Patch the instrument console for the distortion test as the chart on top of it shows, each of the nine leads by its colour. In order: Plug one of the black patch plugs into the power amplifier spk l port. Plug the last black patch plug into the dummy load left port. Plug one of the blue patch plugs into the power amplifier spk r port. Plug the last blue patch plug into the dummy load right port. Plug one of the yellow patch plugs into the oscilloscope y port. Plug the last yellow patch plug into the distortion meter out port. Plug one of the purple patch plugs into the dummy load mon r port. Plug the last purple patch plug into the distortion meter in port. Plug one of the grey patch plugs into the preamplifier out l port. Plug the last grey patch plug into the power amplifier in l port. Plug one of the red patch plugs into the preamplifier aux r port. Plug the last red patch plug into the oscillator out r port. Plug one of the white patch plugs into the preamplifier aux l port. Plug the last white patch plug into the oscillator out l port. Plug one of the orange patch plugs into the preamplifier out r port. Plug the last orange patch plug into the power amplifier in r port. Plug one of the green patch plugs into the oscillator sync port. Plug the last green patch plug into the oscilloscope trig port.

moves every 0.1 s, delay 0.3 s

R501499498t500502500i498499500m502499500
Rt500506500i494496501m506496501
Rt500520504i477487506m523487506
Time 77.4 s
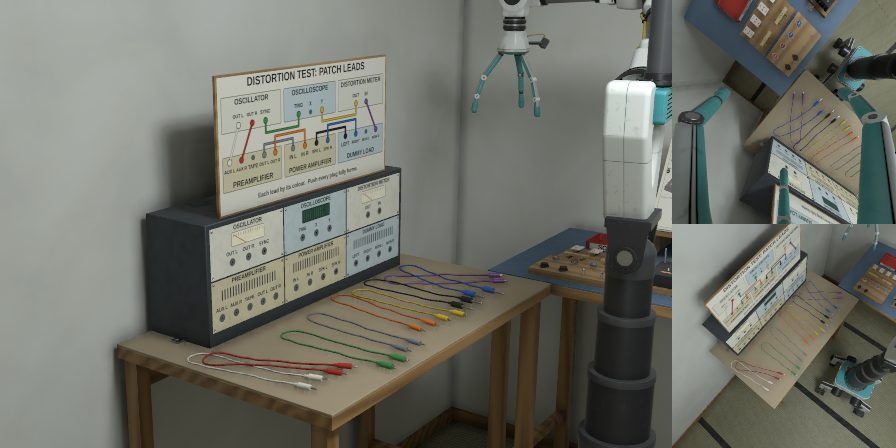C515 R613590886500600500455500411175t500404700i583548700m417548700e698516855

Rt500522505i476486506m524486506
R500498498t500521503i476486504m524486504
Rt500514500i476486502m524486502
Rt500511499i476486500m524486500
Rt500511499i476487499m524486499
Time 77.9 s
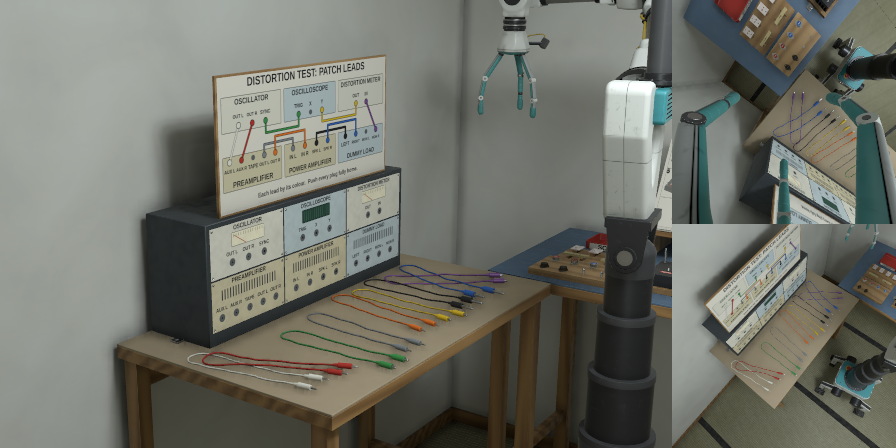C515 R614590886500600500455500411129t500426704i560534705m440534705e698516855

Rt500511498i481489497m519489497
Rt500510498i486492497m514492497
Rt500510497i490494496m510495496
Rt500507498i492496496m508496496
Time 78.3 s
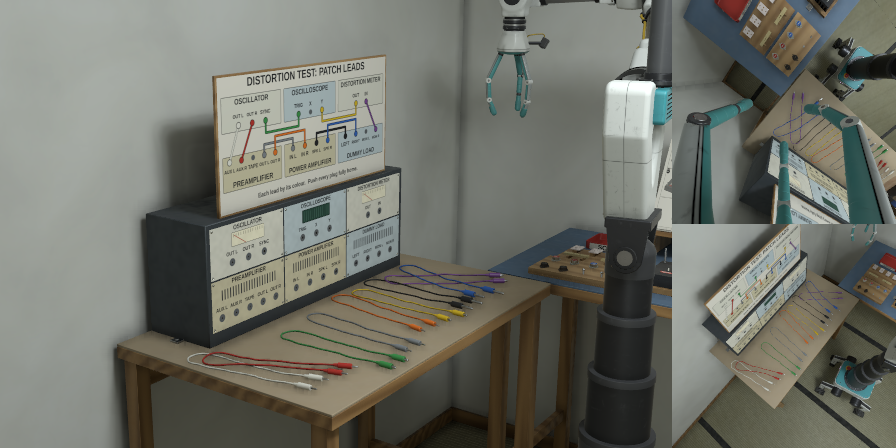C515 R613590886500600499455500411072t500442703i530518705m470517705e698515855

hold
hold
hold
hold
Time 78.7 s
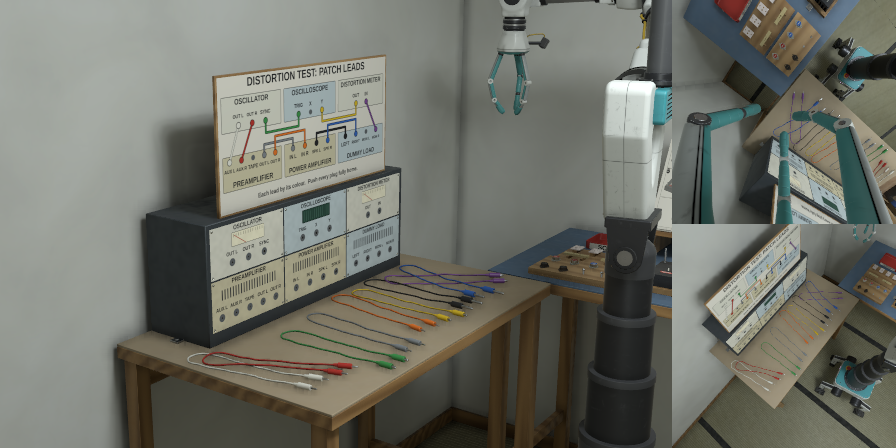C515 R613590886500600499455500411043t500455700i516510700m484510700e698515855

R501498497
hold
R501498497
R501498497
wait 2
R500499498
R500504498e500504499
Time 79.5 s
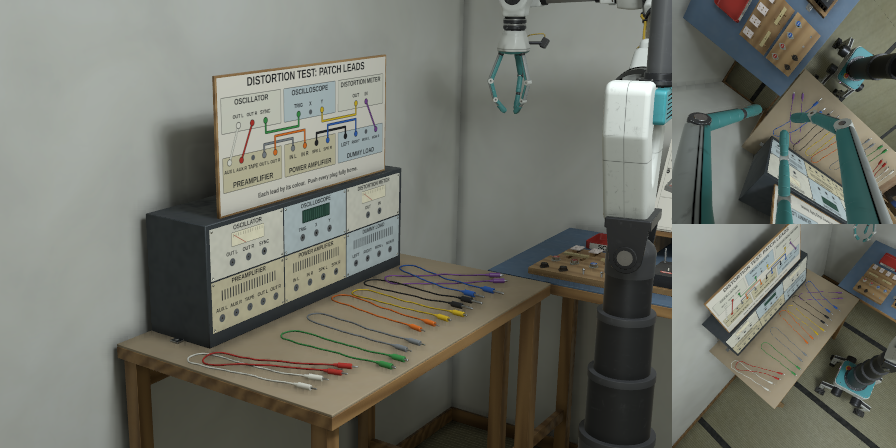C515 R614590886500600499455500411041t500455700i515509700m485509700e698515855

R500511498e499508497
R501519498e499515496
R501526499e498521497
R500533499e498525499
R500532499e498526499
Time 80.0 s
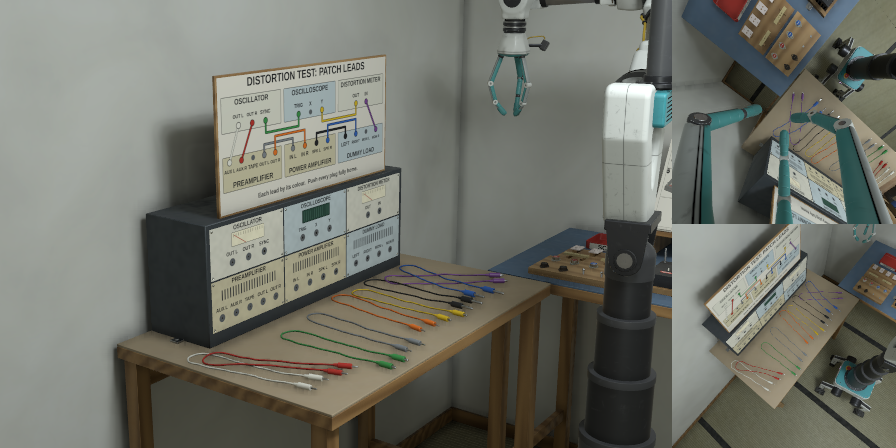C515 R614593886500600500455500411041t500455700i515509700m485509700e697517854

R500530499e499527500
R500528498e499527500
R500527498e499527500
R500527498e499527500
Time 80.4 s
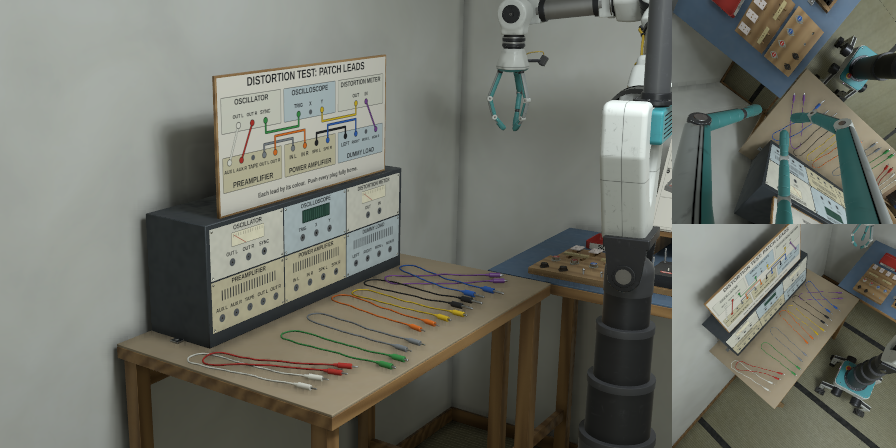C515 R613604886500600499455500411041t500455700i515509700m485509700e697524853

R500527498e499527500
R500525498e499527500
R501526499e499527500
R501525499e499527500
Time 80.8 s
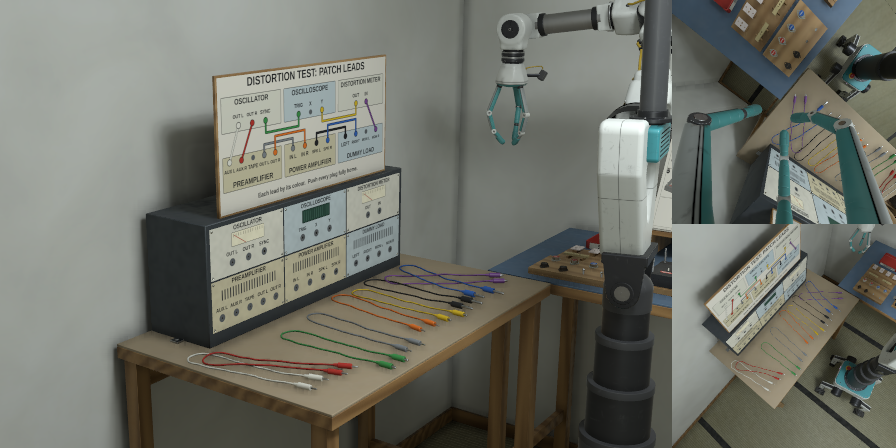C515 R613613886500600499455500411041t500455700i515509700m485509700e696532852

R501526499e499527500
R501524498e499527500
R501520498e499525499
R501513498e499519498
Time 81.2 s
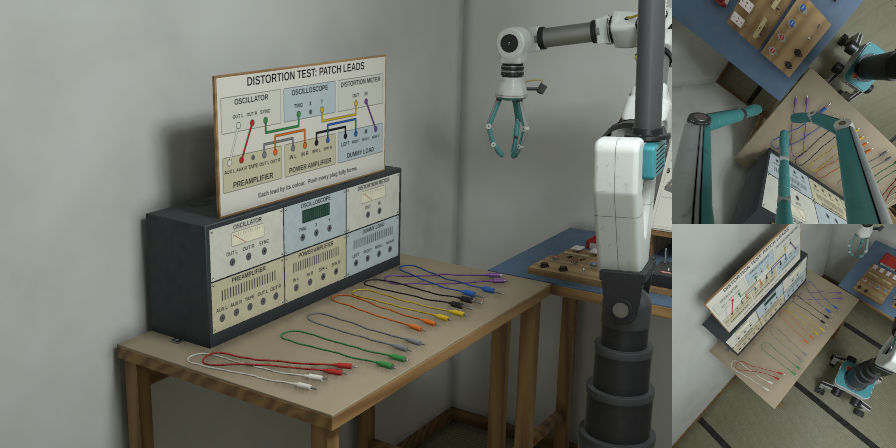C515 R613622886500600500455500411041t500455700i515509700m485509700e696539852

Re500511498
hold
hold
R501500498
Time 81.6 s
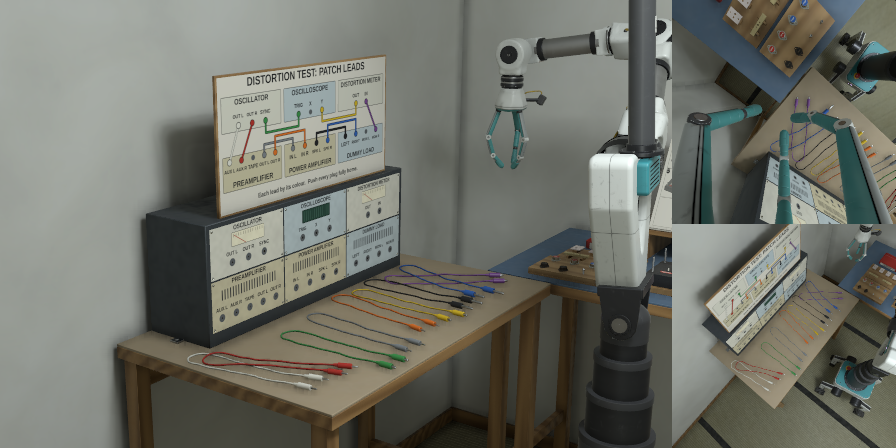C515 R613627886500600500455500411041t500455700i515509700m485509700e696545850

hold
hold
hold
B499504491
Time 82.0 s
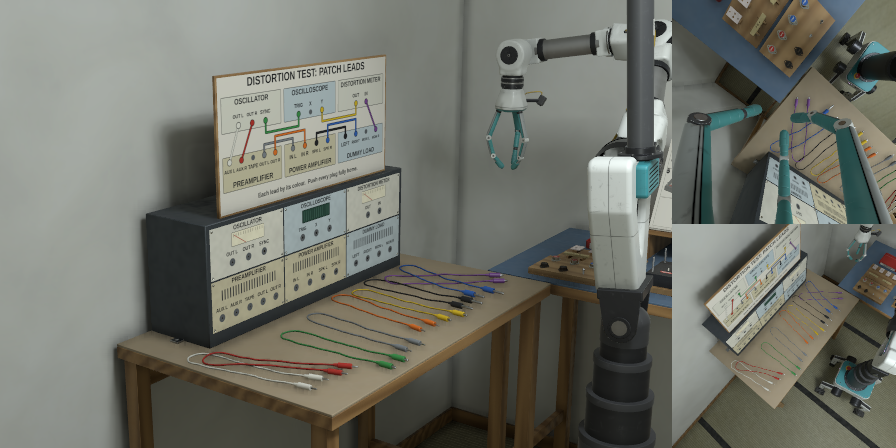C515 R614627886500600500455500411041t500455700i515509700m485509700e696545850

B497511475
B495518459
B495521451
B495520454
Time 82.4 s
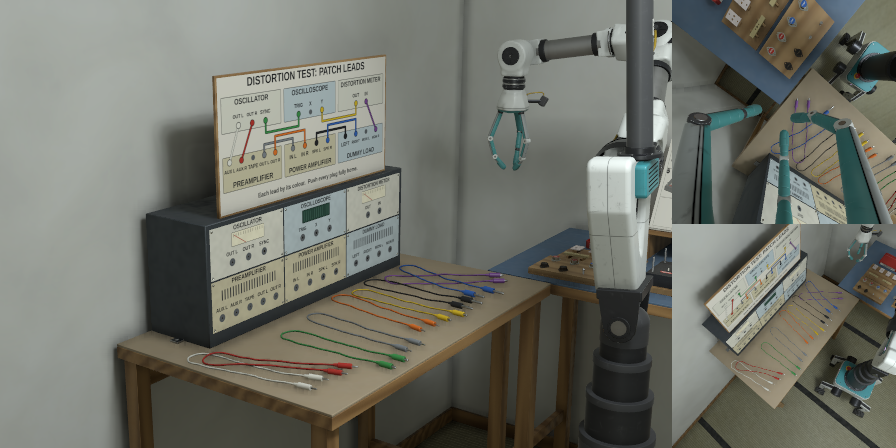C515 R618628886500600499452499412041t500455700i515509700m485509700e699545847

B496514467
B498505486
hold
hold
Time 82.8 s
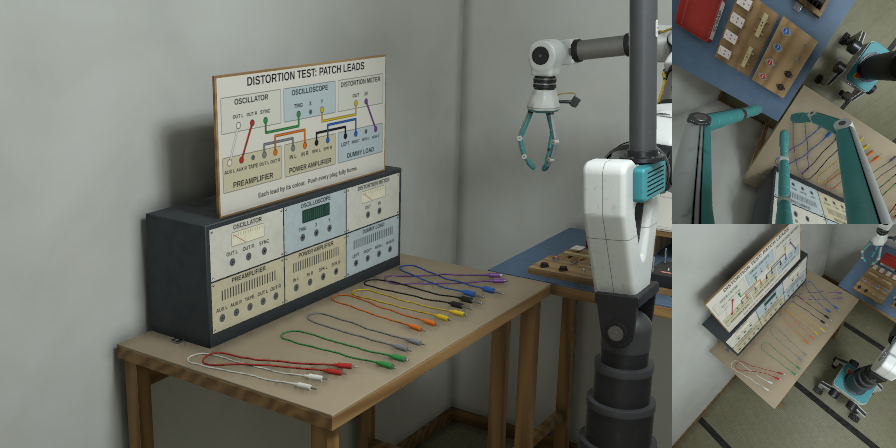C515 R636627879500600500441500419041t500455700i515509700m485509700e712545831

hold
hold
hold
hold
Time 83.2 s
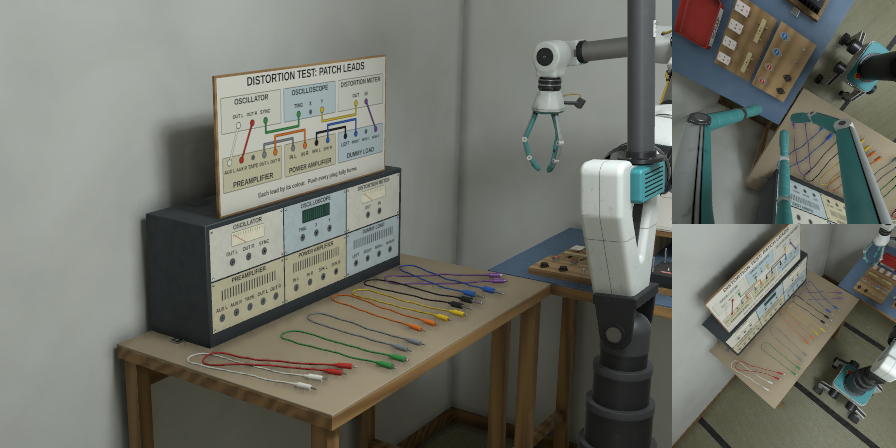C515 R638628881500600499441499420041t500455700i515509700m485509700e713546832

hold
hold
hold
hold
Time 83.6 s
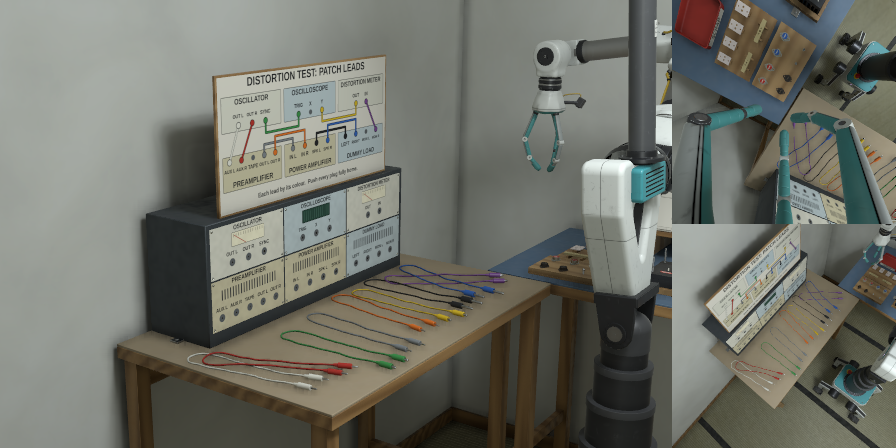C515 R637628880500600500441500420041t500455700i515509700m485509700e712545831

R500499498
R498501498499501502500
R496504497498501505500
R492508496497502508500e510513505
R488512495495504512500e514517505
R482516493493505516500e517521507
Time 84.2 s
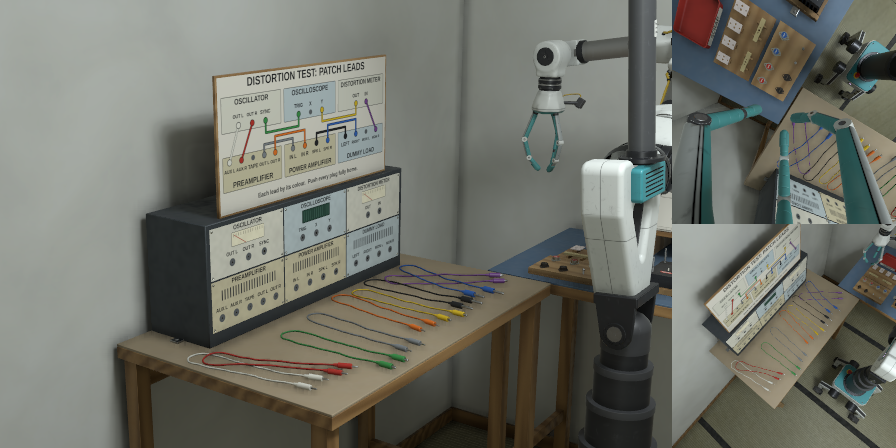C515 R636628880498600499440498420041t500455700i515509700m485509700e713546832

R477518492491507520500e521529509
R470519491490509524500e523535511
R464519490488511527500e525542512
R457518490486513530500e524548514
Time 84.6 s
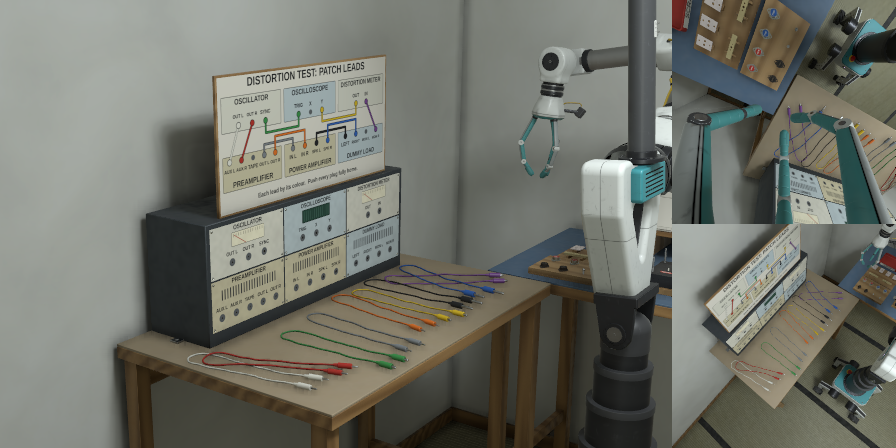C515 R630633878482598493438483424041t500455700i515509700m485509700e718552833

R450516490483515532500e522554515
R444514491481517533500e519560517
R439511491478520534500
R435509492476522533500
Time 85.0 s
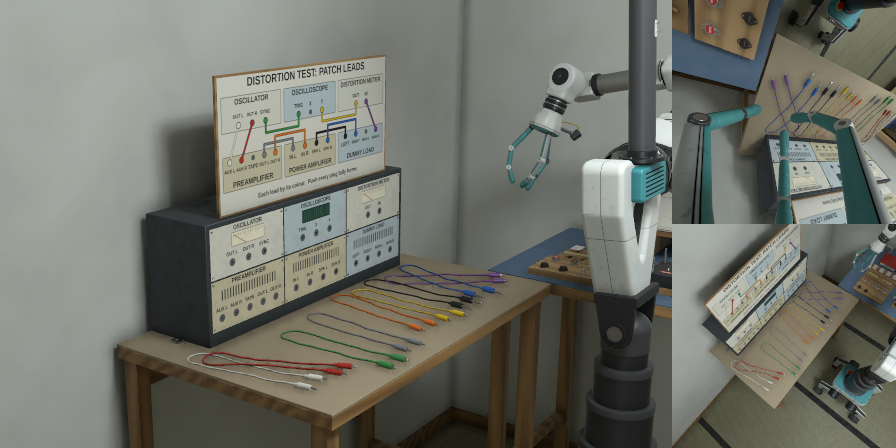C515 R615638875451586484438453437041t500455700i515509700m485509700e725565837

R431508493473524531500
R428511493470524527500e492573522
R425516491467525523500e481574524
R423522486465524518500e471573525
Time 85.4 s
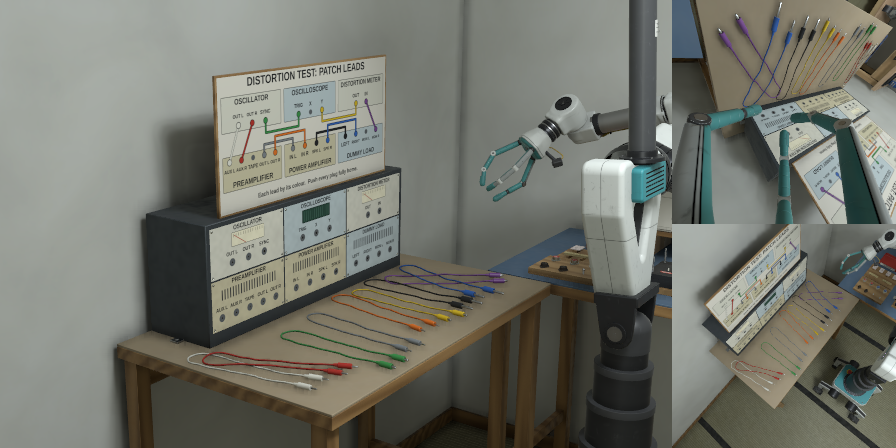C515 R593640873420557480451419467041t500455700i515509700m485509700e728585843

R421530477463523512500e462568523
R420539467463521505500e452559523
R419547456463519497500
R422551446466516489500
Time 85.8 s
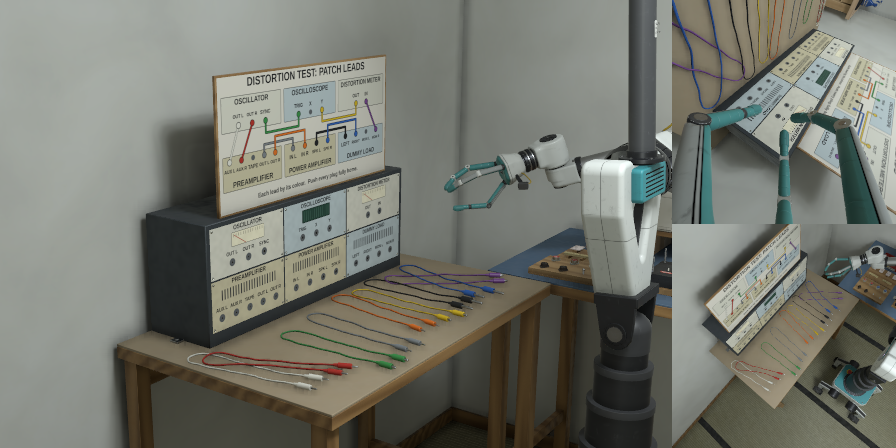C515 R568645870406530487468406512041t500455700i515509700m485509700e721609850

R430550442469514483500e429530520
R442545444475512479500
R455539450480511475500
R468532457485509472500
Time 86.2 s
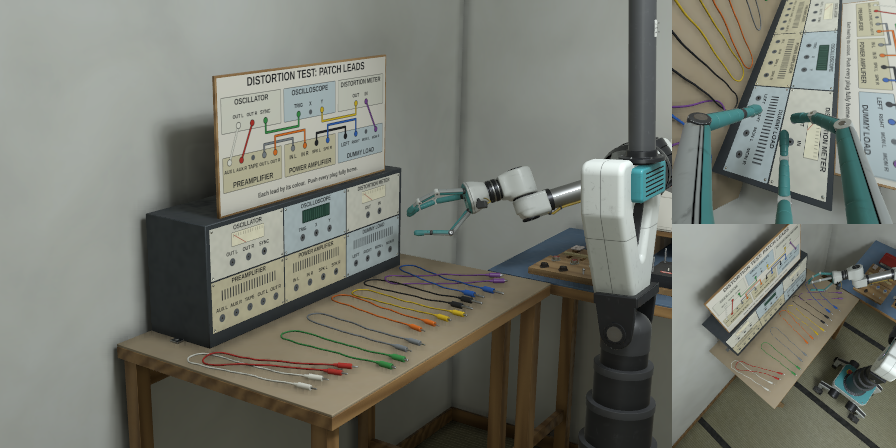C515 R542661856405532493469421553041t500455700i515509700m485509700e700623858

R480524463489507471500
R492518466492504470500
R503513467495502469500
R512509467497500468500e456462504
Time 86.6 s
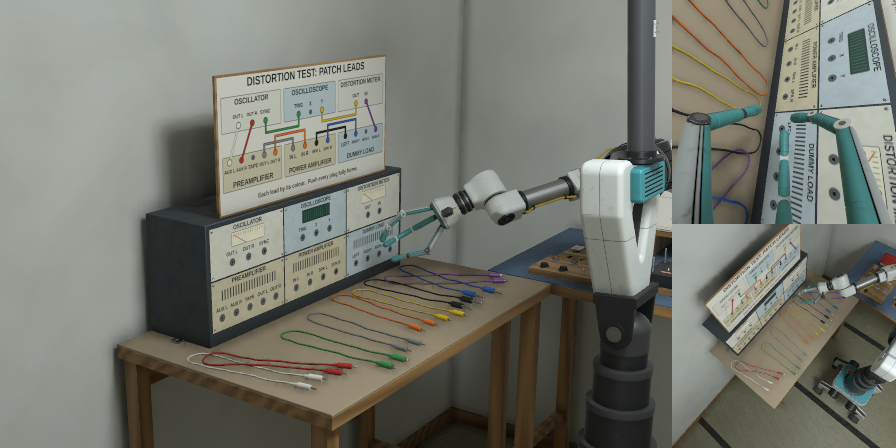C515 R530674842417555494458444571041t500455700i515509700m485509700e679623863

R521505467498498468500e460457502
R528502468500497469500e462456499
R535499470501496470500e467458497
R539495472502495471500e470459495
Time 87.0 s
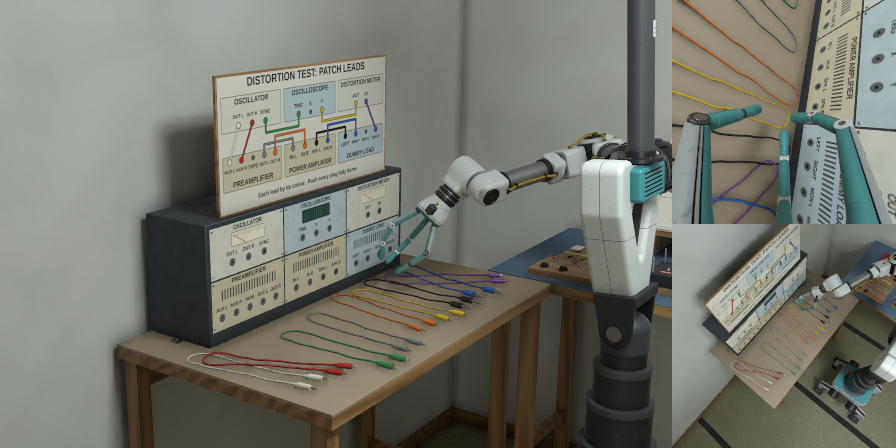C515 R533680832440579491443465574041t500455700i515509700m485509700e664613864

R542492475503494472500e474461494
R542490479503494473500e477463493
R541488482503494476500e480466492
R539487485503495478500e483470492
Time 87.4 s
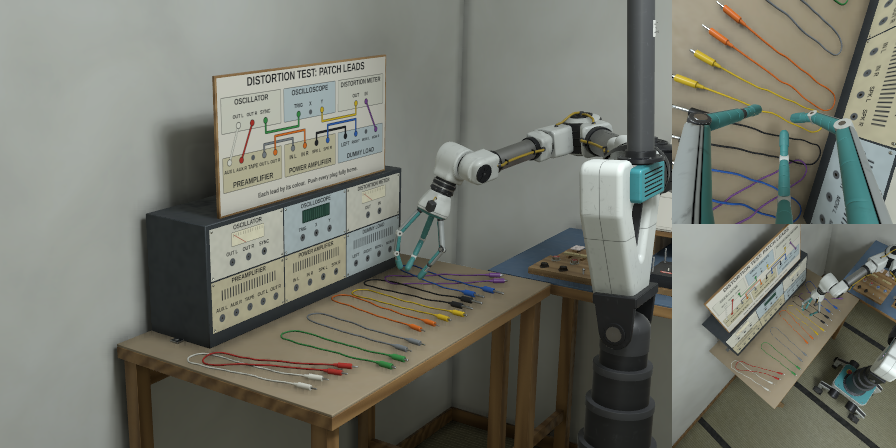C515 R547680823468594490431484571041t500455700i515509700m485509700e655600863

R535487488503495481500e487473493
R531487491503496484500e489477493
R526489493503497487500e492481494
R520490495502498490500
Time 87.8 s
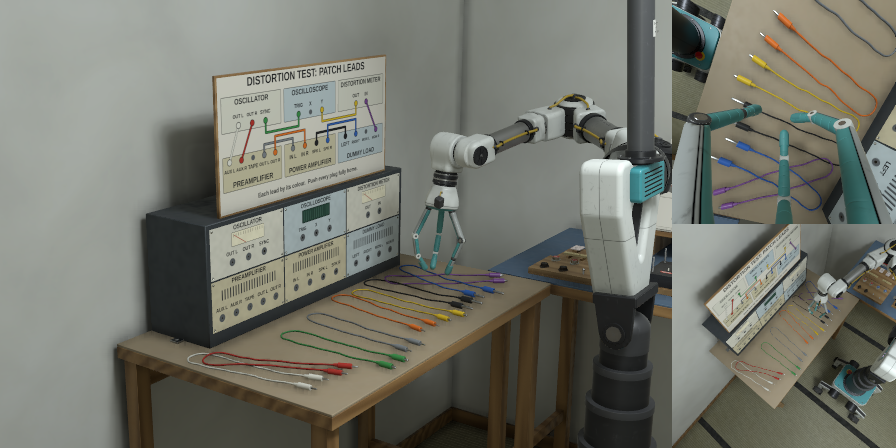C515 R561677818493599492425500566041t500455700i515509700m485509700e649589861

R513493496501498493500
R507496497501499496500
hold
hold
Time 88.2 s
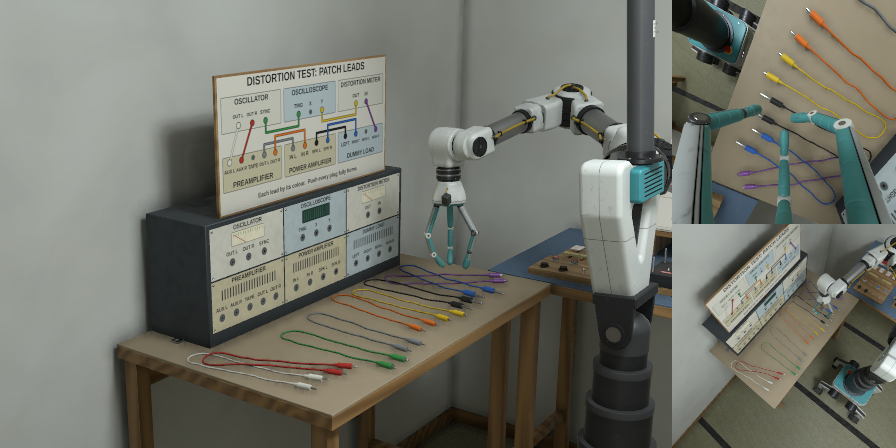C515 R569674816505600494423508564041t500455700i515509700m485509700e647584859

hold
hold
R500509499
R500520499
R500531499
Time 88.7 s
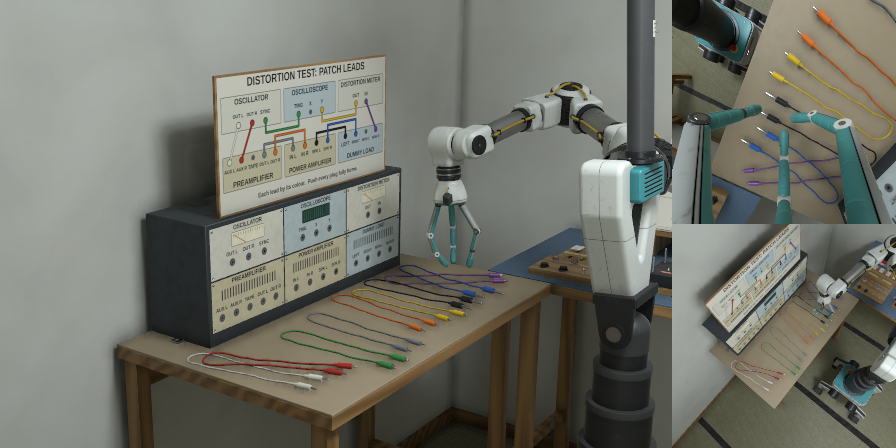C515 R570674816507600494423509564041t500455700i515509700m485509700e646583859

R500536499
R500532499e496516502
R500524498e497511501
R500514498
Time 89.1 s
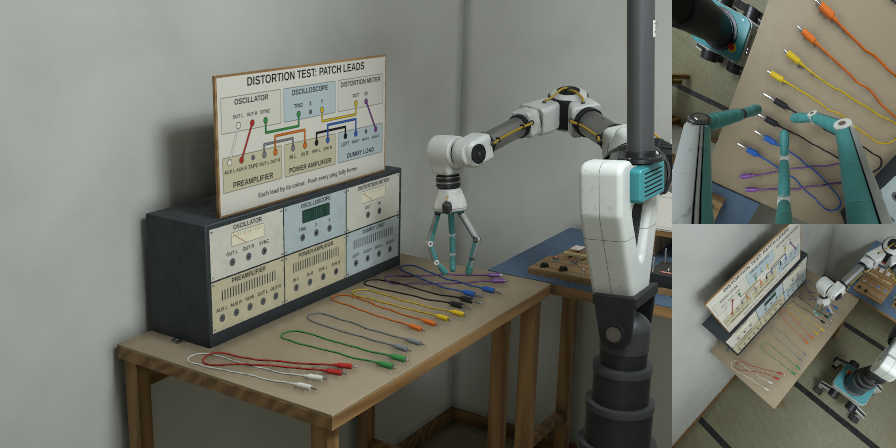C515 R570682816507600494423509564041t500455700i515509700m485509700e645588860

hold
hold
hold
hold
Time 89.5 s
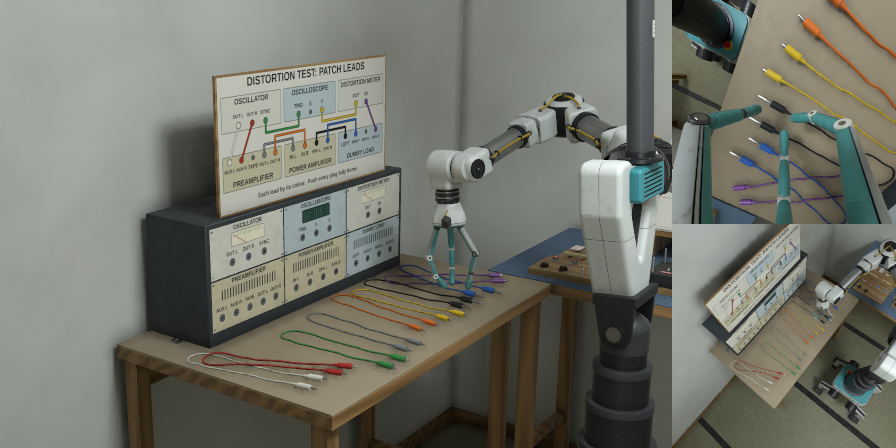C515 R570688816507600494423509564041t500455700i515509700m485509700e643590860

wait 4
R499511498
R498522496
R498525496
R499520497
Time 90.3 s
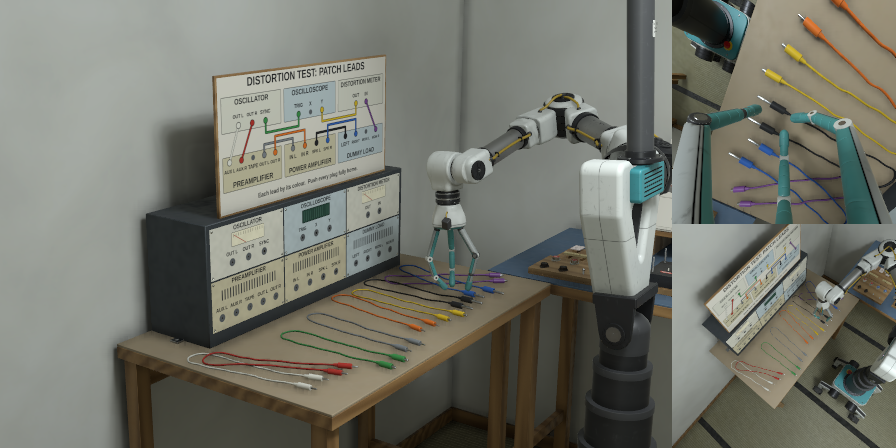C515 R569689816507600494423509564041t500455700i515509700m485509700e643591860

R500512498
R501509498
R501506498
R500505498
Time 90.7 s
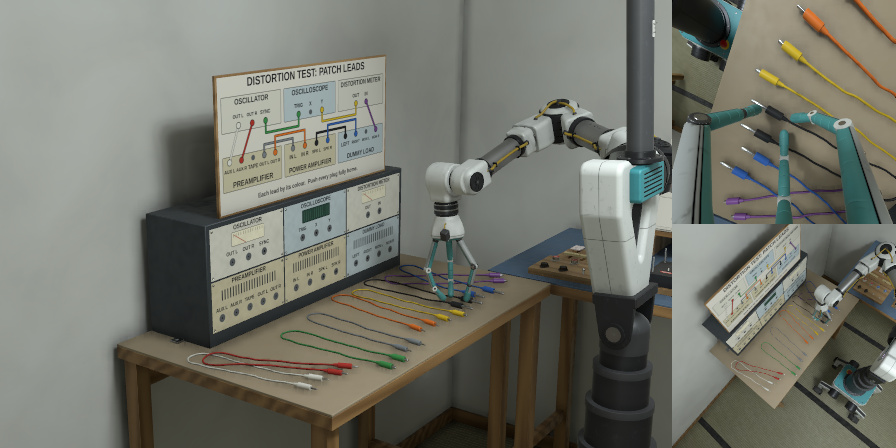C515 R569696816507600494423509564041t500455700i515509700m485509700e641595860

R501503498
hold
Rt500501500
Rt500502500
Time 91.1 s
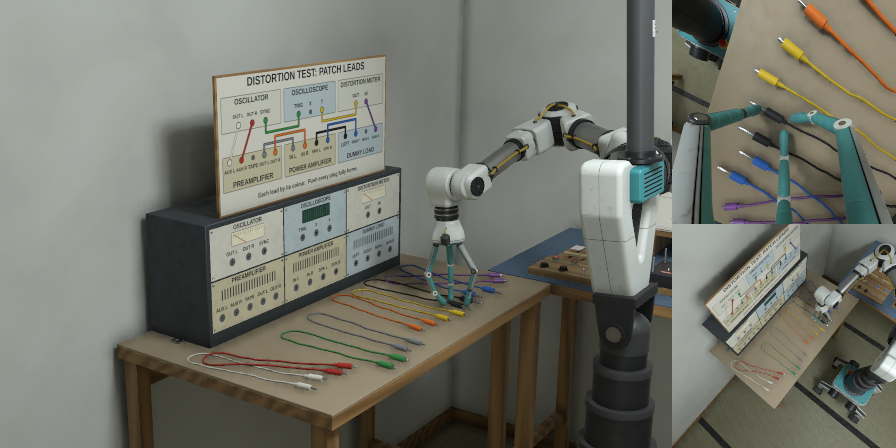C515 R569699815507600494423509564041t500455700i515509700m485509700e641596860

hold
hold
R500500499500500500500
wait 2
Rt500501500i497498501m503498501
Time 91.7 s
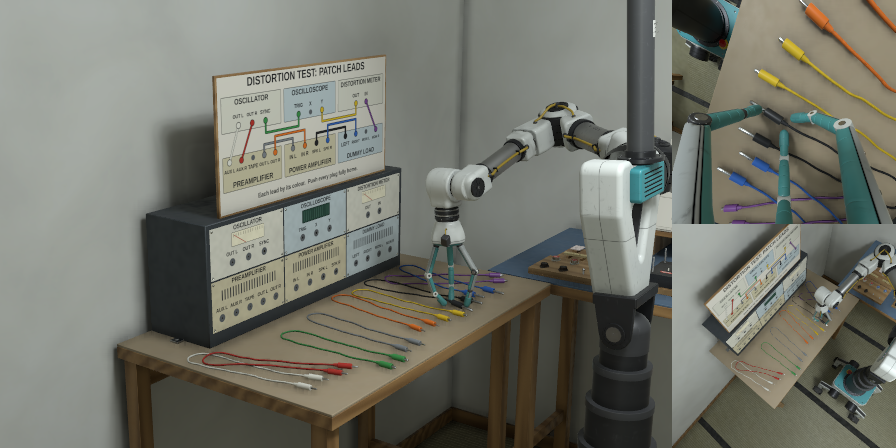C515 R569699815507600494423509564040t500456700i515509700m485509700e641596860

hold
Rt500500499i497498501m503498501
Ri496497500m505497500
Ri495497499m505497499
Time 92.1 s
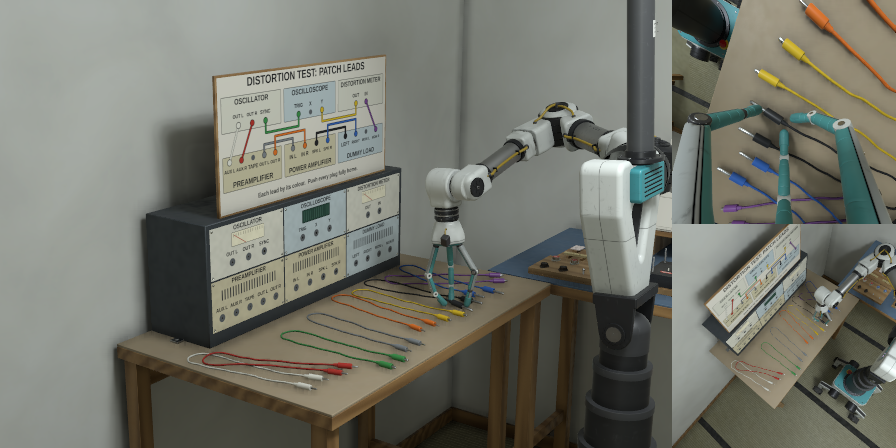C515 R569699815507600494423509564037t500456700i513508701m487508701e641596860

Rt500500501i495497499m506497499
Rt500501501i496497499
Rt500502502i495497499m503498499
Ri494496498m505497498
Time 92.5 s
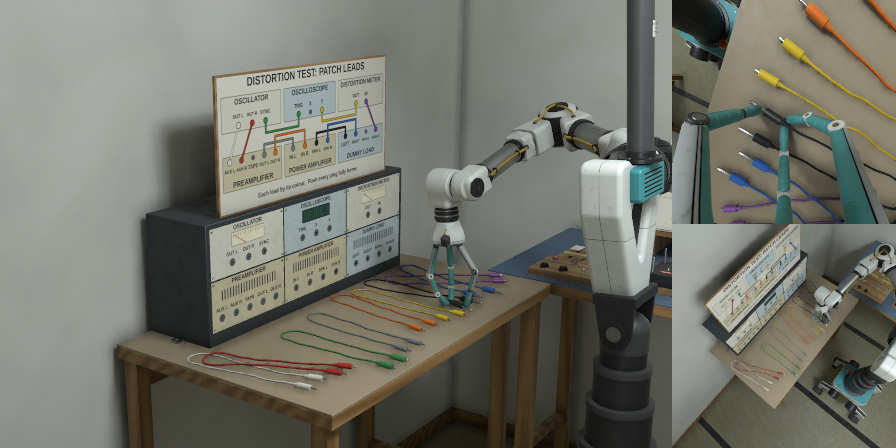C515 R569699815507600494423509564030t500455699i509505700m492505700e641596860

Ri493496497m506496497
Rt500502500i493496497m507496497
Rt500502499
Rt500500499
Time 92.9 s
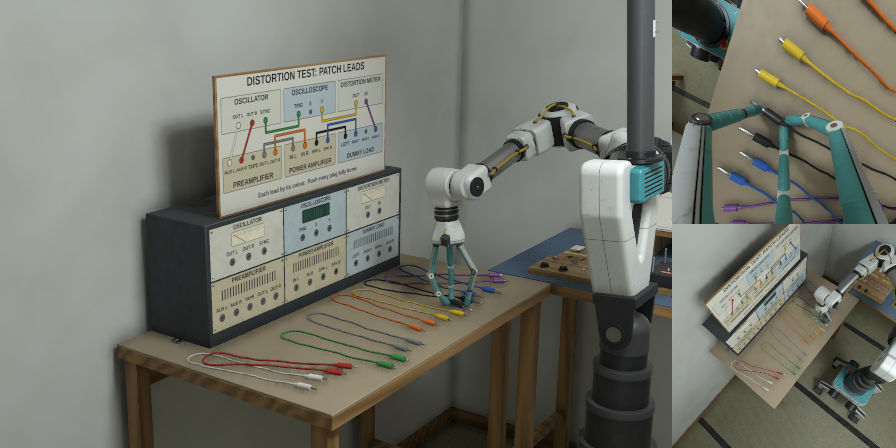C515 R569699815507600494423510564028t500455700i507504700m493504700e641596860

hold
hold
R499500500497500496500t500502500i499501500m500502500
R498500501493500491500t500503500m500503501
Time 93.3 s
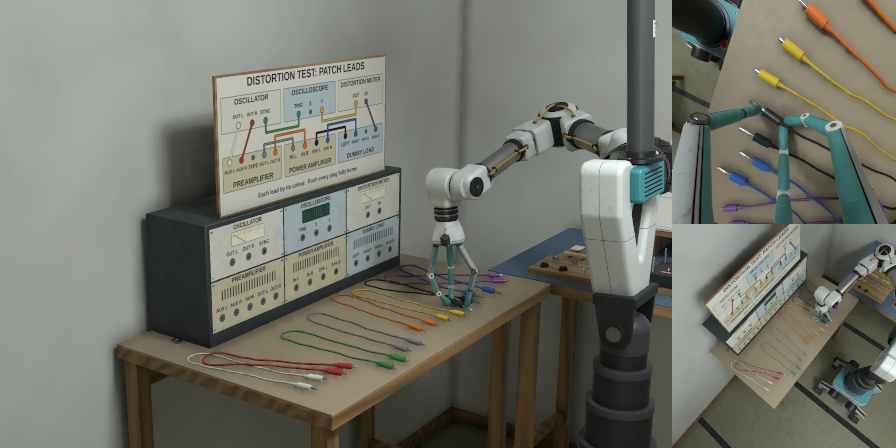C515 R569699815507600494423510564026t500454699i506503700m494502699e641596860

R496501503488500485500i499502500
R495500503485500481500m500502501e470510489
R495500502482500478500t500499500i500499500m500499500e465514486
R495501502481500477500i500499500m500498500
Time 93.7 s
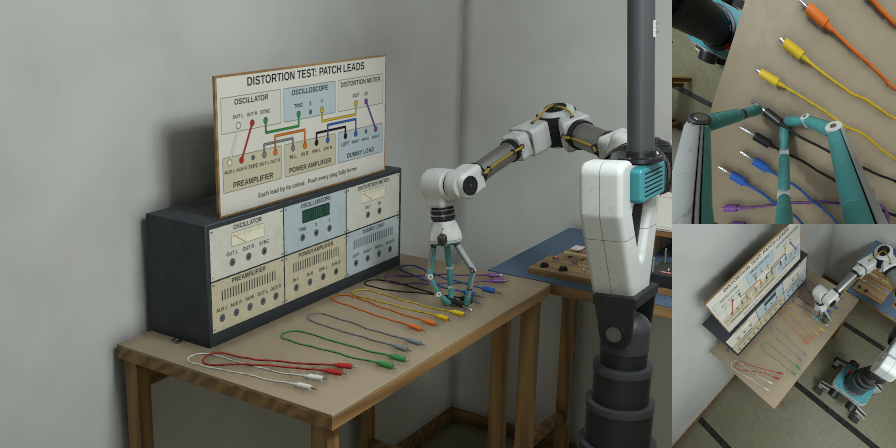C515 R569699816515598488425520563025t500457699i505504700m494505700e638597859

R495502502481501477500m500496499
R495502502482501478500t500499500m500496498
R496501501484500482500
R497501500488500486500m501501500
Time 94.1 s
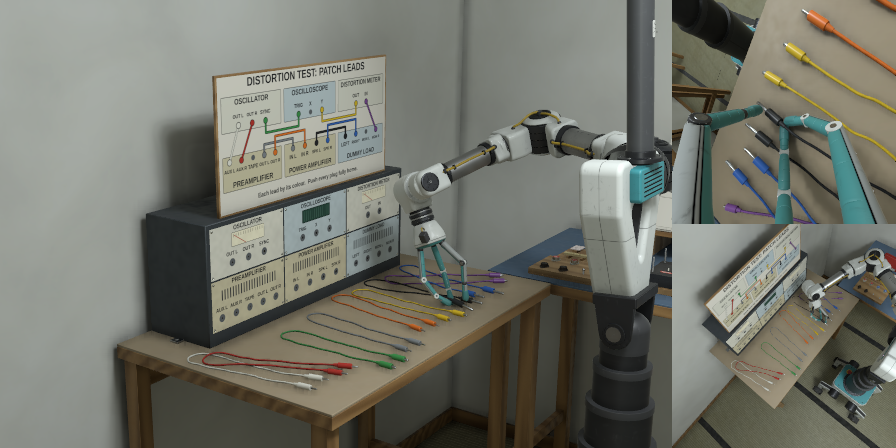C515 R569699816538587468434550556025t500456699i506504700m494503700e626603854

R499500499493500491500
hold
R500499499499500498500m500501500
Ri500499499
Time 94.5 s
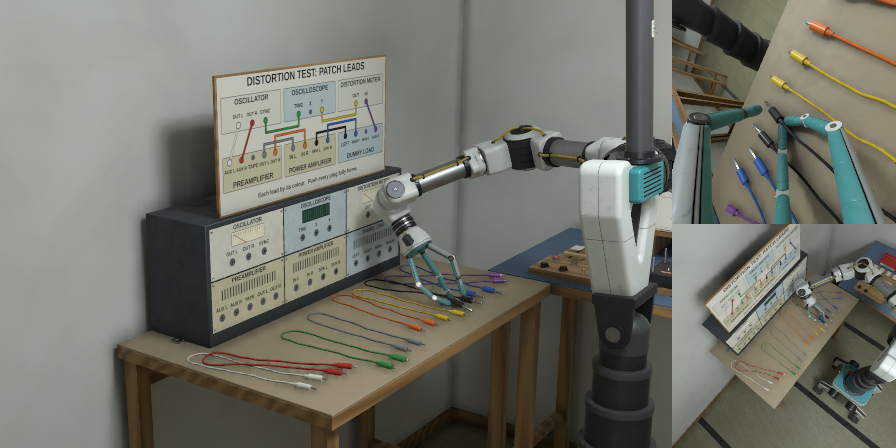C515 R569699816552573456444568547025t500456699i506504700m494502699e617610848

Ri499499499
hold
hold
Ri500500501
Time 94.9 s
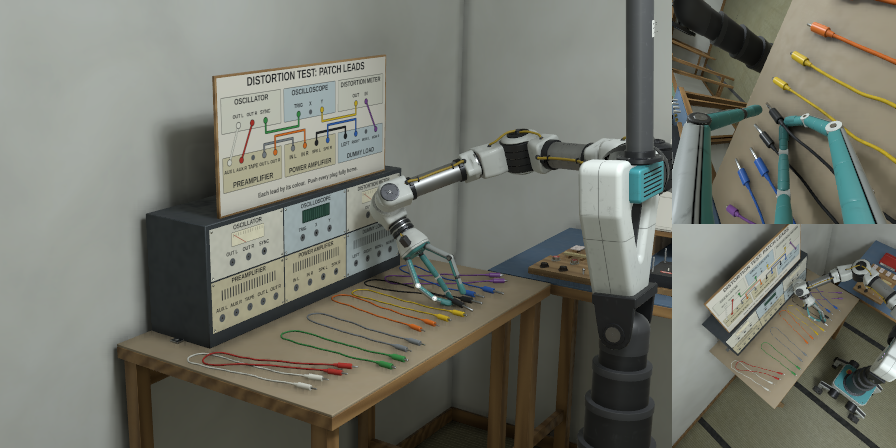C515 R569699816553571455445570546026t500456699i506503699m494503699e615611847

Rt500507501
Rt500511499
Rt500512498i499500499
Rt500512498
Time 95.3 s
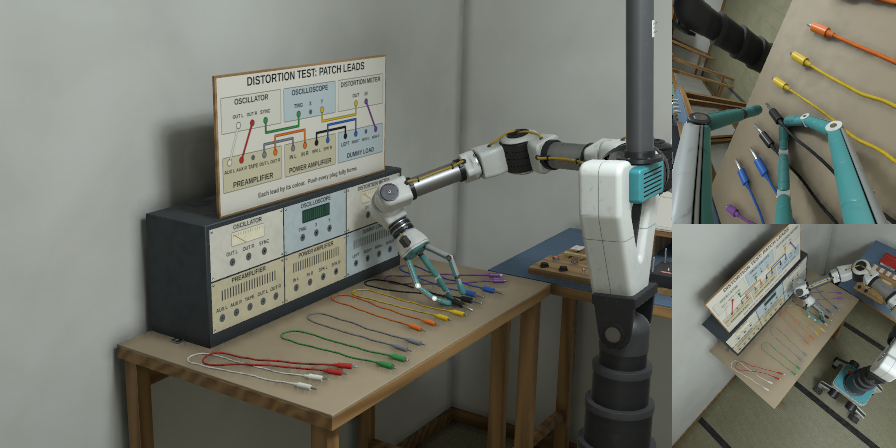C515 R569699816553571455445570546025t500457700i506503700m494503699e615611847

Rt500509499
Rt500507500
Rt500507500
Rt500507499
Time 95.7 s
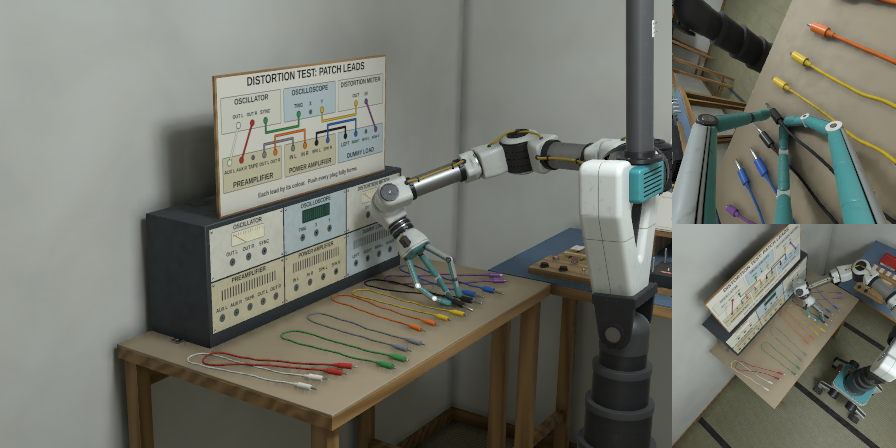C515 R569699816553571455445570546014t500473698i506504699m494503699e615611847

Rt500508499
Rt500508499i500499500m501500500
Rt500507499
Rt500508499i499497500m502498500
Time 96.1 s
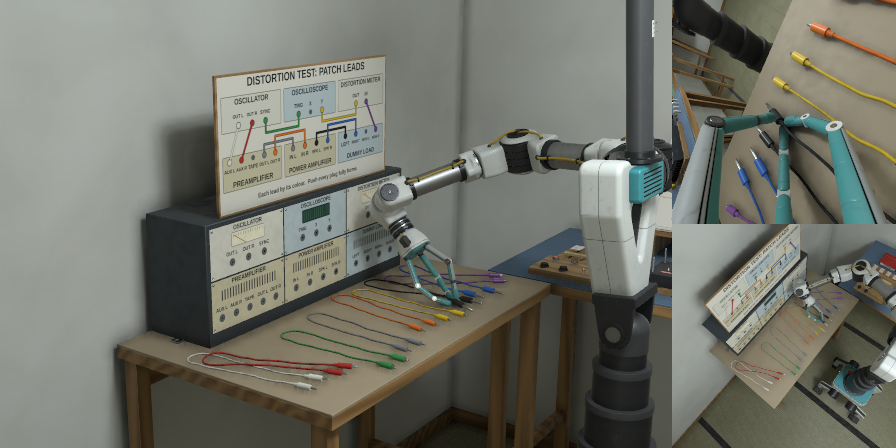C515 R569699816553571455445570546009t500481697i506504699m494504699e615611847

Ri499495500m503496500
Ri498493499m503494499
Ri497491498m504492498
Ri495491496m503491497
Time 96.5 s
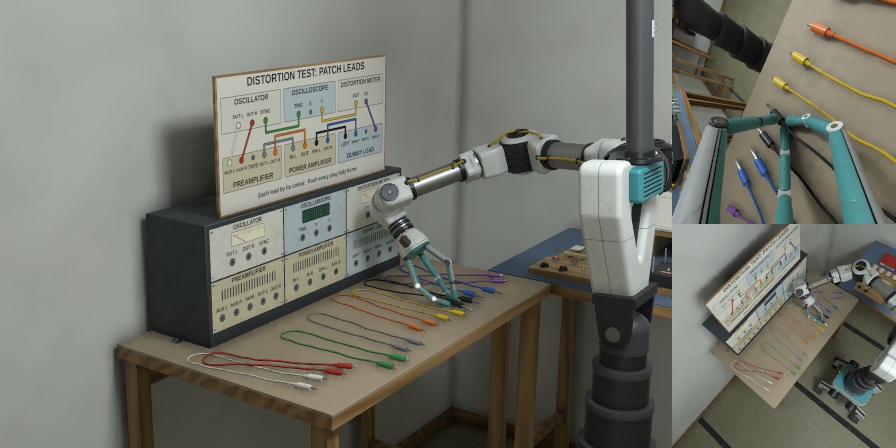C515 R569699816553571455445570546008t500485698i507505700m494505700e615611847

hold
R501499499
Ri498501499m501501499
Ri498502499
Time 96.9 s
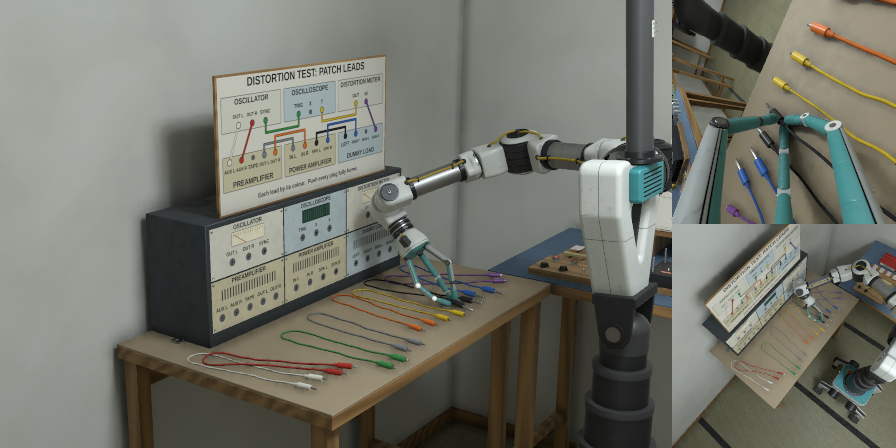C515 R569699816554571455445570546007t500483698i507502700m494503700e615611847

Ri496502499m502501498
Ri495499499
Ri495496498m503496498
Ri495493498m505493498
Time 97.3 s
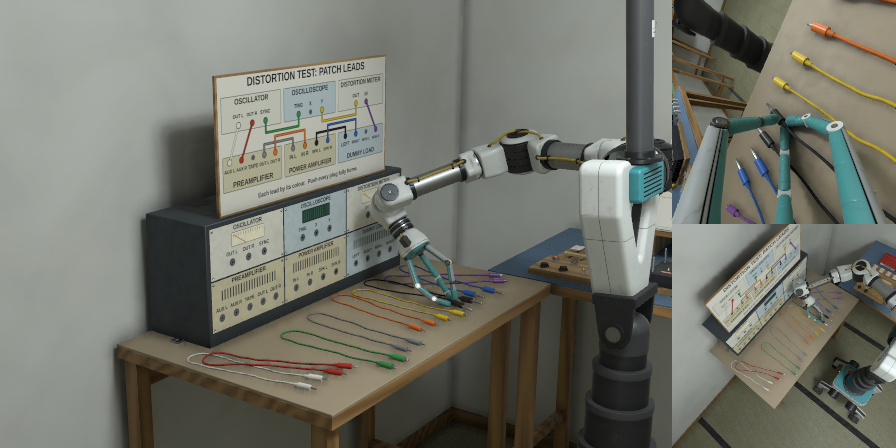C515 R569699816554571455445570546008t500485698i506506700m493506700e615611847

R501500498
R502500497500501500500
R503499497
hold
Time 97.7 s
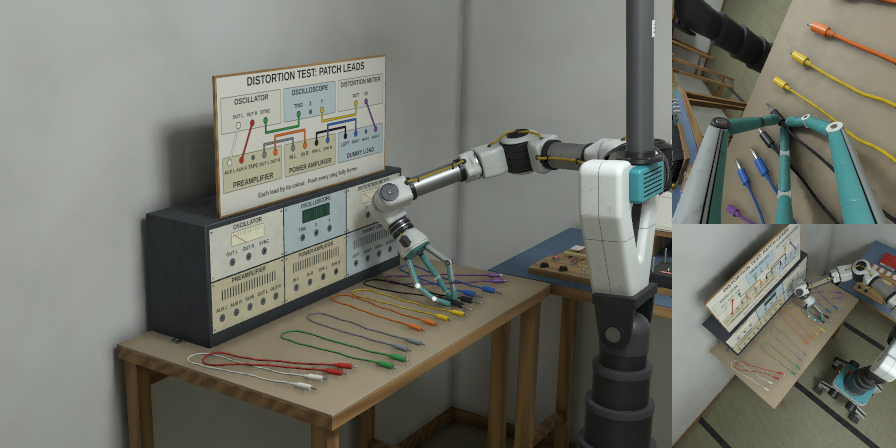C515 R569699816554571455445570546008t500485698i506505700m493505700e616611847

hold
hold
hold
hold
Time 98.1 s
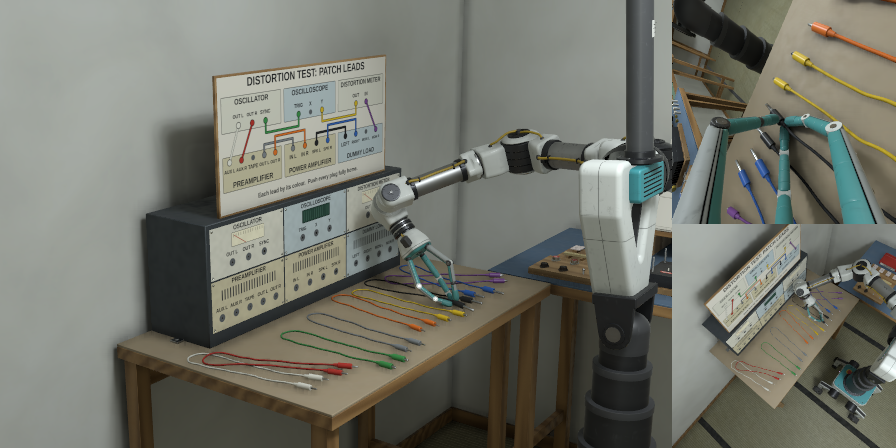C515 R570699815553571454446570546008t500485698i506505700m493505700e616611848

hold
R500494499
R500489499501499501500
R499485497501491501500
R498482496500482500500e482491487
R495480493500472500500e472490479
R492478491500466500500e465483472
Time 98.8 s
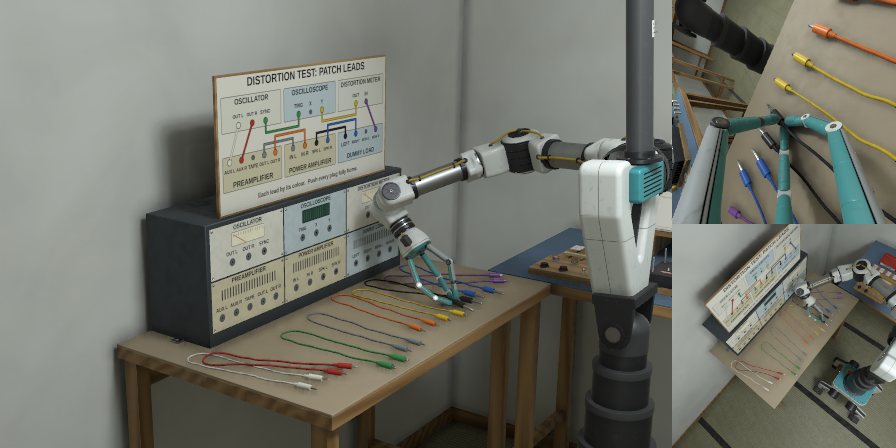C515 R569697815553572455445570546007t500485698i506504700m493504700e616610848

R490478489501462500500e459472464
R488478487501461500500e459467460
R486480487501460499500e461466456
R485482486501460499500e467474459
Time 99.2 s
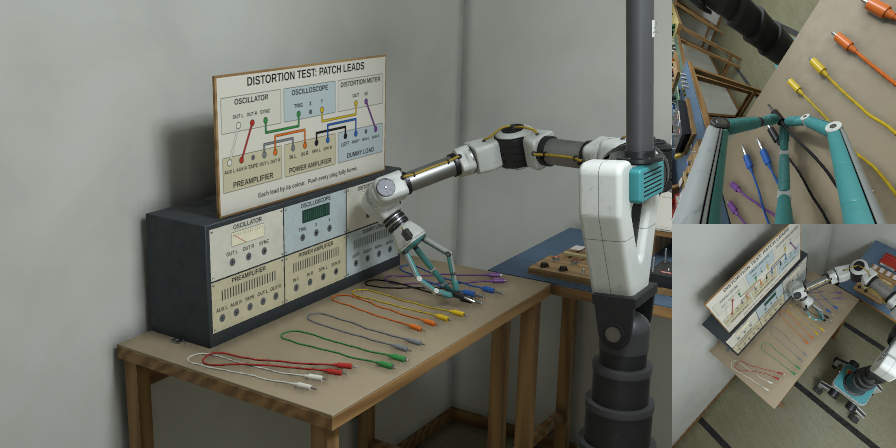C515 R569692815564572472434570528007t500485698i506504700m493504700e606604841

R483484486500460499500e473479462
R482485485500460500500e475476461
R481487485500460500500e479476463
R480488485501460500500
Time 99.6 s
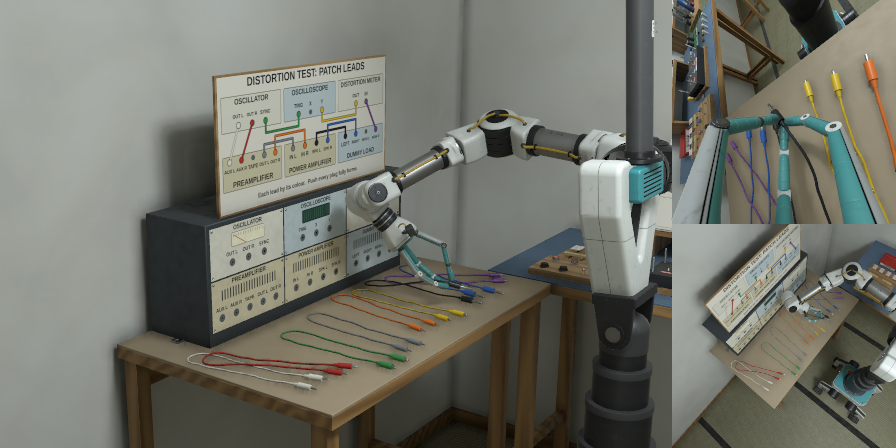C515 R564686813570572503428570497007t500485698i506504700m493504700e595594828

R479491485501460500500
R478492485500460500500
R476493486500460500500e492490481
R476495486501460499500e494490483
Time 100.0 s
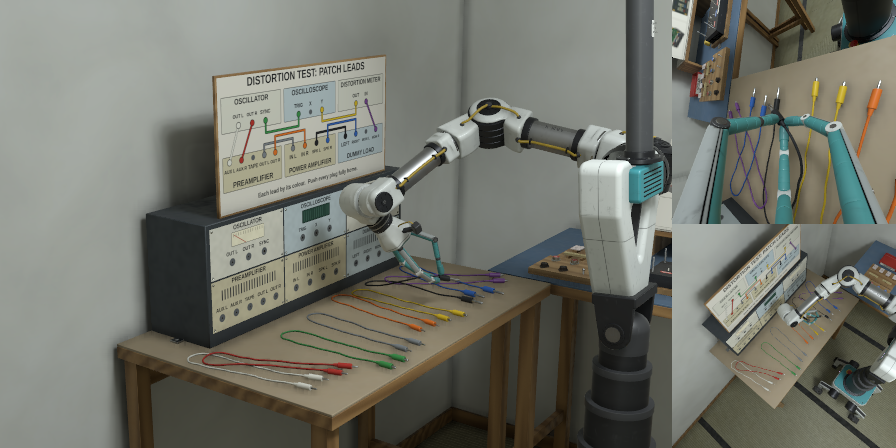C515 R557682811562572533437570466007t500485698i505504700m493504700e589587817

R475497487502460499500e494490483
R475499488504460498500e495492485
R474500491505460498500e496492487
R475502492506460498500e497492490
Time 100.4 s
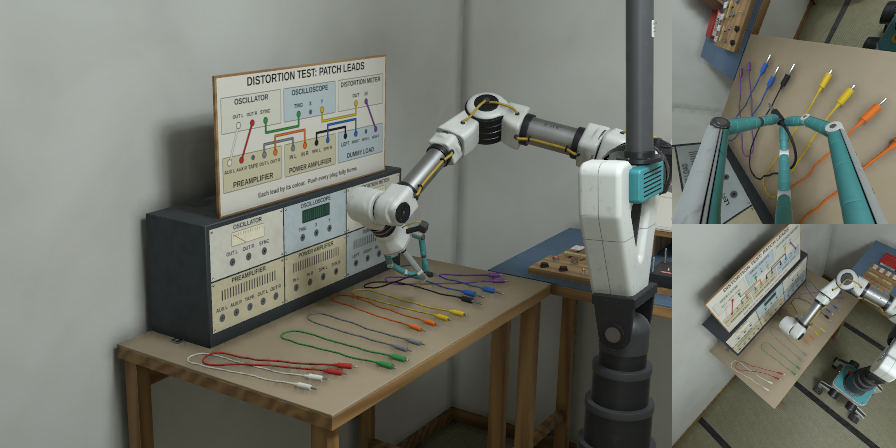C515 R548680808542571556458570442007t500485698i505504700m493504700e587584811

R474503494507460499500
R475504496508461500500
R475506498508461501500e502500506
R475507500509461501500
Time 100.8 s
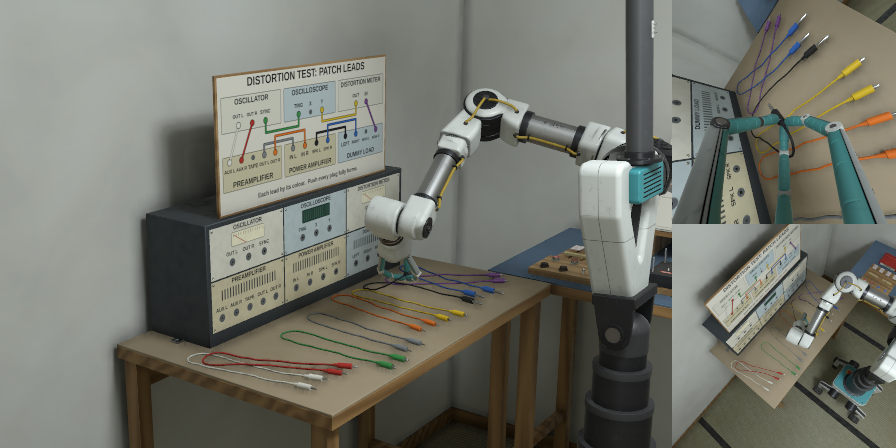C515 R538680807514567573488574434007t500485698i505504700m493504700e585581807

R476509503509461502500
R476511506509461503500e511518531
R476512509509461505500e519532549
R478513512509462506500e527544561
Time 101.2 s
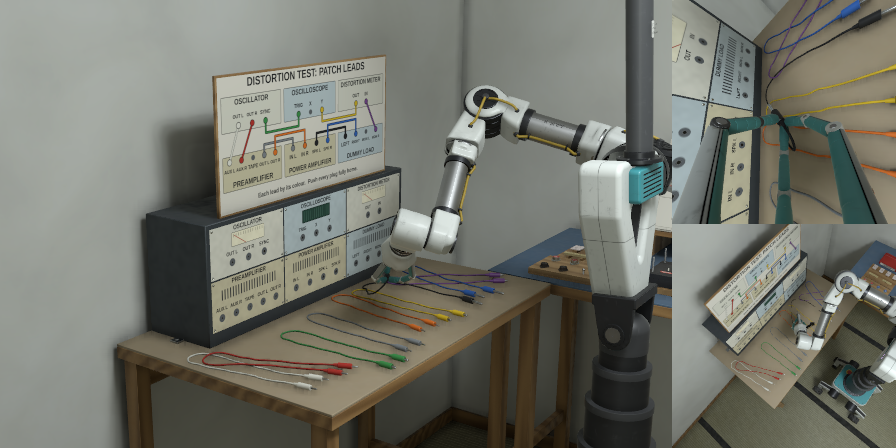C515 R527682808480560577515580442007t500485698i505504700m493504700e586581809

R481511512508466507500e529539555
R485509511507471507500e529532547
R489507508505478506500e525524536
R492505506503484504500e520518526
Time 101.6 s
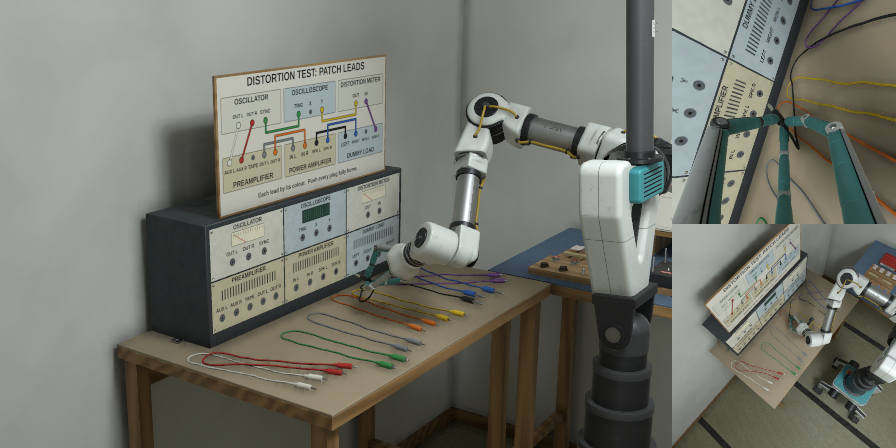C515 R517686811447551567532586460007t500485698i505504700m493504700e593591824

R495502503502490503500e513511516
R497500501e507506508
Re504503505
hold
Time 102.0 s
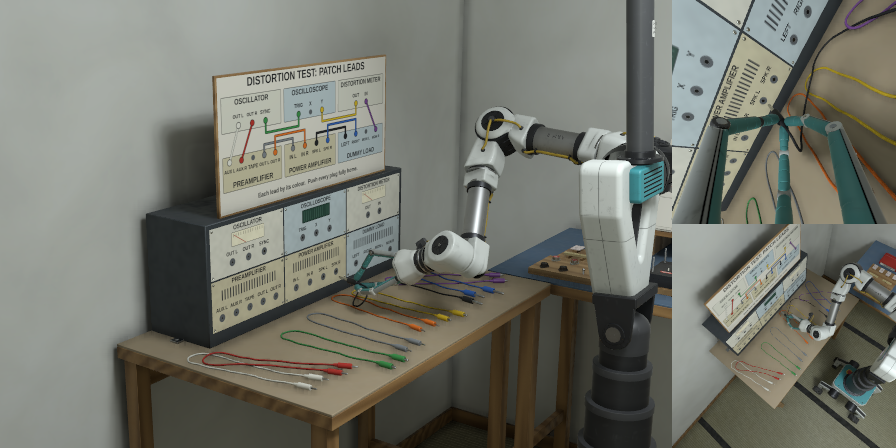C515 R512688813429545555535589473007t500485698i506504700m493504700e600597834

hold
hold
hold
hold
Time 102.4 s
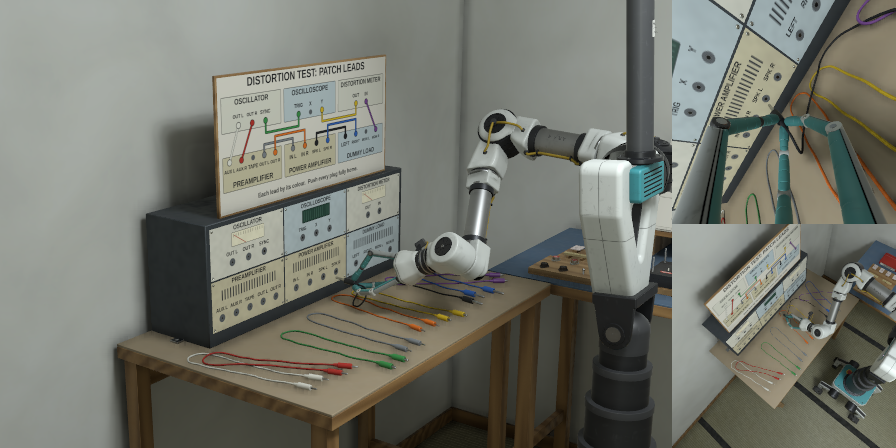C515 R512688813427543553535590474007t500485698i506504700m493504700e601598835

hold
R497499501499500499500e503502503
R493499503499500498500e506505507
R488498506498500496500e510509511
R485497508497500495500e512511513
R484497509497500495500e512510513
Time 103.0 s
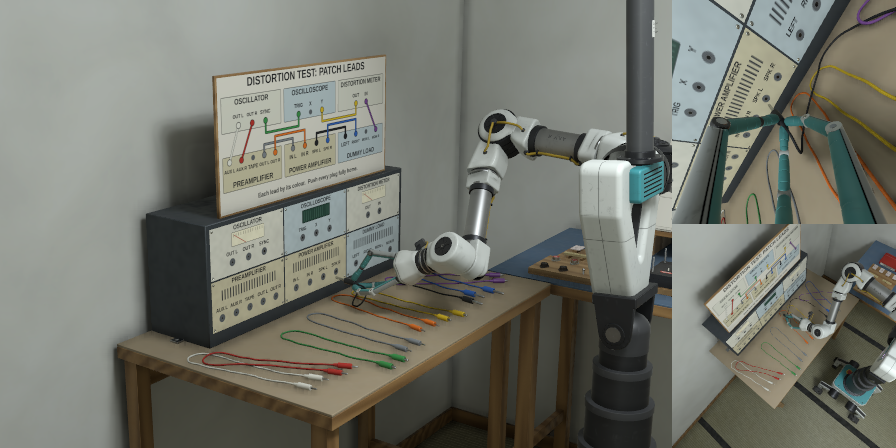C515 R511688813427544553535590474007t500485698i506504700m493504700e601598835

R486497508497500496500e510510510
R489498506e508511508
R492498505e507511507
R494499503e506513506
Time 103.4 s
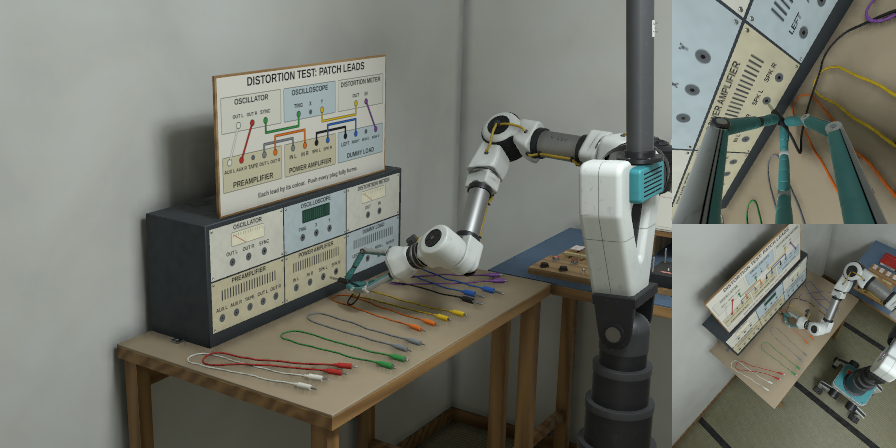C515 R507688816430549551540587471007t500485698i506504700m493504700e604602839

R495499503e506513506
R495499503e506514505
R495499503e506514505
R494499503e506515504
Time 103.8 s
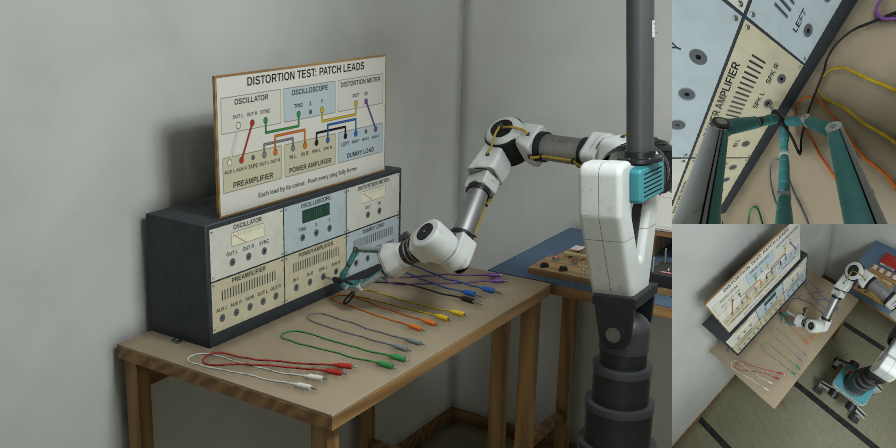C515 R504688818431551551541586470007t500485698i506504700m493504700e606605840

R494498503e505512504
R494498503e504509503
R494498503
R495498503
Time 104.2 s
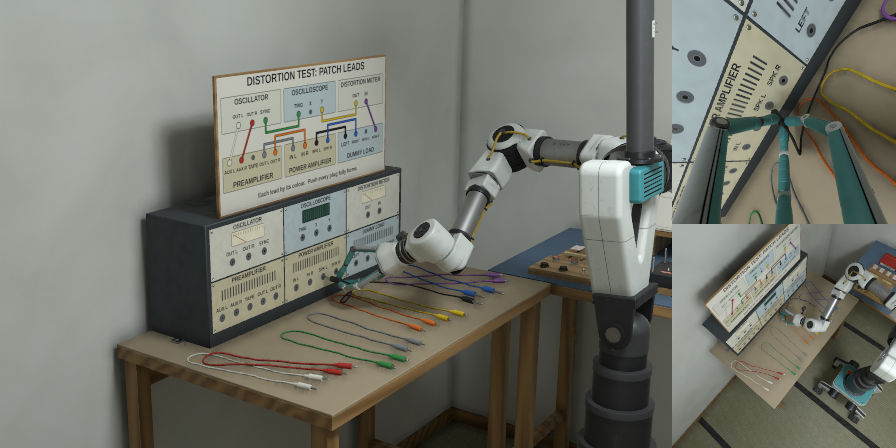C515 R502688819431551551541586470007t500485698i506504700m493504700e608609842

hold
hold
hold
hold
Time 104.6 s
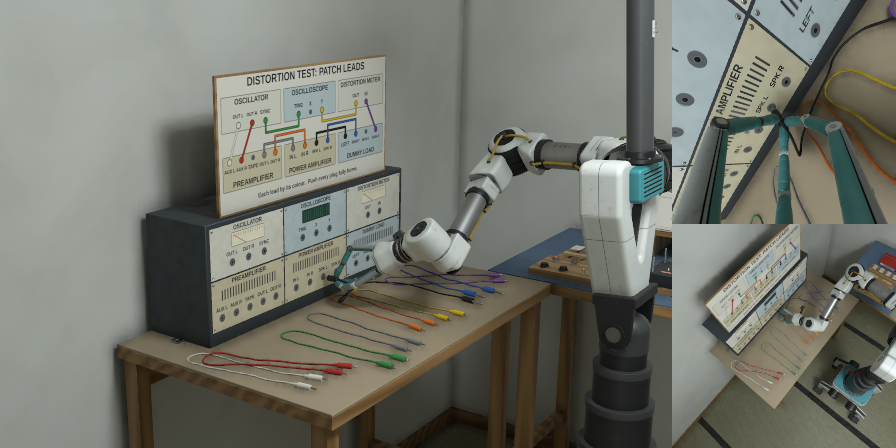C515 R501688821431551551541586470007t500485698i505504700m493504700e608611842

Rt500504500i490493496m510494496
Rt500512496i480487490m520488490
Rt500519493i472483485m528483485
Rt500520492i474483485m527484486
R499499500i474482485m527484486
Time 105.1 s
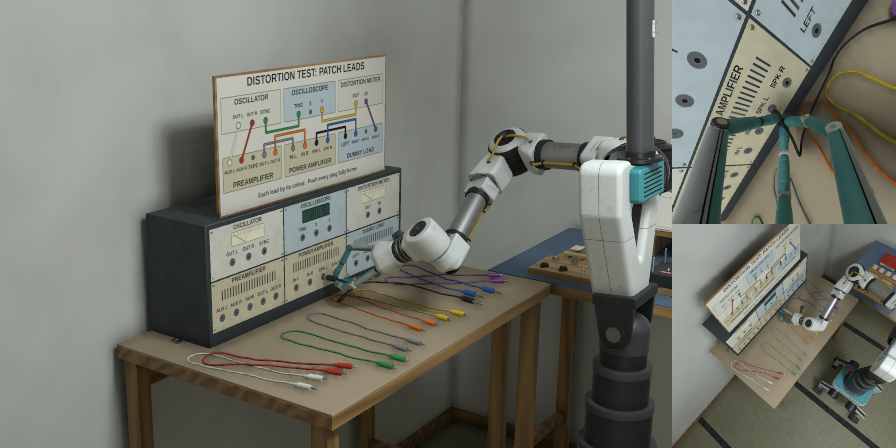C515 R500688821431551551541586470006t500484699i504504700m494504699e608611842

R498498502
R496497503
R495496505
R494496506
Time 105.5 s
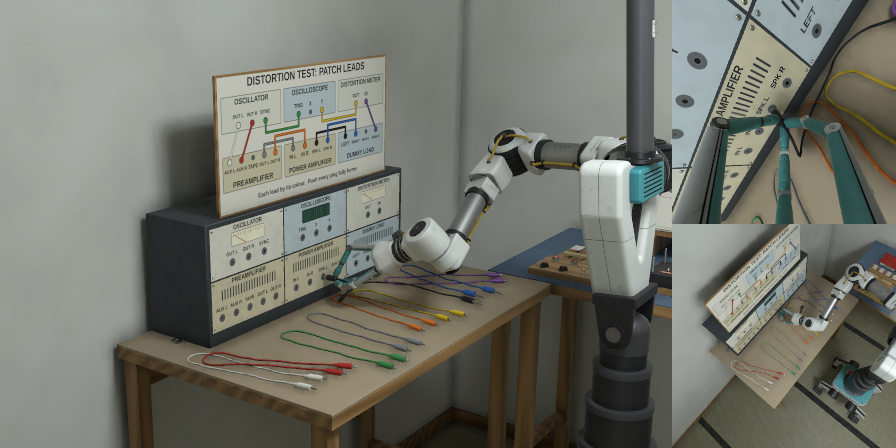C515 R500688821431551551541586470004t500486698i503504699m495504699e608611842

R493495507
R492494508
R491494509
R490493509
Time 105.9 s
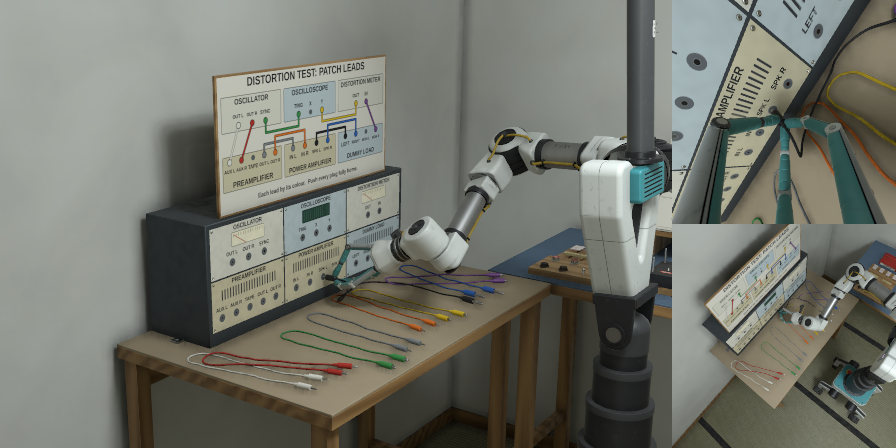C515 R500687822431552550542586470005t500487697i503506699m495505699e609610842

R490493510
R490492510
R490492511
R490492510
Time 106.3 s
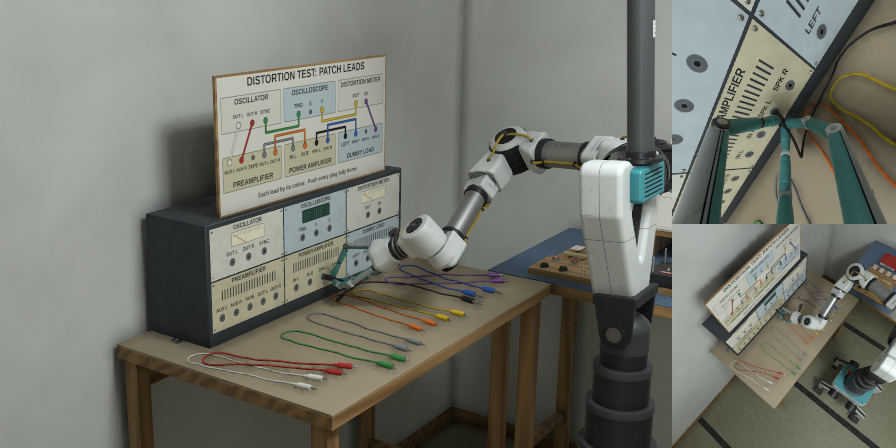C515 R498687823431552550542585469005t500488697i503507699m495507699e609610842

hold
R494494507
R497498502
R500500499
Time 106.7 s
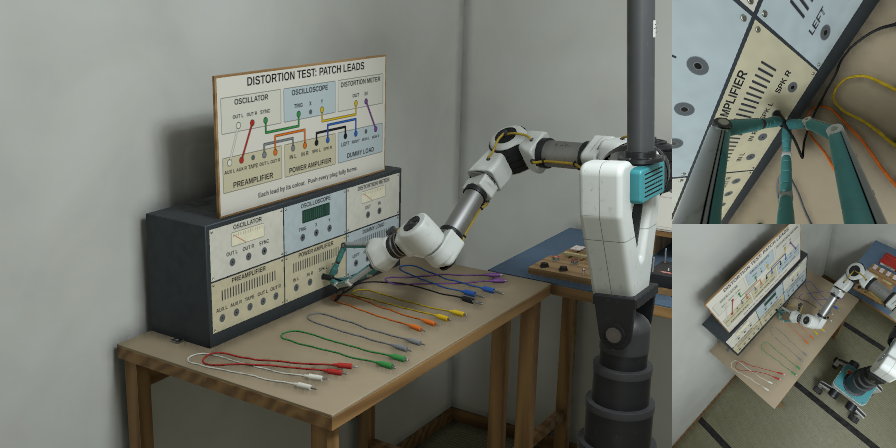C515 R497687823431553549543585469006t500491696i502509699m495509699e609609842

R502502497
R502502496
hold
hold
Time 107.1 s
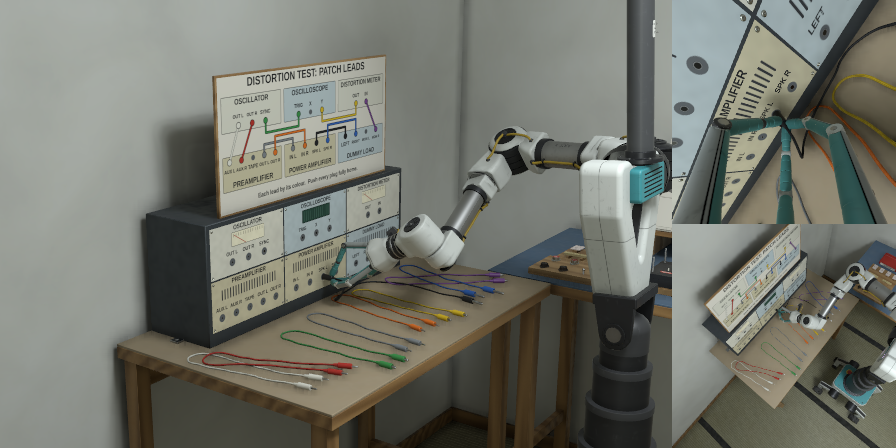C515 R498687823431552550542586470005t500489696i503507699m495506699e608610842

hold
hold
R501499498
hold
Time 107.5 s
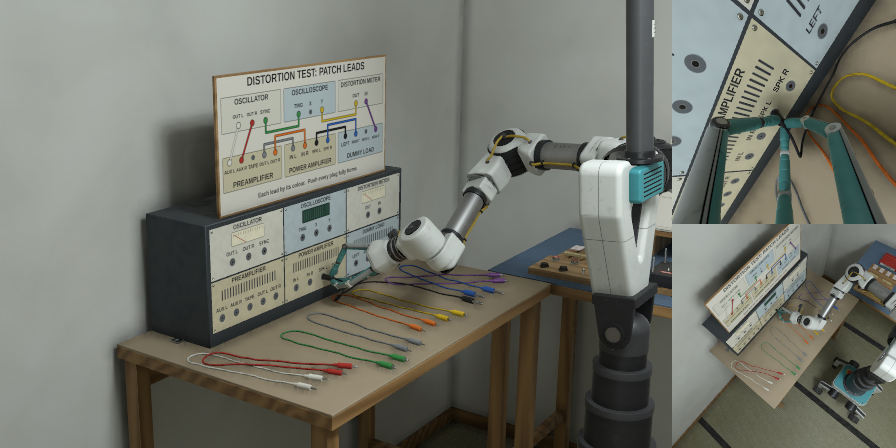C515 R498688823431551551541586470004t500487697i503505699m495504699e608611842

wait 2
Rt500517495i475483486m526484486
Rt500506498i488490492m513491492
Rt500486502i515506499m487506499
Rt500472502i533516500m469517500
Rt500470502i536519501m466519501
Rt500483501i523513501m477513501
Rt500496500i507505500m493504500
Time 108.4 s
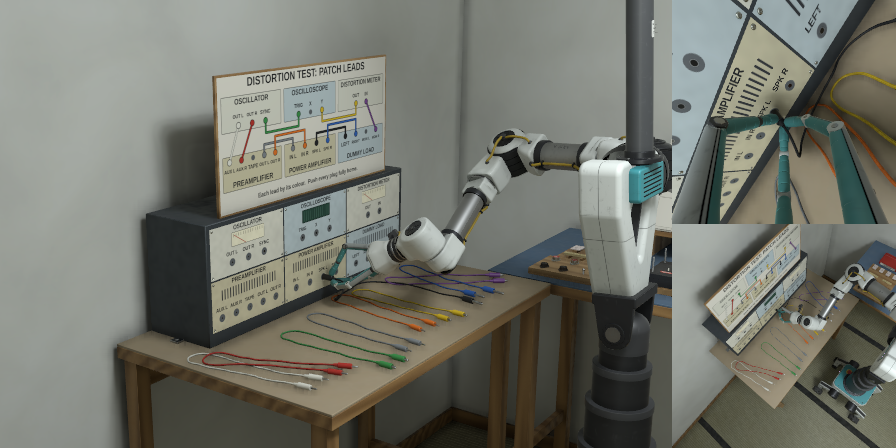C515 R498688823431551551541586470032t500472699i516510699m483510699e608611842

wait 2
Ri500499500
hold
R502499497
R505498495
R512495490
R517492487500501499500
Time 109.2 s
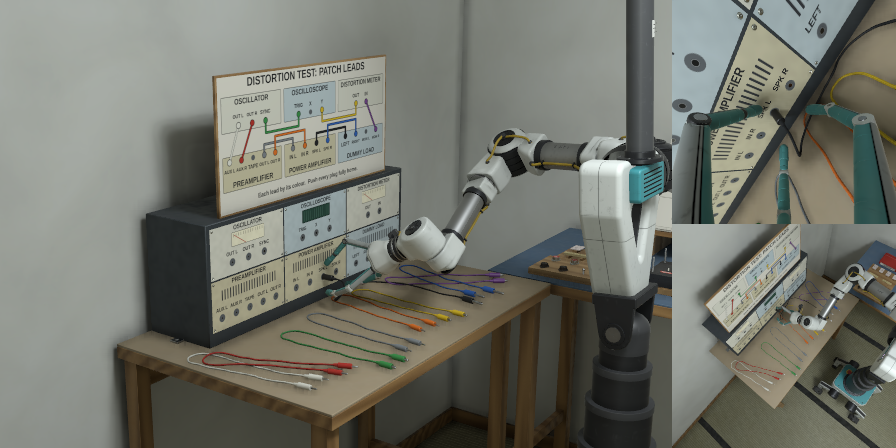C515 R498688823431551551541586470076t500456699i539522699m461522699e608611842

R517489489496508495500
R513487493492515490500e489485491
R511486496487522486500
R511485498484527484500
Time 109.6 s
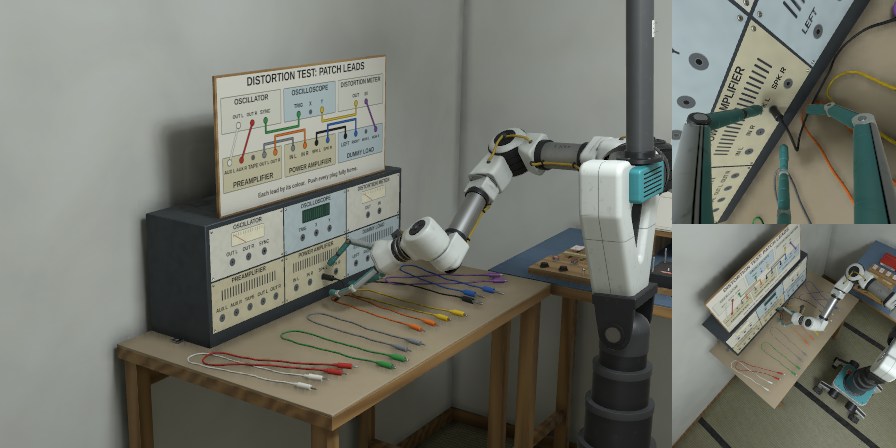C515 R502687820431552551541586469076t500456699i539522700m461522699e609610842

R514486499481530484500
R516486500480531485500
R518487501479531487500
R520488502479532489500
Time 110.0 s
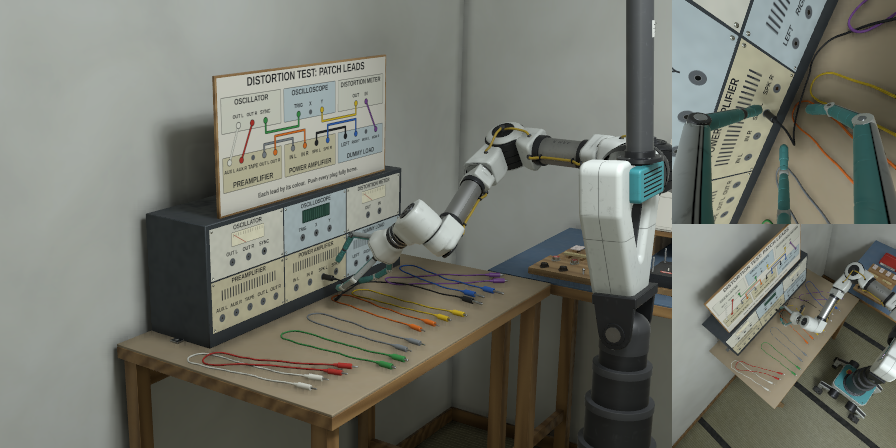C515 R507684820453568556543574448076t500456699i539522700m461522699e604605838

R522490503478532491500
R523491504478533493500
R525492505479534496500e509502509
R527493505480534498500e515502514
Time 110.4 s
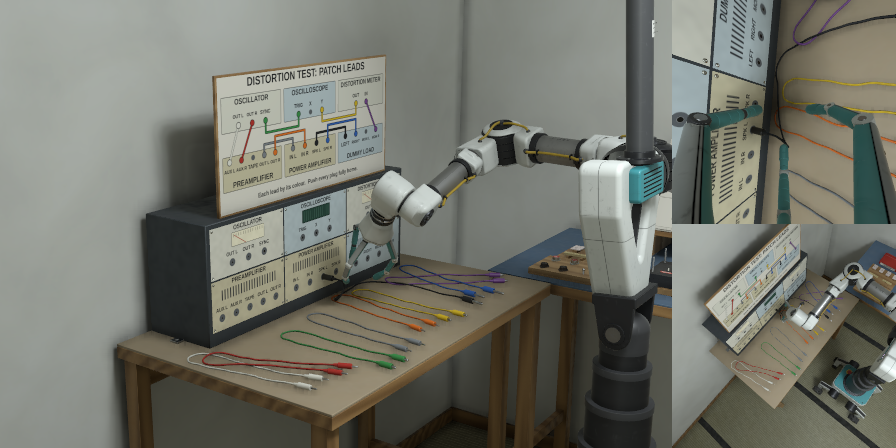C515 R514681820482585550528553420076t500456699i539522700m461522699e602604836

R529495505481535500500
R531496506482535502500
R533497507484536503500
R534498506486537504500
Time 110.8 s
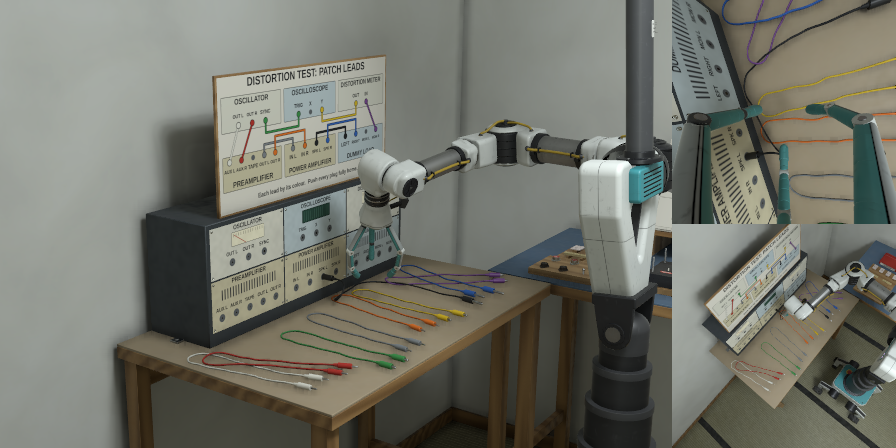C515 R524680821501595531496531405076t500456699i539522700m461522699e606605840

R536499505490538504500
R537501504493539503500e535506523
R537502504496539502500
R537503504498539501500
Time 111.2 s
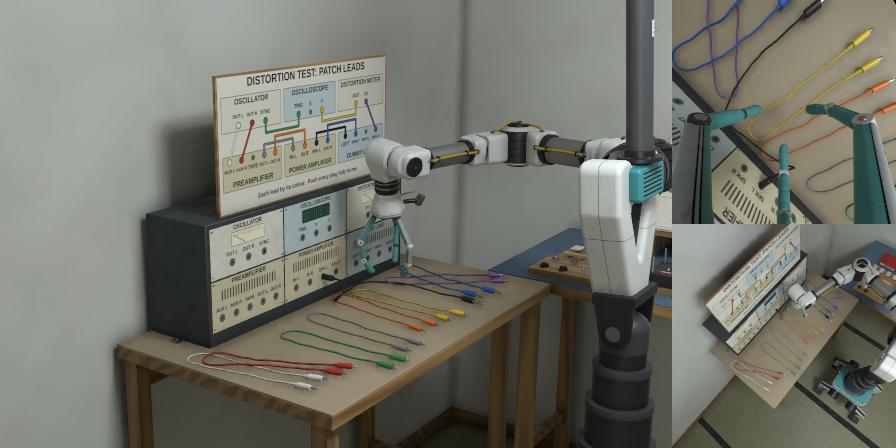C515 R534679822506599512457514411076t500456699i539522700m461522699e617608849

R537504503499540500500
R537505503500540500500
R537507503500540499500
R536508504500540500500e532504513
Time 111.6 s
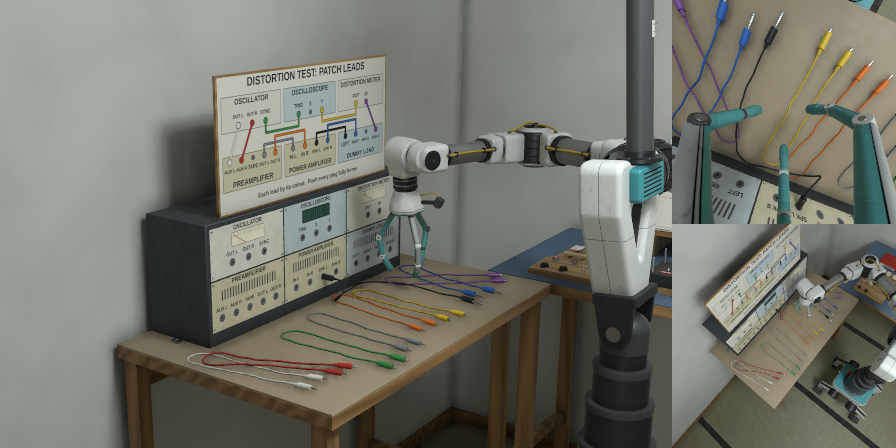C515 R546680823507600505423508436076t500456699i539522700m461522699e628609855

R535509504500540500500
R533509503500540500500
R532510503500540499500
R531511502500540499500
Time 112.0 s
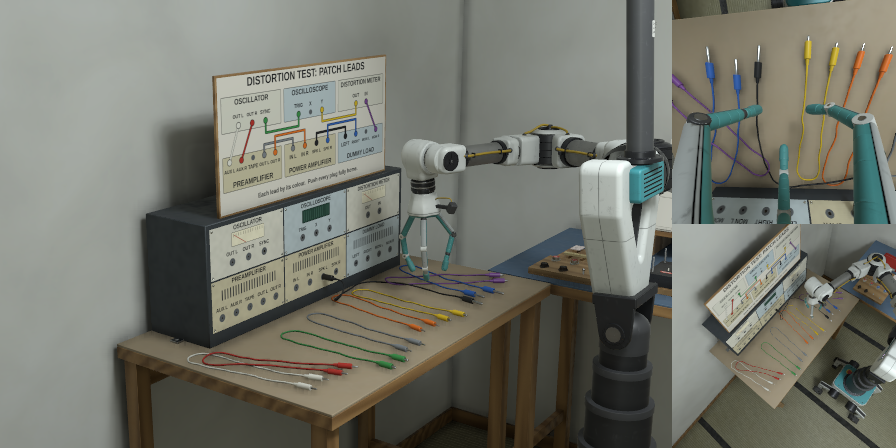C515 R558683824508600502403508476076t500456699i539522700m461522699e639611859

R529512502500540500500
R527512502500539500500
R522511502500535500500
R518509501500530500500
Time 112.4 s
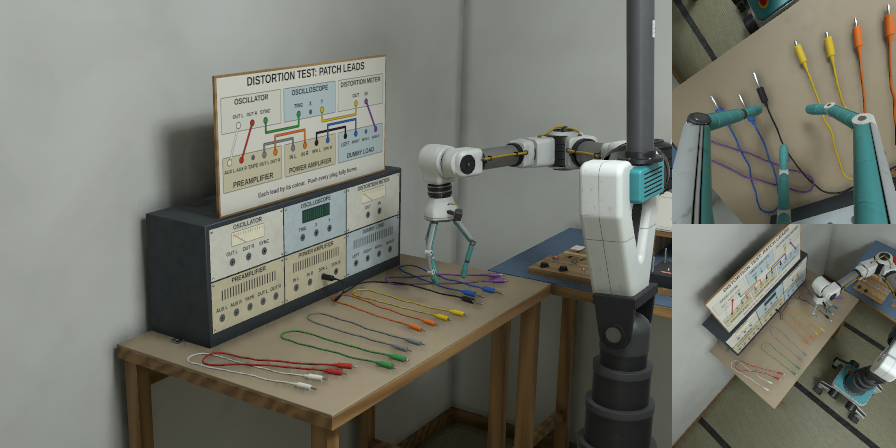C515 R569687825508600498402509520076t500456699i539522700m461522699e649613862

R513507500500522500500e519502503
R509505499500516500500e513500502
hold
R502501499
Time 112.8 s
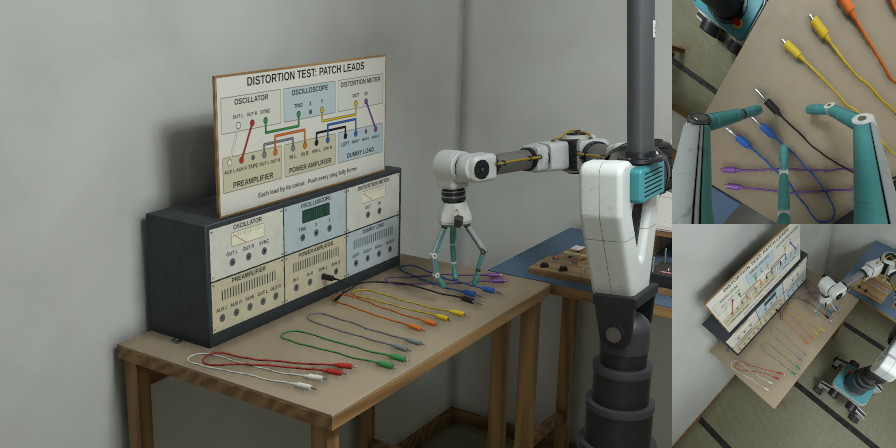C515 R576690826507600495417508555076t500456699i539522700m461522699e657615863

hold
R500499499
hold
hold
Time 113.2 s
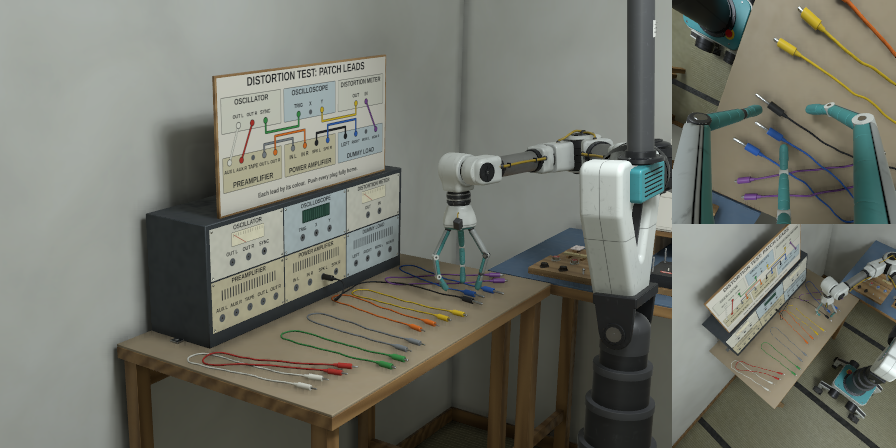C515 R577692826506600494423508563076t500456699i539522700m461522699e658615864

hold
Ri494497500m506497500
Ri495498500m505497500
Ri495498500
Ri496498501m504498501
Ri496497501m504498501
Ri496497500m504498500
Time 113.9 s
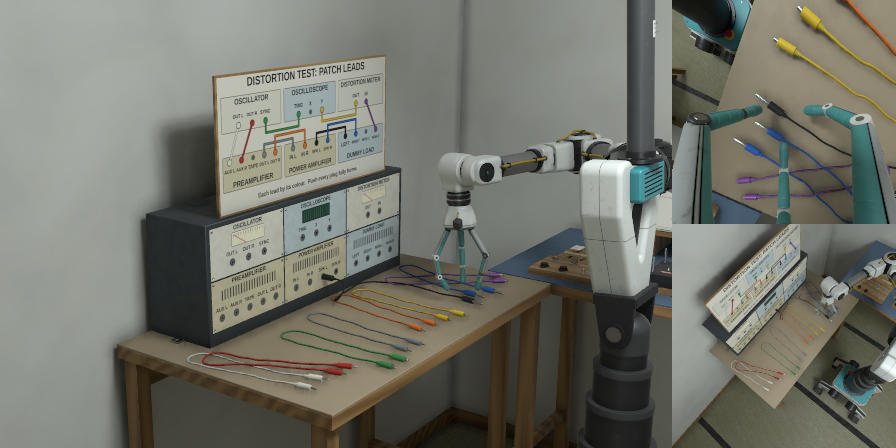C515 R577692826506600494423508563069t500456699i534520700m466520700e658615863

Ri495497500m505497500
Ri495497500m505497500
Ri495497500m505497500
Ri495497500m505497500
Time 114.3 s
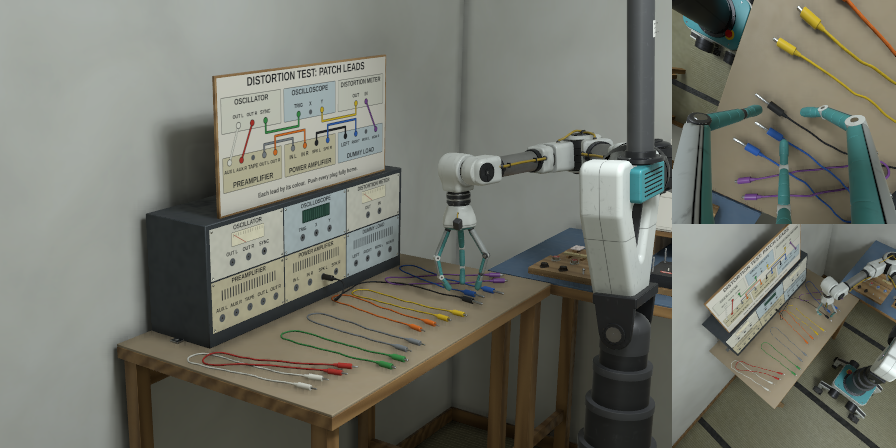C515 R577692826506600494423508563062t500456699i530517700m470517700e658615864

Ri495497500m505497500
Ri495497500m505497500
Ri495497499m505497499
Ri495497499m505497499
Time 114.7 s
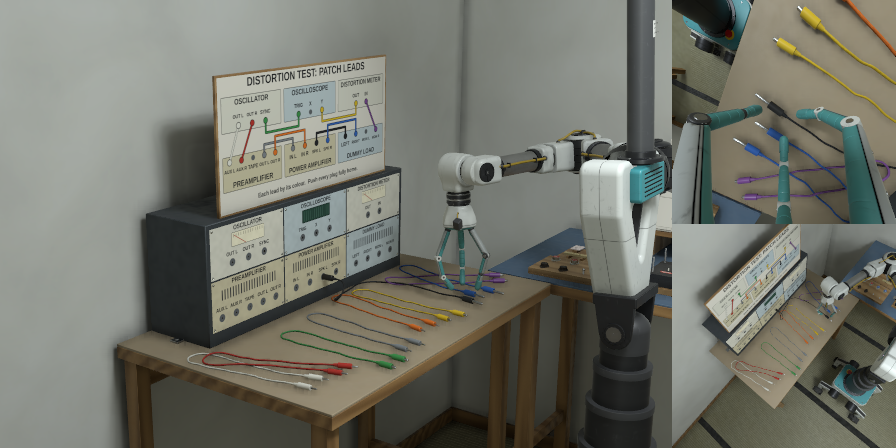C515 R577692826506600494423508563052t500456699i523513700m476514700e658615864

R500499498500501500500m504497499
R501500497500503500500
R502504496500506500500
R502509496500508500500
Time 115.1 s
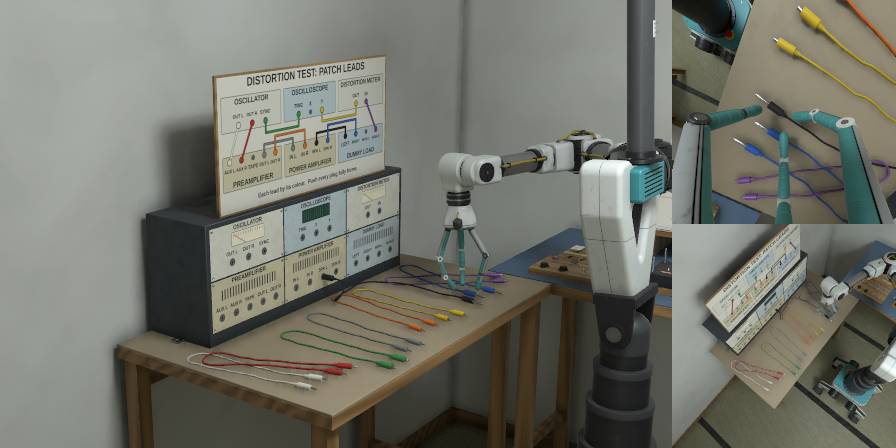C515 R577692826506600494423508563043t500456699i517510699m483510699e658615864

R502512497500508499500
R501512497500507499500
R501510498
R500508498500503500500
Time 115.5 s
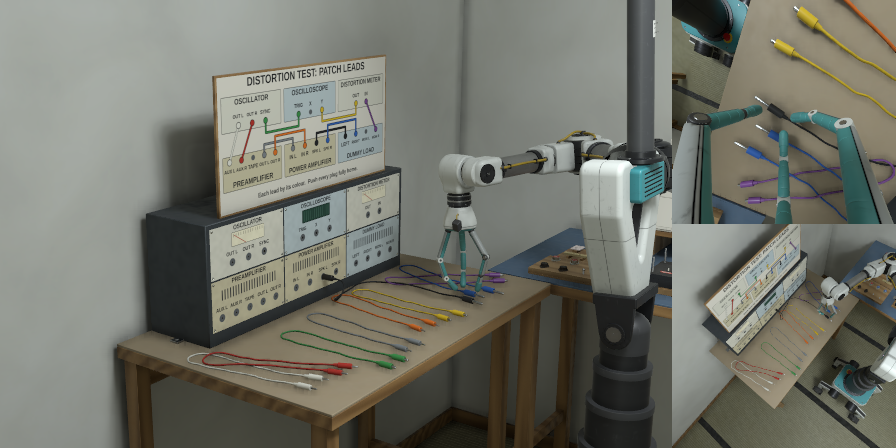C515 R577693825506600494427509568041t500456699i516509699m484509699e658616863

R500506499
R500506498
R501505498
hold
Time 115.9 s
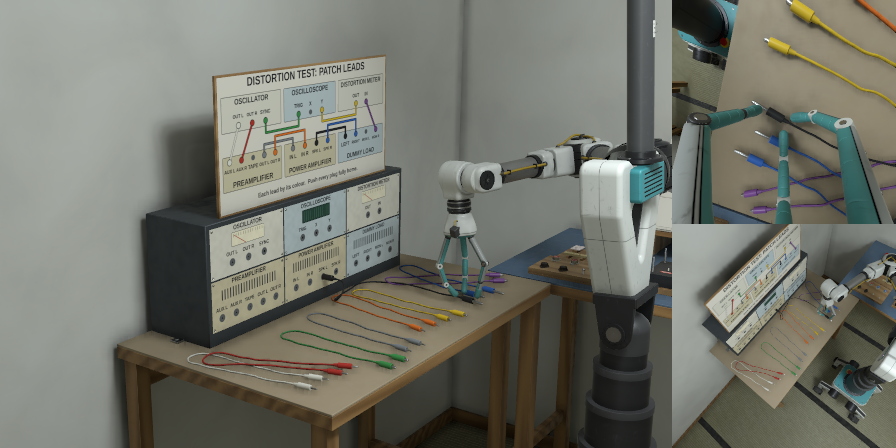C515 R578697825506600493431509572041t500456699i516509699m484509699e658618863

R501501498
hold
hold
hold
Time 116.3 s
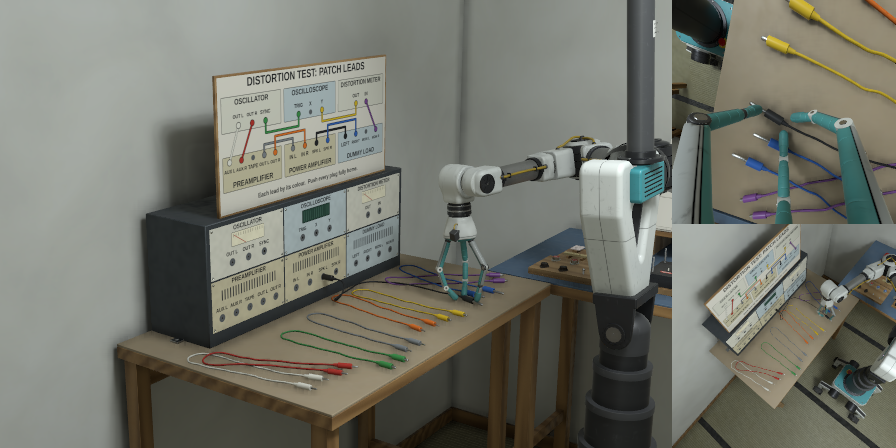C515 R578699825506600493431509572041t500456699i516509699m484509699e658619863

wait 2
Ri497499501m503499501
hold
Ri497498501m503499501
Ri496498500m503498500
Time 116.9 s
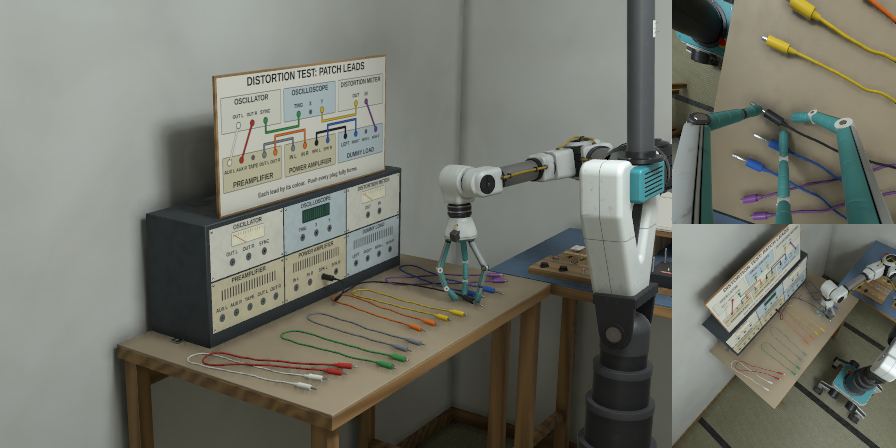C515 R578699825506600493431509572040t500456699i515509699m485508699e658619863

Ri496497500m504498500
Ri495497499m504498500
Ri495497499m504498499
Rm504497499
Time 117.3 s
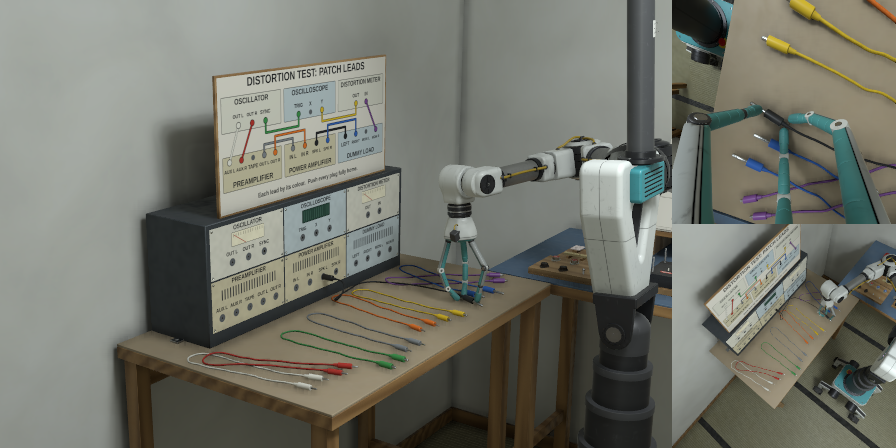C515 R578699825506600493431509572033t500456699i511506700m489506700e658619863

Ri495497499m505497499
hold
Ri495498499
Ri494499498m506499499
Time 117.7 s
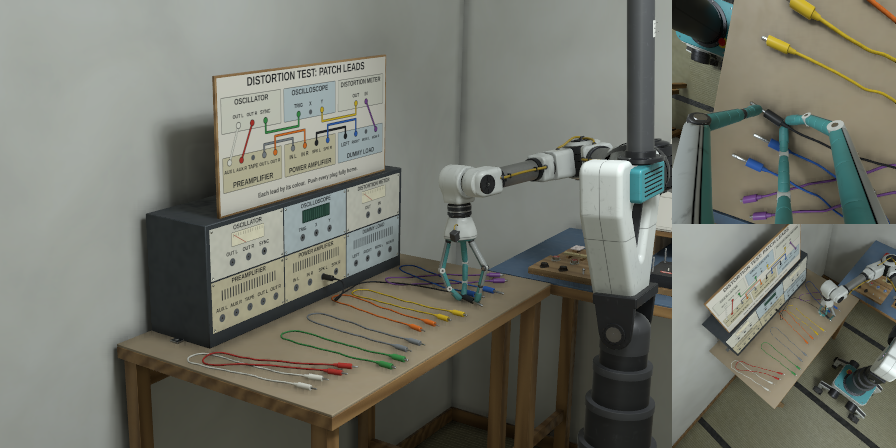C515 R578699825506600493431509572029t500456699i508504700m491504700e658619863

Ri493499498m507499499
Ri492499497m508499498
hold
R500500500498500498500i497500499m504499498
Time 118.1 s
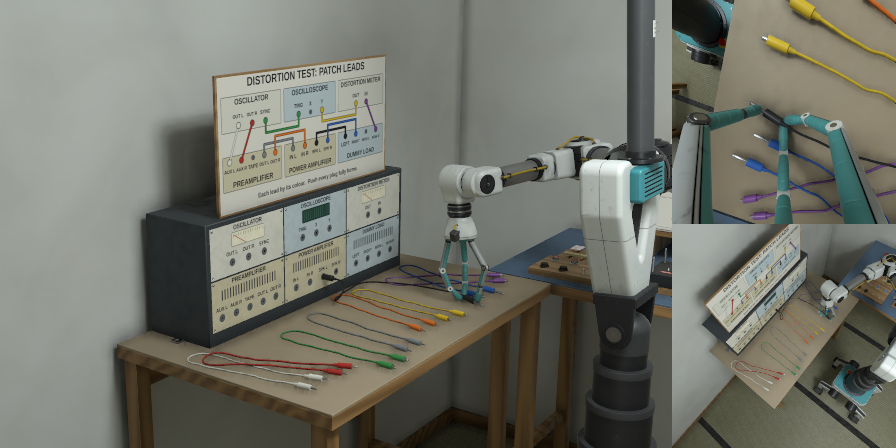C515 R578699825506600493431509572028t500456699i507503700m492504701e658619863

R499500501494500494500i496499499
R497500502489499489500i495499498m505499497
R496499503485499485500i493499498m507498497
R495499503482499481500i491499497m509498497
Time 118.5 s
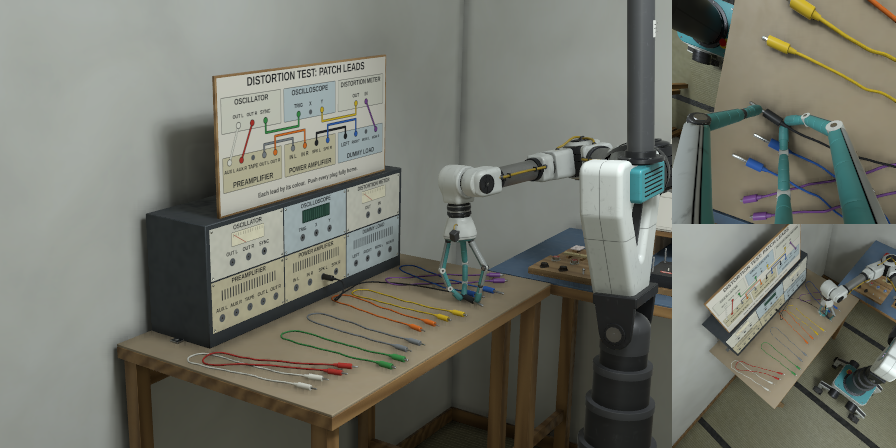C515 R578699825509599491432513572028t500456699i507503700m492504700e658619863

R495500503480499480500i490499497m510498497
R495500503479499479500
R495501503479499479500
R496501502481500481500e457508483
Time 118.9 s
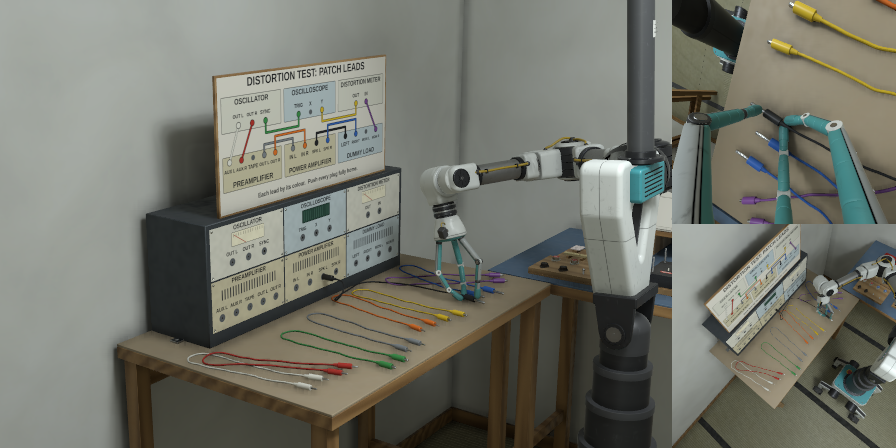C515 R578699825527593473436538566027t500456699i507503700m493504699e648620861

R496501501484500485500e462501485
R498500500489500490500e472497489
hold
hold
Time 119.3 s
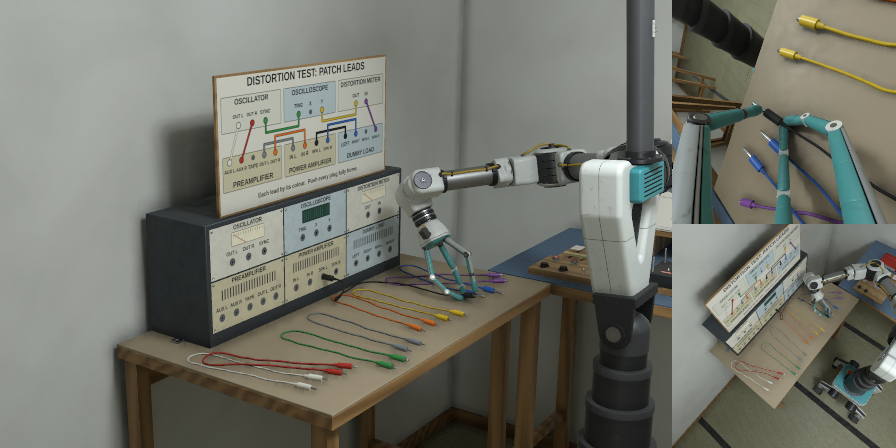C515 R578699825545576454446565554026t500456699i507503700m493503699e635623856

R501499499500500499500
hold
R500499499
hold
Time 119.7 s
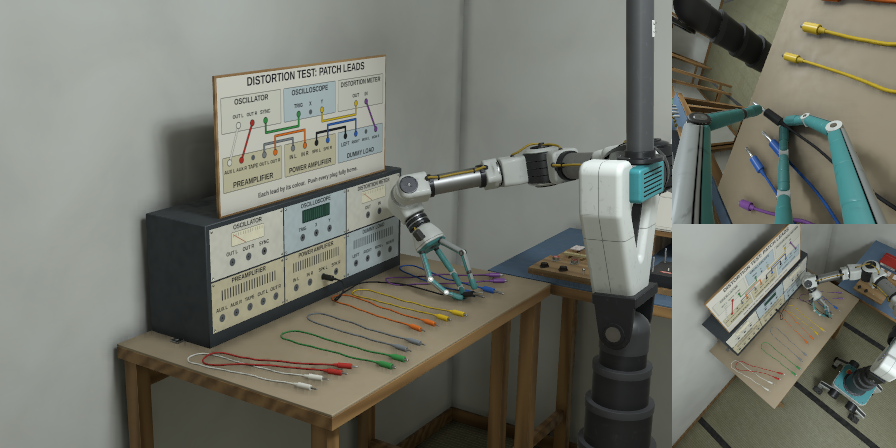C515 R578699825549572450449570551026t500456699i506503700m493503699e631622855

hold
Rt500508500i498500500m502500500
Rm504499500
Rt500507500i496500499m505499500
Rt500507500i498500499m503499499
Rt500507500i499500499m500500499
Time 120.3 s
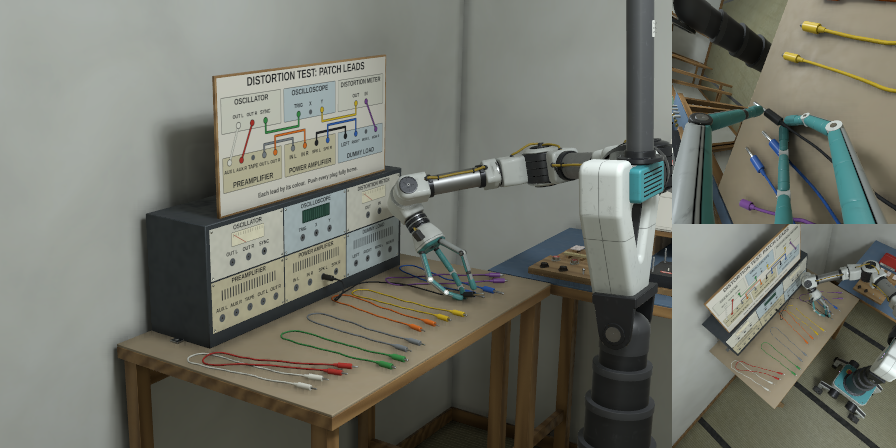C515 R577699825549572450450570551021t500462699i506503700m494504700e631622855

Rt500507500
Rt500505500i499500500
hold
hold
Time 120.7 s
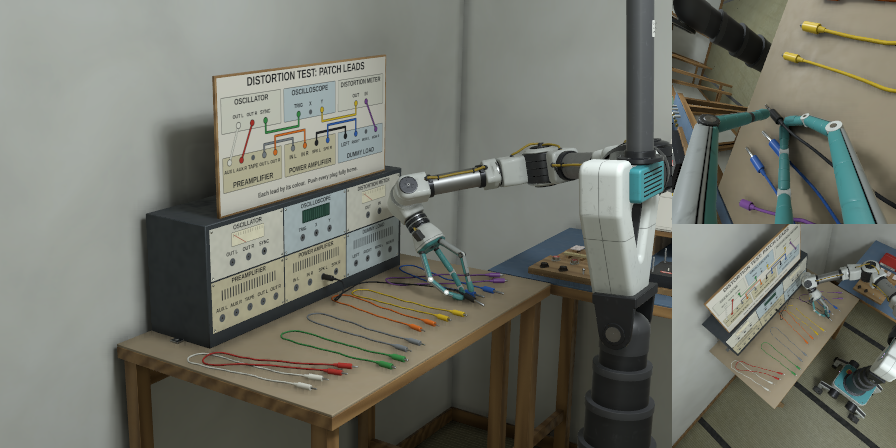C515 R577699825549572450450570551016t500470699i506503699m494503699e631622855

hold
Rt500504501
Rt500510498
Rt500511497
Rt500511497
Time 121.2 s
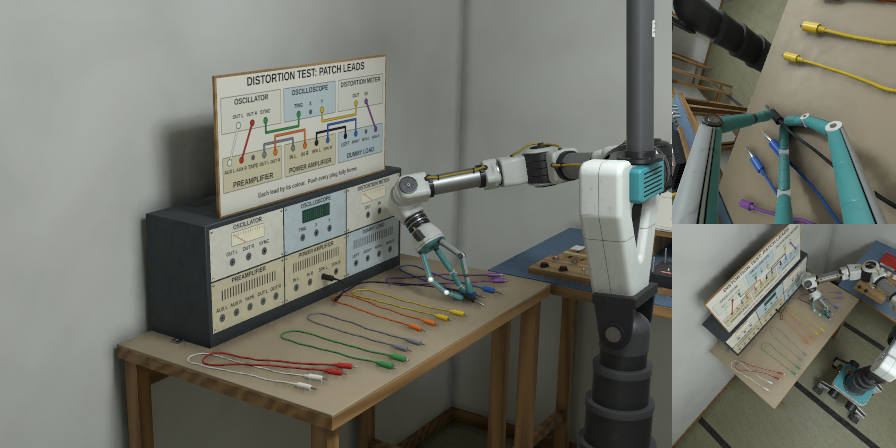C515 R577699825549572450450570551014t500474699i506504700m494504699e631622855

Rt500511497i500499499
Rt500511497i500497499m501497500
Rt500511496i499494498m501494500
Rt500511496i498492498m502491499
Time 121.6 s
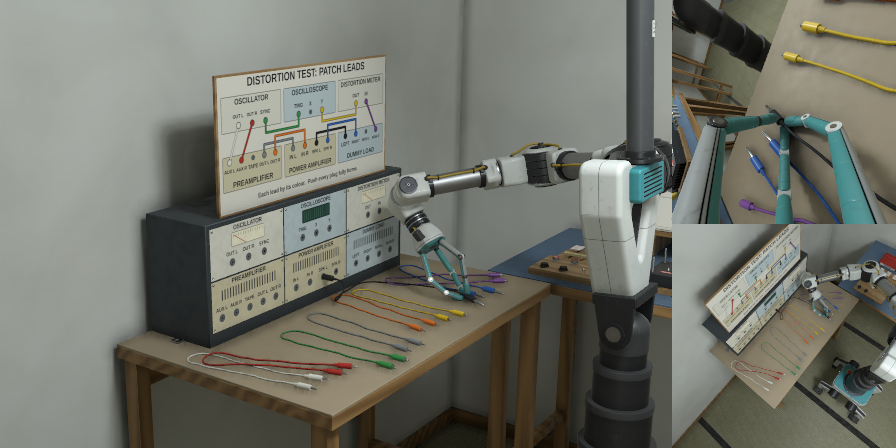C515 R577699825549572450450570551008t500484697i506505700m494505700e631622855

Ri496491498m504488498
Ri494491497m505488496
hold
hold
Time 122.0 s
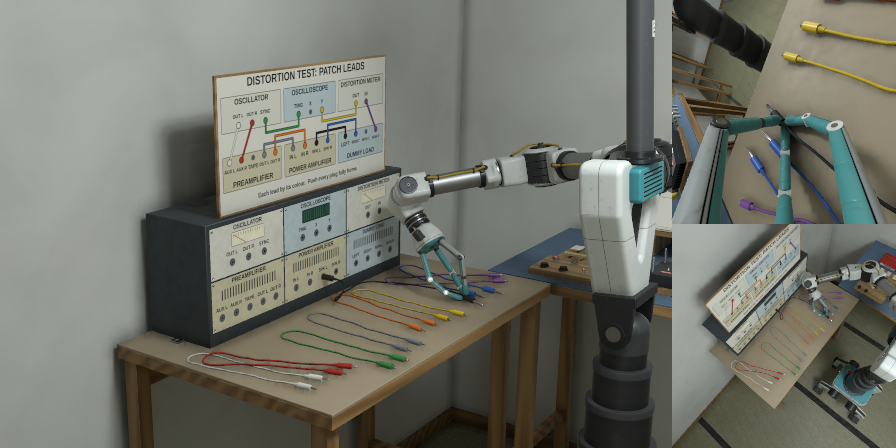C515 R577699825549572450450570551006t500489696i508502699m492506701e631622855

Ri498506501m504507500
Ri499505501m502506500
R501499498500498500500
R501500497500496500500i498502499m503503499e494497498
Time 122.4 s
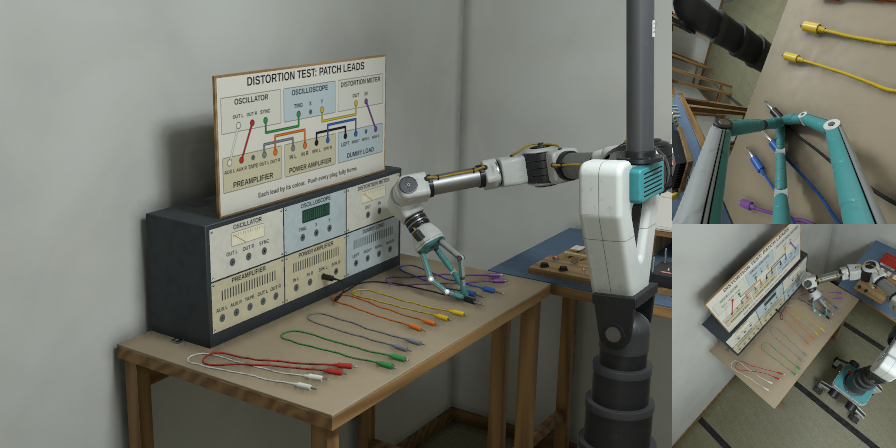C515 R577699825549572450450570551001t500494694i506499699m493497699e631622855

R502500497500495500500m504504500e494495498
Ri496502499m506505500
Rm507505500
R501500498i494501499m507504499
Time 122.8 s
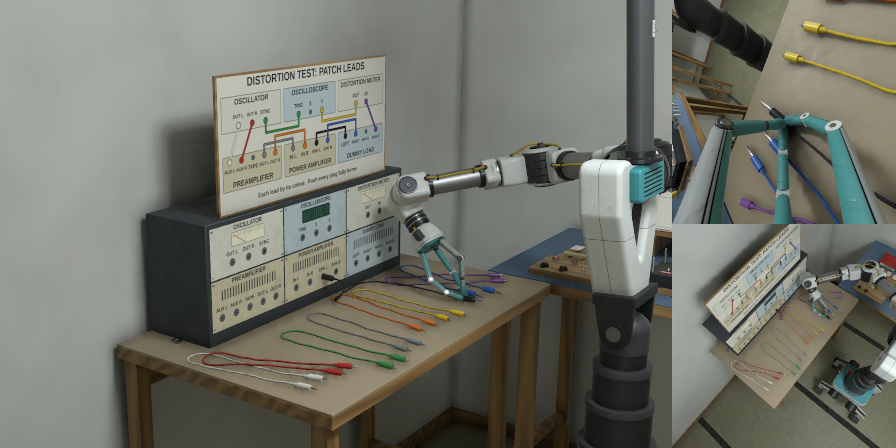C515 R578699825550572451448570550000t500497693i507503700m493502699e630621855

Ri493499498m507503498
hold
hold
hold
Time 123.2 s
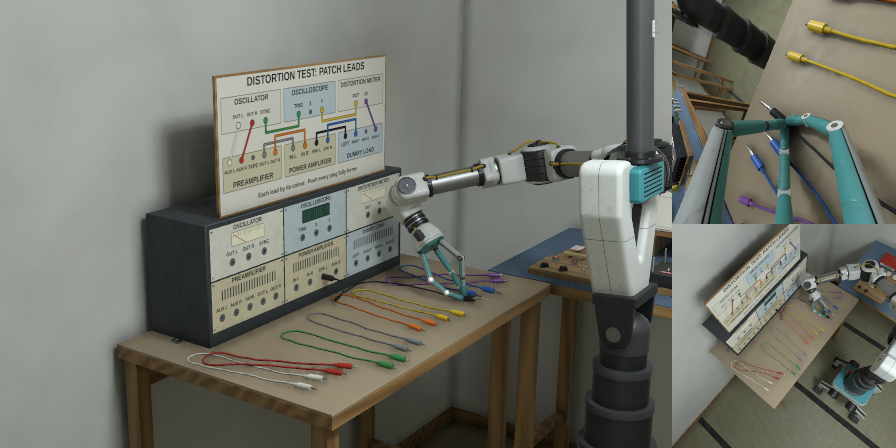C515 R578698825551572452447570548000t500497693i507505700m494504700e629620854

Rt500489504i504502499m496502499
hold
Rt500489504
Rt500489503i506504500m495504500
Rt500489503i505503501m494504501
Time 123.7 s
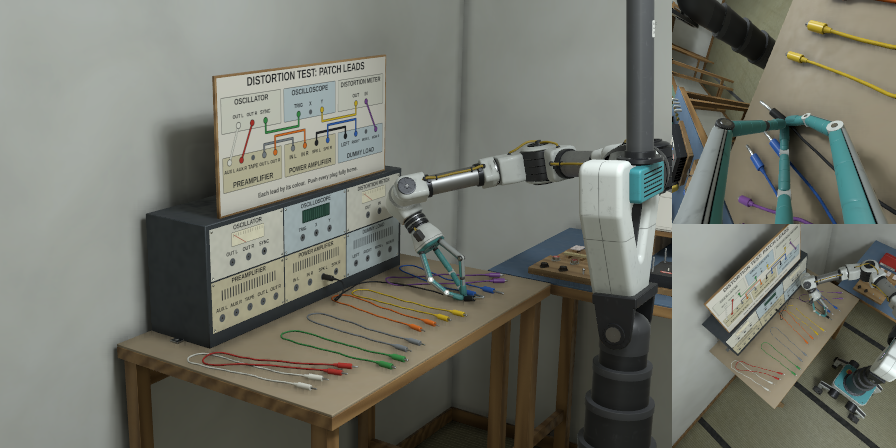C515 R578698825551572452447570548005t500491695i508505699m493504699e629620854

Rt500490502m496503501
Rt500492501m497501501
Rt500493500i502502501m496502501
Rt500493500i503502502m496502502
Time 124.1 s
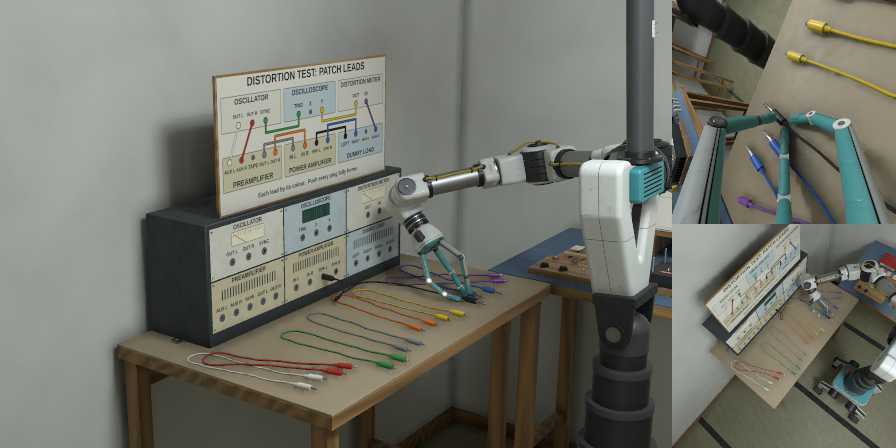C515 R578699825551572452447570548024t500476700i514508699m487508699e629620854

Rt500493500i503503502m496503502
Rt500493500
Rt500493500i503504501m498503501
Rt500493500
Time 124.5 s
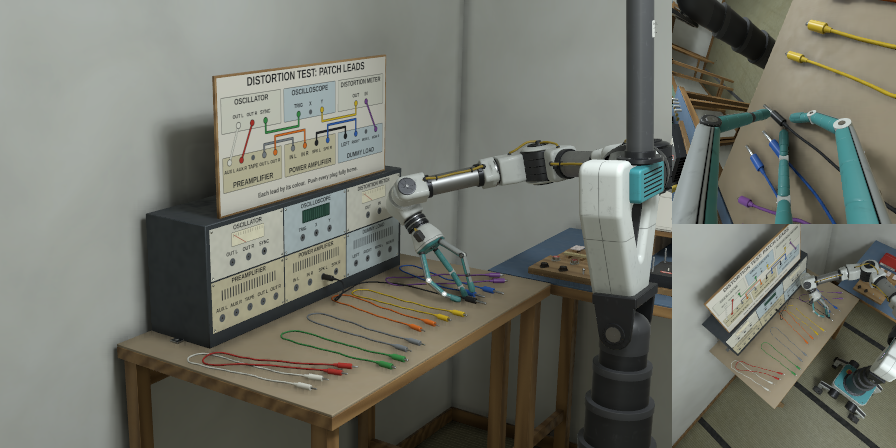C515 R578698825551572452447570548032t500467700i515508700m485508700e629620854

hold
R501499498502500502500t500496499i500501499m502501499
R502499497506500506500i499501499
R503498496510500511500m503501499
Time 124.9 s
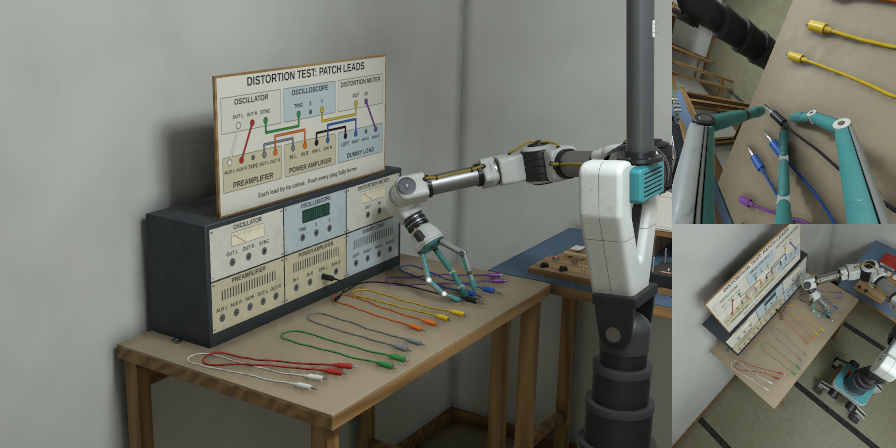C515 R578698825551572452447570548039t500458700i515509700m485509700e629620854

R504496496513500514500i500502500
R505496495515500517500i500503500m501503500
R505496494516500518500i500504501m499503501
R505496494515500518500m497501501
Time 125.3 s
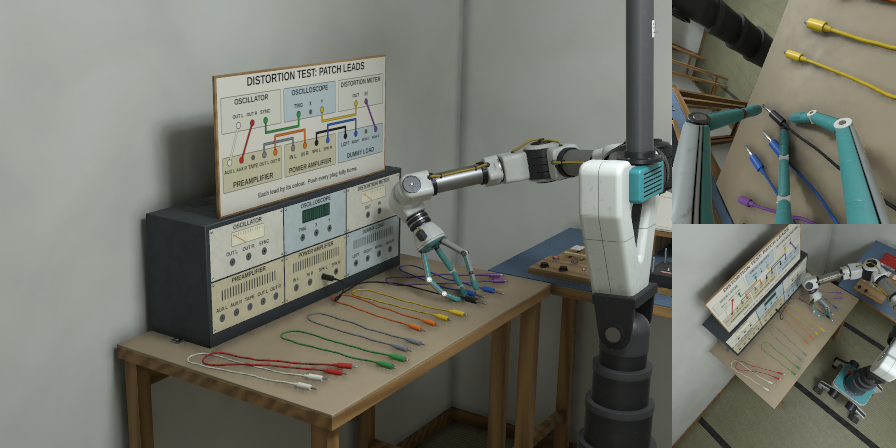C515 R578699825546578458442562553039t500455699i515508699m487508699e635617857

R504496494514500516500i500502501
R503496496511500512500i500501501m497499501
R502494496i501498501m499499500
R500490497m500499500
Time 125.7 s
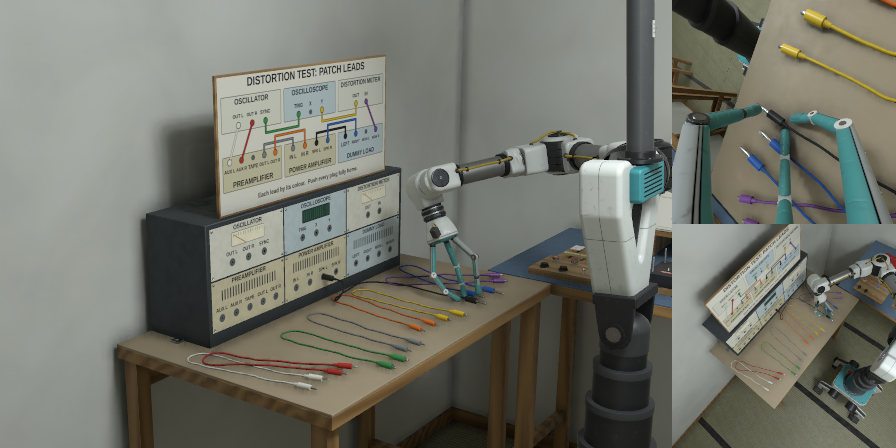C515 R578699825530592473432540562040t500455699i514510699m486510699e647614862

R500486498i500498500e503492501
R501483499502500503500i500500499e507489502
R502482499505500507500
R504484499508500510500
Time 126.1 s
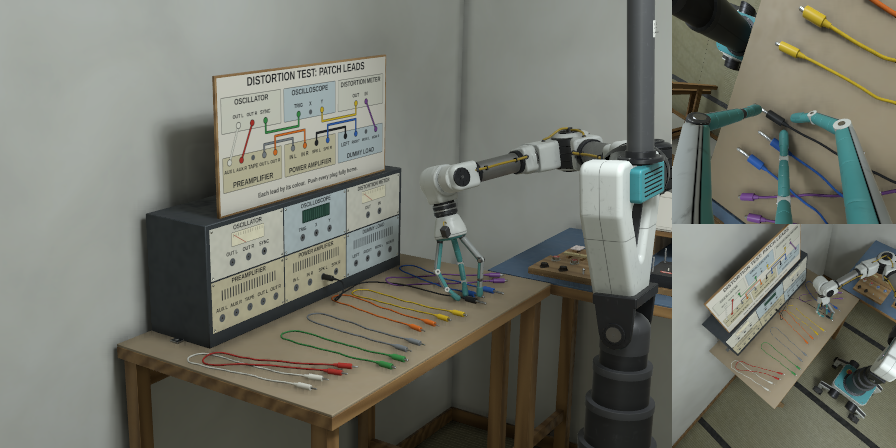C515 R578697824522595480430530565041t500455699i515509700m484509700e650612862

R503488500509500511500
R503493500509500510500
R502497499507500507500
R502498499505500505500
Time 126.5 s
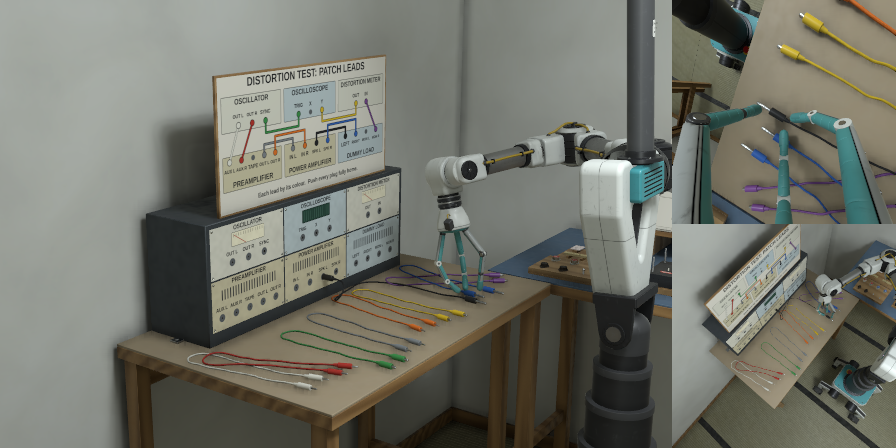C515 R579692825515598486428521566041t500455699i515509699m485509700e655609864

hold
hold
hold
hold
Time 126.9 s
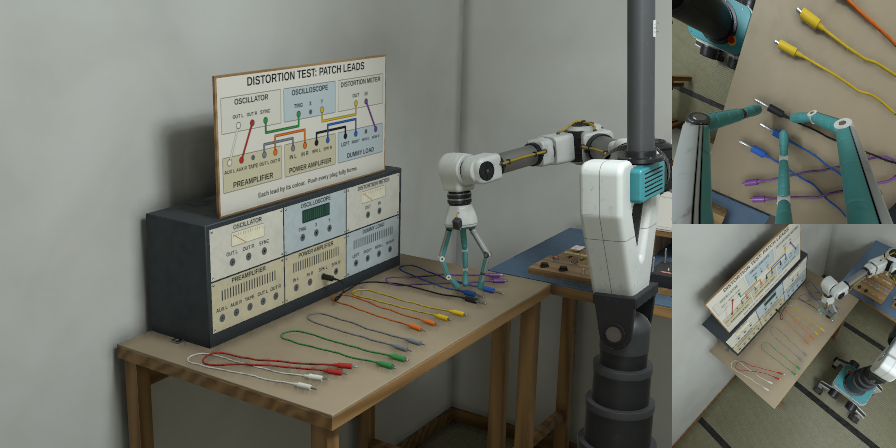C515 R579691826507600493427510567041t500455699i515509699m485509700e659609864

R500499498
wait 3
R500499499
hold
hold
R500509498500498500500
R501518497500497500500
R501520497
R501515498
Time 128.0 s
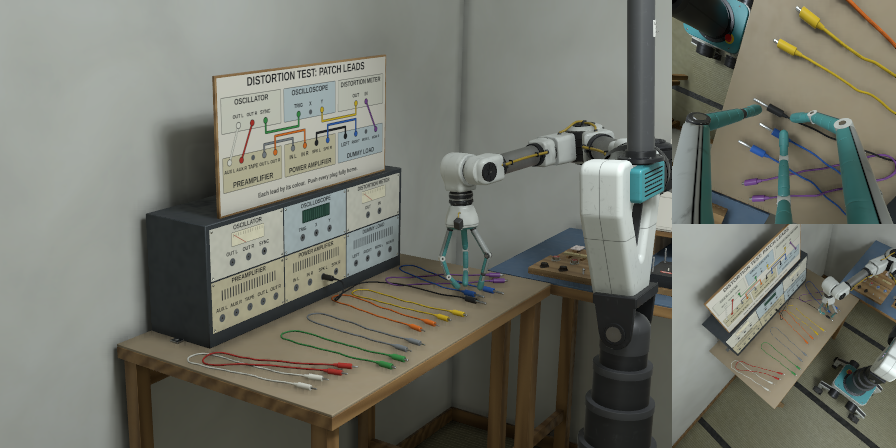C515 R579691826506600494427509567041t500455699i515509699m485509700e659609864

R500509498
R501506498
R501504498
R501503498
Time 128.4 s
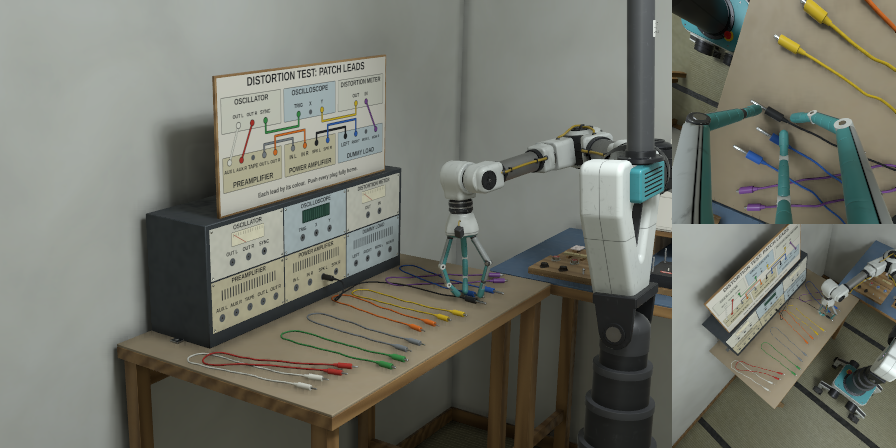C515 R579697825507600494425509565041t500455699i515509699m485509700e658612864

Rt500501501
hold
Rt500502501
hold
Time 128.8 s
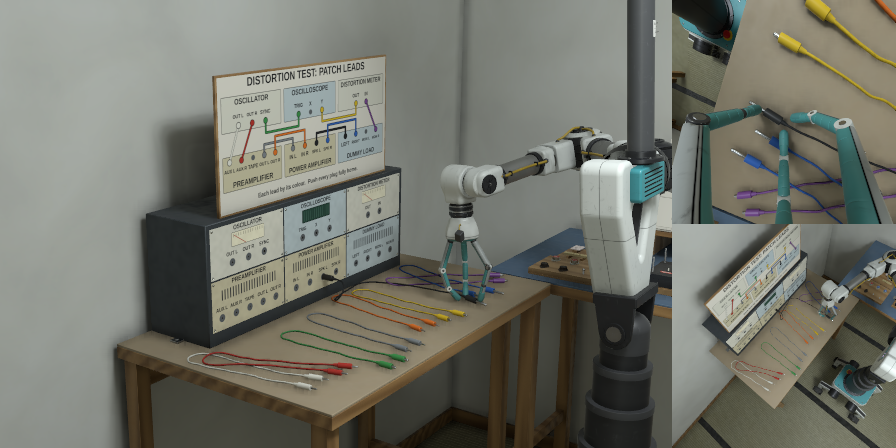C515 R579699825507600494425509565041t500455699i515509699m485509700e658613864

hold
Rt500501500i497498501m503499501
hold
Rt500501499m503498501
Ri496498500m505497500
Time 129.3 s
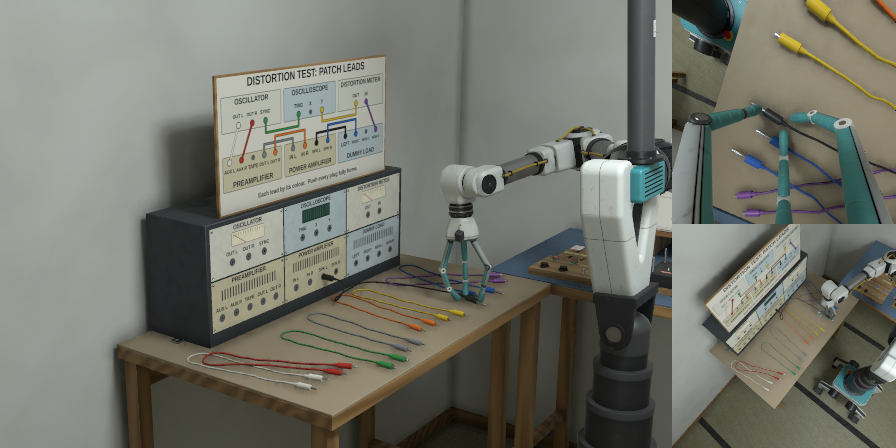C515 R579699825507600493425510565040t500455700i515509699m485509700e658613864

Rt500502499i496497500m505497499
Ri495497500m506497499
Rt500502500i496497499m504498499
Rt500501501i496498499m503498499
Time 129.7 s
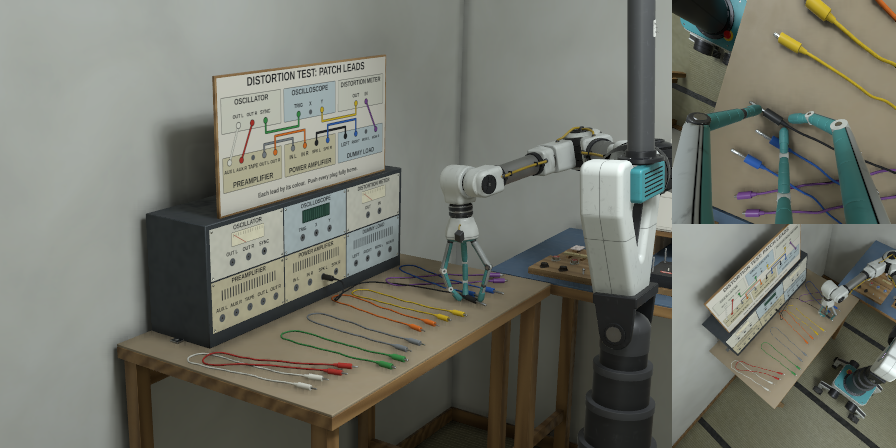C515 R579699825507600493425510565033t500455699i511506700m490506701e658613864

Rt500502502i493497498m505497499
Ri492497497m507496497
Rt500502501
Rm507497497
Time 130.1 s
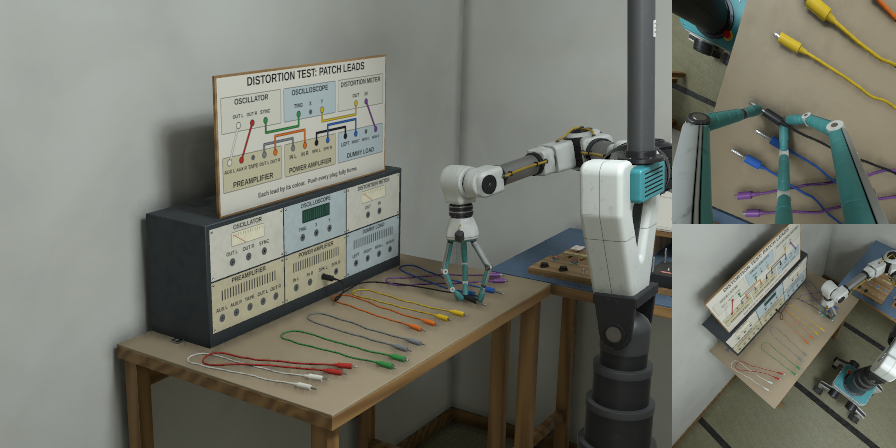C515 R579699825507600493425510565029t500455699i508504700m492504700e658613864

Ri492498497m508498497
Rm508499497
R500501499499500498500i491498497m509499497
R499501500495499494500i490497496m511499496
R497501502491499488500i489497496
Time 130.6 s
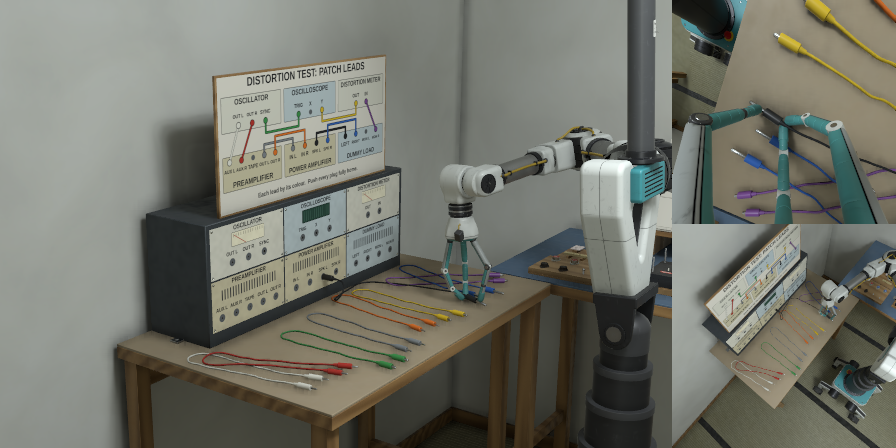C515 R579699825507599493425510565028t500455700i507504700m493503700e658612864

R496500503487499484500
R495499503484500480500
R494500502482500478500i498500500m501499500e459504489
R494500502481500478500i501501501m499499501
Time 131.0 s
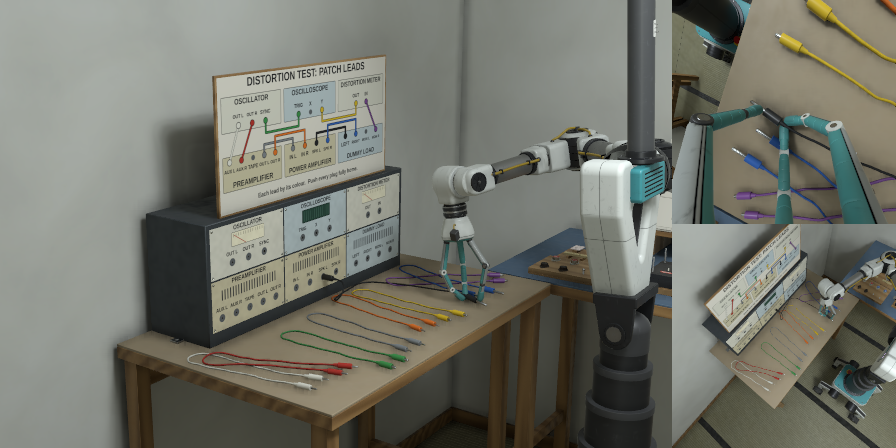C515 R579699825518597485426523563021t500457700i503502698m498504698e653613863

R494501502481499478500m498499501
R495501502483499480500i500501500
R496501501486499483500i500501500
R498500500490500488500
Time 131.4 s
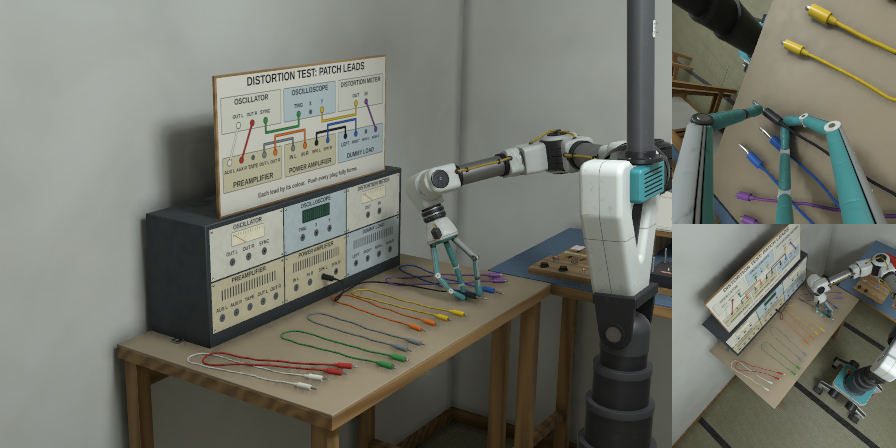C515 R579699825540585466436553555024t500457700i505502700m495504700e639615859

hold
R500499499
hold
hold
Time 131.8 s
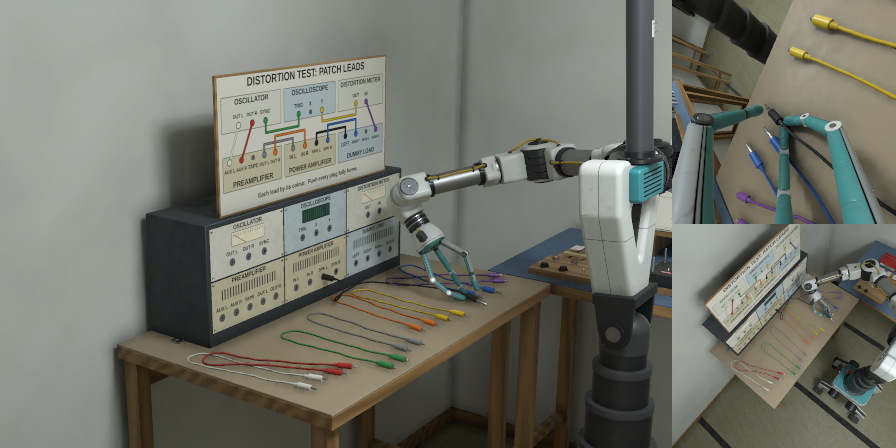C515 R579699825553572455445569547025t500457700i506503700m494504700e629619854

hold
Rt500509500
Rt500508500
Rt500512499
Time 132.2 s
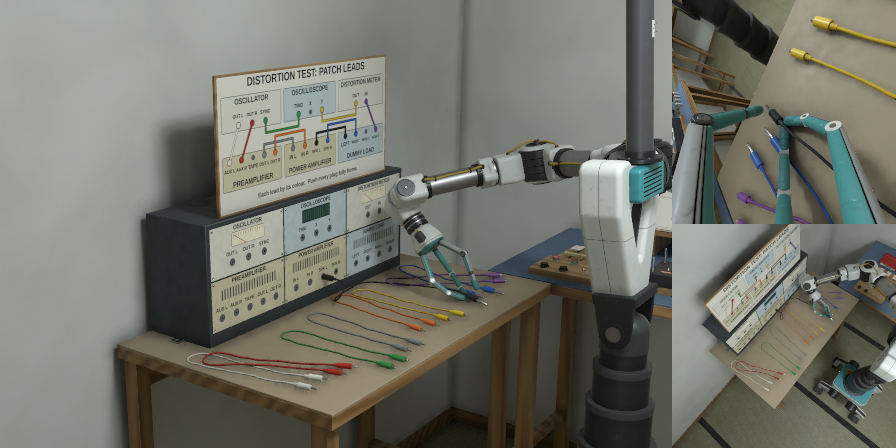C515 R579699825553572455445570546025t500457700i506503700m494504700e628619854

Rt500512498
Rt500512498
Rt500511498
Rt500510498
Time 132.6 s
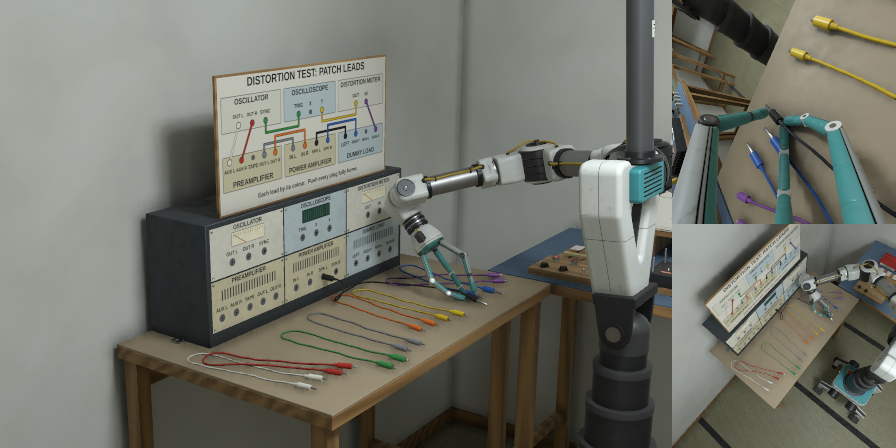C515 R579699825553572455445570546015t500471700i506503700m494504700e628619854

Rt500509499
Rt500509498m500498499
Rt500510497i499498499m501497499
Rt500510497i498496498m502494498
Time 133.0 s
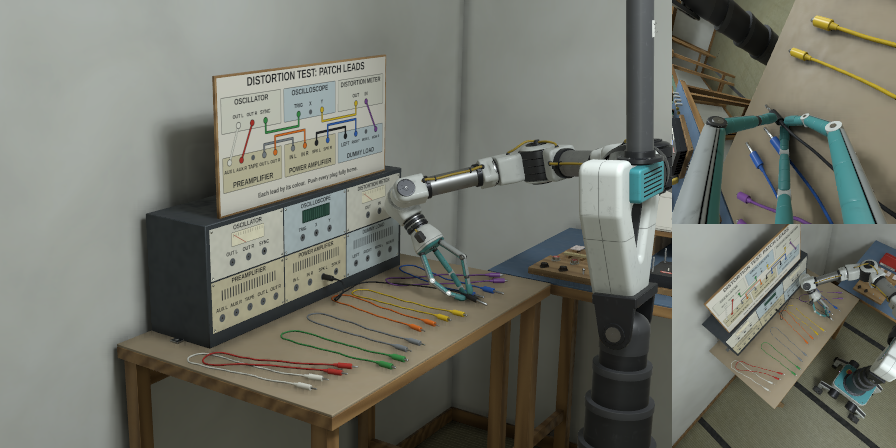C515 R579699825553572455445570546009t500483698i506504700m494505700e628619854

Ri498495497m503492497
Ri498493498m505489497
Ri497492498m505488497
R501499498500498500500
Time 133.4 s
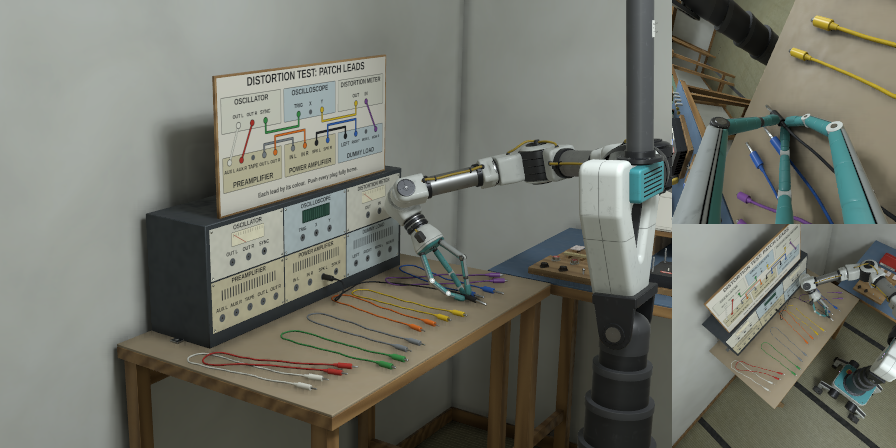C515 R579699825553572455445570546008t500486697i506505699m493506700e628619854

R501499497500496500500e493496497
R501499497500496500500e493494497
hold
hold
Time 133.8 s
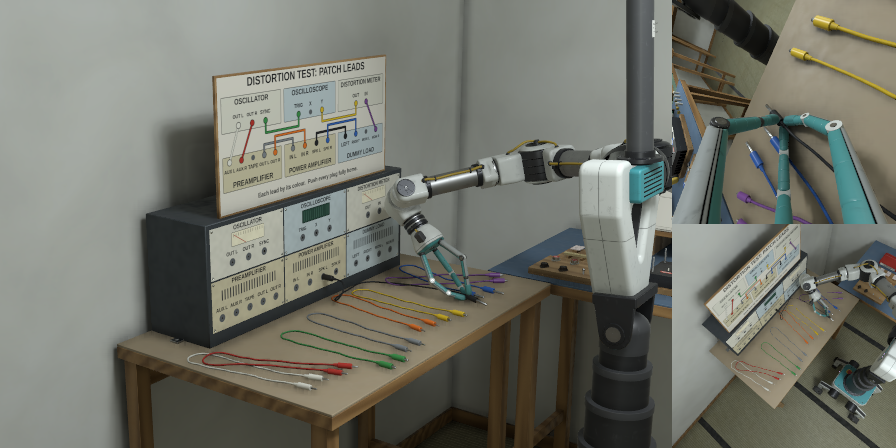C515 R579699825554572456445570545007t500485697i506502699m493504700e628619854

hold
hold
hold
hold
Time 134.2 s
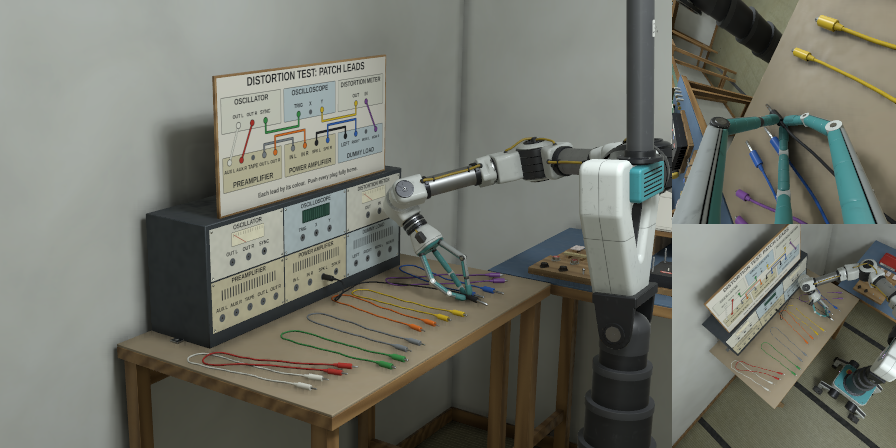C515 R579699825555572457444570544007t500485697i506502699m493504700e627618853

hold
R501494499
R500489499500498500500e498490500
R499484498500491500500e486479495
R498482496500482500500e476470489
R495479494501473500500e465461481
R494478494501466500500e460458475
R492477494501463500500e459458471
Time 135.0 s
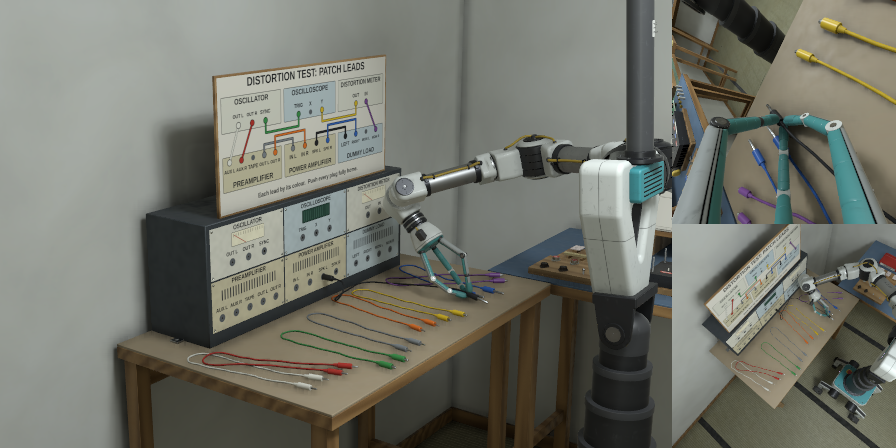C515 R579696825557571459441570541007t500485698i506502699m493504700e624612853

R491478494500461500500e464464471
R490480494500461500500e470471473
R489482495500460500500e473470472
R488484495501460500500e476473473
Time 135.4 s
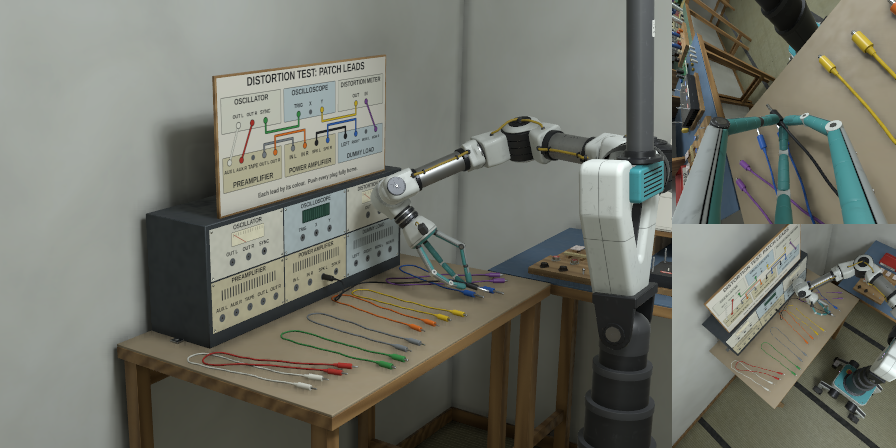C515 R577690825567572483430569517007t500485698i506502699m493504700e612599845

R487485495501460500500e482478478
R486487495501461499500e486485482
R485489496500461499500e491488487
R483490497500461500500e491490488
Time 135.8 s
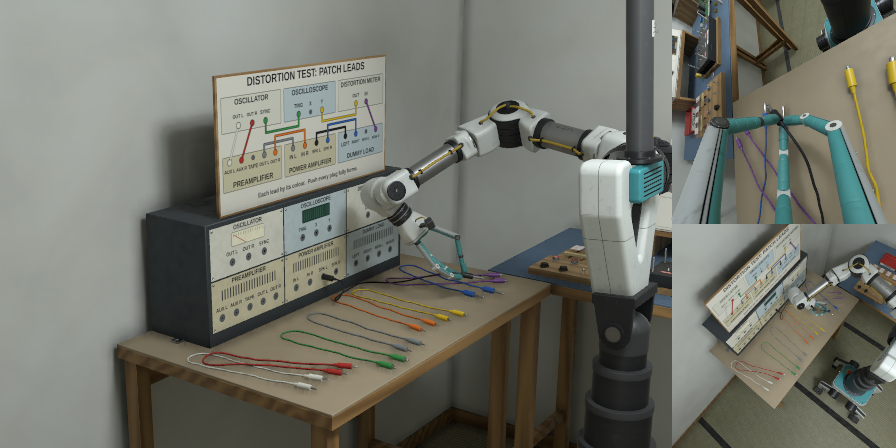C515 R574684826568572513429569486007t500485698i506502699m492504700e604589836

R482491498500461500500e496488492
R482494499501461500500e497489493
R481495500501460499500
R481497501502460499500
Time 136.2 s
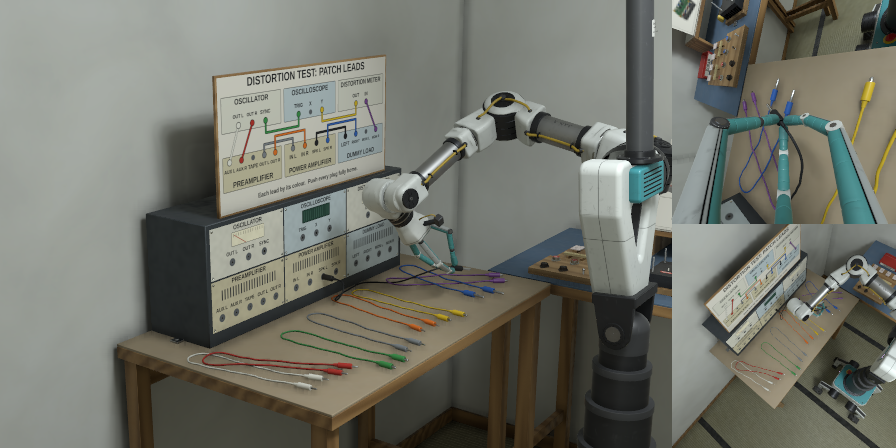C515 R568681827556572541442569457007t500485698i506502699m492504700e601585832

R480499501503461498500
R480501503505461499500
R479502504506461499500
R479503505507461499500e506499506
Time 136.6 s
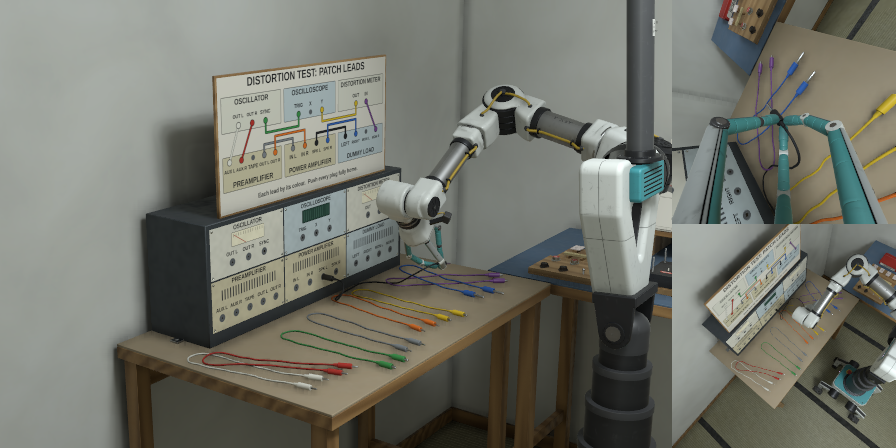C515 R560680829533571562467571437007t500485698i506502699m492503700e601582831

R479504507508461500500
R479506509509462500500
R479508510509462502500e520513524
R479509511509461503500e529529536
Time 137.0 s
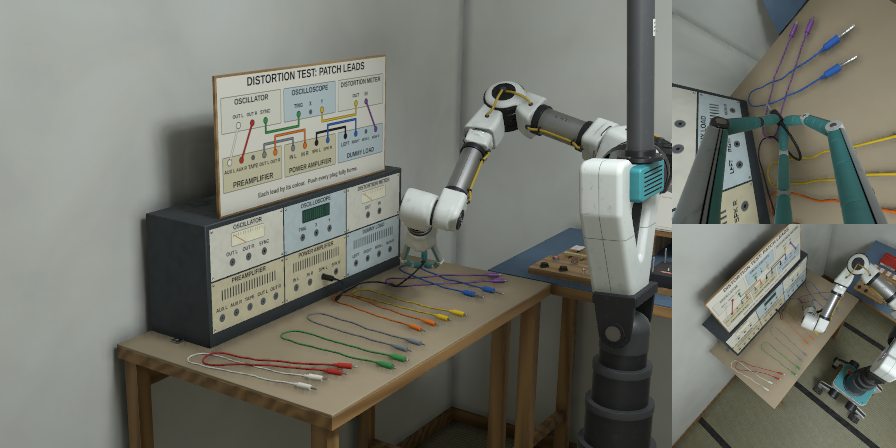C515 R551680832504566575496575434007t500485698i506502699m492504700e602581832

R479511513509461504500e540544546
R479511515509462505500e550548549
R480512516509463507500e556549546
R482511515509466507500e556543539
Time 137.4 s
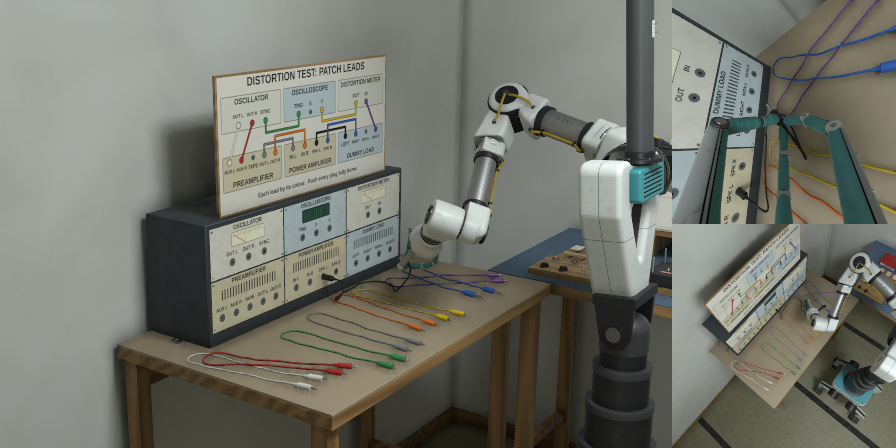C515 R542683836471559576521581445007t500485698i506502699m493504700e610587841

R485509514508471507500e554536532
R489506510506478506500e544526523
R492504507504484504500e534519516
R495502504
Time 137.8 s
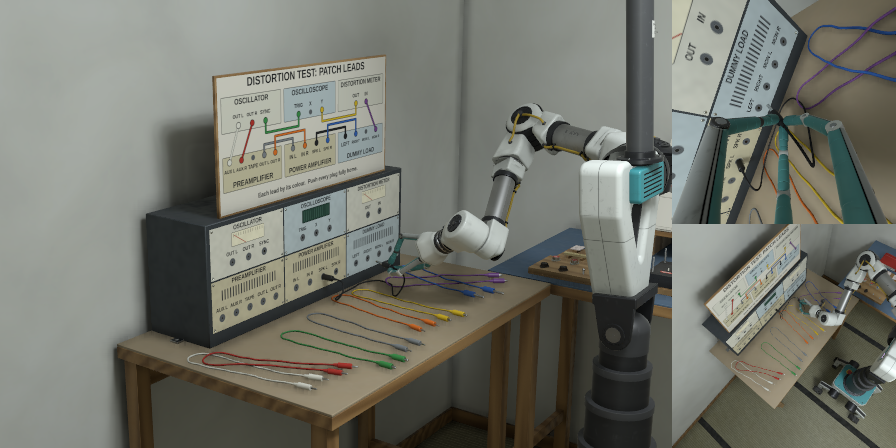C515 R533686841440549563534587464007t500485698i506502699m493503700e627601854

hold
R499499500501498501500
R500499499500499501500
R500499499
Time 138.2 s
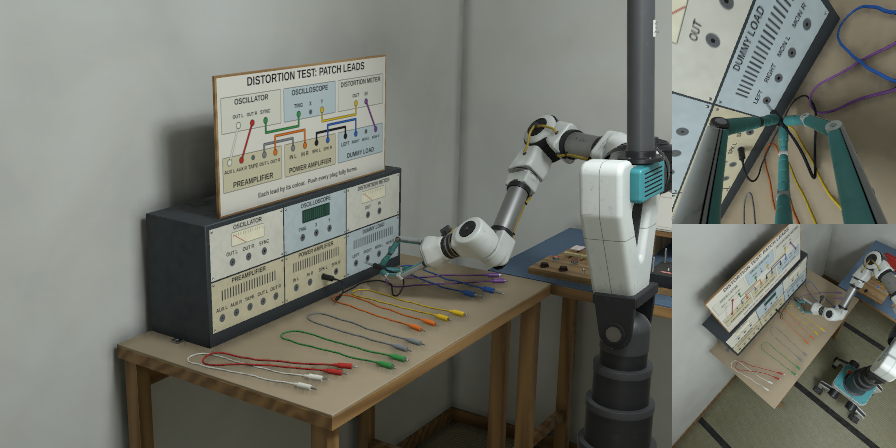C515 R530688843428544554536590474007t500485698i506502699m493503700e635606858

hold
hold
hold
hold
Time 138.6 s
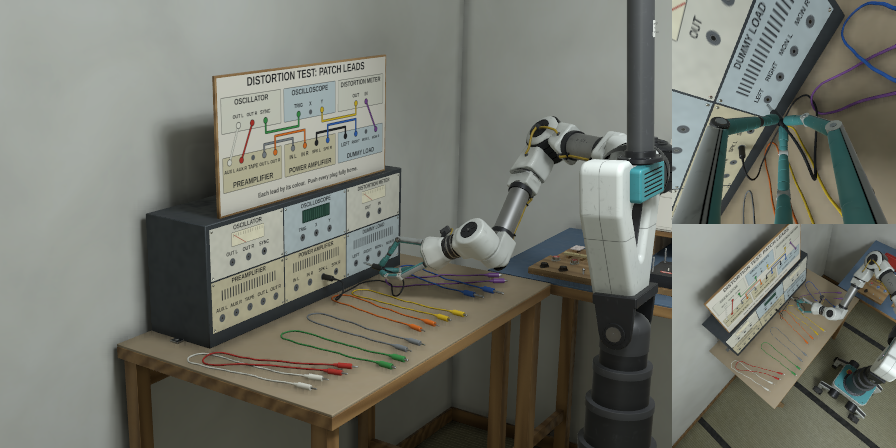C515 R530688843427544553535590474007t500485698i506502699m493503700e635606858

R497498502499500497500
R494498505497500495500e506497502
R490496508496501493500e507496503
R489496508495501492500e508498503
R490496506496500494500e506500502
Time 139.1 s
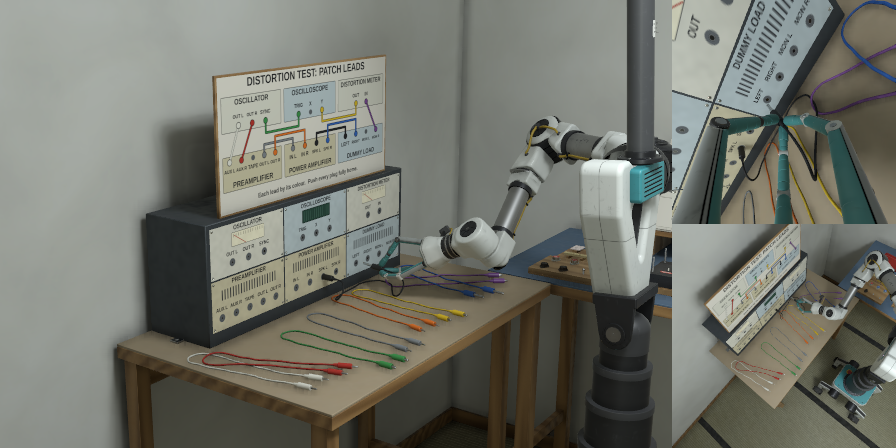C515 R529688844428546552537589473007t500485698i506502699m493503700e636605858

R491497505e506504502
R494499504e506509502
R495499504e506511502
R494499503e506512502
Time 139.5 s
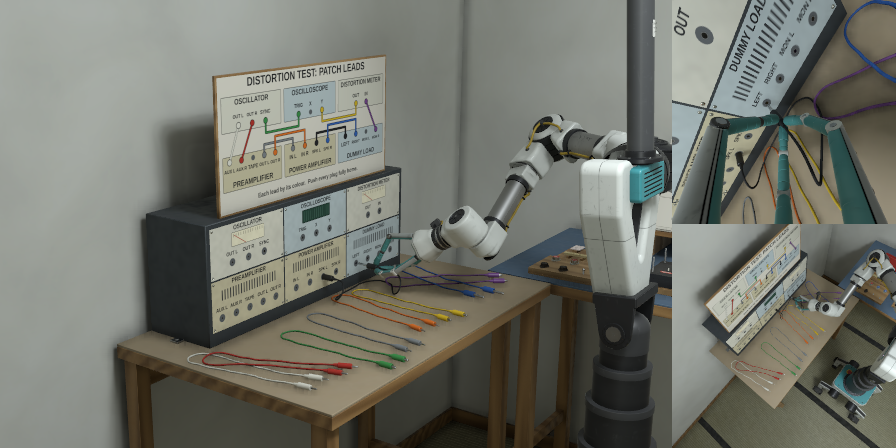C515 R526688846432553550543585469007t500485698i506502699m493503700e637605859

R494499502e506513502
R494498503e504511501
R494499503e504511501
R494498503e505511501
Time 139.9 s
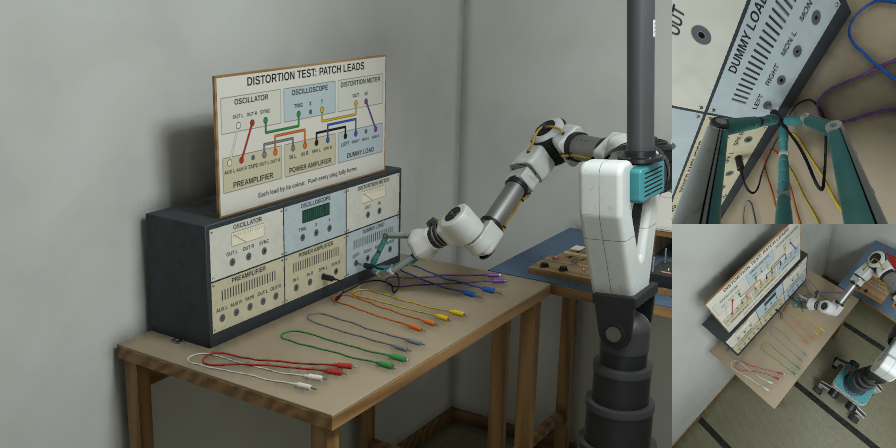C515 R524688848432554550543584468007t500485698i506502699m493503700e639608859

R495498503e505511501
R496498503e504508501
R496498503i499501500
Ri499502500m504491497
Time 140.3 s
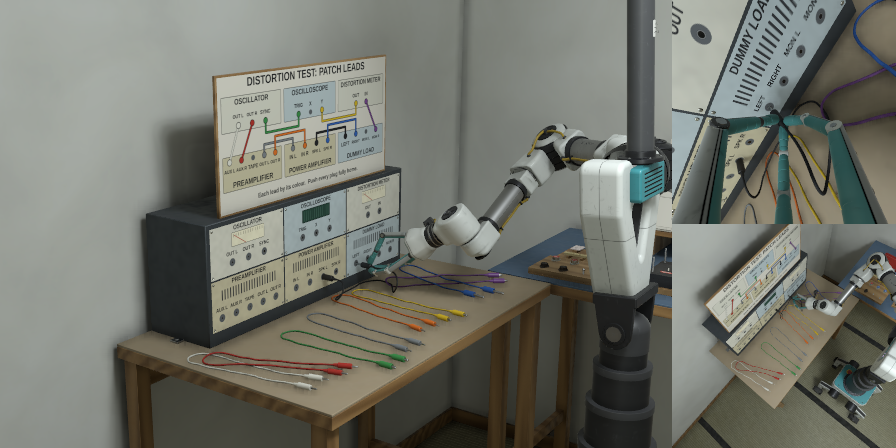C515 R522688849432554550544584468007t500485698i506502699m493504700e640612859

Rt500508498i498501501
Rt500506498i498499500
Ri497496500
Ri497494499m505489497
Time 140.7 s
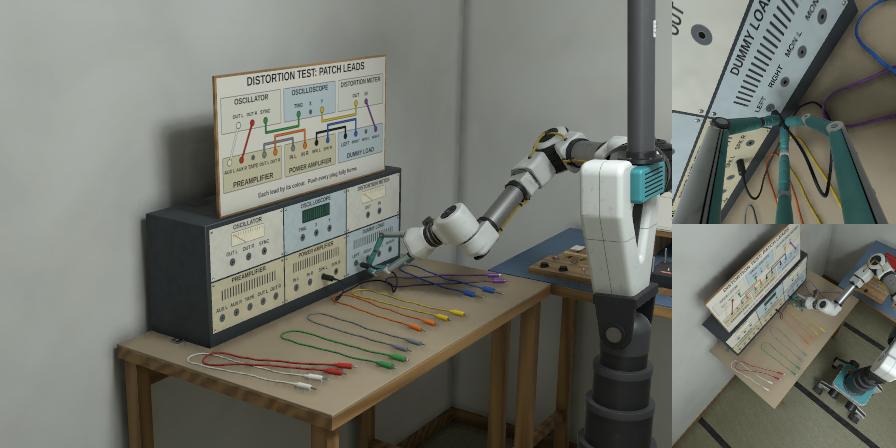C515 R522688849432554550544584468008t500487697i506506700m492506700e640612860

Rt500502500i490492495m511493495
Rt500510497i481488490m521488490
Rt500519493i473484485m529484484
Rt500518493i474484485m528483485
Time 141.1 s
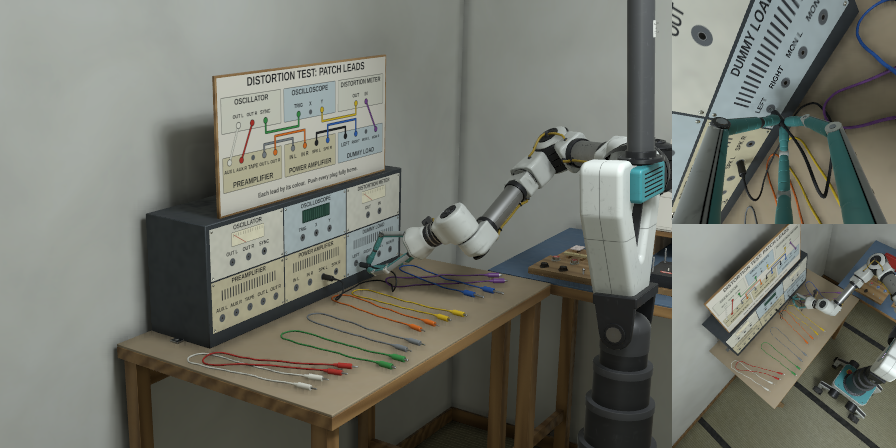C515 R522688850432554550543584468007t500486697i505504700m492505700e640612860

R499498500
R498497502t500517494
R496496503
R495495505
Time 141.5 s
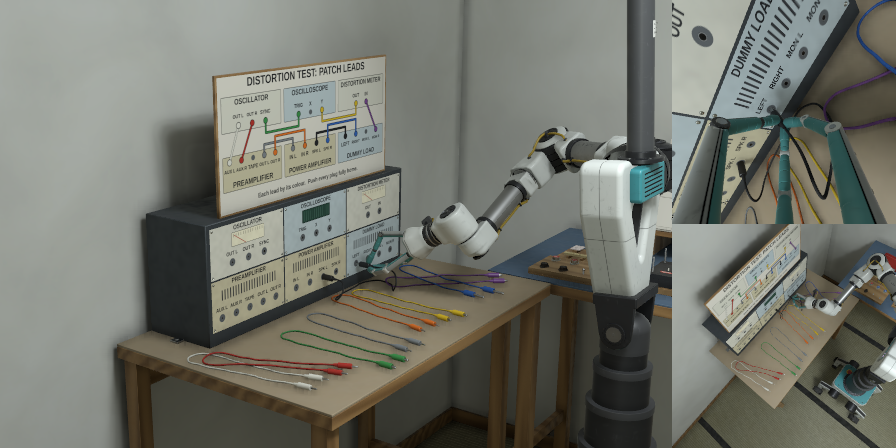C515 R522688850432554550543584469004t500486697i503503699m494505699e640612860

R494494505
R492494507
R491493508
R490493509
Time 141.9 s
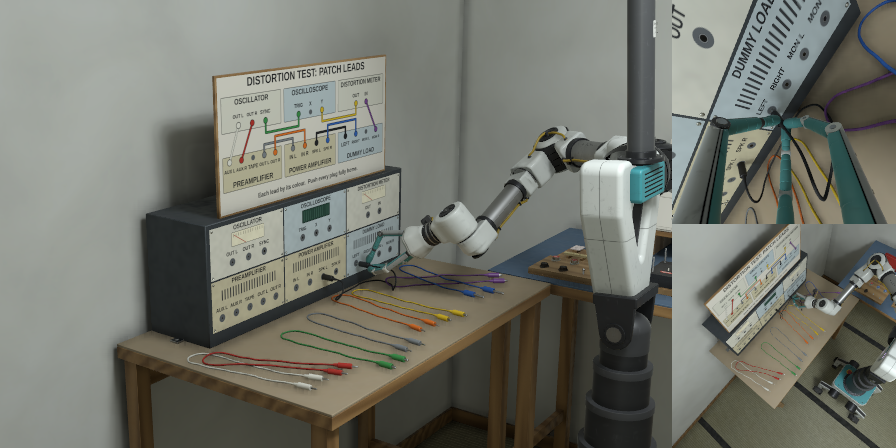C515 R521687850432554550544584468004t500487697i502505698m496507699e640612860

R489492509
R488492510
R487492511
R486491512
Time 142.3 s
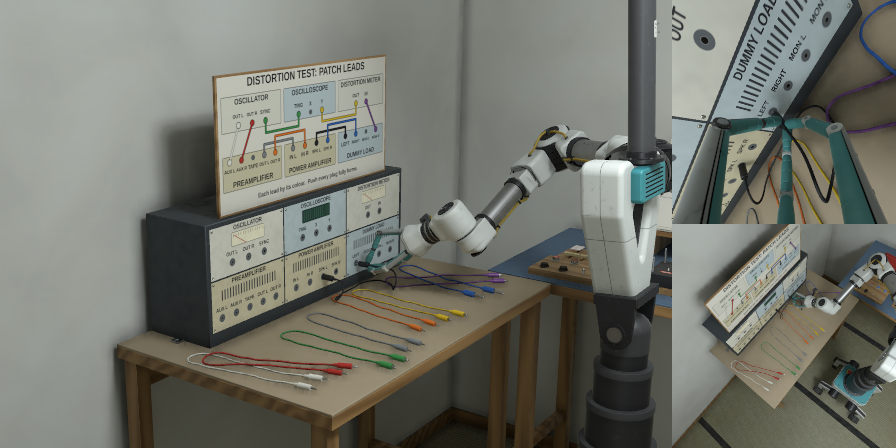C515 R521687851432555549544584468006t500490696i503507698m496509699e640611860

R487491512
hold
R494493505
R497497501
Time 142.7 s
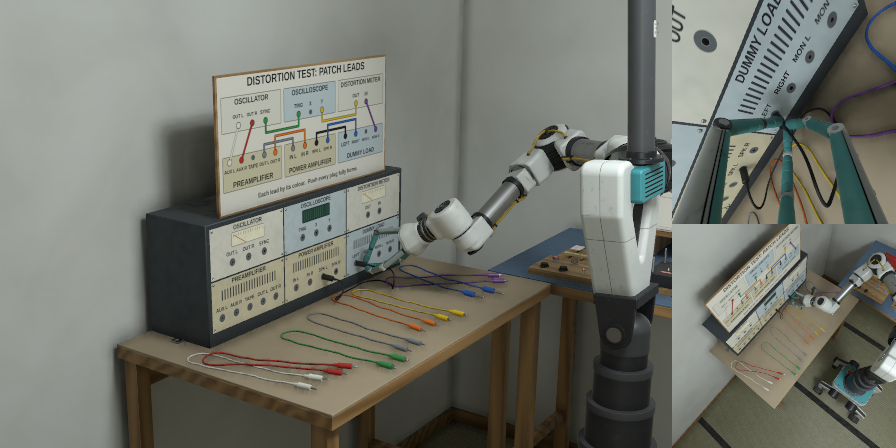C515 R519687853433555549545583468006t500492695i502508698m495511699e639611859

R500500498
R502502496
R502503495
hold
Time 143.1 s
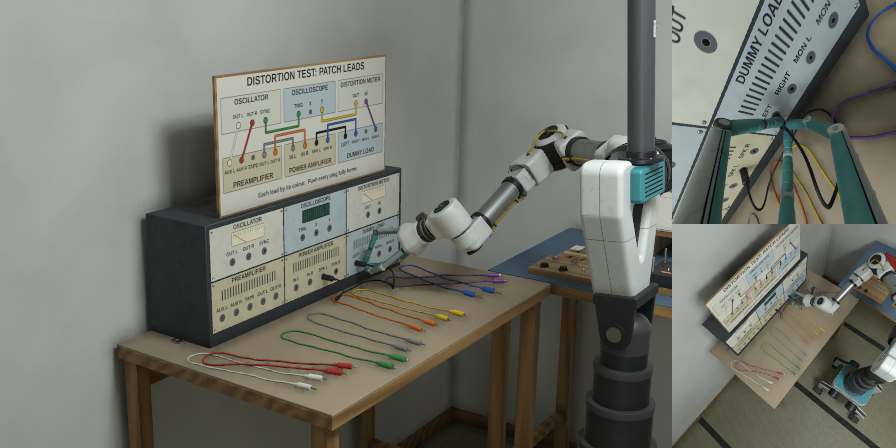C515 R519687853432555550544584468006t500491695i502507698m495510699e639611859

hold
hold
hold
hold
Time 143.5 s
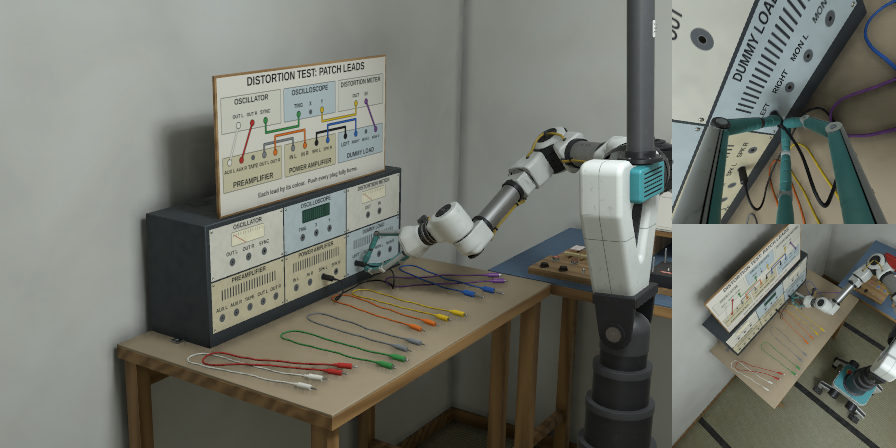C515 R519688852432553550543585469004t500487696i503503698m495506699e639613859

Rt500512496i480487489m521485488
Rt500495501i502500498m500497497
Rt500476503i526514501m475511500
Rt500470503i535520502m467516501
Rt500475502i532518502m469517501
Rt500490500i514508500m486508500
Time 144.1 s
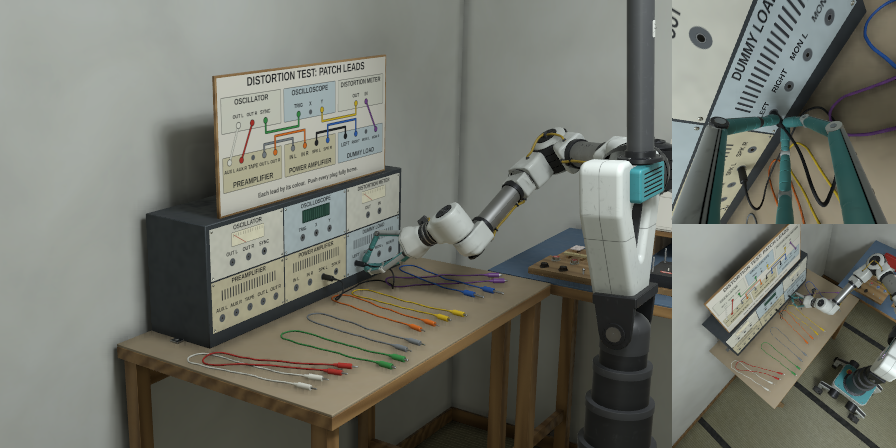C515 R519688852432553550543585469016t500479698i509505697m490507698e639613859

Rt500498500
Rt500501500
Rm501500500
hold
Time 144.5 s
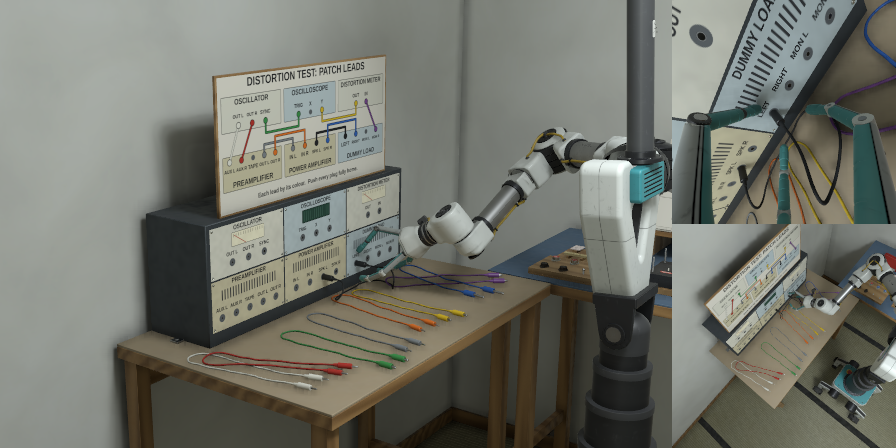C515 R519688852432554550543584469076t500456700i538522699m461523699e639613859

R502498498
R503498497
R508497493
R515494488
R517490487498504497500
R514487489494512493500
R509486492489520488500e474478491
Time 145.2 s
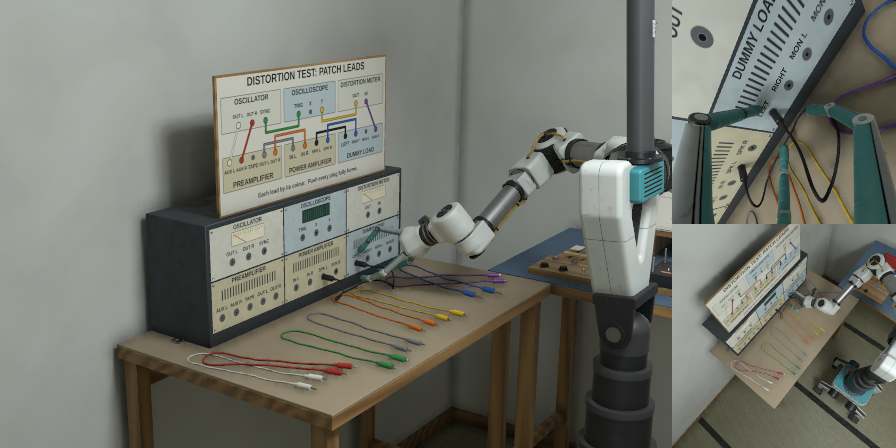C515 R521687851432554550543584469076t500456700i538522699m462523699e640613860

R507486494486526485500
R509486494483529484500
R511486495481531485500
R512486495480532486500
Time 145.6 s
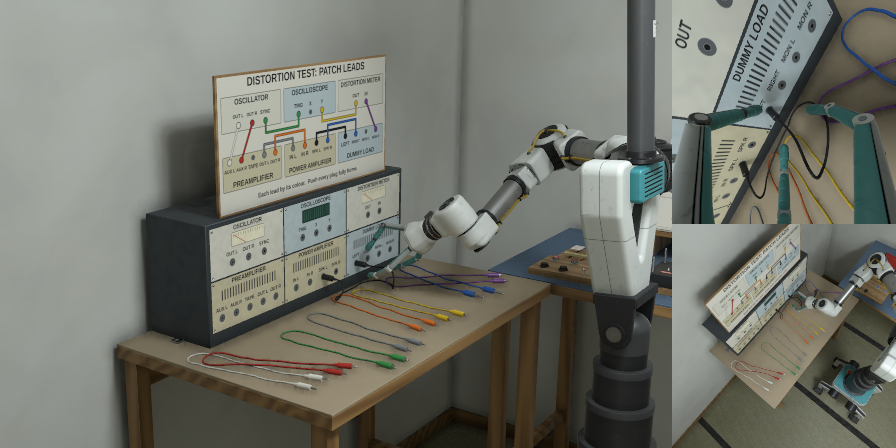C515 R525685848444562554544578456076t500456700i538522699m462523699e635607858

R514488496479533488500
R515489496479533491500
R517490497479533493500
R518491497479534496500e499495499
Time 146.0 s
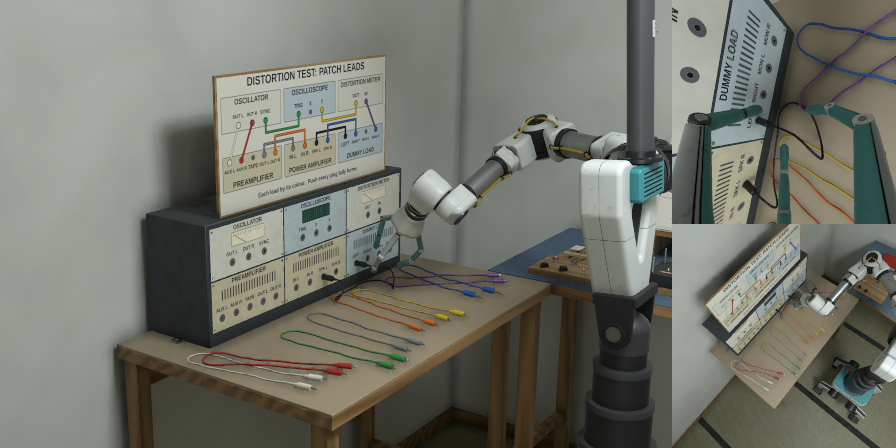C515 R531682847473580553535560428076t500456700i538522699m462523699e626602854

R520493498479535498500
R521494498481535500500
R523495498482536501500
R524496498484536503500
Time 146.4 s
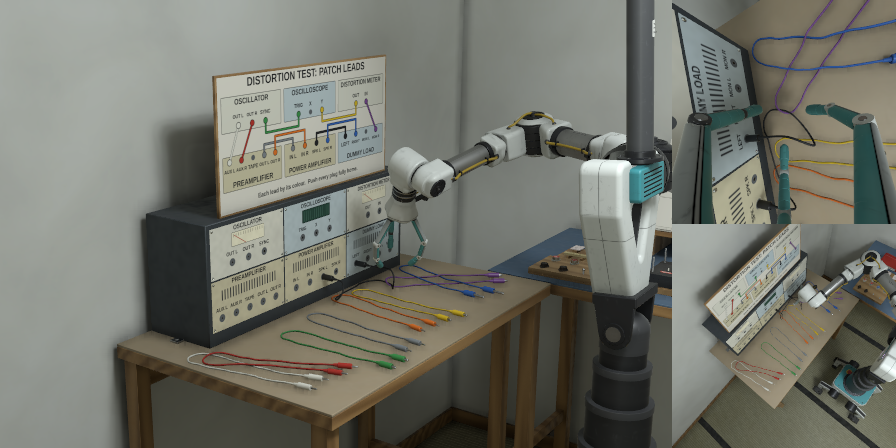C515 R537680846497592538508538408076t500456700i538522699m462523699e625600853

R526497498486537504500
R527499497488538504500
R528501496492539504500e528504512
R528502496495539503500
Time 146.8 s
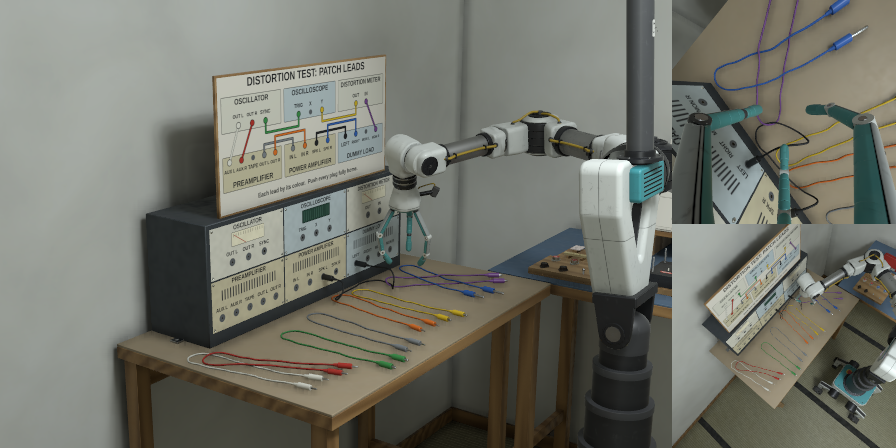C515 R545679844506598518469519407076t500456700i538522699m462523699e631602856

R529503495498540501500
R528503495499540501500
R528505494499540500500
R528506495500540500500
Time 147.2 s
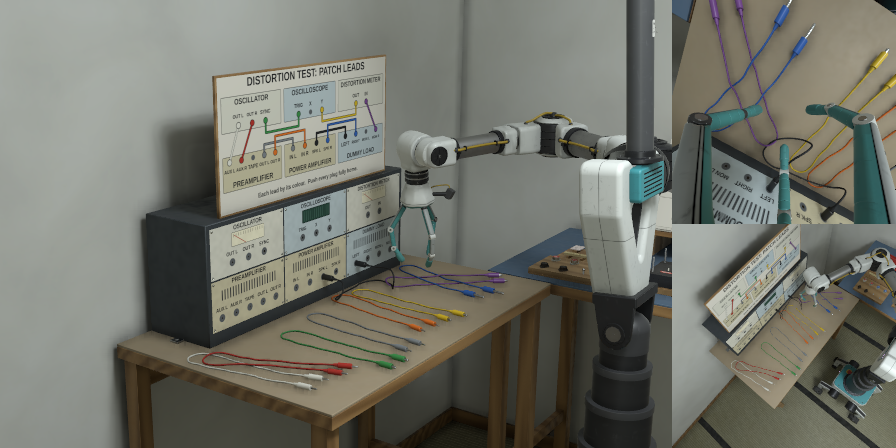C515 R554680843506600507432509427076t500456700i538522699m462523699e640603860

R528507495500540500500e523503506
R527508495500540500500e525502506
R526509495500540500500
R525510495500540500500
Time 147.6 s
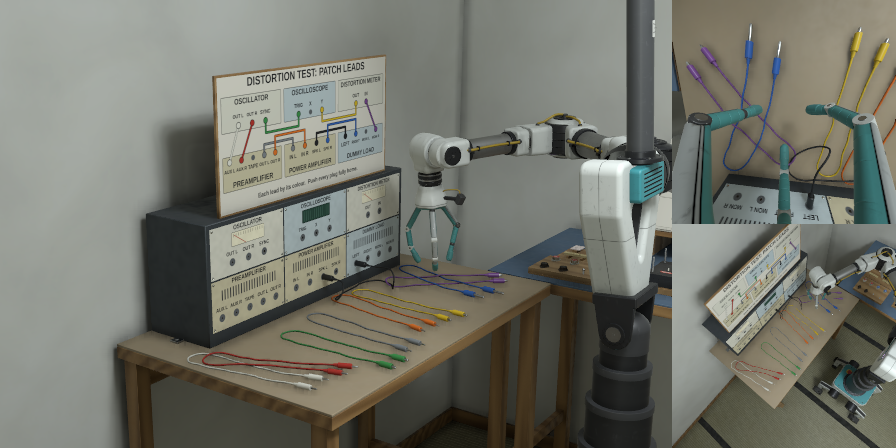C515 R563682841508600503407509464076t500456700i538522699m462523699e647605862

R524511495499540499500
R522511496499541500500
R521512496500541500500
R519512496500538500500e524505503
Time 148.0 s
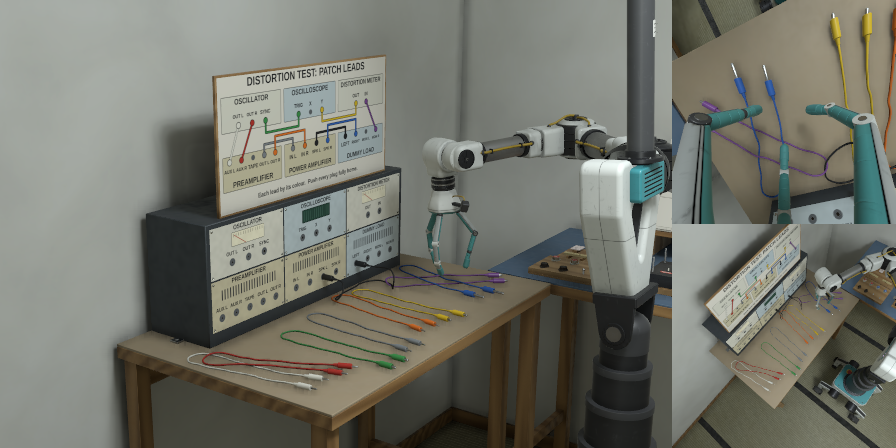C515 R572685840508600499401508507076t500456700i538522699m462523699e655606864

R516510497500533500500
R512508497500526500500
R508505498500519500500
R505503498500512500500
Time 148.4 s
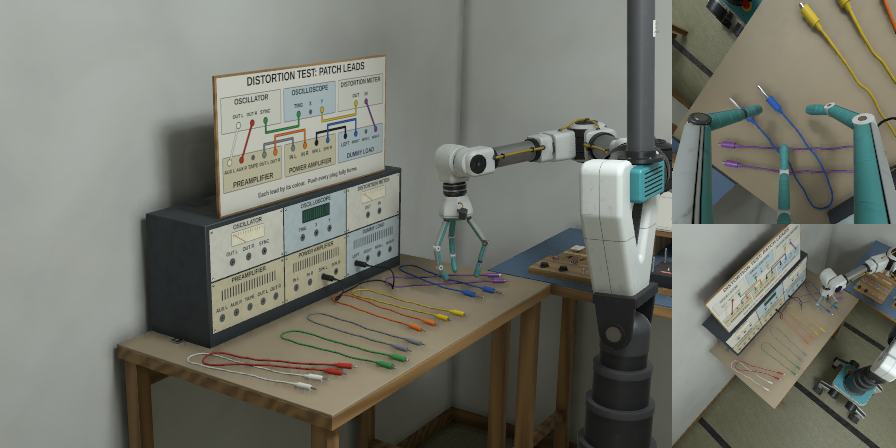C515 R578689838507600495413509549076t500456700i538522699m462523699e662608864

hold
hold
hold
hold
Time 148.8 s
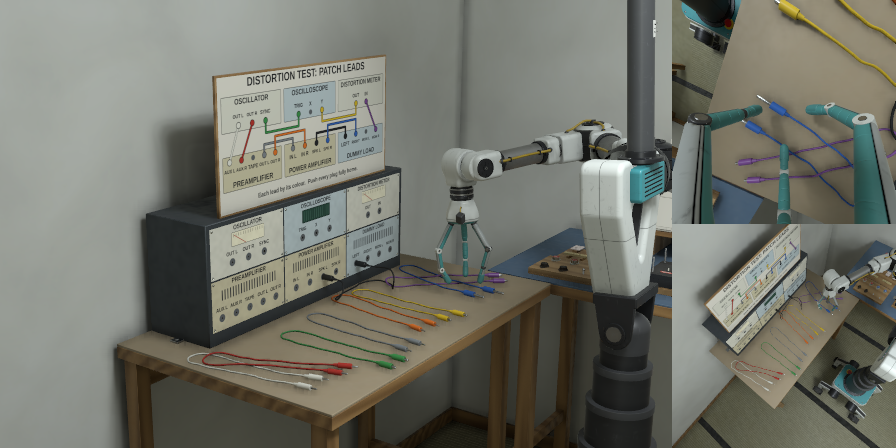C515 R581691838506600494425509566076t500456700i538522699m462523699e665609865

Ri495497500m506496500
Ri496498501m504497501
Ri496498501m504497501
Ri496498501m504497501
Ri495497500m505497500
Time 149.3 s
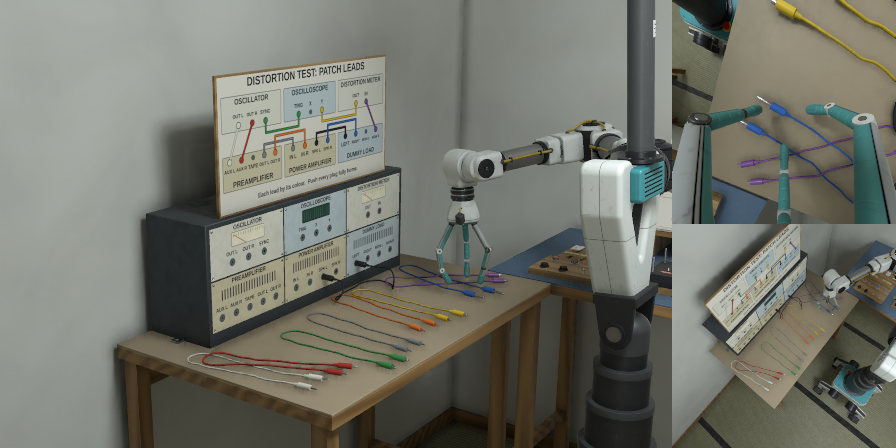C515 R581692838506600494426509567072t500456700i536521699m465521700e665609865

Ri495497500m506497500
Ri495497500m506497500
Ri495497500m505497500
Ri495497500m505497500
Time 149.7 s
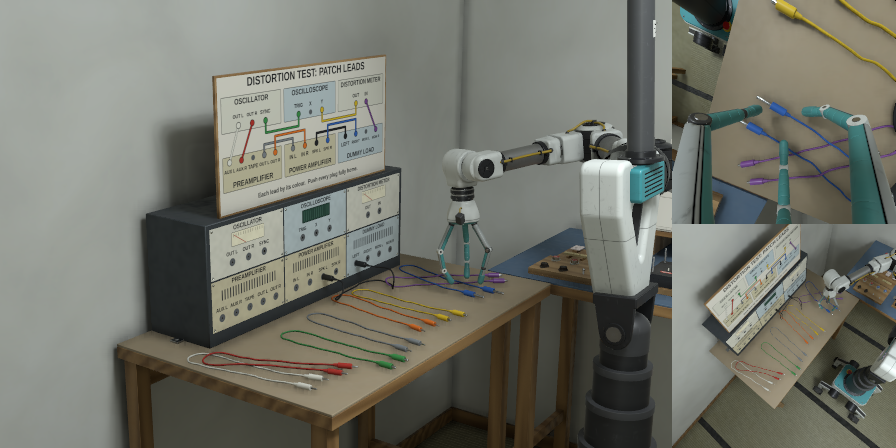C515 R581692838506600494426509567063t500456700i531518700m470517700e665609865

Ri495497500m505497500
Ri495497500m505497500
Ri495497500m506497500
Ri495497499m506497499
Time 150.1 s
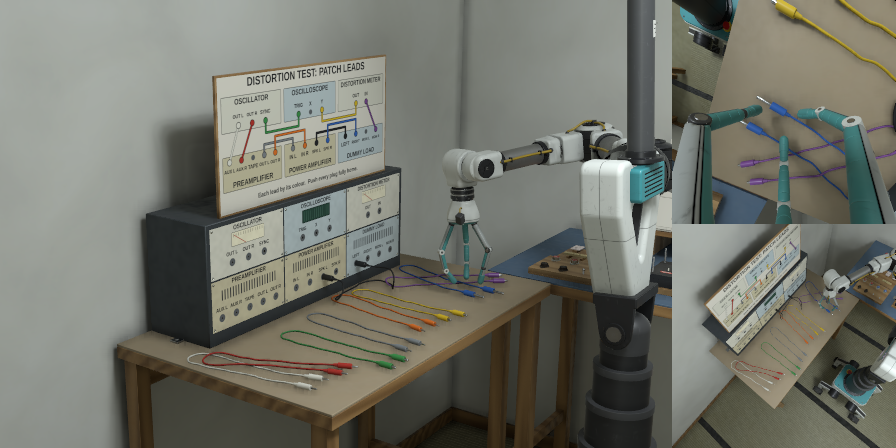C515 R581692838506600494426509567054t500456700i525514700m476514700e665609865

Ri495497499
R499504497
R497514495500501499500
R497519494
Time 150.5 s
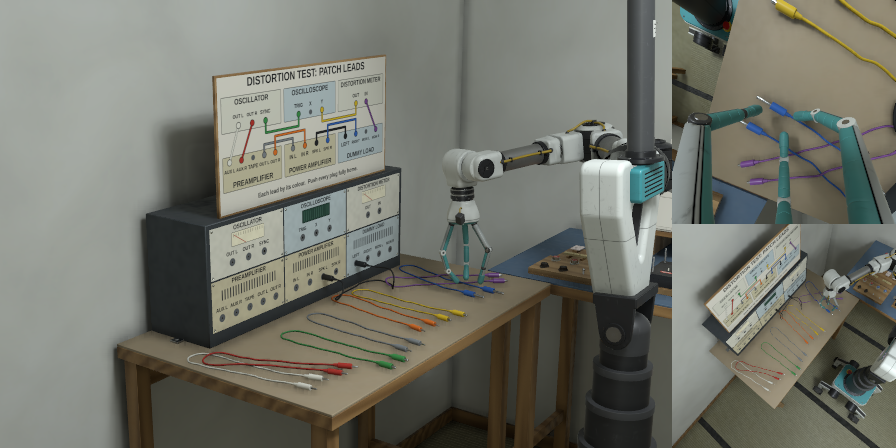C515 R581692838506600494426509567043t500456700i518511700m484510700e665609865

R497517495
R499511497
R500508497
R501505498
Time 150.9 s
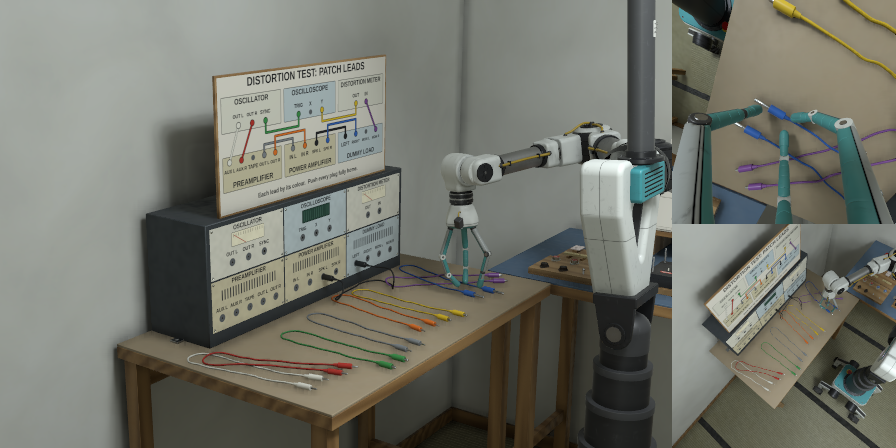C515 R580696837507600493427509567041t500456700i516509699m485509699e663611864

R501503498
hold
hold
R500500499
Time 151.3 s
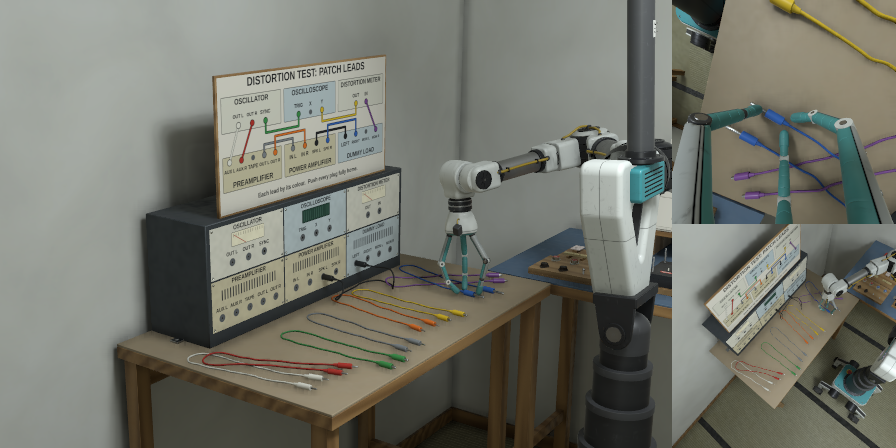C515 R580699837507600493427510567041t500456700i516509699m485509699e663612864

hold
hold
hold
hold
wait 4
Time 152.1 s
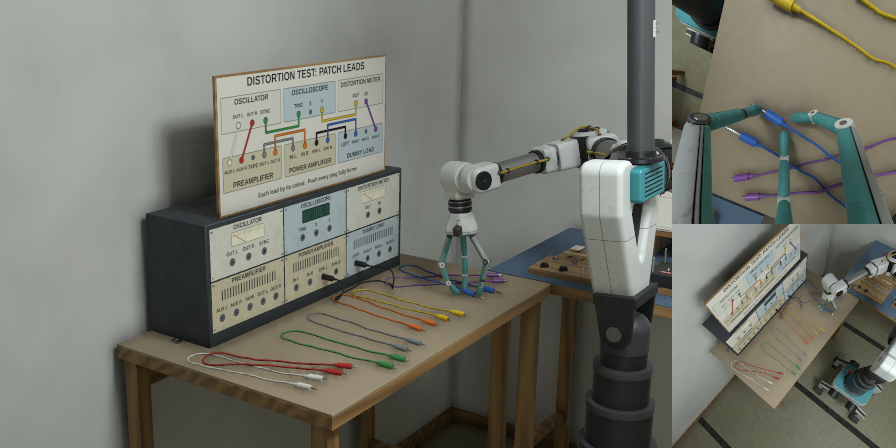C515 R580699836507600493427510567041t500456700i516509699m485509699e663612864

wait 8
Ri497498501m503498501
hold
Ri497498501
Ri496498500m504497500
Ri496497500m504497500
Ri495497499m505497499
Ri495497499m505498499
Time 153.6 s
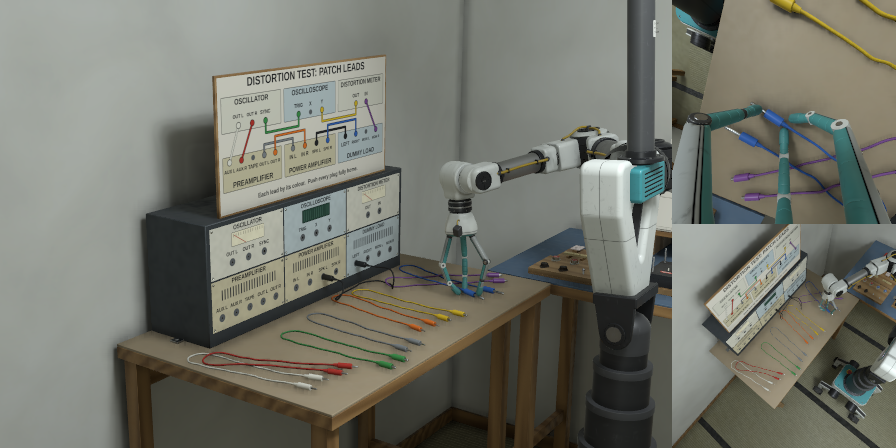C515 R580699836507600493427510567035t500456700i512507700m488507700e663612864

Rm504498499
Ri495497499m506497499
Ri495498499m506497498
Ri494498499m507497498
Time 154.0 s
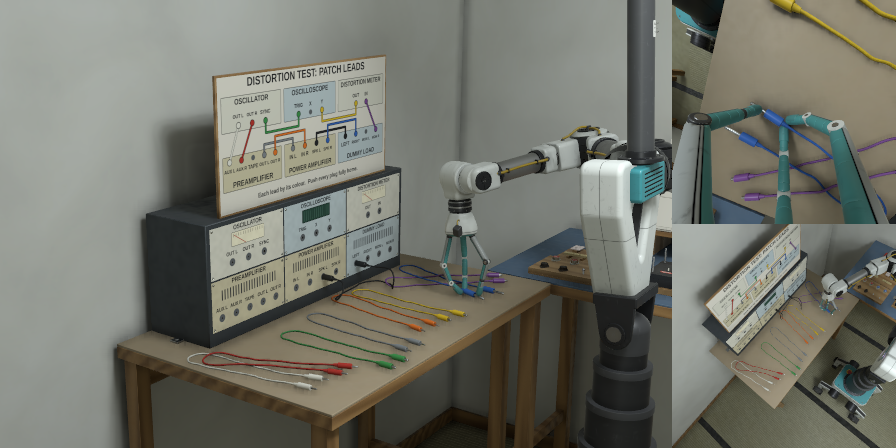C515 R580699837507600493427510567029t500455700i508504700m492505700e663612864

Ri493498498m507497497
Ri492498497
Rm508498497
R500500499499500498500i491498496m509497496
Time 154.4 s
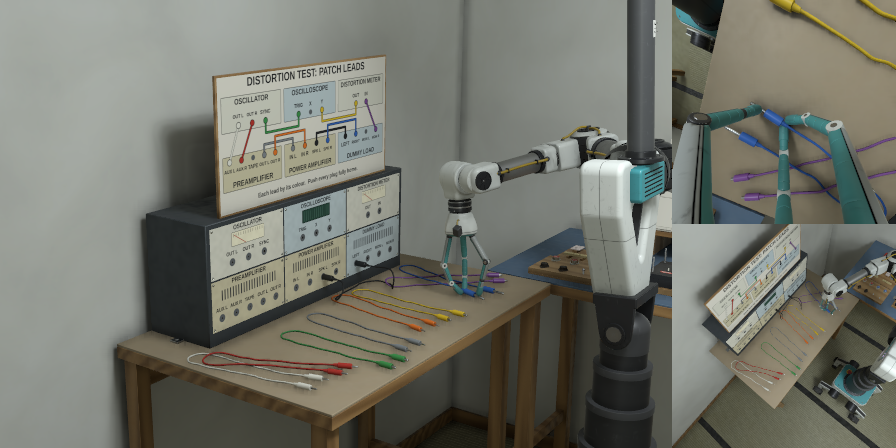C515 R580699837507600493427510568028t500455700i508504701m493504700e663612864

R499500500495500494500i490498496m510497496
R497500502490500488500i489498496m511497496
R495499503486499484500m511498497
R494499504483499480500i490499497m511499497e457502492
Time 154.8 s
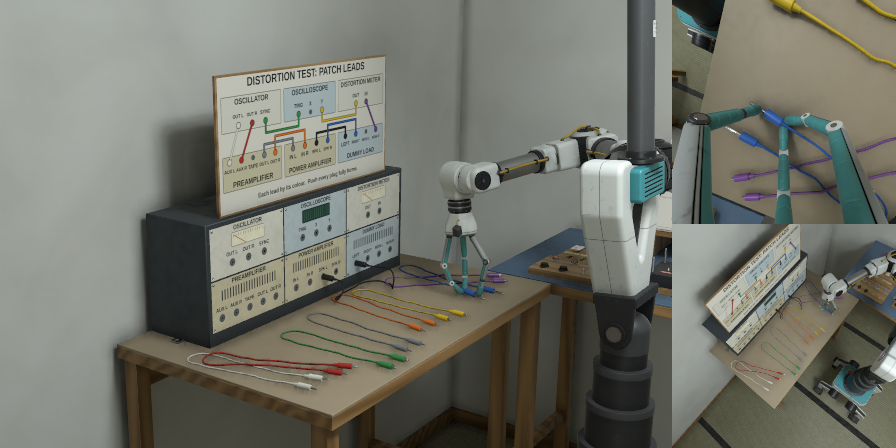C515 R580699837509599491427513567027t500455700i507503699m493503700e661612864

R494499503481499479500i490500498m511500497e452505489
R494500503480500478500e447509485
R494501503480500478500
R495501502482500480500
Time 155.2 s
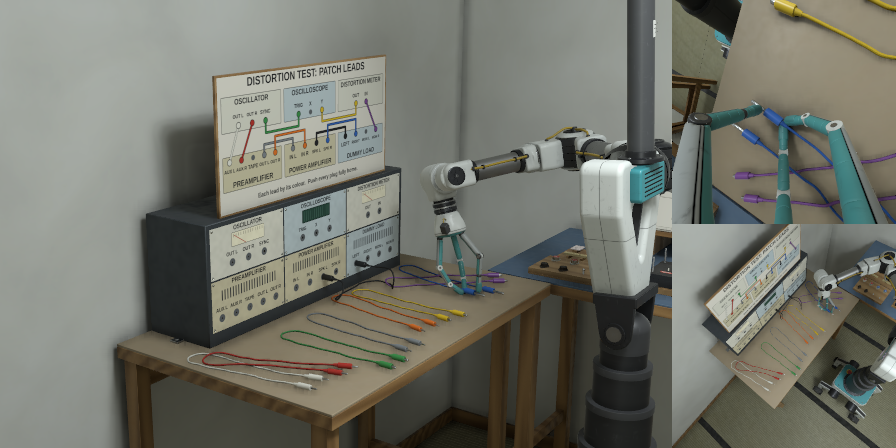C515 R580699837529592475432538562026t500456700i507503700m493503700e649613862

R496501501486499484500i502499500m497499501
R497500500491499489500e467507484
R499500499495500494500m498500500
hold
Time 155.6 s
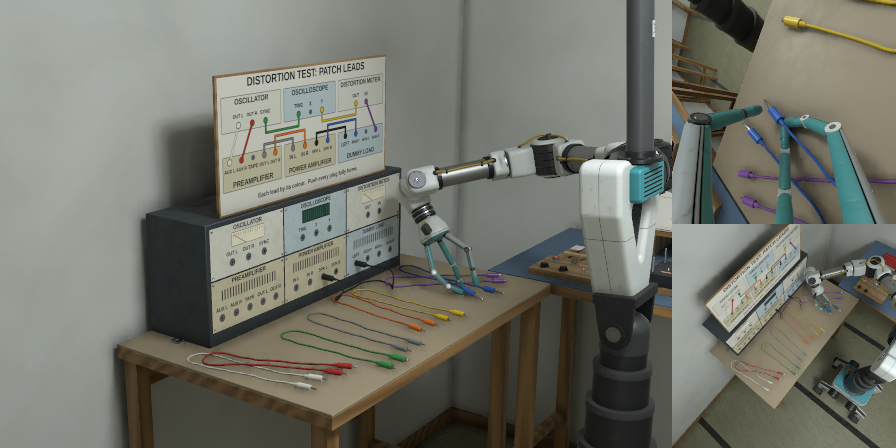C515 R579699837548576457443565551024t500456700i505504700m496503699e633617856

hold
hold
hold
Rt500509500
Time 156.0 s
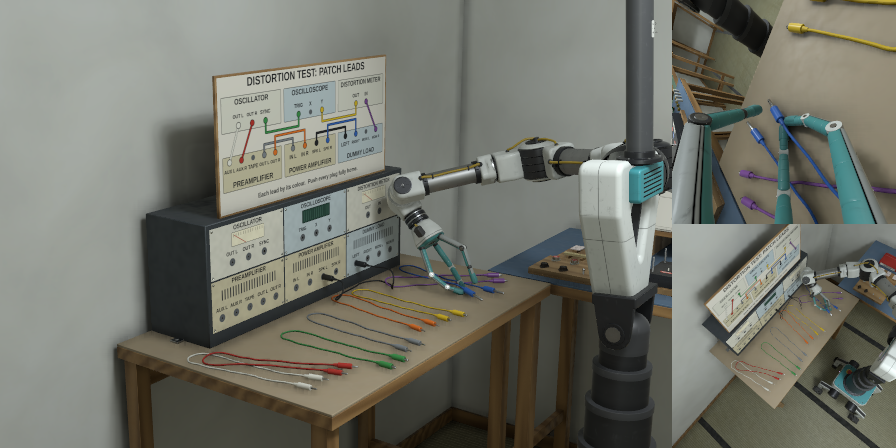C515 R579699837552572453447570548026t500456700i506504700m494503699e628618854

Rt500505501
Rt500512498
Rt500512498
Rt500512498
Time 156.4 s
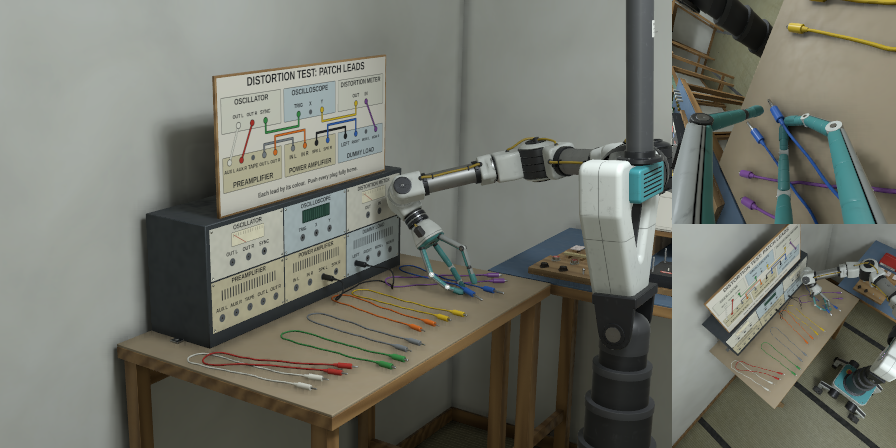C515 R579699837552572453447570548022t500462700i506504700m494503699e628618854

Rt500508499
Rt500508499
Rt500507499
Rt500507500
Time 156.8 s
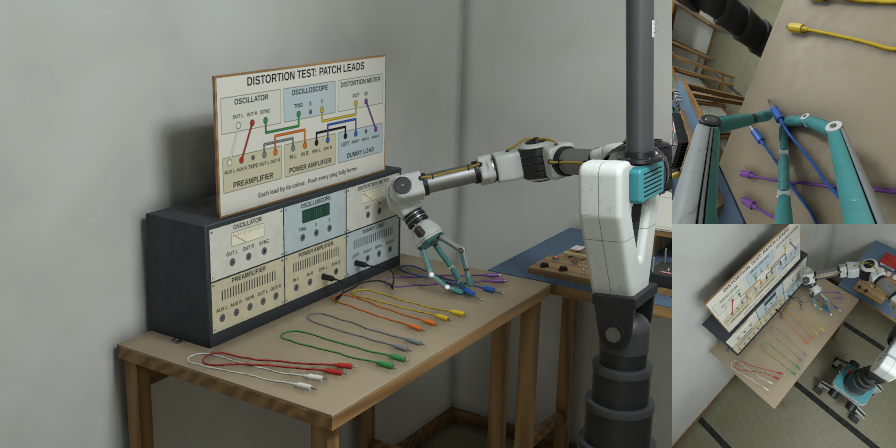C515 R579699837552572453447570548013t500475698i506504700m494503699e628618854

Rt500507499
Rt500507500i498498499
Rt500507499i497496498m501499500
Ri496494498
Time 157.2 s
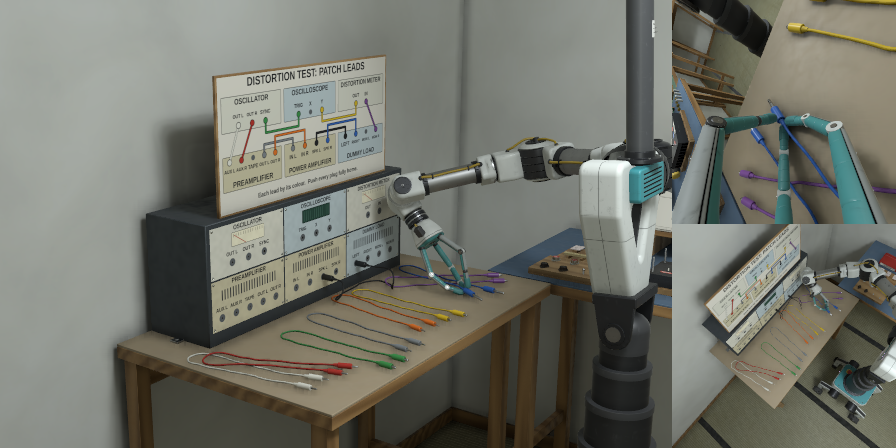C515 R579699837552572453447570548009t500483697i507505700m494504699e628618854

Ri495492497m502498500
R501498498500502500500i494490497m503497500
R502498498500505500500i494488496m504497499
R503498498500509500500
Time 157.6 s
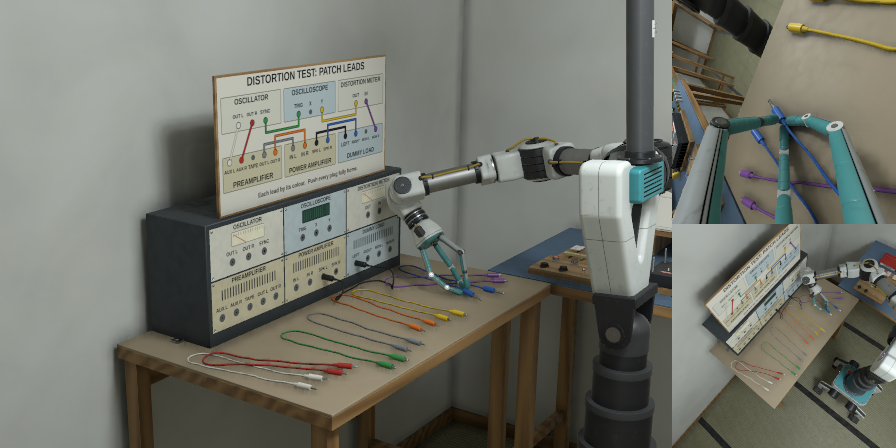C515 R579699837552572453447570548008t500485698i507505700m494504700e628618854

R504499498500511500500
R504499498500510500500
hold
hold
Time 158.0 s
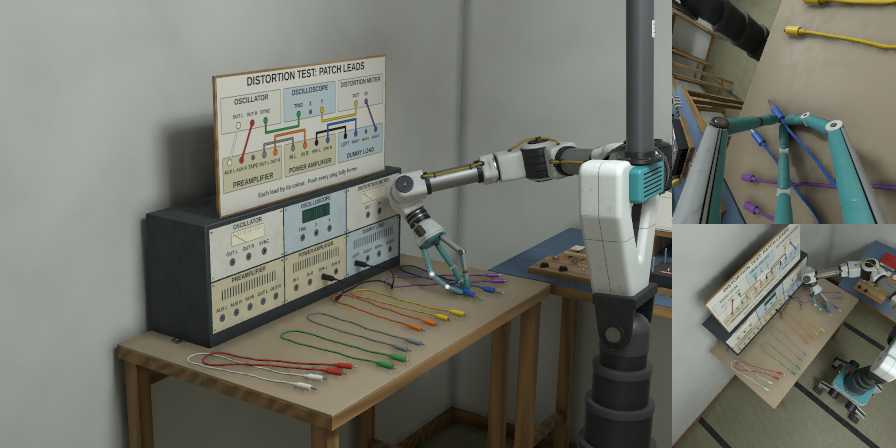C515 R580699837548572449451570552007t500484698i508503700m495502700e631618856

hold
hold
hold
R501494499
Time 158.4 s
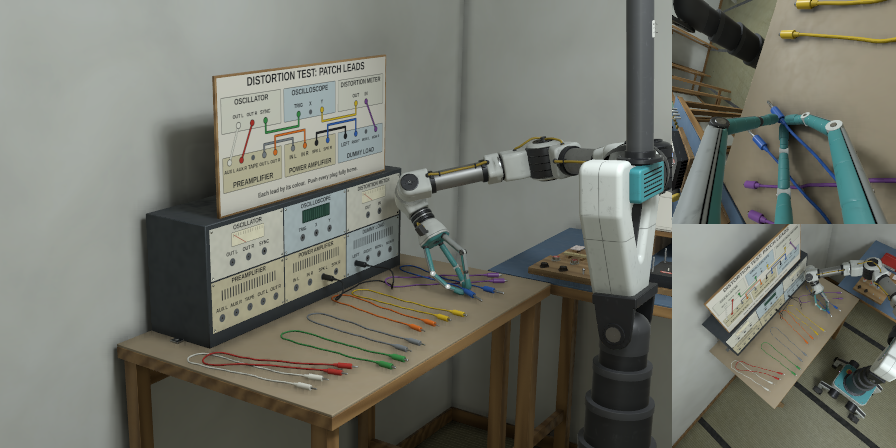C515 R580699836545571447454570554007t500484698i508503700m495502700e633618857

R500489499501499500500
R499485498501491500500e489490496
R497483495501482500500e476481491
R494481492500473500500e463471484
R491479490500466500500e456464478
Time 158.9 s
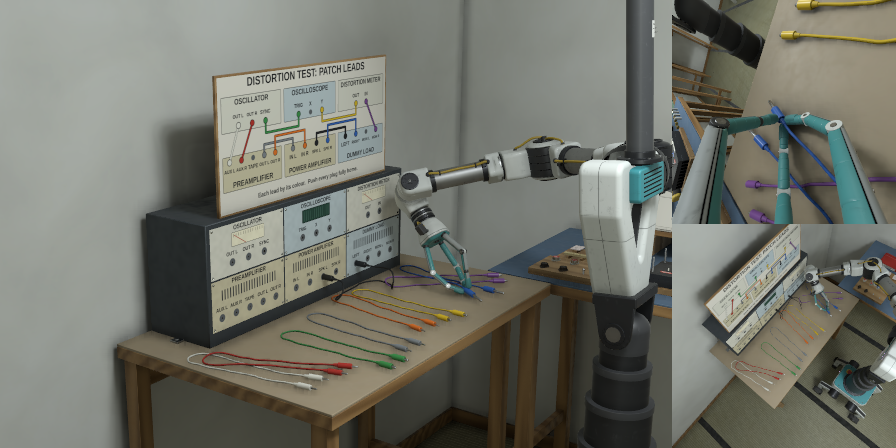C515 R580697836546572447453570554007t500484698i508503700m495502700e633616857

R489478489500462500500e453461473
R487478487501461500500e453460469
R486480486501460499500e458466468
R484482484501460499500e462473468
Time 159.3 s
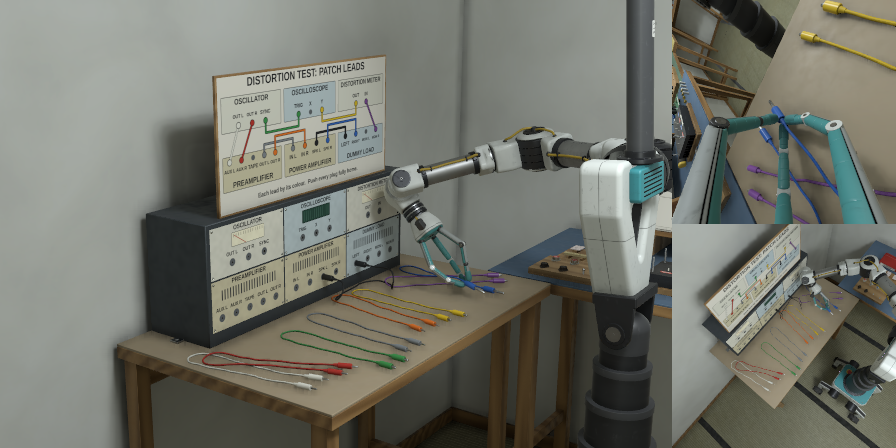C515 R579692835559572463439570538007t500484698i508503700m495502700e621606851

R483484482500460499500e466473467
R481485481500460500500e470476469
R479487481500460500500e474481471
R479488481500460500500e478487475
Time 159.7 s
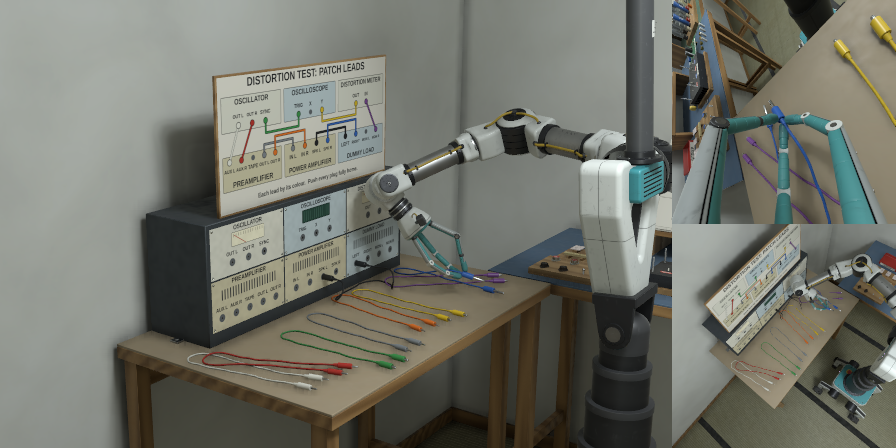C515 R575686833569572492429570509007t500484698i508503700m495502700e608595841

R477490480500461500500e481490477
R476491480500461500500e483490478
R475493480500461500500
R475494480501460500500
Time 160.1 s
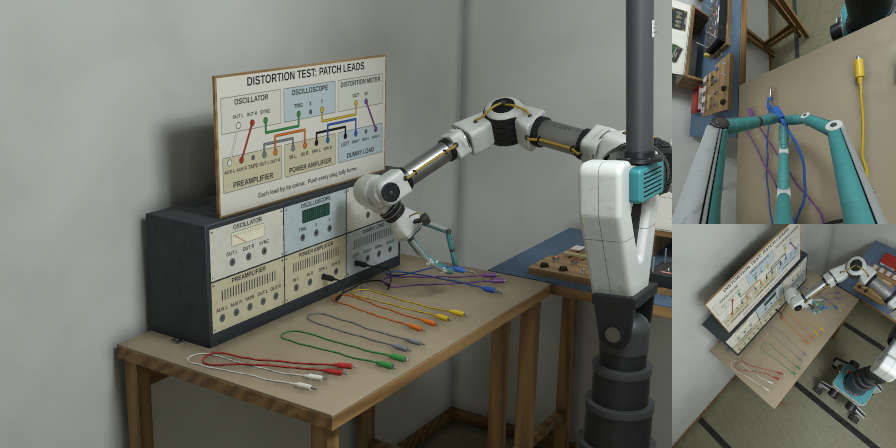C515 R568682830566572523432570477007t500483698i508503700m495502700e600589832

R474496481501460500500
R474497482502460499500
R473499484503461498500e492493486
R473500485504461498500e492491485
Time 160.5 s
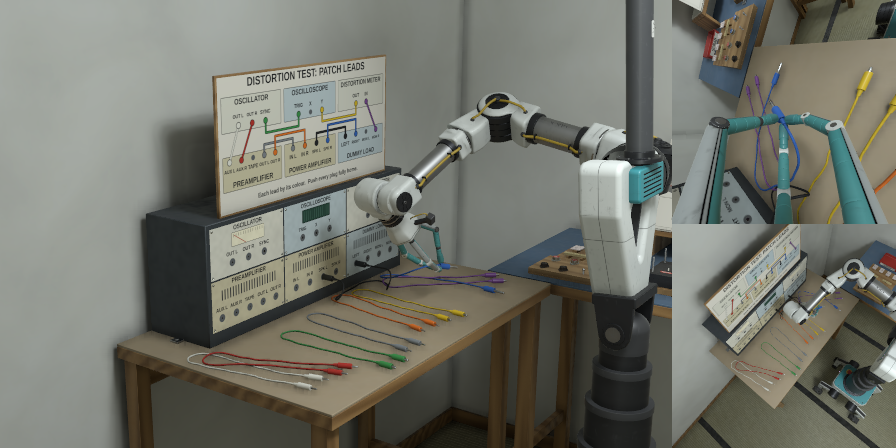C515 R558680826550572549448570450007t500483698i508503700m495502700e596586826

R473501486505461498500
R473503487506460499500
R474505490507460499500e500499499
R474505493508461500500e501503503
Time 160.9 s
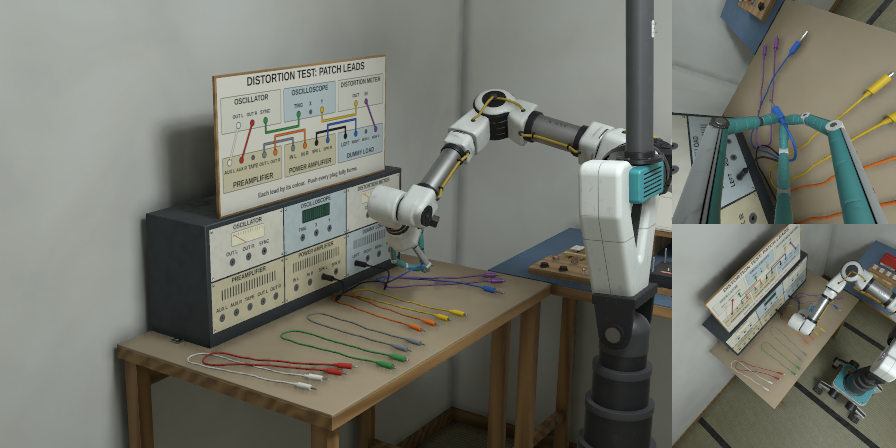C515 R548680822525569568475572435007t500483698i508503700m495502700e593583821

R475506495508461501500e504500506
R475508498508461502500
R475509501509461503500e513510522
R476510503509461504500e521528537
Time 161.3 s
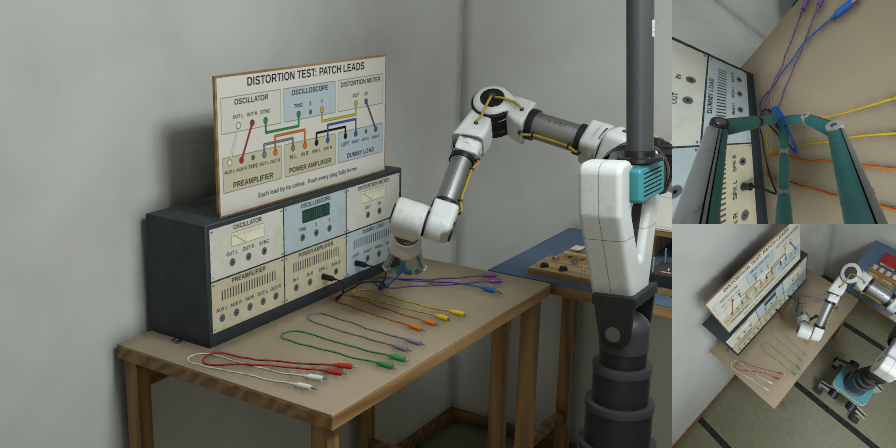C515 R537681821494563577505577437007t500483698i508503700m495502700e593583821

R477513506508461505500e531540549
R478513509508462507500m499501499e540545554
R482511511507466507500m498502499e543541550
R486509510506471507500m498503499e541534542
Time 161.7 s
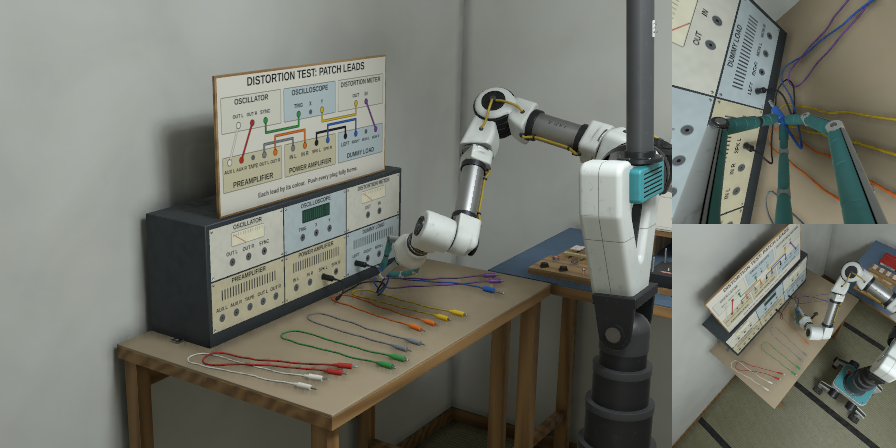C515 R526684821459555572527583452007t500483698i508503700m495502700e598589830

R489507509505478506500m499502500e535526532
R492505506504484504500m501500500e528521523
R495502503e518513514
Re510507508
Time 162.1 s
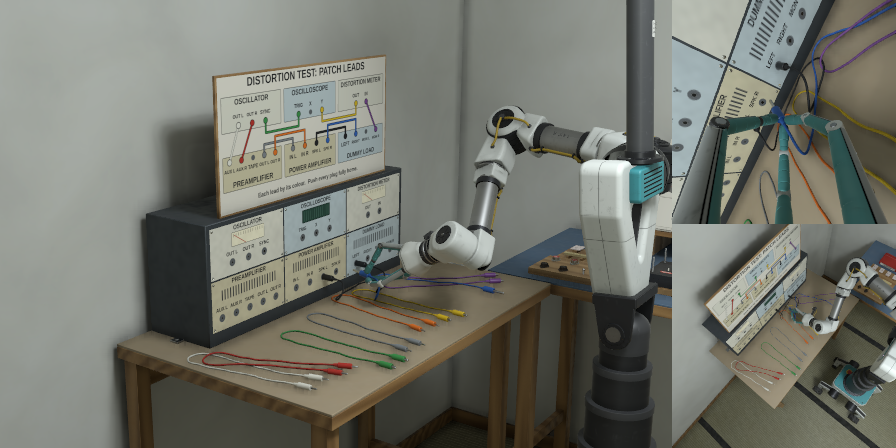C515 R519687824432547556536588469009t500483698i507503700m493504699e611600844

R499499500500498501500
hold
hold
hold
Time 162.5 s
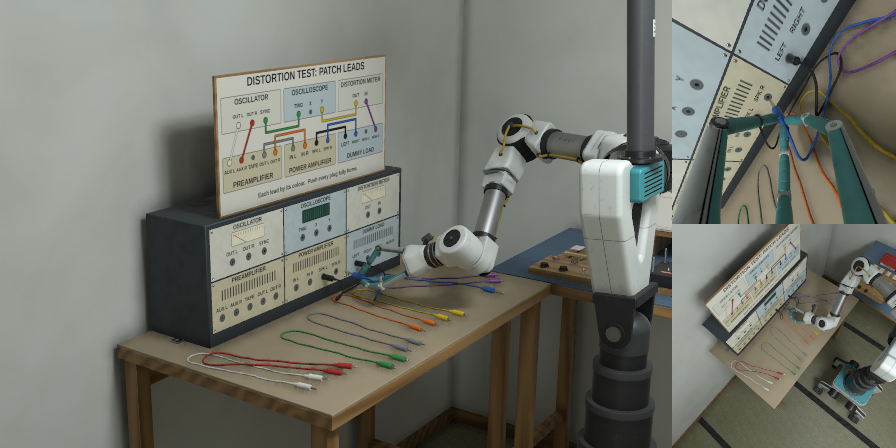C515 R517688825425544550536590475008t500483698i507503700m494504699e615603847

hold
hold
hold
R497499501499499498500
R493498504498497495500e509495506
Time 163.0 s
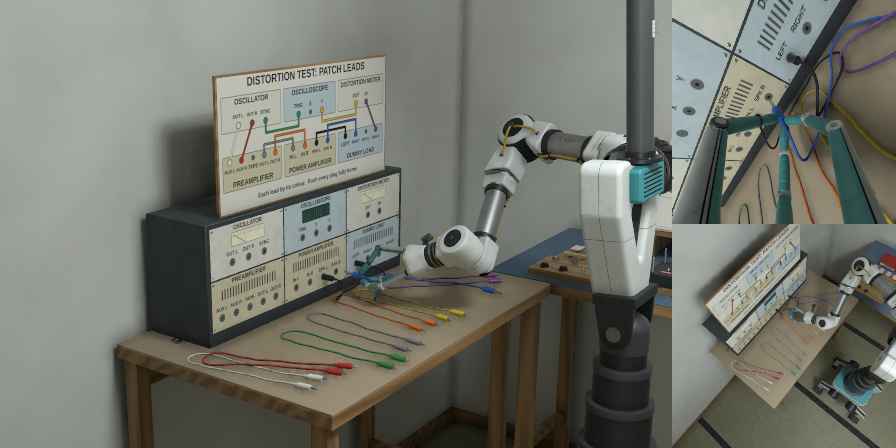C515 R516688825425544549536590475008t500483698i507503700m494504699e615603848

R490497508497495493500e514495509
R489496509497495493500e517496511
R490497507498496495500e514501509
R492497505e511507507
R493499503e509510506
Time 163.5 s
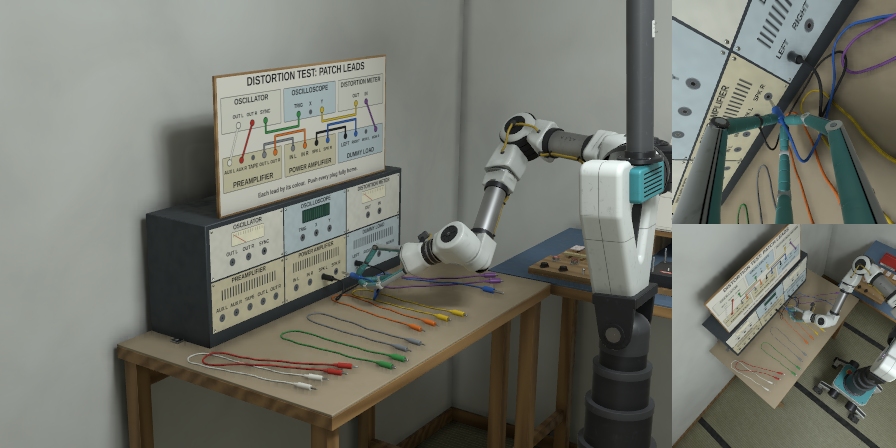C515 R514689827426549546541587474008t500483698i507503700m494504699e619602850

R494499503e507511505
R495499503e506512504
R495499503e505512503
R494498503e507512504
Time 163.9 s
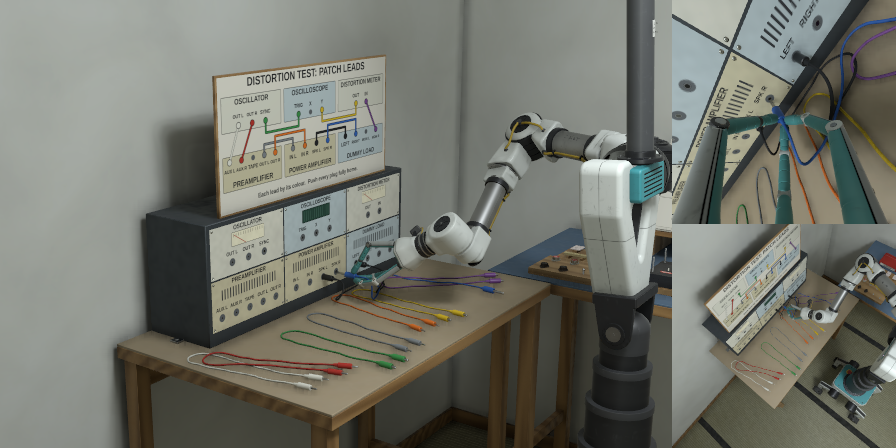C515 R512688828426552543545585474008t500483698i507503700m494504699e621604851

R494499503e506513503
R494499503e506513503
R494498504e506511503
Re504508502
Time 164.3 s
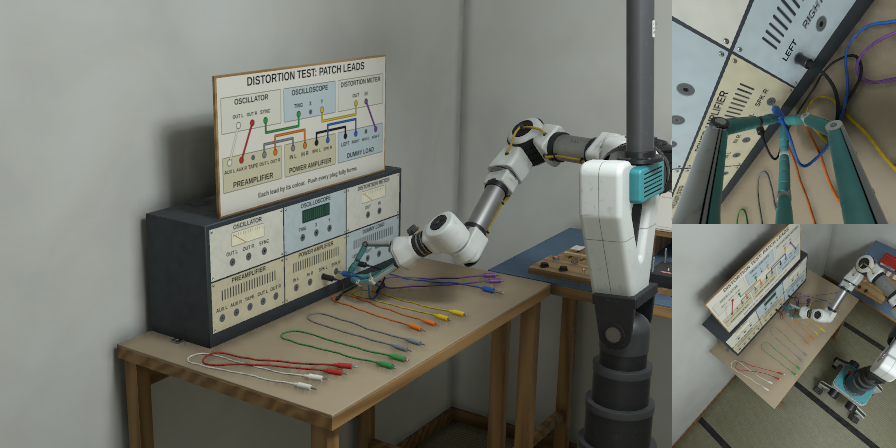C515 R510688830426552543545585474008t500483698i507503700m494504699e623608852

Rm501498501
Rm501497501
Rt500504499i496488497m502496500
Rm503495499
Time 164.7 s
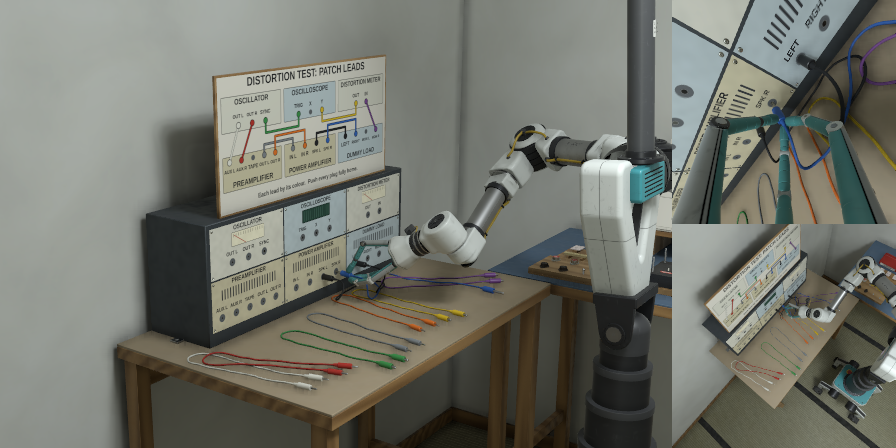C515 R509688830426552543545585474007t500485698i506505699m494505699e624610853

Rm504495498
Rt500503500i491494496m511494495
Rt500511497i481488491m521489490
Rt500519493i473483485m529484484
Rm527484485
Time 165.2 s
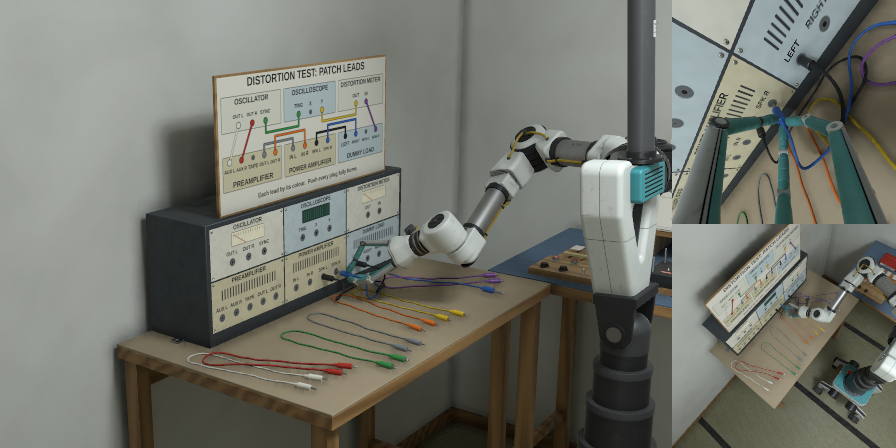C515 R509688831426552543545585474007t500484698i506505699m494503700e624610853

R498498501m526484485
R497497502e504505502
R495496504e506508503
R495496505i475482486e507511503
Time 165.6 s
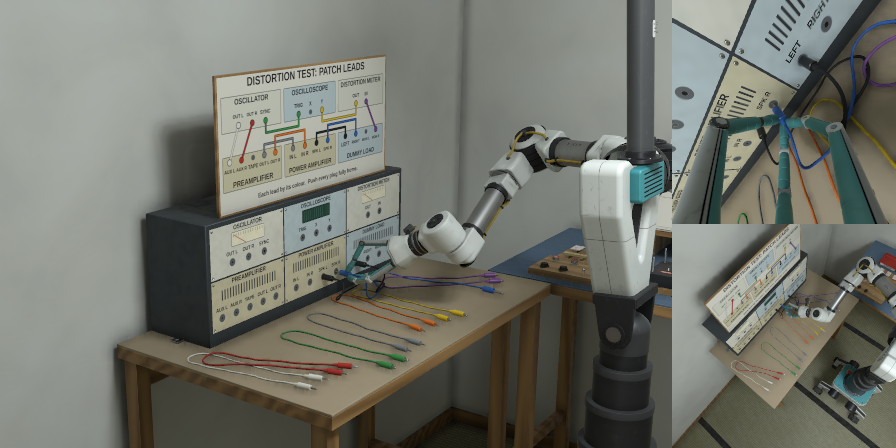C515 R508688831426552543545586475003t500485697i503505699m497502699e624610853

R494495506e505508502
R493495508
R492494509
R491494510
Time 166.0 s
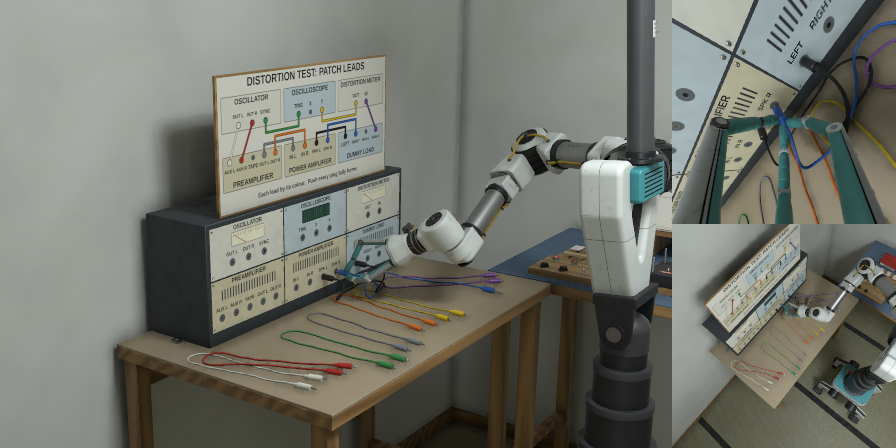C515 R507688831426552542546585474004t500486697i503506699m497503699e625613853

R490493511
R489493512t500515495
R489492511
R490492511
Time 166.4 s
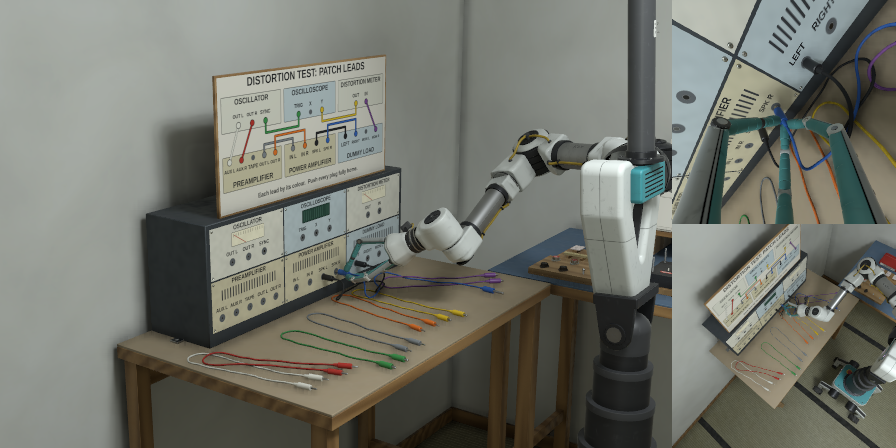C515 R506687833426553542546585474004t500488696i502508699m496504699e626613853

R490492511
hold
R495494507
R498498503
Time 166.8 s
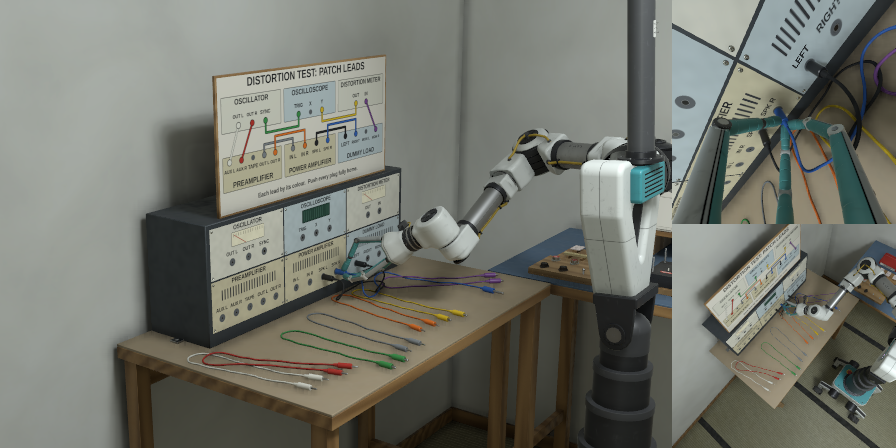C515 R505687834426553542546585474005t500490696i502510699m496506699e625613853

R501501499
R502503497
R503503496
hold
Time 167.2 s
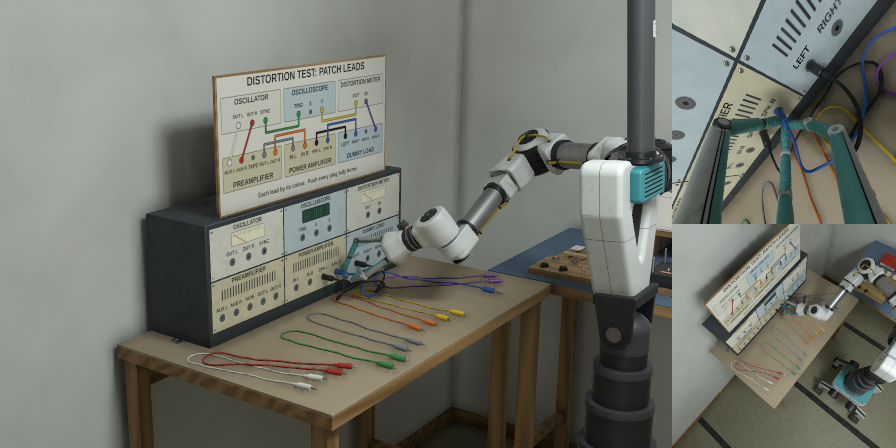C515 R505687834426553542546585474005t500489696i502509699m496505699e625613853

hold
Rt500511497i483486491m519489491
Rt500512497i482486491m521489490
Rt500515495i479484488m523487488
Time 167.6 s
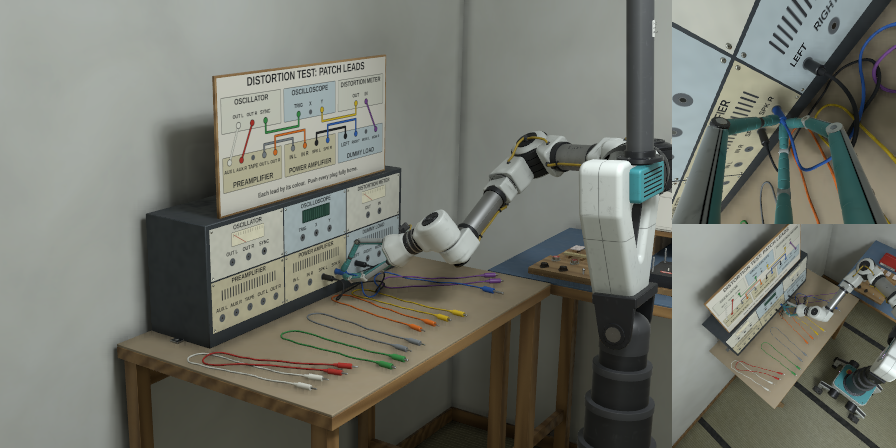C515 R505688833426552543545586474003t500486697i503505699m497501699e625614853

Rt500512497i482487491m519490491
Rt500513496i481486490m521489490
Rt500515495i479485488m523488488
Rt500512496i482487490m519490490
Rt500513496m520490490
Rt500503499i494494495m508497495
Rt500485501i517507500m484511500
Rt500473502i532516501m467520501
Rt500472502i535518501m465521501
Rt500486500i520511500m479512500
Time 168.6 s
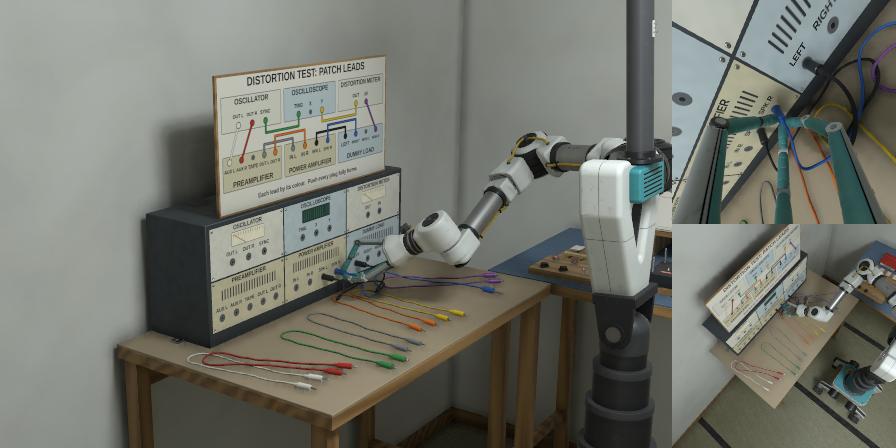C515 R506688833426552543545586474006t500483698i505505699m496501699e625615853

Rt500497500
hold
hold
hold
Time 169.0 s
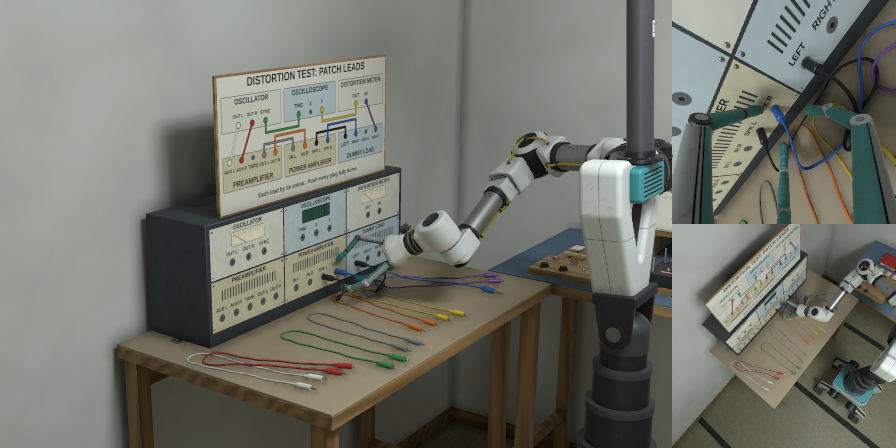C515 R506688833426552543545586474076t500455699i538522699m462522699e625614853

hold
R502499498
R505498495
R512495491
R517492487499501499500
R517488489496508495500
R514486493493516489500
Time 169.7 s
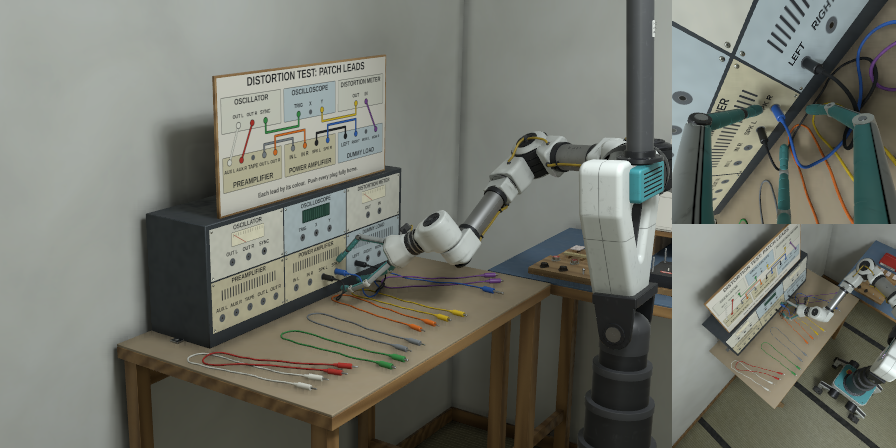C515 R507688832426552543545586474076t500456700i539522699m462522699e625614853

R513486497489524485500
R514486499486528482500e472475484
R517486501483531482500
R518486502481532483500
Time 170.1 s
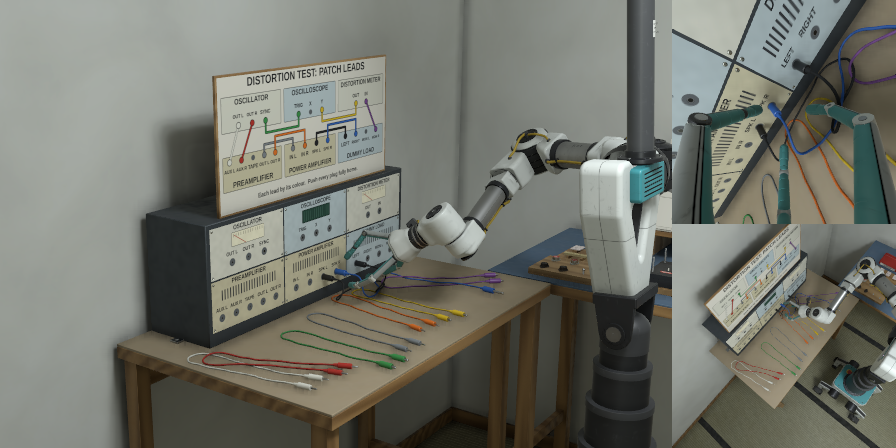C515 R512685830437561548548579462076t500456700i539522699m462522699e622610852

R521487503480533485500
R523488504480534487500
R525489505479534490500
R527491506479535492500
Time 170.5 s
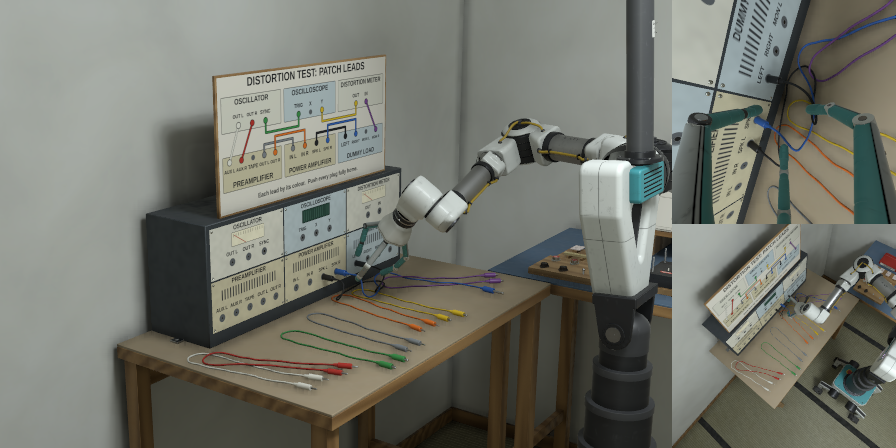C515 R520682832468580551542560432076t500456700i539522699m462522699e616604848

R529492508479535494500
R531494509480536496500
R533495510481536499500e523502515
R535496510483537501500
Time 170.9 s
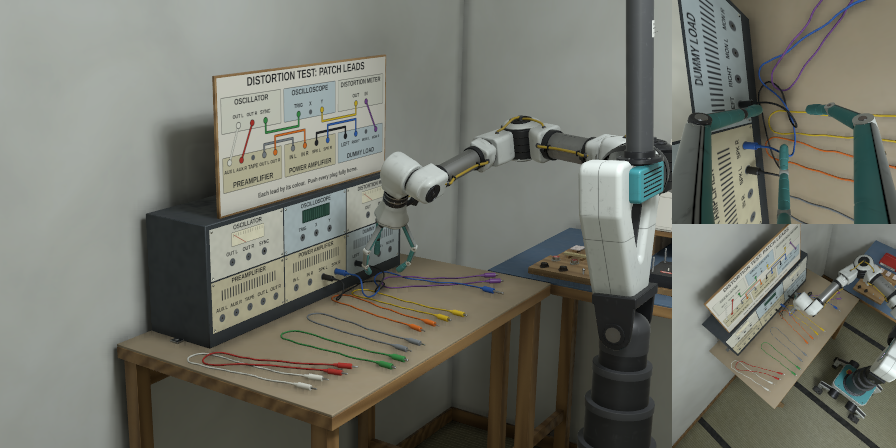C515 R530680833493592538516538409076t500456700i539522699m462522699e616603848

R537497510485538502500
R538498509487539503500
R540499509490539504500
R541500509493540503500
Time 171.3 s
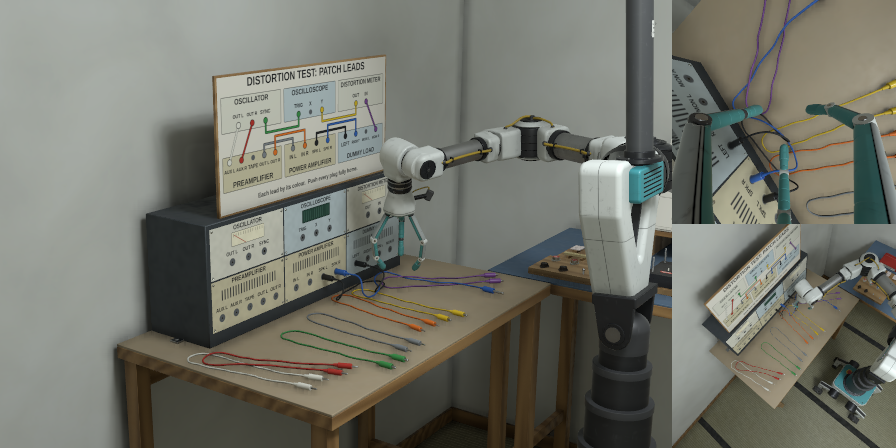C515 R542680835504598519477519405076t500456700i539522699m462522699e625604853

R542501509496540502500e542503516
R541503508498541501500e538502513
R541505508499541500500e537502511
R541506507500541500500
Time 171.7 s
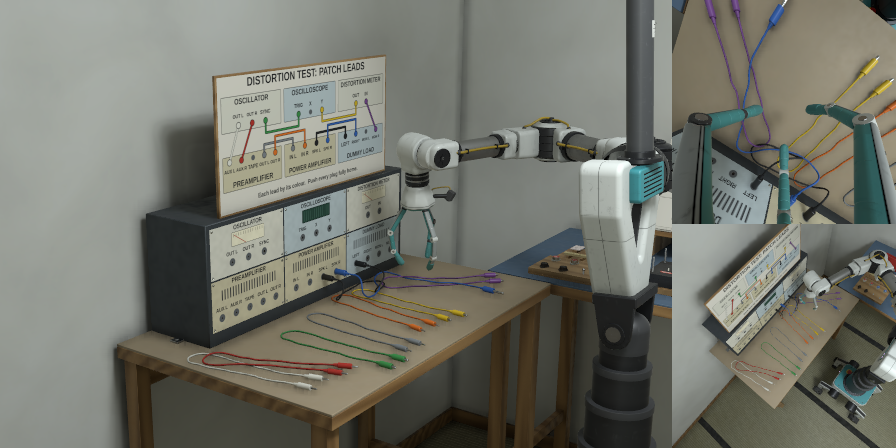C515 R555680838506600507437509423076t500456700i539522699m462522699e639606859

R540506507500541499500
R539507508500542500500
R538508508500542500500
R537509507500541500500
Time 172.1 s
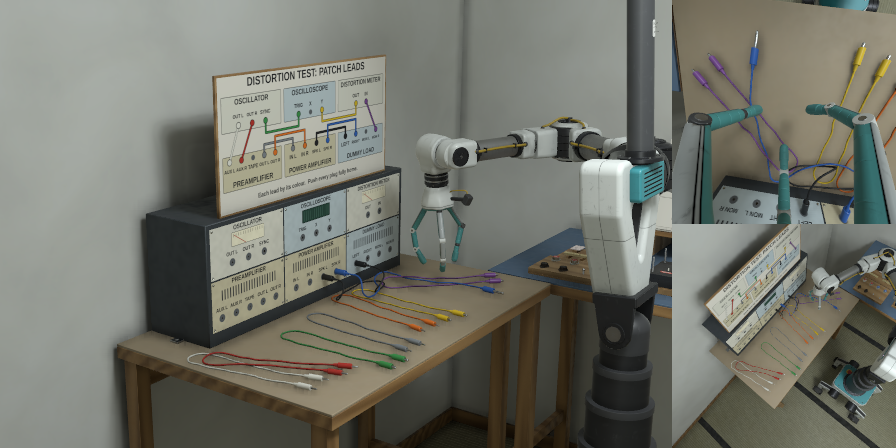C515 R568682840508600503409509458076t500456700i539522699m462522699e651607863

R536510506500541499500e538503504
R534510506500541499500e538502503
R532511506500541500500e536504501
R530512506500540500500e536504500
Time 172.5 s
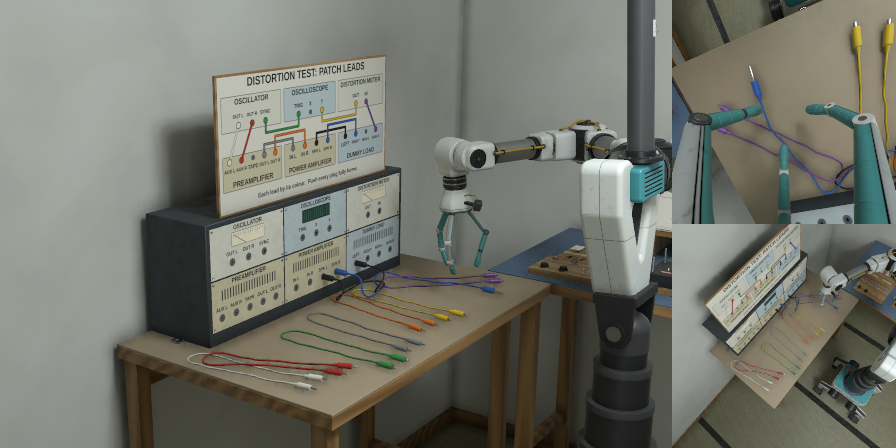C515 R580685843508600499400508503076t500456700i539522699m462522699e663609864

R525511505500536500500
R520510503500531500500
R514507502500523500500
R510505501500516500500
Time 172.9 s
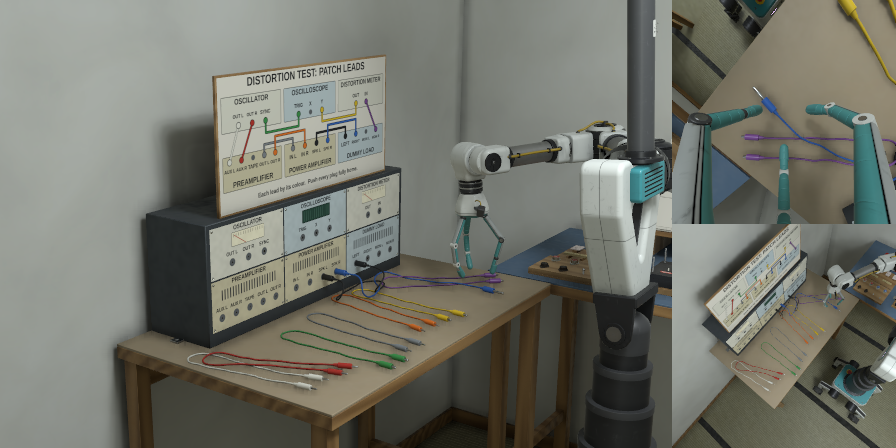C515 R590689845508600496411509546076t500456700i539522699m462522699e674610865

R506502500500510500500
hold
hold
hold
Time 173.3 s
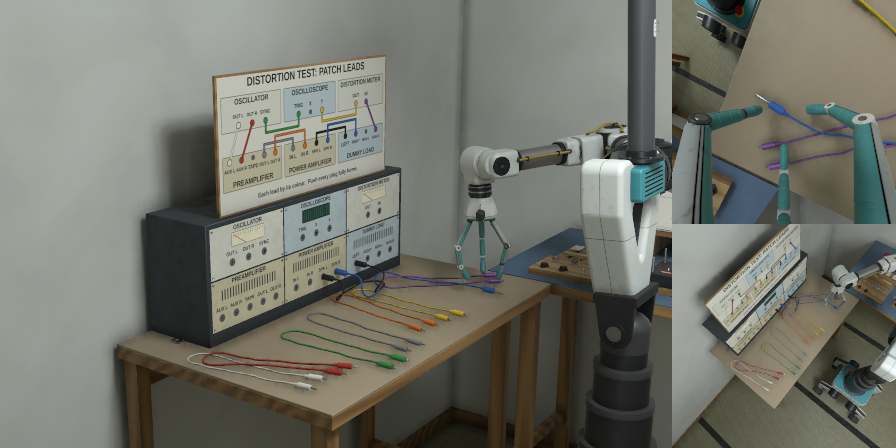C515 R594692846506600494424509564076t500456700i539522699m462522699e679610864

hold
Ri494497500m506497500
Ri496498501m504497501
Ri496498501m504497501
Ri496498501m504497501
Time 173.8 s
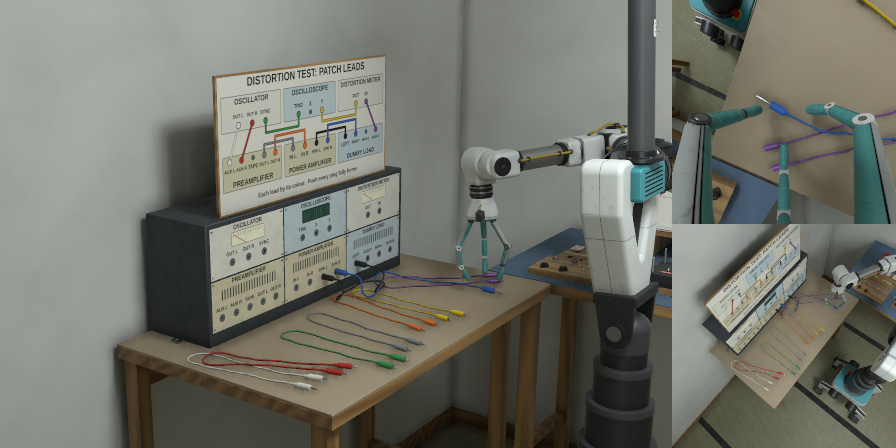C515 R594692846506600494425509565074t500456700i538522699m463522699e680611864

Ri495497500m505497500
Ri495497500m506497500
Ri495497500m506497500
Ri495497500m506497500
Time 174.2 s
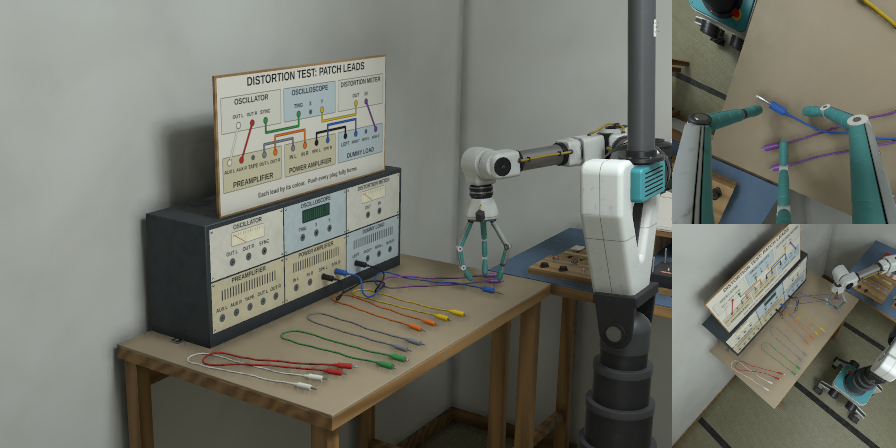C515 R594692846506600494425509565065t500456700i531518700m469518700e680611864

Ri495497500m505497500
Ri495497500m505497500
Ri495497500m505497500
Ri495497500m506497500
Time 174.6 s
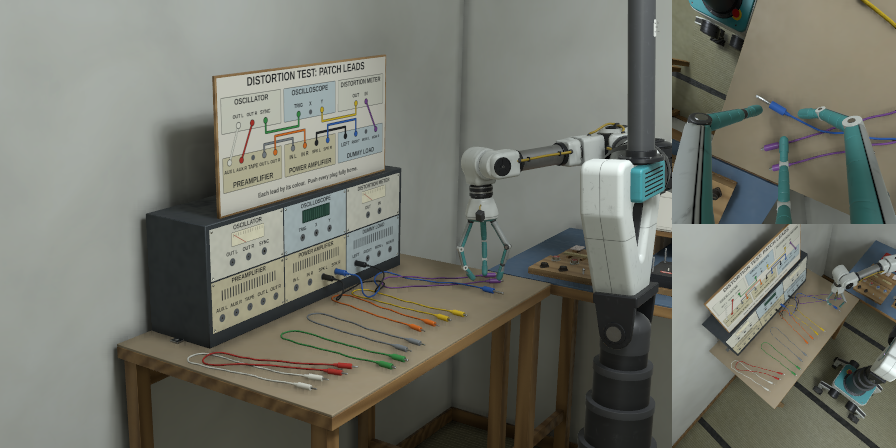C515 R594692846506600494425509565054t500456700i525515700m476514700e680611864

Ri495497499m506497499
Ri495497499
R499502497
R498508493
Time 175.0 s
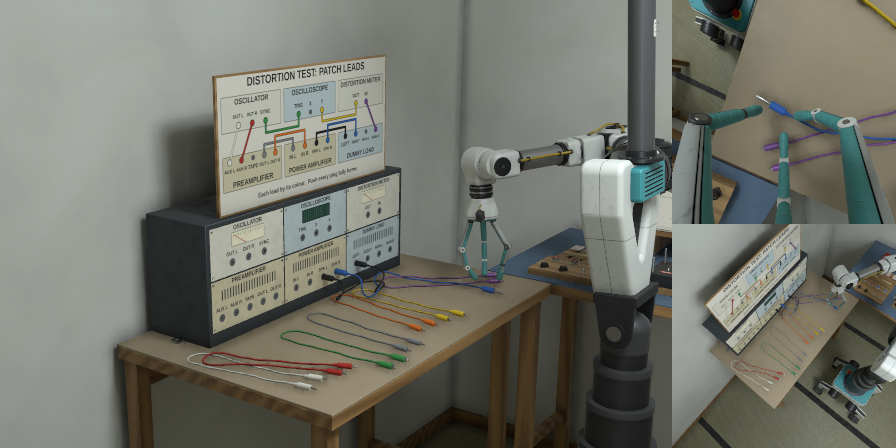C515 R594692846506600494425509565044t500456700i519511700m483510700e680611864

R497512492
R498513494
R499511496
R500509498
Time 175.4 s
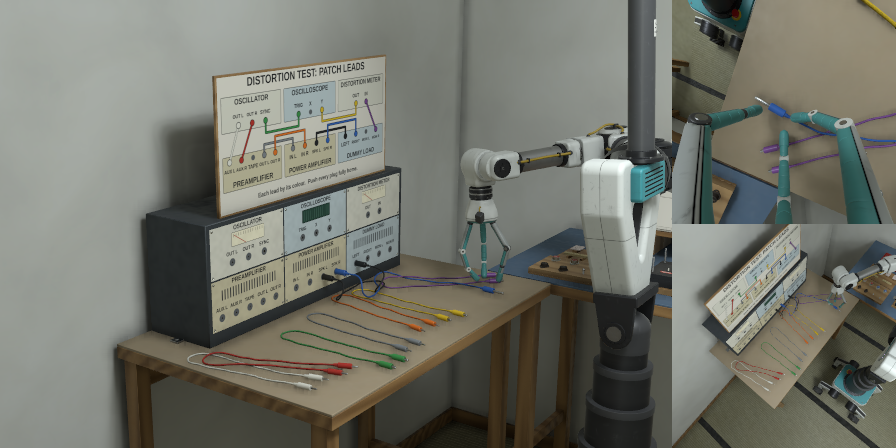C515 R593694844506600494425509565040t500456700i516509699m485509699e679611864

R500507498
R500506498
R501505498
hold
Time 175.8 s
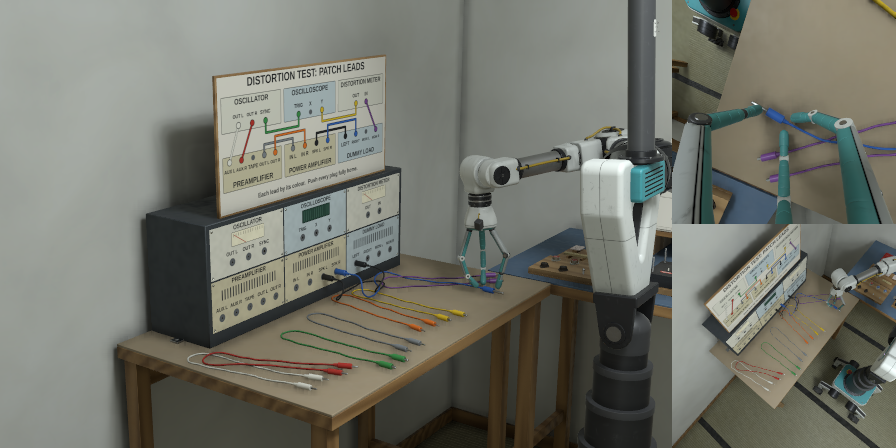C515 R593697844506600494425509565040t500456700i516509699m485509699e678613864

hold
hold
hold
hold
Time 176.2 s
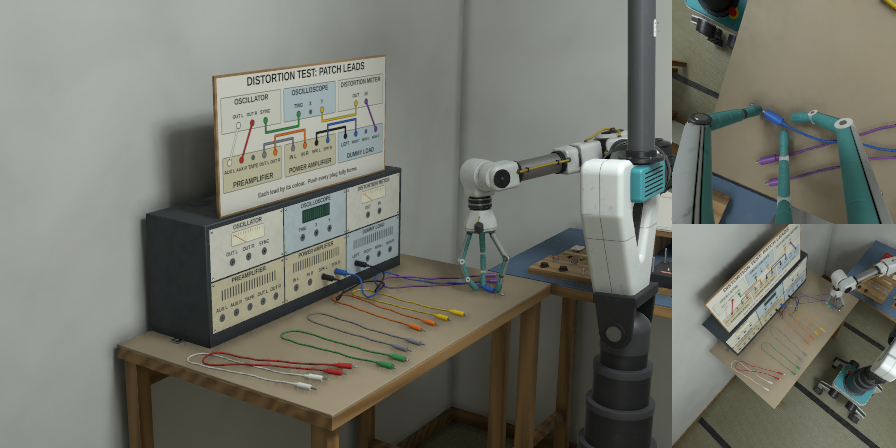C515 R593699844506600494425509565040t500456700i516509699m485509699e678614864

R500500499
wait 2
Ri497498501m503498501
hold
Rm503498501
Ri496498500m504498500
Ri496498500m505497500
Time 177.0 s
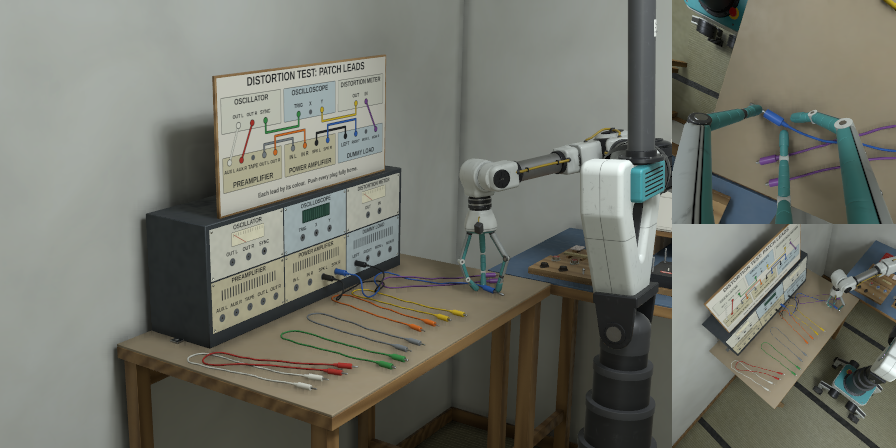C515 R593699844507600494425509565039t500456700i514508700m486508700e678614864

Ri496497500m505497499
Ri495497499m504497499
Rm504498499
Ri494497499m506497498
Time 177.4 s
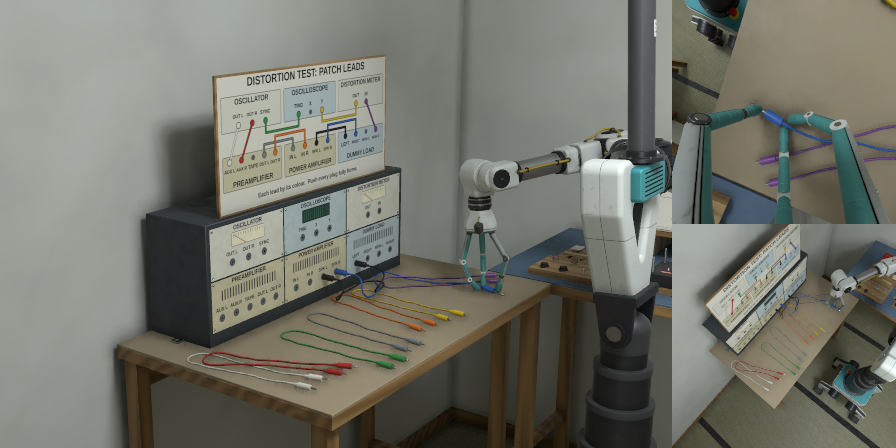C515 R593699844507600494425509565031t500456700i510506700m491505700e678614864

Ri494497498m507497498
Ri493497498m508497497
Ri492497497
hold
hold
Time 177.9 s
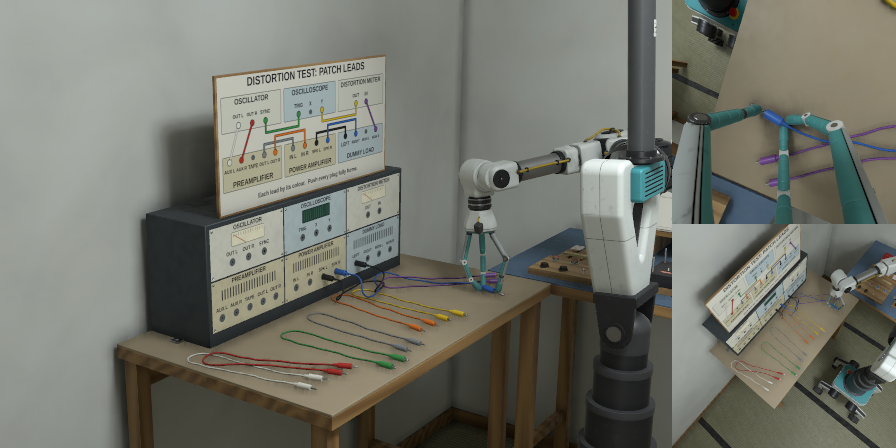C515 R593699844507600494425509565029t500455700i508504700m493504700e678614864

R500500500497499495500i496499498m503499499
R498500501492499490500i494498498m504499499
R496500503488499485500i492498497m506499498
R494499503485498481500i490498497m508499498
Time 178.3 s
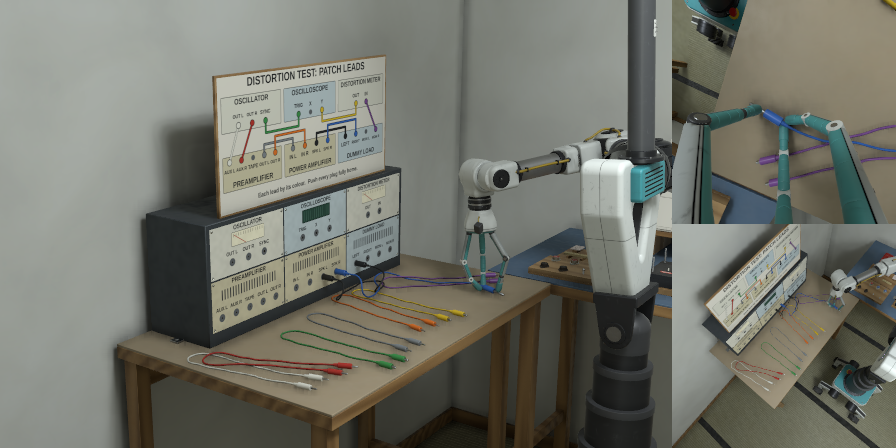C515 R593699844507600493425509565028t500455700i508504700m493504700e677614864

R494499503483498479500i490498497m509499497e448502497
R493500503481498477500i490499497m511499497
R493500503481498477500
R494501502482498478500e439508487
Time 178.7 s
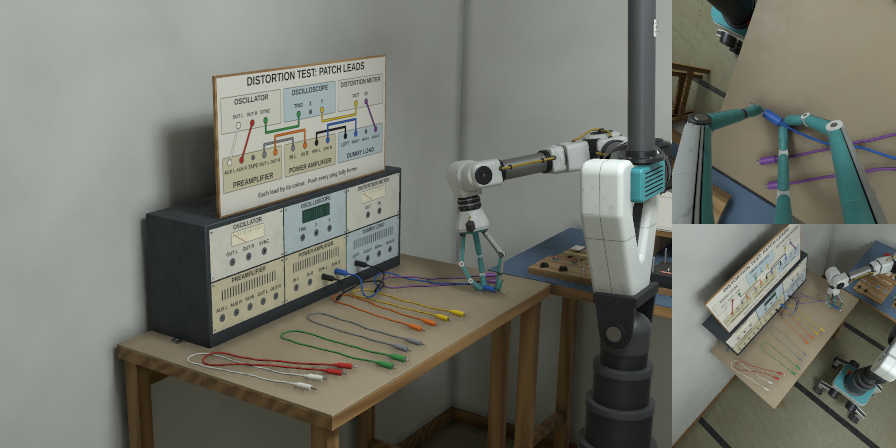C515 R593699844523595480427531561027t500456700i507503700m493503700e664614864

R495501500485498481500e446503486
R496500500489499486500e455498487
R498499500494499491500e471497491
hold
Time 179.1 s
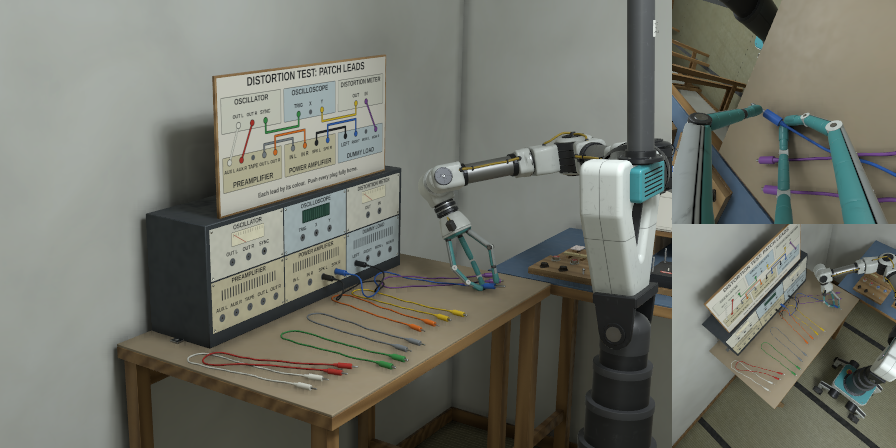C515 R593699844546580462437560550026t500456700i507503700m493503700e646616861

hold
hold
R500499499500500500500
hold
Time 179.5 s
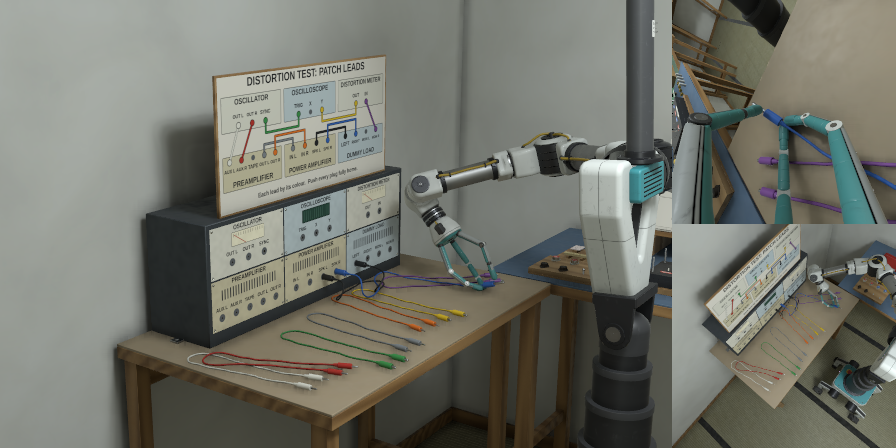C515 R592699844554572457444570544026t500456700i507503700m493503700e639615859

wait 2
Rt500507501i498500500m502500499
Rt500511499i497500500m504500499
Rt500512498i496501499m505499498
Rt500512498i498500499m502499499
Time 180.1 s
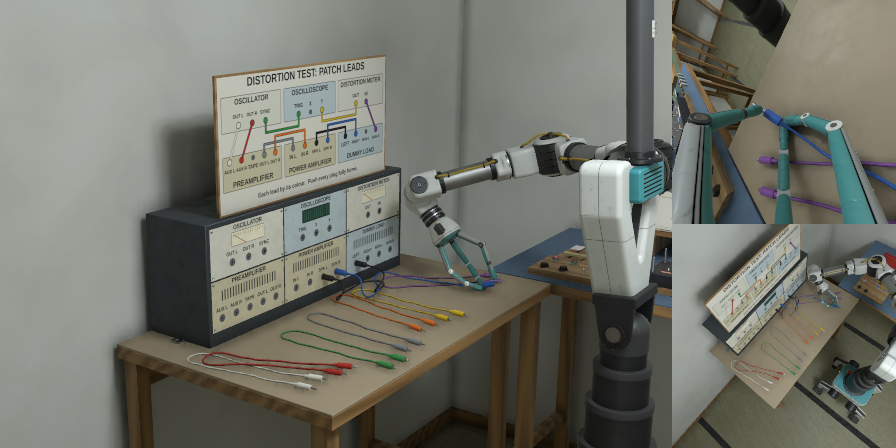C515 R592699844555572457444570544026t500458700i507503700m493503700e638615859

Rt500509499i499500500m500499500
Rt500508499i500499500
Rt500508499
Rt500507500
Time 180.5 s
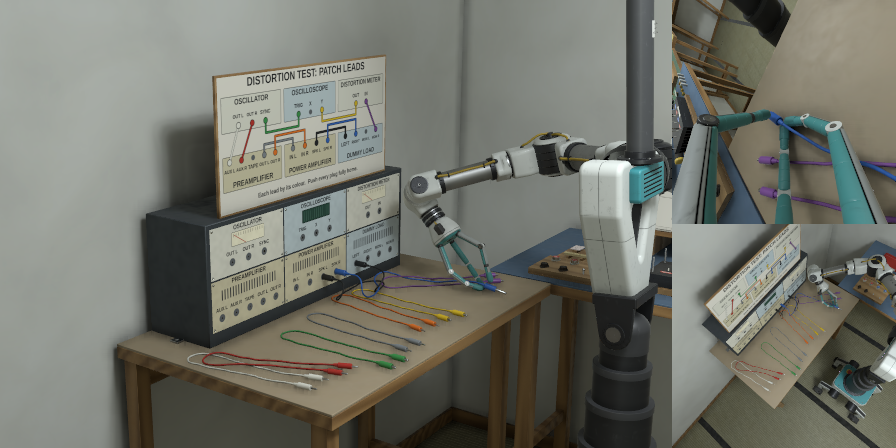C515 R592699844555572457444570544013t500474698i506504700m495503699e638615859

Rt500507500
Rt500507499i499500499
Rt500508499
Ri498498498m501498499
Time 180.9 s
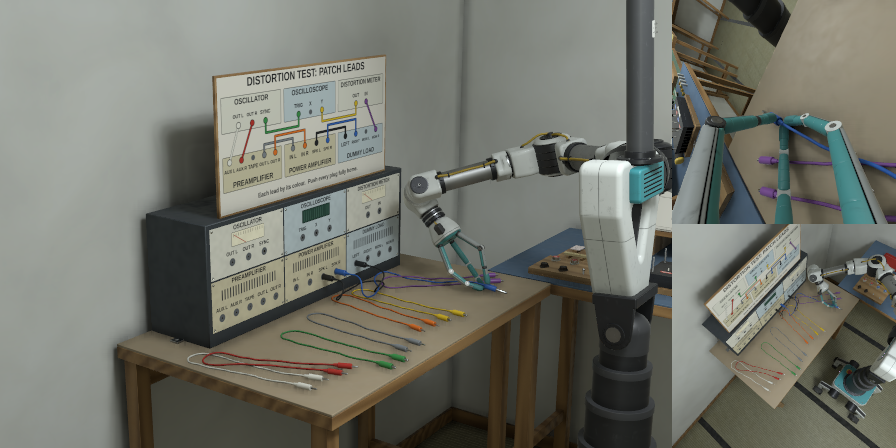C515 R592699844555572457444570544009t500481698i506504700m494504700e638615859

Ri498496498m502496498
Ri497495498m503494498
Ri496493498m504492497
R501499498500498500500
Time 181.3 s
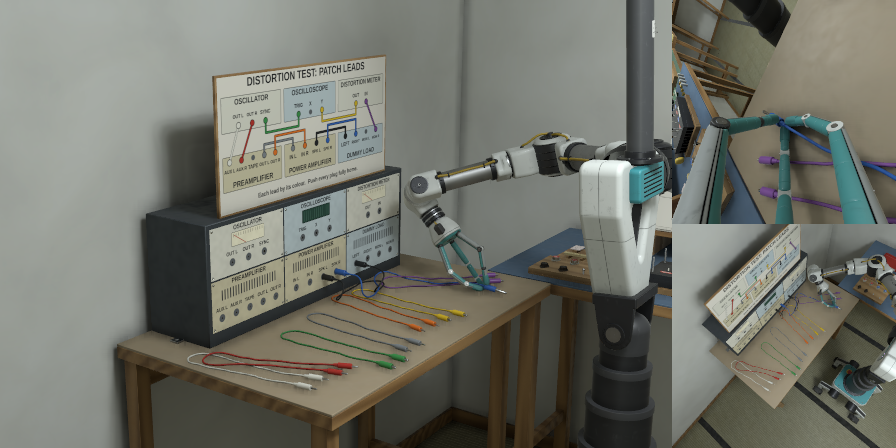C515 R592699844555572457444570544008t500485698i506505699m493505700e638615859

R501499497500494500500e492493497
R501499496500491500500e488487496
R501498495500489500500e485483495
R501498496500490500500e487486495
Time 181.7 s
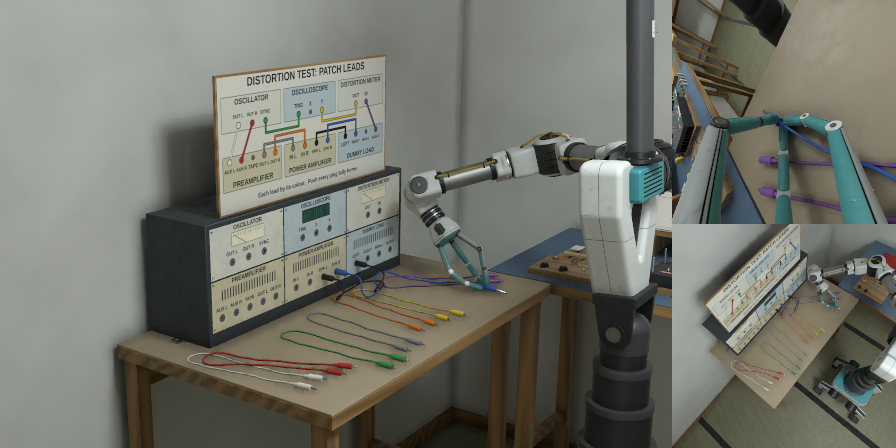C515 R593699844556572458443570543007t500484698i506502699m493503700e638615859

hold
hold
hold
R501499499501499500500
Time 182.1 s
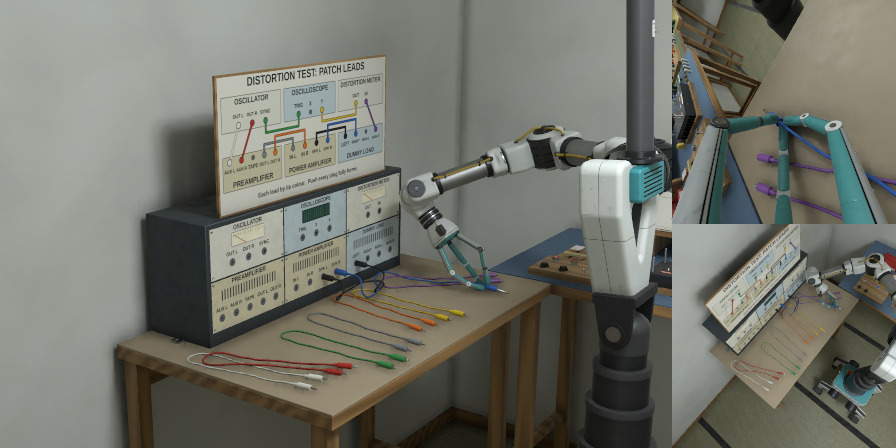C515 R593699844560571464439570537007t500484698i506502699m492503700e634610857

hold
hold
hold
R500494499
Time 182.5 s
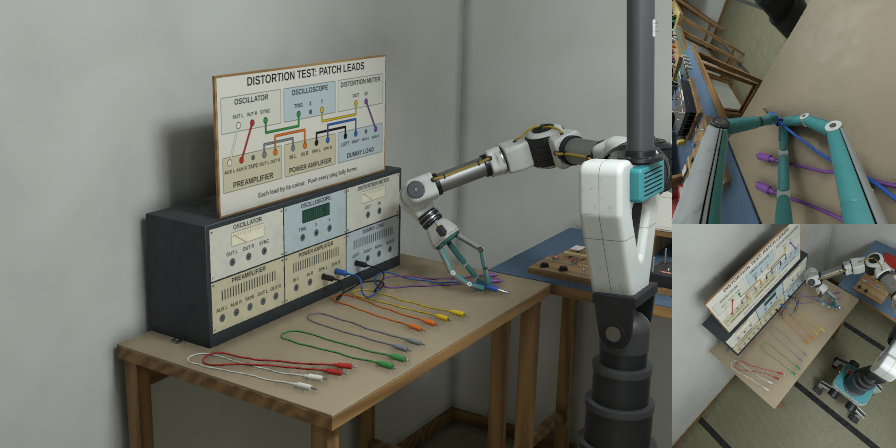C515 R593699844560572465438570536007t500484698i505502699m492503700e634609857

R500489498500499500500
R499483497500491501500e492486498
R498480495500482500500e484477493
R494477493500471500500e474468487
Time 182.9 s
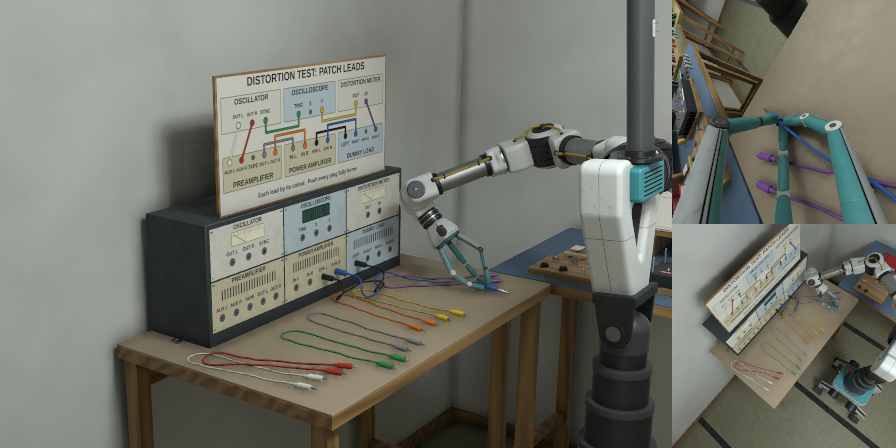C515 R593698844560572465438570536007t500484698i506502699m493503700e634609857

R492475492500465500500e472470485
R489475491500461500500e470469482
R487477491500459500500e472470481
R485479491500458499500e475473481
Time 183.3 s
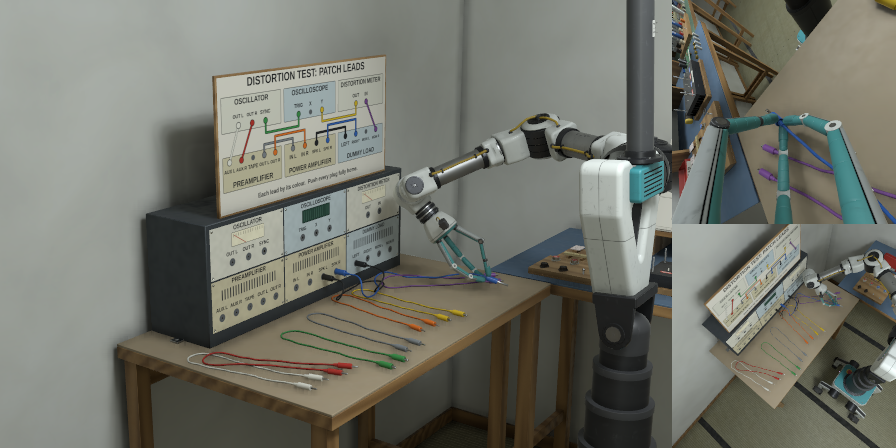C515 R592691844567572482430569519007t500484698i505502699m493503699e628600855

R483481490501458499500e478477482
R481484490501458500500
R479486491500459500500
R477488492500459500500
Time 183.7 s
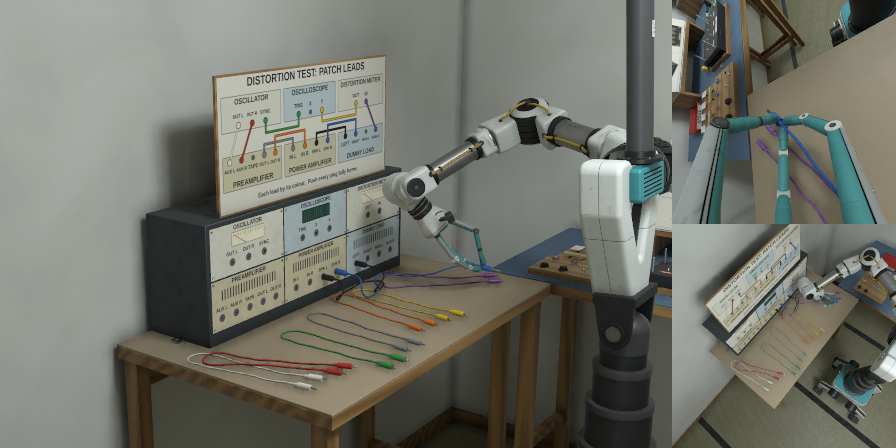C515 R588685843568572513430570486007t500484698i505502699m493503699e619591849

R475490493500459500500
R474492493501458500500e491491491
R473494494501458499500e493490492
R472496495503459498500e494491493
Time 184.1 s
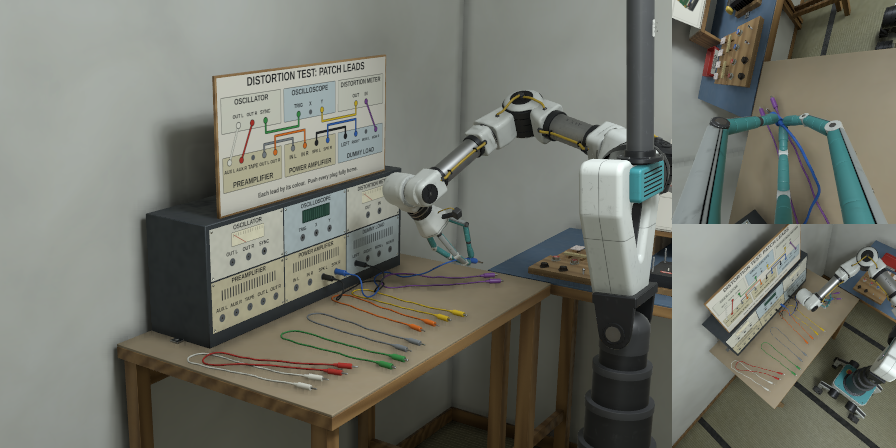C515 R579681843555572542443569456007t500484698i505502699m493503699e615586845

R472499497504459498500e496494495
R472502499506459498500
R471503500507459498500e501501501
R471505502509459499500e503503503
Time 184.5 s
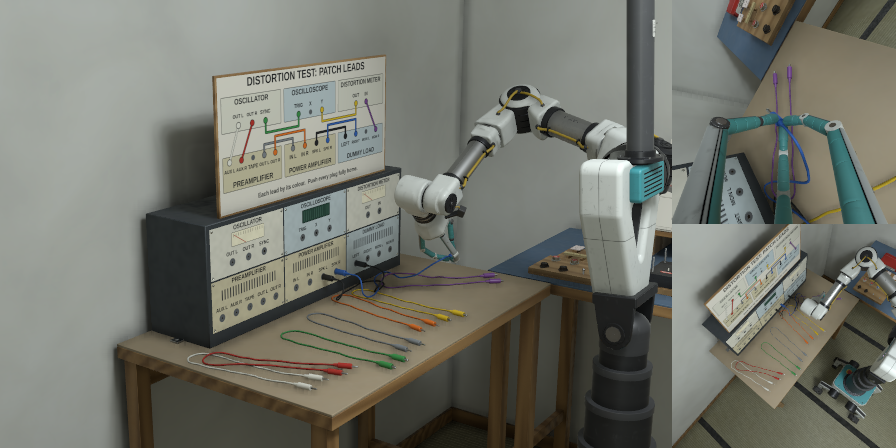C515 R569680844531570564470571437007t500484698i505502699m493503699e613584842

R471507504510459500500e505504505
R471509507510460501500e512511512
R472511509511460502500e523525523
R472513512511460504500e538540534
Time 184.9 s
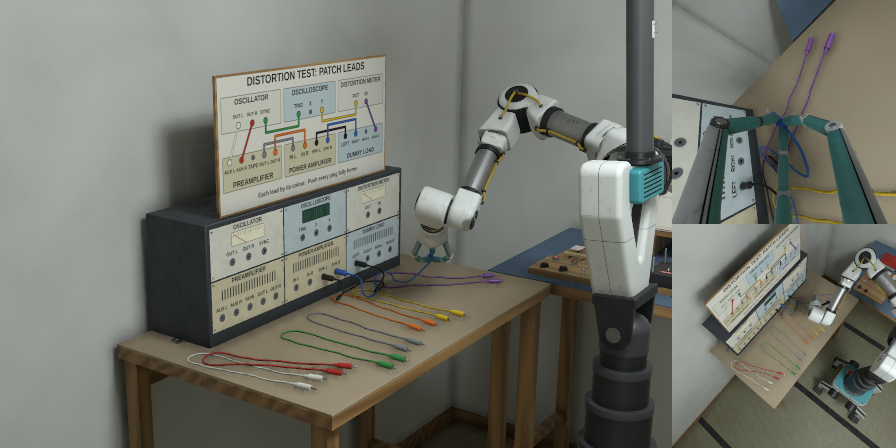C515 R557681846499563577501577437007t500484698i505502699m493503699e613584842

R474514515511461505500e547546537
R478512514510465506500e552543535
R482511513509470506500e547537527
R486508511507477506500e540527520
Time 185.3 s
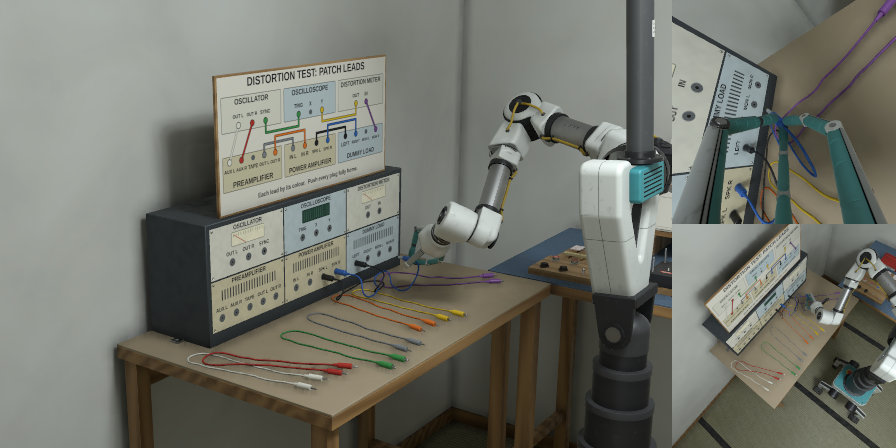C515 R545685850464554576523584451007t500483698i505502699m493503699e622593851

R490505508506483504500e531519514
R495502504
R498500501502495502500
hold
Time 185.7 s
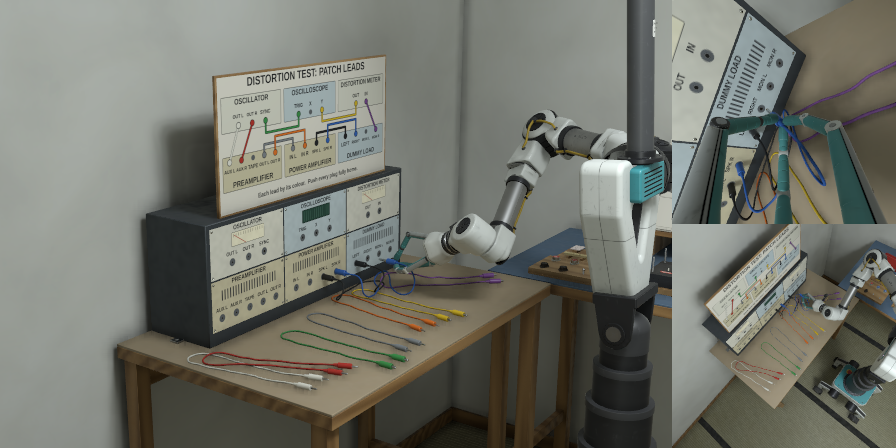C515 R539688854441545566530589466007t500483698i505502699m493503699e634603858

hold
R500499499
hold
hold
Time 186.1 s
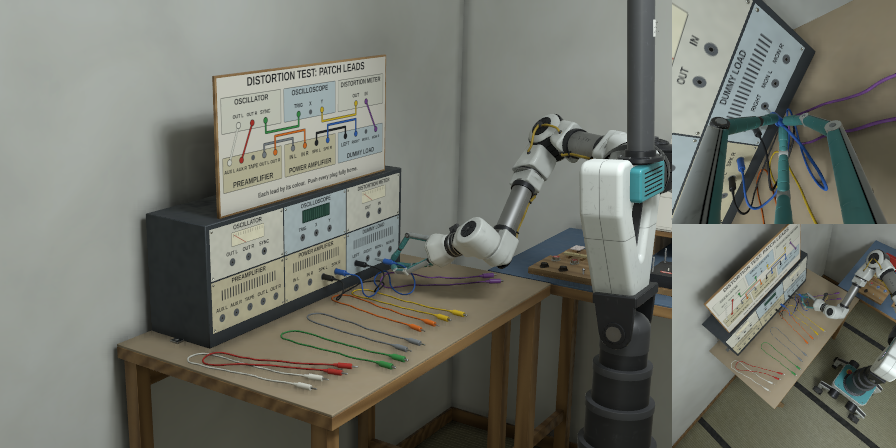C515 R538688854437543565530590469007t500483698i505502699m493503699e637605859

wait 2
R497499501499499499500
R493500504498499498500e507502503
R490499507498499497500e510505504
R489499508498499497500e510507504
R490498507e509508503
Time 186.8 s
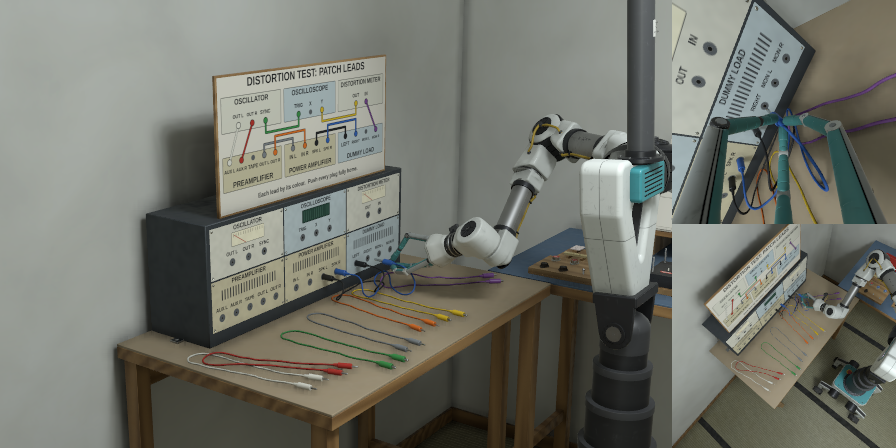C515 R537688855437544564531590468007t500483698i505502699m493503699e637604859

R492498505e507510502
R494499504e507510502
R495500503e507511502
R495499503e507511502
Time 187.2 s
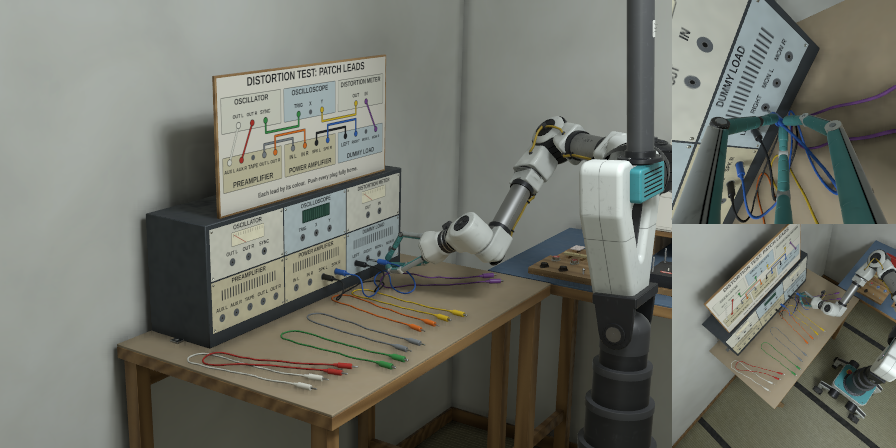C515 R534688857438547562534588467007t500483698i505502699m493503699e640607860

R494499503e507512502
R494499503e505511501
R494498503e505510501
R494498503e505510501
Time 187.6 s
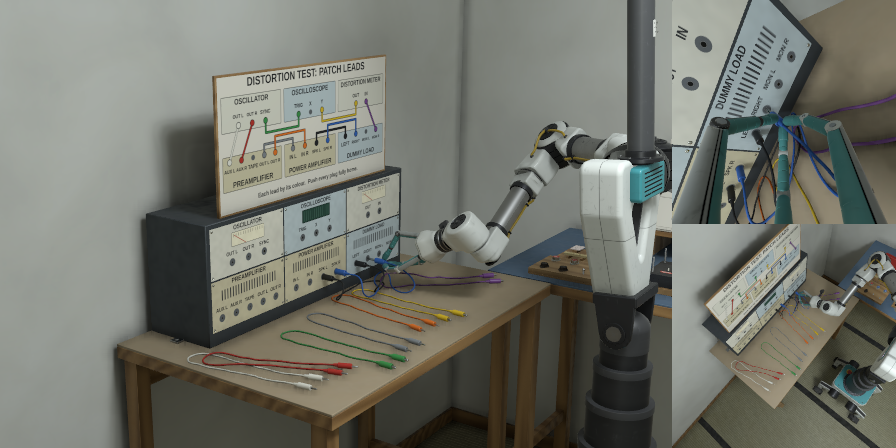C515 R532689859438547562534588467007t500483698i505502699m493503699e641610860

R494498504i500502500m502500500e505509501
Ri500504501m504500501e505507501
R496498503t500504499i499504501m503497500
Rt500501500i498501500m503494499
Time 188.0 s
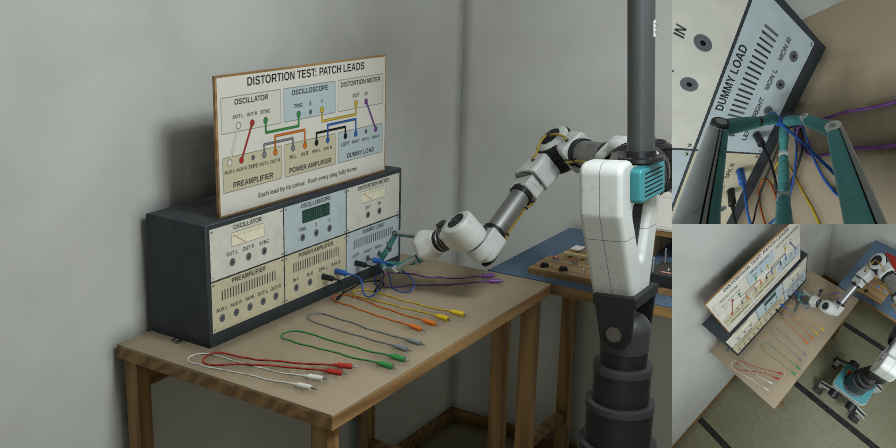C515 R530688860438548562534588467007t500485698i506503699m493505699e642613860

Ri497498499m501493499
Rt500499500i496495498m500494499
hold
hold
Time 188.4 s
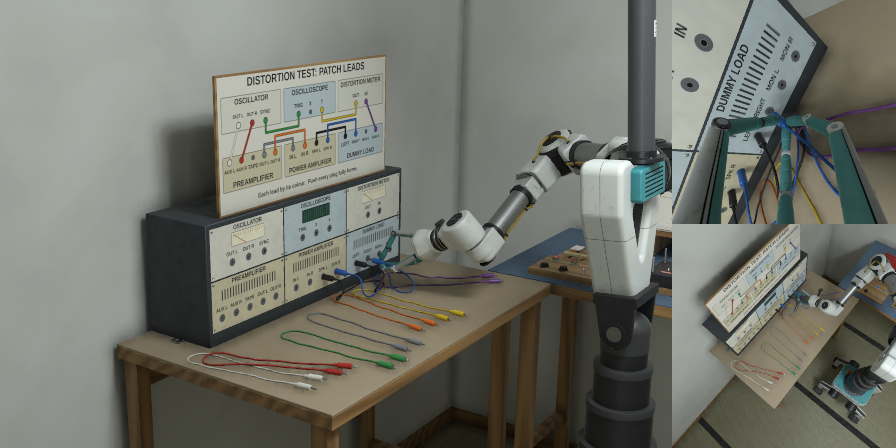C515 R530688860438548562534588467008t500487698i507506700m495507700e643614860

hold
Rt500502500i491494496m507493497
Rt500509497i482489491m517487491
Rt500518494i472483485m525482486
hold
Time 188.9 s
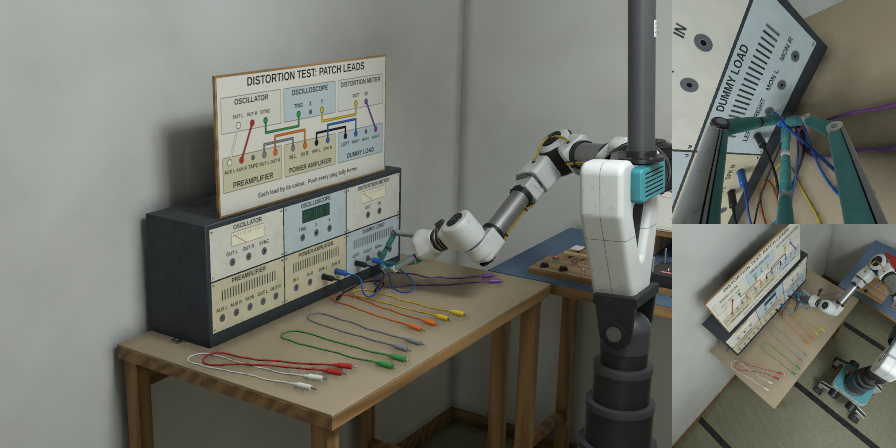C515 R530688860438548562534588467008t500485697i506505700m495507699e643615860

R497498501m523482487
R496497502e504504501
R495495503e505506501
R494495504e506508501
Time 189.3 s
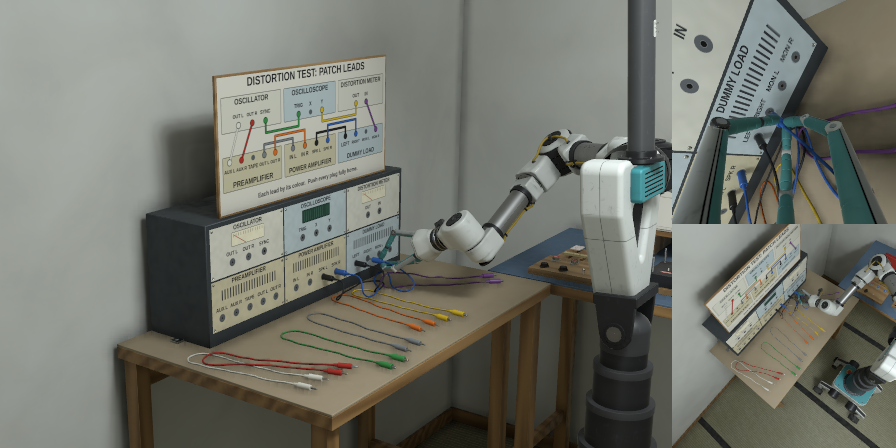C515 R530688861438547562534588467004t500486697i504503699m498506698e643614860

R493495504e504506501
R492494505
R491493506
R490493507
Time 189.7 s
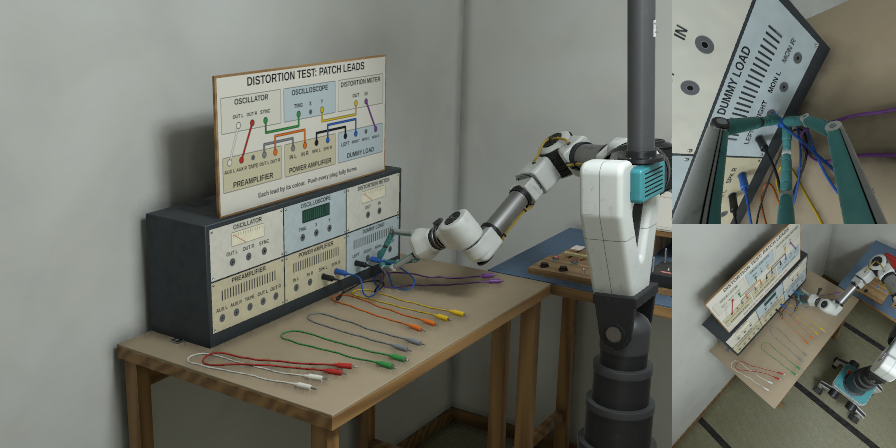C515 R529688861438548562534588467005t500486697i505503699m498507698e644617860

R490493508m522480487
R490492509
R490492509t500513495i476485488m519481489
R489491509t500507498i483489493m512485494
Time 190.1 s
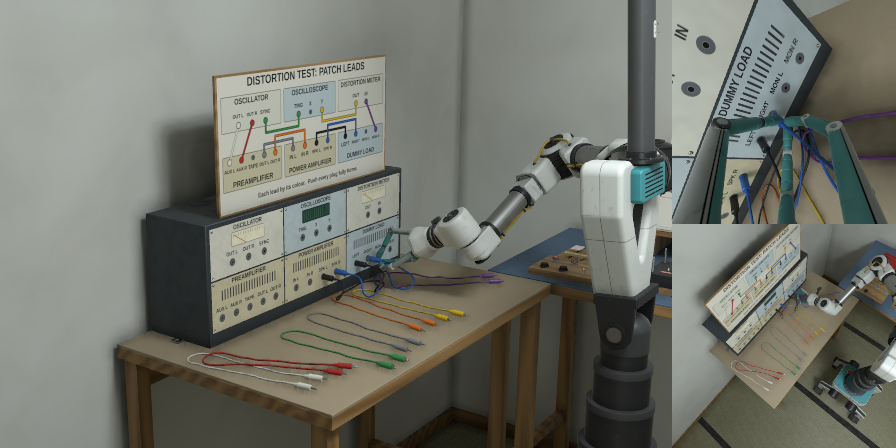C515 R528687862438548562535588466005t500488697i505504699m499508698e644617860

R489491509t500501500i490492496m506488497
Rt500499501i492493497m504489498
R494494505
R498499501
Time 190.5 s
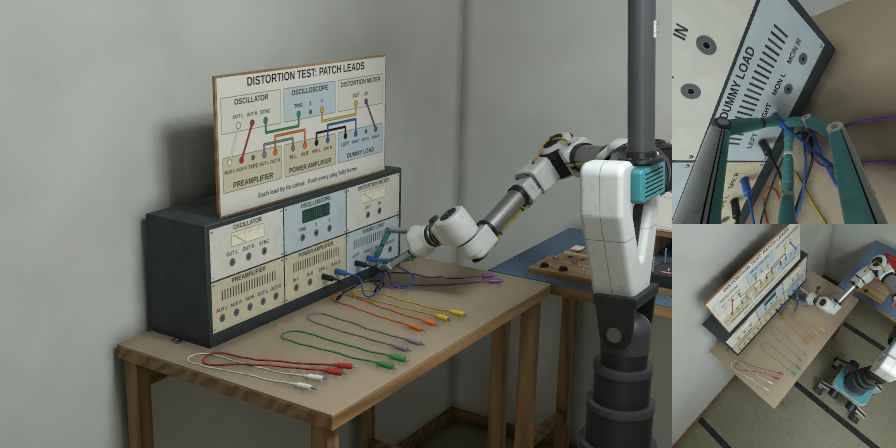C515 R526687863438549562535587466006t500489696i505506699m499510698e643616860

R500502498
R502504496
R502503496m505489497
hold
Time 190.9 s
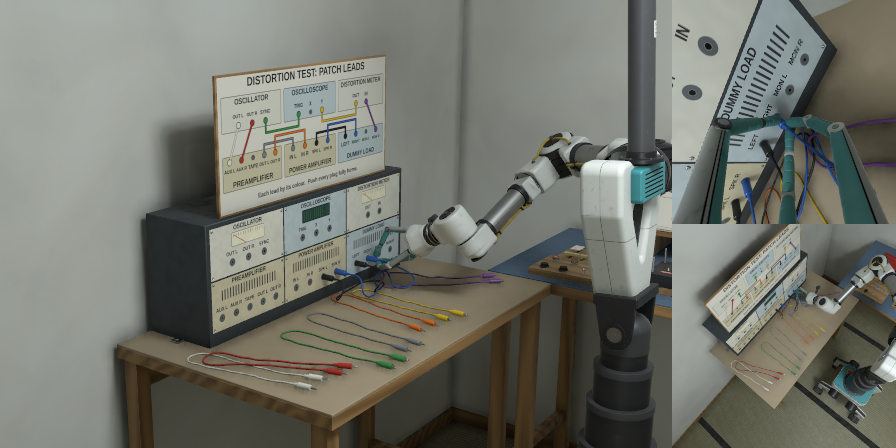C515 R526687863438549562535587466008t500487698i505506699m498511698e643617860

R501500497t500504499i491495497m506491497
Rt500506498i490495496m508491496
Rt500508497i489495495m510491495
R500499498t500509497i487494494m511490494
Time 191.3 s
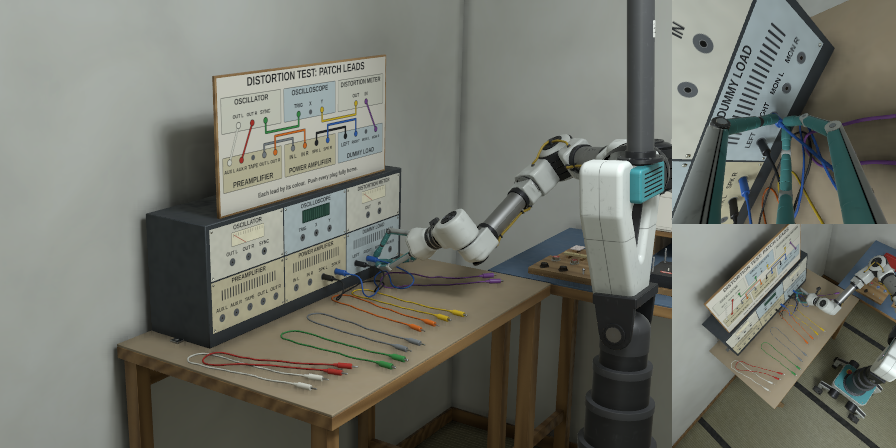C515 R527688863438547562534588467006t500484699i505501699m497506699e643618860

Rt500510497i486494494m512489494
Rt500511497i485493493m514489493
Rt500512497i483492493m515488493
Rt500513496i482492492m516487492
Rt500510497i486494494m513490494
Rt500503499i495498498m504497498
Rt500499500i501501500m500501500
Rt500499500i501501500m499501500
Rt500499500i502501500m498501500
Rt500498500i502501500m497501500
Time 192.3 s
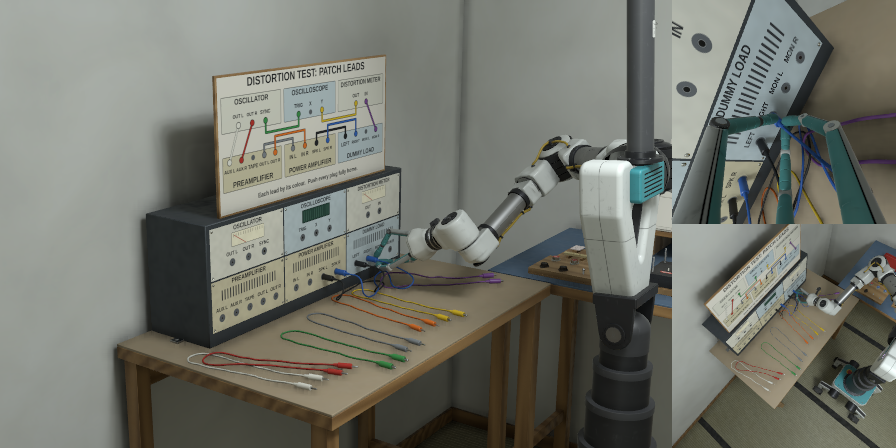C515 R527688862438547562534588467008t500482699i506501699m496506699e643618860

Rt500494500i506504500m493503500
Rt500486500i515510500m485507500
Ri516511500m484507500
Rt500494500
Rt500501501m494502501
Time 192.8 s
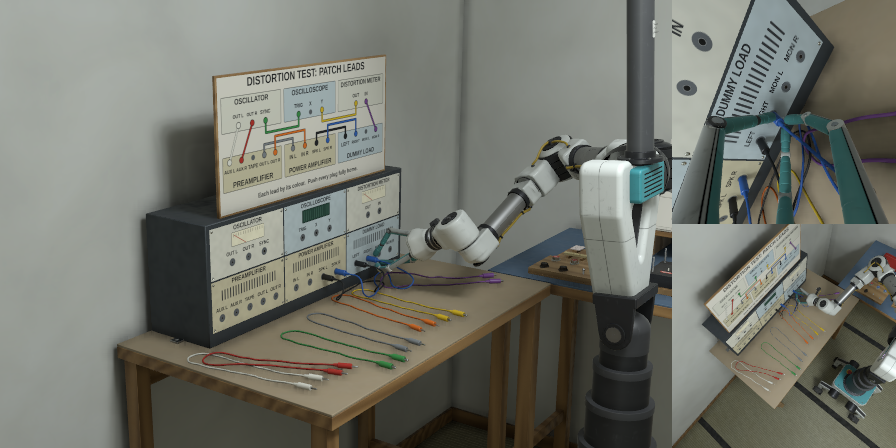C515 R527688862438547562534588467024t500474699i513506699m488510699e643618860

Rt500503501
Rt500504500
Rt500503500
hold
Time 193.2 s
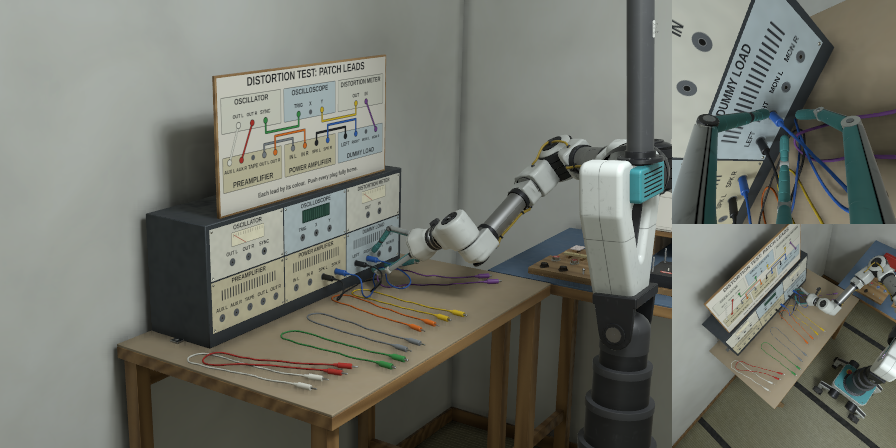C515 R527688862438547562534588467045t500469699i524513699m476515700e643618860

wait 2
R502499497
R505498495
R512495490
R518492486
R522489482501499501500
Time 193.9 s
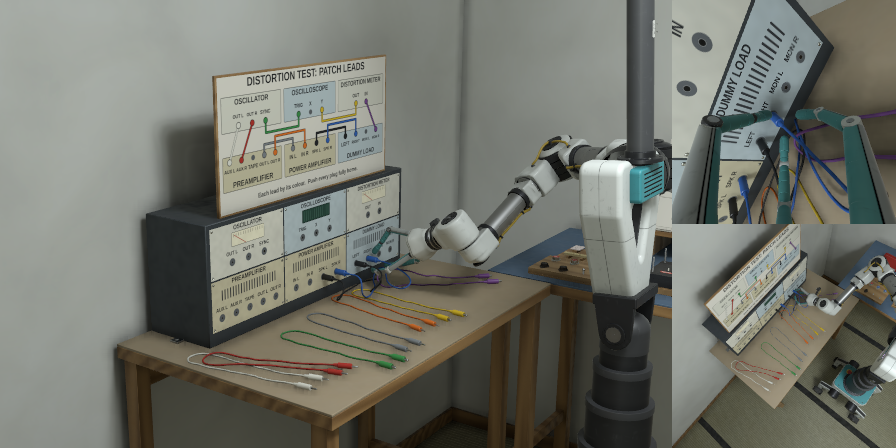C515 R527688862438547562534588467043t500472699i524513699m476515700e644618860

R523486479502498503500
R522483471505496505500e512500503
R517480463507494508500
R498485464509492510500
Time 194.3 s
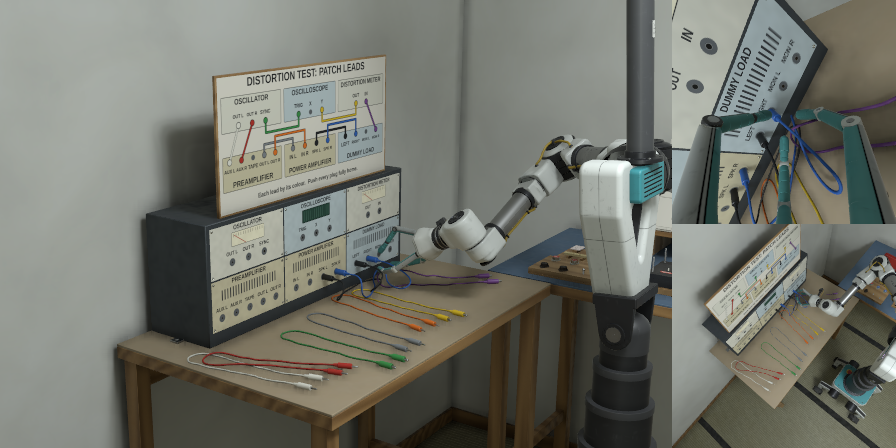C515 R533686858437547562533588467043t500472699i524513699m476515700e647618861

R477493472510491511500e484520492
R465502487509492510500e485526491
R464508500506494508500
R472509507504496506500
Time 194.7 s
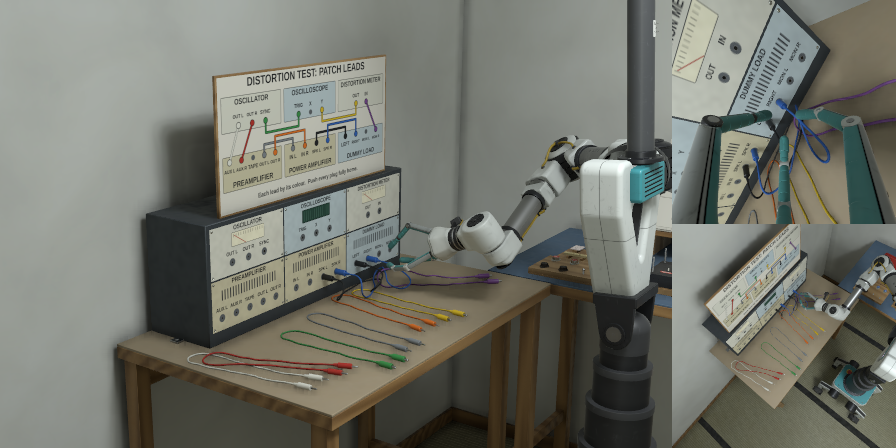C515 R535680848429537561528593476043t500472699i524513699m476515700e646621860

R481507508
R489504505502498502500
hold
hold
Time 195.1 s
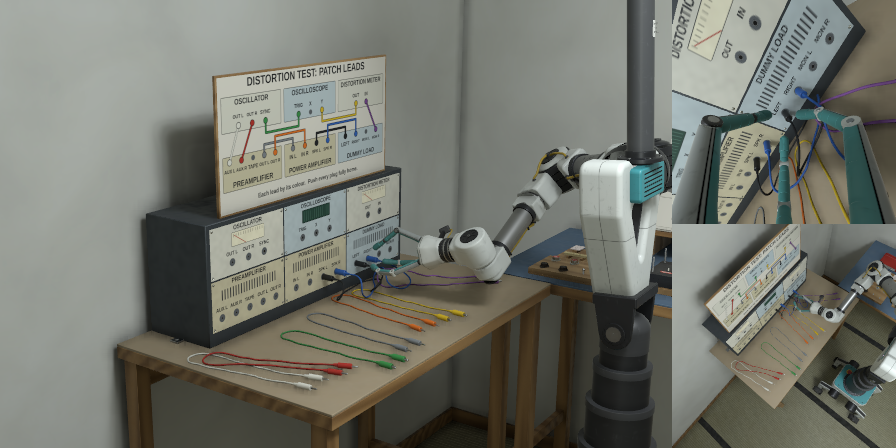C515 R524682847423526558521597484043t500472699i524513699m476515700e642627858

hold
hold
hold
hold
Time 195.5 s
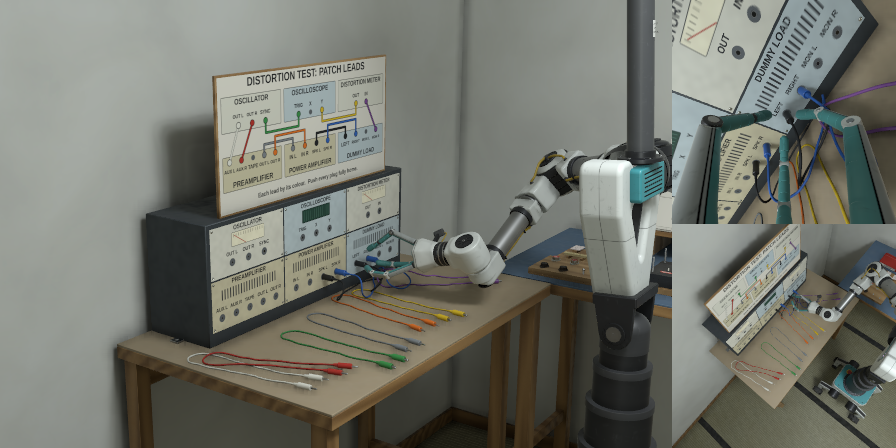C515 R522683849422524558520597486043t500472699i524513699m476515700e642627858

R498505501
R496511502
R494516503
R494517503
R495514503
R497510502
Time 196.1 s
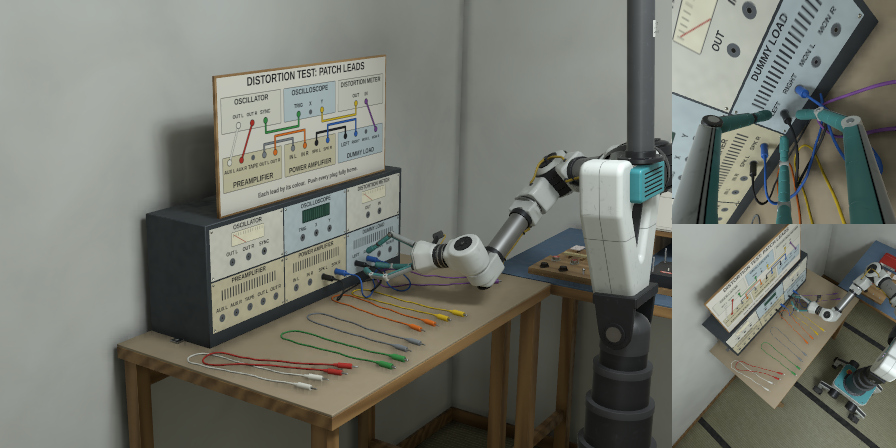C515 R521686849422524558520597486043t500472699i524513699m476515700e641629857

hold
hold
hold
R500499498
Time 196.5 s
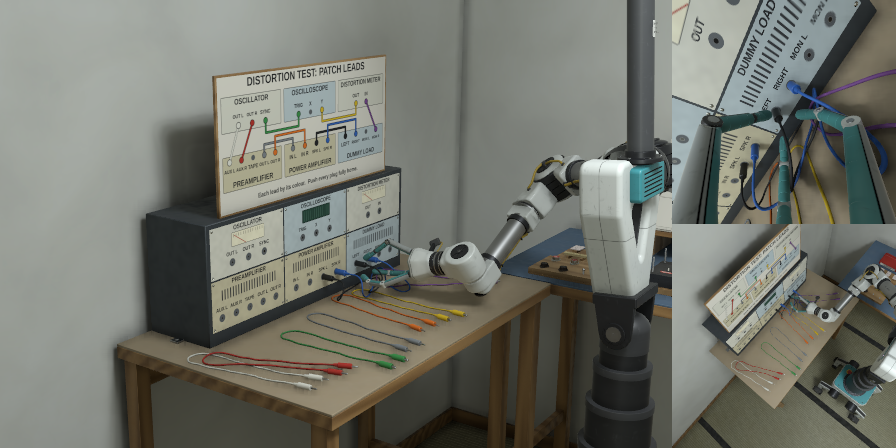C515 R520690851422524558520597486043t500472699i524513699m476515700e640631856

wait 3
Ri495498501m506496500
Ri493497500m507495499
Ri493496499m508495499
Ri492495499m508496499
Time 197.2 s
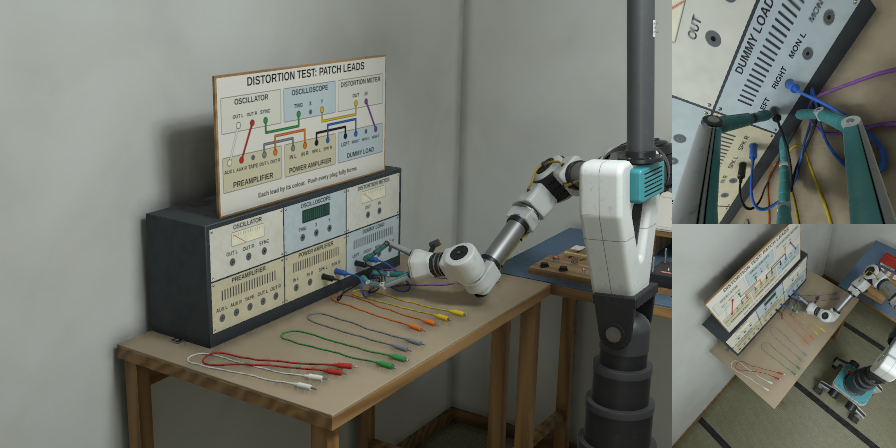C515 R520690850422524558520597486041t500472699i523513699m477514700e640631856

Ri493496499m507496499
Ri493496499m507496499
Ri493496499m507496499
Ri493496499m507496499
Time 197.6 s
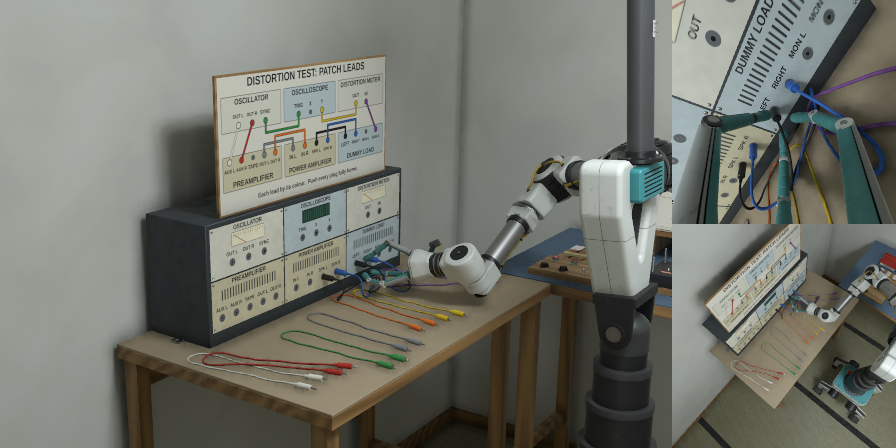C515 R520690850422524558520597486026t500472699i513507699m487508699e640631856

Ri493496498m507496498
Ri493496498m506496498
hold
Ri495498499
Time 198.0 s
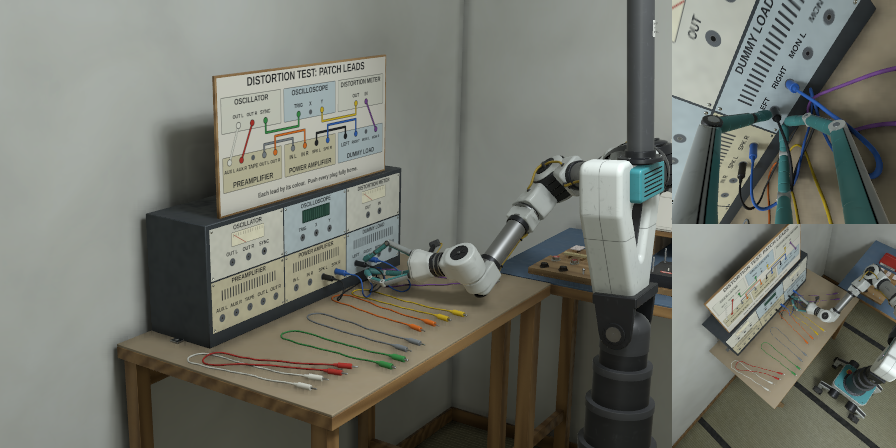C515 R520690850422524558520597486013t500472699i505502697m495502697e640631856

hold
hold
R500496499
R499494500
R499494500
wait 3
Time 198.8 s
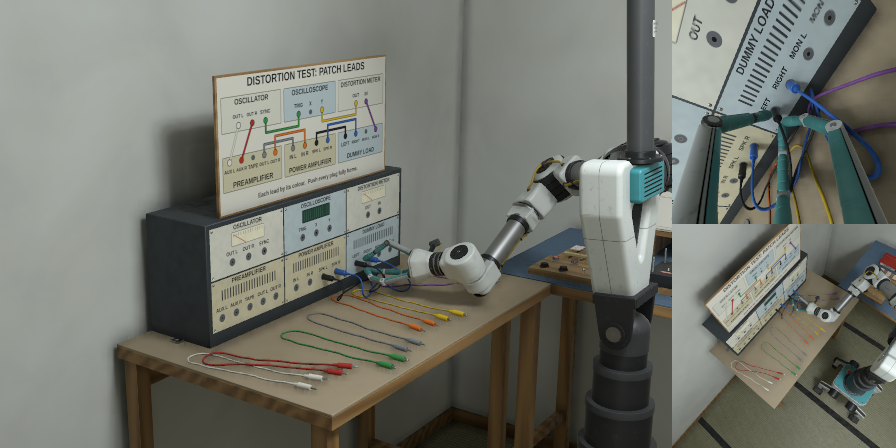C515 R520690851422524558520597486012t500472699i504501698m495501697e640630857

hold
hold
R500497499
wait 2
Rt500505501
Rt500511497
Rt500512497
Rt500511497
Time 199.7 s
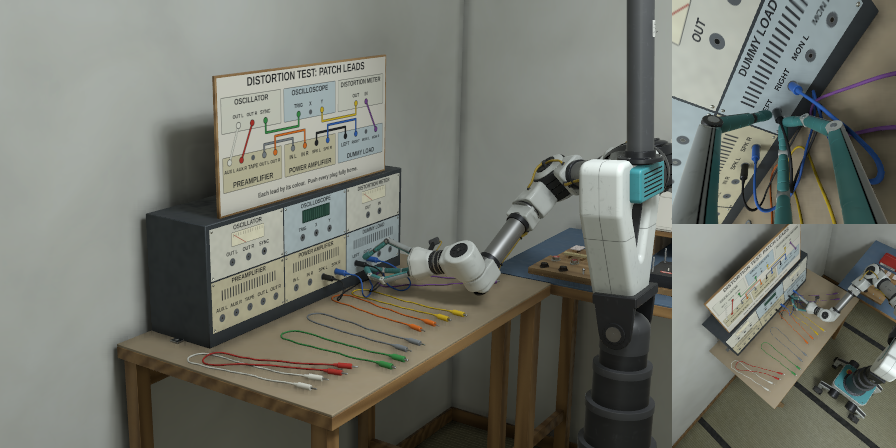C515 R520689851422525558520597486012t500472699i504502698m495502697e641630857

Rt500508498
Rt500508498
R499499499t500508498
Rt500507499
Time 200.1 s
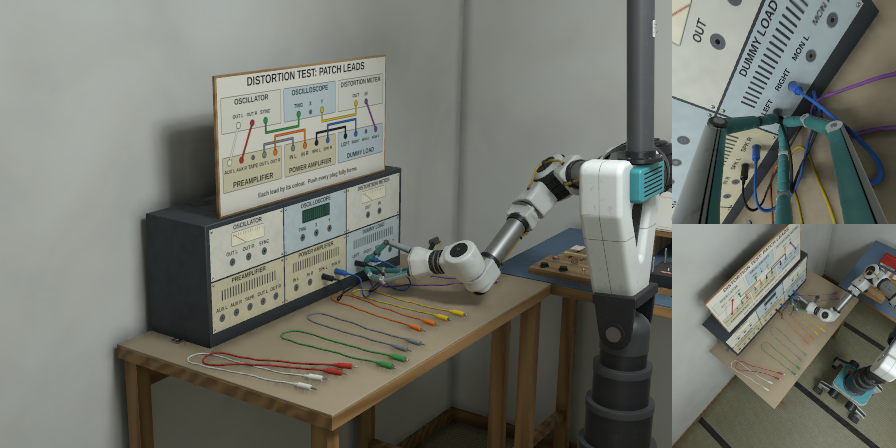C515 R520689851422524558520597486004t500486697i504503698m495502698e641630857

Ri493495496
Ri492492496m507495497
Ri493491496m508493496
Ri493490496
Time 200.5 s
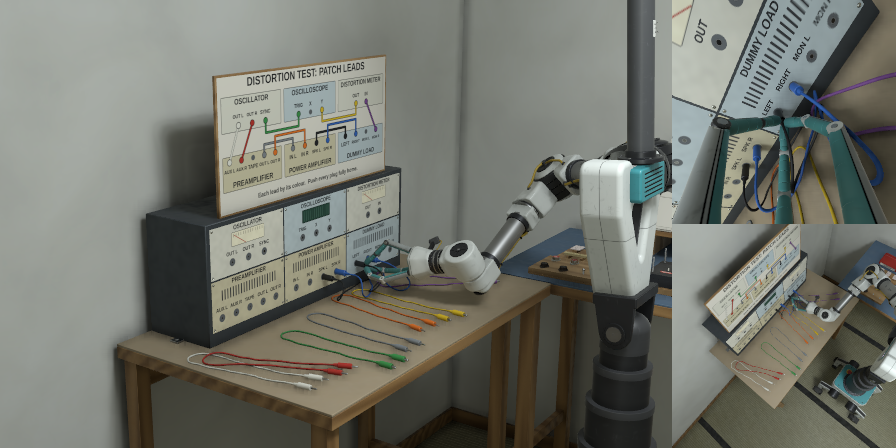C515 R520688851422524558520597486003t500488697i504504698m495504698e641630857

Ri493490496m509493496
Ri494489495
R500498499
R501497499
R501495500
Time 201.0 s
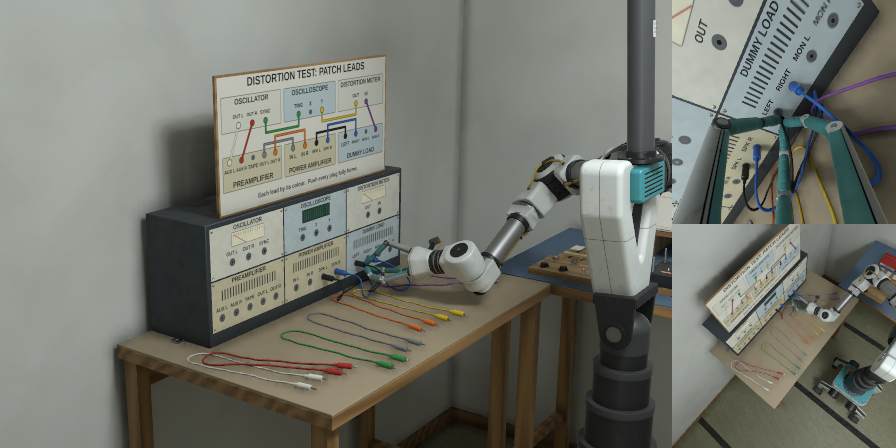C515 R520689851422524558520597486002t500487697i504503698m495503698e641630857

R499495502
R497495503
hold
hold
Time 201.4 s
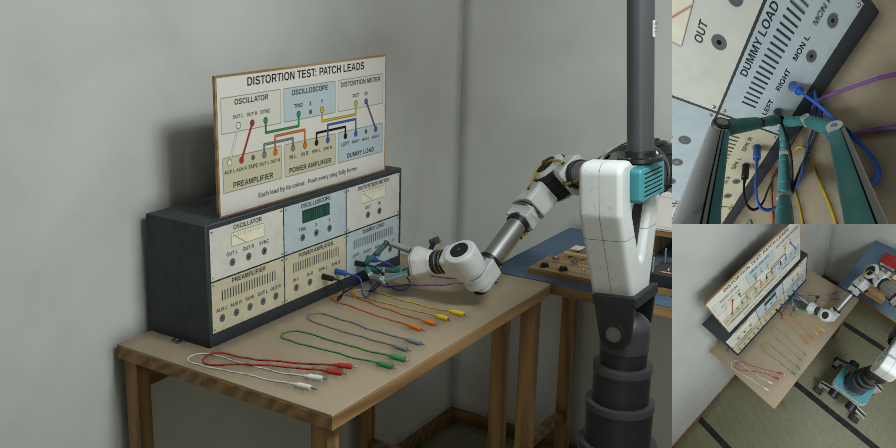C515 R520688851422524557520597486002t500487697i505502698m496503698e641630857

R498496503500501501500
hold
hold
hold
R496496504
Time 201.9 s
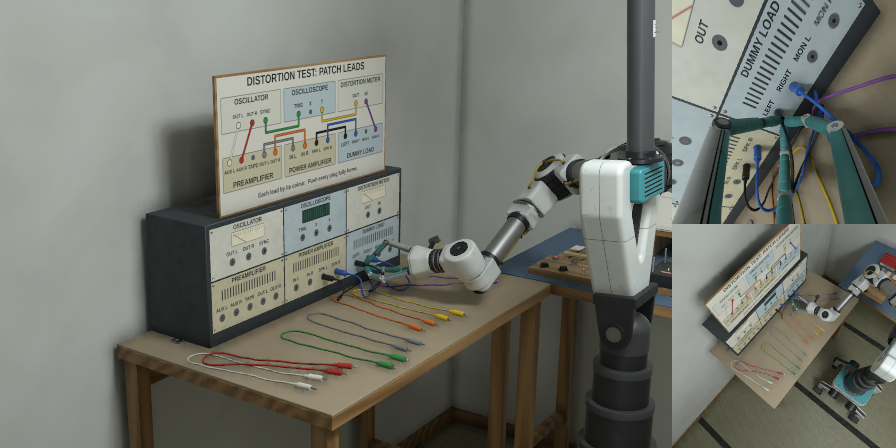C515 R519688851422524557520597485002t500489697i505503698m496504698e641630857

R494496506
R492495508i494490496
R491495510m506493497e497493501
R489495511t500503500
R488495512i494489496
R489495512
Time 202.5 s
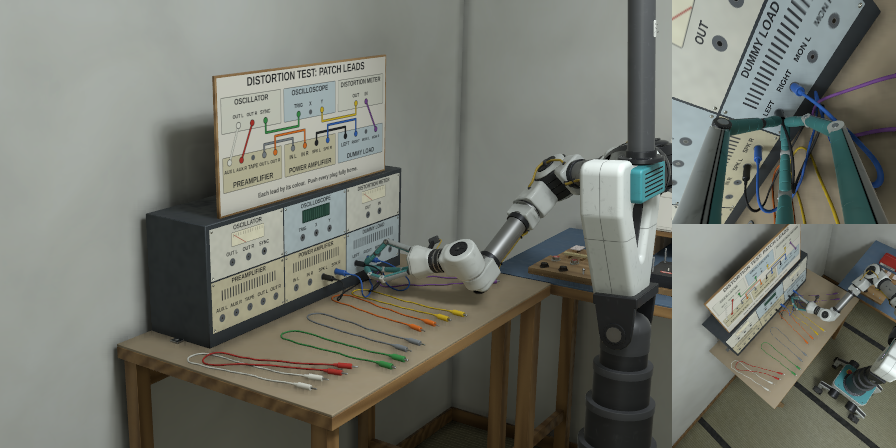C515 R519688851422524557519597485003t500490696i505505698m496505698e641630857

R490496511i496493498
R494498507
R498500502
R500502499
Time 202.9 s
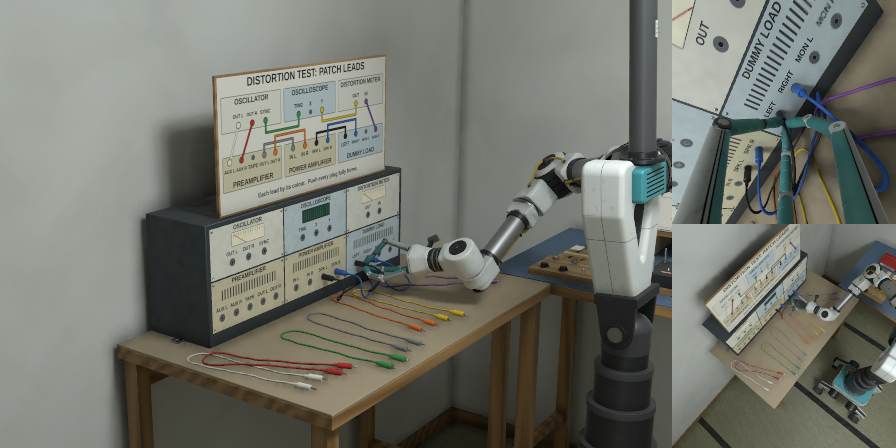C515 R519687851422524557520597485003t500492695i505507697m496507698e640629857

R502502497
R502501497t500502500
Rt500504499i496495498m506494497
Rt500506498
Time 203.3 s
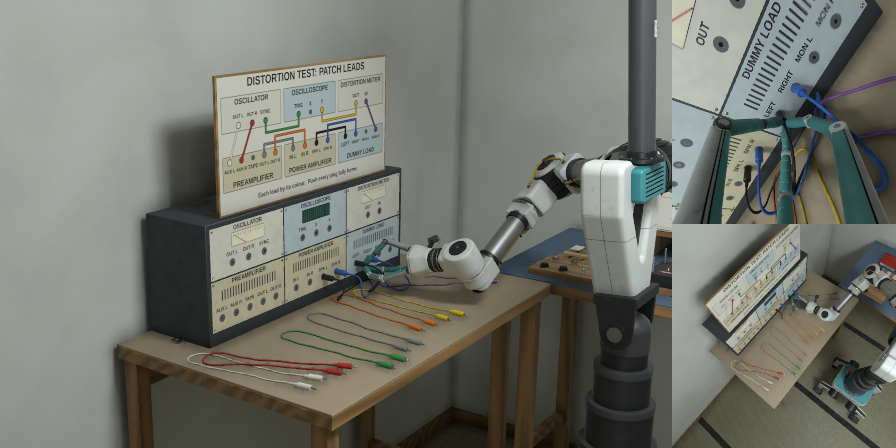C515 R519688851422524558519597485003t500490696i505506698m496506698e640630857

Ri496495498m505496498
Rt500505499
hold
hold
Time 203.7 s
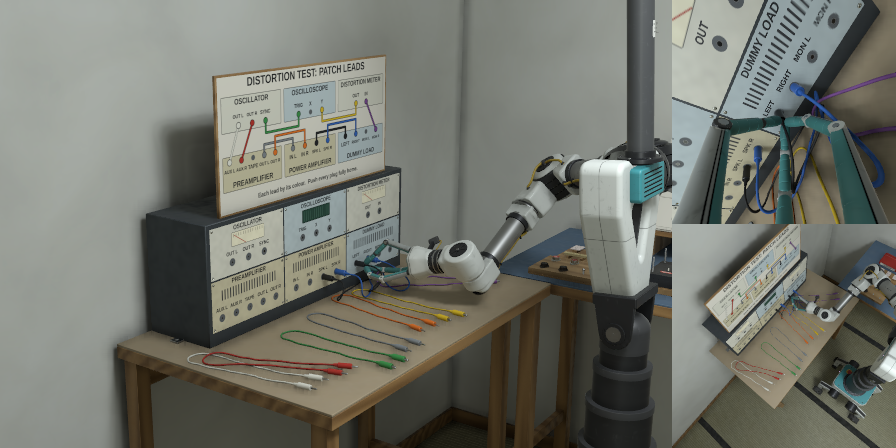C515 R519688851422524558519597485003t500489697i506504698m496504698e640630857

hold
hold
R500500498
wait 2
Rt500491503i513506502m485506502
Rt500483503i520510502m477510501
Rt500475503i526514501m472514501
Rt500479501i517510500m483510500
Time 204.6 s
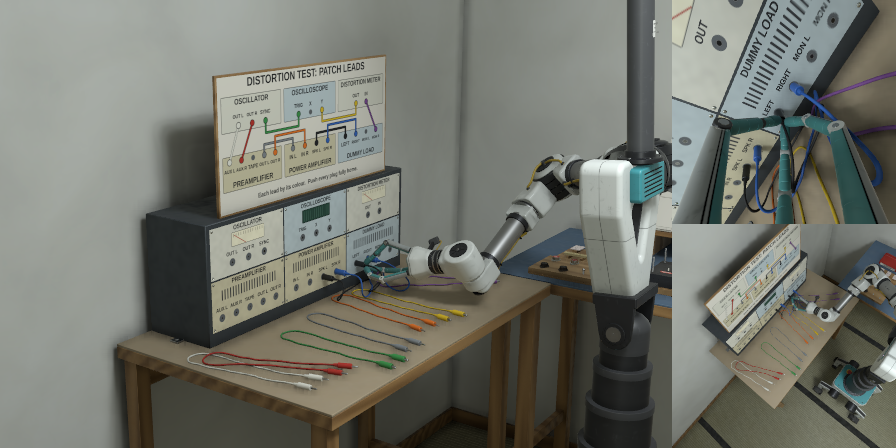C515 R519688851422524558519597486003t500489697i506504698m496504698e640630857

R501498499t500486500i512508500m489507500
Rt500494499i506504500
hold
hold
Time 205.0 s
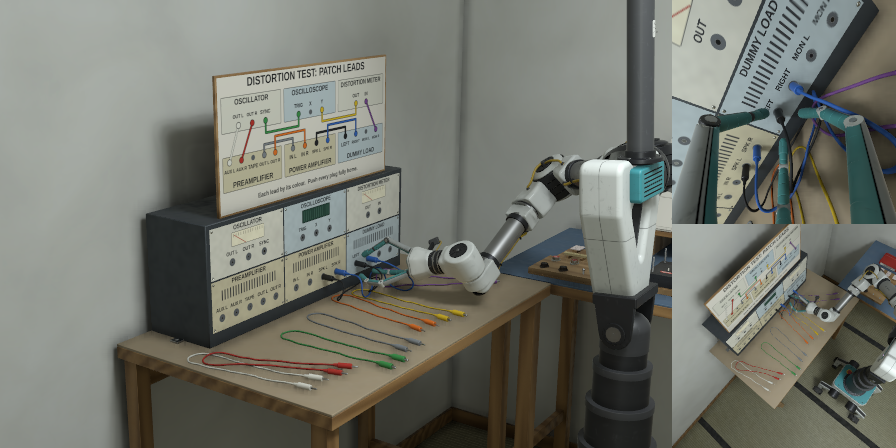C515 R519689851422524558519597485061t500462700i532518699m468518699e640630856

hold
hold
R501499498
R503499497
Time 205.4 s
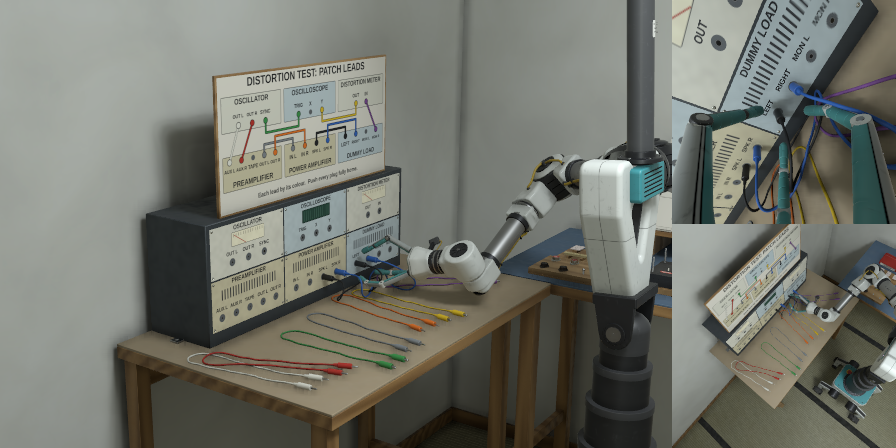C515 R520689851422524558519597485070t500458699i536521700m464520699e640630857

R508497493
R515494488
R516490486497504497500
R512487486493510491500
R506485487487517486500e477486495
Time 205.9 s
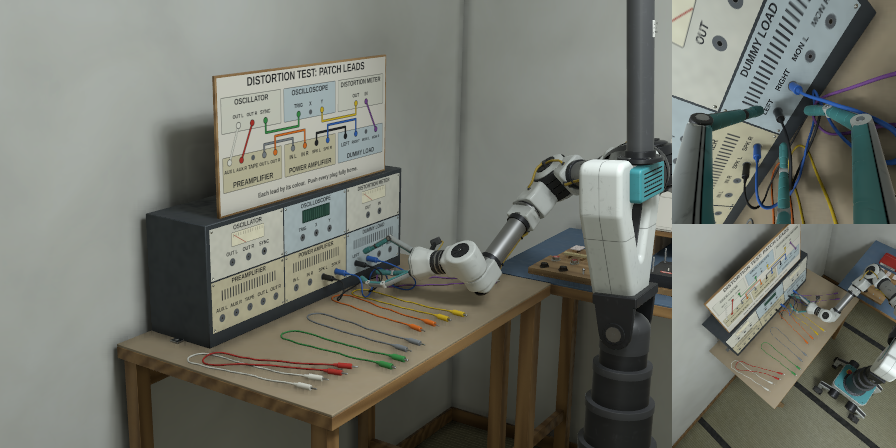C515 R522688849422524558519597485070t500458699i536521700m464520699e641630857

R502484487483522482500
R502485486480525480500
R503486485478526480500
R504486484476527482500
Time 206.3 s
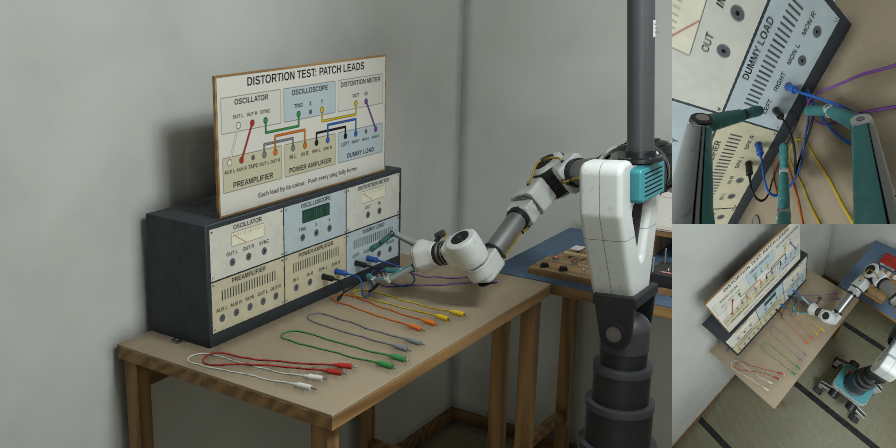C515 R525685846435540565527592471070t500458699i536521699m464520699e636627856

R505487484475528484500
R506488484474529487500
R507489484473529489500e475487487
R507490484473530491500e479474491
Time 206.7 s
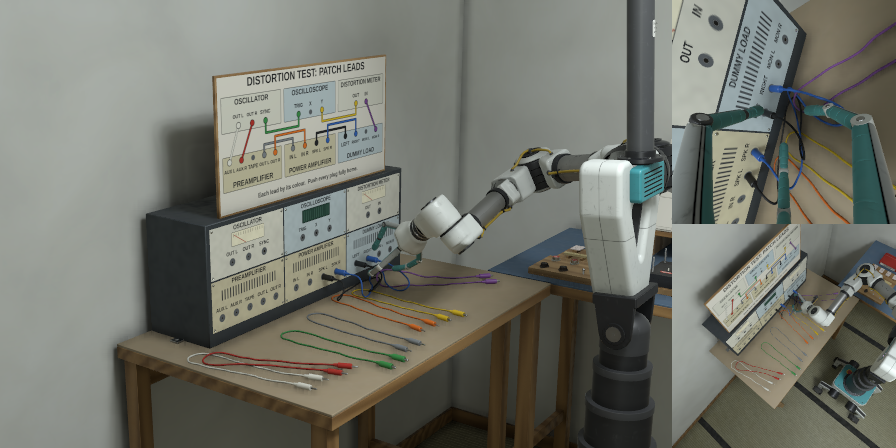C515 R528683842465567566530574440070t500458699i536521699m464520699e624623851

R508490485473530494500e484461495
R509491484474531497500e490464498
R511492484475532499500e499478502
R512493483476533501500
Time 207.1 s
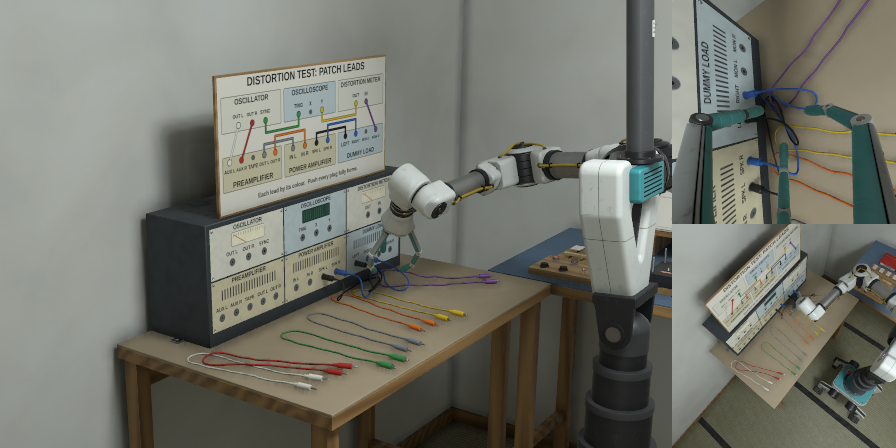C515 R532681837492586550513550414070t500458699i536521699m464520699e616617847

R514494482477534503500
R515496481479535505500
R516497480481535506500
R517499478485536507500
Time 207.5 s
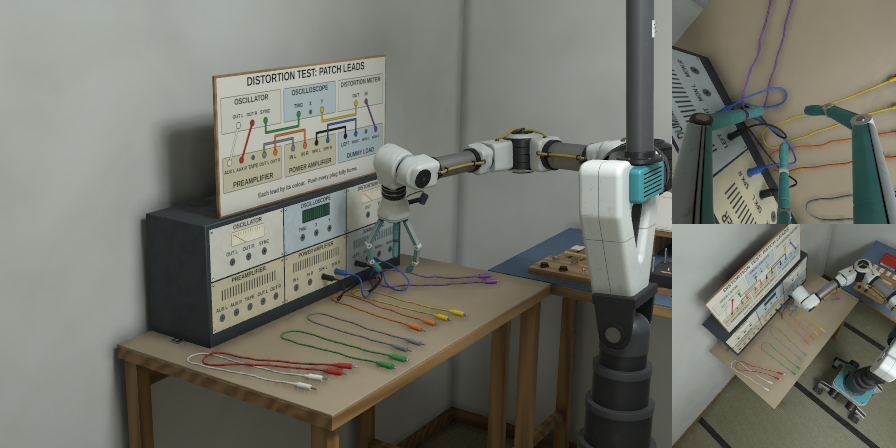C515 R536680830505597525479525406070t500458699i536521699m464520699e617612848

R517500477490538506500
R518501475494539504500e515508507
R518502473497540502500
R518503473499541501500
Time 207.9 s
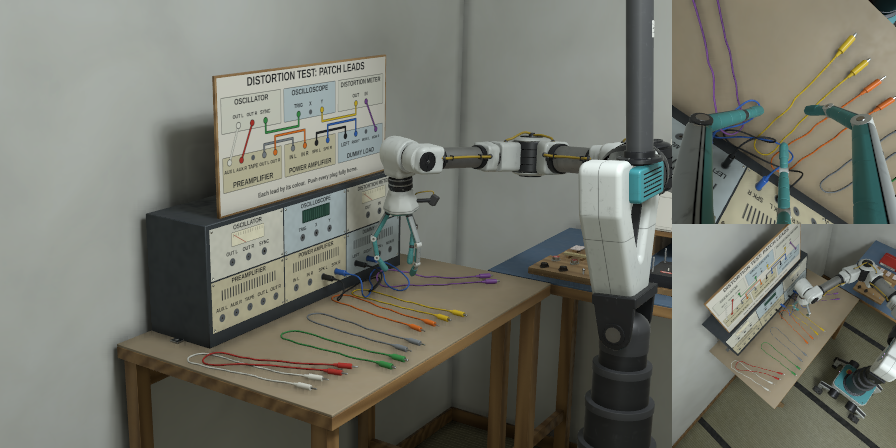C515 R541680823503600505442506419070t500458699i536521699m464520699e624616852

R518504473499541500500
R517505474500541500500
R517507474500541500500
R516508475500541500500
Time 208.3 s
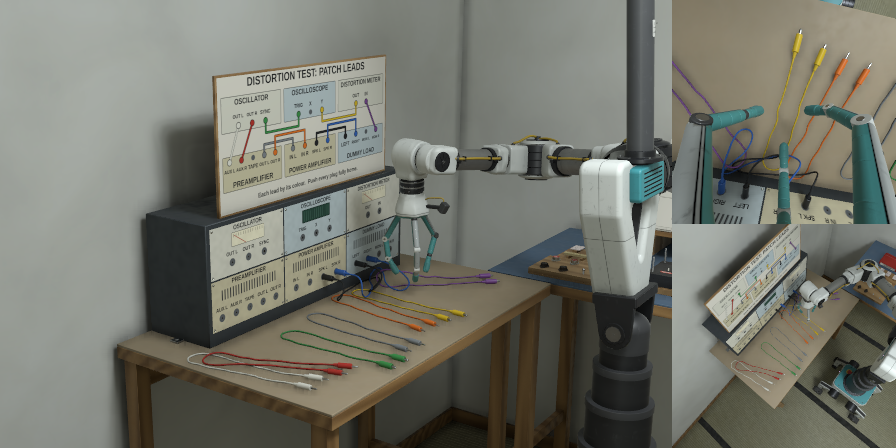C515 R547681814503600502412503452070t500458699i536521699m464520699e626618853

R516508475499541500500e505509501
R516509477499541500500
R515510478500541500500
R514511479500541500500
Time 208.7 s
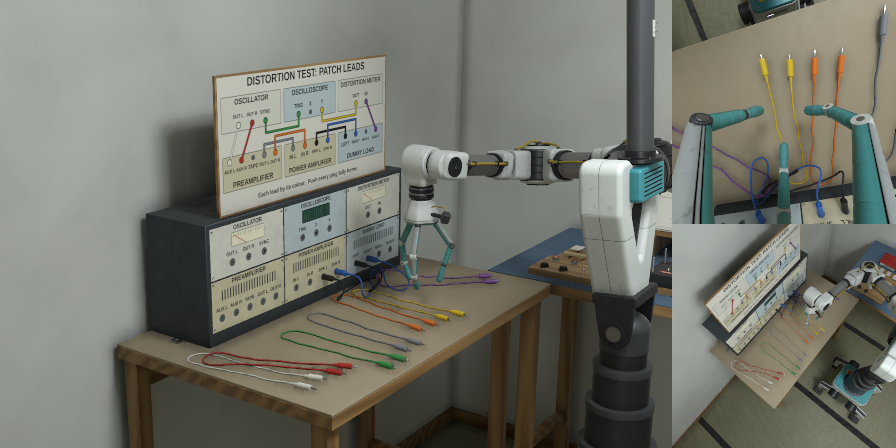C515 R552684806503600500400503496070t500458699i536521699m464520699e627622853

R513512480500541500500
R512512482499538500500
R510510485500533500500
R508509488500526500500
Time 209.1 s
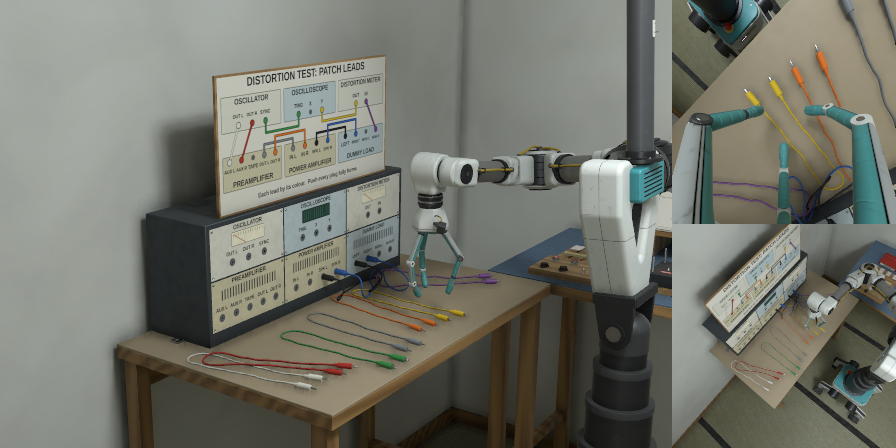C515 R556687799503600499408503540070t500458699i536521699m464520699e629625853

R505506491500519500500
R503504494500512500500
R502501497500507500500
R501500498
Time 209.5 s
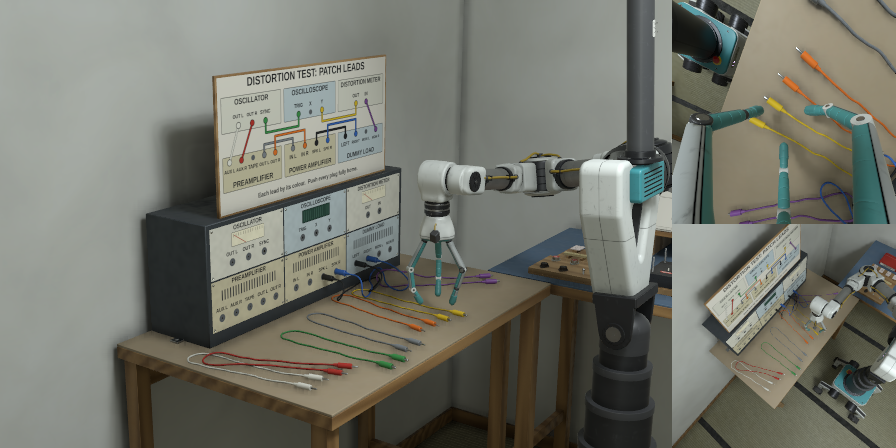C515 R559691795502600498426503567070t500458699i536521699m464520699e630629852

hold
hold
hold
Ri496497501m504498501
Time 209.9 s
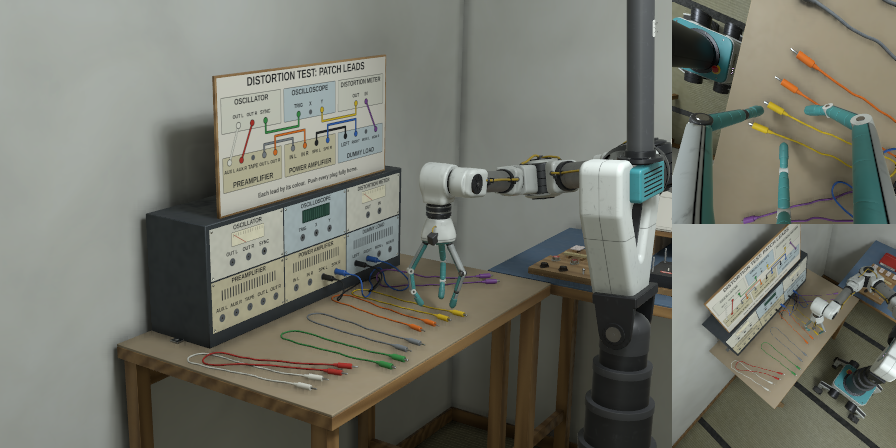C515 R559691795502600497430503571070t500458699i536521699m464520699e630630852

hold
Ri495497500m505498500
Ri494497500m505497500
Rm505497500
Ri495497500m505497500
Ri495497500m505497500
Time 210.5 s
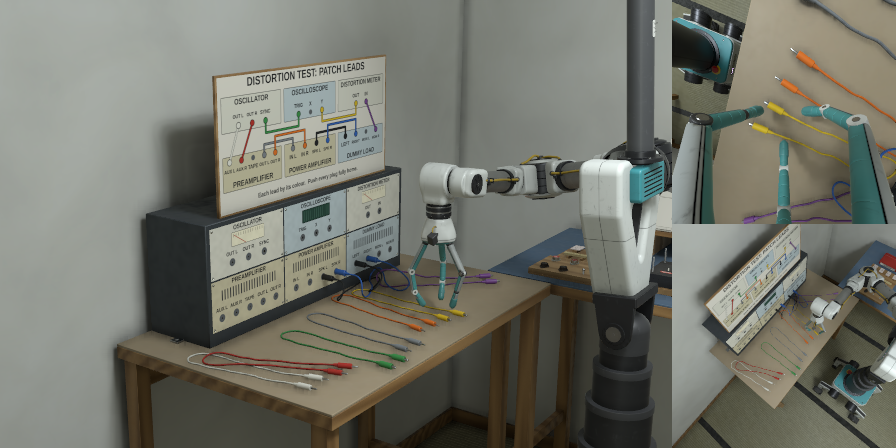C515 R559691795502600497430503571063t500458699i532518700m469518700e630630852

Ri495497500m505497500
Ri495497500m505497500
Ri495497500m505497500
Ri495497499m505497499
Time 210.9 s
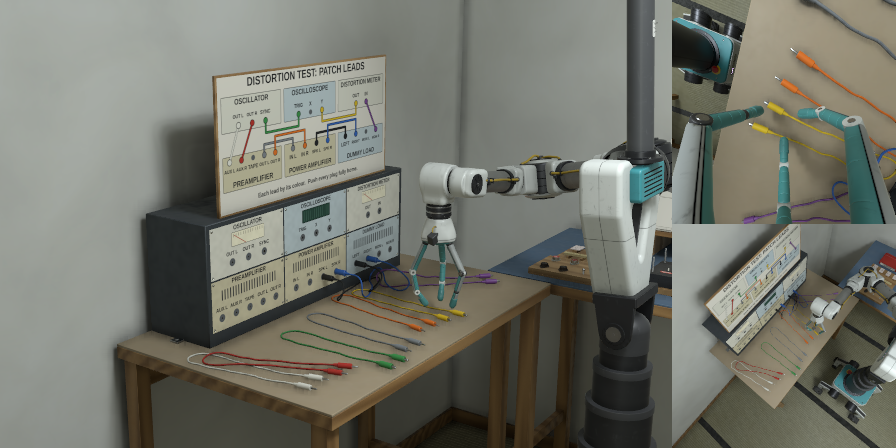C515 R559691795502600497430503571053t500458699i525514700m475514700e630630852

Ri495497499m505497499
Ri496498499
Ri497499500m503498500
R499504498
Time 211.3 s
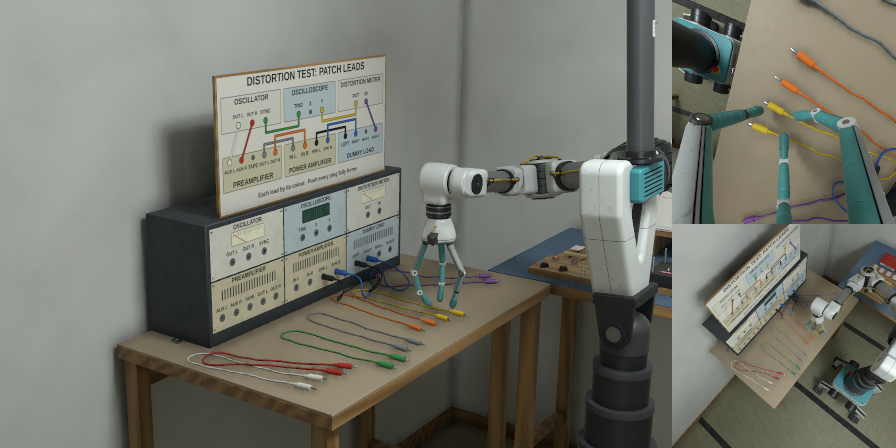C515 R559691795502600497430503571043t500458699i519511700m481511700e630630852

R498513496500500499500
R497518495
R498516496
R499512497
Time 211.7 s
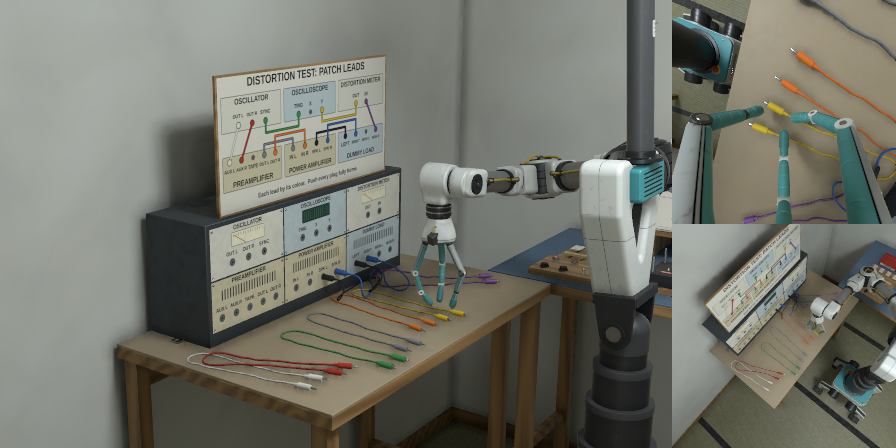C515 R559692795502600497430503571038t500458699i515509699m485509699e629630852

R501508497
R502506497
hold
hold
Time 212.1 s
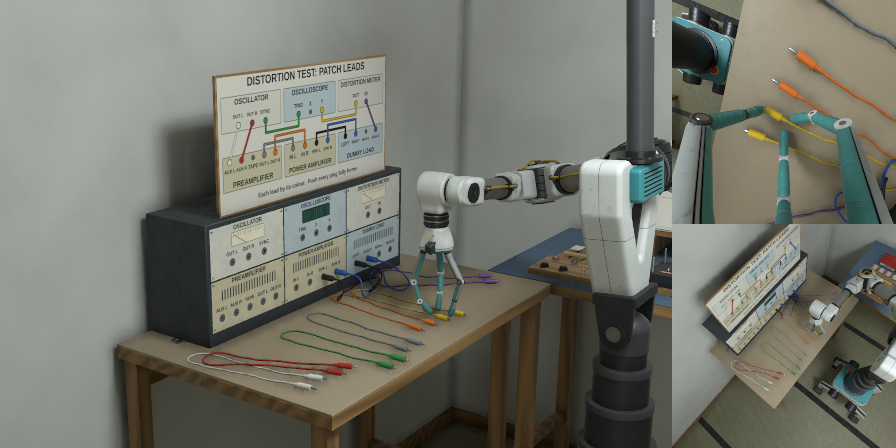C515 R559697794503600497430504571038t500458699i515509699m485508699e629633851

hold
R500500498
hold
hold
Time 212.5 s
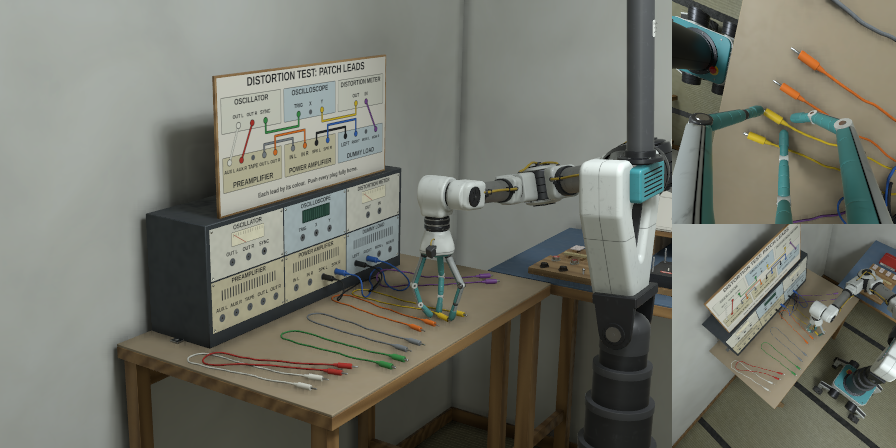C515 R559699793503600497430504571038t500458699i515509699m485508699e629634851

hold
hold
R501500499500501500500
R501500499500502500500
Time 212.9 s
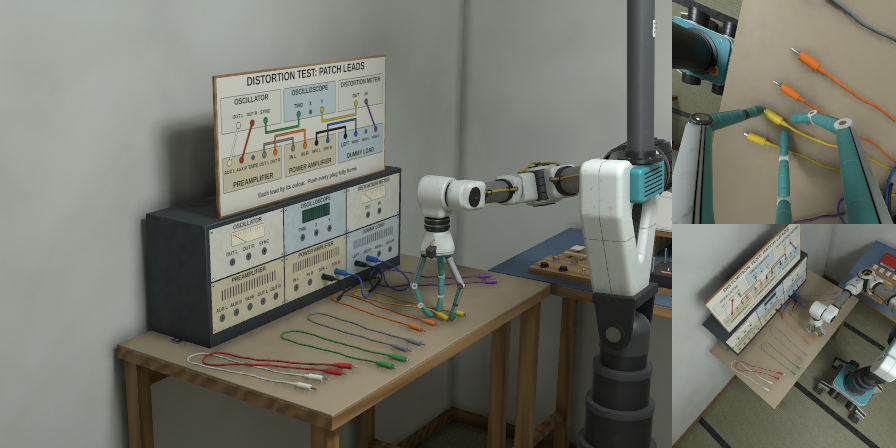C515 R559699793503600497430504571038t500458699i515509699m485508699e629634851

hold
R501500499
hold
hold
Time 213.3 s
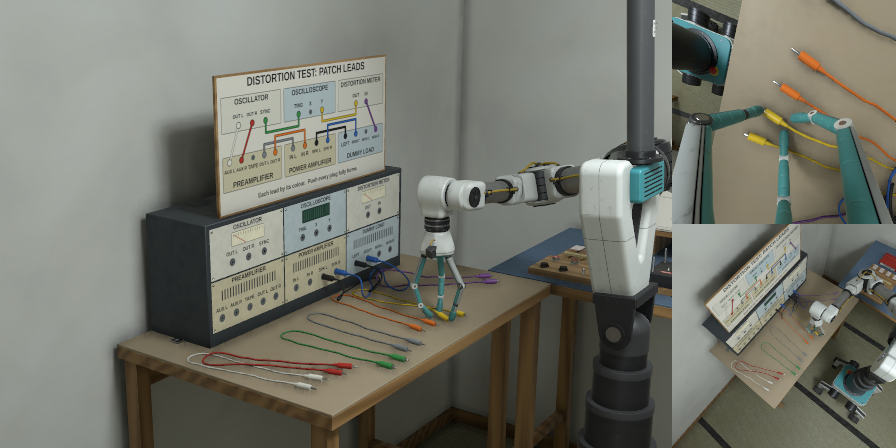C515 R559699793503600497431504572038t500458699i515509699m485508699e630634851

hold
hold
R501499498502499502500e501497502
R501498497504498504500
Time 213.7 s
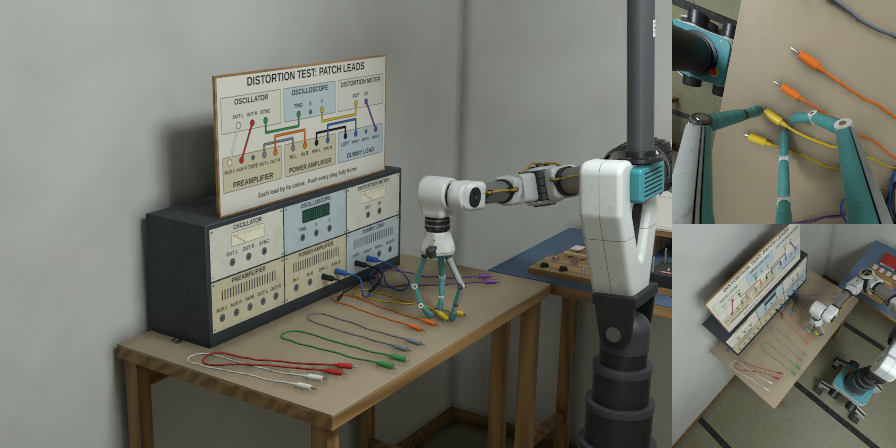C515 R559699793503600497431504573038t500458699i515509699m485508699e630634851

hold
hold
hold
hold
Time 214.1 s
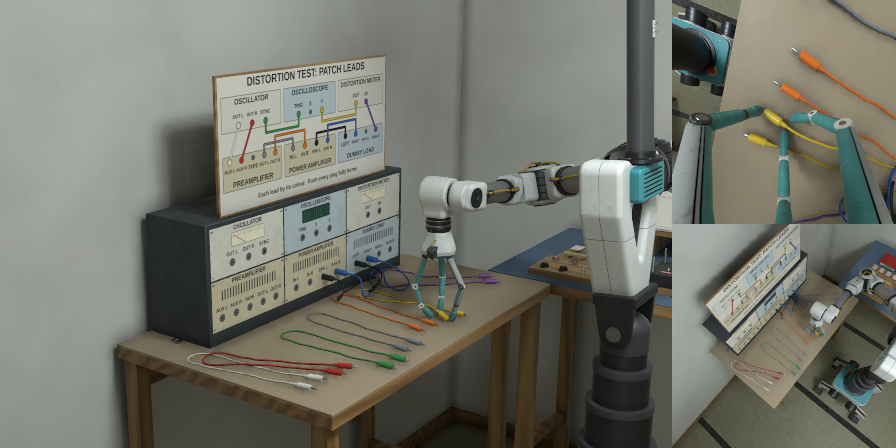C515 R559699793501600499430501572038t500458699i515509699m485508699e630633851

Ri497498501m503498501
hold
hold
Ri496497500m504498500
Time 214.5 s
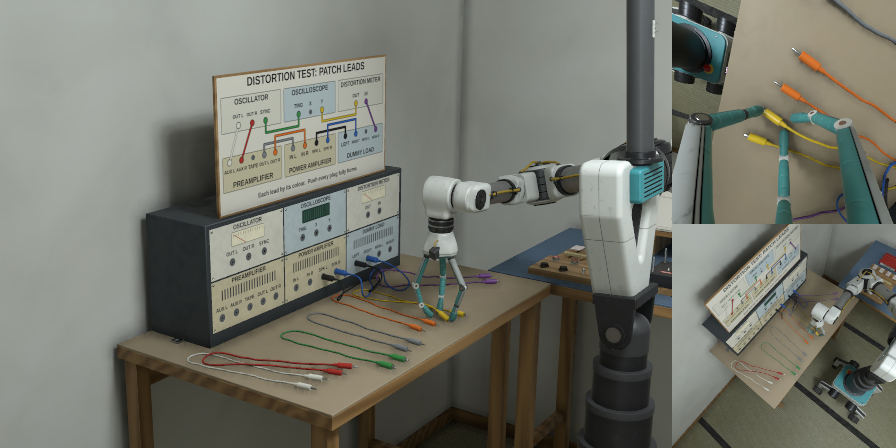C515 R559699793500600500430500571037t500458699i515509700m486508700e630633851

Ri496497500m505498500
Ri495497499m505497499
Ri496498499m504498499
hold
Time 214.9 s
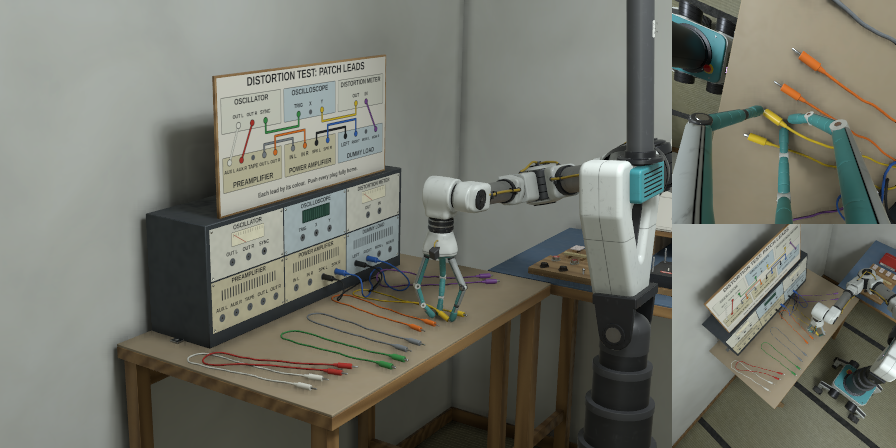C515 R559699793500600500430500571030t500458699i510506700m491506700e630633851

hold
R499500500496500496500
R498500501491500491500
R496500503486500485500
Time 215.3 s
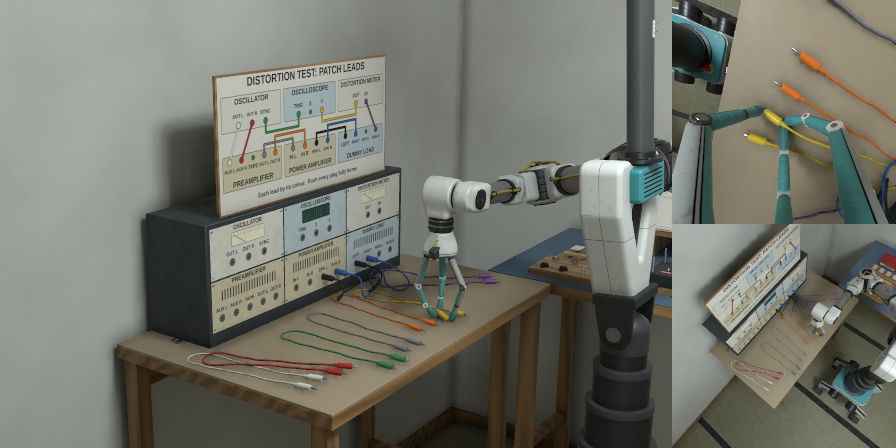C515 R559699793500600500430500571025t500458699i506504699m494504699e630633851

R495500504482500481500
R494499504479500479500
R494500504478500478500
R494501504477500478500e477501485
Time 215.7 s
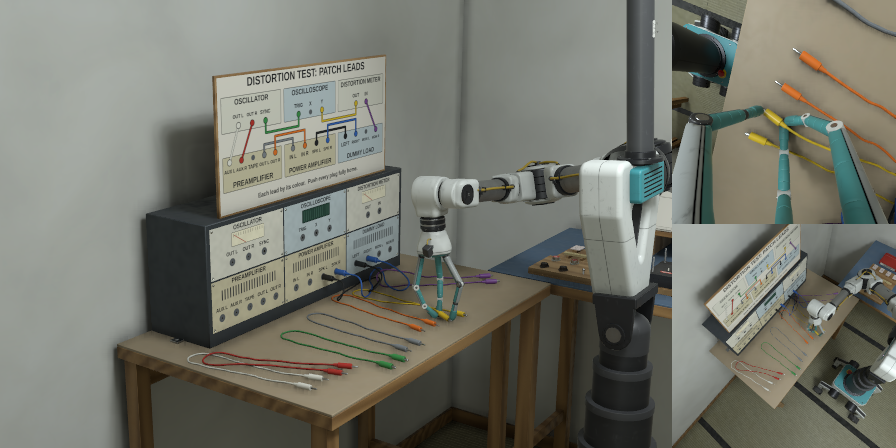C515 R559699793513598488431518570025t500458699i506504699m494504699e628633850

R495501503478500479500e473494485
R496501502481500482500e475488487
R497501501486500486500e477486489
R498500501491500492500
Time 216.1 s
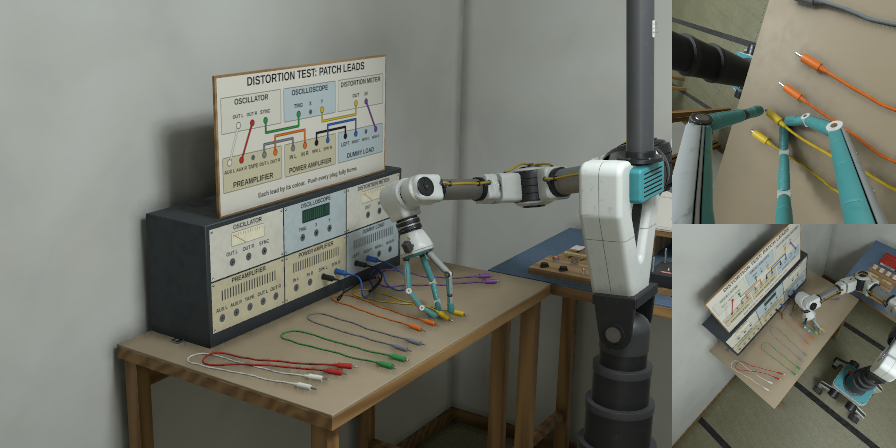C515 R559699794536586464440551561025t500458699i506504699m494504699e621633846

hold
hold
hold
hold
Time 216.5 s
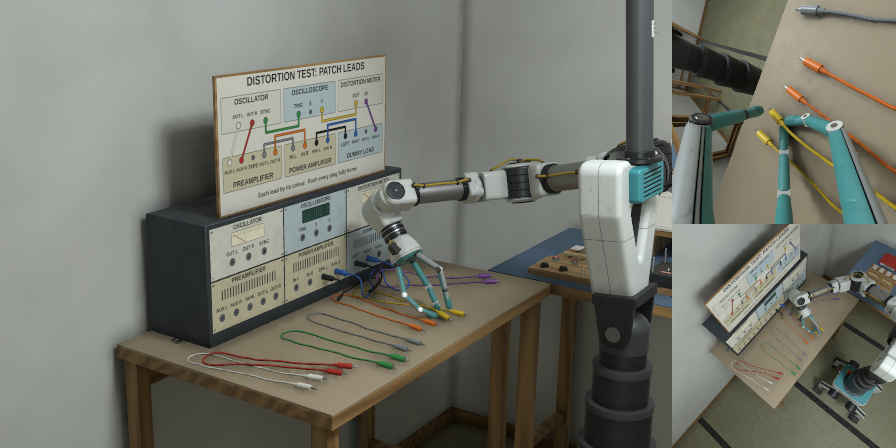C515 R559699794546575453447566554025t500458699i506504699m494504699e615630844

Rt500503500i498499500m502499500
R501499498501499500500t500505500i496498500m504498500
Rt500505500
Rt500505500i497498500m503498500
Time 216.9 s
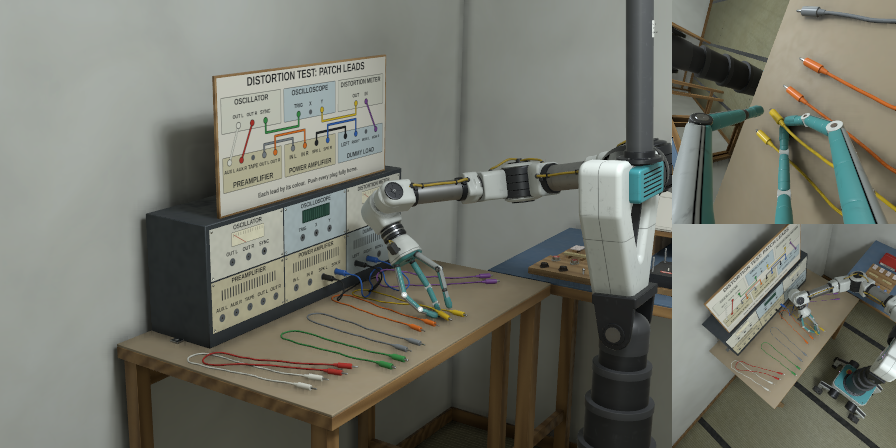C515 R559699794546575453447566553024t500459699i506504699m494504699e615630844

Rt500505500
Rt500505500
Rt500505500
Rt500505500
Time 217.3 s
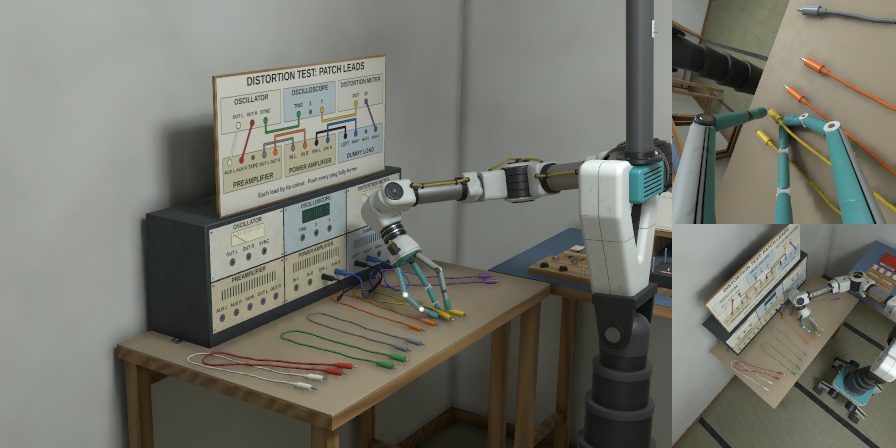C515 R559699793546575454446566553017t500466699i505502701m495502701e615630843

Rt500505500
Rt500505500
Rt500505500
Rt500505500
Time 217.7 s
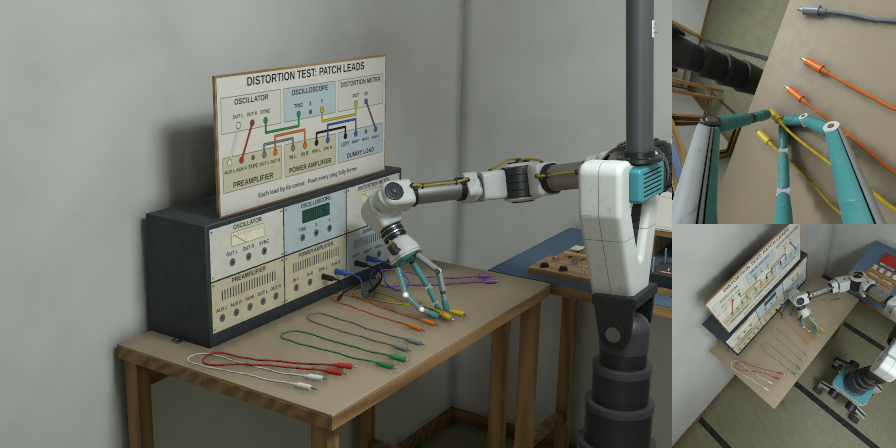C515 R559699793547575454446566553013t500472699i505502701m495502701e615630843

Rt500505500
Rt500505500
Rt500501500
Rt500505498i489495495m510495495
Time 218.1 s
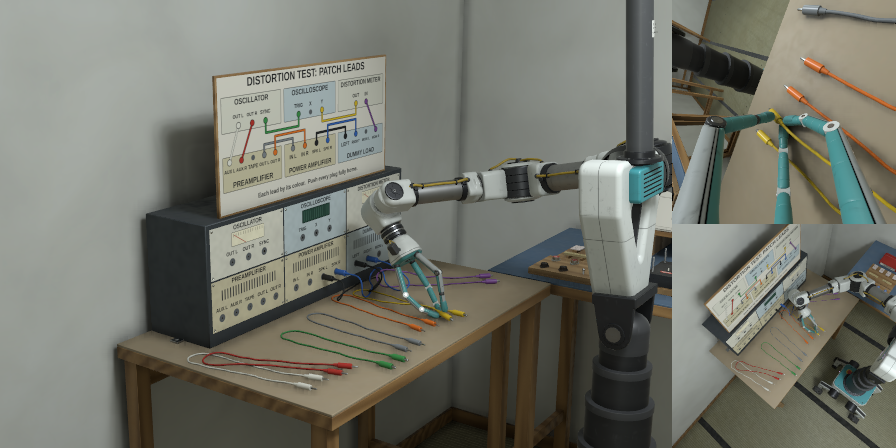C515 R559699793547575454446566553009t500478699i505502701m495502701e615630843

Rt500511496i482490491m518490491
Rt500516494i476487488m524487488
Rt500515495
hold
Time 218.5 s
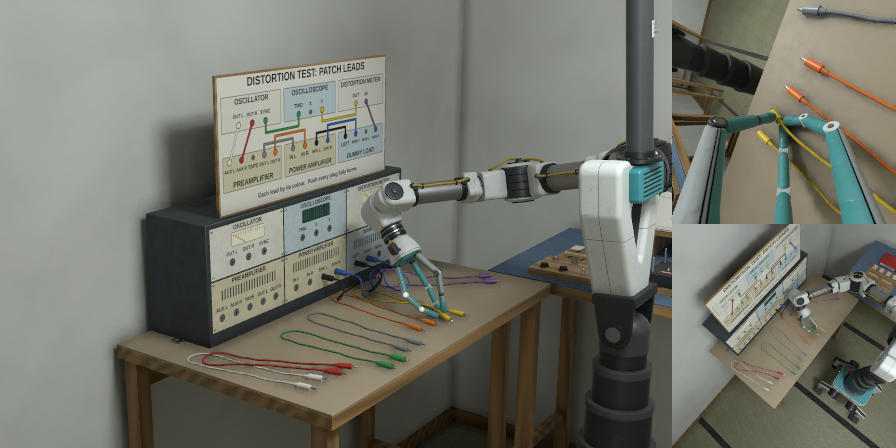C515 R559699793547575454446566553006t500481699i504501700m496501700e615630843

hold
R500494499
R500488498500499500500
R499479498500491500500e487480495
R498472497500482500500e475465489
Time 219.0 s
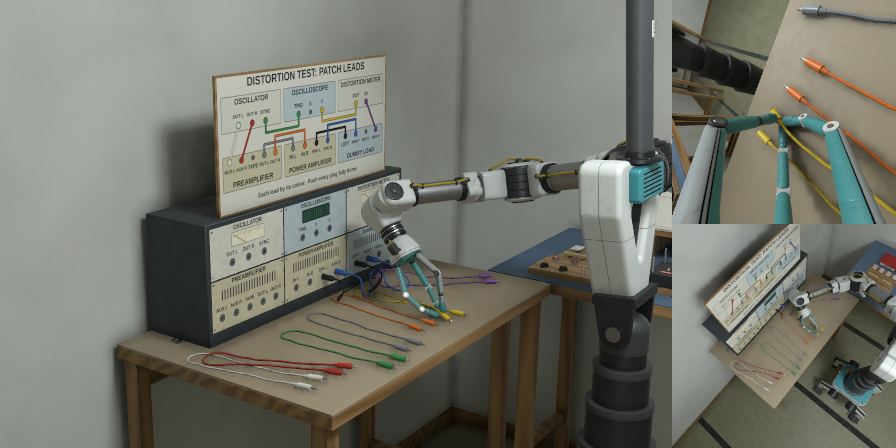C515 R559699793547575454446566553004t500482698i504501700m496501700e615630843

R495464496500472499500e462450478
R493460496500465499500e457442470
R491458497501461500500e456438463
R490460498501460500500e460438458
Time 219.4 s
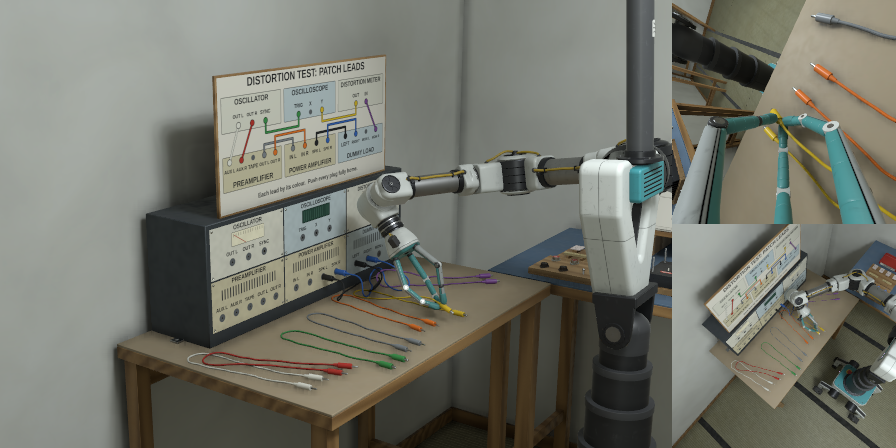C515 R559691793553575461439566544004t500482698i504501700m496501700e609621841

R489462499501460500500e464440454
R488465499501459499500e468444450
R486468500500459500500e474446450
R485471501500459500500
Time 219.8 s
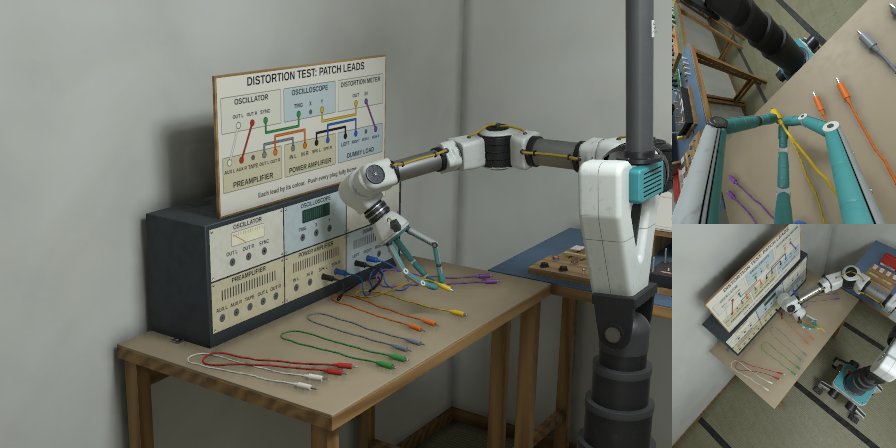C515 R556679795564575488426566514004t500482698i504501700m496501700e595601829

R484473503500459500500
R484476504501459500500e488455455
R483479505501459500500e493456460
R482480505501459500500e498460468
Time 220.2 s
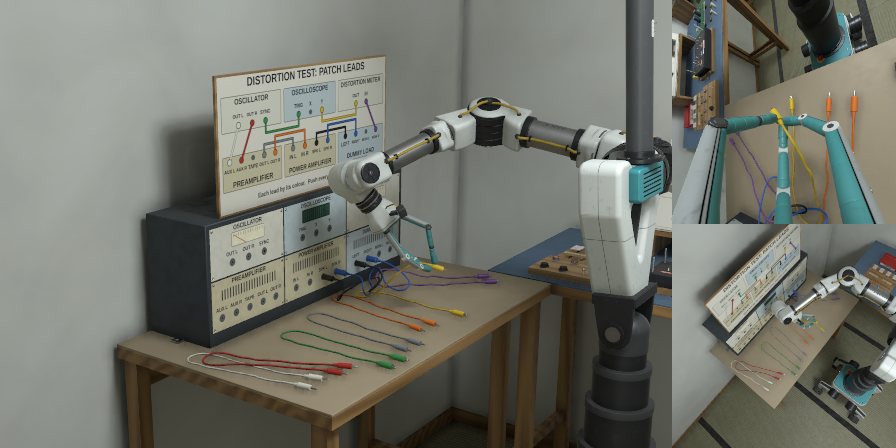C515 R551669797563576517427565480004t500482698i504501700m496501700e588586815

R481484506501459499500e502477484
R479485509501459499500e504482493
R480488509502459498500e505486498
R479489509503459498500e505488501
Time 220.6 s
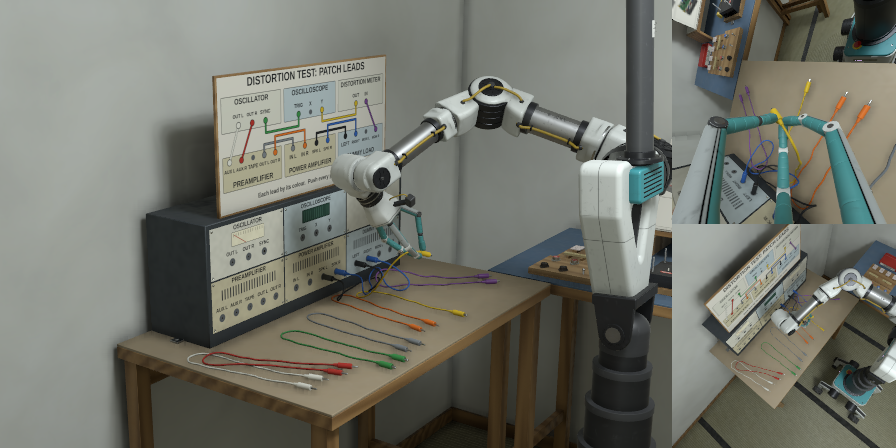C515 R545663801549575544444566450004t500482698i504501700m496501700e587573805

R479491510505459498500e507487503
R478493511506460498500e509487506
R479495511507460499500e510489511
R478496512508460499500e512493518
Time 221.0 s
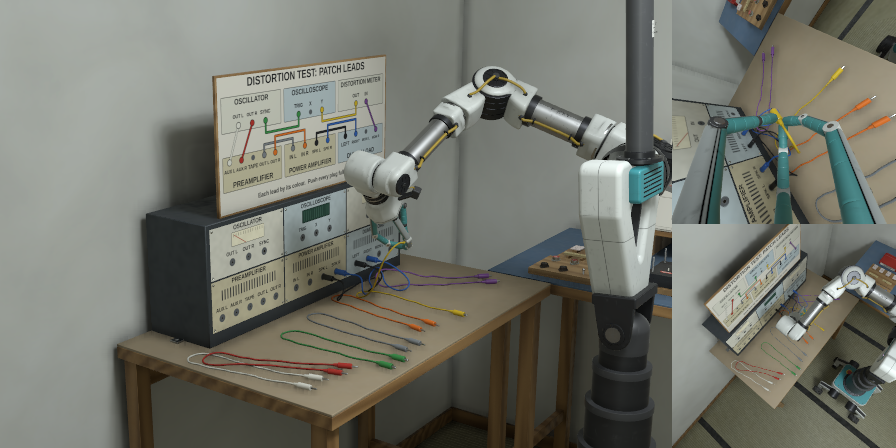C515 R536660806526573563472568432004t500482698i504501700m496501700e589568805

R478498514509460500500
R478499516509460502500
R478500517510460503500
R479501517510460504500
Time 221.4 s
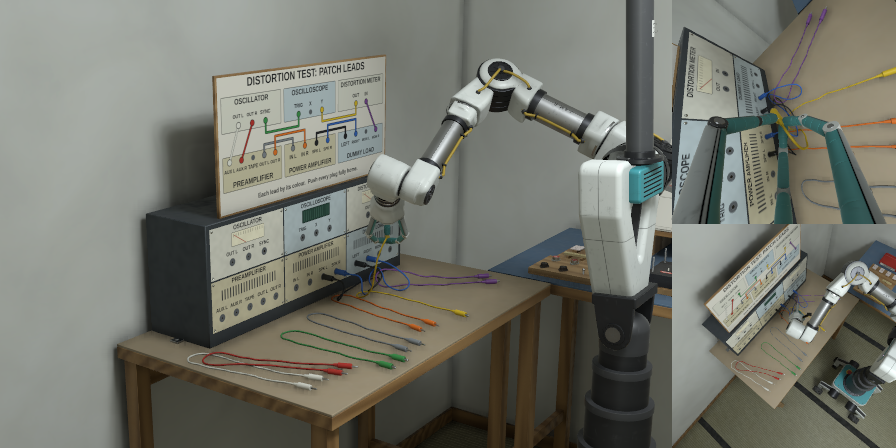C515 R527658811496567574504574433004t500482698i504501700m496501700e593565809

R479502517510460504500e527510547
R479503517509461505500e532528561
R482503516508466506500e534538564
R485503515507471507500e534538557
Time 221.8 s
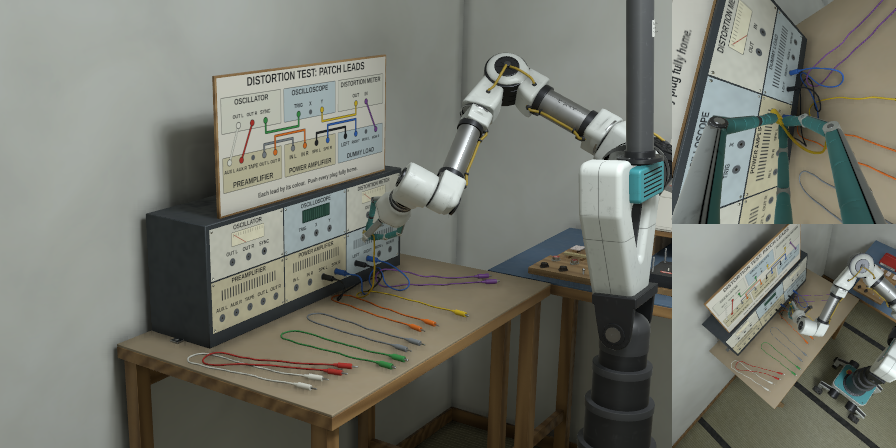C515 R517658818461558571528581449004t500482698i504501700m496501700e600563819

R489501510505478506500e529531543
R492500507504484504500e523524531
R495499503502490503500
hold
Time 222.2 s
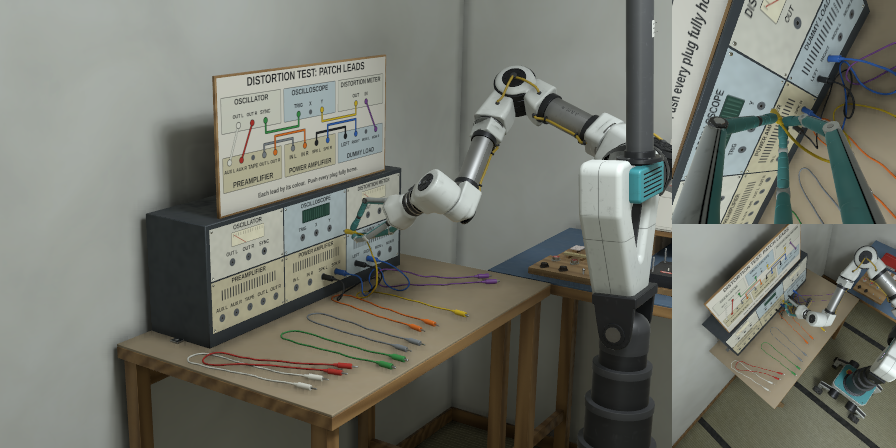C515 R510659822435550558537587466004t500482698i504501700m496501700e610574837

R499499499
hold
hold
hold
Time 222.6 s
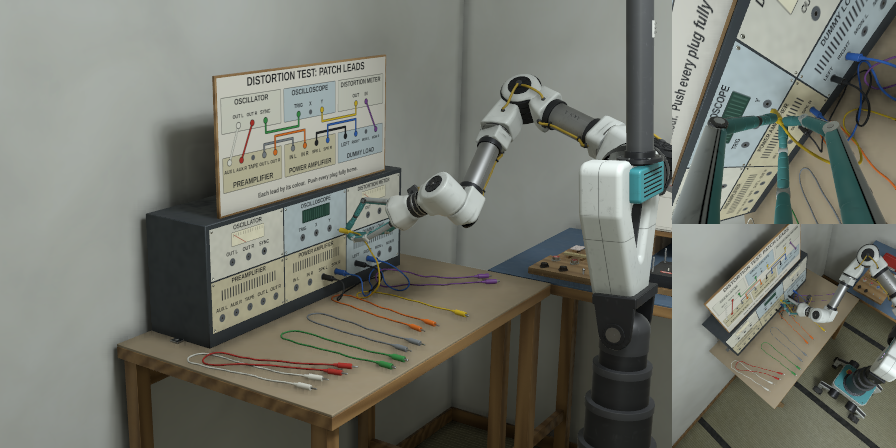C515 R508659823429548553538588471004t500482698i504501700m496501700e614578841

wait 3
R497499501e502506504
R494499503501500500500e501510504
R491499505e502515507
R490499506501499500500e503516508
R491500506e503517508
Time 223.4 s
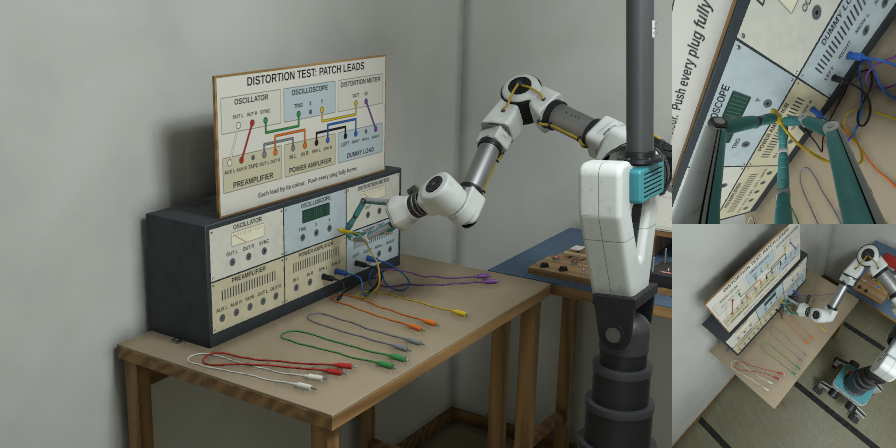C515 R508659823429548552538588471004t500482698i504501700m496501700e614579842

R493498504e503515507
R494498503e504515507
R495499503e503514506
R495498503e502510504
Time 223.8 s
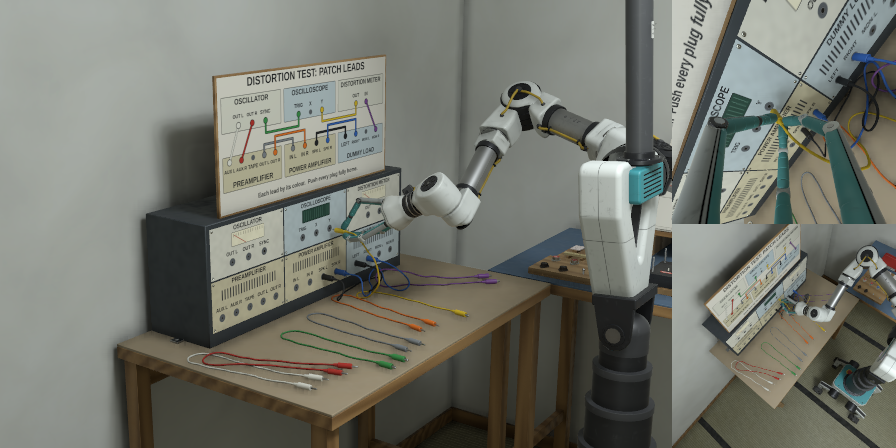C515 R505659826429547552538588472004t500482698i504501700m496501700e615583844

R495498503
R494496504
R493496505
hold
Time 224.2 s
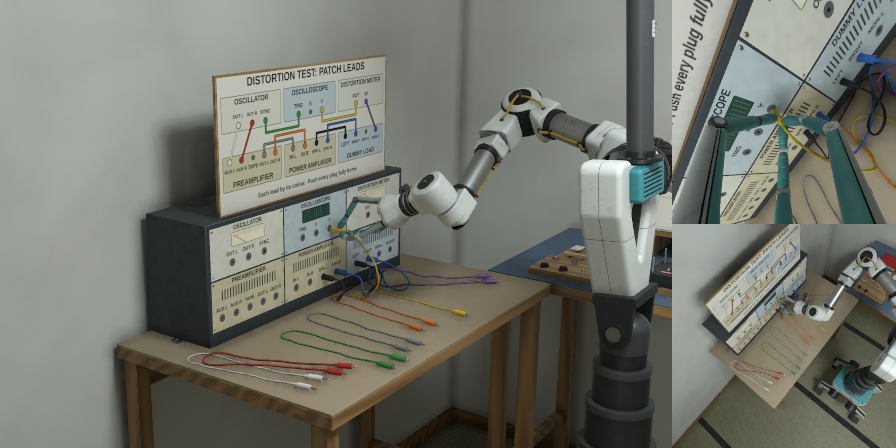C515 R503659827429547552538588472004t500482698i504501700m496501700e615587845

hold
hold
Rt500515495i474485486m527485486
Rt500524491i464479478m536479478
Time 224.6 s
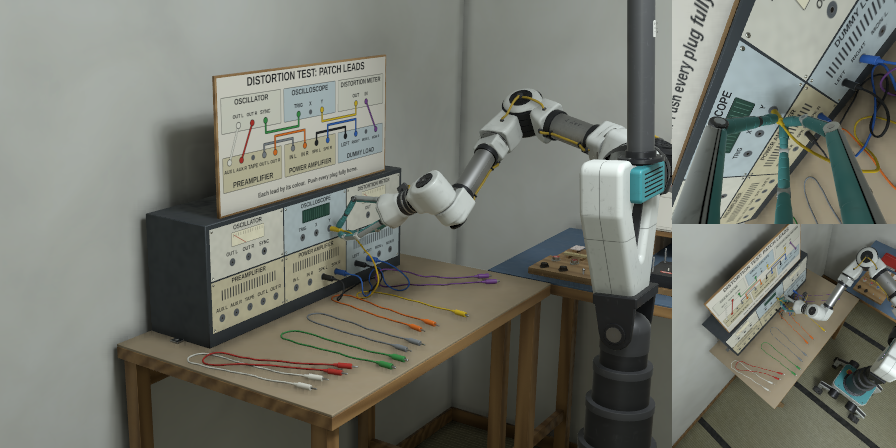C515 R503659828429548552539588472004t500484698i504502700m496502700e616587845

R495497504i463478477m538478477
R493497505t500524491i462478477
R492496506
R491495507m538477476
R490494508
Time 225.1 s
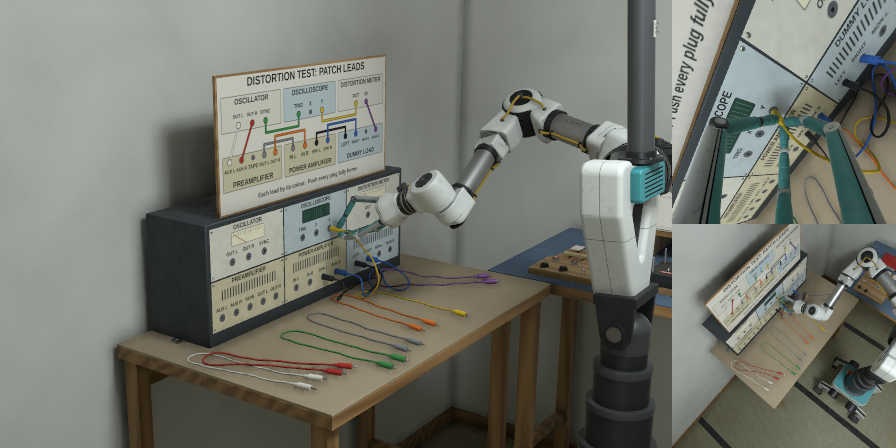C515 R502659828429548552539588472003t500485697i504503700m497503700e616587845

R492495506t500523491
R492495507
R493496506
R496499503
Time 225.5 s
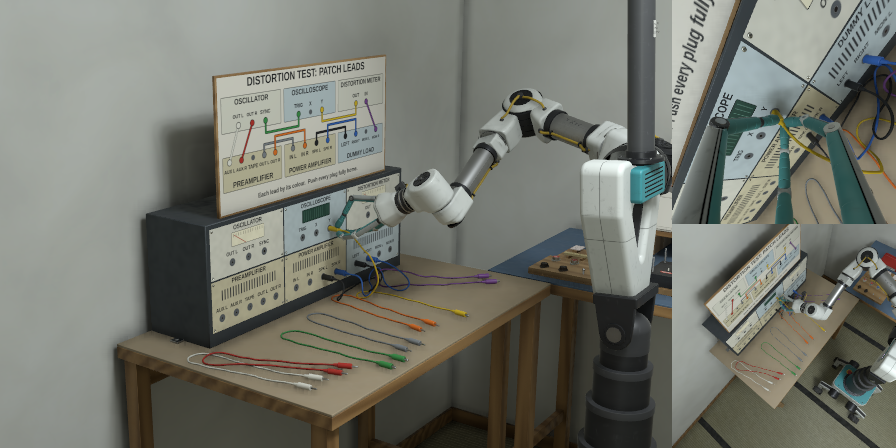C515 R501658828429548552539588472003t500486697i503504700m497503700e616587845

R499501500
R499502499
hold
hold
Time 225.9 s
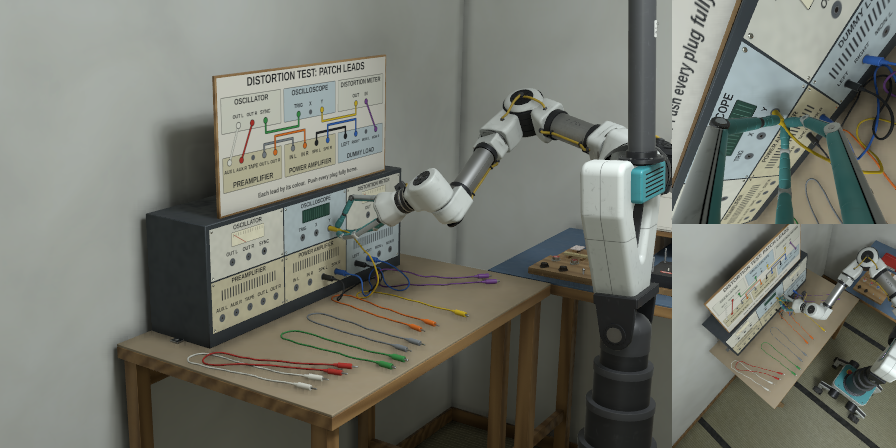C515 R501658828429548552539588472003t500486697i503503700m497503700e616587845

hold
hold
hold
R500499499
R502499497
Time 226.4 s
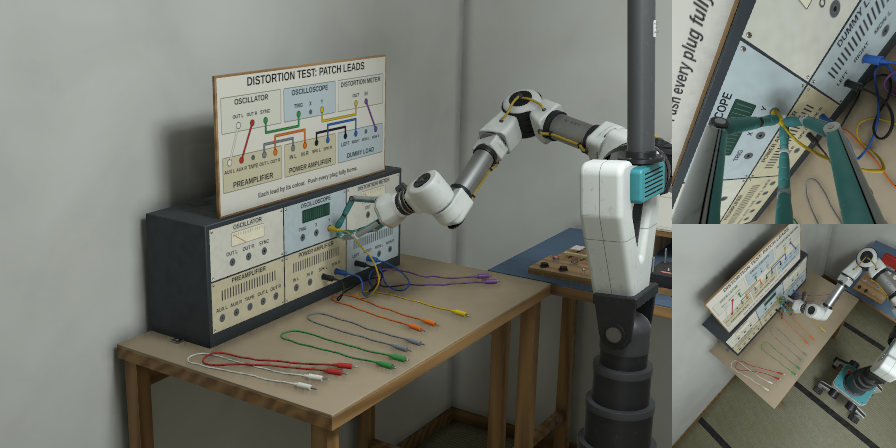C515 R501659828429547552538588472003t500485697i504503700m497502700e615587845

hold
R502499497
hold
hold
hold
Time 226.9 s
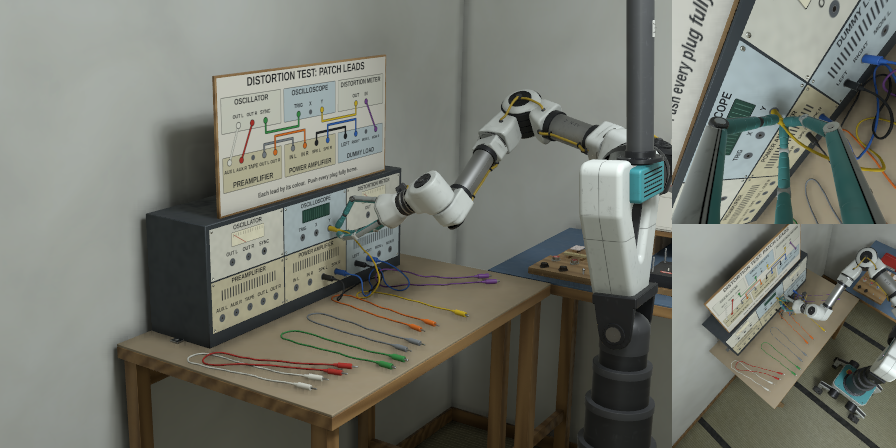C515 R502659828429547552538588472003t500485697i504502700m497502700e615587845

Rt500513496i480489490m520489490
Rt500501500i500500501m501500500
Rt500499500i501500500m499500500
Rt500499500i501501500m499501500
Rt500499499i501501499m499501499
Rt500498499i502501499m498501499
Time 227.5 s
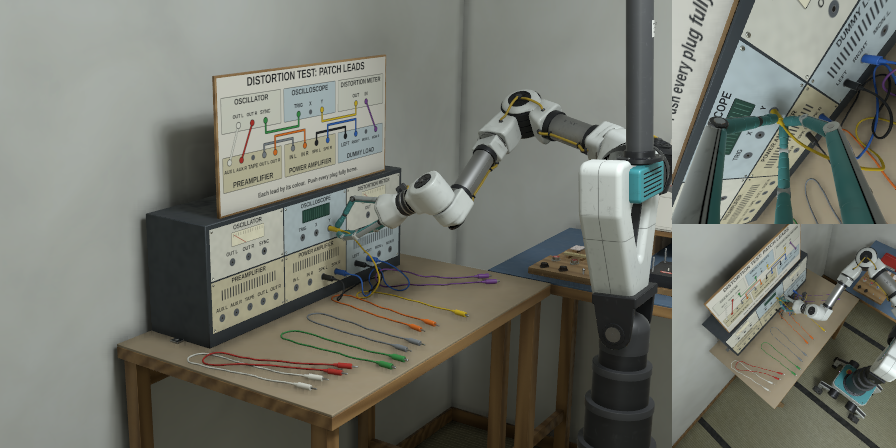C515 R502659828429547552538588472007t500482698i505503701m495503700e615587845

Rt500490500i510506499m490506499
Rt500483502i518511500m482511500
Rt500480502i521512500m479512500
Rt500481502i519511500m481511500
Rt500486501i513508500m487508500
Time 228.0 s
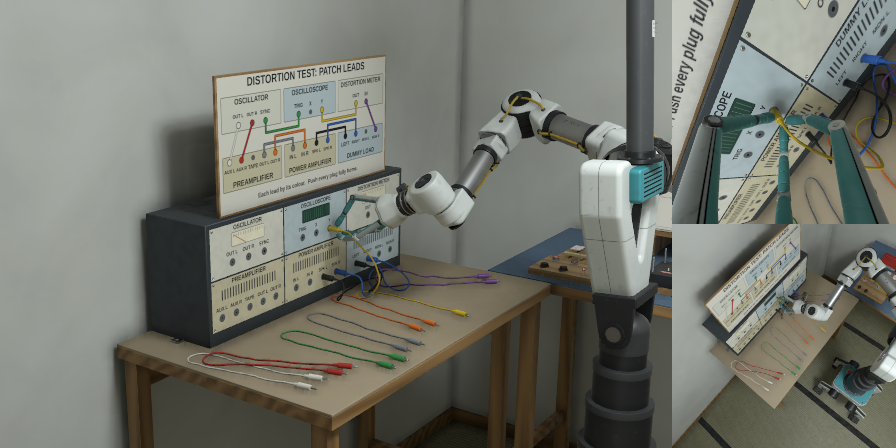C515 R502659828429547552538588472029t500471698i515509700m485509699e615587845

Rt500494500
Rt500500499i503502500
Rt500503500
Rt500504500m499500500
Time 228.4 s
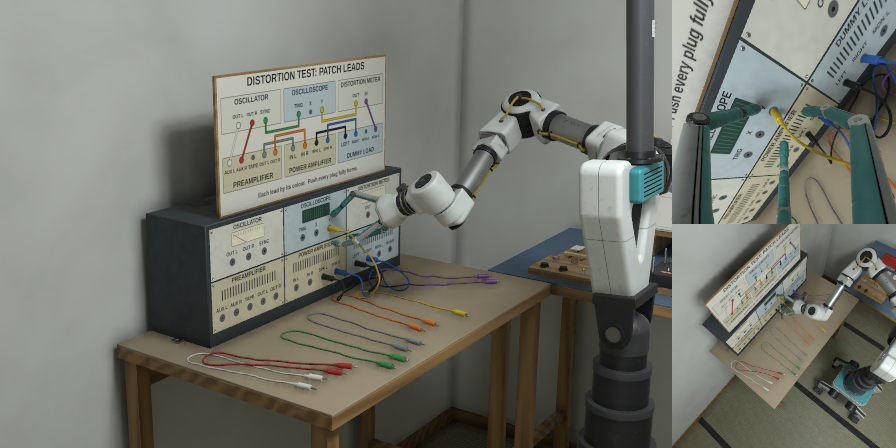C515 R502659828429547552538588472073t500451700i535520700m465520700e615587845

Rt500504501
Rt500504500
hold
hold
hold
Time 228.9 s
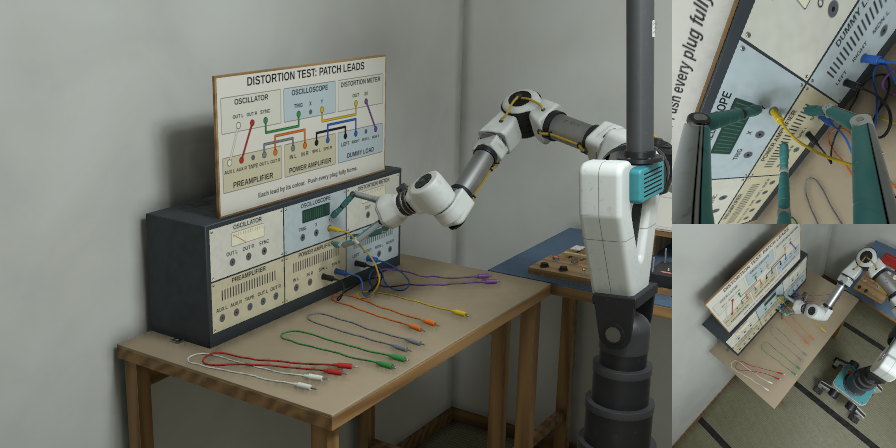C515 R502659828429547552538588472071t500457700i536521700m464521700e615587845

R501499498
R503499496
R508497493
R515494488
R517490486498504497500
R514487488494512492500
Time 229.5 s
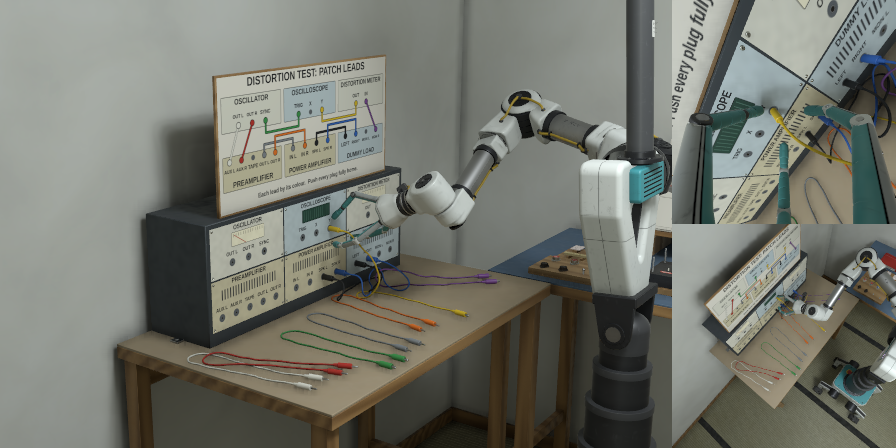C515 R503659827429547552538588472070t500458699i536521700m464521700e616587846

R510486491489520487500
R509486492484525484500
R510487492481529483500
R512488492479530483500e481486478
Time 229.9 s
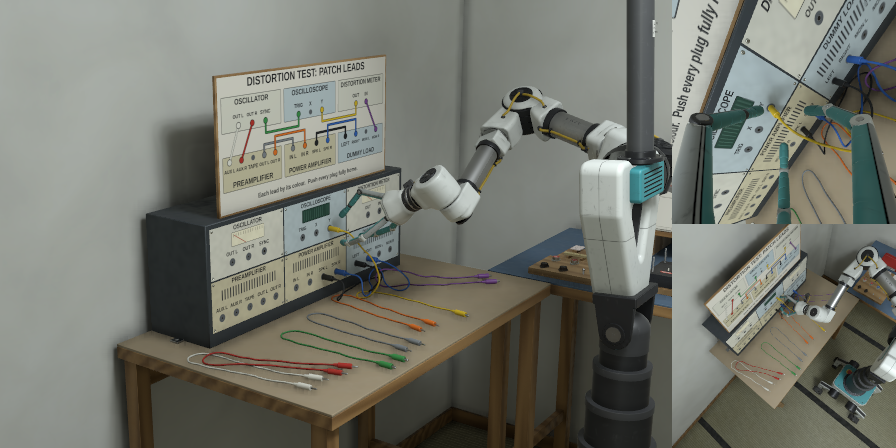C515 R508656824437554556540584464070t500458699i536521700m464521700e614583843

R514491491477531485500e483489480
R515493492476532487500e486496485
R517495493476533490500e490502491
R518497493476533492500e494505496
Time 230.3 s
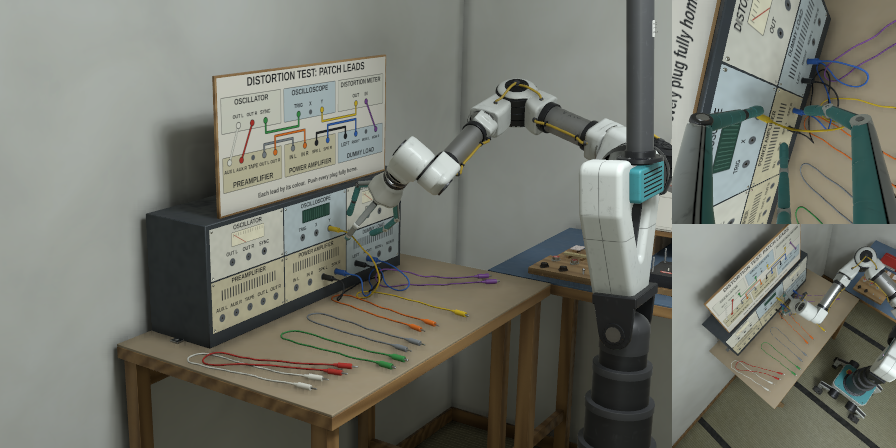C515 R513654823468576557537565434070t500458699i536521700m464521700e607578836

R520499494476534494500
R522500494477534497500
R524502494478535499500
R526505495480536501500
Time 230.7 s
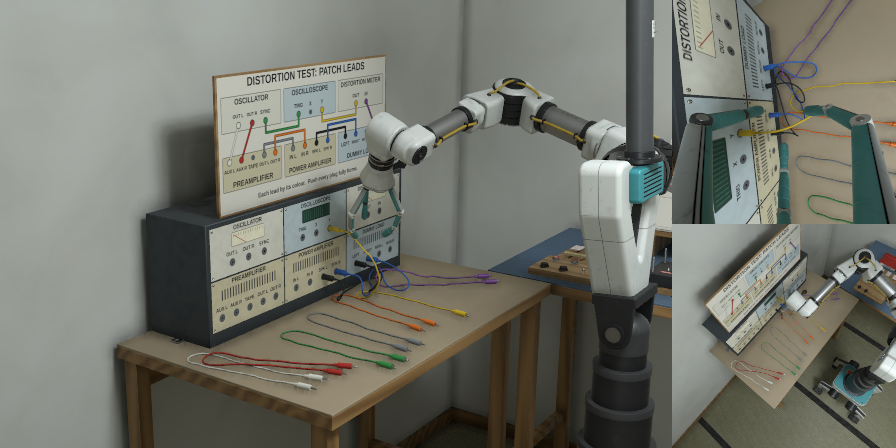C515 R520654820494591541513541410070t500458699i536521700m464521700e605579834

R528507494481537503500
R529510493483537505500e529510527
R531511492486538506500e532508527
R532513490490539505500e533505525
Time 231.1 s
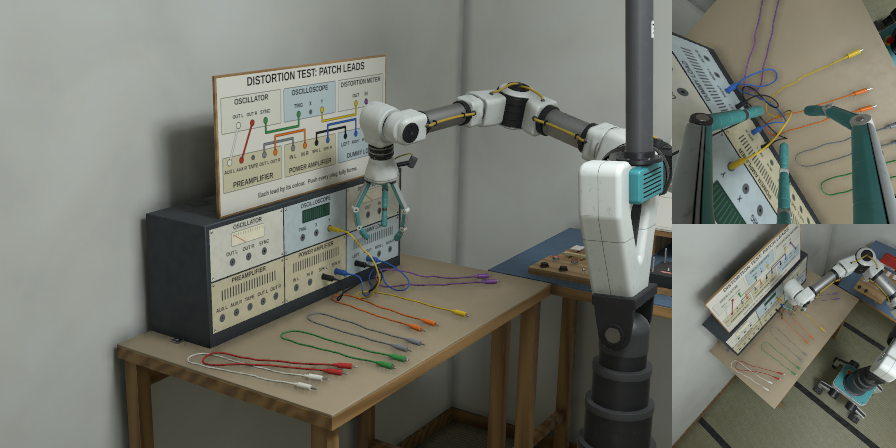C515 R529656817505598518475519405070t500458699i536521700m464521700e610582840

R533516489494540504500
R533518489496541502500
R533519489498542501500
R533521488499542500500
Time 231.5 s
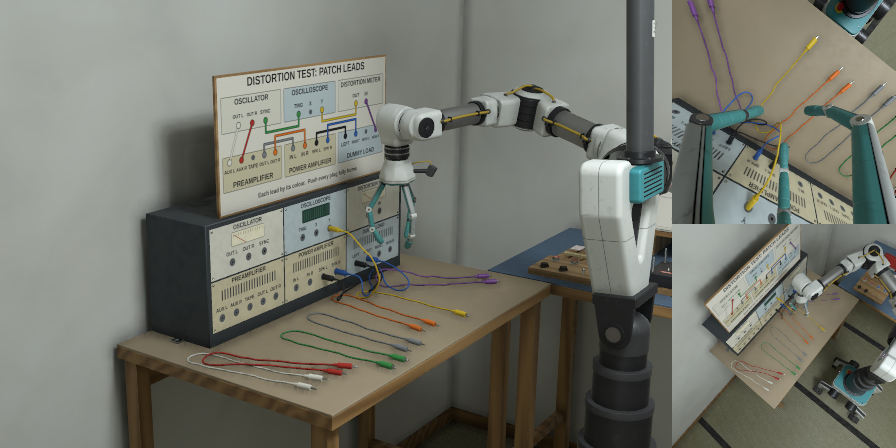C515 R539661813503600504437505423070t500458699i536521700m464521700e621584848

R532523488500542499500
R531524488500542499500e518507511
R531525489500542500500e518506510
R530526489500541500500e518507510
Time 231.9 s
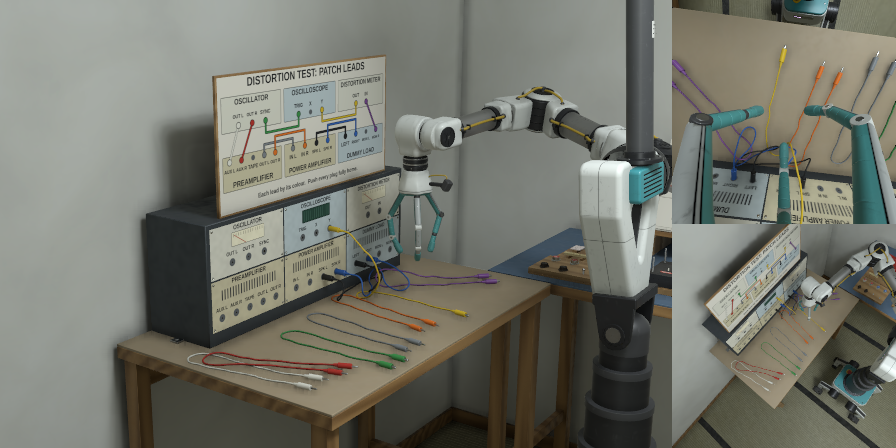C515 R549668810503600501409503459070t500458699i536521700m464521700e627586853

R529526490500541500500e518509510
R528527490499542500500e517510509
R526528490499542500500e516514509
R525528491500542500500e514515508
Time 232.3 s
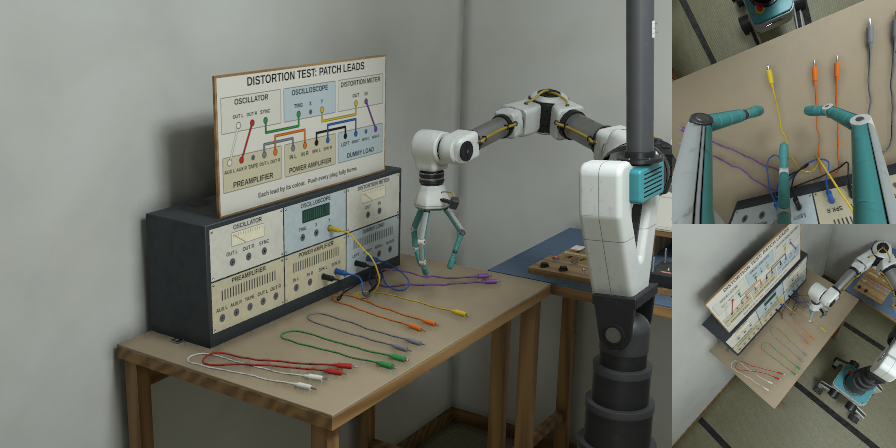C515 R559676807503600500400503504070t500458699i536521700m464521700e633588855

R522527492500539500500e514515508
R518523493500534500500
R513518494500527500500
R510513495500520500500
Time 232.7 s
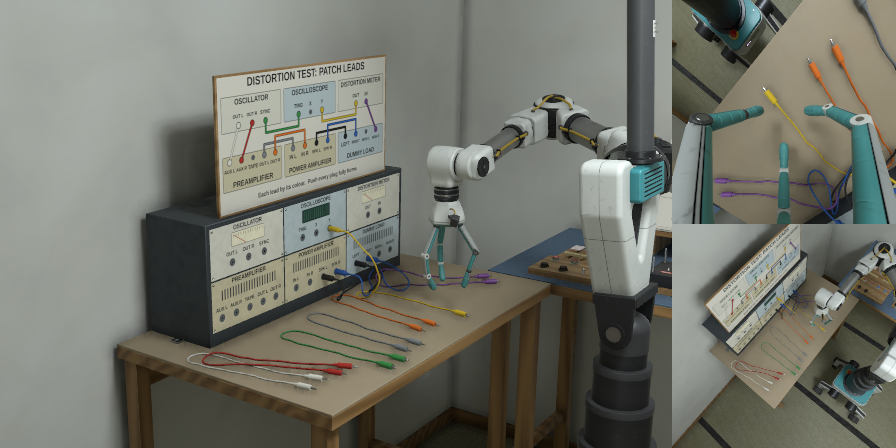C515 R567685804503600498412503548070t500458699i536521700m464521700e637592858

R506508497500513500500
R503504498
hold
hold
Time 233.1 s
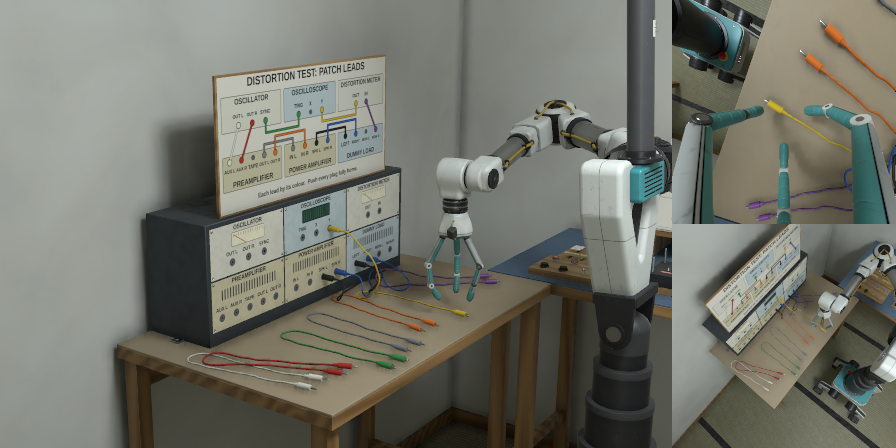C515 R570691802502600497428504569070t500458699i536521700m464521700e639595859

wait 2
Ri496497500m504498500
hold
Ri496497500m504498500
Ri496498500m504498500
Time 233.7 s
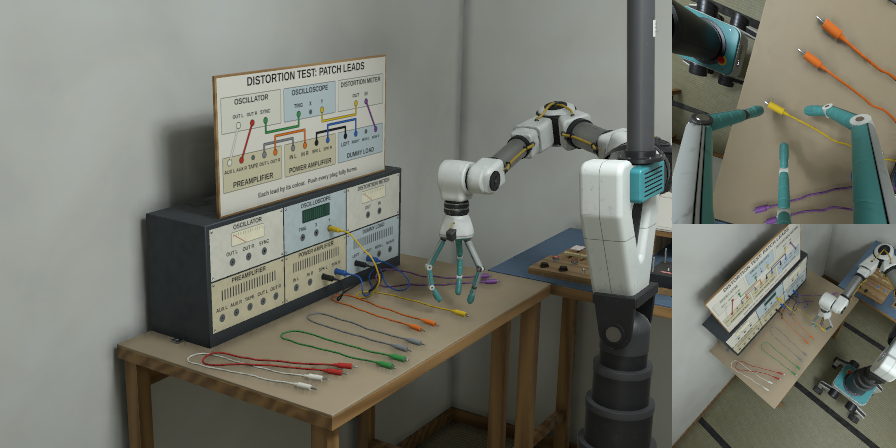C515 R571691802502600497429504571070t500458699i536521700m464521700e639596859

Ri496498500m504498500
Ri496498500m504498500
Ri496498500m504497500
Ri496498500m504497500
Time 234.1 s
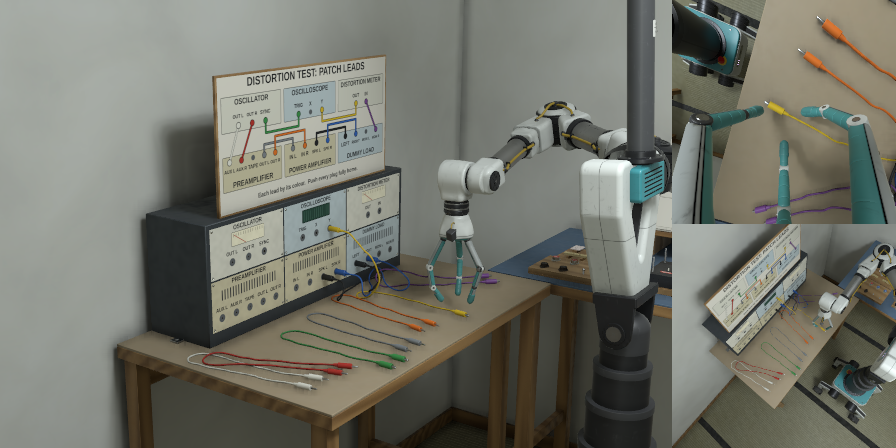C515 R571691802502600497429504571062t500458699i530517700m469518700e639596859

Ri496497500m504497500
Ri496497500m504498500
Ri496497500m504498500
Ri495498500m504498500
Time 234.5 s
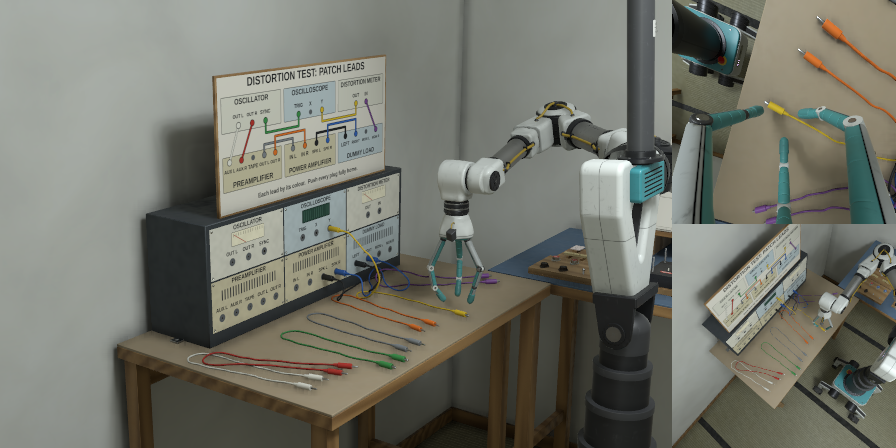C515 R571691802502600497429504571054t500458699i526515700m474515700e639596859

Ri495498500m504498500
Ri495498500m504498500
R499504497i496498500m504497500
R498514496m504498500
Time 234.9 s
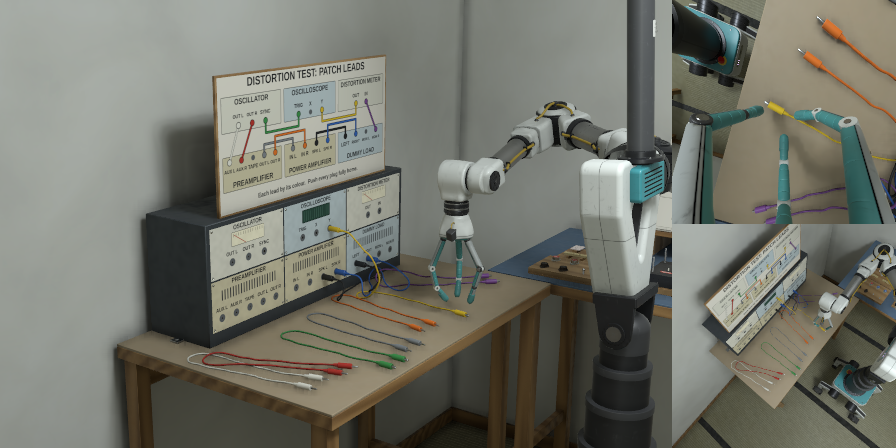C515 R571691802502600497429504571046t500458699i520512700m479512700e639596859

R497519495i499499500
R498517496
R499511497
R501508497
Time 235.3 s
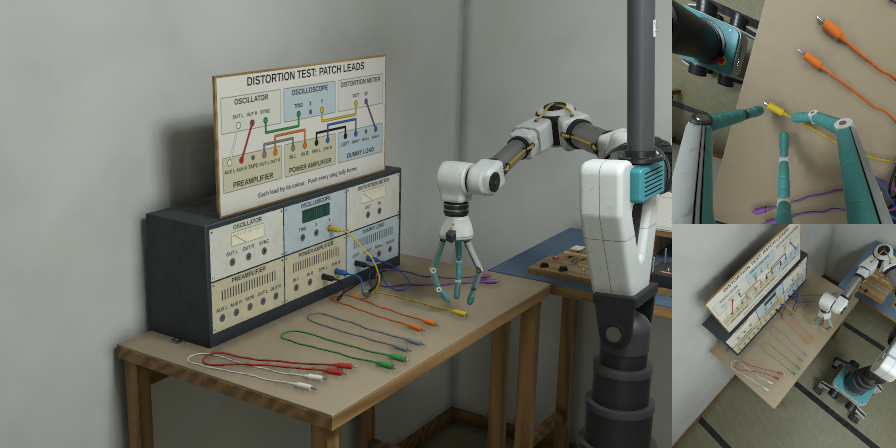C515 R570694802502600497429504571039t500458699i515509700m484509700e638598859

R501505497
R501503497
hold
R501501498
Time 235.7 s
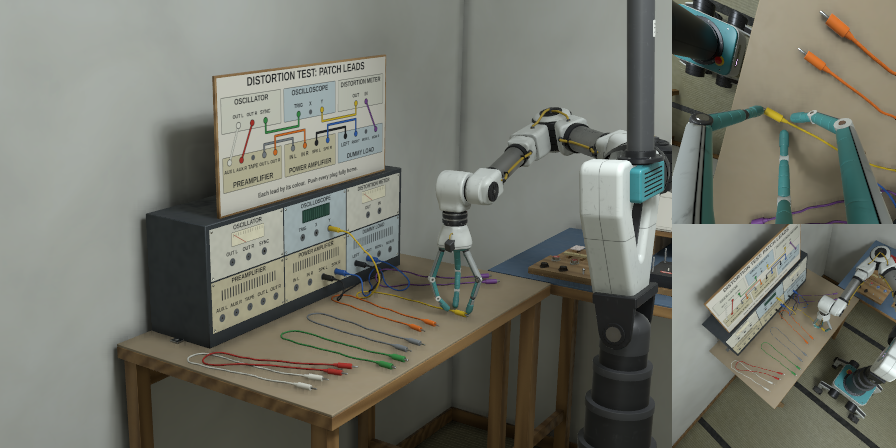C515 R570698801502600497429504571038t500458699i515509700m485509699e637600859

hold
hold
hold
hold
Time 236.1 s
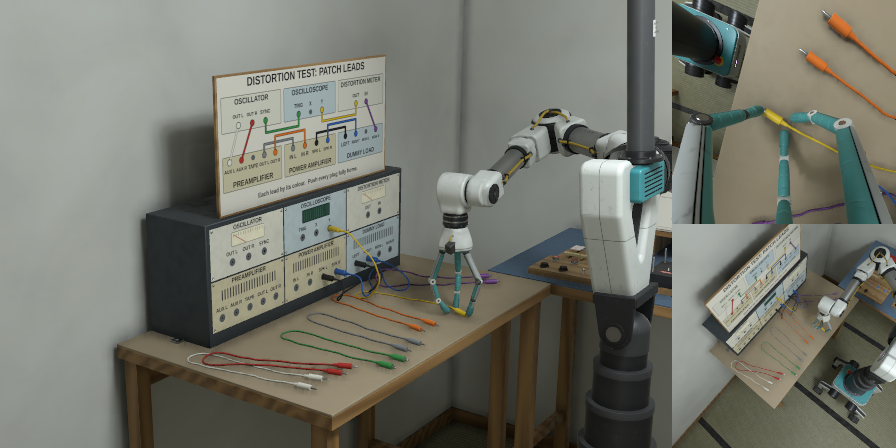C515 R570699801502600497429504571038t500458699i515509700m485509699e637600859

hold
R501499498502500501500
R501498498503500502500
R501498498503500503500
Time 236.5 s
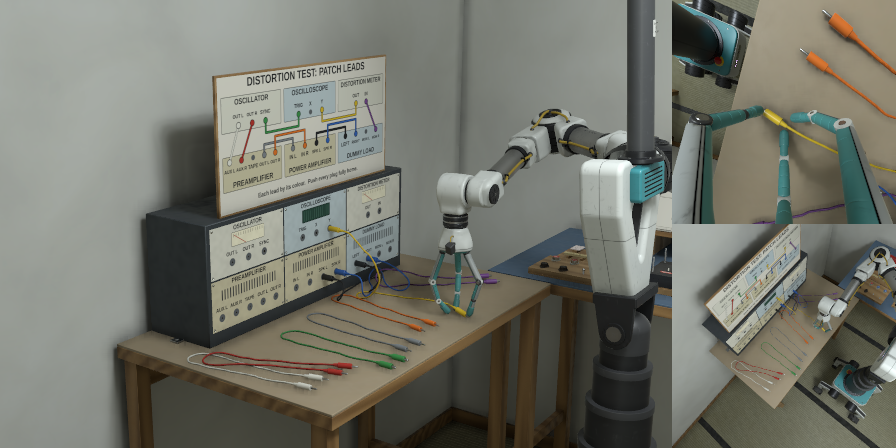C515 R570699801502600497429504571039t500458699i515509700m485509699e637600859

R500499498502500502500
R500499499
hold
hold
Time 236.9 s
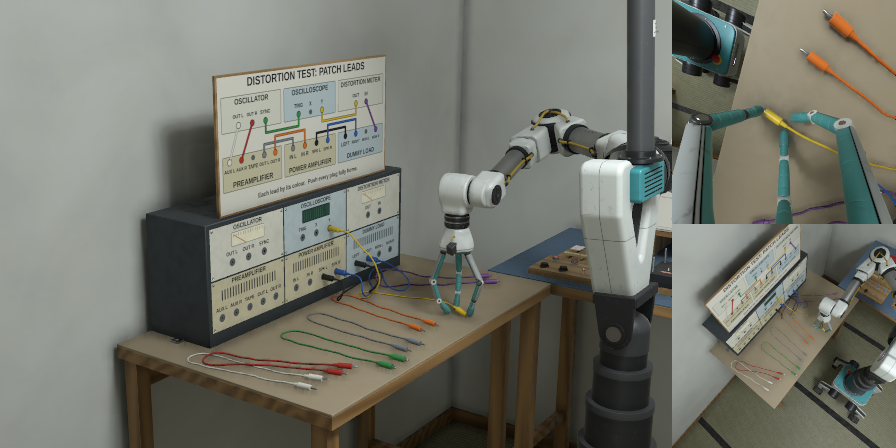C515 R570699801500600499429501571039t500458699i515509700m485509699e637600859

Ri497498501m503498501
hold
Ri497498501m503498501
Ri495497500m504497500
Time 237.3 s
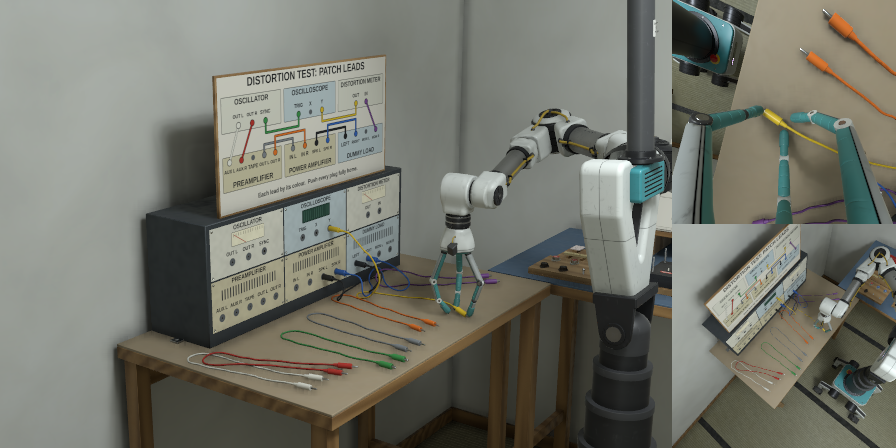C515 R570699801500600500429500571039t500458699i515509700m485509700e637600859

Ri495497499m505497499
Ri494497499m505497499
Ri496498499m504498499
hold
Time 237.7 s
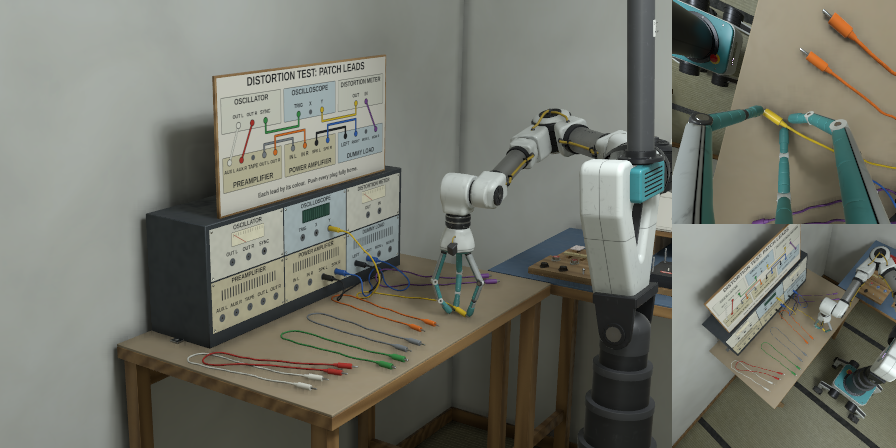C515 R570699801500600500429500571031t500458699i510506701m490506700e637600859

hold
hold
hold
hold
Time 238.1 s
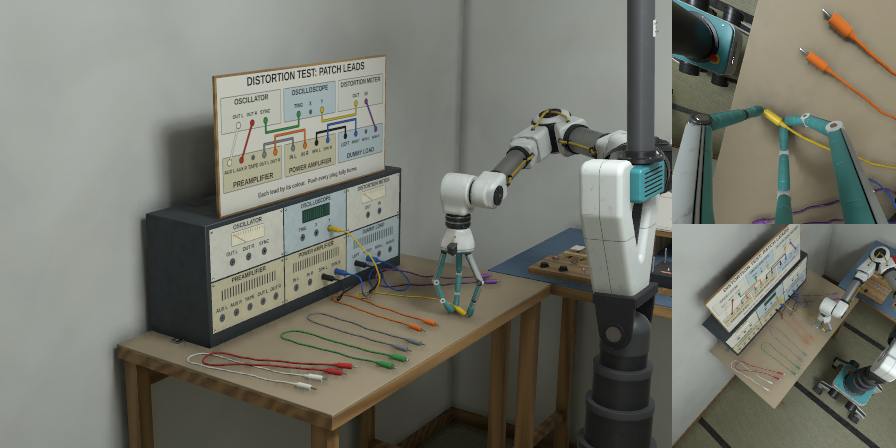C515 R570699801500600500429500571025t500458699i506504700m494504700e637600859

hold
R499500500496500496500e500497500
R498500501491500491500
R496500503486501485500
R495500504482501481500
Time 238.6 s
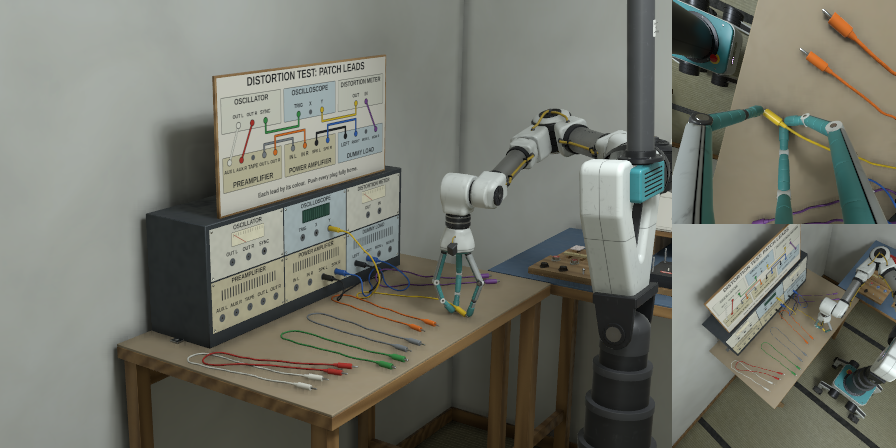C515 R570699801501600499429501571024t500458699i506504700m494504700e637600859

R495500504479501479500
R494500504478500478500
R494501503478500478500
R494501503478500479500
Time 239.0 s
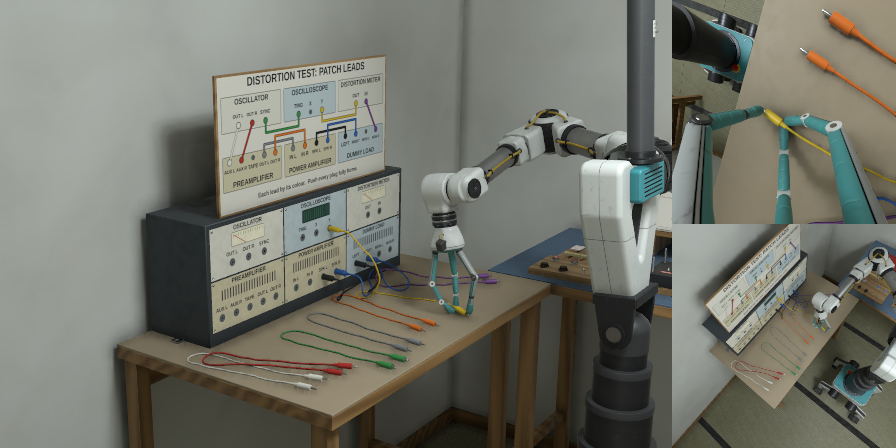C515 R570699802519596481433527569024t500458699i506504700m494504700e633601857

R496501501481501482500
R497501500485501486500
hold
R500499499496500496500
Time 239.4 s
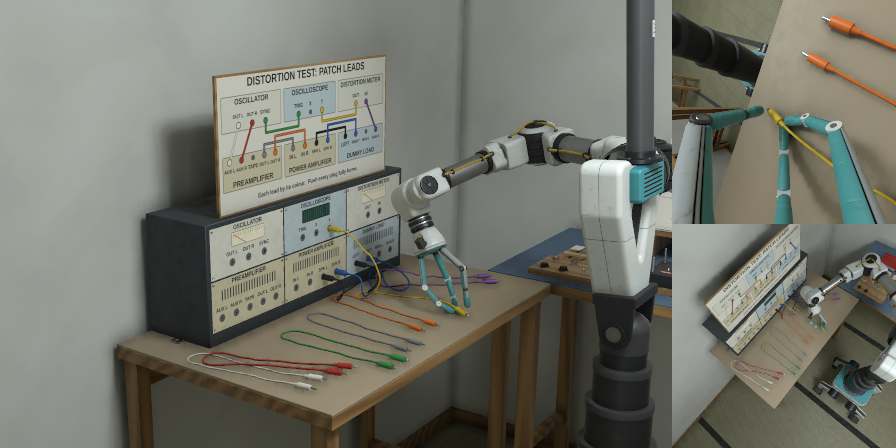C515 R570699802540582459443557559024t500458699i506504700m494504700e625609853

hold
hold
hold
hold
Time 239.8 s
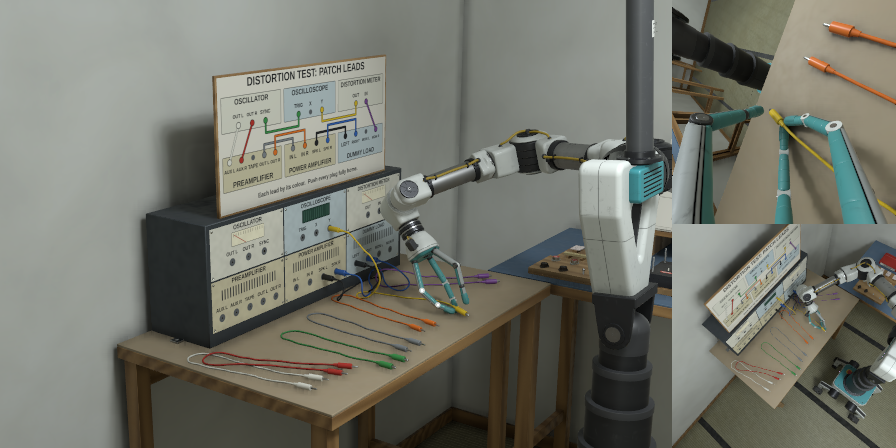C515 R570699801545575453447566554024t500458699i506504700m494504700e622612852

hold
R501499499500499500500t500505500i496498500m504498500
R501499498
Rt500505500
R501499498500499500500t500505500
Rt500505500m503499499
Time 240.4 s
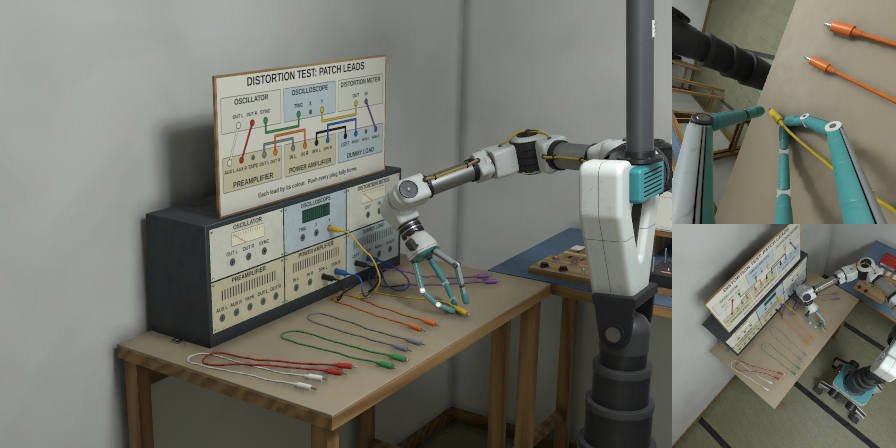C515 R570699801546575453447566554020t500462699i505503700m495503700e622612851

Rt500505500i497499499
Rt500505500
Rt500505500
Rt500505500
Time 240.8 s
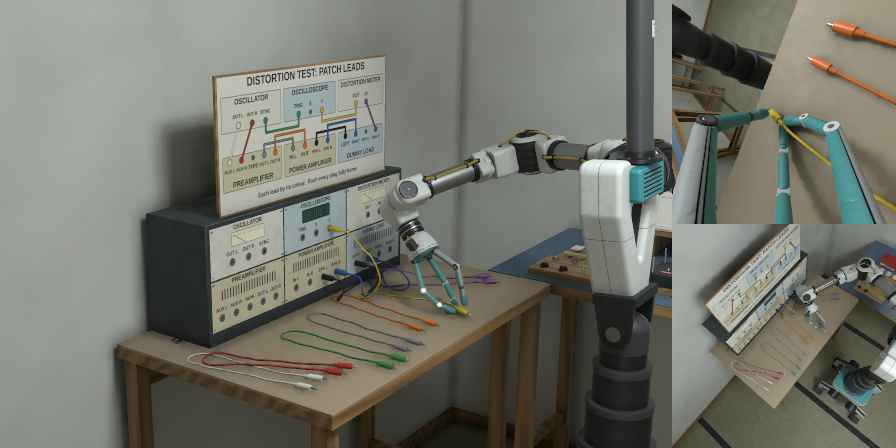C515 R570699801546575453447566553016t500468699i505502701m495502700e622612851

Rt500505500
Rt500505500
Rt500505500
Rt500505500
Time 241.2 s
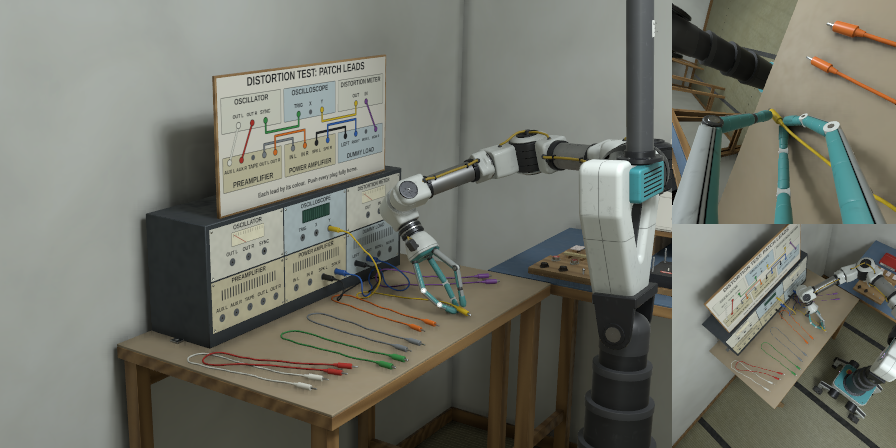C515 R570699801546575453447566553011t500475699i505502701m495502700e622612851

Rt500505500
Rt500501500
Rt500506498i489494495m511494495
Rt500512495i481490491m518490491
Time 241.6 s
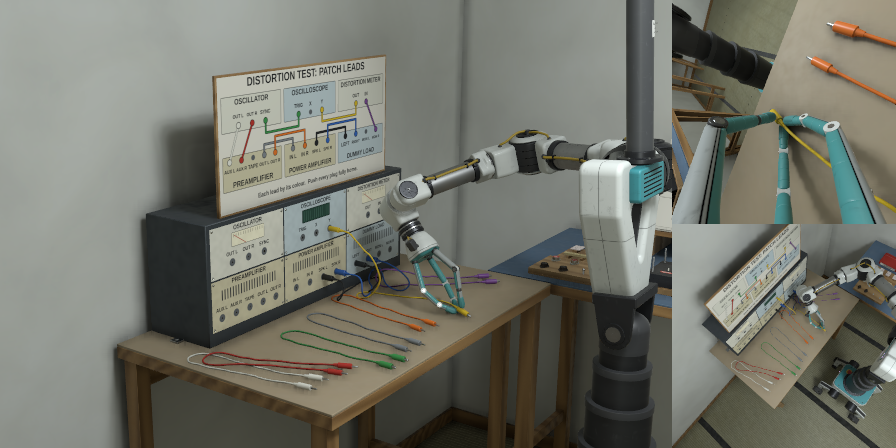C515 R570699801546575453447566553008t500480700i505502701m495502700e622612851

Rt500516494i476487488m523487488
hold
hold
R500494499
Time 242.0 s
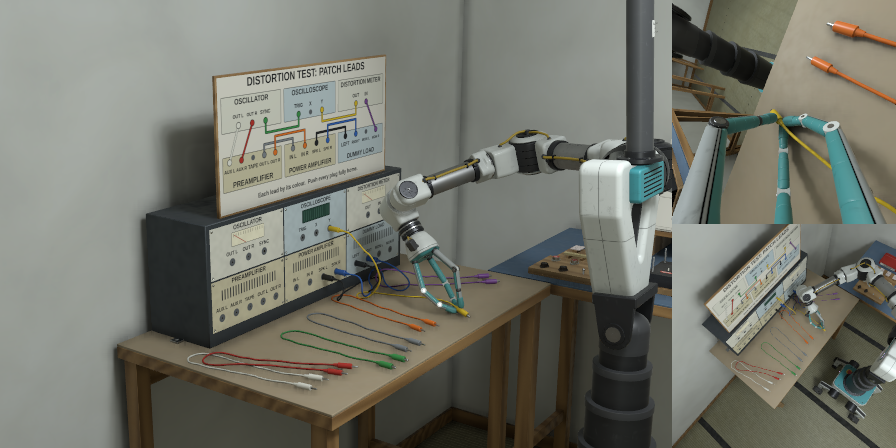C515 R570699801546575453447566553005t500482698i504501700m496501700e622612851

R500489499501499500500
R499479498501491500500e491488495
R498472498501482500500e482484489
R496464498500472500500e472482482
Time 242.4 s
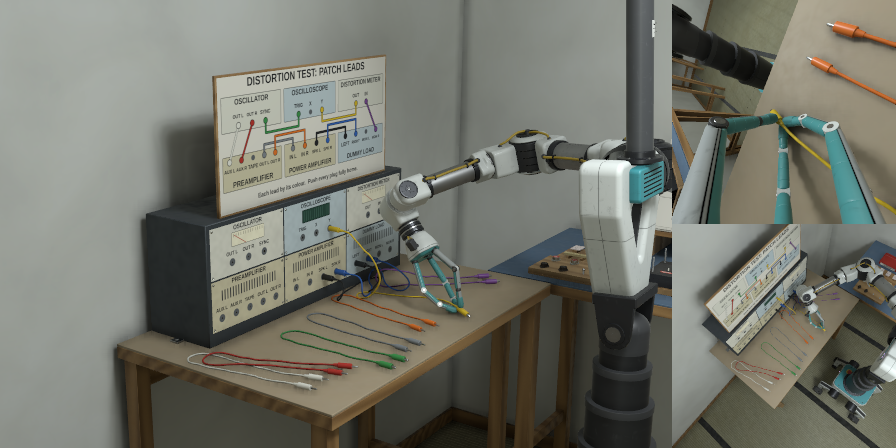C515 R570698801546575453446566553004t500483698i504501700m496501700e622612851

R495460499500465499500e468479477
R494459502500462499500e465466472
R494460504501460499500e464454467
R493462507501460499500e468444464
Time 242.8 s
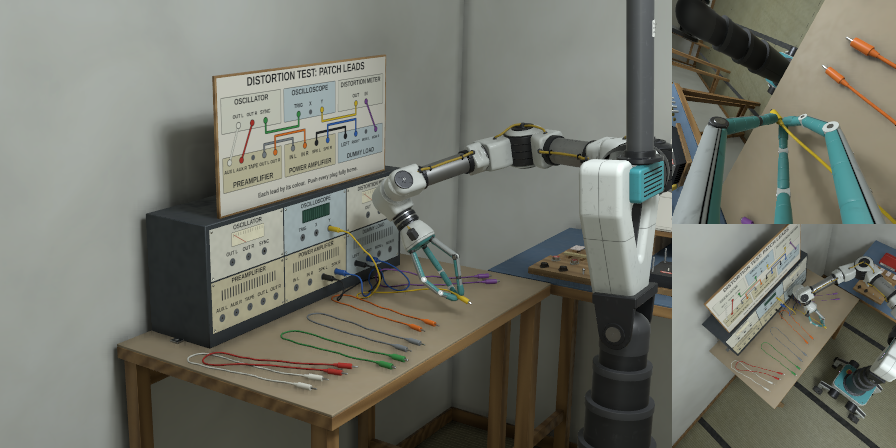C515 R570688802556576467435565538004t500483698i504501700m496501700e615606847

R493465509500459500500e471442461
R493468513500459499500
R492470515501459500500e485452467
R492474517501459500500e490455470
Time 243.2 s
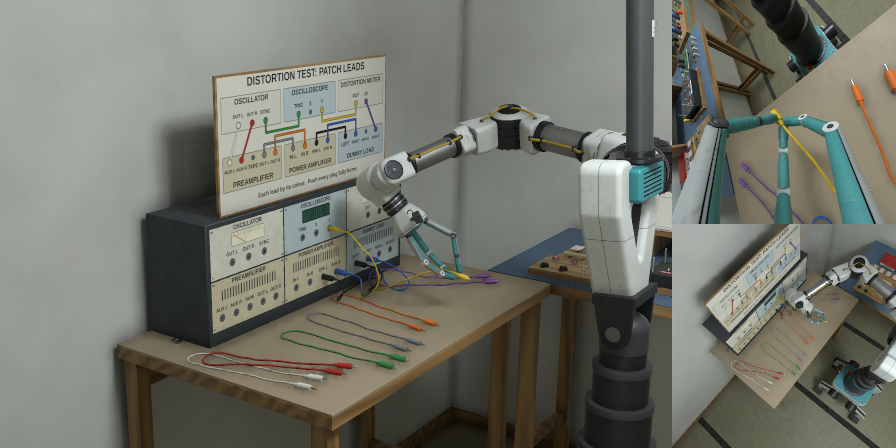C515 R568676806565576494425565506004t500483698i504501700m496501700e604590836

R491476519501459500500e494460475
R491478520500460499500e502471487
R490481522500460499500
R489483523501459499500
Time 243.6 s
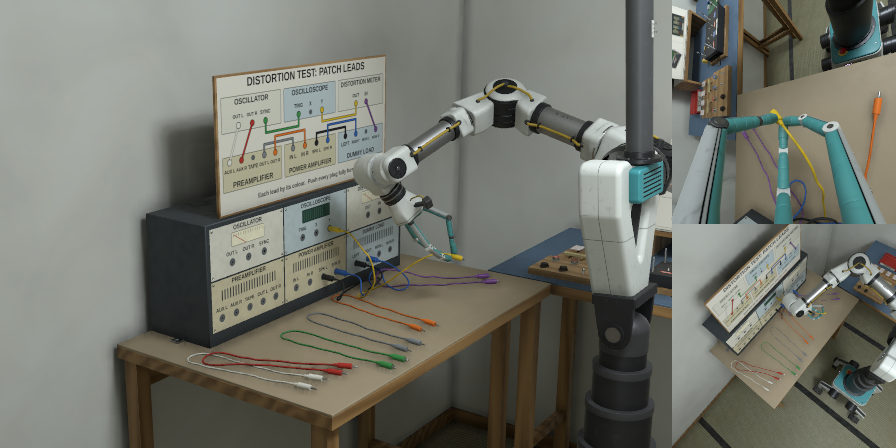C515 R565667814561576524429565472004t500483698i504501700m496501700e600575827

R489485524501459499500
R488487524502459499500e516487510
R488489525504460498500e518486511
R487492526505460498500
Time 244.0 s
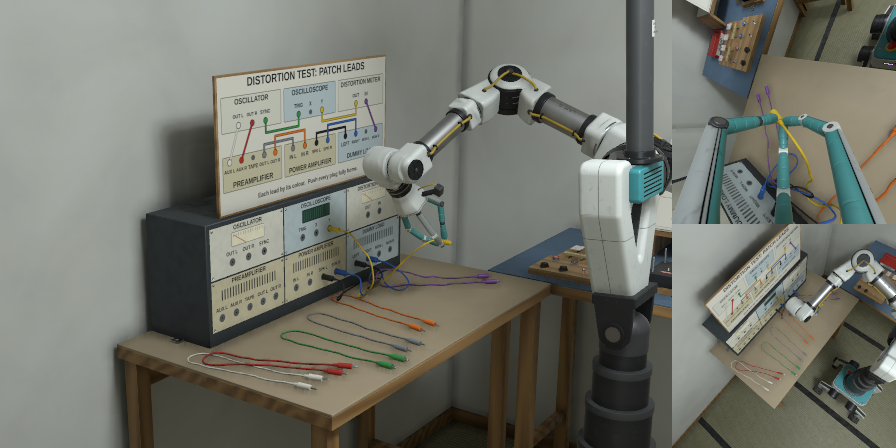C515 R561662823545575548449566445004t500483698i504501700m496501700e603569827

R486493526506460498500
R486495526507460498500e524498522
R485496527508460499500e528501526
R485498527509461500500e532501528
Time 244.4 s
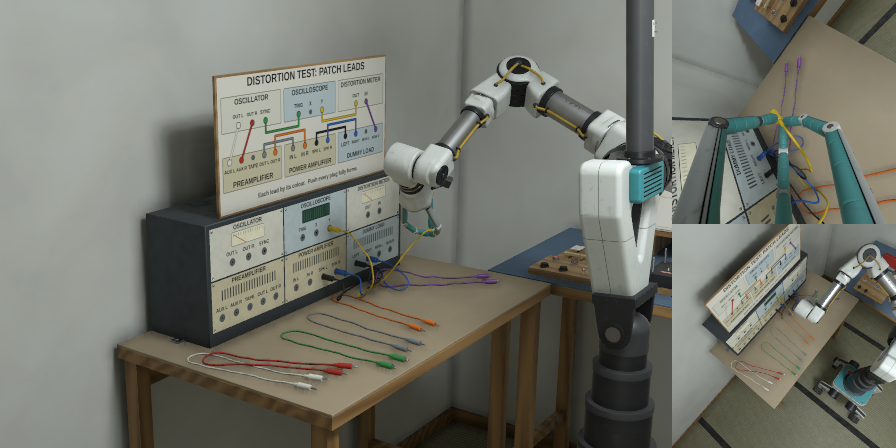C515 R555659833520572566479569431004t500483698i504501700m496501700e609565831

R484499527510461501500e537509534
R484500526510460503500e545525543
R483501525510460504500e555544553
R483502525510461505500e564558556
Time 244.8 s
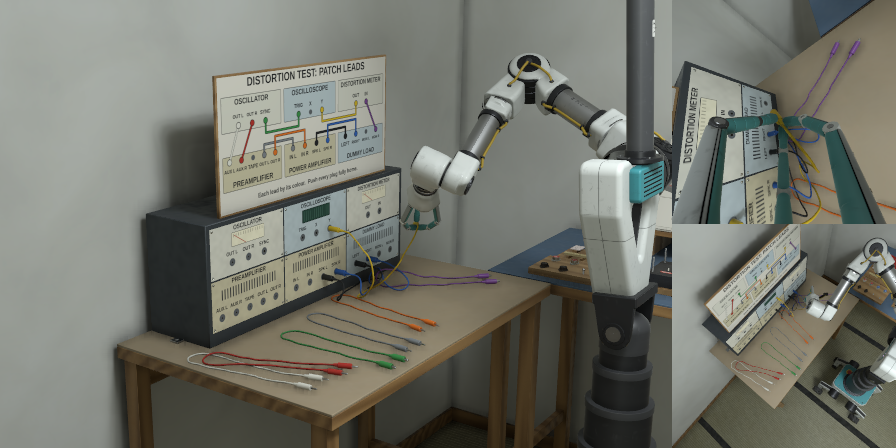C515 R548658844489565575509576435004t500483698i504501700m496501700e618565839

R482501525510462506500
R484501522509466507500
R486500517508471507500e563552530
R490500511506478505500e553549523
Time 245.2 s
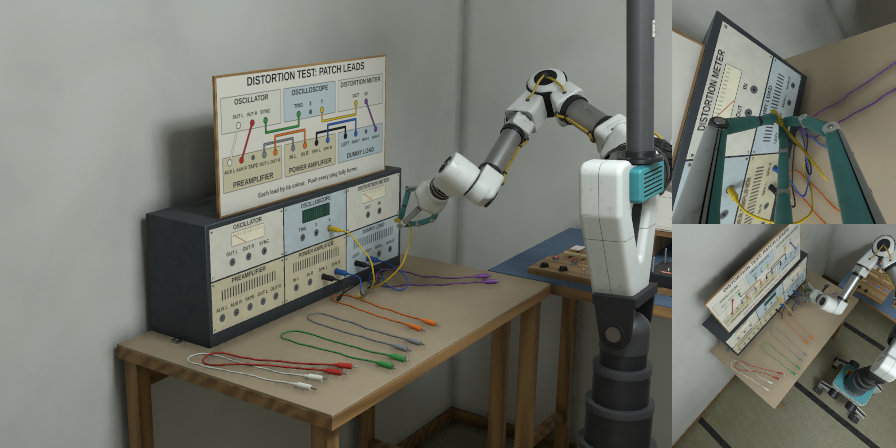C515 R540659852455557569531582452004t500483698i504501700m496501700e637579855

R493500509505484504500e542540516
R495498506e525522508
R497498501502495502500e514512504
hold
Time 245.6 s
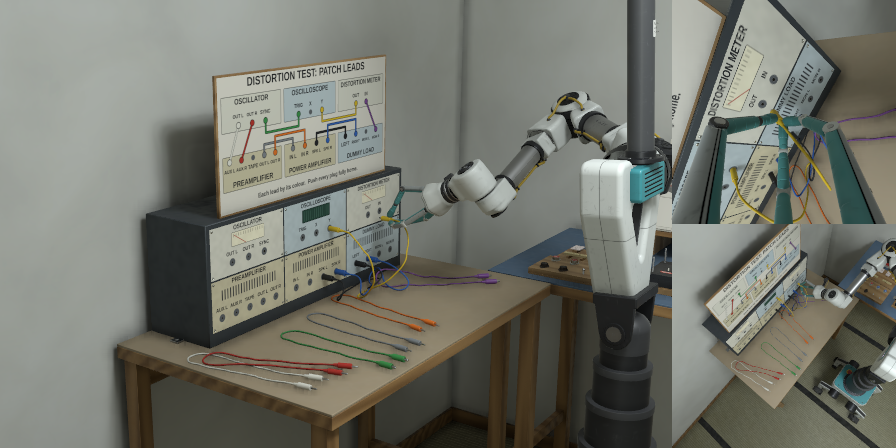C515 R535659856435550557537587467004t500483698i504501700m496501700e653593862

hold
hold
hold
hold
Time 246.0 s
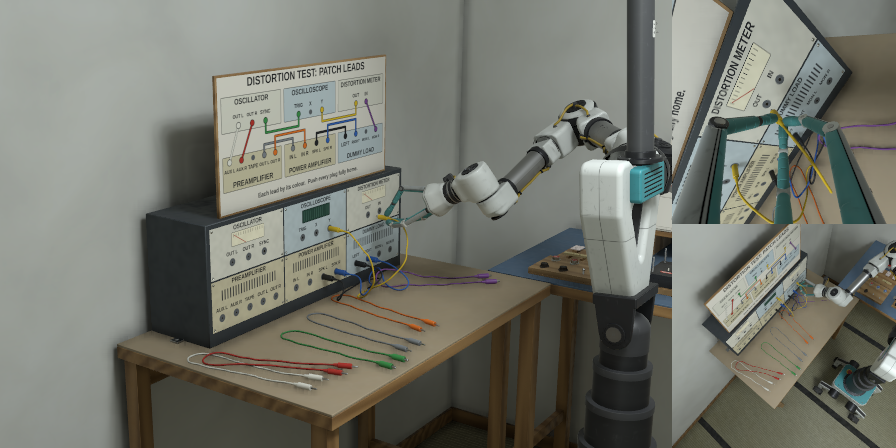C515 R534659857431548555537588470004t500483698i504501700m496501700e656595863

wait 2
R498499501
R494499504500499501500e504506501
R491499506e502510501
R490499507e502512501
R491499506e501509501
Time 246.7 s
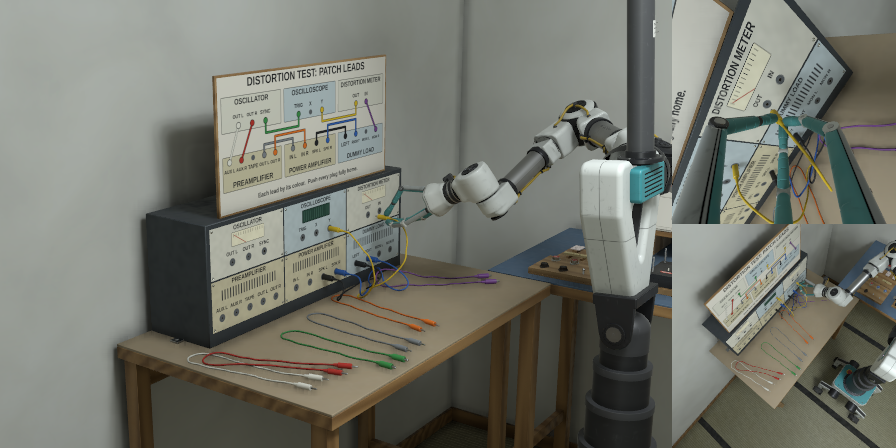C515 R533659858431548555537588470004t500483698i504501700m496501700e656596863

R493498505
R494499503
R495498503
R495497503
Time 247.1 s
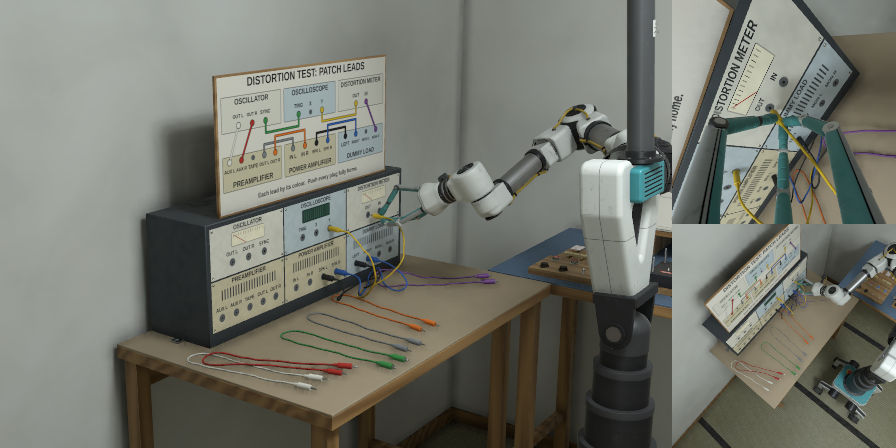C515 R530659860431547554537588470004t500483698i504501700m496501700e656598863

R495497503
R494496503
R493496504
hold
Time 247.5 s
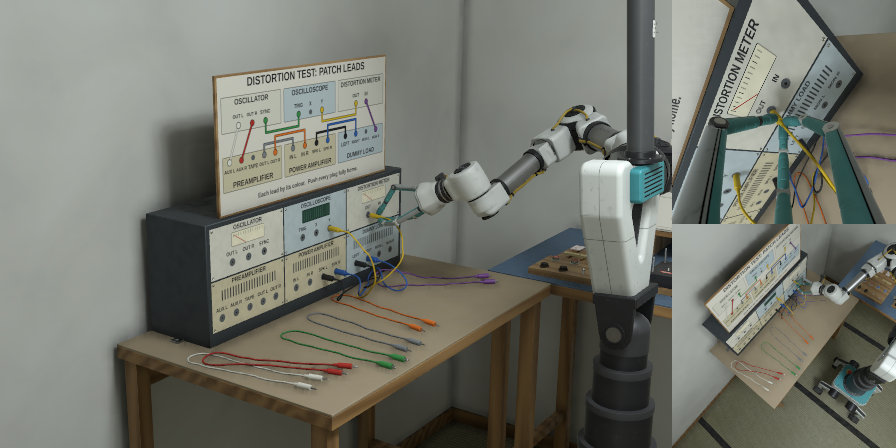C515 R528659861431547554537588470004t500483698i504502700m496502700e655599863

hold
hold
hold
Rt500520493i469481482m531482482
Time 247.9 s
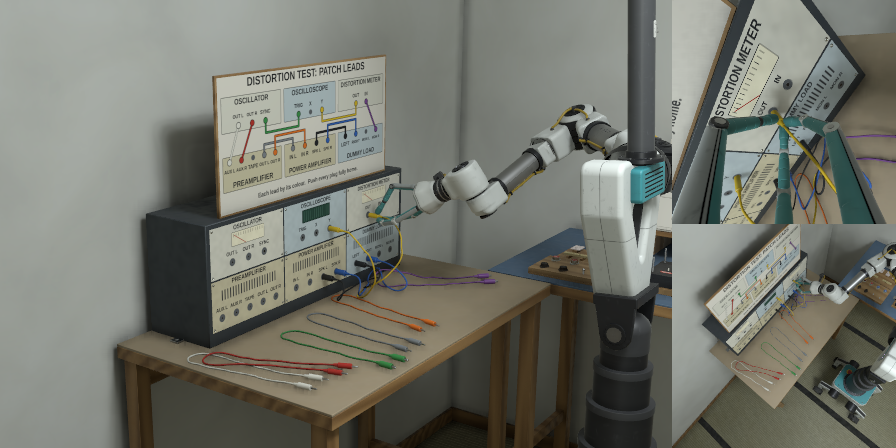C515 R528658862431548554537588470004t500484698i504503700m496503700e655598863

Rt500525490i463478477m537478477
R495496504
R494495505i463478476m537478477
R493494506
R492493507
R491493507
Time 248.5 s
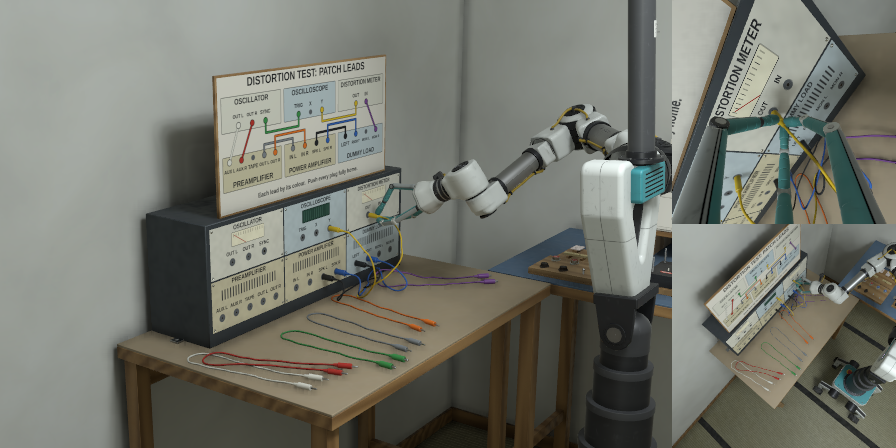C515 R527658862431548554537588470003t500486697i503503700m496503699e654598863

R492493506
R493493506
R494495506
R497498503
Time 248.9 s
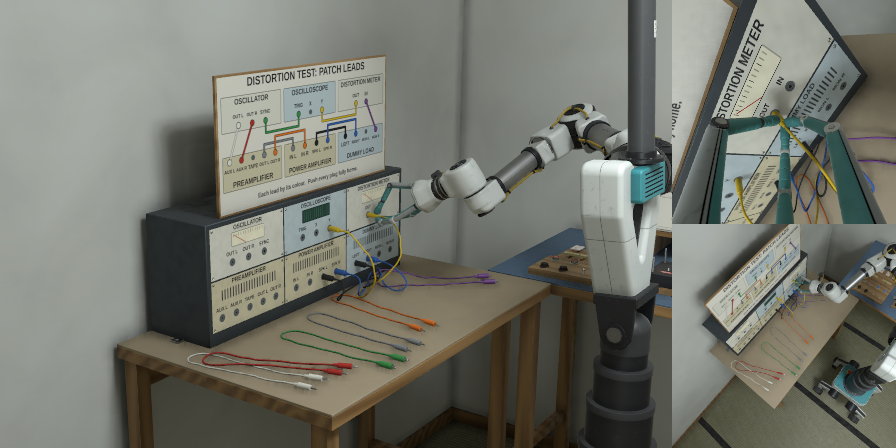C515 R526658863431548554538588470003t500487696i504504700m497505699e654598863

R500502500
R500502499
hold
hold
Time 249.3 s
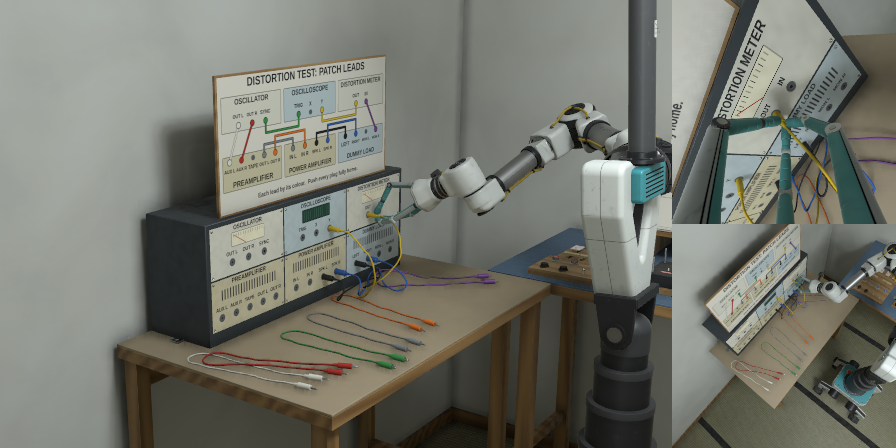C515 R526658863431548554538588470003t500488696i504505700m497505699e654598863

R499500500
hold
Rt500523491
hold
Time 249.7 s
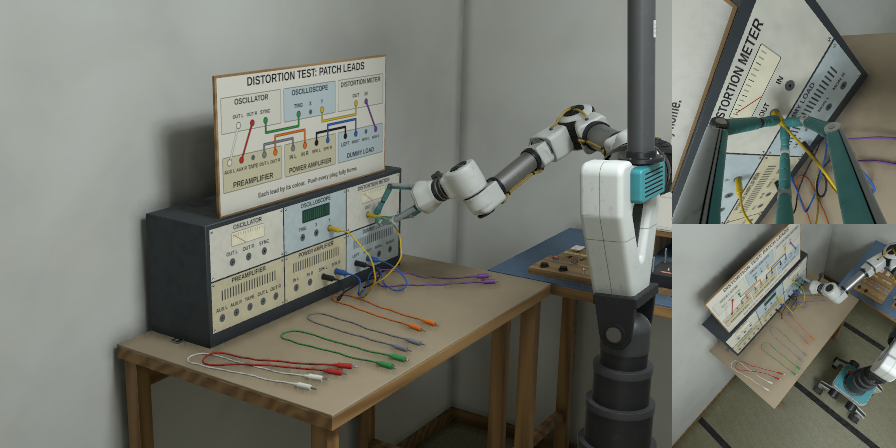C515 R526658862430547554537588470003t500487696i504503700m497504699e654599863

hold
R501499499
R502499498
R503499497
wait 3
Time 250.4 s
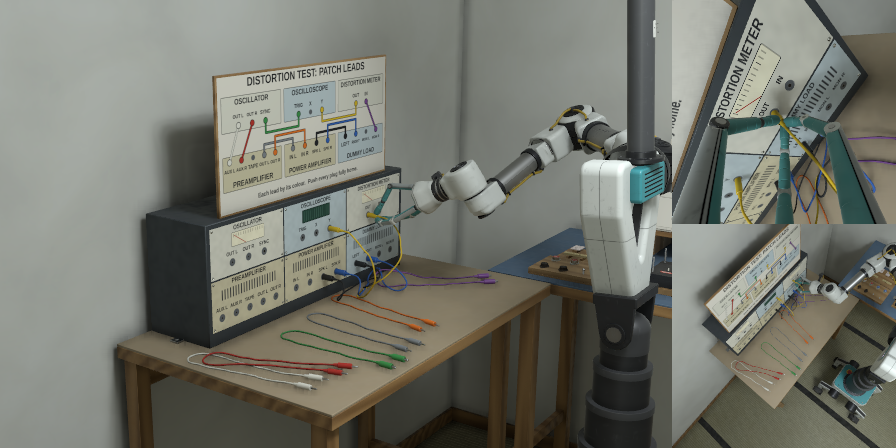C515 R527658862430547554537588471002t500486696i504503700m497503699e654599863

hold
Rt500520493i468481481m531481481
Rt500502499i492495493m507495493
Rt500481503i521512500m478512500
Rt500474502i532519500m468519500
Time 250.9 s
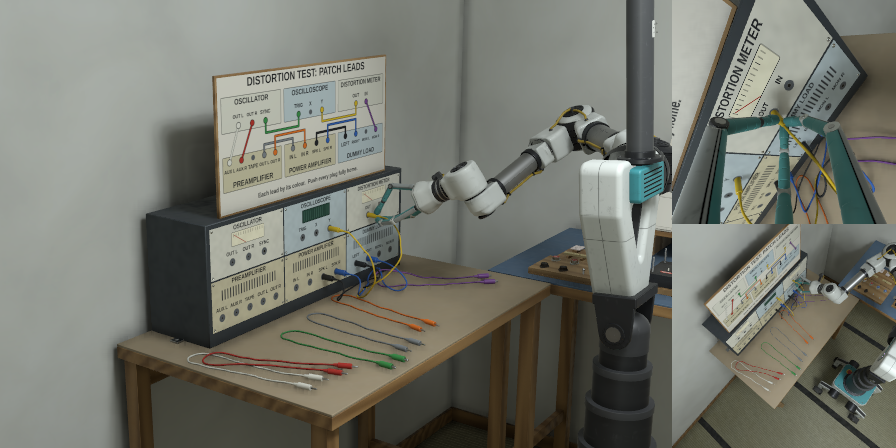C515 R527658862431547554537588471003t500485697i504502700m497503699e654599863

R501499498t500474502i532519502
Rt500489500i516509500
Rt500499500
hold
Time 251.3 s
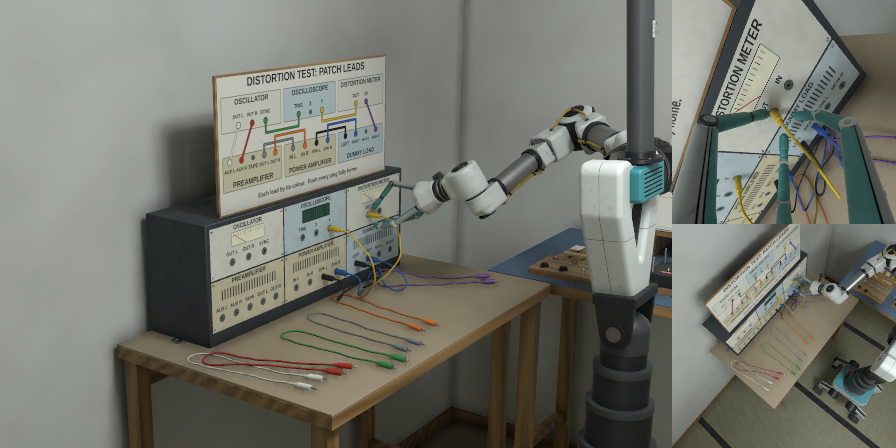C515 R527658862430547554537588471063t500459699i532518699m468518699e655599863

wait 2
R501498498
R503498496
R508496493
R515493488
R518490487497503497500
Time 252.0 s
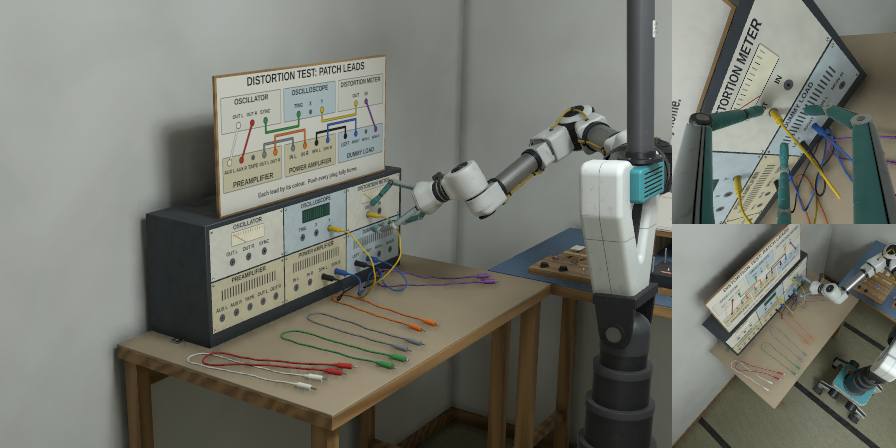C515 R527659862431547554537588470070t500458699i536521699m464521699e655599863

R515487492492509491500
R512485497486516484500
R510485500481521480500
R512486501478524479500
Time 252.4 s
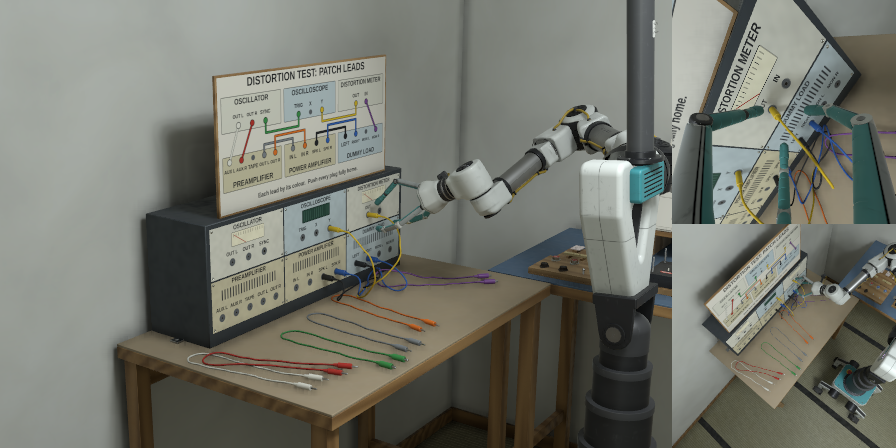C515 R532657859432549554538587468070t500458699i536521699m464521699e656597863

R515488502475526479500e474464486
R518491503474527481500e479472488
R520493504472529484500e484479490
R523497505472529487500
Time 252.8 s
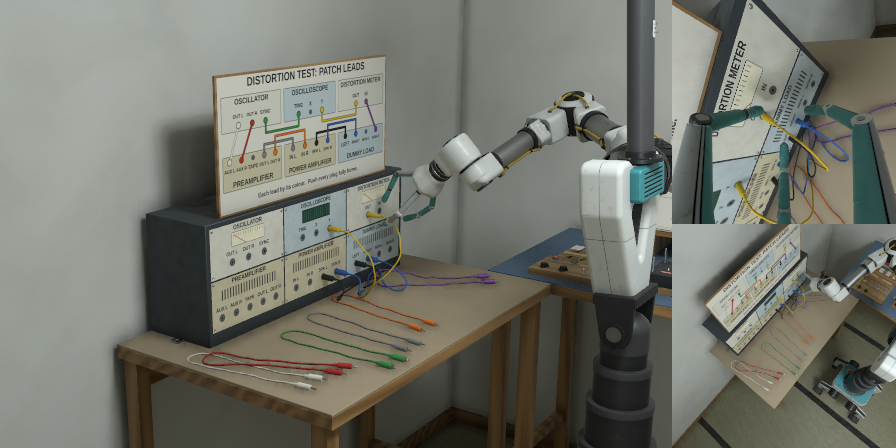C515 R537654860456571555543570443070t500458699i536521699m464521699e648585860

R525500507472530489500
R528504508473531492500
R531508510474533495500
R534511511476534498500
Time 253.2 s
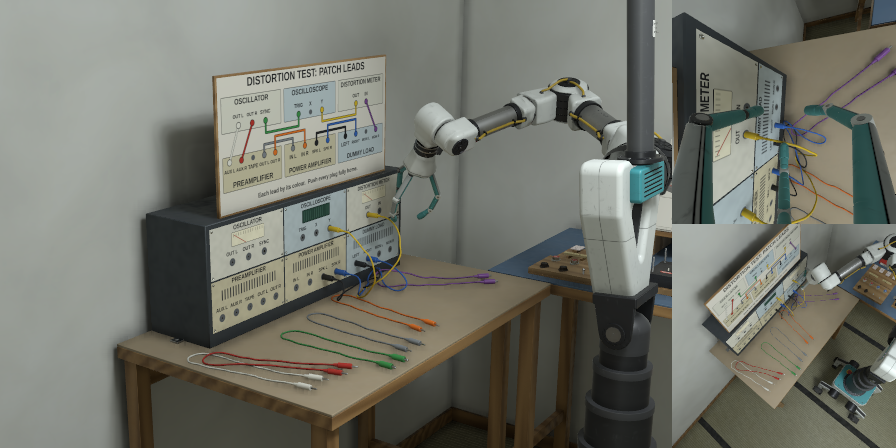C515 R545654862485591539530541414070t500458699i536521699m464521699e644580857

R538515511480536500500e530511510
R541520510485538501500
R543525510492540501500
R544529509496541500500
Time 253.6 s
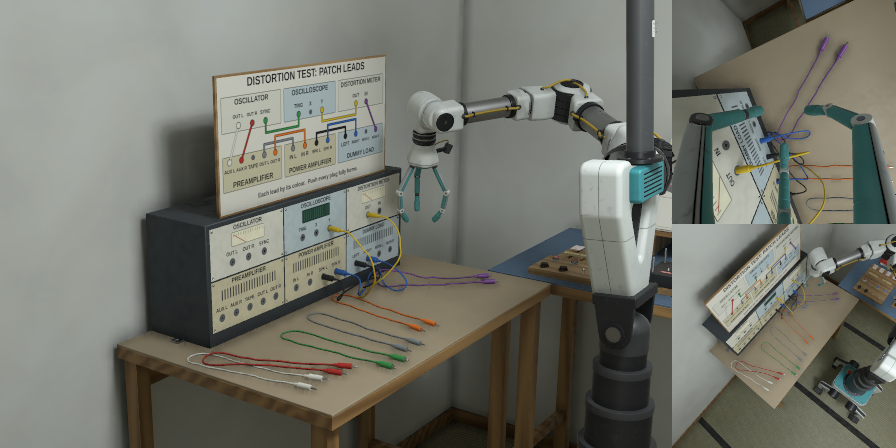C515 R556657863500599514497514401070t500458699i536521699m464521699e650583860

R543532508499542500500
R542534508500542500500
R541536508500542500500e536515505
R539538508500542500500
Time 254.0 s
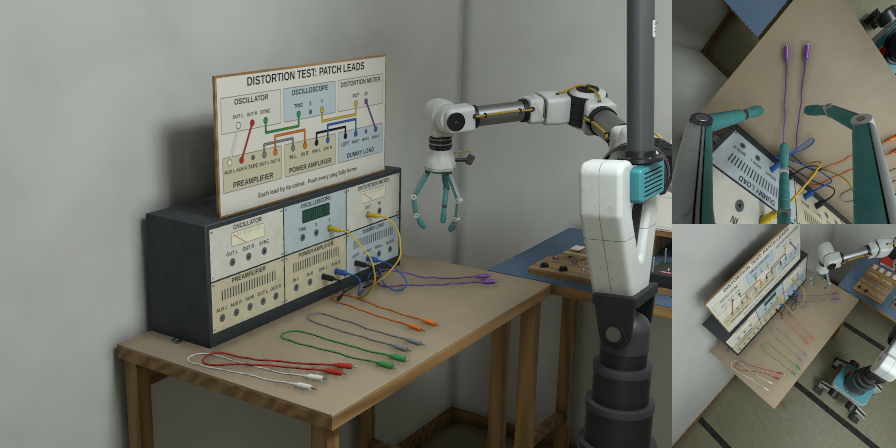C515 R569666866502600503454504411070t500458699i536521699m464521699e662587863

R537540507500542500500
R532538505500539500500
R526534505500534500500
R519527503500527500500
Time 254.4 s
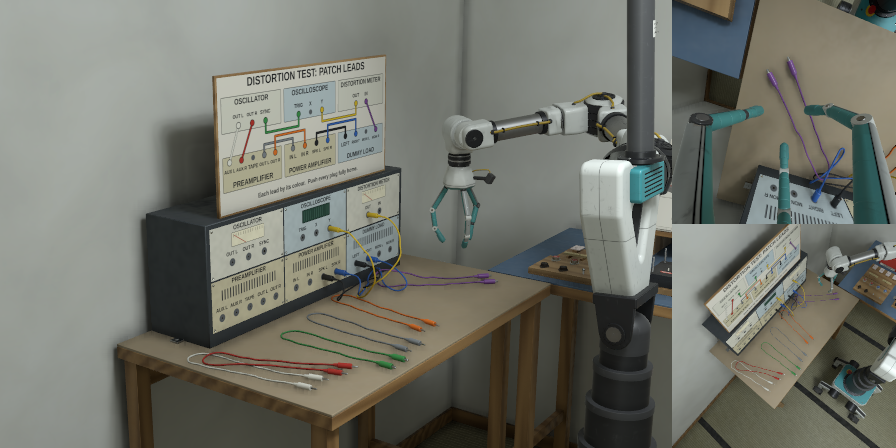C515 R583678869503600502419503442070t500458699i536521699m464521699e673592864

R513519502500520500500
R508512500500513500500
R504505499500507500500
hold
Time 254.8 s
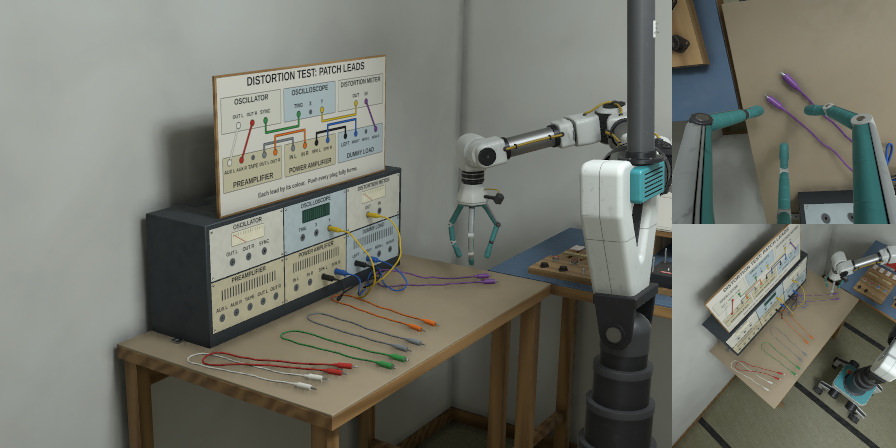C515 R591689871503600501403503475070t500458699i536521699m464521699e679597864

hold
hold
R500499499i495497500m504497500
Ri496498501m503498501
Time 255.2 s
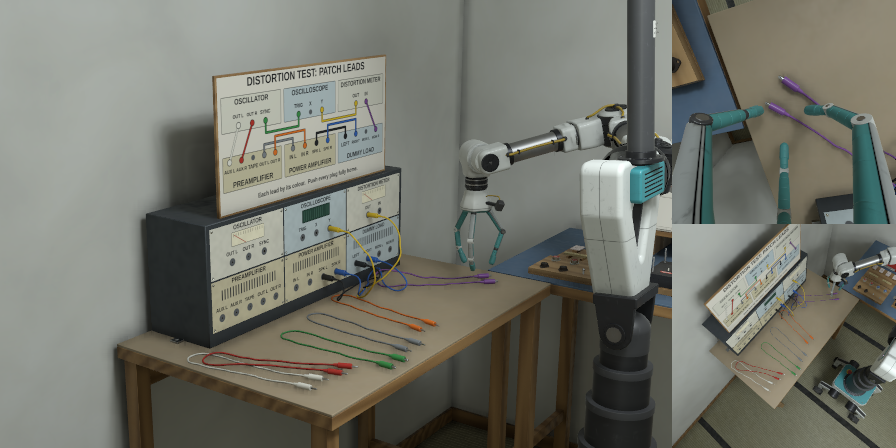C515 R592691871504600500401503483070t500458699i536521699m464521699e679598864

Ri496498501m503498501
Ri496498501m503498501
Ri495497500m504498500
Ri495497500m505497500
Ri495497500m505497500
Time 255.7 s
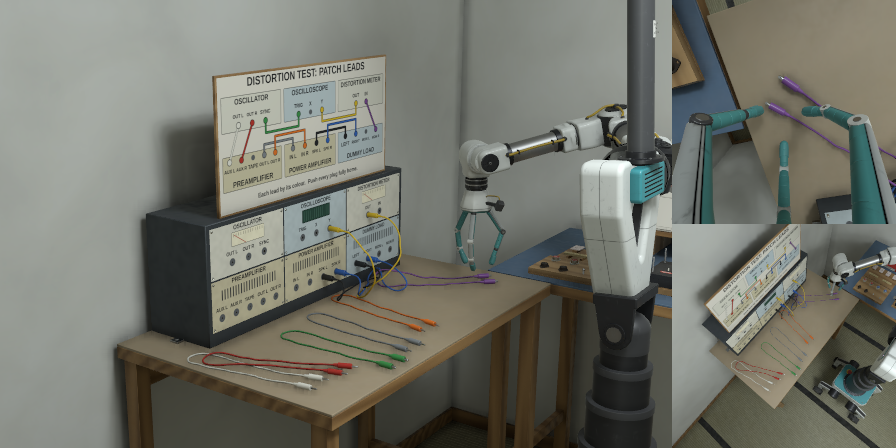C515 R592692871504600500401504483064t500458699i532518700m468519700e679598864

Ri495497500m504497500
Ri495497500m504497500
Ri495497500m505498500
Ri495497500m505498500
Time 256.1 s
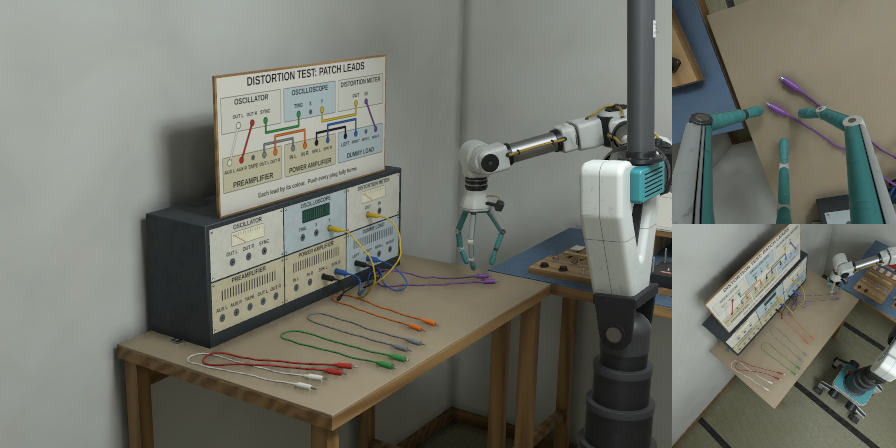C515 R592692871504600500402504483055t500458699i526515700m474515700e679598864

Ri495497499m505498500
Ri495497499m505497500
Rm505497500
R500504497i498499500
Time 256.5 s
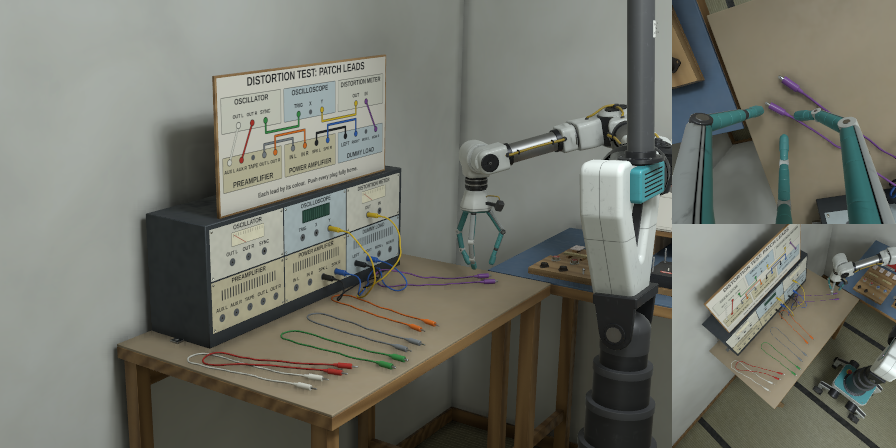C515 R592692871504600500402504483046t500458699i519511700m479512700e679598864

R500512495501499500500e497501500
R500517493
R500516495
R500512497
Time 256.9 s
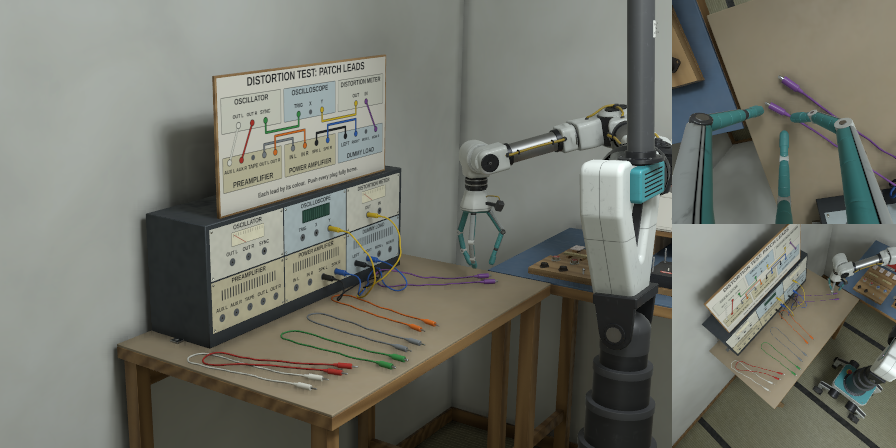C515 R592692871503600500402503483039t500458699i515509699m485509700e679598864

R501508498
R502505499
hold
R502501499
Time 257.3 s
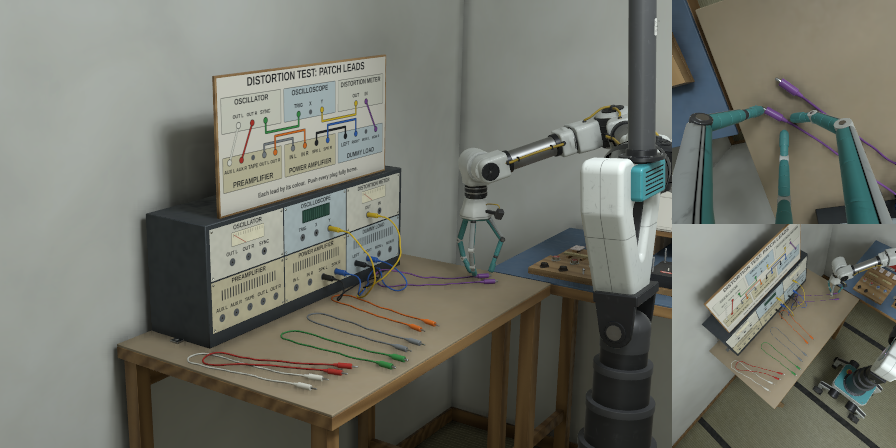C515 R592698870504600501402504482038t500458699i515509699m485509700e678599864

R501500499
hold
hold
hold
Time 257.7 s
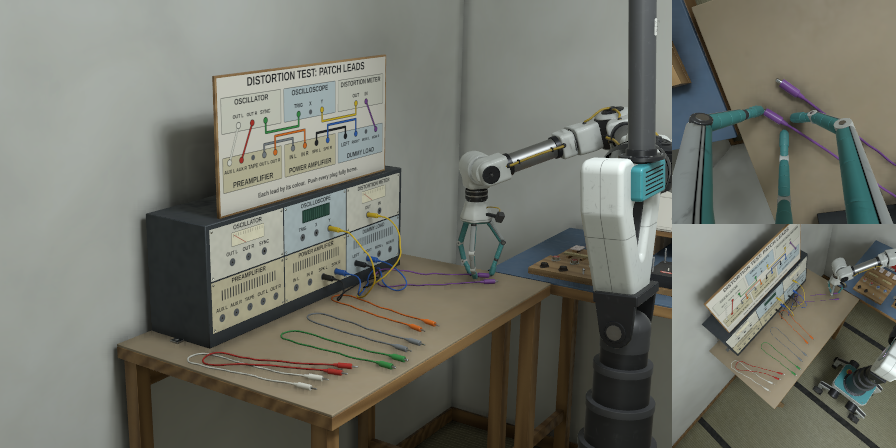C515 R593699870504600501402504482038t500458699i515509699m485509700e678599864

hold
R501498499499500502500
R501498499499500504500
R502498499499500504500
R501498499500500503500
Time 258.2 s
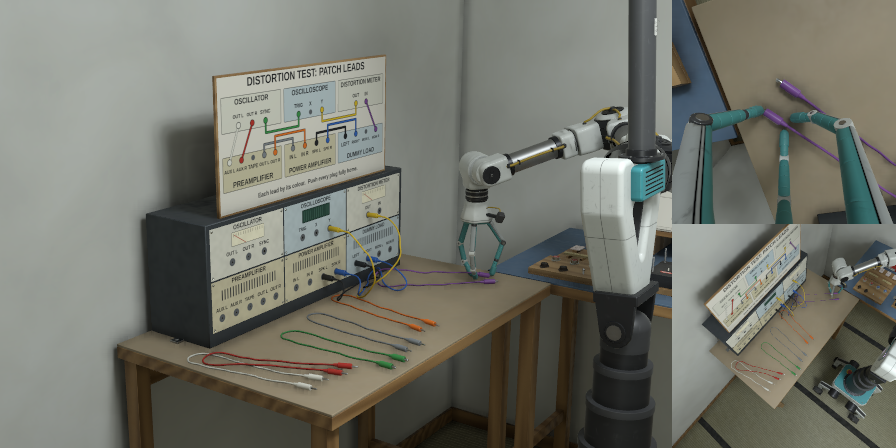C515 R593699870504600501402504482038t500458699i515509699m485509700e679599864

hold
hold
hold
hold
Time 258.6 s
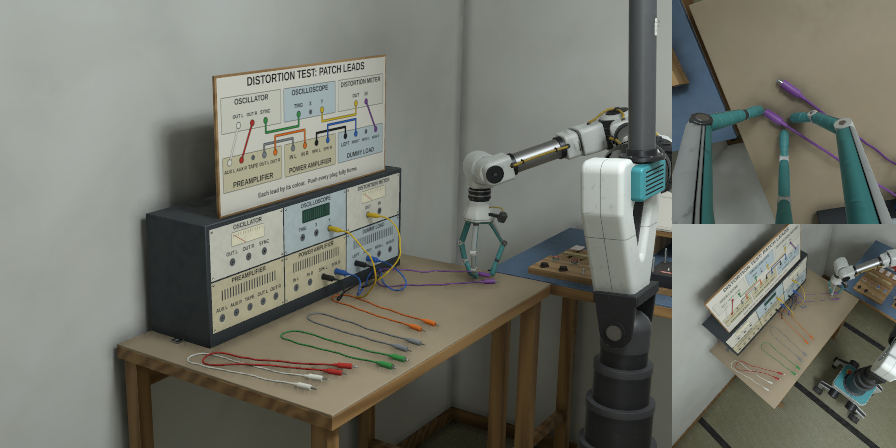C515 R593699870500600500402500482038t500458699i515509699m485509700e681600864

Ri497498501m503498501
hold
Rm503498500
Ri496498500m505497499
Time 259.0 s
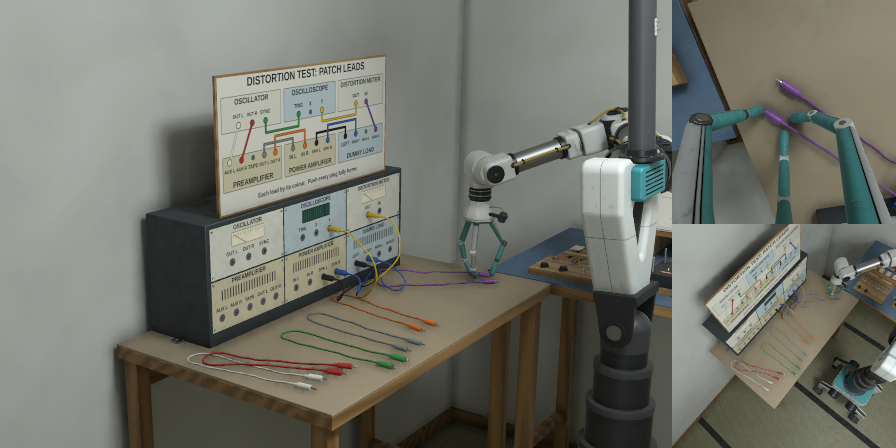C515 R593698870500600500402500482038t500458699i515508700m485509700e681600864

Ri495498499m505497499
Ri495498499
Ri496498499m504498499
Ri496497500m503498500
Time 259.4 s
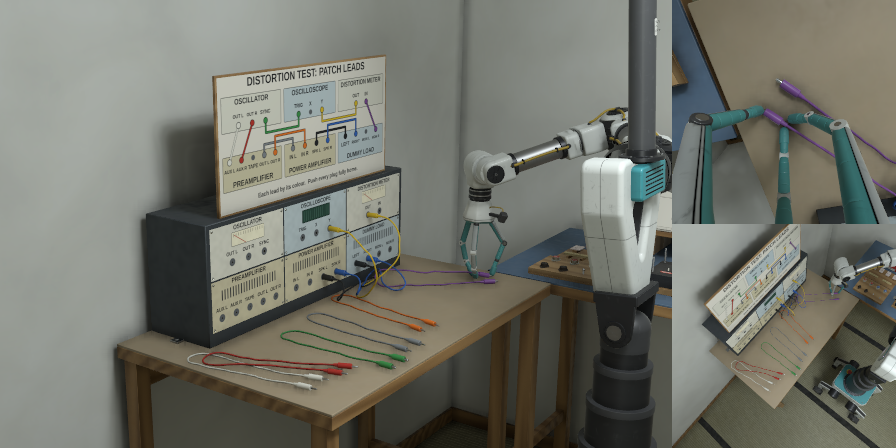C515 R593698870500600500402500482030t500458699i510506700m491505700e681600864

Rm504498500
Rm504498500
Ri495498499m505497499
Rm503499499
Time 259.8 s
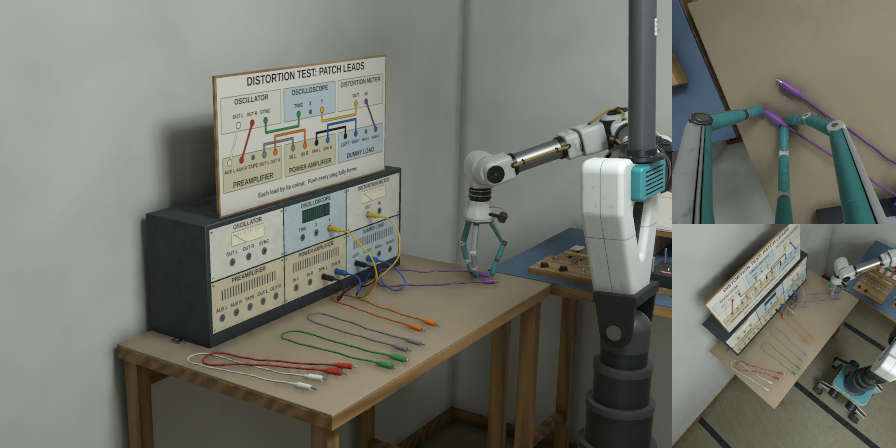C515 R593698870500600500402500482026t500458699i508504700m493504700e681600864

Ri498500499m501500499
Ri500501499m500501499
hold
hold
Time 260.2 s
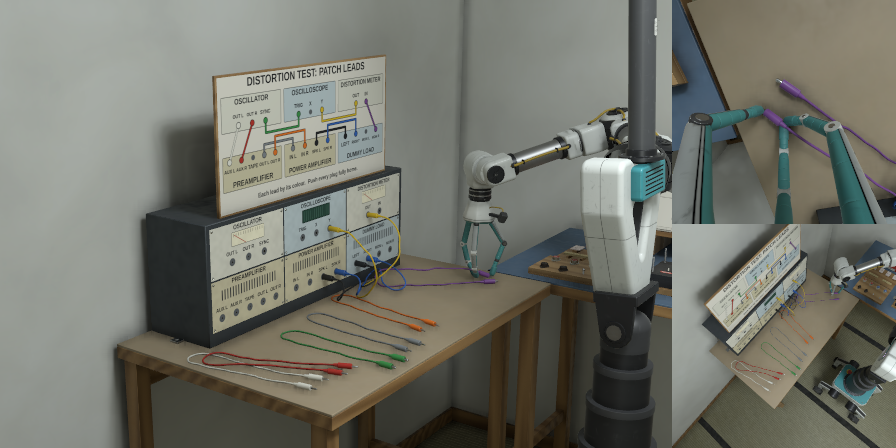C515 R593699870500600500402500482022t500458699i505502700m495502700e681600864

Rm500500501
Rm500500501
R499499498501500496500m500499500
R497499498502501489500m500500499
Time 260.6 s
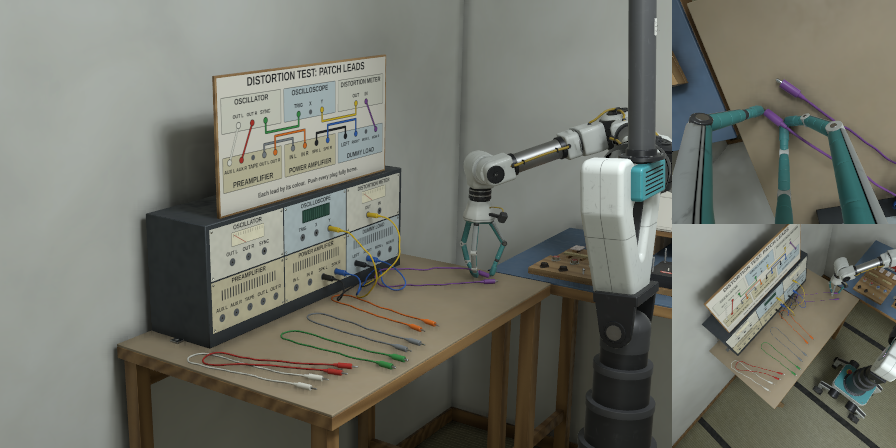C515 R593699870500600500402500482024t500458699i506503699m494503700e681600864

R495500498503501482500
R493500497505501475500
R492500497505501471500
R492500497506501469500e415496488
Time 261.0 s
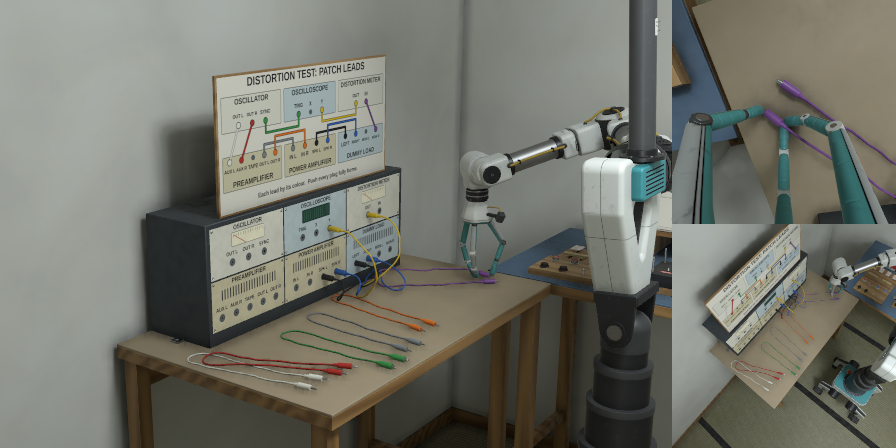C515 R593699870509600501402509483024t500458699i506503699m494503699e674599864

R492501497506502469500e416503483
R492501497506502469500e418508477
R493500497505501473500
R494500497504501478500
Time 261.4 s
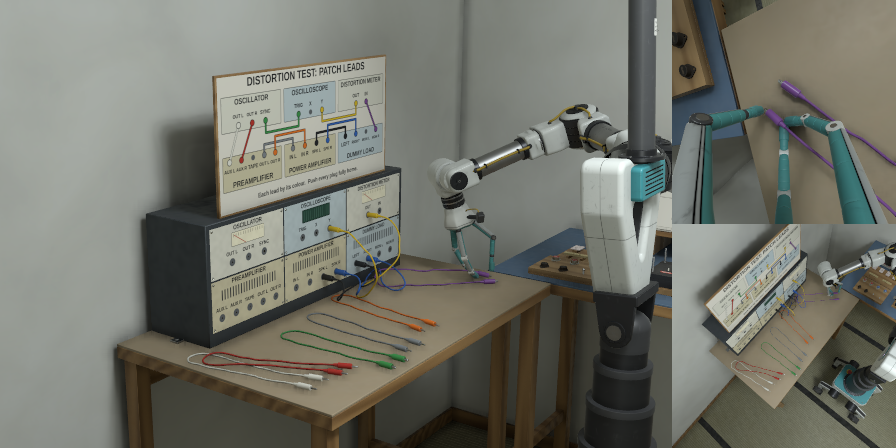C515 R592699870540591506410541485024t500458699i505503699m494504699e649598862

R497500497503500486500
R499499498502500492500
hold
hold
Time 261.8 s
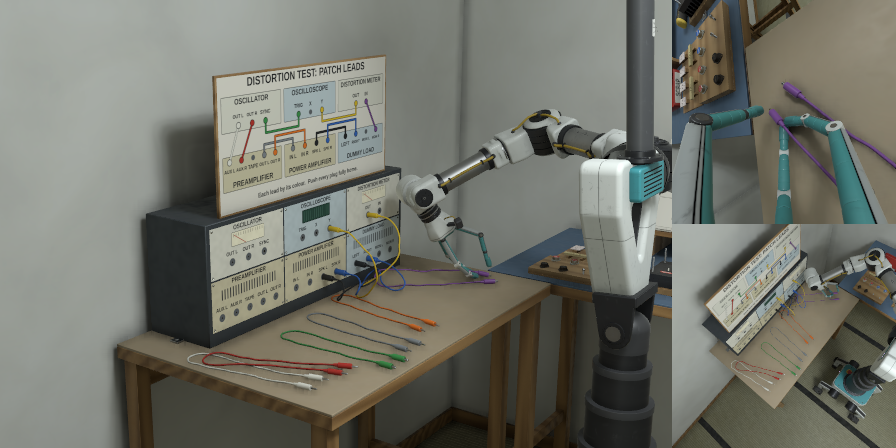C515 R592699870563577509424564489024t500458699i505503699m494504699e629601855

hold
hold
R501499499t500504500i497498500m503498500
R501499499500501500500t500505500m504498500
Rt500505500i497498500m504498500
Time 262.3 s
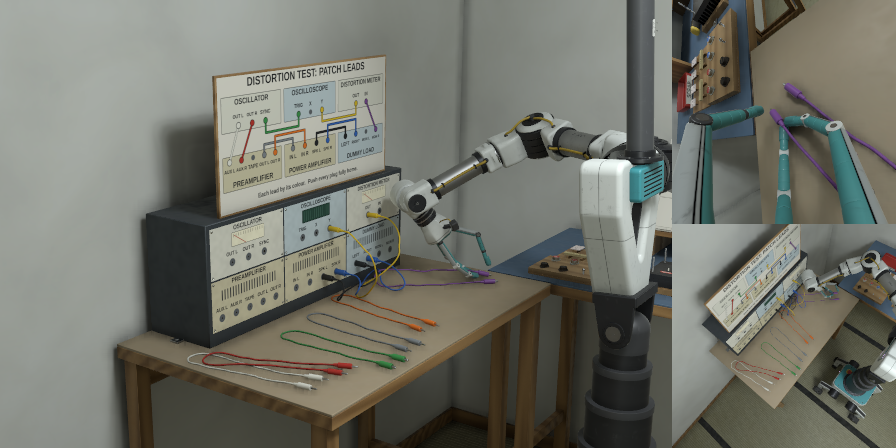C515 R592699870565575509426566489024t500458699i505503699m494504699e627602854

Rt500505500
Rt500505500
Rt500505500
Rt500505500
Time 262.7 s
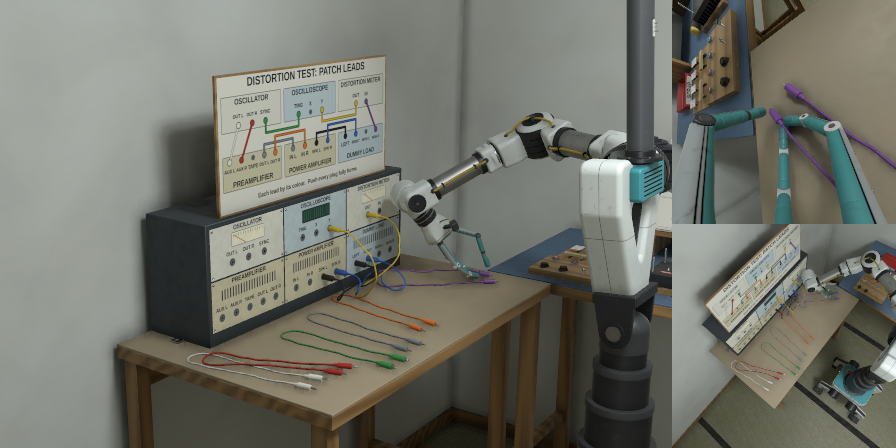C515 R592699870565575509426566490019t500464699i505502700m495502700e627602854

Rt500505500
Rt500505500
Rt500505500
Rt500505500
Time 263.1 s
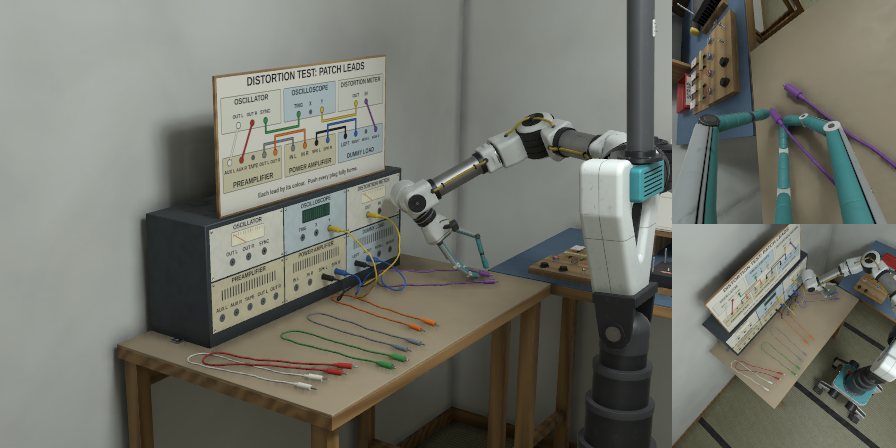C515 R592699870565575509426566490014t500470699i505502700m495502700e627602854

Rt500505500
Rt500505500
Rt500505500
Rt500501500i498500499
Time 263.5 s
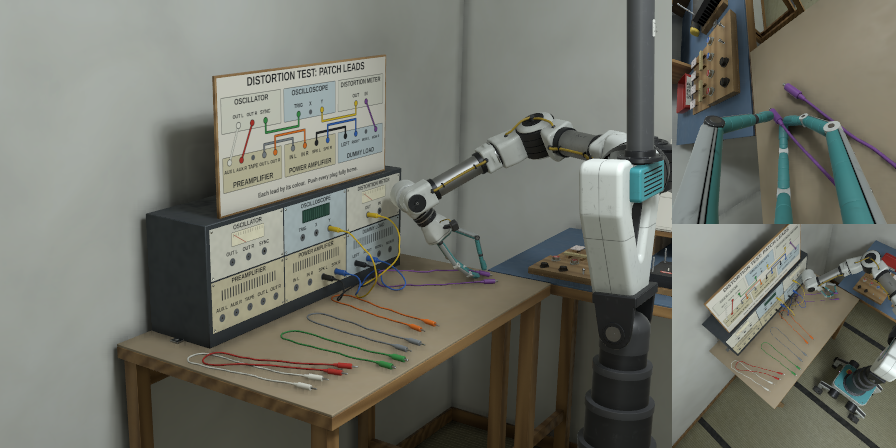C515 R592699870565575509426566490010t500477699i505502700m495502700e627602854

Rt500505498i491495496m510495496
Rt500511496i483491492m517490492
Rt500516494i477488488m523487488
Rt500515495i478488489
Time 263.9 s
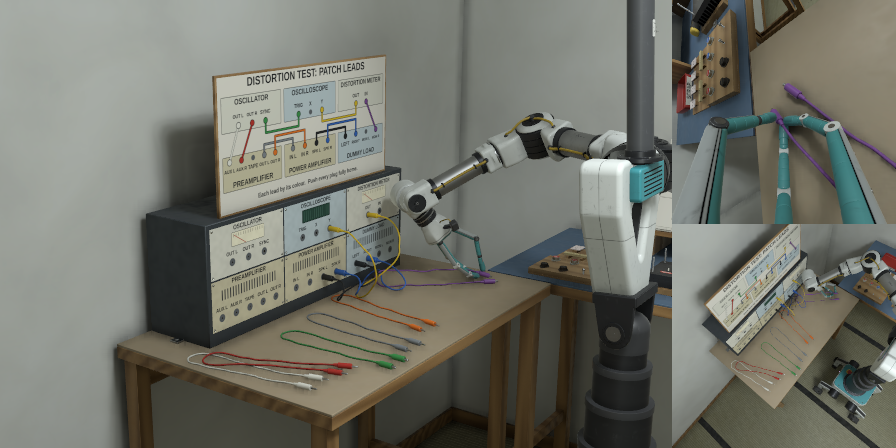C515 R592699870565575509426566490008t500480700i505502700m495503701e627602854

hold
hold
R501494499
R501488499501499500500
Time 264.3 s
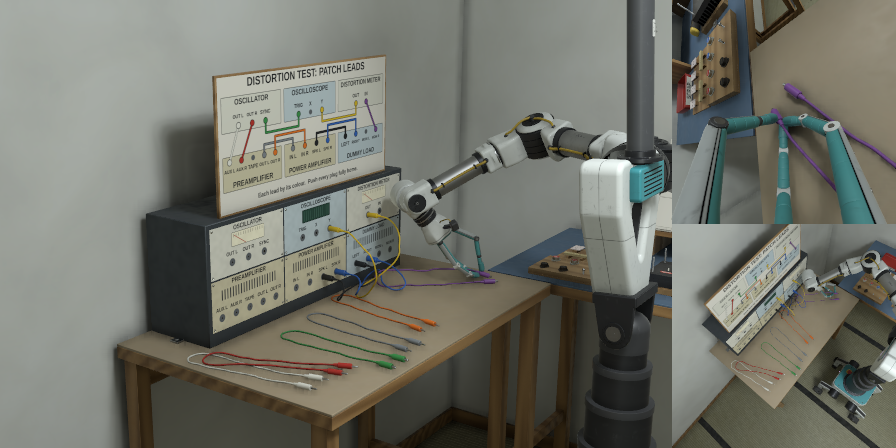C515 R592699870565575509426566490004t500483698i504501699m496501700e627602854

R500483497501491500500
R500480495500482500500
R498478493500472500500
R497477492500465500500e512480504
R494478491500461500500e512477503
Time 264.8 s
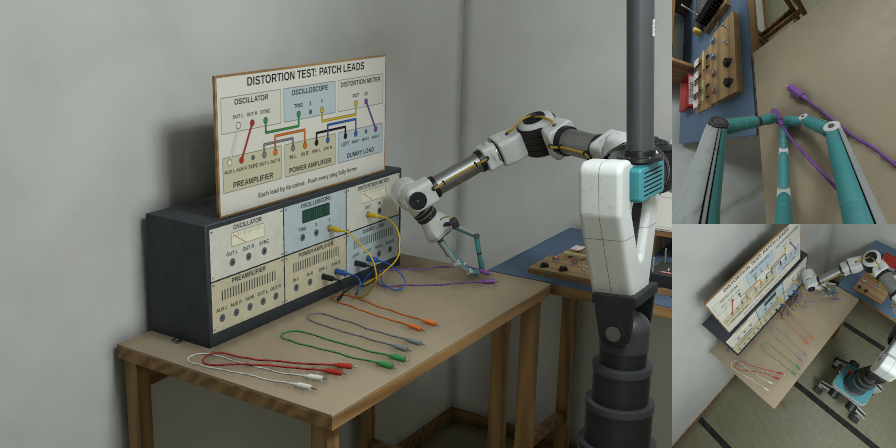C515 R592696870565575512426566487004t500483698i504501699m496501700e629600855

R492479491500459500500
R490481491500459500500
R488483491500459500500
R486486492500459500500
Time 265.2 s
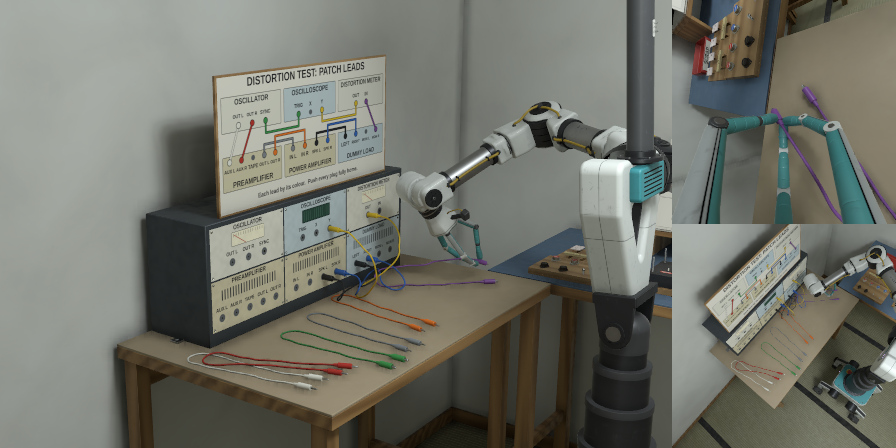C515 R590689870555575535436566460004t500483698i504501699m496501700e633592856

R483489493500459500500
R481492494501458499500e518492505
R480495495502458499500
R478497497504459499500e526510510
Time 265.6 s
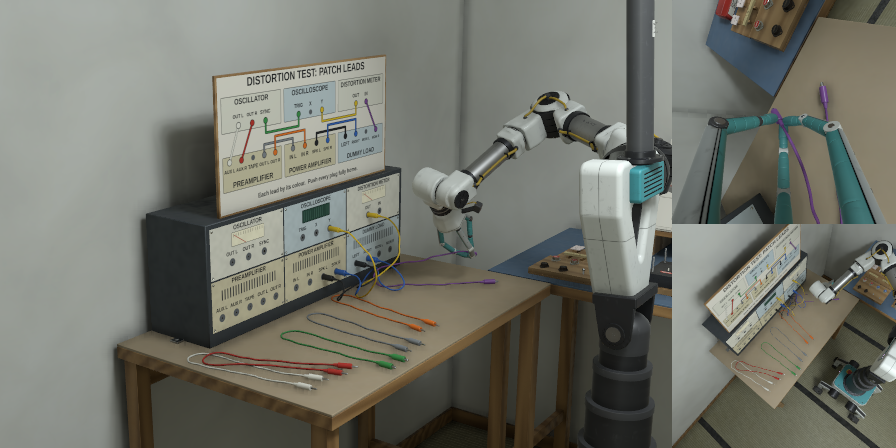C515 R585684869534576556461566436004t500483698i504501699m496501700e638588858

R476499499506459500500e533528514
R476502501509460501500e539544516
R474504504511460502500e545549515
R474505507512460504500e552552512
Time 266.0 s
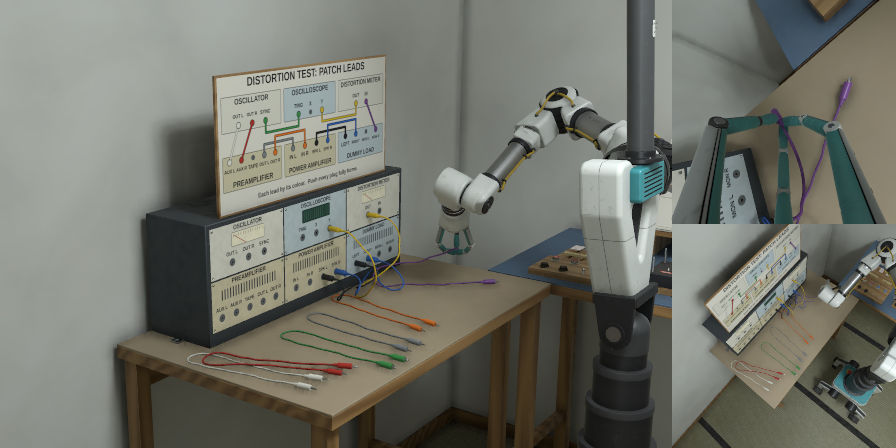C515 R576683869505574567494568426004t500483698i504501699m496501700e645590860

R473507511513460506500e557549508
R473509514513461508500e560545504
R473510517514462509500e560536501
R476511518512466510500
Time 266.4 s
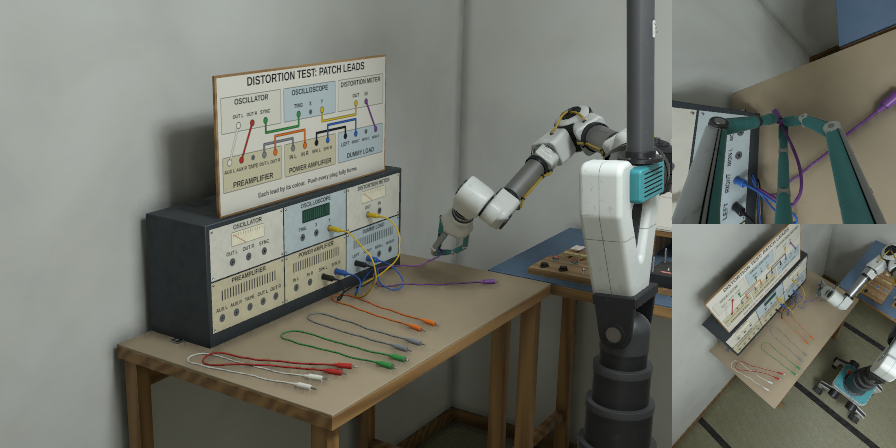C515 R565684871473566570523575438004t500483698i504501699m496501700e660605864

R479510516510470509500
R485509512507477507500
R490507509505484505500
R494504505503490503500
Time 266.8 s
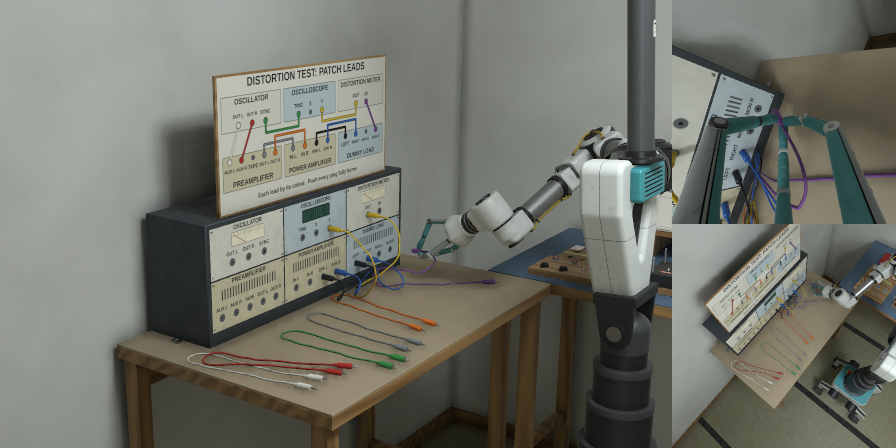C515 R554687876441553561536585461004t500483698i504501699m496501700e676615864

hold
hold
hold
R500498499500500501500
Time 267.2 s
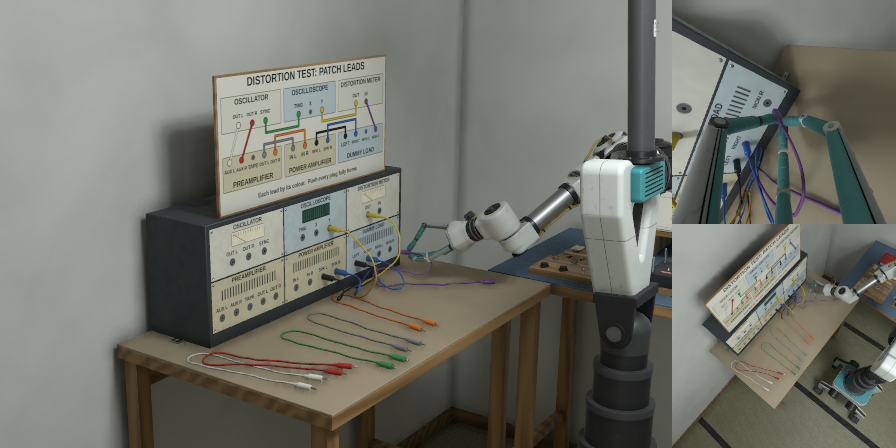C515 R550689879428547552538588472004t500483698i504501699m496501700e680616864

hold
hold
hold
hold
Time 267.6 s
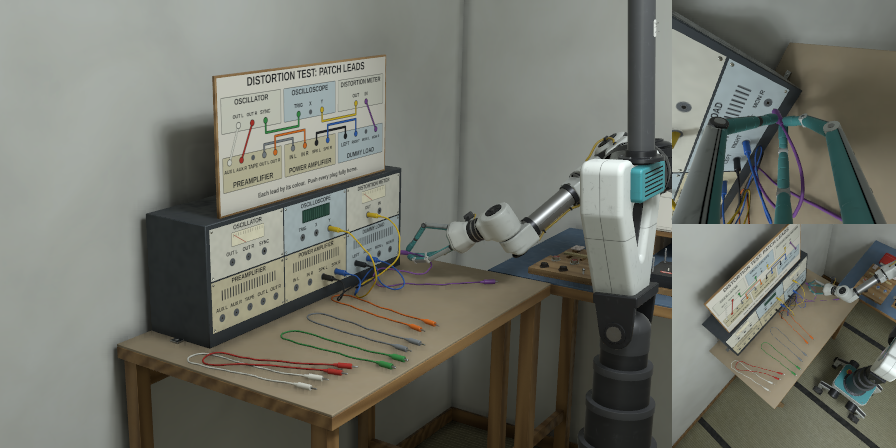C515 R550689879427546551537589473004t500483698i504501699m496501700e681617864

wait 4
R496498501502499502500
R493499503503499503500
R491500505504499504500
R490500506504498505500
R491500505
R493499504
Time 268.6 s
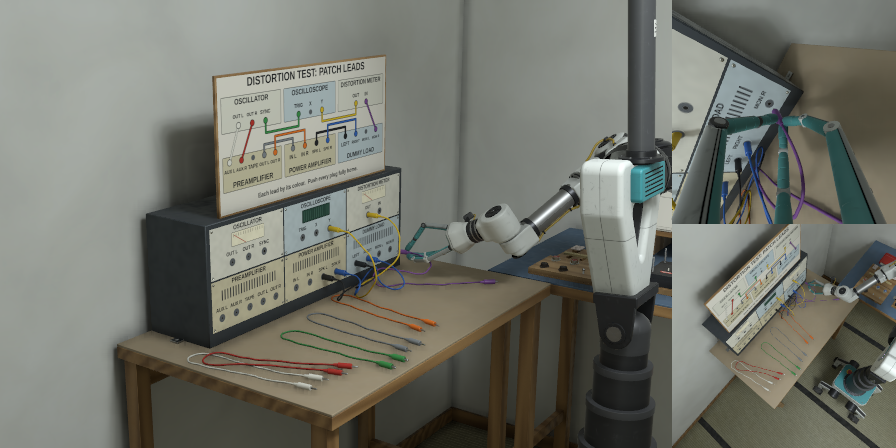C515 R548689880426543552535590475004t500483698i504501699m496501700e680618864

R494498503
R495498502
R495498503
R495497503
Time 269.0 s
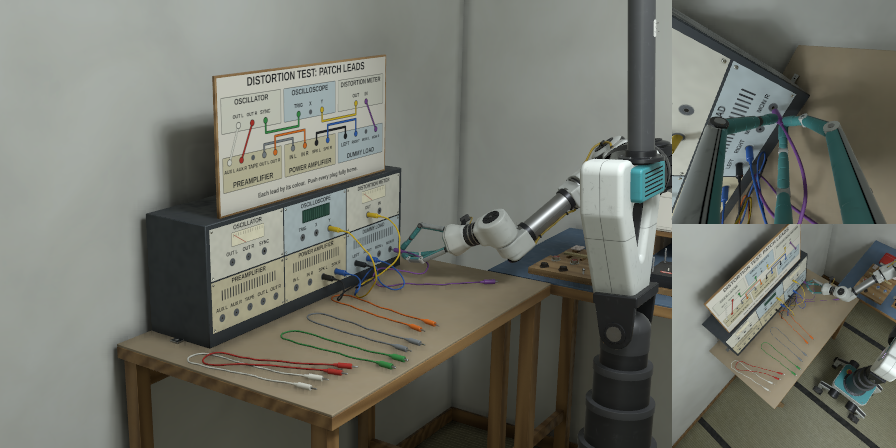C515 R545689882424539552532592478004t500483698i504501699m496501700e678619863

R494496504
R493496504
hold
hold
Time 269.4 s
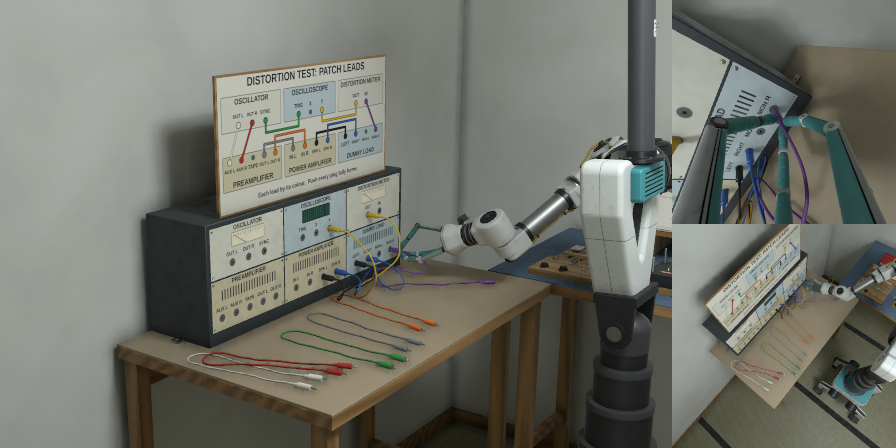C515 R544689883424539552532592478004t500483698i504501699m496501700e677619863

hold
Rt500515495i474485487m526485486
R496496502t500524491i465480479m536479478
R495495503i463479478m537479477
R493494504t500524491m537478477
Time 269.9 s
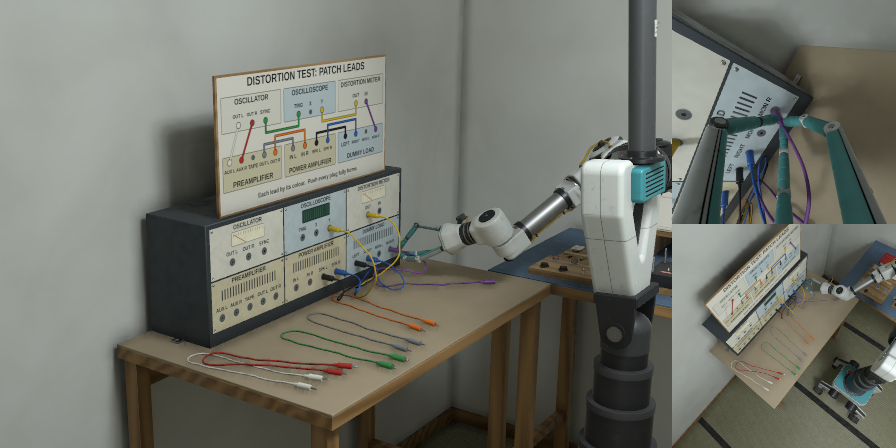C515 R544689884424540551533592478003t500484697i504502699m496502700e677619864

R492494505
R492494506
R493493506
R492492507t500523491
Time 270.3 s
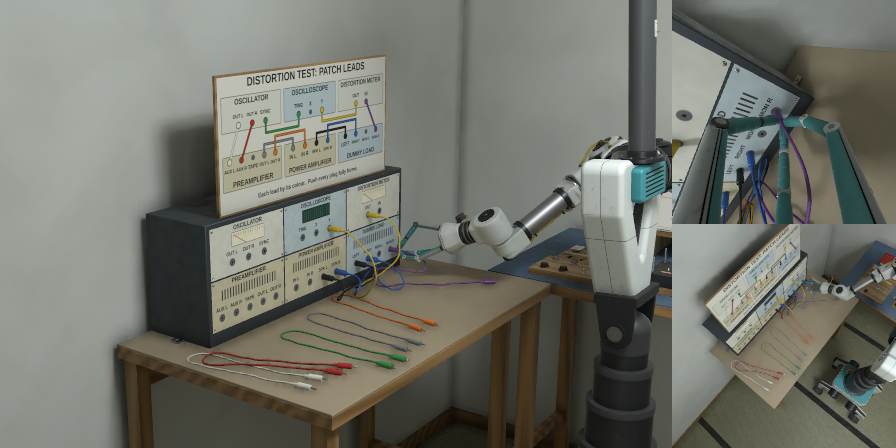C515 R543688884424540551533592478002t500486697i503502699m496502700e676619864

Ri463478477
R492493506
R495496503t500522491
R498499500
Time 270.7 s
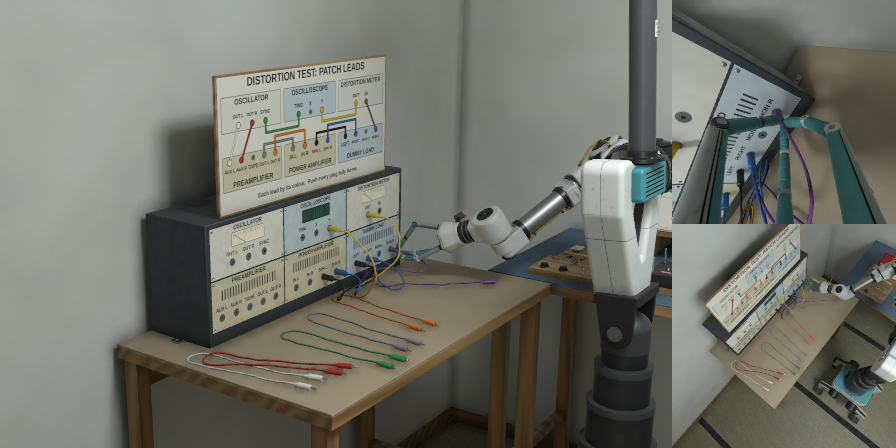C515 R542688884424540551533591477002t500487696i503504699m496504700e676619864

R499500499
hold
hold
hold
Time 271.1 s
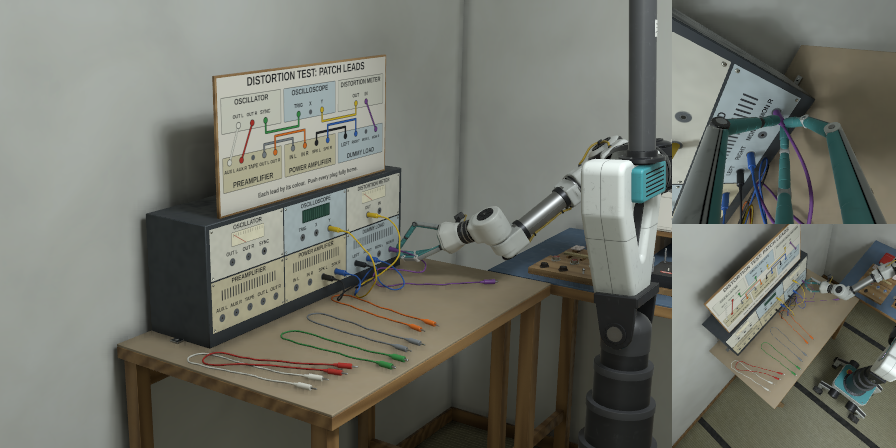C515 R543688884424540551533592478002t500486697i503503699m496503700e676619864

hold
R500498498
R501498497
R502498497
hold
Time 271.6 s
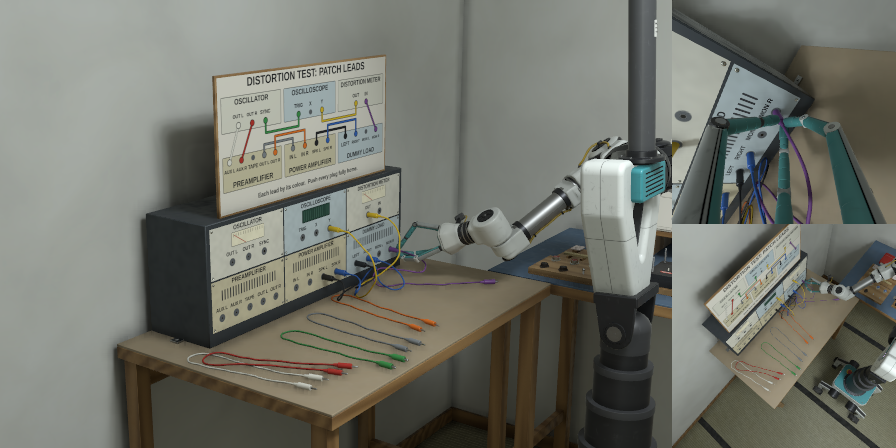C515 R543688884424539552533592478002t500486697i503502699m496503700e677619864

hold
hold
hold
Rt500512496i481489490m520488490
Rt500499500i500500501m500500501
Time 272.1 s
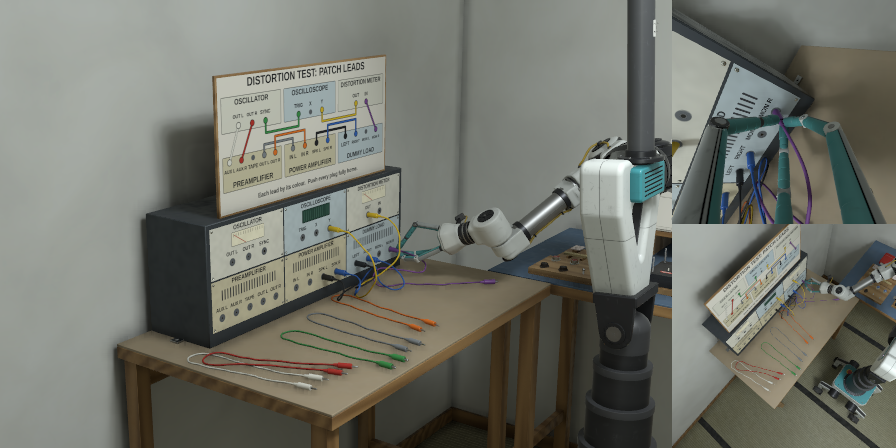C515 R543688884424539552532592478002t500486697i503502699m496502700e677619864

Ri501500500m499500500
Rt500499500i501501500m499501500
Rt500499500i501501499m499501499
Rt500498500i502501499m498501499
Rt500489501i511506499m489506499
Rt500483502i518510500m482510500
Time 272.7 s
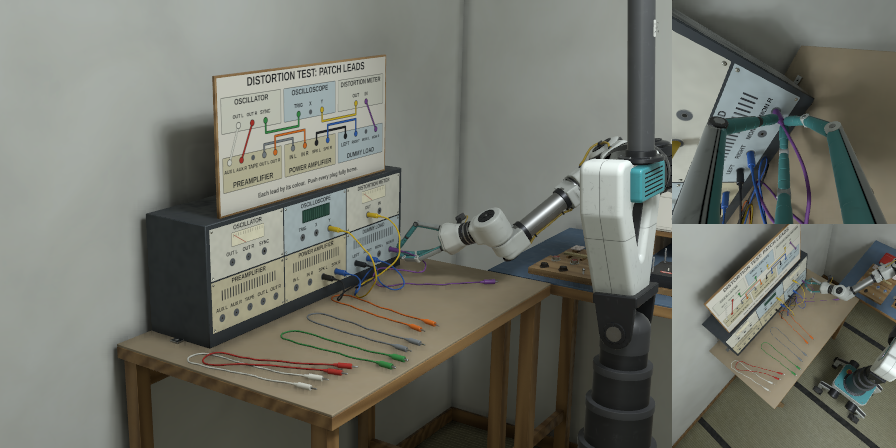C515 R543688884424539552532592478008t500483697i506504700m494504700e677619863

Rt500479502i520512501m480512500
Rt500480501i518511500m482511500
Rt500486500i513508500m487508500
Rt500494500i508504500m492504500
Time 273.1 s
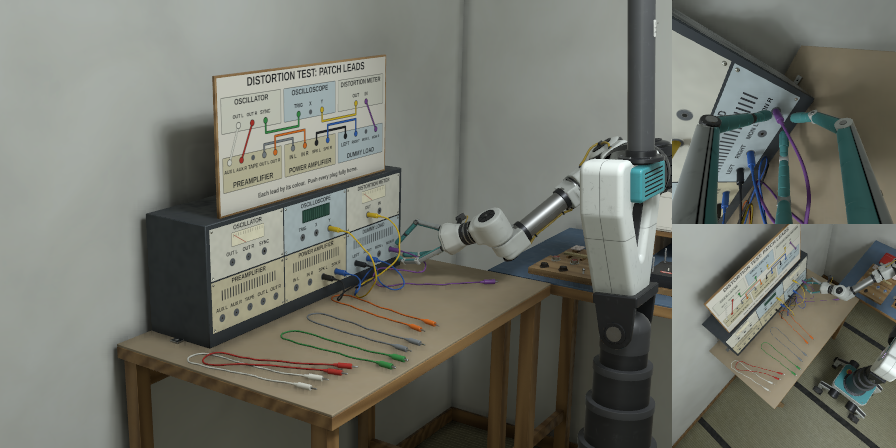C515 R543688884424539552532592478045t500465699i523513700m477513700e677619863

Rt500501500
Rt500503500
Rt500504500
Rt500504500
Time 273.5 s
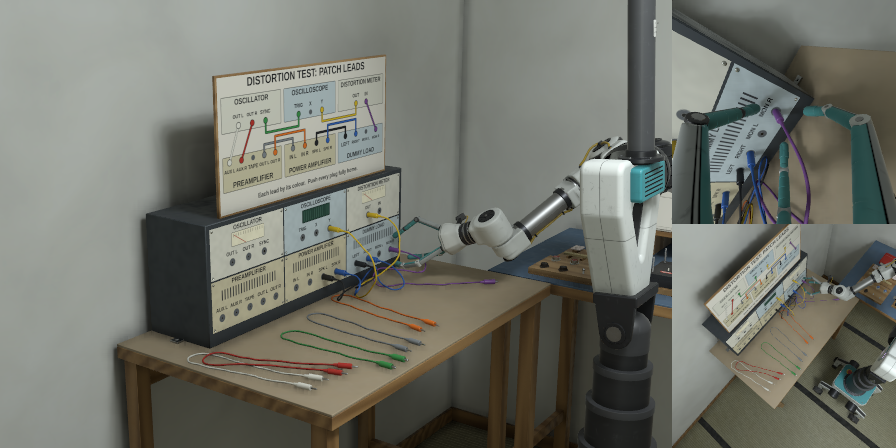C515 R543688884424539552532592478073t500453699i535521700m464521700e677619863

hold
hold
R501498498
R503498496
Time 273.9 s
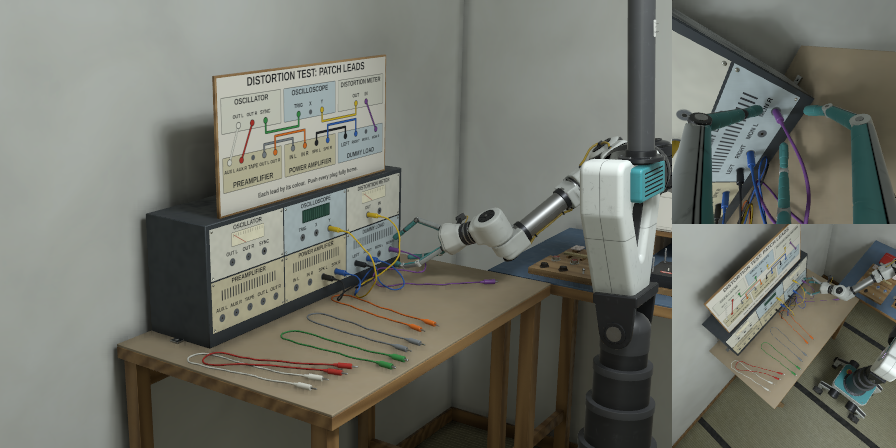C515 R543688884424539552532592478070t500458699i536521700m464521700e677619863

R508497493e505497500
R515494488
R516489487498504497500
R513486490494510491500
R509484494488516485500
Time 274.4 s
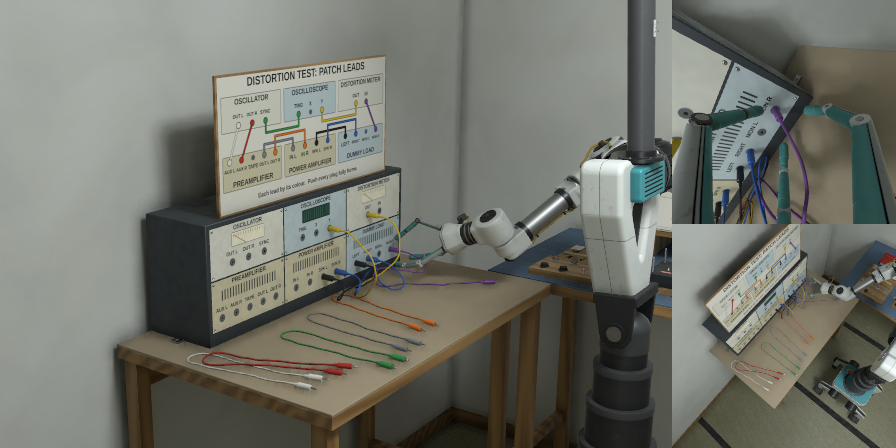C515 R545688882424539552532592478070t500458699i536520700m464521700e679619863

R507484495483521480500
R508485495480524478500
R510486495478525478500
R512487496476526480500e464464499
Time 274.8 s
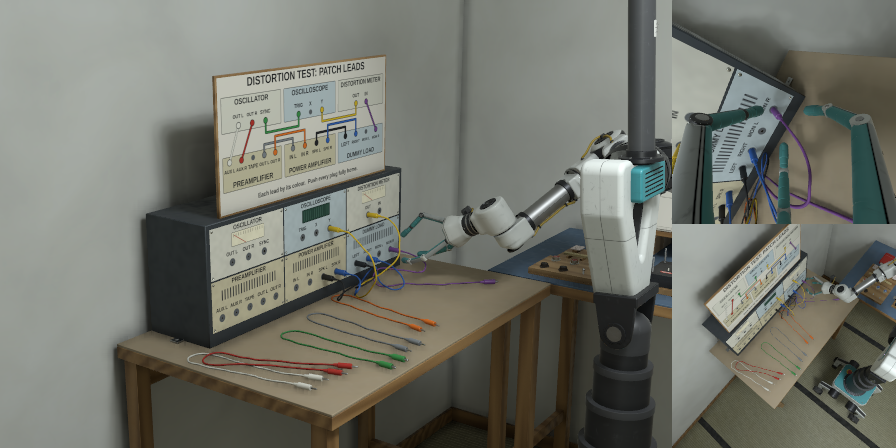C515 R549684881437553557539585463070t500458699i536521700m464521700e676613864

R513487497475527482500
R515487497474528484500
R516488497473529487500
R517490498473530490500
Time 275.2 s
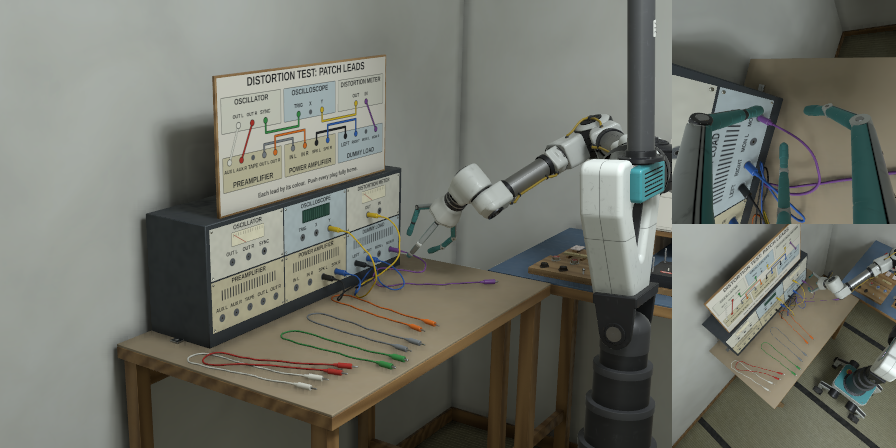C515 R555682880467578553540563433070t500458699i536521700m464521700e664602865

R519492498473530492500
R521493499474531495500
R523494499476532497500
R526496499479534500500e512498501
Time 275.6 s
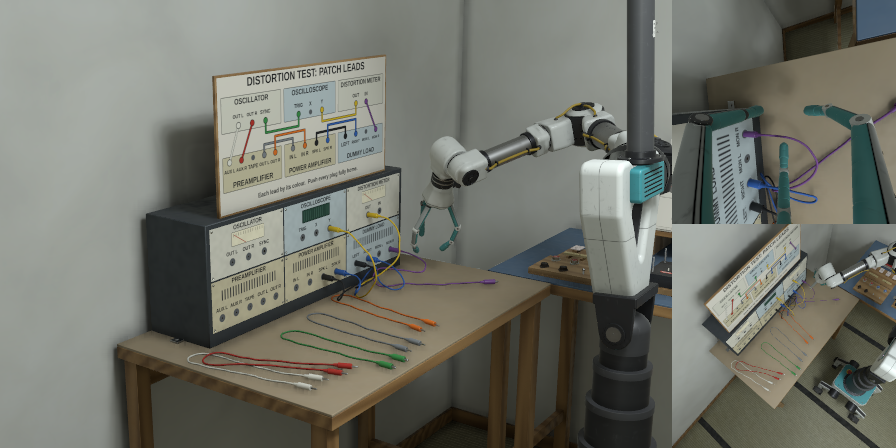C515 R562680879492594534520535408070t500458699i536521700m464521700e658596863

R529498499482536501500
R531500498486537502500
R532502497492538502500
R532503497496539501500
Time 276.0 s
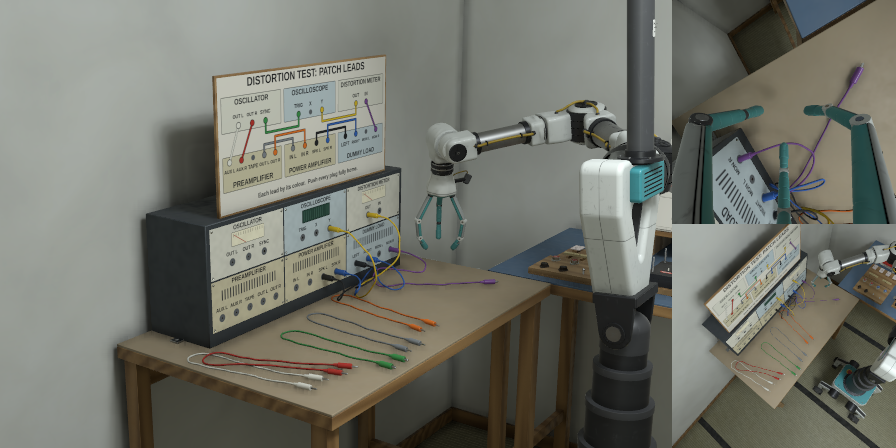C515 R570679878501599511484511402070t500458699i536521700m464521700e661595864

R532504496499540500500
R531506495500540500500
R531508495500540500500e527503500
R530510496500541500500
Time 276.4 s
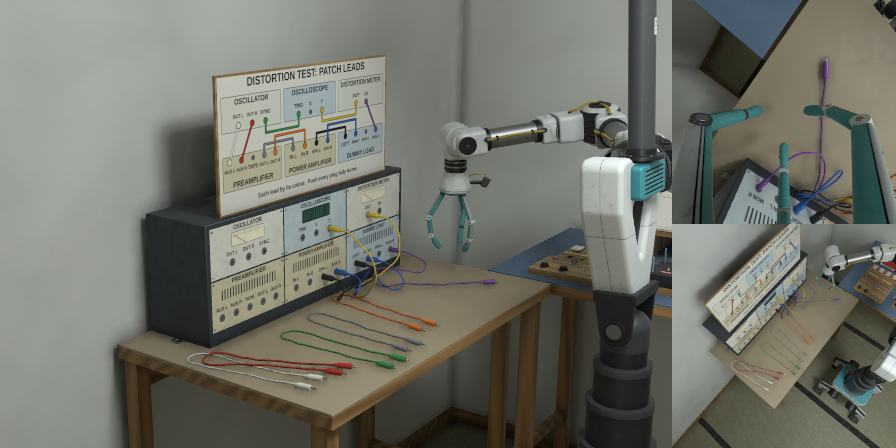C515 R580681877502600503444503417070t500458699i536521700m464521700e670597864

R529511496500541500500
R527512496500541500500
R525514496500540500500
R522514497499537500500
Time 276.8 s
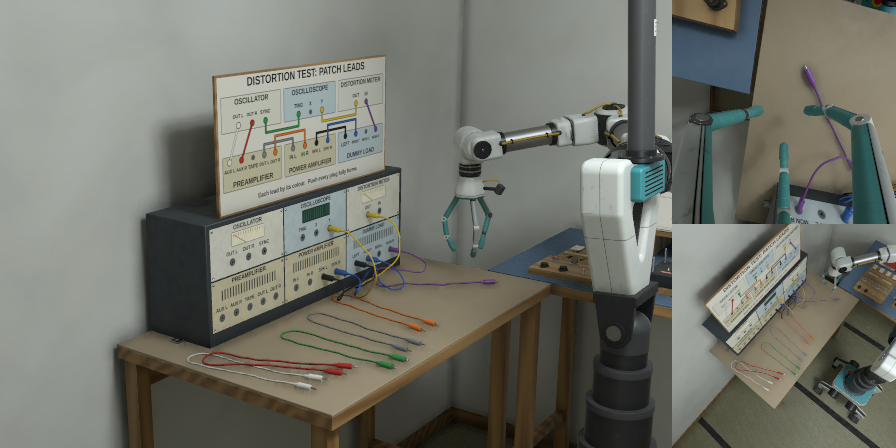C515 R590684876503600502414503450070t500458699i536521700m464521700e679598864

R518513497499533500500
R514510498500526500500
R510507498500519500500
R506504498500512500500
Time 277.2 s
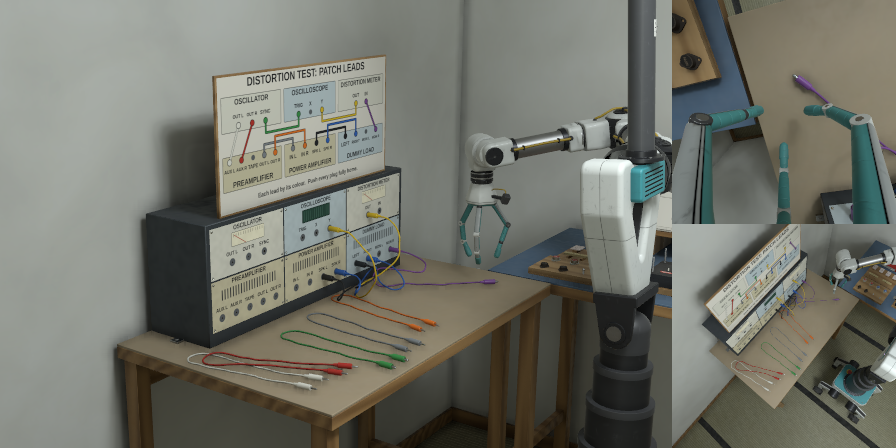C515 R597689875503600500401503490070t500458699i536521700m464521700e686601863

R503501499500507500500
hold
R500499499
hold
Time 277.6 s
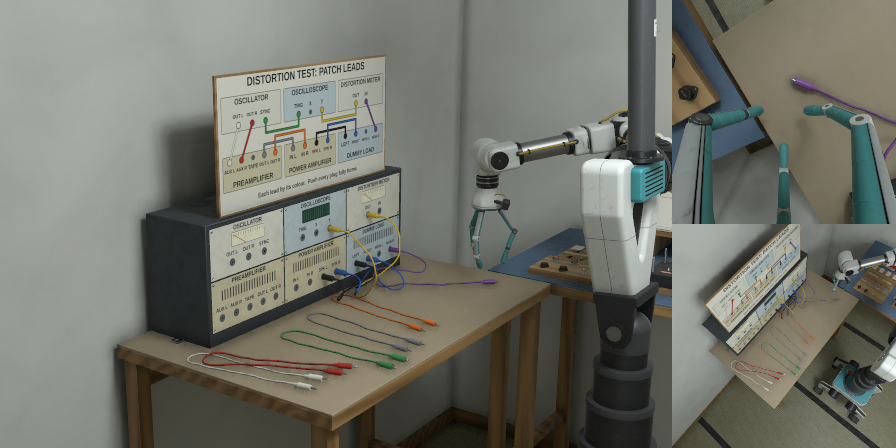C515 R600691874503600499400503507070t500458699i536521700m464521700e688602863

hold
Ri495497500m505497500
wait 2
Ri496498500m505498500
Ri496498500m504498500
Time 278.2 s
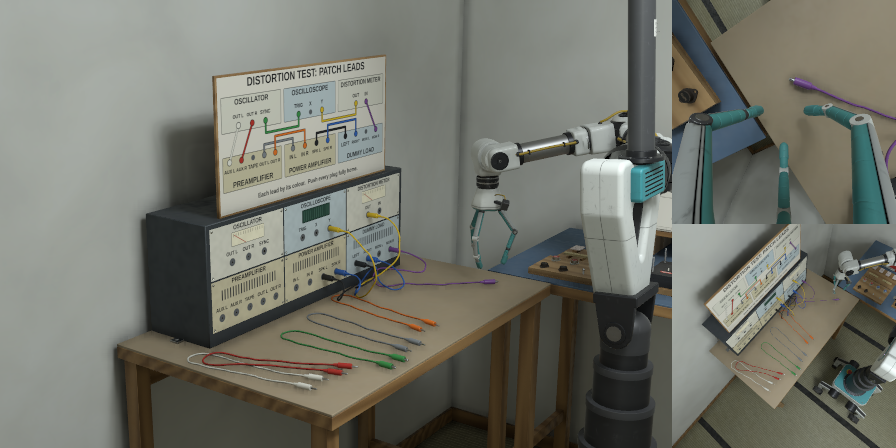C515 R600691875503600499400503508067t500458699i533519700m466519700e688602863

Ri496498500m504498500
Ri496497500m504497500
Ri496497500m504497500
Ri496497500m504497500
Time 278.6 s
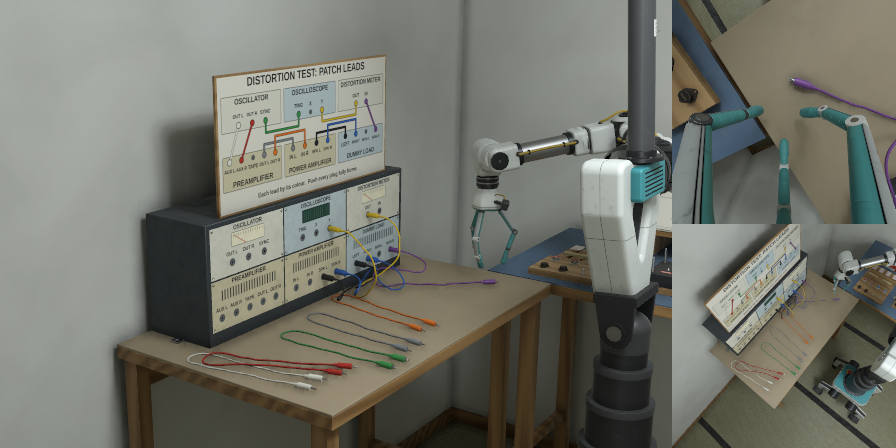C515 R600691875503600499400503508059t500458699i528516700m472516700e688602863

Ri495498500m504498500
Ri495498500m505498500
Ri495498500m505498500
Ri495497500m505497500
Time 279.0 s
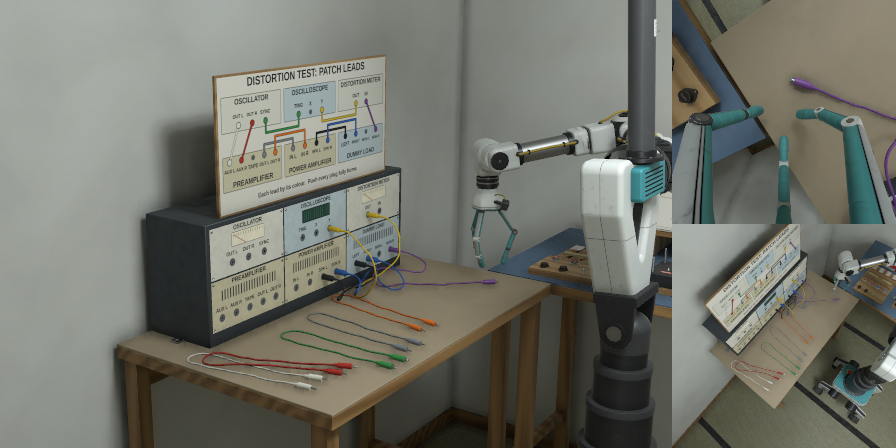C515 R600691875503600499400503508051t500458699i523513700m477513700e688602863

Ri496497500m504497500
R498495492500498500500t500504500i515508500m485508500e499495500
R495490482500494500500t500501500i520511500m481511500
R490489470501490499500
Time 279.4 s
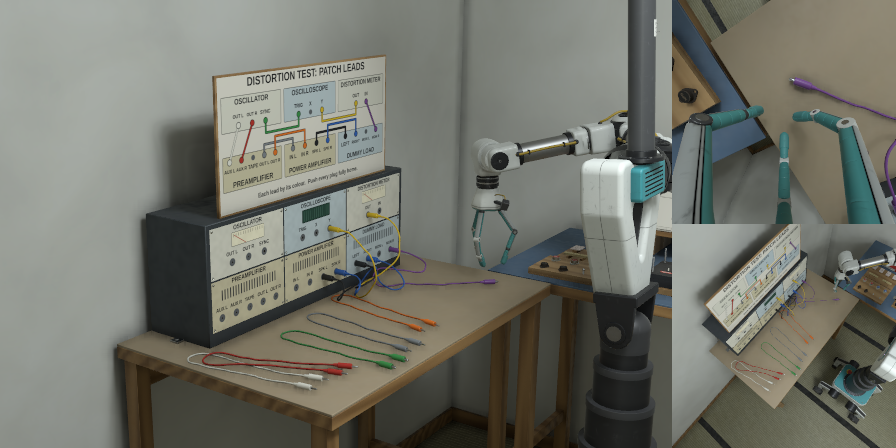C515 R600691875503600499400503508042t500458699i517510700m483510700e688602863

R487494460501487499500t500498500
R487500460501488499500
R489506467500489500500
R493507478
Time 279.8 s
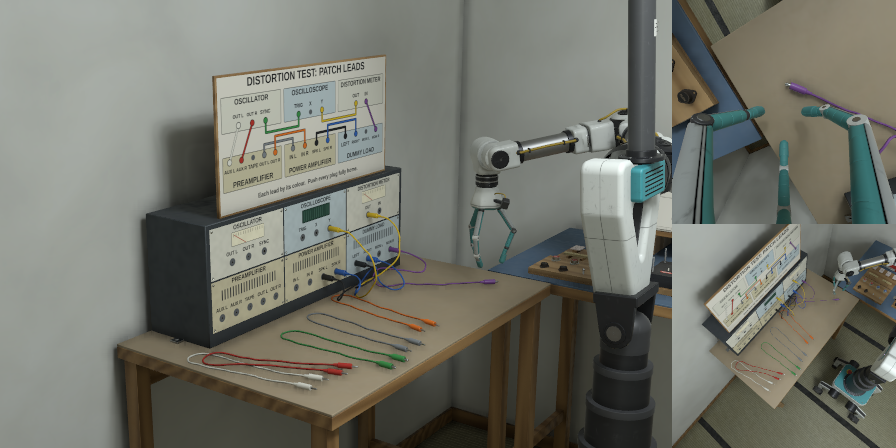C515 R598689869504600500400504501068t500459699i535520700m465520700e685600863

R497505487500496500500
R499502494500498500500
hold
hold
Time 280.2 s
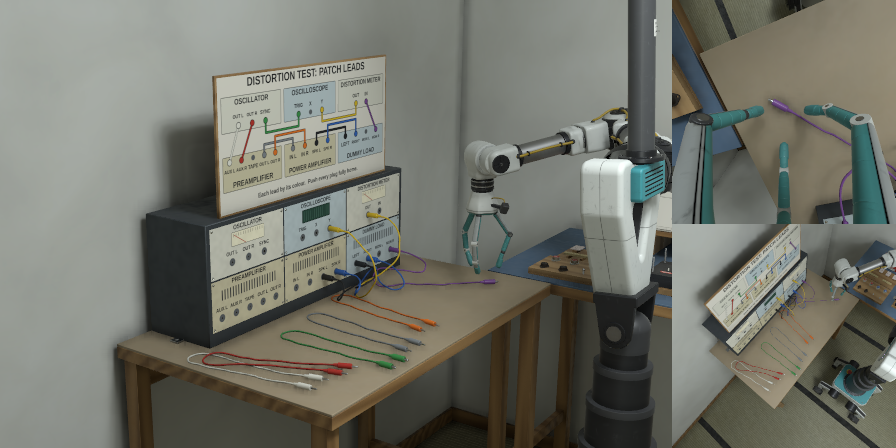C515 R595691859504600501401504490070t500459699i536521700m464521700e682601864

hold
Ri495497500m505497500
hold
Rm505497500
Ri495498500m505497500
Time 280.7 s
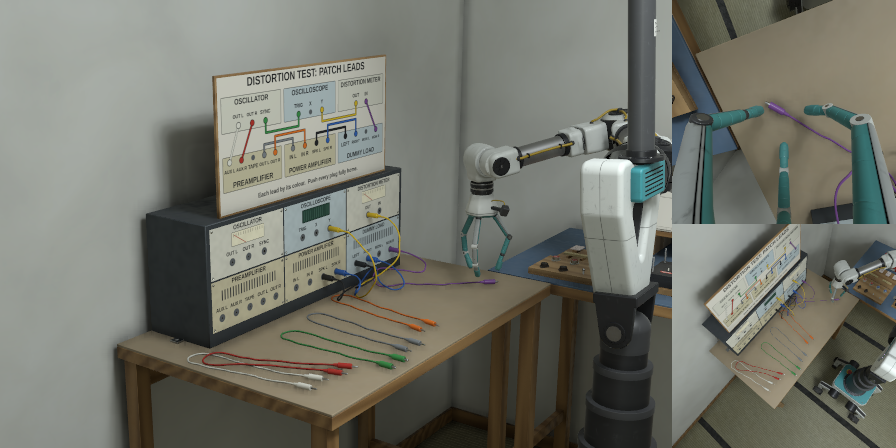C515 R594691859504600501401504489070t500459699i536521700m464520700e682601864

Ri495498500m505497500
Ri495498500m505497500
Ri496497500m505497500
Ri496497500m505497500
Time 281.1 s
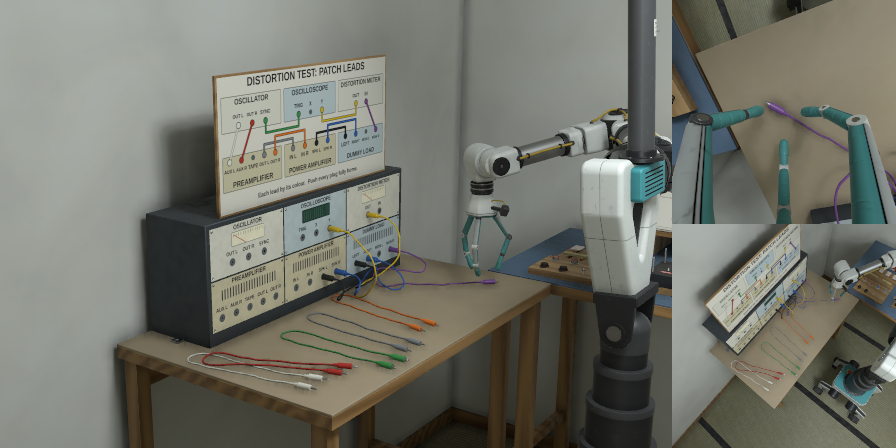C515 R594691859504600501401504489060t500459699i530517700m471517700e682601864

Ri496497500m505497500
Ri496497500m505497500
Ri495497500m505497500
Ri495498500m505497500
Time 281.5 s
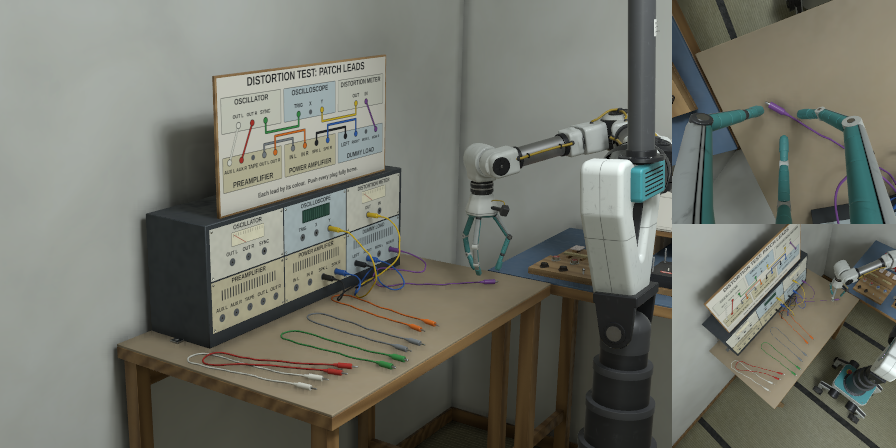C515 R594691859504600501401504489050t500459699i524514700m478513700e682601864

Ri495498500
Ri496498500
R500504497
R500513495
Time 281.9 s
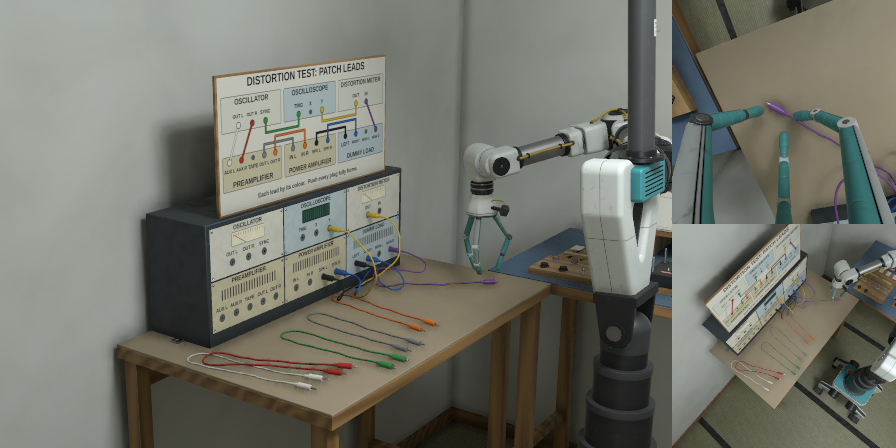C515 R594691859504600501401504489041t500459699i518511700m484509700e682601864

R501518494
R501516495
R501512497
R501508498
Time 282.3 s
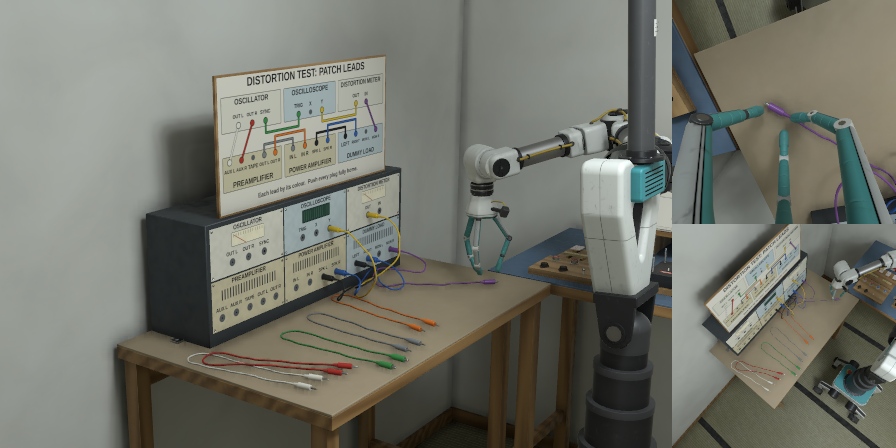C515 R594694858504600501401504489038t500459699i515509700m485509700e681602864

R502505499
R502503499
R502501499
hold
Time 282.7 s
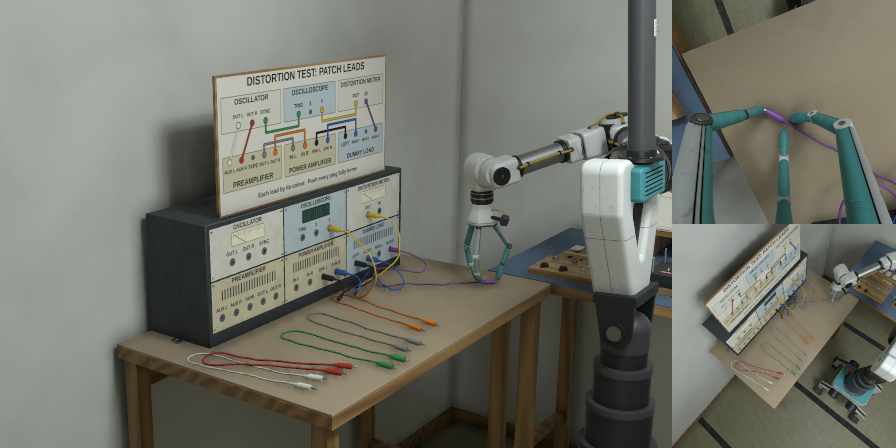C515 R594698857504600501401504489038t500459699i515509700m485509700e681603864

hold
hold
hold
hold
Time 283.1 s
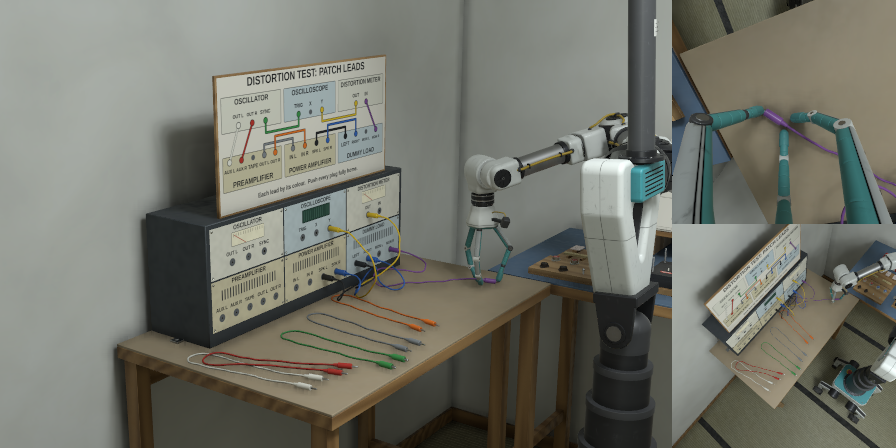C515 R595699858504600501401504489038t500458699i515509700m485509700e681604864

R501499499499501503500
R502498500499502505500
R502498500499502505500
hold
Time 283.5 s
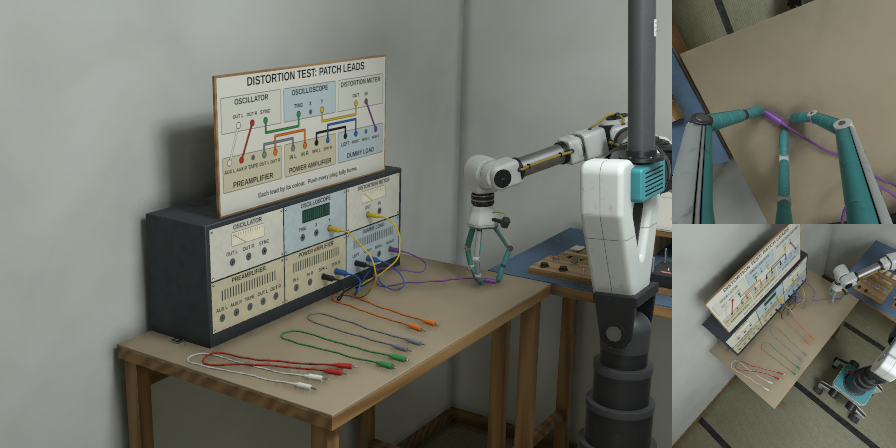C515 R595699858504600500401504489038t500458699i515509700m485509700e682604864

hold
R500499498
hold
hold
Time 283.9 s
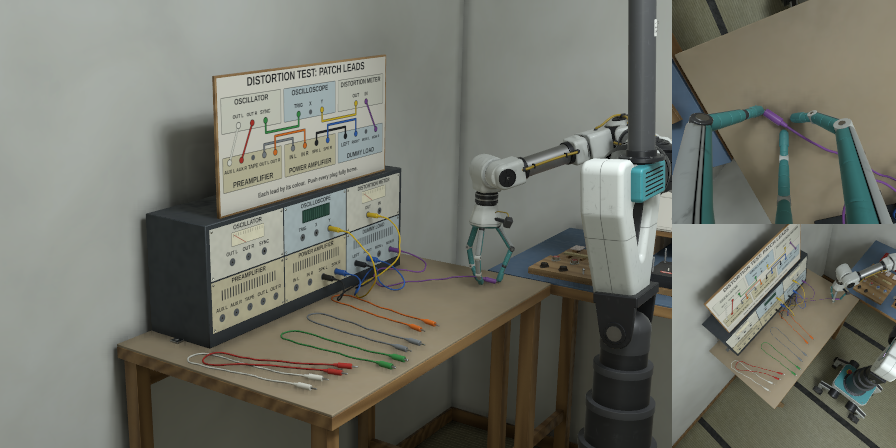C515 R595699858499600500400499491038t500458699i515509700m485509700e685604864

hold
hold
Ri497498501m503498501
hold
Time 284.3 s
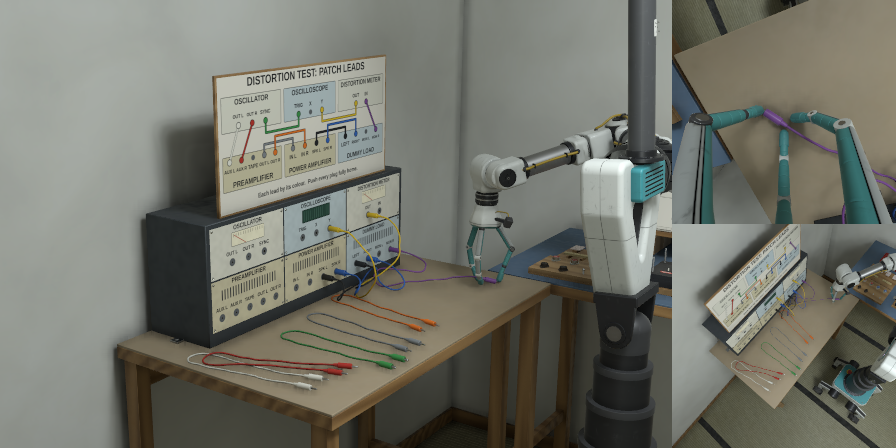C515 R595699858499600499400499491038t500458699i515509700m485509700e685604864

Ri497498500m504498500
Ri495497499m505497499
Ri495497499m505497499
Rm505497499
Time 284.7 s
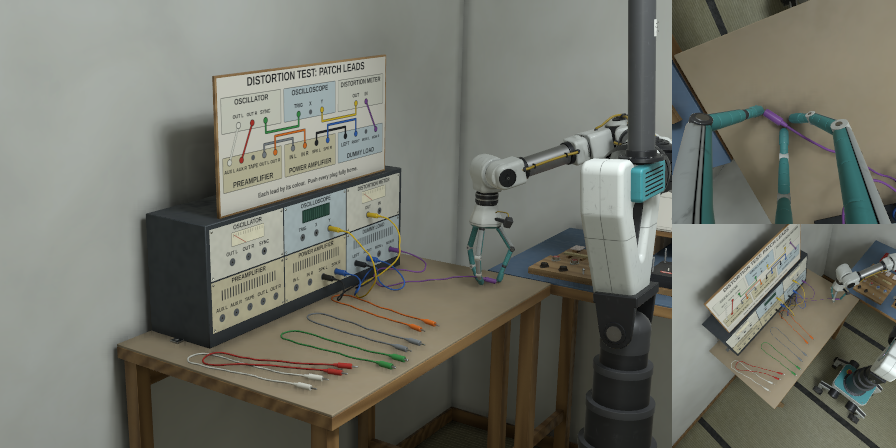C515 R595699858499600499400499491034t500458699i512507701m488507701e685604864

Ri496498500
hold
hold
hold
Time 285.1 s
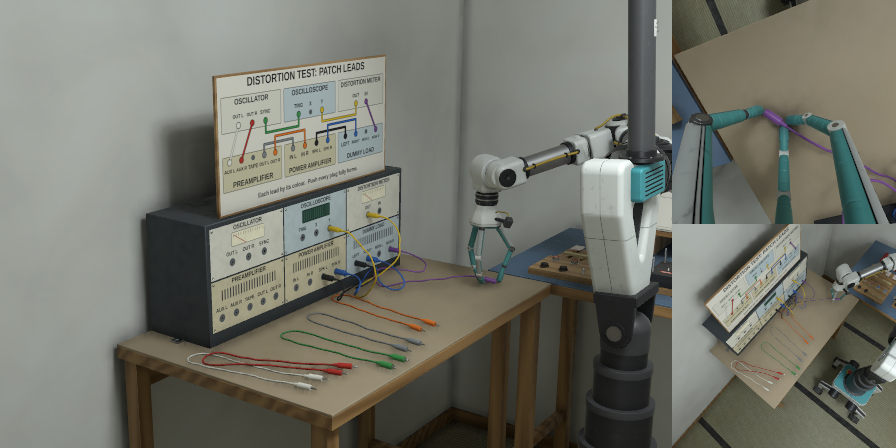C515 R595699858499600499400499491026t500458699i508504700m493504700e685604864

hold
Ri499499499
R500500499
hold
hold
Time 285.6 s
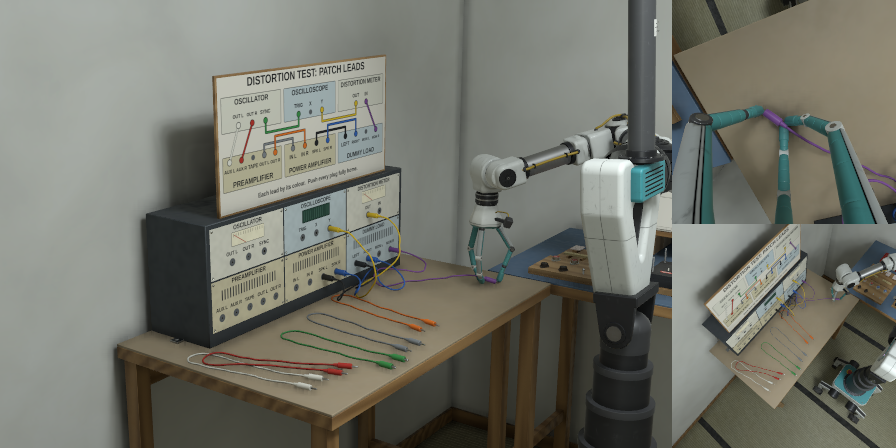C515 R595699858499600499400499491025t500458699i506504700m493504699e685604864

hold
hold
R499500499501501494500e483495502
R497500499502501487500
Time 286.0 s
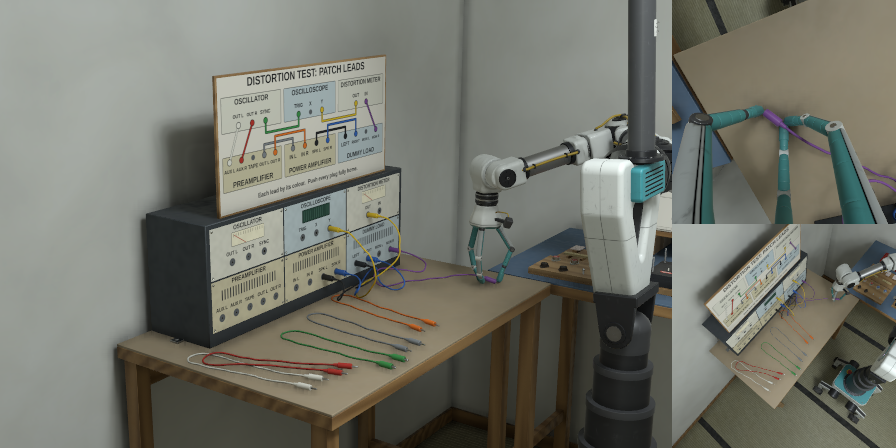C515 R595699858499600499400499491024t500458699i505503699m494503699e685604864

R494500499502501479500
R493499498503502474500
R492499498503502470500
R492500498503502468500
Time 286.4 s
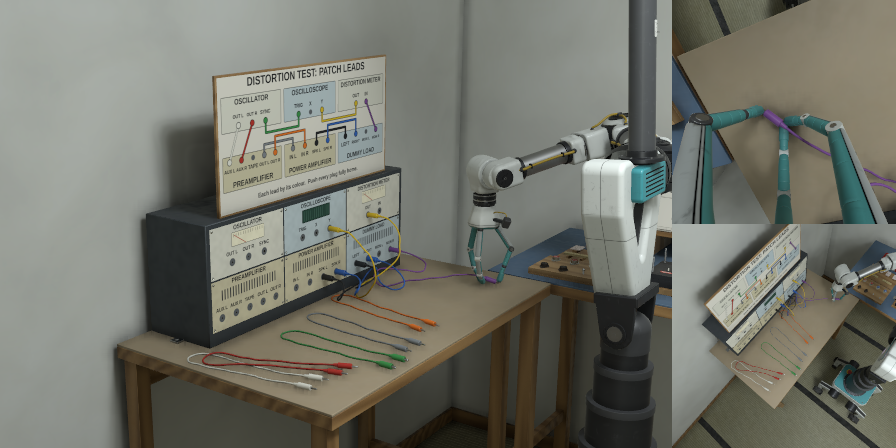C515 R595699858507600500401507492024t500458699i505503699m494503699e676602865

R492501498503502468500
R493501497503501469500
R494500497502501474500m501500500
R495500497502501480500
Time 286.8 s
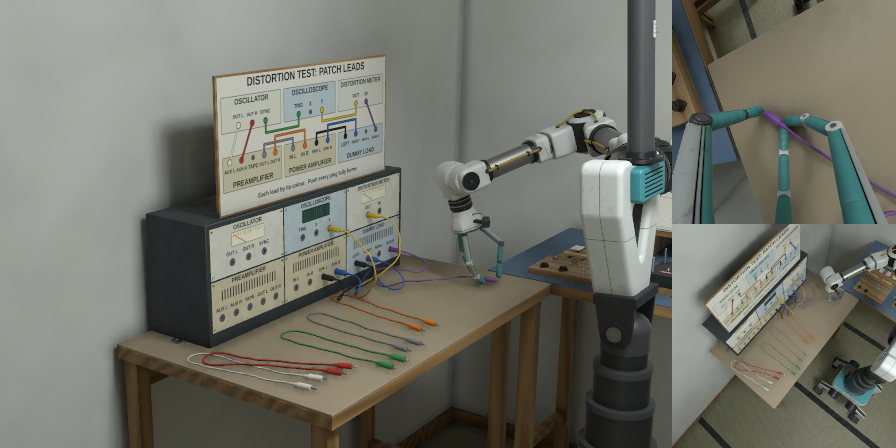C515 R595699858539592502408539494024t500458699i505503699m494503699e650602863

R497500498501501488500
R499499499501500494500
R501499499
hold
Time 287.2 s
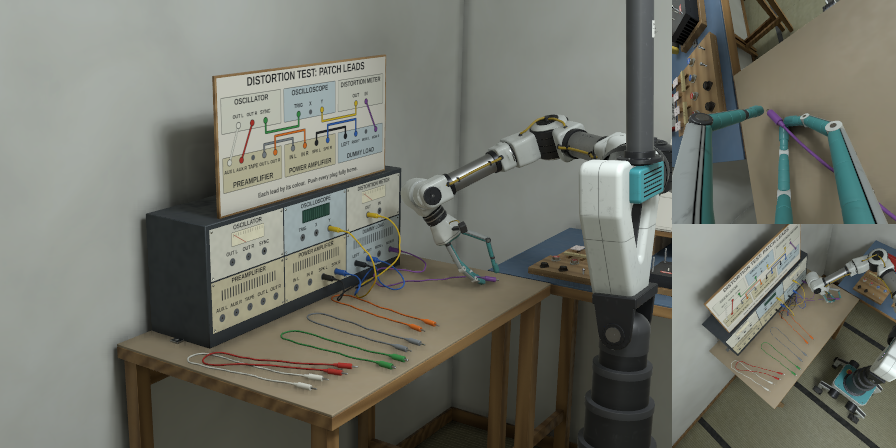C515 R594699858563577503423563496024t500458699i505503699m494503699e632605857

hold
hold
R500499498500498500500t500505500i497498500m504498500
R501499498500497500500
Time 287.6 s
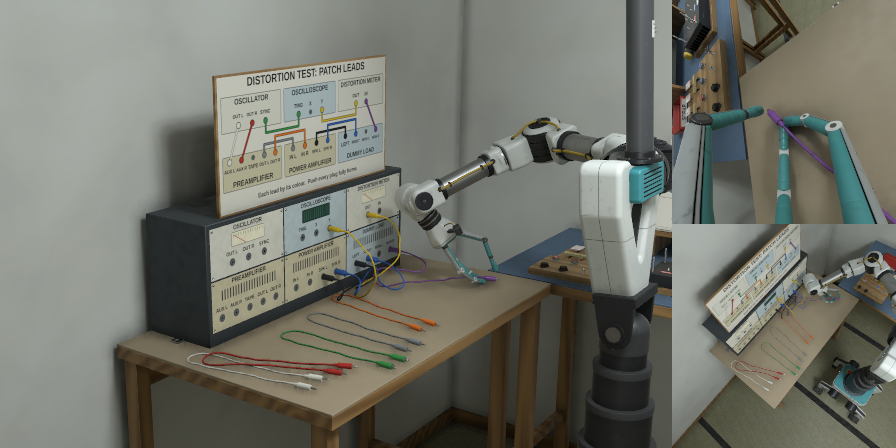C515 R595699858566575503425566496024t500458699i505503699m494503699e631606857

Rt500505500
Rt500505500
Rt500505500
Rt500505500
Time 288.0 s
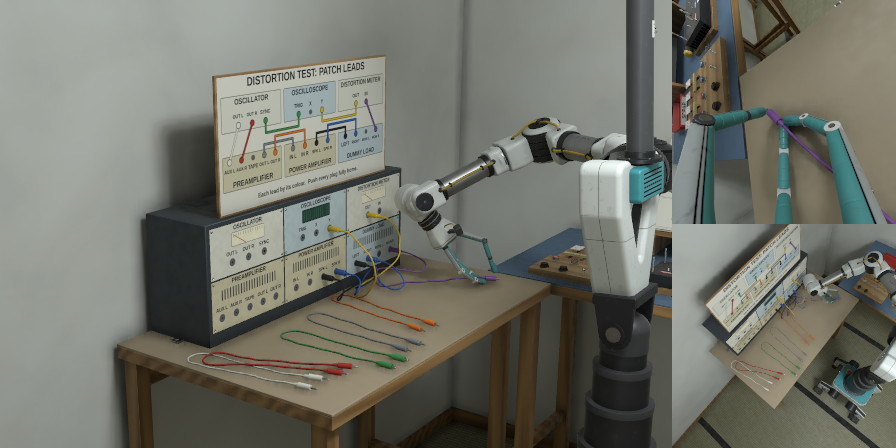C515 R595699858566575504425566495019t500463699i505502700m495502700e631606857

Rt500505500
Rt500505500
Rt500505500
Rt500505500
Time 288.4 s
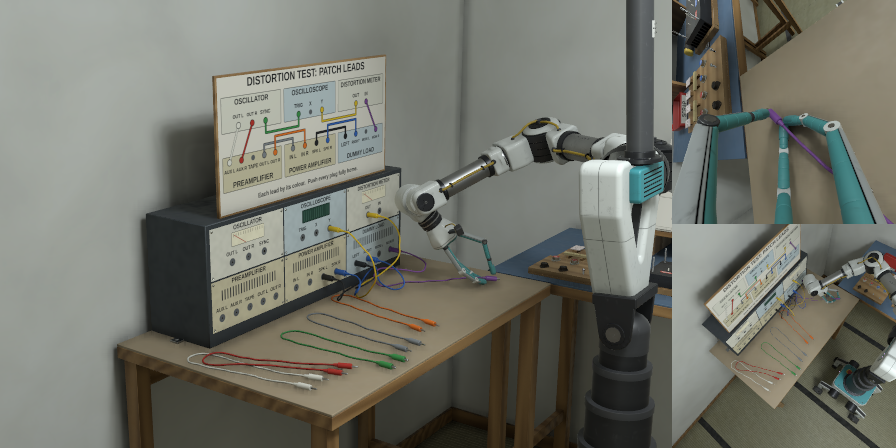C515 R595699858566575505425566494015t500470699i505502700m495502700e631606857

Rt500505500
Rt500505500
Rt500505500
Rt500502500i494498498m506497498
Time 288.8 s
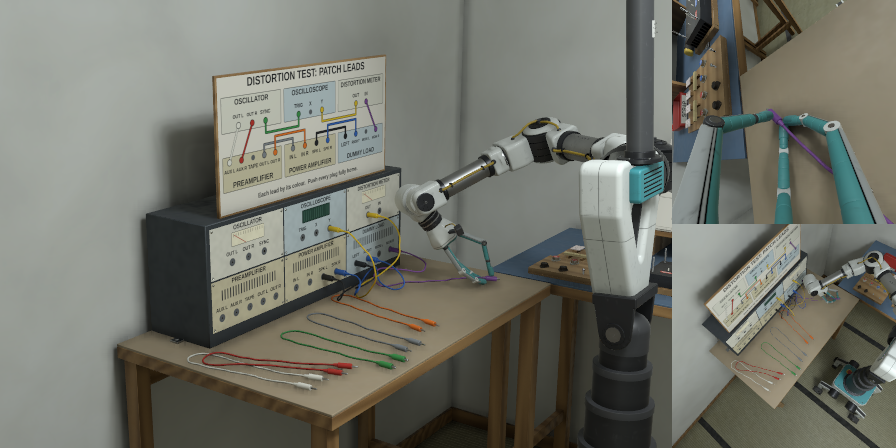C515 R595699858566575505425566494010t500476699i505502700m495502700e631606857

Rt500508497i487493494m514492494
Rt500514495i479489490m521488490
Rt500515494i477488488m523487488
Rt500514495
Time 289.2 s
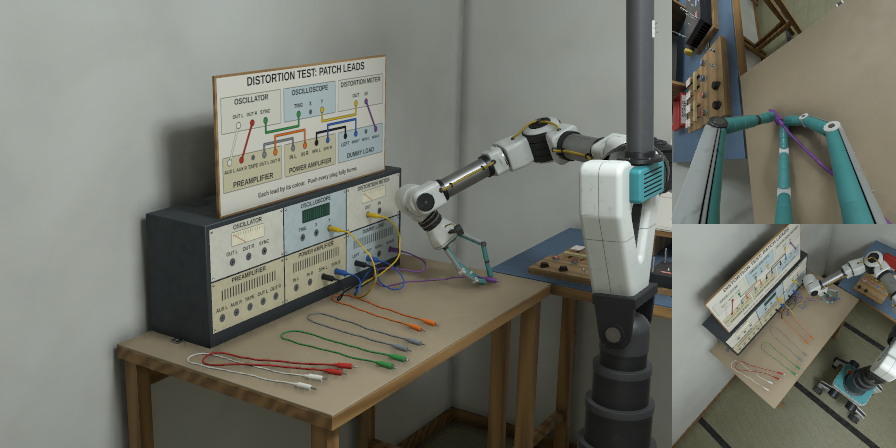C515 R595699858566575505425566494007t500479699i505501700m496502700e631606857

Ri477489489
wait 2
R500493499e499493499
R500487499500498500500e497484498
R500475497500491500500e499473498
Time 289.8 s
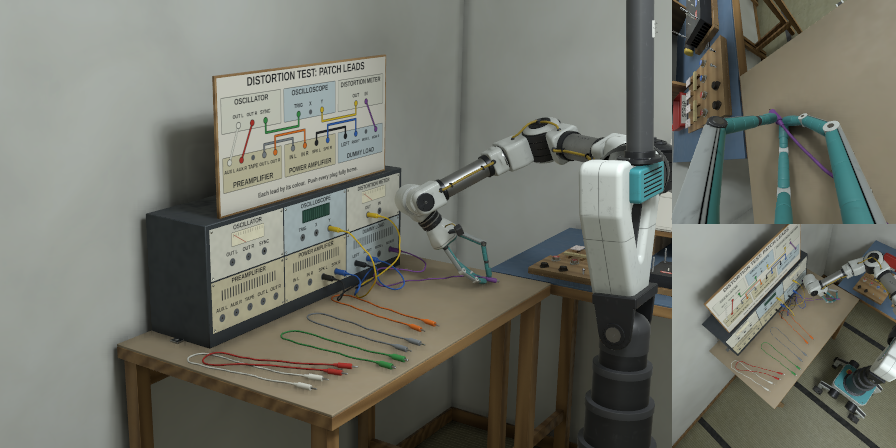C515 R595699858566575505425566494005t500481698i504501699m496501700e631606857

R500464495500482500500e500468498
R497453494500472500500
R494448492500465500500e504458496
R490448491500461500500e502455493
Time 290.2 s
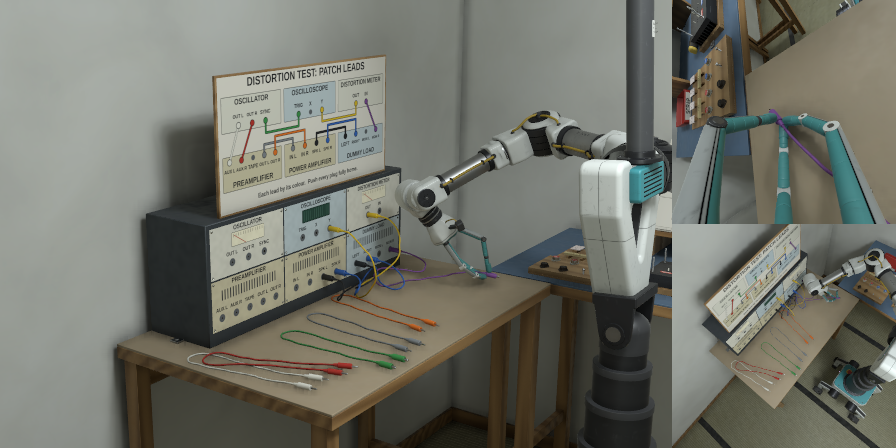C515 R595693858565575510426566488005t500481698i504501699m496501700e631598856

R487451491501459500500e503457492
R483455492501459499500e505464493
R481461492501459499500
R477466493500459499500
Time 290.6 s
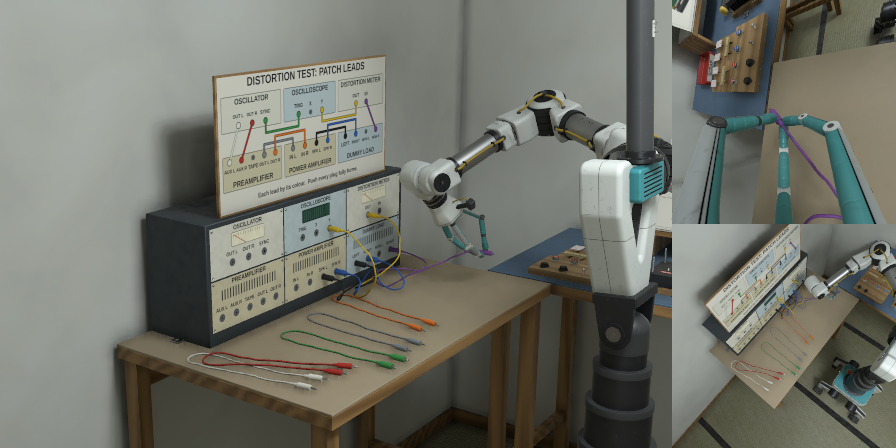C515 R591677857555576535436565459005t500481698i504501699m496501700e632584854

R475470494500459499500
R473474495500459500500
R471479497501459500500e517489503
R469483499503459500500e518494505
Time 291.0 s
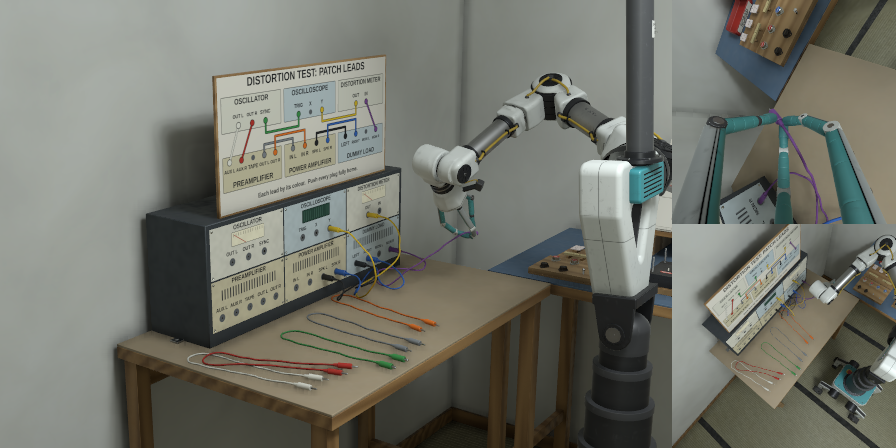C515 R583666857534575556461566435005t500481698i504501699m496501700e635576853

R468487500505459499500e519501508
R467490502507459500500
R466493504509459501500
R465496507510459503500e533527518
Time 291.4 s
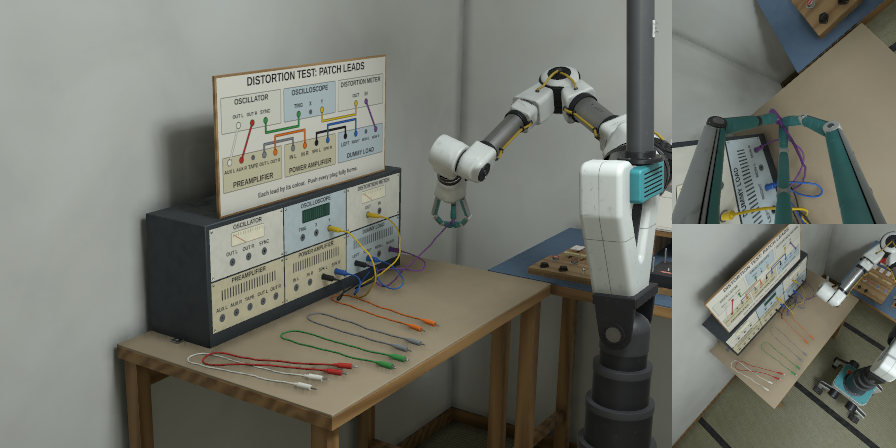C515 R571660858506574567494567426005t500481698i504501699m496501700e640573854

R465498509510459504500e543544524
R467501514511460505500
R468501518511461507500e556554520
R472501518510466508500e556546515
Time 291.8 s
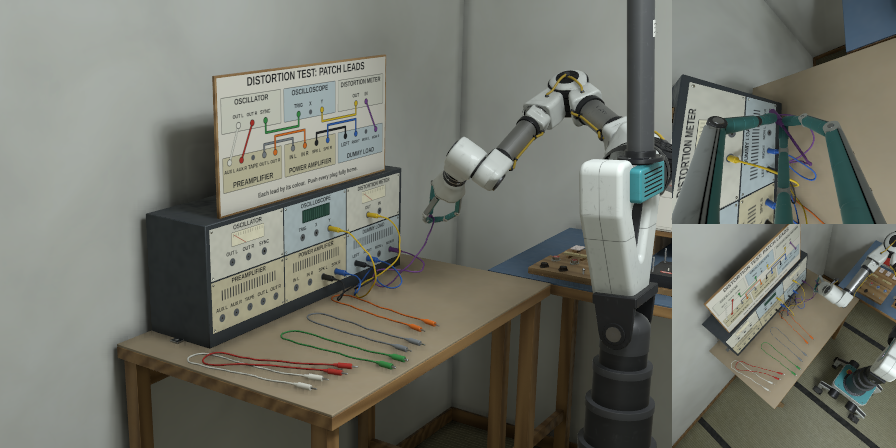C515 R557658860473567569524574437005t500481698i504501699m496501700e649580859

R477501517508471507500
R483501514506478506500
R488500509505484505500
R493500504503490503500
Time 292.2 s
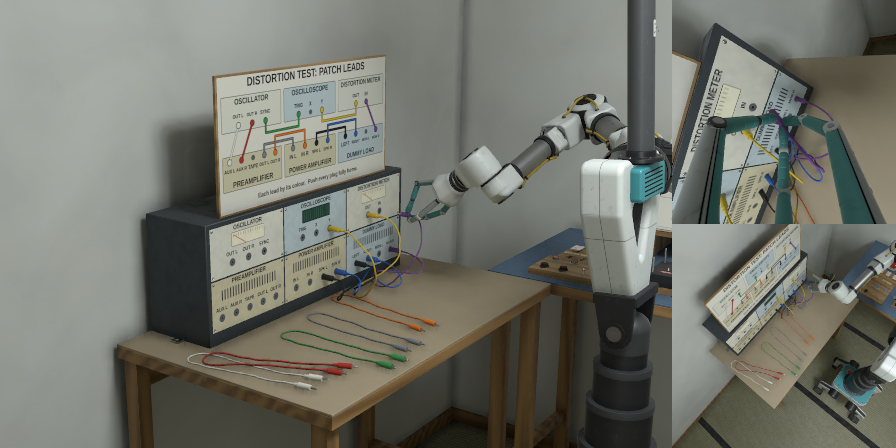C515 R546659866444558559540581458005t500481698i504501699m496501700e664594864

hold
R499499500
hold
R500499499
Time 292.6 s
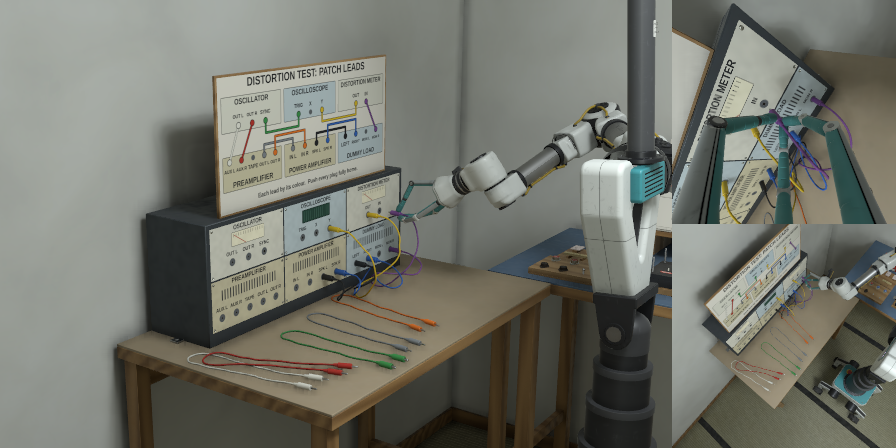C515 R542659868434553553542585467005t500481698i504501699m496501700e671597864

hold
hold
hold
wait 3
R500498498
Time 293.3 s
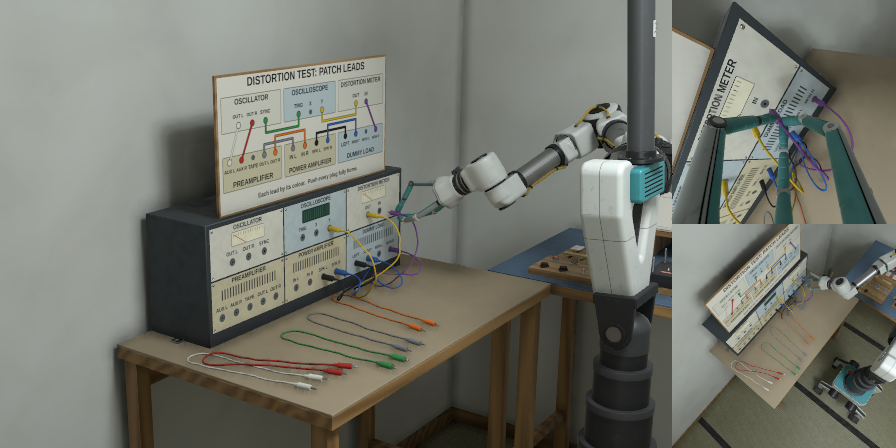C515 R542659868433553552542585467005t500481698i504501699m496501700e671597864

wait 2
R497498500500499500500
R494498503
R491498505
R489498507500499500500
R490499505
R492499504
R495498503
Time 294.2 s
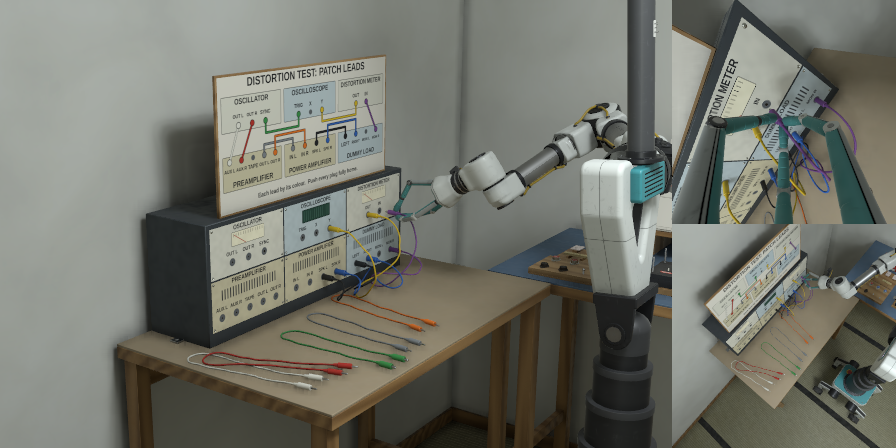C515 R540659870433553552542585468005t500481698i504501699m496501700e670597864

R495498503
R495497503
R494497503
R494497503
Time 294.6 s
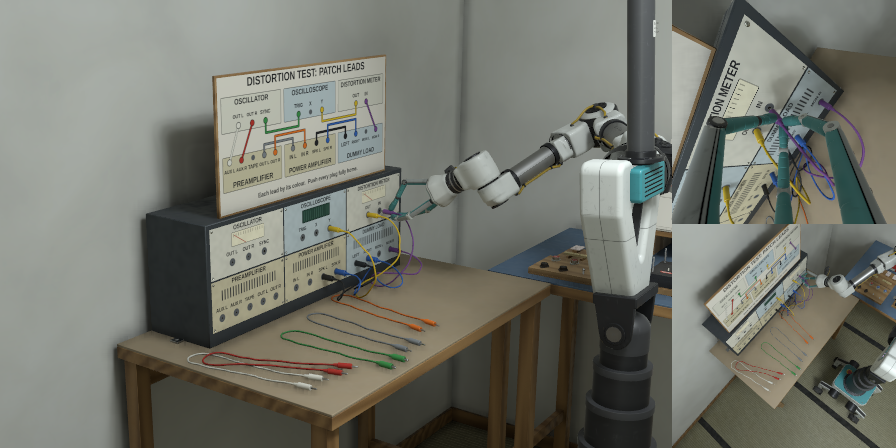C515 R537659871433553551542585468005t500481698i504501699m496501700e669597864

R494496504
Rt500512497
hold
R496497502
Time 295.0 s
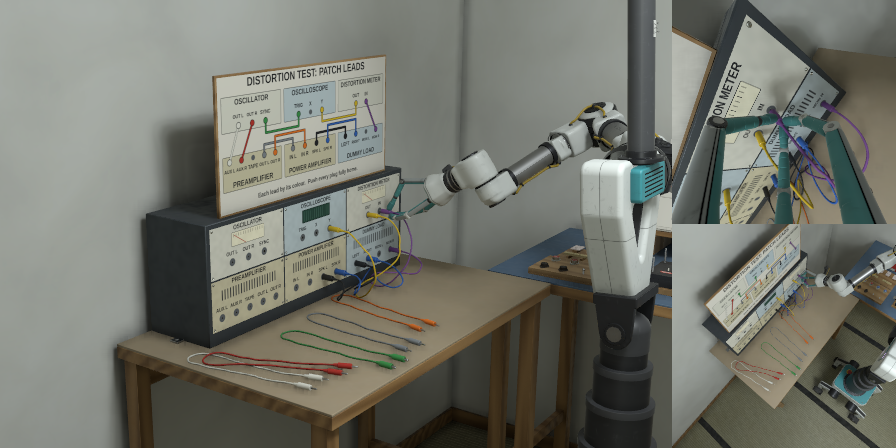C515 R536659872433553551543585468004t500483697i504501699m497502700e668597864

hold
hold
Rt500519493i469482482m532481481
Rt500524491i463479478m537477477
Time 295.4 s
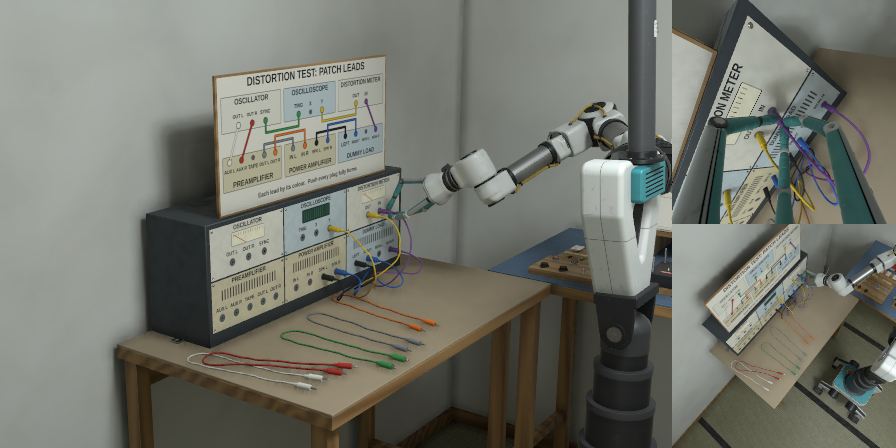C515 R536658873433554551543584468004t500484697i504502699m496503700e667597864

R496497503i463478477m538477476
R495497505
R494496506
R492495507
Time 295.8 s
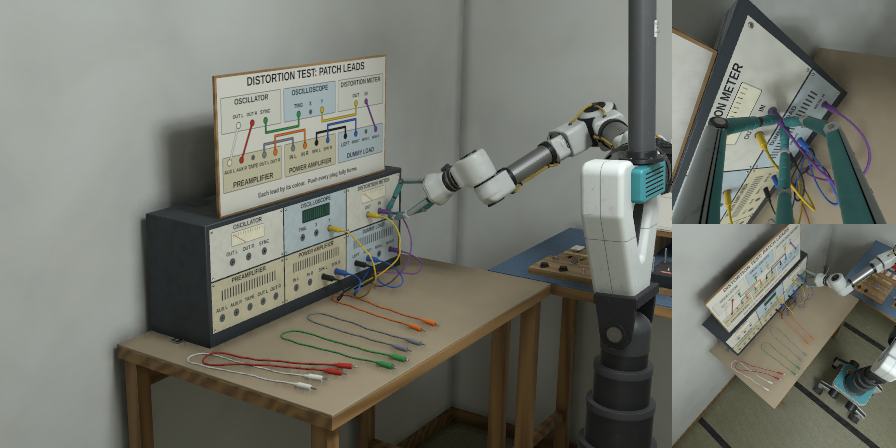C515 R535658873433554551543584468003t500485697i504502699m497503700e667597864

R491495507501500501500
R491495507i462478477
hold
hold
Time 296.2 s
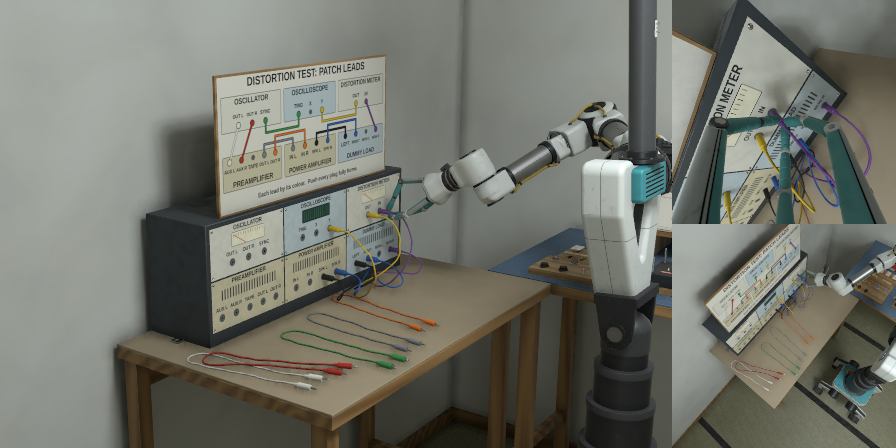C515 R535658874433554551543584467003t500486696i504503699m497504700e667596864

R497498502
R499500498
R499501498
R499500498
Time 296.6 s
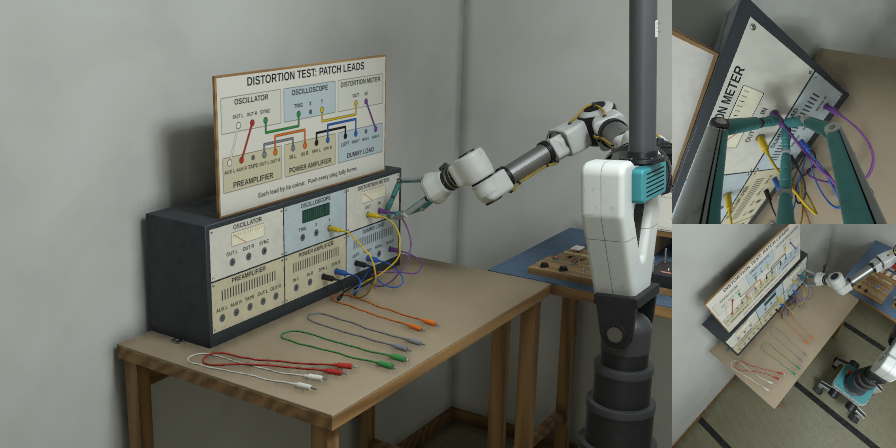C515 R534658874432554550543584468004t500487696i504504699m497506700e667596864

Rt500522491
R499499499
hold
hold
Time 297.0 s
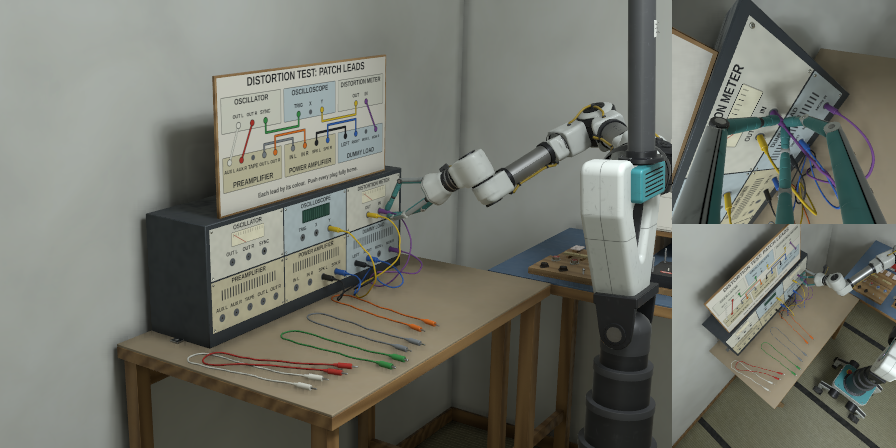C515 R534658874432553551542585468003t500486696i504503699m497504700e667597864

R500498498
R501498497
R502498496
hold
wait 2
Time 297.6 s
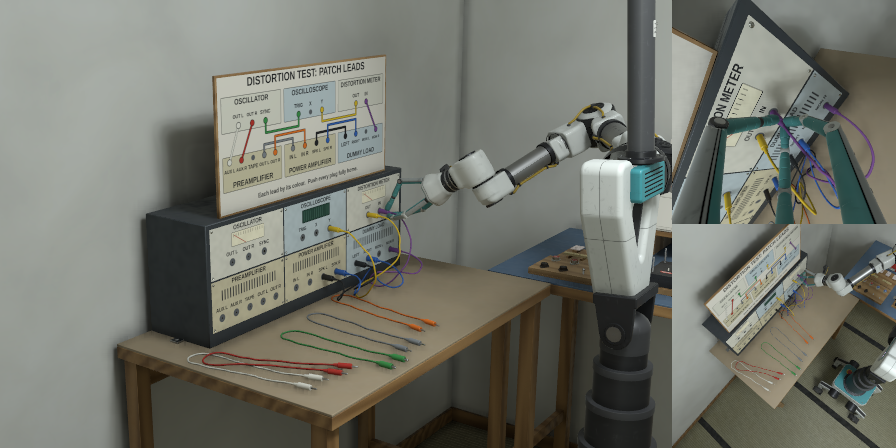C515 R535658873432553551542585468003t500485696i504502699m497503700e667597864

hold
Rt500512496i480489490m520488490
Rt500501500i500500501m500500501
Rt500499500i501500500m499501500
Rt500499500i501501500m499501500
Rt500498500i501500499m499500499
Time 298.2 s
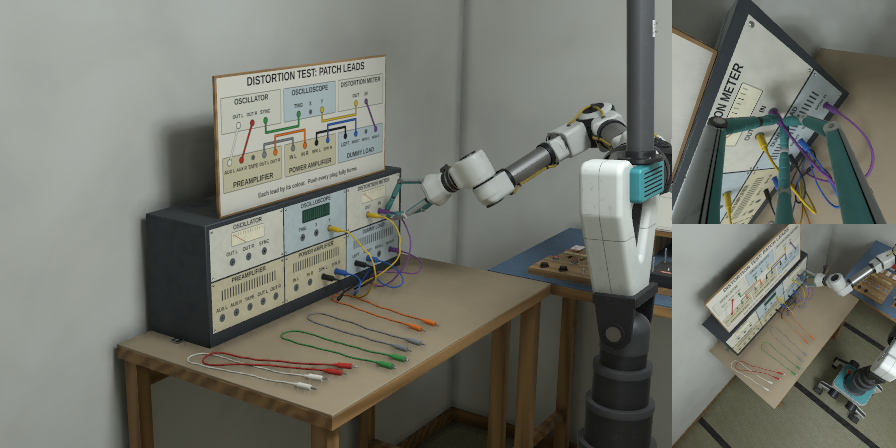C515 R535658873432553551542585468005t500483697i505502700m496503700e667597864

Rt500498500i502501499m498501499
Rt500490501i511507499m490505499
Rt500483502i519512500m481510500
R500499499t500479502i520513500m478512500
Rt500480501i518511500m480511500
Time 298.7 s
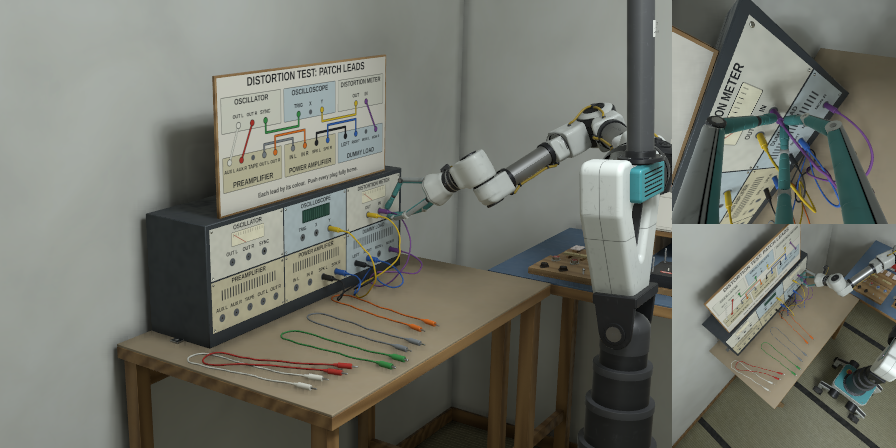C515 R535658873432553551542585468011t500480697i507503700m494505700e667597864

Rt500485501i513507500m486508500
Rt500493500i508504500
Rt500499500m496502500
Rt500503500
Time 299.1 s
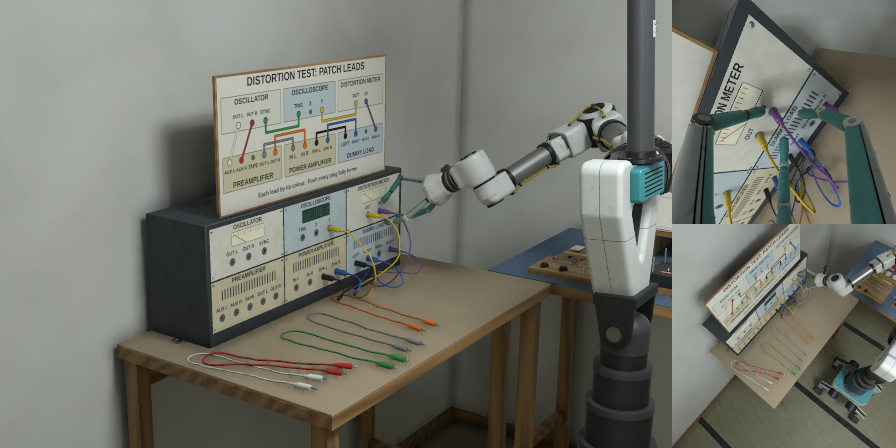C515 R535658873432553551542585468065t500455699i531518700m469518700e667597864

Rt500504500
Rt500504500
Rt500504500
Rt500503500
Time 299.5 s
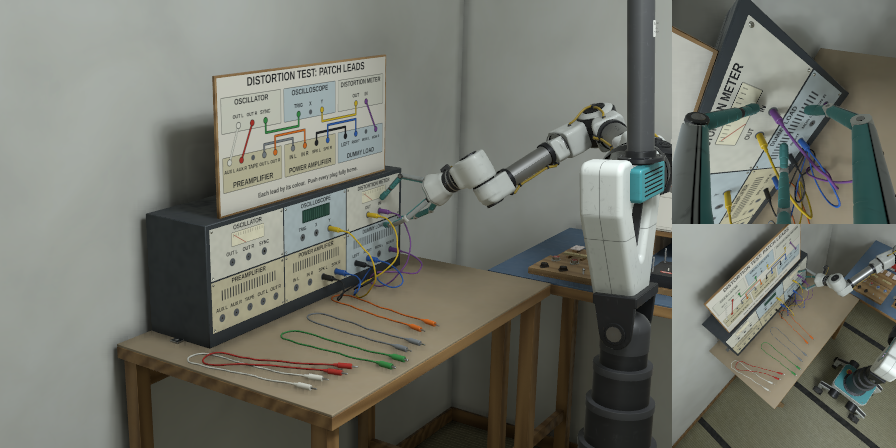C515 R535658873432553551542585468074t500453700i537521700m464521700e667597864

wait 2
R501498498
R503498496
R508497493
R515494488e513496500
R517490486497504497500e506489499
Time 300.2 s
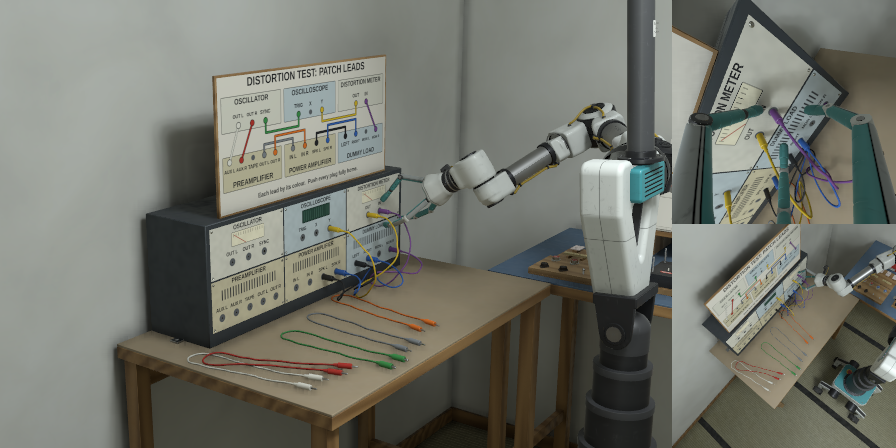C515 R535658873432553551542585468072t500457700i537521700m463521700e668597864

R515488488493511492500
R511487491488519487500
R510488493484526484500
R511488493481530483500
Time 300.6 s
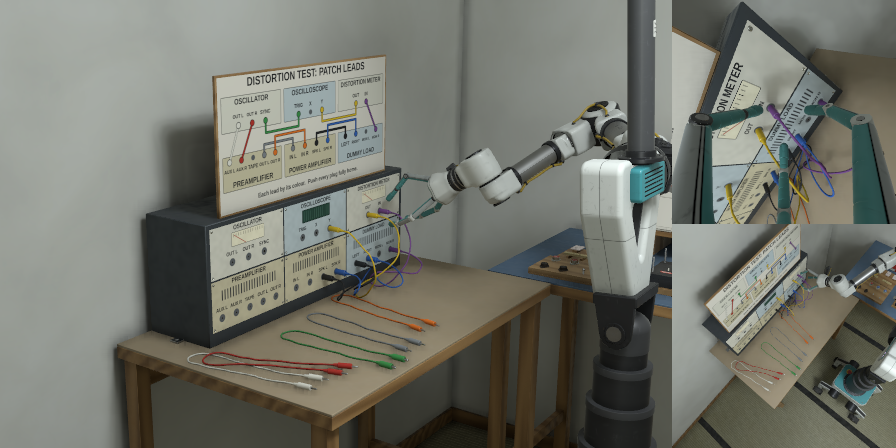C515 R540656870436556552543583464072t500457700i537521700m463521700e669594864

R514489493479531484500
R516491493478532485500
R518493494477533487500
R519494494477533490500e479485491
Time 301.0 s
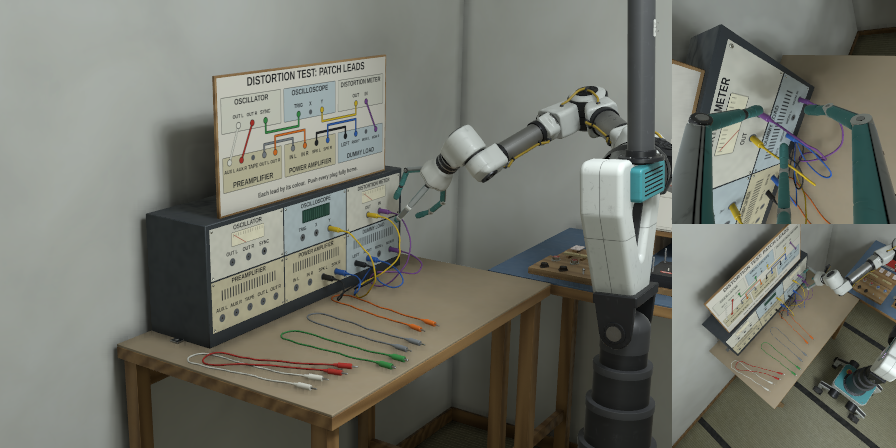C515 R545654869463575554540566437072t500457700i537521700m463521700e656584861

R521495494476534493500e487490494
R523497495477535495500e496494497
R526499495477535498500
R527501495479536500500
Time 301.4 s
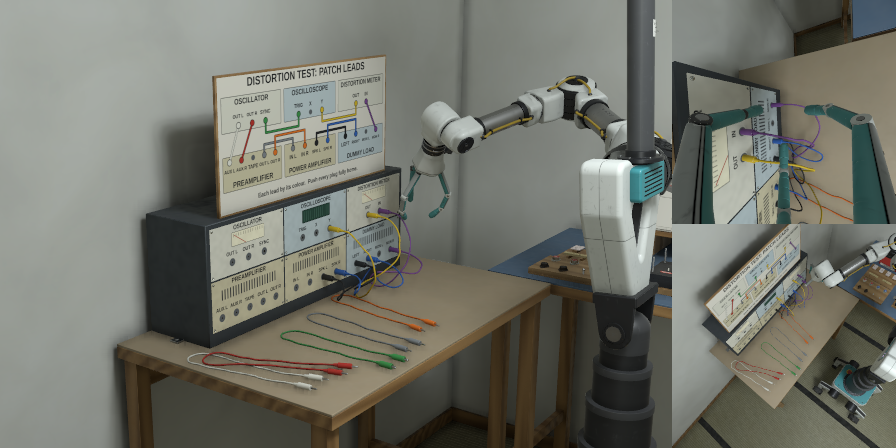C515 R553654867490590541518543411072t500457700i537521700m463521700e649578858

R529503496480537502500
R531504495482537503500
R533507494485538505500e535508508
R535508493488539505500
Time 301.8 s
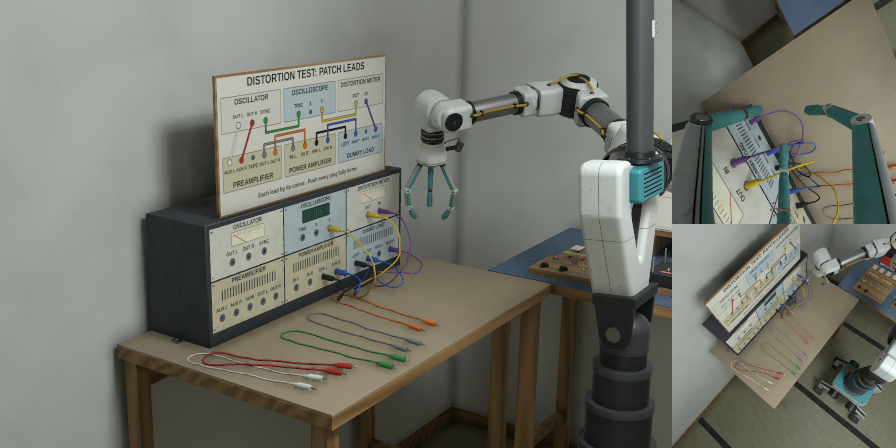C515 R562655864503598519481519404072t500457700i537521700m463521700e652579859

R536509492493540504500
R536510491496541503500
R536513490498541501500
R536514490499542500500
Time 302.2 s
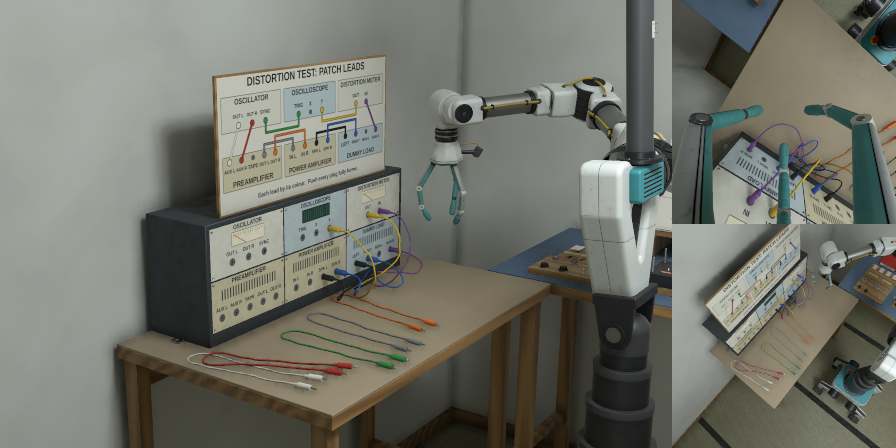C515 R573658861502600504441504419072t500457700i537521700m463521700e663581861

R535515490499542500500e533508501
R534516491500542500500
R534516491500542500500
R533517491500542500500
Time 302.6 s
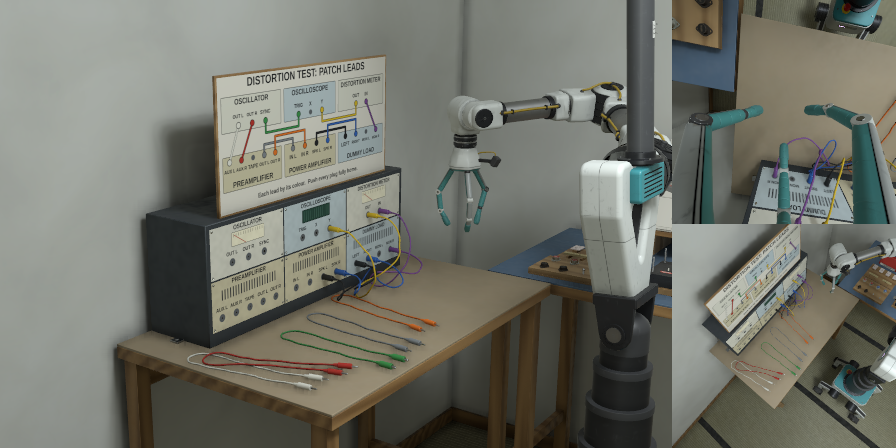C515 R584662858502600501411502454072t500457700i537521700m463521700e675584862

R532518491499542500500
R530519491499542500500
R529519492500542500500e528513497
R527519492500541499500e525513497
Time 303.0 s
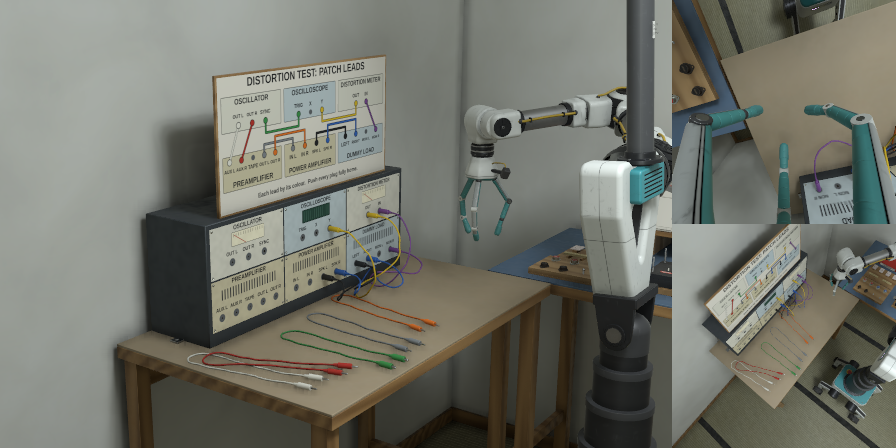C515 R595668856502600500400502499072t500457700i537521700m463521700e685588862

R525519493500541500500e524513496
R520518494500537500500e523511496
R515514495500529500500
R510509496500520500500
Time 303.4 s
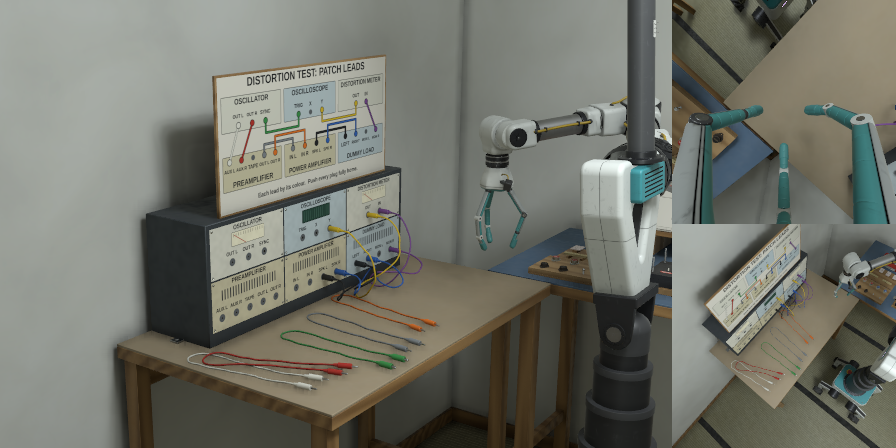C515 R604675854502600499410502543072t500457700i537521700m463521700e693592861

R505503497500511500500
hold
hold
hold
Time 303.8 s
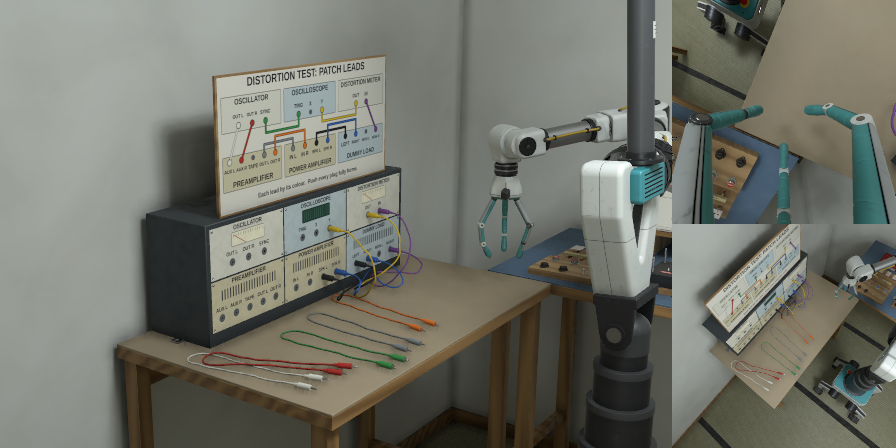C515 R608679852502600499425502566072t500457700i537521700m463521700e697594860

hold
B500502500
B500508500
R500499498 B500516500
B500524500
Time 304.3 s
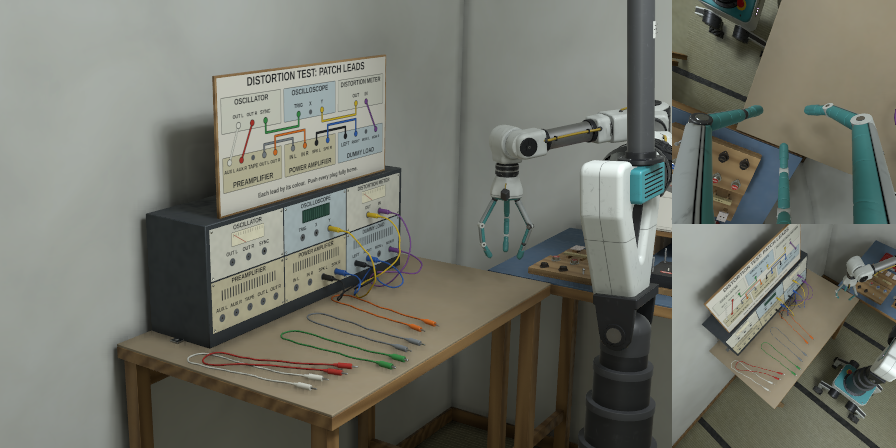C515 R608679852502600498426502567072t500457700i537521700m463521700e697594860

B500533500
B500540500
B500546500
B500552499
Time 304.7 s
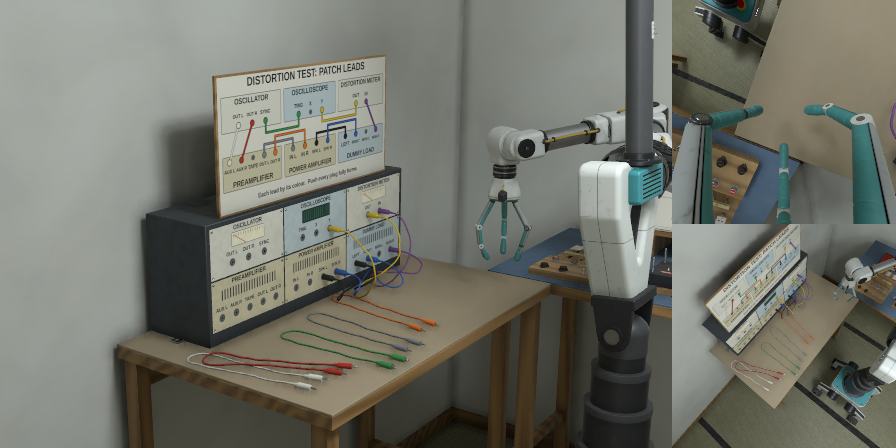C515 R604679847501600498426502567072t500457700i537521700m463521700e691594852

B500557499
B500561500
B500565500
B500568500
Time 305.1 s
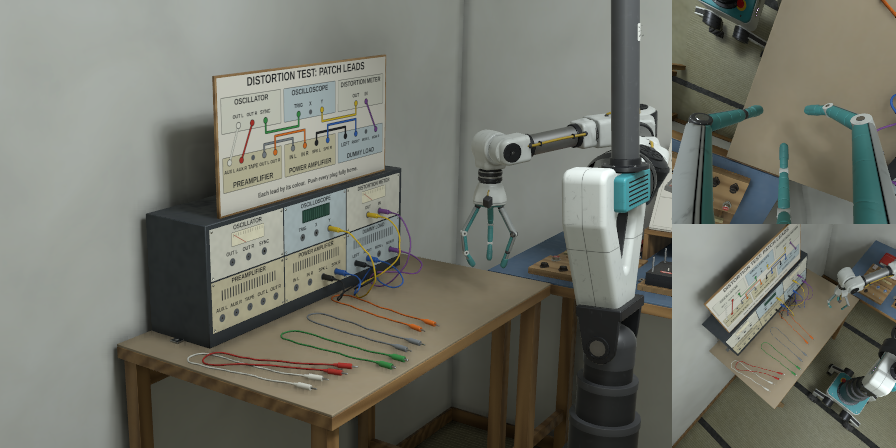C515 R591679829502600498426502567072t500457700i537521700m463521700e678594834

B500570500
B500570499
B500570499
B500569500
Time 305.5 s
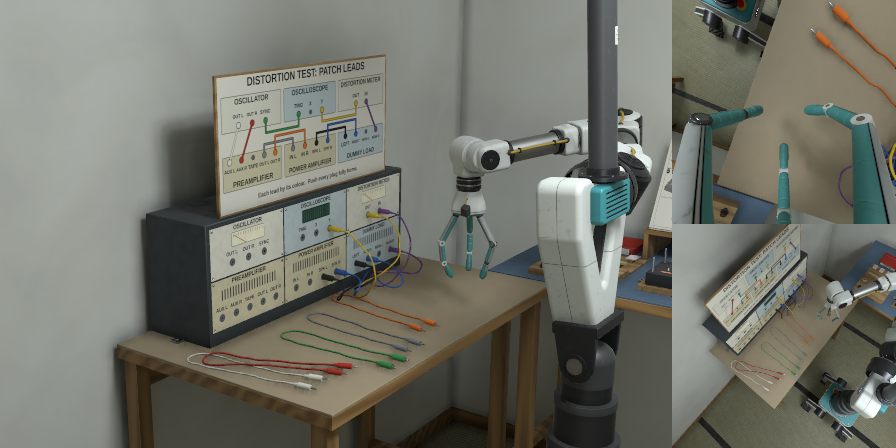C515 R574679806502600498426502567072t500457700i537521700m463521700e660594811

B500566500
B500563500
B500559500
B500554500
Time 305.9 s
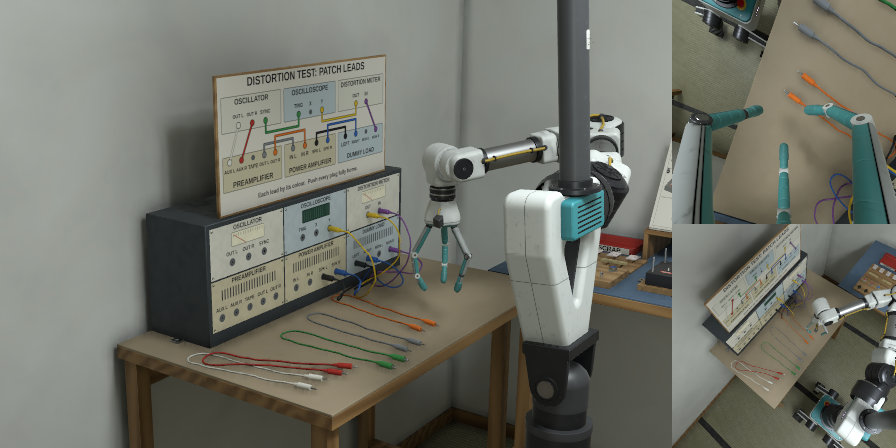C515 R556679781502600499426502567072t500457700i537521700m463521700e643594786

B500548499
B500541499
B500534500
B500527500
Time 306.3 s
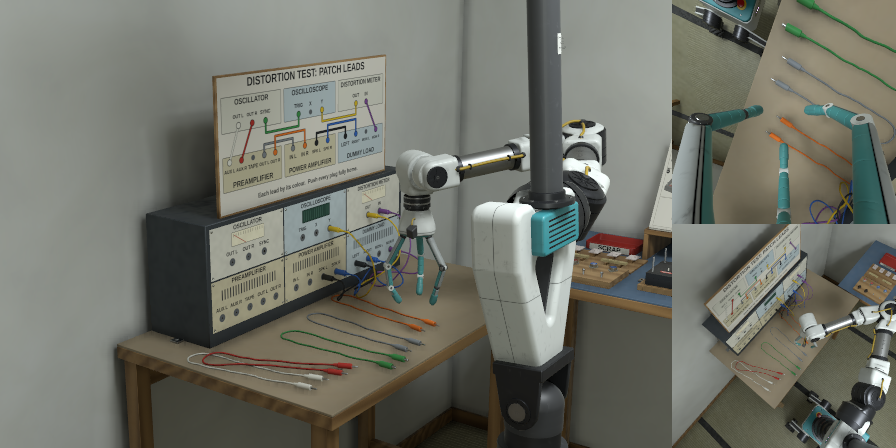C515 R541679761502600499426502567072t500457700i537521700m463521700e630595767

B500519500
B500511500
hold
hold
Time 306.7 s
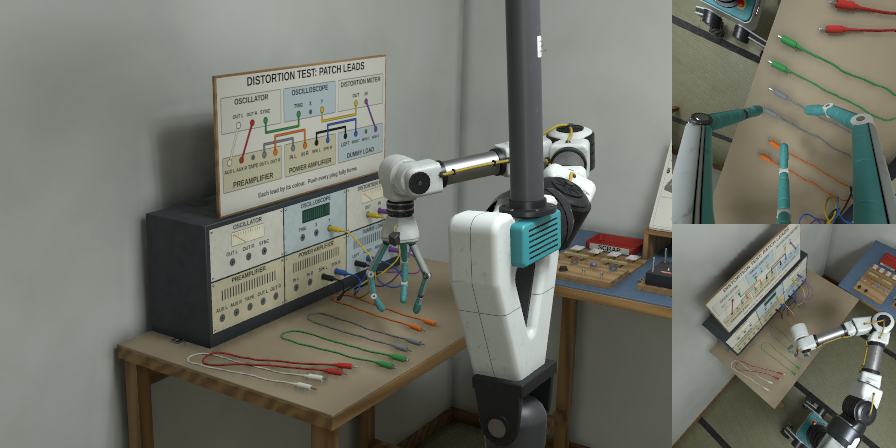C515 R533679750502600499426502567072t500457700i537521700m463521700e623595757

hold
hold
hold
R500507498
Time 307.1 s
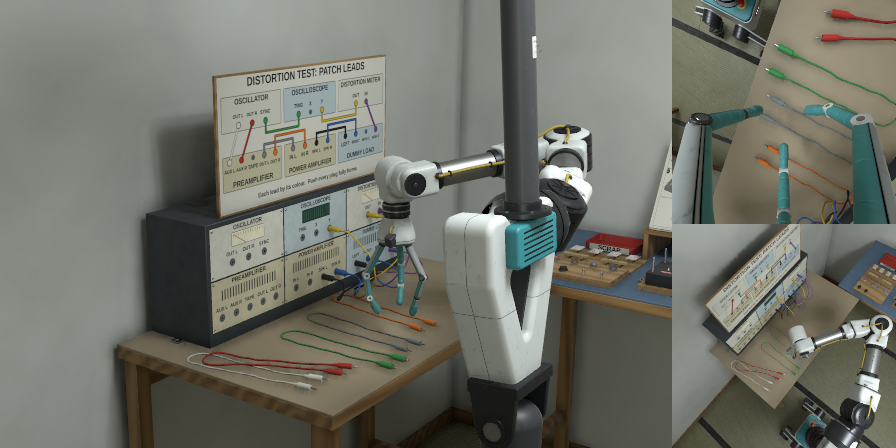C515 R532679749502600498426502567072t500457700i537521700m463521700e622595756

R502516501
R504525502
R504528503
R504526501
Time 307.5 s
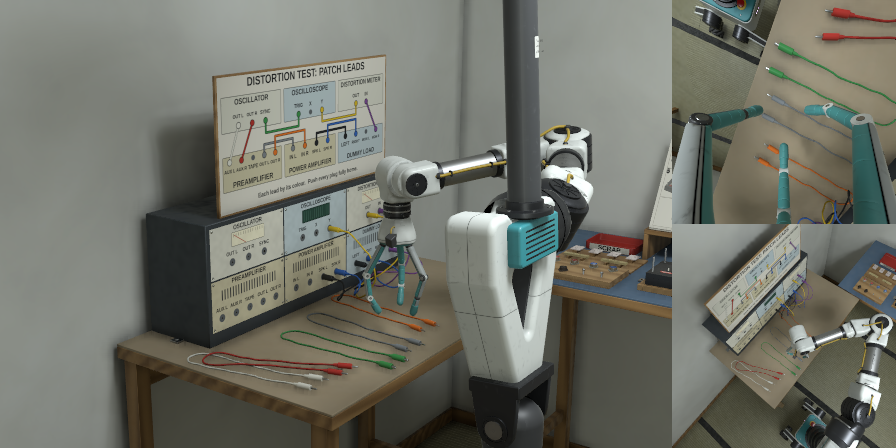C515 R532680749502600498426502567072t500457700i537521700m463521700e622595756

R502520501501500500500
R501512500
hold
hold
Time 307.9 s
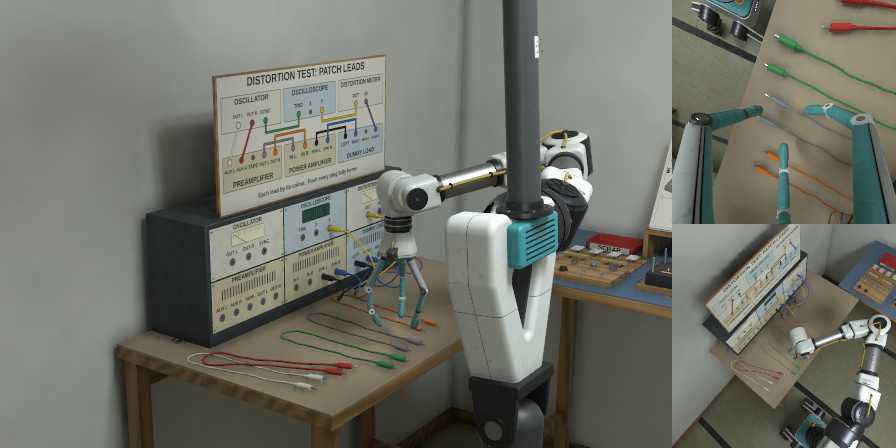C515 R533689750502600498426503567072t500457700i537521700m463521700e622598756

hold
hold
hold
hold
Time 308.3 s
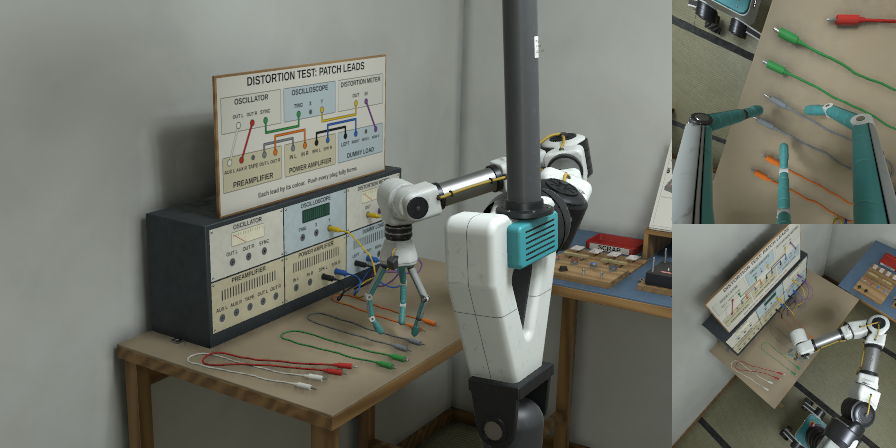C515 R533691750502600499426502567072t500457700i537521700m463521700e621598756

R501498499
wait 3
R500499499i494497500m506496500
Ri495498501m505497500
Ri496498501m505497500
Ri496497500m505498500
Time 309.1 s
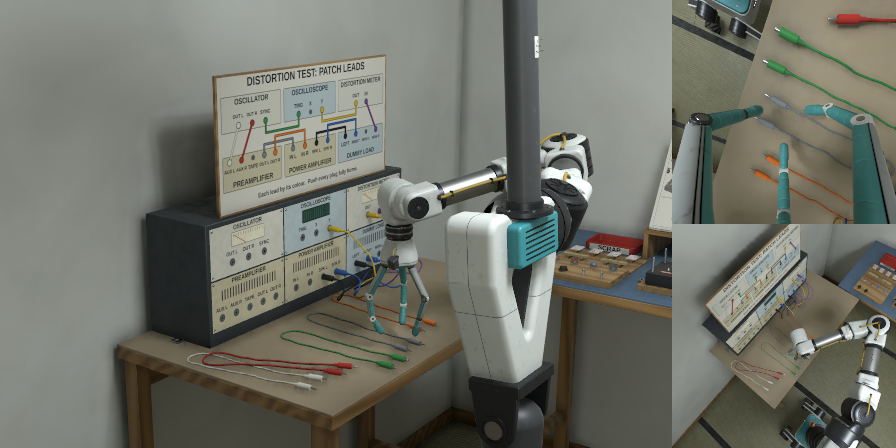C515 R533691750502600499426502567070t500457700i536520700m464520700e622599756

Ri495497500m505498500
Ri495497500m505497500
Ri495497500m505497500
Ri495497500m505497500
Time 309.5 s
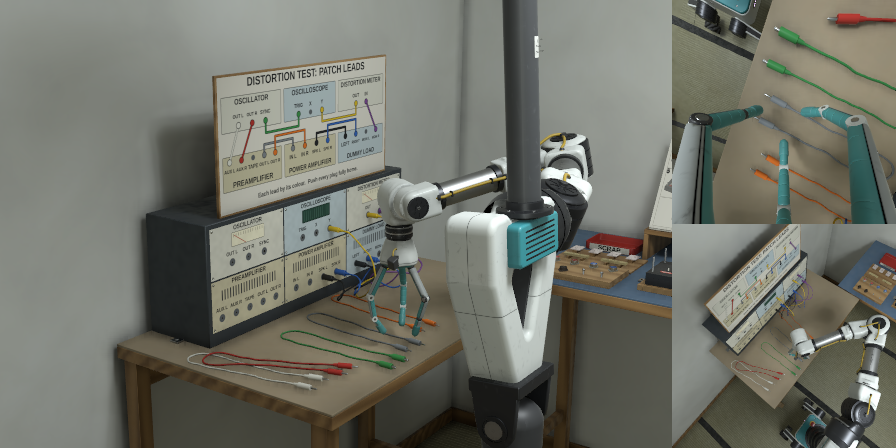C515 R533691751502600499426502567060t500457700i529517700m471517700e622599756

Ri495497500m505497500
Ri495497500m505497500
Ri495497500m505497500
Ri495497500m505497500
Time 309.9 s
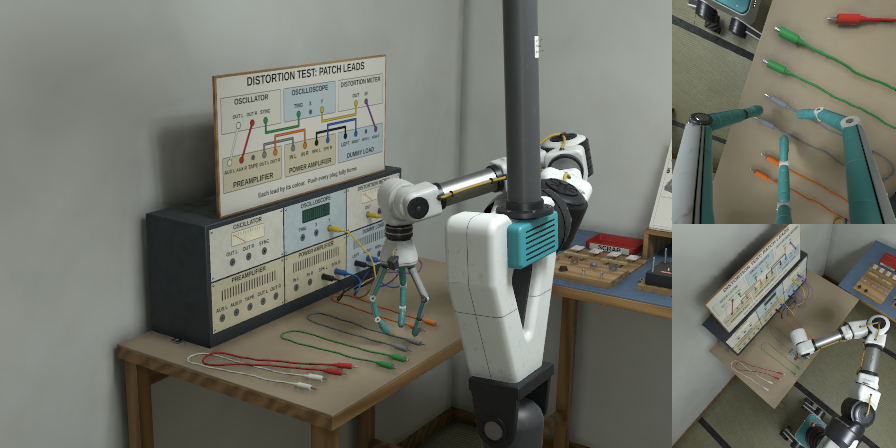C515 R533691751502600499426502567051t500457700i523513700m477513700e622599756

Ri495498500m504497500
hold
R499499497
R497500494
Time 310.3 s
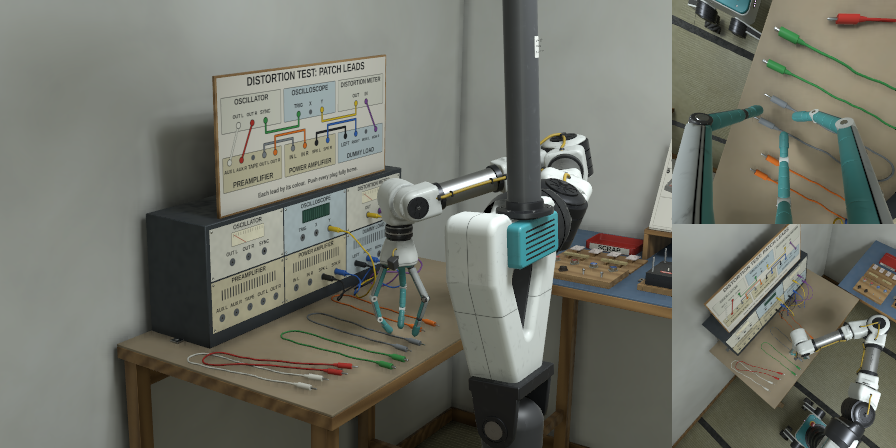C515 R533691751502600499426502567041t500457700i517510700m483510700e622599756

R494503491
R493509489
R493512490500499501500
R496513493
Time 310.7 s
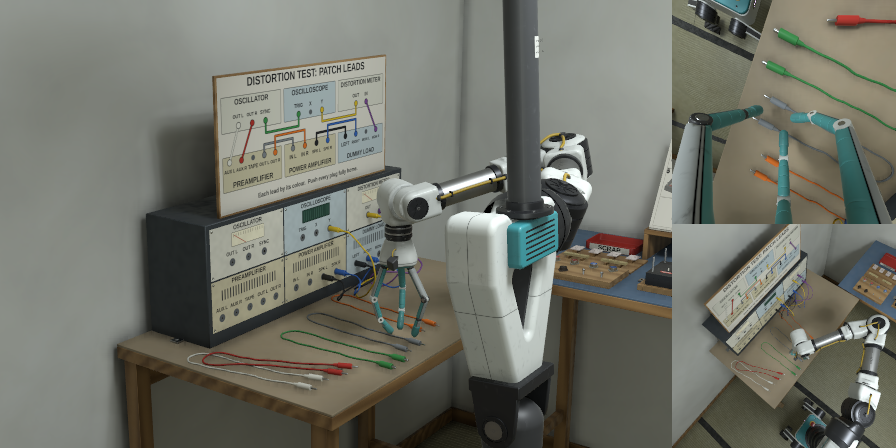C515 R533692749502600499426502567039t500457700i515509700m484508700e621598757

R498510496
R499508497
R500507498e499500500
R500506498500500500500
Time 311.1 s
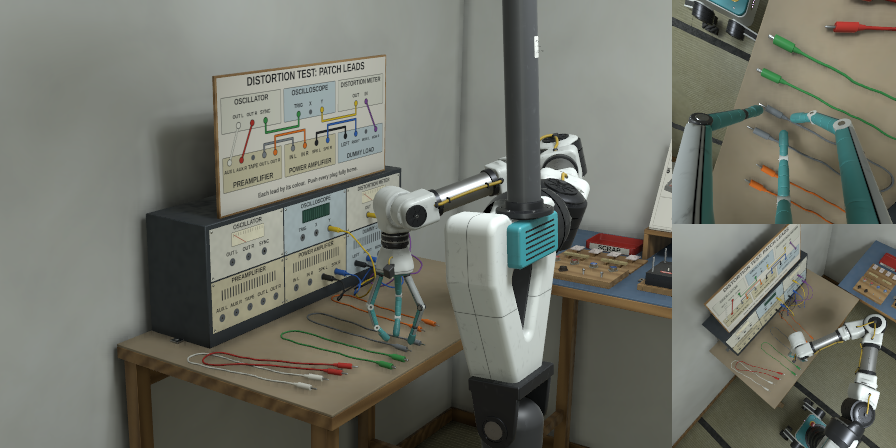C515 R531696747501600499426502567039t500457700i515509700m484508700e618599757

R501505498
hold
R501502498
hold
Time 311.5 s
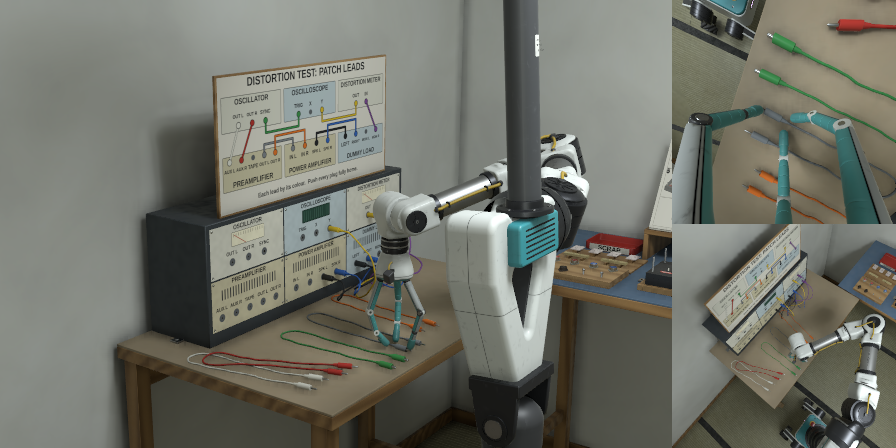C515 R531698747501600499426502567039t500457700i515509700m484508700e617599758

hold
hold
hold
hold
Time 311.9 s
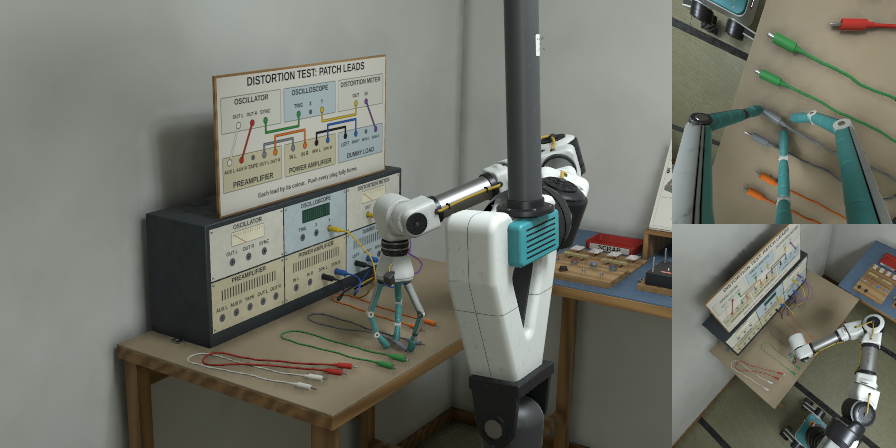C515 R531699747501600499426502567039t500457700i515509700m484508700e617599758

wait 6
Ri496497500m504498500
Ri497498501m503499501
Ri497497500m504498500
Ri496497500m504498500
Ri495497499m505497499
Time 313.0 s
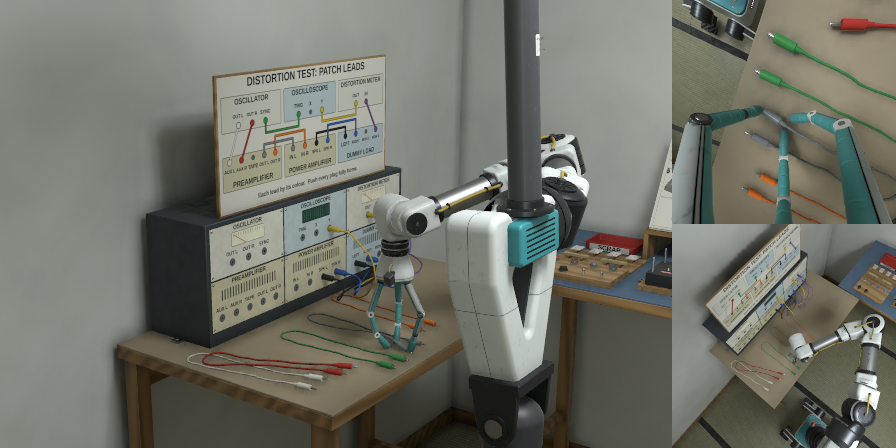C515 R531699747501600499426502567036t500457700i513508700m486507700e617599758

Ri495497499m505497499
hold
Rm502499500
Ri499500500
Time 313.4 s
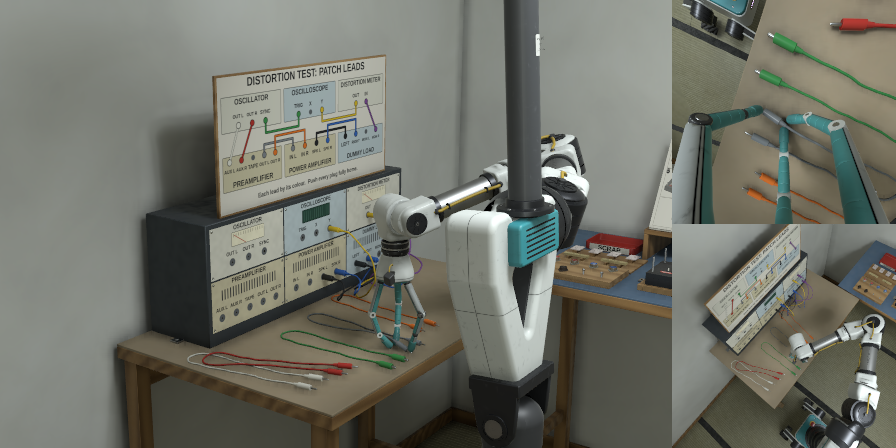C515 R531699747501600499426502567029t500457700i508504700m491505700e617599758

hold
hold
R499499500496500496500
R498499501492500491500
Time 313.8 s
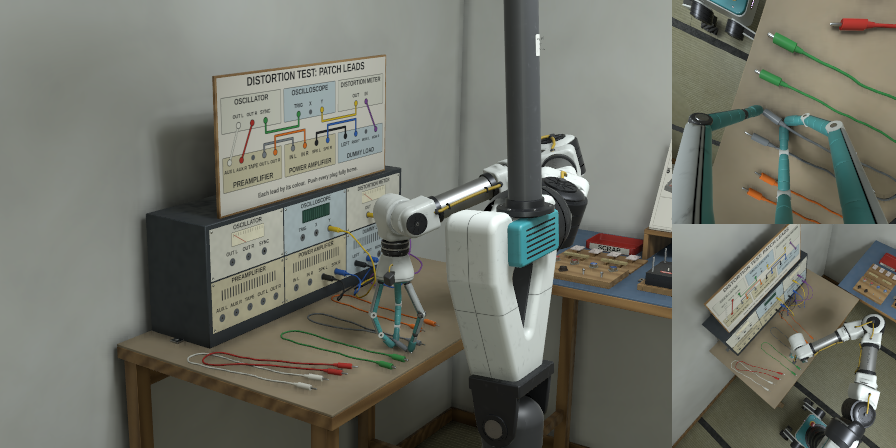C515 R531699747501600499426502567025t500457700i506504700m494503700e617599758

R497499502487501485500
R496499503484501482500
R495499502482501480500e443491505
R495499502481500479500e438495503
R494499502481500478500i499499500m501499500e437503501
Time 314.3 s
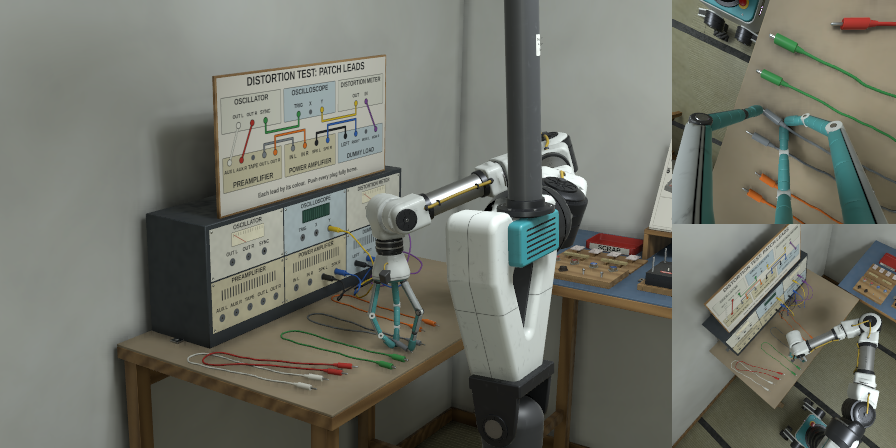C515 R531699747512599489427516566025t500457700i506504700m494504700e608597759

R494500502482500479500e438509498
R495500501484500482500
R496500500488500487500m501500500
R498500499493500492500
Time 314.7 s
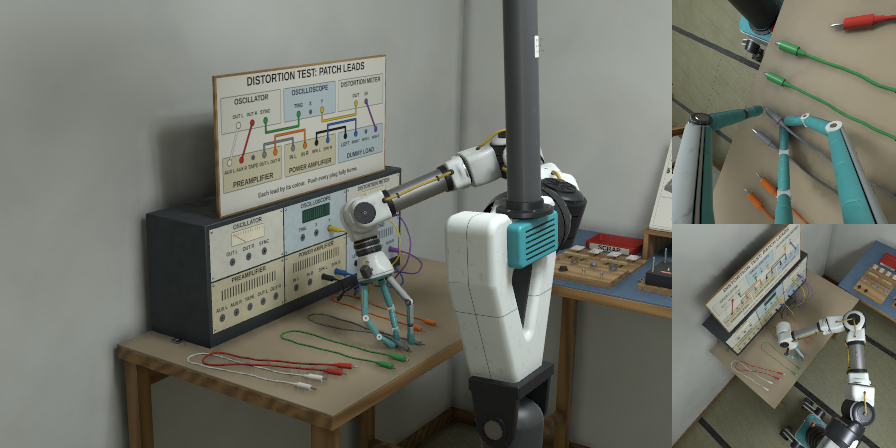C515 R531699747534589469434546560025t500457700i506503700m494503700e588597760

hold
hold
hold
hold
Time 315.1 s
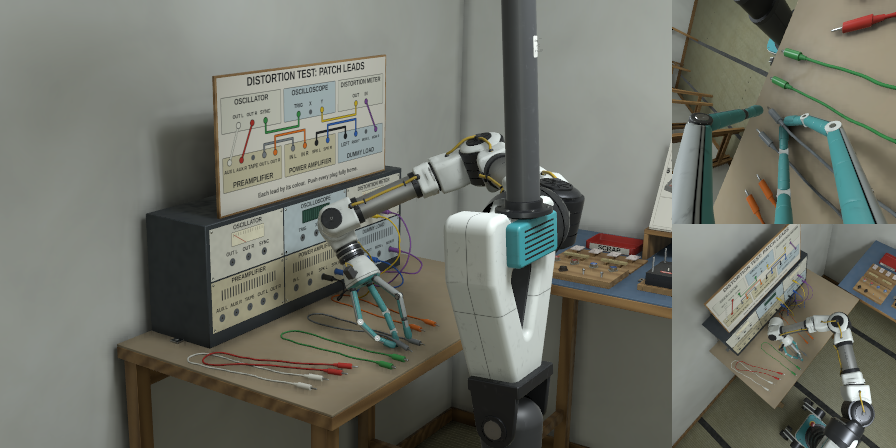C515 R531699747546578458442562553024t500457700i506503700m494503700e578599759

R502498499500502500500t500503500i497498500m504498500
Rt500505500i496498500
R502498498500502500500t500505500m503498499
R501499498t500505500i497499499
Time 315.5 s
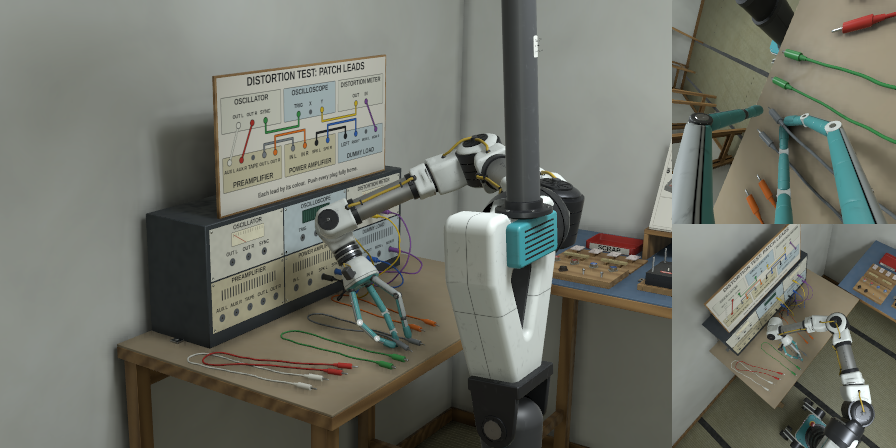C515 R531699747546578458443563553024t500457700i506503700m494503700e578600759

Rt500505500
Rt500505500
Rt500505500
Rt500505500
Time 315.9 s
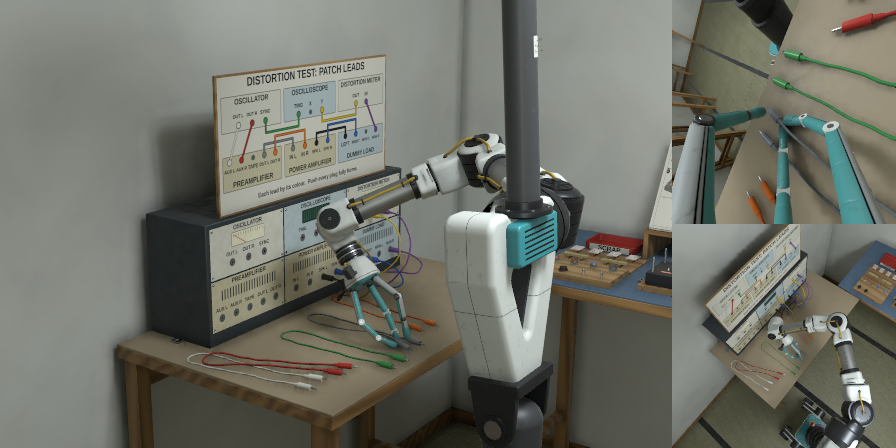C515 R531699747545578456444563554018t500464700i505502701m495502700e579600759

Rt500505500
Rt500505500
Rt500505500
Rt500505500
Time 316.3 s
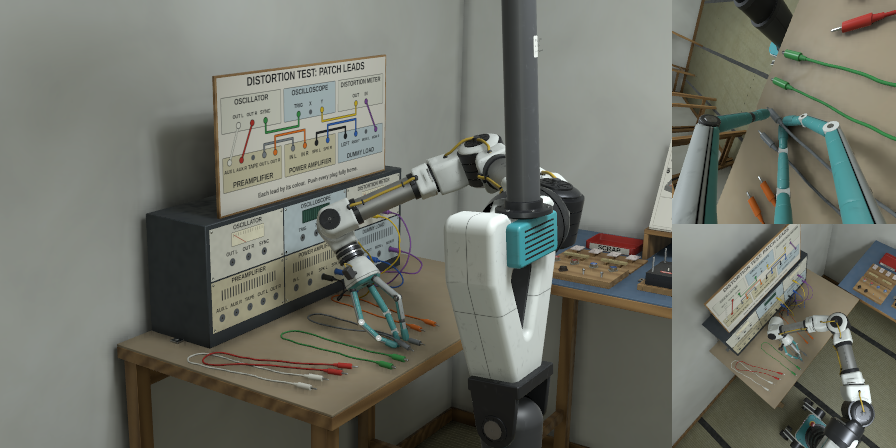C515 R531699747545578456444563554014t500470700i505502700m495502700e579600759

Rt500505500
Rt500505500
Rt500505500
Rt500501499i496499498m504499498
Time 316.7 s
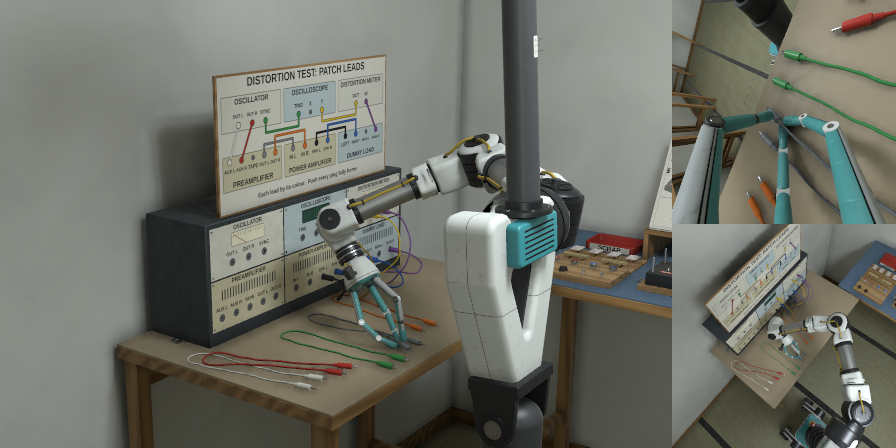C515 R531699747545578456444563554009t500477700i505502700m495502700e579600759

Rt500507497i488494495m512495495
Rt500513495i481490491m519490491
Rt500516495i477487489m523488489
hold
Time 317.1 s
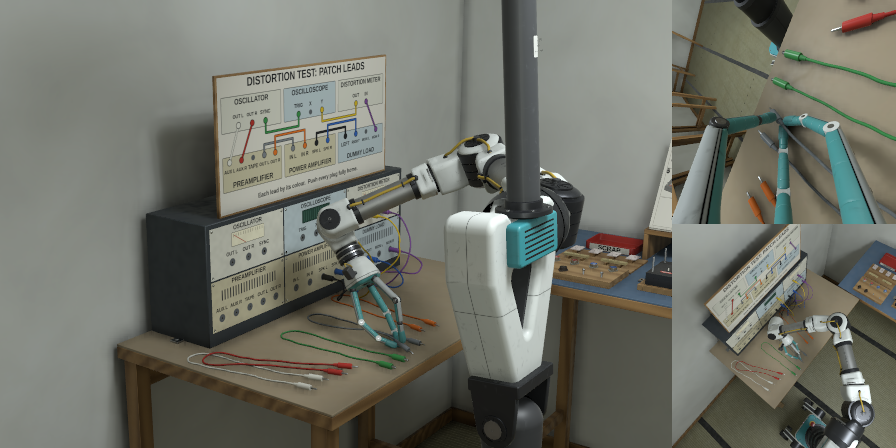C515 R531699747545578456444563554008t500480699i505502700m495502700e579600759

hold
R500494499
R500489499500499500500
R499485498500492500500i478488489
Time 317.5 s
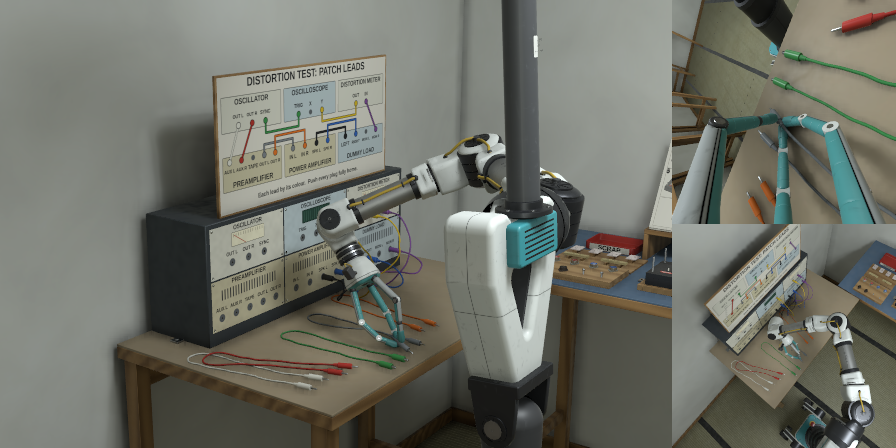C515 R531699747545578456444563554004t500482698i504501700m496501700e579600759

R498484497500482500500
R495483495500472500500e478491495
R492481495500465500500
R490481495500462500500
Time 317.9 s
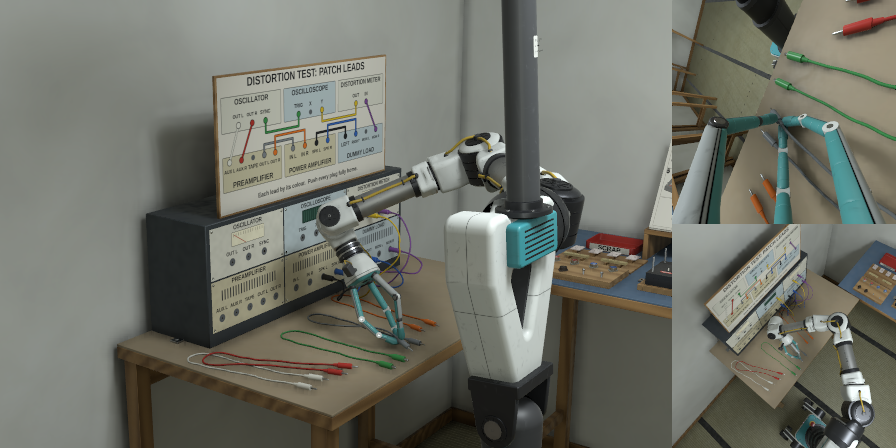C515 R531696747547578458441563551004t500482698i504501700m496501700e578598759

R489482495501460499500
R486483496501460499500
R484485496501459500500e475490491
R483486496500459500500e477490491
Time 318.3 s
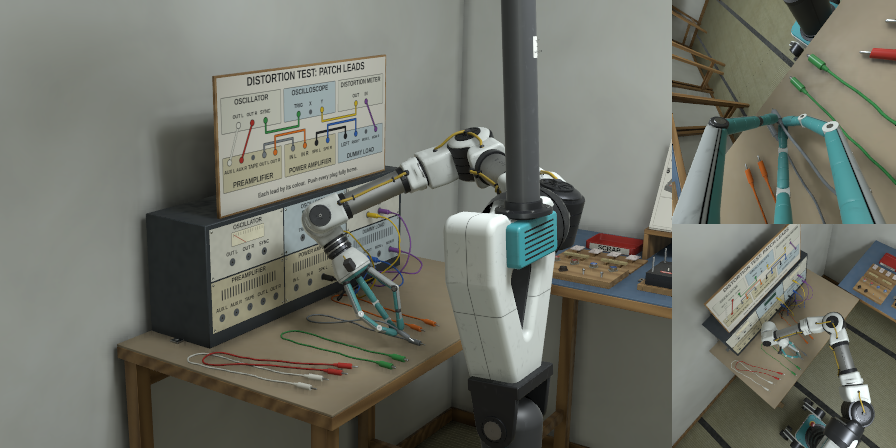C515 R530691747559578478427563526004t500483698i504501700m496501700e570595757

R482488497500459500500e482489492
R481489498500460500500
R479490498500460500500
R478492499500460500500
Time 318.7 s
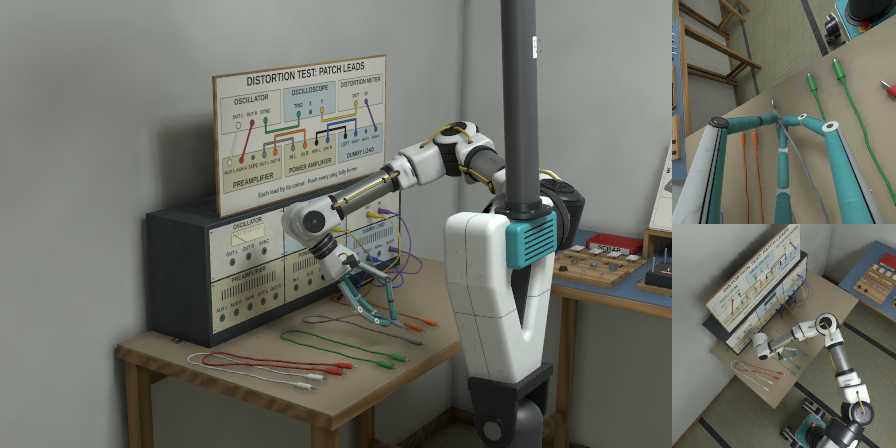C515 R525686748562578507423563491004t500483698i504501700m496501700e562591754

R477493500500459500500
R476494501501459500500e496494497
R476495502501459499500e499492498
R475497503502460499500
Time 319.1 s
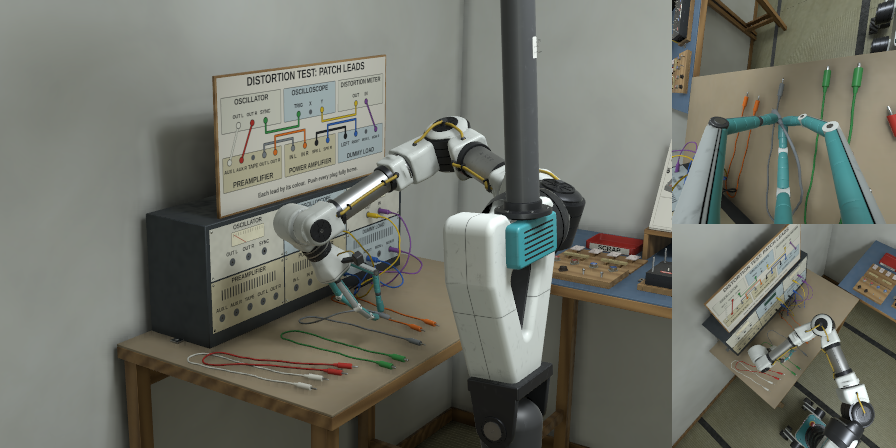C515 R517684750553578533434563458004t500483698i504501700m496501700e558589753

R474499504503460498500
R474500506505460498500
R474501506506460498500
R474502507508460499500
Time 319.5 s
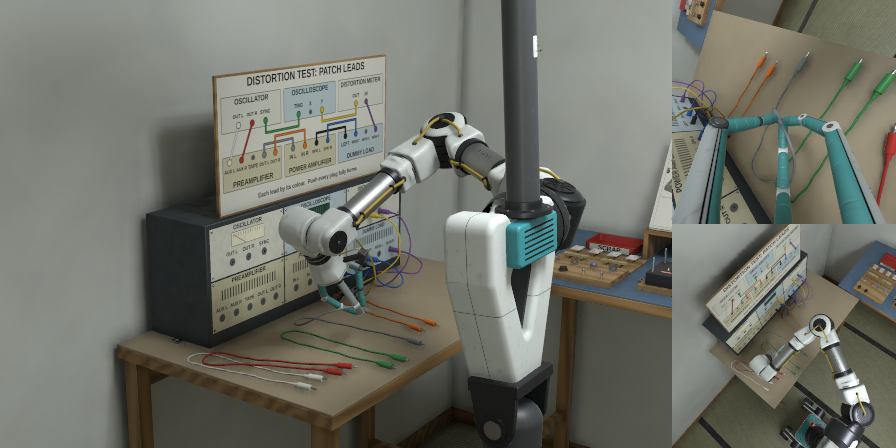C515 R508682753534577554460564434004t500483698i504501700m496501700e558587752

R474503508508460500500e521515511
R474504510509460501500e533531517
R475506511509460501500e544543520
R476506513510460503500e555549520
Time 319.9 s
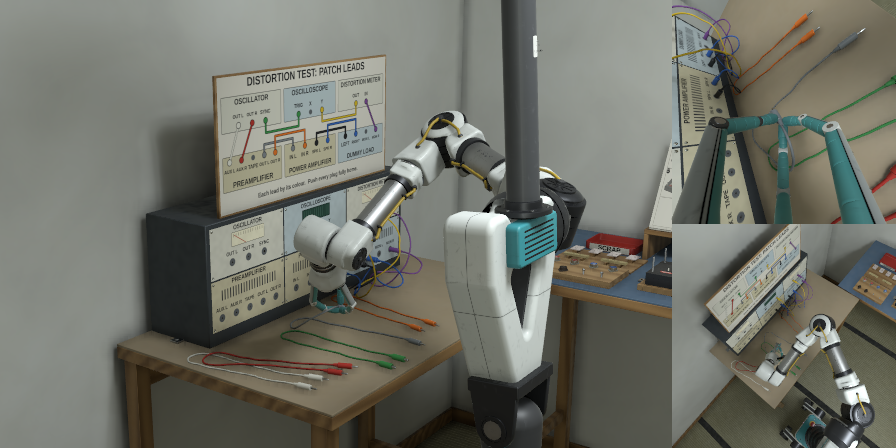C515 R498683757508572569492569428004t500483698i504501700m496501700e560588753

R476506515510460504500e564550517
R477508517511460506500e572550513
R477508518511461507500e573546507
R481507517510465507500e567533503
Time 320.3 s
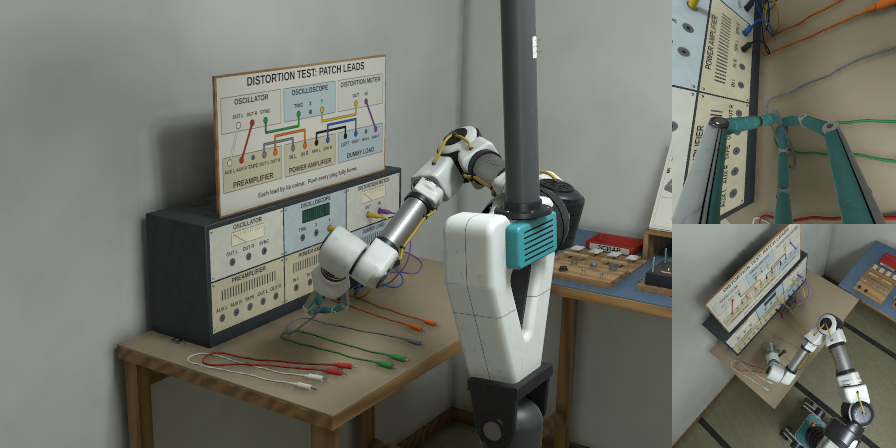C515 R487685761475566571522575438004t500483698i504501700m496501700e575602759

R484506515508471507500e555523500
R488505511506478506500e541517498
R492504508504484504500e532512498
R496502504502490503500
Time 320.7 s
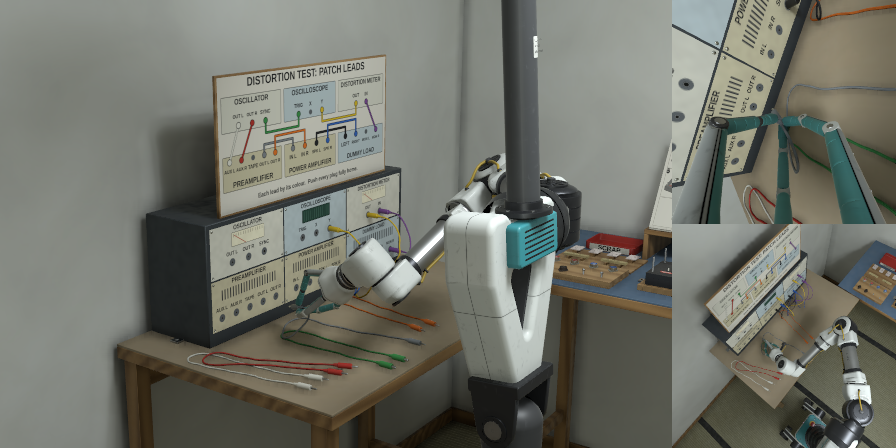C515 R478687766444556561538583458004t500483698i504501700m496501700e595614761

hold
R499499500
hold
hold
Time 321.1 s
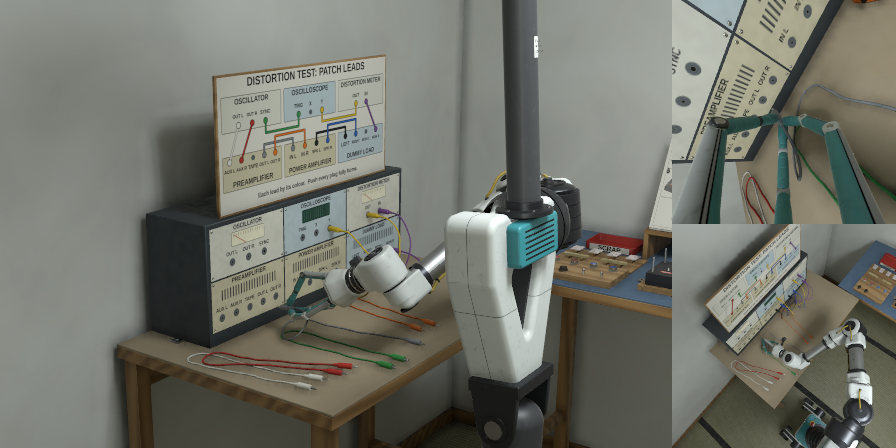C515 R474689768432551552541586469004t500483698i504501700m496501700e602617760

hold
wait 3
R495499502502500502500
R490500506504500504500
R485501509505499506500
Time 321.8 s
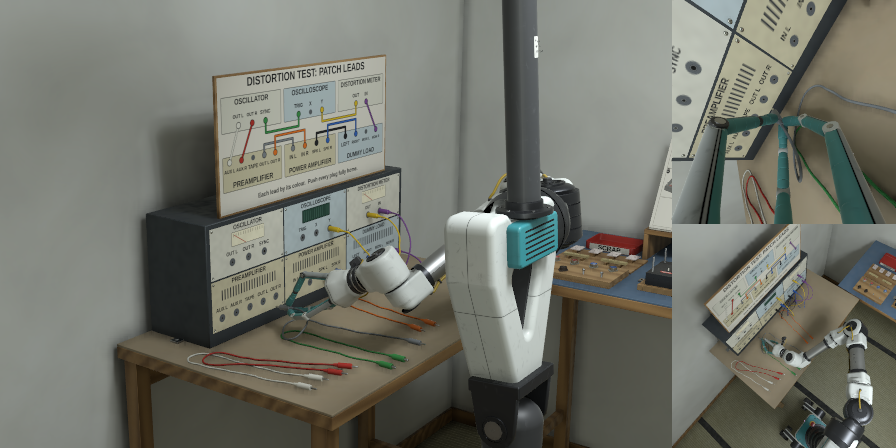C515 R474689769431551552540586469004t500483698i504501700m496501700e602617760

R484502510506499507500
R486501509505499506500
R488500508
R491498506
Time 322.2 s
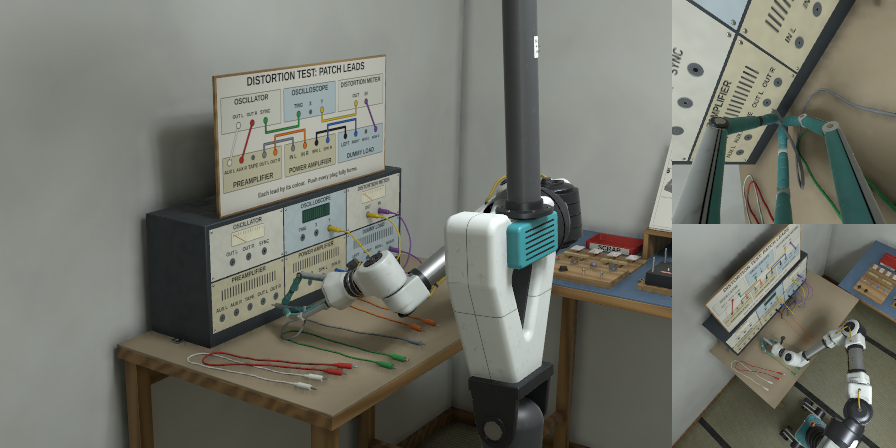C515 R470689771428545553536589473004t500483698i504501700m496501700e600620760

R493498503
R494498503
R493498504
R492497505
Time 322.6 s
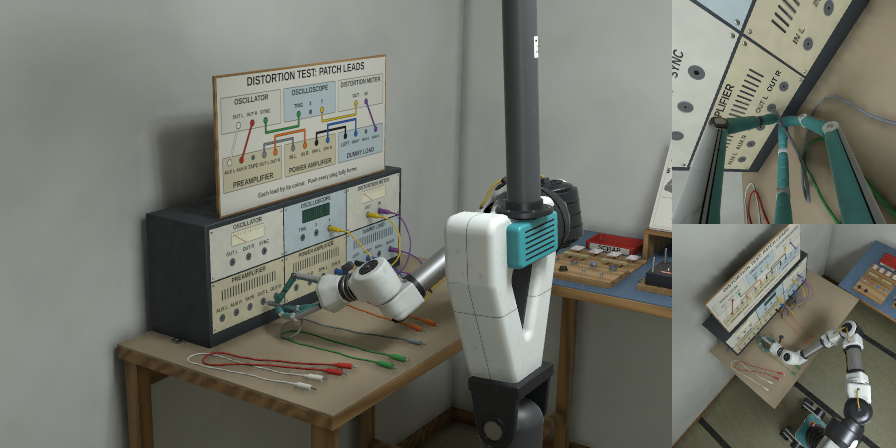C515 R467689774427541554533591476004t500483698i504501700m496501700e598621760

R492496505
R494497504
R496497503
hold
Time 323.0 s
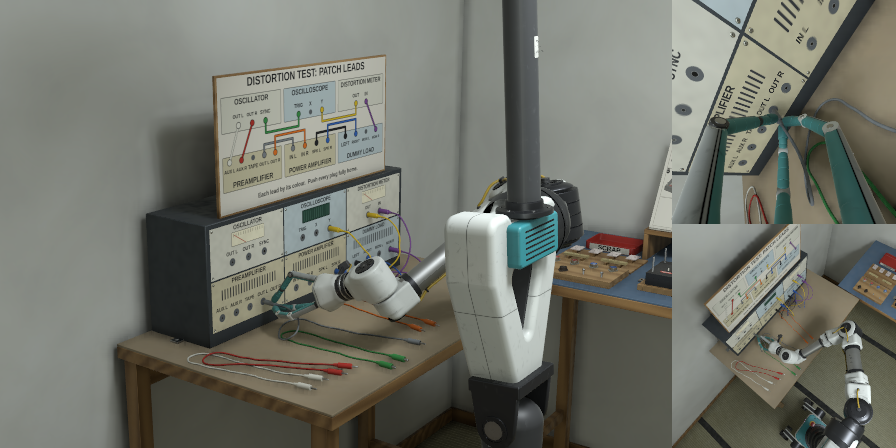C515 R465689775427541554533591476003t500484698i504501700m496501700e596621760

hold
Rt500516495i474485486m526486486
Rt500524490i464480478m536480478
R495496502t500525490i463479477m537479477
R493495503
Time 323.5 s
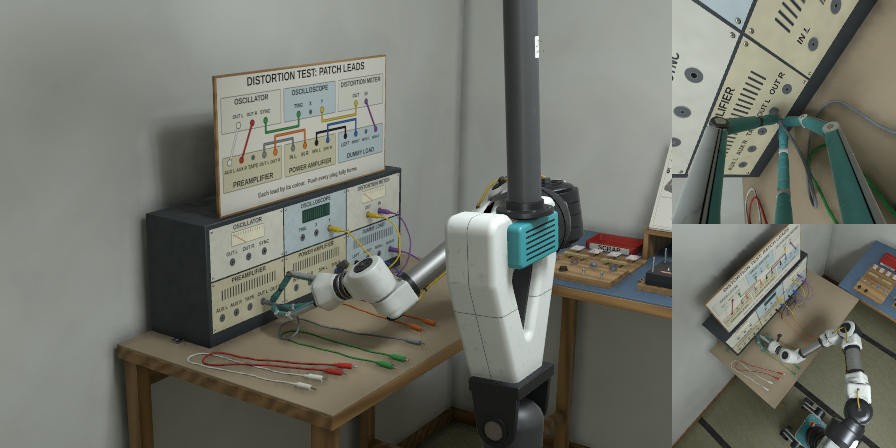C515 R464689776427541554533591476003t500484698i504501700m496502700e596621760

R492494504
R491495505
R493495504
hold
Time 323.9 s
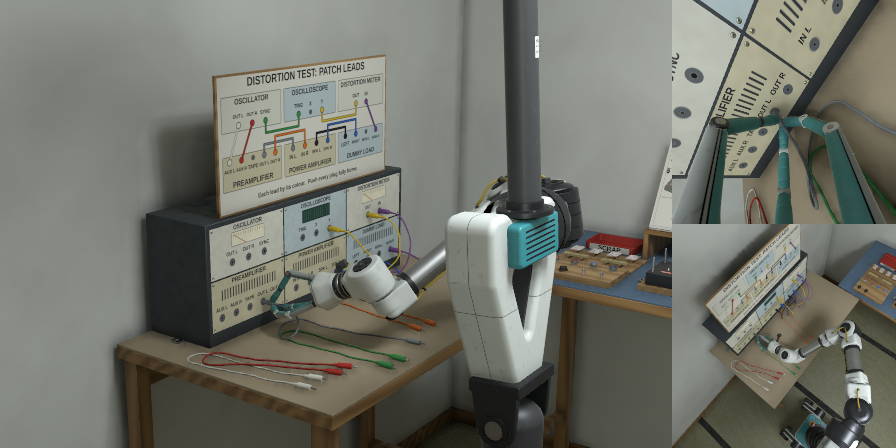C515 R464688776427541554534591476002t500486697i503502700m496502699e595621760

R496497501i463478476m537478477
R499499500
R501500498
R502500497
R502500497
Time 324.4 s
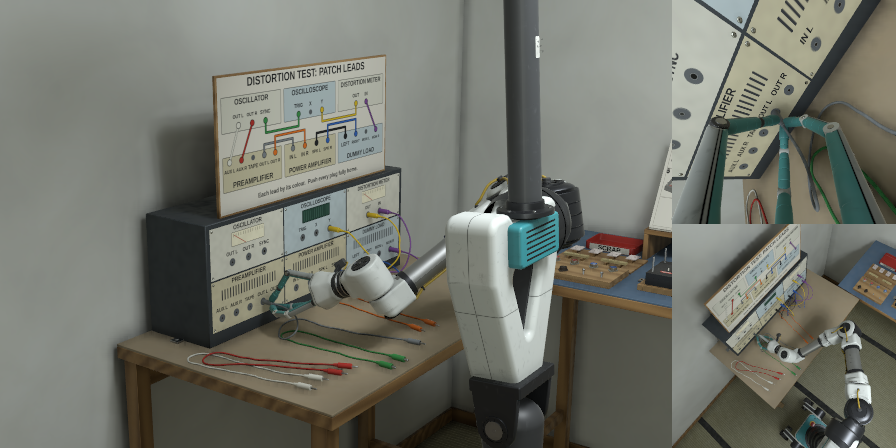C515 R463688776427542554534591476002t500486697i503502700m496502699e595621760

hold
hold
hold
hold
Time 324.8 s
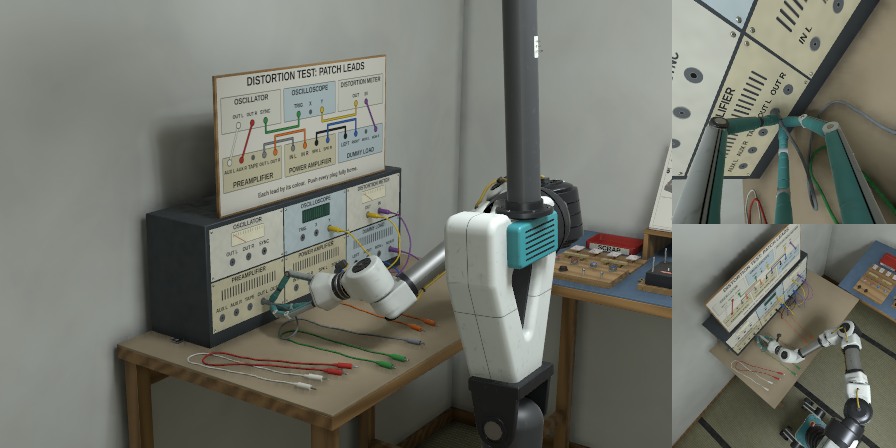C515 R464689776427541554533591476002t500485697i503501700m496501699e596621760

Rt500513496i480489490m520489490
Rt500499500i500500501m501500500
Ri501500500m499500500
Rt500499500i501501500m499501500
Rt500500499i501501499m499501499
Rt500499499i502501499m498501499
Rt500490501i510506500m490506500
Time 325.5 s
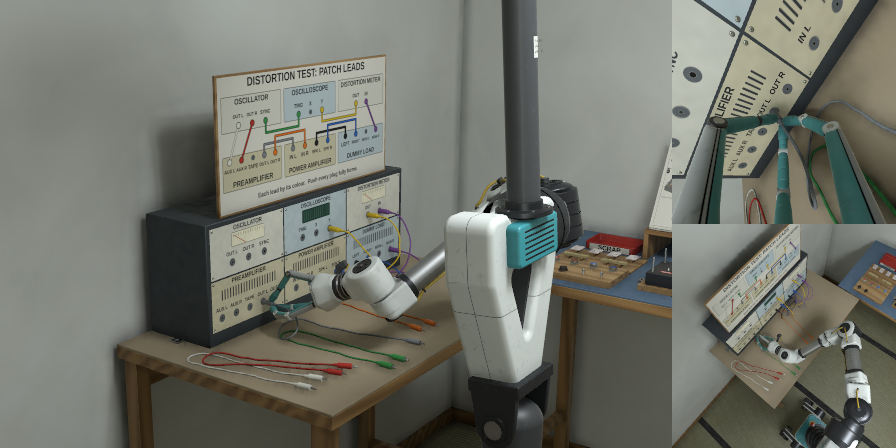C515 R464689776427541554533591476007t500482698i505502700m494502700e596622760

Rt500482502i518511500m482511500
Rt500479502i521513500m480513500
Rt500481501i519512500m482512500
Rt500486501i514509500m486509500
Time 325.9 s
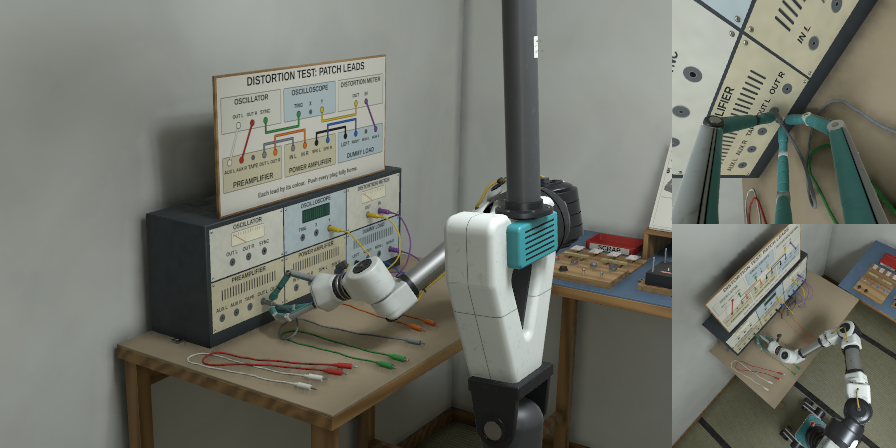C515 R464689776427541554533591476029t500471698i515508700m484508700e596622760

Rt500493500
Rt500499500
Rt500503500
Rt500504500
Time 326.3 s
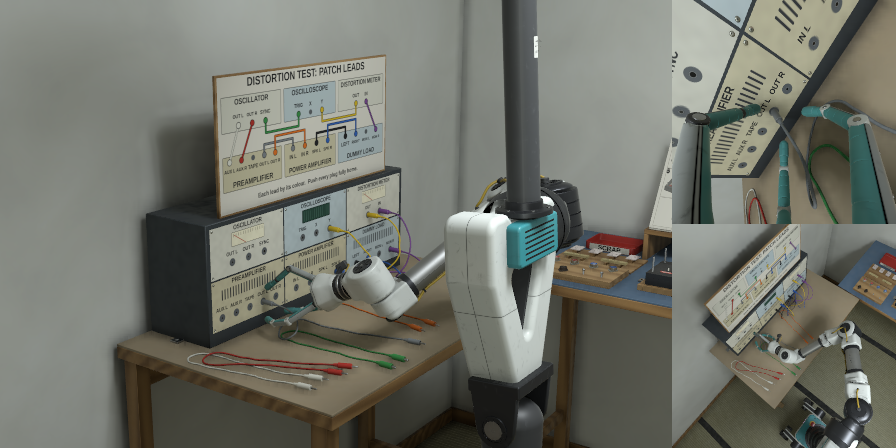C515 R464689776427541554533591476074t500451700i535520700m465520700e596622760

Rt500504500
Rt500504500
hold
hold
hold
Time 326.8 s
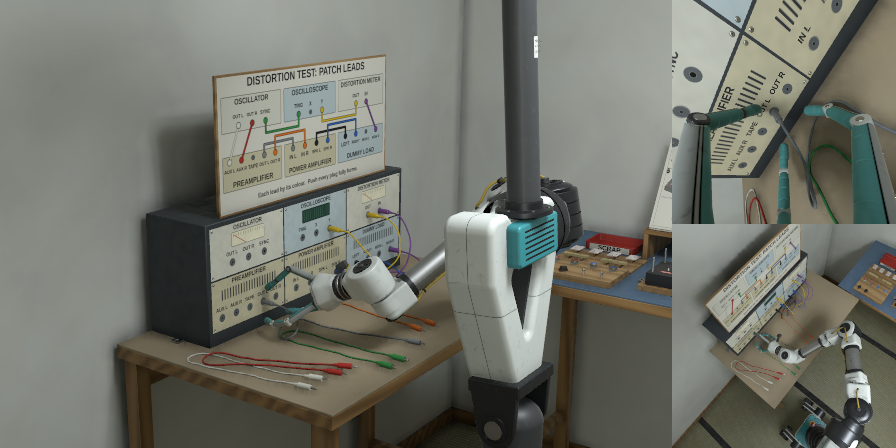C515 R464689776427541554533591476073t500455700i536521700m464521699e596622760

R502498498
R503498497
R508497493
R515494488e512496500
R517490487498504497500
R515486490493511492500
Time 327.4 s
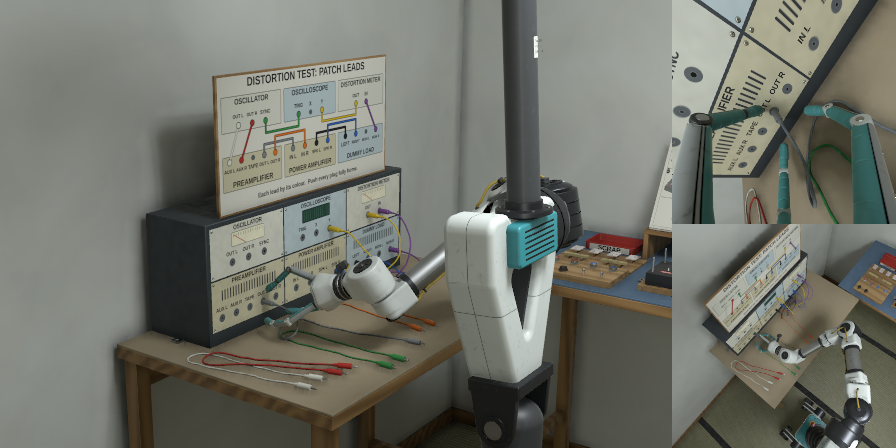C515 R464689776427541554533591476071t500457700i536521700m464521699e597621759

R511485492488519486500
R510485494483524482500
R511486494480527481500
R514486494478529482500
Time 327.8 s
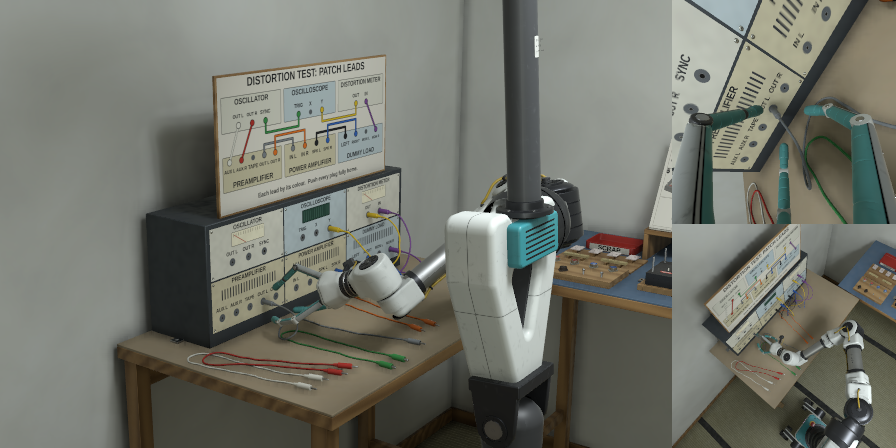C515 R470686773432546557535589470071t500457700i536521700m464521699e596618760

R516487494477530483500
R517487494475531485500e468474497
R518488495475531488500e476477497
R520489496474532491500e483481497
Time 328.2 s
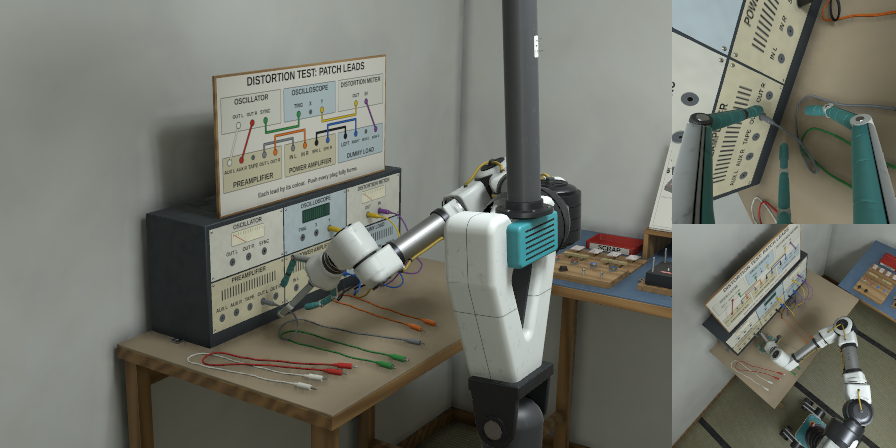C515 R475684772460569560537572441072t500457700i536521700m464521699e584610760

R522490496474532493500
R524491497475533496500
R526492497476533498500
R528494498477534500500
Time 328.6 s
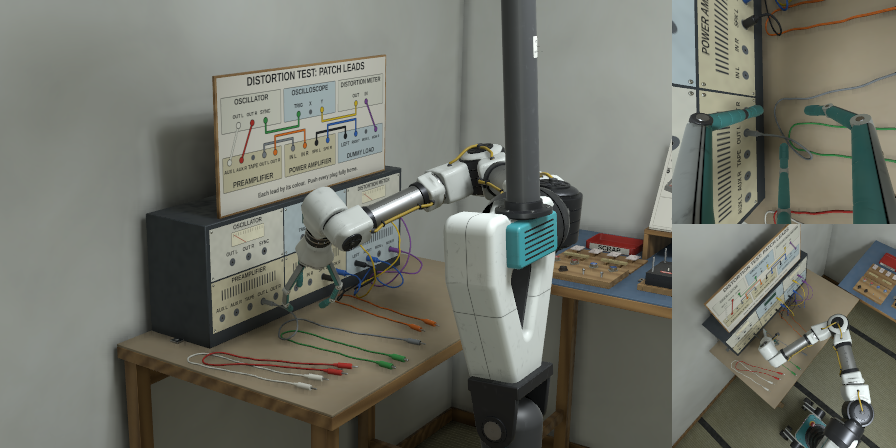C515 R483682771489588546519548414072t500457700i536521700m464521699e578603759

R531495498479535502500
R533496498481536504500
R535498496484537505500
R536499496488539506500e543501502
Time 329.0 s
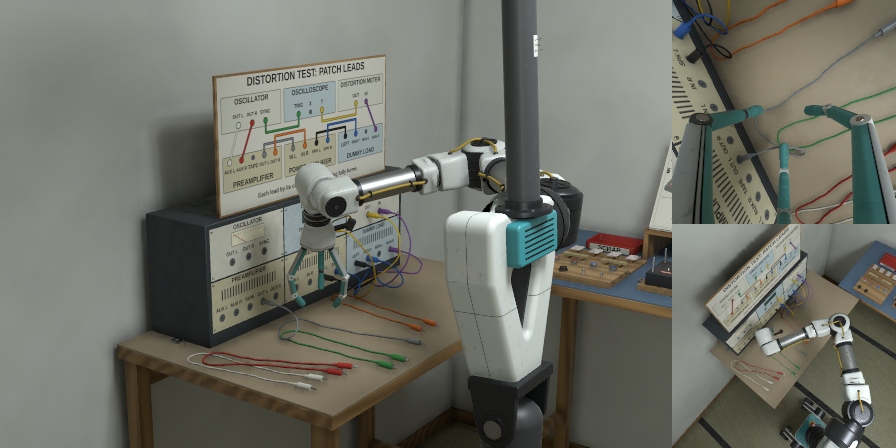C515 R492680769503597523485523404072t500457700i536521700m464521699e582602760

R537500495492540505500
R538501494495540503500
R538503493498541501500
R538504493499541500500
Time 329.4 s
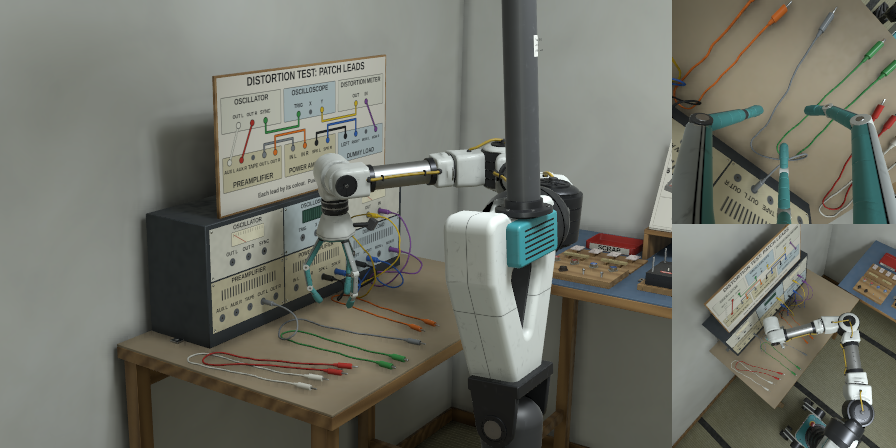C515 R503680767503600504446505416072t500457700i536521700m464521699e595603761

R537505493500541500500
R537506493500541500500
R535507493500542500500
R534508493500542500500
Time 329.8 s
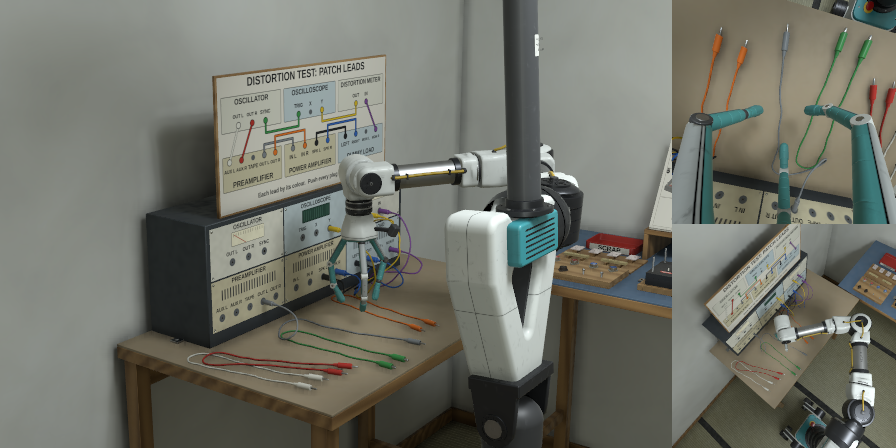C515 R515681765502600501414502448072t500457700i536521700m464521699e607604760

R533509493499542500500
R532510493499541500500
R531511494500541500500
R529512495500541500500
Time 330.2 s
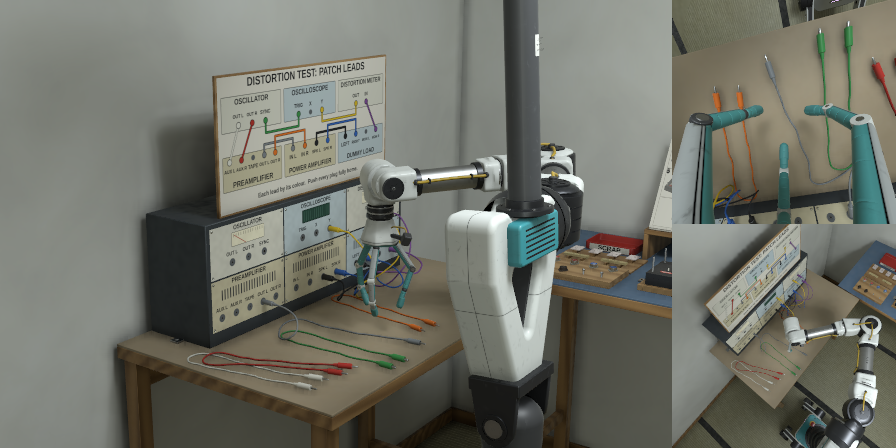C515 R526684763501600500400501492072t500457700i536521700m464521699e618606758

R525512495500538500500
R520510496500534500500
R515508496500527499500
R510506497500520500500
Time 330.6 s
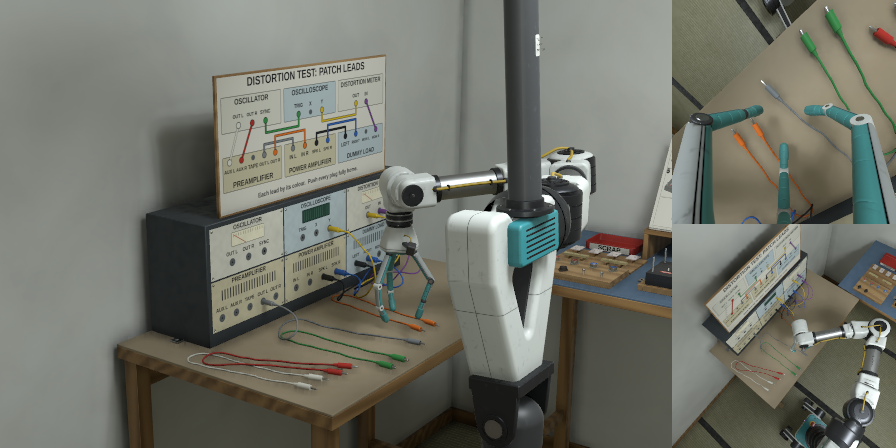C515 R536688761501600499407501537072t500457700i536521700m464521699e628607755

R506504497500513500500
R504502498
hold
hold
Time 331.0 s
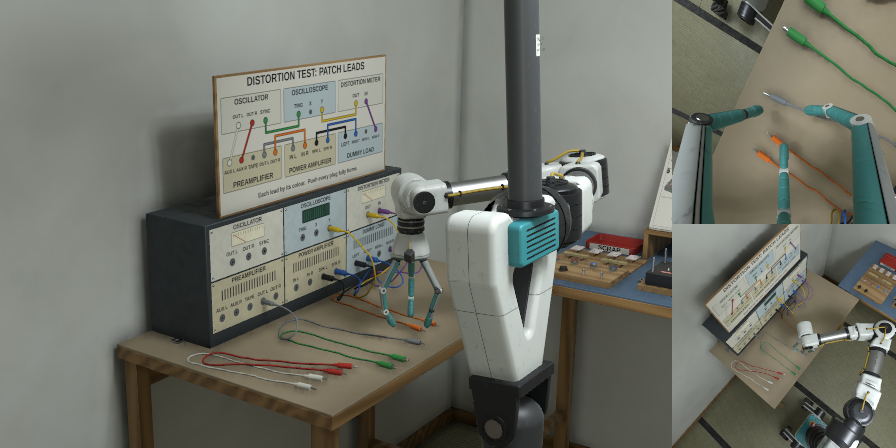C515 R541691760501600499422502562072t500457700i536521700m464521699e631608753

hold
Ri494496500m506497500
Ri495497501m504498501
Ri495497501m504498501
Ri495497500m504497500
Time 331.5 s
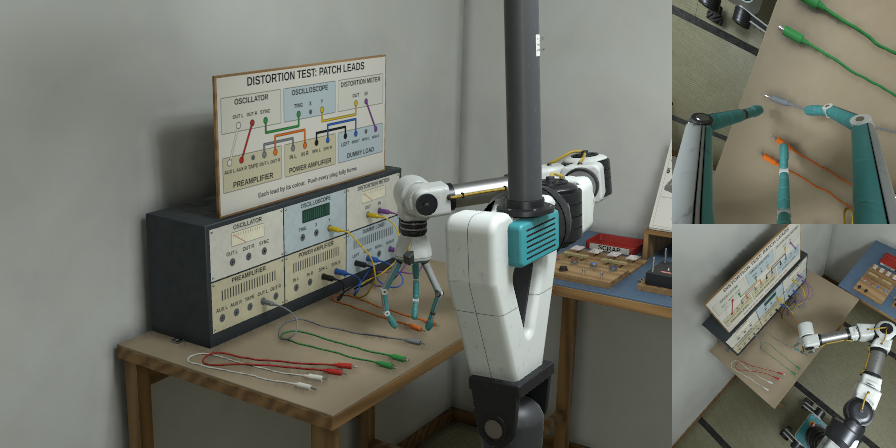C515 R541692760501600499425502566071t500457700i536521700m464521699e632608753

Ri494497500m505497500
Ri494497500m505497500
Ri495497500m505497500
Ri495497500m505497500
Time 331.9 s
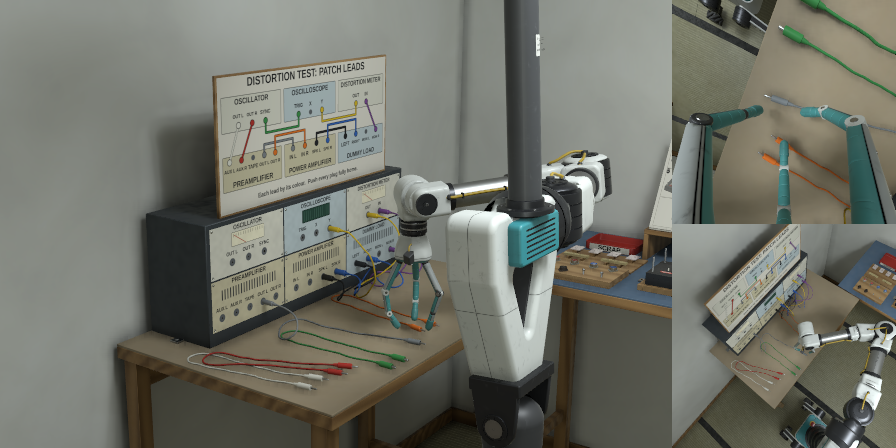C515 R541692760501600499425502566061t500457700i529517700m470517700e632608753

Ri494497499m505497500
Ri494497499m505497500
Ri495497500m505497500
Ri496497500m505497500
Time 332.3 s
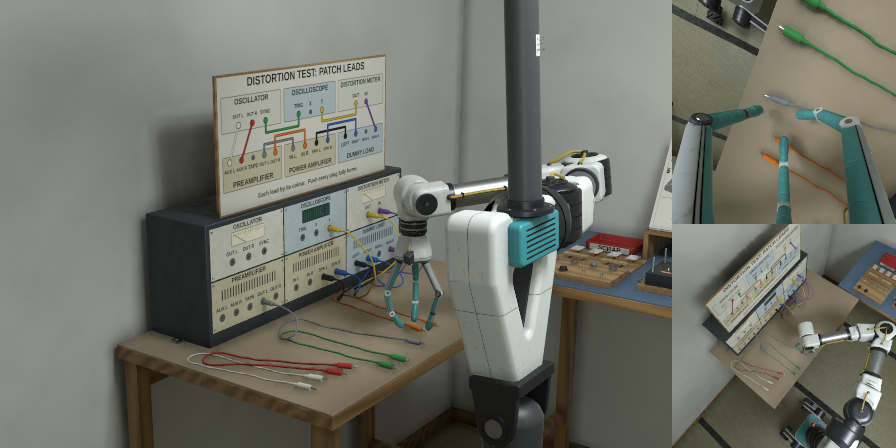C515 R541692760501600499425502566051t500457700i522513700m476514700e632608753

Rm505497500
hold
R498499496500499500500
R495499492500496500500
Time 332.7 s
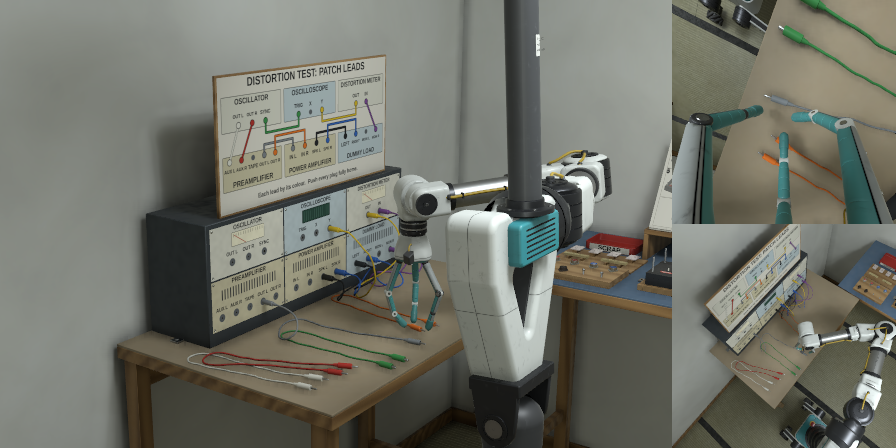C515 R541692760501600499425502566041t500457700i516509700m482510700e632608753

R492502488500492500500
R490507485500488499500e489498505
R491511486500487499500e488500505
R494511490500489500500
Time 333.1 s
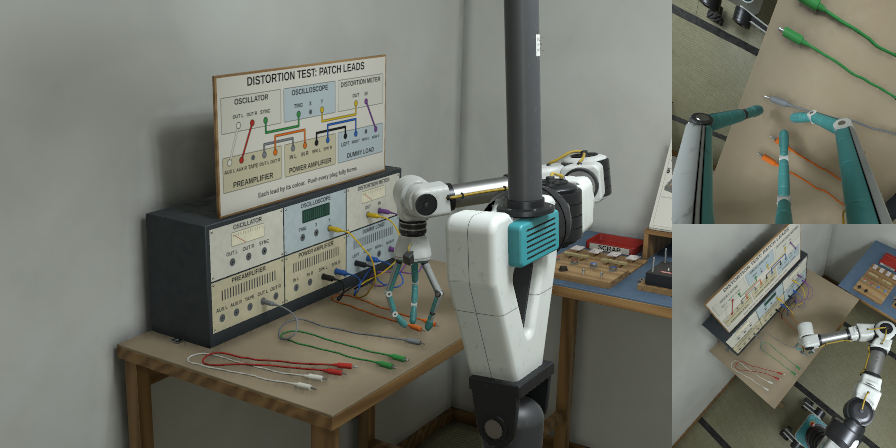C515 R540692759501600498423502564039t500457700i515509700m485509700e630608753

R496510494500492500500
R499508497
R500507498
R501507498
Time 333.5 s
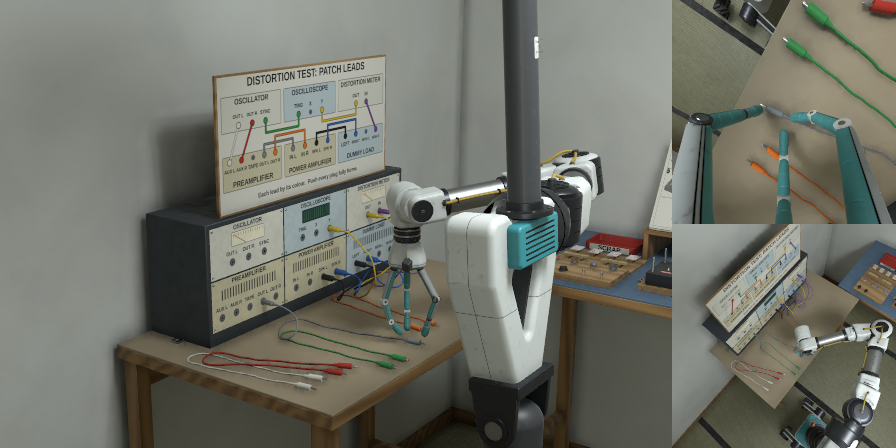C515 R538695755502600498415502553039t500457700i515509700m485509700e627608755

R501505498
R501503498
R501502498
hold
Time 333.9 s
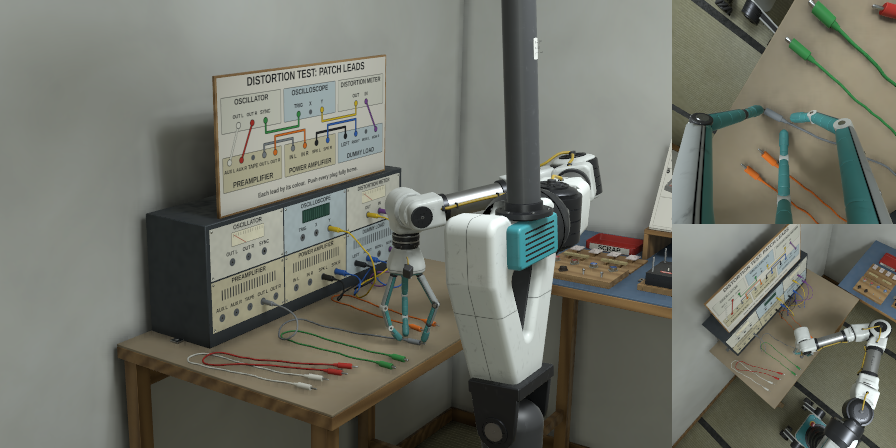C515 R538698755502600499414502551039t500457700i515509700m485509700e627609755

hold
hold
hold
hold
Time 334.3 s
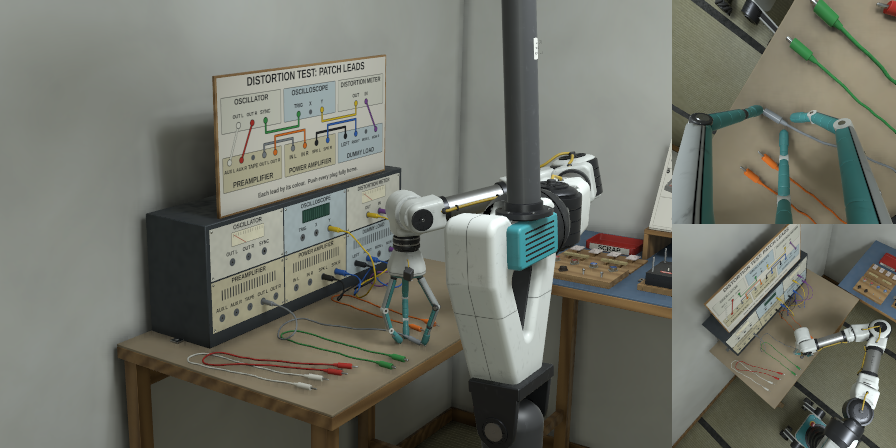C515 R538699755502600498414502551039t500457700i515509700m485509700e627609755

R500499498501496500500
R499499497501494500500
R499499497500494501500
hold
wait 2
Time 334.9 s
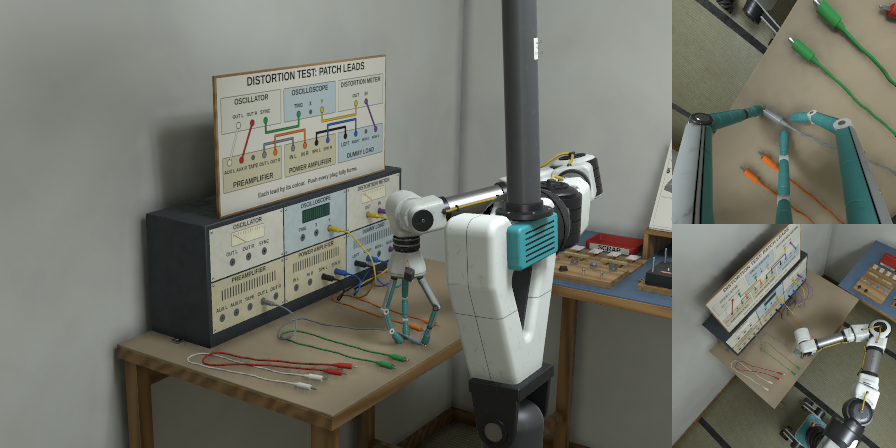C515 R538699755502600499412502548039t500457700i515509700m485509700e627609755

R500499498501500500500
hold
hold
R500499499
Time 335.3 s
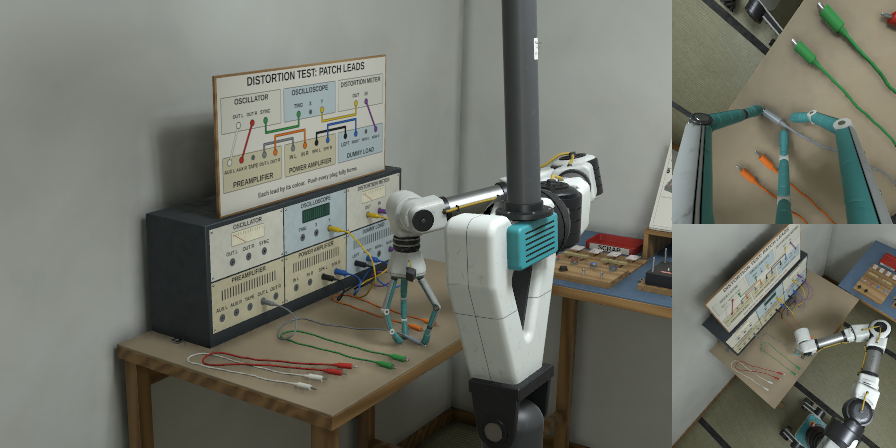C515 R538699754502600499411502546039t500457700i515509700m485509700e627609755

R500499499500500500500
Ri497498501m504498501
hold
Ri496498500m504498500
Ri495497499m506497499
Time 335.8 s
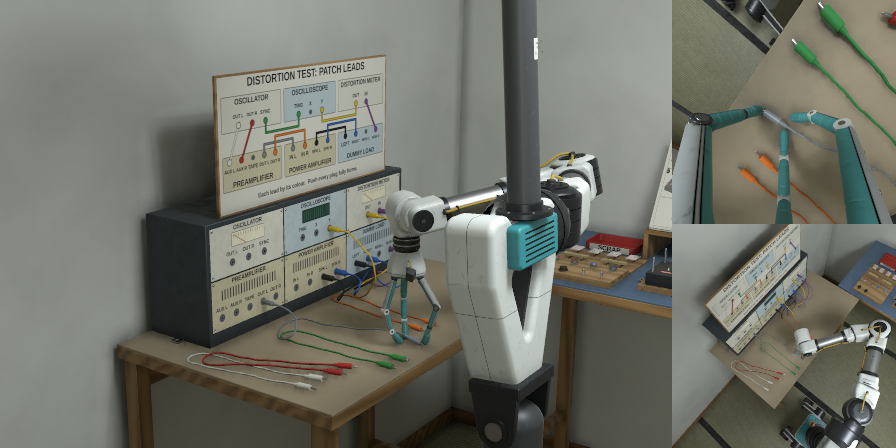C515 R538699754502600499411502546038t500457700i515508700m486508700e627609755

Ri495497499m506497499
Ri495497499
hold
Ri498499500
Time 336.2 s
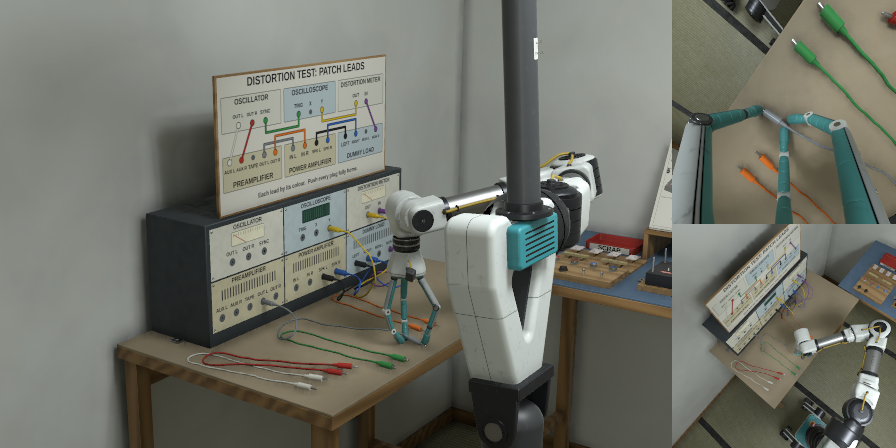C515 R538699754502600499411502546028t500457700i509505700m493505700e627609755

hold
hold
R499499500498500495500
R497499500495500489500
R495499501491499483500
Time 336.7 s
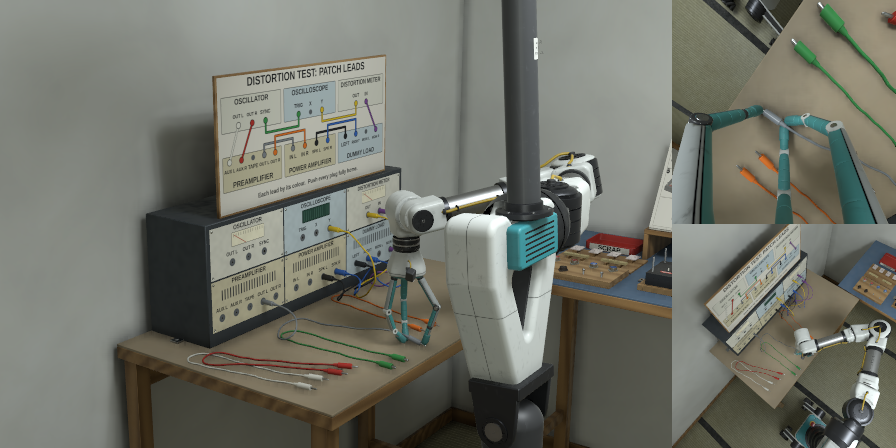C515 R538699754502600499411502546025t500457700i506504700m494504700e627609755

R494499502489499478500
R494499501488499475500
R494499501488499474500m500499499
R493500501488499474500
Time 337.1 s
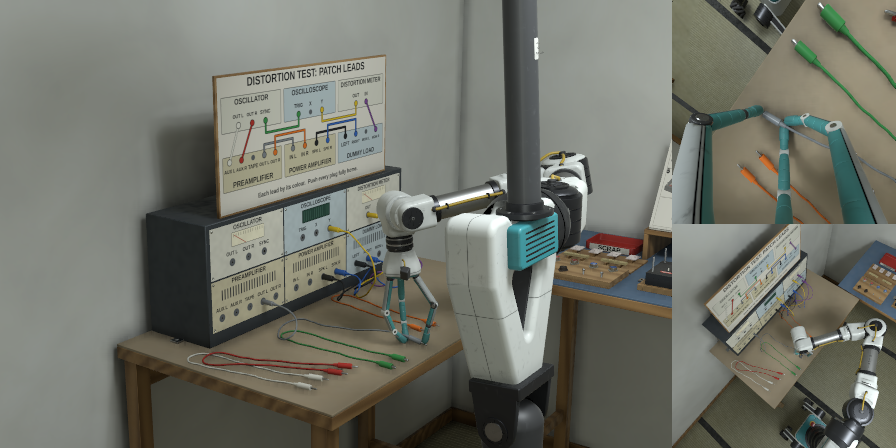C515 R538699755514599493412516545025t500457700i506503700m494504700e615609758

R494500501488500475500
R495500500490500478500e442506498
R496500500492500483500e453501496
hold
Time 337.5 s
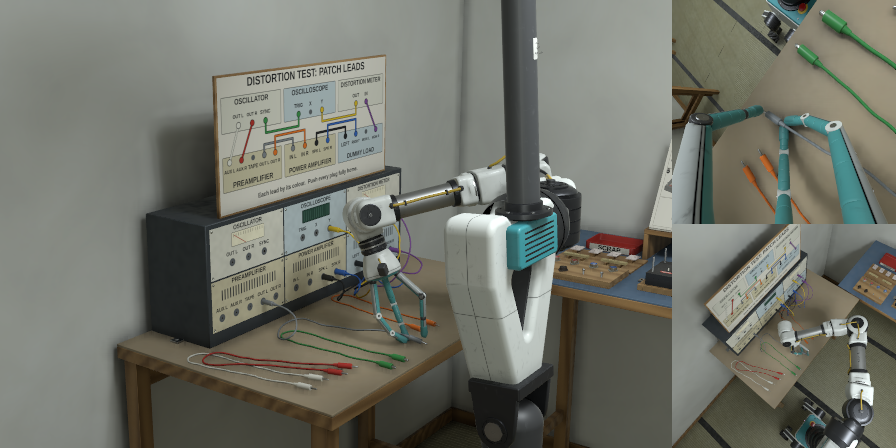C515 R538699755541589479420546540025t500457700i506503700m494503699e594610761

R499499499
hold
hold
hold
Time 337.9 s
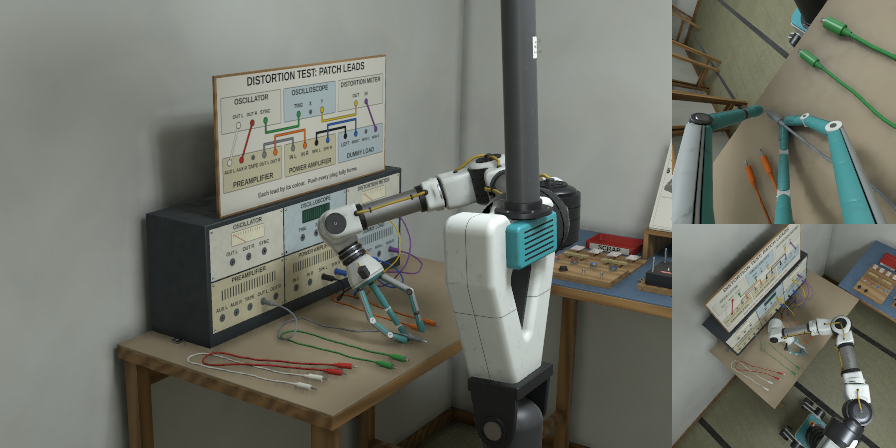C515 R537699755556578472430563535025t500457700i506503700m494503699e582610760

R500498498500494500500t500503500i497498500m502499500
R500498497500490500500t500505500i496498500m504498500e493495499
R500498497500490500500t500505500
Rt500505500
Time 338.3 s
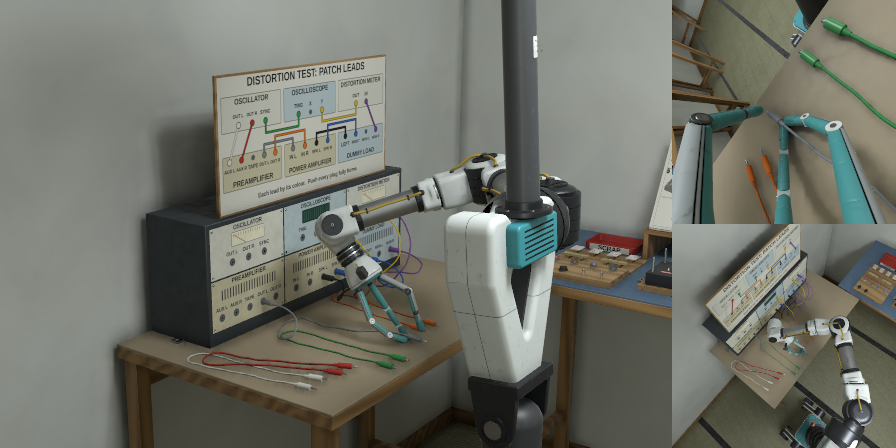C515 R537699755556578472430563534025t500457700i506503700m494503699e582610760

R501499498t500505500
Rt500505500
Rt500505500
Rt500506500
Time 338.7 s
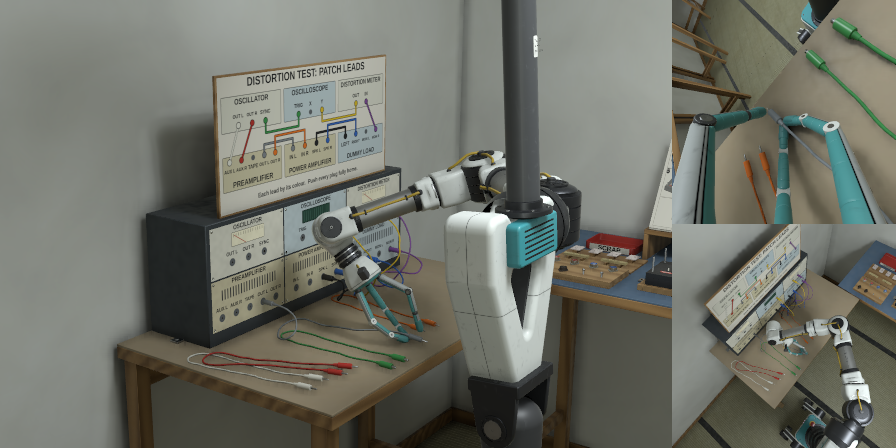C515 R537699755559578477427563528018t500464700i505502701m495502700e580608760

Rt500506500
Rt500506500
Rt500506500
Rt500506500
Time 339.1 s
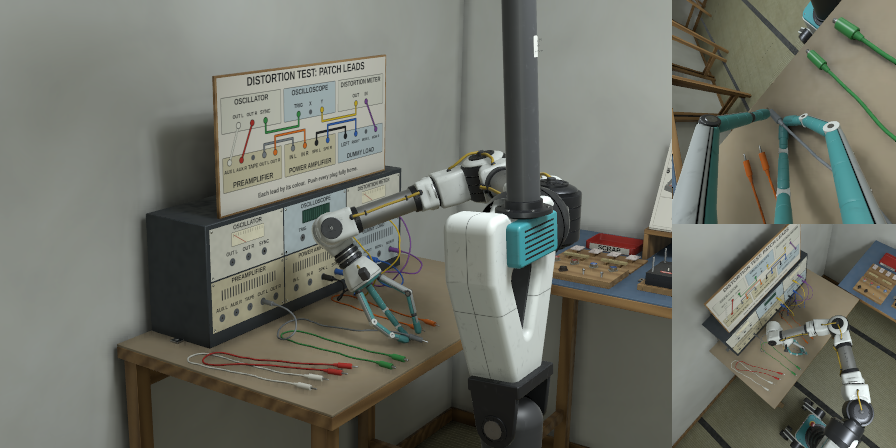C515 R537699755559578477427563527014t500471700i505502701m495502700e581608760

Rt500506500
Rt500506500
Rt500503499i493497497m506498498
Rt500509496i486492493m513493494
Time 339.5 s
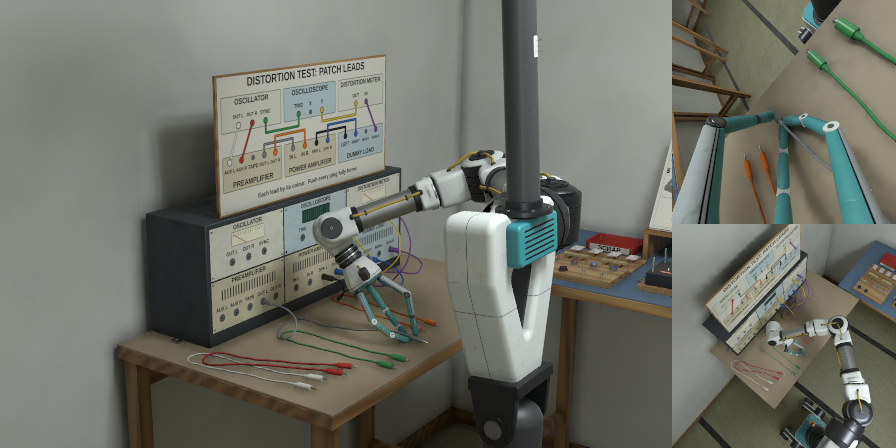C515 R538699755559578477427563527009t500479700i505502701m495502700e581608760

Rt500515494i478488489m521488490
Rt500516494i477487488m523488488
Rm522488489
Rt500514496
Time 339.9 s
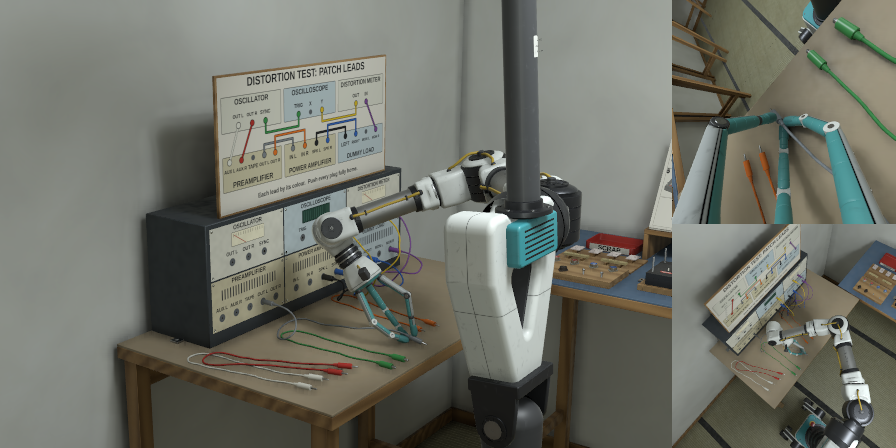C515 R538699755559578477427563527005t500482699i504502700m495502700e581608760

hold
hold
R500494499
R500489498500498500500e497490500
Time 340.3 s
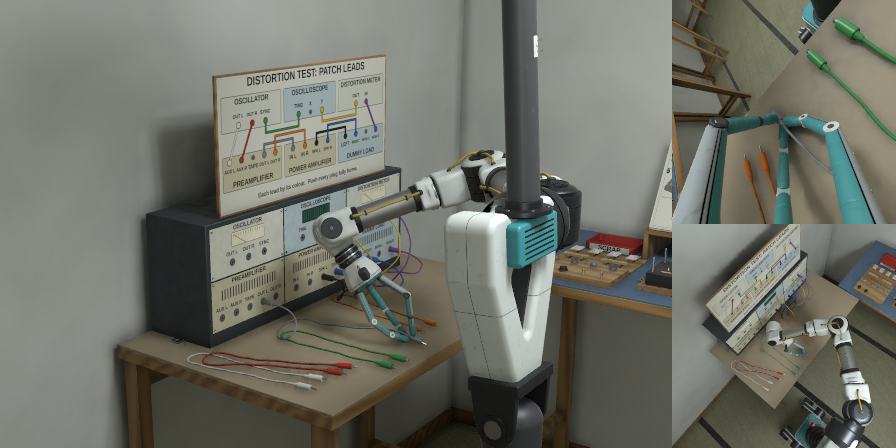C515 R538699755559578477427563527004t500483698i504502700m496501699e581608760

R499485498500491500500e493483499
R498482497500482500500e488477498
R496480497500472500500e486476497
R495479498501465499500e485477496
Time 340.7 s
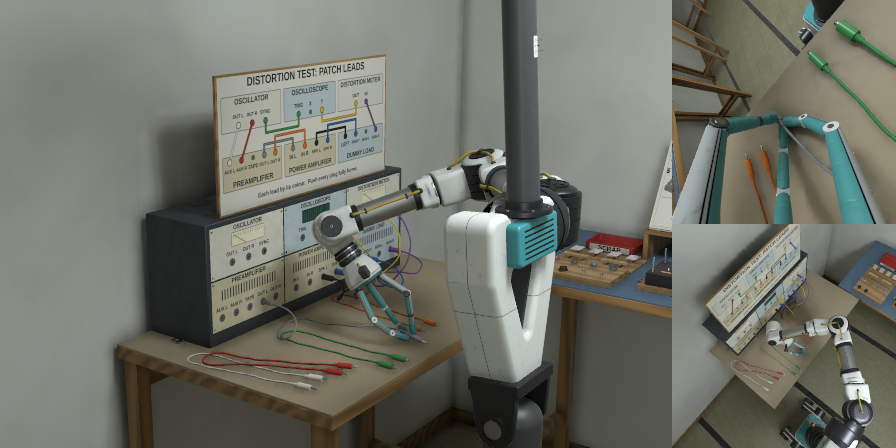C515 R537697755559578479427563525004t500483698i504501700m496501699e580606760

R493480500501461499500
R491481503500459499500
R488483505500459500500
R486484507500459500500
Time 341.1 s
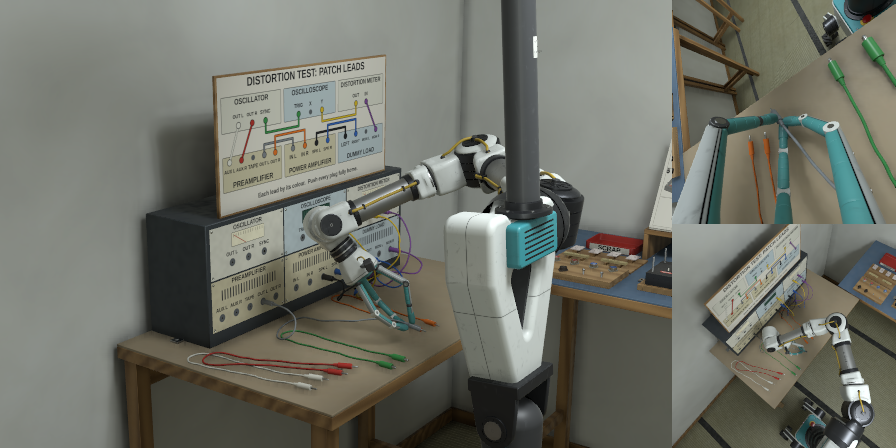C515 R536691756563578501422563499004t500483698i504501700m496501699e576598759

R485486509500459500500e501490499
R484487511500459500500
R482489513500459500500
R481491515501459500500
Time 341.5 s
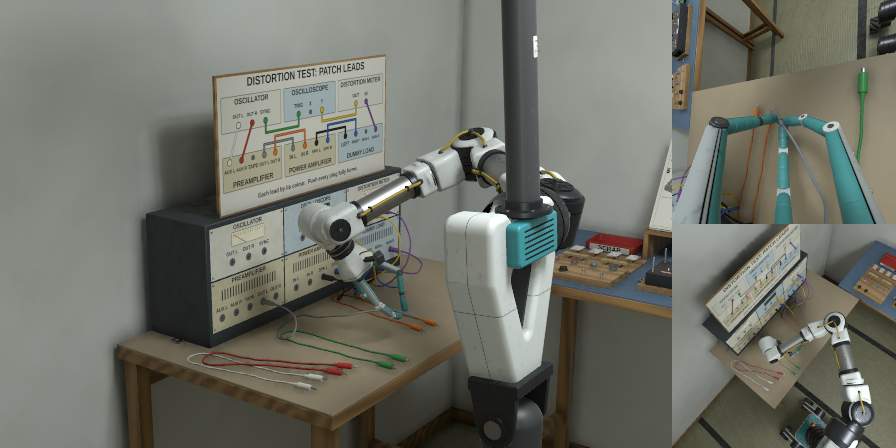C515 R532686760556578528431563465004t500483698i504501700m496501699e575595758

R479493517501458500500
R478494518502458499500
R477496519503459499500
R477498520505459498500
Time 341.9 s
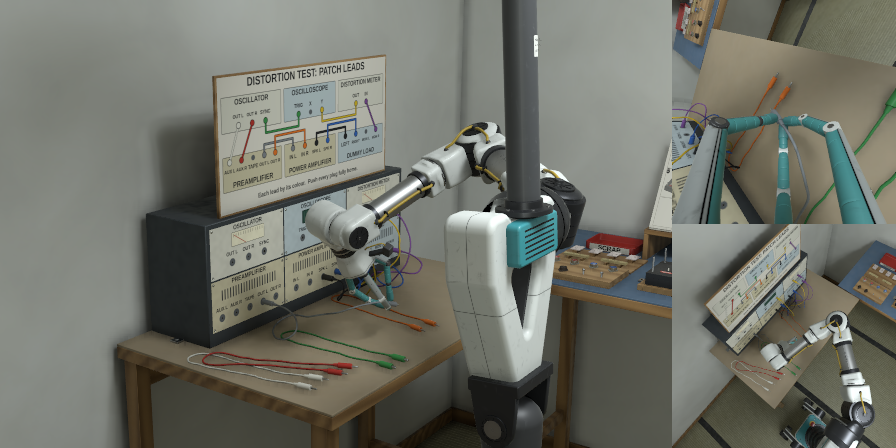C515 R524683767538578550454563438004t500483698i504501700m496501699e578593759

R476500521507459499500e533515505
R475502521508459499500e542528506
R475504523509459500500e547538504
R475504524510459502500e552538501
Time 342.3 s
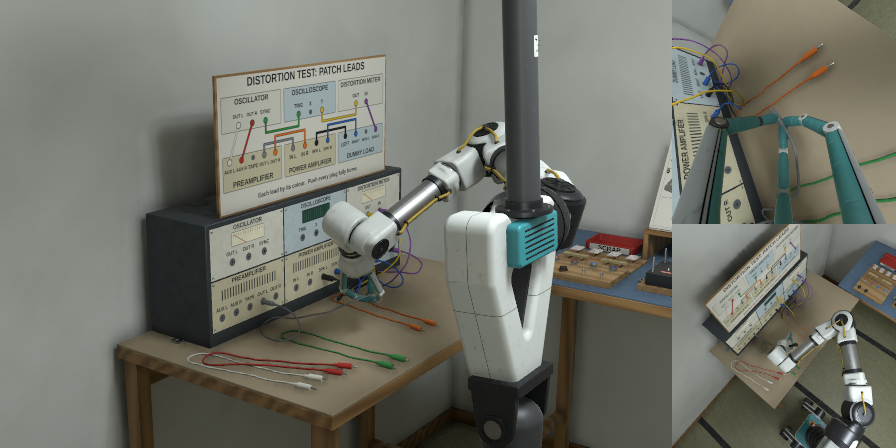C515 R515682775512575565486566426004t500483698i504501700m496501699e585594760

R475505525511460503500e555533498
R475506525512460505500e557529495
R475508526512460506500e557525492
R476509526512461507500e552520490
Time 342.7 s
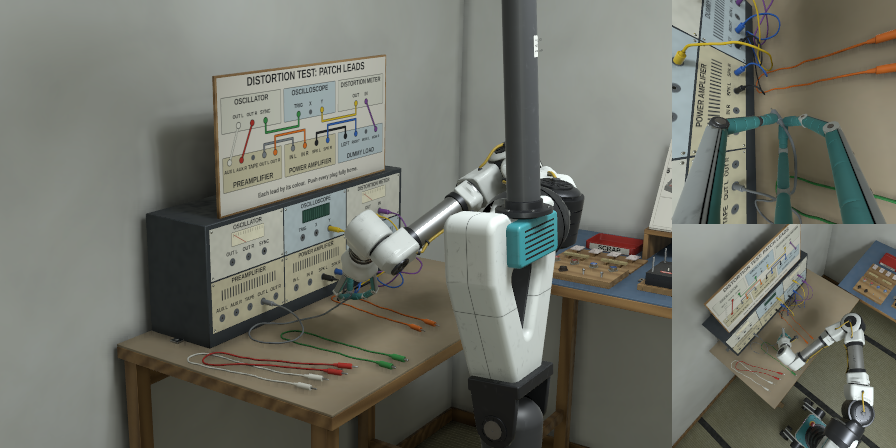C515 R505684784481569570518573434004t500483698i504501700m496501699e600605761

R479509523511465507500e542512491
R483508519509470507500
R487507513506477506500
R491505509504483505500
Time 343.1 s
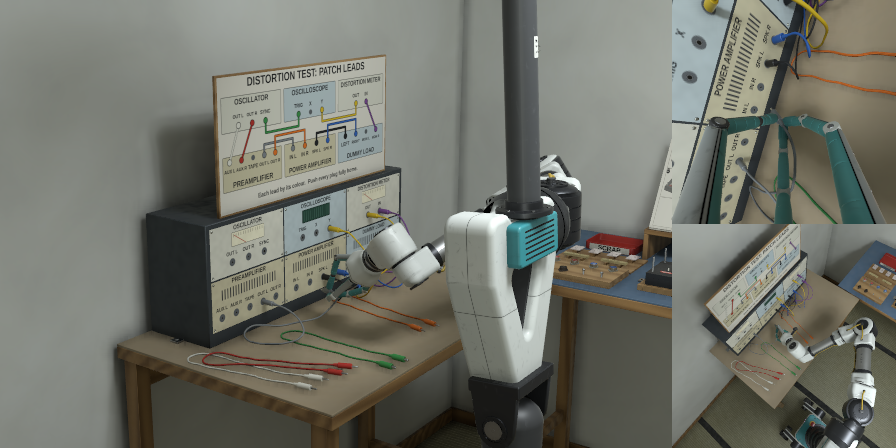C515 R494686792448557563536582455004t500483698i504501700m496501699e616612758

R495503504502490503500
hold
hold
hold
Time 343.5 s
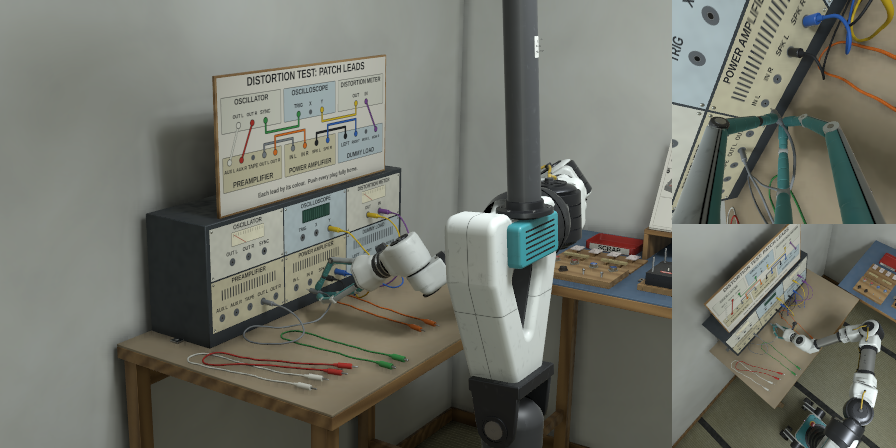C515 R490688795433551554540586469004t500483698i504501700m496501699e621614757

R500498499
hold
hold
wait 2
R497498501500499500500
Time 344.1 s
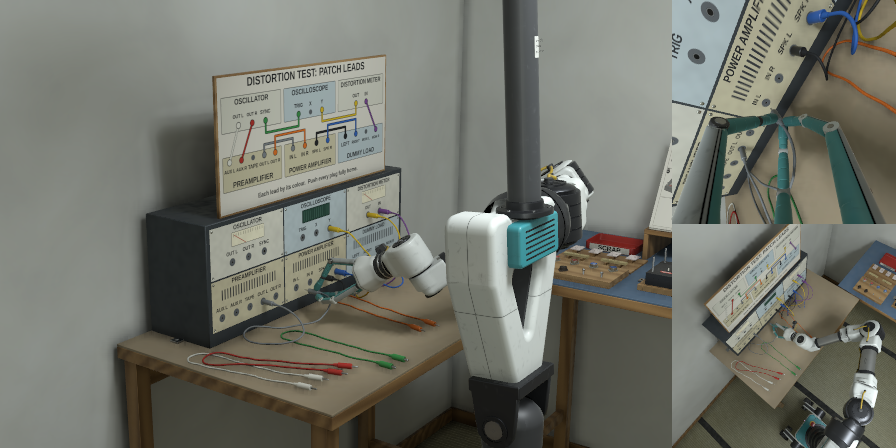C515 R489689795432550553540586469004t500483698i504501700m496501699e621614756

R494499503501499501500
R491499506501498501500
R490500507
R491498506
R492498504
R494498503
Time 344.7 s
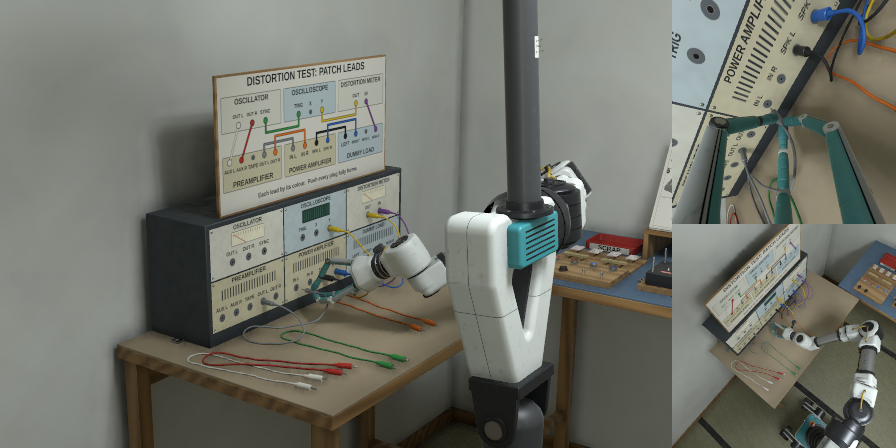C515 R487689797430550552540587470004t500483698i504501700m496501699e619614757

R494498503
R494497504
R493497504
R492496505
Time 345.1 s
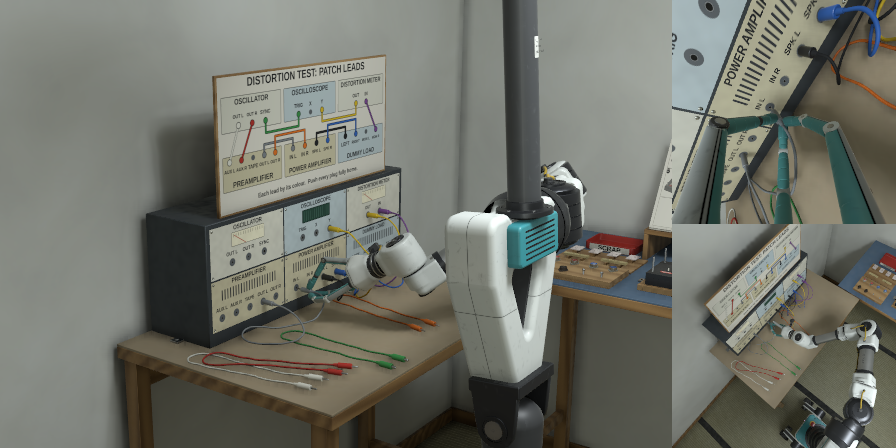C515 R485689799430550552540587471004t500483698i504501700m496501699e617614757

R492496505
R492496504
hold
hold
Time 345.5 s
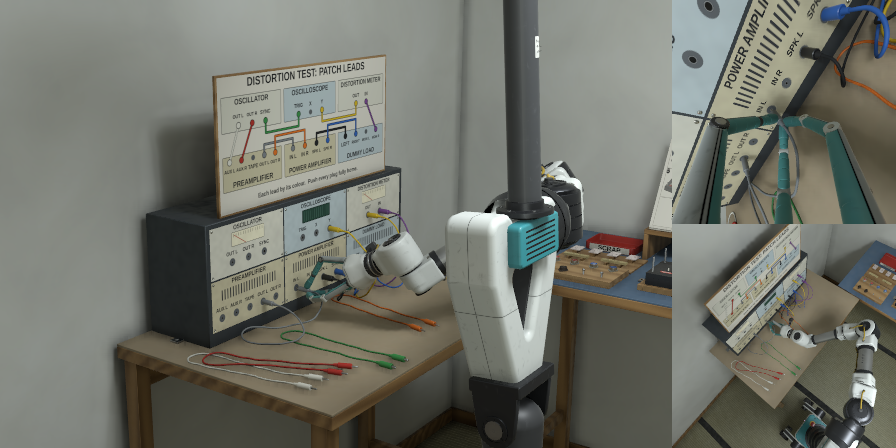C515 R483688801430550552540587470004t500484698i504502700m496502699e616614758

R496497502
hold
Rt500512496
hold
hold
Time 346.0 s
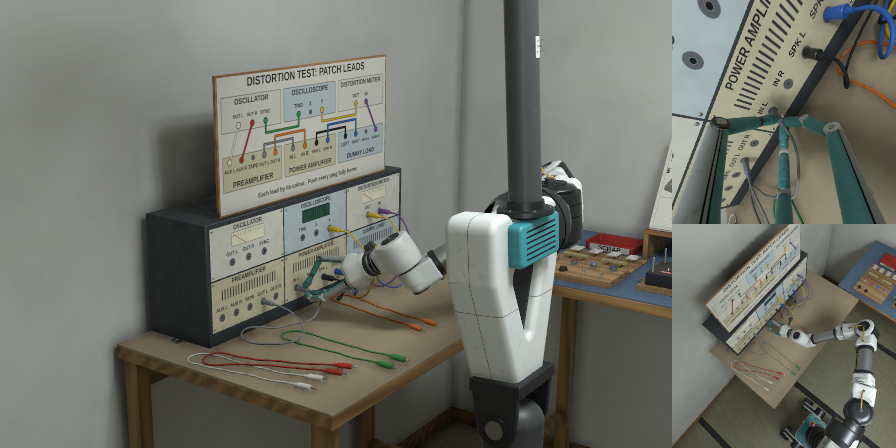C515 R483688801430550552540587470004t500484698i504503700m496503700e615614758

Rt500520493i468480482m532481482
Rt500524490i463477476m537478477
R495495503t500524490i462477476
R493494504
R491493505501500501500
R490493506
Rt500522492
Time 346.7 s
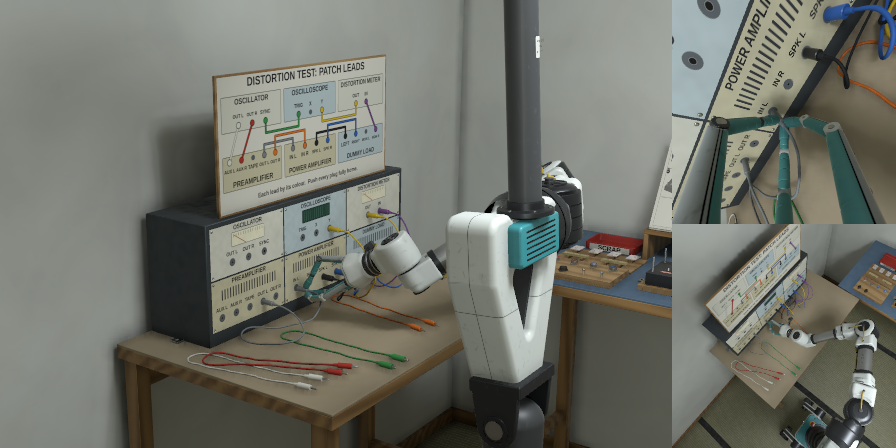C515 R482688801430550551540587470003t500486697i503504700m496503699e615614758

Rt500523491
R497496501
R500499499
R501500498
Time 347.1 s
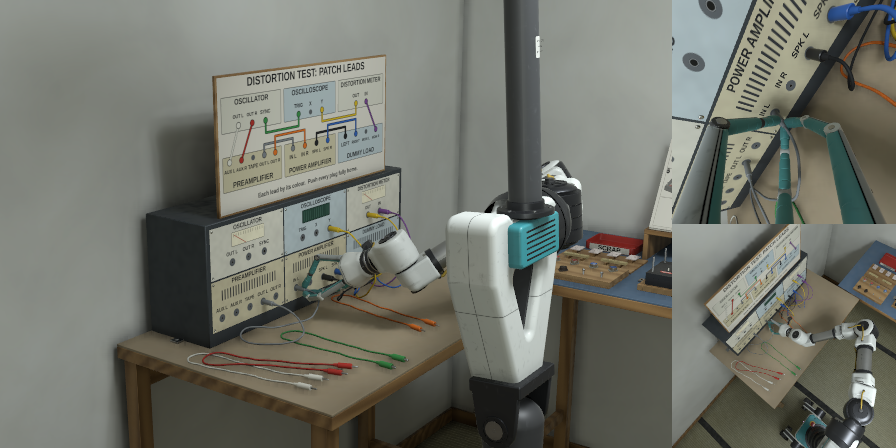C515 R481688801430550551540587470003t500488696i503504700m496504700e614614758

R503501497
hold
R502500497
hold
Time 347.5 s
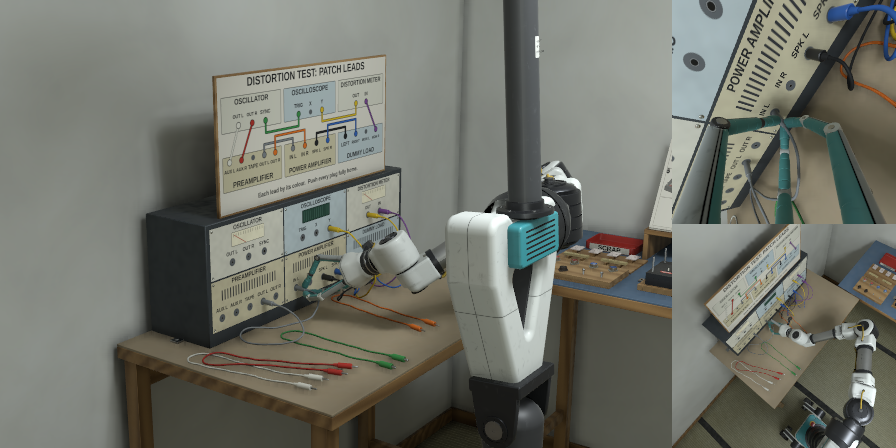C515 R481688801430549552540587471002t500487696i503504700m496503700e615615758

hold
hold
Rt500513496i480488490m520489490
Rt500501500i500500501m500500501
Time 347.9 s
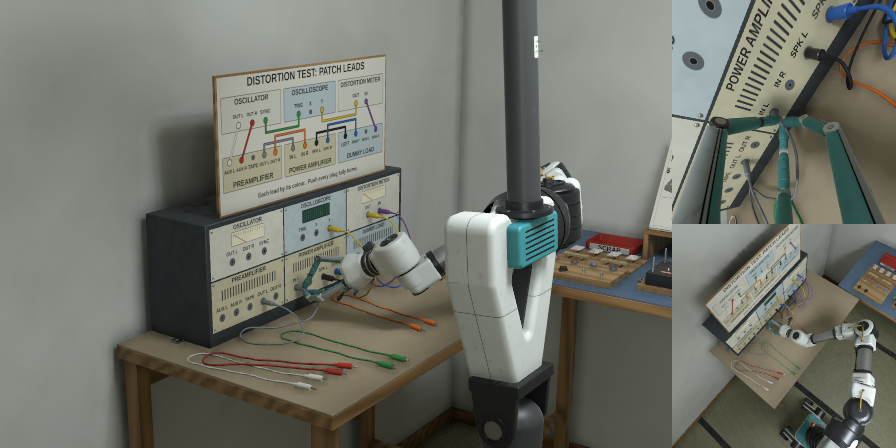C515 R482688801430549552539587471003t500485697i503502700m496502700e615615758

Rt500499500i501500500m499500500
Rt500499500i501501500m499501500
Rt500499499i501501499m499501499
Rt500499499i502501499m498501499
Rt500490500i510506499m490506499
Rt500481502i518510500m483510500
Rt500479502i521512500m480512500
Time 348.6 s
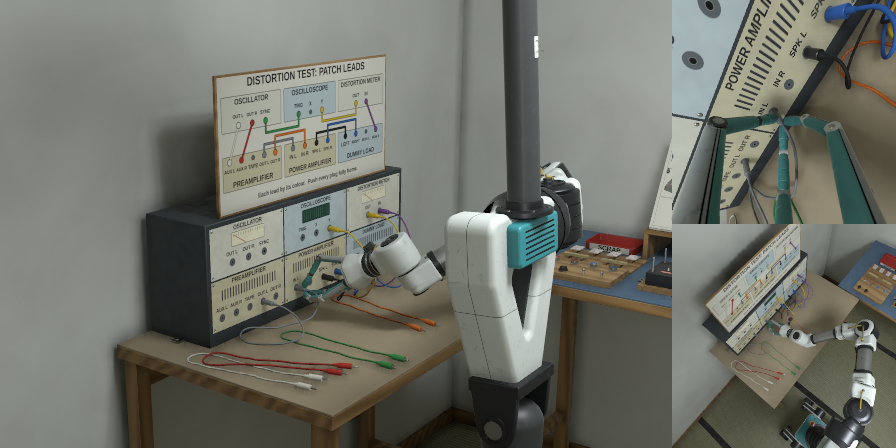C515 R482689801430549552539587471009t500482697i506504700m493503700e615615758

Rt500481502i519511500m482511500
Rt500486501i515508500m486509500
Rt500493500
Rt500499500i504502500
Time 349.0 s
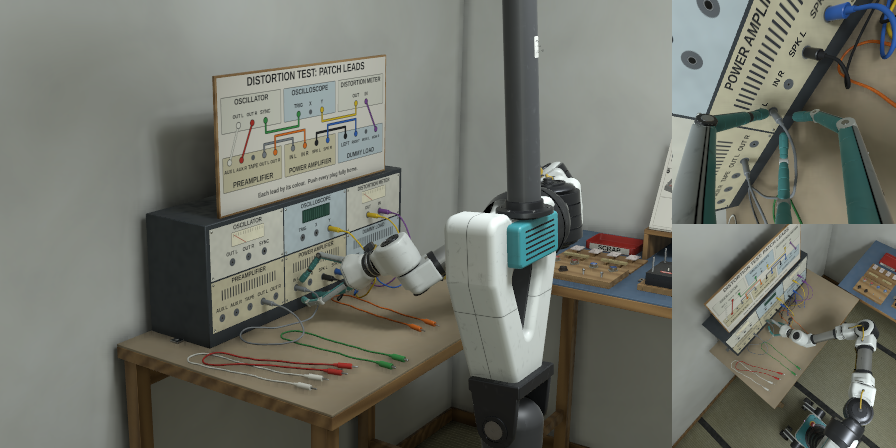C515 R482689801430549552539587471052t500461699i525515700m475514699e615615758

Rt500503500
Rt500504500m499500500
Rt500504500
Rt500504500
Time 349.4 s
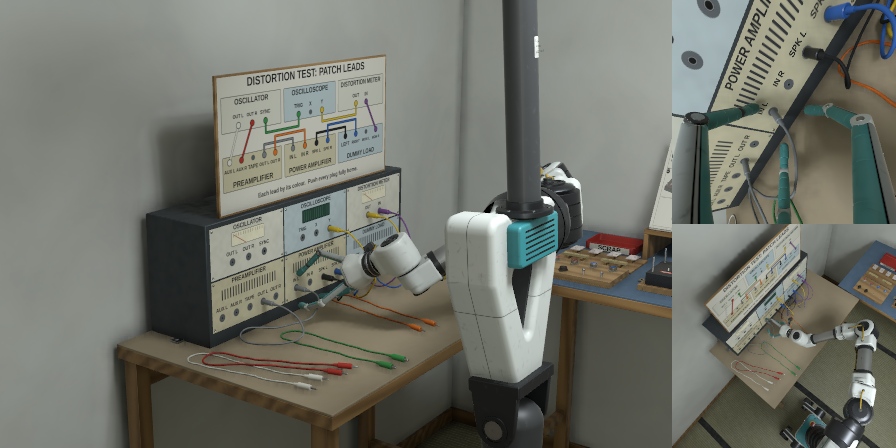C515 R482689801430549552539587471075t500452700i537521700m464521700e615615758

hold
hold
hold
R501498498
R503498496
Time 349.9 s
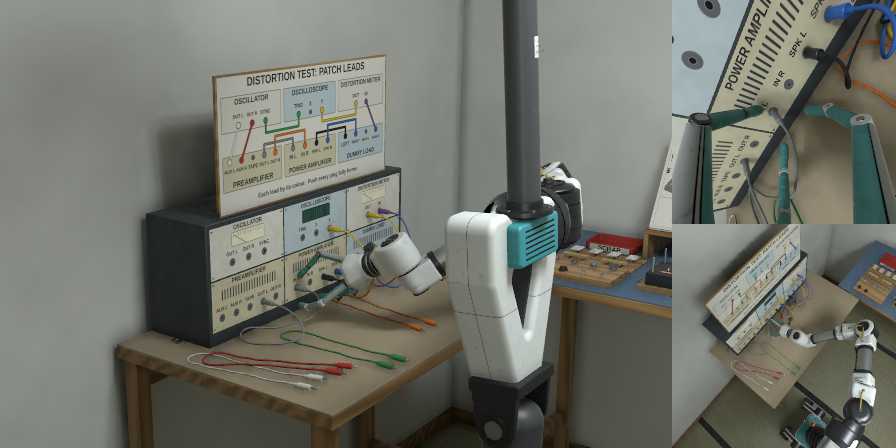C515 R482689801430549552539587471072t500457700i537521700m463521699e615615758

R508496493
R515493488
R515489485498504497500
R510486484493510492500
R502485482488517487500e475476507
R498486480484522483500e460472509
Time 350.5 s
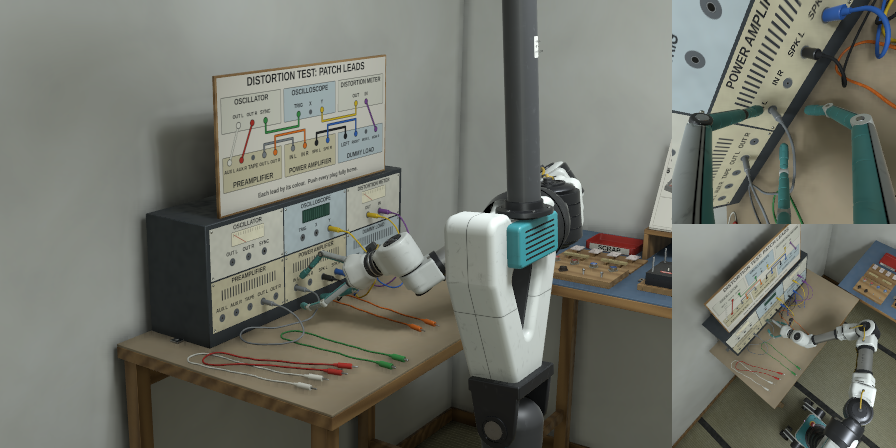C515 R485688799430549552539587471072t500457700i537521700m463521699e619614757

R498487477481526481500e448468509
R499487475478528481500
R499487473477529482500
R498487472476529485500
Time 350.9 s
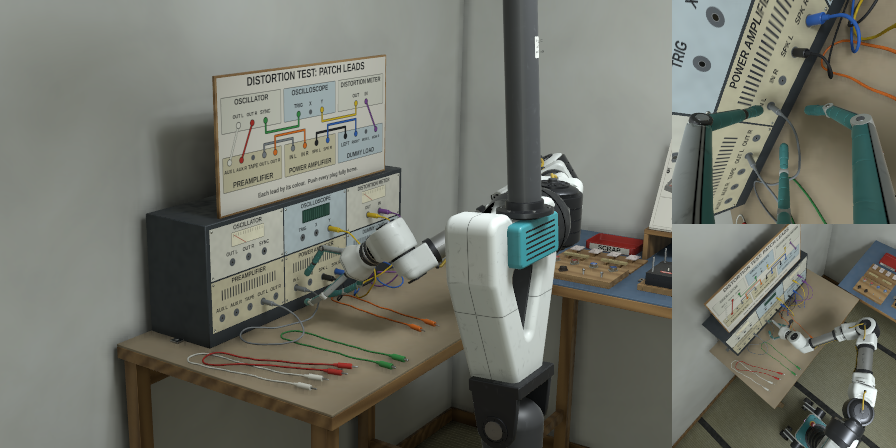C515 R487684794447564556542577452072t500457700i537521700m463521699e609606760

R499487471476530487500
R499489469476530490500
R500491468476531492500
R500492467476532495500
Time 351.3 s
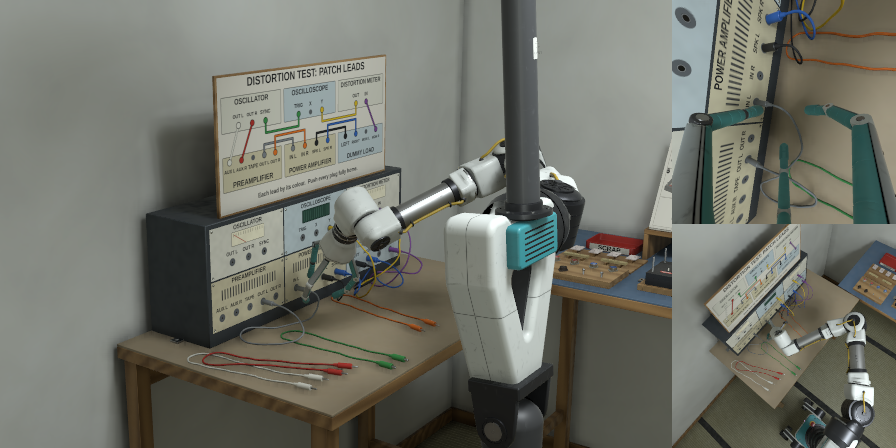C515 R488682786477584549534554423072t500457700i537521700m463521699e592597760

R501493465477533497500
R502495464478534500500e486495497
R503496462480534502500
R504497461483535503500
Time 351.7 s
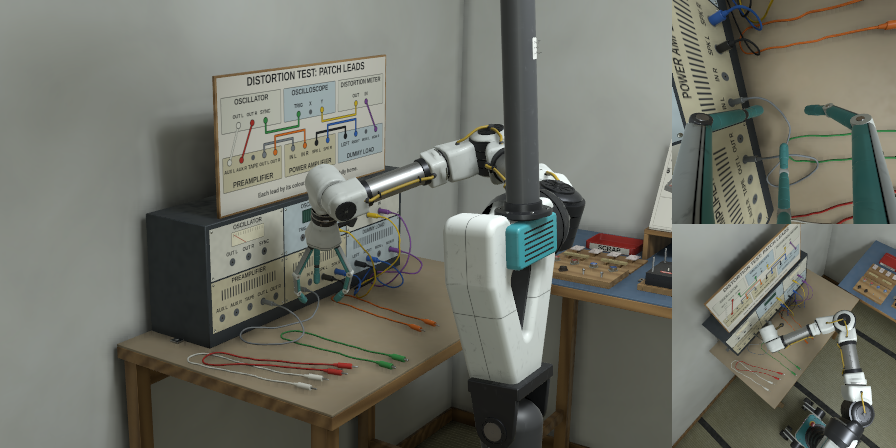C515 R489680776497596529507529405072t500457700i537521700m463521699e581594759

R505499458487537503500
R505501456491538503500
R504502454495539502500e503501501
R505503452498539501500e499499500
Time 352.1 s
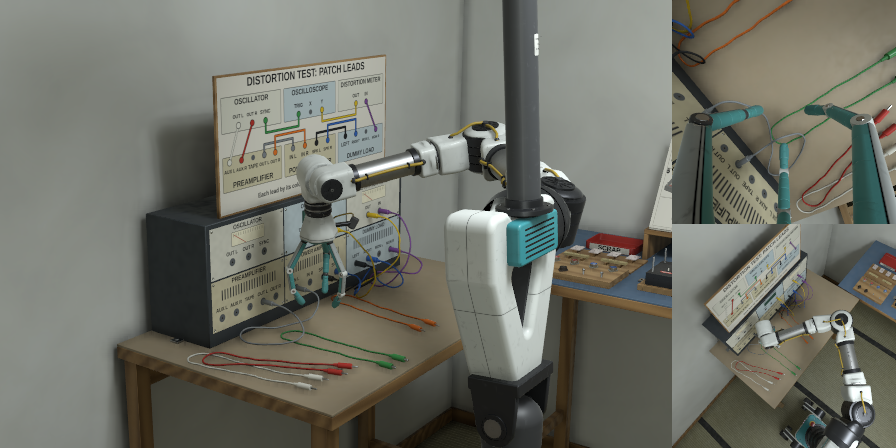C515 R490680762502600508469508405072t500457700i537521700m463521699e580593759

R504505452499540500500e495497499
R504505453499540500500
R504506454500540500500
R505509455500540500500
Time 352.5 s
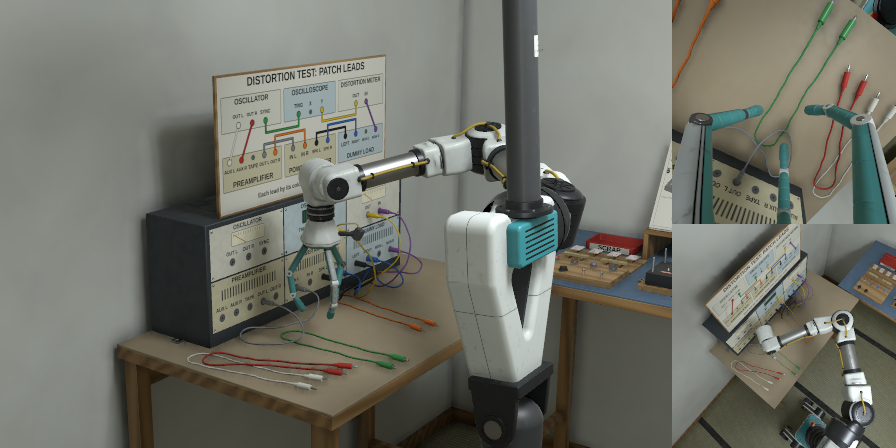C515 R491681747501600502432502426072t500457700i537521700m463521699e580593759

R504510457500540500500
R504511459499540500500e491504499
R503512461499540501500e489504498
R503513464499540500500e489503498
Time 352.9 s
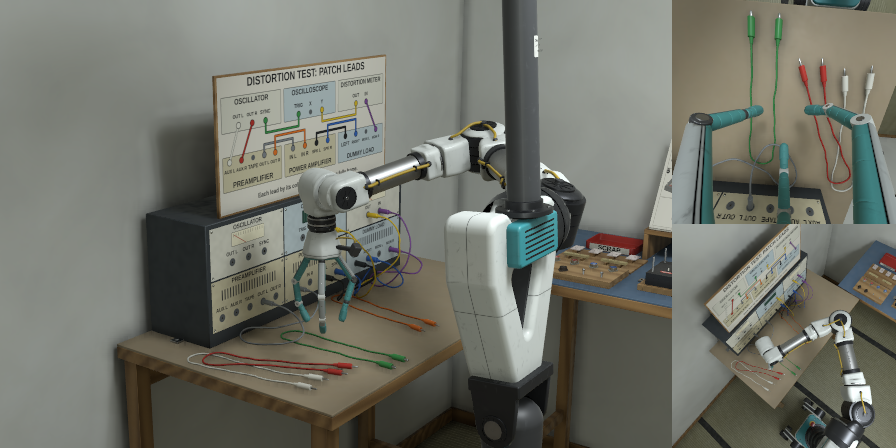C515 R492684733502600501407502463072t500457700i537521700m463521699e577593758

R503513468500537500500
R503511473500533500500
R503509480500526500500
R502507486500519500500
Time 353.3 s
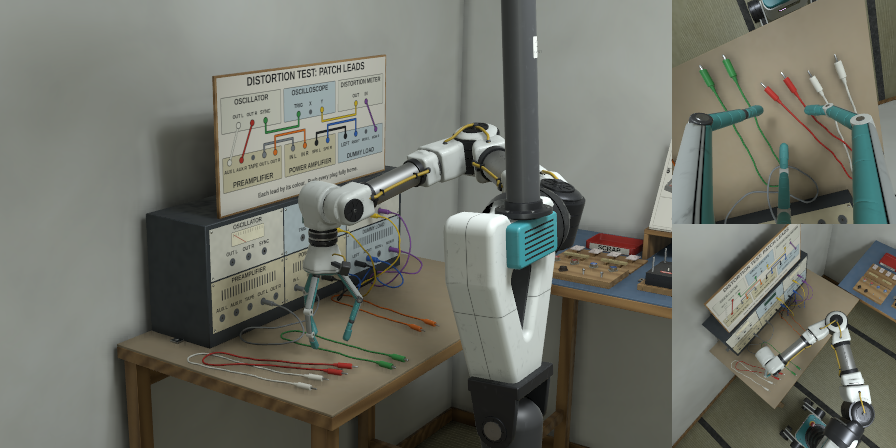C515 R493688721502600500400502506072t500457700i537521700m463521699e573594758

R501504491500512500500
R500502494500507500500
R500500497
hold
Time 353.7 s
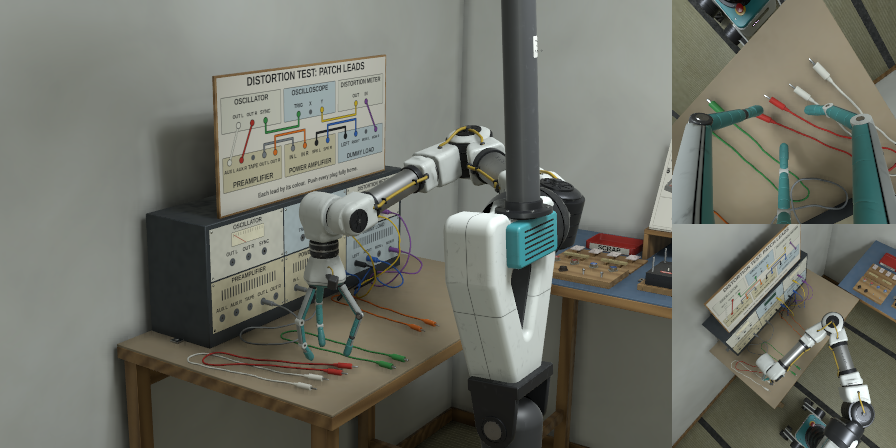C515 R494691715502600500406502534072t500457700i537521700m463521699e571595757

hold
hold
Ri495497501m504498501
hold
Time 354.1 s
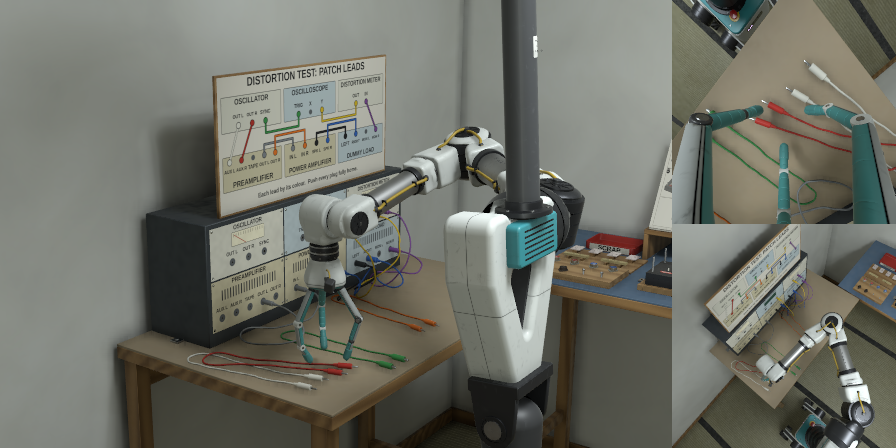C515 R494691714502600499407502538072t500457700i537521700m463521699e570595757

Ri495497500m505497500
Ri494497500m505497500
Ri494497500m505497500
Ri495497500m505497500
Ri495497500m505497500
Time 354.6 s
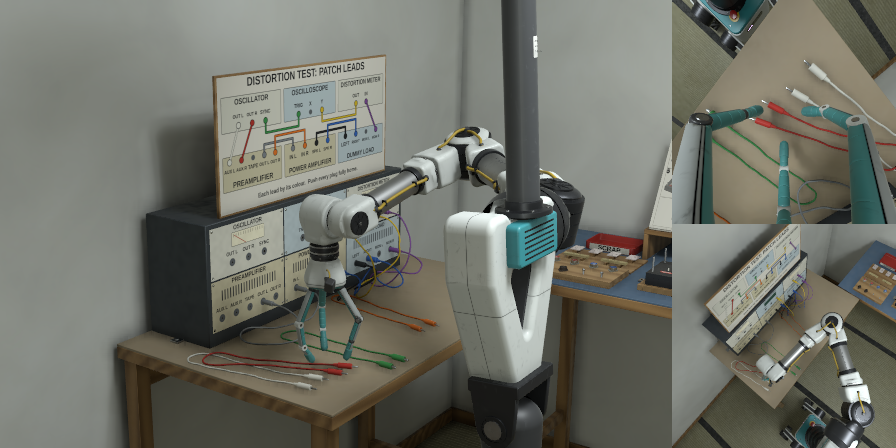C515 R494691714502600499407502538064t500457700i531518700m468519700e570595757

Ri495497500m505497500
Ri495497500m505497500
Ri495497500m505497500
Ri494497499m505497500
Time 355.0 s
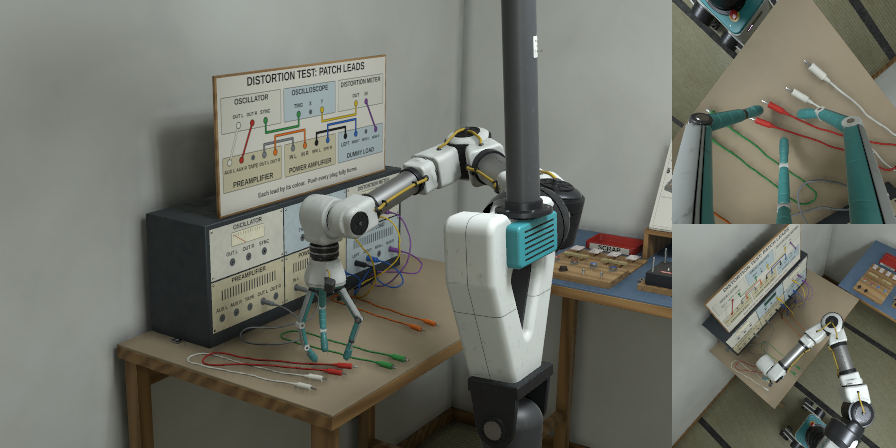C515 R494691714502600499407502538054t500457700i525514700m474515700e570595757

Ri495497499m505497500
Rm505497499
hold
R500504497500499500500
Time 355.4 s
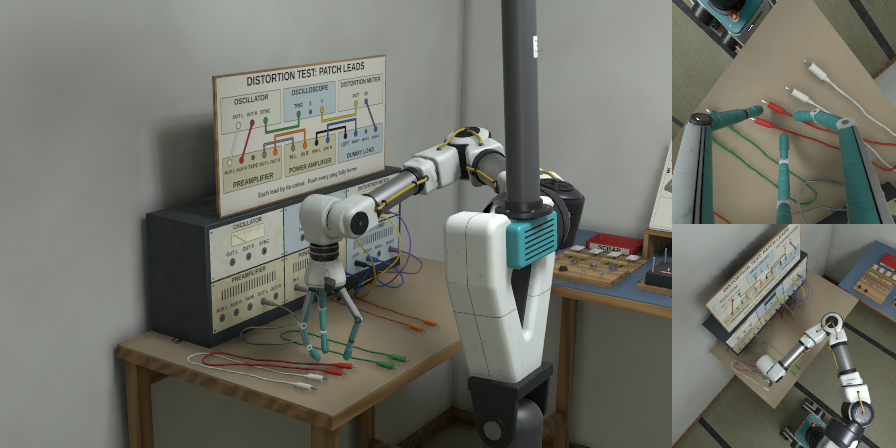C515 R494691714502600499407502538044t500457700i518510700m481511700e570595757

R499514495500498501500
R498519494
R499517495
R500512497500499500500
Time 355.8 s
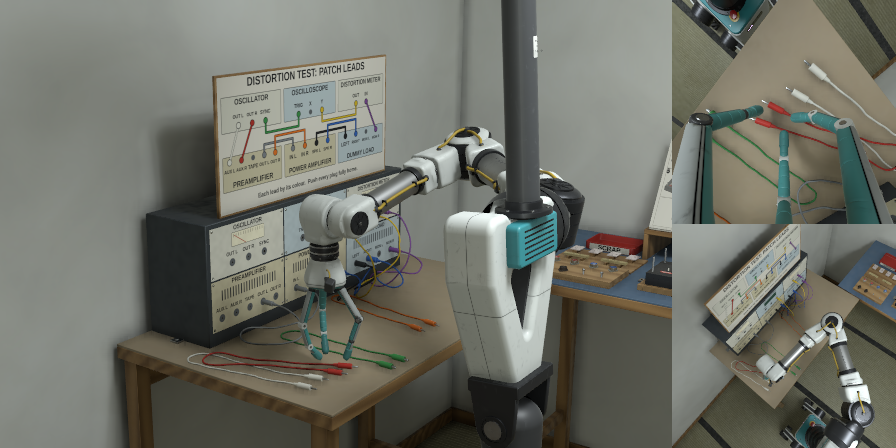C515 R494692714502600499407502537039t500457700i516509699m485509699e570596757

R501508498
R501505498
R501503498
R501502498
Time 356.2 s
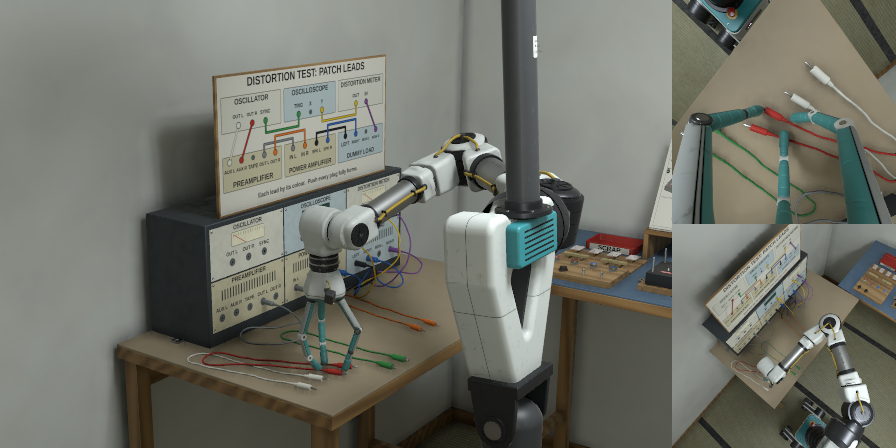C515 R494698713502600499407502536039t500457700i516509699m485509699e569599757

hold
hold
hold
hold
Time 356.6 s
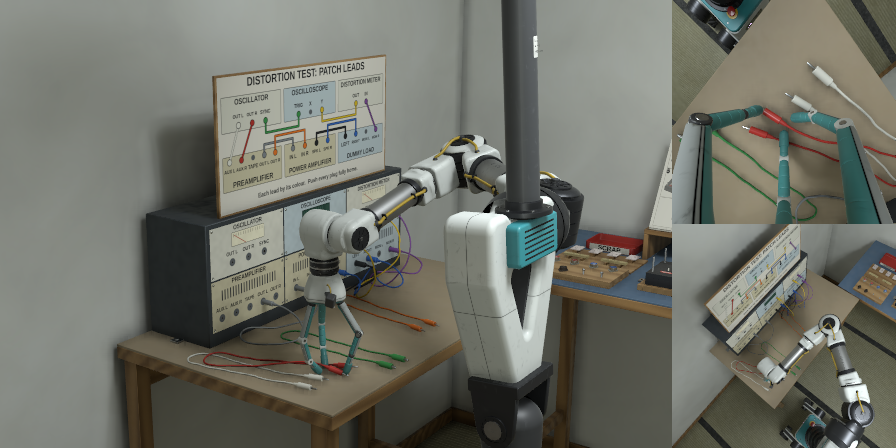C515 R494699713502600499407502536040t500457700i516509699m485509699e569600757

hold
hold
hold
hold
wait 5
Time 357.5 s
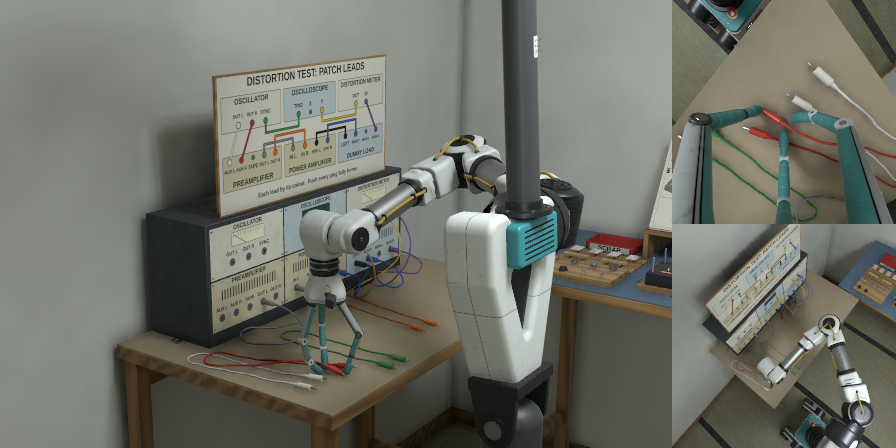C515 R494699713502600499407502536040t500457699i516509699m485509699e569600757

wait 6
Ri497498501m503498501
hold
hold
Ri496498500m504498500
Ri495498500m504498500
Ri495497500m504498500
Ri495497499m505497499
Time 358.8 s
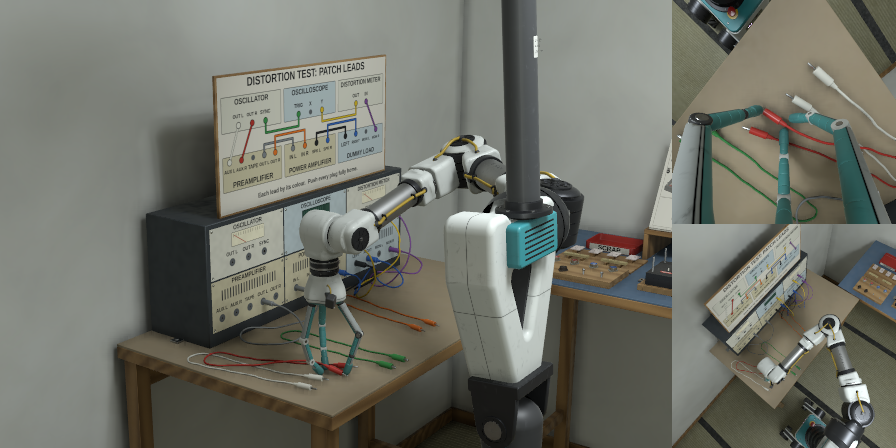C515 R494699713502600499407502536035t500457699i513507700m488507700e569600757

hold
hold
hold
hold
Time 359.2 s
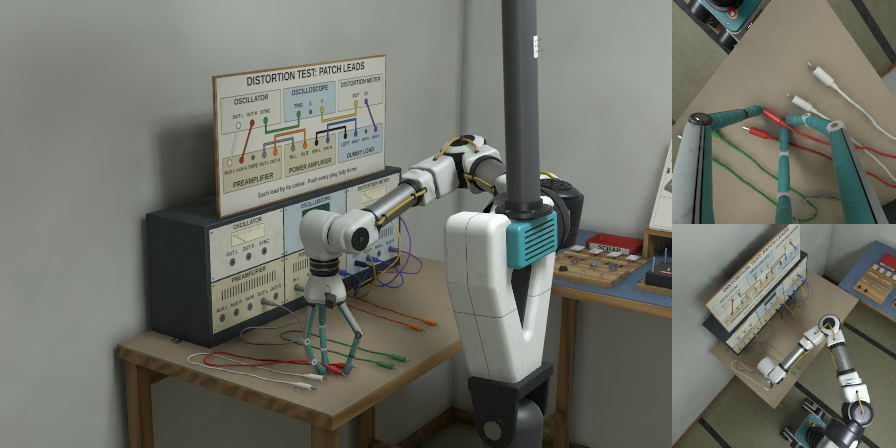C515 R494699713502600499407502536026t500457699i507504700m493504700e569600757

hold
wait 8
R499499500498500495500
R497499500496500489500
R495499501494500482500e468496489
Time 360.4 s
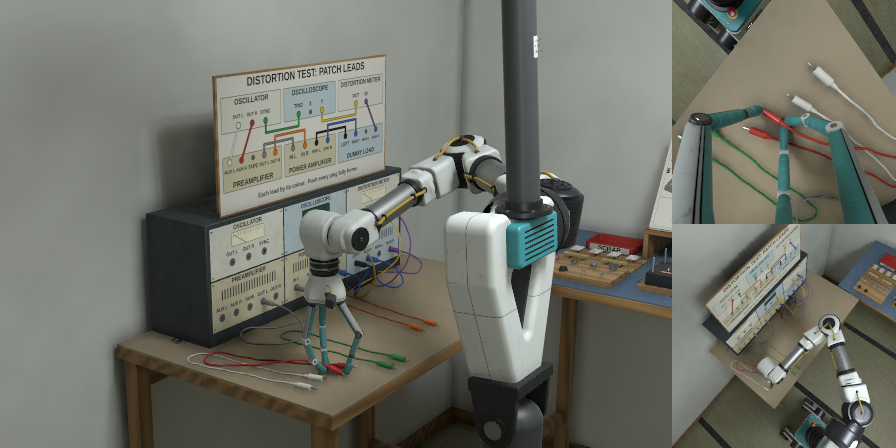C515 R494699713502600499407502536025t500457699i506504700m494503699e569600757

R494499501492500477500e459498485
R494499501491500474500
R494499500490499473500
R494500500490499473500
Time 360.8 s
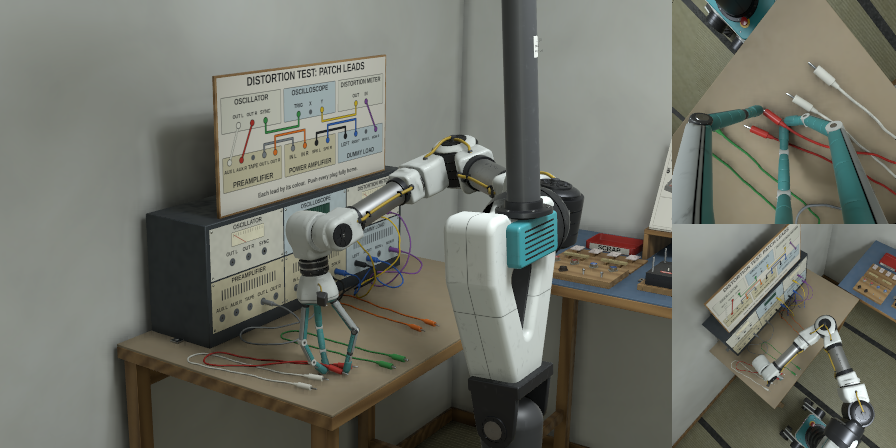C515 R494699713518598493408519535025t500457700i506504700m494503699e560599755

R494500499491499474500
R495500499492500478500
R496500498494500483500
R499500499496500490500
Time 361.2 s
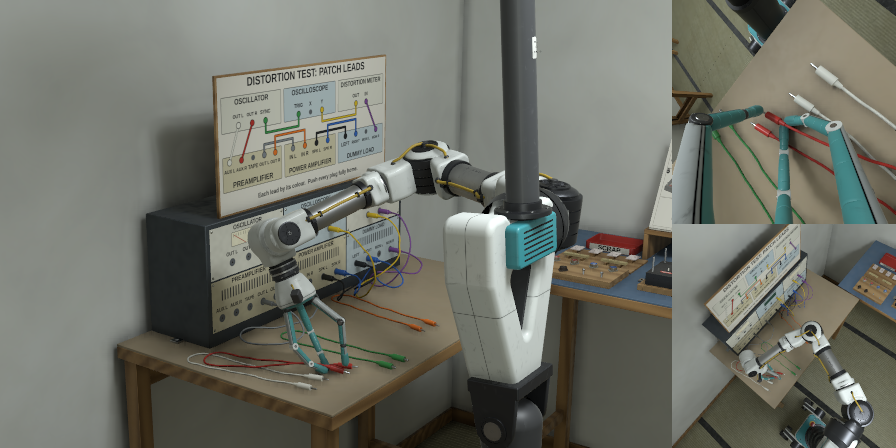C515 R494699713546587483418549531024t500458700i506503700m494503699e544603747

hold
R501499499
hold
Ri499499500
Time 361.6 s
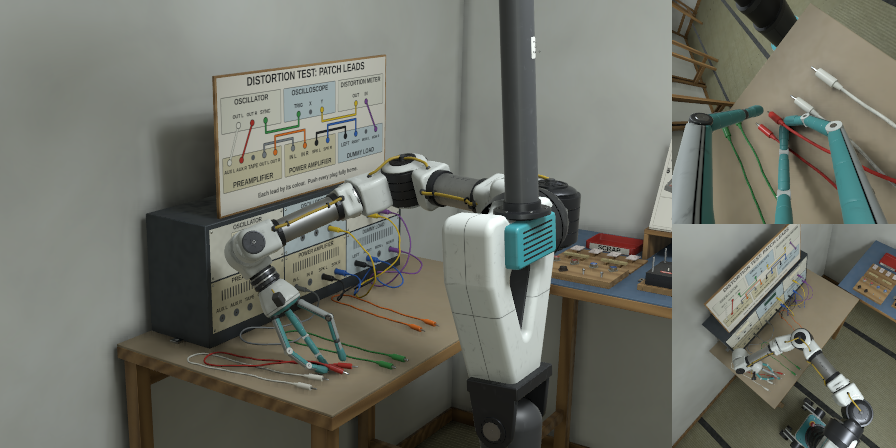C515 R494699713558578477427562527024t500458700i506503700m494503699e536607742

Ri498499500
hold
Ri498499499
Ri499500499
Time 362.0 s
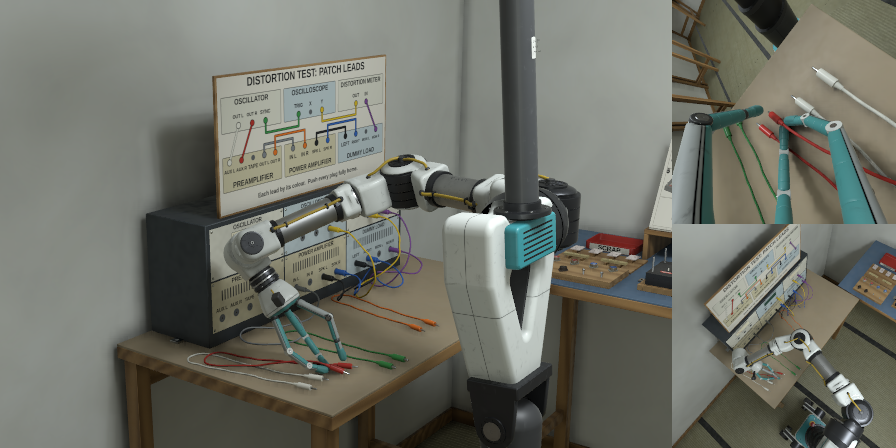C515 R494699713558578477427563527024t500458700i506503700m494503699e536608742

Ri500501500
Ri501501500
hold
hold
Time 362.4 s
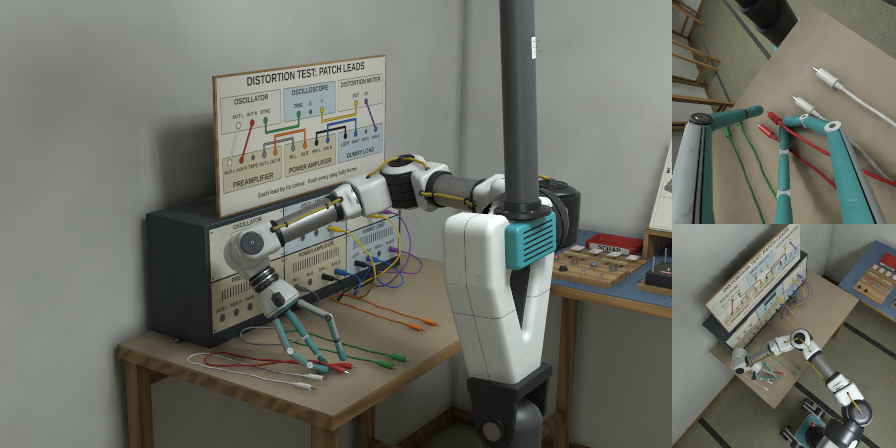C515 R494699713558578478427563527024t500458700i505503699m494503699e536608742

hold
R500499498500495499500t500502500i499499500
R501499497500490499500t500505500i496498500m504498500
R501499496501486500500t500505500
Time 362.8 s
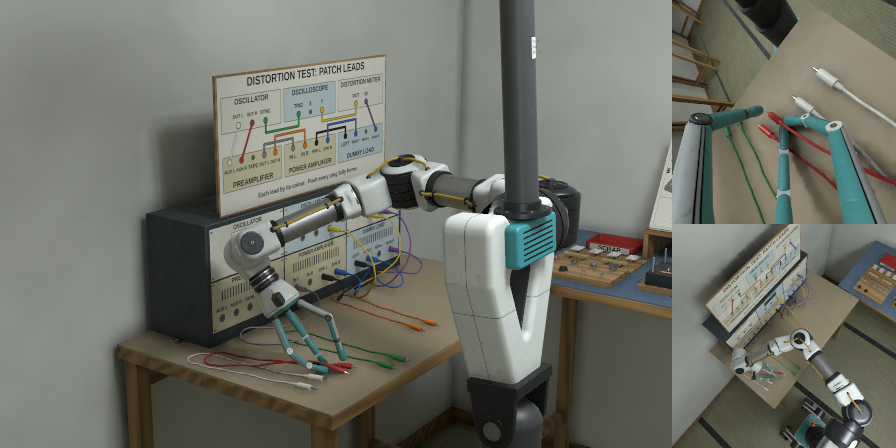C515 R494699713558578478427563527024t500458700i506504699m494503699e536608742

R502499496501485500500t500505500e490497492
R502499497501489500500t500505500
Rt500505500i497499499
Rt500505500
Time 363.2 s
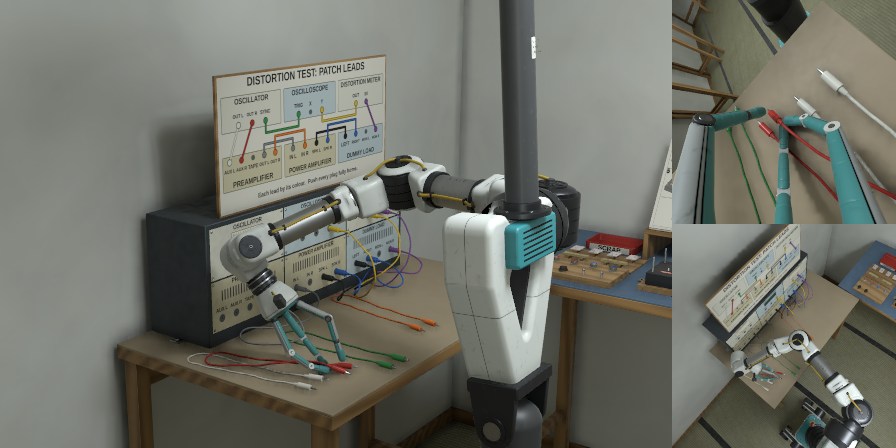C515 R494699713561578485424563518019t500463700i505502700m495502700e534607740

R500499499500499500500t500505500
Rt500505500
Rt500505500
Rt500505500
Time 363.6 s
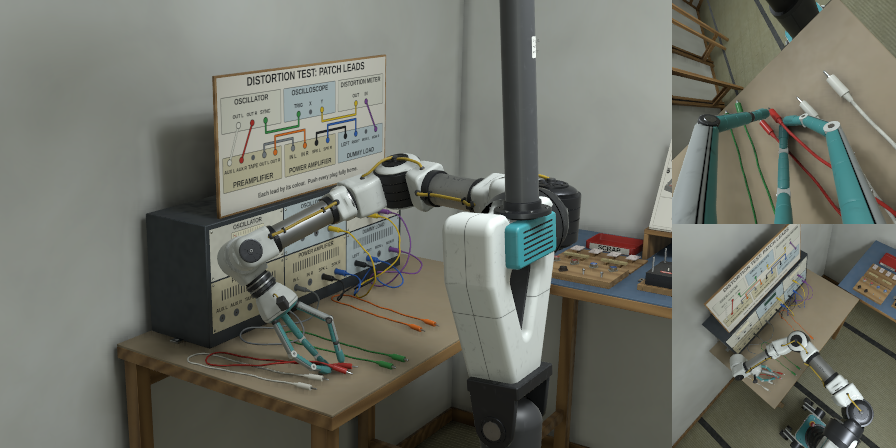C515 R494699713562578489423563514015t500470700i505502700m495502700e533607739

Rt500505500
Rt500505500
Rt500505500
Rt500505500
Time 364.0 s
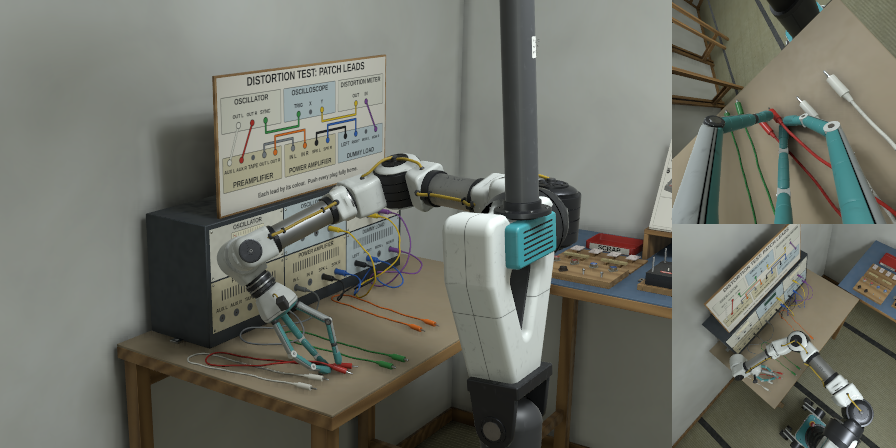C515 R494699713562578489423563514010t500476700i505502700m495502700e533607739

Rt500501500
Rt500506497i489494495m511495495
Rt500513495i482490491m518490491
Rt500516494i477487488m523487488
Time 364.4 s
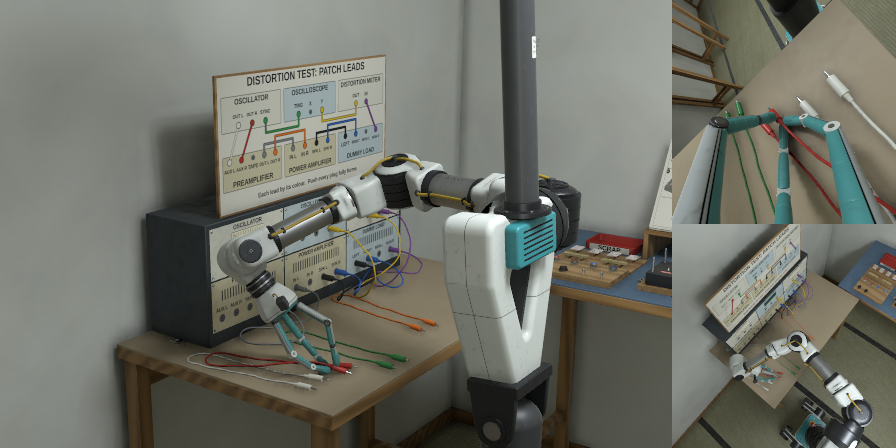C515 R494699713562578489423563514008t500480700i505502700m495502700e533607739

Rm522488489
hold
hold
R501494499
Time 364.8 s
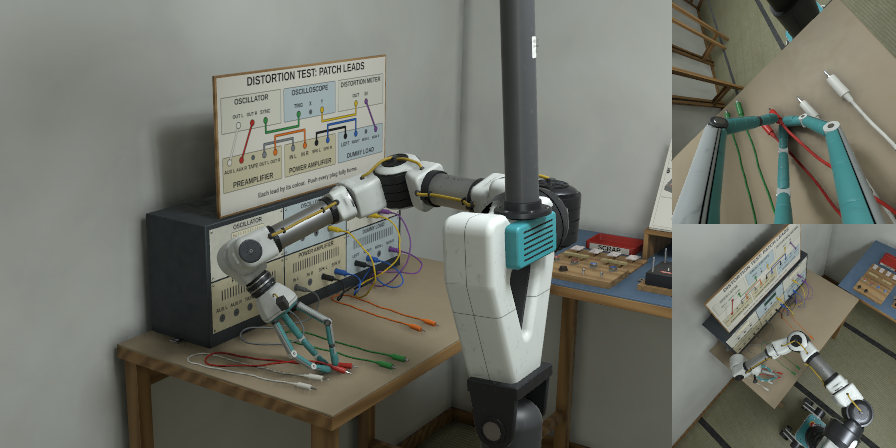C515 R494699713562578489424563514004t500483698i504501699m496501699e533607739

R501489499500498500500
R500484498500491500500e497490497
R499482497500482500500i478489489e490479490
R497479497500472500500e486475486
R496478498500465500500e483470482
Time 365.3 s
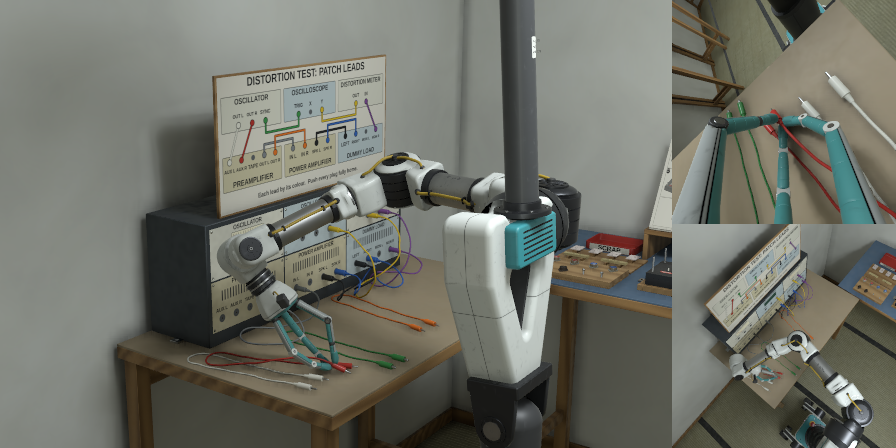C515 R494696713562578490423563511004t500483698i504501699m496501699e533605739

R495479501500461500500e486466482
R495480504500459500500e489471485
R494482507501458500500e495475490
R493484510501458500500
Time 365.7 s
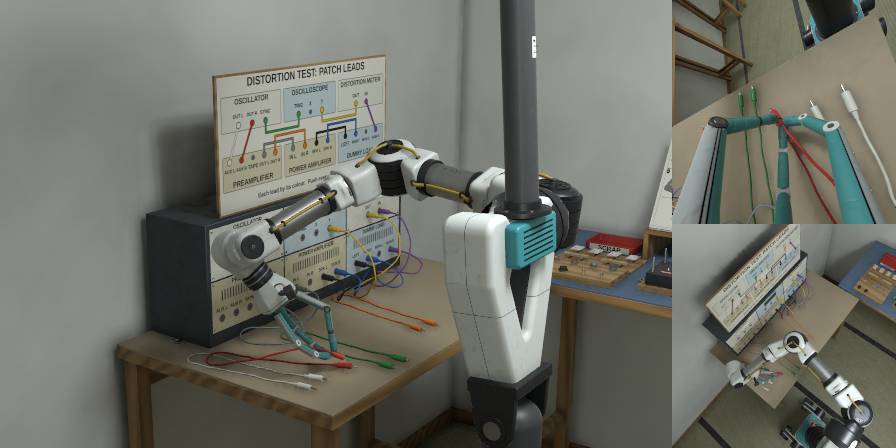C515 R493690714561578512424563484004t500483698i504501699m496501699e528596734

R491486512501459500500
R489488514500459499500
R488490516500459499500
R486492518501459499500e513488509
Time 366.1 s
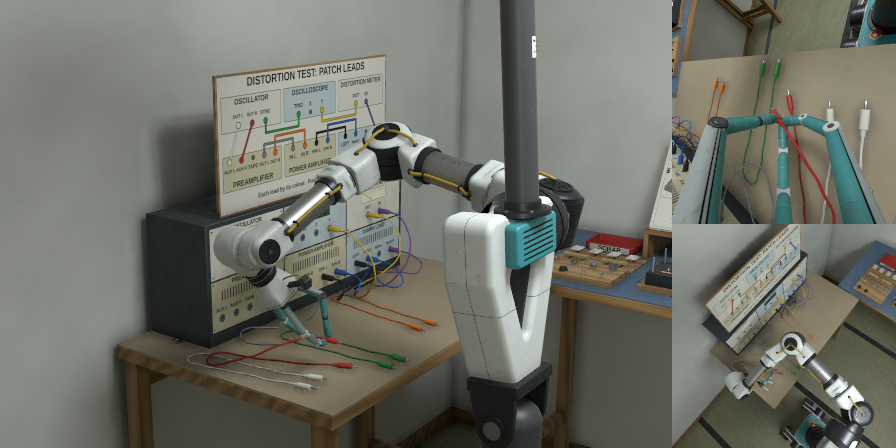C515 R490685719549578538438562452004t500483698i504501699m496501699e527588732

R485495519502459499500e515487510
R484497520503459499500e517490512
R483499521505459499500e519499516
R482501523507459499500e520501517
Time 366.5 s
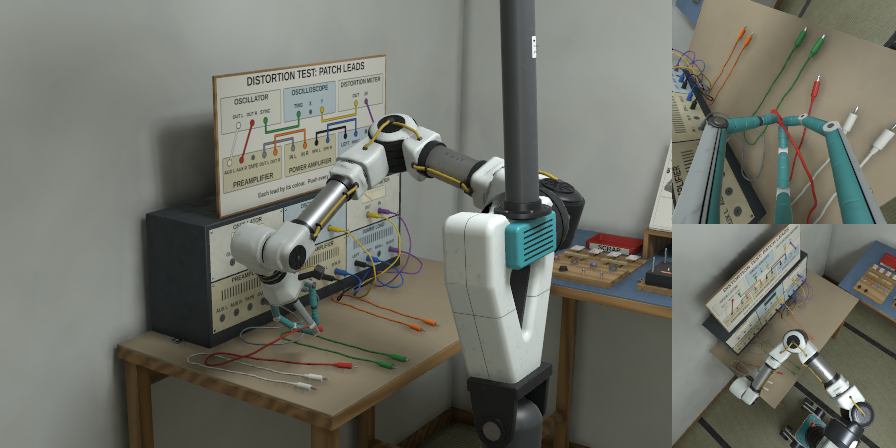C515 R484683727528578557467563430004t500483698i504501699m496501699e530585734

R481503524508459500500e524504520
R480505524509459501500e530515526
R479506525510459502500e540530534
R479509525511460504500e549547539
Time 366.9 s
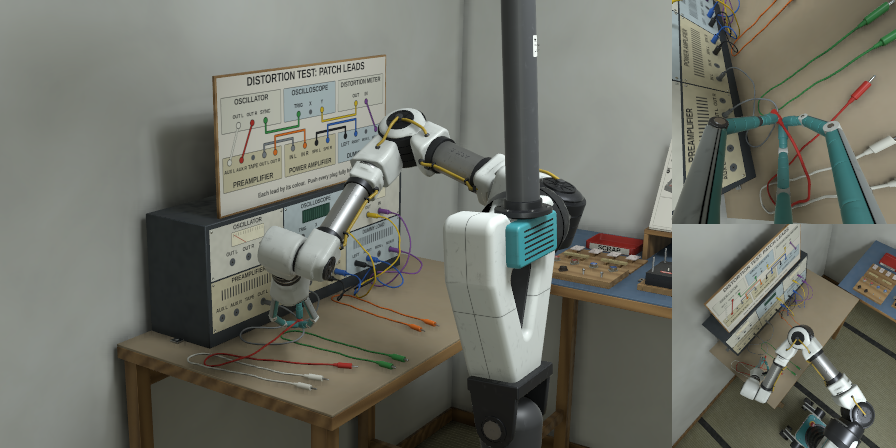C515 R477683735500574568501568426004t500483698i504501699m496501699e537584739

R477510526512460506500e558553539
R476510526512461507500e565555536
R479509524511465508500e563548528
R482508520509471507500e557540521
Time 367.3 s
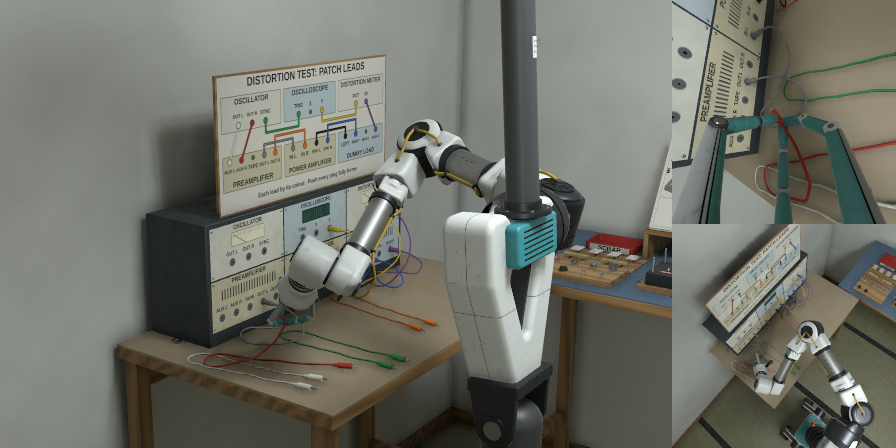C515 R467686744467566568529575441004t500483698i504501699m496501699e550595750

R486506515507478506500e545530514
R490504510505484505500e534522509
R494502506503490504500
hold
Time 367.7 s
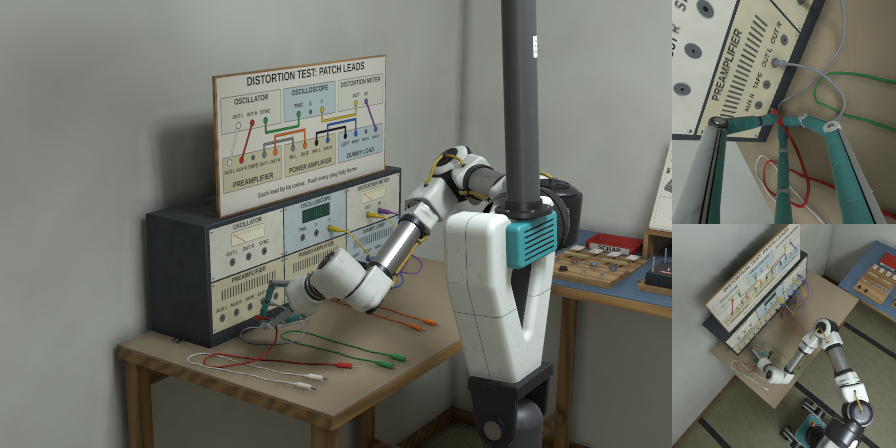C515 R459688751441556558540583461004t500483698i504501699m496501699e568609757

hold
hold
hold
R500499498
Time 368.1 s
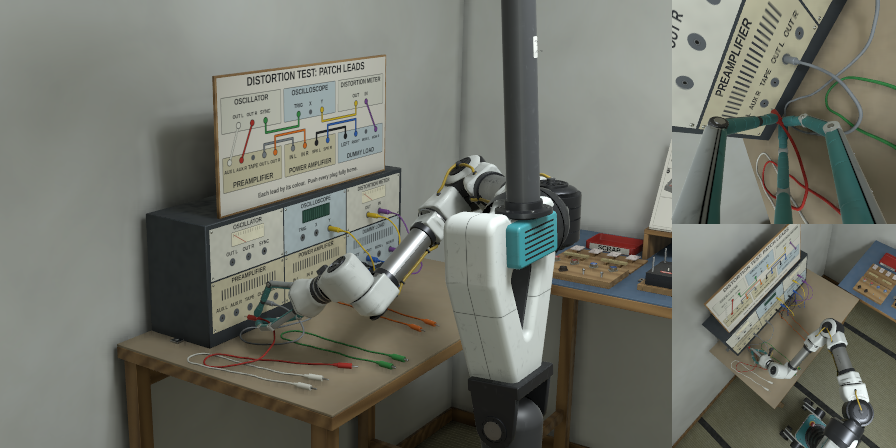C515 R457689752434553554541585466004t500483698i504501699m496501699e573612758

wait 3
R497499501502499502500
R495500503504498504500e506513500
R492501505505497506500e508519500
R491501506505497506500e509521500
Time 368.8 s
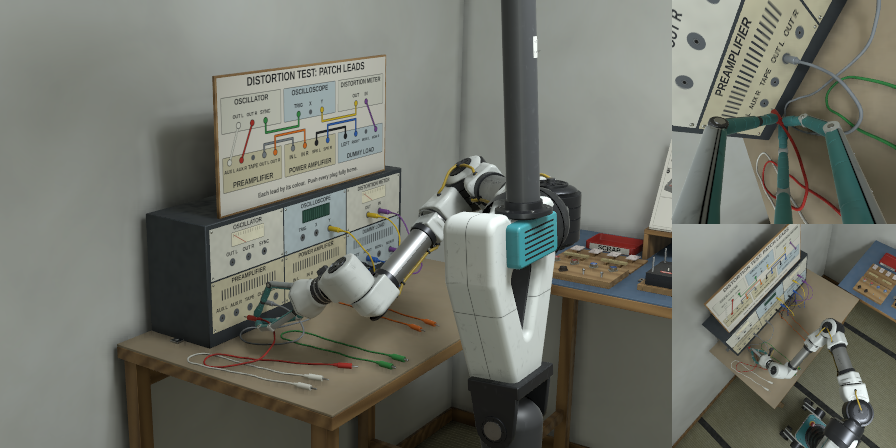C515 R457689752434552554540585467004t500483698i504501699m496501699e573612758

R491501505504497505500
R493500505
R494498503
R495498503
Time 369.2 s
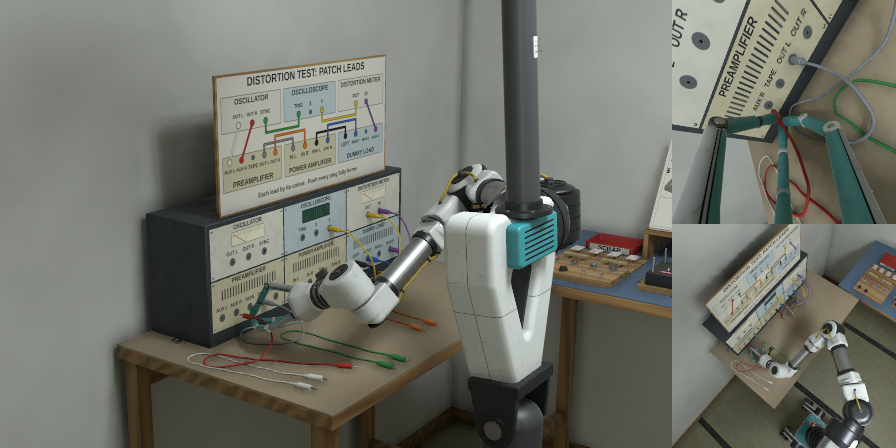C515 R454689754430546554536589472004t500483698i504501699m496501699e574618758

R494498503
R493498504
R492497505
R491497507
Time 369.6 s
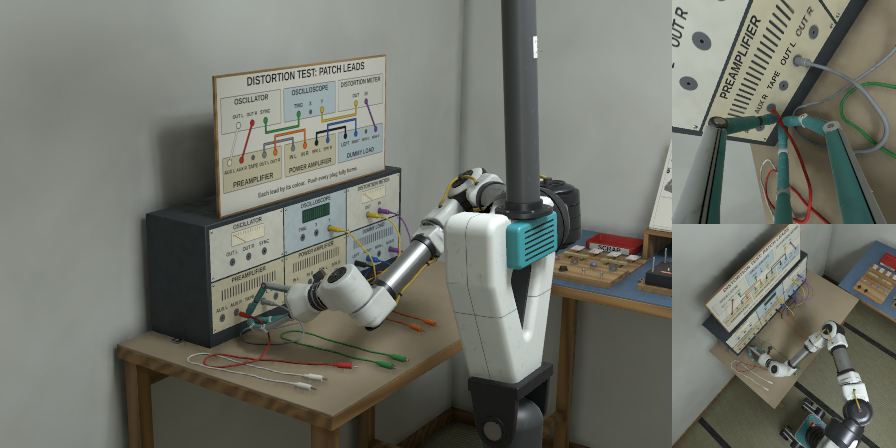C515 R452689756428544554535590474004t500483698i504501699m496501699e574619758

R492496506
hold
R495497503
hold
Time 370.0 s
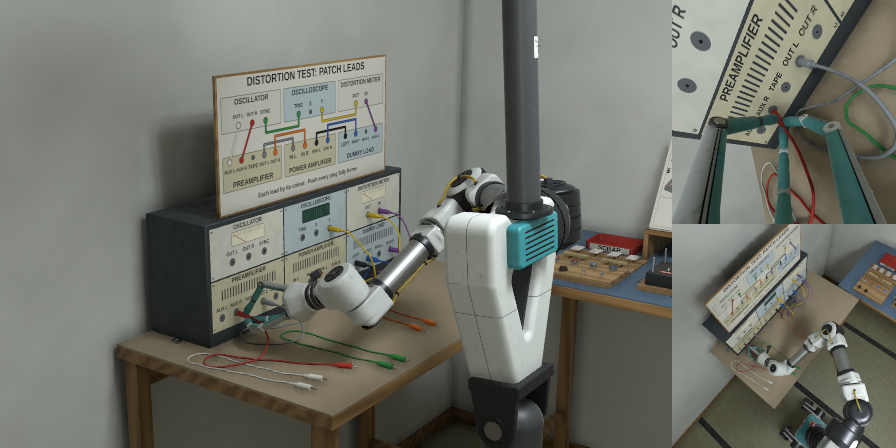C515 R451689757428544554536590473003t500485697i504502699m496502699e574619758

Rt500511497
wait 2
Rt500519493i469481482m531481482
Rt500524491i464478478m536478478
R494496505i463478477m537478477
R493494506
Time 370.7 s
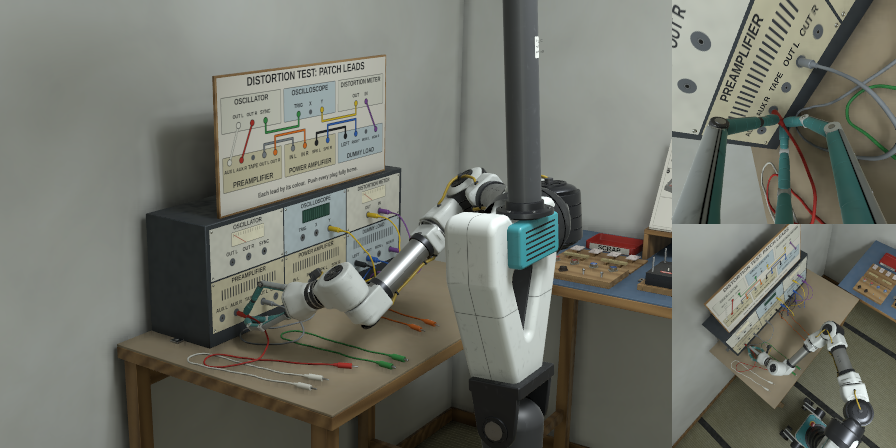C515 R451689757428544554536590473003t500485697i504503699m496503699e573619758

R491493508
R490493509
hold
hold
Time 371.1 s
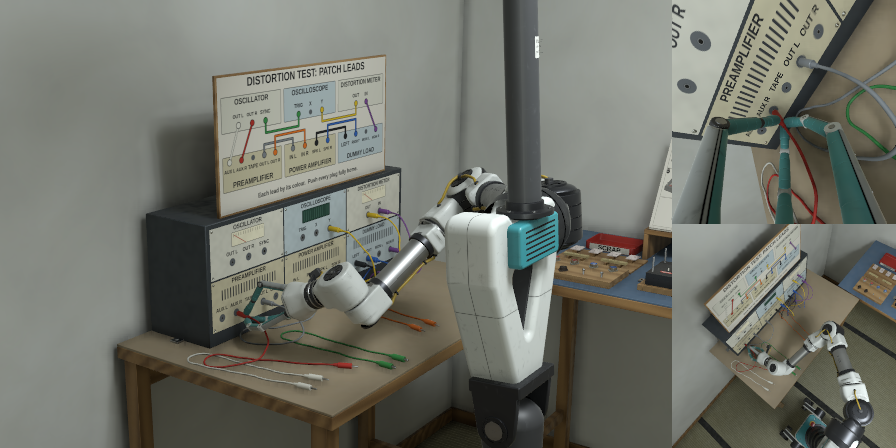C515 R450689757428545554536589473002t500487696i503504699m497504699e573618758

R493497505
R496499502
R498501500
R499501499
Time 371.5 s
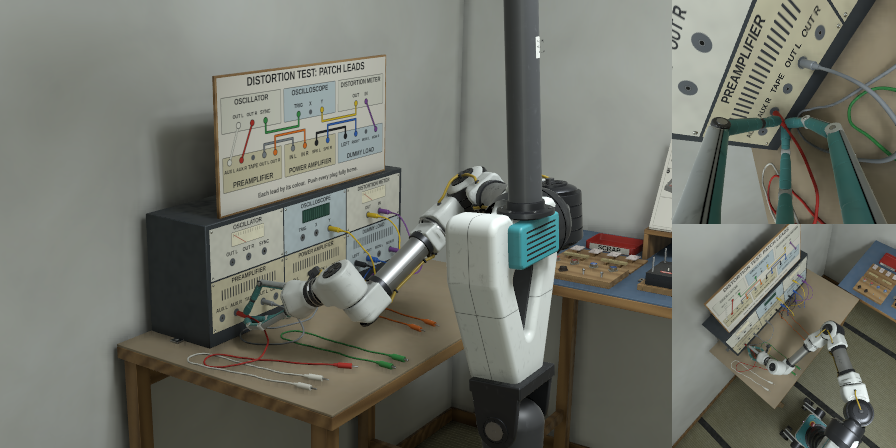C515 R450688757429545553536589473003t500489696i503505699m497505699e573618758

hold
Rt500522491
R498500500
hold
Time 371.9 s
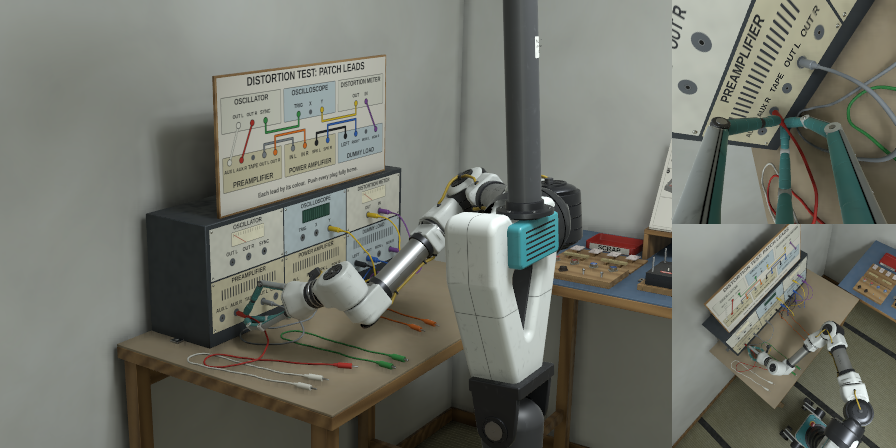C515 R450689757428544554535590473002t500487696i503504699m497504699e573619758

hold
R499499499t500529488i457474471m543474471
R501499498t500530487i455473469m545473469
hold
hold
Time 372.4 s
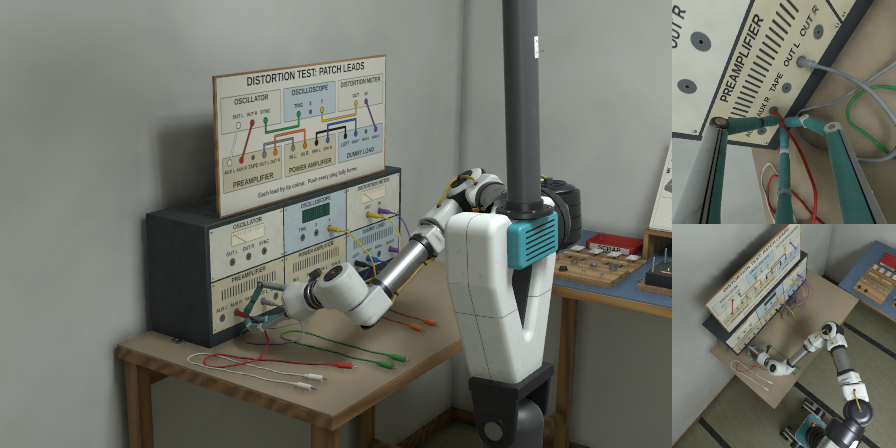C515 R450689757428544554535590474002t500487696i504503699m497503699e573619758

R500499499
R498499500
R497498501
R496498502
hold
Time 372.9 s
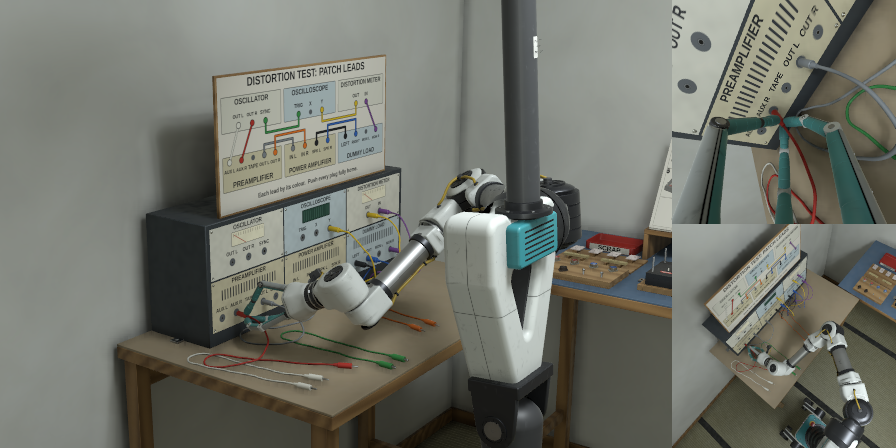C515 R450689757428544554535590474002t500487696i503503699m497503699e574619758

R496498502
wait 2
R495498504
R493499506
R492498507
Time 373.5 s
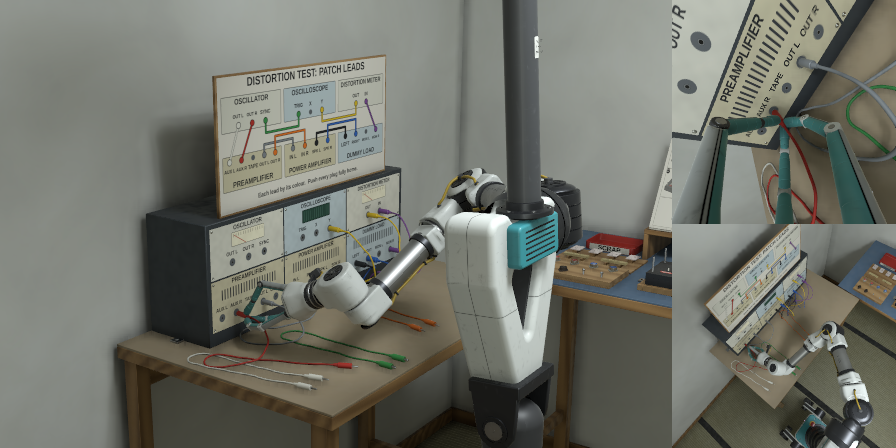C515 R450689757428544554536590473002t500487696i503503699m497503699e574619758

R490498509
R489498510
R488497511
R488497511
hold
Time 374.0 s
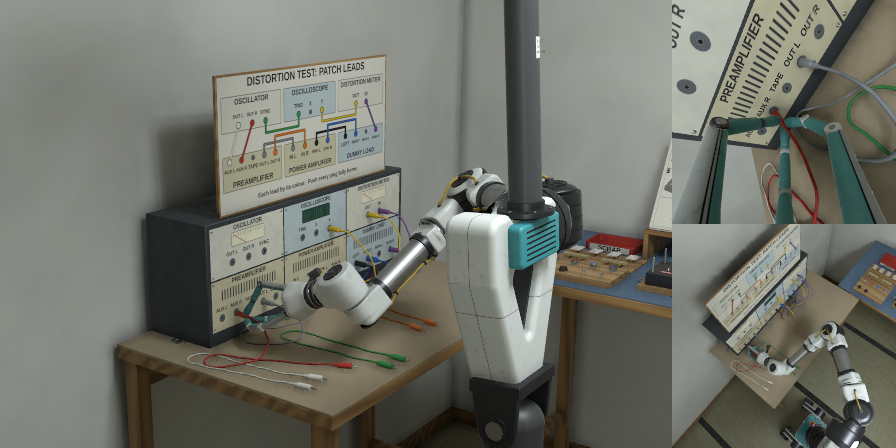C515 R450689757428545554536589473002t500489695i503504699m497504699e573619758

R492499506e496497499
R496501503
R496501502
hold
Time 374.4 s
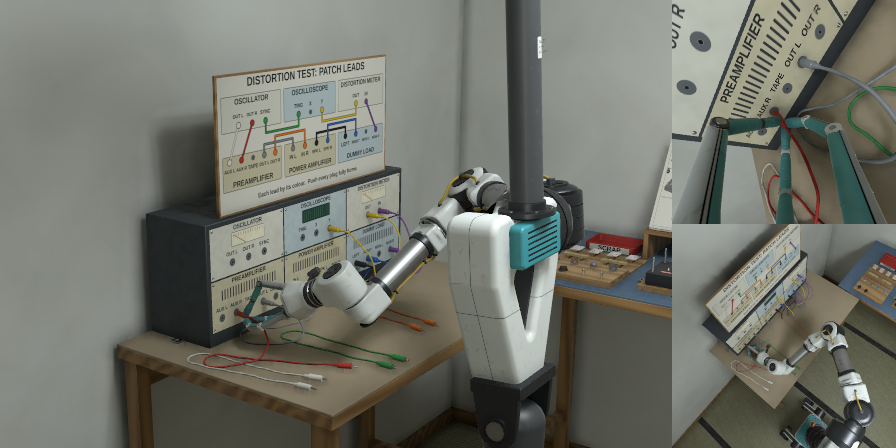C515 R450689757428545553536589473002t500489695i503505699m497505699e573618758

hold
hold
hold
R499500500
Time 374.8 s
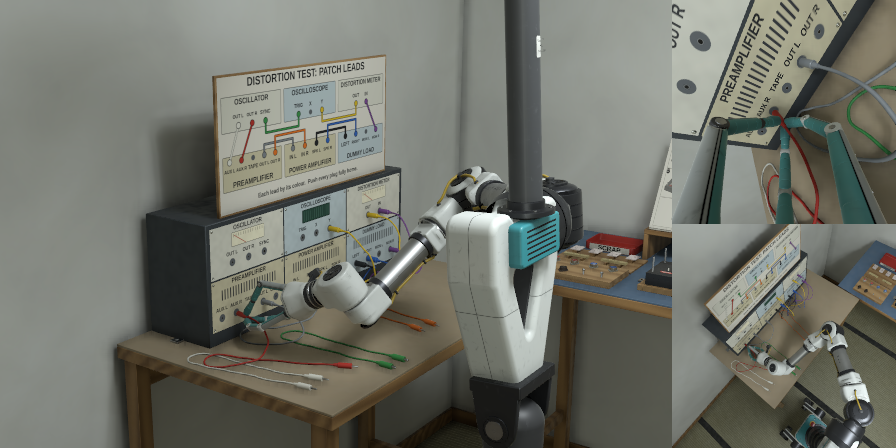C515 R450689757428544554536590473002t500488695i503504699m497504699e573618758

R501499498
R502499498
R502499498
R500499499
R499499500
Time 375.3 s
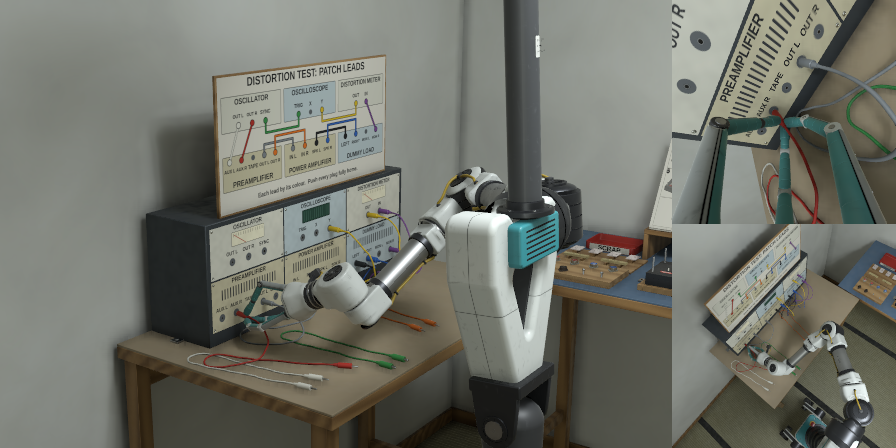C515 R450689757428544554535590474002t500488696i503503699m497503699e573618758

R497498501
R496498502
hold
R496498502
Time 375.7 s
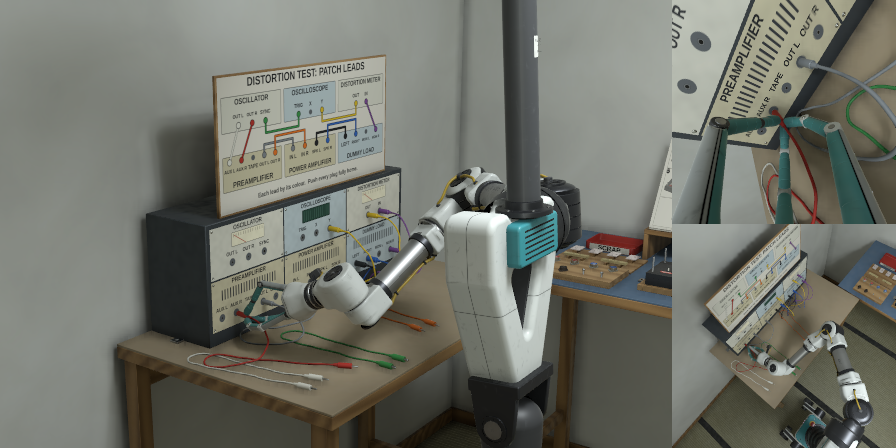C515 R450689757428544554535590474002t500488696i503503699m497503699e573618758

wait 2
R495498504
R493499505
R492498507
R491498508
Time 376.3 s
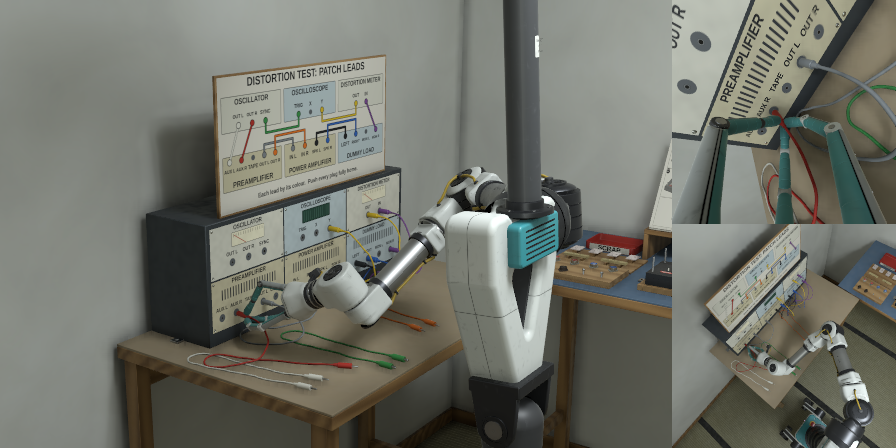C515 R450689757428544554536590473002t500488695i503504699m497504699e573618758

R489497510
R488497511
R486496512
R485496513
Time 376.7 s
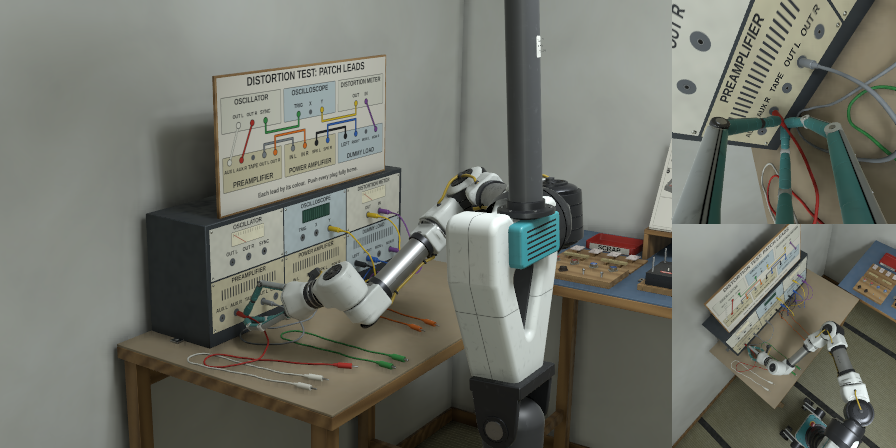C515 R450689757428545554536589473002t500489695i503505699m497505699e573618758

R485496513
R487497512
R492499507i455469468m545469468
R501503497
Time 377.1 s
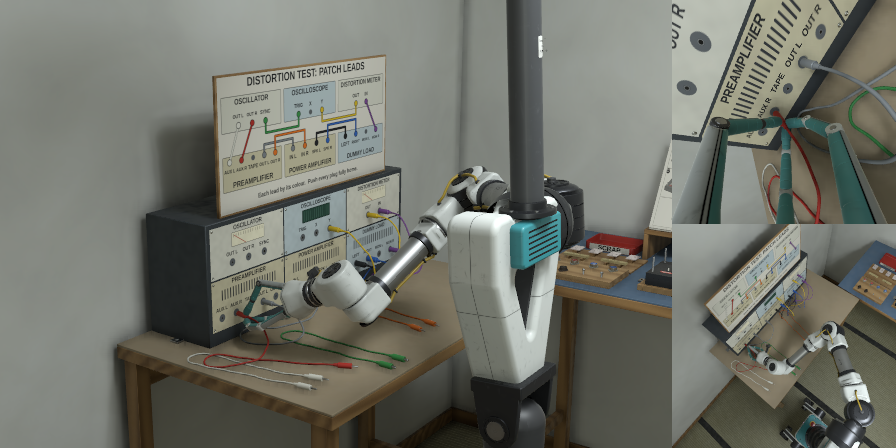C515 R449689758428545553536589473004t500491694i503507699m497507699e573618758

R503504496
hold
hold
Ri454472469m544472469
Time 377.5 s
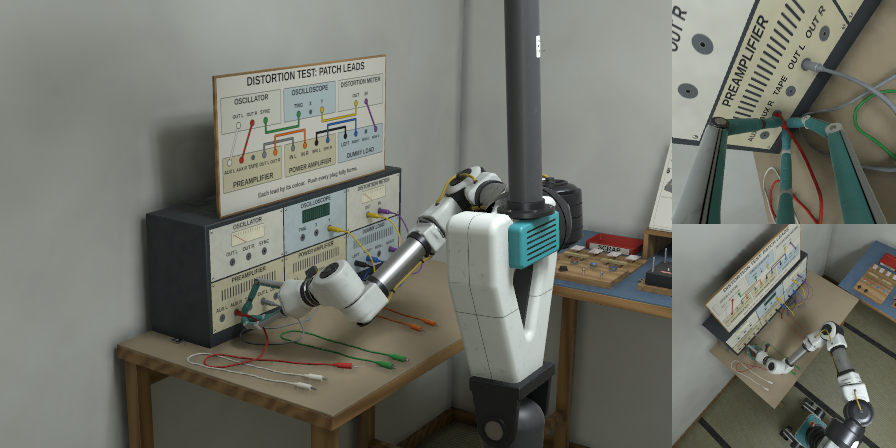C515 R449688759428544554535590474003t500490694i504506700m497506700e573618758

hold
hold
R501500497
R502499497
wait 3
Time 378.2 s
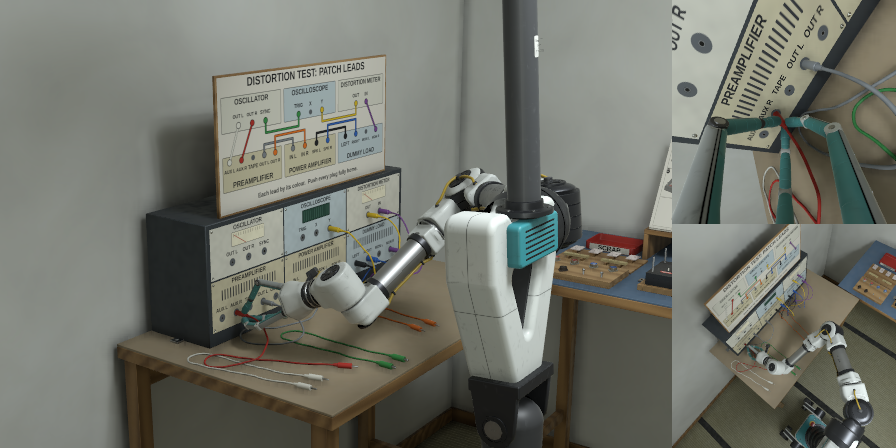C515 R449689758428544554535590474002t500489694i504505700m497505700e573619758

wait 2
Rt500515495i475485487m524485487
Rt500501500i500500501m501500500
Rt500499500i501500500m499500500
Rt500499500i501500500m499501500
Rt500499500i501501499m499501499
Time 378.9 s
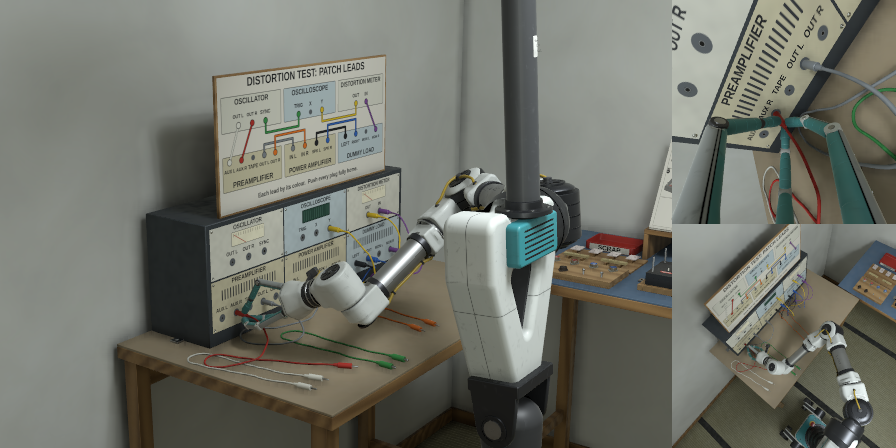C515 R449688758428544554535590474003t500488695i504505701m496505700e573619758

Rt500499499i501501499m498501499
Rt500488502i510505499m490505499
Rt500477504i519509499m481509500
Rt500474504i521510499m479510500
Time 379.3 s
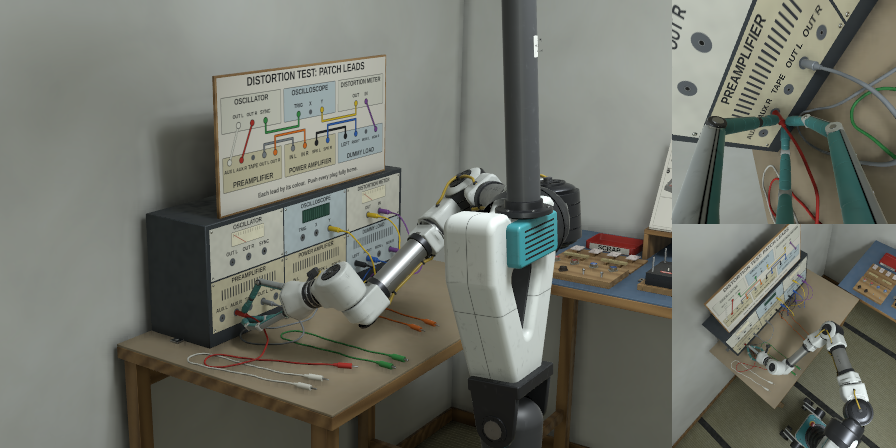C515 R449689758428544554535590474009t500484695i507506701m494507700e573619758

Rt500479502i519510500m481509500
Rt500487501i513507500m486507500
Rt500494500
Rt500499500
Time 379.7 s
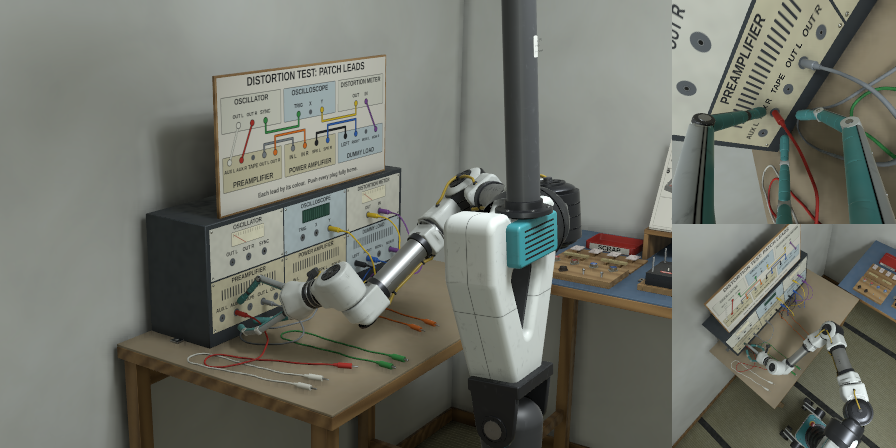C515 R449689758428544554535590474061t500456699i529517700m471517700e573619758

Rt500503500
Rt500504500m500500499
Rt500505500
Rt500504500
Rt500503500
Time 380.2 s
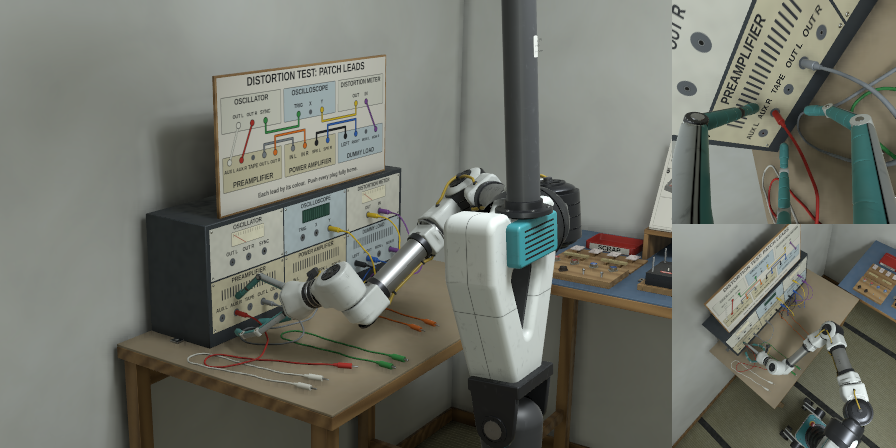C515 R449689758428544554535590474075t500452700i536521700m463521700e573619758

hold
hold
R501499498
R503499497
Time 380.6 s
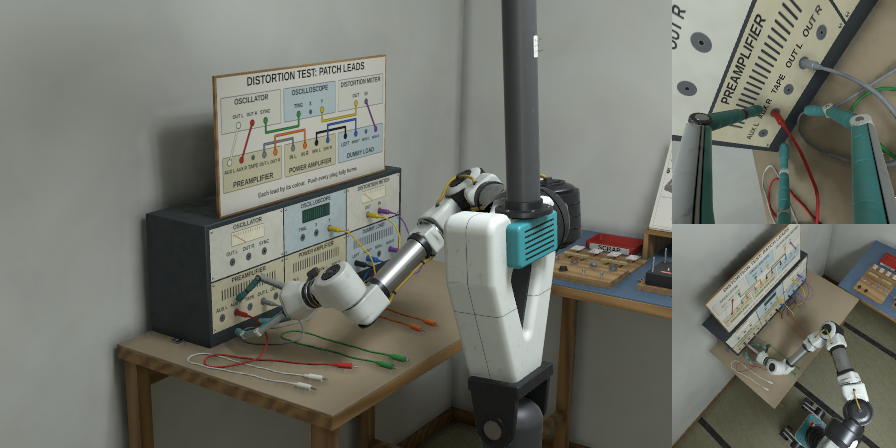C515 R449689758428544554535590474071t500457700i536521700m464521699e573619758

R508497493
R515493488
R516489486497504497500e503491502
R513486487493510491500
R508485490487517485500
R505484490482522481500
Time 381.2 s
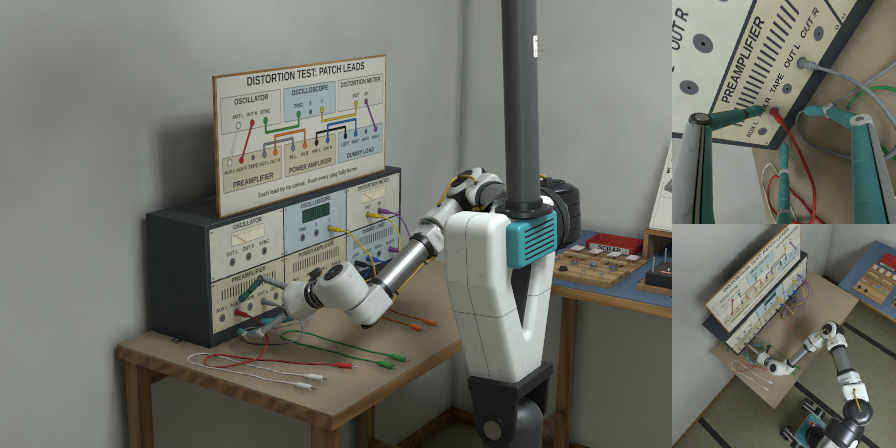C515 R452688756429544554535590473071t500457700i536521700m464521699e575618758

R506485489479525480500
R508485488477527481500
R510486488476528482500
R511487488474529484500
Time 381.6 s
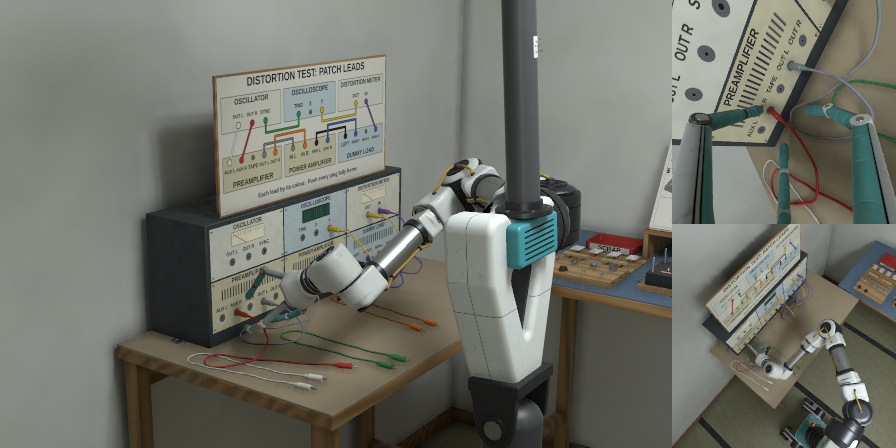C515 R456685754447562558541579454071t500457700i536521700m464521699e566609757

R513488488473529487500
R514490488473530490500e487487494
R516491488474531492500
R517492488474532495500
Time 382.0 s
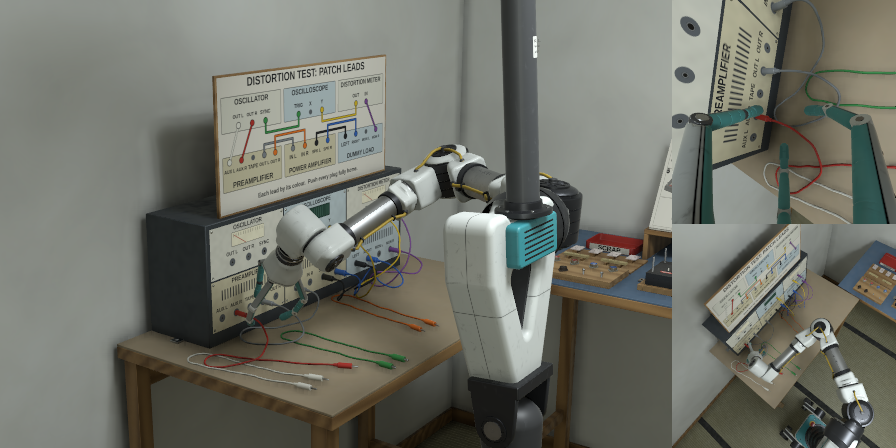C515 R461682750477584550534555424072t500457700i536521700m464521699e557603754

R519494487475533497500
R521495487477534500500
R523497486480535501500
R525498484484536503500
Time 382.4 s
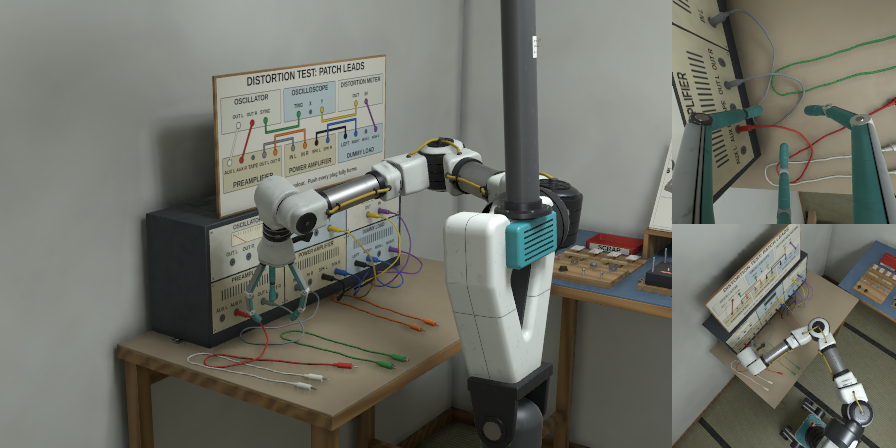C515 R467680745497596527507527404072t500457700i536521700m464521699e557601753

R526500483488538503500e528504510
R527502481493539502500
R527503480497540501500
R527505479499541500500
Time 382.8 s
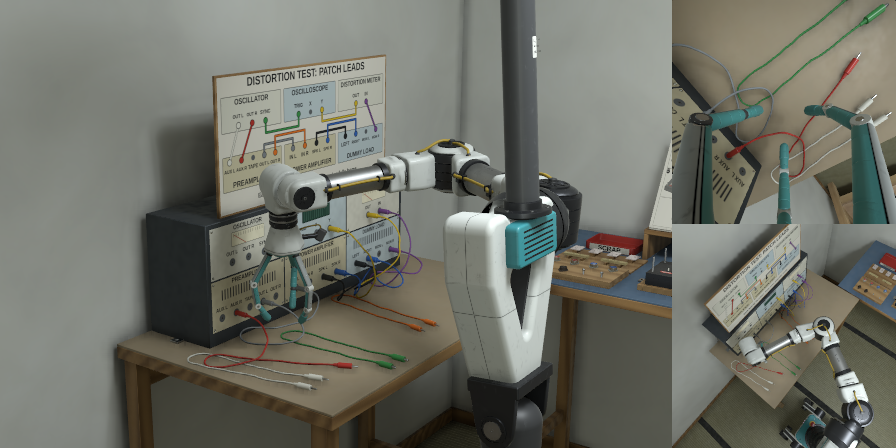C515 R474680740502600506469506405072t500457700i536521700m464521699e564603756

R527507480500541500500
R526509480500541500500
R525510481500541500500e518504504
R524511481499541500500
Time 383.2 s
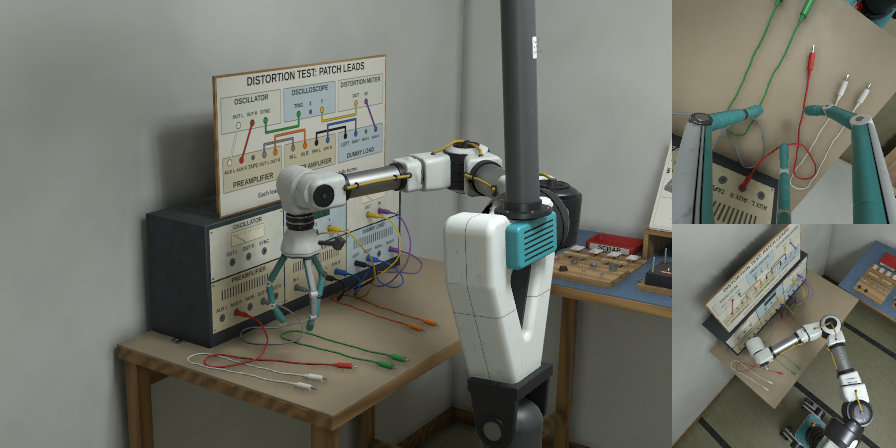C515 R483682733501600501431502428072t500457700i536521700m464521699e571604758

R523512482499541500500
R522514483499541500500
R519514485500539500500
R515513488500534500500
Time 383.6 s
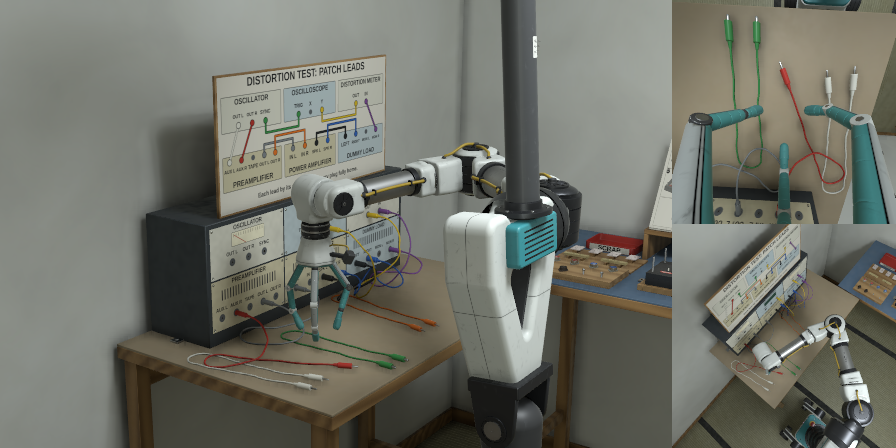C515 R491685727501600500406501466072t500457700i536521700m464521699e576605759

R511510491500527500500
R508508493500520500500
R505504496500513500500e505499501
R503502497e504498501
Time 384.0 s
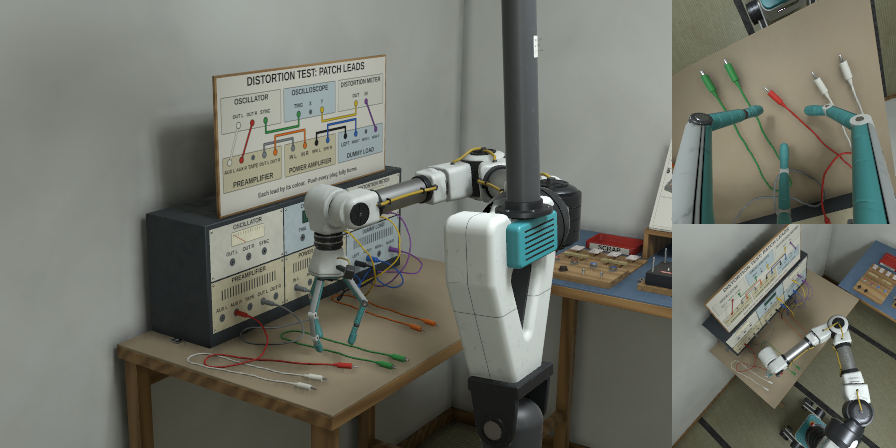C515 R497690723501600500400501507072t500457700i536521700m464521699e580608760

Re501499500
hold
hold
hold
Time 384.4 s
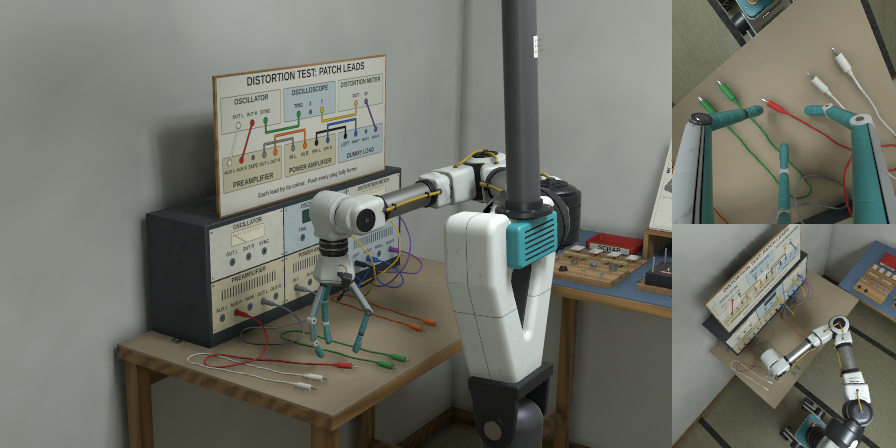C515 R498692722501600499402501521072t500457700i536521700m464521699e580608760

Ri495497500m504498501
hold
Ri495497500m504497501
Ri495497500m505497500
Ri495497500m505497500
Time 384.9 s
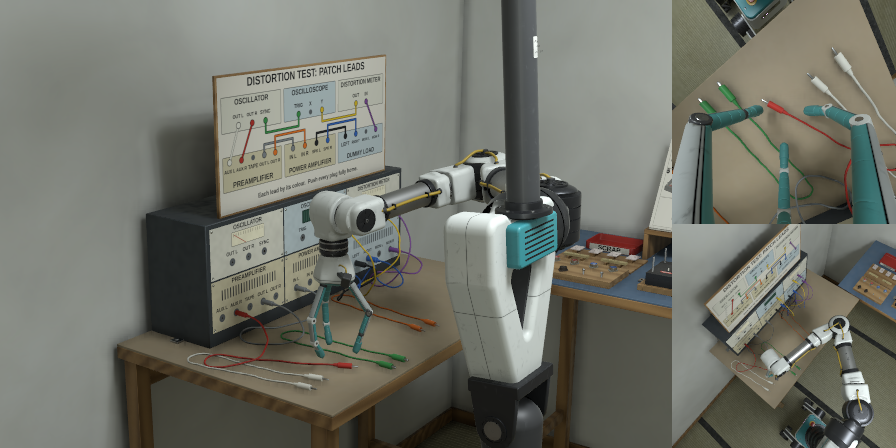C515 R498692722501600499402502521067t500457700i533519700m466520700e580608760

Ri495497500m505497500
Ri495497500m505497500
Ri495497500m505497500
Ri495497500m505497500
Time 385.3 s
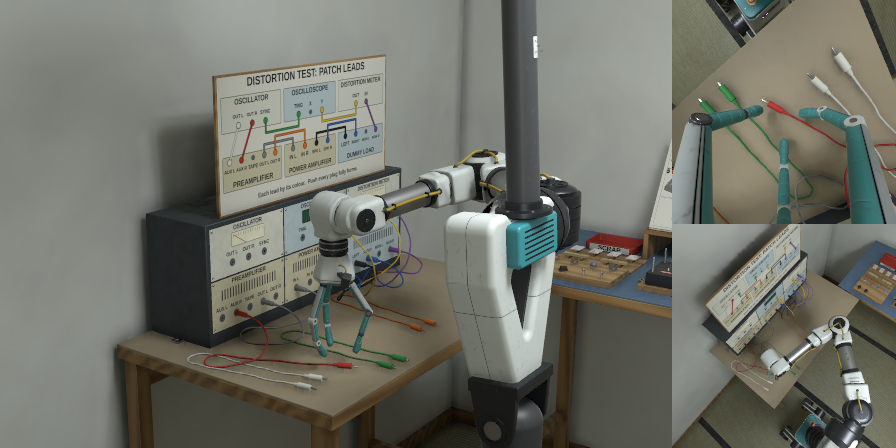C515 R498692722501600499402502521058t500457700i527516700m472516700e580608760

Ri495497500m505497500
Ri495497500m505497500
Ri495497500m505497500
Rm505497500
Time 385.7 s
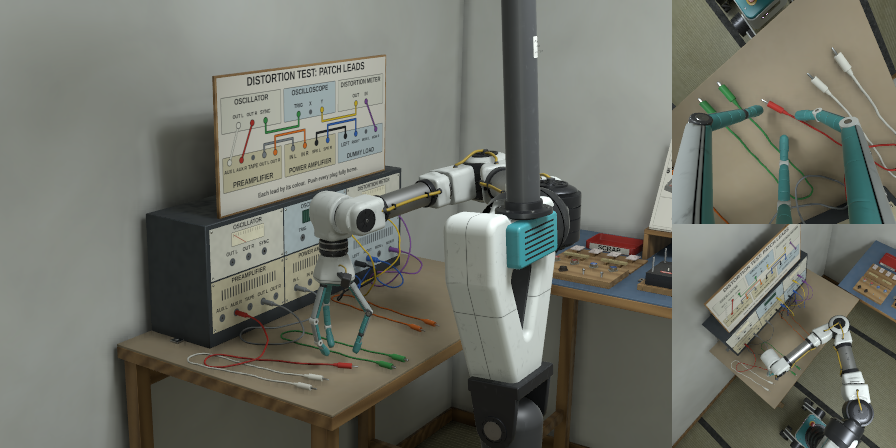C515 R498692722501600499402502521048t500457700i521512700m478513700e580608760

hold
R500504497
R500513494
R500518492500500499500
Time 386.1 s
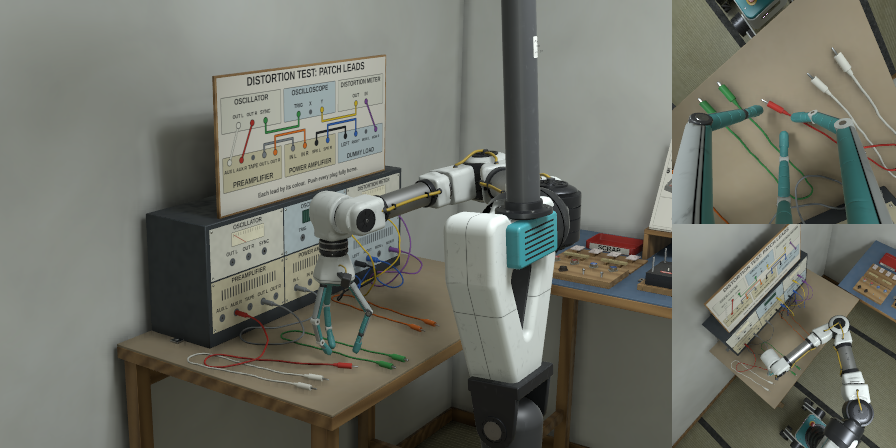C515 R498692722501600499402502521040t500457700i516509700m484509700e580608760

R500517494
R501512496
R501508498
R502505498
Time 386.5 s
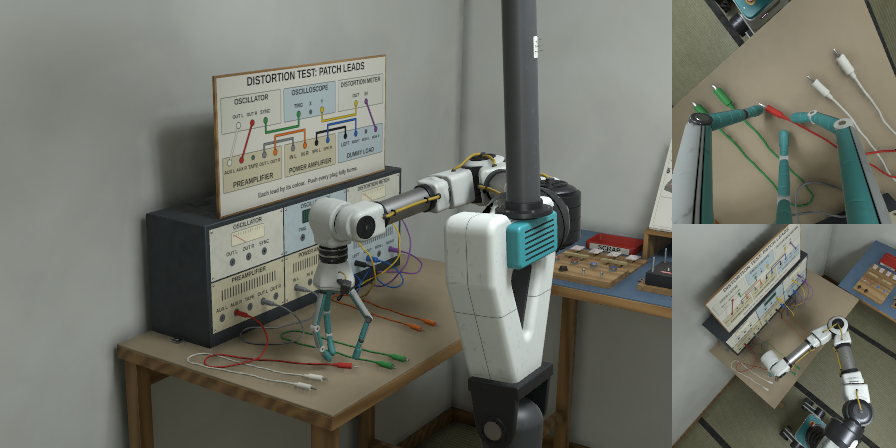C515 R498696720502600499402502521039t500457700i516509700m485509700e579611760

hold
R501502499
hold
hold
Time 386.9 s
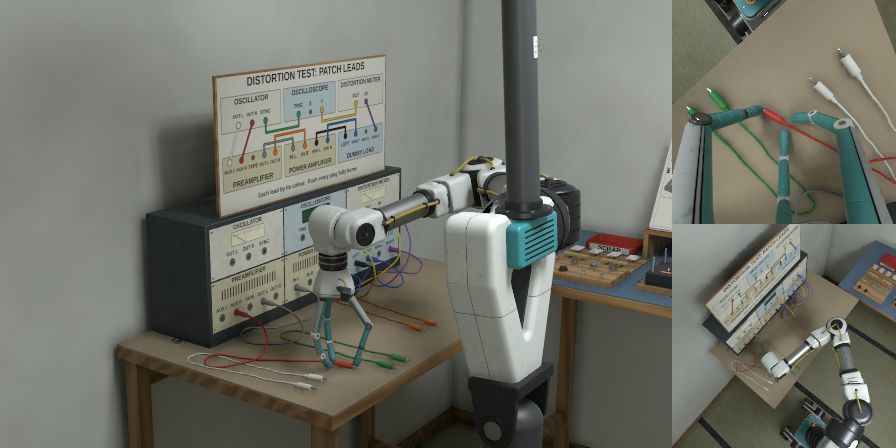C515 R499699720502600499402502521039t500457700i516509700m485509700e579612759

hold
hold
hold
hold
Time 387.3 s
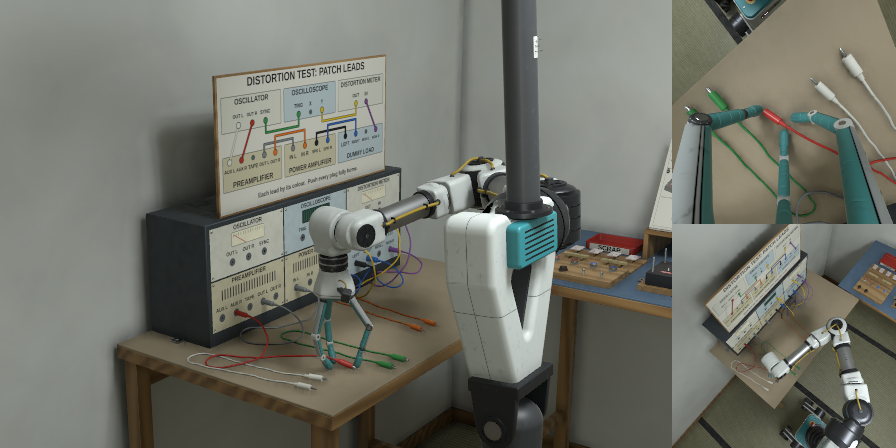C515 R499699720502600499402503521040t500457699i516509700m485509700e579612759

Ri497498501m503498501
hold
Ri496498500m504498500
Ri495497499m505497499
Ri495497499m505497499
Ri495497499m505497499
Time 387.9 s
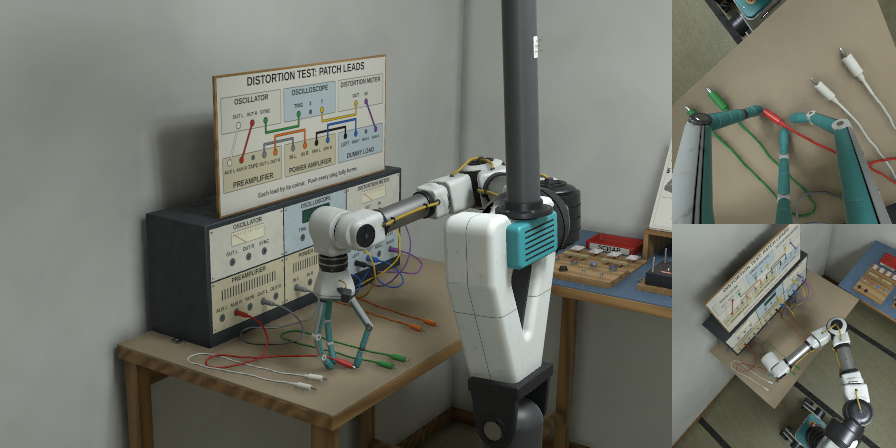C515 R499699720502600499402503521036t500457699i513508701m487507701e579612759

Ri496498499
hold
Ri499499500
hold
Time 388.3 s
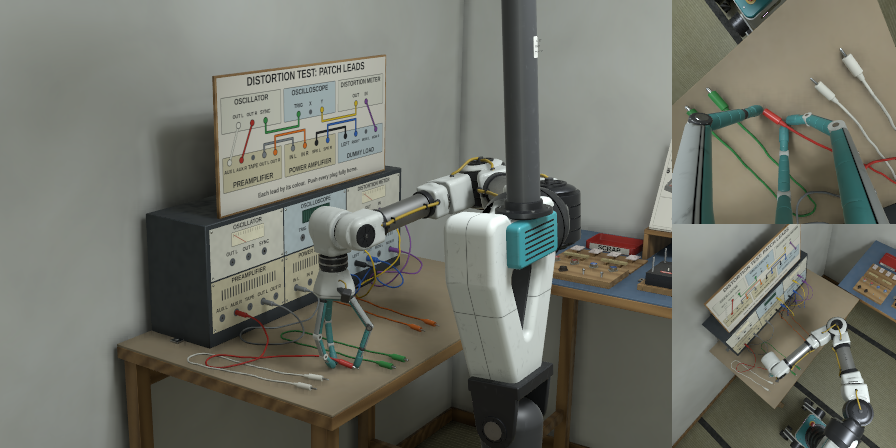C515 R499699720502600499402503521027t500457699i507504700m493504700e579612759

hold
R499499499499500495500
R498499499498500489500
R495499500497500481500
R494499500496500476500
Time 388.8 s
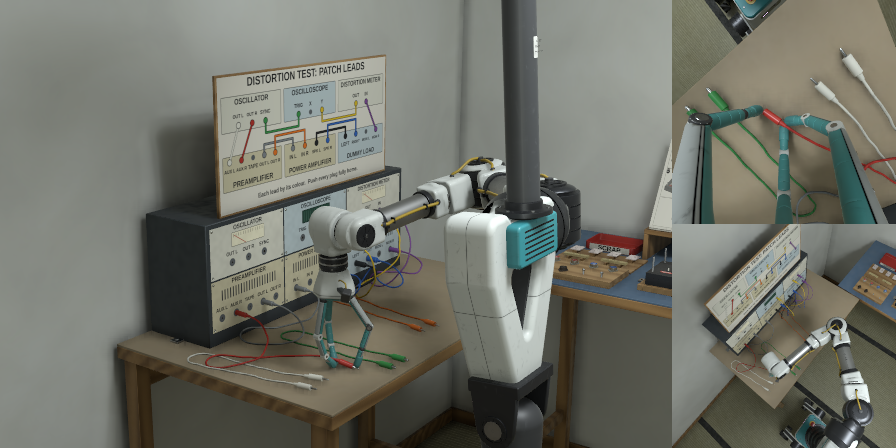C515 R499699720503600499402503521025t500457699i506504700m494504700e578612759

R494499499495500473500
R494499499494500472500i499500500
R494500499494500472500m501499500e442504475
R494500499494500473500m501500500e443501472
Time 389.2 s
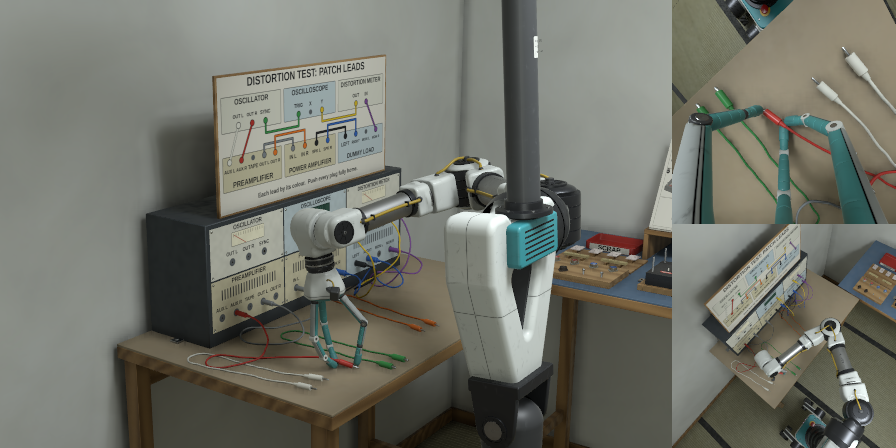C515 R499699721523597495405523521025t500457700i506503700m494503700e564612756

R495500499495500477500e450496473
R496500499497500482500e460493476
R498499499e474494484
R500499499500500495500e486496491
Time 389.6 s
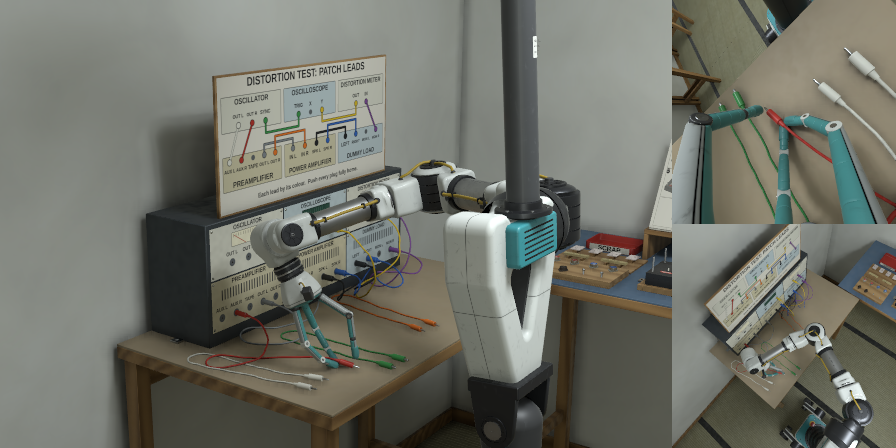C515 R499699720551585488417553518025t500457700i506504700m494503700e546612748

hold
hold
R500499499500500500500
hold
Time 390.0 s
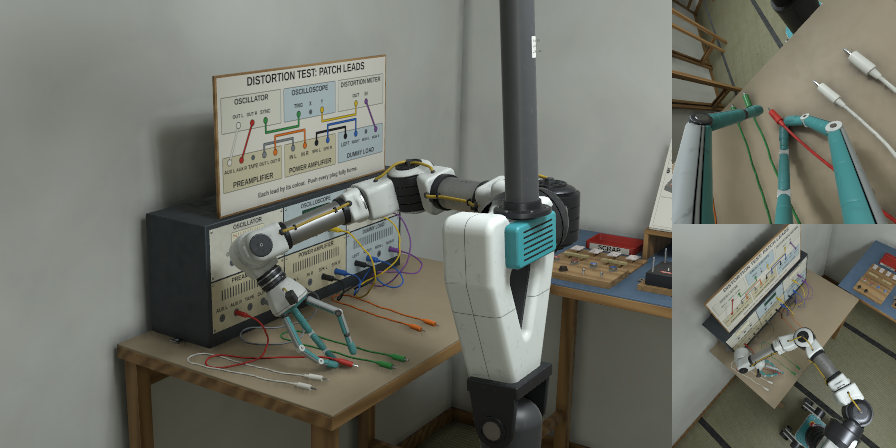C515 R499699720561578486424563517025t500457700i506504700m494504700e540610744

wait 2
R501499498500498500500t500505500i496498500m504498500
R502499498500497500500e496496498
Rt500505500
Rt500505500
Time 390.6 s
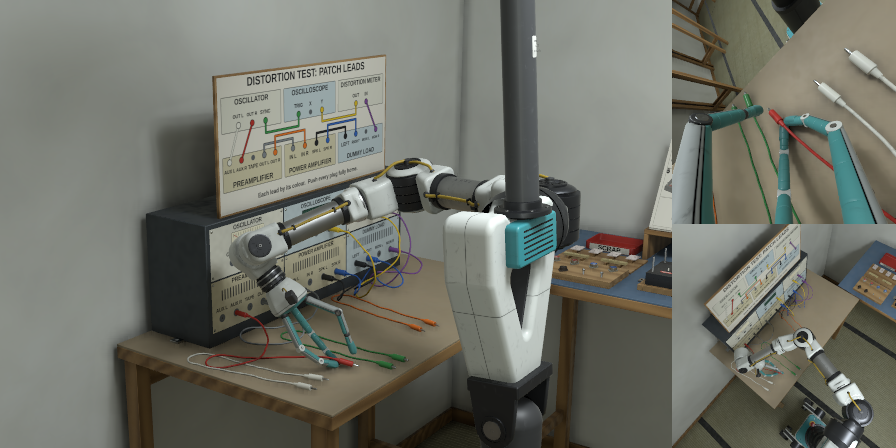C515 R499699720562578486424563517025t500457700i506504700m494504700e539610744

Rt500505500
Rt500505500i497499499m503499499
Rt500505500
Rt500505500
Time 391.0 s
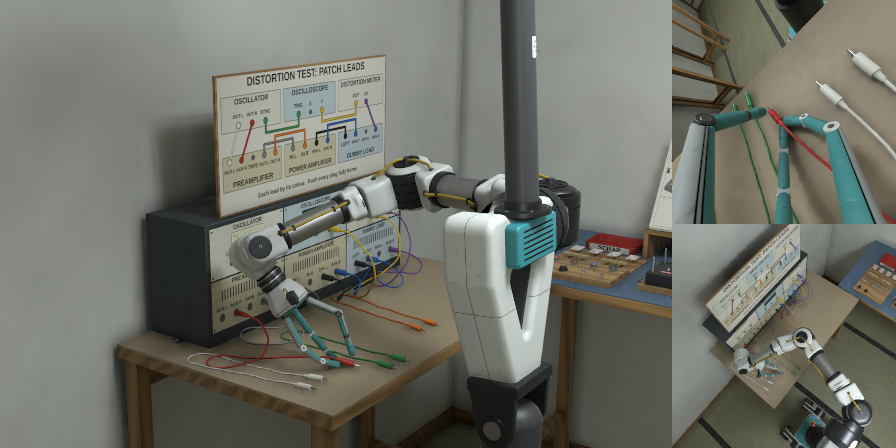C515 R499699720562577488424563515018t500465700i505502701m495502701e539608744

Rt500505500
Rt500505500
Rt500505500
Rt500505500
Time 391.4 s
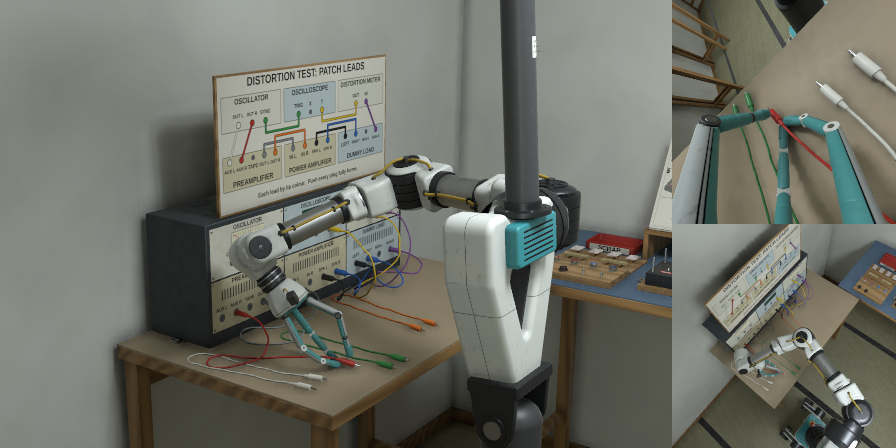C515 R499699720562577488424563515014t500471700i505502701m495502701e539608744

Rt500505500
Rt500505500
Rt500505500
Rt500503499i494497497m506497497
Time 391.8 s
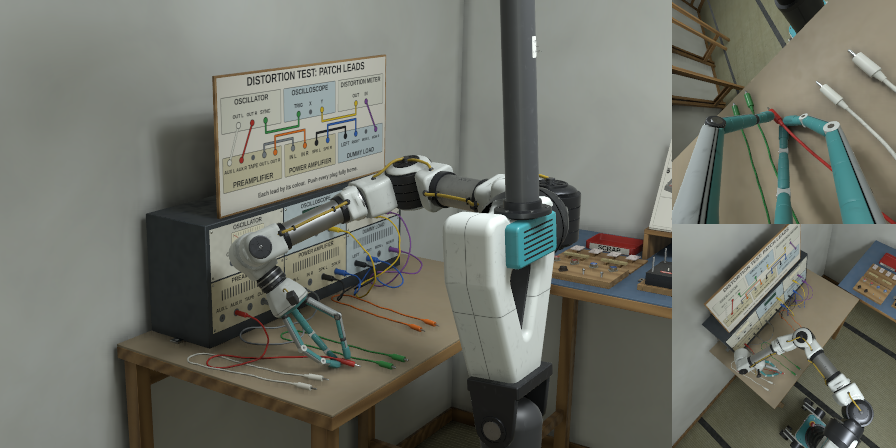C515 R499699720562577488424563515009t500478700i505502701m495502701e539608744

Rt500508497i486492494m514492494
Rt500514494i479488489m521488489
Rt500516494i477487488m523487488
Rt500515495
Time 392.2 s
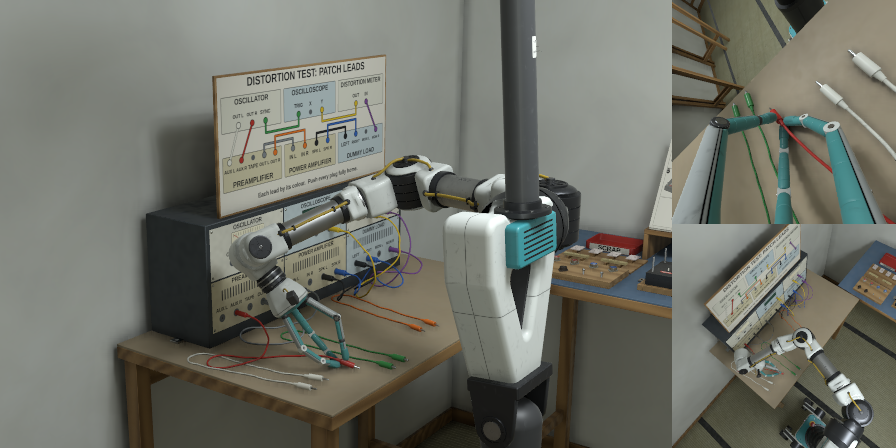C515 R499699720562577488424563515007t500481700i505502700m495502700e539608744

Rm523488489
hold
R500496499
R500491499
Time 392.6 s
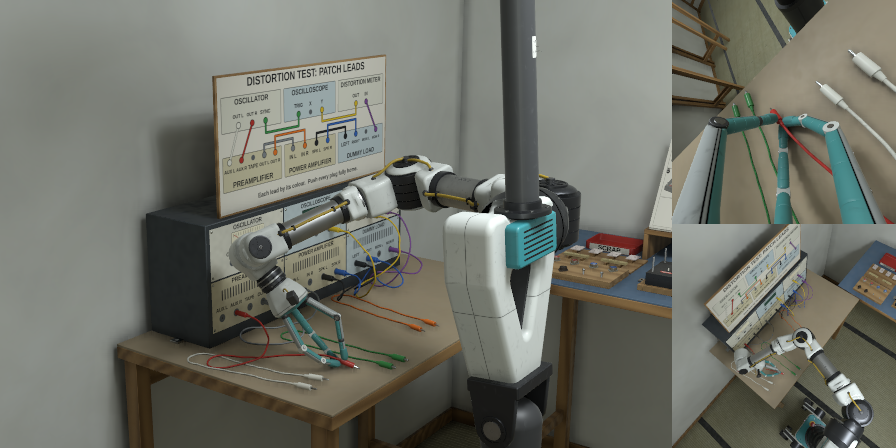C515 R499699720562577488424563515004t500483698i504501700m496501700e539608744

R500483498500495500500e497486498
R500473497500487500500e493471494
R499463497500478500500e486455487
R498456498501470500500e487451485
R498453500501465500500e488446482
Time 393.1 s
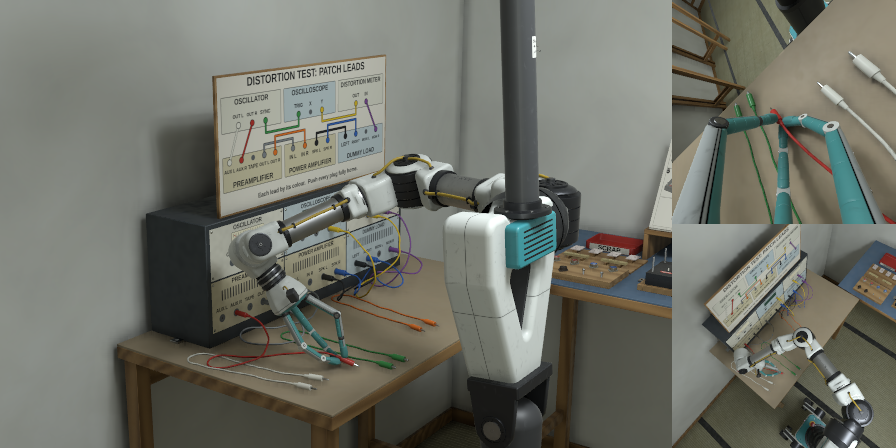C515 R499696720562578489423563513004t500483698i504501700m496501700e538604743

R497454502500462499500e493452484
R496457505500461499500
R495461507500461499500e499457485
R494465509500461500500e504461489
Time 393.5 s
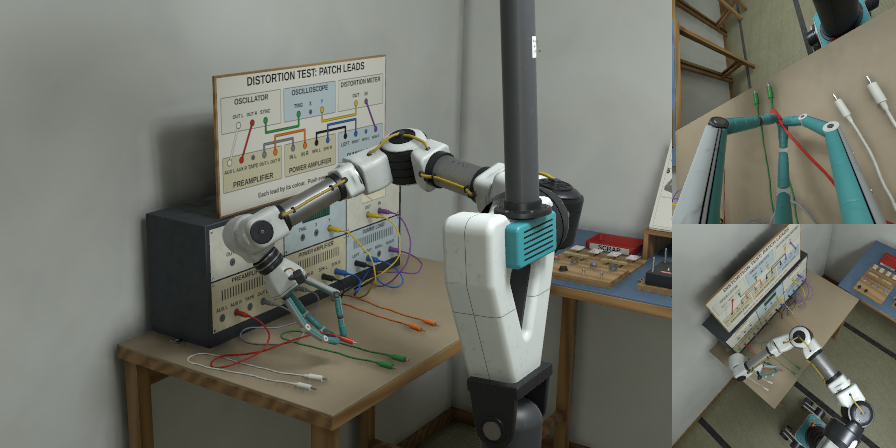C515 R498683722562578510423563487004t500483698i504501700m496501700e534587738

R493468512501461500500e509465493
R493472514501461500500
R492476516501461499500
R490479517501462499500
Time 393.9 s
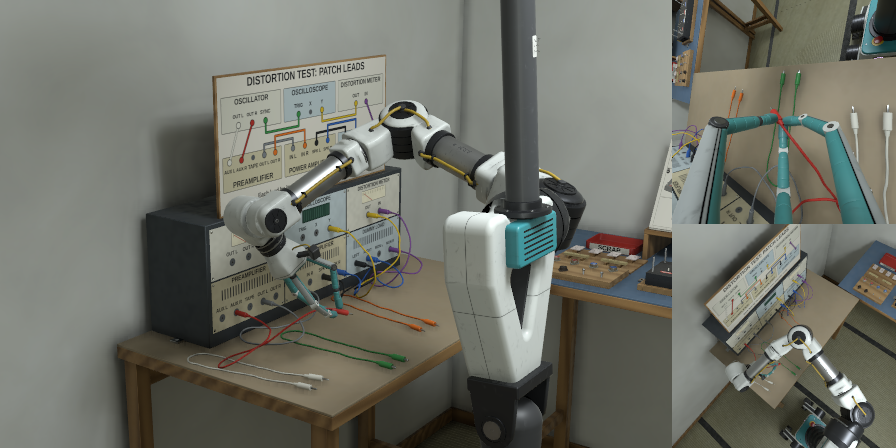C515 R496671726552578535436563456004t500483698i504501700m496501700e535575735

R489481518501462499500
R488484520502461499500e527490514
R487487521503461499500e529491515
R486490522505461499500e530499518
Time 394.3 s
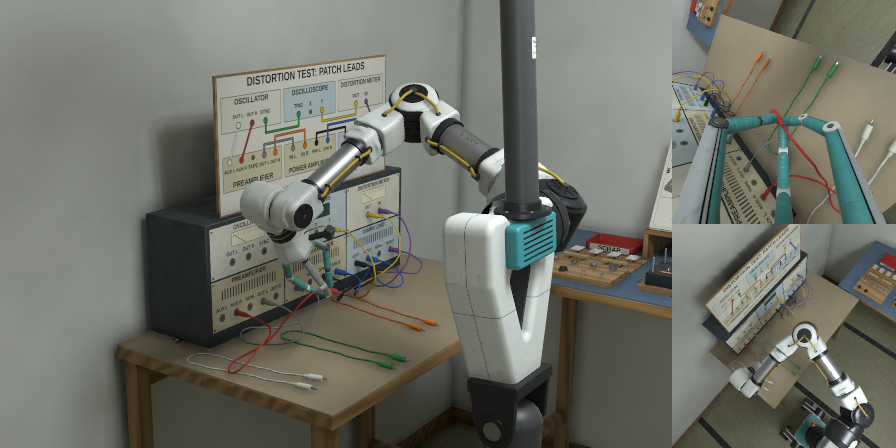C515 R492663733533577554460563434004t500483698i504501700m496501700e542569737

R485492522507462500500e533504521
R484494523509462500500
R483496523510462501500e540517527
R482498524510462502500e548534534
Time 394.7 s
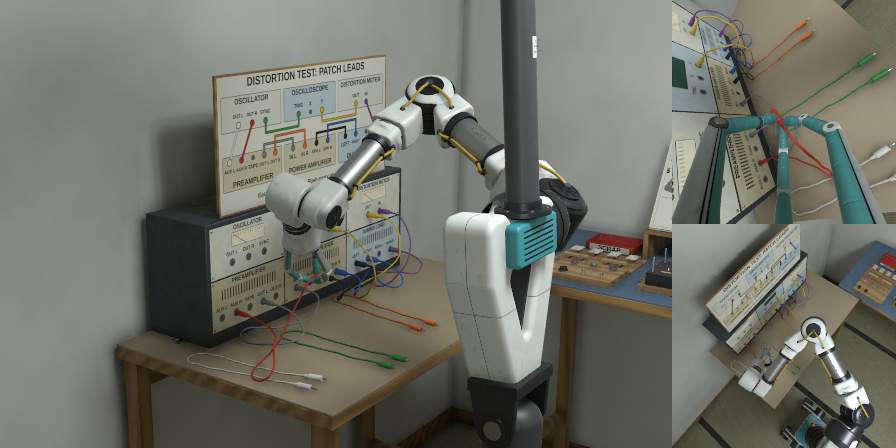C515 R486659741507575566492566425004t500483698i504501700m496501700e551568742

R481500524510462504500e557551539
R480501525511462506500e564563538
R479500526512463508500
R480501524511466508500e569555523
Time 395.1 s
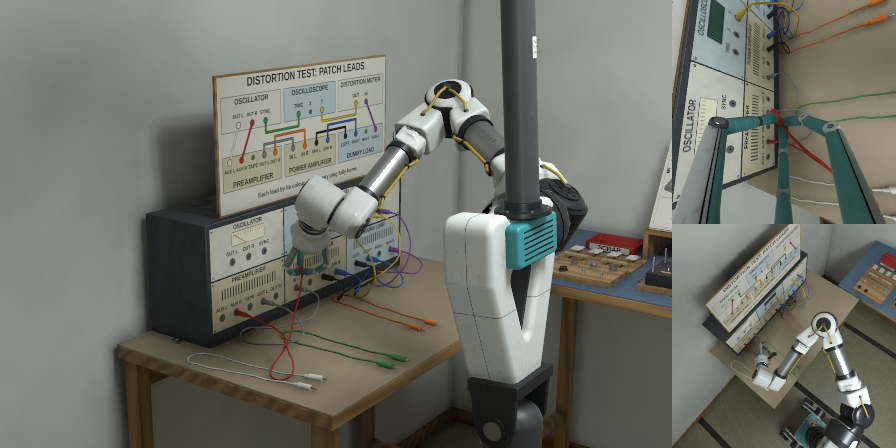C515 R478658750477568569522573435004t500483698i504501700m496501700e565576751

R482500521510470508500e561545515
R486501516508476507500e550538509
R489500511506482506500e538528505
R493500507504488504500e528520503
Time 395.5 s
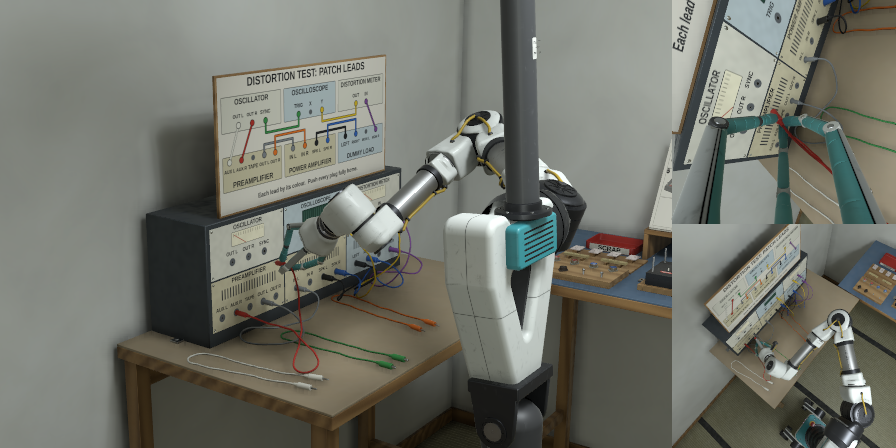C515 R469659758447559561538581455004t500483698i504501700m496501700e585593760

R496499503
hold
hold
hold
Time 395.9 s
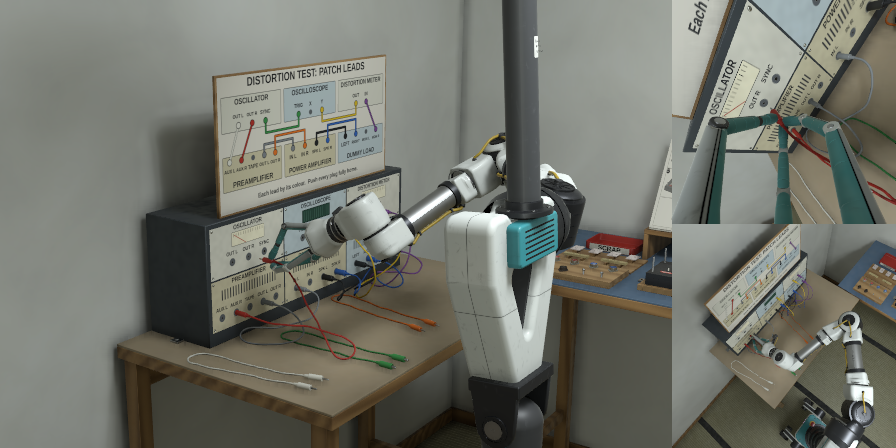C515 R465659761432552553541586469004t500483698i504501700m496501700e594600761

hold
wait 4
R497499501500499500500
R494500503
R491500505500498500500
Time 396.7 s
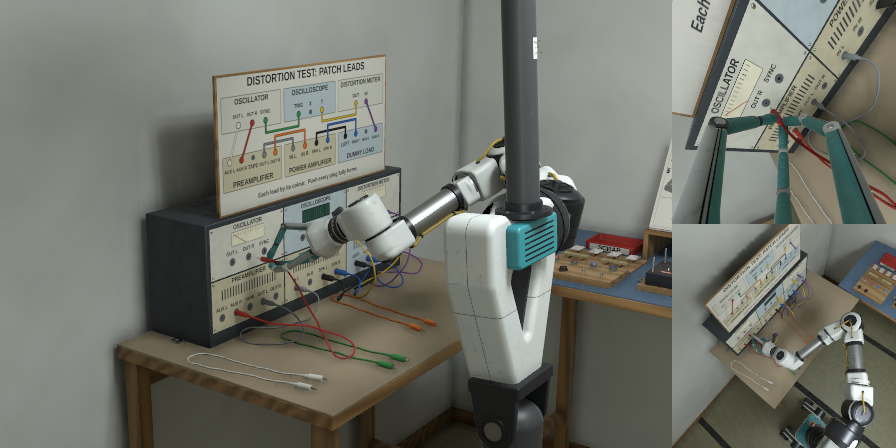C515 R465659762431551552541586469004t500483698i504501700m496501700e594600761

R489500506500498501500
R490499505
R492498504
R494498502
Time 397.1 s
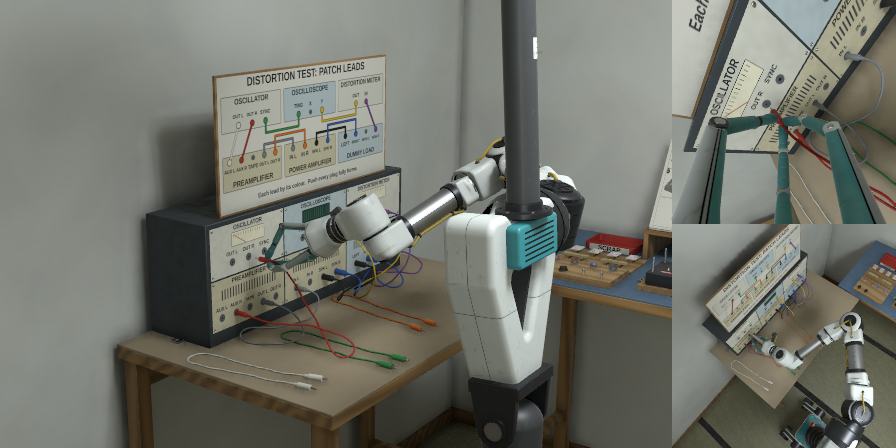C515 R462659763430551551541586470004t500483698i504501700m496501700e594601761

R495498503
R494498503
R493497504
R492497504
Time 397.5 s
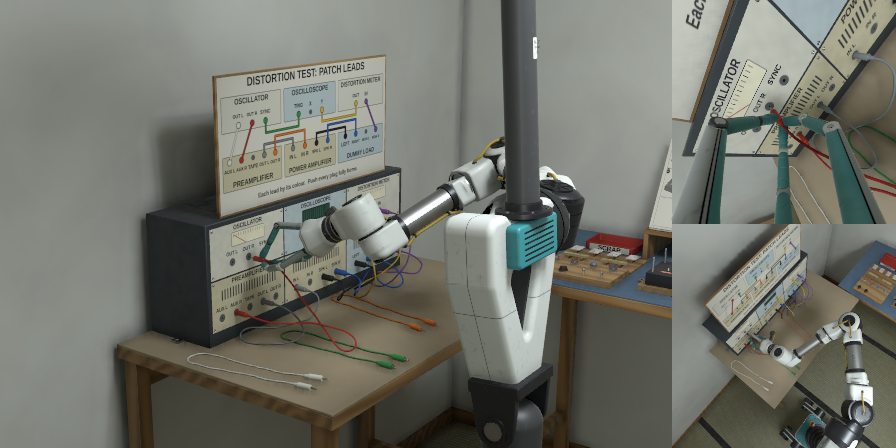C515 R460659765430550550541586470004t500483698i504501700m496501700e593601761

R492496505
R494497504
R496497503501500500500
Ri478487489
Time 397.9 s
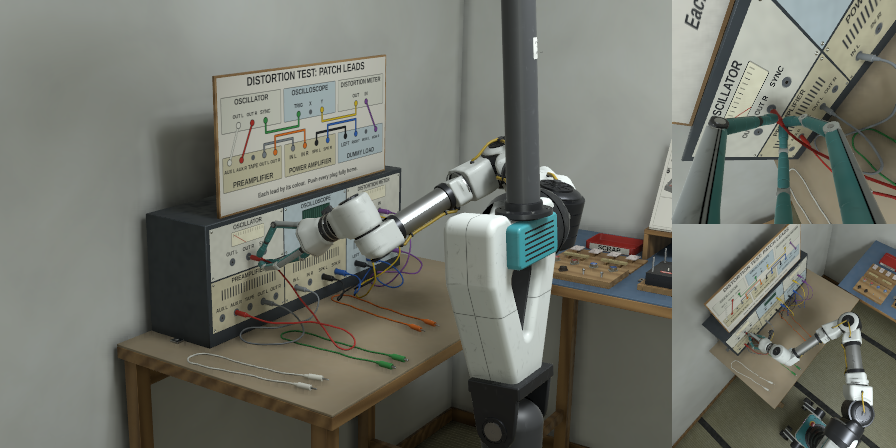C515 R458659766430550550541586470004t500483698i504502700m496501700e591601761

hold
hold
Rt500521493i468481482m532481482
Rt500525490i463478477m537478477
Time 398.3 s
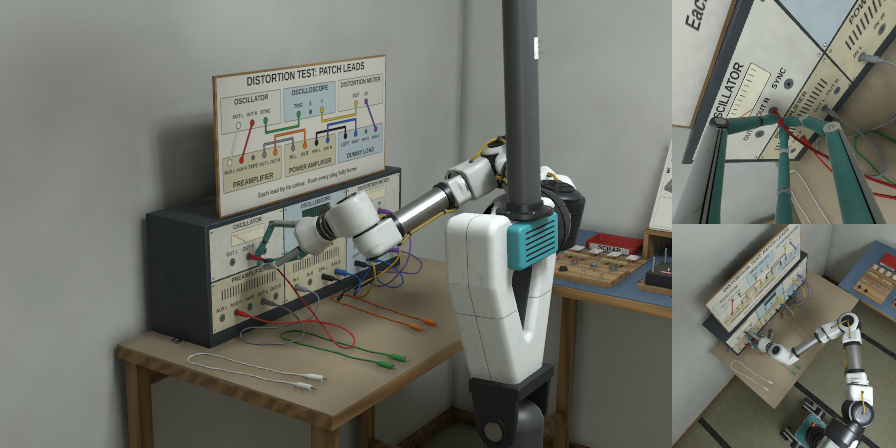C515 R457658767430550550541586470004t500484698i504502700m496502700e591600761

R495497503t500525490m538478477
R494497504t500525490m538478476
R493496505
R492496505i463478476
R492495505
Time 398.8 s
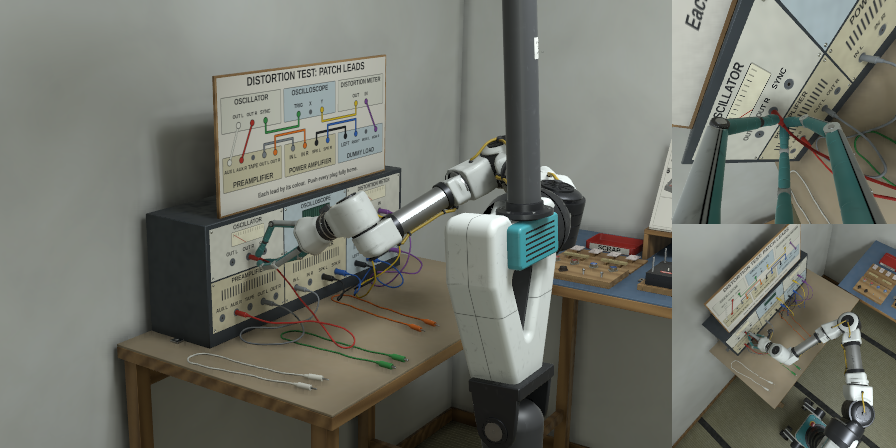C515 R457658767430550550541586471003t500486697i503503700m497503700e591600761

R492495506
R492495506t500523491
R493496506
R496498503i463475477
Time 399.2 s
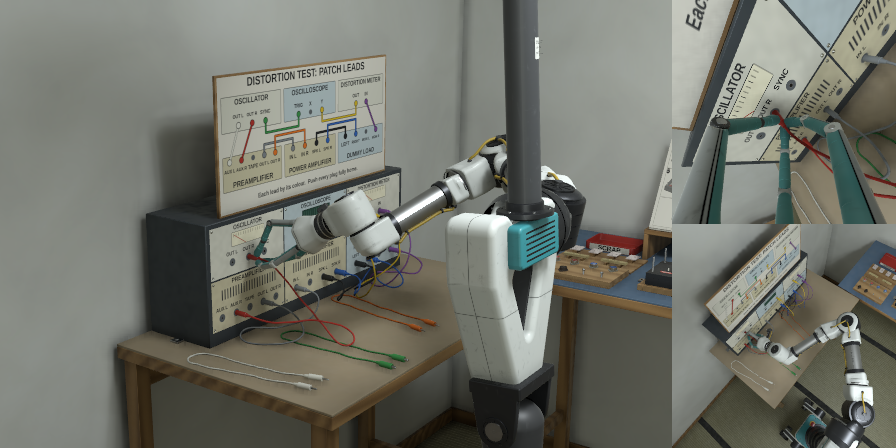C515 R456658767430551550541586470003t500487696i503505699m497505700e590600761

R500500500
R502502498
R503502497
R503501497
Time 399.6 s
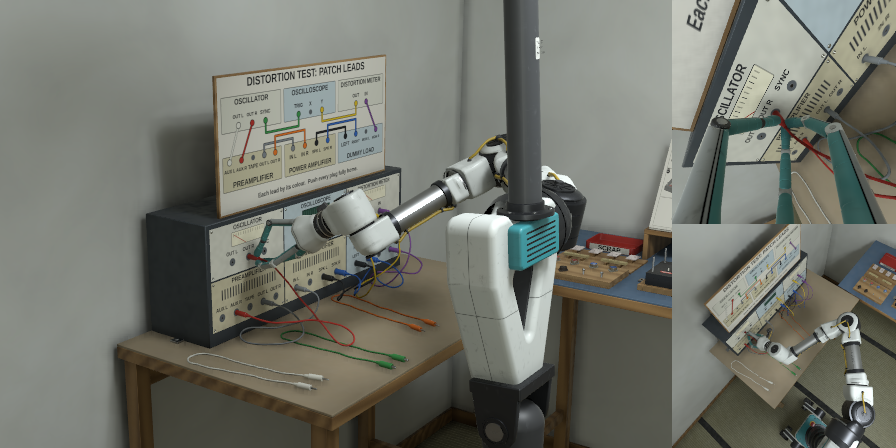C515 R456658767430551550541586470003t500487696i503505699m497504700e590600761

Rt500524490
Rt500525490
hold
hold
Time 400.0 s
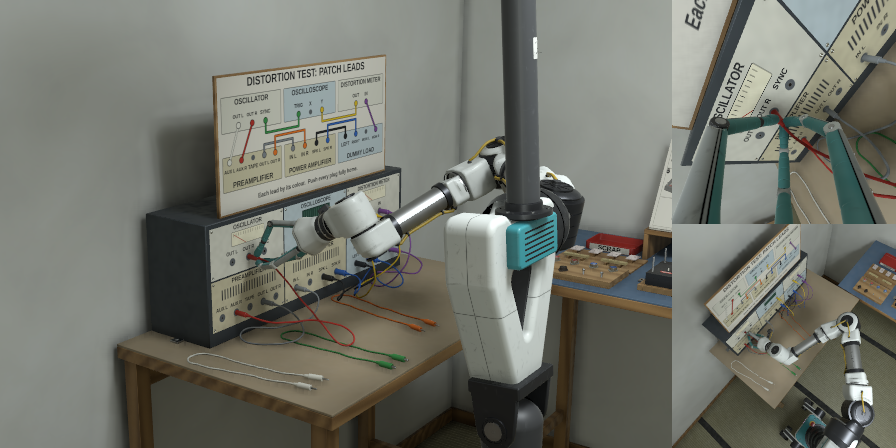C515 R457659767430550550541587471002t500485697i504502699m497502700e590601761

Rt500513495i480489490m520489490
Rt500500499i500500501m501500500
Rt500499500i501500500m499500500
R501499498t500499500i501501500m499501500
Rt500499500i501501499m499501499
Rt500499500i502501500m498501500
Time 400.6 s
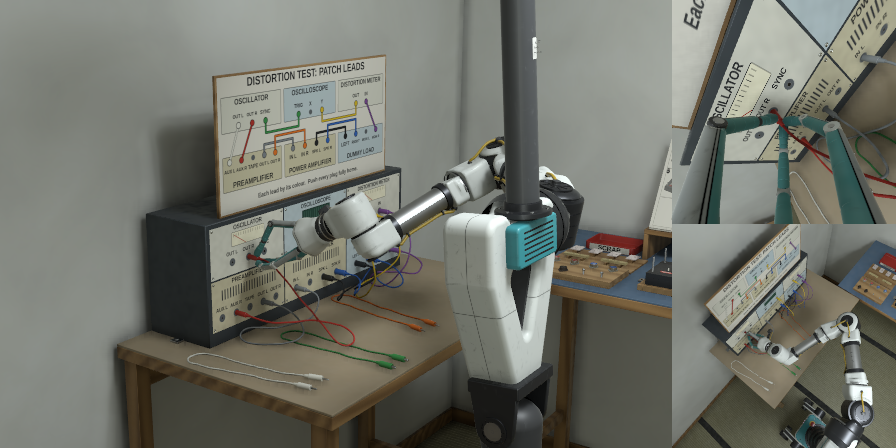C515 R457659767430550550541587471007t500482697i505502700m495502700e591601761

Rt500490501i510506500m490506500
Rt500481502i518511500m482511500
Rt500478502i520513500m479513500
R500498498t500481501i519512500m481512500
Rt500487500i514508500m486508500
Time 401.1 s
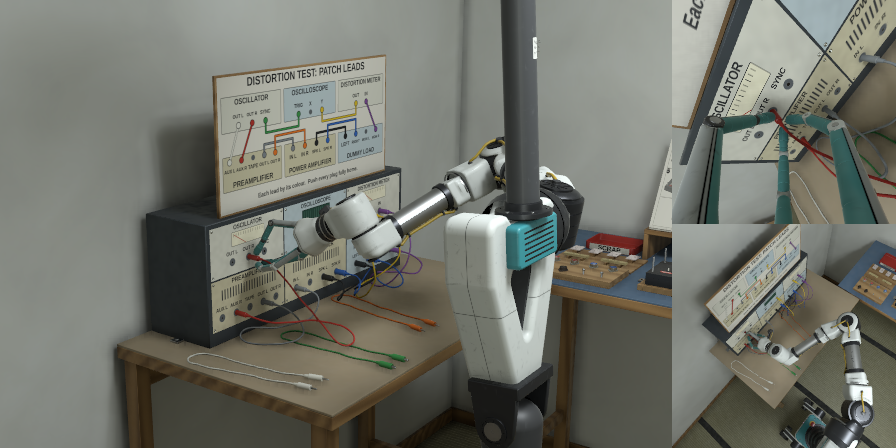C515 R457659767430550550541587471030t500470699i515508700m485508700e591601761

Rt500495500
Rt500501500
Rt500503500
Rt500504500
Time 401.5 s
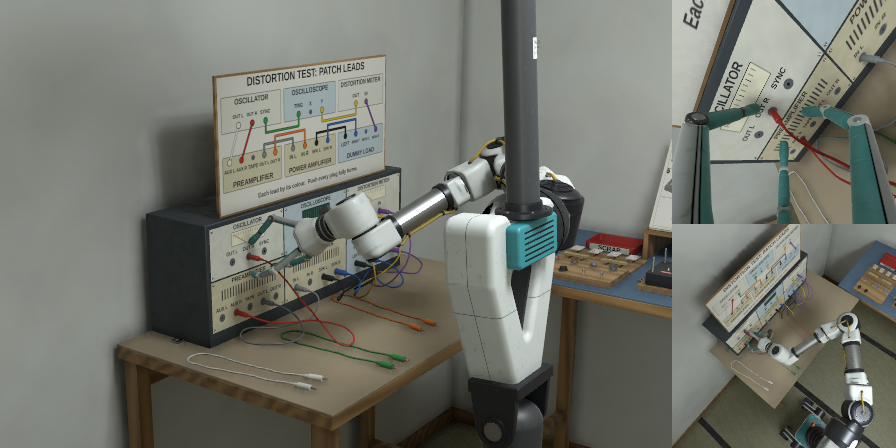C515 R457659767430550550541587471074t500451699i535520700m465520700e591601761

Rt500504500
Rt500504500
hold
R501498498
R503499497
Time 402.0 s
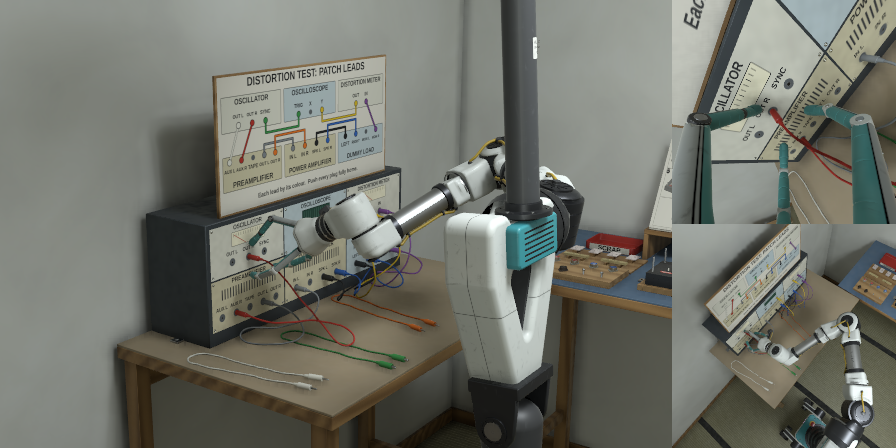C515 R457659767430550550541587471071t500457700i536521700m464521700e591601761

R508497493
R515494488e513497500
R516490485497504497500
R511487485493511492500
R504486484488518486500
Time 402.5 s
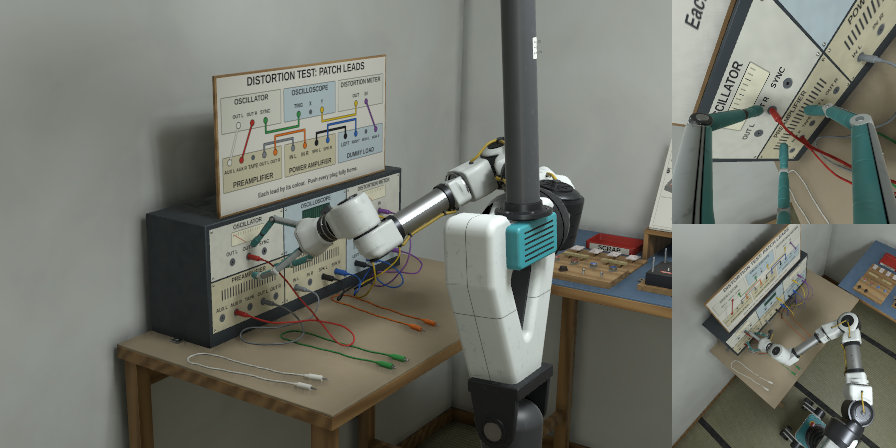C515 R459659765430550550541587471071t500457700i536521700m464521700e592601761

R499486483484524482500
R499487481481527481500
R501488479479529482500
R502491478478530484500
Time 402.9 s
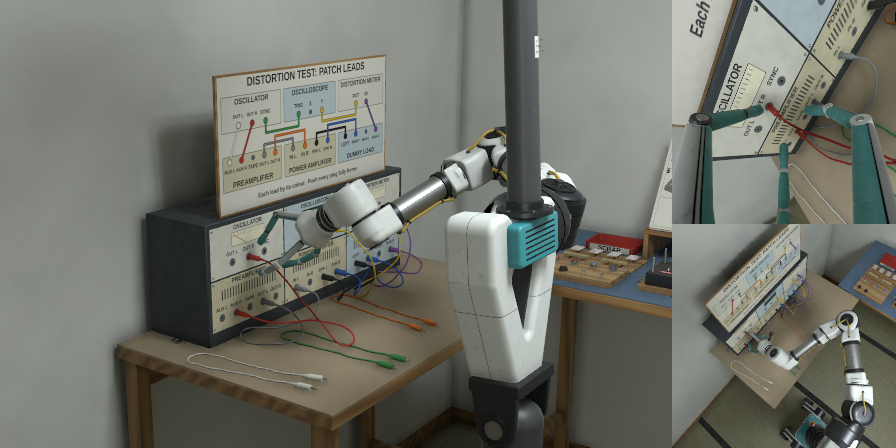C515 R462656762444563554544578455071t500457700i536521700m464521700e584593759

R502493477476531486500
R502495476476532488500e460485483
R503497475475532491500e467489485
R504499475476533493500
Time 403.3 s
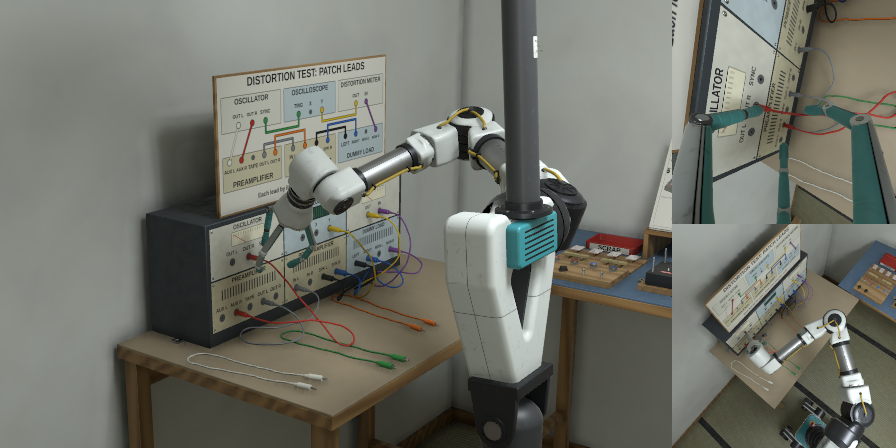C515 R464654755474583550536556425071t500457700i536521700m464521700e567583754

R505502474477534496500
R507505473478534498500
R507507472479535501500
R509509471481536503500e503508504
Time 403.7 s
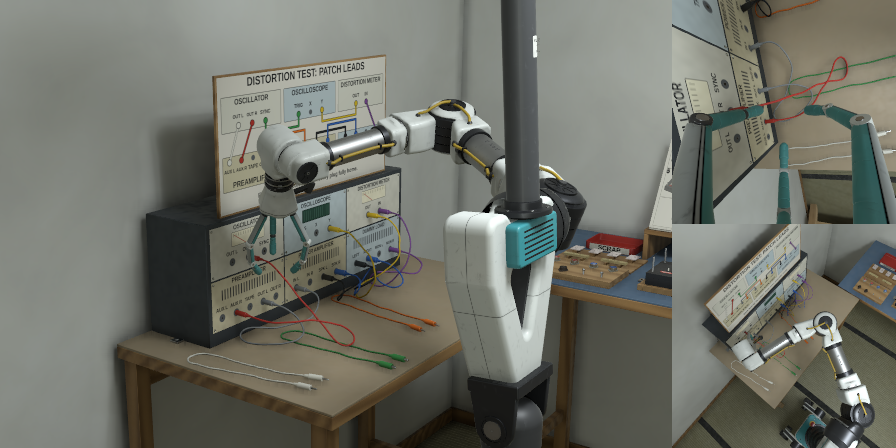C515 R467655747497595530508531405071t500457700i536521700m464521700e557580750

R509511470484537504500
R510515467488538504500
R510517464492539503500
R510519463495540502500e502504502
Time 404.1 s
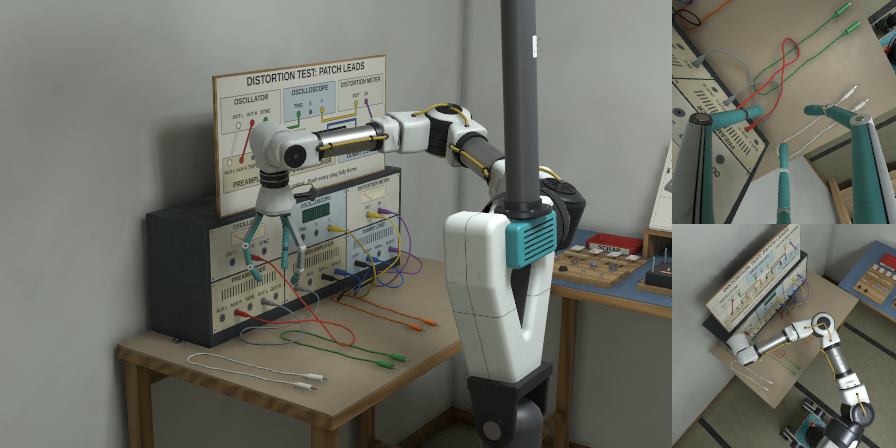C515 R469658736502600509469509405071t500457700i536521700m464521700e558582751

R510521463498541501500
R510523463499542501500
R510525463500542500500
R510526464500541500500
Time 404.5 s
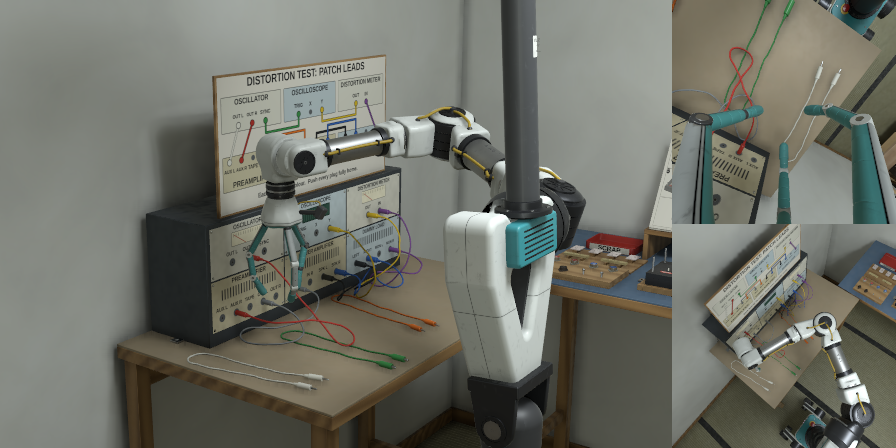C515 R472664725501600501431502427071t500457700i536521700m464521700e559584751

R509527464500541500500e492505498
R509528466500541500500
R508529467499541500500
R508531469499542500500
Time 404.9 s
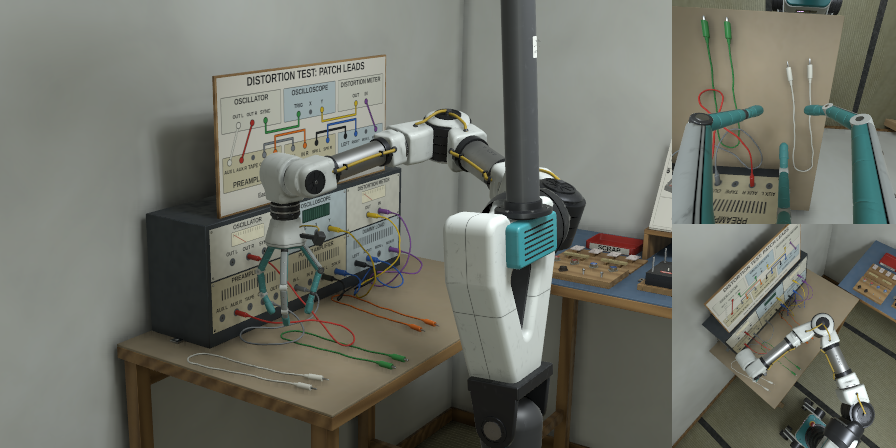C515 R475673713502600501406502465071t500457700i536521700m464521700e556585751

R507531471500542501500
R507529474500539500500e491511498
R506525479500533500500
R504520484500526500500
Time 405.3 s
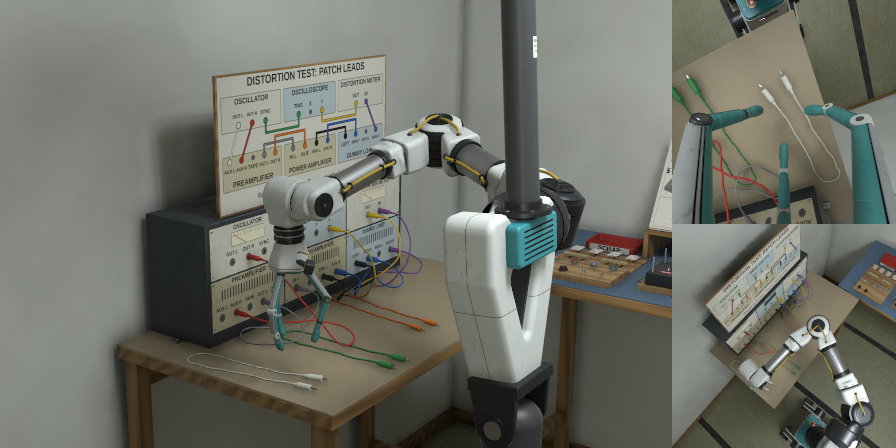C515 R477683703502600500401502511071t500457700i536521700m464521700e552588750

R503515489500520500500
R502509492500513501500
hold
hold
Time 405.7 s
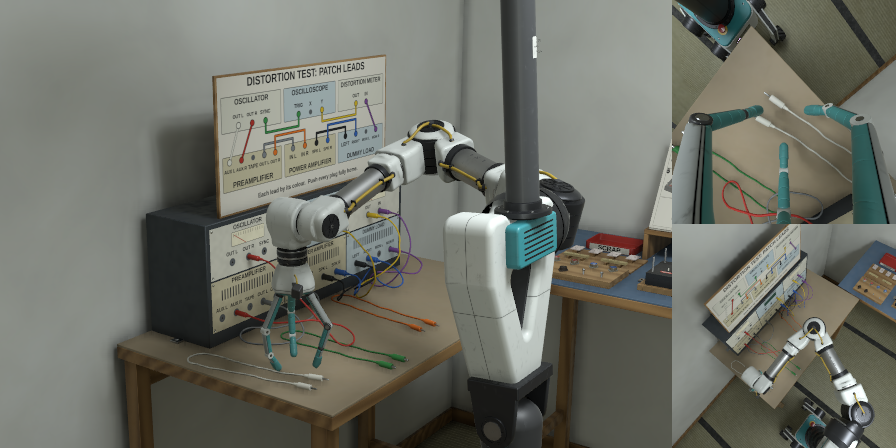C515 R479690698502600500409502542071t500457700i536521700m464521700e549591749

R501500499500501500500
hold
hold
Ri494497500m506497500
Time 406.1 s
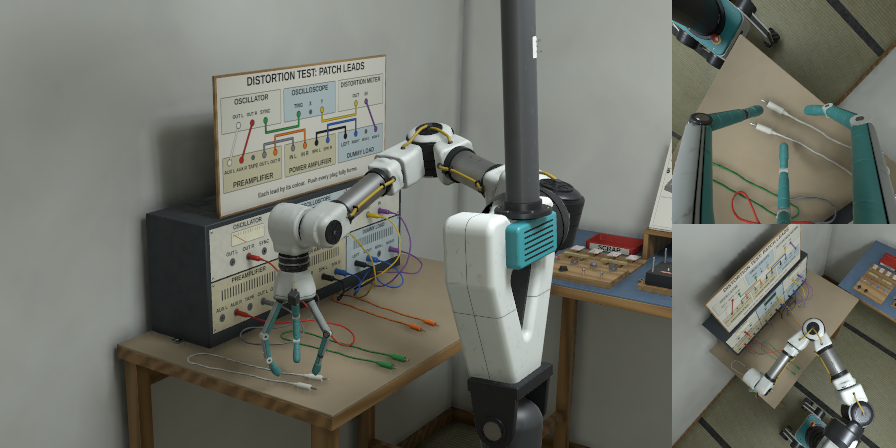C515 R479692697501600499412502548071t500457700i536521700m464521700e549592749

Ri495497500m505497500
Ri495497500m505497500
Ri495497500m505497500
hold
Ri495498500m505497500
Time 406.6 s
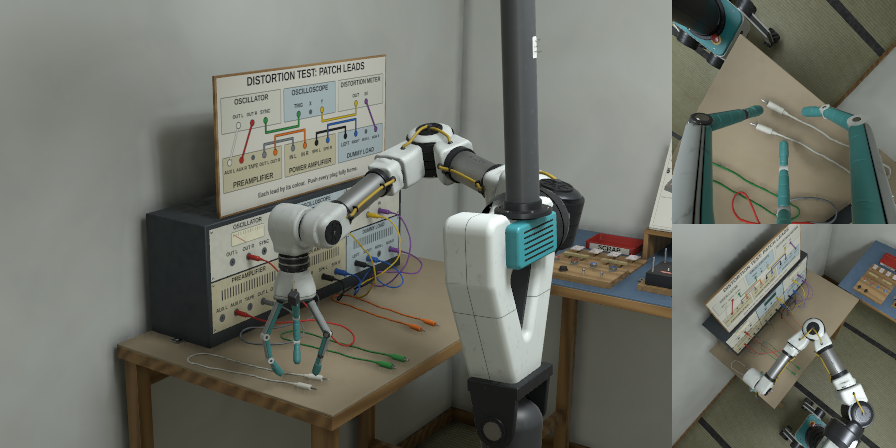C515 R479692697502600499412502548064t500457700i531518700m468518700e549592749

Ri495497500m505497500
Rm505497500
Ri496497500m505497500
Ri495497500m505497500
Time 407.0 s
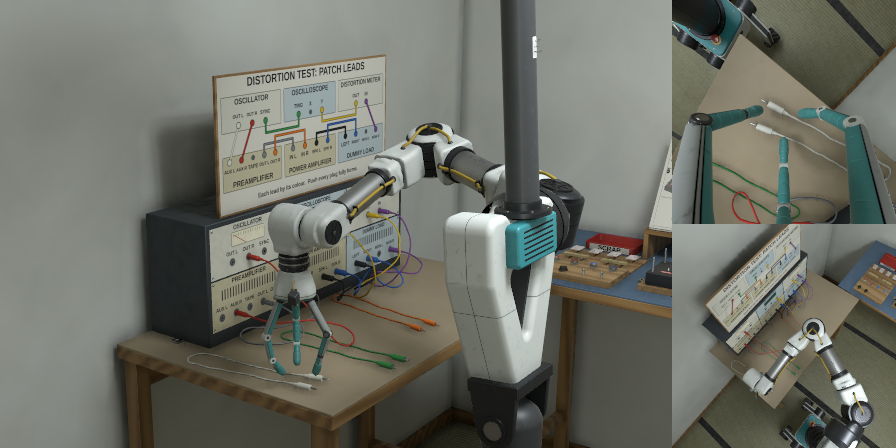C515 R479692697502600499412502548055t500457700i526515700m474515700e549592749

Rm505497500
Ri495497500m505497500
Ri495498500m504498500
hold
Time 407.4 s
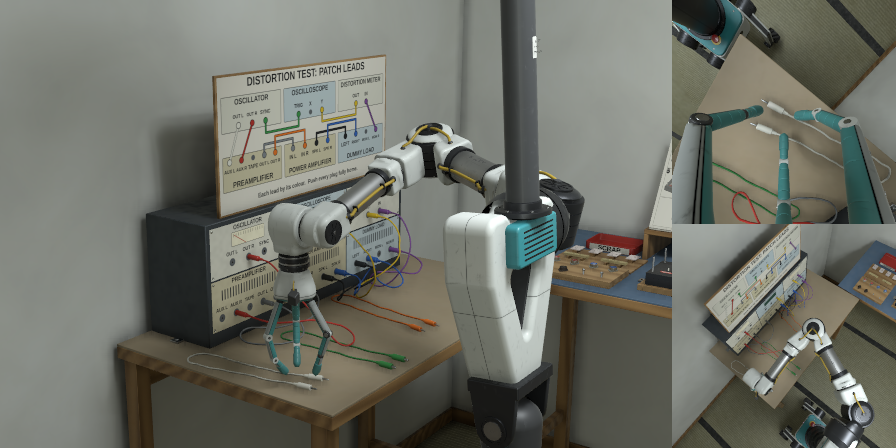C515 R479692697502600499412502548045t500457700i520511700m481511700e549592749

R500504497
R499513495
R498518494
R498516495
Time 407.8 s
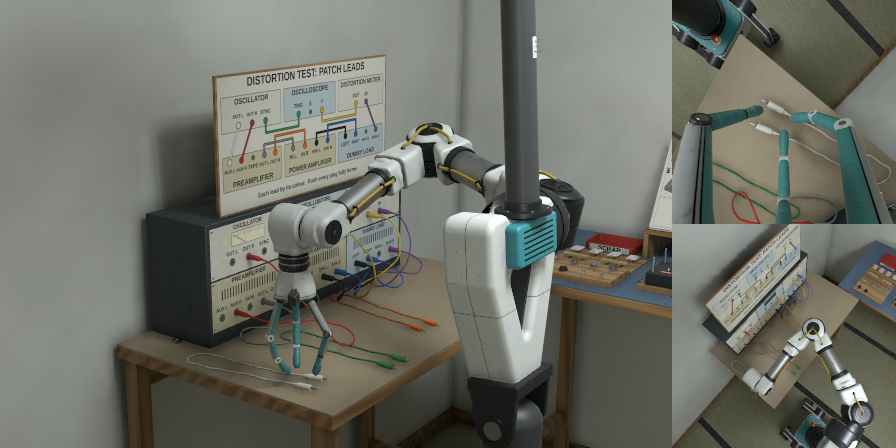C515 R479692697501600499412502548039t500457700i515509700m485509700e549592749

R499511496
R500507497
R501505498
R502504498
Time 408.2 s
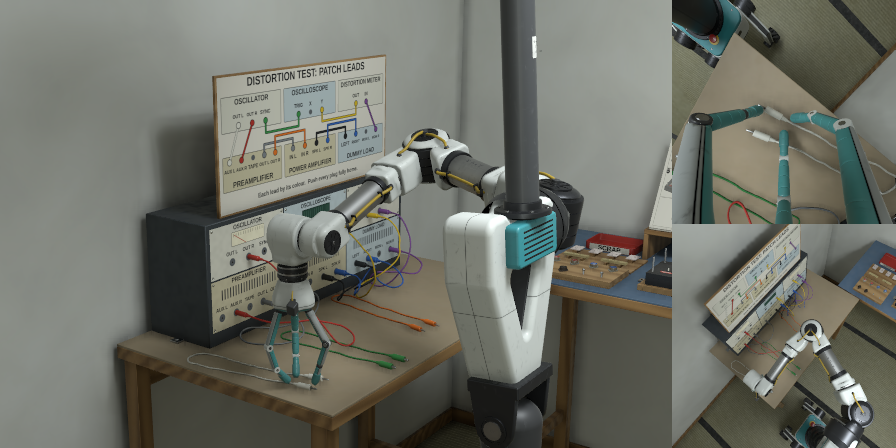C515 R479697696502600499412502548039t500457700i515509700m485509700e547596748

hold
hold
hold
R500500499
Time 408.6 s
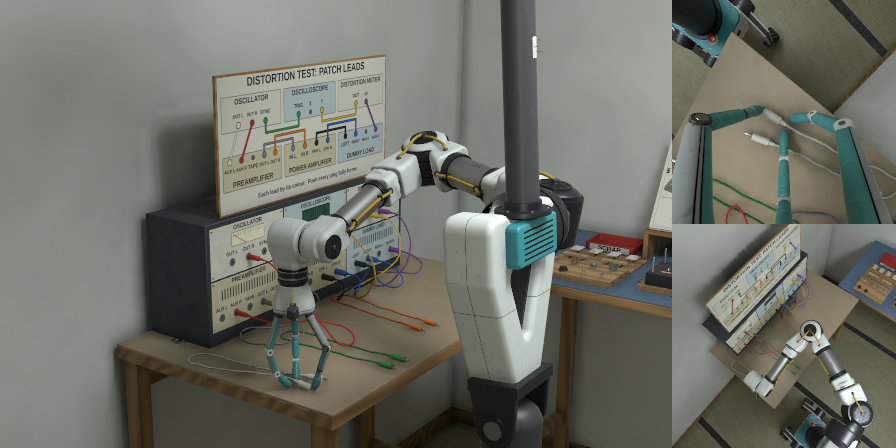C515 R479699696502600499412502548039t500457700i515509700m485509700e547597748

hold
hold
hold
R500500499500500500500
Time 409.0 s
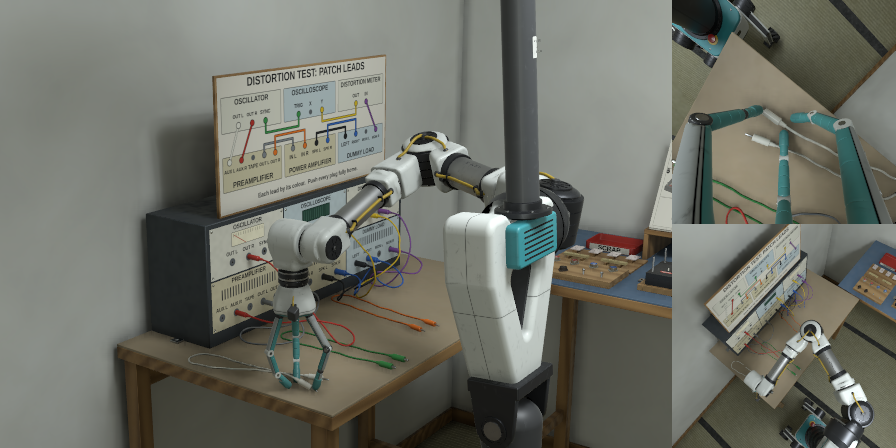C515 R479699696502600499412502548039t500457699i515509700m485509700e547597748

Ri497498501m503498501
hold
Ri497498500m504498500
Ri495497499m505497499
Ri495497499m505497499
Rm505497499
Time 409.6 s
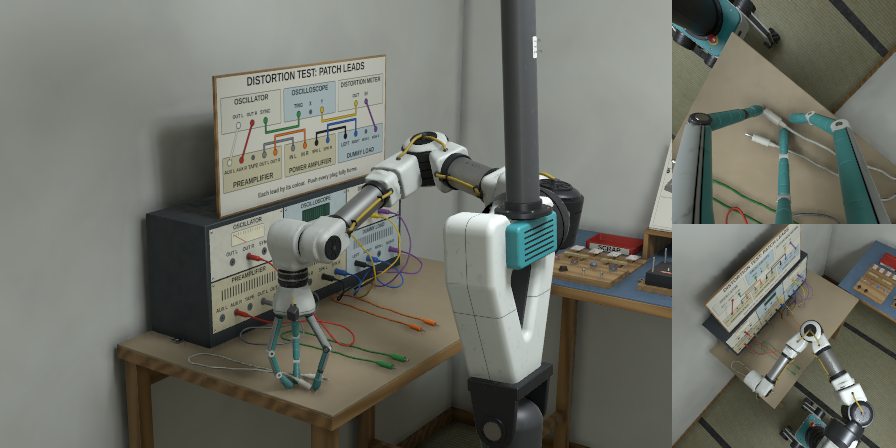C515 R479699696502600499412502548035t500457699i512508701m488507701e547597748

Ri497498500
Ri498498500m502499500
hold
hold
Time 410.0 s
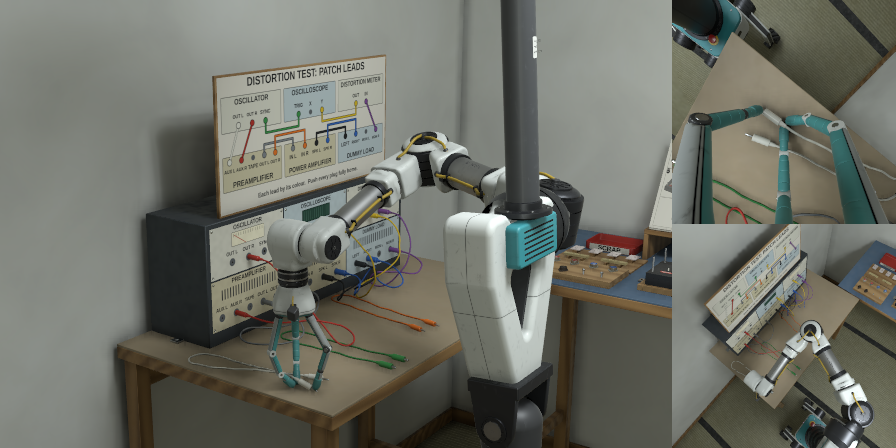C515 R479699696502600499412502548026t500457699i507504700m493504699e547597748

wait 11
R500499499500500500500
R499499500498501495500
R497499501495501490500
R495499501491500483500e481505489
R495499501489500479500e474508484
R495499501487500476500
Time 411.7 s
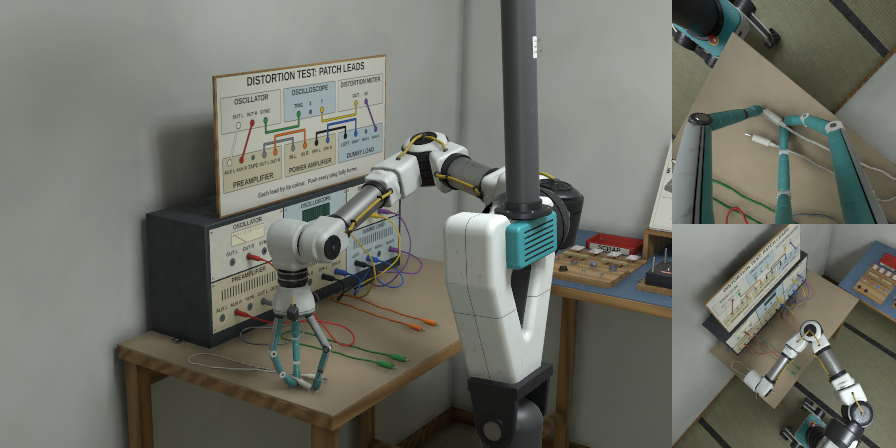C515 R479699696505600498412505548025t500457699i506503700m494503700e546597748

R494500501486500475500
R494501501486500475500
R494501500487500476500
R496500499489500479500
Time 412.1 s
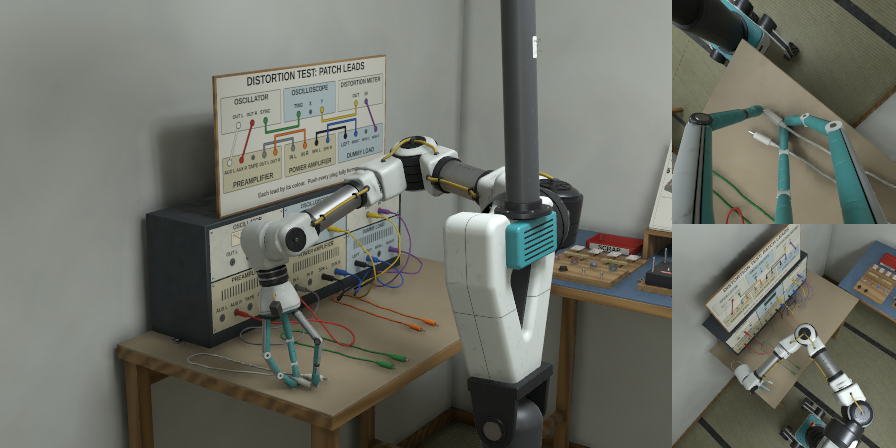C515 R479699696527595486417531546025t500457700i506503700m494503700e537601742

R497500499491500484500
R499499499495500490500
hold
hold
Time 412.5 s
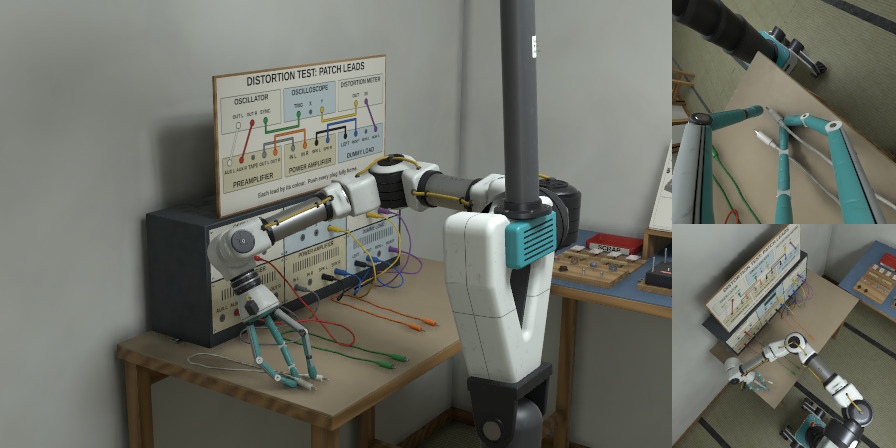C515 R479699696550582472428557540025t500458700i506503700m494503700e527609734

hold
R500500499500500500500
hold
hold
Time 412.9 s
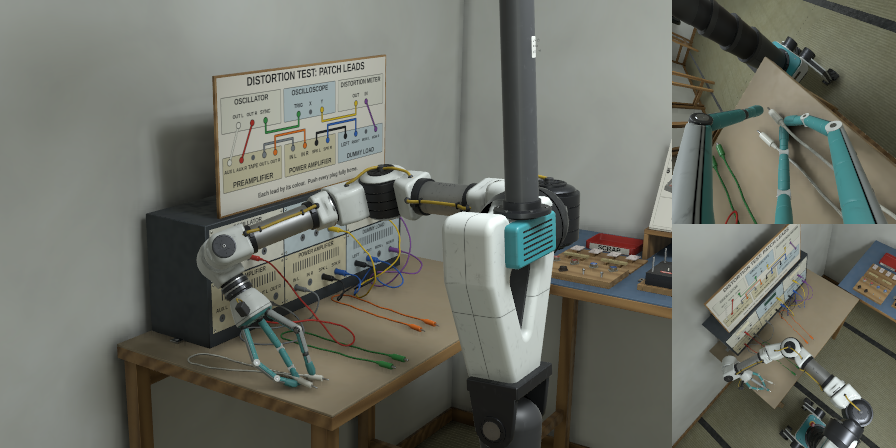C515 R479699696555578470432563537025t500458700i506503700m494503700e525611732

hold
Rt500503500i497499500m503498500
Rt500505500i496498500m504498500
Rt500505500
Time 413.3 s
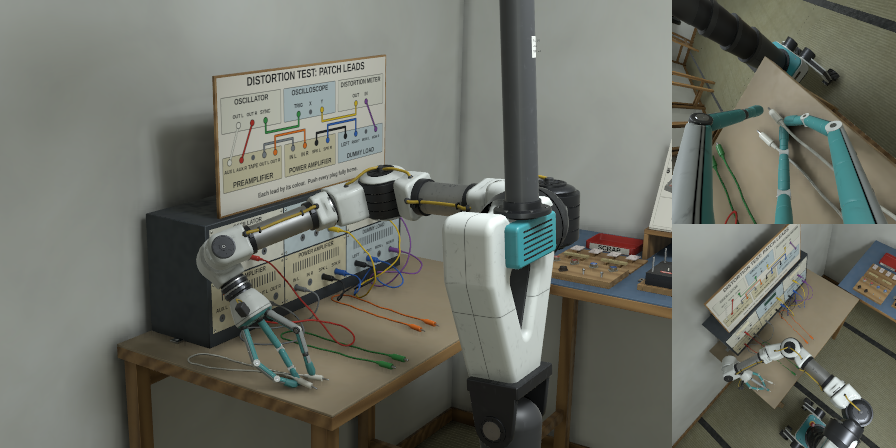C515 R479699696555578469432563537025t500458700i506503700m494503700e525611732

Rt500505500
Rt500505500
Rt500505500
Rt500505500
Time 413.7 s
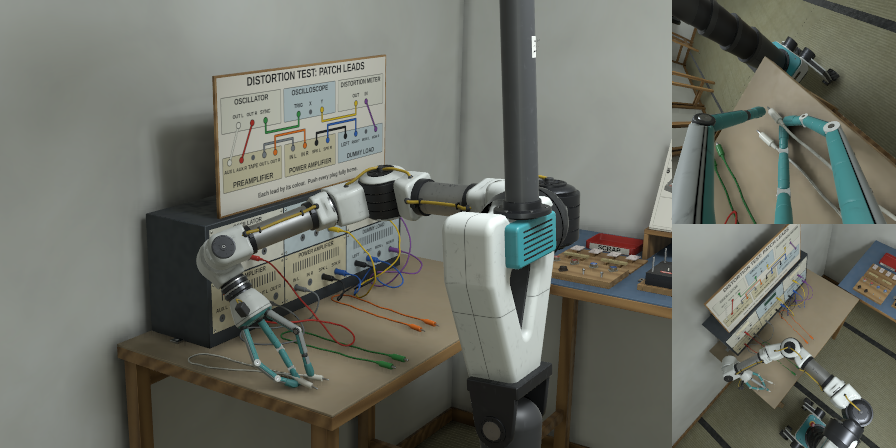C515 R479699696555578469432563537019t500463700i505502701m495502701e525611732

Rt500505500
Rt500505500
Rt500505500
Rt500505500
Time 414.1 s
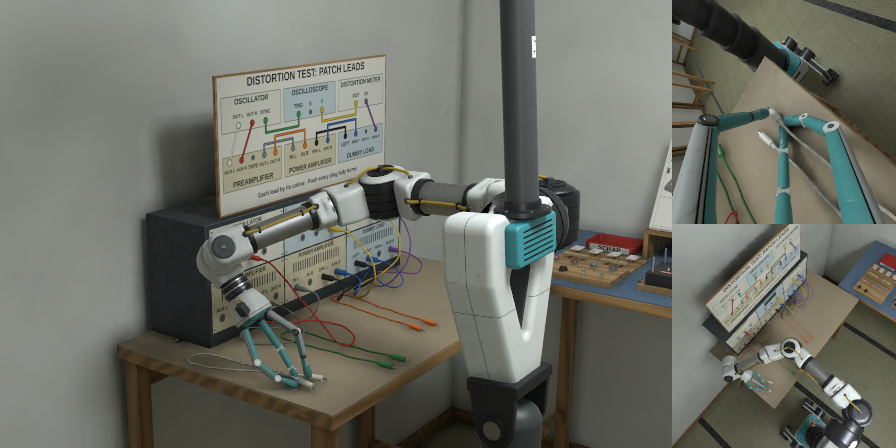C515 R479699696555578469432563537015t500469700i505502701m495502701e525611732

Rt500505500
Rt500505500
Rt500505500
Rt500505500
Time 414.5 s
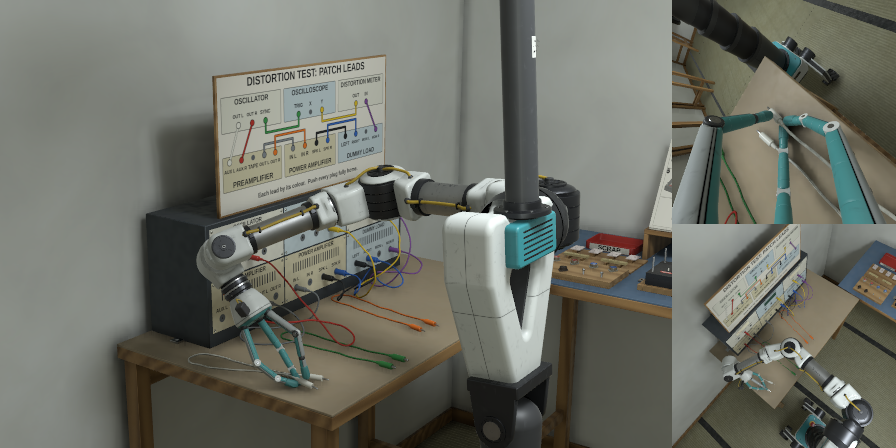C515 R479699696555578469432563537011t500476700i505502701m495502701e525611732

Rt500501499i495498498m504498498
Rt500507498i488494495m512494495
Rt500513495i480489490m519489490
Rt500517494i476487488m524487488
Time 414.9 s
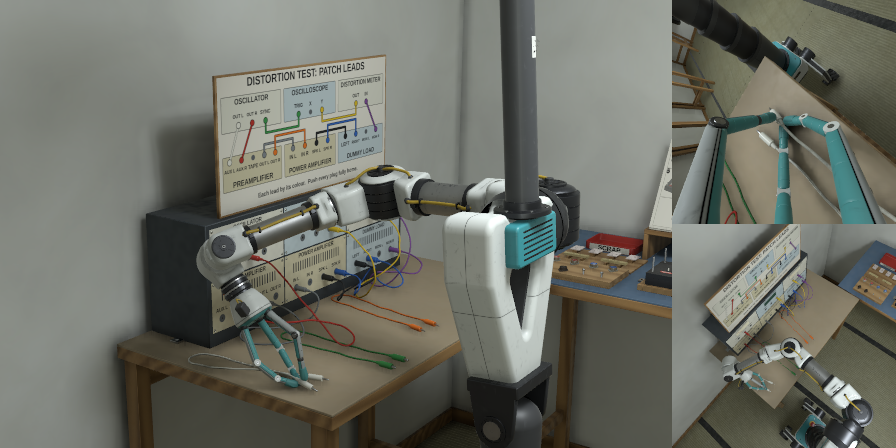C515 R479699696555578469432563537008t500480700i505503701m495503701e525611732

Rt500515495
hold
hold
R501494499
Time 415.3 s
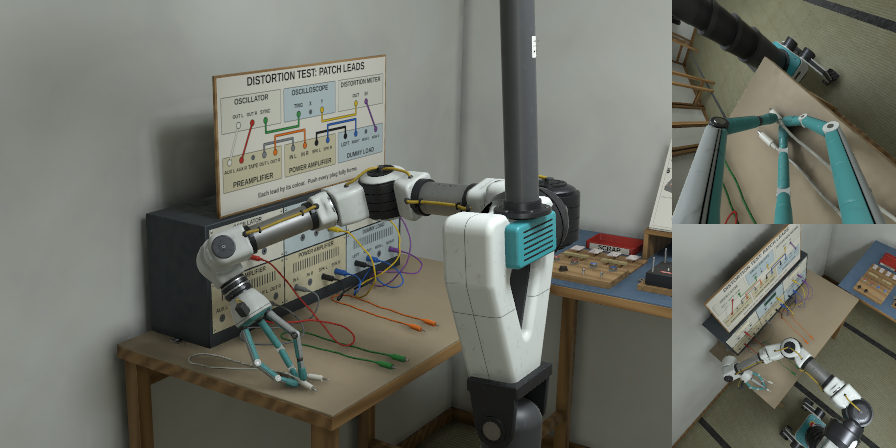C515 R479699696555578469432563537004t500483698i504501700m496501700e525611732

R501489499500499500500
R500485498500491500500
R499483497500482500500e487491486
R498482497501472500500e480488478
R498481499501466500500e476479473
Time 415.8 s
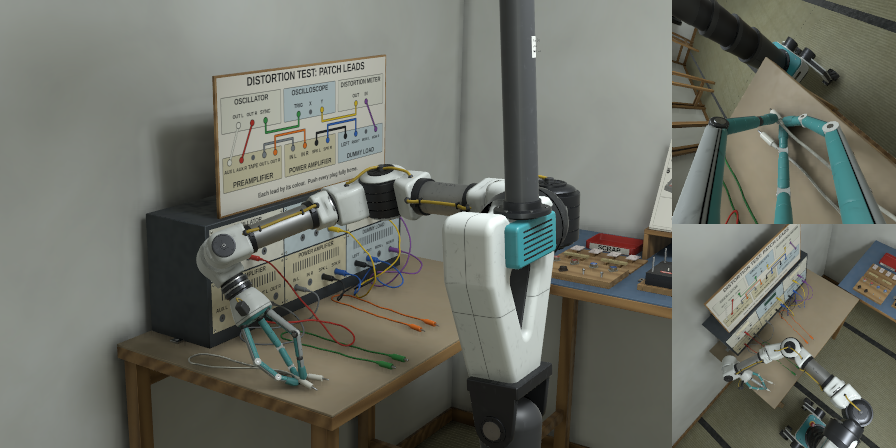C515 R479697696555578470432563537004t500483698i504501700m496501700e525610732

R498481501501462500500e476471470
R497481504500460499500e480467470
R497482506500460499500e483467472
R497484509500460499500e487469476
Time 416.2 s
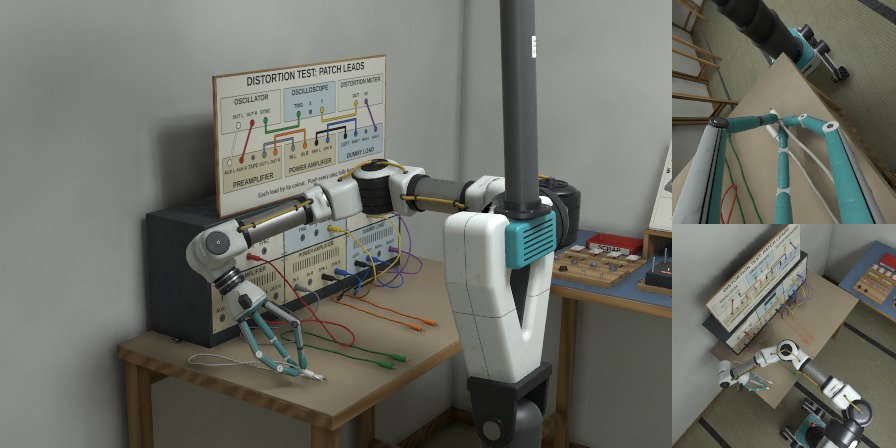C515 R479692697561578488424563515004t500483698i504501700m496501700e518603724

R497486511501460500500e494473485
R497488513501460500500e499480493
R497489515501460500500e503482499
R496491517500460500500
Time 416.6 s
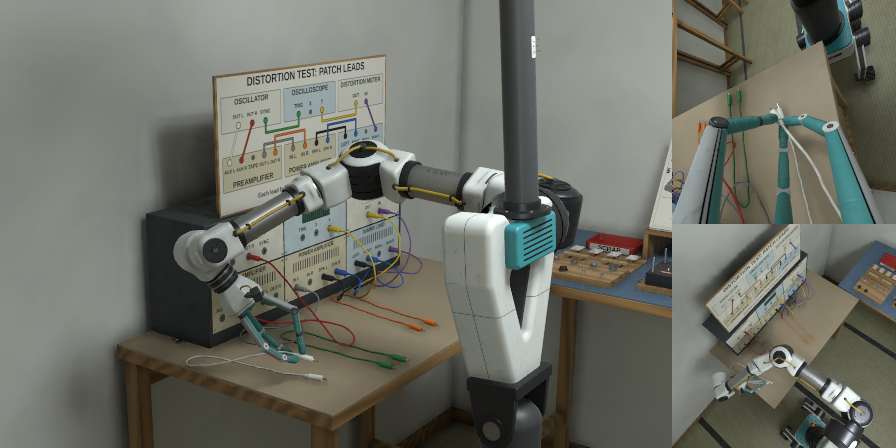C515 R478687701561578515425563481004t500483698i504501700m496501700e514593717

R495492519500460500500
R495494520500460499500
R494495521501460499500e514485514
R493497521503460499500e514487514
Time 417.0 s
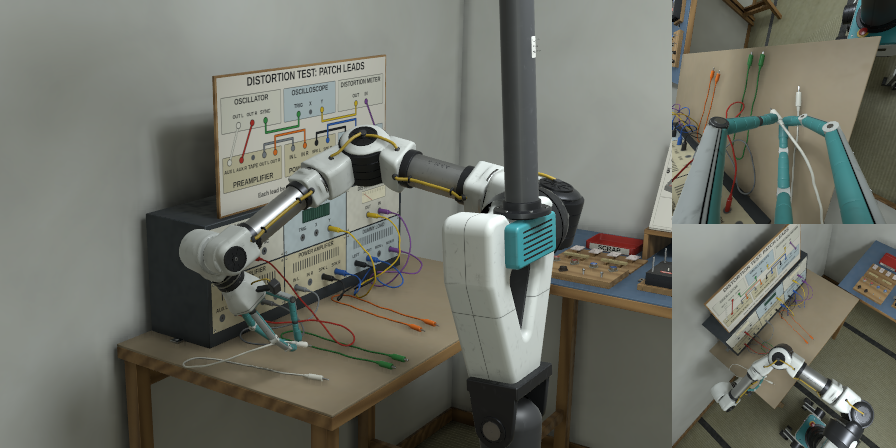C515 R476684708548578540440563450004t500483698i504501700m496501700e516587718

R492498522504460499500
R491500523506460498500
R491501524507460499500e518496521
R490503525508461499500e520496523
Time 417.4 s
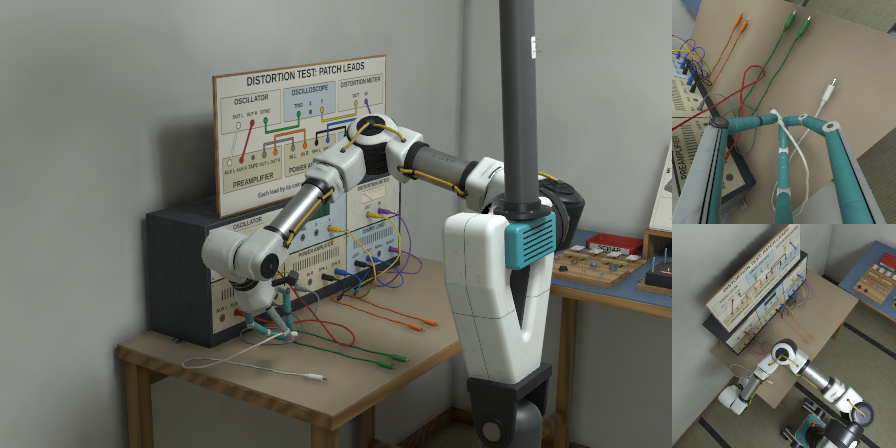C515 R472683717526577558468564430004t500483698i504501700m496501700e520582722

R489504525508461500500e524504528
R487505525509461501500e533519539
R486507525509461503500e541534547
R485508525510461504500e549546551
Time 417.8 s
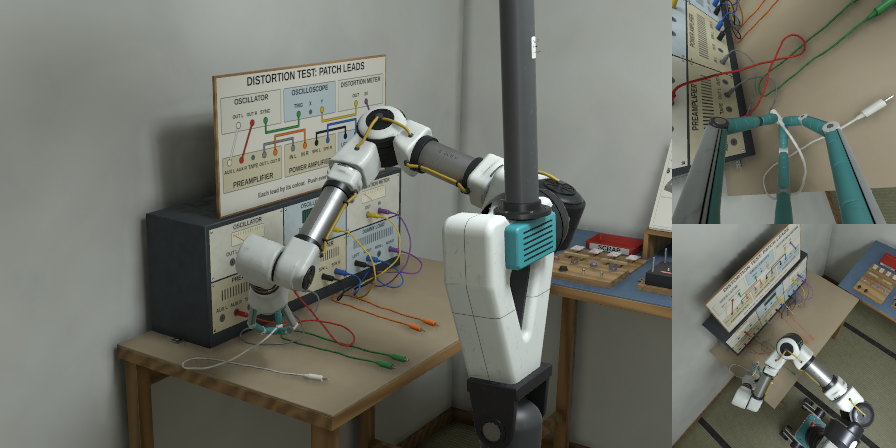C515 R467683726499572570501570428004t500483698i504501700m496501700e526581729

R484509525510461506500e557551550
R483509524510462507500e566552548
R484508522509466507500e564548539
R486506518508471507500e557539529
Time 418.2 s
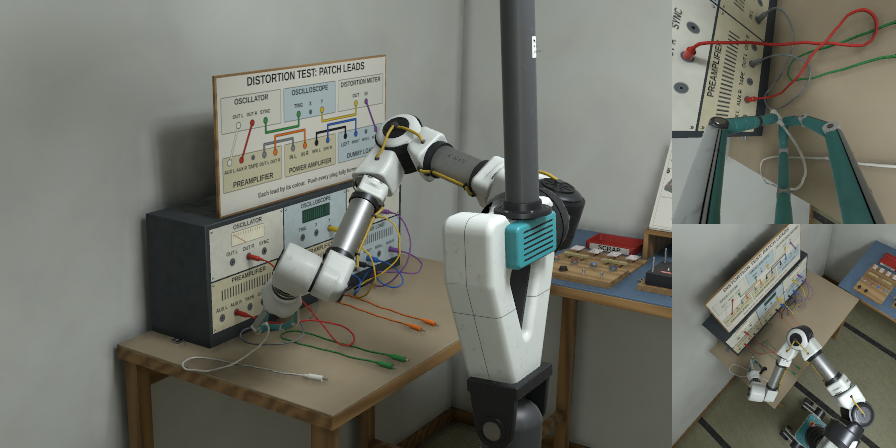C515 R460685735467565569528576442004t500483698i504501700m496501700e541593744

R489504513506478506500e545528520
R491503509505484505500e533520513
Re521513508
hold
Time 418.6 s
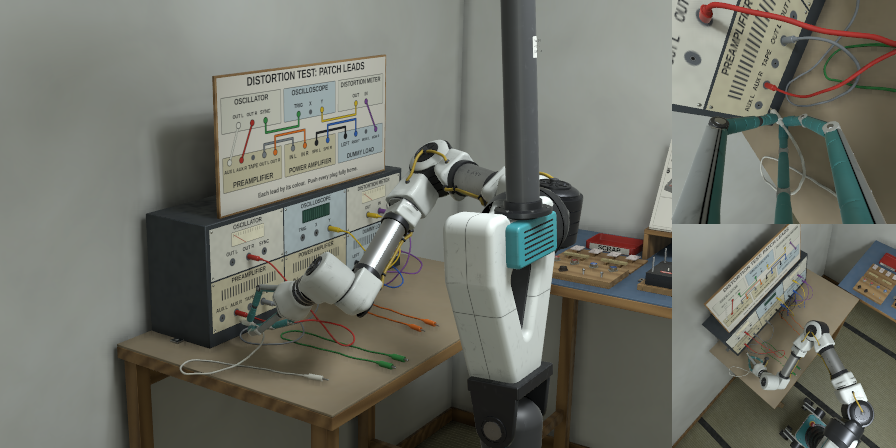C515 R453688741440556557540583461004t500483698i504501700m496501700e558606754

R499499499500498501500
hold
hold
hold
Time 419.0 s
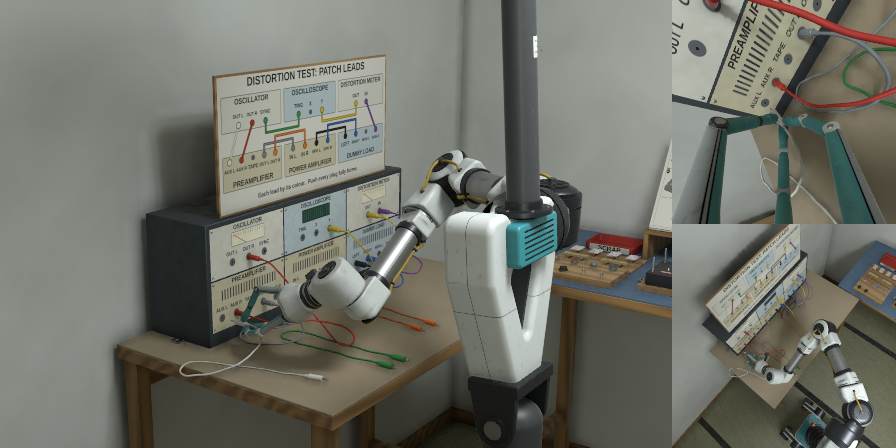C515 R451688743432552552541585468004t500483698i504501700m496501700e563609756

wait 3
R497499501501500500500
R494499503e502508500
R490499505502500501500e502512500
R490499507e503514500
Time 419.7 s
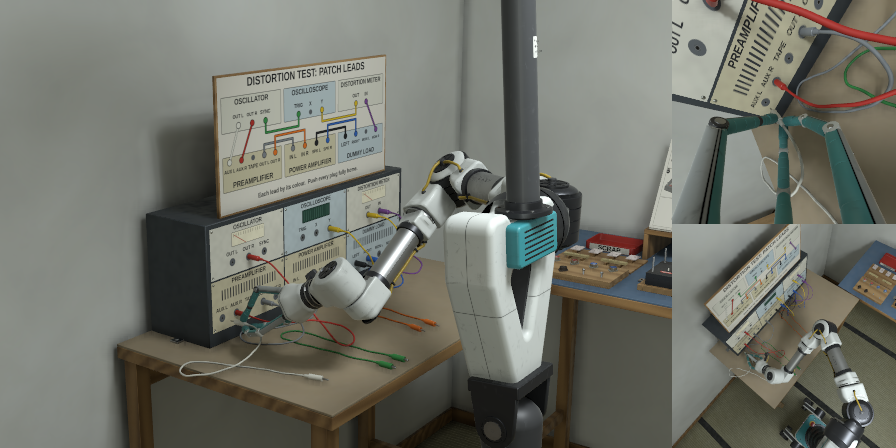C515 R451689743432552551541585468004t500483698i504501700m496501700e563609756

R491499506e503513500
R493499505e505512501
R494498503e505512501
R495499502e505510501
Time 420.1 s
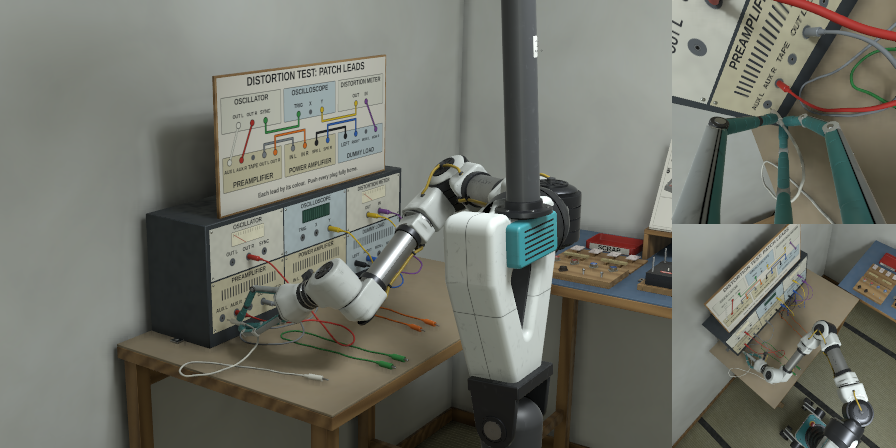C515 R448689745431551552541586470004t500483698i504501700m496501700e564613756

R494498503e503508500
R493498504e501504500
R492497505
R492497506
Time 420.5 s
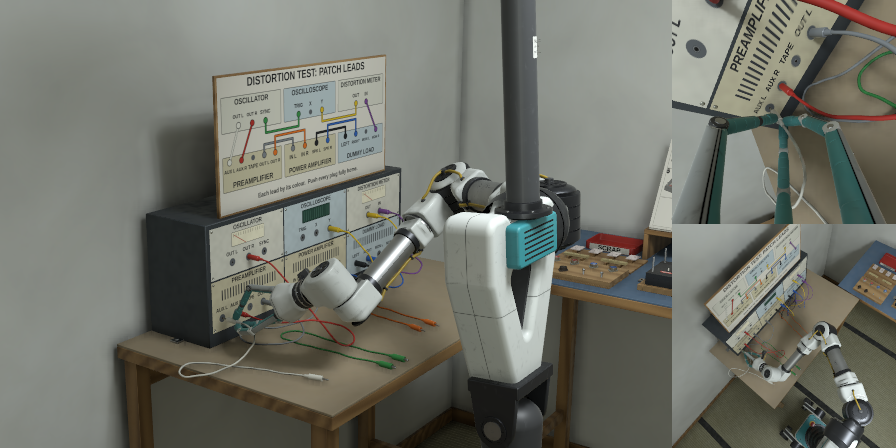C515 R446689746431551552541586470004t500483698i504501700m496501700e564616756

R492496505
R495497503
hold
hold
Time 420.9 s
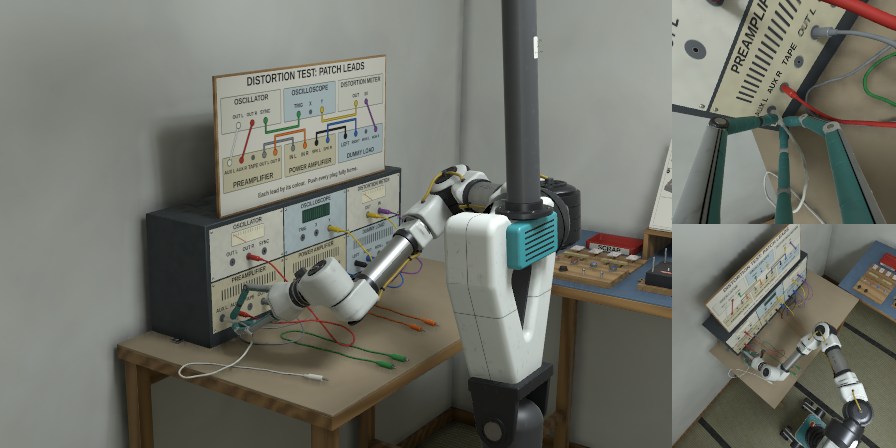C515 R444689748431551552541586470004t500484698i504502700m496502700e564616756

Rt500516495i473484486m526484486
Rt500524491i463479478m536479478
R495496504t500525490i462478477m537478477
R493496505t500525490i462478476m538477476
R492495506
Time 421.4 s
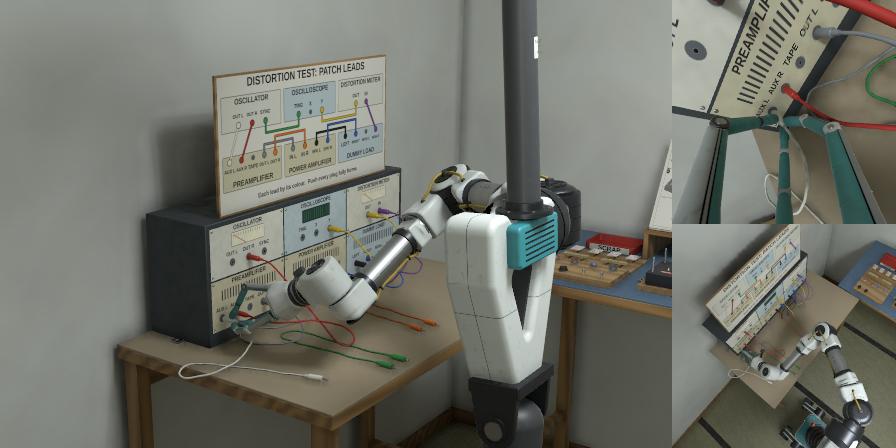C515 R444688748431551552541586470003t500485698i504503700m497503700e564616756

R491494507
R490493508t500523491
R489493508
hold
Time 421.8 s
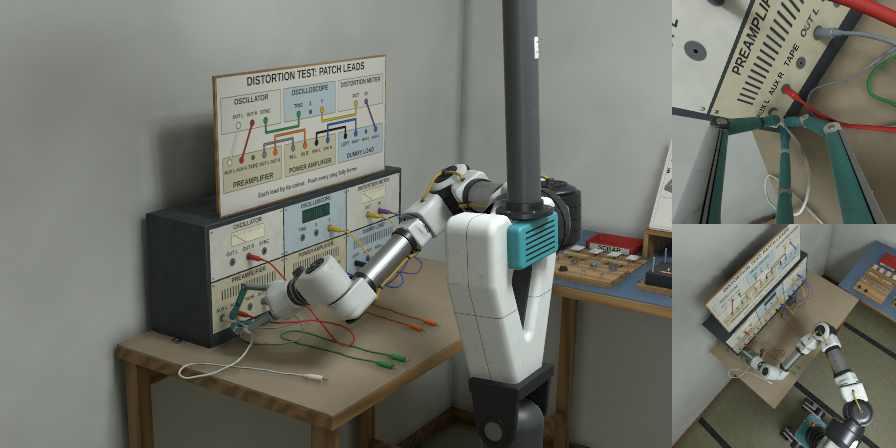C515 R444688748431552551542586469003t500487697i504504700m497505700e564616756

hold
R497497503
R500500500
R502501498
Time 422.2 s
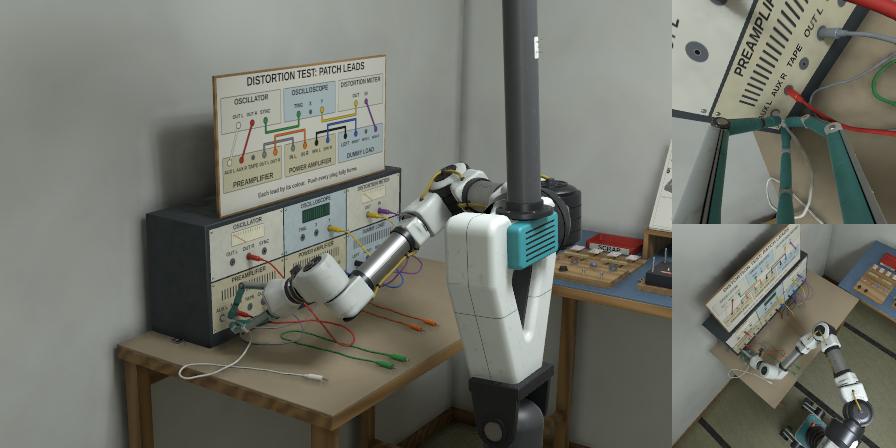C515 R443688749432552551542585469003t500489696i504505700m498506700e563616755

R503501497
R503501497
Rt500523491
hold
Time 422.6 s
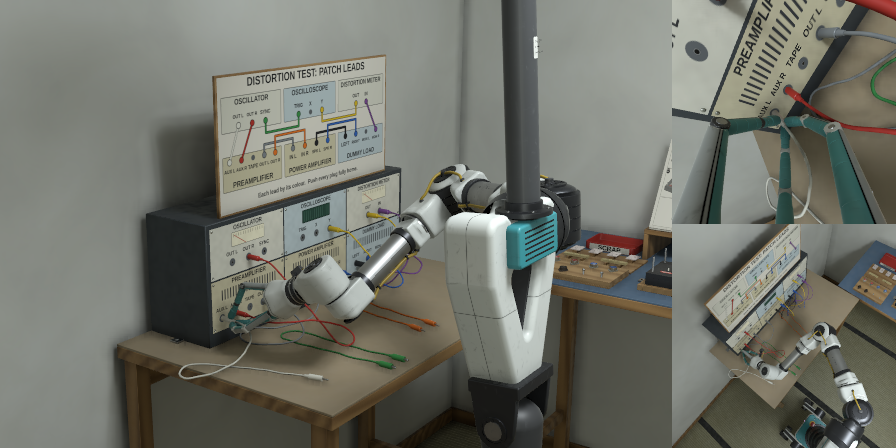C515 R443688749431551552541586470002t500487696i504503700m497503700e564616755

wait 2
Rt500513496i479488490m520488490
Rt500501500i500500501m501500500
Rt500499500i501500500m499500500
Rt500499500i501501500m499501500
Rt500499499i501501499m499501499
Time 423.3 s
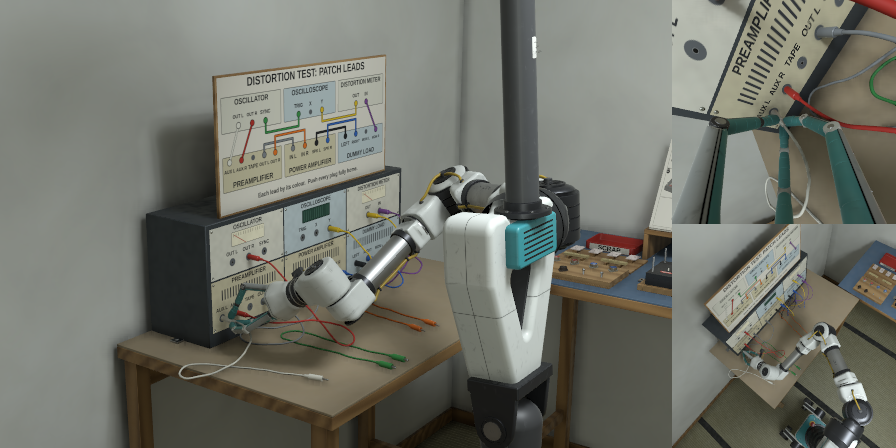C515 R443688748431551552541586470003t500485697i505502700m497502700e564617756

Rt500499499i502501499m498501499
Rt500490500i510506499m490506499
Rt500480502i517511500m482510500
Rt500479502i520512500m479512500
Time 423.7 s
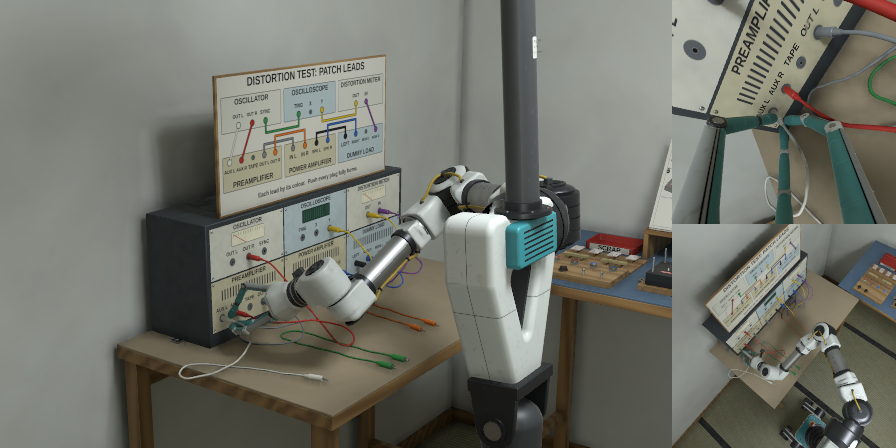C515 R444689748431551552541586470009t500482697i507503700m494504700e564617756

Rt500481502i518511500m481511500
Rt500486501i514508500m485508500
Rt500493501
Rt500499500
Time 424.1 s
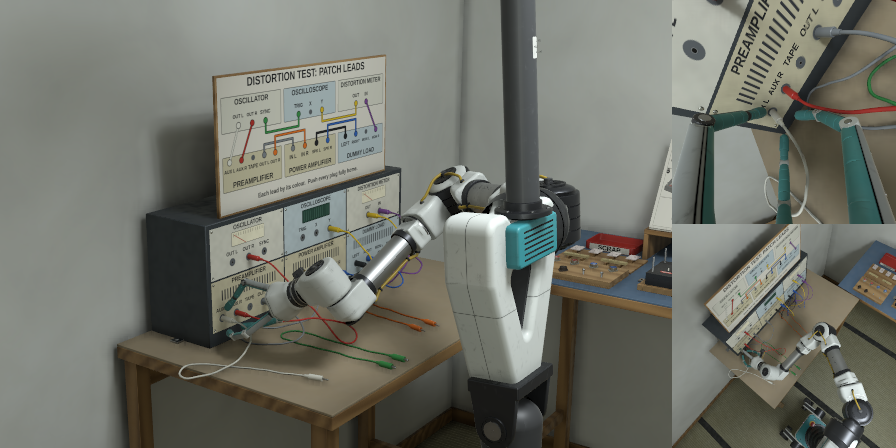C515 R444689748431551552541586470058t500458699i528516700m472517700e564617756

Rt500503500
Rt500504500
Rt500504500
Rt500504500
hold
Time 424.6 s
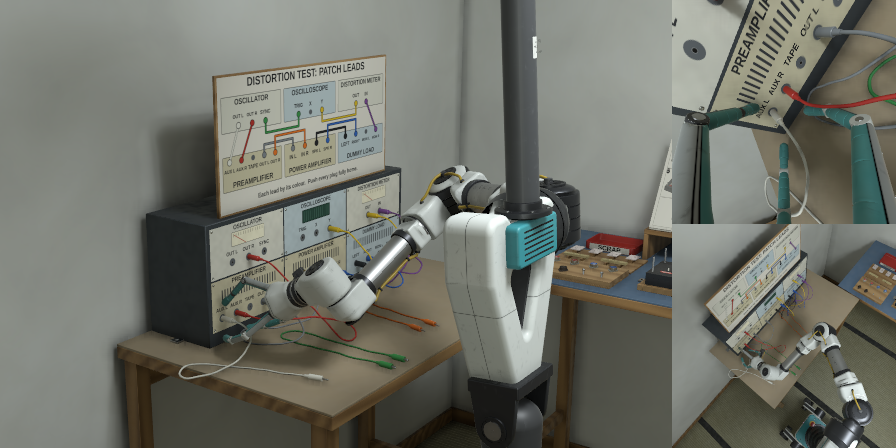C515 R443689748431551552541586470074t500453700i536521700m463521700e564617755

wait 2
R501499498
R503499497
R508497493
R515493488
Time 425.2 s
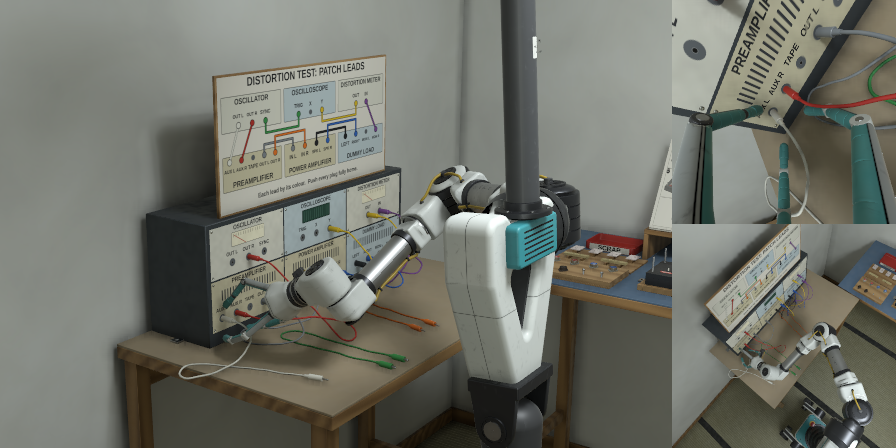C515 R443689748431551552541586470071t500457700i536521700m463521700e564617755

R516490486498504497500
R512487487493510492500
R507485489488517487500e474477492
R504485489484523484500
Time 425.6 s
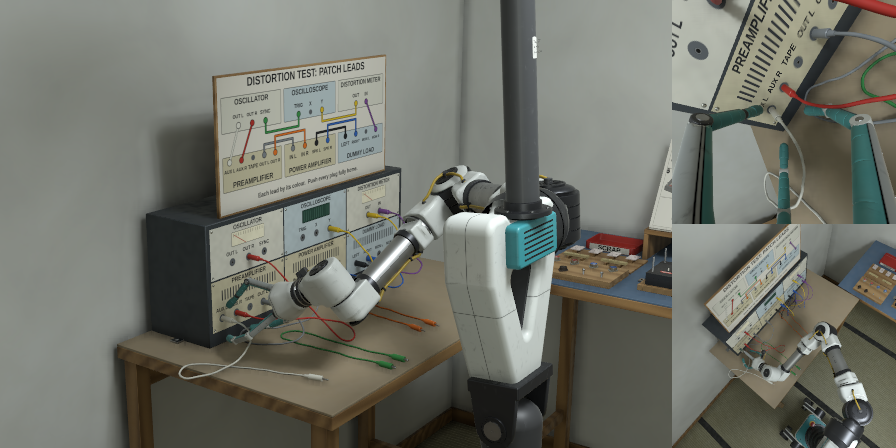C515 R447687746432551552541586469072t500457700i536521700m463521700e565617756

R504484488481526482500
R505485488479528482500
R506486488478529484500
R508488487477529486500
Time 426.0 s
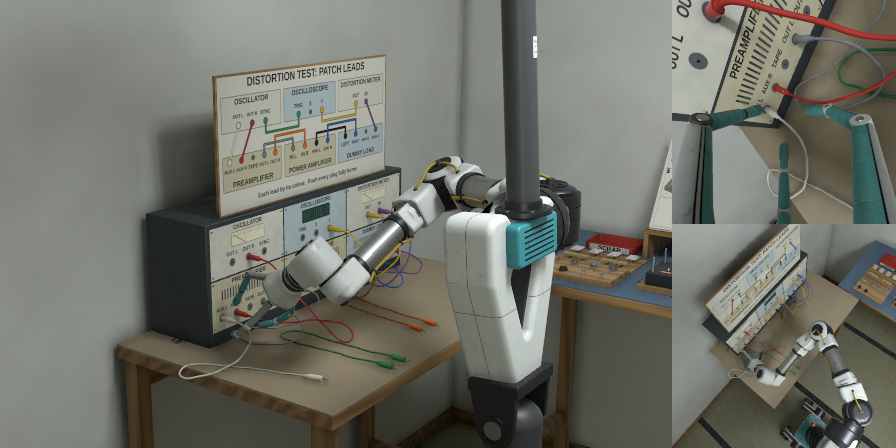C515 R450684743453568556543573447072t500457700i536521700m463521700e556609753

R509489487476530489500
R510490487476530491500
R511491487476531493500
R512492486477532495500e497499498
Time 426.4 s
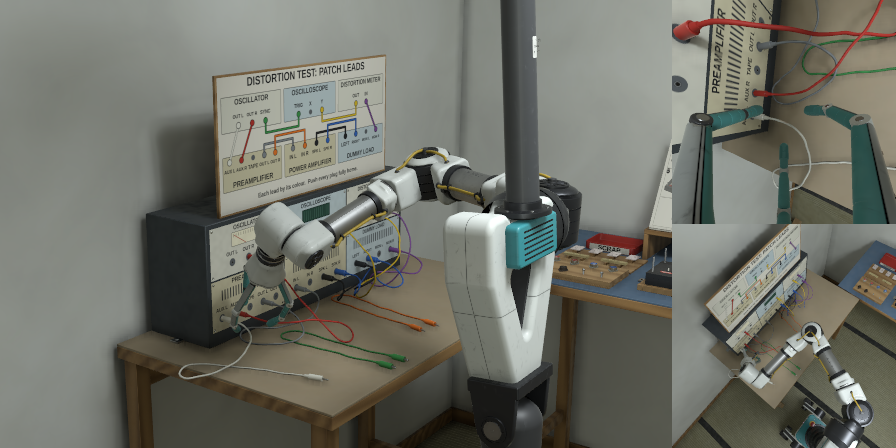C515 R454682739481587546531550419072t500457700i536521700m463521700e547604749

R514493486478533498500e503501502
R515494486479534500500e511503506
R517496486481534502500e516506509
R519498484483535503500
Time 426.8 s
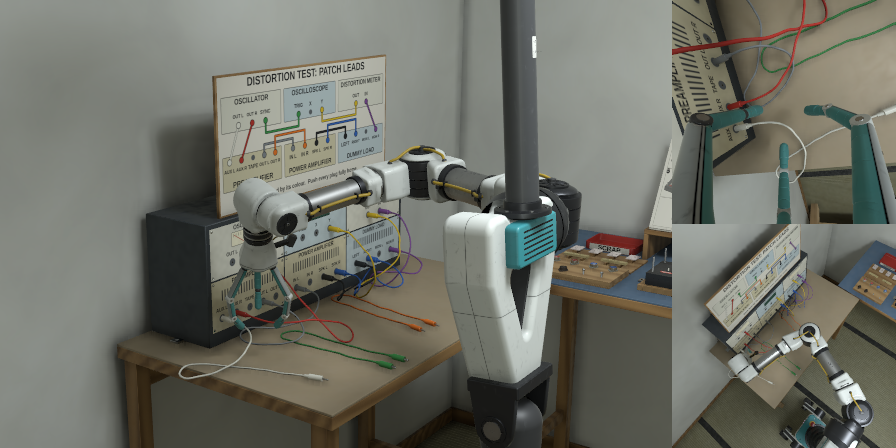C515 R459680734499597525502525403072t500457700i536521700m463521700e545604748

R520500482487537503500
R520501480492538503500
R520502480496539502500
R520504479498539501500
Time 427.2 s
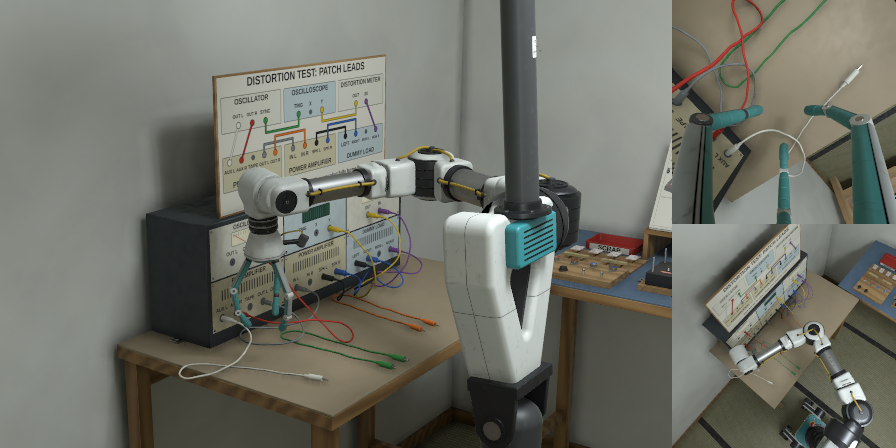C515 R465680728502600505463506407072t500457700i536521700m463521700e551606751

R520505479499539500500e511503505
R520506479500540500500
R519507479500540500500
R519508479500540500500
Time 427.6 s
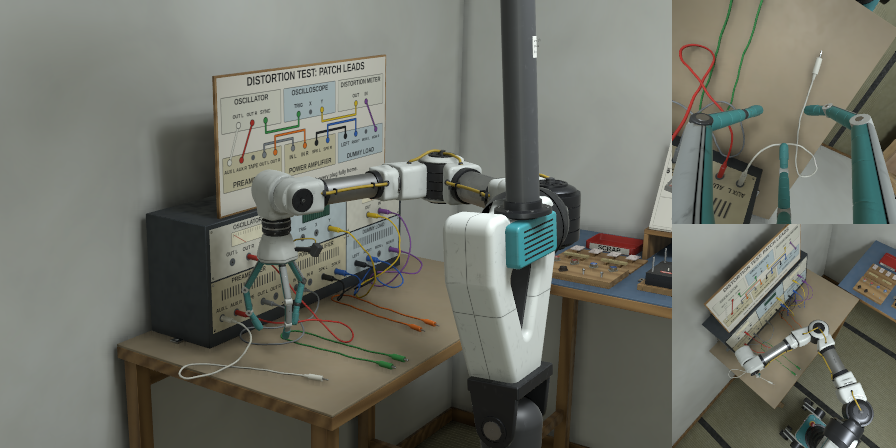C515 R471681721501600501428502431072t500457700i536521700m463521700e556608753

R518510480499540500500
R517511481499540500500
R517512483500540500500e509508503
R516513484500540500500e507507502
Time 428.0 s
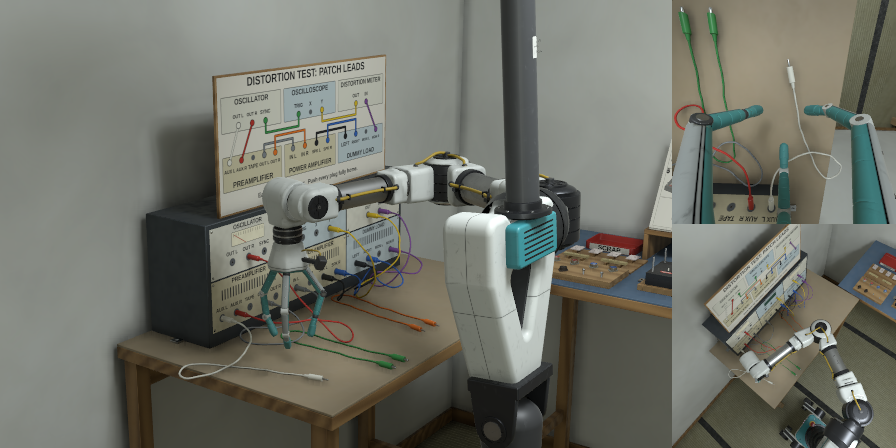C515 R477684715502600500405502469072t500457700i536521700m463521700e559609754

R514513485500537500500
R511512487500532500500
R508509490500525500500
R506507493500519500500
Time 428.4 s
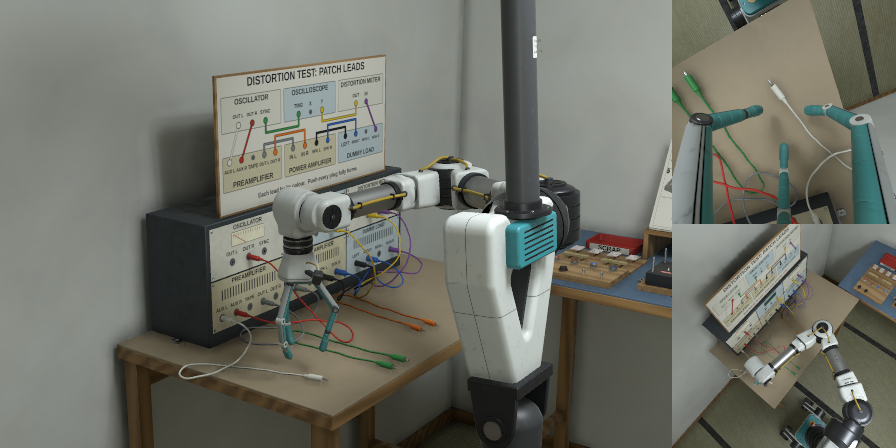C515 R482688710502600500401502512072t500457700i536521700m463521700e561612755

R504504495500512500500
R502502497500507500500
hold
hold
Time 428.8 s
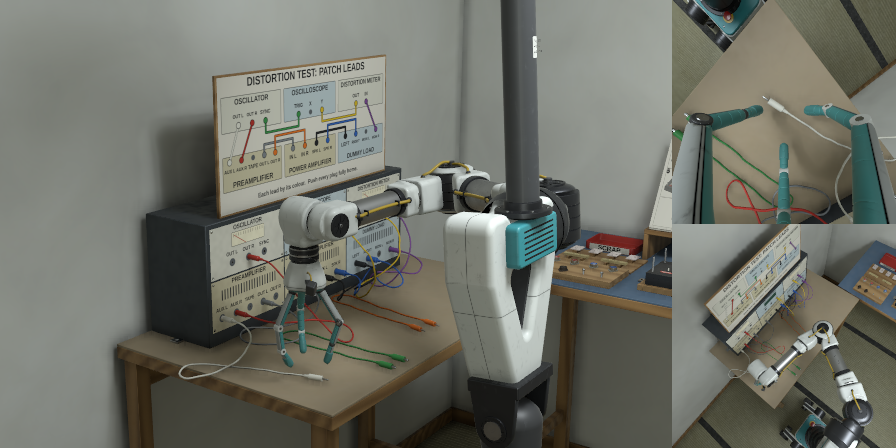C515 R484691708501600499407502536072t500457700i536521700m463521700e562614755

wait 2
Ri495497500m505497500
hold
Ri495497500
Ri495497500m504498500
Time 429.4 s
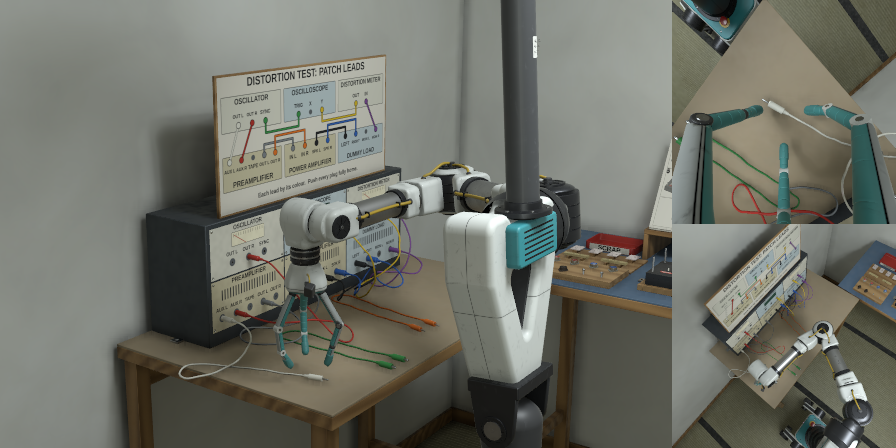C515 R484692707501600499408502538072t500457700i536521700m463521700e562614755

Ri495497500m504498500
Ri495497500m504498500
Ri495497500m504497500
Ri495497500m504497501
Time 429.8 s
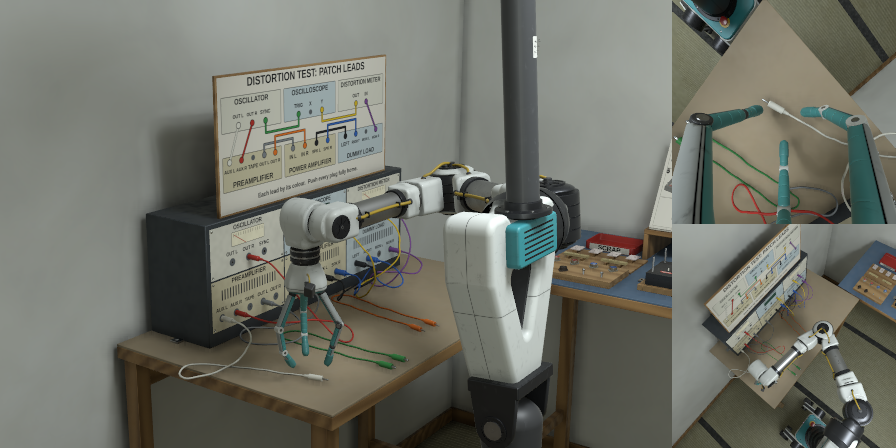C515 R484692707501600499408502538062t500457700i529517700m469518700e562614755

Ri495497500m504498501
Ri495497500m505498500
Ri495497500m506497500
Ri495497499m506497499
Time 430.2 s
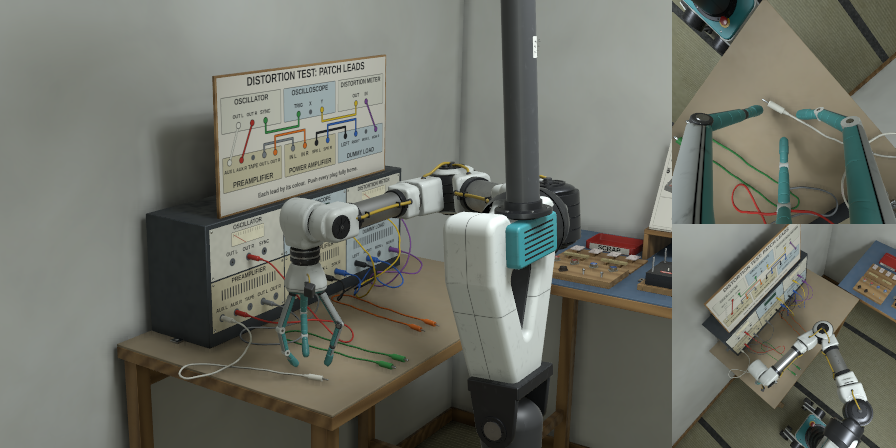C515 R484692707501600499408502538053t500457700i523513700m474514700e562614755

Rm505497499
Ri498499500m505497500
R500504497m503498500
R499513495500501500500
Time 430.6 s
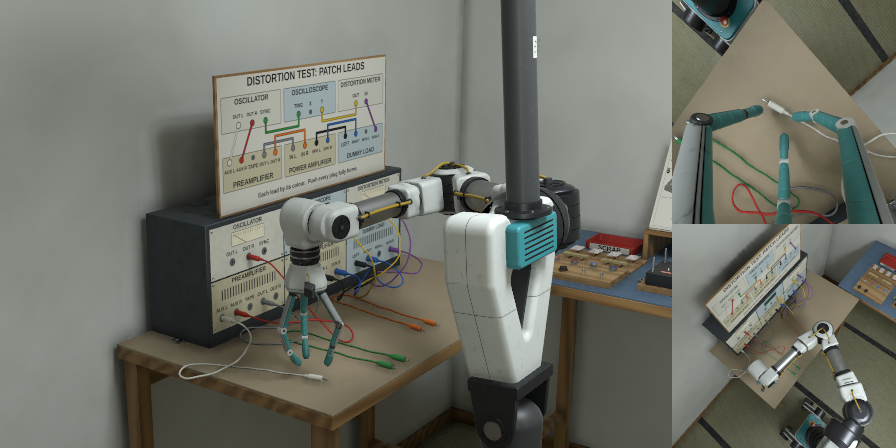C515 R484692707501600499408502538043t500457700i517510700m481511700e562614755

R498518493
R498517495
R499512497
R501508498
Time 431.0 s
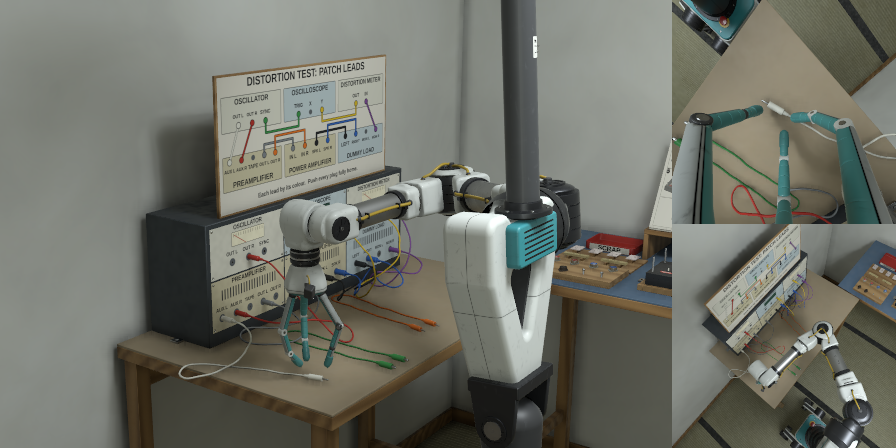C515 R484694707501600499408502539040t500457700i516509700m485509700e561616755

R502506498
hold
R501502498
R500500498500500500500
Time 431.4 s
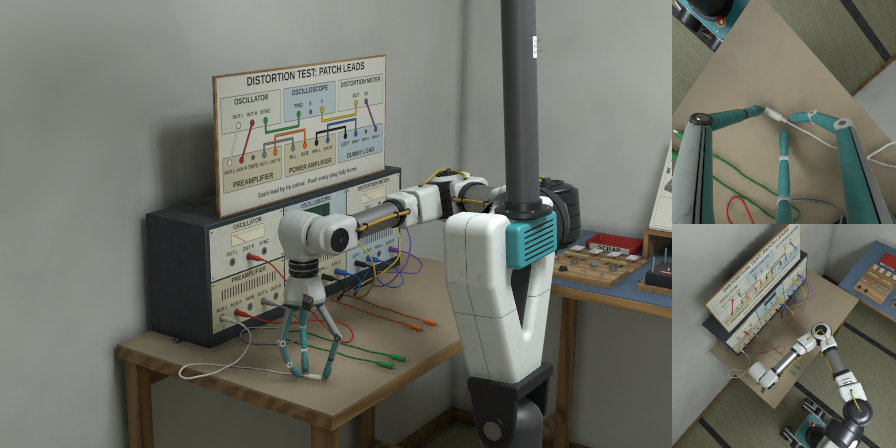C515 R484698706502600499408502539040t500457700i516509700m485509700e561618754

hold
hold
hold
hold
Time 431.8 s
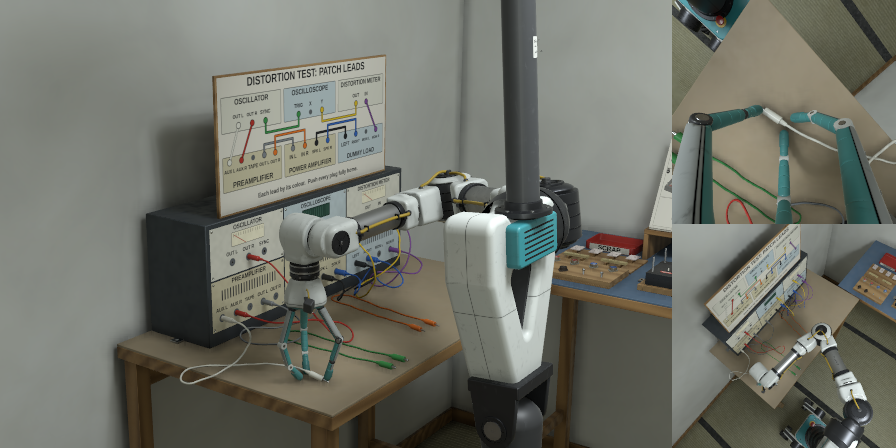C515 R484699706502600499408502539040t500457700i516509700m485509700e561619754

Ri497498501m503498501
hold
Ri497498501m503498501
Ri495497500m505497500
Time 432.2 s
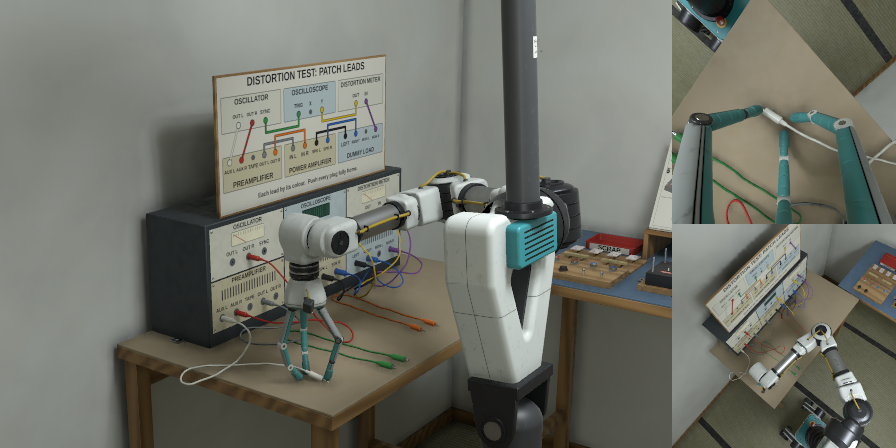C515 R484699706502600499408502539039t500457700i515509700m485509700e561619754

Ri495497499m505497499
Ri494497499m506497499
Ri496498499m504498499
hold
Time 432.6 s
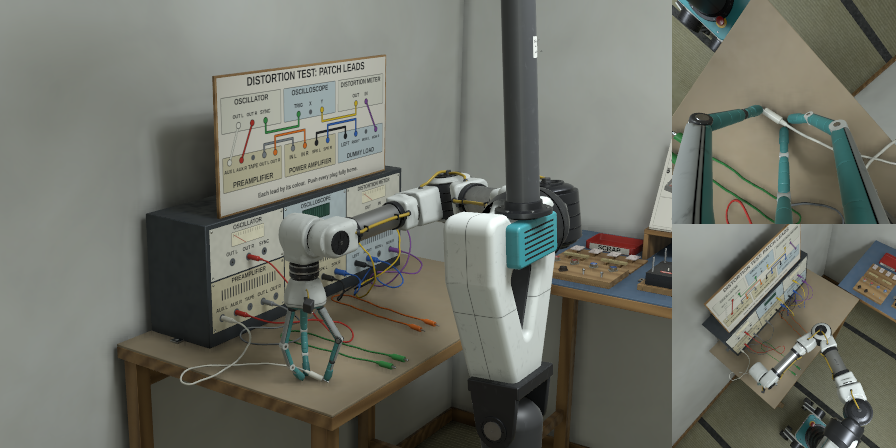C515 R484699706502600499408502539030t500457700i509505701m491505701e561619754

hold
R499500500498500494500i498498499
R497500501496499489500i497497499
R495499501493499482500
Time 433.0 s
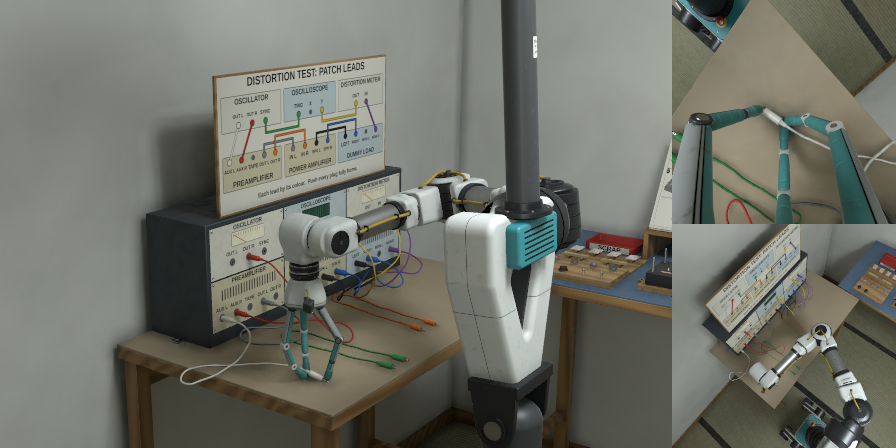C515 R484699706502600499408502539026t500457700i507504700m494504700e561619754

R494499501492498478500i499500500
R494499501490498475500i500501500e457498478
R494500500490498473500
R494500500490498473500e451501469
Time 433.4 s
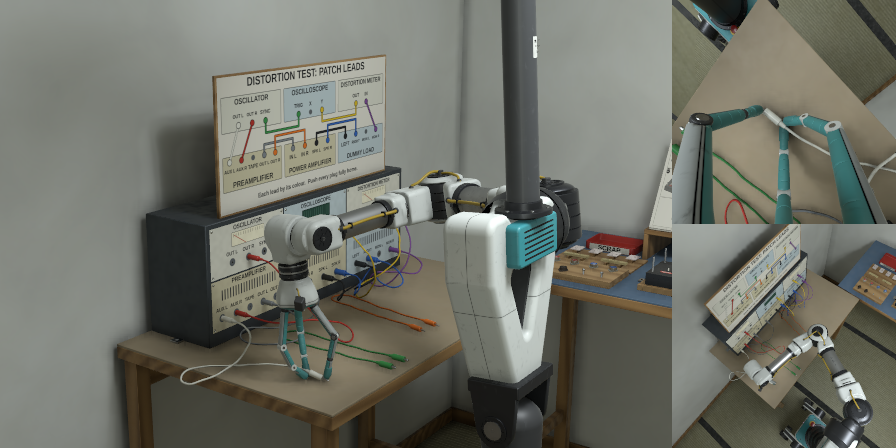C515 R484699706518598492409520537024t500457700i505502700m494503700e553618751

R495501500490498474500e450497466
R495500500492498478500e455493467
R496500500494499483500e463491471
R498499499497499490500m501500499e476494480
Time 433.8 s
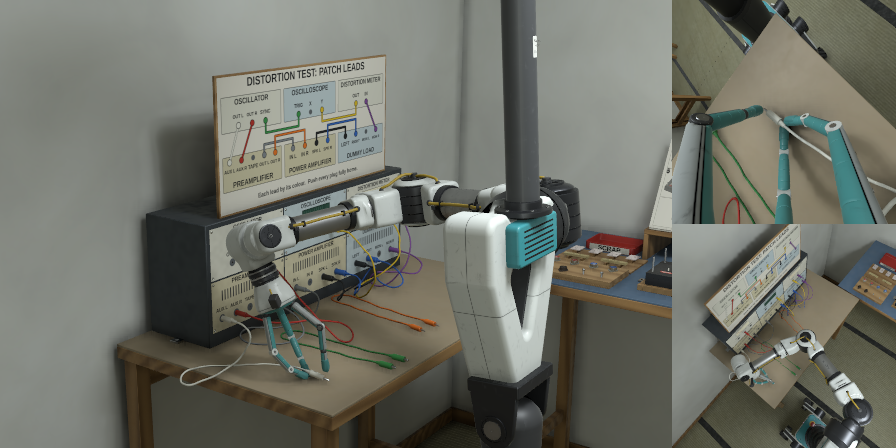C515 R484699706546587482419550531025t500457700i506503700m494503700e538618742

hold
R500498499
hold
R500499499500500500500m500500501
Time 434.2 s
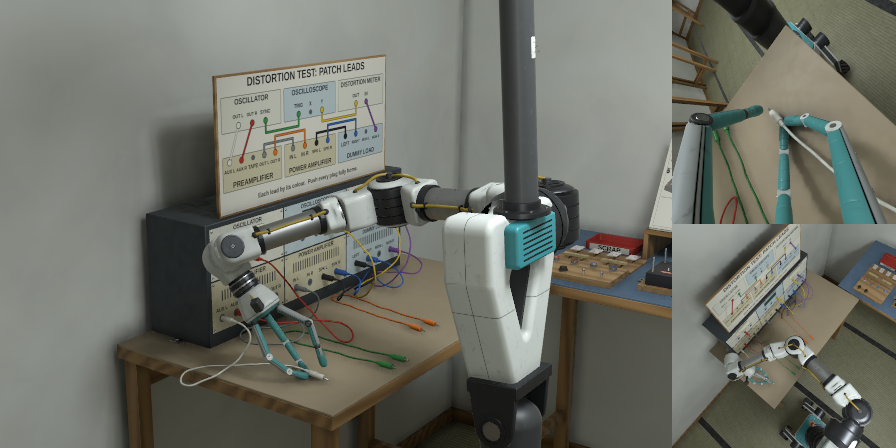C515 R484699706559578478427563527024t500457700i506503700m494503699e529615735

hold
hold
hold
hold
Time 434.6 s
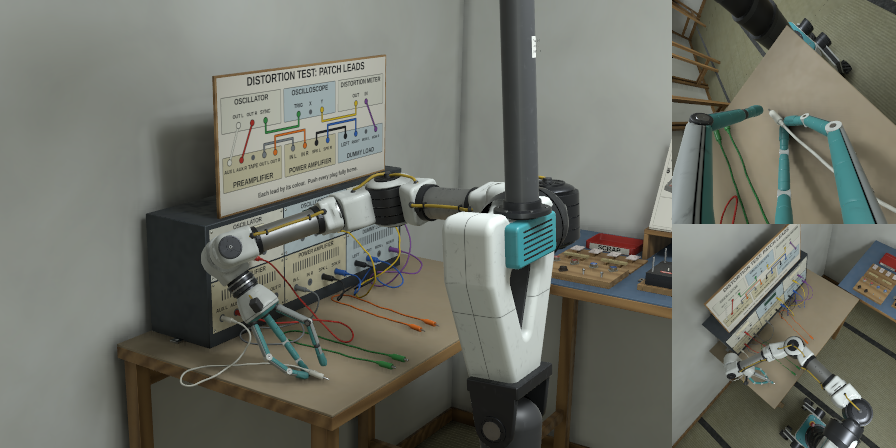C515 R484699706559577478427563527025t500457700i506503700m494504700e528615735

R501498498500497500500t500505500i496498500m504497500e496498497
R501499498500494500500e494495495
R501498498500494500500t500505500m504498499
Rt500506500i497499499
Rt500506500
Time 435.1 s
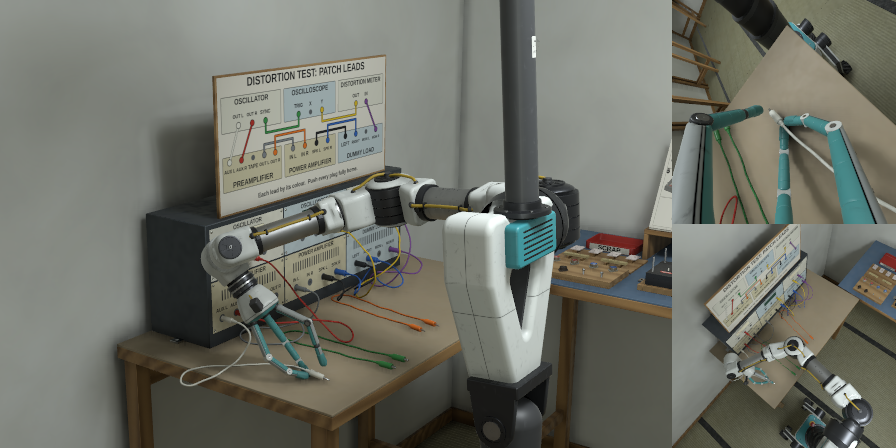C515 R484699706560577479427563525022t500460700i505503700m494503701e528615734

R500499499t500506500
Rt500506500
Rt500506500
Rt500506500
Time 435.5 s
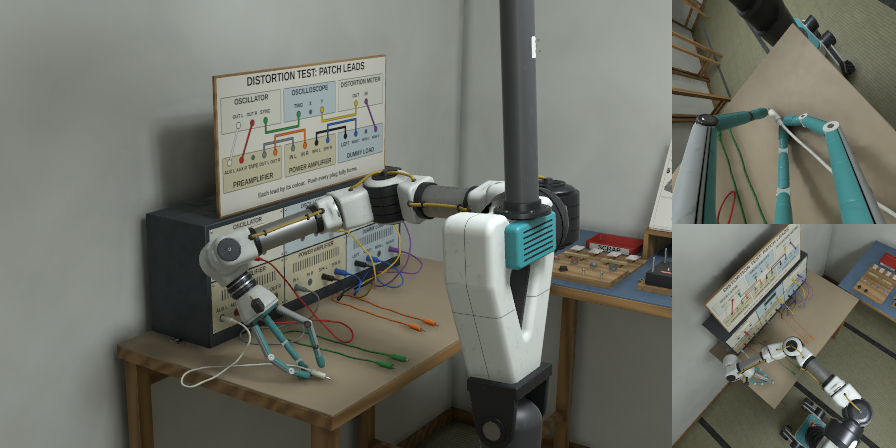C515 R484699706561577481426563522016t500467700i505502700m495502701e527614734

Rt500506500
Rt500506500
Rt500506500
Rt500506500
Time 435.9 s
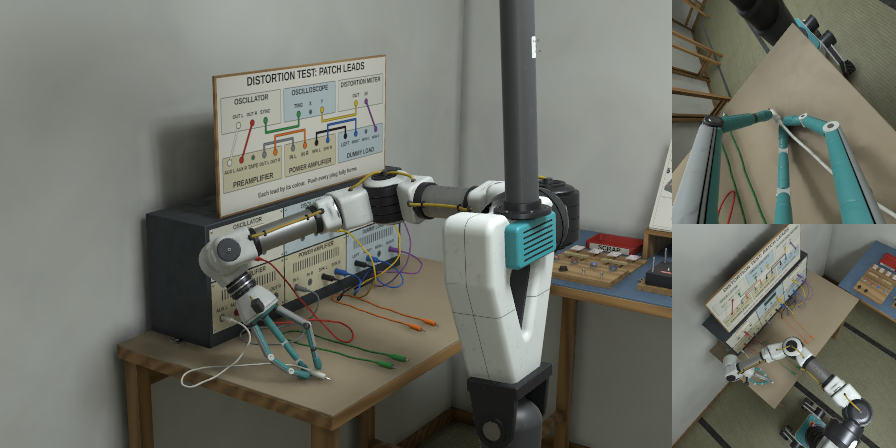C515 R484699706561577481426563522011t500475700i505502700m495502701e527614733

Rt500503499i494498498m506497498
Rt500509497i486493494m514493494
Rt500515494i479488489m521488489
Rt500516494i477487488m524487488
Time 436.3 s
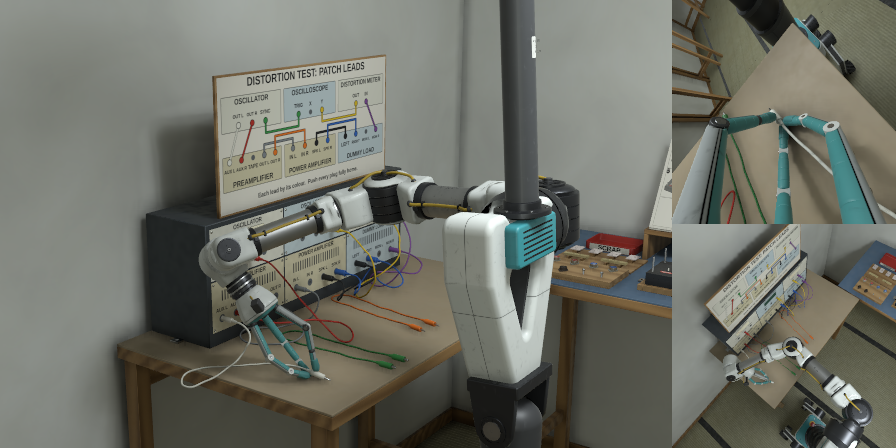C515 R484699706561577481426563522007t500481700i505502701m495503701e527614733

hold
Rt500515495
hold
hold
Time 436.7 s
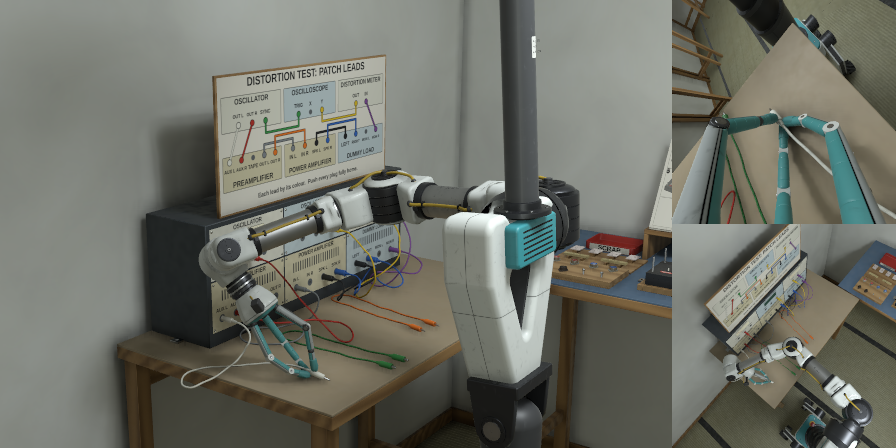C515 R484699706561577481426563522004t500483698i504501700m496502700e527614733

R501494499e500495500
R501488498500498500500e497487498
R500477498500491500500e492472493
R500468497500482500500e487461487
R499459498501473500500e483449480
R499454499501466500500e484443476
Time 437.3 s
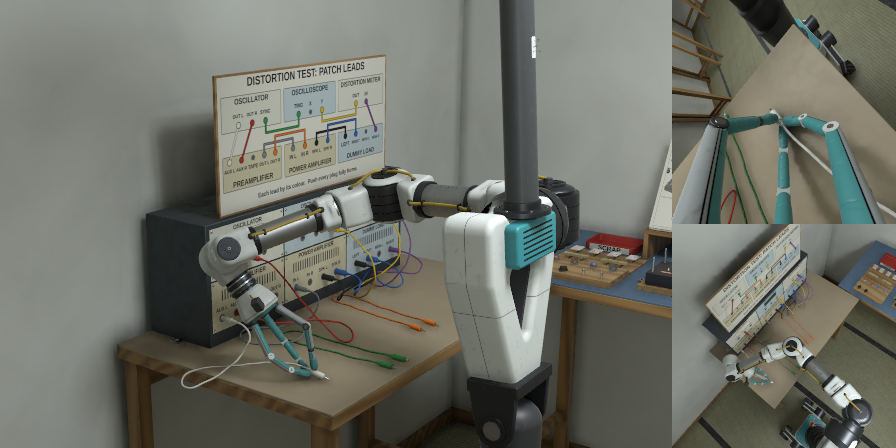C515 R484697706561577482426563521004t500483698i504501700m496502700e526610733

R499453502501462500500e487445476
R498455504500461500500e492449478
R498459508500460499500e496453480
R498463510500460499500e503459487
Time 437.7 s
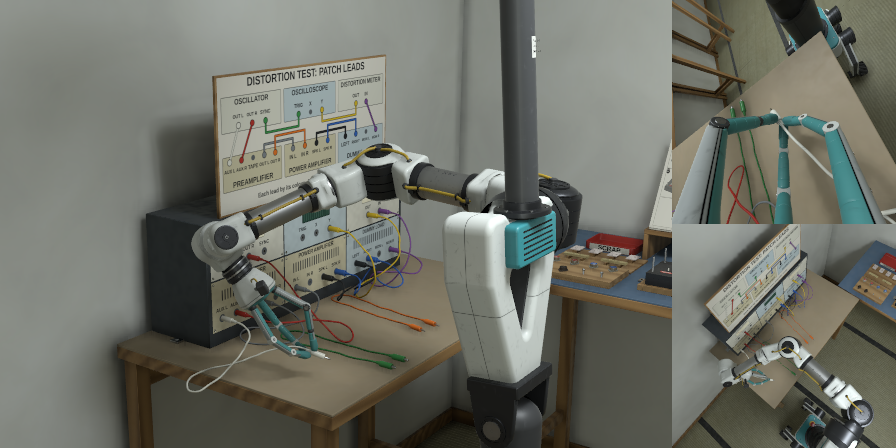C515 R484685707563578501422563499004t500483698i504501700m496502700e521592727

R498467512501460499500e506467493
R498470514501460499500e512474502
R497474517501460499500e516477507
R496477519500460500500e520479512
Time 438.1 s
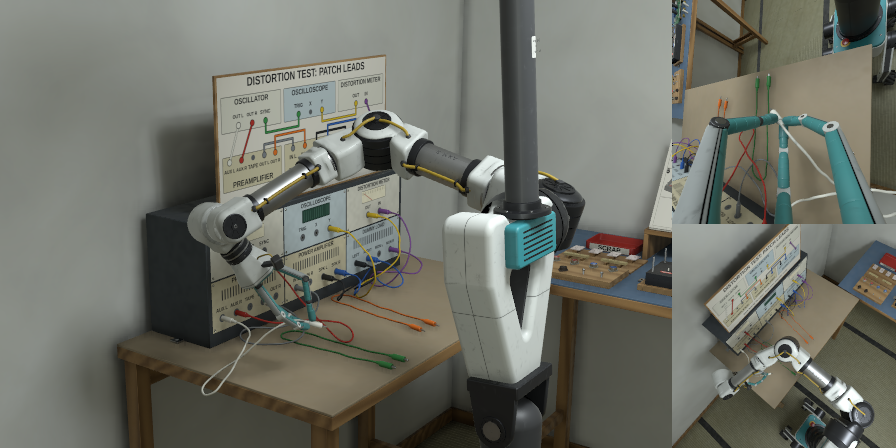C515 R482672712556578528431563465004t500483698i504501700m496502700e522578722

R494480520501460499500e523480514
R494482522501460499500
R493485522503460499500
R492488523505461499500
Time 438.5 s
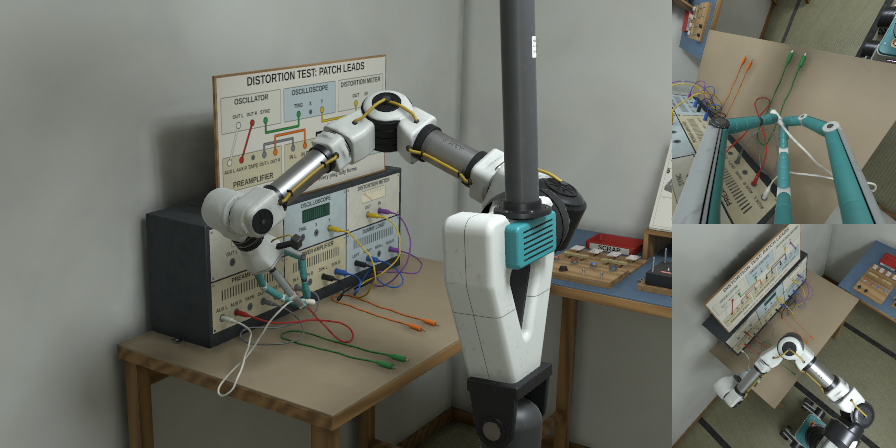C515 R480664719539578550453563439004t500483698i504501700m496502700e527570725

R490491524506461499500
R489494525508461499500e530499525
R488495525509461500500
R487497526510461501500
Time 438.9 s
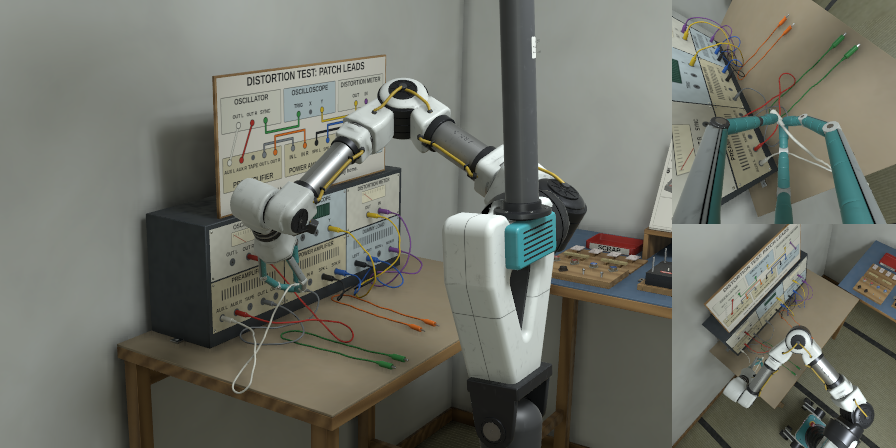C515 R476659728514575564484566426004t500483698i504501700m496502700e536566731

R486499525510461502500e542515535
R484500525511461504500e550533544
R483502525511461506500e558553549
R482502526511462507500e566562549
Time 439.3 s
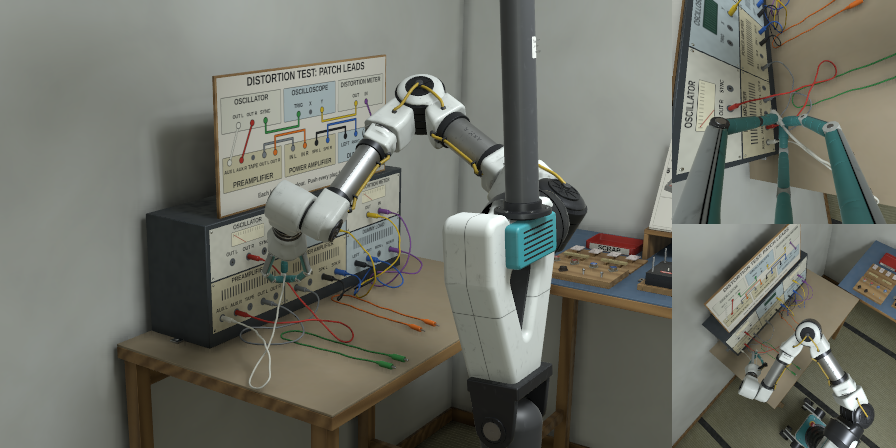C515 R470658738484569571515573433004t500483698i504501700m496502700e547567739

R483501523510467508500e564560539
R485500519509472507500e558552529
R488500514507479506500e546538519
R491500509505485505500e534528512
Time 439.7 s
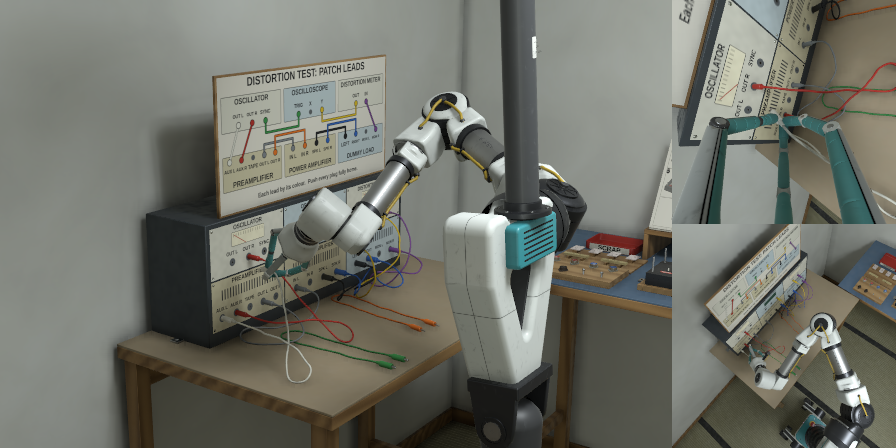C515 R462659746452560564536580452004t500483698i504501700m496502700e566584754

R495499505503491504500e523518507
hold
R499499499501498501500
hold
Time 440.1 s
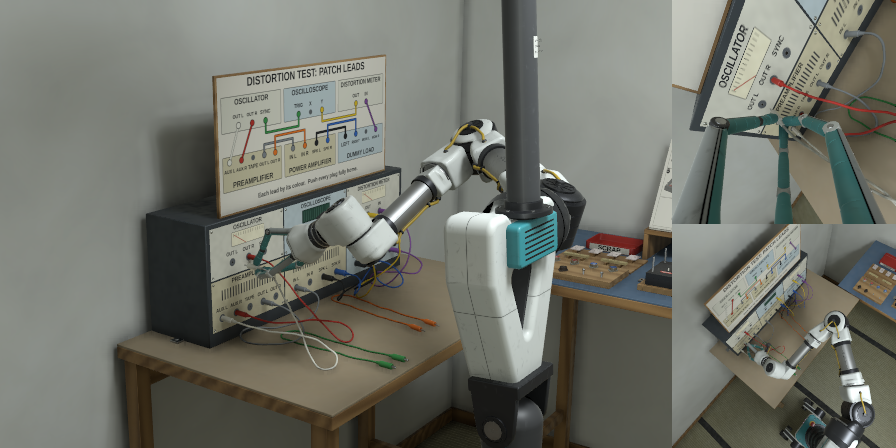C515 R457659750435552555540585467004t500483698i504501700m496502700e577594759

hold
hold
hold
hold
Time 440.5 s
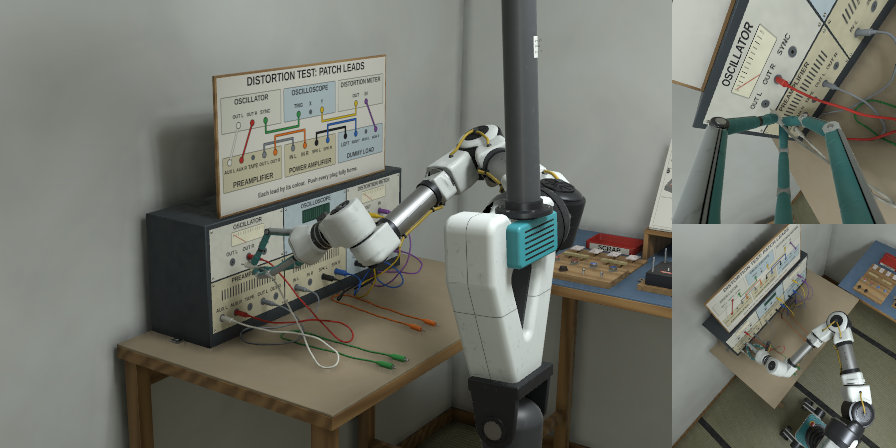C515 R457659751433551554540586469004t500483698i504501700m496502700e578595759

hold
R497498501500499501500
R493499503
R490499505
R489500506501499501500
R491499505
R493499504
R494499503
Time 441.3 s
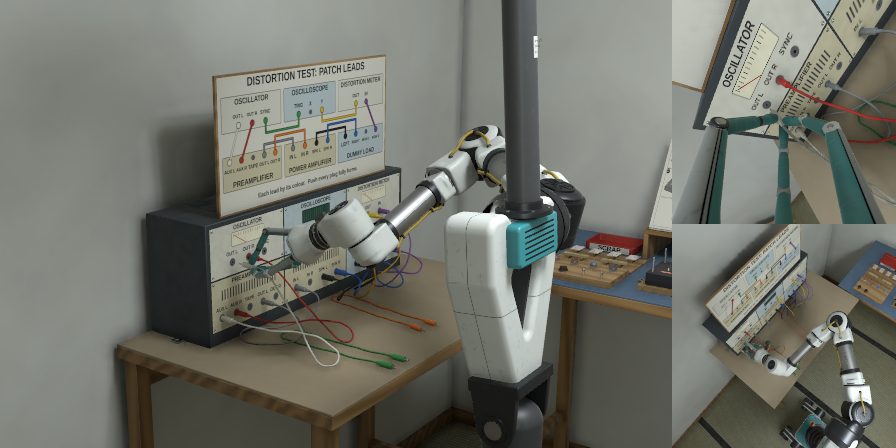C515 R454659752432550553539586469004t500483698i504501700m496502700e578596759

R495499503
R494498503
R493498504
R492497504
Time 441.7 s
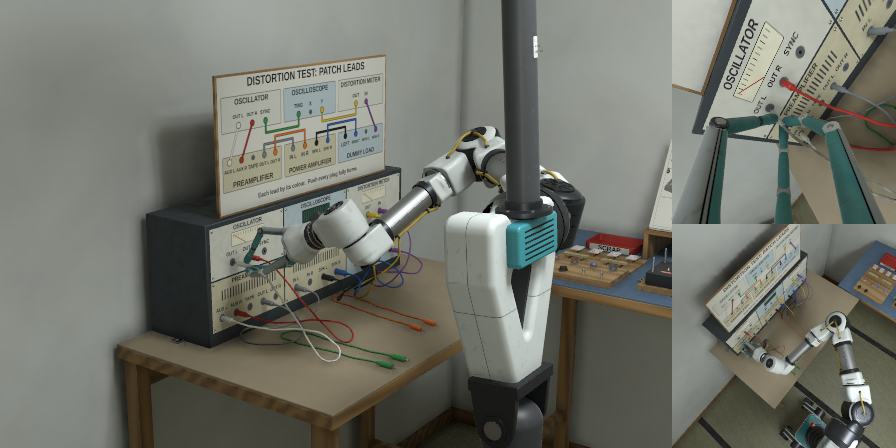C515 R452659754431549553539587470004t500483698i504501700m496502700e577596759

R492497505
R494497504
hold
hold
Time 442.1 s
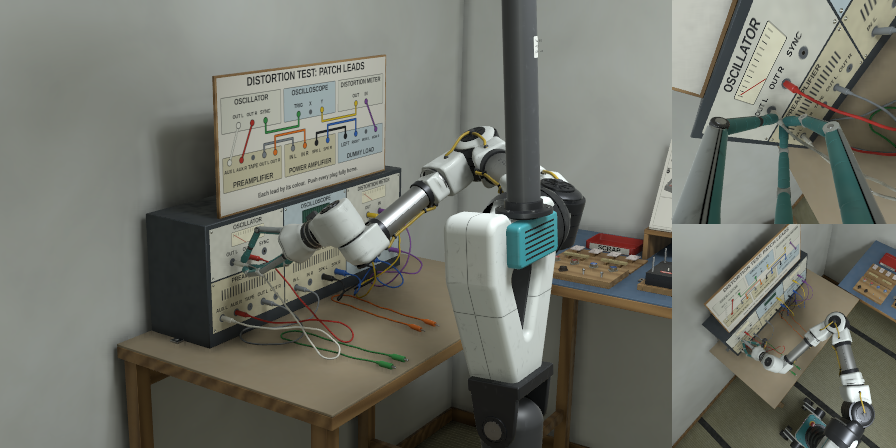C515 R450659755431550553539587470004t500484698i504502700m496502700e576596759

hold
Rt500521492i468481481m532481481
R497497502t500526490i462478477m537478477
R495496502i462478476m538477476
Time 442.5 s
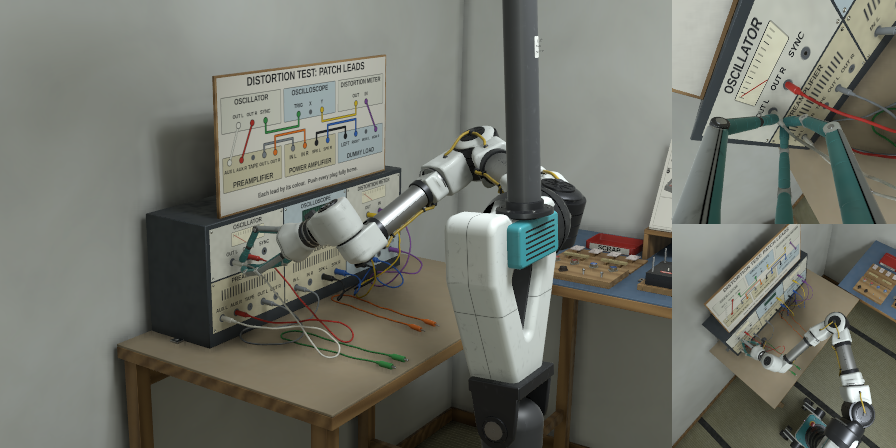C515 R449658756431550553540587470003t500485697i504502700m497503700e576596759

R493495503t500525490
R492495504
R492495505
R492494505
R491493506
hold
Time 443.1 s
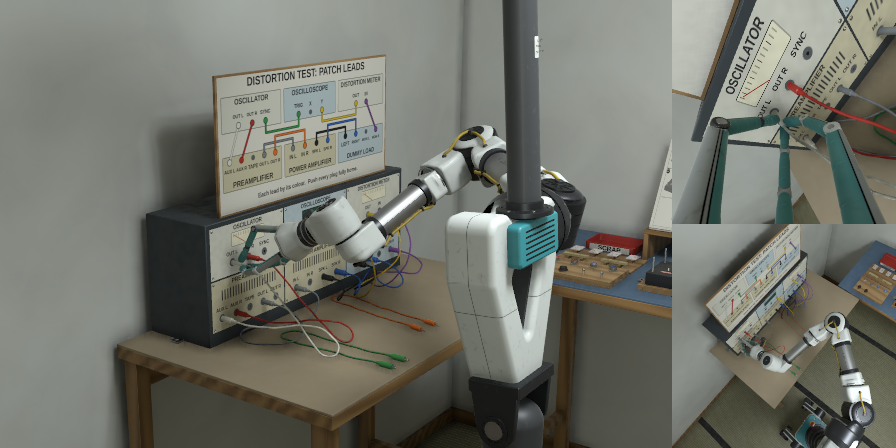C515 R448658756431550553540587469002t500486697i504503700m497503700e575595758

R493494505
R496497503
R499500500t500522491
R502501498
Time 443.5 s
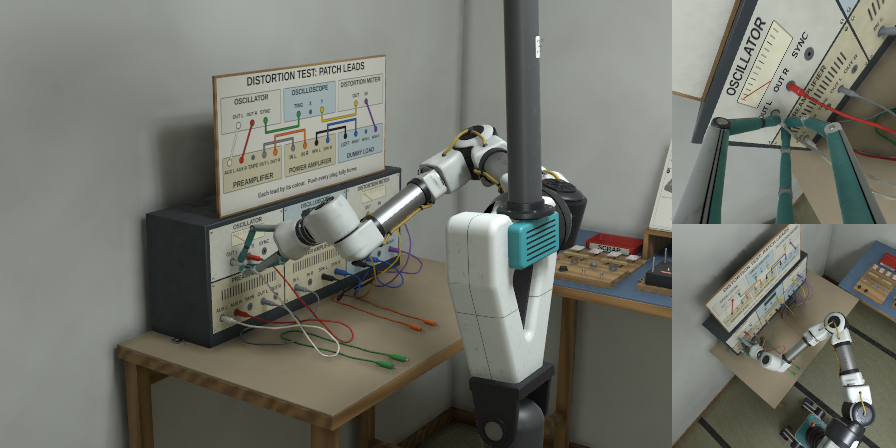C515 R448658757432551552540586469003t500488696i504505700m497506700e575595758

R503501497
R503501497
hold
Rt500525490
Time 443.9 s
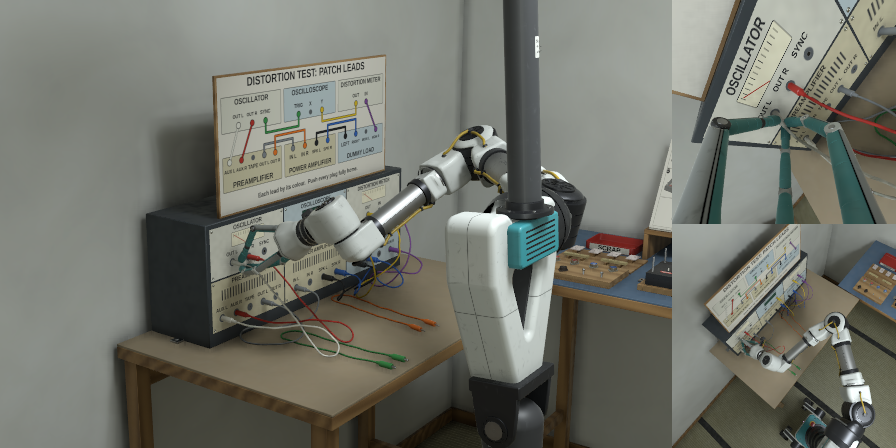C515 R448658756431550553540587470002t500487697i504503700m497504700e575596758

hold
hold
Rt500513496i480489490m520488490
Rt500501500i500500501m501500500
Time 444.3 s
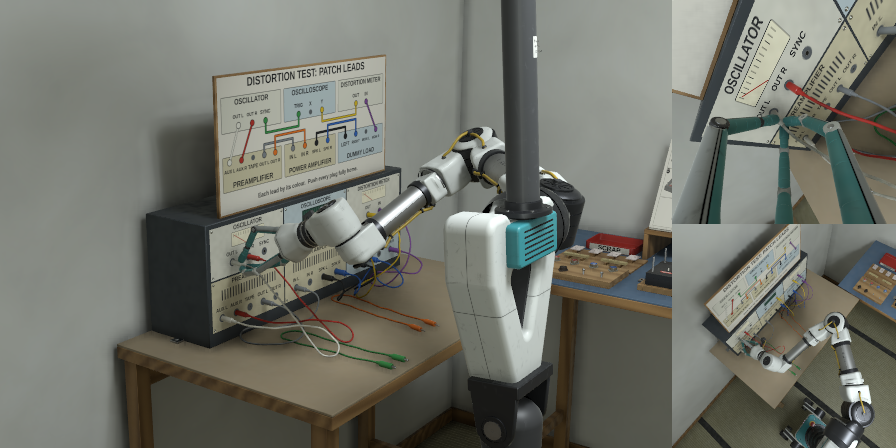C515 R449659756431549553539587470002t500485697i504502700m497502700e575596759

Rt500499500i501500500m499500500
Rt500499500i501501500m499501500
Rt500499499i501501499m499501499
Rt500499499i502501499m498501499
Rt500490500i510506499m490506499
Rt500483502i517511500m482510500
Rt500480502i520512500m480512500
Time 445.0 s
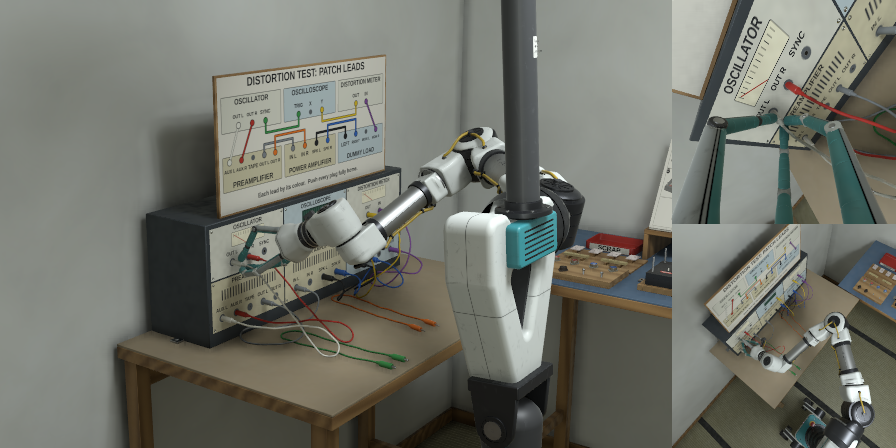C515 R449659756431549553539587470009t500482697i506503700m494504700e576596759

Rt500481501i518511500m481510500
Rt500485501i515509500m485508500
Rt500492500
Rt500499500
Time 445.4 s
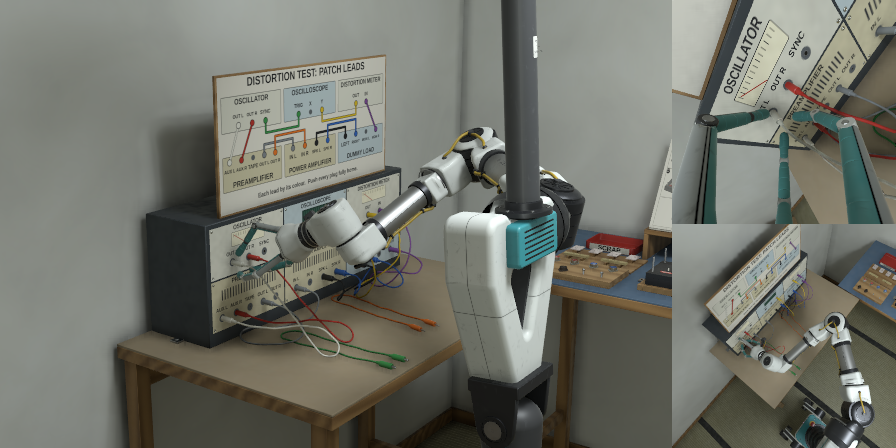C515 R449659756431549553539587470051t500462699i525514700m475515700e576596759

Rt500503500
Rt500504500
Rt500504500
Rt500504500
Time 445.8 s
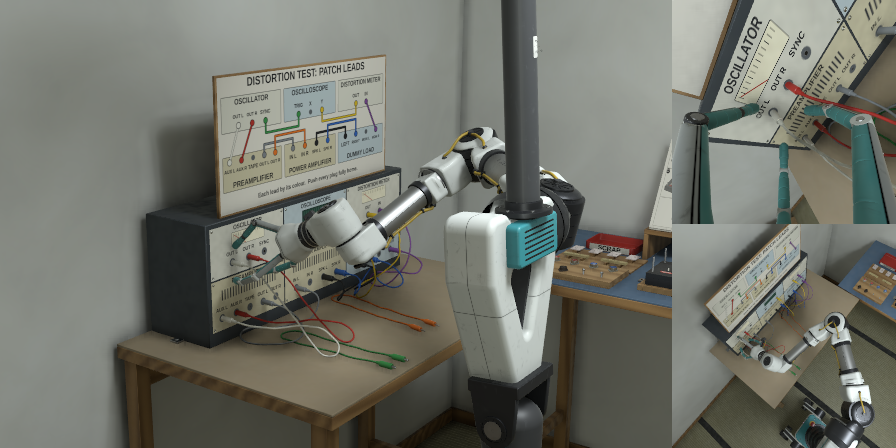C515 R449659756431549553539587470075t500452699i536521700m463521700e576596759

hold
hold
hold
R501499498
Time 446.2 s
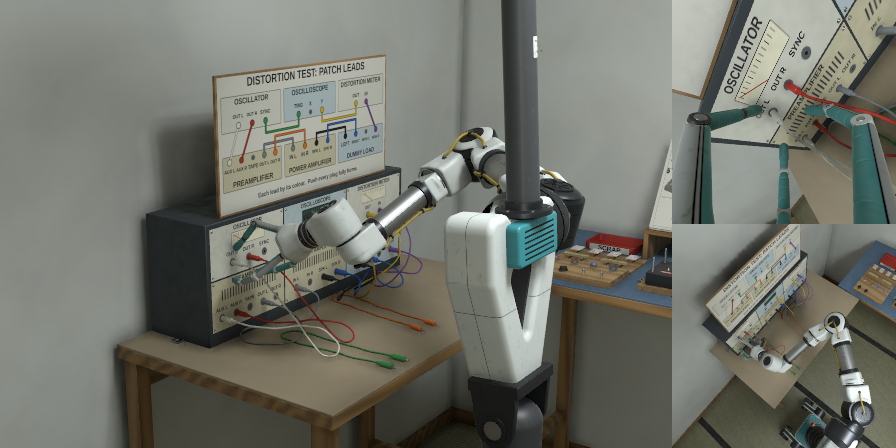C515 R449659756431549553539587470072t500458700i537521700m463521700e576596759

R503499496
R508497493e506498501
R515493488e512495502
R518490488497504497500
R517488492493511492500
R514487497488519487500
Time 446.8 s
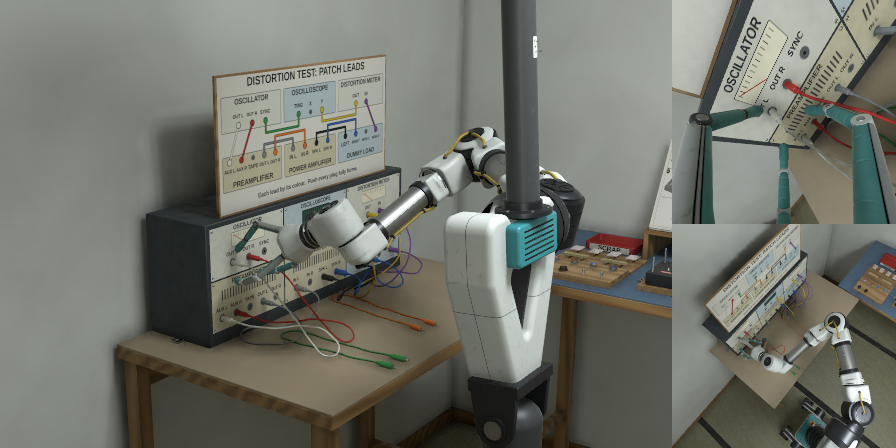C515 R451658755431549553539587470072t500458700i537521700m463521700e577596759

R513487501484525484500
R515487503481529483500
R518488505479532484500
R520490506477533485500
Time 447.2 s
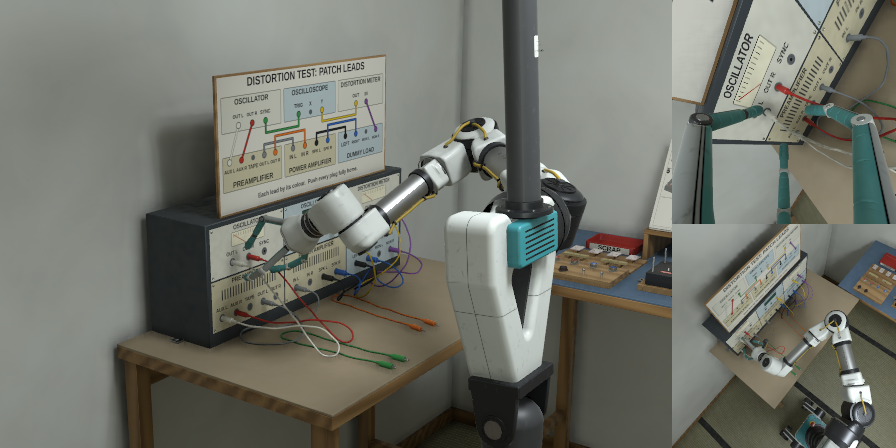C515 R457656754446562557541578454072t500458700i537521700m463521700e572588757

R522492507476533488500e486484491
R525494508476533490500e492489494
R527496509476534493500e500494498
R529499511476534495500e506500502
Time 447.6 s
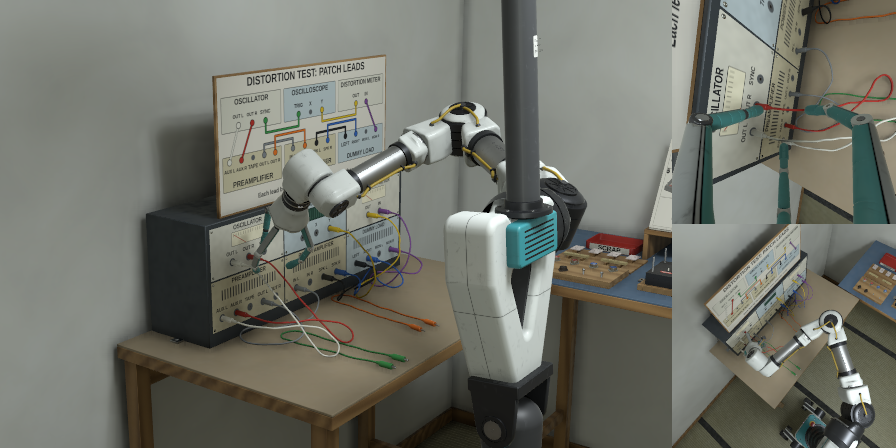C515 R465654756477582553531557424072t500458700i537521700m463521700e565580753

R531501512477535498500
R534503514478535500500
R537506514480536502500
R539508515481537504500
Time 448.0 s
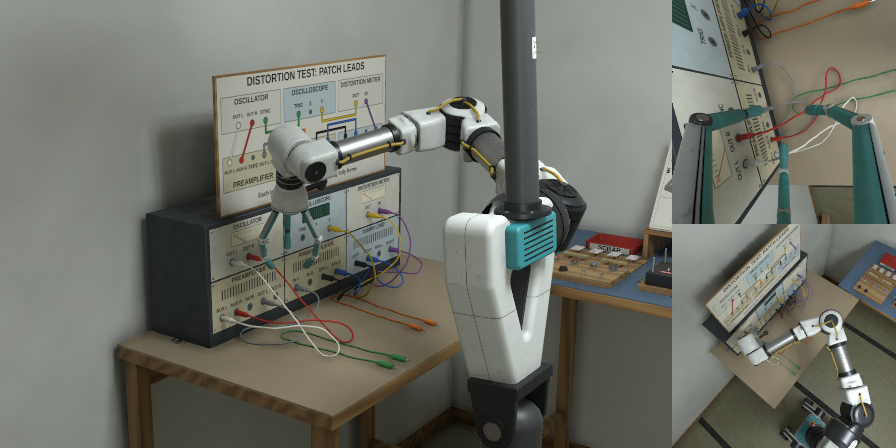C515 R475654759499594533500533406072t500458700i537521700m463521700e566579753

R541510515484538505500e543513512
R543511515487539506500e546513511
R544513514491540505500e548513509
R545516514494541504500e548514507
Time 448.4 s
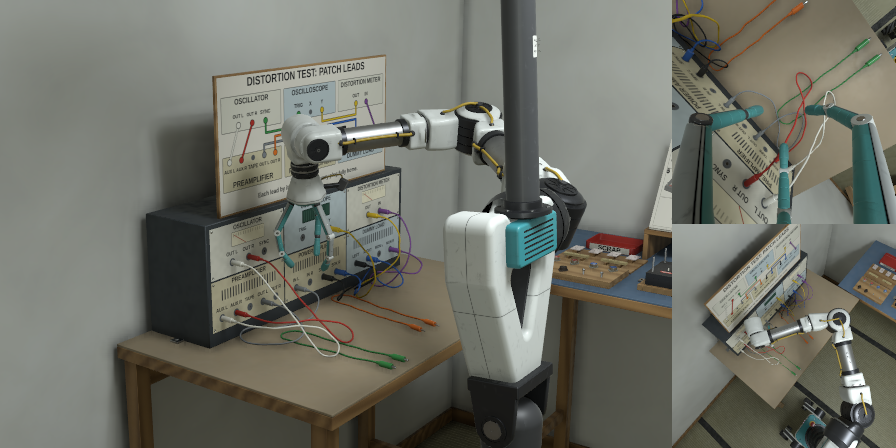C515 R488657762504599511461512409072t500458700i537521700m463521700e577583757

R545517514497541503500e545514505
R545519513499541501500e544515503
R545521513500541500500e542514501
R544523512500542500500e540516500
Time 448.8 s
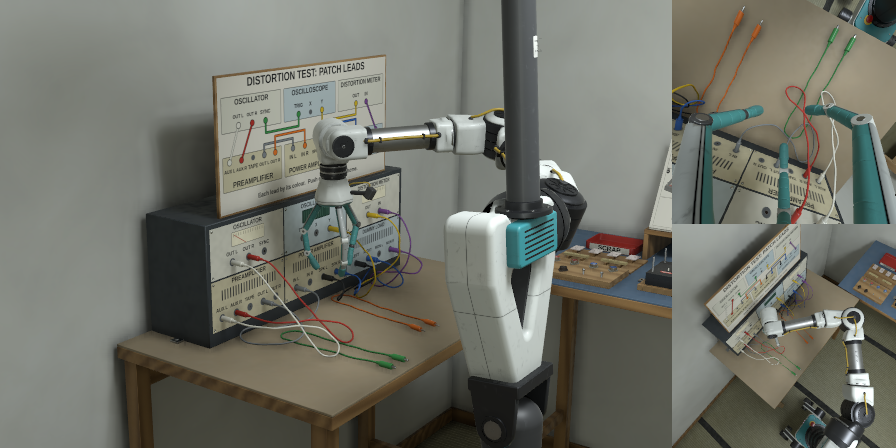C515 R502663767501600501424502435072t500458700i537521700m463521700e593587759

R543524512500542500500e539515498
R543525512500542500500
R541525512500542500500
R539526511500542500500
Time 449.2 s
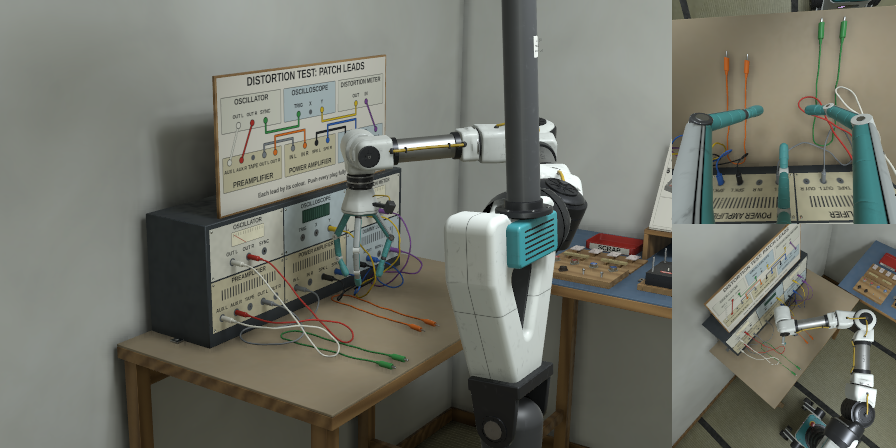C515 R516670771502600500403502475072t500458700i537521700m463521700e606591759

R538527510500542500500
R536528510500542500500
R534529510500542500500
R529527508500539500500
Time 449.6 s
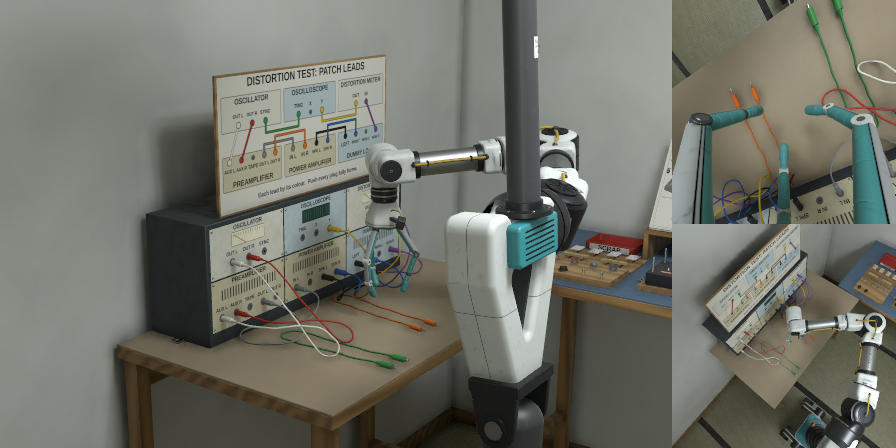C515 R529679775501600500402501522072t500458700i537521700m463521700e618597757

R525523506500534500500
R518517504500527500500e514503496
R513513503500520500500e508502497
R507507502500513500500
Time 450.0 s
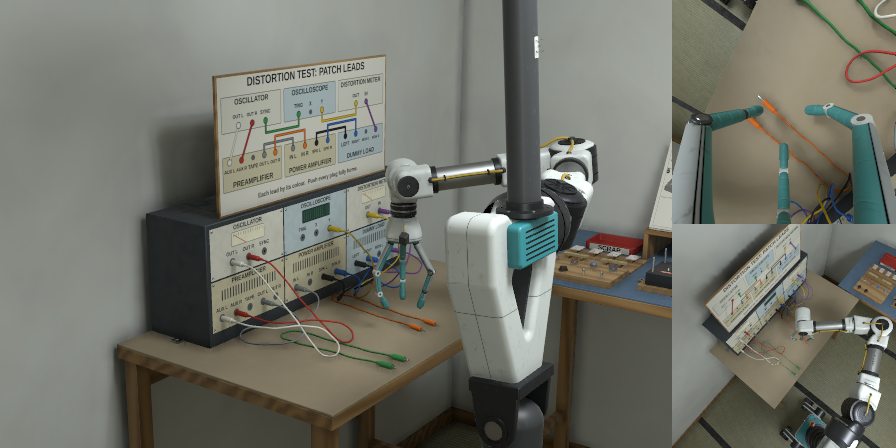C515 R539688778501600499421502561072t500458700i537521700m463521700e626602755

R504504500
hold
hold
hold
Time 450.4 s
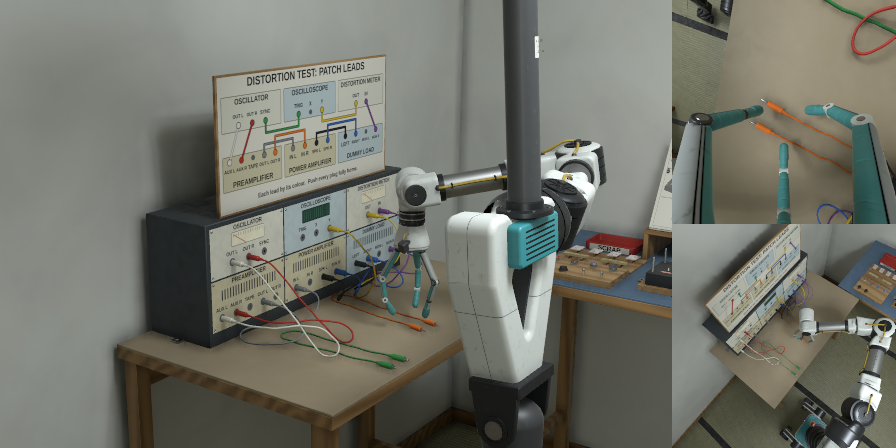C515 R542692779501600498434502575072t500458700i537521700m463521700e629602754

R500498499
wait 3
R500498499
hold
hold
Ri495497500m505497500
hold
Rm505497500
Ri496497501m505498501
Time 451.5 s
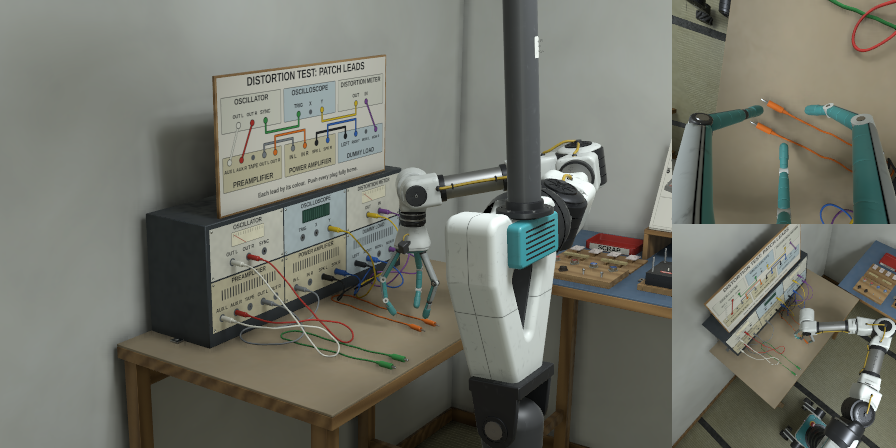C515 R542692779501600498434502575072t500458700i537521700m463521700e629602754

Ri496497501m505498501
Ri495497500m505497500
Ri494497500m506496500
Ri494497500m506496500
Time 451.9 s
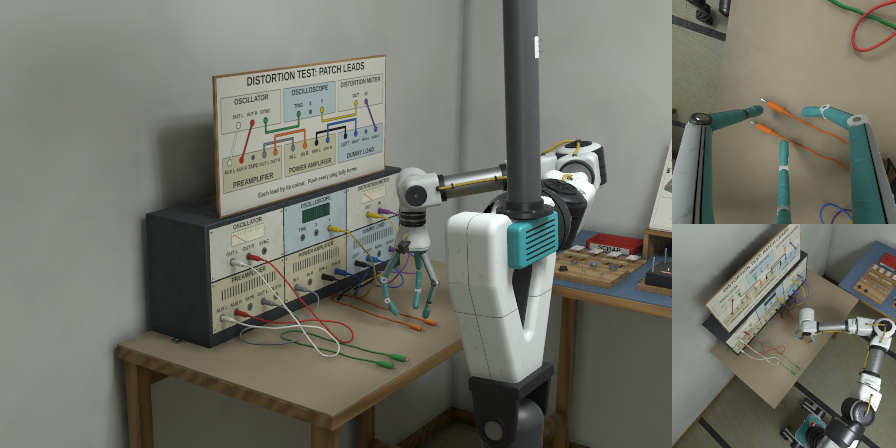C515 R542692780501600498434502575062t500458700i531518700m470517700e629602754

Ri495497500m505497500
Ri495497499m506497499
Ri494497499m506497499
Rm505497499
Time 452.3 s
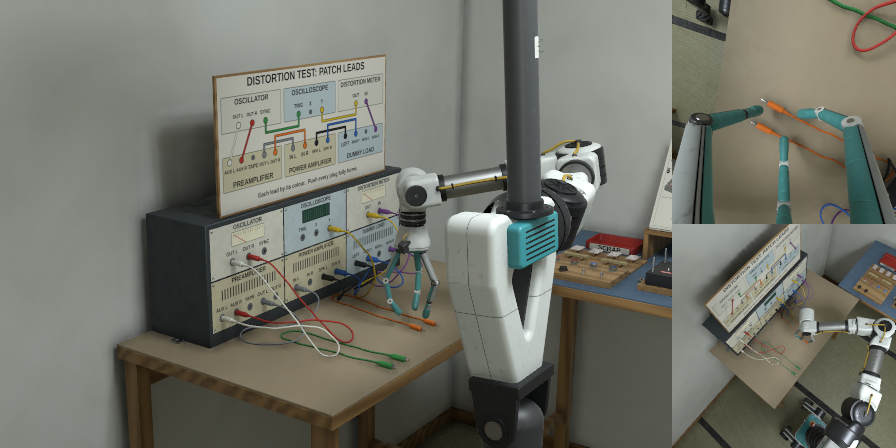C515 R542692780501600498434502575051t500458700i524514700m477513701e629602754

Ri495497500m503498500
Ri497498500
R499501497
R497508494
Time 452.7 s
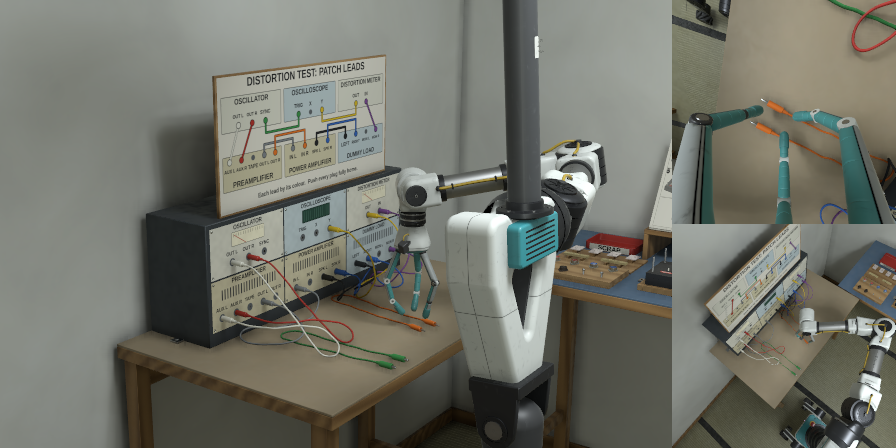C515 R542692779501600498434502575042t500458700i518510699m484510699e629602754

R497512493501499499500
R498513494
R499511496
R500509497500500500500
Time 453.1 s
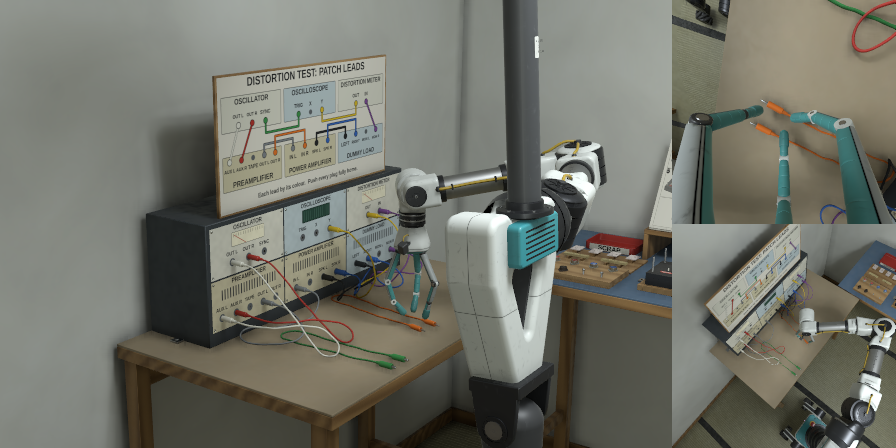C515 R542693779501600498434502575039t500458700i515509699m485509700e628602754

R500507498
R501506498
R501505498
R501503498
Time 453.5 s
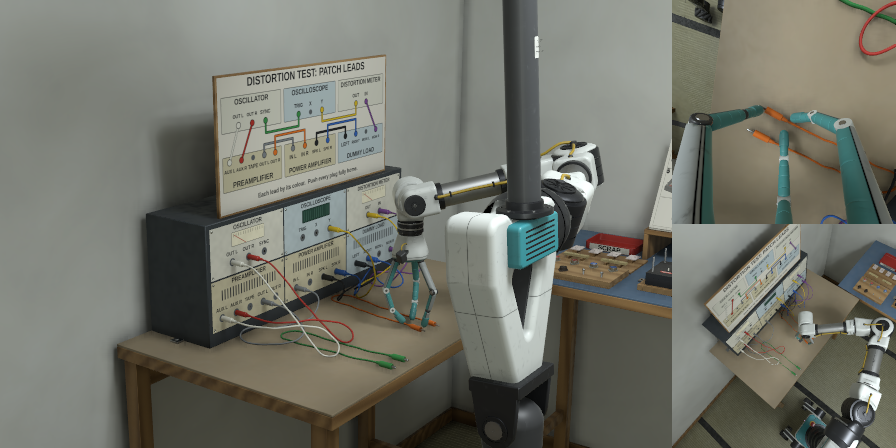C515 R542697778502600499433502575039t500458700i515509699m485509700e627603755

R501502498
hold
hold
hold
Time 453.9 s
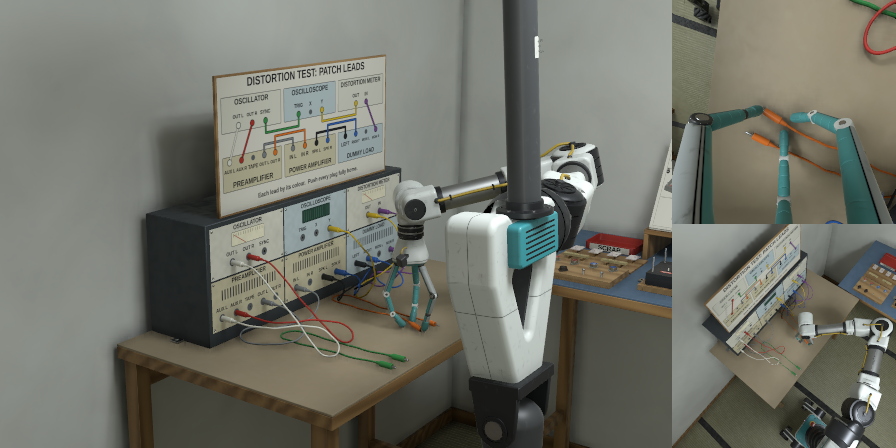C515 R542699778502600499434502575039t500457700i515509699m485509700e627603755

hold
hold
hold
hold
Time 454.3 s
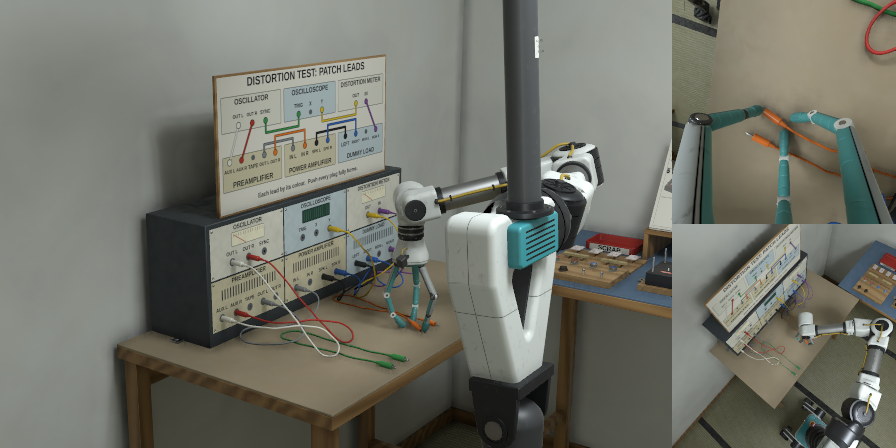C515 R542699778502600499434502575039t500457699i515509699m485509700e627603755

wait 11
Ri498499500m502499500
Ri497498501m503498501
hold
Ri497498501m503498501
Ri496498500m505497500
Ri495497499m505497499
Ri495497499m505497499
Ri496498499
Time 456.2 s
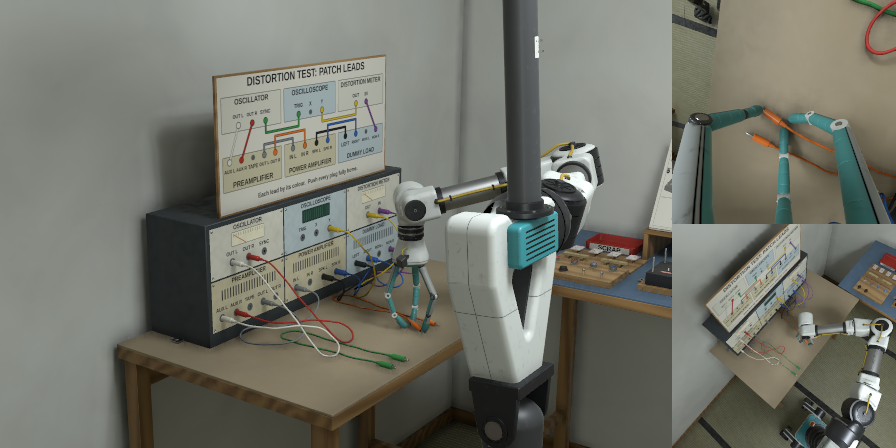C515 R542699778502600498434502575034t500457699i512507701m488507701e627603755

hold
hold
hold
hold
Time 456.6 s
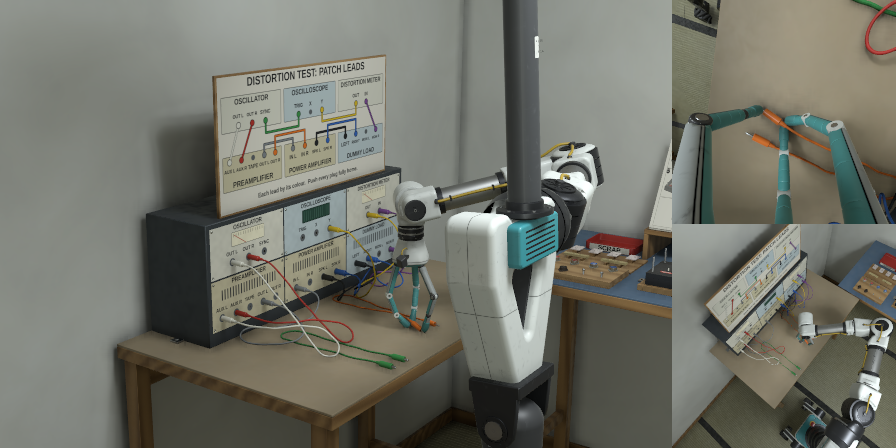C515 R542699778502600499434502575025t500457699i506504700m494504700e627603755

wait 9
R499499500496500496500
R498499501491500492500
R497499503486500487500
R496498503483500484500
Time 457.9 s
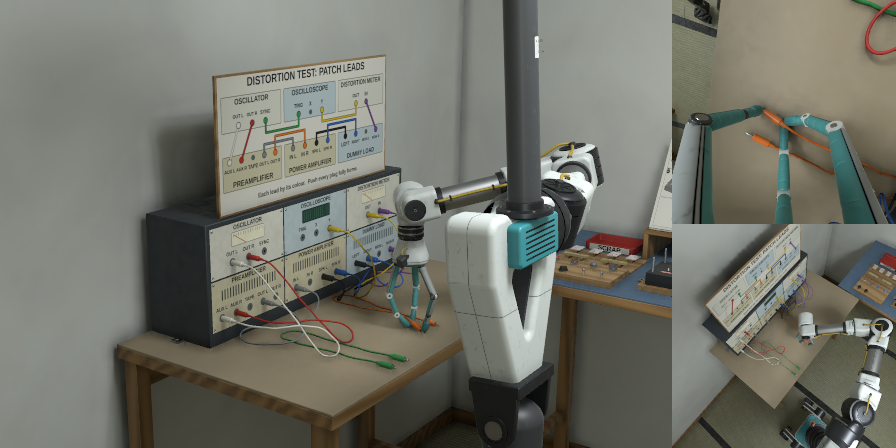C515 R542699778503600498434504575025t500457699i506504699m494503700e626603755

R496498503480500482500m501500500
R495499503479500481500m501500499
R494500503479500481500e421504506
R494500503480500481500
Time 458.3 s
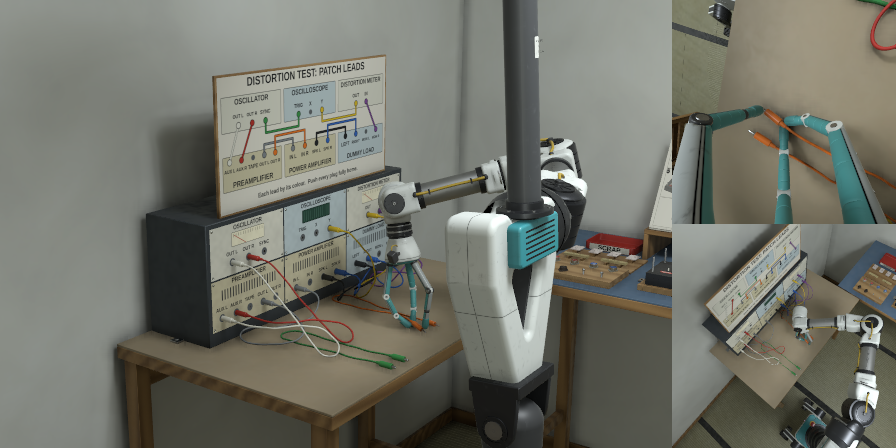C515 R542699778518596480436527572025t500458699i506504699m494503700e611601759

R495499502483500484500
R496499501487500488500
R498499499492500493500
hold
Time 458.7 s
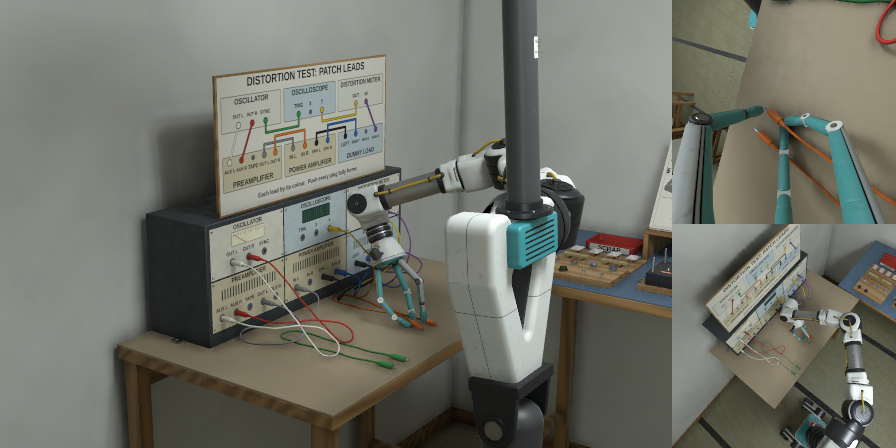C515 R542699778537583459445555562024t500458699i506504699m495503699e587603761

hold
hold
hold
hold
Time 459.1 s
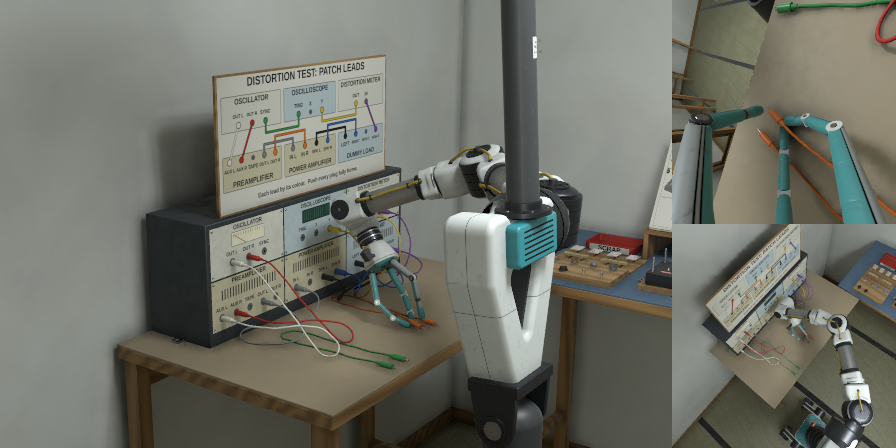C515 R541699778542578453448563558024t500458699i506504699m495503699e580606760

hold
hold
R501499498
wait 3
R501499498500499500500t500503500i498499500m501499500
R501498497500498500500t500505500i496498500m503498500
Rt500505500
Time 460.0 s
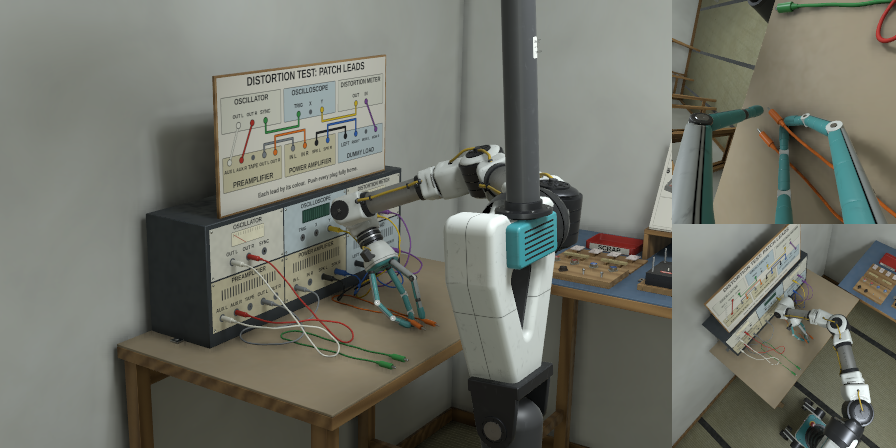C515 R542699778542578453448563558024t500458699i506504699m495503699e580606760

R501498498t500505500
Rt500505500m503499500
Rt500505500i497499499
Rt500505500
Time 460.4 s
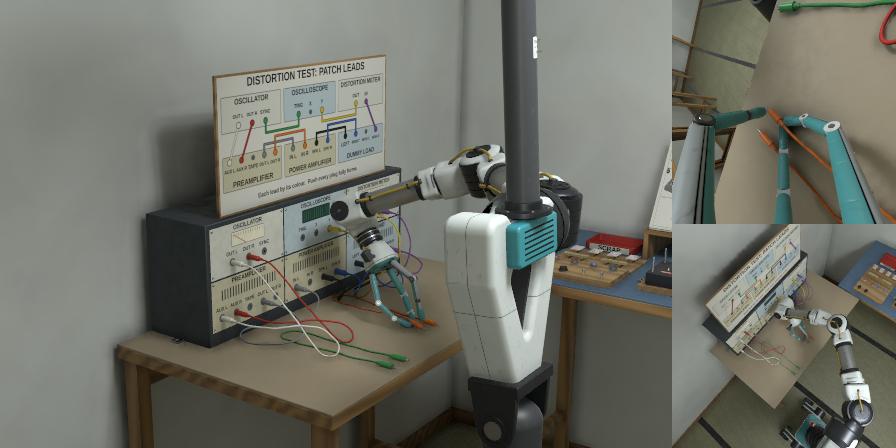C515 R542699777543578454447563557019t500463700i505502700m495502700e580606760

Rt500505500
Rt500505500
Rt500505500
Rt500505500
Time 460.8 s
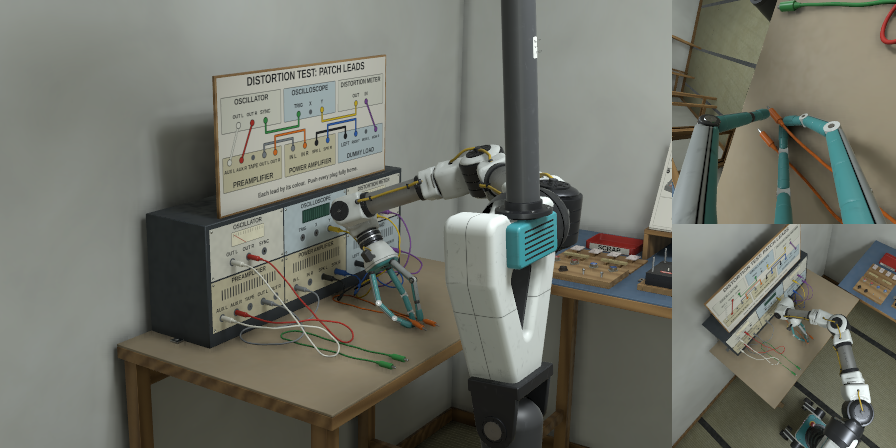C515 R542699778543578454447563557014t500470700i505502700m495502700e580606760

Rt500505500
Rt500505500
Rt500505500
Rt500505500
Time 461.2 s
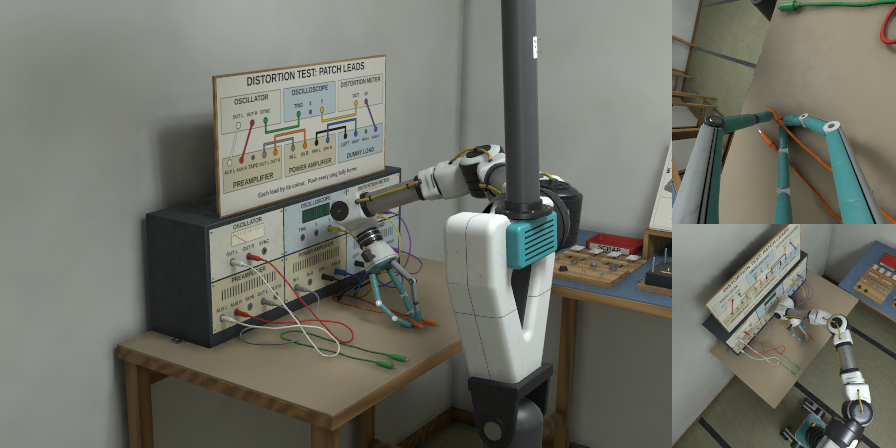C515 R542699778543578454447563557010t500477700i505502700m495502700e580606760

Rt500504499i493496497m508496497
Rt500509496i485492493m516492493
Rt500515494i478487489m523487489
Ri477488488m523488488
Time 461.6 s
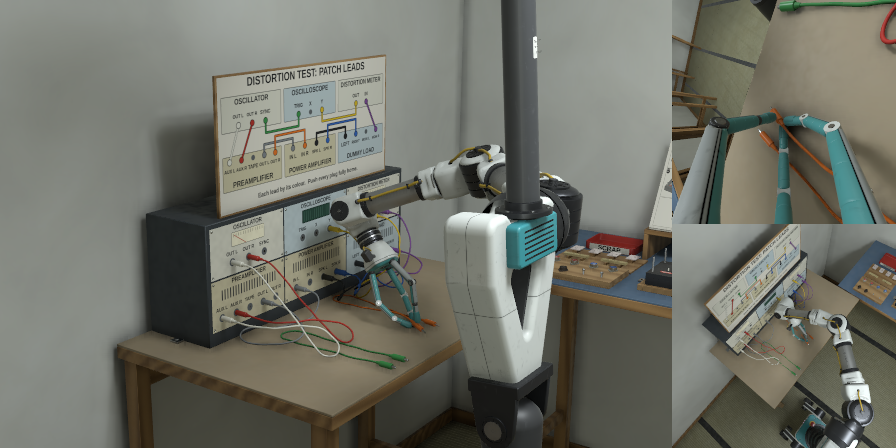C515 R542699778543578454447563557008t500480700i505503700m495502701e580606760

Rt500514496
Ri477488489
hold
R500496498
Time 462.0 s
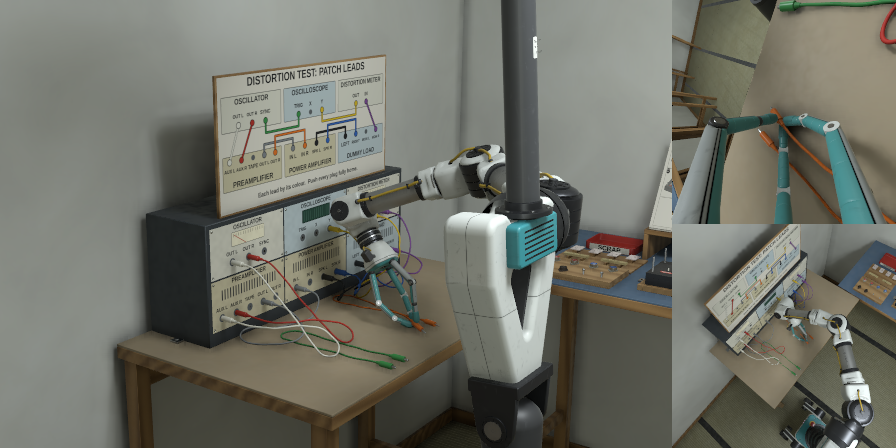C515 R542699778543578454447563557004t500482698i504501700m497501700e580606760

R500491498
R500487498500495500500
R499484497500486500500
R496483495500476500500
R492482492500467500500e488488497
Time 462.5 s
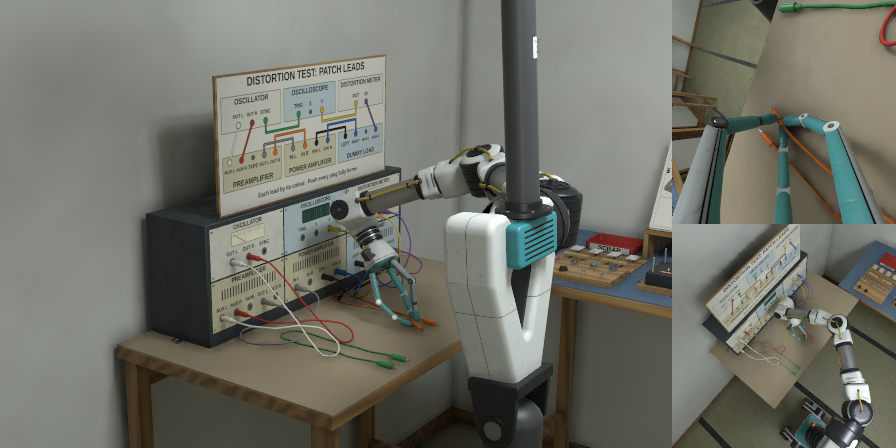C515 R542697778543578454447563557004t500482698i504501700m497501700e580605760

R490481491500462499500
R487481490500459499500
R485483489500459499500
R483484488500459500500
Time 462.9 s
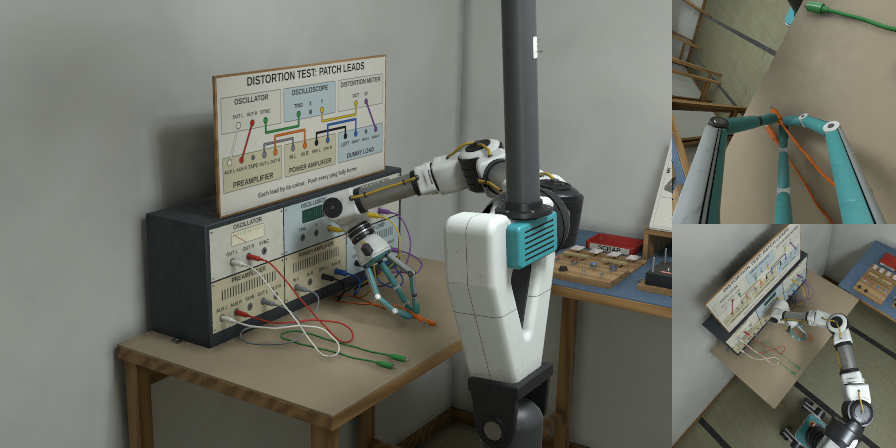C515 R541692777555578470432563537004t500482698i504501700m497501700e578601759

R481486487500458500500e491489497
R479487486500458500500e491489497
R477488486500458500500e492489497
R476490487500459500500e495492498
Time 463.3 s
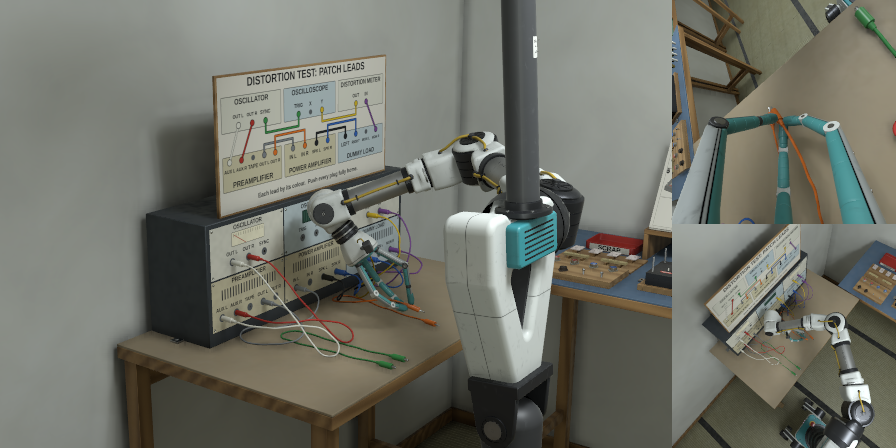C515 R536687776563578498422563503004t500482698i504501700m497501700e575597759

R475491487500459500500e496492498
R474492487500458500500e496492498
R473493488500458500500
R472495489501458500500
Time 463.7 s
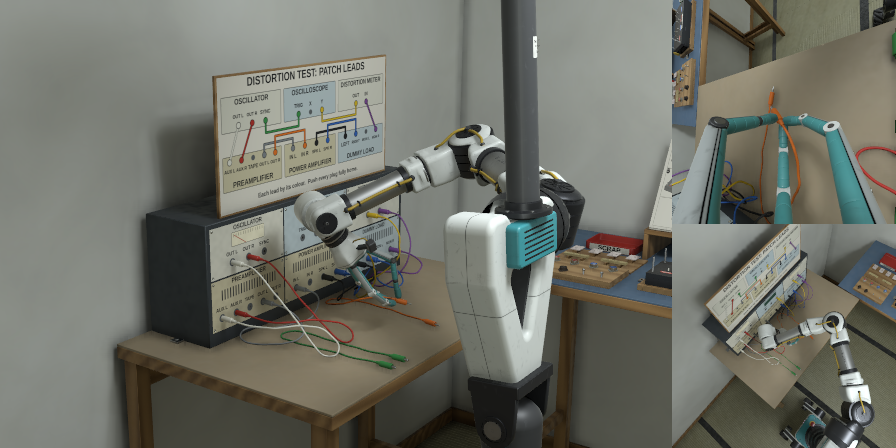C515 R528684774557578526429563468004t500482698i504501700m497501700e573594758

R471497490501458499500
R471497491502459499500
R471498492504459498500e503496500
R470499493505459499500
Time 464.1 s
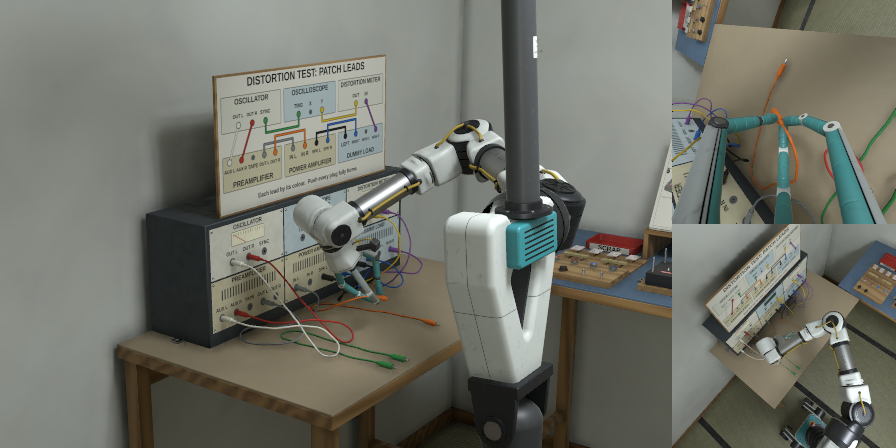C515 R518683773539577550452563439004t500482698i504501700m497501700e572592757

R470501495506458499500e514506504
R471503496507458499500e524522508
R472505499508459500500e533538510
R472505501509459501500e542545510
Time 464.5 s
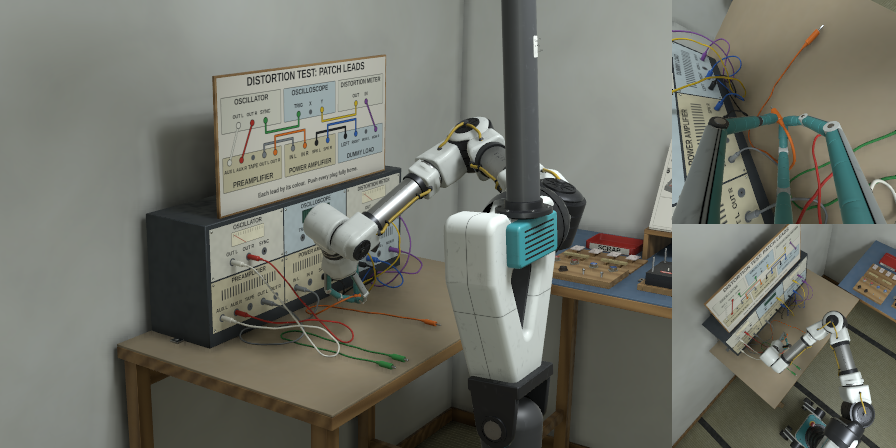C515 R506683772513574566484567428004t500482698i504501700m497501700e573591757

R472505504509459503500e550542508
R473505506510459504500e555539505
R473506510510459505500e558529502
R474507513510459506500e558522499
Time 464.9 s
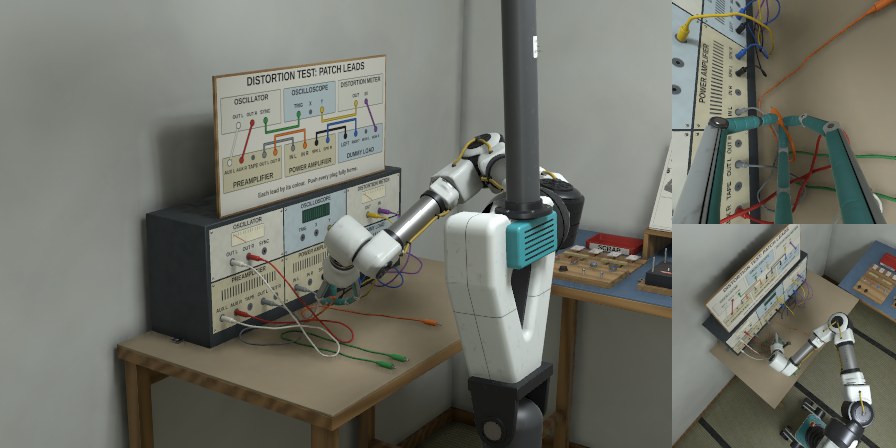C515 R495685773482569570517573433004t500482698i504501700m497501700e584603760

R477507514509461507500e557519496
R481508513508466507500e550516495
R486506511506473506500
R490505509504480504500
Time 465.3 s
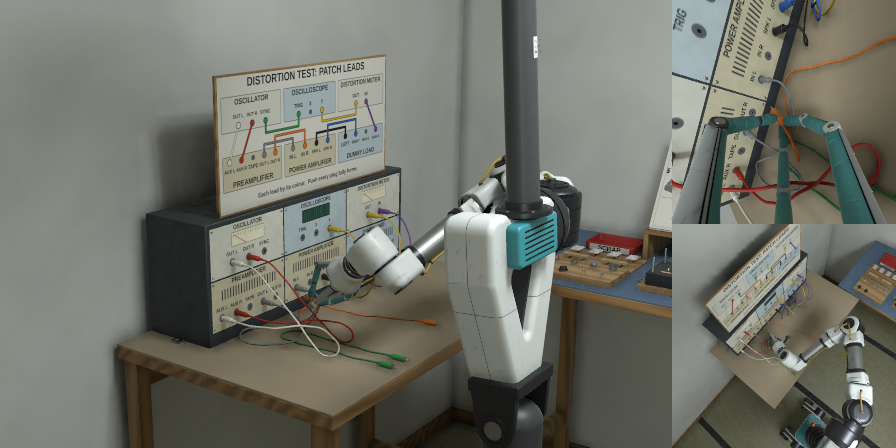C515 R484687777448560561538580454004t500482698i504501700m497501700e601611760

R494503505502487503500
R497501502501493502500
hold
hold
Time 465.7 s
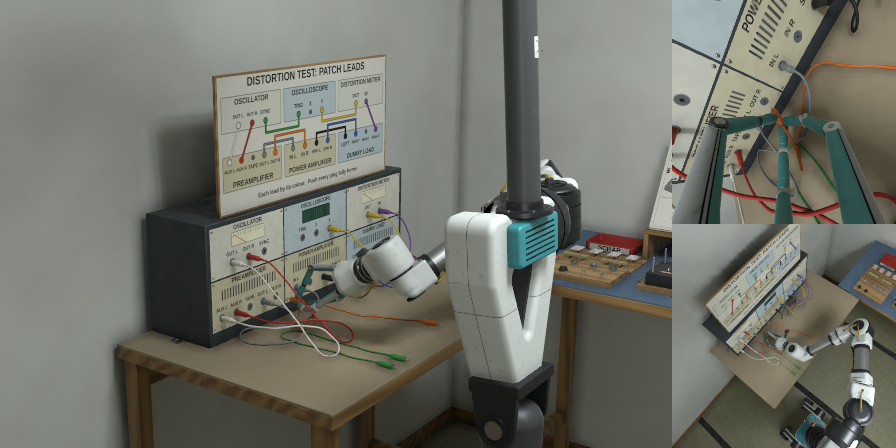C515 R479688779431554549544584469004t500482698i504501700m497501700e610614759

hold
hold
hold
hold
hold
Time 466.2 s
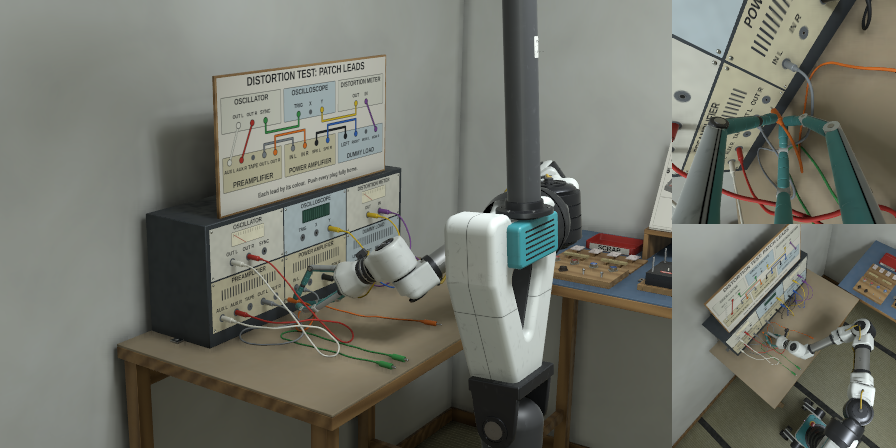C515 R478689780430553547543585470004t500482698i504501700m497501700e611614759

hold
R497499502501500501500
R494499504
R490499506502500502500
R489499506
R490499506
R492499504501500501500
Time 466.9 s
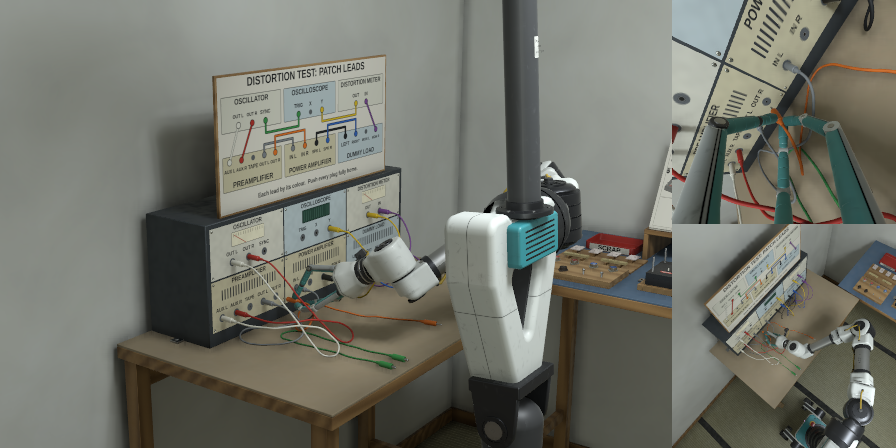C515 R477689781429552548543586471004t500482698i504501700m497501700e610615759

R494498503
R494498503
R494497503
R493497504
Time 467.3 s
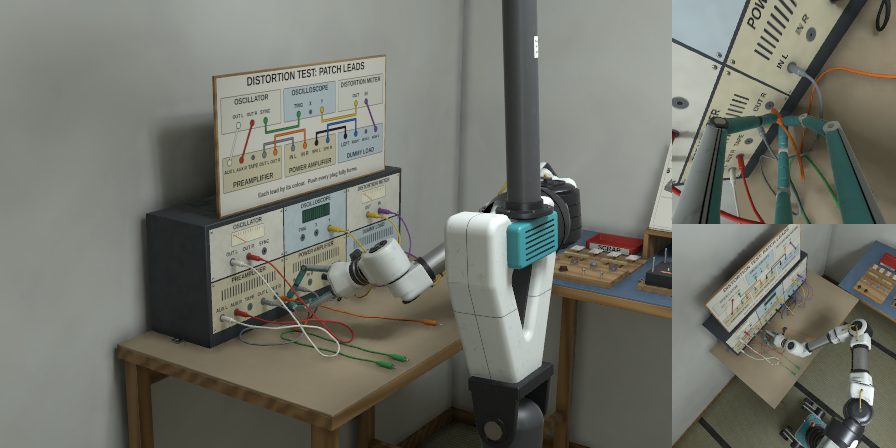C515 R474689783429550549542586472004t500482698i504501700m497501700e608616759

R492497505
R492496506
R492496505
hold
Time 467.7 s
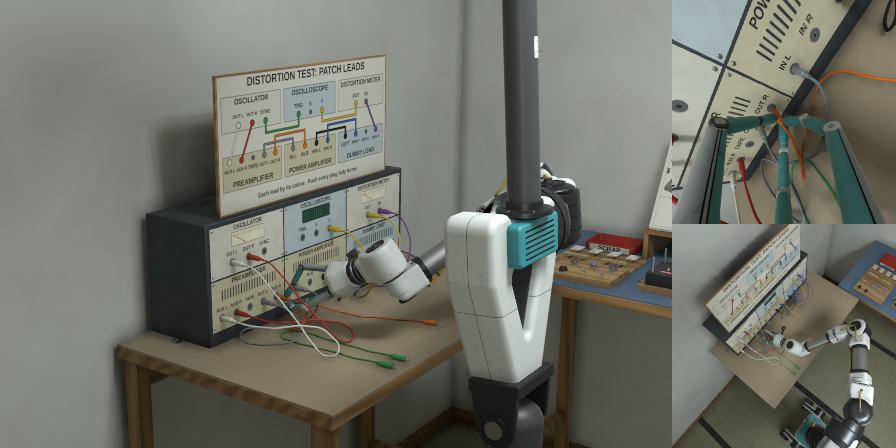C515 R472689784428550548542586472004t500483698i504502700m497502700e606616760

hold
hold
Rt500515495i474484486m527484486
Rt500523491i464478478m536478478
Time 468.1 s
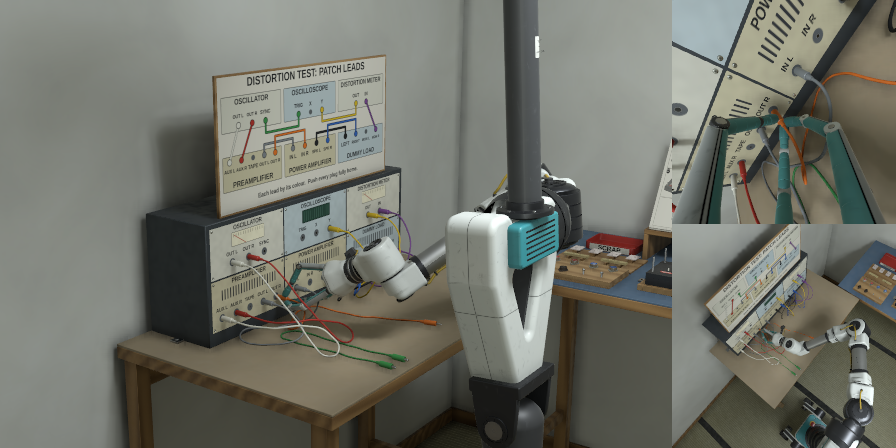C515 R471689785429550548542586472004t500484698i504503700m496503700e605616760

R495495504t500524490i463477476m538477476
R494494505i463477477
R492493506
R491492507t500522492
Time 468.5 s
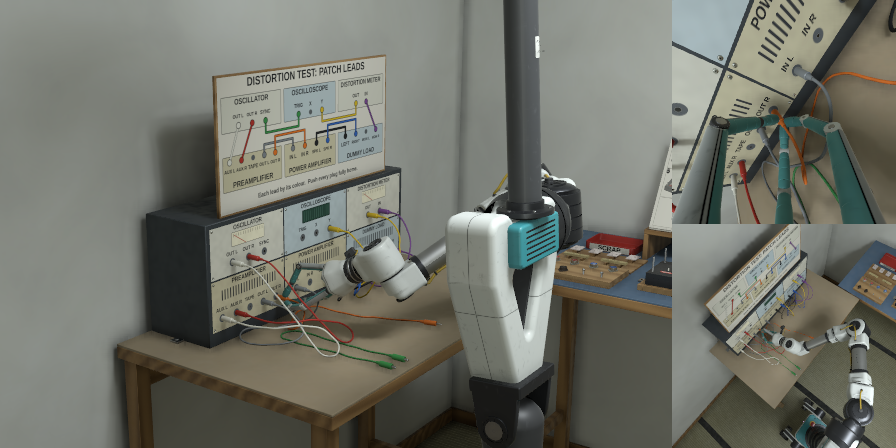C515 R471689785429551548542586471003t500486697i503504700m496503700e605616760

R490492508
R490491508t500523491
R490493508
R493494506t500521492
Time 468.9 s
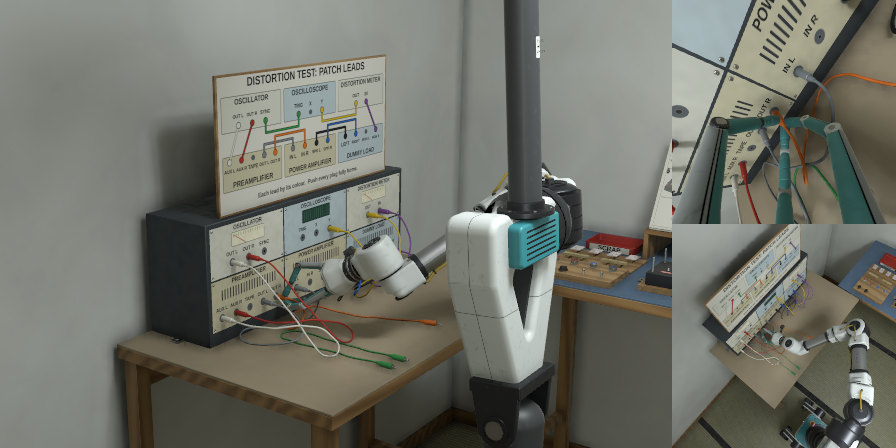C515 R470688786429551548542586471004t500487696i503505700m496504700e605615760

R497498502i464473476
R500501499t500519493
R503503497
R504503496
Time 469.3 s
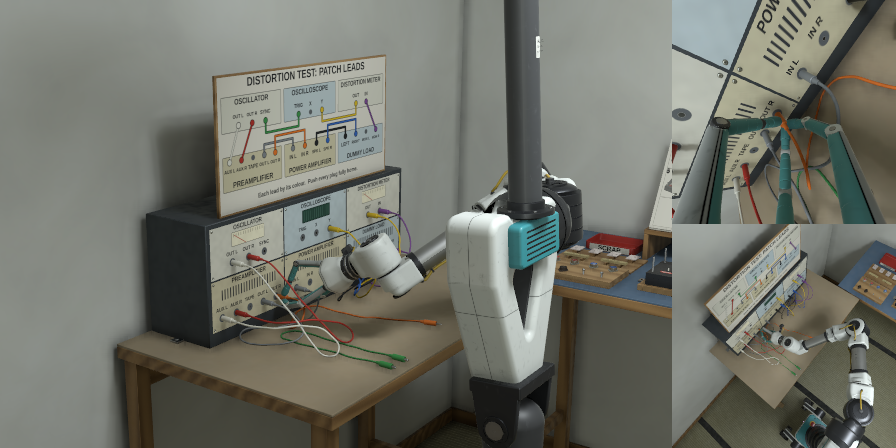C515 R469687786429551548542586471004t500490695i502507700m496505700e604615760

hold
Rt500522492
Rt500520494i467478480m535479479
Rt500523492i464476476m539477476
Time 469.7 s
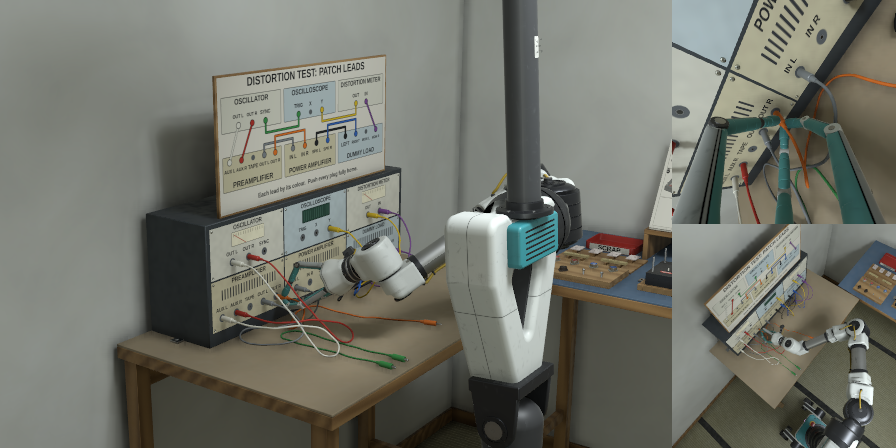C515 R470688786428550549541587472003t500487695i502505700m496503700e605616760

hold
hold
Rt500529488i457473470m545474469
R500499500t500530487i456472468m546473467
Rt500531487
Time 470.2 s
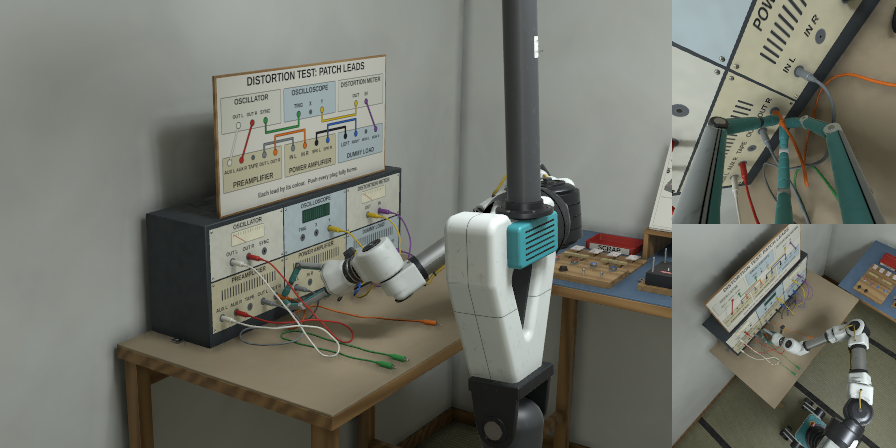C515 R470688785428550549541587472003t500486696i503504700m496502700e605616760

Rm547473467
R499498500t500530488i456471468
R498498501
R497498502
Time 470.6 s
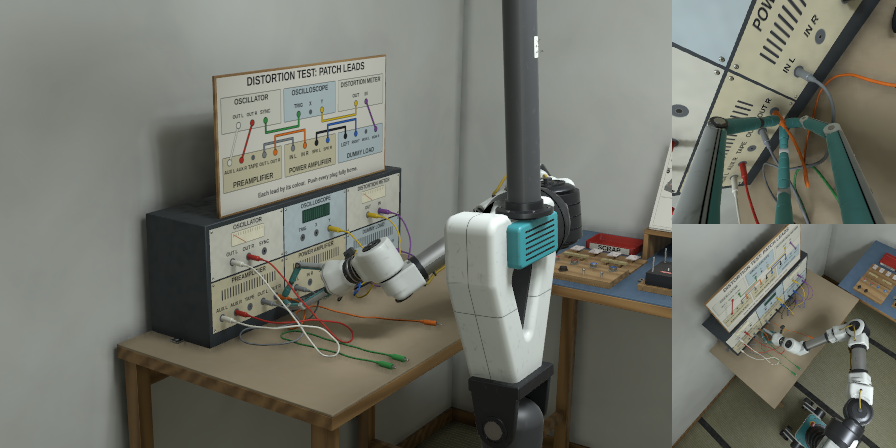C515 R470688786428550549541587472002t500487695i502505700m496503700e605616760

R496497503
hold
R496498503
hold
hold
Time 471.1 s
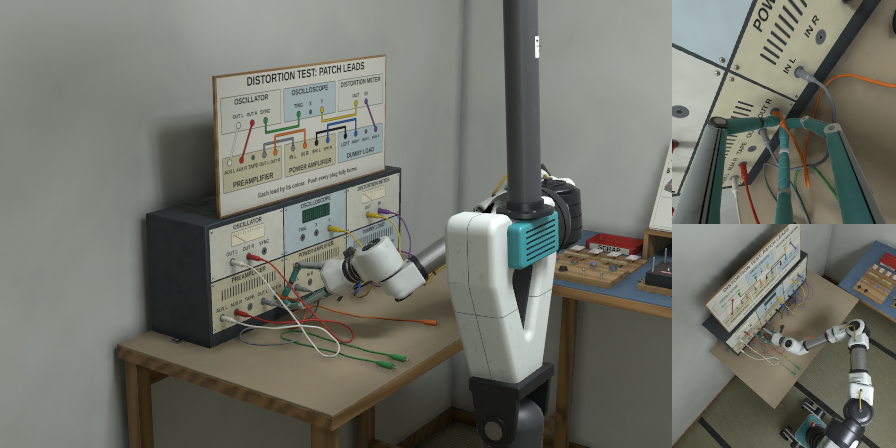C515 R470688786428550549541587472002t500488695i502505700m496503700e605616760

R494498504
R493498505
R491497507
R490496508
R488496509
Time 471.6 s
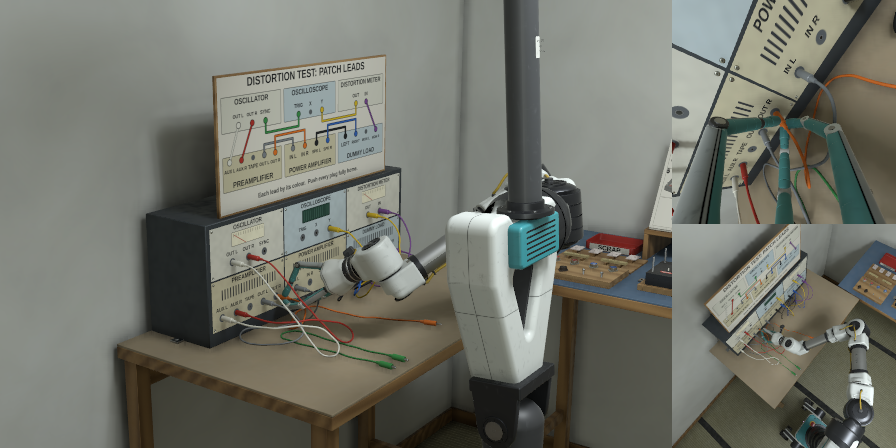C515 R470688786428550548541587472003t500488695i502506700m496504700e604616760

R488495510
R488496509t500526490
R492496507
R497498503
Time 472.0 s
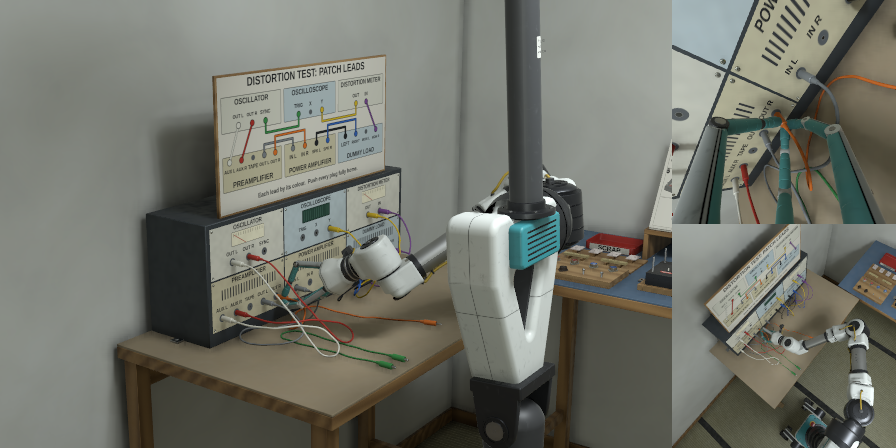C515 R468688787428550548542586472003t500490694i501507700m495505701e603616760

R501501500
R502501499
hold
hold
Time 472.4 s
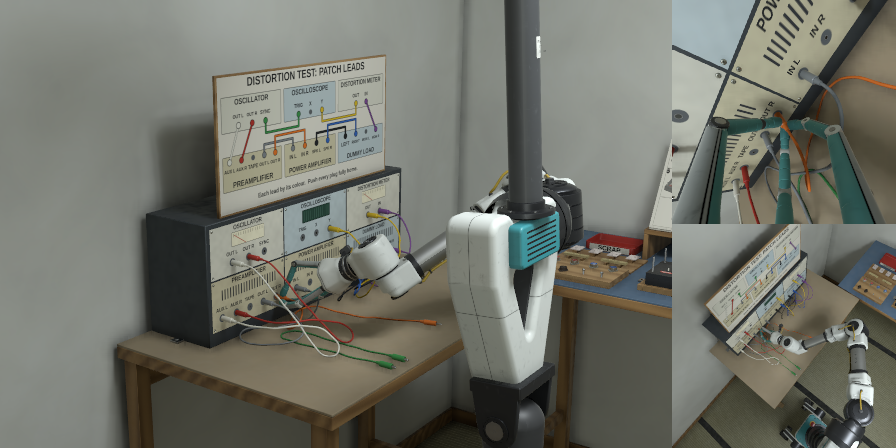C515 R468688787428550548542586472003t500490694i500508699m495504701e603616760

hold
Rt500528489m548473467
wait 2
R501499499
R502499498
hold
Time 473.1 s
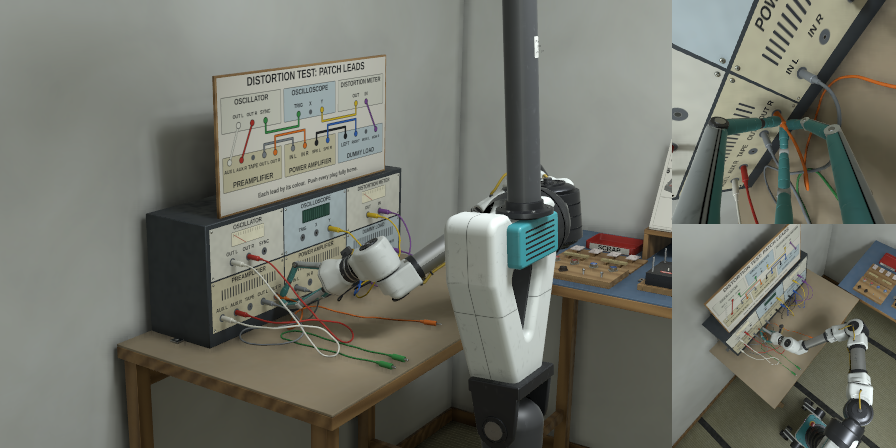C515 R469688787428550549541587472003t500489694i500507699m495503701e604616760

R502499498
hold
hold
Rt500529488m548474468
hold
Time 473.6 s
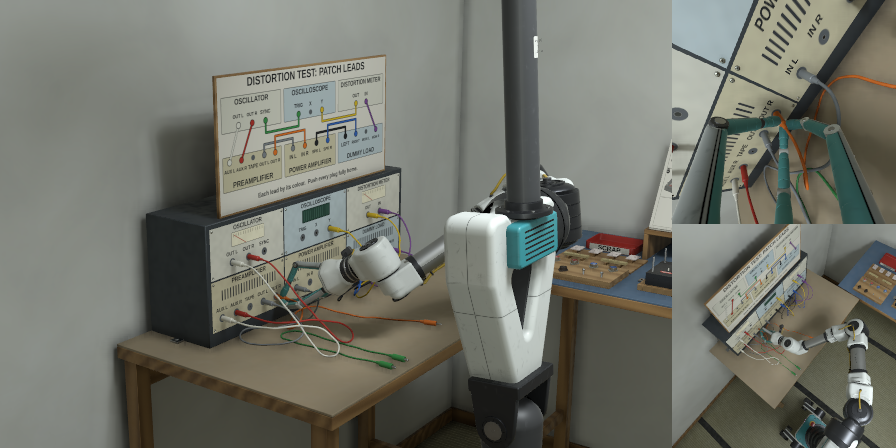C515 R469688787428550549541587472003t500488695i500506699m495503701e604616760

hold
Rt500515495i477483487m526486487
Rt500499500i500500501m501500500
Ri501500500m499500500
Rt500499500i501501499m499501499
Rt500499500i501500499m499501499
Rt500498500i501501499m499501499
Rt500488502i511504500m491506499
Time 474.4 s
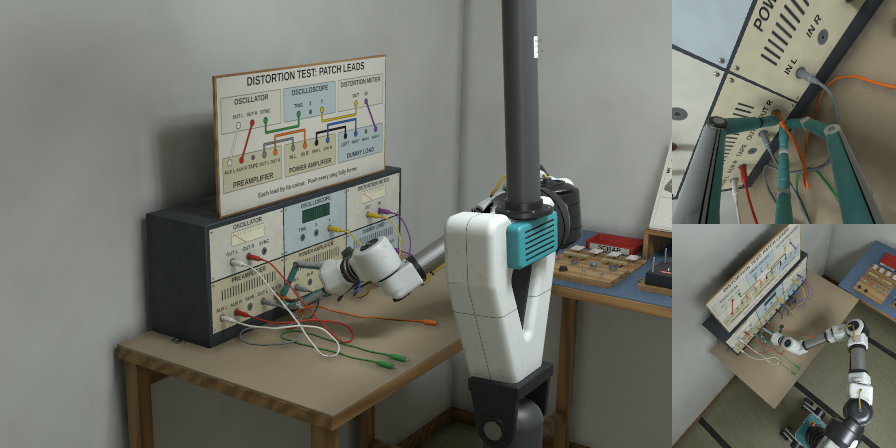C515 R469688786428550549541587472008t500485695i503508700m492504702e604616760

Rt500477504i521508500m483510499
Rt500475503i524509500m480512499
Rt500479502i521509500m482510500
Rt500486501i515507500m485509500
Rm488507499
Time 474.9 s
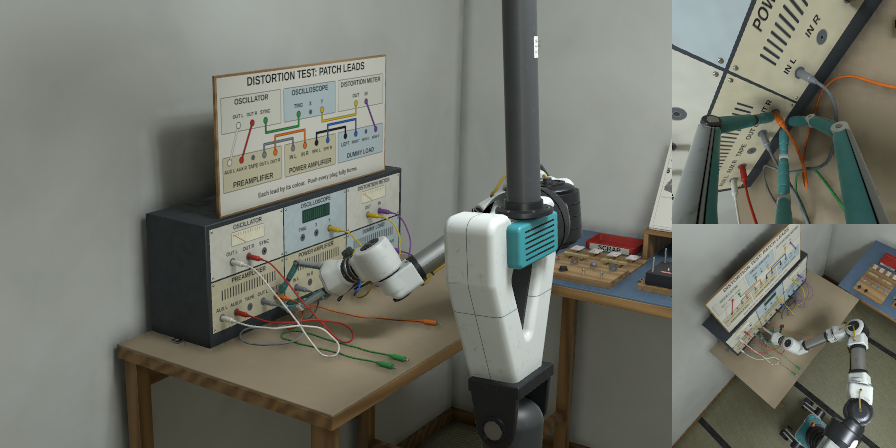C515 R469688787428550549541587472040t500467698i518513700m480511700e604616760

Rt500491501i504501500m491505499
Rt500491500m495503499
Rt500490500
Rt500489500m500500499
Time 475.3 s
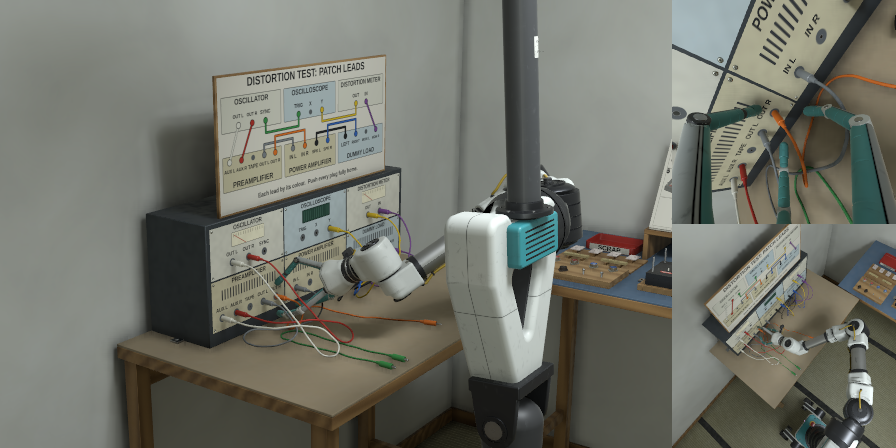C515 R470689786428550549541587472075t500455699i536521700m462522700e604616760

R499497499t500489500i500501499m503498500
R501497498m504498500
R506495494t500489501m503498501
R513492490i501501500m502499501
R516488488498504497500
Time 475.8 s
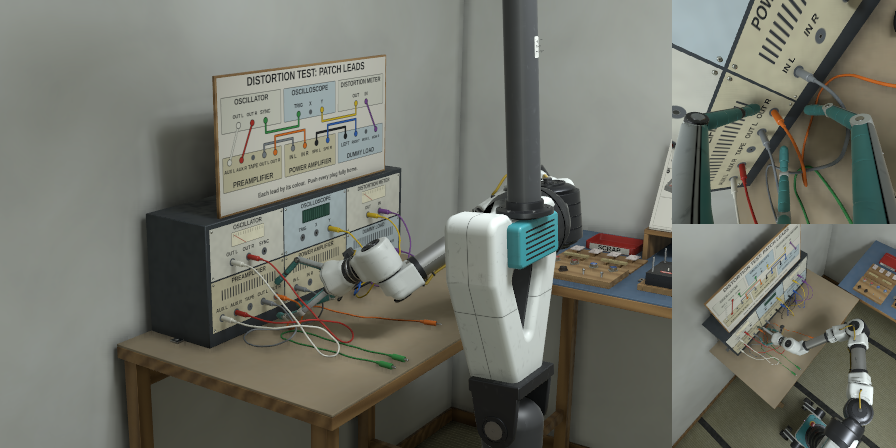C515 R470689786428550549541587472078t500451699i536521699m461523699e605617760

R515486490494510492500t500504500e497481502
R512485494489518486500t500509500
R512485497485523482500t500510500
R514486498481526480500t500508500
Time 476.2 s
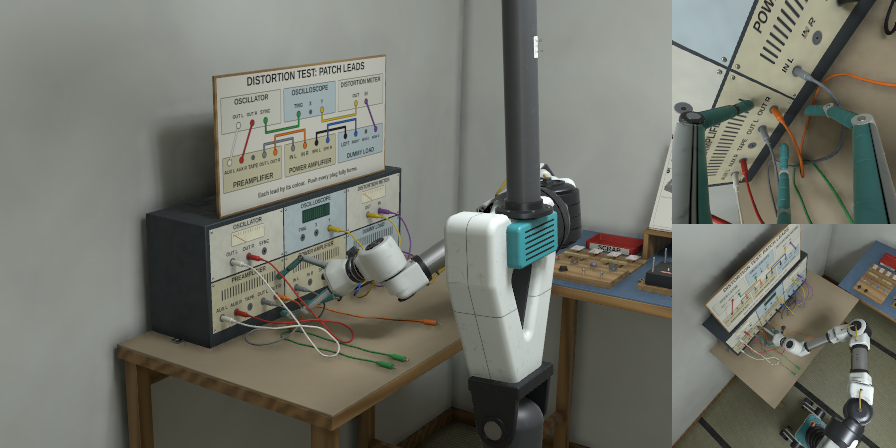C515 R474687783430551549542586470083t500441700i537521699m463521700e607614760

R517486498479528481500t500506500
R518487499478529483500t500505500
R520488500477530485500t500504500
R522489501476531487500
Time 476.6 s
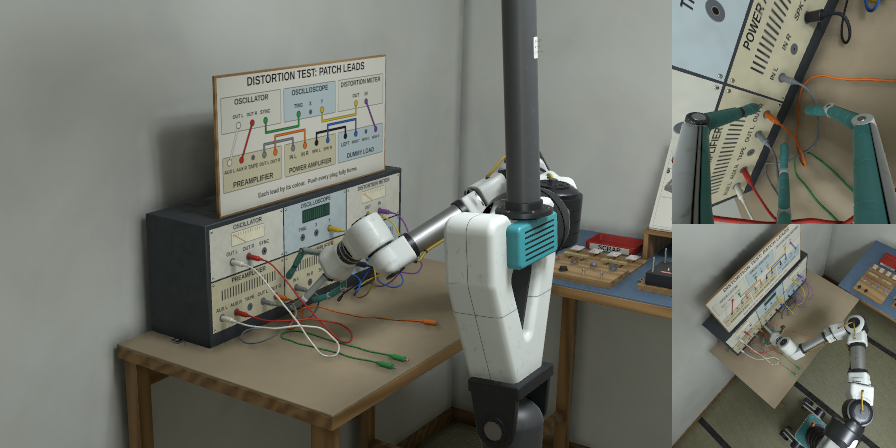C515 R479683784453570554545571446075t500453700i537522699m463522700e597604761

R524489501476532489500
R526491501476532492500
R528492502476533495500e495491499
R531494503477533497500e503495500
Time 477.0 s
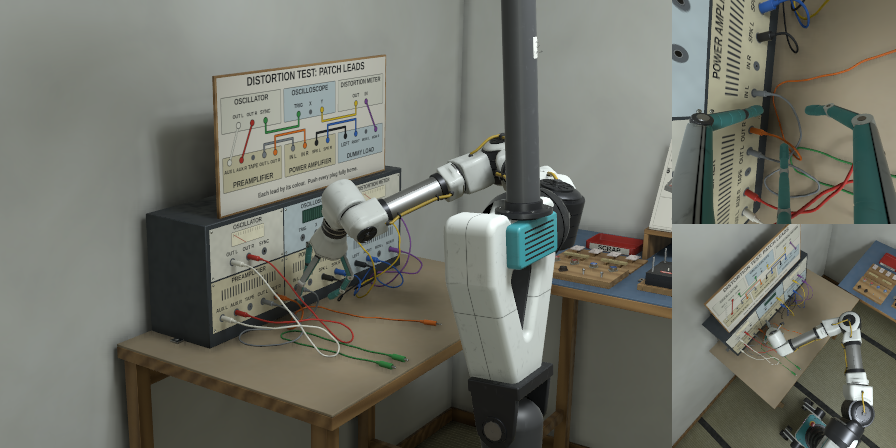C515 R487681784482588544531547418072t500458700i537522699m463522700e589597760

R533494504479534499500e511496500
R535496504481535501500
R537497504483537503500
R540500503487538503500
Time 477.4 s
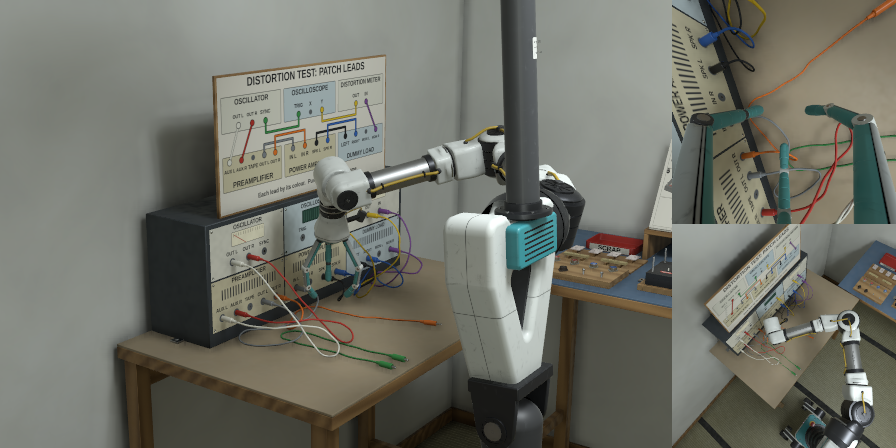C515 R498680784499597522500522403072t500458700i537522699m463522700e590595760

R541502503492539503500
R542503502496539502500
R542503501498540501500e537506497
R542504501499540500500e535505496
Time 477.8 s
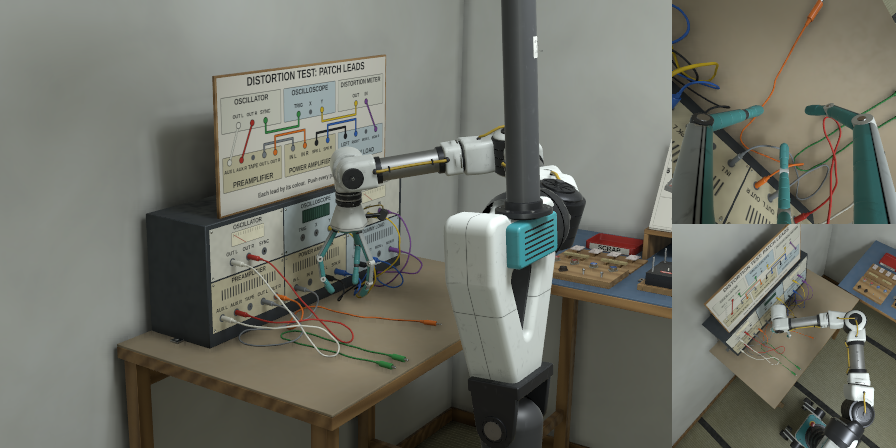C515 R510680784501600504460504409072t500458700i537522699m463522700e600596760

R541506501500540500500e534505495
R540508501500540500500
R539509501500540500500
R537509501500540500500
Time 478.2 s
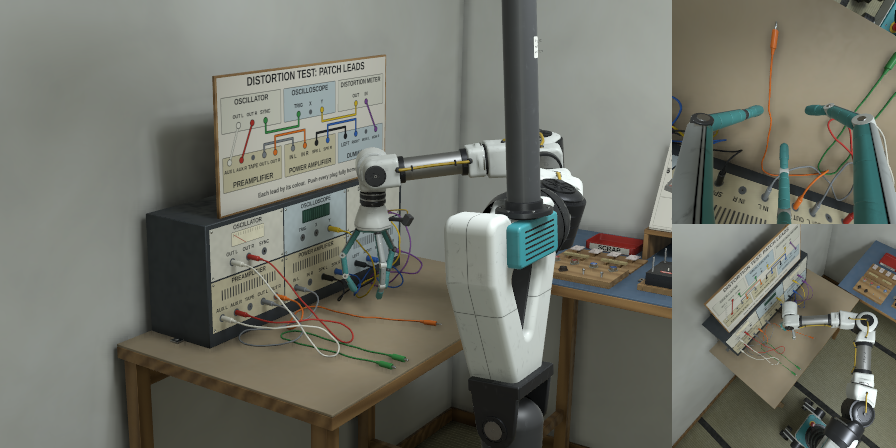C515 R523681785501600501424501435072t500458700i537522699m463522700e612598759

R536511501500540499500
R534512500500540499500
R532513501500540500500
R528512500500538500500
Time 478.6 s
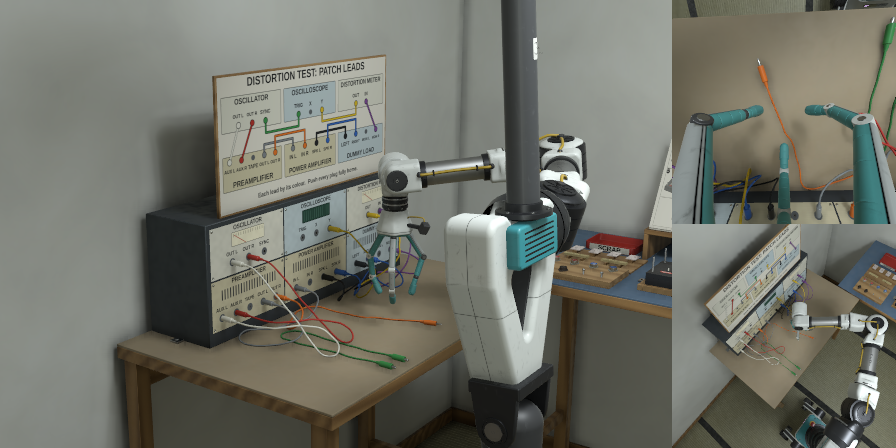C515 R536685786501600501403501474072t500458700i537522699m463522700e623601756

R523511500500533500500
R517508500500526500500e512502495
R512507499500519500500
R507504499500512500500
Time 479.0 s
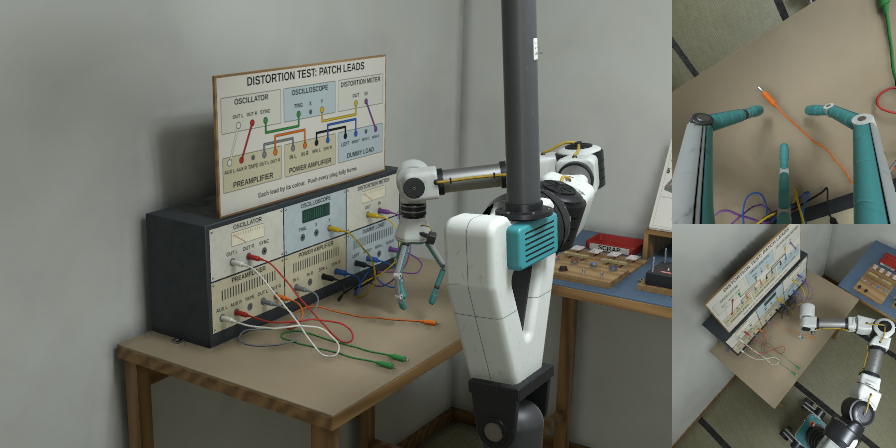C515 R546689786502600500401502517072t500458700i537522699m463522700e631604753

R504502498500507500500
hold
hold
hold
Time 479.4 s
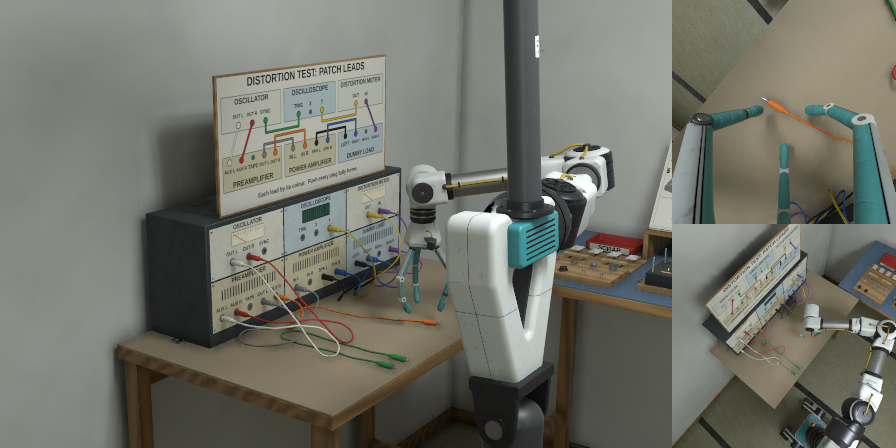C515 R549692786502600499407502537072t500458700i537522699m463522700e633604752

R500498499
Ri495497501m506496500
Ri496498501m505497500
Ri496498501
Ri495497500m504497500
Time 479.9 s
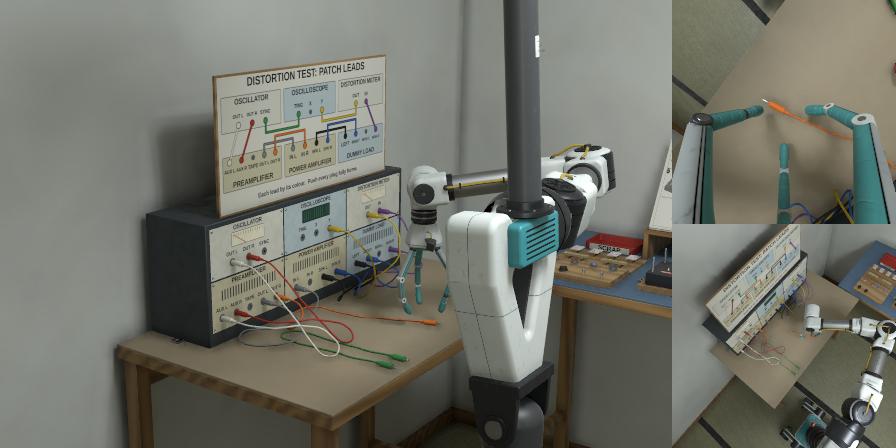C515 R550692786502600499408502539072t500458700i537522699m463521700e633604752

Ri495497500m504497500
Ri495497500m504497500
Ri495497500m504498500
Ri495497500m505498500
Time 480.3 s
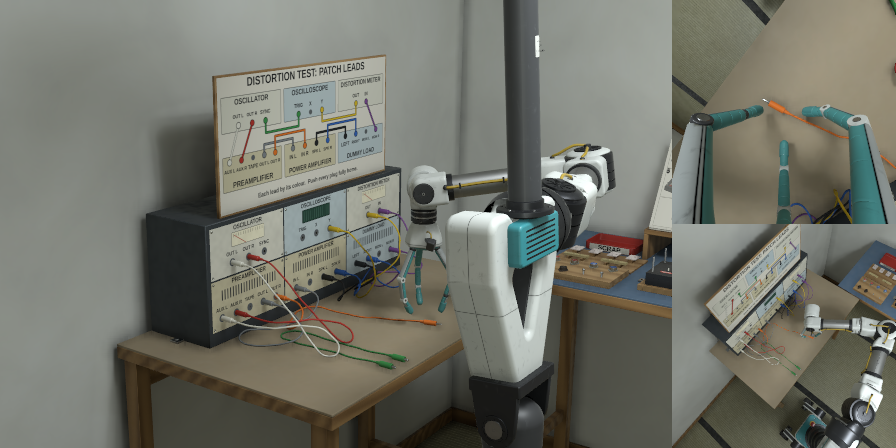C515 R550692786502600499408502539062t500458700i531518700m470517700e633604752

Ri495497500m505498500
Ri495497500m504498500
Ri495497500m504497500
Ri495497500m504497500
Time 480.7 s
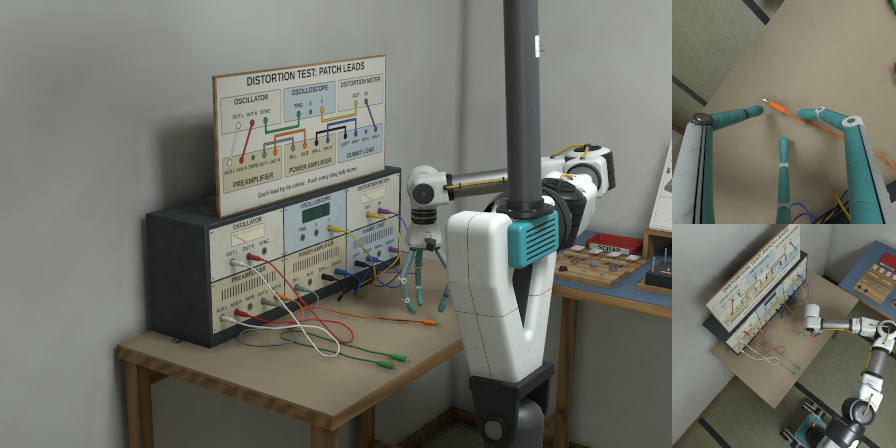C515 R550692786502600499408502539053t500458700i524514700m475514700e633604752

Ri495497500m504497500
Rm505497500
hold
R500502496
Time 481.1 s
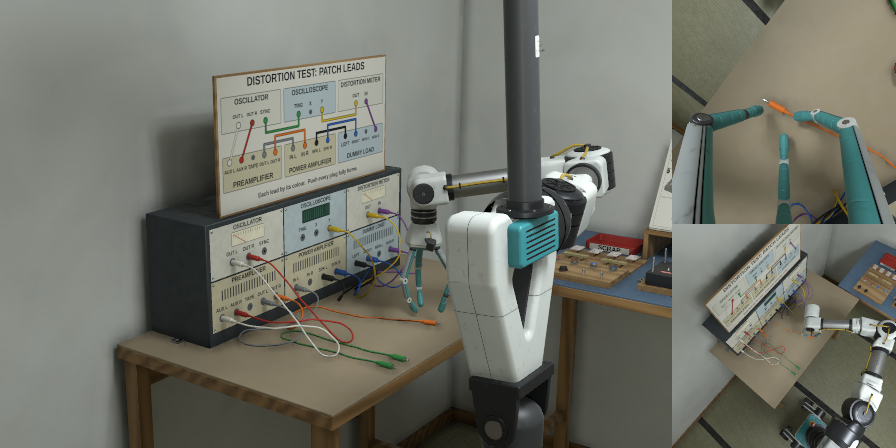C515 R550692786502600499408502539044t500458700i518511700m480511700e633604752

R498508493
R498512491
R498513493
R499510496
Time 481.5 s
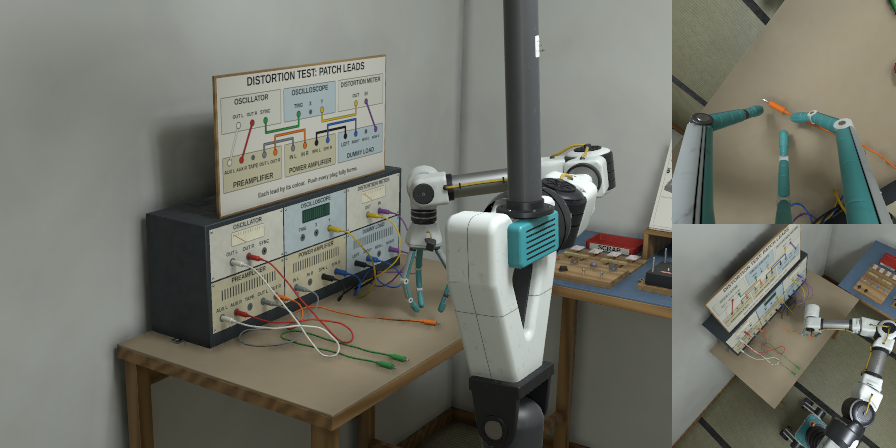C515 R549692786502600499408502539039t500458700i516509700m484509700e633604752

R500508498
R501507498
R501507498
R501505498
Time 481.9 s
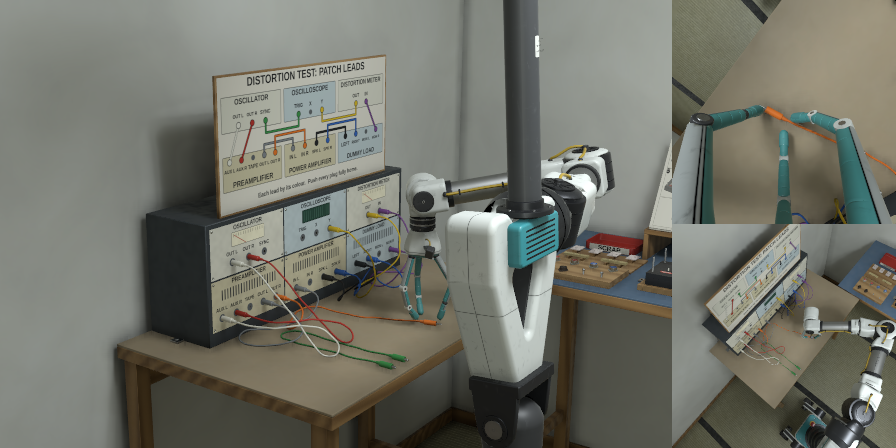C515 R549696784502600499408502539039t500458700i516509700m485509700e632605753

R501503498
R501501499
hold
hold
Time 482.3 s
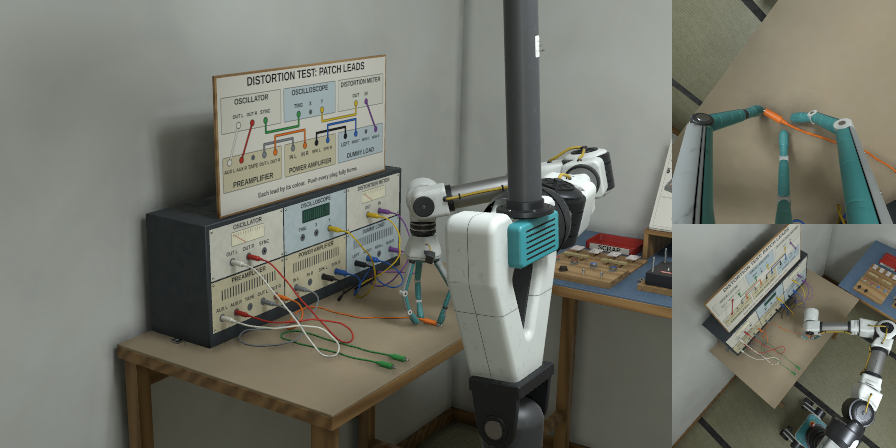C515 R549699784502600499408502539039t500457700i516509700m485509700e632605753

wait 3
R501500498500499500500
R501501498
hold
R500501498501499501500
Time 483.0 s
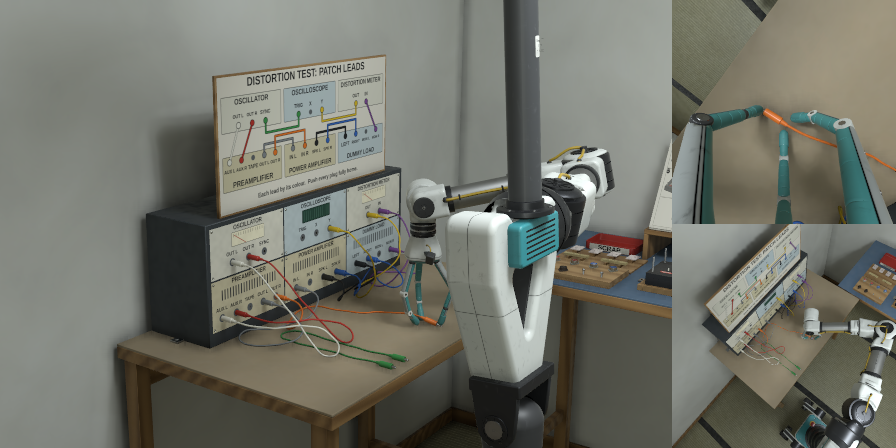C515 R549699784502600499408502539039t500457700i516509700m485509700e632605753

hold
R500500498
hold
hold
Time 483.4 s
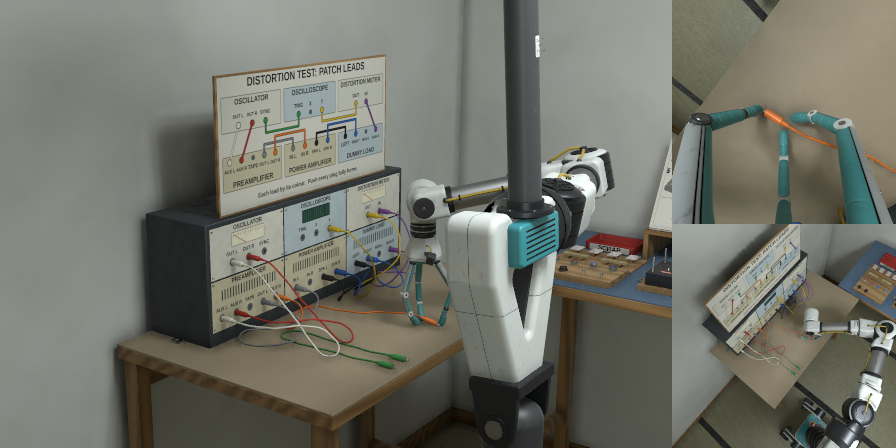C515 R549699784502600499407502538040t500457700i516509700m485509700e632605753

Ri497498501m503499501
hold
Ri497498501m503498501
Ri496497500m505497500
R501500499500500500500i496497499m505497499
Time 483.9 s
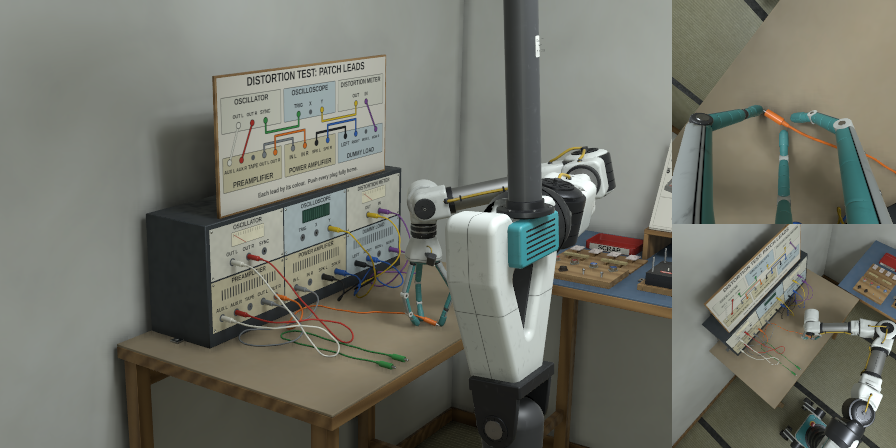C515 R549699784502600500407502538038t500457700i514509701m486508700e633605753

Ri497498500m506497499
Ri498498500m504498499
Ri498499500
Ri498498500
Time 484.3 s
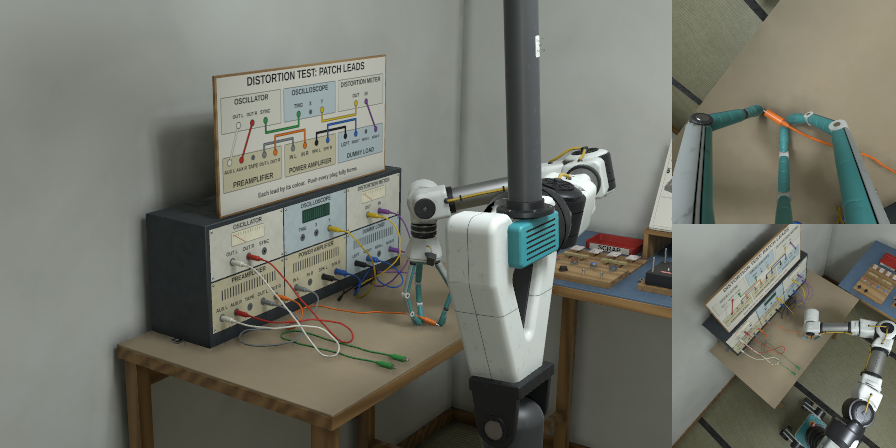C515 R549699784502600500407502538030t500457700i510506700m491505700e633605753

hold
hold
R499500500498500495500
R497499501496499489500
R494499501493498482500t500499500e447491518
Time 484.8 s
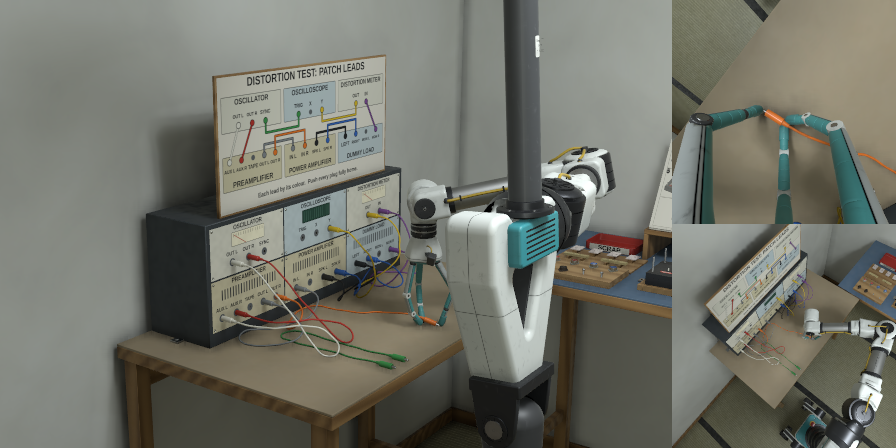C515 R549699784502600499407502538026t500457700i508504701m494504700e633605753

R493499501491498477500t500500499i497498500
R493499502491498474500i497498500
R493500502490498472500
R493500501490498472500
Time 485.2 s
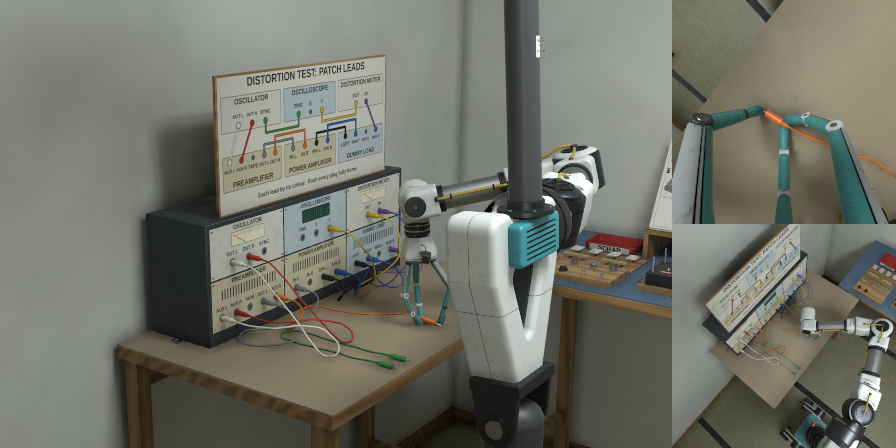C515 R549699784514599494408515536026t500457700i507503700m494504700e620603757

R493500500491498473500
R493500499493498477500
R495499498495498482500m501499500
R497499498
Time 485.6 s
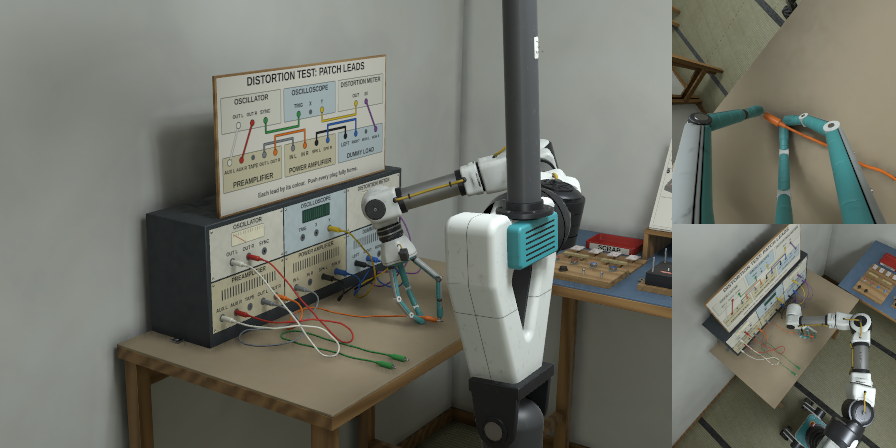C515 R549699785543589484416546531024t500458699i506501700m494503700e595603761

hold
R501499499499500498500m500500499
Rm500501500
R500499499
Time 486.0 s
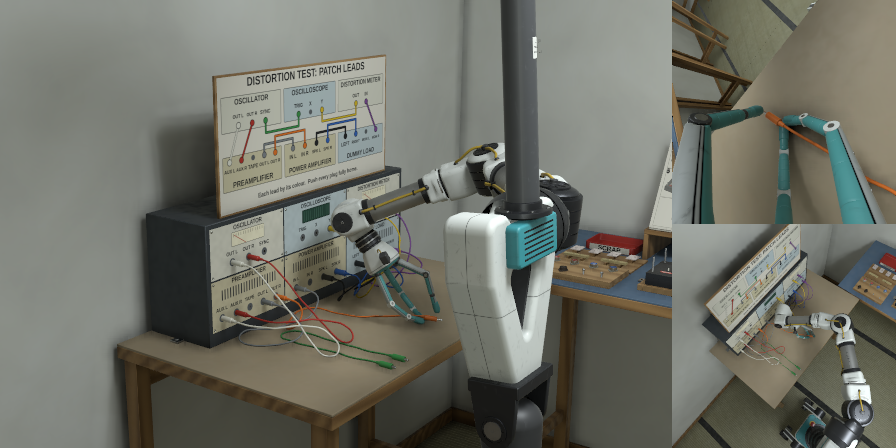C515 R548699784559578480426562526023t500458699i506501700m494503700e582605760

hold
R500498498m500499500
hold
hold
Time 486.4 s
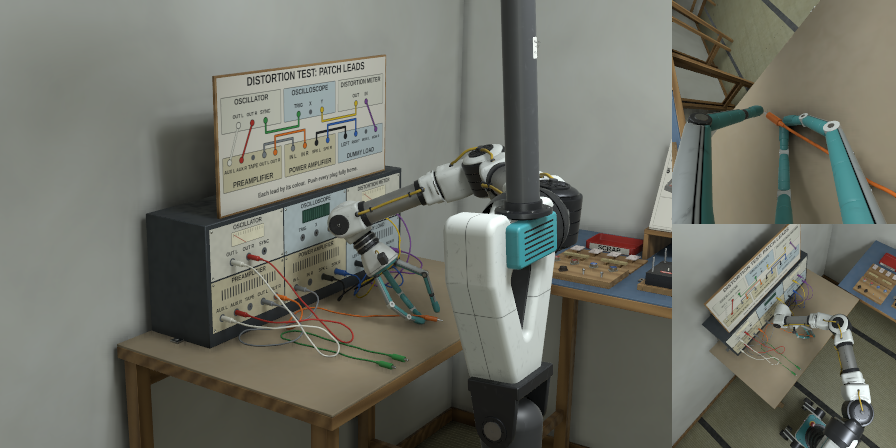C515 R548699784559578479427563525024t500458699i505502700m494504700e581605760

Ri499500500
hold
Rt500501501i497500499m502499500
R501498498501496500500t500505501m504498500
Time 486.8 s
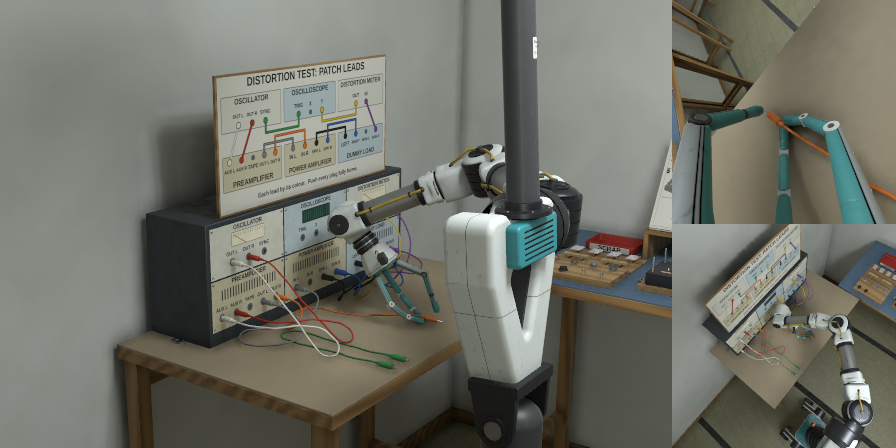C515 R548699784559578479427563525024t500458699i505501700m494503700e581605760

R501498497501492500500t500505500
R501498497500488500500t500505499e499498500
R501499496500486500500t500505500
R501499497500489500500t500505500
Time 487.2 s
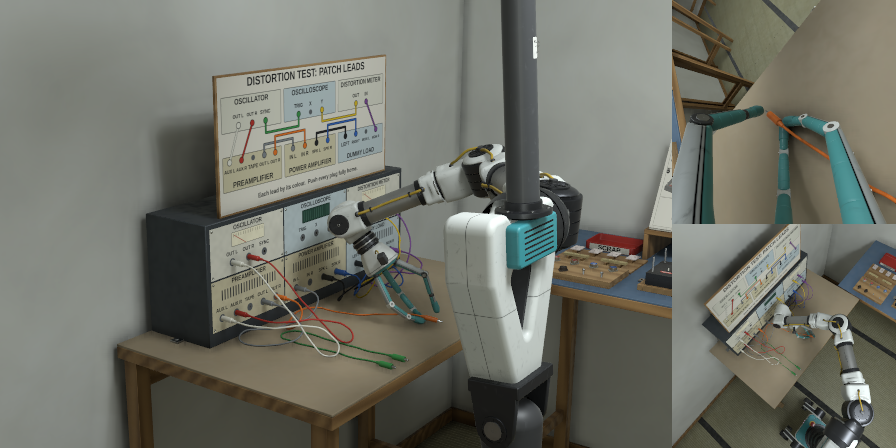C515 R549699784560578480426563524020t500461700i504502700m494503700e582605760

R501499497500493500500t500504500
Rt500505500
Rt500505500
Rt500504500
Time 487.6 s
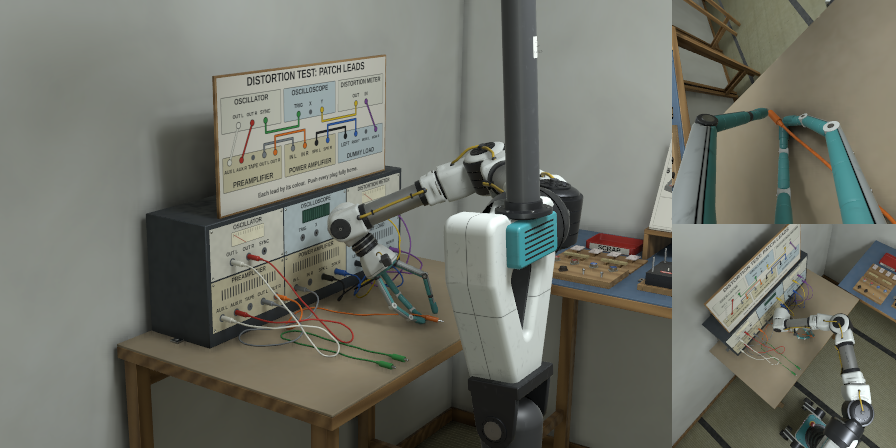C515 R549699784562578489424563514016t500467699i505501700m495503701e583604760

Rt500505500
Rt500504500
Rt500504500
Rt500504500
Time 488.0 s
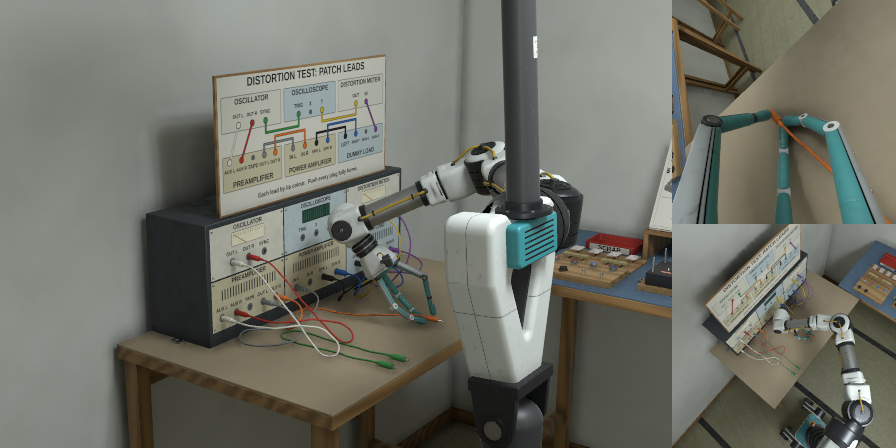C515 R549699784562578489423563513012t500474699i505501700m495503701e583604760

Rt500504500
Rt500505500
Rt500501500i497499499m504498498
Rt500506498i489495495m512493495
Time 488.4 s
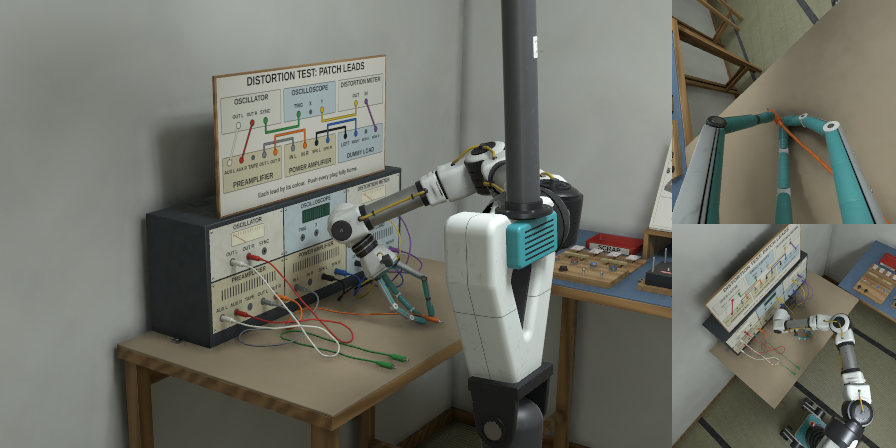C515 R549699784562578489423563513009t500479699i505502700m495503701e583604760

Rt500511496i482491492m518490491
Rt500514495i479490490m521488490
Ri479490490
Rm521488490
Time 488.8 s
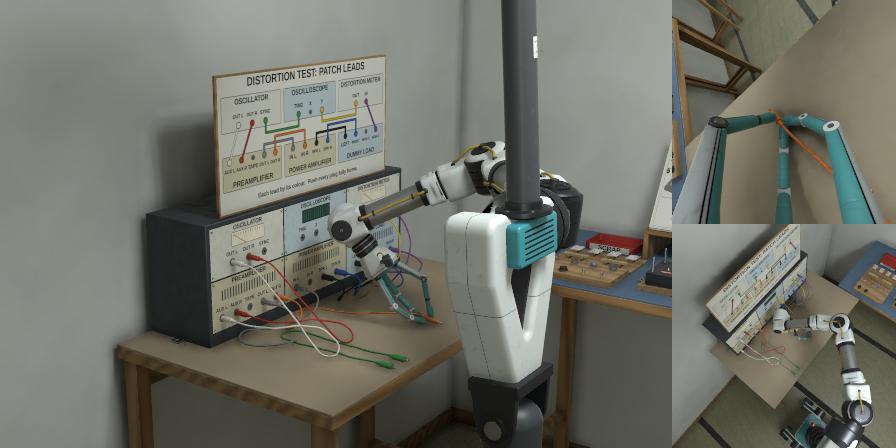C515 R549699784562578489423563513006t500481699i504501700m496502700e583604760

hold
R500497498
R500493498
R500488498500497500500
R500483498500489500500
R498481496500480500500
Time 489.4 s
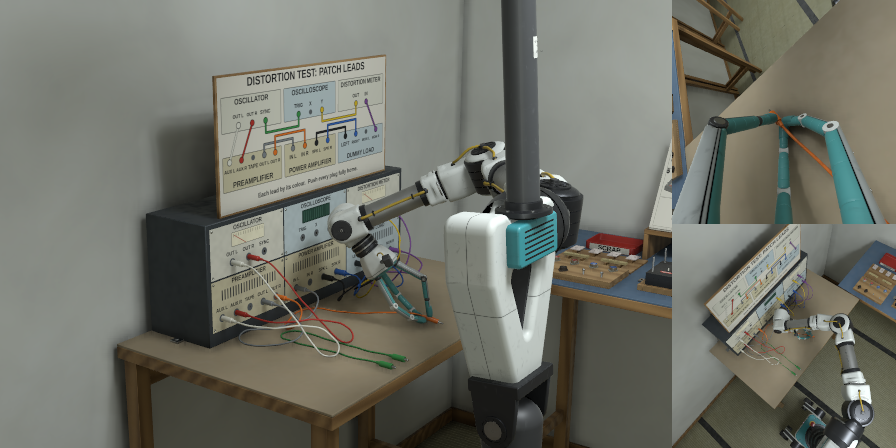C515 R549699784562578489423563513004t500482698i504500699m496502700e583604760

R496479495500470500500e510486500
R493478495500464500500
R490478496501460500500
R488480496500459500500
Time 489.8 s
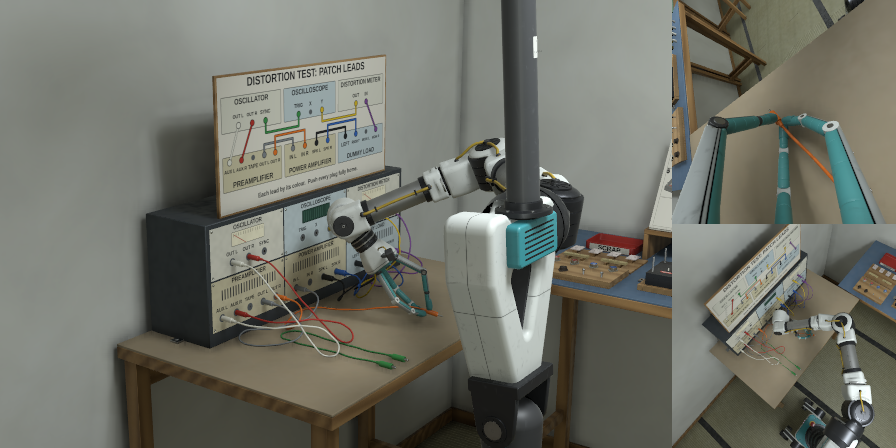C515 R549693784563578501422563499004t500482698i504500699m496502700e585601760

R485483497500459499500
R482484499500459499500e515493500
R480487500500459500500e516494500
R479488501500459500500e519495500
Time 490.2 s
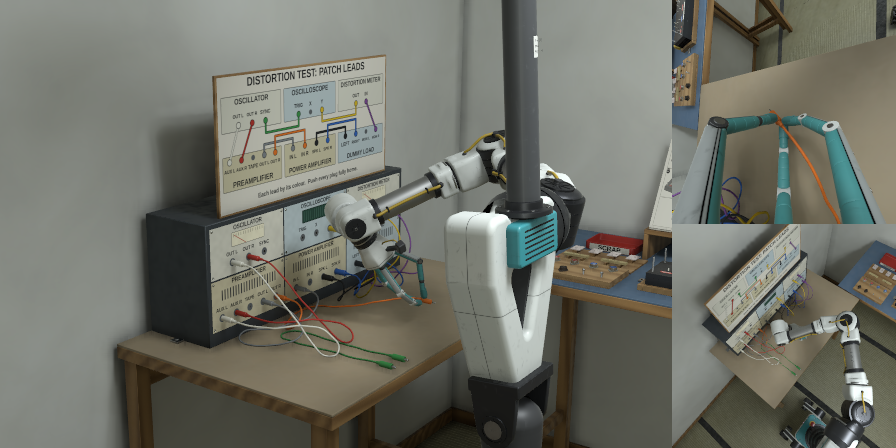C515 R545687786556578528430563465004t500482698i504500699m496502700e590597760

R477490503500459500500e520498500
R475492504501459500500e523503500
R473495506502459500500e526512500
R472497507504458499500e531522500
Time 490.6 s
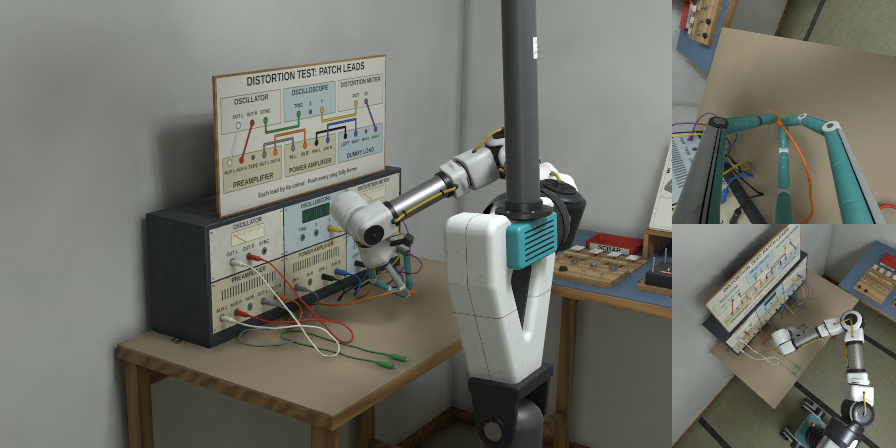C515 R537684788538578550453563438004t500482698i504500699m496502700e595595760

R472499509506458499500e532523499
R471501510508459499500t500514496i478489489m523488489e534525498
R471502512509459500500e535522496
R471504513511460502500e537521494
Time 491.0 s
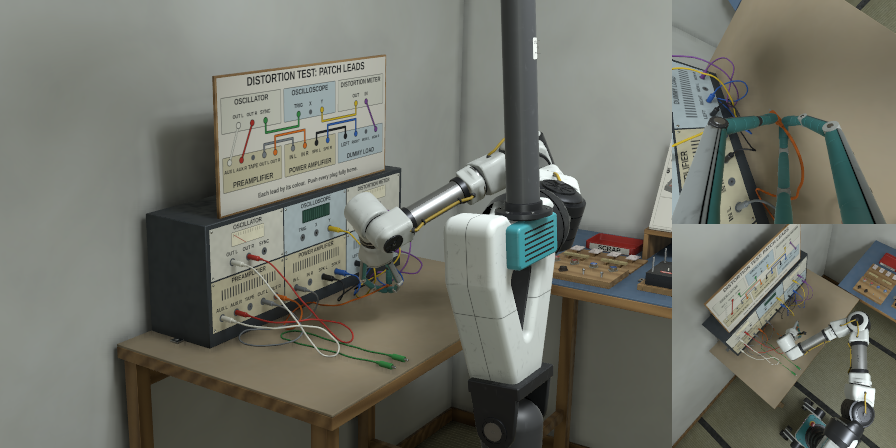C515 R526683792512576564486565425004t500482698i504500699m496502700e603600760

R471506515512460503500e540521492
R471508517512460505500e541520490
R471509520512460506500
R472510521512461507500
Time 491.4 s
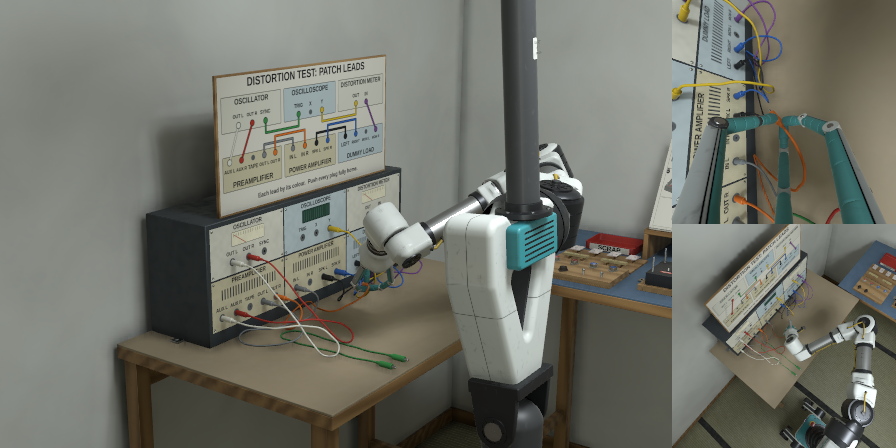C515 R514684797481569570518573433004t500482698i504500699m496502700e614606759

R476510519510466508500
R481510515508471507500
R487508511506479506500
R492506508504485504500
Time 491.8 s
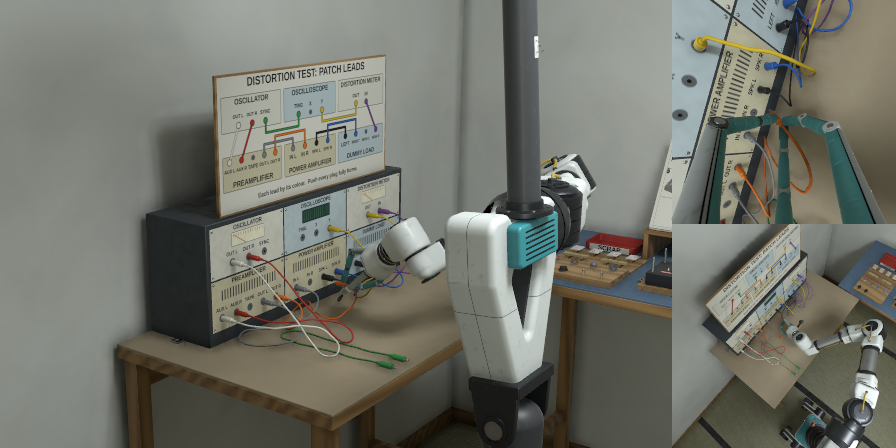C515 R502686804449558564536582455004t500482698i504500699m496502700e624611756

Rt500510497i482492492m519490491
Rt500508498i484493493m516491493
hold
hold
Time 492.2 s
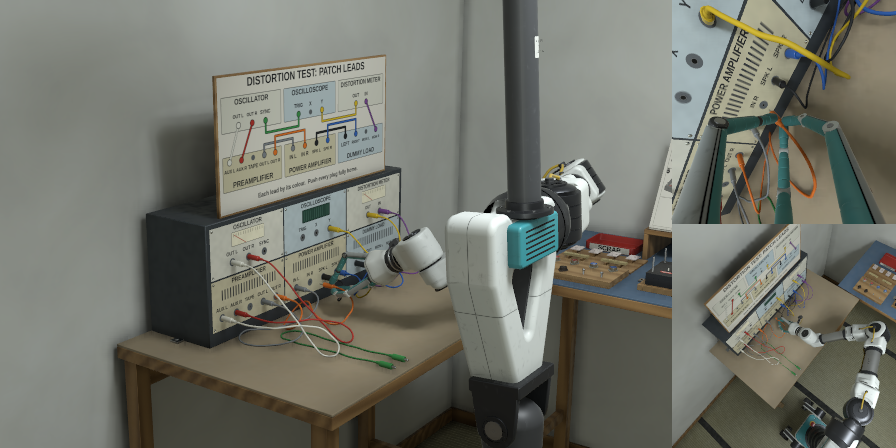C515 R498689807434551555540586467004t500482698i504500699m496502700e627613755

Rt500509497m517491492
hold
hold
hold
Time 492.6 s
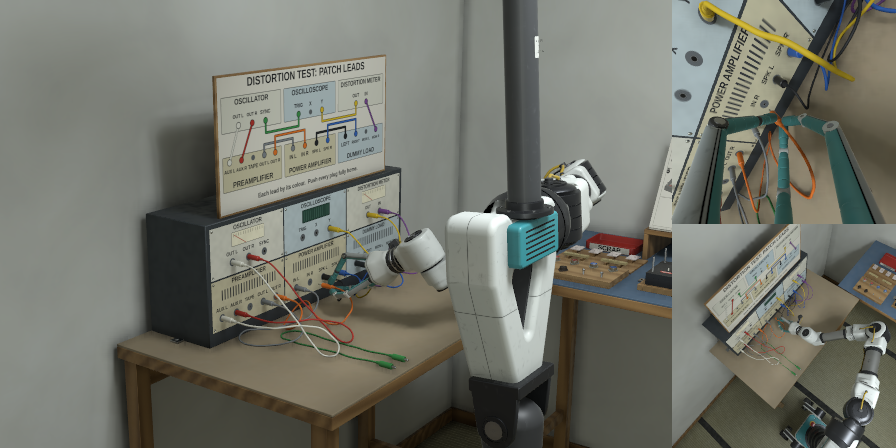C515 R498689807433551554540586468005t500482698i504500699m496502700e627613755

hold
R496498501
R493498503
R490498505501499501500
R489499506
R490499505
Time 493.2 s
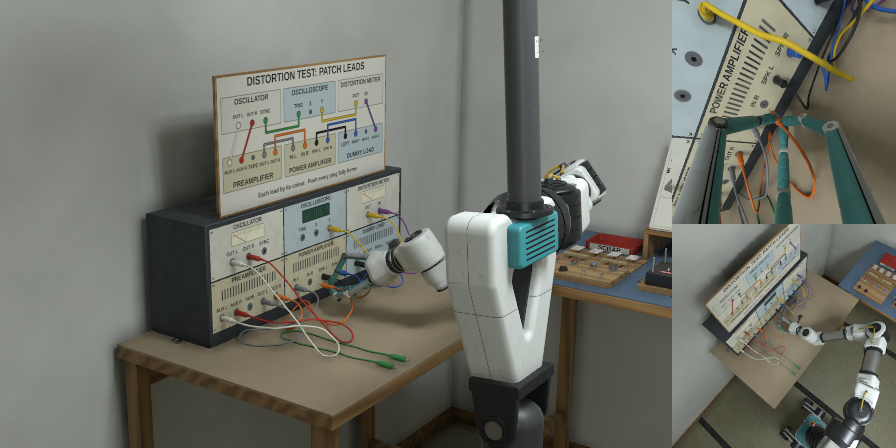C515 R497689807433551554539586468005t500482698i504500699m496502700e626613755

R492498504
R493497503
R495497503
R494497504
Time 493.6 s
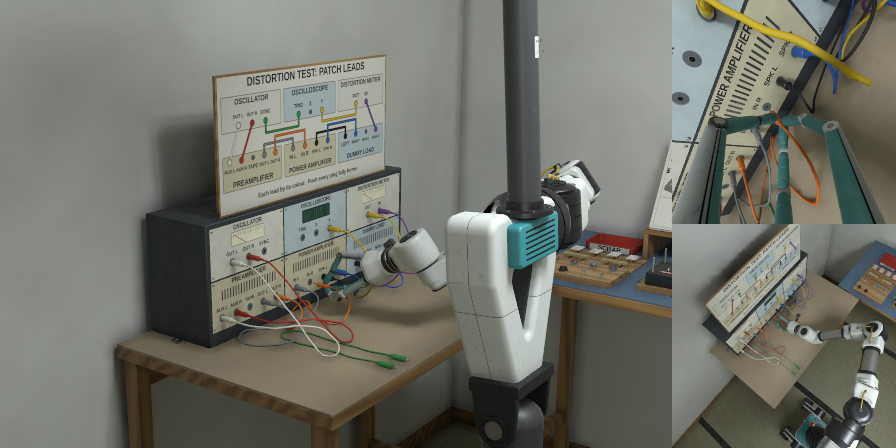C515 R494689809432550554539587469005t500482698i504500699m496502700e623614756

R493497504
R492496504
R491495505t500510497i482491491m519489491
Rt500511497i479490490m520488490
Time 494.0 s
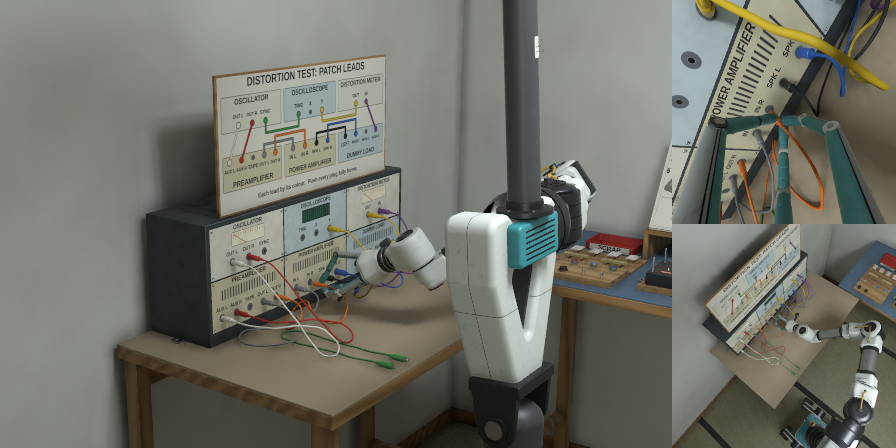C515 R492689811432550554539587469005t500482698i504500700m496502700e622614756

Rt500513496i477488489m522486488
hold
hold
Ri477488489
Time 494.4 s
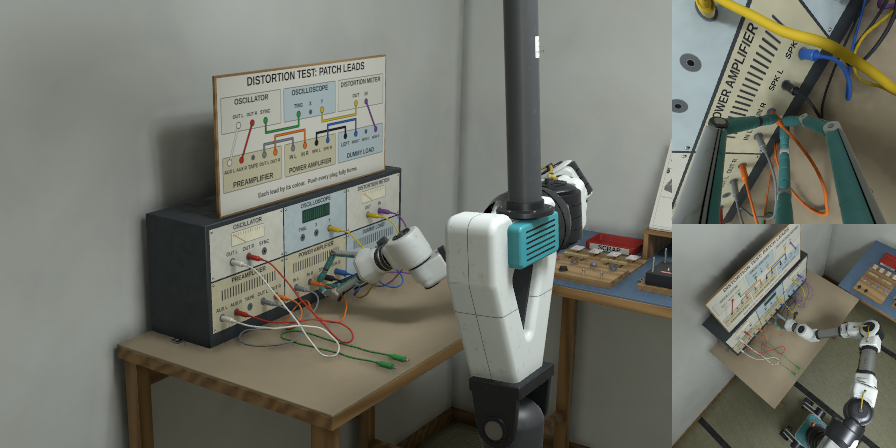C515 R491689812432550554539586468004t500484698i504502699m497504700e620614757

Rt500515495i473485486m526483486
Rt500523491i463480478m536478478
R495497501t500524491i462479477m537477477
R493496501m537477476
R492496501t500522492i462479476
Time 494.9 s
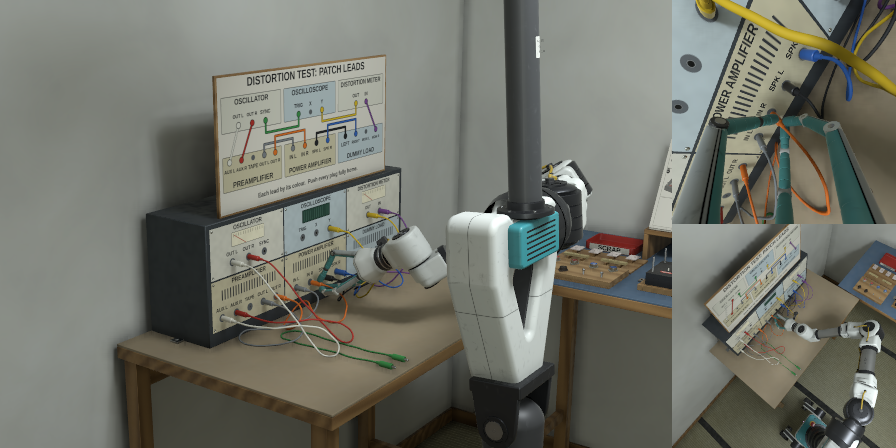C515 R491689812433550554539586468003t500485697i504501699m497504700e620614757

R490495502
R489495504
R488494505
R488494505t500522492i462478477
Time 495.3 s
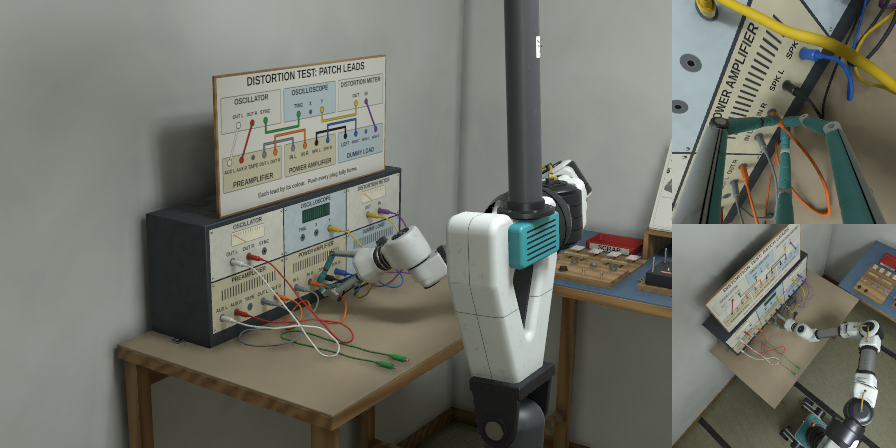C515 R490689812433551554539586468003t500486696i504502699m497505700e620614757

hold
Rm520474483
R498499494t500519493
R502501492t500494503i495504499m490490503
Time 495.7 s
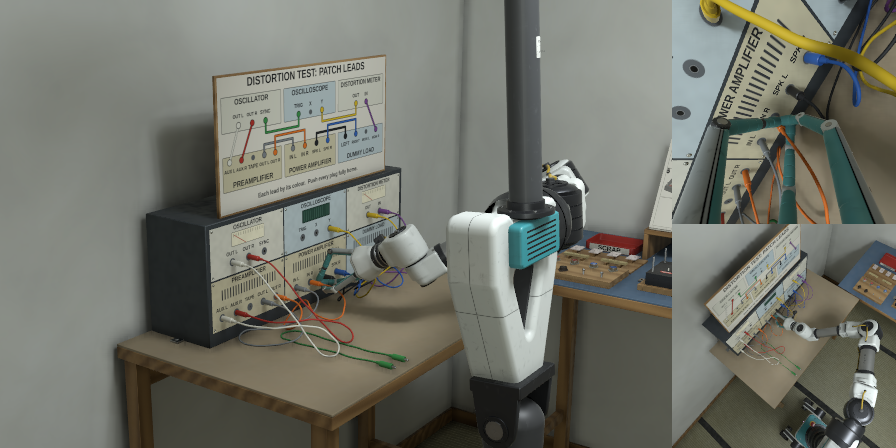C515 R488688814433550555539587468008t500490695i503495698m514507694e618614757

R504502491t500505500i481496493m503483496
R505502491t500517494i468489483m516476486
R504501491t500495502i498507501m489493503
Rt500507498i484500494m502487496
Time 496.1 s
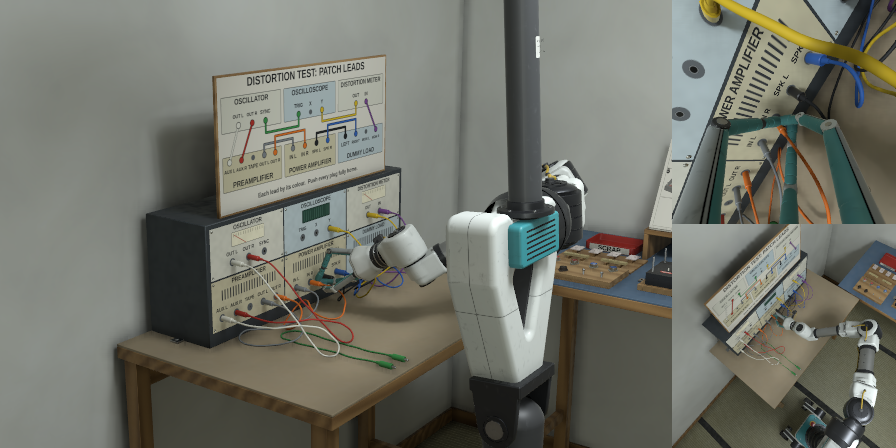C515 R489688814433550555539587469010t500486697i503494698m513506695e619614757

R502500493t500519494i471493486m515480488
Rt500528489i463489479m525475480
Ri464489479
Rt500499501i495507500m491494502
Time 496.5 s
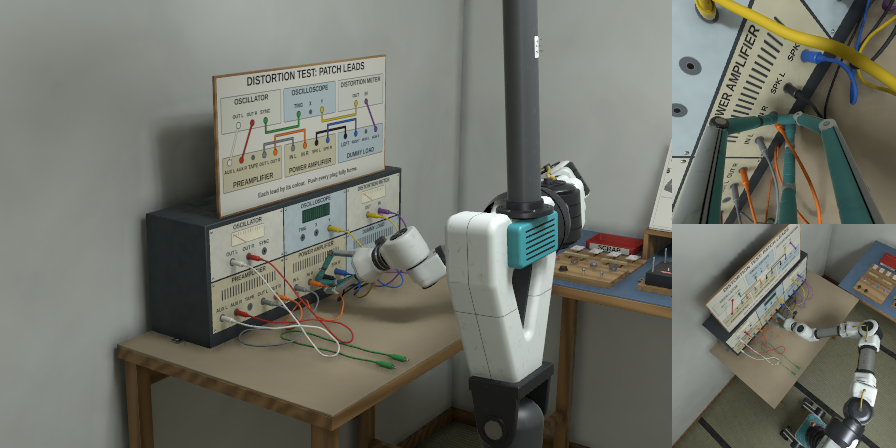C515 R490689813433550555539587469012t500484698i503492698m512504696e620614757

Rt500510497i482499493m502486496
Rt500522492i470492484m515479486
Rt500528488i463488479m524475480
hold
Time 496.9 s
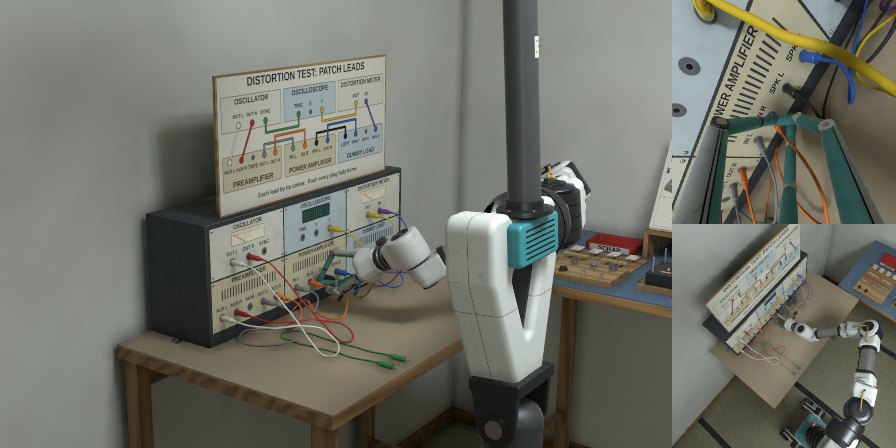C515 R490689813433550555539587469013t500484698i502492698m514504696e620614757

Ri465489480m521476481
hold
hold
hold
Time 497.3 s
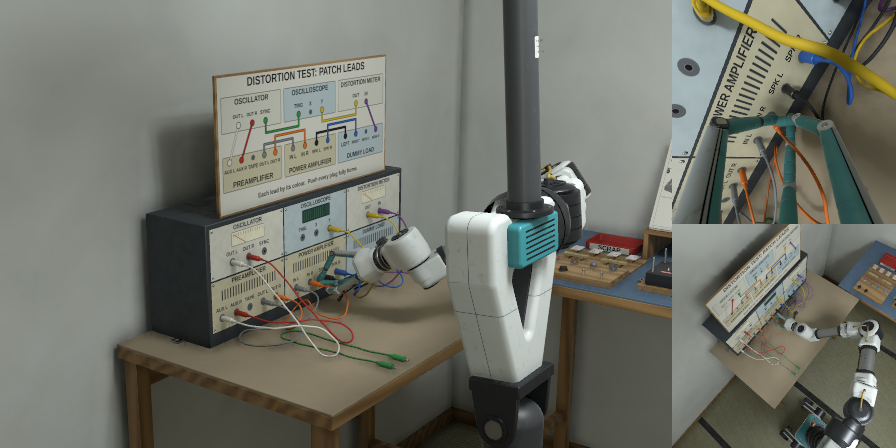C515 R491689814433550555539587469014t500485698i498491696m516503695e620614757

hold
hold
hold
hold
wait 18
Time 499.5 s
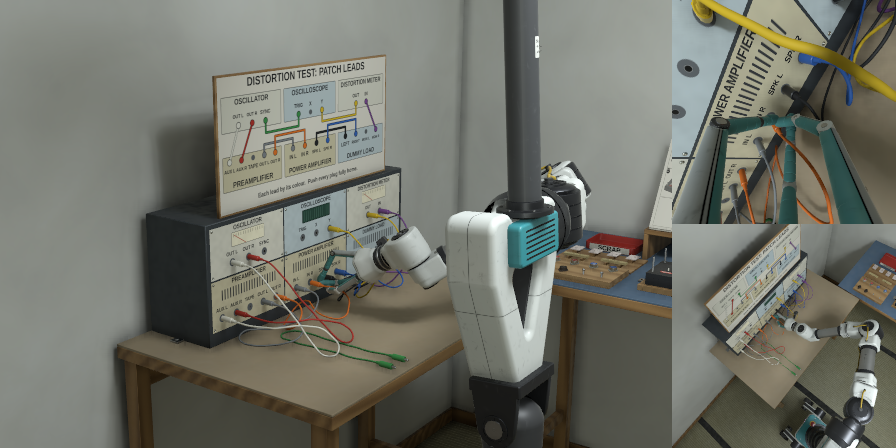C515 R491689814433550555539587468015t500485697i498491696m518504695e620614757

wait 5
Ri468488481m522479482
R499498494t500522492i474491485m515481486
R500498495t500508497i495503496m493493497
R500499496t500493501i518516502m469506504
Rt500489502i525520503m462510505
Rm463510504
Ri511509502m484505501
R501499499501500502500i504505501m496500500
R501500498503499504500i502504501m503498500
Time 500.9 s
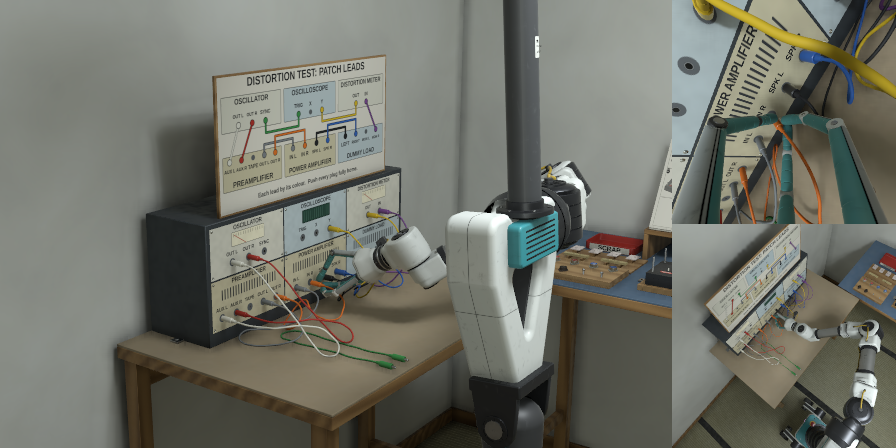C515 R490689813432550554539587469027t500477699i517507698m485511699e620614757

R502502498505499507500
R503504497507498509500
R503504495508498511500
R504504493509498511500i501501500e503515497
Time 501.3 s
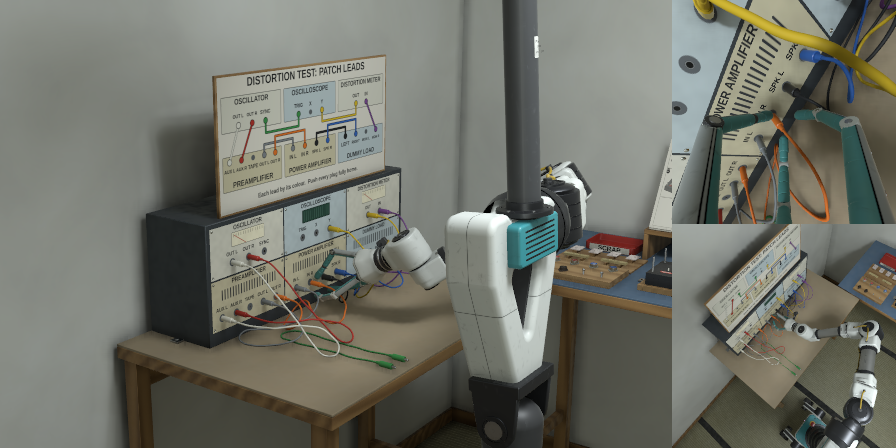C515 R490689813431547555537588470040t500474699i523513700m477513699e621616756

R504503493508498511500e501512498
R503502492507497509500
R502501493505498507500
R501500494504498505500
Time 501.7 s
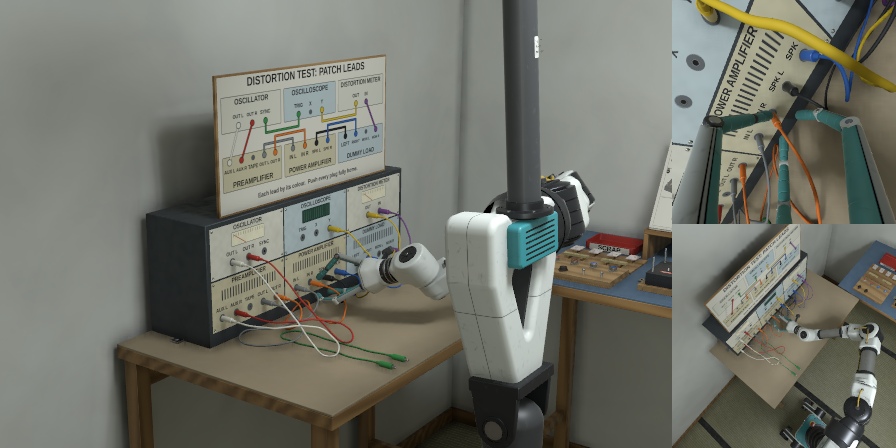C515 R491690812426535557527594479040t500474699i523514700m477513699e622621755

Ri500500499
hold
Ri499499500
hold
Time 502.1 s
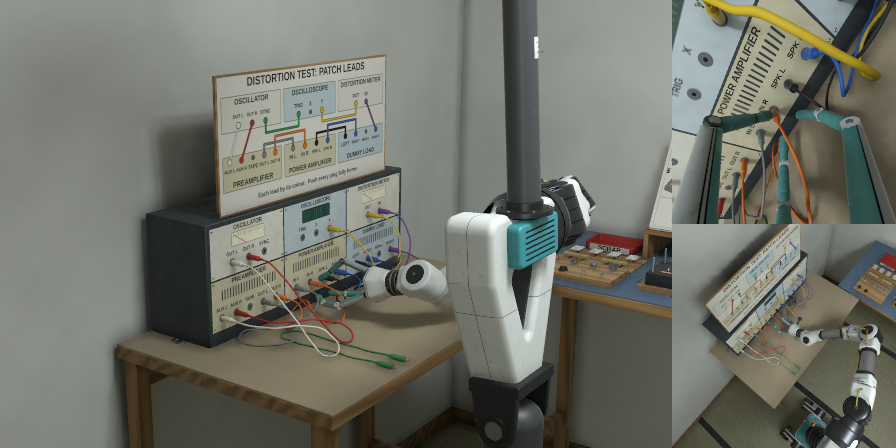C515 R492690810422525557521597485040t500474699i524514700m477513699e622623755

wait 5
Ri493496499m507496500
hold
Ri493496499m507496499
Ri494496499m507496499
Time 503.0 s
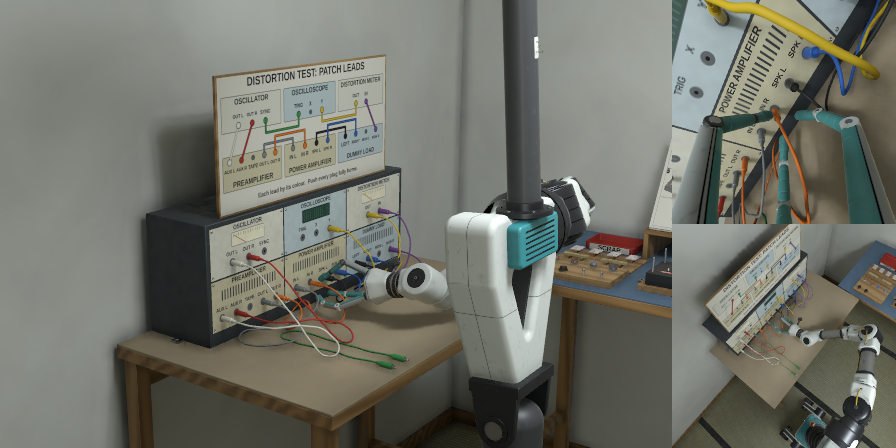C515 R492690810422524557520597486039t500474699i522513700m478513699e622623755

Ri494496499m507496499
Ri494496499m507496499
Ri494496499m507496499
Ri494496499m507496499
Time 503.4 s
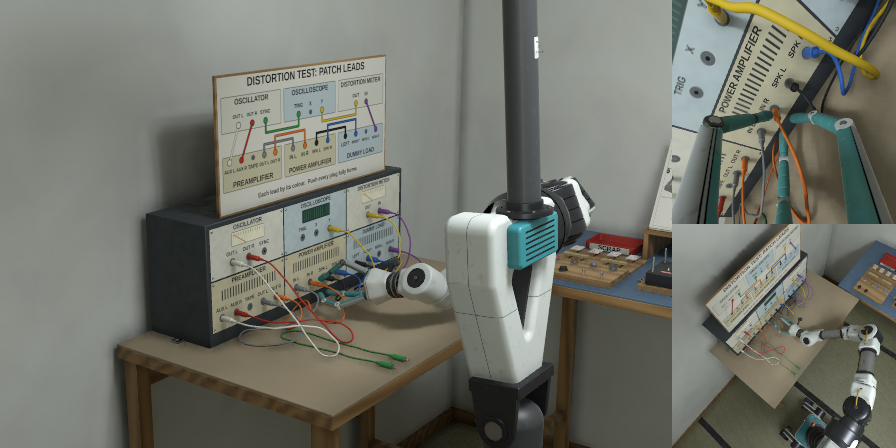C515 R492690810422524557520597486024t500474699i513508698m487507698e622623755

Ri494496499m507496498
Ri494497499
hold
Rm504499499
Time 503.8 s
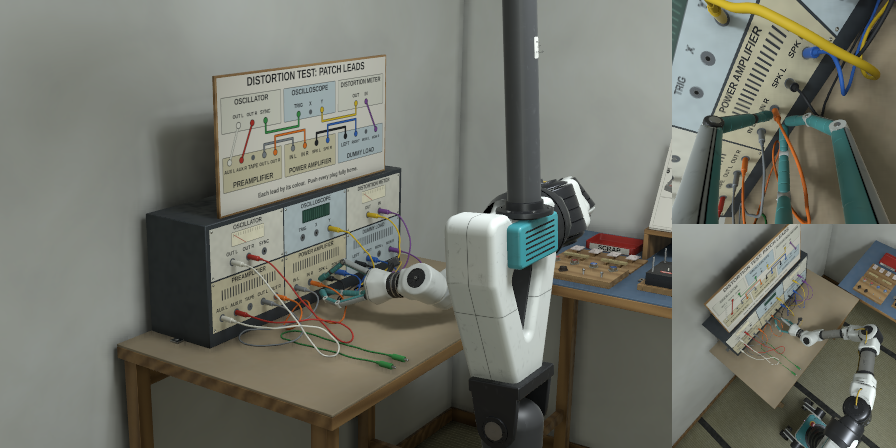C515 R492690810422524557520597486012t500474699i506503697m495502697e622623755

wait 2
R499495499
R499493499
hold
R500495498
R500496498
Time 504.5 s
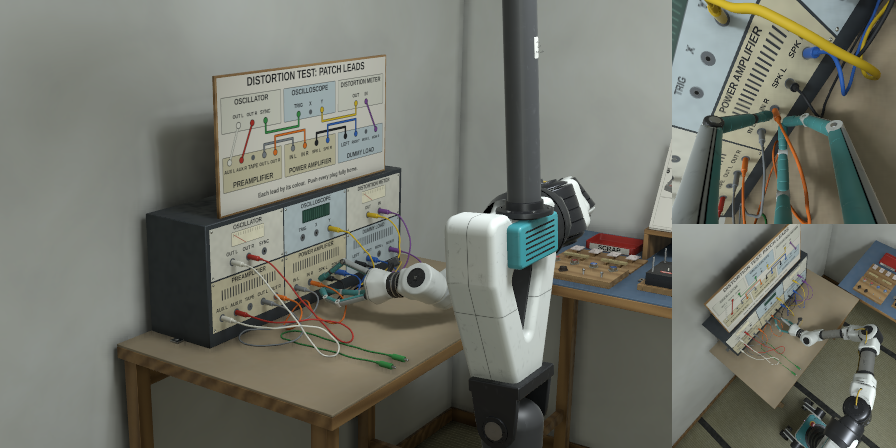C515 R491690810422524557520597486011t500474699i505501698m495501698e622622755

hold
hold
hold
Rt500505501
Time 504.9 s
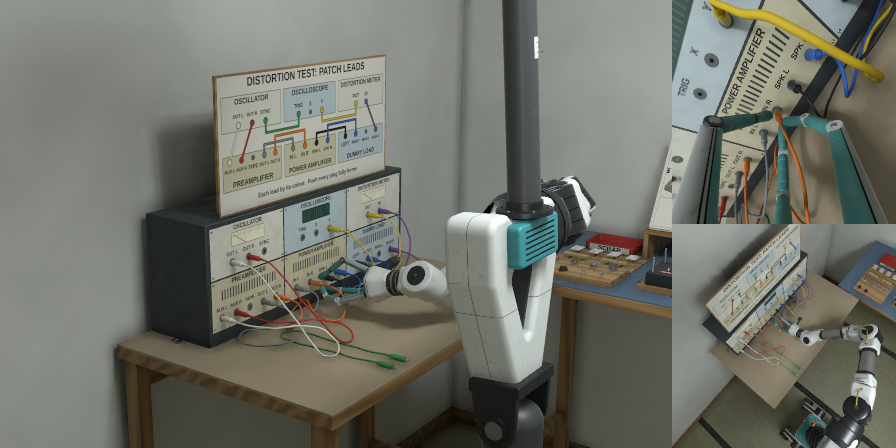C515 R491689810422525557520597486011t500474699i505502698m495501698e623622755

Rt500511497
Rt500512497
Rt500511496
Rt500509497
Rt500510497
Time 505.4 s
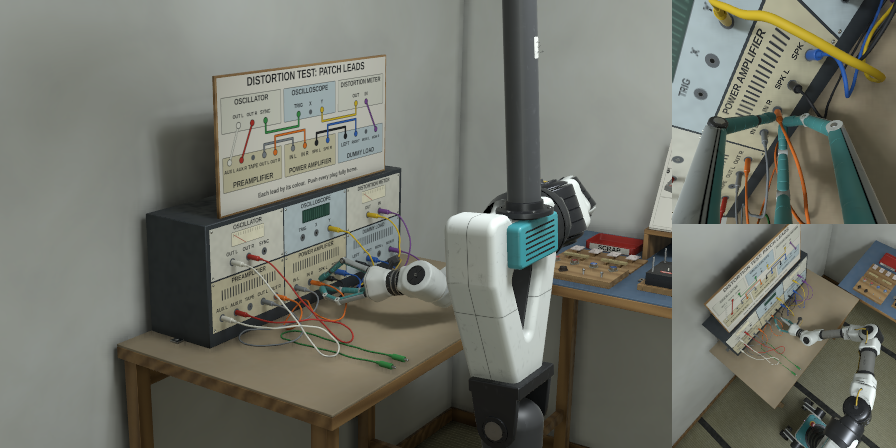C515 R491689810422524557520597486005t500483697i505502698m495501698e623622755

hold
Rt500508498i495496498
Ri492492496m507495497
Ri492491496m509493496
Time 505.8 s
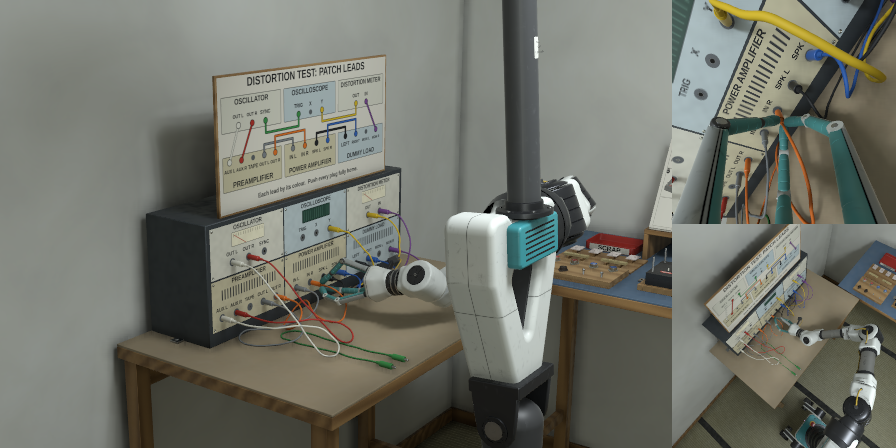C515 R491689810422524557520597486003t500488696i505504698m496503698e623622755

Ri493490496m508492496
hold
Rm509493496
hold
R500498499
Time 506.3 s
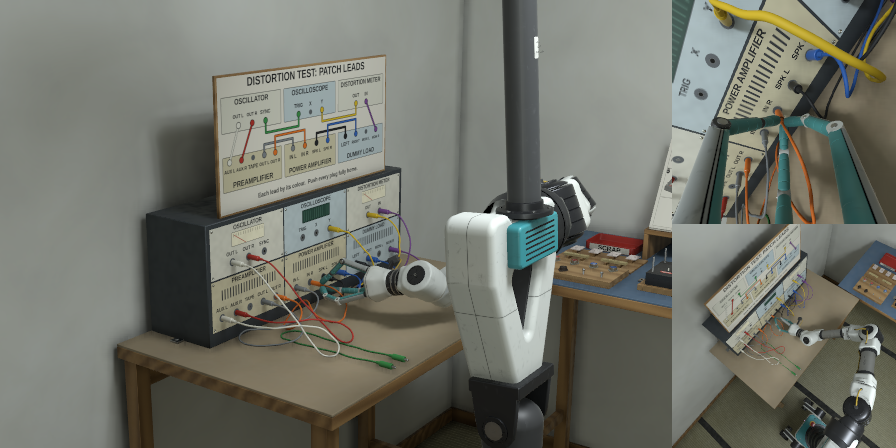C515 R491689810422524557520597486002t500487697i505503698m496502698e623622755

R499497500
R497496501
R494496503
R493496504
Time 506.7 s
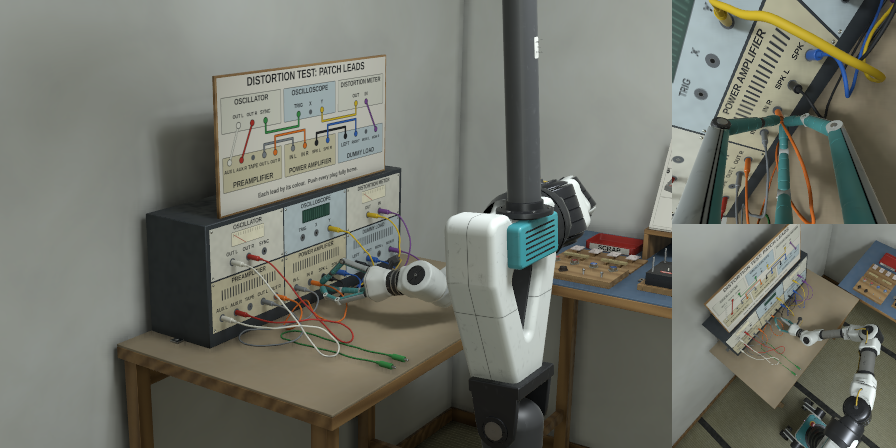C515 R491689810422524557520597486002t500487697i505502698m497502698e623622755

Rm503498498
R494497503i493493497
Rt500505499
hold
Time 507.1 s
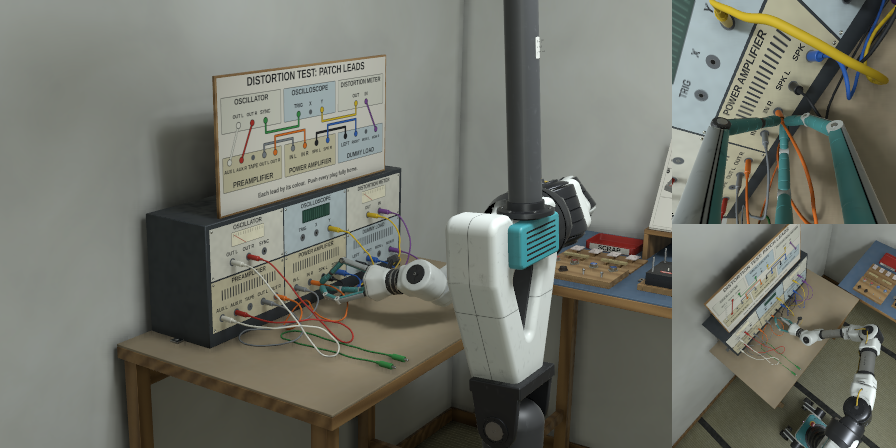C515 R491688811422524557520597486002t500489696i506503698m497502698e622622755

Rt500501501
Rm504498498
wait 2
R493498503
R491498503
R489497504
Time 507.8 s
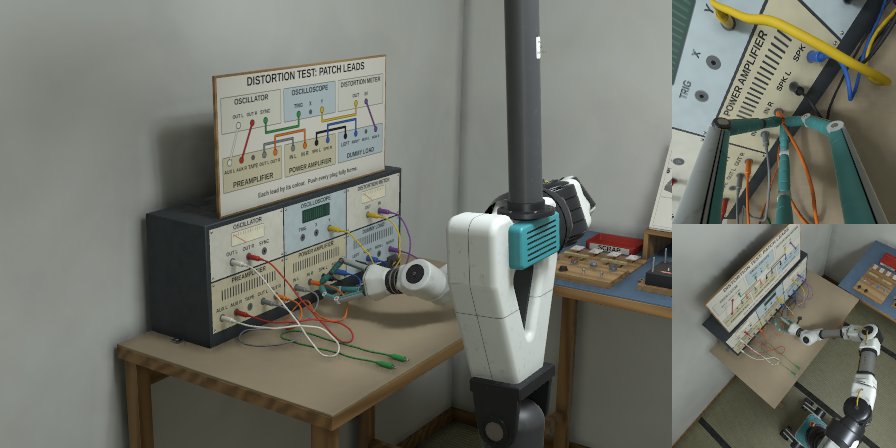C515 R491688811422524557520597486002t500490696i506504699m496503698e622622755

R488497506
R487497507
R489496506
hold
hold
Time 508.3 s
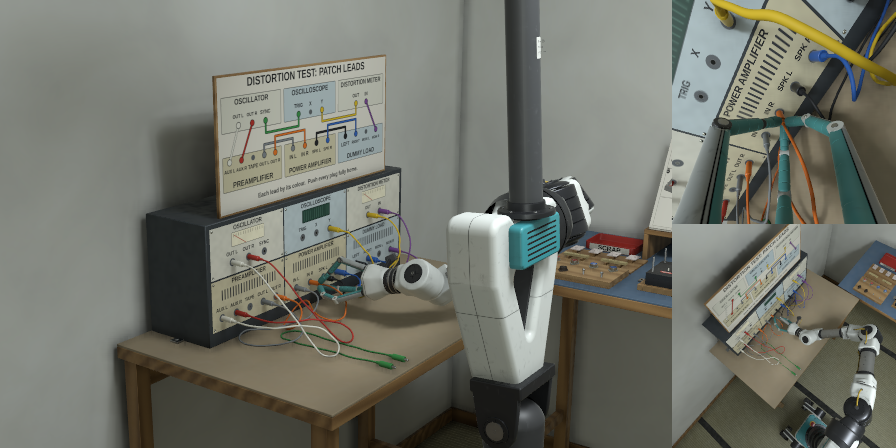C515 R490688812422524557520597486002t500491695i506505699m495504698e621623756

R494498503
R498499501
R501500499
R502500498
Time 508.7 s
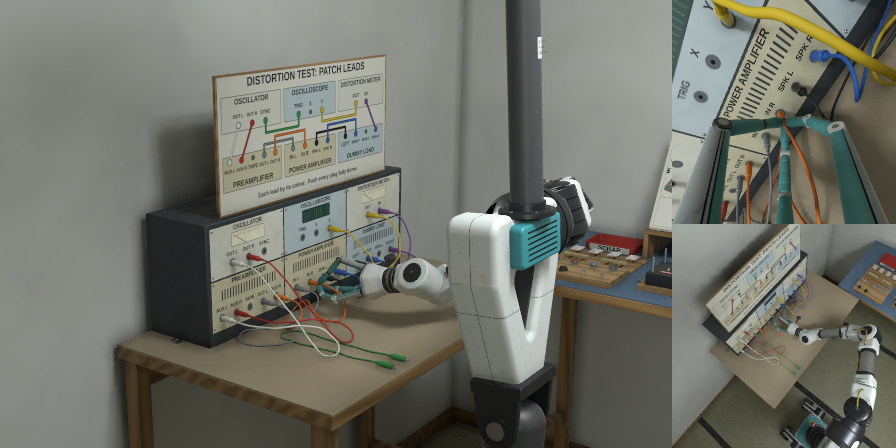C515 R489688812422525557520597486002t500492694i506506699m495505698e620623756

hold
R501499498
Rt500502500
Rm504498498
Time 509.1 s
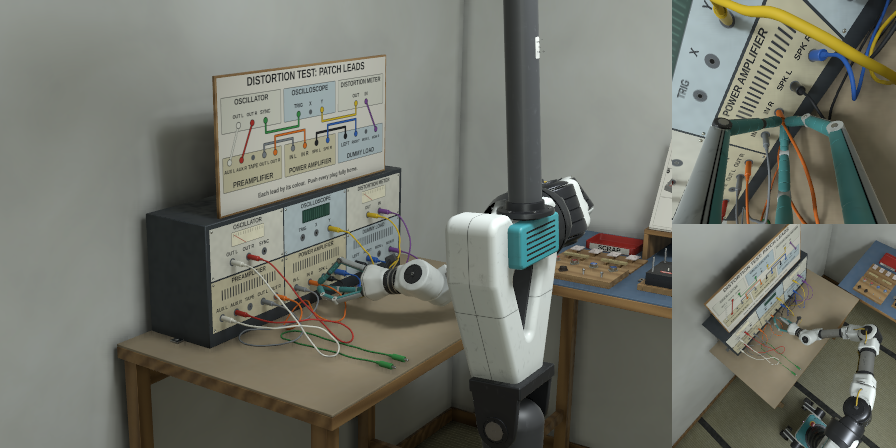C515 R490688811422524557520597486002t500490696i506504699m495503698e621623755

R500498499t500503499m503498498
Ri494493497
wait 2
Rt500491504i513507501m486508503
Rt500483504i520512500m478512503
Rt500475503i527516499m475514502
Rt500481500i518511500m483509500
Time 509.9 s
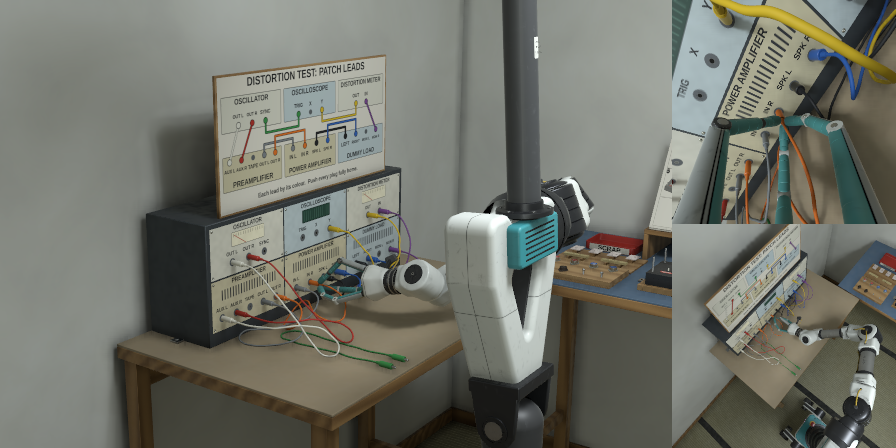C515 R490688811422524557520597486003t500488697i506504699m495503697e622623755

Rt500486499i516509500m488507499
Rt500494499i511507500m494504500
Ri508505500m497502500
hold
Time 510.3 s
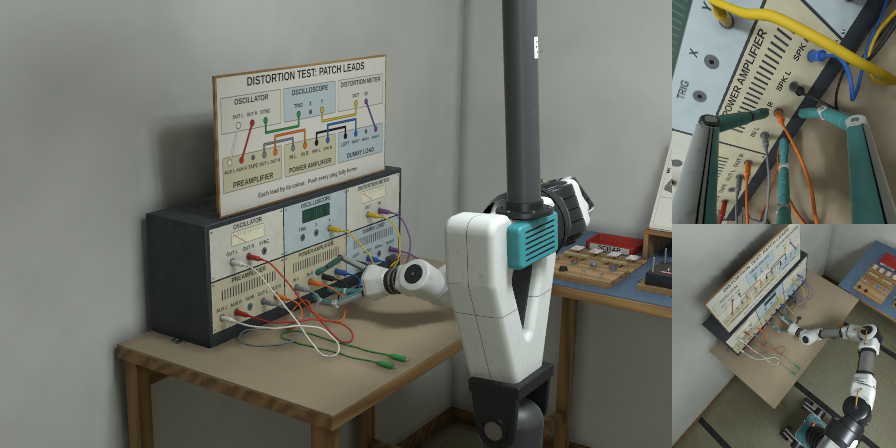C515 R490688812422524557520597486061t500462700i532518699m469518700e622623755

hold
Ri500501500
R501498498i499500500
R503498496i498499500
R508497493i497499501
R515493488i498499501
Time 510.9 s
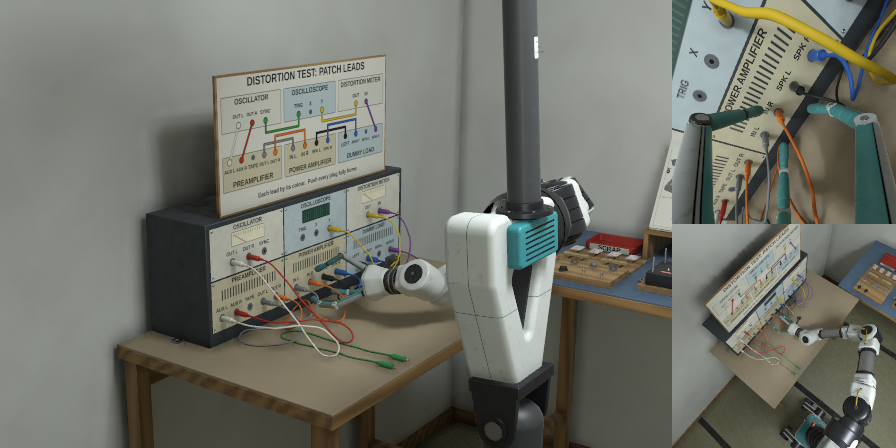C515 R490688811422524557520597486074t500458699i540524699m464521700e622623755

R516489485498503498500i498499500
R511486484494508493500
R505485485490513489500i499499500
R501486485486517485500
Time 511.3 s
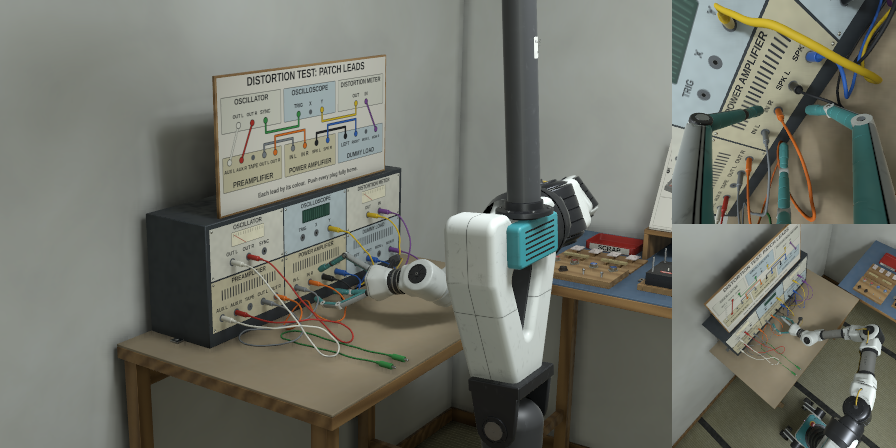C515 R494687809422525558520597485071t500458699i537522700m464521700e625621754

R501489484483520483500
R501490481480523481500
R502491478477525480500e461483512
R503490475475527481500e453479513
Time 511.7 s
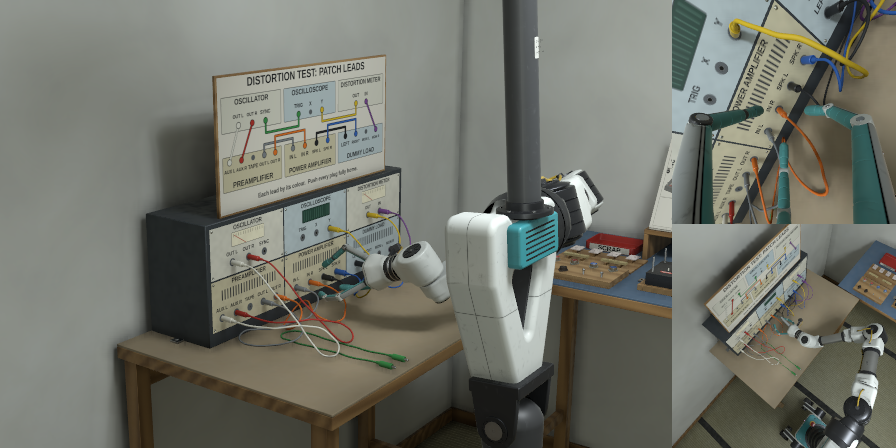C515 R496683806437542565528591469071t500458699i536521700m464521700e625618755

R503489473474528483500
R504489473473529485500
R504489473472530488500
R505489472472531491500
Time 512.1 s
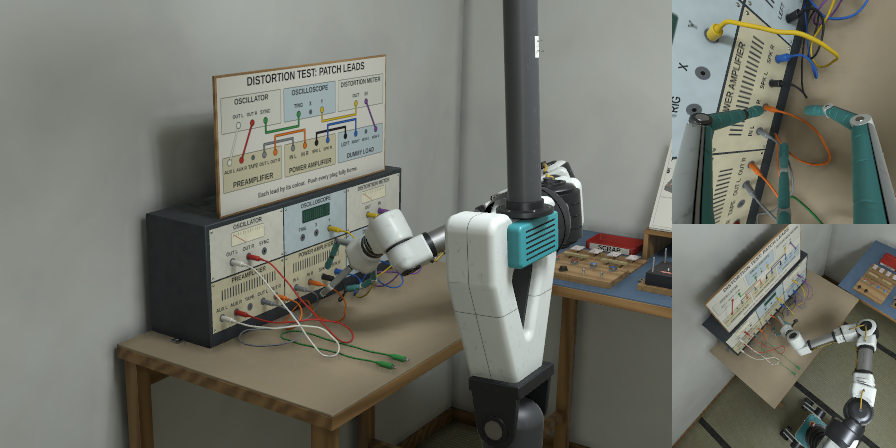C515 R498682799466569564530573438070t500458699i536521700m464521700e611612759

R506490471472531494500
R507491470473532497500
R508492469473533499500
R510494467475534501500
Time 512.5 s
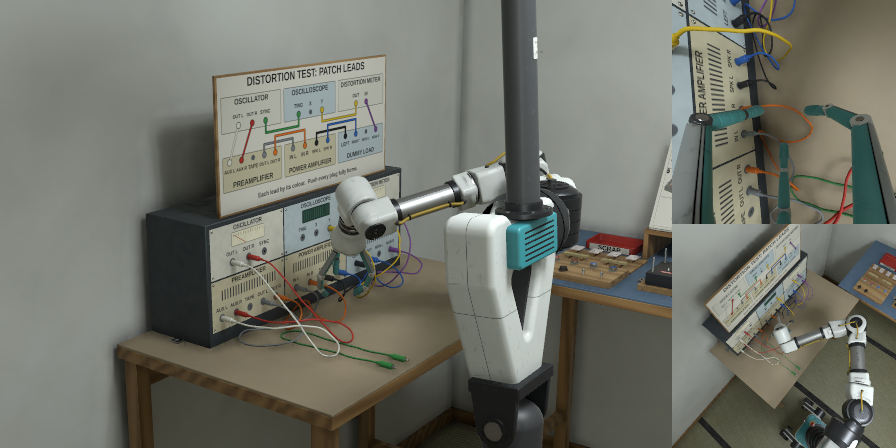C515 R501681790493588546512547412070t500458699i536521700m464521700e598606761

R511495466477535503500e500496500
R513497463480536505500e510498500
R514498462483537506500e517499499
R515500459488539506500
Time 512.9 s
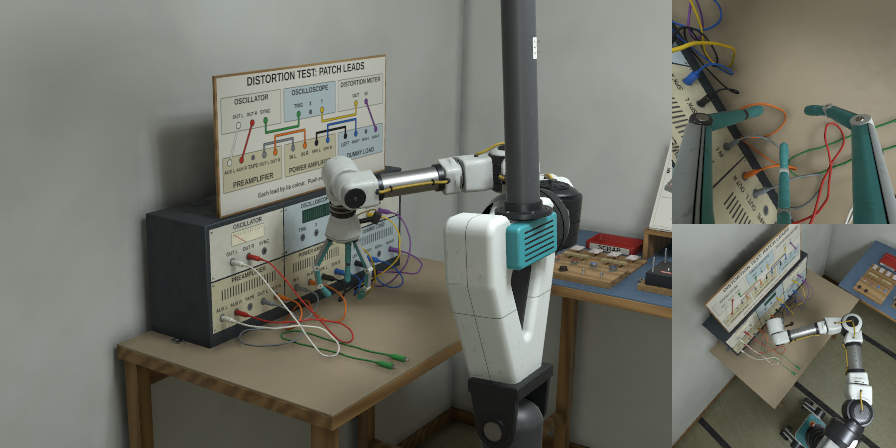C515 R505680778504598520477521405070t500458699i536521700m464521700e594605761

R515501456493540504500
R515503454497541502500
R514504454499542501500
R514505455499542500500
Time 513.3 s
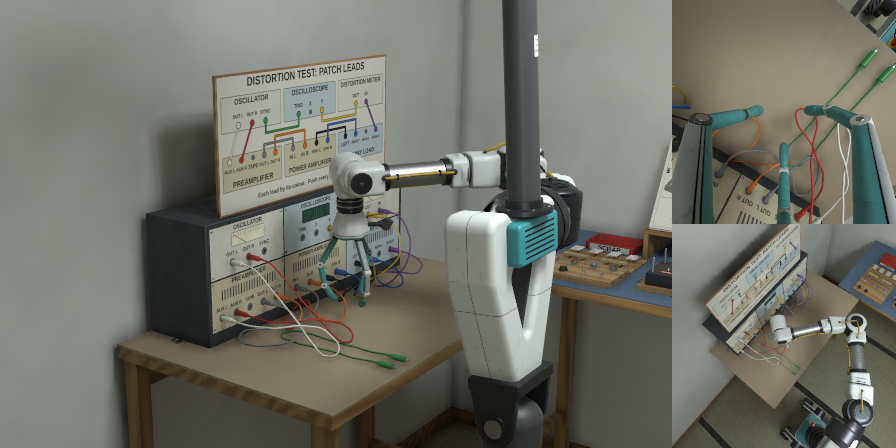C515 R509680765502600504438504422070t500458699i536521700m464521700e599604761

R514506455499542500500e508502500
R513507456499542500500e506501500
R513509457499542500500
R513509459500542500500
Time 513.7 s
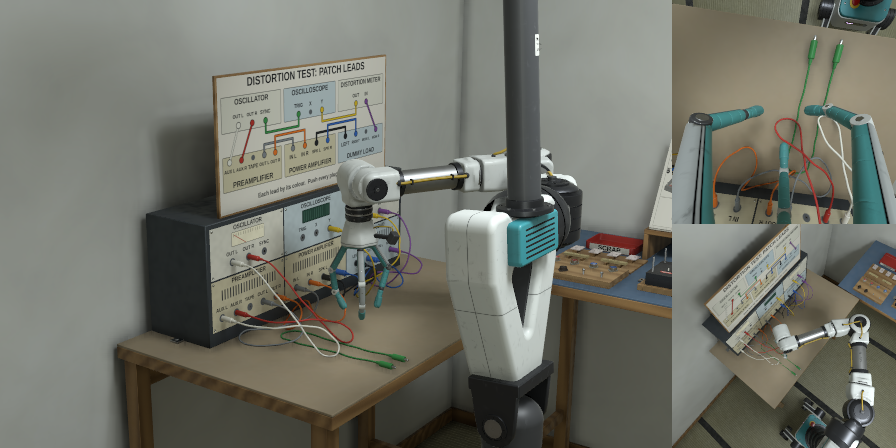C515 R513682750503600502410503457070t500458699i536521700m464521700e602606760

R513511461500542500500
R512512463499542500500
R511512466499542500500
R510512470499539500500
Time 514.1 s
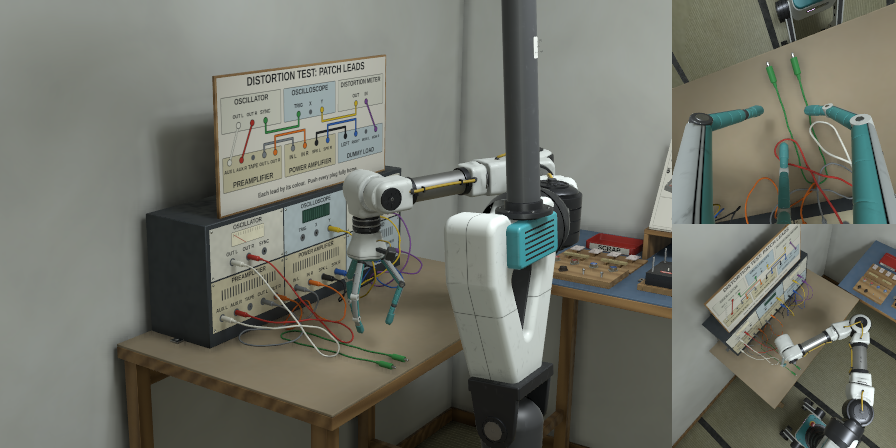C515 R517685737503600501400503502070t500458699i536521700m464521700e603607760

R508511475500534500500e504504500
R506509481500527500500
R504506487500520500500
R502503491500512500500
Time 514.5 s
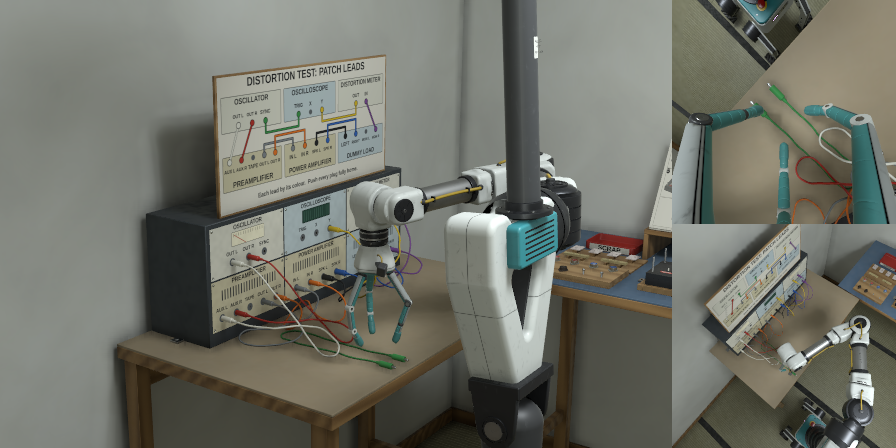C515 R520689727503600499411503545070t500458699i536521700m464521700e604609760

hold
R501500497500502500500
hold
hold
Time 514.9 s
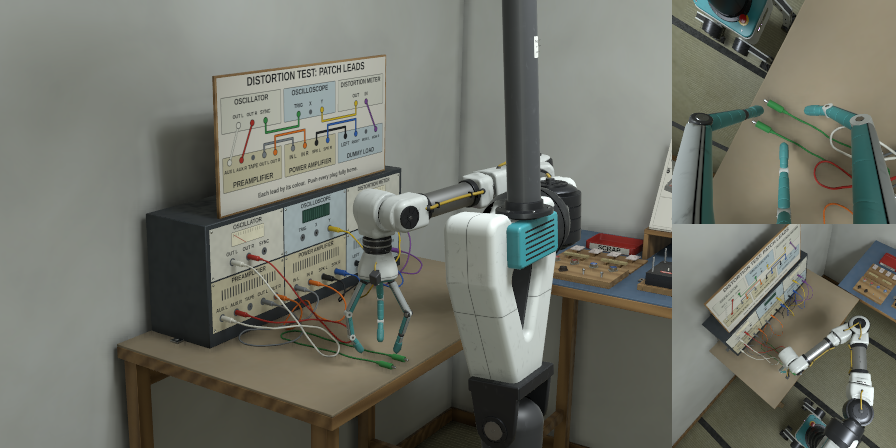C515 R521691724503600498420503559070t500458699i536521700m464521700e603609760

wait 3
R500499499
hold
hold
Ri494496500m505497500
Ri495497500
Ri495497500
Ri495497500m504498500
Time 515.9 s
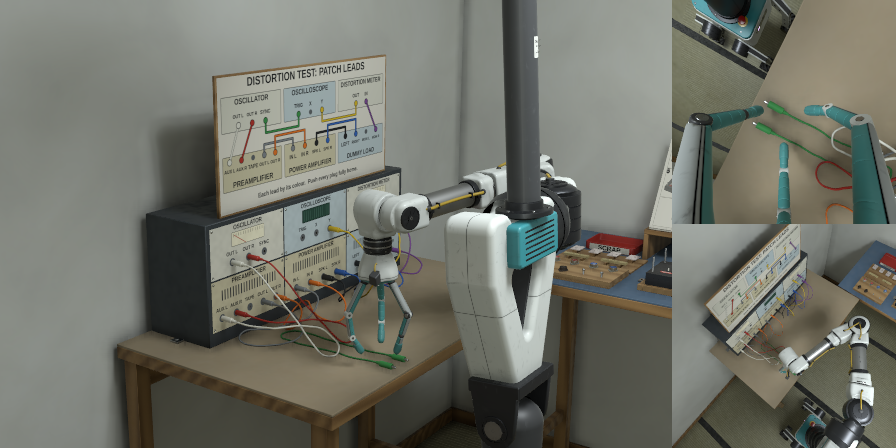C515 R522692724503600498420503560070t500458699i536521700m464521700e604610760

R500499499m504498500
Ri495497500
Ri495497500m504498500
Ri495497500m504498500
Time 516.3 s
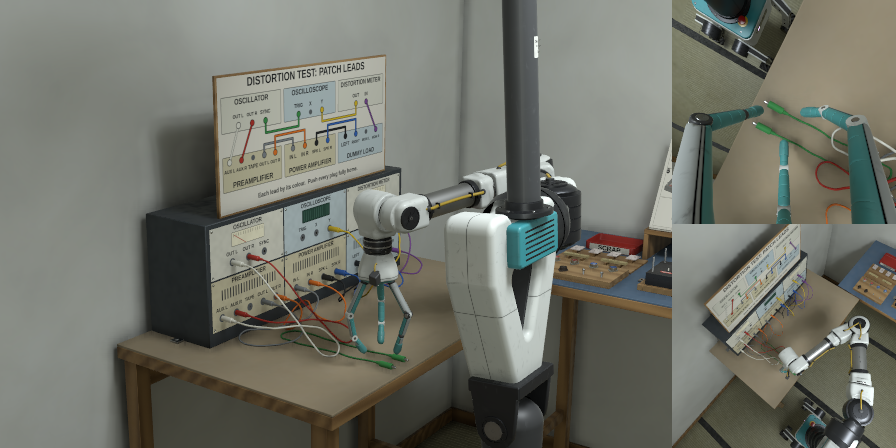C515 R521692724503600498420503560060t500458699i529517700m470517700e604610760

Ri495497500m504497500
Ri495497500m504497500
Ri495497500m504497500
Ri495497499m504498500
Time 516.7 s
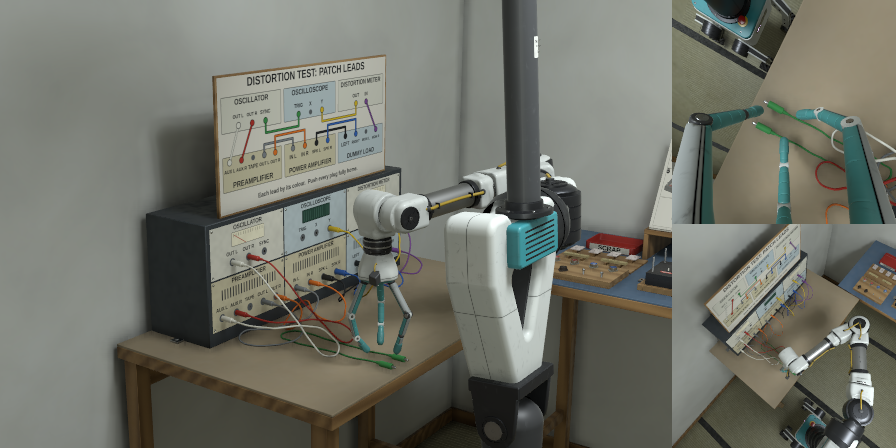C515 R521692724503600498420503560052t500458699i523513700m475515700e604610760

Rm504498500
Ri498499500m504498500
R500504497m504498500
R499513495499500500500
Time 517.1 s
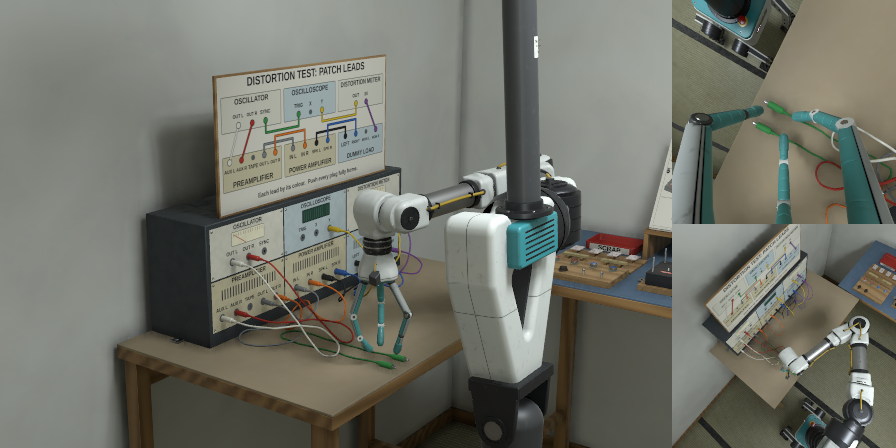C515 R521692724503600498420503560043t500458699i517510699m480511700e604610760

R498518494
R498517495
R499512496
R500508497
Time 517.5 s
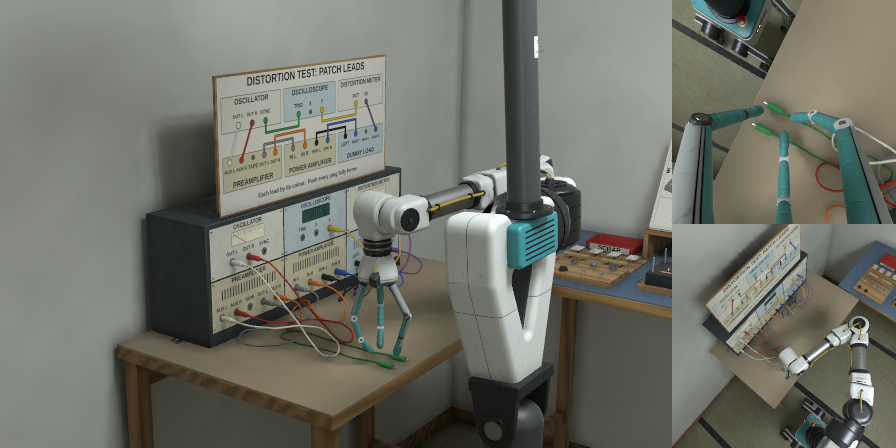C515 R521694724503600498420504560039t500458699i516509700m484509700e603611760

R502505497
R502503498
Rt500501500
R501501498
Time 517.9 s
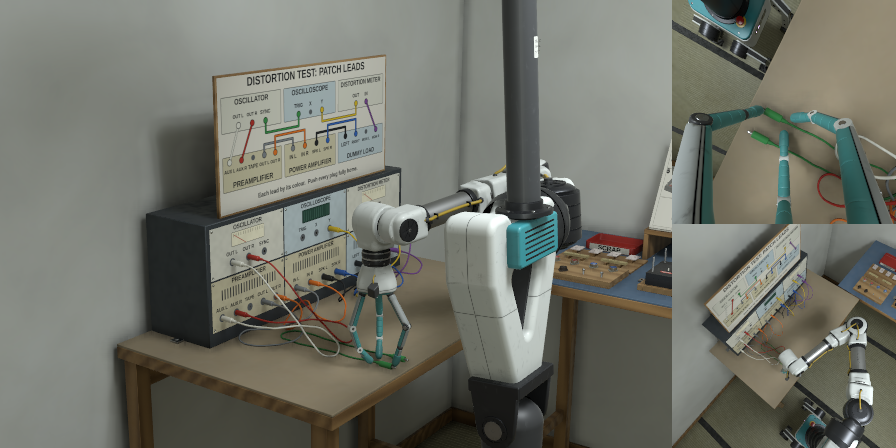C515 R521698723503600497420504560039t500458699i516509700m484509700e602613760

hold
hold
hold
hold
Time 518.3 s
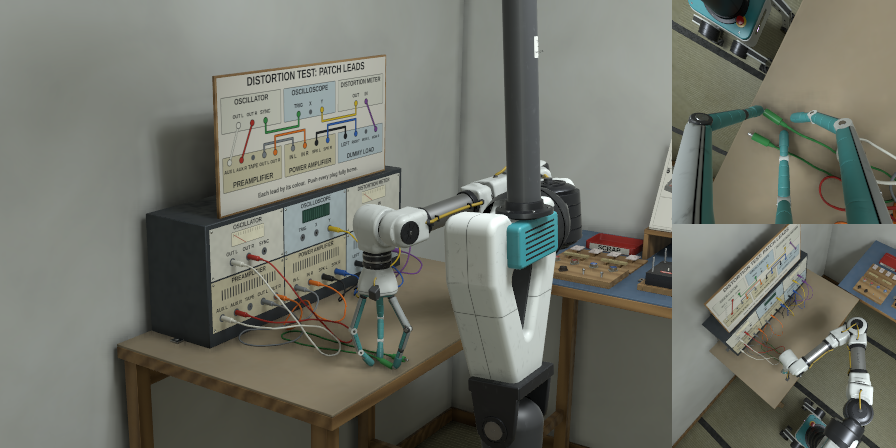C515 R521699722503600497420504560039t500458699i516509700m484509700e603613760

hold
hold
Ri497498501m503498501
hold
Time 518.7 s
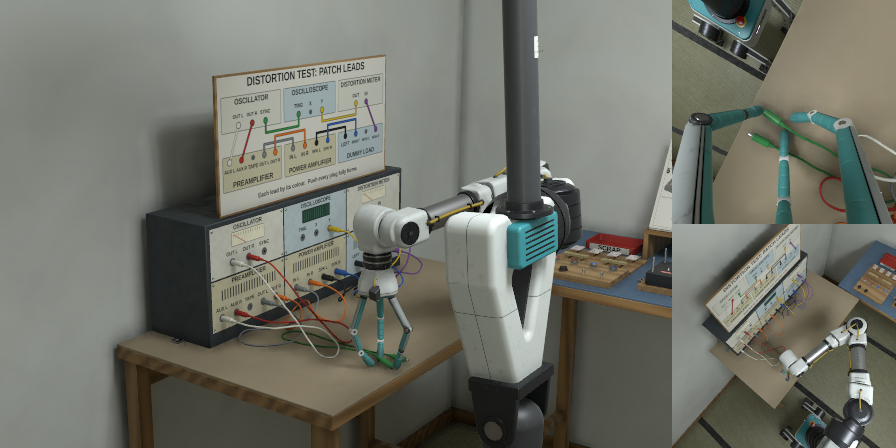C515 R521699722503600497420504560039t500458699i516509700m484509700e603613760

Ri497498501m503498501
Ri495497500m504498500
Ri495497499m505497499
Ri494497499m505497499
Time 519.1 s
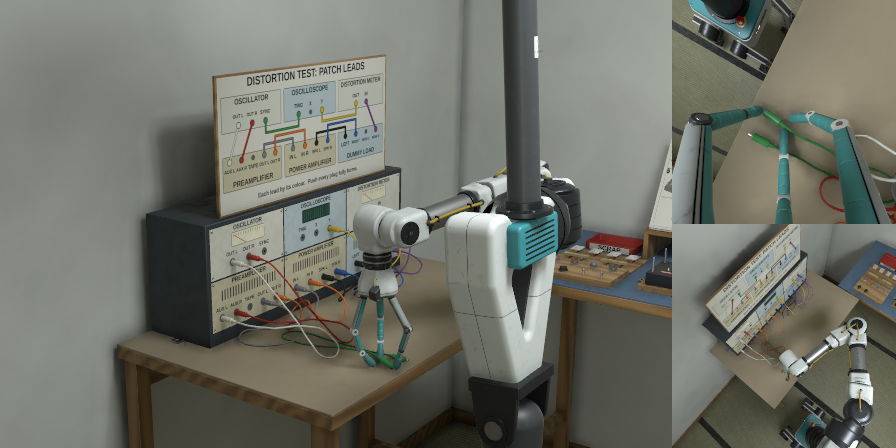C515 R521699722503600497420504560035t500458699i513507701m487507701e603613760

Ri496498499m505497499
hold
hold
hold
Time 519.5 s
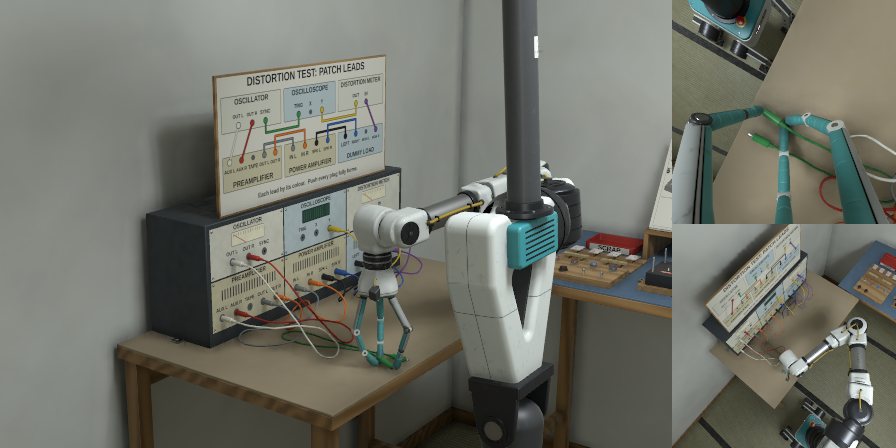C515 R521699722503600497420504560025t500458699i506504700m493504700e603613760

R499499500497500495500
R498500501493500490500
R496500502489500484500
R495500502486501480500
R495499502484501477500
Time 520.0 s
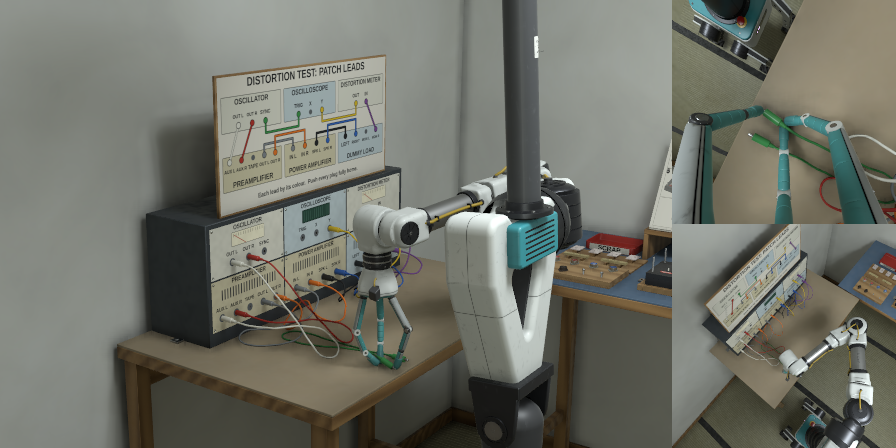C515 R522699722505600495420507560024t500458699i506504700m494503699e600613760

R495500502483501476500e453502497
R494501502482500476500i499499500
R495501502483500477500
R495501501486501481500
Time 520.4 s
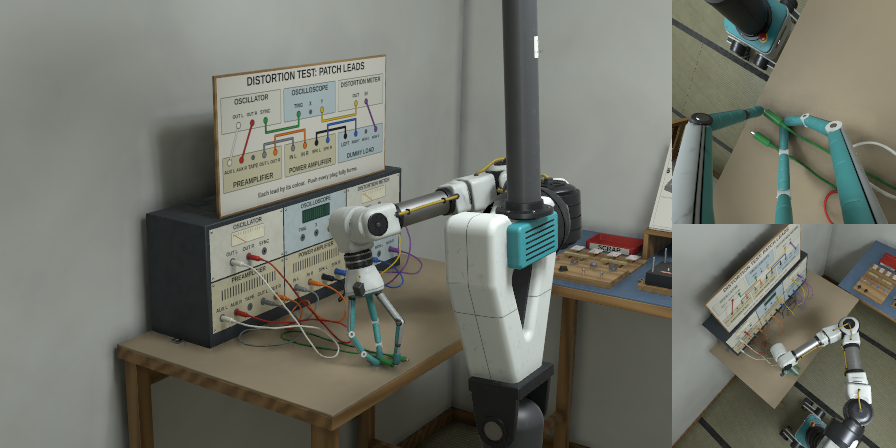C515 R522699723527594480425533557024t500459699i506503700m494503699e587613760

R497500500489501485500
R498500500493500491500
hold
R500499499
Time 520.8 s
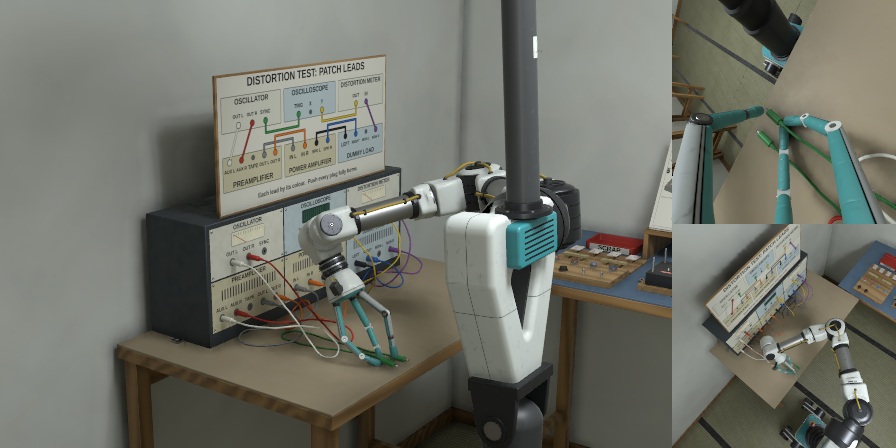C515 R521699723548580463437560549023t500459699i505503700m494503699e574616758

Ri500501500
hold
hold
hold
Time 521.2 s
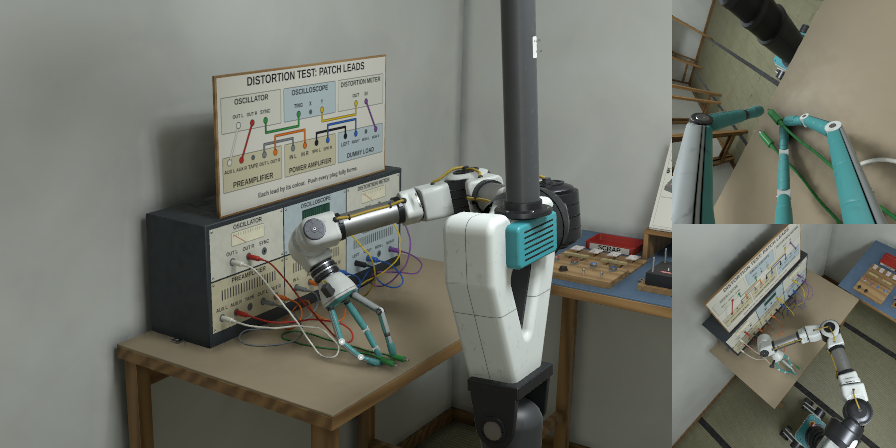C515 R521699723552575460440566546023t500459699i505503700m494503699e571617758

Ri500499500
Rt500501500i499499500
Rt500505500i496498500m504498500
R501499498
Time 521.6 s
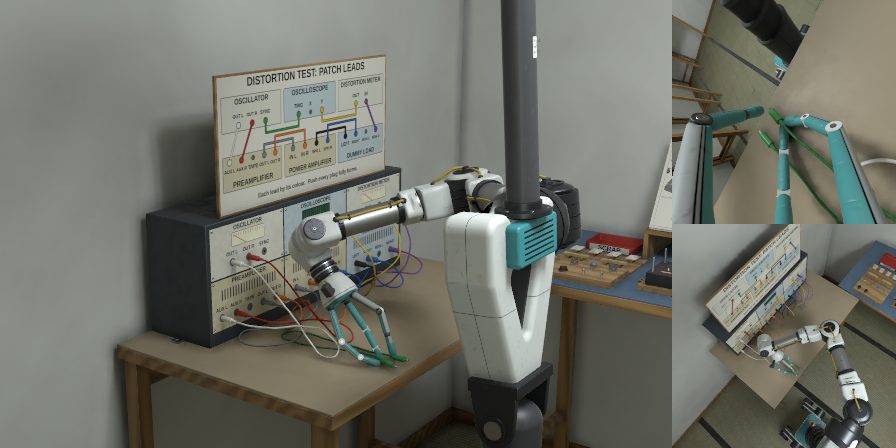C515 R521699722552575460440566546024t500459699i506504700m494503699e571617758

Rt500505500
Rt500505500
R501499498t500505500i497499499m503499499
Rt500505500
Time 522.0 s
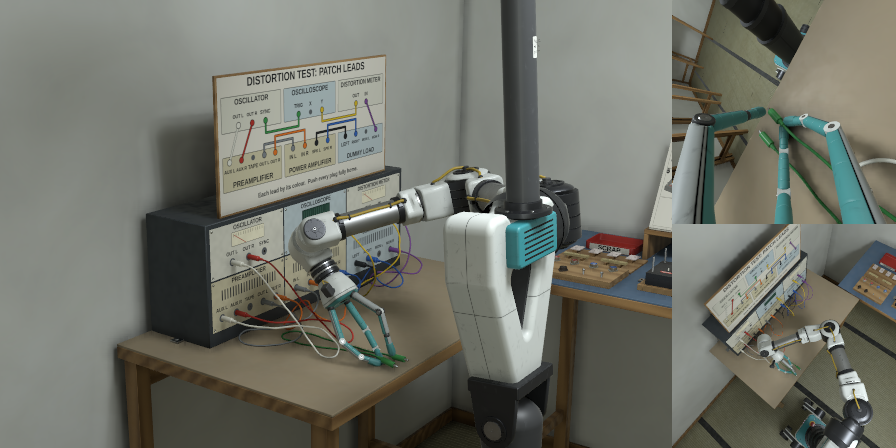C515 R521699722552575460440566546019t500463699i505502701m495502700e571617758

Rt500505500
Rt500505500
Rt500505500
Rt500505500
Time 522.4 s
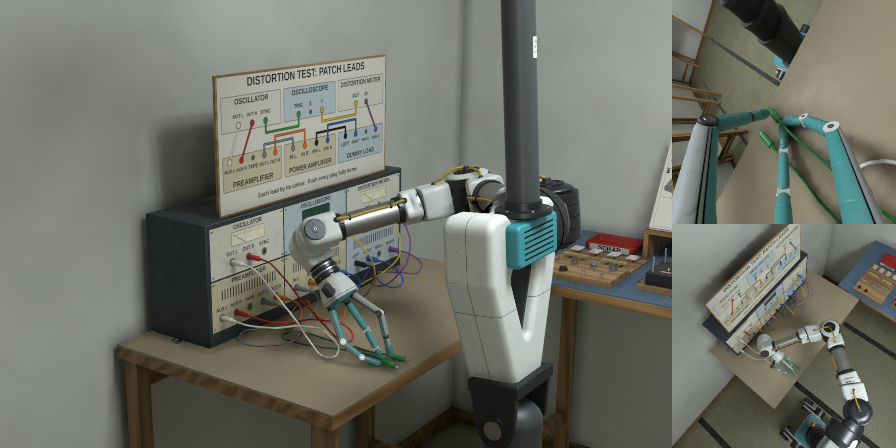C515 R522699722552575460440566546015t500470699i505502701m495502700e572617758

Rt500505500
Rt500505500
Rt500505500
Rt500501500i496498499m504499499
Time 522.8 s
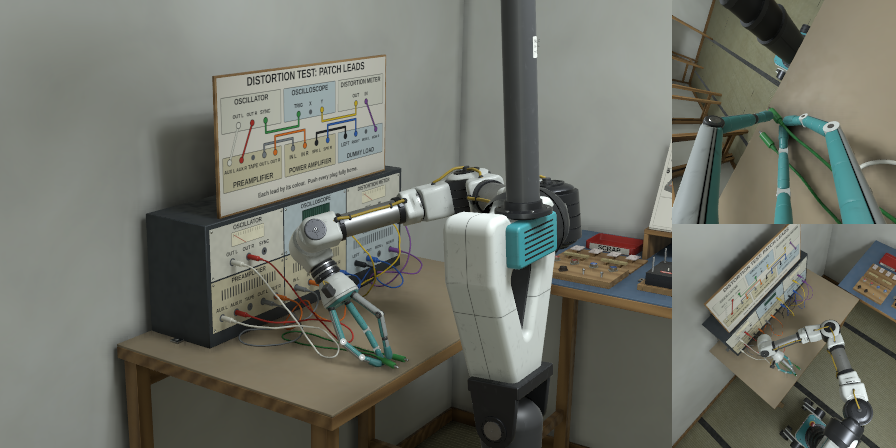C515 R522699722552575460440566546010t500476699i505502701m495502700e572617758

Rt500506498i488494495m511494495
Rt500513496i480489491m519490491
Rt500516494i476487487m523487488
hold
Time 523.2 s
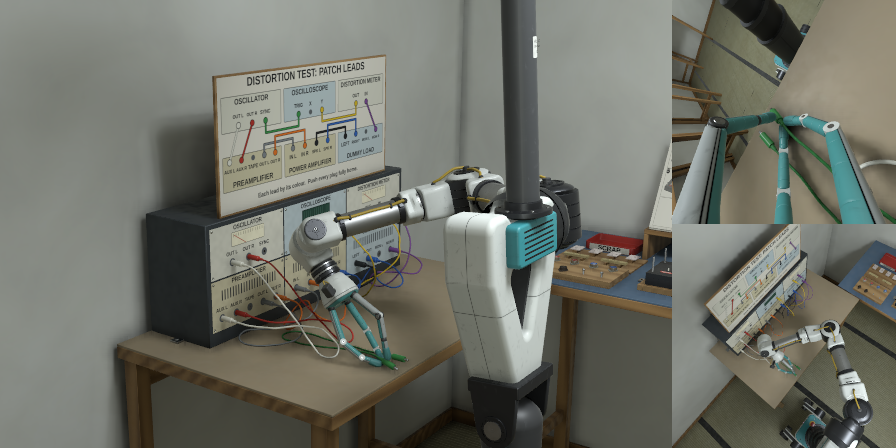C515 R522699722552575460440566546008t500479700i505502701m495502700e572617758

Rt500515495m523488489
Rt500511497i481490491m519491491
Rt500509497i483491492m517492492
hold
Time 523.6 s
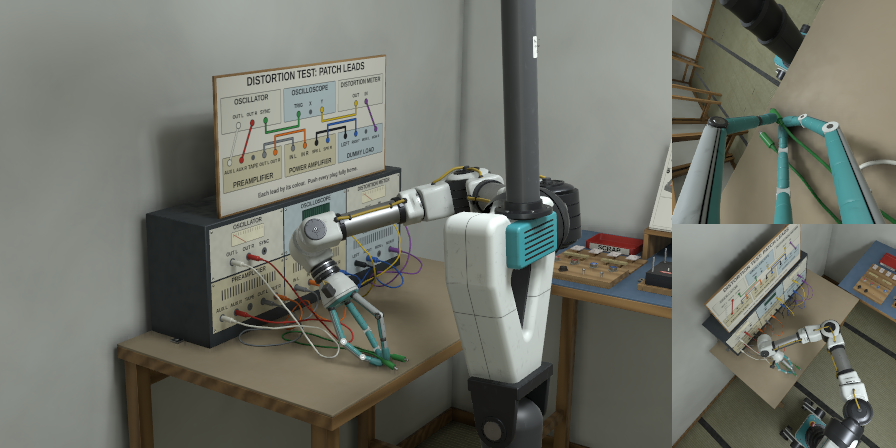C515 R522699722552575460440566546005t500481698i504501700m496501700e572617758

R500497499
R500493499t500510498
R500486499500497500500
R499478498500490500500e490484499
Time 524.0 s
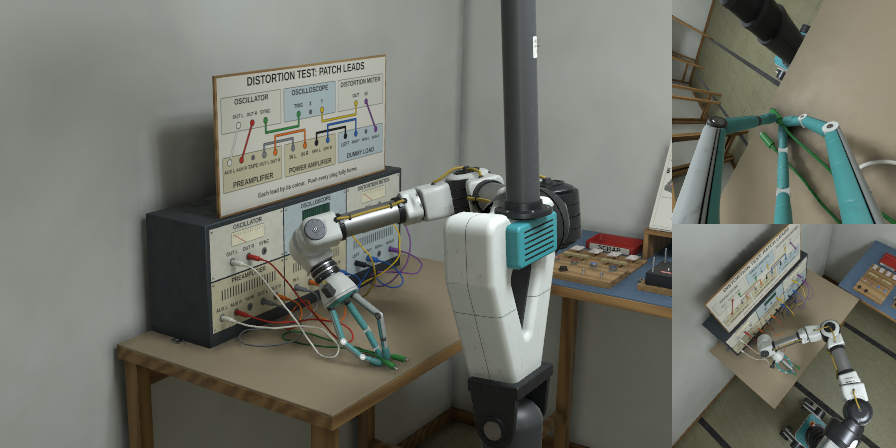C515 R522699722552575460440566546005t500481698i504501700m496501700e572617758

R498470497500481500500e478471496
R495463498501472500500e468456492
R493459499501465500500e462445487
R492458501501462499500e460439482
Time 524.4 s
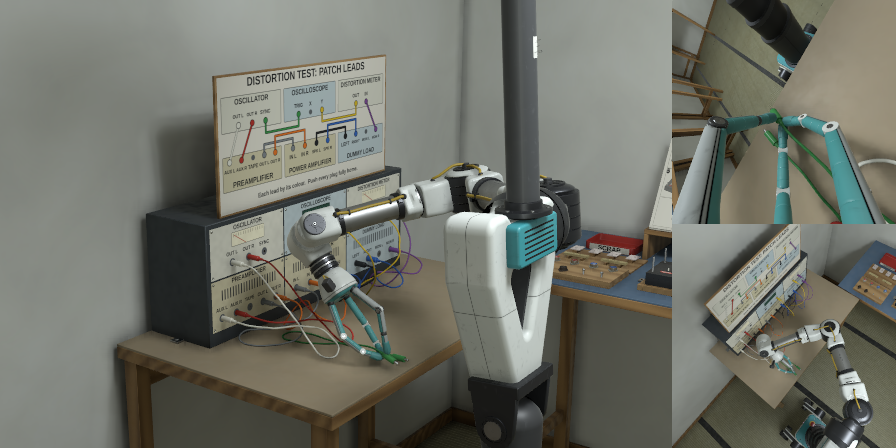C515 R522694722555575464436566540005t500481699i504501700m496501700e569613757

R491460504500461499500e463436478
R490462507500461499500e466441475
R488465509500461499500e472443473
R487468510501461500500e478454476
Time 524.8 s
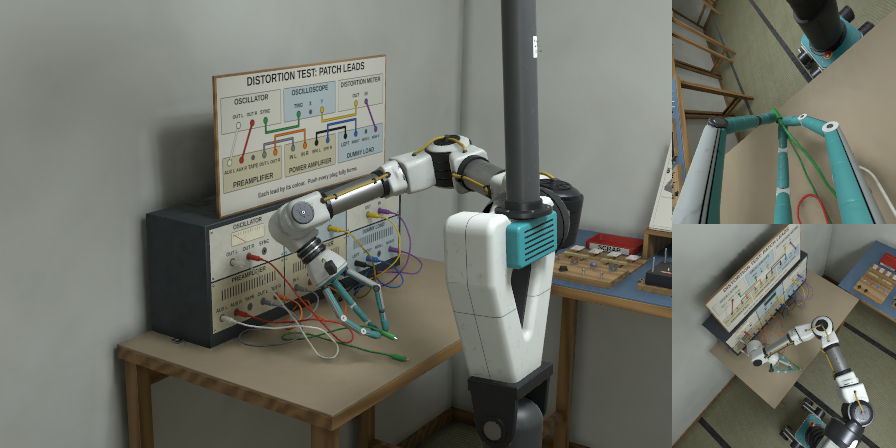C515 R520681725565576489426566512005t500481699i504501700m496501700e557594753

R486471512501461500500e486467482
R485474513501460500500e492469484
R484477516500460500500e497470486
R482479517500460500500
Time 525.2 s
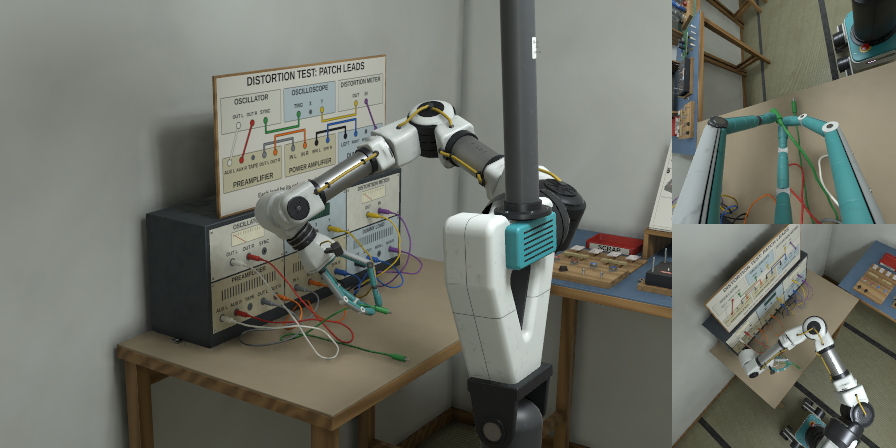C515 R515671730563575518427566480005t500481699i504501700m496501700e549578745

R482481519500461499500
R481483520501461499500
R481485521502461499500
R480487522503461499500e520493508
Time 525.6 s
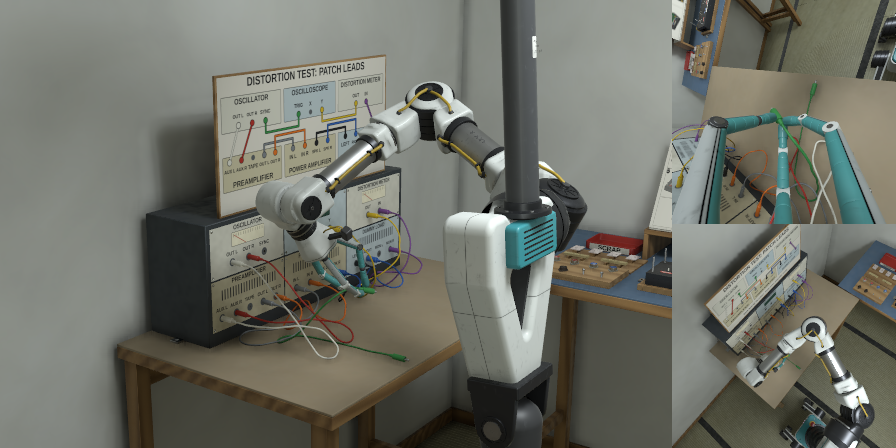C515 R509664738549576543443566450005t500481699i504501700m496501700e549569741

R479489522504461499500e520495508
R478492523505461499500e524500512
R478493523506461499500e529507517
R478495524507461499500e532509518
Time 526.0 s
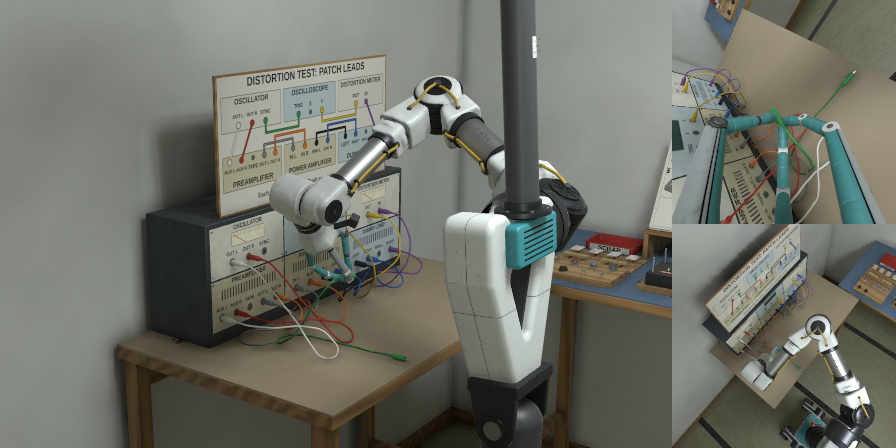C515 R501660747527574562470567433005t500481699i504501700m496501700e554567743

R479496524507461499500e538515521
R478497524508461500500e546529527
R478499524508461502500e555545531
R478500525509461503500t500512496i481490491m519491491e565558533
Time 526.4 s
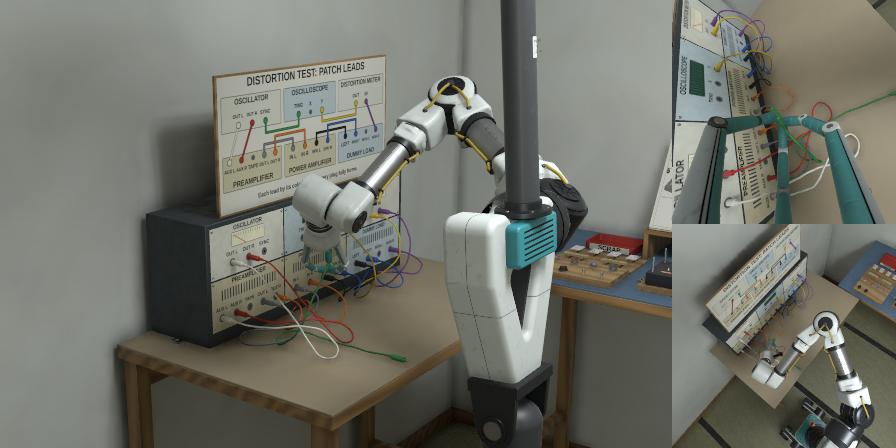C515 R492658756499569572501572431005t500481699i504501700m496501700e563569748

R478500525510461505500t500514496i479489490m521490490
R478500525510461506500t500515495i477488488m523489489e575566520
R479500524510463507500e576563513
R482500523508467507500e568551506
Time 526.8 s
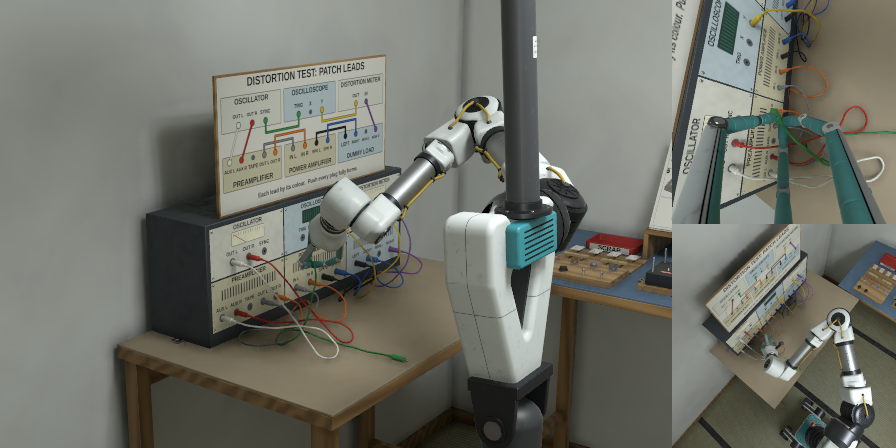C515 R482659764467563570527577443005t500481699i504501700m496501700e581584757

R486500520507473506500e553531500
R489499513505480505500
R492499507504486504500t500514496i478488489m522489489
Rt500509497i483491492m517492492
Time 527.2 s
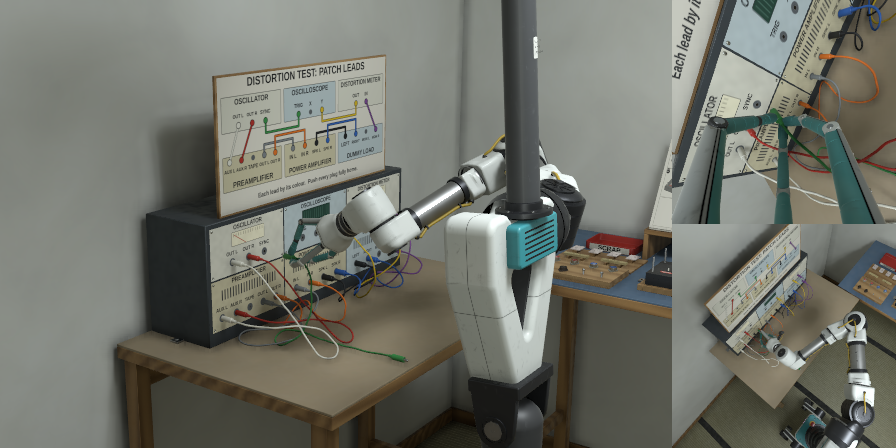C515 R474659771439555557540584462005t500481698i504501700m496501700e602600760

hold
R499499499500498501500
R500498499
hold
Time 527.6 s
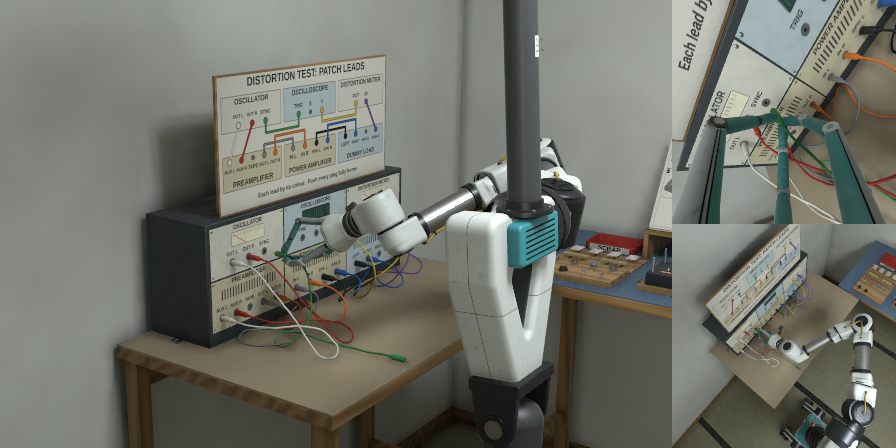C515 R472659773431551551541586470005t500481698i504501700m496500700e607602760

hold
hold
hold
hold
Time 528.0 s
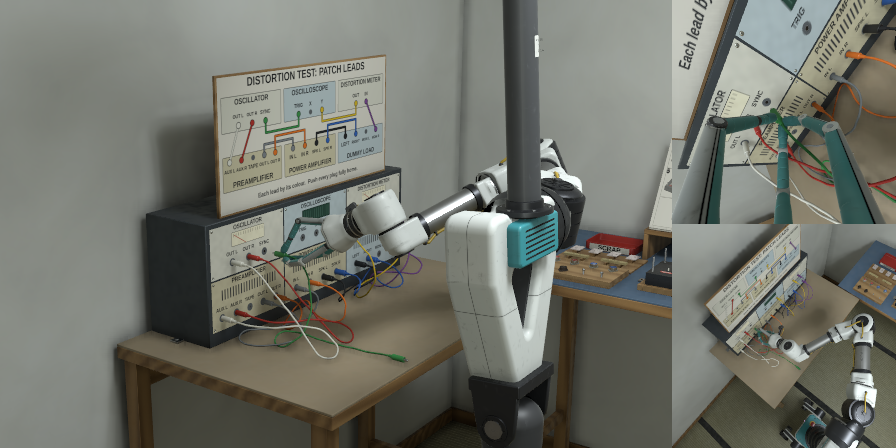C515 R472659773430551550541586470005t500481698i504501700m496500700e608602760

R497499501
R494499503501500500500
R490499505
R489499506501500501500
R490499505501500501500
R492499504
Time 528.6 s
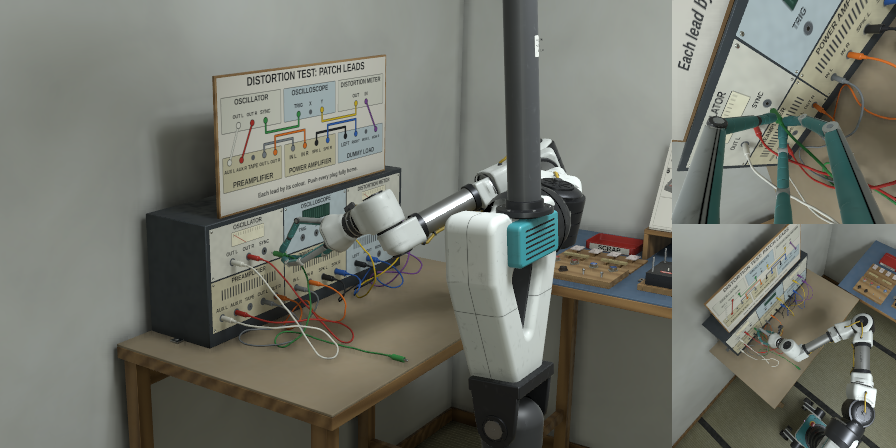C515 R470659774430550550541586470005t500481698i504501700m496500700e606602760

R494499503
R495498503
R495498503
R495497503
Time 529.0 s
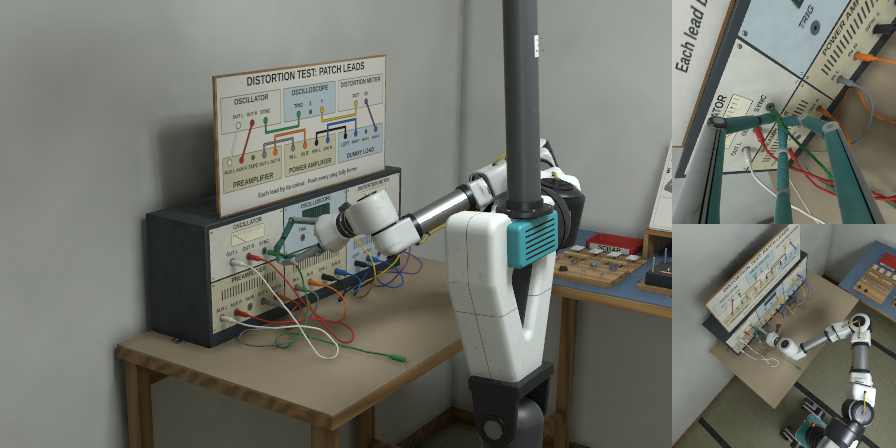C515 R467659776429549551540587471005t500481698i504501700m496500700e604602760

R494496503
R494496504t500511497i481490491m519491491
Rt500513496i479488489m521489490
Rt500514496i477487488m523487489
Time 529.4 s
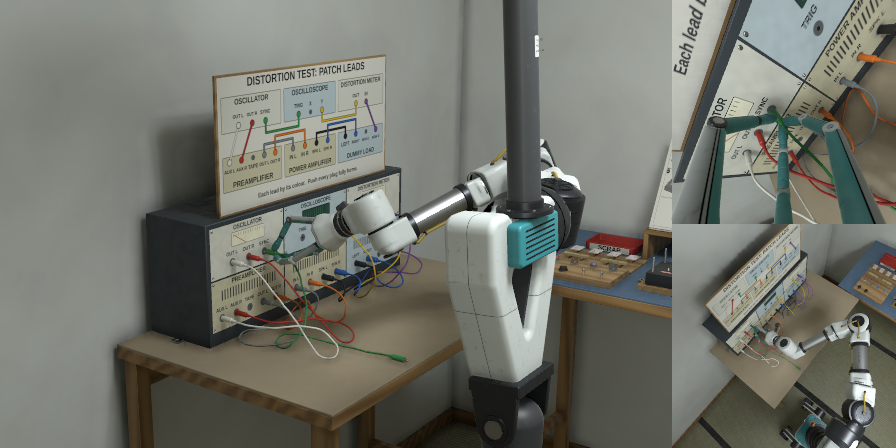C515 R466659777430550551540587471005t500481698i504502700m496501700e603602760

R496497502m523487489
hold
hold
hold
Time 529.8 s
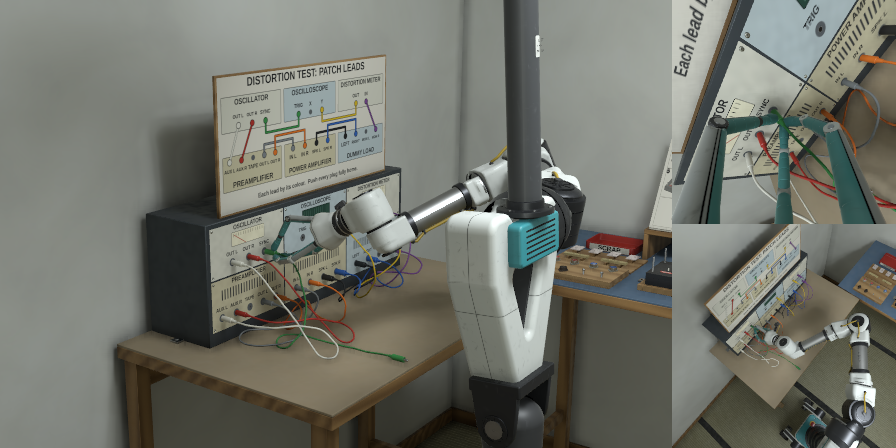C515 R465659778430550551540587471004t500484698i504503700m496503700e603602760

Rt500520493i467480481m532481482
Rt500525490i462477476m537478477
R495496502i461477476m538478477
R493494502
R491493503
R491492504
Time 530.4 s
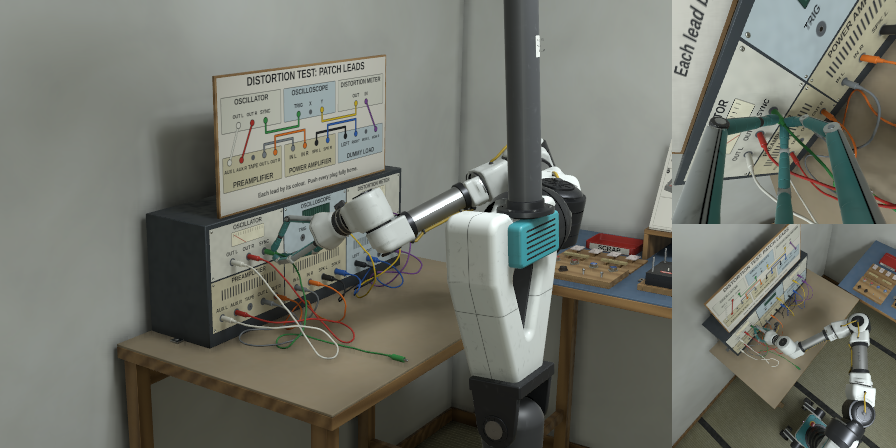C515 R465658778430550551540587471003t500486697i504504700m497503699e602602760

R492492504
R491491505t500522492
R491492505
R492493505t500521492
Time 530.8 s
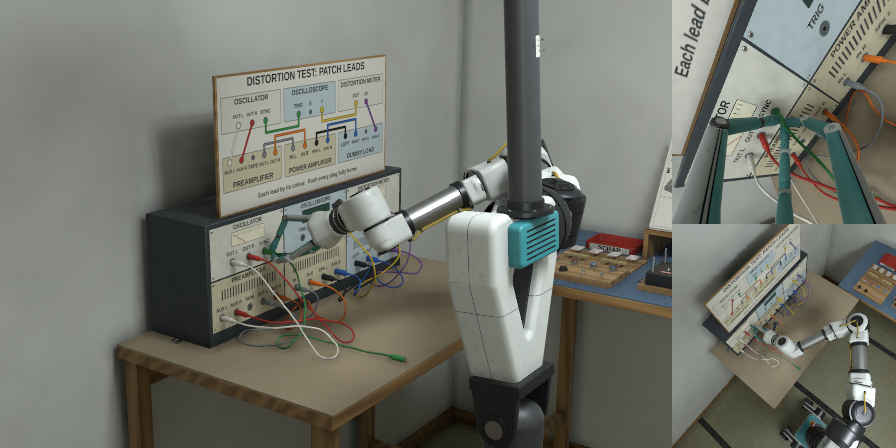C515 R464658778430550550541586470003t500488696i503505700m497504700e601601760

R496498502i461473475
R500502500
R501503500
hold
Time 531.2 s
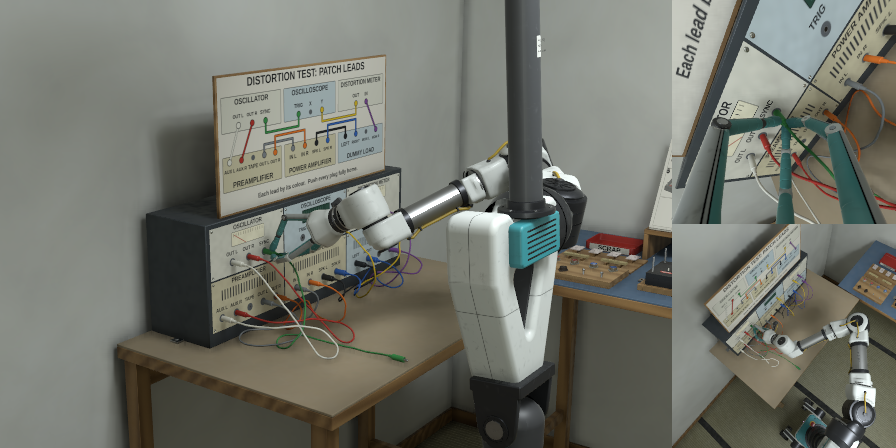C515 R464658778430551550541586470003t500489696i504507700m497505700e601601760

Rt500522491
hold
hold
R501499499
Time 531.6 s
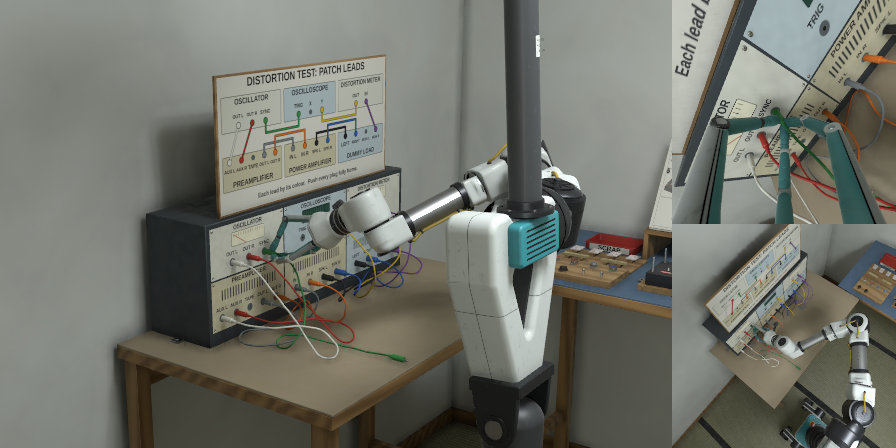C515 R464658778429550551540587471002t500487696i504504700m497503699e601602760

R502499497
hold
hold
Rt500516495i469481483m529483484
Rt500515495i471483484m528484485
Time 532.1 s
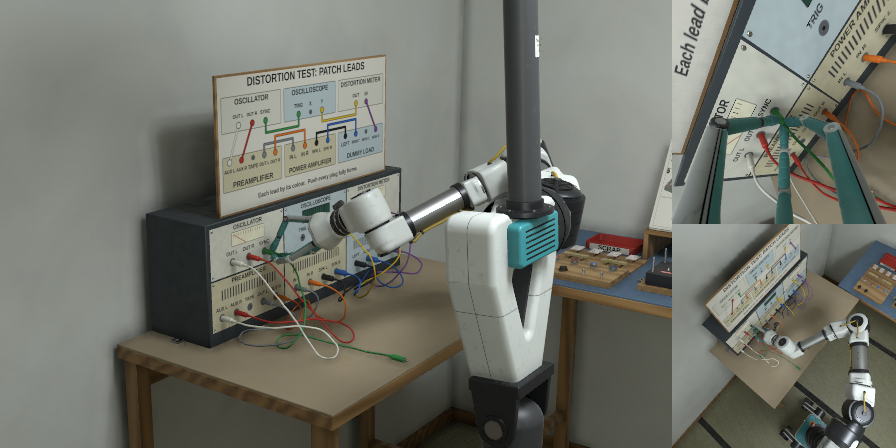C515 R464658778429549551540587471002t500486697i504503700m497502699e602602760

hold
hold
R501498498t500516495i472484485m527485486
Rt500506498i485491491m514493492
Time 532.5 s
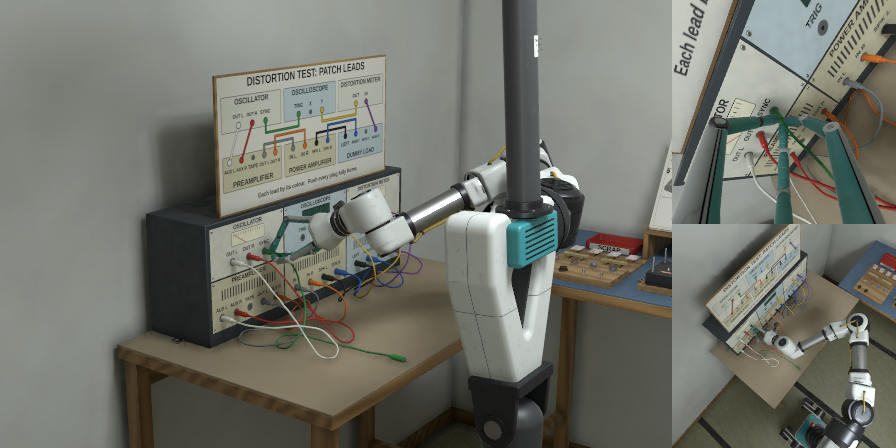C515 R465659777430549551540587471003t500484697i504502700m497501700e602602760

Rt500488501i511507498m488508499
Rt500476502i529517499m470519500
Rt500475502i531518500m469519501
Rt500486501i522513501
Rm491505500
Ri502501500m495503500
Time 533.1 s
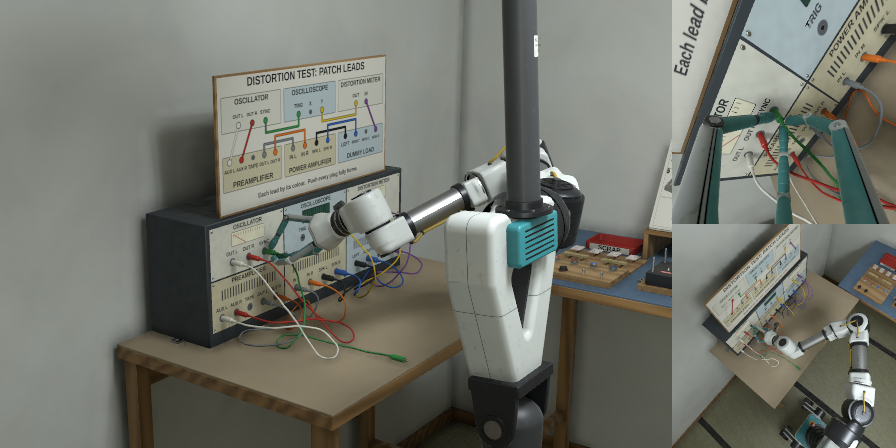C515 R465658777429549551540587471044t500466699i522513699m478513699e602602760

hold
hold
hold
R502498497
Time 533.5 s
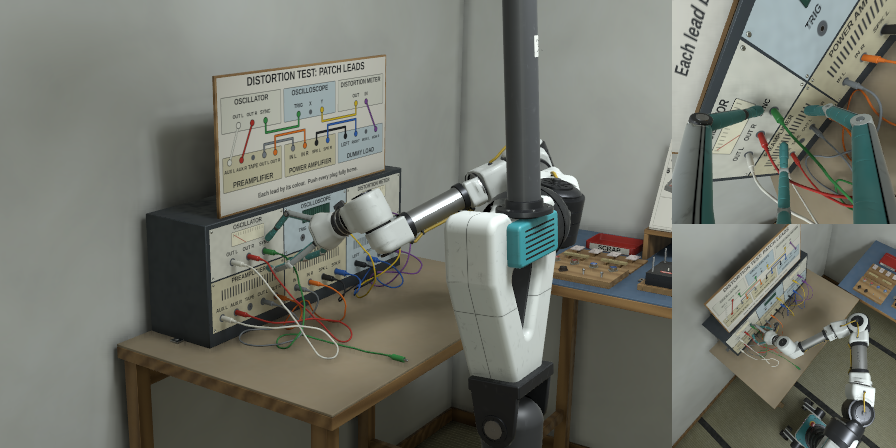C515 R465658777429549551540587471071t500458699i536521699m463521699e602602760

R505498495
R512495490
R517492486500501499500e514496499
R516488485496507495500m500501500
R512487488491515490500m501499500
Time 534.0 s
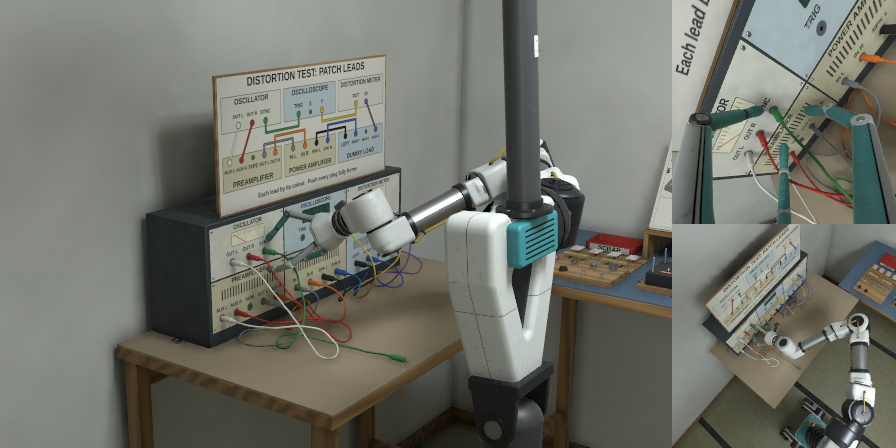C515 R466658776430549551540587471071t500458699i536521699m463521699e603602760

R507486489487522485500
R508487488483526482500m501499500
R510488487481528482500
R512489487479530483500
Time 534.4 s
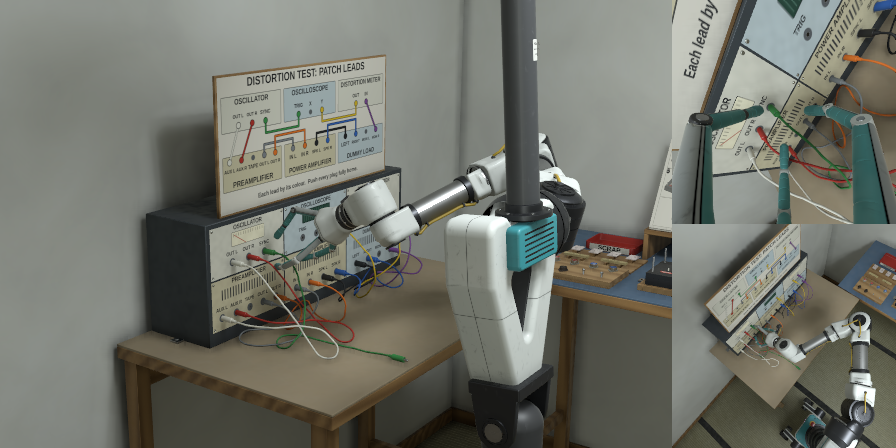C515 R471655773440559555542581459071t500458699i536521699m463521699e600596760

R513492487478531485500
R514493486477531487500
R516495486477532490500
R517497486477532493500e481488494
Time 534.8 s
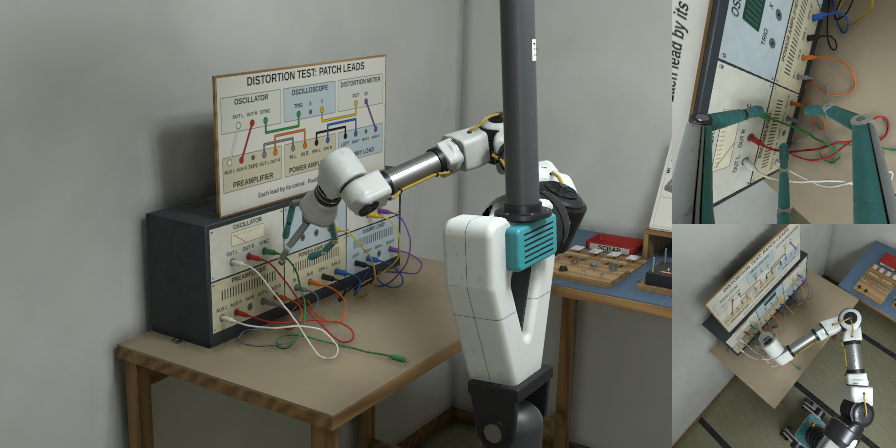C515 R476654770470579554537561430071t500458699i536521699m463521700e585585758

R519500486478533495500e488492496
R521502486478533497500
R523505485479534499500
R524506486480534501500
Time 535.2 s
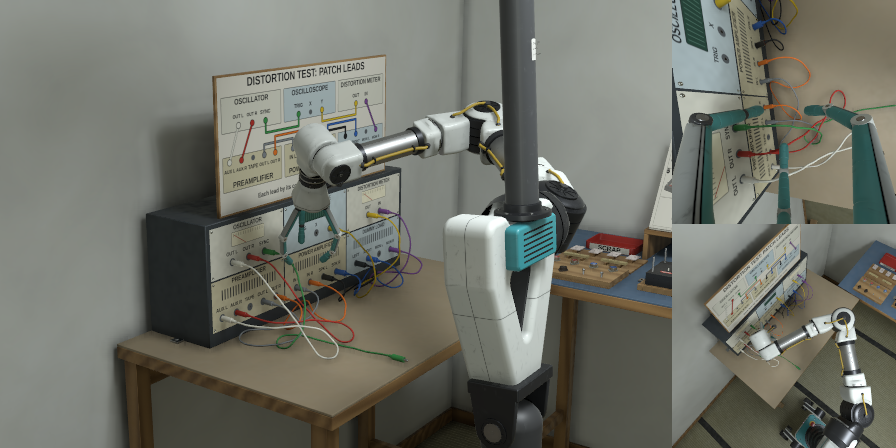C515 R483654765494592538512538408071t500458699i536521699m463521700e577580756

R526508485482535503500
R528510484485536504500e526509506
R529513482488538504500e531510506
R530514481491538504500e532509505
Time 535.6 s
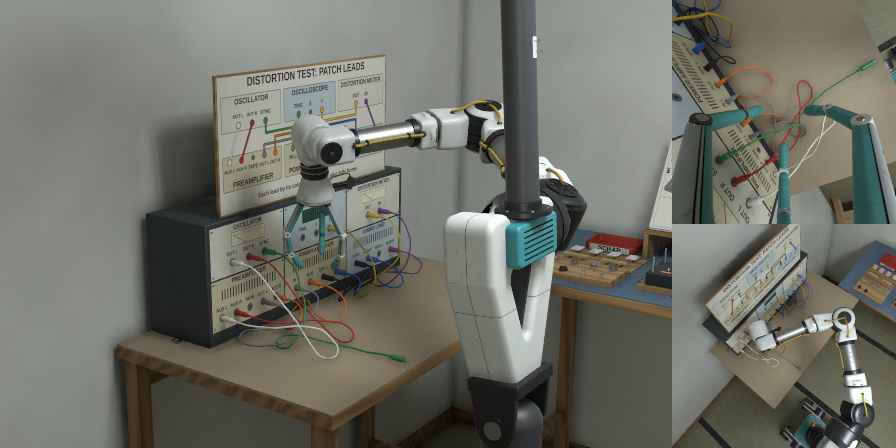C515 R491656759504599516476516404071t500458699i536521699m463521700e580582757

R530517479495539503500e531509504
R531518478498540502500e528509503
R530521478499540500500e526511503
R530522478499540500500e525511502
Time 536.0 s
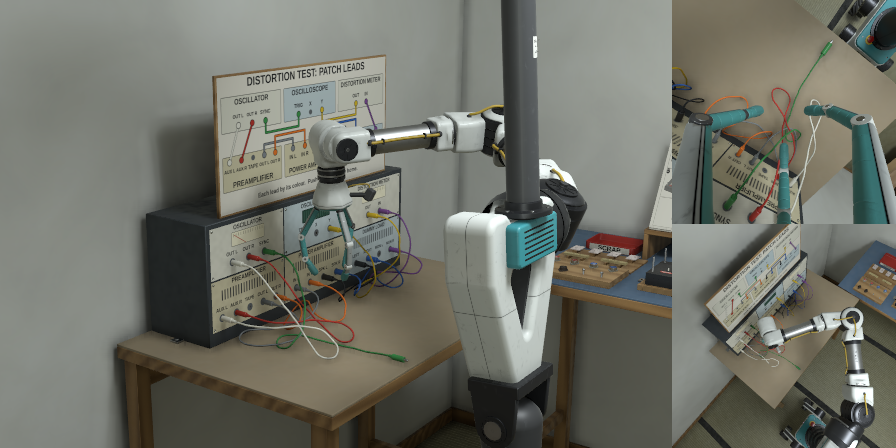C515 R500661753503600503438504422071t500458699i536521699m463521700e590584758

R529523479499540500500e524510501
R529525479500540500500
R528525480500540500500
R528526480500540500500
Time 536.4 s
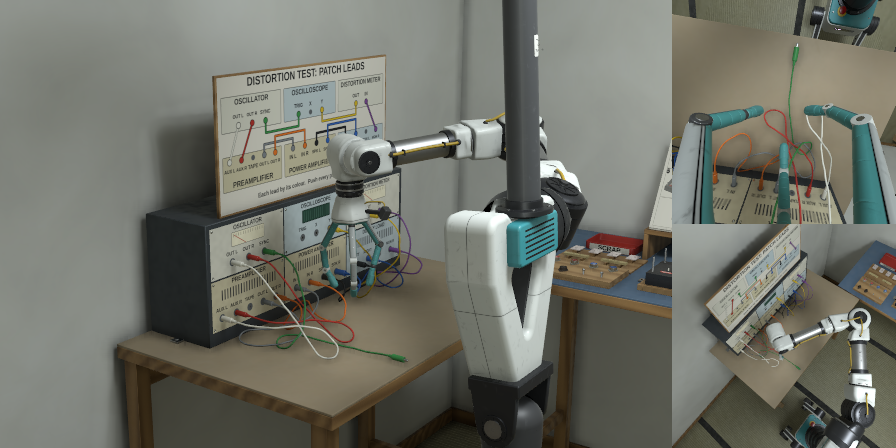C515 R510669746503600501410503456071t500458699i536521699m463521700e598587759

R526527481500540500500
R526528482499540500500
R523528484499540500500e521513499
R522528485500540500500
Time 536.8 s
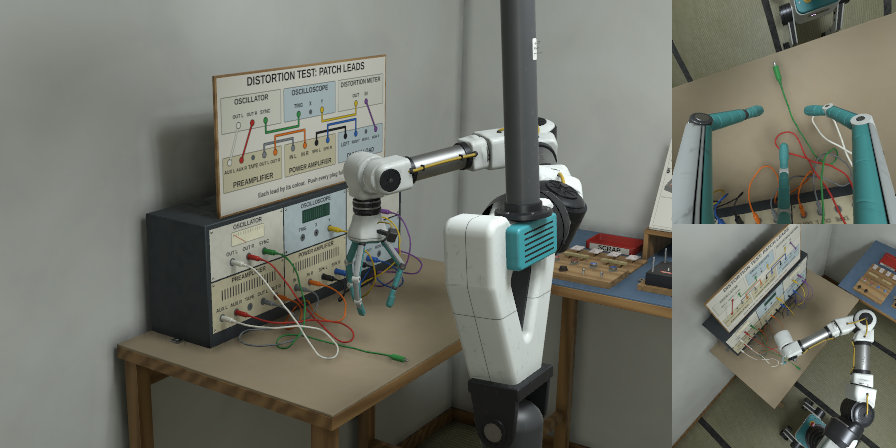C515 R519677740503600500400503499071t500458699i536521699m463521700e605592759

R518525486500535500500
R514522488500530500500
R510516492500522500500
R507511494500516500500
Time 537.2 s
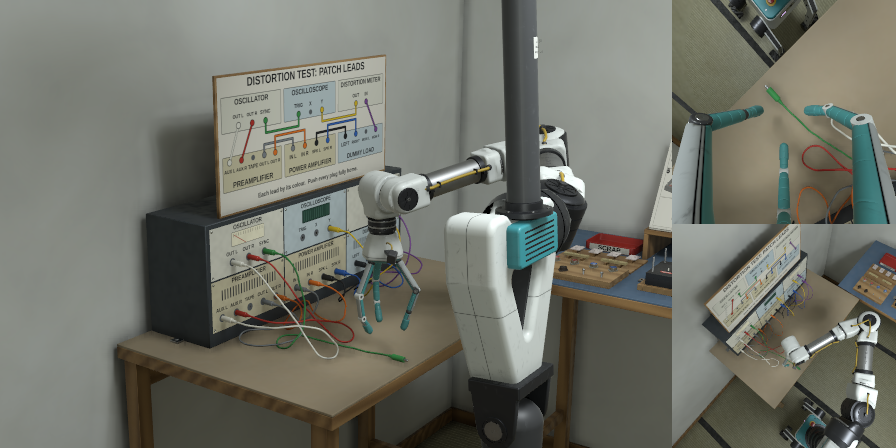C515 R526687735503600498409503541071t500458699i536521699m463521700e611596759

R504505496500509500500
hold
hold
hold
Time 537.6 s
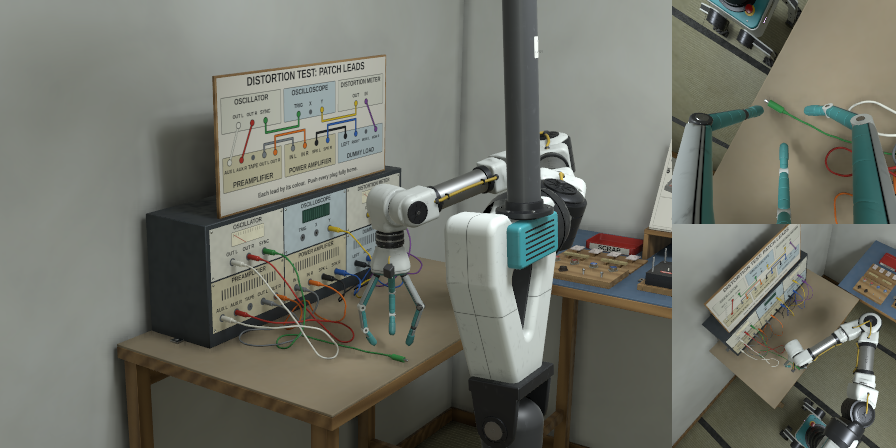C515 R529691733503600498419504559071t500458699i536521699m463521700e613598759

hold
Ri496498501m504498501
hold
Ri496498500m505497500
Ri495497500m505497500
Ri495497500m505497500
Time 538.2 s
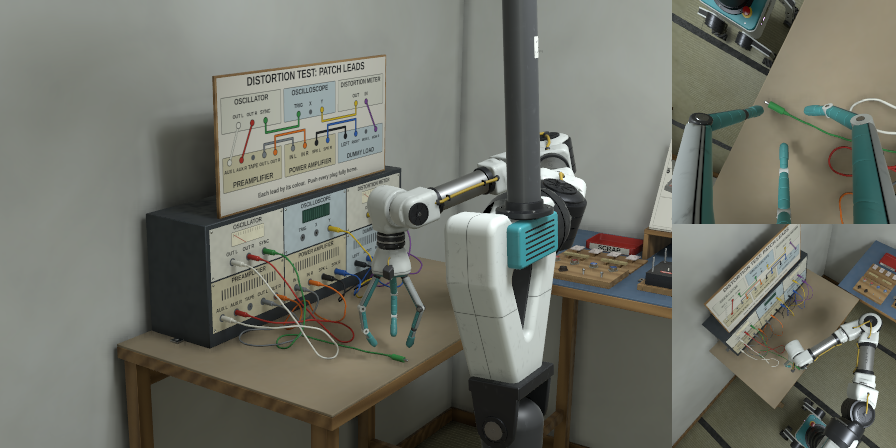C515 R529691733503600497420504560068t500458699i534520700m465520700e613598759

Rm505497500
Ri496497500m505497500
Ri495497500m505497500
Rm505497500
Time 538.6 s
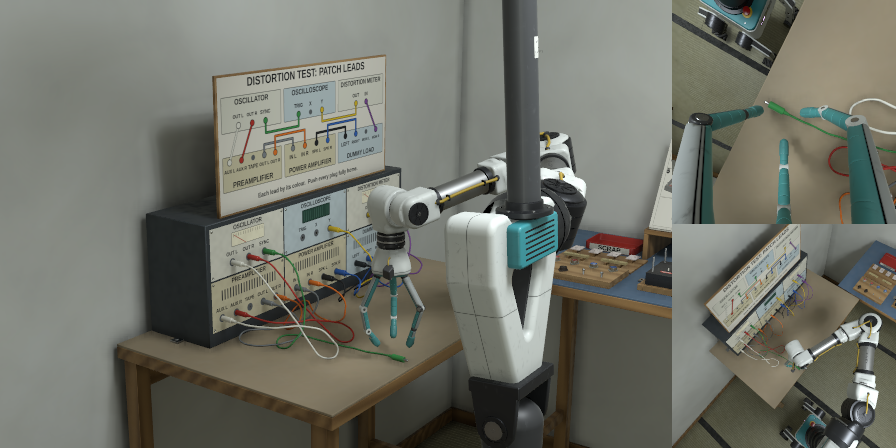C515 R529691733503600497420504560059t500458699i528516700m472516700e613598759

Ri495497500m505497500
Ri495497500m505497500
Ri495497500m505497500
Ri495497499m505497499
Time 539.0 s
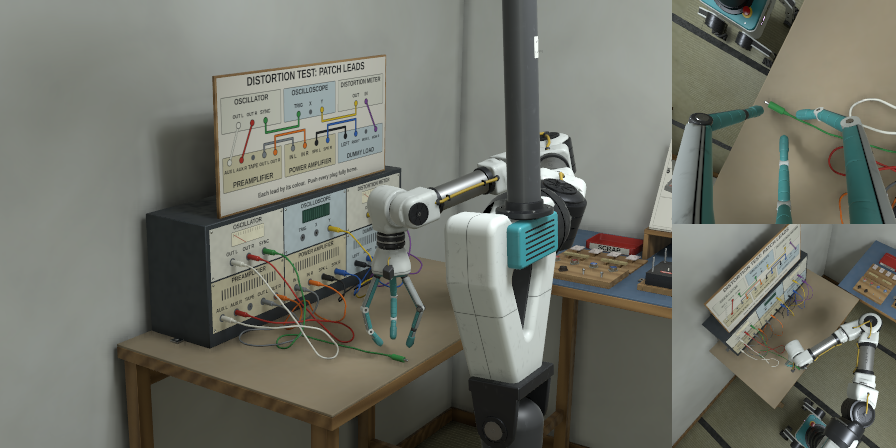C515 R529691733503600497420504560050t500458699i523513700m478513700e613598759

hold
R499503497i498499500
R497509495
R497513494
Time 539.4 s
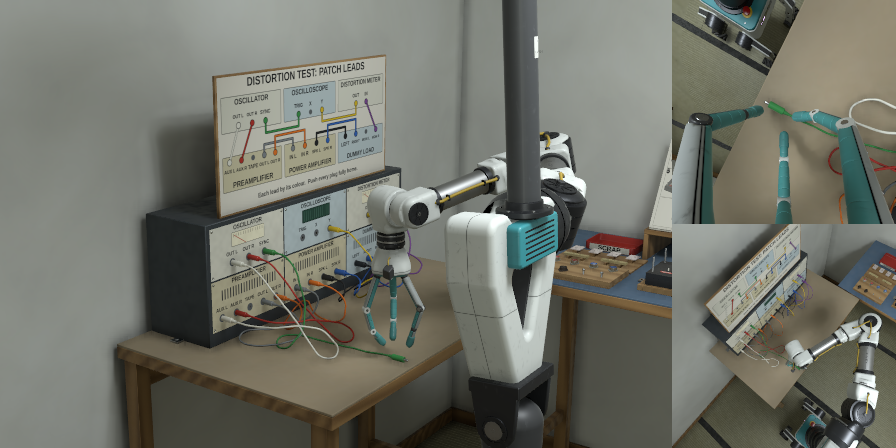C515 R529691733503600497420504560040t500458699i517510699m484509700e613598759

R497513495
R498511497
R500509498
R501507499
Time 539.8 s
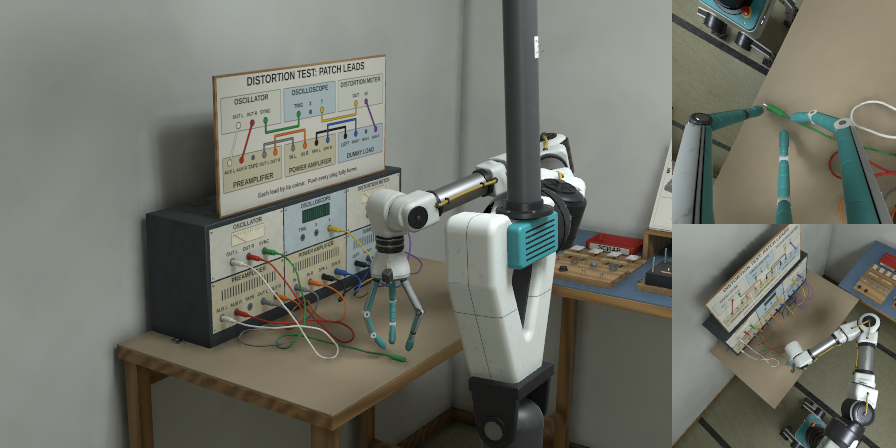C515 R528694732503600497420504560039t500458699i516509700m485509699e611599759

R501506498
R502505497
hold
R501502498t500501500
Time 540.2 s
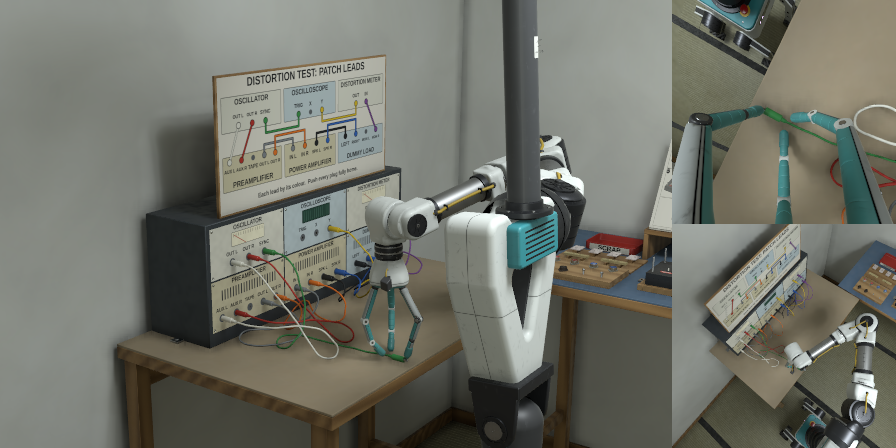C515 R528698732503600497420504560039t500458699i516509700m485509699e610601759

hold
hold
hold
Rt500501500
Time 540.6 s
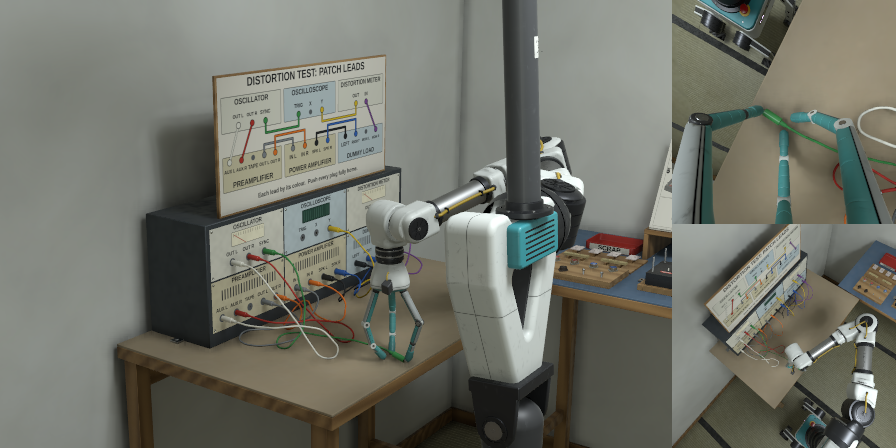C515 R528699732503600497420504560039t500458699i516509700m485509699e610601759

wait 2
Ri497498501m503498501
hold
Ri497498501
Ri495498500m504498500
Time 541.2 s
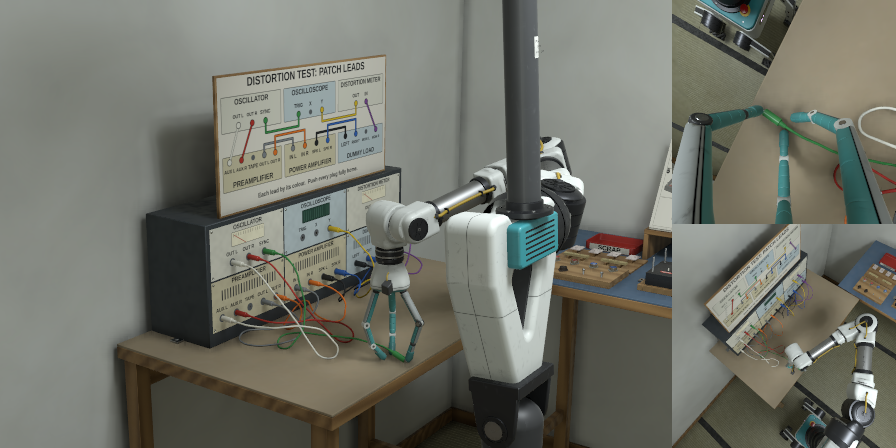C515 R528699732503600497420504560038t500458699i515509700m485508699e610601759

Ri495497499m504498500
Ri494497499m504498500
Rm504497499
hold
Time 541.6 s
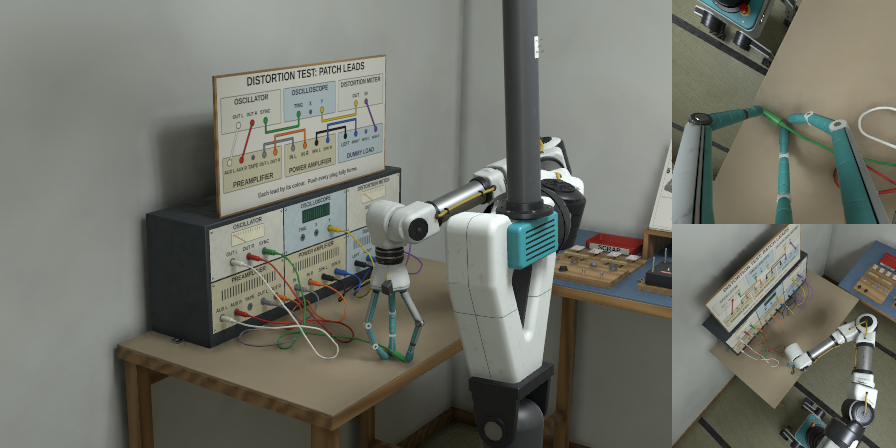C515 R528699732503600497420504560030t500458699i510506700m490506700e610601759

hold
R499499500497499495500m501500500
R498500501493499490500
R496500502489499484500e462490503
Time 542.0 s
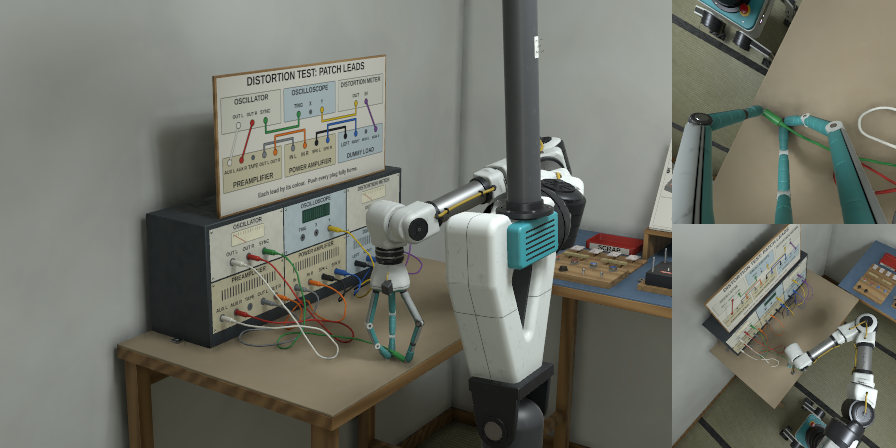C515 R528699732503600497420504560025t500458699i506504700m494503699e610601759

R495500502486499480500i499499500
R494500502484499477500
R494500502483500476500i499499499
R494501502483500476500i499499499
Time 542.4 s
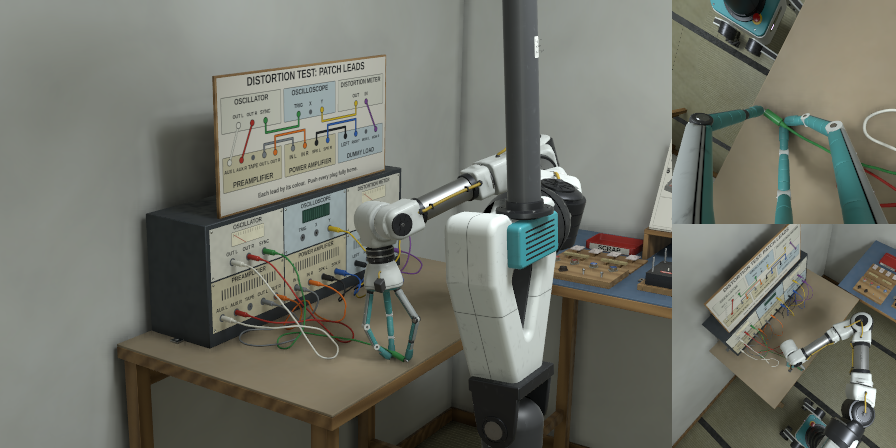C515 R528699732517598487421521558024t500458699i506504700m494503699e600598760

R494501502484499477500m501500500
R495501501486499480500i499500500
R496501500489499485500i500501500
R497500499493500491500
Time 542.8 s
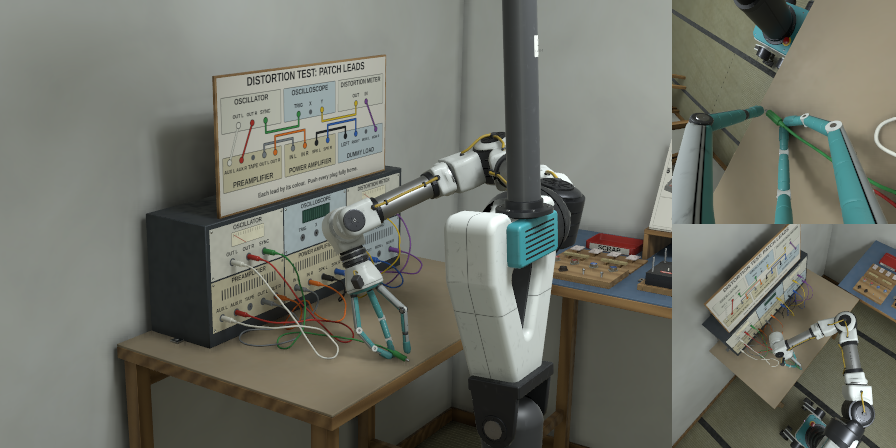C515 R528699732542586470431552551023t500459699i506503699m494503699e582600760

R499499498
R500498498499500498500
hold
hold
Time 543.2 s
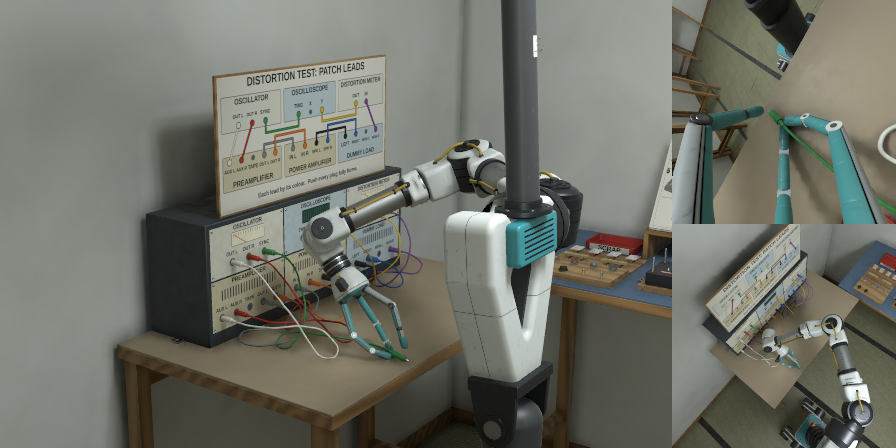C515 R528699732553576461439565544024t500459699i506503699m494504700e572603758

hold
R501499498501497500500t500505500i496498500m504498500
R502499498501495500500
R502499497500495500500t500505500e496498499
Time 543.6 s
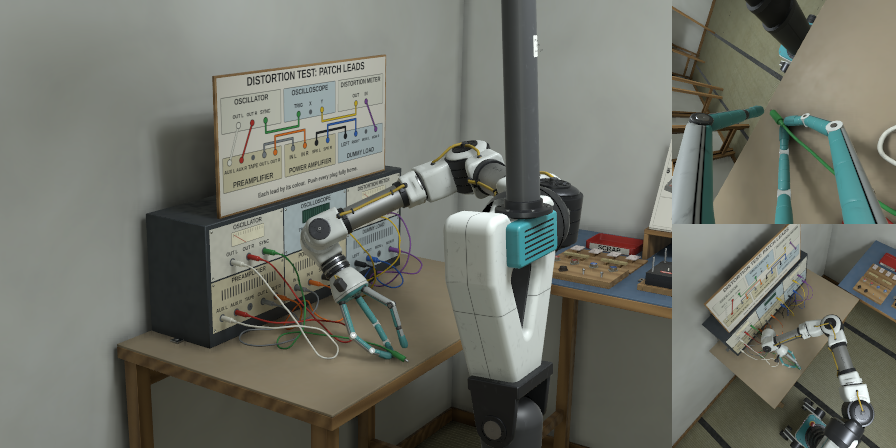C515 R528699732553575461439566544024t500459699i506503699m494504700e572603758

Rt500505500
Rt500505500
Rt500505500
Rt500505500
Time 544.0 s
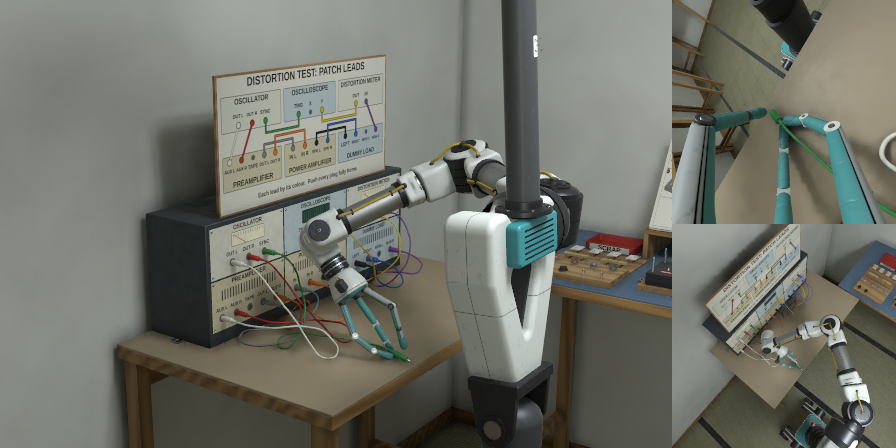C515 R528699732555575464437566541018t500465699i505502700m495503701e571602758

Rt500505500
Rt500505500
Rt500505500
Rt500505500
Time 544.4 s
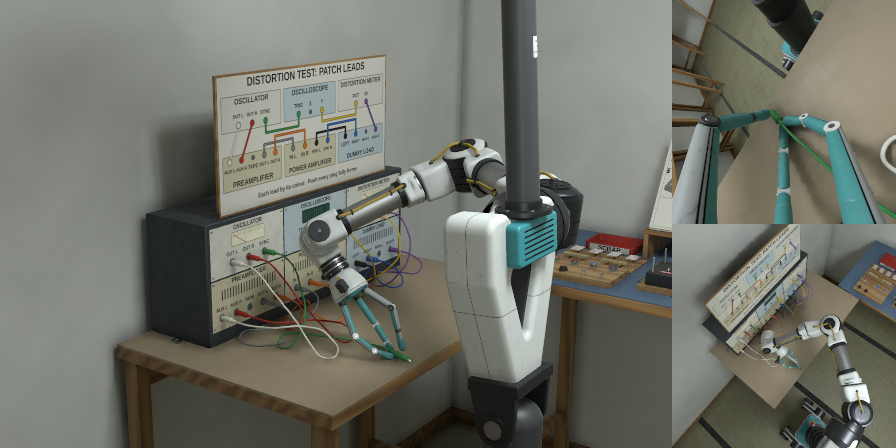C515 R528699732555575464437566541013t500472699i505502700m495502701e571602758

Rt500505500
Rt500505500
Rt500505500
Rt500502499i495498498m506497497
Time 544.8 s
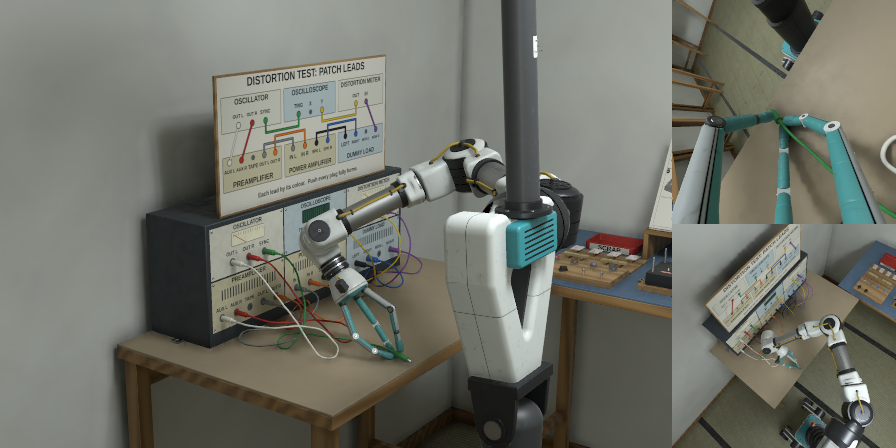C515 R528699732555575464437566541009t500478699i505502700m495503701e571602758

Rt500508497i487493494m513492494
Rt500514495i480489490m521488490
Rt500516495i477488489m523487489
hold
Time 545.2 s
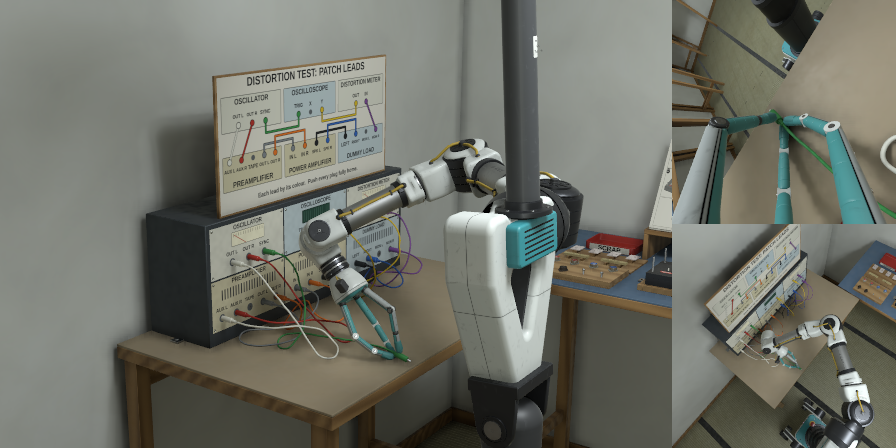C515 R528699732555575464437566541007t500481699i505502700m496502700e571602758

R500499499
hold
hold
R500494499
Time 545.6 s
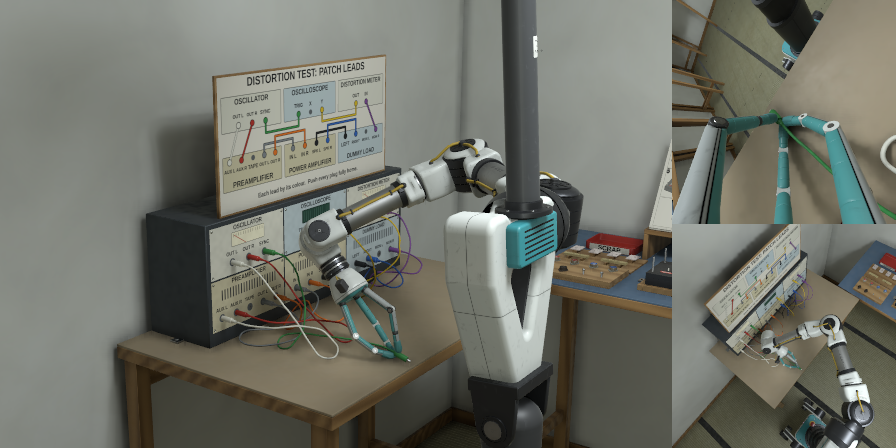C515 R528699732555575464437566541005t500482698i504501699m496501700e571602758

R500488499501498500500
R499478498501491500500
R499470498500482500500
R497462499500473500500
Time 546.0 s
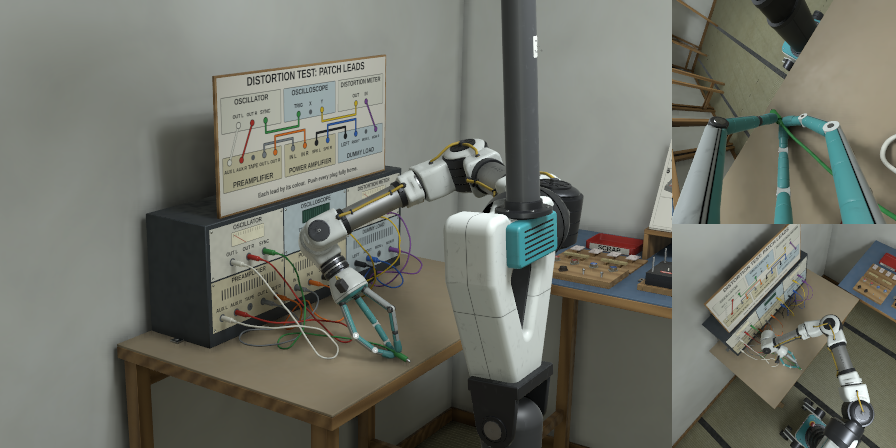C515 R528698732555575464437566541004t500482698i504501699m496501700e571602758

R496457502500466500500e481476492
R495456507500462500500e479466489
R495457511500460500500e480461487
R494461515501459499500
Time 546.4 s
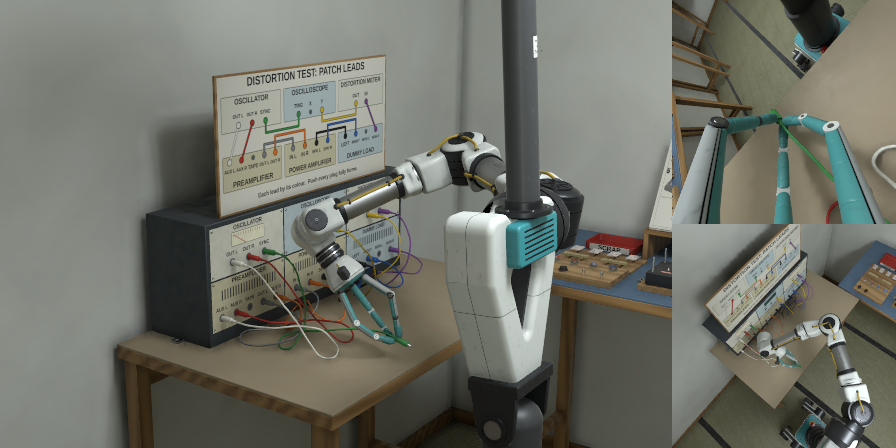C515 R528688733562576479428565524004t500482698i504501699m496501700e567596757

R493464518501459499500e490464488
R493467522501460499500e496471491
R492469524500460500500e502467491
R492474527500460500500e508470493
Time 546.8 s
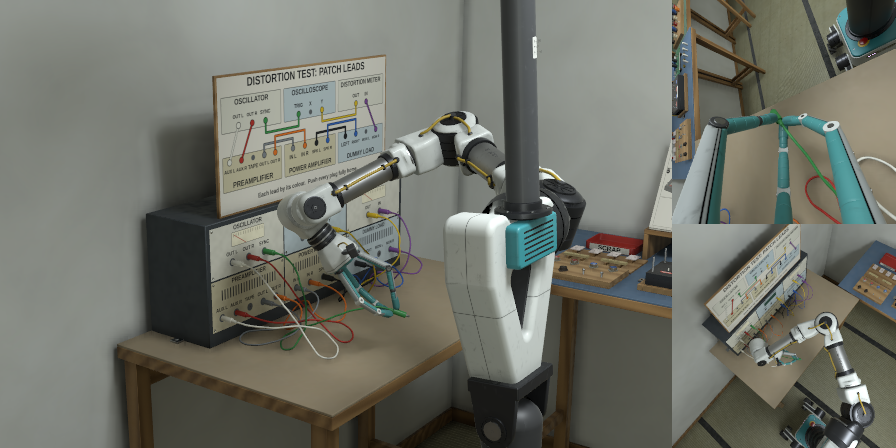C515 R526675740565576509425565490004t500482698i504501699m496501700e562584753

R491476530500459500500e515476497
R490479532501459499500e521486502
R489481534501459499500e529491506
R488484536502460499500
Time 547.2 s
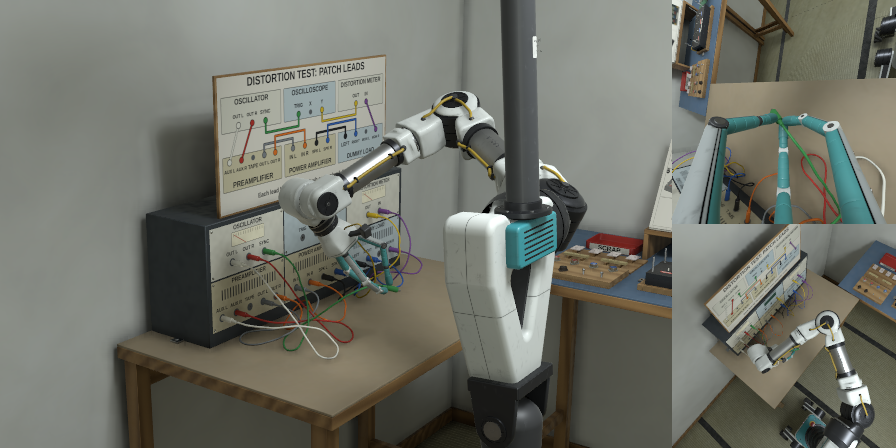C515 R523666751554576536436565459004t500482698i504501699m496501700e564574750

R487486537502460499500e539506512
R487488537504460498500
R487491538505459498500
R485493538507459498500e550522514
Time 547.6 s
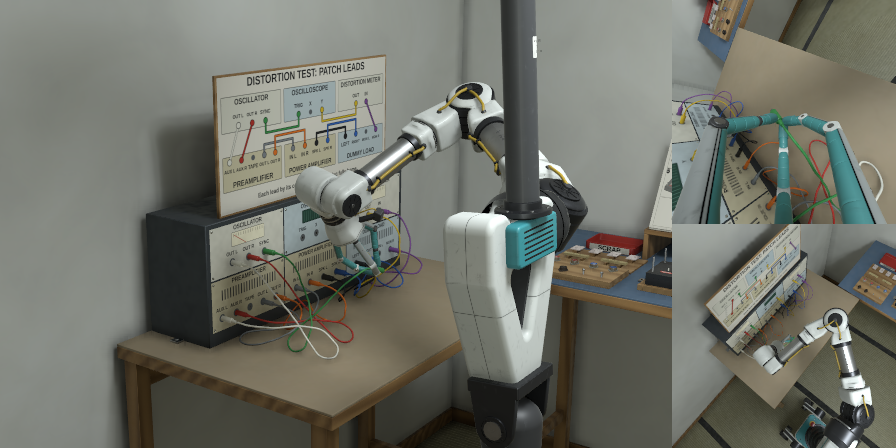C515 R518661764534575557461566436004t500482698i504501699m496501700e573572752

R484494537508459499500e556536515
R484496537509460500500e564549515
R483498536510460501500
R483498536511461503500
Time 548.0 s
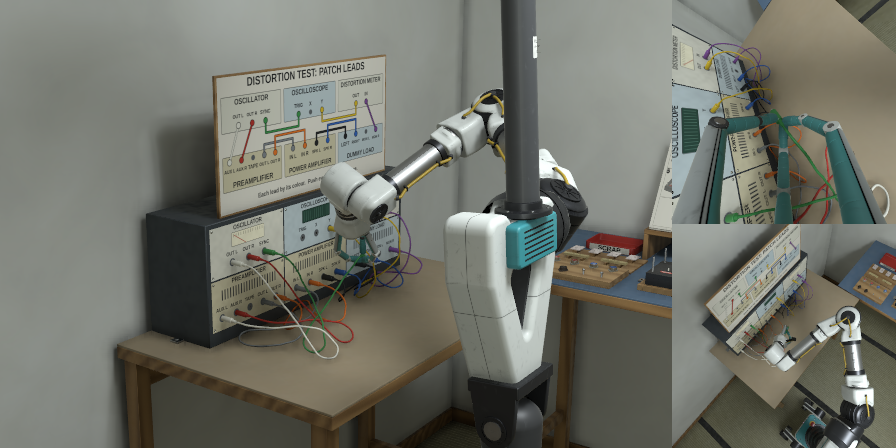C515 R511659778507571570493570429004t500482698i504501699m496501700e588578757

R482498535511460504500
R481500534511460505500
R481501532511461506500
R483502527510465506500
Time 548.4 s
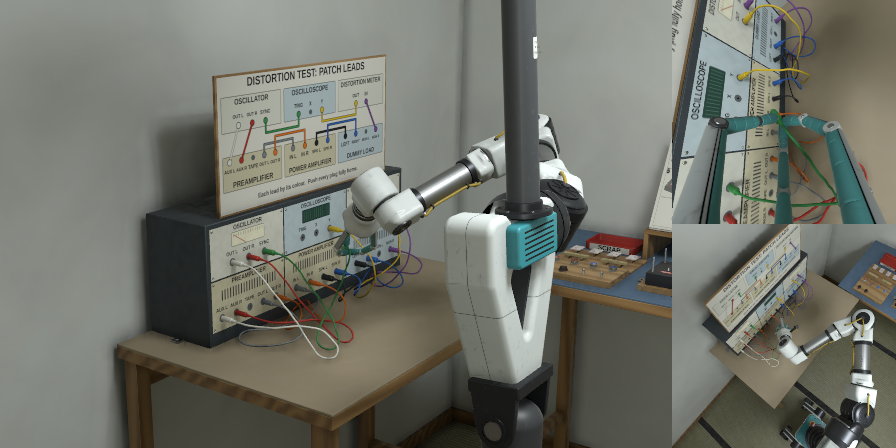C515 R503659790474564572521577440004t500482698i504501699m496501700e609591759

R485501521508471506500
R489500514506478506500e529527490
R492500509504484504500e520522493
R496500505
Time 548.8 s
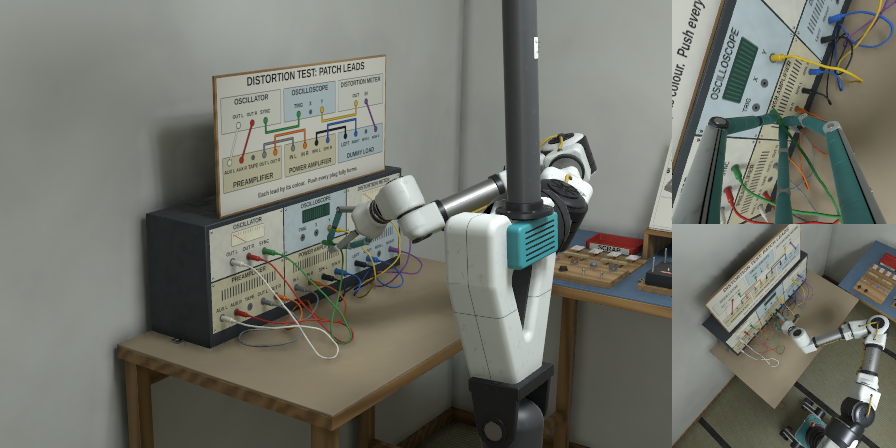C515 R495659799444554562536584460004t500482698i504501699m496501700e625600755

R498498502501495502500
hold
hold
hold
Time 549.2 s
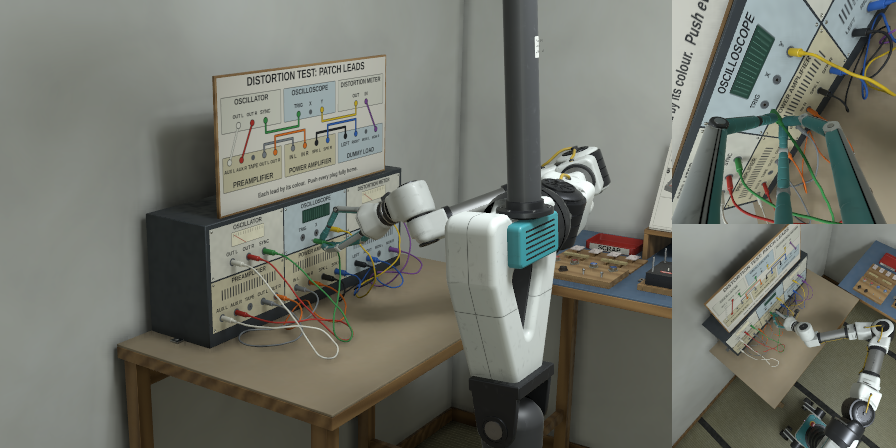C515 R493659801434550555539586468004t500482698i504501699m496501700e630605754

hold
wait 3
R497498501502499501500
R494499503502498502500
R491499506503497502500
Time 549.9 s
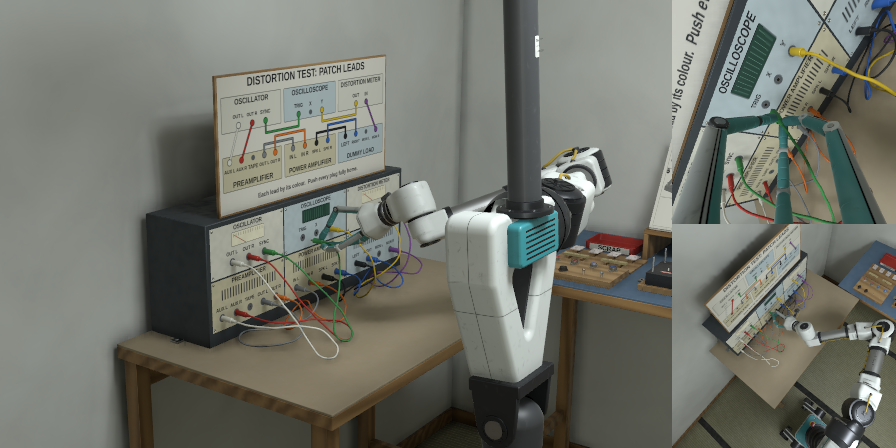C515 R493659801433550555538587468004t500482698i504501699m496501700e630606754

R490500507503497502500
R491499505
R493499504
R494498502
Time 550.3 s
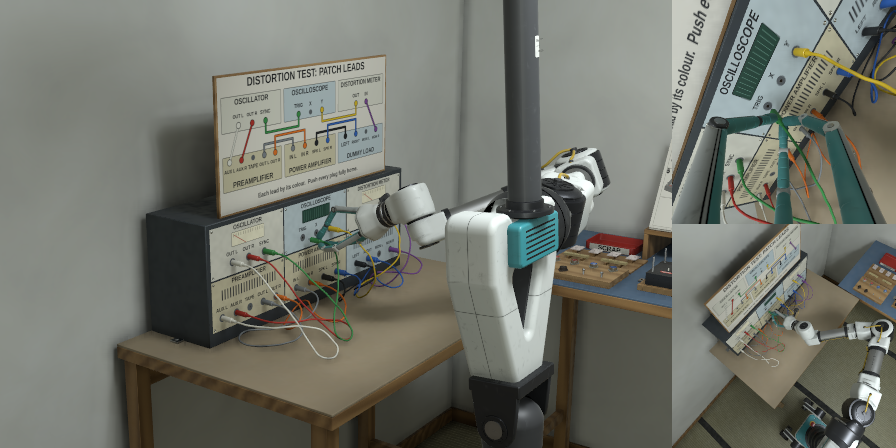C515 R490659803431547554537588471004t500482698i504501699m496501700e629606754

R495498503
R495497503
R495497503
R494496503
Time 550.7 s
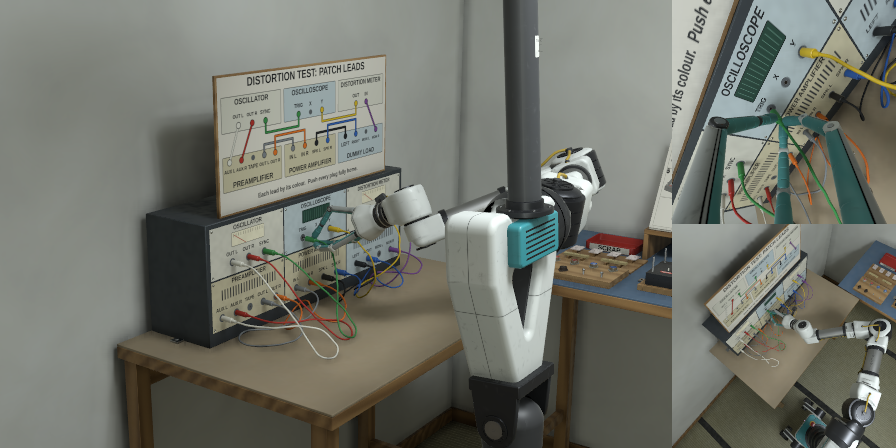C515 R488659805430546554537589472004t500482698i504501699m496501700e627606755

R493496504
hold
Rt500513496
hold
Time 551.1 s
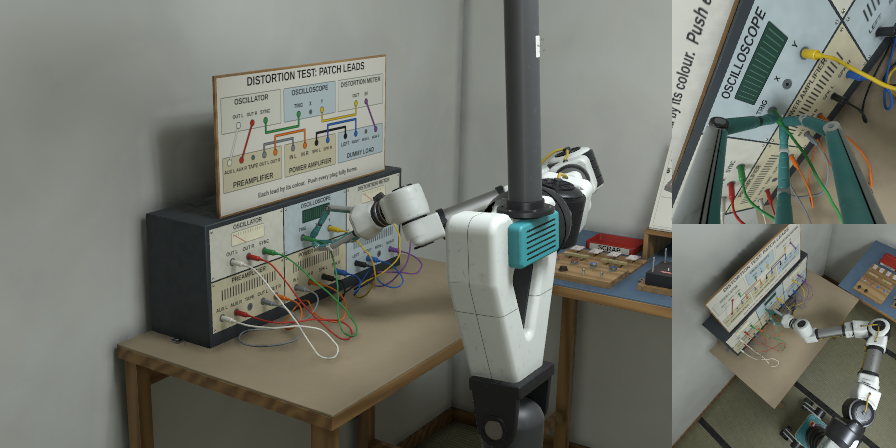C515 R487659806430546554537589472004t500483698i504502700m496502700e626606755

hold
Rt500520492i469482482m531481481
Rt500525490i463479478m536478477
R494495502i463479477m537477477
R492494503i463478477
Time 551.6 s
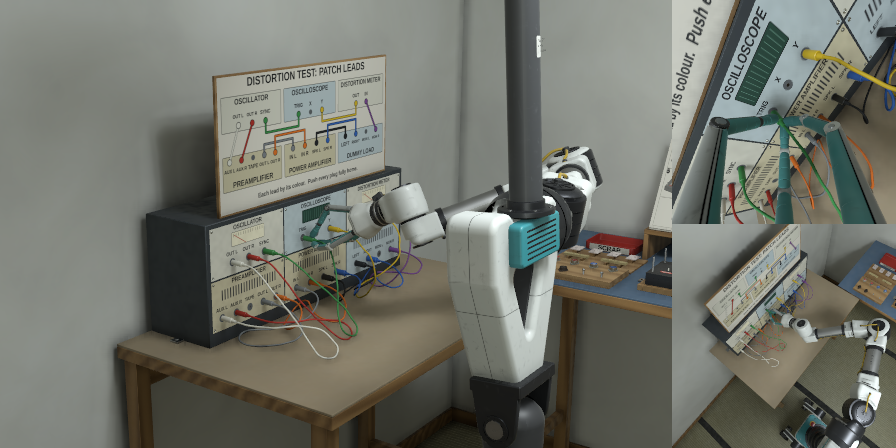C515 R487659806430547554537589472004t500484698i504502700m497503700e625606755

R491493503
R490493504
R490493504
R490492505
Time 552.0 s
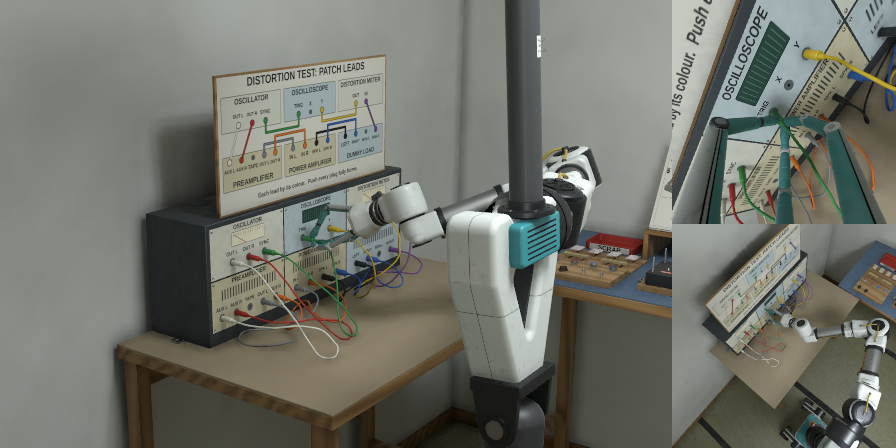C515 R486658807430547554537588472003t500486697i504502699m497503700e624605756

R490493505t500523491
R491494504
R495498502m537475476
R499501500
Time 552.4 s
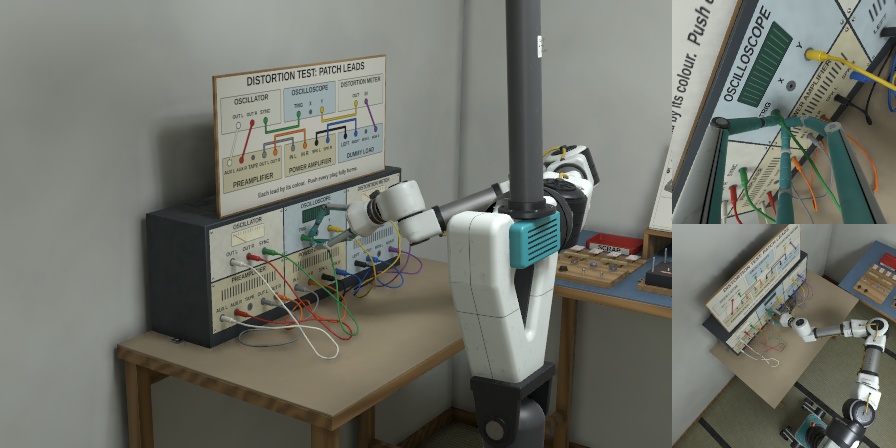C515 R485658807430547554538588471003t500488696i504505699m497505700e623605756

R500502499
hold
hold
hold
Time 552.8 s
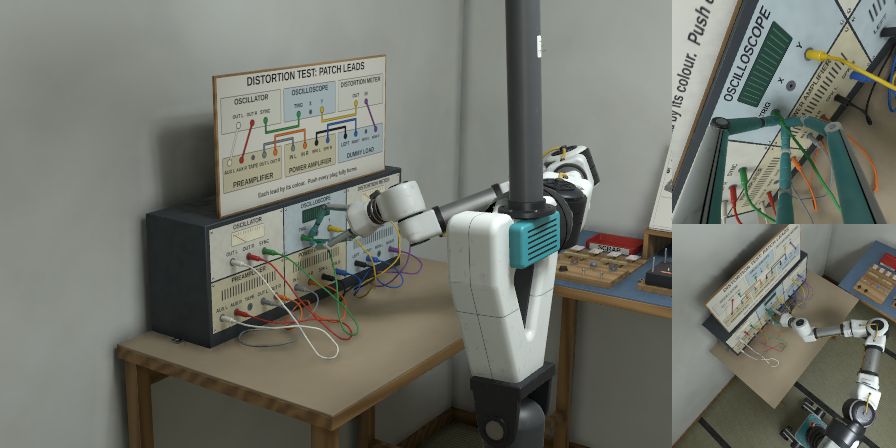C515 R485658807430547554537588472003t500486697i504503699m497504700e624605756

hold
R500499498
R502498497
hold
R502498497
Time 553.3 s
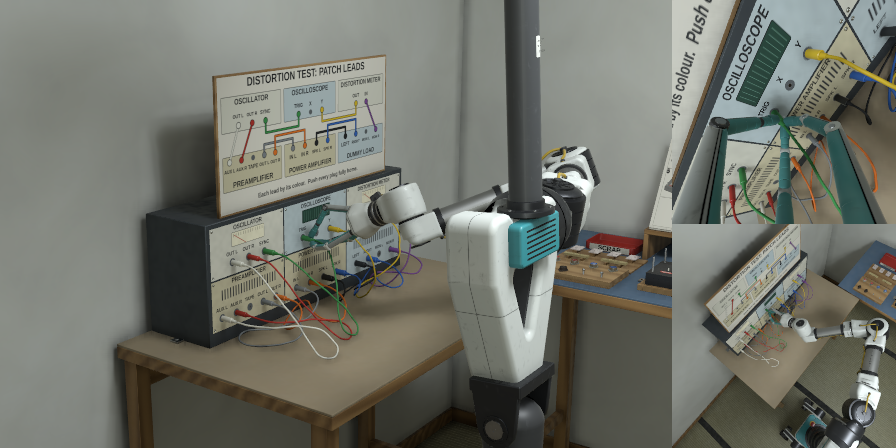C515 R485659807430546554537589472003t500486697i504502699m497503699e624606756

hold
Rt500525490
hold
hold
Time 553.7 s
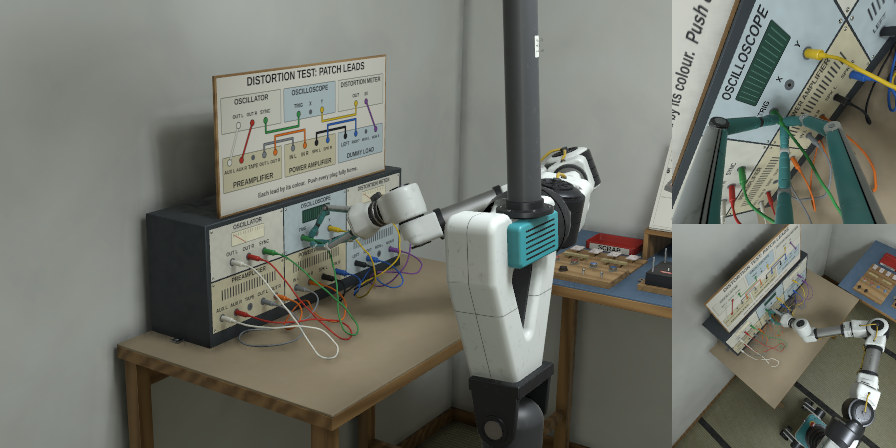C515 R486659806430546554537589472003t500485697i504502699m497502700e625606756

Rt500513495i480489490m519488490
Rt500501500i500500501m500500501
Rt500499500i501501500m499501500
Rt500499500i501501500m499501500
Rt500499500i501501499m499501499
Rt500498499i502501499m498501499
Rt500490501i511506500m489506499
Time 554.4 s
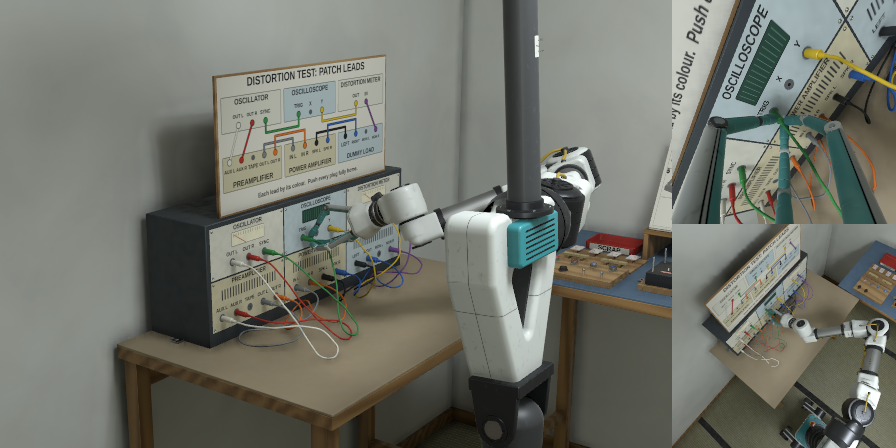C515 R486659806430546554537589472008t500482697i507503700m495504700e625606755

Rt500483502i517511500m481510500
Rt500480502i520512500m479511500
Rt500481501i518511500m481510500
Rt500482500i516509500m484509500
Rt500482500i515509500m484509500
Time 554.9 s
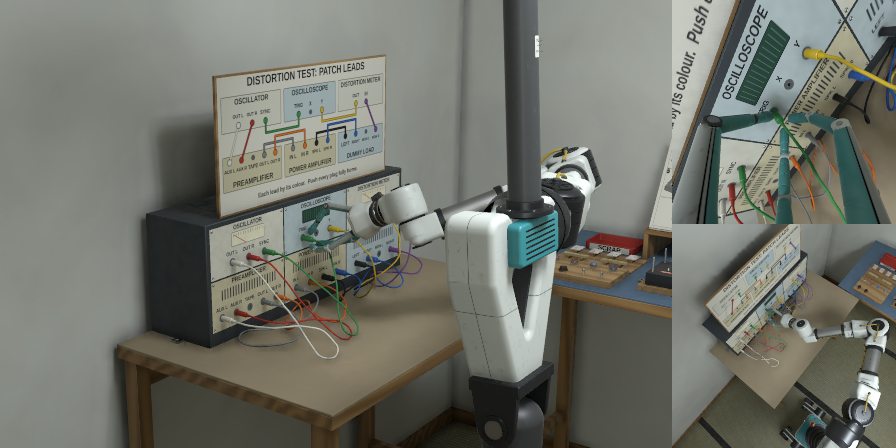C515 R486659806430546554537589472038t500468699i520511700m481512700e625606755

Rt500483500i515509500m485509500
Rt500483500i515509500m485509500
Rt500483500i515509500m485509500
Rt500477500i515509500m485509500
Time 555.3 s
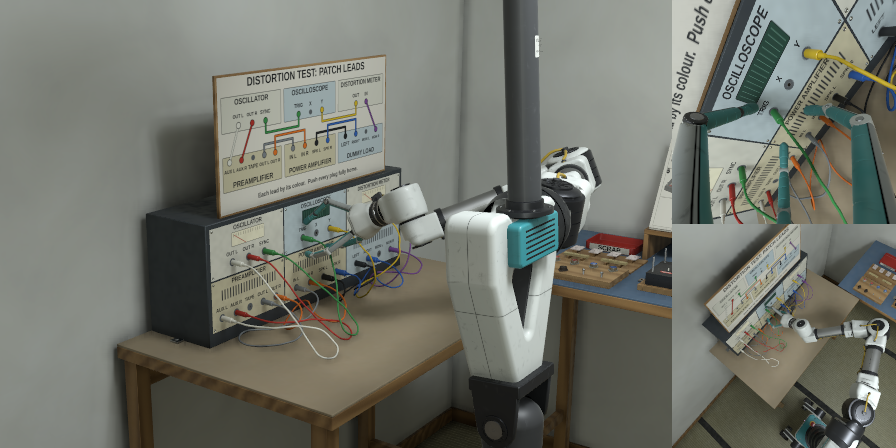C515 R486659806430546554537589472087t500444699i541523700m459523700e625606755

Rt500470498i515509500m485509500
Rt500467497i515509500m485509500
Rt500467495i515508499m485508499
Rt500468493i515508499m485508499
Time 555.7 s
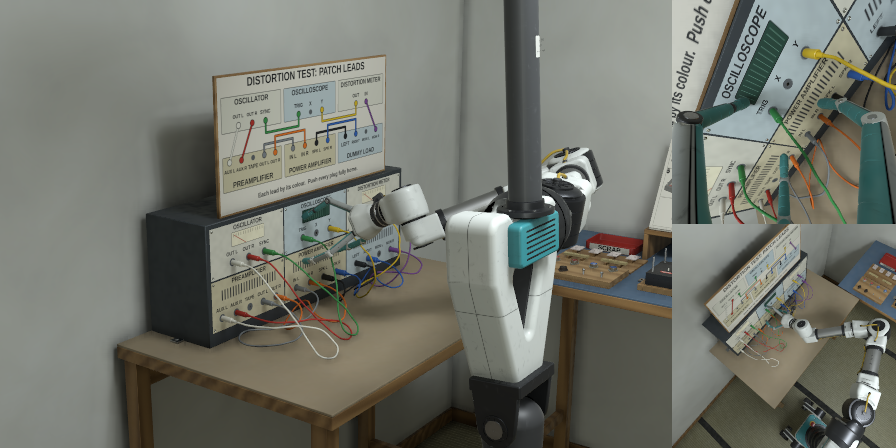C515 R487659806430546554537589472125t500432701i560535700m440535700e626606755

Rt500470493i511506500m489506500
Rt500473492
Rt500473491
Rt500473490
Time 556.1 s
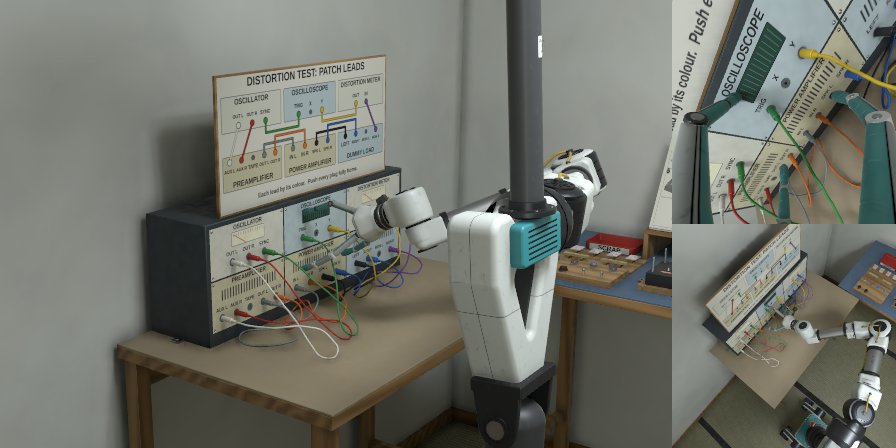C515 R488659805429544555535590474166t500417703i580546699m420546699e627607755

Rt500472489
Rt500471488
R491496504t500472488
R493497503
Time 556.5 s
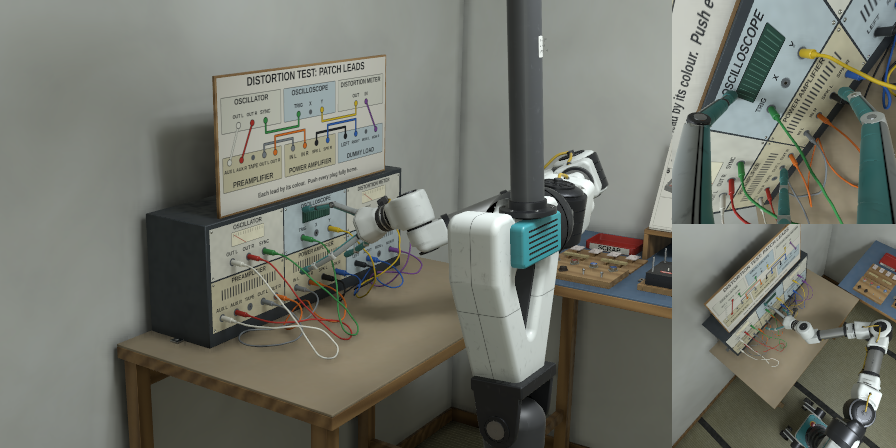C515 R489659805428543555534590474174t500413703i584548700m416548700e628607755

R499495500
R506492494
R518488487494501492500t500491497
R532485476491500487500t500510505
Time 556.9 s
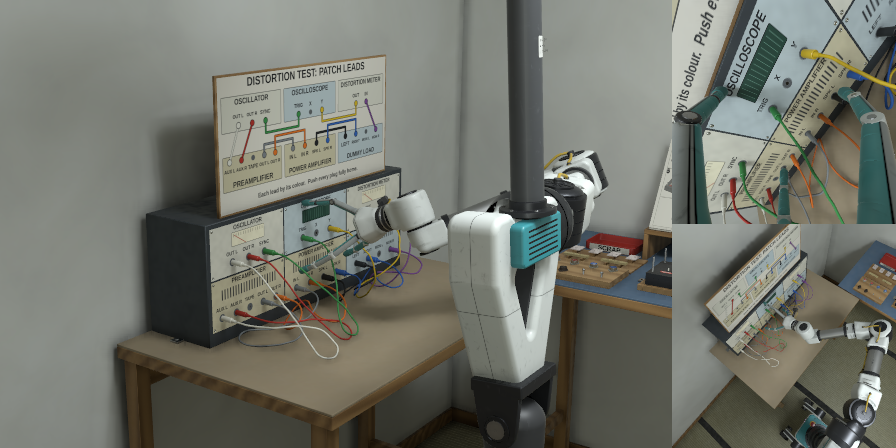C515 R488658804428542555533591475175t500396696i584548700m416548700e628607755

R545480468487500482500t500518508
R551479462483499477500t500516507
R554480458480499473500t500509503
R555481455479498472500
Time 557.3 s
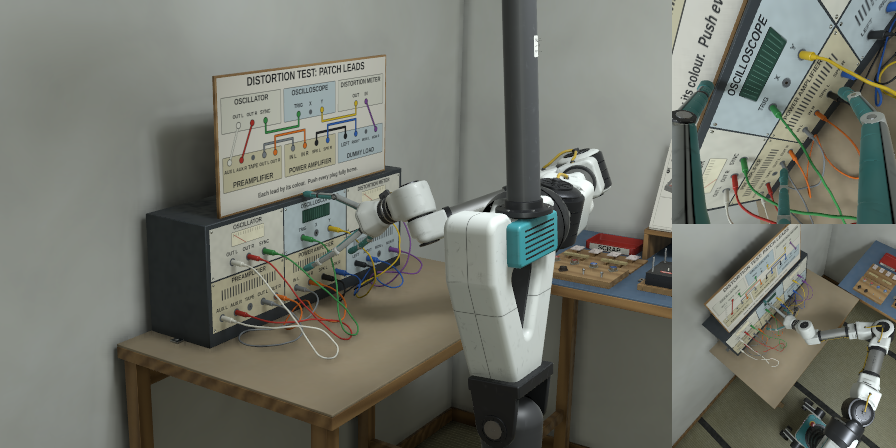C515 R494655801432551553541586469175t500391695i584548700m416548700e635605752

R550483458481498474500
R541486465484498478500
R528490476489498484500
R515494486
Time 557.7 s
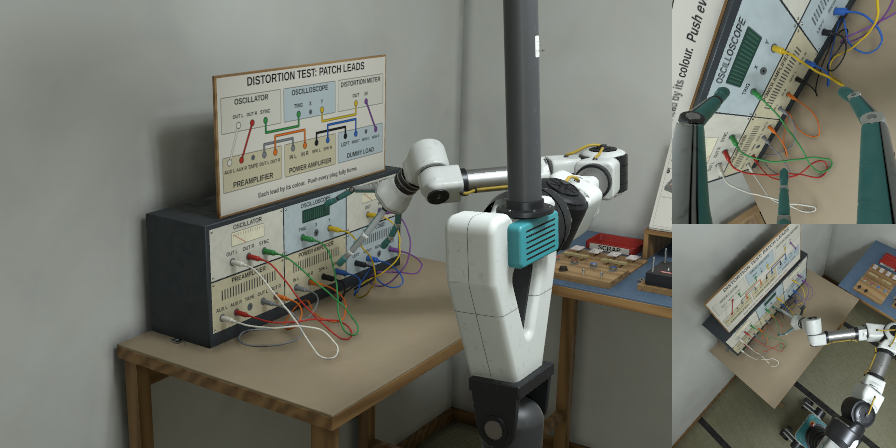C515 R512650788449576539561565454175t500404699i584548700m416548700e640603749

R507497493
hold
hold
hold
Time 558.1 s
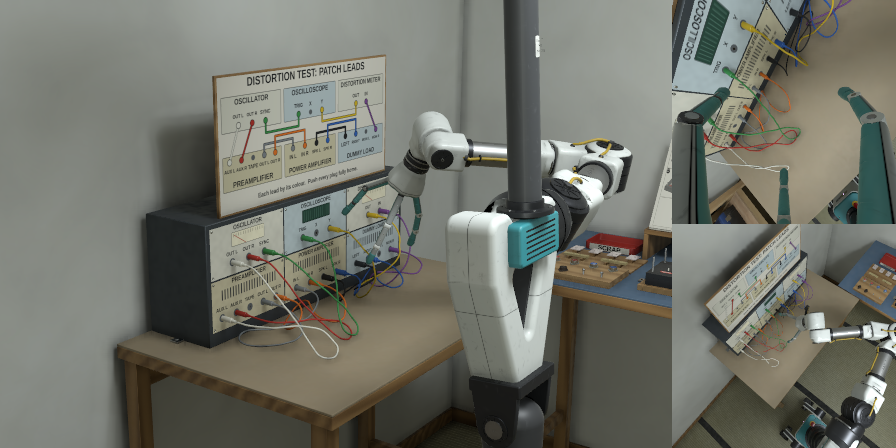C515 R522649780461588529571548449175t500404699i584548700m416548700e640601749

hold
hold
hold
hold
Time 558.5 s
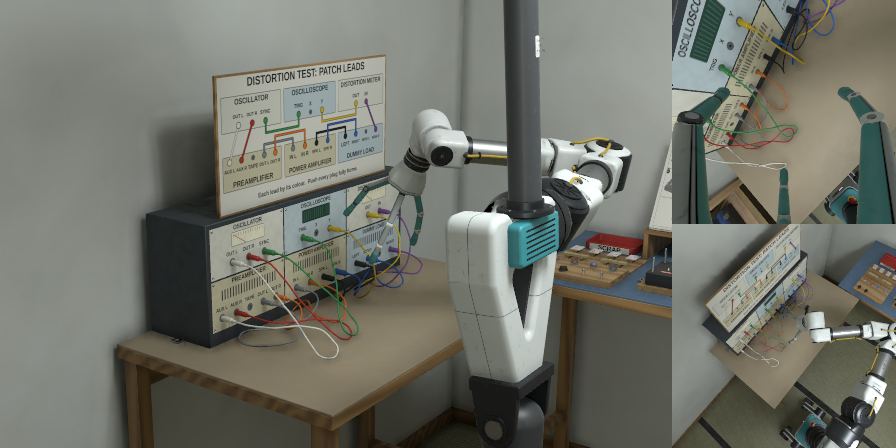C515 R522648780462588528572547448175t500404699i584548700m416548700e639601749

hold
hold
hold
hold
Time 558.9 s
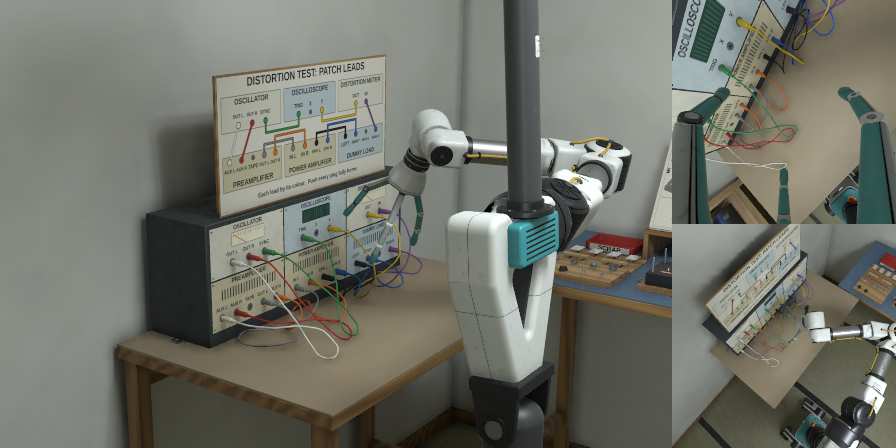C515 R522648780462588528571547448175t500404699i584548700m416548700e639601749

hold
hold
hold
hold
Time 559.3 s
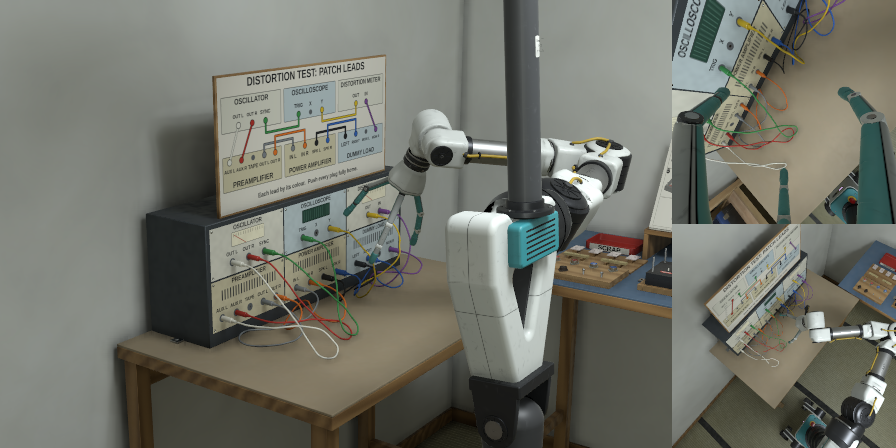C515 R522648780462588528571547448175t500404699i584548700m416548700e639601749

done
